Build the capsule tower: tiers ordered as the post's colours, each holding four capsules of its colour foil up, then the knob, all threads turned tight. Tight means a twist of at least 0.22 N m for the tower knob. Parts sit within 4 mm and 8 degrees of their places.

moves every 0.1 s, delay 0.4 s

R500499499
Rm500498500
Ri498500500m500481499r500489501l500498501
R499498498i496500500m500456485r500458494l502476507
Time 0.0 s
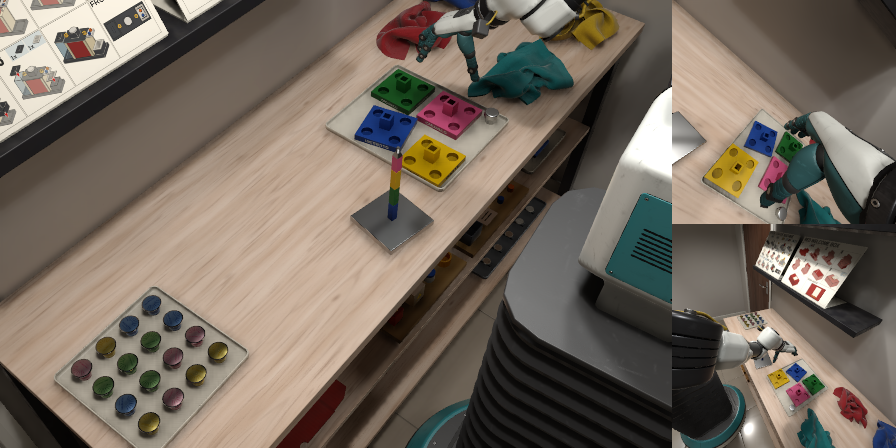C550 R557726541500600500417500556096t515488623i521606624m504606625r487607622l472604602e643631520

Ri495500500m502445462r502437467l506446496
Rm502459456r503449447l507439468
Ri498500500m502482469r502476456l505461455
Rr501496479l501489465
Rm500499493l500501483
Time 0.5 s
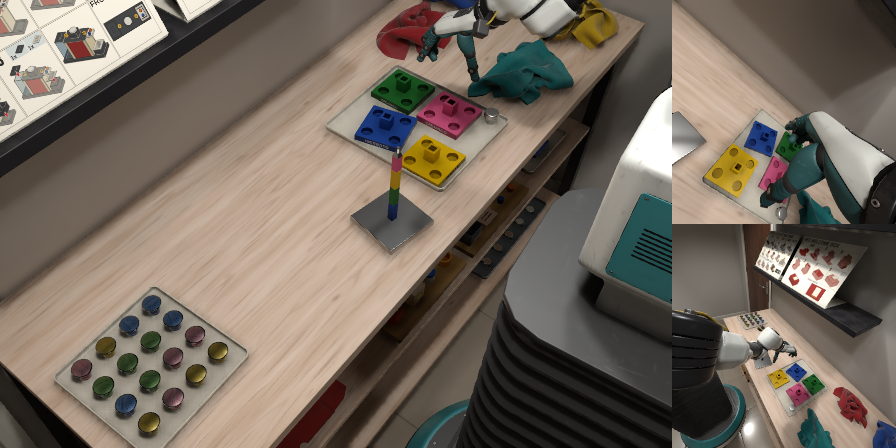C550 R556726541500600500417500556081t515488623i517606624m504562610r488563614l474577609e643631520

Rr500500498
R500499499r500501496l501500497
R500498500501500500500
R500497502502500501500r500500498
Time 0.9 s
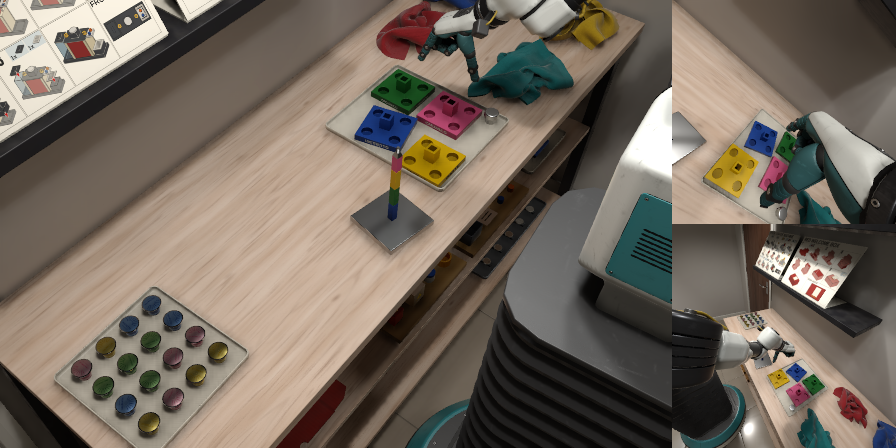C550 R556726541500600500417500556072t515488623i516605624m506544576r490539570l478539562e643631520

R501495504503499501500r500500499
R502493506504499502500
R502492508504499502500
R502491510505498503500
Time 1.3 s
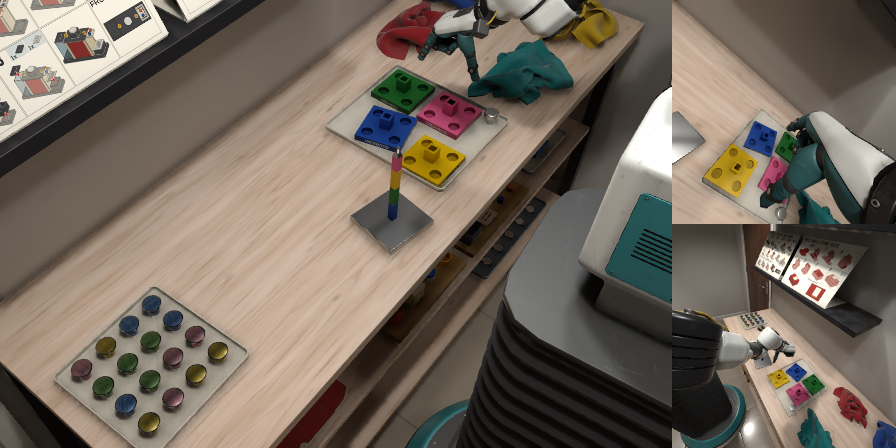C550 R556725542500600501417499556072t515488623i516605624m506543575r490540567l479539560e644632520

R503490512507498503500
R504489514508499503500
R505489515509499503500
R505488516510499503500
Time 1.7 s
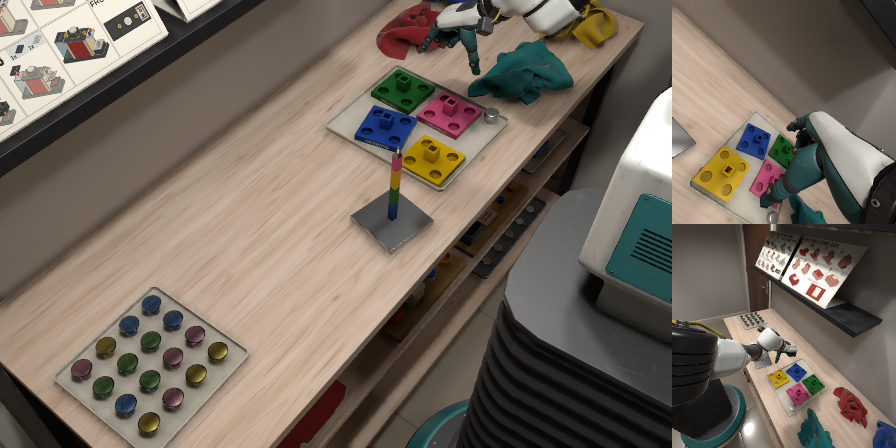C550 R557723546496600507416493554072t515488623i516605624m506543575r490540566l479539560e649635520

R506487517511499504500
R507486518512499504500
R509486519513500503500
R509487519513501503500
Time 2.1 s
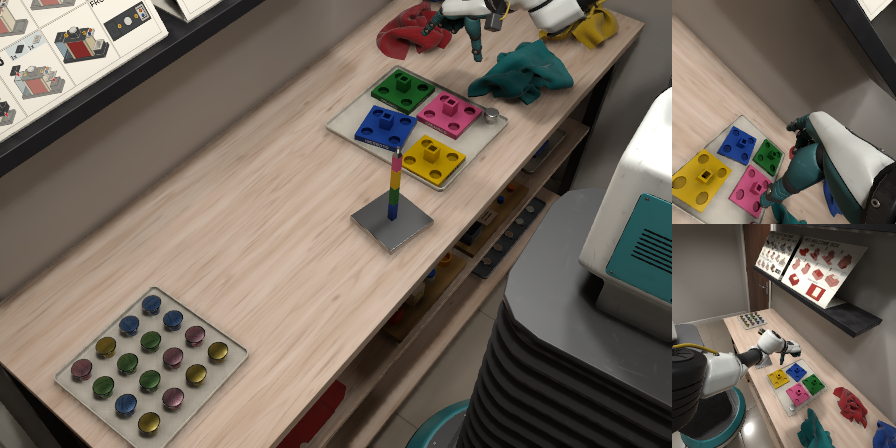C550 R559718554491597521416482551072t515488623i516605624m506543575r490540566l479539560e656641520

R509487519514501503500
R510488519514502503500
R511488518514503502500
R511489517514504502500
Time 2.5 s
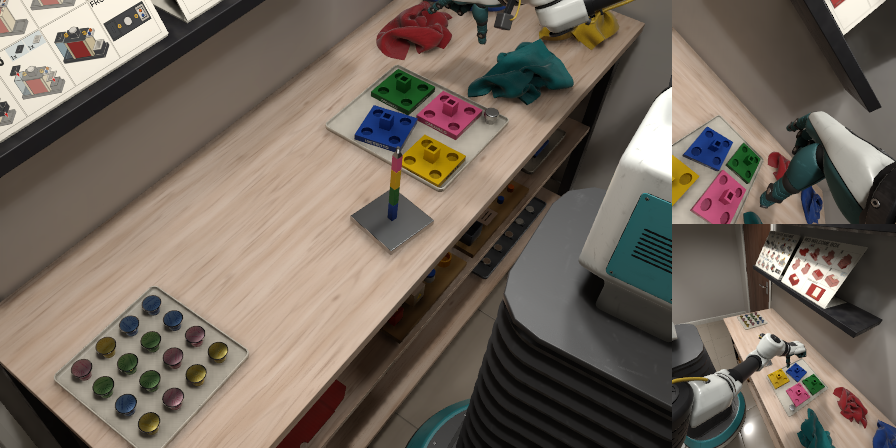C550 R563713563486591538417468546072t515488623i516605624m506543575r490540566l479539560e665653518

R511491516514505501500
R511493515514506501500e503550486
R510493513513507500500e498555483
R509495511512507499500e493556483
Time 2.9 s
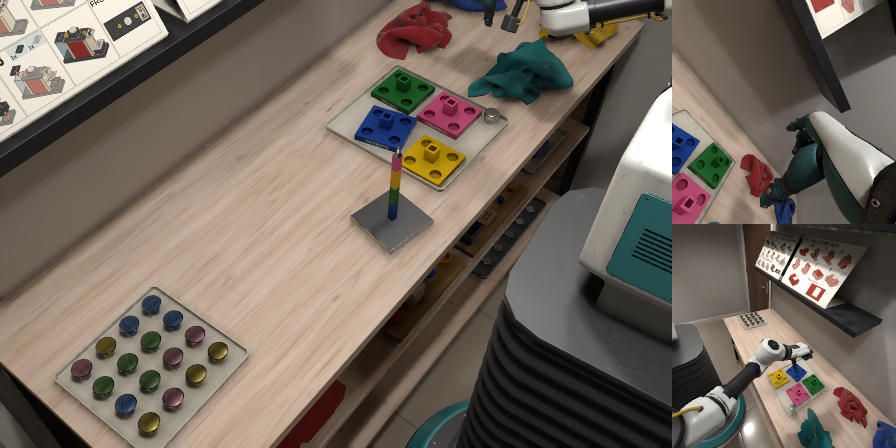C550 R567708571485583554420458543072t515488623i516605624m506543575r490540566l479539560e671670514

R508496508512508498500
R506498506511509498500
R505500504510509498500
R503500501508509498500
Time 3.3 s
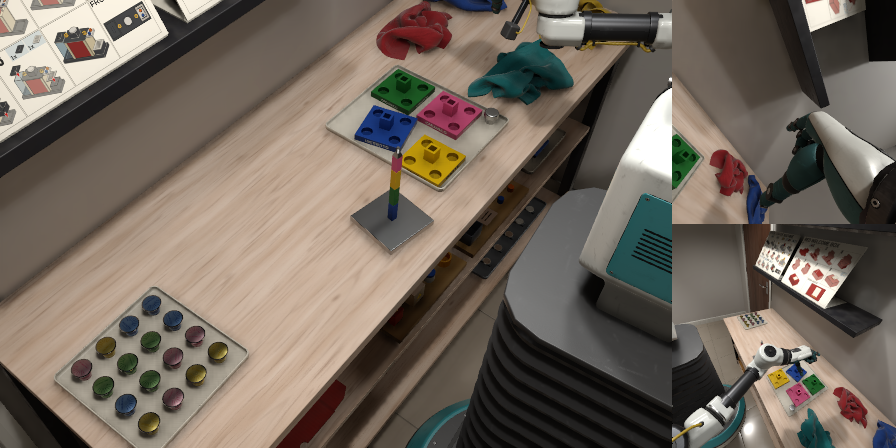C550 R573705578492570571424450541072t515488623i516605624m506543575r490540566l479539560e671691508

R501501498507510497500
R498502496506510496500
R496504496502511496500
R493508499496511499500
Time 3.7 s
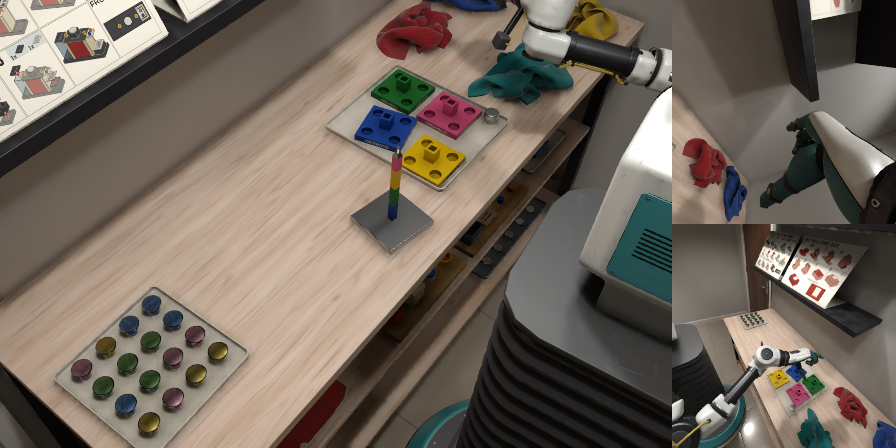C550 R576705580504561579428446544072t515488623i516605624m506543575r490540566l479539560e662710500

R487514501489511502500
R480517500484510503500
R472517495481507504500
R465514489480503503500
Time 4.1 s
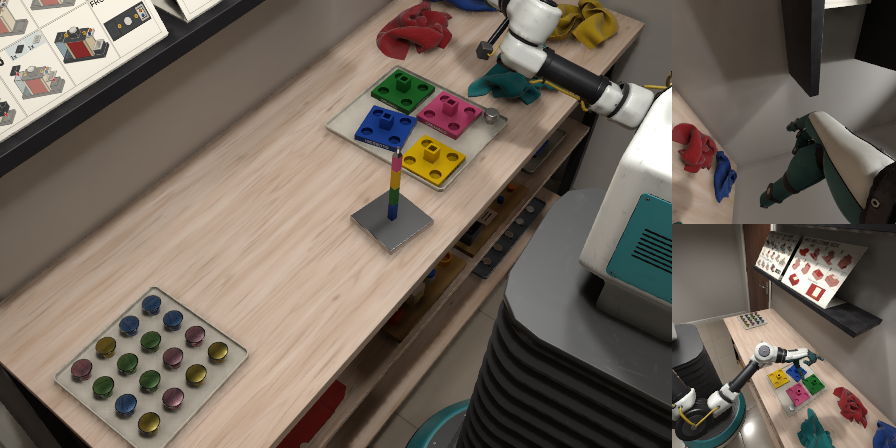C550 R574708579518561577434449556072t515488623i516605624m506543575r490540566l479539560e645725492

R460510483481500503500
R456505479482498502500
R455501475483496502500
R453496472484493501500
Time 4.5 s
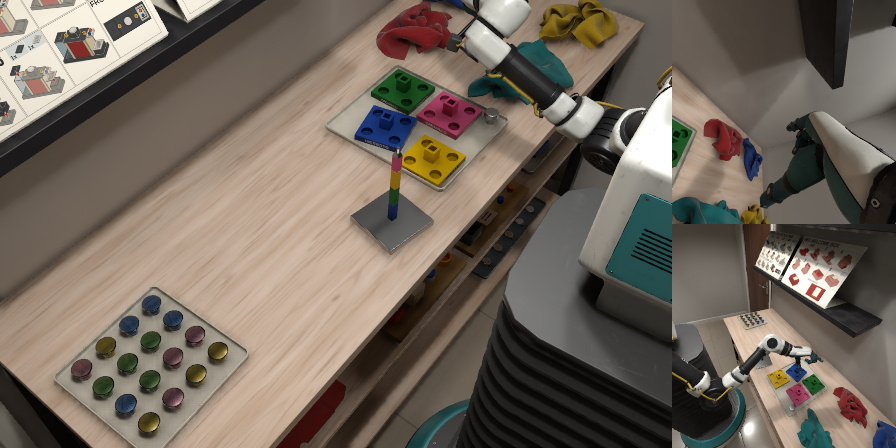C550 R562716576521580556441464573072t515488623i516605624m506543575r490540566l479539560e621729489

R454493471485492501500
R456489470487491501500
R460486469488490500500
R463484469490490500500
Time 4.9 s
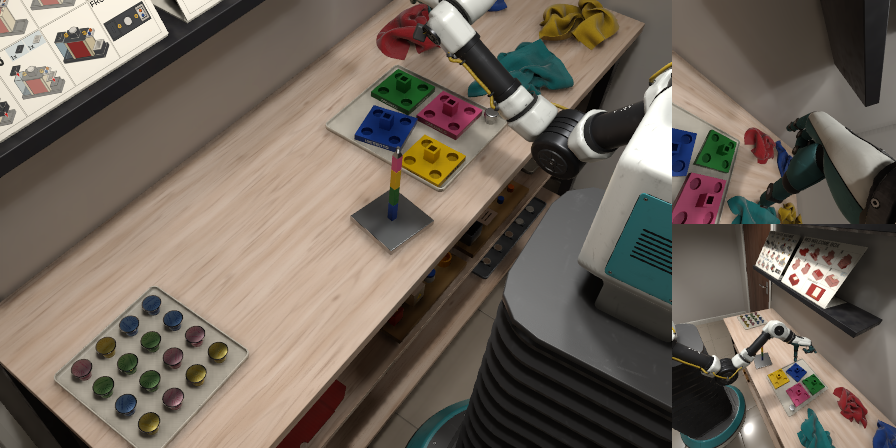C550 R543718565516592537437481575072t515488623i516605624m506543575r490540566l479539560e598725485

R466483470491491500500
R471484472493491500500
R475484474494491500500
R480485478495493500500
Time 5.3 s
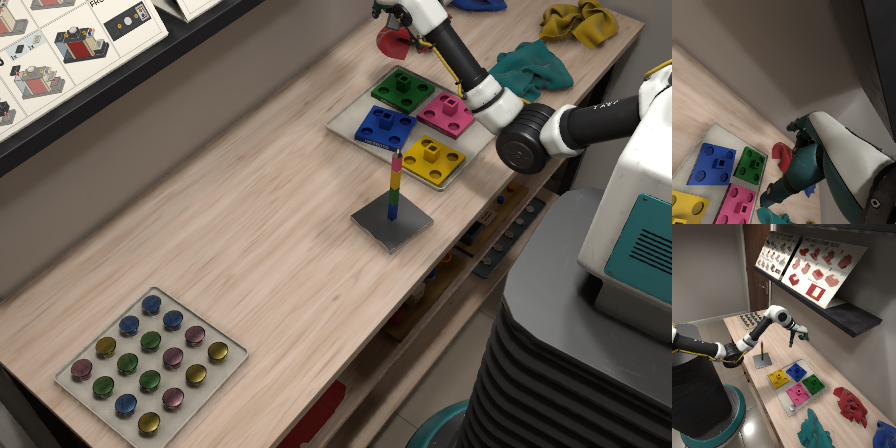C550 R528713554512596524428492569072t515488623i516605624m506543575r490540566l479539560e582717481

R484487482496494500500
R487490485497495500500
R492493489498496500500
R496494493
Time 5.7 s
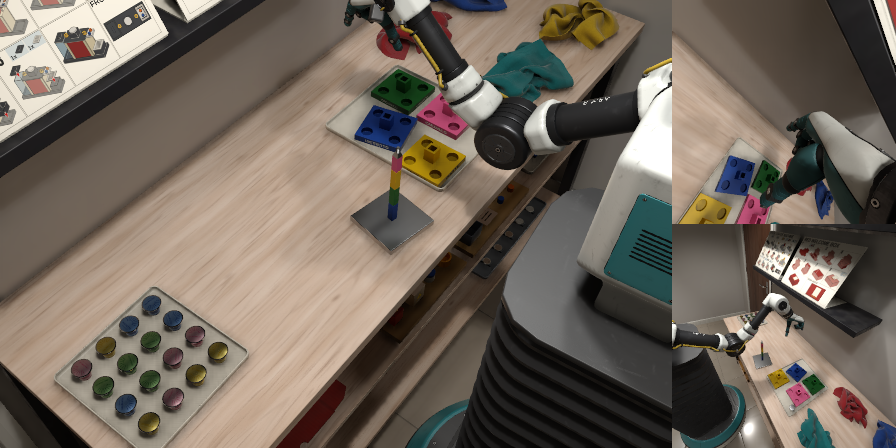C550 R516707543510598516420499560072t515488623i516605624m506543575r490540566l479539560e573711478

hold
R500498498
hold
hold
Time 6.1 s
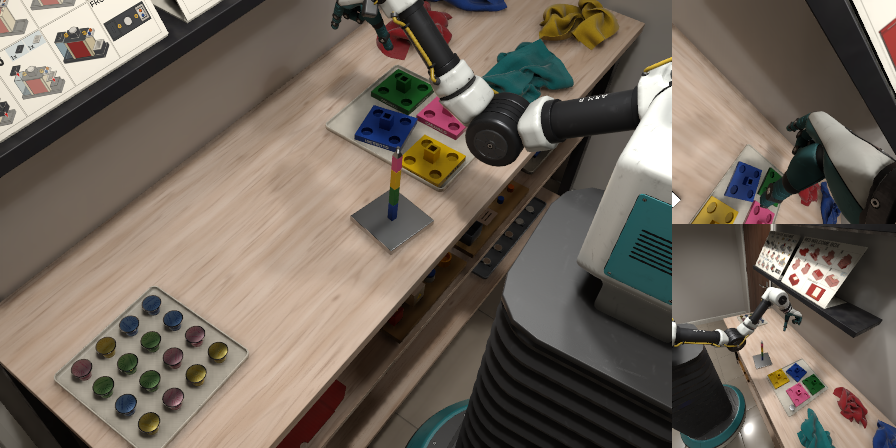C550 R513705539510598514417500556072t515488623i516605624m506543575r490540566l479539560e570708477

hold
hold
R500497497
R501496497
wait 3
B500501502
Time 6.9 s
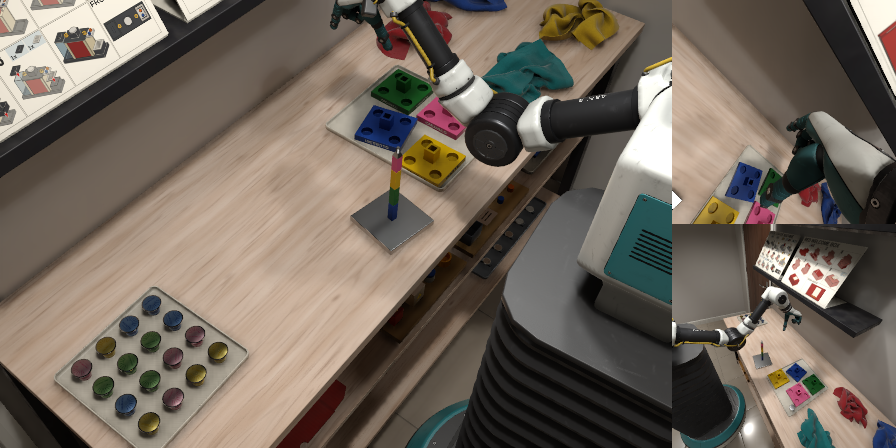C550 R513705539510598514417500556072t515488623i516605624m506543575r490540566l479539560e570708476

B500506510
B499513522
B498520534
B496527546
B496533556
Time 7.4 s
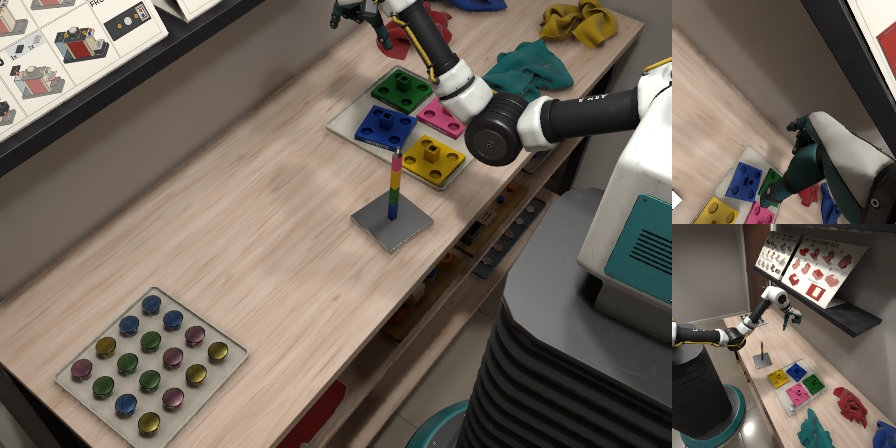C550 R511705537509599514416500554072t515488623i516605624m506543575r490540566l479539560e568708475

B495538565
B494542571
B493545577
B493546579
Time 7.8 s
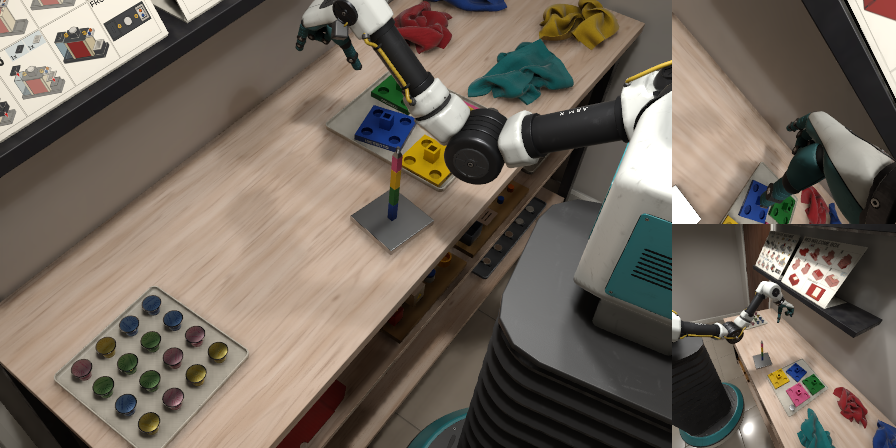C550 R491705515508599515410500544072t515488623i516605624m506543575r490540566l479539560e555708460

B493547581
B493547580
B493545577
B494542572
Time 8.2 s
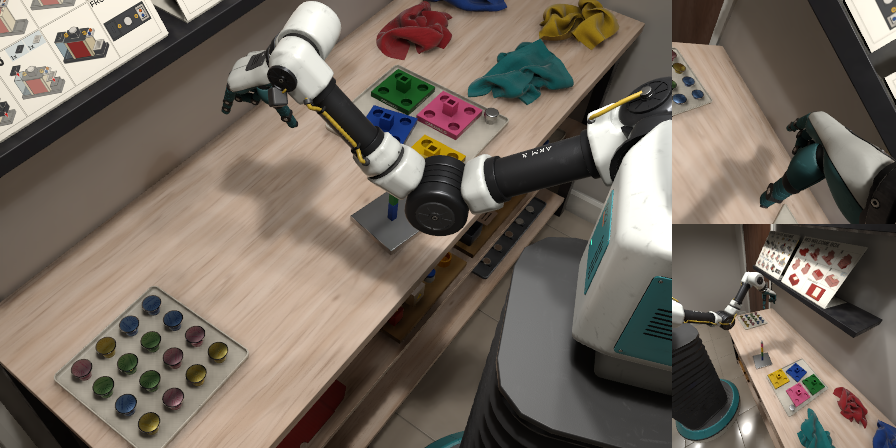C550 R459705464504598517402500521072t515488623i516605624m506543575r490540566l479539560e537708431

B495537564
B496533557
B497527546
B498520534
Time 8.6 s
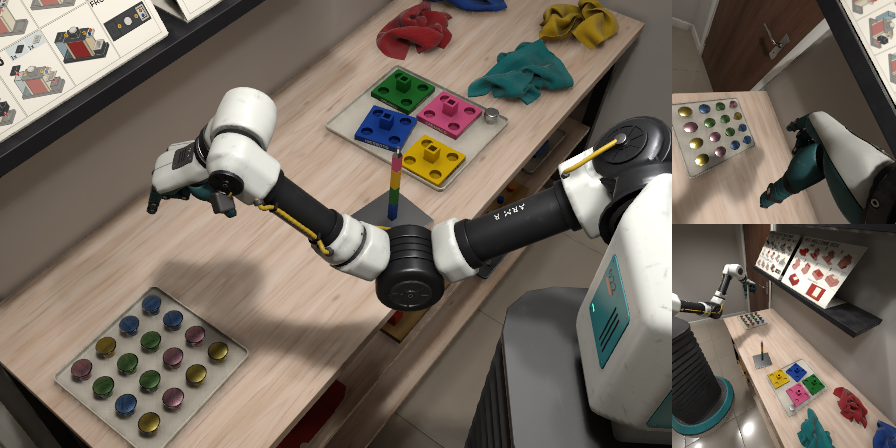C550 R443704414500598517400500499072t515488623i516605624m506543575r490540566l479539560e525708399

B498513522
B499506510
R501499502
hold
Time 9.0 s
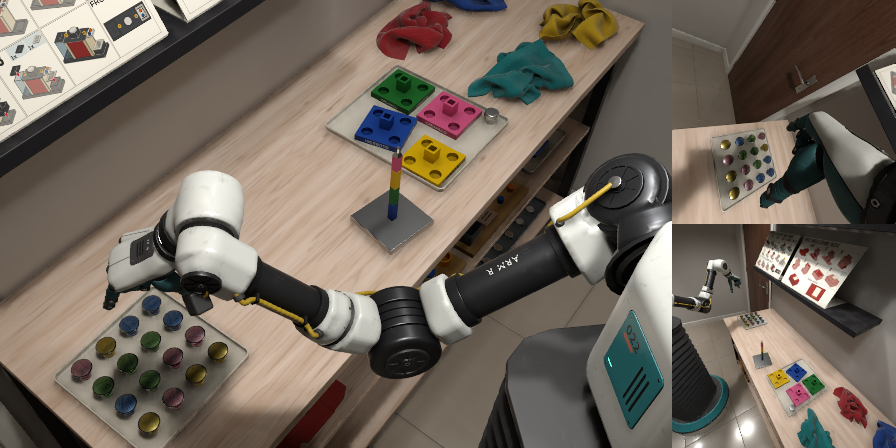C550 R438704384498598518401500487072t515488623i516605624m506543575r490540566l479539560e522708377

hold
hold
hold
hold
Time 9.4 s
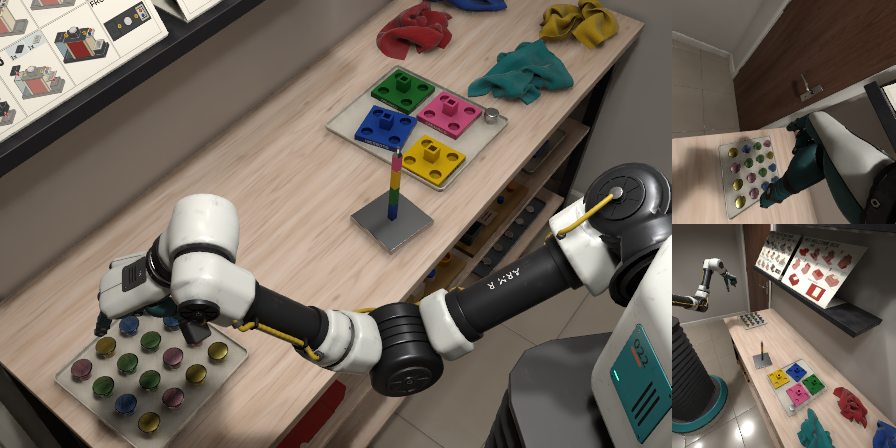C550 R438705383498599517401500486072t515488623i516605624m506543575r490540566l479539560e522708374

hold
hold
hold
hold
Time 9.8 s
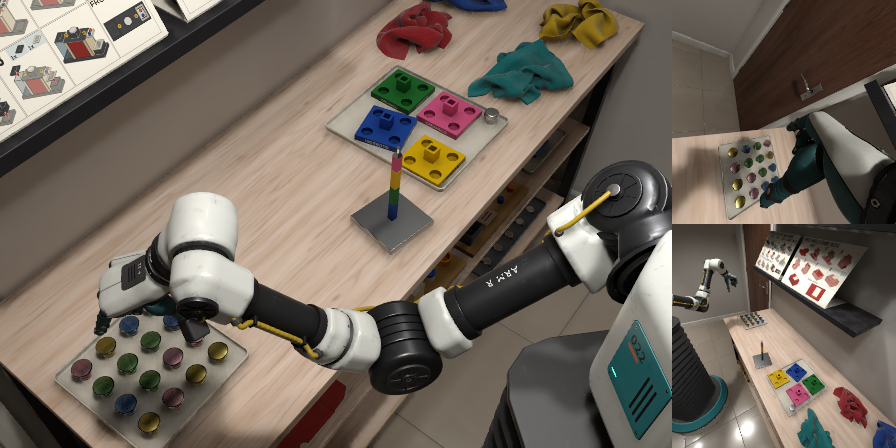C550 R438705382498598517401500486072t515488623i516605624m506543575r490540566l479539560e522708374

hold
R501502498e500504501
R501507498e500509501
R502514499e499516501
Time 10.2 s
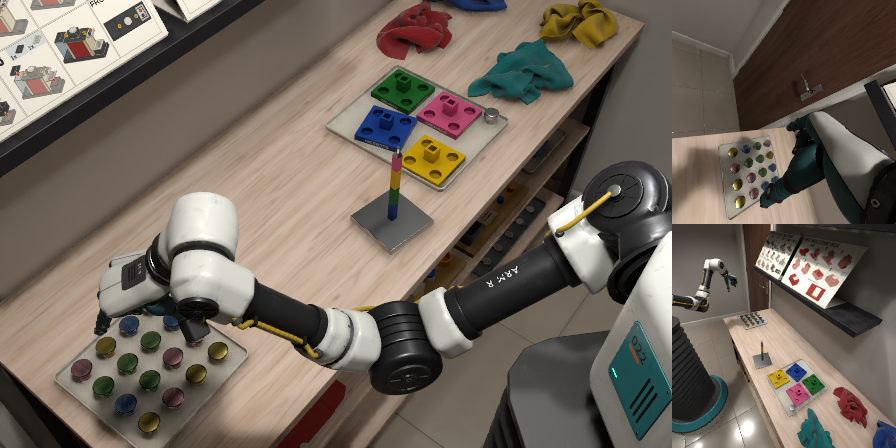C550 R438705382498599517401500486072t515488623i516605624m506543575r490540566l479539560e522708374

R501517499e498520501
R501522499e499524501
R501524499e500525501
R502523499e500525501
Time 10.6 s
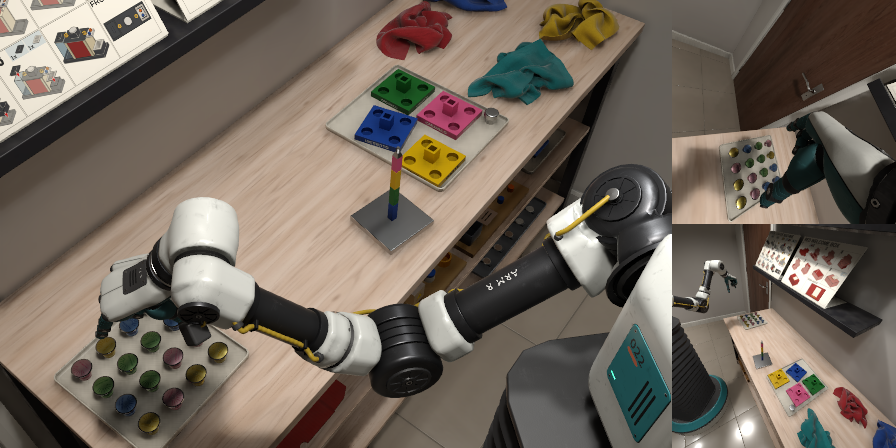C550 R438709382498599517401500486072t515488623i516605624m506543575r490540566l479539560e522711374

R502521499e498524501
R501520499e497523501
R501521499e497523501
R501519499e497522501
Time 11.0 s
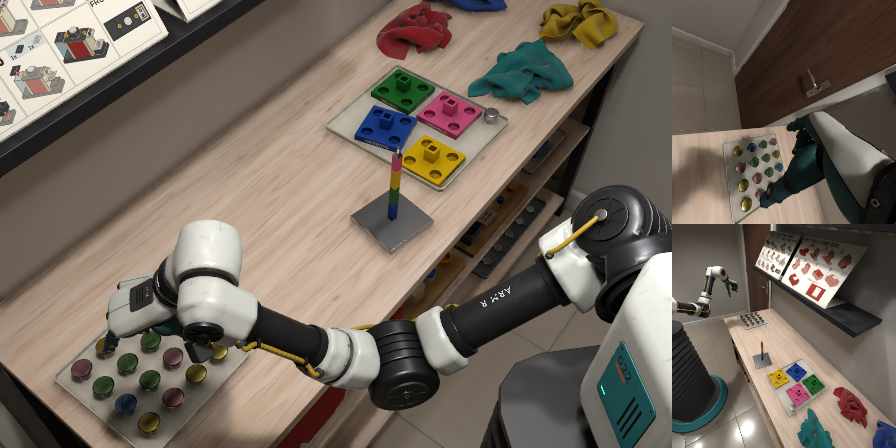C550 R438719382498599517401500486072t515488623i516605624m506543575r490540566l479539560e522722374

R501519499e497522500
R501518499e497522500
R502519499e496523500
R501519499500500499500e496523500
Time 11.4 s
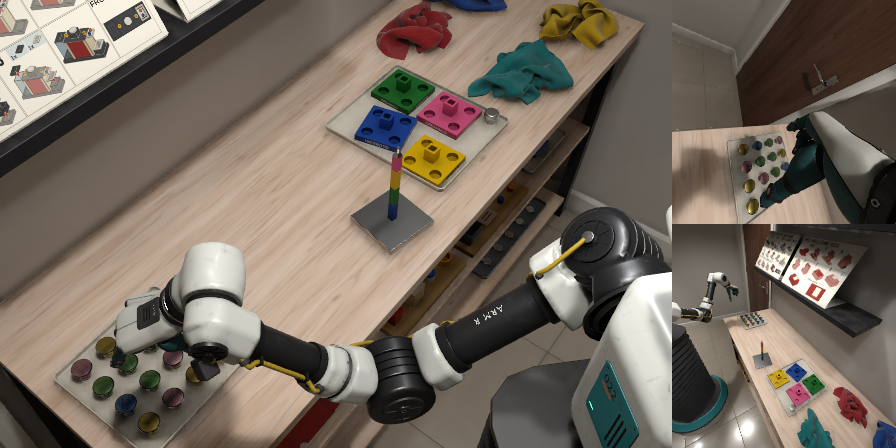C550 R438729382498599517401500486072t515488623i516605624m506543575r490540566l479539560e521732373

R501521499e496524501
R501522499e497525500
R501520500e497525500
R501518499e496524500
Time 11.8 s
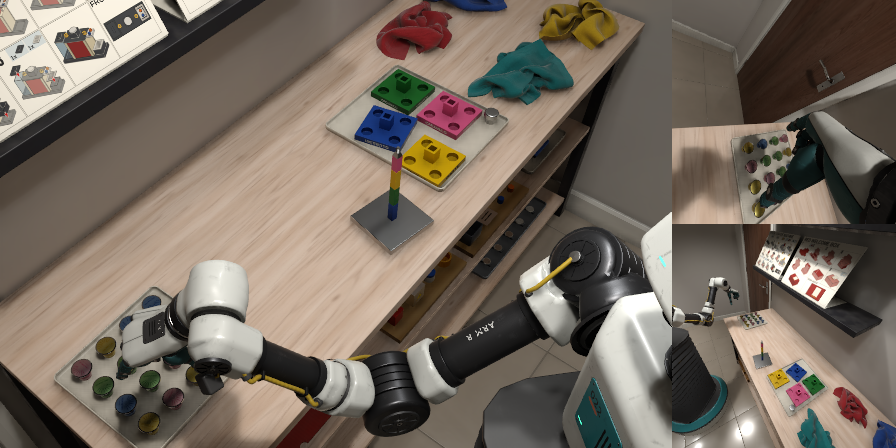C550 R438739382498599517401501486072t515488623i516605624m506543575r490540566l479539560e520742373

R501519499e496525500
R501521499e497526500
R501520499e496525500
R502519499e496525500
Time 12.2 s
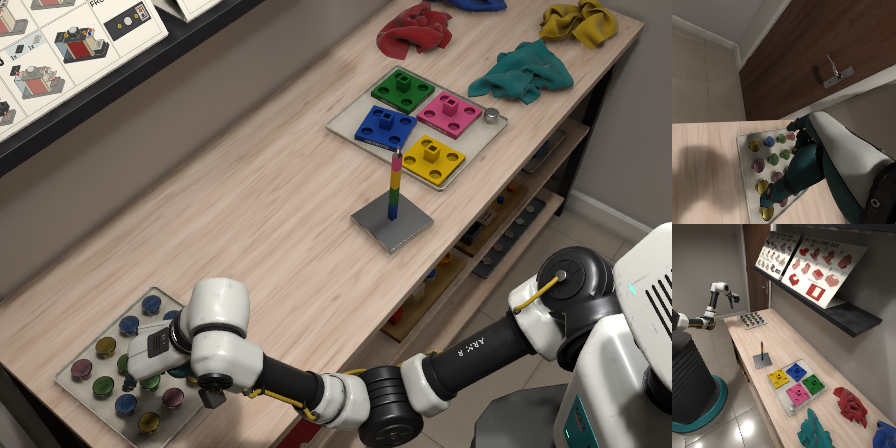C550 R438748382499599517401501486072t515488623i516605624m506543575r490540566l479539560e519752373

R502519499e496525500
R501518500e495524500
R501517499e495524500
R501516499e494524499
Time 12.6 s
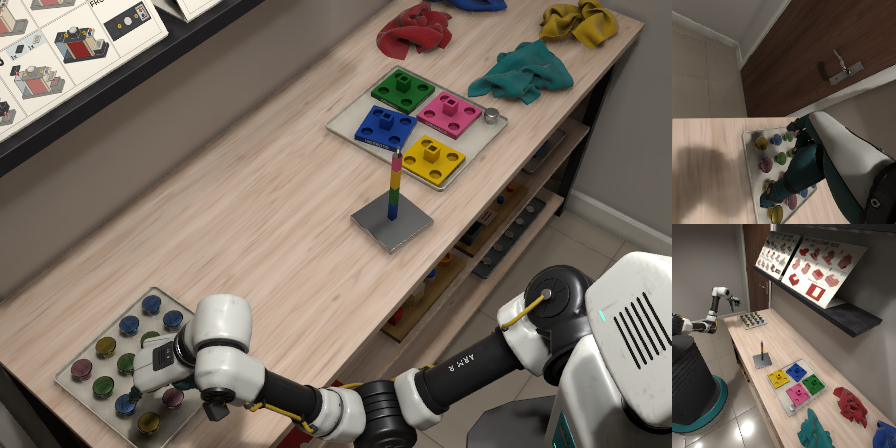C550 R438757382499599517401501486072t515488623i516605624m506543575r490540566l479539560e517762372

R501512499500500501500e492522499
R502506500e493515499
Re496507500
R502497499
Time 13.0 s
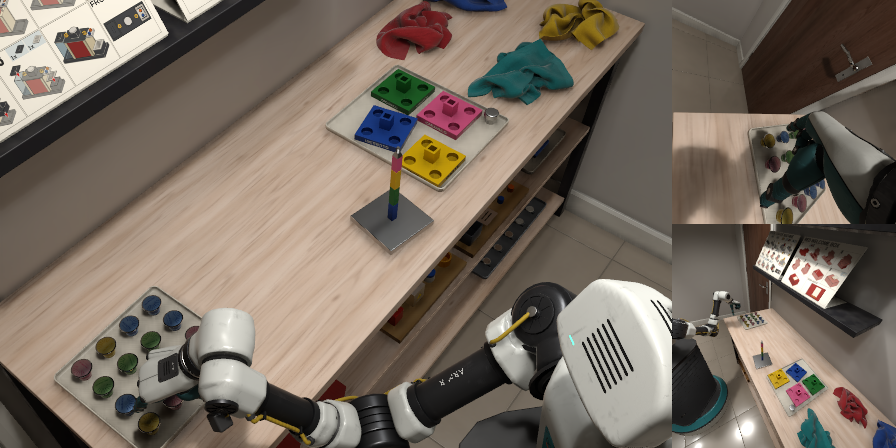C550 R438764382499599517401501486072t515488623i516605624m506543575r490540566l479539560e515772372

hold
R501500499
hold
Rt500502501i500498501
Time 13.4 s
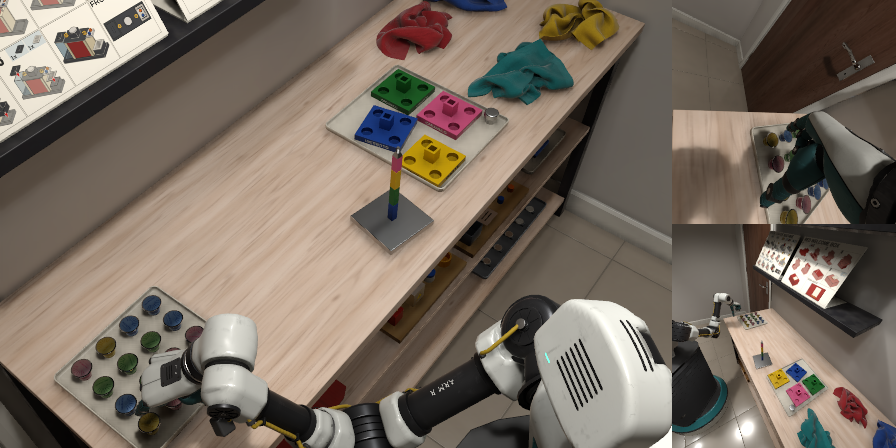C550 R438765382497599517401500486072t515488623i516605624m506543575r490540566l479539560e513776371

R494494503t500512501i500489501
R484486508500501500500i500488501
R470485515500502500500t500513501i500487500
R459493521500503500500i499488500
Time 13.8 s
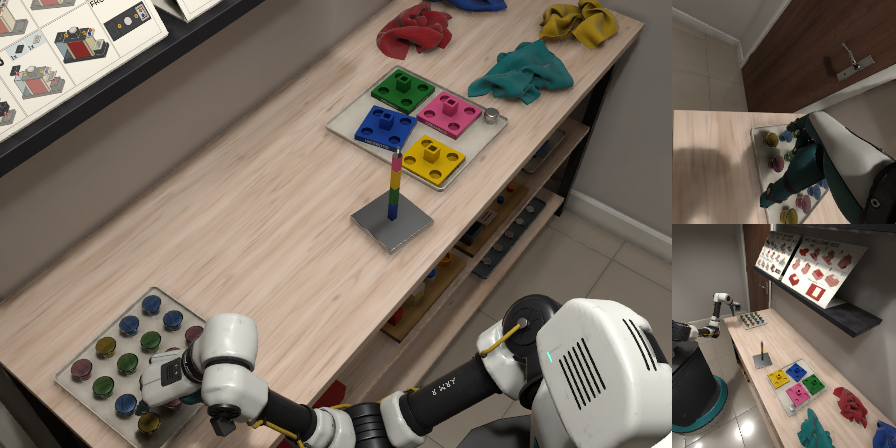C550 R438765382498599517401500486071t515488623i516605624m506543575r490540566l479539560e513776371

R453503525501504500500t500506498i500486500
R451509526501504501500t500509499i500488500
R452516524500503501500t500511500i500495500
R455522523500503501500t500503500i500497500
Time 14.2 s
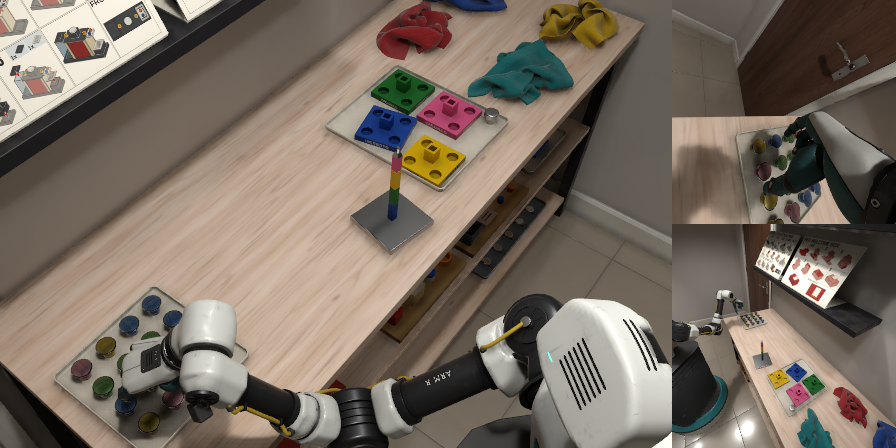C550 R424762389499599517401501489046t515503625i515586625m506543575r490540566l479539560e506768378

R466526517t500513499i501486498m500500498r500501498l500500498
R479527510501502501500t500503500i500499500m500500499r500501500l500500499
R491519504t500503500
R498509501m500500501r500500501l500500501
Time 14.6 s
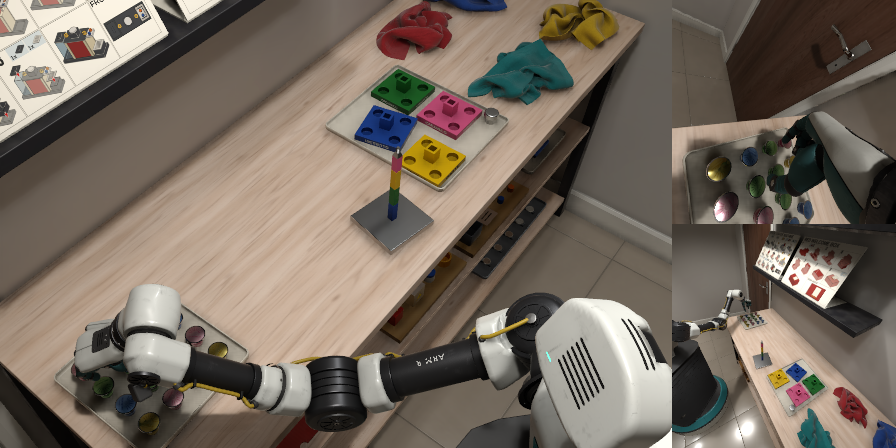C550 R404769400500598517400502494033t515512624i515577625m506543575r490540566l479539560e499757385

hold
hold
R502507498500499501500
R503516498
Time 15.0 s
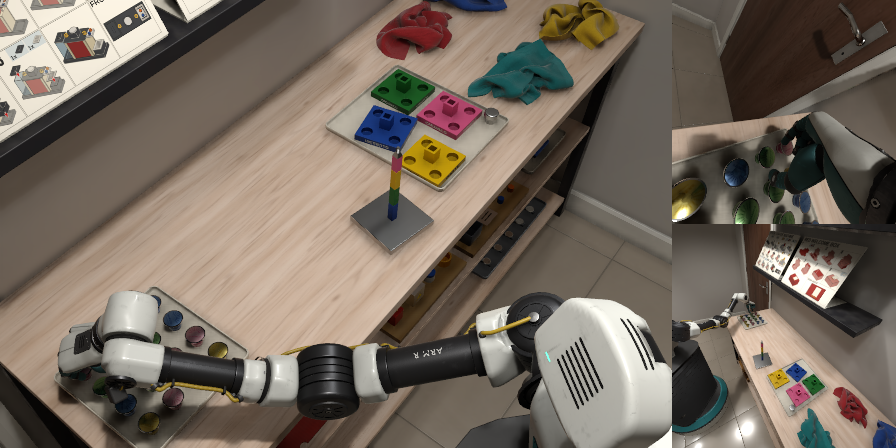C550 R400776402500598518400501495028t515517624i515576625m506543574r490541566l479539559e498754386

R503520498
R502516499
R502511499
R502507499
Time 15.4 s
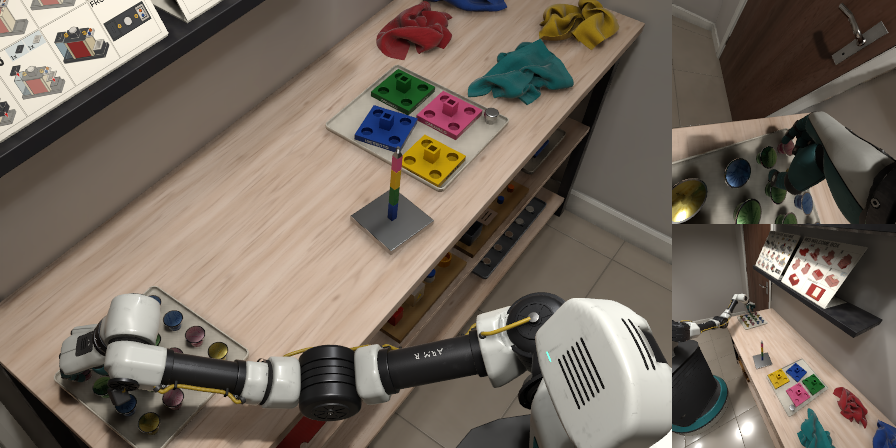C550 R400779401499598518400500495028t515517624i515577625m506543574r490541566l479539560e499757386

hold
R501499499
hold
hold
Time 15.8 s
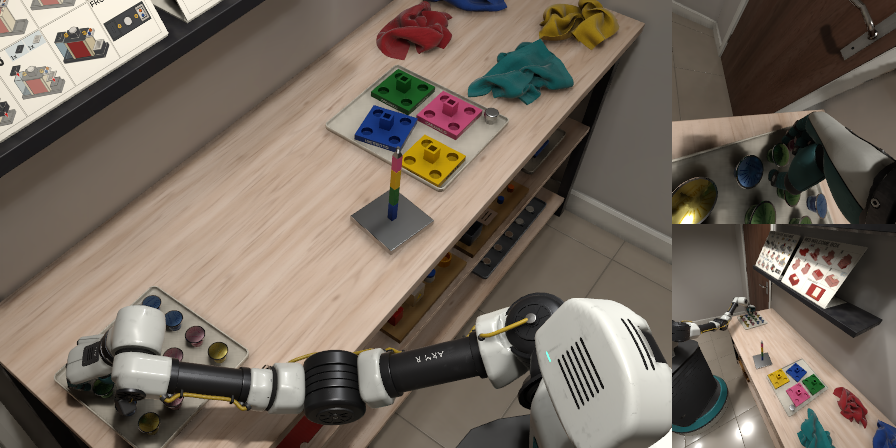C550 R401785401499598518400500495028t515517624i515577625m506543574r490541566l479539560e501760386

Rt500506500i500495500
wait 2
Rt500504500i500496500
Rt500503500i500496500
Rt500503500i500496500
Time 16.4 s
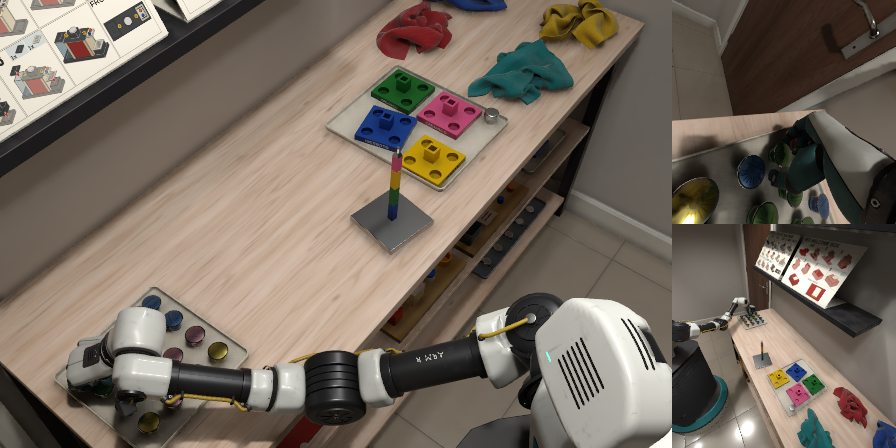C550 R401786401499598518400500495025t515519624i515575625m506543574r490541566l479539560e501760386

Rt500504500i500496500
Rt500504500i500496500
Rt500504500i500495500
Rt500502499i500497499m500500499r500500499l500500499
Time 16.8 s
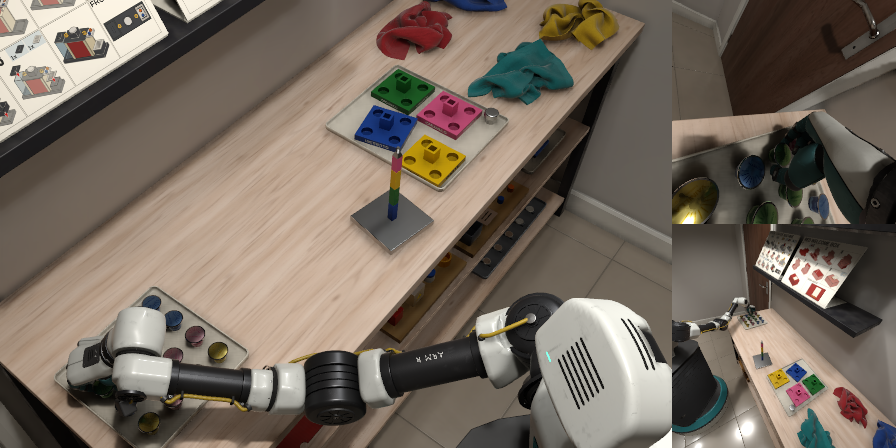C550 R401786401499598518400500495016t515525624i516569625m506543574r490541566l479539560e501760386

R502497499t500503499i500496499m500500497r500500497l500500498
R502490499t500506499i500495499l501500497
R502481500m500500497r500500497
R503473504499501501500m500500497r500500497l501501498
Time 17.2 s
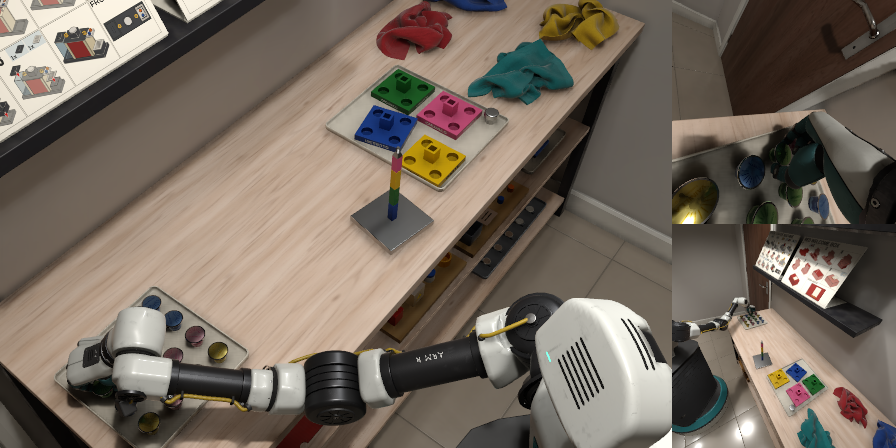C550 R401786401499598518400500495014t515526625i516567626m506543574r490541566l479539559e501760386

R507471510499502501500t500504499r500501498
R513473522500505500500i500495499l500501499
R519476533500507500500m500500499
R523484540500507500500
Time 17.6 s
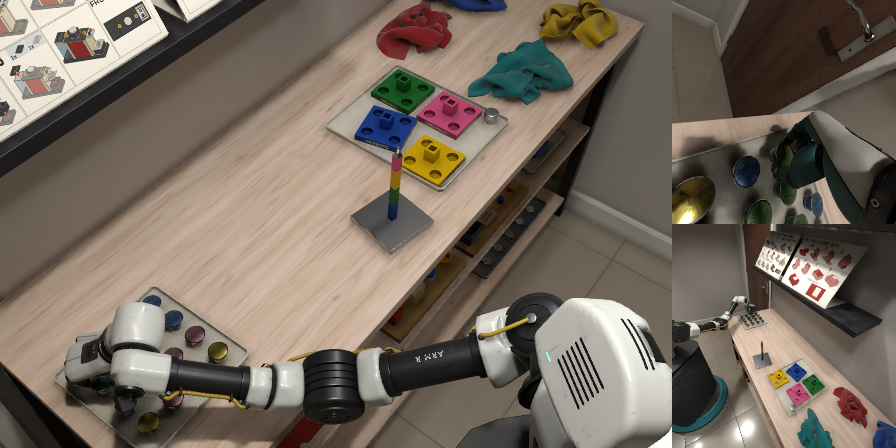C550 R401778402499599517400499495012t515528624i515566625m506544570r490541562l479540556e500758387

R525490542500507500500
R525495543500508499500
R525498543500508499500
R524500542500507499500
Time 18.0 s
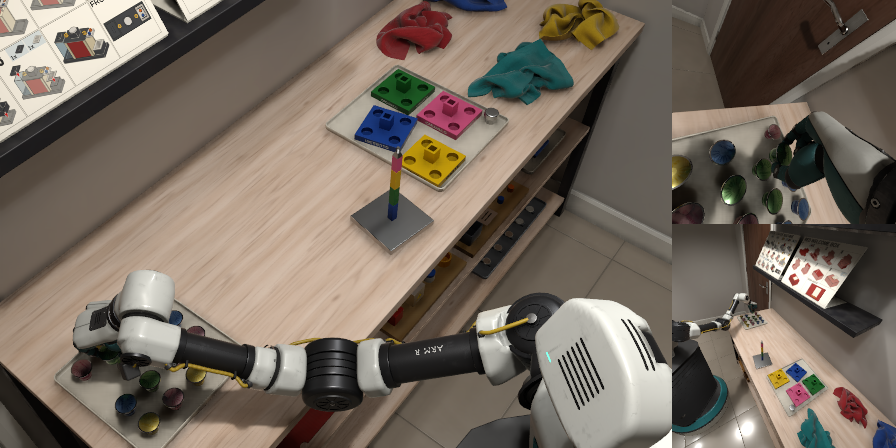C550 R407771414500599517400499503012t515528624i515566625m506544568r490541561l479540555e501760394

R524501541500507500500
R525503542500507500500
R524505541500506500500
R520505535
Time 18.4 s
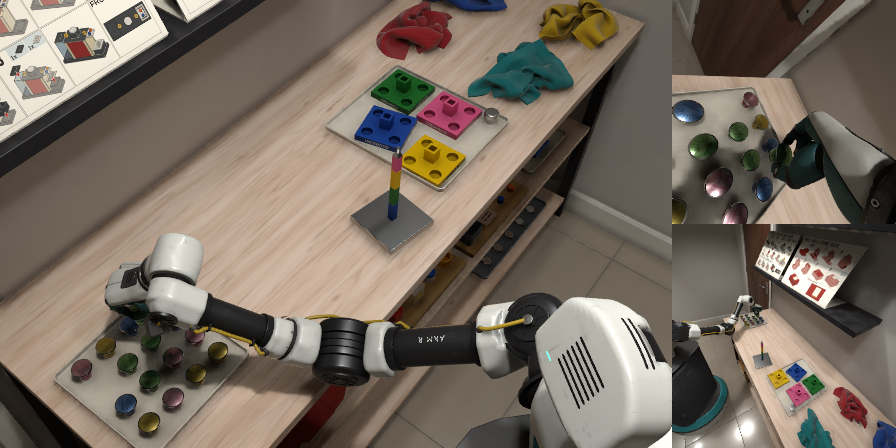C550 R417770432502599517401500514012t515528624i515566625m506544568r490541561l479540555e506764407

R515503525501502500500
R509501513
hold
hold
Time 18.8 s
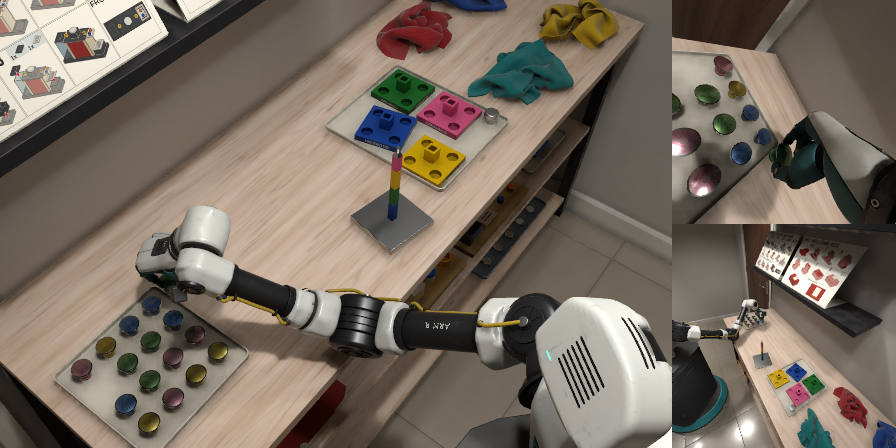C550 R426773449503599516402500522012t515528624i515566625m506544568r490541561l479540555e514767422

hold
hold
B496495494
B490488483
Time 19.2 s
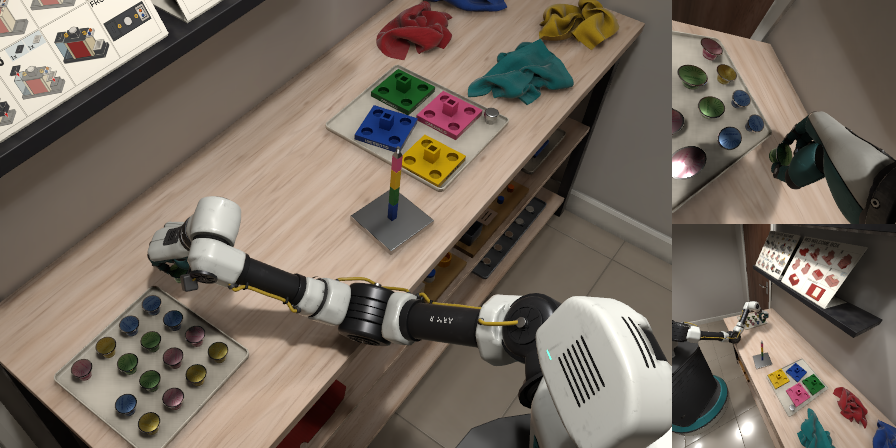C550 R428774453504598517403500523012t515528624i515566625m506544568r490541561l479540555e516768425

R503498502 B483479470
B477473461
B473468454
B471466452
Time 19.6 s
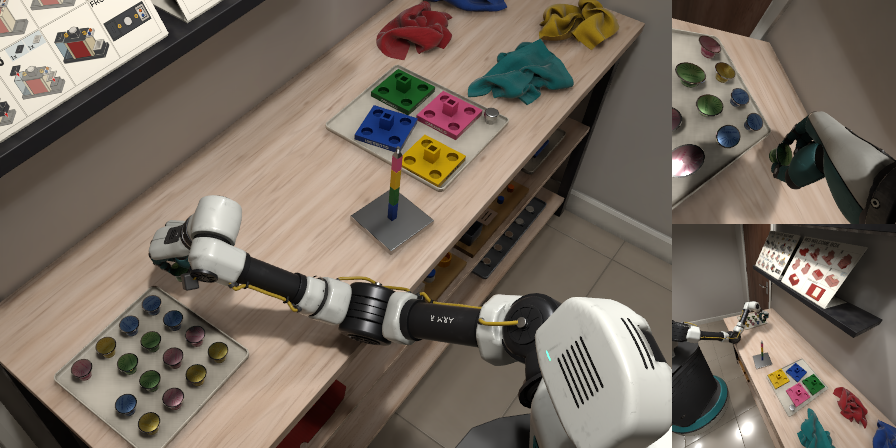C550 R433774460505598517403500526012t515528624i515566625m506544568r490541561l479540555e519768429

B473468454
B476471459
R499497497500500500500 B482478468
B488485479
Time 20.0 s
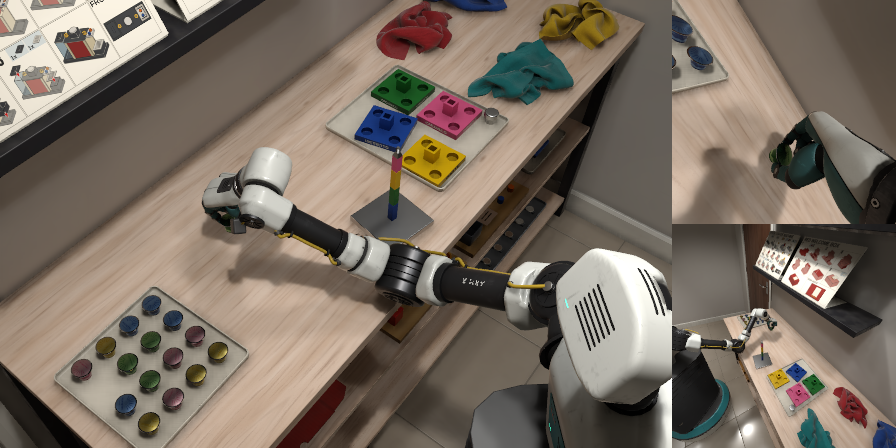C550 R457774492506598516407500537012t515528624i515566625m506544568r490541561l479540555e539768452

hold
hold
hold
hold
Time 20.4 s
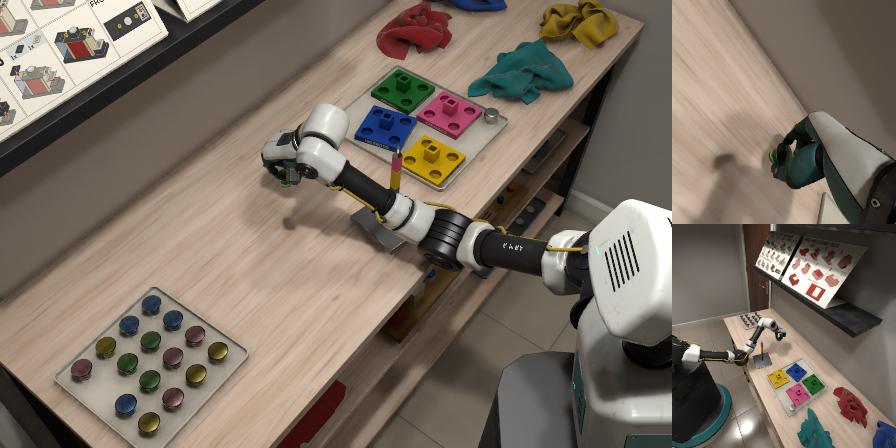C550 R479773516507599515411500546012t515528624i515566625m506544568r490541561l479540555e556768467

hold
R504498501
R502498499
hold
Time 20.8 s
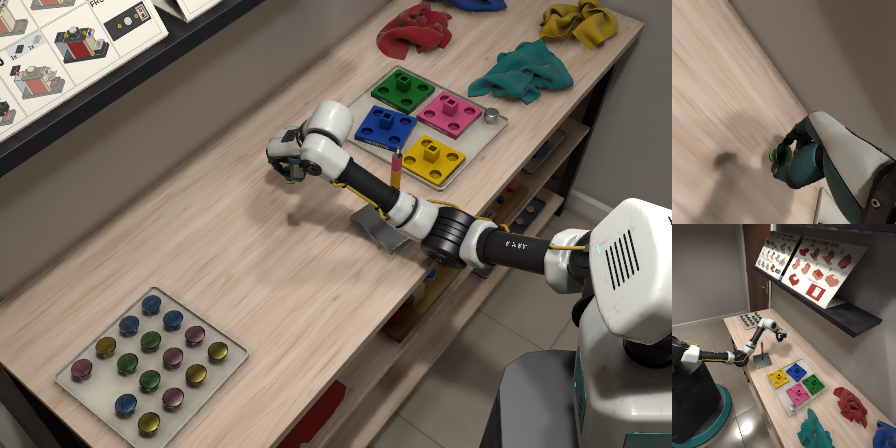C550 R478773515508598516411500545012t515528624i515566625m506544568r490541561l479540555e556768467

hold
hold
R502496500
R504485504498500499500
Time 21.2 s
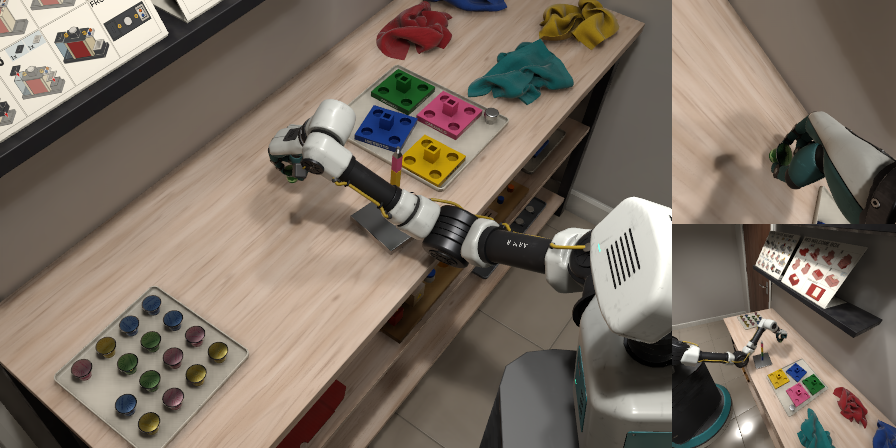C550 R478774515508598516411500546012t515528624i515566625m506544568r490541561l479540555e557768467

R505471507496500497500
R501456504494499494500
R496446499492499492500
R498441501491499492500t499504499i501496499r500500499
R506444509491499492500
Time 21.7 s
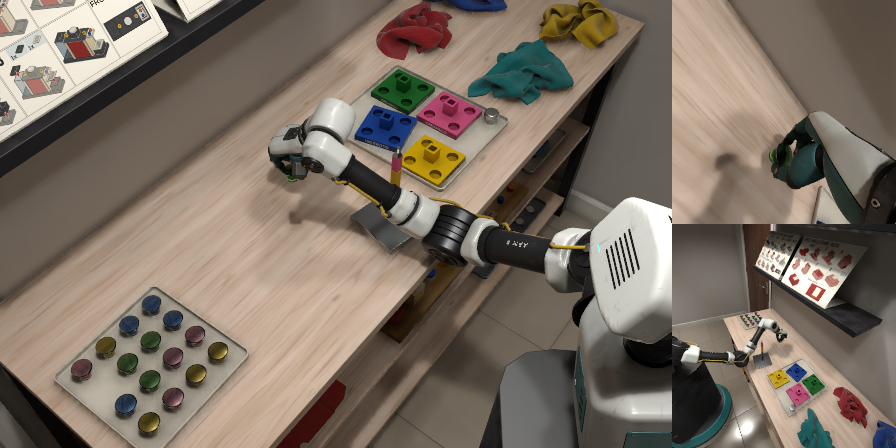C550 R479768517510599513411503546012t515528624i515566625m506544568r490541561l479540555e554764469

R521457523494499494500
R532473533497500497500
R540488541
R541498542501500501500
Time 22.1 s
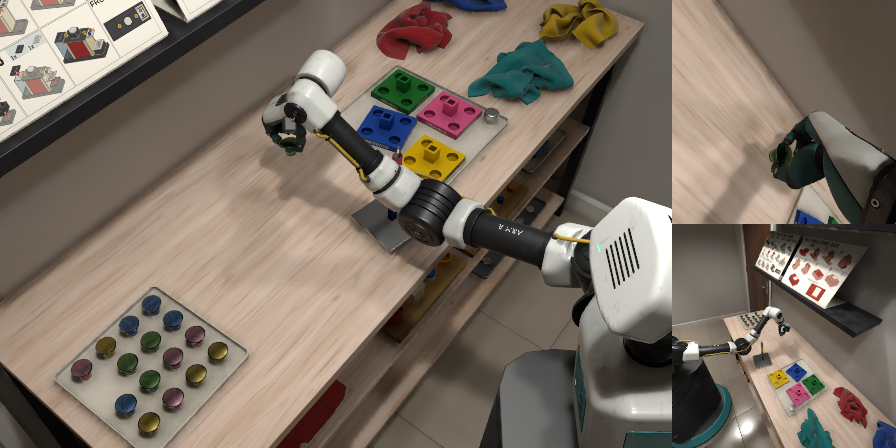C550 R479749518519598502411517543012t515528624i515566625m506544568r490541561l479540555e541738466

R541505540503500502500
R540509539503500503500
R541512539503500503500
R540515538504500503500
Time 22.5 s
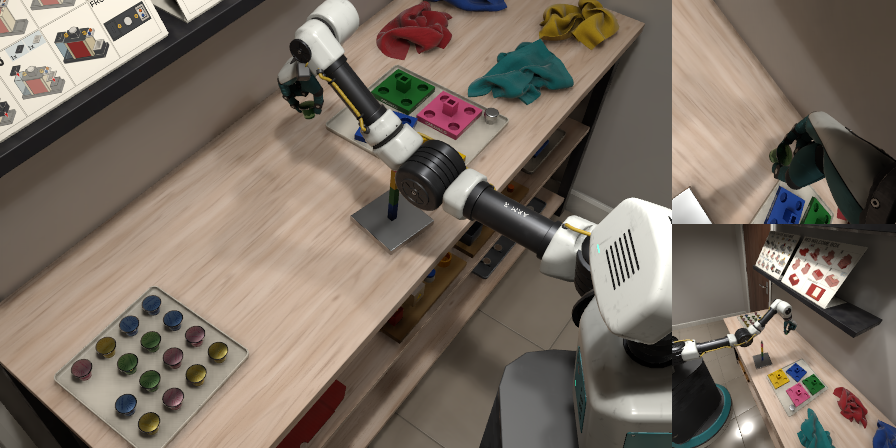C550 R492740533524597498412522542012t514528624i516566625m506544568r490541561l479540555e547729475

R540517537504501503500
R539518536504501503500t501504499
R540520537504501504500
R540522537504500504500
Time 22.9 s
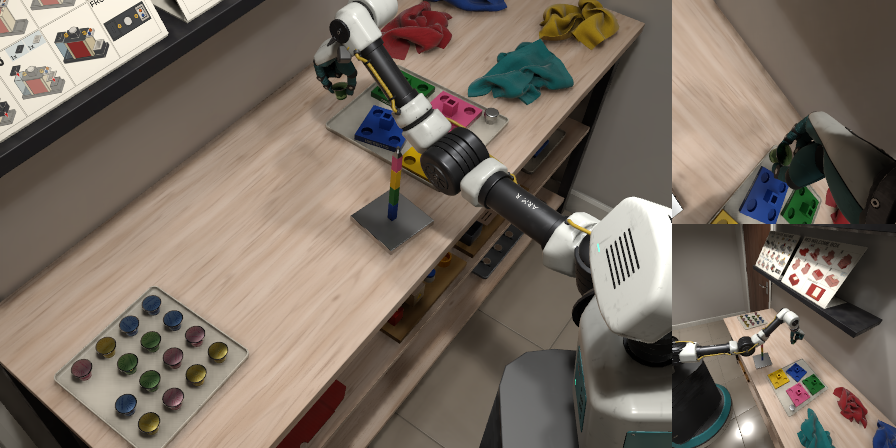C550 R508745550520598502411518543012t514528624i516566625m506544568r490541561l479540555e561734486

R539523535504500504500
R537525534505500504500
R536527533505501504500
R535529531505501504500
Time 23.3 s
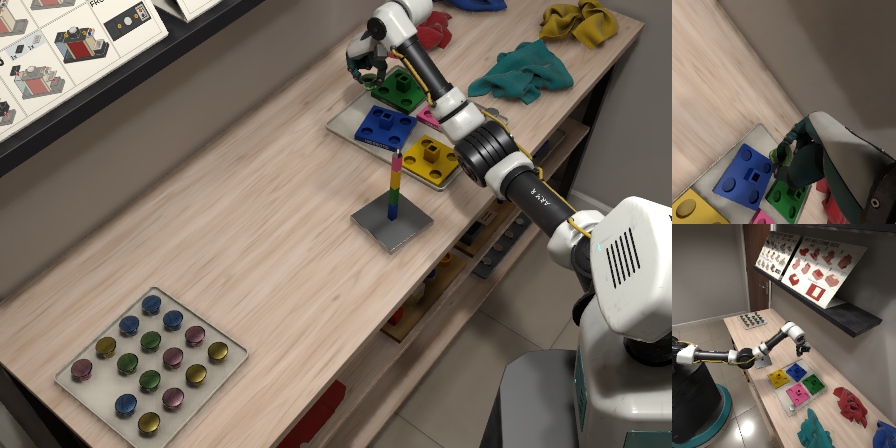C550 R526755569515599507411510544012t514528624i516566625m506544568r490541561l479540555e578737494

R527528523
R519524514503500502500
R507514503
R505503499
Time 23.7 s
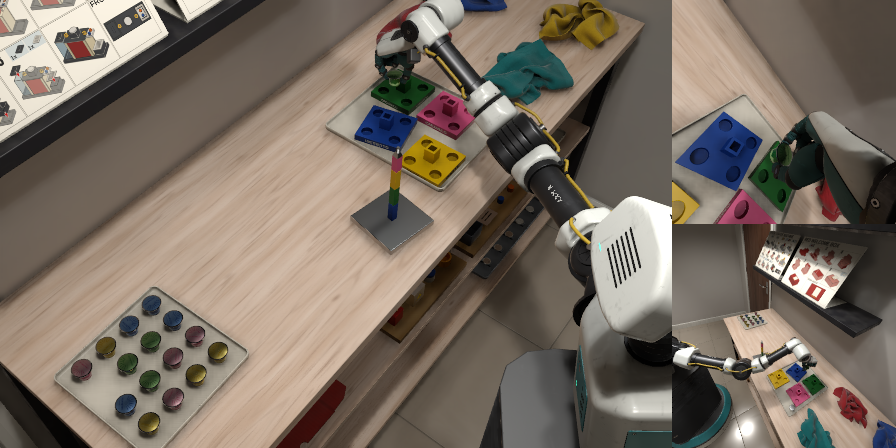C550 R538765582510599513411504545012t514528624i516566625m506544568r490541561l479540555e590737497

hold
Rt502504500
hold
hold
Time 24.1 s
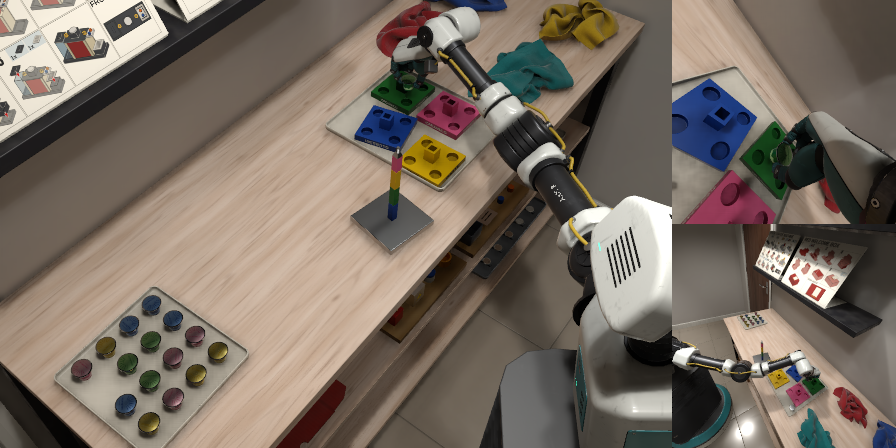C550 R545774589508598516411500545012t514528624i516566625m506544568r490541561l479540555e590737497

R501502494
R500507491
R500510491
R501510493500500500500
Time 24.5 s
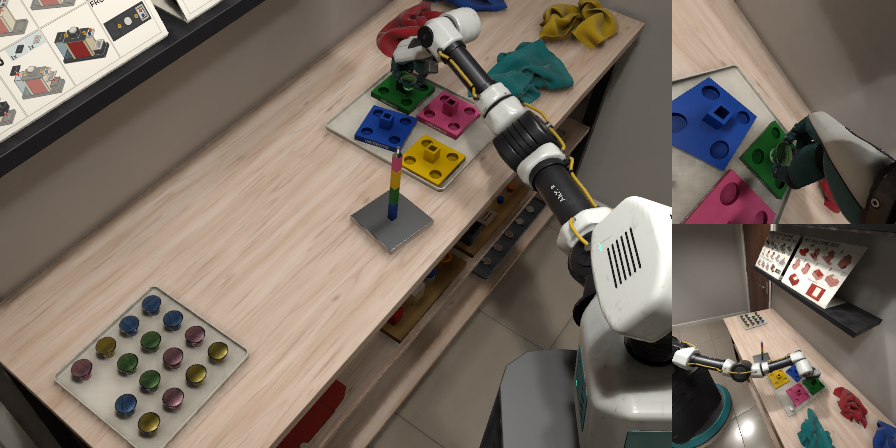C550 R544774589508598516411500545012t516527624i516566625m506544568r490541561l479540555e590737497

R501510496
R502511496
R502509496
R503505497
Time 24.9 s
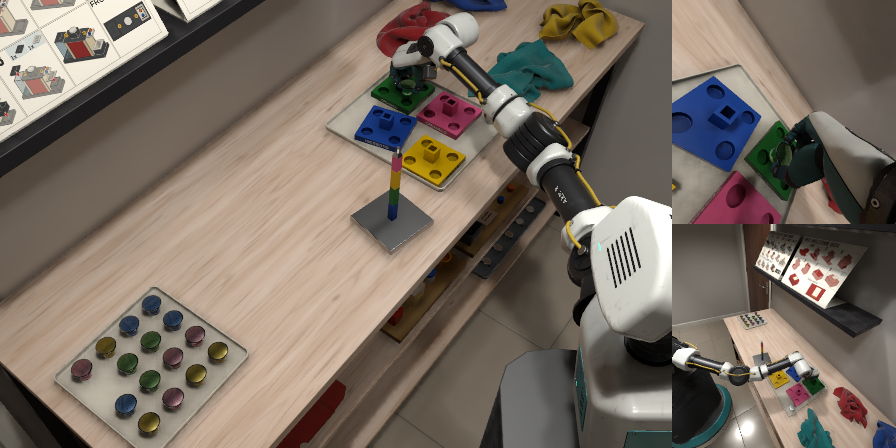C550 R544778587508598516411500545012t516528624i516566625m506544568r490541561l479540555e597738498

R502502497
R501501496t499504499
hold
hold
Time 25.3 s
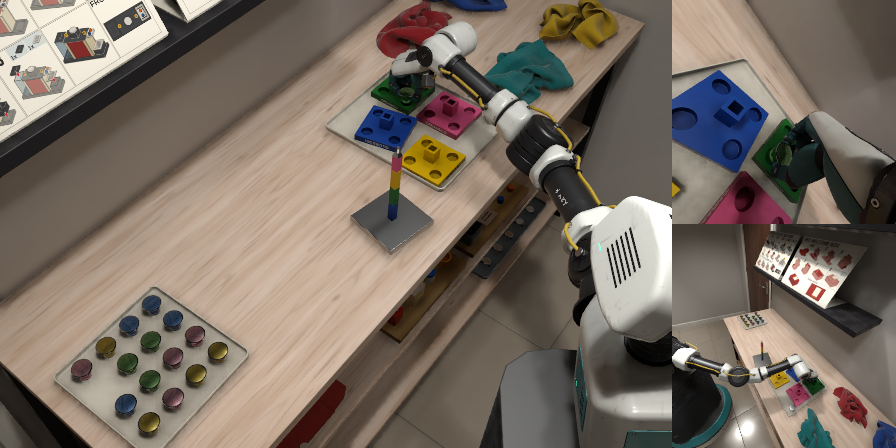C550 R544783587508598516411500545012t516528624i516566625m506544568r490541561l479540555e597740498

hold
hold
Rt500503499i500497499
Rt500501500i500499500
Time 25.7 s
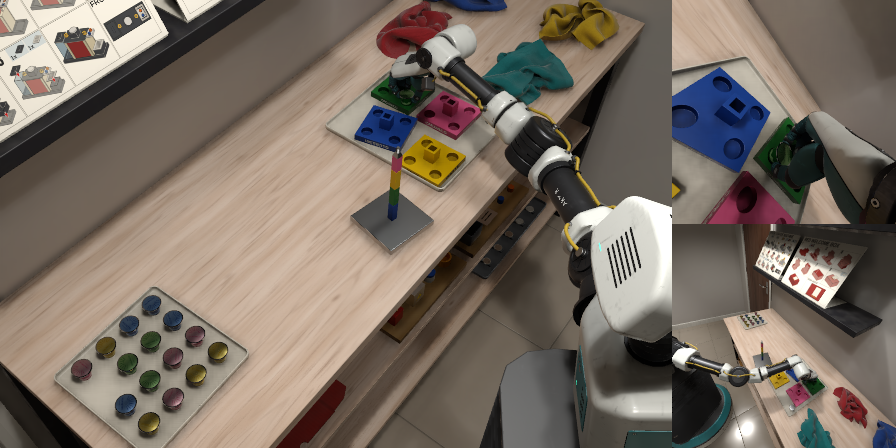C550 R544784587508598516411500545012t515528624i516566625m506544568r490541561l479540555e596740497

Rt500499500i500501500
Rt500497500i500503500
Rt500495500i500505500
Rt500490500i500510500m500500502r500500502l500500502
Rt500492500l500499503
Rm500500505r500500503
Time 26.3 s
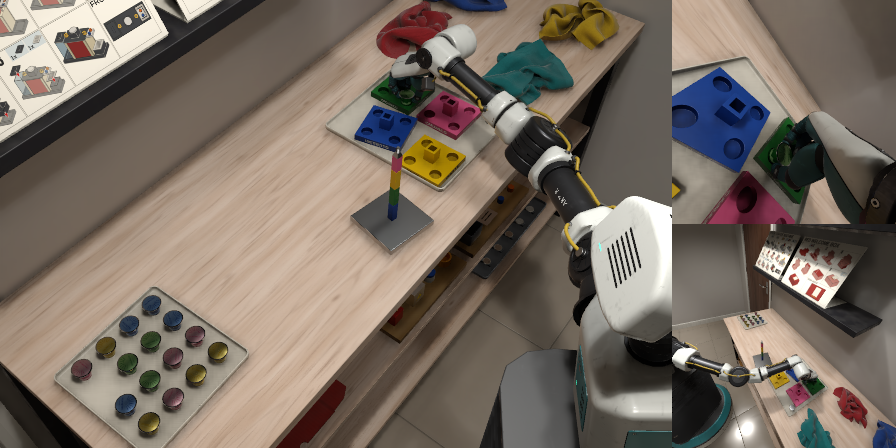C550 R544784587508598516411500545015t515525624i516568625m506544568r490541561l479540555e596740497

Rl500499502
Rm500500503r500500502
Rl500500501
R502492496r500500502
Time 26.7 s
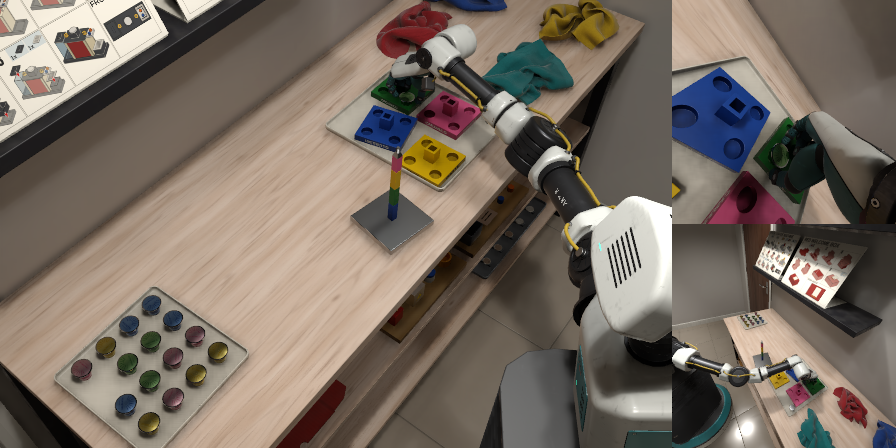C550 R544784587508598516411500545028t515517624i515577625m506543572r490541563l479539558e596740497

R502486496r500499501
R503480496
R502477496
R497471494500499500500
R491469491499498499500
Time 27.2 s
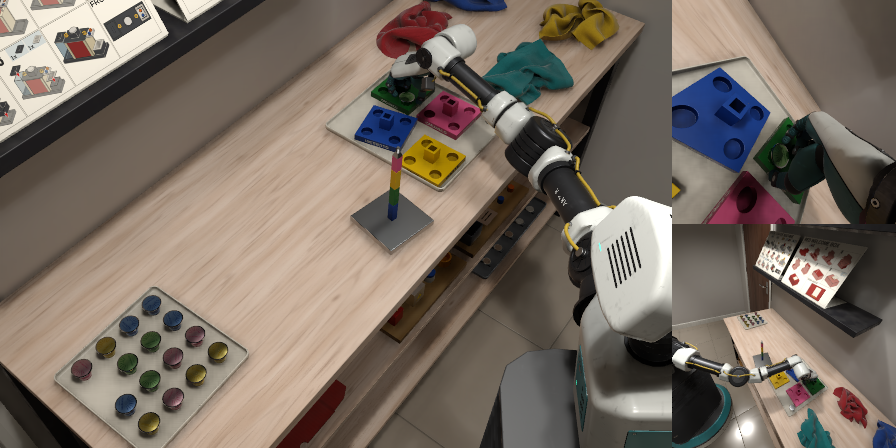C550 R544782587508598516411500545029t515517624i515577625m506543574r490541566l478539559e597739498

R482469486499497498500r500500501
R472473481498495498500
R466476476498493497500
R458479470498491497500
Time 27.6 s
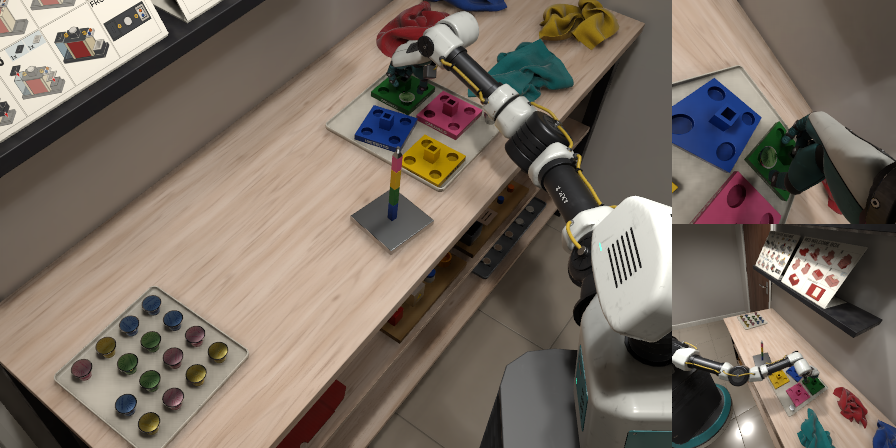C550 R543773586508598516410501545029t515516624i515577625m506543574r490540566l478539559e592737497

R455483466498491496500
R454487464498491496500
R455491463498491497500
R456494462499491498500
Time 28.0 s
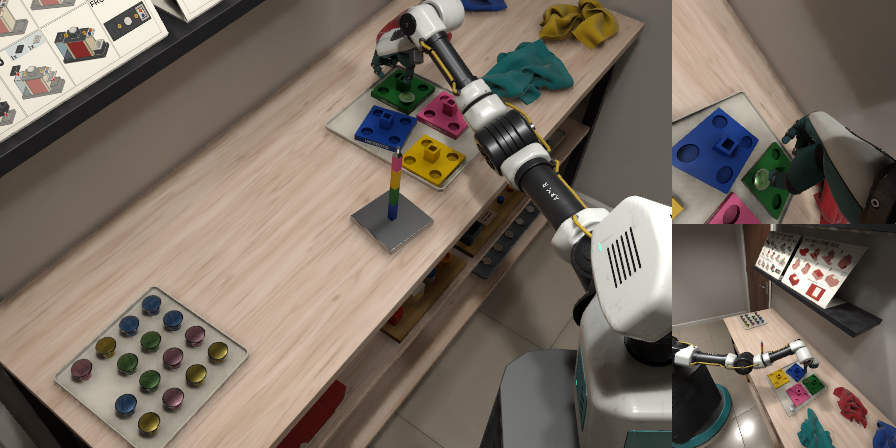C550 R528762578511599513407505536029t515516624i515577625m506543574r490540566l478539559e574732493

R457496460499491498500
R459497460499491498500
R459498458499492498500
R460499458499492498500
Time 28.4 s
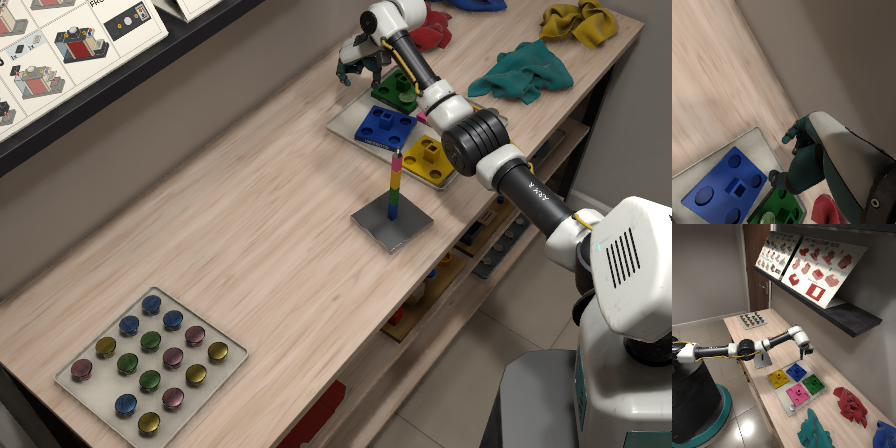C550 R508758564514598512403511523029t515516624i515577625m506543574r490540566l478539559e560727486

R460501457499492498500
R461500456500492499500
R463502455500492499500
R464503454500493500500
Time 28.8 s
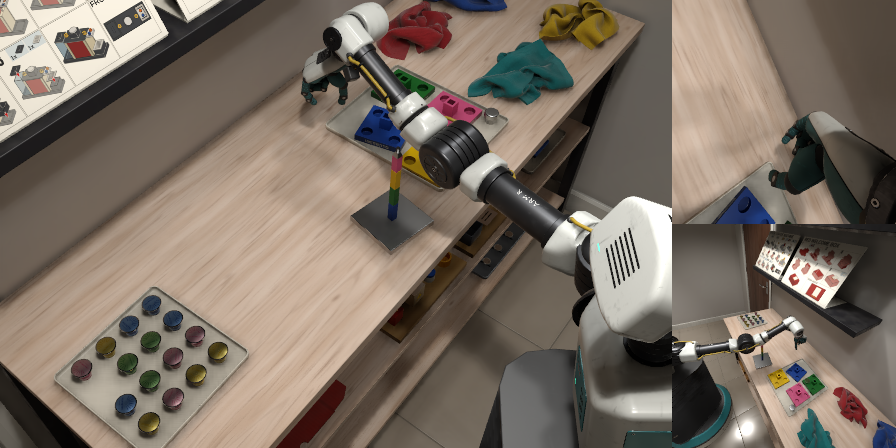C550 R490758547516598513402514511029t515516624i515577625m506543574r490540566l478539559e550728478

R465503454500493500500
R466504453500493500500
R467502453500493500500
R468504452500494501500
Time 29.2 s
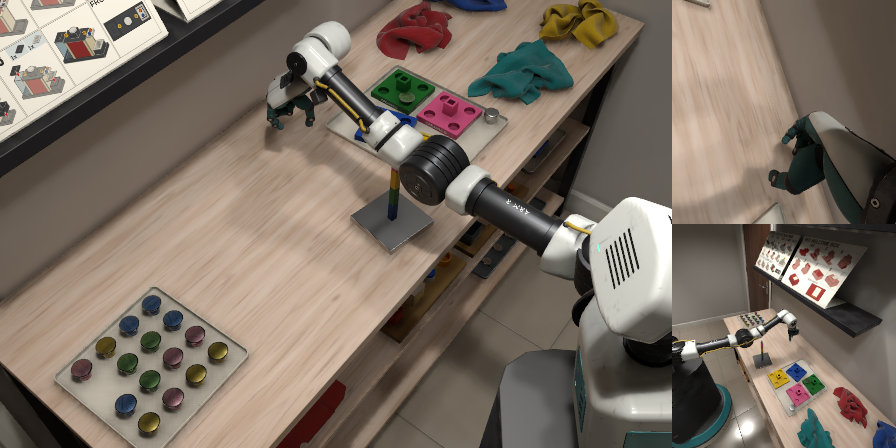C550 R476759532516598514401516501029t515516624i515577625m506543574r490540566l478539559e541729469

R470504451500494501500
R471506450500494501500
R472505449500494502500
R473506449500495502500
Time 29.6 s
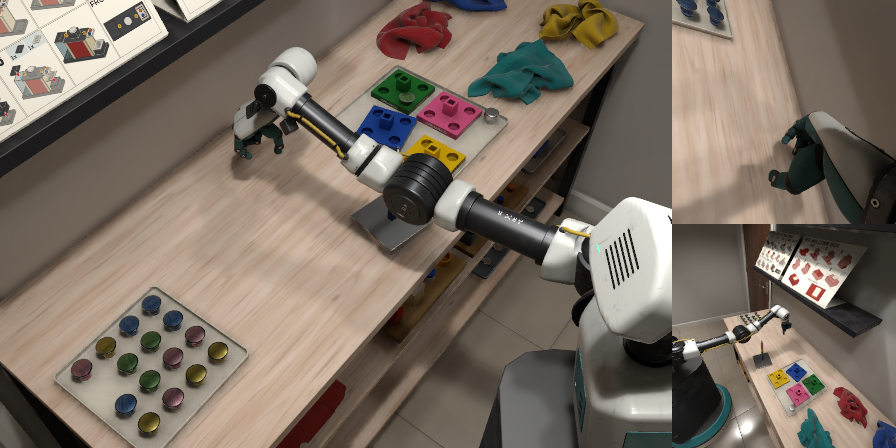C550 R459761511514598516402516490029t515516624i515577625m506543574r490540566l478539559e534730459

R474506448500495502500
R476505447500495503500
R478506446500495503500
R479507446500496503500
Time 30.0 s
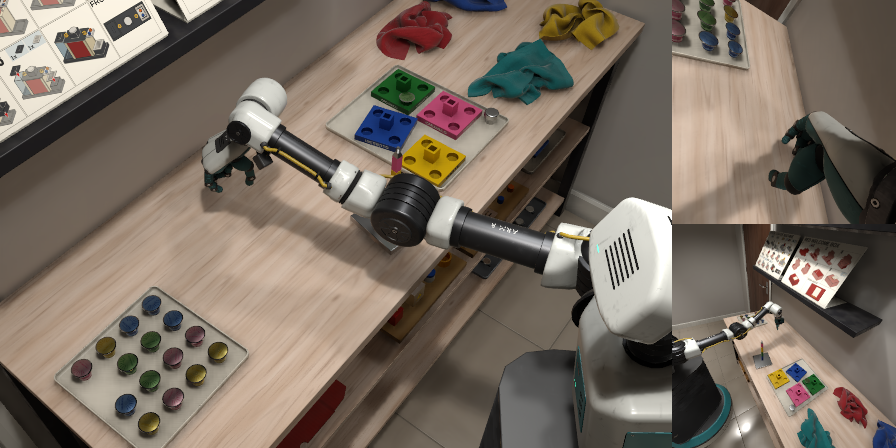C550 R448764493512598517403514483029t515516624i515577625m506543574r490540566l478539559e529732448

R480507446499496504500
R482508445499496504500
R485508446500497505500
R487509444500498505500
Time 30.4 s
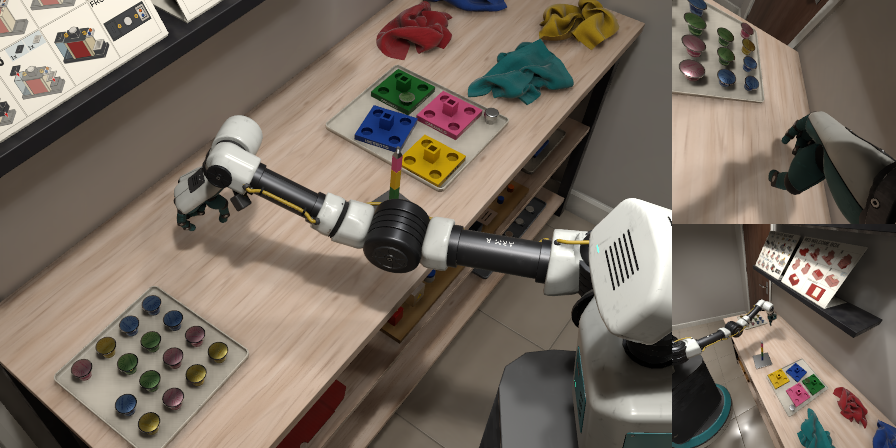C550 R437767471507598518404511476029t515516624i515577625m506543574r490540566l478539559e526735437

R489510449500498505500
R493508459500498504500
R497506473500499503500
R500503487
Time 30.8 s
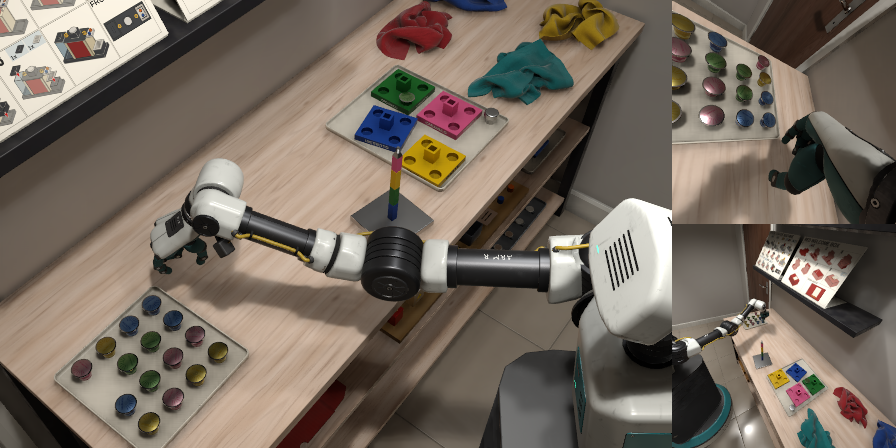C550 R428772446499599517404504471029t515516624i515577625m506543574r490540566l478539559e525742425

hold
hold
hold
hold
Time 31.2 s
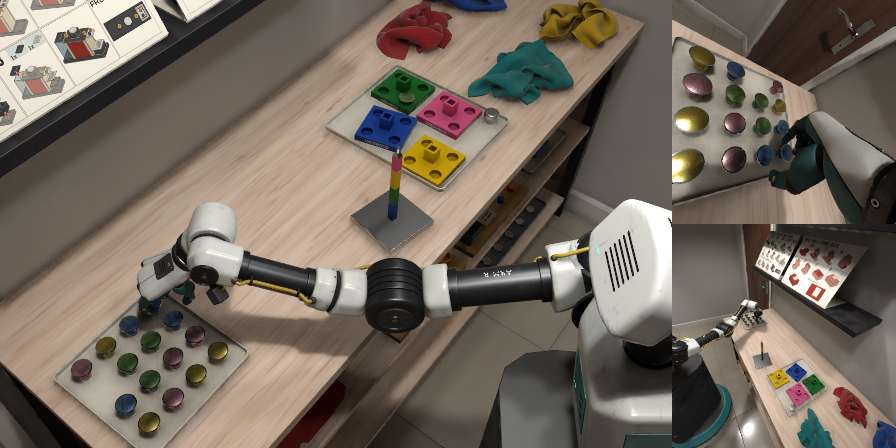C550 R426776434495598517405501469029t515516624i516577625m506543574r490540566l478539559e525746418

R502508500
R503517501
R503521501
R502516500
R501511499
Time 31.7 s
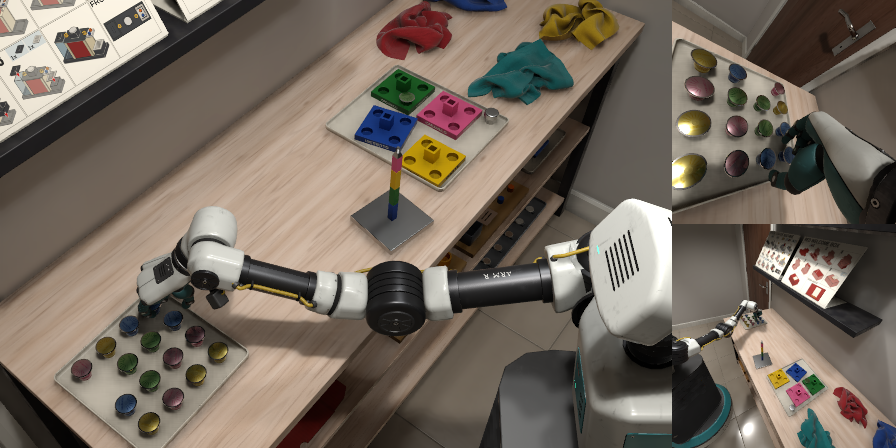C550 R426776434495598517405500469029t515516624i516577625m506543574r490540566l478539559e526746418

R502508499
hold
hold
hold
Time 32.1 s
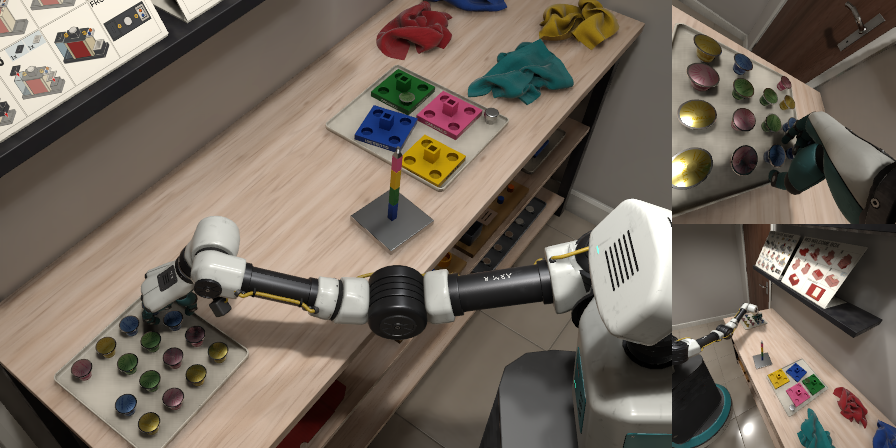C550 R426785435495598517405501469029t515516624i516577625m506543574r490540566l478539559e527750419

hold
R501498499t500505500i499496500
hold
Rt500505500i499496500
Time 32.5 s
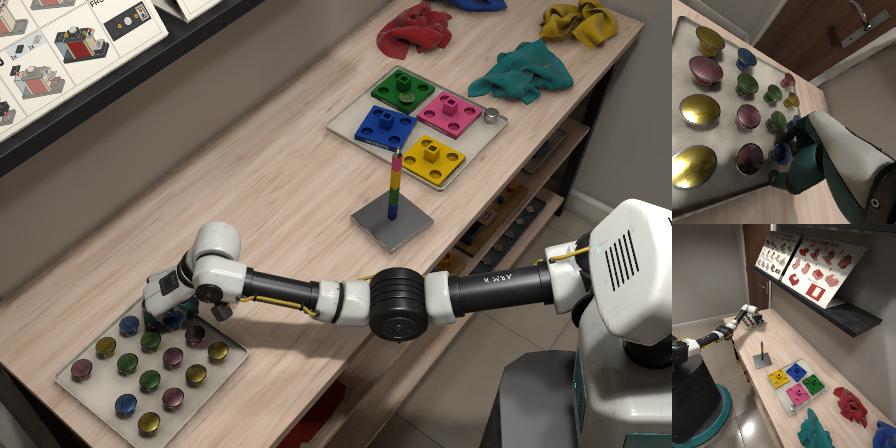C550 R426786435495598517405500469029t515517624i515577625m506543574r490540566l478539559e527751419

Rt500504500i500495500
Rt500504500
Rt500504500i500495500
Rt500504500i500495500
Rt500504500i500495500
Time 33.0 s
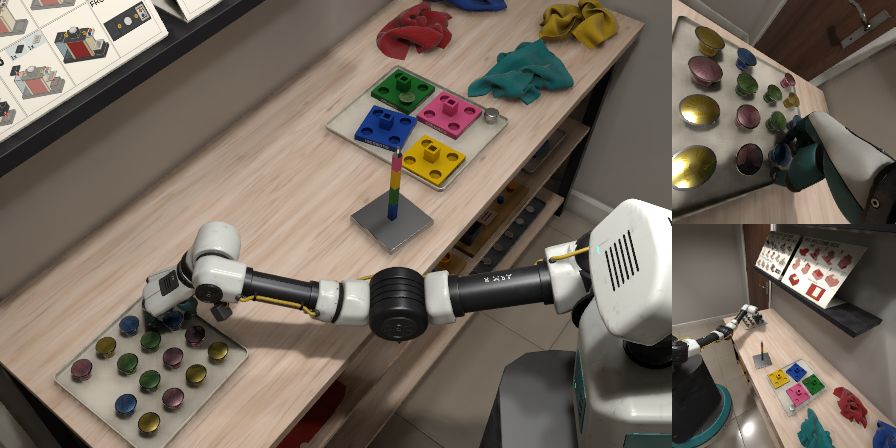C550 R426786435495598517405500469021t515522624i515573625m506543574r490540566l478539559e527751419

Rt500504500i500495500
Rt500503499r500500499
R502497499i501496499m500500498r500500497l501500498
R502489499t500506499i501494499m500500497
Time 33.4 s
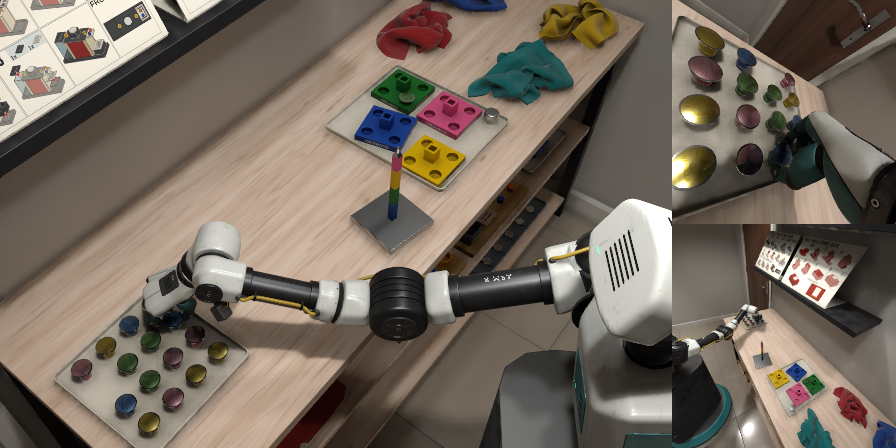C550 R426786435495598517405500469014t515526625i515568626m506543574r490540566l478539559e527751419

R501480500m500500497r500500497l501500497
R501472505500499501500m500500497r500500497
R502469514
R503468528501498500500m500500498r499501498l500501499
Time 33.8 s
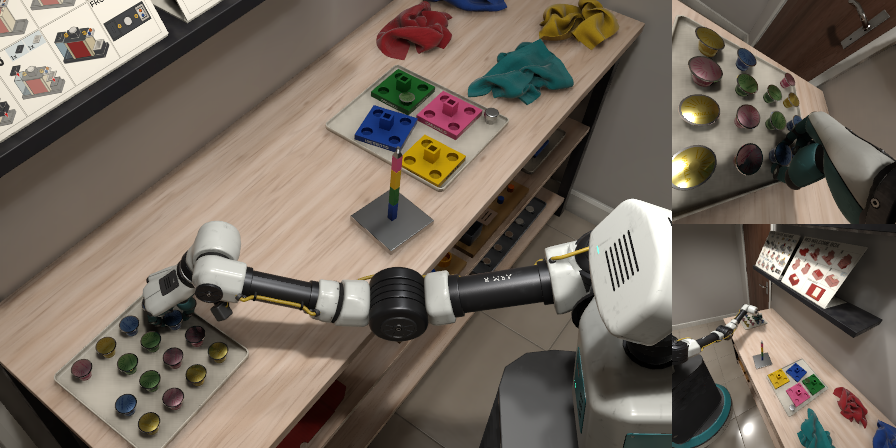C550 R426785435495598517405501469012t515527624i515566625m506543572r491540564l479539558e527750419

R504469540502498500500
R507473547503498500500
R510477549
R513480550502499500500
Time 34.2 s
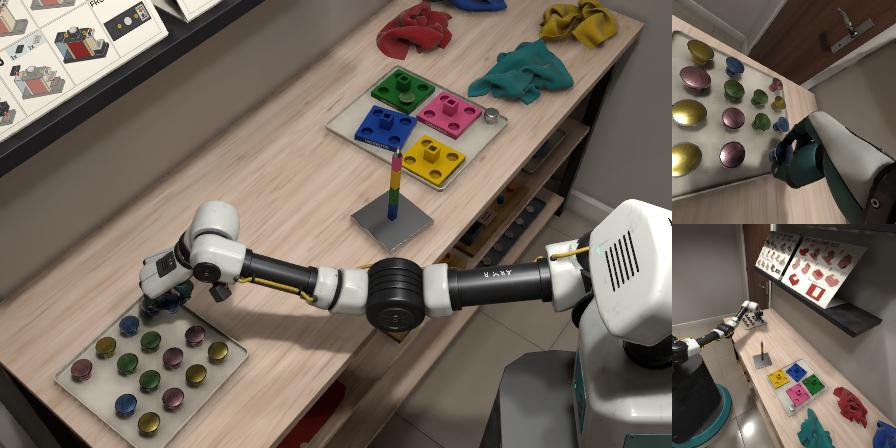C550 R426773441494598517405500468012t515528624i515566626m506543569r490540561l479539556e525744423

R516481551502500500500
R518484548502500500500
R520485549502501500500
R523486549502502500500
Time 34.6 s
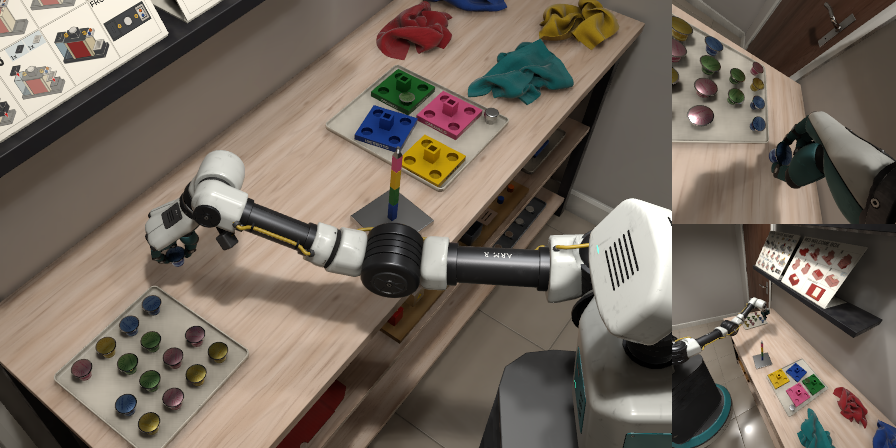C550 R430763465494598520406501466012t515528624i515566626m506543568r490541561l479540555e525735434

R525487547501502500500
R527488547501503500500
R529488547501503500500
R530490546501504500500
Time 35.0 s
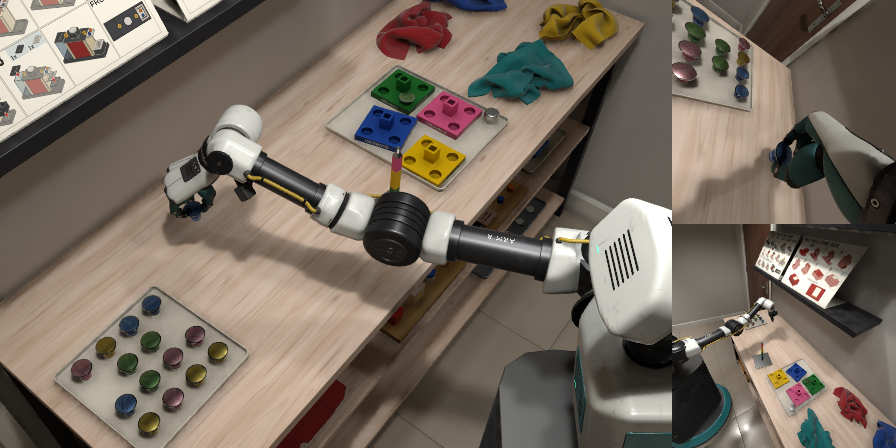C550 R437757486495597523405502468012t515528624i515566626m506543568r490541561l479540555e528730445

R532491545501504500500
R533492543500504500500t501504499
R534493542500505500500
R535493541500506500500
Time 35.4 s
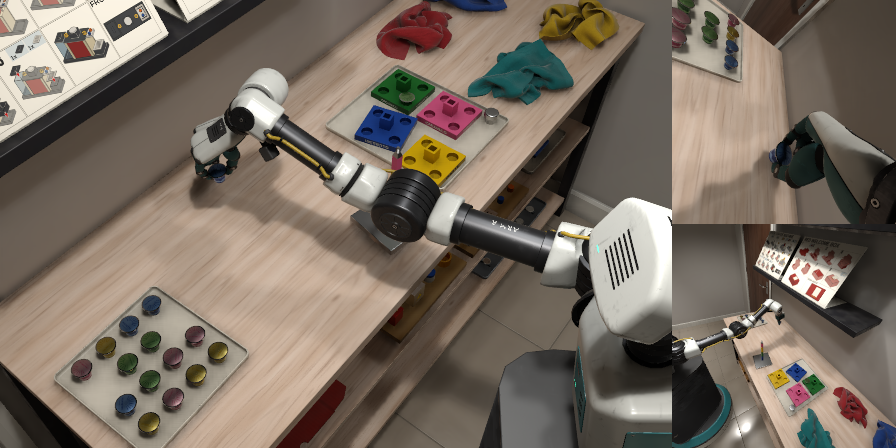C550 R447754504495597524404502472012t515528624i515566626m506543568r490541561l479540555e532728456

R538494541500506500500
R539495540500506500500
R540496539500506500500
R541497537499506500500
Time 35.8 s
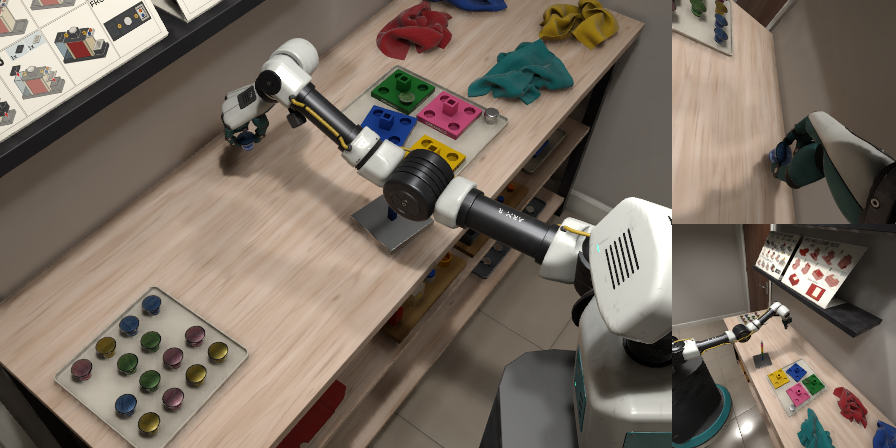C550 R462752525497597524402503479012t515528624i515566626m506543568r490541561l479540555e539728466

R542498536499507500500
R542500535499508500500
R543501534499508500500
R544503532499508501500
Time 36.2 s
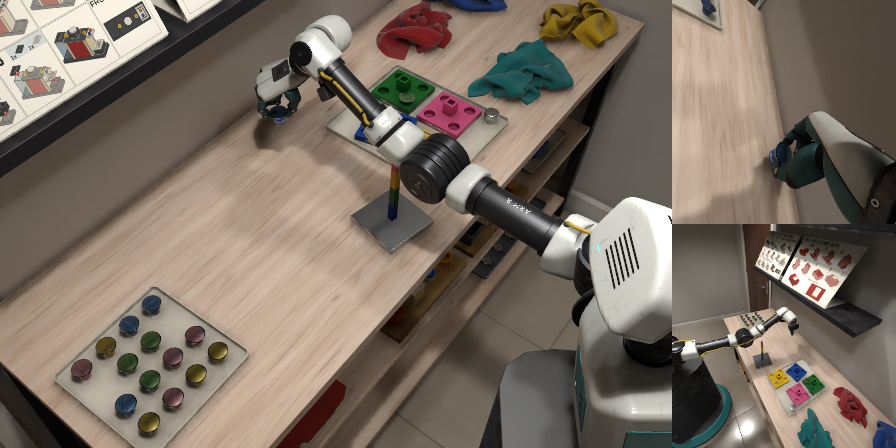C550 R478751542499597523401502488012t515528624i515566626m506543568r490541561l479540555e547727475

R545504531499508501500
R546507531499508501500
R547509529499508501500
R546514527499509500500
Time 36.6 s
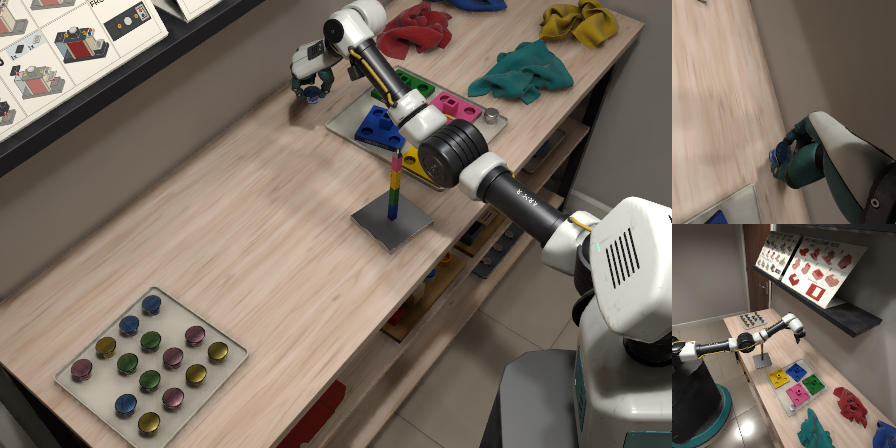C550 R493752555501598522400502498012t515528624i515566626m506543568r490541561l479540555e556727483

R545518525499509500500
R542526521498508501500
R538531517499507501500
R525532510499505501500
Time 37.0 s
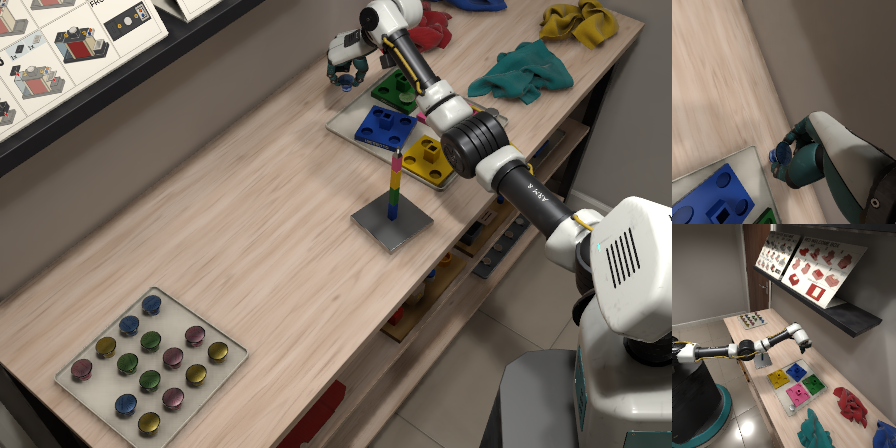C550 R512757569503598520401501510012t515528624i515566626m506543568r490541561l479540555e567729490

R514528503
R505515498
R503504497
R502498496
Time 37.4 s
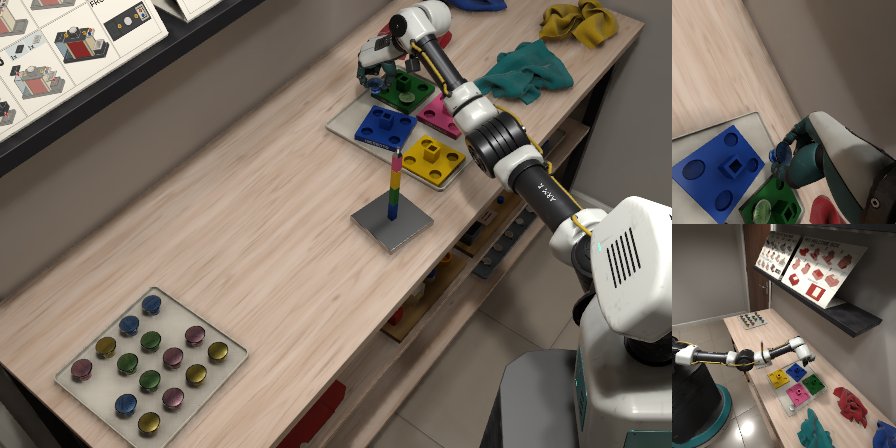C550 R526769578504598517402500520012t515528624i515566626m506543568r490541561l479540555e578736494

hold
hold
hold
hold
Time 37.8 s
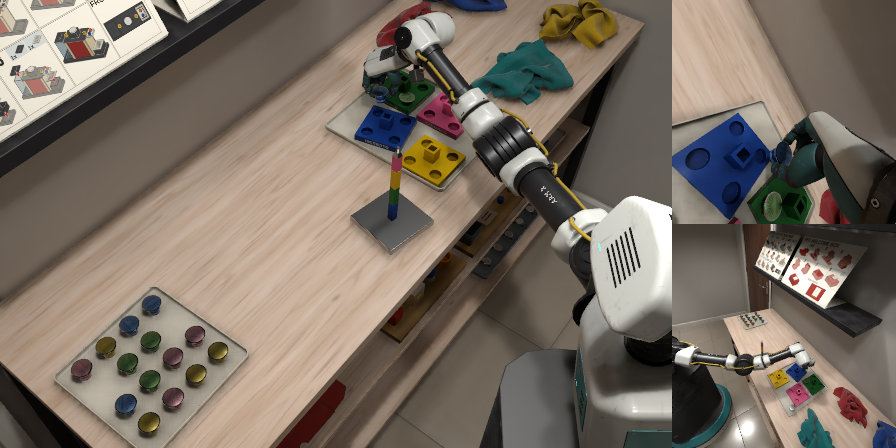C550 R527774578503599517402500520012t515528624i515566626m506543568r490541561l479540555e580737494

R500508495
R499517494501501500500
R500519495
R501513496
R501509496
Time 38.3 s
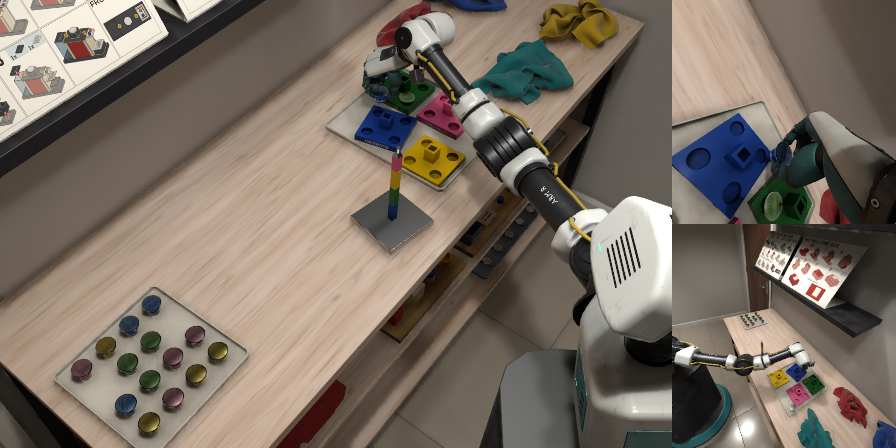C550 R527775578504599517402500520012t515528624i515566626m506543568r490541561l479540555e581738495

R502506496
R502503497
R502501497
hold
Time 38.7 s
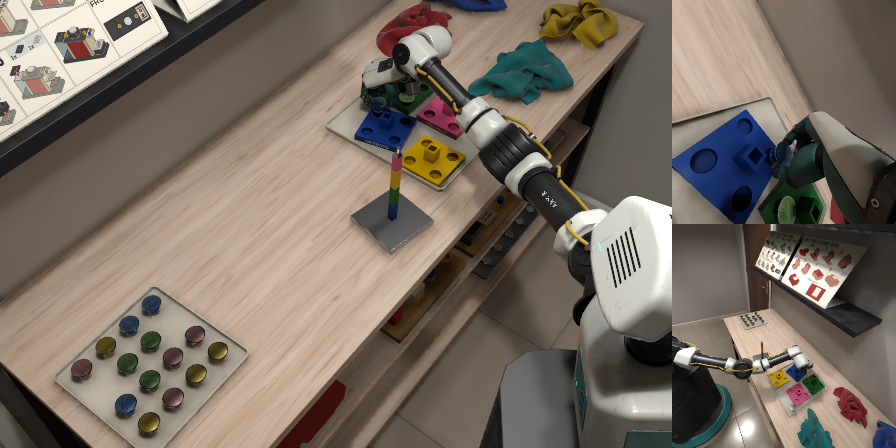C550 R526783577504598517402500521012t515528624i515566626m506543568r490541561l479540555e584743494

R502498497
hold
hold
hold
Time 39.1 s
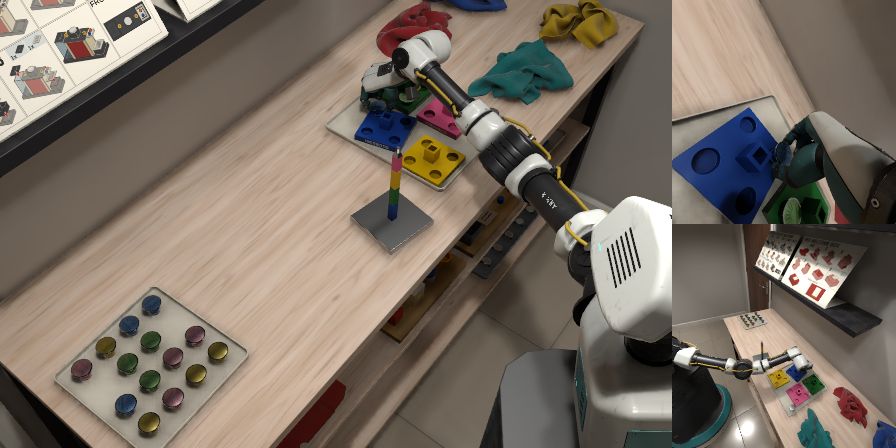C550 R526784577504598517402500521012t515528624i515566626m506543568r490541561l479540555e584743494

hold
Rt500502500i500498500
Rt500499500i500499500
Rt500498500i500502500
Rt500496500i500504500
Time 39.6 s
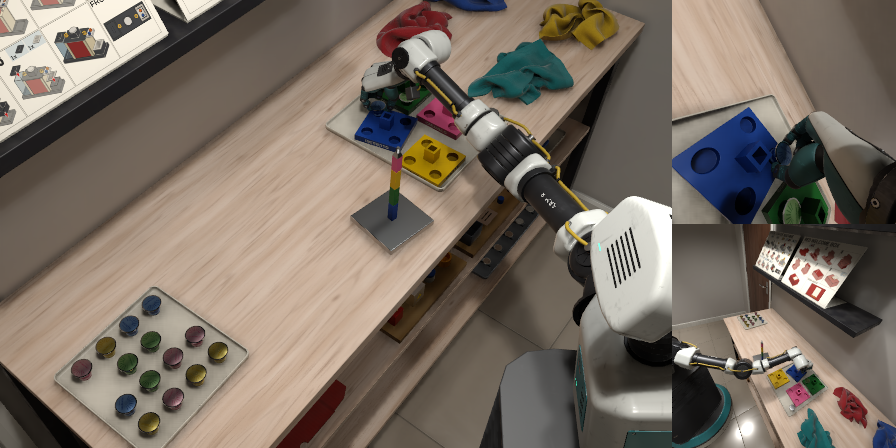C550 R526784577504598517402500521012t515527624i515566626m506543568r490541561l479540555e584743494

Rt500490500i500512500m500500502r500500501l500500501
Rt500490500r500500502l500500502
Rt500493500i500506499m500500502
Rt500498500m500500504r500500502l500500502
Rr500500502
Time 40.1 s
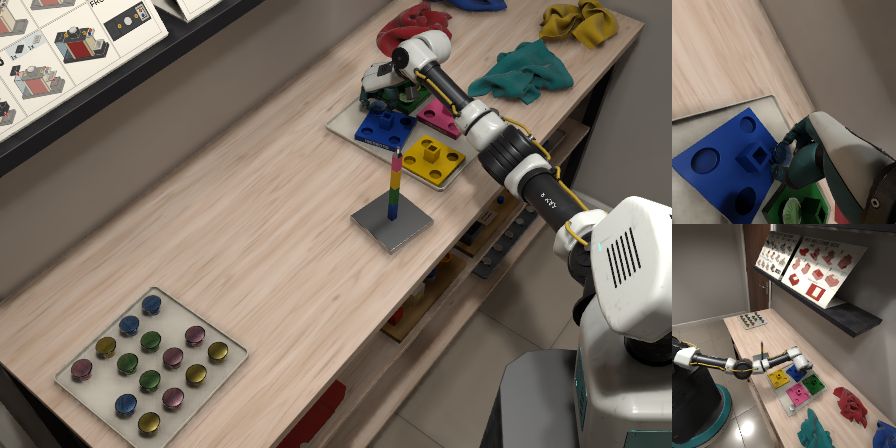C550 R526784577504598517402500521019t515523624i515571626m506543569r490541561l479540555e584743494

Rr500500502
R502495496r500500502l500500501
R502489496
R503483497
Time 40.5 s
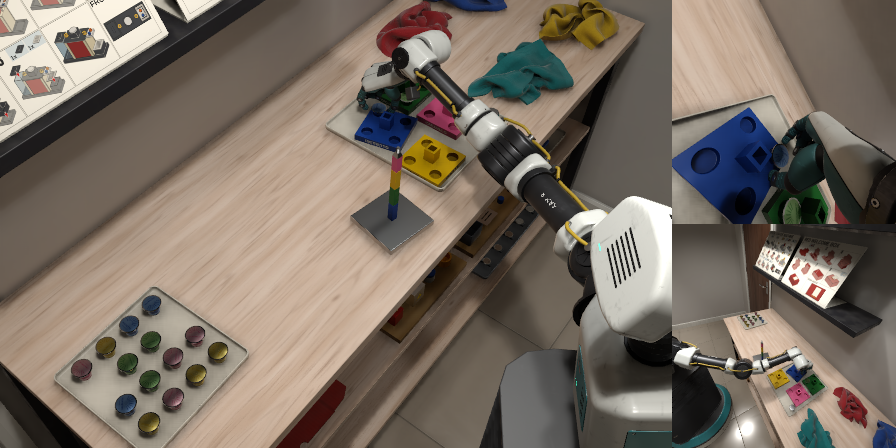C550 R526784577504598517402500521029t515516624i515577625m506543573r490541564l478540558e584743494

R502478497l501499501
R499475493500498500500
R493471487499495500500
R485468479498490500500
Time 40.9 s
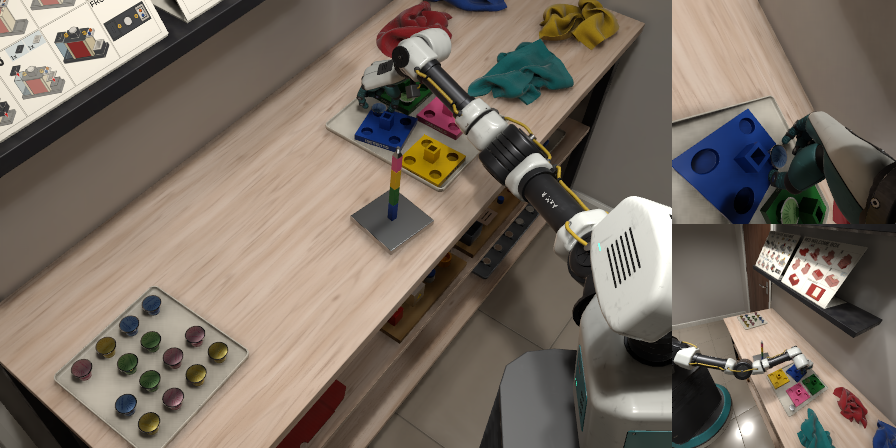C550 R526781577504598517402500521029t515516624i515577625m506543574r490541566l478540559e584742495

R477467469498486499500
R471468461498483499500
R470470459497483499500
R470474458497484499500
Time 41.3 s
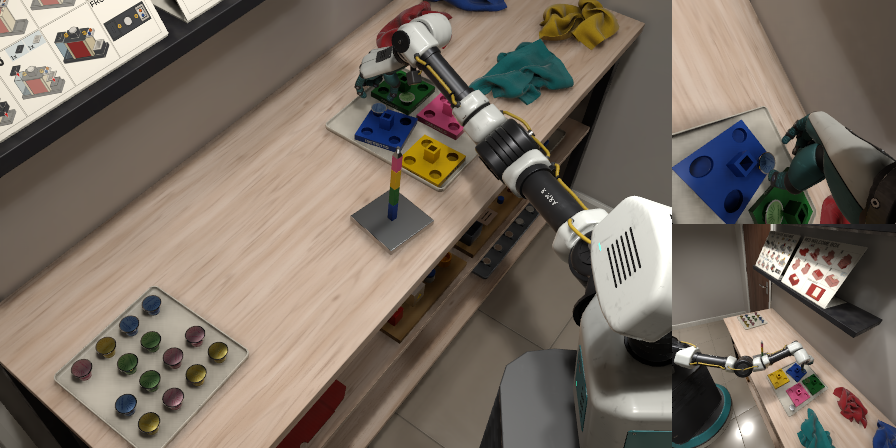C550 R523770574503599516401500514029t515516624i515577625m506543574r490541566l479539559e580738494

R469476456497484499500
R469479455497485499500
R469481454497486499500
R468483453497487498500
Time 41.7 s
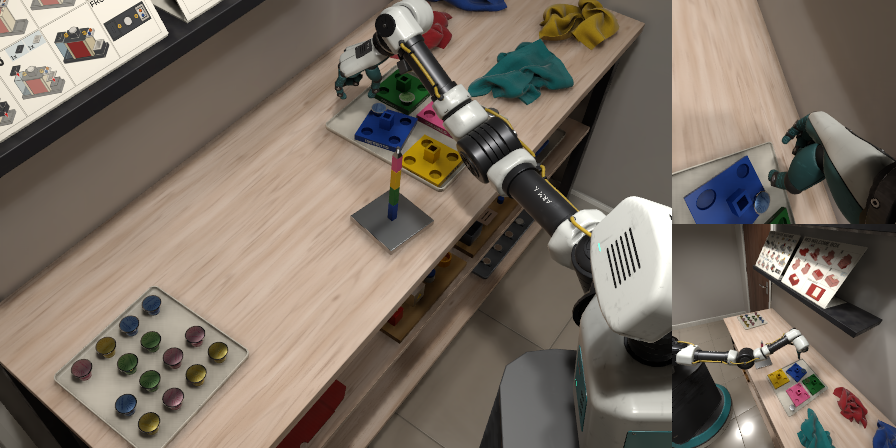C550 R510758558501599513401502490029t515516624i515577625m506543574r490541566l479539559e570734491

R468485453497487498500
R468486452497488498500
R470489452497490498500
R470491452497491499500
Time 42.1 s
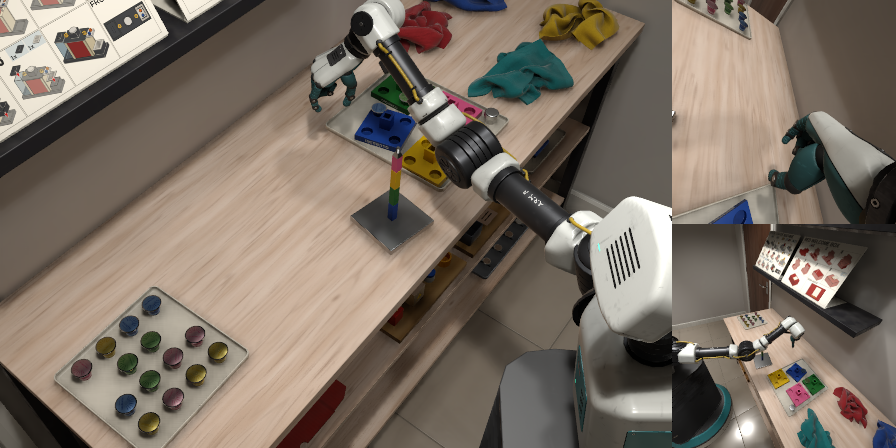C550 R494750537501600509405504468029t515516624i515577625m506543574r490541566l479539559e559732485

R470492451497491499500
R471494451497492498500
R471496450497494498500
R471498450497495499500
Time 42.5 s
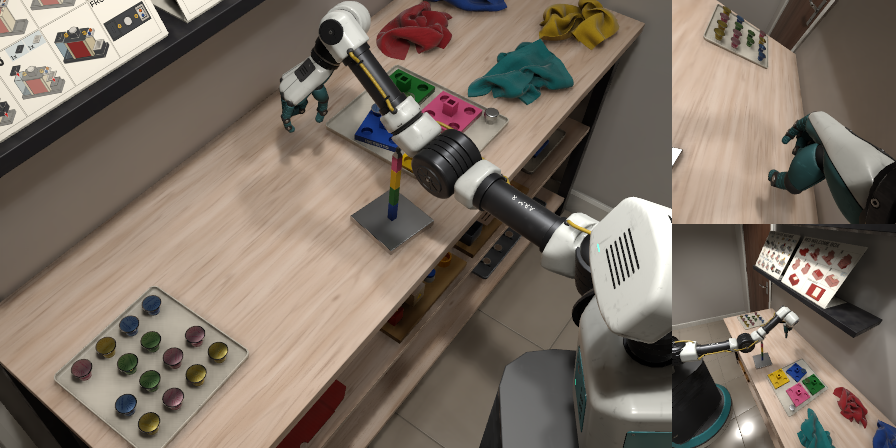C550 R483747520502600506411504455029t515516624i515577625m506543574r490541566l479539559e548730476

R472499450497496499500
R472500450497496499500
R472502449497497499500
R473505449498498499500
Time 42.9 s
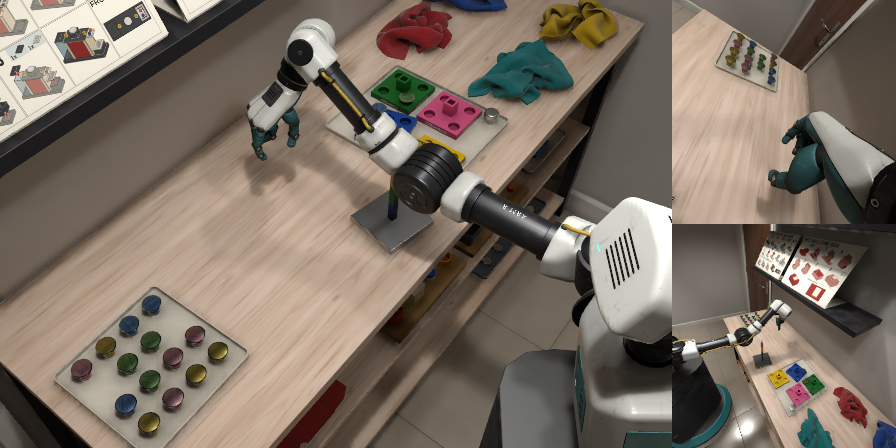C550 R470746500504600502416504446029t515516624i515577625m506543574r490541566l479539559e539730467

R474507449498500499500
R475508449497501498500
R475510449497502499500
R476511450497503499500
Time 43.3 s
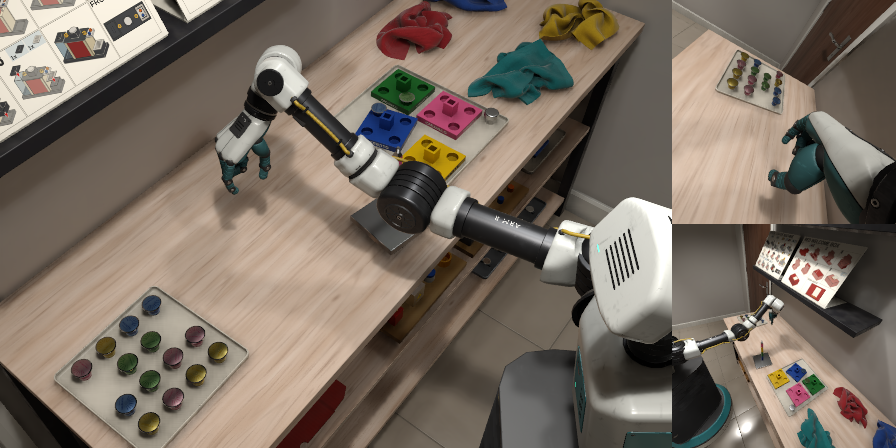C550 R458747479506600498418504442029t515516624i515577625m506543574r490541566l479539559e532730455

R477514450497504499500
R478515450498505500500
R479517450498506500500
R480518451497507500500
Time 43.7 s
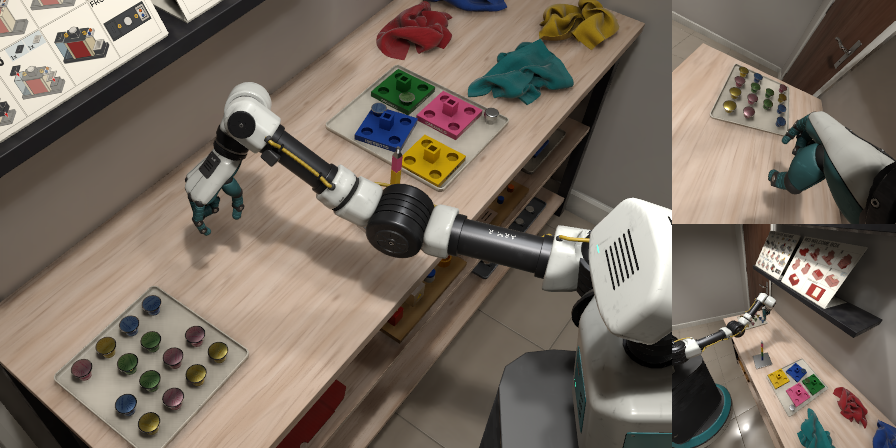C550 R446753456509599493417504445029t515517624i515577625m506543574r490541566l479539559e527732444

R481521451497508500500
R482525452497510500500
R483527453498511501500
R487526459498510501500
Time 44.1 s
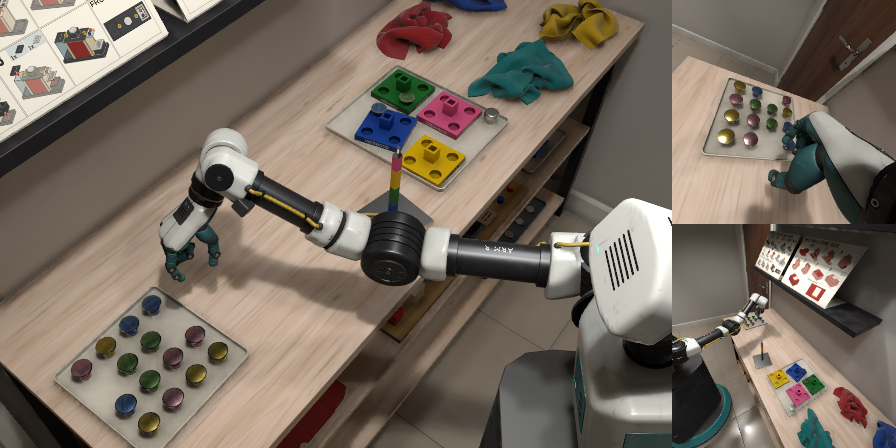C550 R438759438509599489413502451029t515517624i515577625m506543574r490541566l479539559e525735432

R491523469498508501500
R495516482499506501500
R499508492
hold
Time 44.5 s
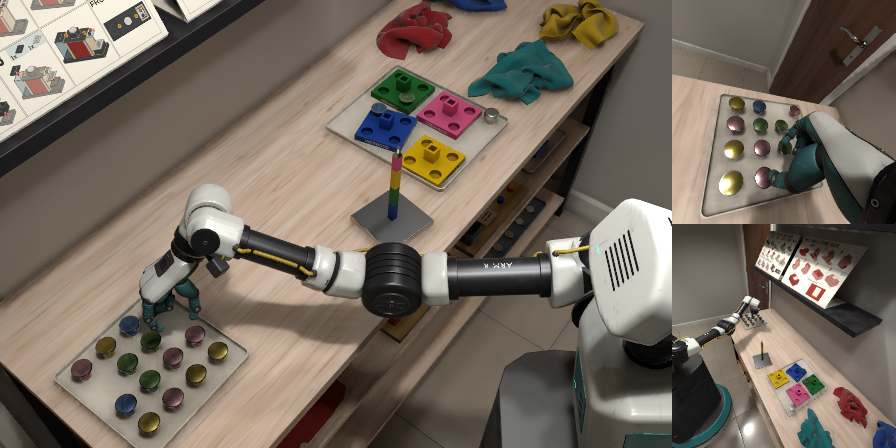C550 R429772417507599484406501466029t515517624i515577625m506543574r490541566l479539559e524741420

hold
hold
hold
R502508500
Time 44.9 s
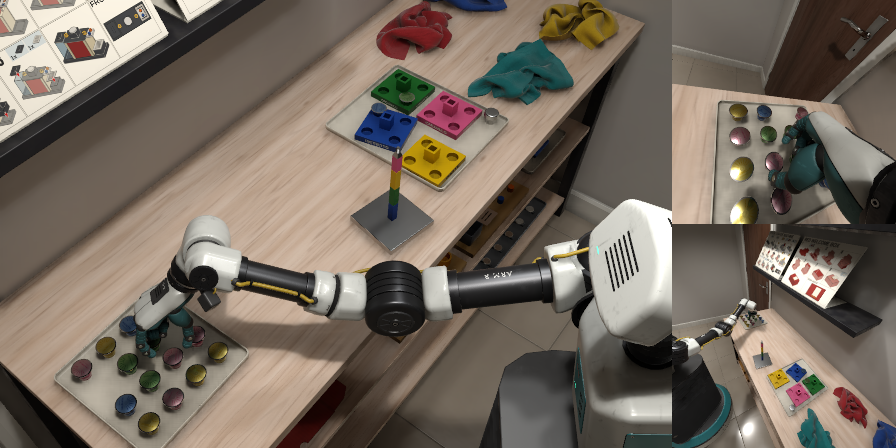C550 R428776414505598483405500469029t515517624i515577625m506543574r490541566l479539559e525744417

R503517502
R503521502
R502515500501500500500
R502511499
R502507498
R501502499
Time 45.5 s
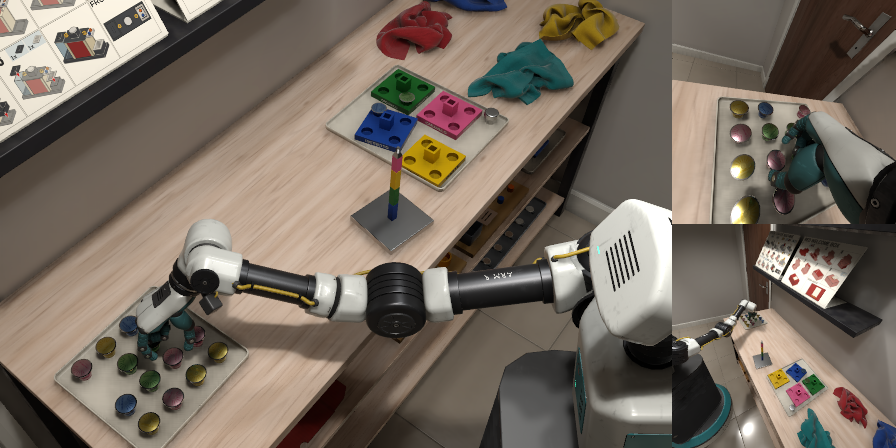C550 R429781415506598483405500469029t515517624i515577625m506543574r490541566l479539559e526747417

hold
hold
hold
hold
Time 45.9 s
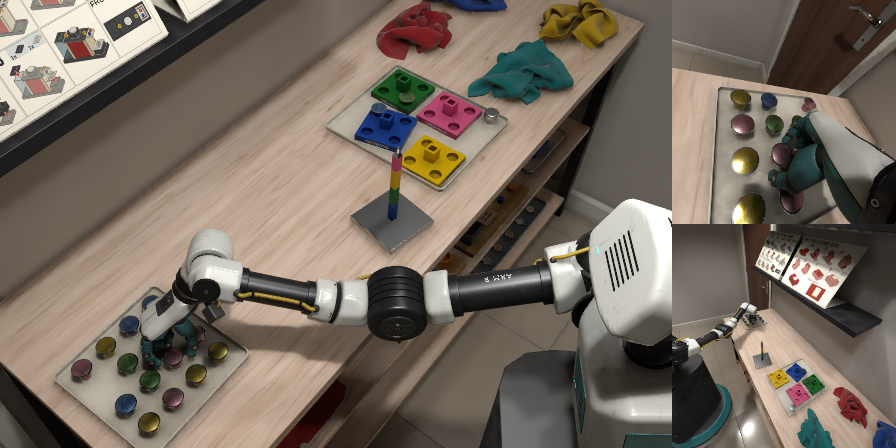C550 R429786415506599484405501469029t515517624i515577625m506543574r490541566l479539559e526748417

hold
hold
R503498499
hold
R502498499
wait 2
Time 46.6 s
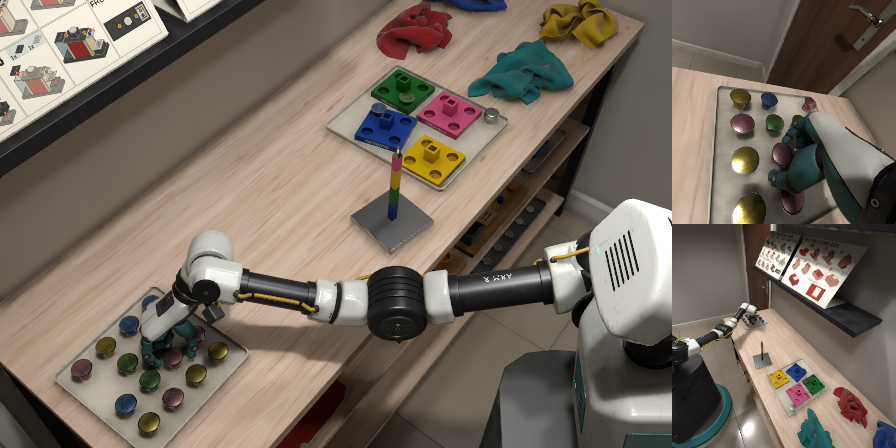C550 R429786415506599484405500469029t515517624i515577625m506543574r490541566l479539559e526748417

Rt500505500i500496500
hold
Rt500505500i500496500
Rt500504500i500496500
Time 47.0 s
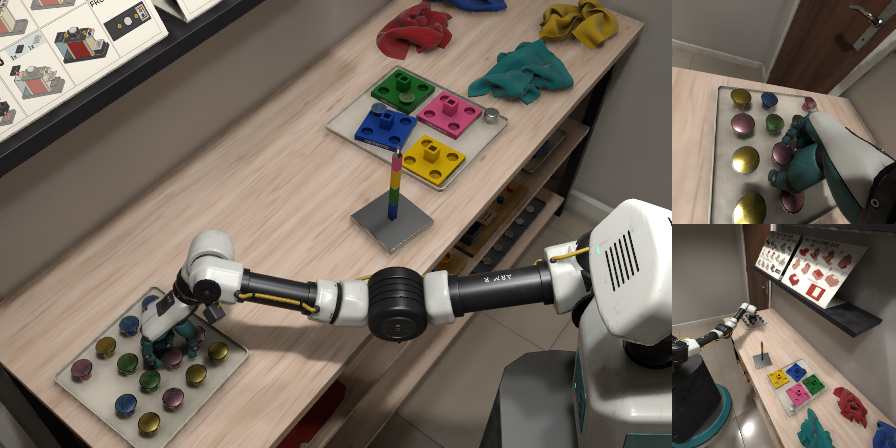C550 R429786415506599484405501469029t515517624i515577625m506543574r490541566l479539559e526748417

Rt500504500i500496500
Rt500504500i500496500
Rt500505500i500496500
Rt500505500i500496500
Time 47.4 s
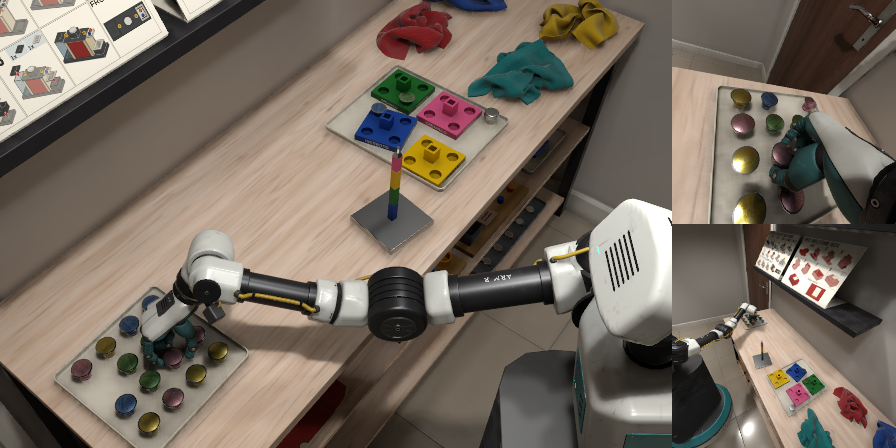C550 R429786415506599484405500469021t515522625i515572625m506543574r490541566l479539559e526748417

Rt499500500i500499500
Rt500503499i500497499m500500499r500500499l500500499
R502493499m500500497r500500497l500500498
R502485499t501505499i500496499l500500497
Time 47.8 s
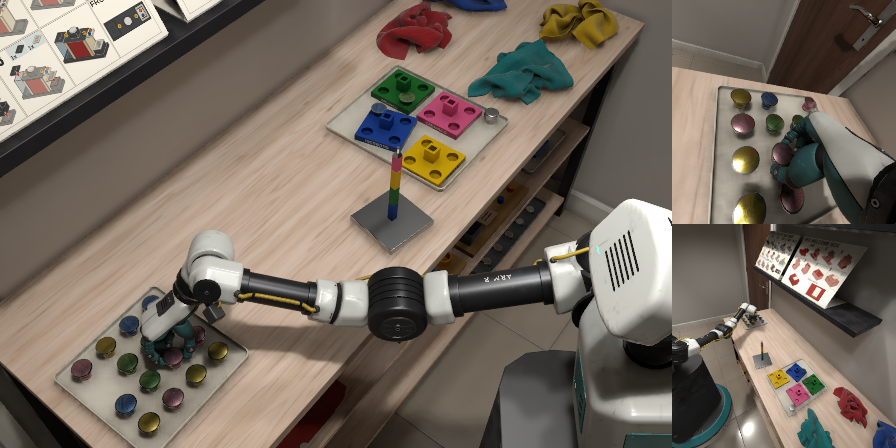C550 R429786415506599484405500469014t515526625i515569625m506543574r490541566l479539559e526748417

R503476503499501500500m500500497r500500497
R506469509499504500500m500500497r500501498l501501498
R510465520498508501500r500501498
R515463531497511501500
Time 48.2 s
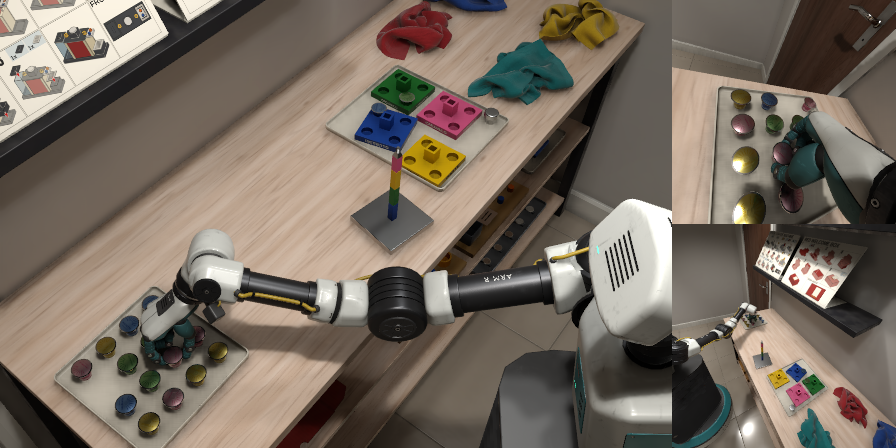C550 R429782415506599484405500469012t515528624i515567625m506543571r490541563l478539557e526748417

R519462540496514502500t500503499l500500499
R521464543496516502500
R523467544497517502500
R524469545497517501500
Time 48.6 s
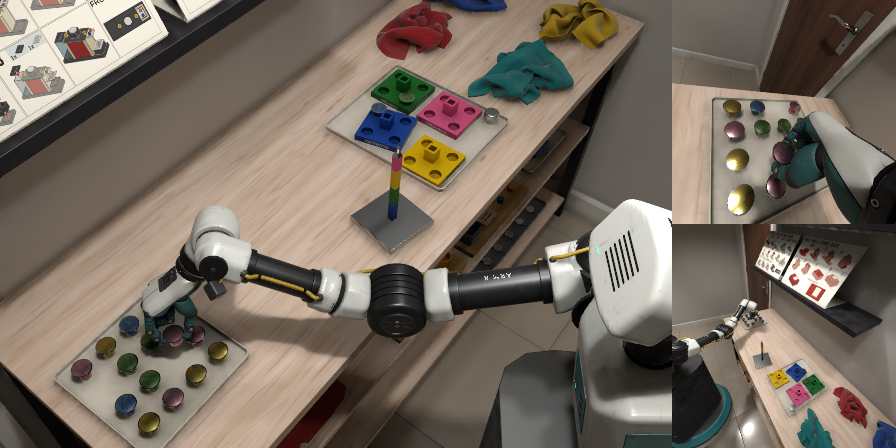C550 R433768425502598480402498481012t516528624i515567625m507543569r490541561l479540556e527750421

R526471545497517501500
R527472546498518502500
R528474546498518502500
R528477545498519502500
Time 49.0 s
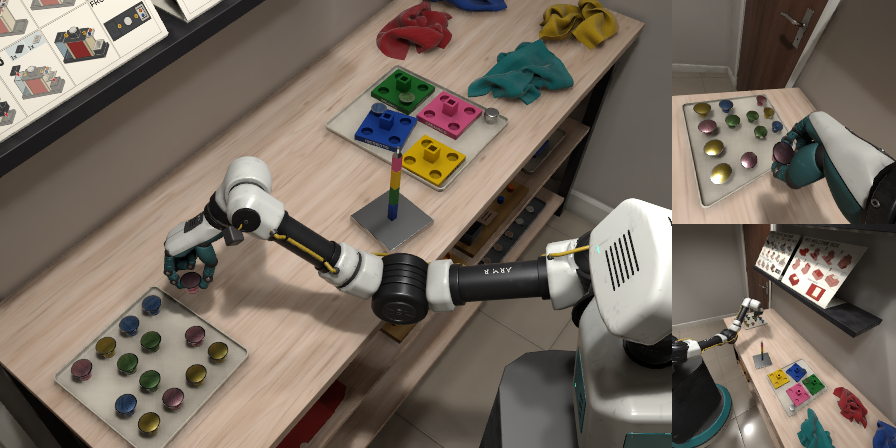C550 R442755444494597476400495506012t515529624i515567625m507543568r490541561l479540555e530755431

R529478545499519502500
R530479545499519502500
R532480546499519501500
R532482545499519501500
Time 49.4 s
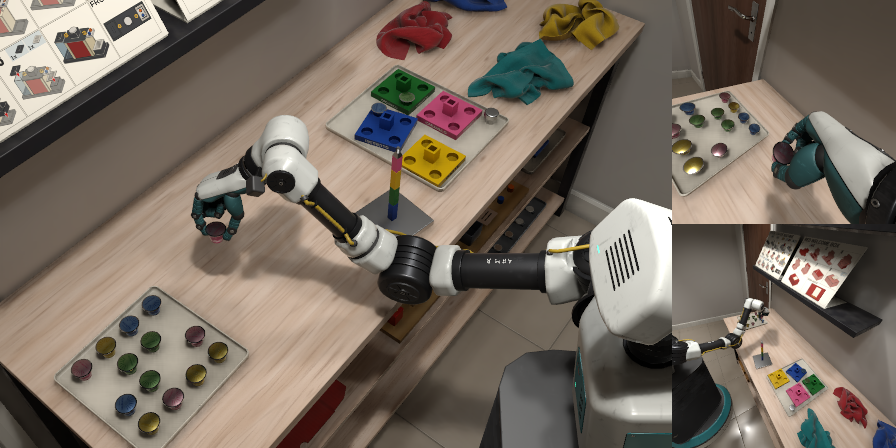C550 R451746461485596475405493529012t515529624i515567625m507543568r490541561l479540555e535757444

R533484545500520501500
R534485545500520501500
R534486545500520501500
R535487544500520501500
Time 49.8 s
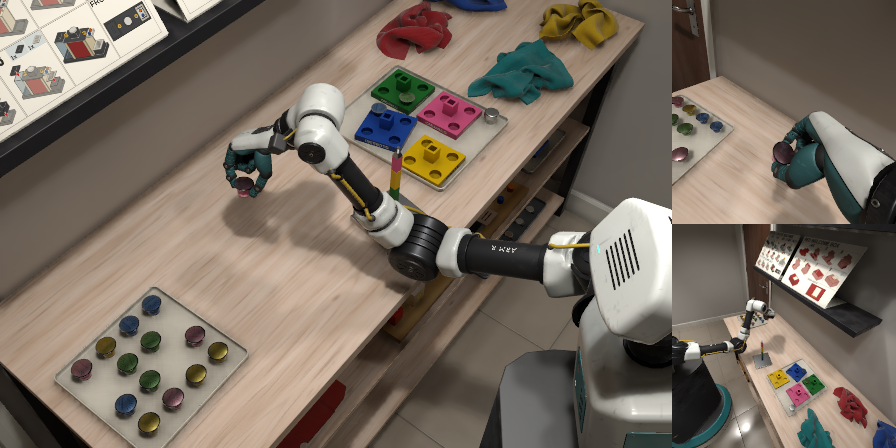C550 R465738483475595480418491557012t515529624i515567625m507543568r490541561l479540555e541758457

R536490543500520500500
R535491542501520500500
R535492542501520500500
R537494542500520500500
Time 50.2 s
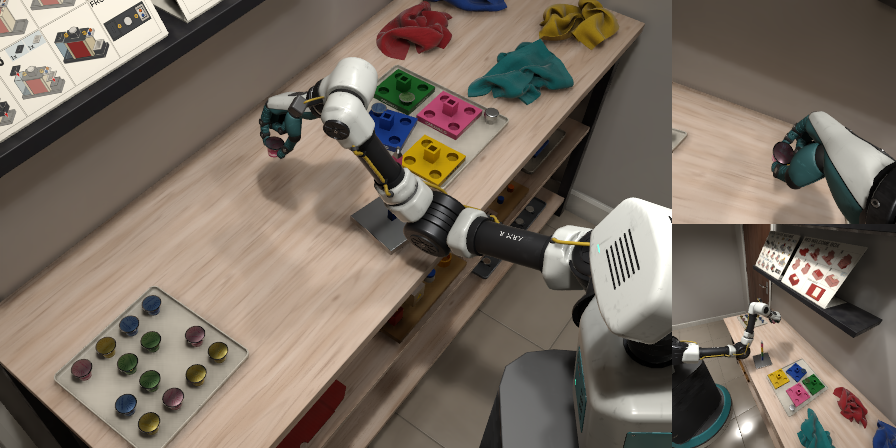C550 R477734500469594487436490576012t515529624i515567625m507543568r490541561l479540555e550756469

R538496541500520500500
R537498540500520499500
R538499540500521499500
R538500539500520499500
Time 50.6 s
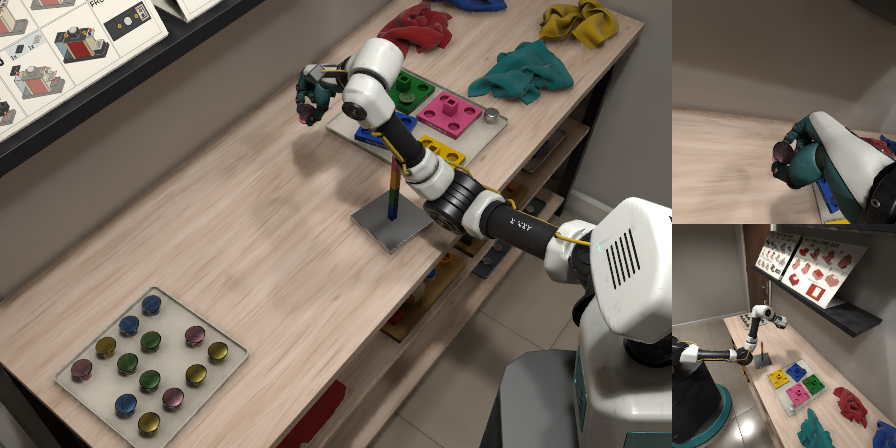C550 R491731519467594496460490591012t515529624i515567625m507543568r490541561l479540555e561754480

R539502539500520498500
R540504538499520498500
R540506537499520498500
R540508537499520498500
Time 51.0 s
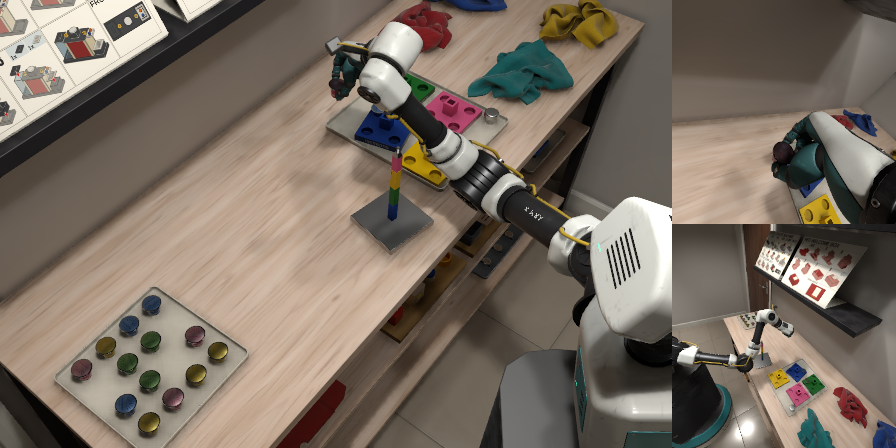C550 R509732539468595506491490599012t515529624i515567625m507543568r490541561l479540555e574750489

R541510537499520498500t499502500i501497500
R541512536498520498500
R542515535498520498500
R542518534498520498500
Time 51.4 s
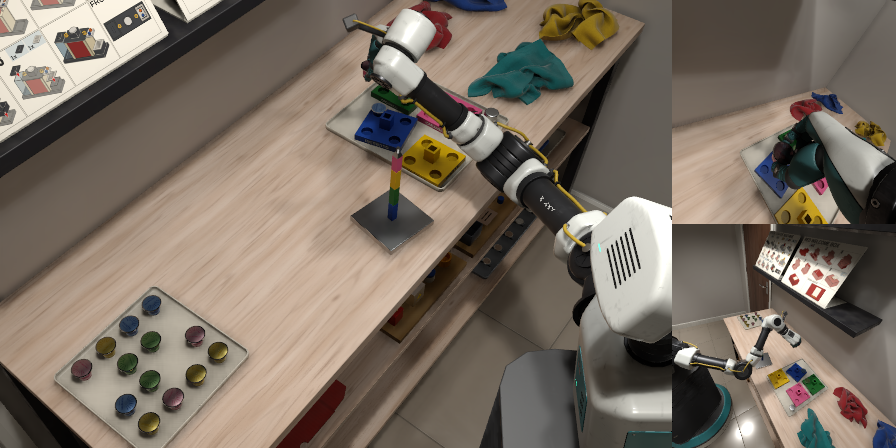C550 R523735553473596512516492598012t515529624i515567625m507543568r490541561l479540555e586745495

R542520532498519499500
R541523530497519499500
R541526528497518499500t501504499i500497499
R538533525496516499500
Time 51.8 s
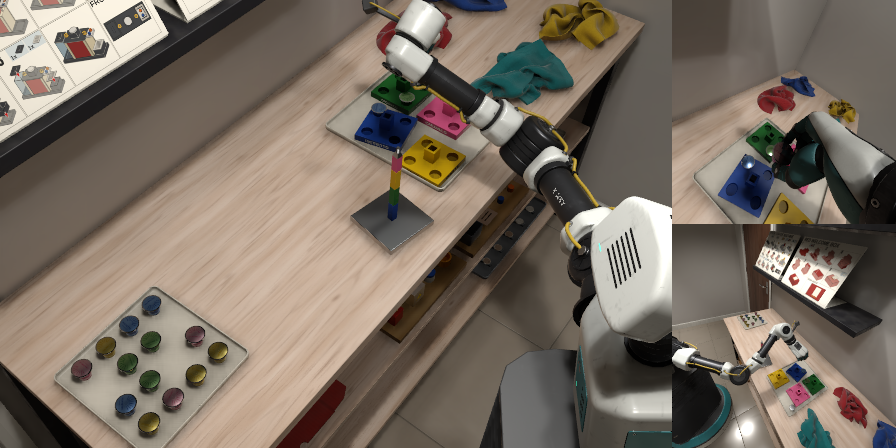C550 R540742569480597516544494590012t514528624i516567625m507543568r490541561l479540555e596739498

R536536523497515498500
R532542519496513499500
R524543512497510499500
R515536506499506499500
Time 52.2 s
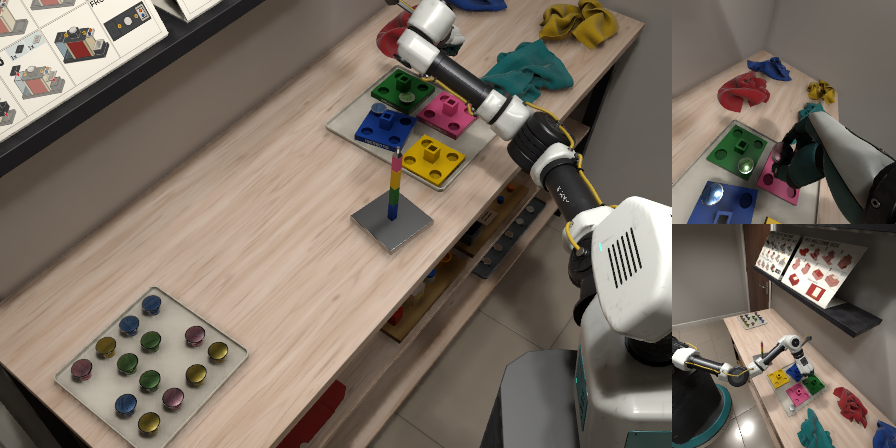C550 R556753582485598516565498576011t515529624i516567625m507543568r490541561l479540555e597738498

R508525501
R504511498500501500500
hold
hold
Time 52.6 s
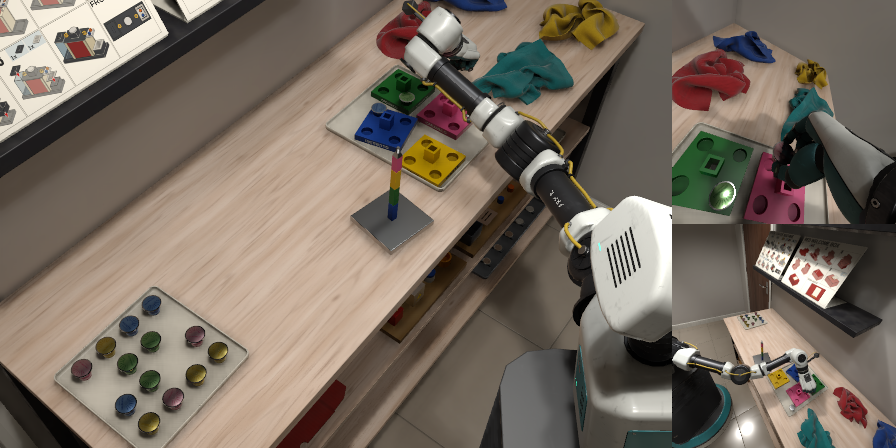C550 R567772590488598513576500565011t515529624i516567625m507543568r490541561l479540555e592743496

R501498496
hold
hold
hold
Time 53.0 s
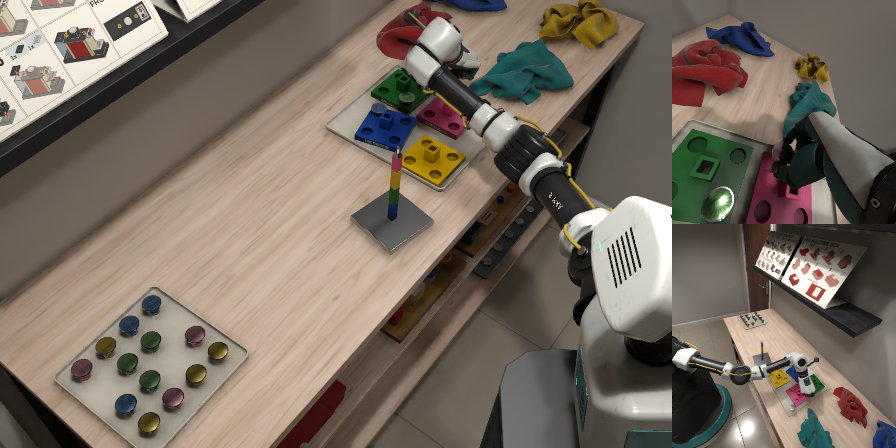C550 R567774590489598513576500565011t515529624i516567625m507543568r490541561l479540555e592744496

hold
R502498495
hold
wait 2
R502508496
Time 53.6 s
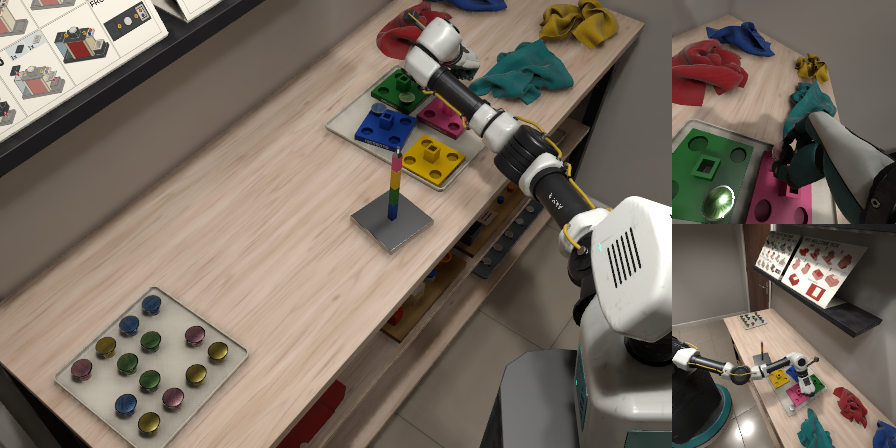C550 R567774590489598513576500565011t515529624i516567625m507543568r490541561l479540555e592744496

R503516495
R504518496
R504513496
R502509496
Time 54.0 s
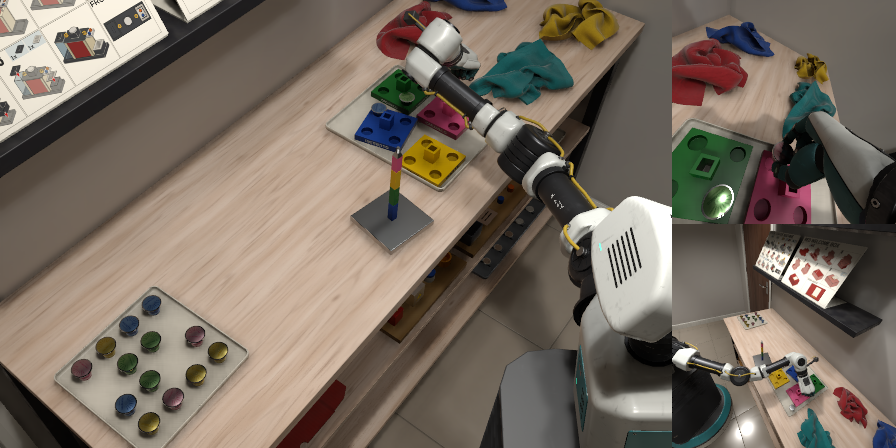C550 R567775589488598513576500565011t515529624i516567625m507543568r490541561l479540555e594744496

R502505497
R501503497
R502501497
hold
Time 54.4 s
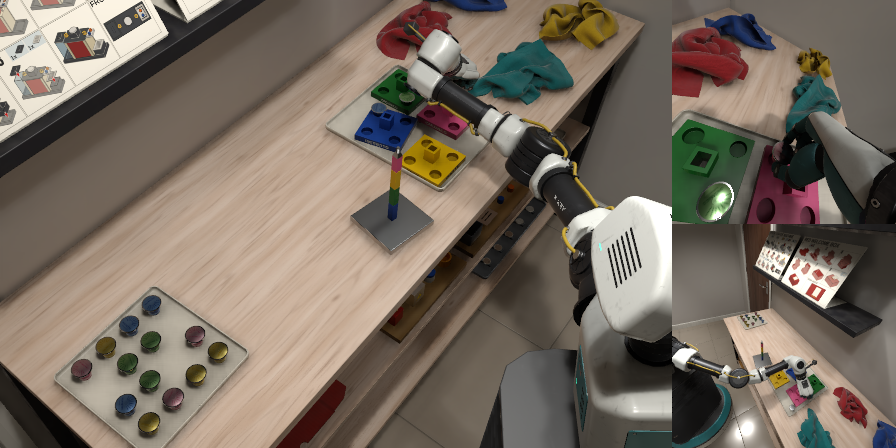C550 R567782589489598513576500565011t515529624i516567625m507543568r490541561l479540555e598746496

Rt502503500
R502498497
hold
Rt500502500
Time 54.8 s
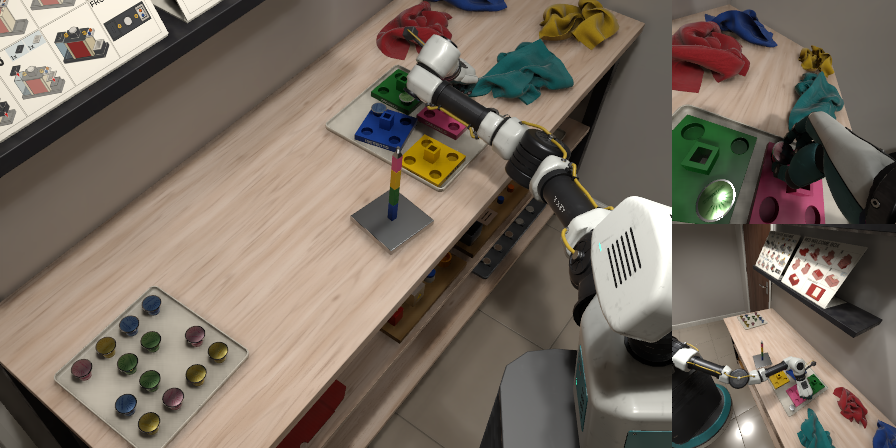C550 R567784589489598513576500565011t515529624i516567625m507543568r490541561l479540555e597747496

Rt500501500i500499500
Rt499499500i500501500
Rt500497500i500504500
Rt500495500i500505500
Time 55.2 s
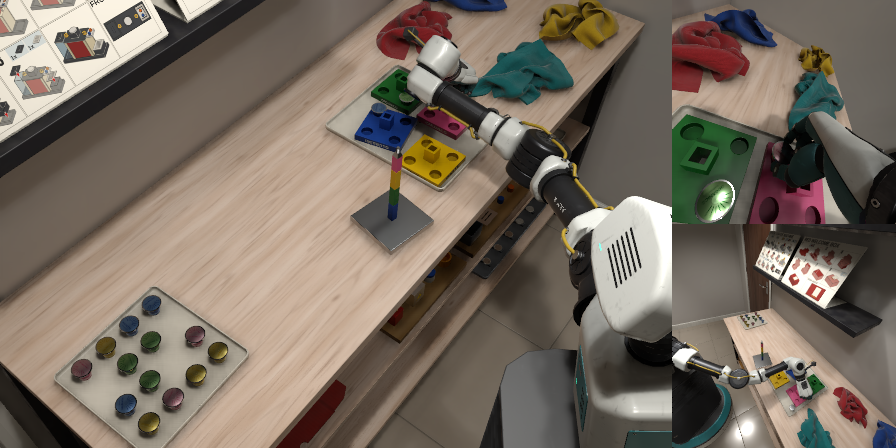C550 R567784589489598513576500565012t517528624i516567625m507543568r490541561l479540555e597747496

Rt500490499i500509500m500500503r500500502l500500502
Rt499492500i499506501m500500504r500499503
Rm500500504
Rm500500503r500499503l500500502
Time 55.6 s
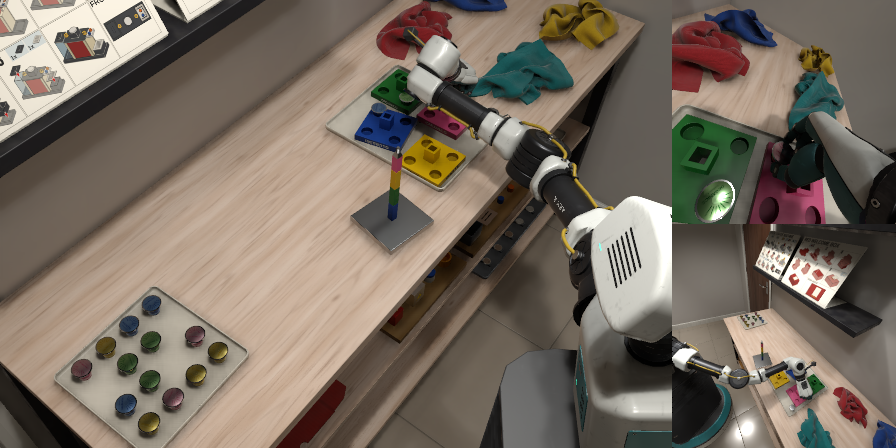C550 R567784589489598513576500565015t516526625i516569625m506543568r490541561l479540555e597747496

Rr500500502
Rr500500502
hold
R502497497l500499501
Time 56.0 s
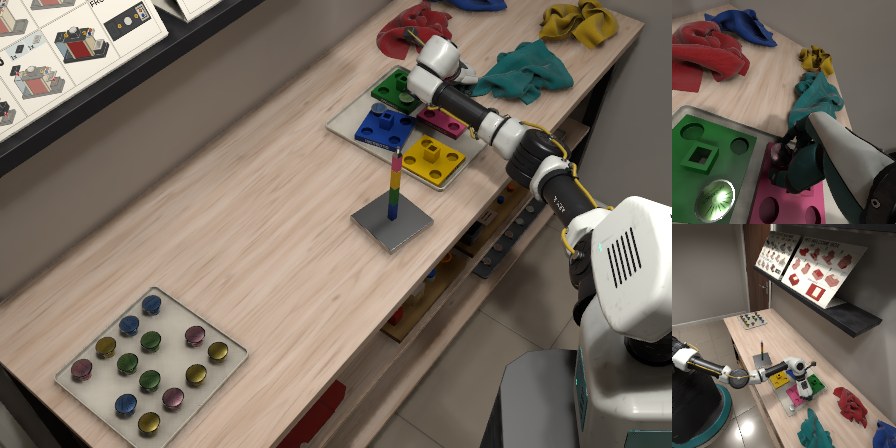C550 R567784589489598513576500565027t515517625i515576626m506543573r490540564l478540557e597747496

R502492497
R502486497l501499501
R502480497
R502476497500499500500
R498471495500497500500
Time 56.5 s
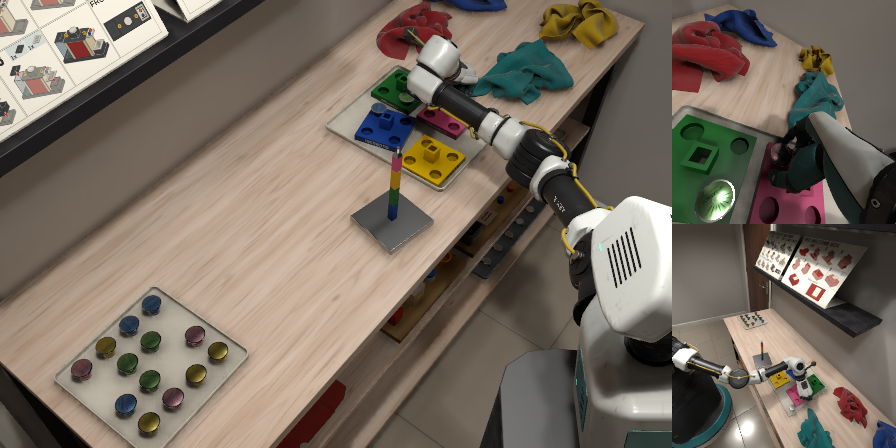C550 R567783589489598513576500565028t515517625i515576626m506543574r490540566l478539559e597746496

R492467493499495501500
R481462489498491502500
R471460484497486503500
R464462481497483502500
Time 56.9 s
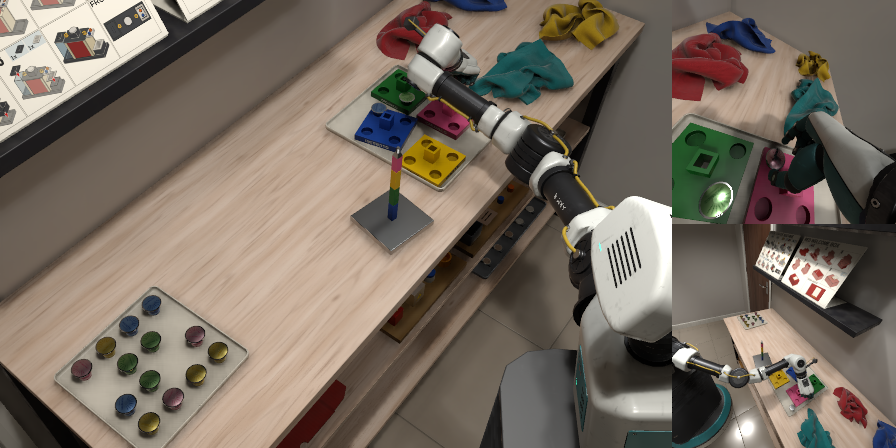C550 R567774588488599513575500566028t515517625i515576626m506543574r490540566l479539559e597743497

R463466480497482501500
R460470478496481501500
R461473477497481501500
R461476476497480501500
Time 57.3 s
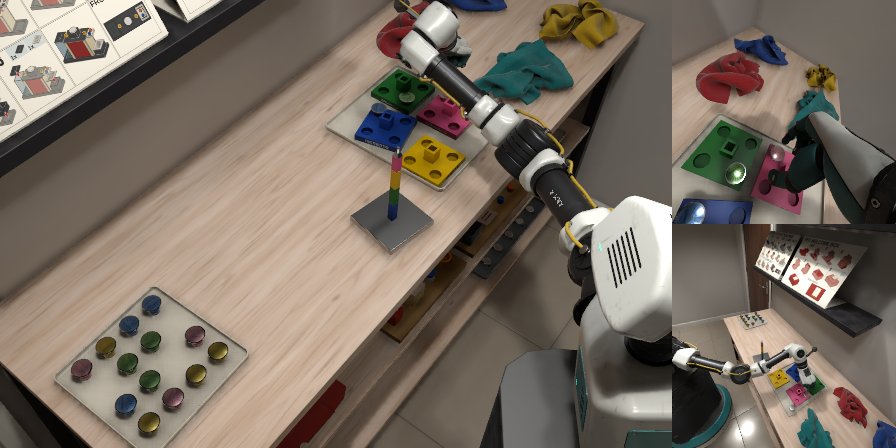C550 R556759583484598507562505578028t515517625i515576626m506543574r490540566l479539559e589741496

R461478476497480500500
R461480475497481499500
R460482473498481499500
R462484472499481499500
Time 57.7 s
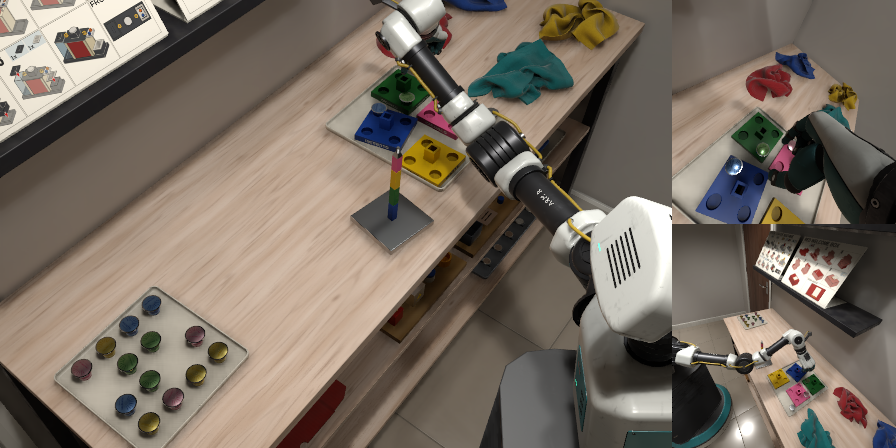C550 R536747573483598496535510593028t515517625i515576626m506543574r490540566l479539559e574739492

R462485471499481498500
R463487470500481498500
R462488468500481498500
R463490468501481497500
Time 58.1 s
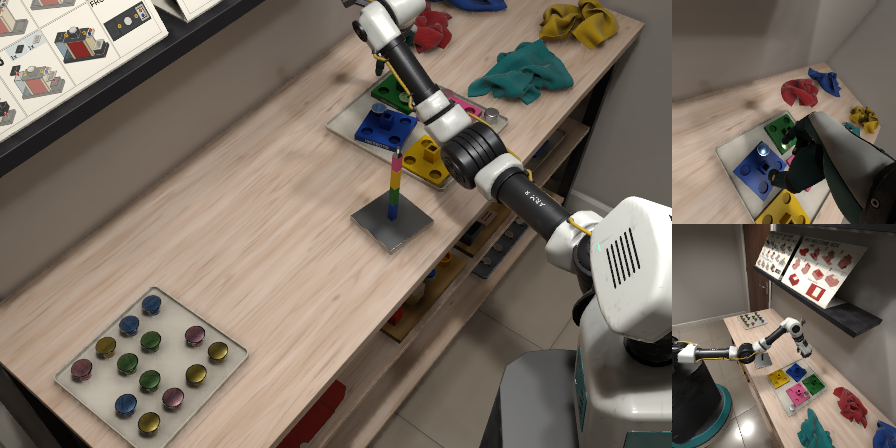C550 R520740562487599489509512599028t515517625i515576626m506543574r490540566l479539559e562734486

R463491466501481497500
R463494464502481497500
R465495464503481498500
R466497462504481498500
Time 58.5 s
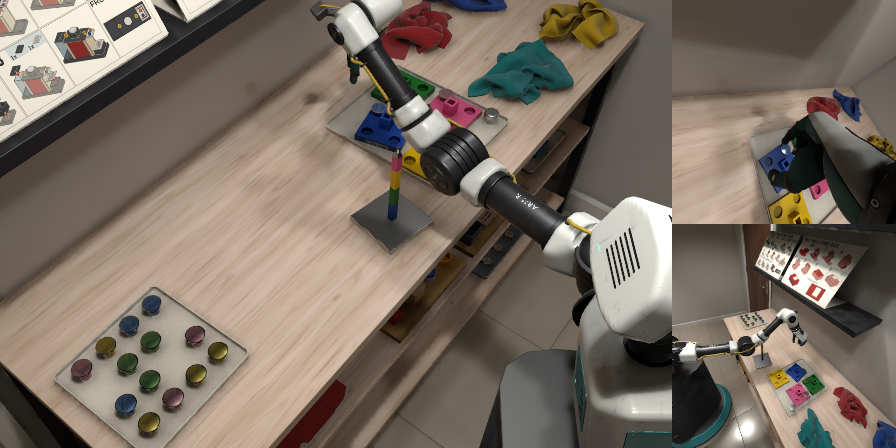C550 R504736549495599487482512598028t515517625i515576626m506543574r490540566l479539559e552731480

R467499460505482498500
R468502458506482499500
R469503457507483499500
R475505463506487500500
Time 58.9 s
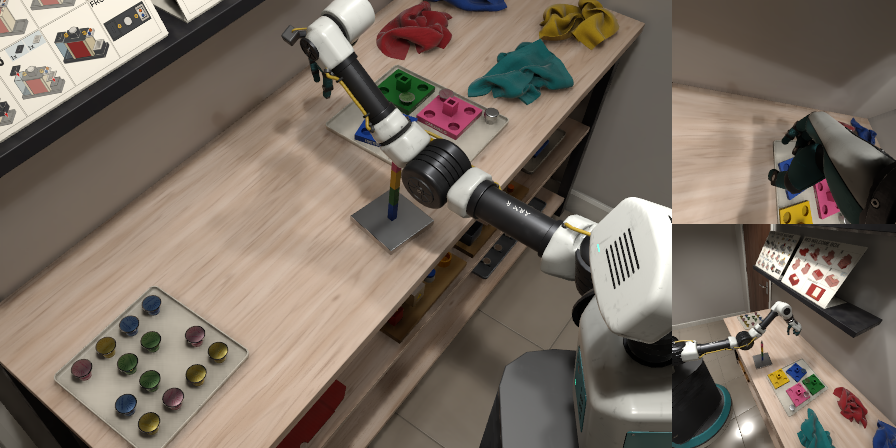C550 R491735536501600490459509591028t515517625i515576626m506543574r490540566l479539559e544733472

R481505470505490500500
R491503483
hold
hold
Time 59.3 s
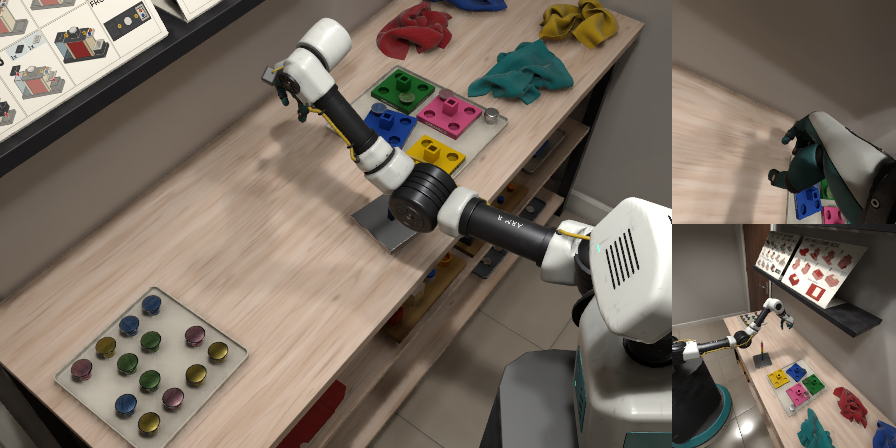C550 R478737520504600500439502580028t515517625i515576626m506543574r490540566l479539559e539740463

hold
hold
hold
R500497500
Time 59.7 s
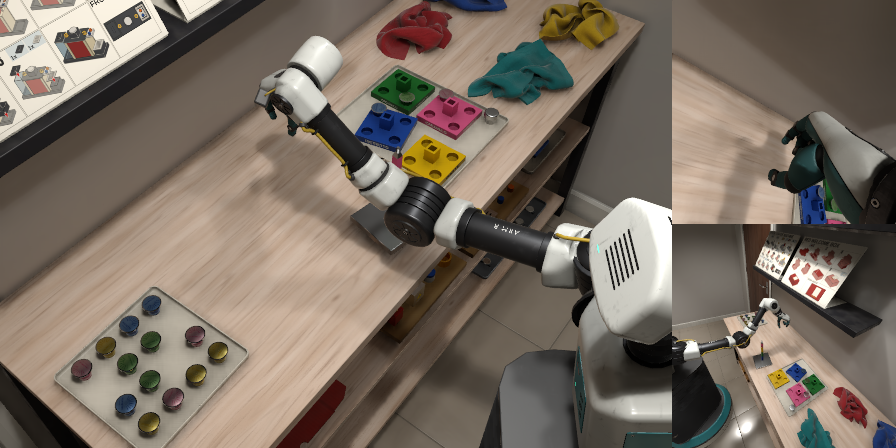C550 R476738516504600503436500577028t515517625i515576626m506543574r490540566l479539559e538742461

hold
hold
hold
B501501500
B505505503
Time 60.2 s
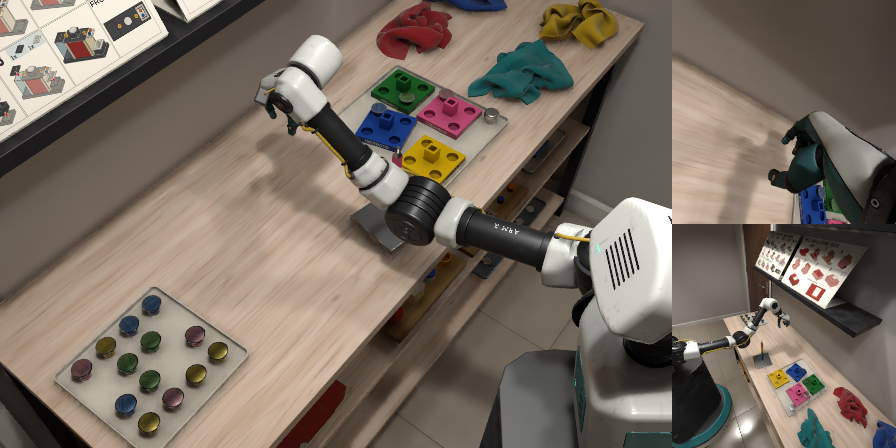C550 R475738517504600502436501577028t515517625i515576626m506543574r490540566l479539559e538741461

B514514507
B524524513
B532534517
B537540520
B541543522
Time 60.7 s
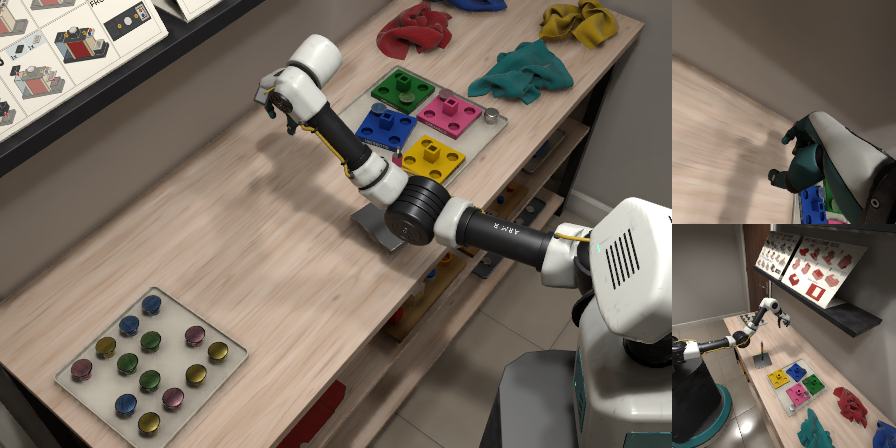C550 R474738515503600502436501577028t515517625i515576626m506543574r490540566l479539559e534741458

B541542522
B538539521
B532533518
B524525514
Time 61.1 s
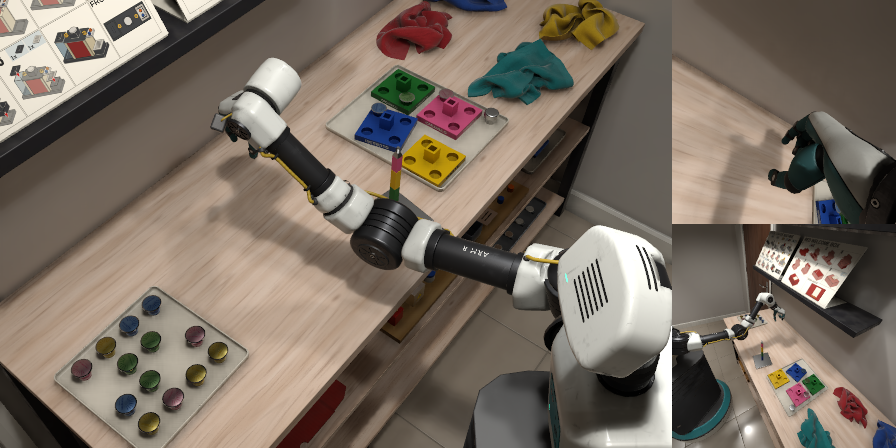C550 R451738494504600503432501573028t515517625i515576626m506543574r490540566l479539559e513741439

B514515508
R503498501
hold
hold
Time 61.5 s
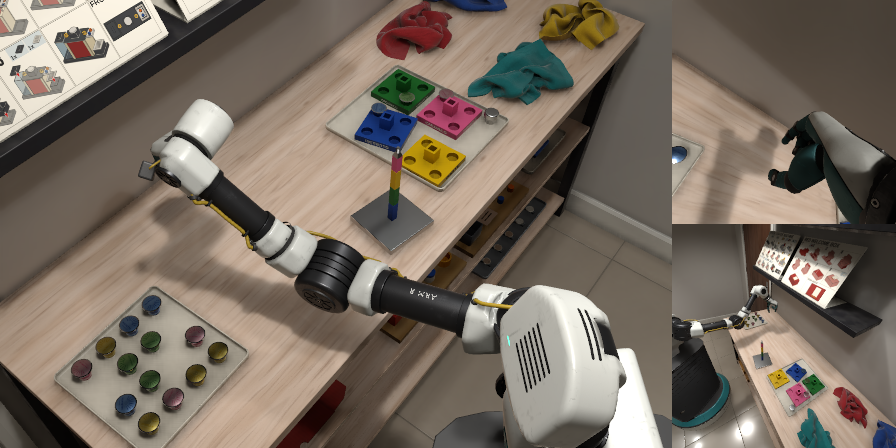C550 R427738471504600503428501569028t515517625i515576626m506543574r490540566l479539559e495742422

hold
R497498494501499500500
R499498496
hold
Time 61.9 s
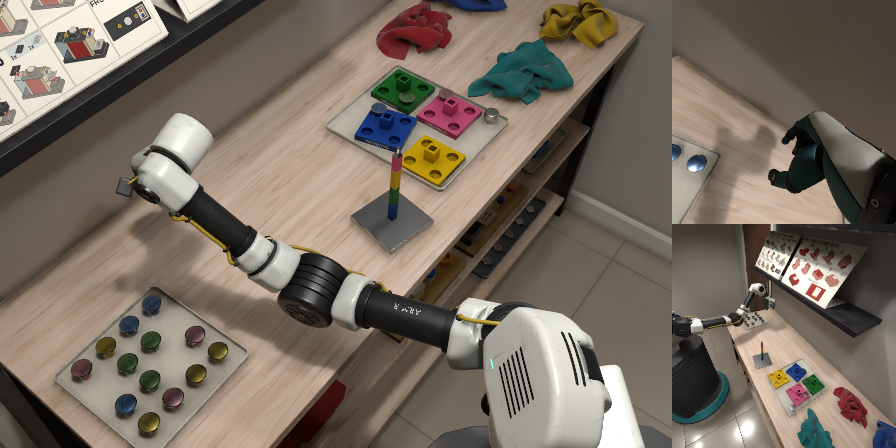C550 R425738468503600503427500569028t515517625i515576626m506543574r490540566l479539559e494742421

hold
hold
hold
R493497486500498500500
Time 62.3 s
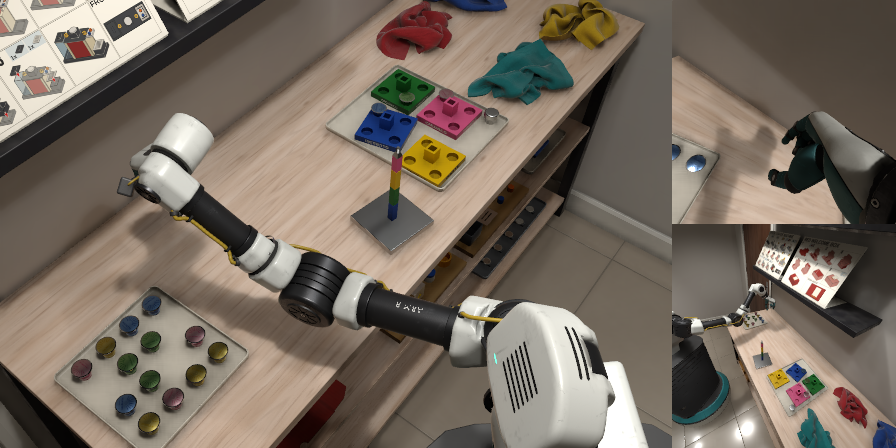C550 R424738467503600503427500568028t515517625i515576626m506543574r490540566l479539559e493742420

R485497472501496500500
R478500460502494499500
R474504455502491498500
R472508452502489498500
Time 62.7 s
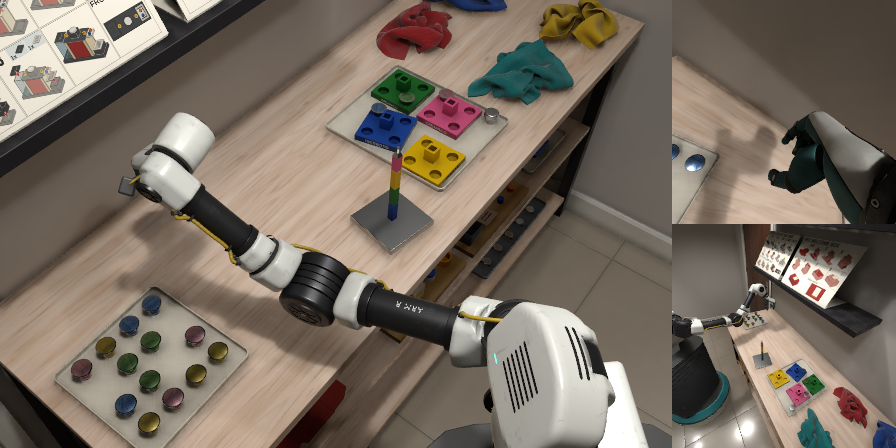C550 R424738466503600503426500567028t515517625i515576626m506543574r490540566l479539559e493741419

R473512452502488499500
R474516453503487499500
R474519454503487499500
R474521455503487499500
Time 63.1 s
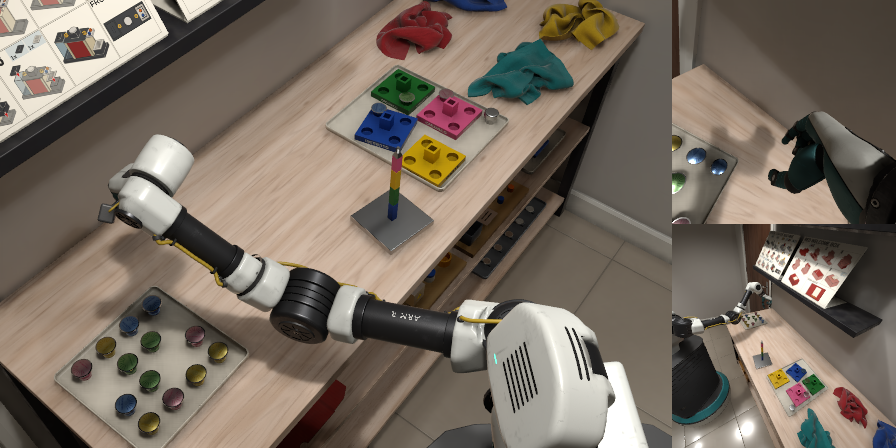C550 R413740449505600506419500558028t515517625i515576626m506543574r490540566l479539559e488741407

R476524456502487499500
R478528459502488499500
R479532461503489499500
R481537465503489500500
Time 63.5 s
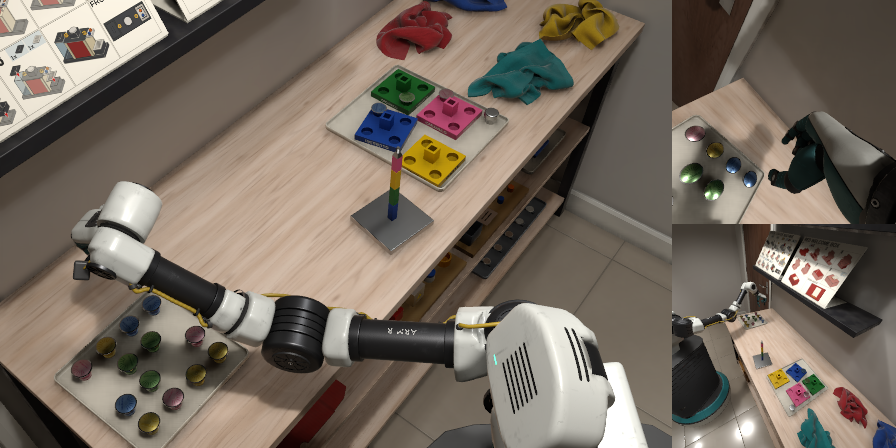C550 R402748430505599511409500542028t515517625i515576626m506543574r490540566l479539559e486742395

R485540472502491500500
R491539482501494500500
R496529490
R500516496
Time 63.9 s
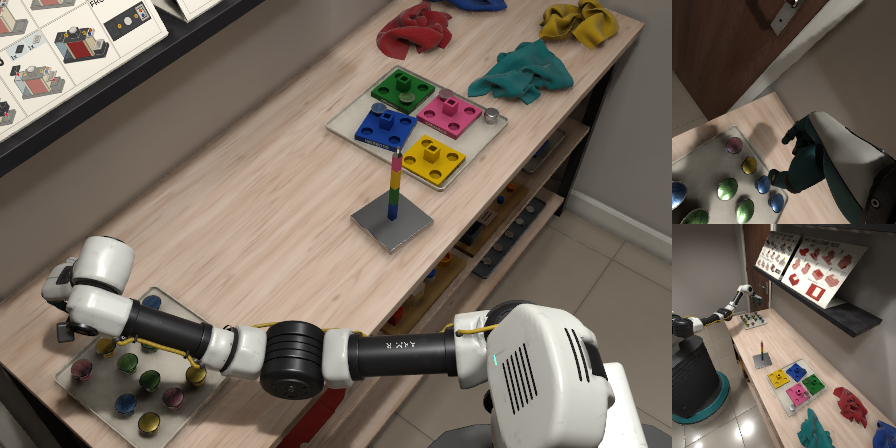C550 R393760416505599515404501528028t515517625i515576626m506543574r490540566l479539559e486745386

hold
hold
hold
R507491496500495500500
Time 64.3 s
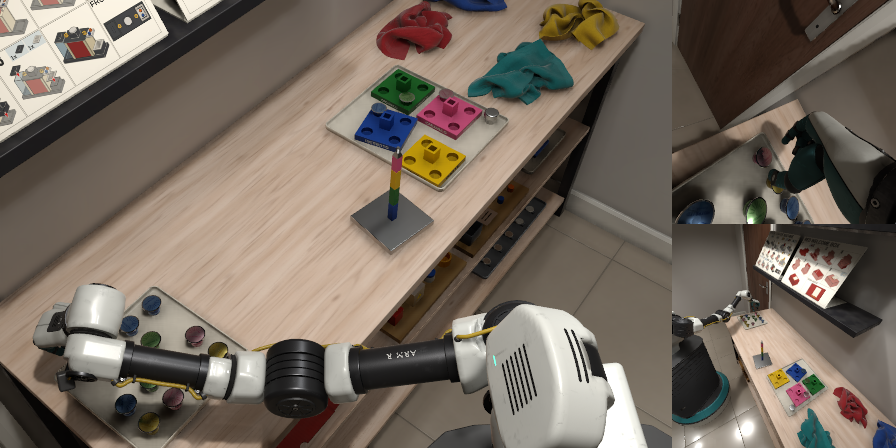C550 R389776409504598517402501521028t515517625i515576626m506543574r490540566l479539559e487749384

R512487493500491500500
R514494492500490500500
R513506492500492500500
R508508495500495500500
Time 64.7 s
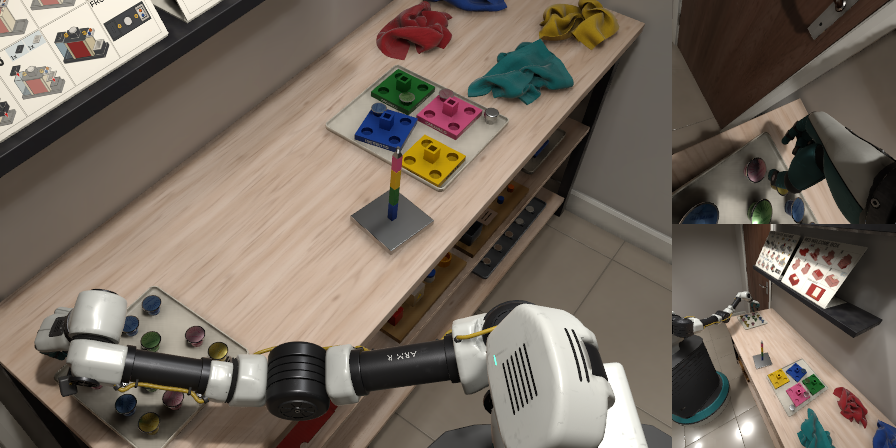C550 R390775409504598517402500521028t515517625i515576626m506543574r490540566l479539559e487750384

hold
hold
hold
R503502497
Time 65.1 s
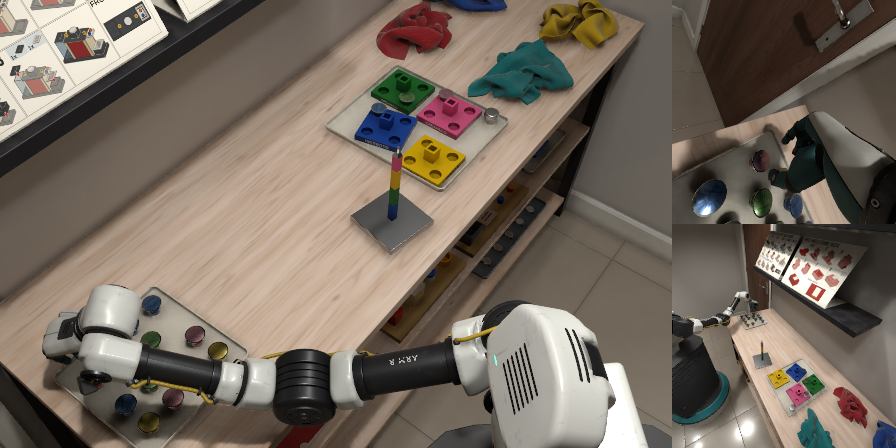C550 R395775406501598517400500508028t515517625i515576626m506543574r490540566l479539559e490758384

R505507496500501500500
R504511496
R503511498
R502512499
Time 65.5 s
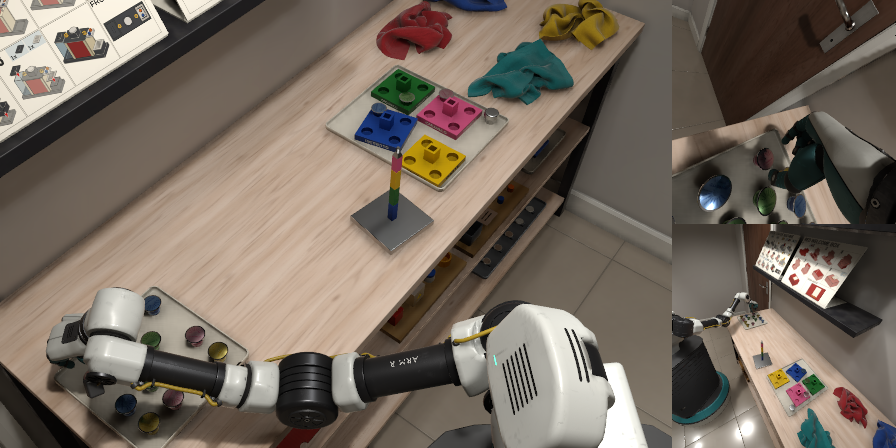C550 R395777406501598517400500507028t515517625i515576626m506543574r490540566l479539559e490758384

R501513499
R501511499
R501506499
R501501499
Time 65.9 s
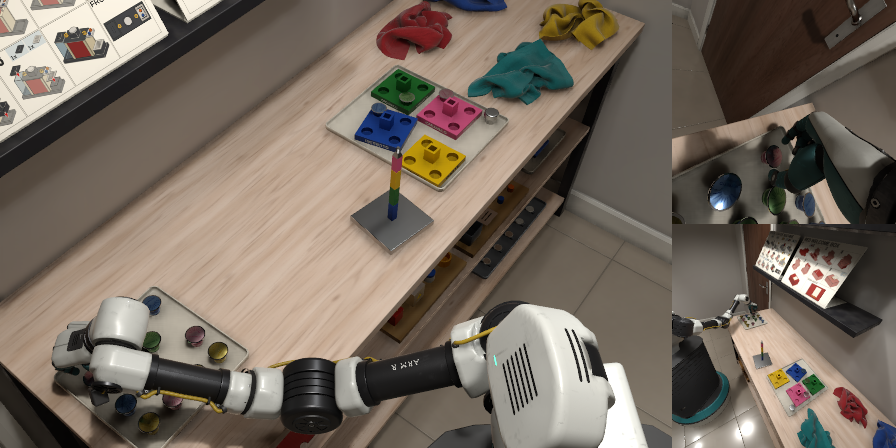C550 R396782405502598517400500508028t515517625i515576626m506543574r490540566l479539559e492762383

hold
hold
Rt500506500i500493500
hold
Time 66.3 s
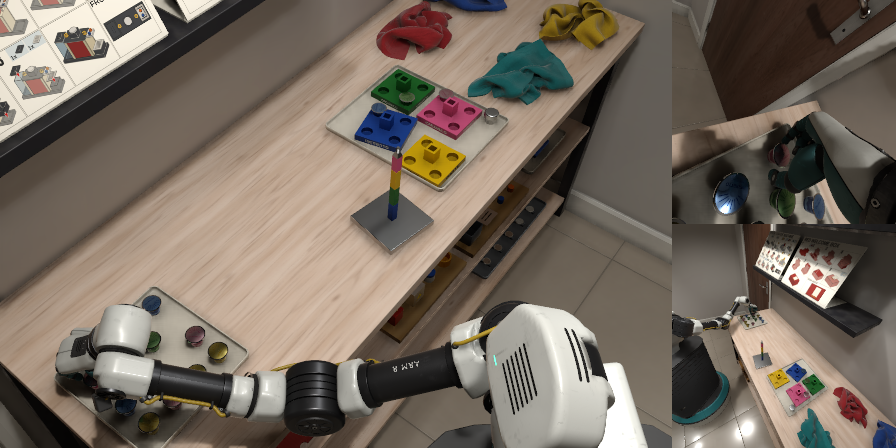C550 R396785405502598517400500508028t515517625i515576626m506543574r490540566l479539559e493763383

Ri500493500
Rt499505500i500492500
Rt499505500i500493500
Rt500505500i501492500
Rt501504499i501494498r500500499
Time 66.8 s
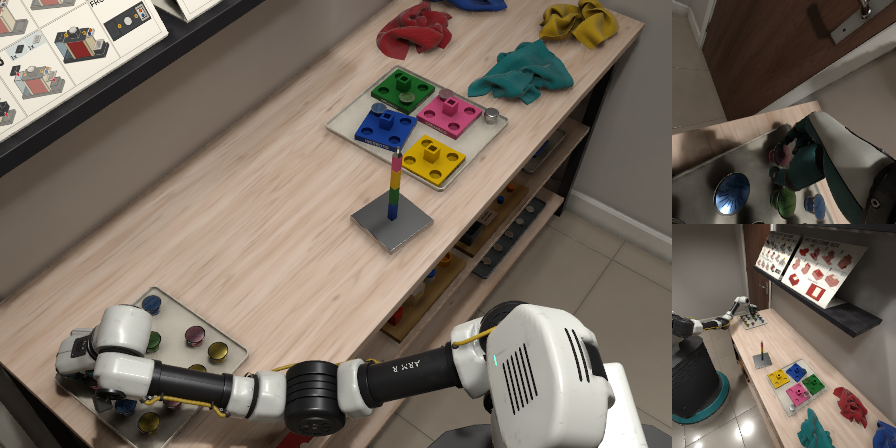C550 R396785405502598517400500508018t515523625i515569626m507543574r490540566l479539559e493763383

Rt501505499m500500498r500500497l500500498
R501497499t501509498i501493498m500500497
R501490499m500500497r500500497l500500497
R502481500t500506499m500500497r500501498l500501498
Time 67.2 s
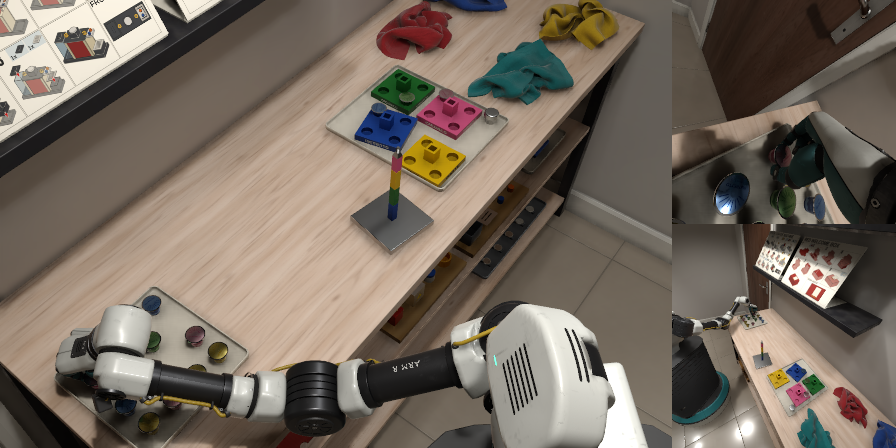C550 R396785405502598517400500508014t515525625i515564626m507543574r490540566l479539559e493763383

R503472502501501500500r500501498
R505469507501502500500m500500498l500501499
R509469518500505499500
R514470530500508499500
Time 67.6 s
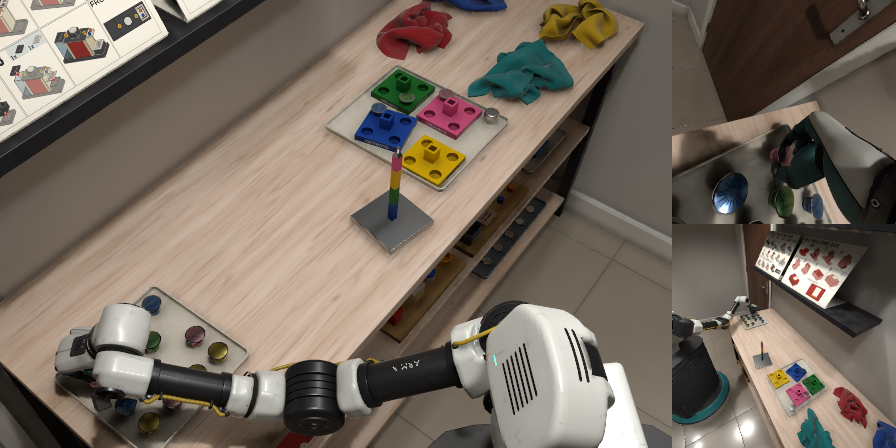C550 R396782405501598517400500508011t515527624i516563626m507543570r490540562l479539556e492762383

R518477538500510500500
R520484541500510500500
R520491542500510500500
R520494543500510500500
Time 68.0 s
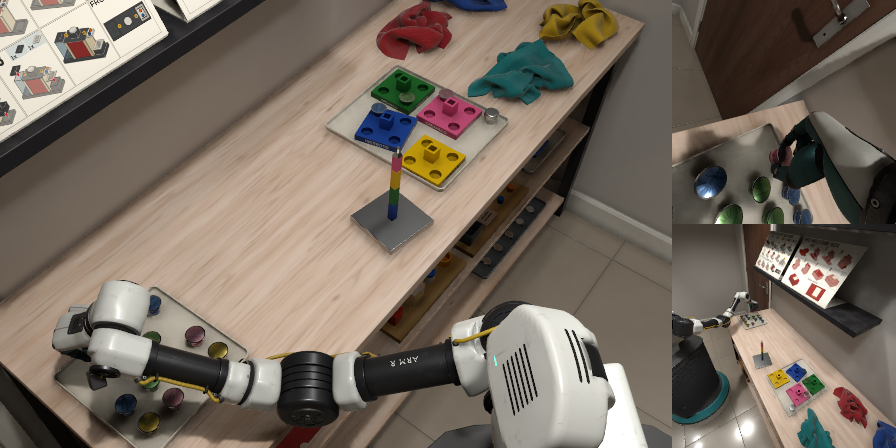C550 R400769415504598518401501517011t515527624i516563626m507543569r490541561l478540556e490758387

R521499542500510500500
R520501541500509500500
R517502535501506500500
R513502526501503499500t501506499r500500499
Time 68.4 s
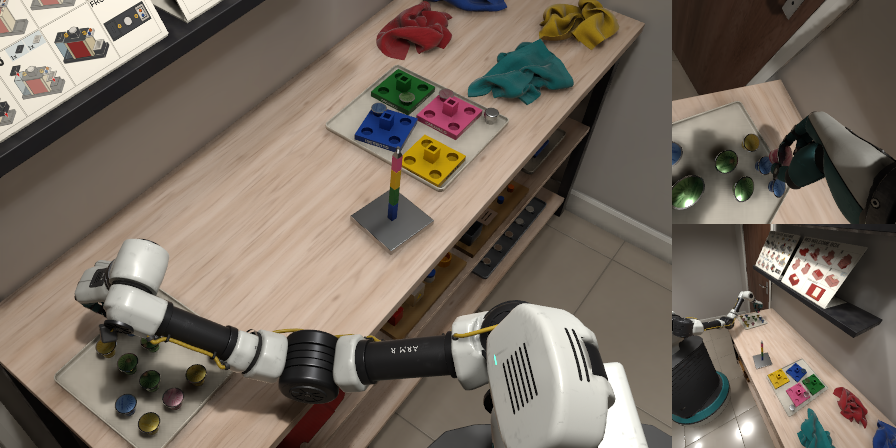C550 R408766433506598517405500531011t515527624i516563626m507543569r490541561l478540556e492759397

R508501514
R504499504500501500500
hold
hold
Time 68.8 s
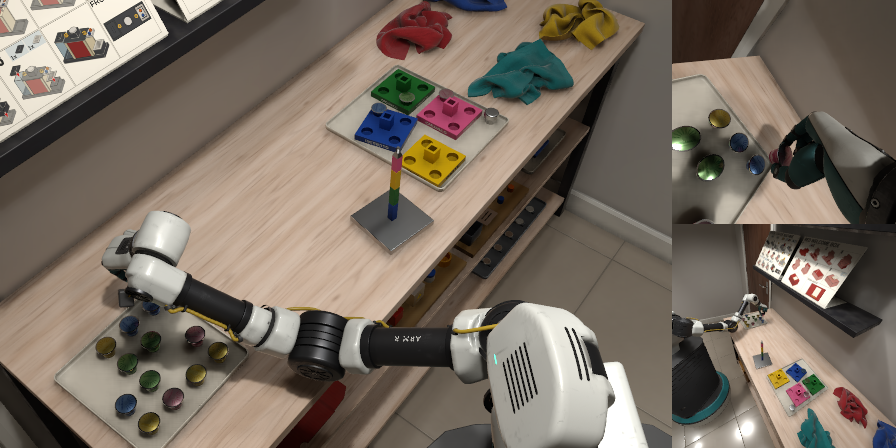C550 R414768446508598516407501538011t515527624i516563626m507543569r490541561l478540555e496762407

B500500499
B496496489
B490489471
B484482455
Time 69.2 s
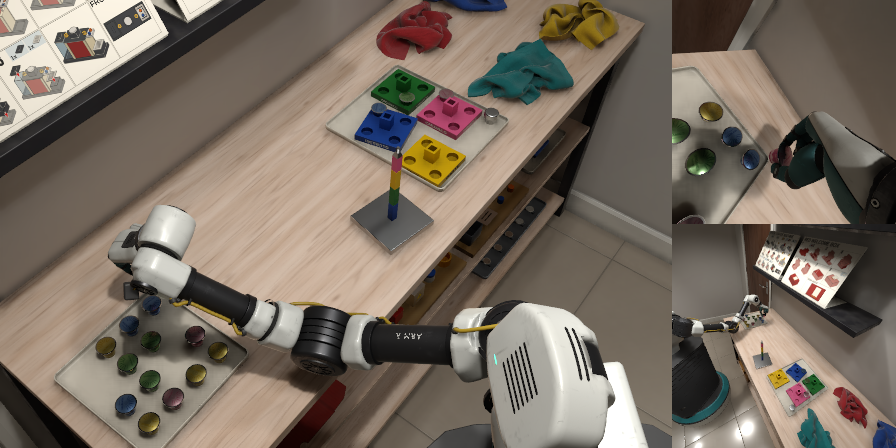C550 R414768447507598516408501539011t515527624i516563626m507543569r490541561l478540555e496762408

B481479446
B482480449
B487485462
B494493481
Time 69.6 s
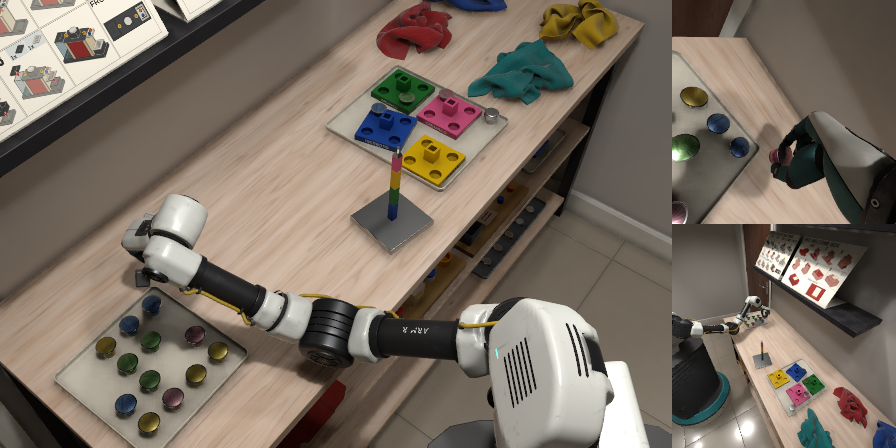C550 R429768467509598516412501547011t515527624i516563626m507543569r490541561l478540555e505762418

hold
hold
hold
Rt502506499
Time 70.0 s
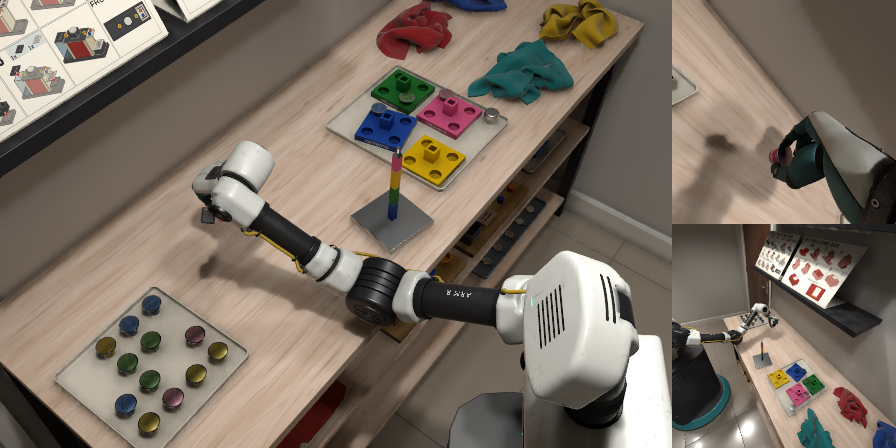C550 R447768486510598514416501555011t515527624i516563626m507543569r490541561l478540555e520762432

hold
hold
R500498498
hold
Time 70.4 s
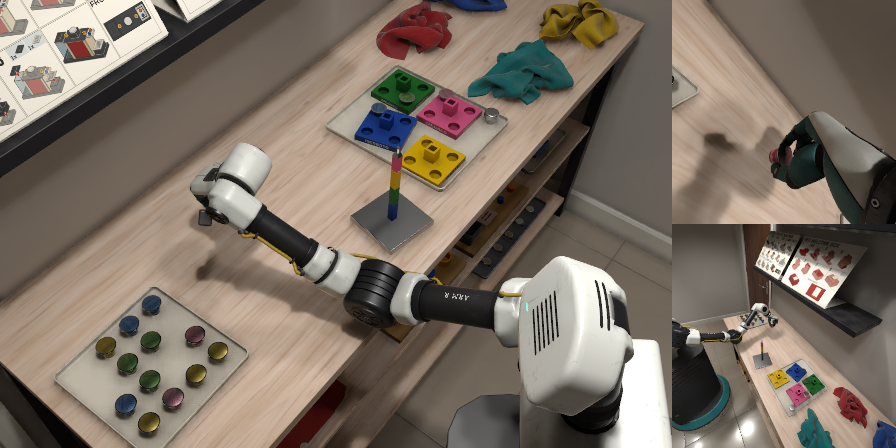C550 R445768485510598515416501555011t516527624i516563626m507543569r490541561l478540555e520762432

hold
hold
R510490508500502500500
R520482518500504499500
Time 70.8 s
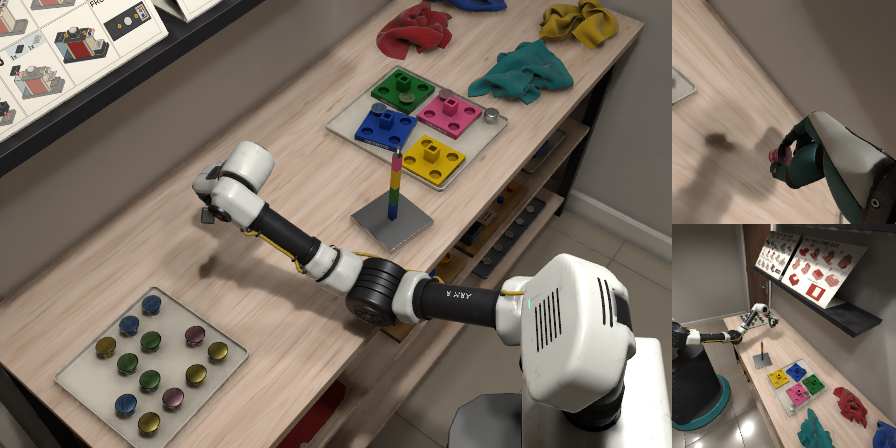C550 R446768485510598515416501555011t517527625i516563626m507543569r490541561l478540555e520762432

R528473528499507499500
R531470532499509498500
R533468534499510498500
R534470534499510498500
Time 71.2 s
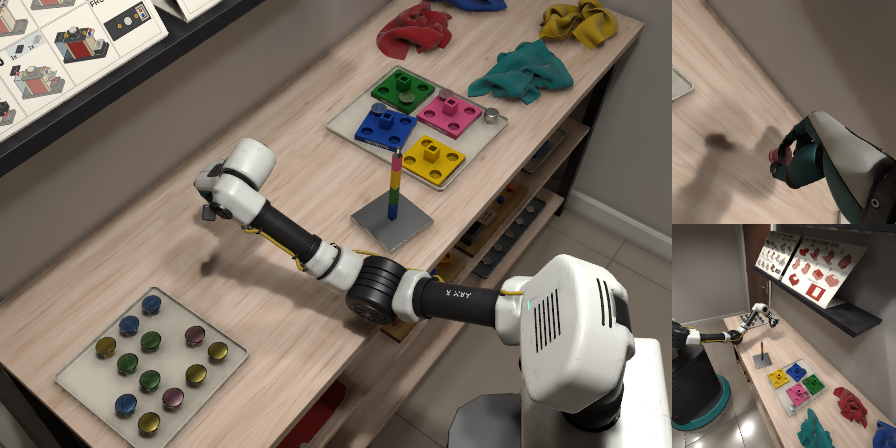C550 R449765489511598514418501557011t517527625i516563626m507543569r490541561l478540555e521761435

R536471535499511499500
R537473535500512499500
R538475535500512498500t499506499
R539477536500512499500
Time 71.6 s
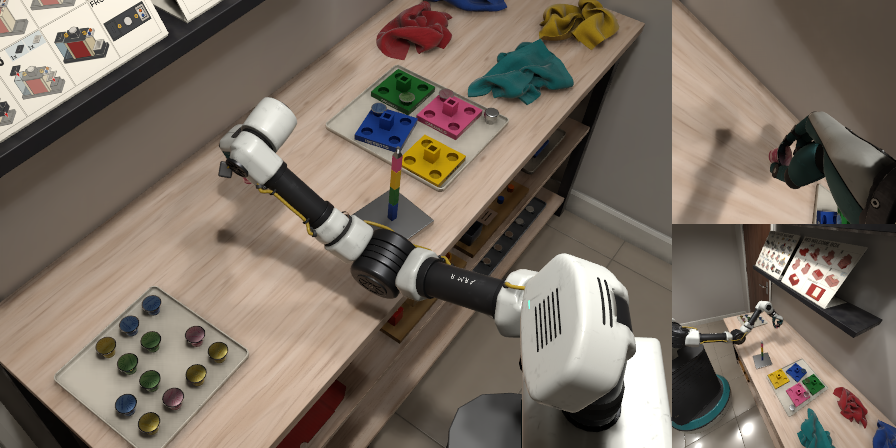C550 R464752505516598510428505569011t517527625i516563626m507543569r490541561l478540555e524753445

R540480536500512499500
R541483535500512499500
R542485535500513499500
R543488535500513500500
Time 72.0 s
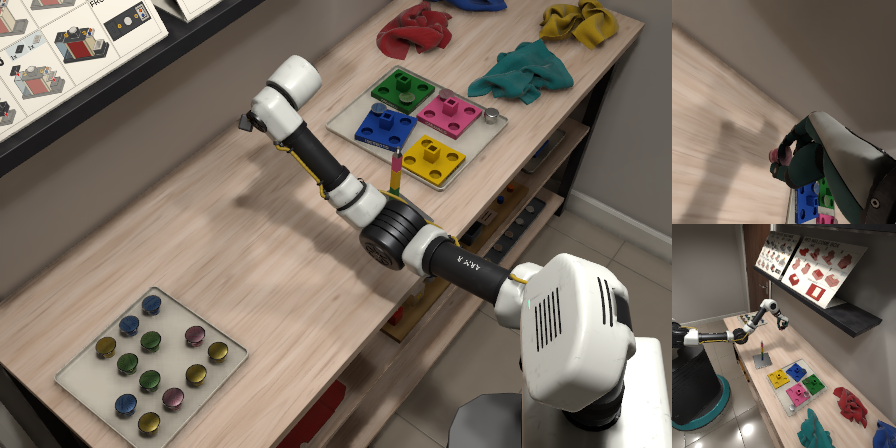C550 R478743518518598507439506579011t516527625i516563626m507543569r490541561l478540555e528744454

R544491535500513500500
R545494534500512500500
R545498533501512500500
R547501533501512500500
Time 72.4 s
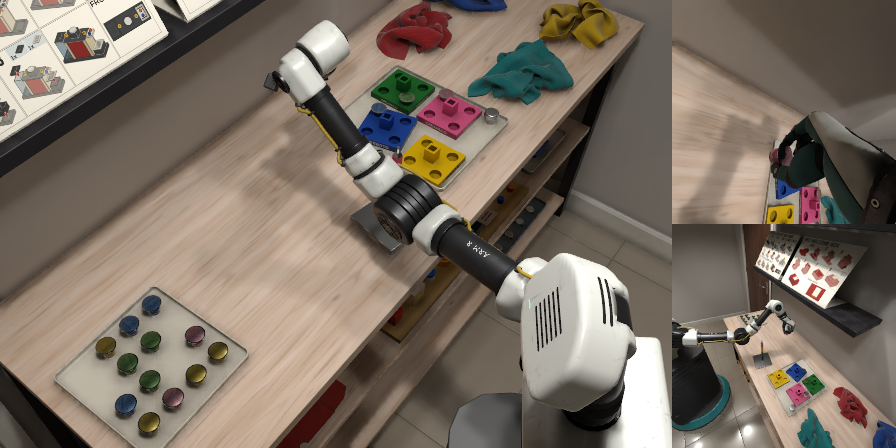C550 R495738533520598503454507589011t515527625i516563626m507543569r490541561l478540555e535737461

R546506531502512500500
R546509530502512500500
R545513529502512501500
R545516528502511501500
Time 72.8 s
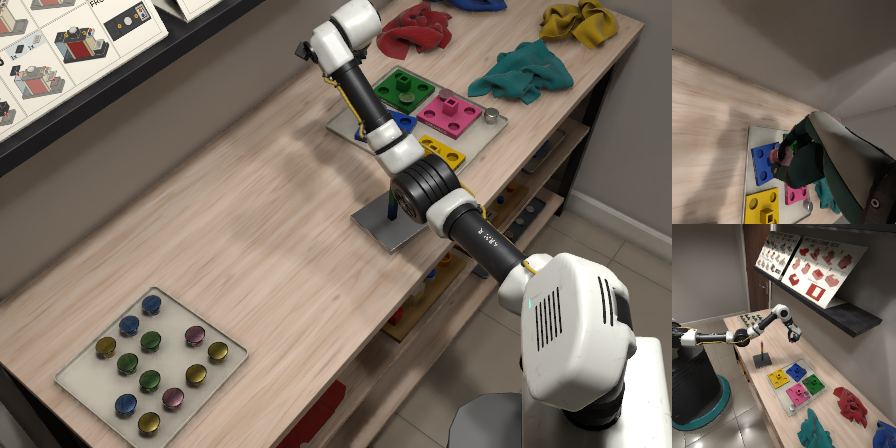C550 R513738548520598499470507595011t515527625i516563626m507543569r490541561l478540555e543732467

R545521526502511501500
R543525524502510500500
R542529522502509500500
R539533519503509500500
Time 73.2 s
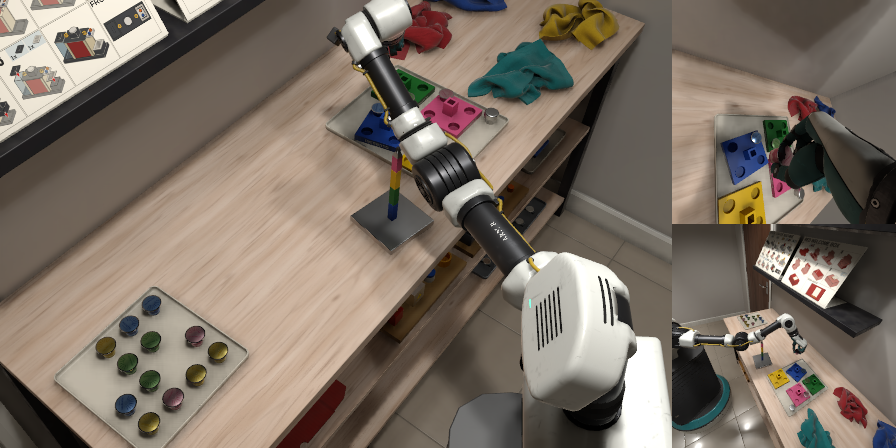C550 R534745563519598497489505599011t515527625i516563626m507543569r490541561l478540555e552731472

R536538516503508501500t501506499
R530541513502506501500
R522537508502504500500
R512530502
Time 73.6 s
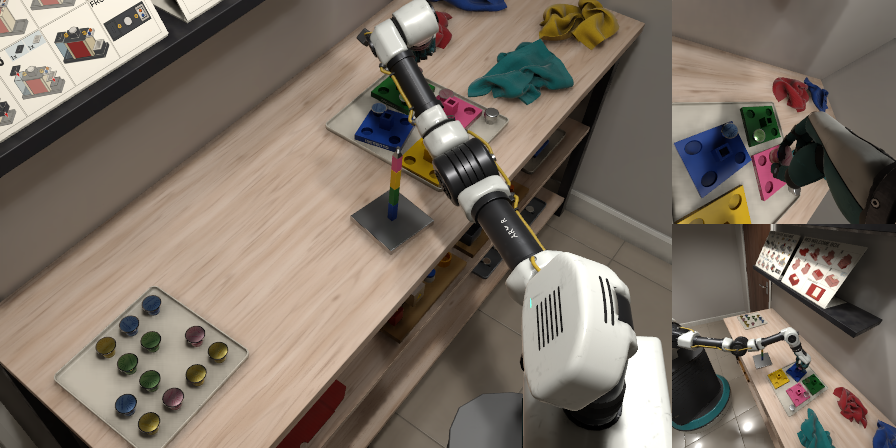C550 R550758573518598498502502600011t515527625i516563626m507543569r490541561l478540555e561733475

R505515498501501500500
R503504496
hold
hold
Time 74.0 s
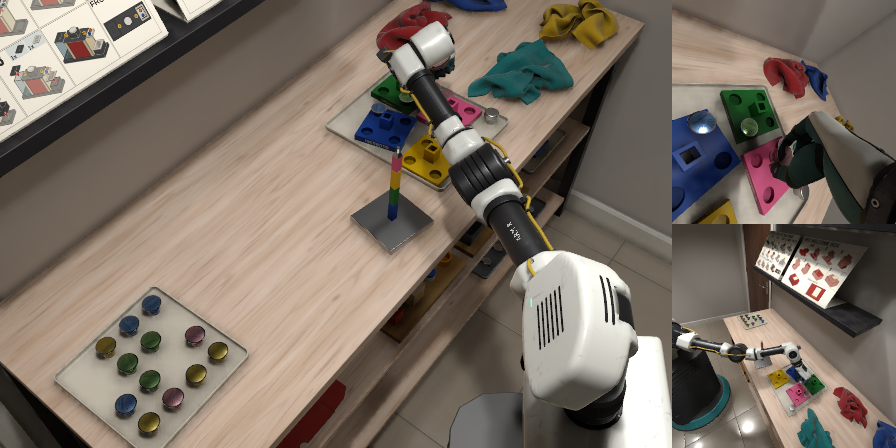C550 R557772577518598498507500600011t516527625i516563626m507543569r490541561l478540555e568738476

hold
hold
R500503494500500497500
R499508493500500495500
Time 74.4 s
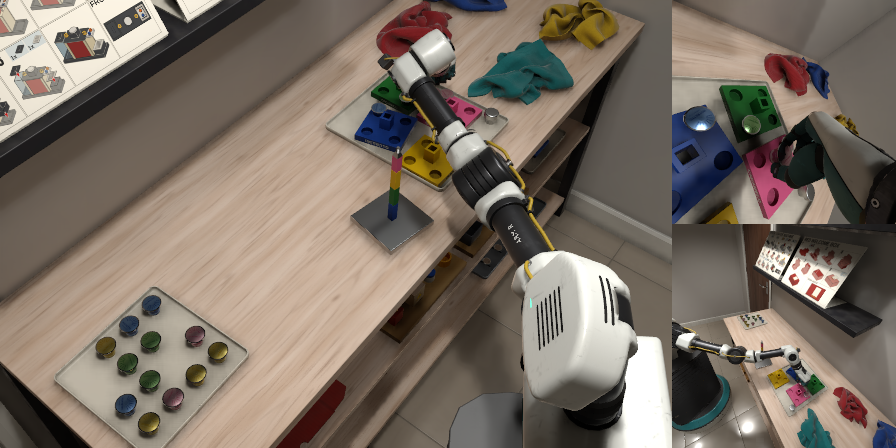C550 R557774577518598498508500600011t516527625i516563626m507543569r490541561l478540555e569739476

R499510494
R501510495
R502511496
R502511496
R501509496
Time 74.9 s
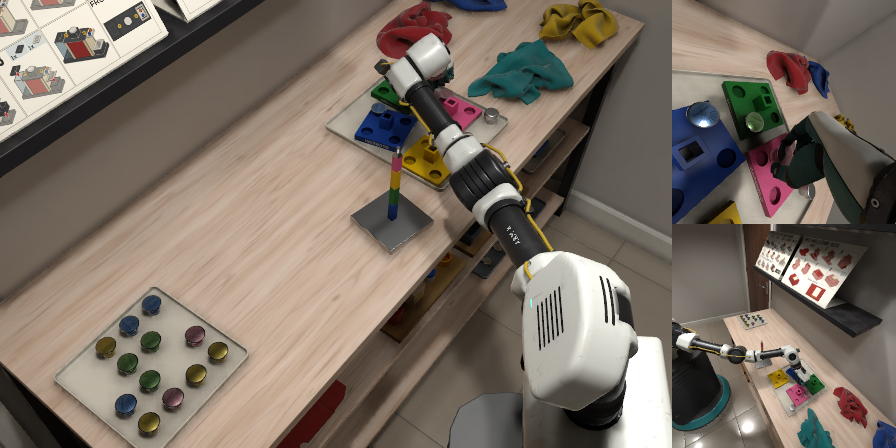C550 R557777576522598498508500600011t516527625i516563626m507543569r490541561l478540555e567740475

R501506496
R501503496
R502501496
hold
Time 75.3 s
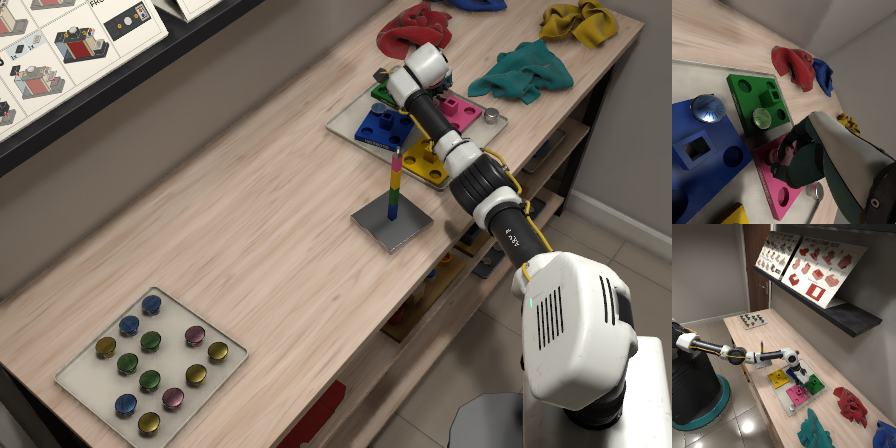C550 R557782576522598498508500600011t516527625i516563626m507543569r490541561l478540555e568743475

hold
hold
hold
Rt501504499i500496499
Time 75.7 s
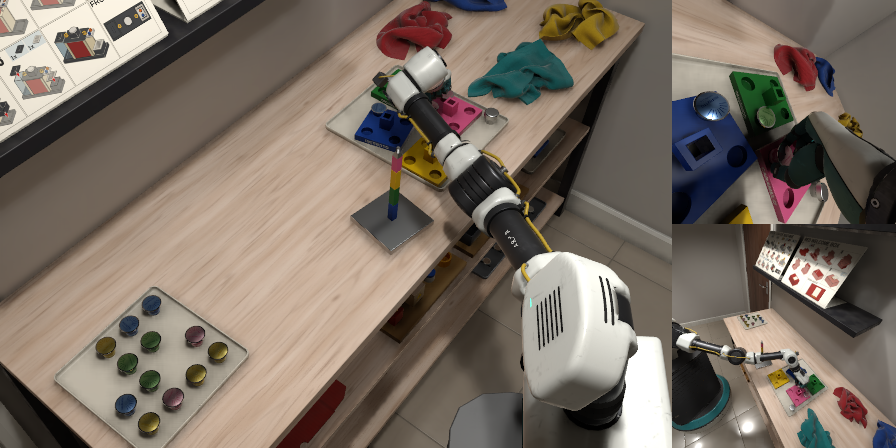C550 R557784576522598498508500600011t516527625i516563626m507543569r490541561l478540555e567743475

Rt500501500i500499500
Rt500499500i500501500
Rt500497500i500503500
Rt500495500i500505500
Rt500489500i500514500m500500502r500500502l500500502
Rt500493500i500511500r500499503
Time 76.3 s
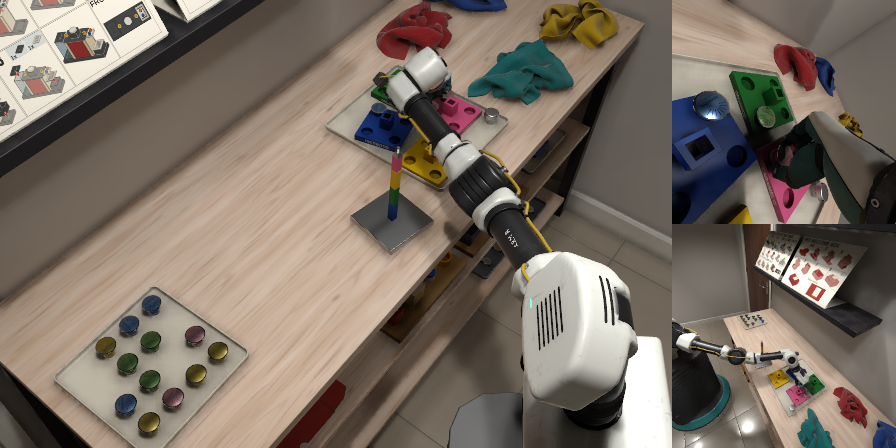C550 R557784576522598498508500600013t516526625i515564626m507543569r490541561l478540555e568743475

Rm500500504r500499504
Rt499500500m500500504r500500502l500500502
Rr500500502
R501497495
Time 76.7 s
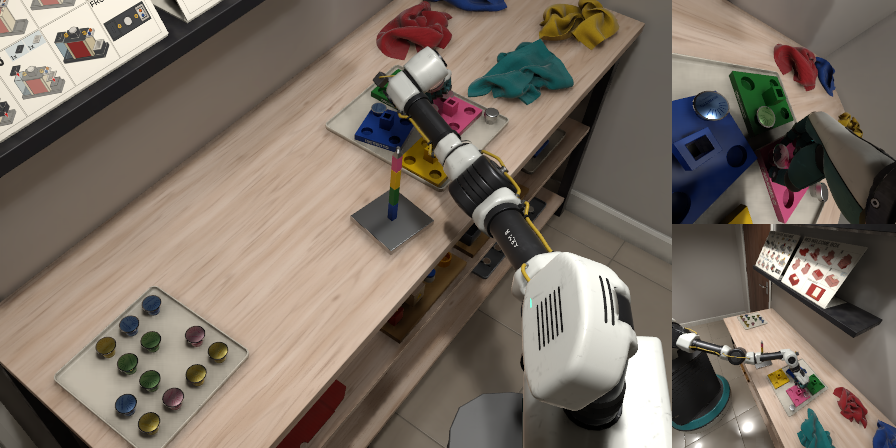C550 R557784576522598498508500600027t516517625i515576626m507543570r490541562l478540557e568743475

R501492495l501499501
R502486496
R502480496r500500501
R501477496
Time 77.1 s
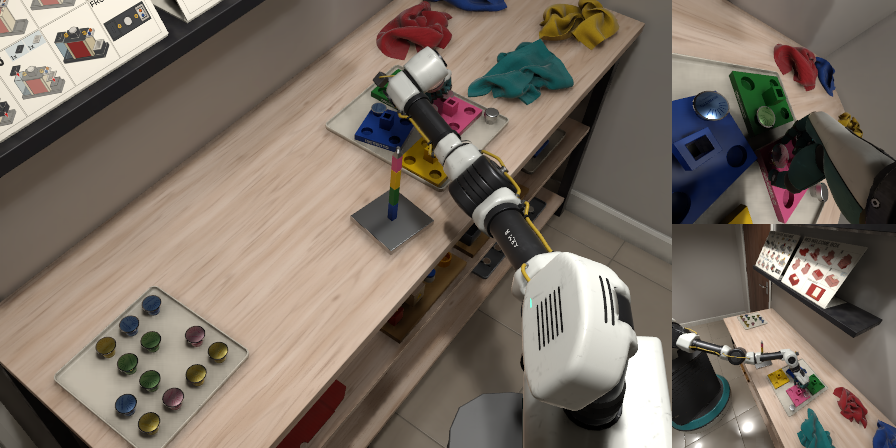C550 R557783576522598498508500600028t515517625i515577626m507543574r490540565l478540559e568743475

R496471494501498501500
R490467492501496502500
R482460488503493504500
R473457484503491507500
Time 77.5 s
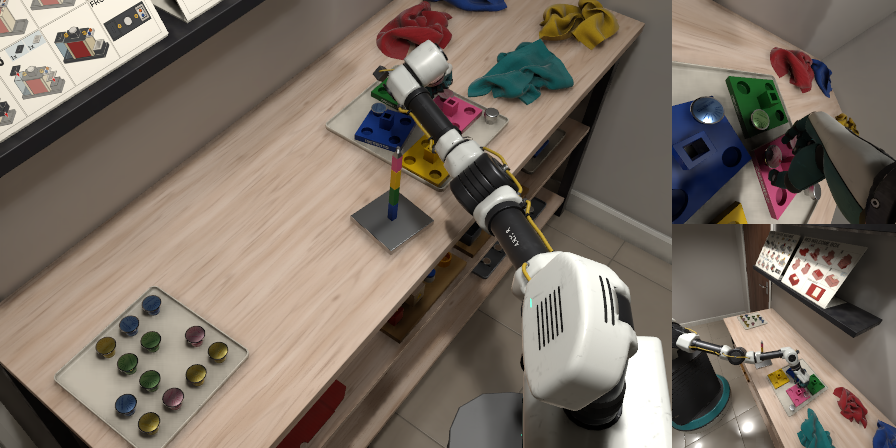C550 R556776576522598498508500600028t515517625i515577626m507543574r490540566l479539559e567741475

R466460479503488507500
R462463477503487508500
R460466474503487508500
R459468473502487508500
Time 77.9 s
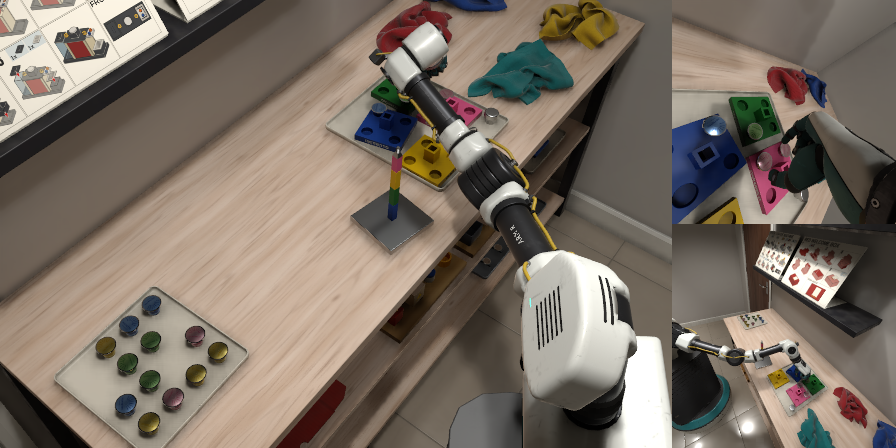C550 R549762573517599504499497600028t515517625i515577626m507543574r490540566l479539559e574739476

R458472471501486507500
R457475471501486507500
R458477470500486507500
R458479468500486507500
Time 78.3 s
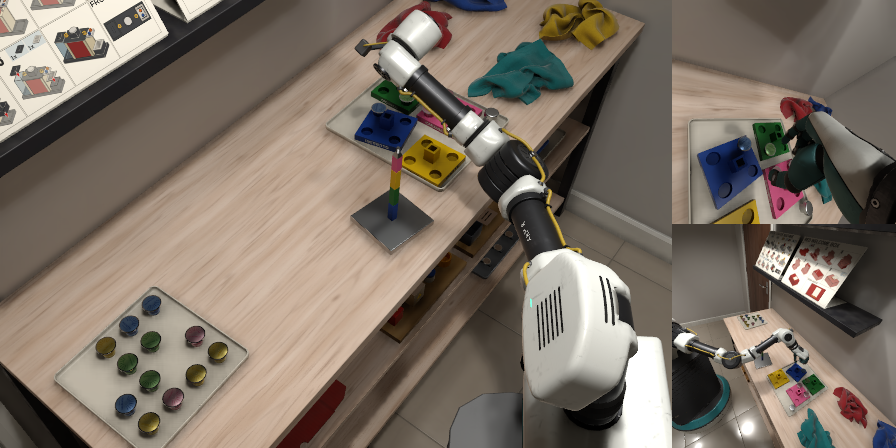C550 R529747563504599510479491597028t515517625i515577626m507543574r490540566l479539559e580736478

R458482467500486506500
R458484466500486505500
R458486465499486504500
R458488464499487504500
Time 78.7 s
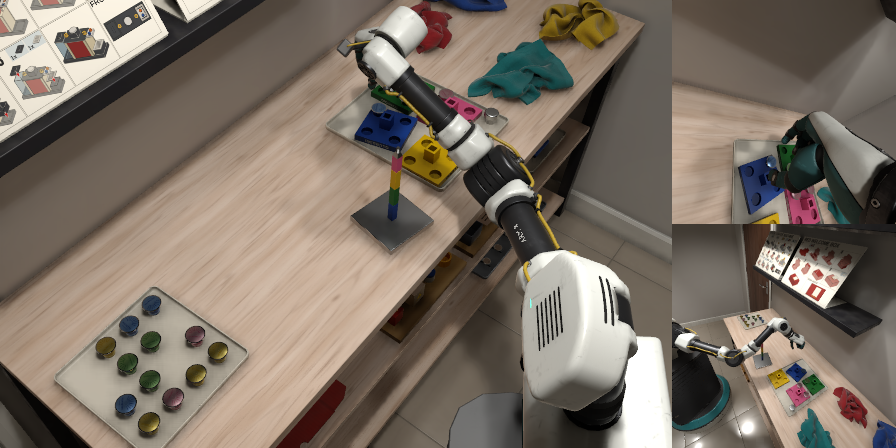C550 R511738550493599510461488591028t515517625i515577626m507543574r490540566l479539559e572739476

R457490462499487504500
R458492462499487503500
R459494461499487502500
R460496460499487502500
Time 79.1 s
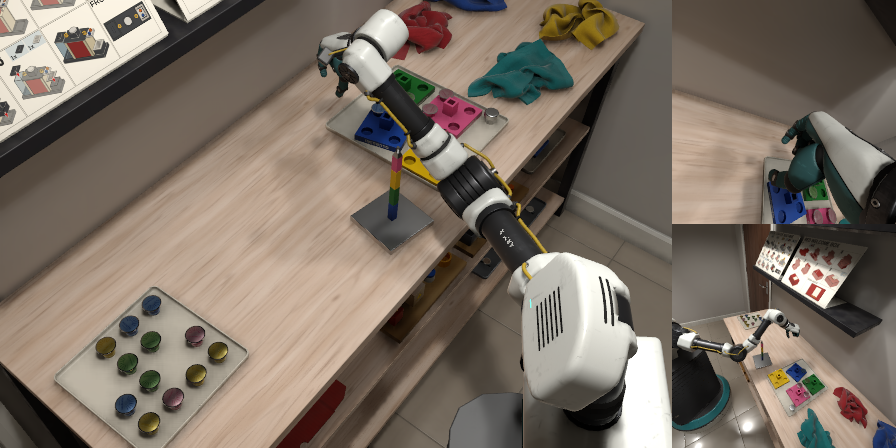C550 R493734536485599507445486582028t515517625i515577626m507543574r490540566l479539559e559743472

R460498460499488501500
R460499459498488501500
R461501459498488500500
R462503459499488500500
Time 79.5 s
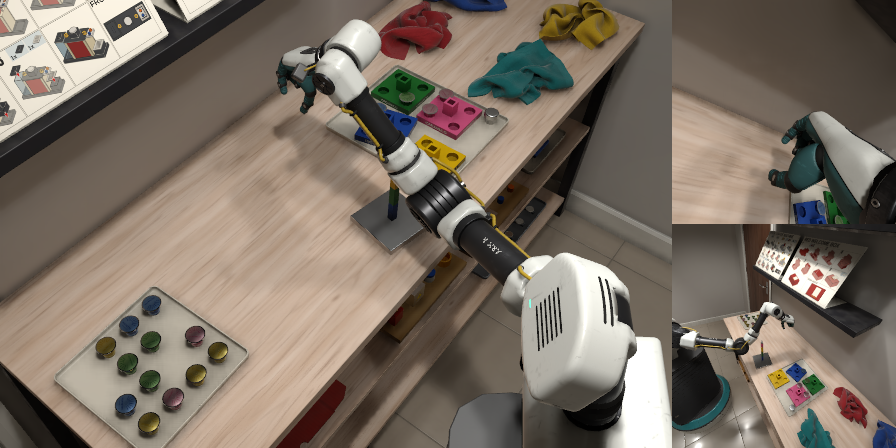C550 R475732520481598503431485570028t515517625i515577626m507543574r490540566l479539559e545745466

R463505458500488500500
R463507457500489499500
R464508456500489499500
R464509456500489499500
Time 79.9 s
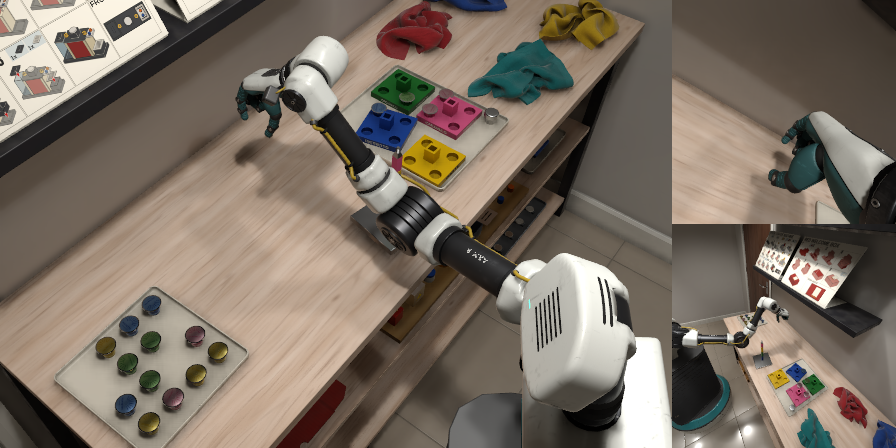C550 R458734503482598497420486558028t515517625i515577626m507543574r490540566l479539559e532746456

R466512457500490498500
R466513457500490498500
R467514456500490498500
R468516455501490498500
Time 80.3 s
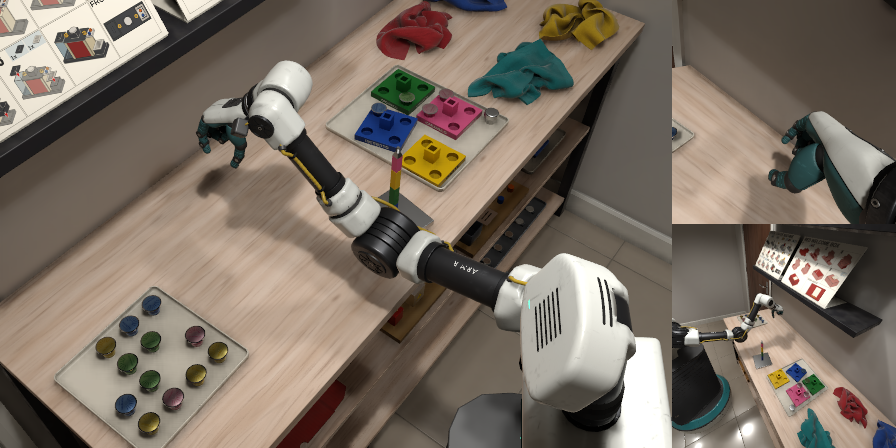C550 R445737487484599495412488546028t515517625i515577626m507543574r490540566l479539559e521747445

R469518456502491497500
R470520456502491497500
R471521456502491497500
R472524456502491497500
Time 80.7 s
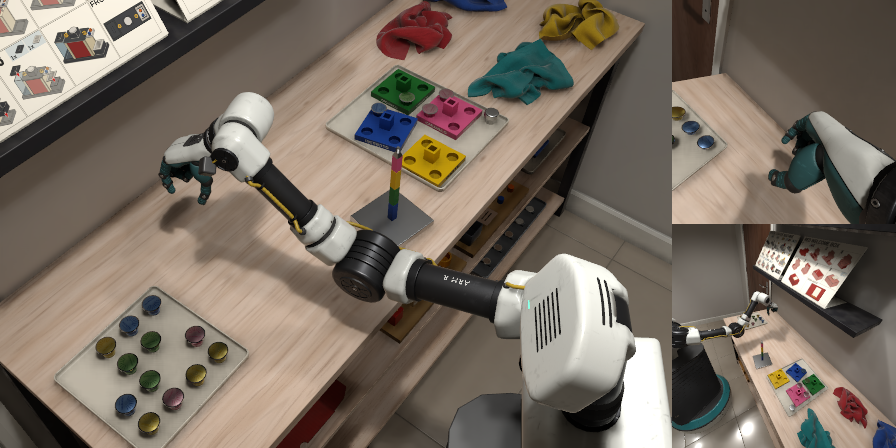C550 R429745467489599493405491531028t515517625i515577626m507543574r490540566l479539559e513747432

R473526457503492497500
R474528458503493497500
R477531460503493497500
R480534463503494498500
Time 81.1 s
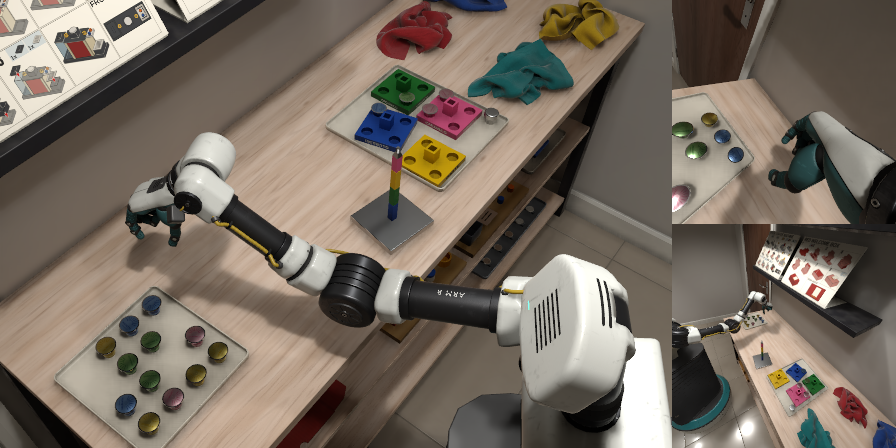C550 R419754451494600495402495520028t515517625i515577626m507543574r490540566l479539559e507746420

R486534472502496498500
R492527483502498499500
R498514493501499500500
R501504497
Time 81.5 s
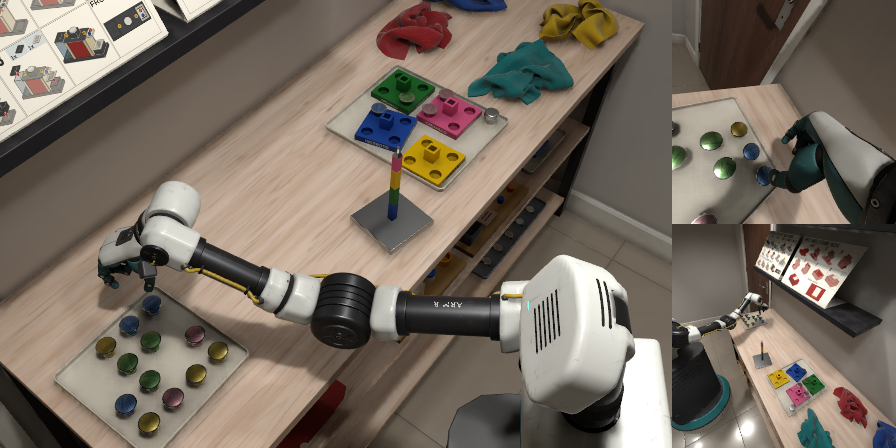C550 R408770433499600499400499509028t515517625i515577626m507543574r490540566l479539559e504744409

hold
hold
hold
hold
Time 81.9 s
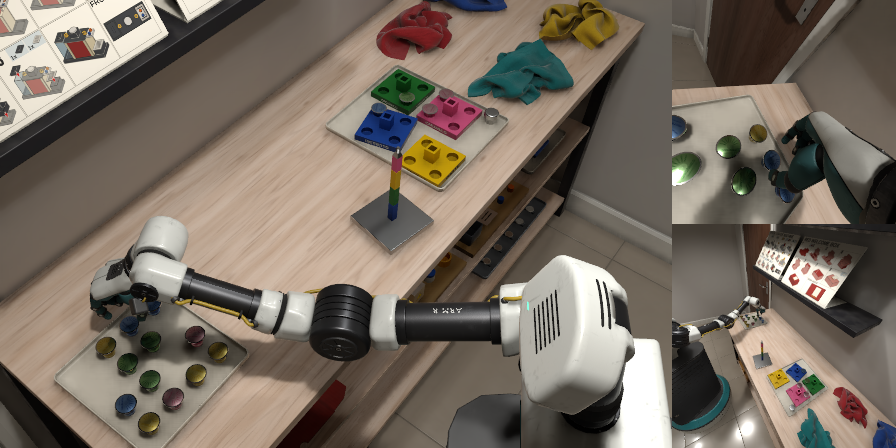C550 R406775431500600500400500508028t515517625i515577626m507543574r490540566l479539559e504745406

hold
R502498499
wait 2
R502508501
R502517502
R502521502
R501516500
R502512499
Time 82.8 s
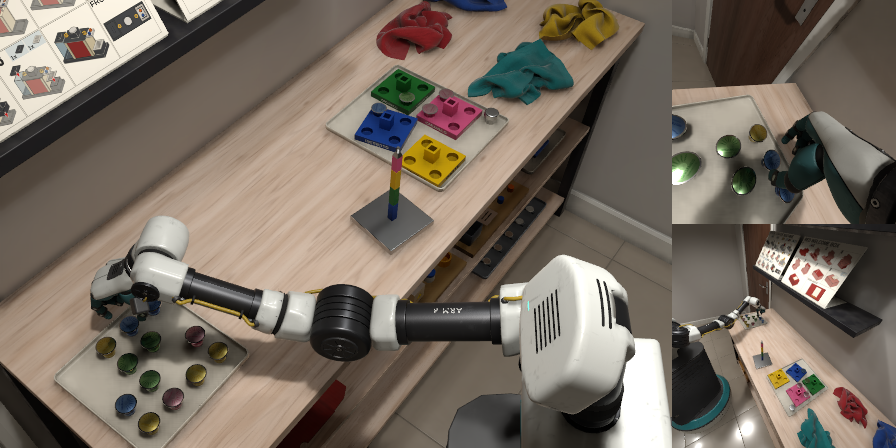C550 R406778431500600500400500508028t515517625i515577626m507543574r490540566l479539559e504745406

R502507498
hold
hold
hold
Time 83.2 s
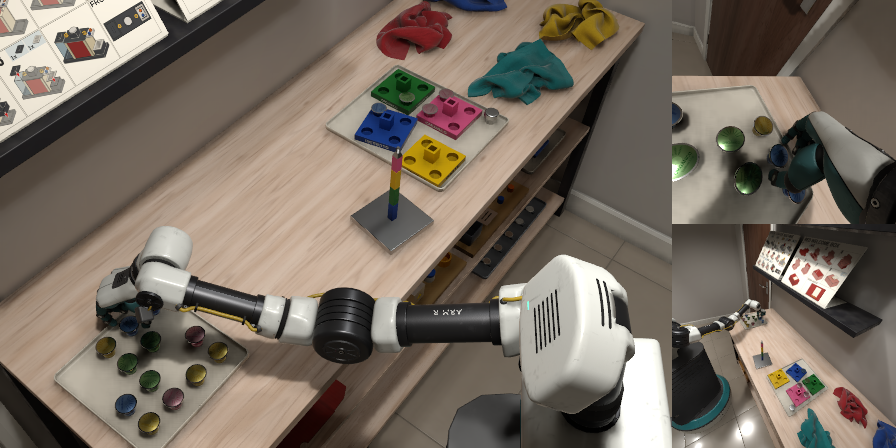C550 R406785432500600500400500508028t515517625i515577626m507543574r490540566l479539559e505748407

Rt500506500i499494500
hold
Rt500506500i500494500
Rt500506500i500493500
Ri500493500
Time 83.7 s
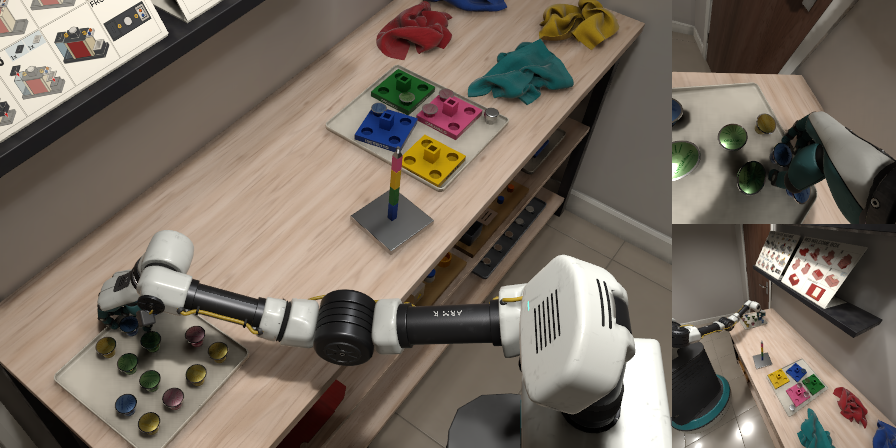C550 R406786432500600500400500508026t515518625i515576626m507543574r490540566l479539559e505749407

Rt500505500i500493500
Rt500503499i500496499
Rt500506498i501494498m500500498r500500498l500500499
R502494499i501495498m500500497r500500497l500500497
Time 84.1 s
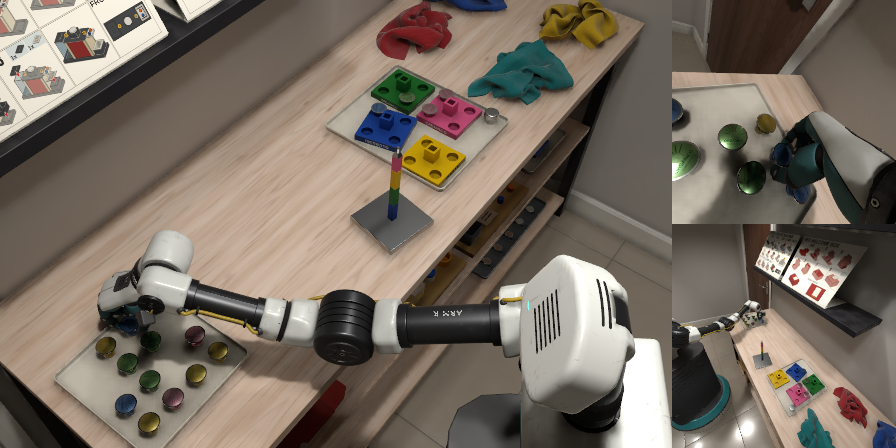C550 R406786432500600500400500508015t515525625i515568626m507543574r490540566l479539559e505749407

R502485499t501507499i501495499m500500497
R503476502t501505499m500500497r500500497
R507469506m500500497l500501498
R516469514
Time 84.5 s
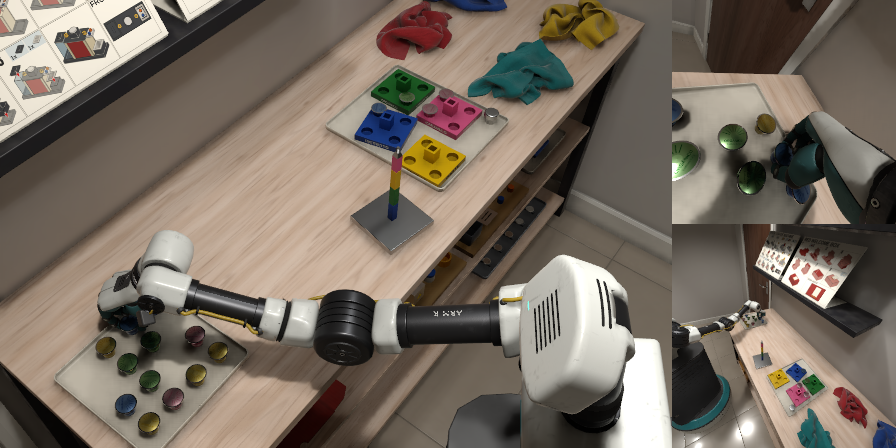C550 R406785432500600500400500508011t515528624i515564625m507544572r491540564l479539558e505749407

R526471525i500495499r499501499
R534478534
R538484539
R538491539500500499500
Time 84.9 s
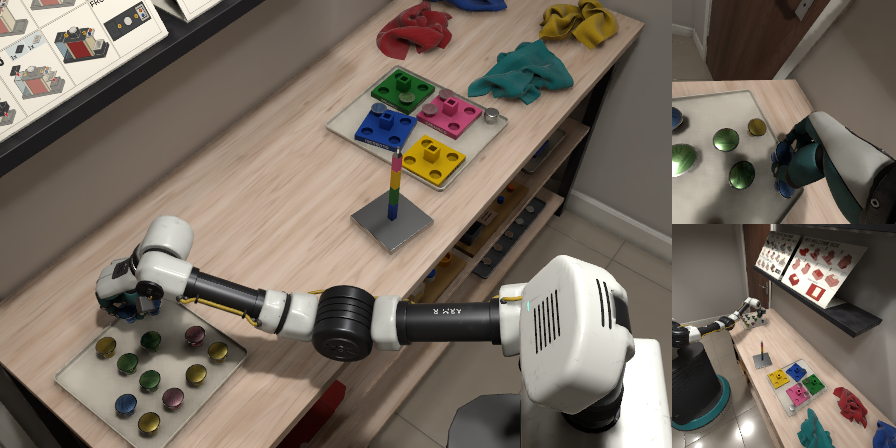C550 R409774435500600500400500508010t515529624i515565625m507544569r491540562l479540555e505748409

R538494539
R538497540
R539499541
R539501540
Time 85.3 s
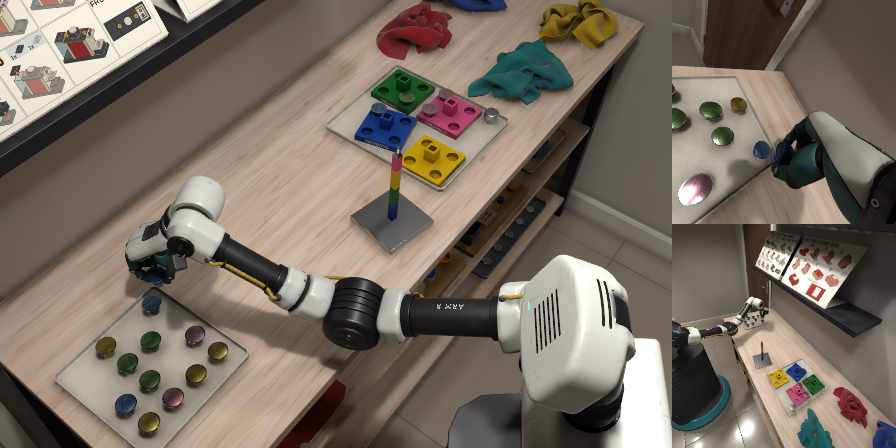C550 R423768450500600500400500508010t515528624i515564625m507543568r490541561l478540555e511756420

R538502539
R538504539
R538505539
R534506535
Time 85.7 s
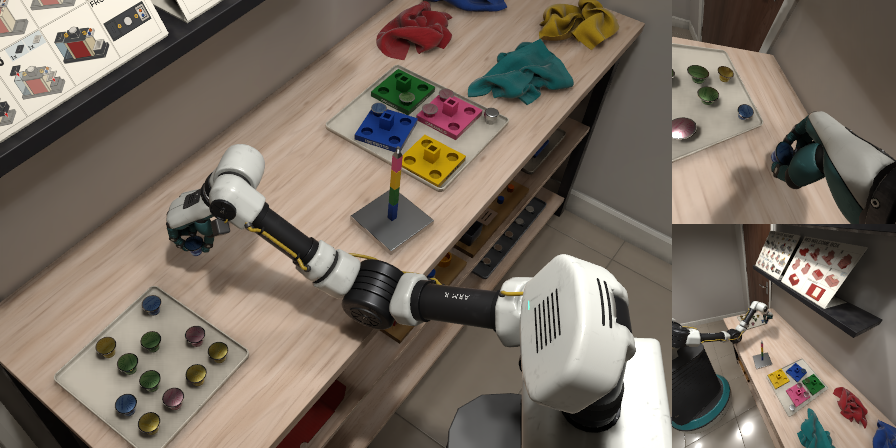C550 R439768468500600500400500508010t515528624i515564625m507543568r490541561l478540555e521762434

R528505528
R518503517
hold
R502499500
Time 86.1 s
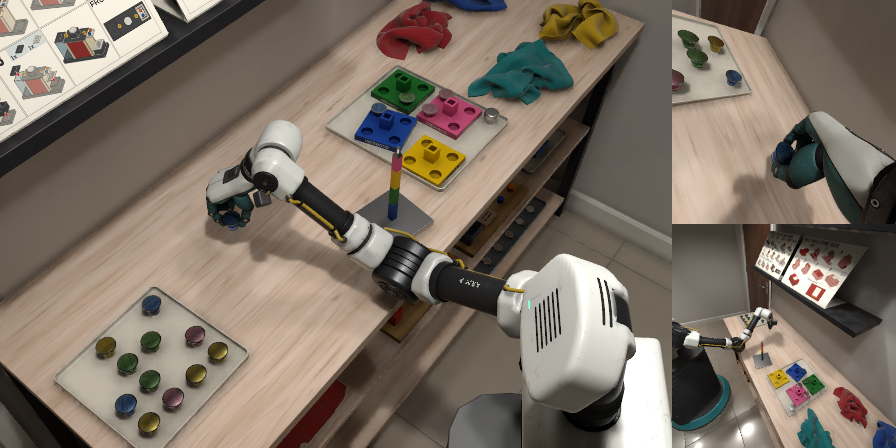C550 R455772486500600500400500508010t515528624i515564625m507543568r490541561l478540555e536765450

hold
hold
B500500495
B500500481
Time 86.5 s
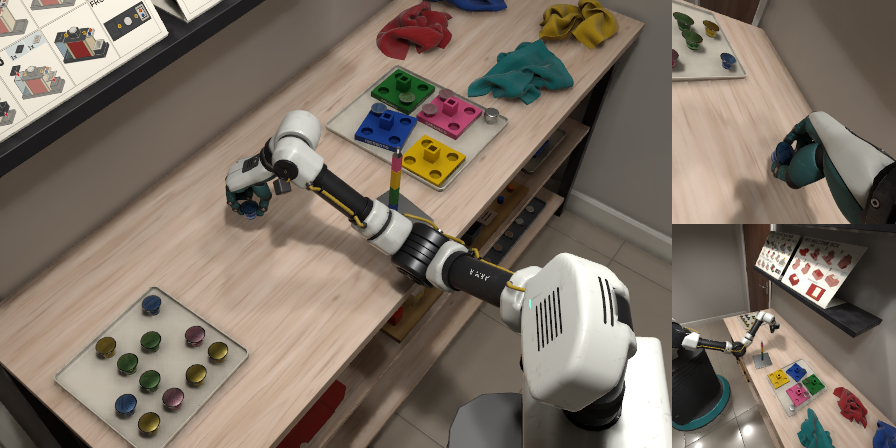C550 R458773489500600500400500508010t515528624i515564625m507543568r490541561l478540555e541765454

B500500465
B500500457
B500500462
B500500477
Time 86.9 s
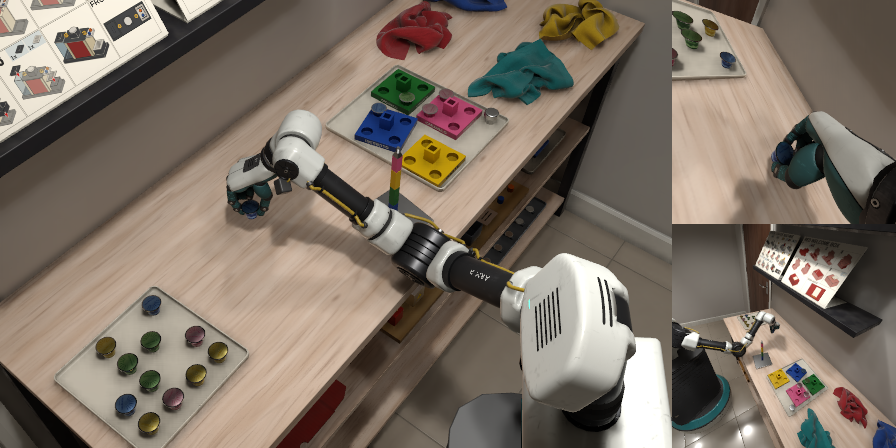C550 R461773491501600500400501510010t515529624i515564625m507543568r490541561l478540555e543765455

hold
hold
hold
hold
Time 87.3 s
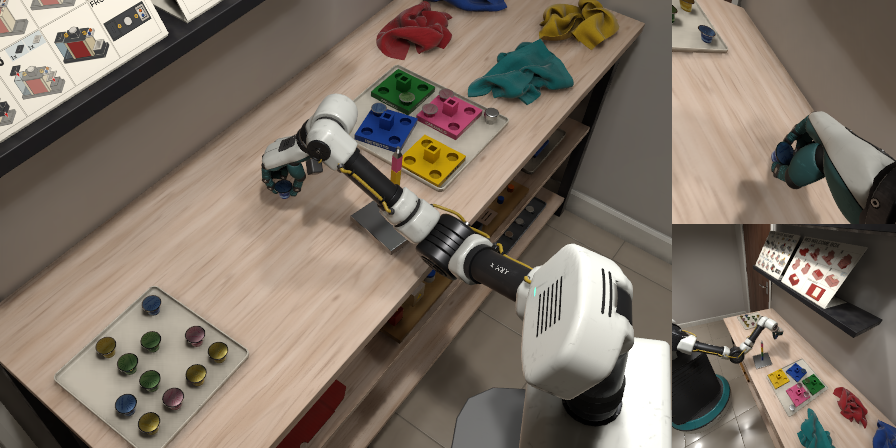C550 R477773504500600500402500520010t515528624i515564625m507543568r490541561l478540555e555765459

hold
R509487503503502498500t500504500r500501499
R518476508507503496500
R528466514509504495500
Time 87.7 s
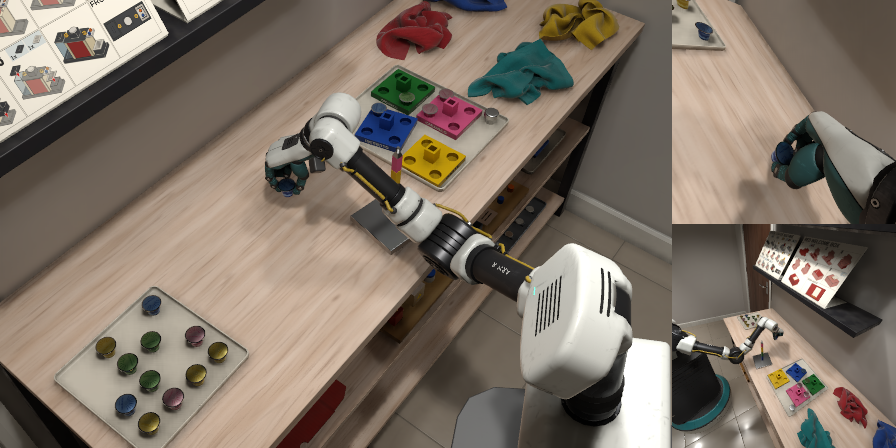C550 R477773504501600500402501520010t515529624i515564625m507543568r490541561l478540555e554765459

R534464518509505495500
R538465523509505495500
R540469526508504495500
R541474529505503496500
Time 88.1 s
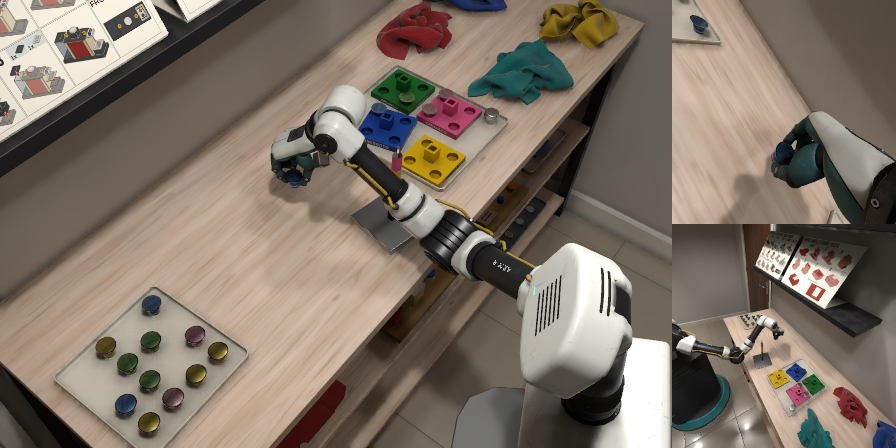C550 R485763509506599509403504525010t515528625i515564625m507543568r490541561l478540555e556762461

R542479531503502498500
R543486534
R543493535499499500500
R542501536497498502500
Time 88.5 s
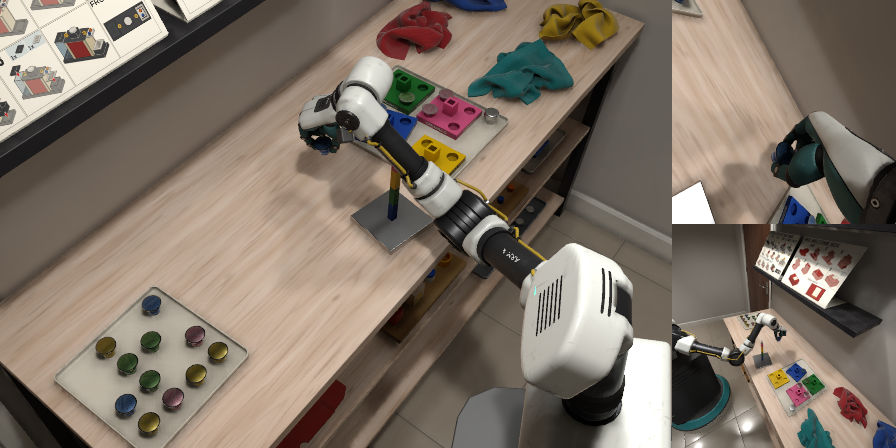C550 R499753519512598518405506530010t515528625i515564625m507543568r490541561l478540555e564755469

R540508537495498504500
R538516537493497505500
R534523535492496506500
R528530529493496505500
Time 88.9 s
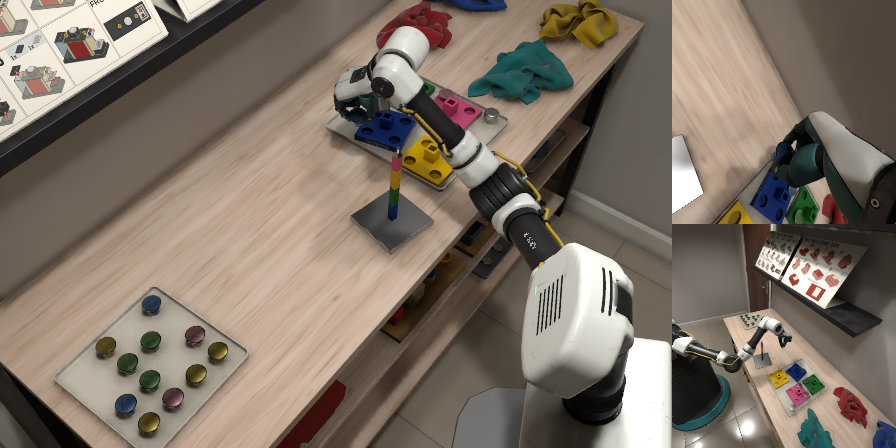C550 R519751536511598516404506529010t515528625i515564625m507543568r490541561l478540555e582745476

R522533523494497505500
R516533516495497504500
R510531508496497502500
R505523501
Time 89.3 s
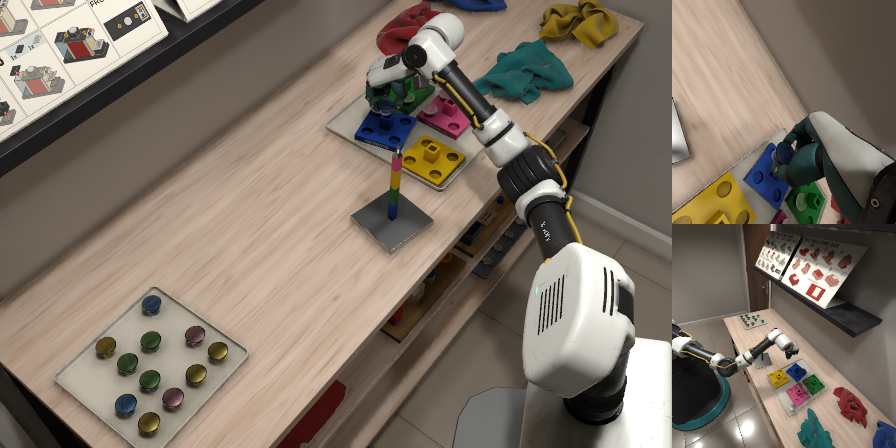C550 R531762551503600505403502523010t515528625i515564625m507543568r490541561l478540555e589739478

R502510498
hold
hold
hold
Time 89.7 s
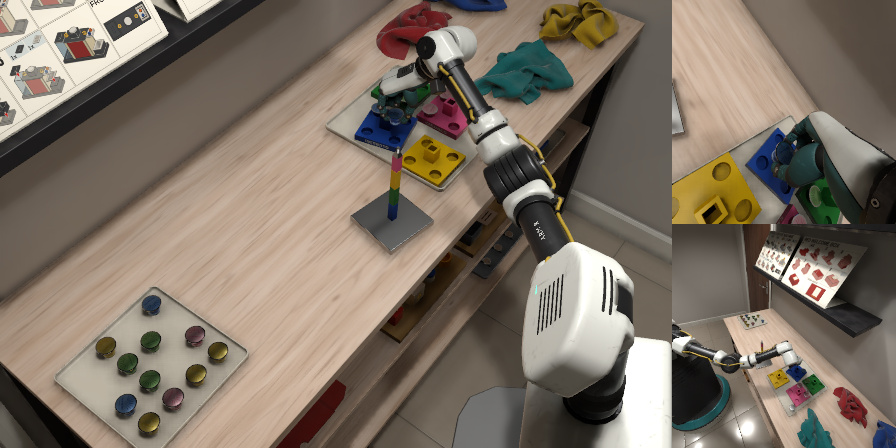C550 R534773555500600500402500520010t515528625i515564625m507543568r490541561l478540555e582739477

hold
hold
R501498495
hold
hold
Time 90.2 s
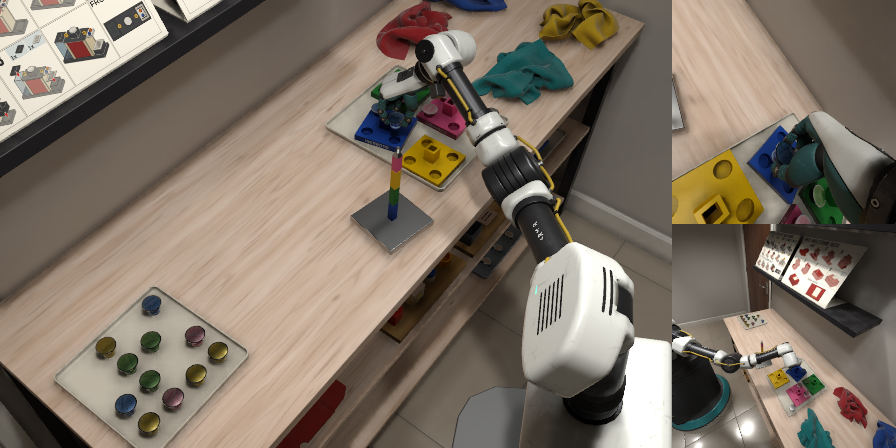C550 R534774555501600501402500520010t515528625i515564625m507543568r490541561l478540555e582740477

hold
R502507497499500501500
R502516497
R502519497
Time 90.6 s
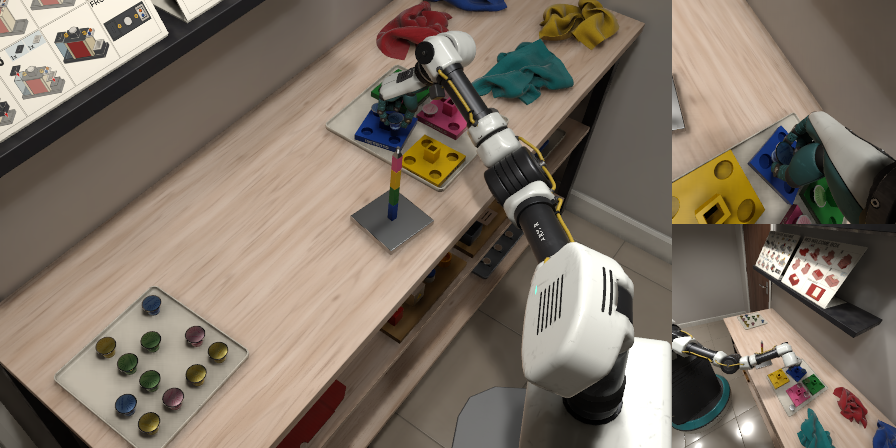C550 R534774554501600501402500520010t515528625i515564625m507543568r490541561l478540555e583740477

R502514497
R502509496
R501506496
R501503497
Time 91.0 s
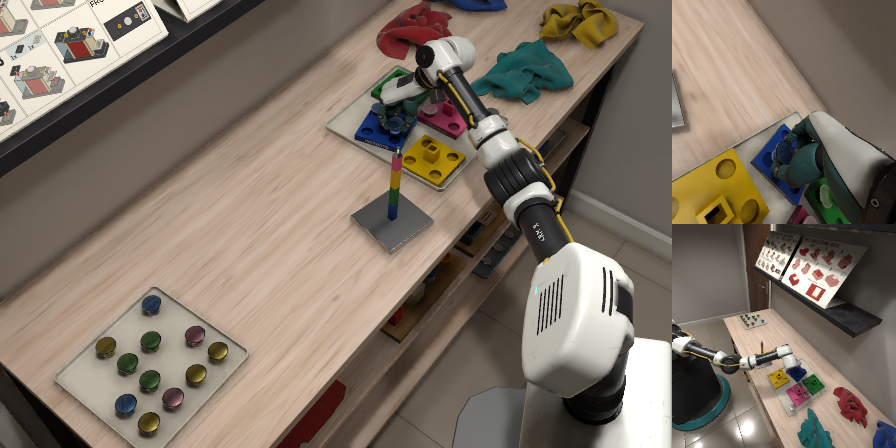C550 R535780554500600499402500520010t515528625i515564625m507543568r490541561l478540555e584742477

R501501497
hold
hold
hold
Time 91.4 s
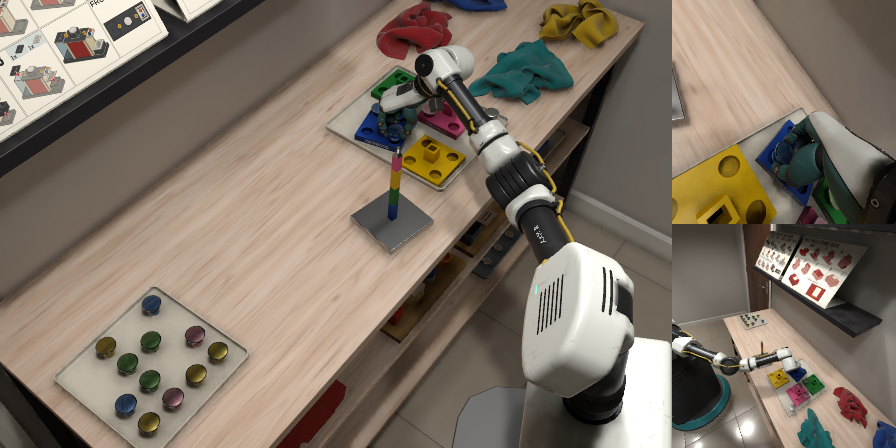C550 R535783554500600500402500520010t515528625i515564625m507543568r490541561l478540555e584743477

hold
Rt500503499i501497499
Rt500501500i500499500
Rt500499500i500501500
Rt500497500i500503500
Rt500495500i500505500
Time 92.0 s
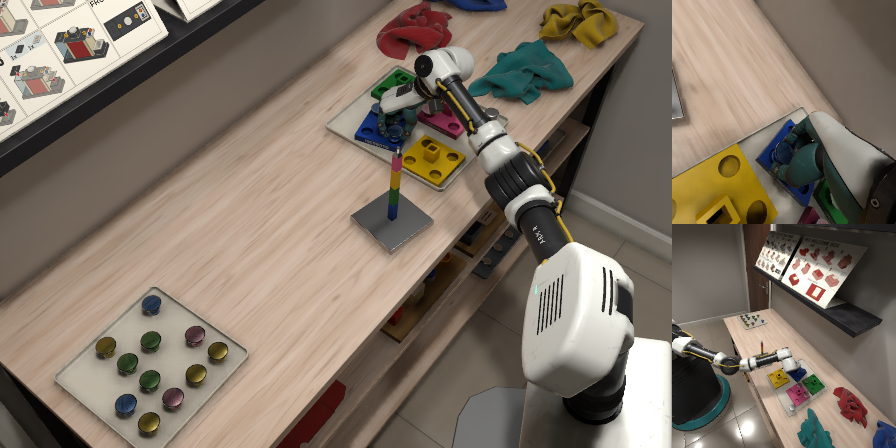C550 R535783554500600500402500520011t515528625i515564625m507543568r490541561l478540555e584743477

Rt500489500i500512500m500500502r500500502l500500502
Rt500491500i500510500m500499503r500499503l500499503
Rm499500505r500498503
Rt500498500r500499503l501499503
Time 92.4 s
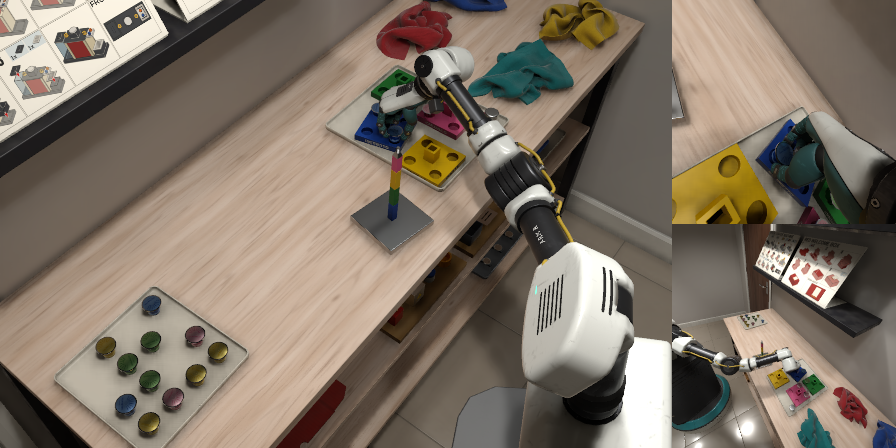C550 R535783554500600500402500520015t515525625i515567625m507543568r490541561l478540555e584743477

hold
hold
R501493496r500500501
R501486496t500501500
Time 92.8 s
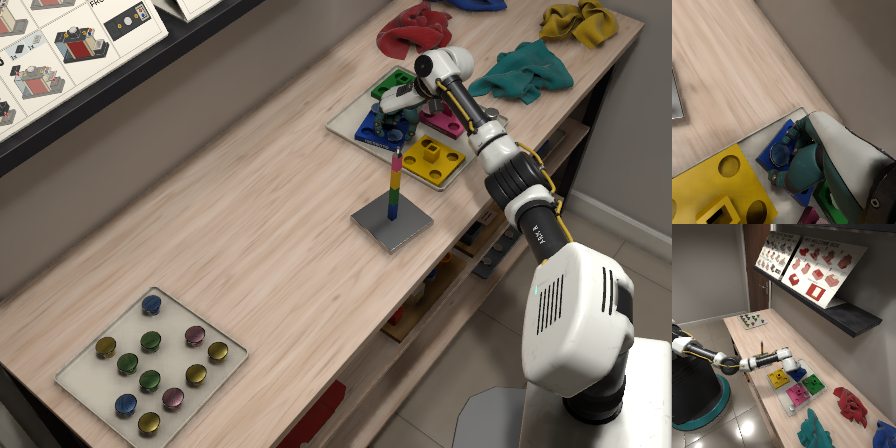C550 R535783554500600500402500520029t515516625i515577625m506543574r490540565l479539559e584743477

R502480497
R501477496m500500501
R497473492
R491468487501501501500
R482465478501500502500
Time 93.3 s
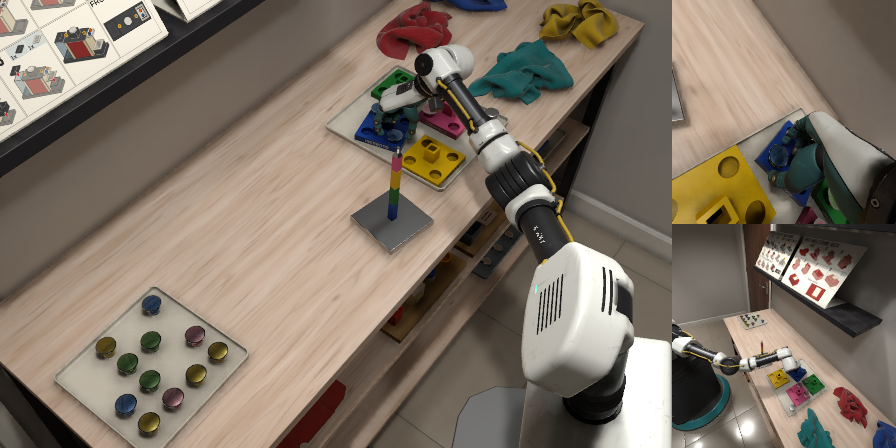C550 R535779554500600500402500520028t515517625i515577625m506543574r490540566l479539560e584742477

R474466469501500503500
R467471464501499503500
R464475461501499503500
R462480461501499503500
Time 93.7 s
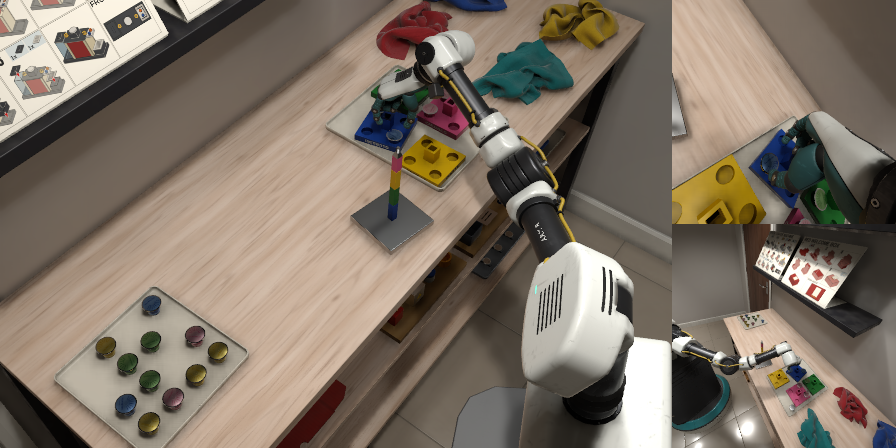C550 R530767550499600501402499521028t515517625i515577625m506543574r490540566l479539560e588740477

R462482461501500503500
R461485461501499502500
R460487461501499502500
R459489460
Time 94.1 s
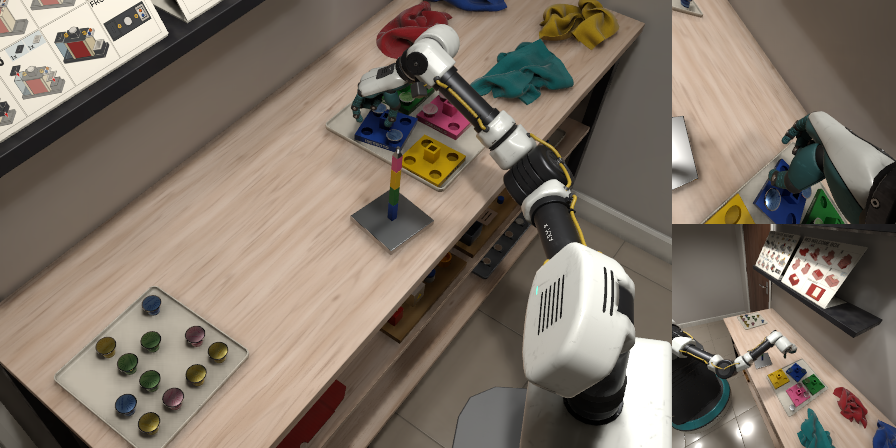C550 R517758537496600502402495520028t515517625i515577625m506543574r490540566l479539560e592741477

R460491461500499501500
R460492461
R460494460500498501500
R459496460
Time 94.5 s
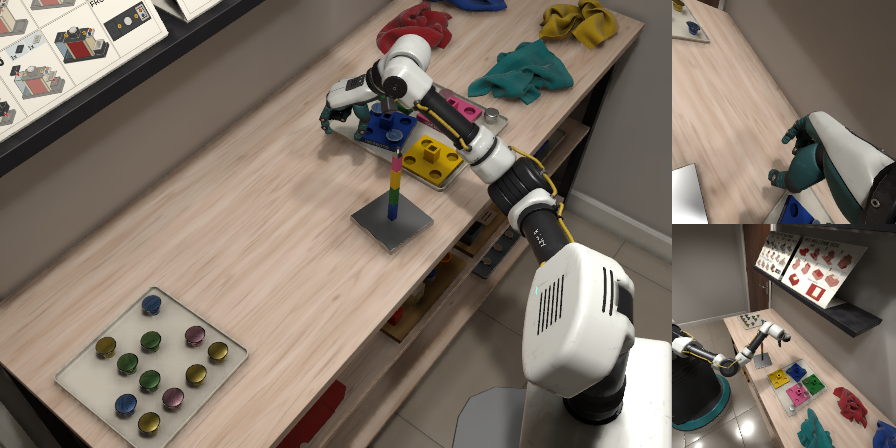C550 R501753521493600504402492519028t515517625i515577625m506543574r490540566l479539560e580749474

R459498460501499500500
R459499461501499500500
R460500461500498500500
R460502462
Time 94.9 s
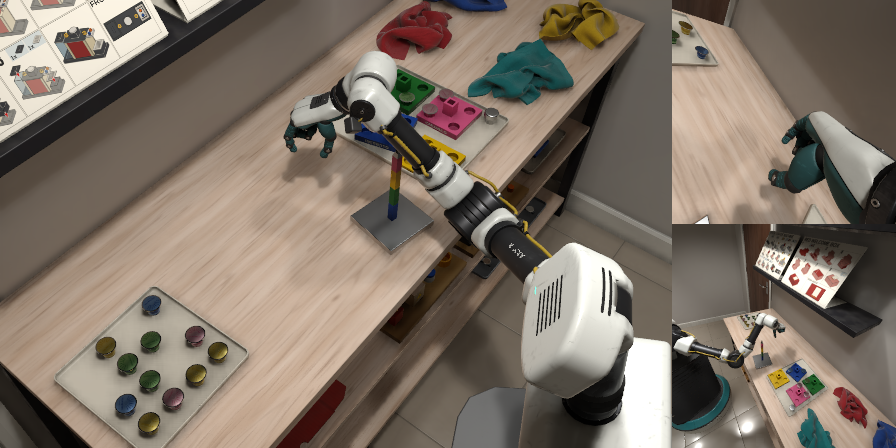C550 R481751503491600503402491517028t515517625i515577625m506543574r490540566l479539560e558757465

R460504461500499499500
R459505461500498499500
R459505461500498499500
R460507462500499499500
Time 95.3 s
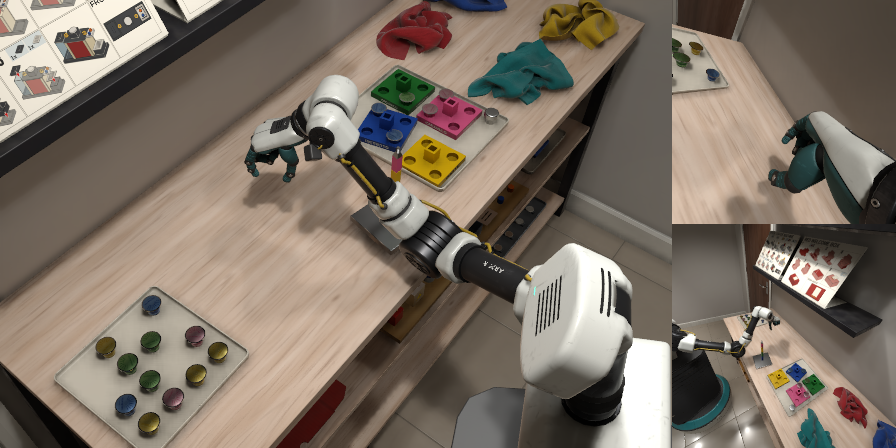C550 R464752487492600503402491515028t515517625i515577625m506543574r490540566l479539560e539760451

R460509462500499499500
R460511463500498499500
R460513463500498498500
R461516463499499498500
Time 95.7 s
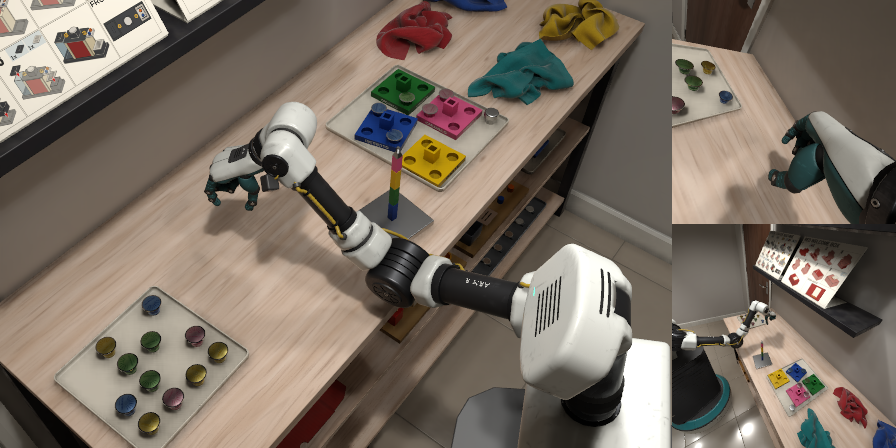C550 R447755472494600502401493513028t515517625i515577625m506543574r490540566l479539560e525758434

R462518464499499498500
R463522465499498498500
R466525468
R475526476500499499500
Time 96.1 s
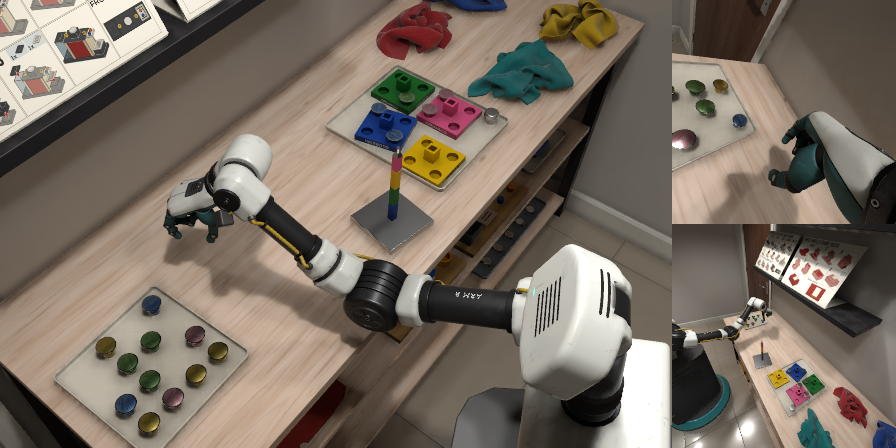C550 R430761457497600501401497511028t515517625i515577625m506543574r490540566l479539560e516752421

R485523485
R494513493500500500500
R499505498
hold
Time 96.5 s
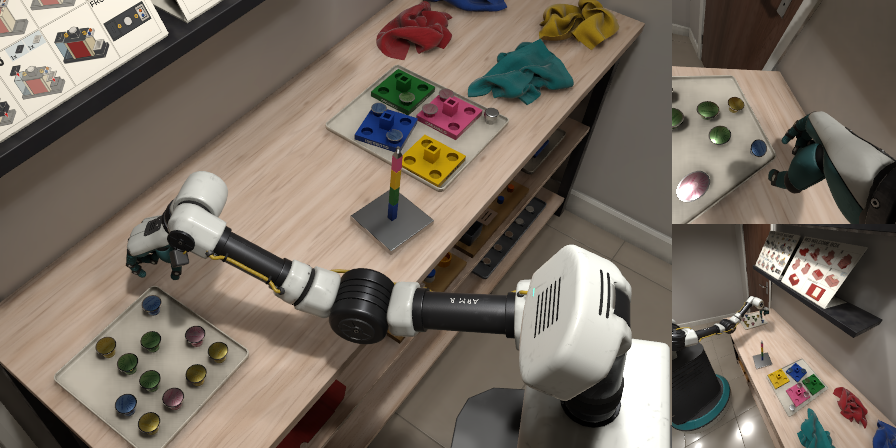C550 R416772444500600500400500508028t515517625i515577625m506543575r490540566l479539560e511744413

R502498499
hold
hold
hold
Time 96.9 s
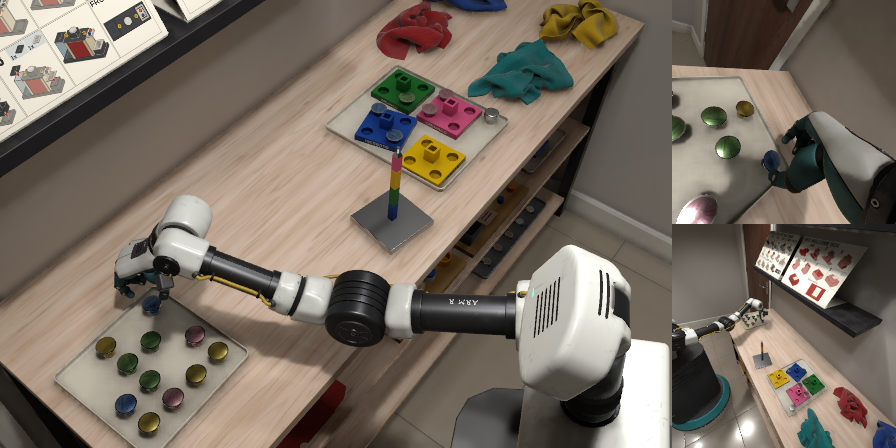C550 R414776442500600500400500508028t515517625i515577625m506543575r490540566l479539560e510743412

hold
R502498500
hold
R501498500
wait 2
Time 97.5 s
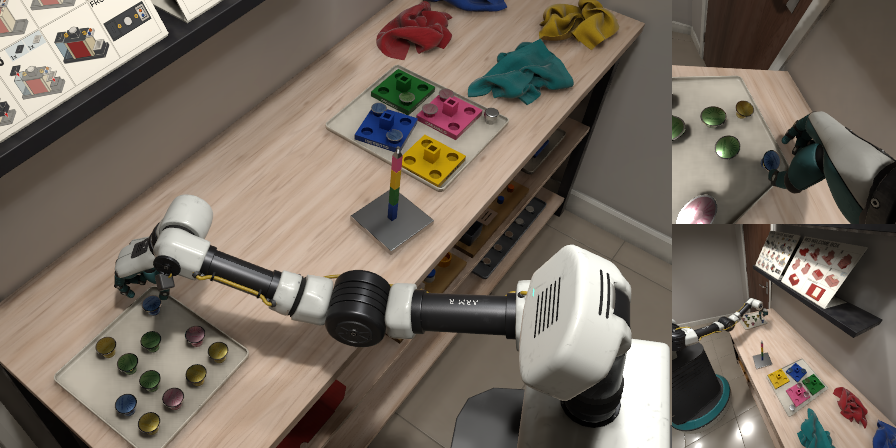C550 R414776442500600500400500508028t515517625i515577625m506543575r490540566l479539560e511744412

R502498499
R502503499
R503513500
R503519500500499500500
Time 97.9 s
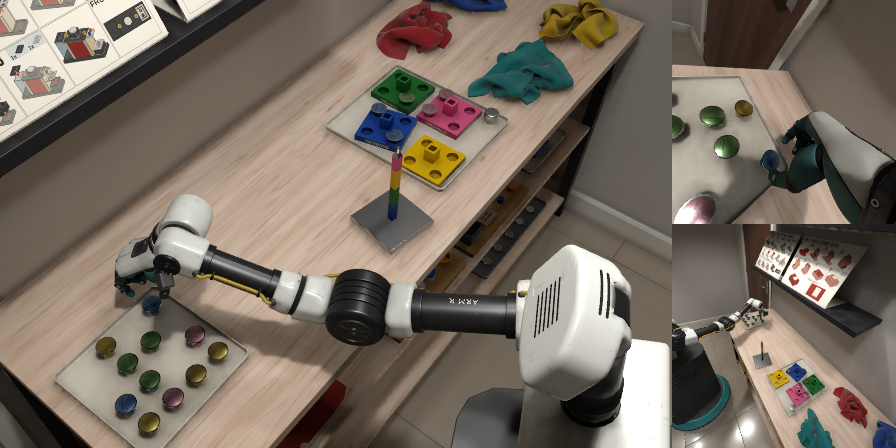C550 R414776443500600500400500508028t515517625i515577625m506543575r490540566l479539560e511743412

R503519499
R502513499
R502509498
R501503499
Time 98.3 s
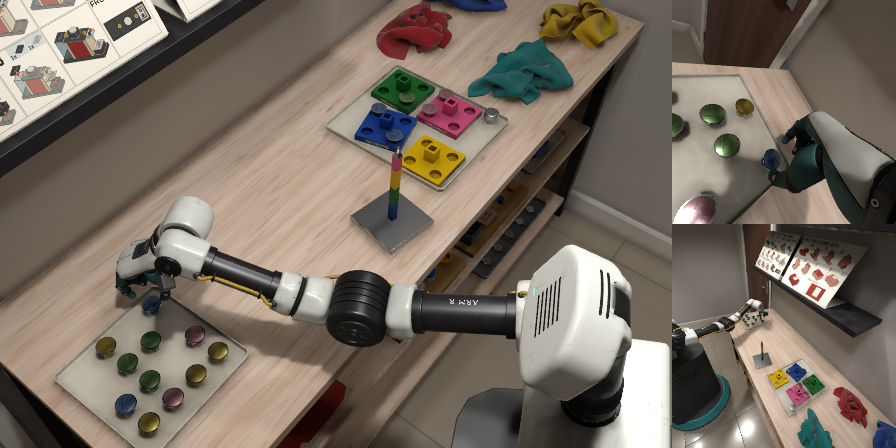C550 R415781443500600500400500508028t515517625i515577625m506543575r490540566l479539560e511746412

hold
R501498499
hold
hold
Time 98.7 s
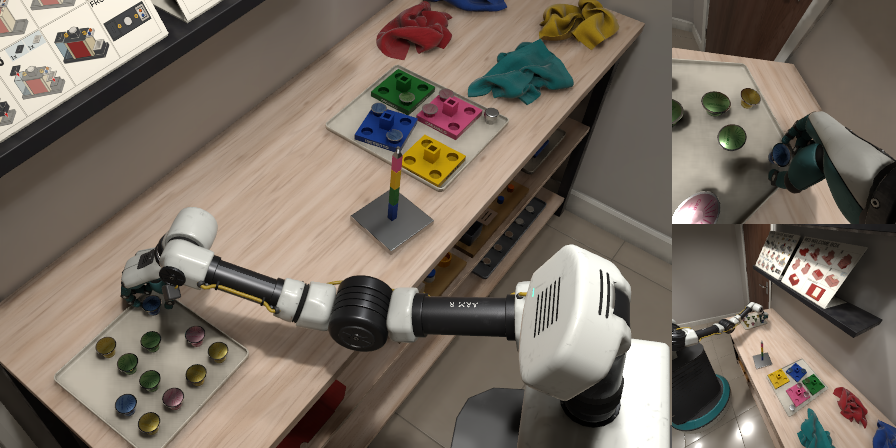C550 R415786443500600500400500507028t515517625i515577625m506543575r490540566l479539560e512748412

Rt500506500i500495500
hold
Ri500495500
Rt500505500i500495500
Rt500505500i500495500
Rt500505500i500495500
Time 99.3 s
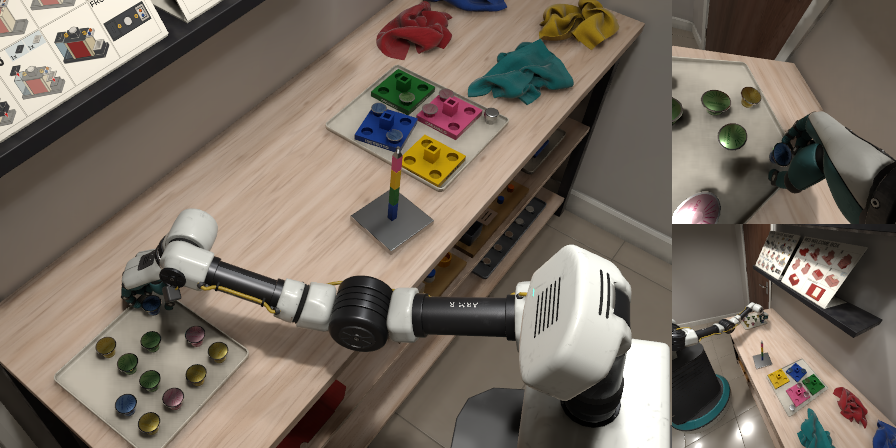C550 R415786443500600500400500507024t515520625i515575625m506543574r490540566l479539560e512748412

Rt500506500i499495500
Rt500502499i500499499
Rt500505499i500496499m500500498r500501499l500500498
Rm500500497r500500497
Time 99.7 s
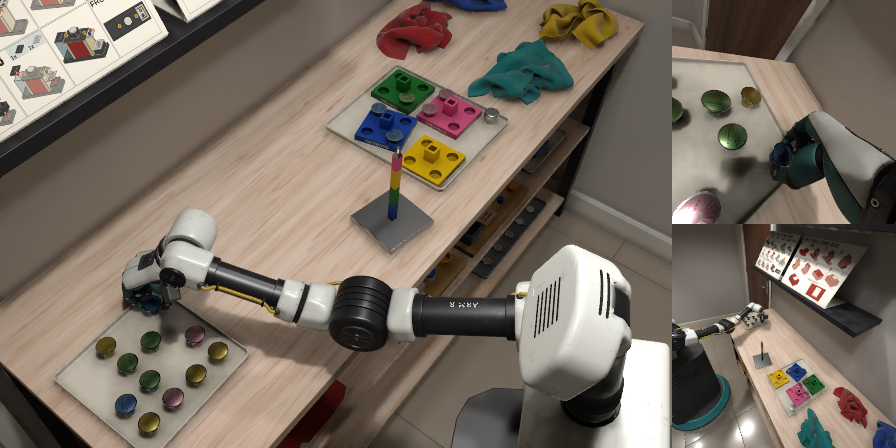C550 R415786443500600500400500507016t515526625i516569626m506543574r490540566l479539560e512748412

R502494498t500505499i500495499m500500497l500500497
R502485498m500500497r500500497
R507479500m500500497l501501498
R517478504500501501500r500501498
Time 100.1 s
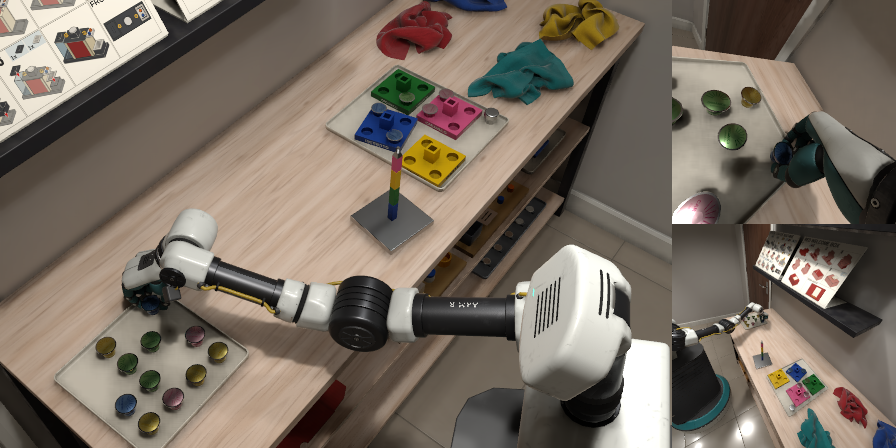C550 R415786443500600500400500507013t515528625i515568625m506543574r490540565l479539559e512748412

R529482508500503502500
R538484513501504503500
R544486517501504503500
R547487521500505502500
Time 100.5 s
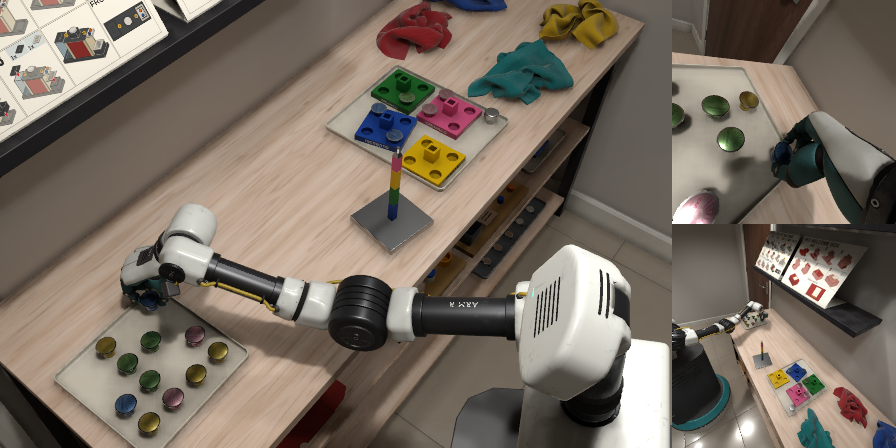C550 R416780443500600500400500508012t515529624i515567625m506544570r490540562l479540556e513751413

R548487524500505502500
R547487527500505502500
R547487530500506501500
R545487532500506501500
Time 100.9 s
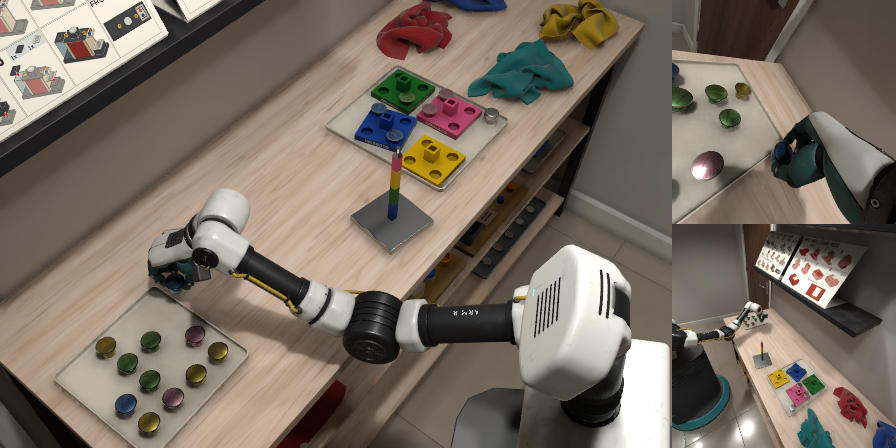C550 R432774450495600501401495513012t515529624i515567625m506543569r490541561l479540556e521766416

R544487533501506500500
R542488535501506500500
R541488536500506500500
R540487538500506500500
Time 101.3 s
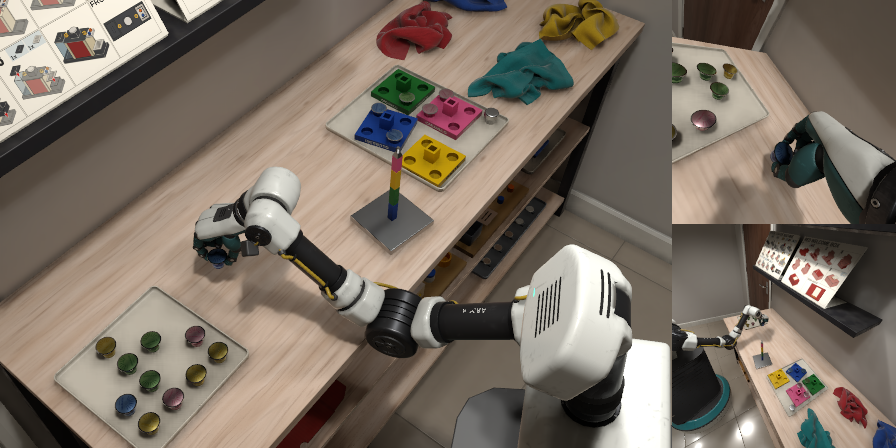C550 R453769464492600502403491522012t515529624i515567625m506543569r490541561l479540556e532774428

R538487537500507500500
R537488539500507500500
R536488540500507500500
R535488542499506500500
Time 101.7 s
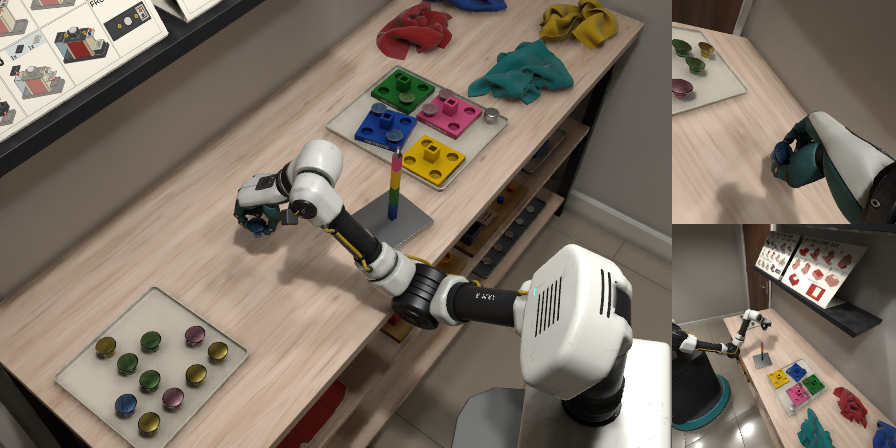C550 R470764479492600504405491530012t515529624i515567625m506543569r490541561l479540556e547775446

R534489542499506500500
R533490543500507499500
R532490544500507499500
R530491545500507499500
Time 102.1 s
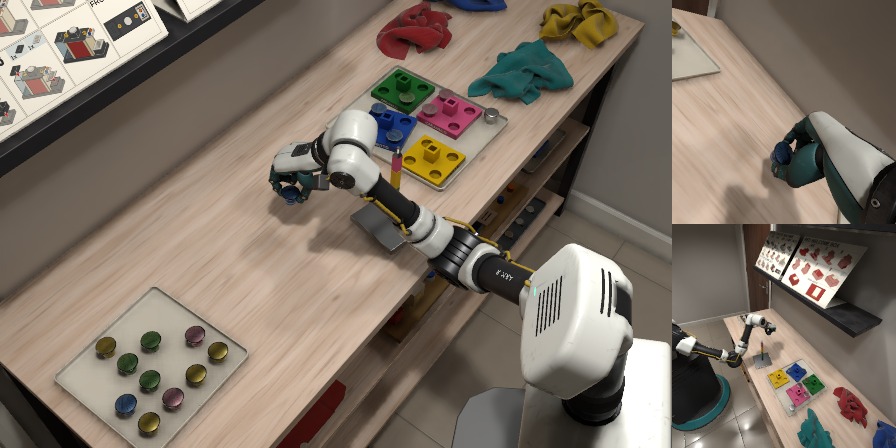C550 R483761494492600504408491539012t515529624i515567625m506543569r490541561l479540556e567767463

R529492546500507499500
R528494546499507499500
R528496547499507499500
R526498548499507498500
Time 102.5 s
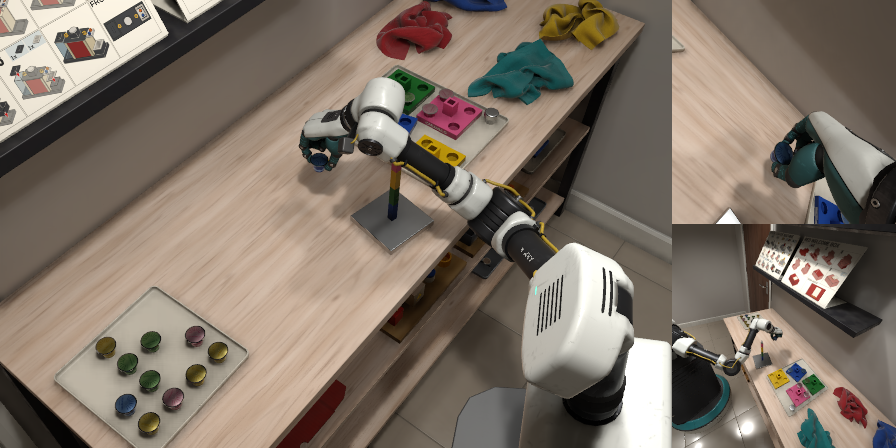C550 R497757513494600504412493547012t515529624i515567625m506543569r490541561l479540556e583754473

R525501549499508498500
R523507548499507498500
R521513545500507498500
R517522539500506498500
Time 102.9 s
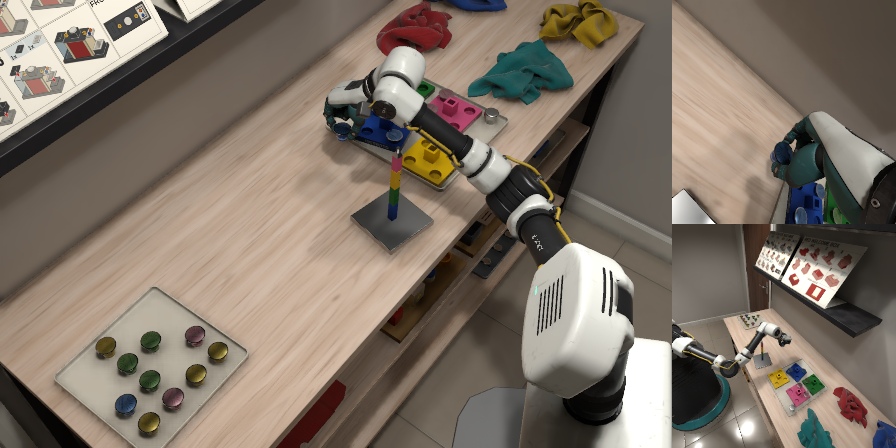C550 R508756533496600503417495556012t515529624i515567625m506543569r490541561l479540556e584748475

R513528532500505498500
R508531520500503498500
R504529509t499504499m500500499l500500499
R501519501
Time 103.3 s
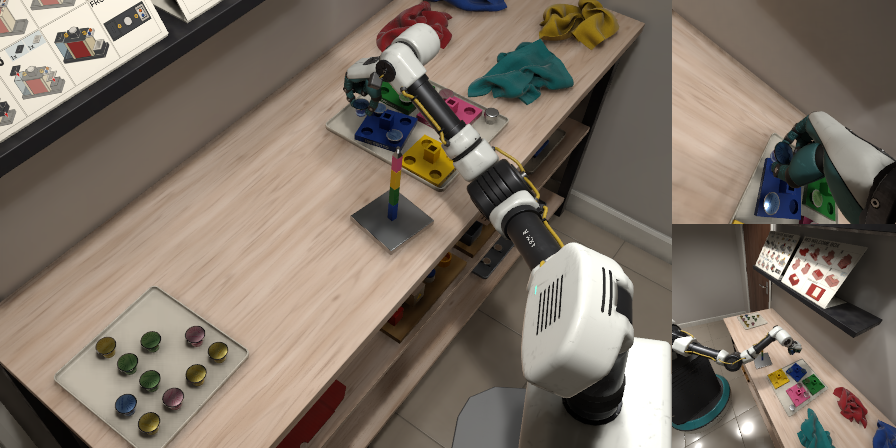C550 R517760554498600501423498564012t515529624i515567625m506543569r490541561l479540556e572744475

R501506498
hold
R501498497
hold
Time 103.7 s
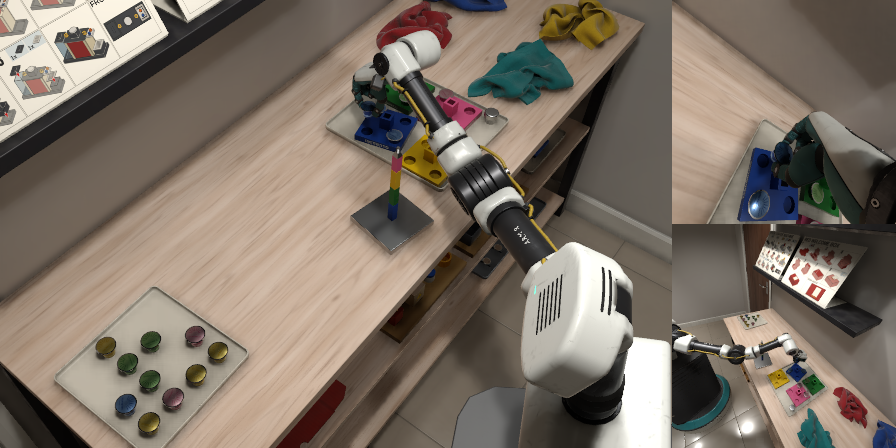C550 R520773562500600499426501567012t514529624i515567625m506543569r490541561l479540555e567742474

R500506497
R500515496
R500518496
R501514497
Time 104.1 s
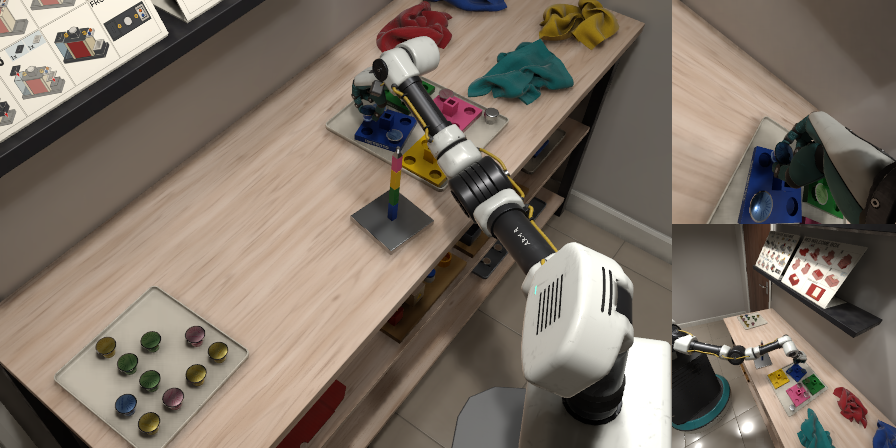C550 R520774562500600500426500567012t514529624i515567625m506543568r490541561l479540555e567742474

R501509497
R502507497
R502503497
R501502497
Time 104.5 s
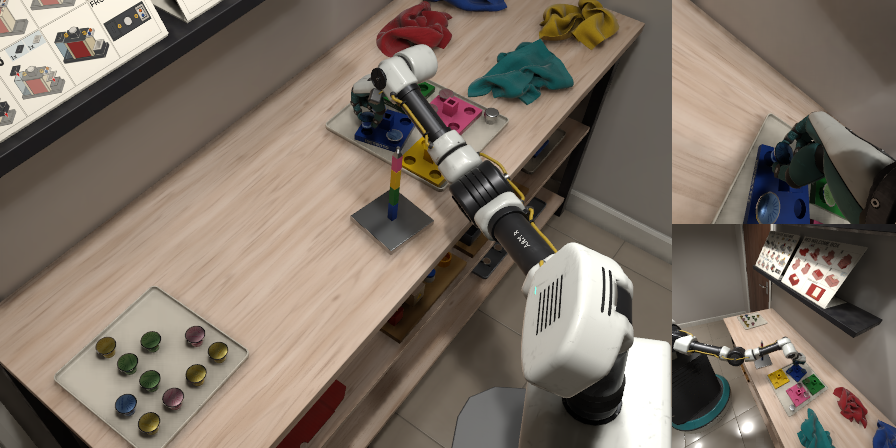C550 R519781562500600500426500567012t514529624i515567625m506543568r490541561l479540555e568746473

hold
hold
hold
hold
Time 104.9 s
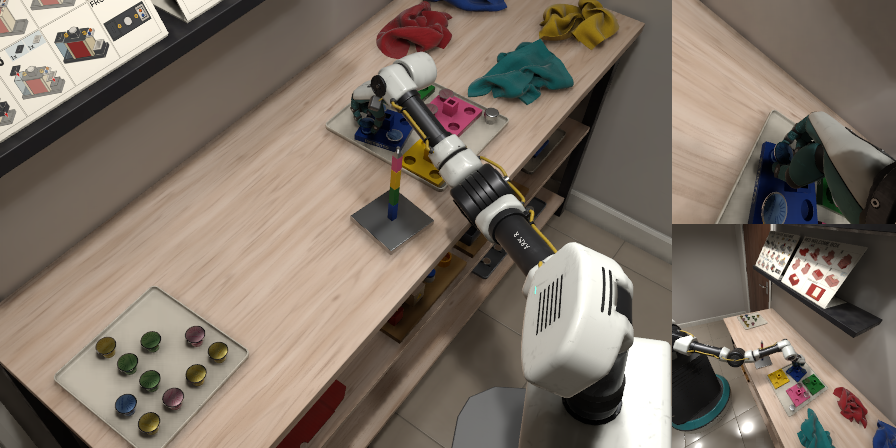C550 R520783562500600500426500567012t514529624i515567625m506543568r490541561l479540555e569747473

hold
R502497496
R502497495
hold
Rt502504499
hold
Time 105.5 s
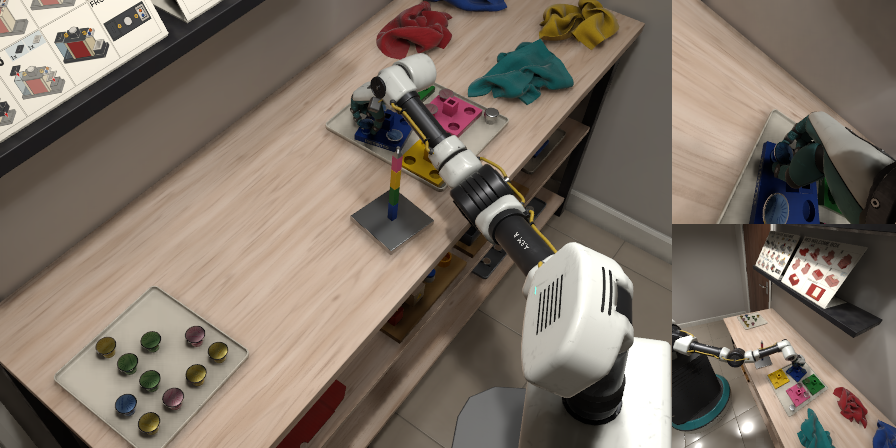C550 R519784561500600500426500567012t514529624i515567625m506543568r490541561l479540555e569747473

Rt501503500
Rt499501500i500499500
Rt499499500i500501500
Rt499498500i500503500
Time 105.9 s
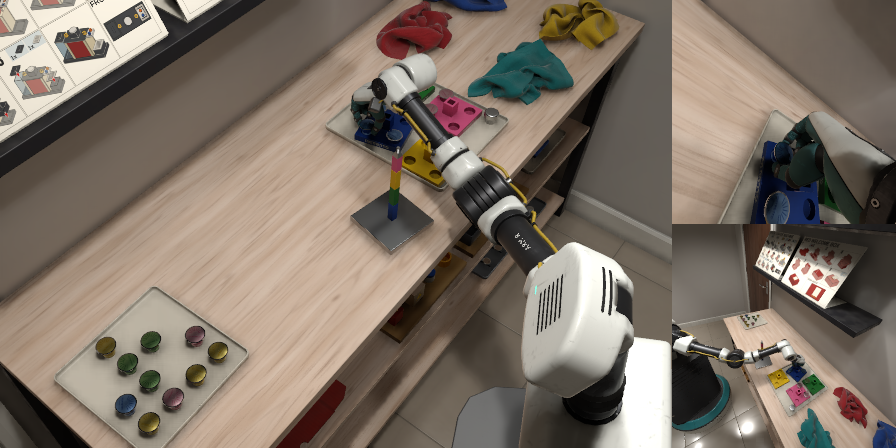C550 R520784561500600500426500567012t515529624i515567625m506543568r490541561l479540555e570748473

Rt500496500i500505500
Rt500489500i500509500m500500502r500500502l500500502
Rt501491500i500506500m500499503
Rm500500505r500499503l500500503
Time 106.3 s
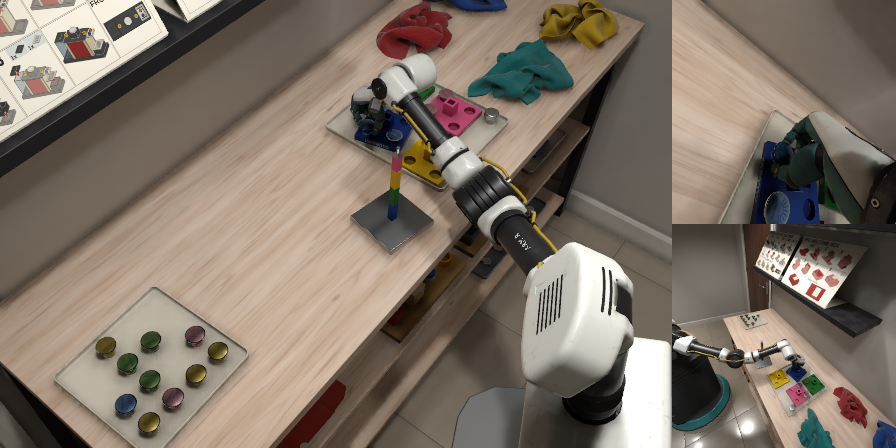C550 R520784561500600500426500567014t514527624i515569625m506543568r490541561l479540555e570748473

Rr500500502
Rm500501503r500500502l500500502
Rr500500502
R501493498
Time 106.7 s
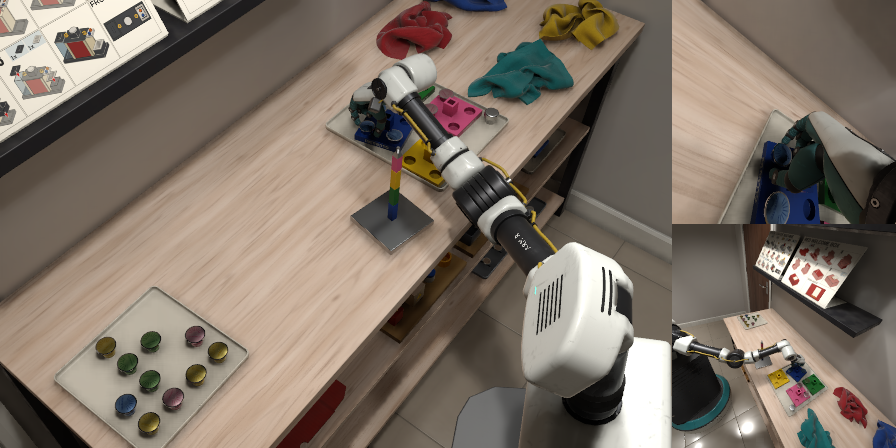C550 R520784561500600500426500567027t515518625i515576625m506543571r490540563l478540557e570748473

R501487498l500499501
R502481497
R502477496l501499501
R499473493500498500500
R494469487500495501500
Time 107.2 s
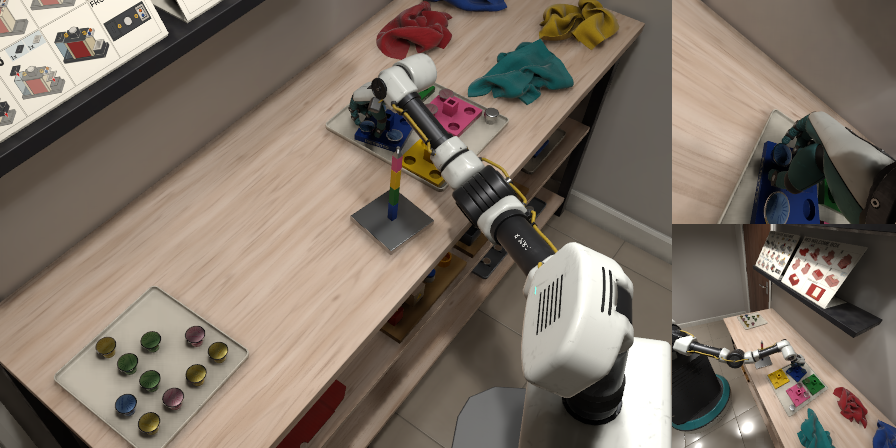C550 R519782561500600500426500567028t515517625i515576625m506544574r490540566l478540559e569747473

R487465477501491502500
R482463469501487503500
R477464462500485504500
R475467459499485504500
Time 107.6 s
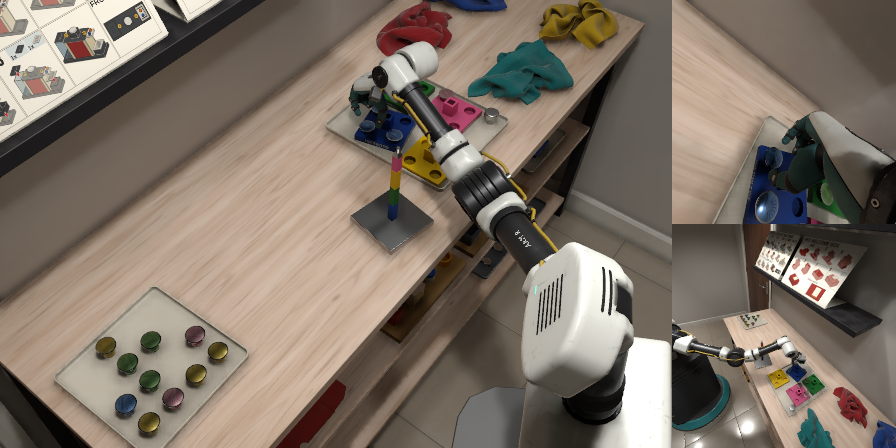C550 R519773560500600500424500565028t515517625i515576625m506544574r490540566l479539560e569744474

R472472457499484503500
R471475457499484503500
R470477456499485504500
R470480455498486503500
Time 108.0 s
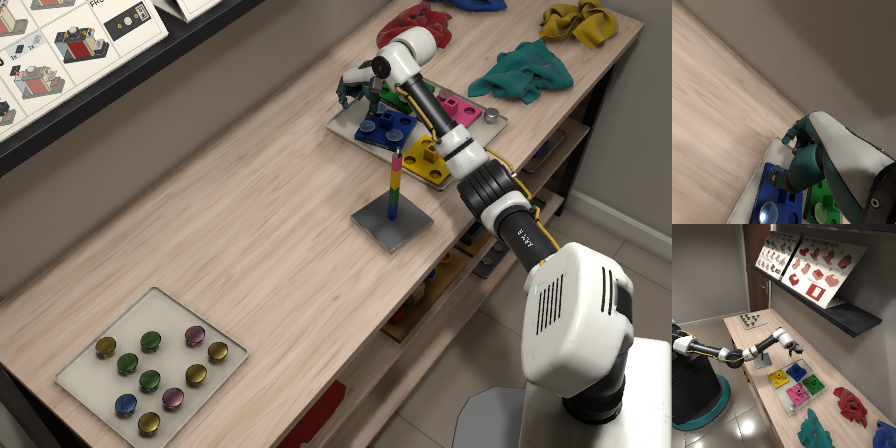C550 R510759547496600501414496551028t515517625i515576625m506544574r490540566l479539560e572745474

R469483454498486503500
R468485454498486502500
R468488455498487502500
R468490455498487502500
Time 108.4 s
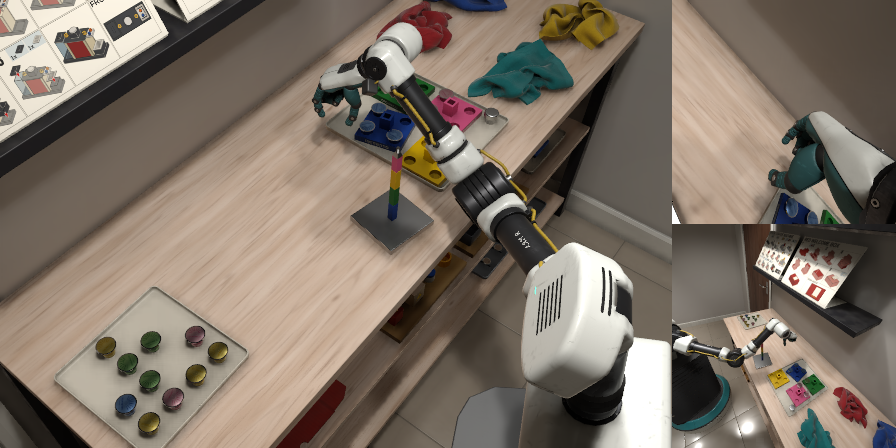C550 R498750530492600499405492531028t515517625i515576625m506544574r490540566l479539560e567747473

R468493455498488501500
R468494454498489501500
R467497453498489500500
R467499454498490500500
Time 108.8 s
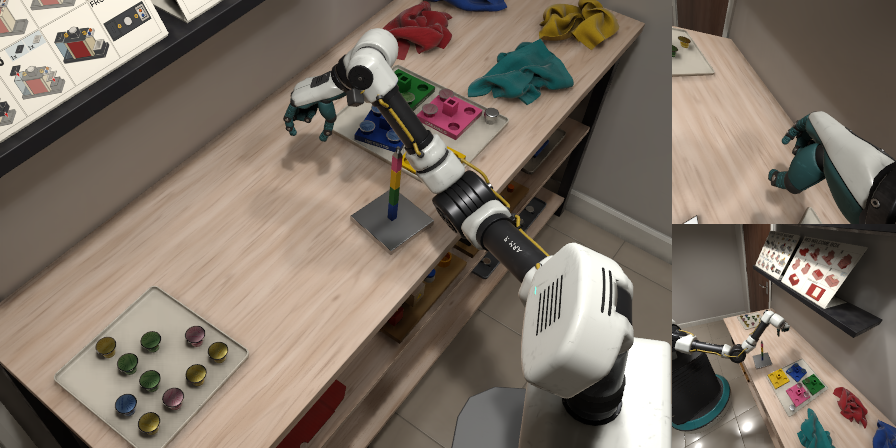C550 R483745509489599494401490510028t515517625i515576625m506544574r490540566l479539560e556749468

R467502455498491500500
R467503455499491500500
R467505455499491499500
R467507455499492499500
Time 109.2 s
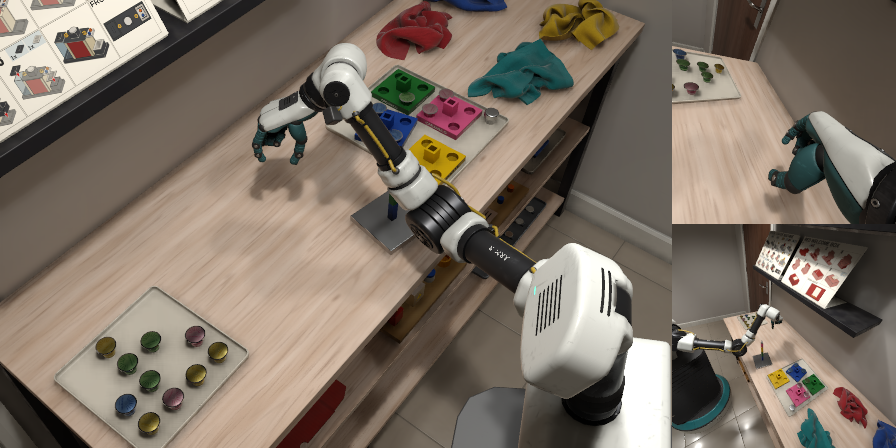C550 R470744492490599490401490496028t515517625i515576625m506544574r490540566l479539560e543750459

R467509455498493499500
R468511456499494499500
R468513457499495498500
R467515457499495498500
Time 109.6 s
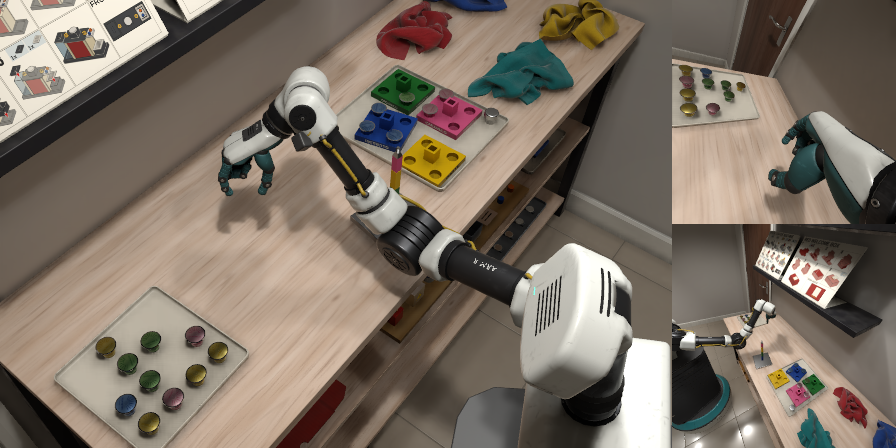C550 R456746474493599487402491484028t515517625i515576625m506544574r490540566l479539560e530751447

R468517457500495498500
R469519457500496498500
R469521458500497498500
R469523459500498498500
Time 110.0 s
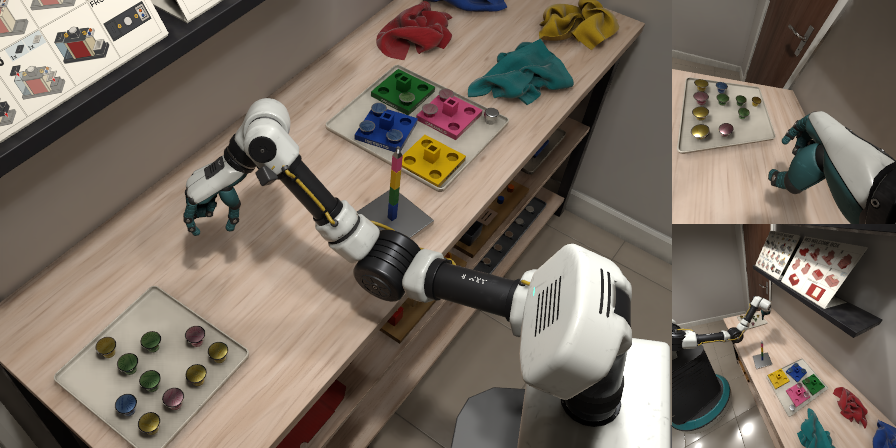C550 R443752456497599484403493476028t515517625i515576625m506544574r490540566l479539560e520750434

R470526461500498498500
R471528462500499498500
R477527469500500498500
R485523478501500498500
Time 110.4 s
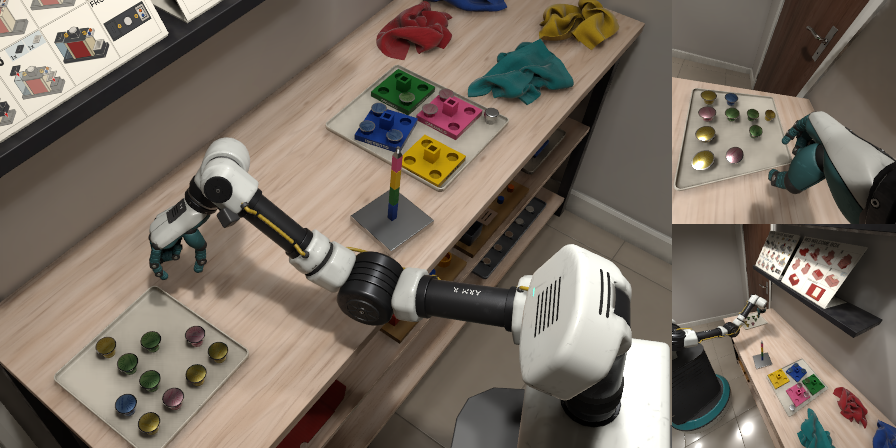C550 R429761438501599484405496470028t515517625i515576625m506544574r490540566l479539560e514747421

R493514489
hold
hold
hold
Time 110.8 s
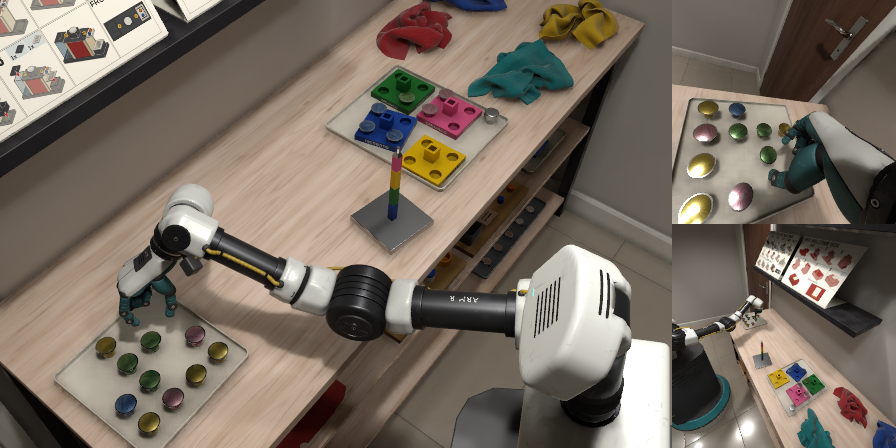C550 R418774424506598484405500468028t515517625i515576625m506544574r490540566l479539560e510741413

hold
hold
R501499499
R501499500
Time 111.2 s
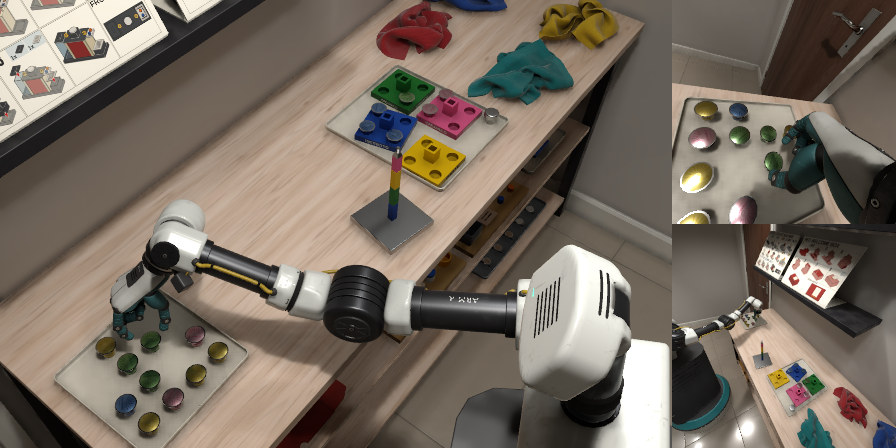C550 R417775423506599484405500469028t515517625i515576625m506544574r490540566l479539560e510740412

hold
hold
hold
R503507499500501500500
R504517499
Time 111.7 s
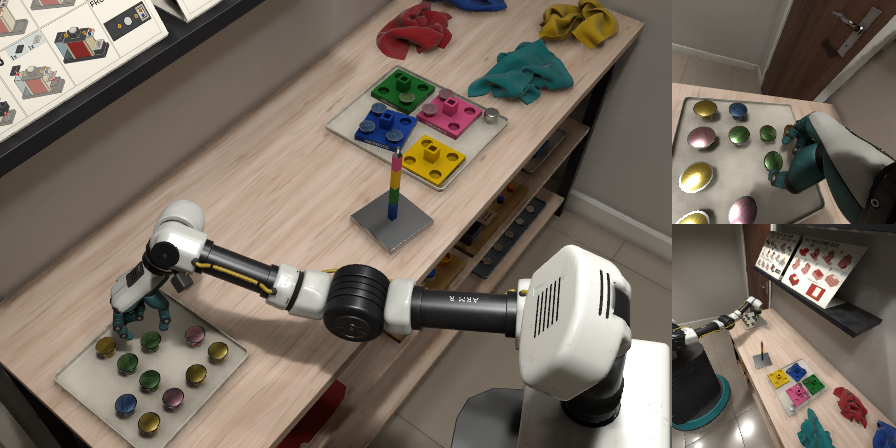C550 R417776423506599484405500469028t515517625i515576625m506544574r490540566l479539560e510740412

R503521499
R502517499
R502511498
R502507498
R501502498
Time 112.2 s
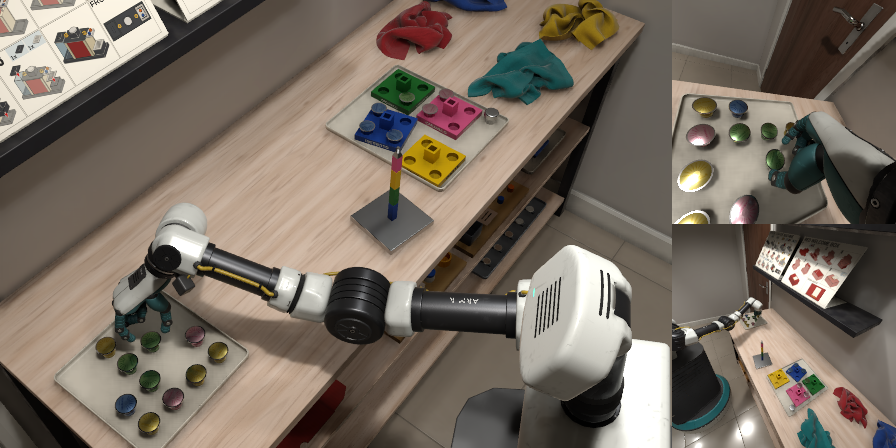C550 R417781424506599484405500469028t515517625i515576625m506544574r490540566l479539560e511744412

hold
R502498499
hold
hold
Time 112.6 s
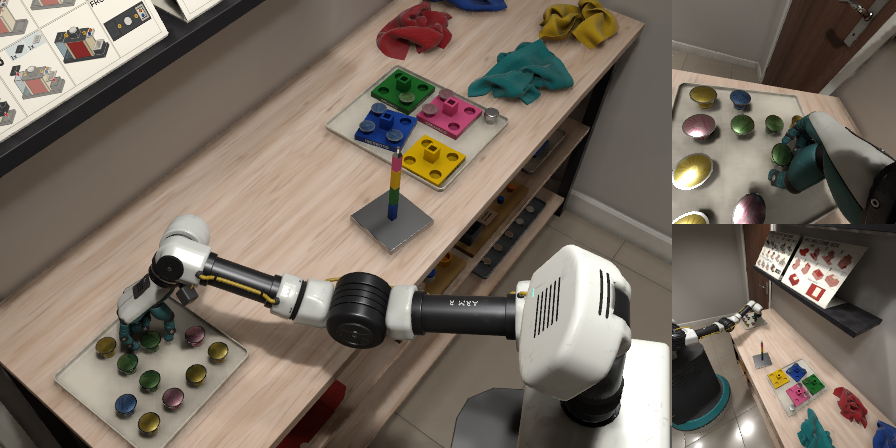C550 R417786423506598484405501469028t515517625i515576625m506544574r490540566l479539560e511745412

Rt500505500i500496500
hold
Rt500505500i500496500
Rt500505500i500496500
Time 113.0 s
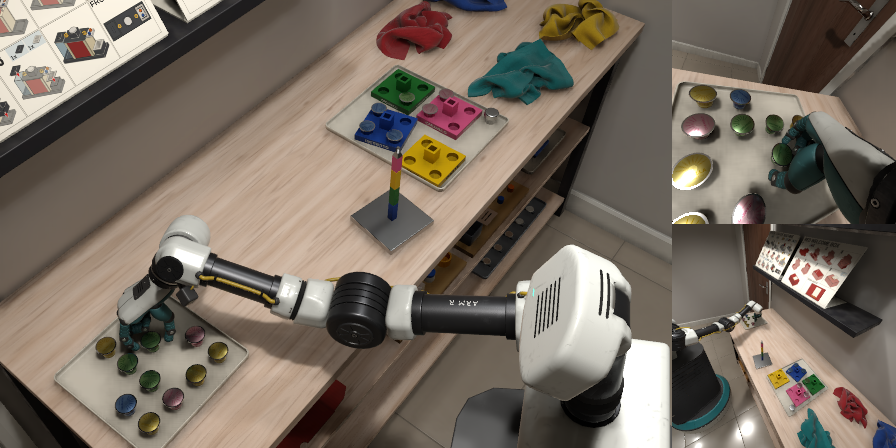C550 R417786424506598484405500469028t515517625i515576625m506544574r490540566l479539560e511745412

Rt500504500i500496500
Rt500504500i500496500
Rt500505500i500496500
Rt500505500i500496500
Rt500501500i500499500
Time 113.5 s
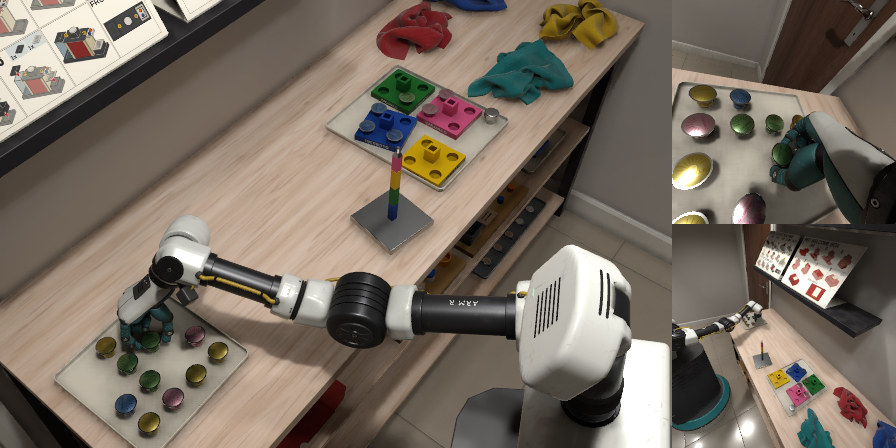C550 R417786424506599484405500469019t515523625i515571625m506544574r490540566l479539560e511745412

Rt500503499i500496499m500500499r500500499l500501498
R502496498m500500497r500500497l500500498
R502489498t500505499i500495499l500500497
R503481500m500500497r500500497
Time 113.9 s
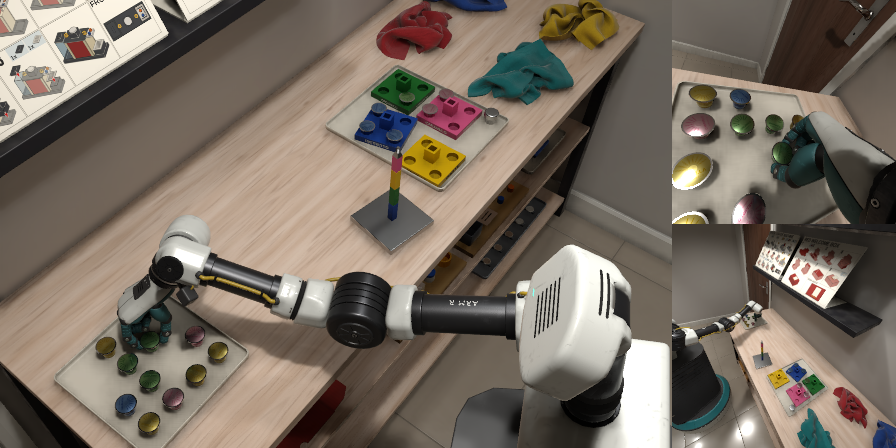C550 R417786424506599484405500469014t515527625i515568626m506544574r490540566l479539560e511745412

R509476508499502501500m500500497r500501498l500501498
R518475517499505502500l500501498
R528476528498508502500r500501498
R534474535498510503500m500500499
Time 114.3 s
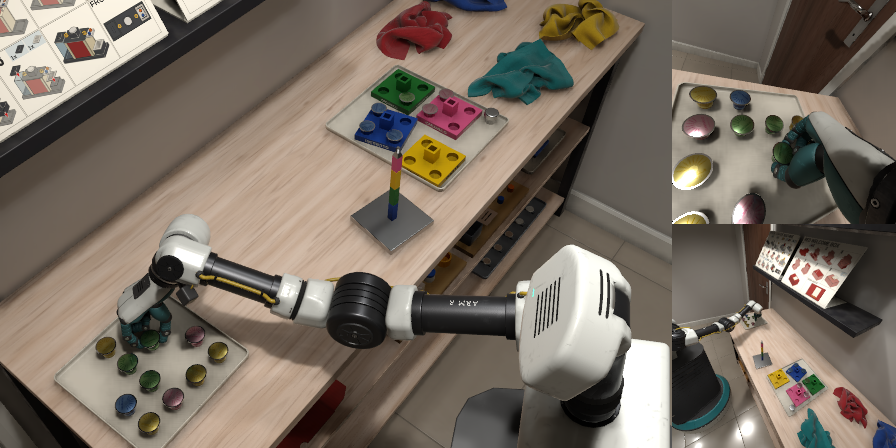C550 R418782424506599484405500469012t515528624i515567625m506544571r490540563l479539557e511744412

R537474540498511503500
R538475540498511502500
R538477541499511502500
R538479541499511502500
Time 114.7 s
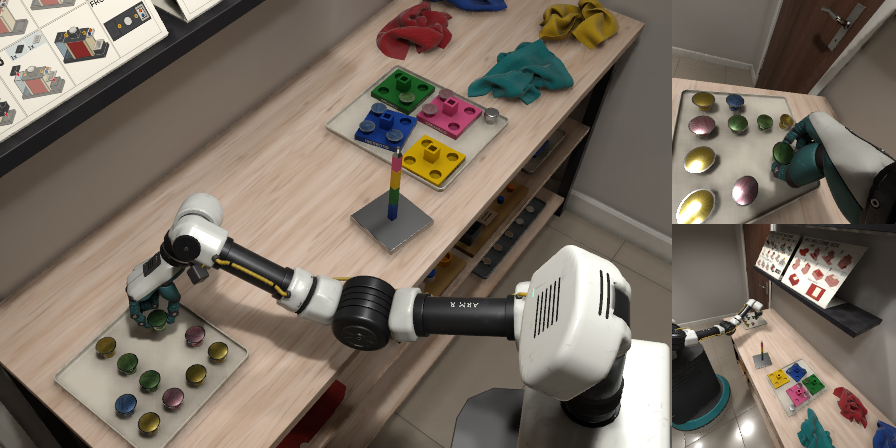C550 R427772434500598481402496480012t515528624i515567625m506544569r490541561l479540555e516756418

R537481540499511501500
R537482541499512501500
R537483542499512501500
R537485542499511501500
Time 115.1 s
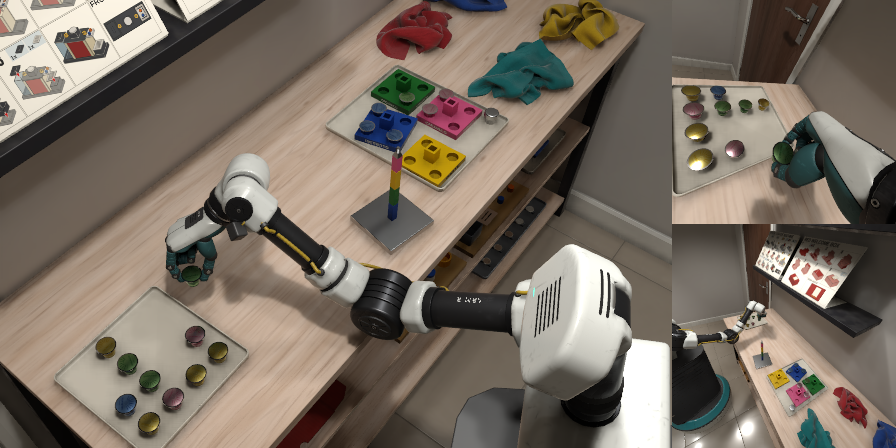C550 R442763452493598480400492496012t515528624i515567625m506544568r490541560l479540555e525763431

R537486543500511501500
R537487543500512501500
R538489543500512501500
R538490543500512501500
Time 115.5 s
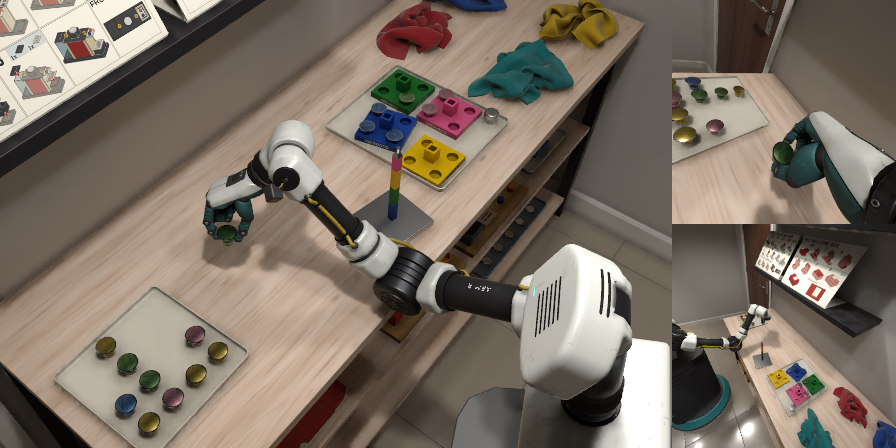C550 R455757467488597480401490511012t515528624i515567625m506544568r490541560l479540555e538765446

R538491544500512500500
R537492544500512500500
R537494544500512500500
R536497543500512499500
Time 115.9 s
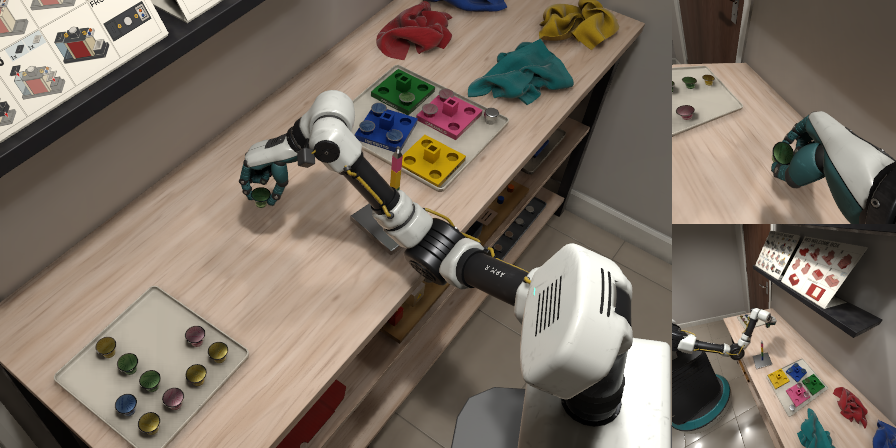C550 R472753488483597483405489529012t515528624i515567625m506544568r490541560l479540555e555762461

R537498544500512499500
R536499544500512499500
R537501545501512499500
R536503545500512498500
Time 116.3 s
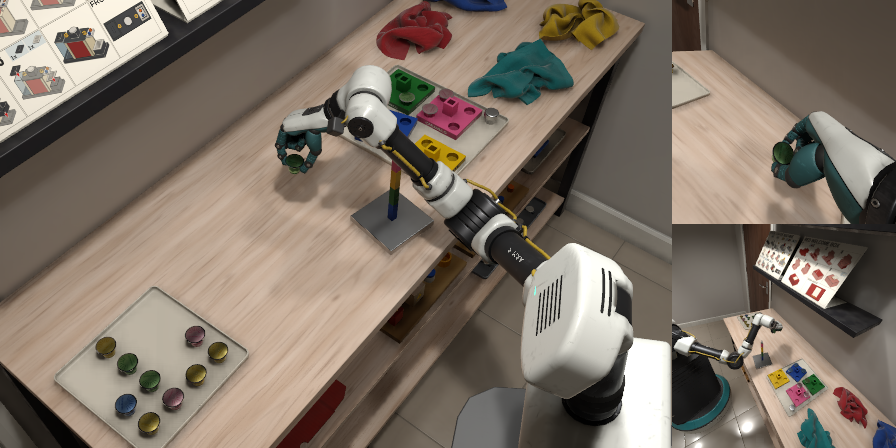C550 R485751505481597485411489543012t515528624i515567625m506544568r490541560l479540555e573755471

R535504544500512498500
R535506544500512498500
R535509544499511497500
R534511544499511497500
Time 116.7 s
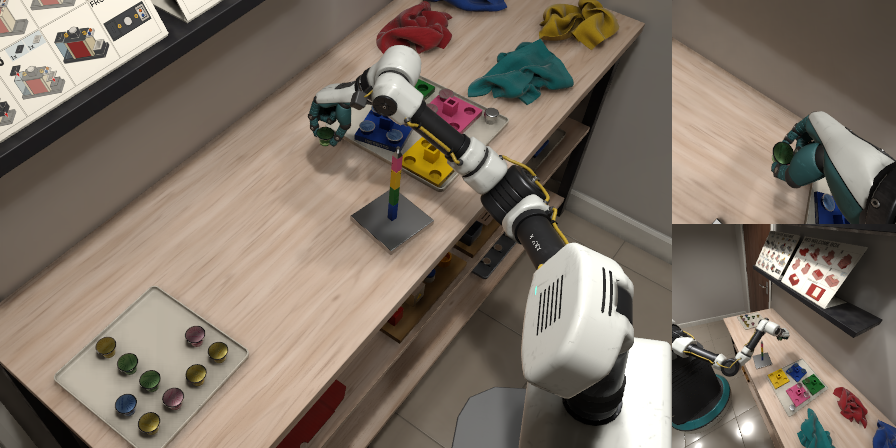C550 R500752524481597489419491558012t515528624i515567625m506544568r490541560l479540555e588746476

R533514544499511496500
R531515542499510496500
R525514533499508497500
R519511524499505497500
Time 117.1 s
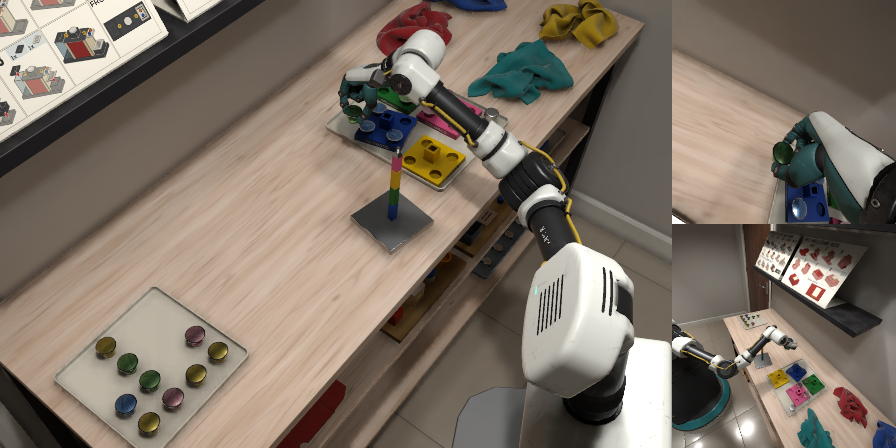C550 R514756544482598490430495571012t515528624i515567625m506544568r490541560l479540555e588743477

R511505511
hold
hold
R500498497
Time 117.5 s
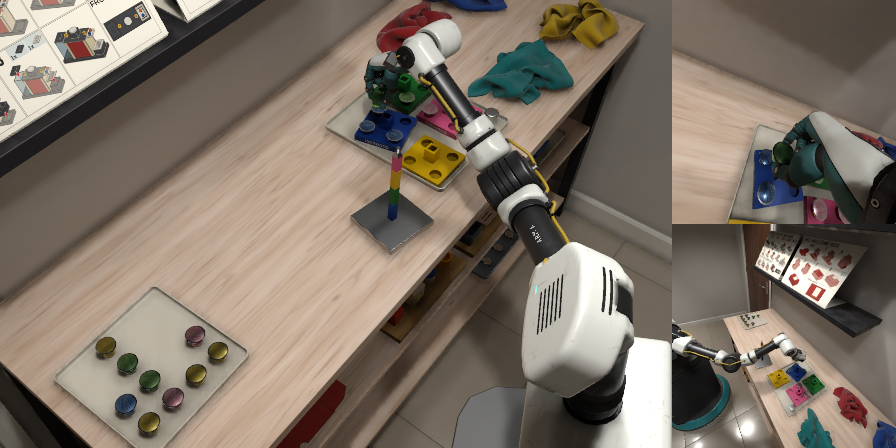C550 R527763562485598489440500580012t515528624i515567625m506544568r490541560l479540555e576740476

hold
hold
hold
hold
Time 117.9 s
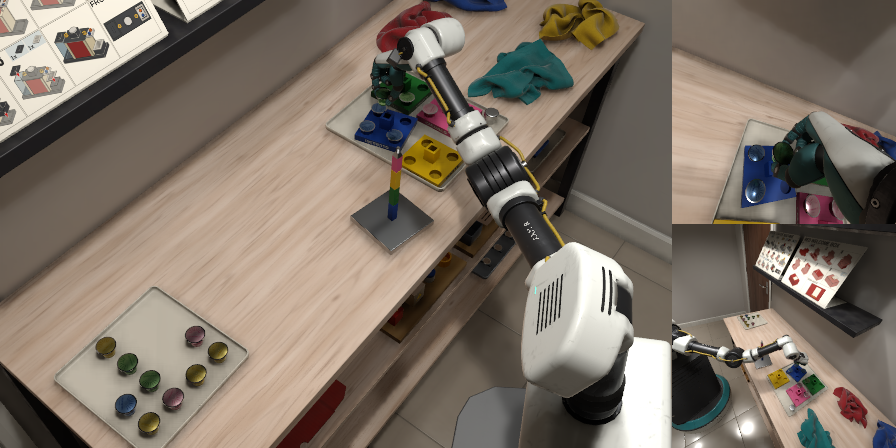C550 R528763563486598490440500580012t515528624i515567625m506544568r490541560l479540555e574738476

R501497496
R501497495
hold
hold
hold
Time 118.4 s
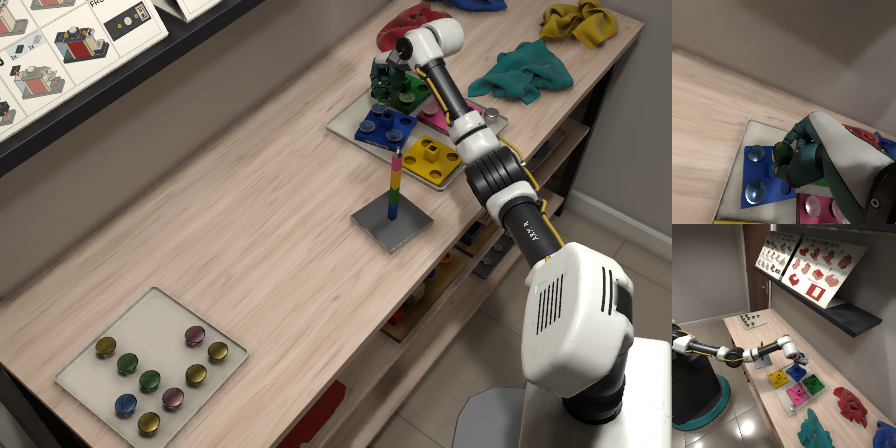C550 R528763563486599490440500580012t515528624i515567625m506544568r490541560l479540555e574739476

B500497501
B499490505
B499479511
B499468517
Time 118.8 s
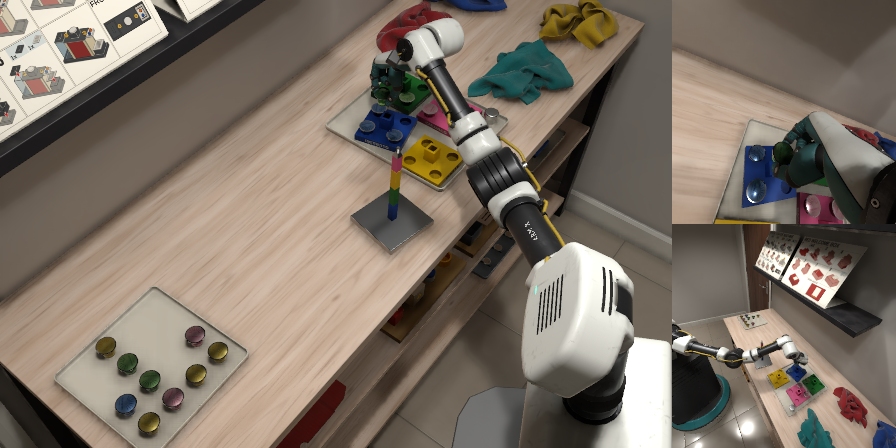C550 R528763563486599490440500580012t515528624i515567625m506544568r490541560l479540555e575739476

B498461520
B498456522
R501497497 B498455523
B498459521
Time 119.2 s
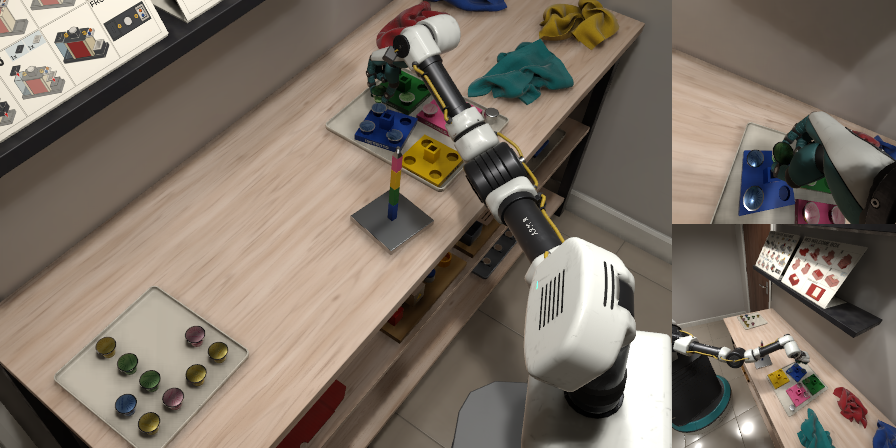C550 R524763568486599490438500578012t515528624i515567625m506544568r490541560l479540555e573739483

B498465519
B499473514
B499484508
hold
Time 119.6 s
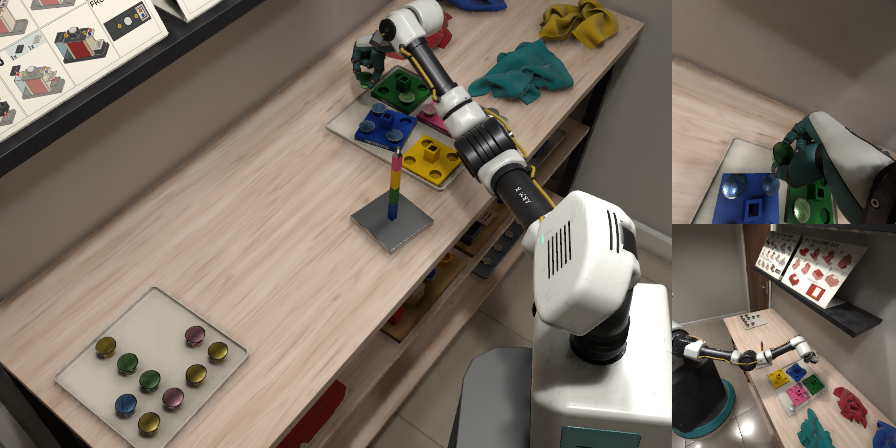C550 R516764581487598488433500574012t515528624i515567625m506544568r490541560l479540555e571739499

hold
hold
hold
hold
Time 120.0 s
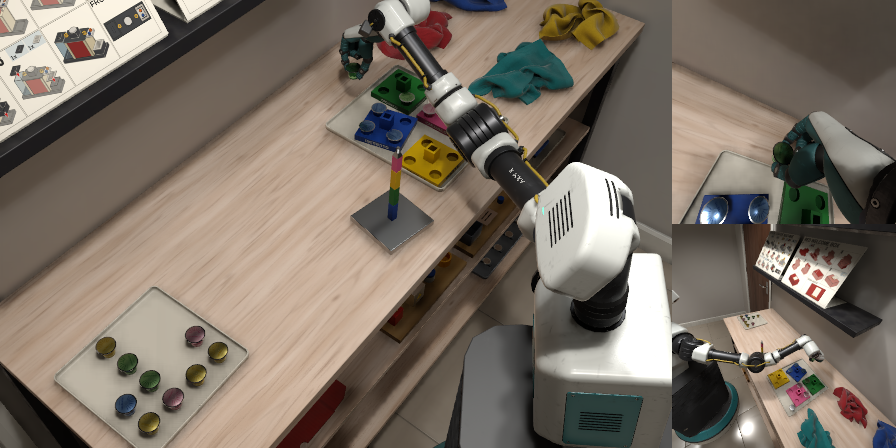C550 R512763586488598488431500572012t515528624i515567625m506544568r490541560l479540555e570739506

hold
hold
hold
hold
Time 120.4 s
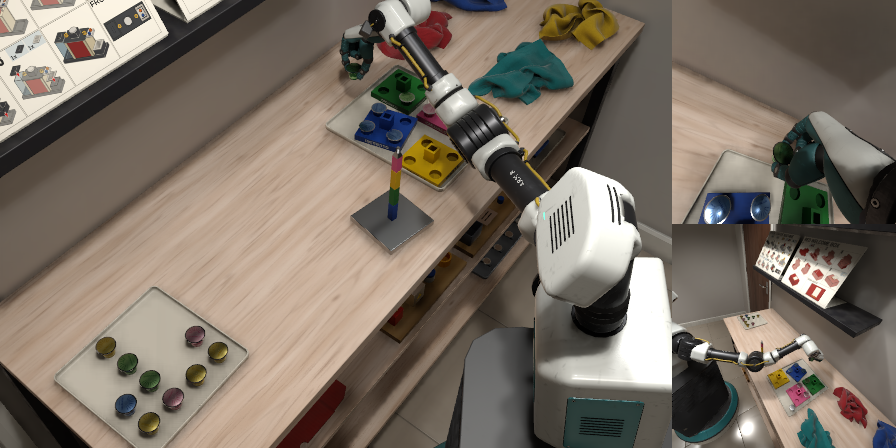C550 R512763585488599488431500572012t515528624i515567625m506544568r490541560l479540555e569739505

hold
R509493502500502500500
R517489507500505500500
R527494512500507500500
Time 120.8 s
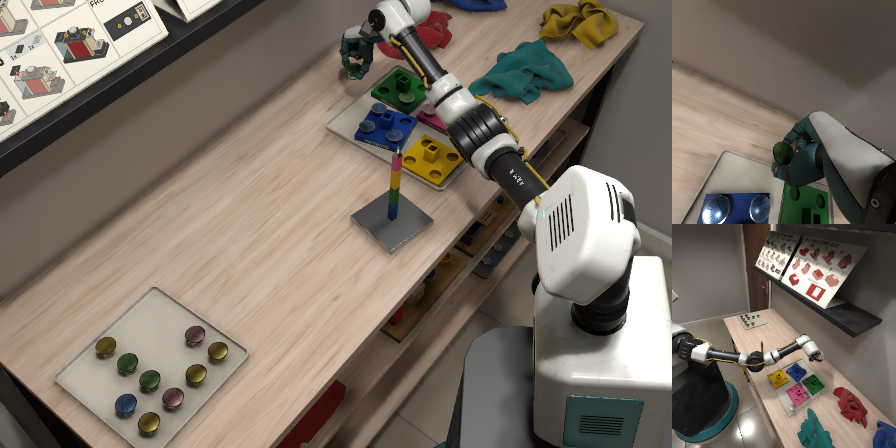C550 R512763586488599488431500572012t515528624i515567625m506544568r490541560l479540555e569739505

R534506516500509500500
R535517517500509500500
R530523515501509500500
R521524509501506500500
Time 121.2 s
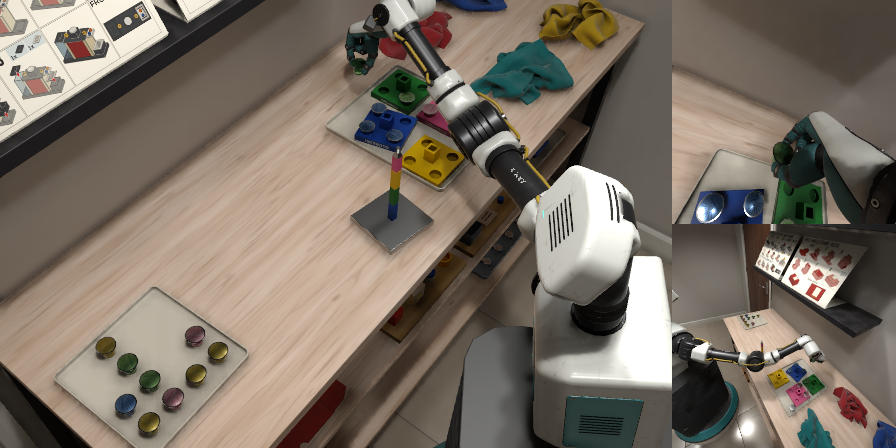C550 R520762590487598489436500577012t515528624i515567625m506544568r490541560l479540555e571737506

R512520503500503500500
R506511499
hold
hold
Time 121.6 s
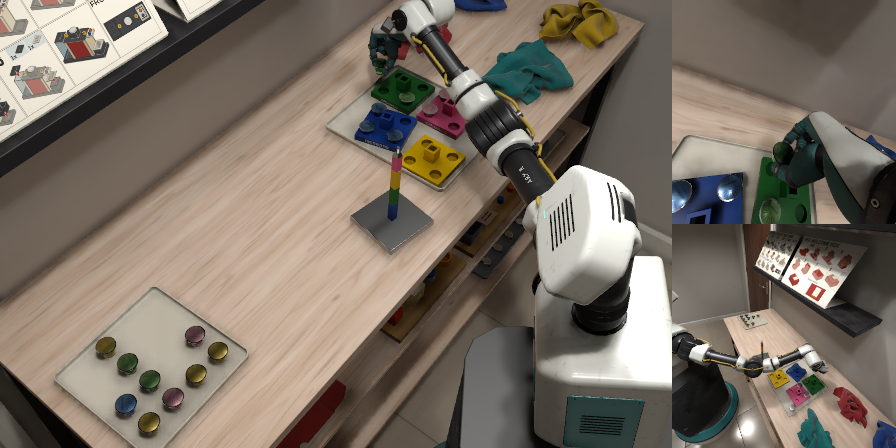C550 R530770597486599490444500583012t515528624i515567625m506544568r490541560l479540555e580739508

hold
hold
hold
R501499495
hold
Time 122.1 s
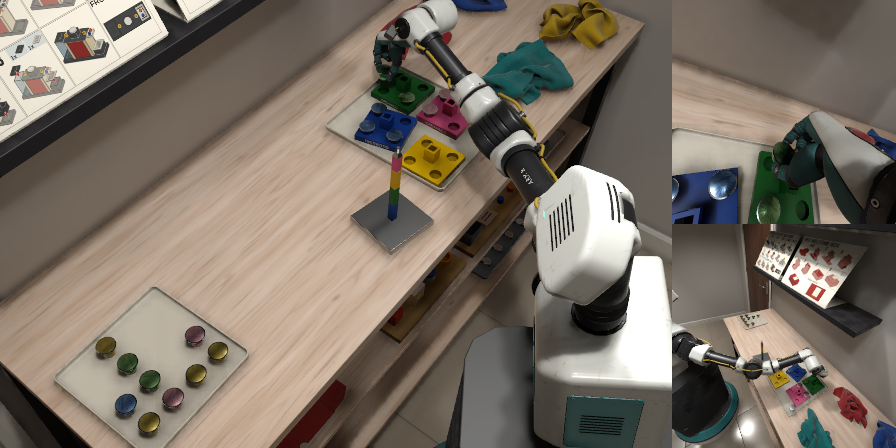C550 R531774597486599490445501584012t515528624i515567625m506544568r490541560l479540555e580740508

hold
hold
R502507497501501501500
R503516498
R503518498
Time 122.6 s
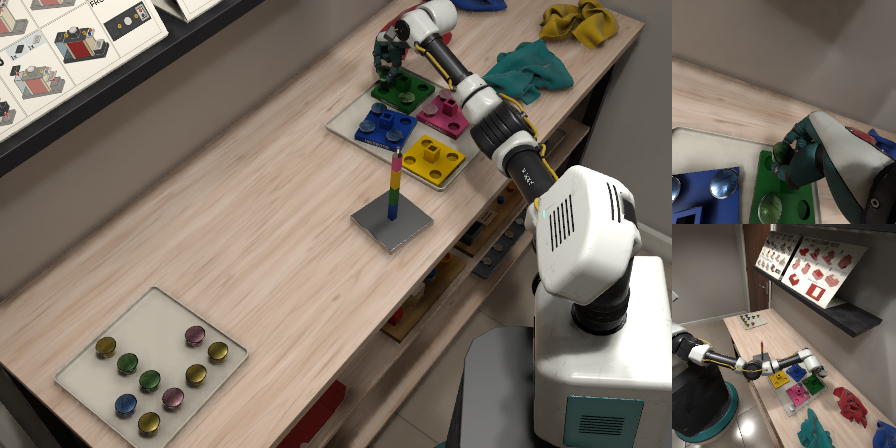C550 R530774597486599490445501584012t515528624i515567625m506544568r490541560l479540555e581740508

R502513497
R501509496
R502505496
R502502496
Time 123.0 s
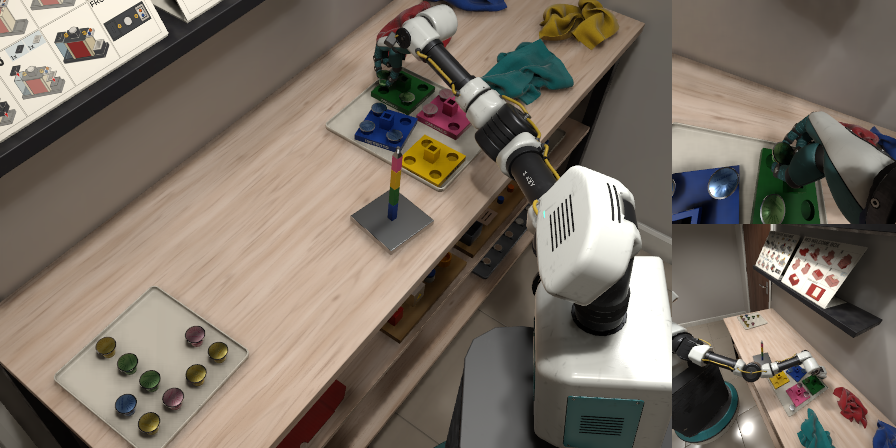C550 R531779597485598491446500584012t515528624i515567625m506544568r490541560l479540555e584742508

R502500497
hold
hold
hold
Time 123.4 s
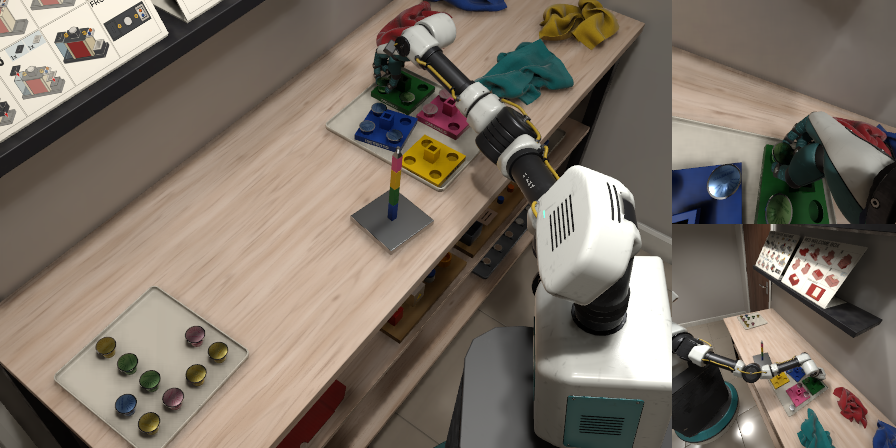C550 R531783597485598491446500584012t515528624i515567625m506544568r490541560l479540555e585743507

Rt500503499i501498499
Rt500501500i500499500
Rt500499500i500501500
Rt500496500i500503500
Rt500494500i500505500
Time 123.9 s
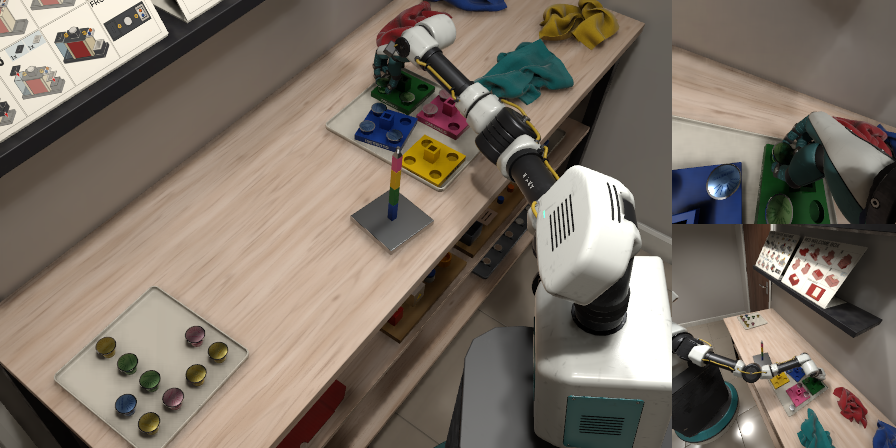C550 R531783597485598491446500584012t515529624i515567625m506544568r490541560l479540555e584743507

Rt500489500i500509500m500500502r500500502l500500502
Rt500492500i500506500m500500504r500499503
Ri500504500m500500505r500498503
Rr500499503l500500502
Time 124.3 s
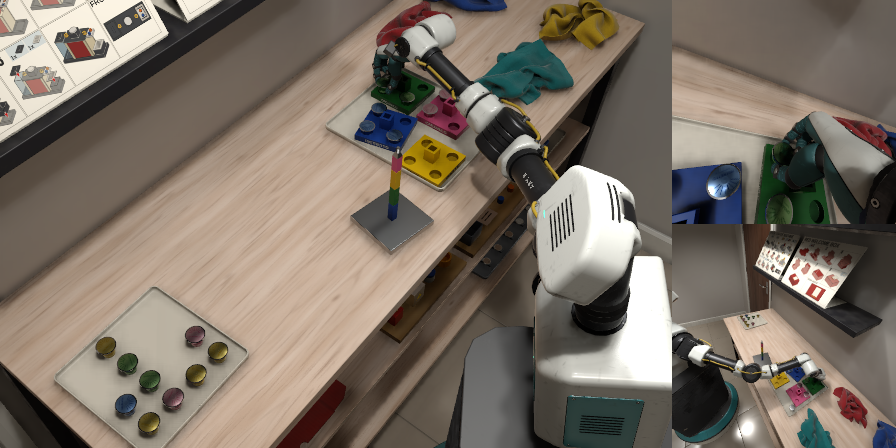C550 R531783597485598491446500584017t515525624i515570625m506544568r490541560l479540555e584743507

Rm500500502
hold
R502492497m500500501r500501501l501499502
R502486497
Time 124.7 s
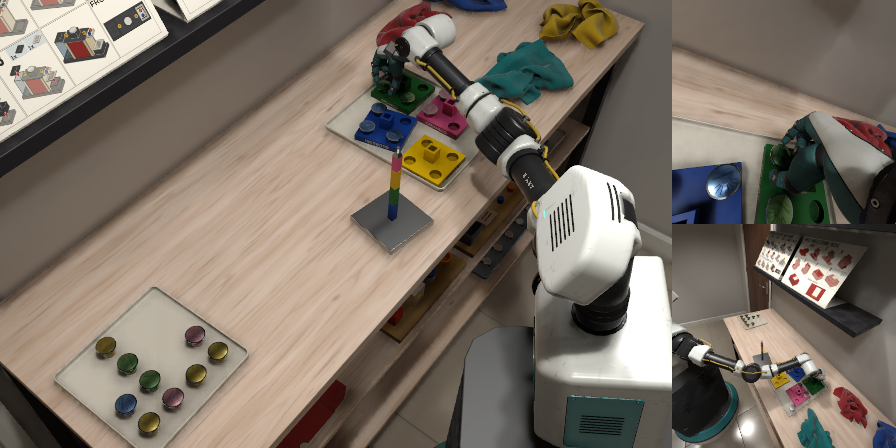C550 R531783597485598491446500584028t515517624i515576625m506544573r491540564l478540558e584743507

R502480496
R502477496
R501472496
R499468494500499500500
R497462491500498500500
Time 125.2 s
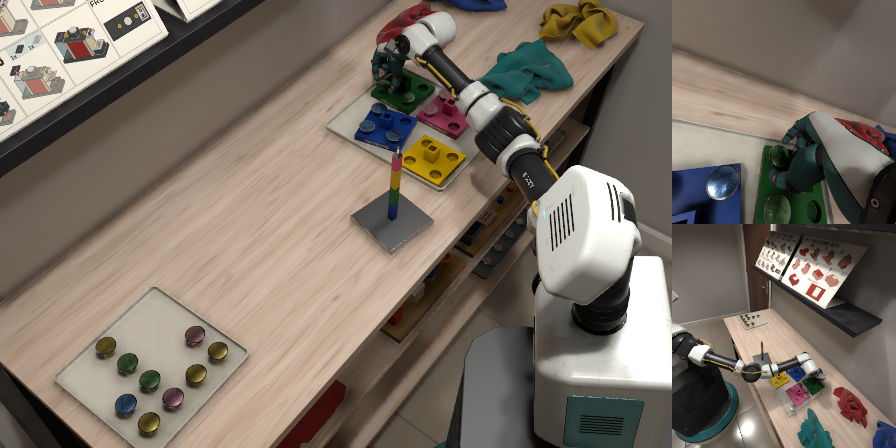C550 R531780597485598491446500584028t515517624i515576625m506544574r491540566l479539560e584742508

R494457487501497500500
R490456481501496499500
R486460476501494499500
R480468470500493499500
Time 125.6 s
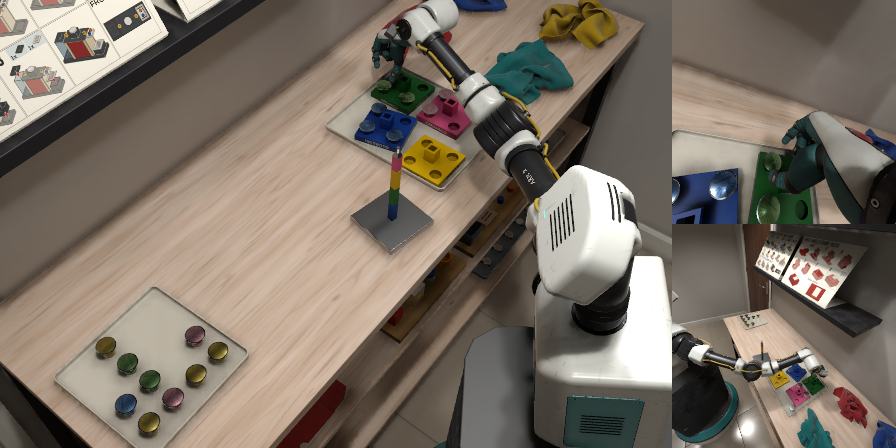C550 R530767596485598491445500583028t515517624i515577625m506544574r491540566l479539560e581738508

R477476468500493499500
R479487470500494500500
R484496476500496500500
R493500486
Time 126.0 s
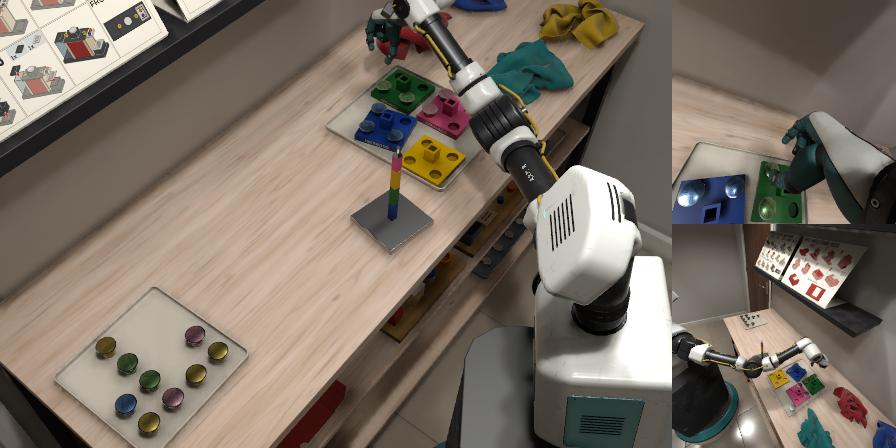C550 R525752589487599491440499580028t515517624i515577625m506544574r491540566l479539560e579736508

hold
R501498497
hold
hold
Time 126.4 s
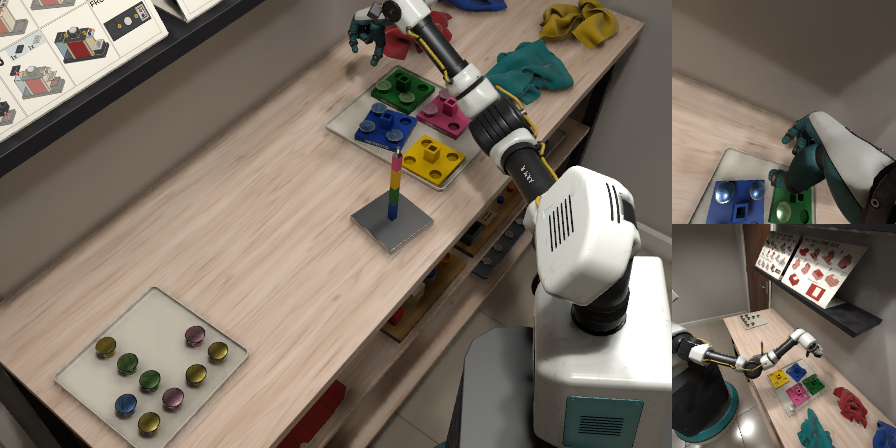C550 R516748579489599491434500575028t515517624i515577625m506544574r491540566l479539560e581738508

hold
hold
R502498499
R502498500
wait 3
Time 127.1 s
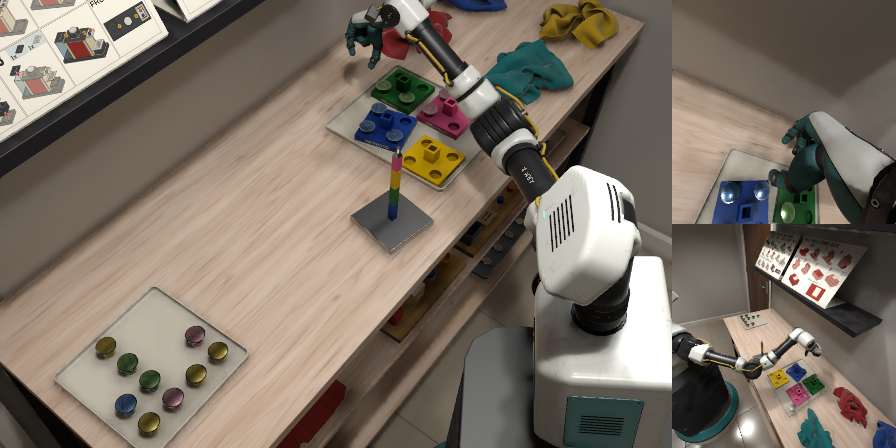C550 R516748579489599490434500575028t515517624i515577625m506544574r491540566l479539560e581738508

B499504502
B497515508
B493530515
B489544522
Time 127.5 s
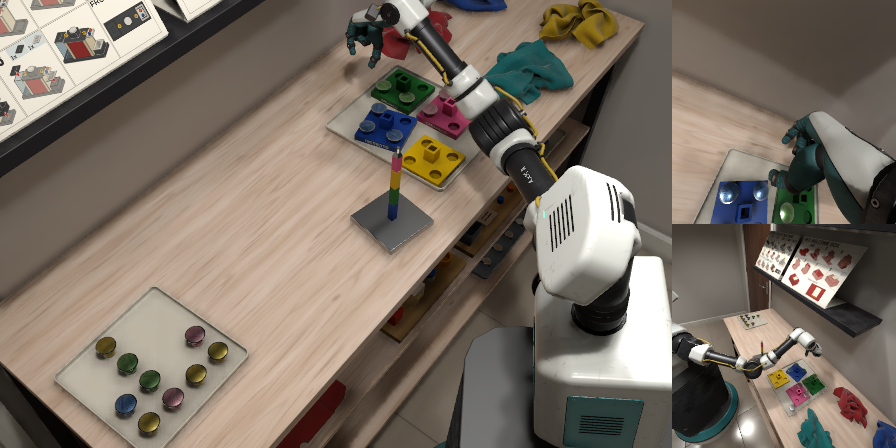C550 R516748579489599490434500575028t515517624i515577625m506544574r491540566l479539560e580738508

B487553526
B486555528
B487550525
B490539520
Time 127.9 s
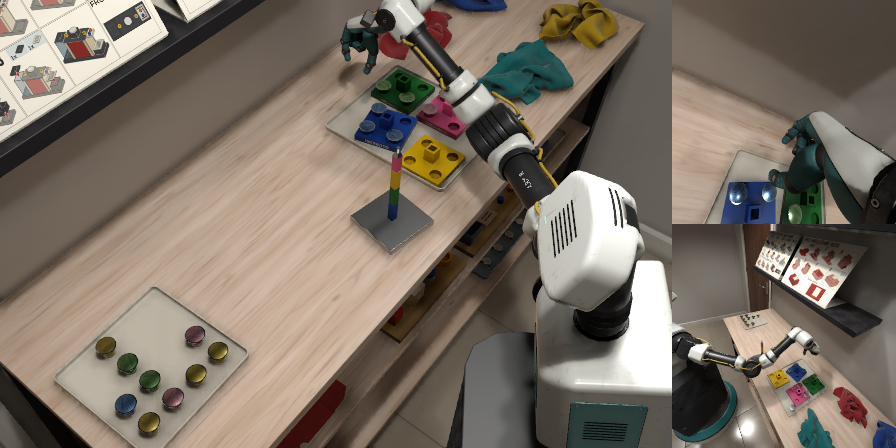C550 R511749569489599489432500573028t515517624i515577625m506544574r491540566l479539560e577738496

B494525513
hold
hold
hold
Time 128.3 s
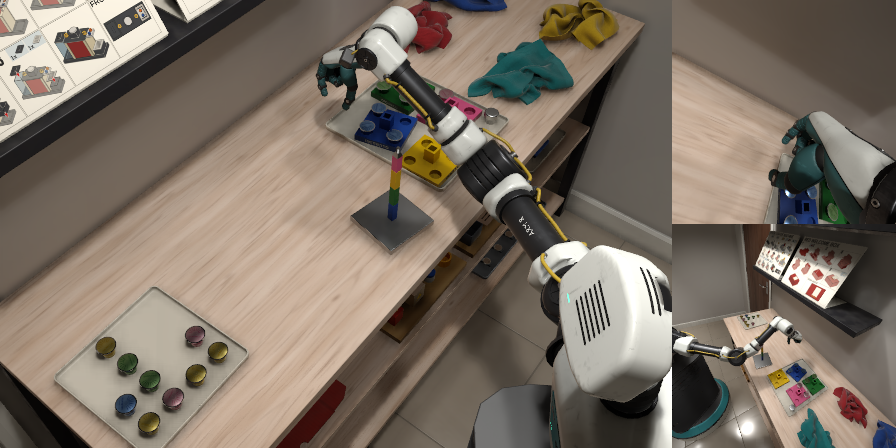C550 R499747537490599490427499568028t515517624i515577625m506544574r491540566l479539560e570738473

hold
hold
hold
hold
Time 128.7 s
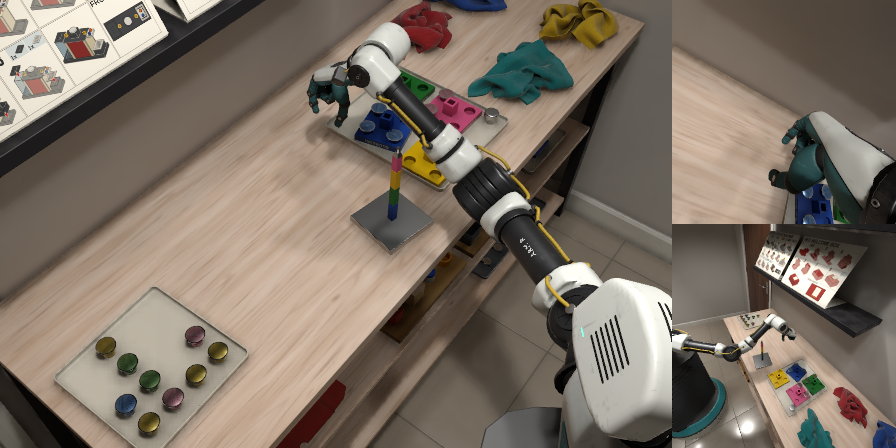C550 R497749533490599489426500567028t515517624i515577625m506544574r491540566l479539560e568738470

hold
hold
hold
R494496485500499500500
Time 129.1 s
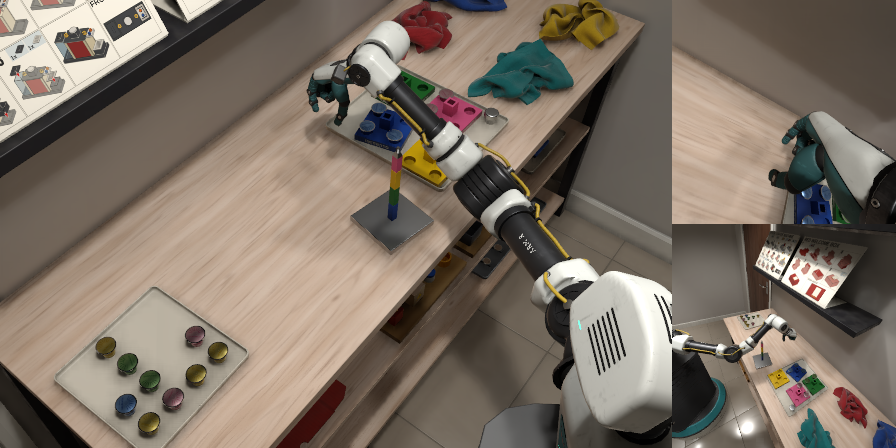C550 R497748532490599489426500567028t515517624i515577625m506544574r491540566l479539560e569738470

R485494471501497500500
R477495459501494499500
R473496452501492499500
R470498449501491500500
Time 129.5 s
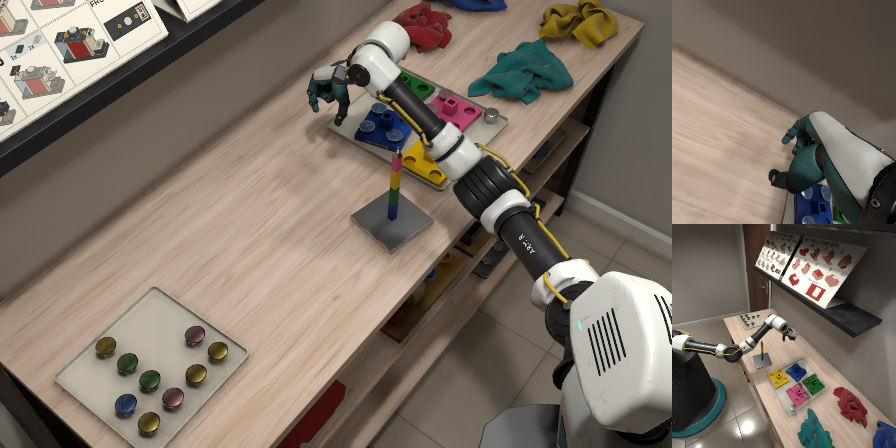C550 R496748531490599489425500566028t515517624i515577625m506544574r491540566l479539560e569739470

R471499449501491500500
R471499449500490499500
R471499449501490499500
R470500450501489499500
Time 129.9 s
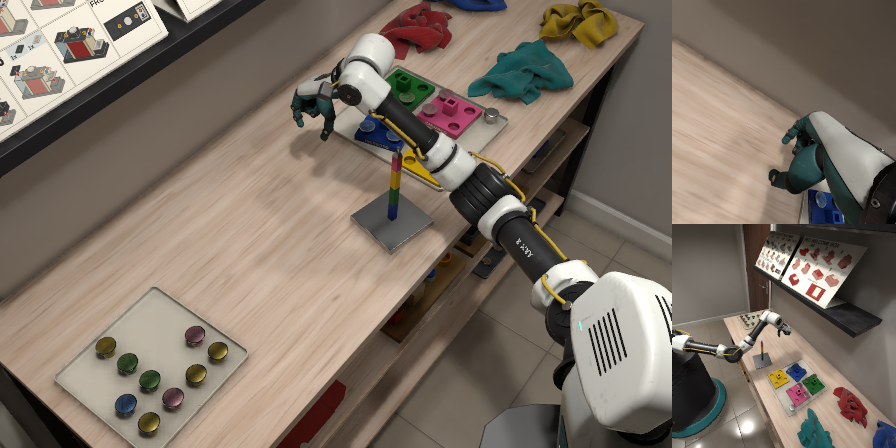C550 R487747515492599490420500560028t515517624i515577625m506544574r491540566l479539560e565744467

R471501450501489499500
R471501450501489499500
R471501450501489500500
R470502449501489500500
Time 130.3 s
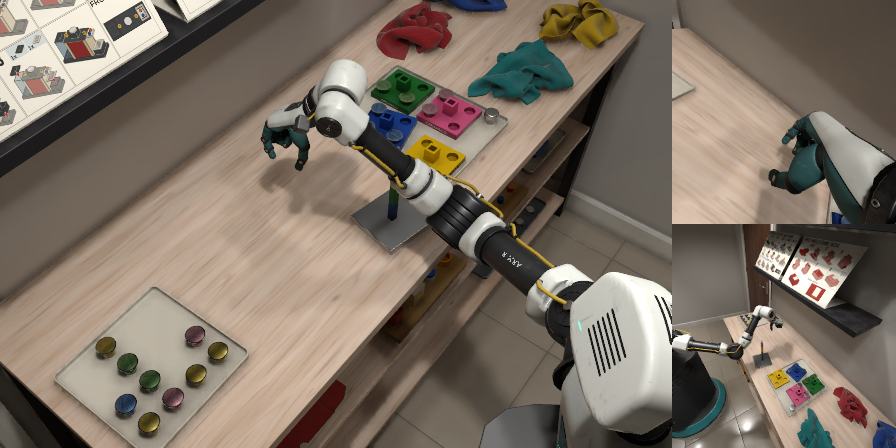C550 R474748495494599490412500548028t515517624i515577625m506544574r491540566l479539560e552752458

R470503449502489500500
R471503450502489499500
R472503450502489499500
R471505449501489500500
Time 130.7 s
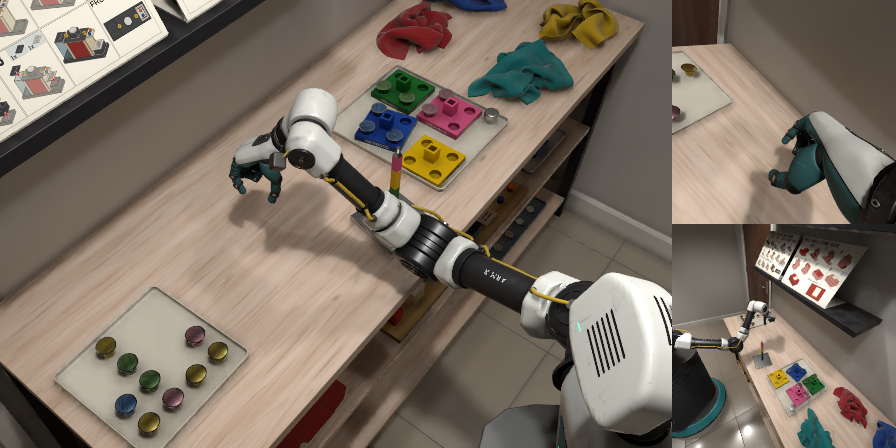C550 R462749474496600491406500533028t515517624i515577625m506544574r491540566l479539560e537756445

R471505451501489500500
R471506451502489500500
R471506450502489500500
R471508450502489500500
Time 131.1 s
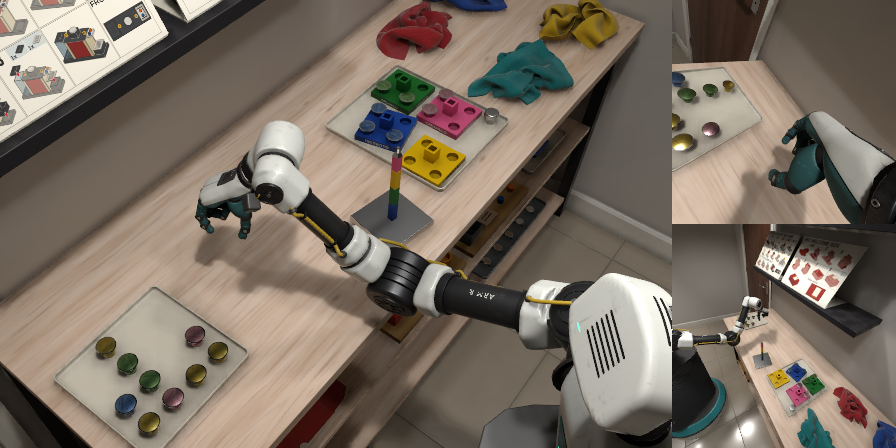C550 R449751453499600493402500518028t515517624i515577625m506544574r491540566l479539560e525757428

R472508451502489501500
R472510451502489501500
R472512451501489501500
R472514451501489501500
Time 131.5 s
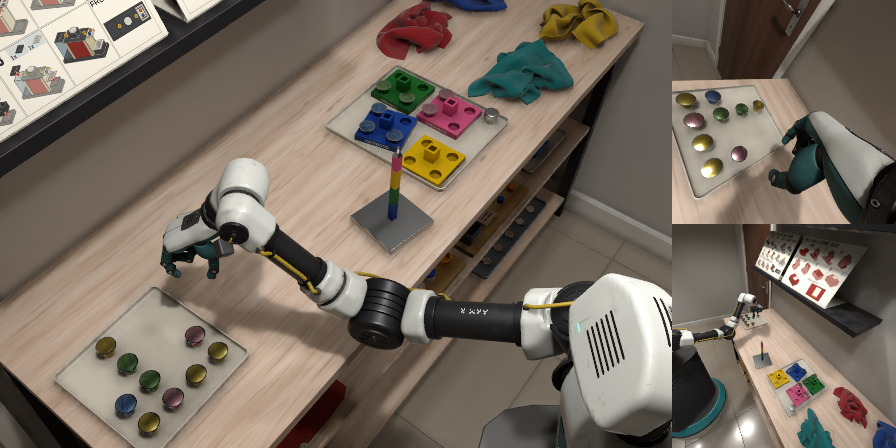C550 R437754433500600495400501502028t515517624i515577625m506544574r491540566l479539560e517754412

R472517452502489501500
R474521454502489501500
R476525458501490501500
R483527469501493501500
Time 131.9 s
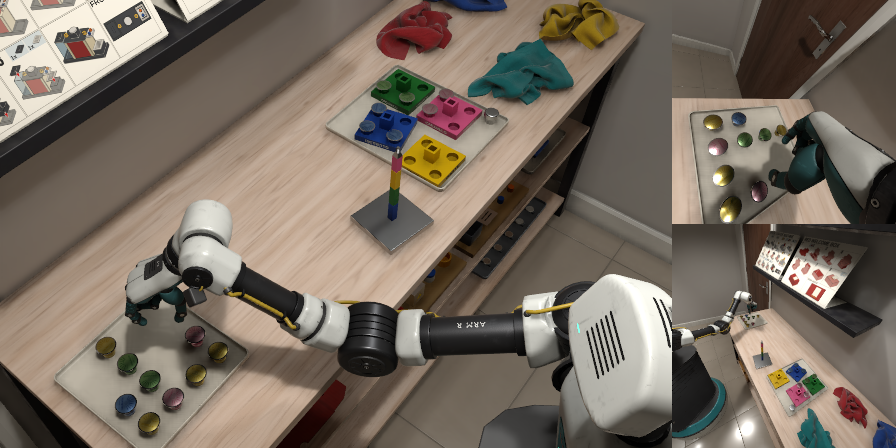C550 R424760413501600498401500486028t515517624i515577625m506544574r491540566l479539560e513750398

R491525482501496501500
R498515493
R500505498
hold
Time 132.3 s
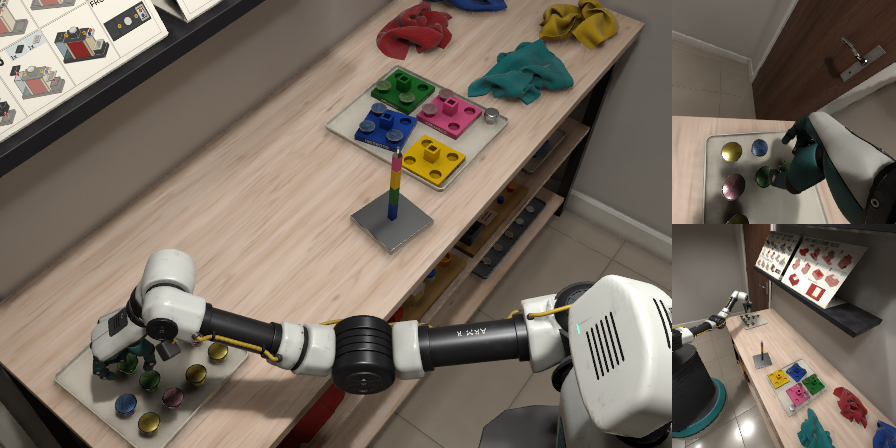C550 R413771394500600500405500470028t515517624i515577625m506544574r491540566l479539560e511742390

hold
hold
hold
R502498500
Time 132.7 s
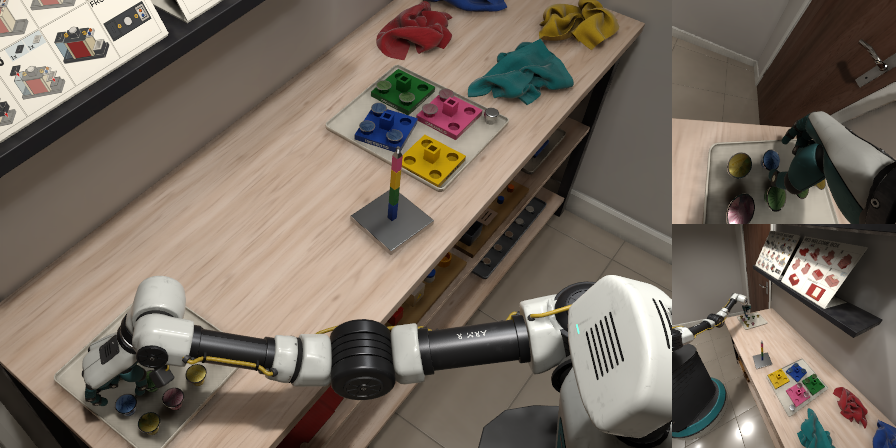C550 R412776392500600501405500469028t515517624i515577625m506544574r491540566l479539560e511742389

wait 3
R502508500
R502517501500500499500
R502521501
R502516500
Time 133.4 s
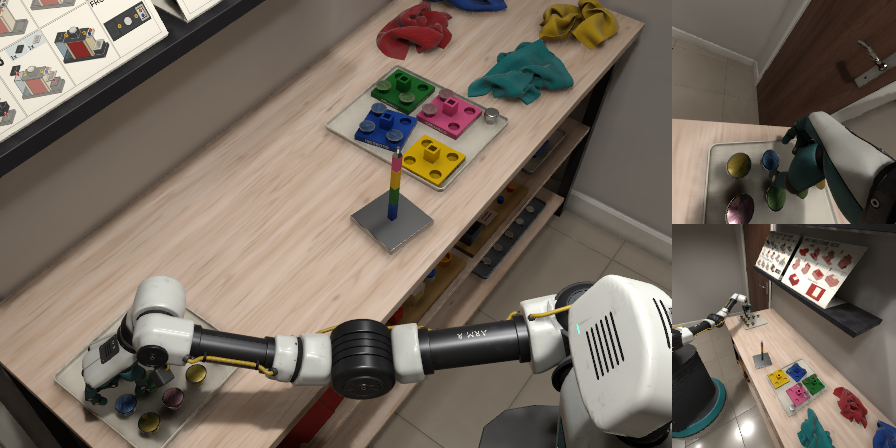C550 R412775392500600501405500469028t515517624i515577625m506544574r491540566l479539560e511743389

R503512499
R502507499
hold
hold
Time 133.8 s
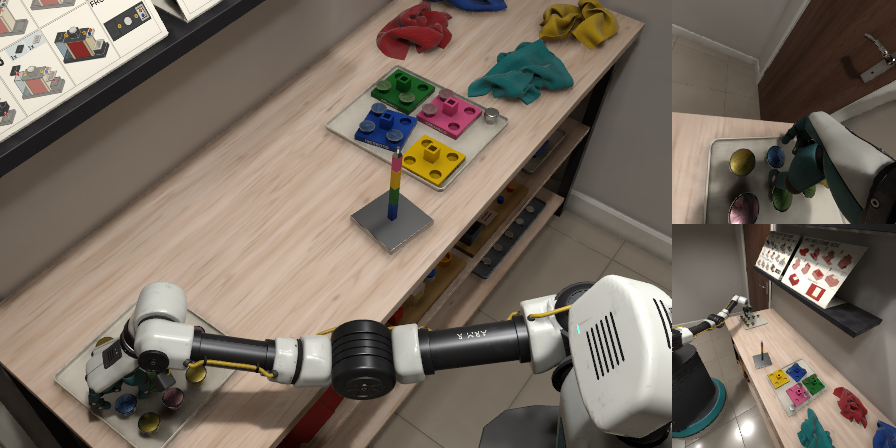C550 R412782393501600500405501469028t515517624i515577625m506544574r491540566l479539560e512745389

R502498499
hold
Rt500505500i500496500
hold
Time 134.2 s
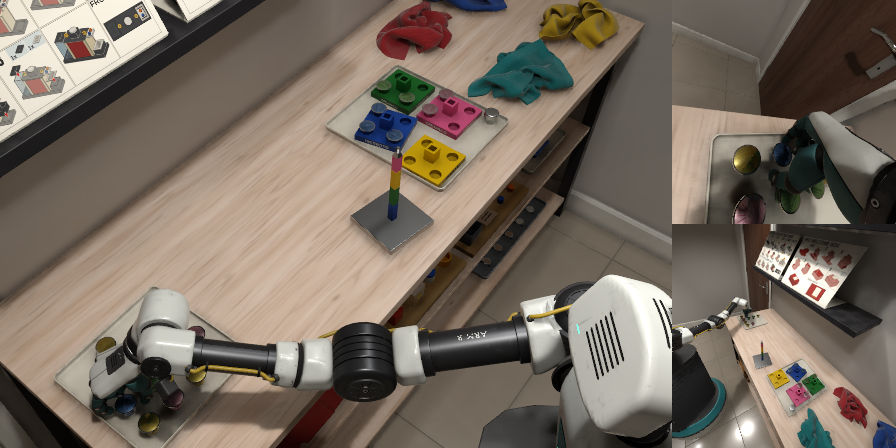C550 R412786393501600500405501469028t515517624i515576625m506544574r491540566l479539560e512745390

Rt500505500i500496500
Rt500504500i500496500
Rt500504500
Rt500504500i500496500
Rt500504500i500496500
Rt500504500
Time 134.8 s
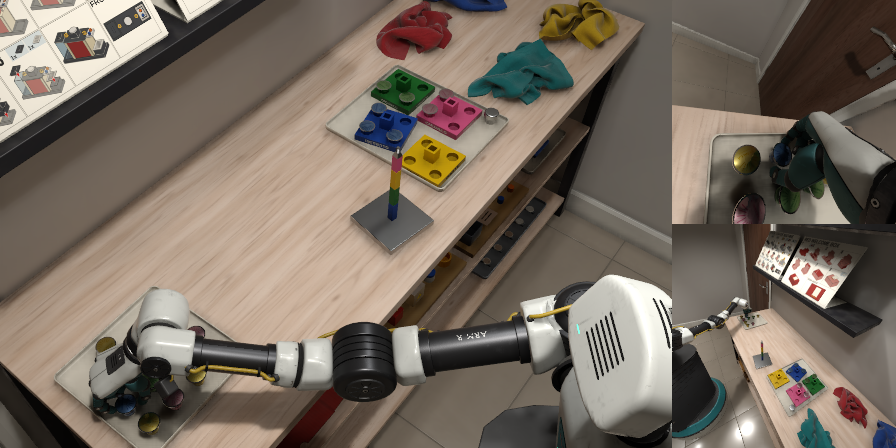C550 R412786393501600500405501469019t515523624i515571625m506544574r491540566l479539560e512745390

Rt500501500i499500500
Rt500503499i500497499m500500498r499500499l500500498
R502497499m500500497r499500497
R502489499t500504499i501495499m500500497l500500497
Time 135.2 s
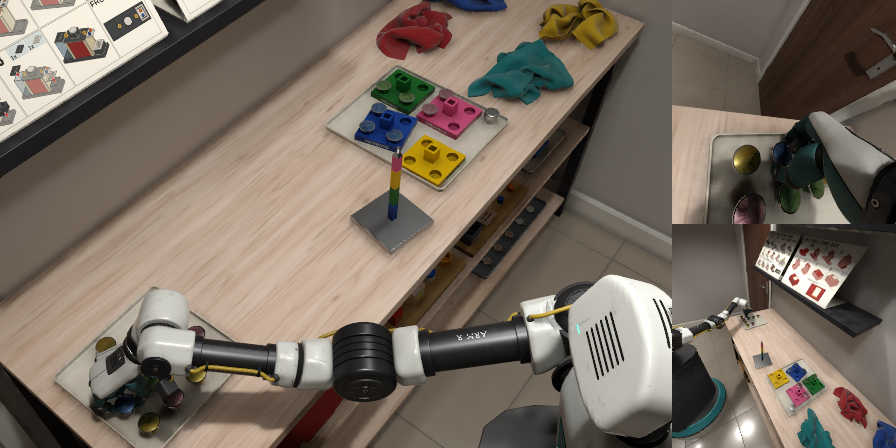C550 R412786393501600500405501469015t515526625i515569625m506544574r491540566l479539560e512745389

R503480501m500500497r500500497
R504472507499502500500i500498500m500500497l500501498
R506471517498505499500r500501498l500501498
R509469530497508499500
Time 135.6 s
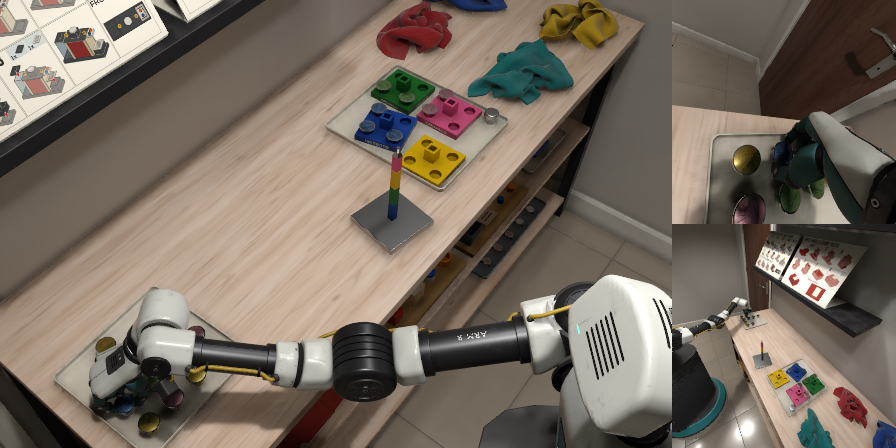C550 R412785393501600500405501469013t515528624i515567625m506544572r490540563l479539558e512745389

R513469542497510498500i500497500m500500499
R516471548497512498500
R518473549497512499500
R520477549497513499500
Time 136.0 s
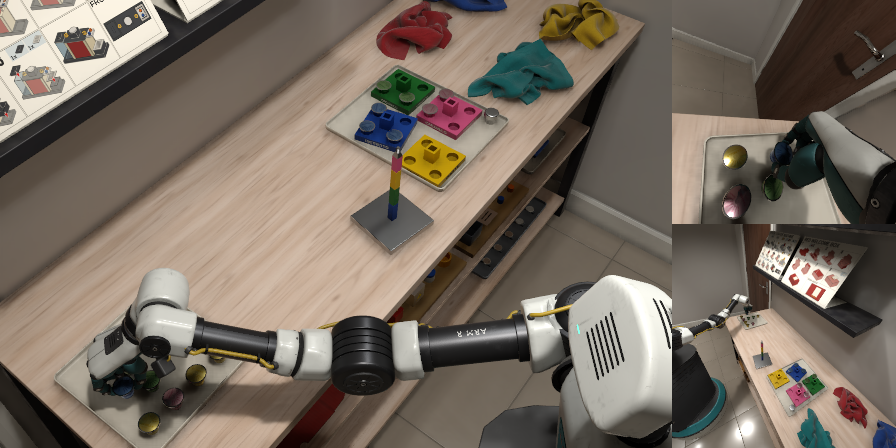C550 R413773400501600498403501475012t515528624i515567625m507544569r490541561l478540555e511744393

R521479550497513499500
R523481549497513499500
R524482549498513499500
R525484549498513499500
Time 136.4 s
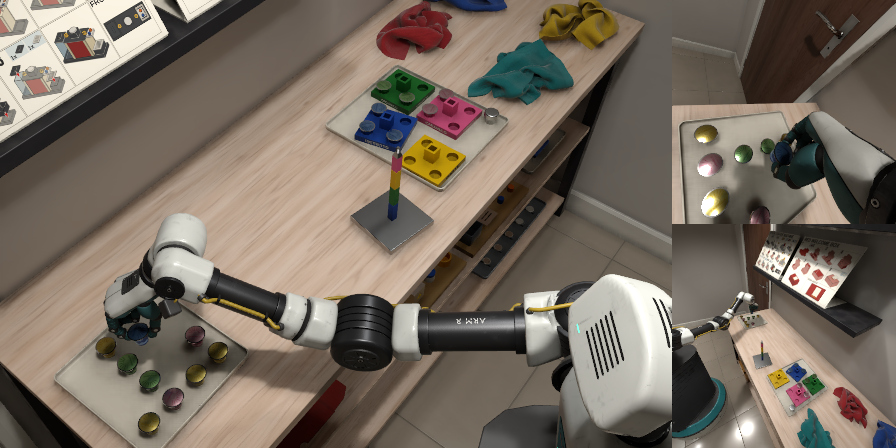C550 R420763420502600493400502492012t515528624i515567625m507544568r490541561l478540555e513745404

R526485549498513499500
R528486548498514500500
R529486548499514500500
R530488548499514500500
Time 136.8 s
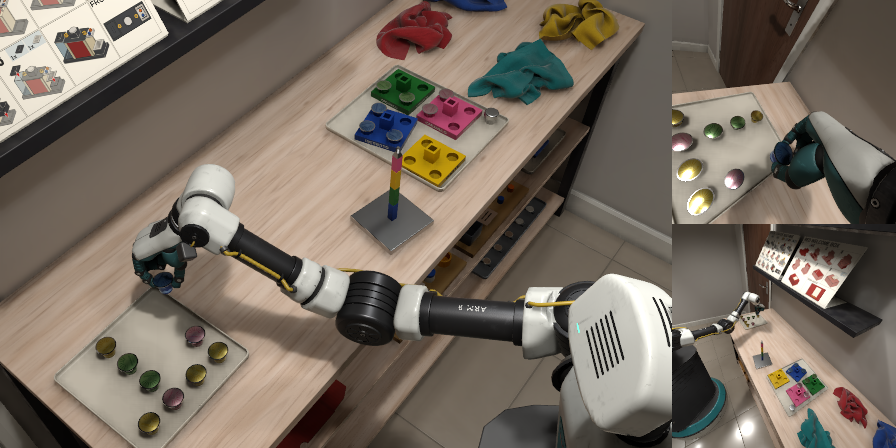C550 R431755444502599488401503514012t515528624i515567625m507544568r490541561l478540555e516746417

R530489548499513500500
R531490547499513500500
R533490546499514500500
R534492545500514500500
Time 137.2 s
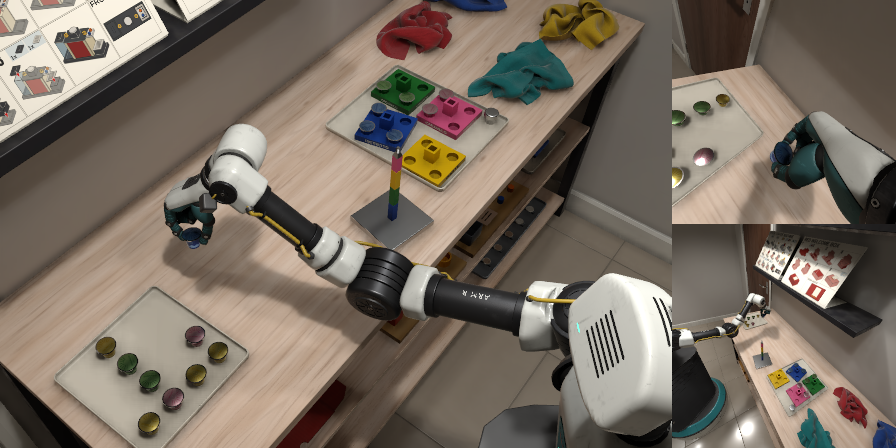C550 R440751462499599486405504531012t515528624i515567625m507544568r490541561l478540555e522747429

R534493544500514500500
R535493544500513500500
R536494544501514500500
R537496543501514500500
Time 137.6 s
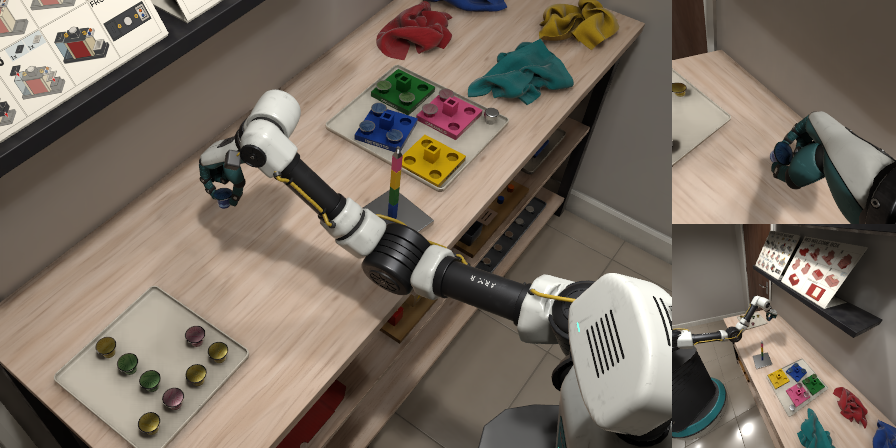C550 R455748484496599485414504551012t515528624i515567625m507544568r490541561l478540555e530747441

R537497542501513500500
R539498543501513499500
R540499542501514499500
R540499540501514499500t500503500i501496499
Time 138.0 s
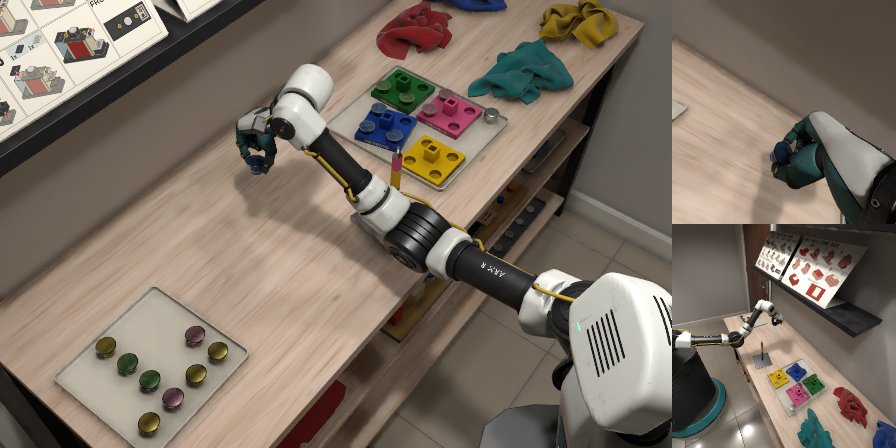C550 R467747501493599487424504565012t515528624i515567625m507544568r490541561l478540555e540746452

R540500539501513499500
R541502539502513499500
R542504539502514499500
R542504537502513499500
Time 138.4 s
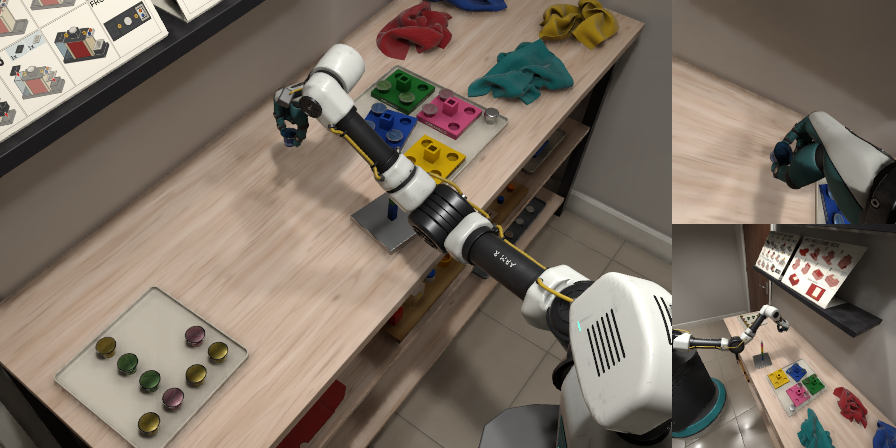C550 R483747519492599489438504579012t515528624i515567625m507544568r490541561l478540555e551744461

R543505536502513498500
R544508535502513498500
R544510534502513498500
R544511533502513498500
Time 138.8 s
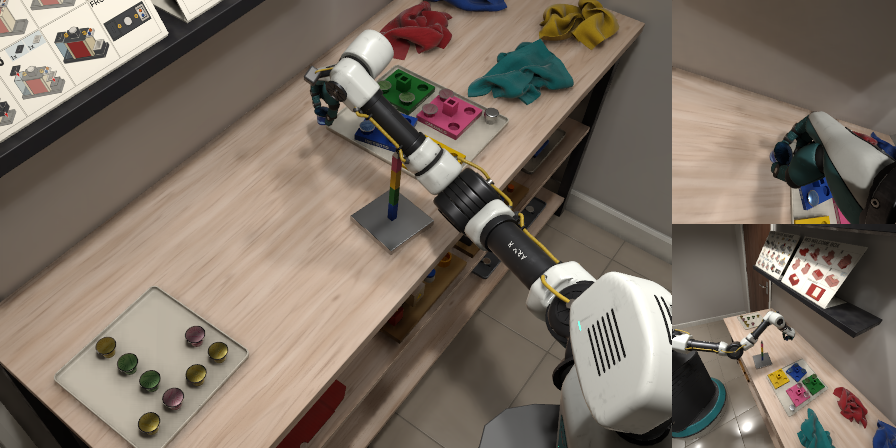C550 R500749536492599493455503589012t515528624i516566625m507544568r490541561l478540555e563741467

R544513531502512498500
R544517530502512497500
R544520529502512497500
R541526525501511497500
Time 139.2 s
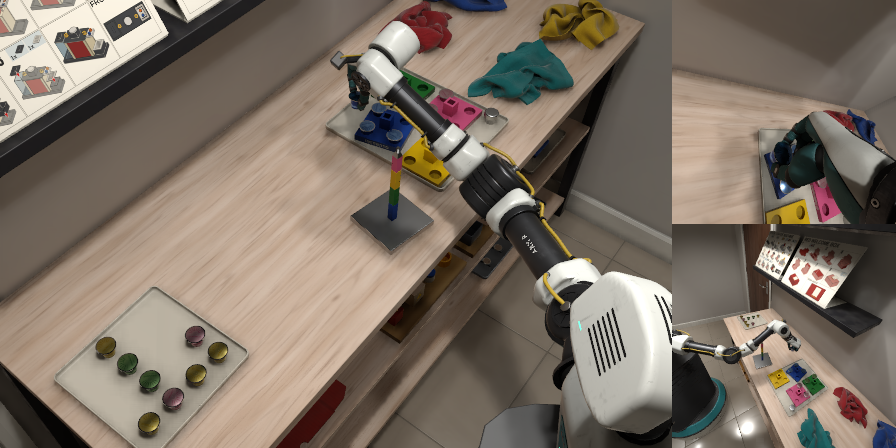C550 R517753552494600496472502596012t515528624i516566625m507544568r490541561l478540555e574738471

R539531521501510497500
R528532513501507497500
R517527506
R507515500501501499500
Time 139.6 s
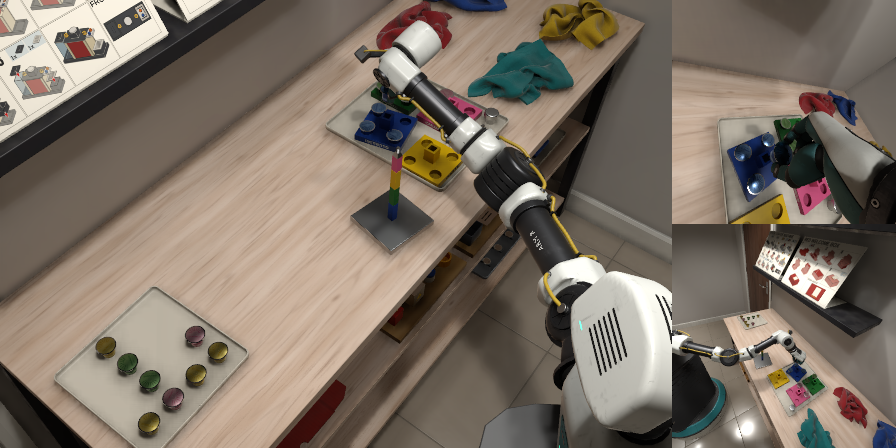C550 R537764566498600499490501600012t515528624i516566625m507544568r490541561l478540555e578736472

hold
hold
hold
R502499496
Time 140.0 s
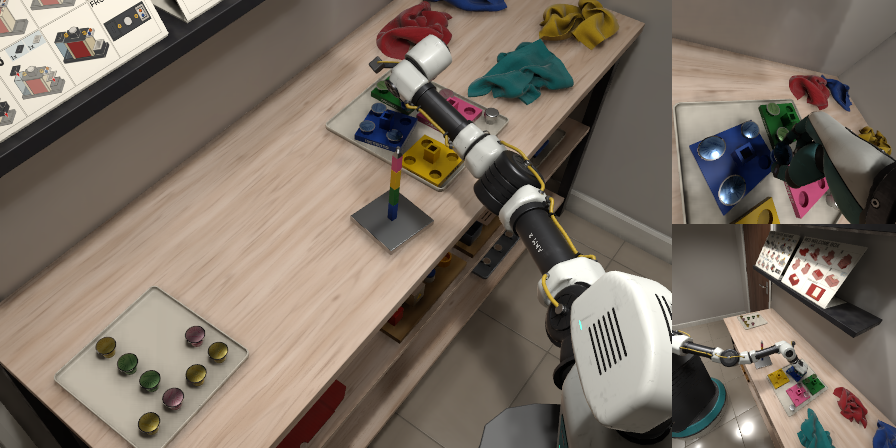C550 R543774570500600500495500600012t515528624i516566625m507544568r490541561l478540555e578738472

hold
R502503495
R502512494t501504499i500497499
R503517494
R502517494
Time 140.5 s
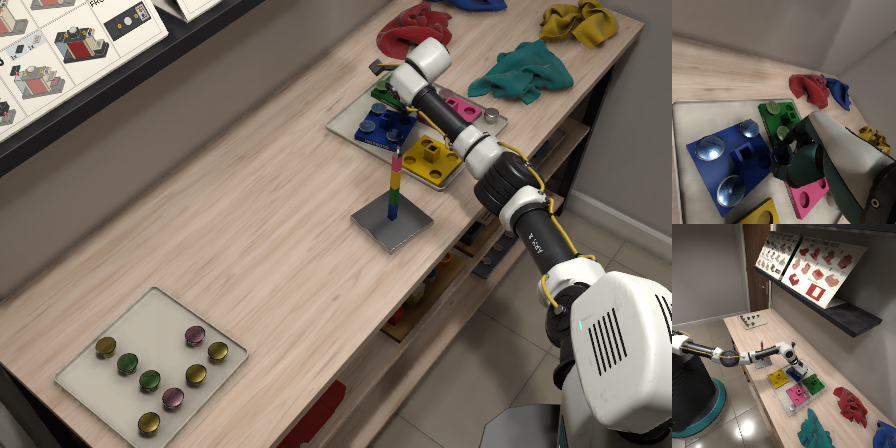C550 R543774570500600500495500600012t515528624i516566625m507544568r490541561l478540555e578738472

R502511495
R502508496
R502504496
R502502496
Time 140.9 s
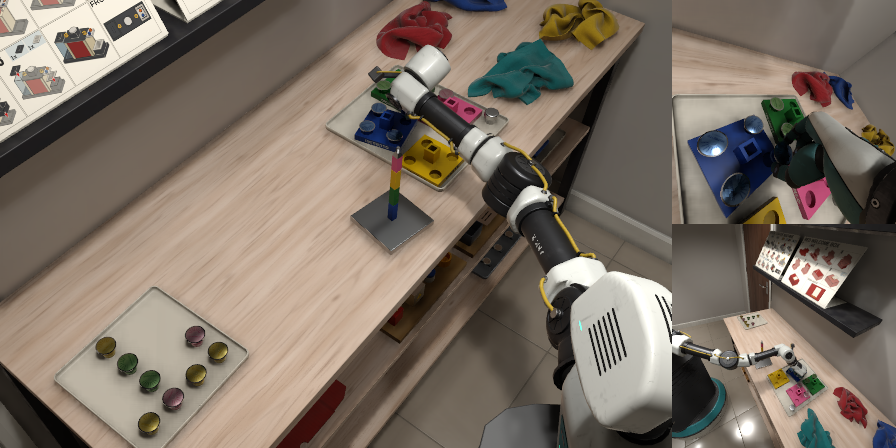C550 R543780569500600500495500600012t516528624i516566625m507544568r490541561l478540555e584739473

R503499497
R502499496
hold
hold
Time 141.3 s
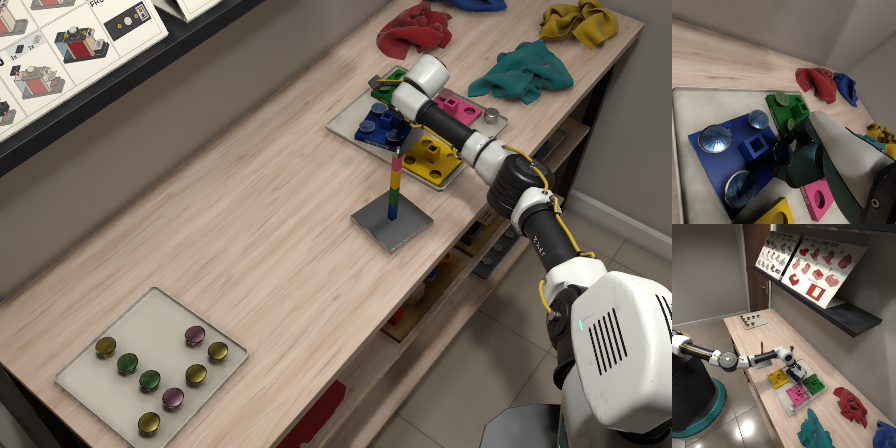C550 R542784569500600500495500600011t516528624i516566625m507544568r490541561l478540555e584740473

hold
hold
Rt500502500i500497500
Rt500501500i500499500
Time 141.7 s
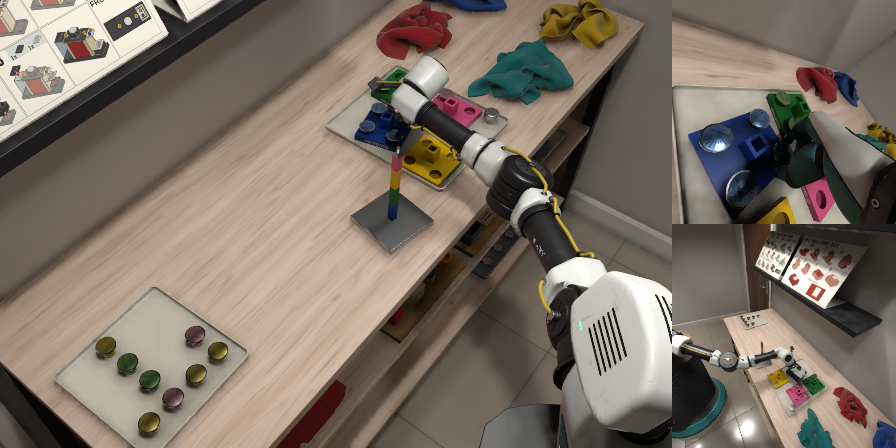C550 R542784569500600500495500600012t516528624i515567625m507544568r490541561l478540555e583740472

Rt500499500i500501500
Rt500497500i500503500
Rt500495500i500505500
Rt500489500i500510500m500500502r500500502l500500502
Rt500491500i500511500m500500504
Ri500506500m500500505
Ri499500500r500500502l500500502
Ri500498500m500500502r500500502
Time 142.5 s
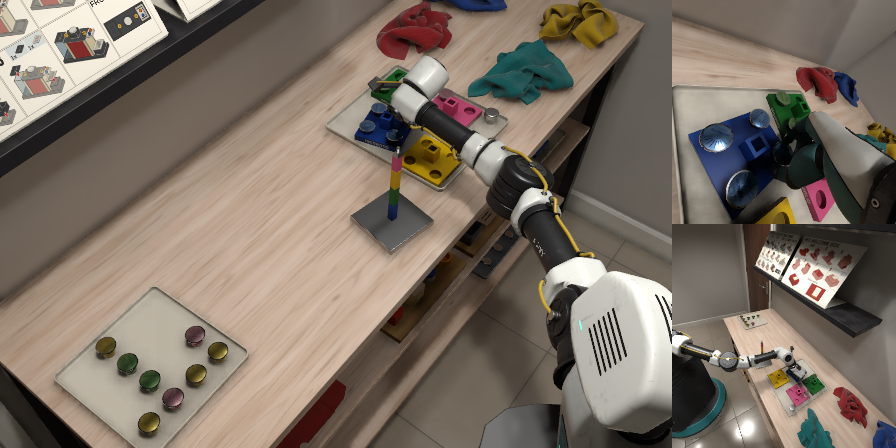C550 R542784569500600500495500600020t515523624i515572625m507544568r490541561l478540555e583740472

R503497496r500500502
R503492496
R503485496r500499501l501499501
R502480496r500499501
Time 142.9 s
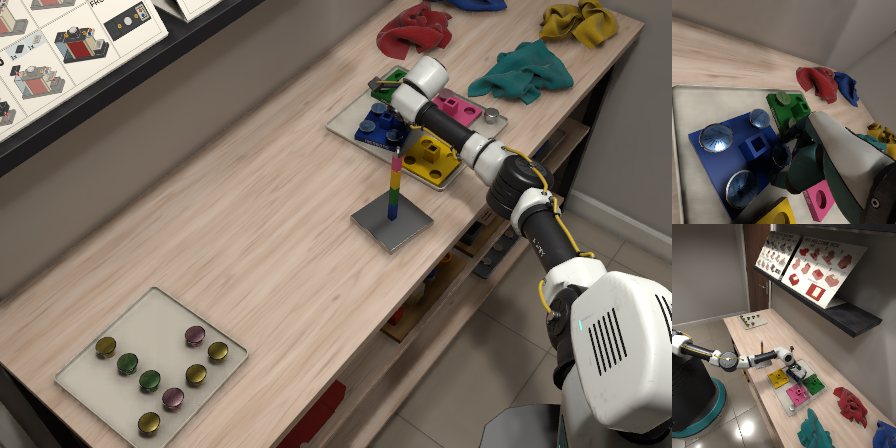C550 R542784569500600500495500600029t515517624i515577625m507544573r490541564l478540558e583740472

R501477496
R495473494500499500500
R488471490500498501500
R478469482500496501500
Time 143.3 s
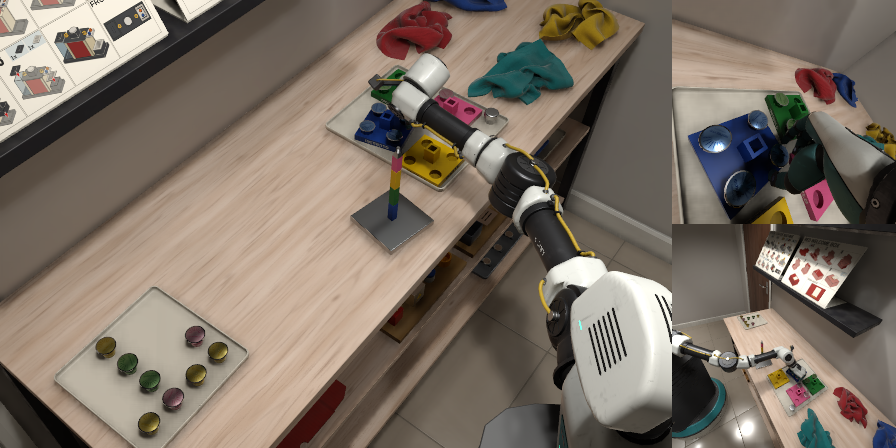C550 R542781569500600500495500600029t515516624i515577625m507544574r490540565l478539559e585738473

R471465475501494501500
R467466469500491501500
R465470464500489501500
R464477460500488501500
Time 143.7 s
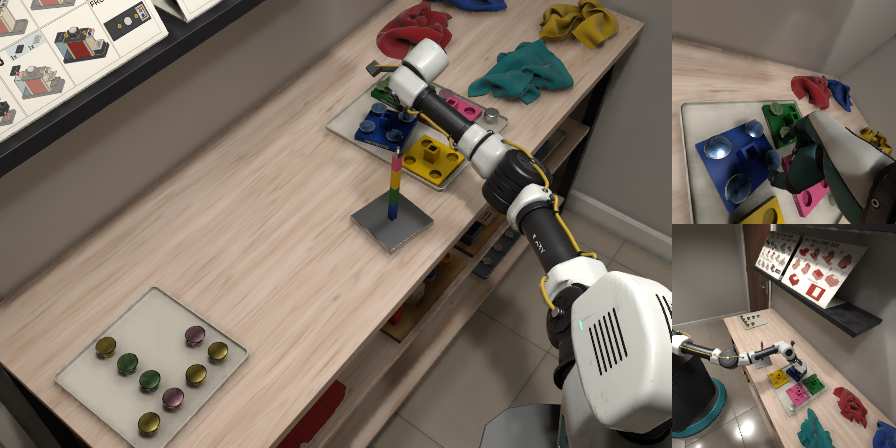C550 R537769566499600500492500600029t515516624i515577625m507544574r490540566l479539559e581737473

R465481458500488500500
R465484456499487501500
R464487456499487501500
R465490455499486500500
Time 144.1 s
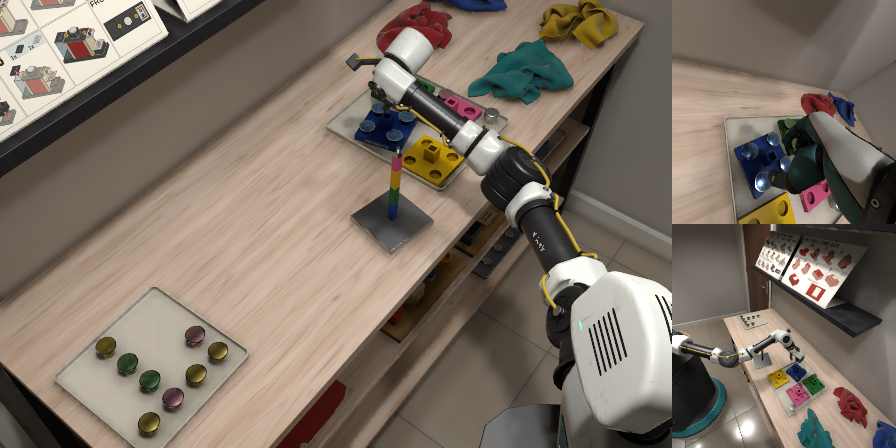C550 R523758555499600501480499598029t515516624i515577625m507544574r490540566l479539559e583734473

R465492454499486500500
R466493453500485501500
R467495453500485501500
R468498454499485500500
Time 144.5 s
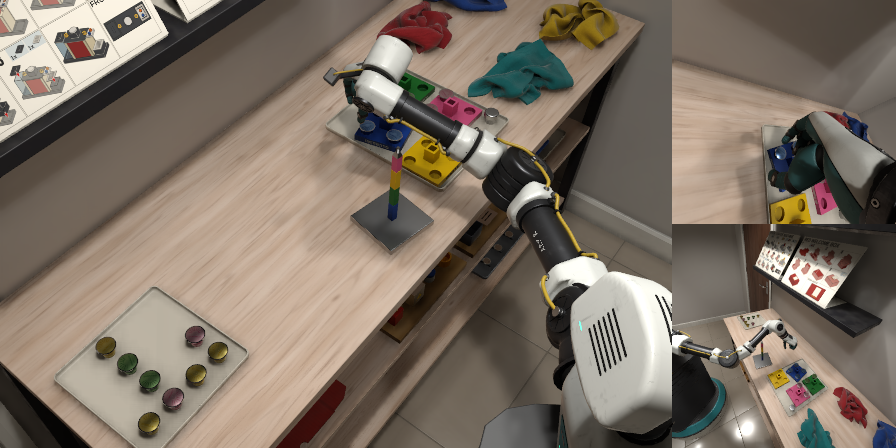C550 R508752538498600500463499593029t515516624i515577625m507544574r490540566l479539559e578740472

R466499453499485500500
R466500452500485500500
R468501452500485500500
R468502452500485500500
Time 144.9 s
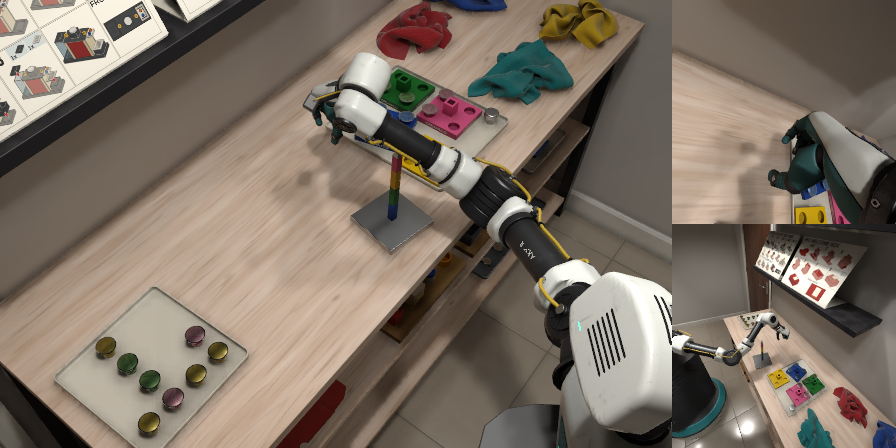C550 R494750518498600499444499583029t515516624i515577625m507544574r490540566l479539559e567748467

R468503452500485500500
R468504451500485500500
R469506451500485500500
R470506452500485500500
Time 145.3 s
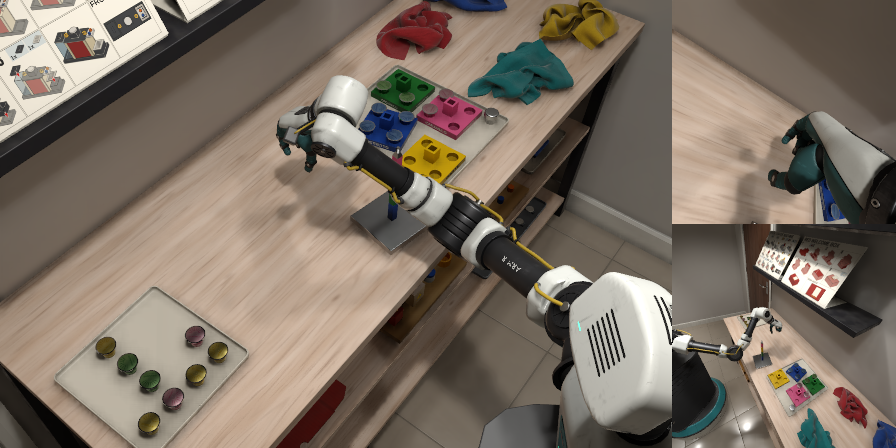C550 R480751499499600499427500569029t515516624i515577625m507544574r490540566l479539559e553755458

R470507452500485500500
R470508452500484500500
R470509451500484500500
R471509452500485500500
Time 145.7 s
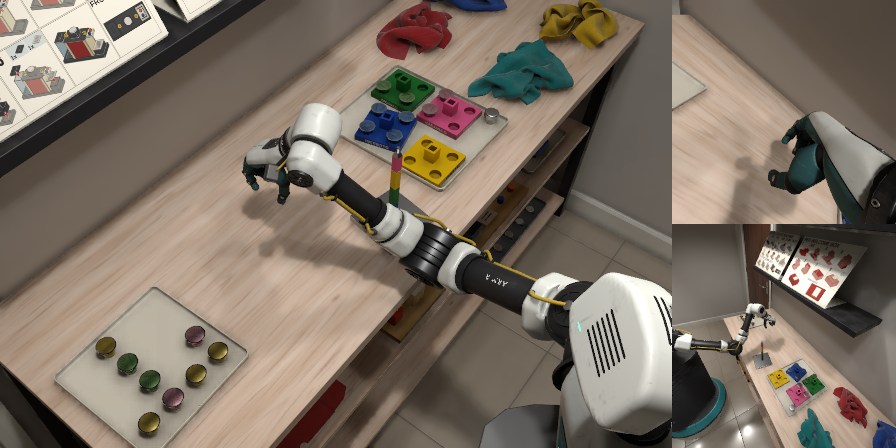C550 R466754479499600499414500551029t515516624i515577625m507544574r490540566l479539559e540761445

R471509451500485501500
R472510452500485501500
R472511451500484500500
R472511452501485500500
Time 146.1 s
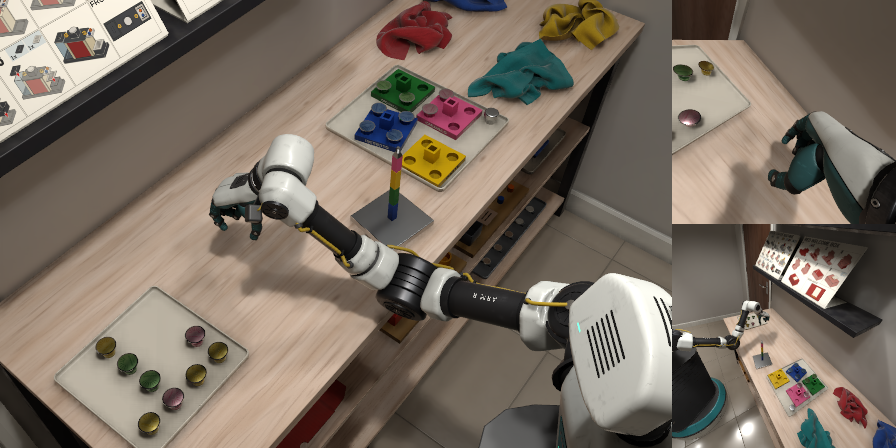C550 R453758459500600499405500531029t515516624i515577625m507544574r490540566l479539559e530763430

R472512451501485500500
R472513451500485501500
R473513451500484501500
R474514452500485501500
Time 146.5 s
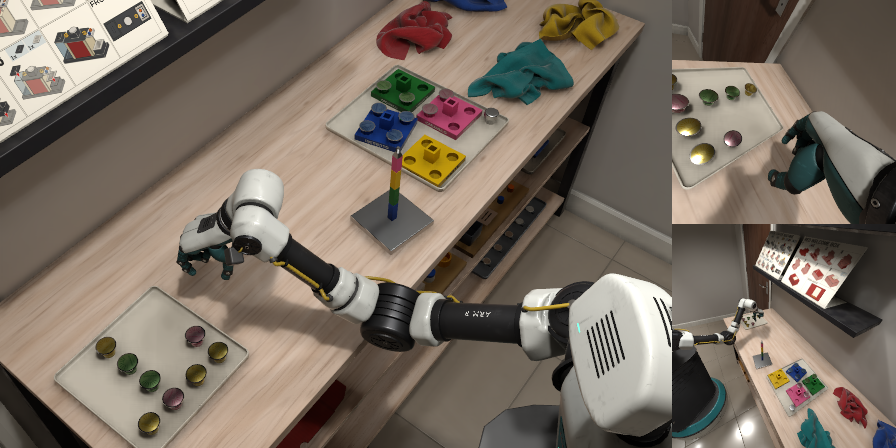C550 R440764437500600499400500506029t515516624i515577625m507544574r490540566l479539559e523763415

R474515452500485501500
R478513459500487501500
R483510468501490500500
R491505481501494500500
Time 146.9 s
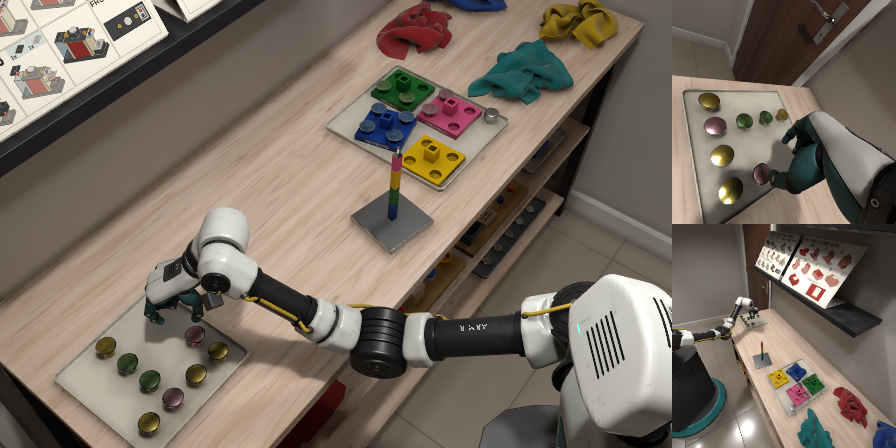C550 R429769419500600499401500487029t515516624i515577625m507544574r490540566l479539559e518760403

hold
hold
hold
R501508501
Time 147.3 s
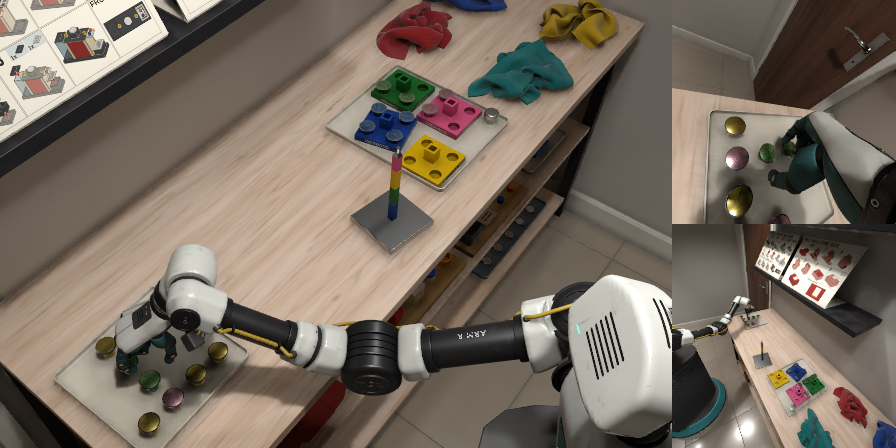C550 R420775404501600500405501470029t515516624i515577625m507544574r490540566l479539559e515754395

R501518502
R501521502499500500500
R501516501
R502511500
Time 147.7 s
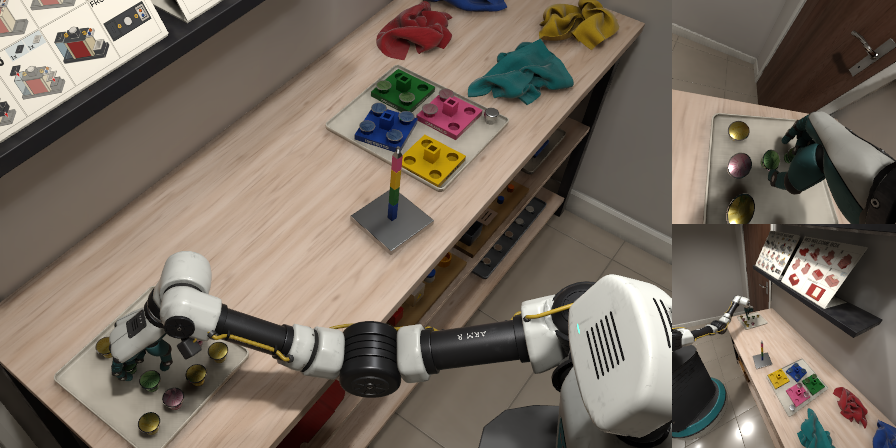C550 R420776403500600500405500469029t515516624i515577625m507544574r490540566l479539559e515755395

R502507499
R501502499
hold
hold
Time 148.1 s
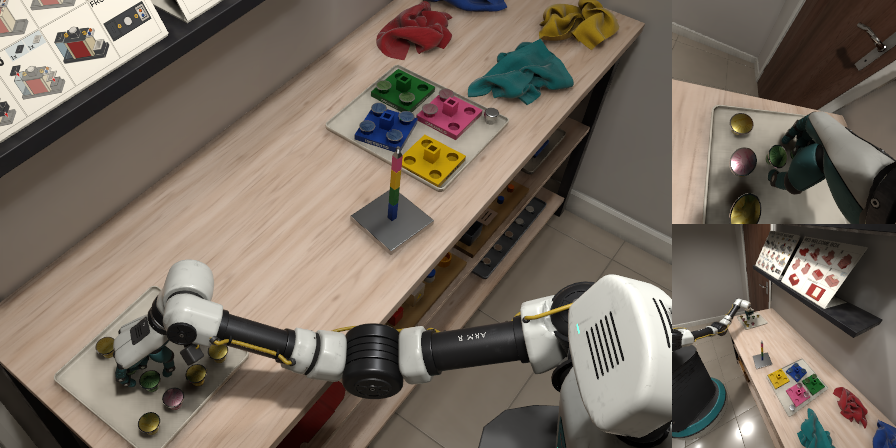C550 R420785404500600499405500469029t515516624i515577625m507544574r490540566l479539559e517758396

hold
Rt500505500i500496500
hold
Ri500496500
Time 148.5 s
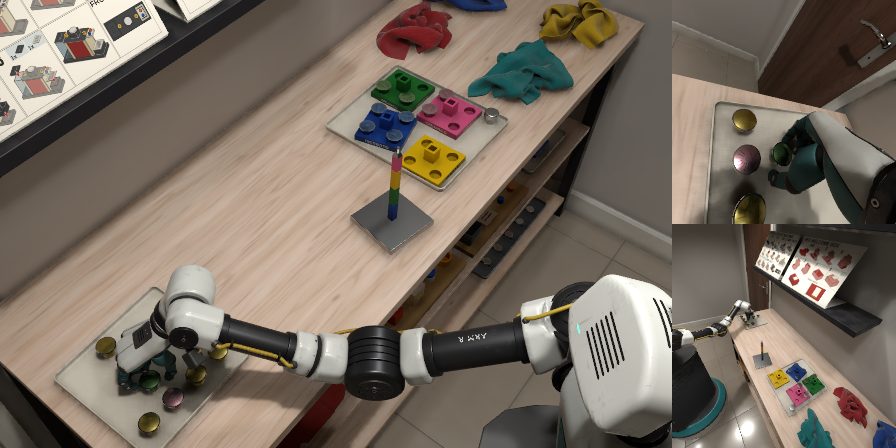C550 R420786404500600499405500469029t515517624i515577625m507544574r490540566l479539559e517759396

Rt500504500i500496500
Rt500504500i500496500
Rt499504500i499496500
Rt499504500i499496500
Rt500504500i500496500
Rt500505500i500495500
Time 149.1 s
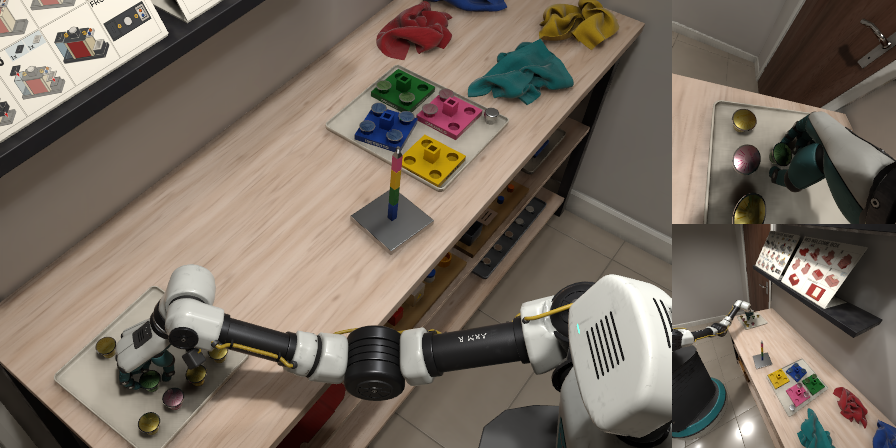C550 R420786404500600499405500469020t516522624i515571625m507544574r490540566l479539559e517759396

Rt500502499i500498499
Rt500503499i500496499m500500498r500500498l500500498
Rt500505499i501495499m500500497r500500497
R501493499m500500497l501500497
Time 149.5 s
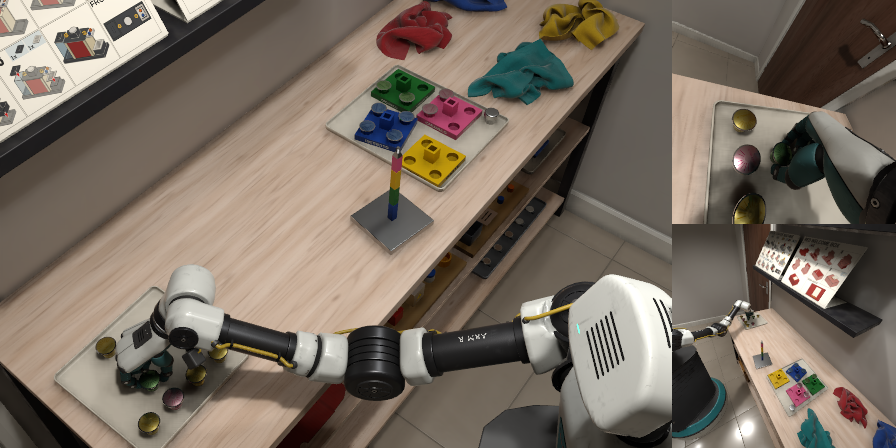C550 R420786404500600499405500469015t515526625i515568625m507544574r490540566l479539559e517759396

R501485499m500500497r500500497l501501498
R502475501501501501500r500501498l500501498
R504467504500502501500m500500498
R510461512500504500500r500501499
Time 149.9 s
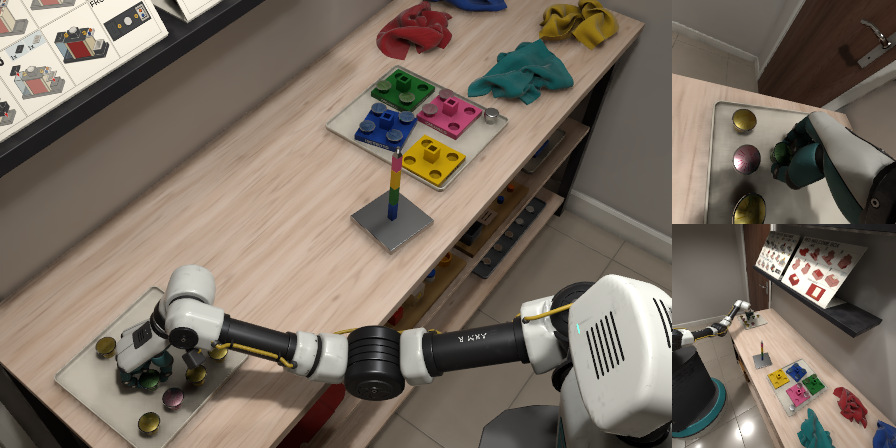C550 R420786404500600499405500469012t515528624i515566625m507544571r490540564l478539558e517758396

R517459524500506499500
R523461533500509500500
R527466539500511500500
R530472543500512500500
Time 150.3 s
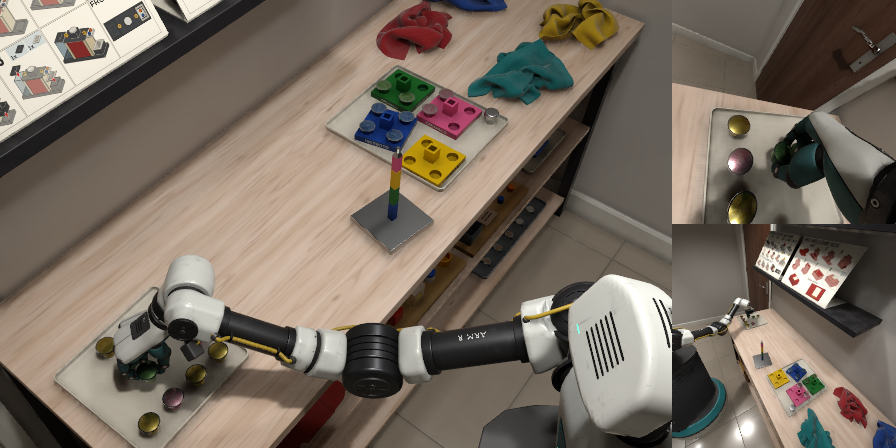C550 R422773407499600500404499472012t515528624i515566625m507544569r490541561l478540555e515755397

R530477544500512499500
R531480546500512499500
R531482546500512499500
R532484547501513500500
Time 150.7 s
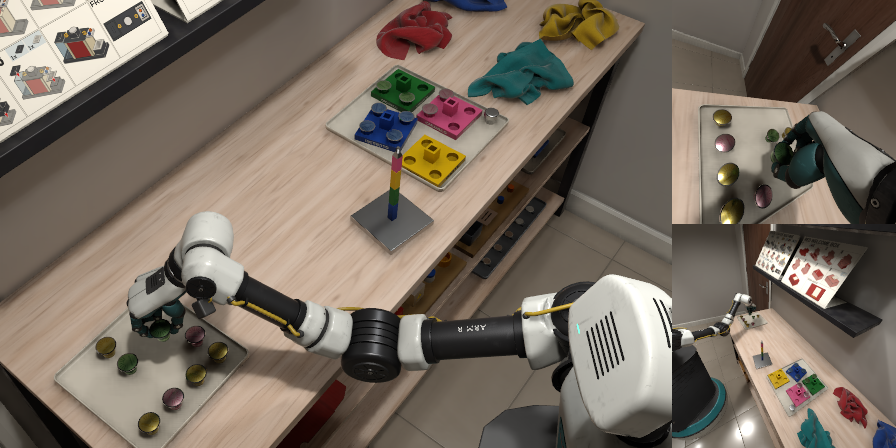C550 R430761420499600500401499484012t515528624i515566625m507544568r490541561l478540555e517757407

R532487547501513500500
R531488547500513500500
R531489547500513499500
R532490547500512499500
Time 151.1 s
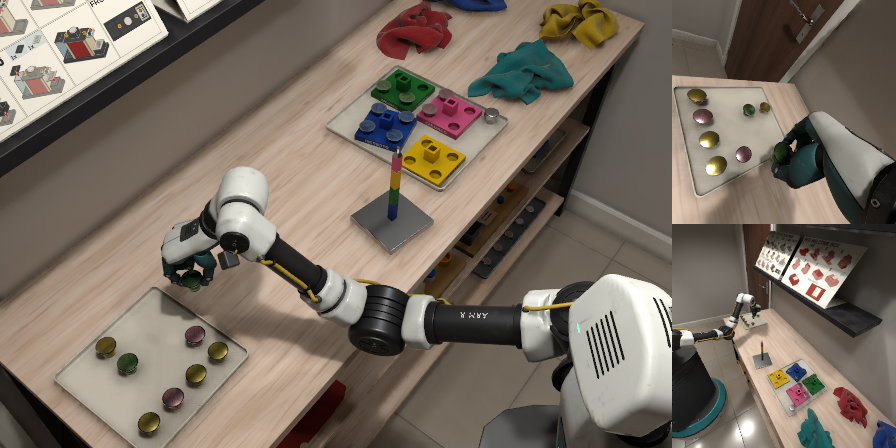C550 R443753440500600500400500502012t515528624i515566625m507544568r490541561l478540555e522758421

R532491546500512500500t501504499
R532492547500513500500
R532492547500513500500
R532493548501512500500
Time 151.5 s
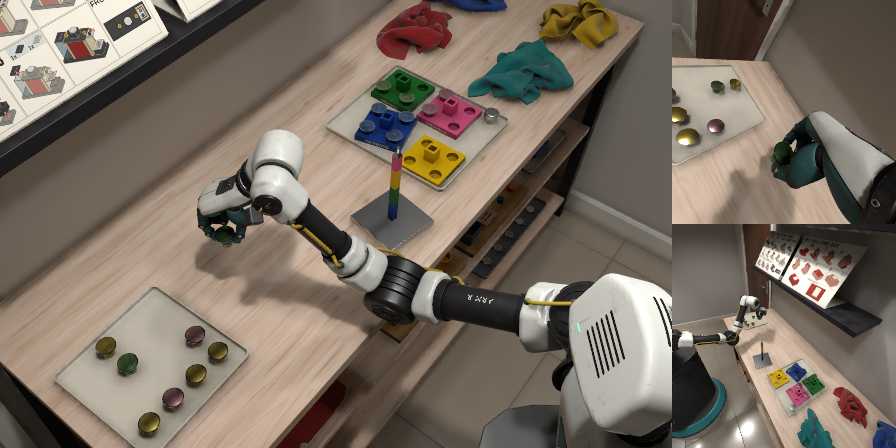C550 R455749460500600500402500521012t515528624i515566625m507544568r490541561l478540555e531758436

R532494548501512500500
R533495548500512500500
R533496548500512500500
R533496548500512500500
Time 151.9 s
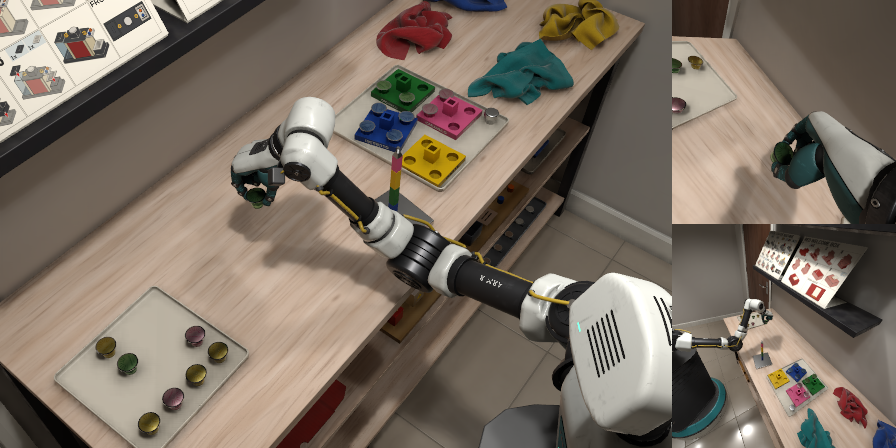C550 R470746483500600500408500540011t515528624i515566625m507544568r490541561l478540555e544755451

R532496547501512500500
R533497548501512500500
R532498547500511500500
R533499548500511500500
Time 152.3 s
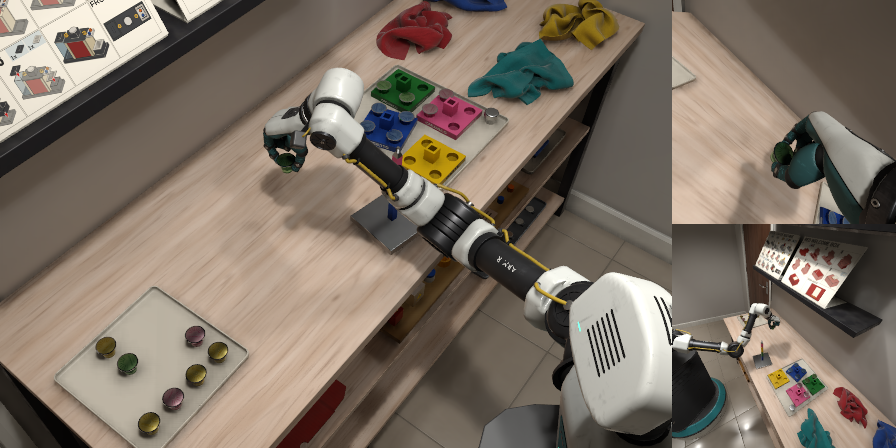C550 R481746501500600500415500553011t515528624i515566625m507544568r490541561l478540555e558749463

R533501548501510500500
R530502542501509500500
R524502533501506500500
R515501521501503500500
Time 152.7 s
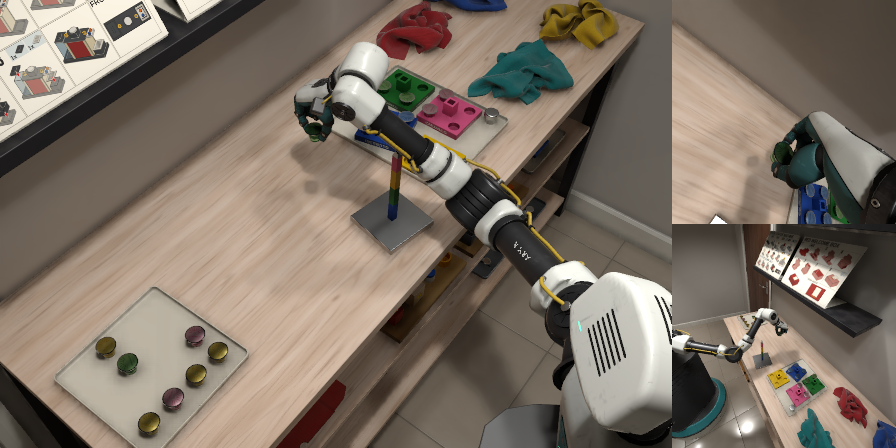C550 R494745522500600500425500567011t515528624i515566625m507544568r490541561l478540555e568742469

R507500508
R502499500
hold
hold
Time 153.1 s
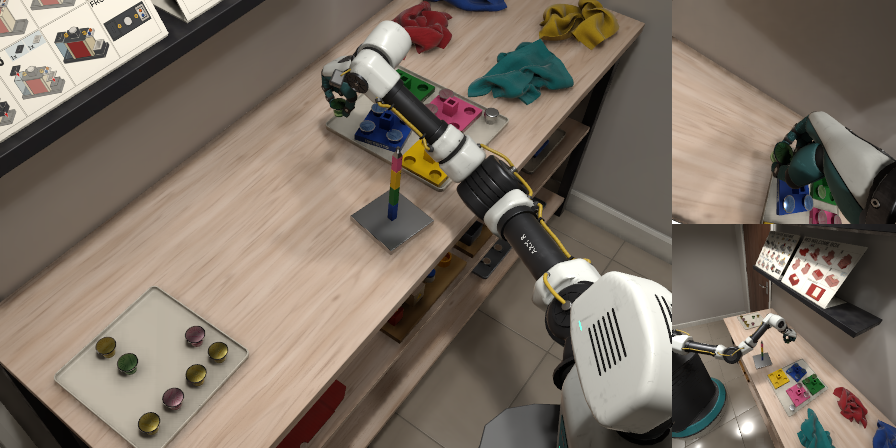C550 R505747539500600500433500574011t515528624i515566625m507544568r490541561l478540555e570738470

hold
hold
R501498497
hold
R502498497
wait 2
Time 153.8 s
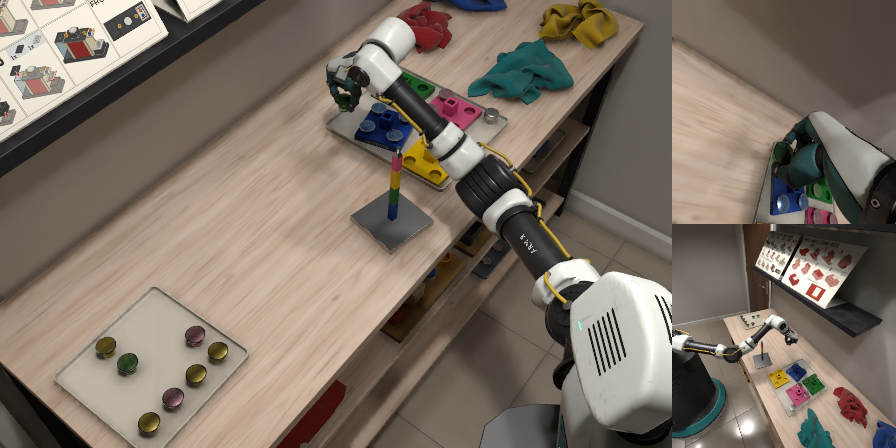C550 R506747540500600501433500575011t515528624i515566625m507544568r490541561l478540555e570738470

hold
B499495497
B497486492
B495476487
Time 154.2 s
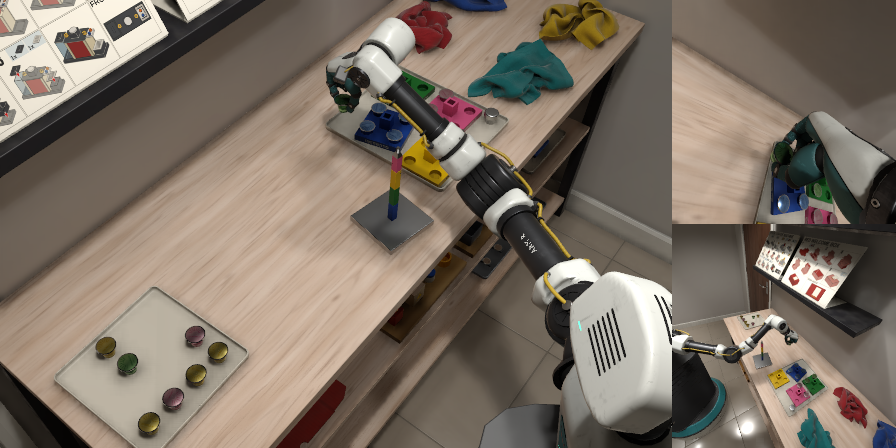C550 R506747540500600501433500575011t515528624i515566625m507544568r490541561l478540555e570738470

B493468483
R502500501499500500500 B492462480
B491459478
B491459478
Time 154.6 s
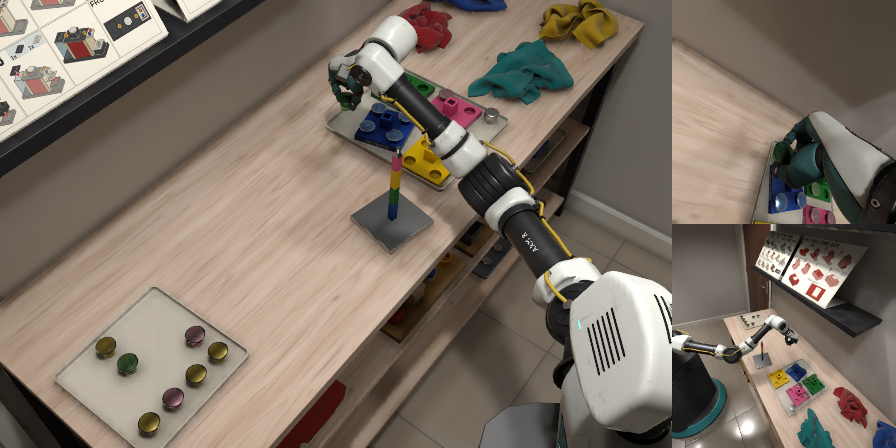C550 R511747546501600501435500576011t515528624i515566625m507544568r490541561l478540555e574738476

B491462480
B493468483
B495476487
B497486492
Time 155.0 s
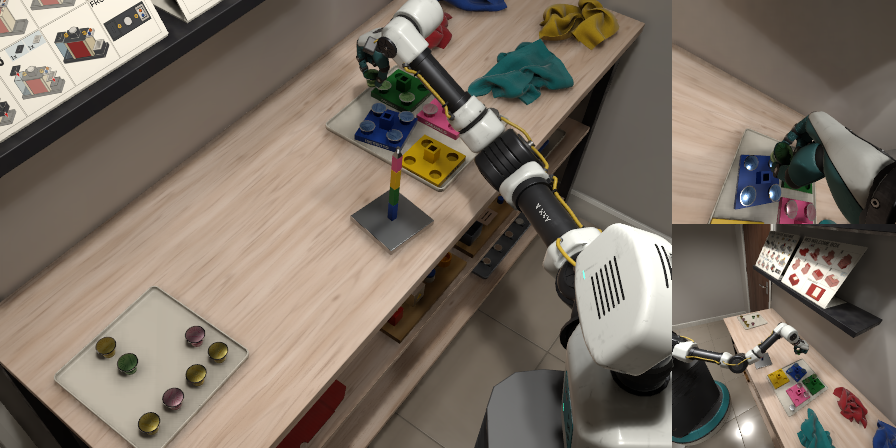C550 R526747566501600500439501579011t515528624i515566625m507544568r490541561l478540555e585738493

hold
hold
hold
hold
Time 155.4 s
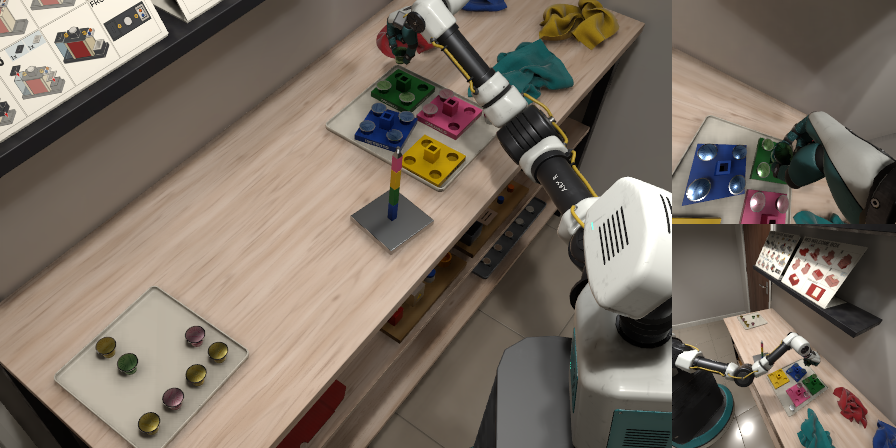C550 R540747582501600500443501582011t515528624i515566625m507544568r490541561l478540555e594738505

hold
hold
hold
hold
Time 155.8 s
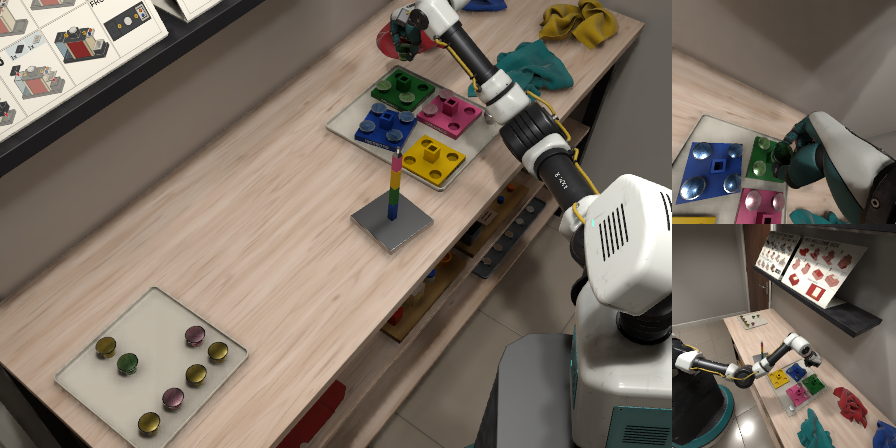C550 R539747581501600500443500582011t515528624i515566625m507544568r490541561l478540555e594738504

R508497505
R514499513500501500500
R520509520
R522520523500501500500
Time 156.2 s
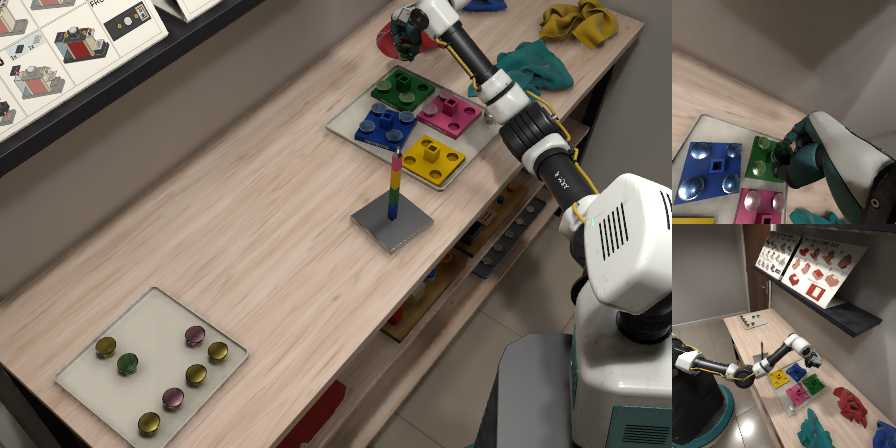C550 R540747581501600500443500582011t515528624i515566625m507544568r490541561l478540555e594738505

R523528523501501500500
R520532520501501500500
R518535517501501500500
R514536513
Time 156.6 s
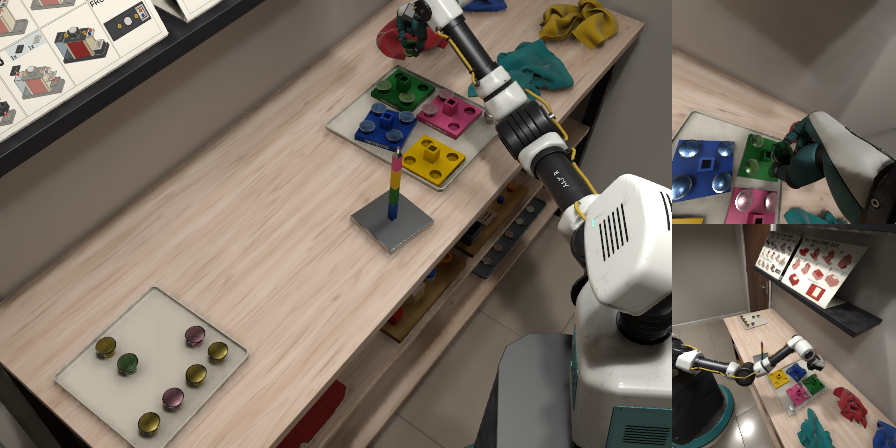C550 R545750588501600499443501582011t515528624i515566625m507544568r490541561l478540555e592736505

R510532507501501500500
R506525502
R504513499
hold
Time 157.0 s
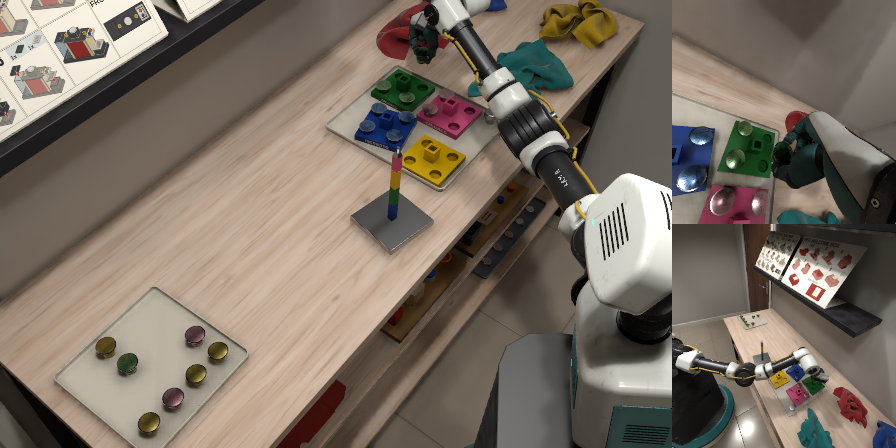C550 R553764598500600500445501583011t515528624i515566625m507544568r490541561l478540555e592736505

hold
hold
hold
hold
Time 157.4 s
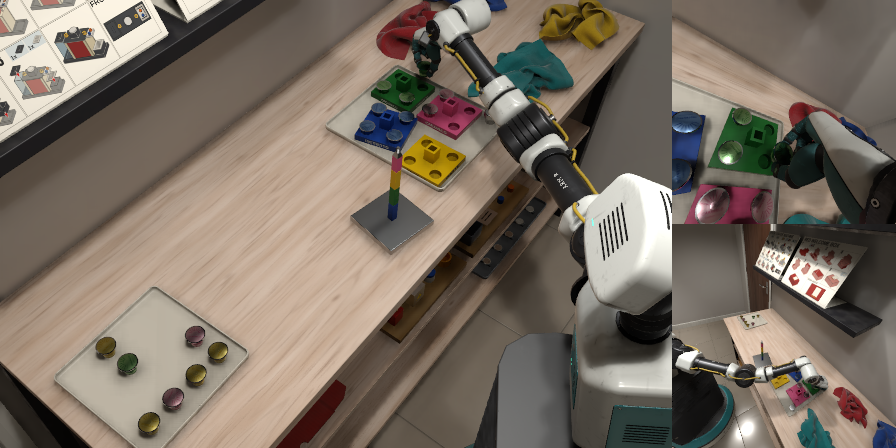C550 R555774600501600500445500584011t515528624i515566625m507544568r490541561l478540555e593738504

R502507495
R502517494
R503519495
R502514497499501501500
R501508496
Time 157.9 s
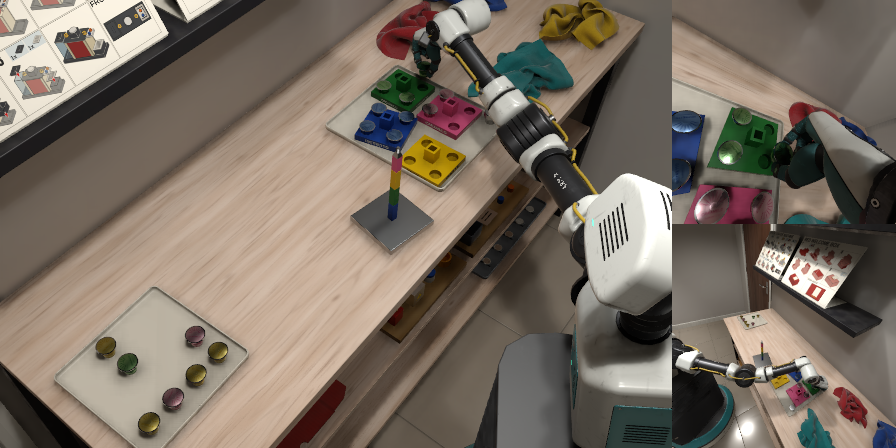C550 R555776600501600500445500584011t515528624i515566625m507544568r490541561l478540555e594739504

R500506495500500500500
R502503496
R502501497
hold
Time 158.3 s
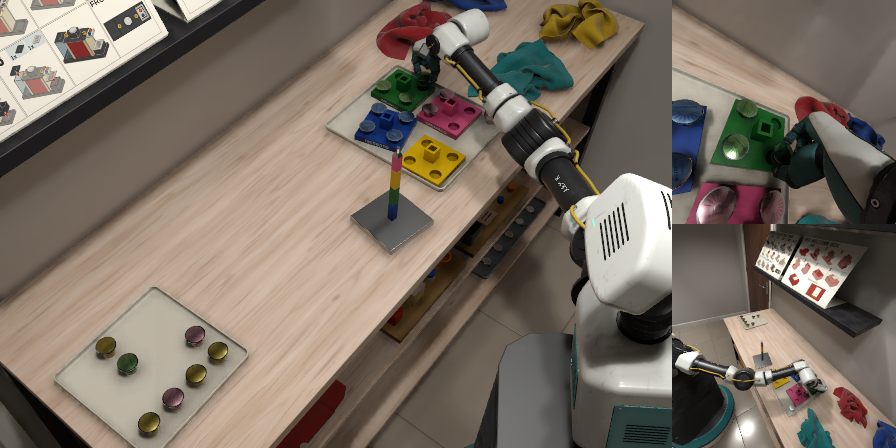C550 R554782599500600499446501584011t515528624i515566625m507544568r490541561l478540555e595742504

R502499496
hold
hold
hold
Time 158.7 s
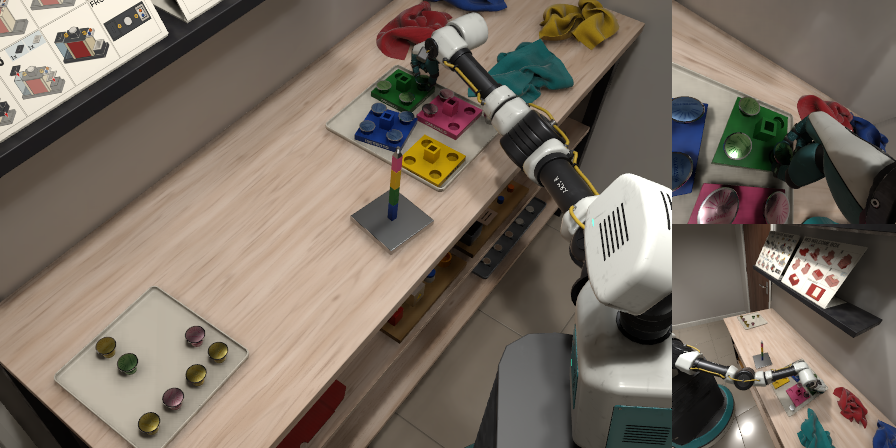C550 R555783600500600500446501584011t515528624i515566625m507544568r490541561l478540555e595742504

hold
Rt501502500i500498500
Rt499500500i500499500
Rt500498500i500502500
Rt500496500i500504500
Rt500490500i500510500m500500502r500500501l500500501
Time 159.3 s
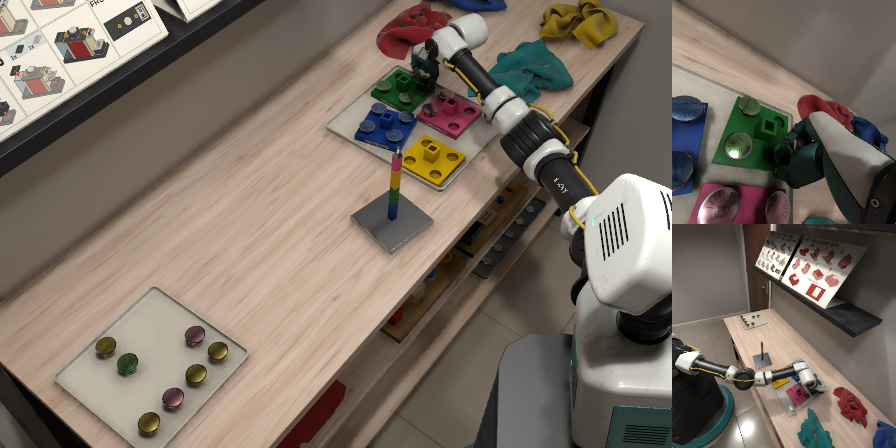C550 R555784599500600500446501584012t516528624i515566625m507544568r490541561l478540555e595742504

Rr500500502l500500502
Rm500500504
Rm499500504r500500502l500500502
Rr500500502
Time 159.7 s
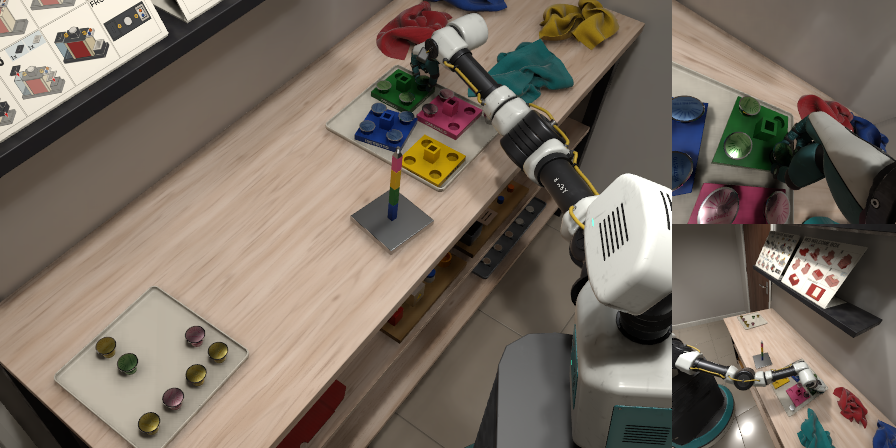C550 R555784599500600500446501584019t515524624i515571625m507544569r490541561l478540555e595742504

Rr500500502
R502495496m500500501l501500501
R502489496r500499501
R502483496r500499501
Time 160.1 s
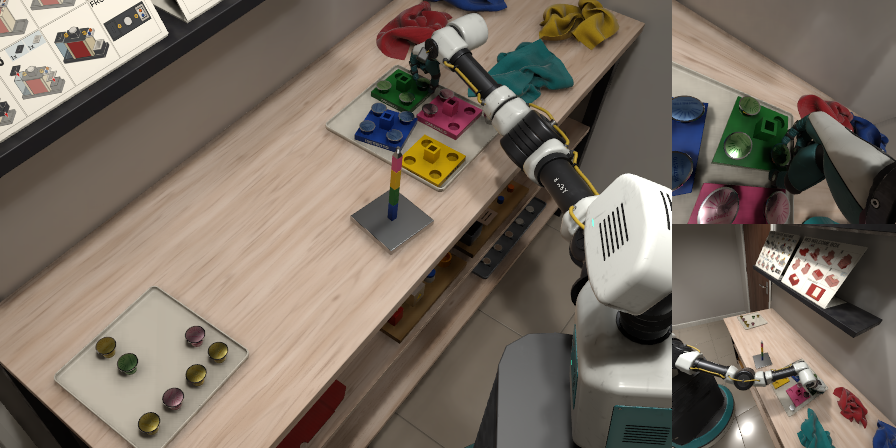C550 R555784599500600500446501584028t515517624i515577625m506544574r490541564l478540558e595742504

R501478496l500499501
R500474496
R499469495
R494465491
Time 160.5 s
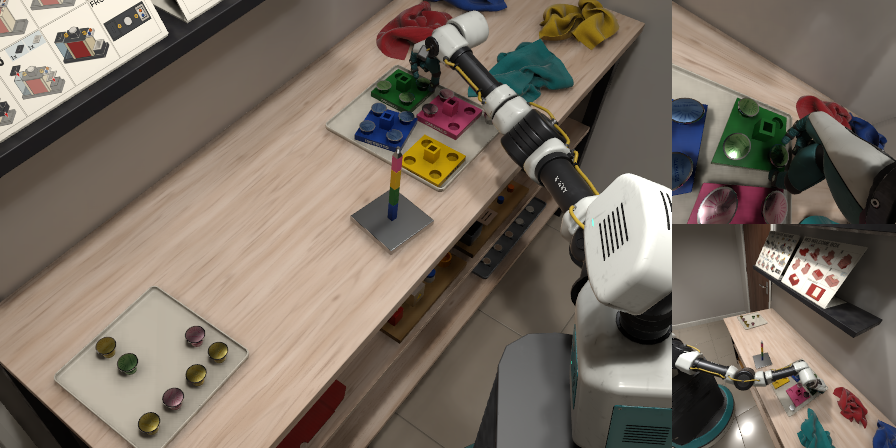C550 R555780599500600499446501584028t515517624i515577625m506544574r490540566l479540559e596741504

R486459487
R477462482
R467470478
R465483477
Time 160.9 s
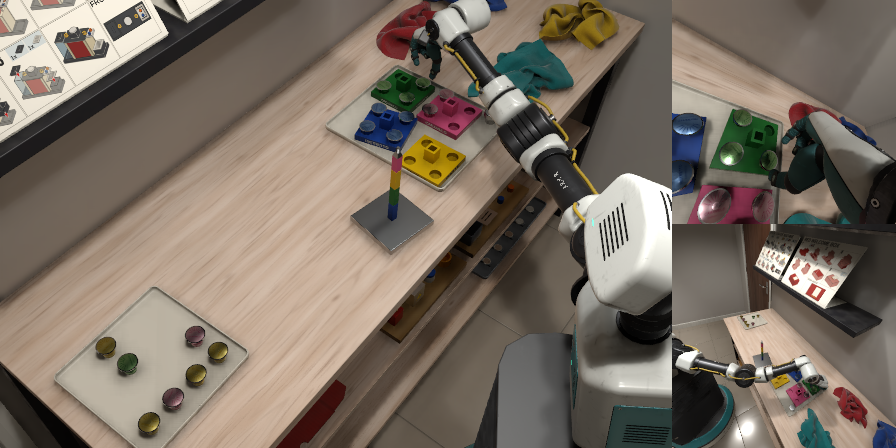C550 R553767598500600500446501584028t515517624i515577625m506544574r490540566l478539560e592737504

R470493480
R482499486
R493500492
hold
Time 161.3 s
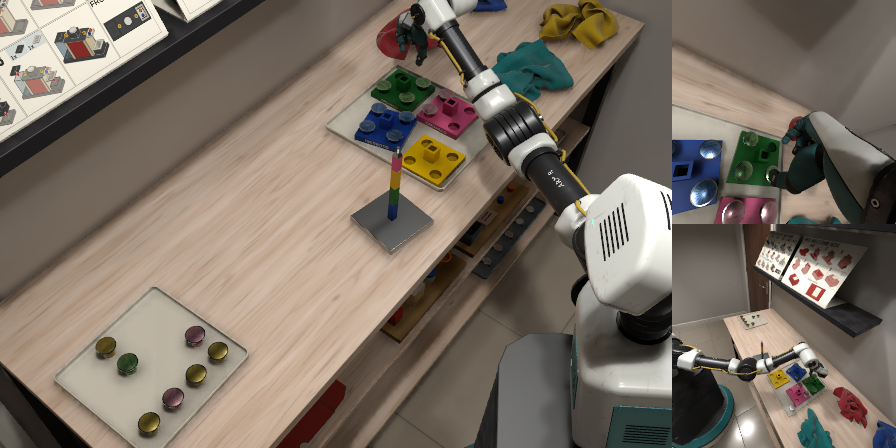C550 R539757591500600500446500584028t515517624i515577625m506544574r490540566l478539560e584736502

hold
R502498498
B500503500
B500511499
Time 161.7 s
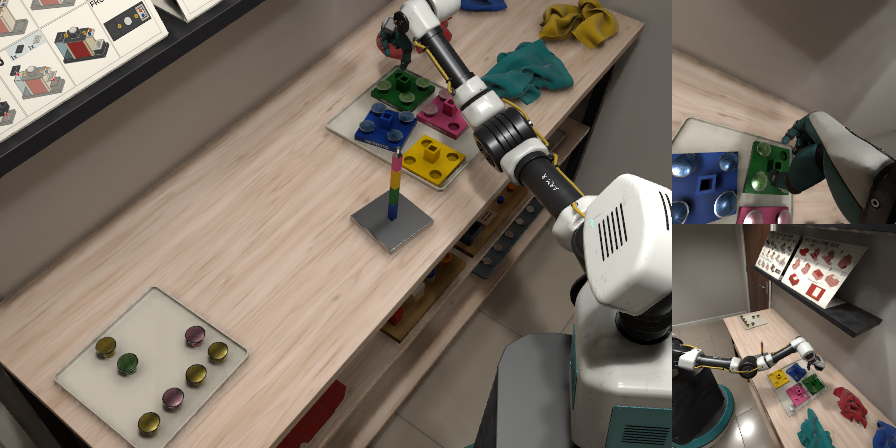C550 R535757588501600500446501584028t515517624i515577625m506544574r490540566l478539560e582738501

B500524497
B501537495
B501548494
B501557493
B501562492
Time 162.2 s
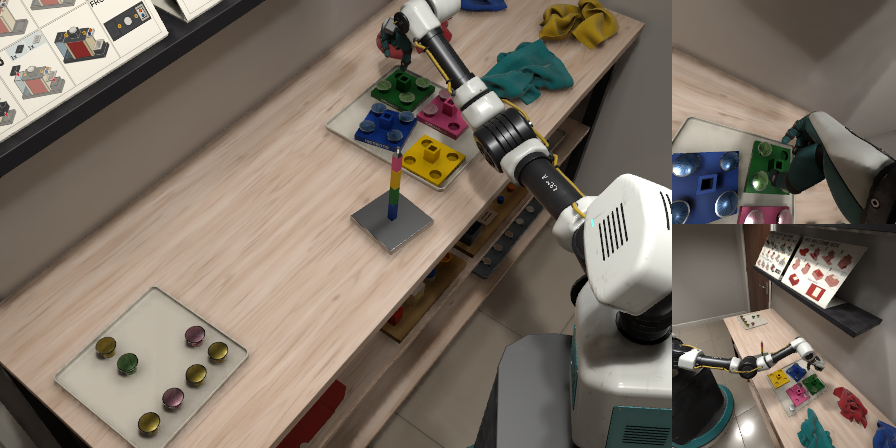C550 R535758585500600499446501584028t515517624i515577625m506544574r490540566l478539560e581738497

R503500498 B501566492
B501567492
B502566492
B502560492
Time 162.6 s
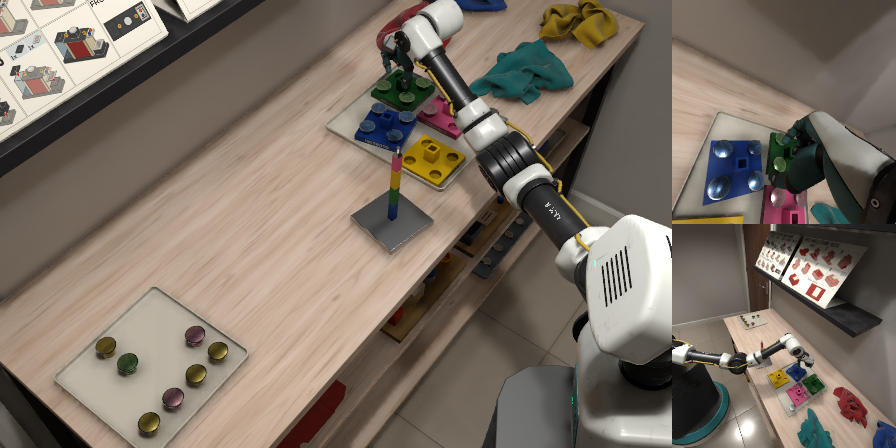C550 R535757567501600500447501585028t515517624i515577625m506544574r490540566l478539560e580738476

B501553493
B500544495
B500533496
B500520497
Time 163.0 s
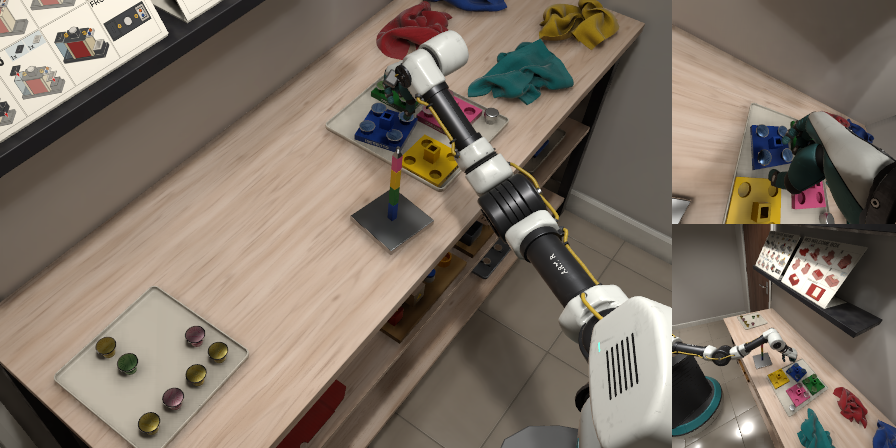C550 R534756538500600500450500586028t515517624i515577625m506544574r490540566l478539560e576738450

hold
hold
hold
hold
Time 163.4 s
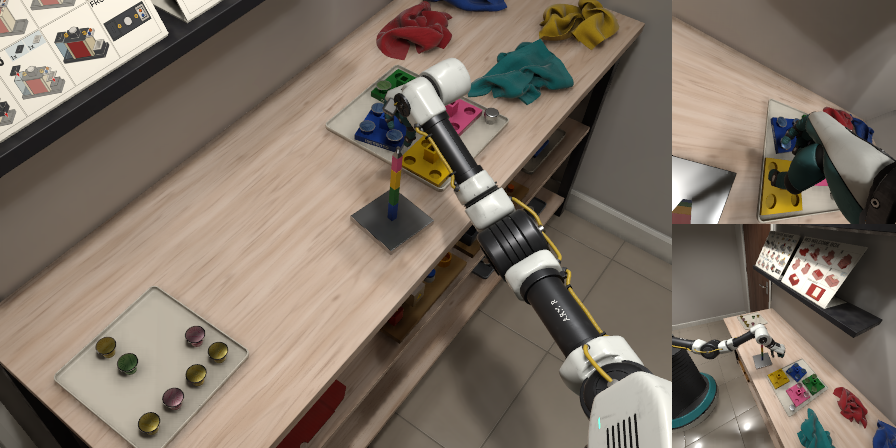C550 R534757525500600500451500587028t515517624i515577625m506544574r490540566l478539560e575738436

hold
hold
hold
hold
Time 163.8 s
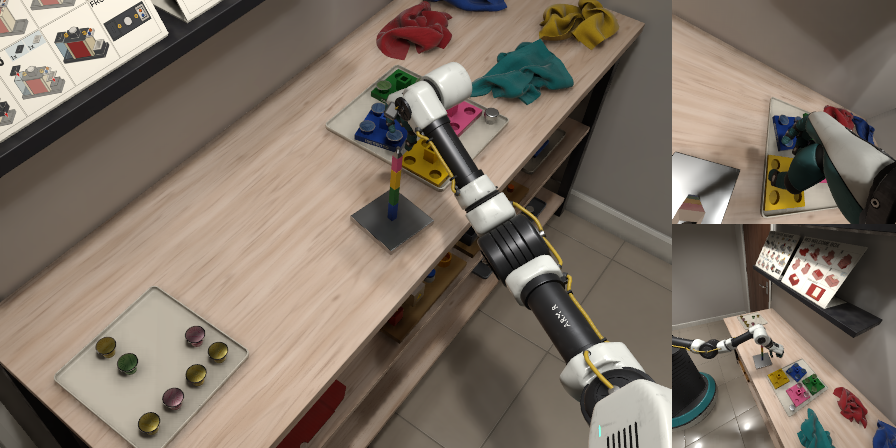C550 R534758526500600499451501587028t515517624i515577625m506544574r490540566l478539560e575738436

hold
hold
R499497496
R488495492501497500500
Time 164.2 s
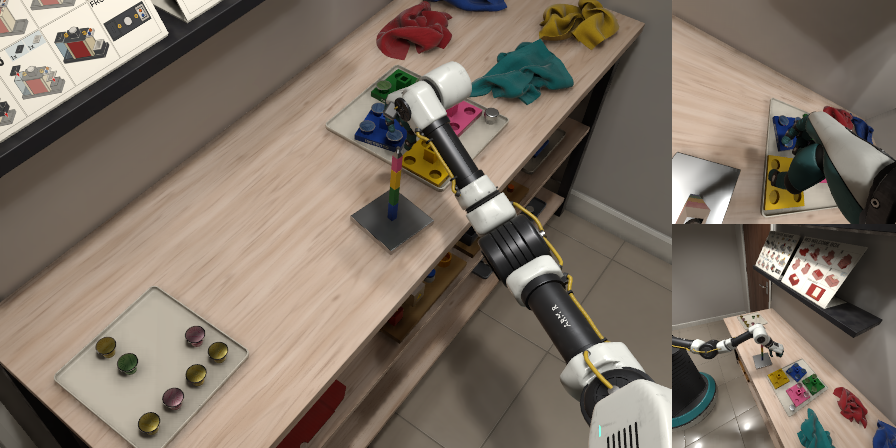C550 R534757525500600500451501587028t515517624i515577625m506544574r490540566l478539560e575738436

R474493487501493500500
R461492480502489500500
R453492476502487500500
R452493472502486500500
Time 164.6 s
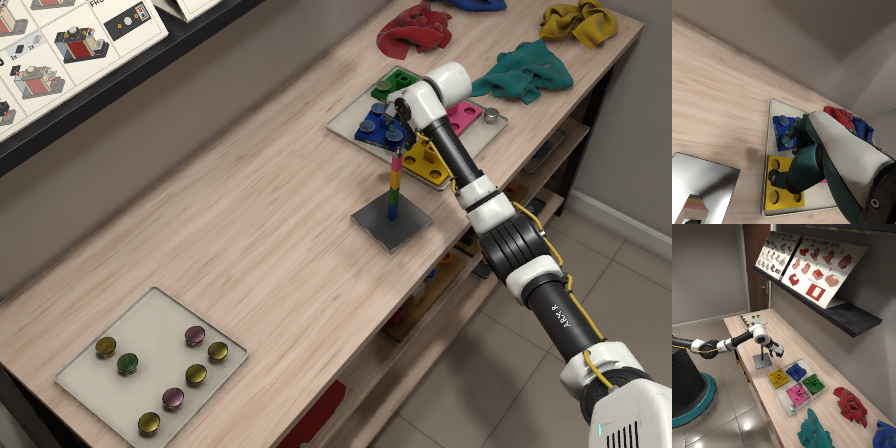C550 R532757525500600500450500586028t515517624i515577625m506544574r490540566l478539560e574738435

R452493470501485500500
R454494468501485500500
R455495466501486501500
R457496464501486501500
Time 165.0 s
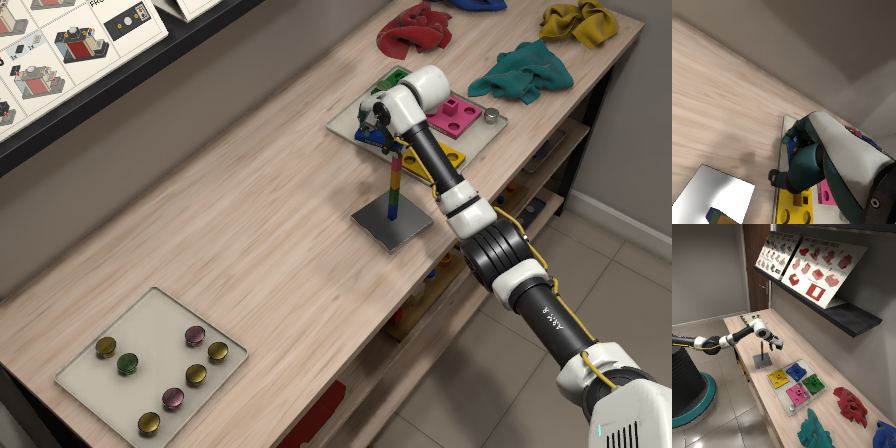C550 R516754518500600502437499578028t515517624i515577625m506544574r490540566l478539560e563738431

R458497463501486500500
R458497461501486500500
R459499459500487501500
R461500458500487501500
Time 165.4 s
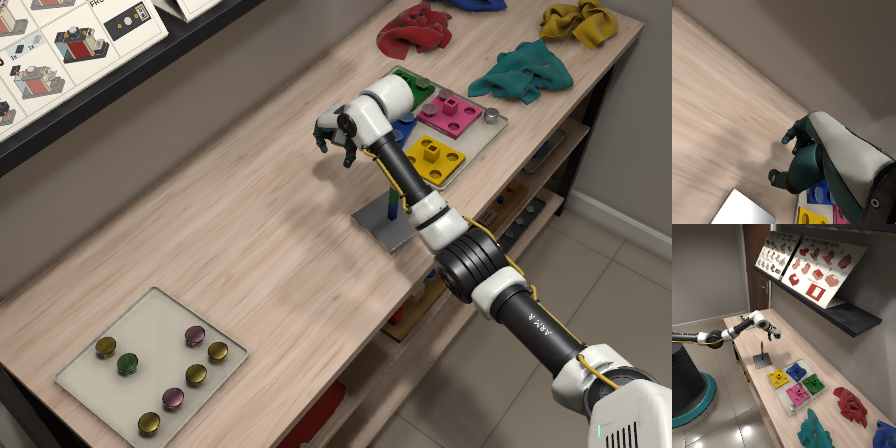C550 R497753505500600504423497563028t515517624i515577625m506544574r490540566l478539560e553739426

R463501458500487500500
R464501457500487500500
R465501455500487501500
R467502454500487501500
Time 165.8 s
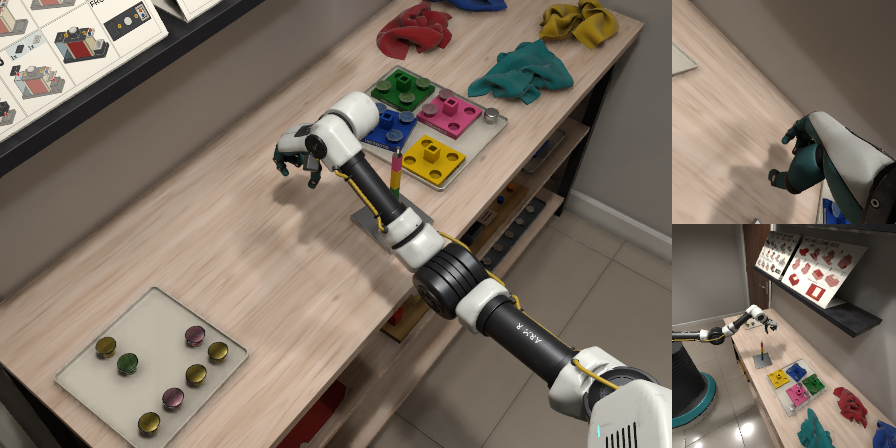C550 R477753487498600504411496545028t515517624i515577625m506544574r490540566l478539560e544741420

R468504453500488500500
R470503454500488500500
R470504452500488500500
R471505451499488500500
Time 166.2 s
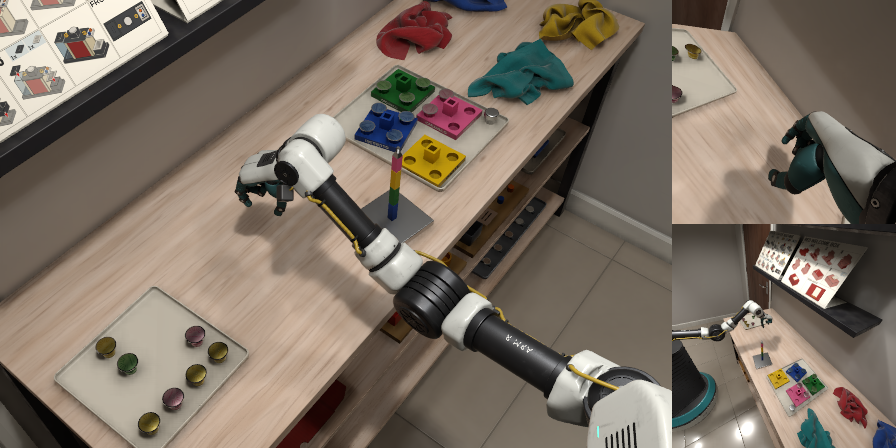C550 R462755469497600504404496527028t515517624i515577625m506544574r490540566l478539560e537743412

R473506451499489500500
R475506451500490500500
R476507450500490500500
R476508449499489499500
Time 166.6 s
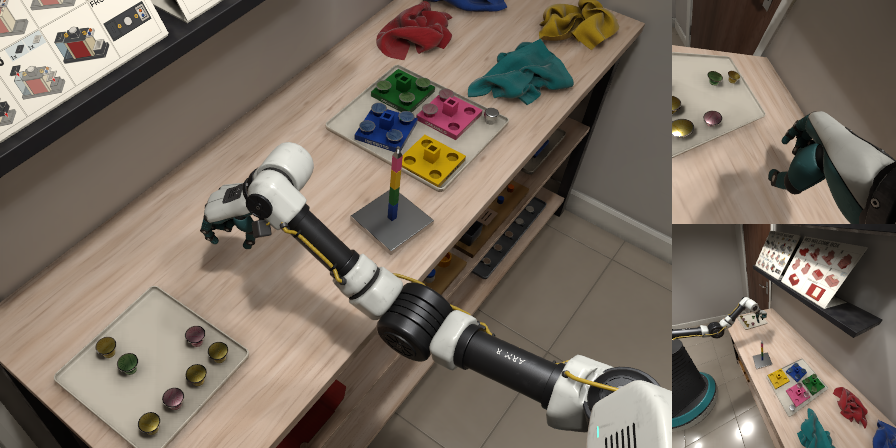C550 R450757452497600504401496512028t515517624i515577625m506544574r490540566l478539560e530745402

R477508449499489499500
R479508449500490500500
R480510448500491500500
R481512447499491499500
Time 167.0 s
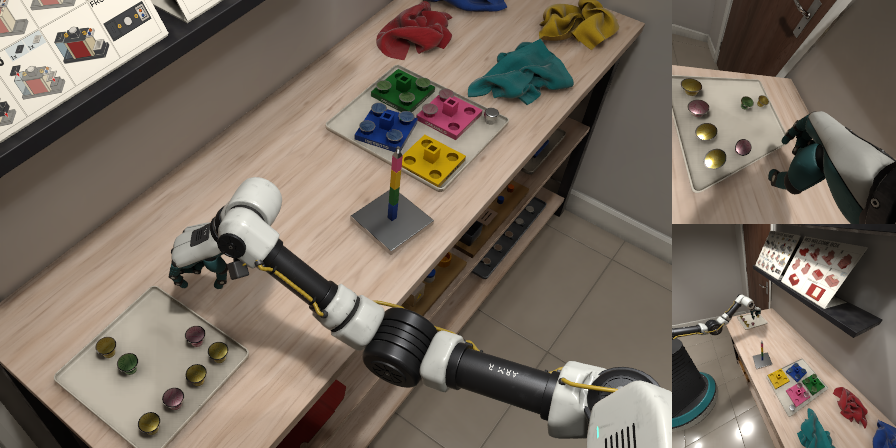C550 R438761429497600502400498495028t515517624i515577625m506544574r490540566l478539560e524746392

R483512447499491499500
R485514448499492499500
R486516450499492499500
R490517459500494499500
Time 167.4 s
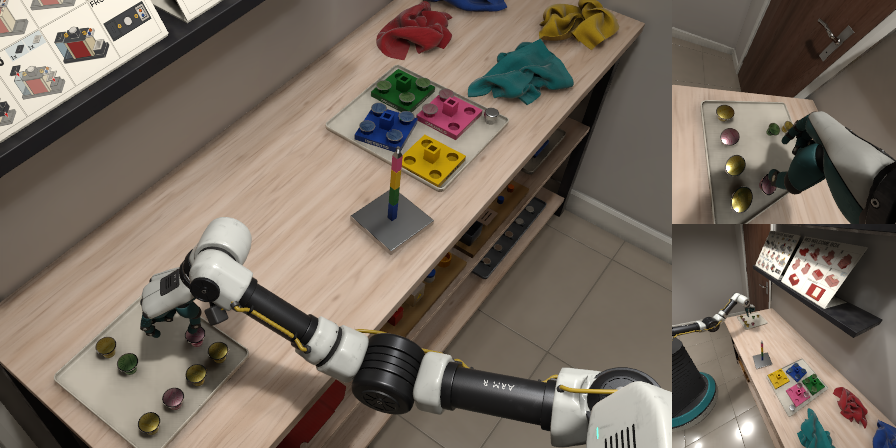C550 R430765410498600502402498483028t515517624i515577625m506544574r490540566l478539560e520746380

R494515471500496500500
R498509485500498500500
R500502494
hold
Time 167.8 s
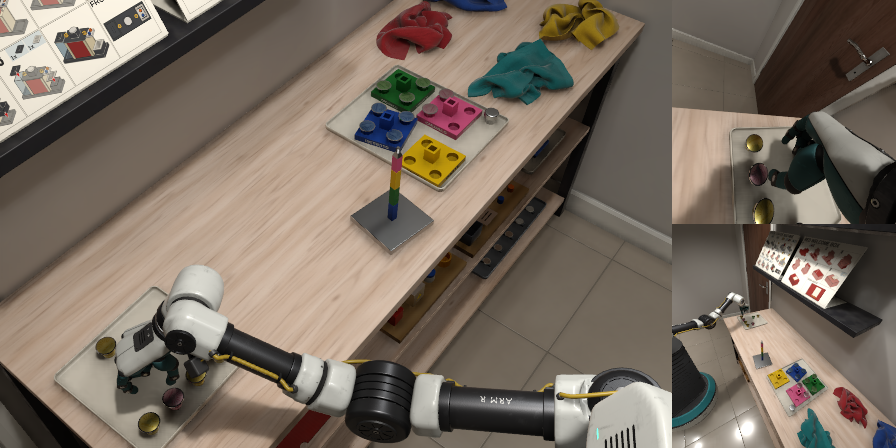C550 R423773388500600500404500470028t515517624i515577625m506544574r490540566l478539560e517746370

hold
hold
hold
hold
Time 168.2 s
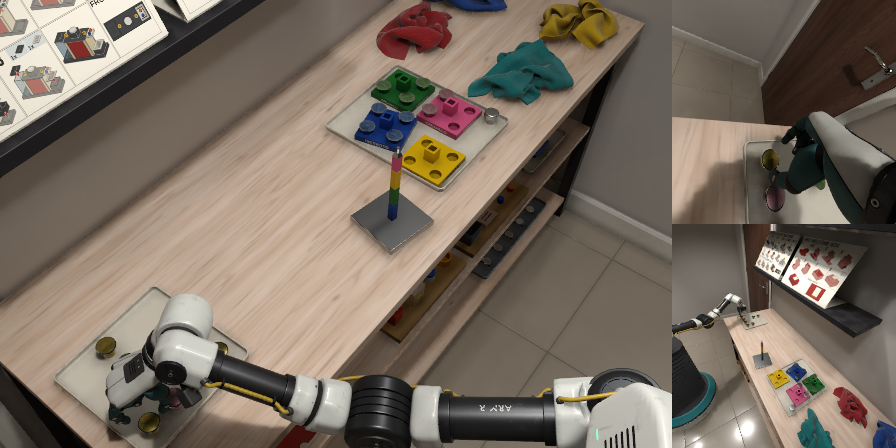C550 R422776384500600500405500469028t515517624i515577625m506544574r490540566l478539560e517747368

R502498500
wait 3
R501508499
R502517499
R502521499
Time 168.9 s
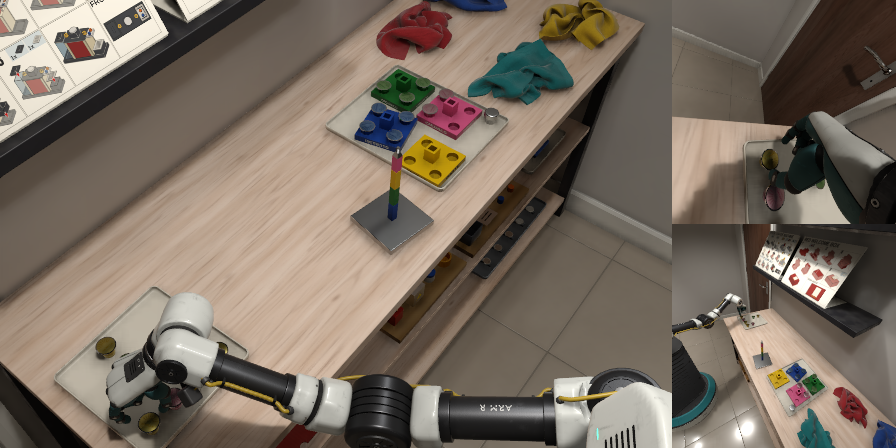C550 R423776384500600500405500469028t515517624i515577625m506544574r490540566l478539560e517747368

R501517499
R501512499
R502507499
hold
hold
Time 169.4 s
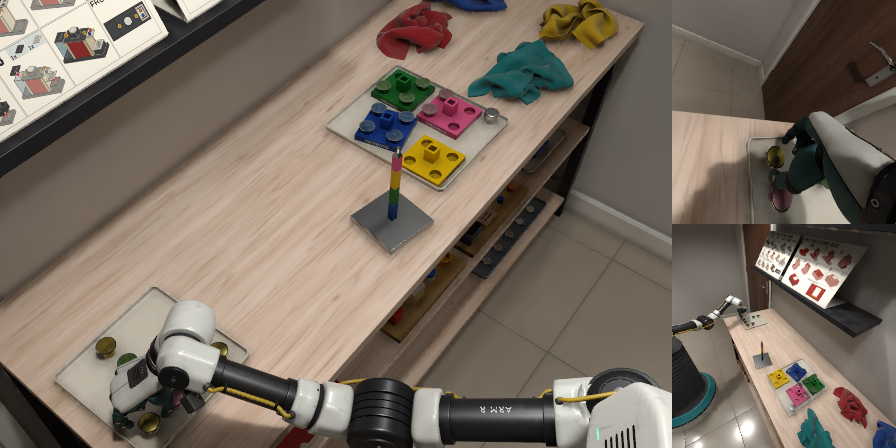C550 R423783384500600500405500469028t515517624i515577625m506544574r490540566l478539560e518751368

hold
Rt500505500i500495500
hold
Rt500505500i500495500
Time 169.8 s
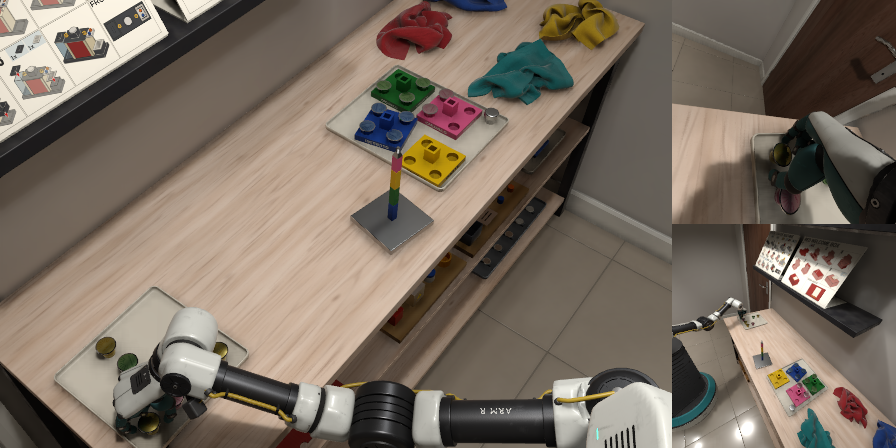C550 R423786384500600500405500469028t515517624i515577625m506544574r490540566l478539560e519752368

Rt500504500i500495500
Rt500504500i500495500
Rt500504500i500495500
Rt500504500i500495500
Rt500504500i500495500
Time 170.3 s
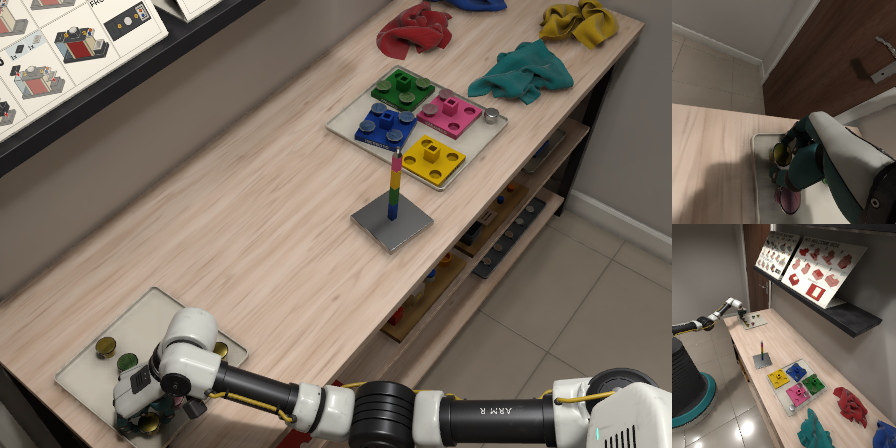C550 R423786384500600500405500469020t515522624i515571625m506544574r490540566l478539560e519752368

Rt500503499i500497499m500500499
Rt500504499i500496499m500500497r500501498l501500498
R501494499t500506499i500494499r500500497
R501485499m500500497l501500497
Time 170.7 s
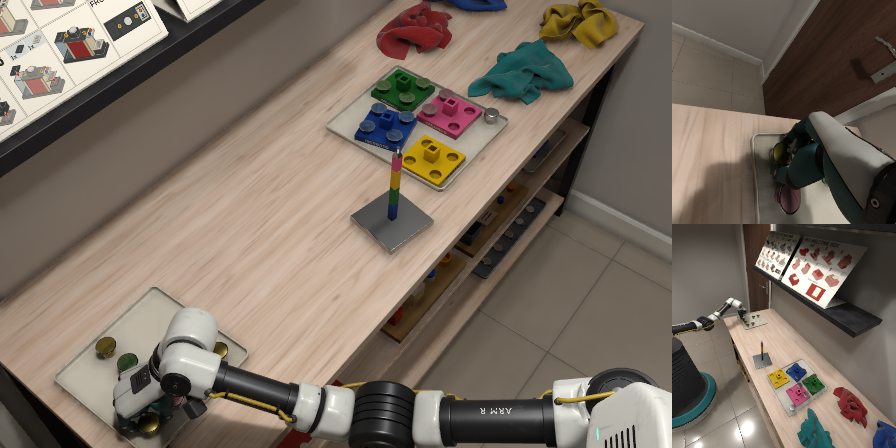C550 R423786384500600500405500469015t515526625i515567626m506544574r490540566l478539560e519752368

R502476503m500500497r500500497
R504470510500501500500l500501498
R507467522499504499500m500500498
R511466535499506499500r500501499l500501499
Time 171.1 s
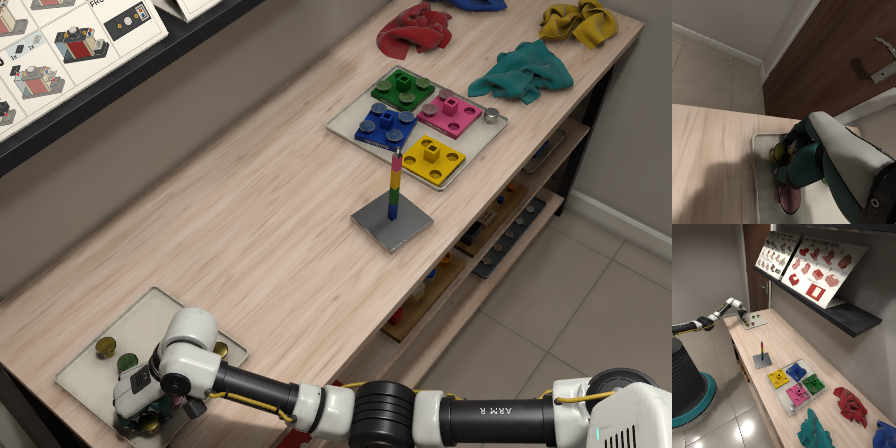C550 R423785384500600500405500469012t515527624i515565626m506544572r490540564l479539558e518751368

R515468545499508499500
R517472548499509498500
R519475549499510498500
R521478549499510499500
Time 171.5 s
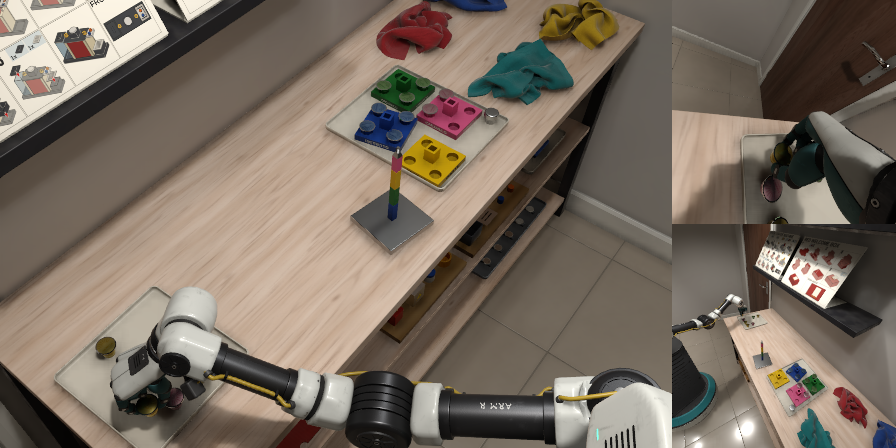C550 R424773391501600499404501472012t515527624i515565626m506544569r490540561l479540556e518745374

R524481550499511499500
R525482549500511499500
R526484549500511499500
R527485549500511499500
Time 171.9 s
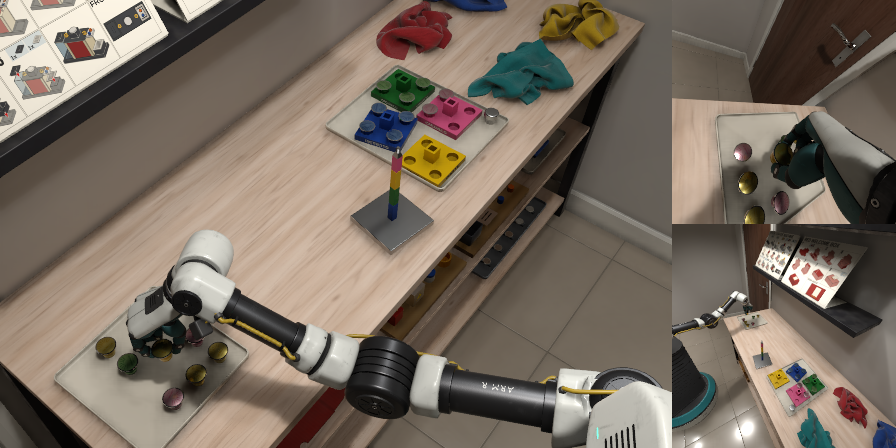C550 R432761414503600497401502487012t515527624i515565626m506544568r490541561l479540555e520740385

R529487549499512499500
R531488547499512499500
R532490547500512499500
R534491547500513499500
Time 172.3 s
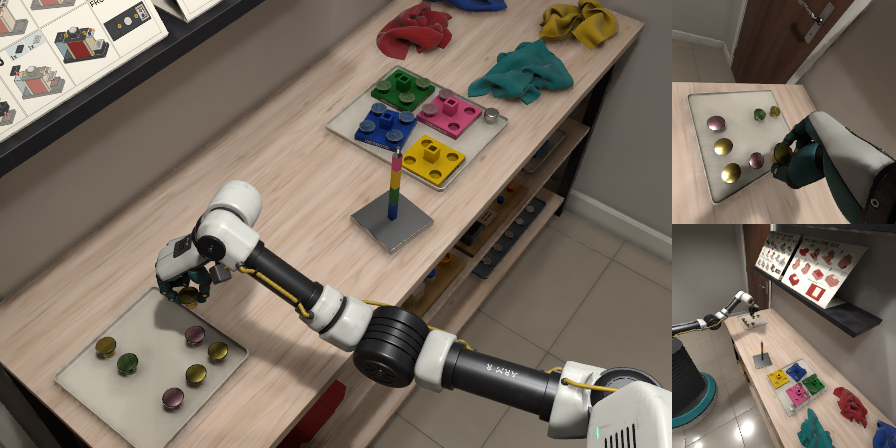C550 R442755436504600496400504503012t515527624i515565626m506544568r490541561l479540555e524737396

R535492546500513500500
R536493544500513500500
R537495544500513500500
R538496543500513500500
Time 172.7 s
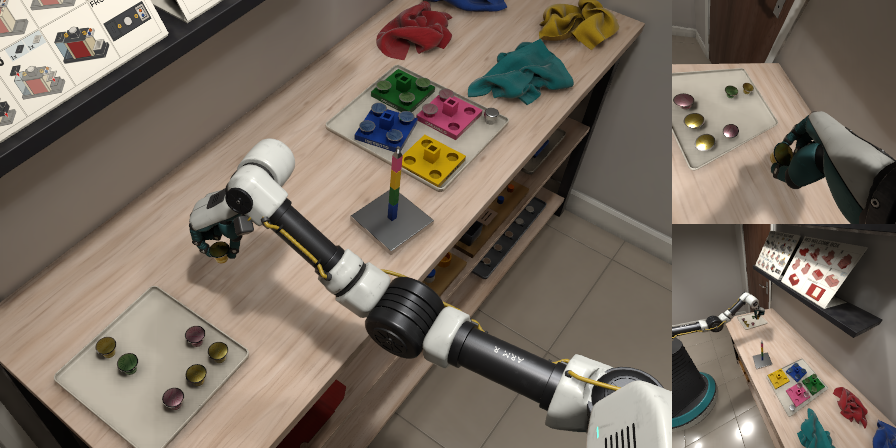C550 R455752456504600494402505521012t515527624i515565626m506544568r490541561l479540555e530734406

R540497542500513500500
R541498541501513500500
R542500540501513500500
R543501539501514500500
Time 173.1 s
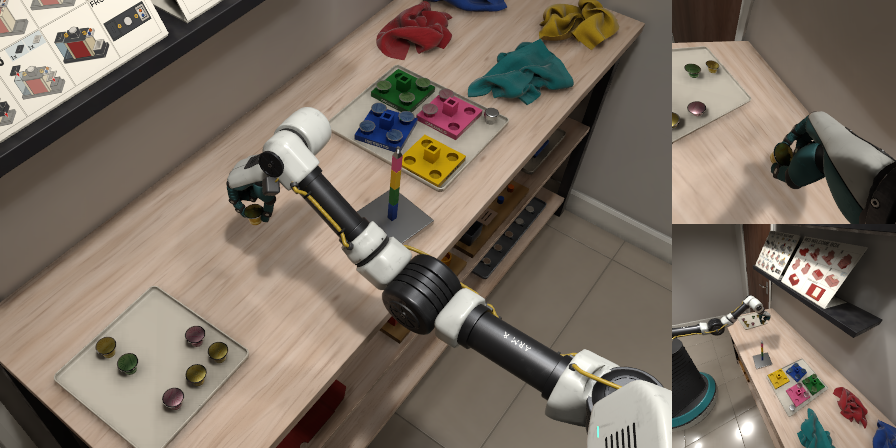C550 R470750475503600493408505538012t515527624i515565626m506544568r490541561l479540555e537733415

R544502536500514500500
R545503535501514500500
R546504534501514500500
R547505534501514500500
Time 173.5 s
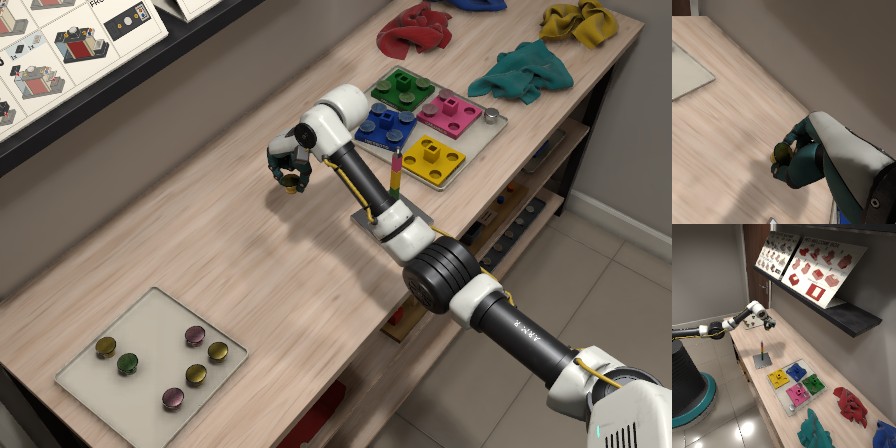C550 R484750491501600493415505553012t515527624i515565626m506544568r490541561l479540555e546732423

R548507532501514500500
R549508530502514499500
R549509529502514499500
R549509527501514500500
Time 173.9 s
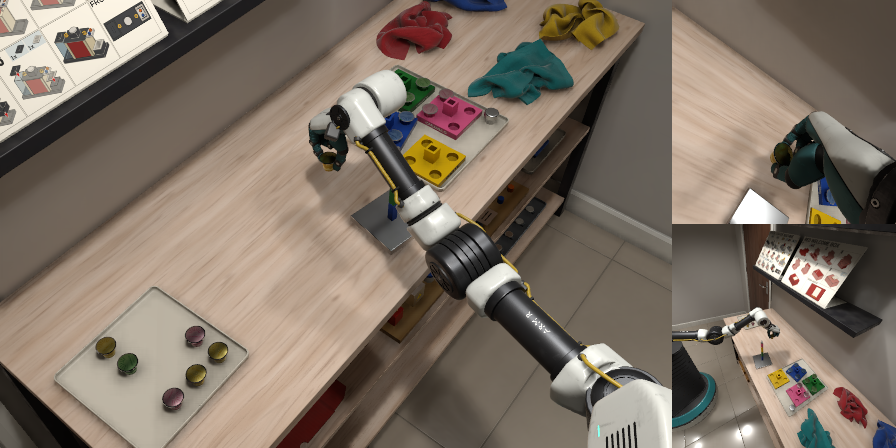C550 R503753507500600493428505569012t515527624i515565626m506544568r490541561l479540555e556733429

R550511525501513500500
R551512524502513499500
R552514522502514499500
R552515520502514499500
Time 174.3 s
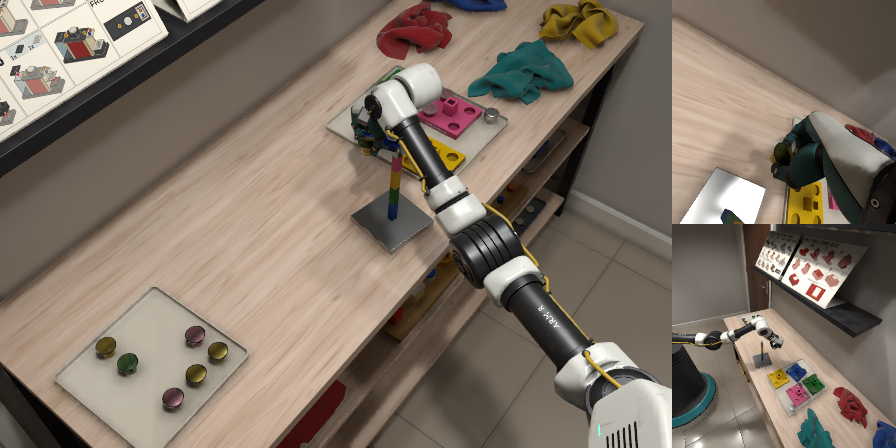C550 R525757522499600495445504584012t515527624i515565626m506544568r490541561l479540555e565733433

R552517518502513500500
R551519515502513499500
R547518511502512499500
R537517507502509499500
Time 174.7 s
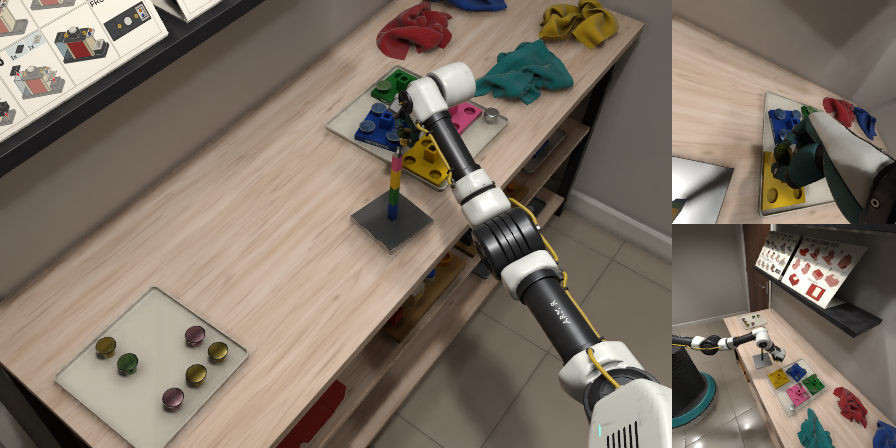C550 R546764533499600497463502593012t515527624i515565626m506544568r490541561l479540555e575734436

R523511502501506499500
R511505498
hold
hold
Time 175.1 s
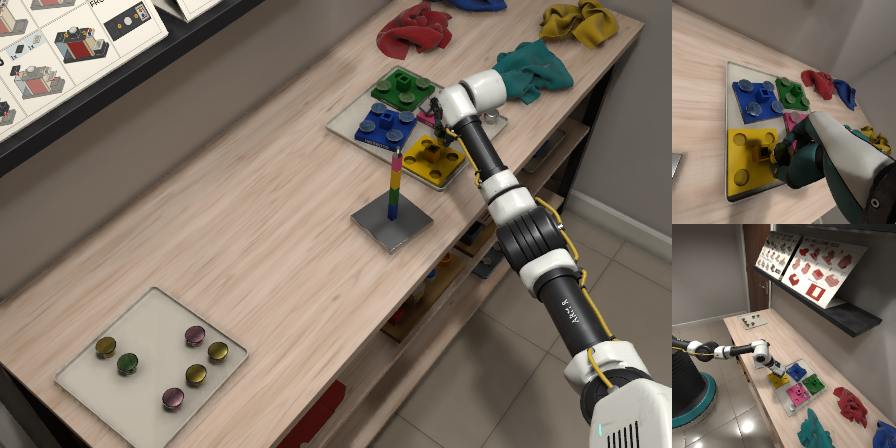C550 R564772540500600499478500598012t515527624i515565626m506544568r490541561l479540555e585737438

hold
R501508495501500500500
R500517495
R501519495
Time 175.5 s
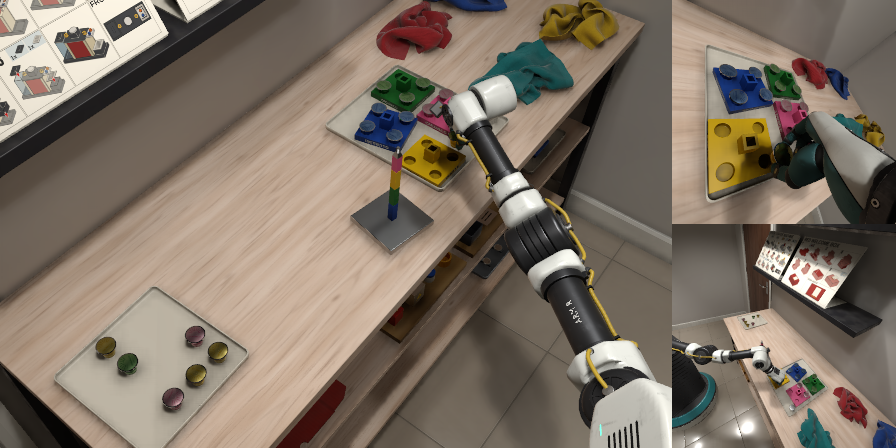C550 R567774541500600499481501598012t515527624i515565626m506544568r490541561l479540555e586737438

R501513496
R501509496
R501505496
R501503495
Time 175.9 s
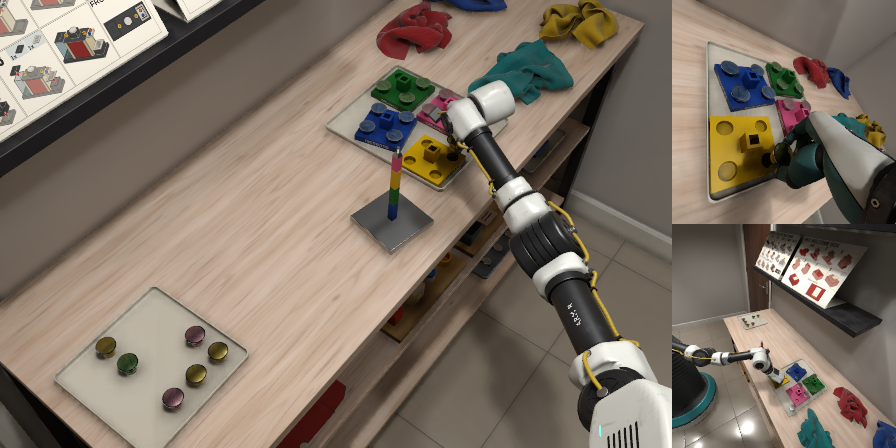C550 R566779541501600500481500598012t515527624i515565626m506544568r490541561l479540555e589740438

R502501495
R502499496
hold
hold
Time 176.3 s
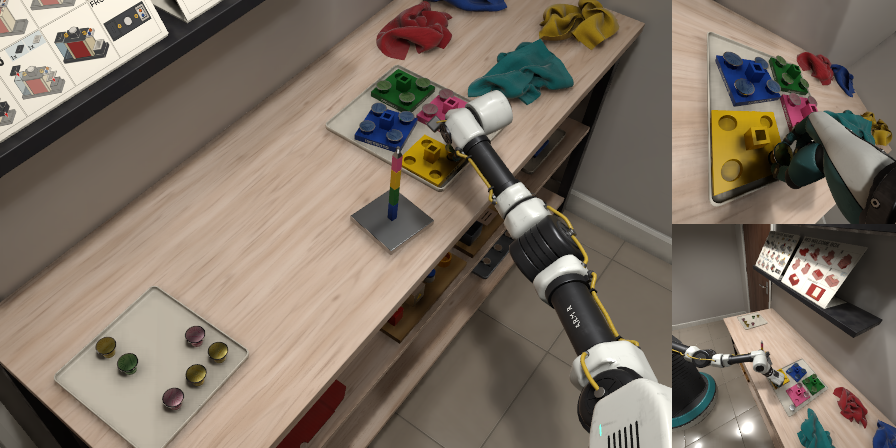C550 R566783541500600500481500598012t515527624i515565626m506544568r490541561l479540555e589742438

hold
hold
hold
Rt499502499i500498499
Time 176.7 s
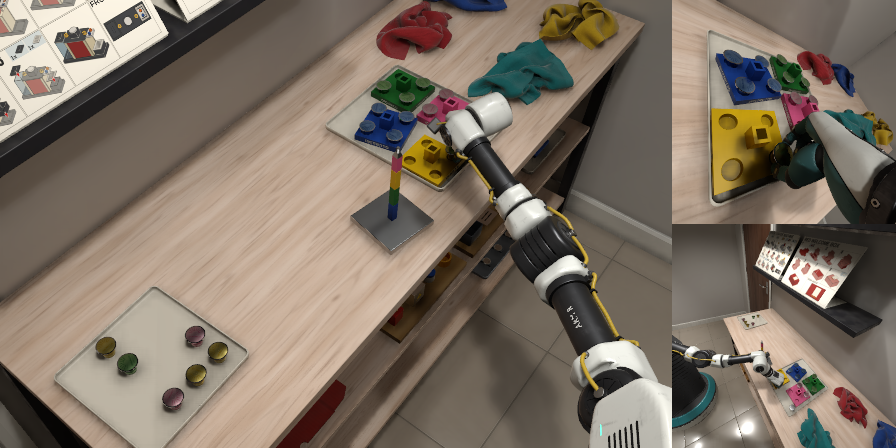C550 R566784541500600500481500598012t515527624i515565626m506544568r490541561l479540555e589742437

Rt501500500i500499500
Rt500498500i500502500
Rt500496500i500505500
Rt500490500i500512500m500500502r500500501l500500501
Rr500500502l500499502
Rt500494500m500500502l500499503
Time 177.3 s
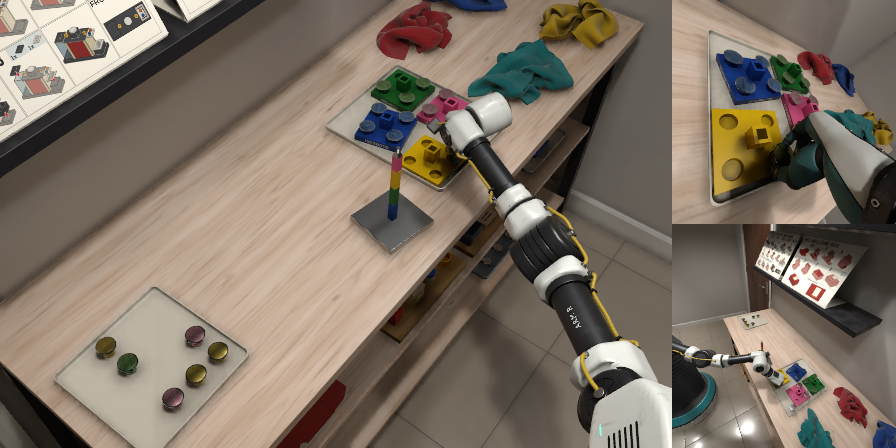C550 R566784541500600500481500598014t515526624i515566626m506544568r490541561l479540555e589742437

Rt500498500i500501500m500500504r500500502
Rr499500502l500500502
hold
R501495495t500501500m500500501r500500502
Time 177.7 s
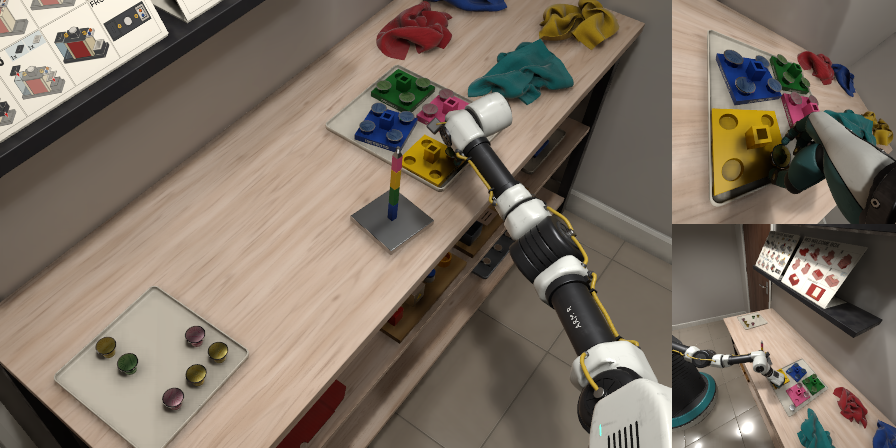C550 R566784541500600500481500598029t515517624i515577626m506544570r491541563l479540557e589742437

R501489495
R502483496r500499501
R502479496
R499474495
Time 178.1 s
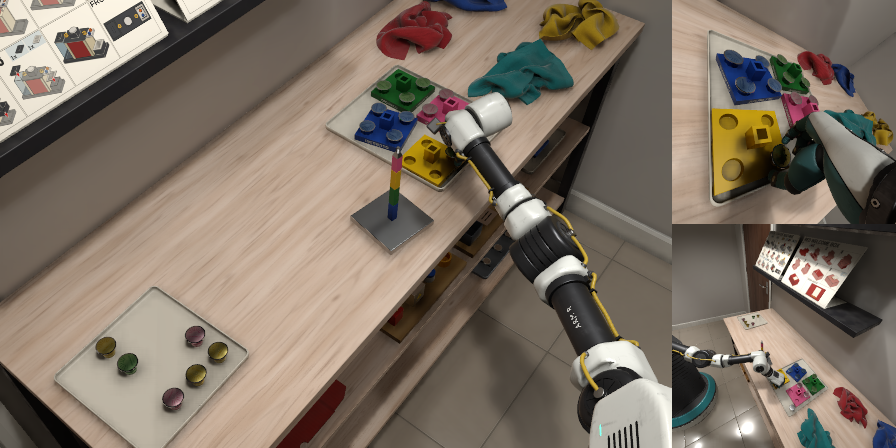C550 R566783540500600500481500598029t515516624i515577626m506544574r490541565l478539559e590742438

R495468495501498500500
R485465493502496500500
R472463491504493500500
R460465487505490500500
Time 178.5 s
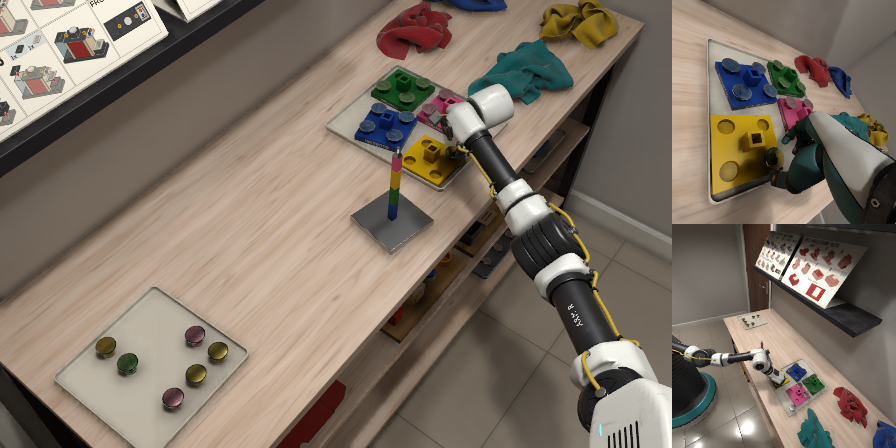C550 R566776540500600500481500598028t515517624i515577626m506544574r490540566l478539559e589739438

R454471484505488500500
R453478481504487500500
R452482478504486501500
R452485476504486501500
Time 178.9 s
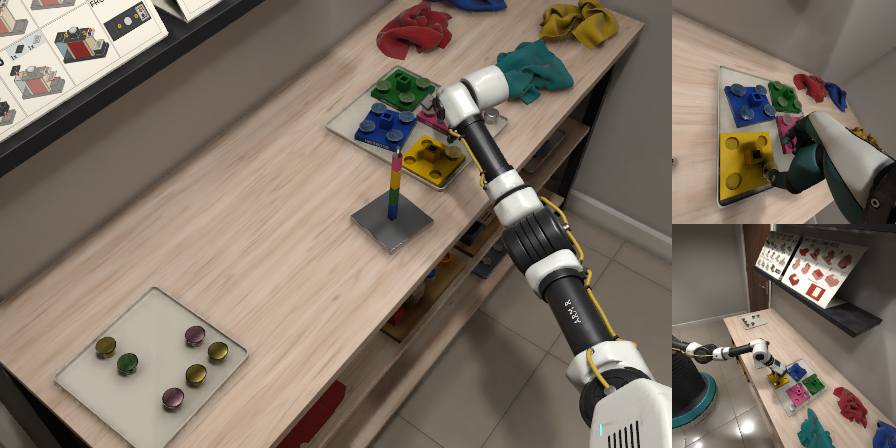C550 R552760538500600506470494595028t515517624i515577626m506544574r490540566l478539559e583736438

R452488473504486500500
R453489471503486500500
R454491469503486501500
R454492467503485501500
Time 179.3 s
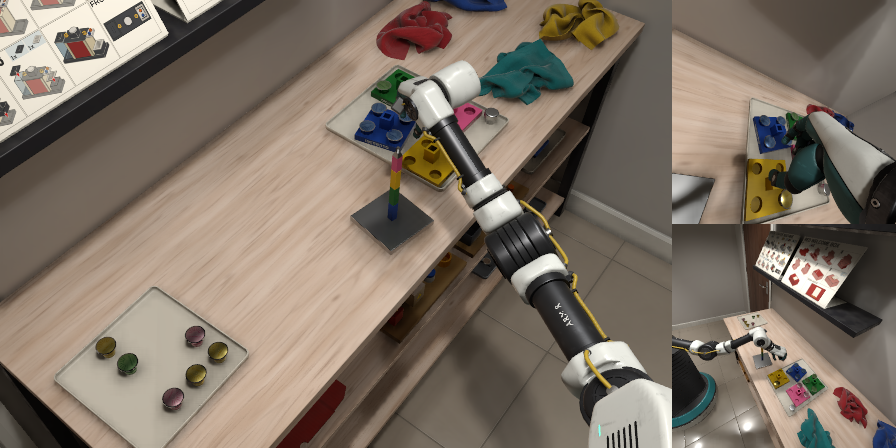C550 R534754531498599511454490588028t515517624i515577626m506544574r490540566l478539559e576739436

R456494466502485501500
R458495465502486500500
R459496463502486500500
R459496461501486500500
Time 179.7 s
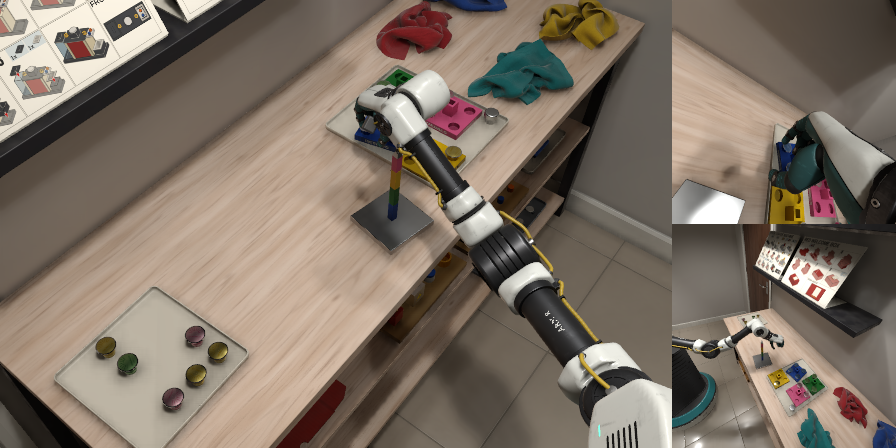C550 R512751517495599516435485574028t515517624i515577626m506544574r490540566l478539559e570744433

R461497460501486500500
R461497458501486499500
R463499457501486499500
R464499457501487499500
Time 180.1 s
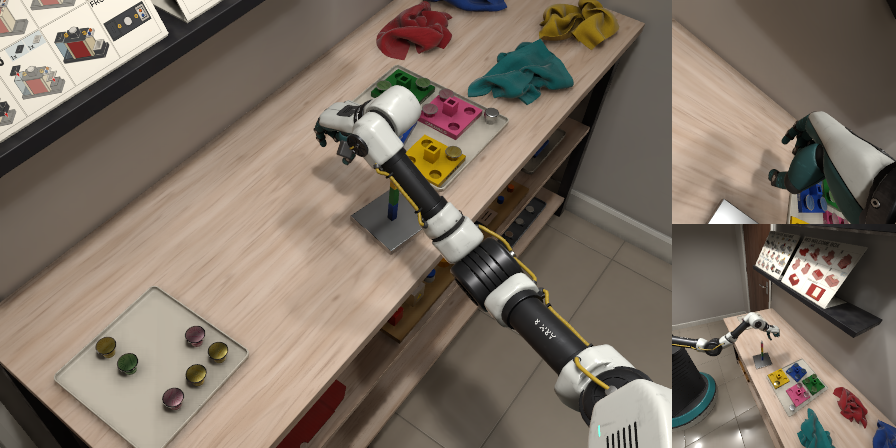C550 R497750504493598516423484562028t515517624i515577626m506544574r490540566l478539559e562747429

R467500456501487499500
R468500455501487499500
R468501453500487499500
R470502453500488498500
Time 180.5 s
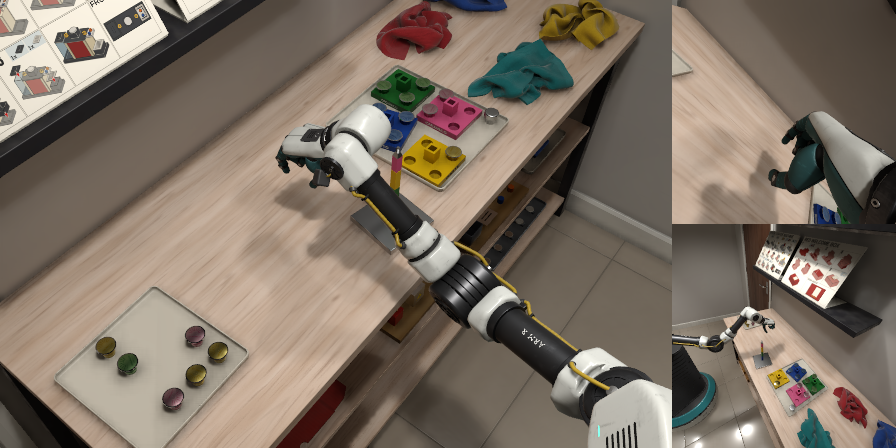C550 R481750487491598517412484545028t515517624i515577626m506544574r490540566l478539559e553751422

R471503452501488498500
R471504451501488498500
R473504450500488498500
R475505450500488497500
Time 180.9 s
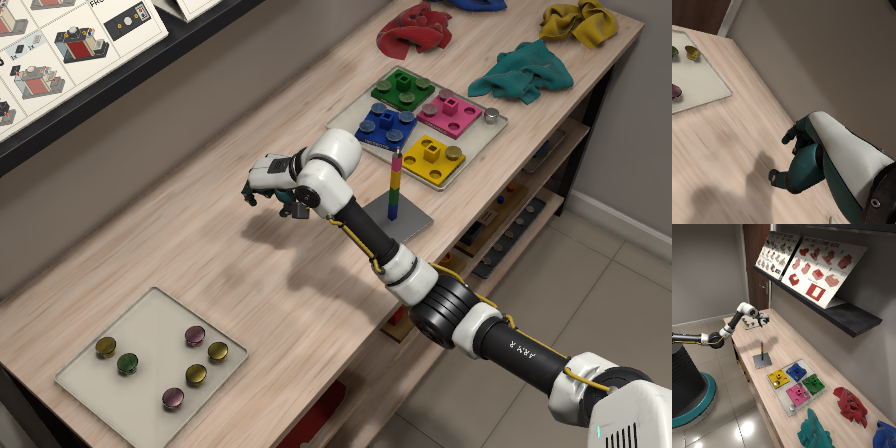C550 R466752466490598516404487526028t515517624i515577626m506544574r490540566l478539559e544754414

R477507450501488497500
R477509449501489497500
R479511449501489497500
R480512449501489497500
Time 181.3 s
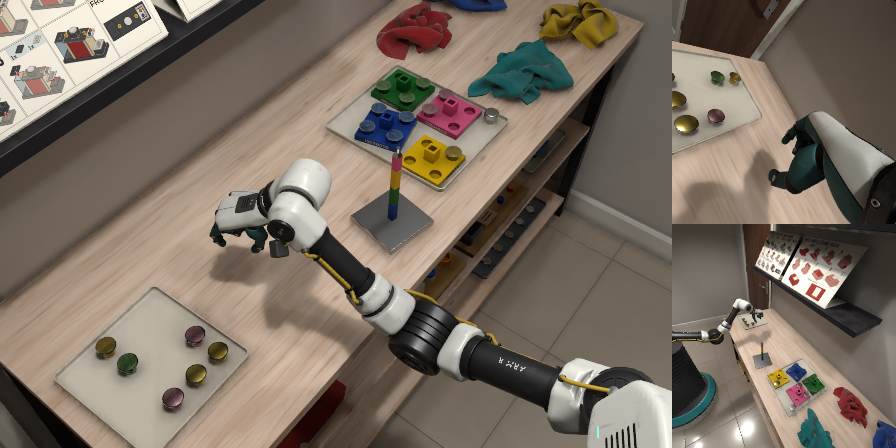C550 R456754448491598515401489511028t515517624i515577626m506544574r490540566l478539559e535756403

R482515449501490497500
R484520451501491496500
R486526453501492496500
R489528462501493497500
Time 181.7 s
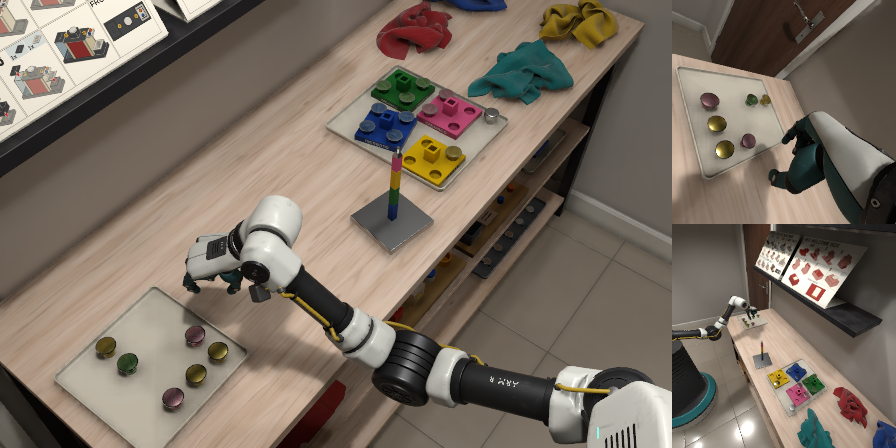C550 R446759427493599515400494495028t515517624i515577626m506544574r490540566l478539559e528759390

R494529475
R498520489501498500500
R500510496500499500500
hold
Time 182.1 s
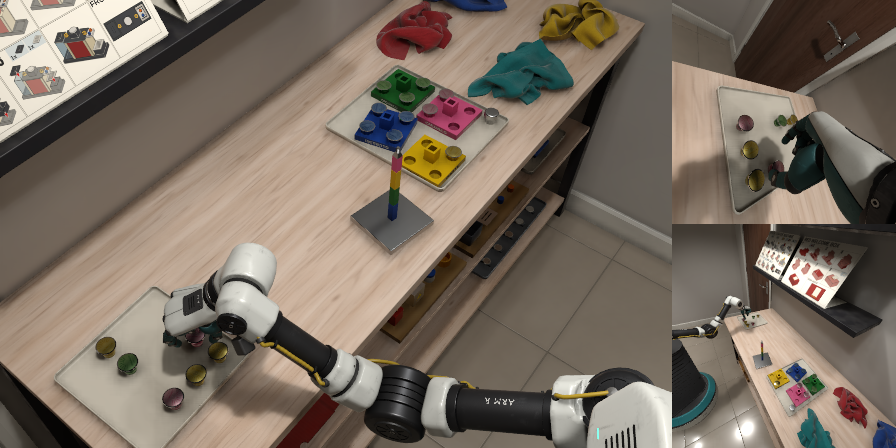C550 R440770408496599516401499483028t515517624i515577626m506544574r490540566l478539559e526763377

R501498499
hold
R501503499
R502512500501500500500
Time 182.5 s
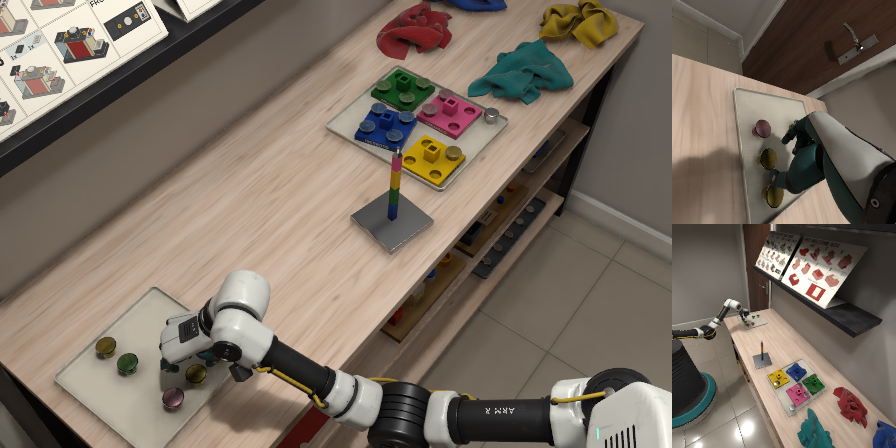C550 R440776406496599516402500481028t515517624i515577626m506544574r490540566l478539559e527766375

R502519501
R502518501
R501514500
R501509499
R500504498
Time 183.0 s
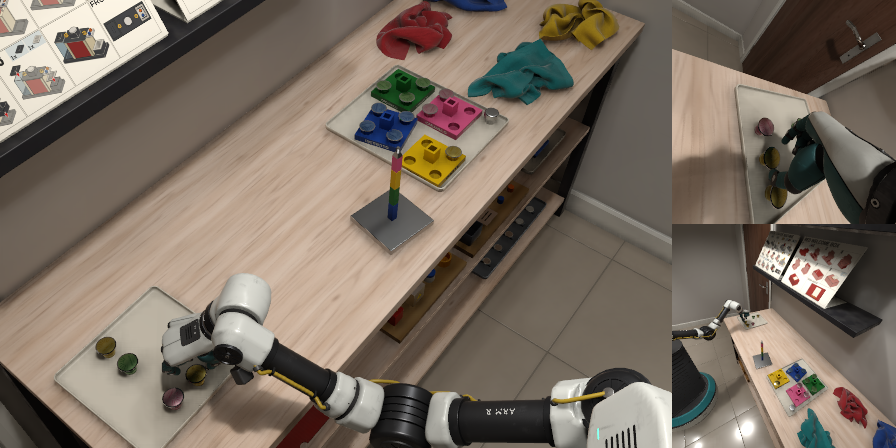C550 R440780406497598517402500481028t515517624i515577626m506544574r490540566l478539559e528768375

hold
hold
hold
Rt500505500i500494500
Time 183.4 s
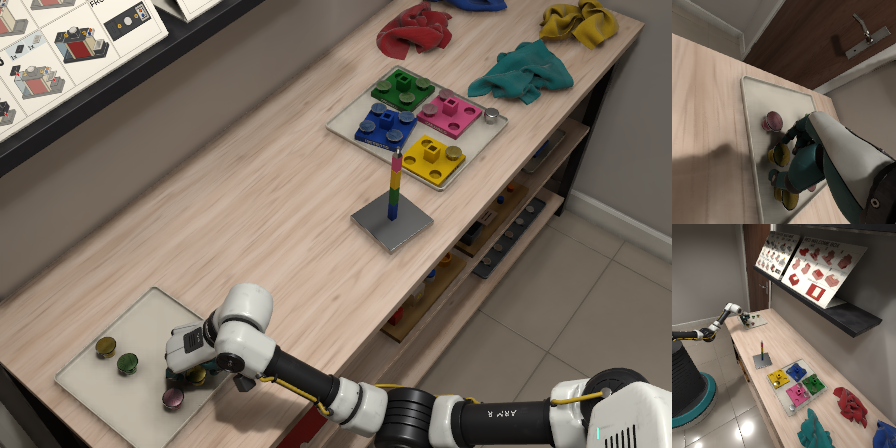C550 R440785406496598517402500481028t515517624i515577626m506544574r490540566l478539559e530770375

hold
Rt500505500i500493500
Rt500504500i500493500
Rt500504500i500493500
Rt500504500i500493500
Rt500501500i500497499
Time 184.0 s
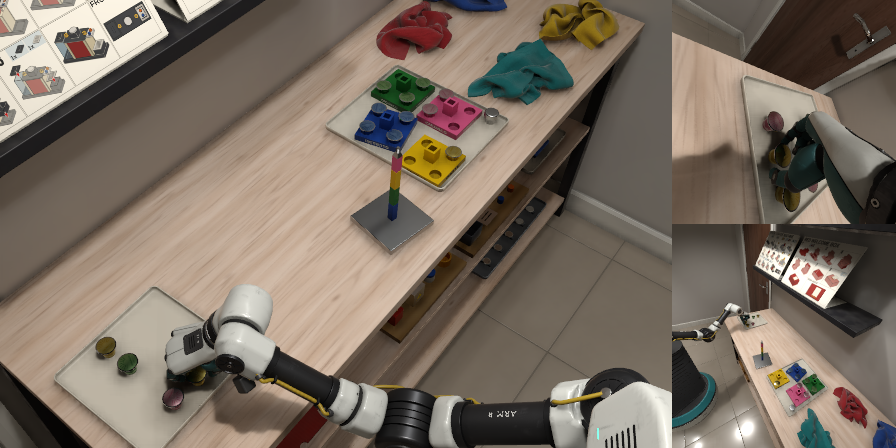C550 R440785406496598517402500481021t515522624i515571626m506544574r490540566l478539559e530770374

Rt500504499i500494498m500500499r500500499
R501494499t500505499m500500497r500500497l501500498
R501485499t501506499i501495499
R502476503501502500500t500505499m500500497r500500497l500500497
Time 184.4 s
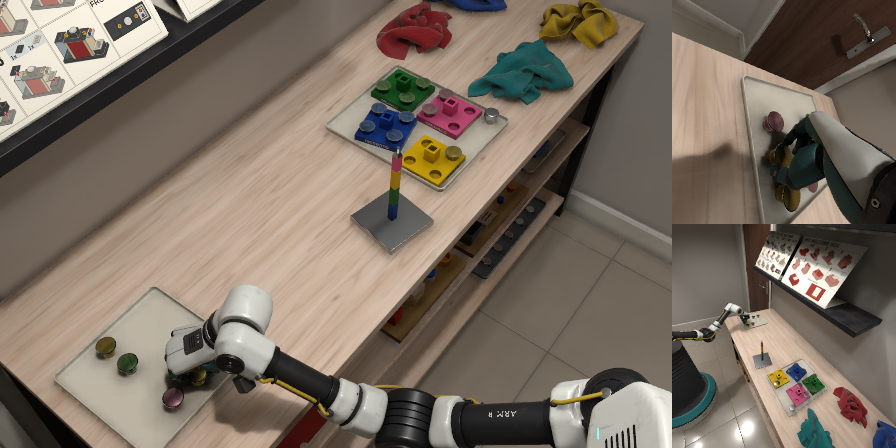C550 R440785406496598517402500481016t515524625i515565626m506544574r490540566l478539559e530770374

R503470510502504501500m500500497r500501498
R505469522504506502500r500501498
R508469534506509503500
R512471543508512503500
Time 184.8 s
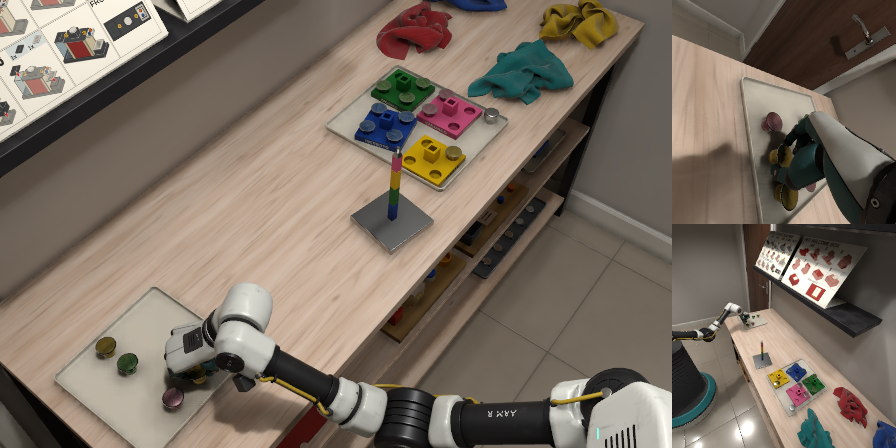C550 R440781407497598518402500482013t515525624i516563625m506544571r490540563l479540557e528768375

R514474547508513504500
R515477548508512503500
R517479549508512503500
R518481549508512502500
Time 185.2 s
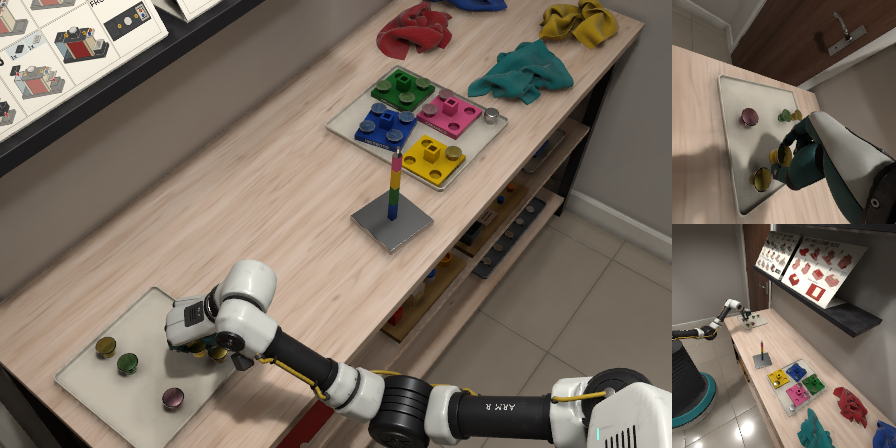C550 R442770418496597524400498492013t515526624i516563625m507544569r490541561l478540556e528764381

R520483548508511502500
R522483548507511501500
R524484548506510501500
R525486546506509501500
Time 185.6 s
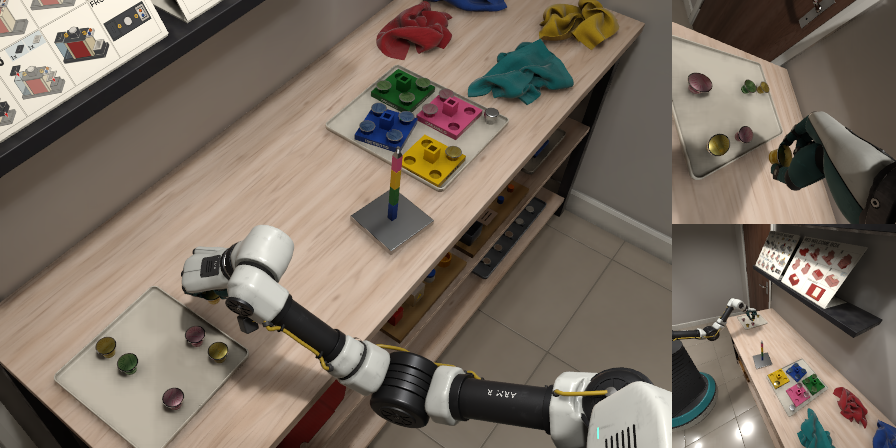C550 R448762439497594535401493509013t515526624i516563625m507544569r490541561l478539556e530762390

R527487546506509500500
R528488545505509500500
R530487545504508500500
R533488543503507500500
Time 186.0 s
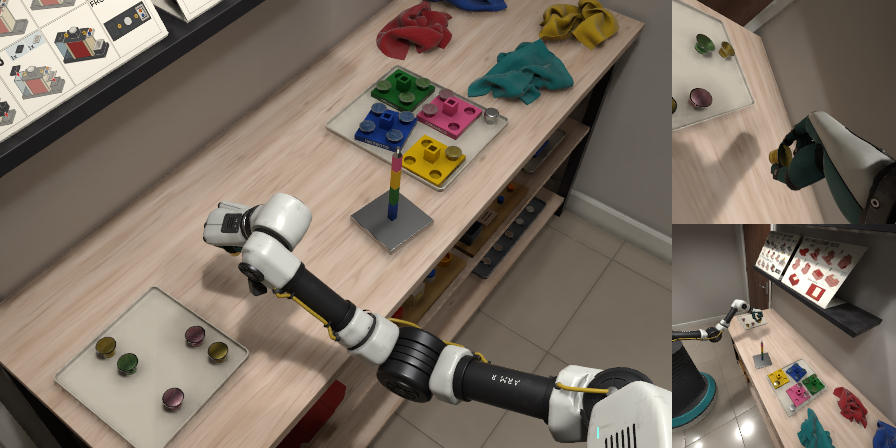C550 R457755460501590544403490523013t515526624i516563625m507544569r490541561l478539556e534759400

R535489542502506500500
R537491541502505500500
R538492540501504500500
R540492539500504500500
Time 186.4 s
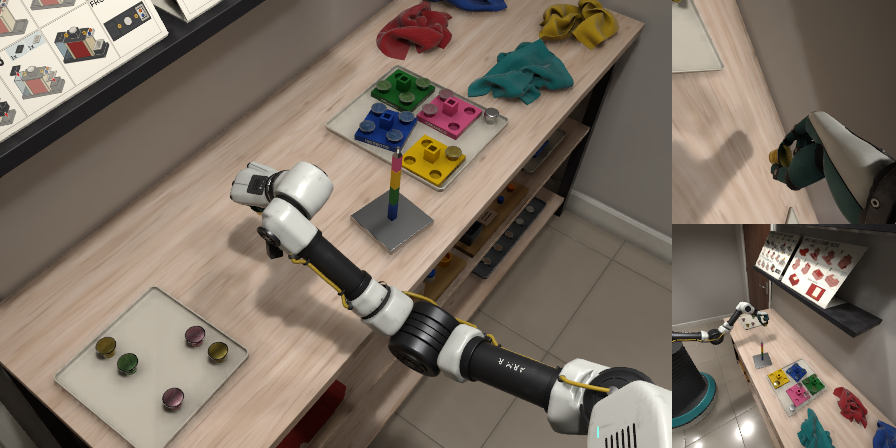C550 R469751479507587549407488534013t515526624i516563625m507544569r490541561l478539556e540755409

R542493537
R545494534499502501500t501504499m500500499l501501499
R547497532497501501500
R548498529496499500500
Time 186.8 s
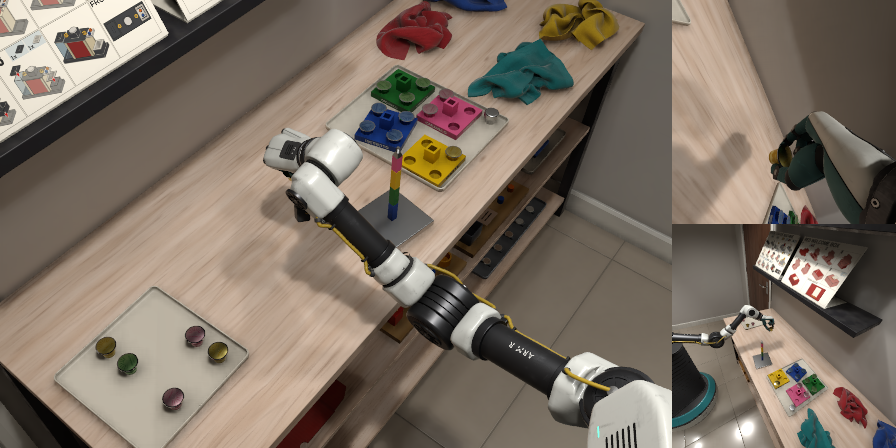C550 R484748497510586549409488540013t515526624i516563625m507544569r490541561l478539556e549751420

R550500527495498500500
R551502524494497501500
R552504521493496501500
R554507519492494500500
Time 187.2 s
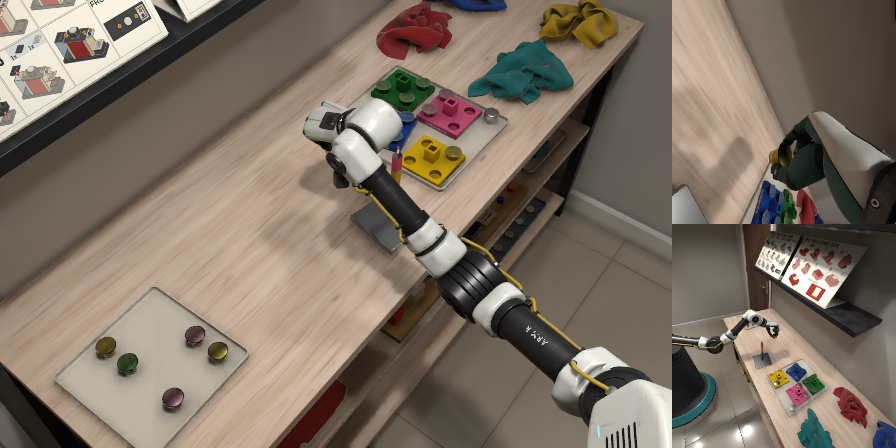C550 R503747512511588546410489542013t515526624i516563625m507544568r490541561l479540555e564748429

R554510515491493500500
R553514511490492500500
R552520507489492500500
R547527503490491500500
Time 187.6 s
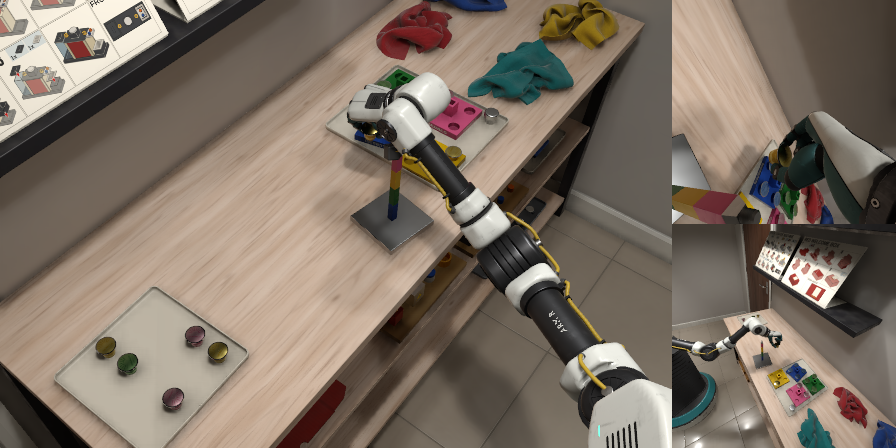C550 R523749523508592539408492539013t516526624i516563625m507544568r490541561l479540555e582741437

R541534501491492499500
R531536498493494499500
R516534494495496499500
R509524495498498499500
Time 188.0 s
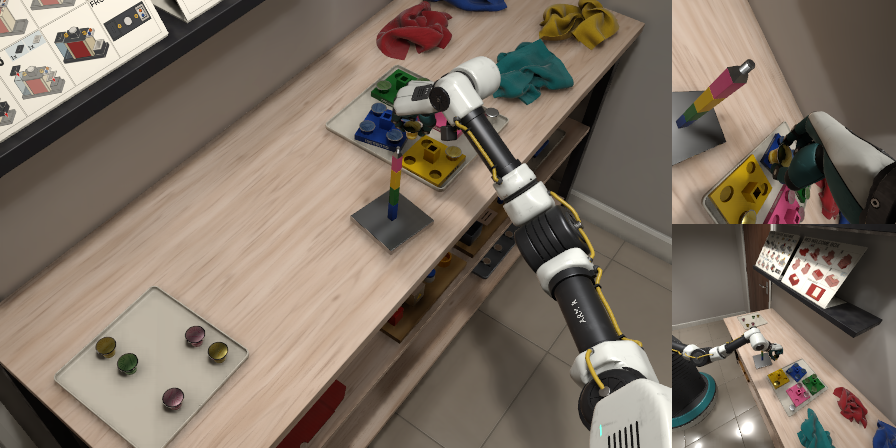C550 R545757528505597526404498529013t516526624i516563625m507544568r490541561l479540555e593734439

R504511495
R502501495
hold
hold
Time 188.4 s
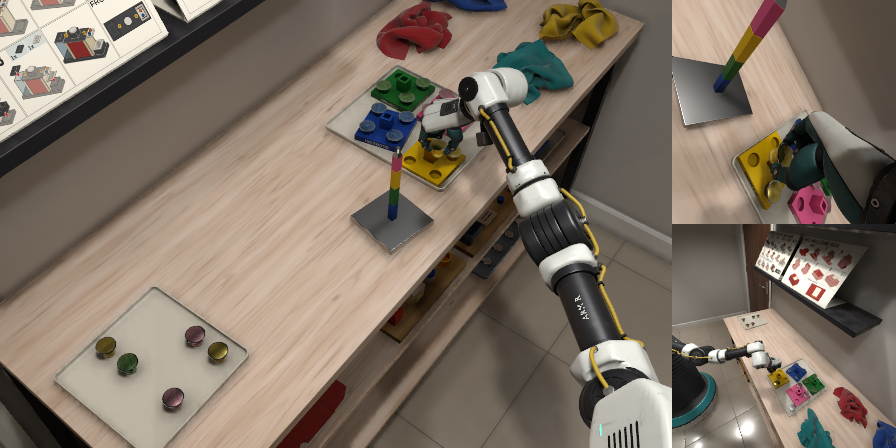C550 R556773528505598517402501521013t516526624i516563625m507544568r490541561l479540555e590733439

R504500499503501500500
R504502499504501500500
R500504495504500500500
R495507490502499500500
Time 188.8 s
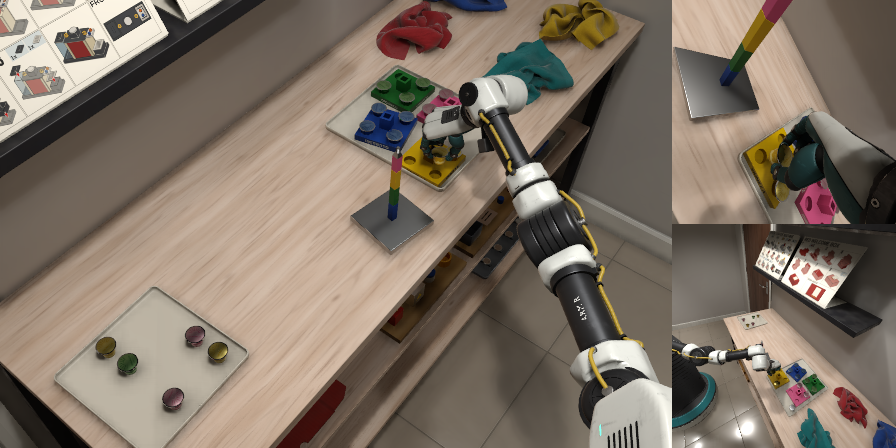C550 R556774528505598517402501521013t516526624i516563625m507544568r490541561l479540555e591733439

R497510490
R500511494
R501511496
R501511496
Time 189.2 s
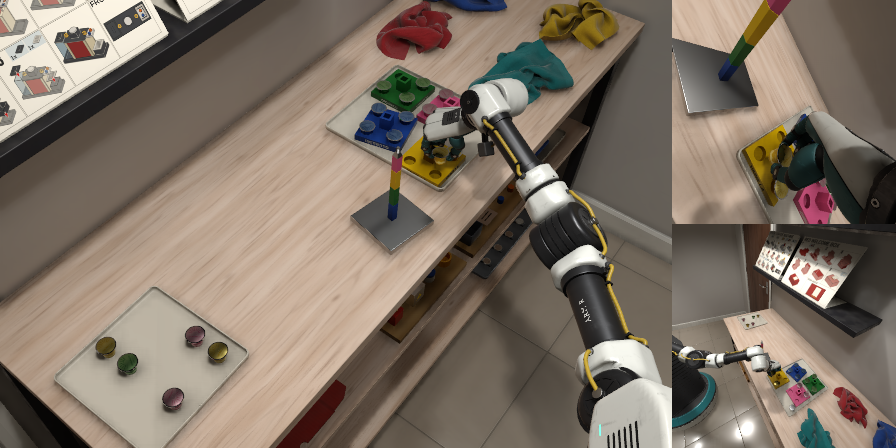C550 R556776529505598522402500521013t516526624i516563625m507544568r490541561l479540555e602734439

R502508496
R502504496
R502502496
hold
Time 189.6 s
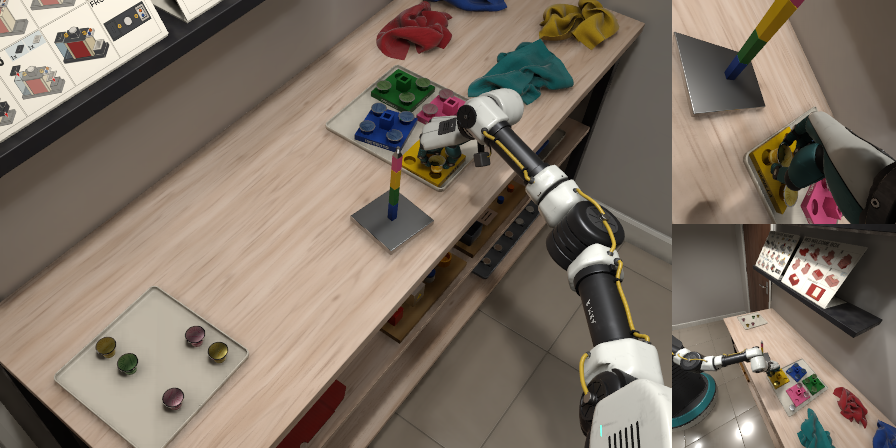C550 R555782528505598521402500521013t516526624i516563625m507544568r490541561l479540555e603735439

hold
R501498496
hold
hold
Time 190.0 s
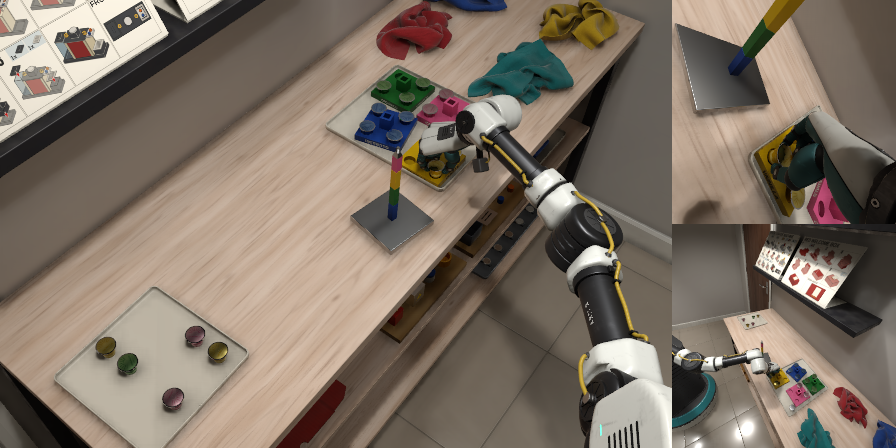C550 R555784528505598521402500521013t516526624i516563625m507544568r490541561l479540555e603736439

Rt500502500i500498500
Rt500499500i500499500
Rt500498500i500502500
Rt500496500i500504500
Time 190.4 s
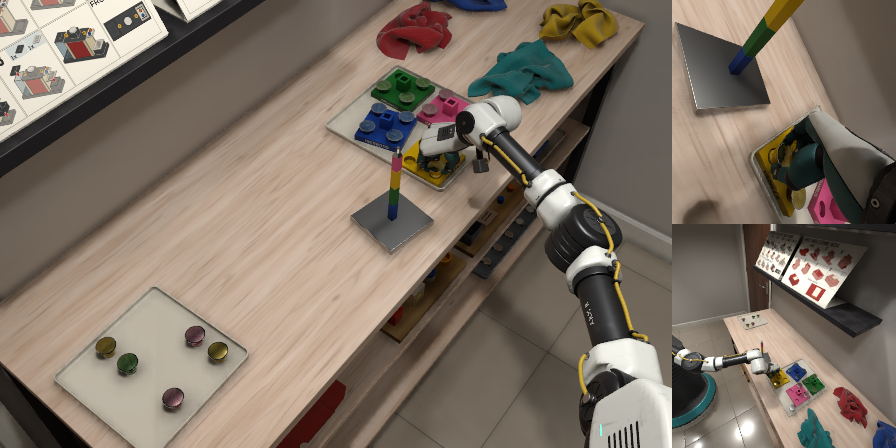C550 R555784528505598521402500521013t515525624i516563626m507544568r490541561l479540555e603736439

Rt500490500i500514500m500500502r500500501l500500501
Rt500492500i500514500r500500502l500500502
Rt500496500i500513499m500501503r500499503
Ri500504499m500500504r500499503l500500502
Ri500499500r500500502l500500502
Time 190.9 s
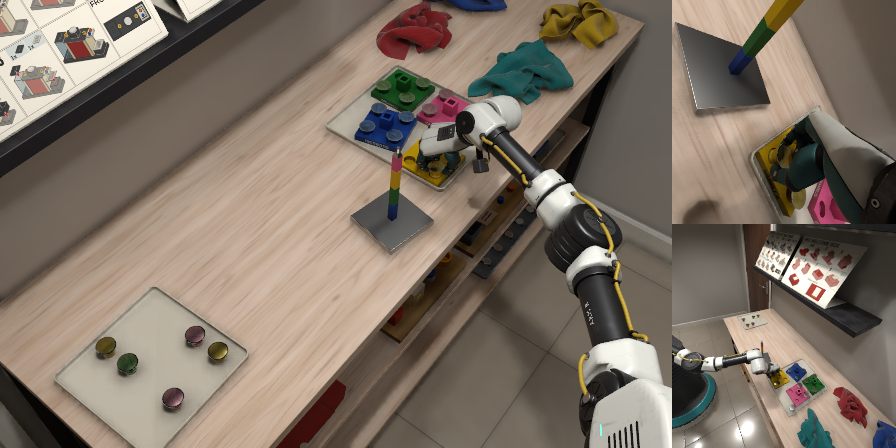C550 R555784528505598521402500521024t515519624i516572626m507544569r490541561l479540555e603736439

Rm500499503r500500502
R502495496l500499501
R502489496
R502483496
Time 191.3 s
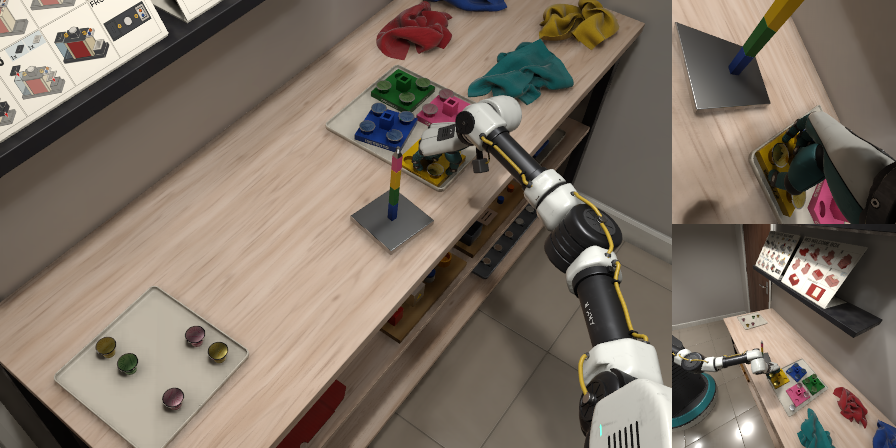C550 R555784528505598521402500521030t515517624i516579625m507544573r490540564l478540558e603736439

R501478496l501500501
R498475496l501500501
R493473496
R487473495499501500500
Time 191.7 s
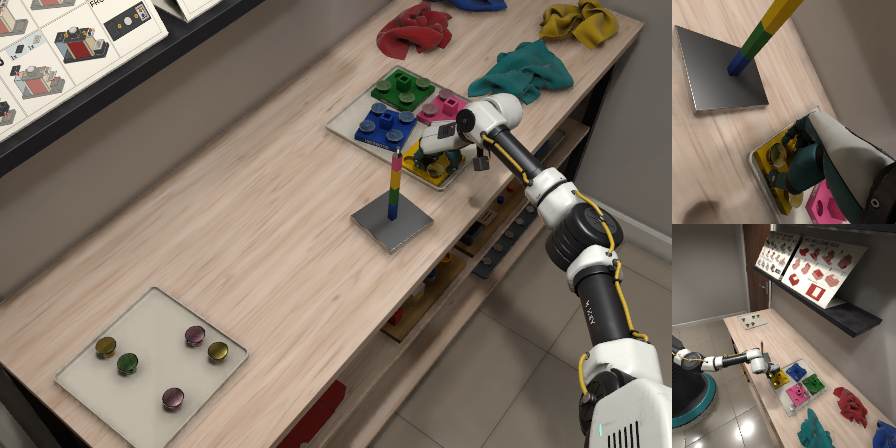C550 R555780528505598521402500521028t515517624i516577625m507543574r490540566l478539559e603734439

R479475494499502500500
R471477492499502500500
R467479491499502499500
R459479487499502500500
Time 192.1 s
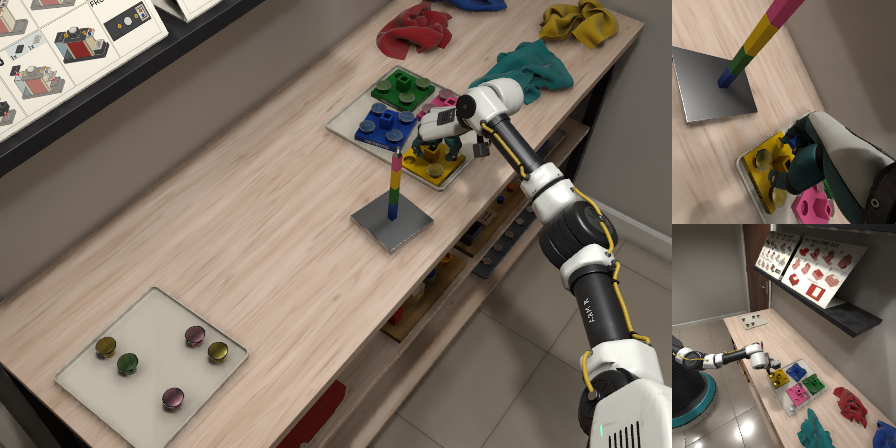C550 R551769527505598521402500522028t515517624i516577625m507543574r490540566l479539560e597735439

R452479482499502500500
R450481478498502500500
R450483475
R452487472498501500500
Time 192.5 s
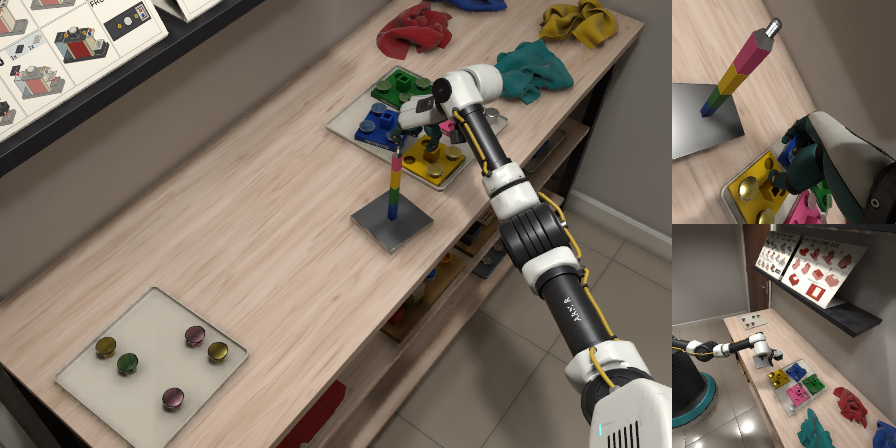C550 R538762525505598519403501524028t515517624i516577625m507543574r490540566l479539560e578732437

R453490470498500500500
R453491467498499500500
R455492465498499500500
R457493463498498501500
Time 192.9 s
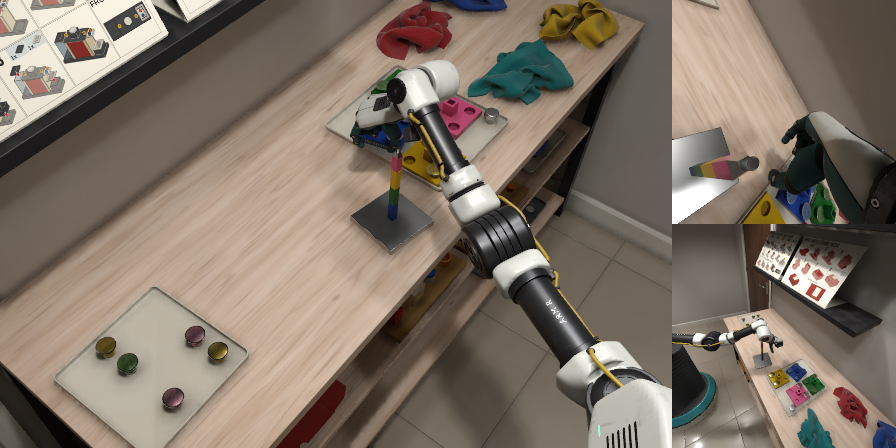C550 R516756516506599516403502526028t515517624i516577625m507543574r490540566l479539560e564731433

R458494462498498501500
R459495460498497501500
R460496458498497501500
R462497456498496500500
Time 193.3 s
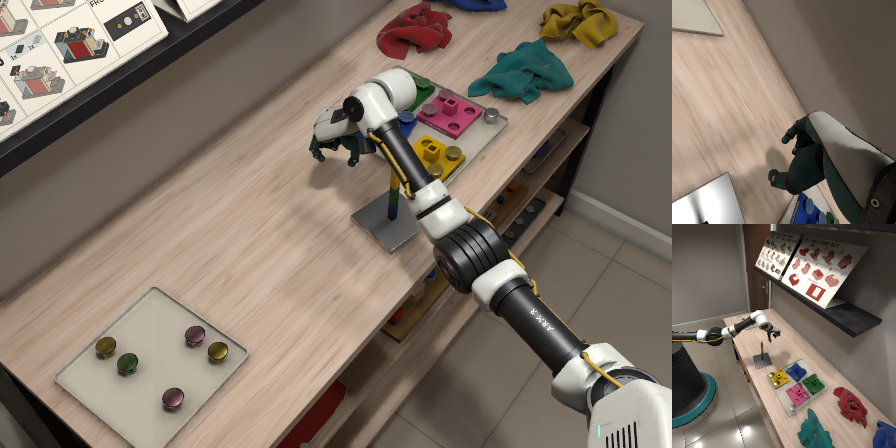C550 R495753500505599513403502524028t515517624i516577625m507543574r490540566l479539560e553733427

R464498456498496500500
R465497455498496501500
R466499454498495501500
R467500453498495501500
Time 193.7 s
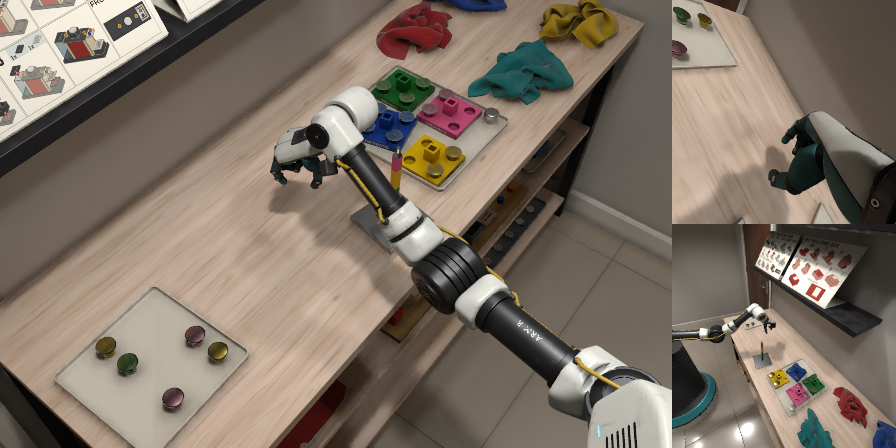C550 R478753483505599510402503519028t515517624i516577625m507543574r490540566l479539560e544737420

R468501451498495501500
R470502451498495500500
R472502451498494500500
R472503449498494501500
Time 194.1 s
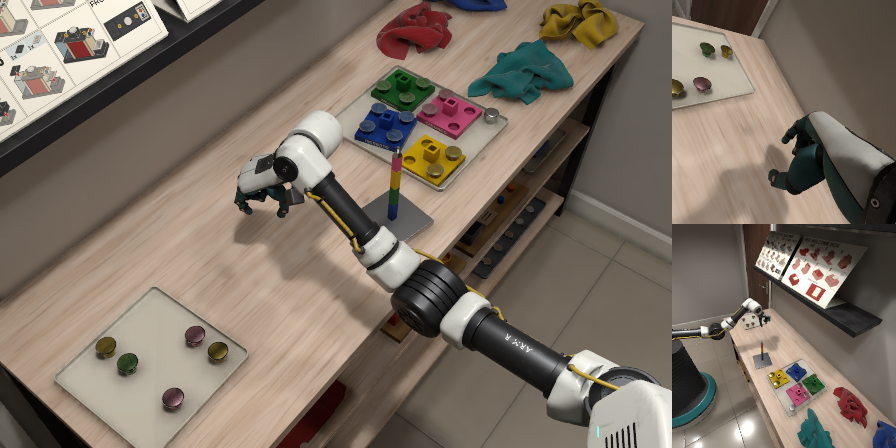C550 R465753467503600508401502513028t515517624i516577625m507543574r490540566l479539560e536741412

R474504449498494501500
R475506449498493500500
R477507449498493500500
R477509447499493501500
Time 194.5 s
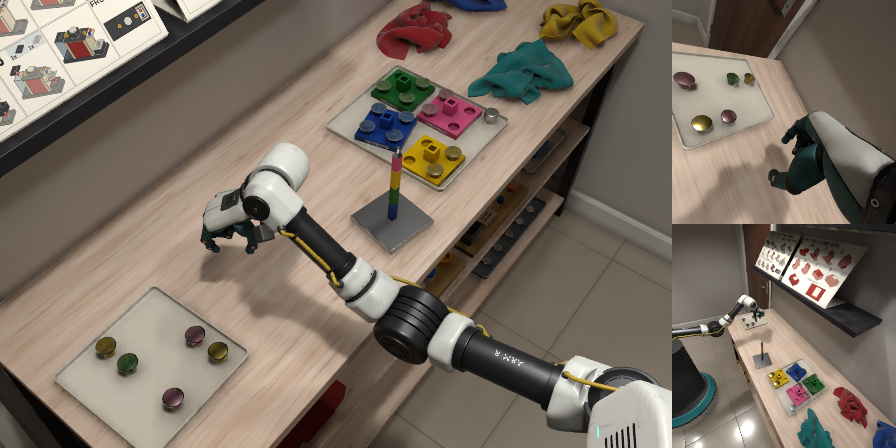C550 R452754446502600505400502505028t515517624i516577625m507543574r490540566l479539560e529745401

R479510447499493501500
R480512447498493501500
R482516449498493500500
R484521451498493500500
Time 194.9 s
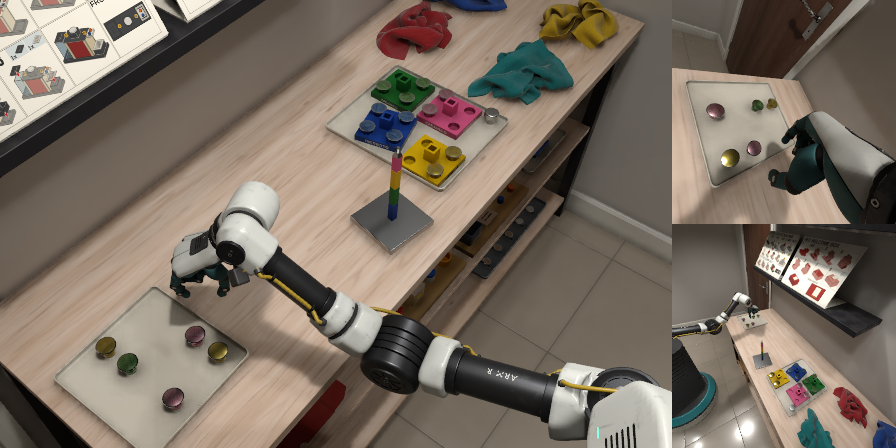C550 R441759422501600503400501494028t515517624i516577625m507543574r490540566l479539560e524748390

R487525455499494500500
R491527468499495501500
R496524481
R499514492
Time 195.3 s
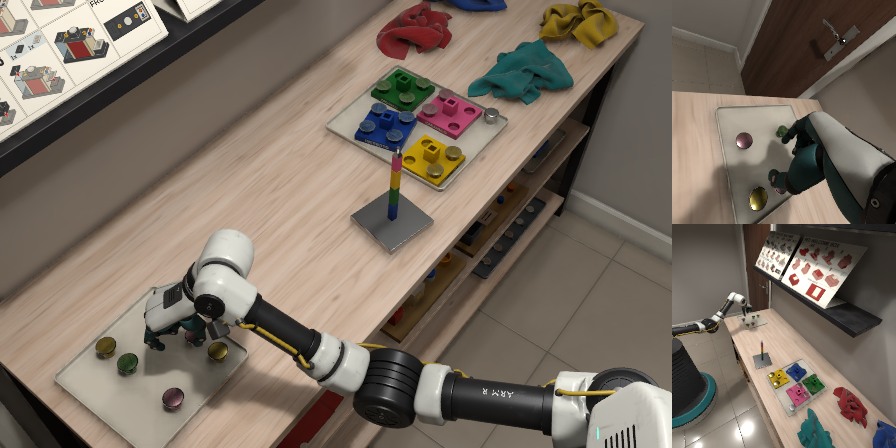C550 R433767401501600500401501484028t515517624i516577625m507543574r490540566l479539560e521752378

R500504497
hold
hold
R502508501
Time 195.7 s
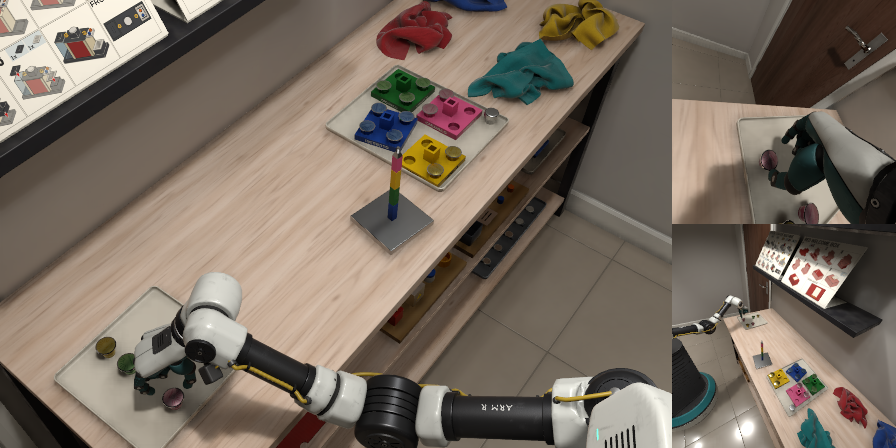C550 R431776395500600500402500481028t515517624i516577625m507543574r490540566l479539560e522757373

R502517502501500499500
R502520501
R501516500
R502512499
R501506499
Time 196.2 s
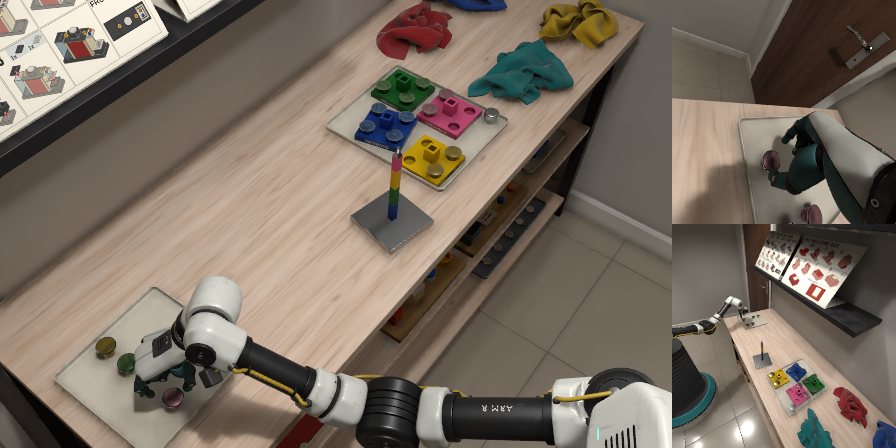C550 R431779395500600500402500481028t515517624i516577625m507543574r490540566l479539560e522759373

R501502499
hold
hold
hold
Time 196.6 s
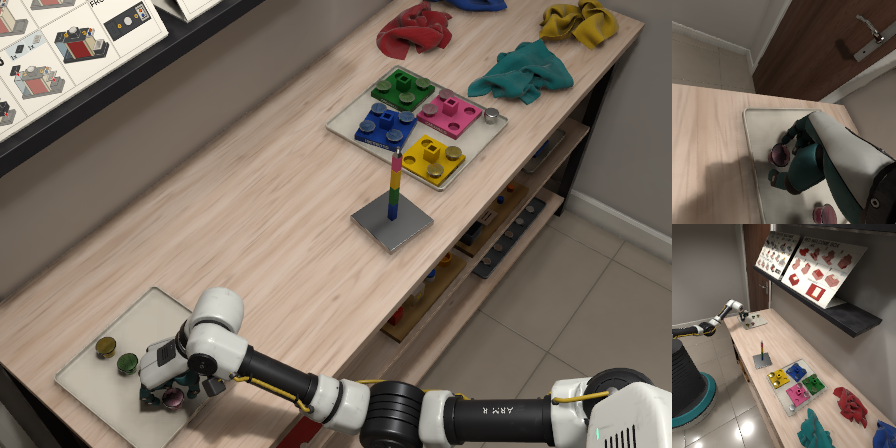C550 R431785395501600500402501481028t515517624i516577625m507543574r490540566l479539560e524761373

Rt500505500i500496500
hold
Ri499496500
Rt499503500i499496500
Rt500503500i500496500
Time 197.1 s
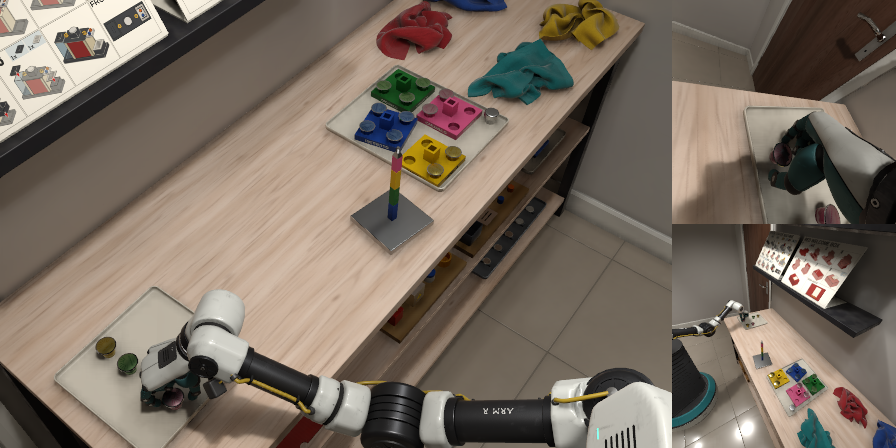C550 R431786396501600500402501481025t515519624i516575625m507543574r490540566l479539560e524761373

Rt500503500i500495500
Rt500504500i500495500
Ri500496500
Rt500504500i500495500
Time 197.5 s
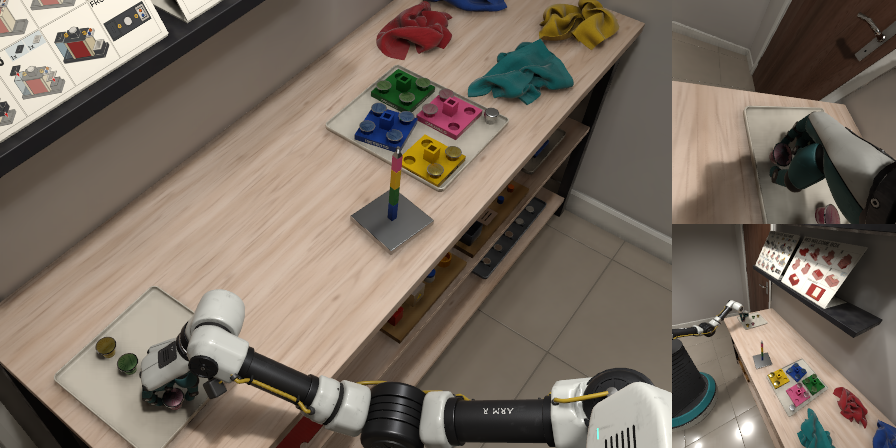C550 R431786396501600500402501481019t515523624i515571625m507543574r490540566l479539560e524761373

Rt500502499i500497499
R501496499t500503499i500496499m500500498r500501498l500500498
R501489499t500505499i500495499m500500497r500500497
R501480500m500500497l500500497
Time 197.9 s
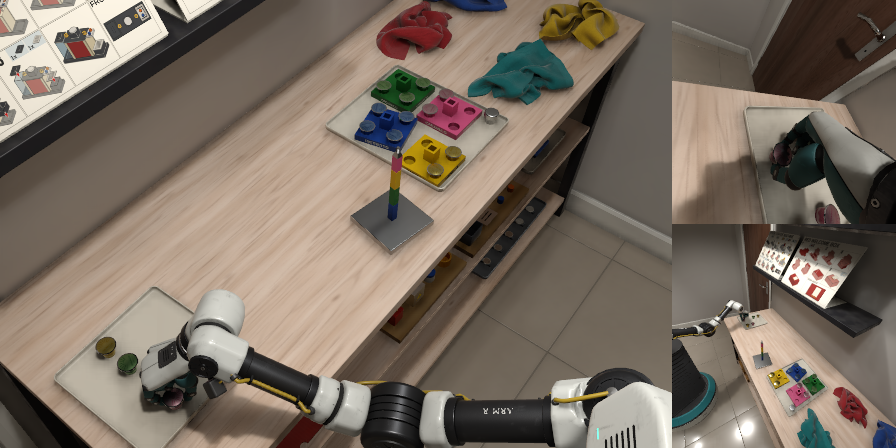C550 R431786396501600500402501481014t515525624i515567626m507543574r490540566l479539560e524761373

R503474507500502500500m500500497r500500497
R506472517500504500500m500500497l500501498
R510472531500506500500
R513472541500508501500i501497499r500501499
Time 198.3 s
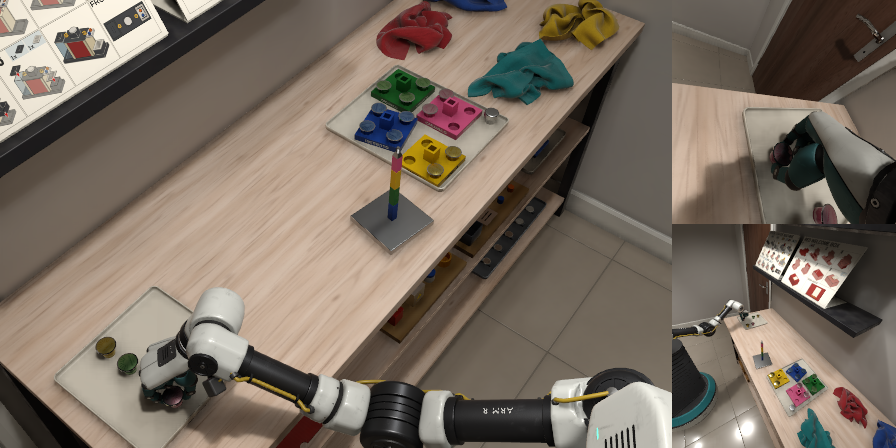C550 R431781396501600500402501481012t515527624i515565625m507543571r490540563l479540557e523760373

R516473546500509501500
R518476547500510500500
R520479547500511500500
R521481547500511500500
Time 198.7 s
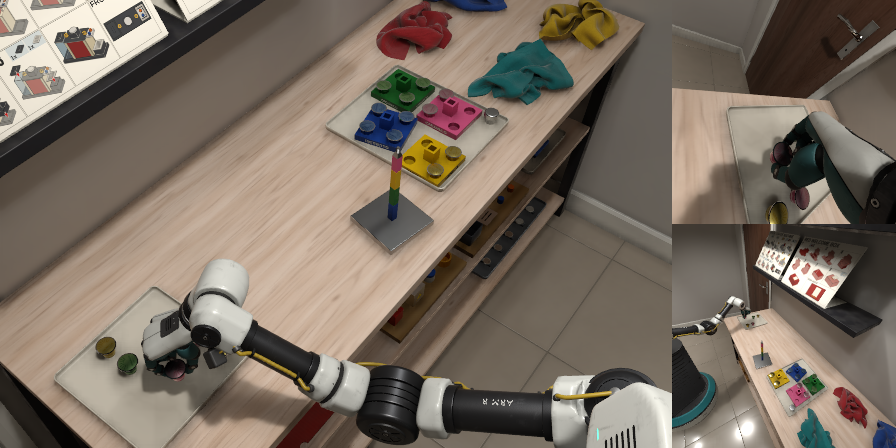C550 R435771408500600500401500489012t515527624i515565625m507543569r490541561l478540555e523755380

R523482548501511500500
R524483547501512500500
R525485546501513500500
R527485546501513500500
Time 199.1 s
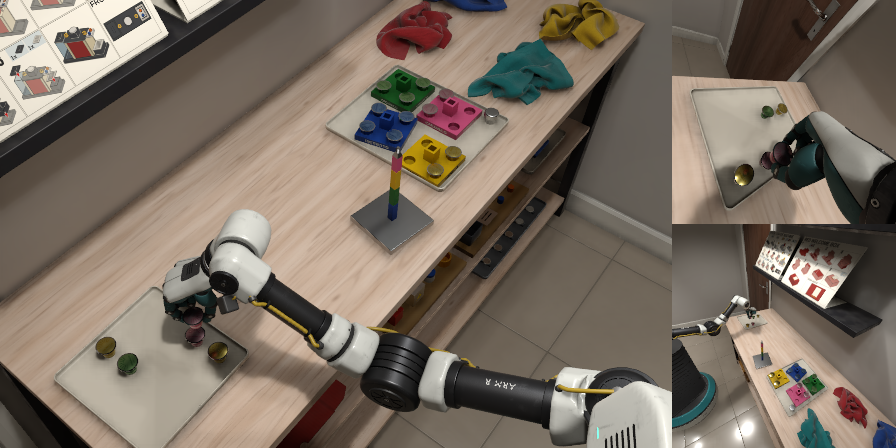C550 R442763428500600500400500504012t515527624i516565625m507543569r490541561l478541555e526751391

R528487545500513500500
R530487546500513500500
R531489545501513500500
R532490543501514500500
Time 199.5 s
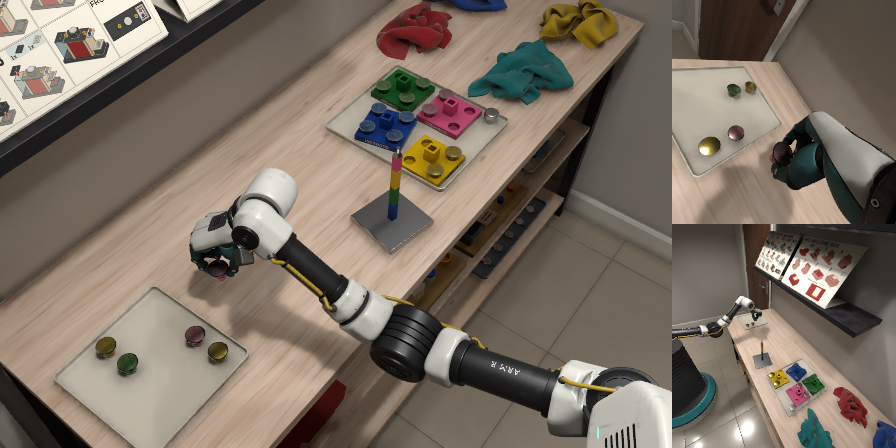C550 R454757450500600501403500524012t515527624i516565625m507543569r490541561l478541555e530748401

R534491542501514500500
R535491542500514500500
R536493541500515500500
R537494540501515500500
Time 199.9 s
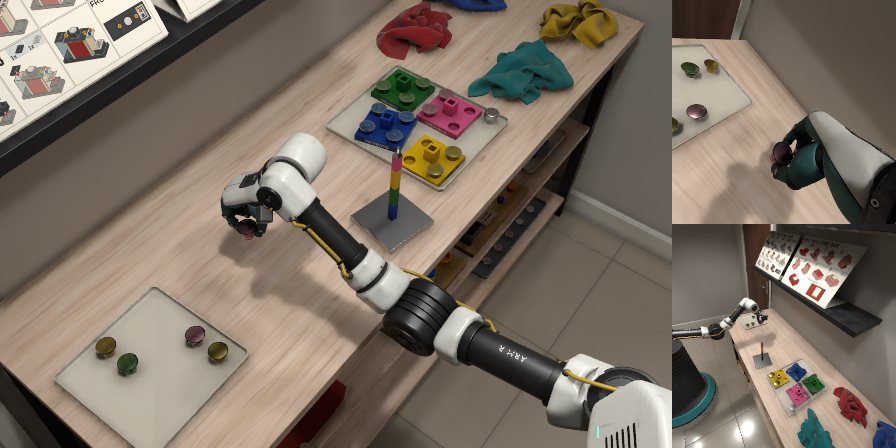C550 R464754467500600501408500540012t515527624i516565625m507543569r490541561l478541555e537745411

R539495539501515500500
R540496538500515500500
R541497537500516500500t502503500
R543498535501516500500
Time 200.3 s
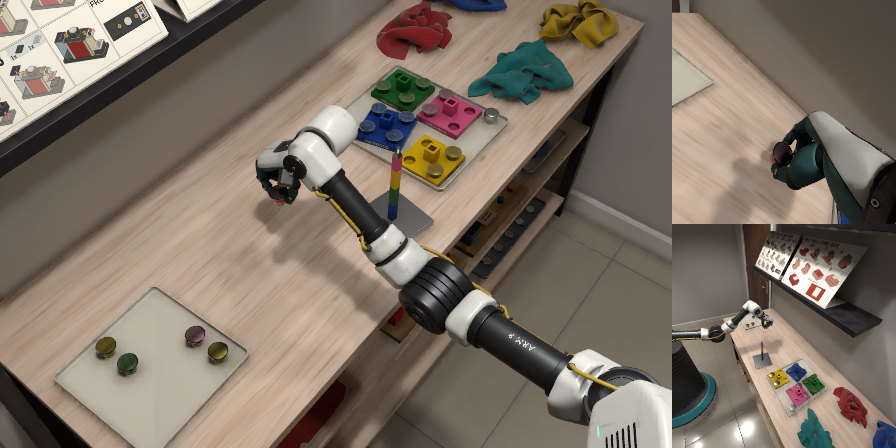C550 R479751485500600501419500558012t515527624i516565625m507543569r490541561l478541555e543742418

R544499534501516500500
R545500533500516500500
R546501531500516500500t500504499i500497500
R547502529501516500500
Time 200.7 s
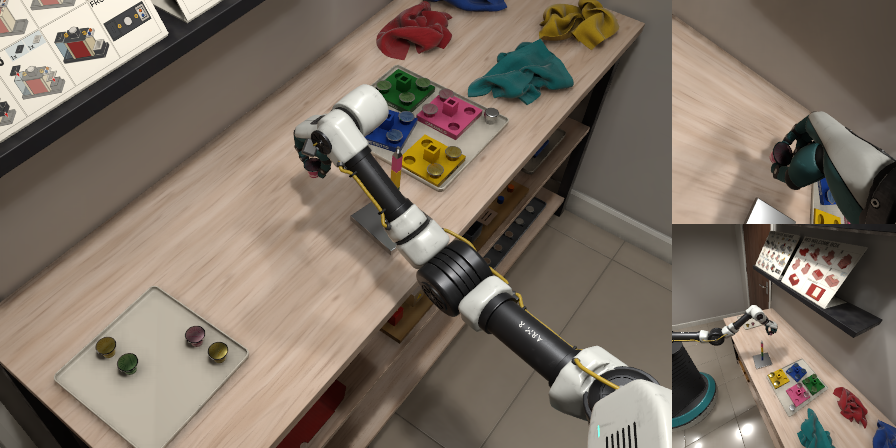C550 R495751502500600501434500575012t516527624i516565625m507543569r490541561l478541555e551739425

R547504526501516500500
R548504525500516500500
R550505524500517500500
R551506522500517500500
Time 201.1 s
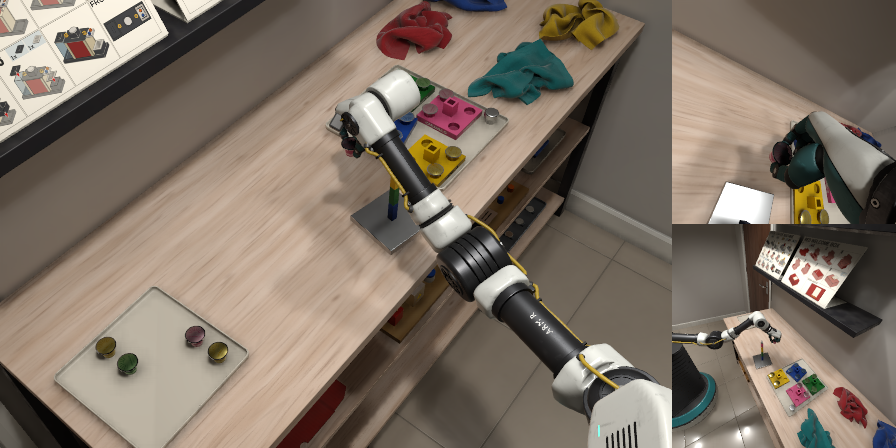C550 R516752517500600501456499590012t516528624i515565626m507543569r490541561l478541555e560738430

R551508519500516500500t499503500i500496499
R552509517500516500500
R553510515501517500500
R551511512500516500500
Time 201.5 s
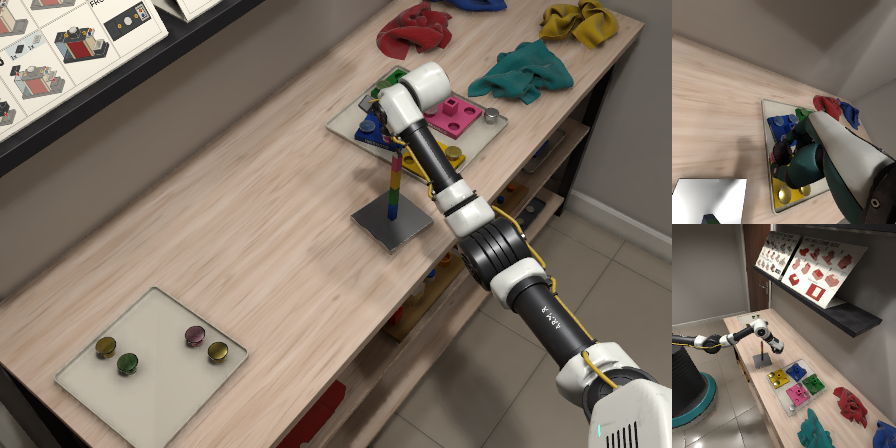C550 R537755528500600500478500598012t516528624i515565626m507543569r490541561l478541555e568737434

R545510507500513500500
R533507503500509500500
R519503499500505500500
R507500497500502500500
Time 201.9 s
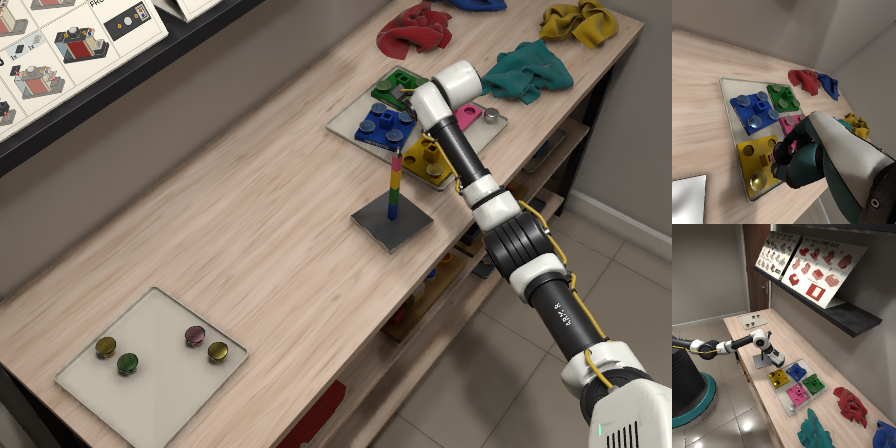C550 R558760535500600500501500600012t515527625i515565625m507543569r490541561l478541555e580738437

hold
hold
hold
hold
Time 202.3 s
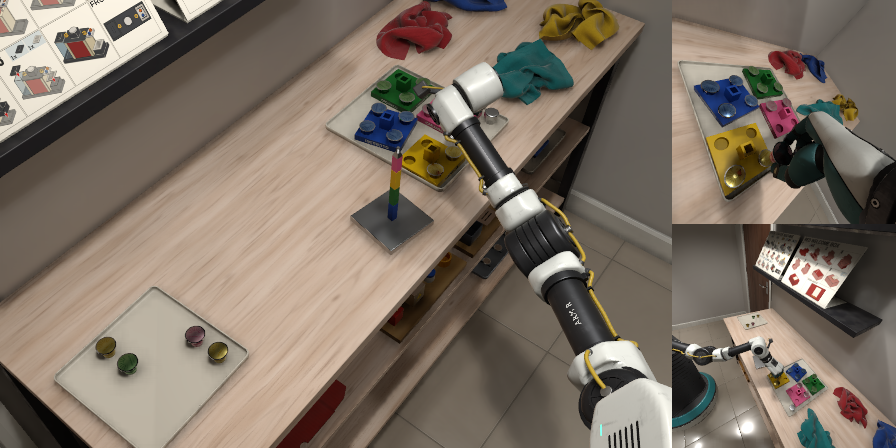C550 R564762536500600500507500600012t515527625i515565625m507543569r490541561l478541555e587738438

B499496500
B498488500
B497478500
B496470500
B495464500
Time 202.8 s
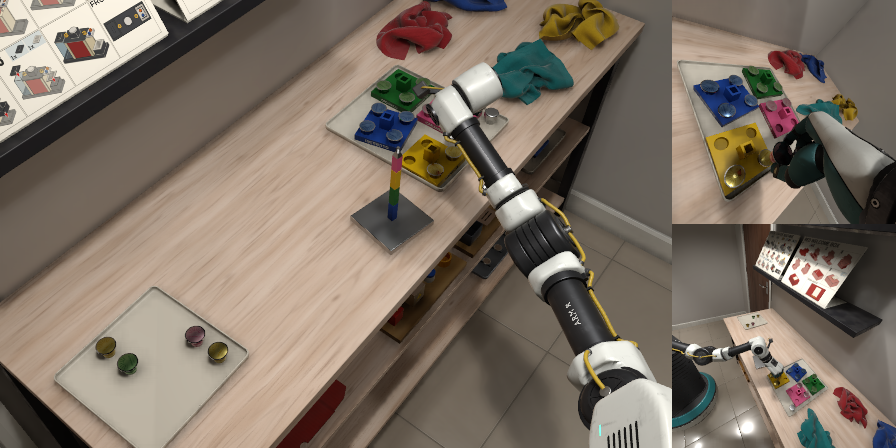C550 R564762536500600500507500600012t515527625i515565625m507543569r490541561l478541555e587738438

B494459500
B493456500
B493455500
B494456500
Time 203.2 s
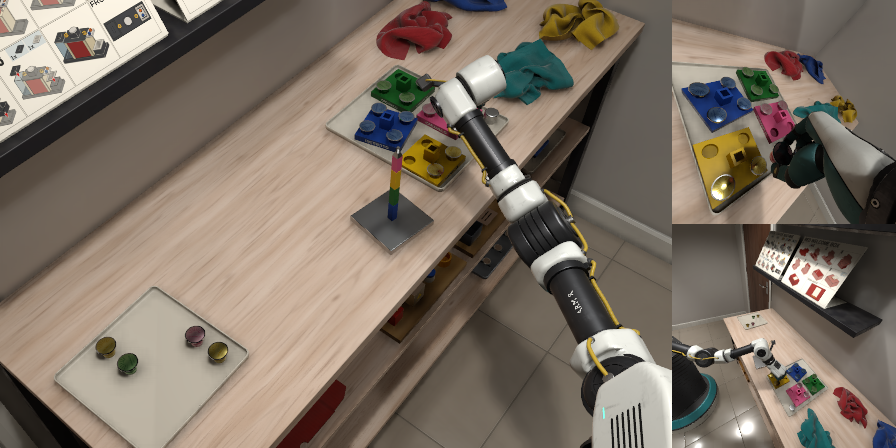C550 R568762545500600500507500600012t515527625i515565625m507543569r490541561l478541555e590738449

B494459500
B494463500
B495469500
B497477500
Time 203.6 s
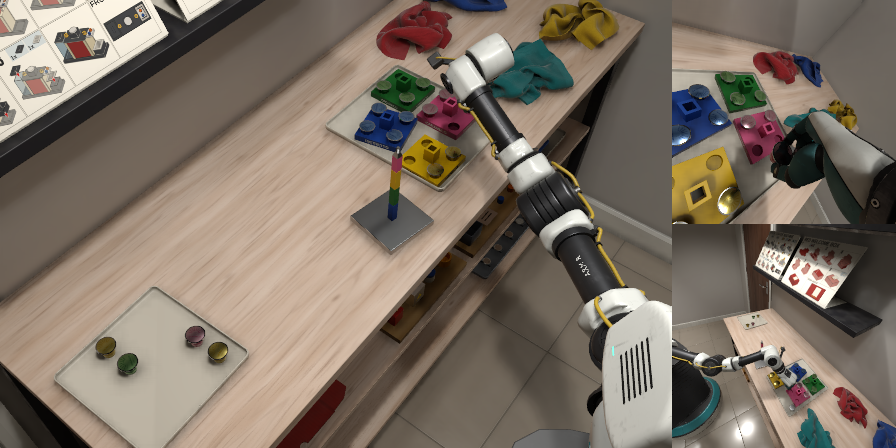C550 R574762562500600500507500600012t515527625i515565625m507543569r490541561l478541555e598738466

B498486500
hold
hold
hold
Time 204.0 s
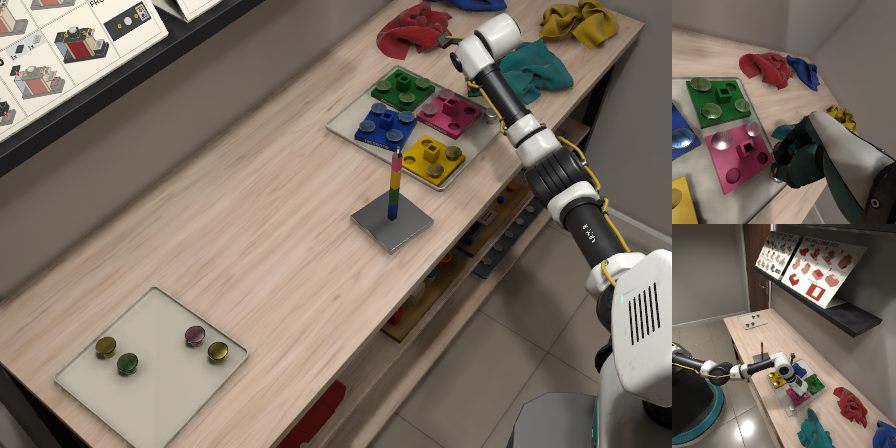C550 R580762577500600500507500600012t515527625i515565625m507543569r490541561l478541555e603738479

hold
hold
hold
hold
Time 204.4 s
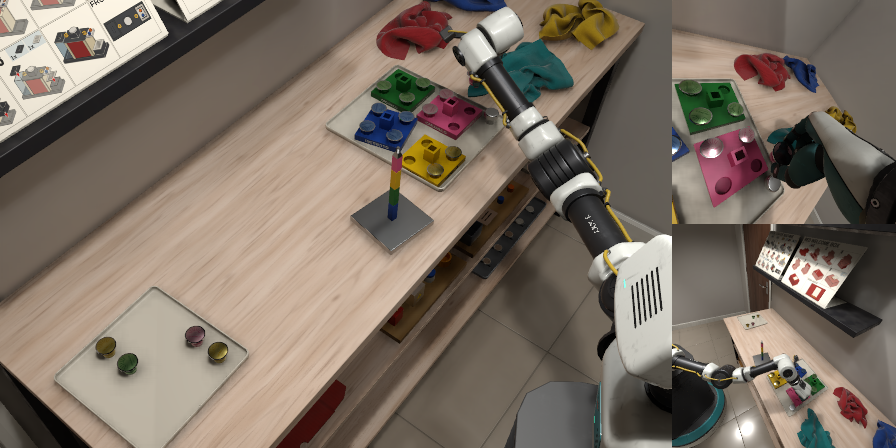C550 R580762578500600500507500600012t515527625i515565625m507543569r490541561l478541555e603738480

hold
R502508496t499504499
R502519496
R502526497
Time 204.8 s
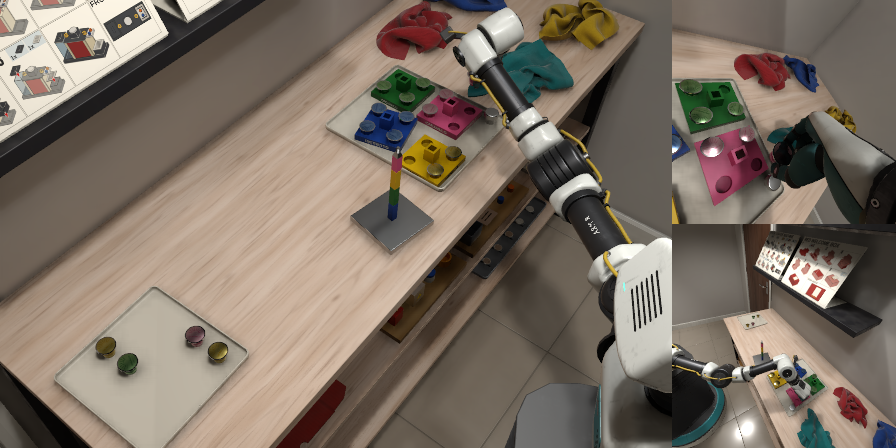C550 R581762578500600500507500600012t515527625i515565625m507543569r490541561l478541555e603738480

R502524497
R502514496
R502504496
hold
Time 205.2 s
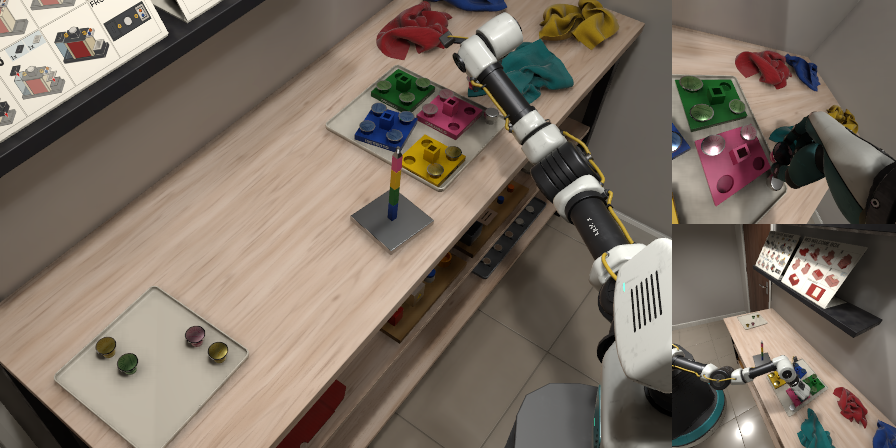C550 R581769578500600500507500600012t514527624i515565625m507543569r490541561l478541555e608741480

hold
hold
hold
R501497495
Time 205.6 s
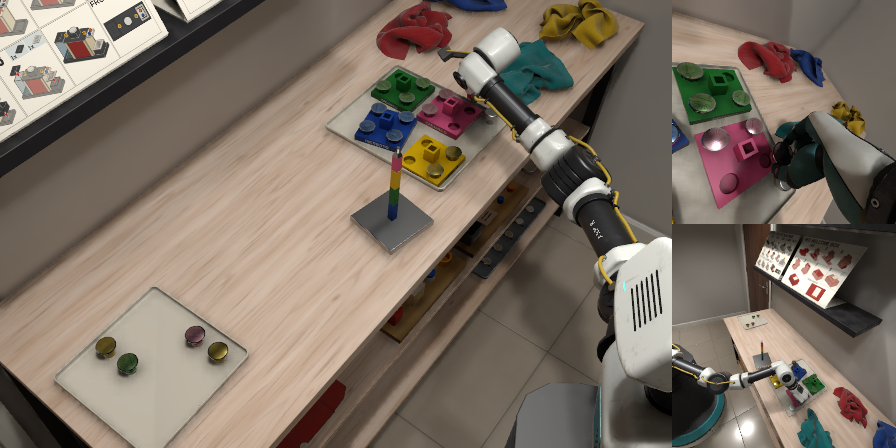C550 R581774578500600500507500600012t514527624i515565625m507543569r490541561l478541555e611742480

hold
hold
hold
R503509498
R504518499
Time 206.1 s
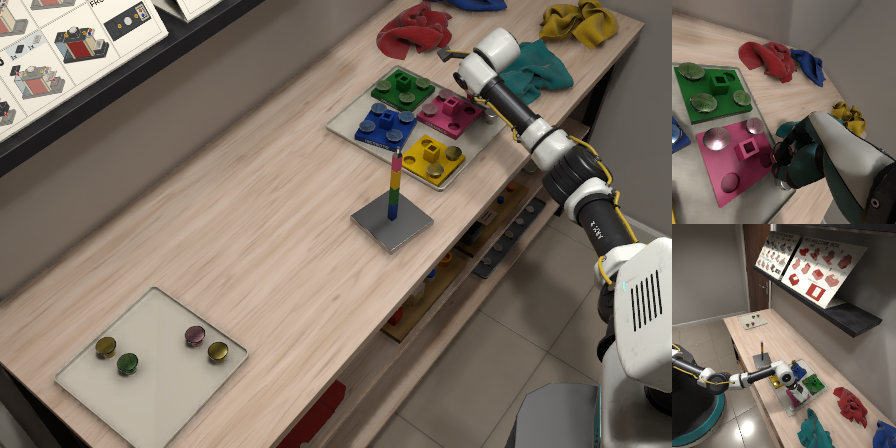C550 R580773578500600500507500600012t514527624i515565625m507543569r490541561l478541555e612742480

R503520499
R502514498
R501509497
R502506496
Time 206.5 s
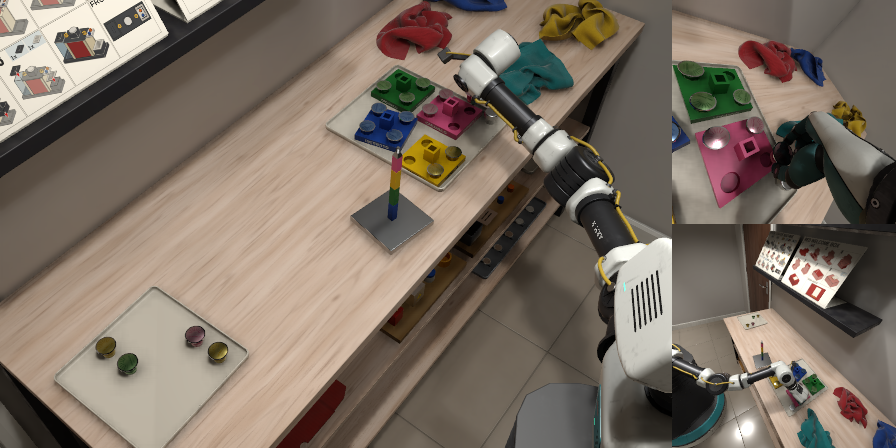C550 R581779578500600500507500600012t514527624i515565625m507543569r490541561l478541555e612743479

R502504496
R502501497t501503499
R501499497
hold
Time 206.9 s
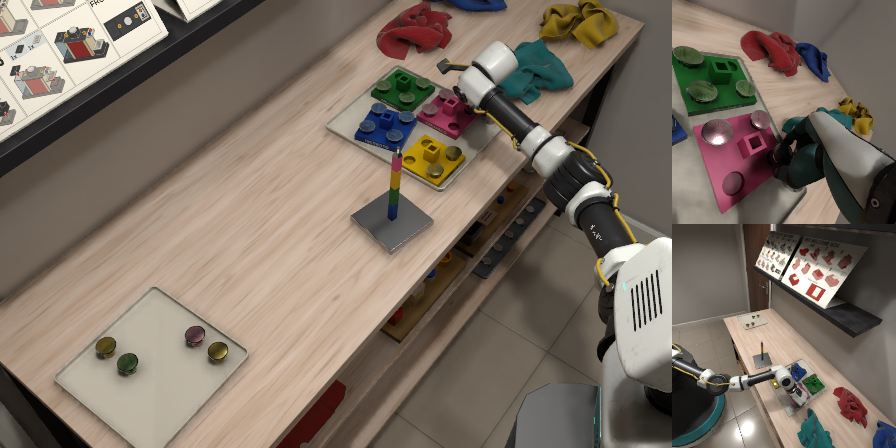C550 R581783578500600500507500600012t514527624i515565625m507543569r490541561l478541555e612745479

hold
hold
Rt500502500i500499500
Rt499500500i500500501
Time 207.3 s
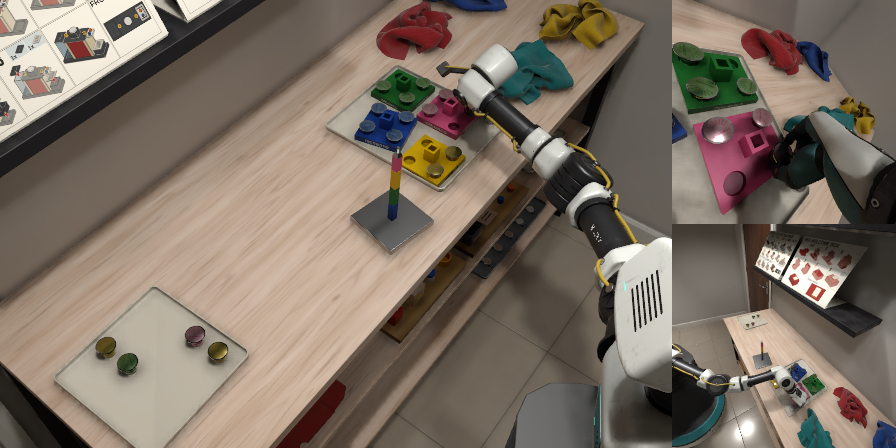C550 R581784578500600500507500600012t515527624i515565625m507543569r490541561l478541555e612746479

Rt500498500i500502500
Rt500496500i500504500
Rt500489500i500511499m500500501r500500501l500500501
Rt500491500m500500502r500500502l500500502
Rt500495500i500506500
Rm499500504r500500502l500500502
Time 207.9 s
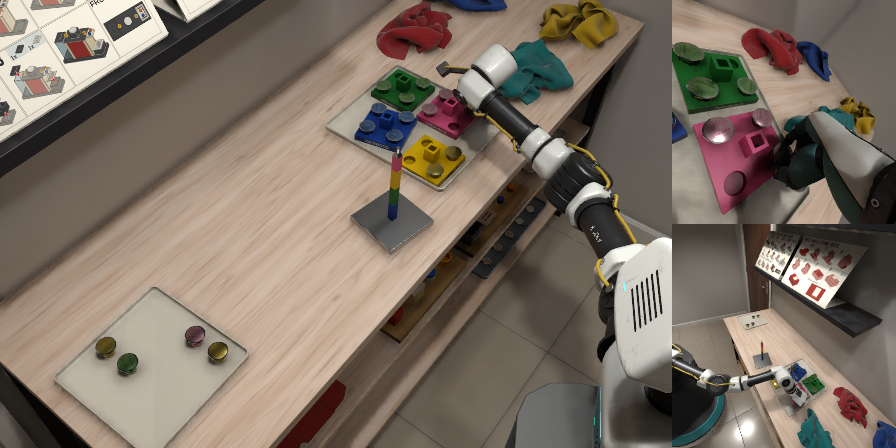C550 R581784578500600500507500600015t515525624i515567626m507543569r490541561l478541555e612746479

Rr500500502
Rm500500503
R502495497r500500502l500499501
R502489496r500499501
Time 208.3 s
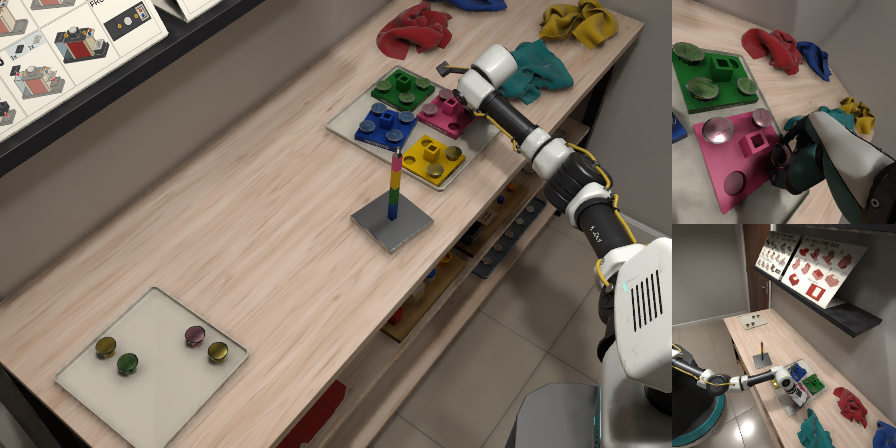C550 R581784578500600500507500600028t515517624i515577626m507543571r490541563l478540557e612746479

R502483496r500499501
R502479497l501499501
R495478494501498501500
R483480488501494502500
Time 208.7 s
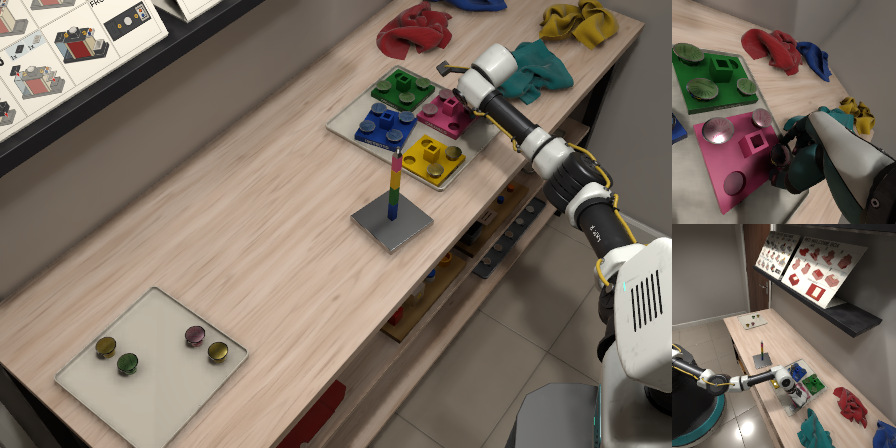C550 R581781578500600500507500600027t515517624i515577626m507543574r490540565l478540559e612745479

R470482481501489502500
R460482475501486503500
R455482470501484503500
R454482468500483503500
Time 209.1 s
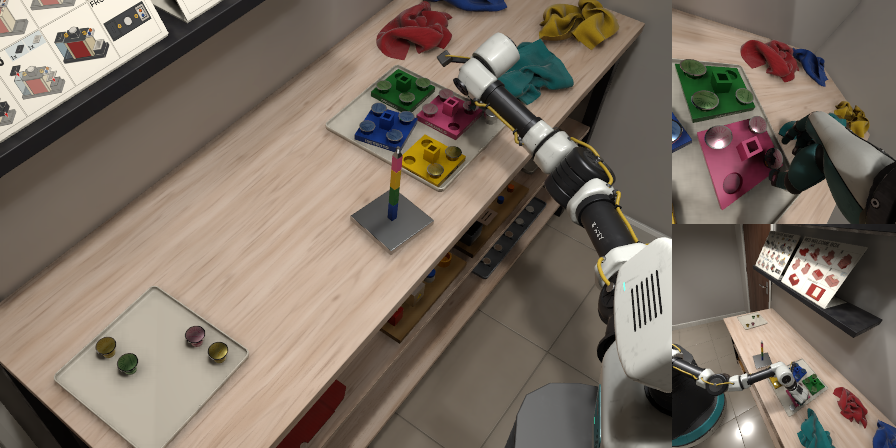C550 R576774576499600501502499600027t515517624i515577626m507543574r490540566l479539560e614742480

R455484467500482503500
R454486467500482504500
R455486466500482503500
R455487465499482503500
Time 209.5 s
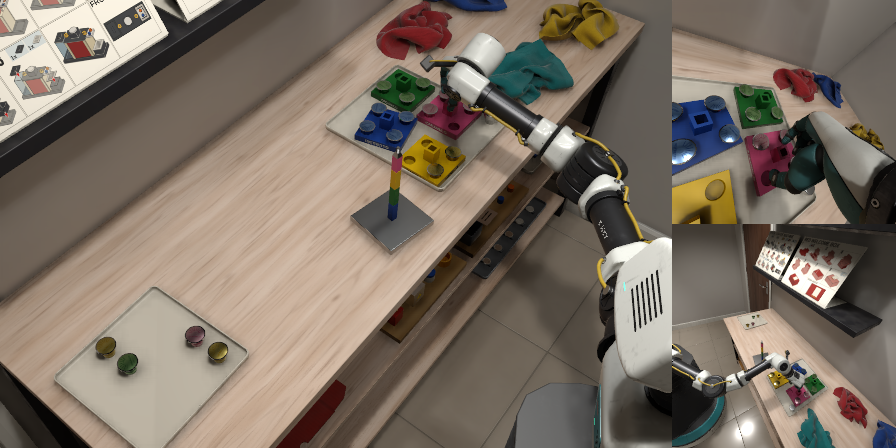C550 R560768566496600501482498598027t515517624i515577626m507543574r490540566l479539560e617741480

R456488463499482502500
R457489462500483502500
R457490461500483502500
R458491461499482502500
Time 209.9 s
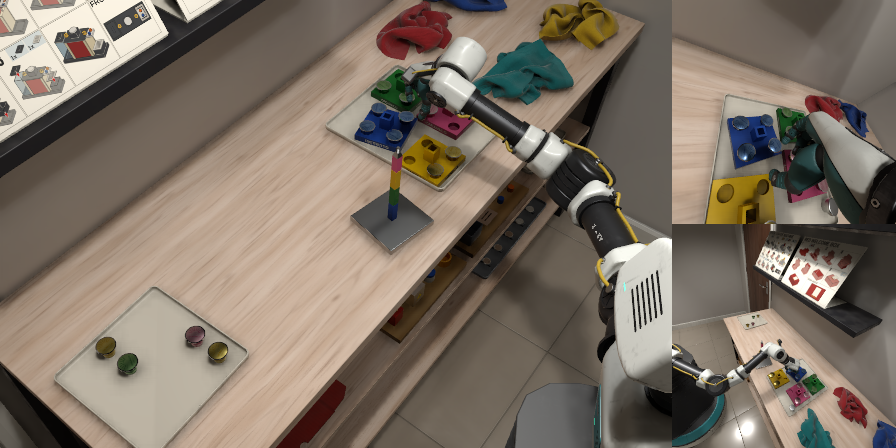C550 R540763552492600499458497590027t515517624i515577626m507543574r490540566l479539560e610746479

R459492460499482502500
R460493459499482501500
R461494458500482501500
R461494458500482501500
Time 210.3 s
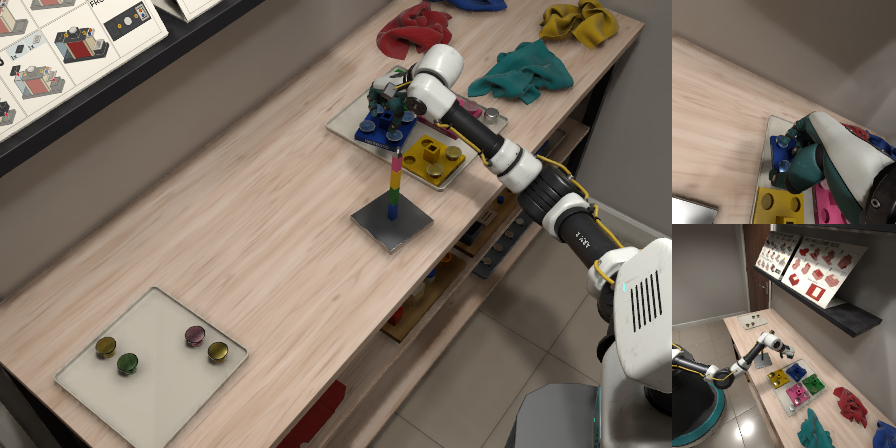C550 R520759535490599496434496575027t515517624i515577626m507543574r490540566l479539560e597752475

R462495457500482501500
R462496455499482500500
R463498454500483500500
R464498453500482500500
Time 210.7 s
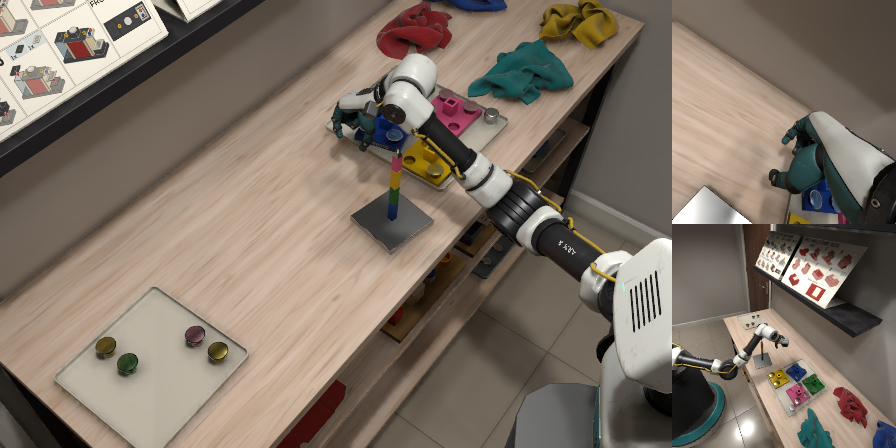C550 R503757518490599493417496555027t515517624i515577626m507543574r490540566l479539560e582756469

R466499453500482500500
R467500453500483500500
R468502452501483500500
R469502451501483500500
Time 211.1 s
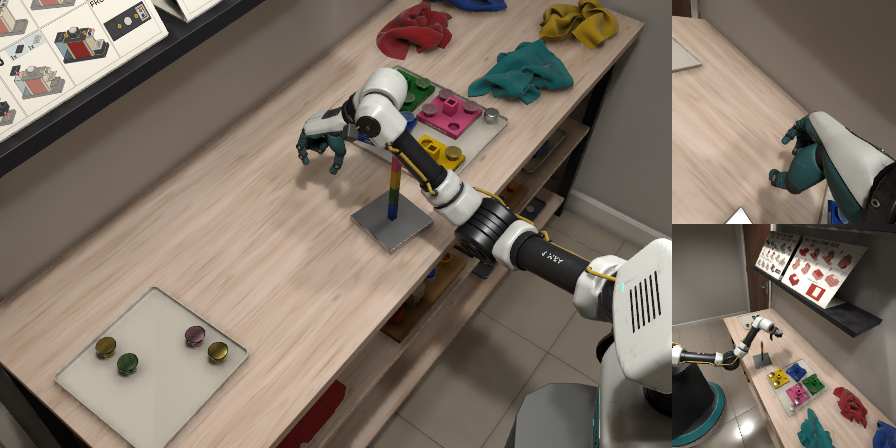C550 R489757501492599491407496535027t515517624i515577626m507543574r490540566l479539560e567758459

R470504450501483500500
R471504449501483500500
R473506449502483499500
R474506448502483500500
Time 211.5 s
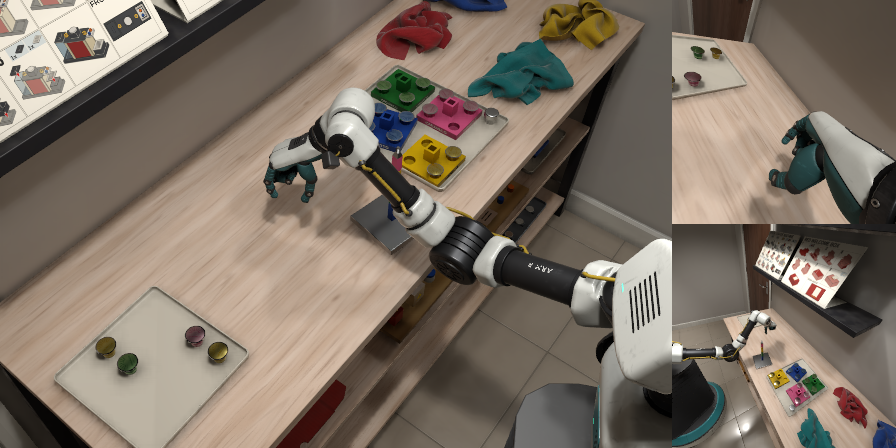C550 R474759479495599490400496508027t515517624i515577626m507543574r490540566l479539560e555758448

R475508448502484500500
R476509448502484500500
R478510447503484500500
R480512447503484500500
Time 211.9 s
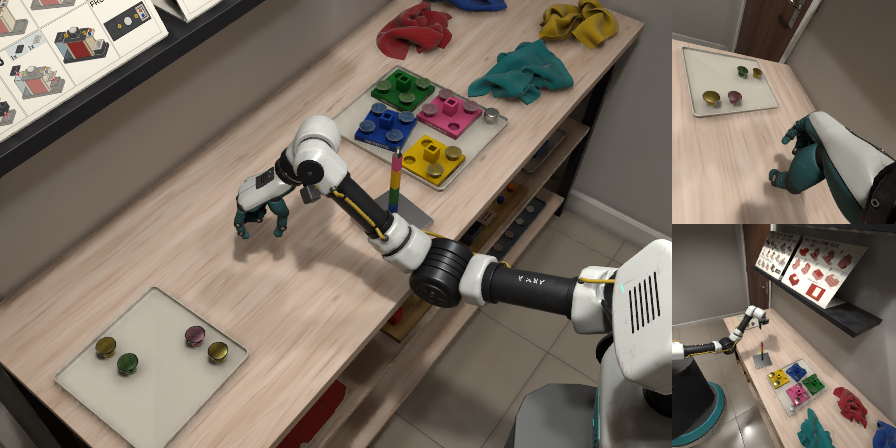C550 R464762460498600491401497486027t515517624i515577626m507543574r490540566l479539560e546757435

R481513446503485501500
R483515446503485501500
R487516451503487501500
R491515463502490501500
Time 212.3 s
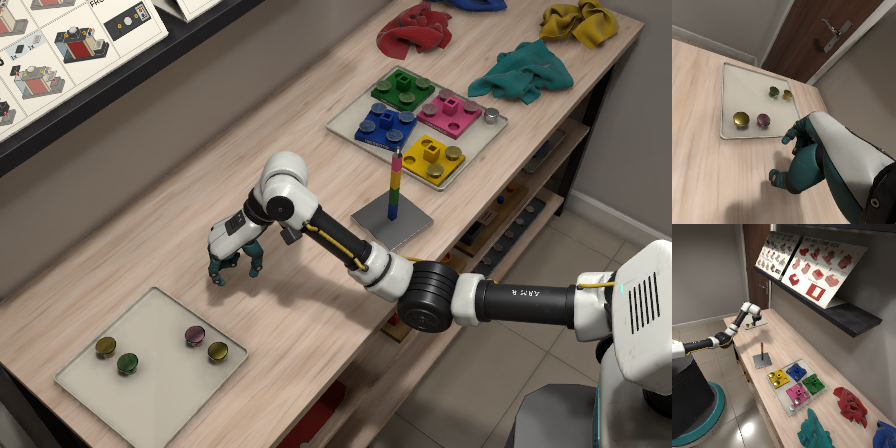C550 R453768436501600495408499461027t515517624i515577626m507543574r490540566l479539560e539755422

R496512476501494500500
R499505490
hold
hold
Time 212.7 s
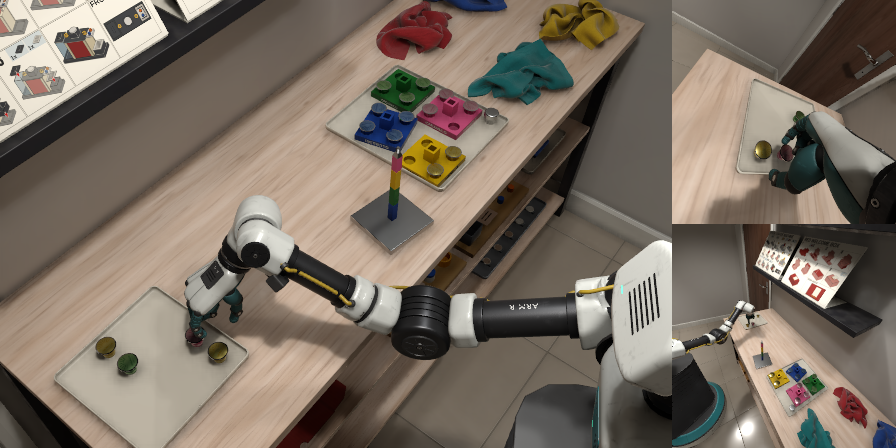C550 R448774419500600499415499447027t515517624i515577626m507543574r490540566l479539560e536754410

hold
hold
hold
R501498500
R501498501
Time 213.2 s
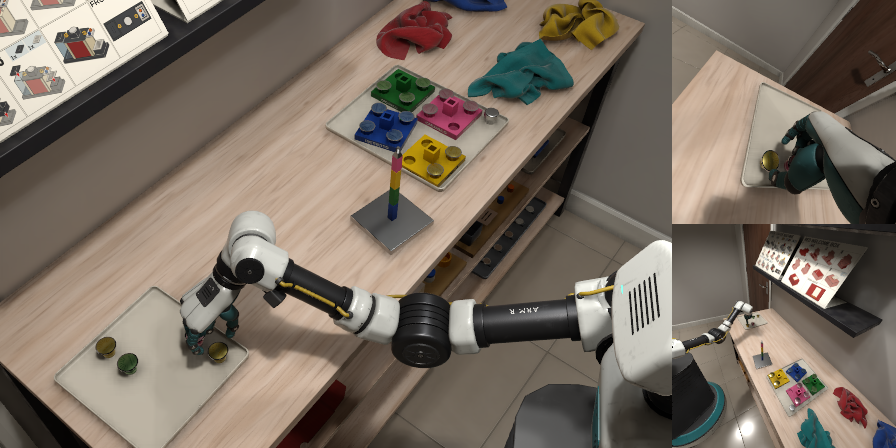C550 R448775417500600499416500445027t515517624i515577626m507543574r490540566l479539560e536755409

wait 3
R501508498501499500500
R502518498502499500500
R502521498
R501516499
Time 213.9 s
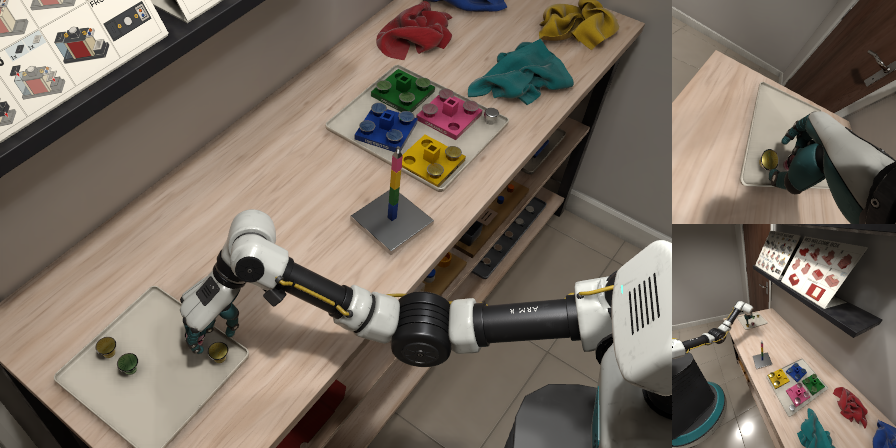C550 R448775418500600499416500445027t515517624i515577626m507543574r490540566l479539560e536754409

R501512499
R501507499
R501502499
hold
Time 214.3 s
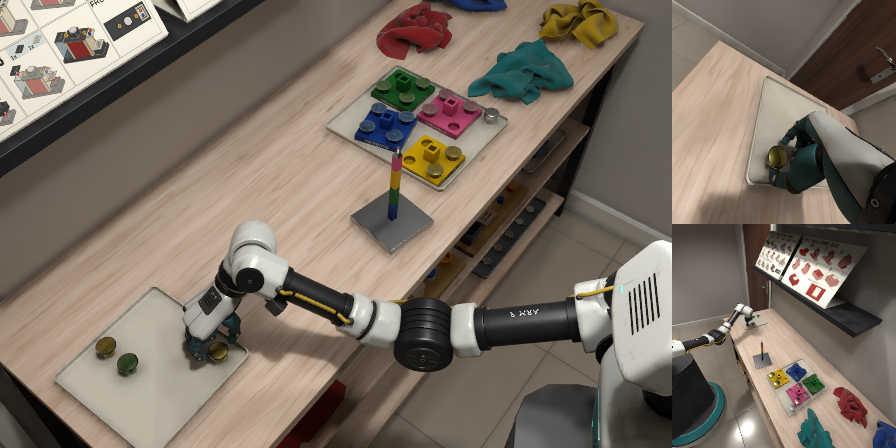C550 R448784418500600501417501444027t515517624i515577626m507543574r490540566l479539560e538758408

hold
hold
Rt500505500i500494500
hold
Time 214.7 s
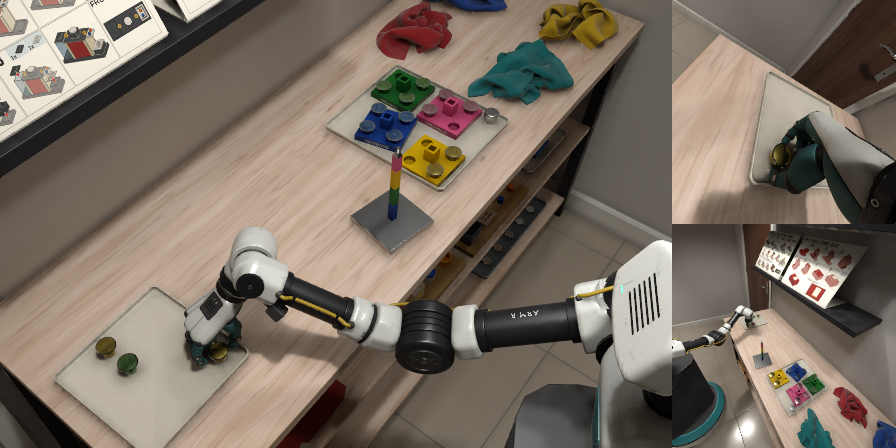C550 R448786418500600501417501444027t515517624i515577626m507543574r490540566l479539560e538759408

Ri500494500
Rt500504500i500494500
Rt500504500i500494500
Rt500504500i500493500
Rt500504500i500493500
Ri500495499l500500499
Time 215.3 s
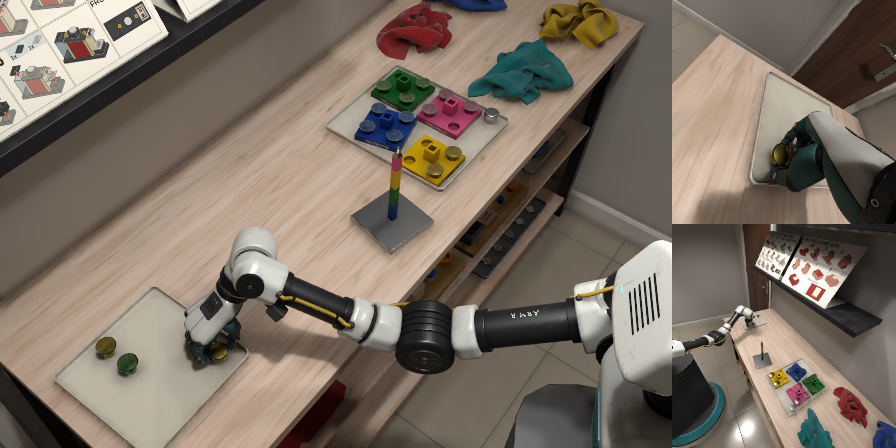C550 R448786418500600501417501444020t515522624i515570626m507543574r490540566l479539560e538759408

Rt501504499i501496498m500500498r500501498l500500498
Rm500500497r500500497l500500497
R501494499t501507499i501495499m500500497
R501486499t500506499m500500497r500500497l500501498
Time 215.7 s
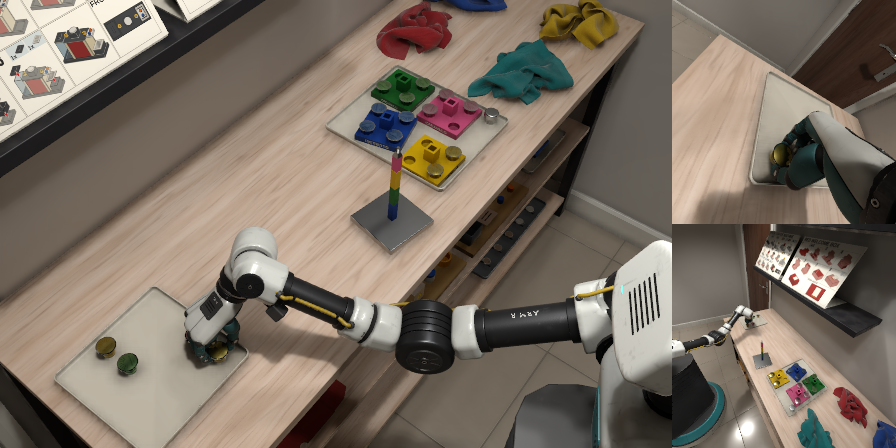C550 R448786418500600501417501444015t515524625i515565626m507543574r490540566l479539560e538759408

R503478504500501501500m500500497
R508476514501502500500l500501498
R514478527501504500500
R520479539501505500500
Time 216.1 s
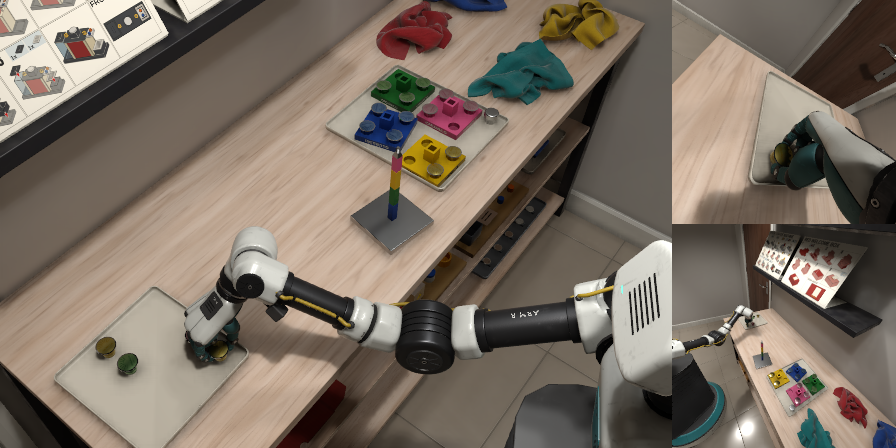C550 R448783418500600501417501444012t515526624i516563625m507543571r491540563l479539557e538758408

R524483545501506500500
R526484547501506500500
R527487546501506500500
R528487547501506500500
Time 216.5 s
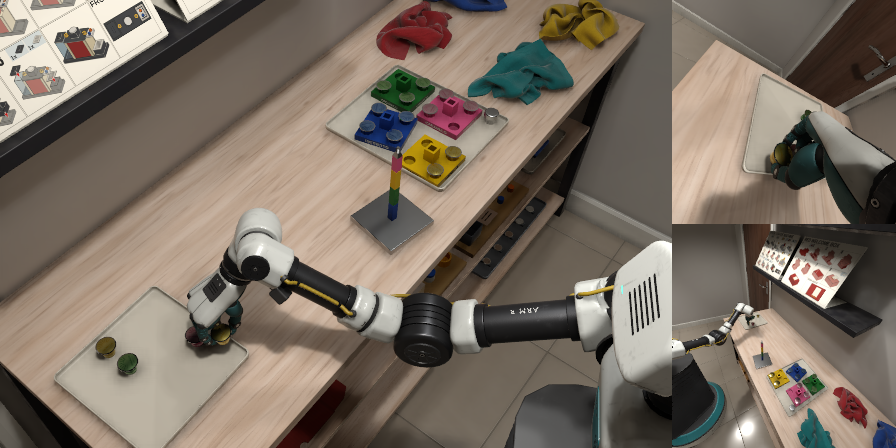C550 R452776426500600501415501448012t515527624i516563626m507543569r490540561l478540555e539758414

R529489545501506499500
R529490545501506499500
R530491545501507500500
R531491545500507500500
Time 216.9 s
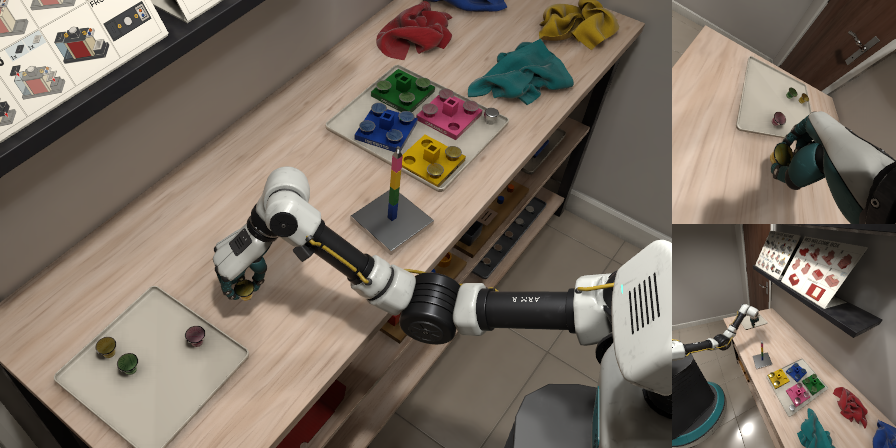C550 R462770446500600503411501455012t515527624i516563626m507543569r490540561l478540555e544761428

R532492544500506500500
R532492544501506500500
R533494543501506500500
R534495543500506499500
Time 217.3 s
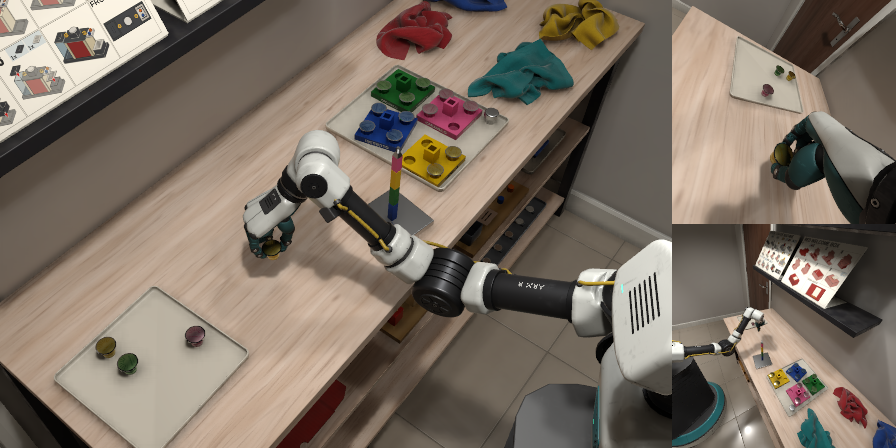C550 R474767465500600504407502464012t515527624i516563626m507543569r490540561l478540555e553762442

R535495543500506500500
R535495543500507500500
R536496542500507500500
R537497542500506500500
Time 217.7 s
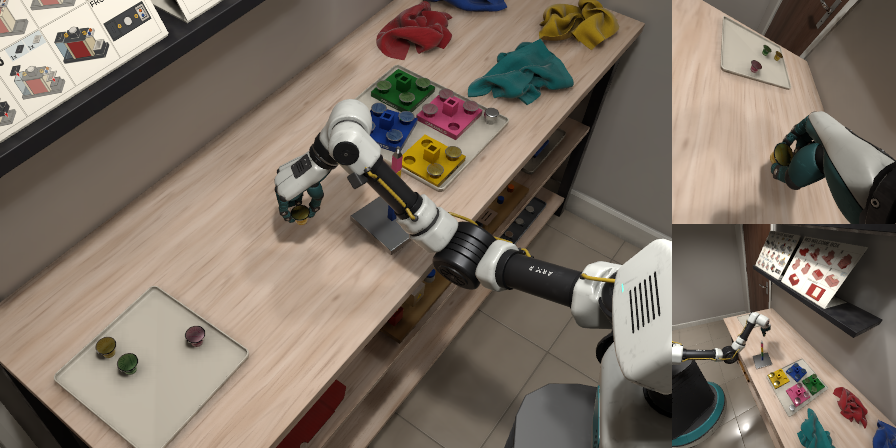C550 R487765484501600505404502472012t515527624i516563626m507543569r490540561l478540555e565760456

R538498541500506500500
R538498540500506500500
R539499540500506500500
R539500538500506500500
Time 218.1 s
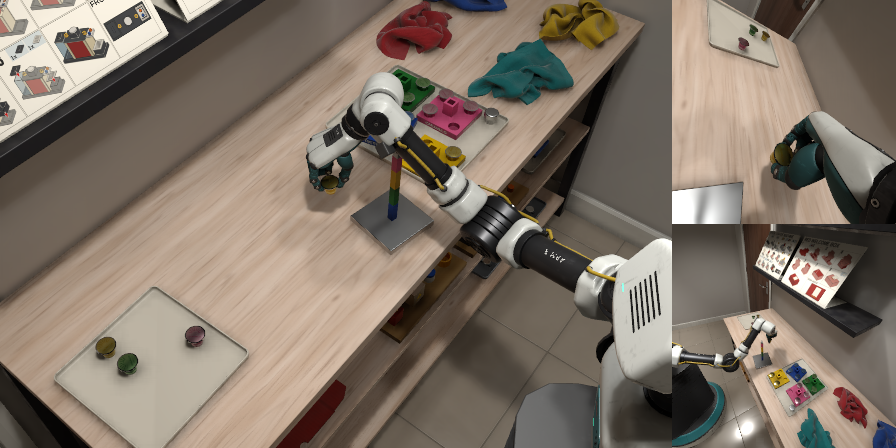C550 R504764505502600504402502483012t515527624i516563626m507543569r490540561l478540555e579756468

R540501537500506501500
R541502537499506501500
R542504536499506501500
R542505535499506500500
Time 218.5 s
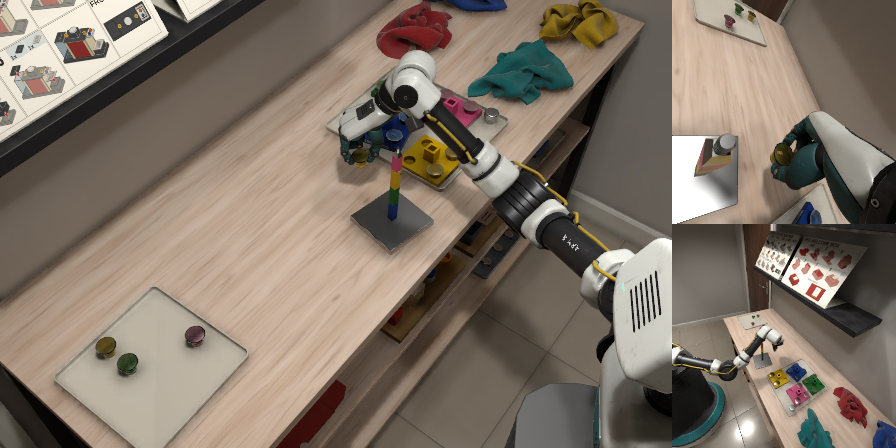C550 R519764522502600503400502491012t515527624i516563626m507543569r490540561l478540555e594750475

R542507533500506500500
R543510532499505501500
R538513526499504501500
R529515518500504500500
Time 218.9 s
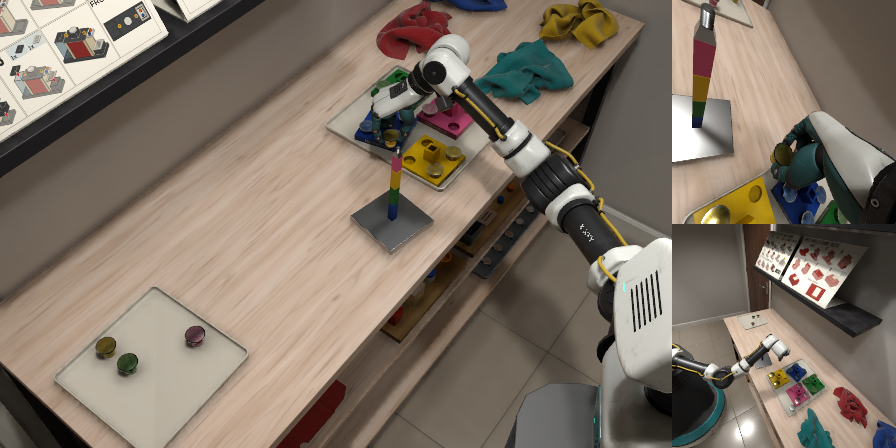C550 R534766536501600502400501499012t515527624i516563626m507543569r490540561l478540555e605743479

R518512509
R509505502500501500500
hold
hold
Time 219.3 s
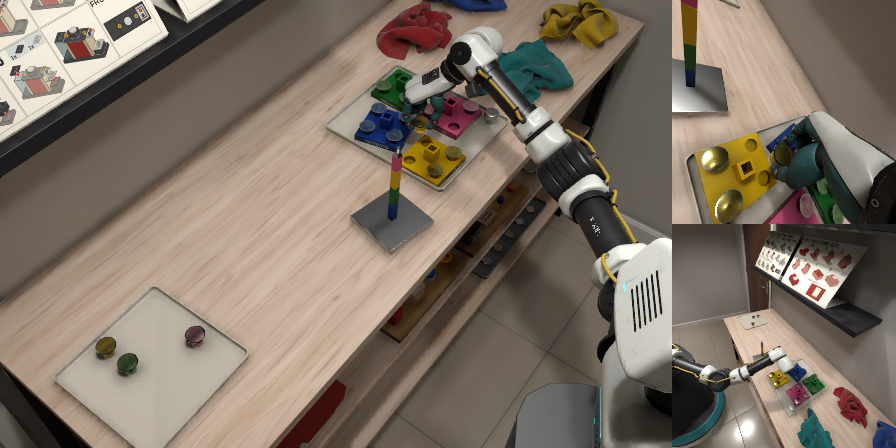C550 R551772550500600500400500506012t515527624i516563626m507543569r490540561l478540555e609739480

hold
hold
hold
R502498495
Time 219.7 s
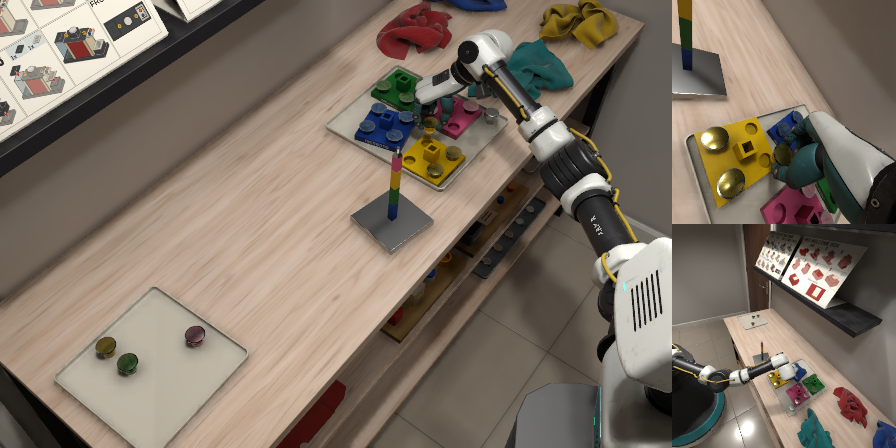C550 R553774551500600500400500507012t515527624i516563626m507543569r490540561l478540555e609739480

hold
hold
hold
R500507498501500500500
R499516498
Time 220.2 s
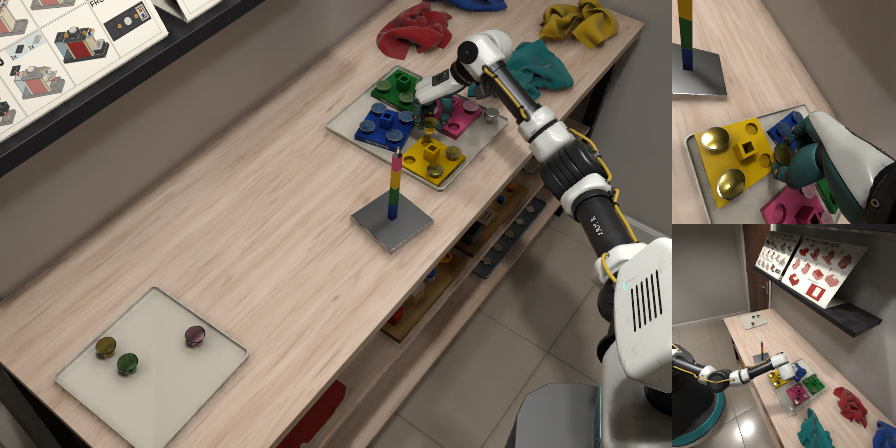C550 R553774551500600500400500507012t515527624i516563626m507543569r490540561l478540555e611739480

R500518497
R501514497
R501509497
R501506497
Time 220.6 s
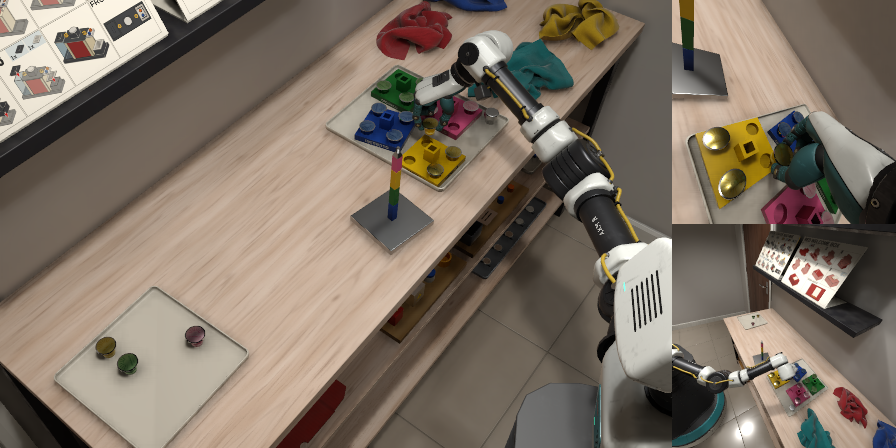C550 R553776551500600501400500507012t515527624i516563626m507543569r490540561l478540555e610740480

R501503497
R502501497
hold
R502498497
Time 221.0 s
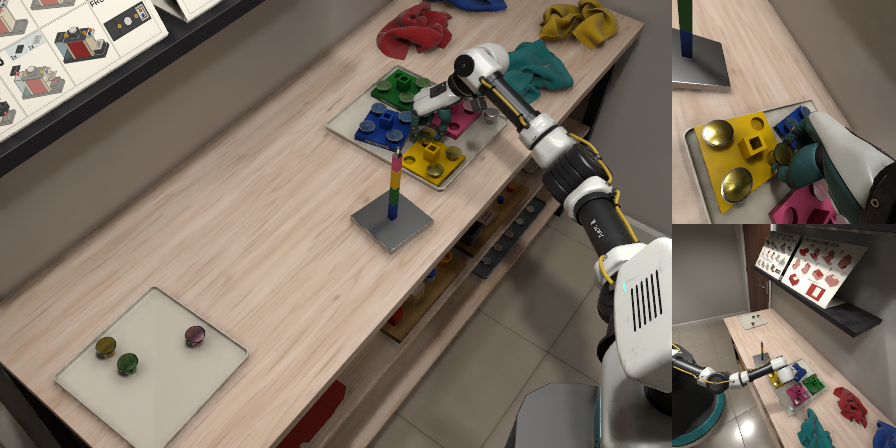C550 R552782551500600501400500507012t515527624i516563626m507543569r490540561l478540555e611742480

hold
hold
Rt500502500i500498500
Rt500501500i500499500
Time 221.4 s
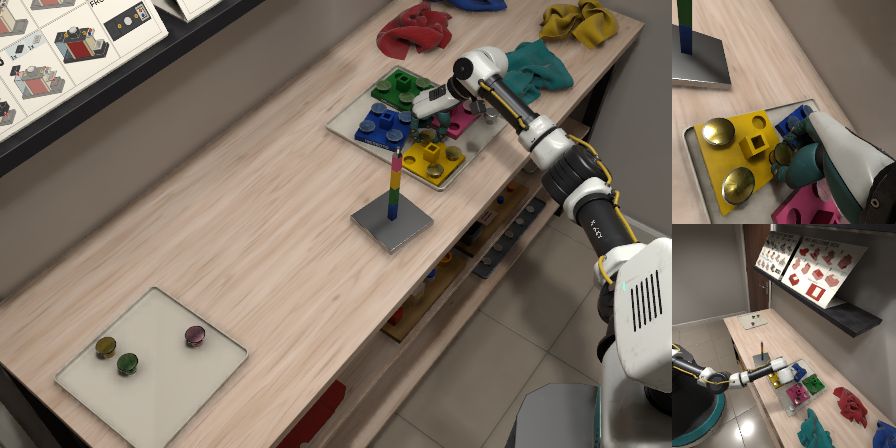C550 R552784551500600501400500507012t515527624i516563626m507543569r490540561l478540555e611742480

Rt500498500i500502500
Rt500496500i500504500
Rt500489500i500513500m500500502r500500501l500500501
Rr500500502l500499502
Rt500495500m500500502r500500503l501499503
Rm500500504
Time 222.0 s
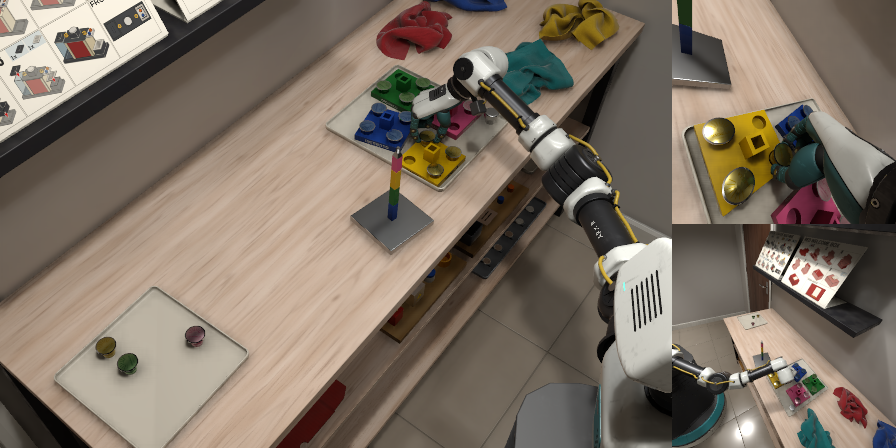C550 R552784551500600501400500507015t515524624i516566626m507543569r490540561l478540555e611742480

Rt500501500i499500500r500500502l500500502
Rr500500502l500500502
R502495497
R502489497
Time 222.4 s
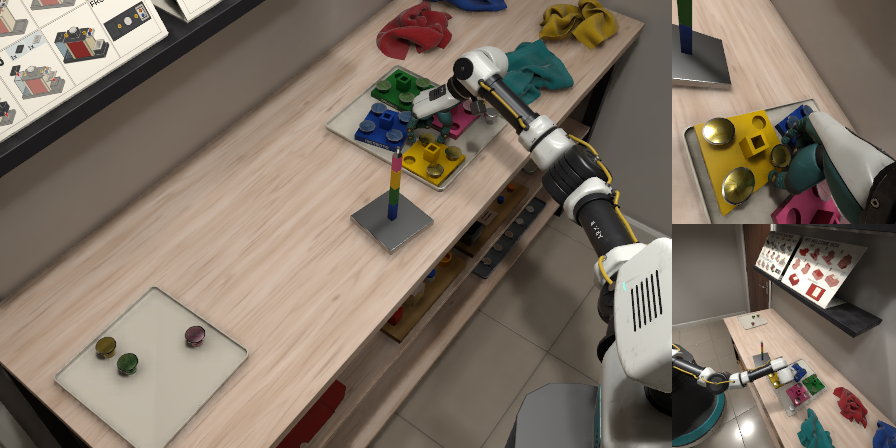C550 R552784551500600501400500507029t515516624i515577626m507543571r491540564l479539558e611742480

R501483497
R501479497
R496478492500499500500
R488479484501498499500
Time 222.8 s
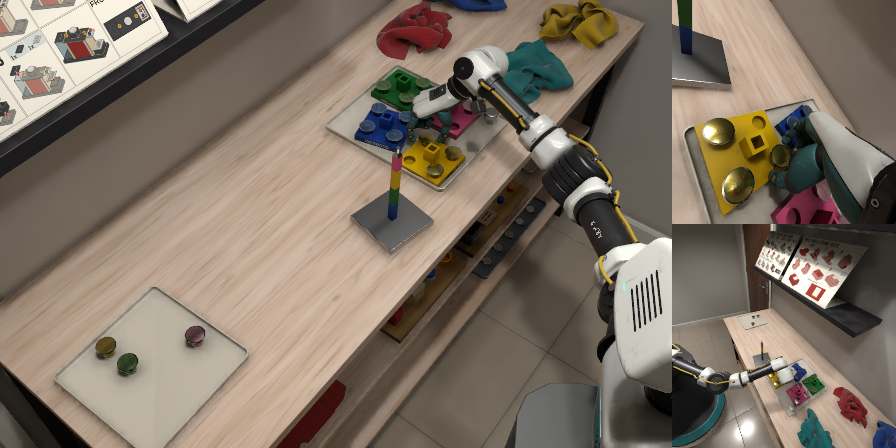C550 R552781551501600501400500507028t515517624i514577626m507543574r491540566l479539559e611741480

R478481474502496498500
R470482466502495497500
R465483460502494497500
R463486459502494498500
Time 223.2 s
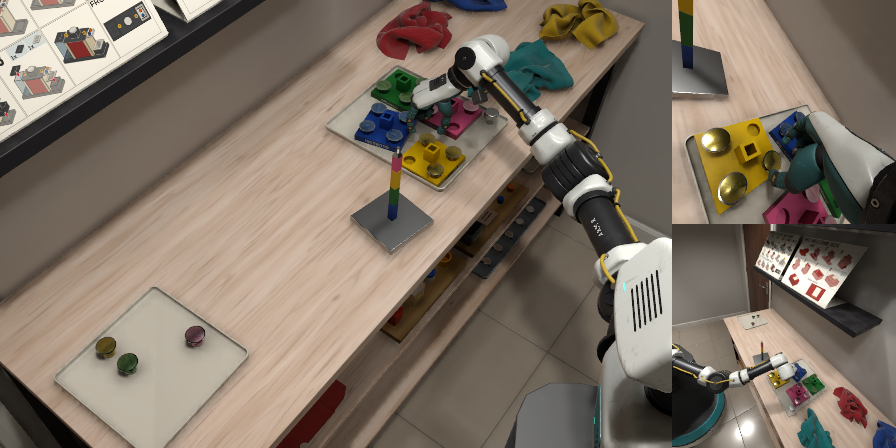C550 R549773548502600502400501505028t515517624i514577626m507543574r491540566l479539559e611740480

R463488459502494498500
R463489459502494499500
R462490459502494499500
R462491459502493499500
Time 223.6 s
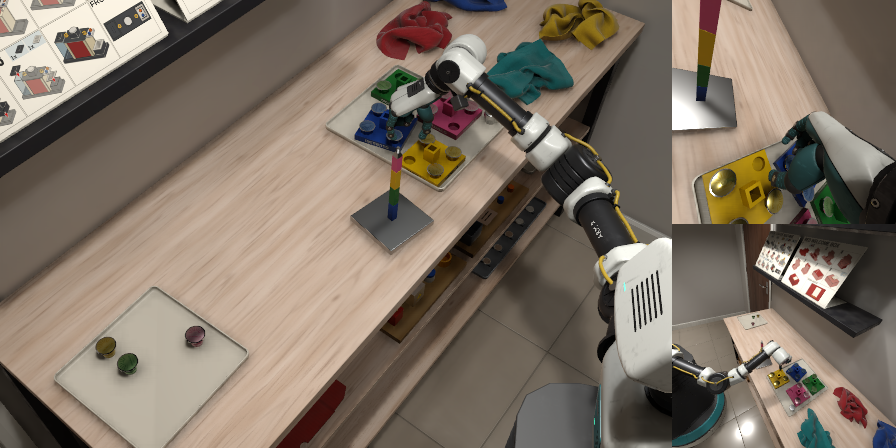C550 R536768534505600505400505498028t515517624i514577626m507543574r491540566l479539559e609743479

R463492459502493499500
R464493459502494499500
R463494458502494499500
R462495458502494500500
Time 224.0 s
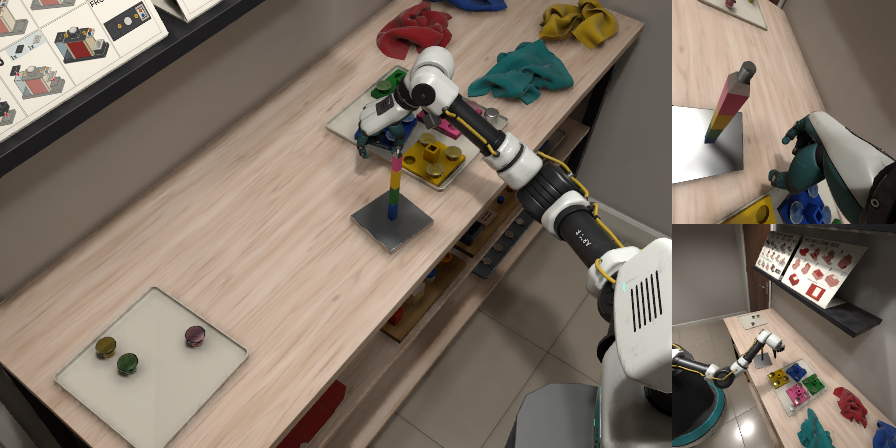C550 R520765518506599508401507489028t515517624i514577626m507543574r491540566l479539559e595752475

R463496458502494500500
R464496459502494500500
R464497458501493501500
R464498459501494501500
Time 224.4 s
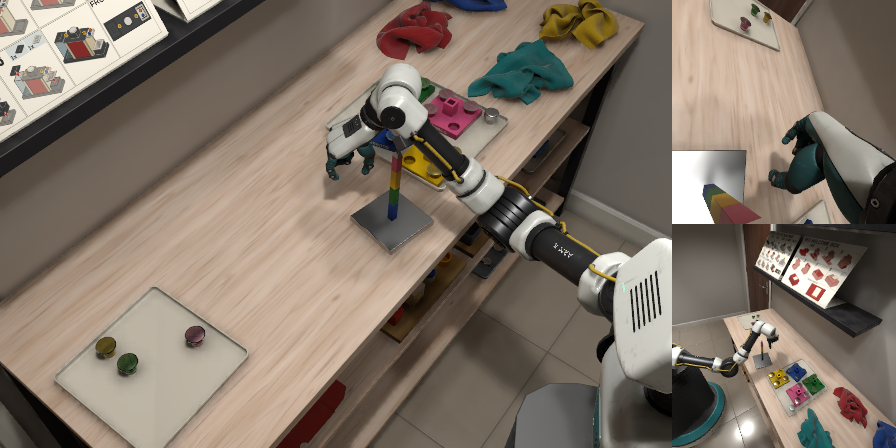C550 R504763501506599512402509480028t515517624i514577626m507543574r491540566l479539559e577758465

R464499458502494501500
R464499458502494501500
R464500458501493501500
R464501458501494501500
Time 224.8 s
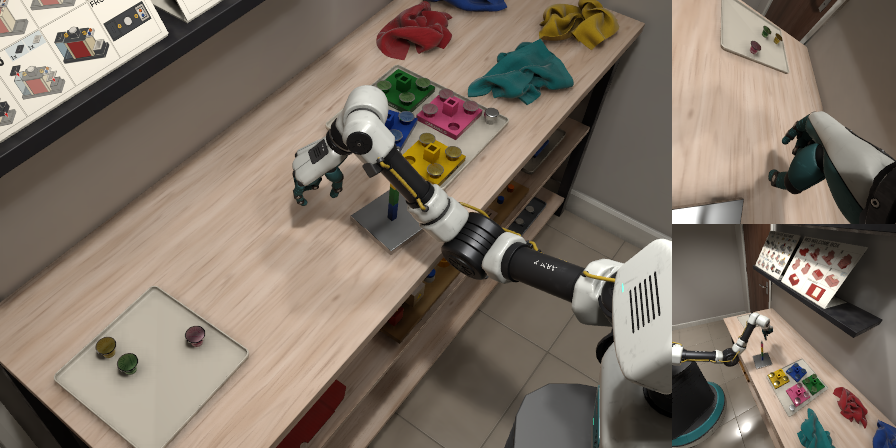C550 R487762482504599514405508471028t515517624i514577626m507543574r491540566l479539559e561760452

R464502458501494502500
R465503458501494502500
R465504459500494503500
R465505458500494503500
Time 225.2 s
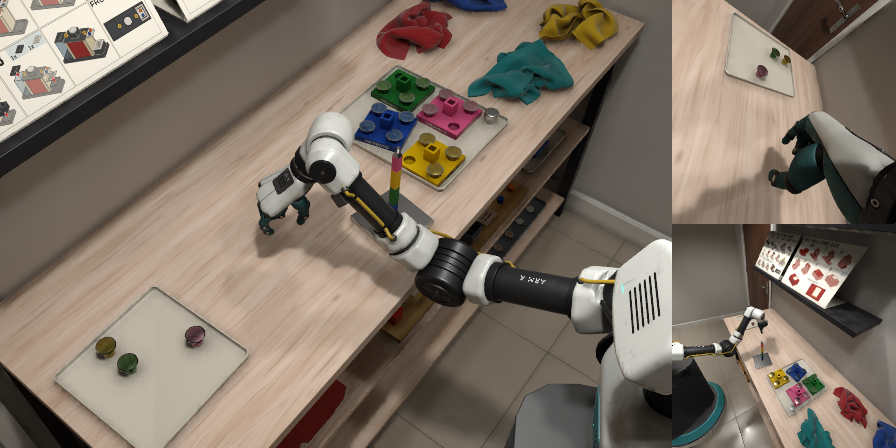C550 R473763467502599516407508464028t515517624i514577626m507543574r491540566l479539559e548759437

R465506458500494503500
R466507458500494503500
R466510459500494503500
R467512459500494503500
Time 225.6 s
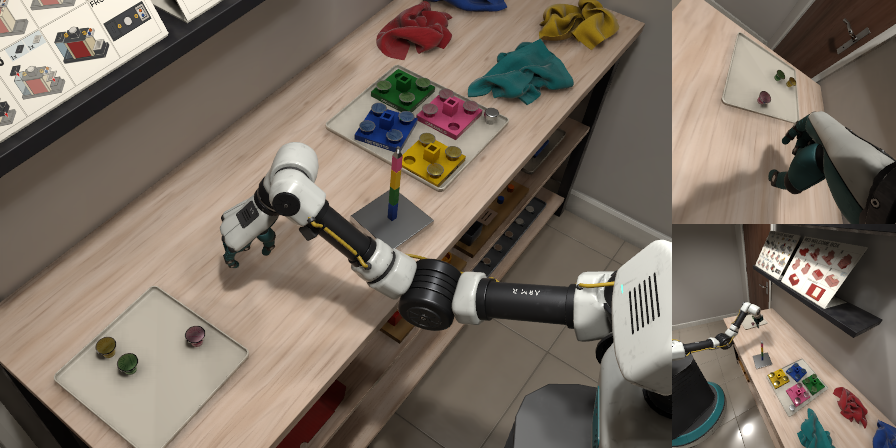C550 R456766448497599516411505455028t515517624i514577626m507543574r491540566l479539559e540755424

R472514464500495503500
R479515472499497503500
R488512483499498502500
R496505493
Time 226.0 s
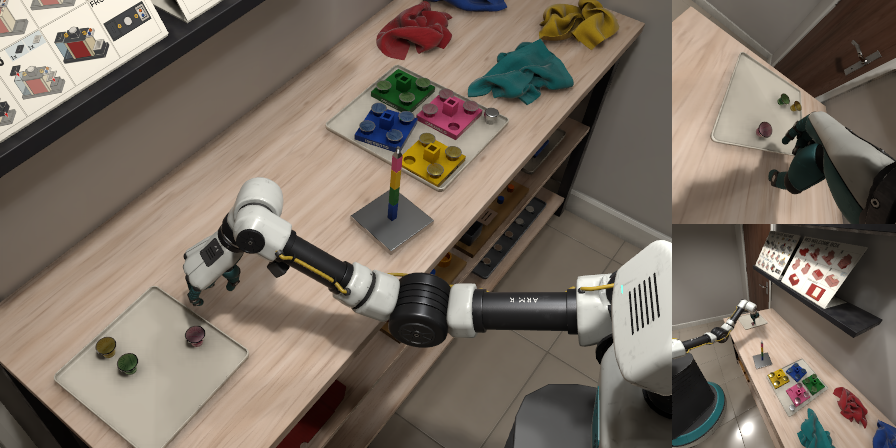C550 R443770433493599516415503448028t515517624i514577626m507543574r491540566l479539559e535748413

R500499498
hold
hold
hold
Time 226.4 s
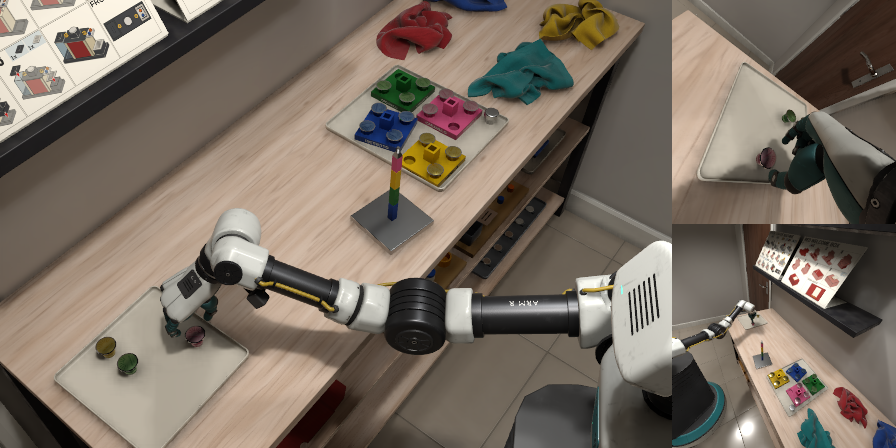C550 R437776426491598515417500445028t515517624i514577626m507543574r491540566l479539559e533745409

hold
R501498501
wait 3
R502508499
R503518499
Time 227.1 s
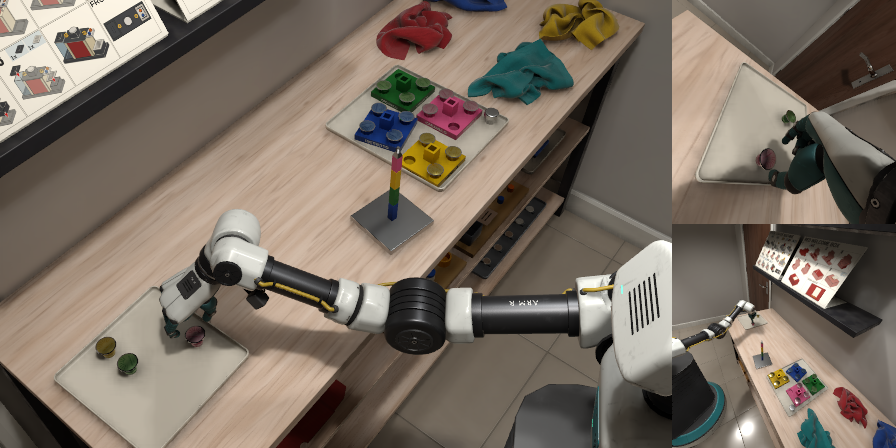C550 R437775426490598515416500445028t515517624i514577626m507543574r491540566l479539559e533745410

R503522499
R502516499
R501511499
R501507499
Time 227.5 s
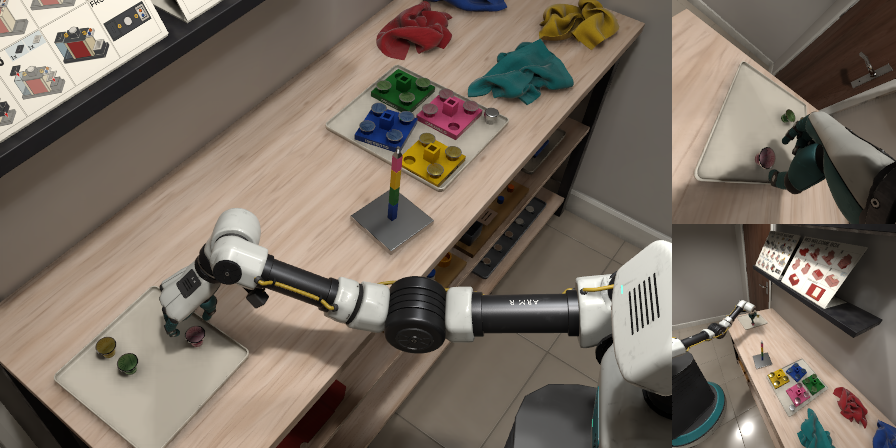C550 R437779426491599514416500445028t515517624i514577626m507543574r491540566l479539559e534747410

hold
R502500499
hold
hold
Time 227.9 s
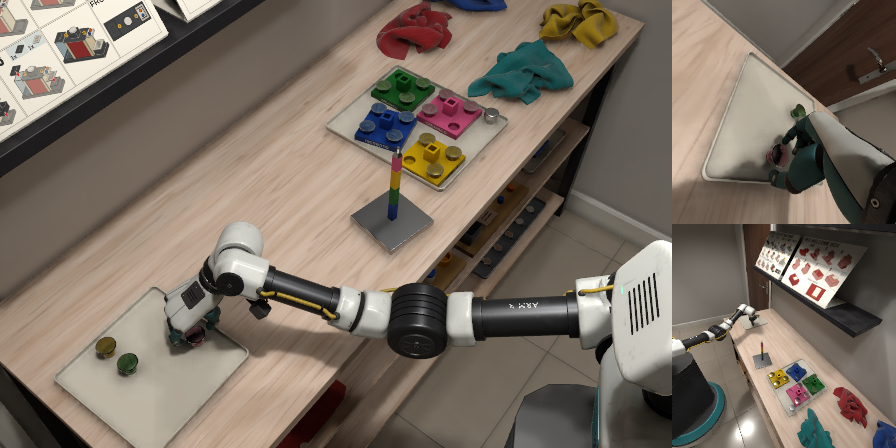C550 R437785426490598514417500445028t515517624i514577626m507543574r491540566l479539559e534749410

Rt500505500i500493500
hold
Rt500505500i500492499
Rt500505500i500492499
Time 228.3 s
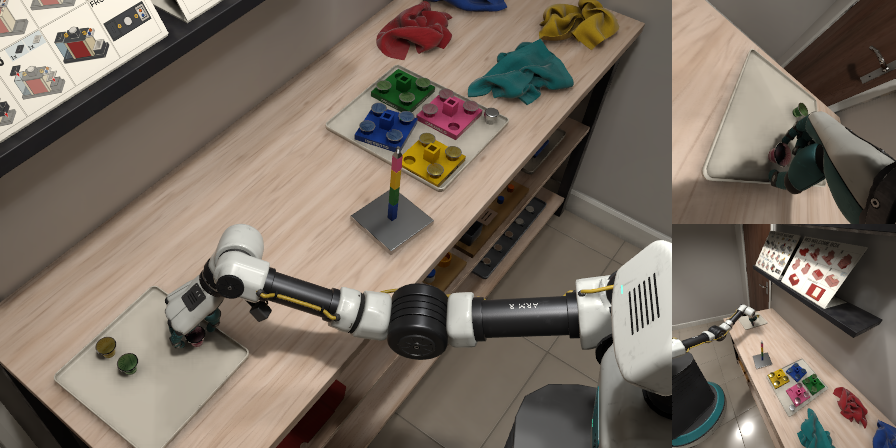C550 R437786426490598514417500445028t515517624i514577626m507543574r491540566l479539559e535750410

Rt500504500i501493500
Rt500505500
Rt500501500i500499500
Rt500505499i500496499m499500499r499500499l500500499
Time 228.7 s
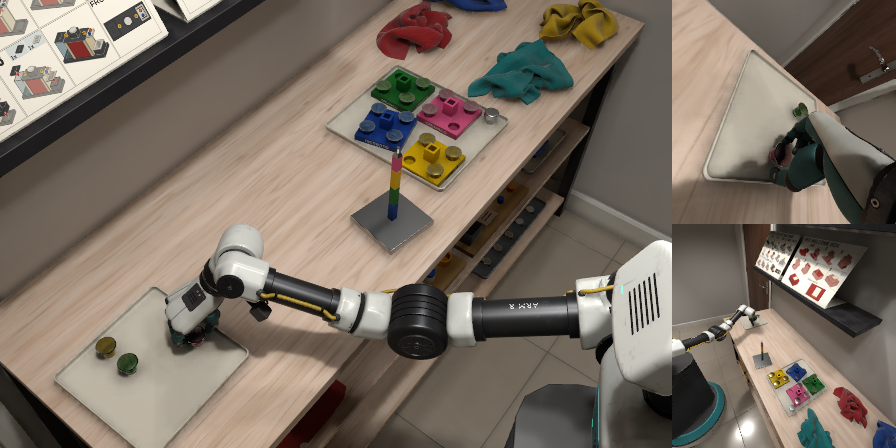C550 R437786426490598514416500445019t515522625i515569626m507543574r491540566l479539559e535750410

R501496498i500496498m500500497r499500497l500500498
R501489498t501506499i501494499l500500497
R503481500m500500497r500500497
R509477509501501499500m500500497r500501498l501501498
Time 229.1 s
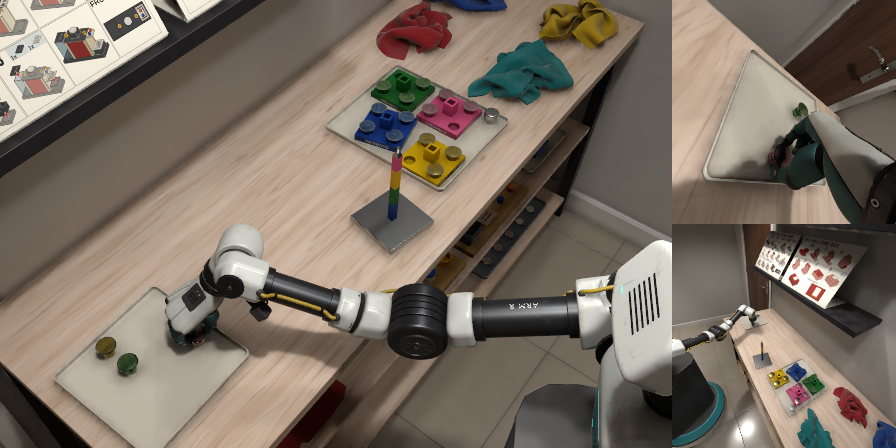C550 R437786426490598514416500445015t515524625i515565626m507543574r491540566l479539559e535750410

R516477520r500501498
R525479531500503498500
R532481540500504497500
R535482544501504496500
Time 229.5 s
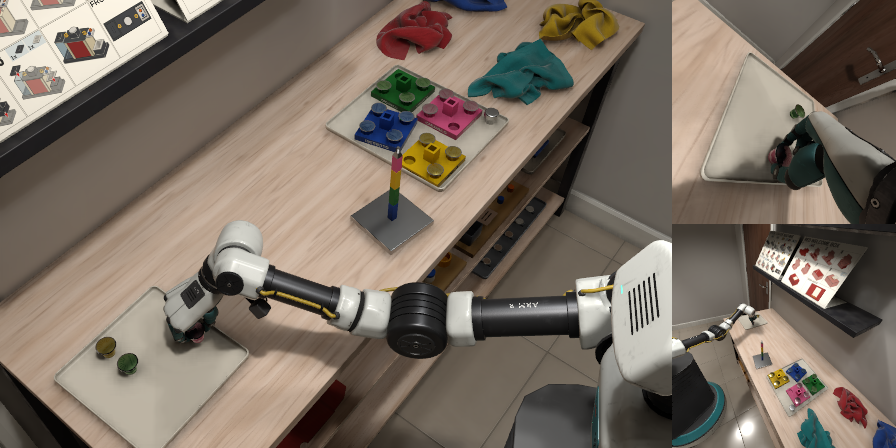C550 R438781427491598515416500445013t515526624i515564626m507543570r490540562l478539557e534749410

R535484543501504497500
R536486542500504497500
R537488543500504497500
R538488544500505498500
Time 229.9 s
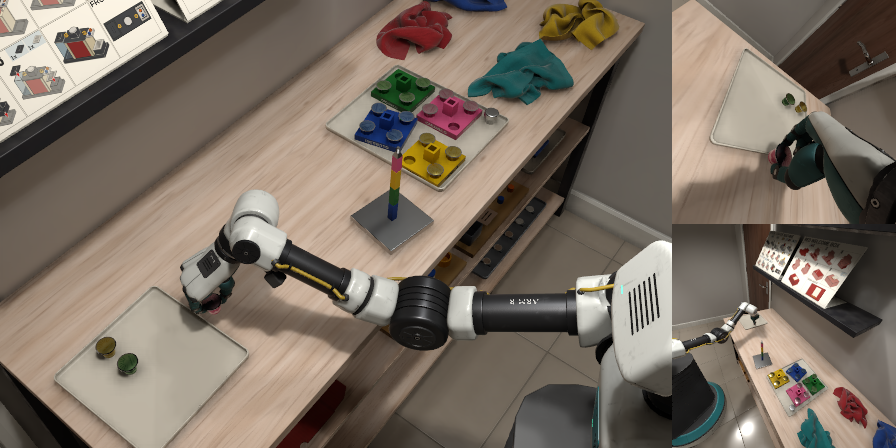C550 R448773441494599516414503449013t515526624i516563626m507543569r490541561l479540556e538753419

R538489543500505498500
R538490543500505498500
R538491542500505498500
R539493542500505498500
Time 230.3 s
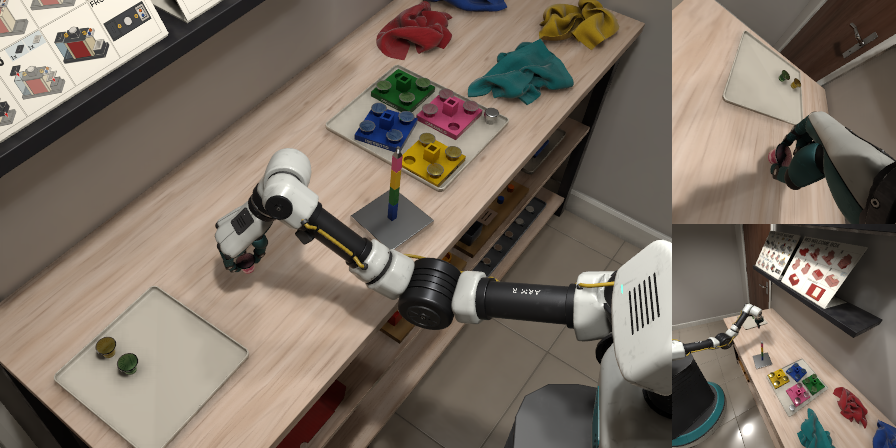C550 R465768462499599516411507455013t515526624i516563626m507543569r490541561l479540556e544757432

R540493542500505498500
R540494542500505499500
R540494542500505499500
R540495541500506499500
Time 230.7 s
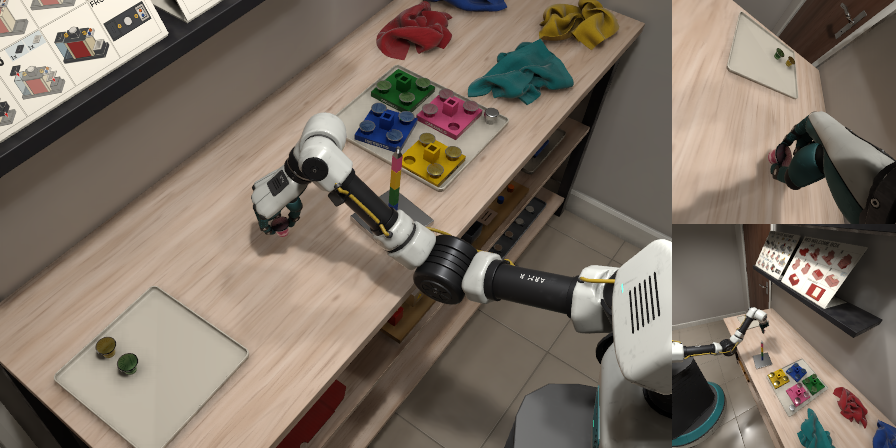C550 R478765478502599516409509461013t515526624i516563626m507543569r490541561l479540556e554758446

R540496540500506500500
R541497541500506500500
R541497540500506500500
R542499540500506500500
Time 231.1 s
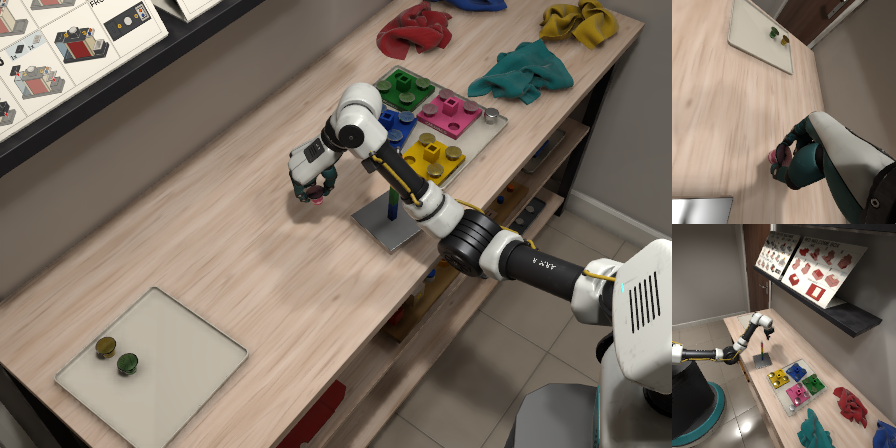C550 R495763496505599516406510467013t515526624i516563626m507543569r490541561l479540556e568757460

R542500540501506501500
R542500539501506501500
R543501539501506501500
R544502539500506501500
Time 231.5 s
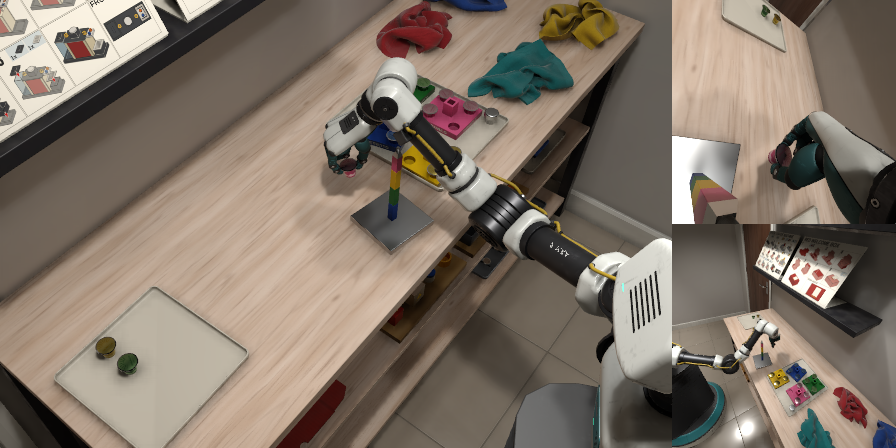C550 R514763516507599515403510477013t515526624i516563626m507543569r490541561l479540556e584753471

R544503538500506502500
R544504537501507502500
R545505536501507502500
R545506535501507502500
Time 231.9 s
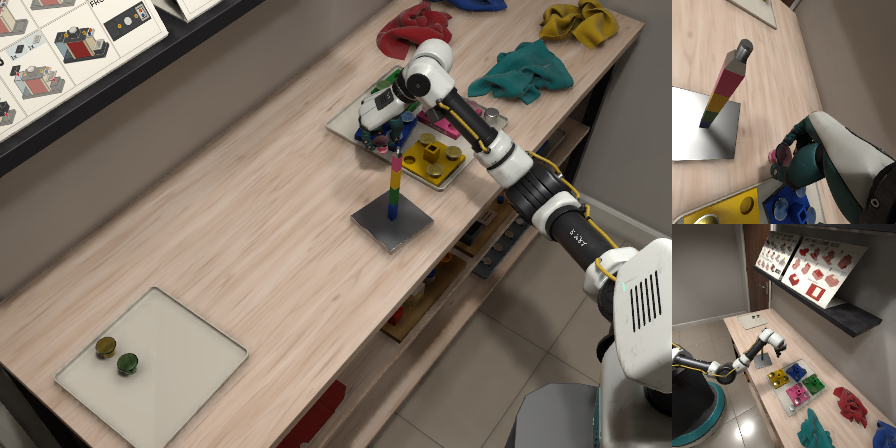C550 R529764531507599515402509484013t515526624i516563626m507543569r490541561l479540556e600746478

R545507535502507503500
R545509534502507503500
R545510531502507503500
R538511524502506503500
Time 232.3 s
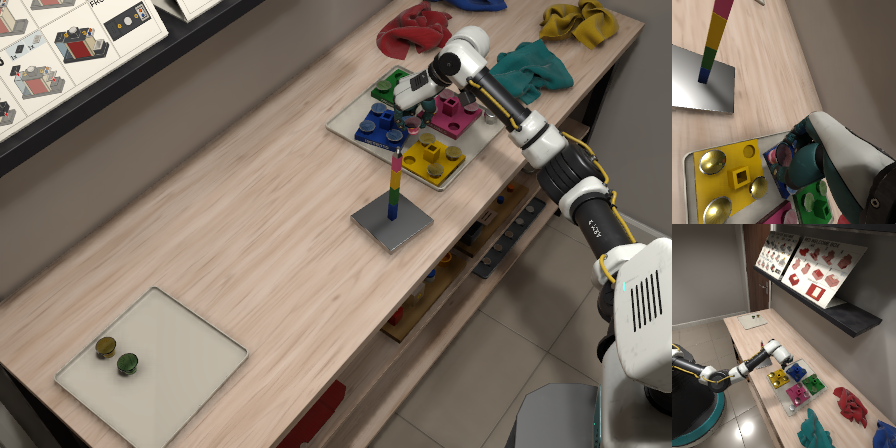C550 R547767547505599515400506494013t515526624i516563626m507543569r490541561l479540556e612739480

R529509517502505502500
R515505507
hold
hold
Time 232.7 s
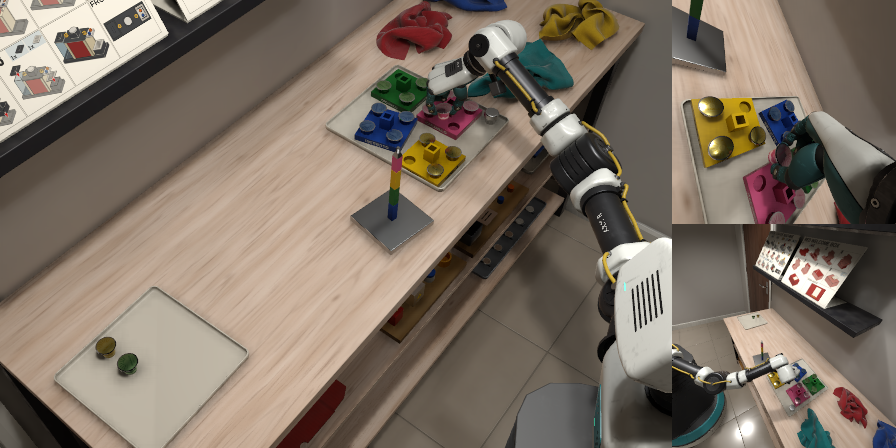C550 R565771562503599517400502504013t515526624i516563626m507543569r490541561l479540556e613735481

hold
hold
hold
R500502495
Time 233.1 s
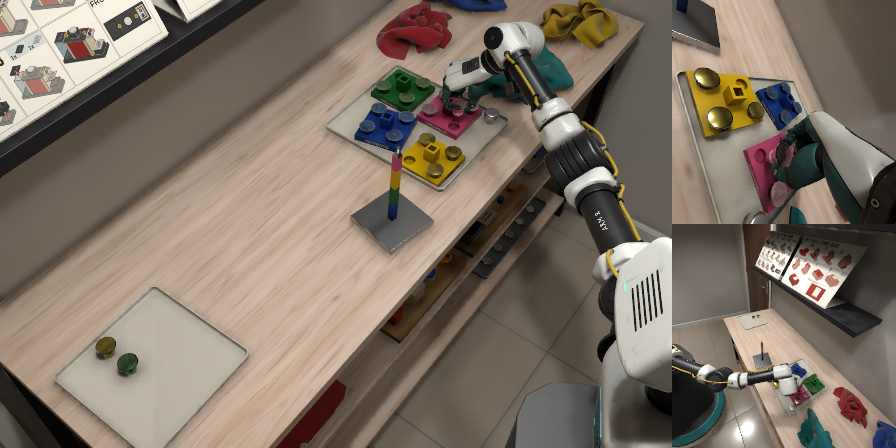C550 R570774566502598518400500507013t515526624i516563626m507543569r490541561l479540556e610734481

R498507493
R498510493
R500510495
R501511496
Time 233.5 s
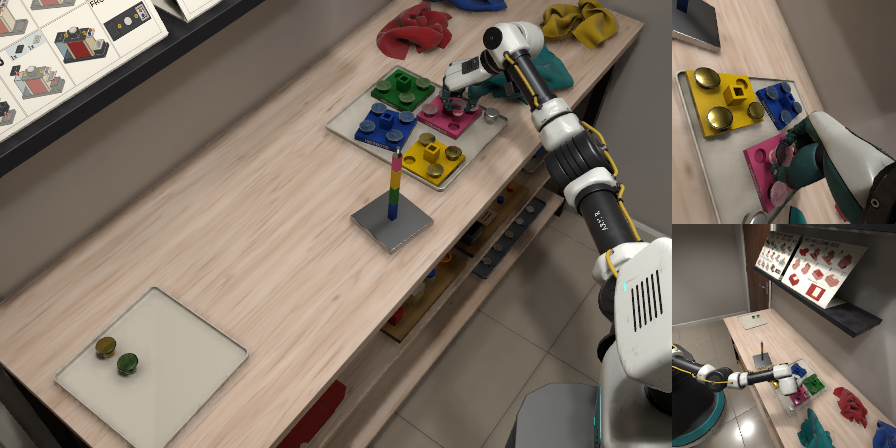C550 R570775566502598518400501507013t515526624i516563626m507543569r490541561l479540556e610735481

R501512496
R501509496
R501505496
R502503496
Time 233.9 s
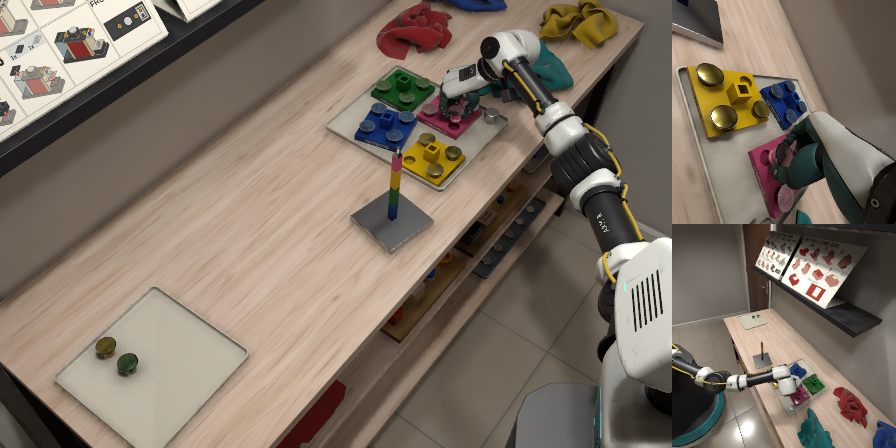C550 R569780565502598518400501507013t515526624i516563626m507543569r490541561l479540556e613736481

hold
R501499496
hold
hold
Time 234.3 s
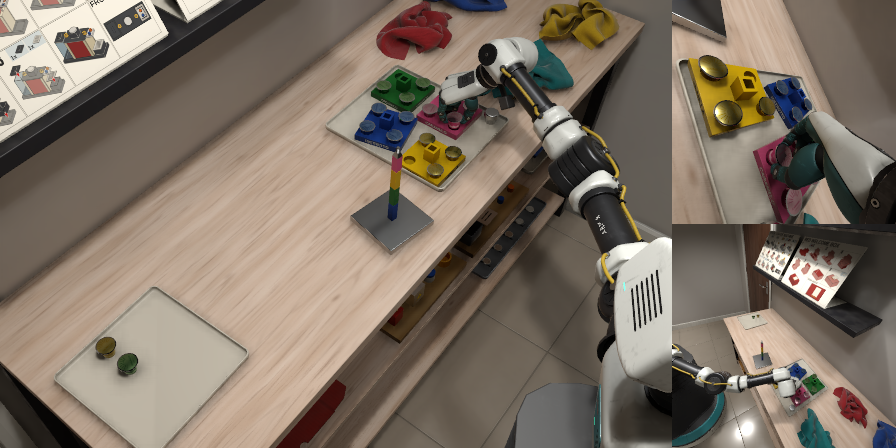C550 R569783565502598518400501507013t515526624i516563626m507543569r490541561l479540556e613737481

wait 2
Rt501503499i500496499
Rt500501500i500499500
Rt500499500i500501500
Rt500497500i500503500
Rt500495500i500505500
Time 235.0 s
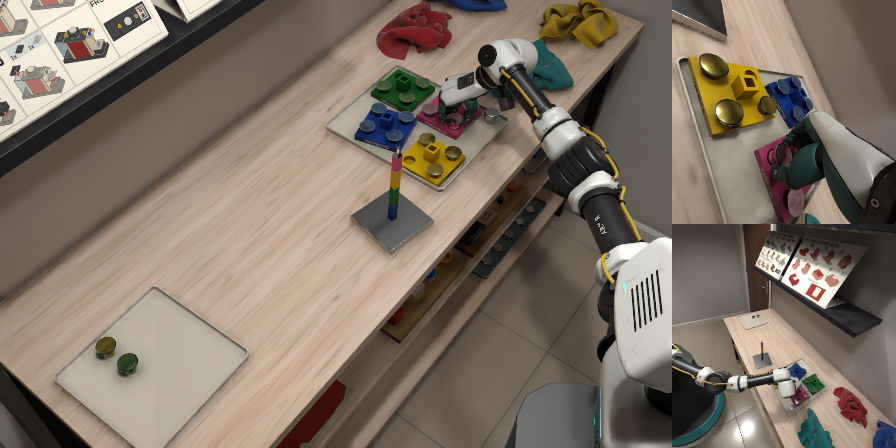C550 R569783565502598518400501507013t516526624i515563626m507543569r490541561l479540556e613738481

Rt500489500i500513500m500500502r500500502l500500502
Rt500494500i500511500m500499503l500499502
Rm500500504r500500502l500499503
Ri500502500m500500503r500500502l500500502
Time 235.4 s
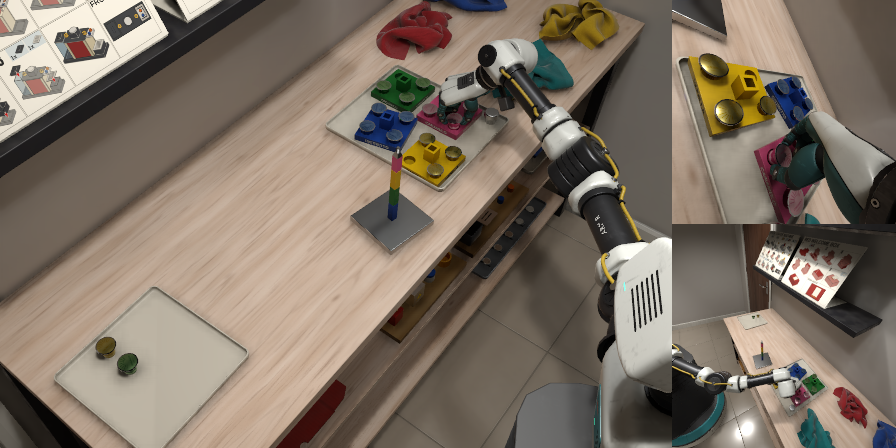C550 R569783566502598518400501507017t515522624i515566626m507543569r490541561l479540556e613738481

Rm500501502r500500502l500500502
hold
R502492495i500499500m499500501r500499501
R502486495r500499501
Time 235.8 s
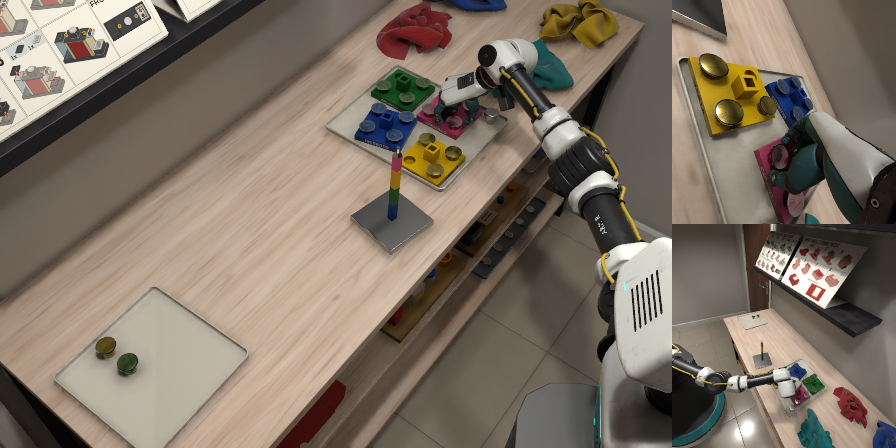C550 R569783566502598518400501507029t515516624i515577626m507543572r490541563l479539558e613738481

R502480496m500500501
R500477495
R495473491499500500500
R489470487499500499500
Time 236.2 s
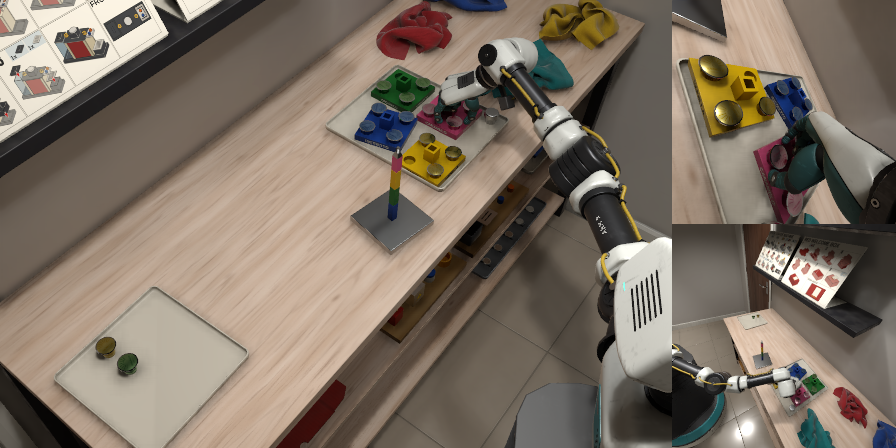C550 R569780565502598518400501507028t515516624i515577626m506543574r490540566l478539560e614737481

R478470478498499498500
R468474469497499497500
R461481462496498497500
R459486461496498497500
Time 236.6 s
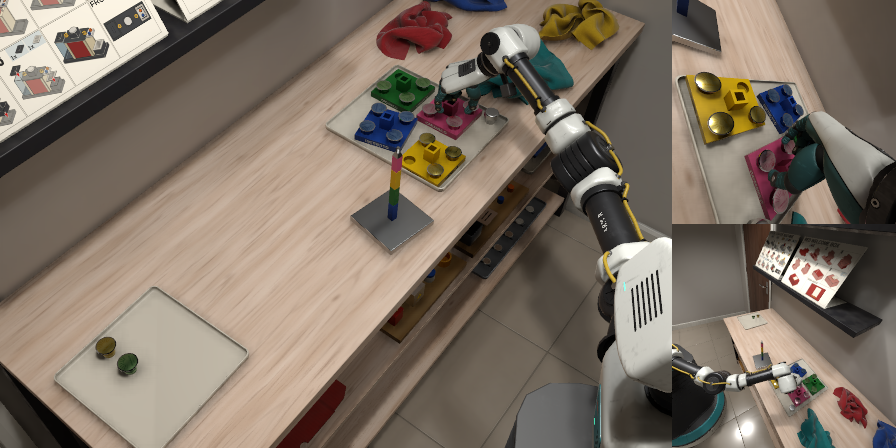C550 R565770563503599517400502507029t515516624i515576626m506543574r490540566l478539560e614735481

R459491461497498497500
R459493460497499498500
R461496460498499498500
R460497460498498499500
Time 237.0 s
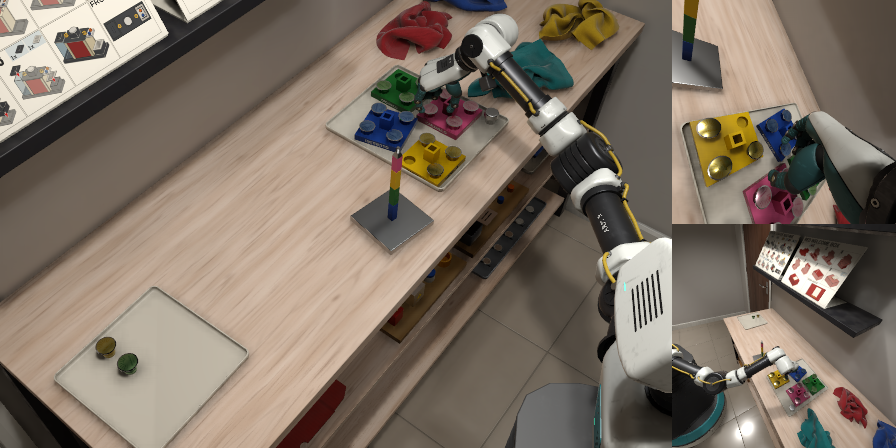C550 R551763550507599512400506504029t515516624i515576626m506543574r490540566l478539560e612737481

R459498460498497499500
R460499460
R461500460499498500500
R462501459498498500500
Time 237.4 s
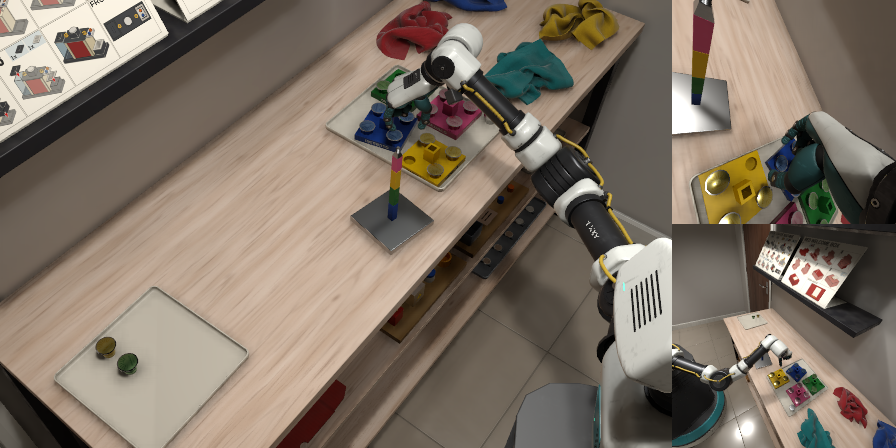C550 R532762532510599509400510501029t515516624i515576626m506544574r490540566l478539560e603745479

R461502458499498501500
R461503459499498501500
R462503459500498501500
R463503458500497501500
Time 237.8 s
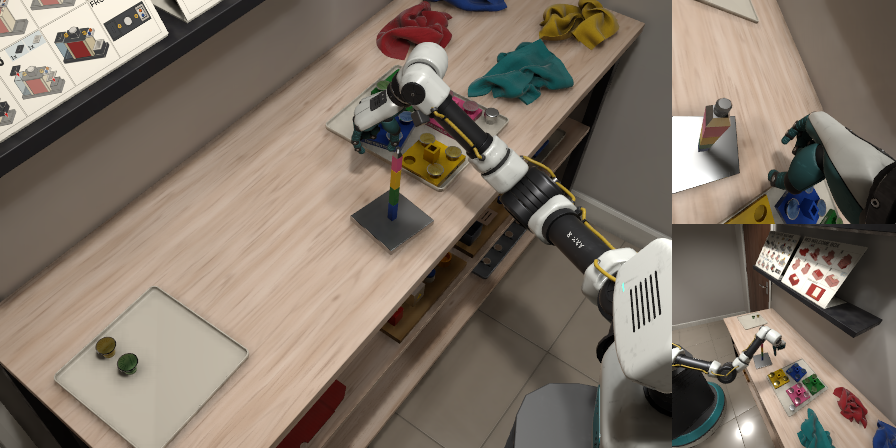C550 R518762518510599507401510499029t515516624i515576626m506544574r490540566l478539560e589753473

R464504458500497502500
R463505458500498503500
R463505458501498503500
R464505457501498503500
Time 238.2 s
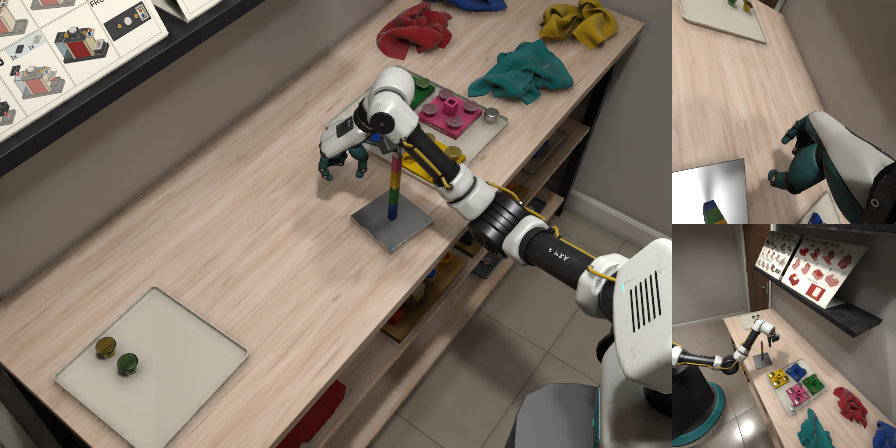C550 R501764501509599507400509496029t515516624i515576626m506544574r490540566l478539560e574759463

R465506457501498504500
R466507458501498504500
R472506464502498503500
R479504473501499502500
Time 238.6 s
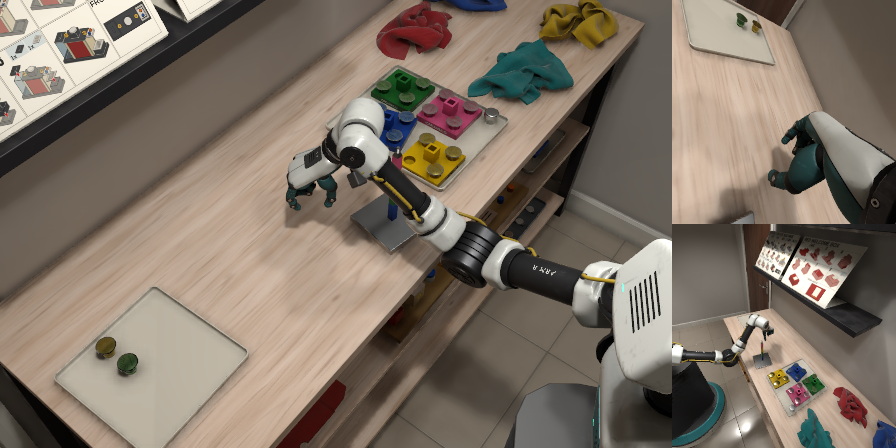C550 R486767484504600508400505492029t515516624i515576626m506544574r490540566l478539560e561764449

R489501486501499502500
R497499495
hold
hold
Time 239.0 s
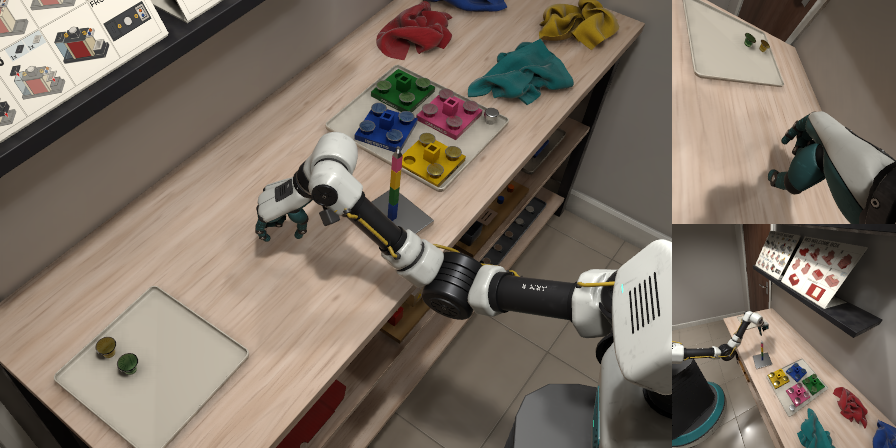C550 R473770469500600510400501490029t515516624i515576626m506544574r490540566l478539560e553767437

B500501500
B504505498
B511514495
B520524491
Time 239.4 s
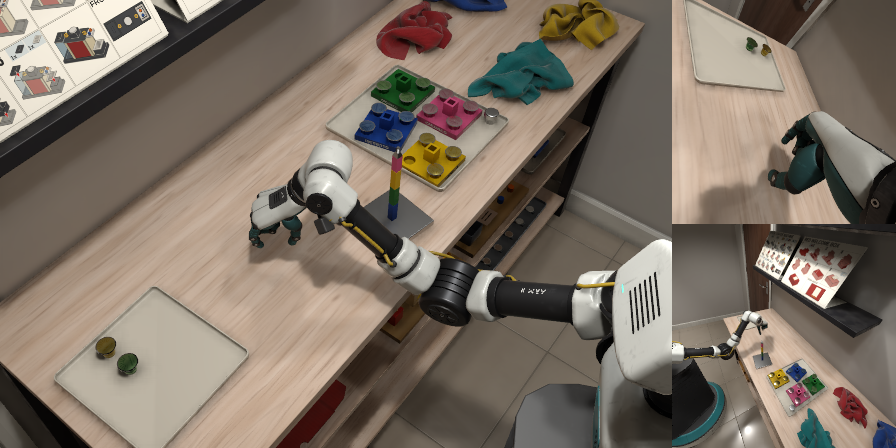C550 R472771468499599510401500490028t515516624i515576626m506544574r490540566l478539560e553767436

B528534488
B534542485
B538547484
B542550482
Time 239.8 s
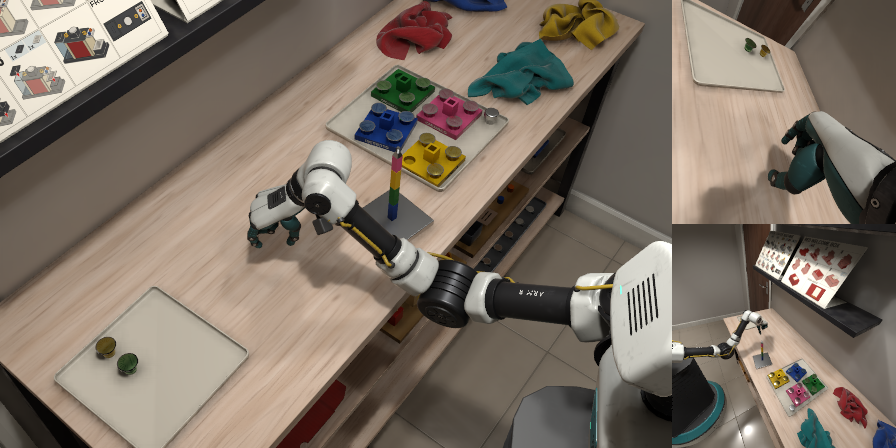C550 R469771466499600510400500491029t515516624i515576626m506544574r490540566l478539560e548767432

B542550482
B542550482
B539547483
B535542485
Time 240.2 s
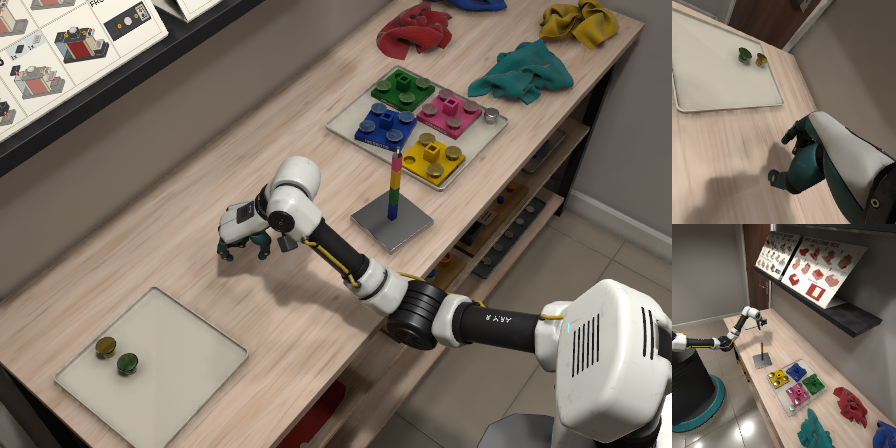C550 R455771458500599510400500495028t515516624i515576626m506544574r490540566l478539560e533767421

B527534488
B520526491
B512516494
hold
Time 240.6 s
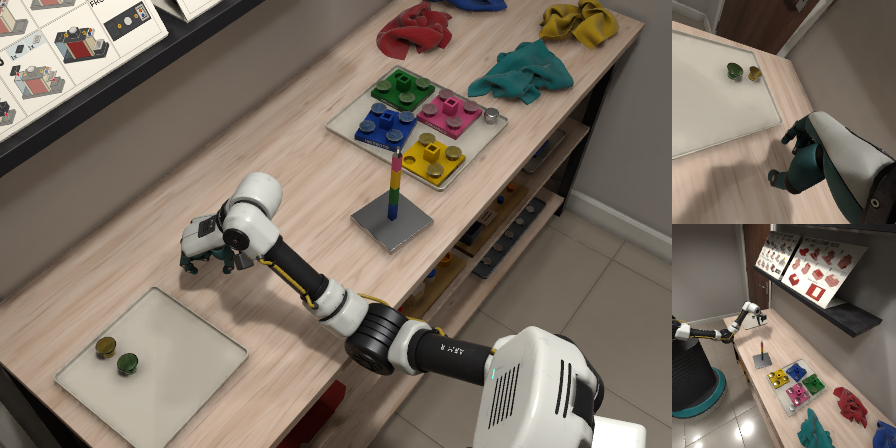C550 R439771450500599510400500500028t515516624i515576626m506544574r490540566l478539560e516767410

hold
hold
hold
hold
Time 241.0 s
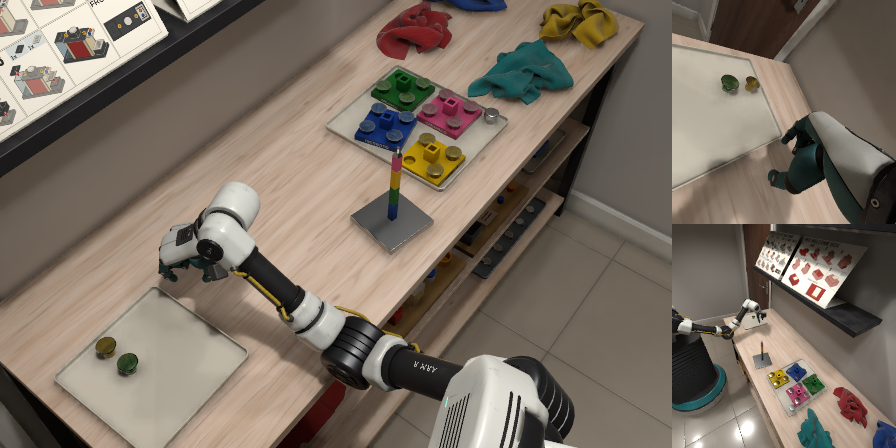C550 R434770448500599510400500502028t515516624i515576626m506544574r490540566l478539560e510768406

hold
hold
hold
R489495490500499500500
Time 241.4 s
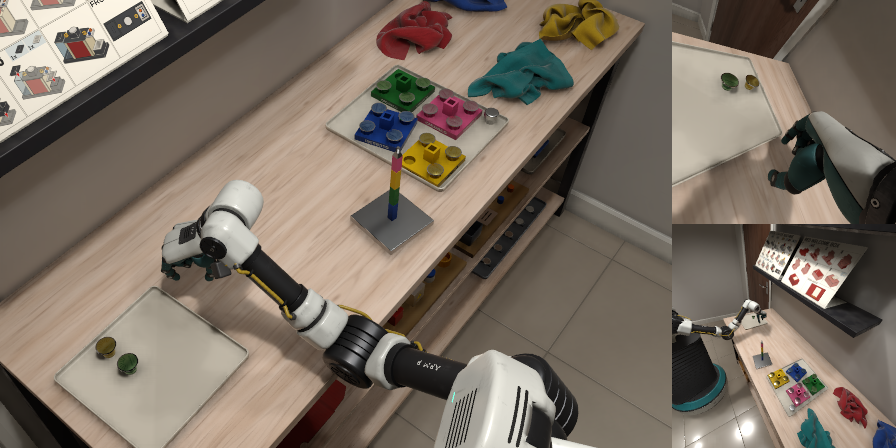C550 R434771448500599510400500502028t515516624i515576626m506544574r490540566l478539560e510767406

R476493480499498500500
R464491471498495500500
R459492468497494500500
R456493466497492500500
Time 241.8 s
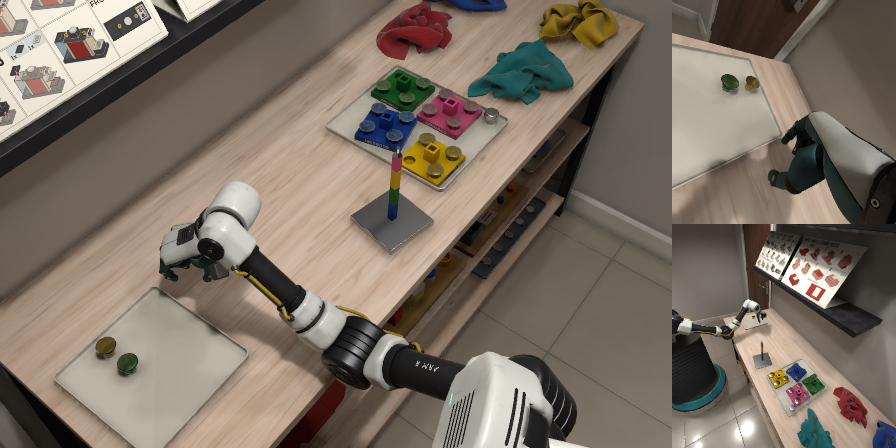C550 R431770446500600510400500501028t515516624i515576626m506544574r490540566l478539560e509767405

R456497466497492500500
R459502468497492500500
R461507470497492500500
R470513477497494500500
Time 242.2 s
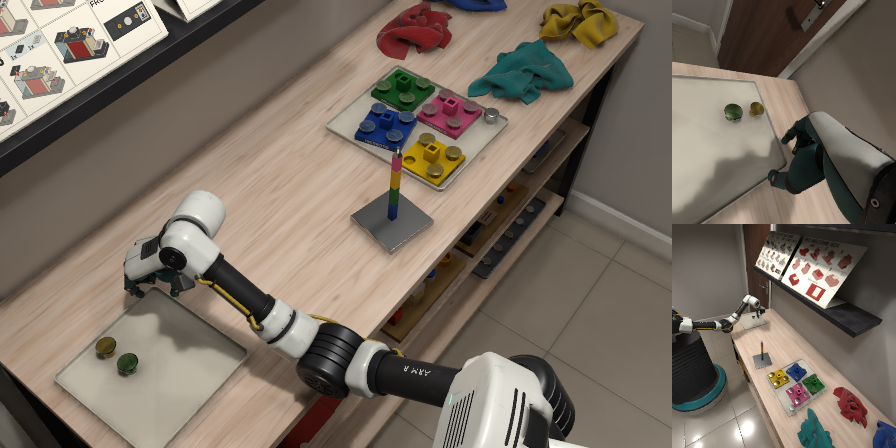C550 R414768433500600505400501492028t515516624i515576626m506544574r490540566l478539560e497757396

R481518484498496501500
R492515492499498501500
R498506496
hold
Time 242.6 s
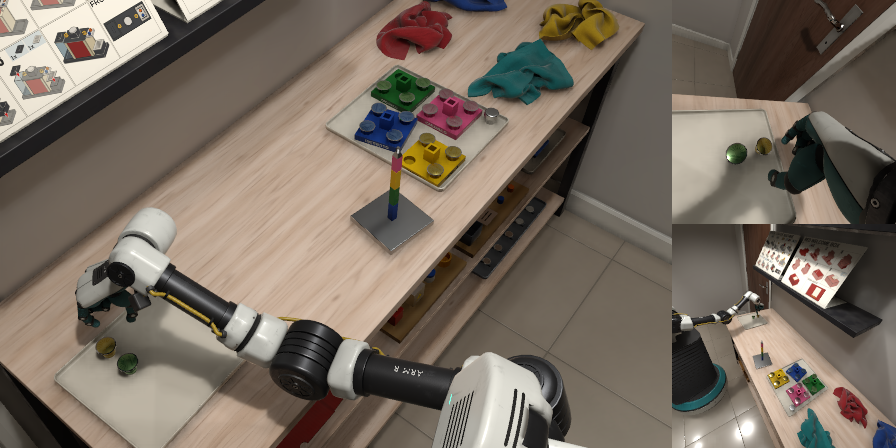C550 R400771423501600501402501482028t515516624i515576626m506544574r490540566l478539560e489743390

hold
R501508499
R501518499
R502522499
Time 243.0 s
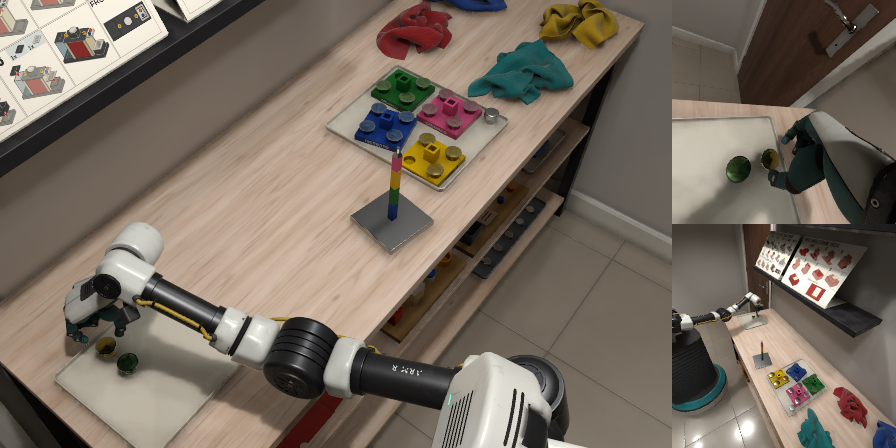C550 R398775421500600500402500481028t515516624i515576626m506544574r490540566l478539560e489742389

R502516499
R502511498
R502506498
hold
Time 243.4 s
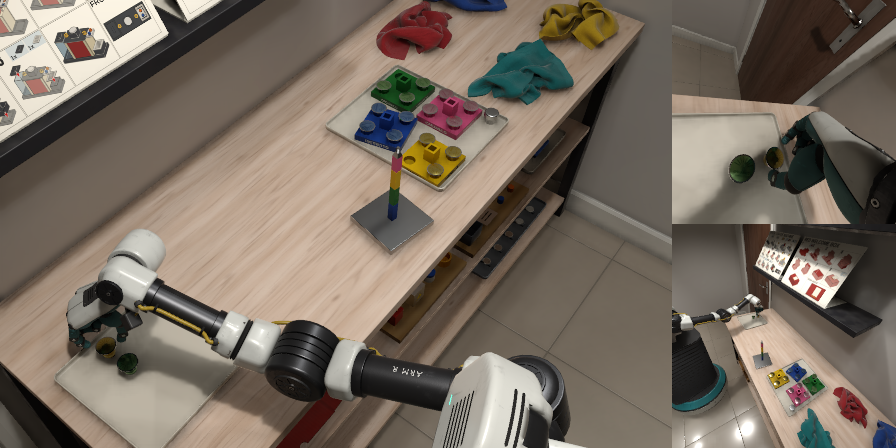C550 R398782421500600500402500481028t515516624i515576626m506544574r490540566l478539560e489745389

hold
R501498499
hold
hold
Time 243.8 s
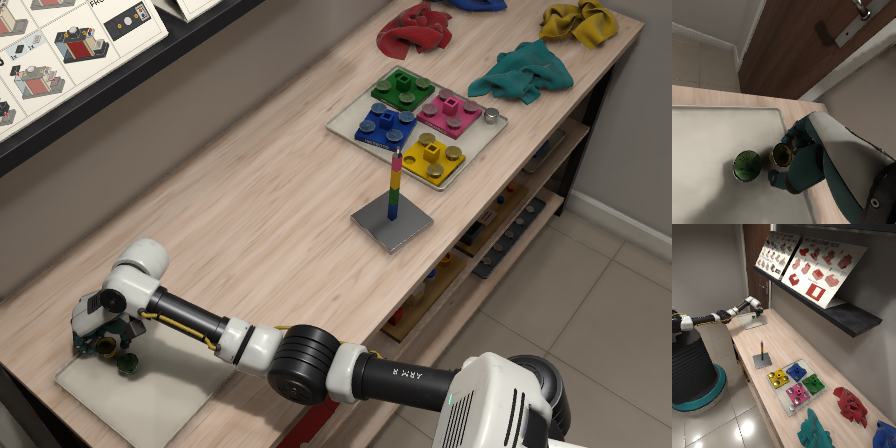C550 R398786421500600500402500481028t515516624i515576626m506544574r490540566l478539560e490747389

Rt500505500i500494500
hold
Rt500505500i500494500
Rt500504500i500493500
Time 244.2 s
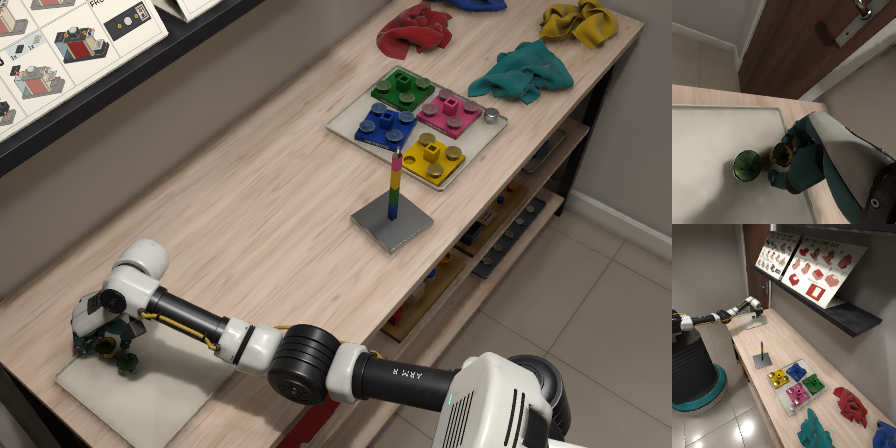C550 R398786421500600500402500481028t515516624i515576626m506544574r490540566l478539560e490746389

Rt499504500i499493500
Rt500504500i500493500
Rt499505500i500493500
Rt500503499i501495498m500500499
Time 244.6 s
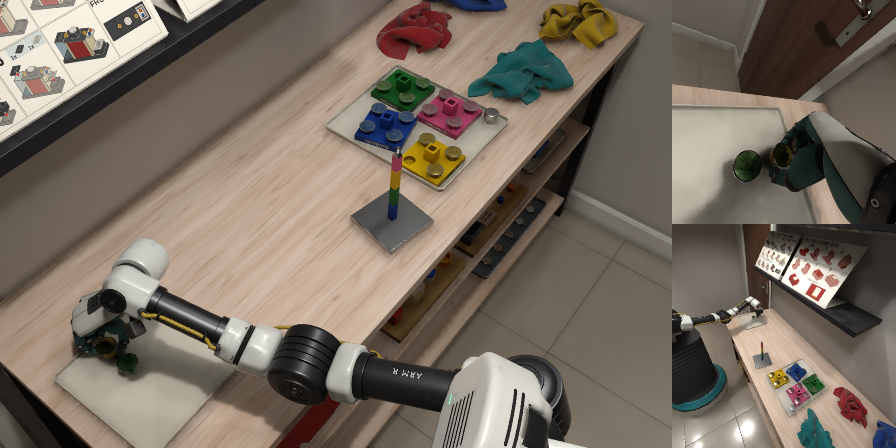C550 R398786421500600500402500481019t516522624i515569626m506544574r490540566l478539560e490746389

R502497498t500504499i501495498m500500497r500501498l501500498
R502490498t501507498i501493498r500500497
R502481500t501507499m500500497l501500497
R507474506m500500497r500500497
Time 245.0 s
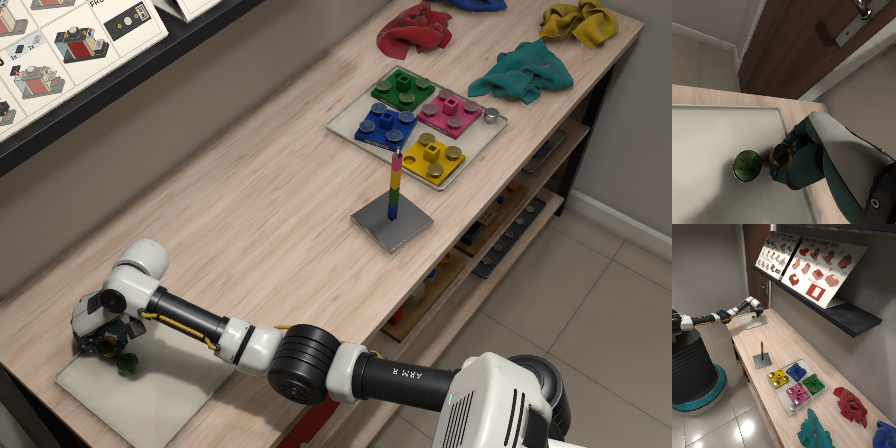C550 R398786421500600500402500481014t515524625i515563626m507544574r490540566l478539560e490746389

R515473514499500500500
R526476525t500505499m500500498r500501498l500501498
R535481535498501499500
R540487539498502499500
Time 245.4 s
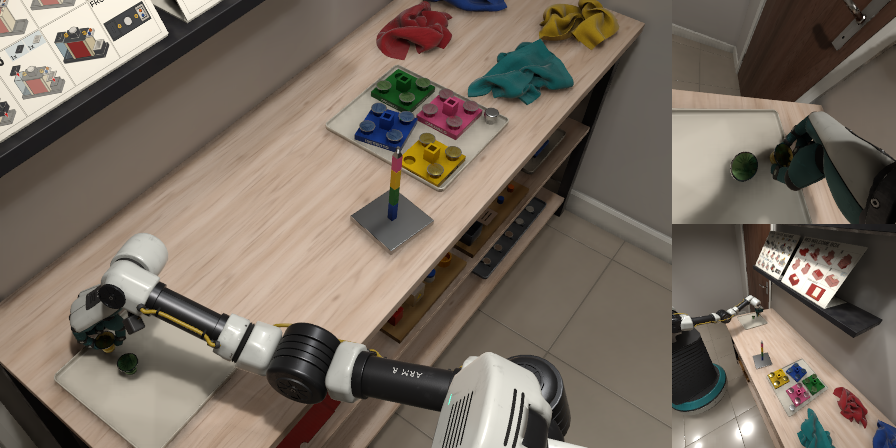C550 R399778423500600500402500481012t515526624i515562626m507544570r490540562l479539556e490745390

R542490541498503499500
R542493539498503499500
R542493539498503499500
R542495538498504499500
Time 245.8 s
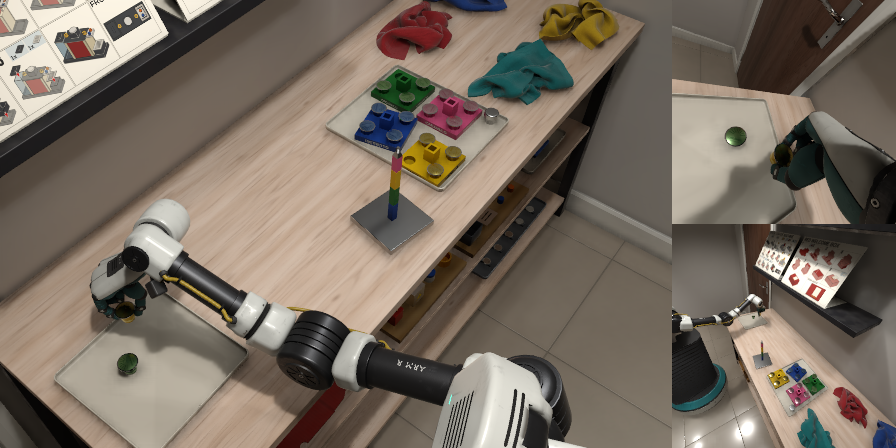C550 R413772437501600498402500483012t515525624i515562626m507544569r490541561l479540555e495749399

R543495539499505500500
R543496539499505500500
R543495538499505499500
R543495537499506499500
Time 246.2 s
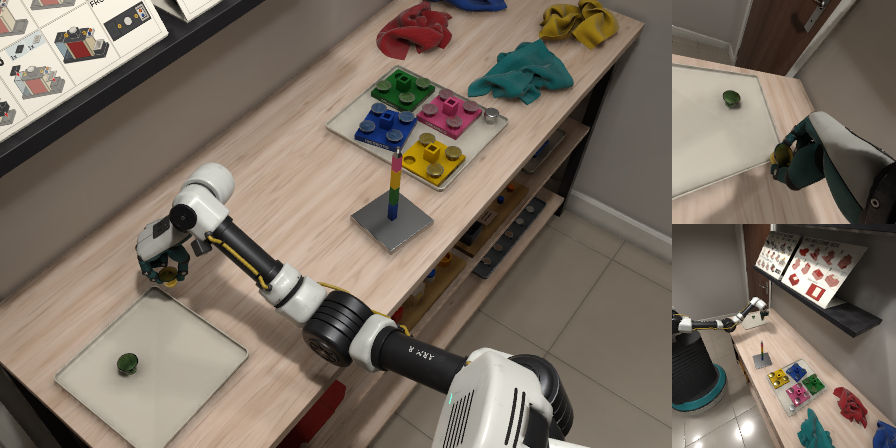C550 R431770454502600495401501488012t515525624i515562626m507544569r490541561l479540555e505753411

R543496536499507500500
R544496536499507500500
R545495536500507500500
R545495536500508500500
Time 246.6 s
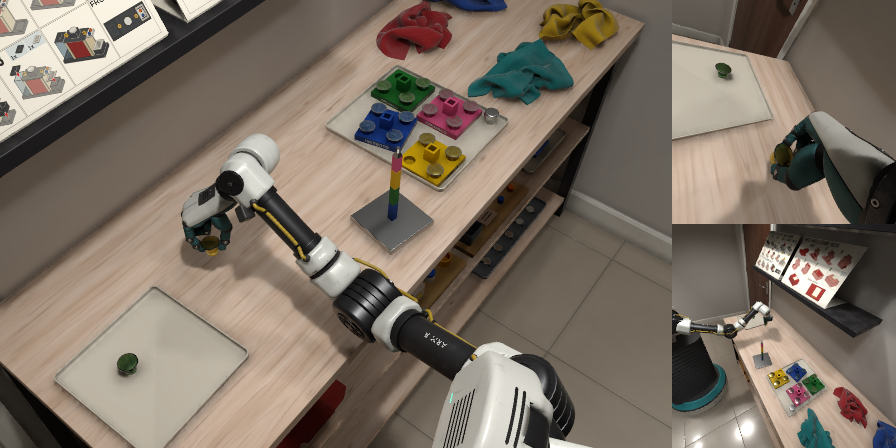C550 R446769469502600494400501495012t515525624i515562626m507544569r490541561l479540555e518755423

R546496535500509500500
R546496534500509500500
R546495534500509500500
R546495534501510500500t501506499
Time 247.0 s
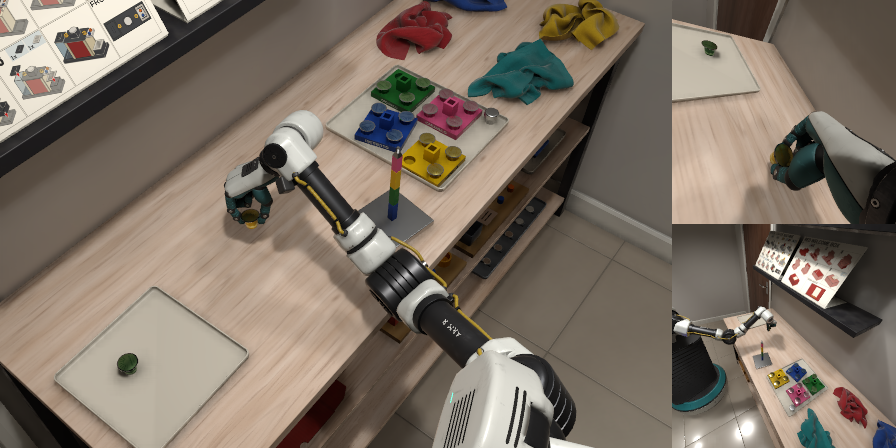C550 R466768487501600493400501507012t515525624i515562626m507544569r490541561l479540555e533753432

R547495533501511500500
R547495532501512500500
R548495531501512499500
R548495531501513499500
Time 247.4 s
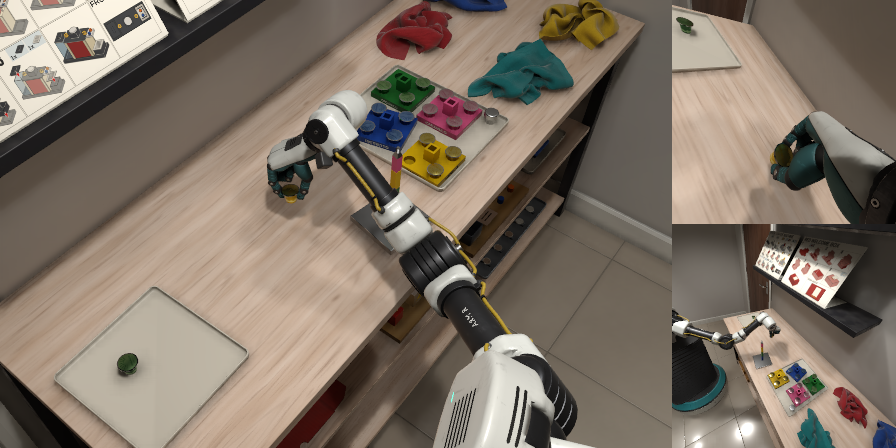C550 R483767500500600493402501519012t515525624i515562626m507544569r490541561l479540555e546749438

R549495530501513500500
R549495529502514500500
R549496528502515499500
R550497527502516499500
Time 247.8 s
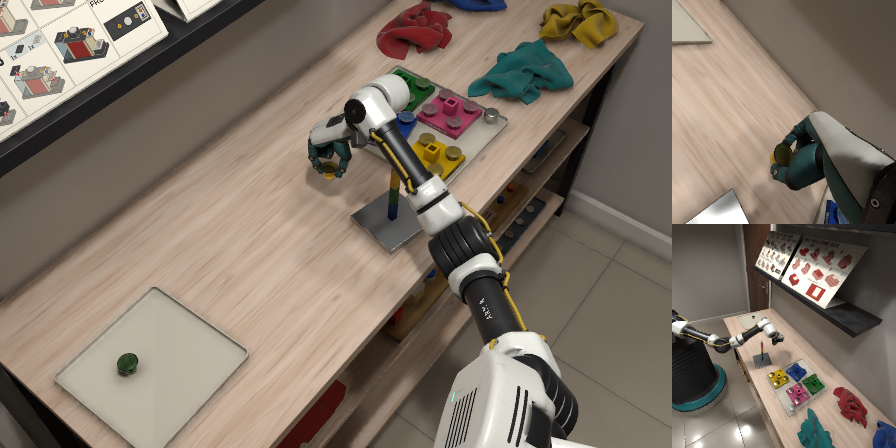C550 R505766516499600494408501538012t515525624i515562626m507544569r490541561l479540555e558744442

R549499526503517499500
R551505525503518498500
R547511521503518498500
R535517514502514498500
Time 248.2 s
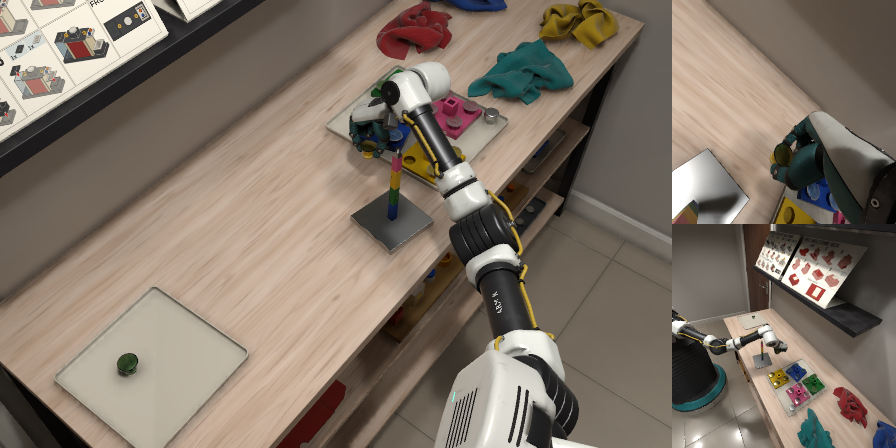C550 R525765529498600496418501557012t515525624i515562626m507544569r490541561l479540555e565738443

R521520506502508499500
R508514500501504500500
R503504497
hold
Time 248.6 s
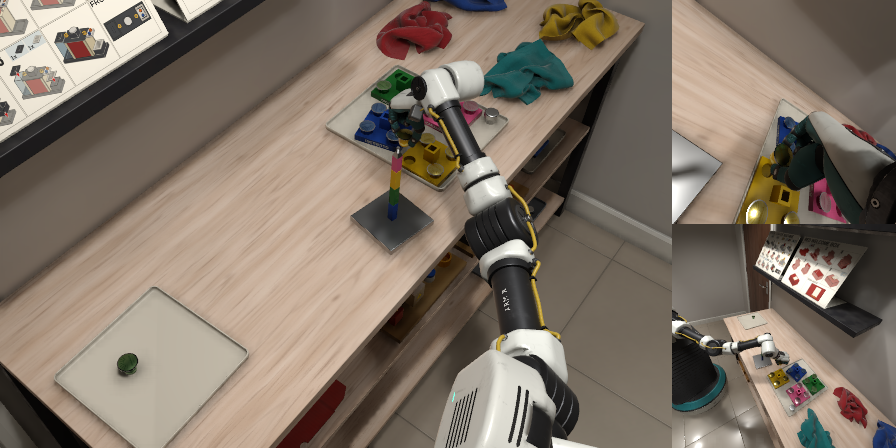C550 R541770537500600499432501573012t515525624i515562626m507544569r490541561l479540555e571736443

hold
hold
hold
R499508497
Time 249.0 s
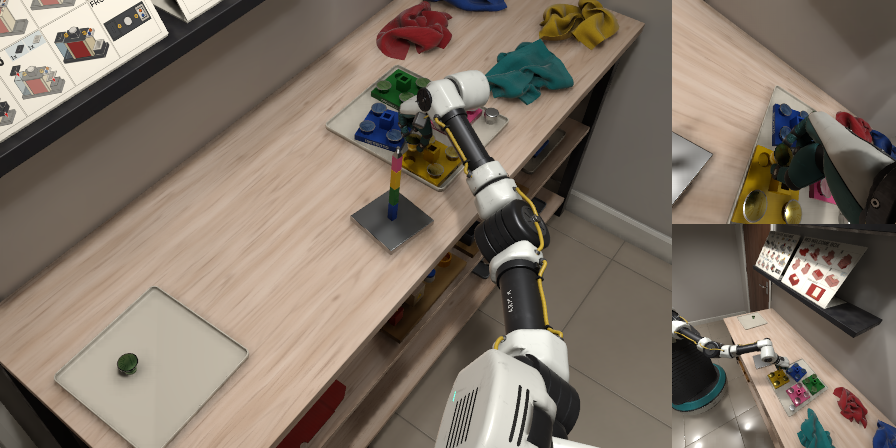C550 R543774538500600500435500576012t515525624i515562626m507544569r490541561l479540555e575737443

R498517497
R498519496500499499500
R500513497
R500509496
R501506496
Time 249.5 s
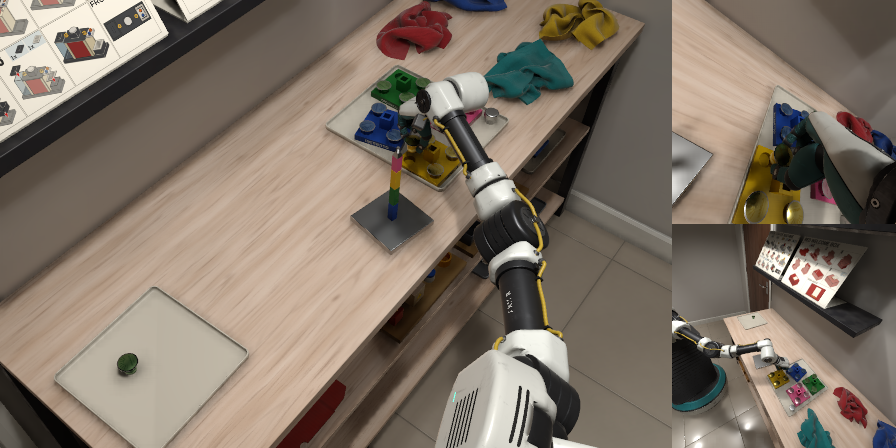C550 R542779539500600500434500576012t515525624i515562626m507544569r490541561l479540555e573739443

R502503496
R501501496
hold
hold
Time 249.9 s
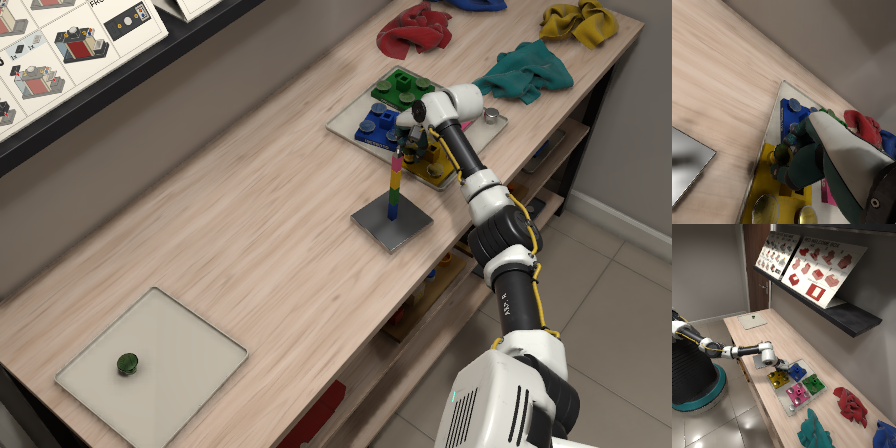C550 R542783539501600500434501575012t515525624i515562626m507544569r490541561l479540555e572741443

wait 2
Rt501504499i500496499
R501498496t500501500i500499500
Rt500499500i500501500
Rt500497500i500503500
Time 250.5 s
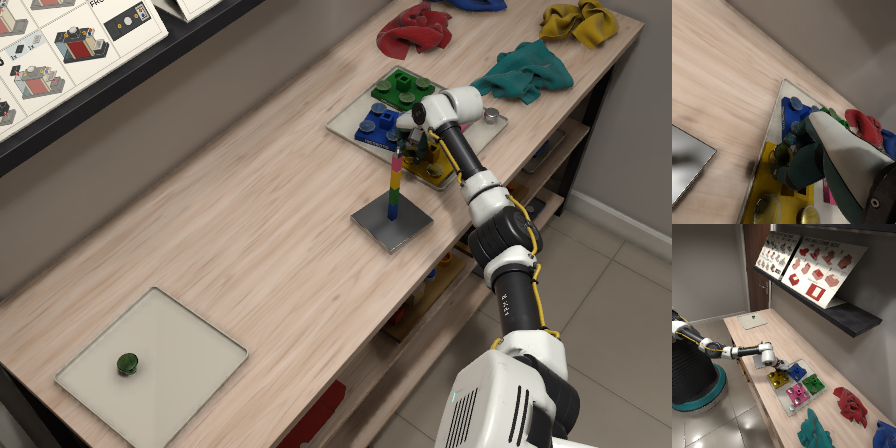C550 R542784539501600500434501575012t515525624i515562626m507544569r490541561l479540555e572741442

Rt500495500i500505500
Rt500489500i500515500m500500502r500500502l500500502
Rt500493500i500513500r500499503l500499503
Rt500497500i500508500r500500504
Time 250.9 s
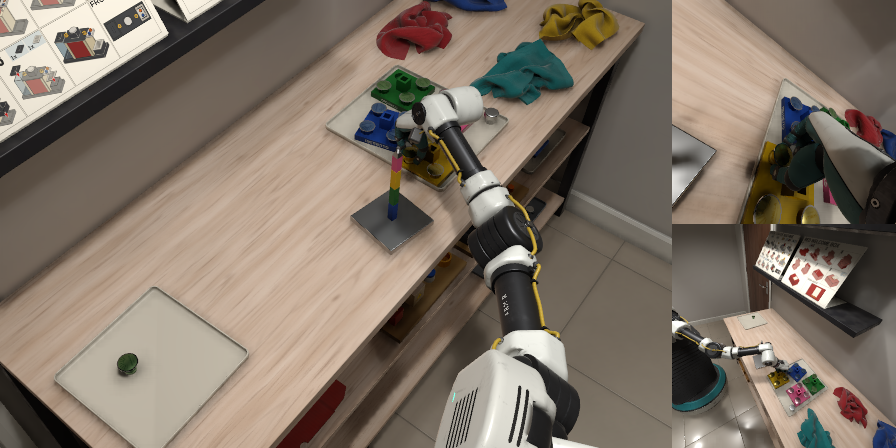C550 R542784539501600500434501575016t516523624i515564626m507544569r490541561l479540555e572741443

Rm500500504r500500502l500499503
Rt500501500r500500502
R501497496
R501492496
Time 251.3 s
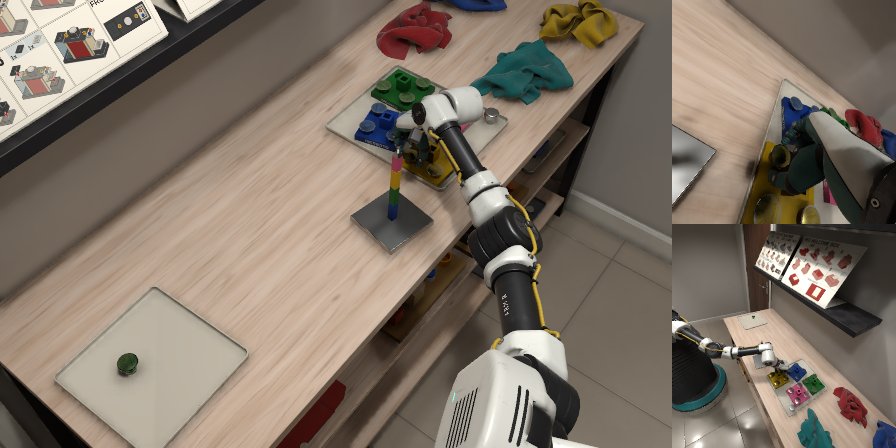C550 R542784539501600500434501575030t515516624i515577626m507544571r490540564l479539558e572741443

R501486496
R501480496
R500476495
R497471493500499501500
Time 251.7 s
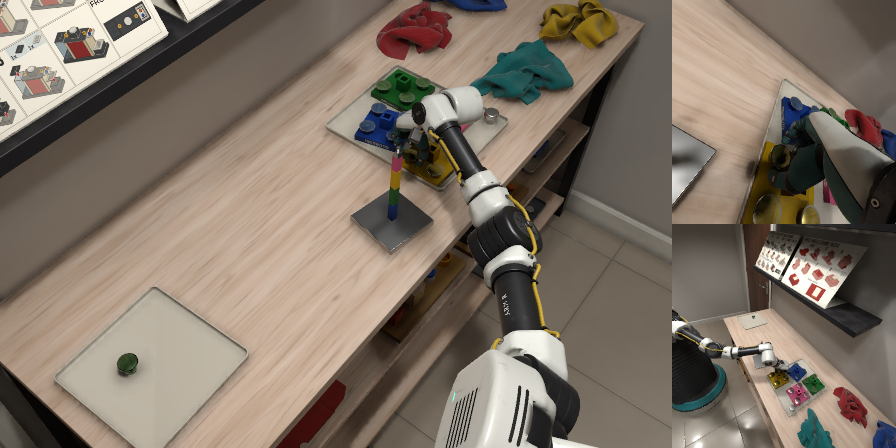C550 R542783539501600500434501575029t515516624i515577626m507544574r490540566l478539559e572741443

R493466491500498501500
R481464483500494501500
R469466475499491501500
R461474468499489500500
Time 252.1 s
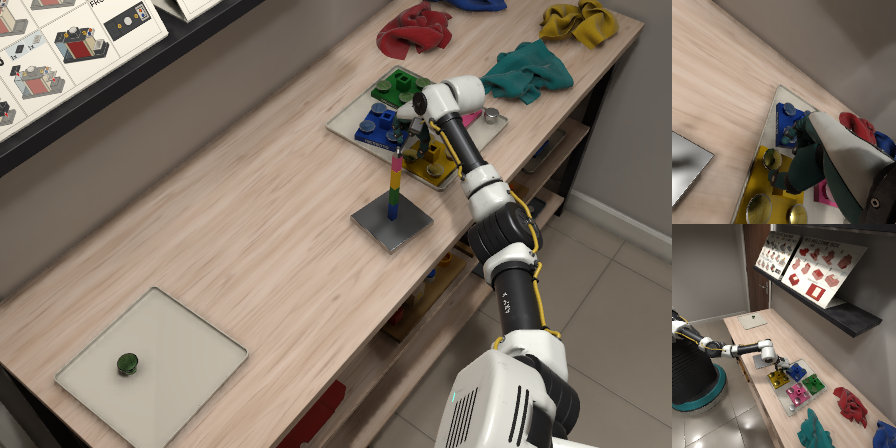C550 R541772538500600500433500574029t515516624i515577626m507544574r490540566l478539559e572738443

R456481465499487501500
R456490463499487501500
R456493463498487501500
R456497462498488500500
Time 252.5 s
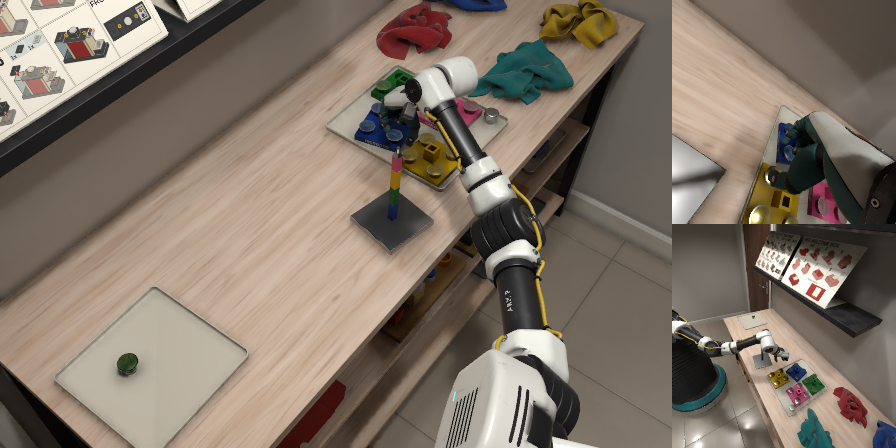C550 R529761530500600499426500567029t515516624i515577626m507544574r490540566l478539559e573737443

R455497462499488501500
R456500461499488501500
R458501461499488501500
R458502461499489501500
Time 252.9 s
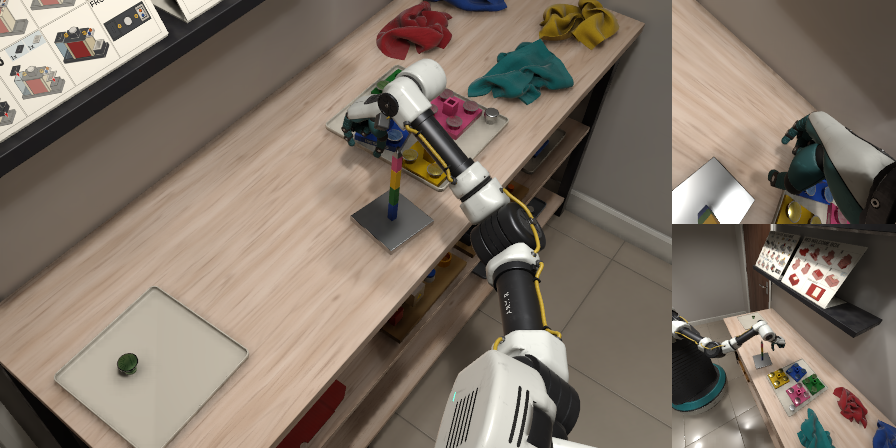C550 R511758516500600498415501552029t515516624i515577626m507544574r490540566l478539559e571740443

R458502461500489501500
R458503461500489500500
R458503460500489500500
R458504459499489500500
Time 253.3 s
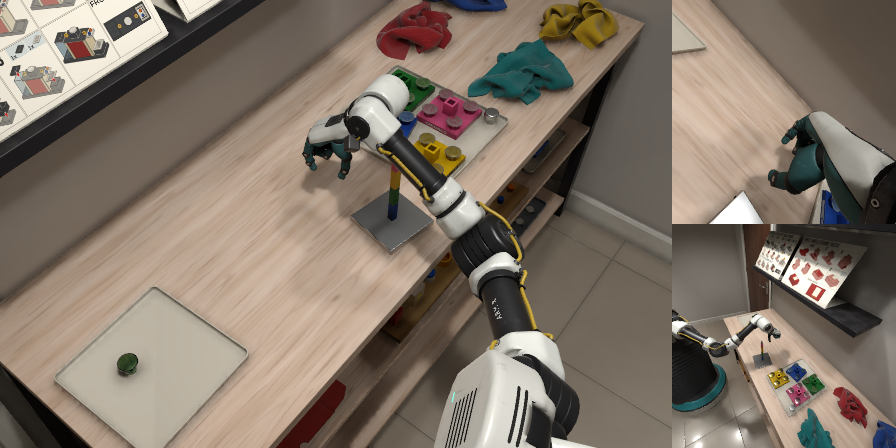C550 R492759500500600497407501537029t515516624i515577626m507544574r490540566l478539559e563748441

R460504460500489500500
R461504460500490500500
R460505458500490500500
R460505458500490501500
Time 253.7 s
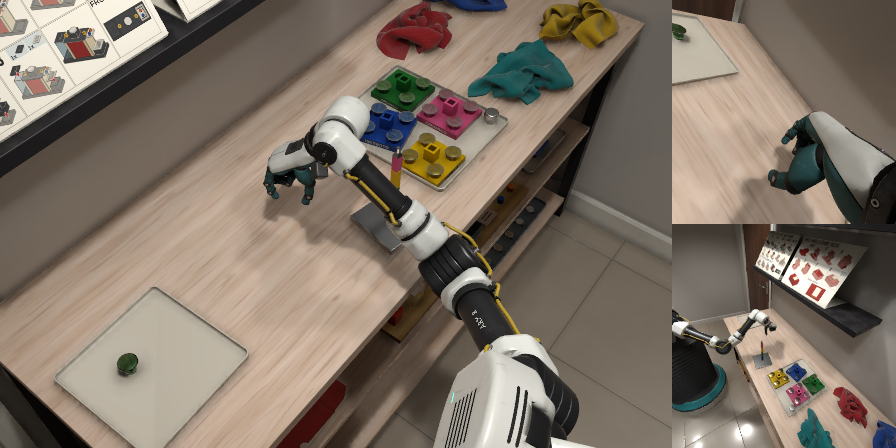C550 R475762484500600496402501522029t515516624i515577626m507544574r490540566l478539559e548756436

R461506458500490501500
R461506458500490500500
R461506458501491500500
R461505457501491500500
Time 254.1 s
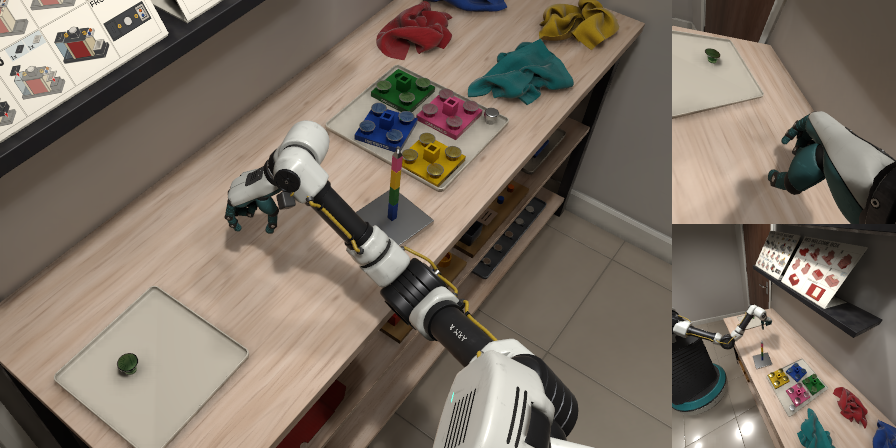C550 R456765465500600496400500505029t515516624i515577626m507544574r490540566l478539559e532762427

R462506457501491501500
R463506457501491501500
R463507457501491501500
R463506456501492500500
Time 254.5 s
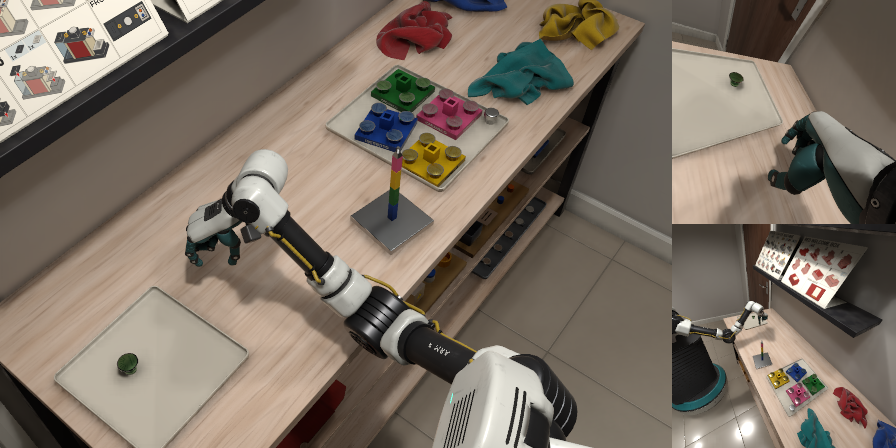C550 R439768448501600497400501492029t515516624i515577626m507544574r490540566l478539559e516764415

R464507456501492500500
R465506456501492501500
R466507457501492501500
R471505463501494501500
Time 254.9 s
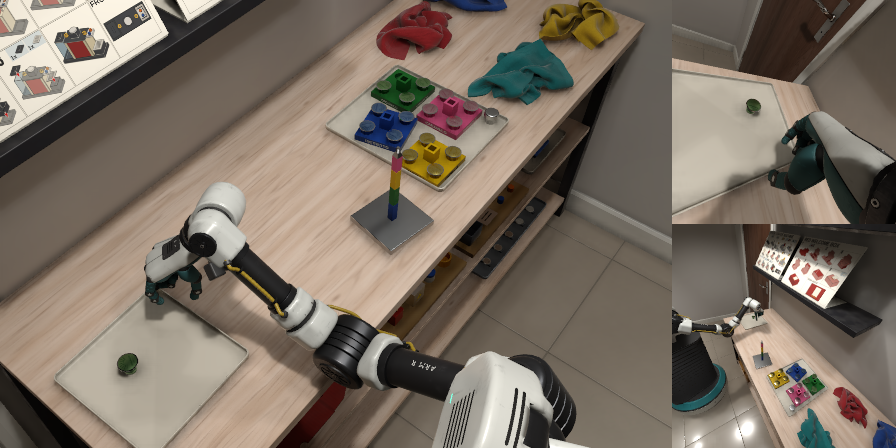C550 R426771432501600498402500481029t515516624i515577626m507544574r490540566l478539559e503764401

R479505471501496501500
R490502485500498501500
R497500494
hold
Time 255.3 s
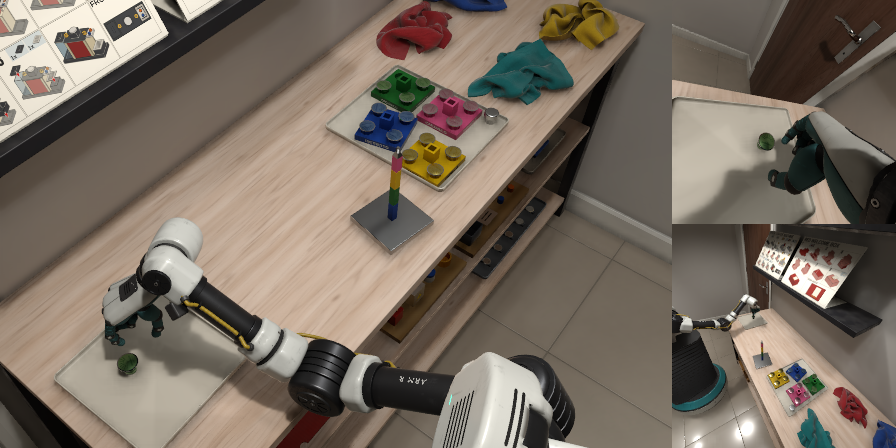C550 R410775414500600500405500470029t515516624i515577626m507544574r490540566l478539559e495760388

hold
R502508500501500500500
R502517502
R502520502
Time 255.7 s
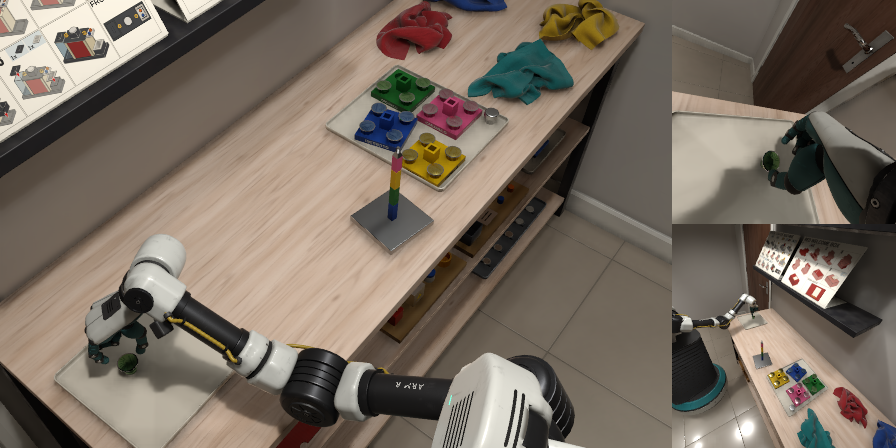C550 R409776412500600499405499468029t515516624i515577626m507544574r490540566l478539559e494759386

R501516501
R501512499
R501507498
R501502498
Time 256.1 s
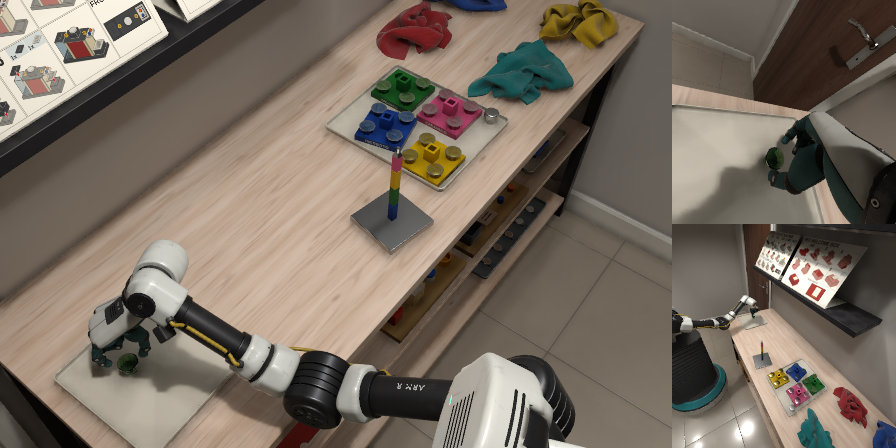C550 R409781412500600500405500468029t515516624i515577626m507544574r490540566l478539559e495762386

hold
hold
Rt500505500i500494500
hold
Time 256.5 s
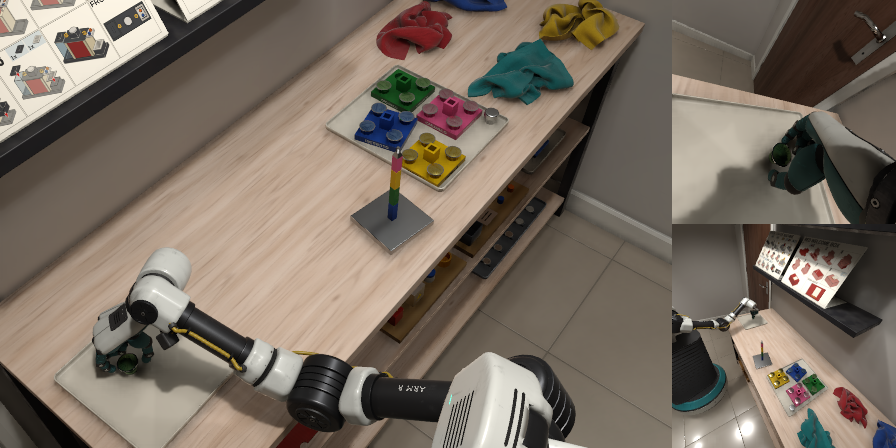C550 R409786412500600500405500468029t515516624i515577626m507544574r490540566l478539559e496764385

Ri500493500
Rt500504500i500493500
Rt500504500i500493499
Ri500493499
Rt499504500i500494500
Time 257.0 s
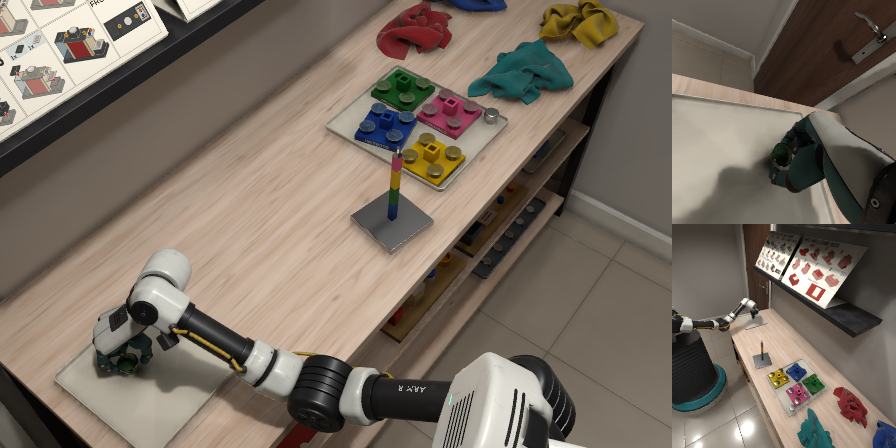C550 R409786412500600500405500468021t516521624i515570626m507544574r490540566l478539559e496764385

Rt500503499i500497499m499500499
R501497499t500504499i500497499m500500497r500501498l501501498
R501490499t501507499i501494499r500500497
R501480500m500500497l501500497
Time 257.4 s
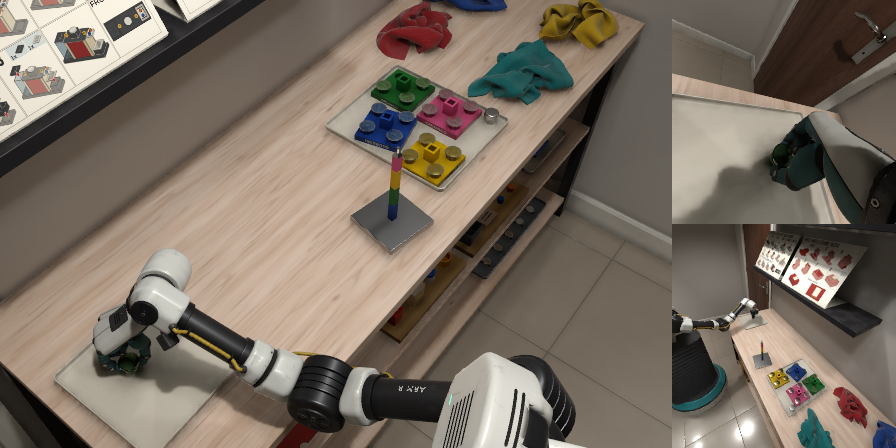C550 R409786412500600500405500468016t515523625i515564626m507544574r490540566l478539559e496764385

R503471502m500500497r500500497l500500498
R507465506500501500500t500504499l500500498
R516462516500504500500m500500498
R524461525500507500500
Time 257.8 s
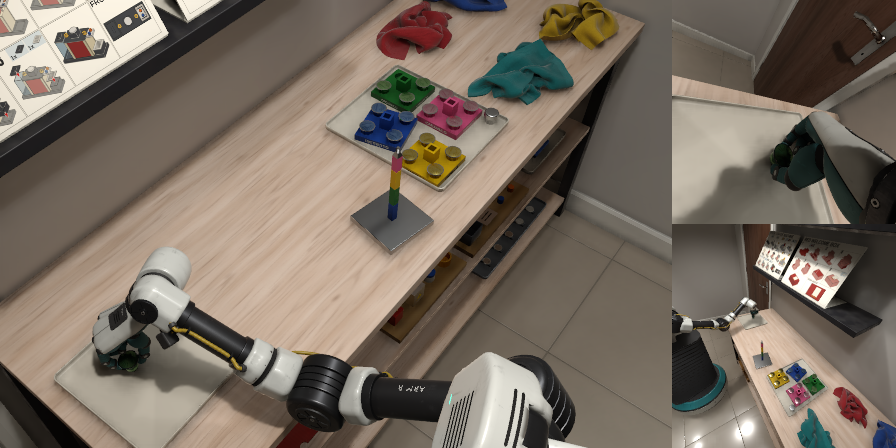C550 R409781413500600500405500468013t516526624i516563626m507544571r490540563l479540557e495762386

R531467532500509499500
R534473536500510499500
R536478538500510499500
R536482538500510500500
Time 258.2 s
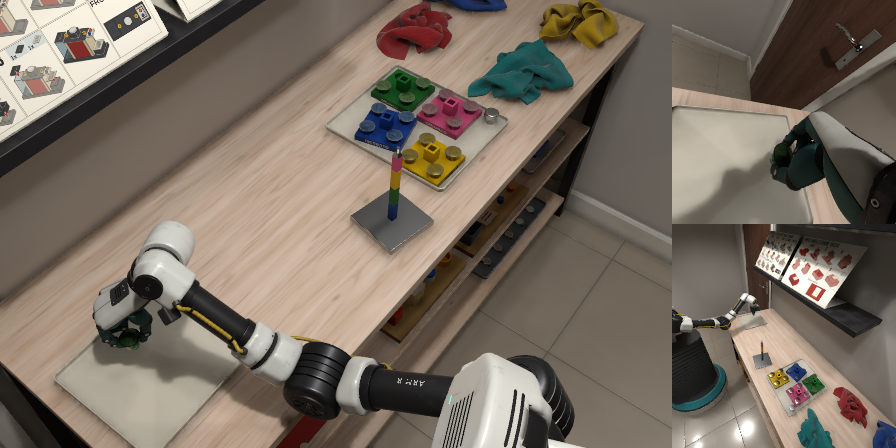C550 R415768419499600500404500473013t515525624i516562626m507544569r490541561l479540555e495759391

R537485539500510500500
R538487539500510500500
R538489540500510500500
R538490540500510499500
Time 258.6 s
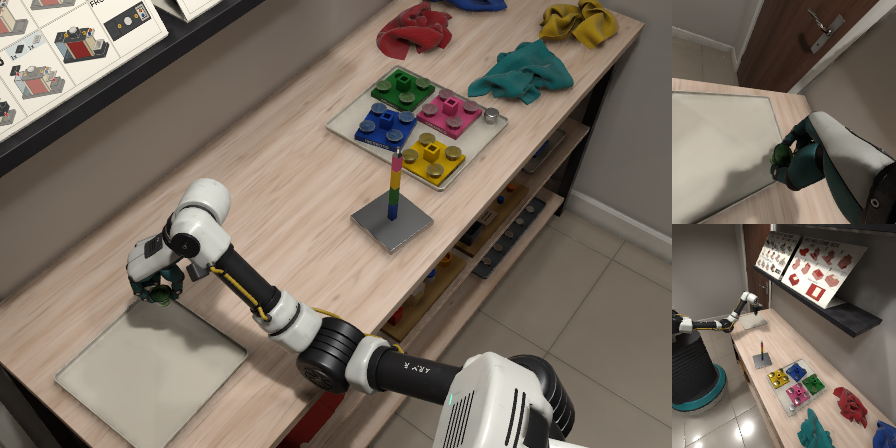C550 R429759435500600500401500488013t515525624i516562626m507544568r490541561l479540555e502759403

R538491540500510499500
R538493540500511499500
R538495540500511500500
R538495540501510500500
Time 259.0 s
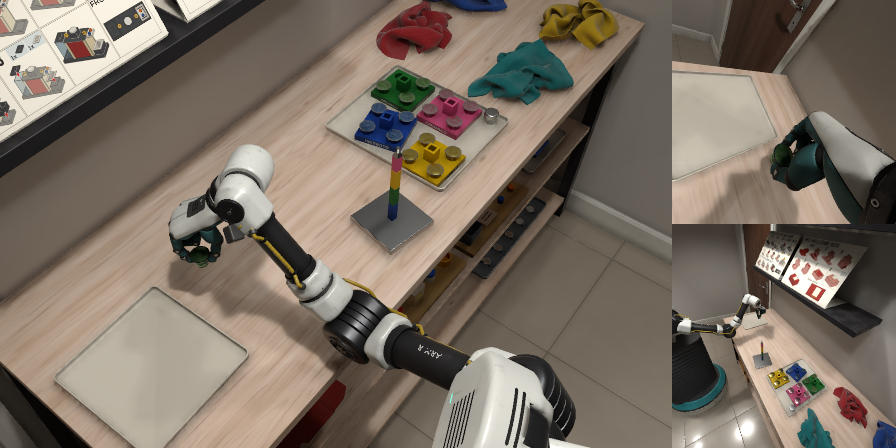C550 R446754454500600500400500504013t515525624i516562626m507544568r490541561l479540555e514759417

R539495541501510500500
R538496540500510500500
R538497540500509500500
R538499540500509500500
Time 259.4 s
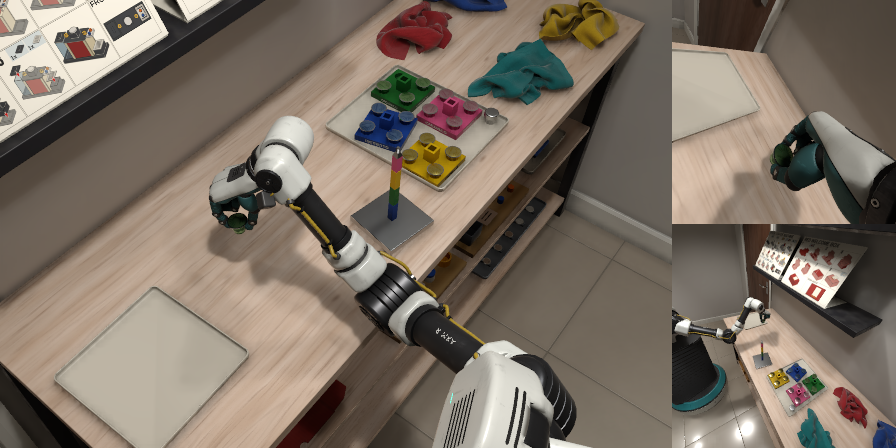C550 R460753470501600500401501517013t515525624i516562626m507544568r490541561l479540555e528757428

R538499540501509500500
R539500540501509500500
R538501540500509500500
R538502539500508500500
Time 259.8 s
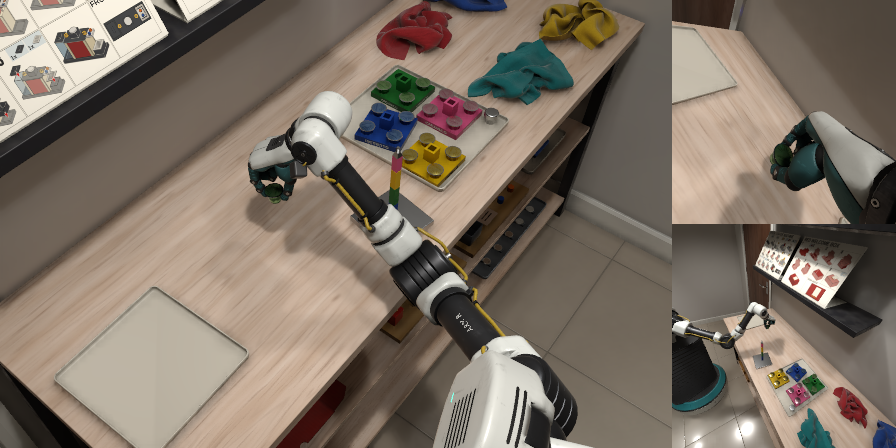C550 R476753487501600500405501530013t515525624i516562626m507544568r490541561l479540555e543752436

R531502532501505500500
R524502524501503500500
R513501512
hold
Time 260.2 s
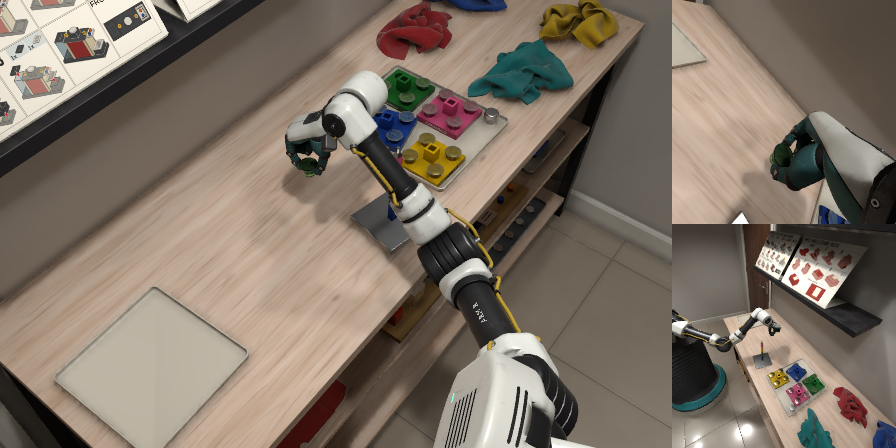C550 R491754504501600499409501542013t515525624i516562626m507544568r490541561l479540555e552747440

hold
hold
hold
hold
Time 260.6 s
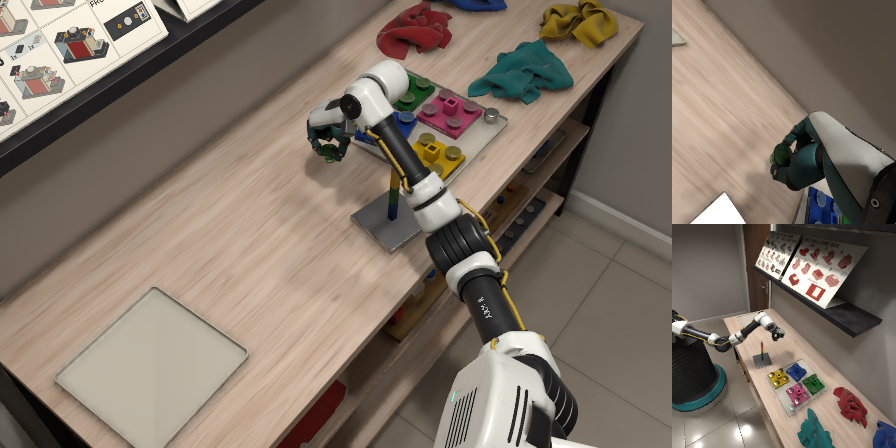C550 R497755512501600500410501544013t515525624i516562626m507544568r490541561l479540555e554744441

hold
R500498497
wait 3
B500499500
B499495500
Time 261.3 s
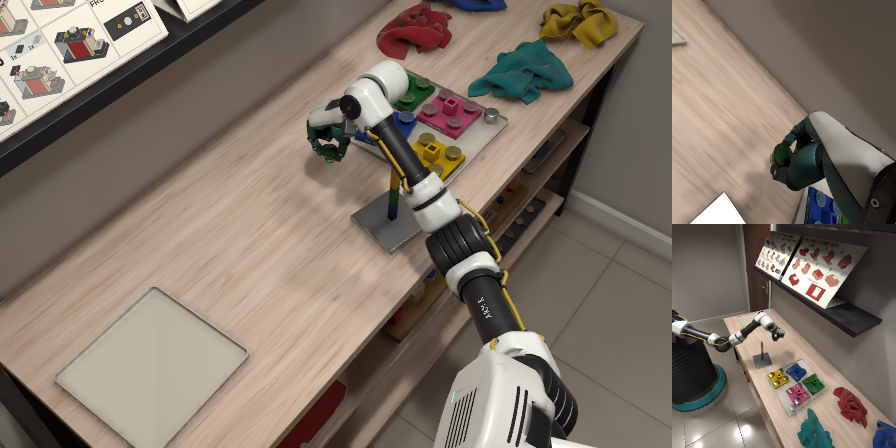C550 R497755511501600500410501544013t515525624i516562626m507544568r490541561l479540555e554744441

B498489500
Rt501504500 B498483500
B497478500
B496473500
B495468501
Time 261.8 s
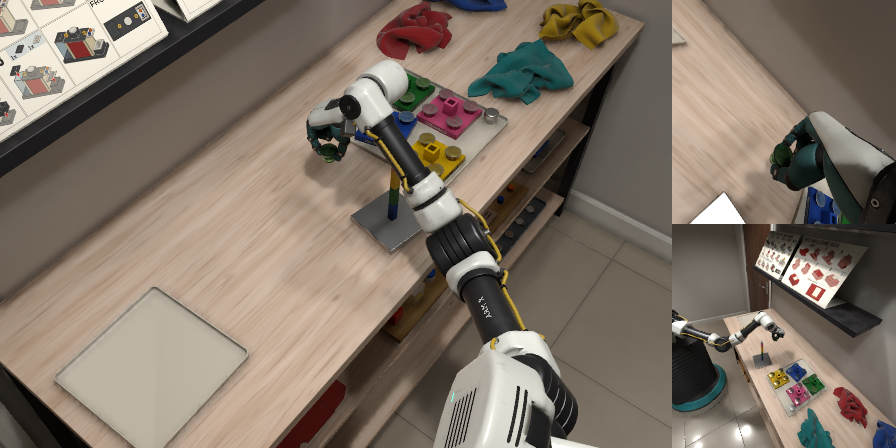C550 R498755513501600500410501544013t515525624i516562626m507544568r490541561l479540555e555744443

B495464501
B494460500
B493457500
B493453500
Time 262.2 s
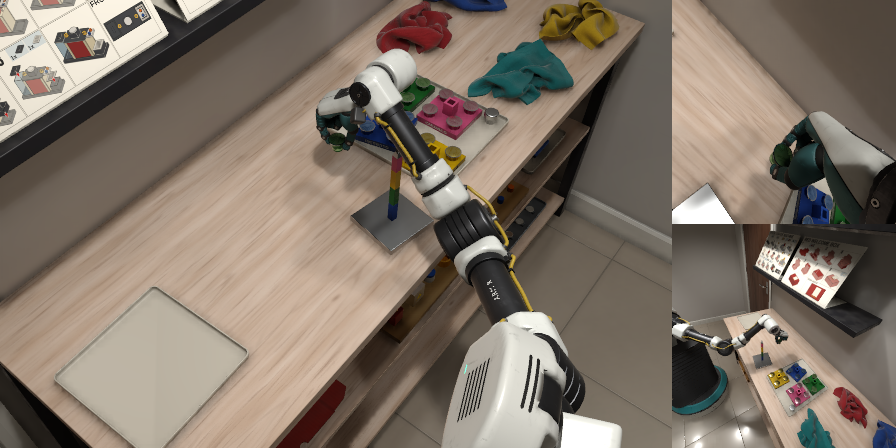C550 R503755523501600500410501544013t516525625i516562626m507544568r490541561l479540555e560744453

R501498498 B493450501
B493449501
B492448501
B492447500
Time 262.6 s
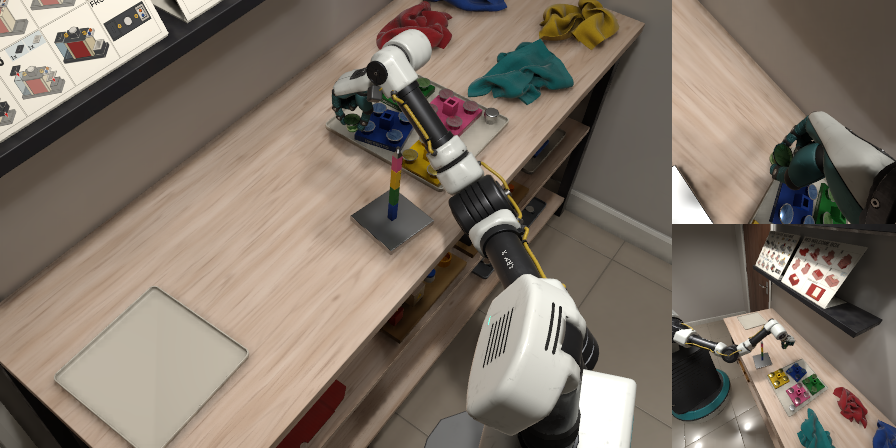C550 R512755538501600500410501544013t516525625i516562626m507544568r490541561l479540555e569744468

B492447500
B492448500
B492449500
B493451500
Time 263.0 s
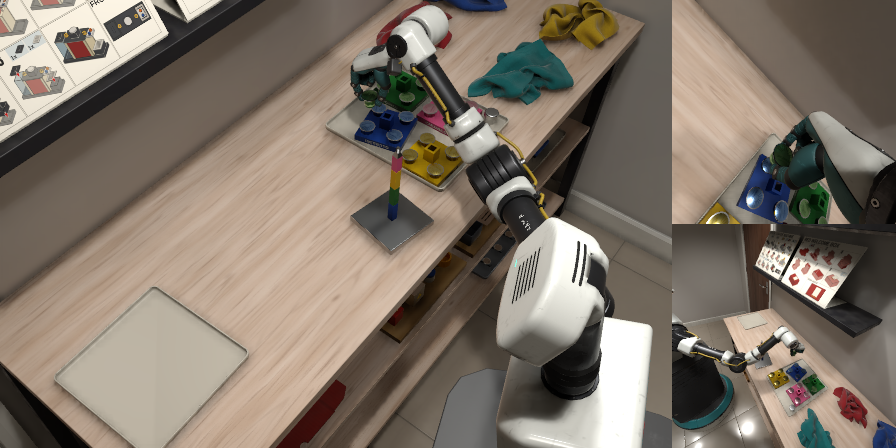C550 R523755560501600500410501544013t516525625i516562626m507544568r490541561l479540555e579744488

B493452501
B494456501
B494460500
B495464500
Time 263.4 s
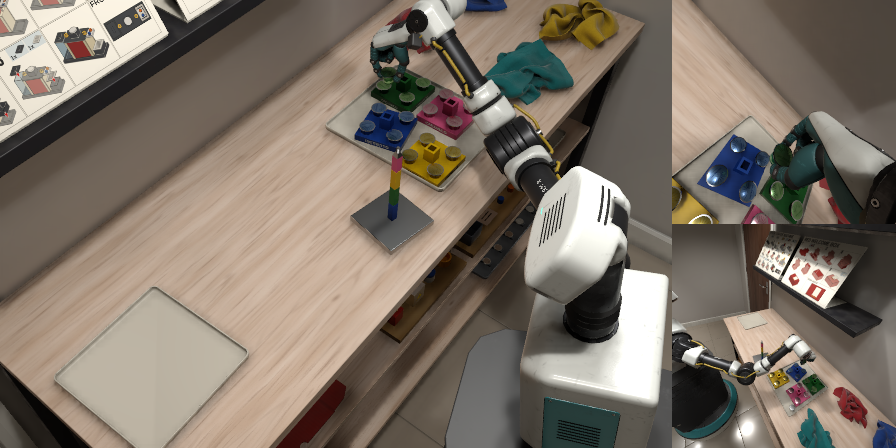C550 R534755579501600500410501544013t516525625i516562626m507544568r490541561l479540555e590744507

B495468500
B496473501
B497478500
B498484500
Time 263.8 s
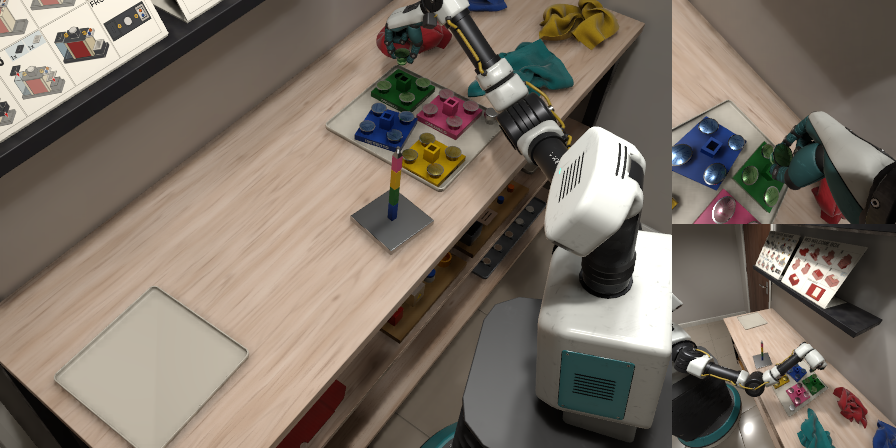C550 R540755592501600500410501544013t516525625i516562626m507544568r490541561l479540555e598744522

B498490500
B499495500
hold
hold
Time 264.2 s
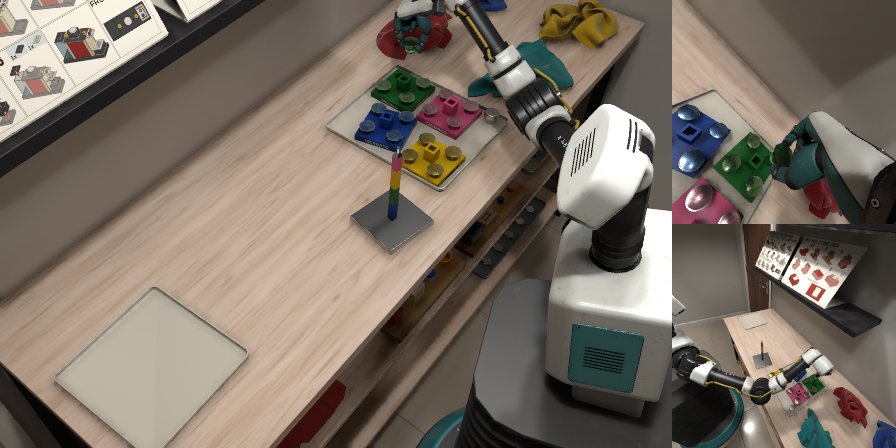C550 R545755600501600500410501544013t516525625i516562626m507544568r490541561l479540555e602744530

hold
hold
R498503507
R493510515
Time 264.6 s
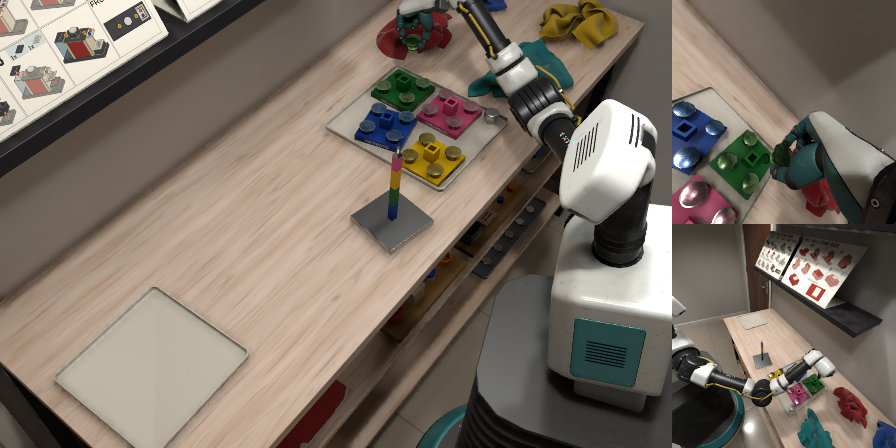C550 R545755601501600500410501544013t516525625i516562626m507544568r490541561l479540555e603744531

R489526518
R490538517
R494538512
R498529506
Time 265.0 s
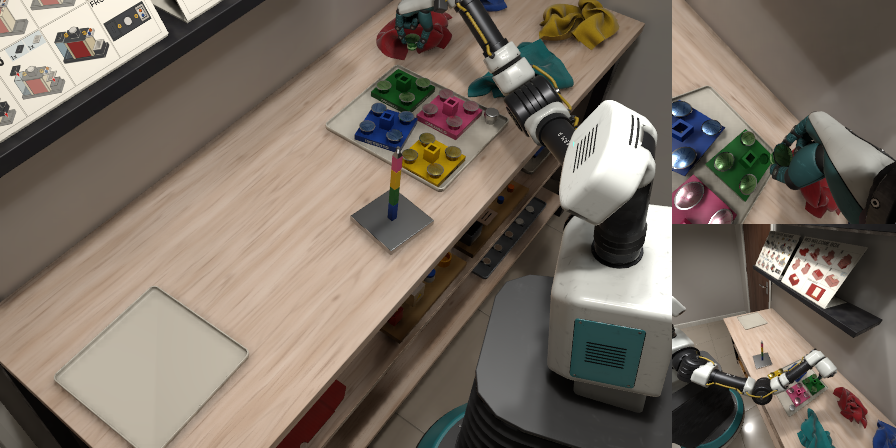C550 R544757605500600500410500544013t516525625i516562626m507544568r490541561l479540555e597743531

R500516501
R501505498
hold
hold
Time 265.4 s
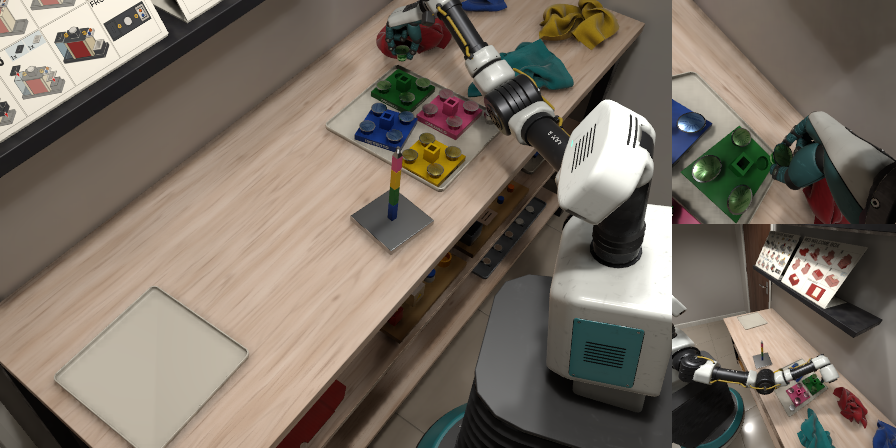C550 R541772611501600500410501544013t516525625i516562626m507544568r490541561l479540555e590742529

hold
hold
hold
R502497497
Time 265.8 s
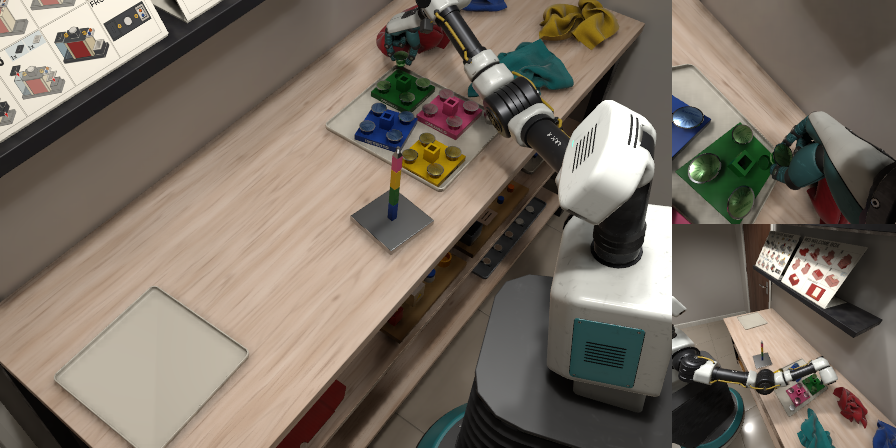C550 R541774611501600500410501544013t516525625i516562626m507544568r490541561l479540555e590743529

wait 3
R501508497500501501500
R501517496
R502519496
R501514497
R501509497
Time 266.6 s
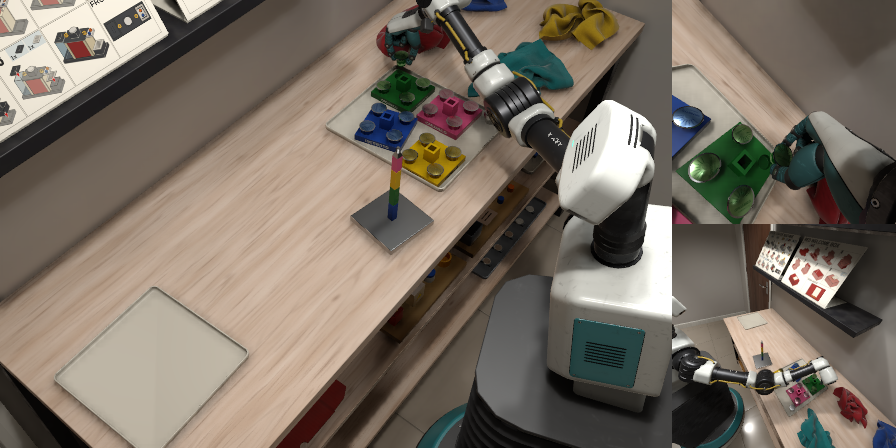C550 R541774611501600500410501544013t516525625i516562626m507544568r490541561l479540555e591744529

R500506497
R501503498
R501501498
hold
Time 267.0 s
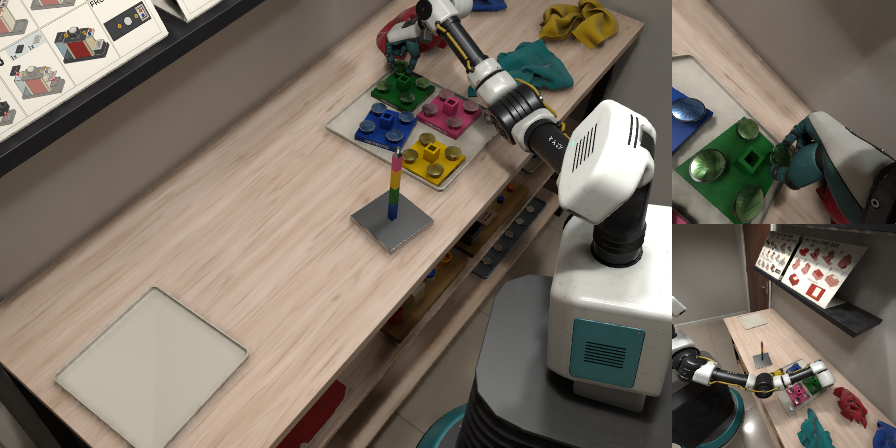C550 R541782610500600500411500545013t516525625i516562626m507544568r490541561l479540555e593747529

R501498497
hold
hold
Rt500503499i500497499
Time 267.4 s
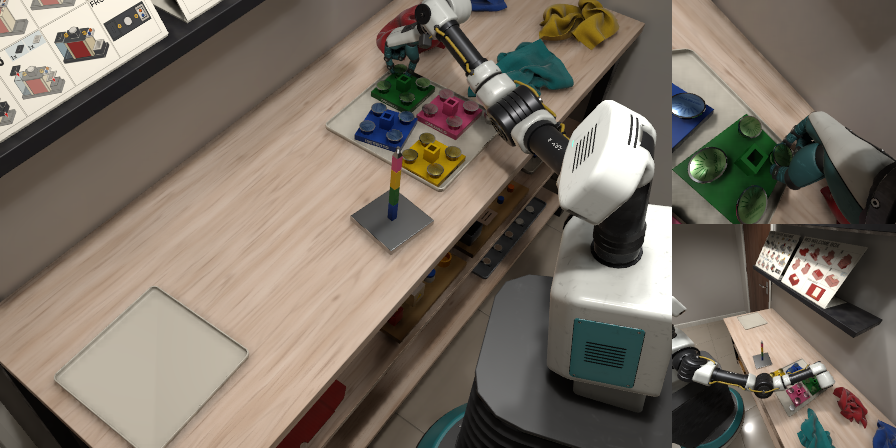C550 R541784611500600500411500545013t516525625i516562626m507544568r490541561l479540555e593748529

Rt500501500i500499500
Rt500499500i500501500
Rt500497500i500503500
Rt500495500i500505500
Rt500489500i500515500m500500502r500500502l500500502
Rt500493500i500512500m500499503
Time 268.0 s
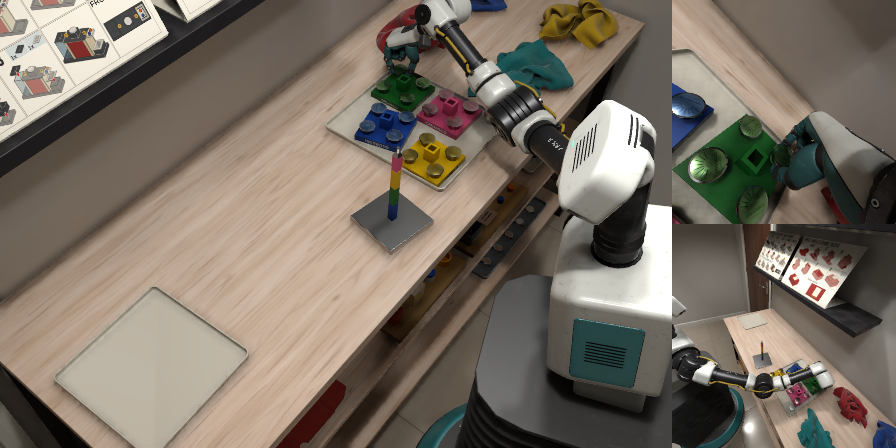C550 R541784610500600500411500545014t516524625i516563626m507544568r490541561l479540555e593748528

Rt499498500m500499504r500500503
Rm500500504l500500502
Rr500500502
R501497497r500500502
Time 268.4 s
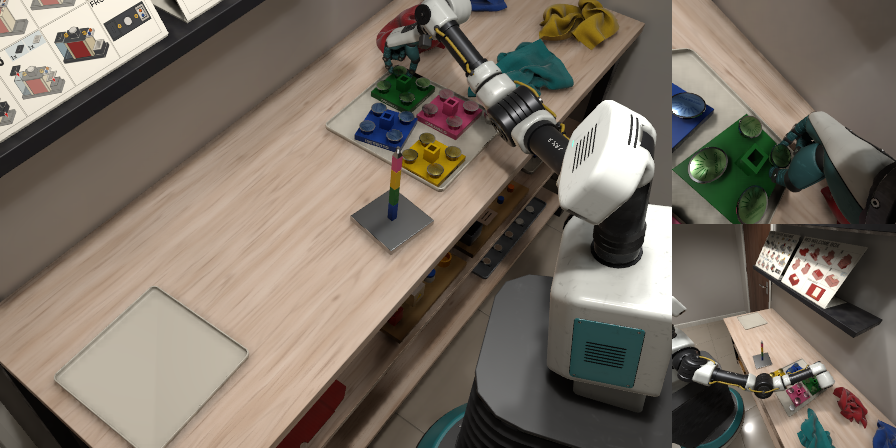C550 R541784610500600500411500545029t516515625i516575626m507544570r490540563l479540557e593748529

R502492497i499500500
R502486497l500499501
R501480498
R501477497
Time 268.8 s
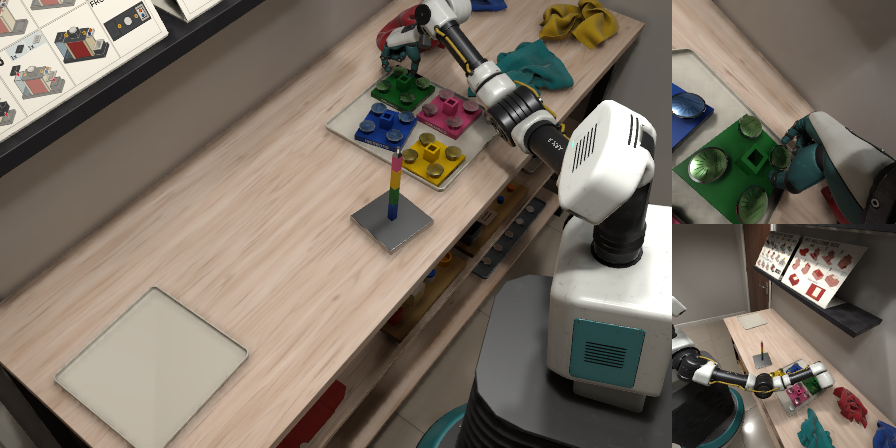C550 R541784610500600500411500545029t515517625i516577626m507544574r490540565l478540559e593748529

R500474495
R500470492
R497466483
R496464475
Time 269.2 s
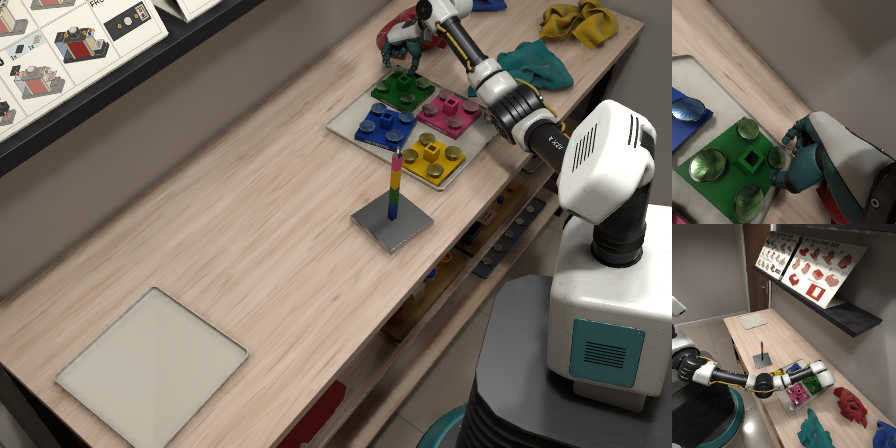C550 R541778611500600500411500545029t515517625i515577626m507544574r491540566l478539560e593745529

R494468467
R492473462
R490483457
R491491457
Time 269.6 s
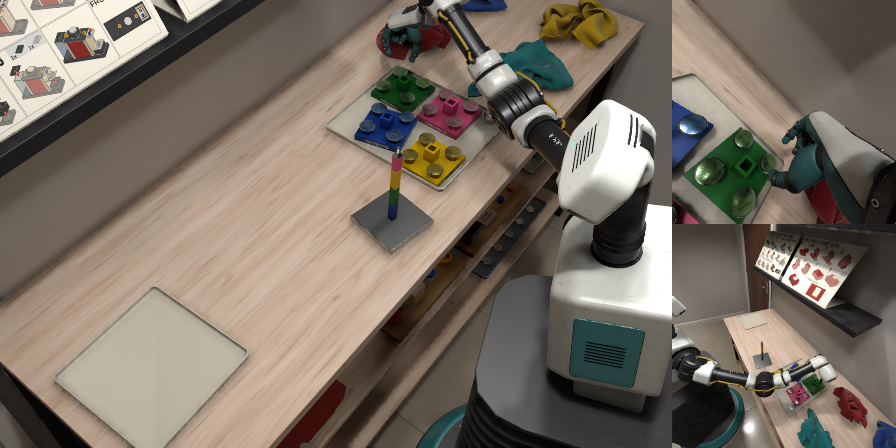C550 R540766606500600500411500545029t515517625i515577626m507544574r491540566l478539560e595746530

R493502465
R495508477
R498507488
hold
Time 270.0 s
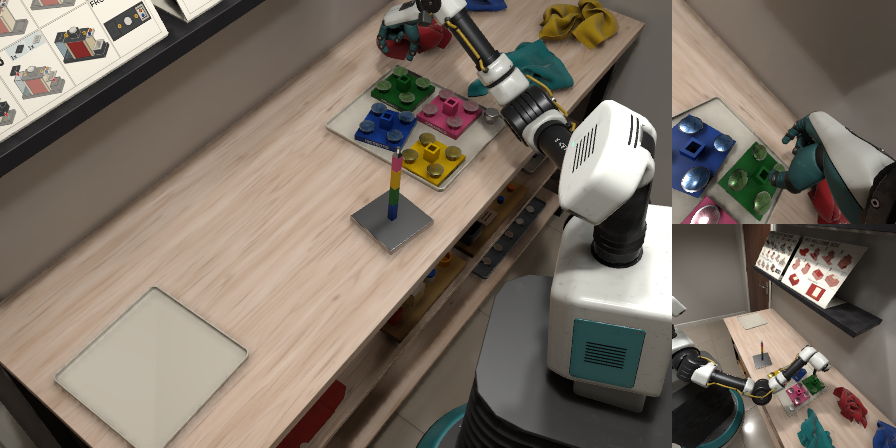C550 R536757589500600501411500545029t515517625i515577626m507544574r491540566l478539560e605751530

hold
hold
hold
R500498499
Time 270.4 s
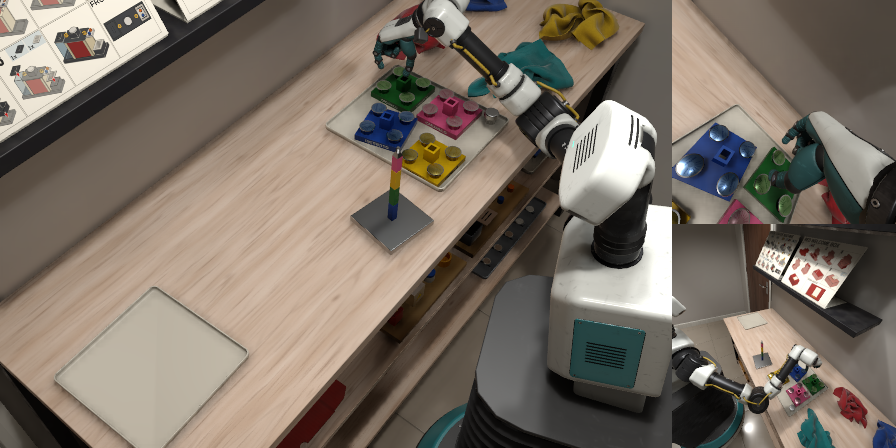C550 R534760583500600500411500545029t515517625i515577626m507544574r491540566l478539560e610753530

R500498500
hold
hold
hold
R501496499
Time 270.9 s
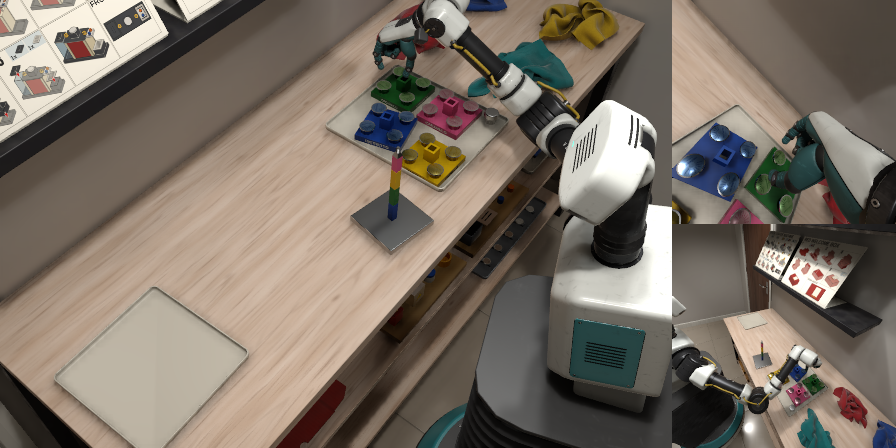C550 R534760583500600500410500545029t515517625i515577626m507544574r491540566l478539560e609753529

R501491499e499494499
R501484498500500501500e498488497
R502477498e497482496
R502475498e493481495
R501470499501500500500e490478495
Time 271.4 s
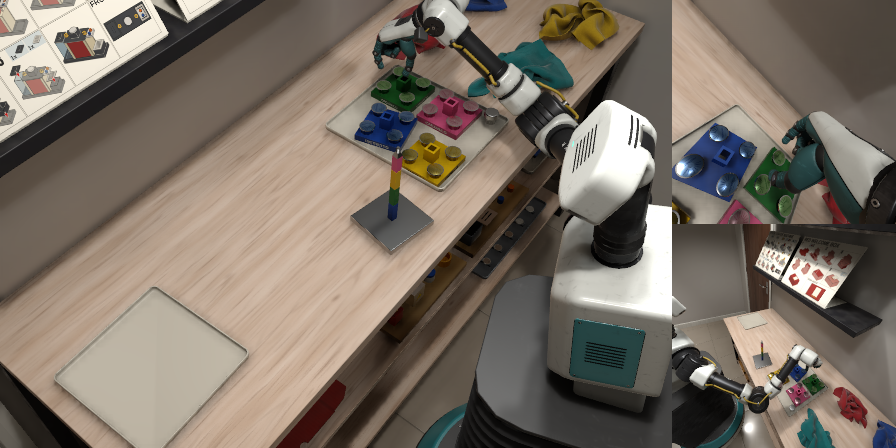C550 R534759583500600500410500545029t515517625i515577626m507544574r491540566l478539560e608752529

R500474499e491478495
R500475498e493478495
R500477498e494478495
R500476499e495477495
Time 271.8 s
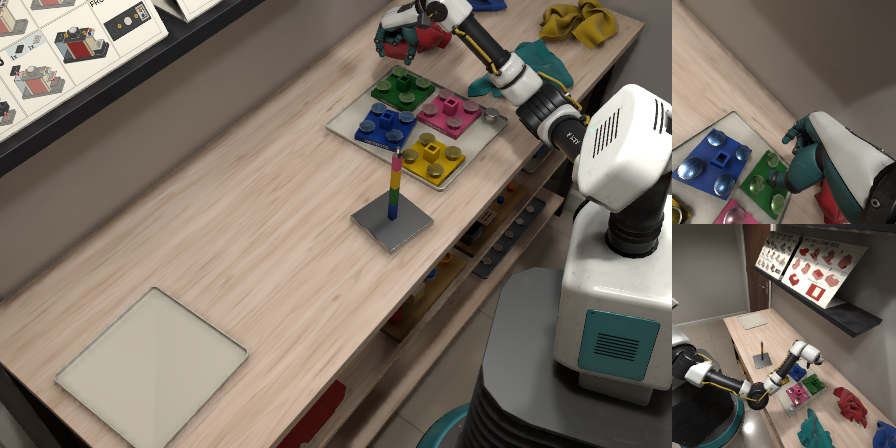C550 R534747583499600500411499545029t515517625i515577626m507544574r491540566l478539560e606744528

R500477499e495476495
R501476498e496476496
R501476498e496476496
R501477498e496476496
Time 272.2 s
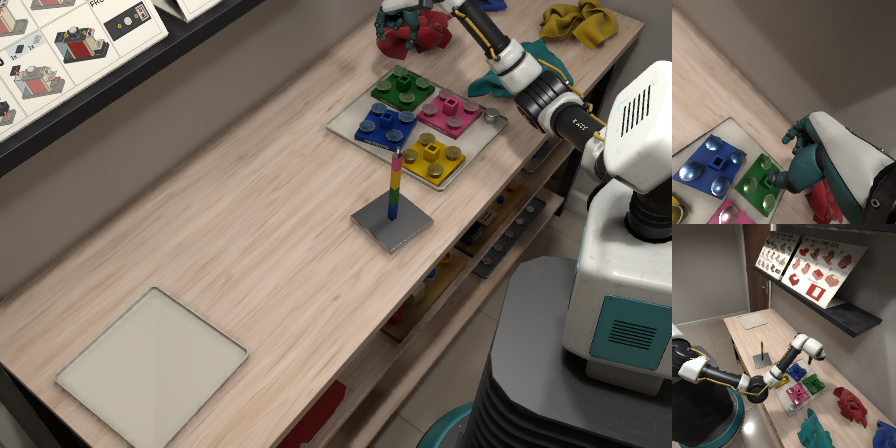C550 R534739583499600500411499545029t515517625i515577626m507544574r491540566l478539560e604734526

R500476499e496475496
R500477498e496476497
R500477498500500500500e497477497
R501479499e497477497
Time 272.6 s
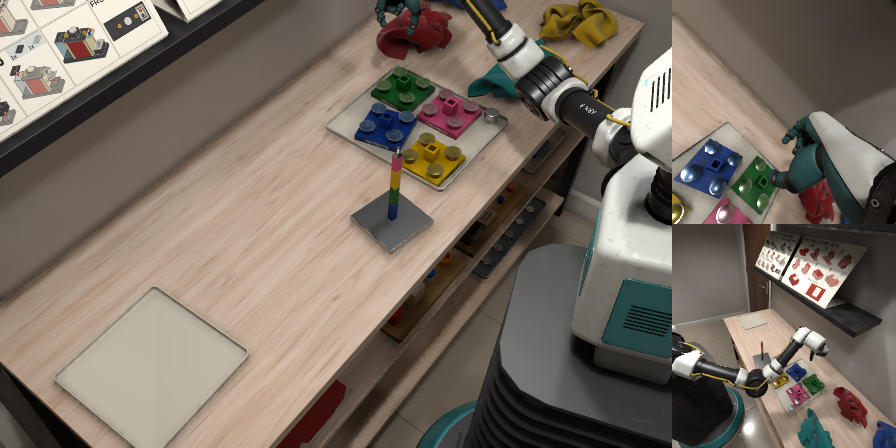C550 R534728583499600500411499545029t515517625i515577626m507544574r491540566l478539560e602724524

R500478499e497476497
R500481498e499477497
R501485498e501481498
R501492499e501488499
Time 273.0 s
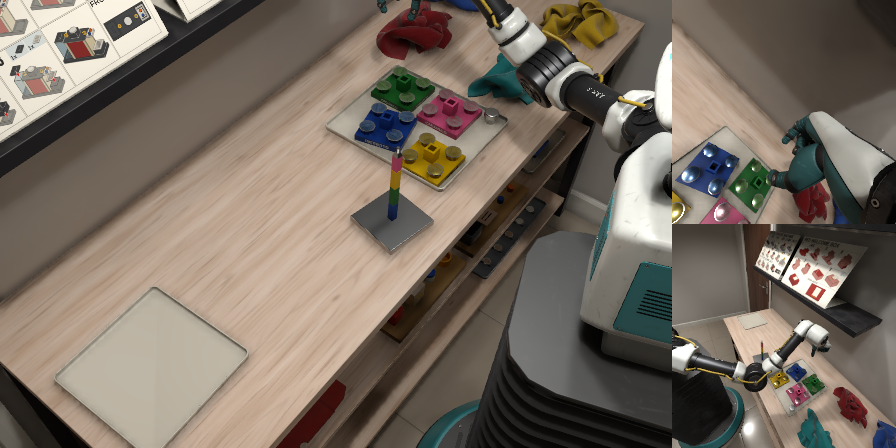C550 R534721583499600500411499545029t515517625i515577626m507544574r491540566l478539560e601715523

R501498499500500499500
hold
R500497498500500500500
hold
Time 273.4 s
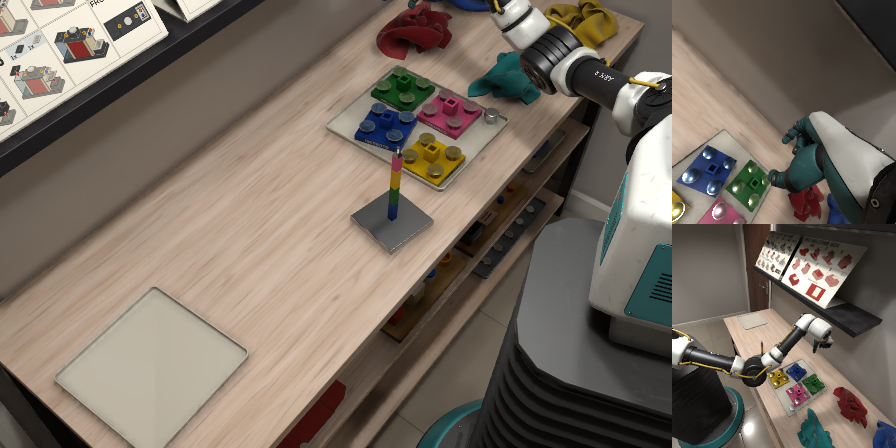C550 R534715583499600500410499545029t515517625i515577626m507544574r491540566l478539560e601707522

hold
B499499501
B496497504
B492494508
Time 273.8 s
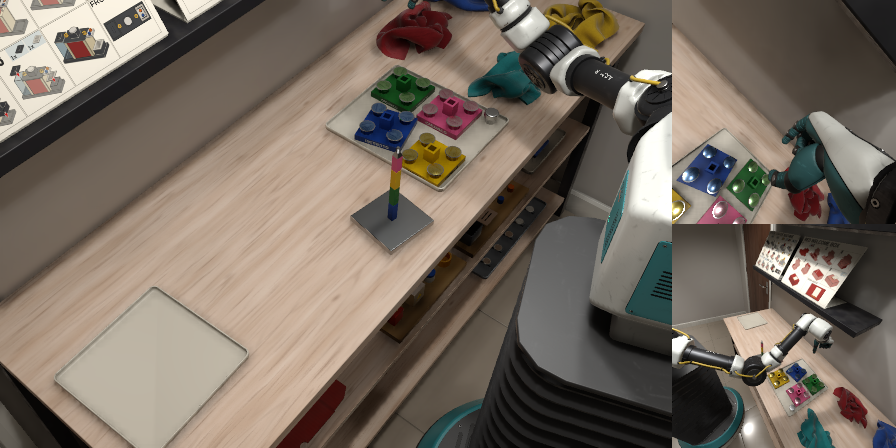C550 R534715583500600500410500545029t515517625i515577626m507544574r491540566l478539560e600707521

B487490513
B483487518
B479483522
B476480526
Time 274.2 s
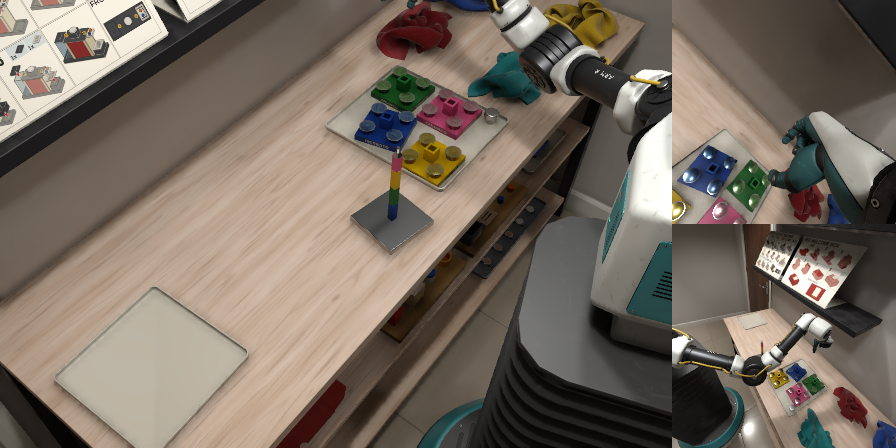C550 R533715583500600500410500543029t515517625i515577626m507544574r491540566l478539560e601707522

B472477530
B470476533
B467473536
B466471537
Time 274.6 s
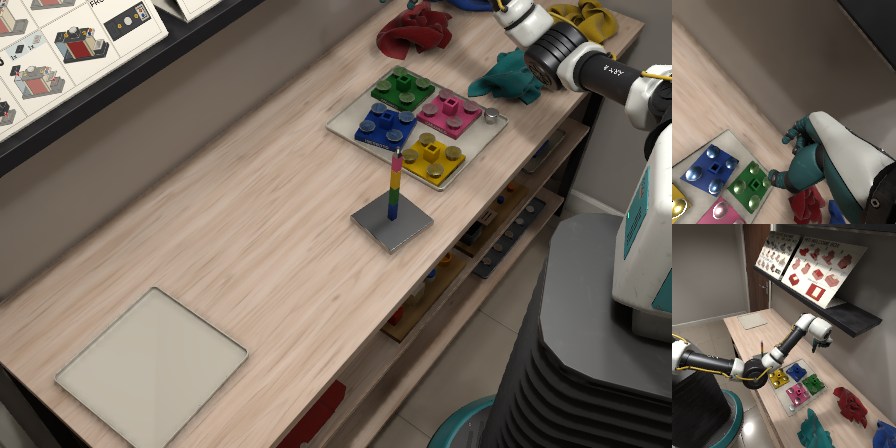C550 R533715581500600500408500538029t515517625i515577626m507544574r491540566l478539560e604707525

B463470539
B462468541
B461468542
B461467543
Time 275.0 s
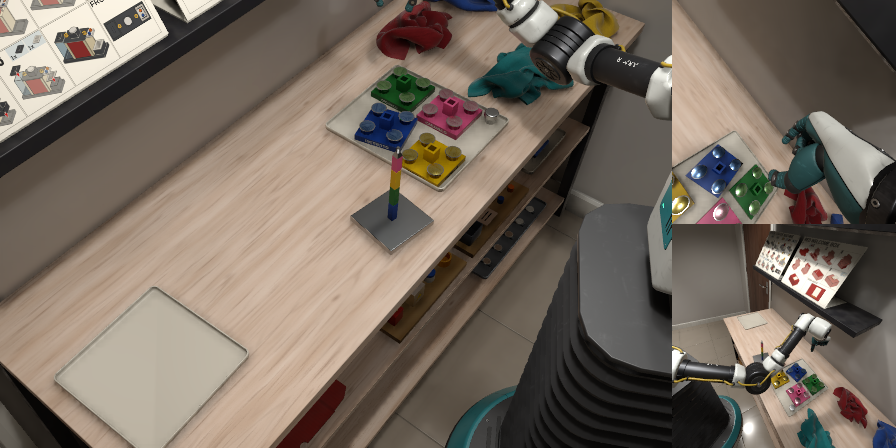C550 R532715578500600500404500528029t515517625i515577626m507544574r491540566l478539560e608707529

B461468542
B462468541
B464470540
B465470539
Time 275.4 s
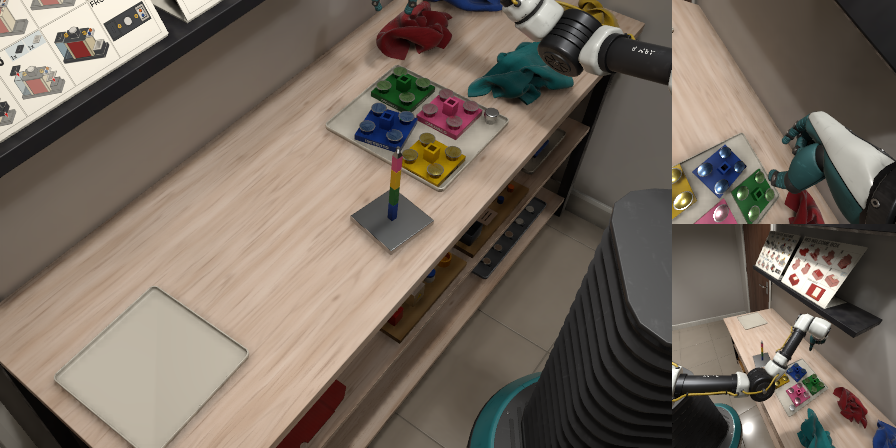C550 R531715575500600500401500517029t515517625i515577626m507544574r491540566l478539560e612707535

B467472536
B469475533
B471477531
B475481526
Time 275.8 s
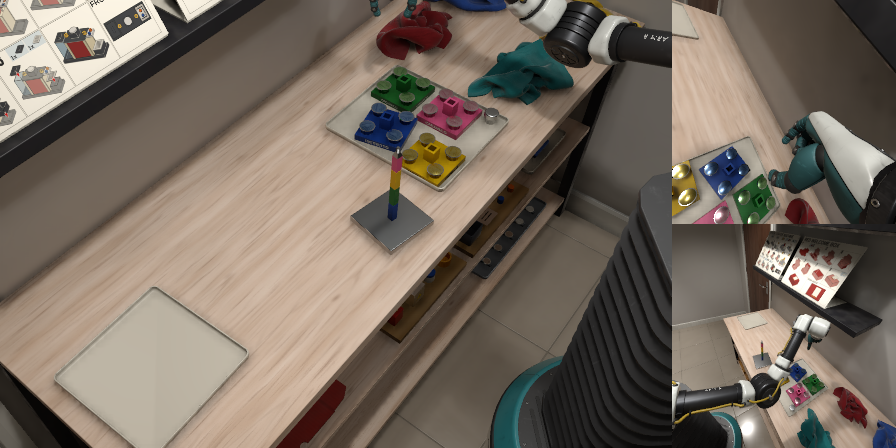C550 R530715571500600500400500504029t515517625i515577626m507544574r491540566l478539560e616707541

B479483522
B483486519
B487489515
B491493510
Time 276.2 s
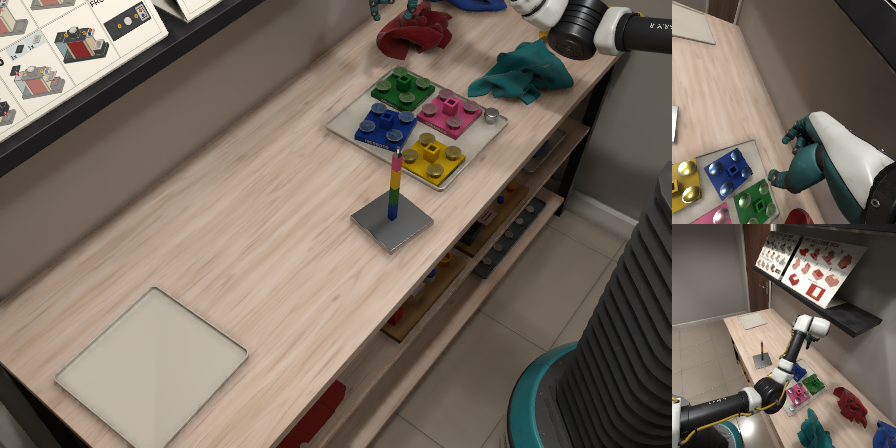C550 R530715568500600500400500495029t515517625i515577626m507544574r491540566l478539560e618707546

B495496505
hold
hold
hold
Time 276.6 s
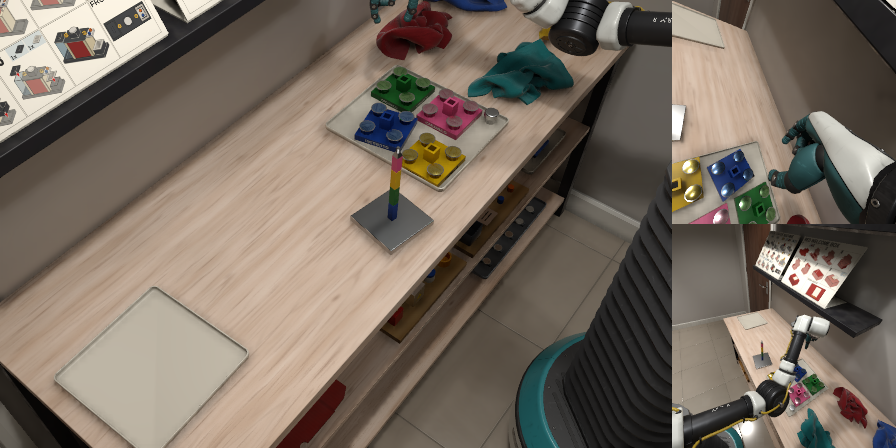C550 R530715567500600500400500492029t515517625i515577626m507544574r491540566l478539560e619707549

hold
hold
hold
hold
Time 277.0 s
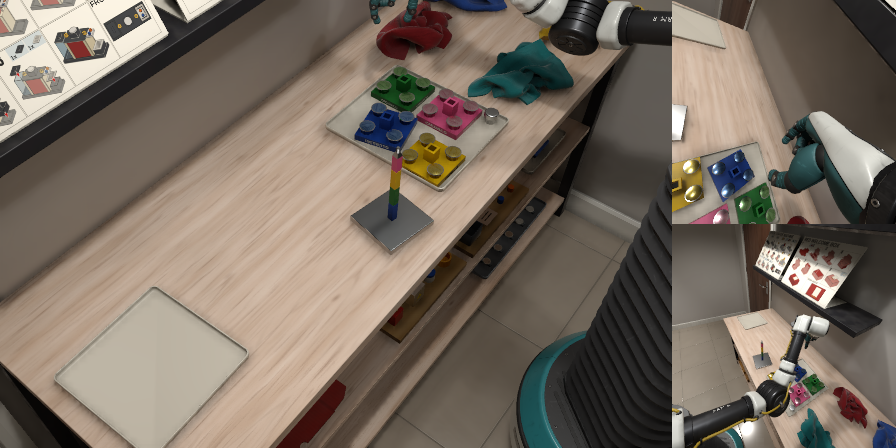C550 R530715567500600500400500491029t515517625i515577626m507544574r491540566l478539560e619707549

hold
R501499499t500502500i500497500
R502503499496503500500t501505499i501494499
R502508500492507500500t501513498i502486498m500500498r500500498l501501498
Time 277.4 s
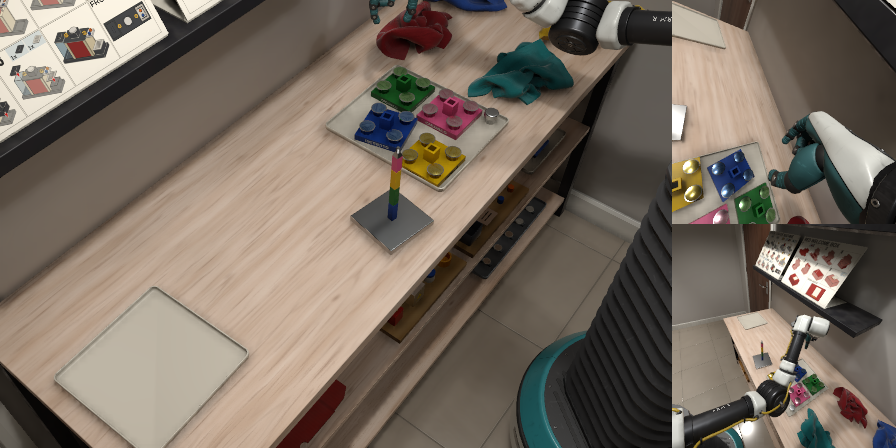C550 R530715567500600500400500491029t515517625i515577626m507544574r491540566l478539560e619707549

R503517501488511500500t500501500i500499500m500500501r499500500l501500500
R503525501486512500500m500500501
R503531500486513501500t499495501r500500501l500500501
R503534500485513502500
R503537500485513503500
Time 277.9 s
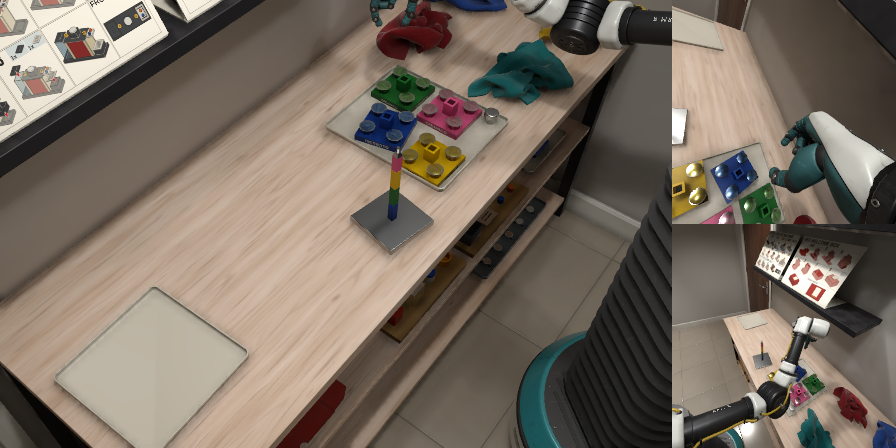C550 R530718567500600492400500498016t516525624i516568625m507544573r490540565l479539559e622709551

R503539501485513503500
R503543500486513504500
R504546500486513504500
R504551499487513505500
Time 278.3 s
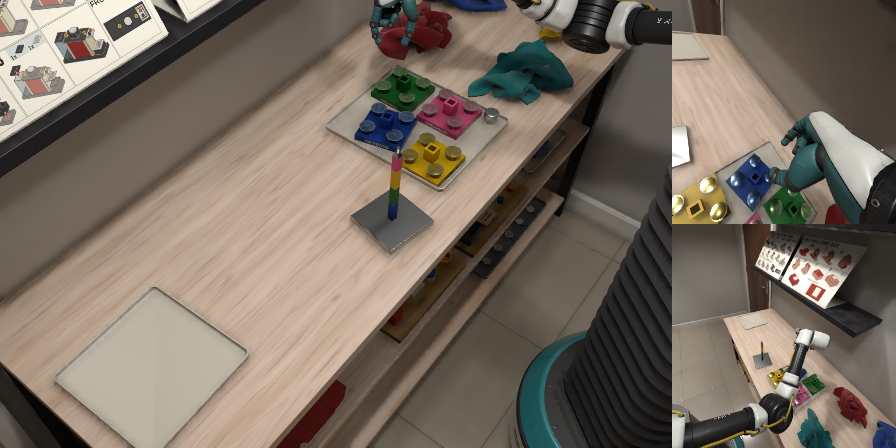C550 R530734566494595469402500518023t515520625i515573626m507544574r490540566l479539560e632713557

R504553500489511505500
R503546499493507503500
R502534499496504502500
R501518498
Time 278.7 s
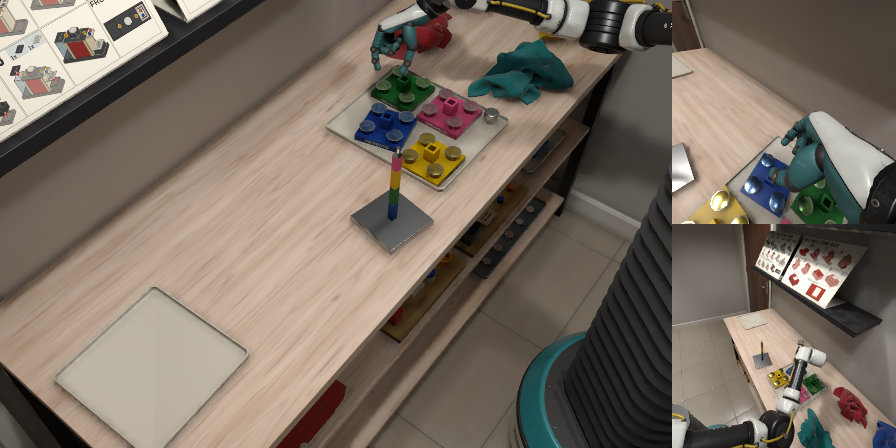C550 R531751566484588455406501534023t515520625i515573626m507544574r490540566l479539560e641719560

hold
hold
hold
R501508499
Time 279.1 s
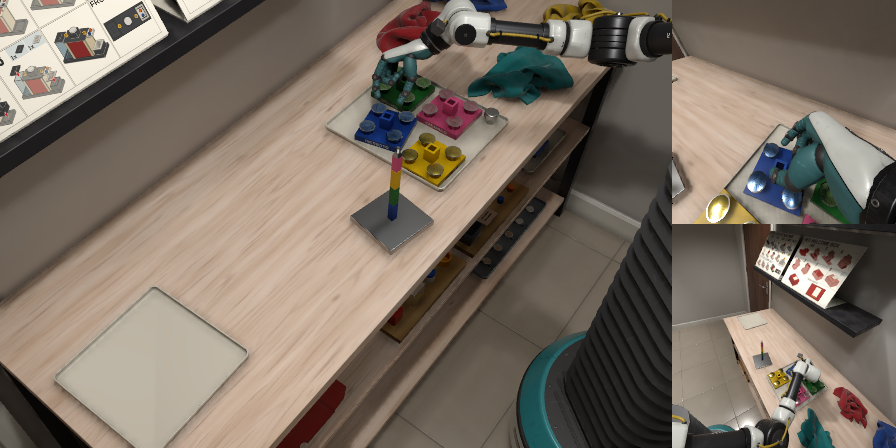C550 R531769566476582448410501543023t515520625i515573626m507544574r490540566l479539560e643725556

R501519499
R501522498
R500518498501501500500
R501512499
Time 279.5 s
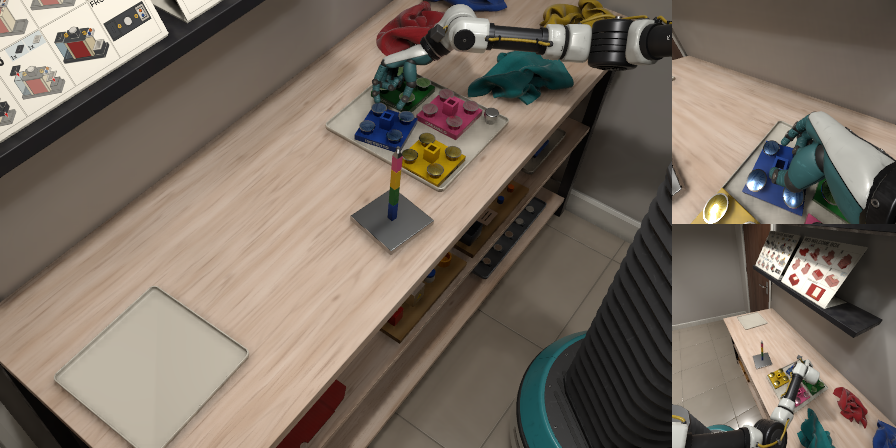C550 R531772566476582448410500543023t515520625i515573626m507544574r490540566l479539560e642726556

R502508499
hold
hold
hold
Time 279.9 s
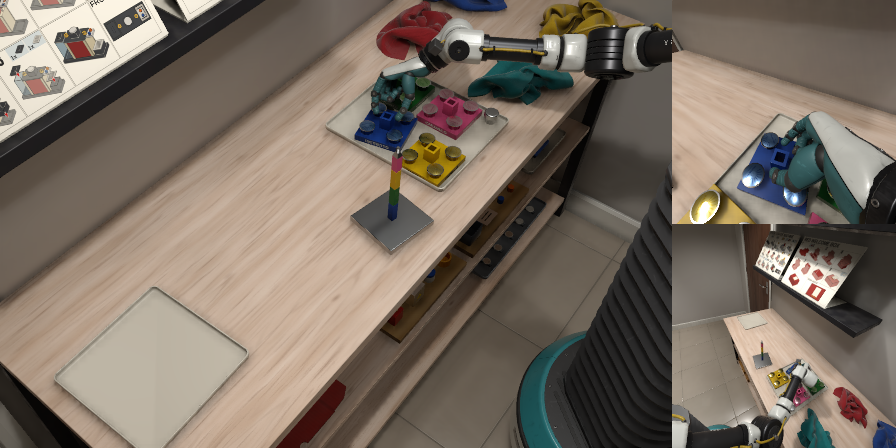C550 R531779566475582449410500544023t515520625i515573626m507544574r490540566l479539560e641729552

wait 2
Rt500506500i500494500
hold
Rt500506500i500494500
Rt500505500i500494500
Rt500505500i500494500
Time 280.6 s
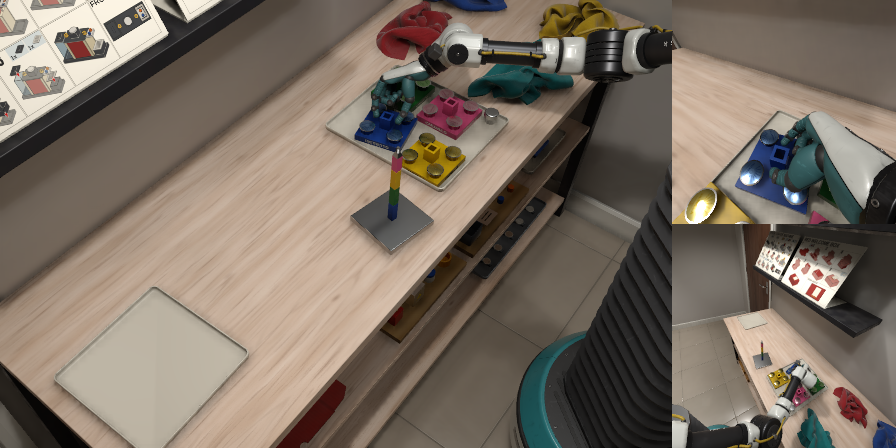C550 R531780566475582449410500544023t515520625i515573626m507544574r490540566l479539560e640729551

Rt500505500i500496500
Rt500506498i501493498m500500499
Rt501512496i502487495m500500497r500500497l500500498
Rt502517494i503482493l501500497
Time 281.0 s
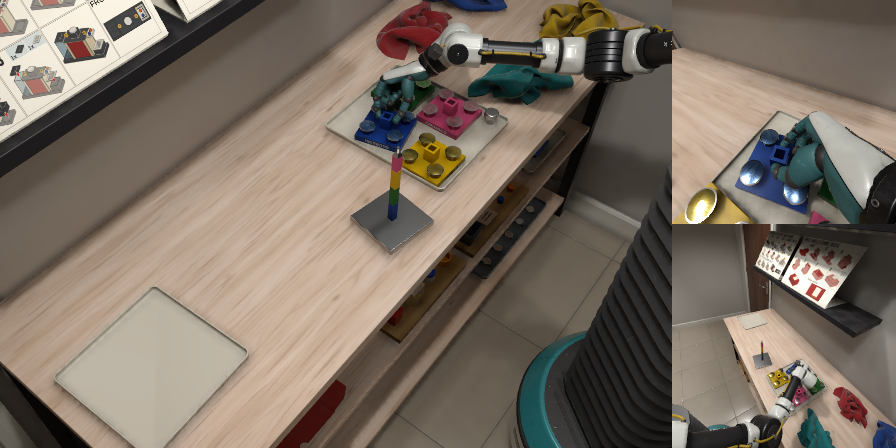C550 R531780566475582449410500544013t515527625i515566626m507544574r490540566l479539560e640729551

Rm500500497r500500497
R501494499t502518495i503483495m500500497r500500497l501501497
R501489498m500500497r500500497
R501481499m500500497r500500497l500500498
R502475499m500500497r500500497l500500498
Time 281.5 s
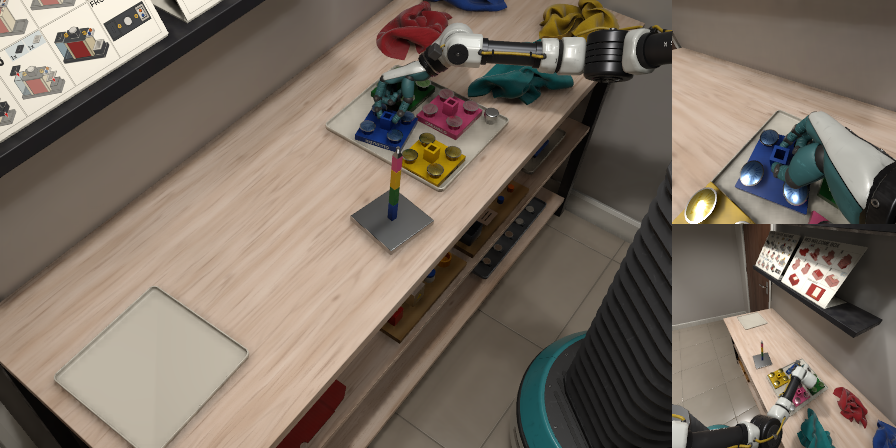C550 R531780566475582449410500544010t515528624i515564625m507544572r490540563l479539557e640729551

R502468499
R501464497t502517495m500500497r500501497l500501498
R501457493499500499500
R501450486498500497500m500500497r499501498l500501498
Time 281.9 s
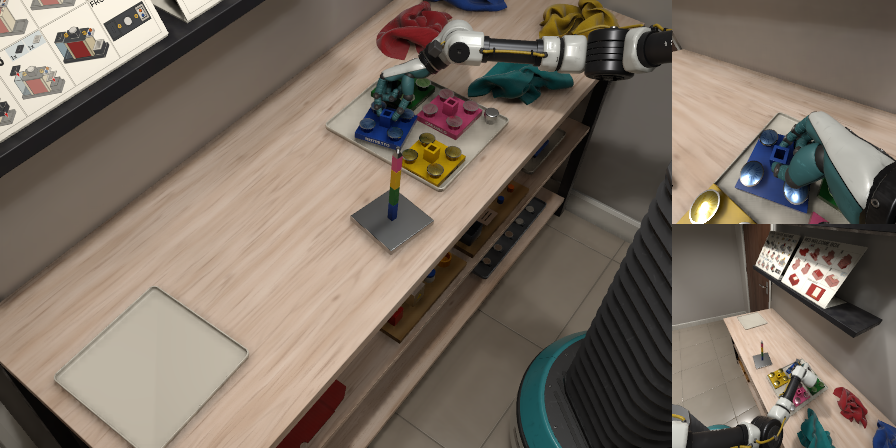C550 R531774566475582449410500544010t515529624i516564626m507544568r491540560l479540554e642727554

R501446478498500496500
R500447471498501496500
R500453466497502496500m500501499r500502499l500501499
R500456461497503496500
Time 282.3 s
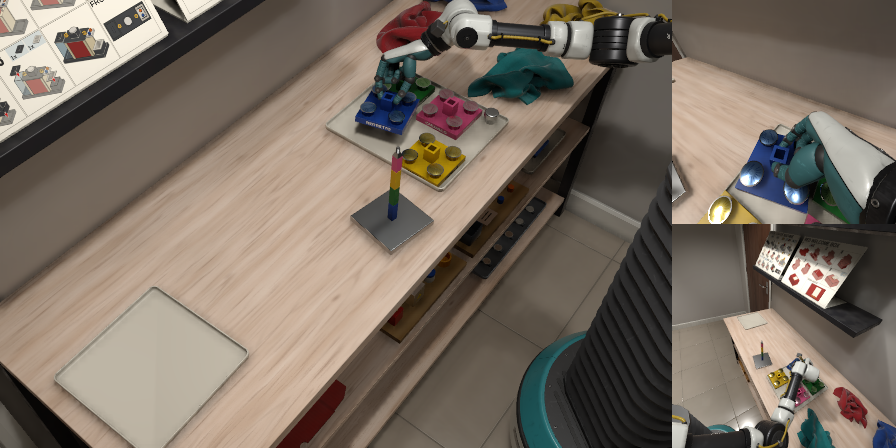C550 R531761564476582448410501544010t515529624i516564626m507544565r491541557l479541552e644722559

R500460457498505497500
R500463453498506497500
R501467450499507498500
R501470448499508499500
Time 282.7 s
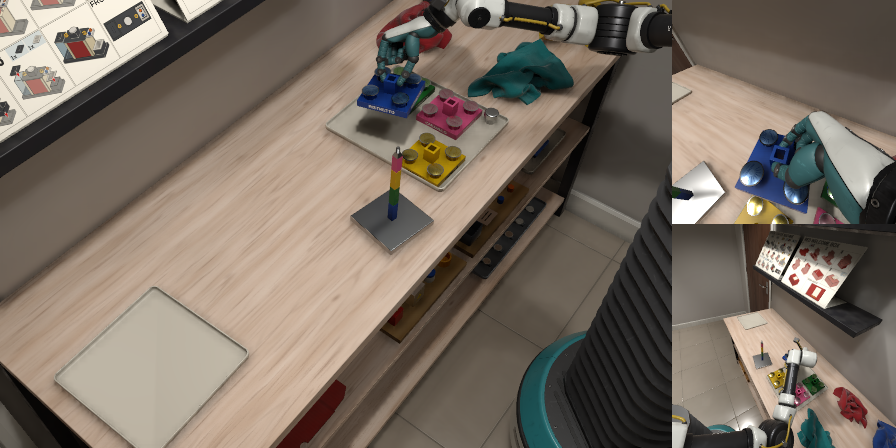C550 R531741552480582446412508546011t515529624i516564626m507545563r490542556l478542551e641720560

R501476446501509501500
R501479444502511502500
R501484443503512503500
R502490444504513504500
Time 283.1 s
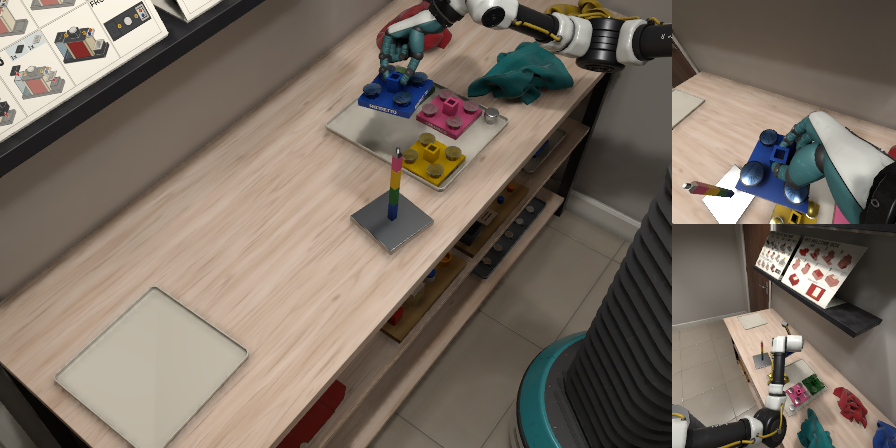C550 R531725530477581447418512555011t515529624i516564626m507545563r490543556l478542550e632727546

R502498450505513504500
R502509462505510504500
R502513476504507503500
R502509490
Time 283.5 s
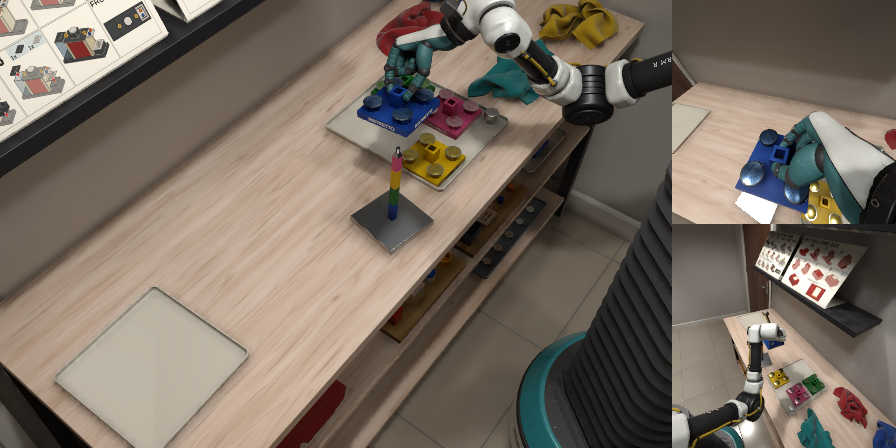C550 R531719511466582453426508567011t515529624i516564626m507545563r490543556l478542550e622736513

hold
hold
hold
hold
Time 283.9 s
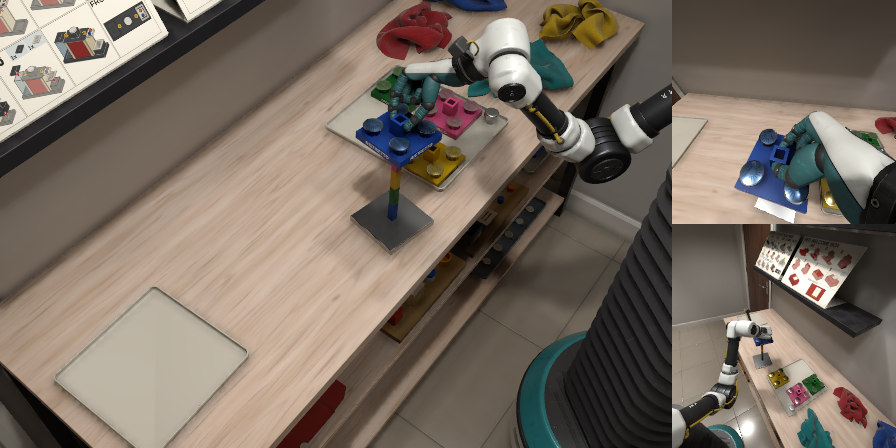C550 R531723497457582463436501577011t515529624i516564626m507545563r490543556l478542550e625740493

hold
R502498498
hold
Rt503517495
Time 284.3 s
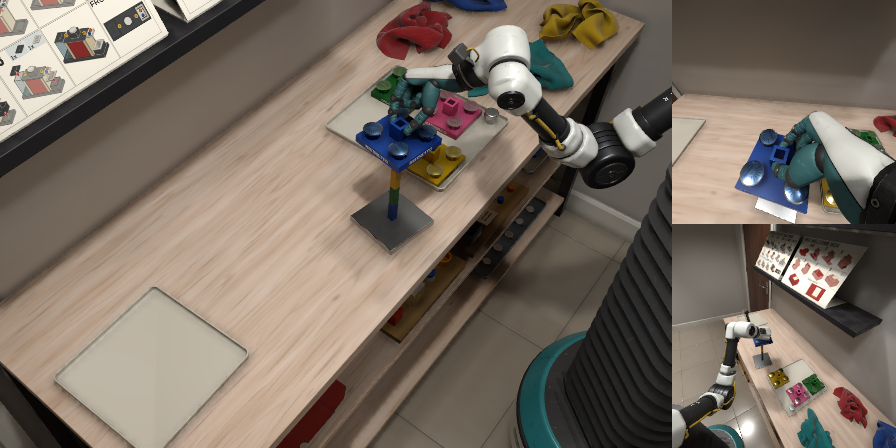C550 R531723497457582463436500577011t515529624i516564626m507545563r490543556l478542550e625740493

hold
hold
R501498499
R501500499
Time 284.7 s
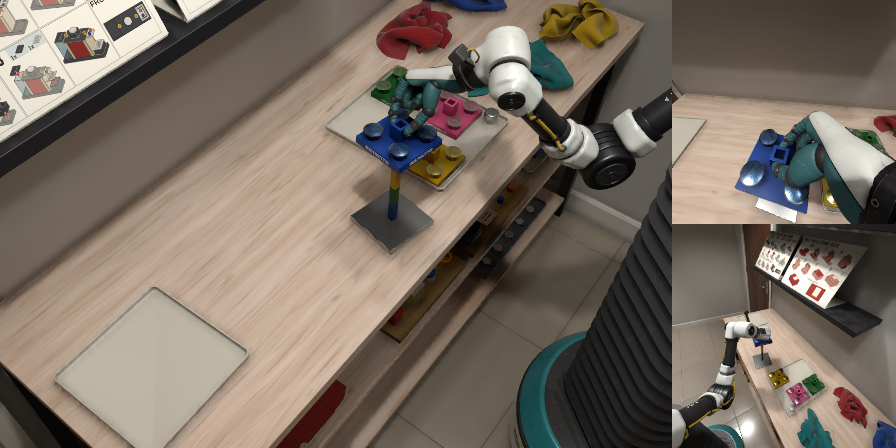C550 R531723497457582463436500577011t515529624i516564626m507545563r490543556l478542550e625740492

R500502500501501501500
R500503500501502501500
R500503500
R501504500
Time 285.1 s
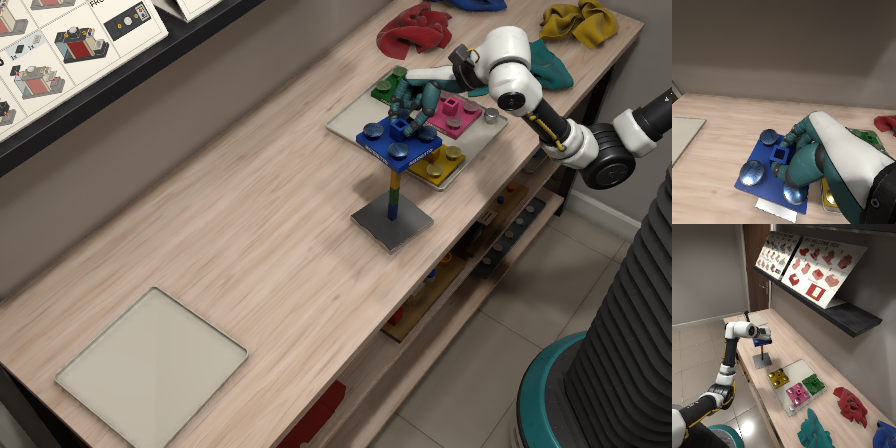C550 R531723497457582463436500577011t516529624i516564626m507545563r490543556l478542550e625740493

R502504500
R502504499
R501503499
R501504499
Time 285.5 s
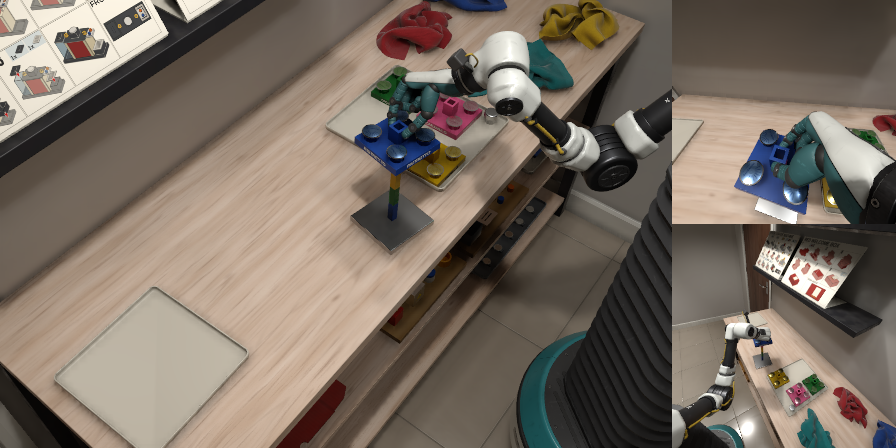C550 R530725497455582465437499578011t516529624i516564626m507545563r490543556l478542550e626741492

R501504499
R502504499
R502504499
R502504499
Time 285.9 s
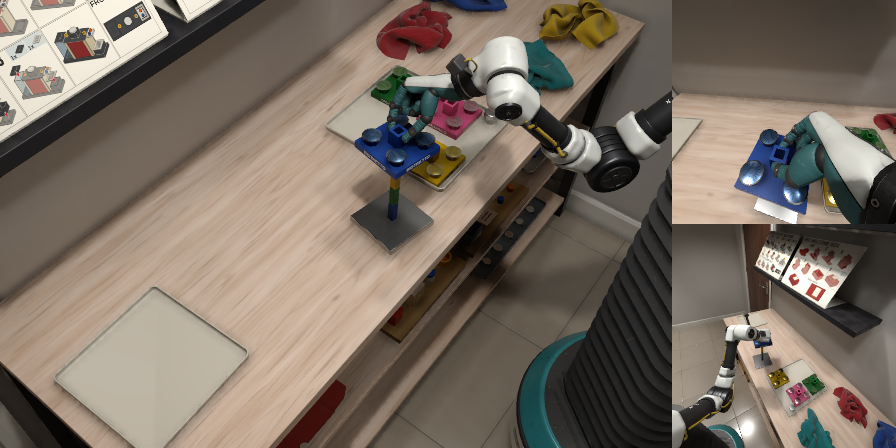C550 R530728498455582465437499578011t516529624i516564626m507545563r490543556l478542550e628743493

R501502499
R501500499
hold
hold
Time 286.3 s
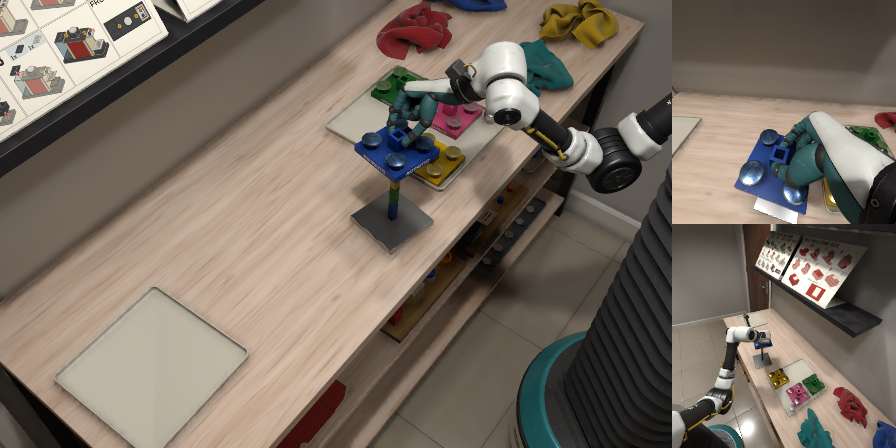C550 R530731498455582465437499578011t516529624i516564626m507545563r490543556l478542550e629744493

hold
hold
hold
R501498500
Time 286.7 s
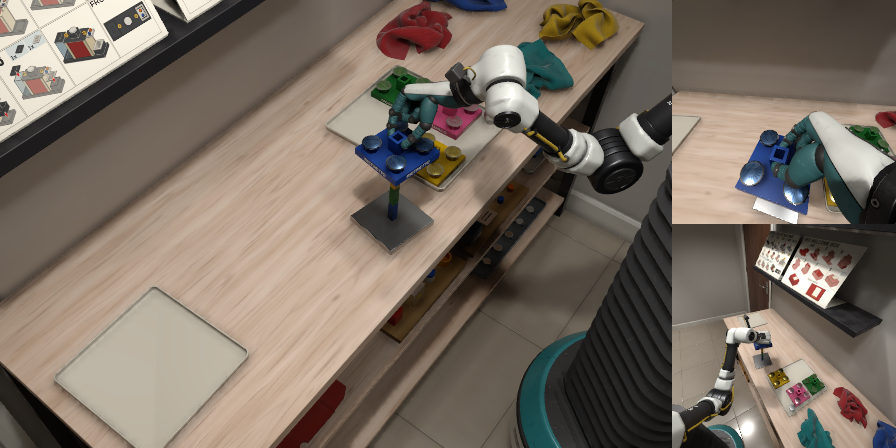C550 R530732497456582465437499578011t516529624i516564626m507545563r490543556l478542550e630744493

hold
R501498500
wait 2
R501511500
R501525499
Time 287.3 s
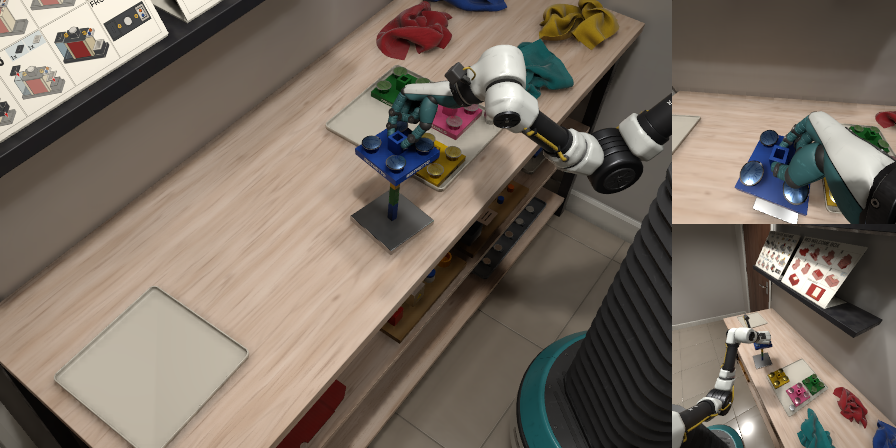C550 R530732498456582465437499578011t516529624i516564626m507545563r490543556l478542550e630744493

R501534499
R501533499
R501533500
R500533500
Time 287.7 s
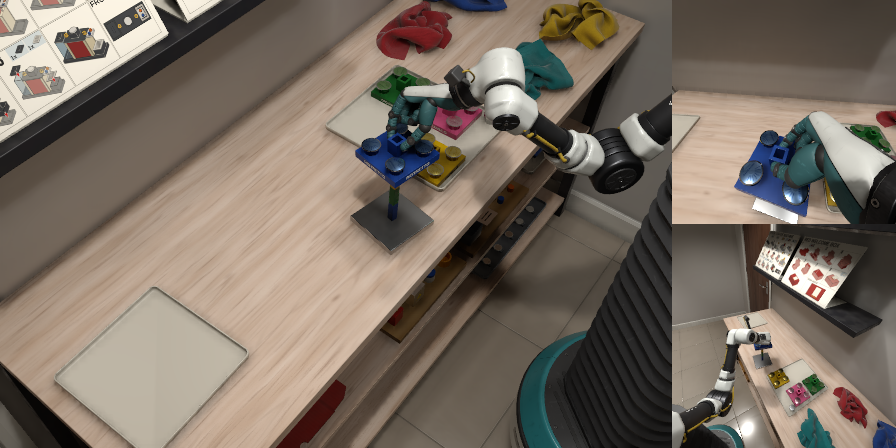C550 R530737498456582465437500578011t516528624i516564625m507545563r490543556l478542550e632746494

R500533499
R501532499
R501533499
R501533499
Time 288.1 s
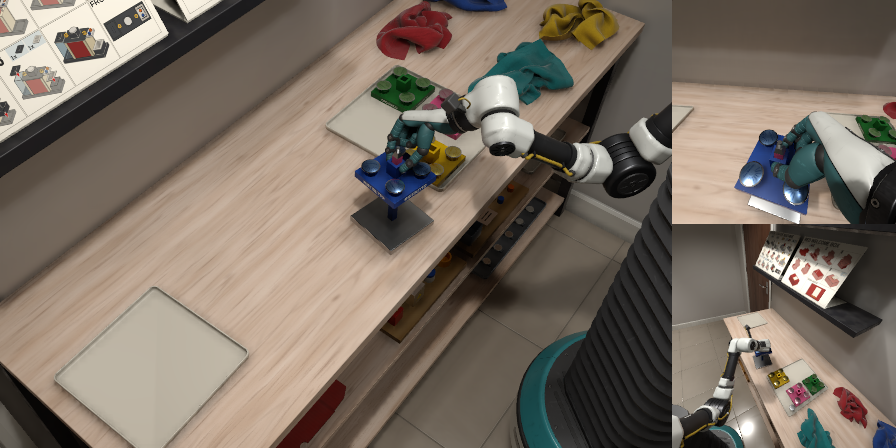C550 R530753498456582465437499578011t516528624i516563625m507545563r490543556l478542550e639750495

R501532499
R501530499
R501523499
R501513499
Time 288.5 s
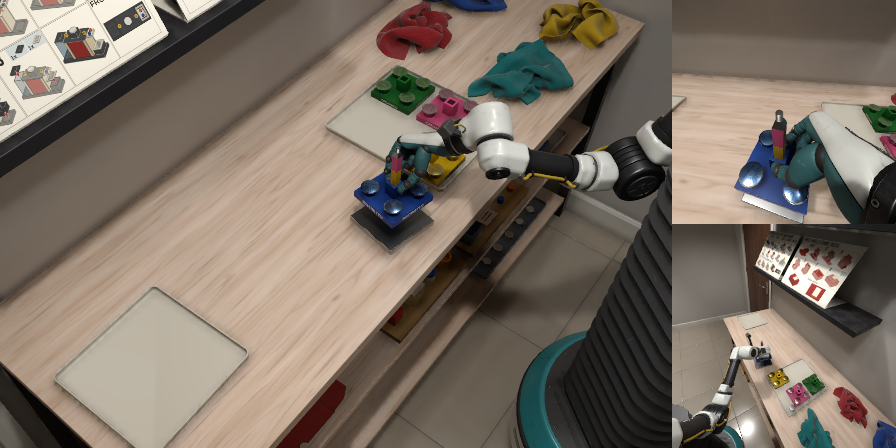C550 R530766498456582465437499578011t516528624i516563625m507545563r490543556l478542550e644752496

R501506499
R501502499
R501500499
hold
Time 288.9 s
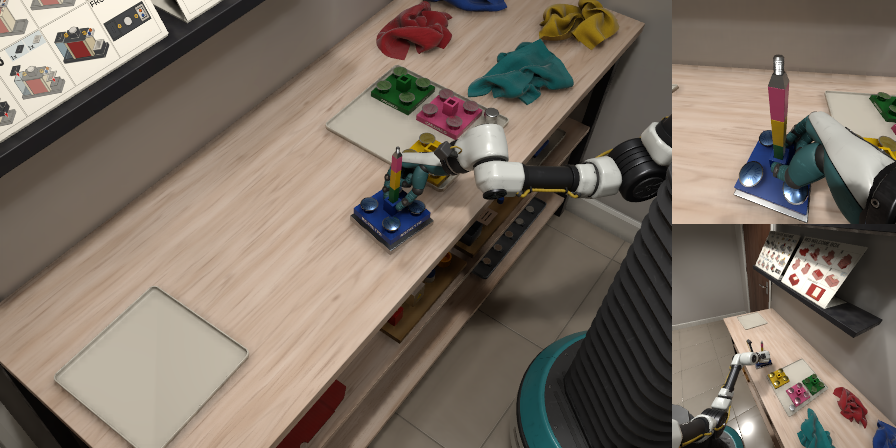C550 R530776498455582465437499578011t516528624i516563625m507545563r490543556l478542550e647753496

hold
Rt501509498i500492498
Rt499500500i500499500
Rt500498500i500502500
Rt500496500i501504500
Rt500492500i500509500m500499503r500499502l500499501
Ri500509500m500499507r500497503l501498505
Rt500496500i500505500m500498507r500498506l500498504
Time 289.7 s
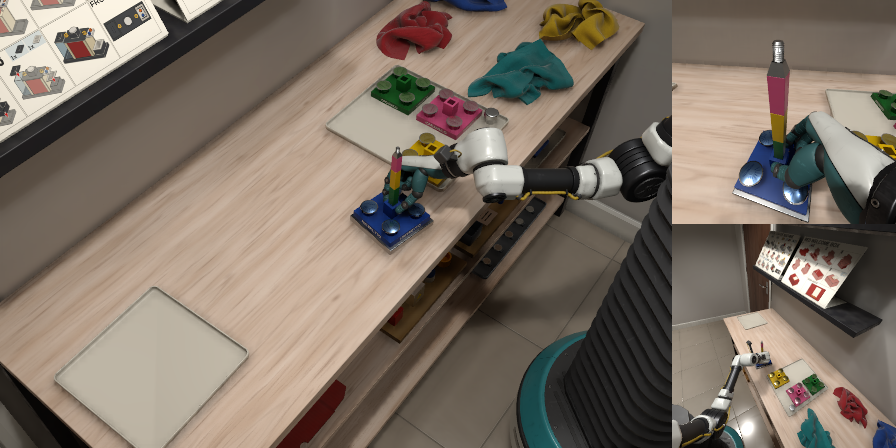C550 R530777498455582465437499578013t515527625i515565626m507545563r490543556l478542550e647754496

Ri500501500m499499507r500499504l501498506
Rm499500505
Ri499500500r500500502l501499504
R502496501r500500502
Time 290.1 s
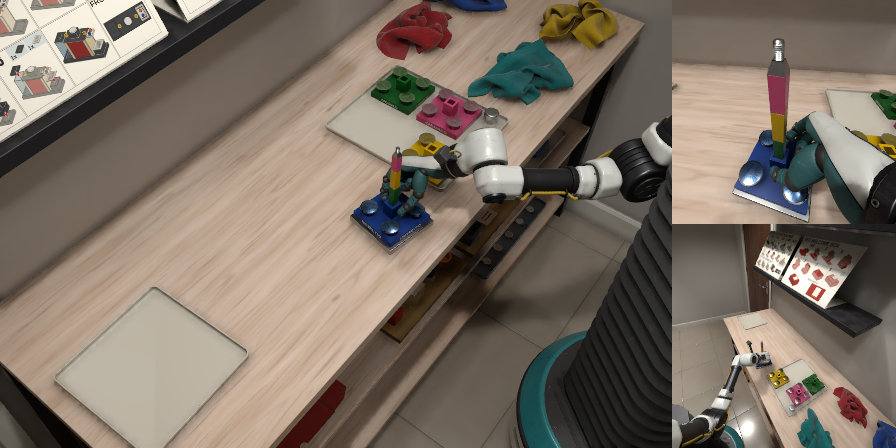C550 R530777498455582465437499578024t515520624i516574626m507544567r490541558l478540553e647754496

R505491503r500500502
R508485505m500500501r500500502
R511479507r500500502
R513476509r500500502
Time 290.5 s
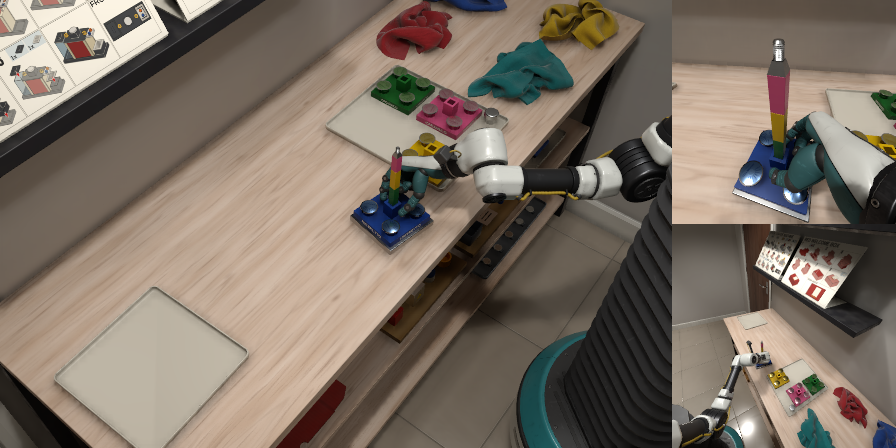C550 R530777498455582465437499578024t515519624i515574626m506543573r490540562l479539558e647754496

R514475509
R513474512
R510474517
R508476527500499500500
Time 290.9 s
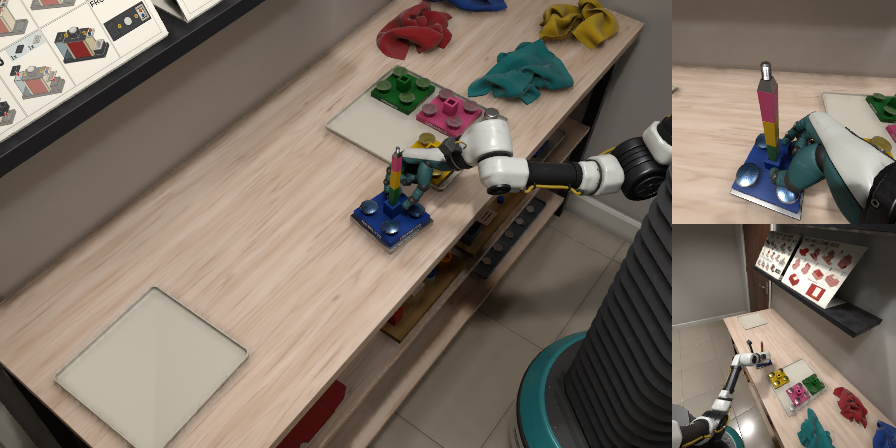C550 R534770501455582465437499578024t515519624i515574626m506543574r490540565l479539559e649754499

R507478539500497500500
R506482549500497500500
R505486552500497500500
R505490553500497500500
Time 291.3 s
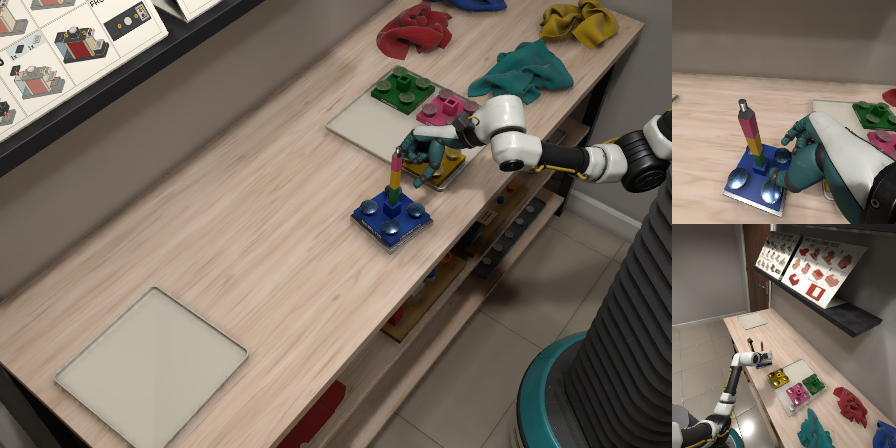C550 R538760509455582465437499578024t515519624i515574626m506543574r490540566l479539559e650754508

R504493553500496500500
R504495553500497500500
R504496553500497500500
R503498553500497500500
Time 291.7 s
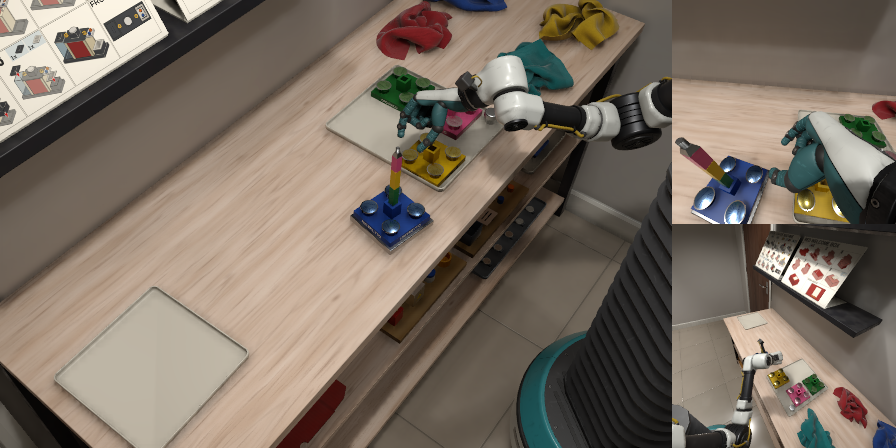C550 R540755527457582463434499575024t515519624i515574626m506543574r490540566l479539559e653745538

R502500554500497500500
R502502554500497500500
R503504553500496500500
R503506553500497500500
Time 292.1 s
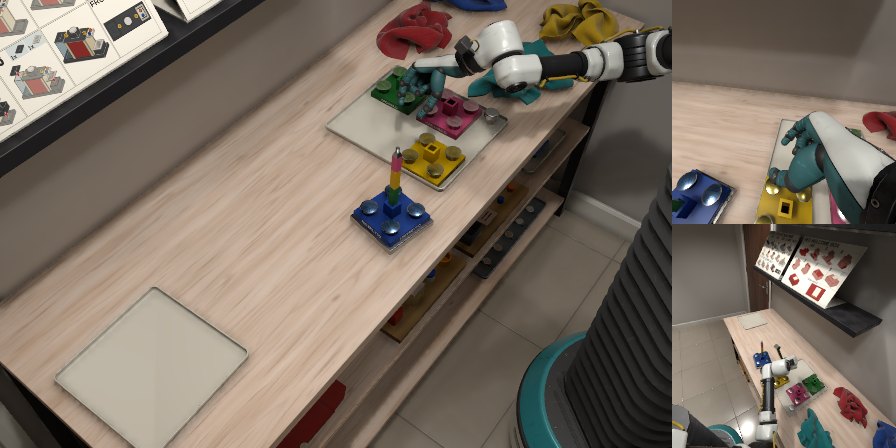C550 R541754549459582460430500572024t515519624i515574626m506543574r490540566l479539559e659725564

R502508553500497500500
R502513552500497500500
R502518549500497500500
R502522538
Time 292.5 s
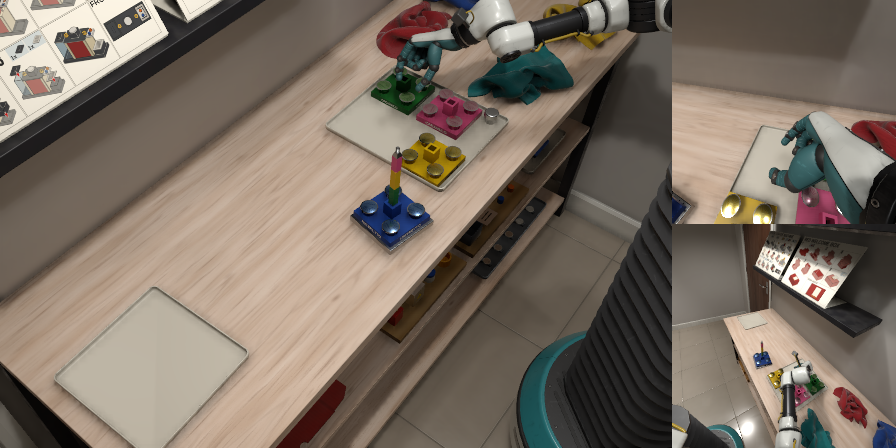C550 R542756575462582458426500567024t515519624i515574626m506543574r490540566l479539559e660708574

R501524524501498500500
R501520511
hold
R502500499
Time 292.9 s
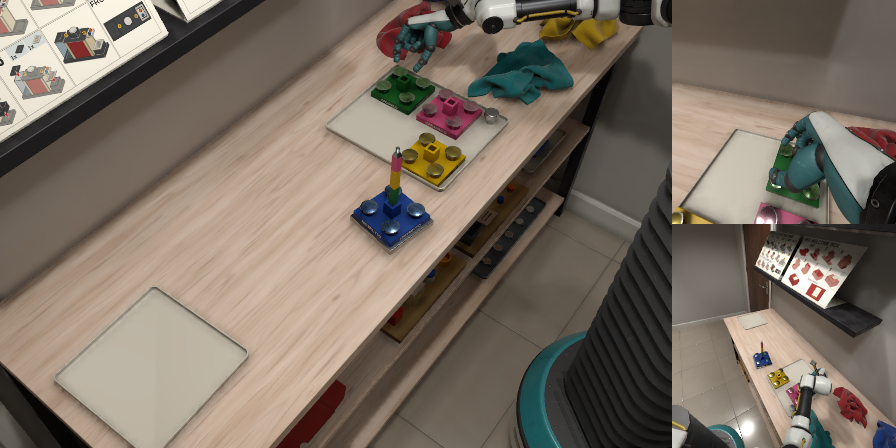C550 R543762594463582456424501565024t515519624i515574626m506543574r490540566l479539559e654712570

hold
hold
hold
hold
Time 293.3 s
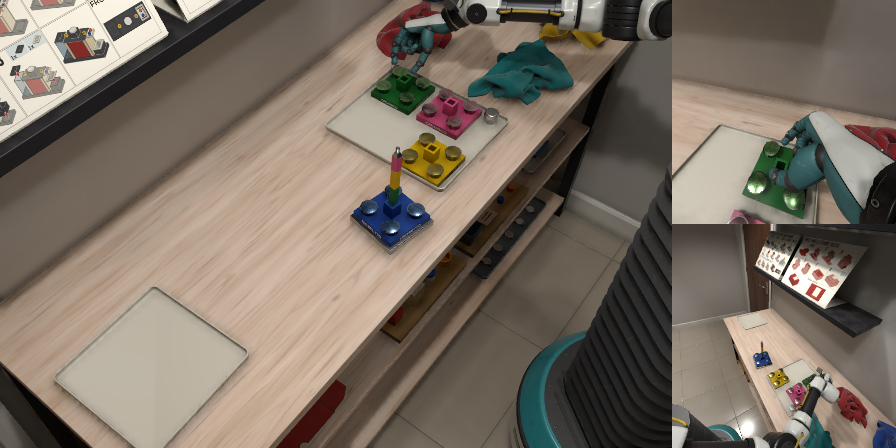C550 R542769599464582456423500564024t515519624i515574626m506543574r490540566l479539559e650715567

R501498497
hold
hold
hold
R502508499
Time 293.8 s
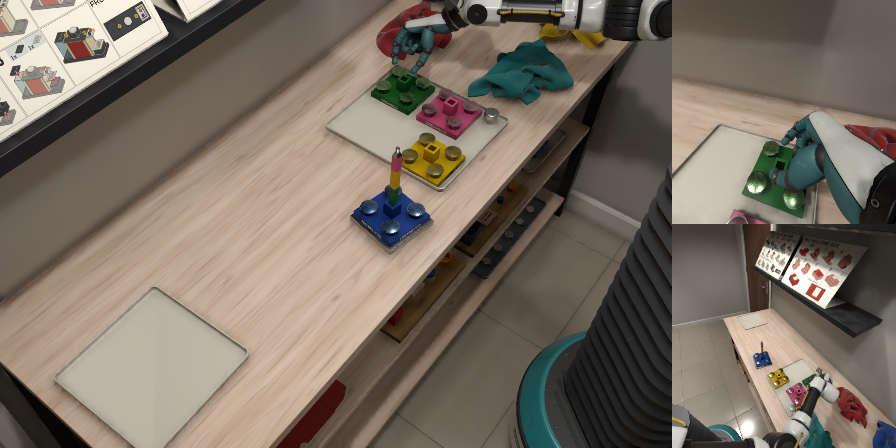C550 R542769599464582456423500564024t515519624i515574626m506543574r490540566l479539559e650715567

R503518499
R503521498
R502518498
R501512498
R501507498
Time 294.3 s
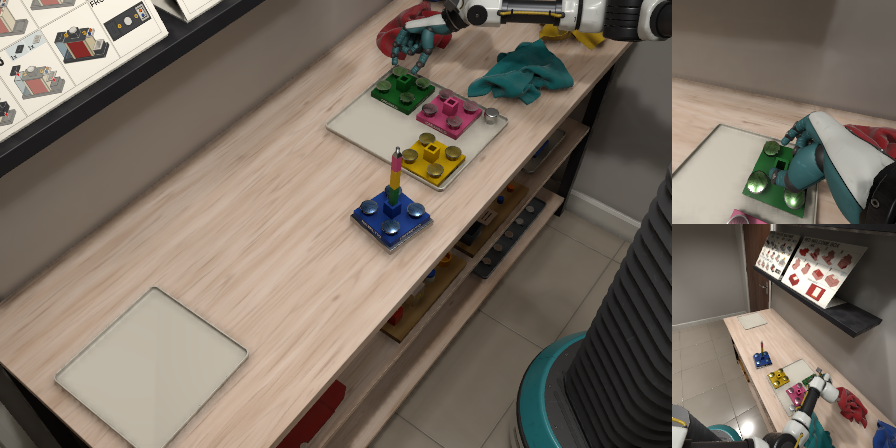C550 R543772599464582456423500564024t515519624i515574626m506543574r490540566l479539559e649717565

hold
R502499498500500500500
hold
hold
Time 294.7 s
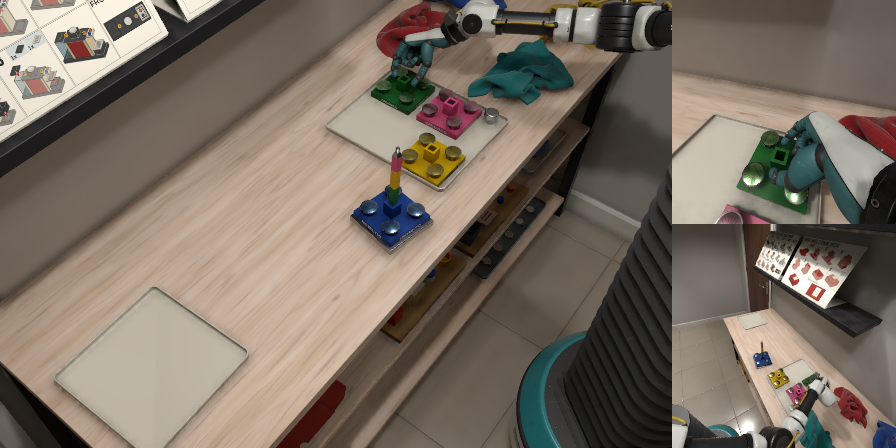C550 R543780599464582456423500564024t515519624i515574626m506543574r490540566l479539559e646720562

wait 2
Rt500505500i500493500
hold
Rt500505500i500493500
Rt499504500i500493500
Rt499504500i500493500
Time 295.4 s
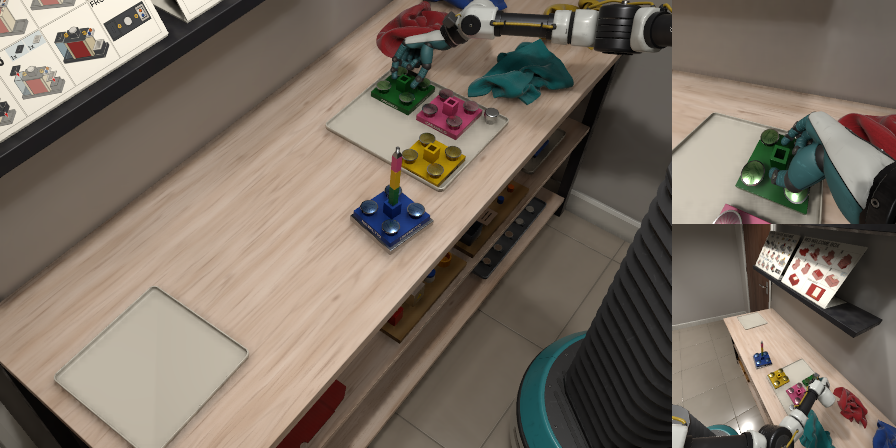C550 R543780599464582456423500564023t515520624i515573626m506543574r490540566l479539559e646720562

Rt499504500
Rt500502499i500495498
Rt501509498i502489497m500500498r500500499l500501499
Rt502516495i503483494m500500497r500500497l500500497
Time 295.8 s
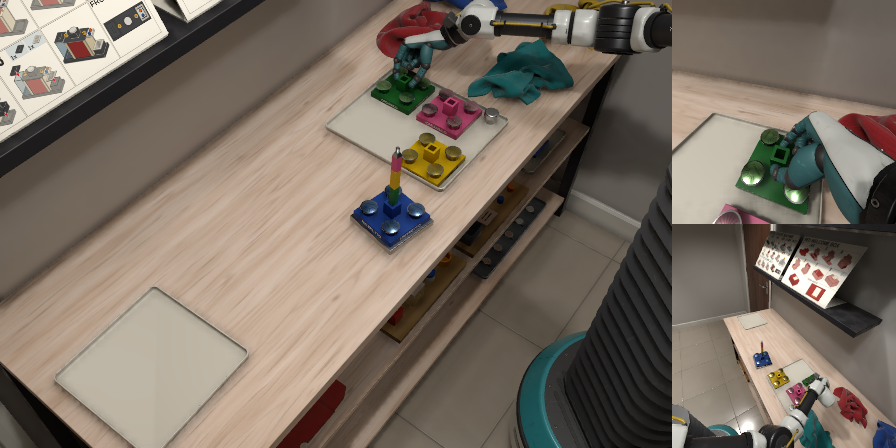C550 R543780599464582456423500564013t515526625i515565626m506543574r490540566l479539559e646720562

Rt502519495i503482494m500500497l501500497
R502494498m500500497r500500497l501501497
R502489498m500500497r500500497l501501497
R501481499m500500497
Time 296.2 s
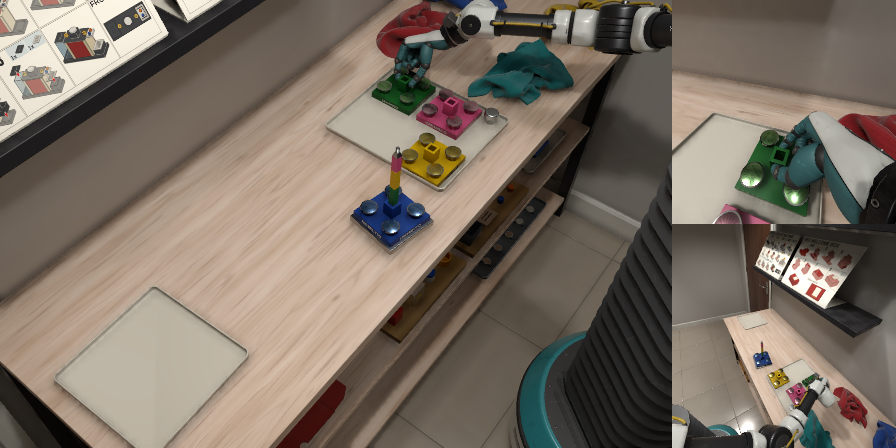C550 R543780599464582456423500564012t515526624i515563626m506543573r490540565l479539559e646720562

R501474499m500500497r500500497l500500498
R501468496
R501465490m500500497r500501497l500500498
R499462480499500500500
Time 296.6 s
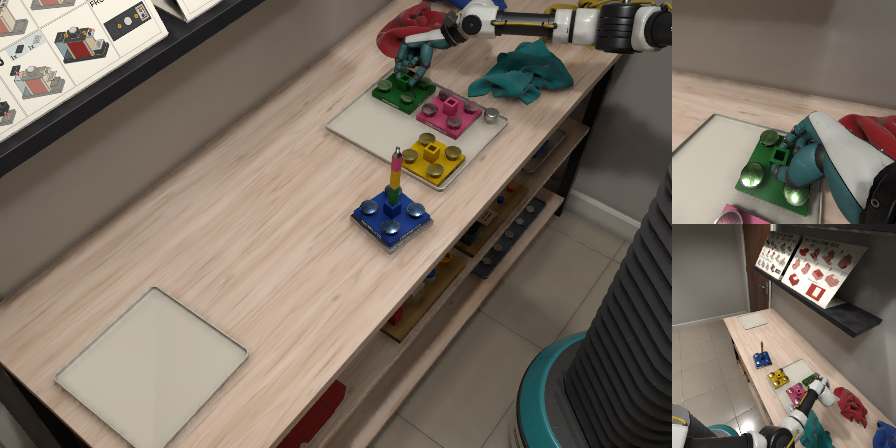C550 R543777599464582456423500564011t515527624i515562626m506544569r490540561l479540554e648719563

R497459469498500500500m500500497l500501498
R495459459497500500500m500500497r499501499
R495462453497500499500
R495465451497501499500m500501499r499501499l500501499
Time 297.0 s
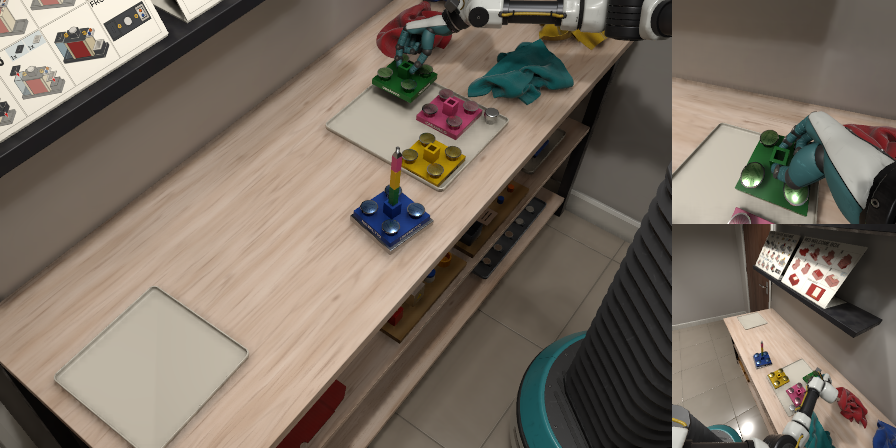C550 R543766597464582456423500564011t515527624i515562626m506544566r491541558l479540553e654712570

R494467450
R494469450498501500500
R494471449497502500500
R495472448
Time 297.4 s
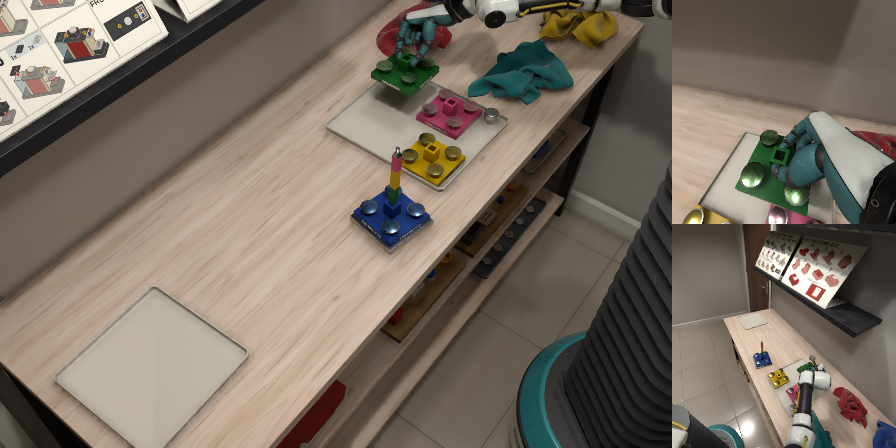C550 R541751580465581453423503564011t515527624i515562626m506544563r490542557l479541551e658701575

R494473448499502500500
R493473447499502500500
R493474447499502500500
R494475446500502500500
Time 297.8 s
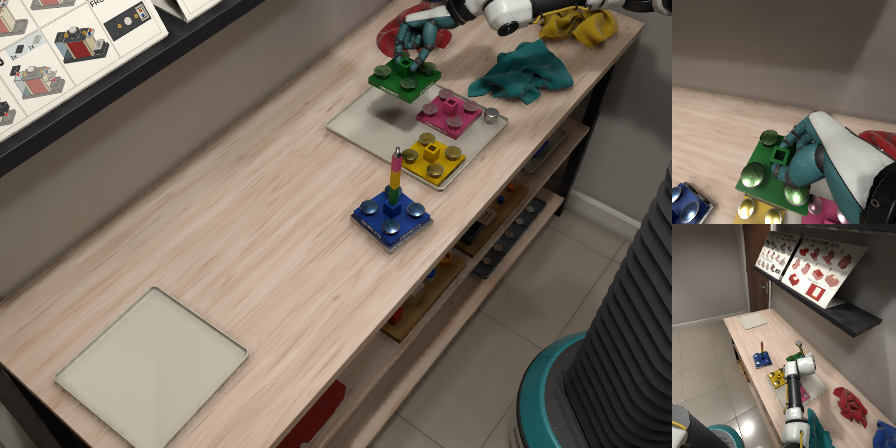C550 R538739559463580452425505566011t515527624i515562626m506545563r490542556l478542551e655708572

R494477446501503500500
R494478445502503500500
R494479444502504500500
R495483444502504500500
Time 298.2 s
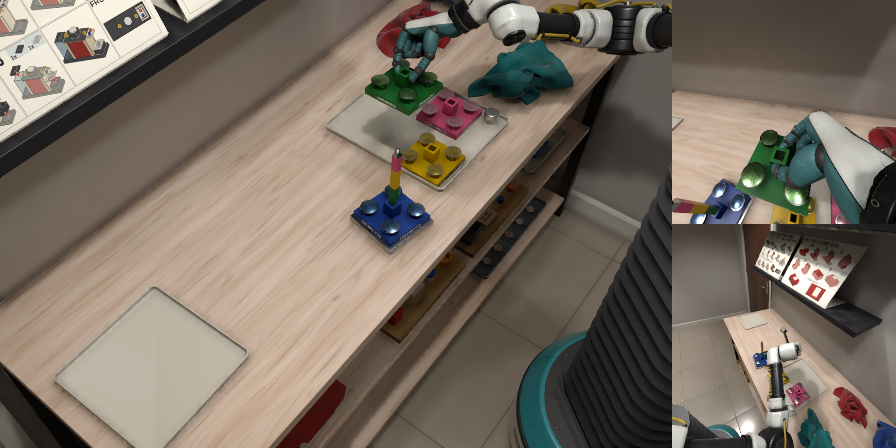C550 R535727535461579453427505568011t515527624i515562626m506545563r490542556l478542551e642728553

R495489442503505500500
R497499450504505500500
R499512466503503500500
R501516484502502500500
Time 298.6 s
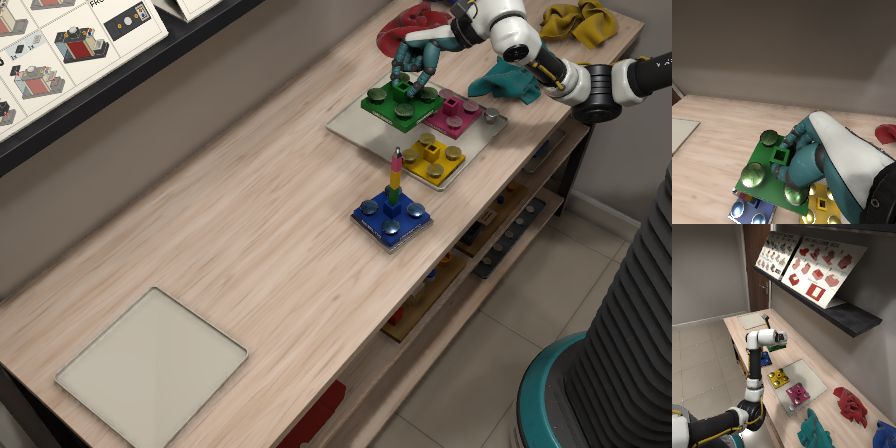C550 R532719515459580456431504572011t515527624i515562626m506545563r490542556l478542551e625738517

R501509496t503518495r500501500
hold
R501498499
hold
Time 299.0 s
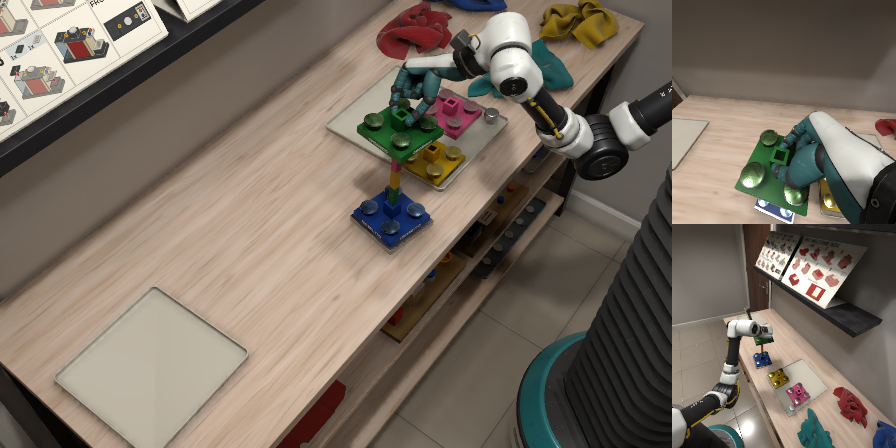C550 R531722498457582462434501575011t515527624i515562626m506545563r490542556l478542551e625740494

R501499498
R500500499
R500502500
R499503500501501501500
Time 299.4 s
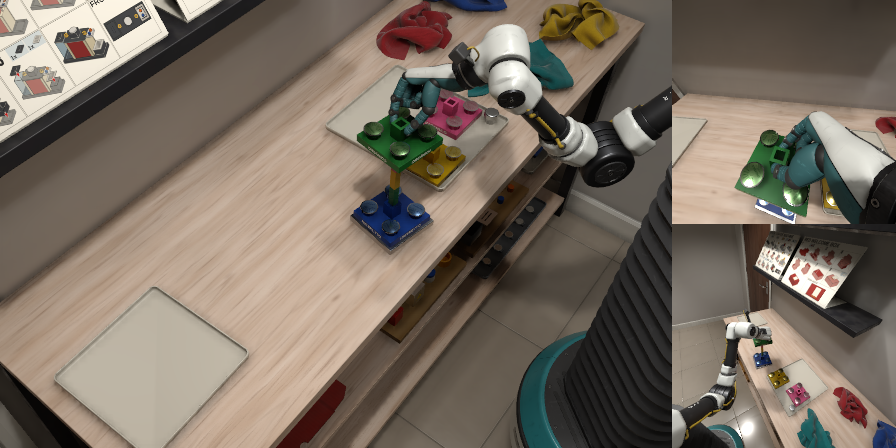C550 R531723498457582463435500576012t515527624i515562626m506545563r490543556l478542551e625741494

R500503499
R501503498
R501503499
R501504499
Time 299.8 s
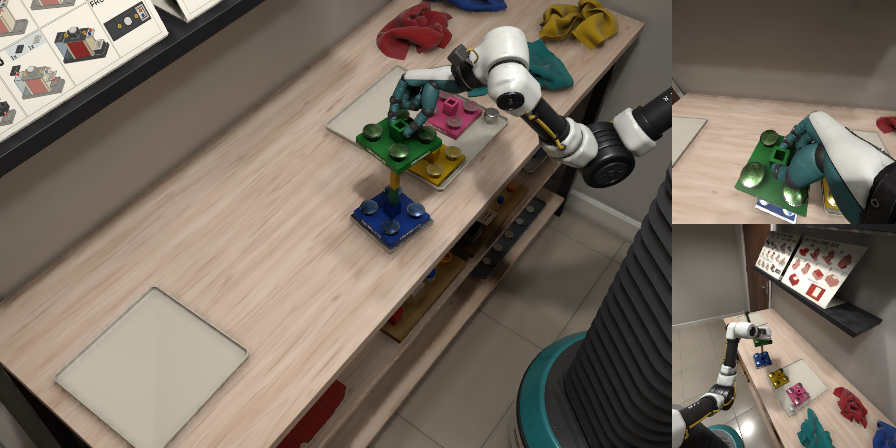C550 R530724498457582463435500576012t515527624i515562626m506545563r490543556l478542551e626741494

R501504500
R502504499
R502504499
R502504499
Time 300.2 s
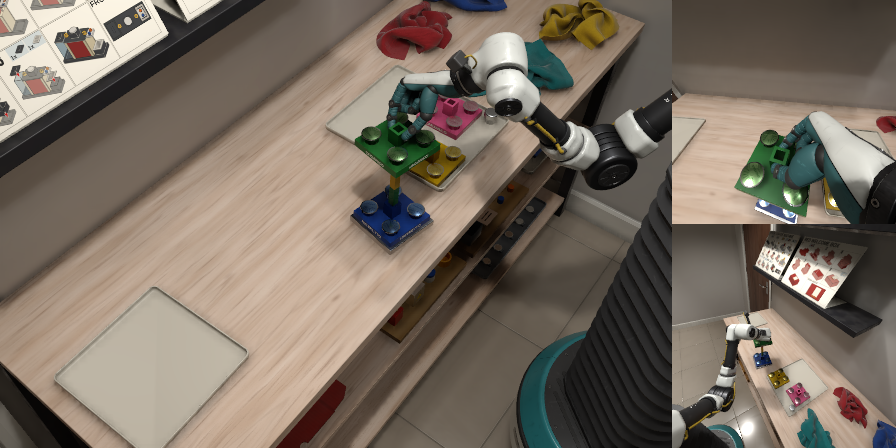C550 R530727498456582464436499576012t515527624i515562626m506545563r490543556l478542551e627742493

R501504499
R501504499
R501502499
hold
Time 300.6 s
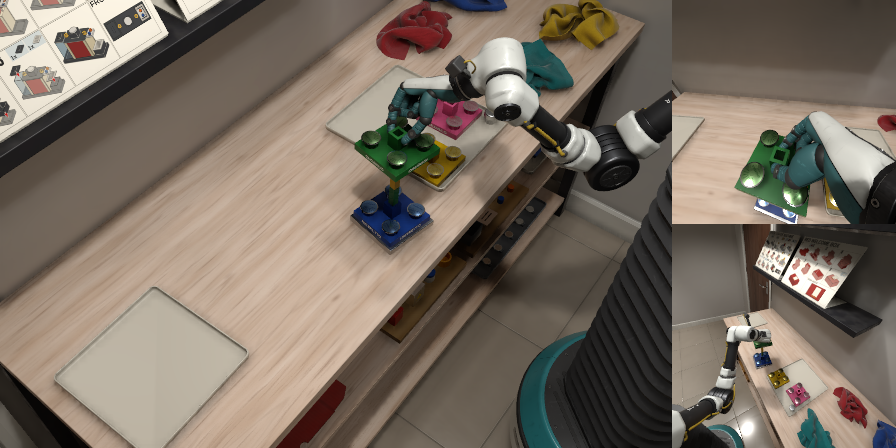C550 R530729498456582464436499576012t515527624i515562626m506545563r490543556l478542551e628743494

hold
R502513499
R502528499
R502536499
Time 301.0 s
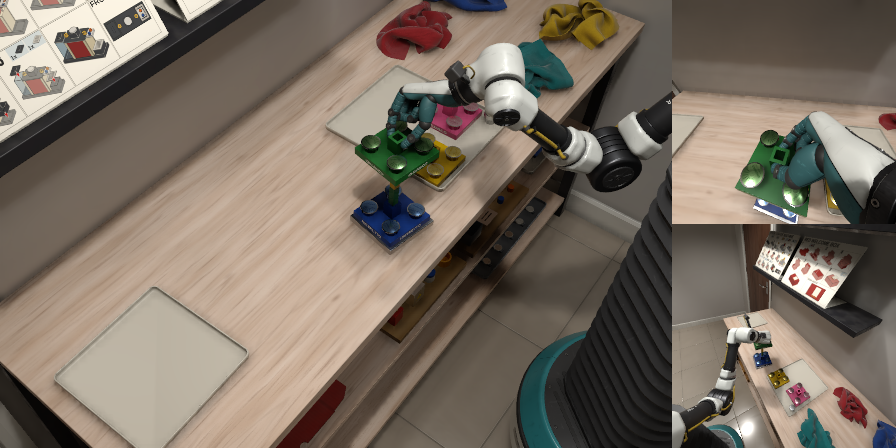C550 R530731498456582464436499576012t515527624i515562626m506545563r490543556l478542551e629744494

R501534500
R500535499
R500535499
R501535498
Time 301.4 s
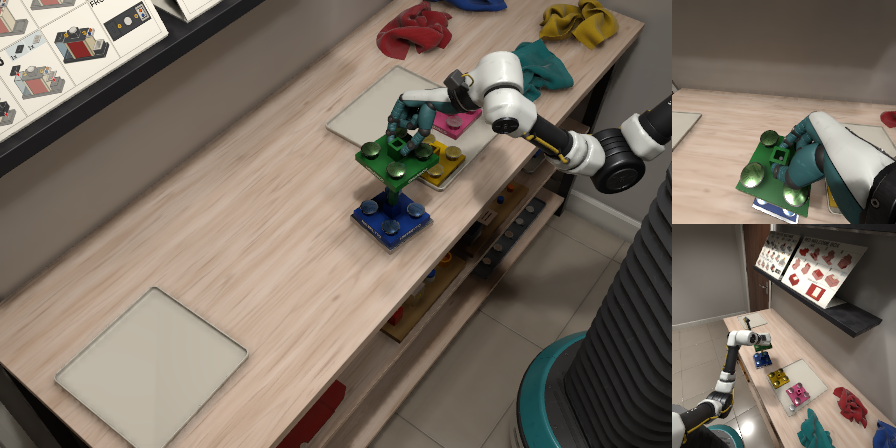C550 R530741498456582464436499576011t515527624i515562626m506545563r490543556l478542551e634747495

R501534499
R501525499
R501514499
R501506499
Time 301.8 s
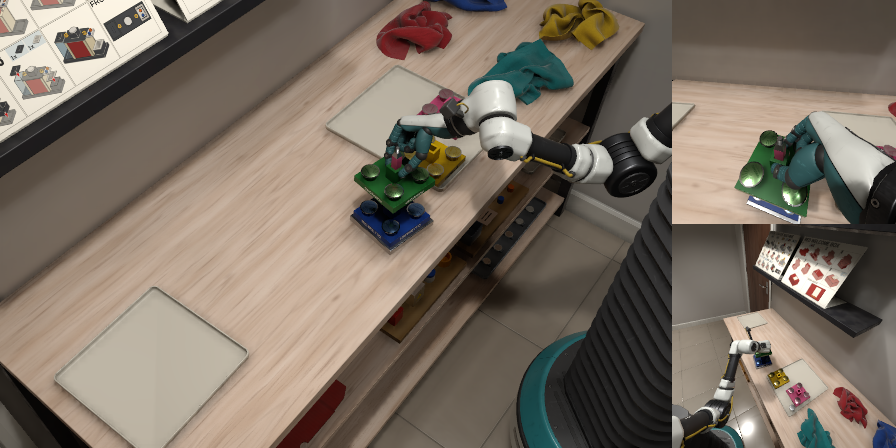C550 R530756498456582464435499576011t515527624i515562626m506545563r490543556l478542551e641751496

R501503499
hold
hold
hold
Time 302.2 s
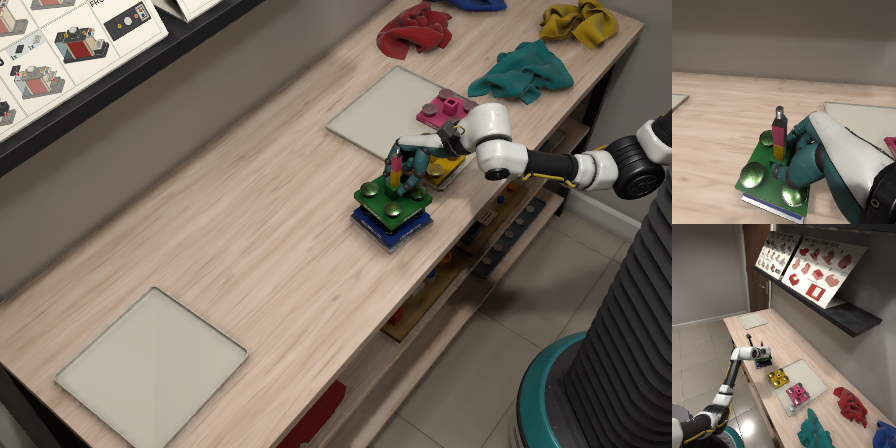C550 R530764498456582464435499576011t515527624i515562626m506545563r490543556l478542551e644752496

Rt501510498i501491498
Rt499500500i500499500
Rt500498500i500502500
R500499499t500496500i500504500
Rt501491499i500511499m500500502r500499502l500499501
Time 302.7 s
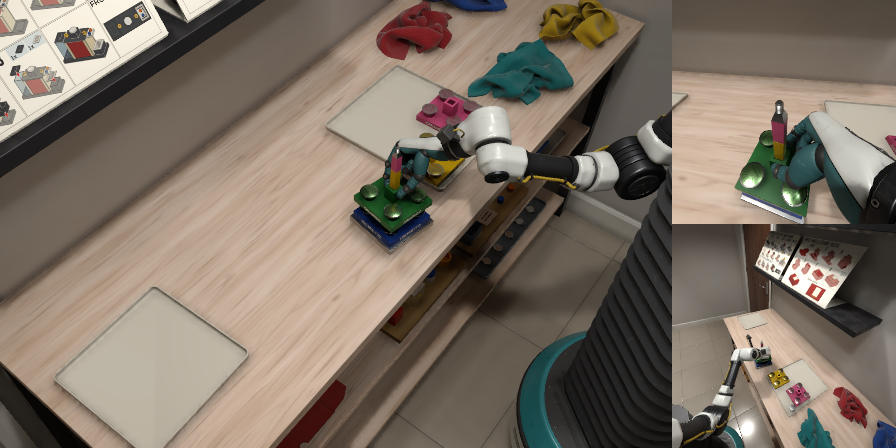C550 R530765498456582464436499576012t515527624i515563626m506545563r490543556l478542551e644752496

Rt501492500m500499505r500500504l501498505
Rt500497500i500506500m500500506r500499504l500499504
Rt500501500i500501500m500500506r500497504l501498504
R503495500m500500506r500498504l500499504
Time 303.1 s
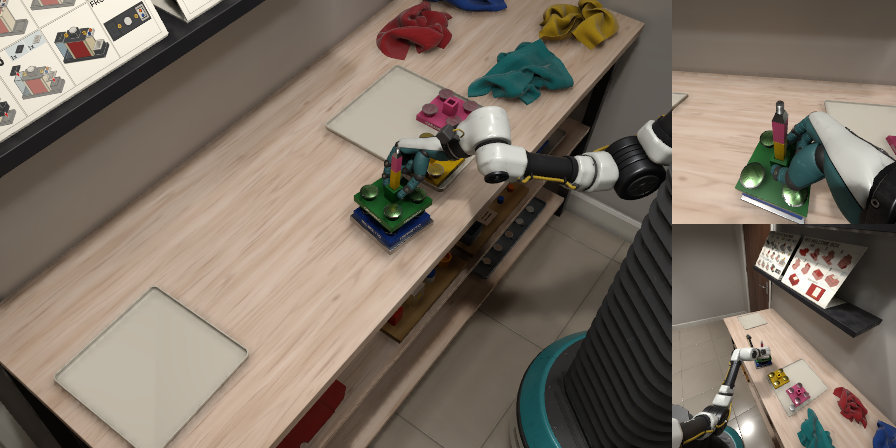C550 R530765498456582464436499576019t515522624i515568626m506545563r490543557l478541551e644752496

R506491502r500499505l501499504
R509485505l500501503
R511480508m500500501l501500502
R513476509m500500501r500500501l500500501
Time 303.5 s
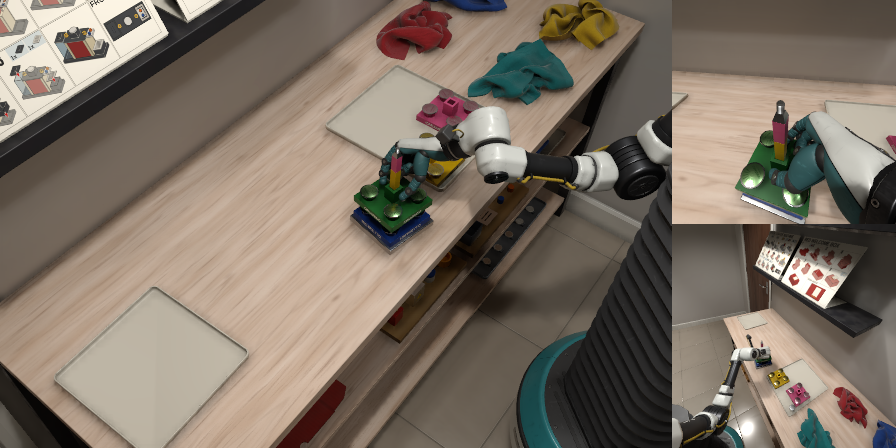C550 R530764498456582464436499576024t515519624i515574625m506544572r490540563l478539557e644752496

R514475510
R514476513500499500500
R515478519500498500500
R518486530500496500500
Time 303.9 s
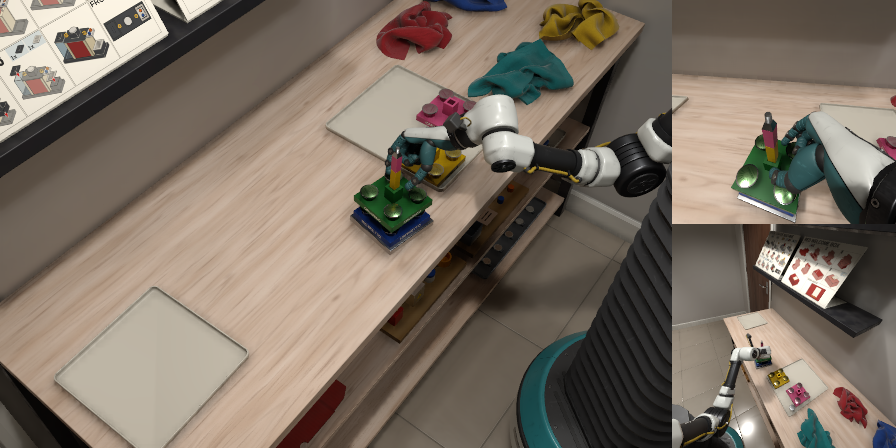C550 R535756501456582464436499577024t515519624i515574625m506544574r490540566l479539560e645753500

R522497542500495500500
R524507549500494500500
R524513548499493500500
R522520544499493499500
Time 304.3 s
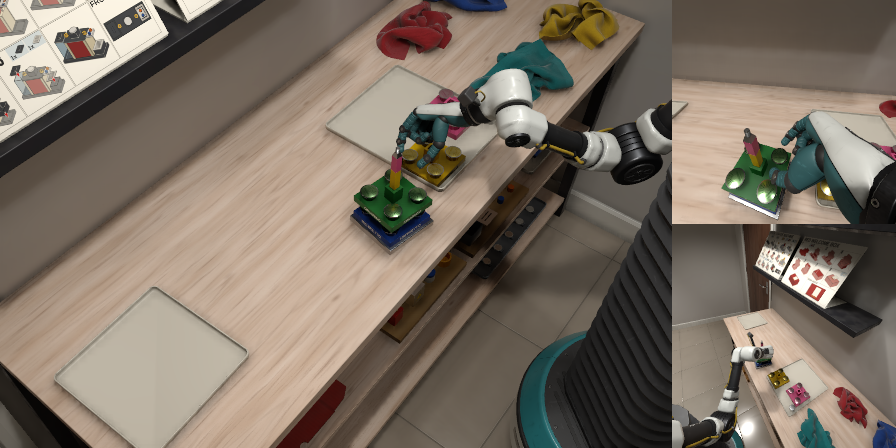C550 R541750511457582462433499574024t515519624i515574625m506544574r490540566l478539560e647752512

R520527541500494499500
R516531533500495500500
R510530521
R505523510500498500500
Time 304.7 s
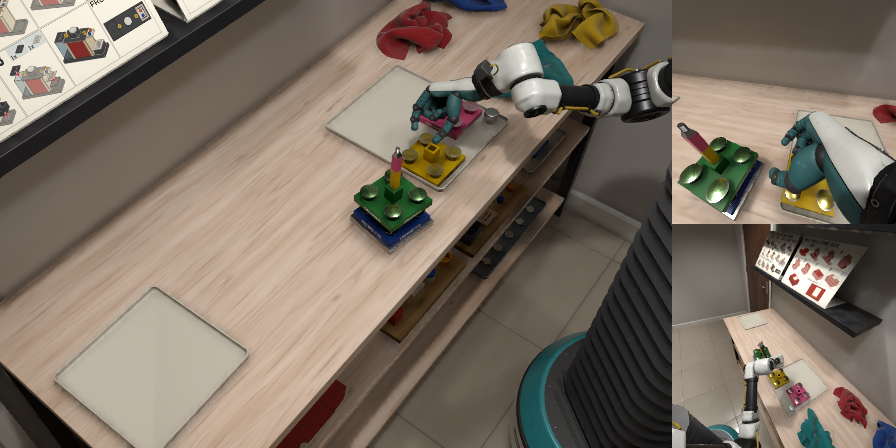C550 R549756529461582458427500568024t515519624i515574625m506544574r490540566l478539560e663740549

R502511503
hold
R500499499
hold
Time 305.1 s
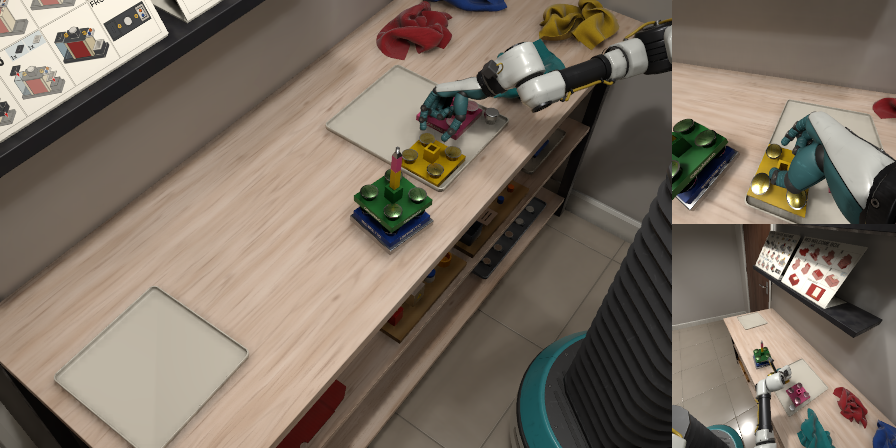C550 R554768539463582456423500564024t515519624i515574625m506544574r490540566l478539560e671731561

R500504499
R501514499
R501521499500501500500
R501521499
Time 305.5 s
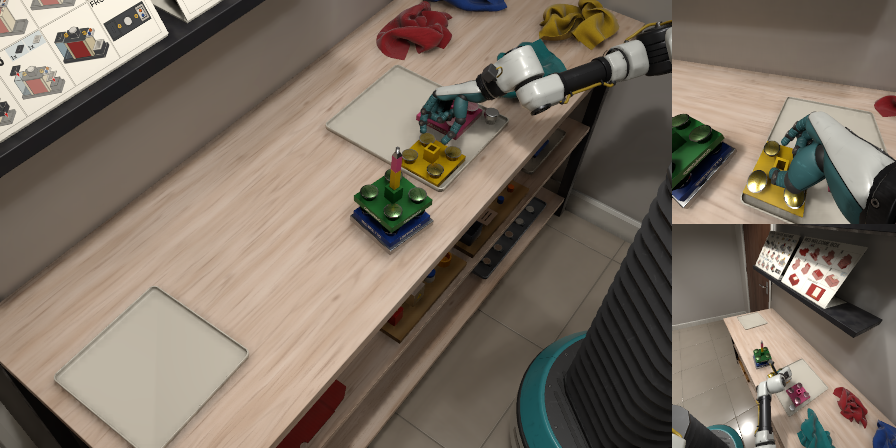C550 R554769539463582456423500564024t515519624i515574625m506544574r490540566l478539560e671731560

R500516499
R500511499501500500500
R500507499
hold
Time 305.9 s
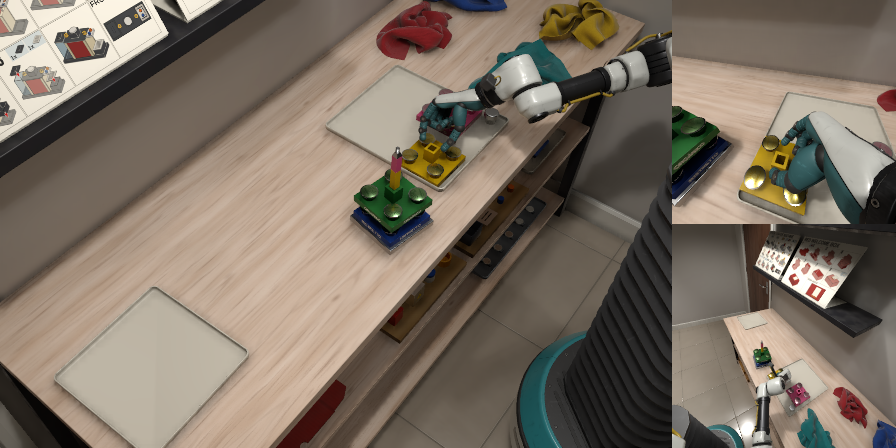C550 R555777540463582456424500565024t515519624i515574625m506544574r490540566l478539560e672737555

hold
hold
hold
hold
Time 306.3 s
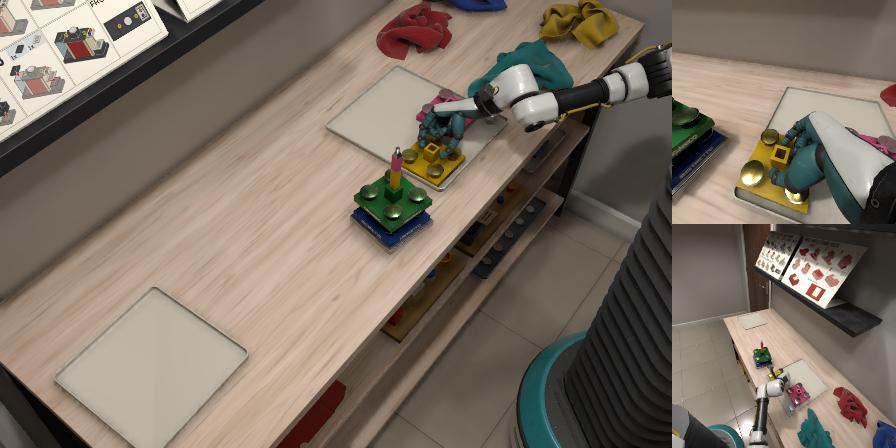C550 R554780539463582456424500564024t515519624i515574625m506544574r490540566l478539560e672740552

R500499500
hold
R500499500
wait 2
Rt500504500i500495500
hold
Rt500504500i500495500
Rt500503500i500495500
Rt500503500i500495500
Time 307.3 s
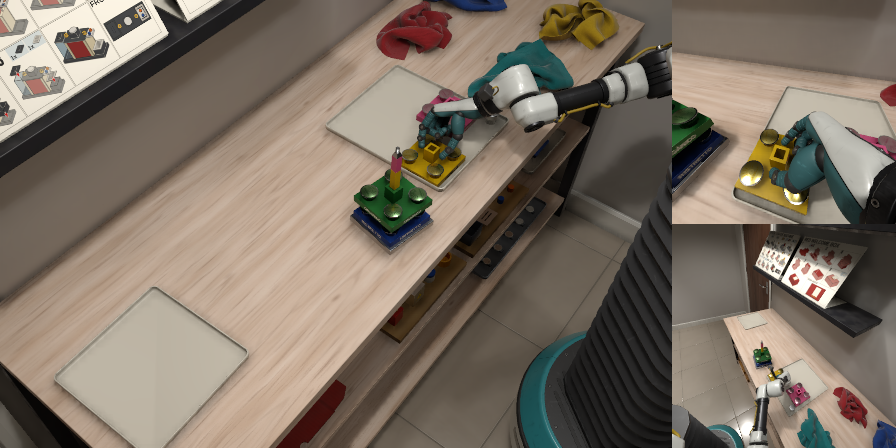C550 R554781540463582457424500565023t515520624i515573625m506544574r490540566l478539560e672740552

Rt500503500i500495500
Rt499504500i500495500
Ri499500500
Rt500502500i500496499
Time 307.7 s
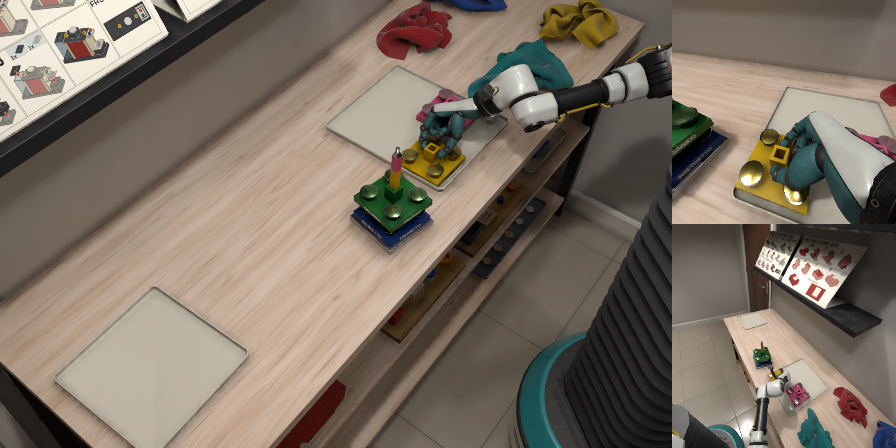C550 R554781540463582457424500565015t515525624i515566626m506544574r490540566l478539560e672740552

Rt501508498i502490497m500500498r500500498l501501498
Rt502514496i503483495m500500497r500500497
Rt502516495i503483494m500500497l501501497
R500498499t501517495i502482494m500500497r500500497
R500493499m500500497r500500497l500500498
R500487499m500500497l500500498
R500479499m500500497r500500497l500500498
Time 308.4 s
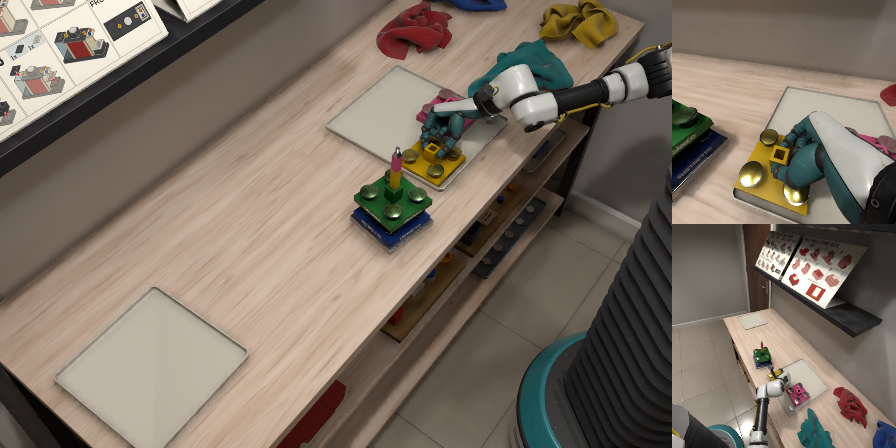C550 R554781540463582457424500565011t516527624i516563625m506544571r490540564l479540557e672740552

R500472499
R500467498t502517495m500500497r500501497l500501498
R499463495
R497457490500500501500m500500497r500501498l500501498
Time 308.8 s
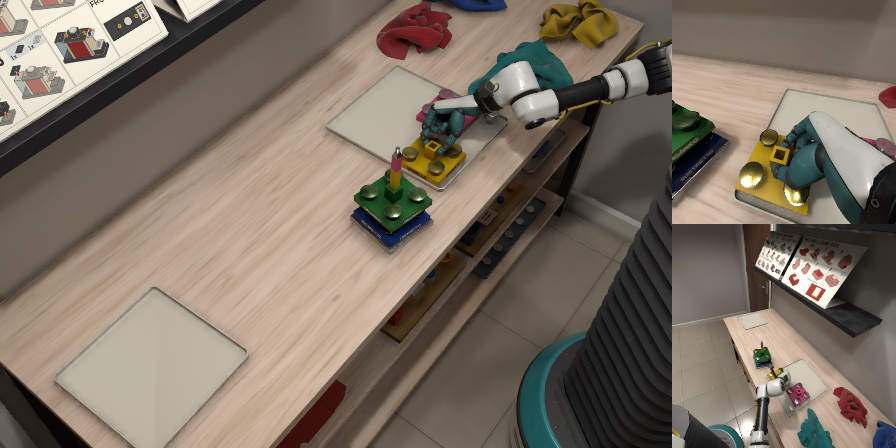C550 R554775540463582457424500565011t515527624i515563625m507544568r490540560l479540554e672737555

R495451486
R493447480499501502500
R491448476499501502500i503483494m500501499r500501499l500501499
R489452473500501502500
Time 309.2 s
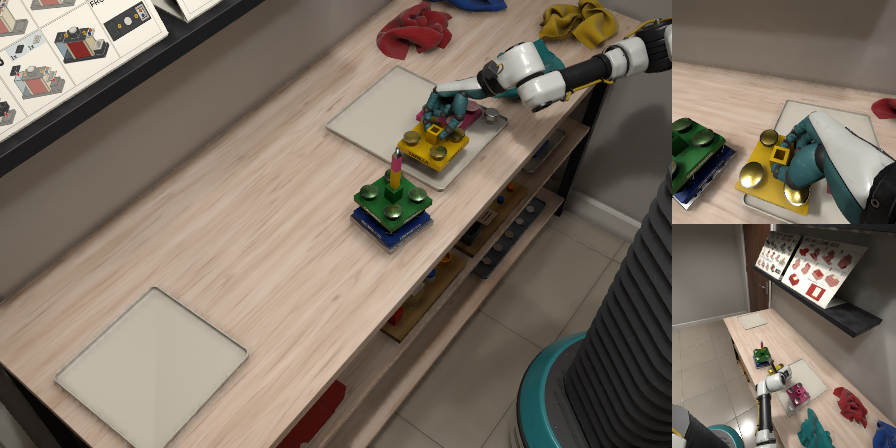C550 R554762538463582457424499565011t515527624i515563625m507544565r490541558l478541553e670728563

R487454470500501502500
R484456467500502502500r499501499
R483459465500503502500
R481463462500503501500
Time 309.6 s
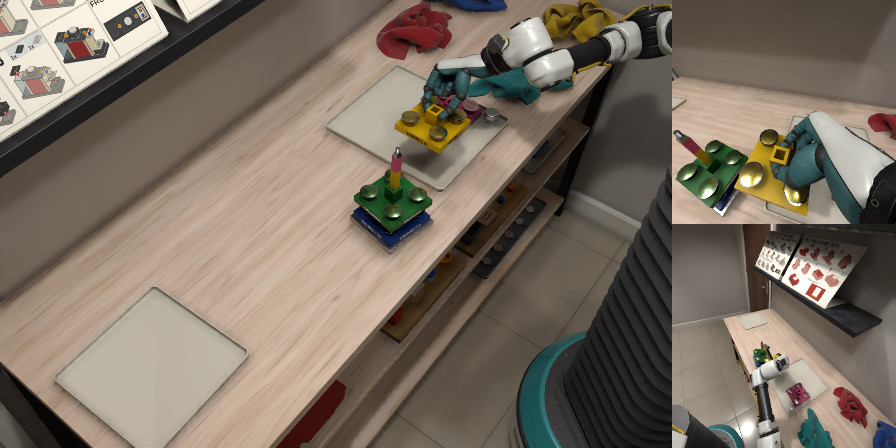C550 R550741530460581457425498566011t515527624i515563625m507545563r490542557l478542551e661727562

R480468461500504500500
R476477459500505499500
R473487457500507498500
R476501464501506496500
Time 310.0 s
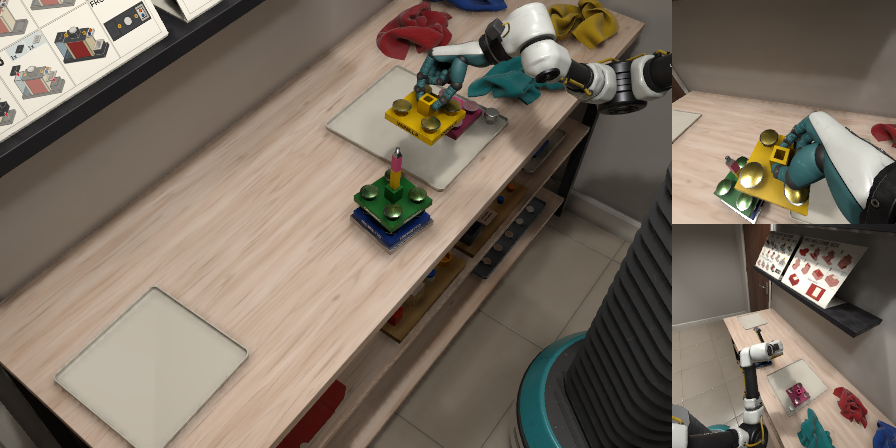C550 R542723514456580458428497569012t515527624i515563625m507545563r489543556l478542551e641743532

R483512477501505496500
R491513491
R498505498500502500500
hold
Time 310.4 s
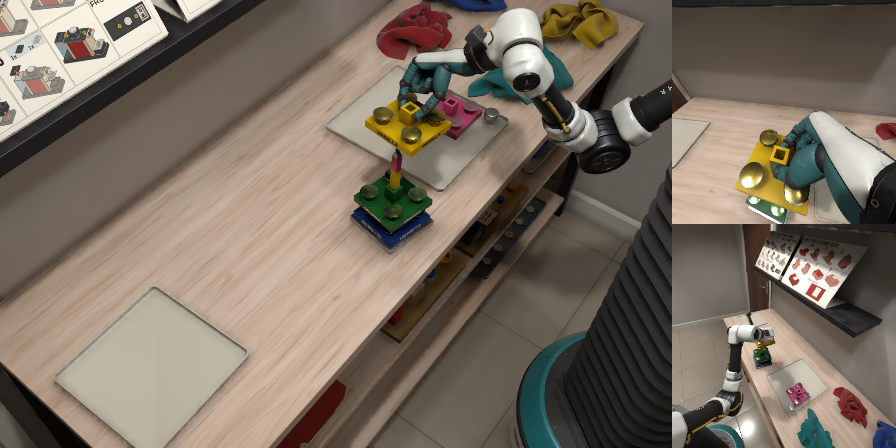C550 R532721498457582462433499574012t515527624i515563625m507545563r489543556l478542551e625741497

hold
hold
hold
R501498499
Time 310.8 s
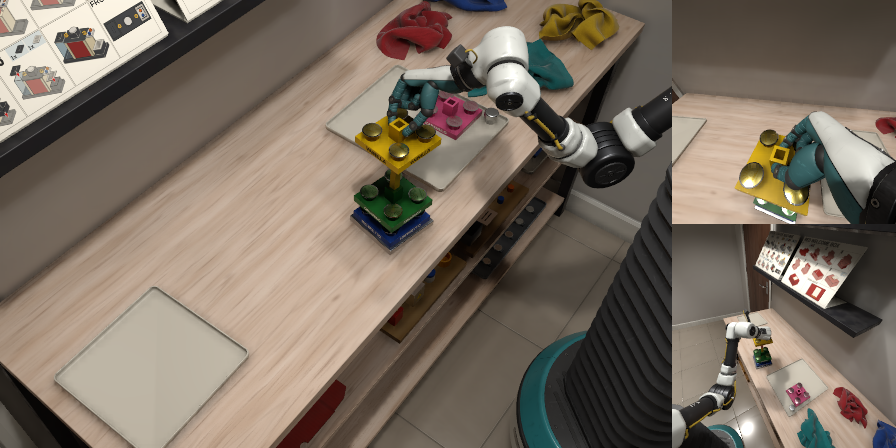C550 R530724498457582463435500576012t515527624i515563625m507545563r489543556l478542551e625740493

R501501500499501501500
R501503500
R501504500499501501500
R501504500t503517495
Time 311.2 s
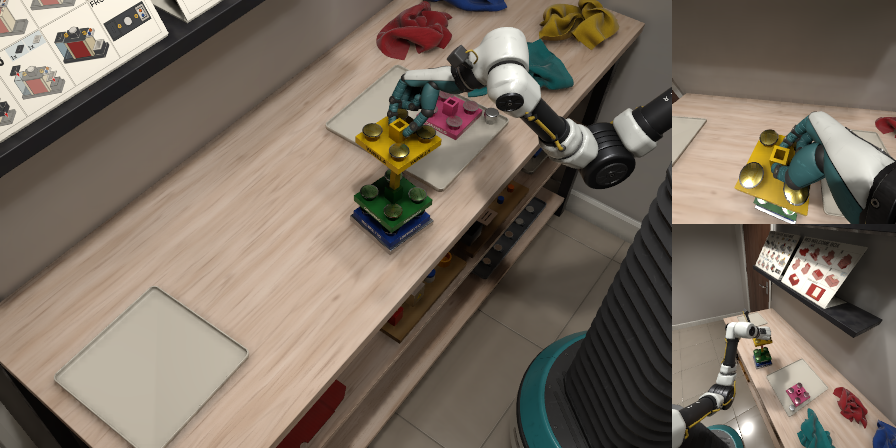C550 R530724497457582463435500576012t515527624i515563625m507545563r489543556l478542551e625740493

R502504499
R502504499
R501504499
R501504499
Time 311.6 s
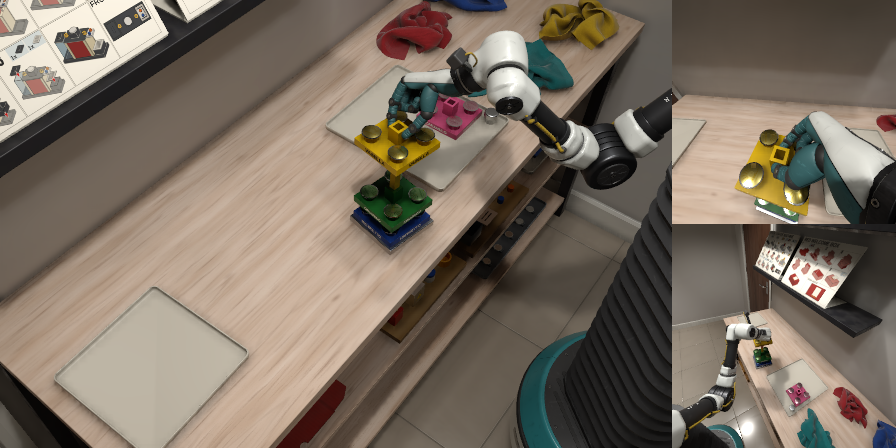C550 R530726498455581463436500577012t515527624i515563625m507545563r489543556l478542551e627742494

R502504499
R502504499
R501503499
R501503499
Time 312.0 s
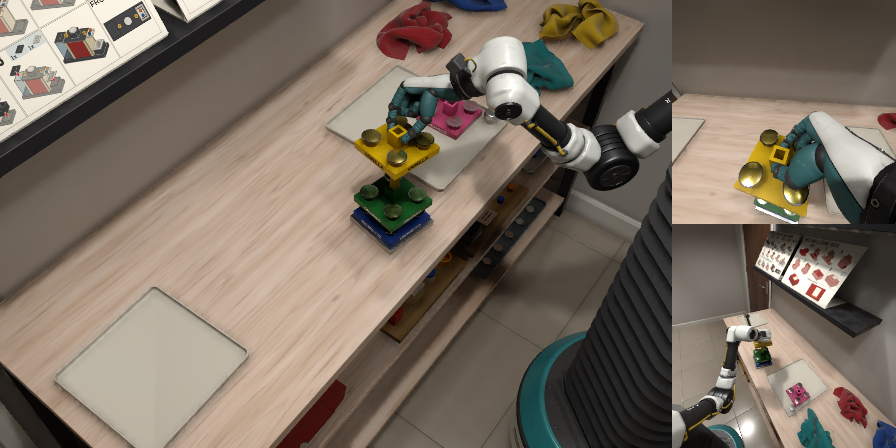C550 R530729498455581463436500577012t516527624i515563625m507545563r489543556l478542551e628743494

R501502499
hold
hold
R502498499
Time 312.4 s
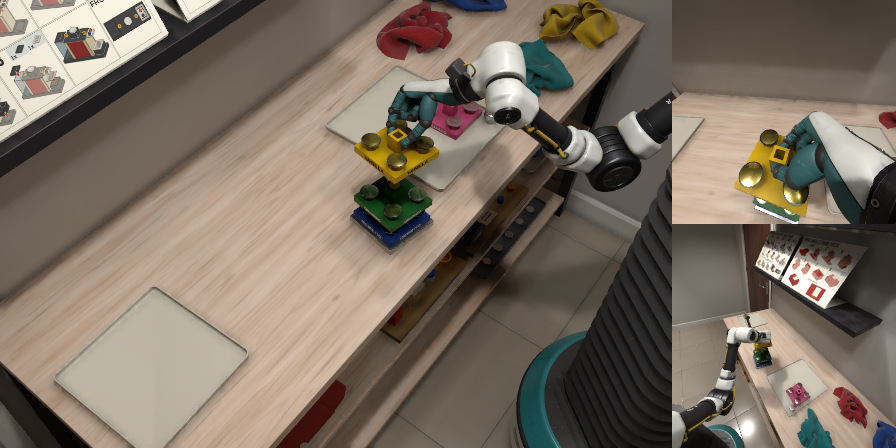C550 R530731498455581463436500577012t516527624i515563625m507545563r489543556l478542551e629744494

hold
R501501499
R501511499
R501522499
R502528499
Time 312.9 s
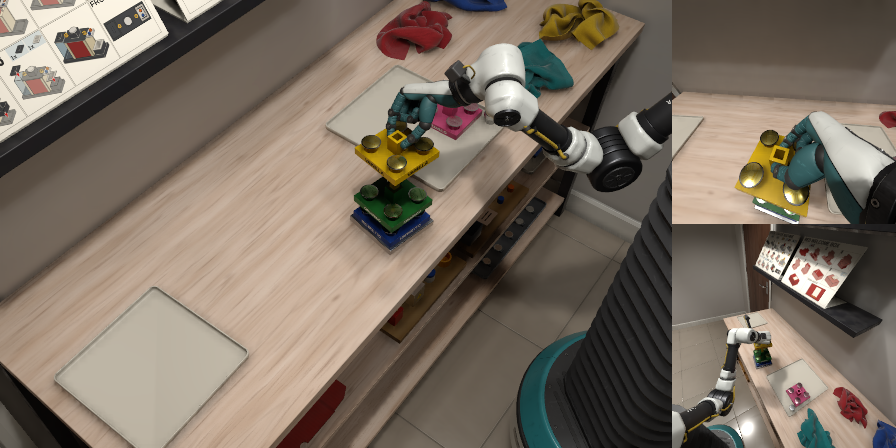C550 R530732498455581463436500577012t516527624i515563625m507545563r489543556l478542551e630744494

R501528499
R501529499
R501526499
R501520499
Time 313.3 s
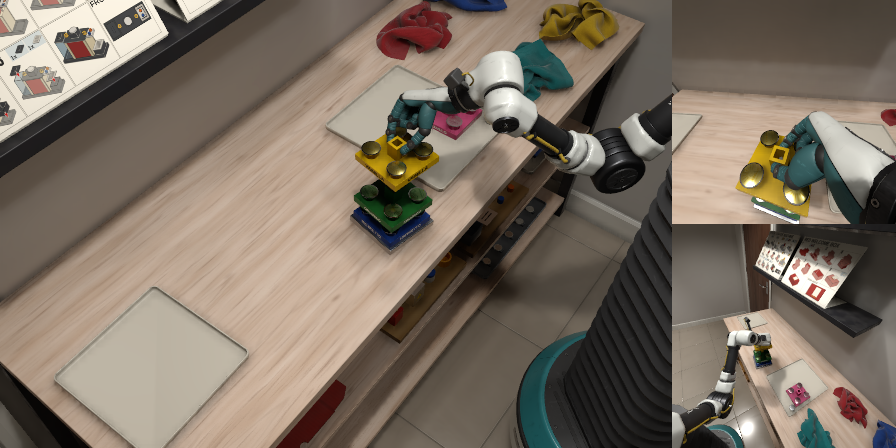C550 R530738498455581463436500577011t516527624i515563625m507545563r489543556l478542551e634747495

R501511499
R501505499
R500503499
hold
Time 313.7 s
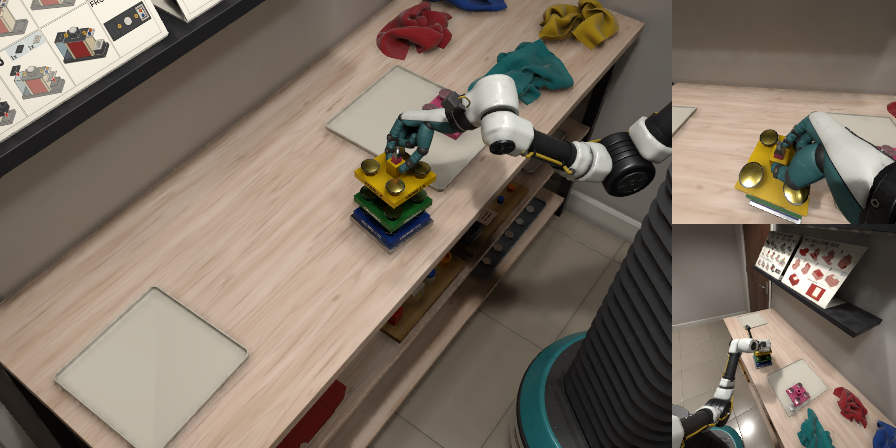C550 R530750498456581463436500577011t516527624i515563625m507545563r489543556l478542551e639750496

hold
Rt502516496i502484495
Rt501508498i501492498
Rt500499500i500501500
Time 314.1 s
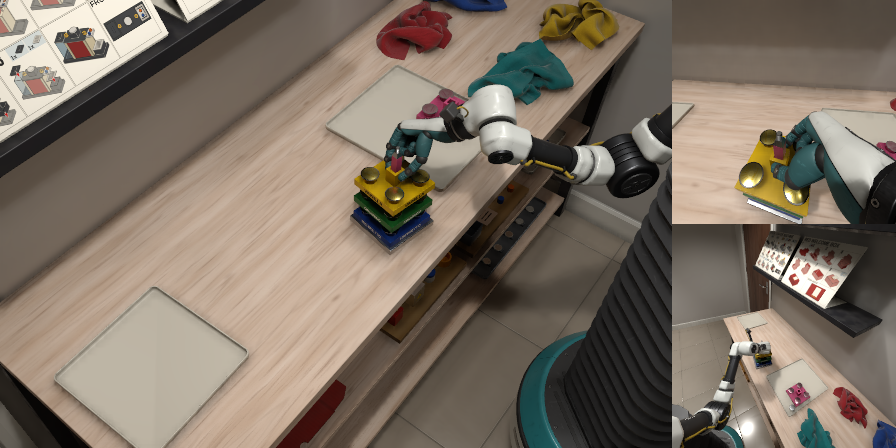C550 R530753498455581463436500577011t515527624i515563625m507545563r489543556l478542551e640750496

R501498499t500498500i500502500
Rt500496500i500504500
Rt500493500i500510500m500499503r500499502l500499502
Rt500493500i500509500m500498504r500499504l500499503
Rt500497500i500506500m500500506r501497505l501498505
Ri500501500m500500506r500499506l501499503
R503495500t500501500m499500506r500500504l501498504
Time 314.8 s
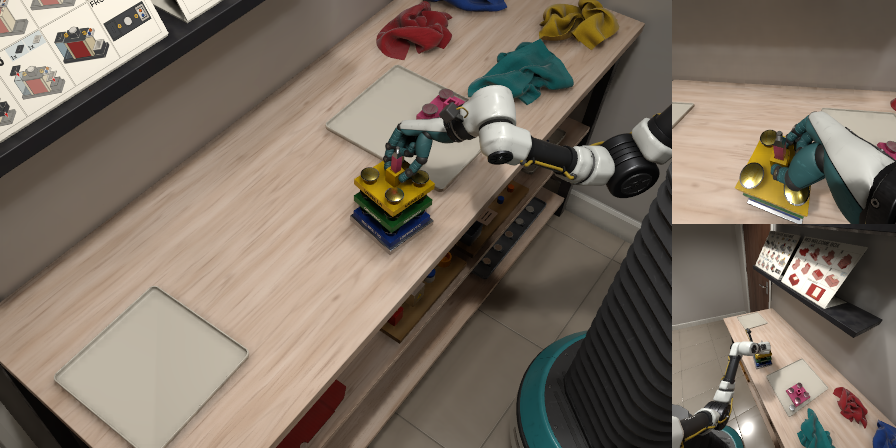C550 R530753498455581463436500577017t515524624i515566625m507545563r489543556l478542551e640750496

R505491502m499499505r500501503
R509485505r500500502l501499503
R512479508r500500502
R513476509
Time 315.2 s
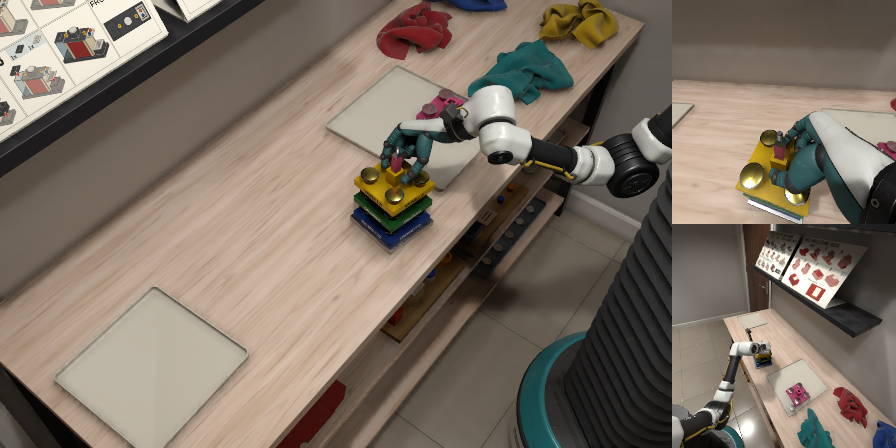C550 R530753498455581463436500577024t515519624i515574626m507544570r490540562l478540556e640750496

R514475510r500500501
R515475513500502500500
R515476517500506500500
R516481524501511500500
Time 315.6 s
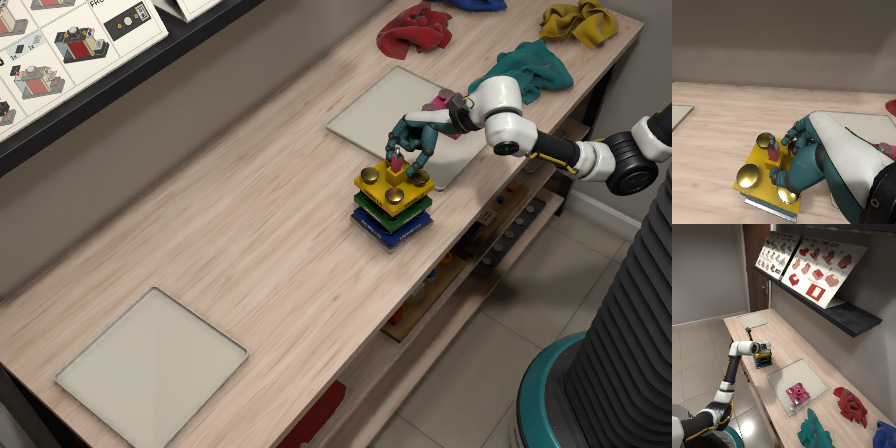C550 R533747500455581463436500577024t515520624i515574626m506543574r490541565l479539559e640750499

R518487530501516500500
R520494534500519500500
R519499535500520500500
R518501534500520500500
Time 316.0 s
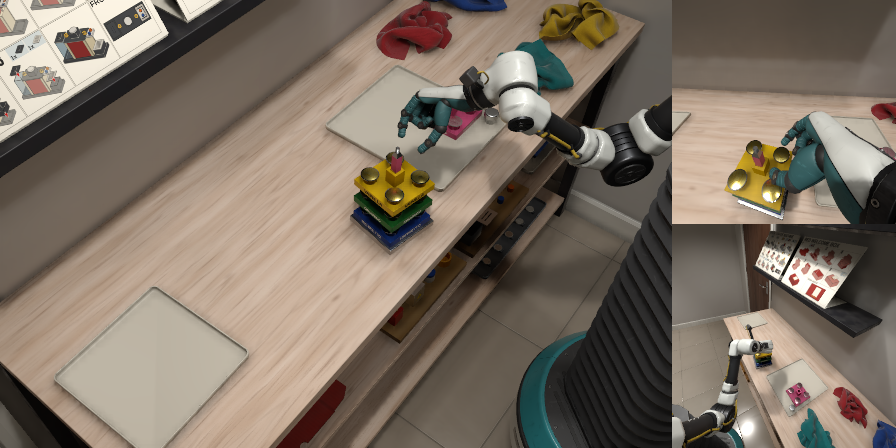C550 R540737509452581467443500582024t515520624i515574626m506543574r490540566l479539559e639750505

R517504533500520499500
R517505533500520499500
R517507533501520499500
R516508533501520500500
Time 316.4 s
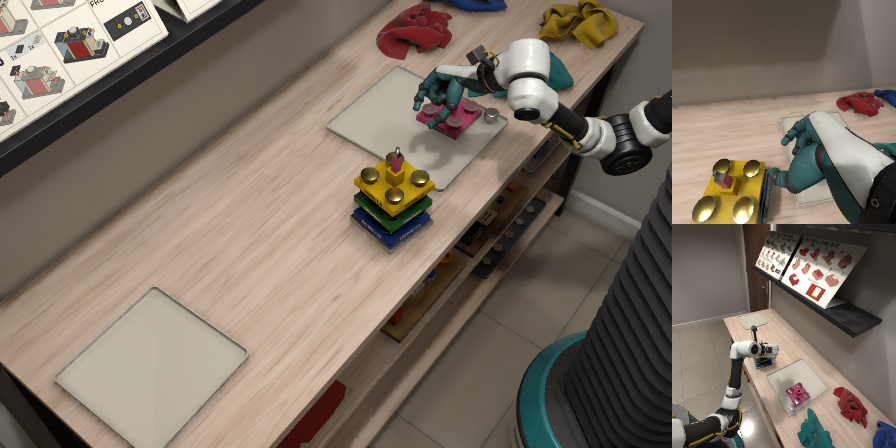C550 R546736522445581479464500593024t515520624i515574626m506543574r490540566l479539559e643750513

R516510533500520500500
R516511533500520500500
R515512532500520499500
R515514532501520499500
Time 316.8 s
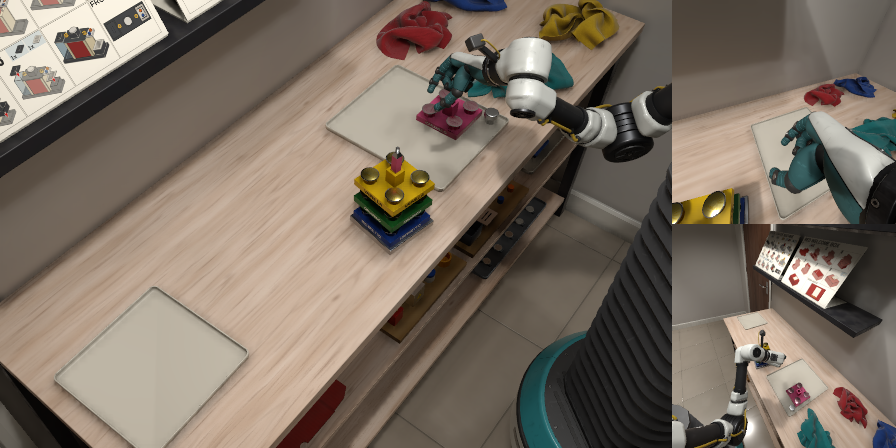C550 R553740539442582498496500600024t515520624i515574626m506543574r490540566l479539559e646750521

R514515532501520500500
R515519532500520500500
R515521532500520500500
R514527532500519499500
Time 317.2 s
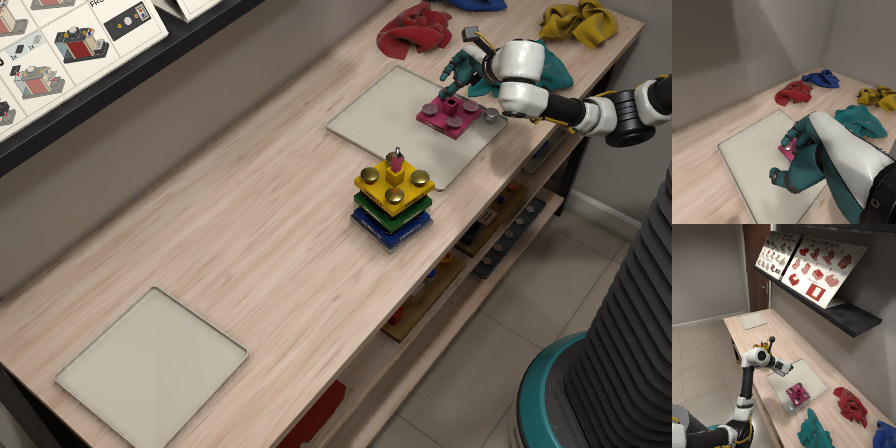C550 R559745552444582512521500598024t515520624i515574626m506543574r490540566l479539559e648748530

R513533531500519499500
R511534525500515500500
R507531514500509500500
R504521506500504500500
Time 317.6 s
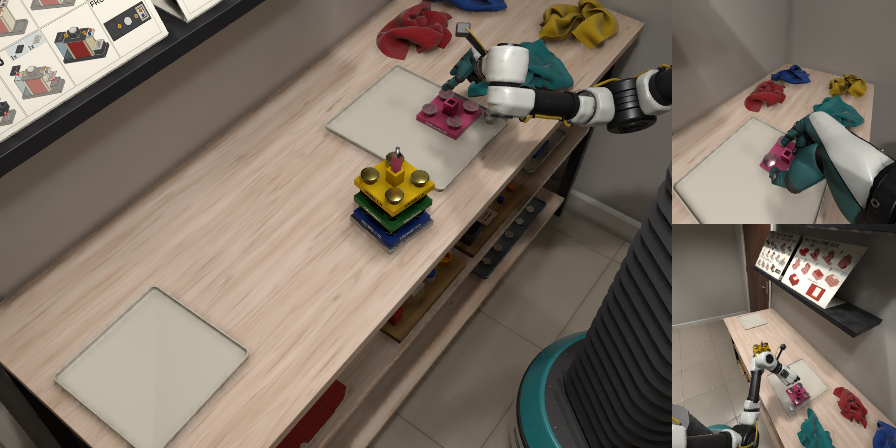C550 R566755568451582529551500586024t515520624i515574626m506543574r490540566l479539559e651746536

R502509501
hold
R500498498500500500500
hold
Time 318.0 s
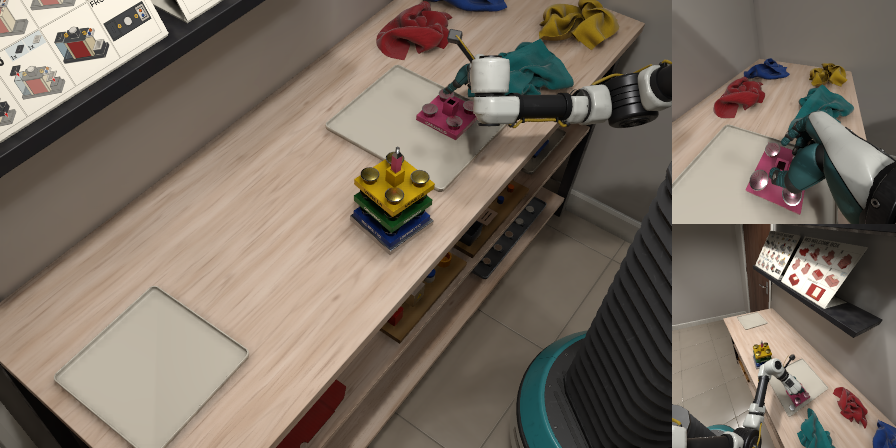C550 R569768576456582536563500578023t515520624i515574626m506543574r490540566l479539559e652746536

R500498499
R501505499
R501515499
R501521499
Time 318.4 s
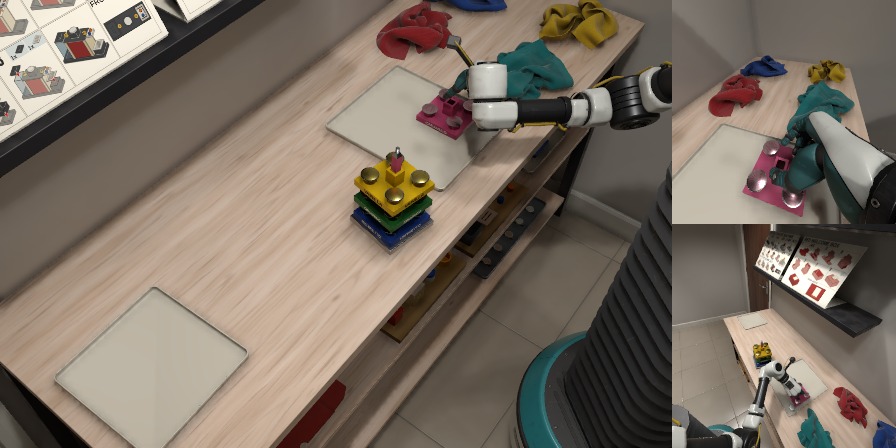C550 R569769576456582536563500577023t515520624i515574626m506543574r490540566l479539559e652746536

R501520499
R501515499
R500510499
R500505499
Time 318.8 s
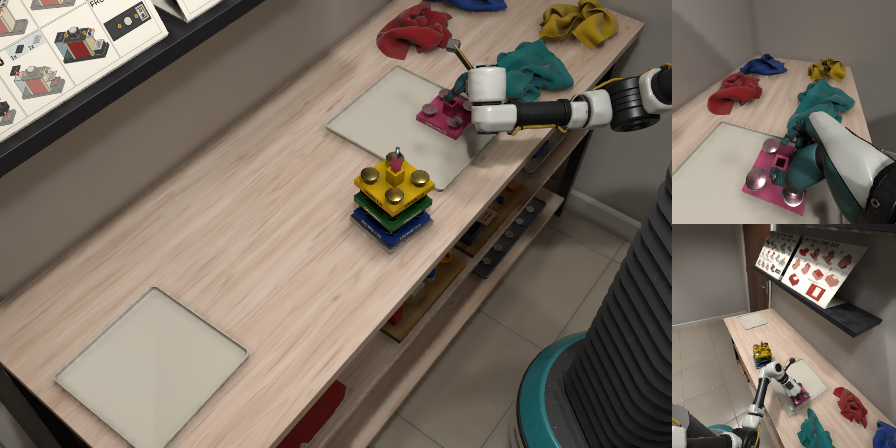C550 R569773576456582536563500577023t515520624i515574626m506543574r490540566l479539559e653747534

hold
hold
Rt500501500i500498500
Rt500505500i500495500
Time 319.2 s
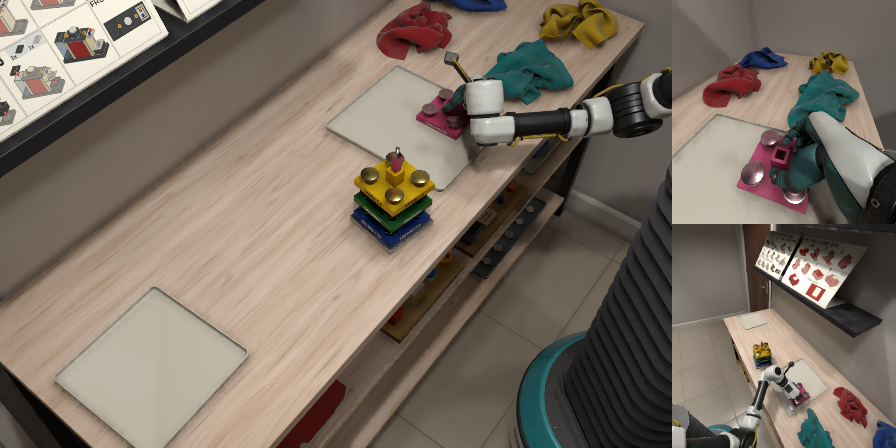C550 R569780576456582536563500577023t515520624i515574626m506543574r490540566l479539559e653748532

Ri500495500
Ri500494500
Rt500503501i500494500
Rt500503501i500494500
Rt500504500i500500499
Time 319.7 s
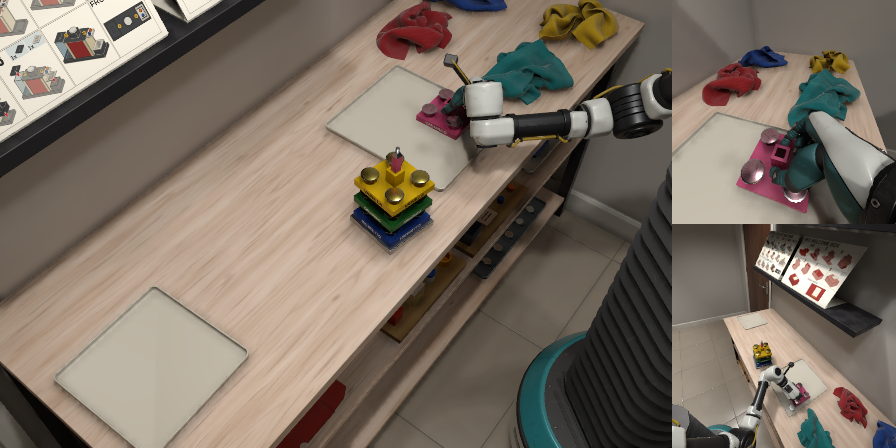C550 R569780576456582536563500577017t515524624i515570626m506543574r490540566l479539559e653748532

Rt500506500
Rt500505499i500494499
Rt501510497i501486497m500500498r500500498l500501498
Rt501514495i502479494m500500497r500500497l500500497
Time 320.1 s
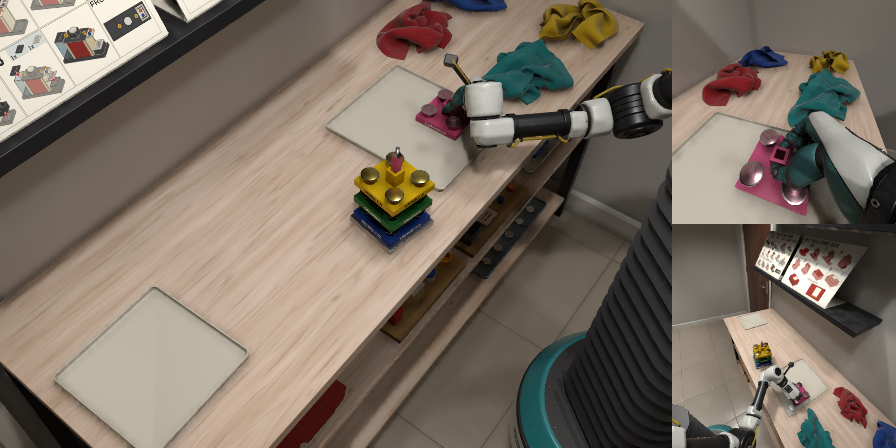C550 R569780576456582536563500577013t515527625i516566625m506543574r490540566l479539559e653748532

R501495499t502517495i503480494m500500497
R501489499t502518495i503482495m500500497r500500497l501500498
R501481500i503483495m500500497r500500497l501501498
R500474499m500500497l501501498
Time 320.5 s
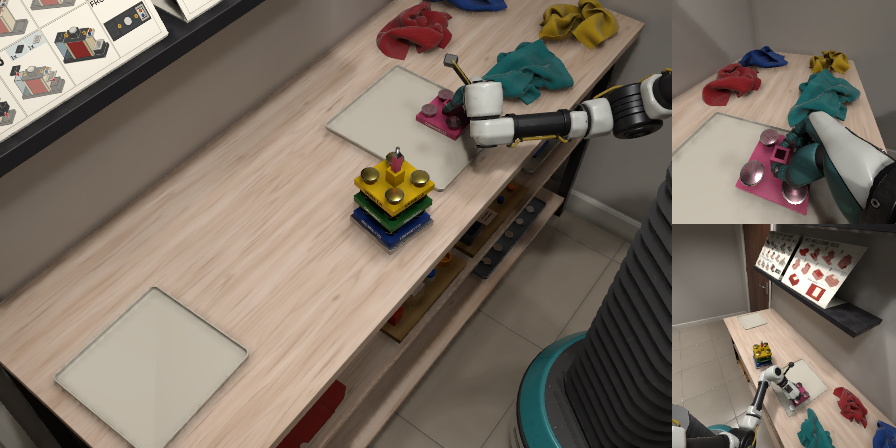C550 R569780576456582536563500577011t515528624i515564625m506543572r490541564l479539558e653748532

R500468498m500500497r500500497l500500498
R499465495500498500500m500500497l500500498
R496461489500493500500
R493456480500488500500i502483494m500500497r500501498l500501498
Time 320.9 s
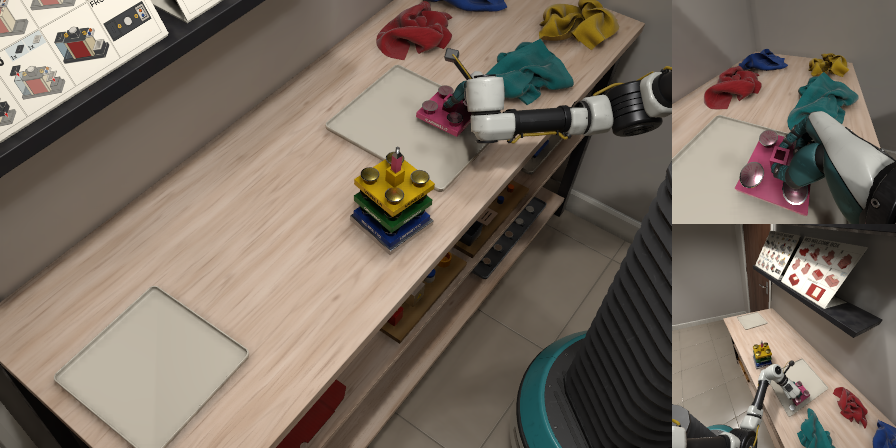C550 R569772576456582536563500577010t515528625i516563626m506543568r490540561l479540555e653747534

R491456473500485500500
R489460470499483500500
R487464469499482500500m500501499r499501498l500501499
R486468468499481501500
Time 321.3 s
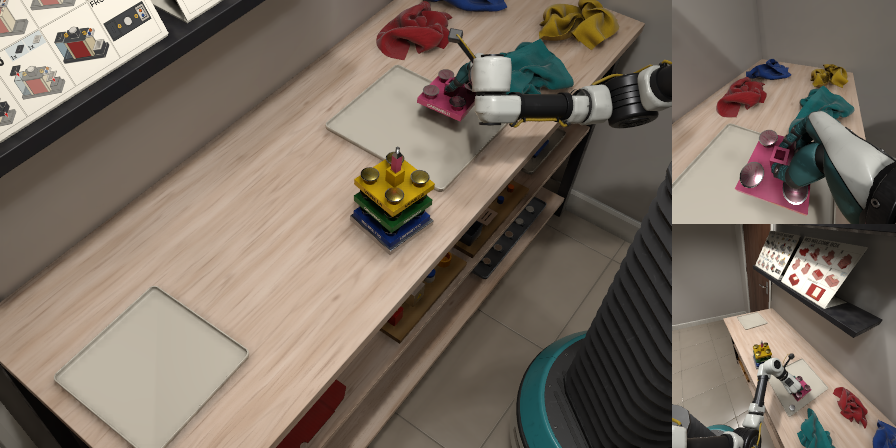C550 R567759571453582532556500583010t515528625i516563626m506543565r490541558l479540553e651745537

R486470467500481501500
R486472467500481500500
R486474467500482500500
R485475466500482500500
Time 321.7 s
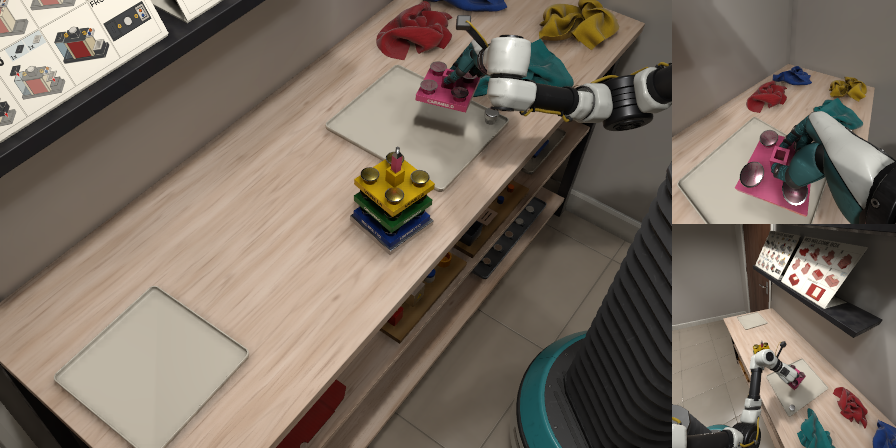C550 R562744558446582518533501594011t515528625i515563626m506544563r490542556l478541551e647745533

R484477465500481500500
R484478465500481501500
R484479465499481501500
R483479464499481500500
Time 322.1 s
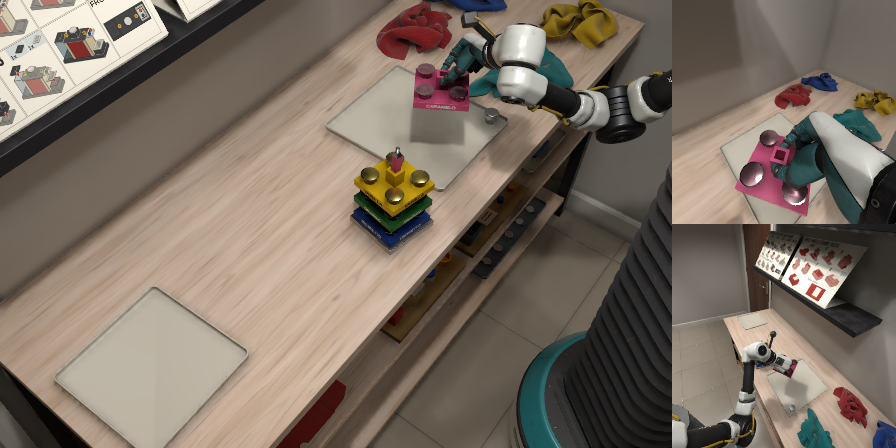C550 R555734544444583503507501600011t515528625i515563626m506544563r490542556l478542551e641746524

R482481463500482500500
R481483462500482501500
R480484461500481501500
R480486461500481501500
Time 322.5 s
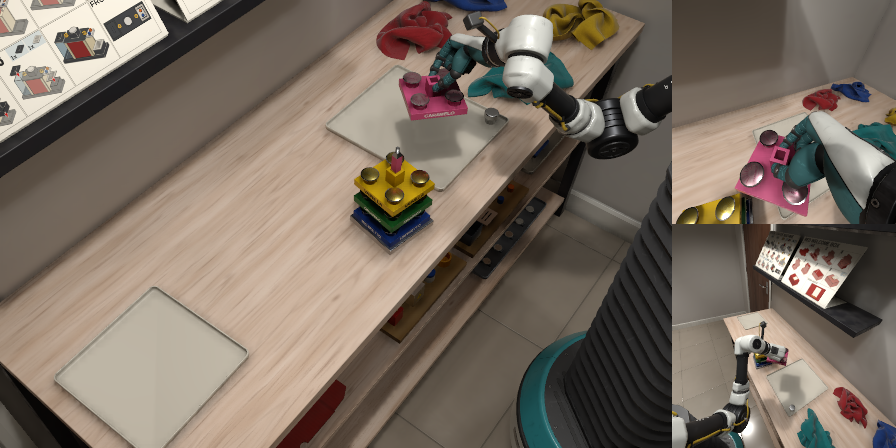C550 R548726529445583487480502598011t515528625i515563626m506544563r490542556l478542551e634745514

R478489459501481501500
R477494458501482501500
R480502463500485501500
R487512474500490501500
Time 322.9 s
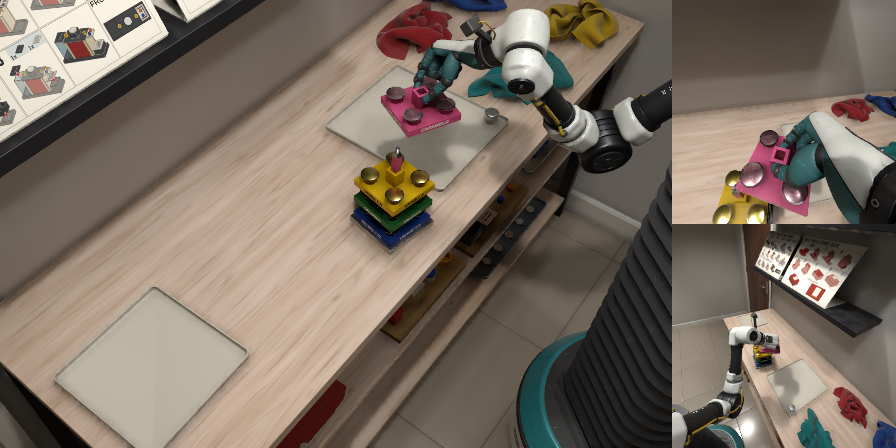C550 R538719511451582472452501588011t515528625i515563626m506544563r490542556l478542551e626742502

R494513487500495501500
hold
hold
hold
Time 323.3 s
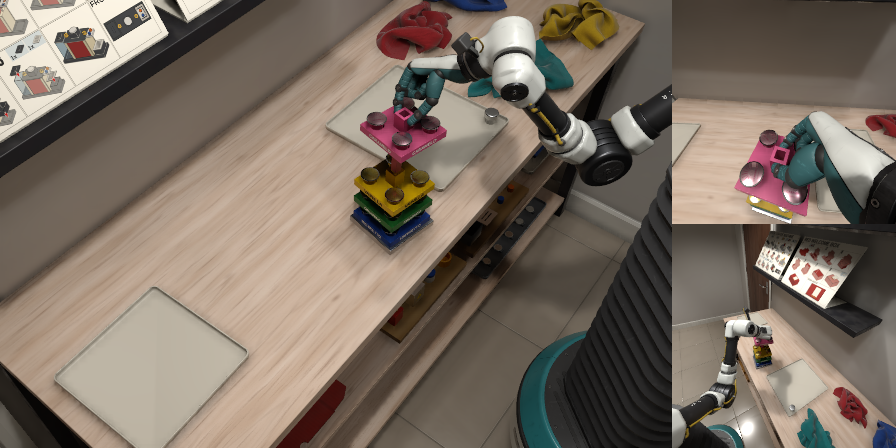C550 R531721498456582464437500578011t515528625i515563626m506544563r490542556l478542551e624740493

R501498499
hold
hold
R501499500
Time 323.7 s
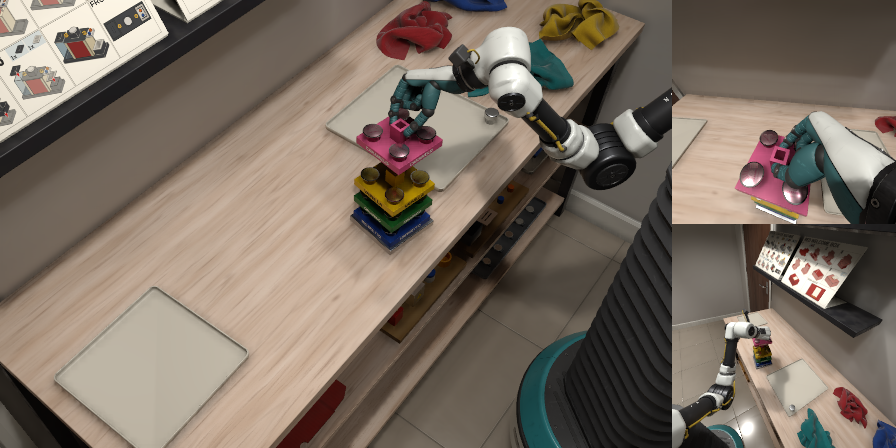C550 R531723497456582463436500577011t515528625i515563626m506544563r490542556l478542551e625741492

R501501501
R500503501500500501500
R500503500
R501503500
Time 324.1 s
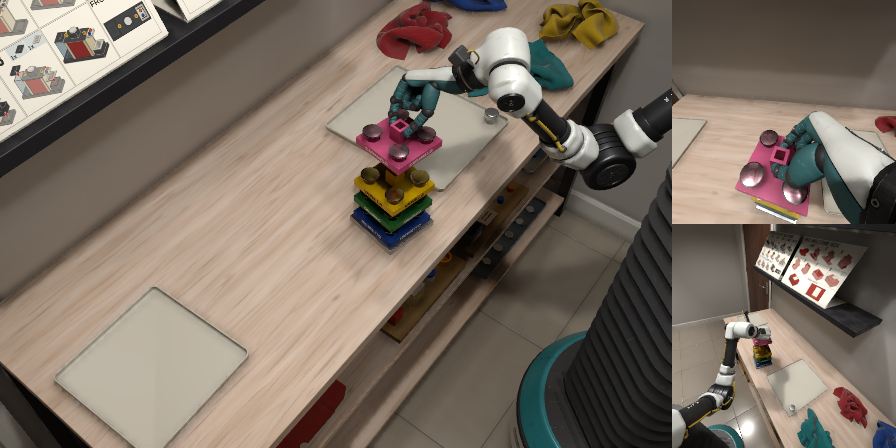C550 R530723497456582463436500577011t515528625i515563626m506544563r490542556l478542551e625741493

R501503499
R501504499
R501504499
R502504499
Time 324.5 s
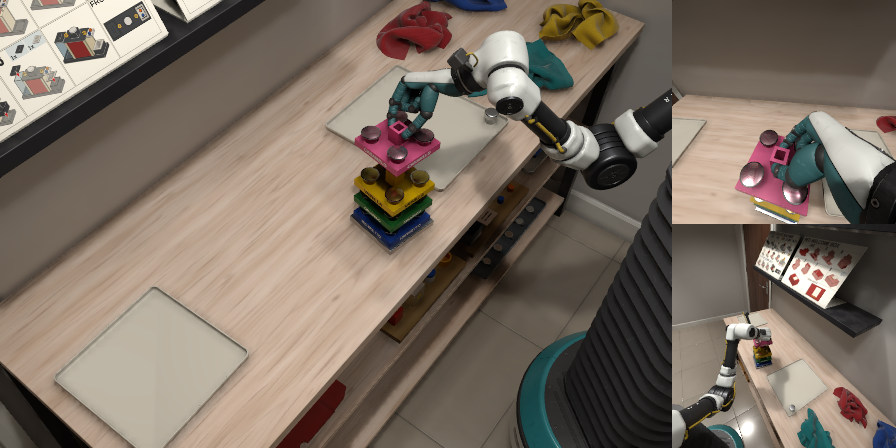C550 R530726498455582463436499577011t515528625i515563626m506544563r490542556l478542551e626742493

R502504499
R502504499
R501504499
R501504499
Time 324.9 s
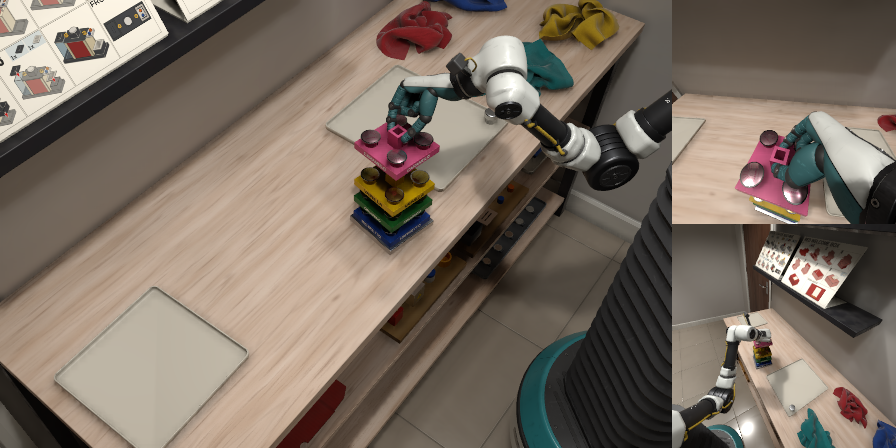C550 R530728498455582463436499577011t515528625i515563626m506544563r490542556l478542551e628743494

R501503499
hold
hold
R502498499
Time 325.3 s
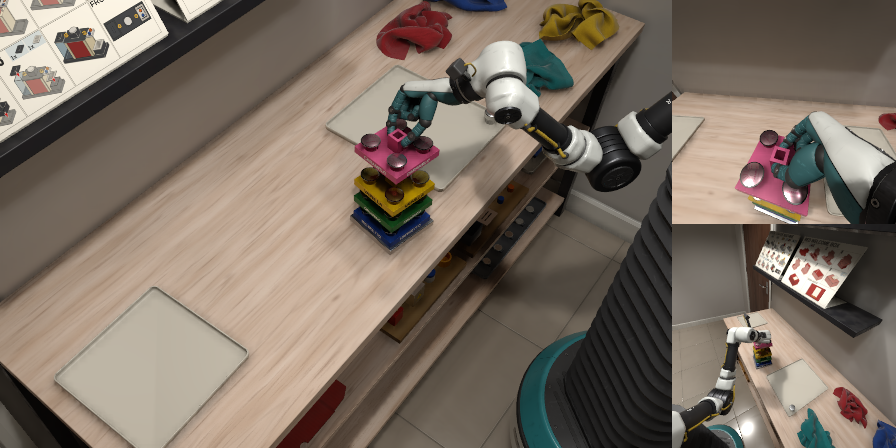C550 R530731498455582463436499577011t515528625i515563626m506544563r490542556l478542551e629744494

hold
R501501499
R501512499
R501522499
R502521500
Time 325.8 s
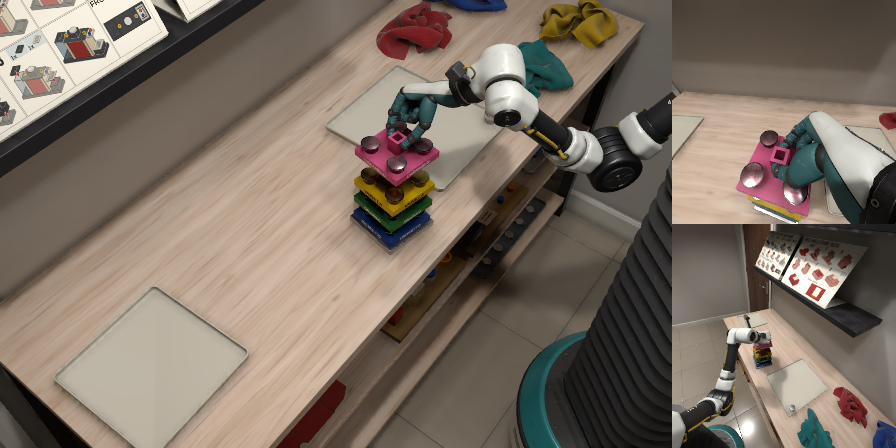C550 R530731498455582463436499577011t515528625i515563626m506544563r490542556l478542551e630744494

R501512500
R501505499
R501502499
hold
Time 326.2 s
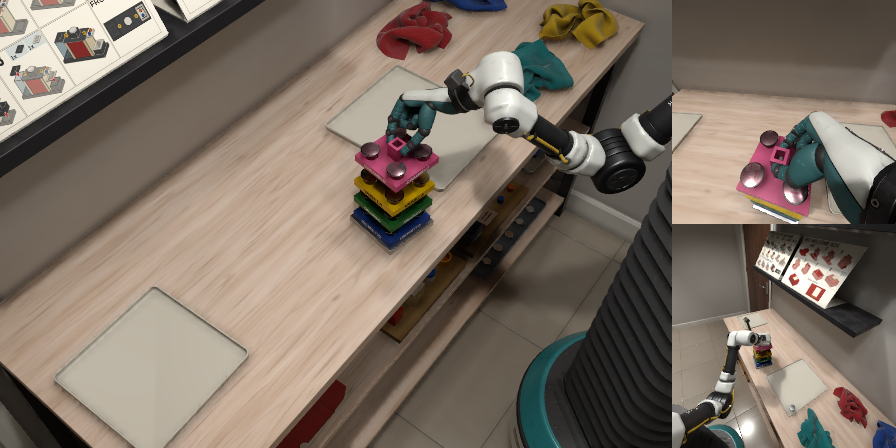C550 R530739498456582463436499577011t515528625i515563626m506544563r490542556l478542551e634747495

R501499499
hold
hold
Rt502513496i502488496r500501500
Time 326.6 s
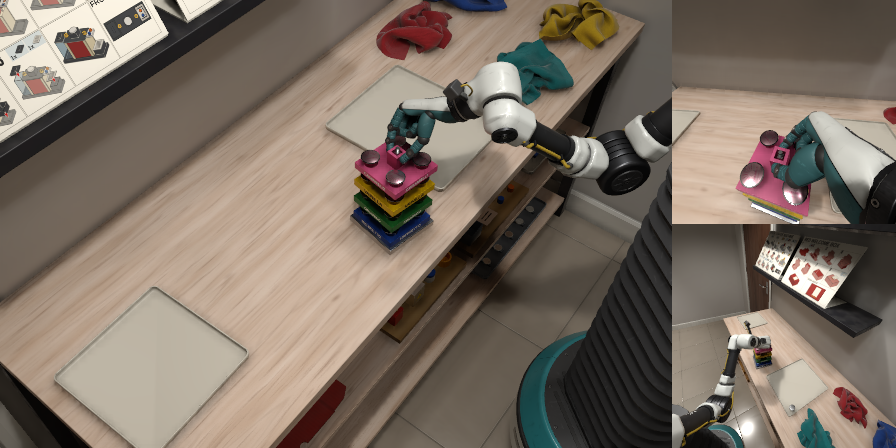C550 R530741498455582463436499577011t515527625i515563625m506544563r490542556l478542551e635747495

Rt500504499i500497499
Rt500499500i500501500r500499500
Rt500497500i500503500r500499500
R501499499t500495500i500506500
Rt500488500i500514500m500498503r500498503l501498503
Rt500492500i500511500m500499507r500499506l501498505
Ri500506500m500500509l500499504
Rm500500506r500500503l500499502
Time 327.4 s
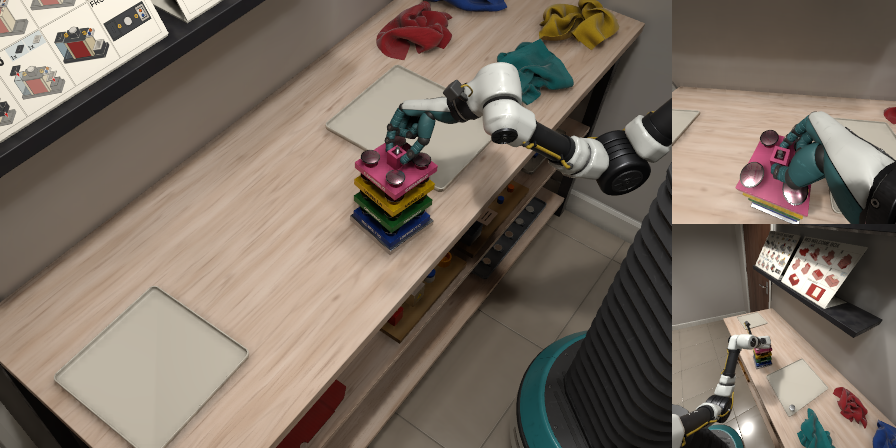C550 R530741498455582463436499577016t515524625i515566626m506544563r490541556l478542551e635747495

Rm500501504r500500502l500500502
R502497500t500501500r500500502
R504493501r500500502
R507488503m500500501r500500502l500500502
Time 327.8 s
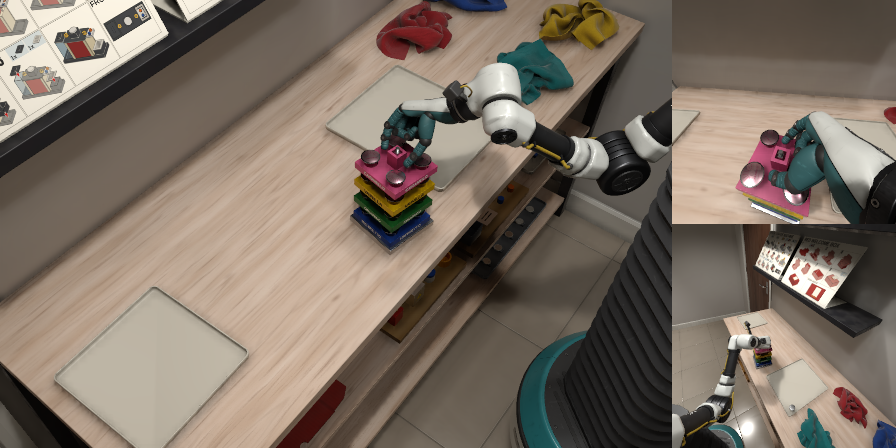C550 R530741498455582463436499577029t515516624i515577626m506543572r490540562l478540556e635747495

R510482506r500500502
R513477509r500500502
R514474510l501500501
R515477511501501500500
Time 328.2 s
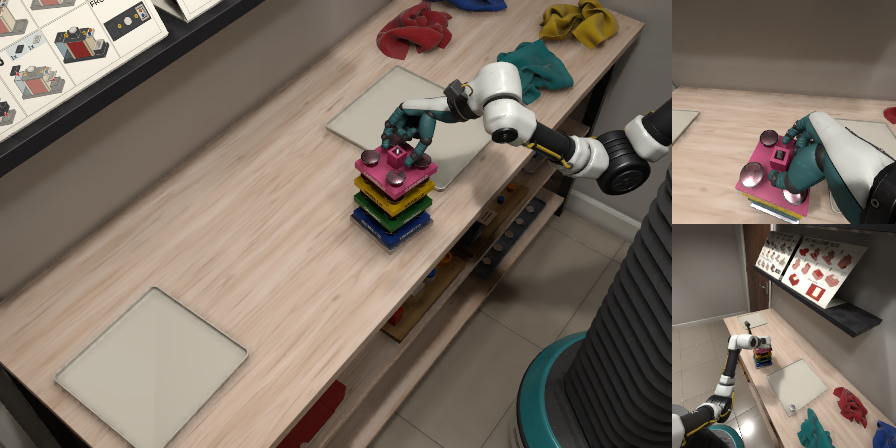C550 R531739498455582463436499577028t515517624i515577626m506544574r490540564l478539558e635747496

R517492514502503498500
R521508519502506496500
R526520525503508494500
R530523530504510493500
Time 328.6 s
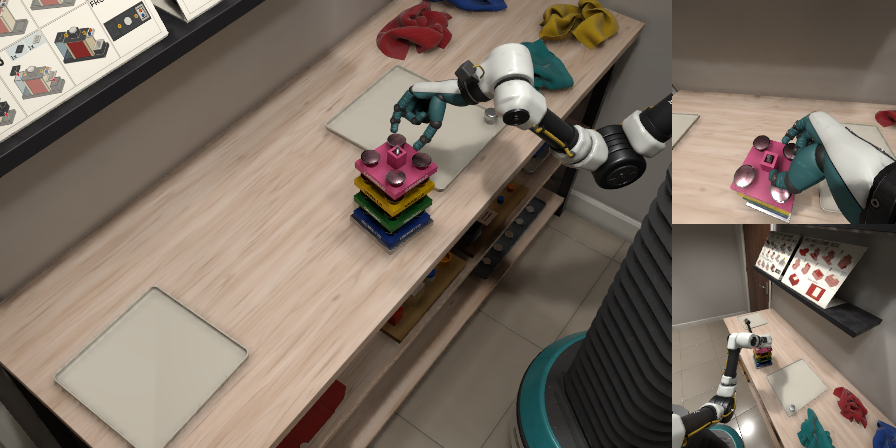C550 R536731502455581463436499577028t515517624i515577626m506543574r490540566l478539559e633746500

R531523532505510493500
R532523534504510492500
R532522535504510491500
R531519534504510491500
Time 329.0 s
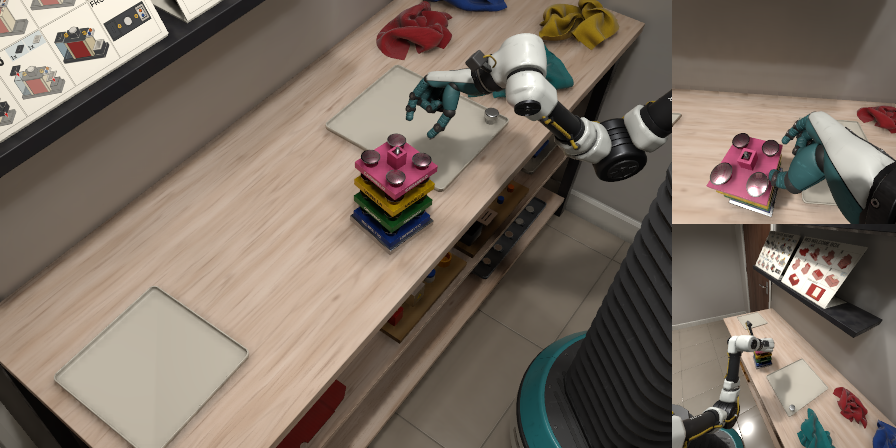C550 R545736512457585471443500582028t515517624i515577626m506543574r490540566l479539559e640750508

R531519535504511491500
R530519535504510491500
R530519537504510490500
R529517537503510490500
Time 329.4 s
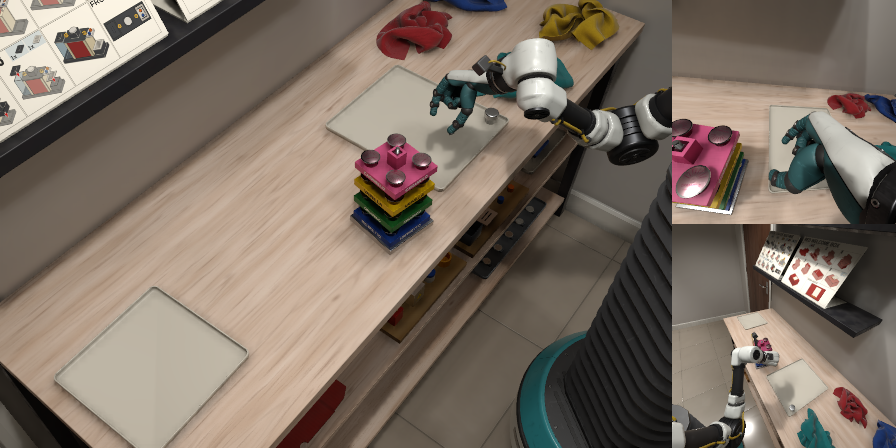C550 R558746527464591482456501590028t515517624i515577626m506543574r490540566l479539559e651751524

R529516538503510490500
R529517538503510490500
R528517537503510490500
R528517538502509489500
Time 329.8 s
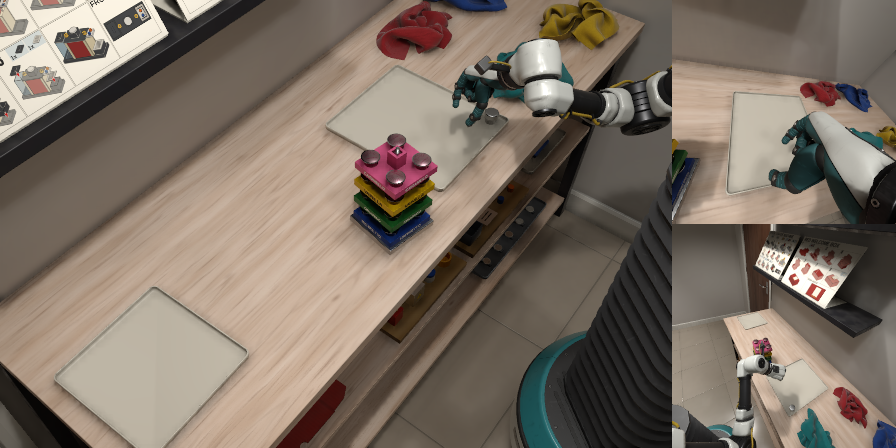C550 R572756545476597492471501596028t515517624i515577626m506543574r490540566l479539559e661745543

R526520538502509489500
R523522534502508490500
R516524524501506493500
R509521513501503496500
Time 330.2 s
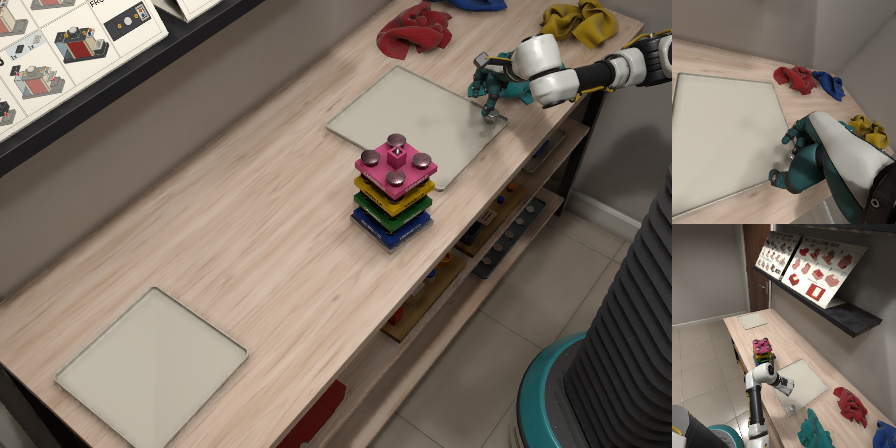C550 R583763559487599498484500599028t515517624i515577626m506543574r490540566l479539559e669726565

R504514504
R501504500
hold
hold
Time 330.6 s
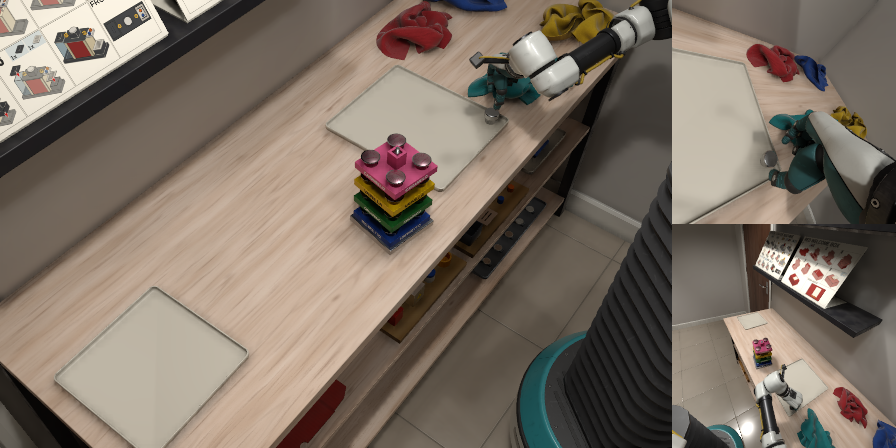C550 R592773572499600500493500600028t515517624i515577626m506543574r490540566l479539559e672719570

R500508500
R500517500500501500500
R500520499
R500516499500500500500
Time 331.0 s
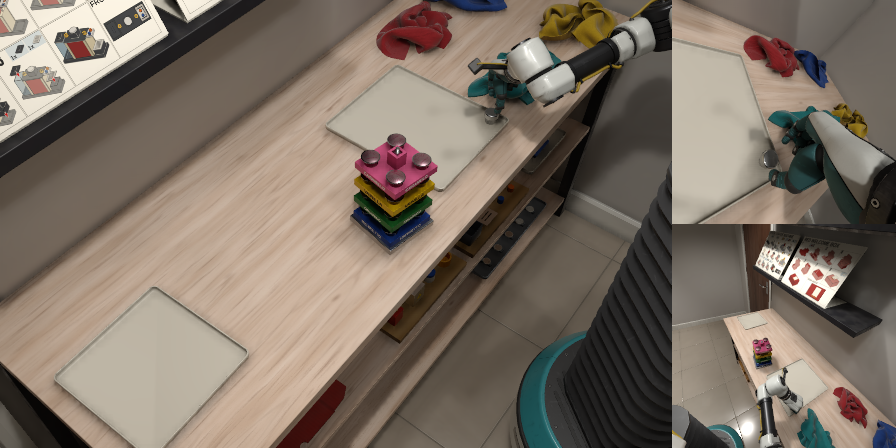C550 R592775573500600501494499600028t515517624i515577626m506543574r490540566l479539559e672721568

R500511499
R500507499
hold
hold
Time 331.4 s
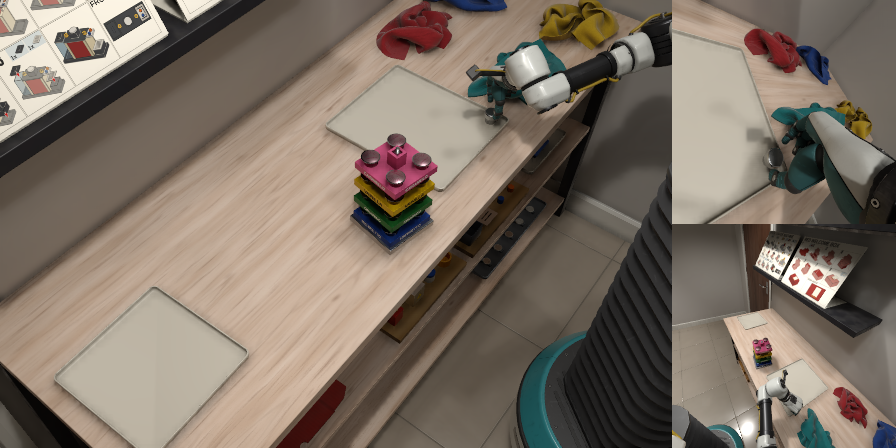C550 R592782573500600500495500600028t515517624i515577626m506543574r490540566l479539559e674731562

hold
Rt500505500i500494500
hold
Rt500505500i500494500
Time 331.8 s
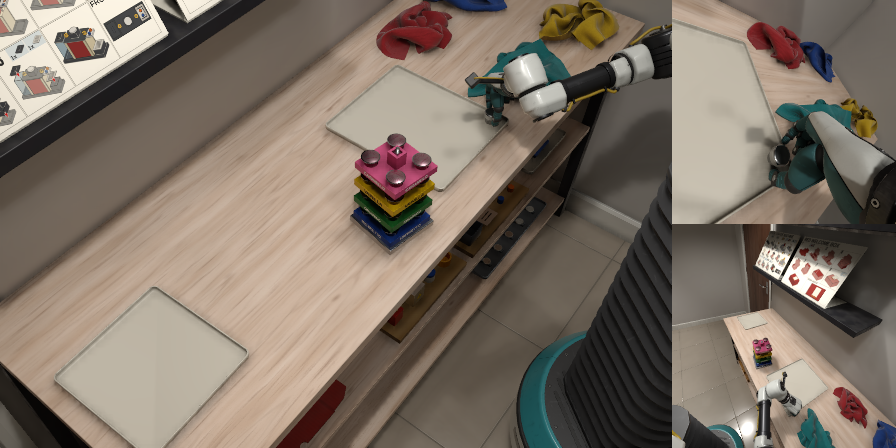C550 R592785573500600500494500600028t515517624i515577626m506543574r490540566l479539559e674733560

Rt500505500i500494500
Rt500504500i500494500
Rt500505500i500494500
Rt500503499i500496499
Rt501507498i501492498m500500498r500501498l500500499
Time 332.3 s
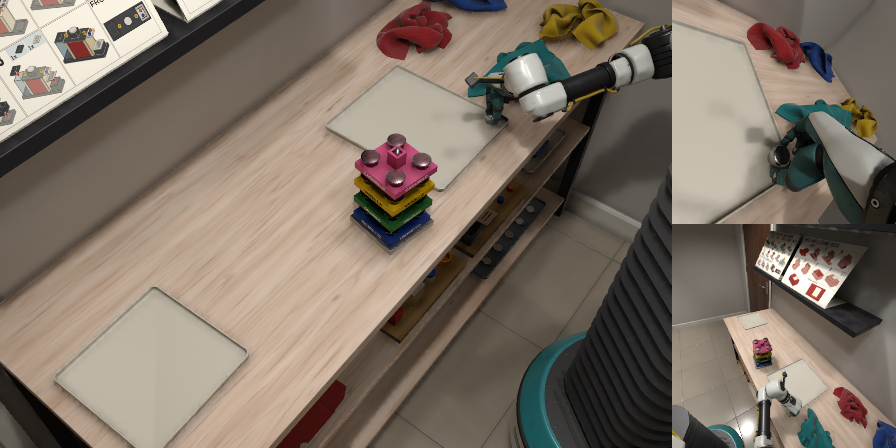C550 R592785573500600500494500600020t515522625i515571626m506543574r490540566l479539559e674733560

Rt501511497i501489497m500500497r500500497l500500497
Ri501490497m500500497l501500497
R500495499t501512498i501489497m500500497r500500497
R500488499t501511498m500500497r500500497l501501498
R495481494500497500500m500500497l500500498
R488479486501493499500m500500497r500500497l500500498
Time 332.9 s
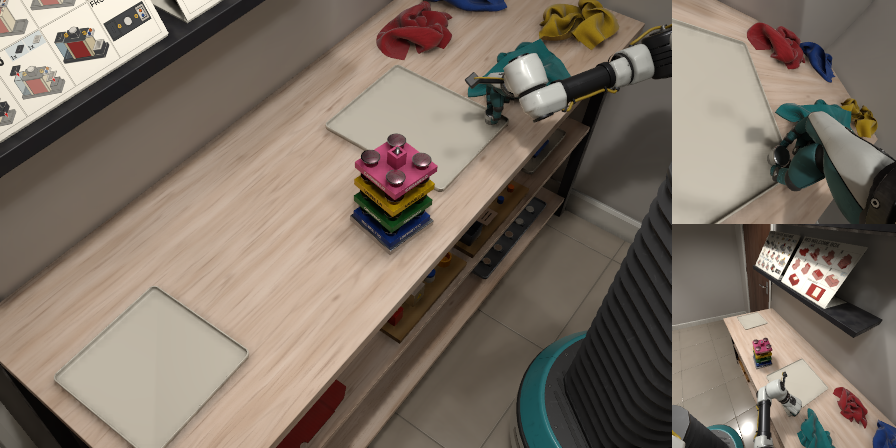C550 R592785573500600500494500600016t515524624i515567626m506544571r490540564l479539557e674733560

R479475477502488499500m500500497l500500498
R473472470502485499500
R469470466502482499500m500500497r500501497l500501498
R469470465501482499500
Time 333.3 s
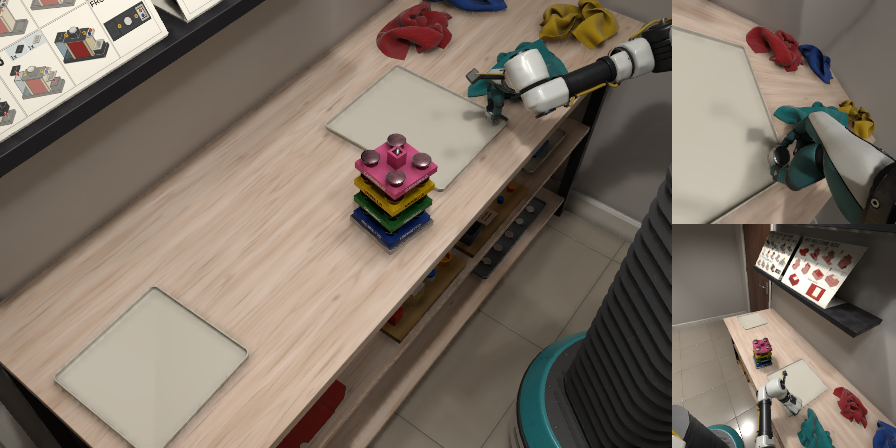C550 R590779571501600501490499599016t515524624i515567625m506544568r490540561l479540555e673731561

R469469464501482500500
R469469464501482500500m500501498r500501499l500501499
R469470464501481500500
R470470464501481500500
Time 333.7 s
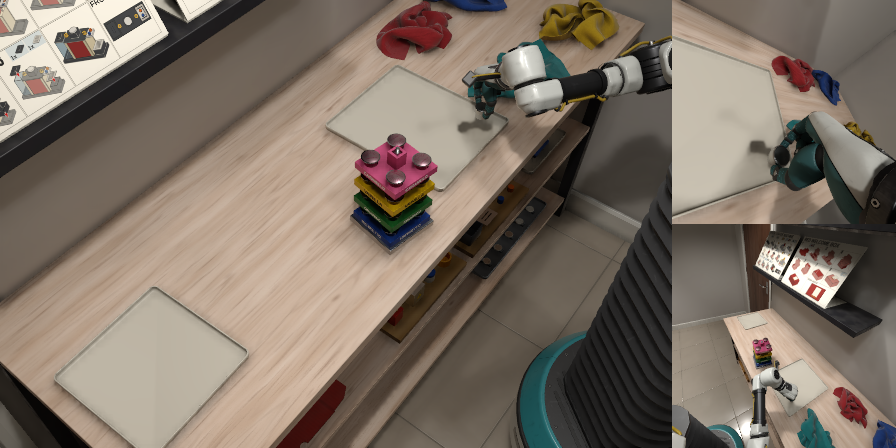C550 R580769560502600503469498595016t515524624i515567625m506544565r490541558l479540553e663742547

R471470464501482500500t500511498r499501499
R471470464501482500500
R471471464500482501500
R471471463500482501500
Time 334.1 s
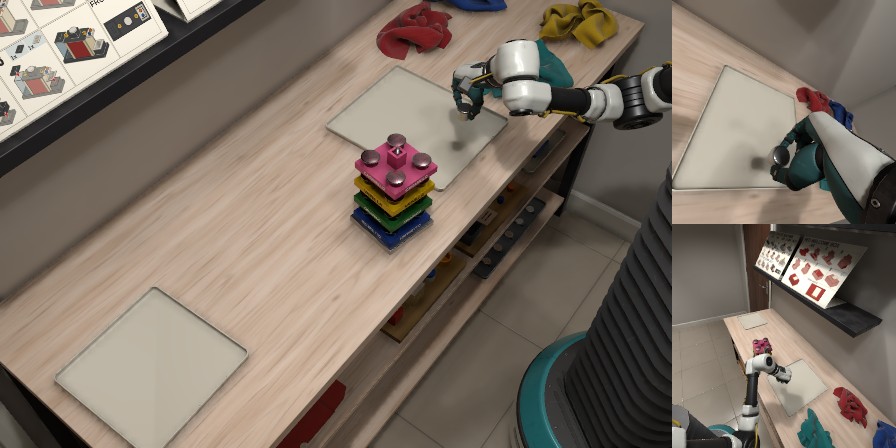C550 R567757545501600504446497584017t515524624i515567625m506545563r490542557l478542551e648748530

R473471463499483500500
R473470463499483500500
R472471462499482500500
R472473462499482500500
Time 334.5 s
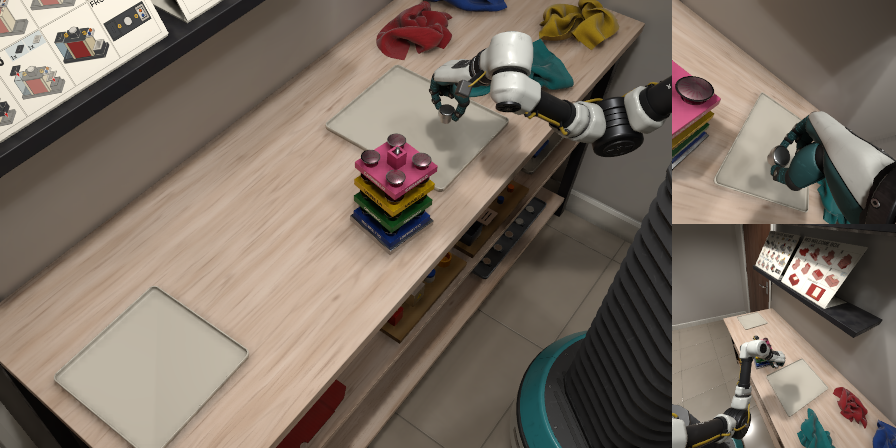C550 R553744529499600505424496565017t514524624i515567625m506545562r490542556l478542551e635746514

R472474461498482500500
R473476460498483500500
R475483463498485499500
R481495471498488499500
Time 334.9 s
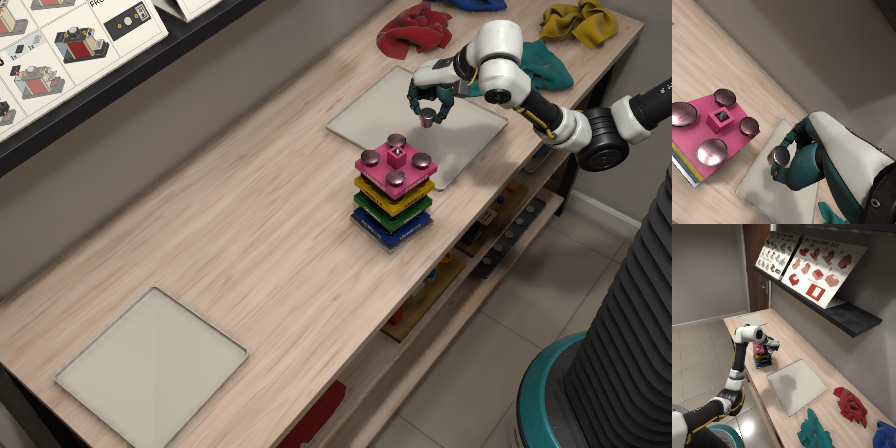C550 R542734515499600504411497546017t514524624i515567625m506545562r490542556l478542551e622738500

R489501482498492500500
R497501492
hold
hold
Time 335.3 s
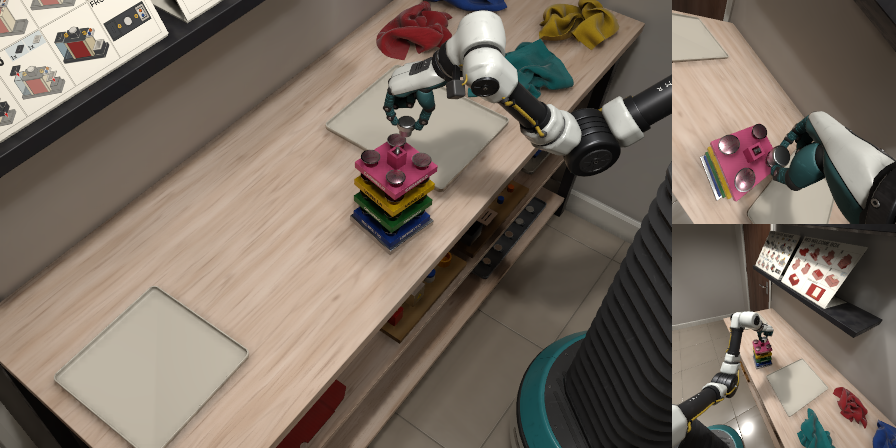C550 R531726499500600502403500525017t514524624i515567625m506545562r490542556l478542551e614729491

hold
hold
hold
hold
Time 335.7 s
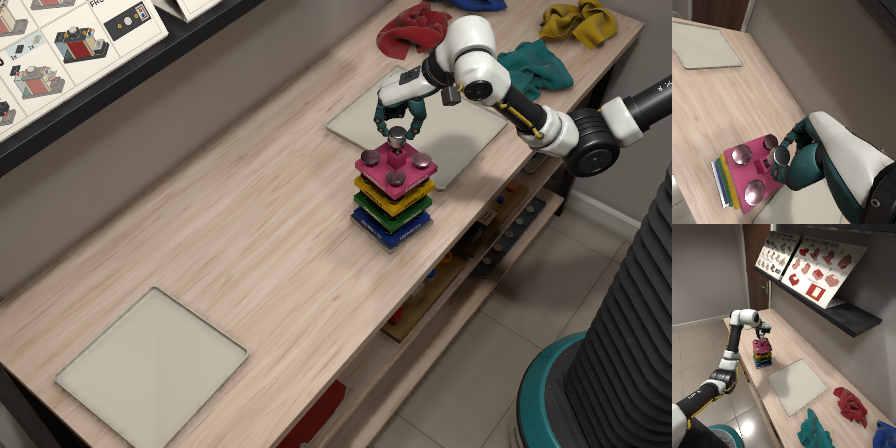C550 R529727496500600500402500520017t514524624i515567625m506545562r490542556l478542551e614729490

R502499500
R502501501
R502502501
R502502501501500500500
R502502500
R502502499
R501502499
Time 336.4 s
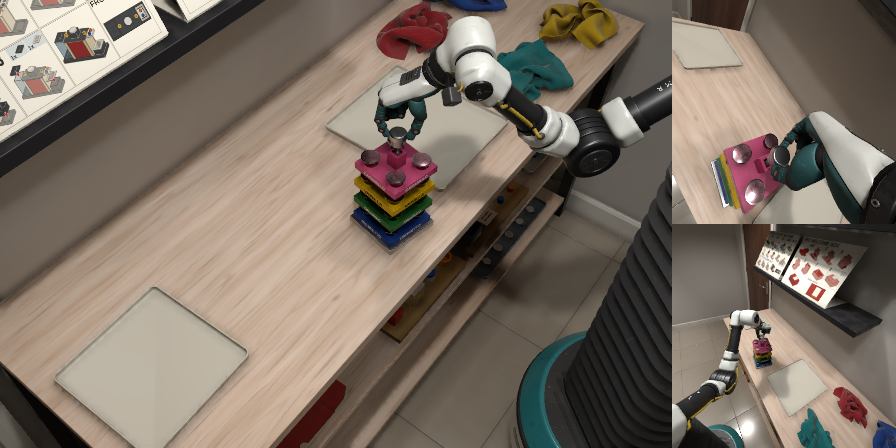C550 R529728497500600500402500520017t514524624i515567625m506545562r490542556l478542551e615730491

R501501499
R501501500
R502501500
R502501499
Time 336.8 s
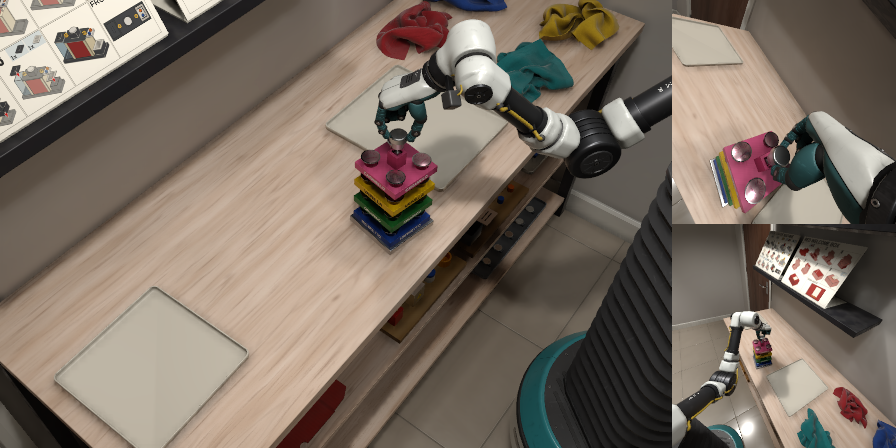C550 R530730497500600501402500520017t514524624i515567625m506545562r490542556l478542551e615731491

R501501499
R501501499
R501501499
R501500499500500500500
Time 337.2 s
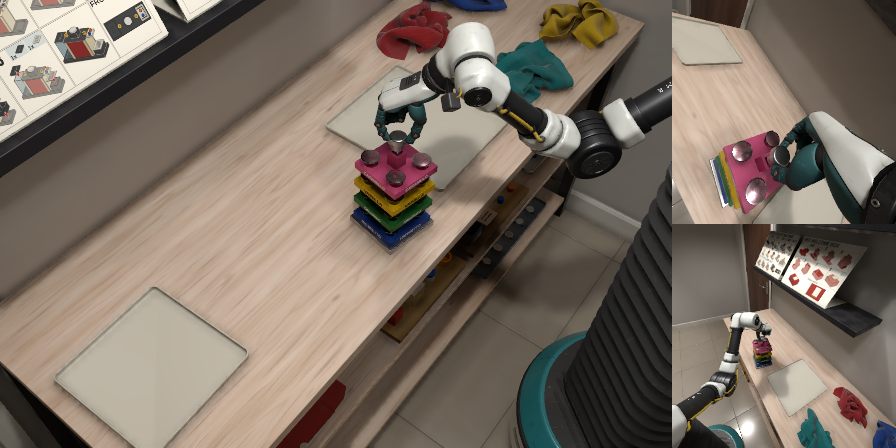C550 R530731497500600501402500520017t514524624i515567625m506545562r490542556l478542551e616732491

R501501500
R501502500
R501498499
hold
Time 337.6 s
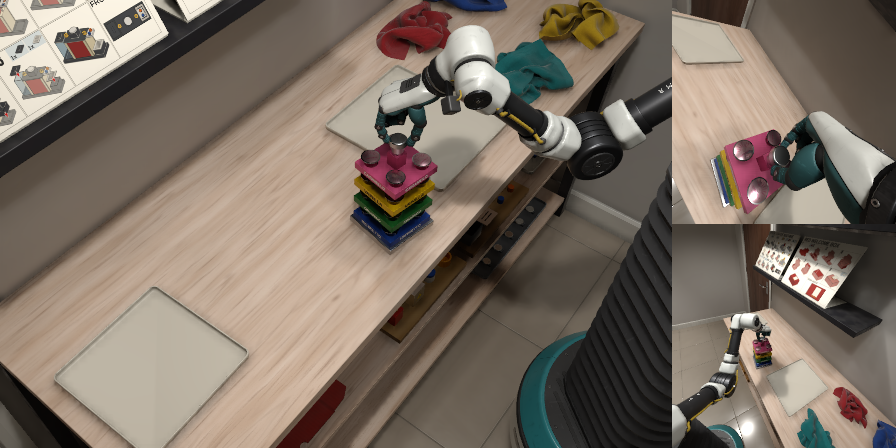C550 R530732497500600501402500520017t514524625i515567625m506545562r490542556l478542551e616732491

hold
hold
hold
hold
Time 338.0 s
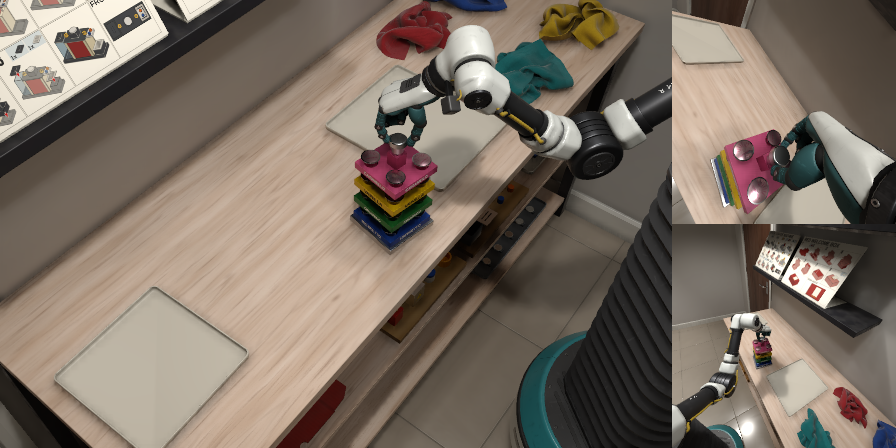C550 R529732497500600501402500520017t514524625i515566625m506545562r490542556l478542551e616732491

Rt500509498i501492498m500500501
Rt500499500i500501500m500500502r500500502l500500501
Rt500495500i501505500m500500503r500499502l500499502
Rt495496500i504504500r500499503
Rt488500500i511500500m500500502l501499502
Rt483506500i515494500m500500502r500500502l501500502
Rt485509500i514492500
Rt493510500i507491500m500500502r500500501
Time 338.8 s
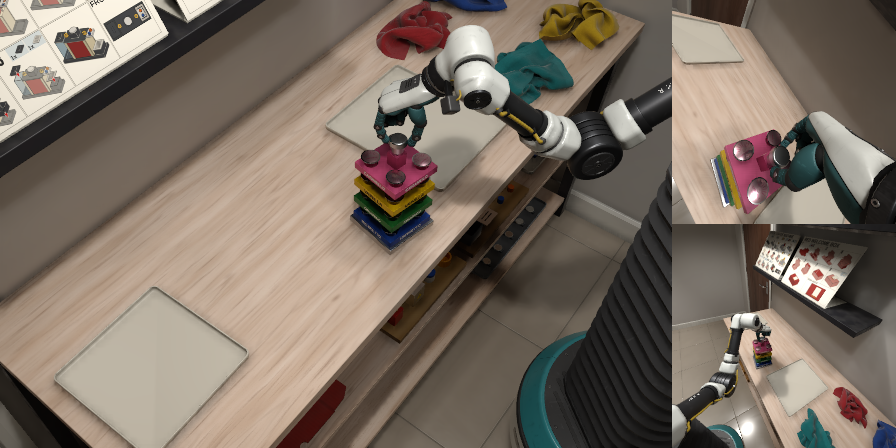C550 R529732497500600501402500520022t513520625i516570625m506545565r490541558l478541553e616732491

Rt502510500i499491499r500500501l500500501
Rt508511500i494489498
Rt509507501r500500501
Rt509505500i495493498
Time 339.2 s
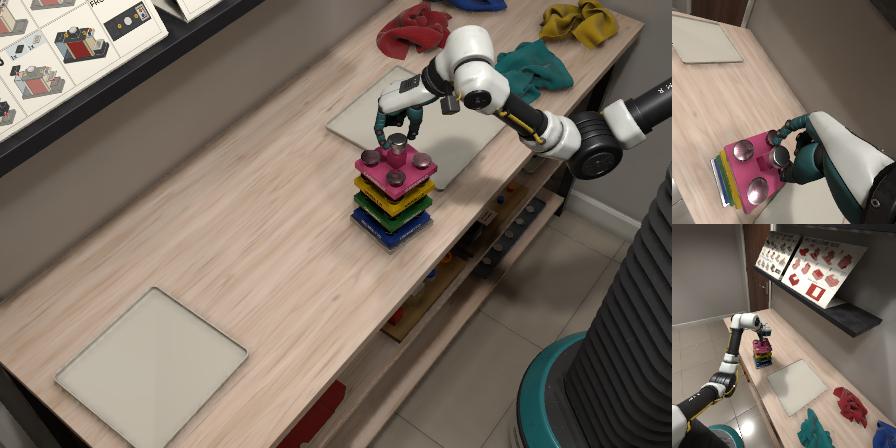C550 R529732497500600501402500520012t495527625i533563625m506545567r490541560l478541555e616732491

Ri494494497m500500501l501500501
Rt510504499i493494497
Rt511504499i492494497
Rt512505499i492494497
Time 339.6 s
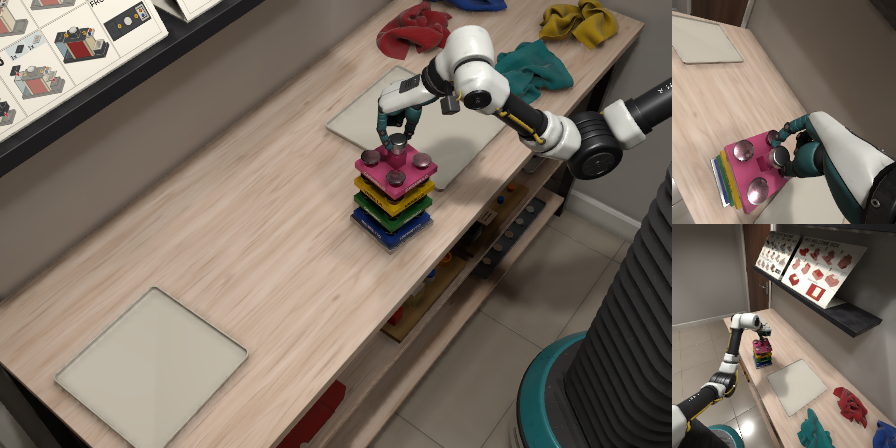C550 R529732497500600500402500520006t499531625i530560626m506545568r490541561l478541555e616732491

Rt513506498i493493497
Rt512508498i493492497
Rt511509498
Rt506499500i496501500r500500501
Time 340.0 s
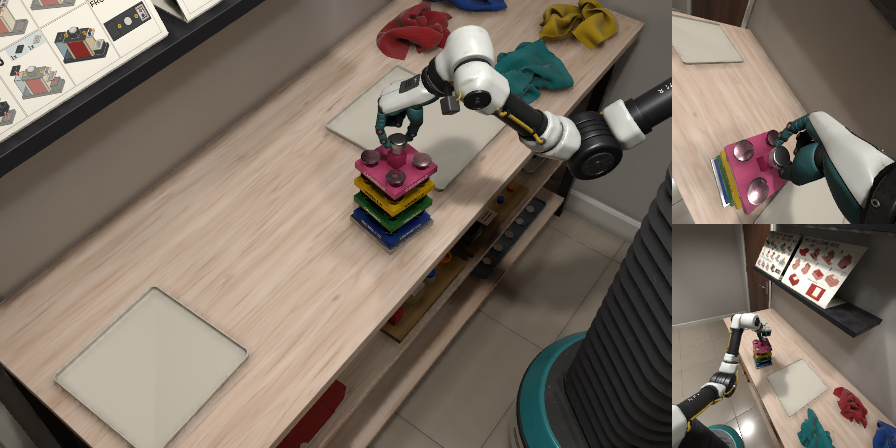C550 R529732497500600501402500520014t505526625i523565626m506545569r490541562l479541556e616732491

Rt503498500i498503500
Rt502496500i499505500
R501498499t498497500i502503500
Rt491499500i508501500
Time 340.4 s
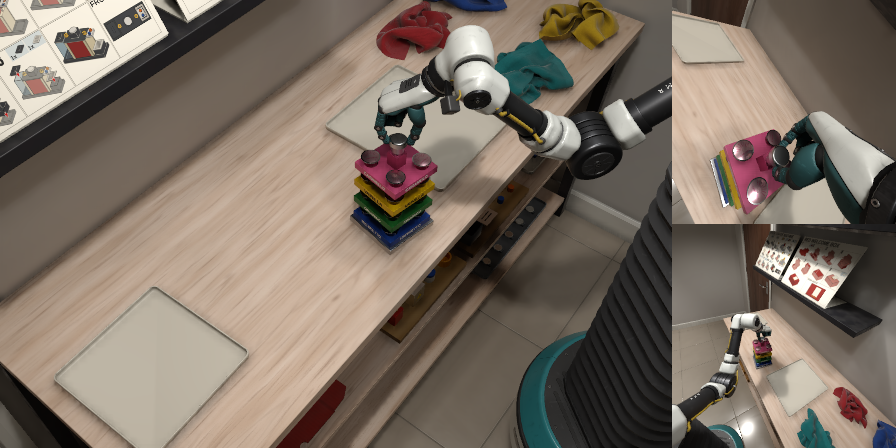C550 R529732497500600501402500520018t513523625i515567625m506545569r490541562l479541556e616732491

Rt485504500i515496500
Rt484508500i516492500
Rt490509499i510491499
Rt498510500i501491499
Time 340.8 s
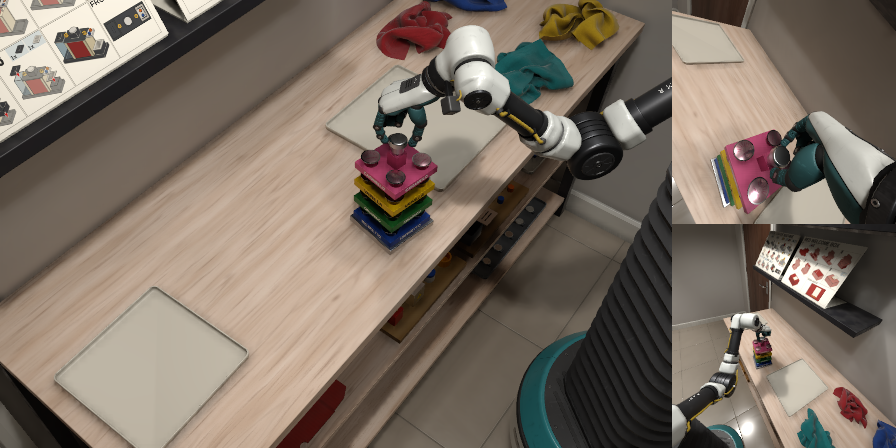C550 R529732497500600501402500520023t511520625i518571626m506545569r490541563l479541556e616732491

Rt505511500i495490498
Rt508511500i493490498
Rt509506500i495492498
Rt509504500i495493498
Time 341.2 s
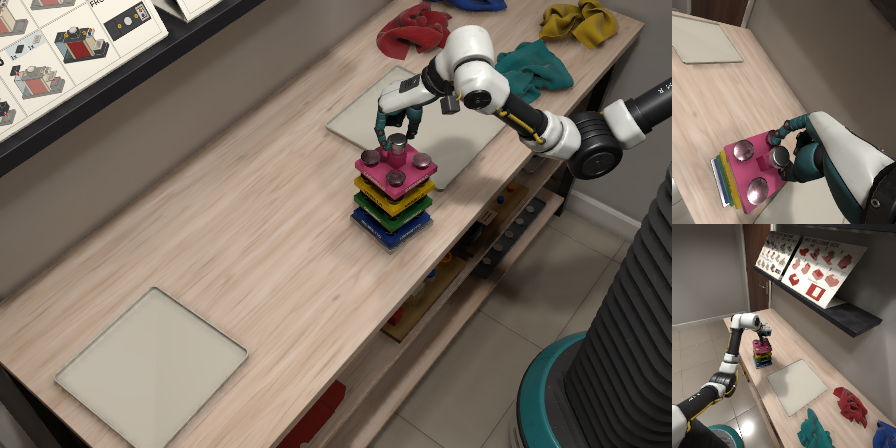C550 R529732497500600501402500520009t496529625i533561625m506545569r490541563l479541556e616732491

Rt510504500i494494498
Rt511504499i493494497
Rt512505499i492495497
Rt512506498i492494497
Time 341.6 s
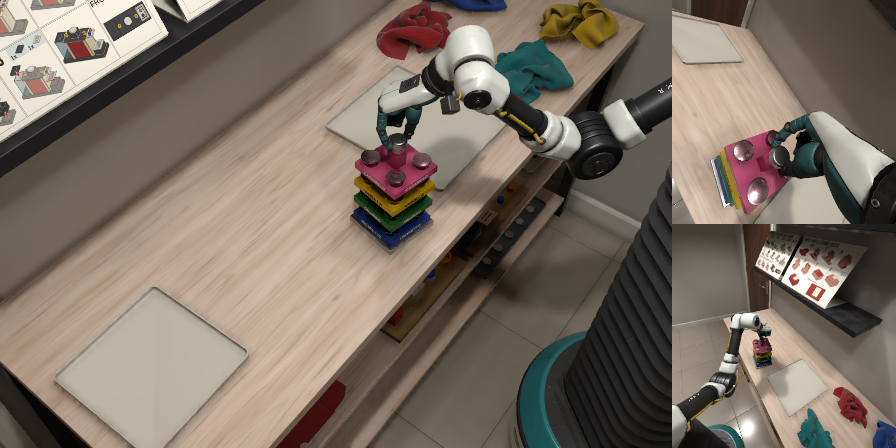C550 R529732497500600500402500520007t499530625i530560625m506545569r490541563l479541556e616732491

Rt512507498i492493497
Rt511509498i494492497
Rt509510498
Rt504499500i497502500
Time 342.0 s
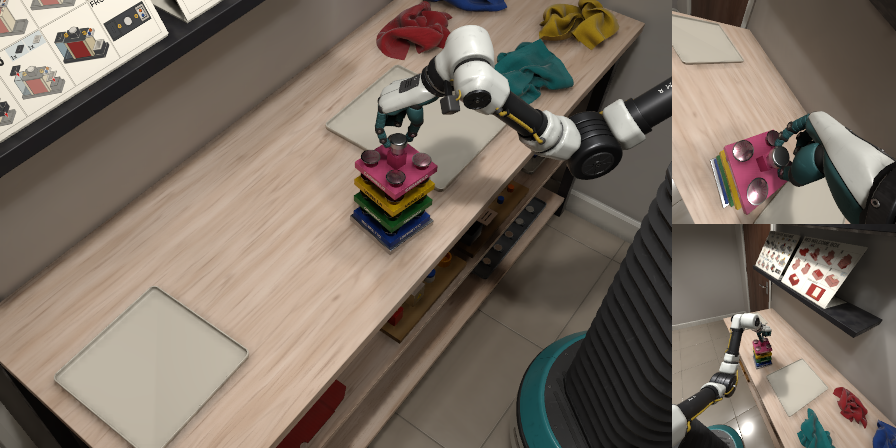C550 R529732497500600500402500520014t505526625i523564625m506545569r490541563l479541556e616732491

Rt503496500i499505500
Rt501496500
Rt495498500i506502500
Rt487502500i512498500
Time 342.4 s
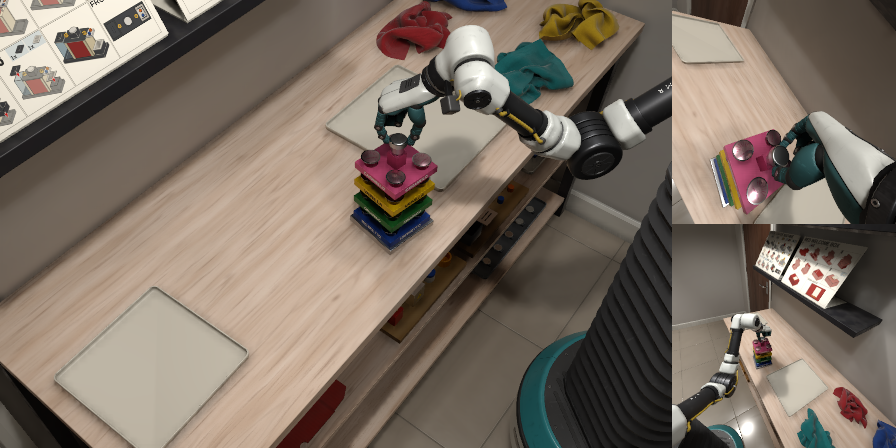C550 R530732497500600501402500520018t513523625i515567625m506545569r490541563l479541556e616732491

Rt483507500i516493500
Rt486509499i513492500
Rt494509499i505491499
Rt504510500i498490499
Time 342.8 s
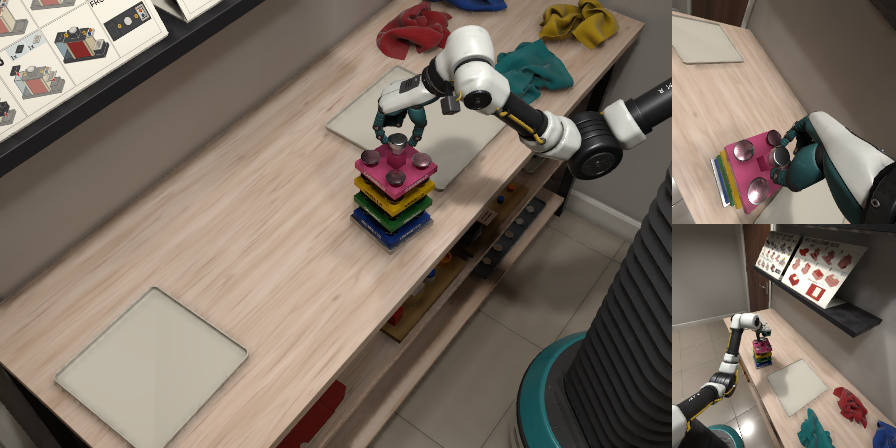C550 R529732497500600501402500520022t508520625i521570625m506545569r490541563l479541556e616732491

Rt508511500i493489498
Rt509506500i494492498
Rt508505500
Rt509504500i494494497
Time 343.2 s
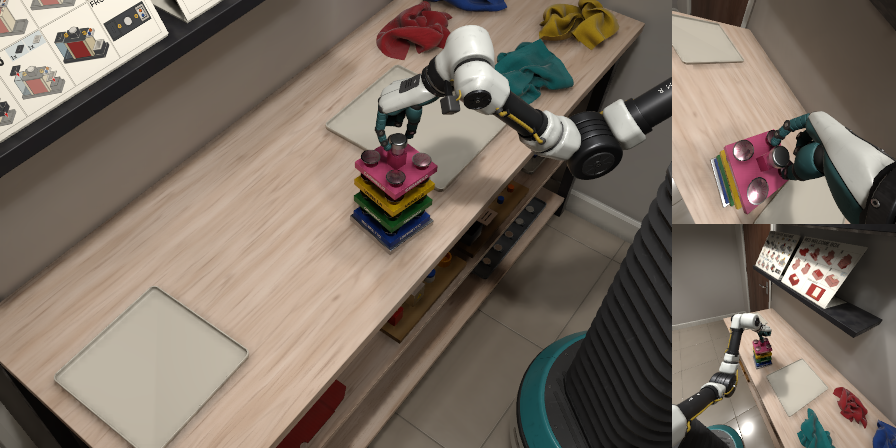C550 R529732497500600501402500520007t496531625i532560625m506545569r490541563l479541556e616732491

Rt510504499i493495497
Rt512504499i492495497
Rt512505499i492494498
Rt513507498i493493497
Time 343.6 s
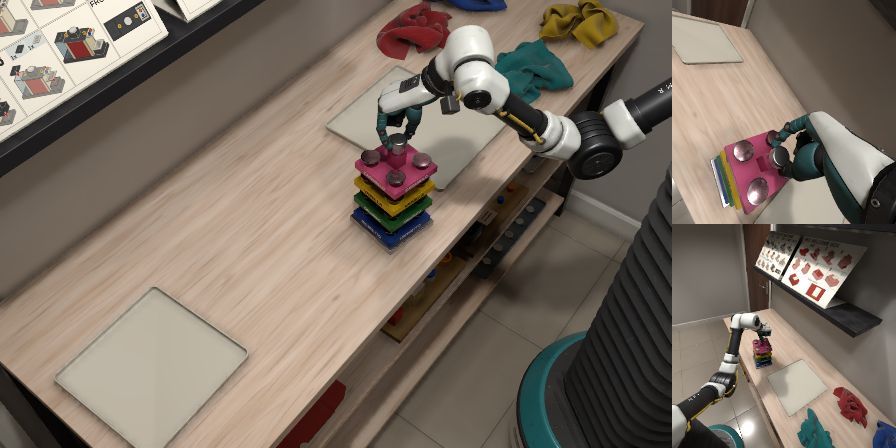C550 R529732497500600500402500520007t499530625i530560625m506545569r490541563l479541556e616732491

Rt512508498i494492497
Ri495491497
Rt505499500i496501500
Rt502497500i498504500
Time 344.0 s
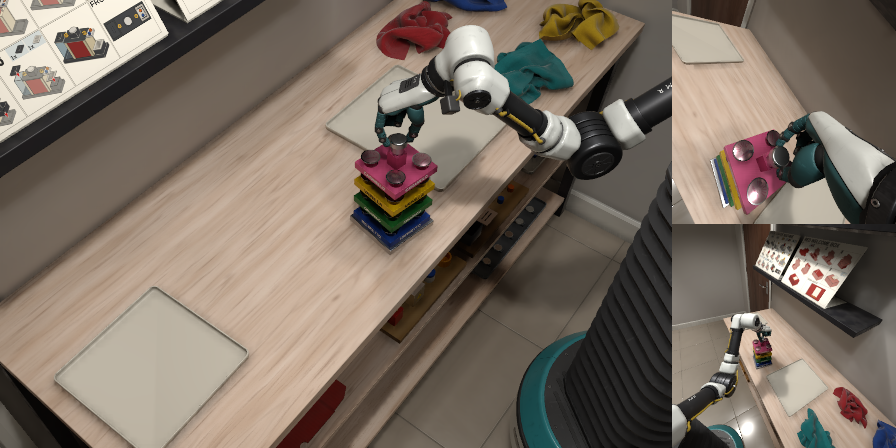C550 R529732497500600501402500520015t508525625i520565625m506545569r490541563l479541556e616732491

Rt502496500i500505500
Rt497497500i503503500
Rt490500500i510500500
Rt484505500i515495500
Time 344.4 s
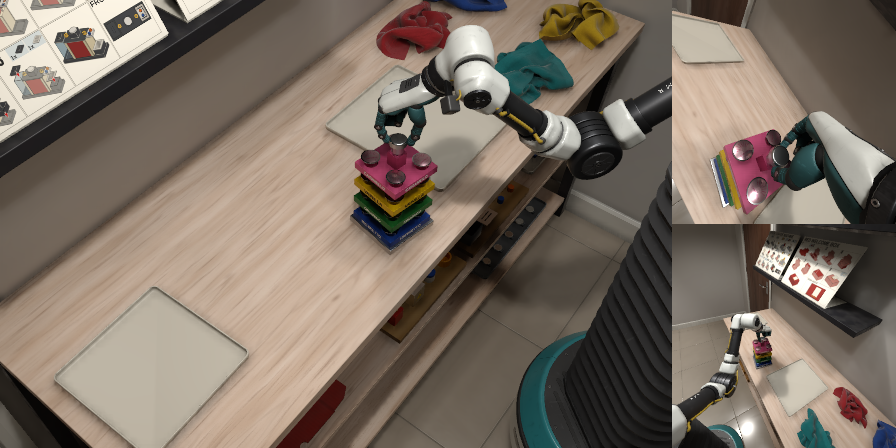C550 R529732497500600501402500520019t513522625i515568625m506545569r490541563l479541556e616732491

Rt484509500i515492500
Rt491509500i508491500
Rt500510500i500491499
Rt507511500i495490498
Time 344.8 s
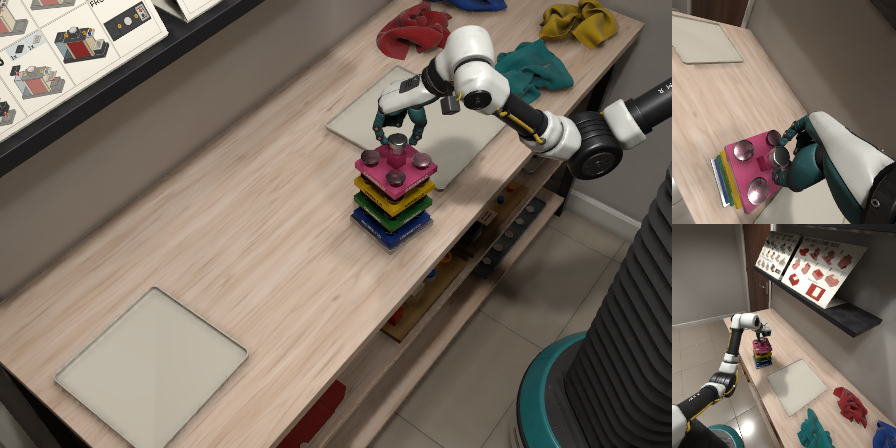C550 R529732497500600501402500520021t504521625i525569625m506545569r490541563l479541556e616732491

Rt509510500i494490498
Rt509505500i495493498
Ri494493498
Rt510504499i494494497
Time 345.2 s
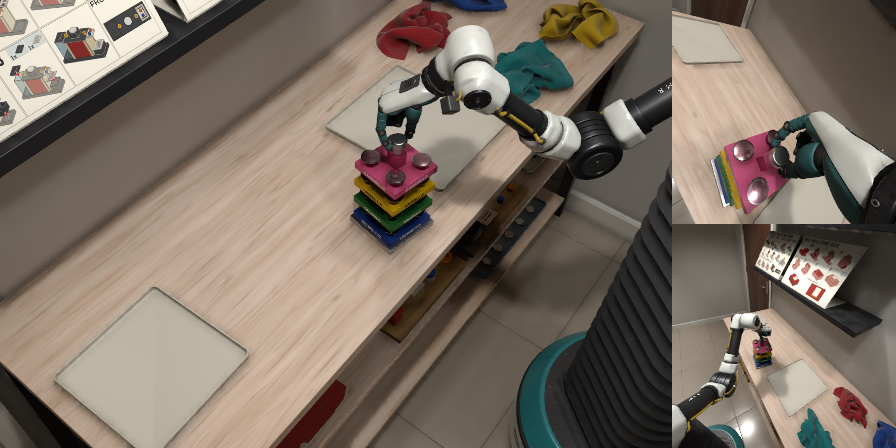C550 R529732497500600501402500520005t498532625i531559625m506545569r490541563l479541556e616732491

Rt511504499i493494497
Rt512505499i492494497
Rt513506499i492494497
Rt512508498i492493497
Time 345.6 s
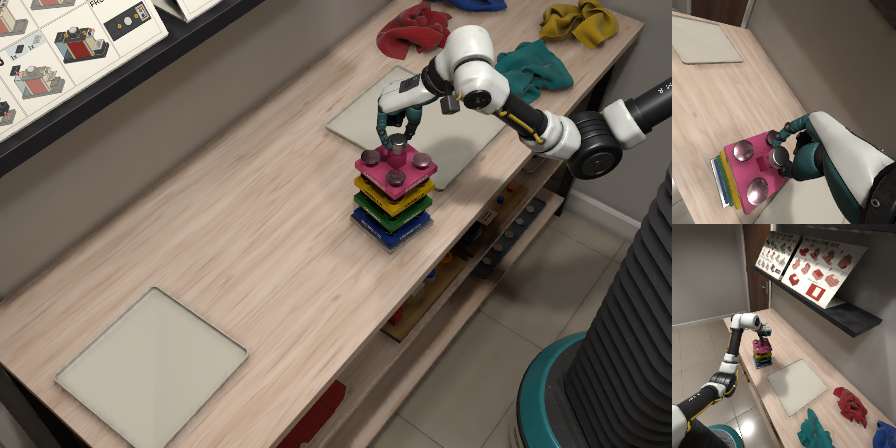C550 R529732497500600500402500520008t500530625i529561626m506545569r490541563l479541556e616732491

Rt511509498i494492497
Rt509510498
Rt504498500i498502500
Rt502495500i499505500
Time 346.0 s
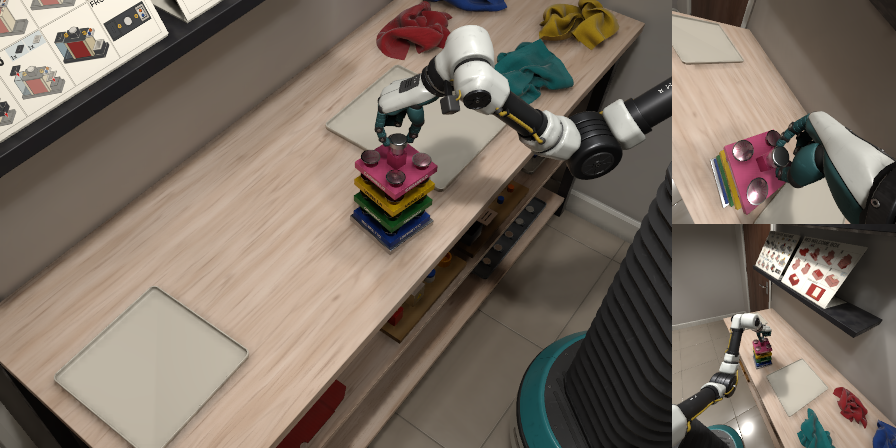C550 R529732497500600501402500520016t510524625i518566625m506545569r490541563l479541556e616732491

Rt500496500i501505500
Rt493498500i507502500
Rt486503500i514497500
Rt483508500i516492500
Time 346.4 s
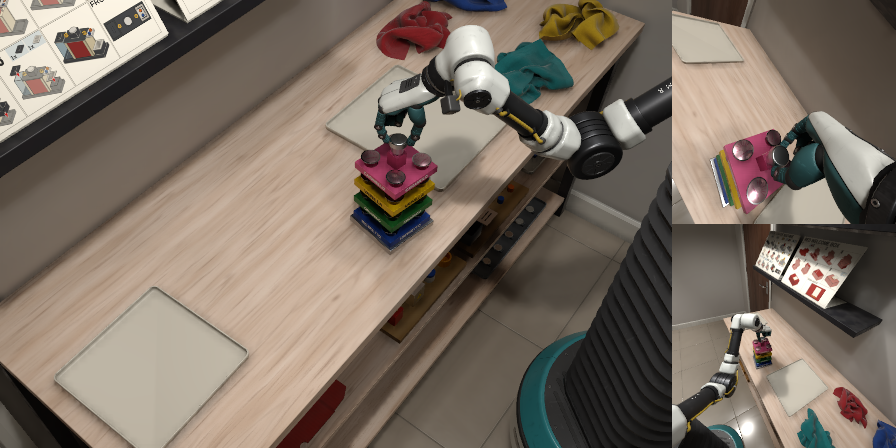C550 R530732497500600501402500520020t514522625i515568625m506545569r490541563l479541556e616732491

Rt488510499i511491500
Rt496510499i503491499
Rt504510500i496490498
Rt508510500i494490498
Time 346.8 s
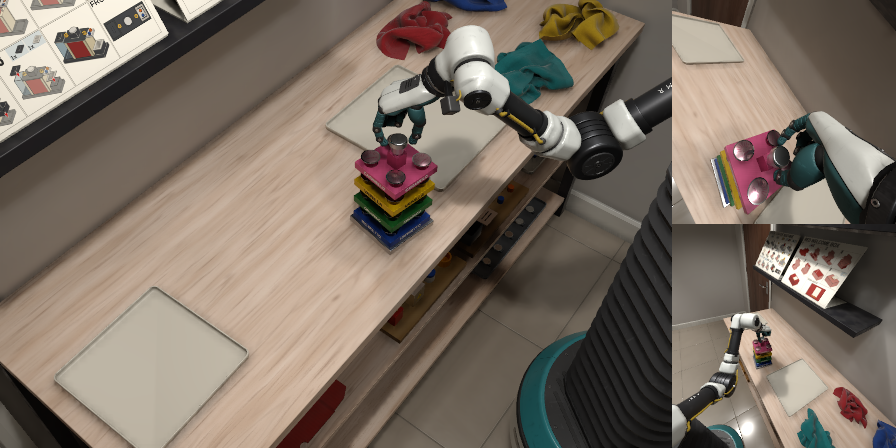C550 R529732497500600501402500520016t498524625i531566625m506545569r490541563l479541556e616732491

Rt509506500
Rt509505500i495493498
Rt510503500i494494497
Rt510503500i492495497
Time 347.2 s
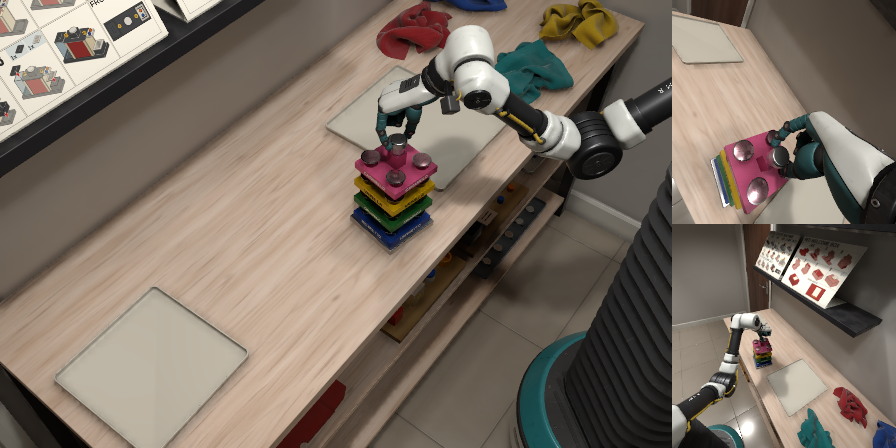C550 R529732497500600501402500520005t498532625i531559625m506545569r490541563l479541556e616732491

R502499499t512504499i492495497
Rt512505498i492494497
Rt513507498i493493497
Rt512508498i494492497
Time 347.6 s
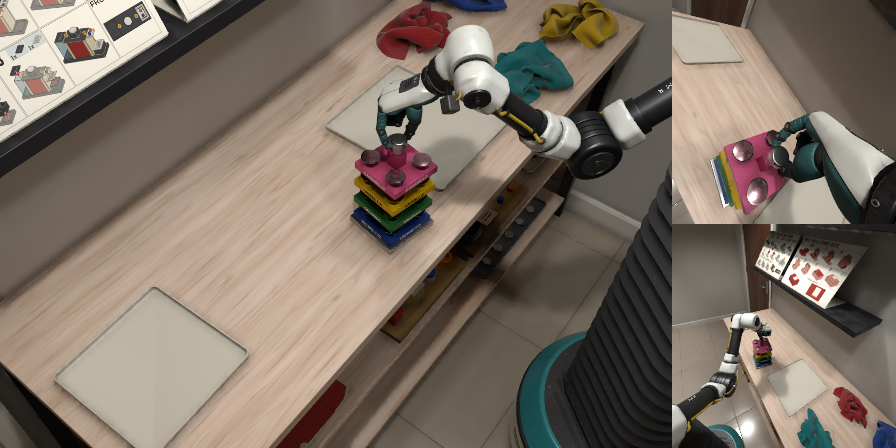C550 R529732497500600500402500520010t501528625i527562625m506545569r490541563l479541556e616732491

Rt510509498i495491497
Rt504499500i496501500
Rt502496500i498504500
Rt501495500i500505500
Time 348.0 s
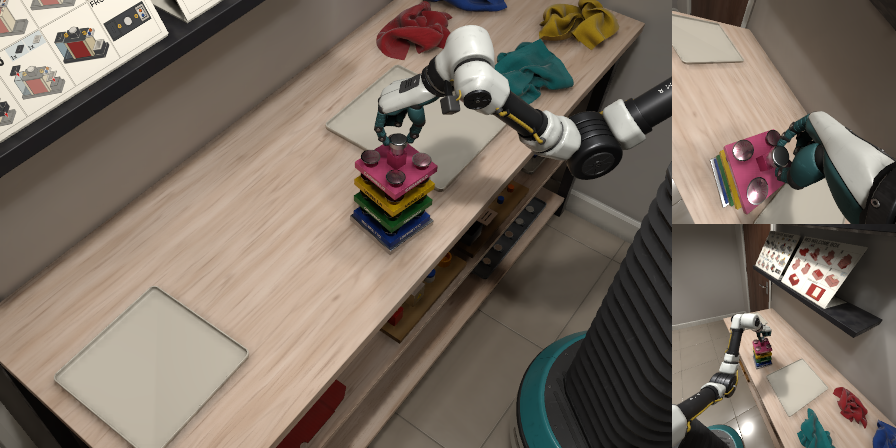C550 R529732497500600501402500520016t510525625i519566625m506545569r490541563l479541556e616732491

Rt497497500i505503500
Rt489501500i511499500
Rt484506500i516494500
Rt485509499i514491500
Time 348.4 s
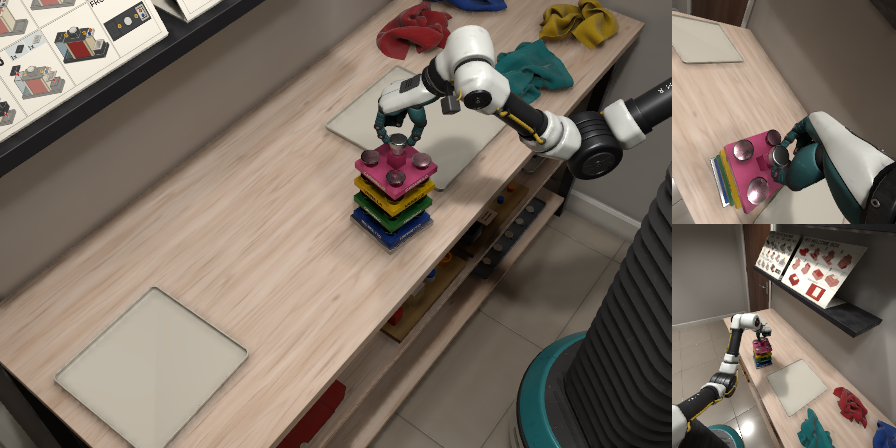C550 R530733497500600501402500520021t513521625i515570625m506545569r490541563l479541556e616732491

Rt493509500i507491500
Rt502510500i499491499
Rt508511500i494490498
Rt509507500i493492498
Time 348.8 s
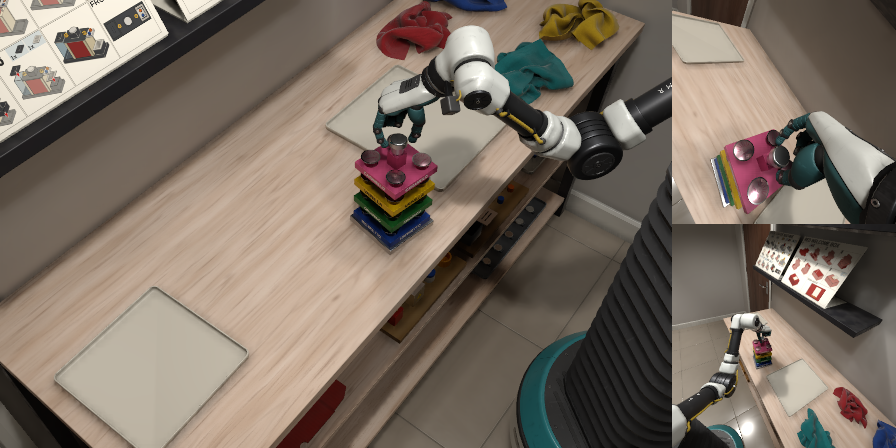C550 R530733497500600501402500520016t498524625i531566625m506545569r490541563l479541556e616732491

Rt508505500
Rt508504500
Rt509504500i494494497
Rt511504499i493494497
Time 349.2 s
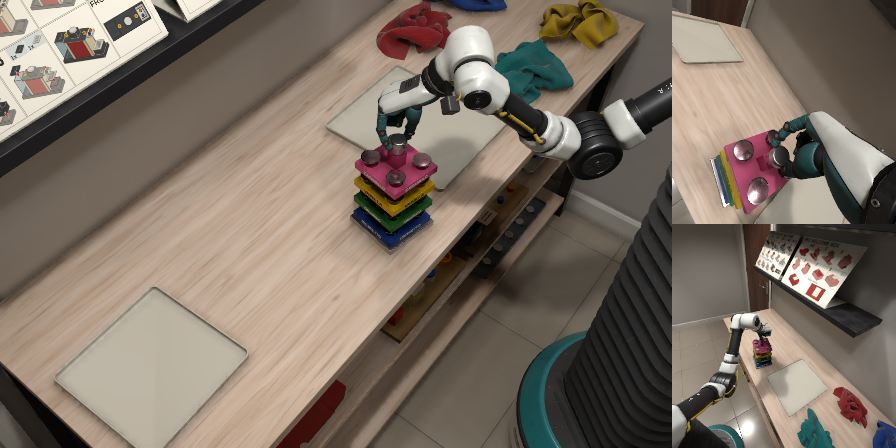C550 R529732497500600501402500520006t499532625i530560625m506545569r490541563l479541556e616732491

Rt512505499i492494497
Rt512506498i492493497
Rt512508498i493492497
Rt511509498i494491497
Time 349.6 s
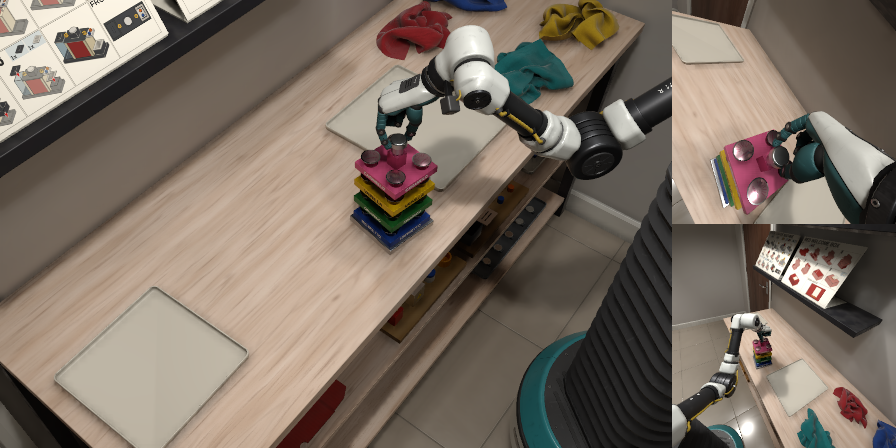C550 R529732497500600500402500520010t502528625i527563626m506545569r490541563l479541556e616732491

Rt506499500i496500500
Rt503497500i498503500
Rt501496500i499505500
Rt498497500i502503500
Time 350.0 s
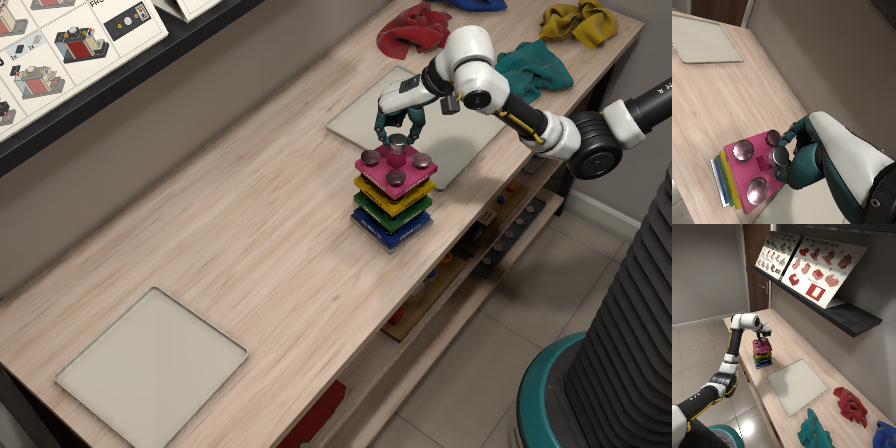C550 R529733497500600501402500520017t512524625i516566625m506545569r490541563l479541556e616732491

Rt491499500i508501500
Rt485504500i514496500
Rt484508500i516492500
Rt490509499i510491499
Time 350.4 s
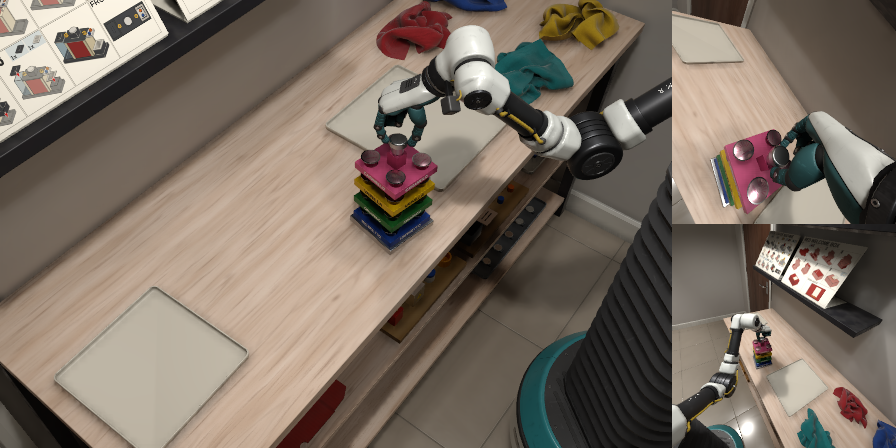C550 R530732497500600501402500520023t513520625i516571626m506545569r490541563l479541556e616732491

Rt498510500i502491499
Rt506511500i496490498
Rt508511500i493490498
Rt508505500i494492498
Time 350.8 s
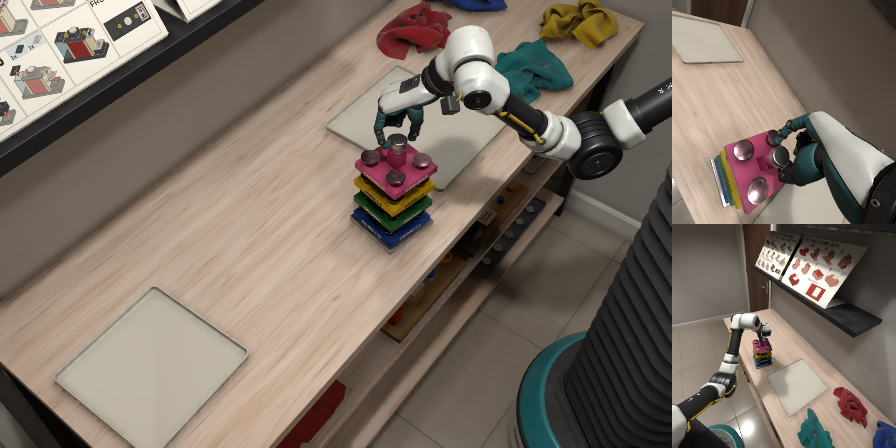C550 R530732497500600501402500520013t496526625i533564625m506545569r490541563l479541556e616732491

Rt509504500i494493498
Rt510504500i494494498
Rt510504499i493494497
Rt512505499i493494497
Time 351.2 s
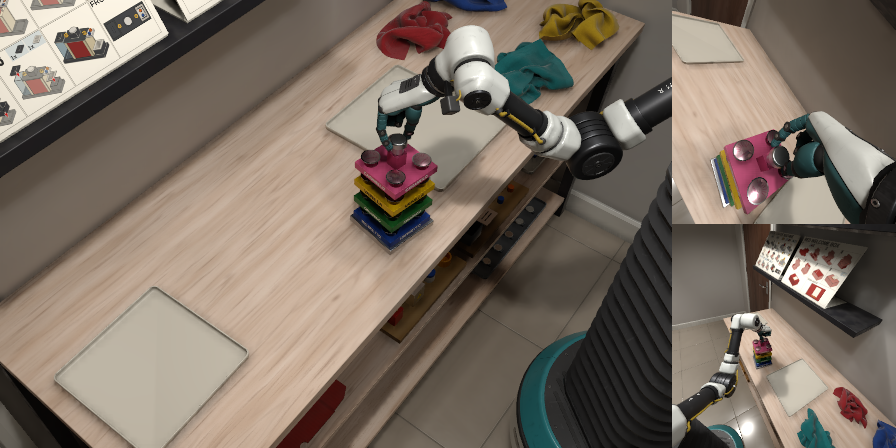C550 R529732497500600500402500520005t498532625i530560625m506545569r490541563l479541556e616732491

Rt512506499i492494497
Rt512507498i492493497
Rt511508498i493492497
Rt509509497
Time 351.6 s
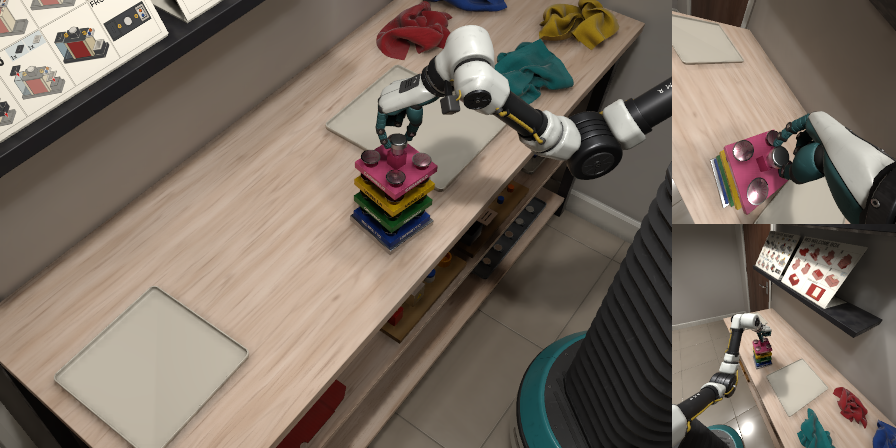C550 R529732497500600500402500520012t504527625i524564626m506545569r490541563l479541556e616732491

Rt504498500i498501500
Rt502496500i499504500
Rt500496500i500505500
Rt495498500i506502500
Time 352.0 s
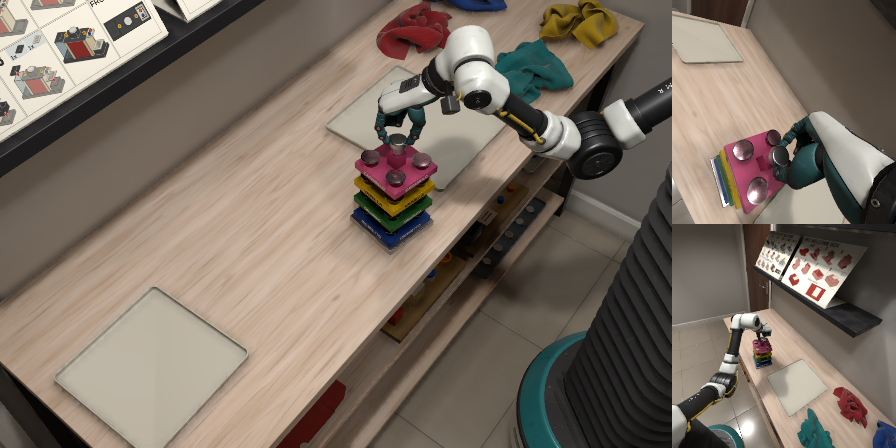C550 R530733497500600501402500520017t513524625i515566625m506545569r490541563l479541556e616732491

Rt487502500i512498500
Rt483507500i516493500
Rt486509499i513492500
Rt495509499i506491499
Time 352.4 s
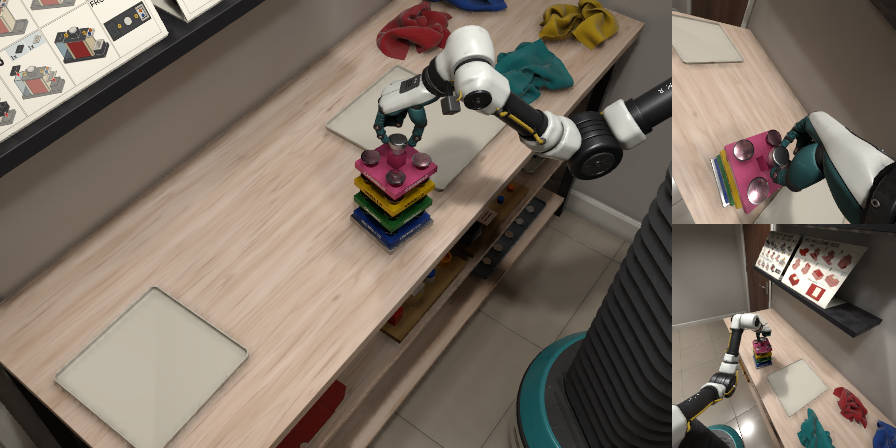C550 R530732497500600501402500520023t512520625i516571625m506545569r490541563l479541556e616732491

Rt504510500i498490499
Rt508511500i493489498
Rt509506501i494492498
Ri494493497
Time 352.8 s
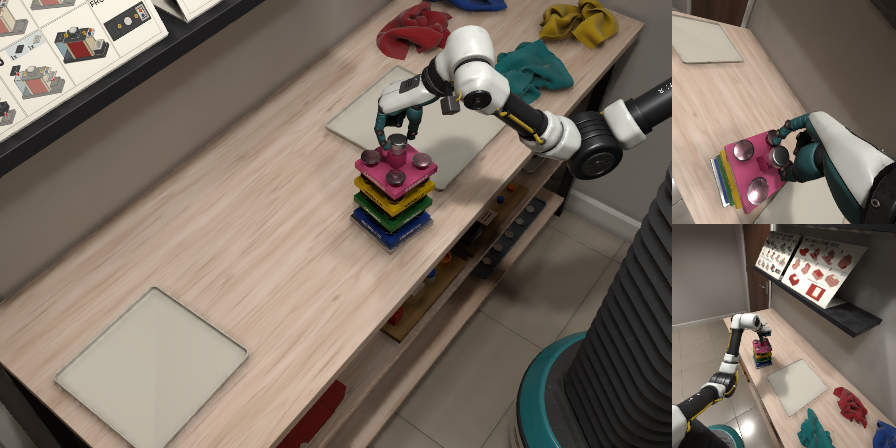C550 R530732497500600501402500520008t496529624i533561625m506545569r490541563l479541556e616732491

Rt509504500i494494497
Rt510504499i493494497
Rt512504499i493494497
Rt512505498i492494497
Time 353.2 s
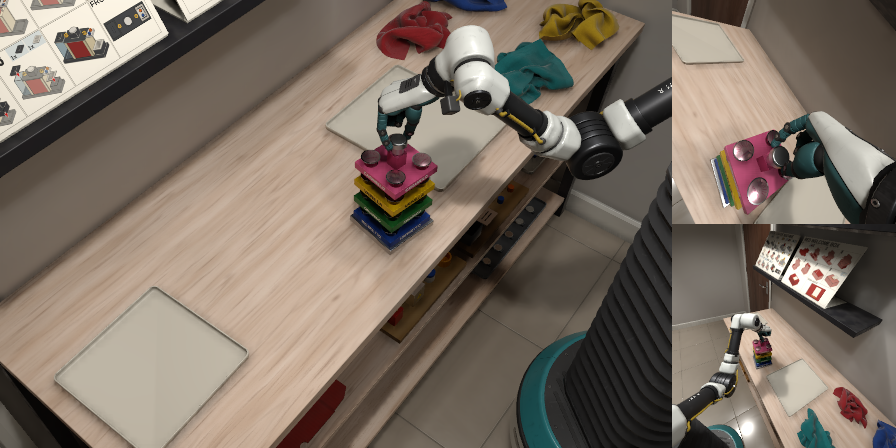C550 R529732497500600501402500520006t499531625i530560625m506545569r490541563l479541556e616732491

Rt513506498i492493497
Rt512507498i493492497
Rt510509498i495491497
Rt505499500i496501500
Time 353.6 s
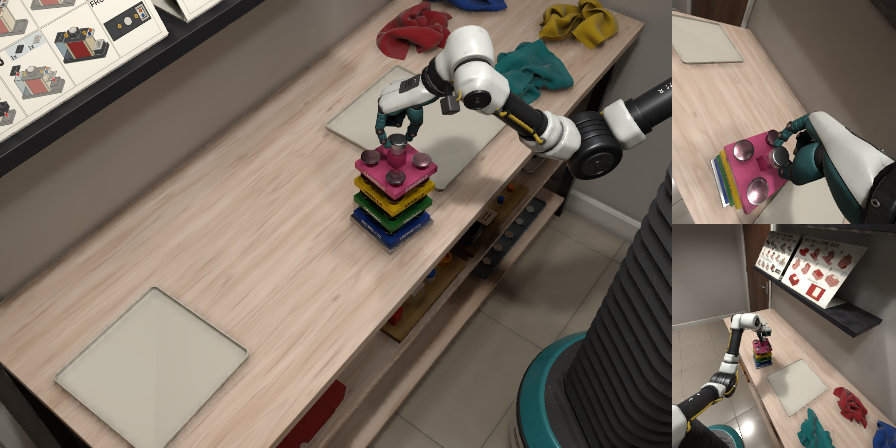C550 R529733497500600501402500520012t504527625i524564625m506545569r490541563l479541556e616732491

Rt502497500i498503500
Rt501496500i499505500
Rt497497500i503503500
Rt490500500i510500500
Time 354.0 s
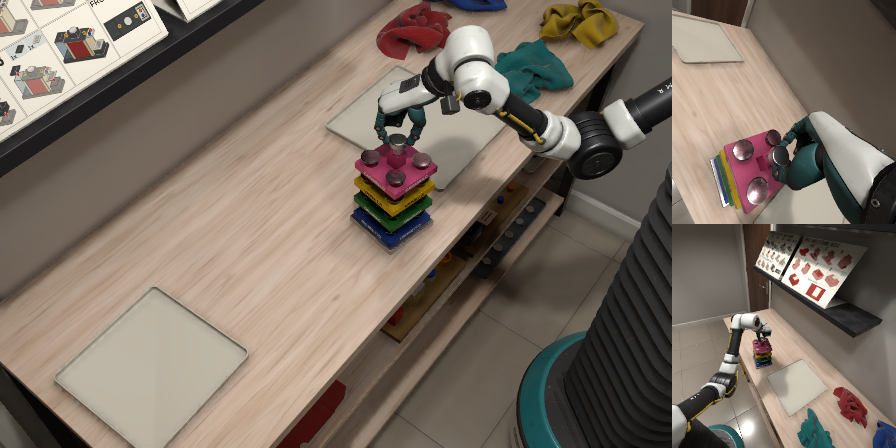C550 R530733497500600501402500520017t513523625i515567625m506545569r490541563l479541556e616732491

Rt484505500i515495500
Rt484509500i515492500
Rt491509500i508491500
Rt501510500i501491499
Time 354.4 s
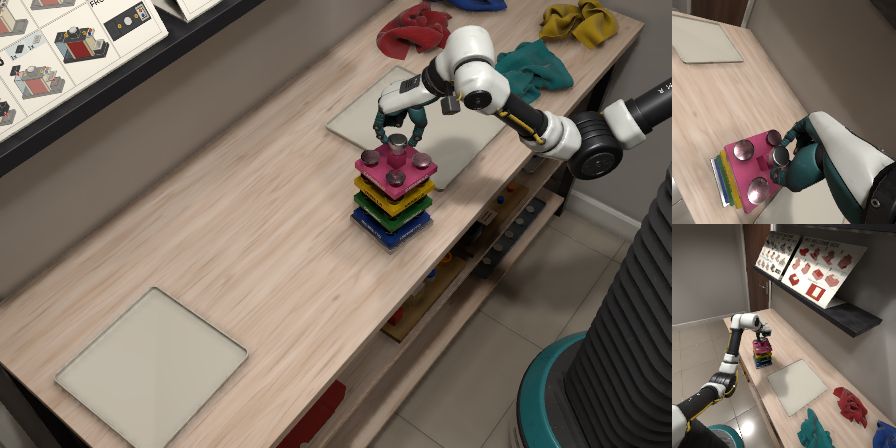C550 R530732497500600501402500520023t510520625i519571625m506545569r490541563l479541556e616732491

Rt507511500i495489498
Rt509510500i494490497
Rt508505500i494492498
Rt509504500i494493498
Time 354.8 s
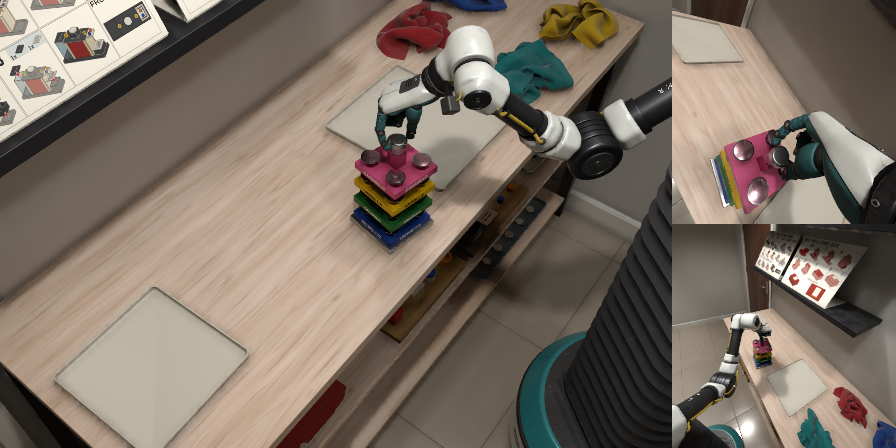C550 R530732497500600501402500520008t496529625i533561625m506545569r490541563l479541556e616732491

Rt510504500i493494498
Rt511504499i493494497
Rt512505499i492494497
Rt512506498i492493497
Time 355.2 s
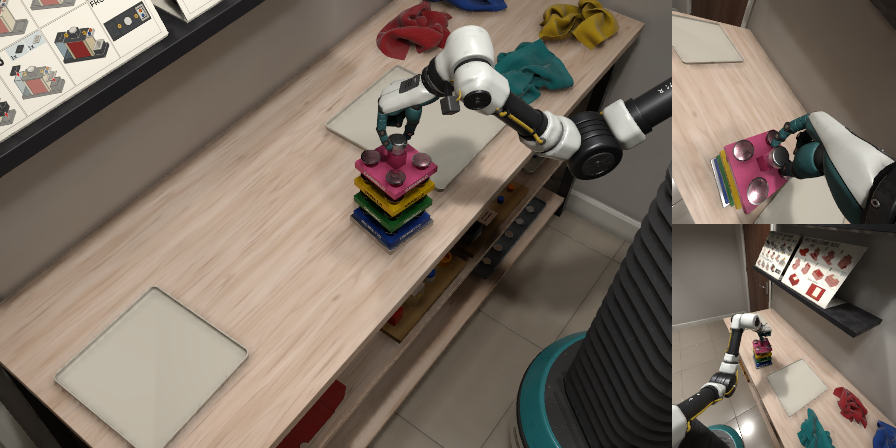C550 R529732497500600500402500520006t499531625i530560626m506545569r490541563l479541556e616732491

Rt512507498i492492497
Rt511509498i494491497
Rt509510498
Rt503498500i498502500
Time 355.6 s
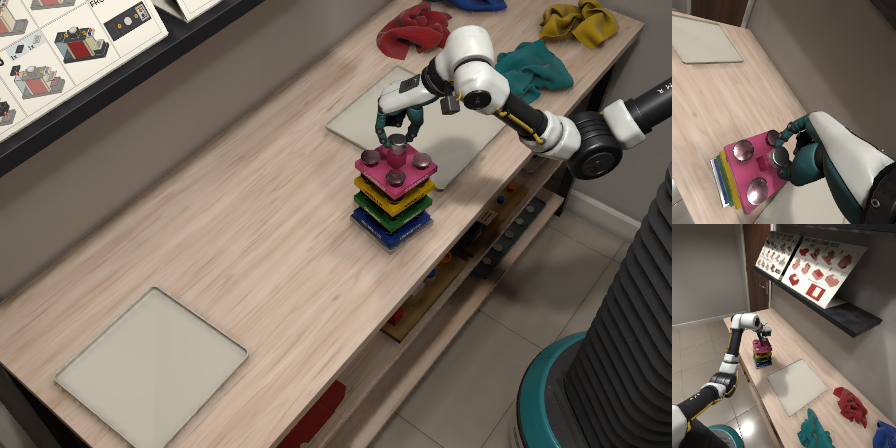C550 R529733497500600500402500520015t507525625i521565626m506545569r490541563l479541556e616732491

Rt501495500i499505500
Rt499496500i501505500
Rt493498500i507502500
Rt486503500i513497500
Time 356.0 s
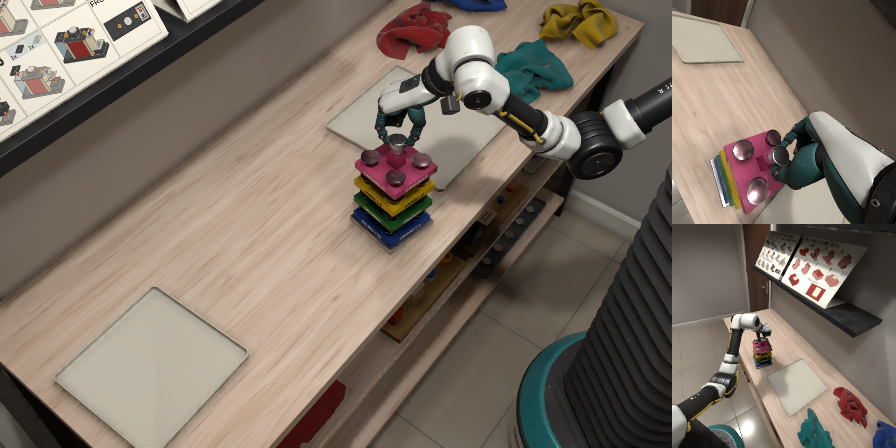C550 R530733497500600501402500520019t513522625i515567626m506545569r490541563l479541556e616732491

Rt483508500i516492500
Rt488510499i511491499
Rt497510499i504491499
Rt505511500i497490498
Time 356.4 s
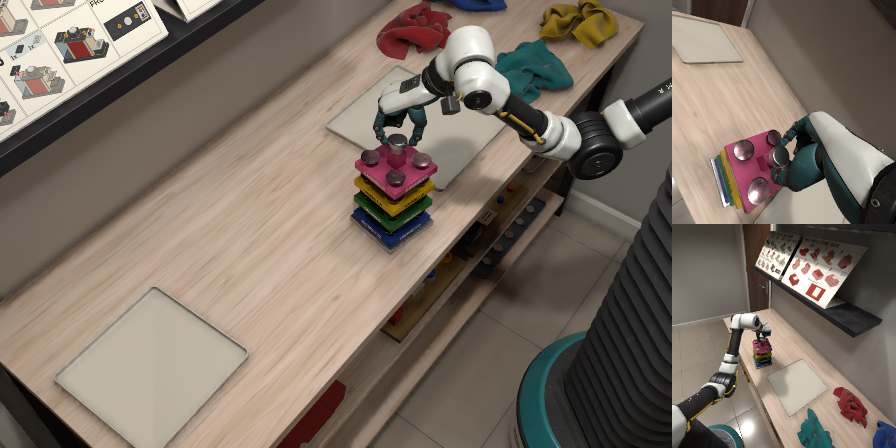C550 R530732497500600501402500520022t507520625i522570626m506545569r490541563l479541556e616732491

Rt509510500i494490498
Rt509505500i494492498
Ri494493498
Rt509504500i493494498
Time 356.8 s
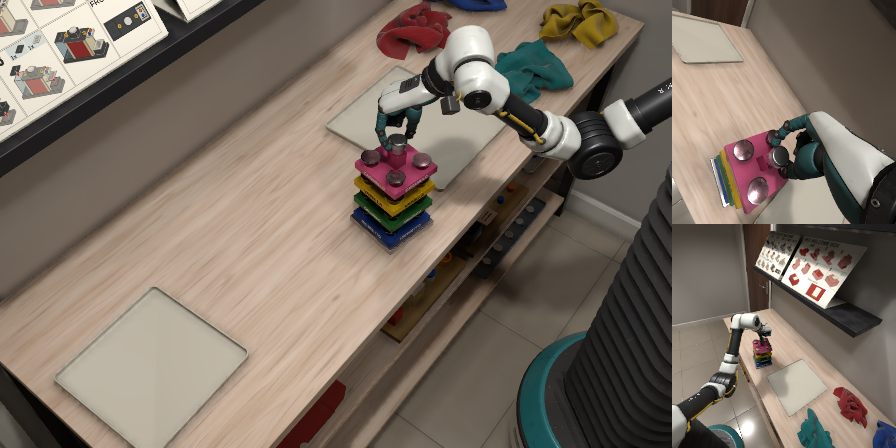C550 R529732497500600501402500520005t498532625i532559625m506545569r490541563l479541556e616732491

Rt510504499i493494497
R502499499t511504499i492494497
Rt512505499i492494497
Rt512507498i492493497
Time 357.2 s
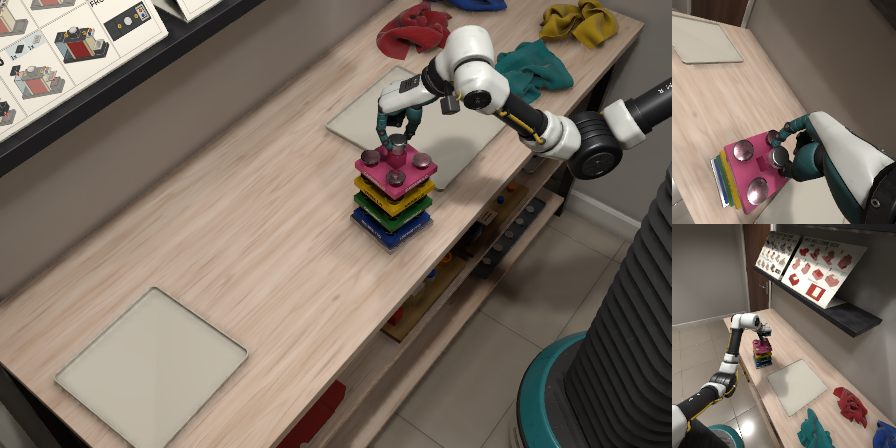C550 R529732497500600500402500520008t500530625i528561626m506545569r490541563l479541556e616732491

Rt512508498i494492497
Ri496491498
Rt504499500i497501500
Rt502496500i499504500
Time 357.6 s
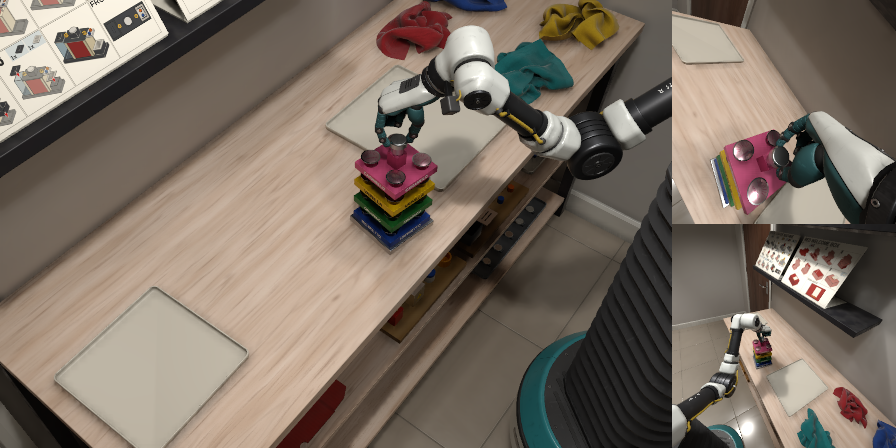C550 R529733497500600500402500520015t507525625i520565625m506545569r490541563l479541556e616732491

Rt501495500i500505500
Rt496497500i504503500
Rt489501500i511499500
Rt484506500i516494500
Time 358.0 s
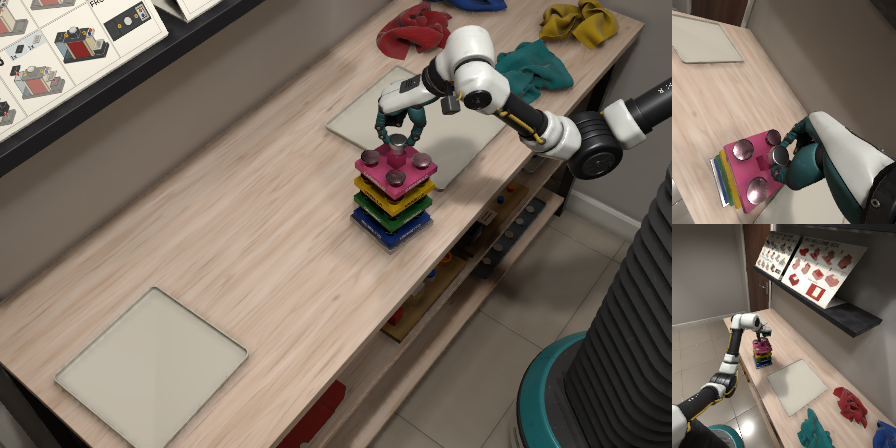C550 R530733497500600501402500520019t513522625i515568626m506545569r490541563l479541556e616732491

Rt485509500i514491500
Rt493510499i507491499
Rt502510500i499490499
Rt507511500i494490498
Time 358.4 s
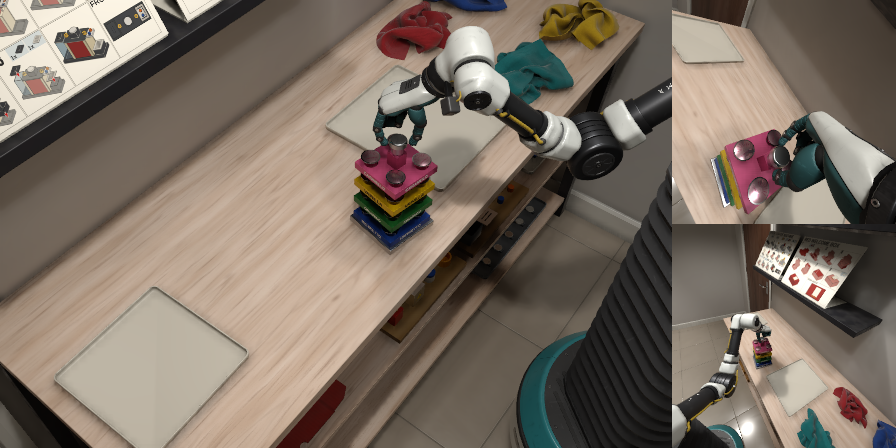C550 R530733497500600501402500520021t503521625i526569626m506545569r490541563l479541556e616732491

Rt509507501i494492498
Rt508505500
Rt509504500i494494498
Rt510504499i493494497
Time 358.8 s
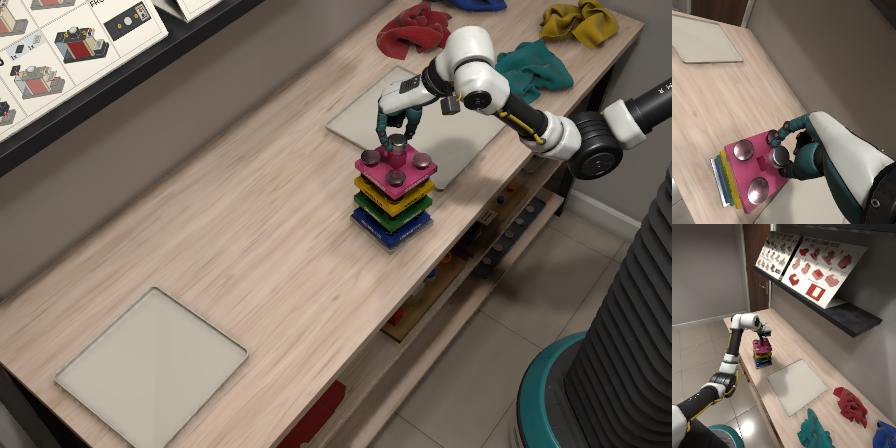C550 R529733497500600501402500520005t498532625i532559625m506545569r490541563l479541556e616732491

Rt511504499i492494497
Rt512505499i492494497
Rt512506498i492493497
Rt512508498i493492497
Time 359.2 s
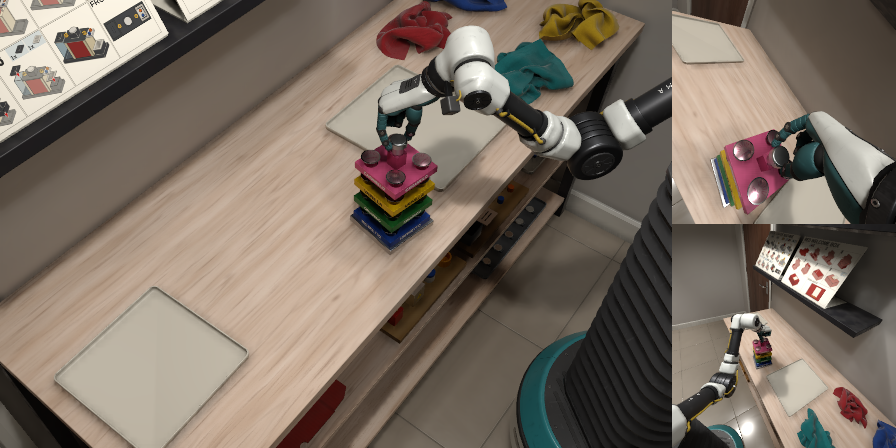C550 R529733497500600500402500520009t501529625i529561626m506545569r490541563l479541556e616732491

Rt510509498i494491497
Rt505500500i496500500
Rt502498500i498503500
Rt501496500i500505500
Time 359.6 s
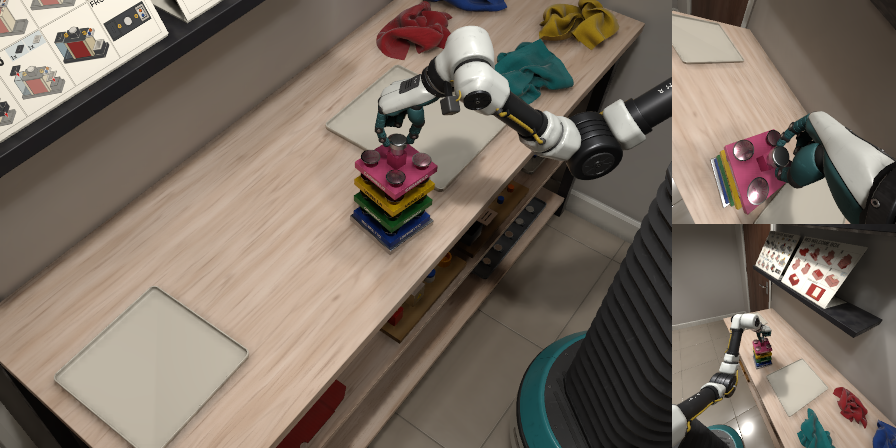C550 R529733497500600501402500520016t509524625i519566626m506545569r490541563l479541556e616732491

R501498499t498497500i502503500
Rt492499500i508501500
Rt485504500i514496500
Rt484508499i516492499
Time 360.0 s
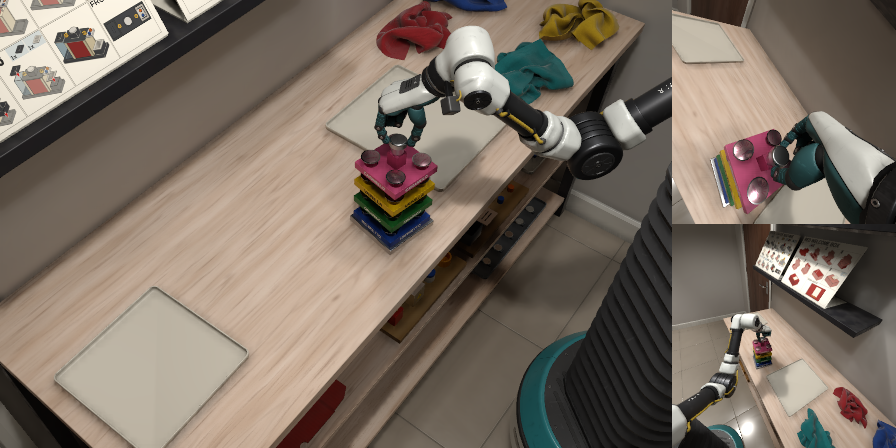C550 R530733497500600501402500520021t514521625i515570625m506545569r490541563l479541556e616732491

Rt489509499i510491499
Rt498510500i502491499
Rt506510500i496490498
Rt509511500i494490498
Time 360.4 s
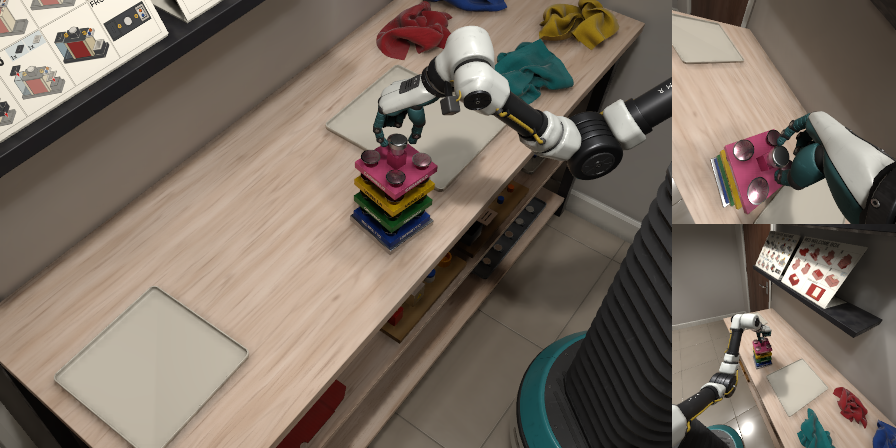C550 R529733497500600501402500520015t497525625i531565625m506545569r490541563l479541556e616732491

Rt508505500i494493498
Rt509504500
Rt509504500i493494498
Rt511504499i493494497
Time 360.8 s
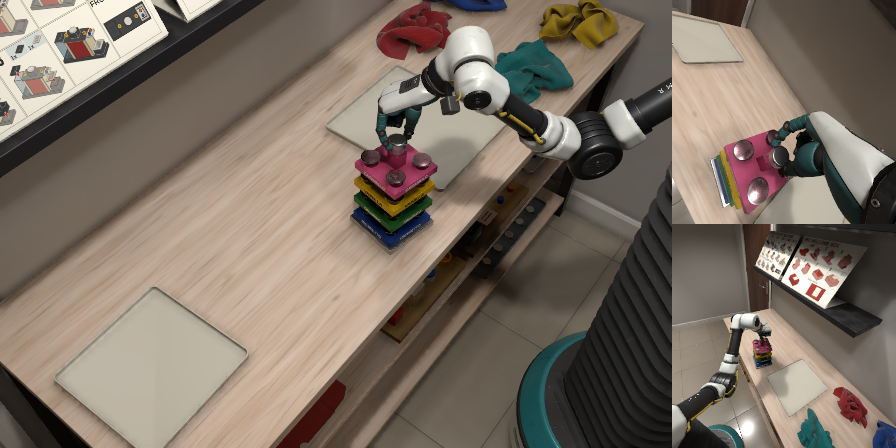C550 R529733497500600501402500520005t498532625i532559625m506545569r490541563l479541556e616732491

Rt512505499i492495497
Rt512506498i492494497
Rt512507498i492493497
Rt511508498i494492498
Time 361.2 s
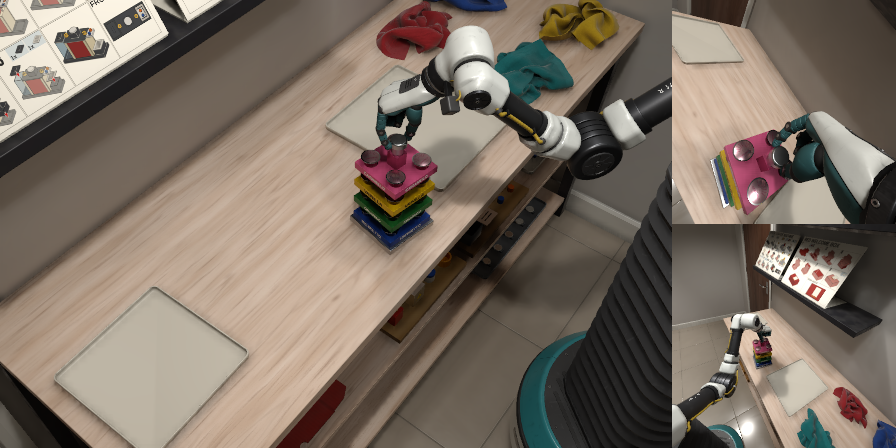C550 R529733497500600500402500520010t501529625i527562626m506545569r490541563l479541556e616732491

Rt509510498i496491498
Rt504499500i498502500
Rt502496500i499505500
Rt500495500i500505500
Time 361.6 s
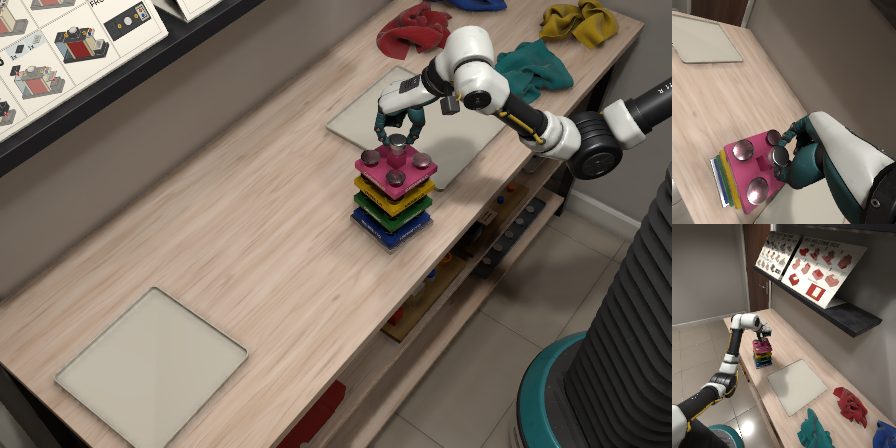C550 R529733497500600501402500520016t512524625i517566625m506545569r490541563l479541556e616732491

Rt494497500i505502500
Rt487502500i512498500
Rt483507500i516493500
Rt486509499i513492500
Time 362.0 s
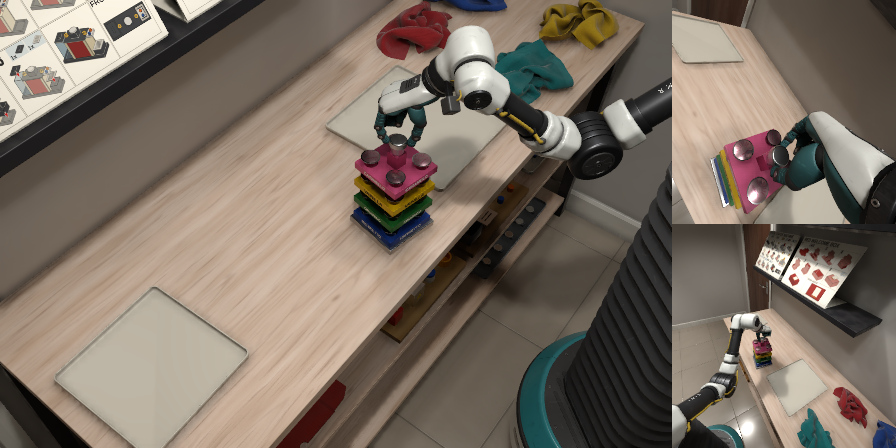C550 R530733497500600501402500520022t514521625i515570625m506545569r490541563l479541556e616732491

Rt495510499i506491499
Rt504511500i498490499
Rt508511500i494489498
Rt509506501i494492498
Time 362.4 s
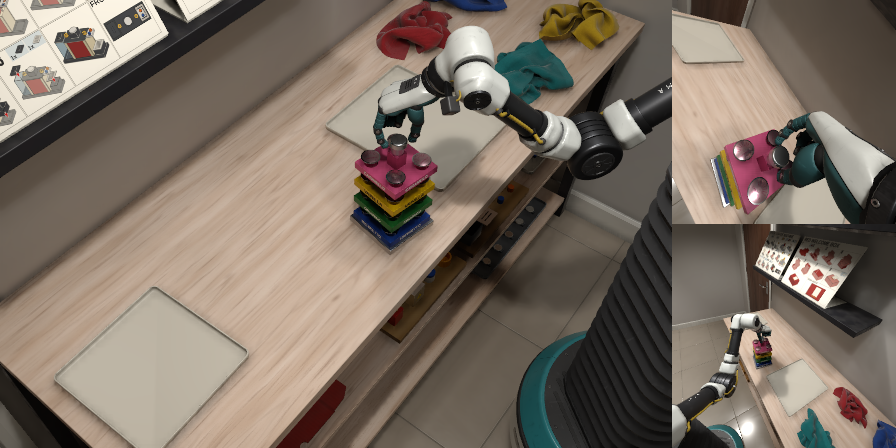C550 R529733497500600501402500520015t497524625i531565626m506545569r490541563l479541556e616732491

hold
Rt509504500i494494497
Rt510504499i493494497
Rt512504499i492495497
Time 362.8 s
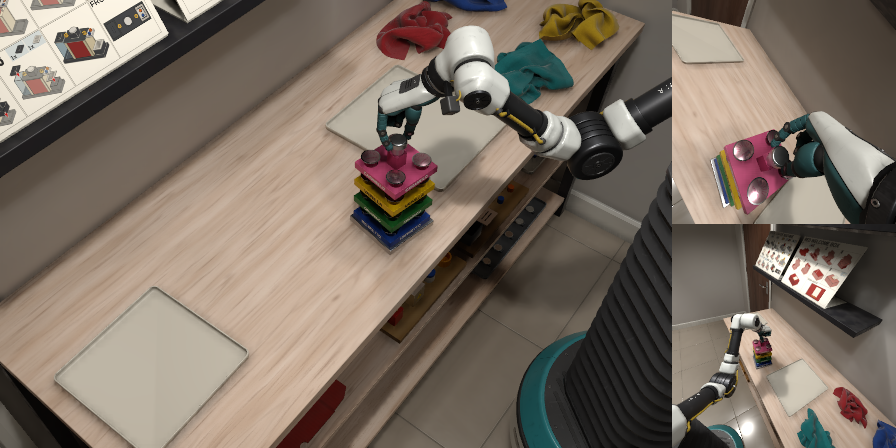C550 R529733497500600501402500520005t498532625i531559626m506545569r490541563l479541556e616732491

Rt513505498i492494497
Rt513506498i492493497
Rt512508498i493492497
Rt510509498i495491498
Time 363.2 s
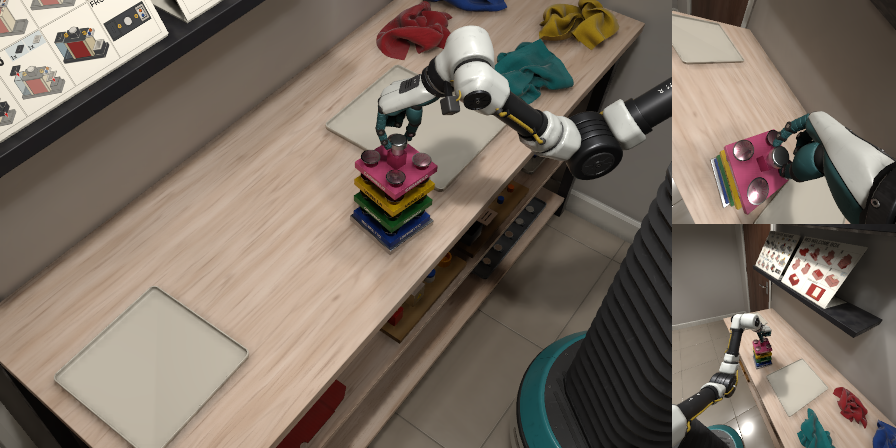C550 R529733497500600501402500520010t502528625i526563625m506545569r490541563l479541556e616732491

Rt504499500i496501500
Rt502497500i498503500
Rt501495500i499505500
Rt497497500i503503500
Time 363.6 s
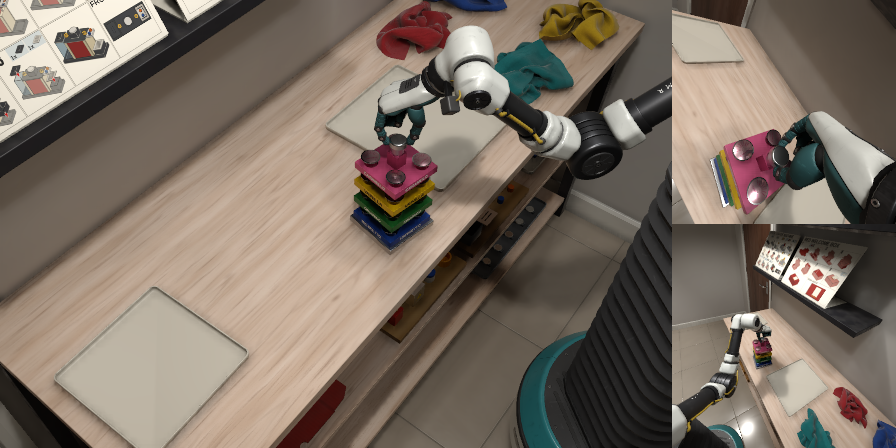C550 R530733497500600501402500520017t513524625i516566625m506545569r490541563l479541556e616732491

Rt490500500i510500500
Rt484505500i515495500
Rt484509499i515492499
Rt491509499i508492499
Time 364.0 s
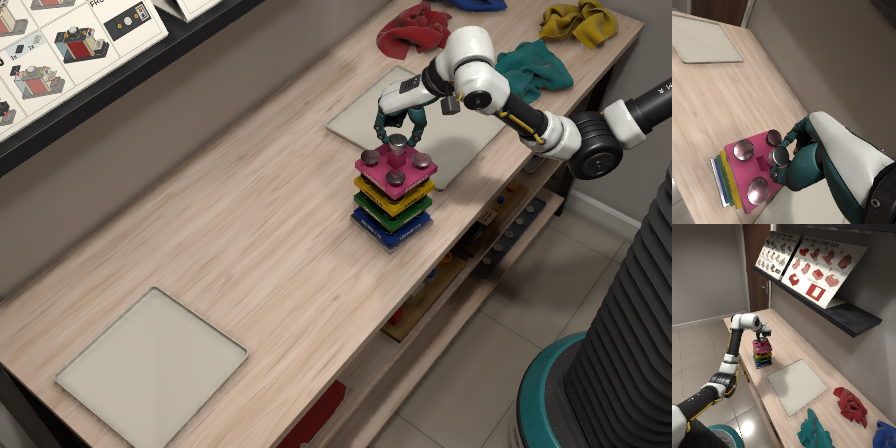C550 R530733497500600501402500520023t512519625i517571626m506545569r490541563l479541556e616732491

Rt500510500i501491499
Rt507511500i495490498
Rt509510500i494490498
Rt509505500i495493498
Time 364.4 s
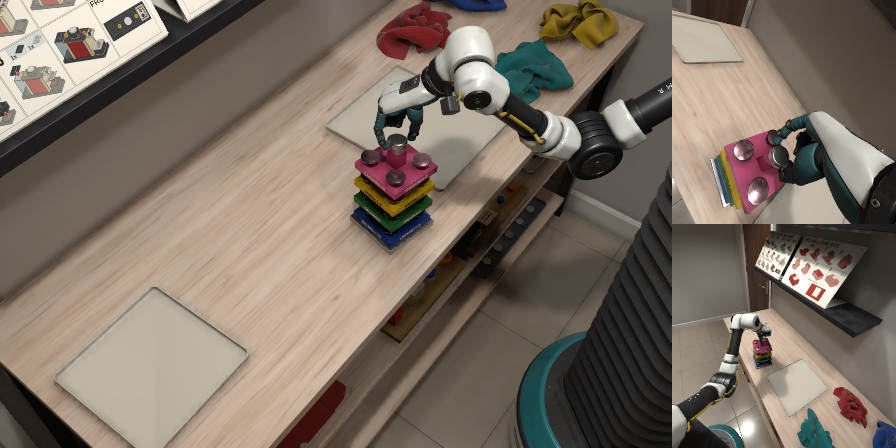C550 R529733497500600501402500520012t495527624i533563625m506545569r490541563l479541556e616732491

Rt509504500i495493498
Rt510503500i494494498
Rt510503499i492495497
Rt512504499i492495497
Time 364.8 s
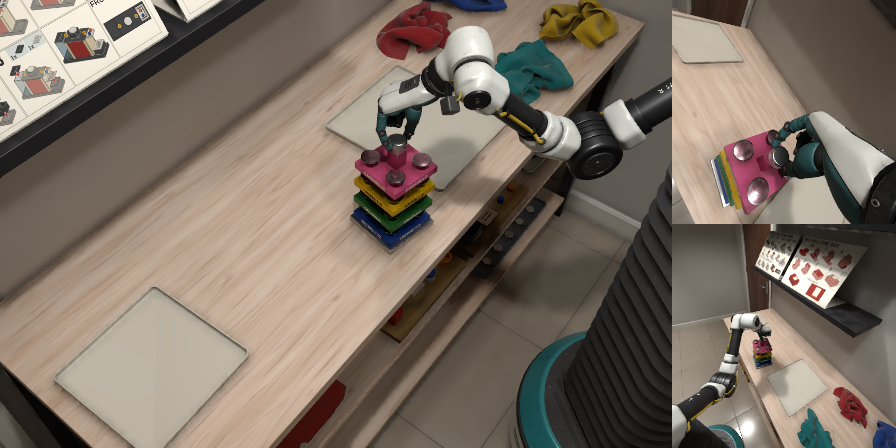C550 R529733497500600501402500520004t499533625i531559625m506545569r490541563l479541556e616732491

Rt513505498i492494497
Rt512507498i493493497
Rt511508498i494492497
Rt509509498i496491498
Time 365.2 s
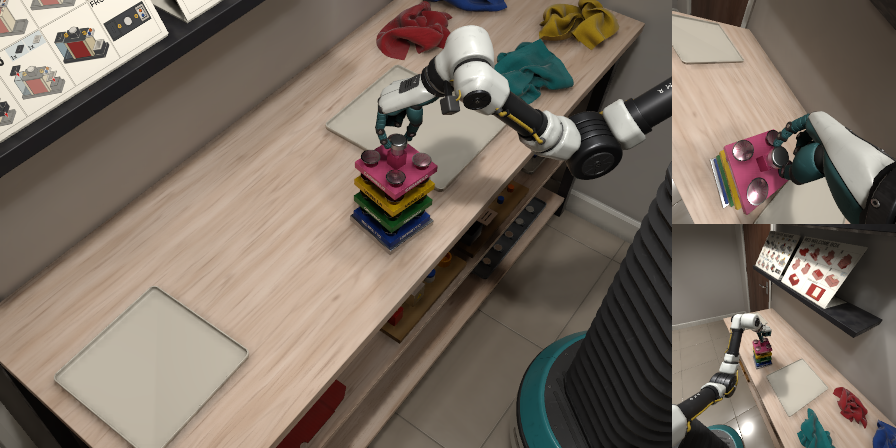C550 R529733497500600501402500520013t504527625i524564625m506545569r490541563l479541556e616732491

Rt504498500i497502500
Rt502495500i499505500
Rt499495500i501505500
R501499499t493498500i507502500
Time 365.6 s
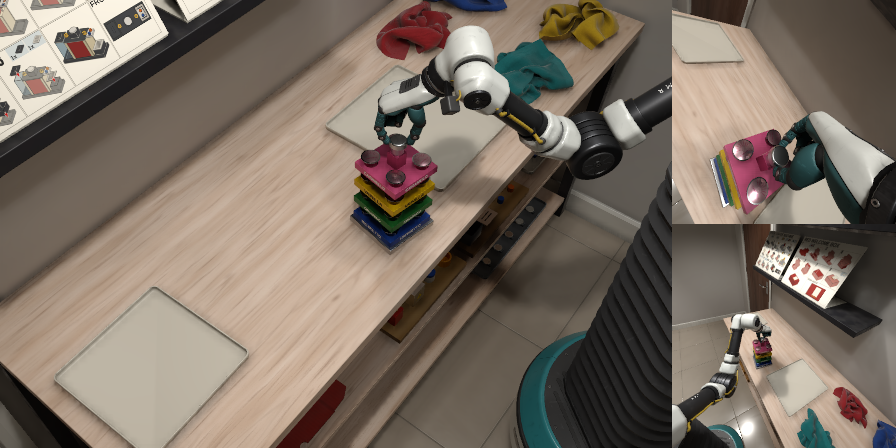C550 R530733497500600501402500520016t512524625i516566625m506545569r490541563l479541556e616732491

Rt486503500i513497500
Rt483508500i516492500
Rt488510500i511491500
Rt497510500i504491500
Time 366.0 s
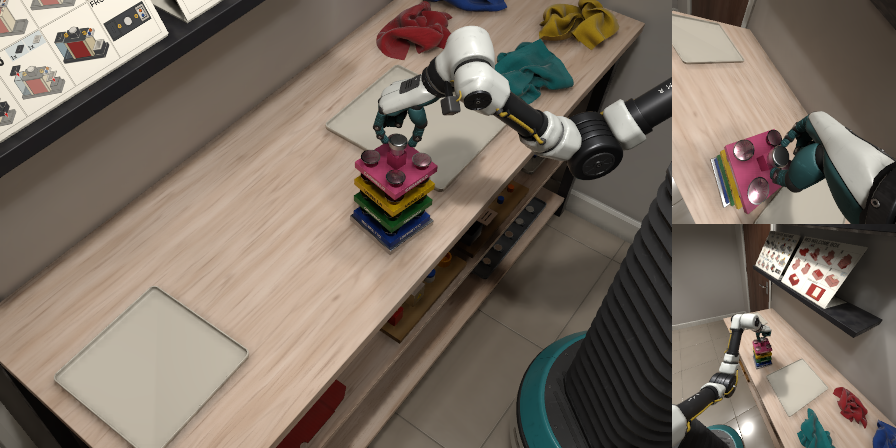C550 R529733497500600501402500520023t510519625i519571625m506545569r490541563l479541556e616732491

Rt505511500i497490499
Rt509511500i494490498
Rt509506500
Rt509504500i494493497
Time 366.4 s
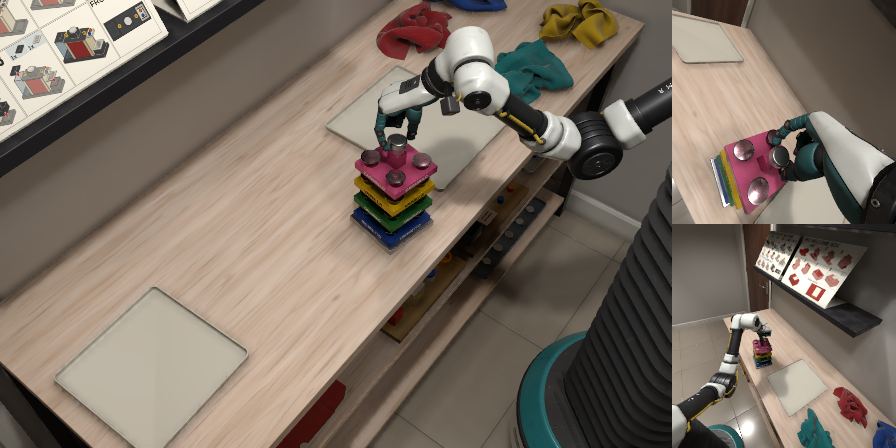C550 R529733497500600501402500520010t495528625i533562625m506545569r490541563l479541556e616732491

Rt509504500i493494497
Rt510504499i493494497
Rt511505499i492494497
Rt512505498i492494497
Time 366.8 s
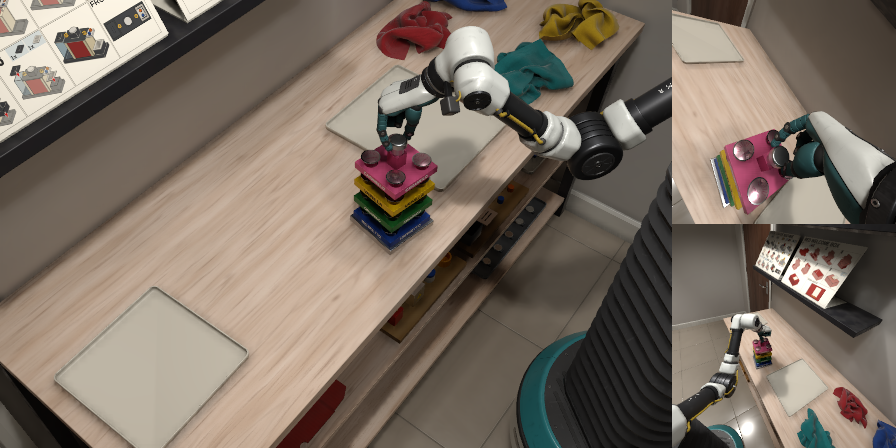C550 R529733497500600500402500520006t499532625i531560626m506545569r490541563l479541556e616732491

Rt512506498i492493497
Rt512508498i494492497
Rt510509498i496491497
Rt505499500i497501500
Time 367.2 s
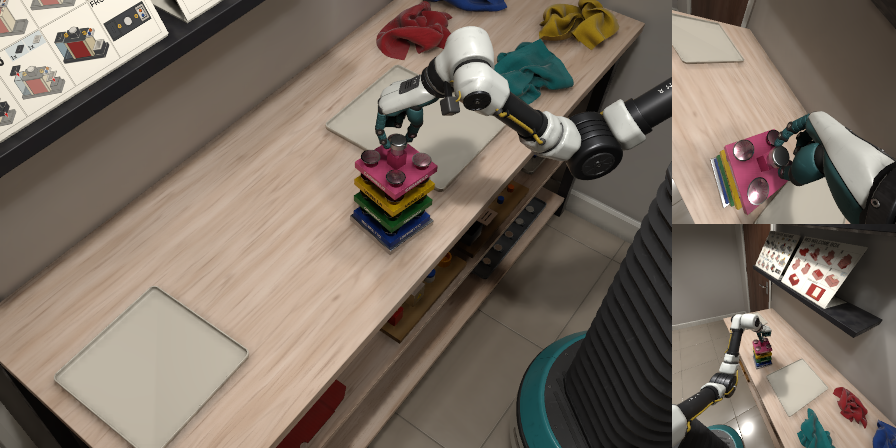C550 R529733497500600500402500520014t506526625i522565626m506545569r490541563l479541556e616732491

Rt502496500i498504500
Rt501496500i500505500
Rt496497500i504503500
Rt489501500i511499500
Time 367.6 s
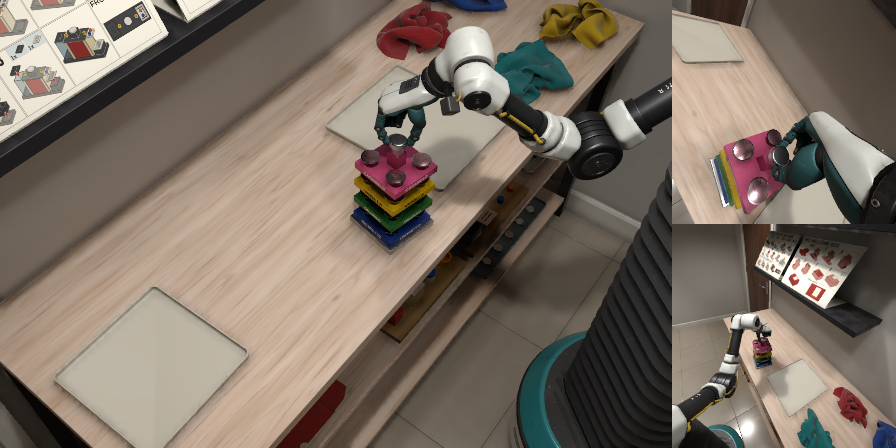C550 R530733497500600501402500520017t513523625i515567625m506545569r490541563l479541556e617732491

Rt484506500i516494500
Rt484509499i514491500
Rt492509500i507491500
Rt501510500i499490499
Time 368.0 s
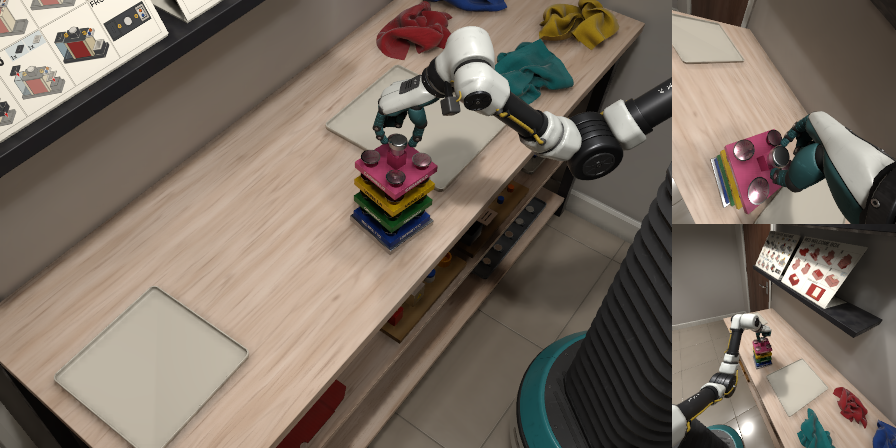C550 R529733497500600501402500520022t506520625i523570625m506545569r490541563l479541556e616732491

Rt508511500i494489497
Rt510507501i494492498
Ri494493498
Rt509504500i494494498
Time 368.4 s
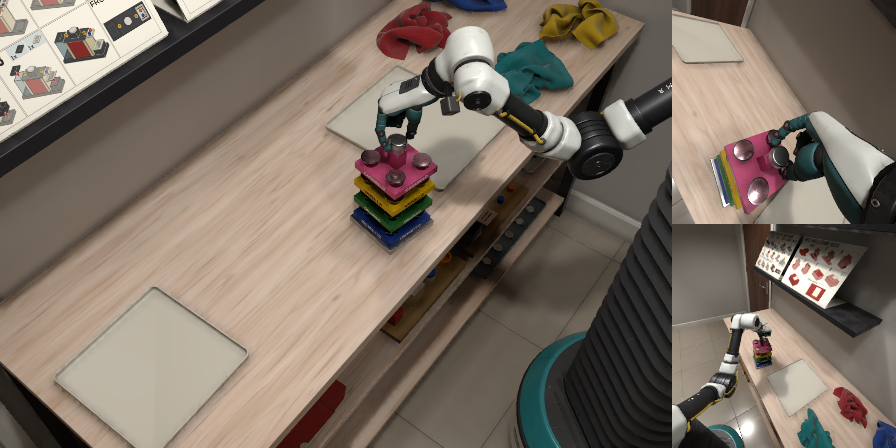C550 R529733497500600501402500520006t497531625i532560625m506545569r490541563l479541556e616732491

Rt510504499i493494497
Rt511504499i493494497
Rt512505499i492494497
Rt512506498i492493497
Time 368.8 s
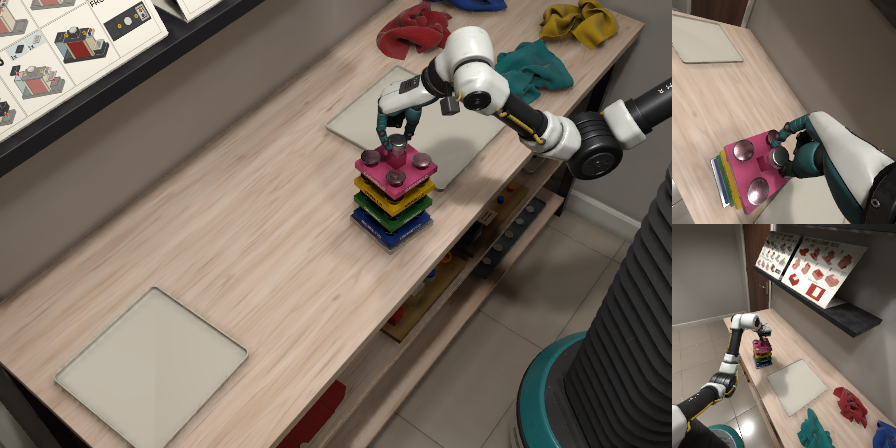C550 R529733497500600501402500520007t500530625i529561626m506545569r490541563l479541556e616732491

Rt512508498i493492497
Rt511509498i495491497
Rt505499500i496500500
Rt503497500i498503500
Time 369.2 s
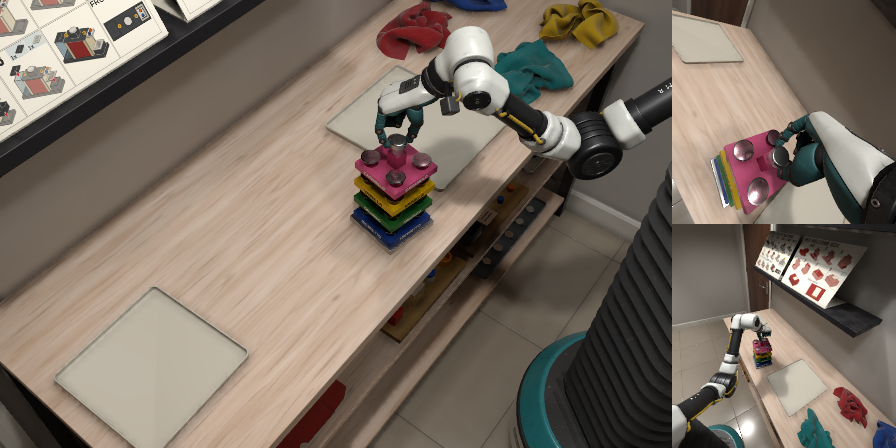C550 R529733497500600501402500520015t508525625i520566626m506545569r490541563l479541556e616732491

Rt502496500i500505500
Rt499497500i503503500
Rt492499500i509501500
Rt485504500i514496500
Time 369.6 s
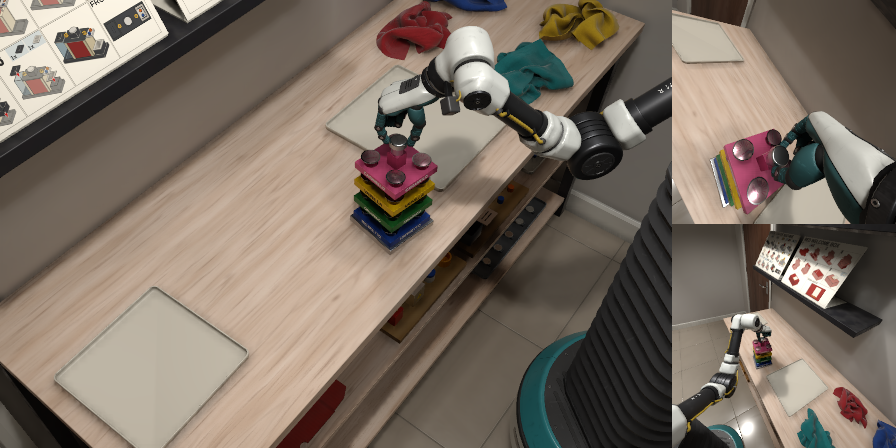C550 R530733497500600501402500520019t513522625i515568626m506545569r490541563l479541556e616732491

Rt483508499i515492499
Rt489509499i509491499
Rt498510500i502491499
Rt506511500i496490498
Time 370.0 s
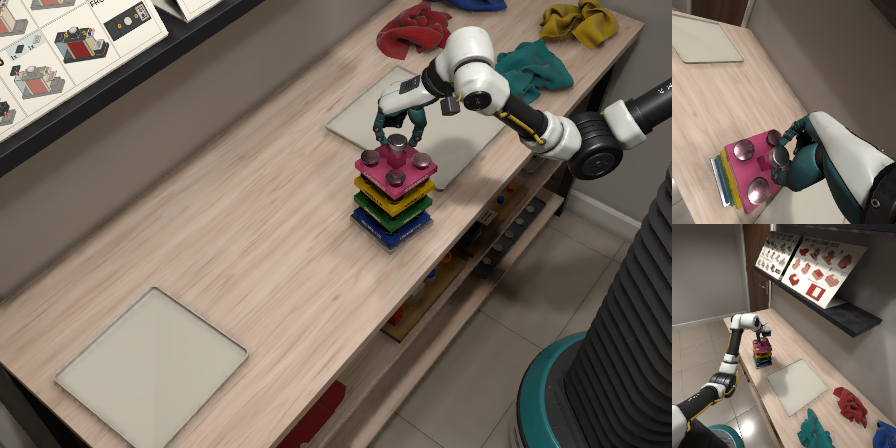C550 R529733497500600501402500520022t506520625i524570626m506545569r490541563l479541556e616732491

Rt509511500i494490498
Rt508505500i494493498
Rt509504500
Rt510504500i494494498
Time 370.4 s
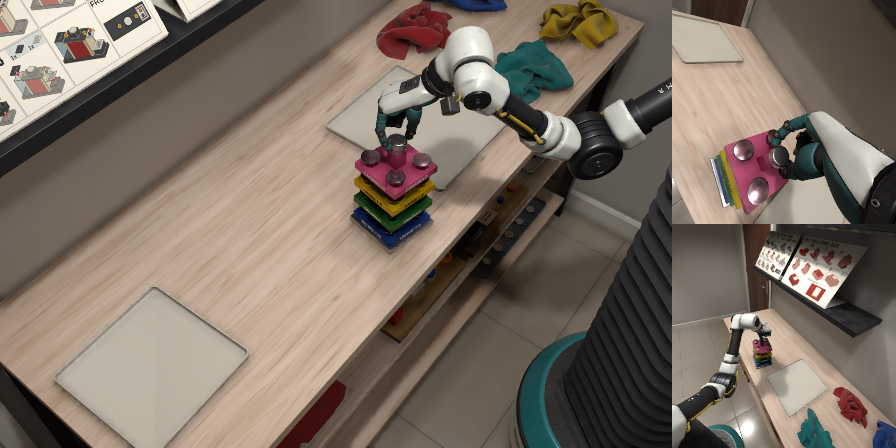C550 R529733497500600501402500520006t497531625i532559625m506545569r490541563l479541556e616732491

Rt511504499i493494497
Rt512505499i492495497
Rt512506498i491494497
Rt512507498i492493497
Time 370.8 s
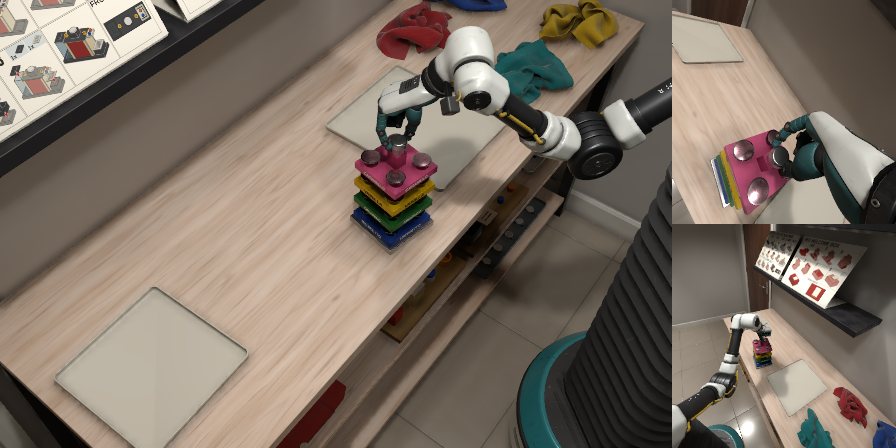C550 R529733497500600500402500520008t500530625i529561625m506545569r490541563l479541556e616732491

Rt511508498i494492498
Rt509510498
Rt504499500i498502500
Rt502496500i499504500
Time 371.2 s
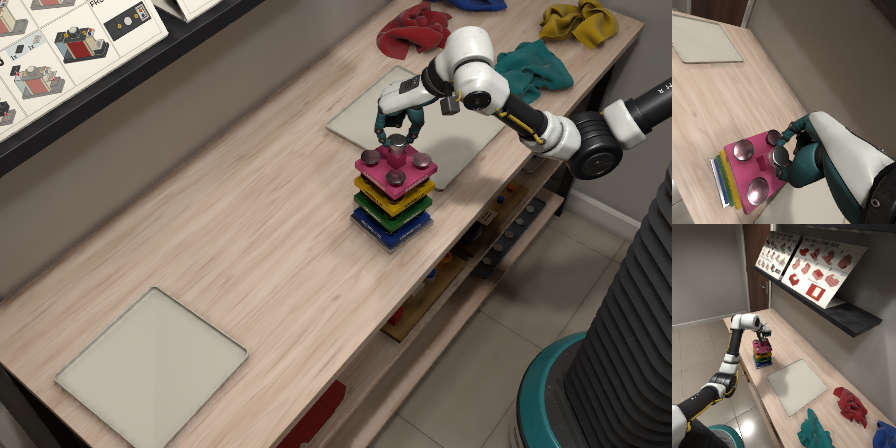C550 R529733497500600500402500520015t508525625i520565625m506545569r490541563l479541556e616732491

Rt500495500i500505500
Rt495497500i505502500
Rt487502500i512498500
Rt483507500i516493500
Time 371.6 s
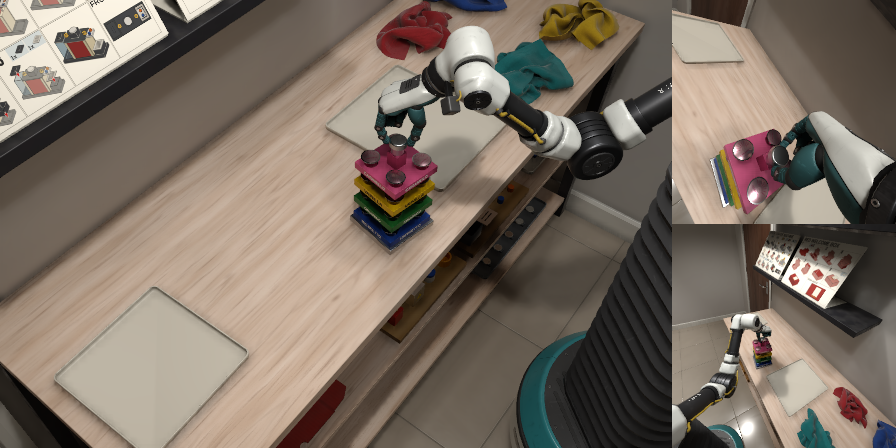C550 R530733497500600501402500520020t514522625i515569625m506545569r490541563l479541556e616732491

Rt486509499i513492500
Rt495510499i505491499
Rt504511500i498490499
Rt508511500i493489498
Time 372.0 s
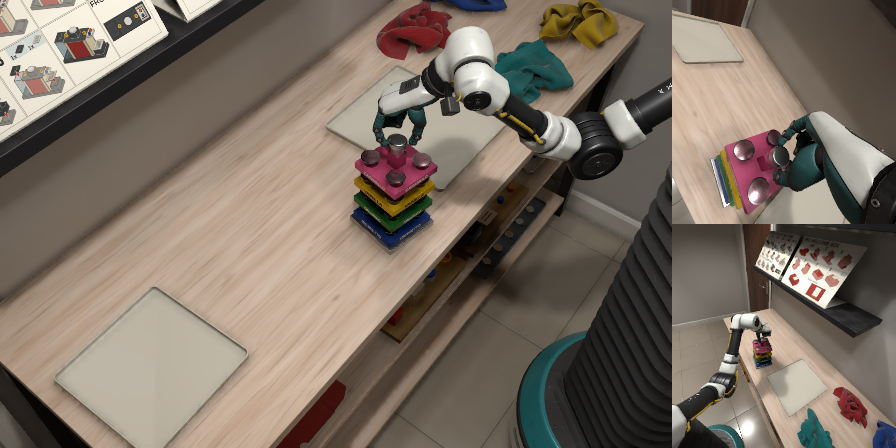C550 R529733497500600501402500520020t502522625i527568626m506545569r490541563l479541556e616732491

Rt509506501i494492498
hold
Rt509504500i494494497
Rt510504499i493494497
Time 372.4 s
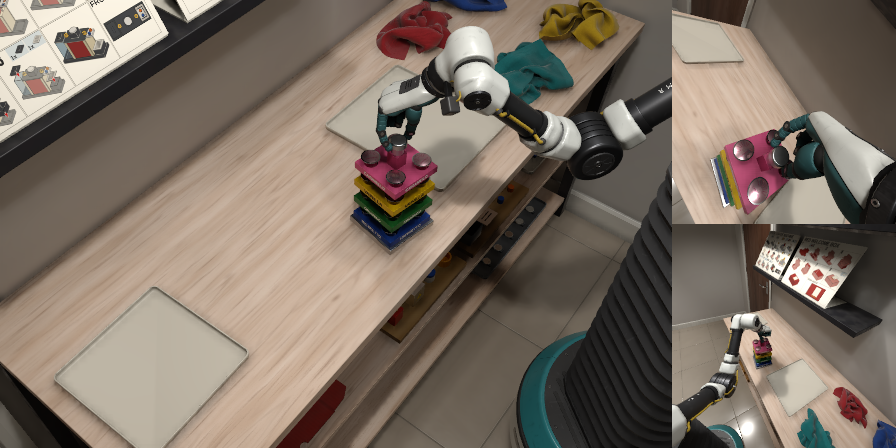C550 R529733497500600501402500520005t498532625i532559626m506545569r490541563l479541556e616732491

Rt512504499i492495497
Rt512505498i492494497
Rt512506498i492493497
Rt512508498i493492497
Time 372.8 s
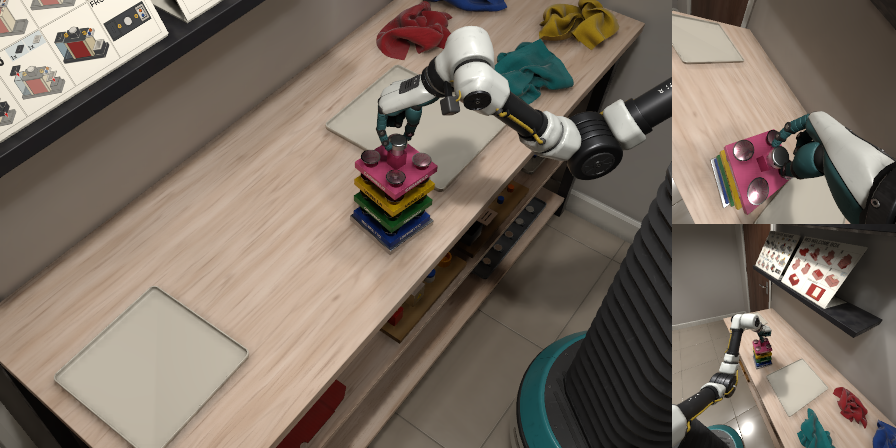C550 R529733497500600501402500520009t501529625i527562626m506545569r490541563l479541556e616732491

Rt510509498
Rt505499500i497501500
Rt503497500i499503500
Rt502495500i499505500
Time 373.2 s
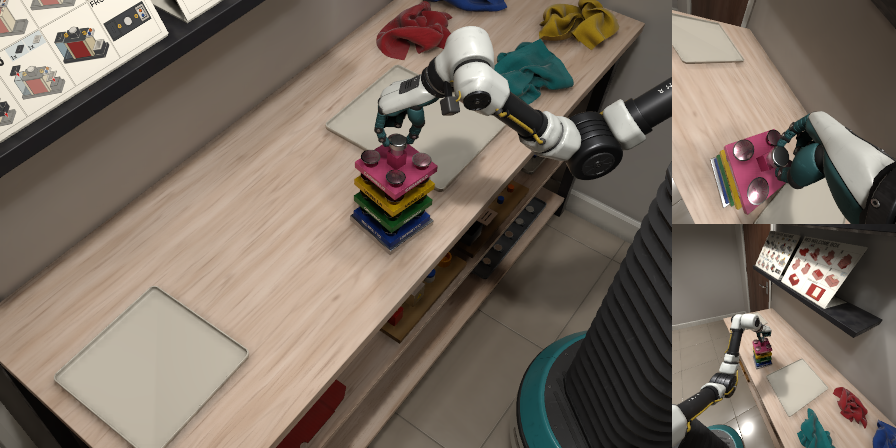C550 R529733497500600501402500520016t509524625i518566625m506545569r490541563l479541556e616732491

Rt498497500i503503500
Rt490500500i509500500
Rt484505500i515495500
Rt484509500i515492500
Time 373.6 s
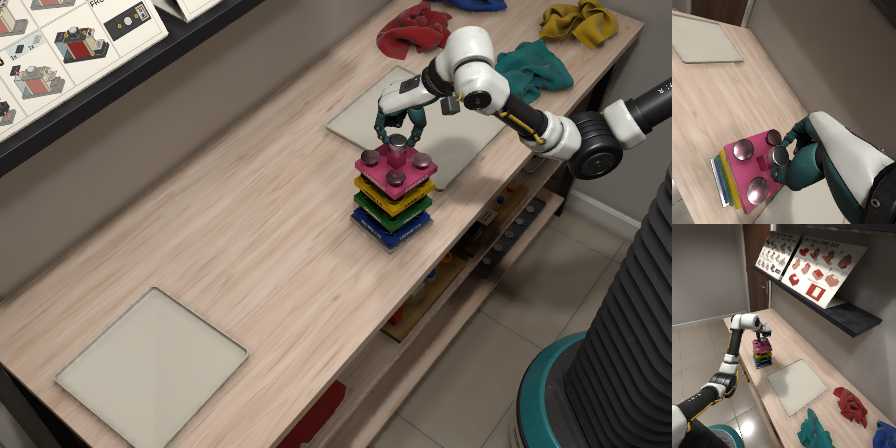C550 R530733497500600501402500520021t514521625i515569625m506545569r490541563l479541556e616732491

Rt491509500i509491500
Rt500510500i501491499
Rt507511500i495490498
Rt508511499i493490497
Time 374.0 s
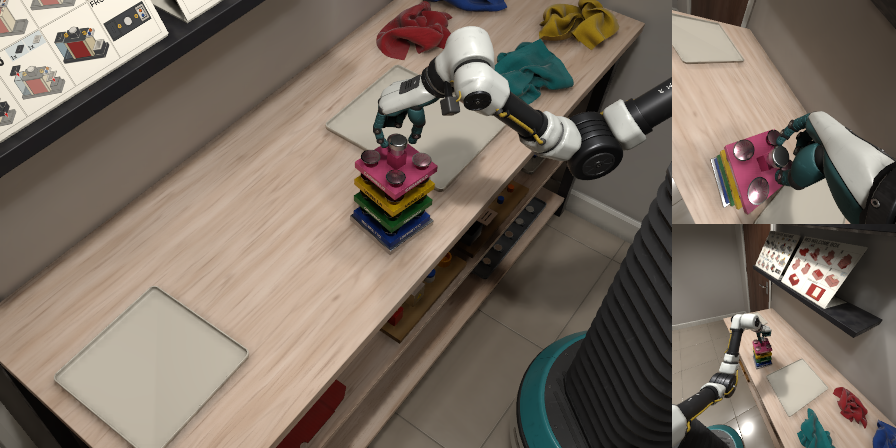C550 R529733497500600501402500520017t499523625i530566626m506545569r490541563l479541556e616732491

Rt508505500i494493498
Rt509504500
Rt510503500i494494498
Rt511504499i493494497
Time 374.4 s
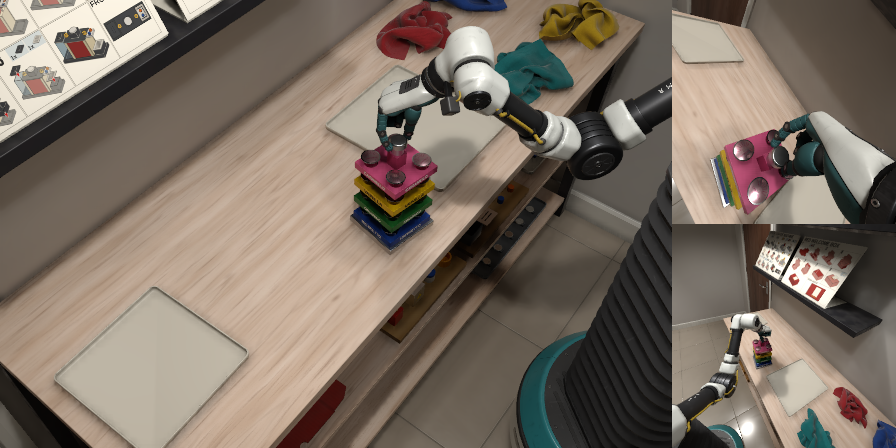C550 R529733497500600501402500520005t498532625i531559625m506545569r490541563l479541556e616732491

Rt512505499i492495497
Rt512506499i491494497
Rt512507498i492493497
Rt511508498i494492497
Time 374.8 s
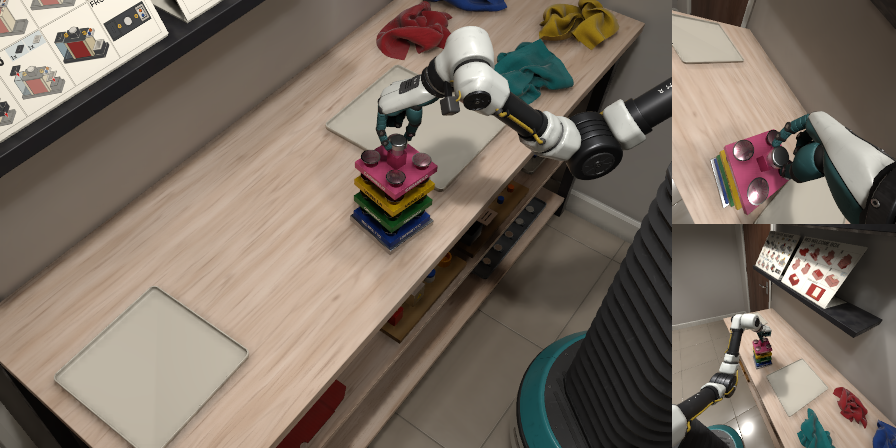C550 R529733497500600500402500520011t502528625i527563626m506545569r490541563l479541556e616732491

Rt509509498
Rt504498500i498502500
Rt502495500i499505500
Rt500496500i501505500
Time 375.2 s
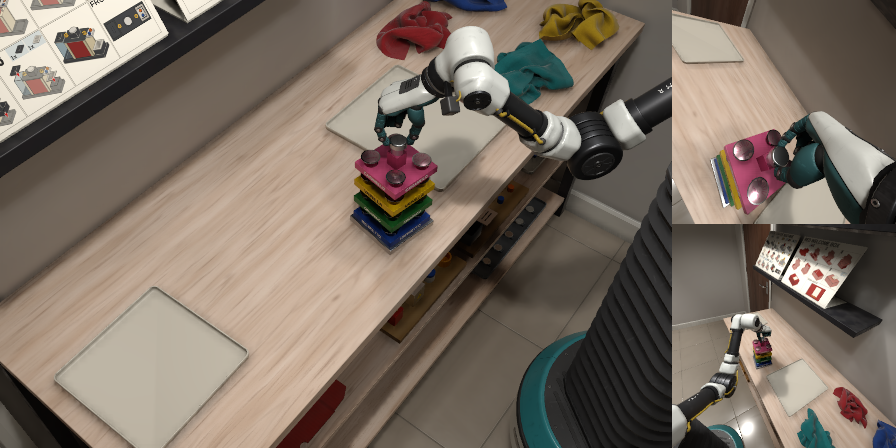C550 R529733497500600501402500520016t512524625i516566625m506545569r490541563l479541556e616732491

Rt493498500i507502500
Rt486503500i513497500
Rt483508500i516492500
Rt488509499i511491500
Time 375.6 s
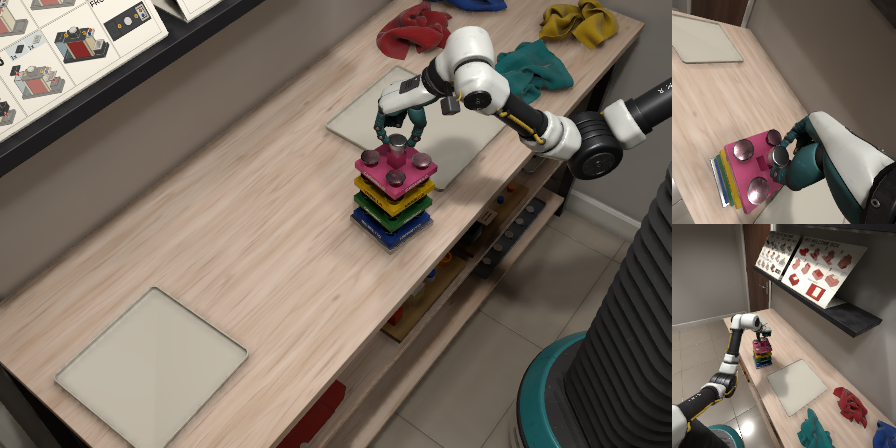C550 R530733497500600501402500520023t513520625i516571625m506545569r490541563l479541556e616732491

Rt496510499i503491499
Rt504510500i496490498
Rt508511500i493490498
Rt509506500
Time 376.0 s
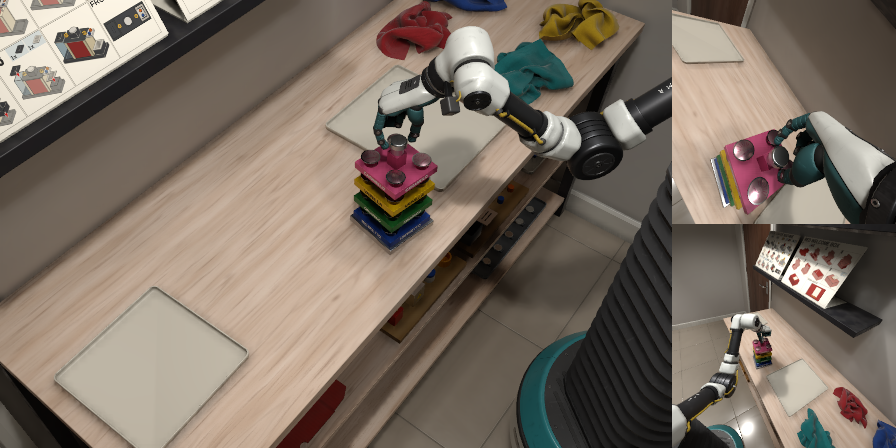C550 R529733497500600501402500520014t496526625i532564625m506545569r490541563l479541556e616732491

Rt509504500i495493498
Rt510504500i495494497
Rt510504500i493494497
Rt511504499i492494497
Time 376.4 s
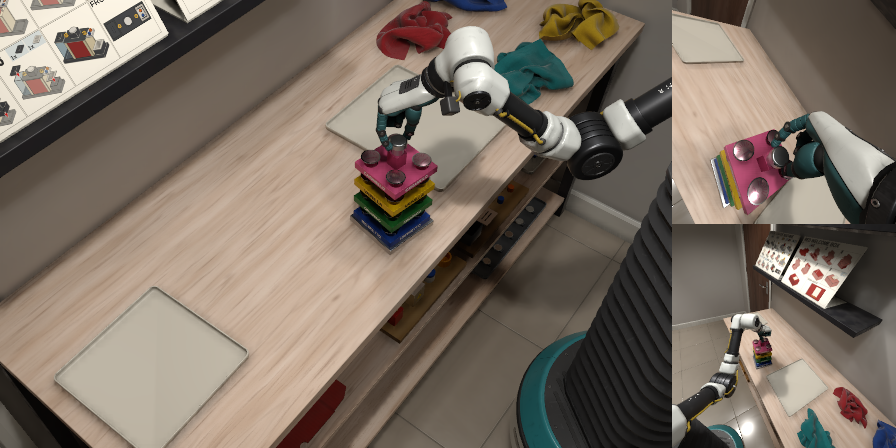C550 R529733497500600501402500520005t498532624i530560626m506545569r490541563l479541556e616732491

Rt512505498i492494497
Rt513506498i493493497
Rt512508498i494492497
Rt510509498i495491497
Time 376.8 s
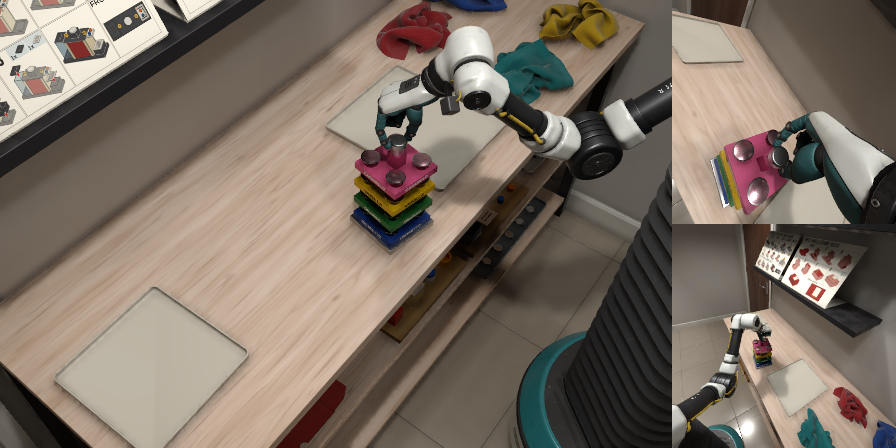C550 R529733497500600501402500520012t503527625i524564626m506545569r490541563l479541556e616732491

Rt504499500i496501500
Rt502496500i498504500
Rt501495500i500505500
Rt497497500i505503500
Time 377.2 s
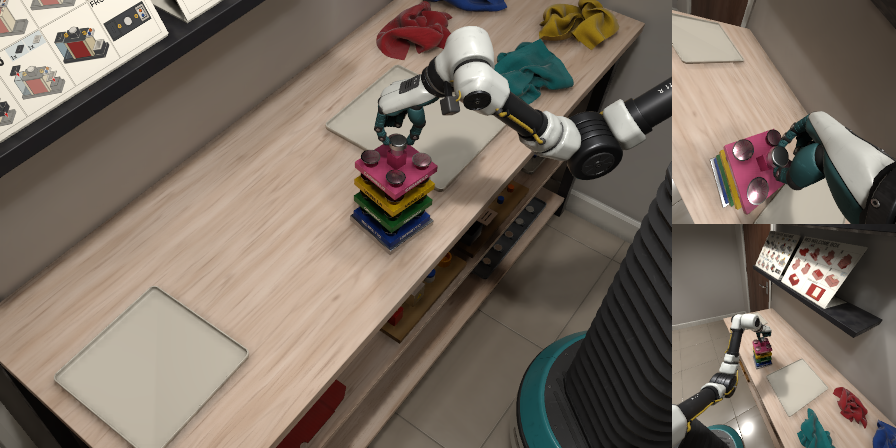C550 R530733497500600501402500520016t512524625i515566625m506545569r490541563l479541556e616732491

Rt489501500i511499500
Rt484506500i516494500
Rt485509499i514492500
Rt493509500i507491500
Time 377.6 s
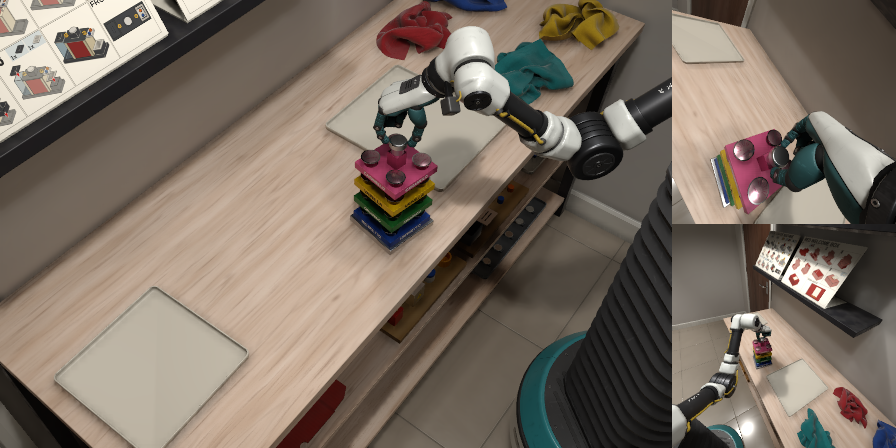C550 R530733497500600501402500520023t512519625i518571625m506545569r490541563l479541556e616732491

Rt501510500i499491499
Rt507511500i494489498
Rt510507501i494492498
Rt508505500
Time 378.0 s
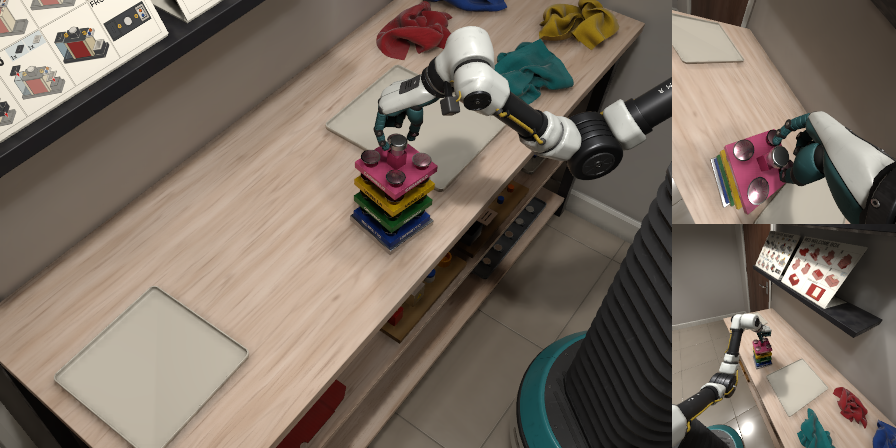C550 R529733497500600501402500520012t496527624i533563625m506545569r490541563l479541556e616732491

Rt509504500i494494498
Rt510504499i494494497
Rt511504499i492494497
Rt512505499i492494497
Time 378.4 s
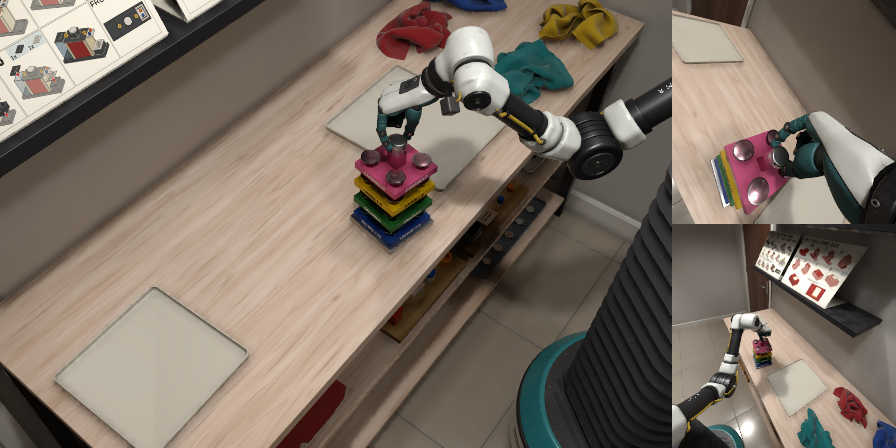C550 R529733497500600501402500520006t499531625i530560626m506545569r490541563l479541556e616732491

Rt512506498i492494497
Rt512508498i493492497
Rt511509498i495491497
Rt506499500i496501500
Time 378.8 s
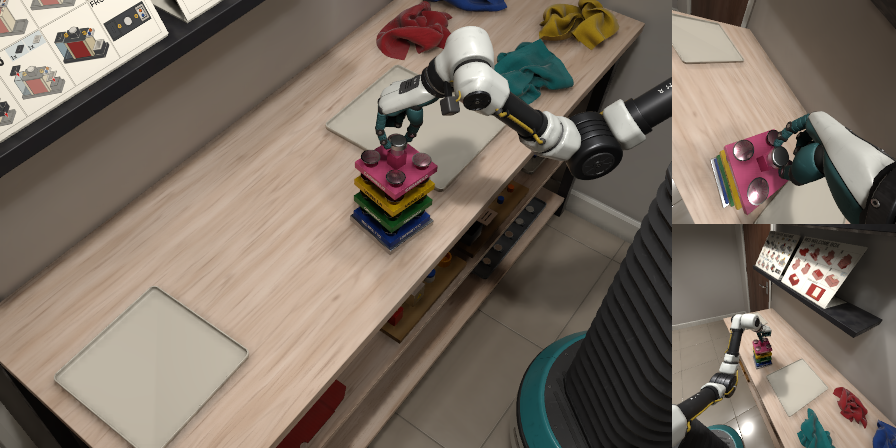C550 R529733497500600500402500520013t505526625i523564626m506545569r490541563l479541556e616732491

Rt503497500i498503500
Rt502495500i499505500
R501499499t499497500i502503500
Rt491499500i508501500
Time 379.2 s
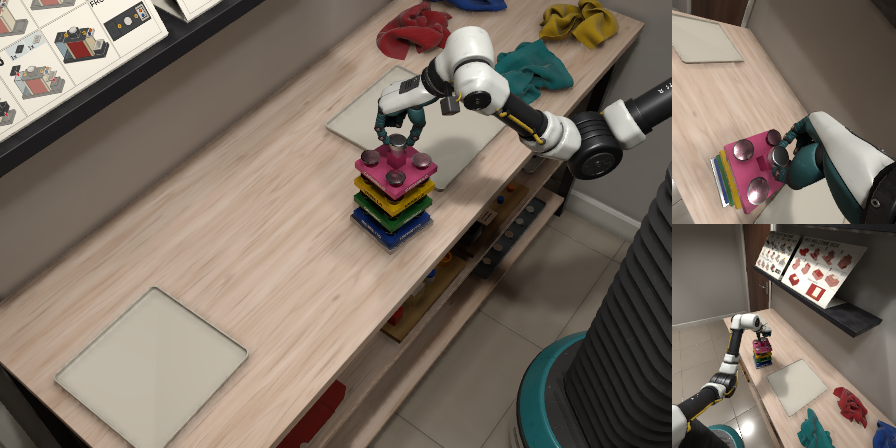C550 R530733497500600501402500520018t513523625i516567625m506545569r490541563l479541556e616732491

Rt484504500i514496500
Rt483508500i516492500
Rt490510499i510491499
Rt499510500i502491499
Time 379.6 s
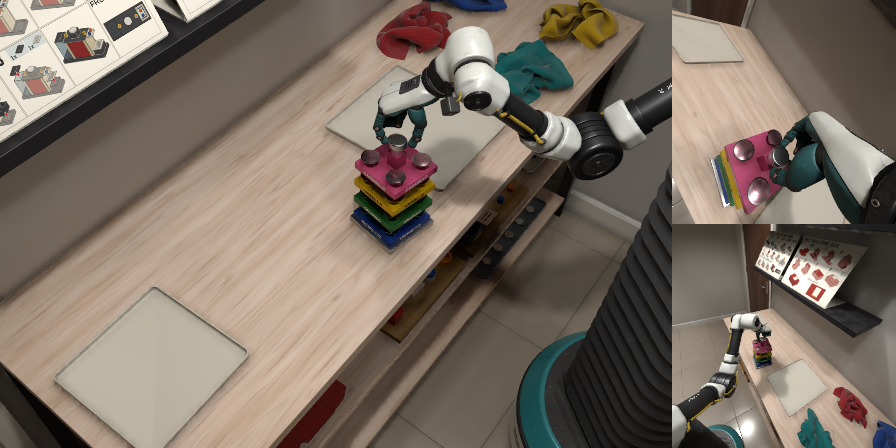C550 R529733497500600501402500520023t509520625i521570625m506545569r490541563l479541556e616732491

Rt506511500i495490498
Rt508510500i493490498
Rt508505500i494492498
Rt509504500i495493498
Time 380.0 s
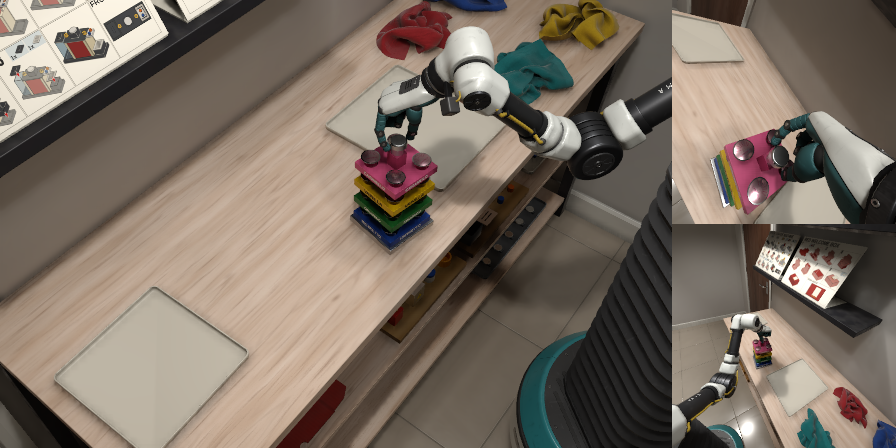C550 R529733497500600501402500520009t496529625i533561625m506545569r490541563l479541556e616732491

Rt510504500i494494498
Rt511504499i493494497
Rt512505499i492494497
Rt512506498i492494497
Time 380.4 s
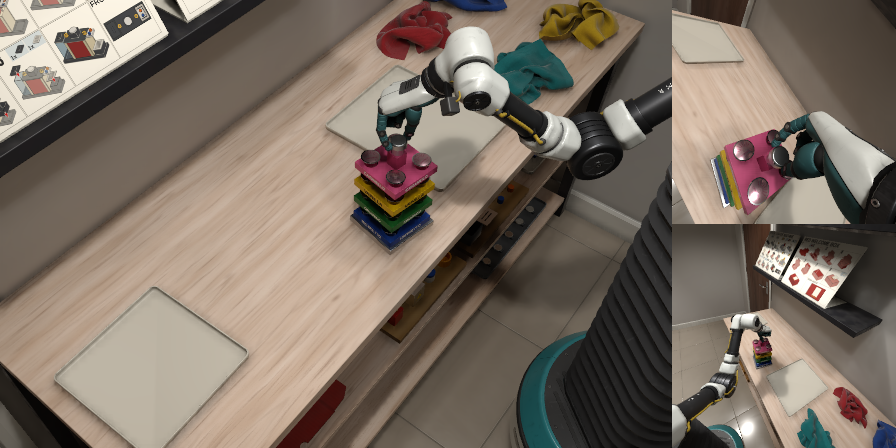C550 R529733497500600500402500520006t499531625i530560625m506545569r490541563l479541556e616732491

Rt512507498i493493497
Rt511508498i494492497
Rt509509498
Rt504498500i497502500
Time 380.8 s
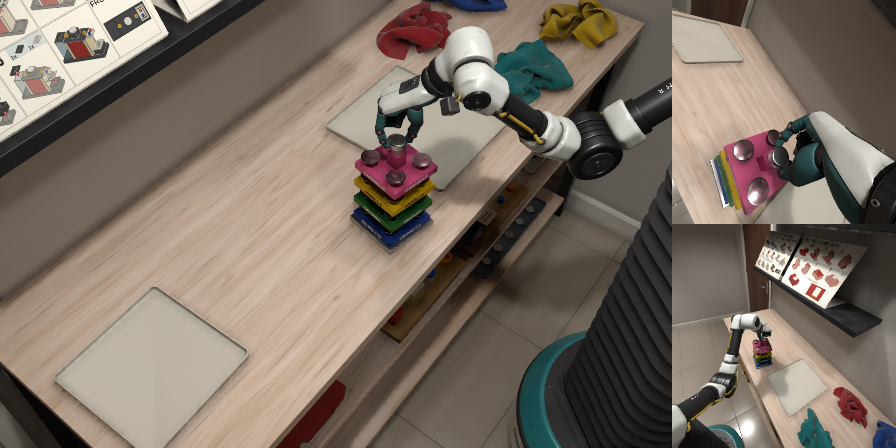C550 R529733497500600500402500520014t506526625i523564626m506545569r490541563l479541556e617732491

Rt502496500i498505500
Rt501496500i500505500
Rt495498500i506502500
Rt487502500i512498500
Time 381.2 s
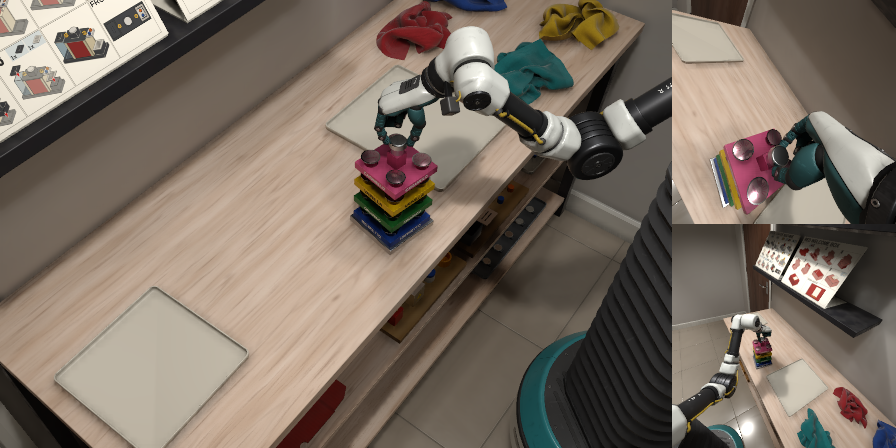C550 R529733497500600501402500520018t513522625i516567625m506545569r490541563l479541556e617732491

Rt483507500i516493500
Rt486509499i513492500
Rt494509499i505491499
Rt503510500i497490499
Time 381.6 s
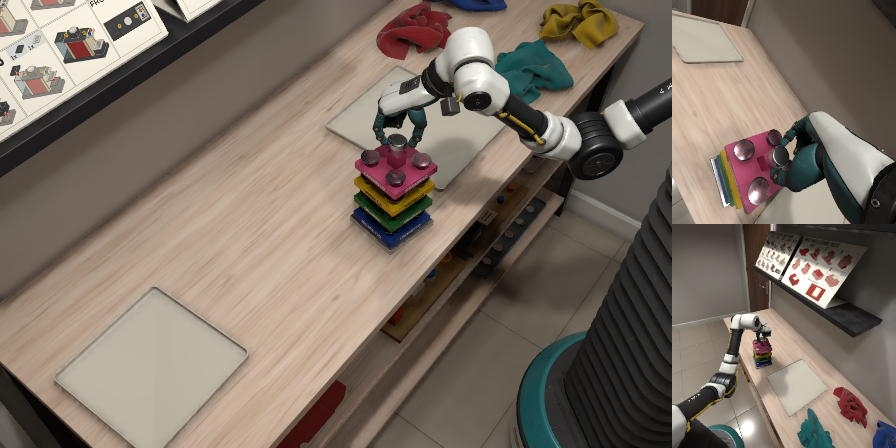C550 R529733497500600501402500520021t505521625i524569625m506545569r490541563l479541556e616732491

Rt508511500i493489498
Rt509506501i494492498
Rt509504500
Rt509504500i494494497
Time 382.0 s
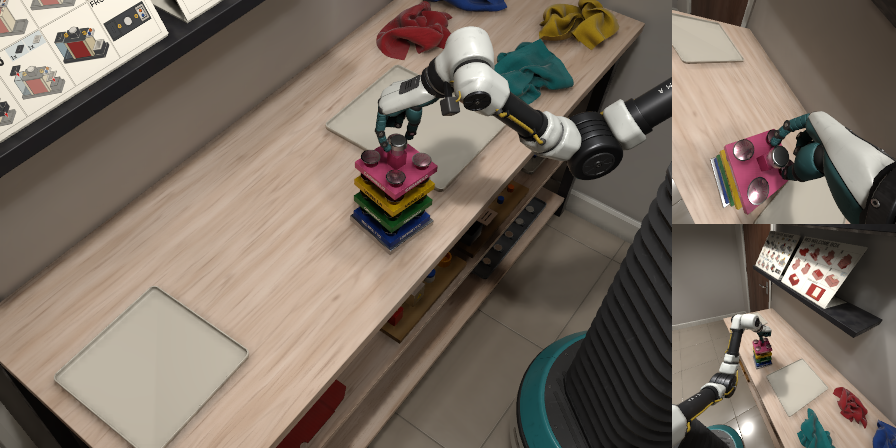C550 R529733497500600501402500520005t497532625i532560625m506545569r490541563l479541556e616732491

Rt510504499i493494497
Rt511504499i492494497
Rt512505499i492494497
Rt513506498i493493497
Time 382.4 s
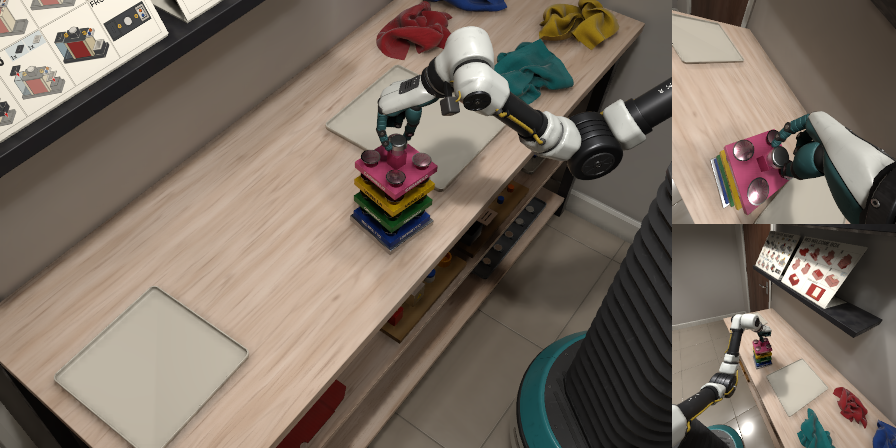C550 R529733497500600500402500520008t500530625i529561625m506545569r490541563l479541556e616732491

Rt512508498i494492497
Rt510509498i495491498
Rt505499500i496501500
Rt503497500i498504500
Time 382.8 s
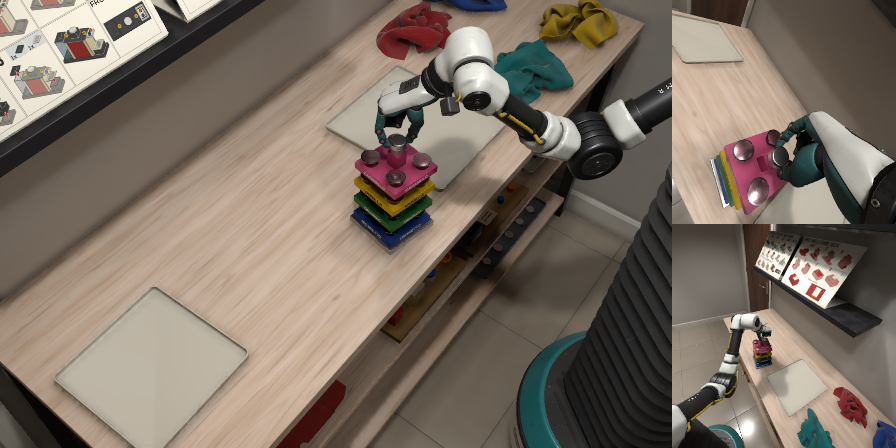C550 R529733497500600501402500520015t508525625i520565625m506545569r490541563l479541556e616732491

R501498498t502495500i500505500
Rt497497500i503503500
Rt490500500i510500500
Rt484505500i515495500
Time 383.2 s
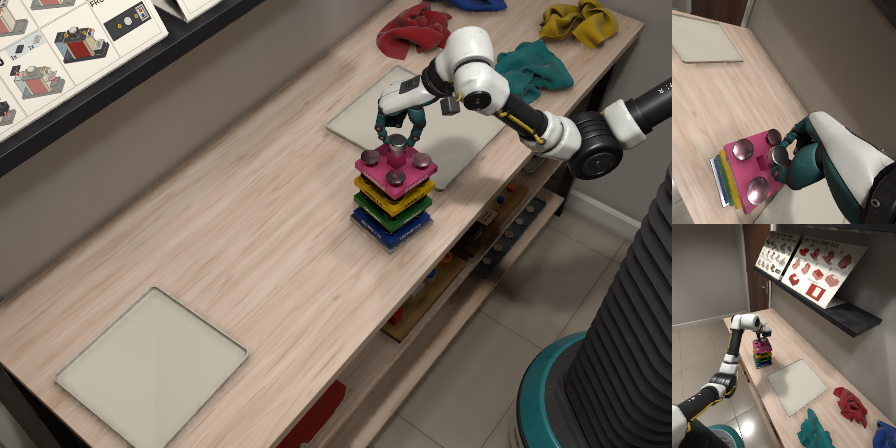C550 R530733497500600501402500520020t514522625i515568625m506545569r490541563l479541556e617732491

Rt484509500i515492500
Rt491509499i508491499
Rt500510500i500491499
Rt507511500i495490498
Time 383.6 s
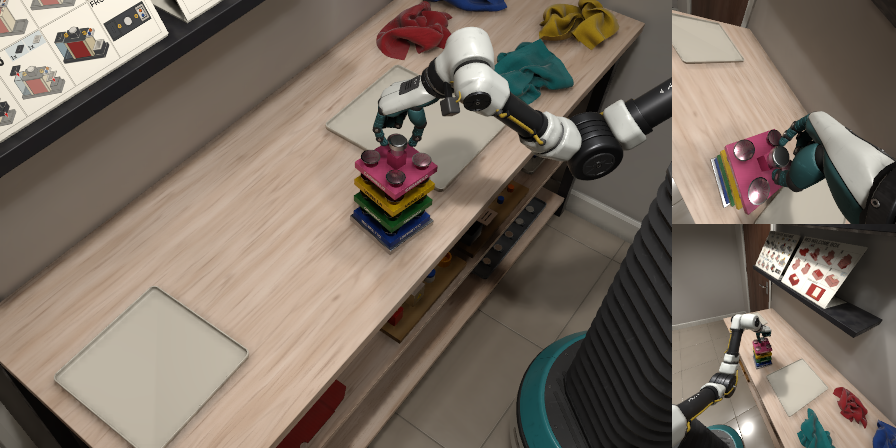C550 R529733497500600501402500520021t504521625i525569626m506545569r490541563l479541556e617732491

Rt509510500i494490498
Rt509505500i495493498
Rt509504500i494494498
Rt509503499i493494497
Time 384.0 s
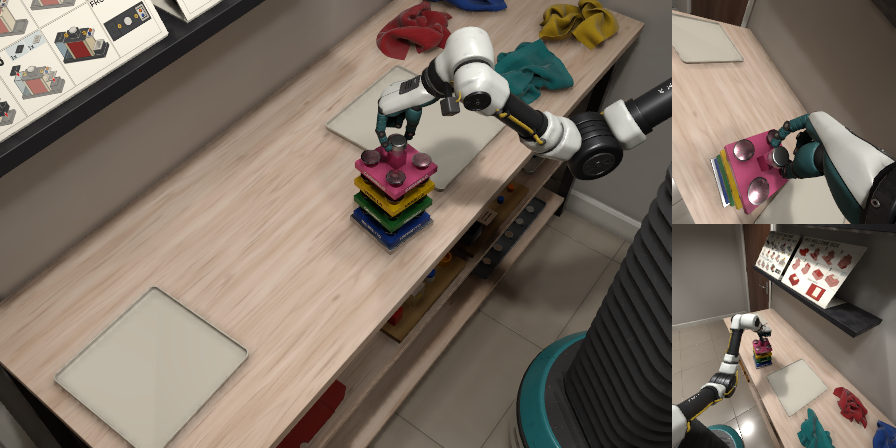C550 R529733497500600501402500520005t498532625i531559625m506545569r490541563l479541556e616732491

Rt511504499i493495497
Rt512505499i493494497
Rt512506499i492494497
Rt512507498i492493497
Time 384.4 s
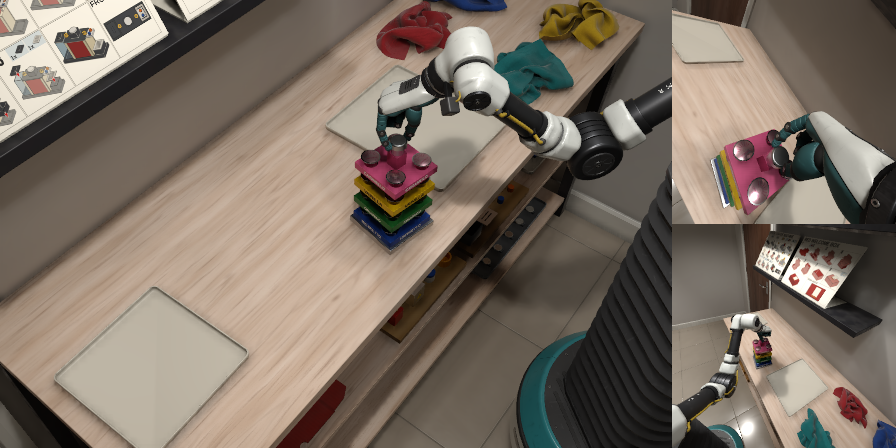C550 R529733497500600500402500520009t501529625i528562625m506545569r490541563l479541556e616732491

Rt511508498i494492497
Rt509509498i497491498
Rt504498500i498502500
Rt502495500i499505500
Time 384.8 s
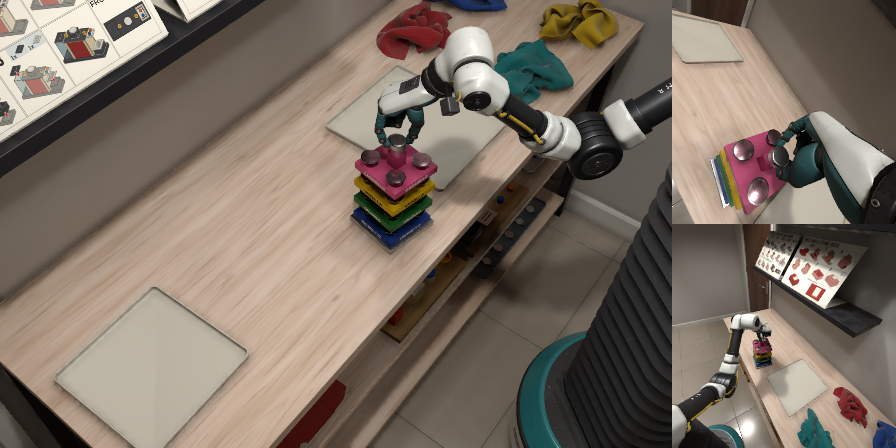C550 R529733497500600501402500520015t508525625i519566625m506545569r490541563l479541556e617732491

Rt500496500i501505500
Rt493498500i507502500
Rt486503500i513497500
Rt483508500i516492500
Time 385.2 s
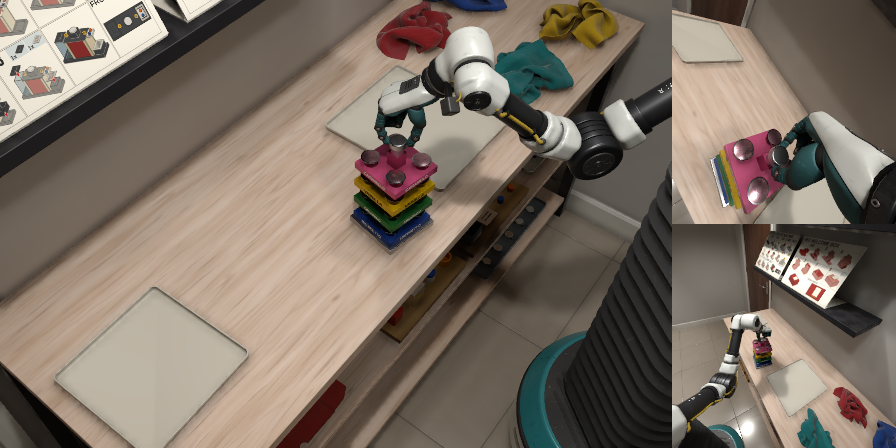C550 R530733497500600500402500520021t514521625i515569625m506545569r490541563l479541556e617732491

Rt488509500i511491500
Rt497510499i504491499
Rt505511500i497490498
Rt508511500i493490498
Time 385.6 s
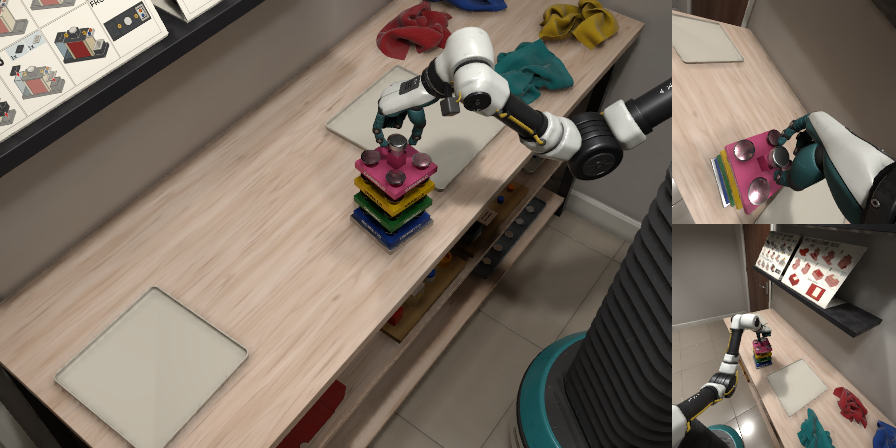C550 R529733497500600501402500520019t501522625i528567625m506545569r490541563l479541556e616732491

Rt509505500
Ri494493498
Rt510504500i495494497
Rt511504499i494494497
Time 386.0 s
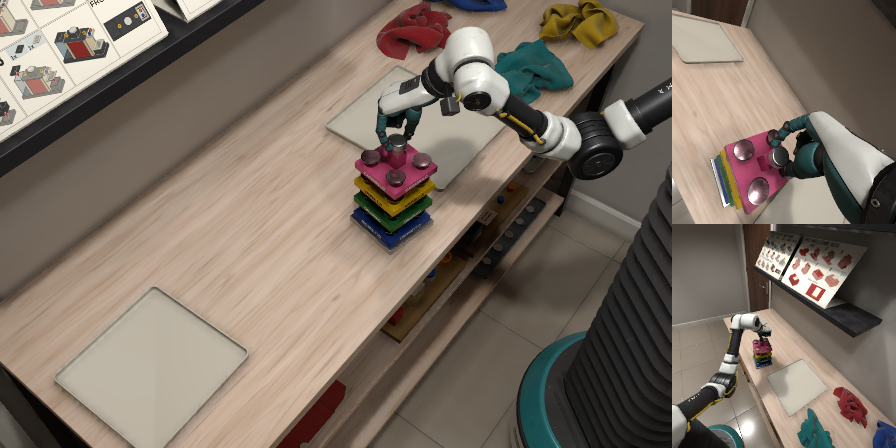C550 R529733497500600501402500520005t498532625i531559625m506545569r490541563l479541556e616732491

Rt512504499i493495497
Rt512505498i491494497
Rt512506498i492493497
Rt511508498i493492497
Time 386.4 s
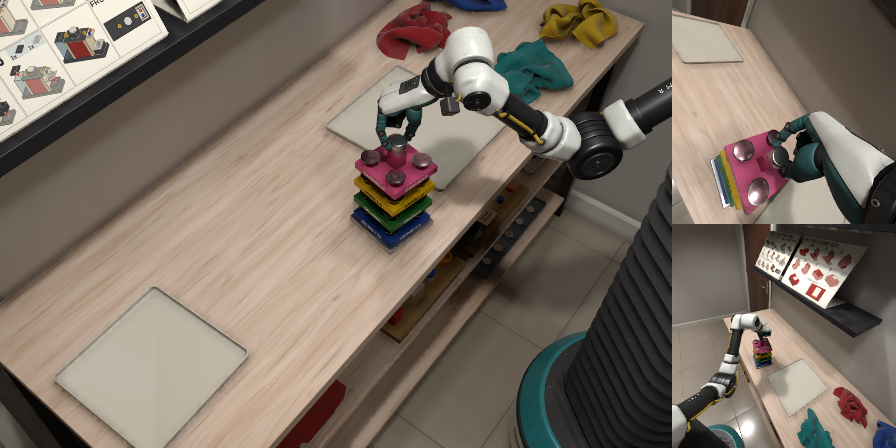C550 R529733497500600500402500520010t502529625i527562625m506545569r490541563l479541556e616732491

Rt510509498i496491498
Rt505499500i497501500
Rt503496500i499504500
Rt501496500i500505500
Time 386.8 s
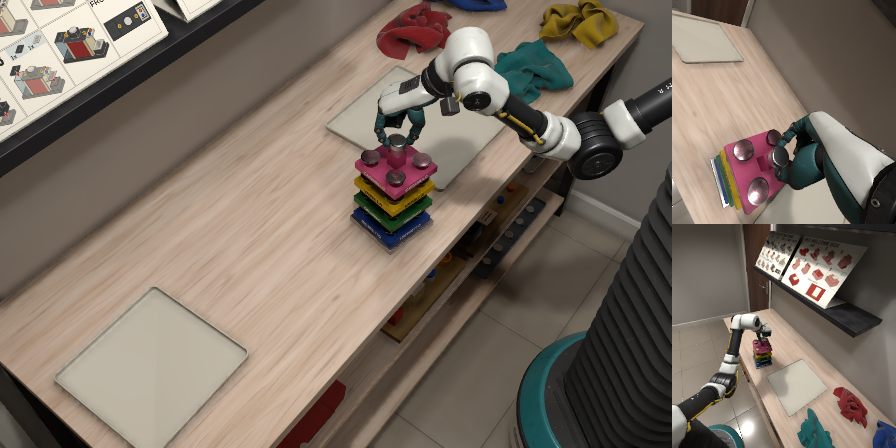C550 R529733497500600501402500520016t511524625i517566625m506545569r490541563l479541556e617732491

Rt496497500i504503500
Rt488501500i511499500
Rt483506500i515494500
Rt485509500i514492500
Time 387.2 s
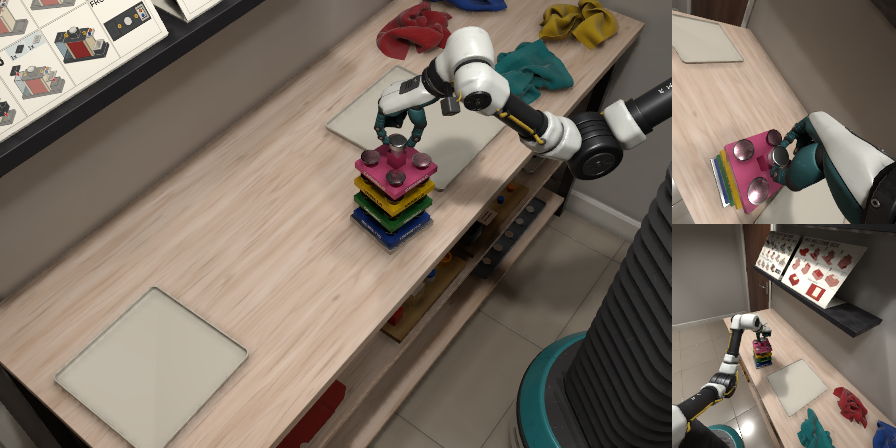C550 R530733497500600501402500520021t514521625i515569625m506545569r490541563l479541556e617732491

Rt493509500i507491500
Rt502510500i499491499
Rt508511500i494489498
Rt509507501i494492498
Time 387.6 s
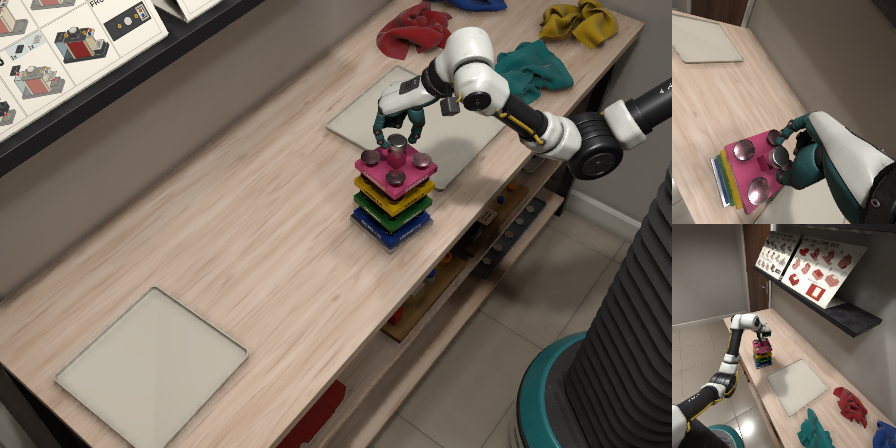C550 R529733497500600501402500520014t496525625i532564626m506545569r490541563l479541556e616732491

Rt508505500
Rt509504500i494494497
Rt510504499i493494497
Rt511504499i492494497
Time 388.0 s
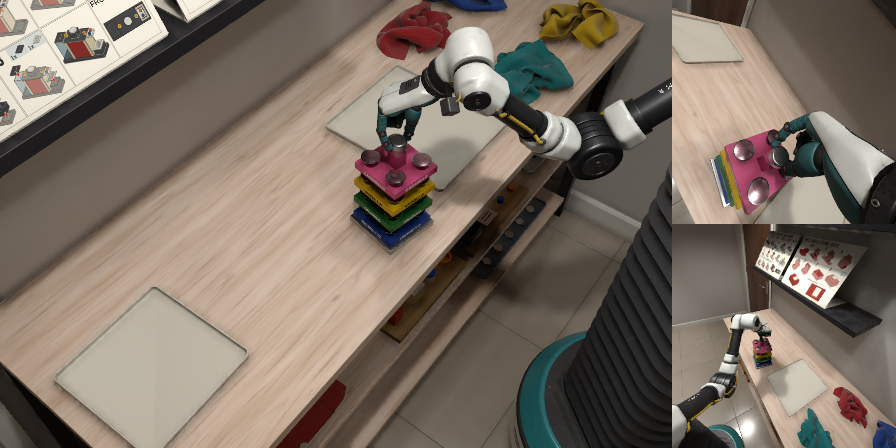C550 R529733497500600501402500520006t498531625i531559626m506545569r490541563l479541556e616732491

Rt512505498i492494497
Rt512506498i493493497
Rt512508498i494492497
Rt510509498i495491497
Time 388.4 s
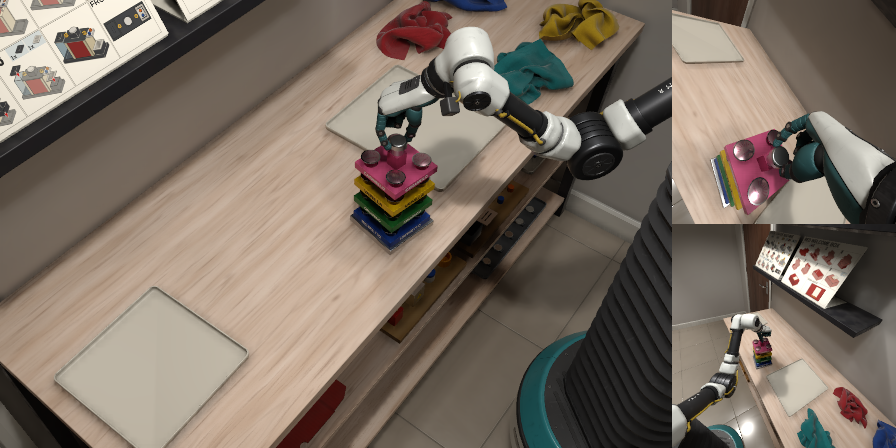C550 R529733497500600500402500520011t502528625i526563626m506545569r490541563l479541556e616732491

Rt505499500i495501500
Rt503498500i498503500
Rt501496500i499505500
Rt498497500i502504500
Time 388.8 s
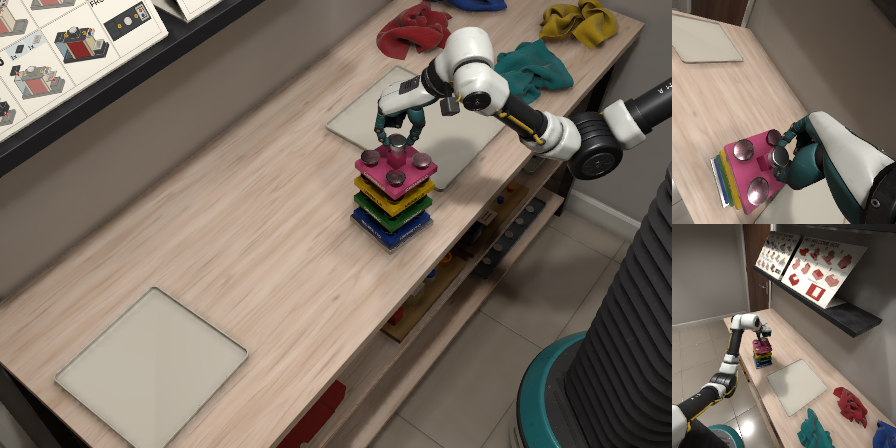C550 R529733497500600501402500520017t512524625i516566625m506545569r490541563l479541556e617732491

Rt491499500i508501500
Rt485504500i514496500
Rt484508500i516492500
Rt490509499i510491499
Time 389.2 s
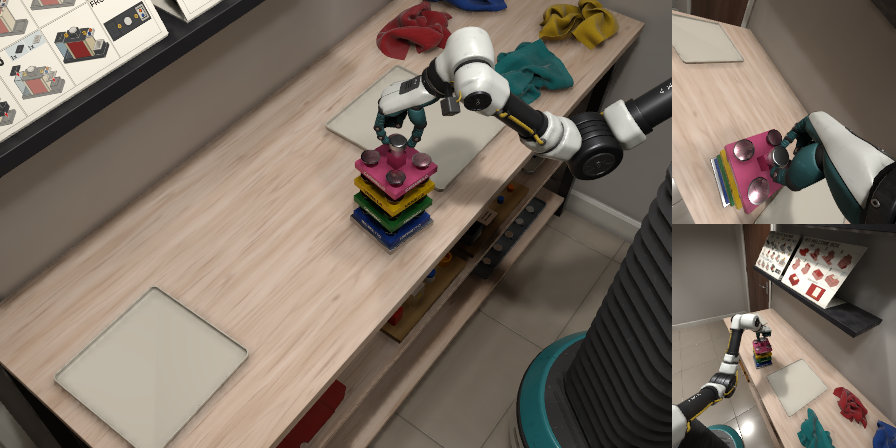C550 R530733497500600501402500520022t513520625i515570625m506545569r490541563l479541556e617732491

Rt498510500i502491499
Rt506511500i496490498
Rt509511500i494490498
Rt509505500i495493498
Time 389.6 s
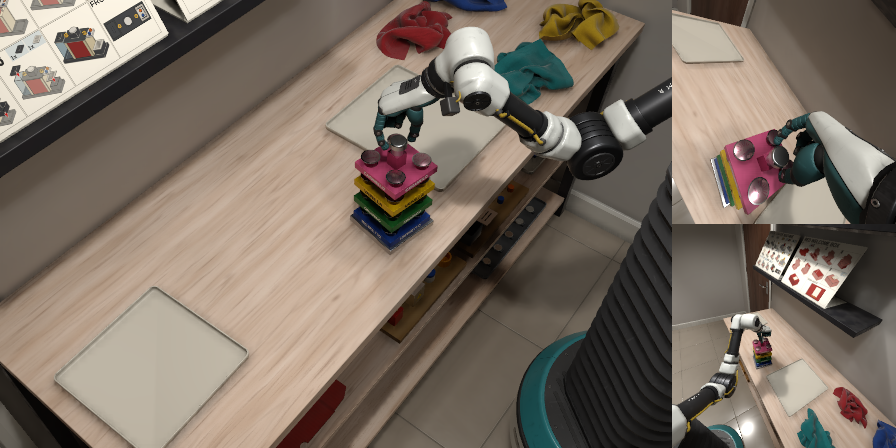C550 R529733497500600501402500520011t495527624i533562625m506545569r490541563l479541556e616732491

Ri494494498
Rt510503500i494494498
Rt511504499i493494497
Rt512504499i493494497
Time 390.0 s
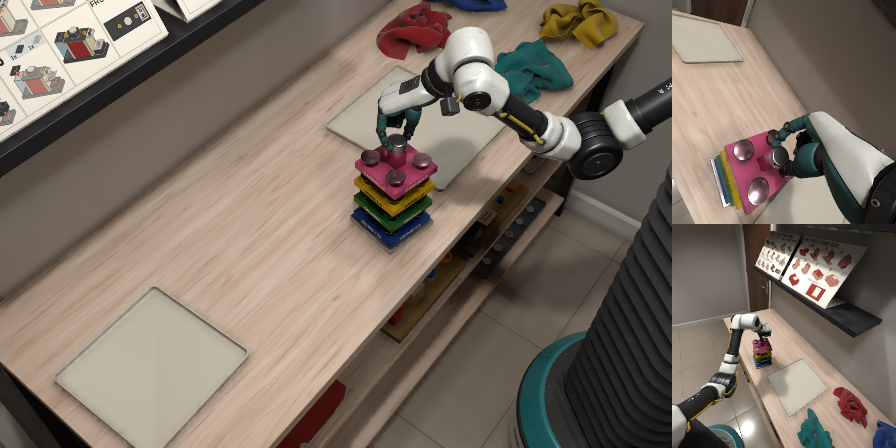C550 R529733497500600501402500520005t498532625i531559625m506545569r490541563l479541556e616732491

Rt513505498i492494497
Rt512507498i492493497
Rt511508498i493492497
Rt510509498
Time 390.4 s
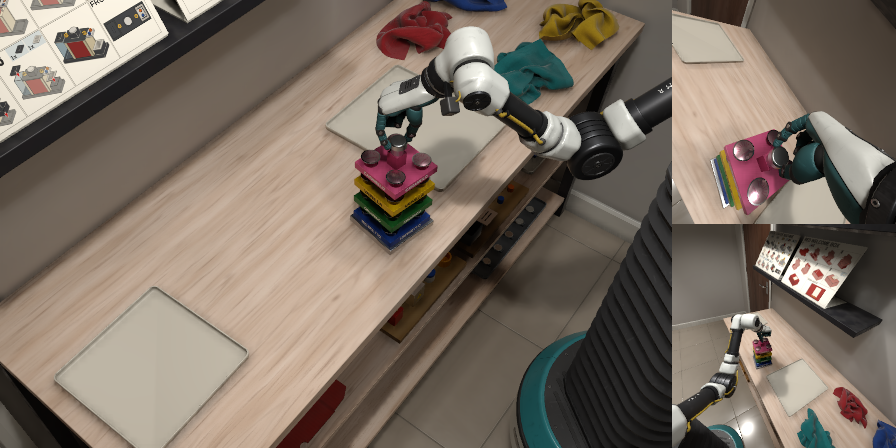C550 R529733497500600500402500520011t503528625i526563625m506545569r490541563l479541556e617732491

Rt505498500i497502500
Rt503496500i499505500
Rt501496500i500505500
Rt495498500i506503500
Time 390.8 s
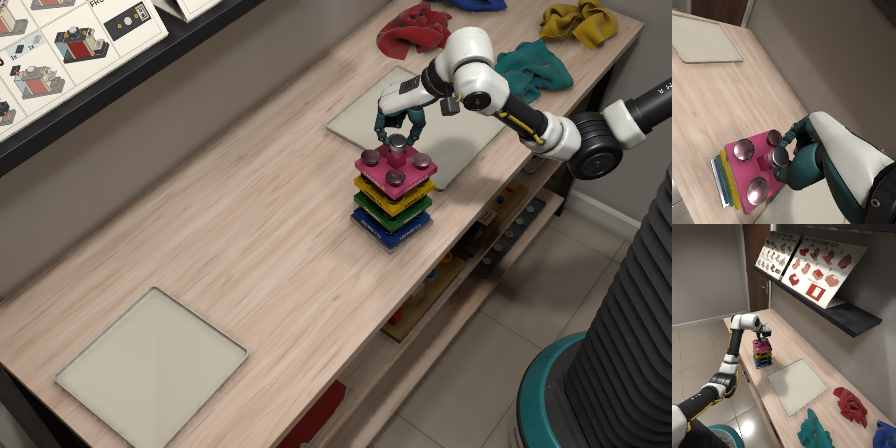C550 R529733497500600501402500520016t511524625i516566625m506545569r490541563l479541556e617732491

Rt487502500i512498500
Rt483507500i516493500
Rt486509499i513492500
Rt495509500i505491500
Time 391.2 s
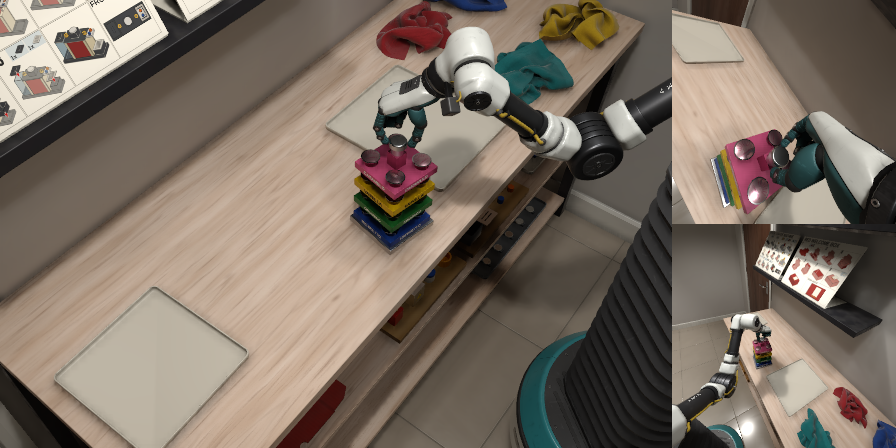C550 R530733497500600501402500520023t513520625i517571625m506545569r490541563l479541556e617732491

Rt504510500i498490499
Rt508511500i493489497
Rt509506501i494492498
Rt508505500
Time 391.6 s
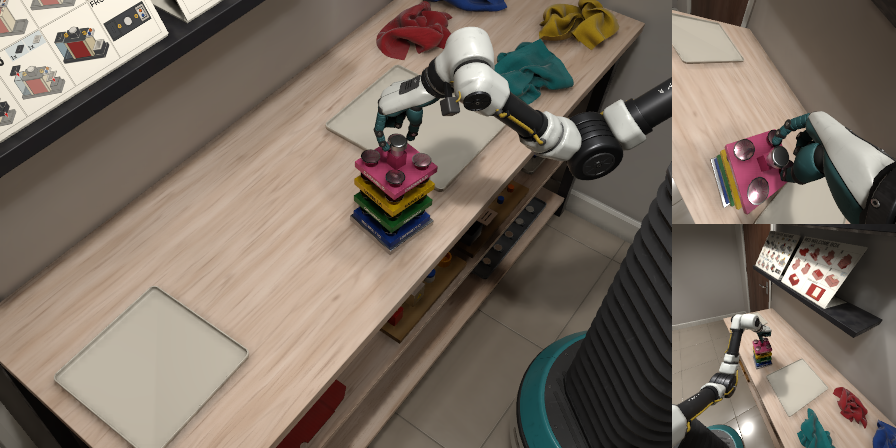C550 R529733497500600501402500520011t495528624i533563625m506545569r490541563l479541556e616732491

Rt509503500i495494498
Rt510504499i493495497
Rt512504499i492495497
Rt513504499i492495497
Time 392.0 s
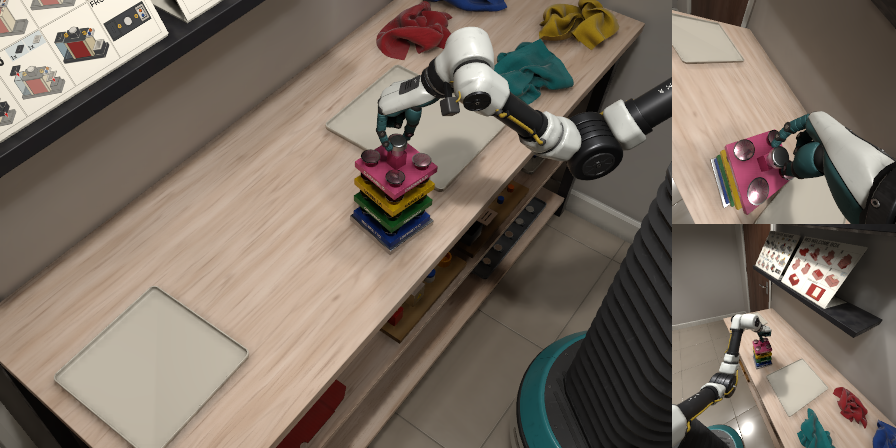C550 R529733497500600501402500520005t499532625i530560626m506545569r490541563l479541556e616732491

Rt513506498i492494497
Rt513507498i493492497
Rt512508498
Rt507508499i497492498
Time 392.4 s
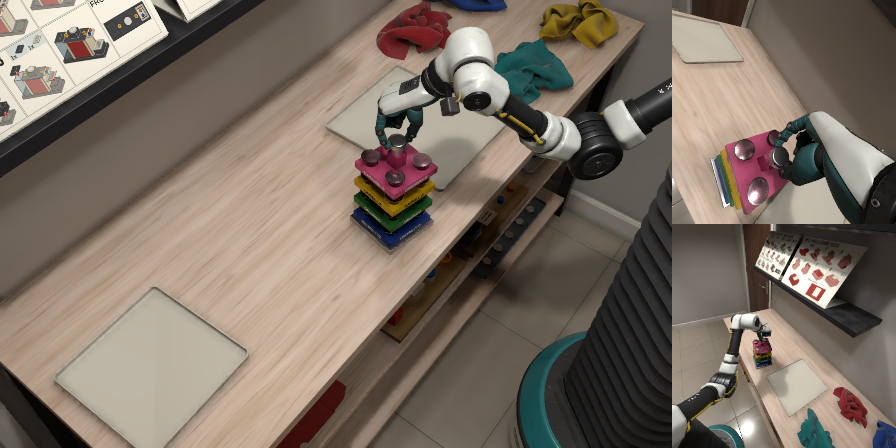C550 R529733497500600501402500520012t503527624i524564625m506545569r490541563l479541556e617732491

Rt506504499i499497499
Rt505497500i499504500
Rt505495500i499505500
hold
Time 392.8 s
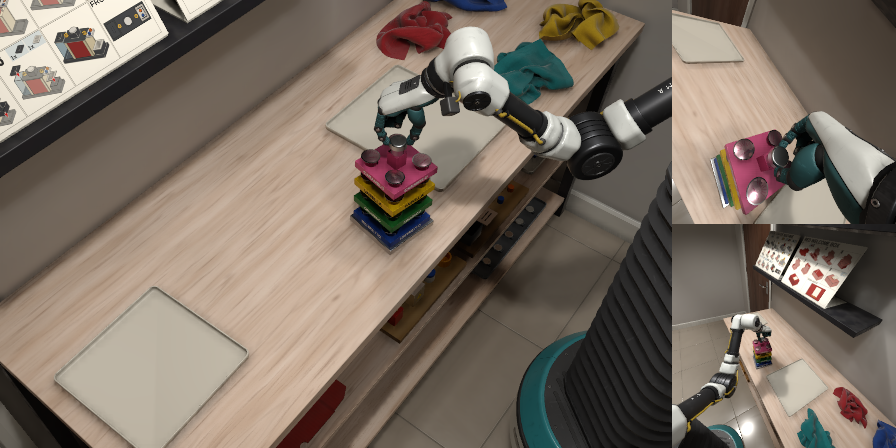C550 R529733497500600501402500520016t509524624i516565625m506545569r490541563l479541556e617732491

R501499499
Ri500501500
hold
hold
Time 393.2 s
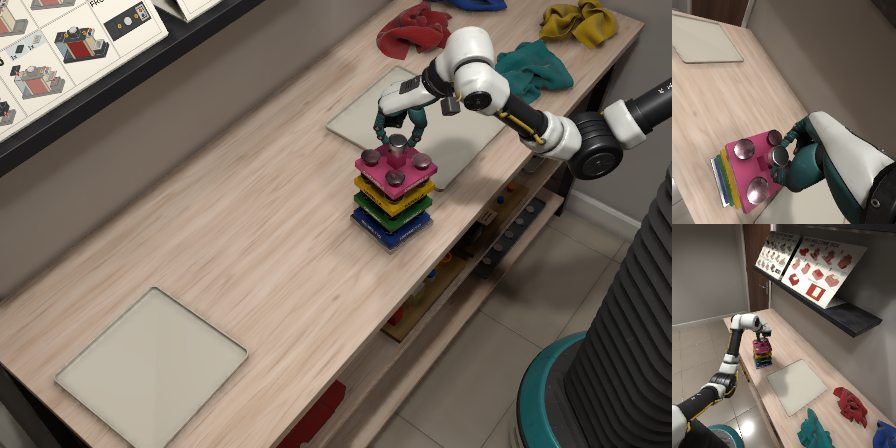C550 R530733497500600501402500520022t514520624i515570625m506545569r490541563l479541556e617732491

Rt501501500i500502500m500500502r500500502l500499501
Rl500500502
Rt500504500i500497500m500499505r500499503l500499503
Rt500505500
Rt500505500
Rt500499500i500496500
Rt500499500i500496500
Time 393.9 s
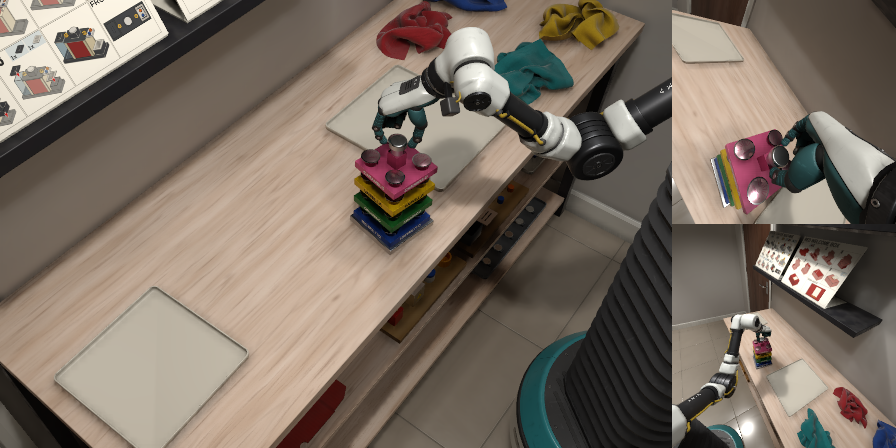C550 R529733497500600501402500520021t515522624i515571625m507544573r490541565l478540559e617732491

Ri500496500
R501499499t501513497i501490497m500500499r500500499l501500499
R502501499t503529491i504476491m500500497r500500497l501500498
R502502499t505541483i507464482l501500497
R501502499t505540483i507464482m500500497r500500497
R501503499t505540483i507463481m500500497r500500497l501500498
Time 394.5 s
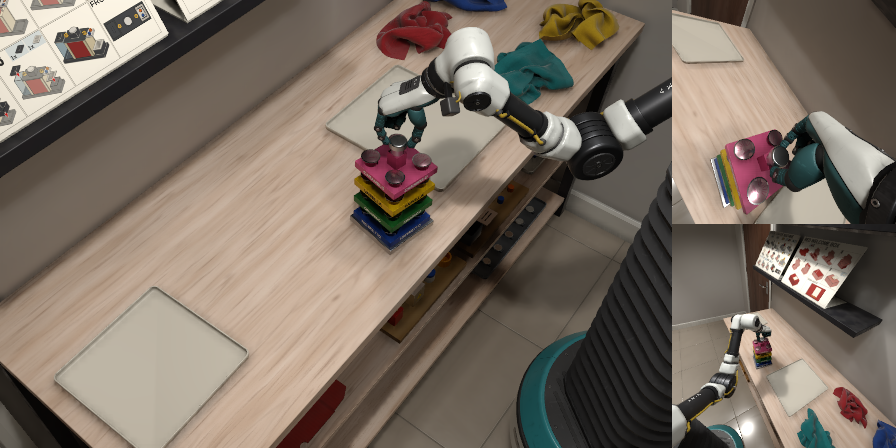C550 R529733497500600501402500520017t515522624i515566625m507543574r490540566l478539559e617732491

Rm500500497r500500497l501500498
Rm500500497r500500497l500500498
R501503499500504499500
R501503499500508499500m500500497r500501497l500500498
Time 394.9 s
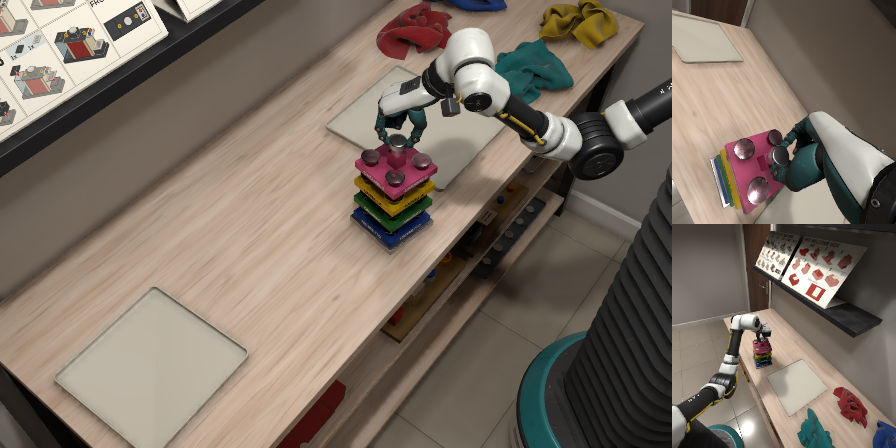C550 R530733497500600501402500520014t515525624i515565625m507544570r490540562l479539556e617732491

R501502499500511500500
R501502499500512500500m500500497r500501498l500501498
R501502499500513500500
R501502500500513499500
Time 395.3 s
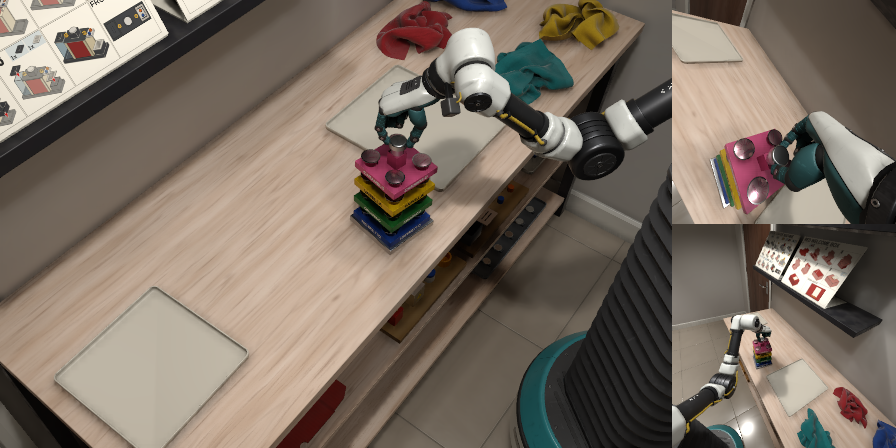C550 R530733497500600500403500525014t514525624i516565625m507544567r490540559l479539554e617732490

R501502500500513499500t510540483m500501498r500501499l500501499
R501502500500513500500
R502502500501513500500
R502502500501513499500t513540482i506464482r499501499l500501499
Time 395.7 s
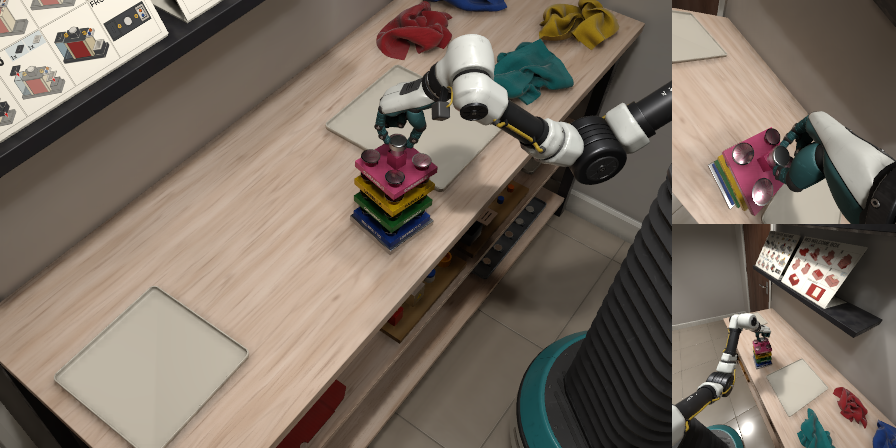C550 R530734497500600500409500541014t510525624i516565625m507544564r490541557l478540552e616731487

R502502500500513499500
R502502500500513500500
R502502500500510500500t514540482r500501500
R502502500501507499500
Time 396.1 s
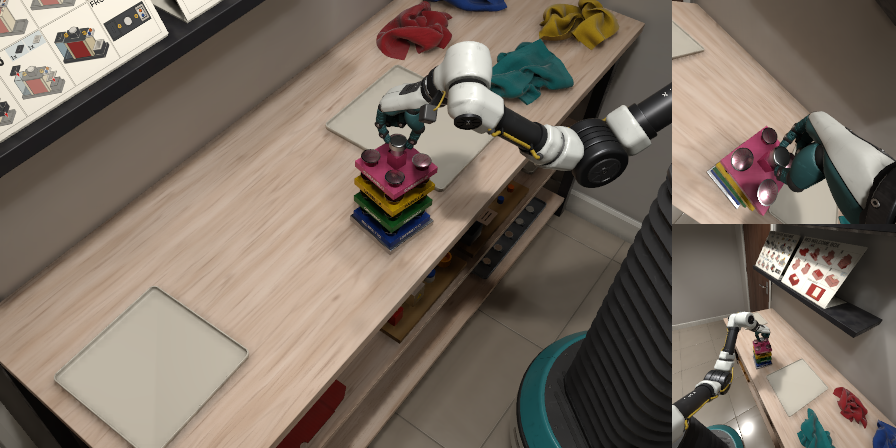C550 R529734497500600500418500557014t509526623i517565625m507545562r490542556l478541551e616730484

R502502500501506499500
R501502500500505500500
R501502500500505500500t515540482i506465483
R502502500500505500500
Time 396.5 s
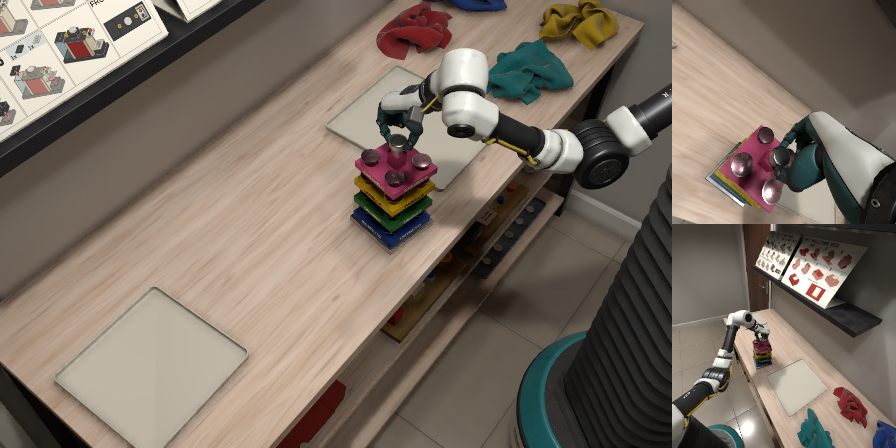C550 R530734497500600500426500567014t510525624i516565624m507545562r490543556l478542551e615728482

R501502500500505499500
R501502500500505499500
R501502499500505500500
R501502499500505500500t515541481
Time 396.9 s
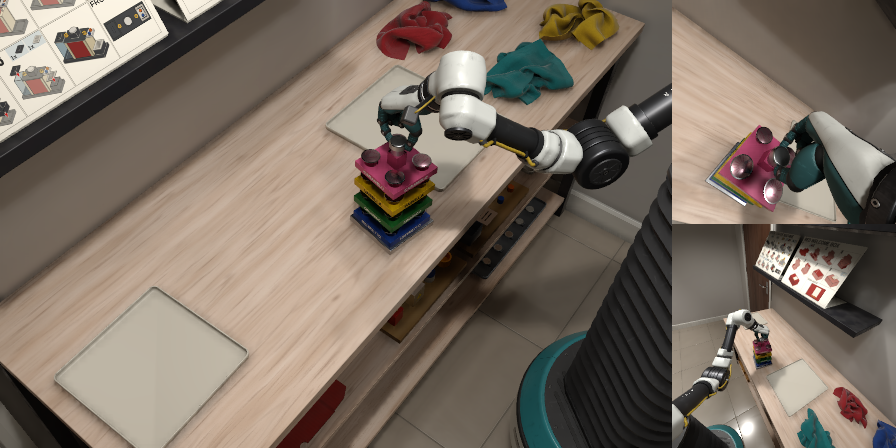C550 R530734497500600500430500571014t511525624i516565624m507545562r490543556l478542551e614728481

R501502499501505500500
R501502499501505500500
R501502499500505500500
R501502500500505500500t516541481
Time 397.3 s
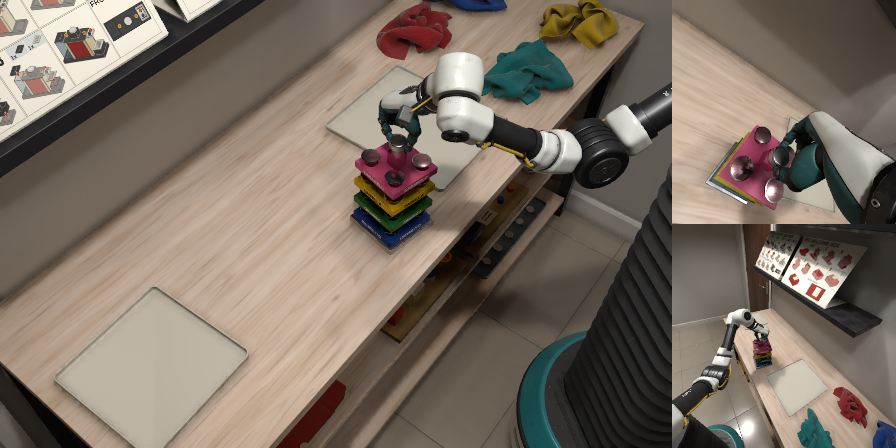C550 R530734497500600500434500575015t511525624i516565624m507545562r490543556l478542551e614727481

R501502500500505499500
R501502499500505499500
R501502499500506500500
R501501499500505500500
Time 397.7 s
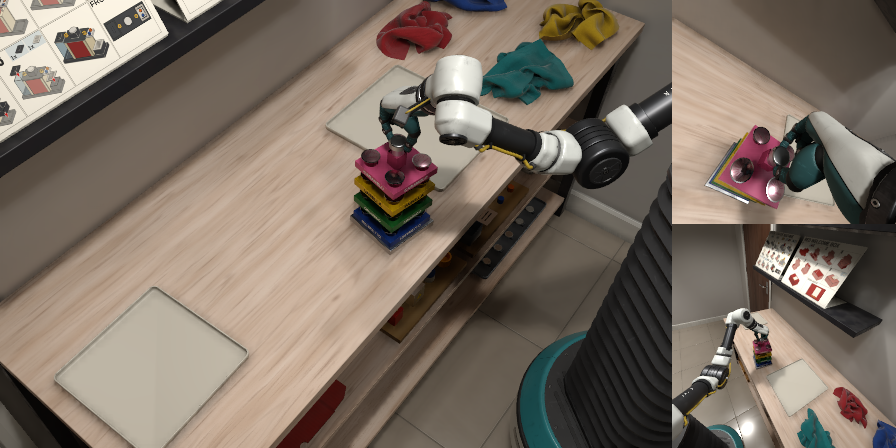C550 R530734497500600500438500578015t511525624i516565624m507545562r490543556l478542551e614726480

R501502499500505500500t517541481
R501502499500505500500
R501498499500499500500
hold
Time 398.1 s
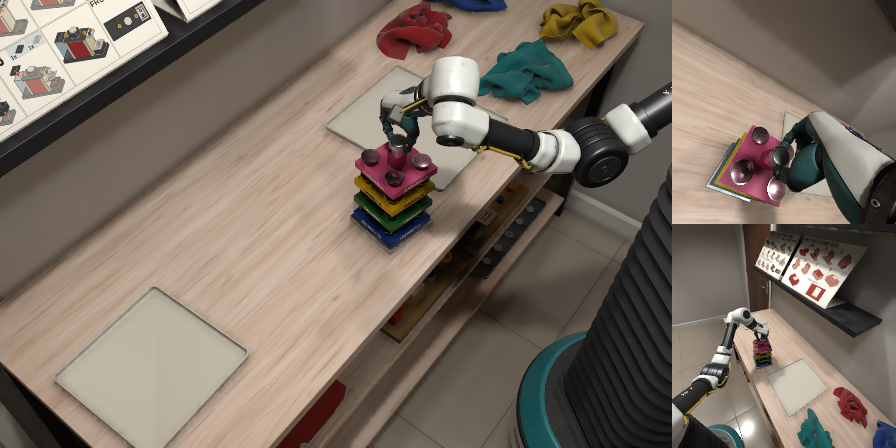C550 R530734497500600500443500582015t512525624i516565624m507545562r490543556l478542551e613725480

hold
hold
hold
Rt513532488i504473489
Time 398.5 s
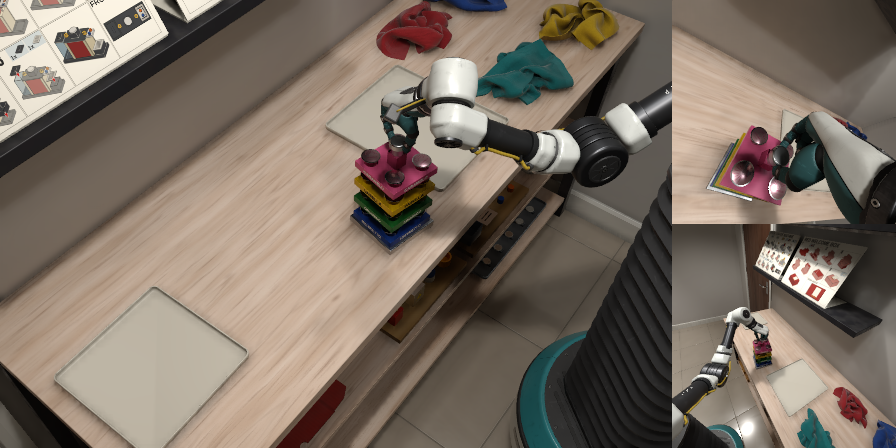C550 R530733497501600500443501582015t513525624i516565625m507545562r490543556l478542551e613725480

Rt505512498i501490498
Rt500499500i500501500
Rt500497500i499503500
Rt501496500i500505500
Rt502491499i499511500m500499505r500498504l501498503
Rt502493500m500499506r500499503l500499503
Rt501497500i499505500m500500506r500498507l501498506
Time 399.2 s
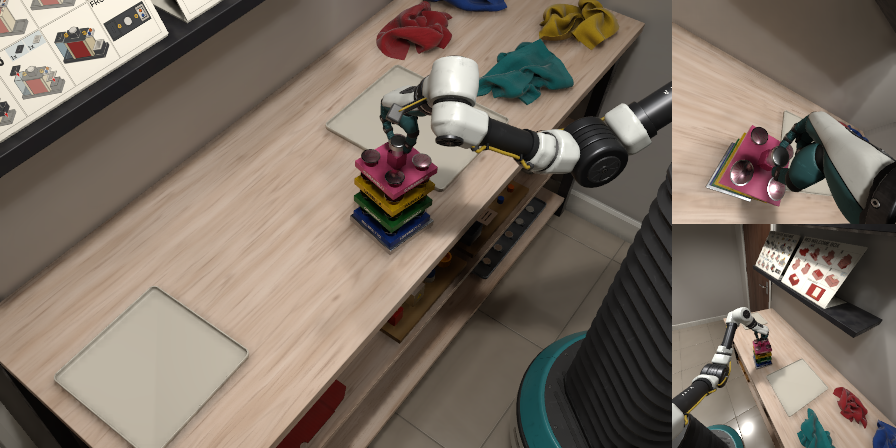C550 R530733497501600500443501582019t512522624i516568625m507545562r490543556l478542551e613725480

Rm499500506r500500504l500499503
R501493499t501502500m499500506r500500504l500500502
R501486499r500500502l500500502
R501478499m500500502r500500502
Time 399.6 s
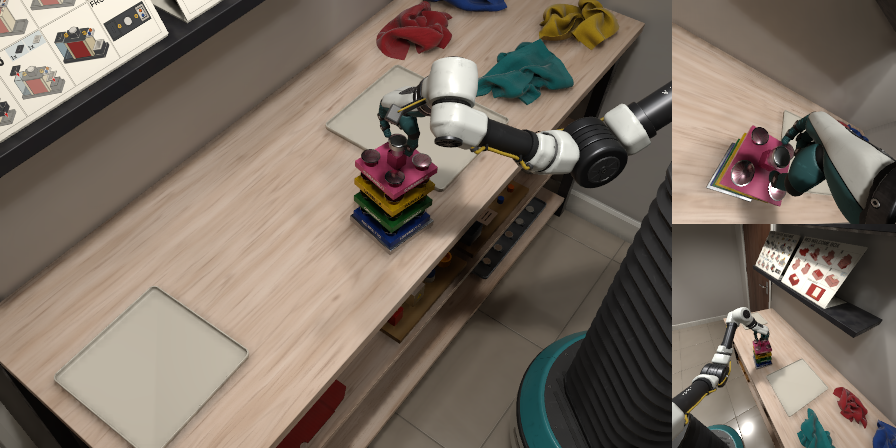C550 R530733497501600500443501582031t514515624i515577625m507544568r490541560l478540554e613725480

R502473500r500500502
R506470503502500501500r500500502l501500501
R513471508504500503500r500499501l501500501
R524478517508500505500r500499501
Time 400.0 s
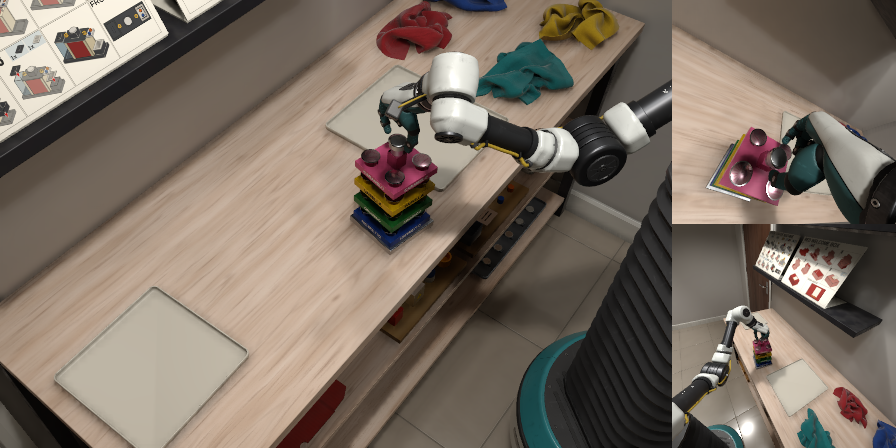C550 R530728497501600499443501582028t515517624i515577625m506544574r490541564l478540558e611723479

R535487525511500507500l500499501
R540496529511500508500
R541500530510500507500
R535502526508501505500
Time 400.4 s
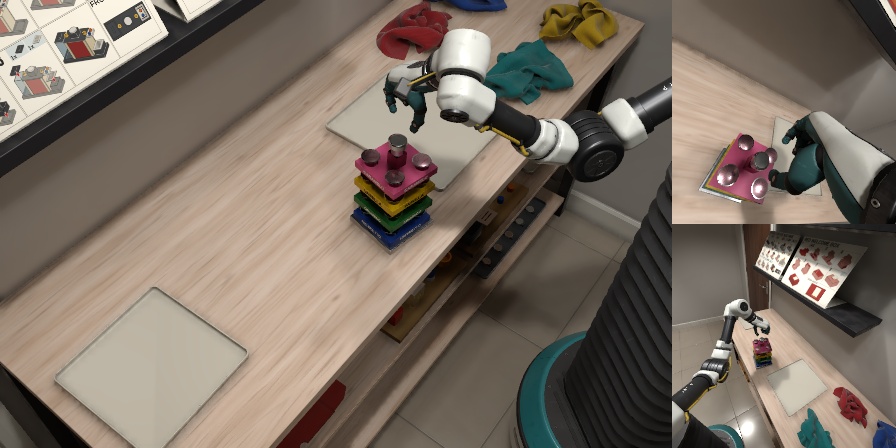C550 R536718503495600507444491582028t515517624i515577625m506544574r490540566l479540559e611722479

R525501519505500503500
R514500509
R505499502
hold
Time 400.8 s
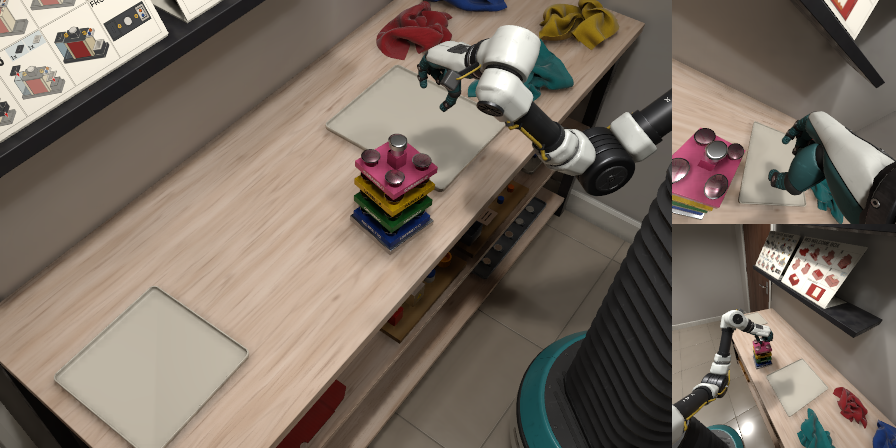C550 R551718515486597520445476580028t515517624i515577625m506544574r490540566l478539559e622736484

hold
hold
hold
hold
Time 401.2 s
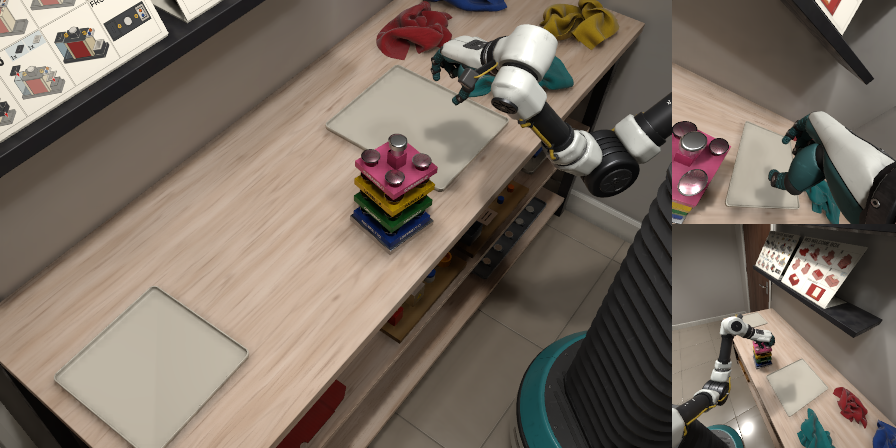C550 R552718517485597520445475580028t515517624i515577625m506544574r490540566l478539559e624738486

hold
hold
hold
hold
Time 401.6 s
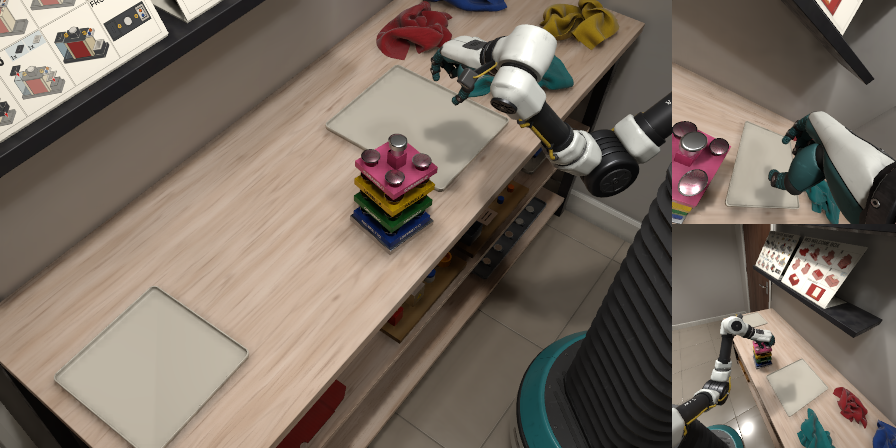C550 R552718517486597520445475580028t515517624i515577625m506544574r490540566l478539559e624738486

hold
hold
hold
hold
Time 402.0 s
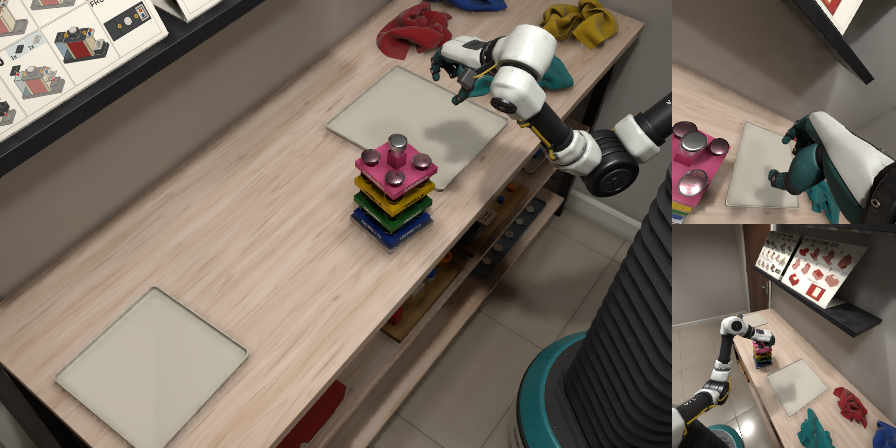C550 R552718517486597521445475580028t515517624i515577625m506544574r490540566l478539559e624738486

done
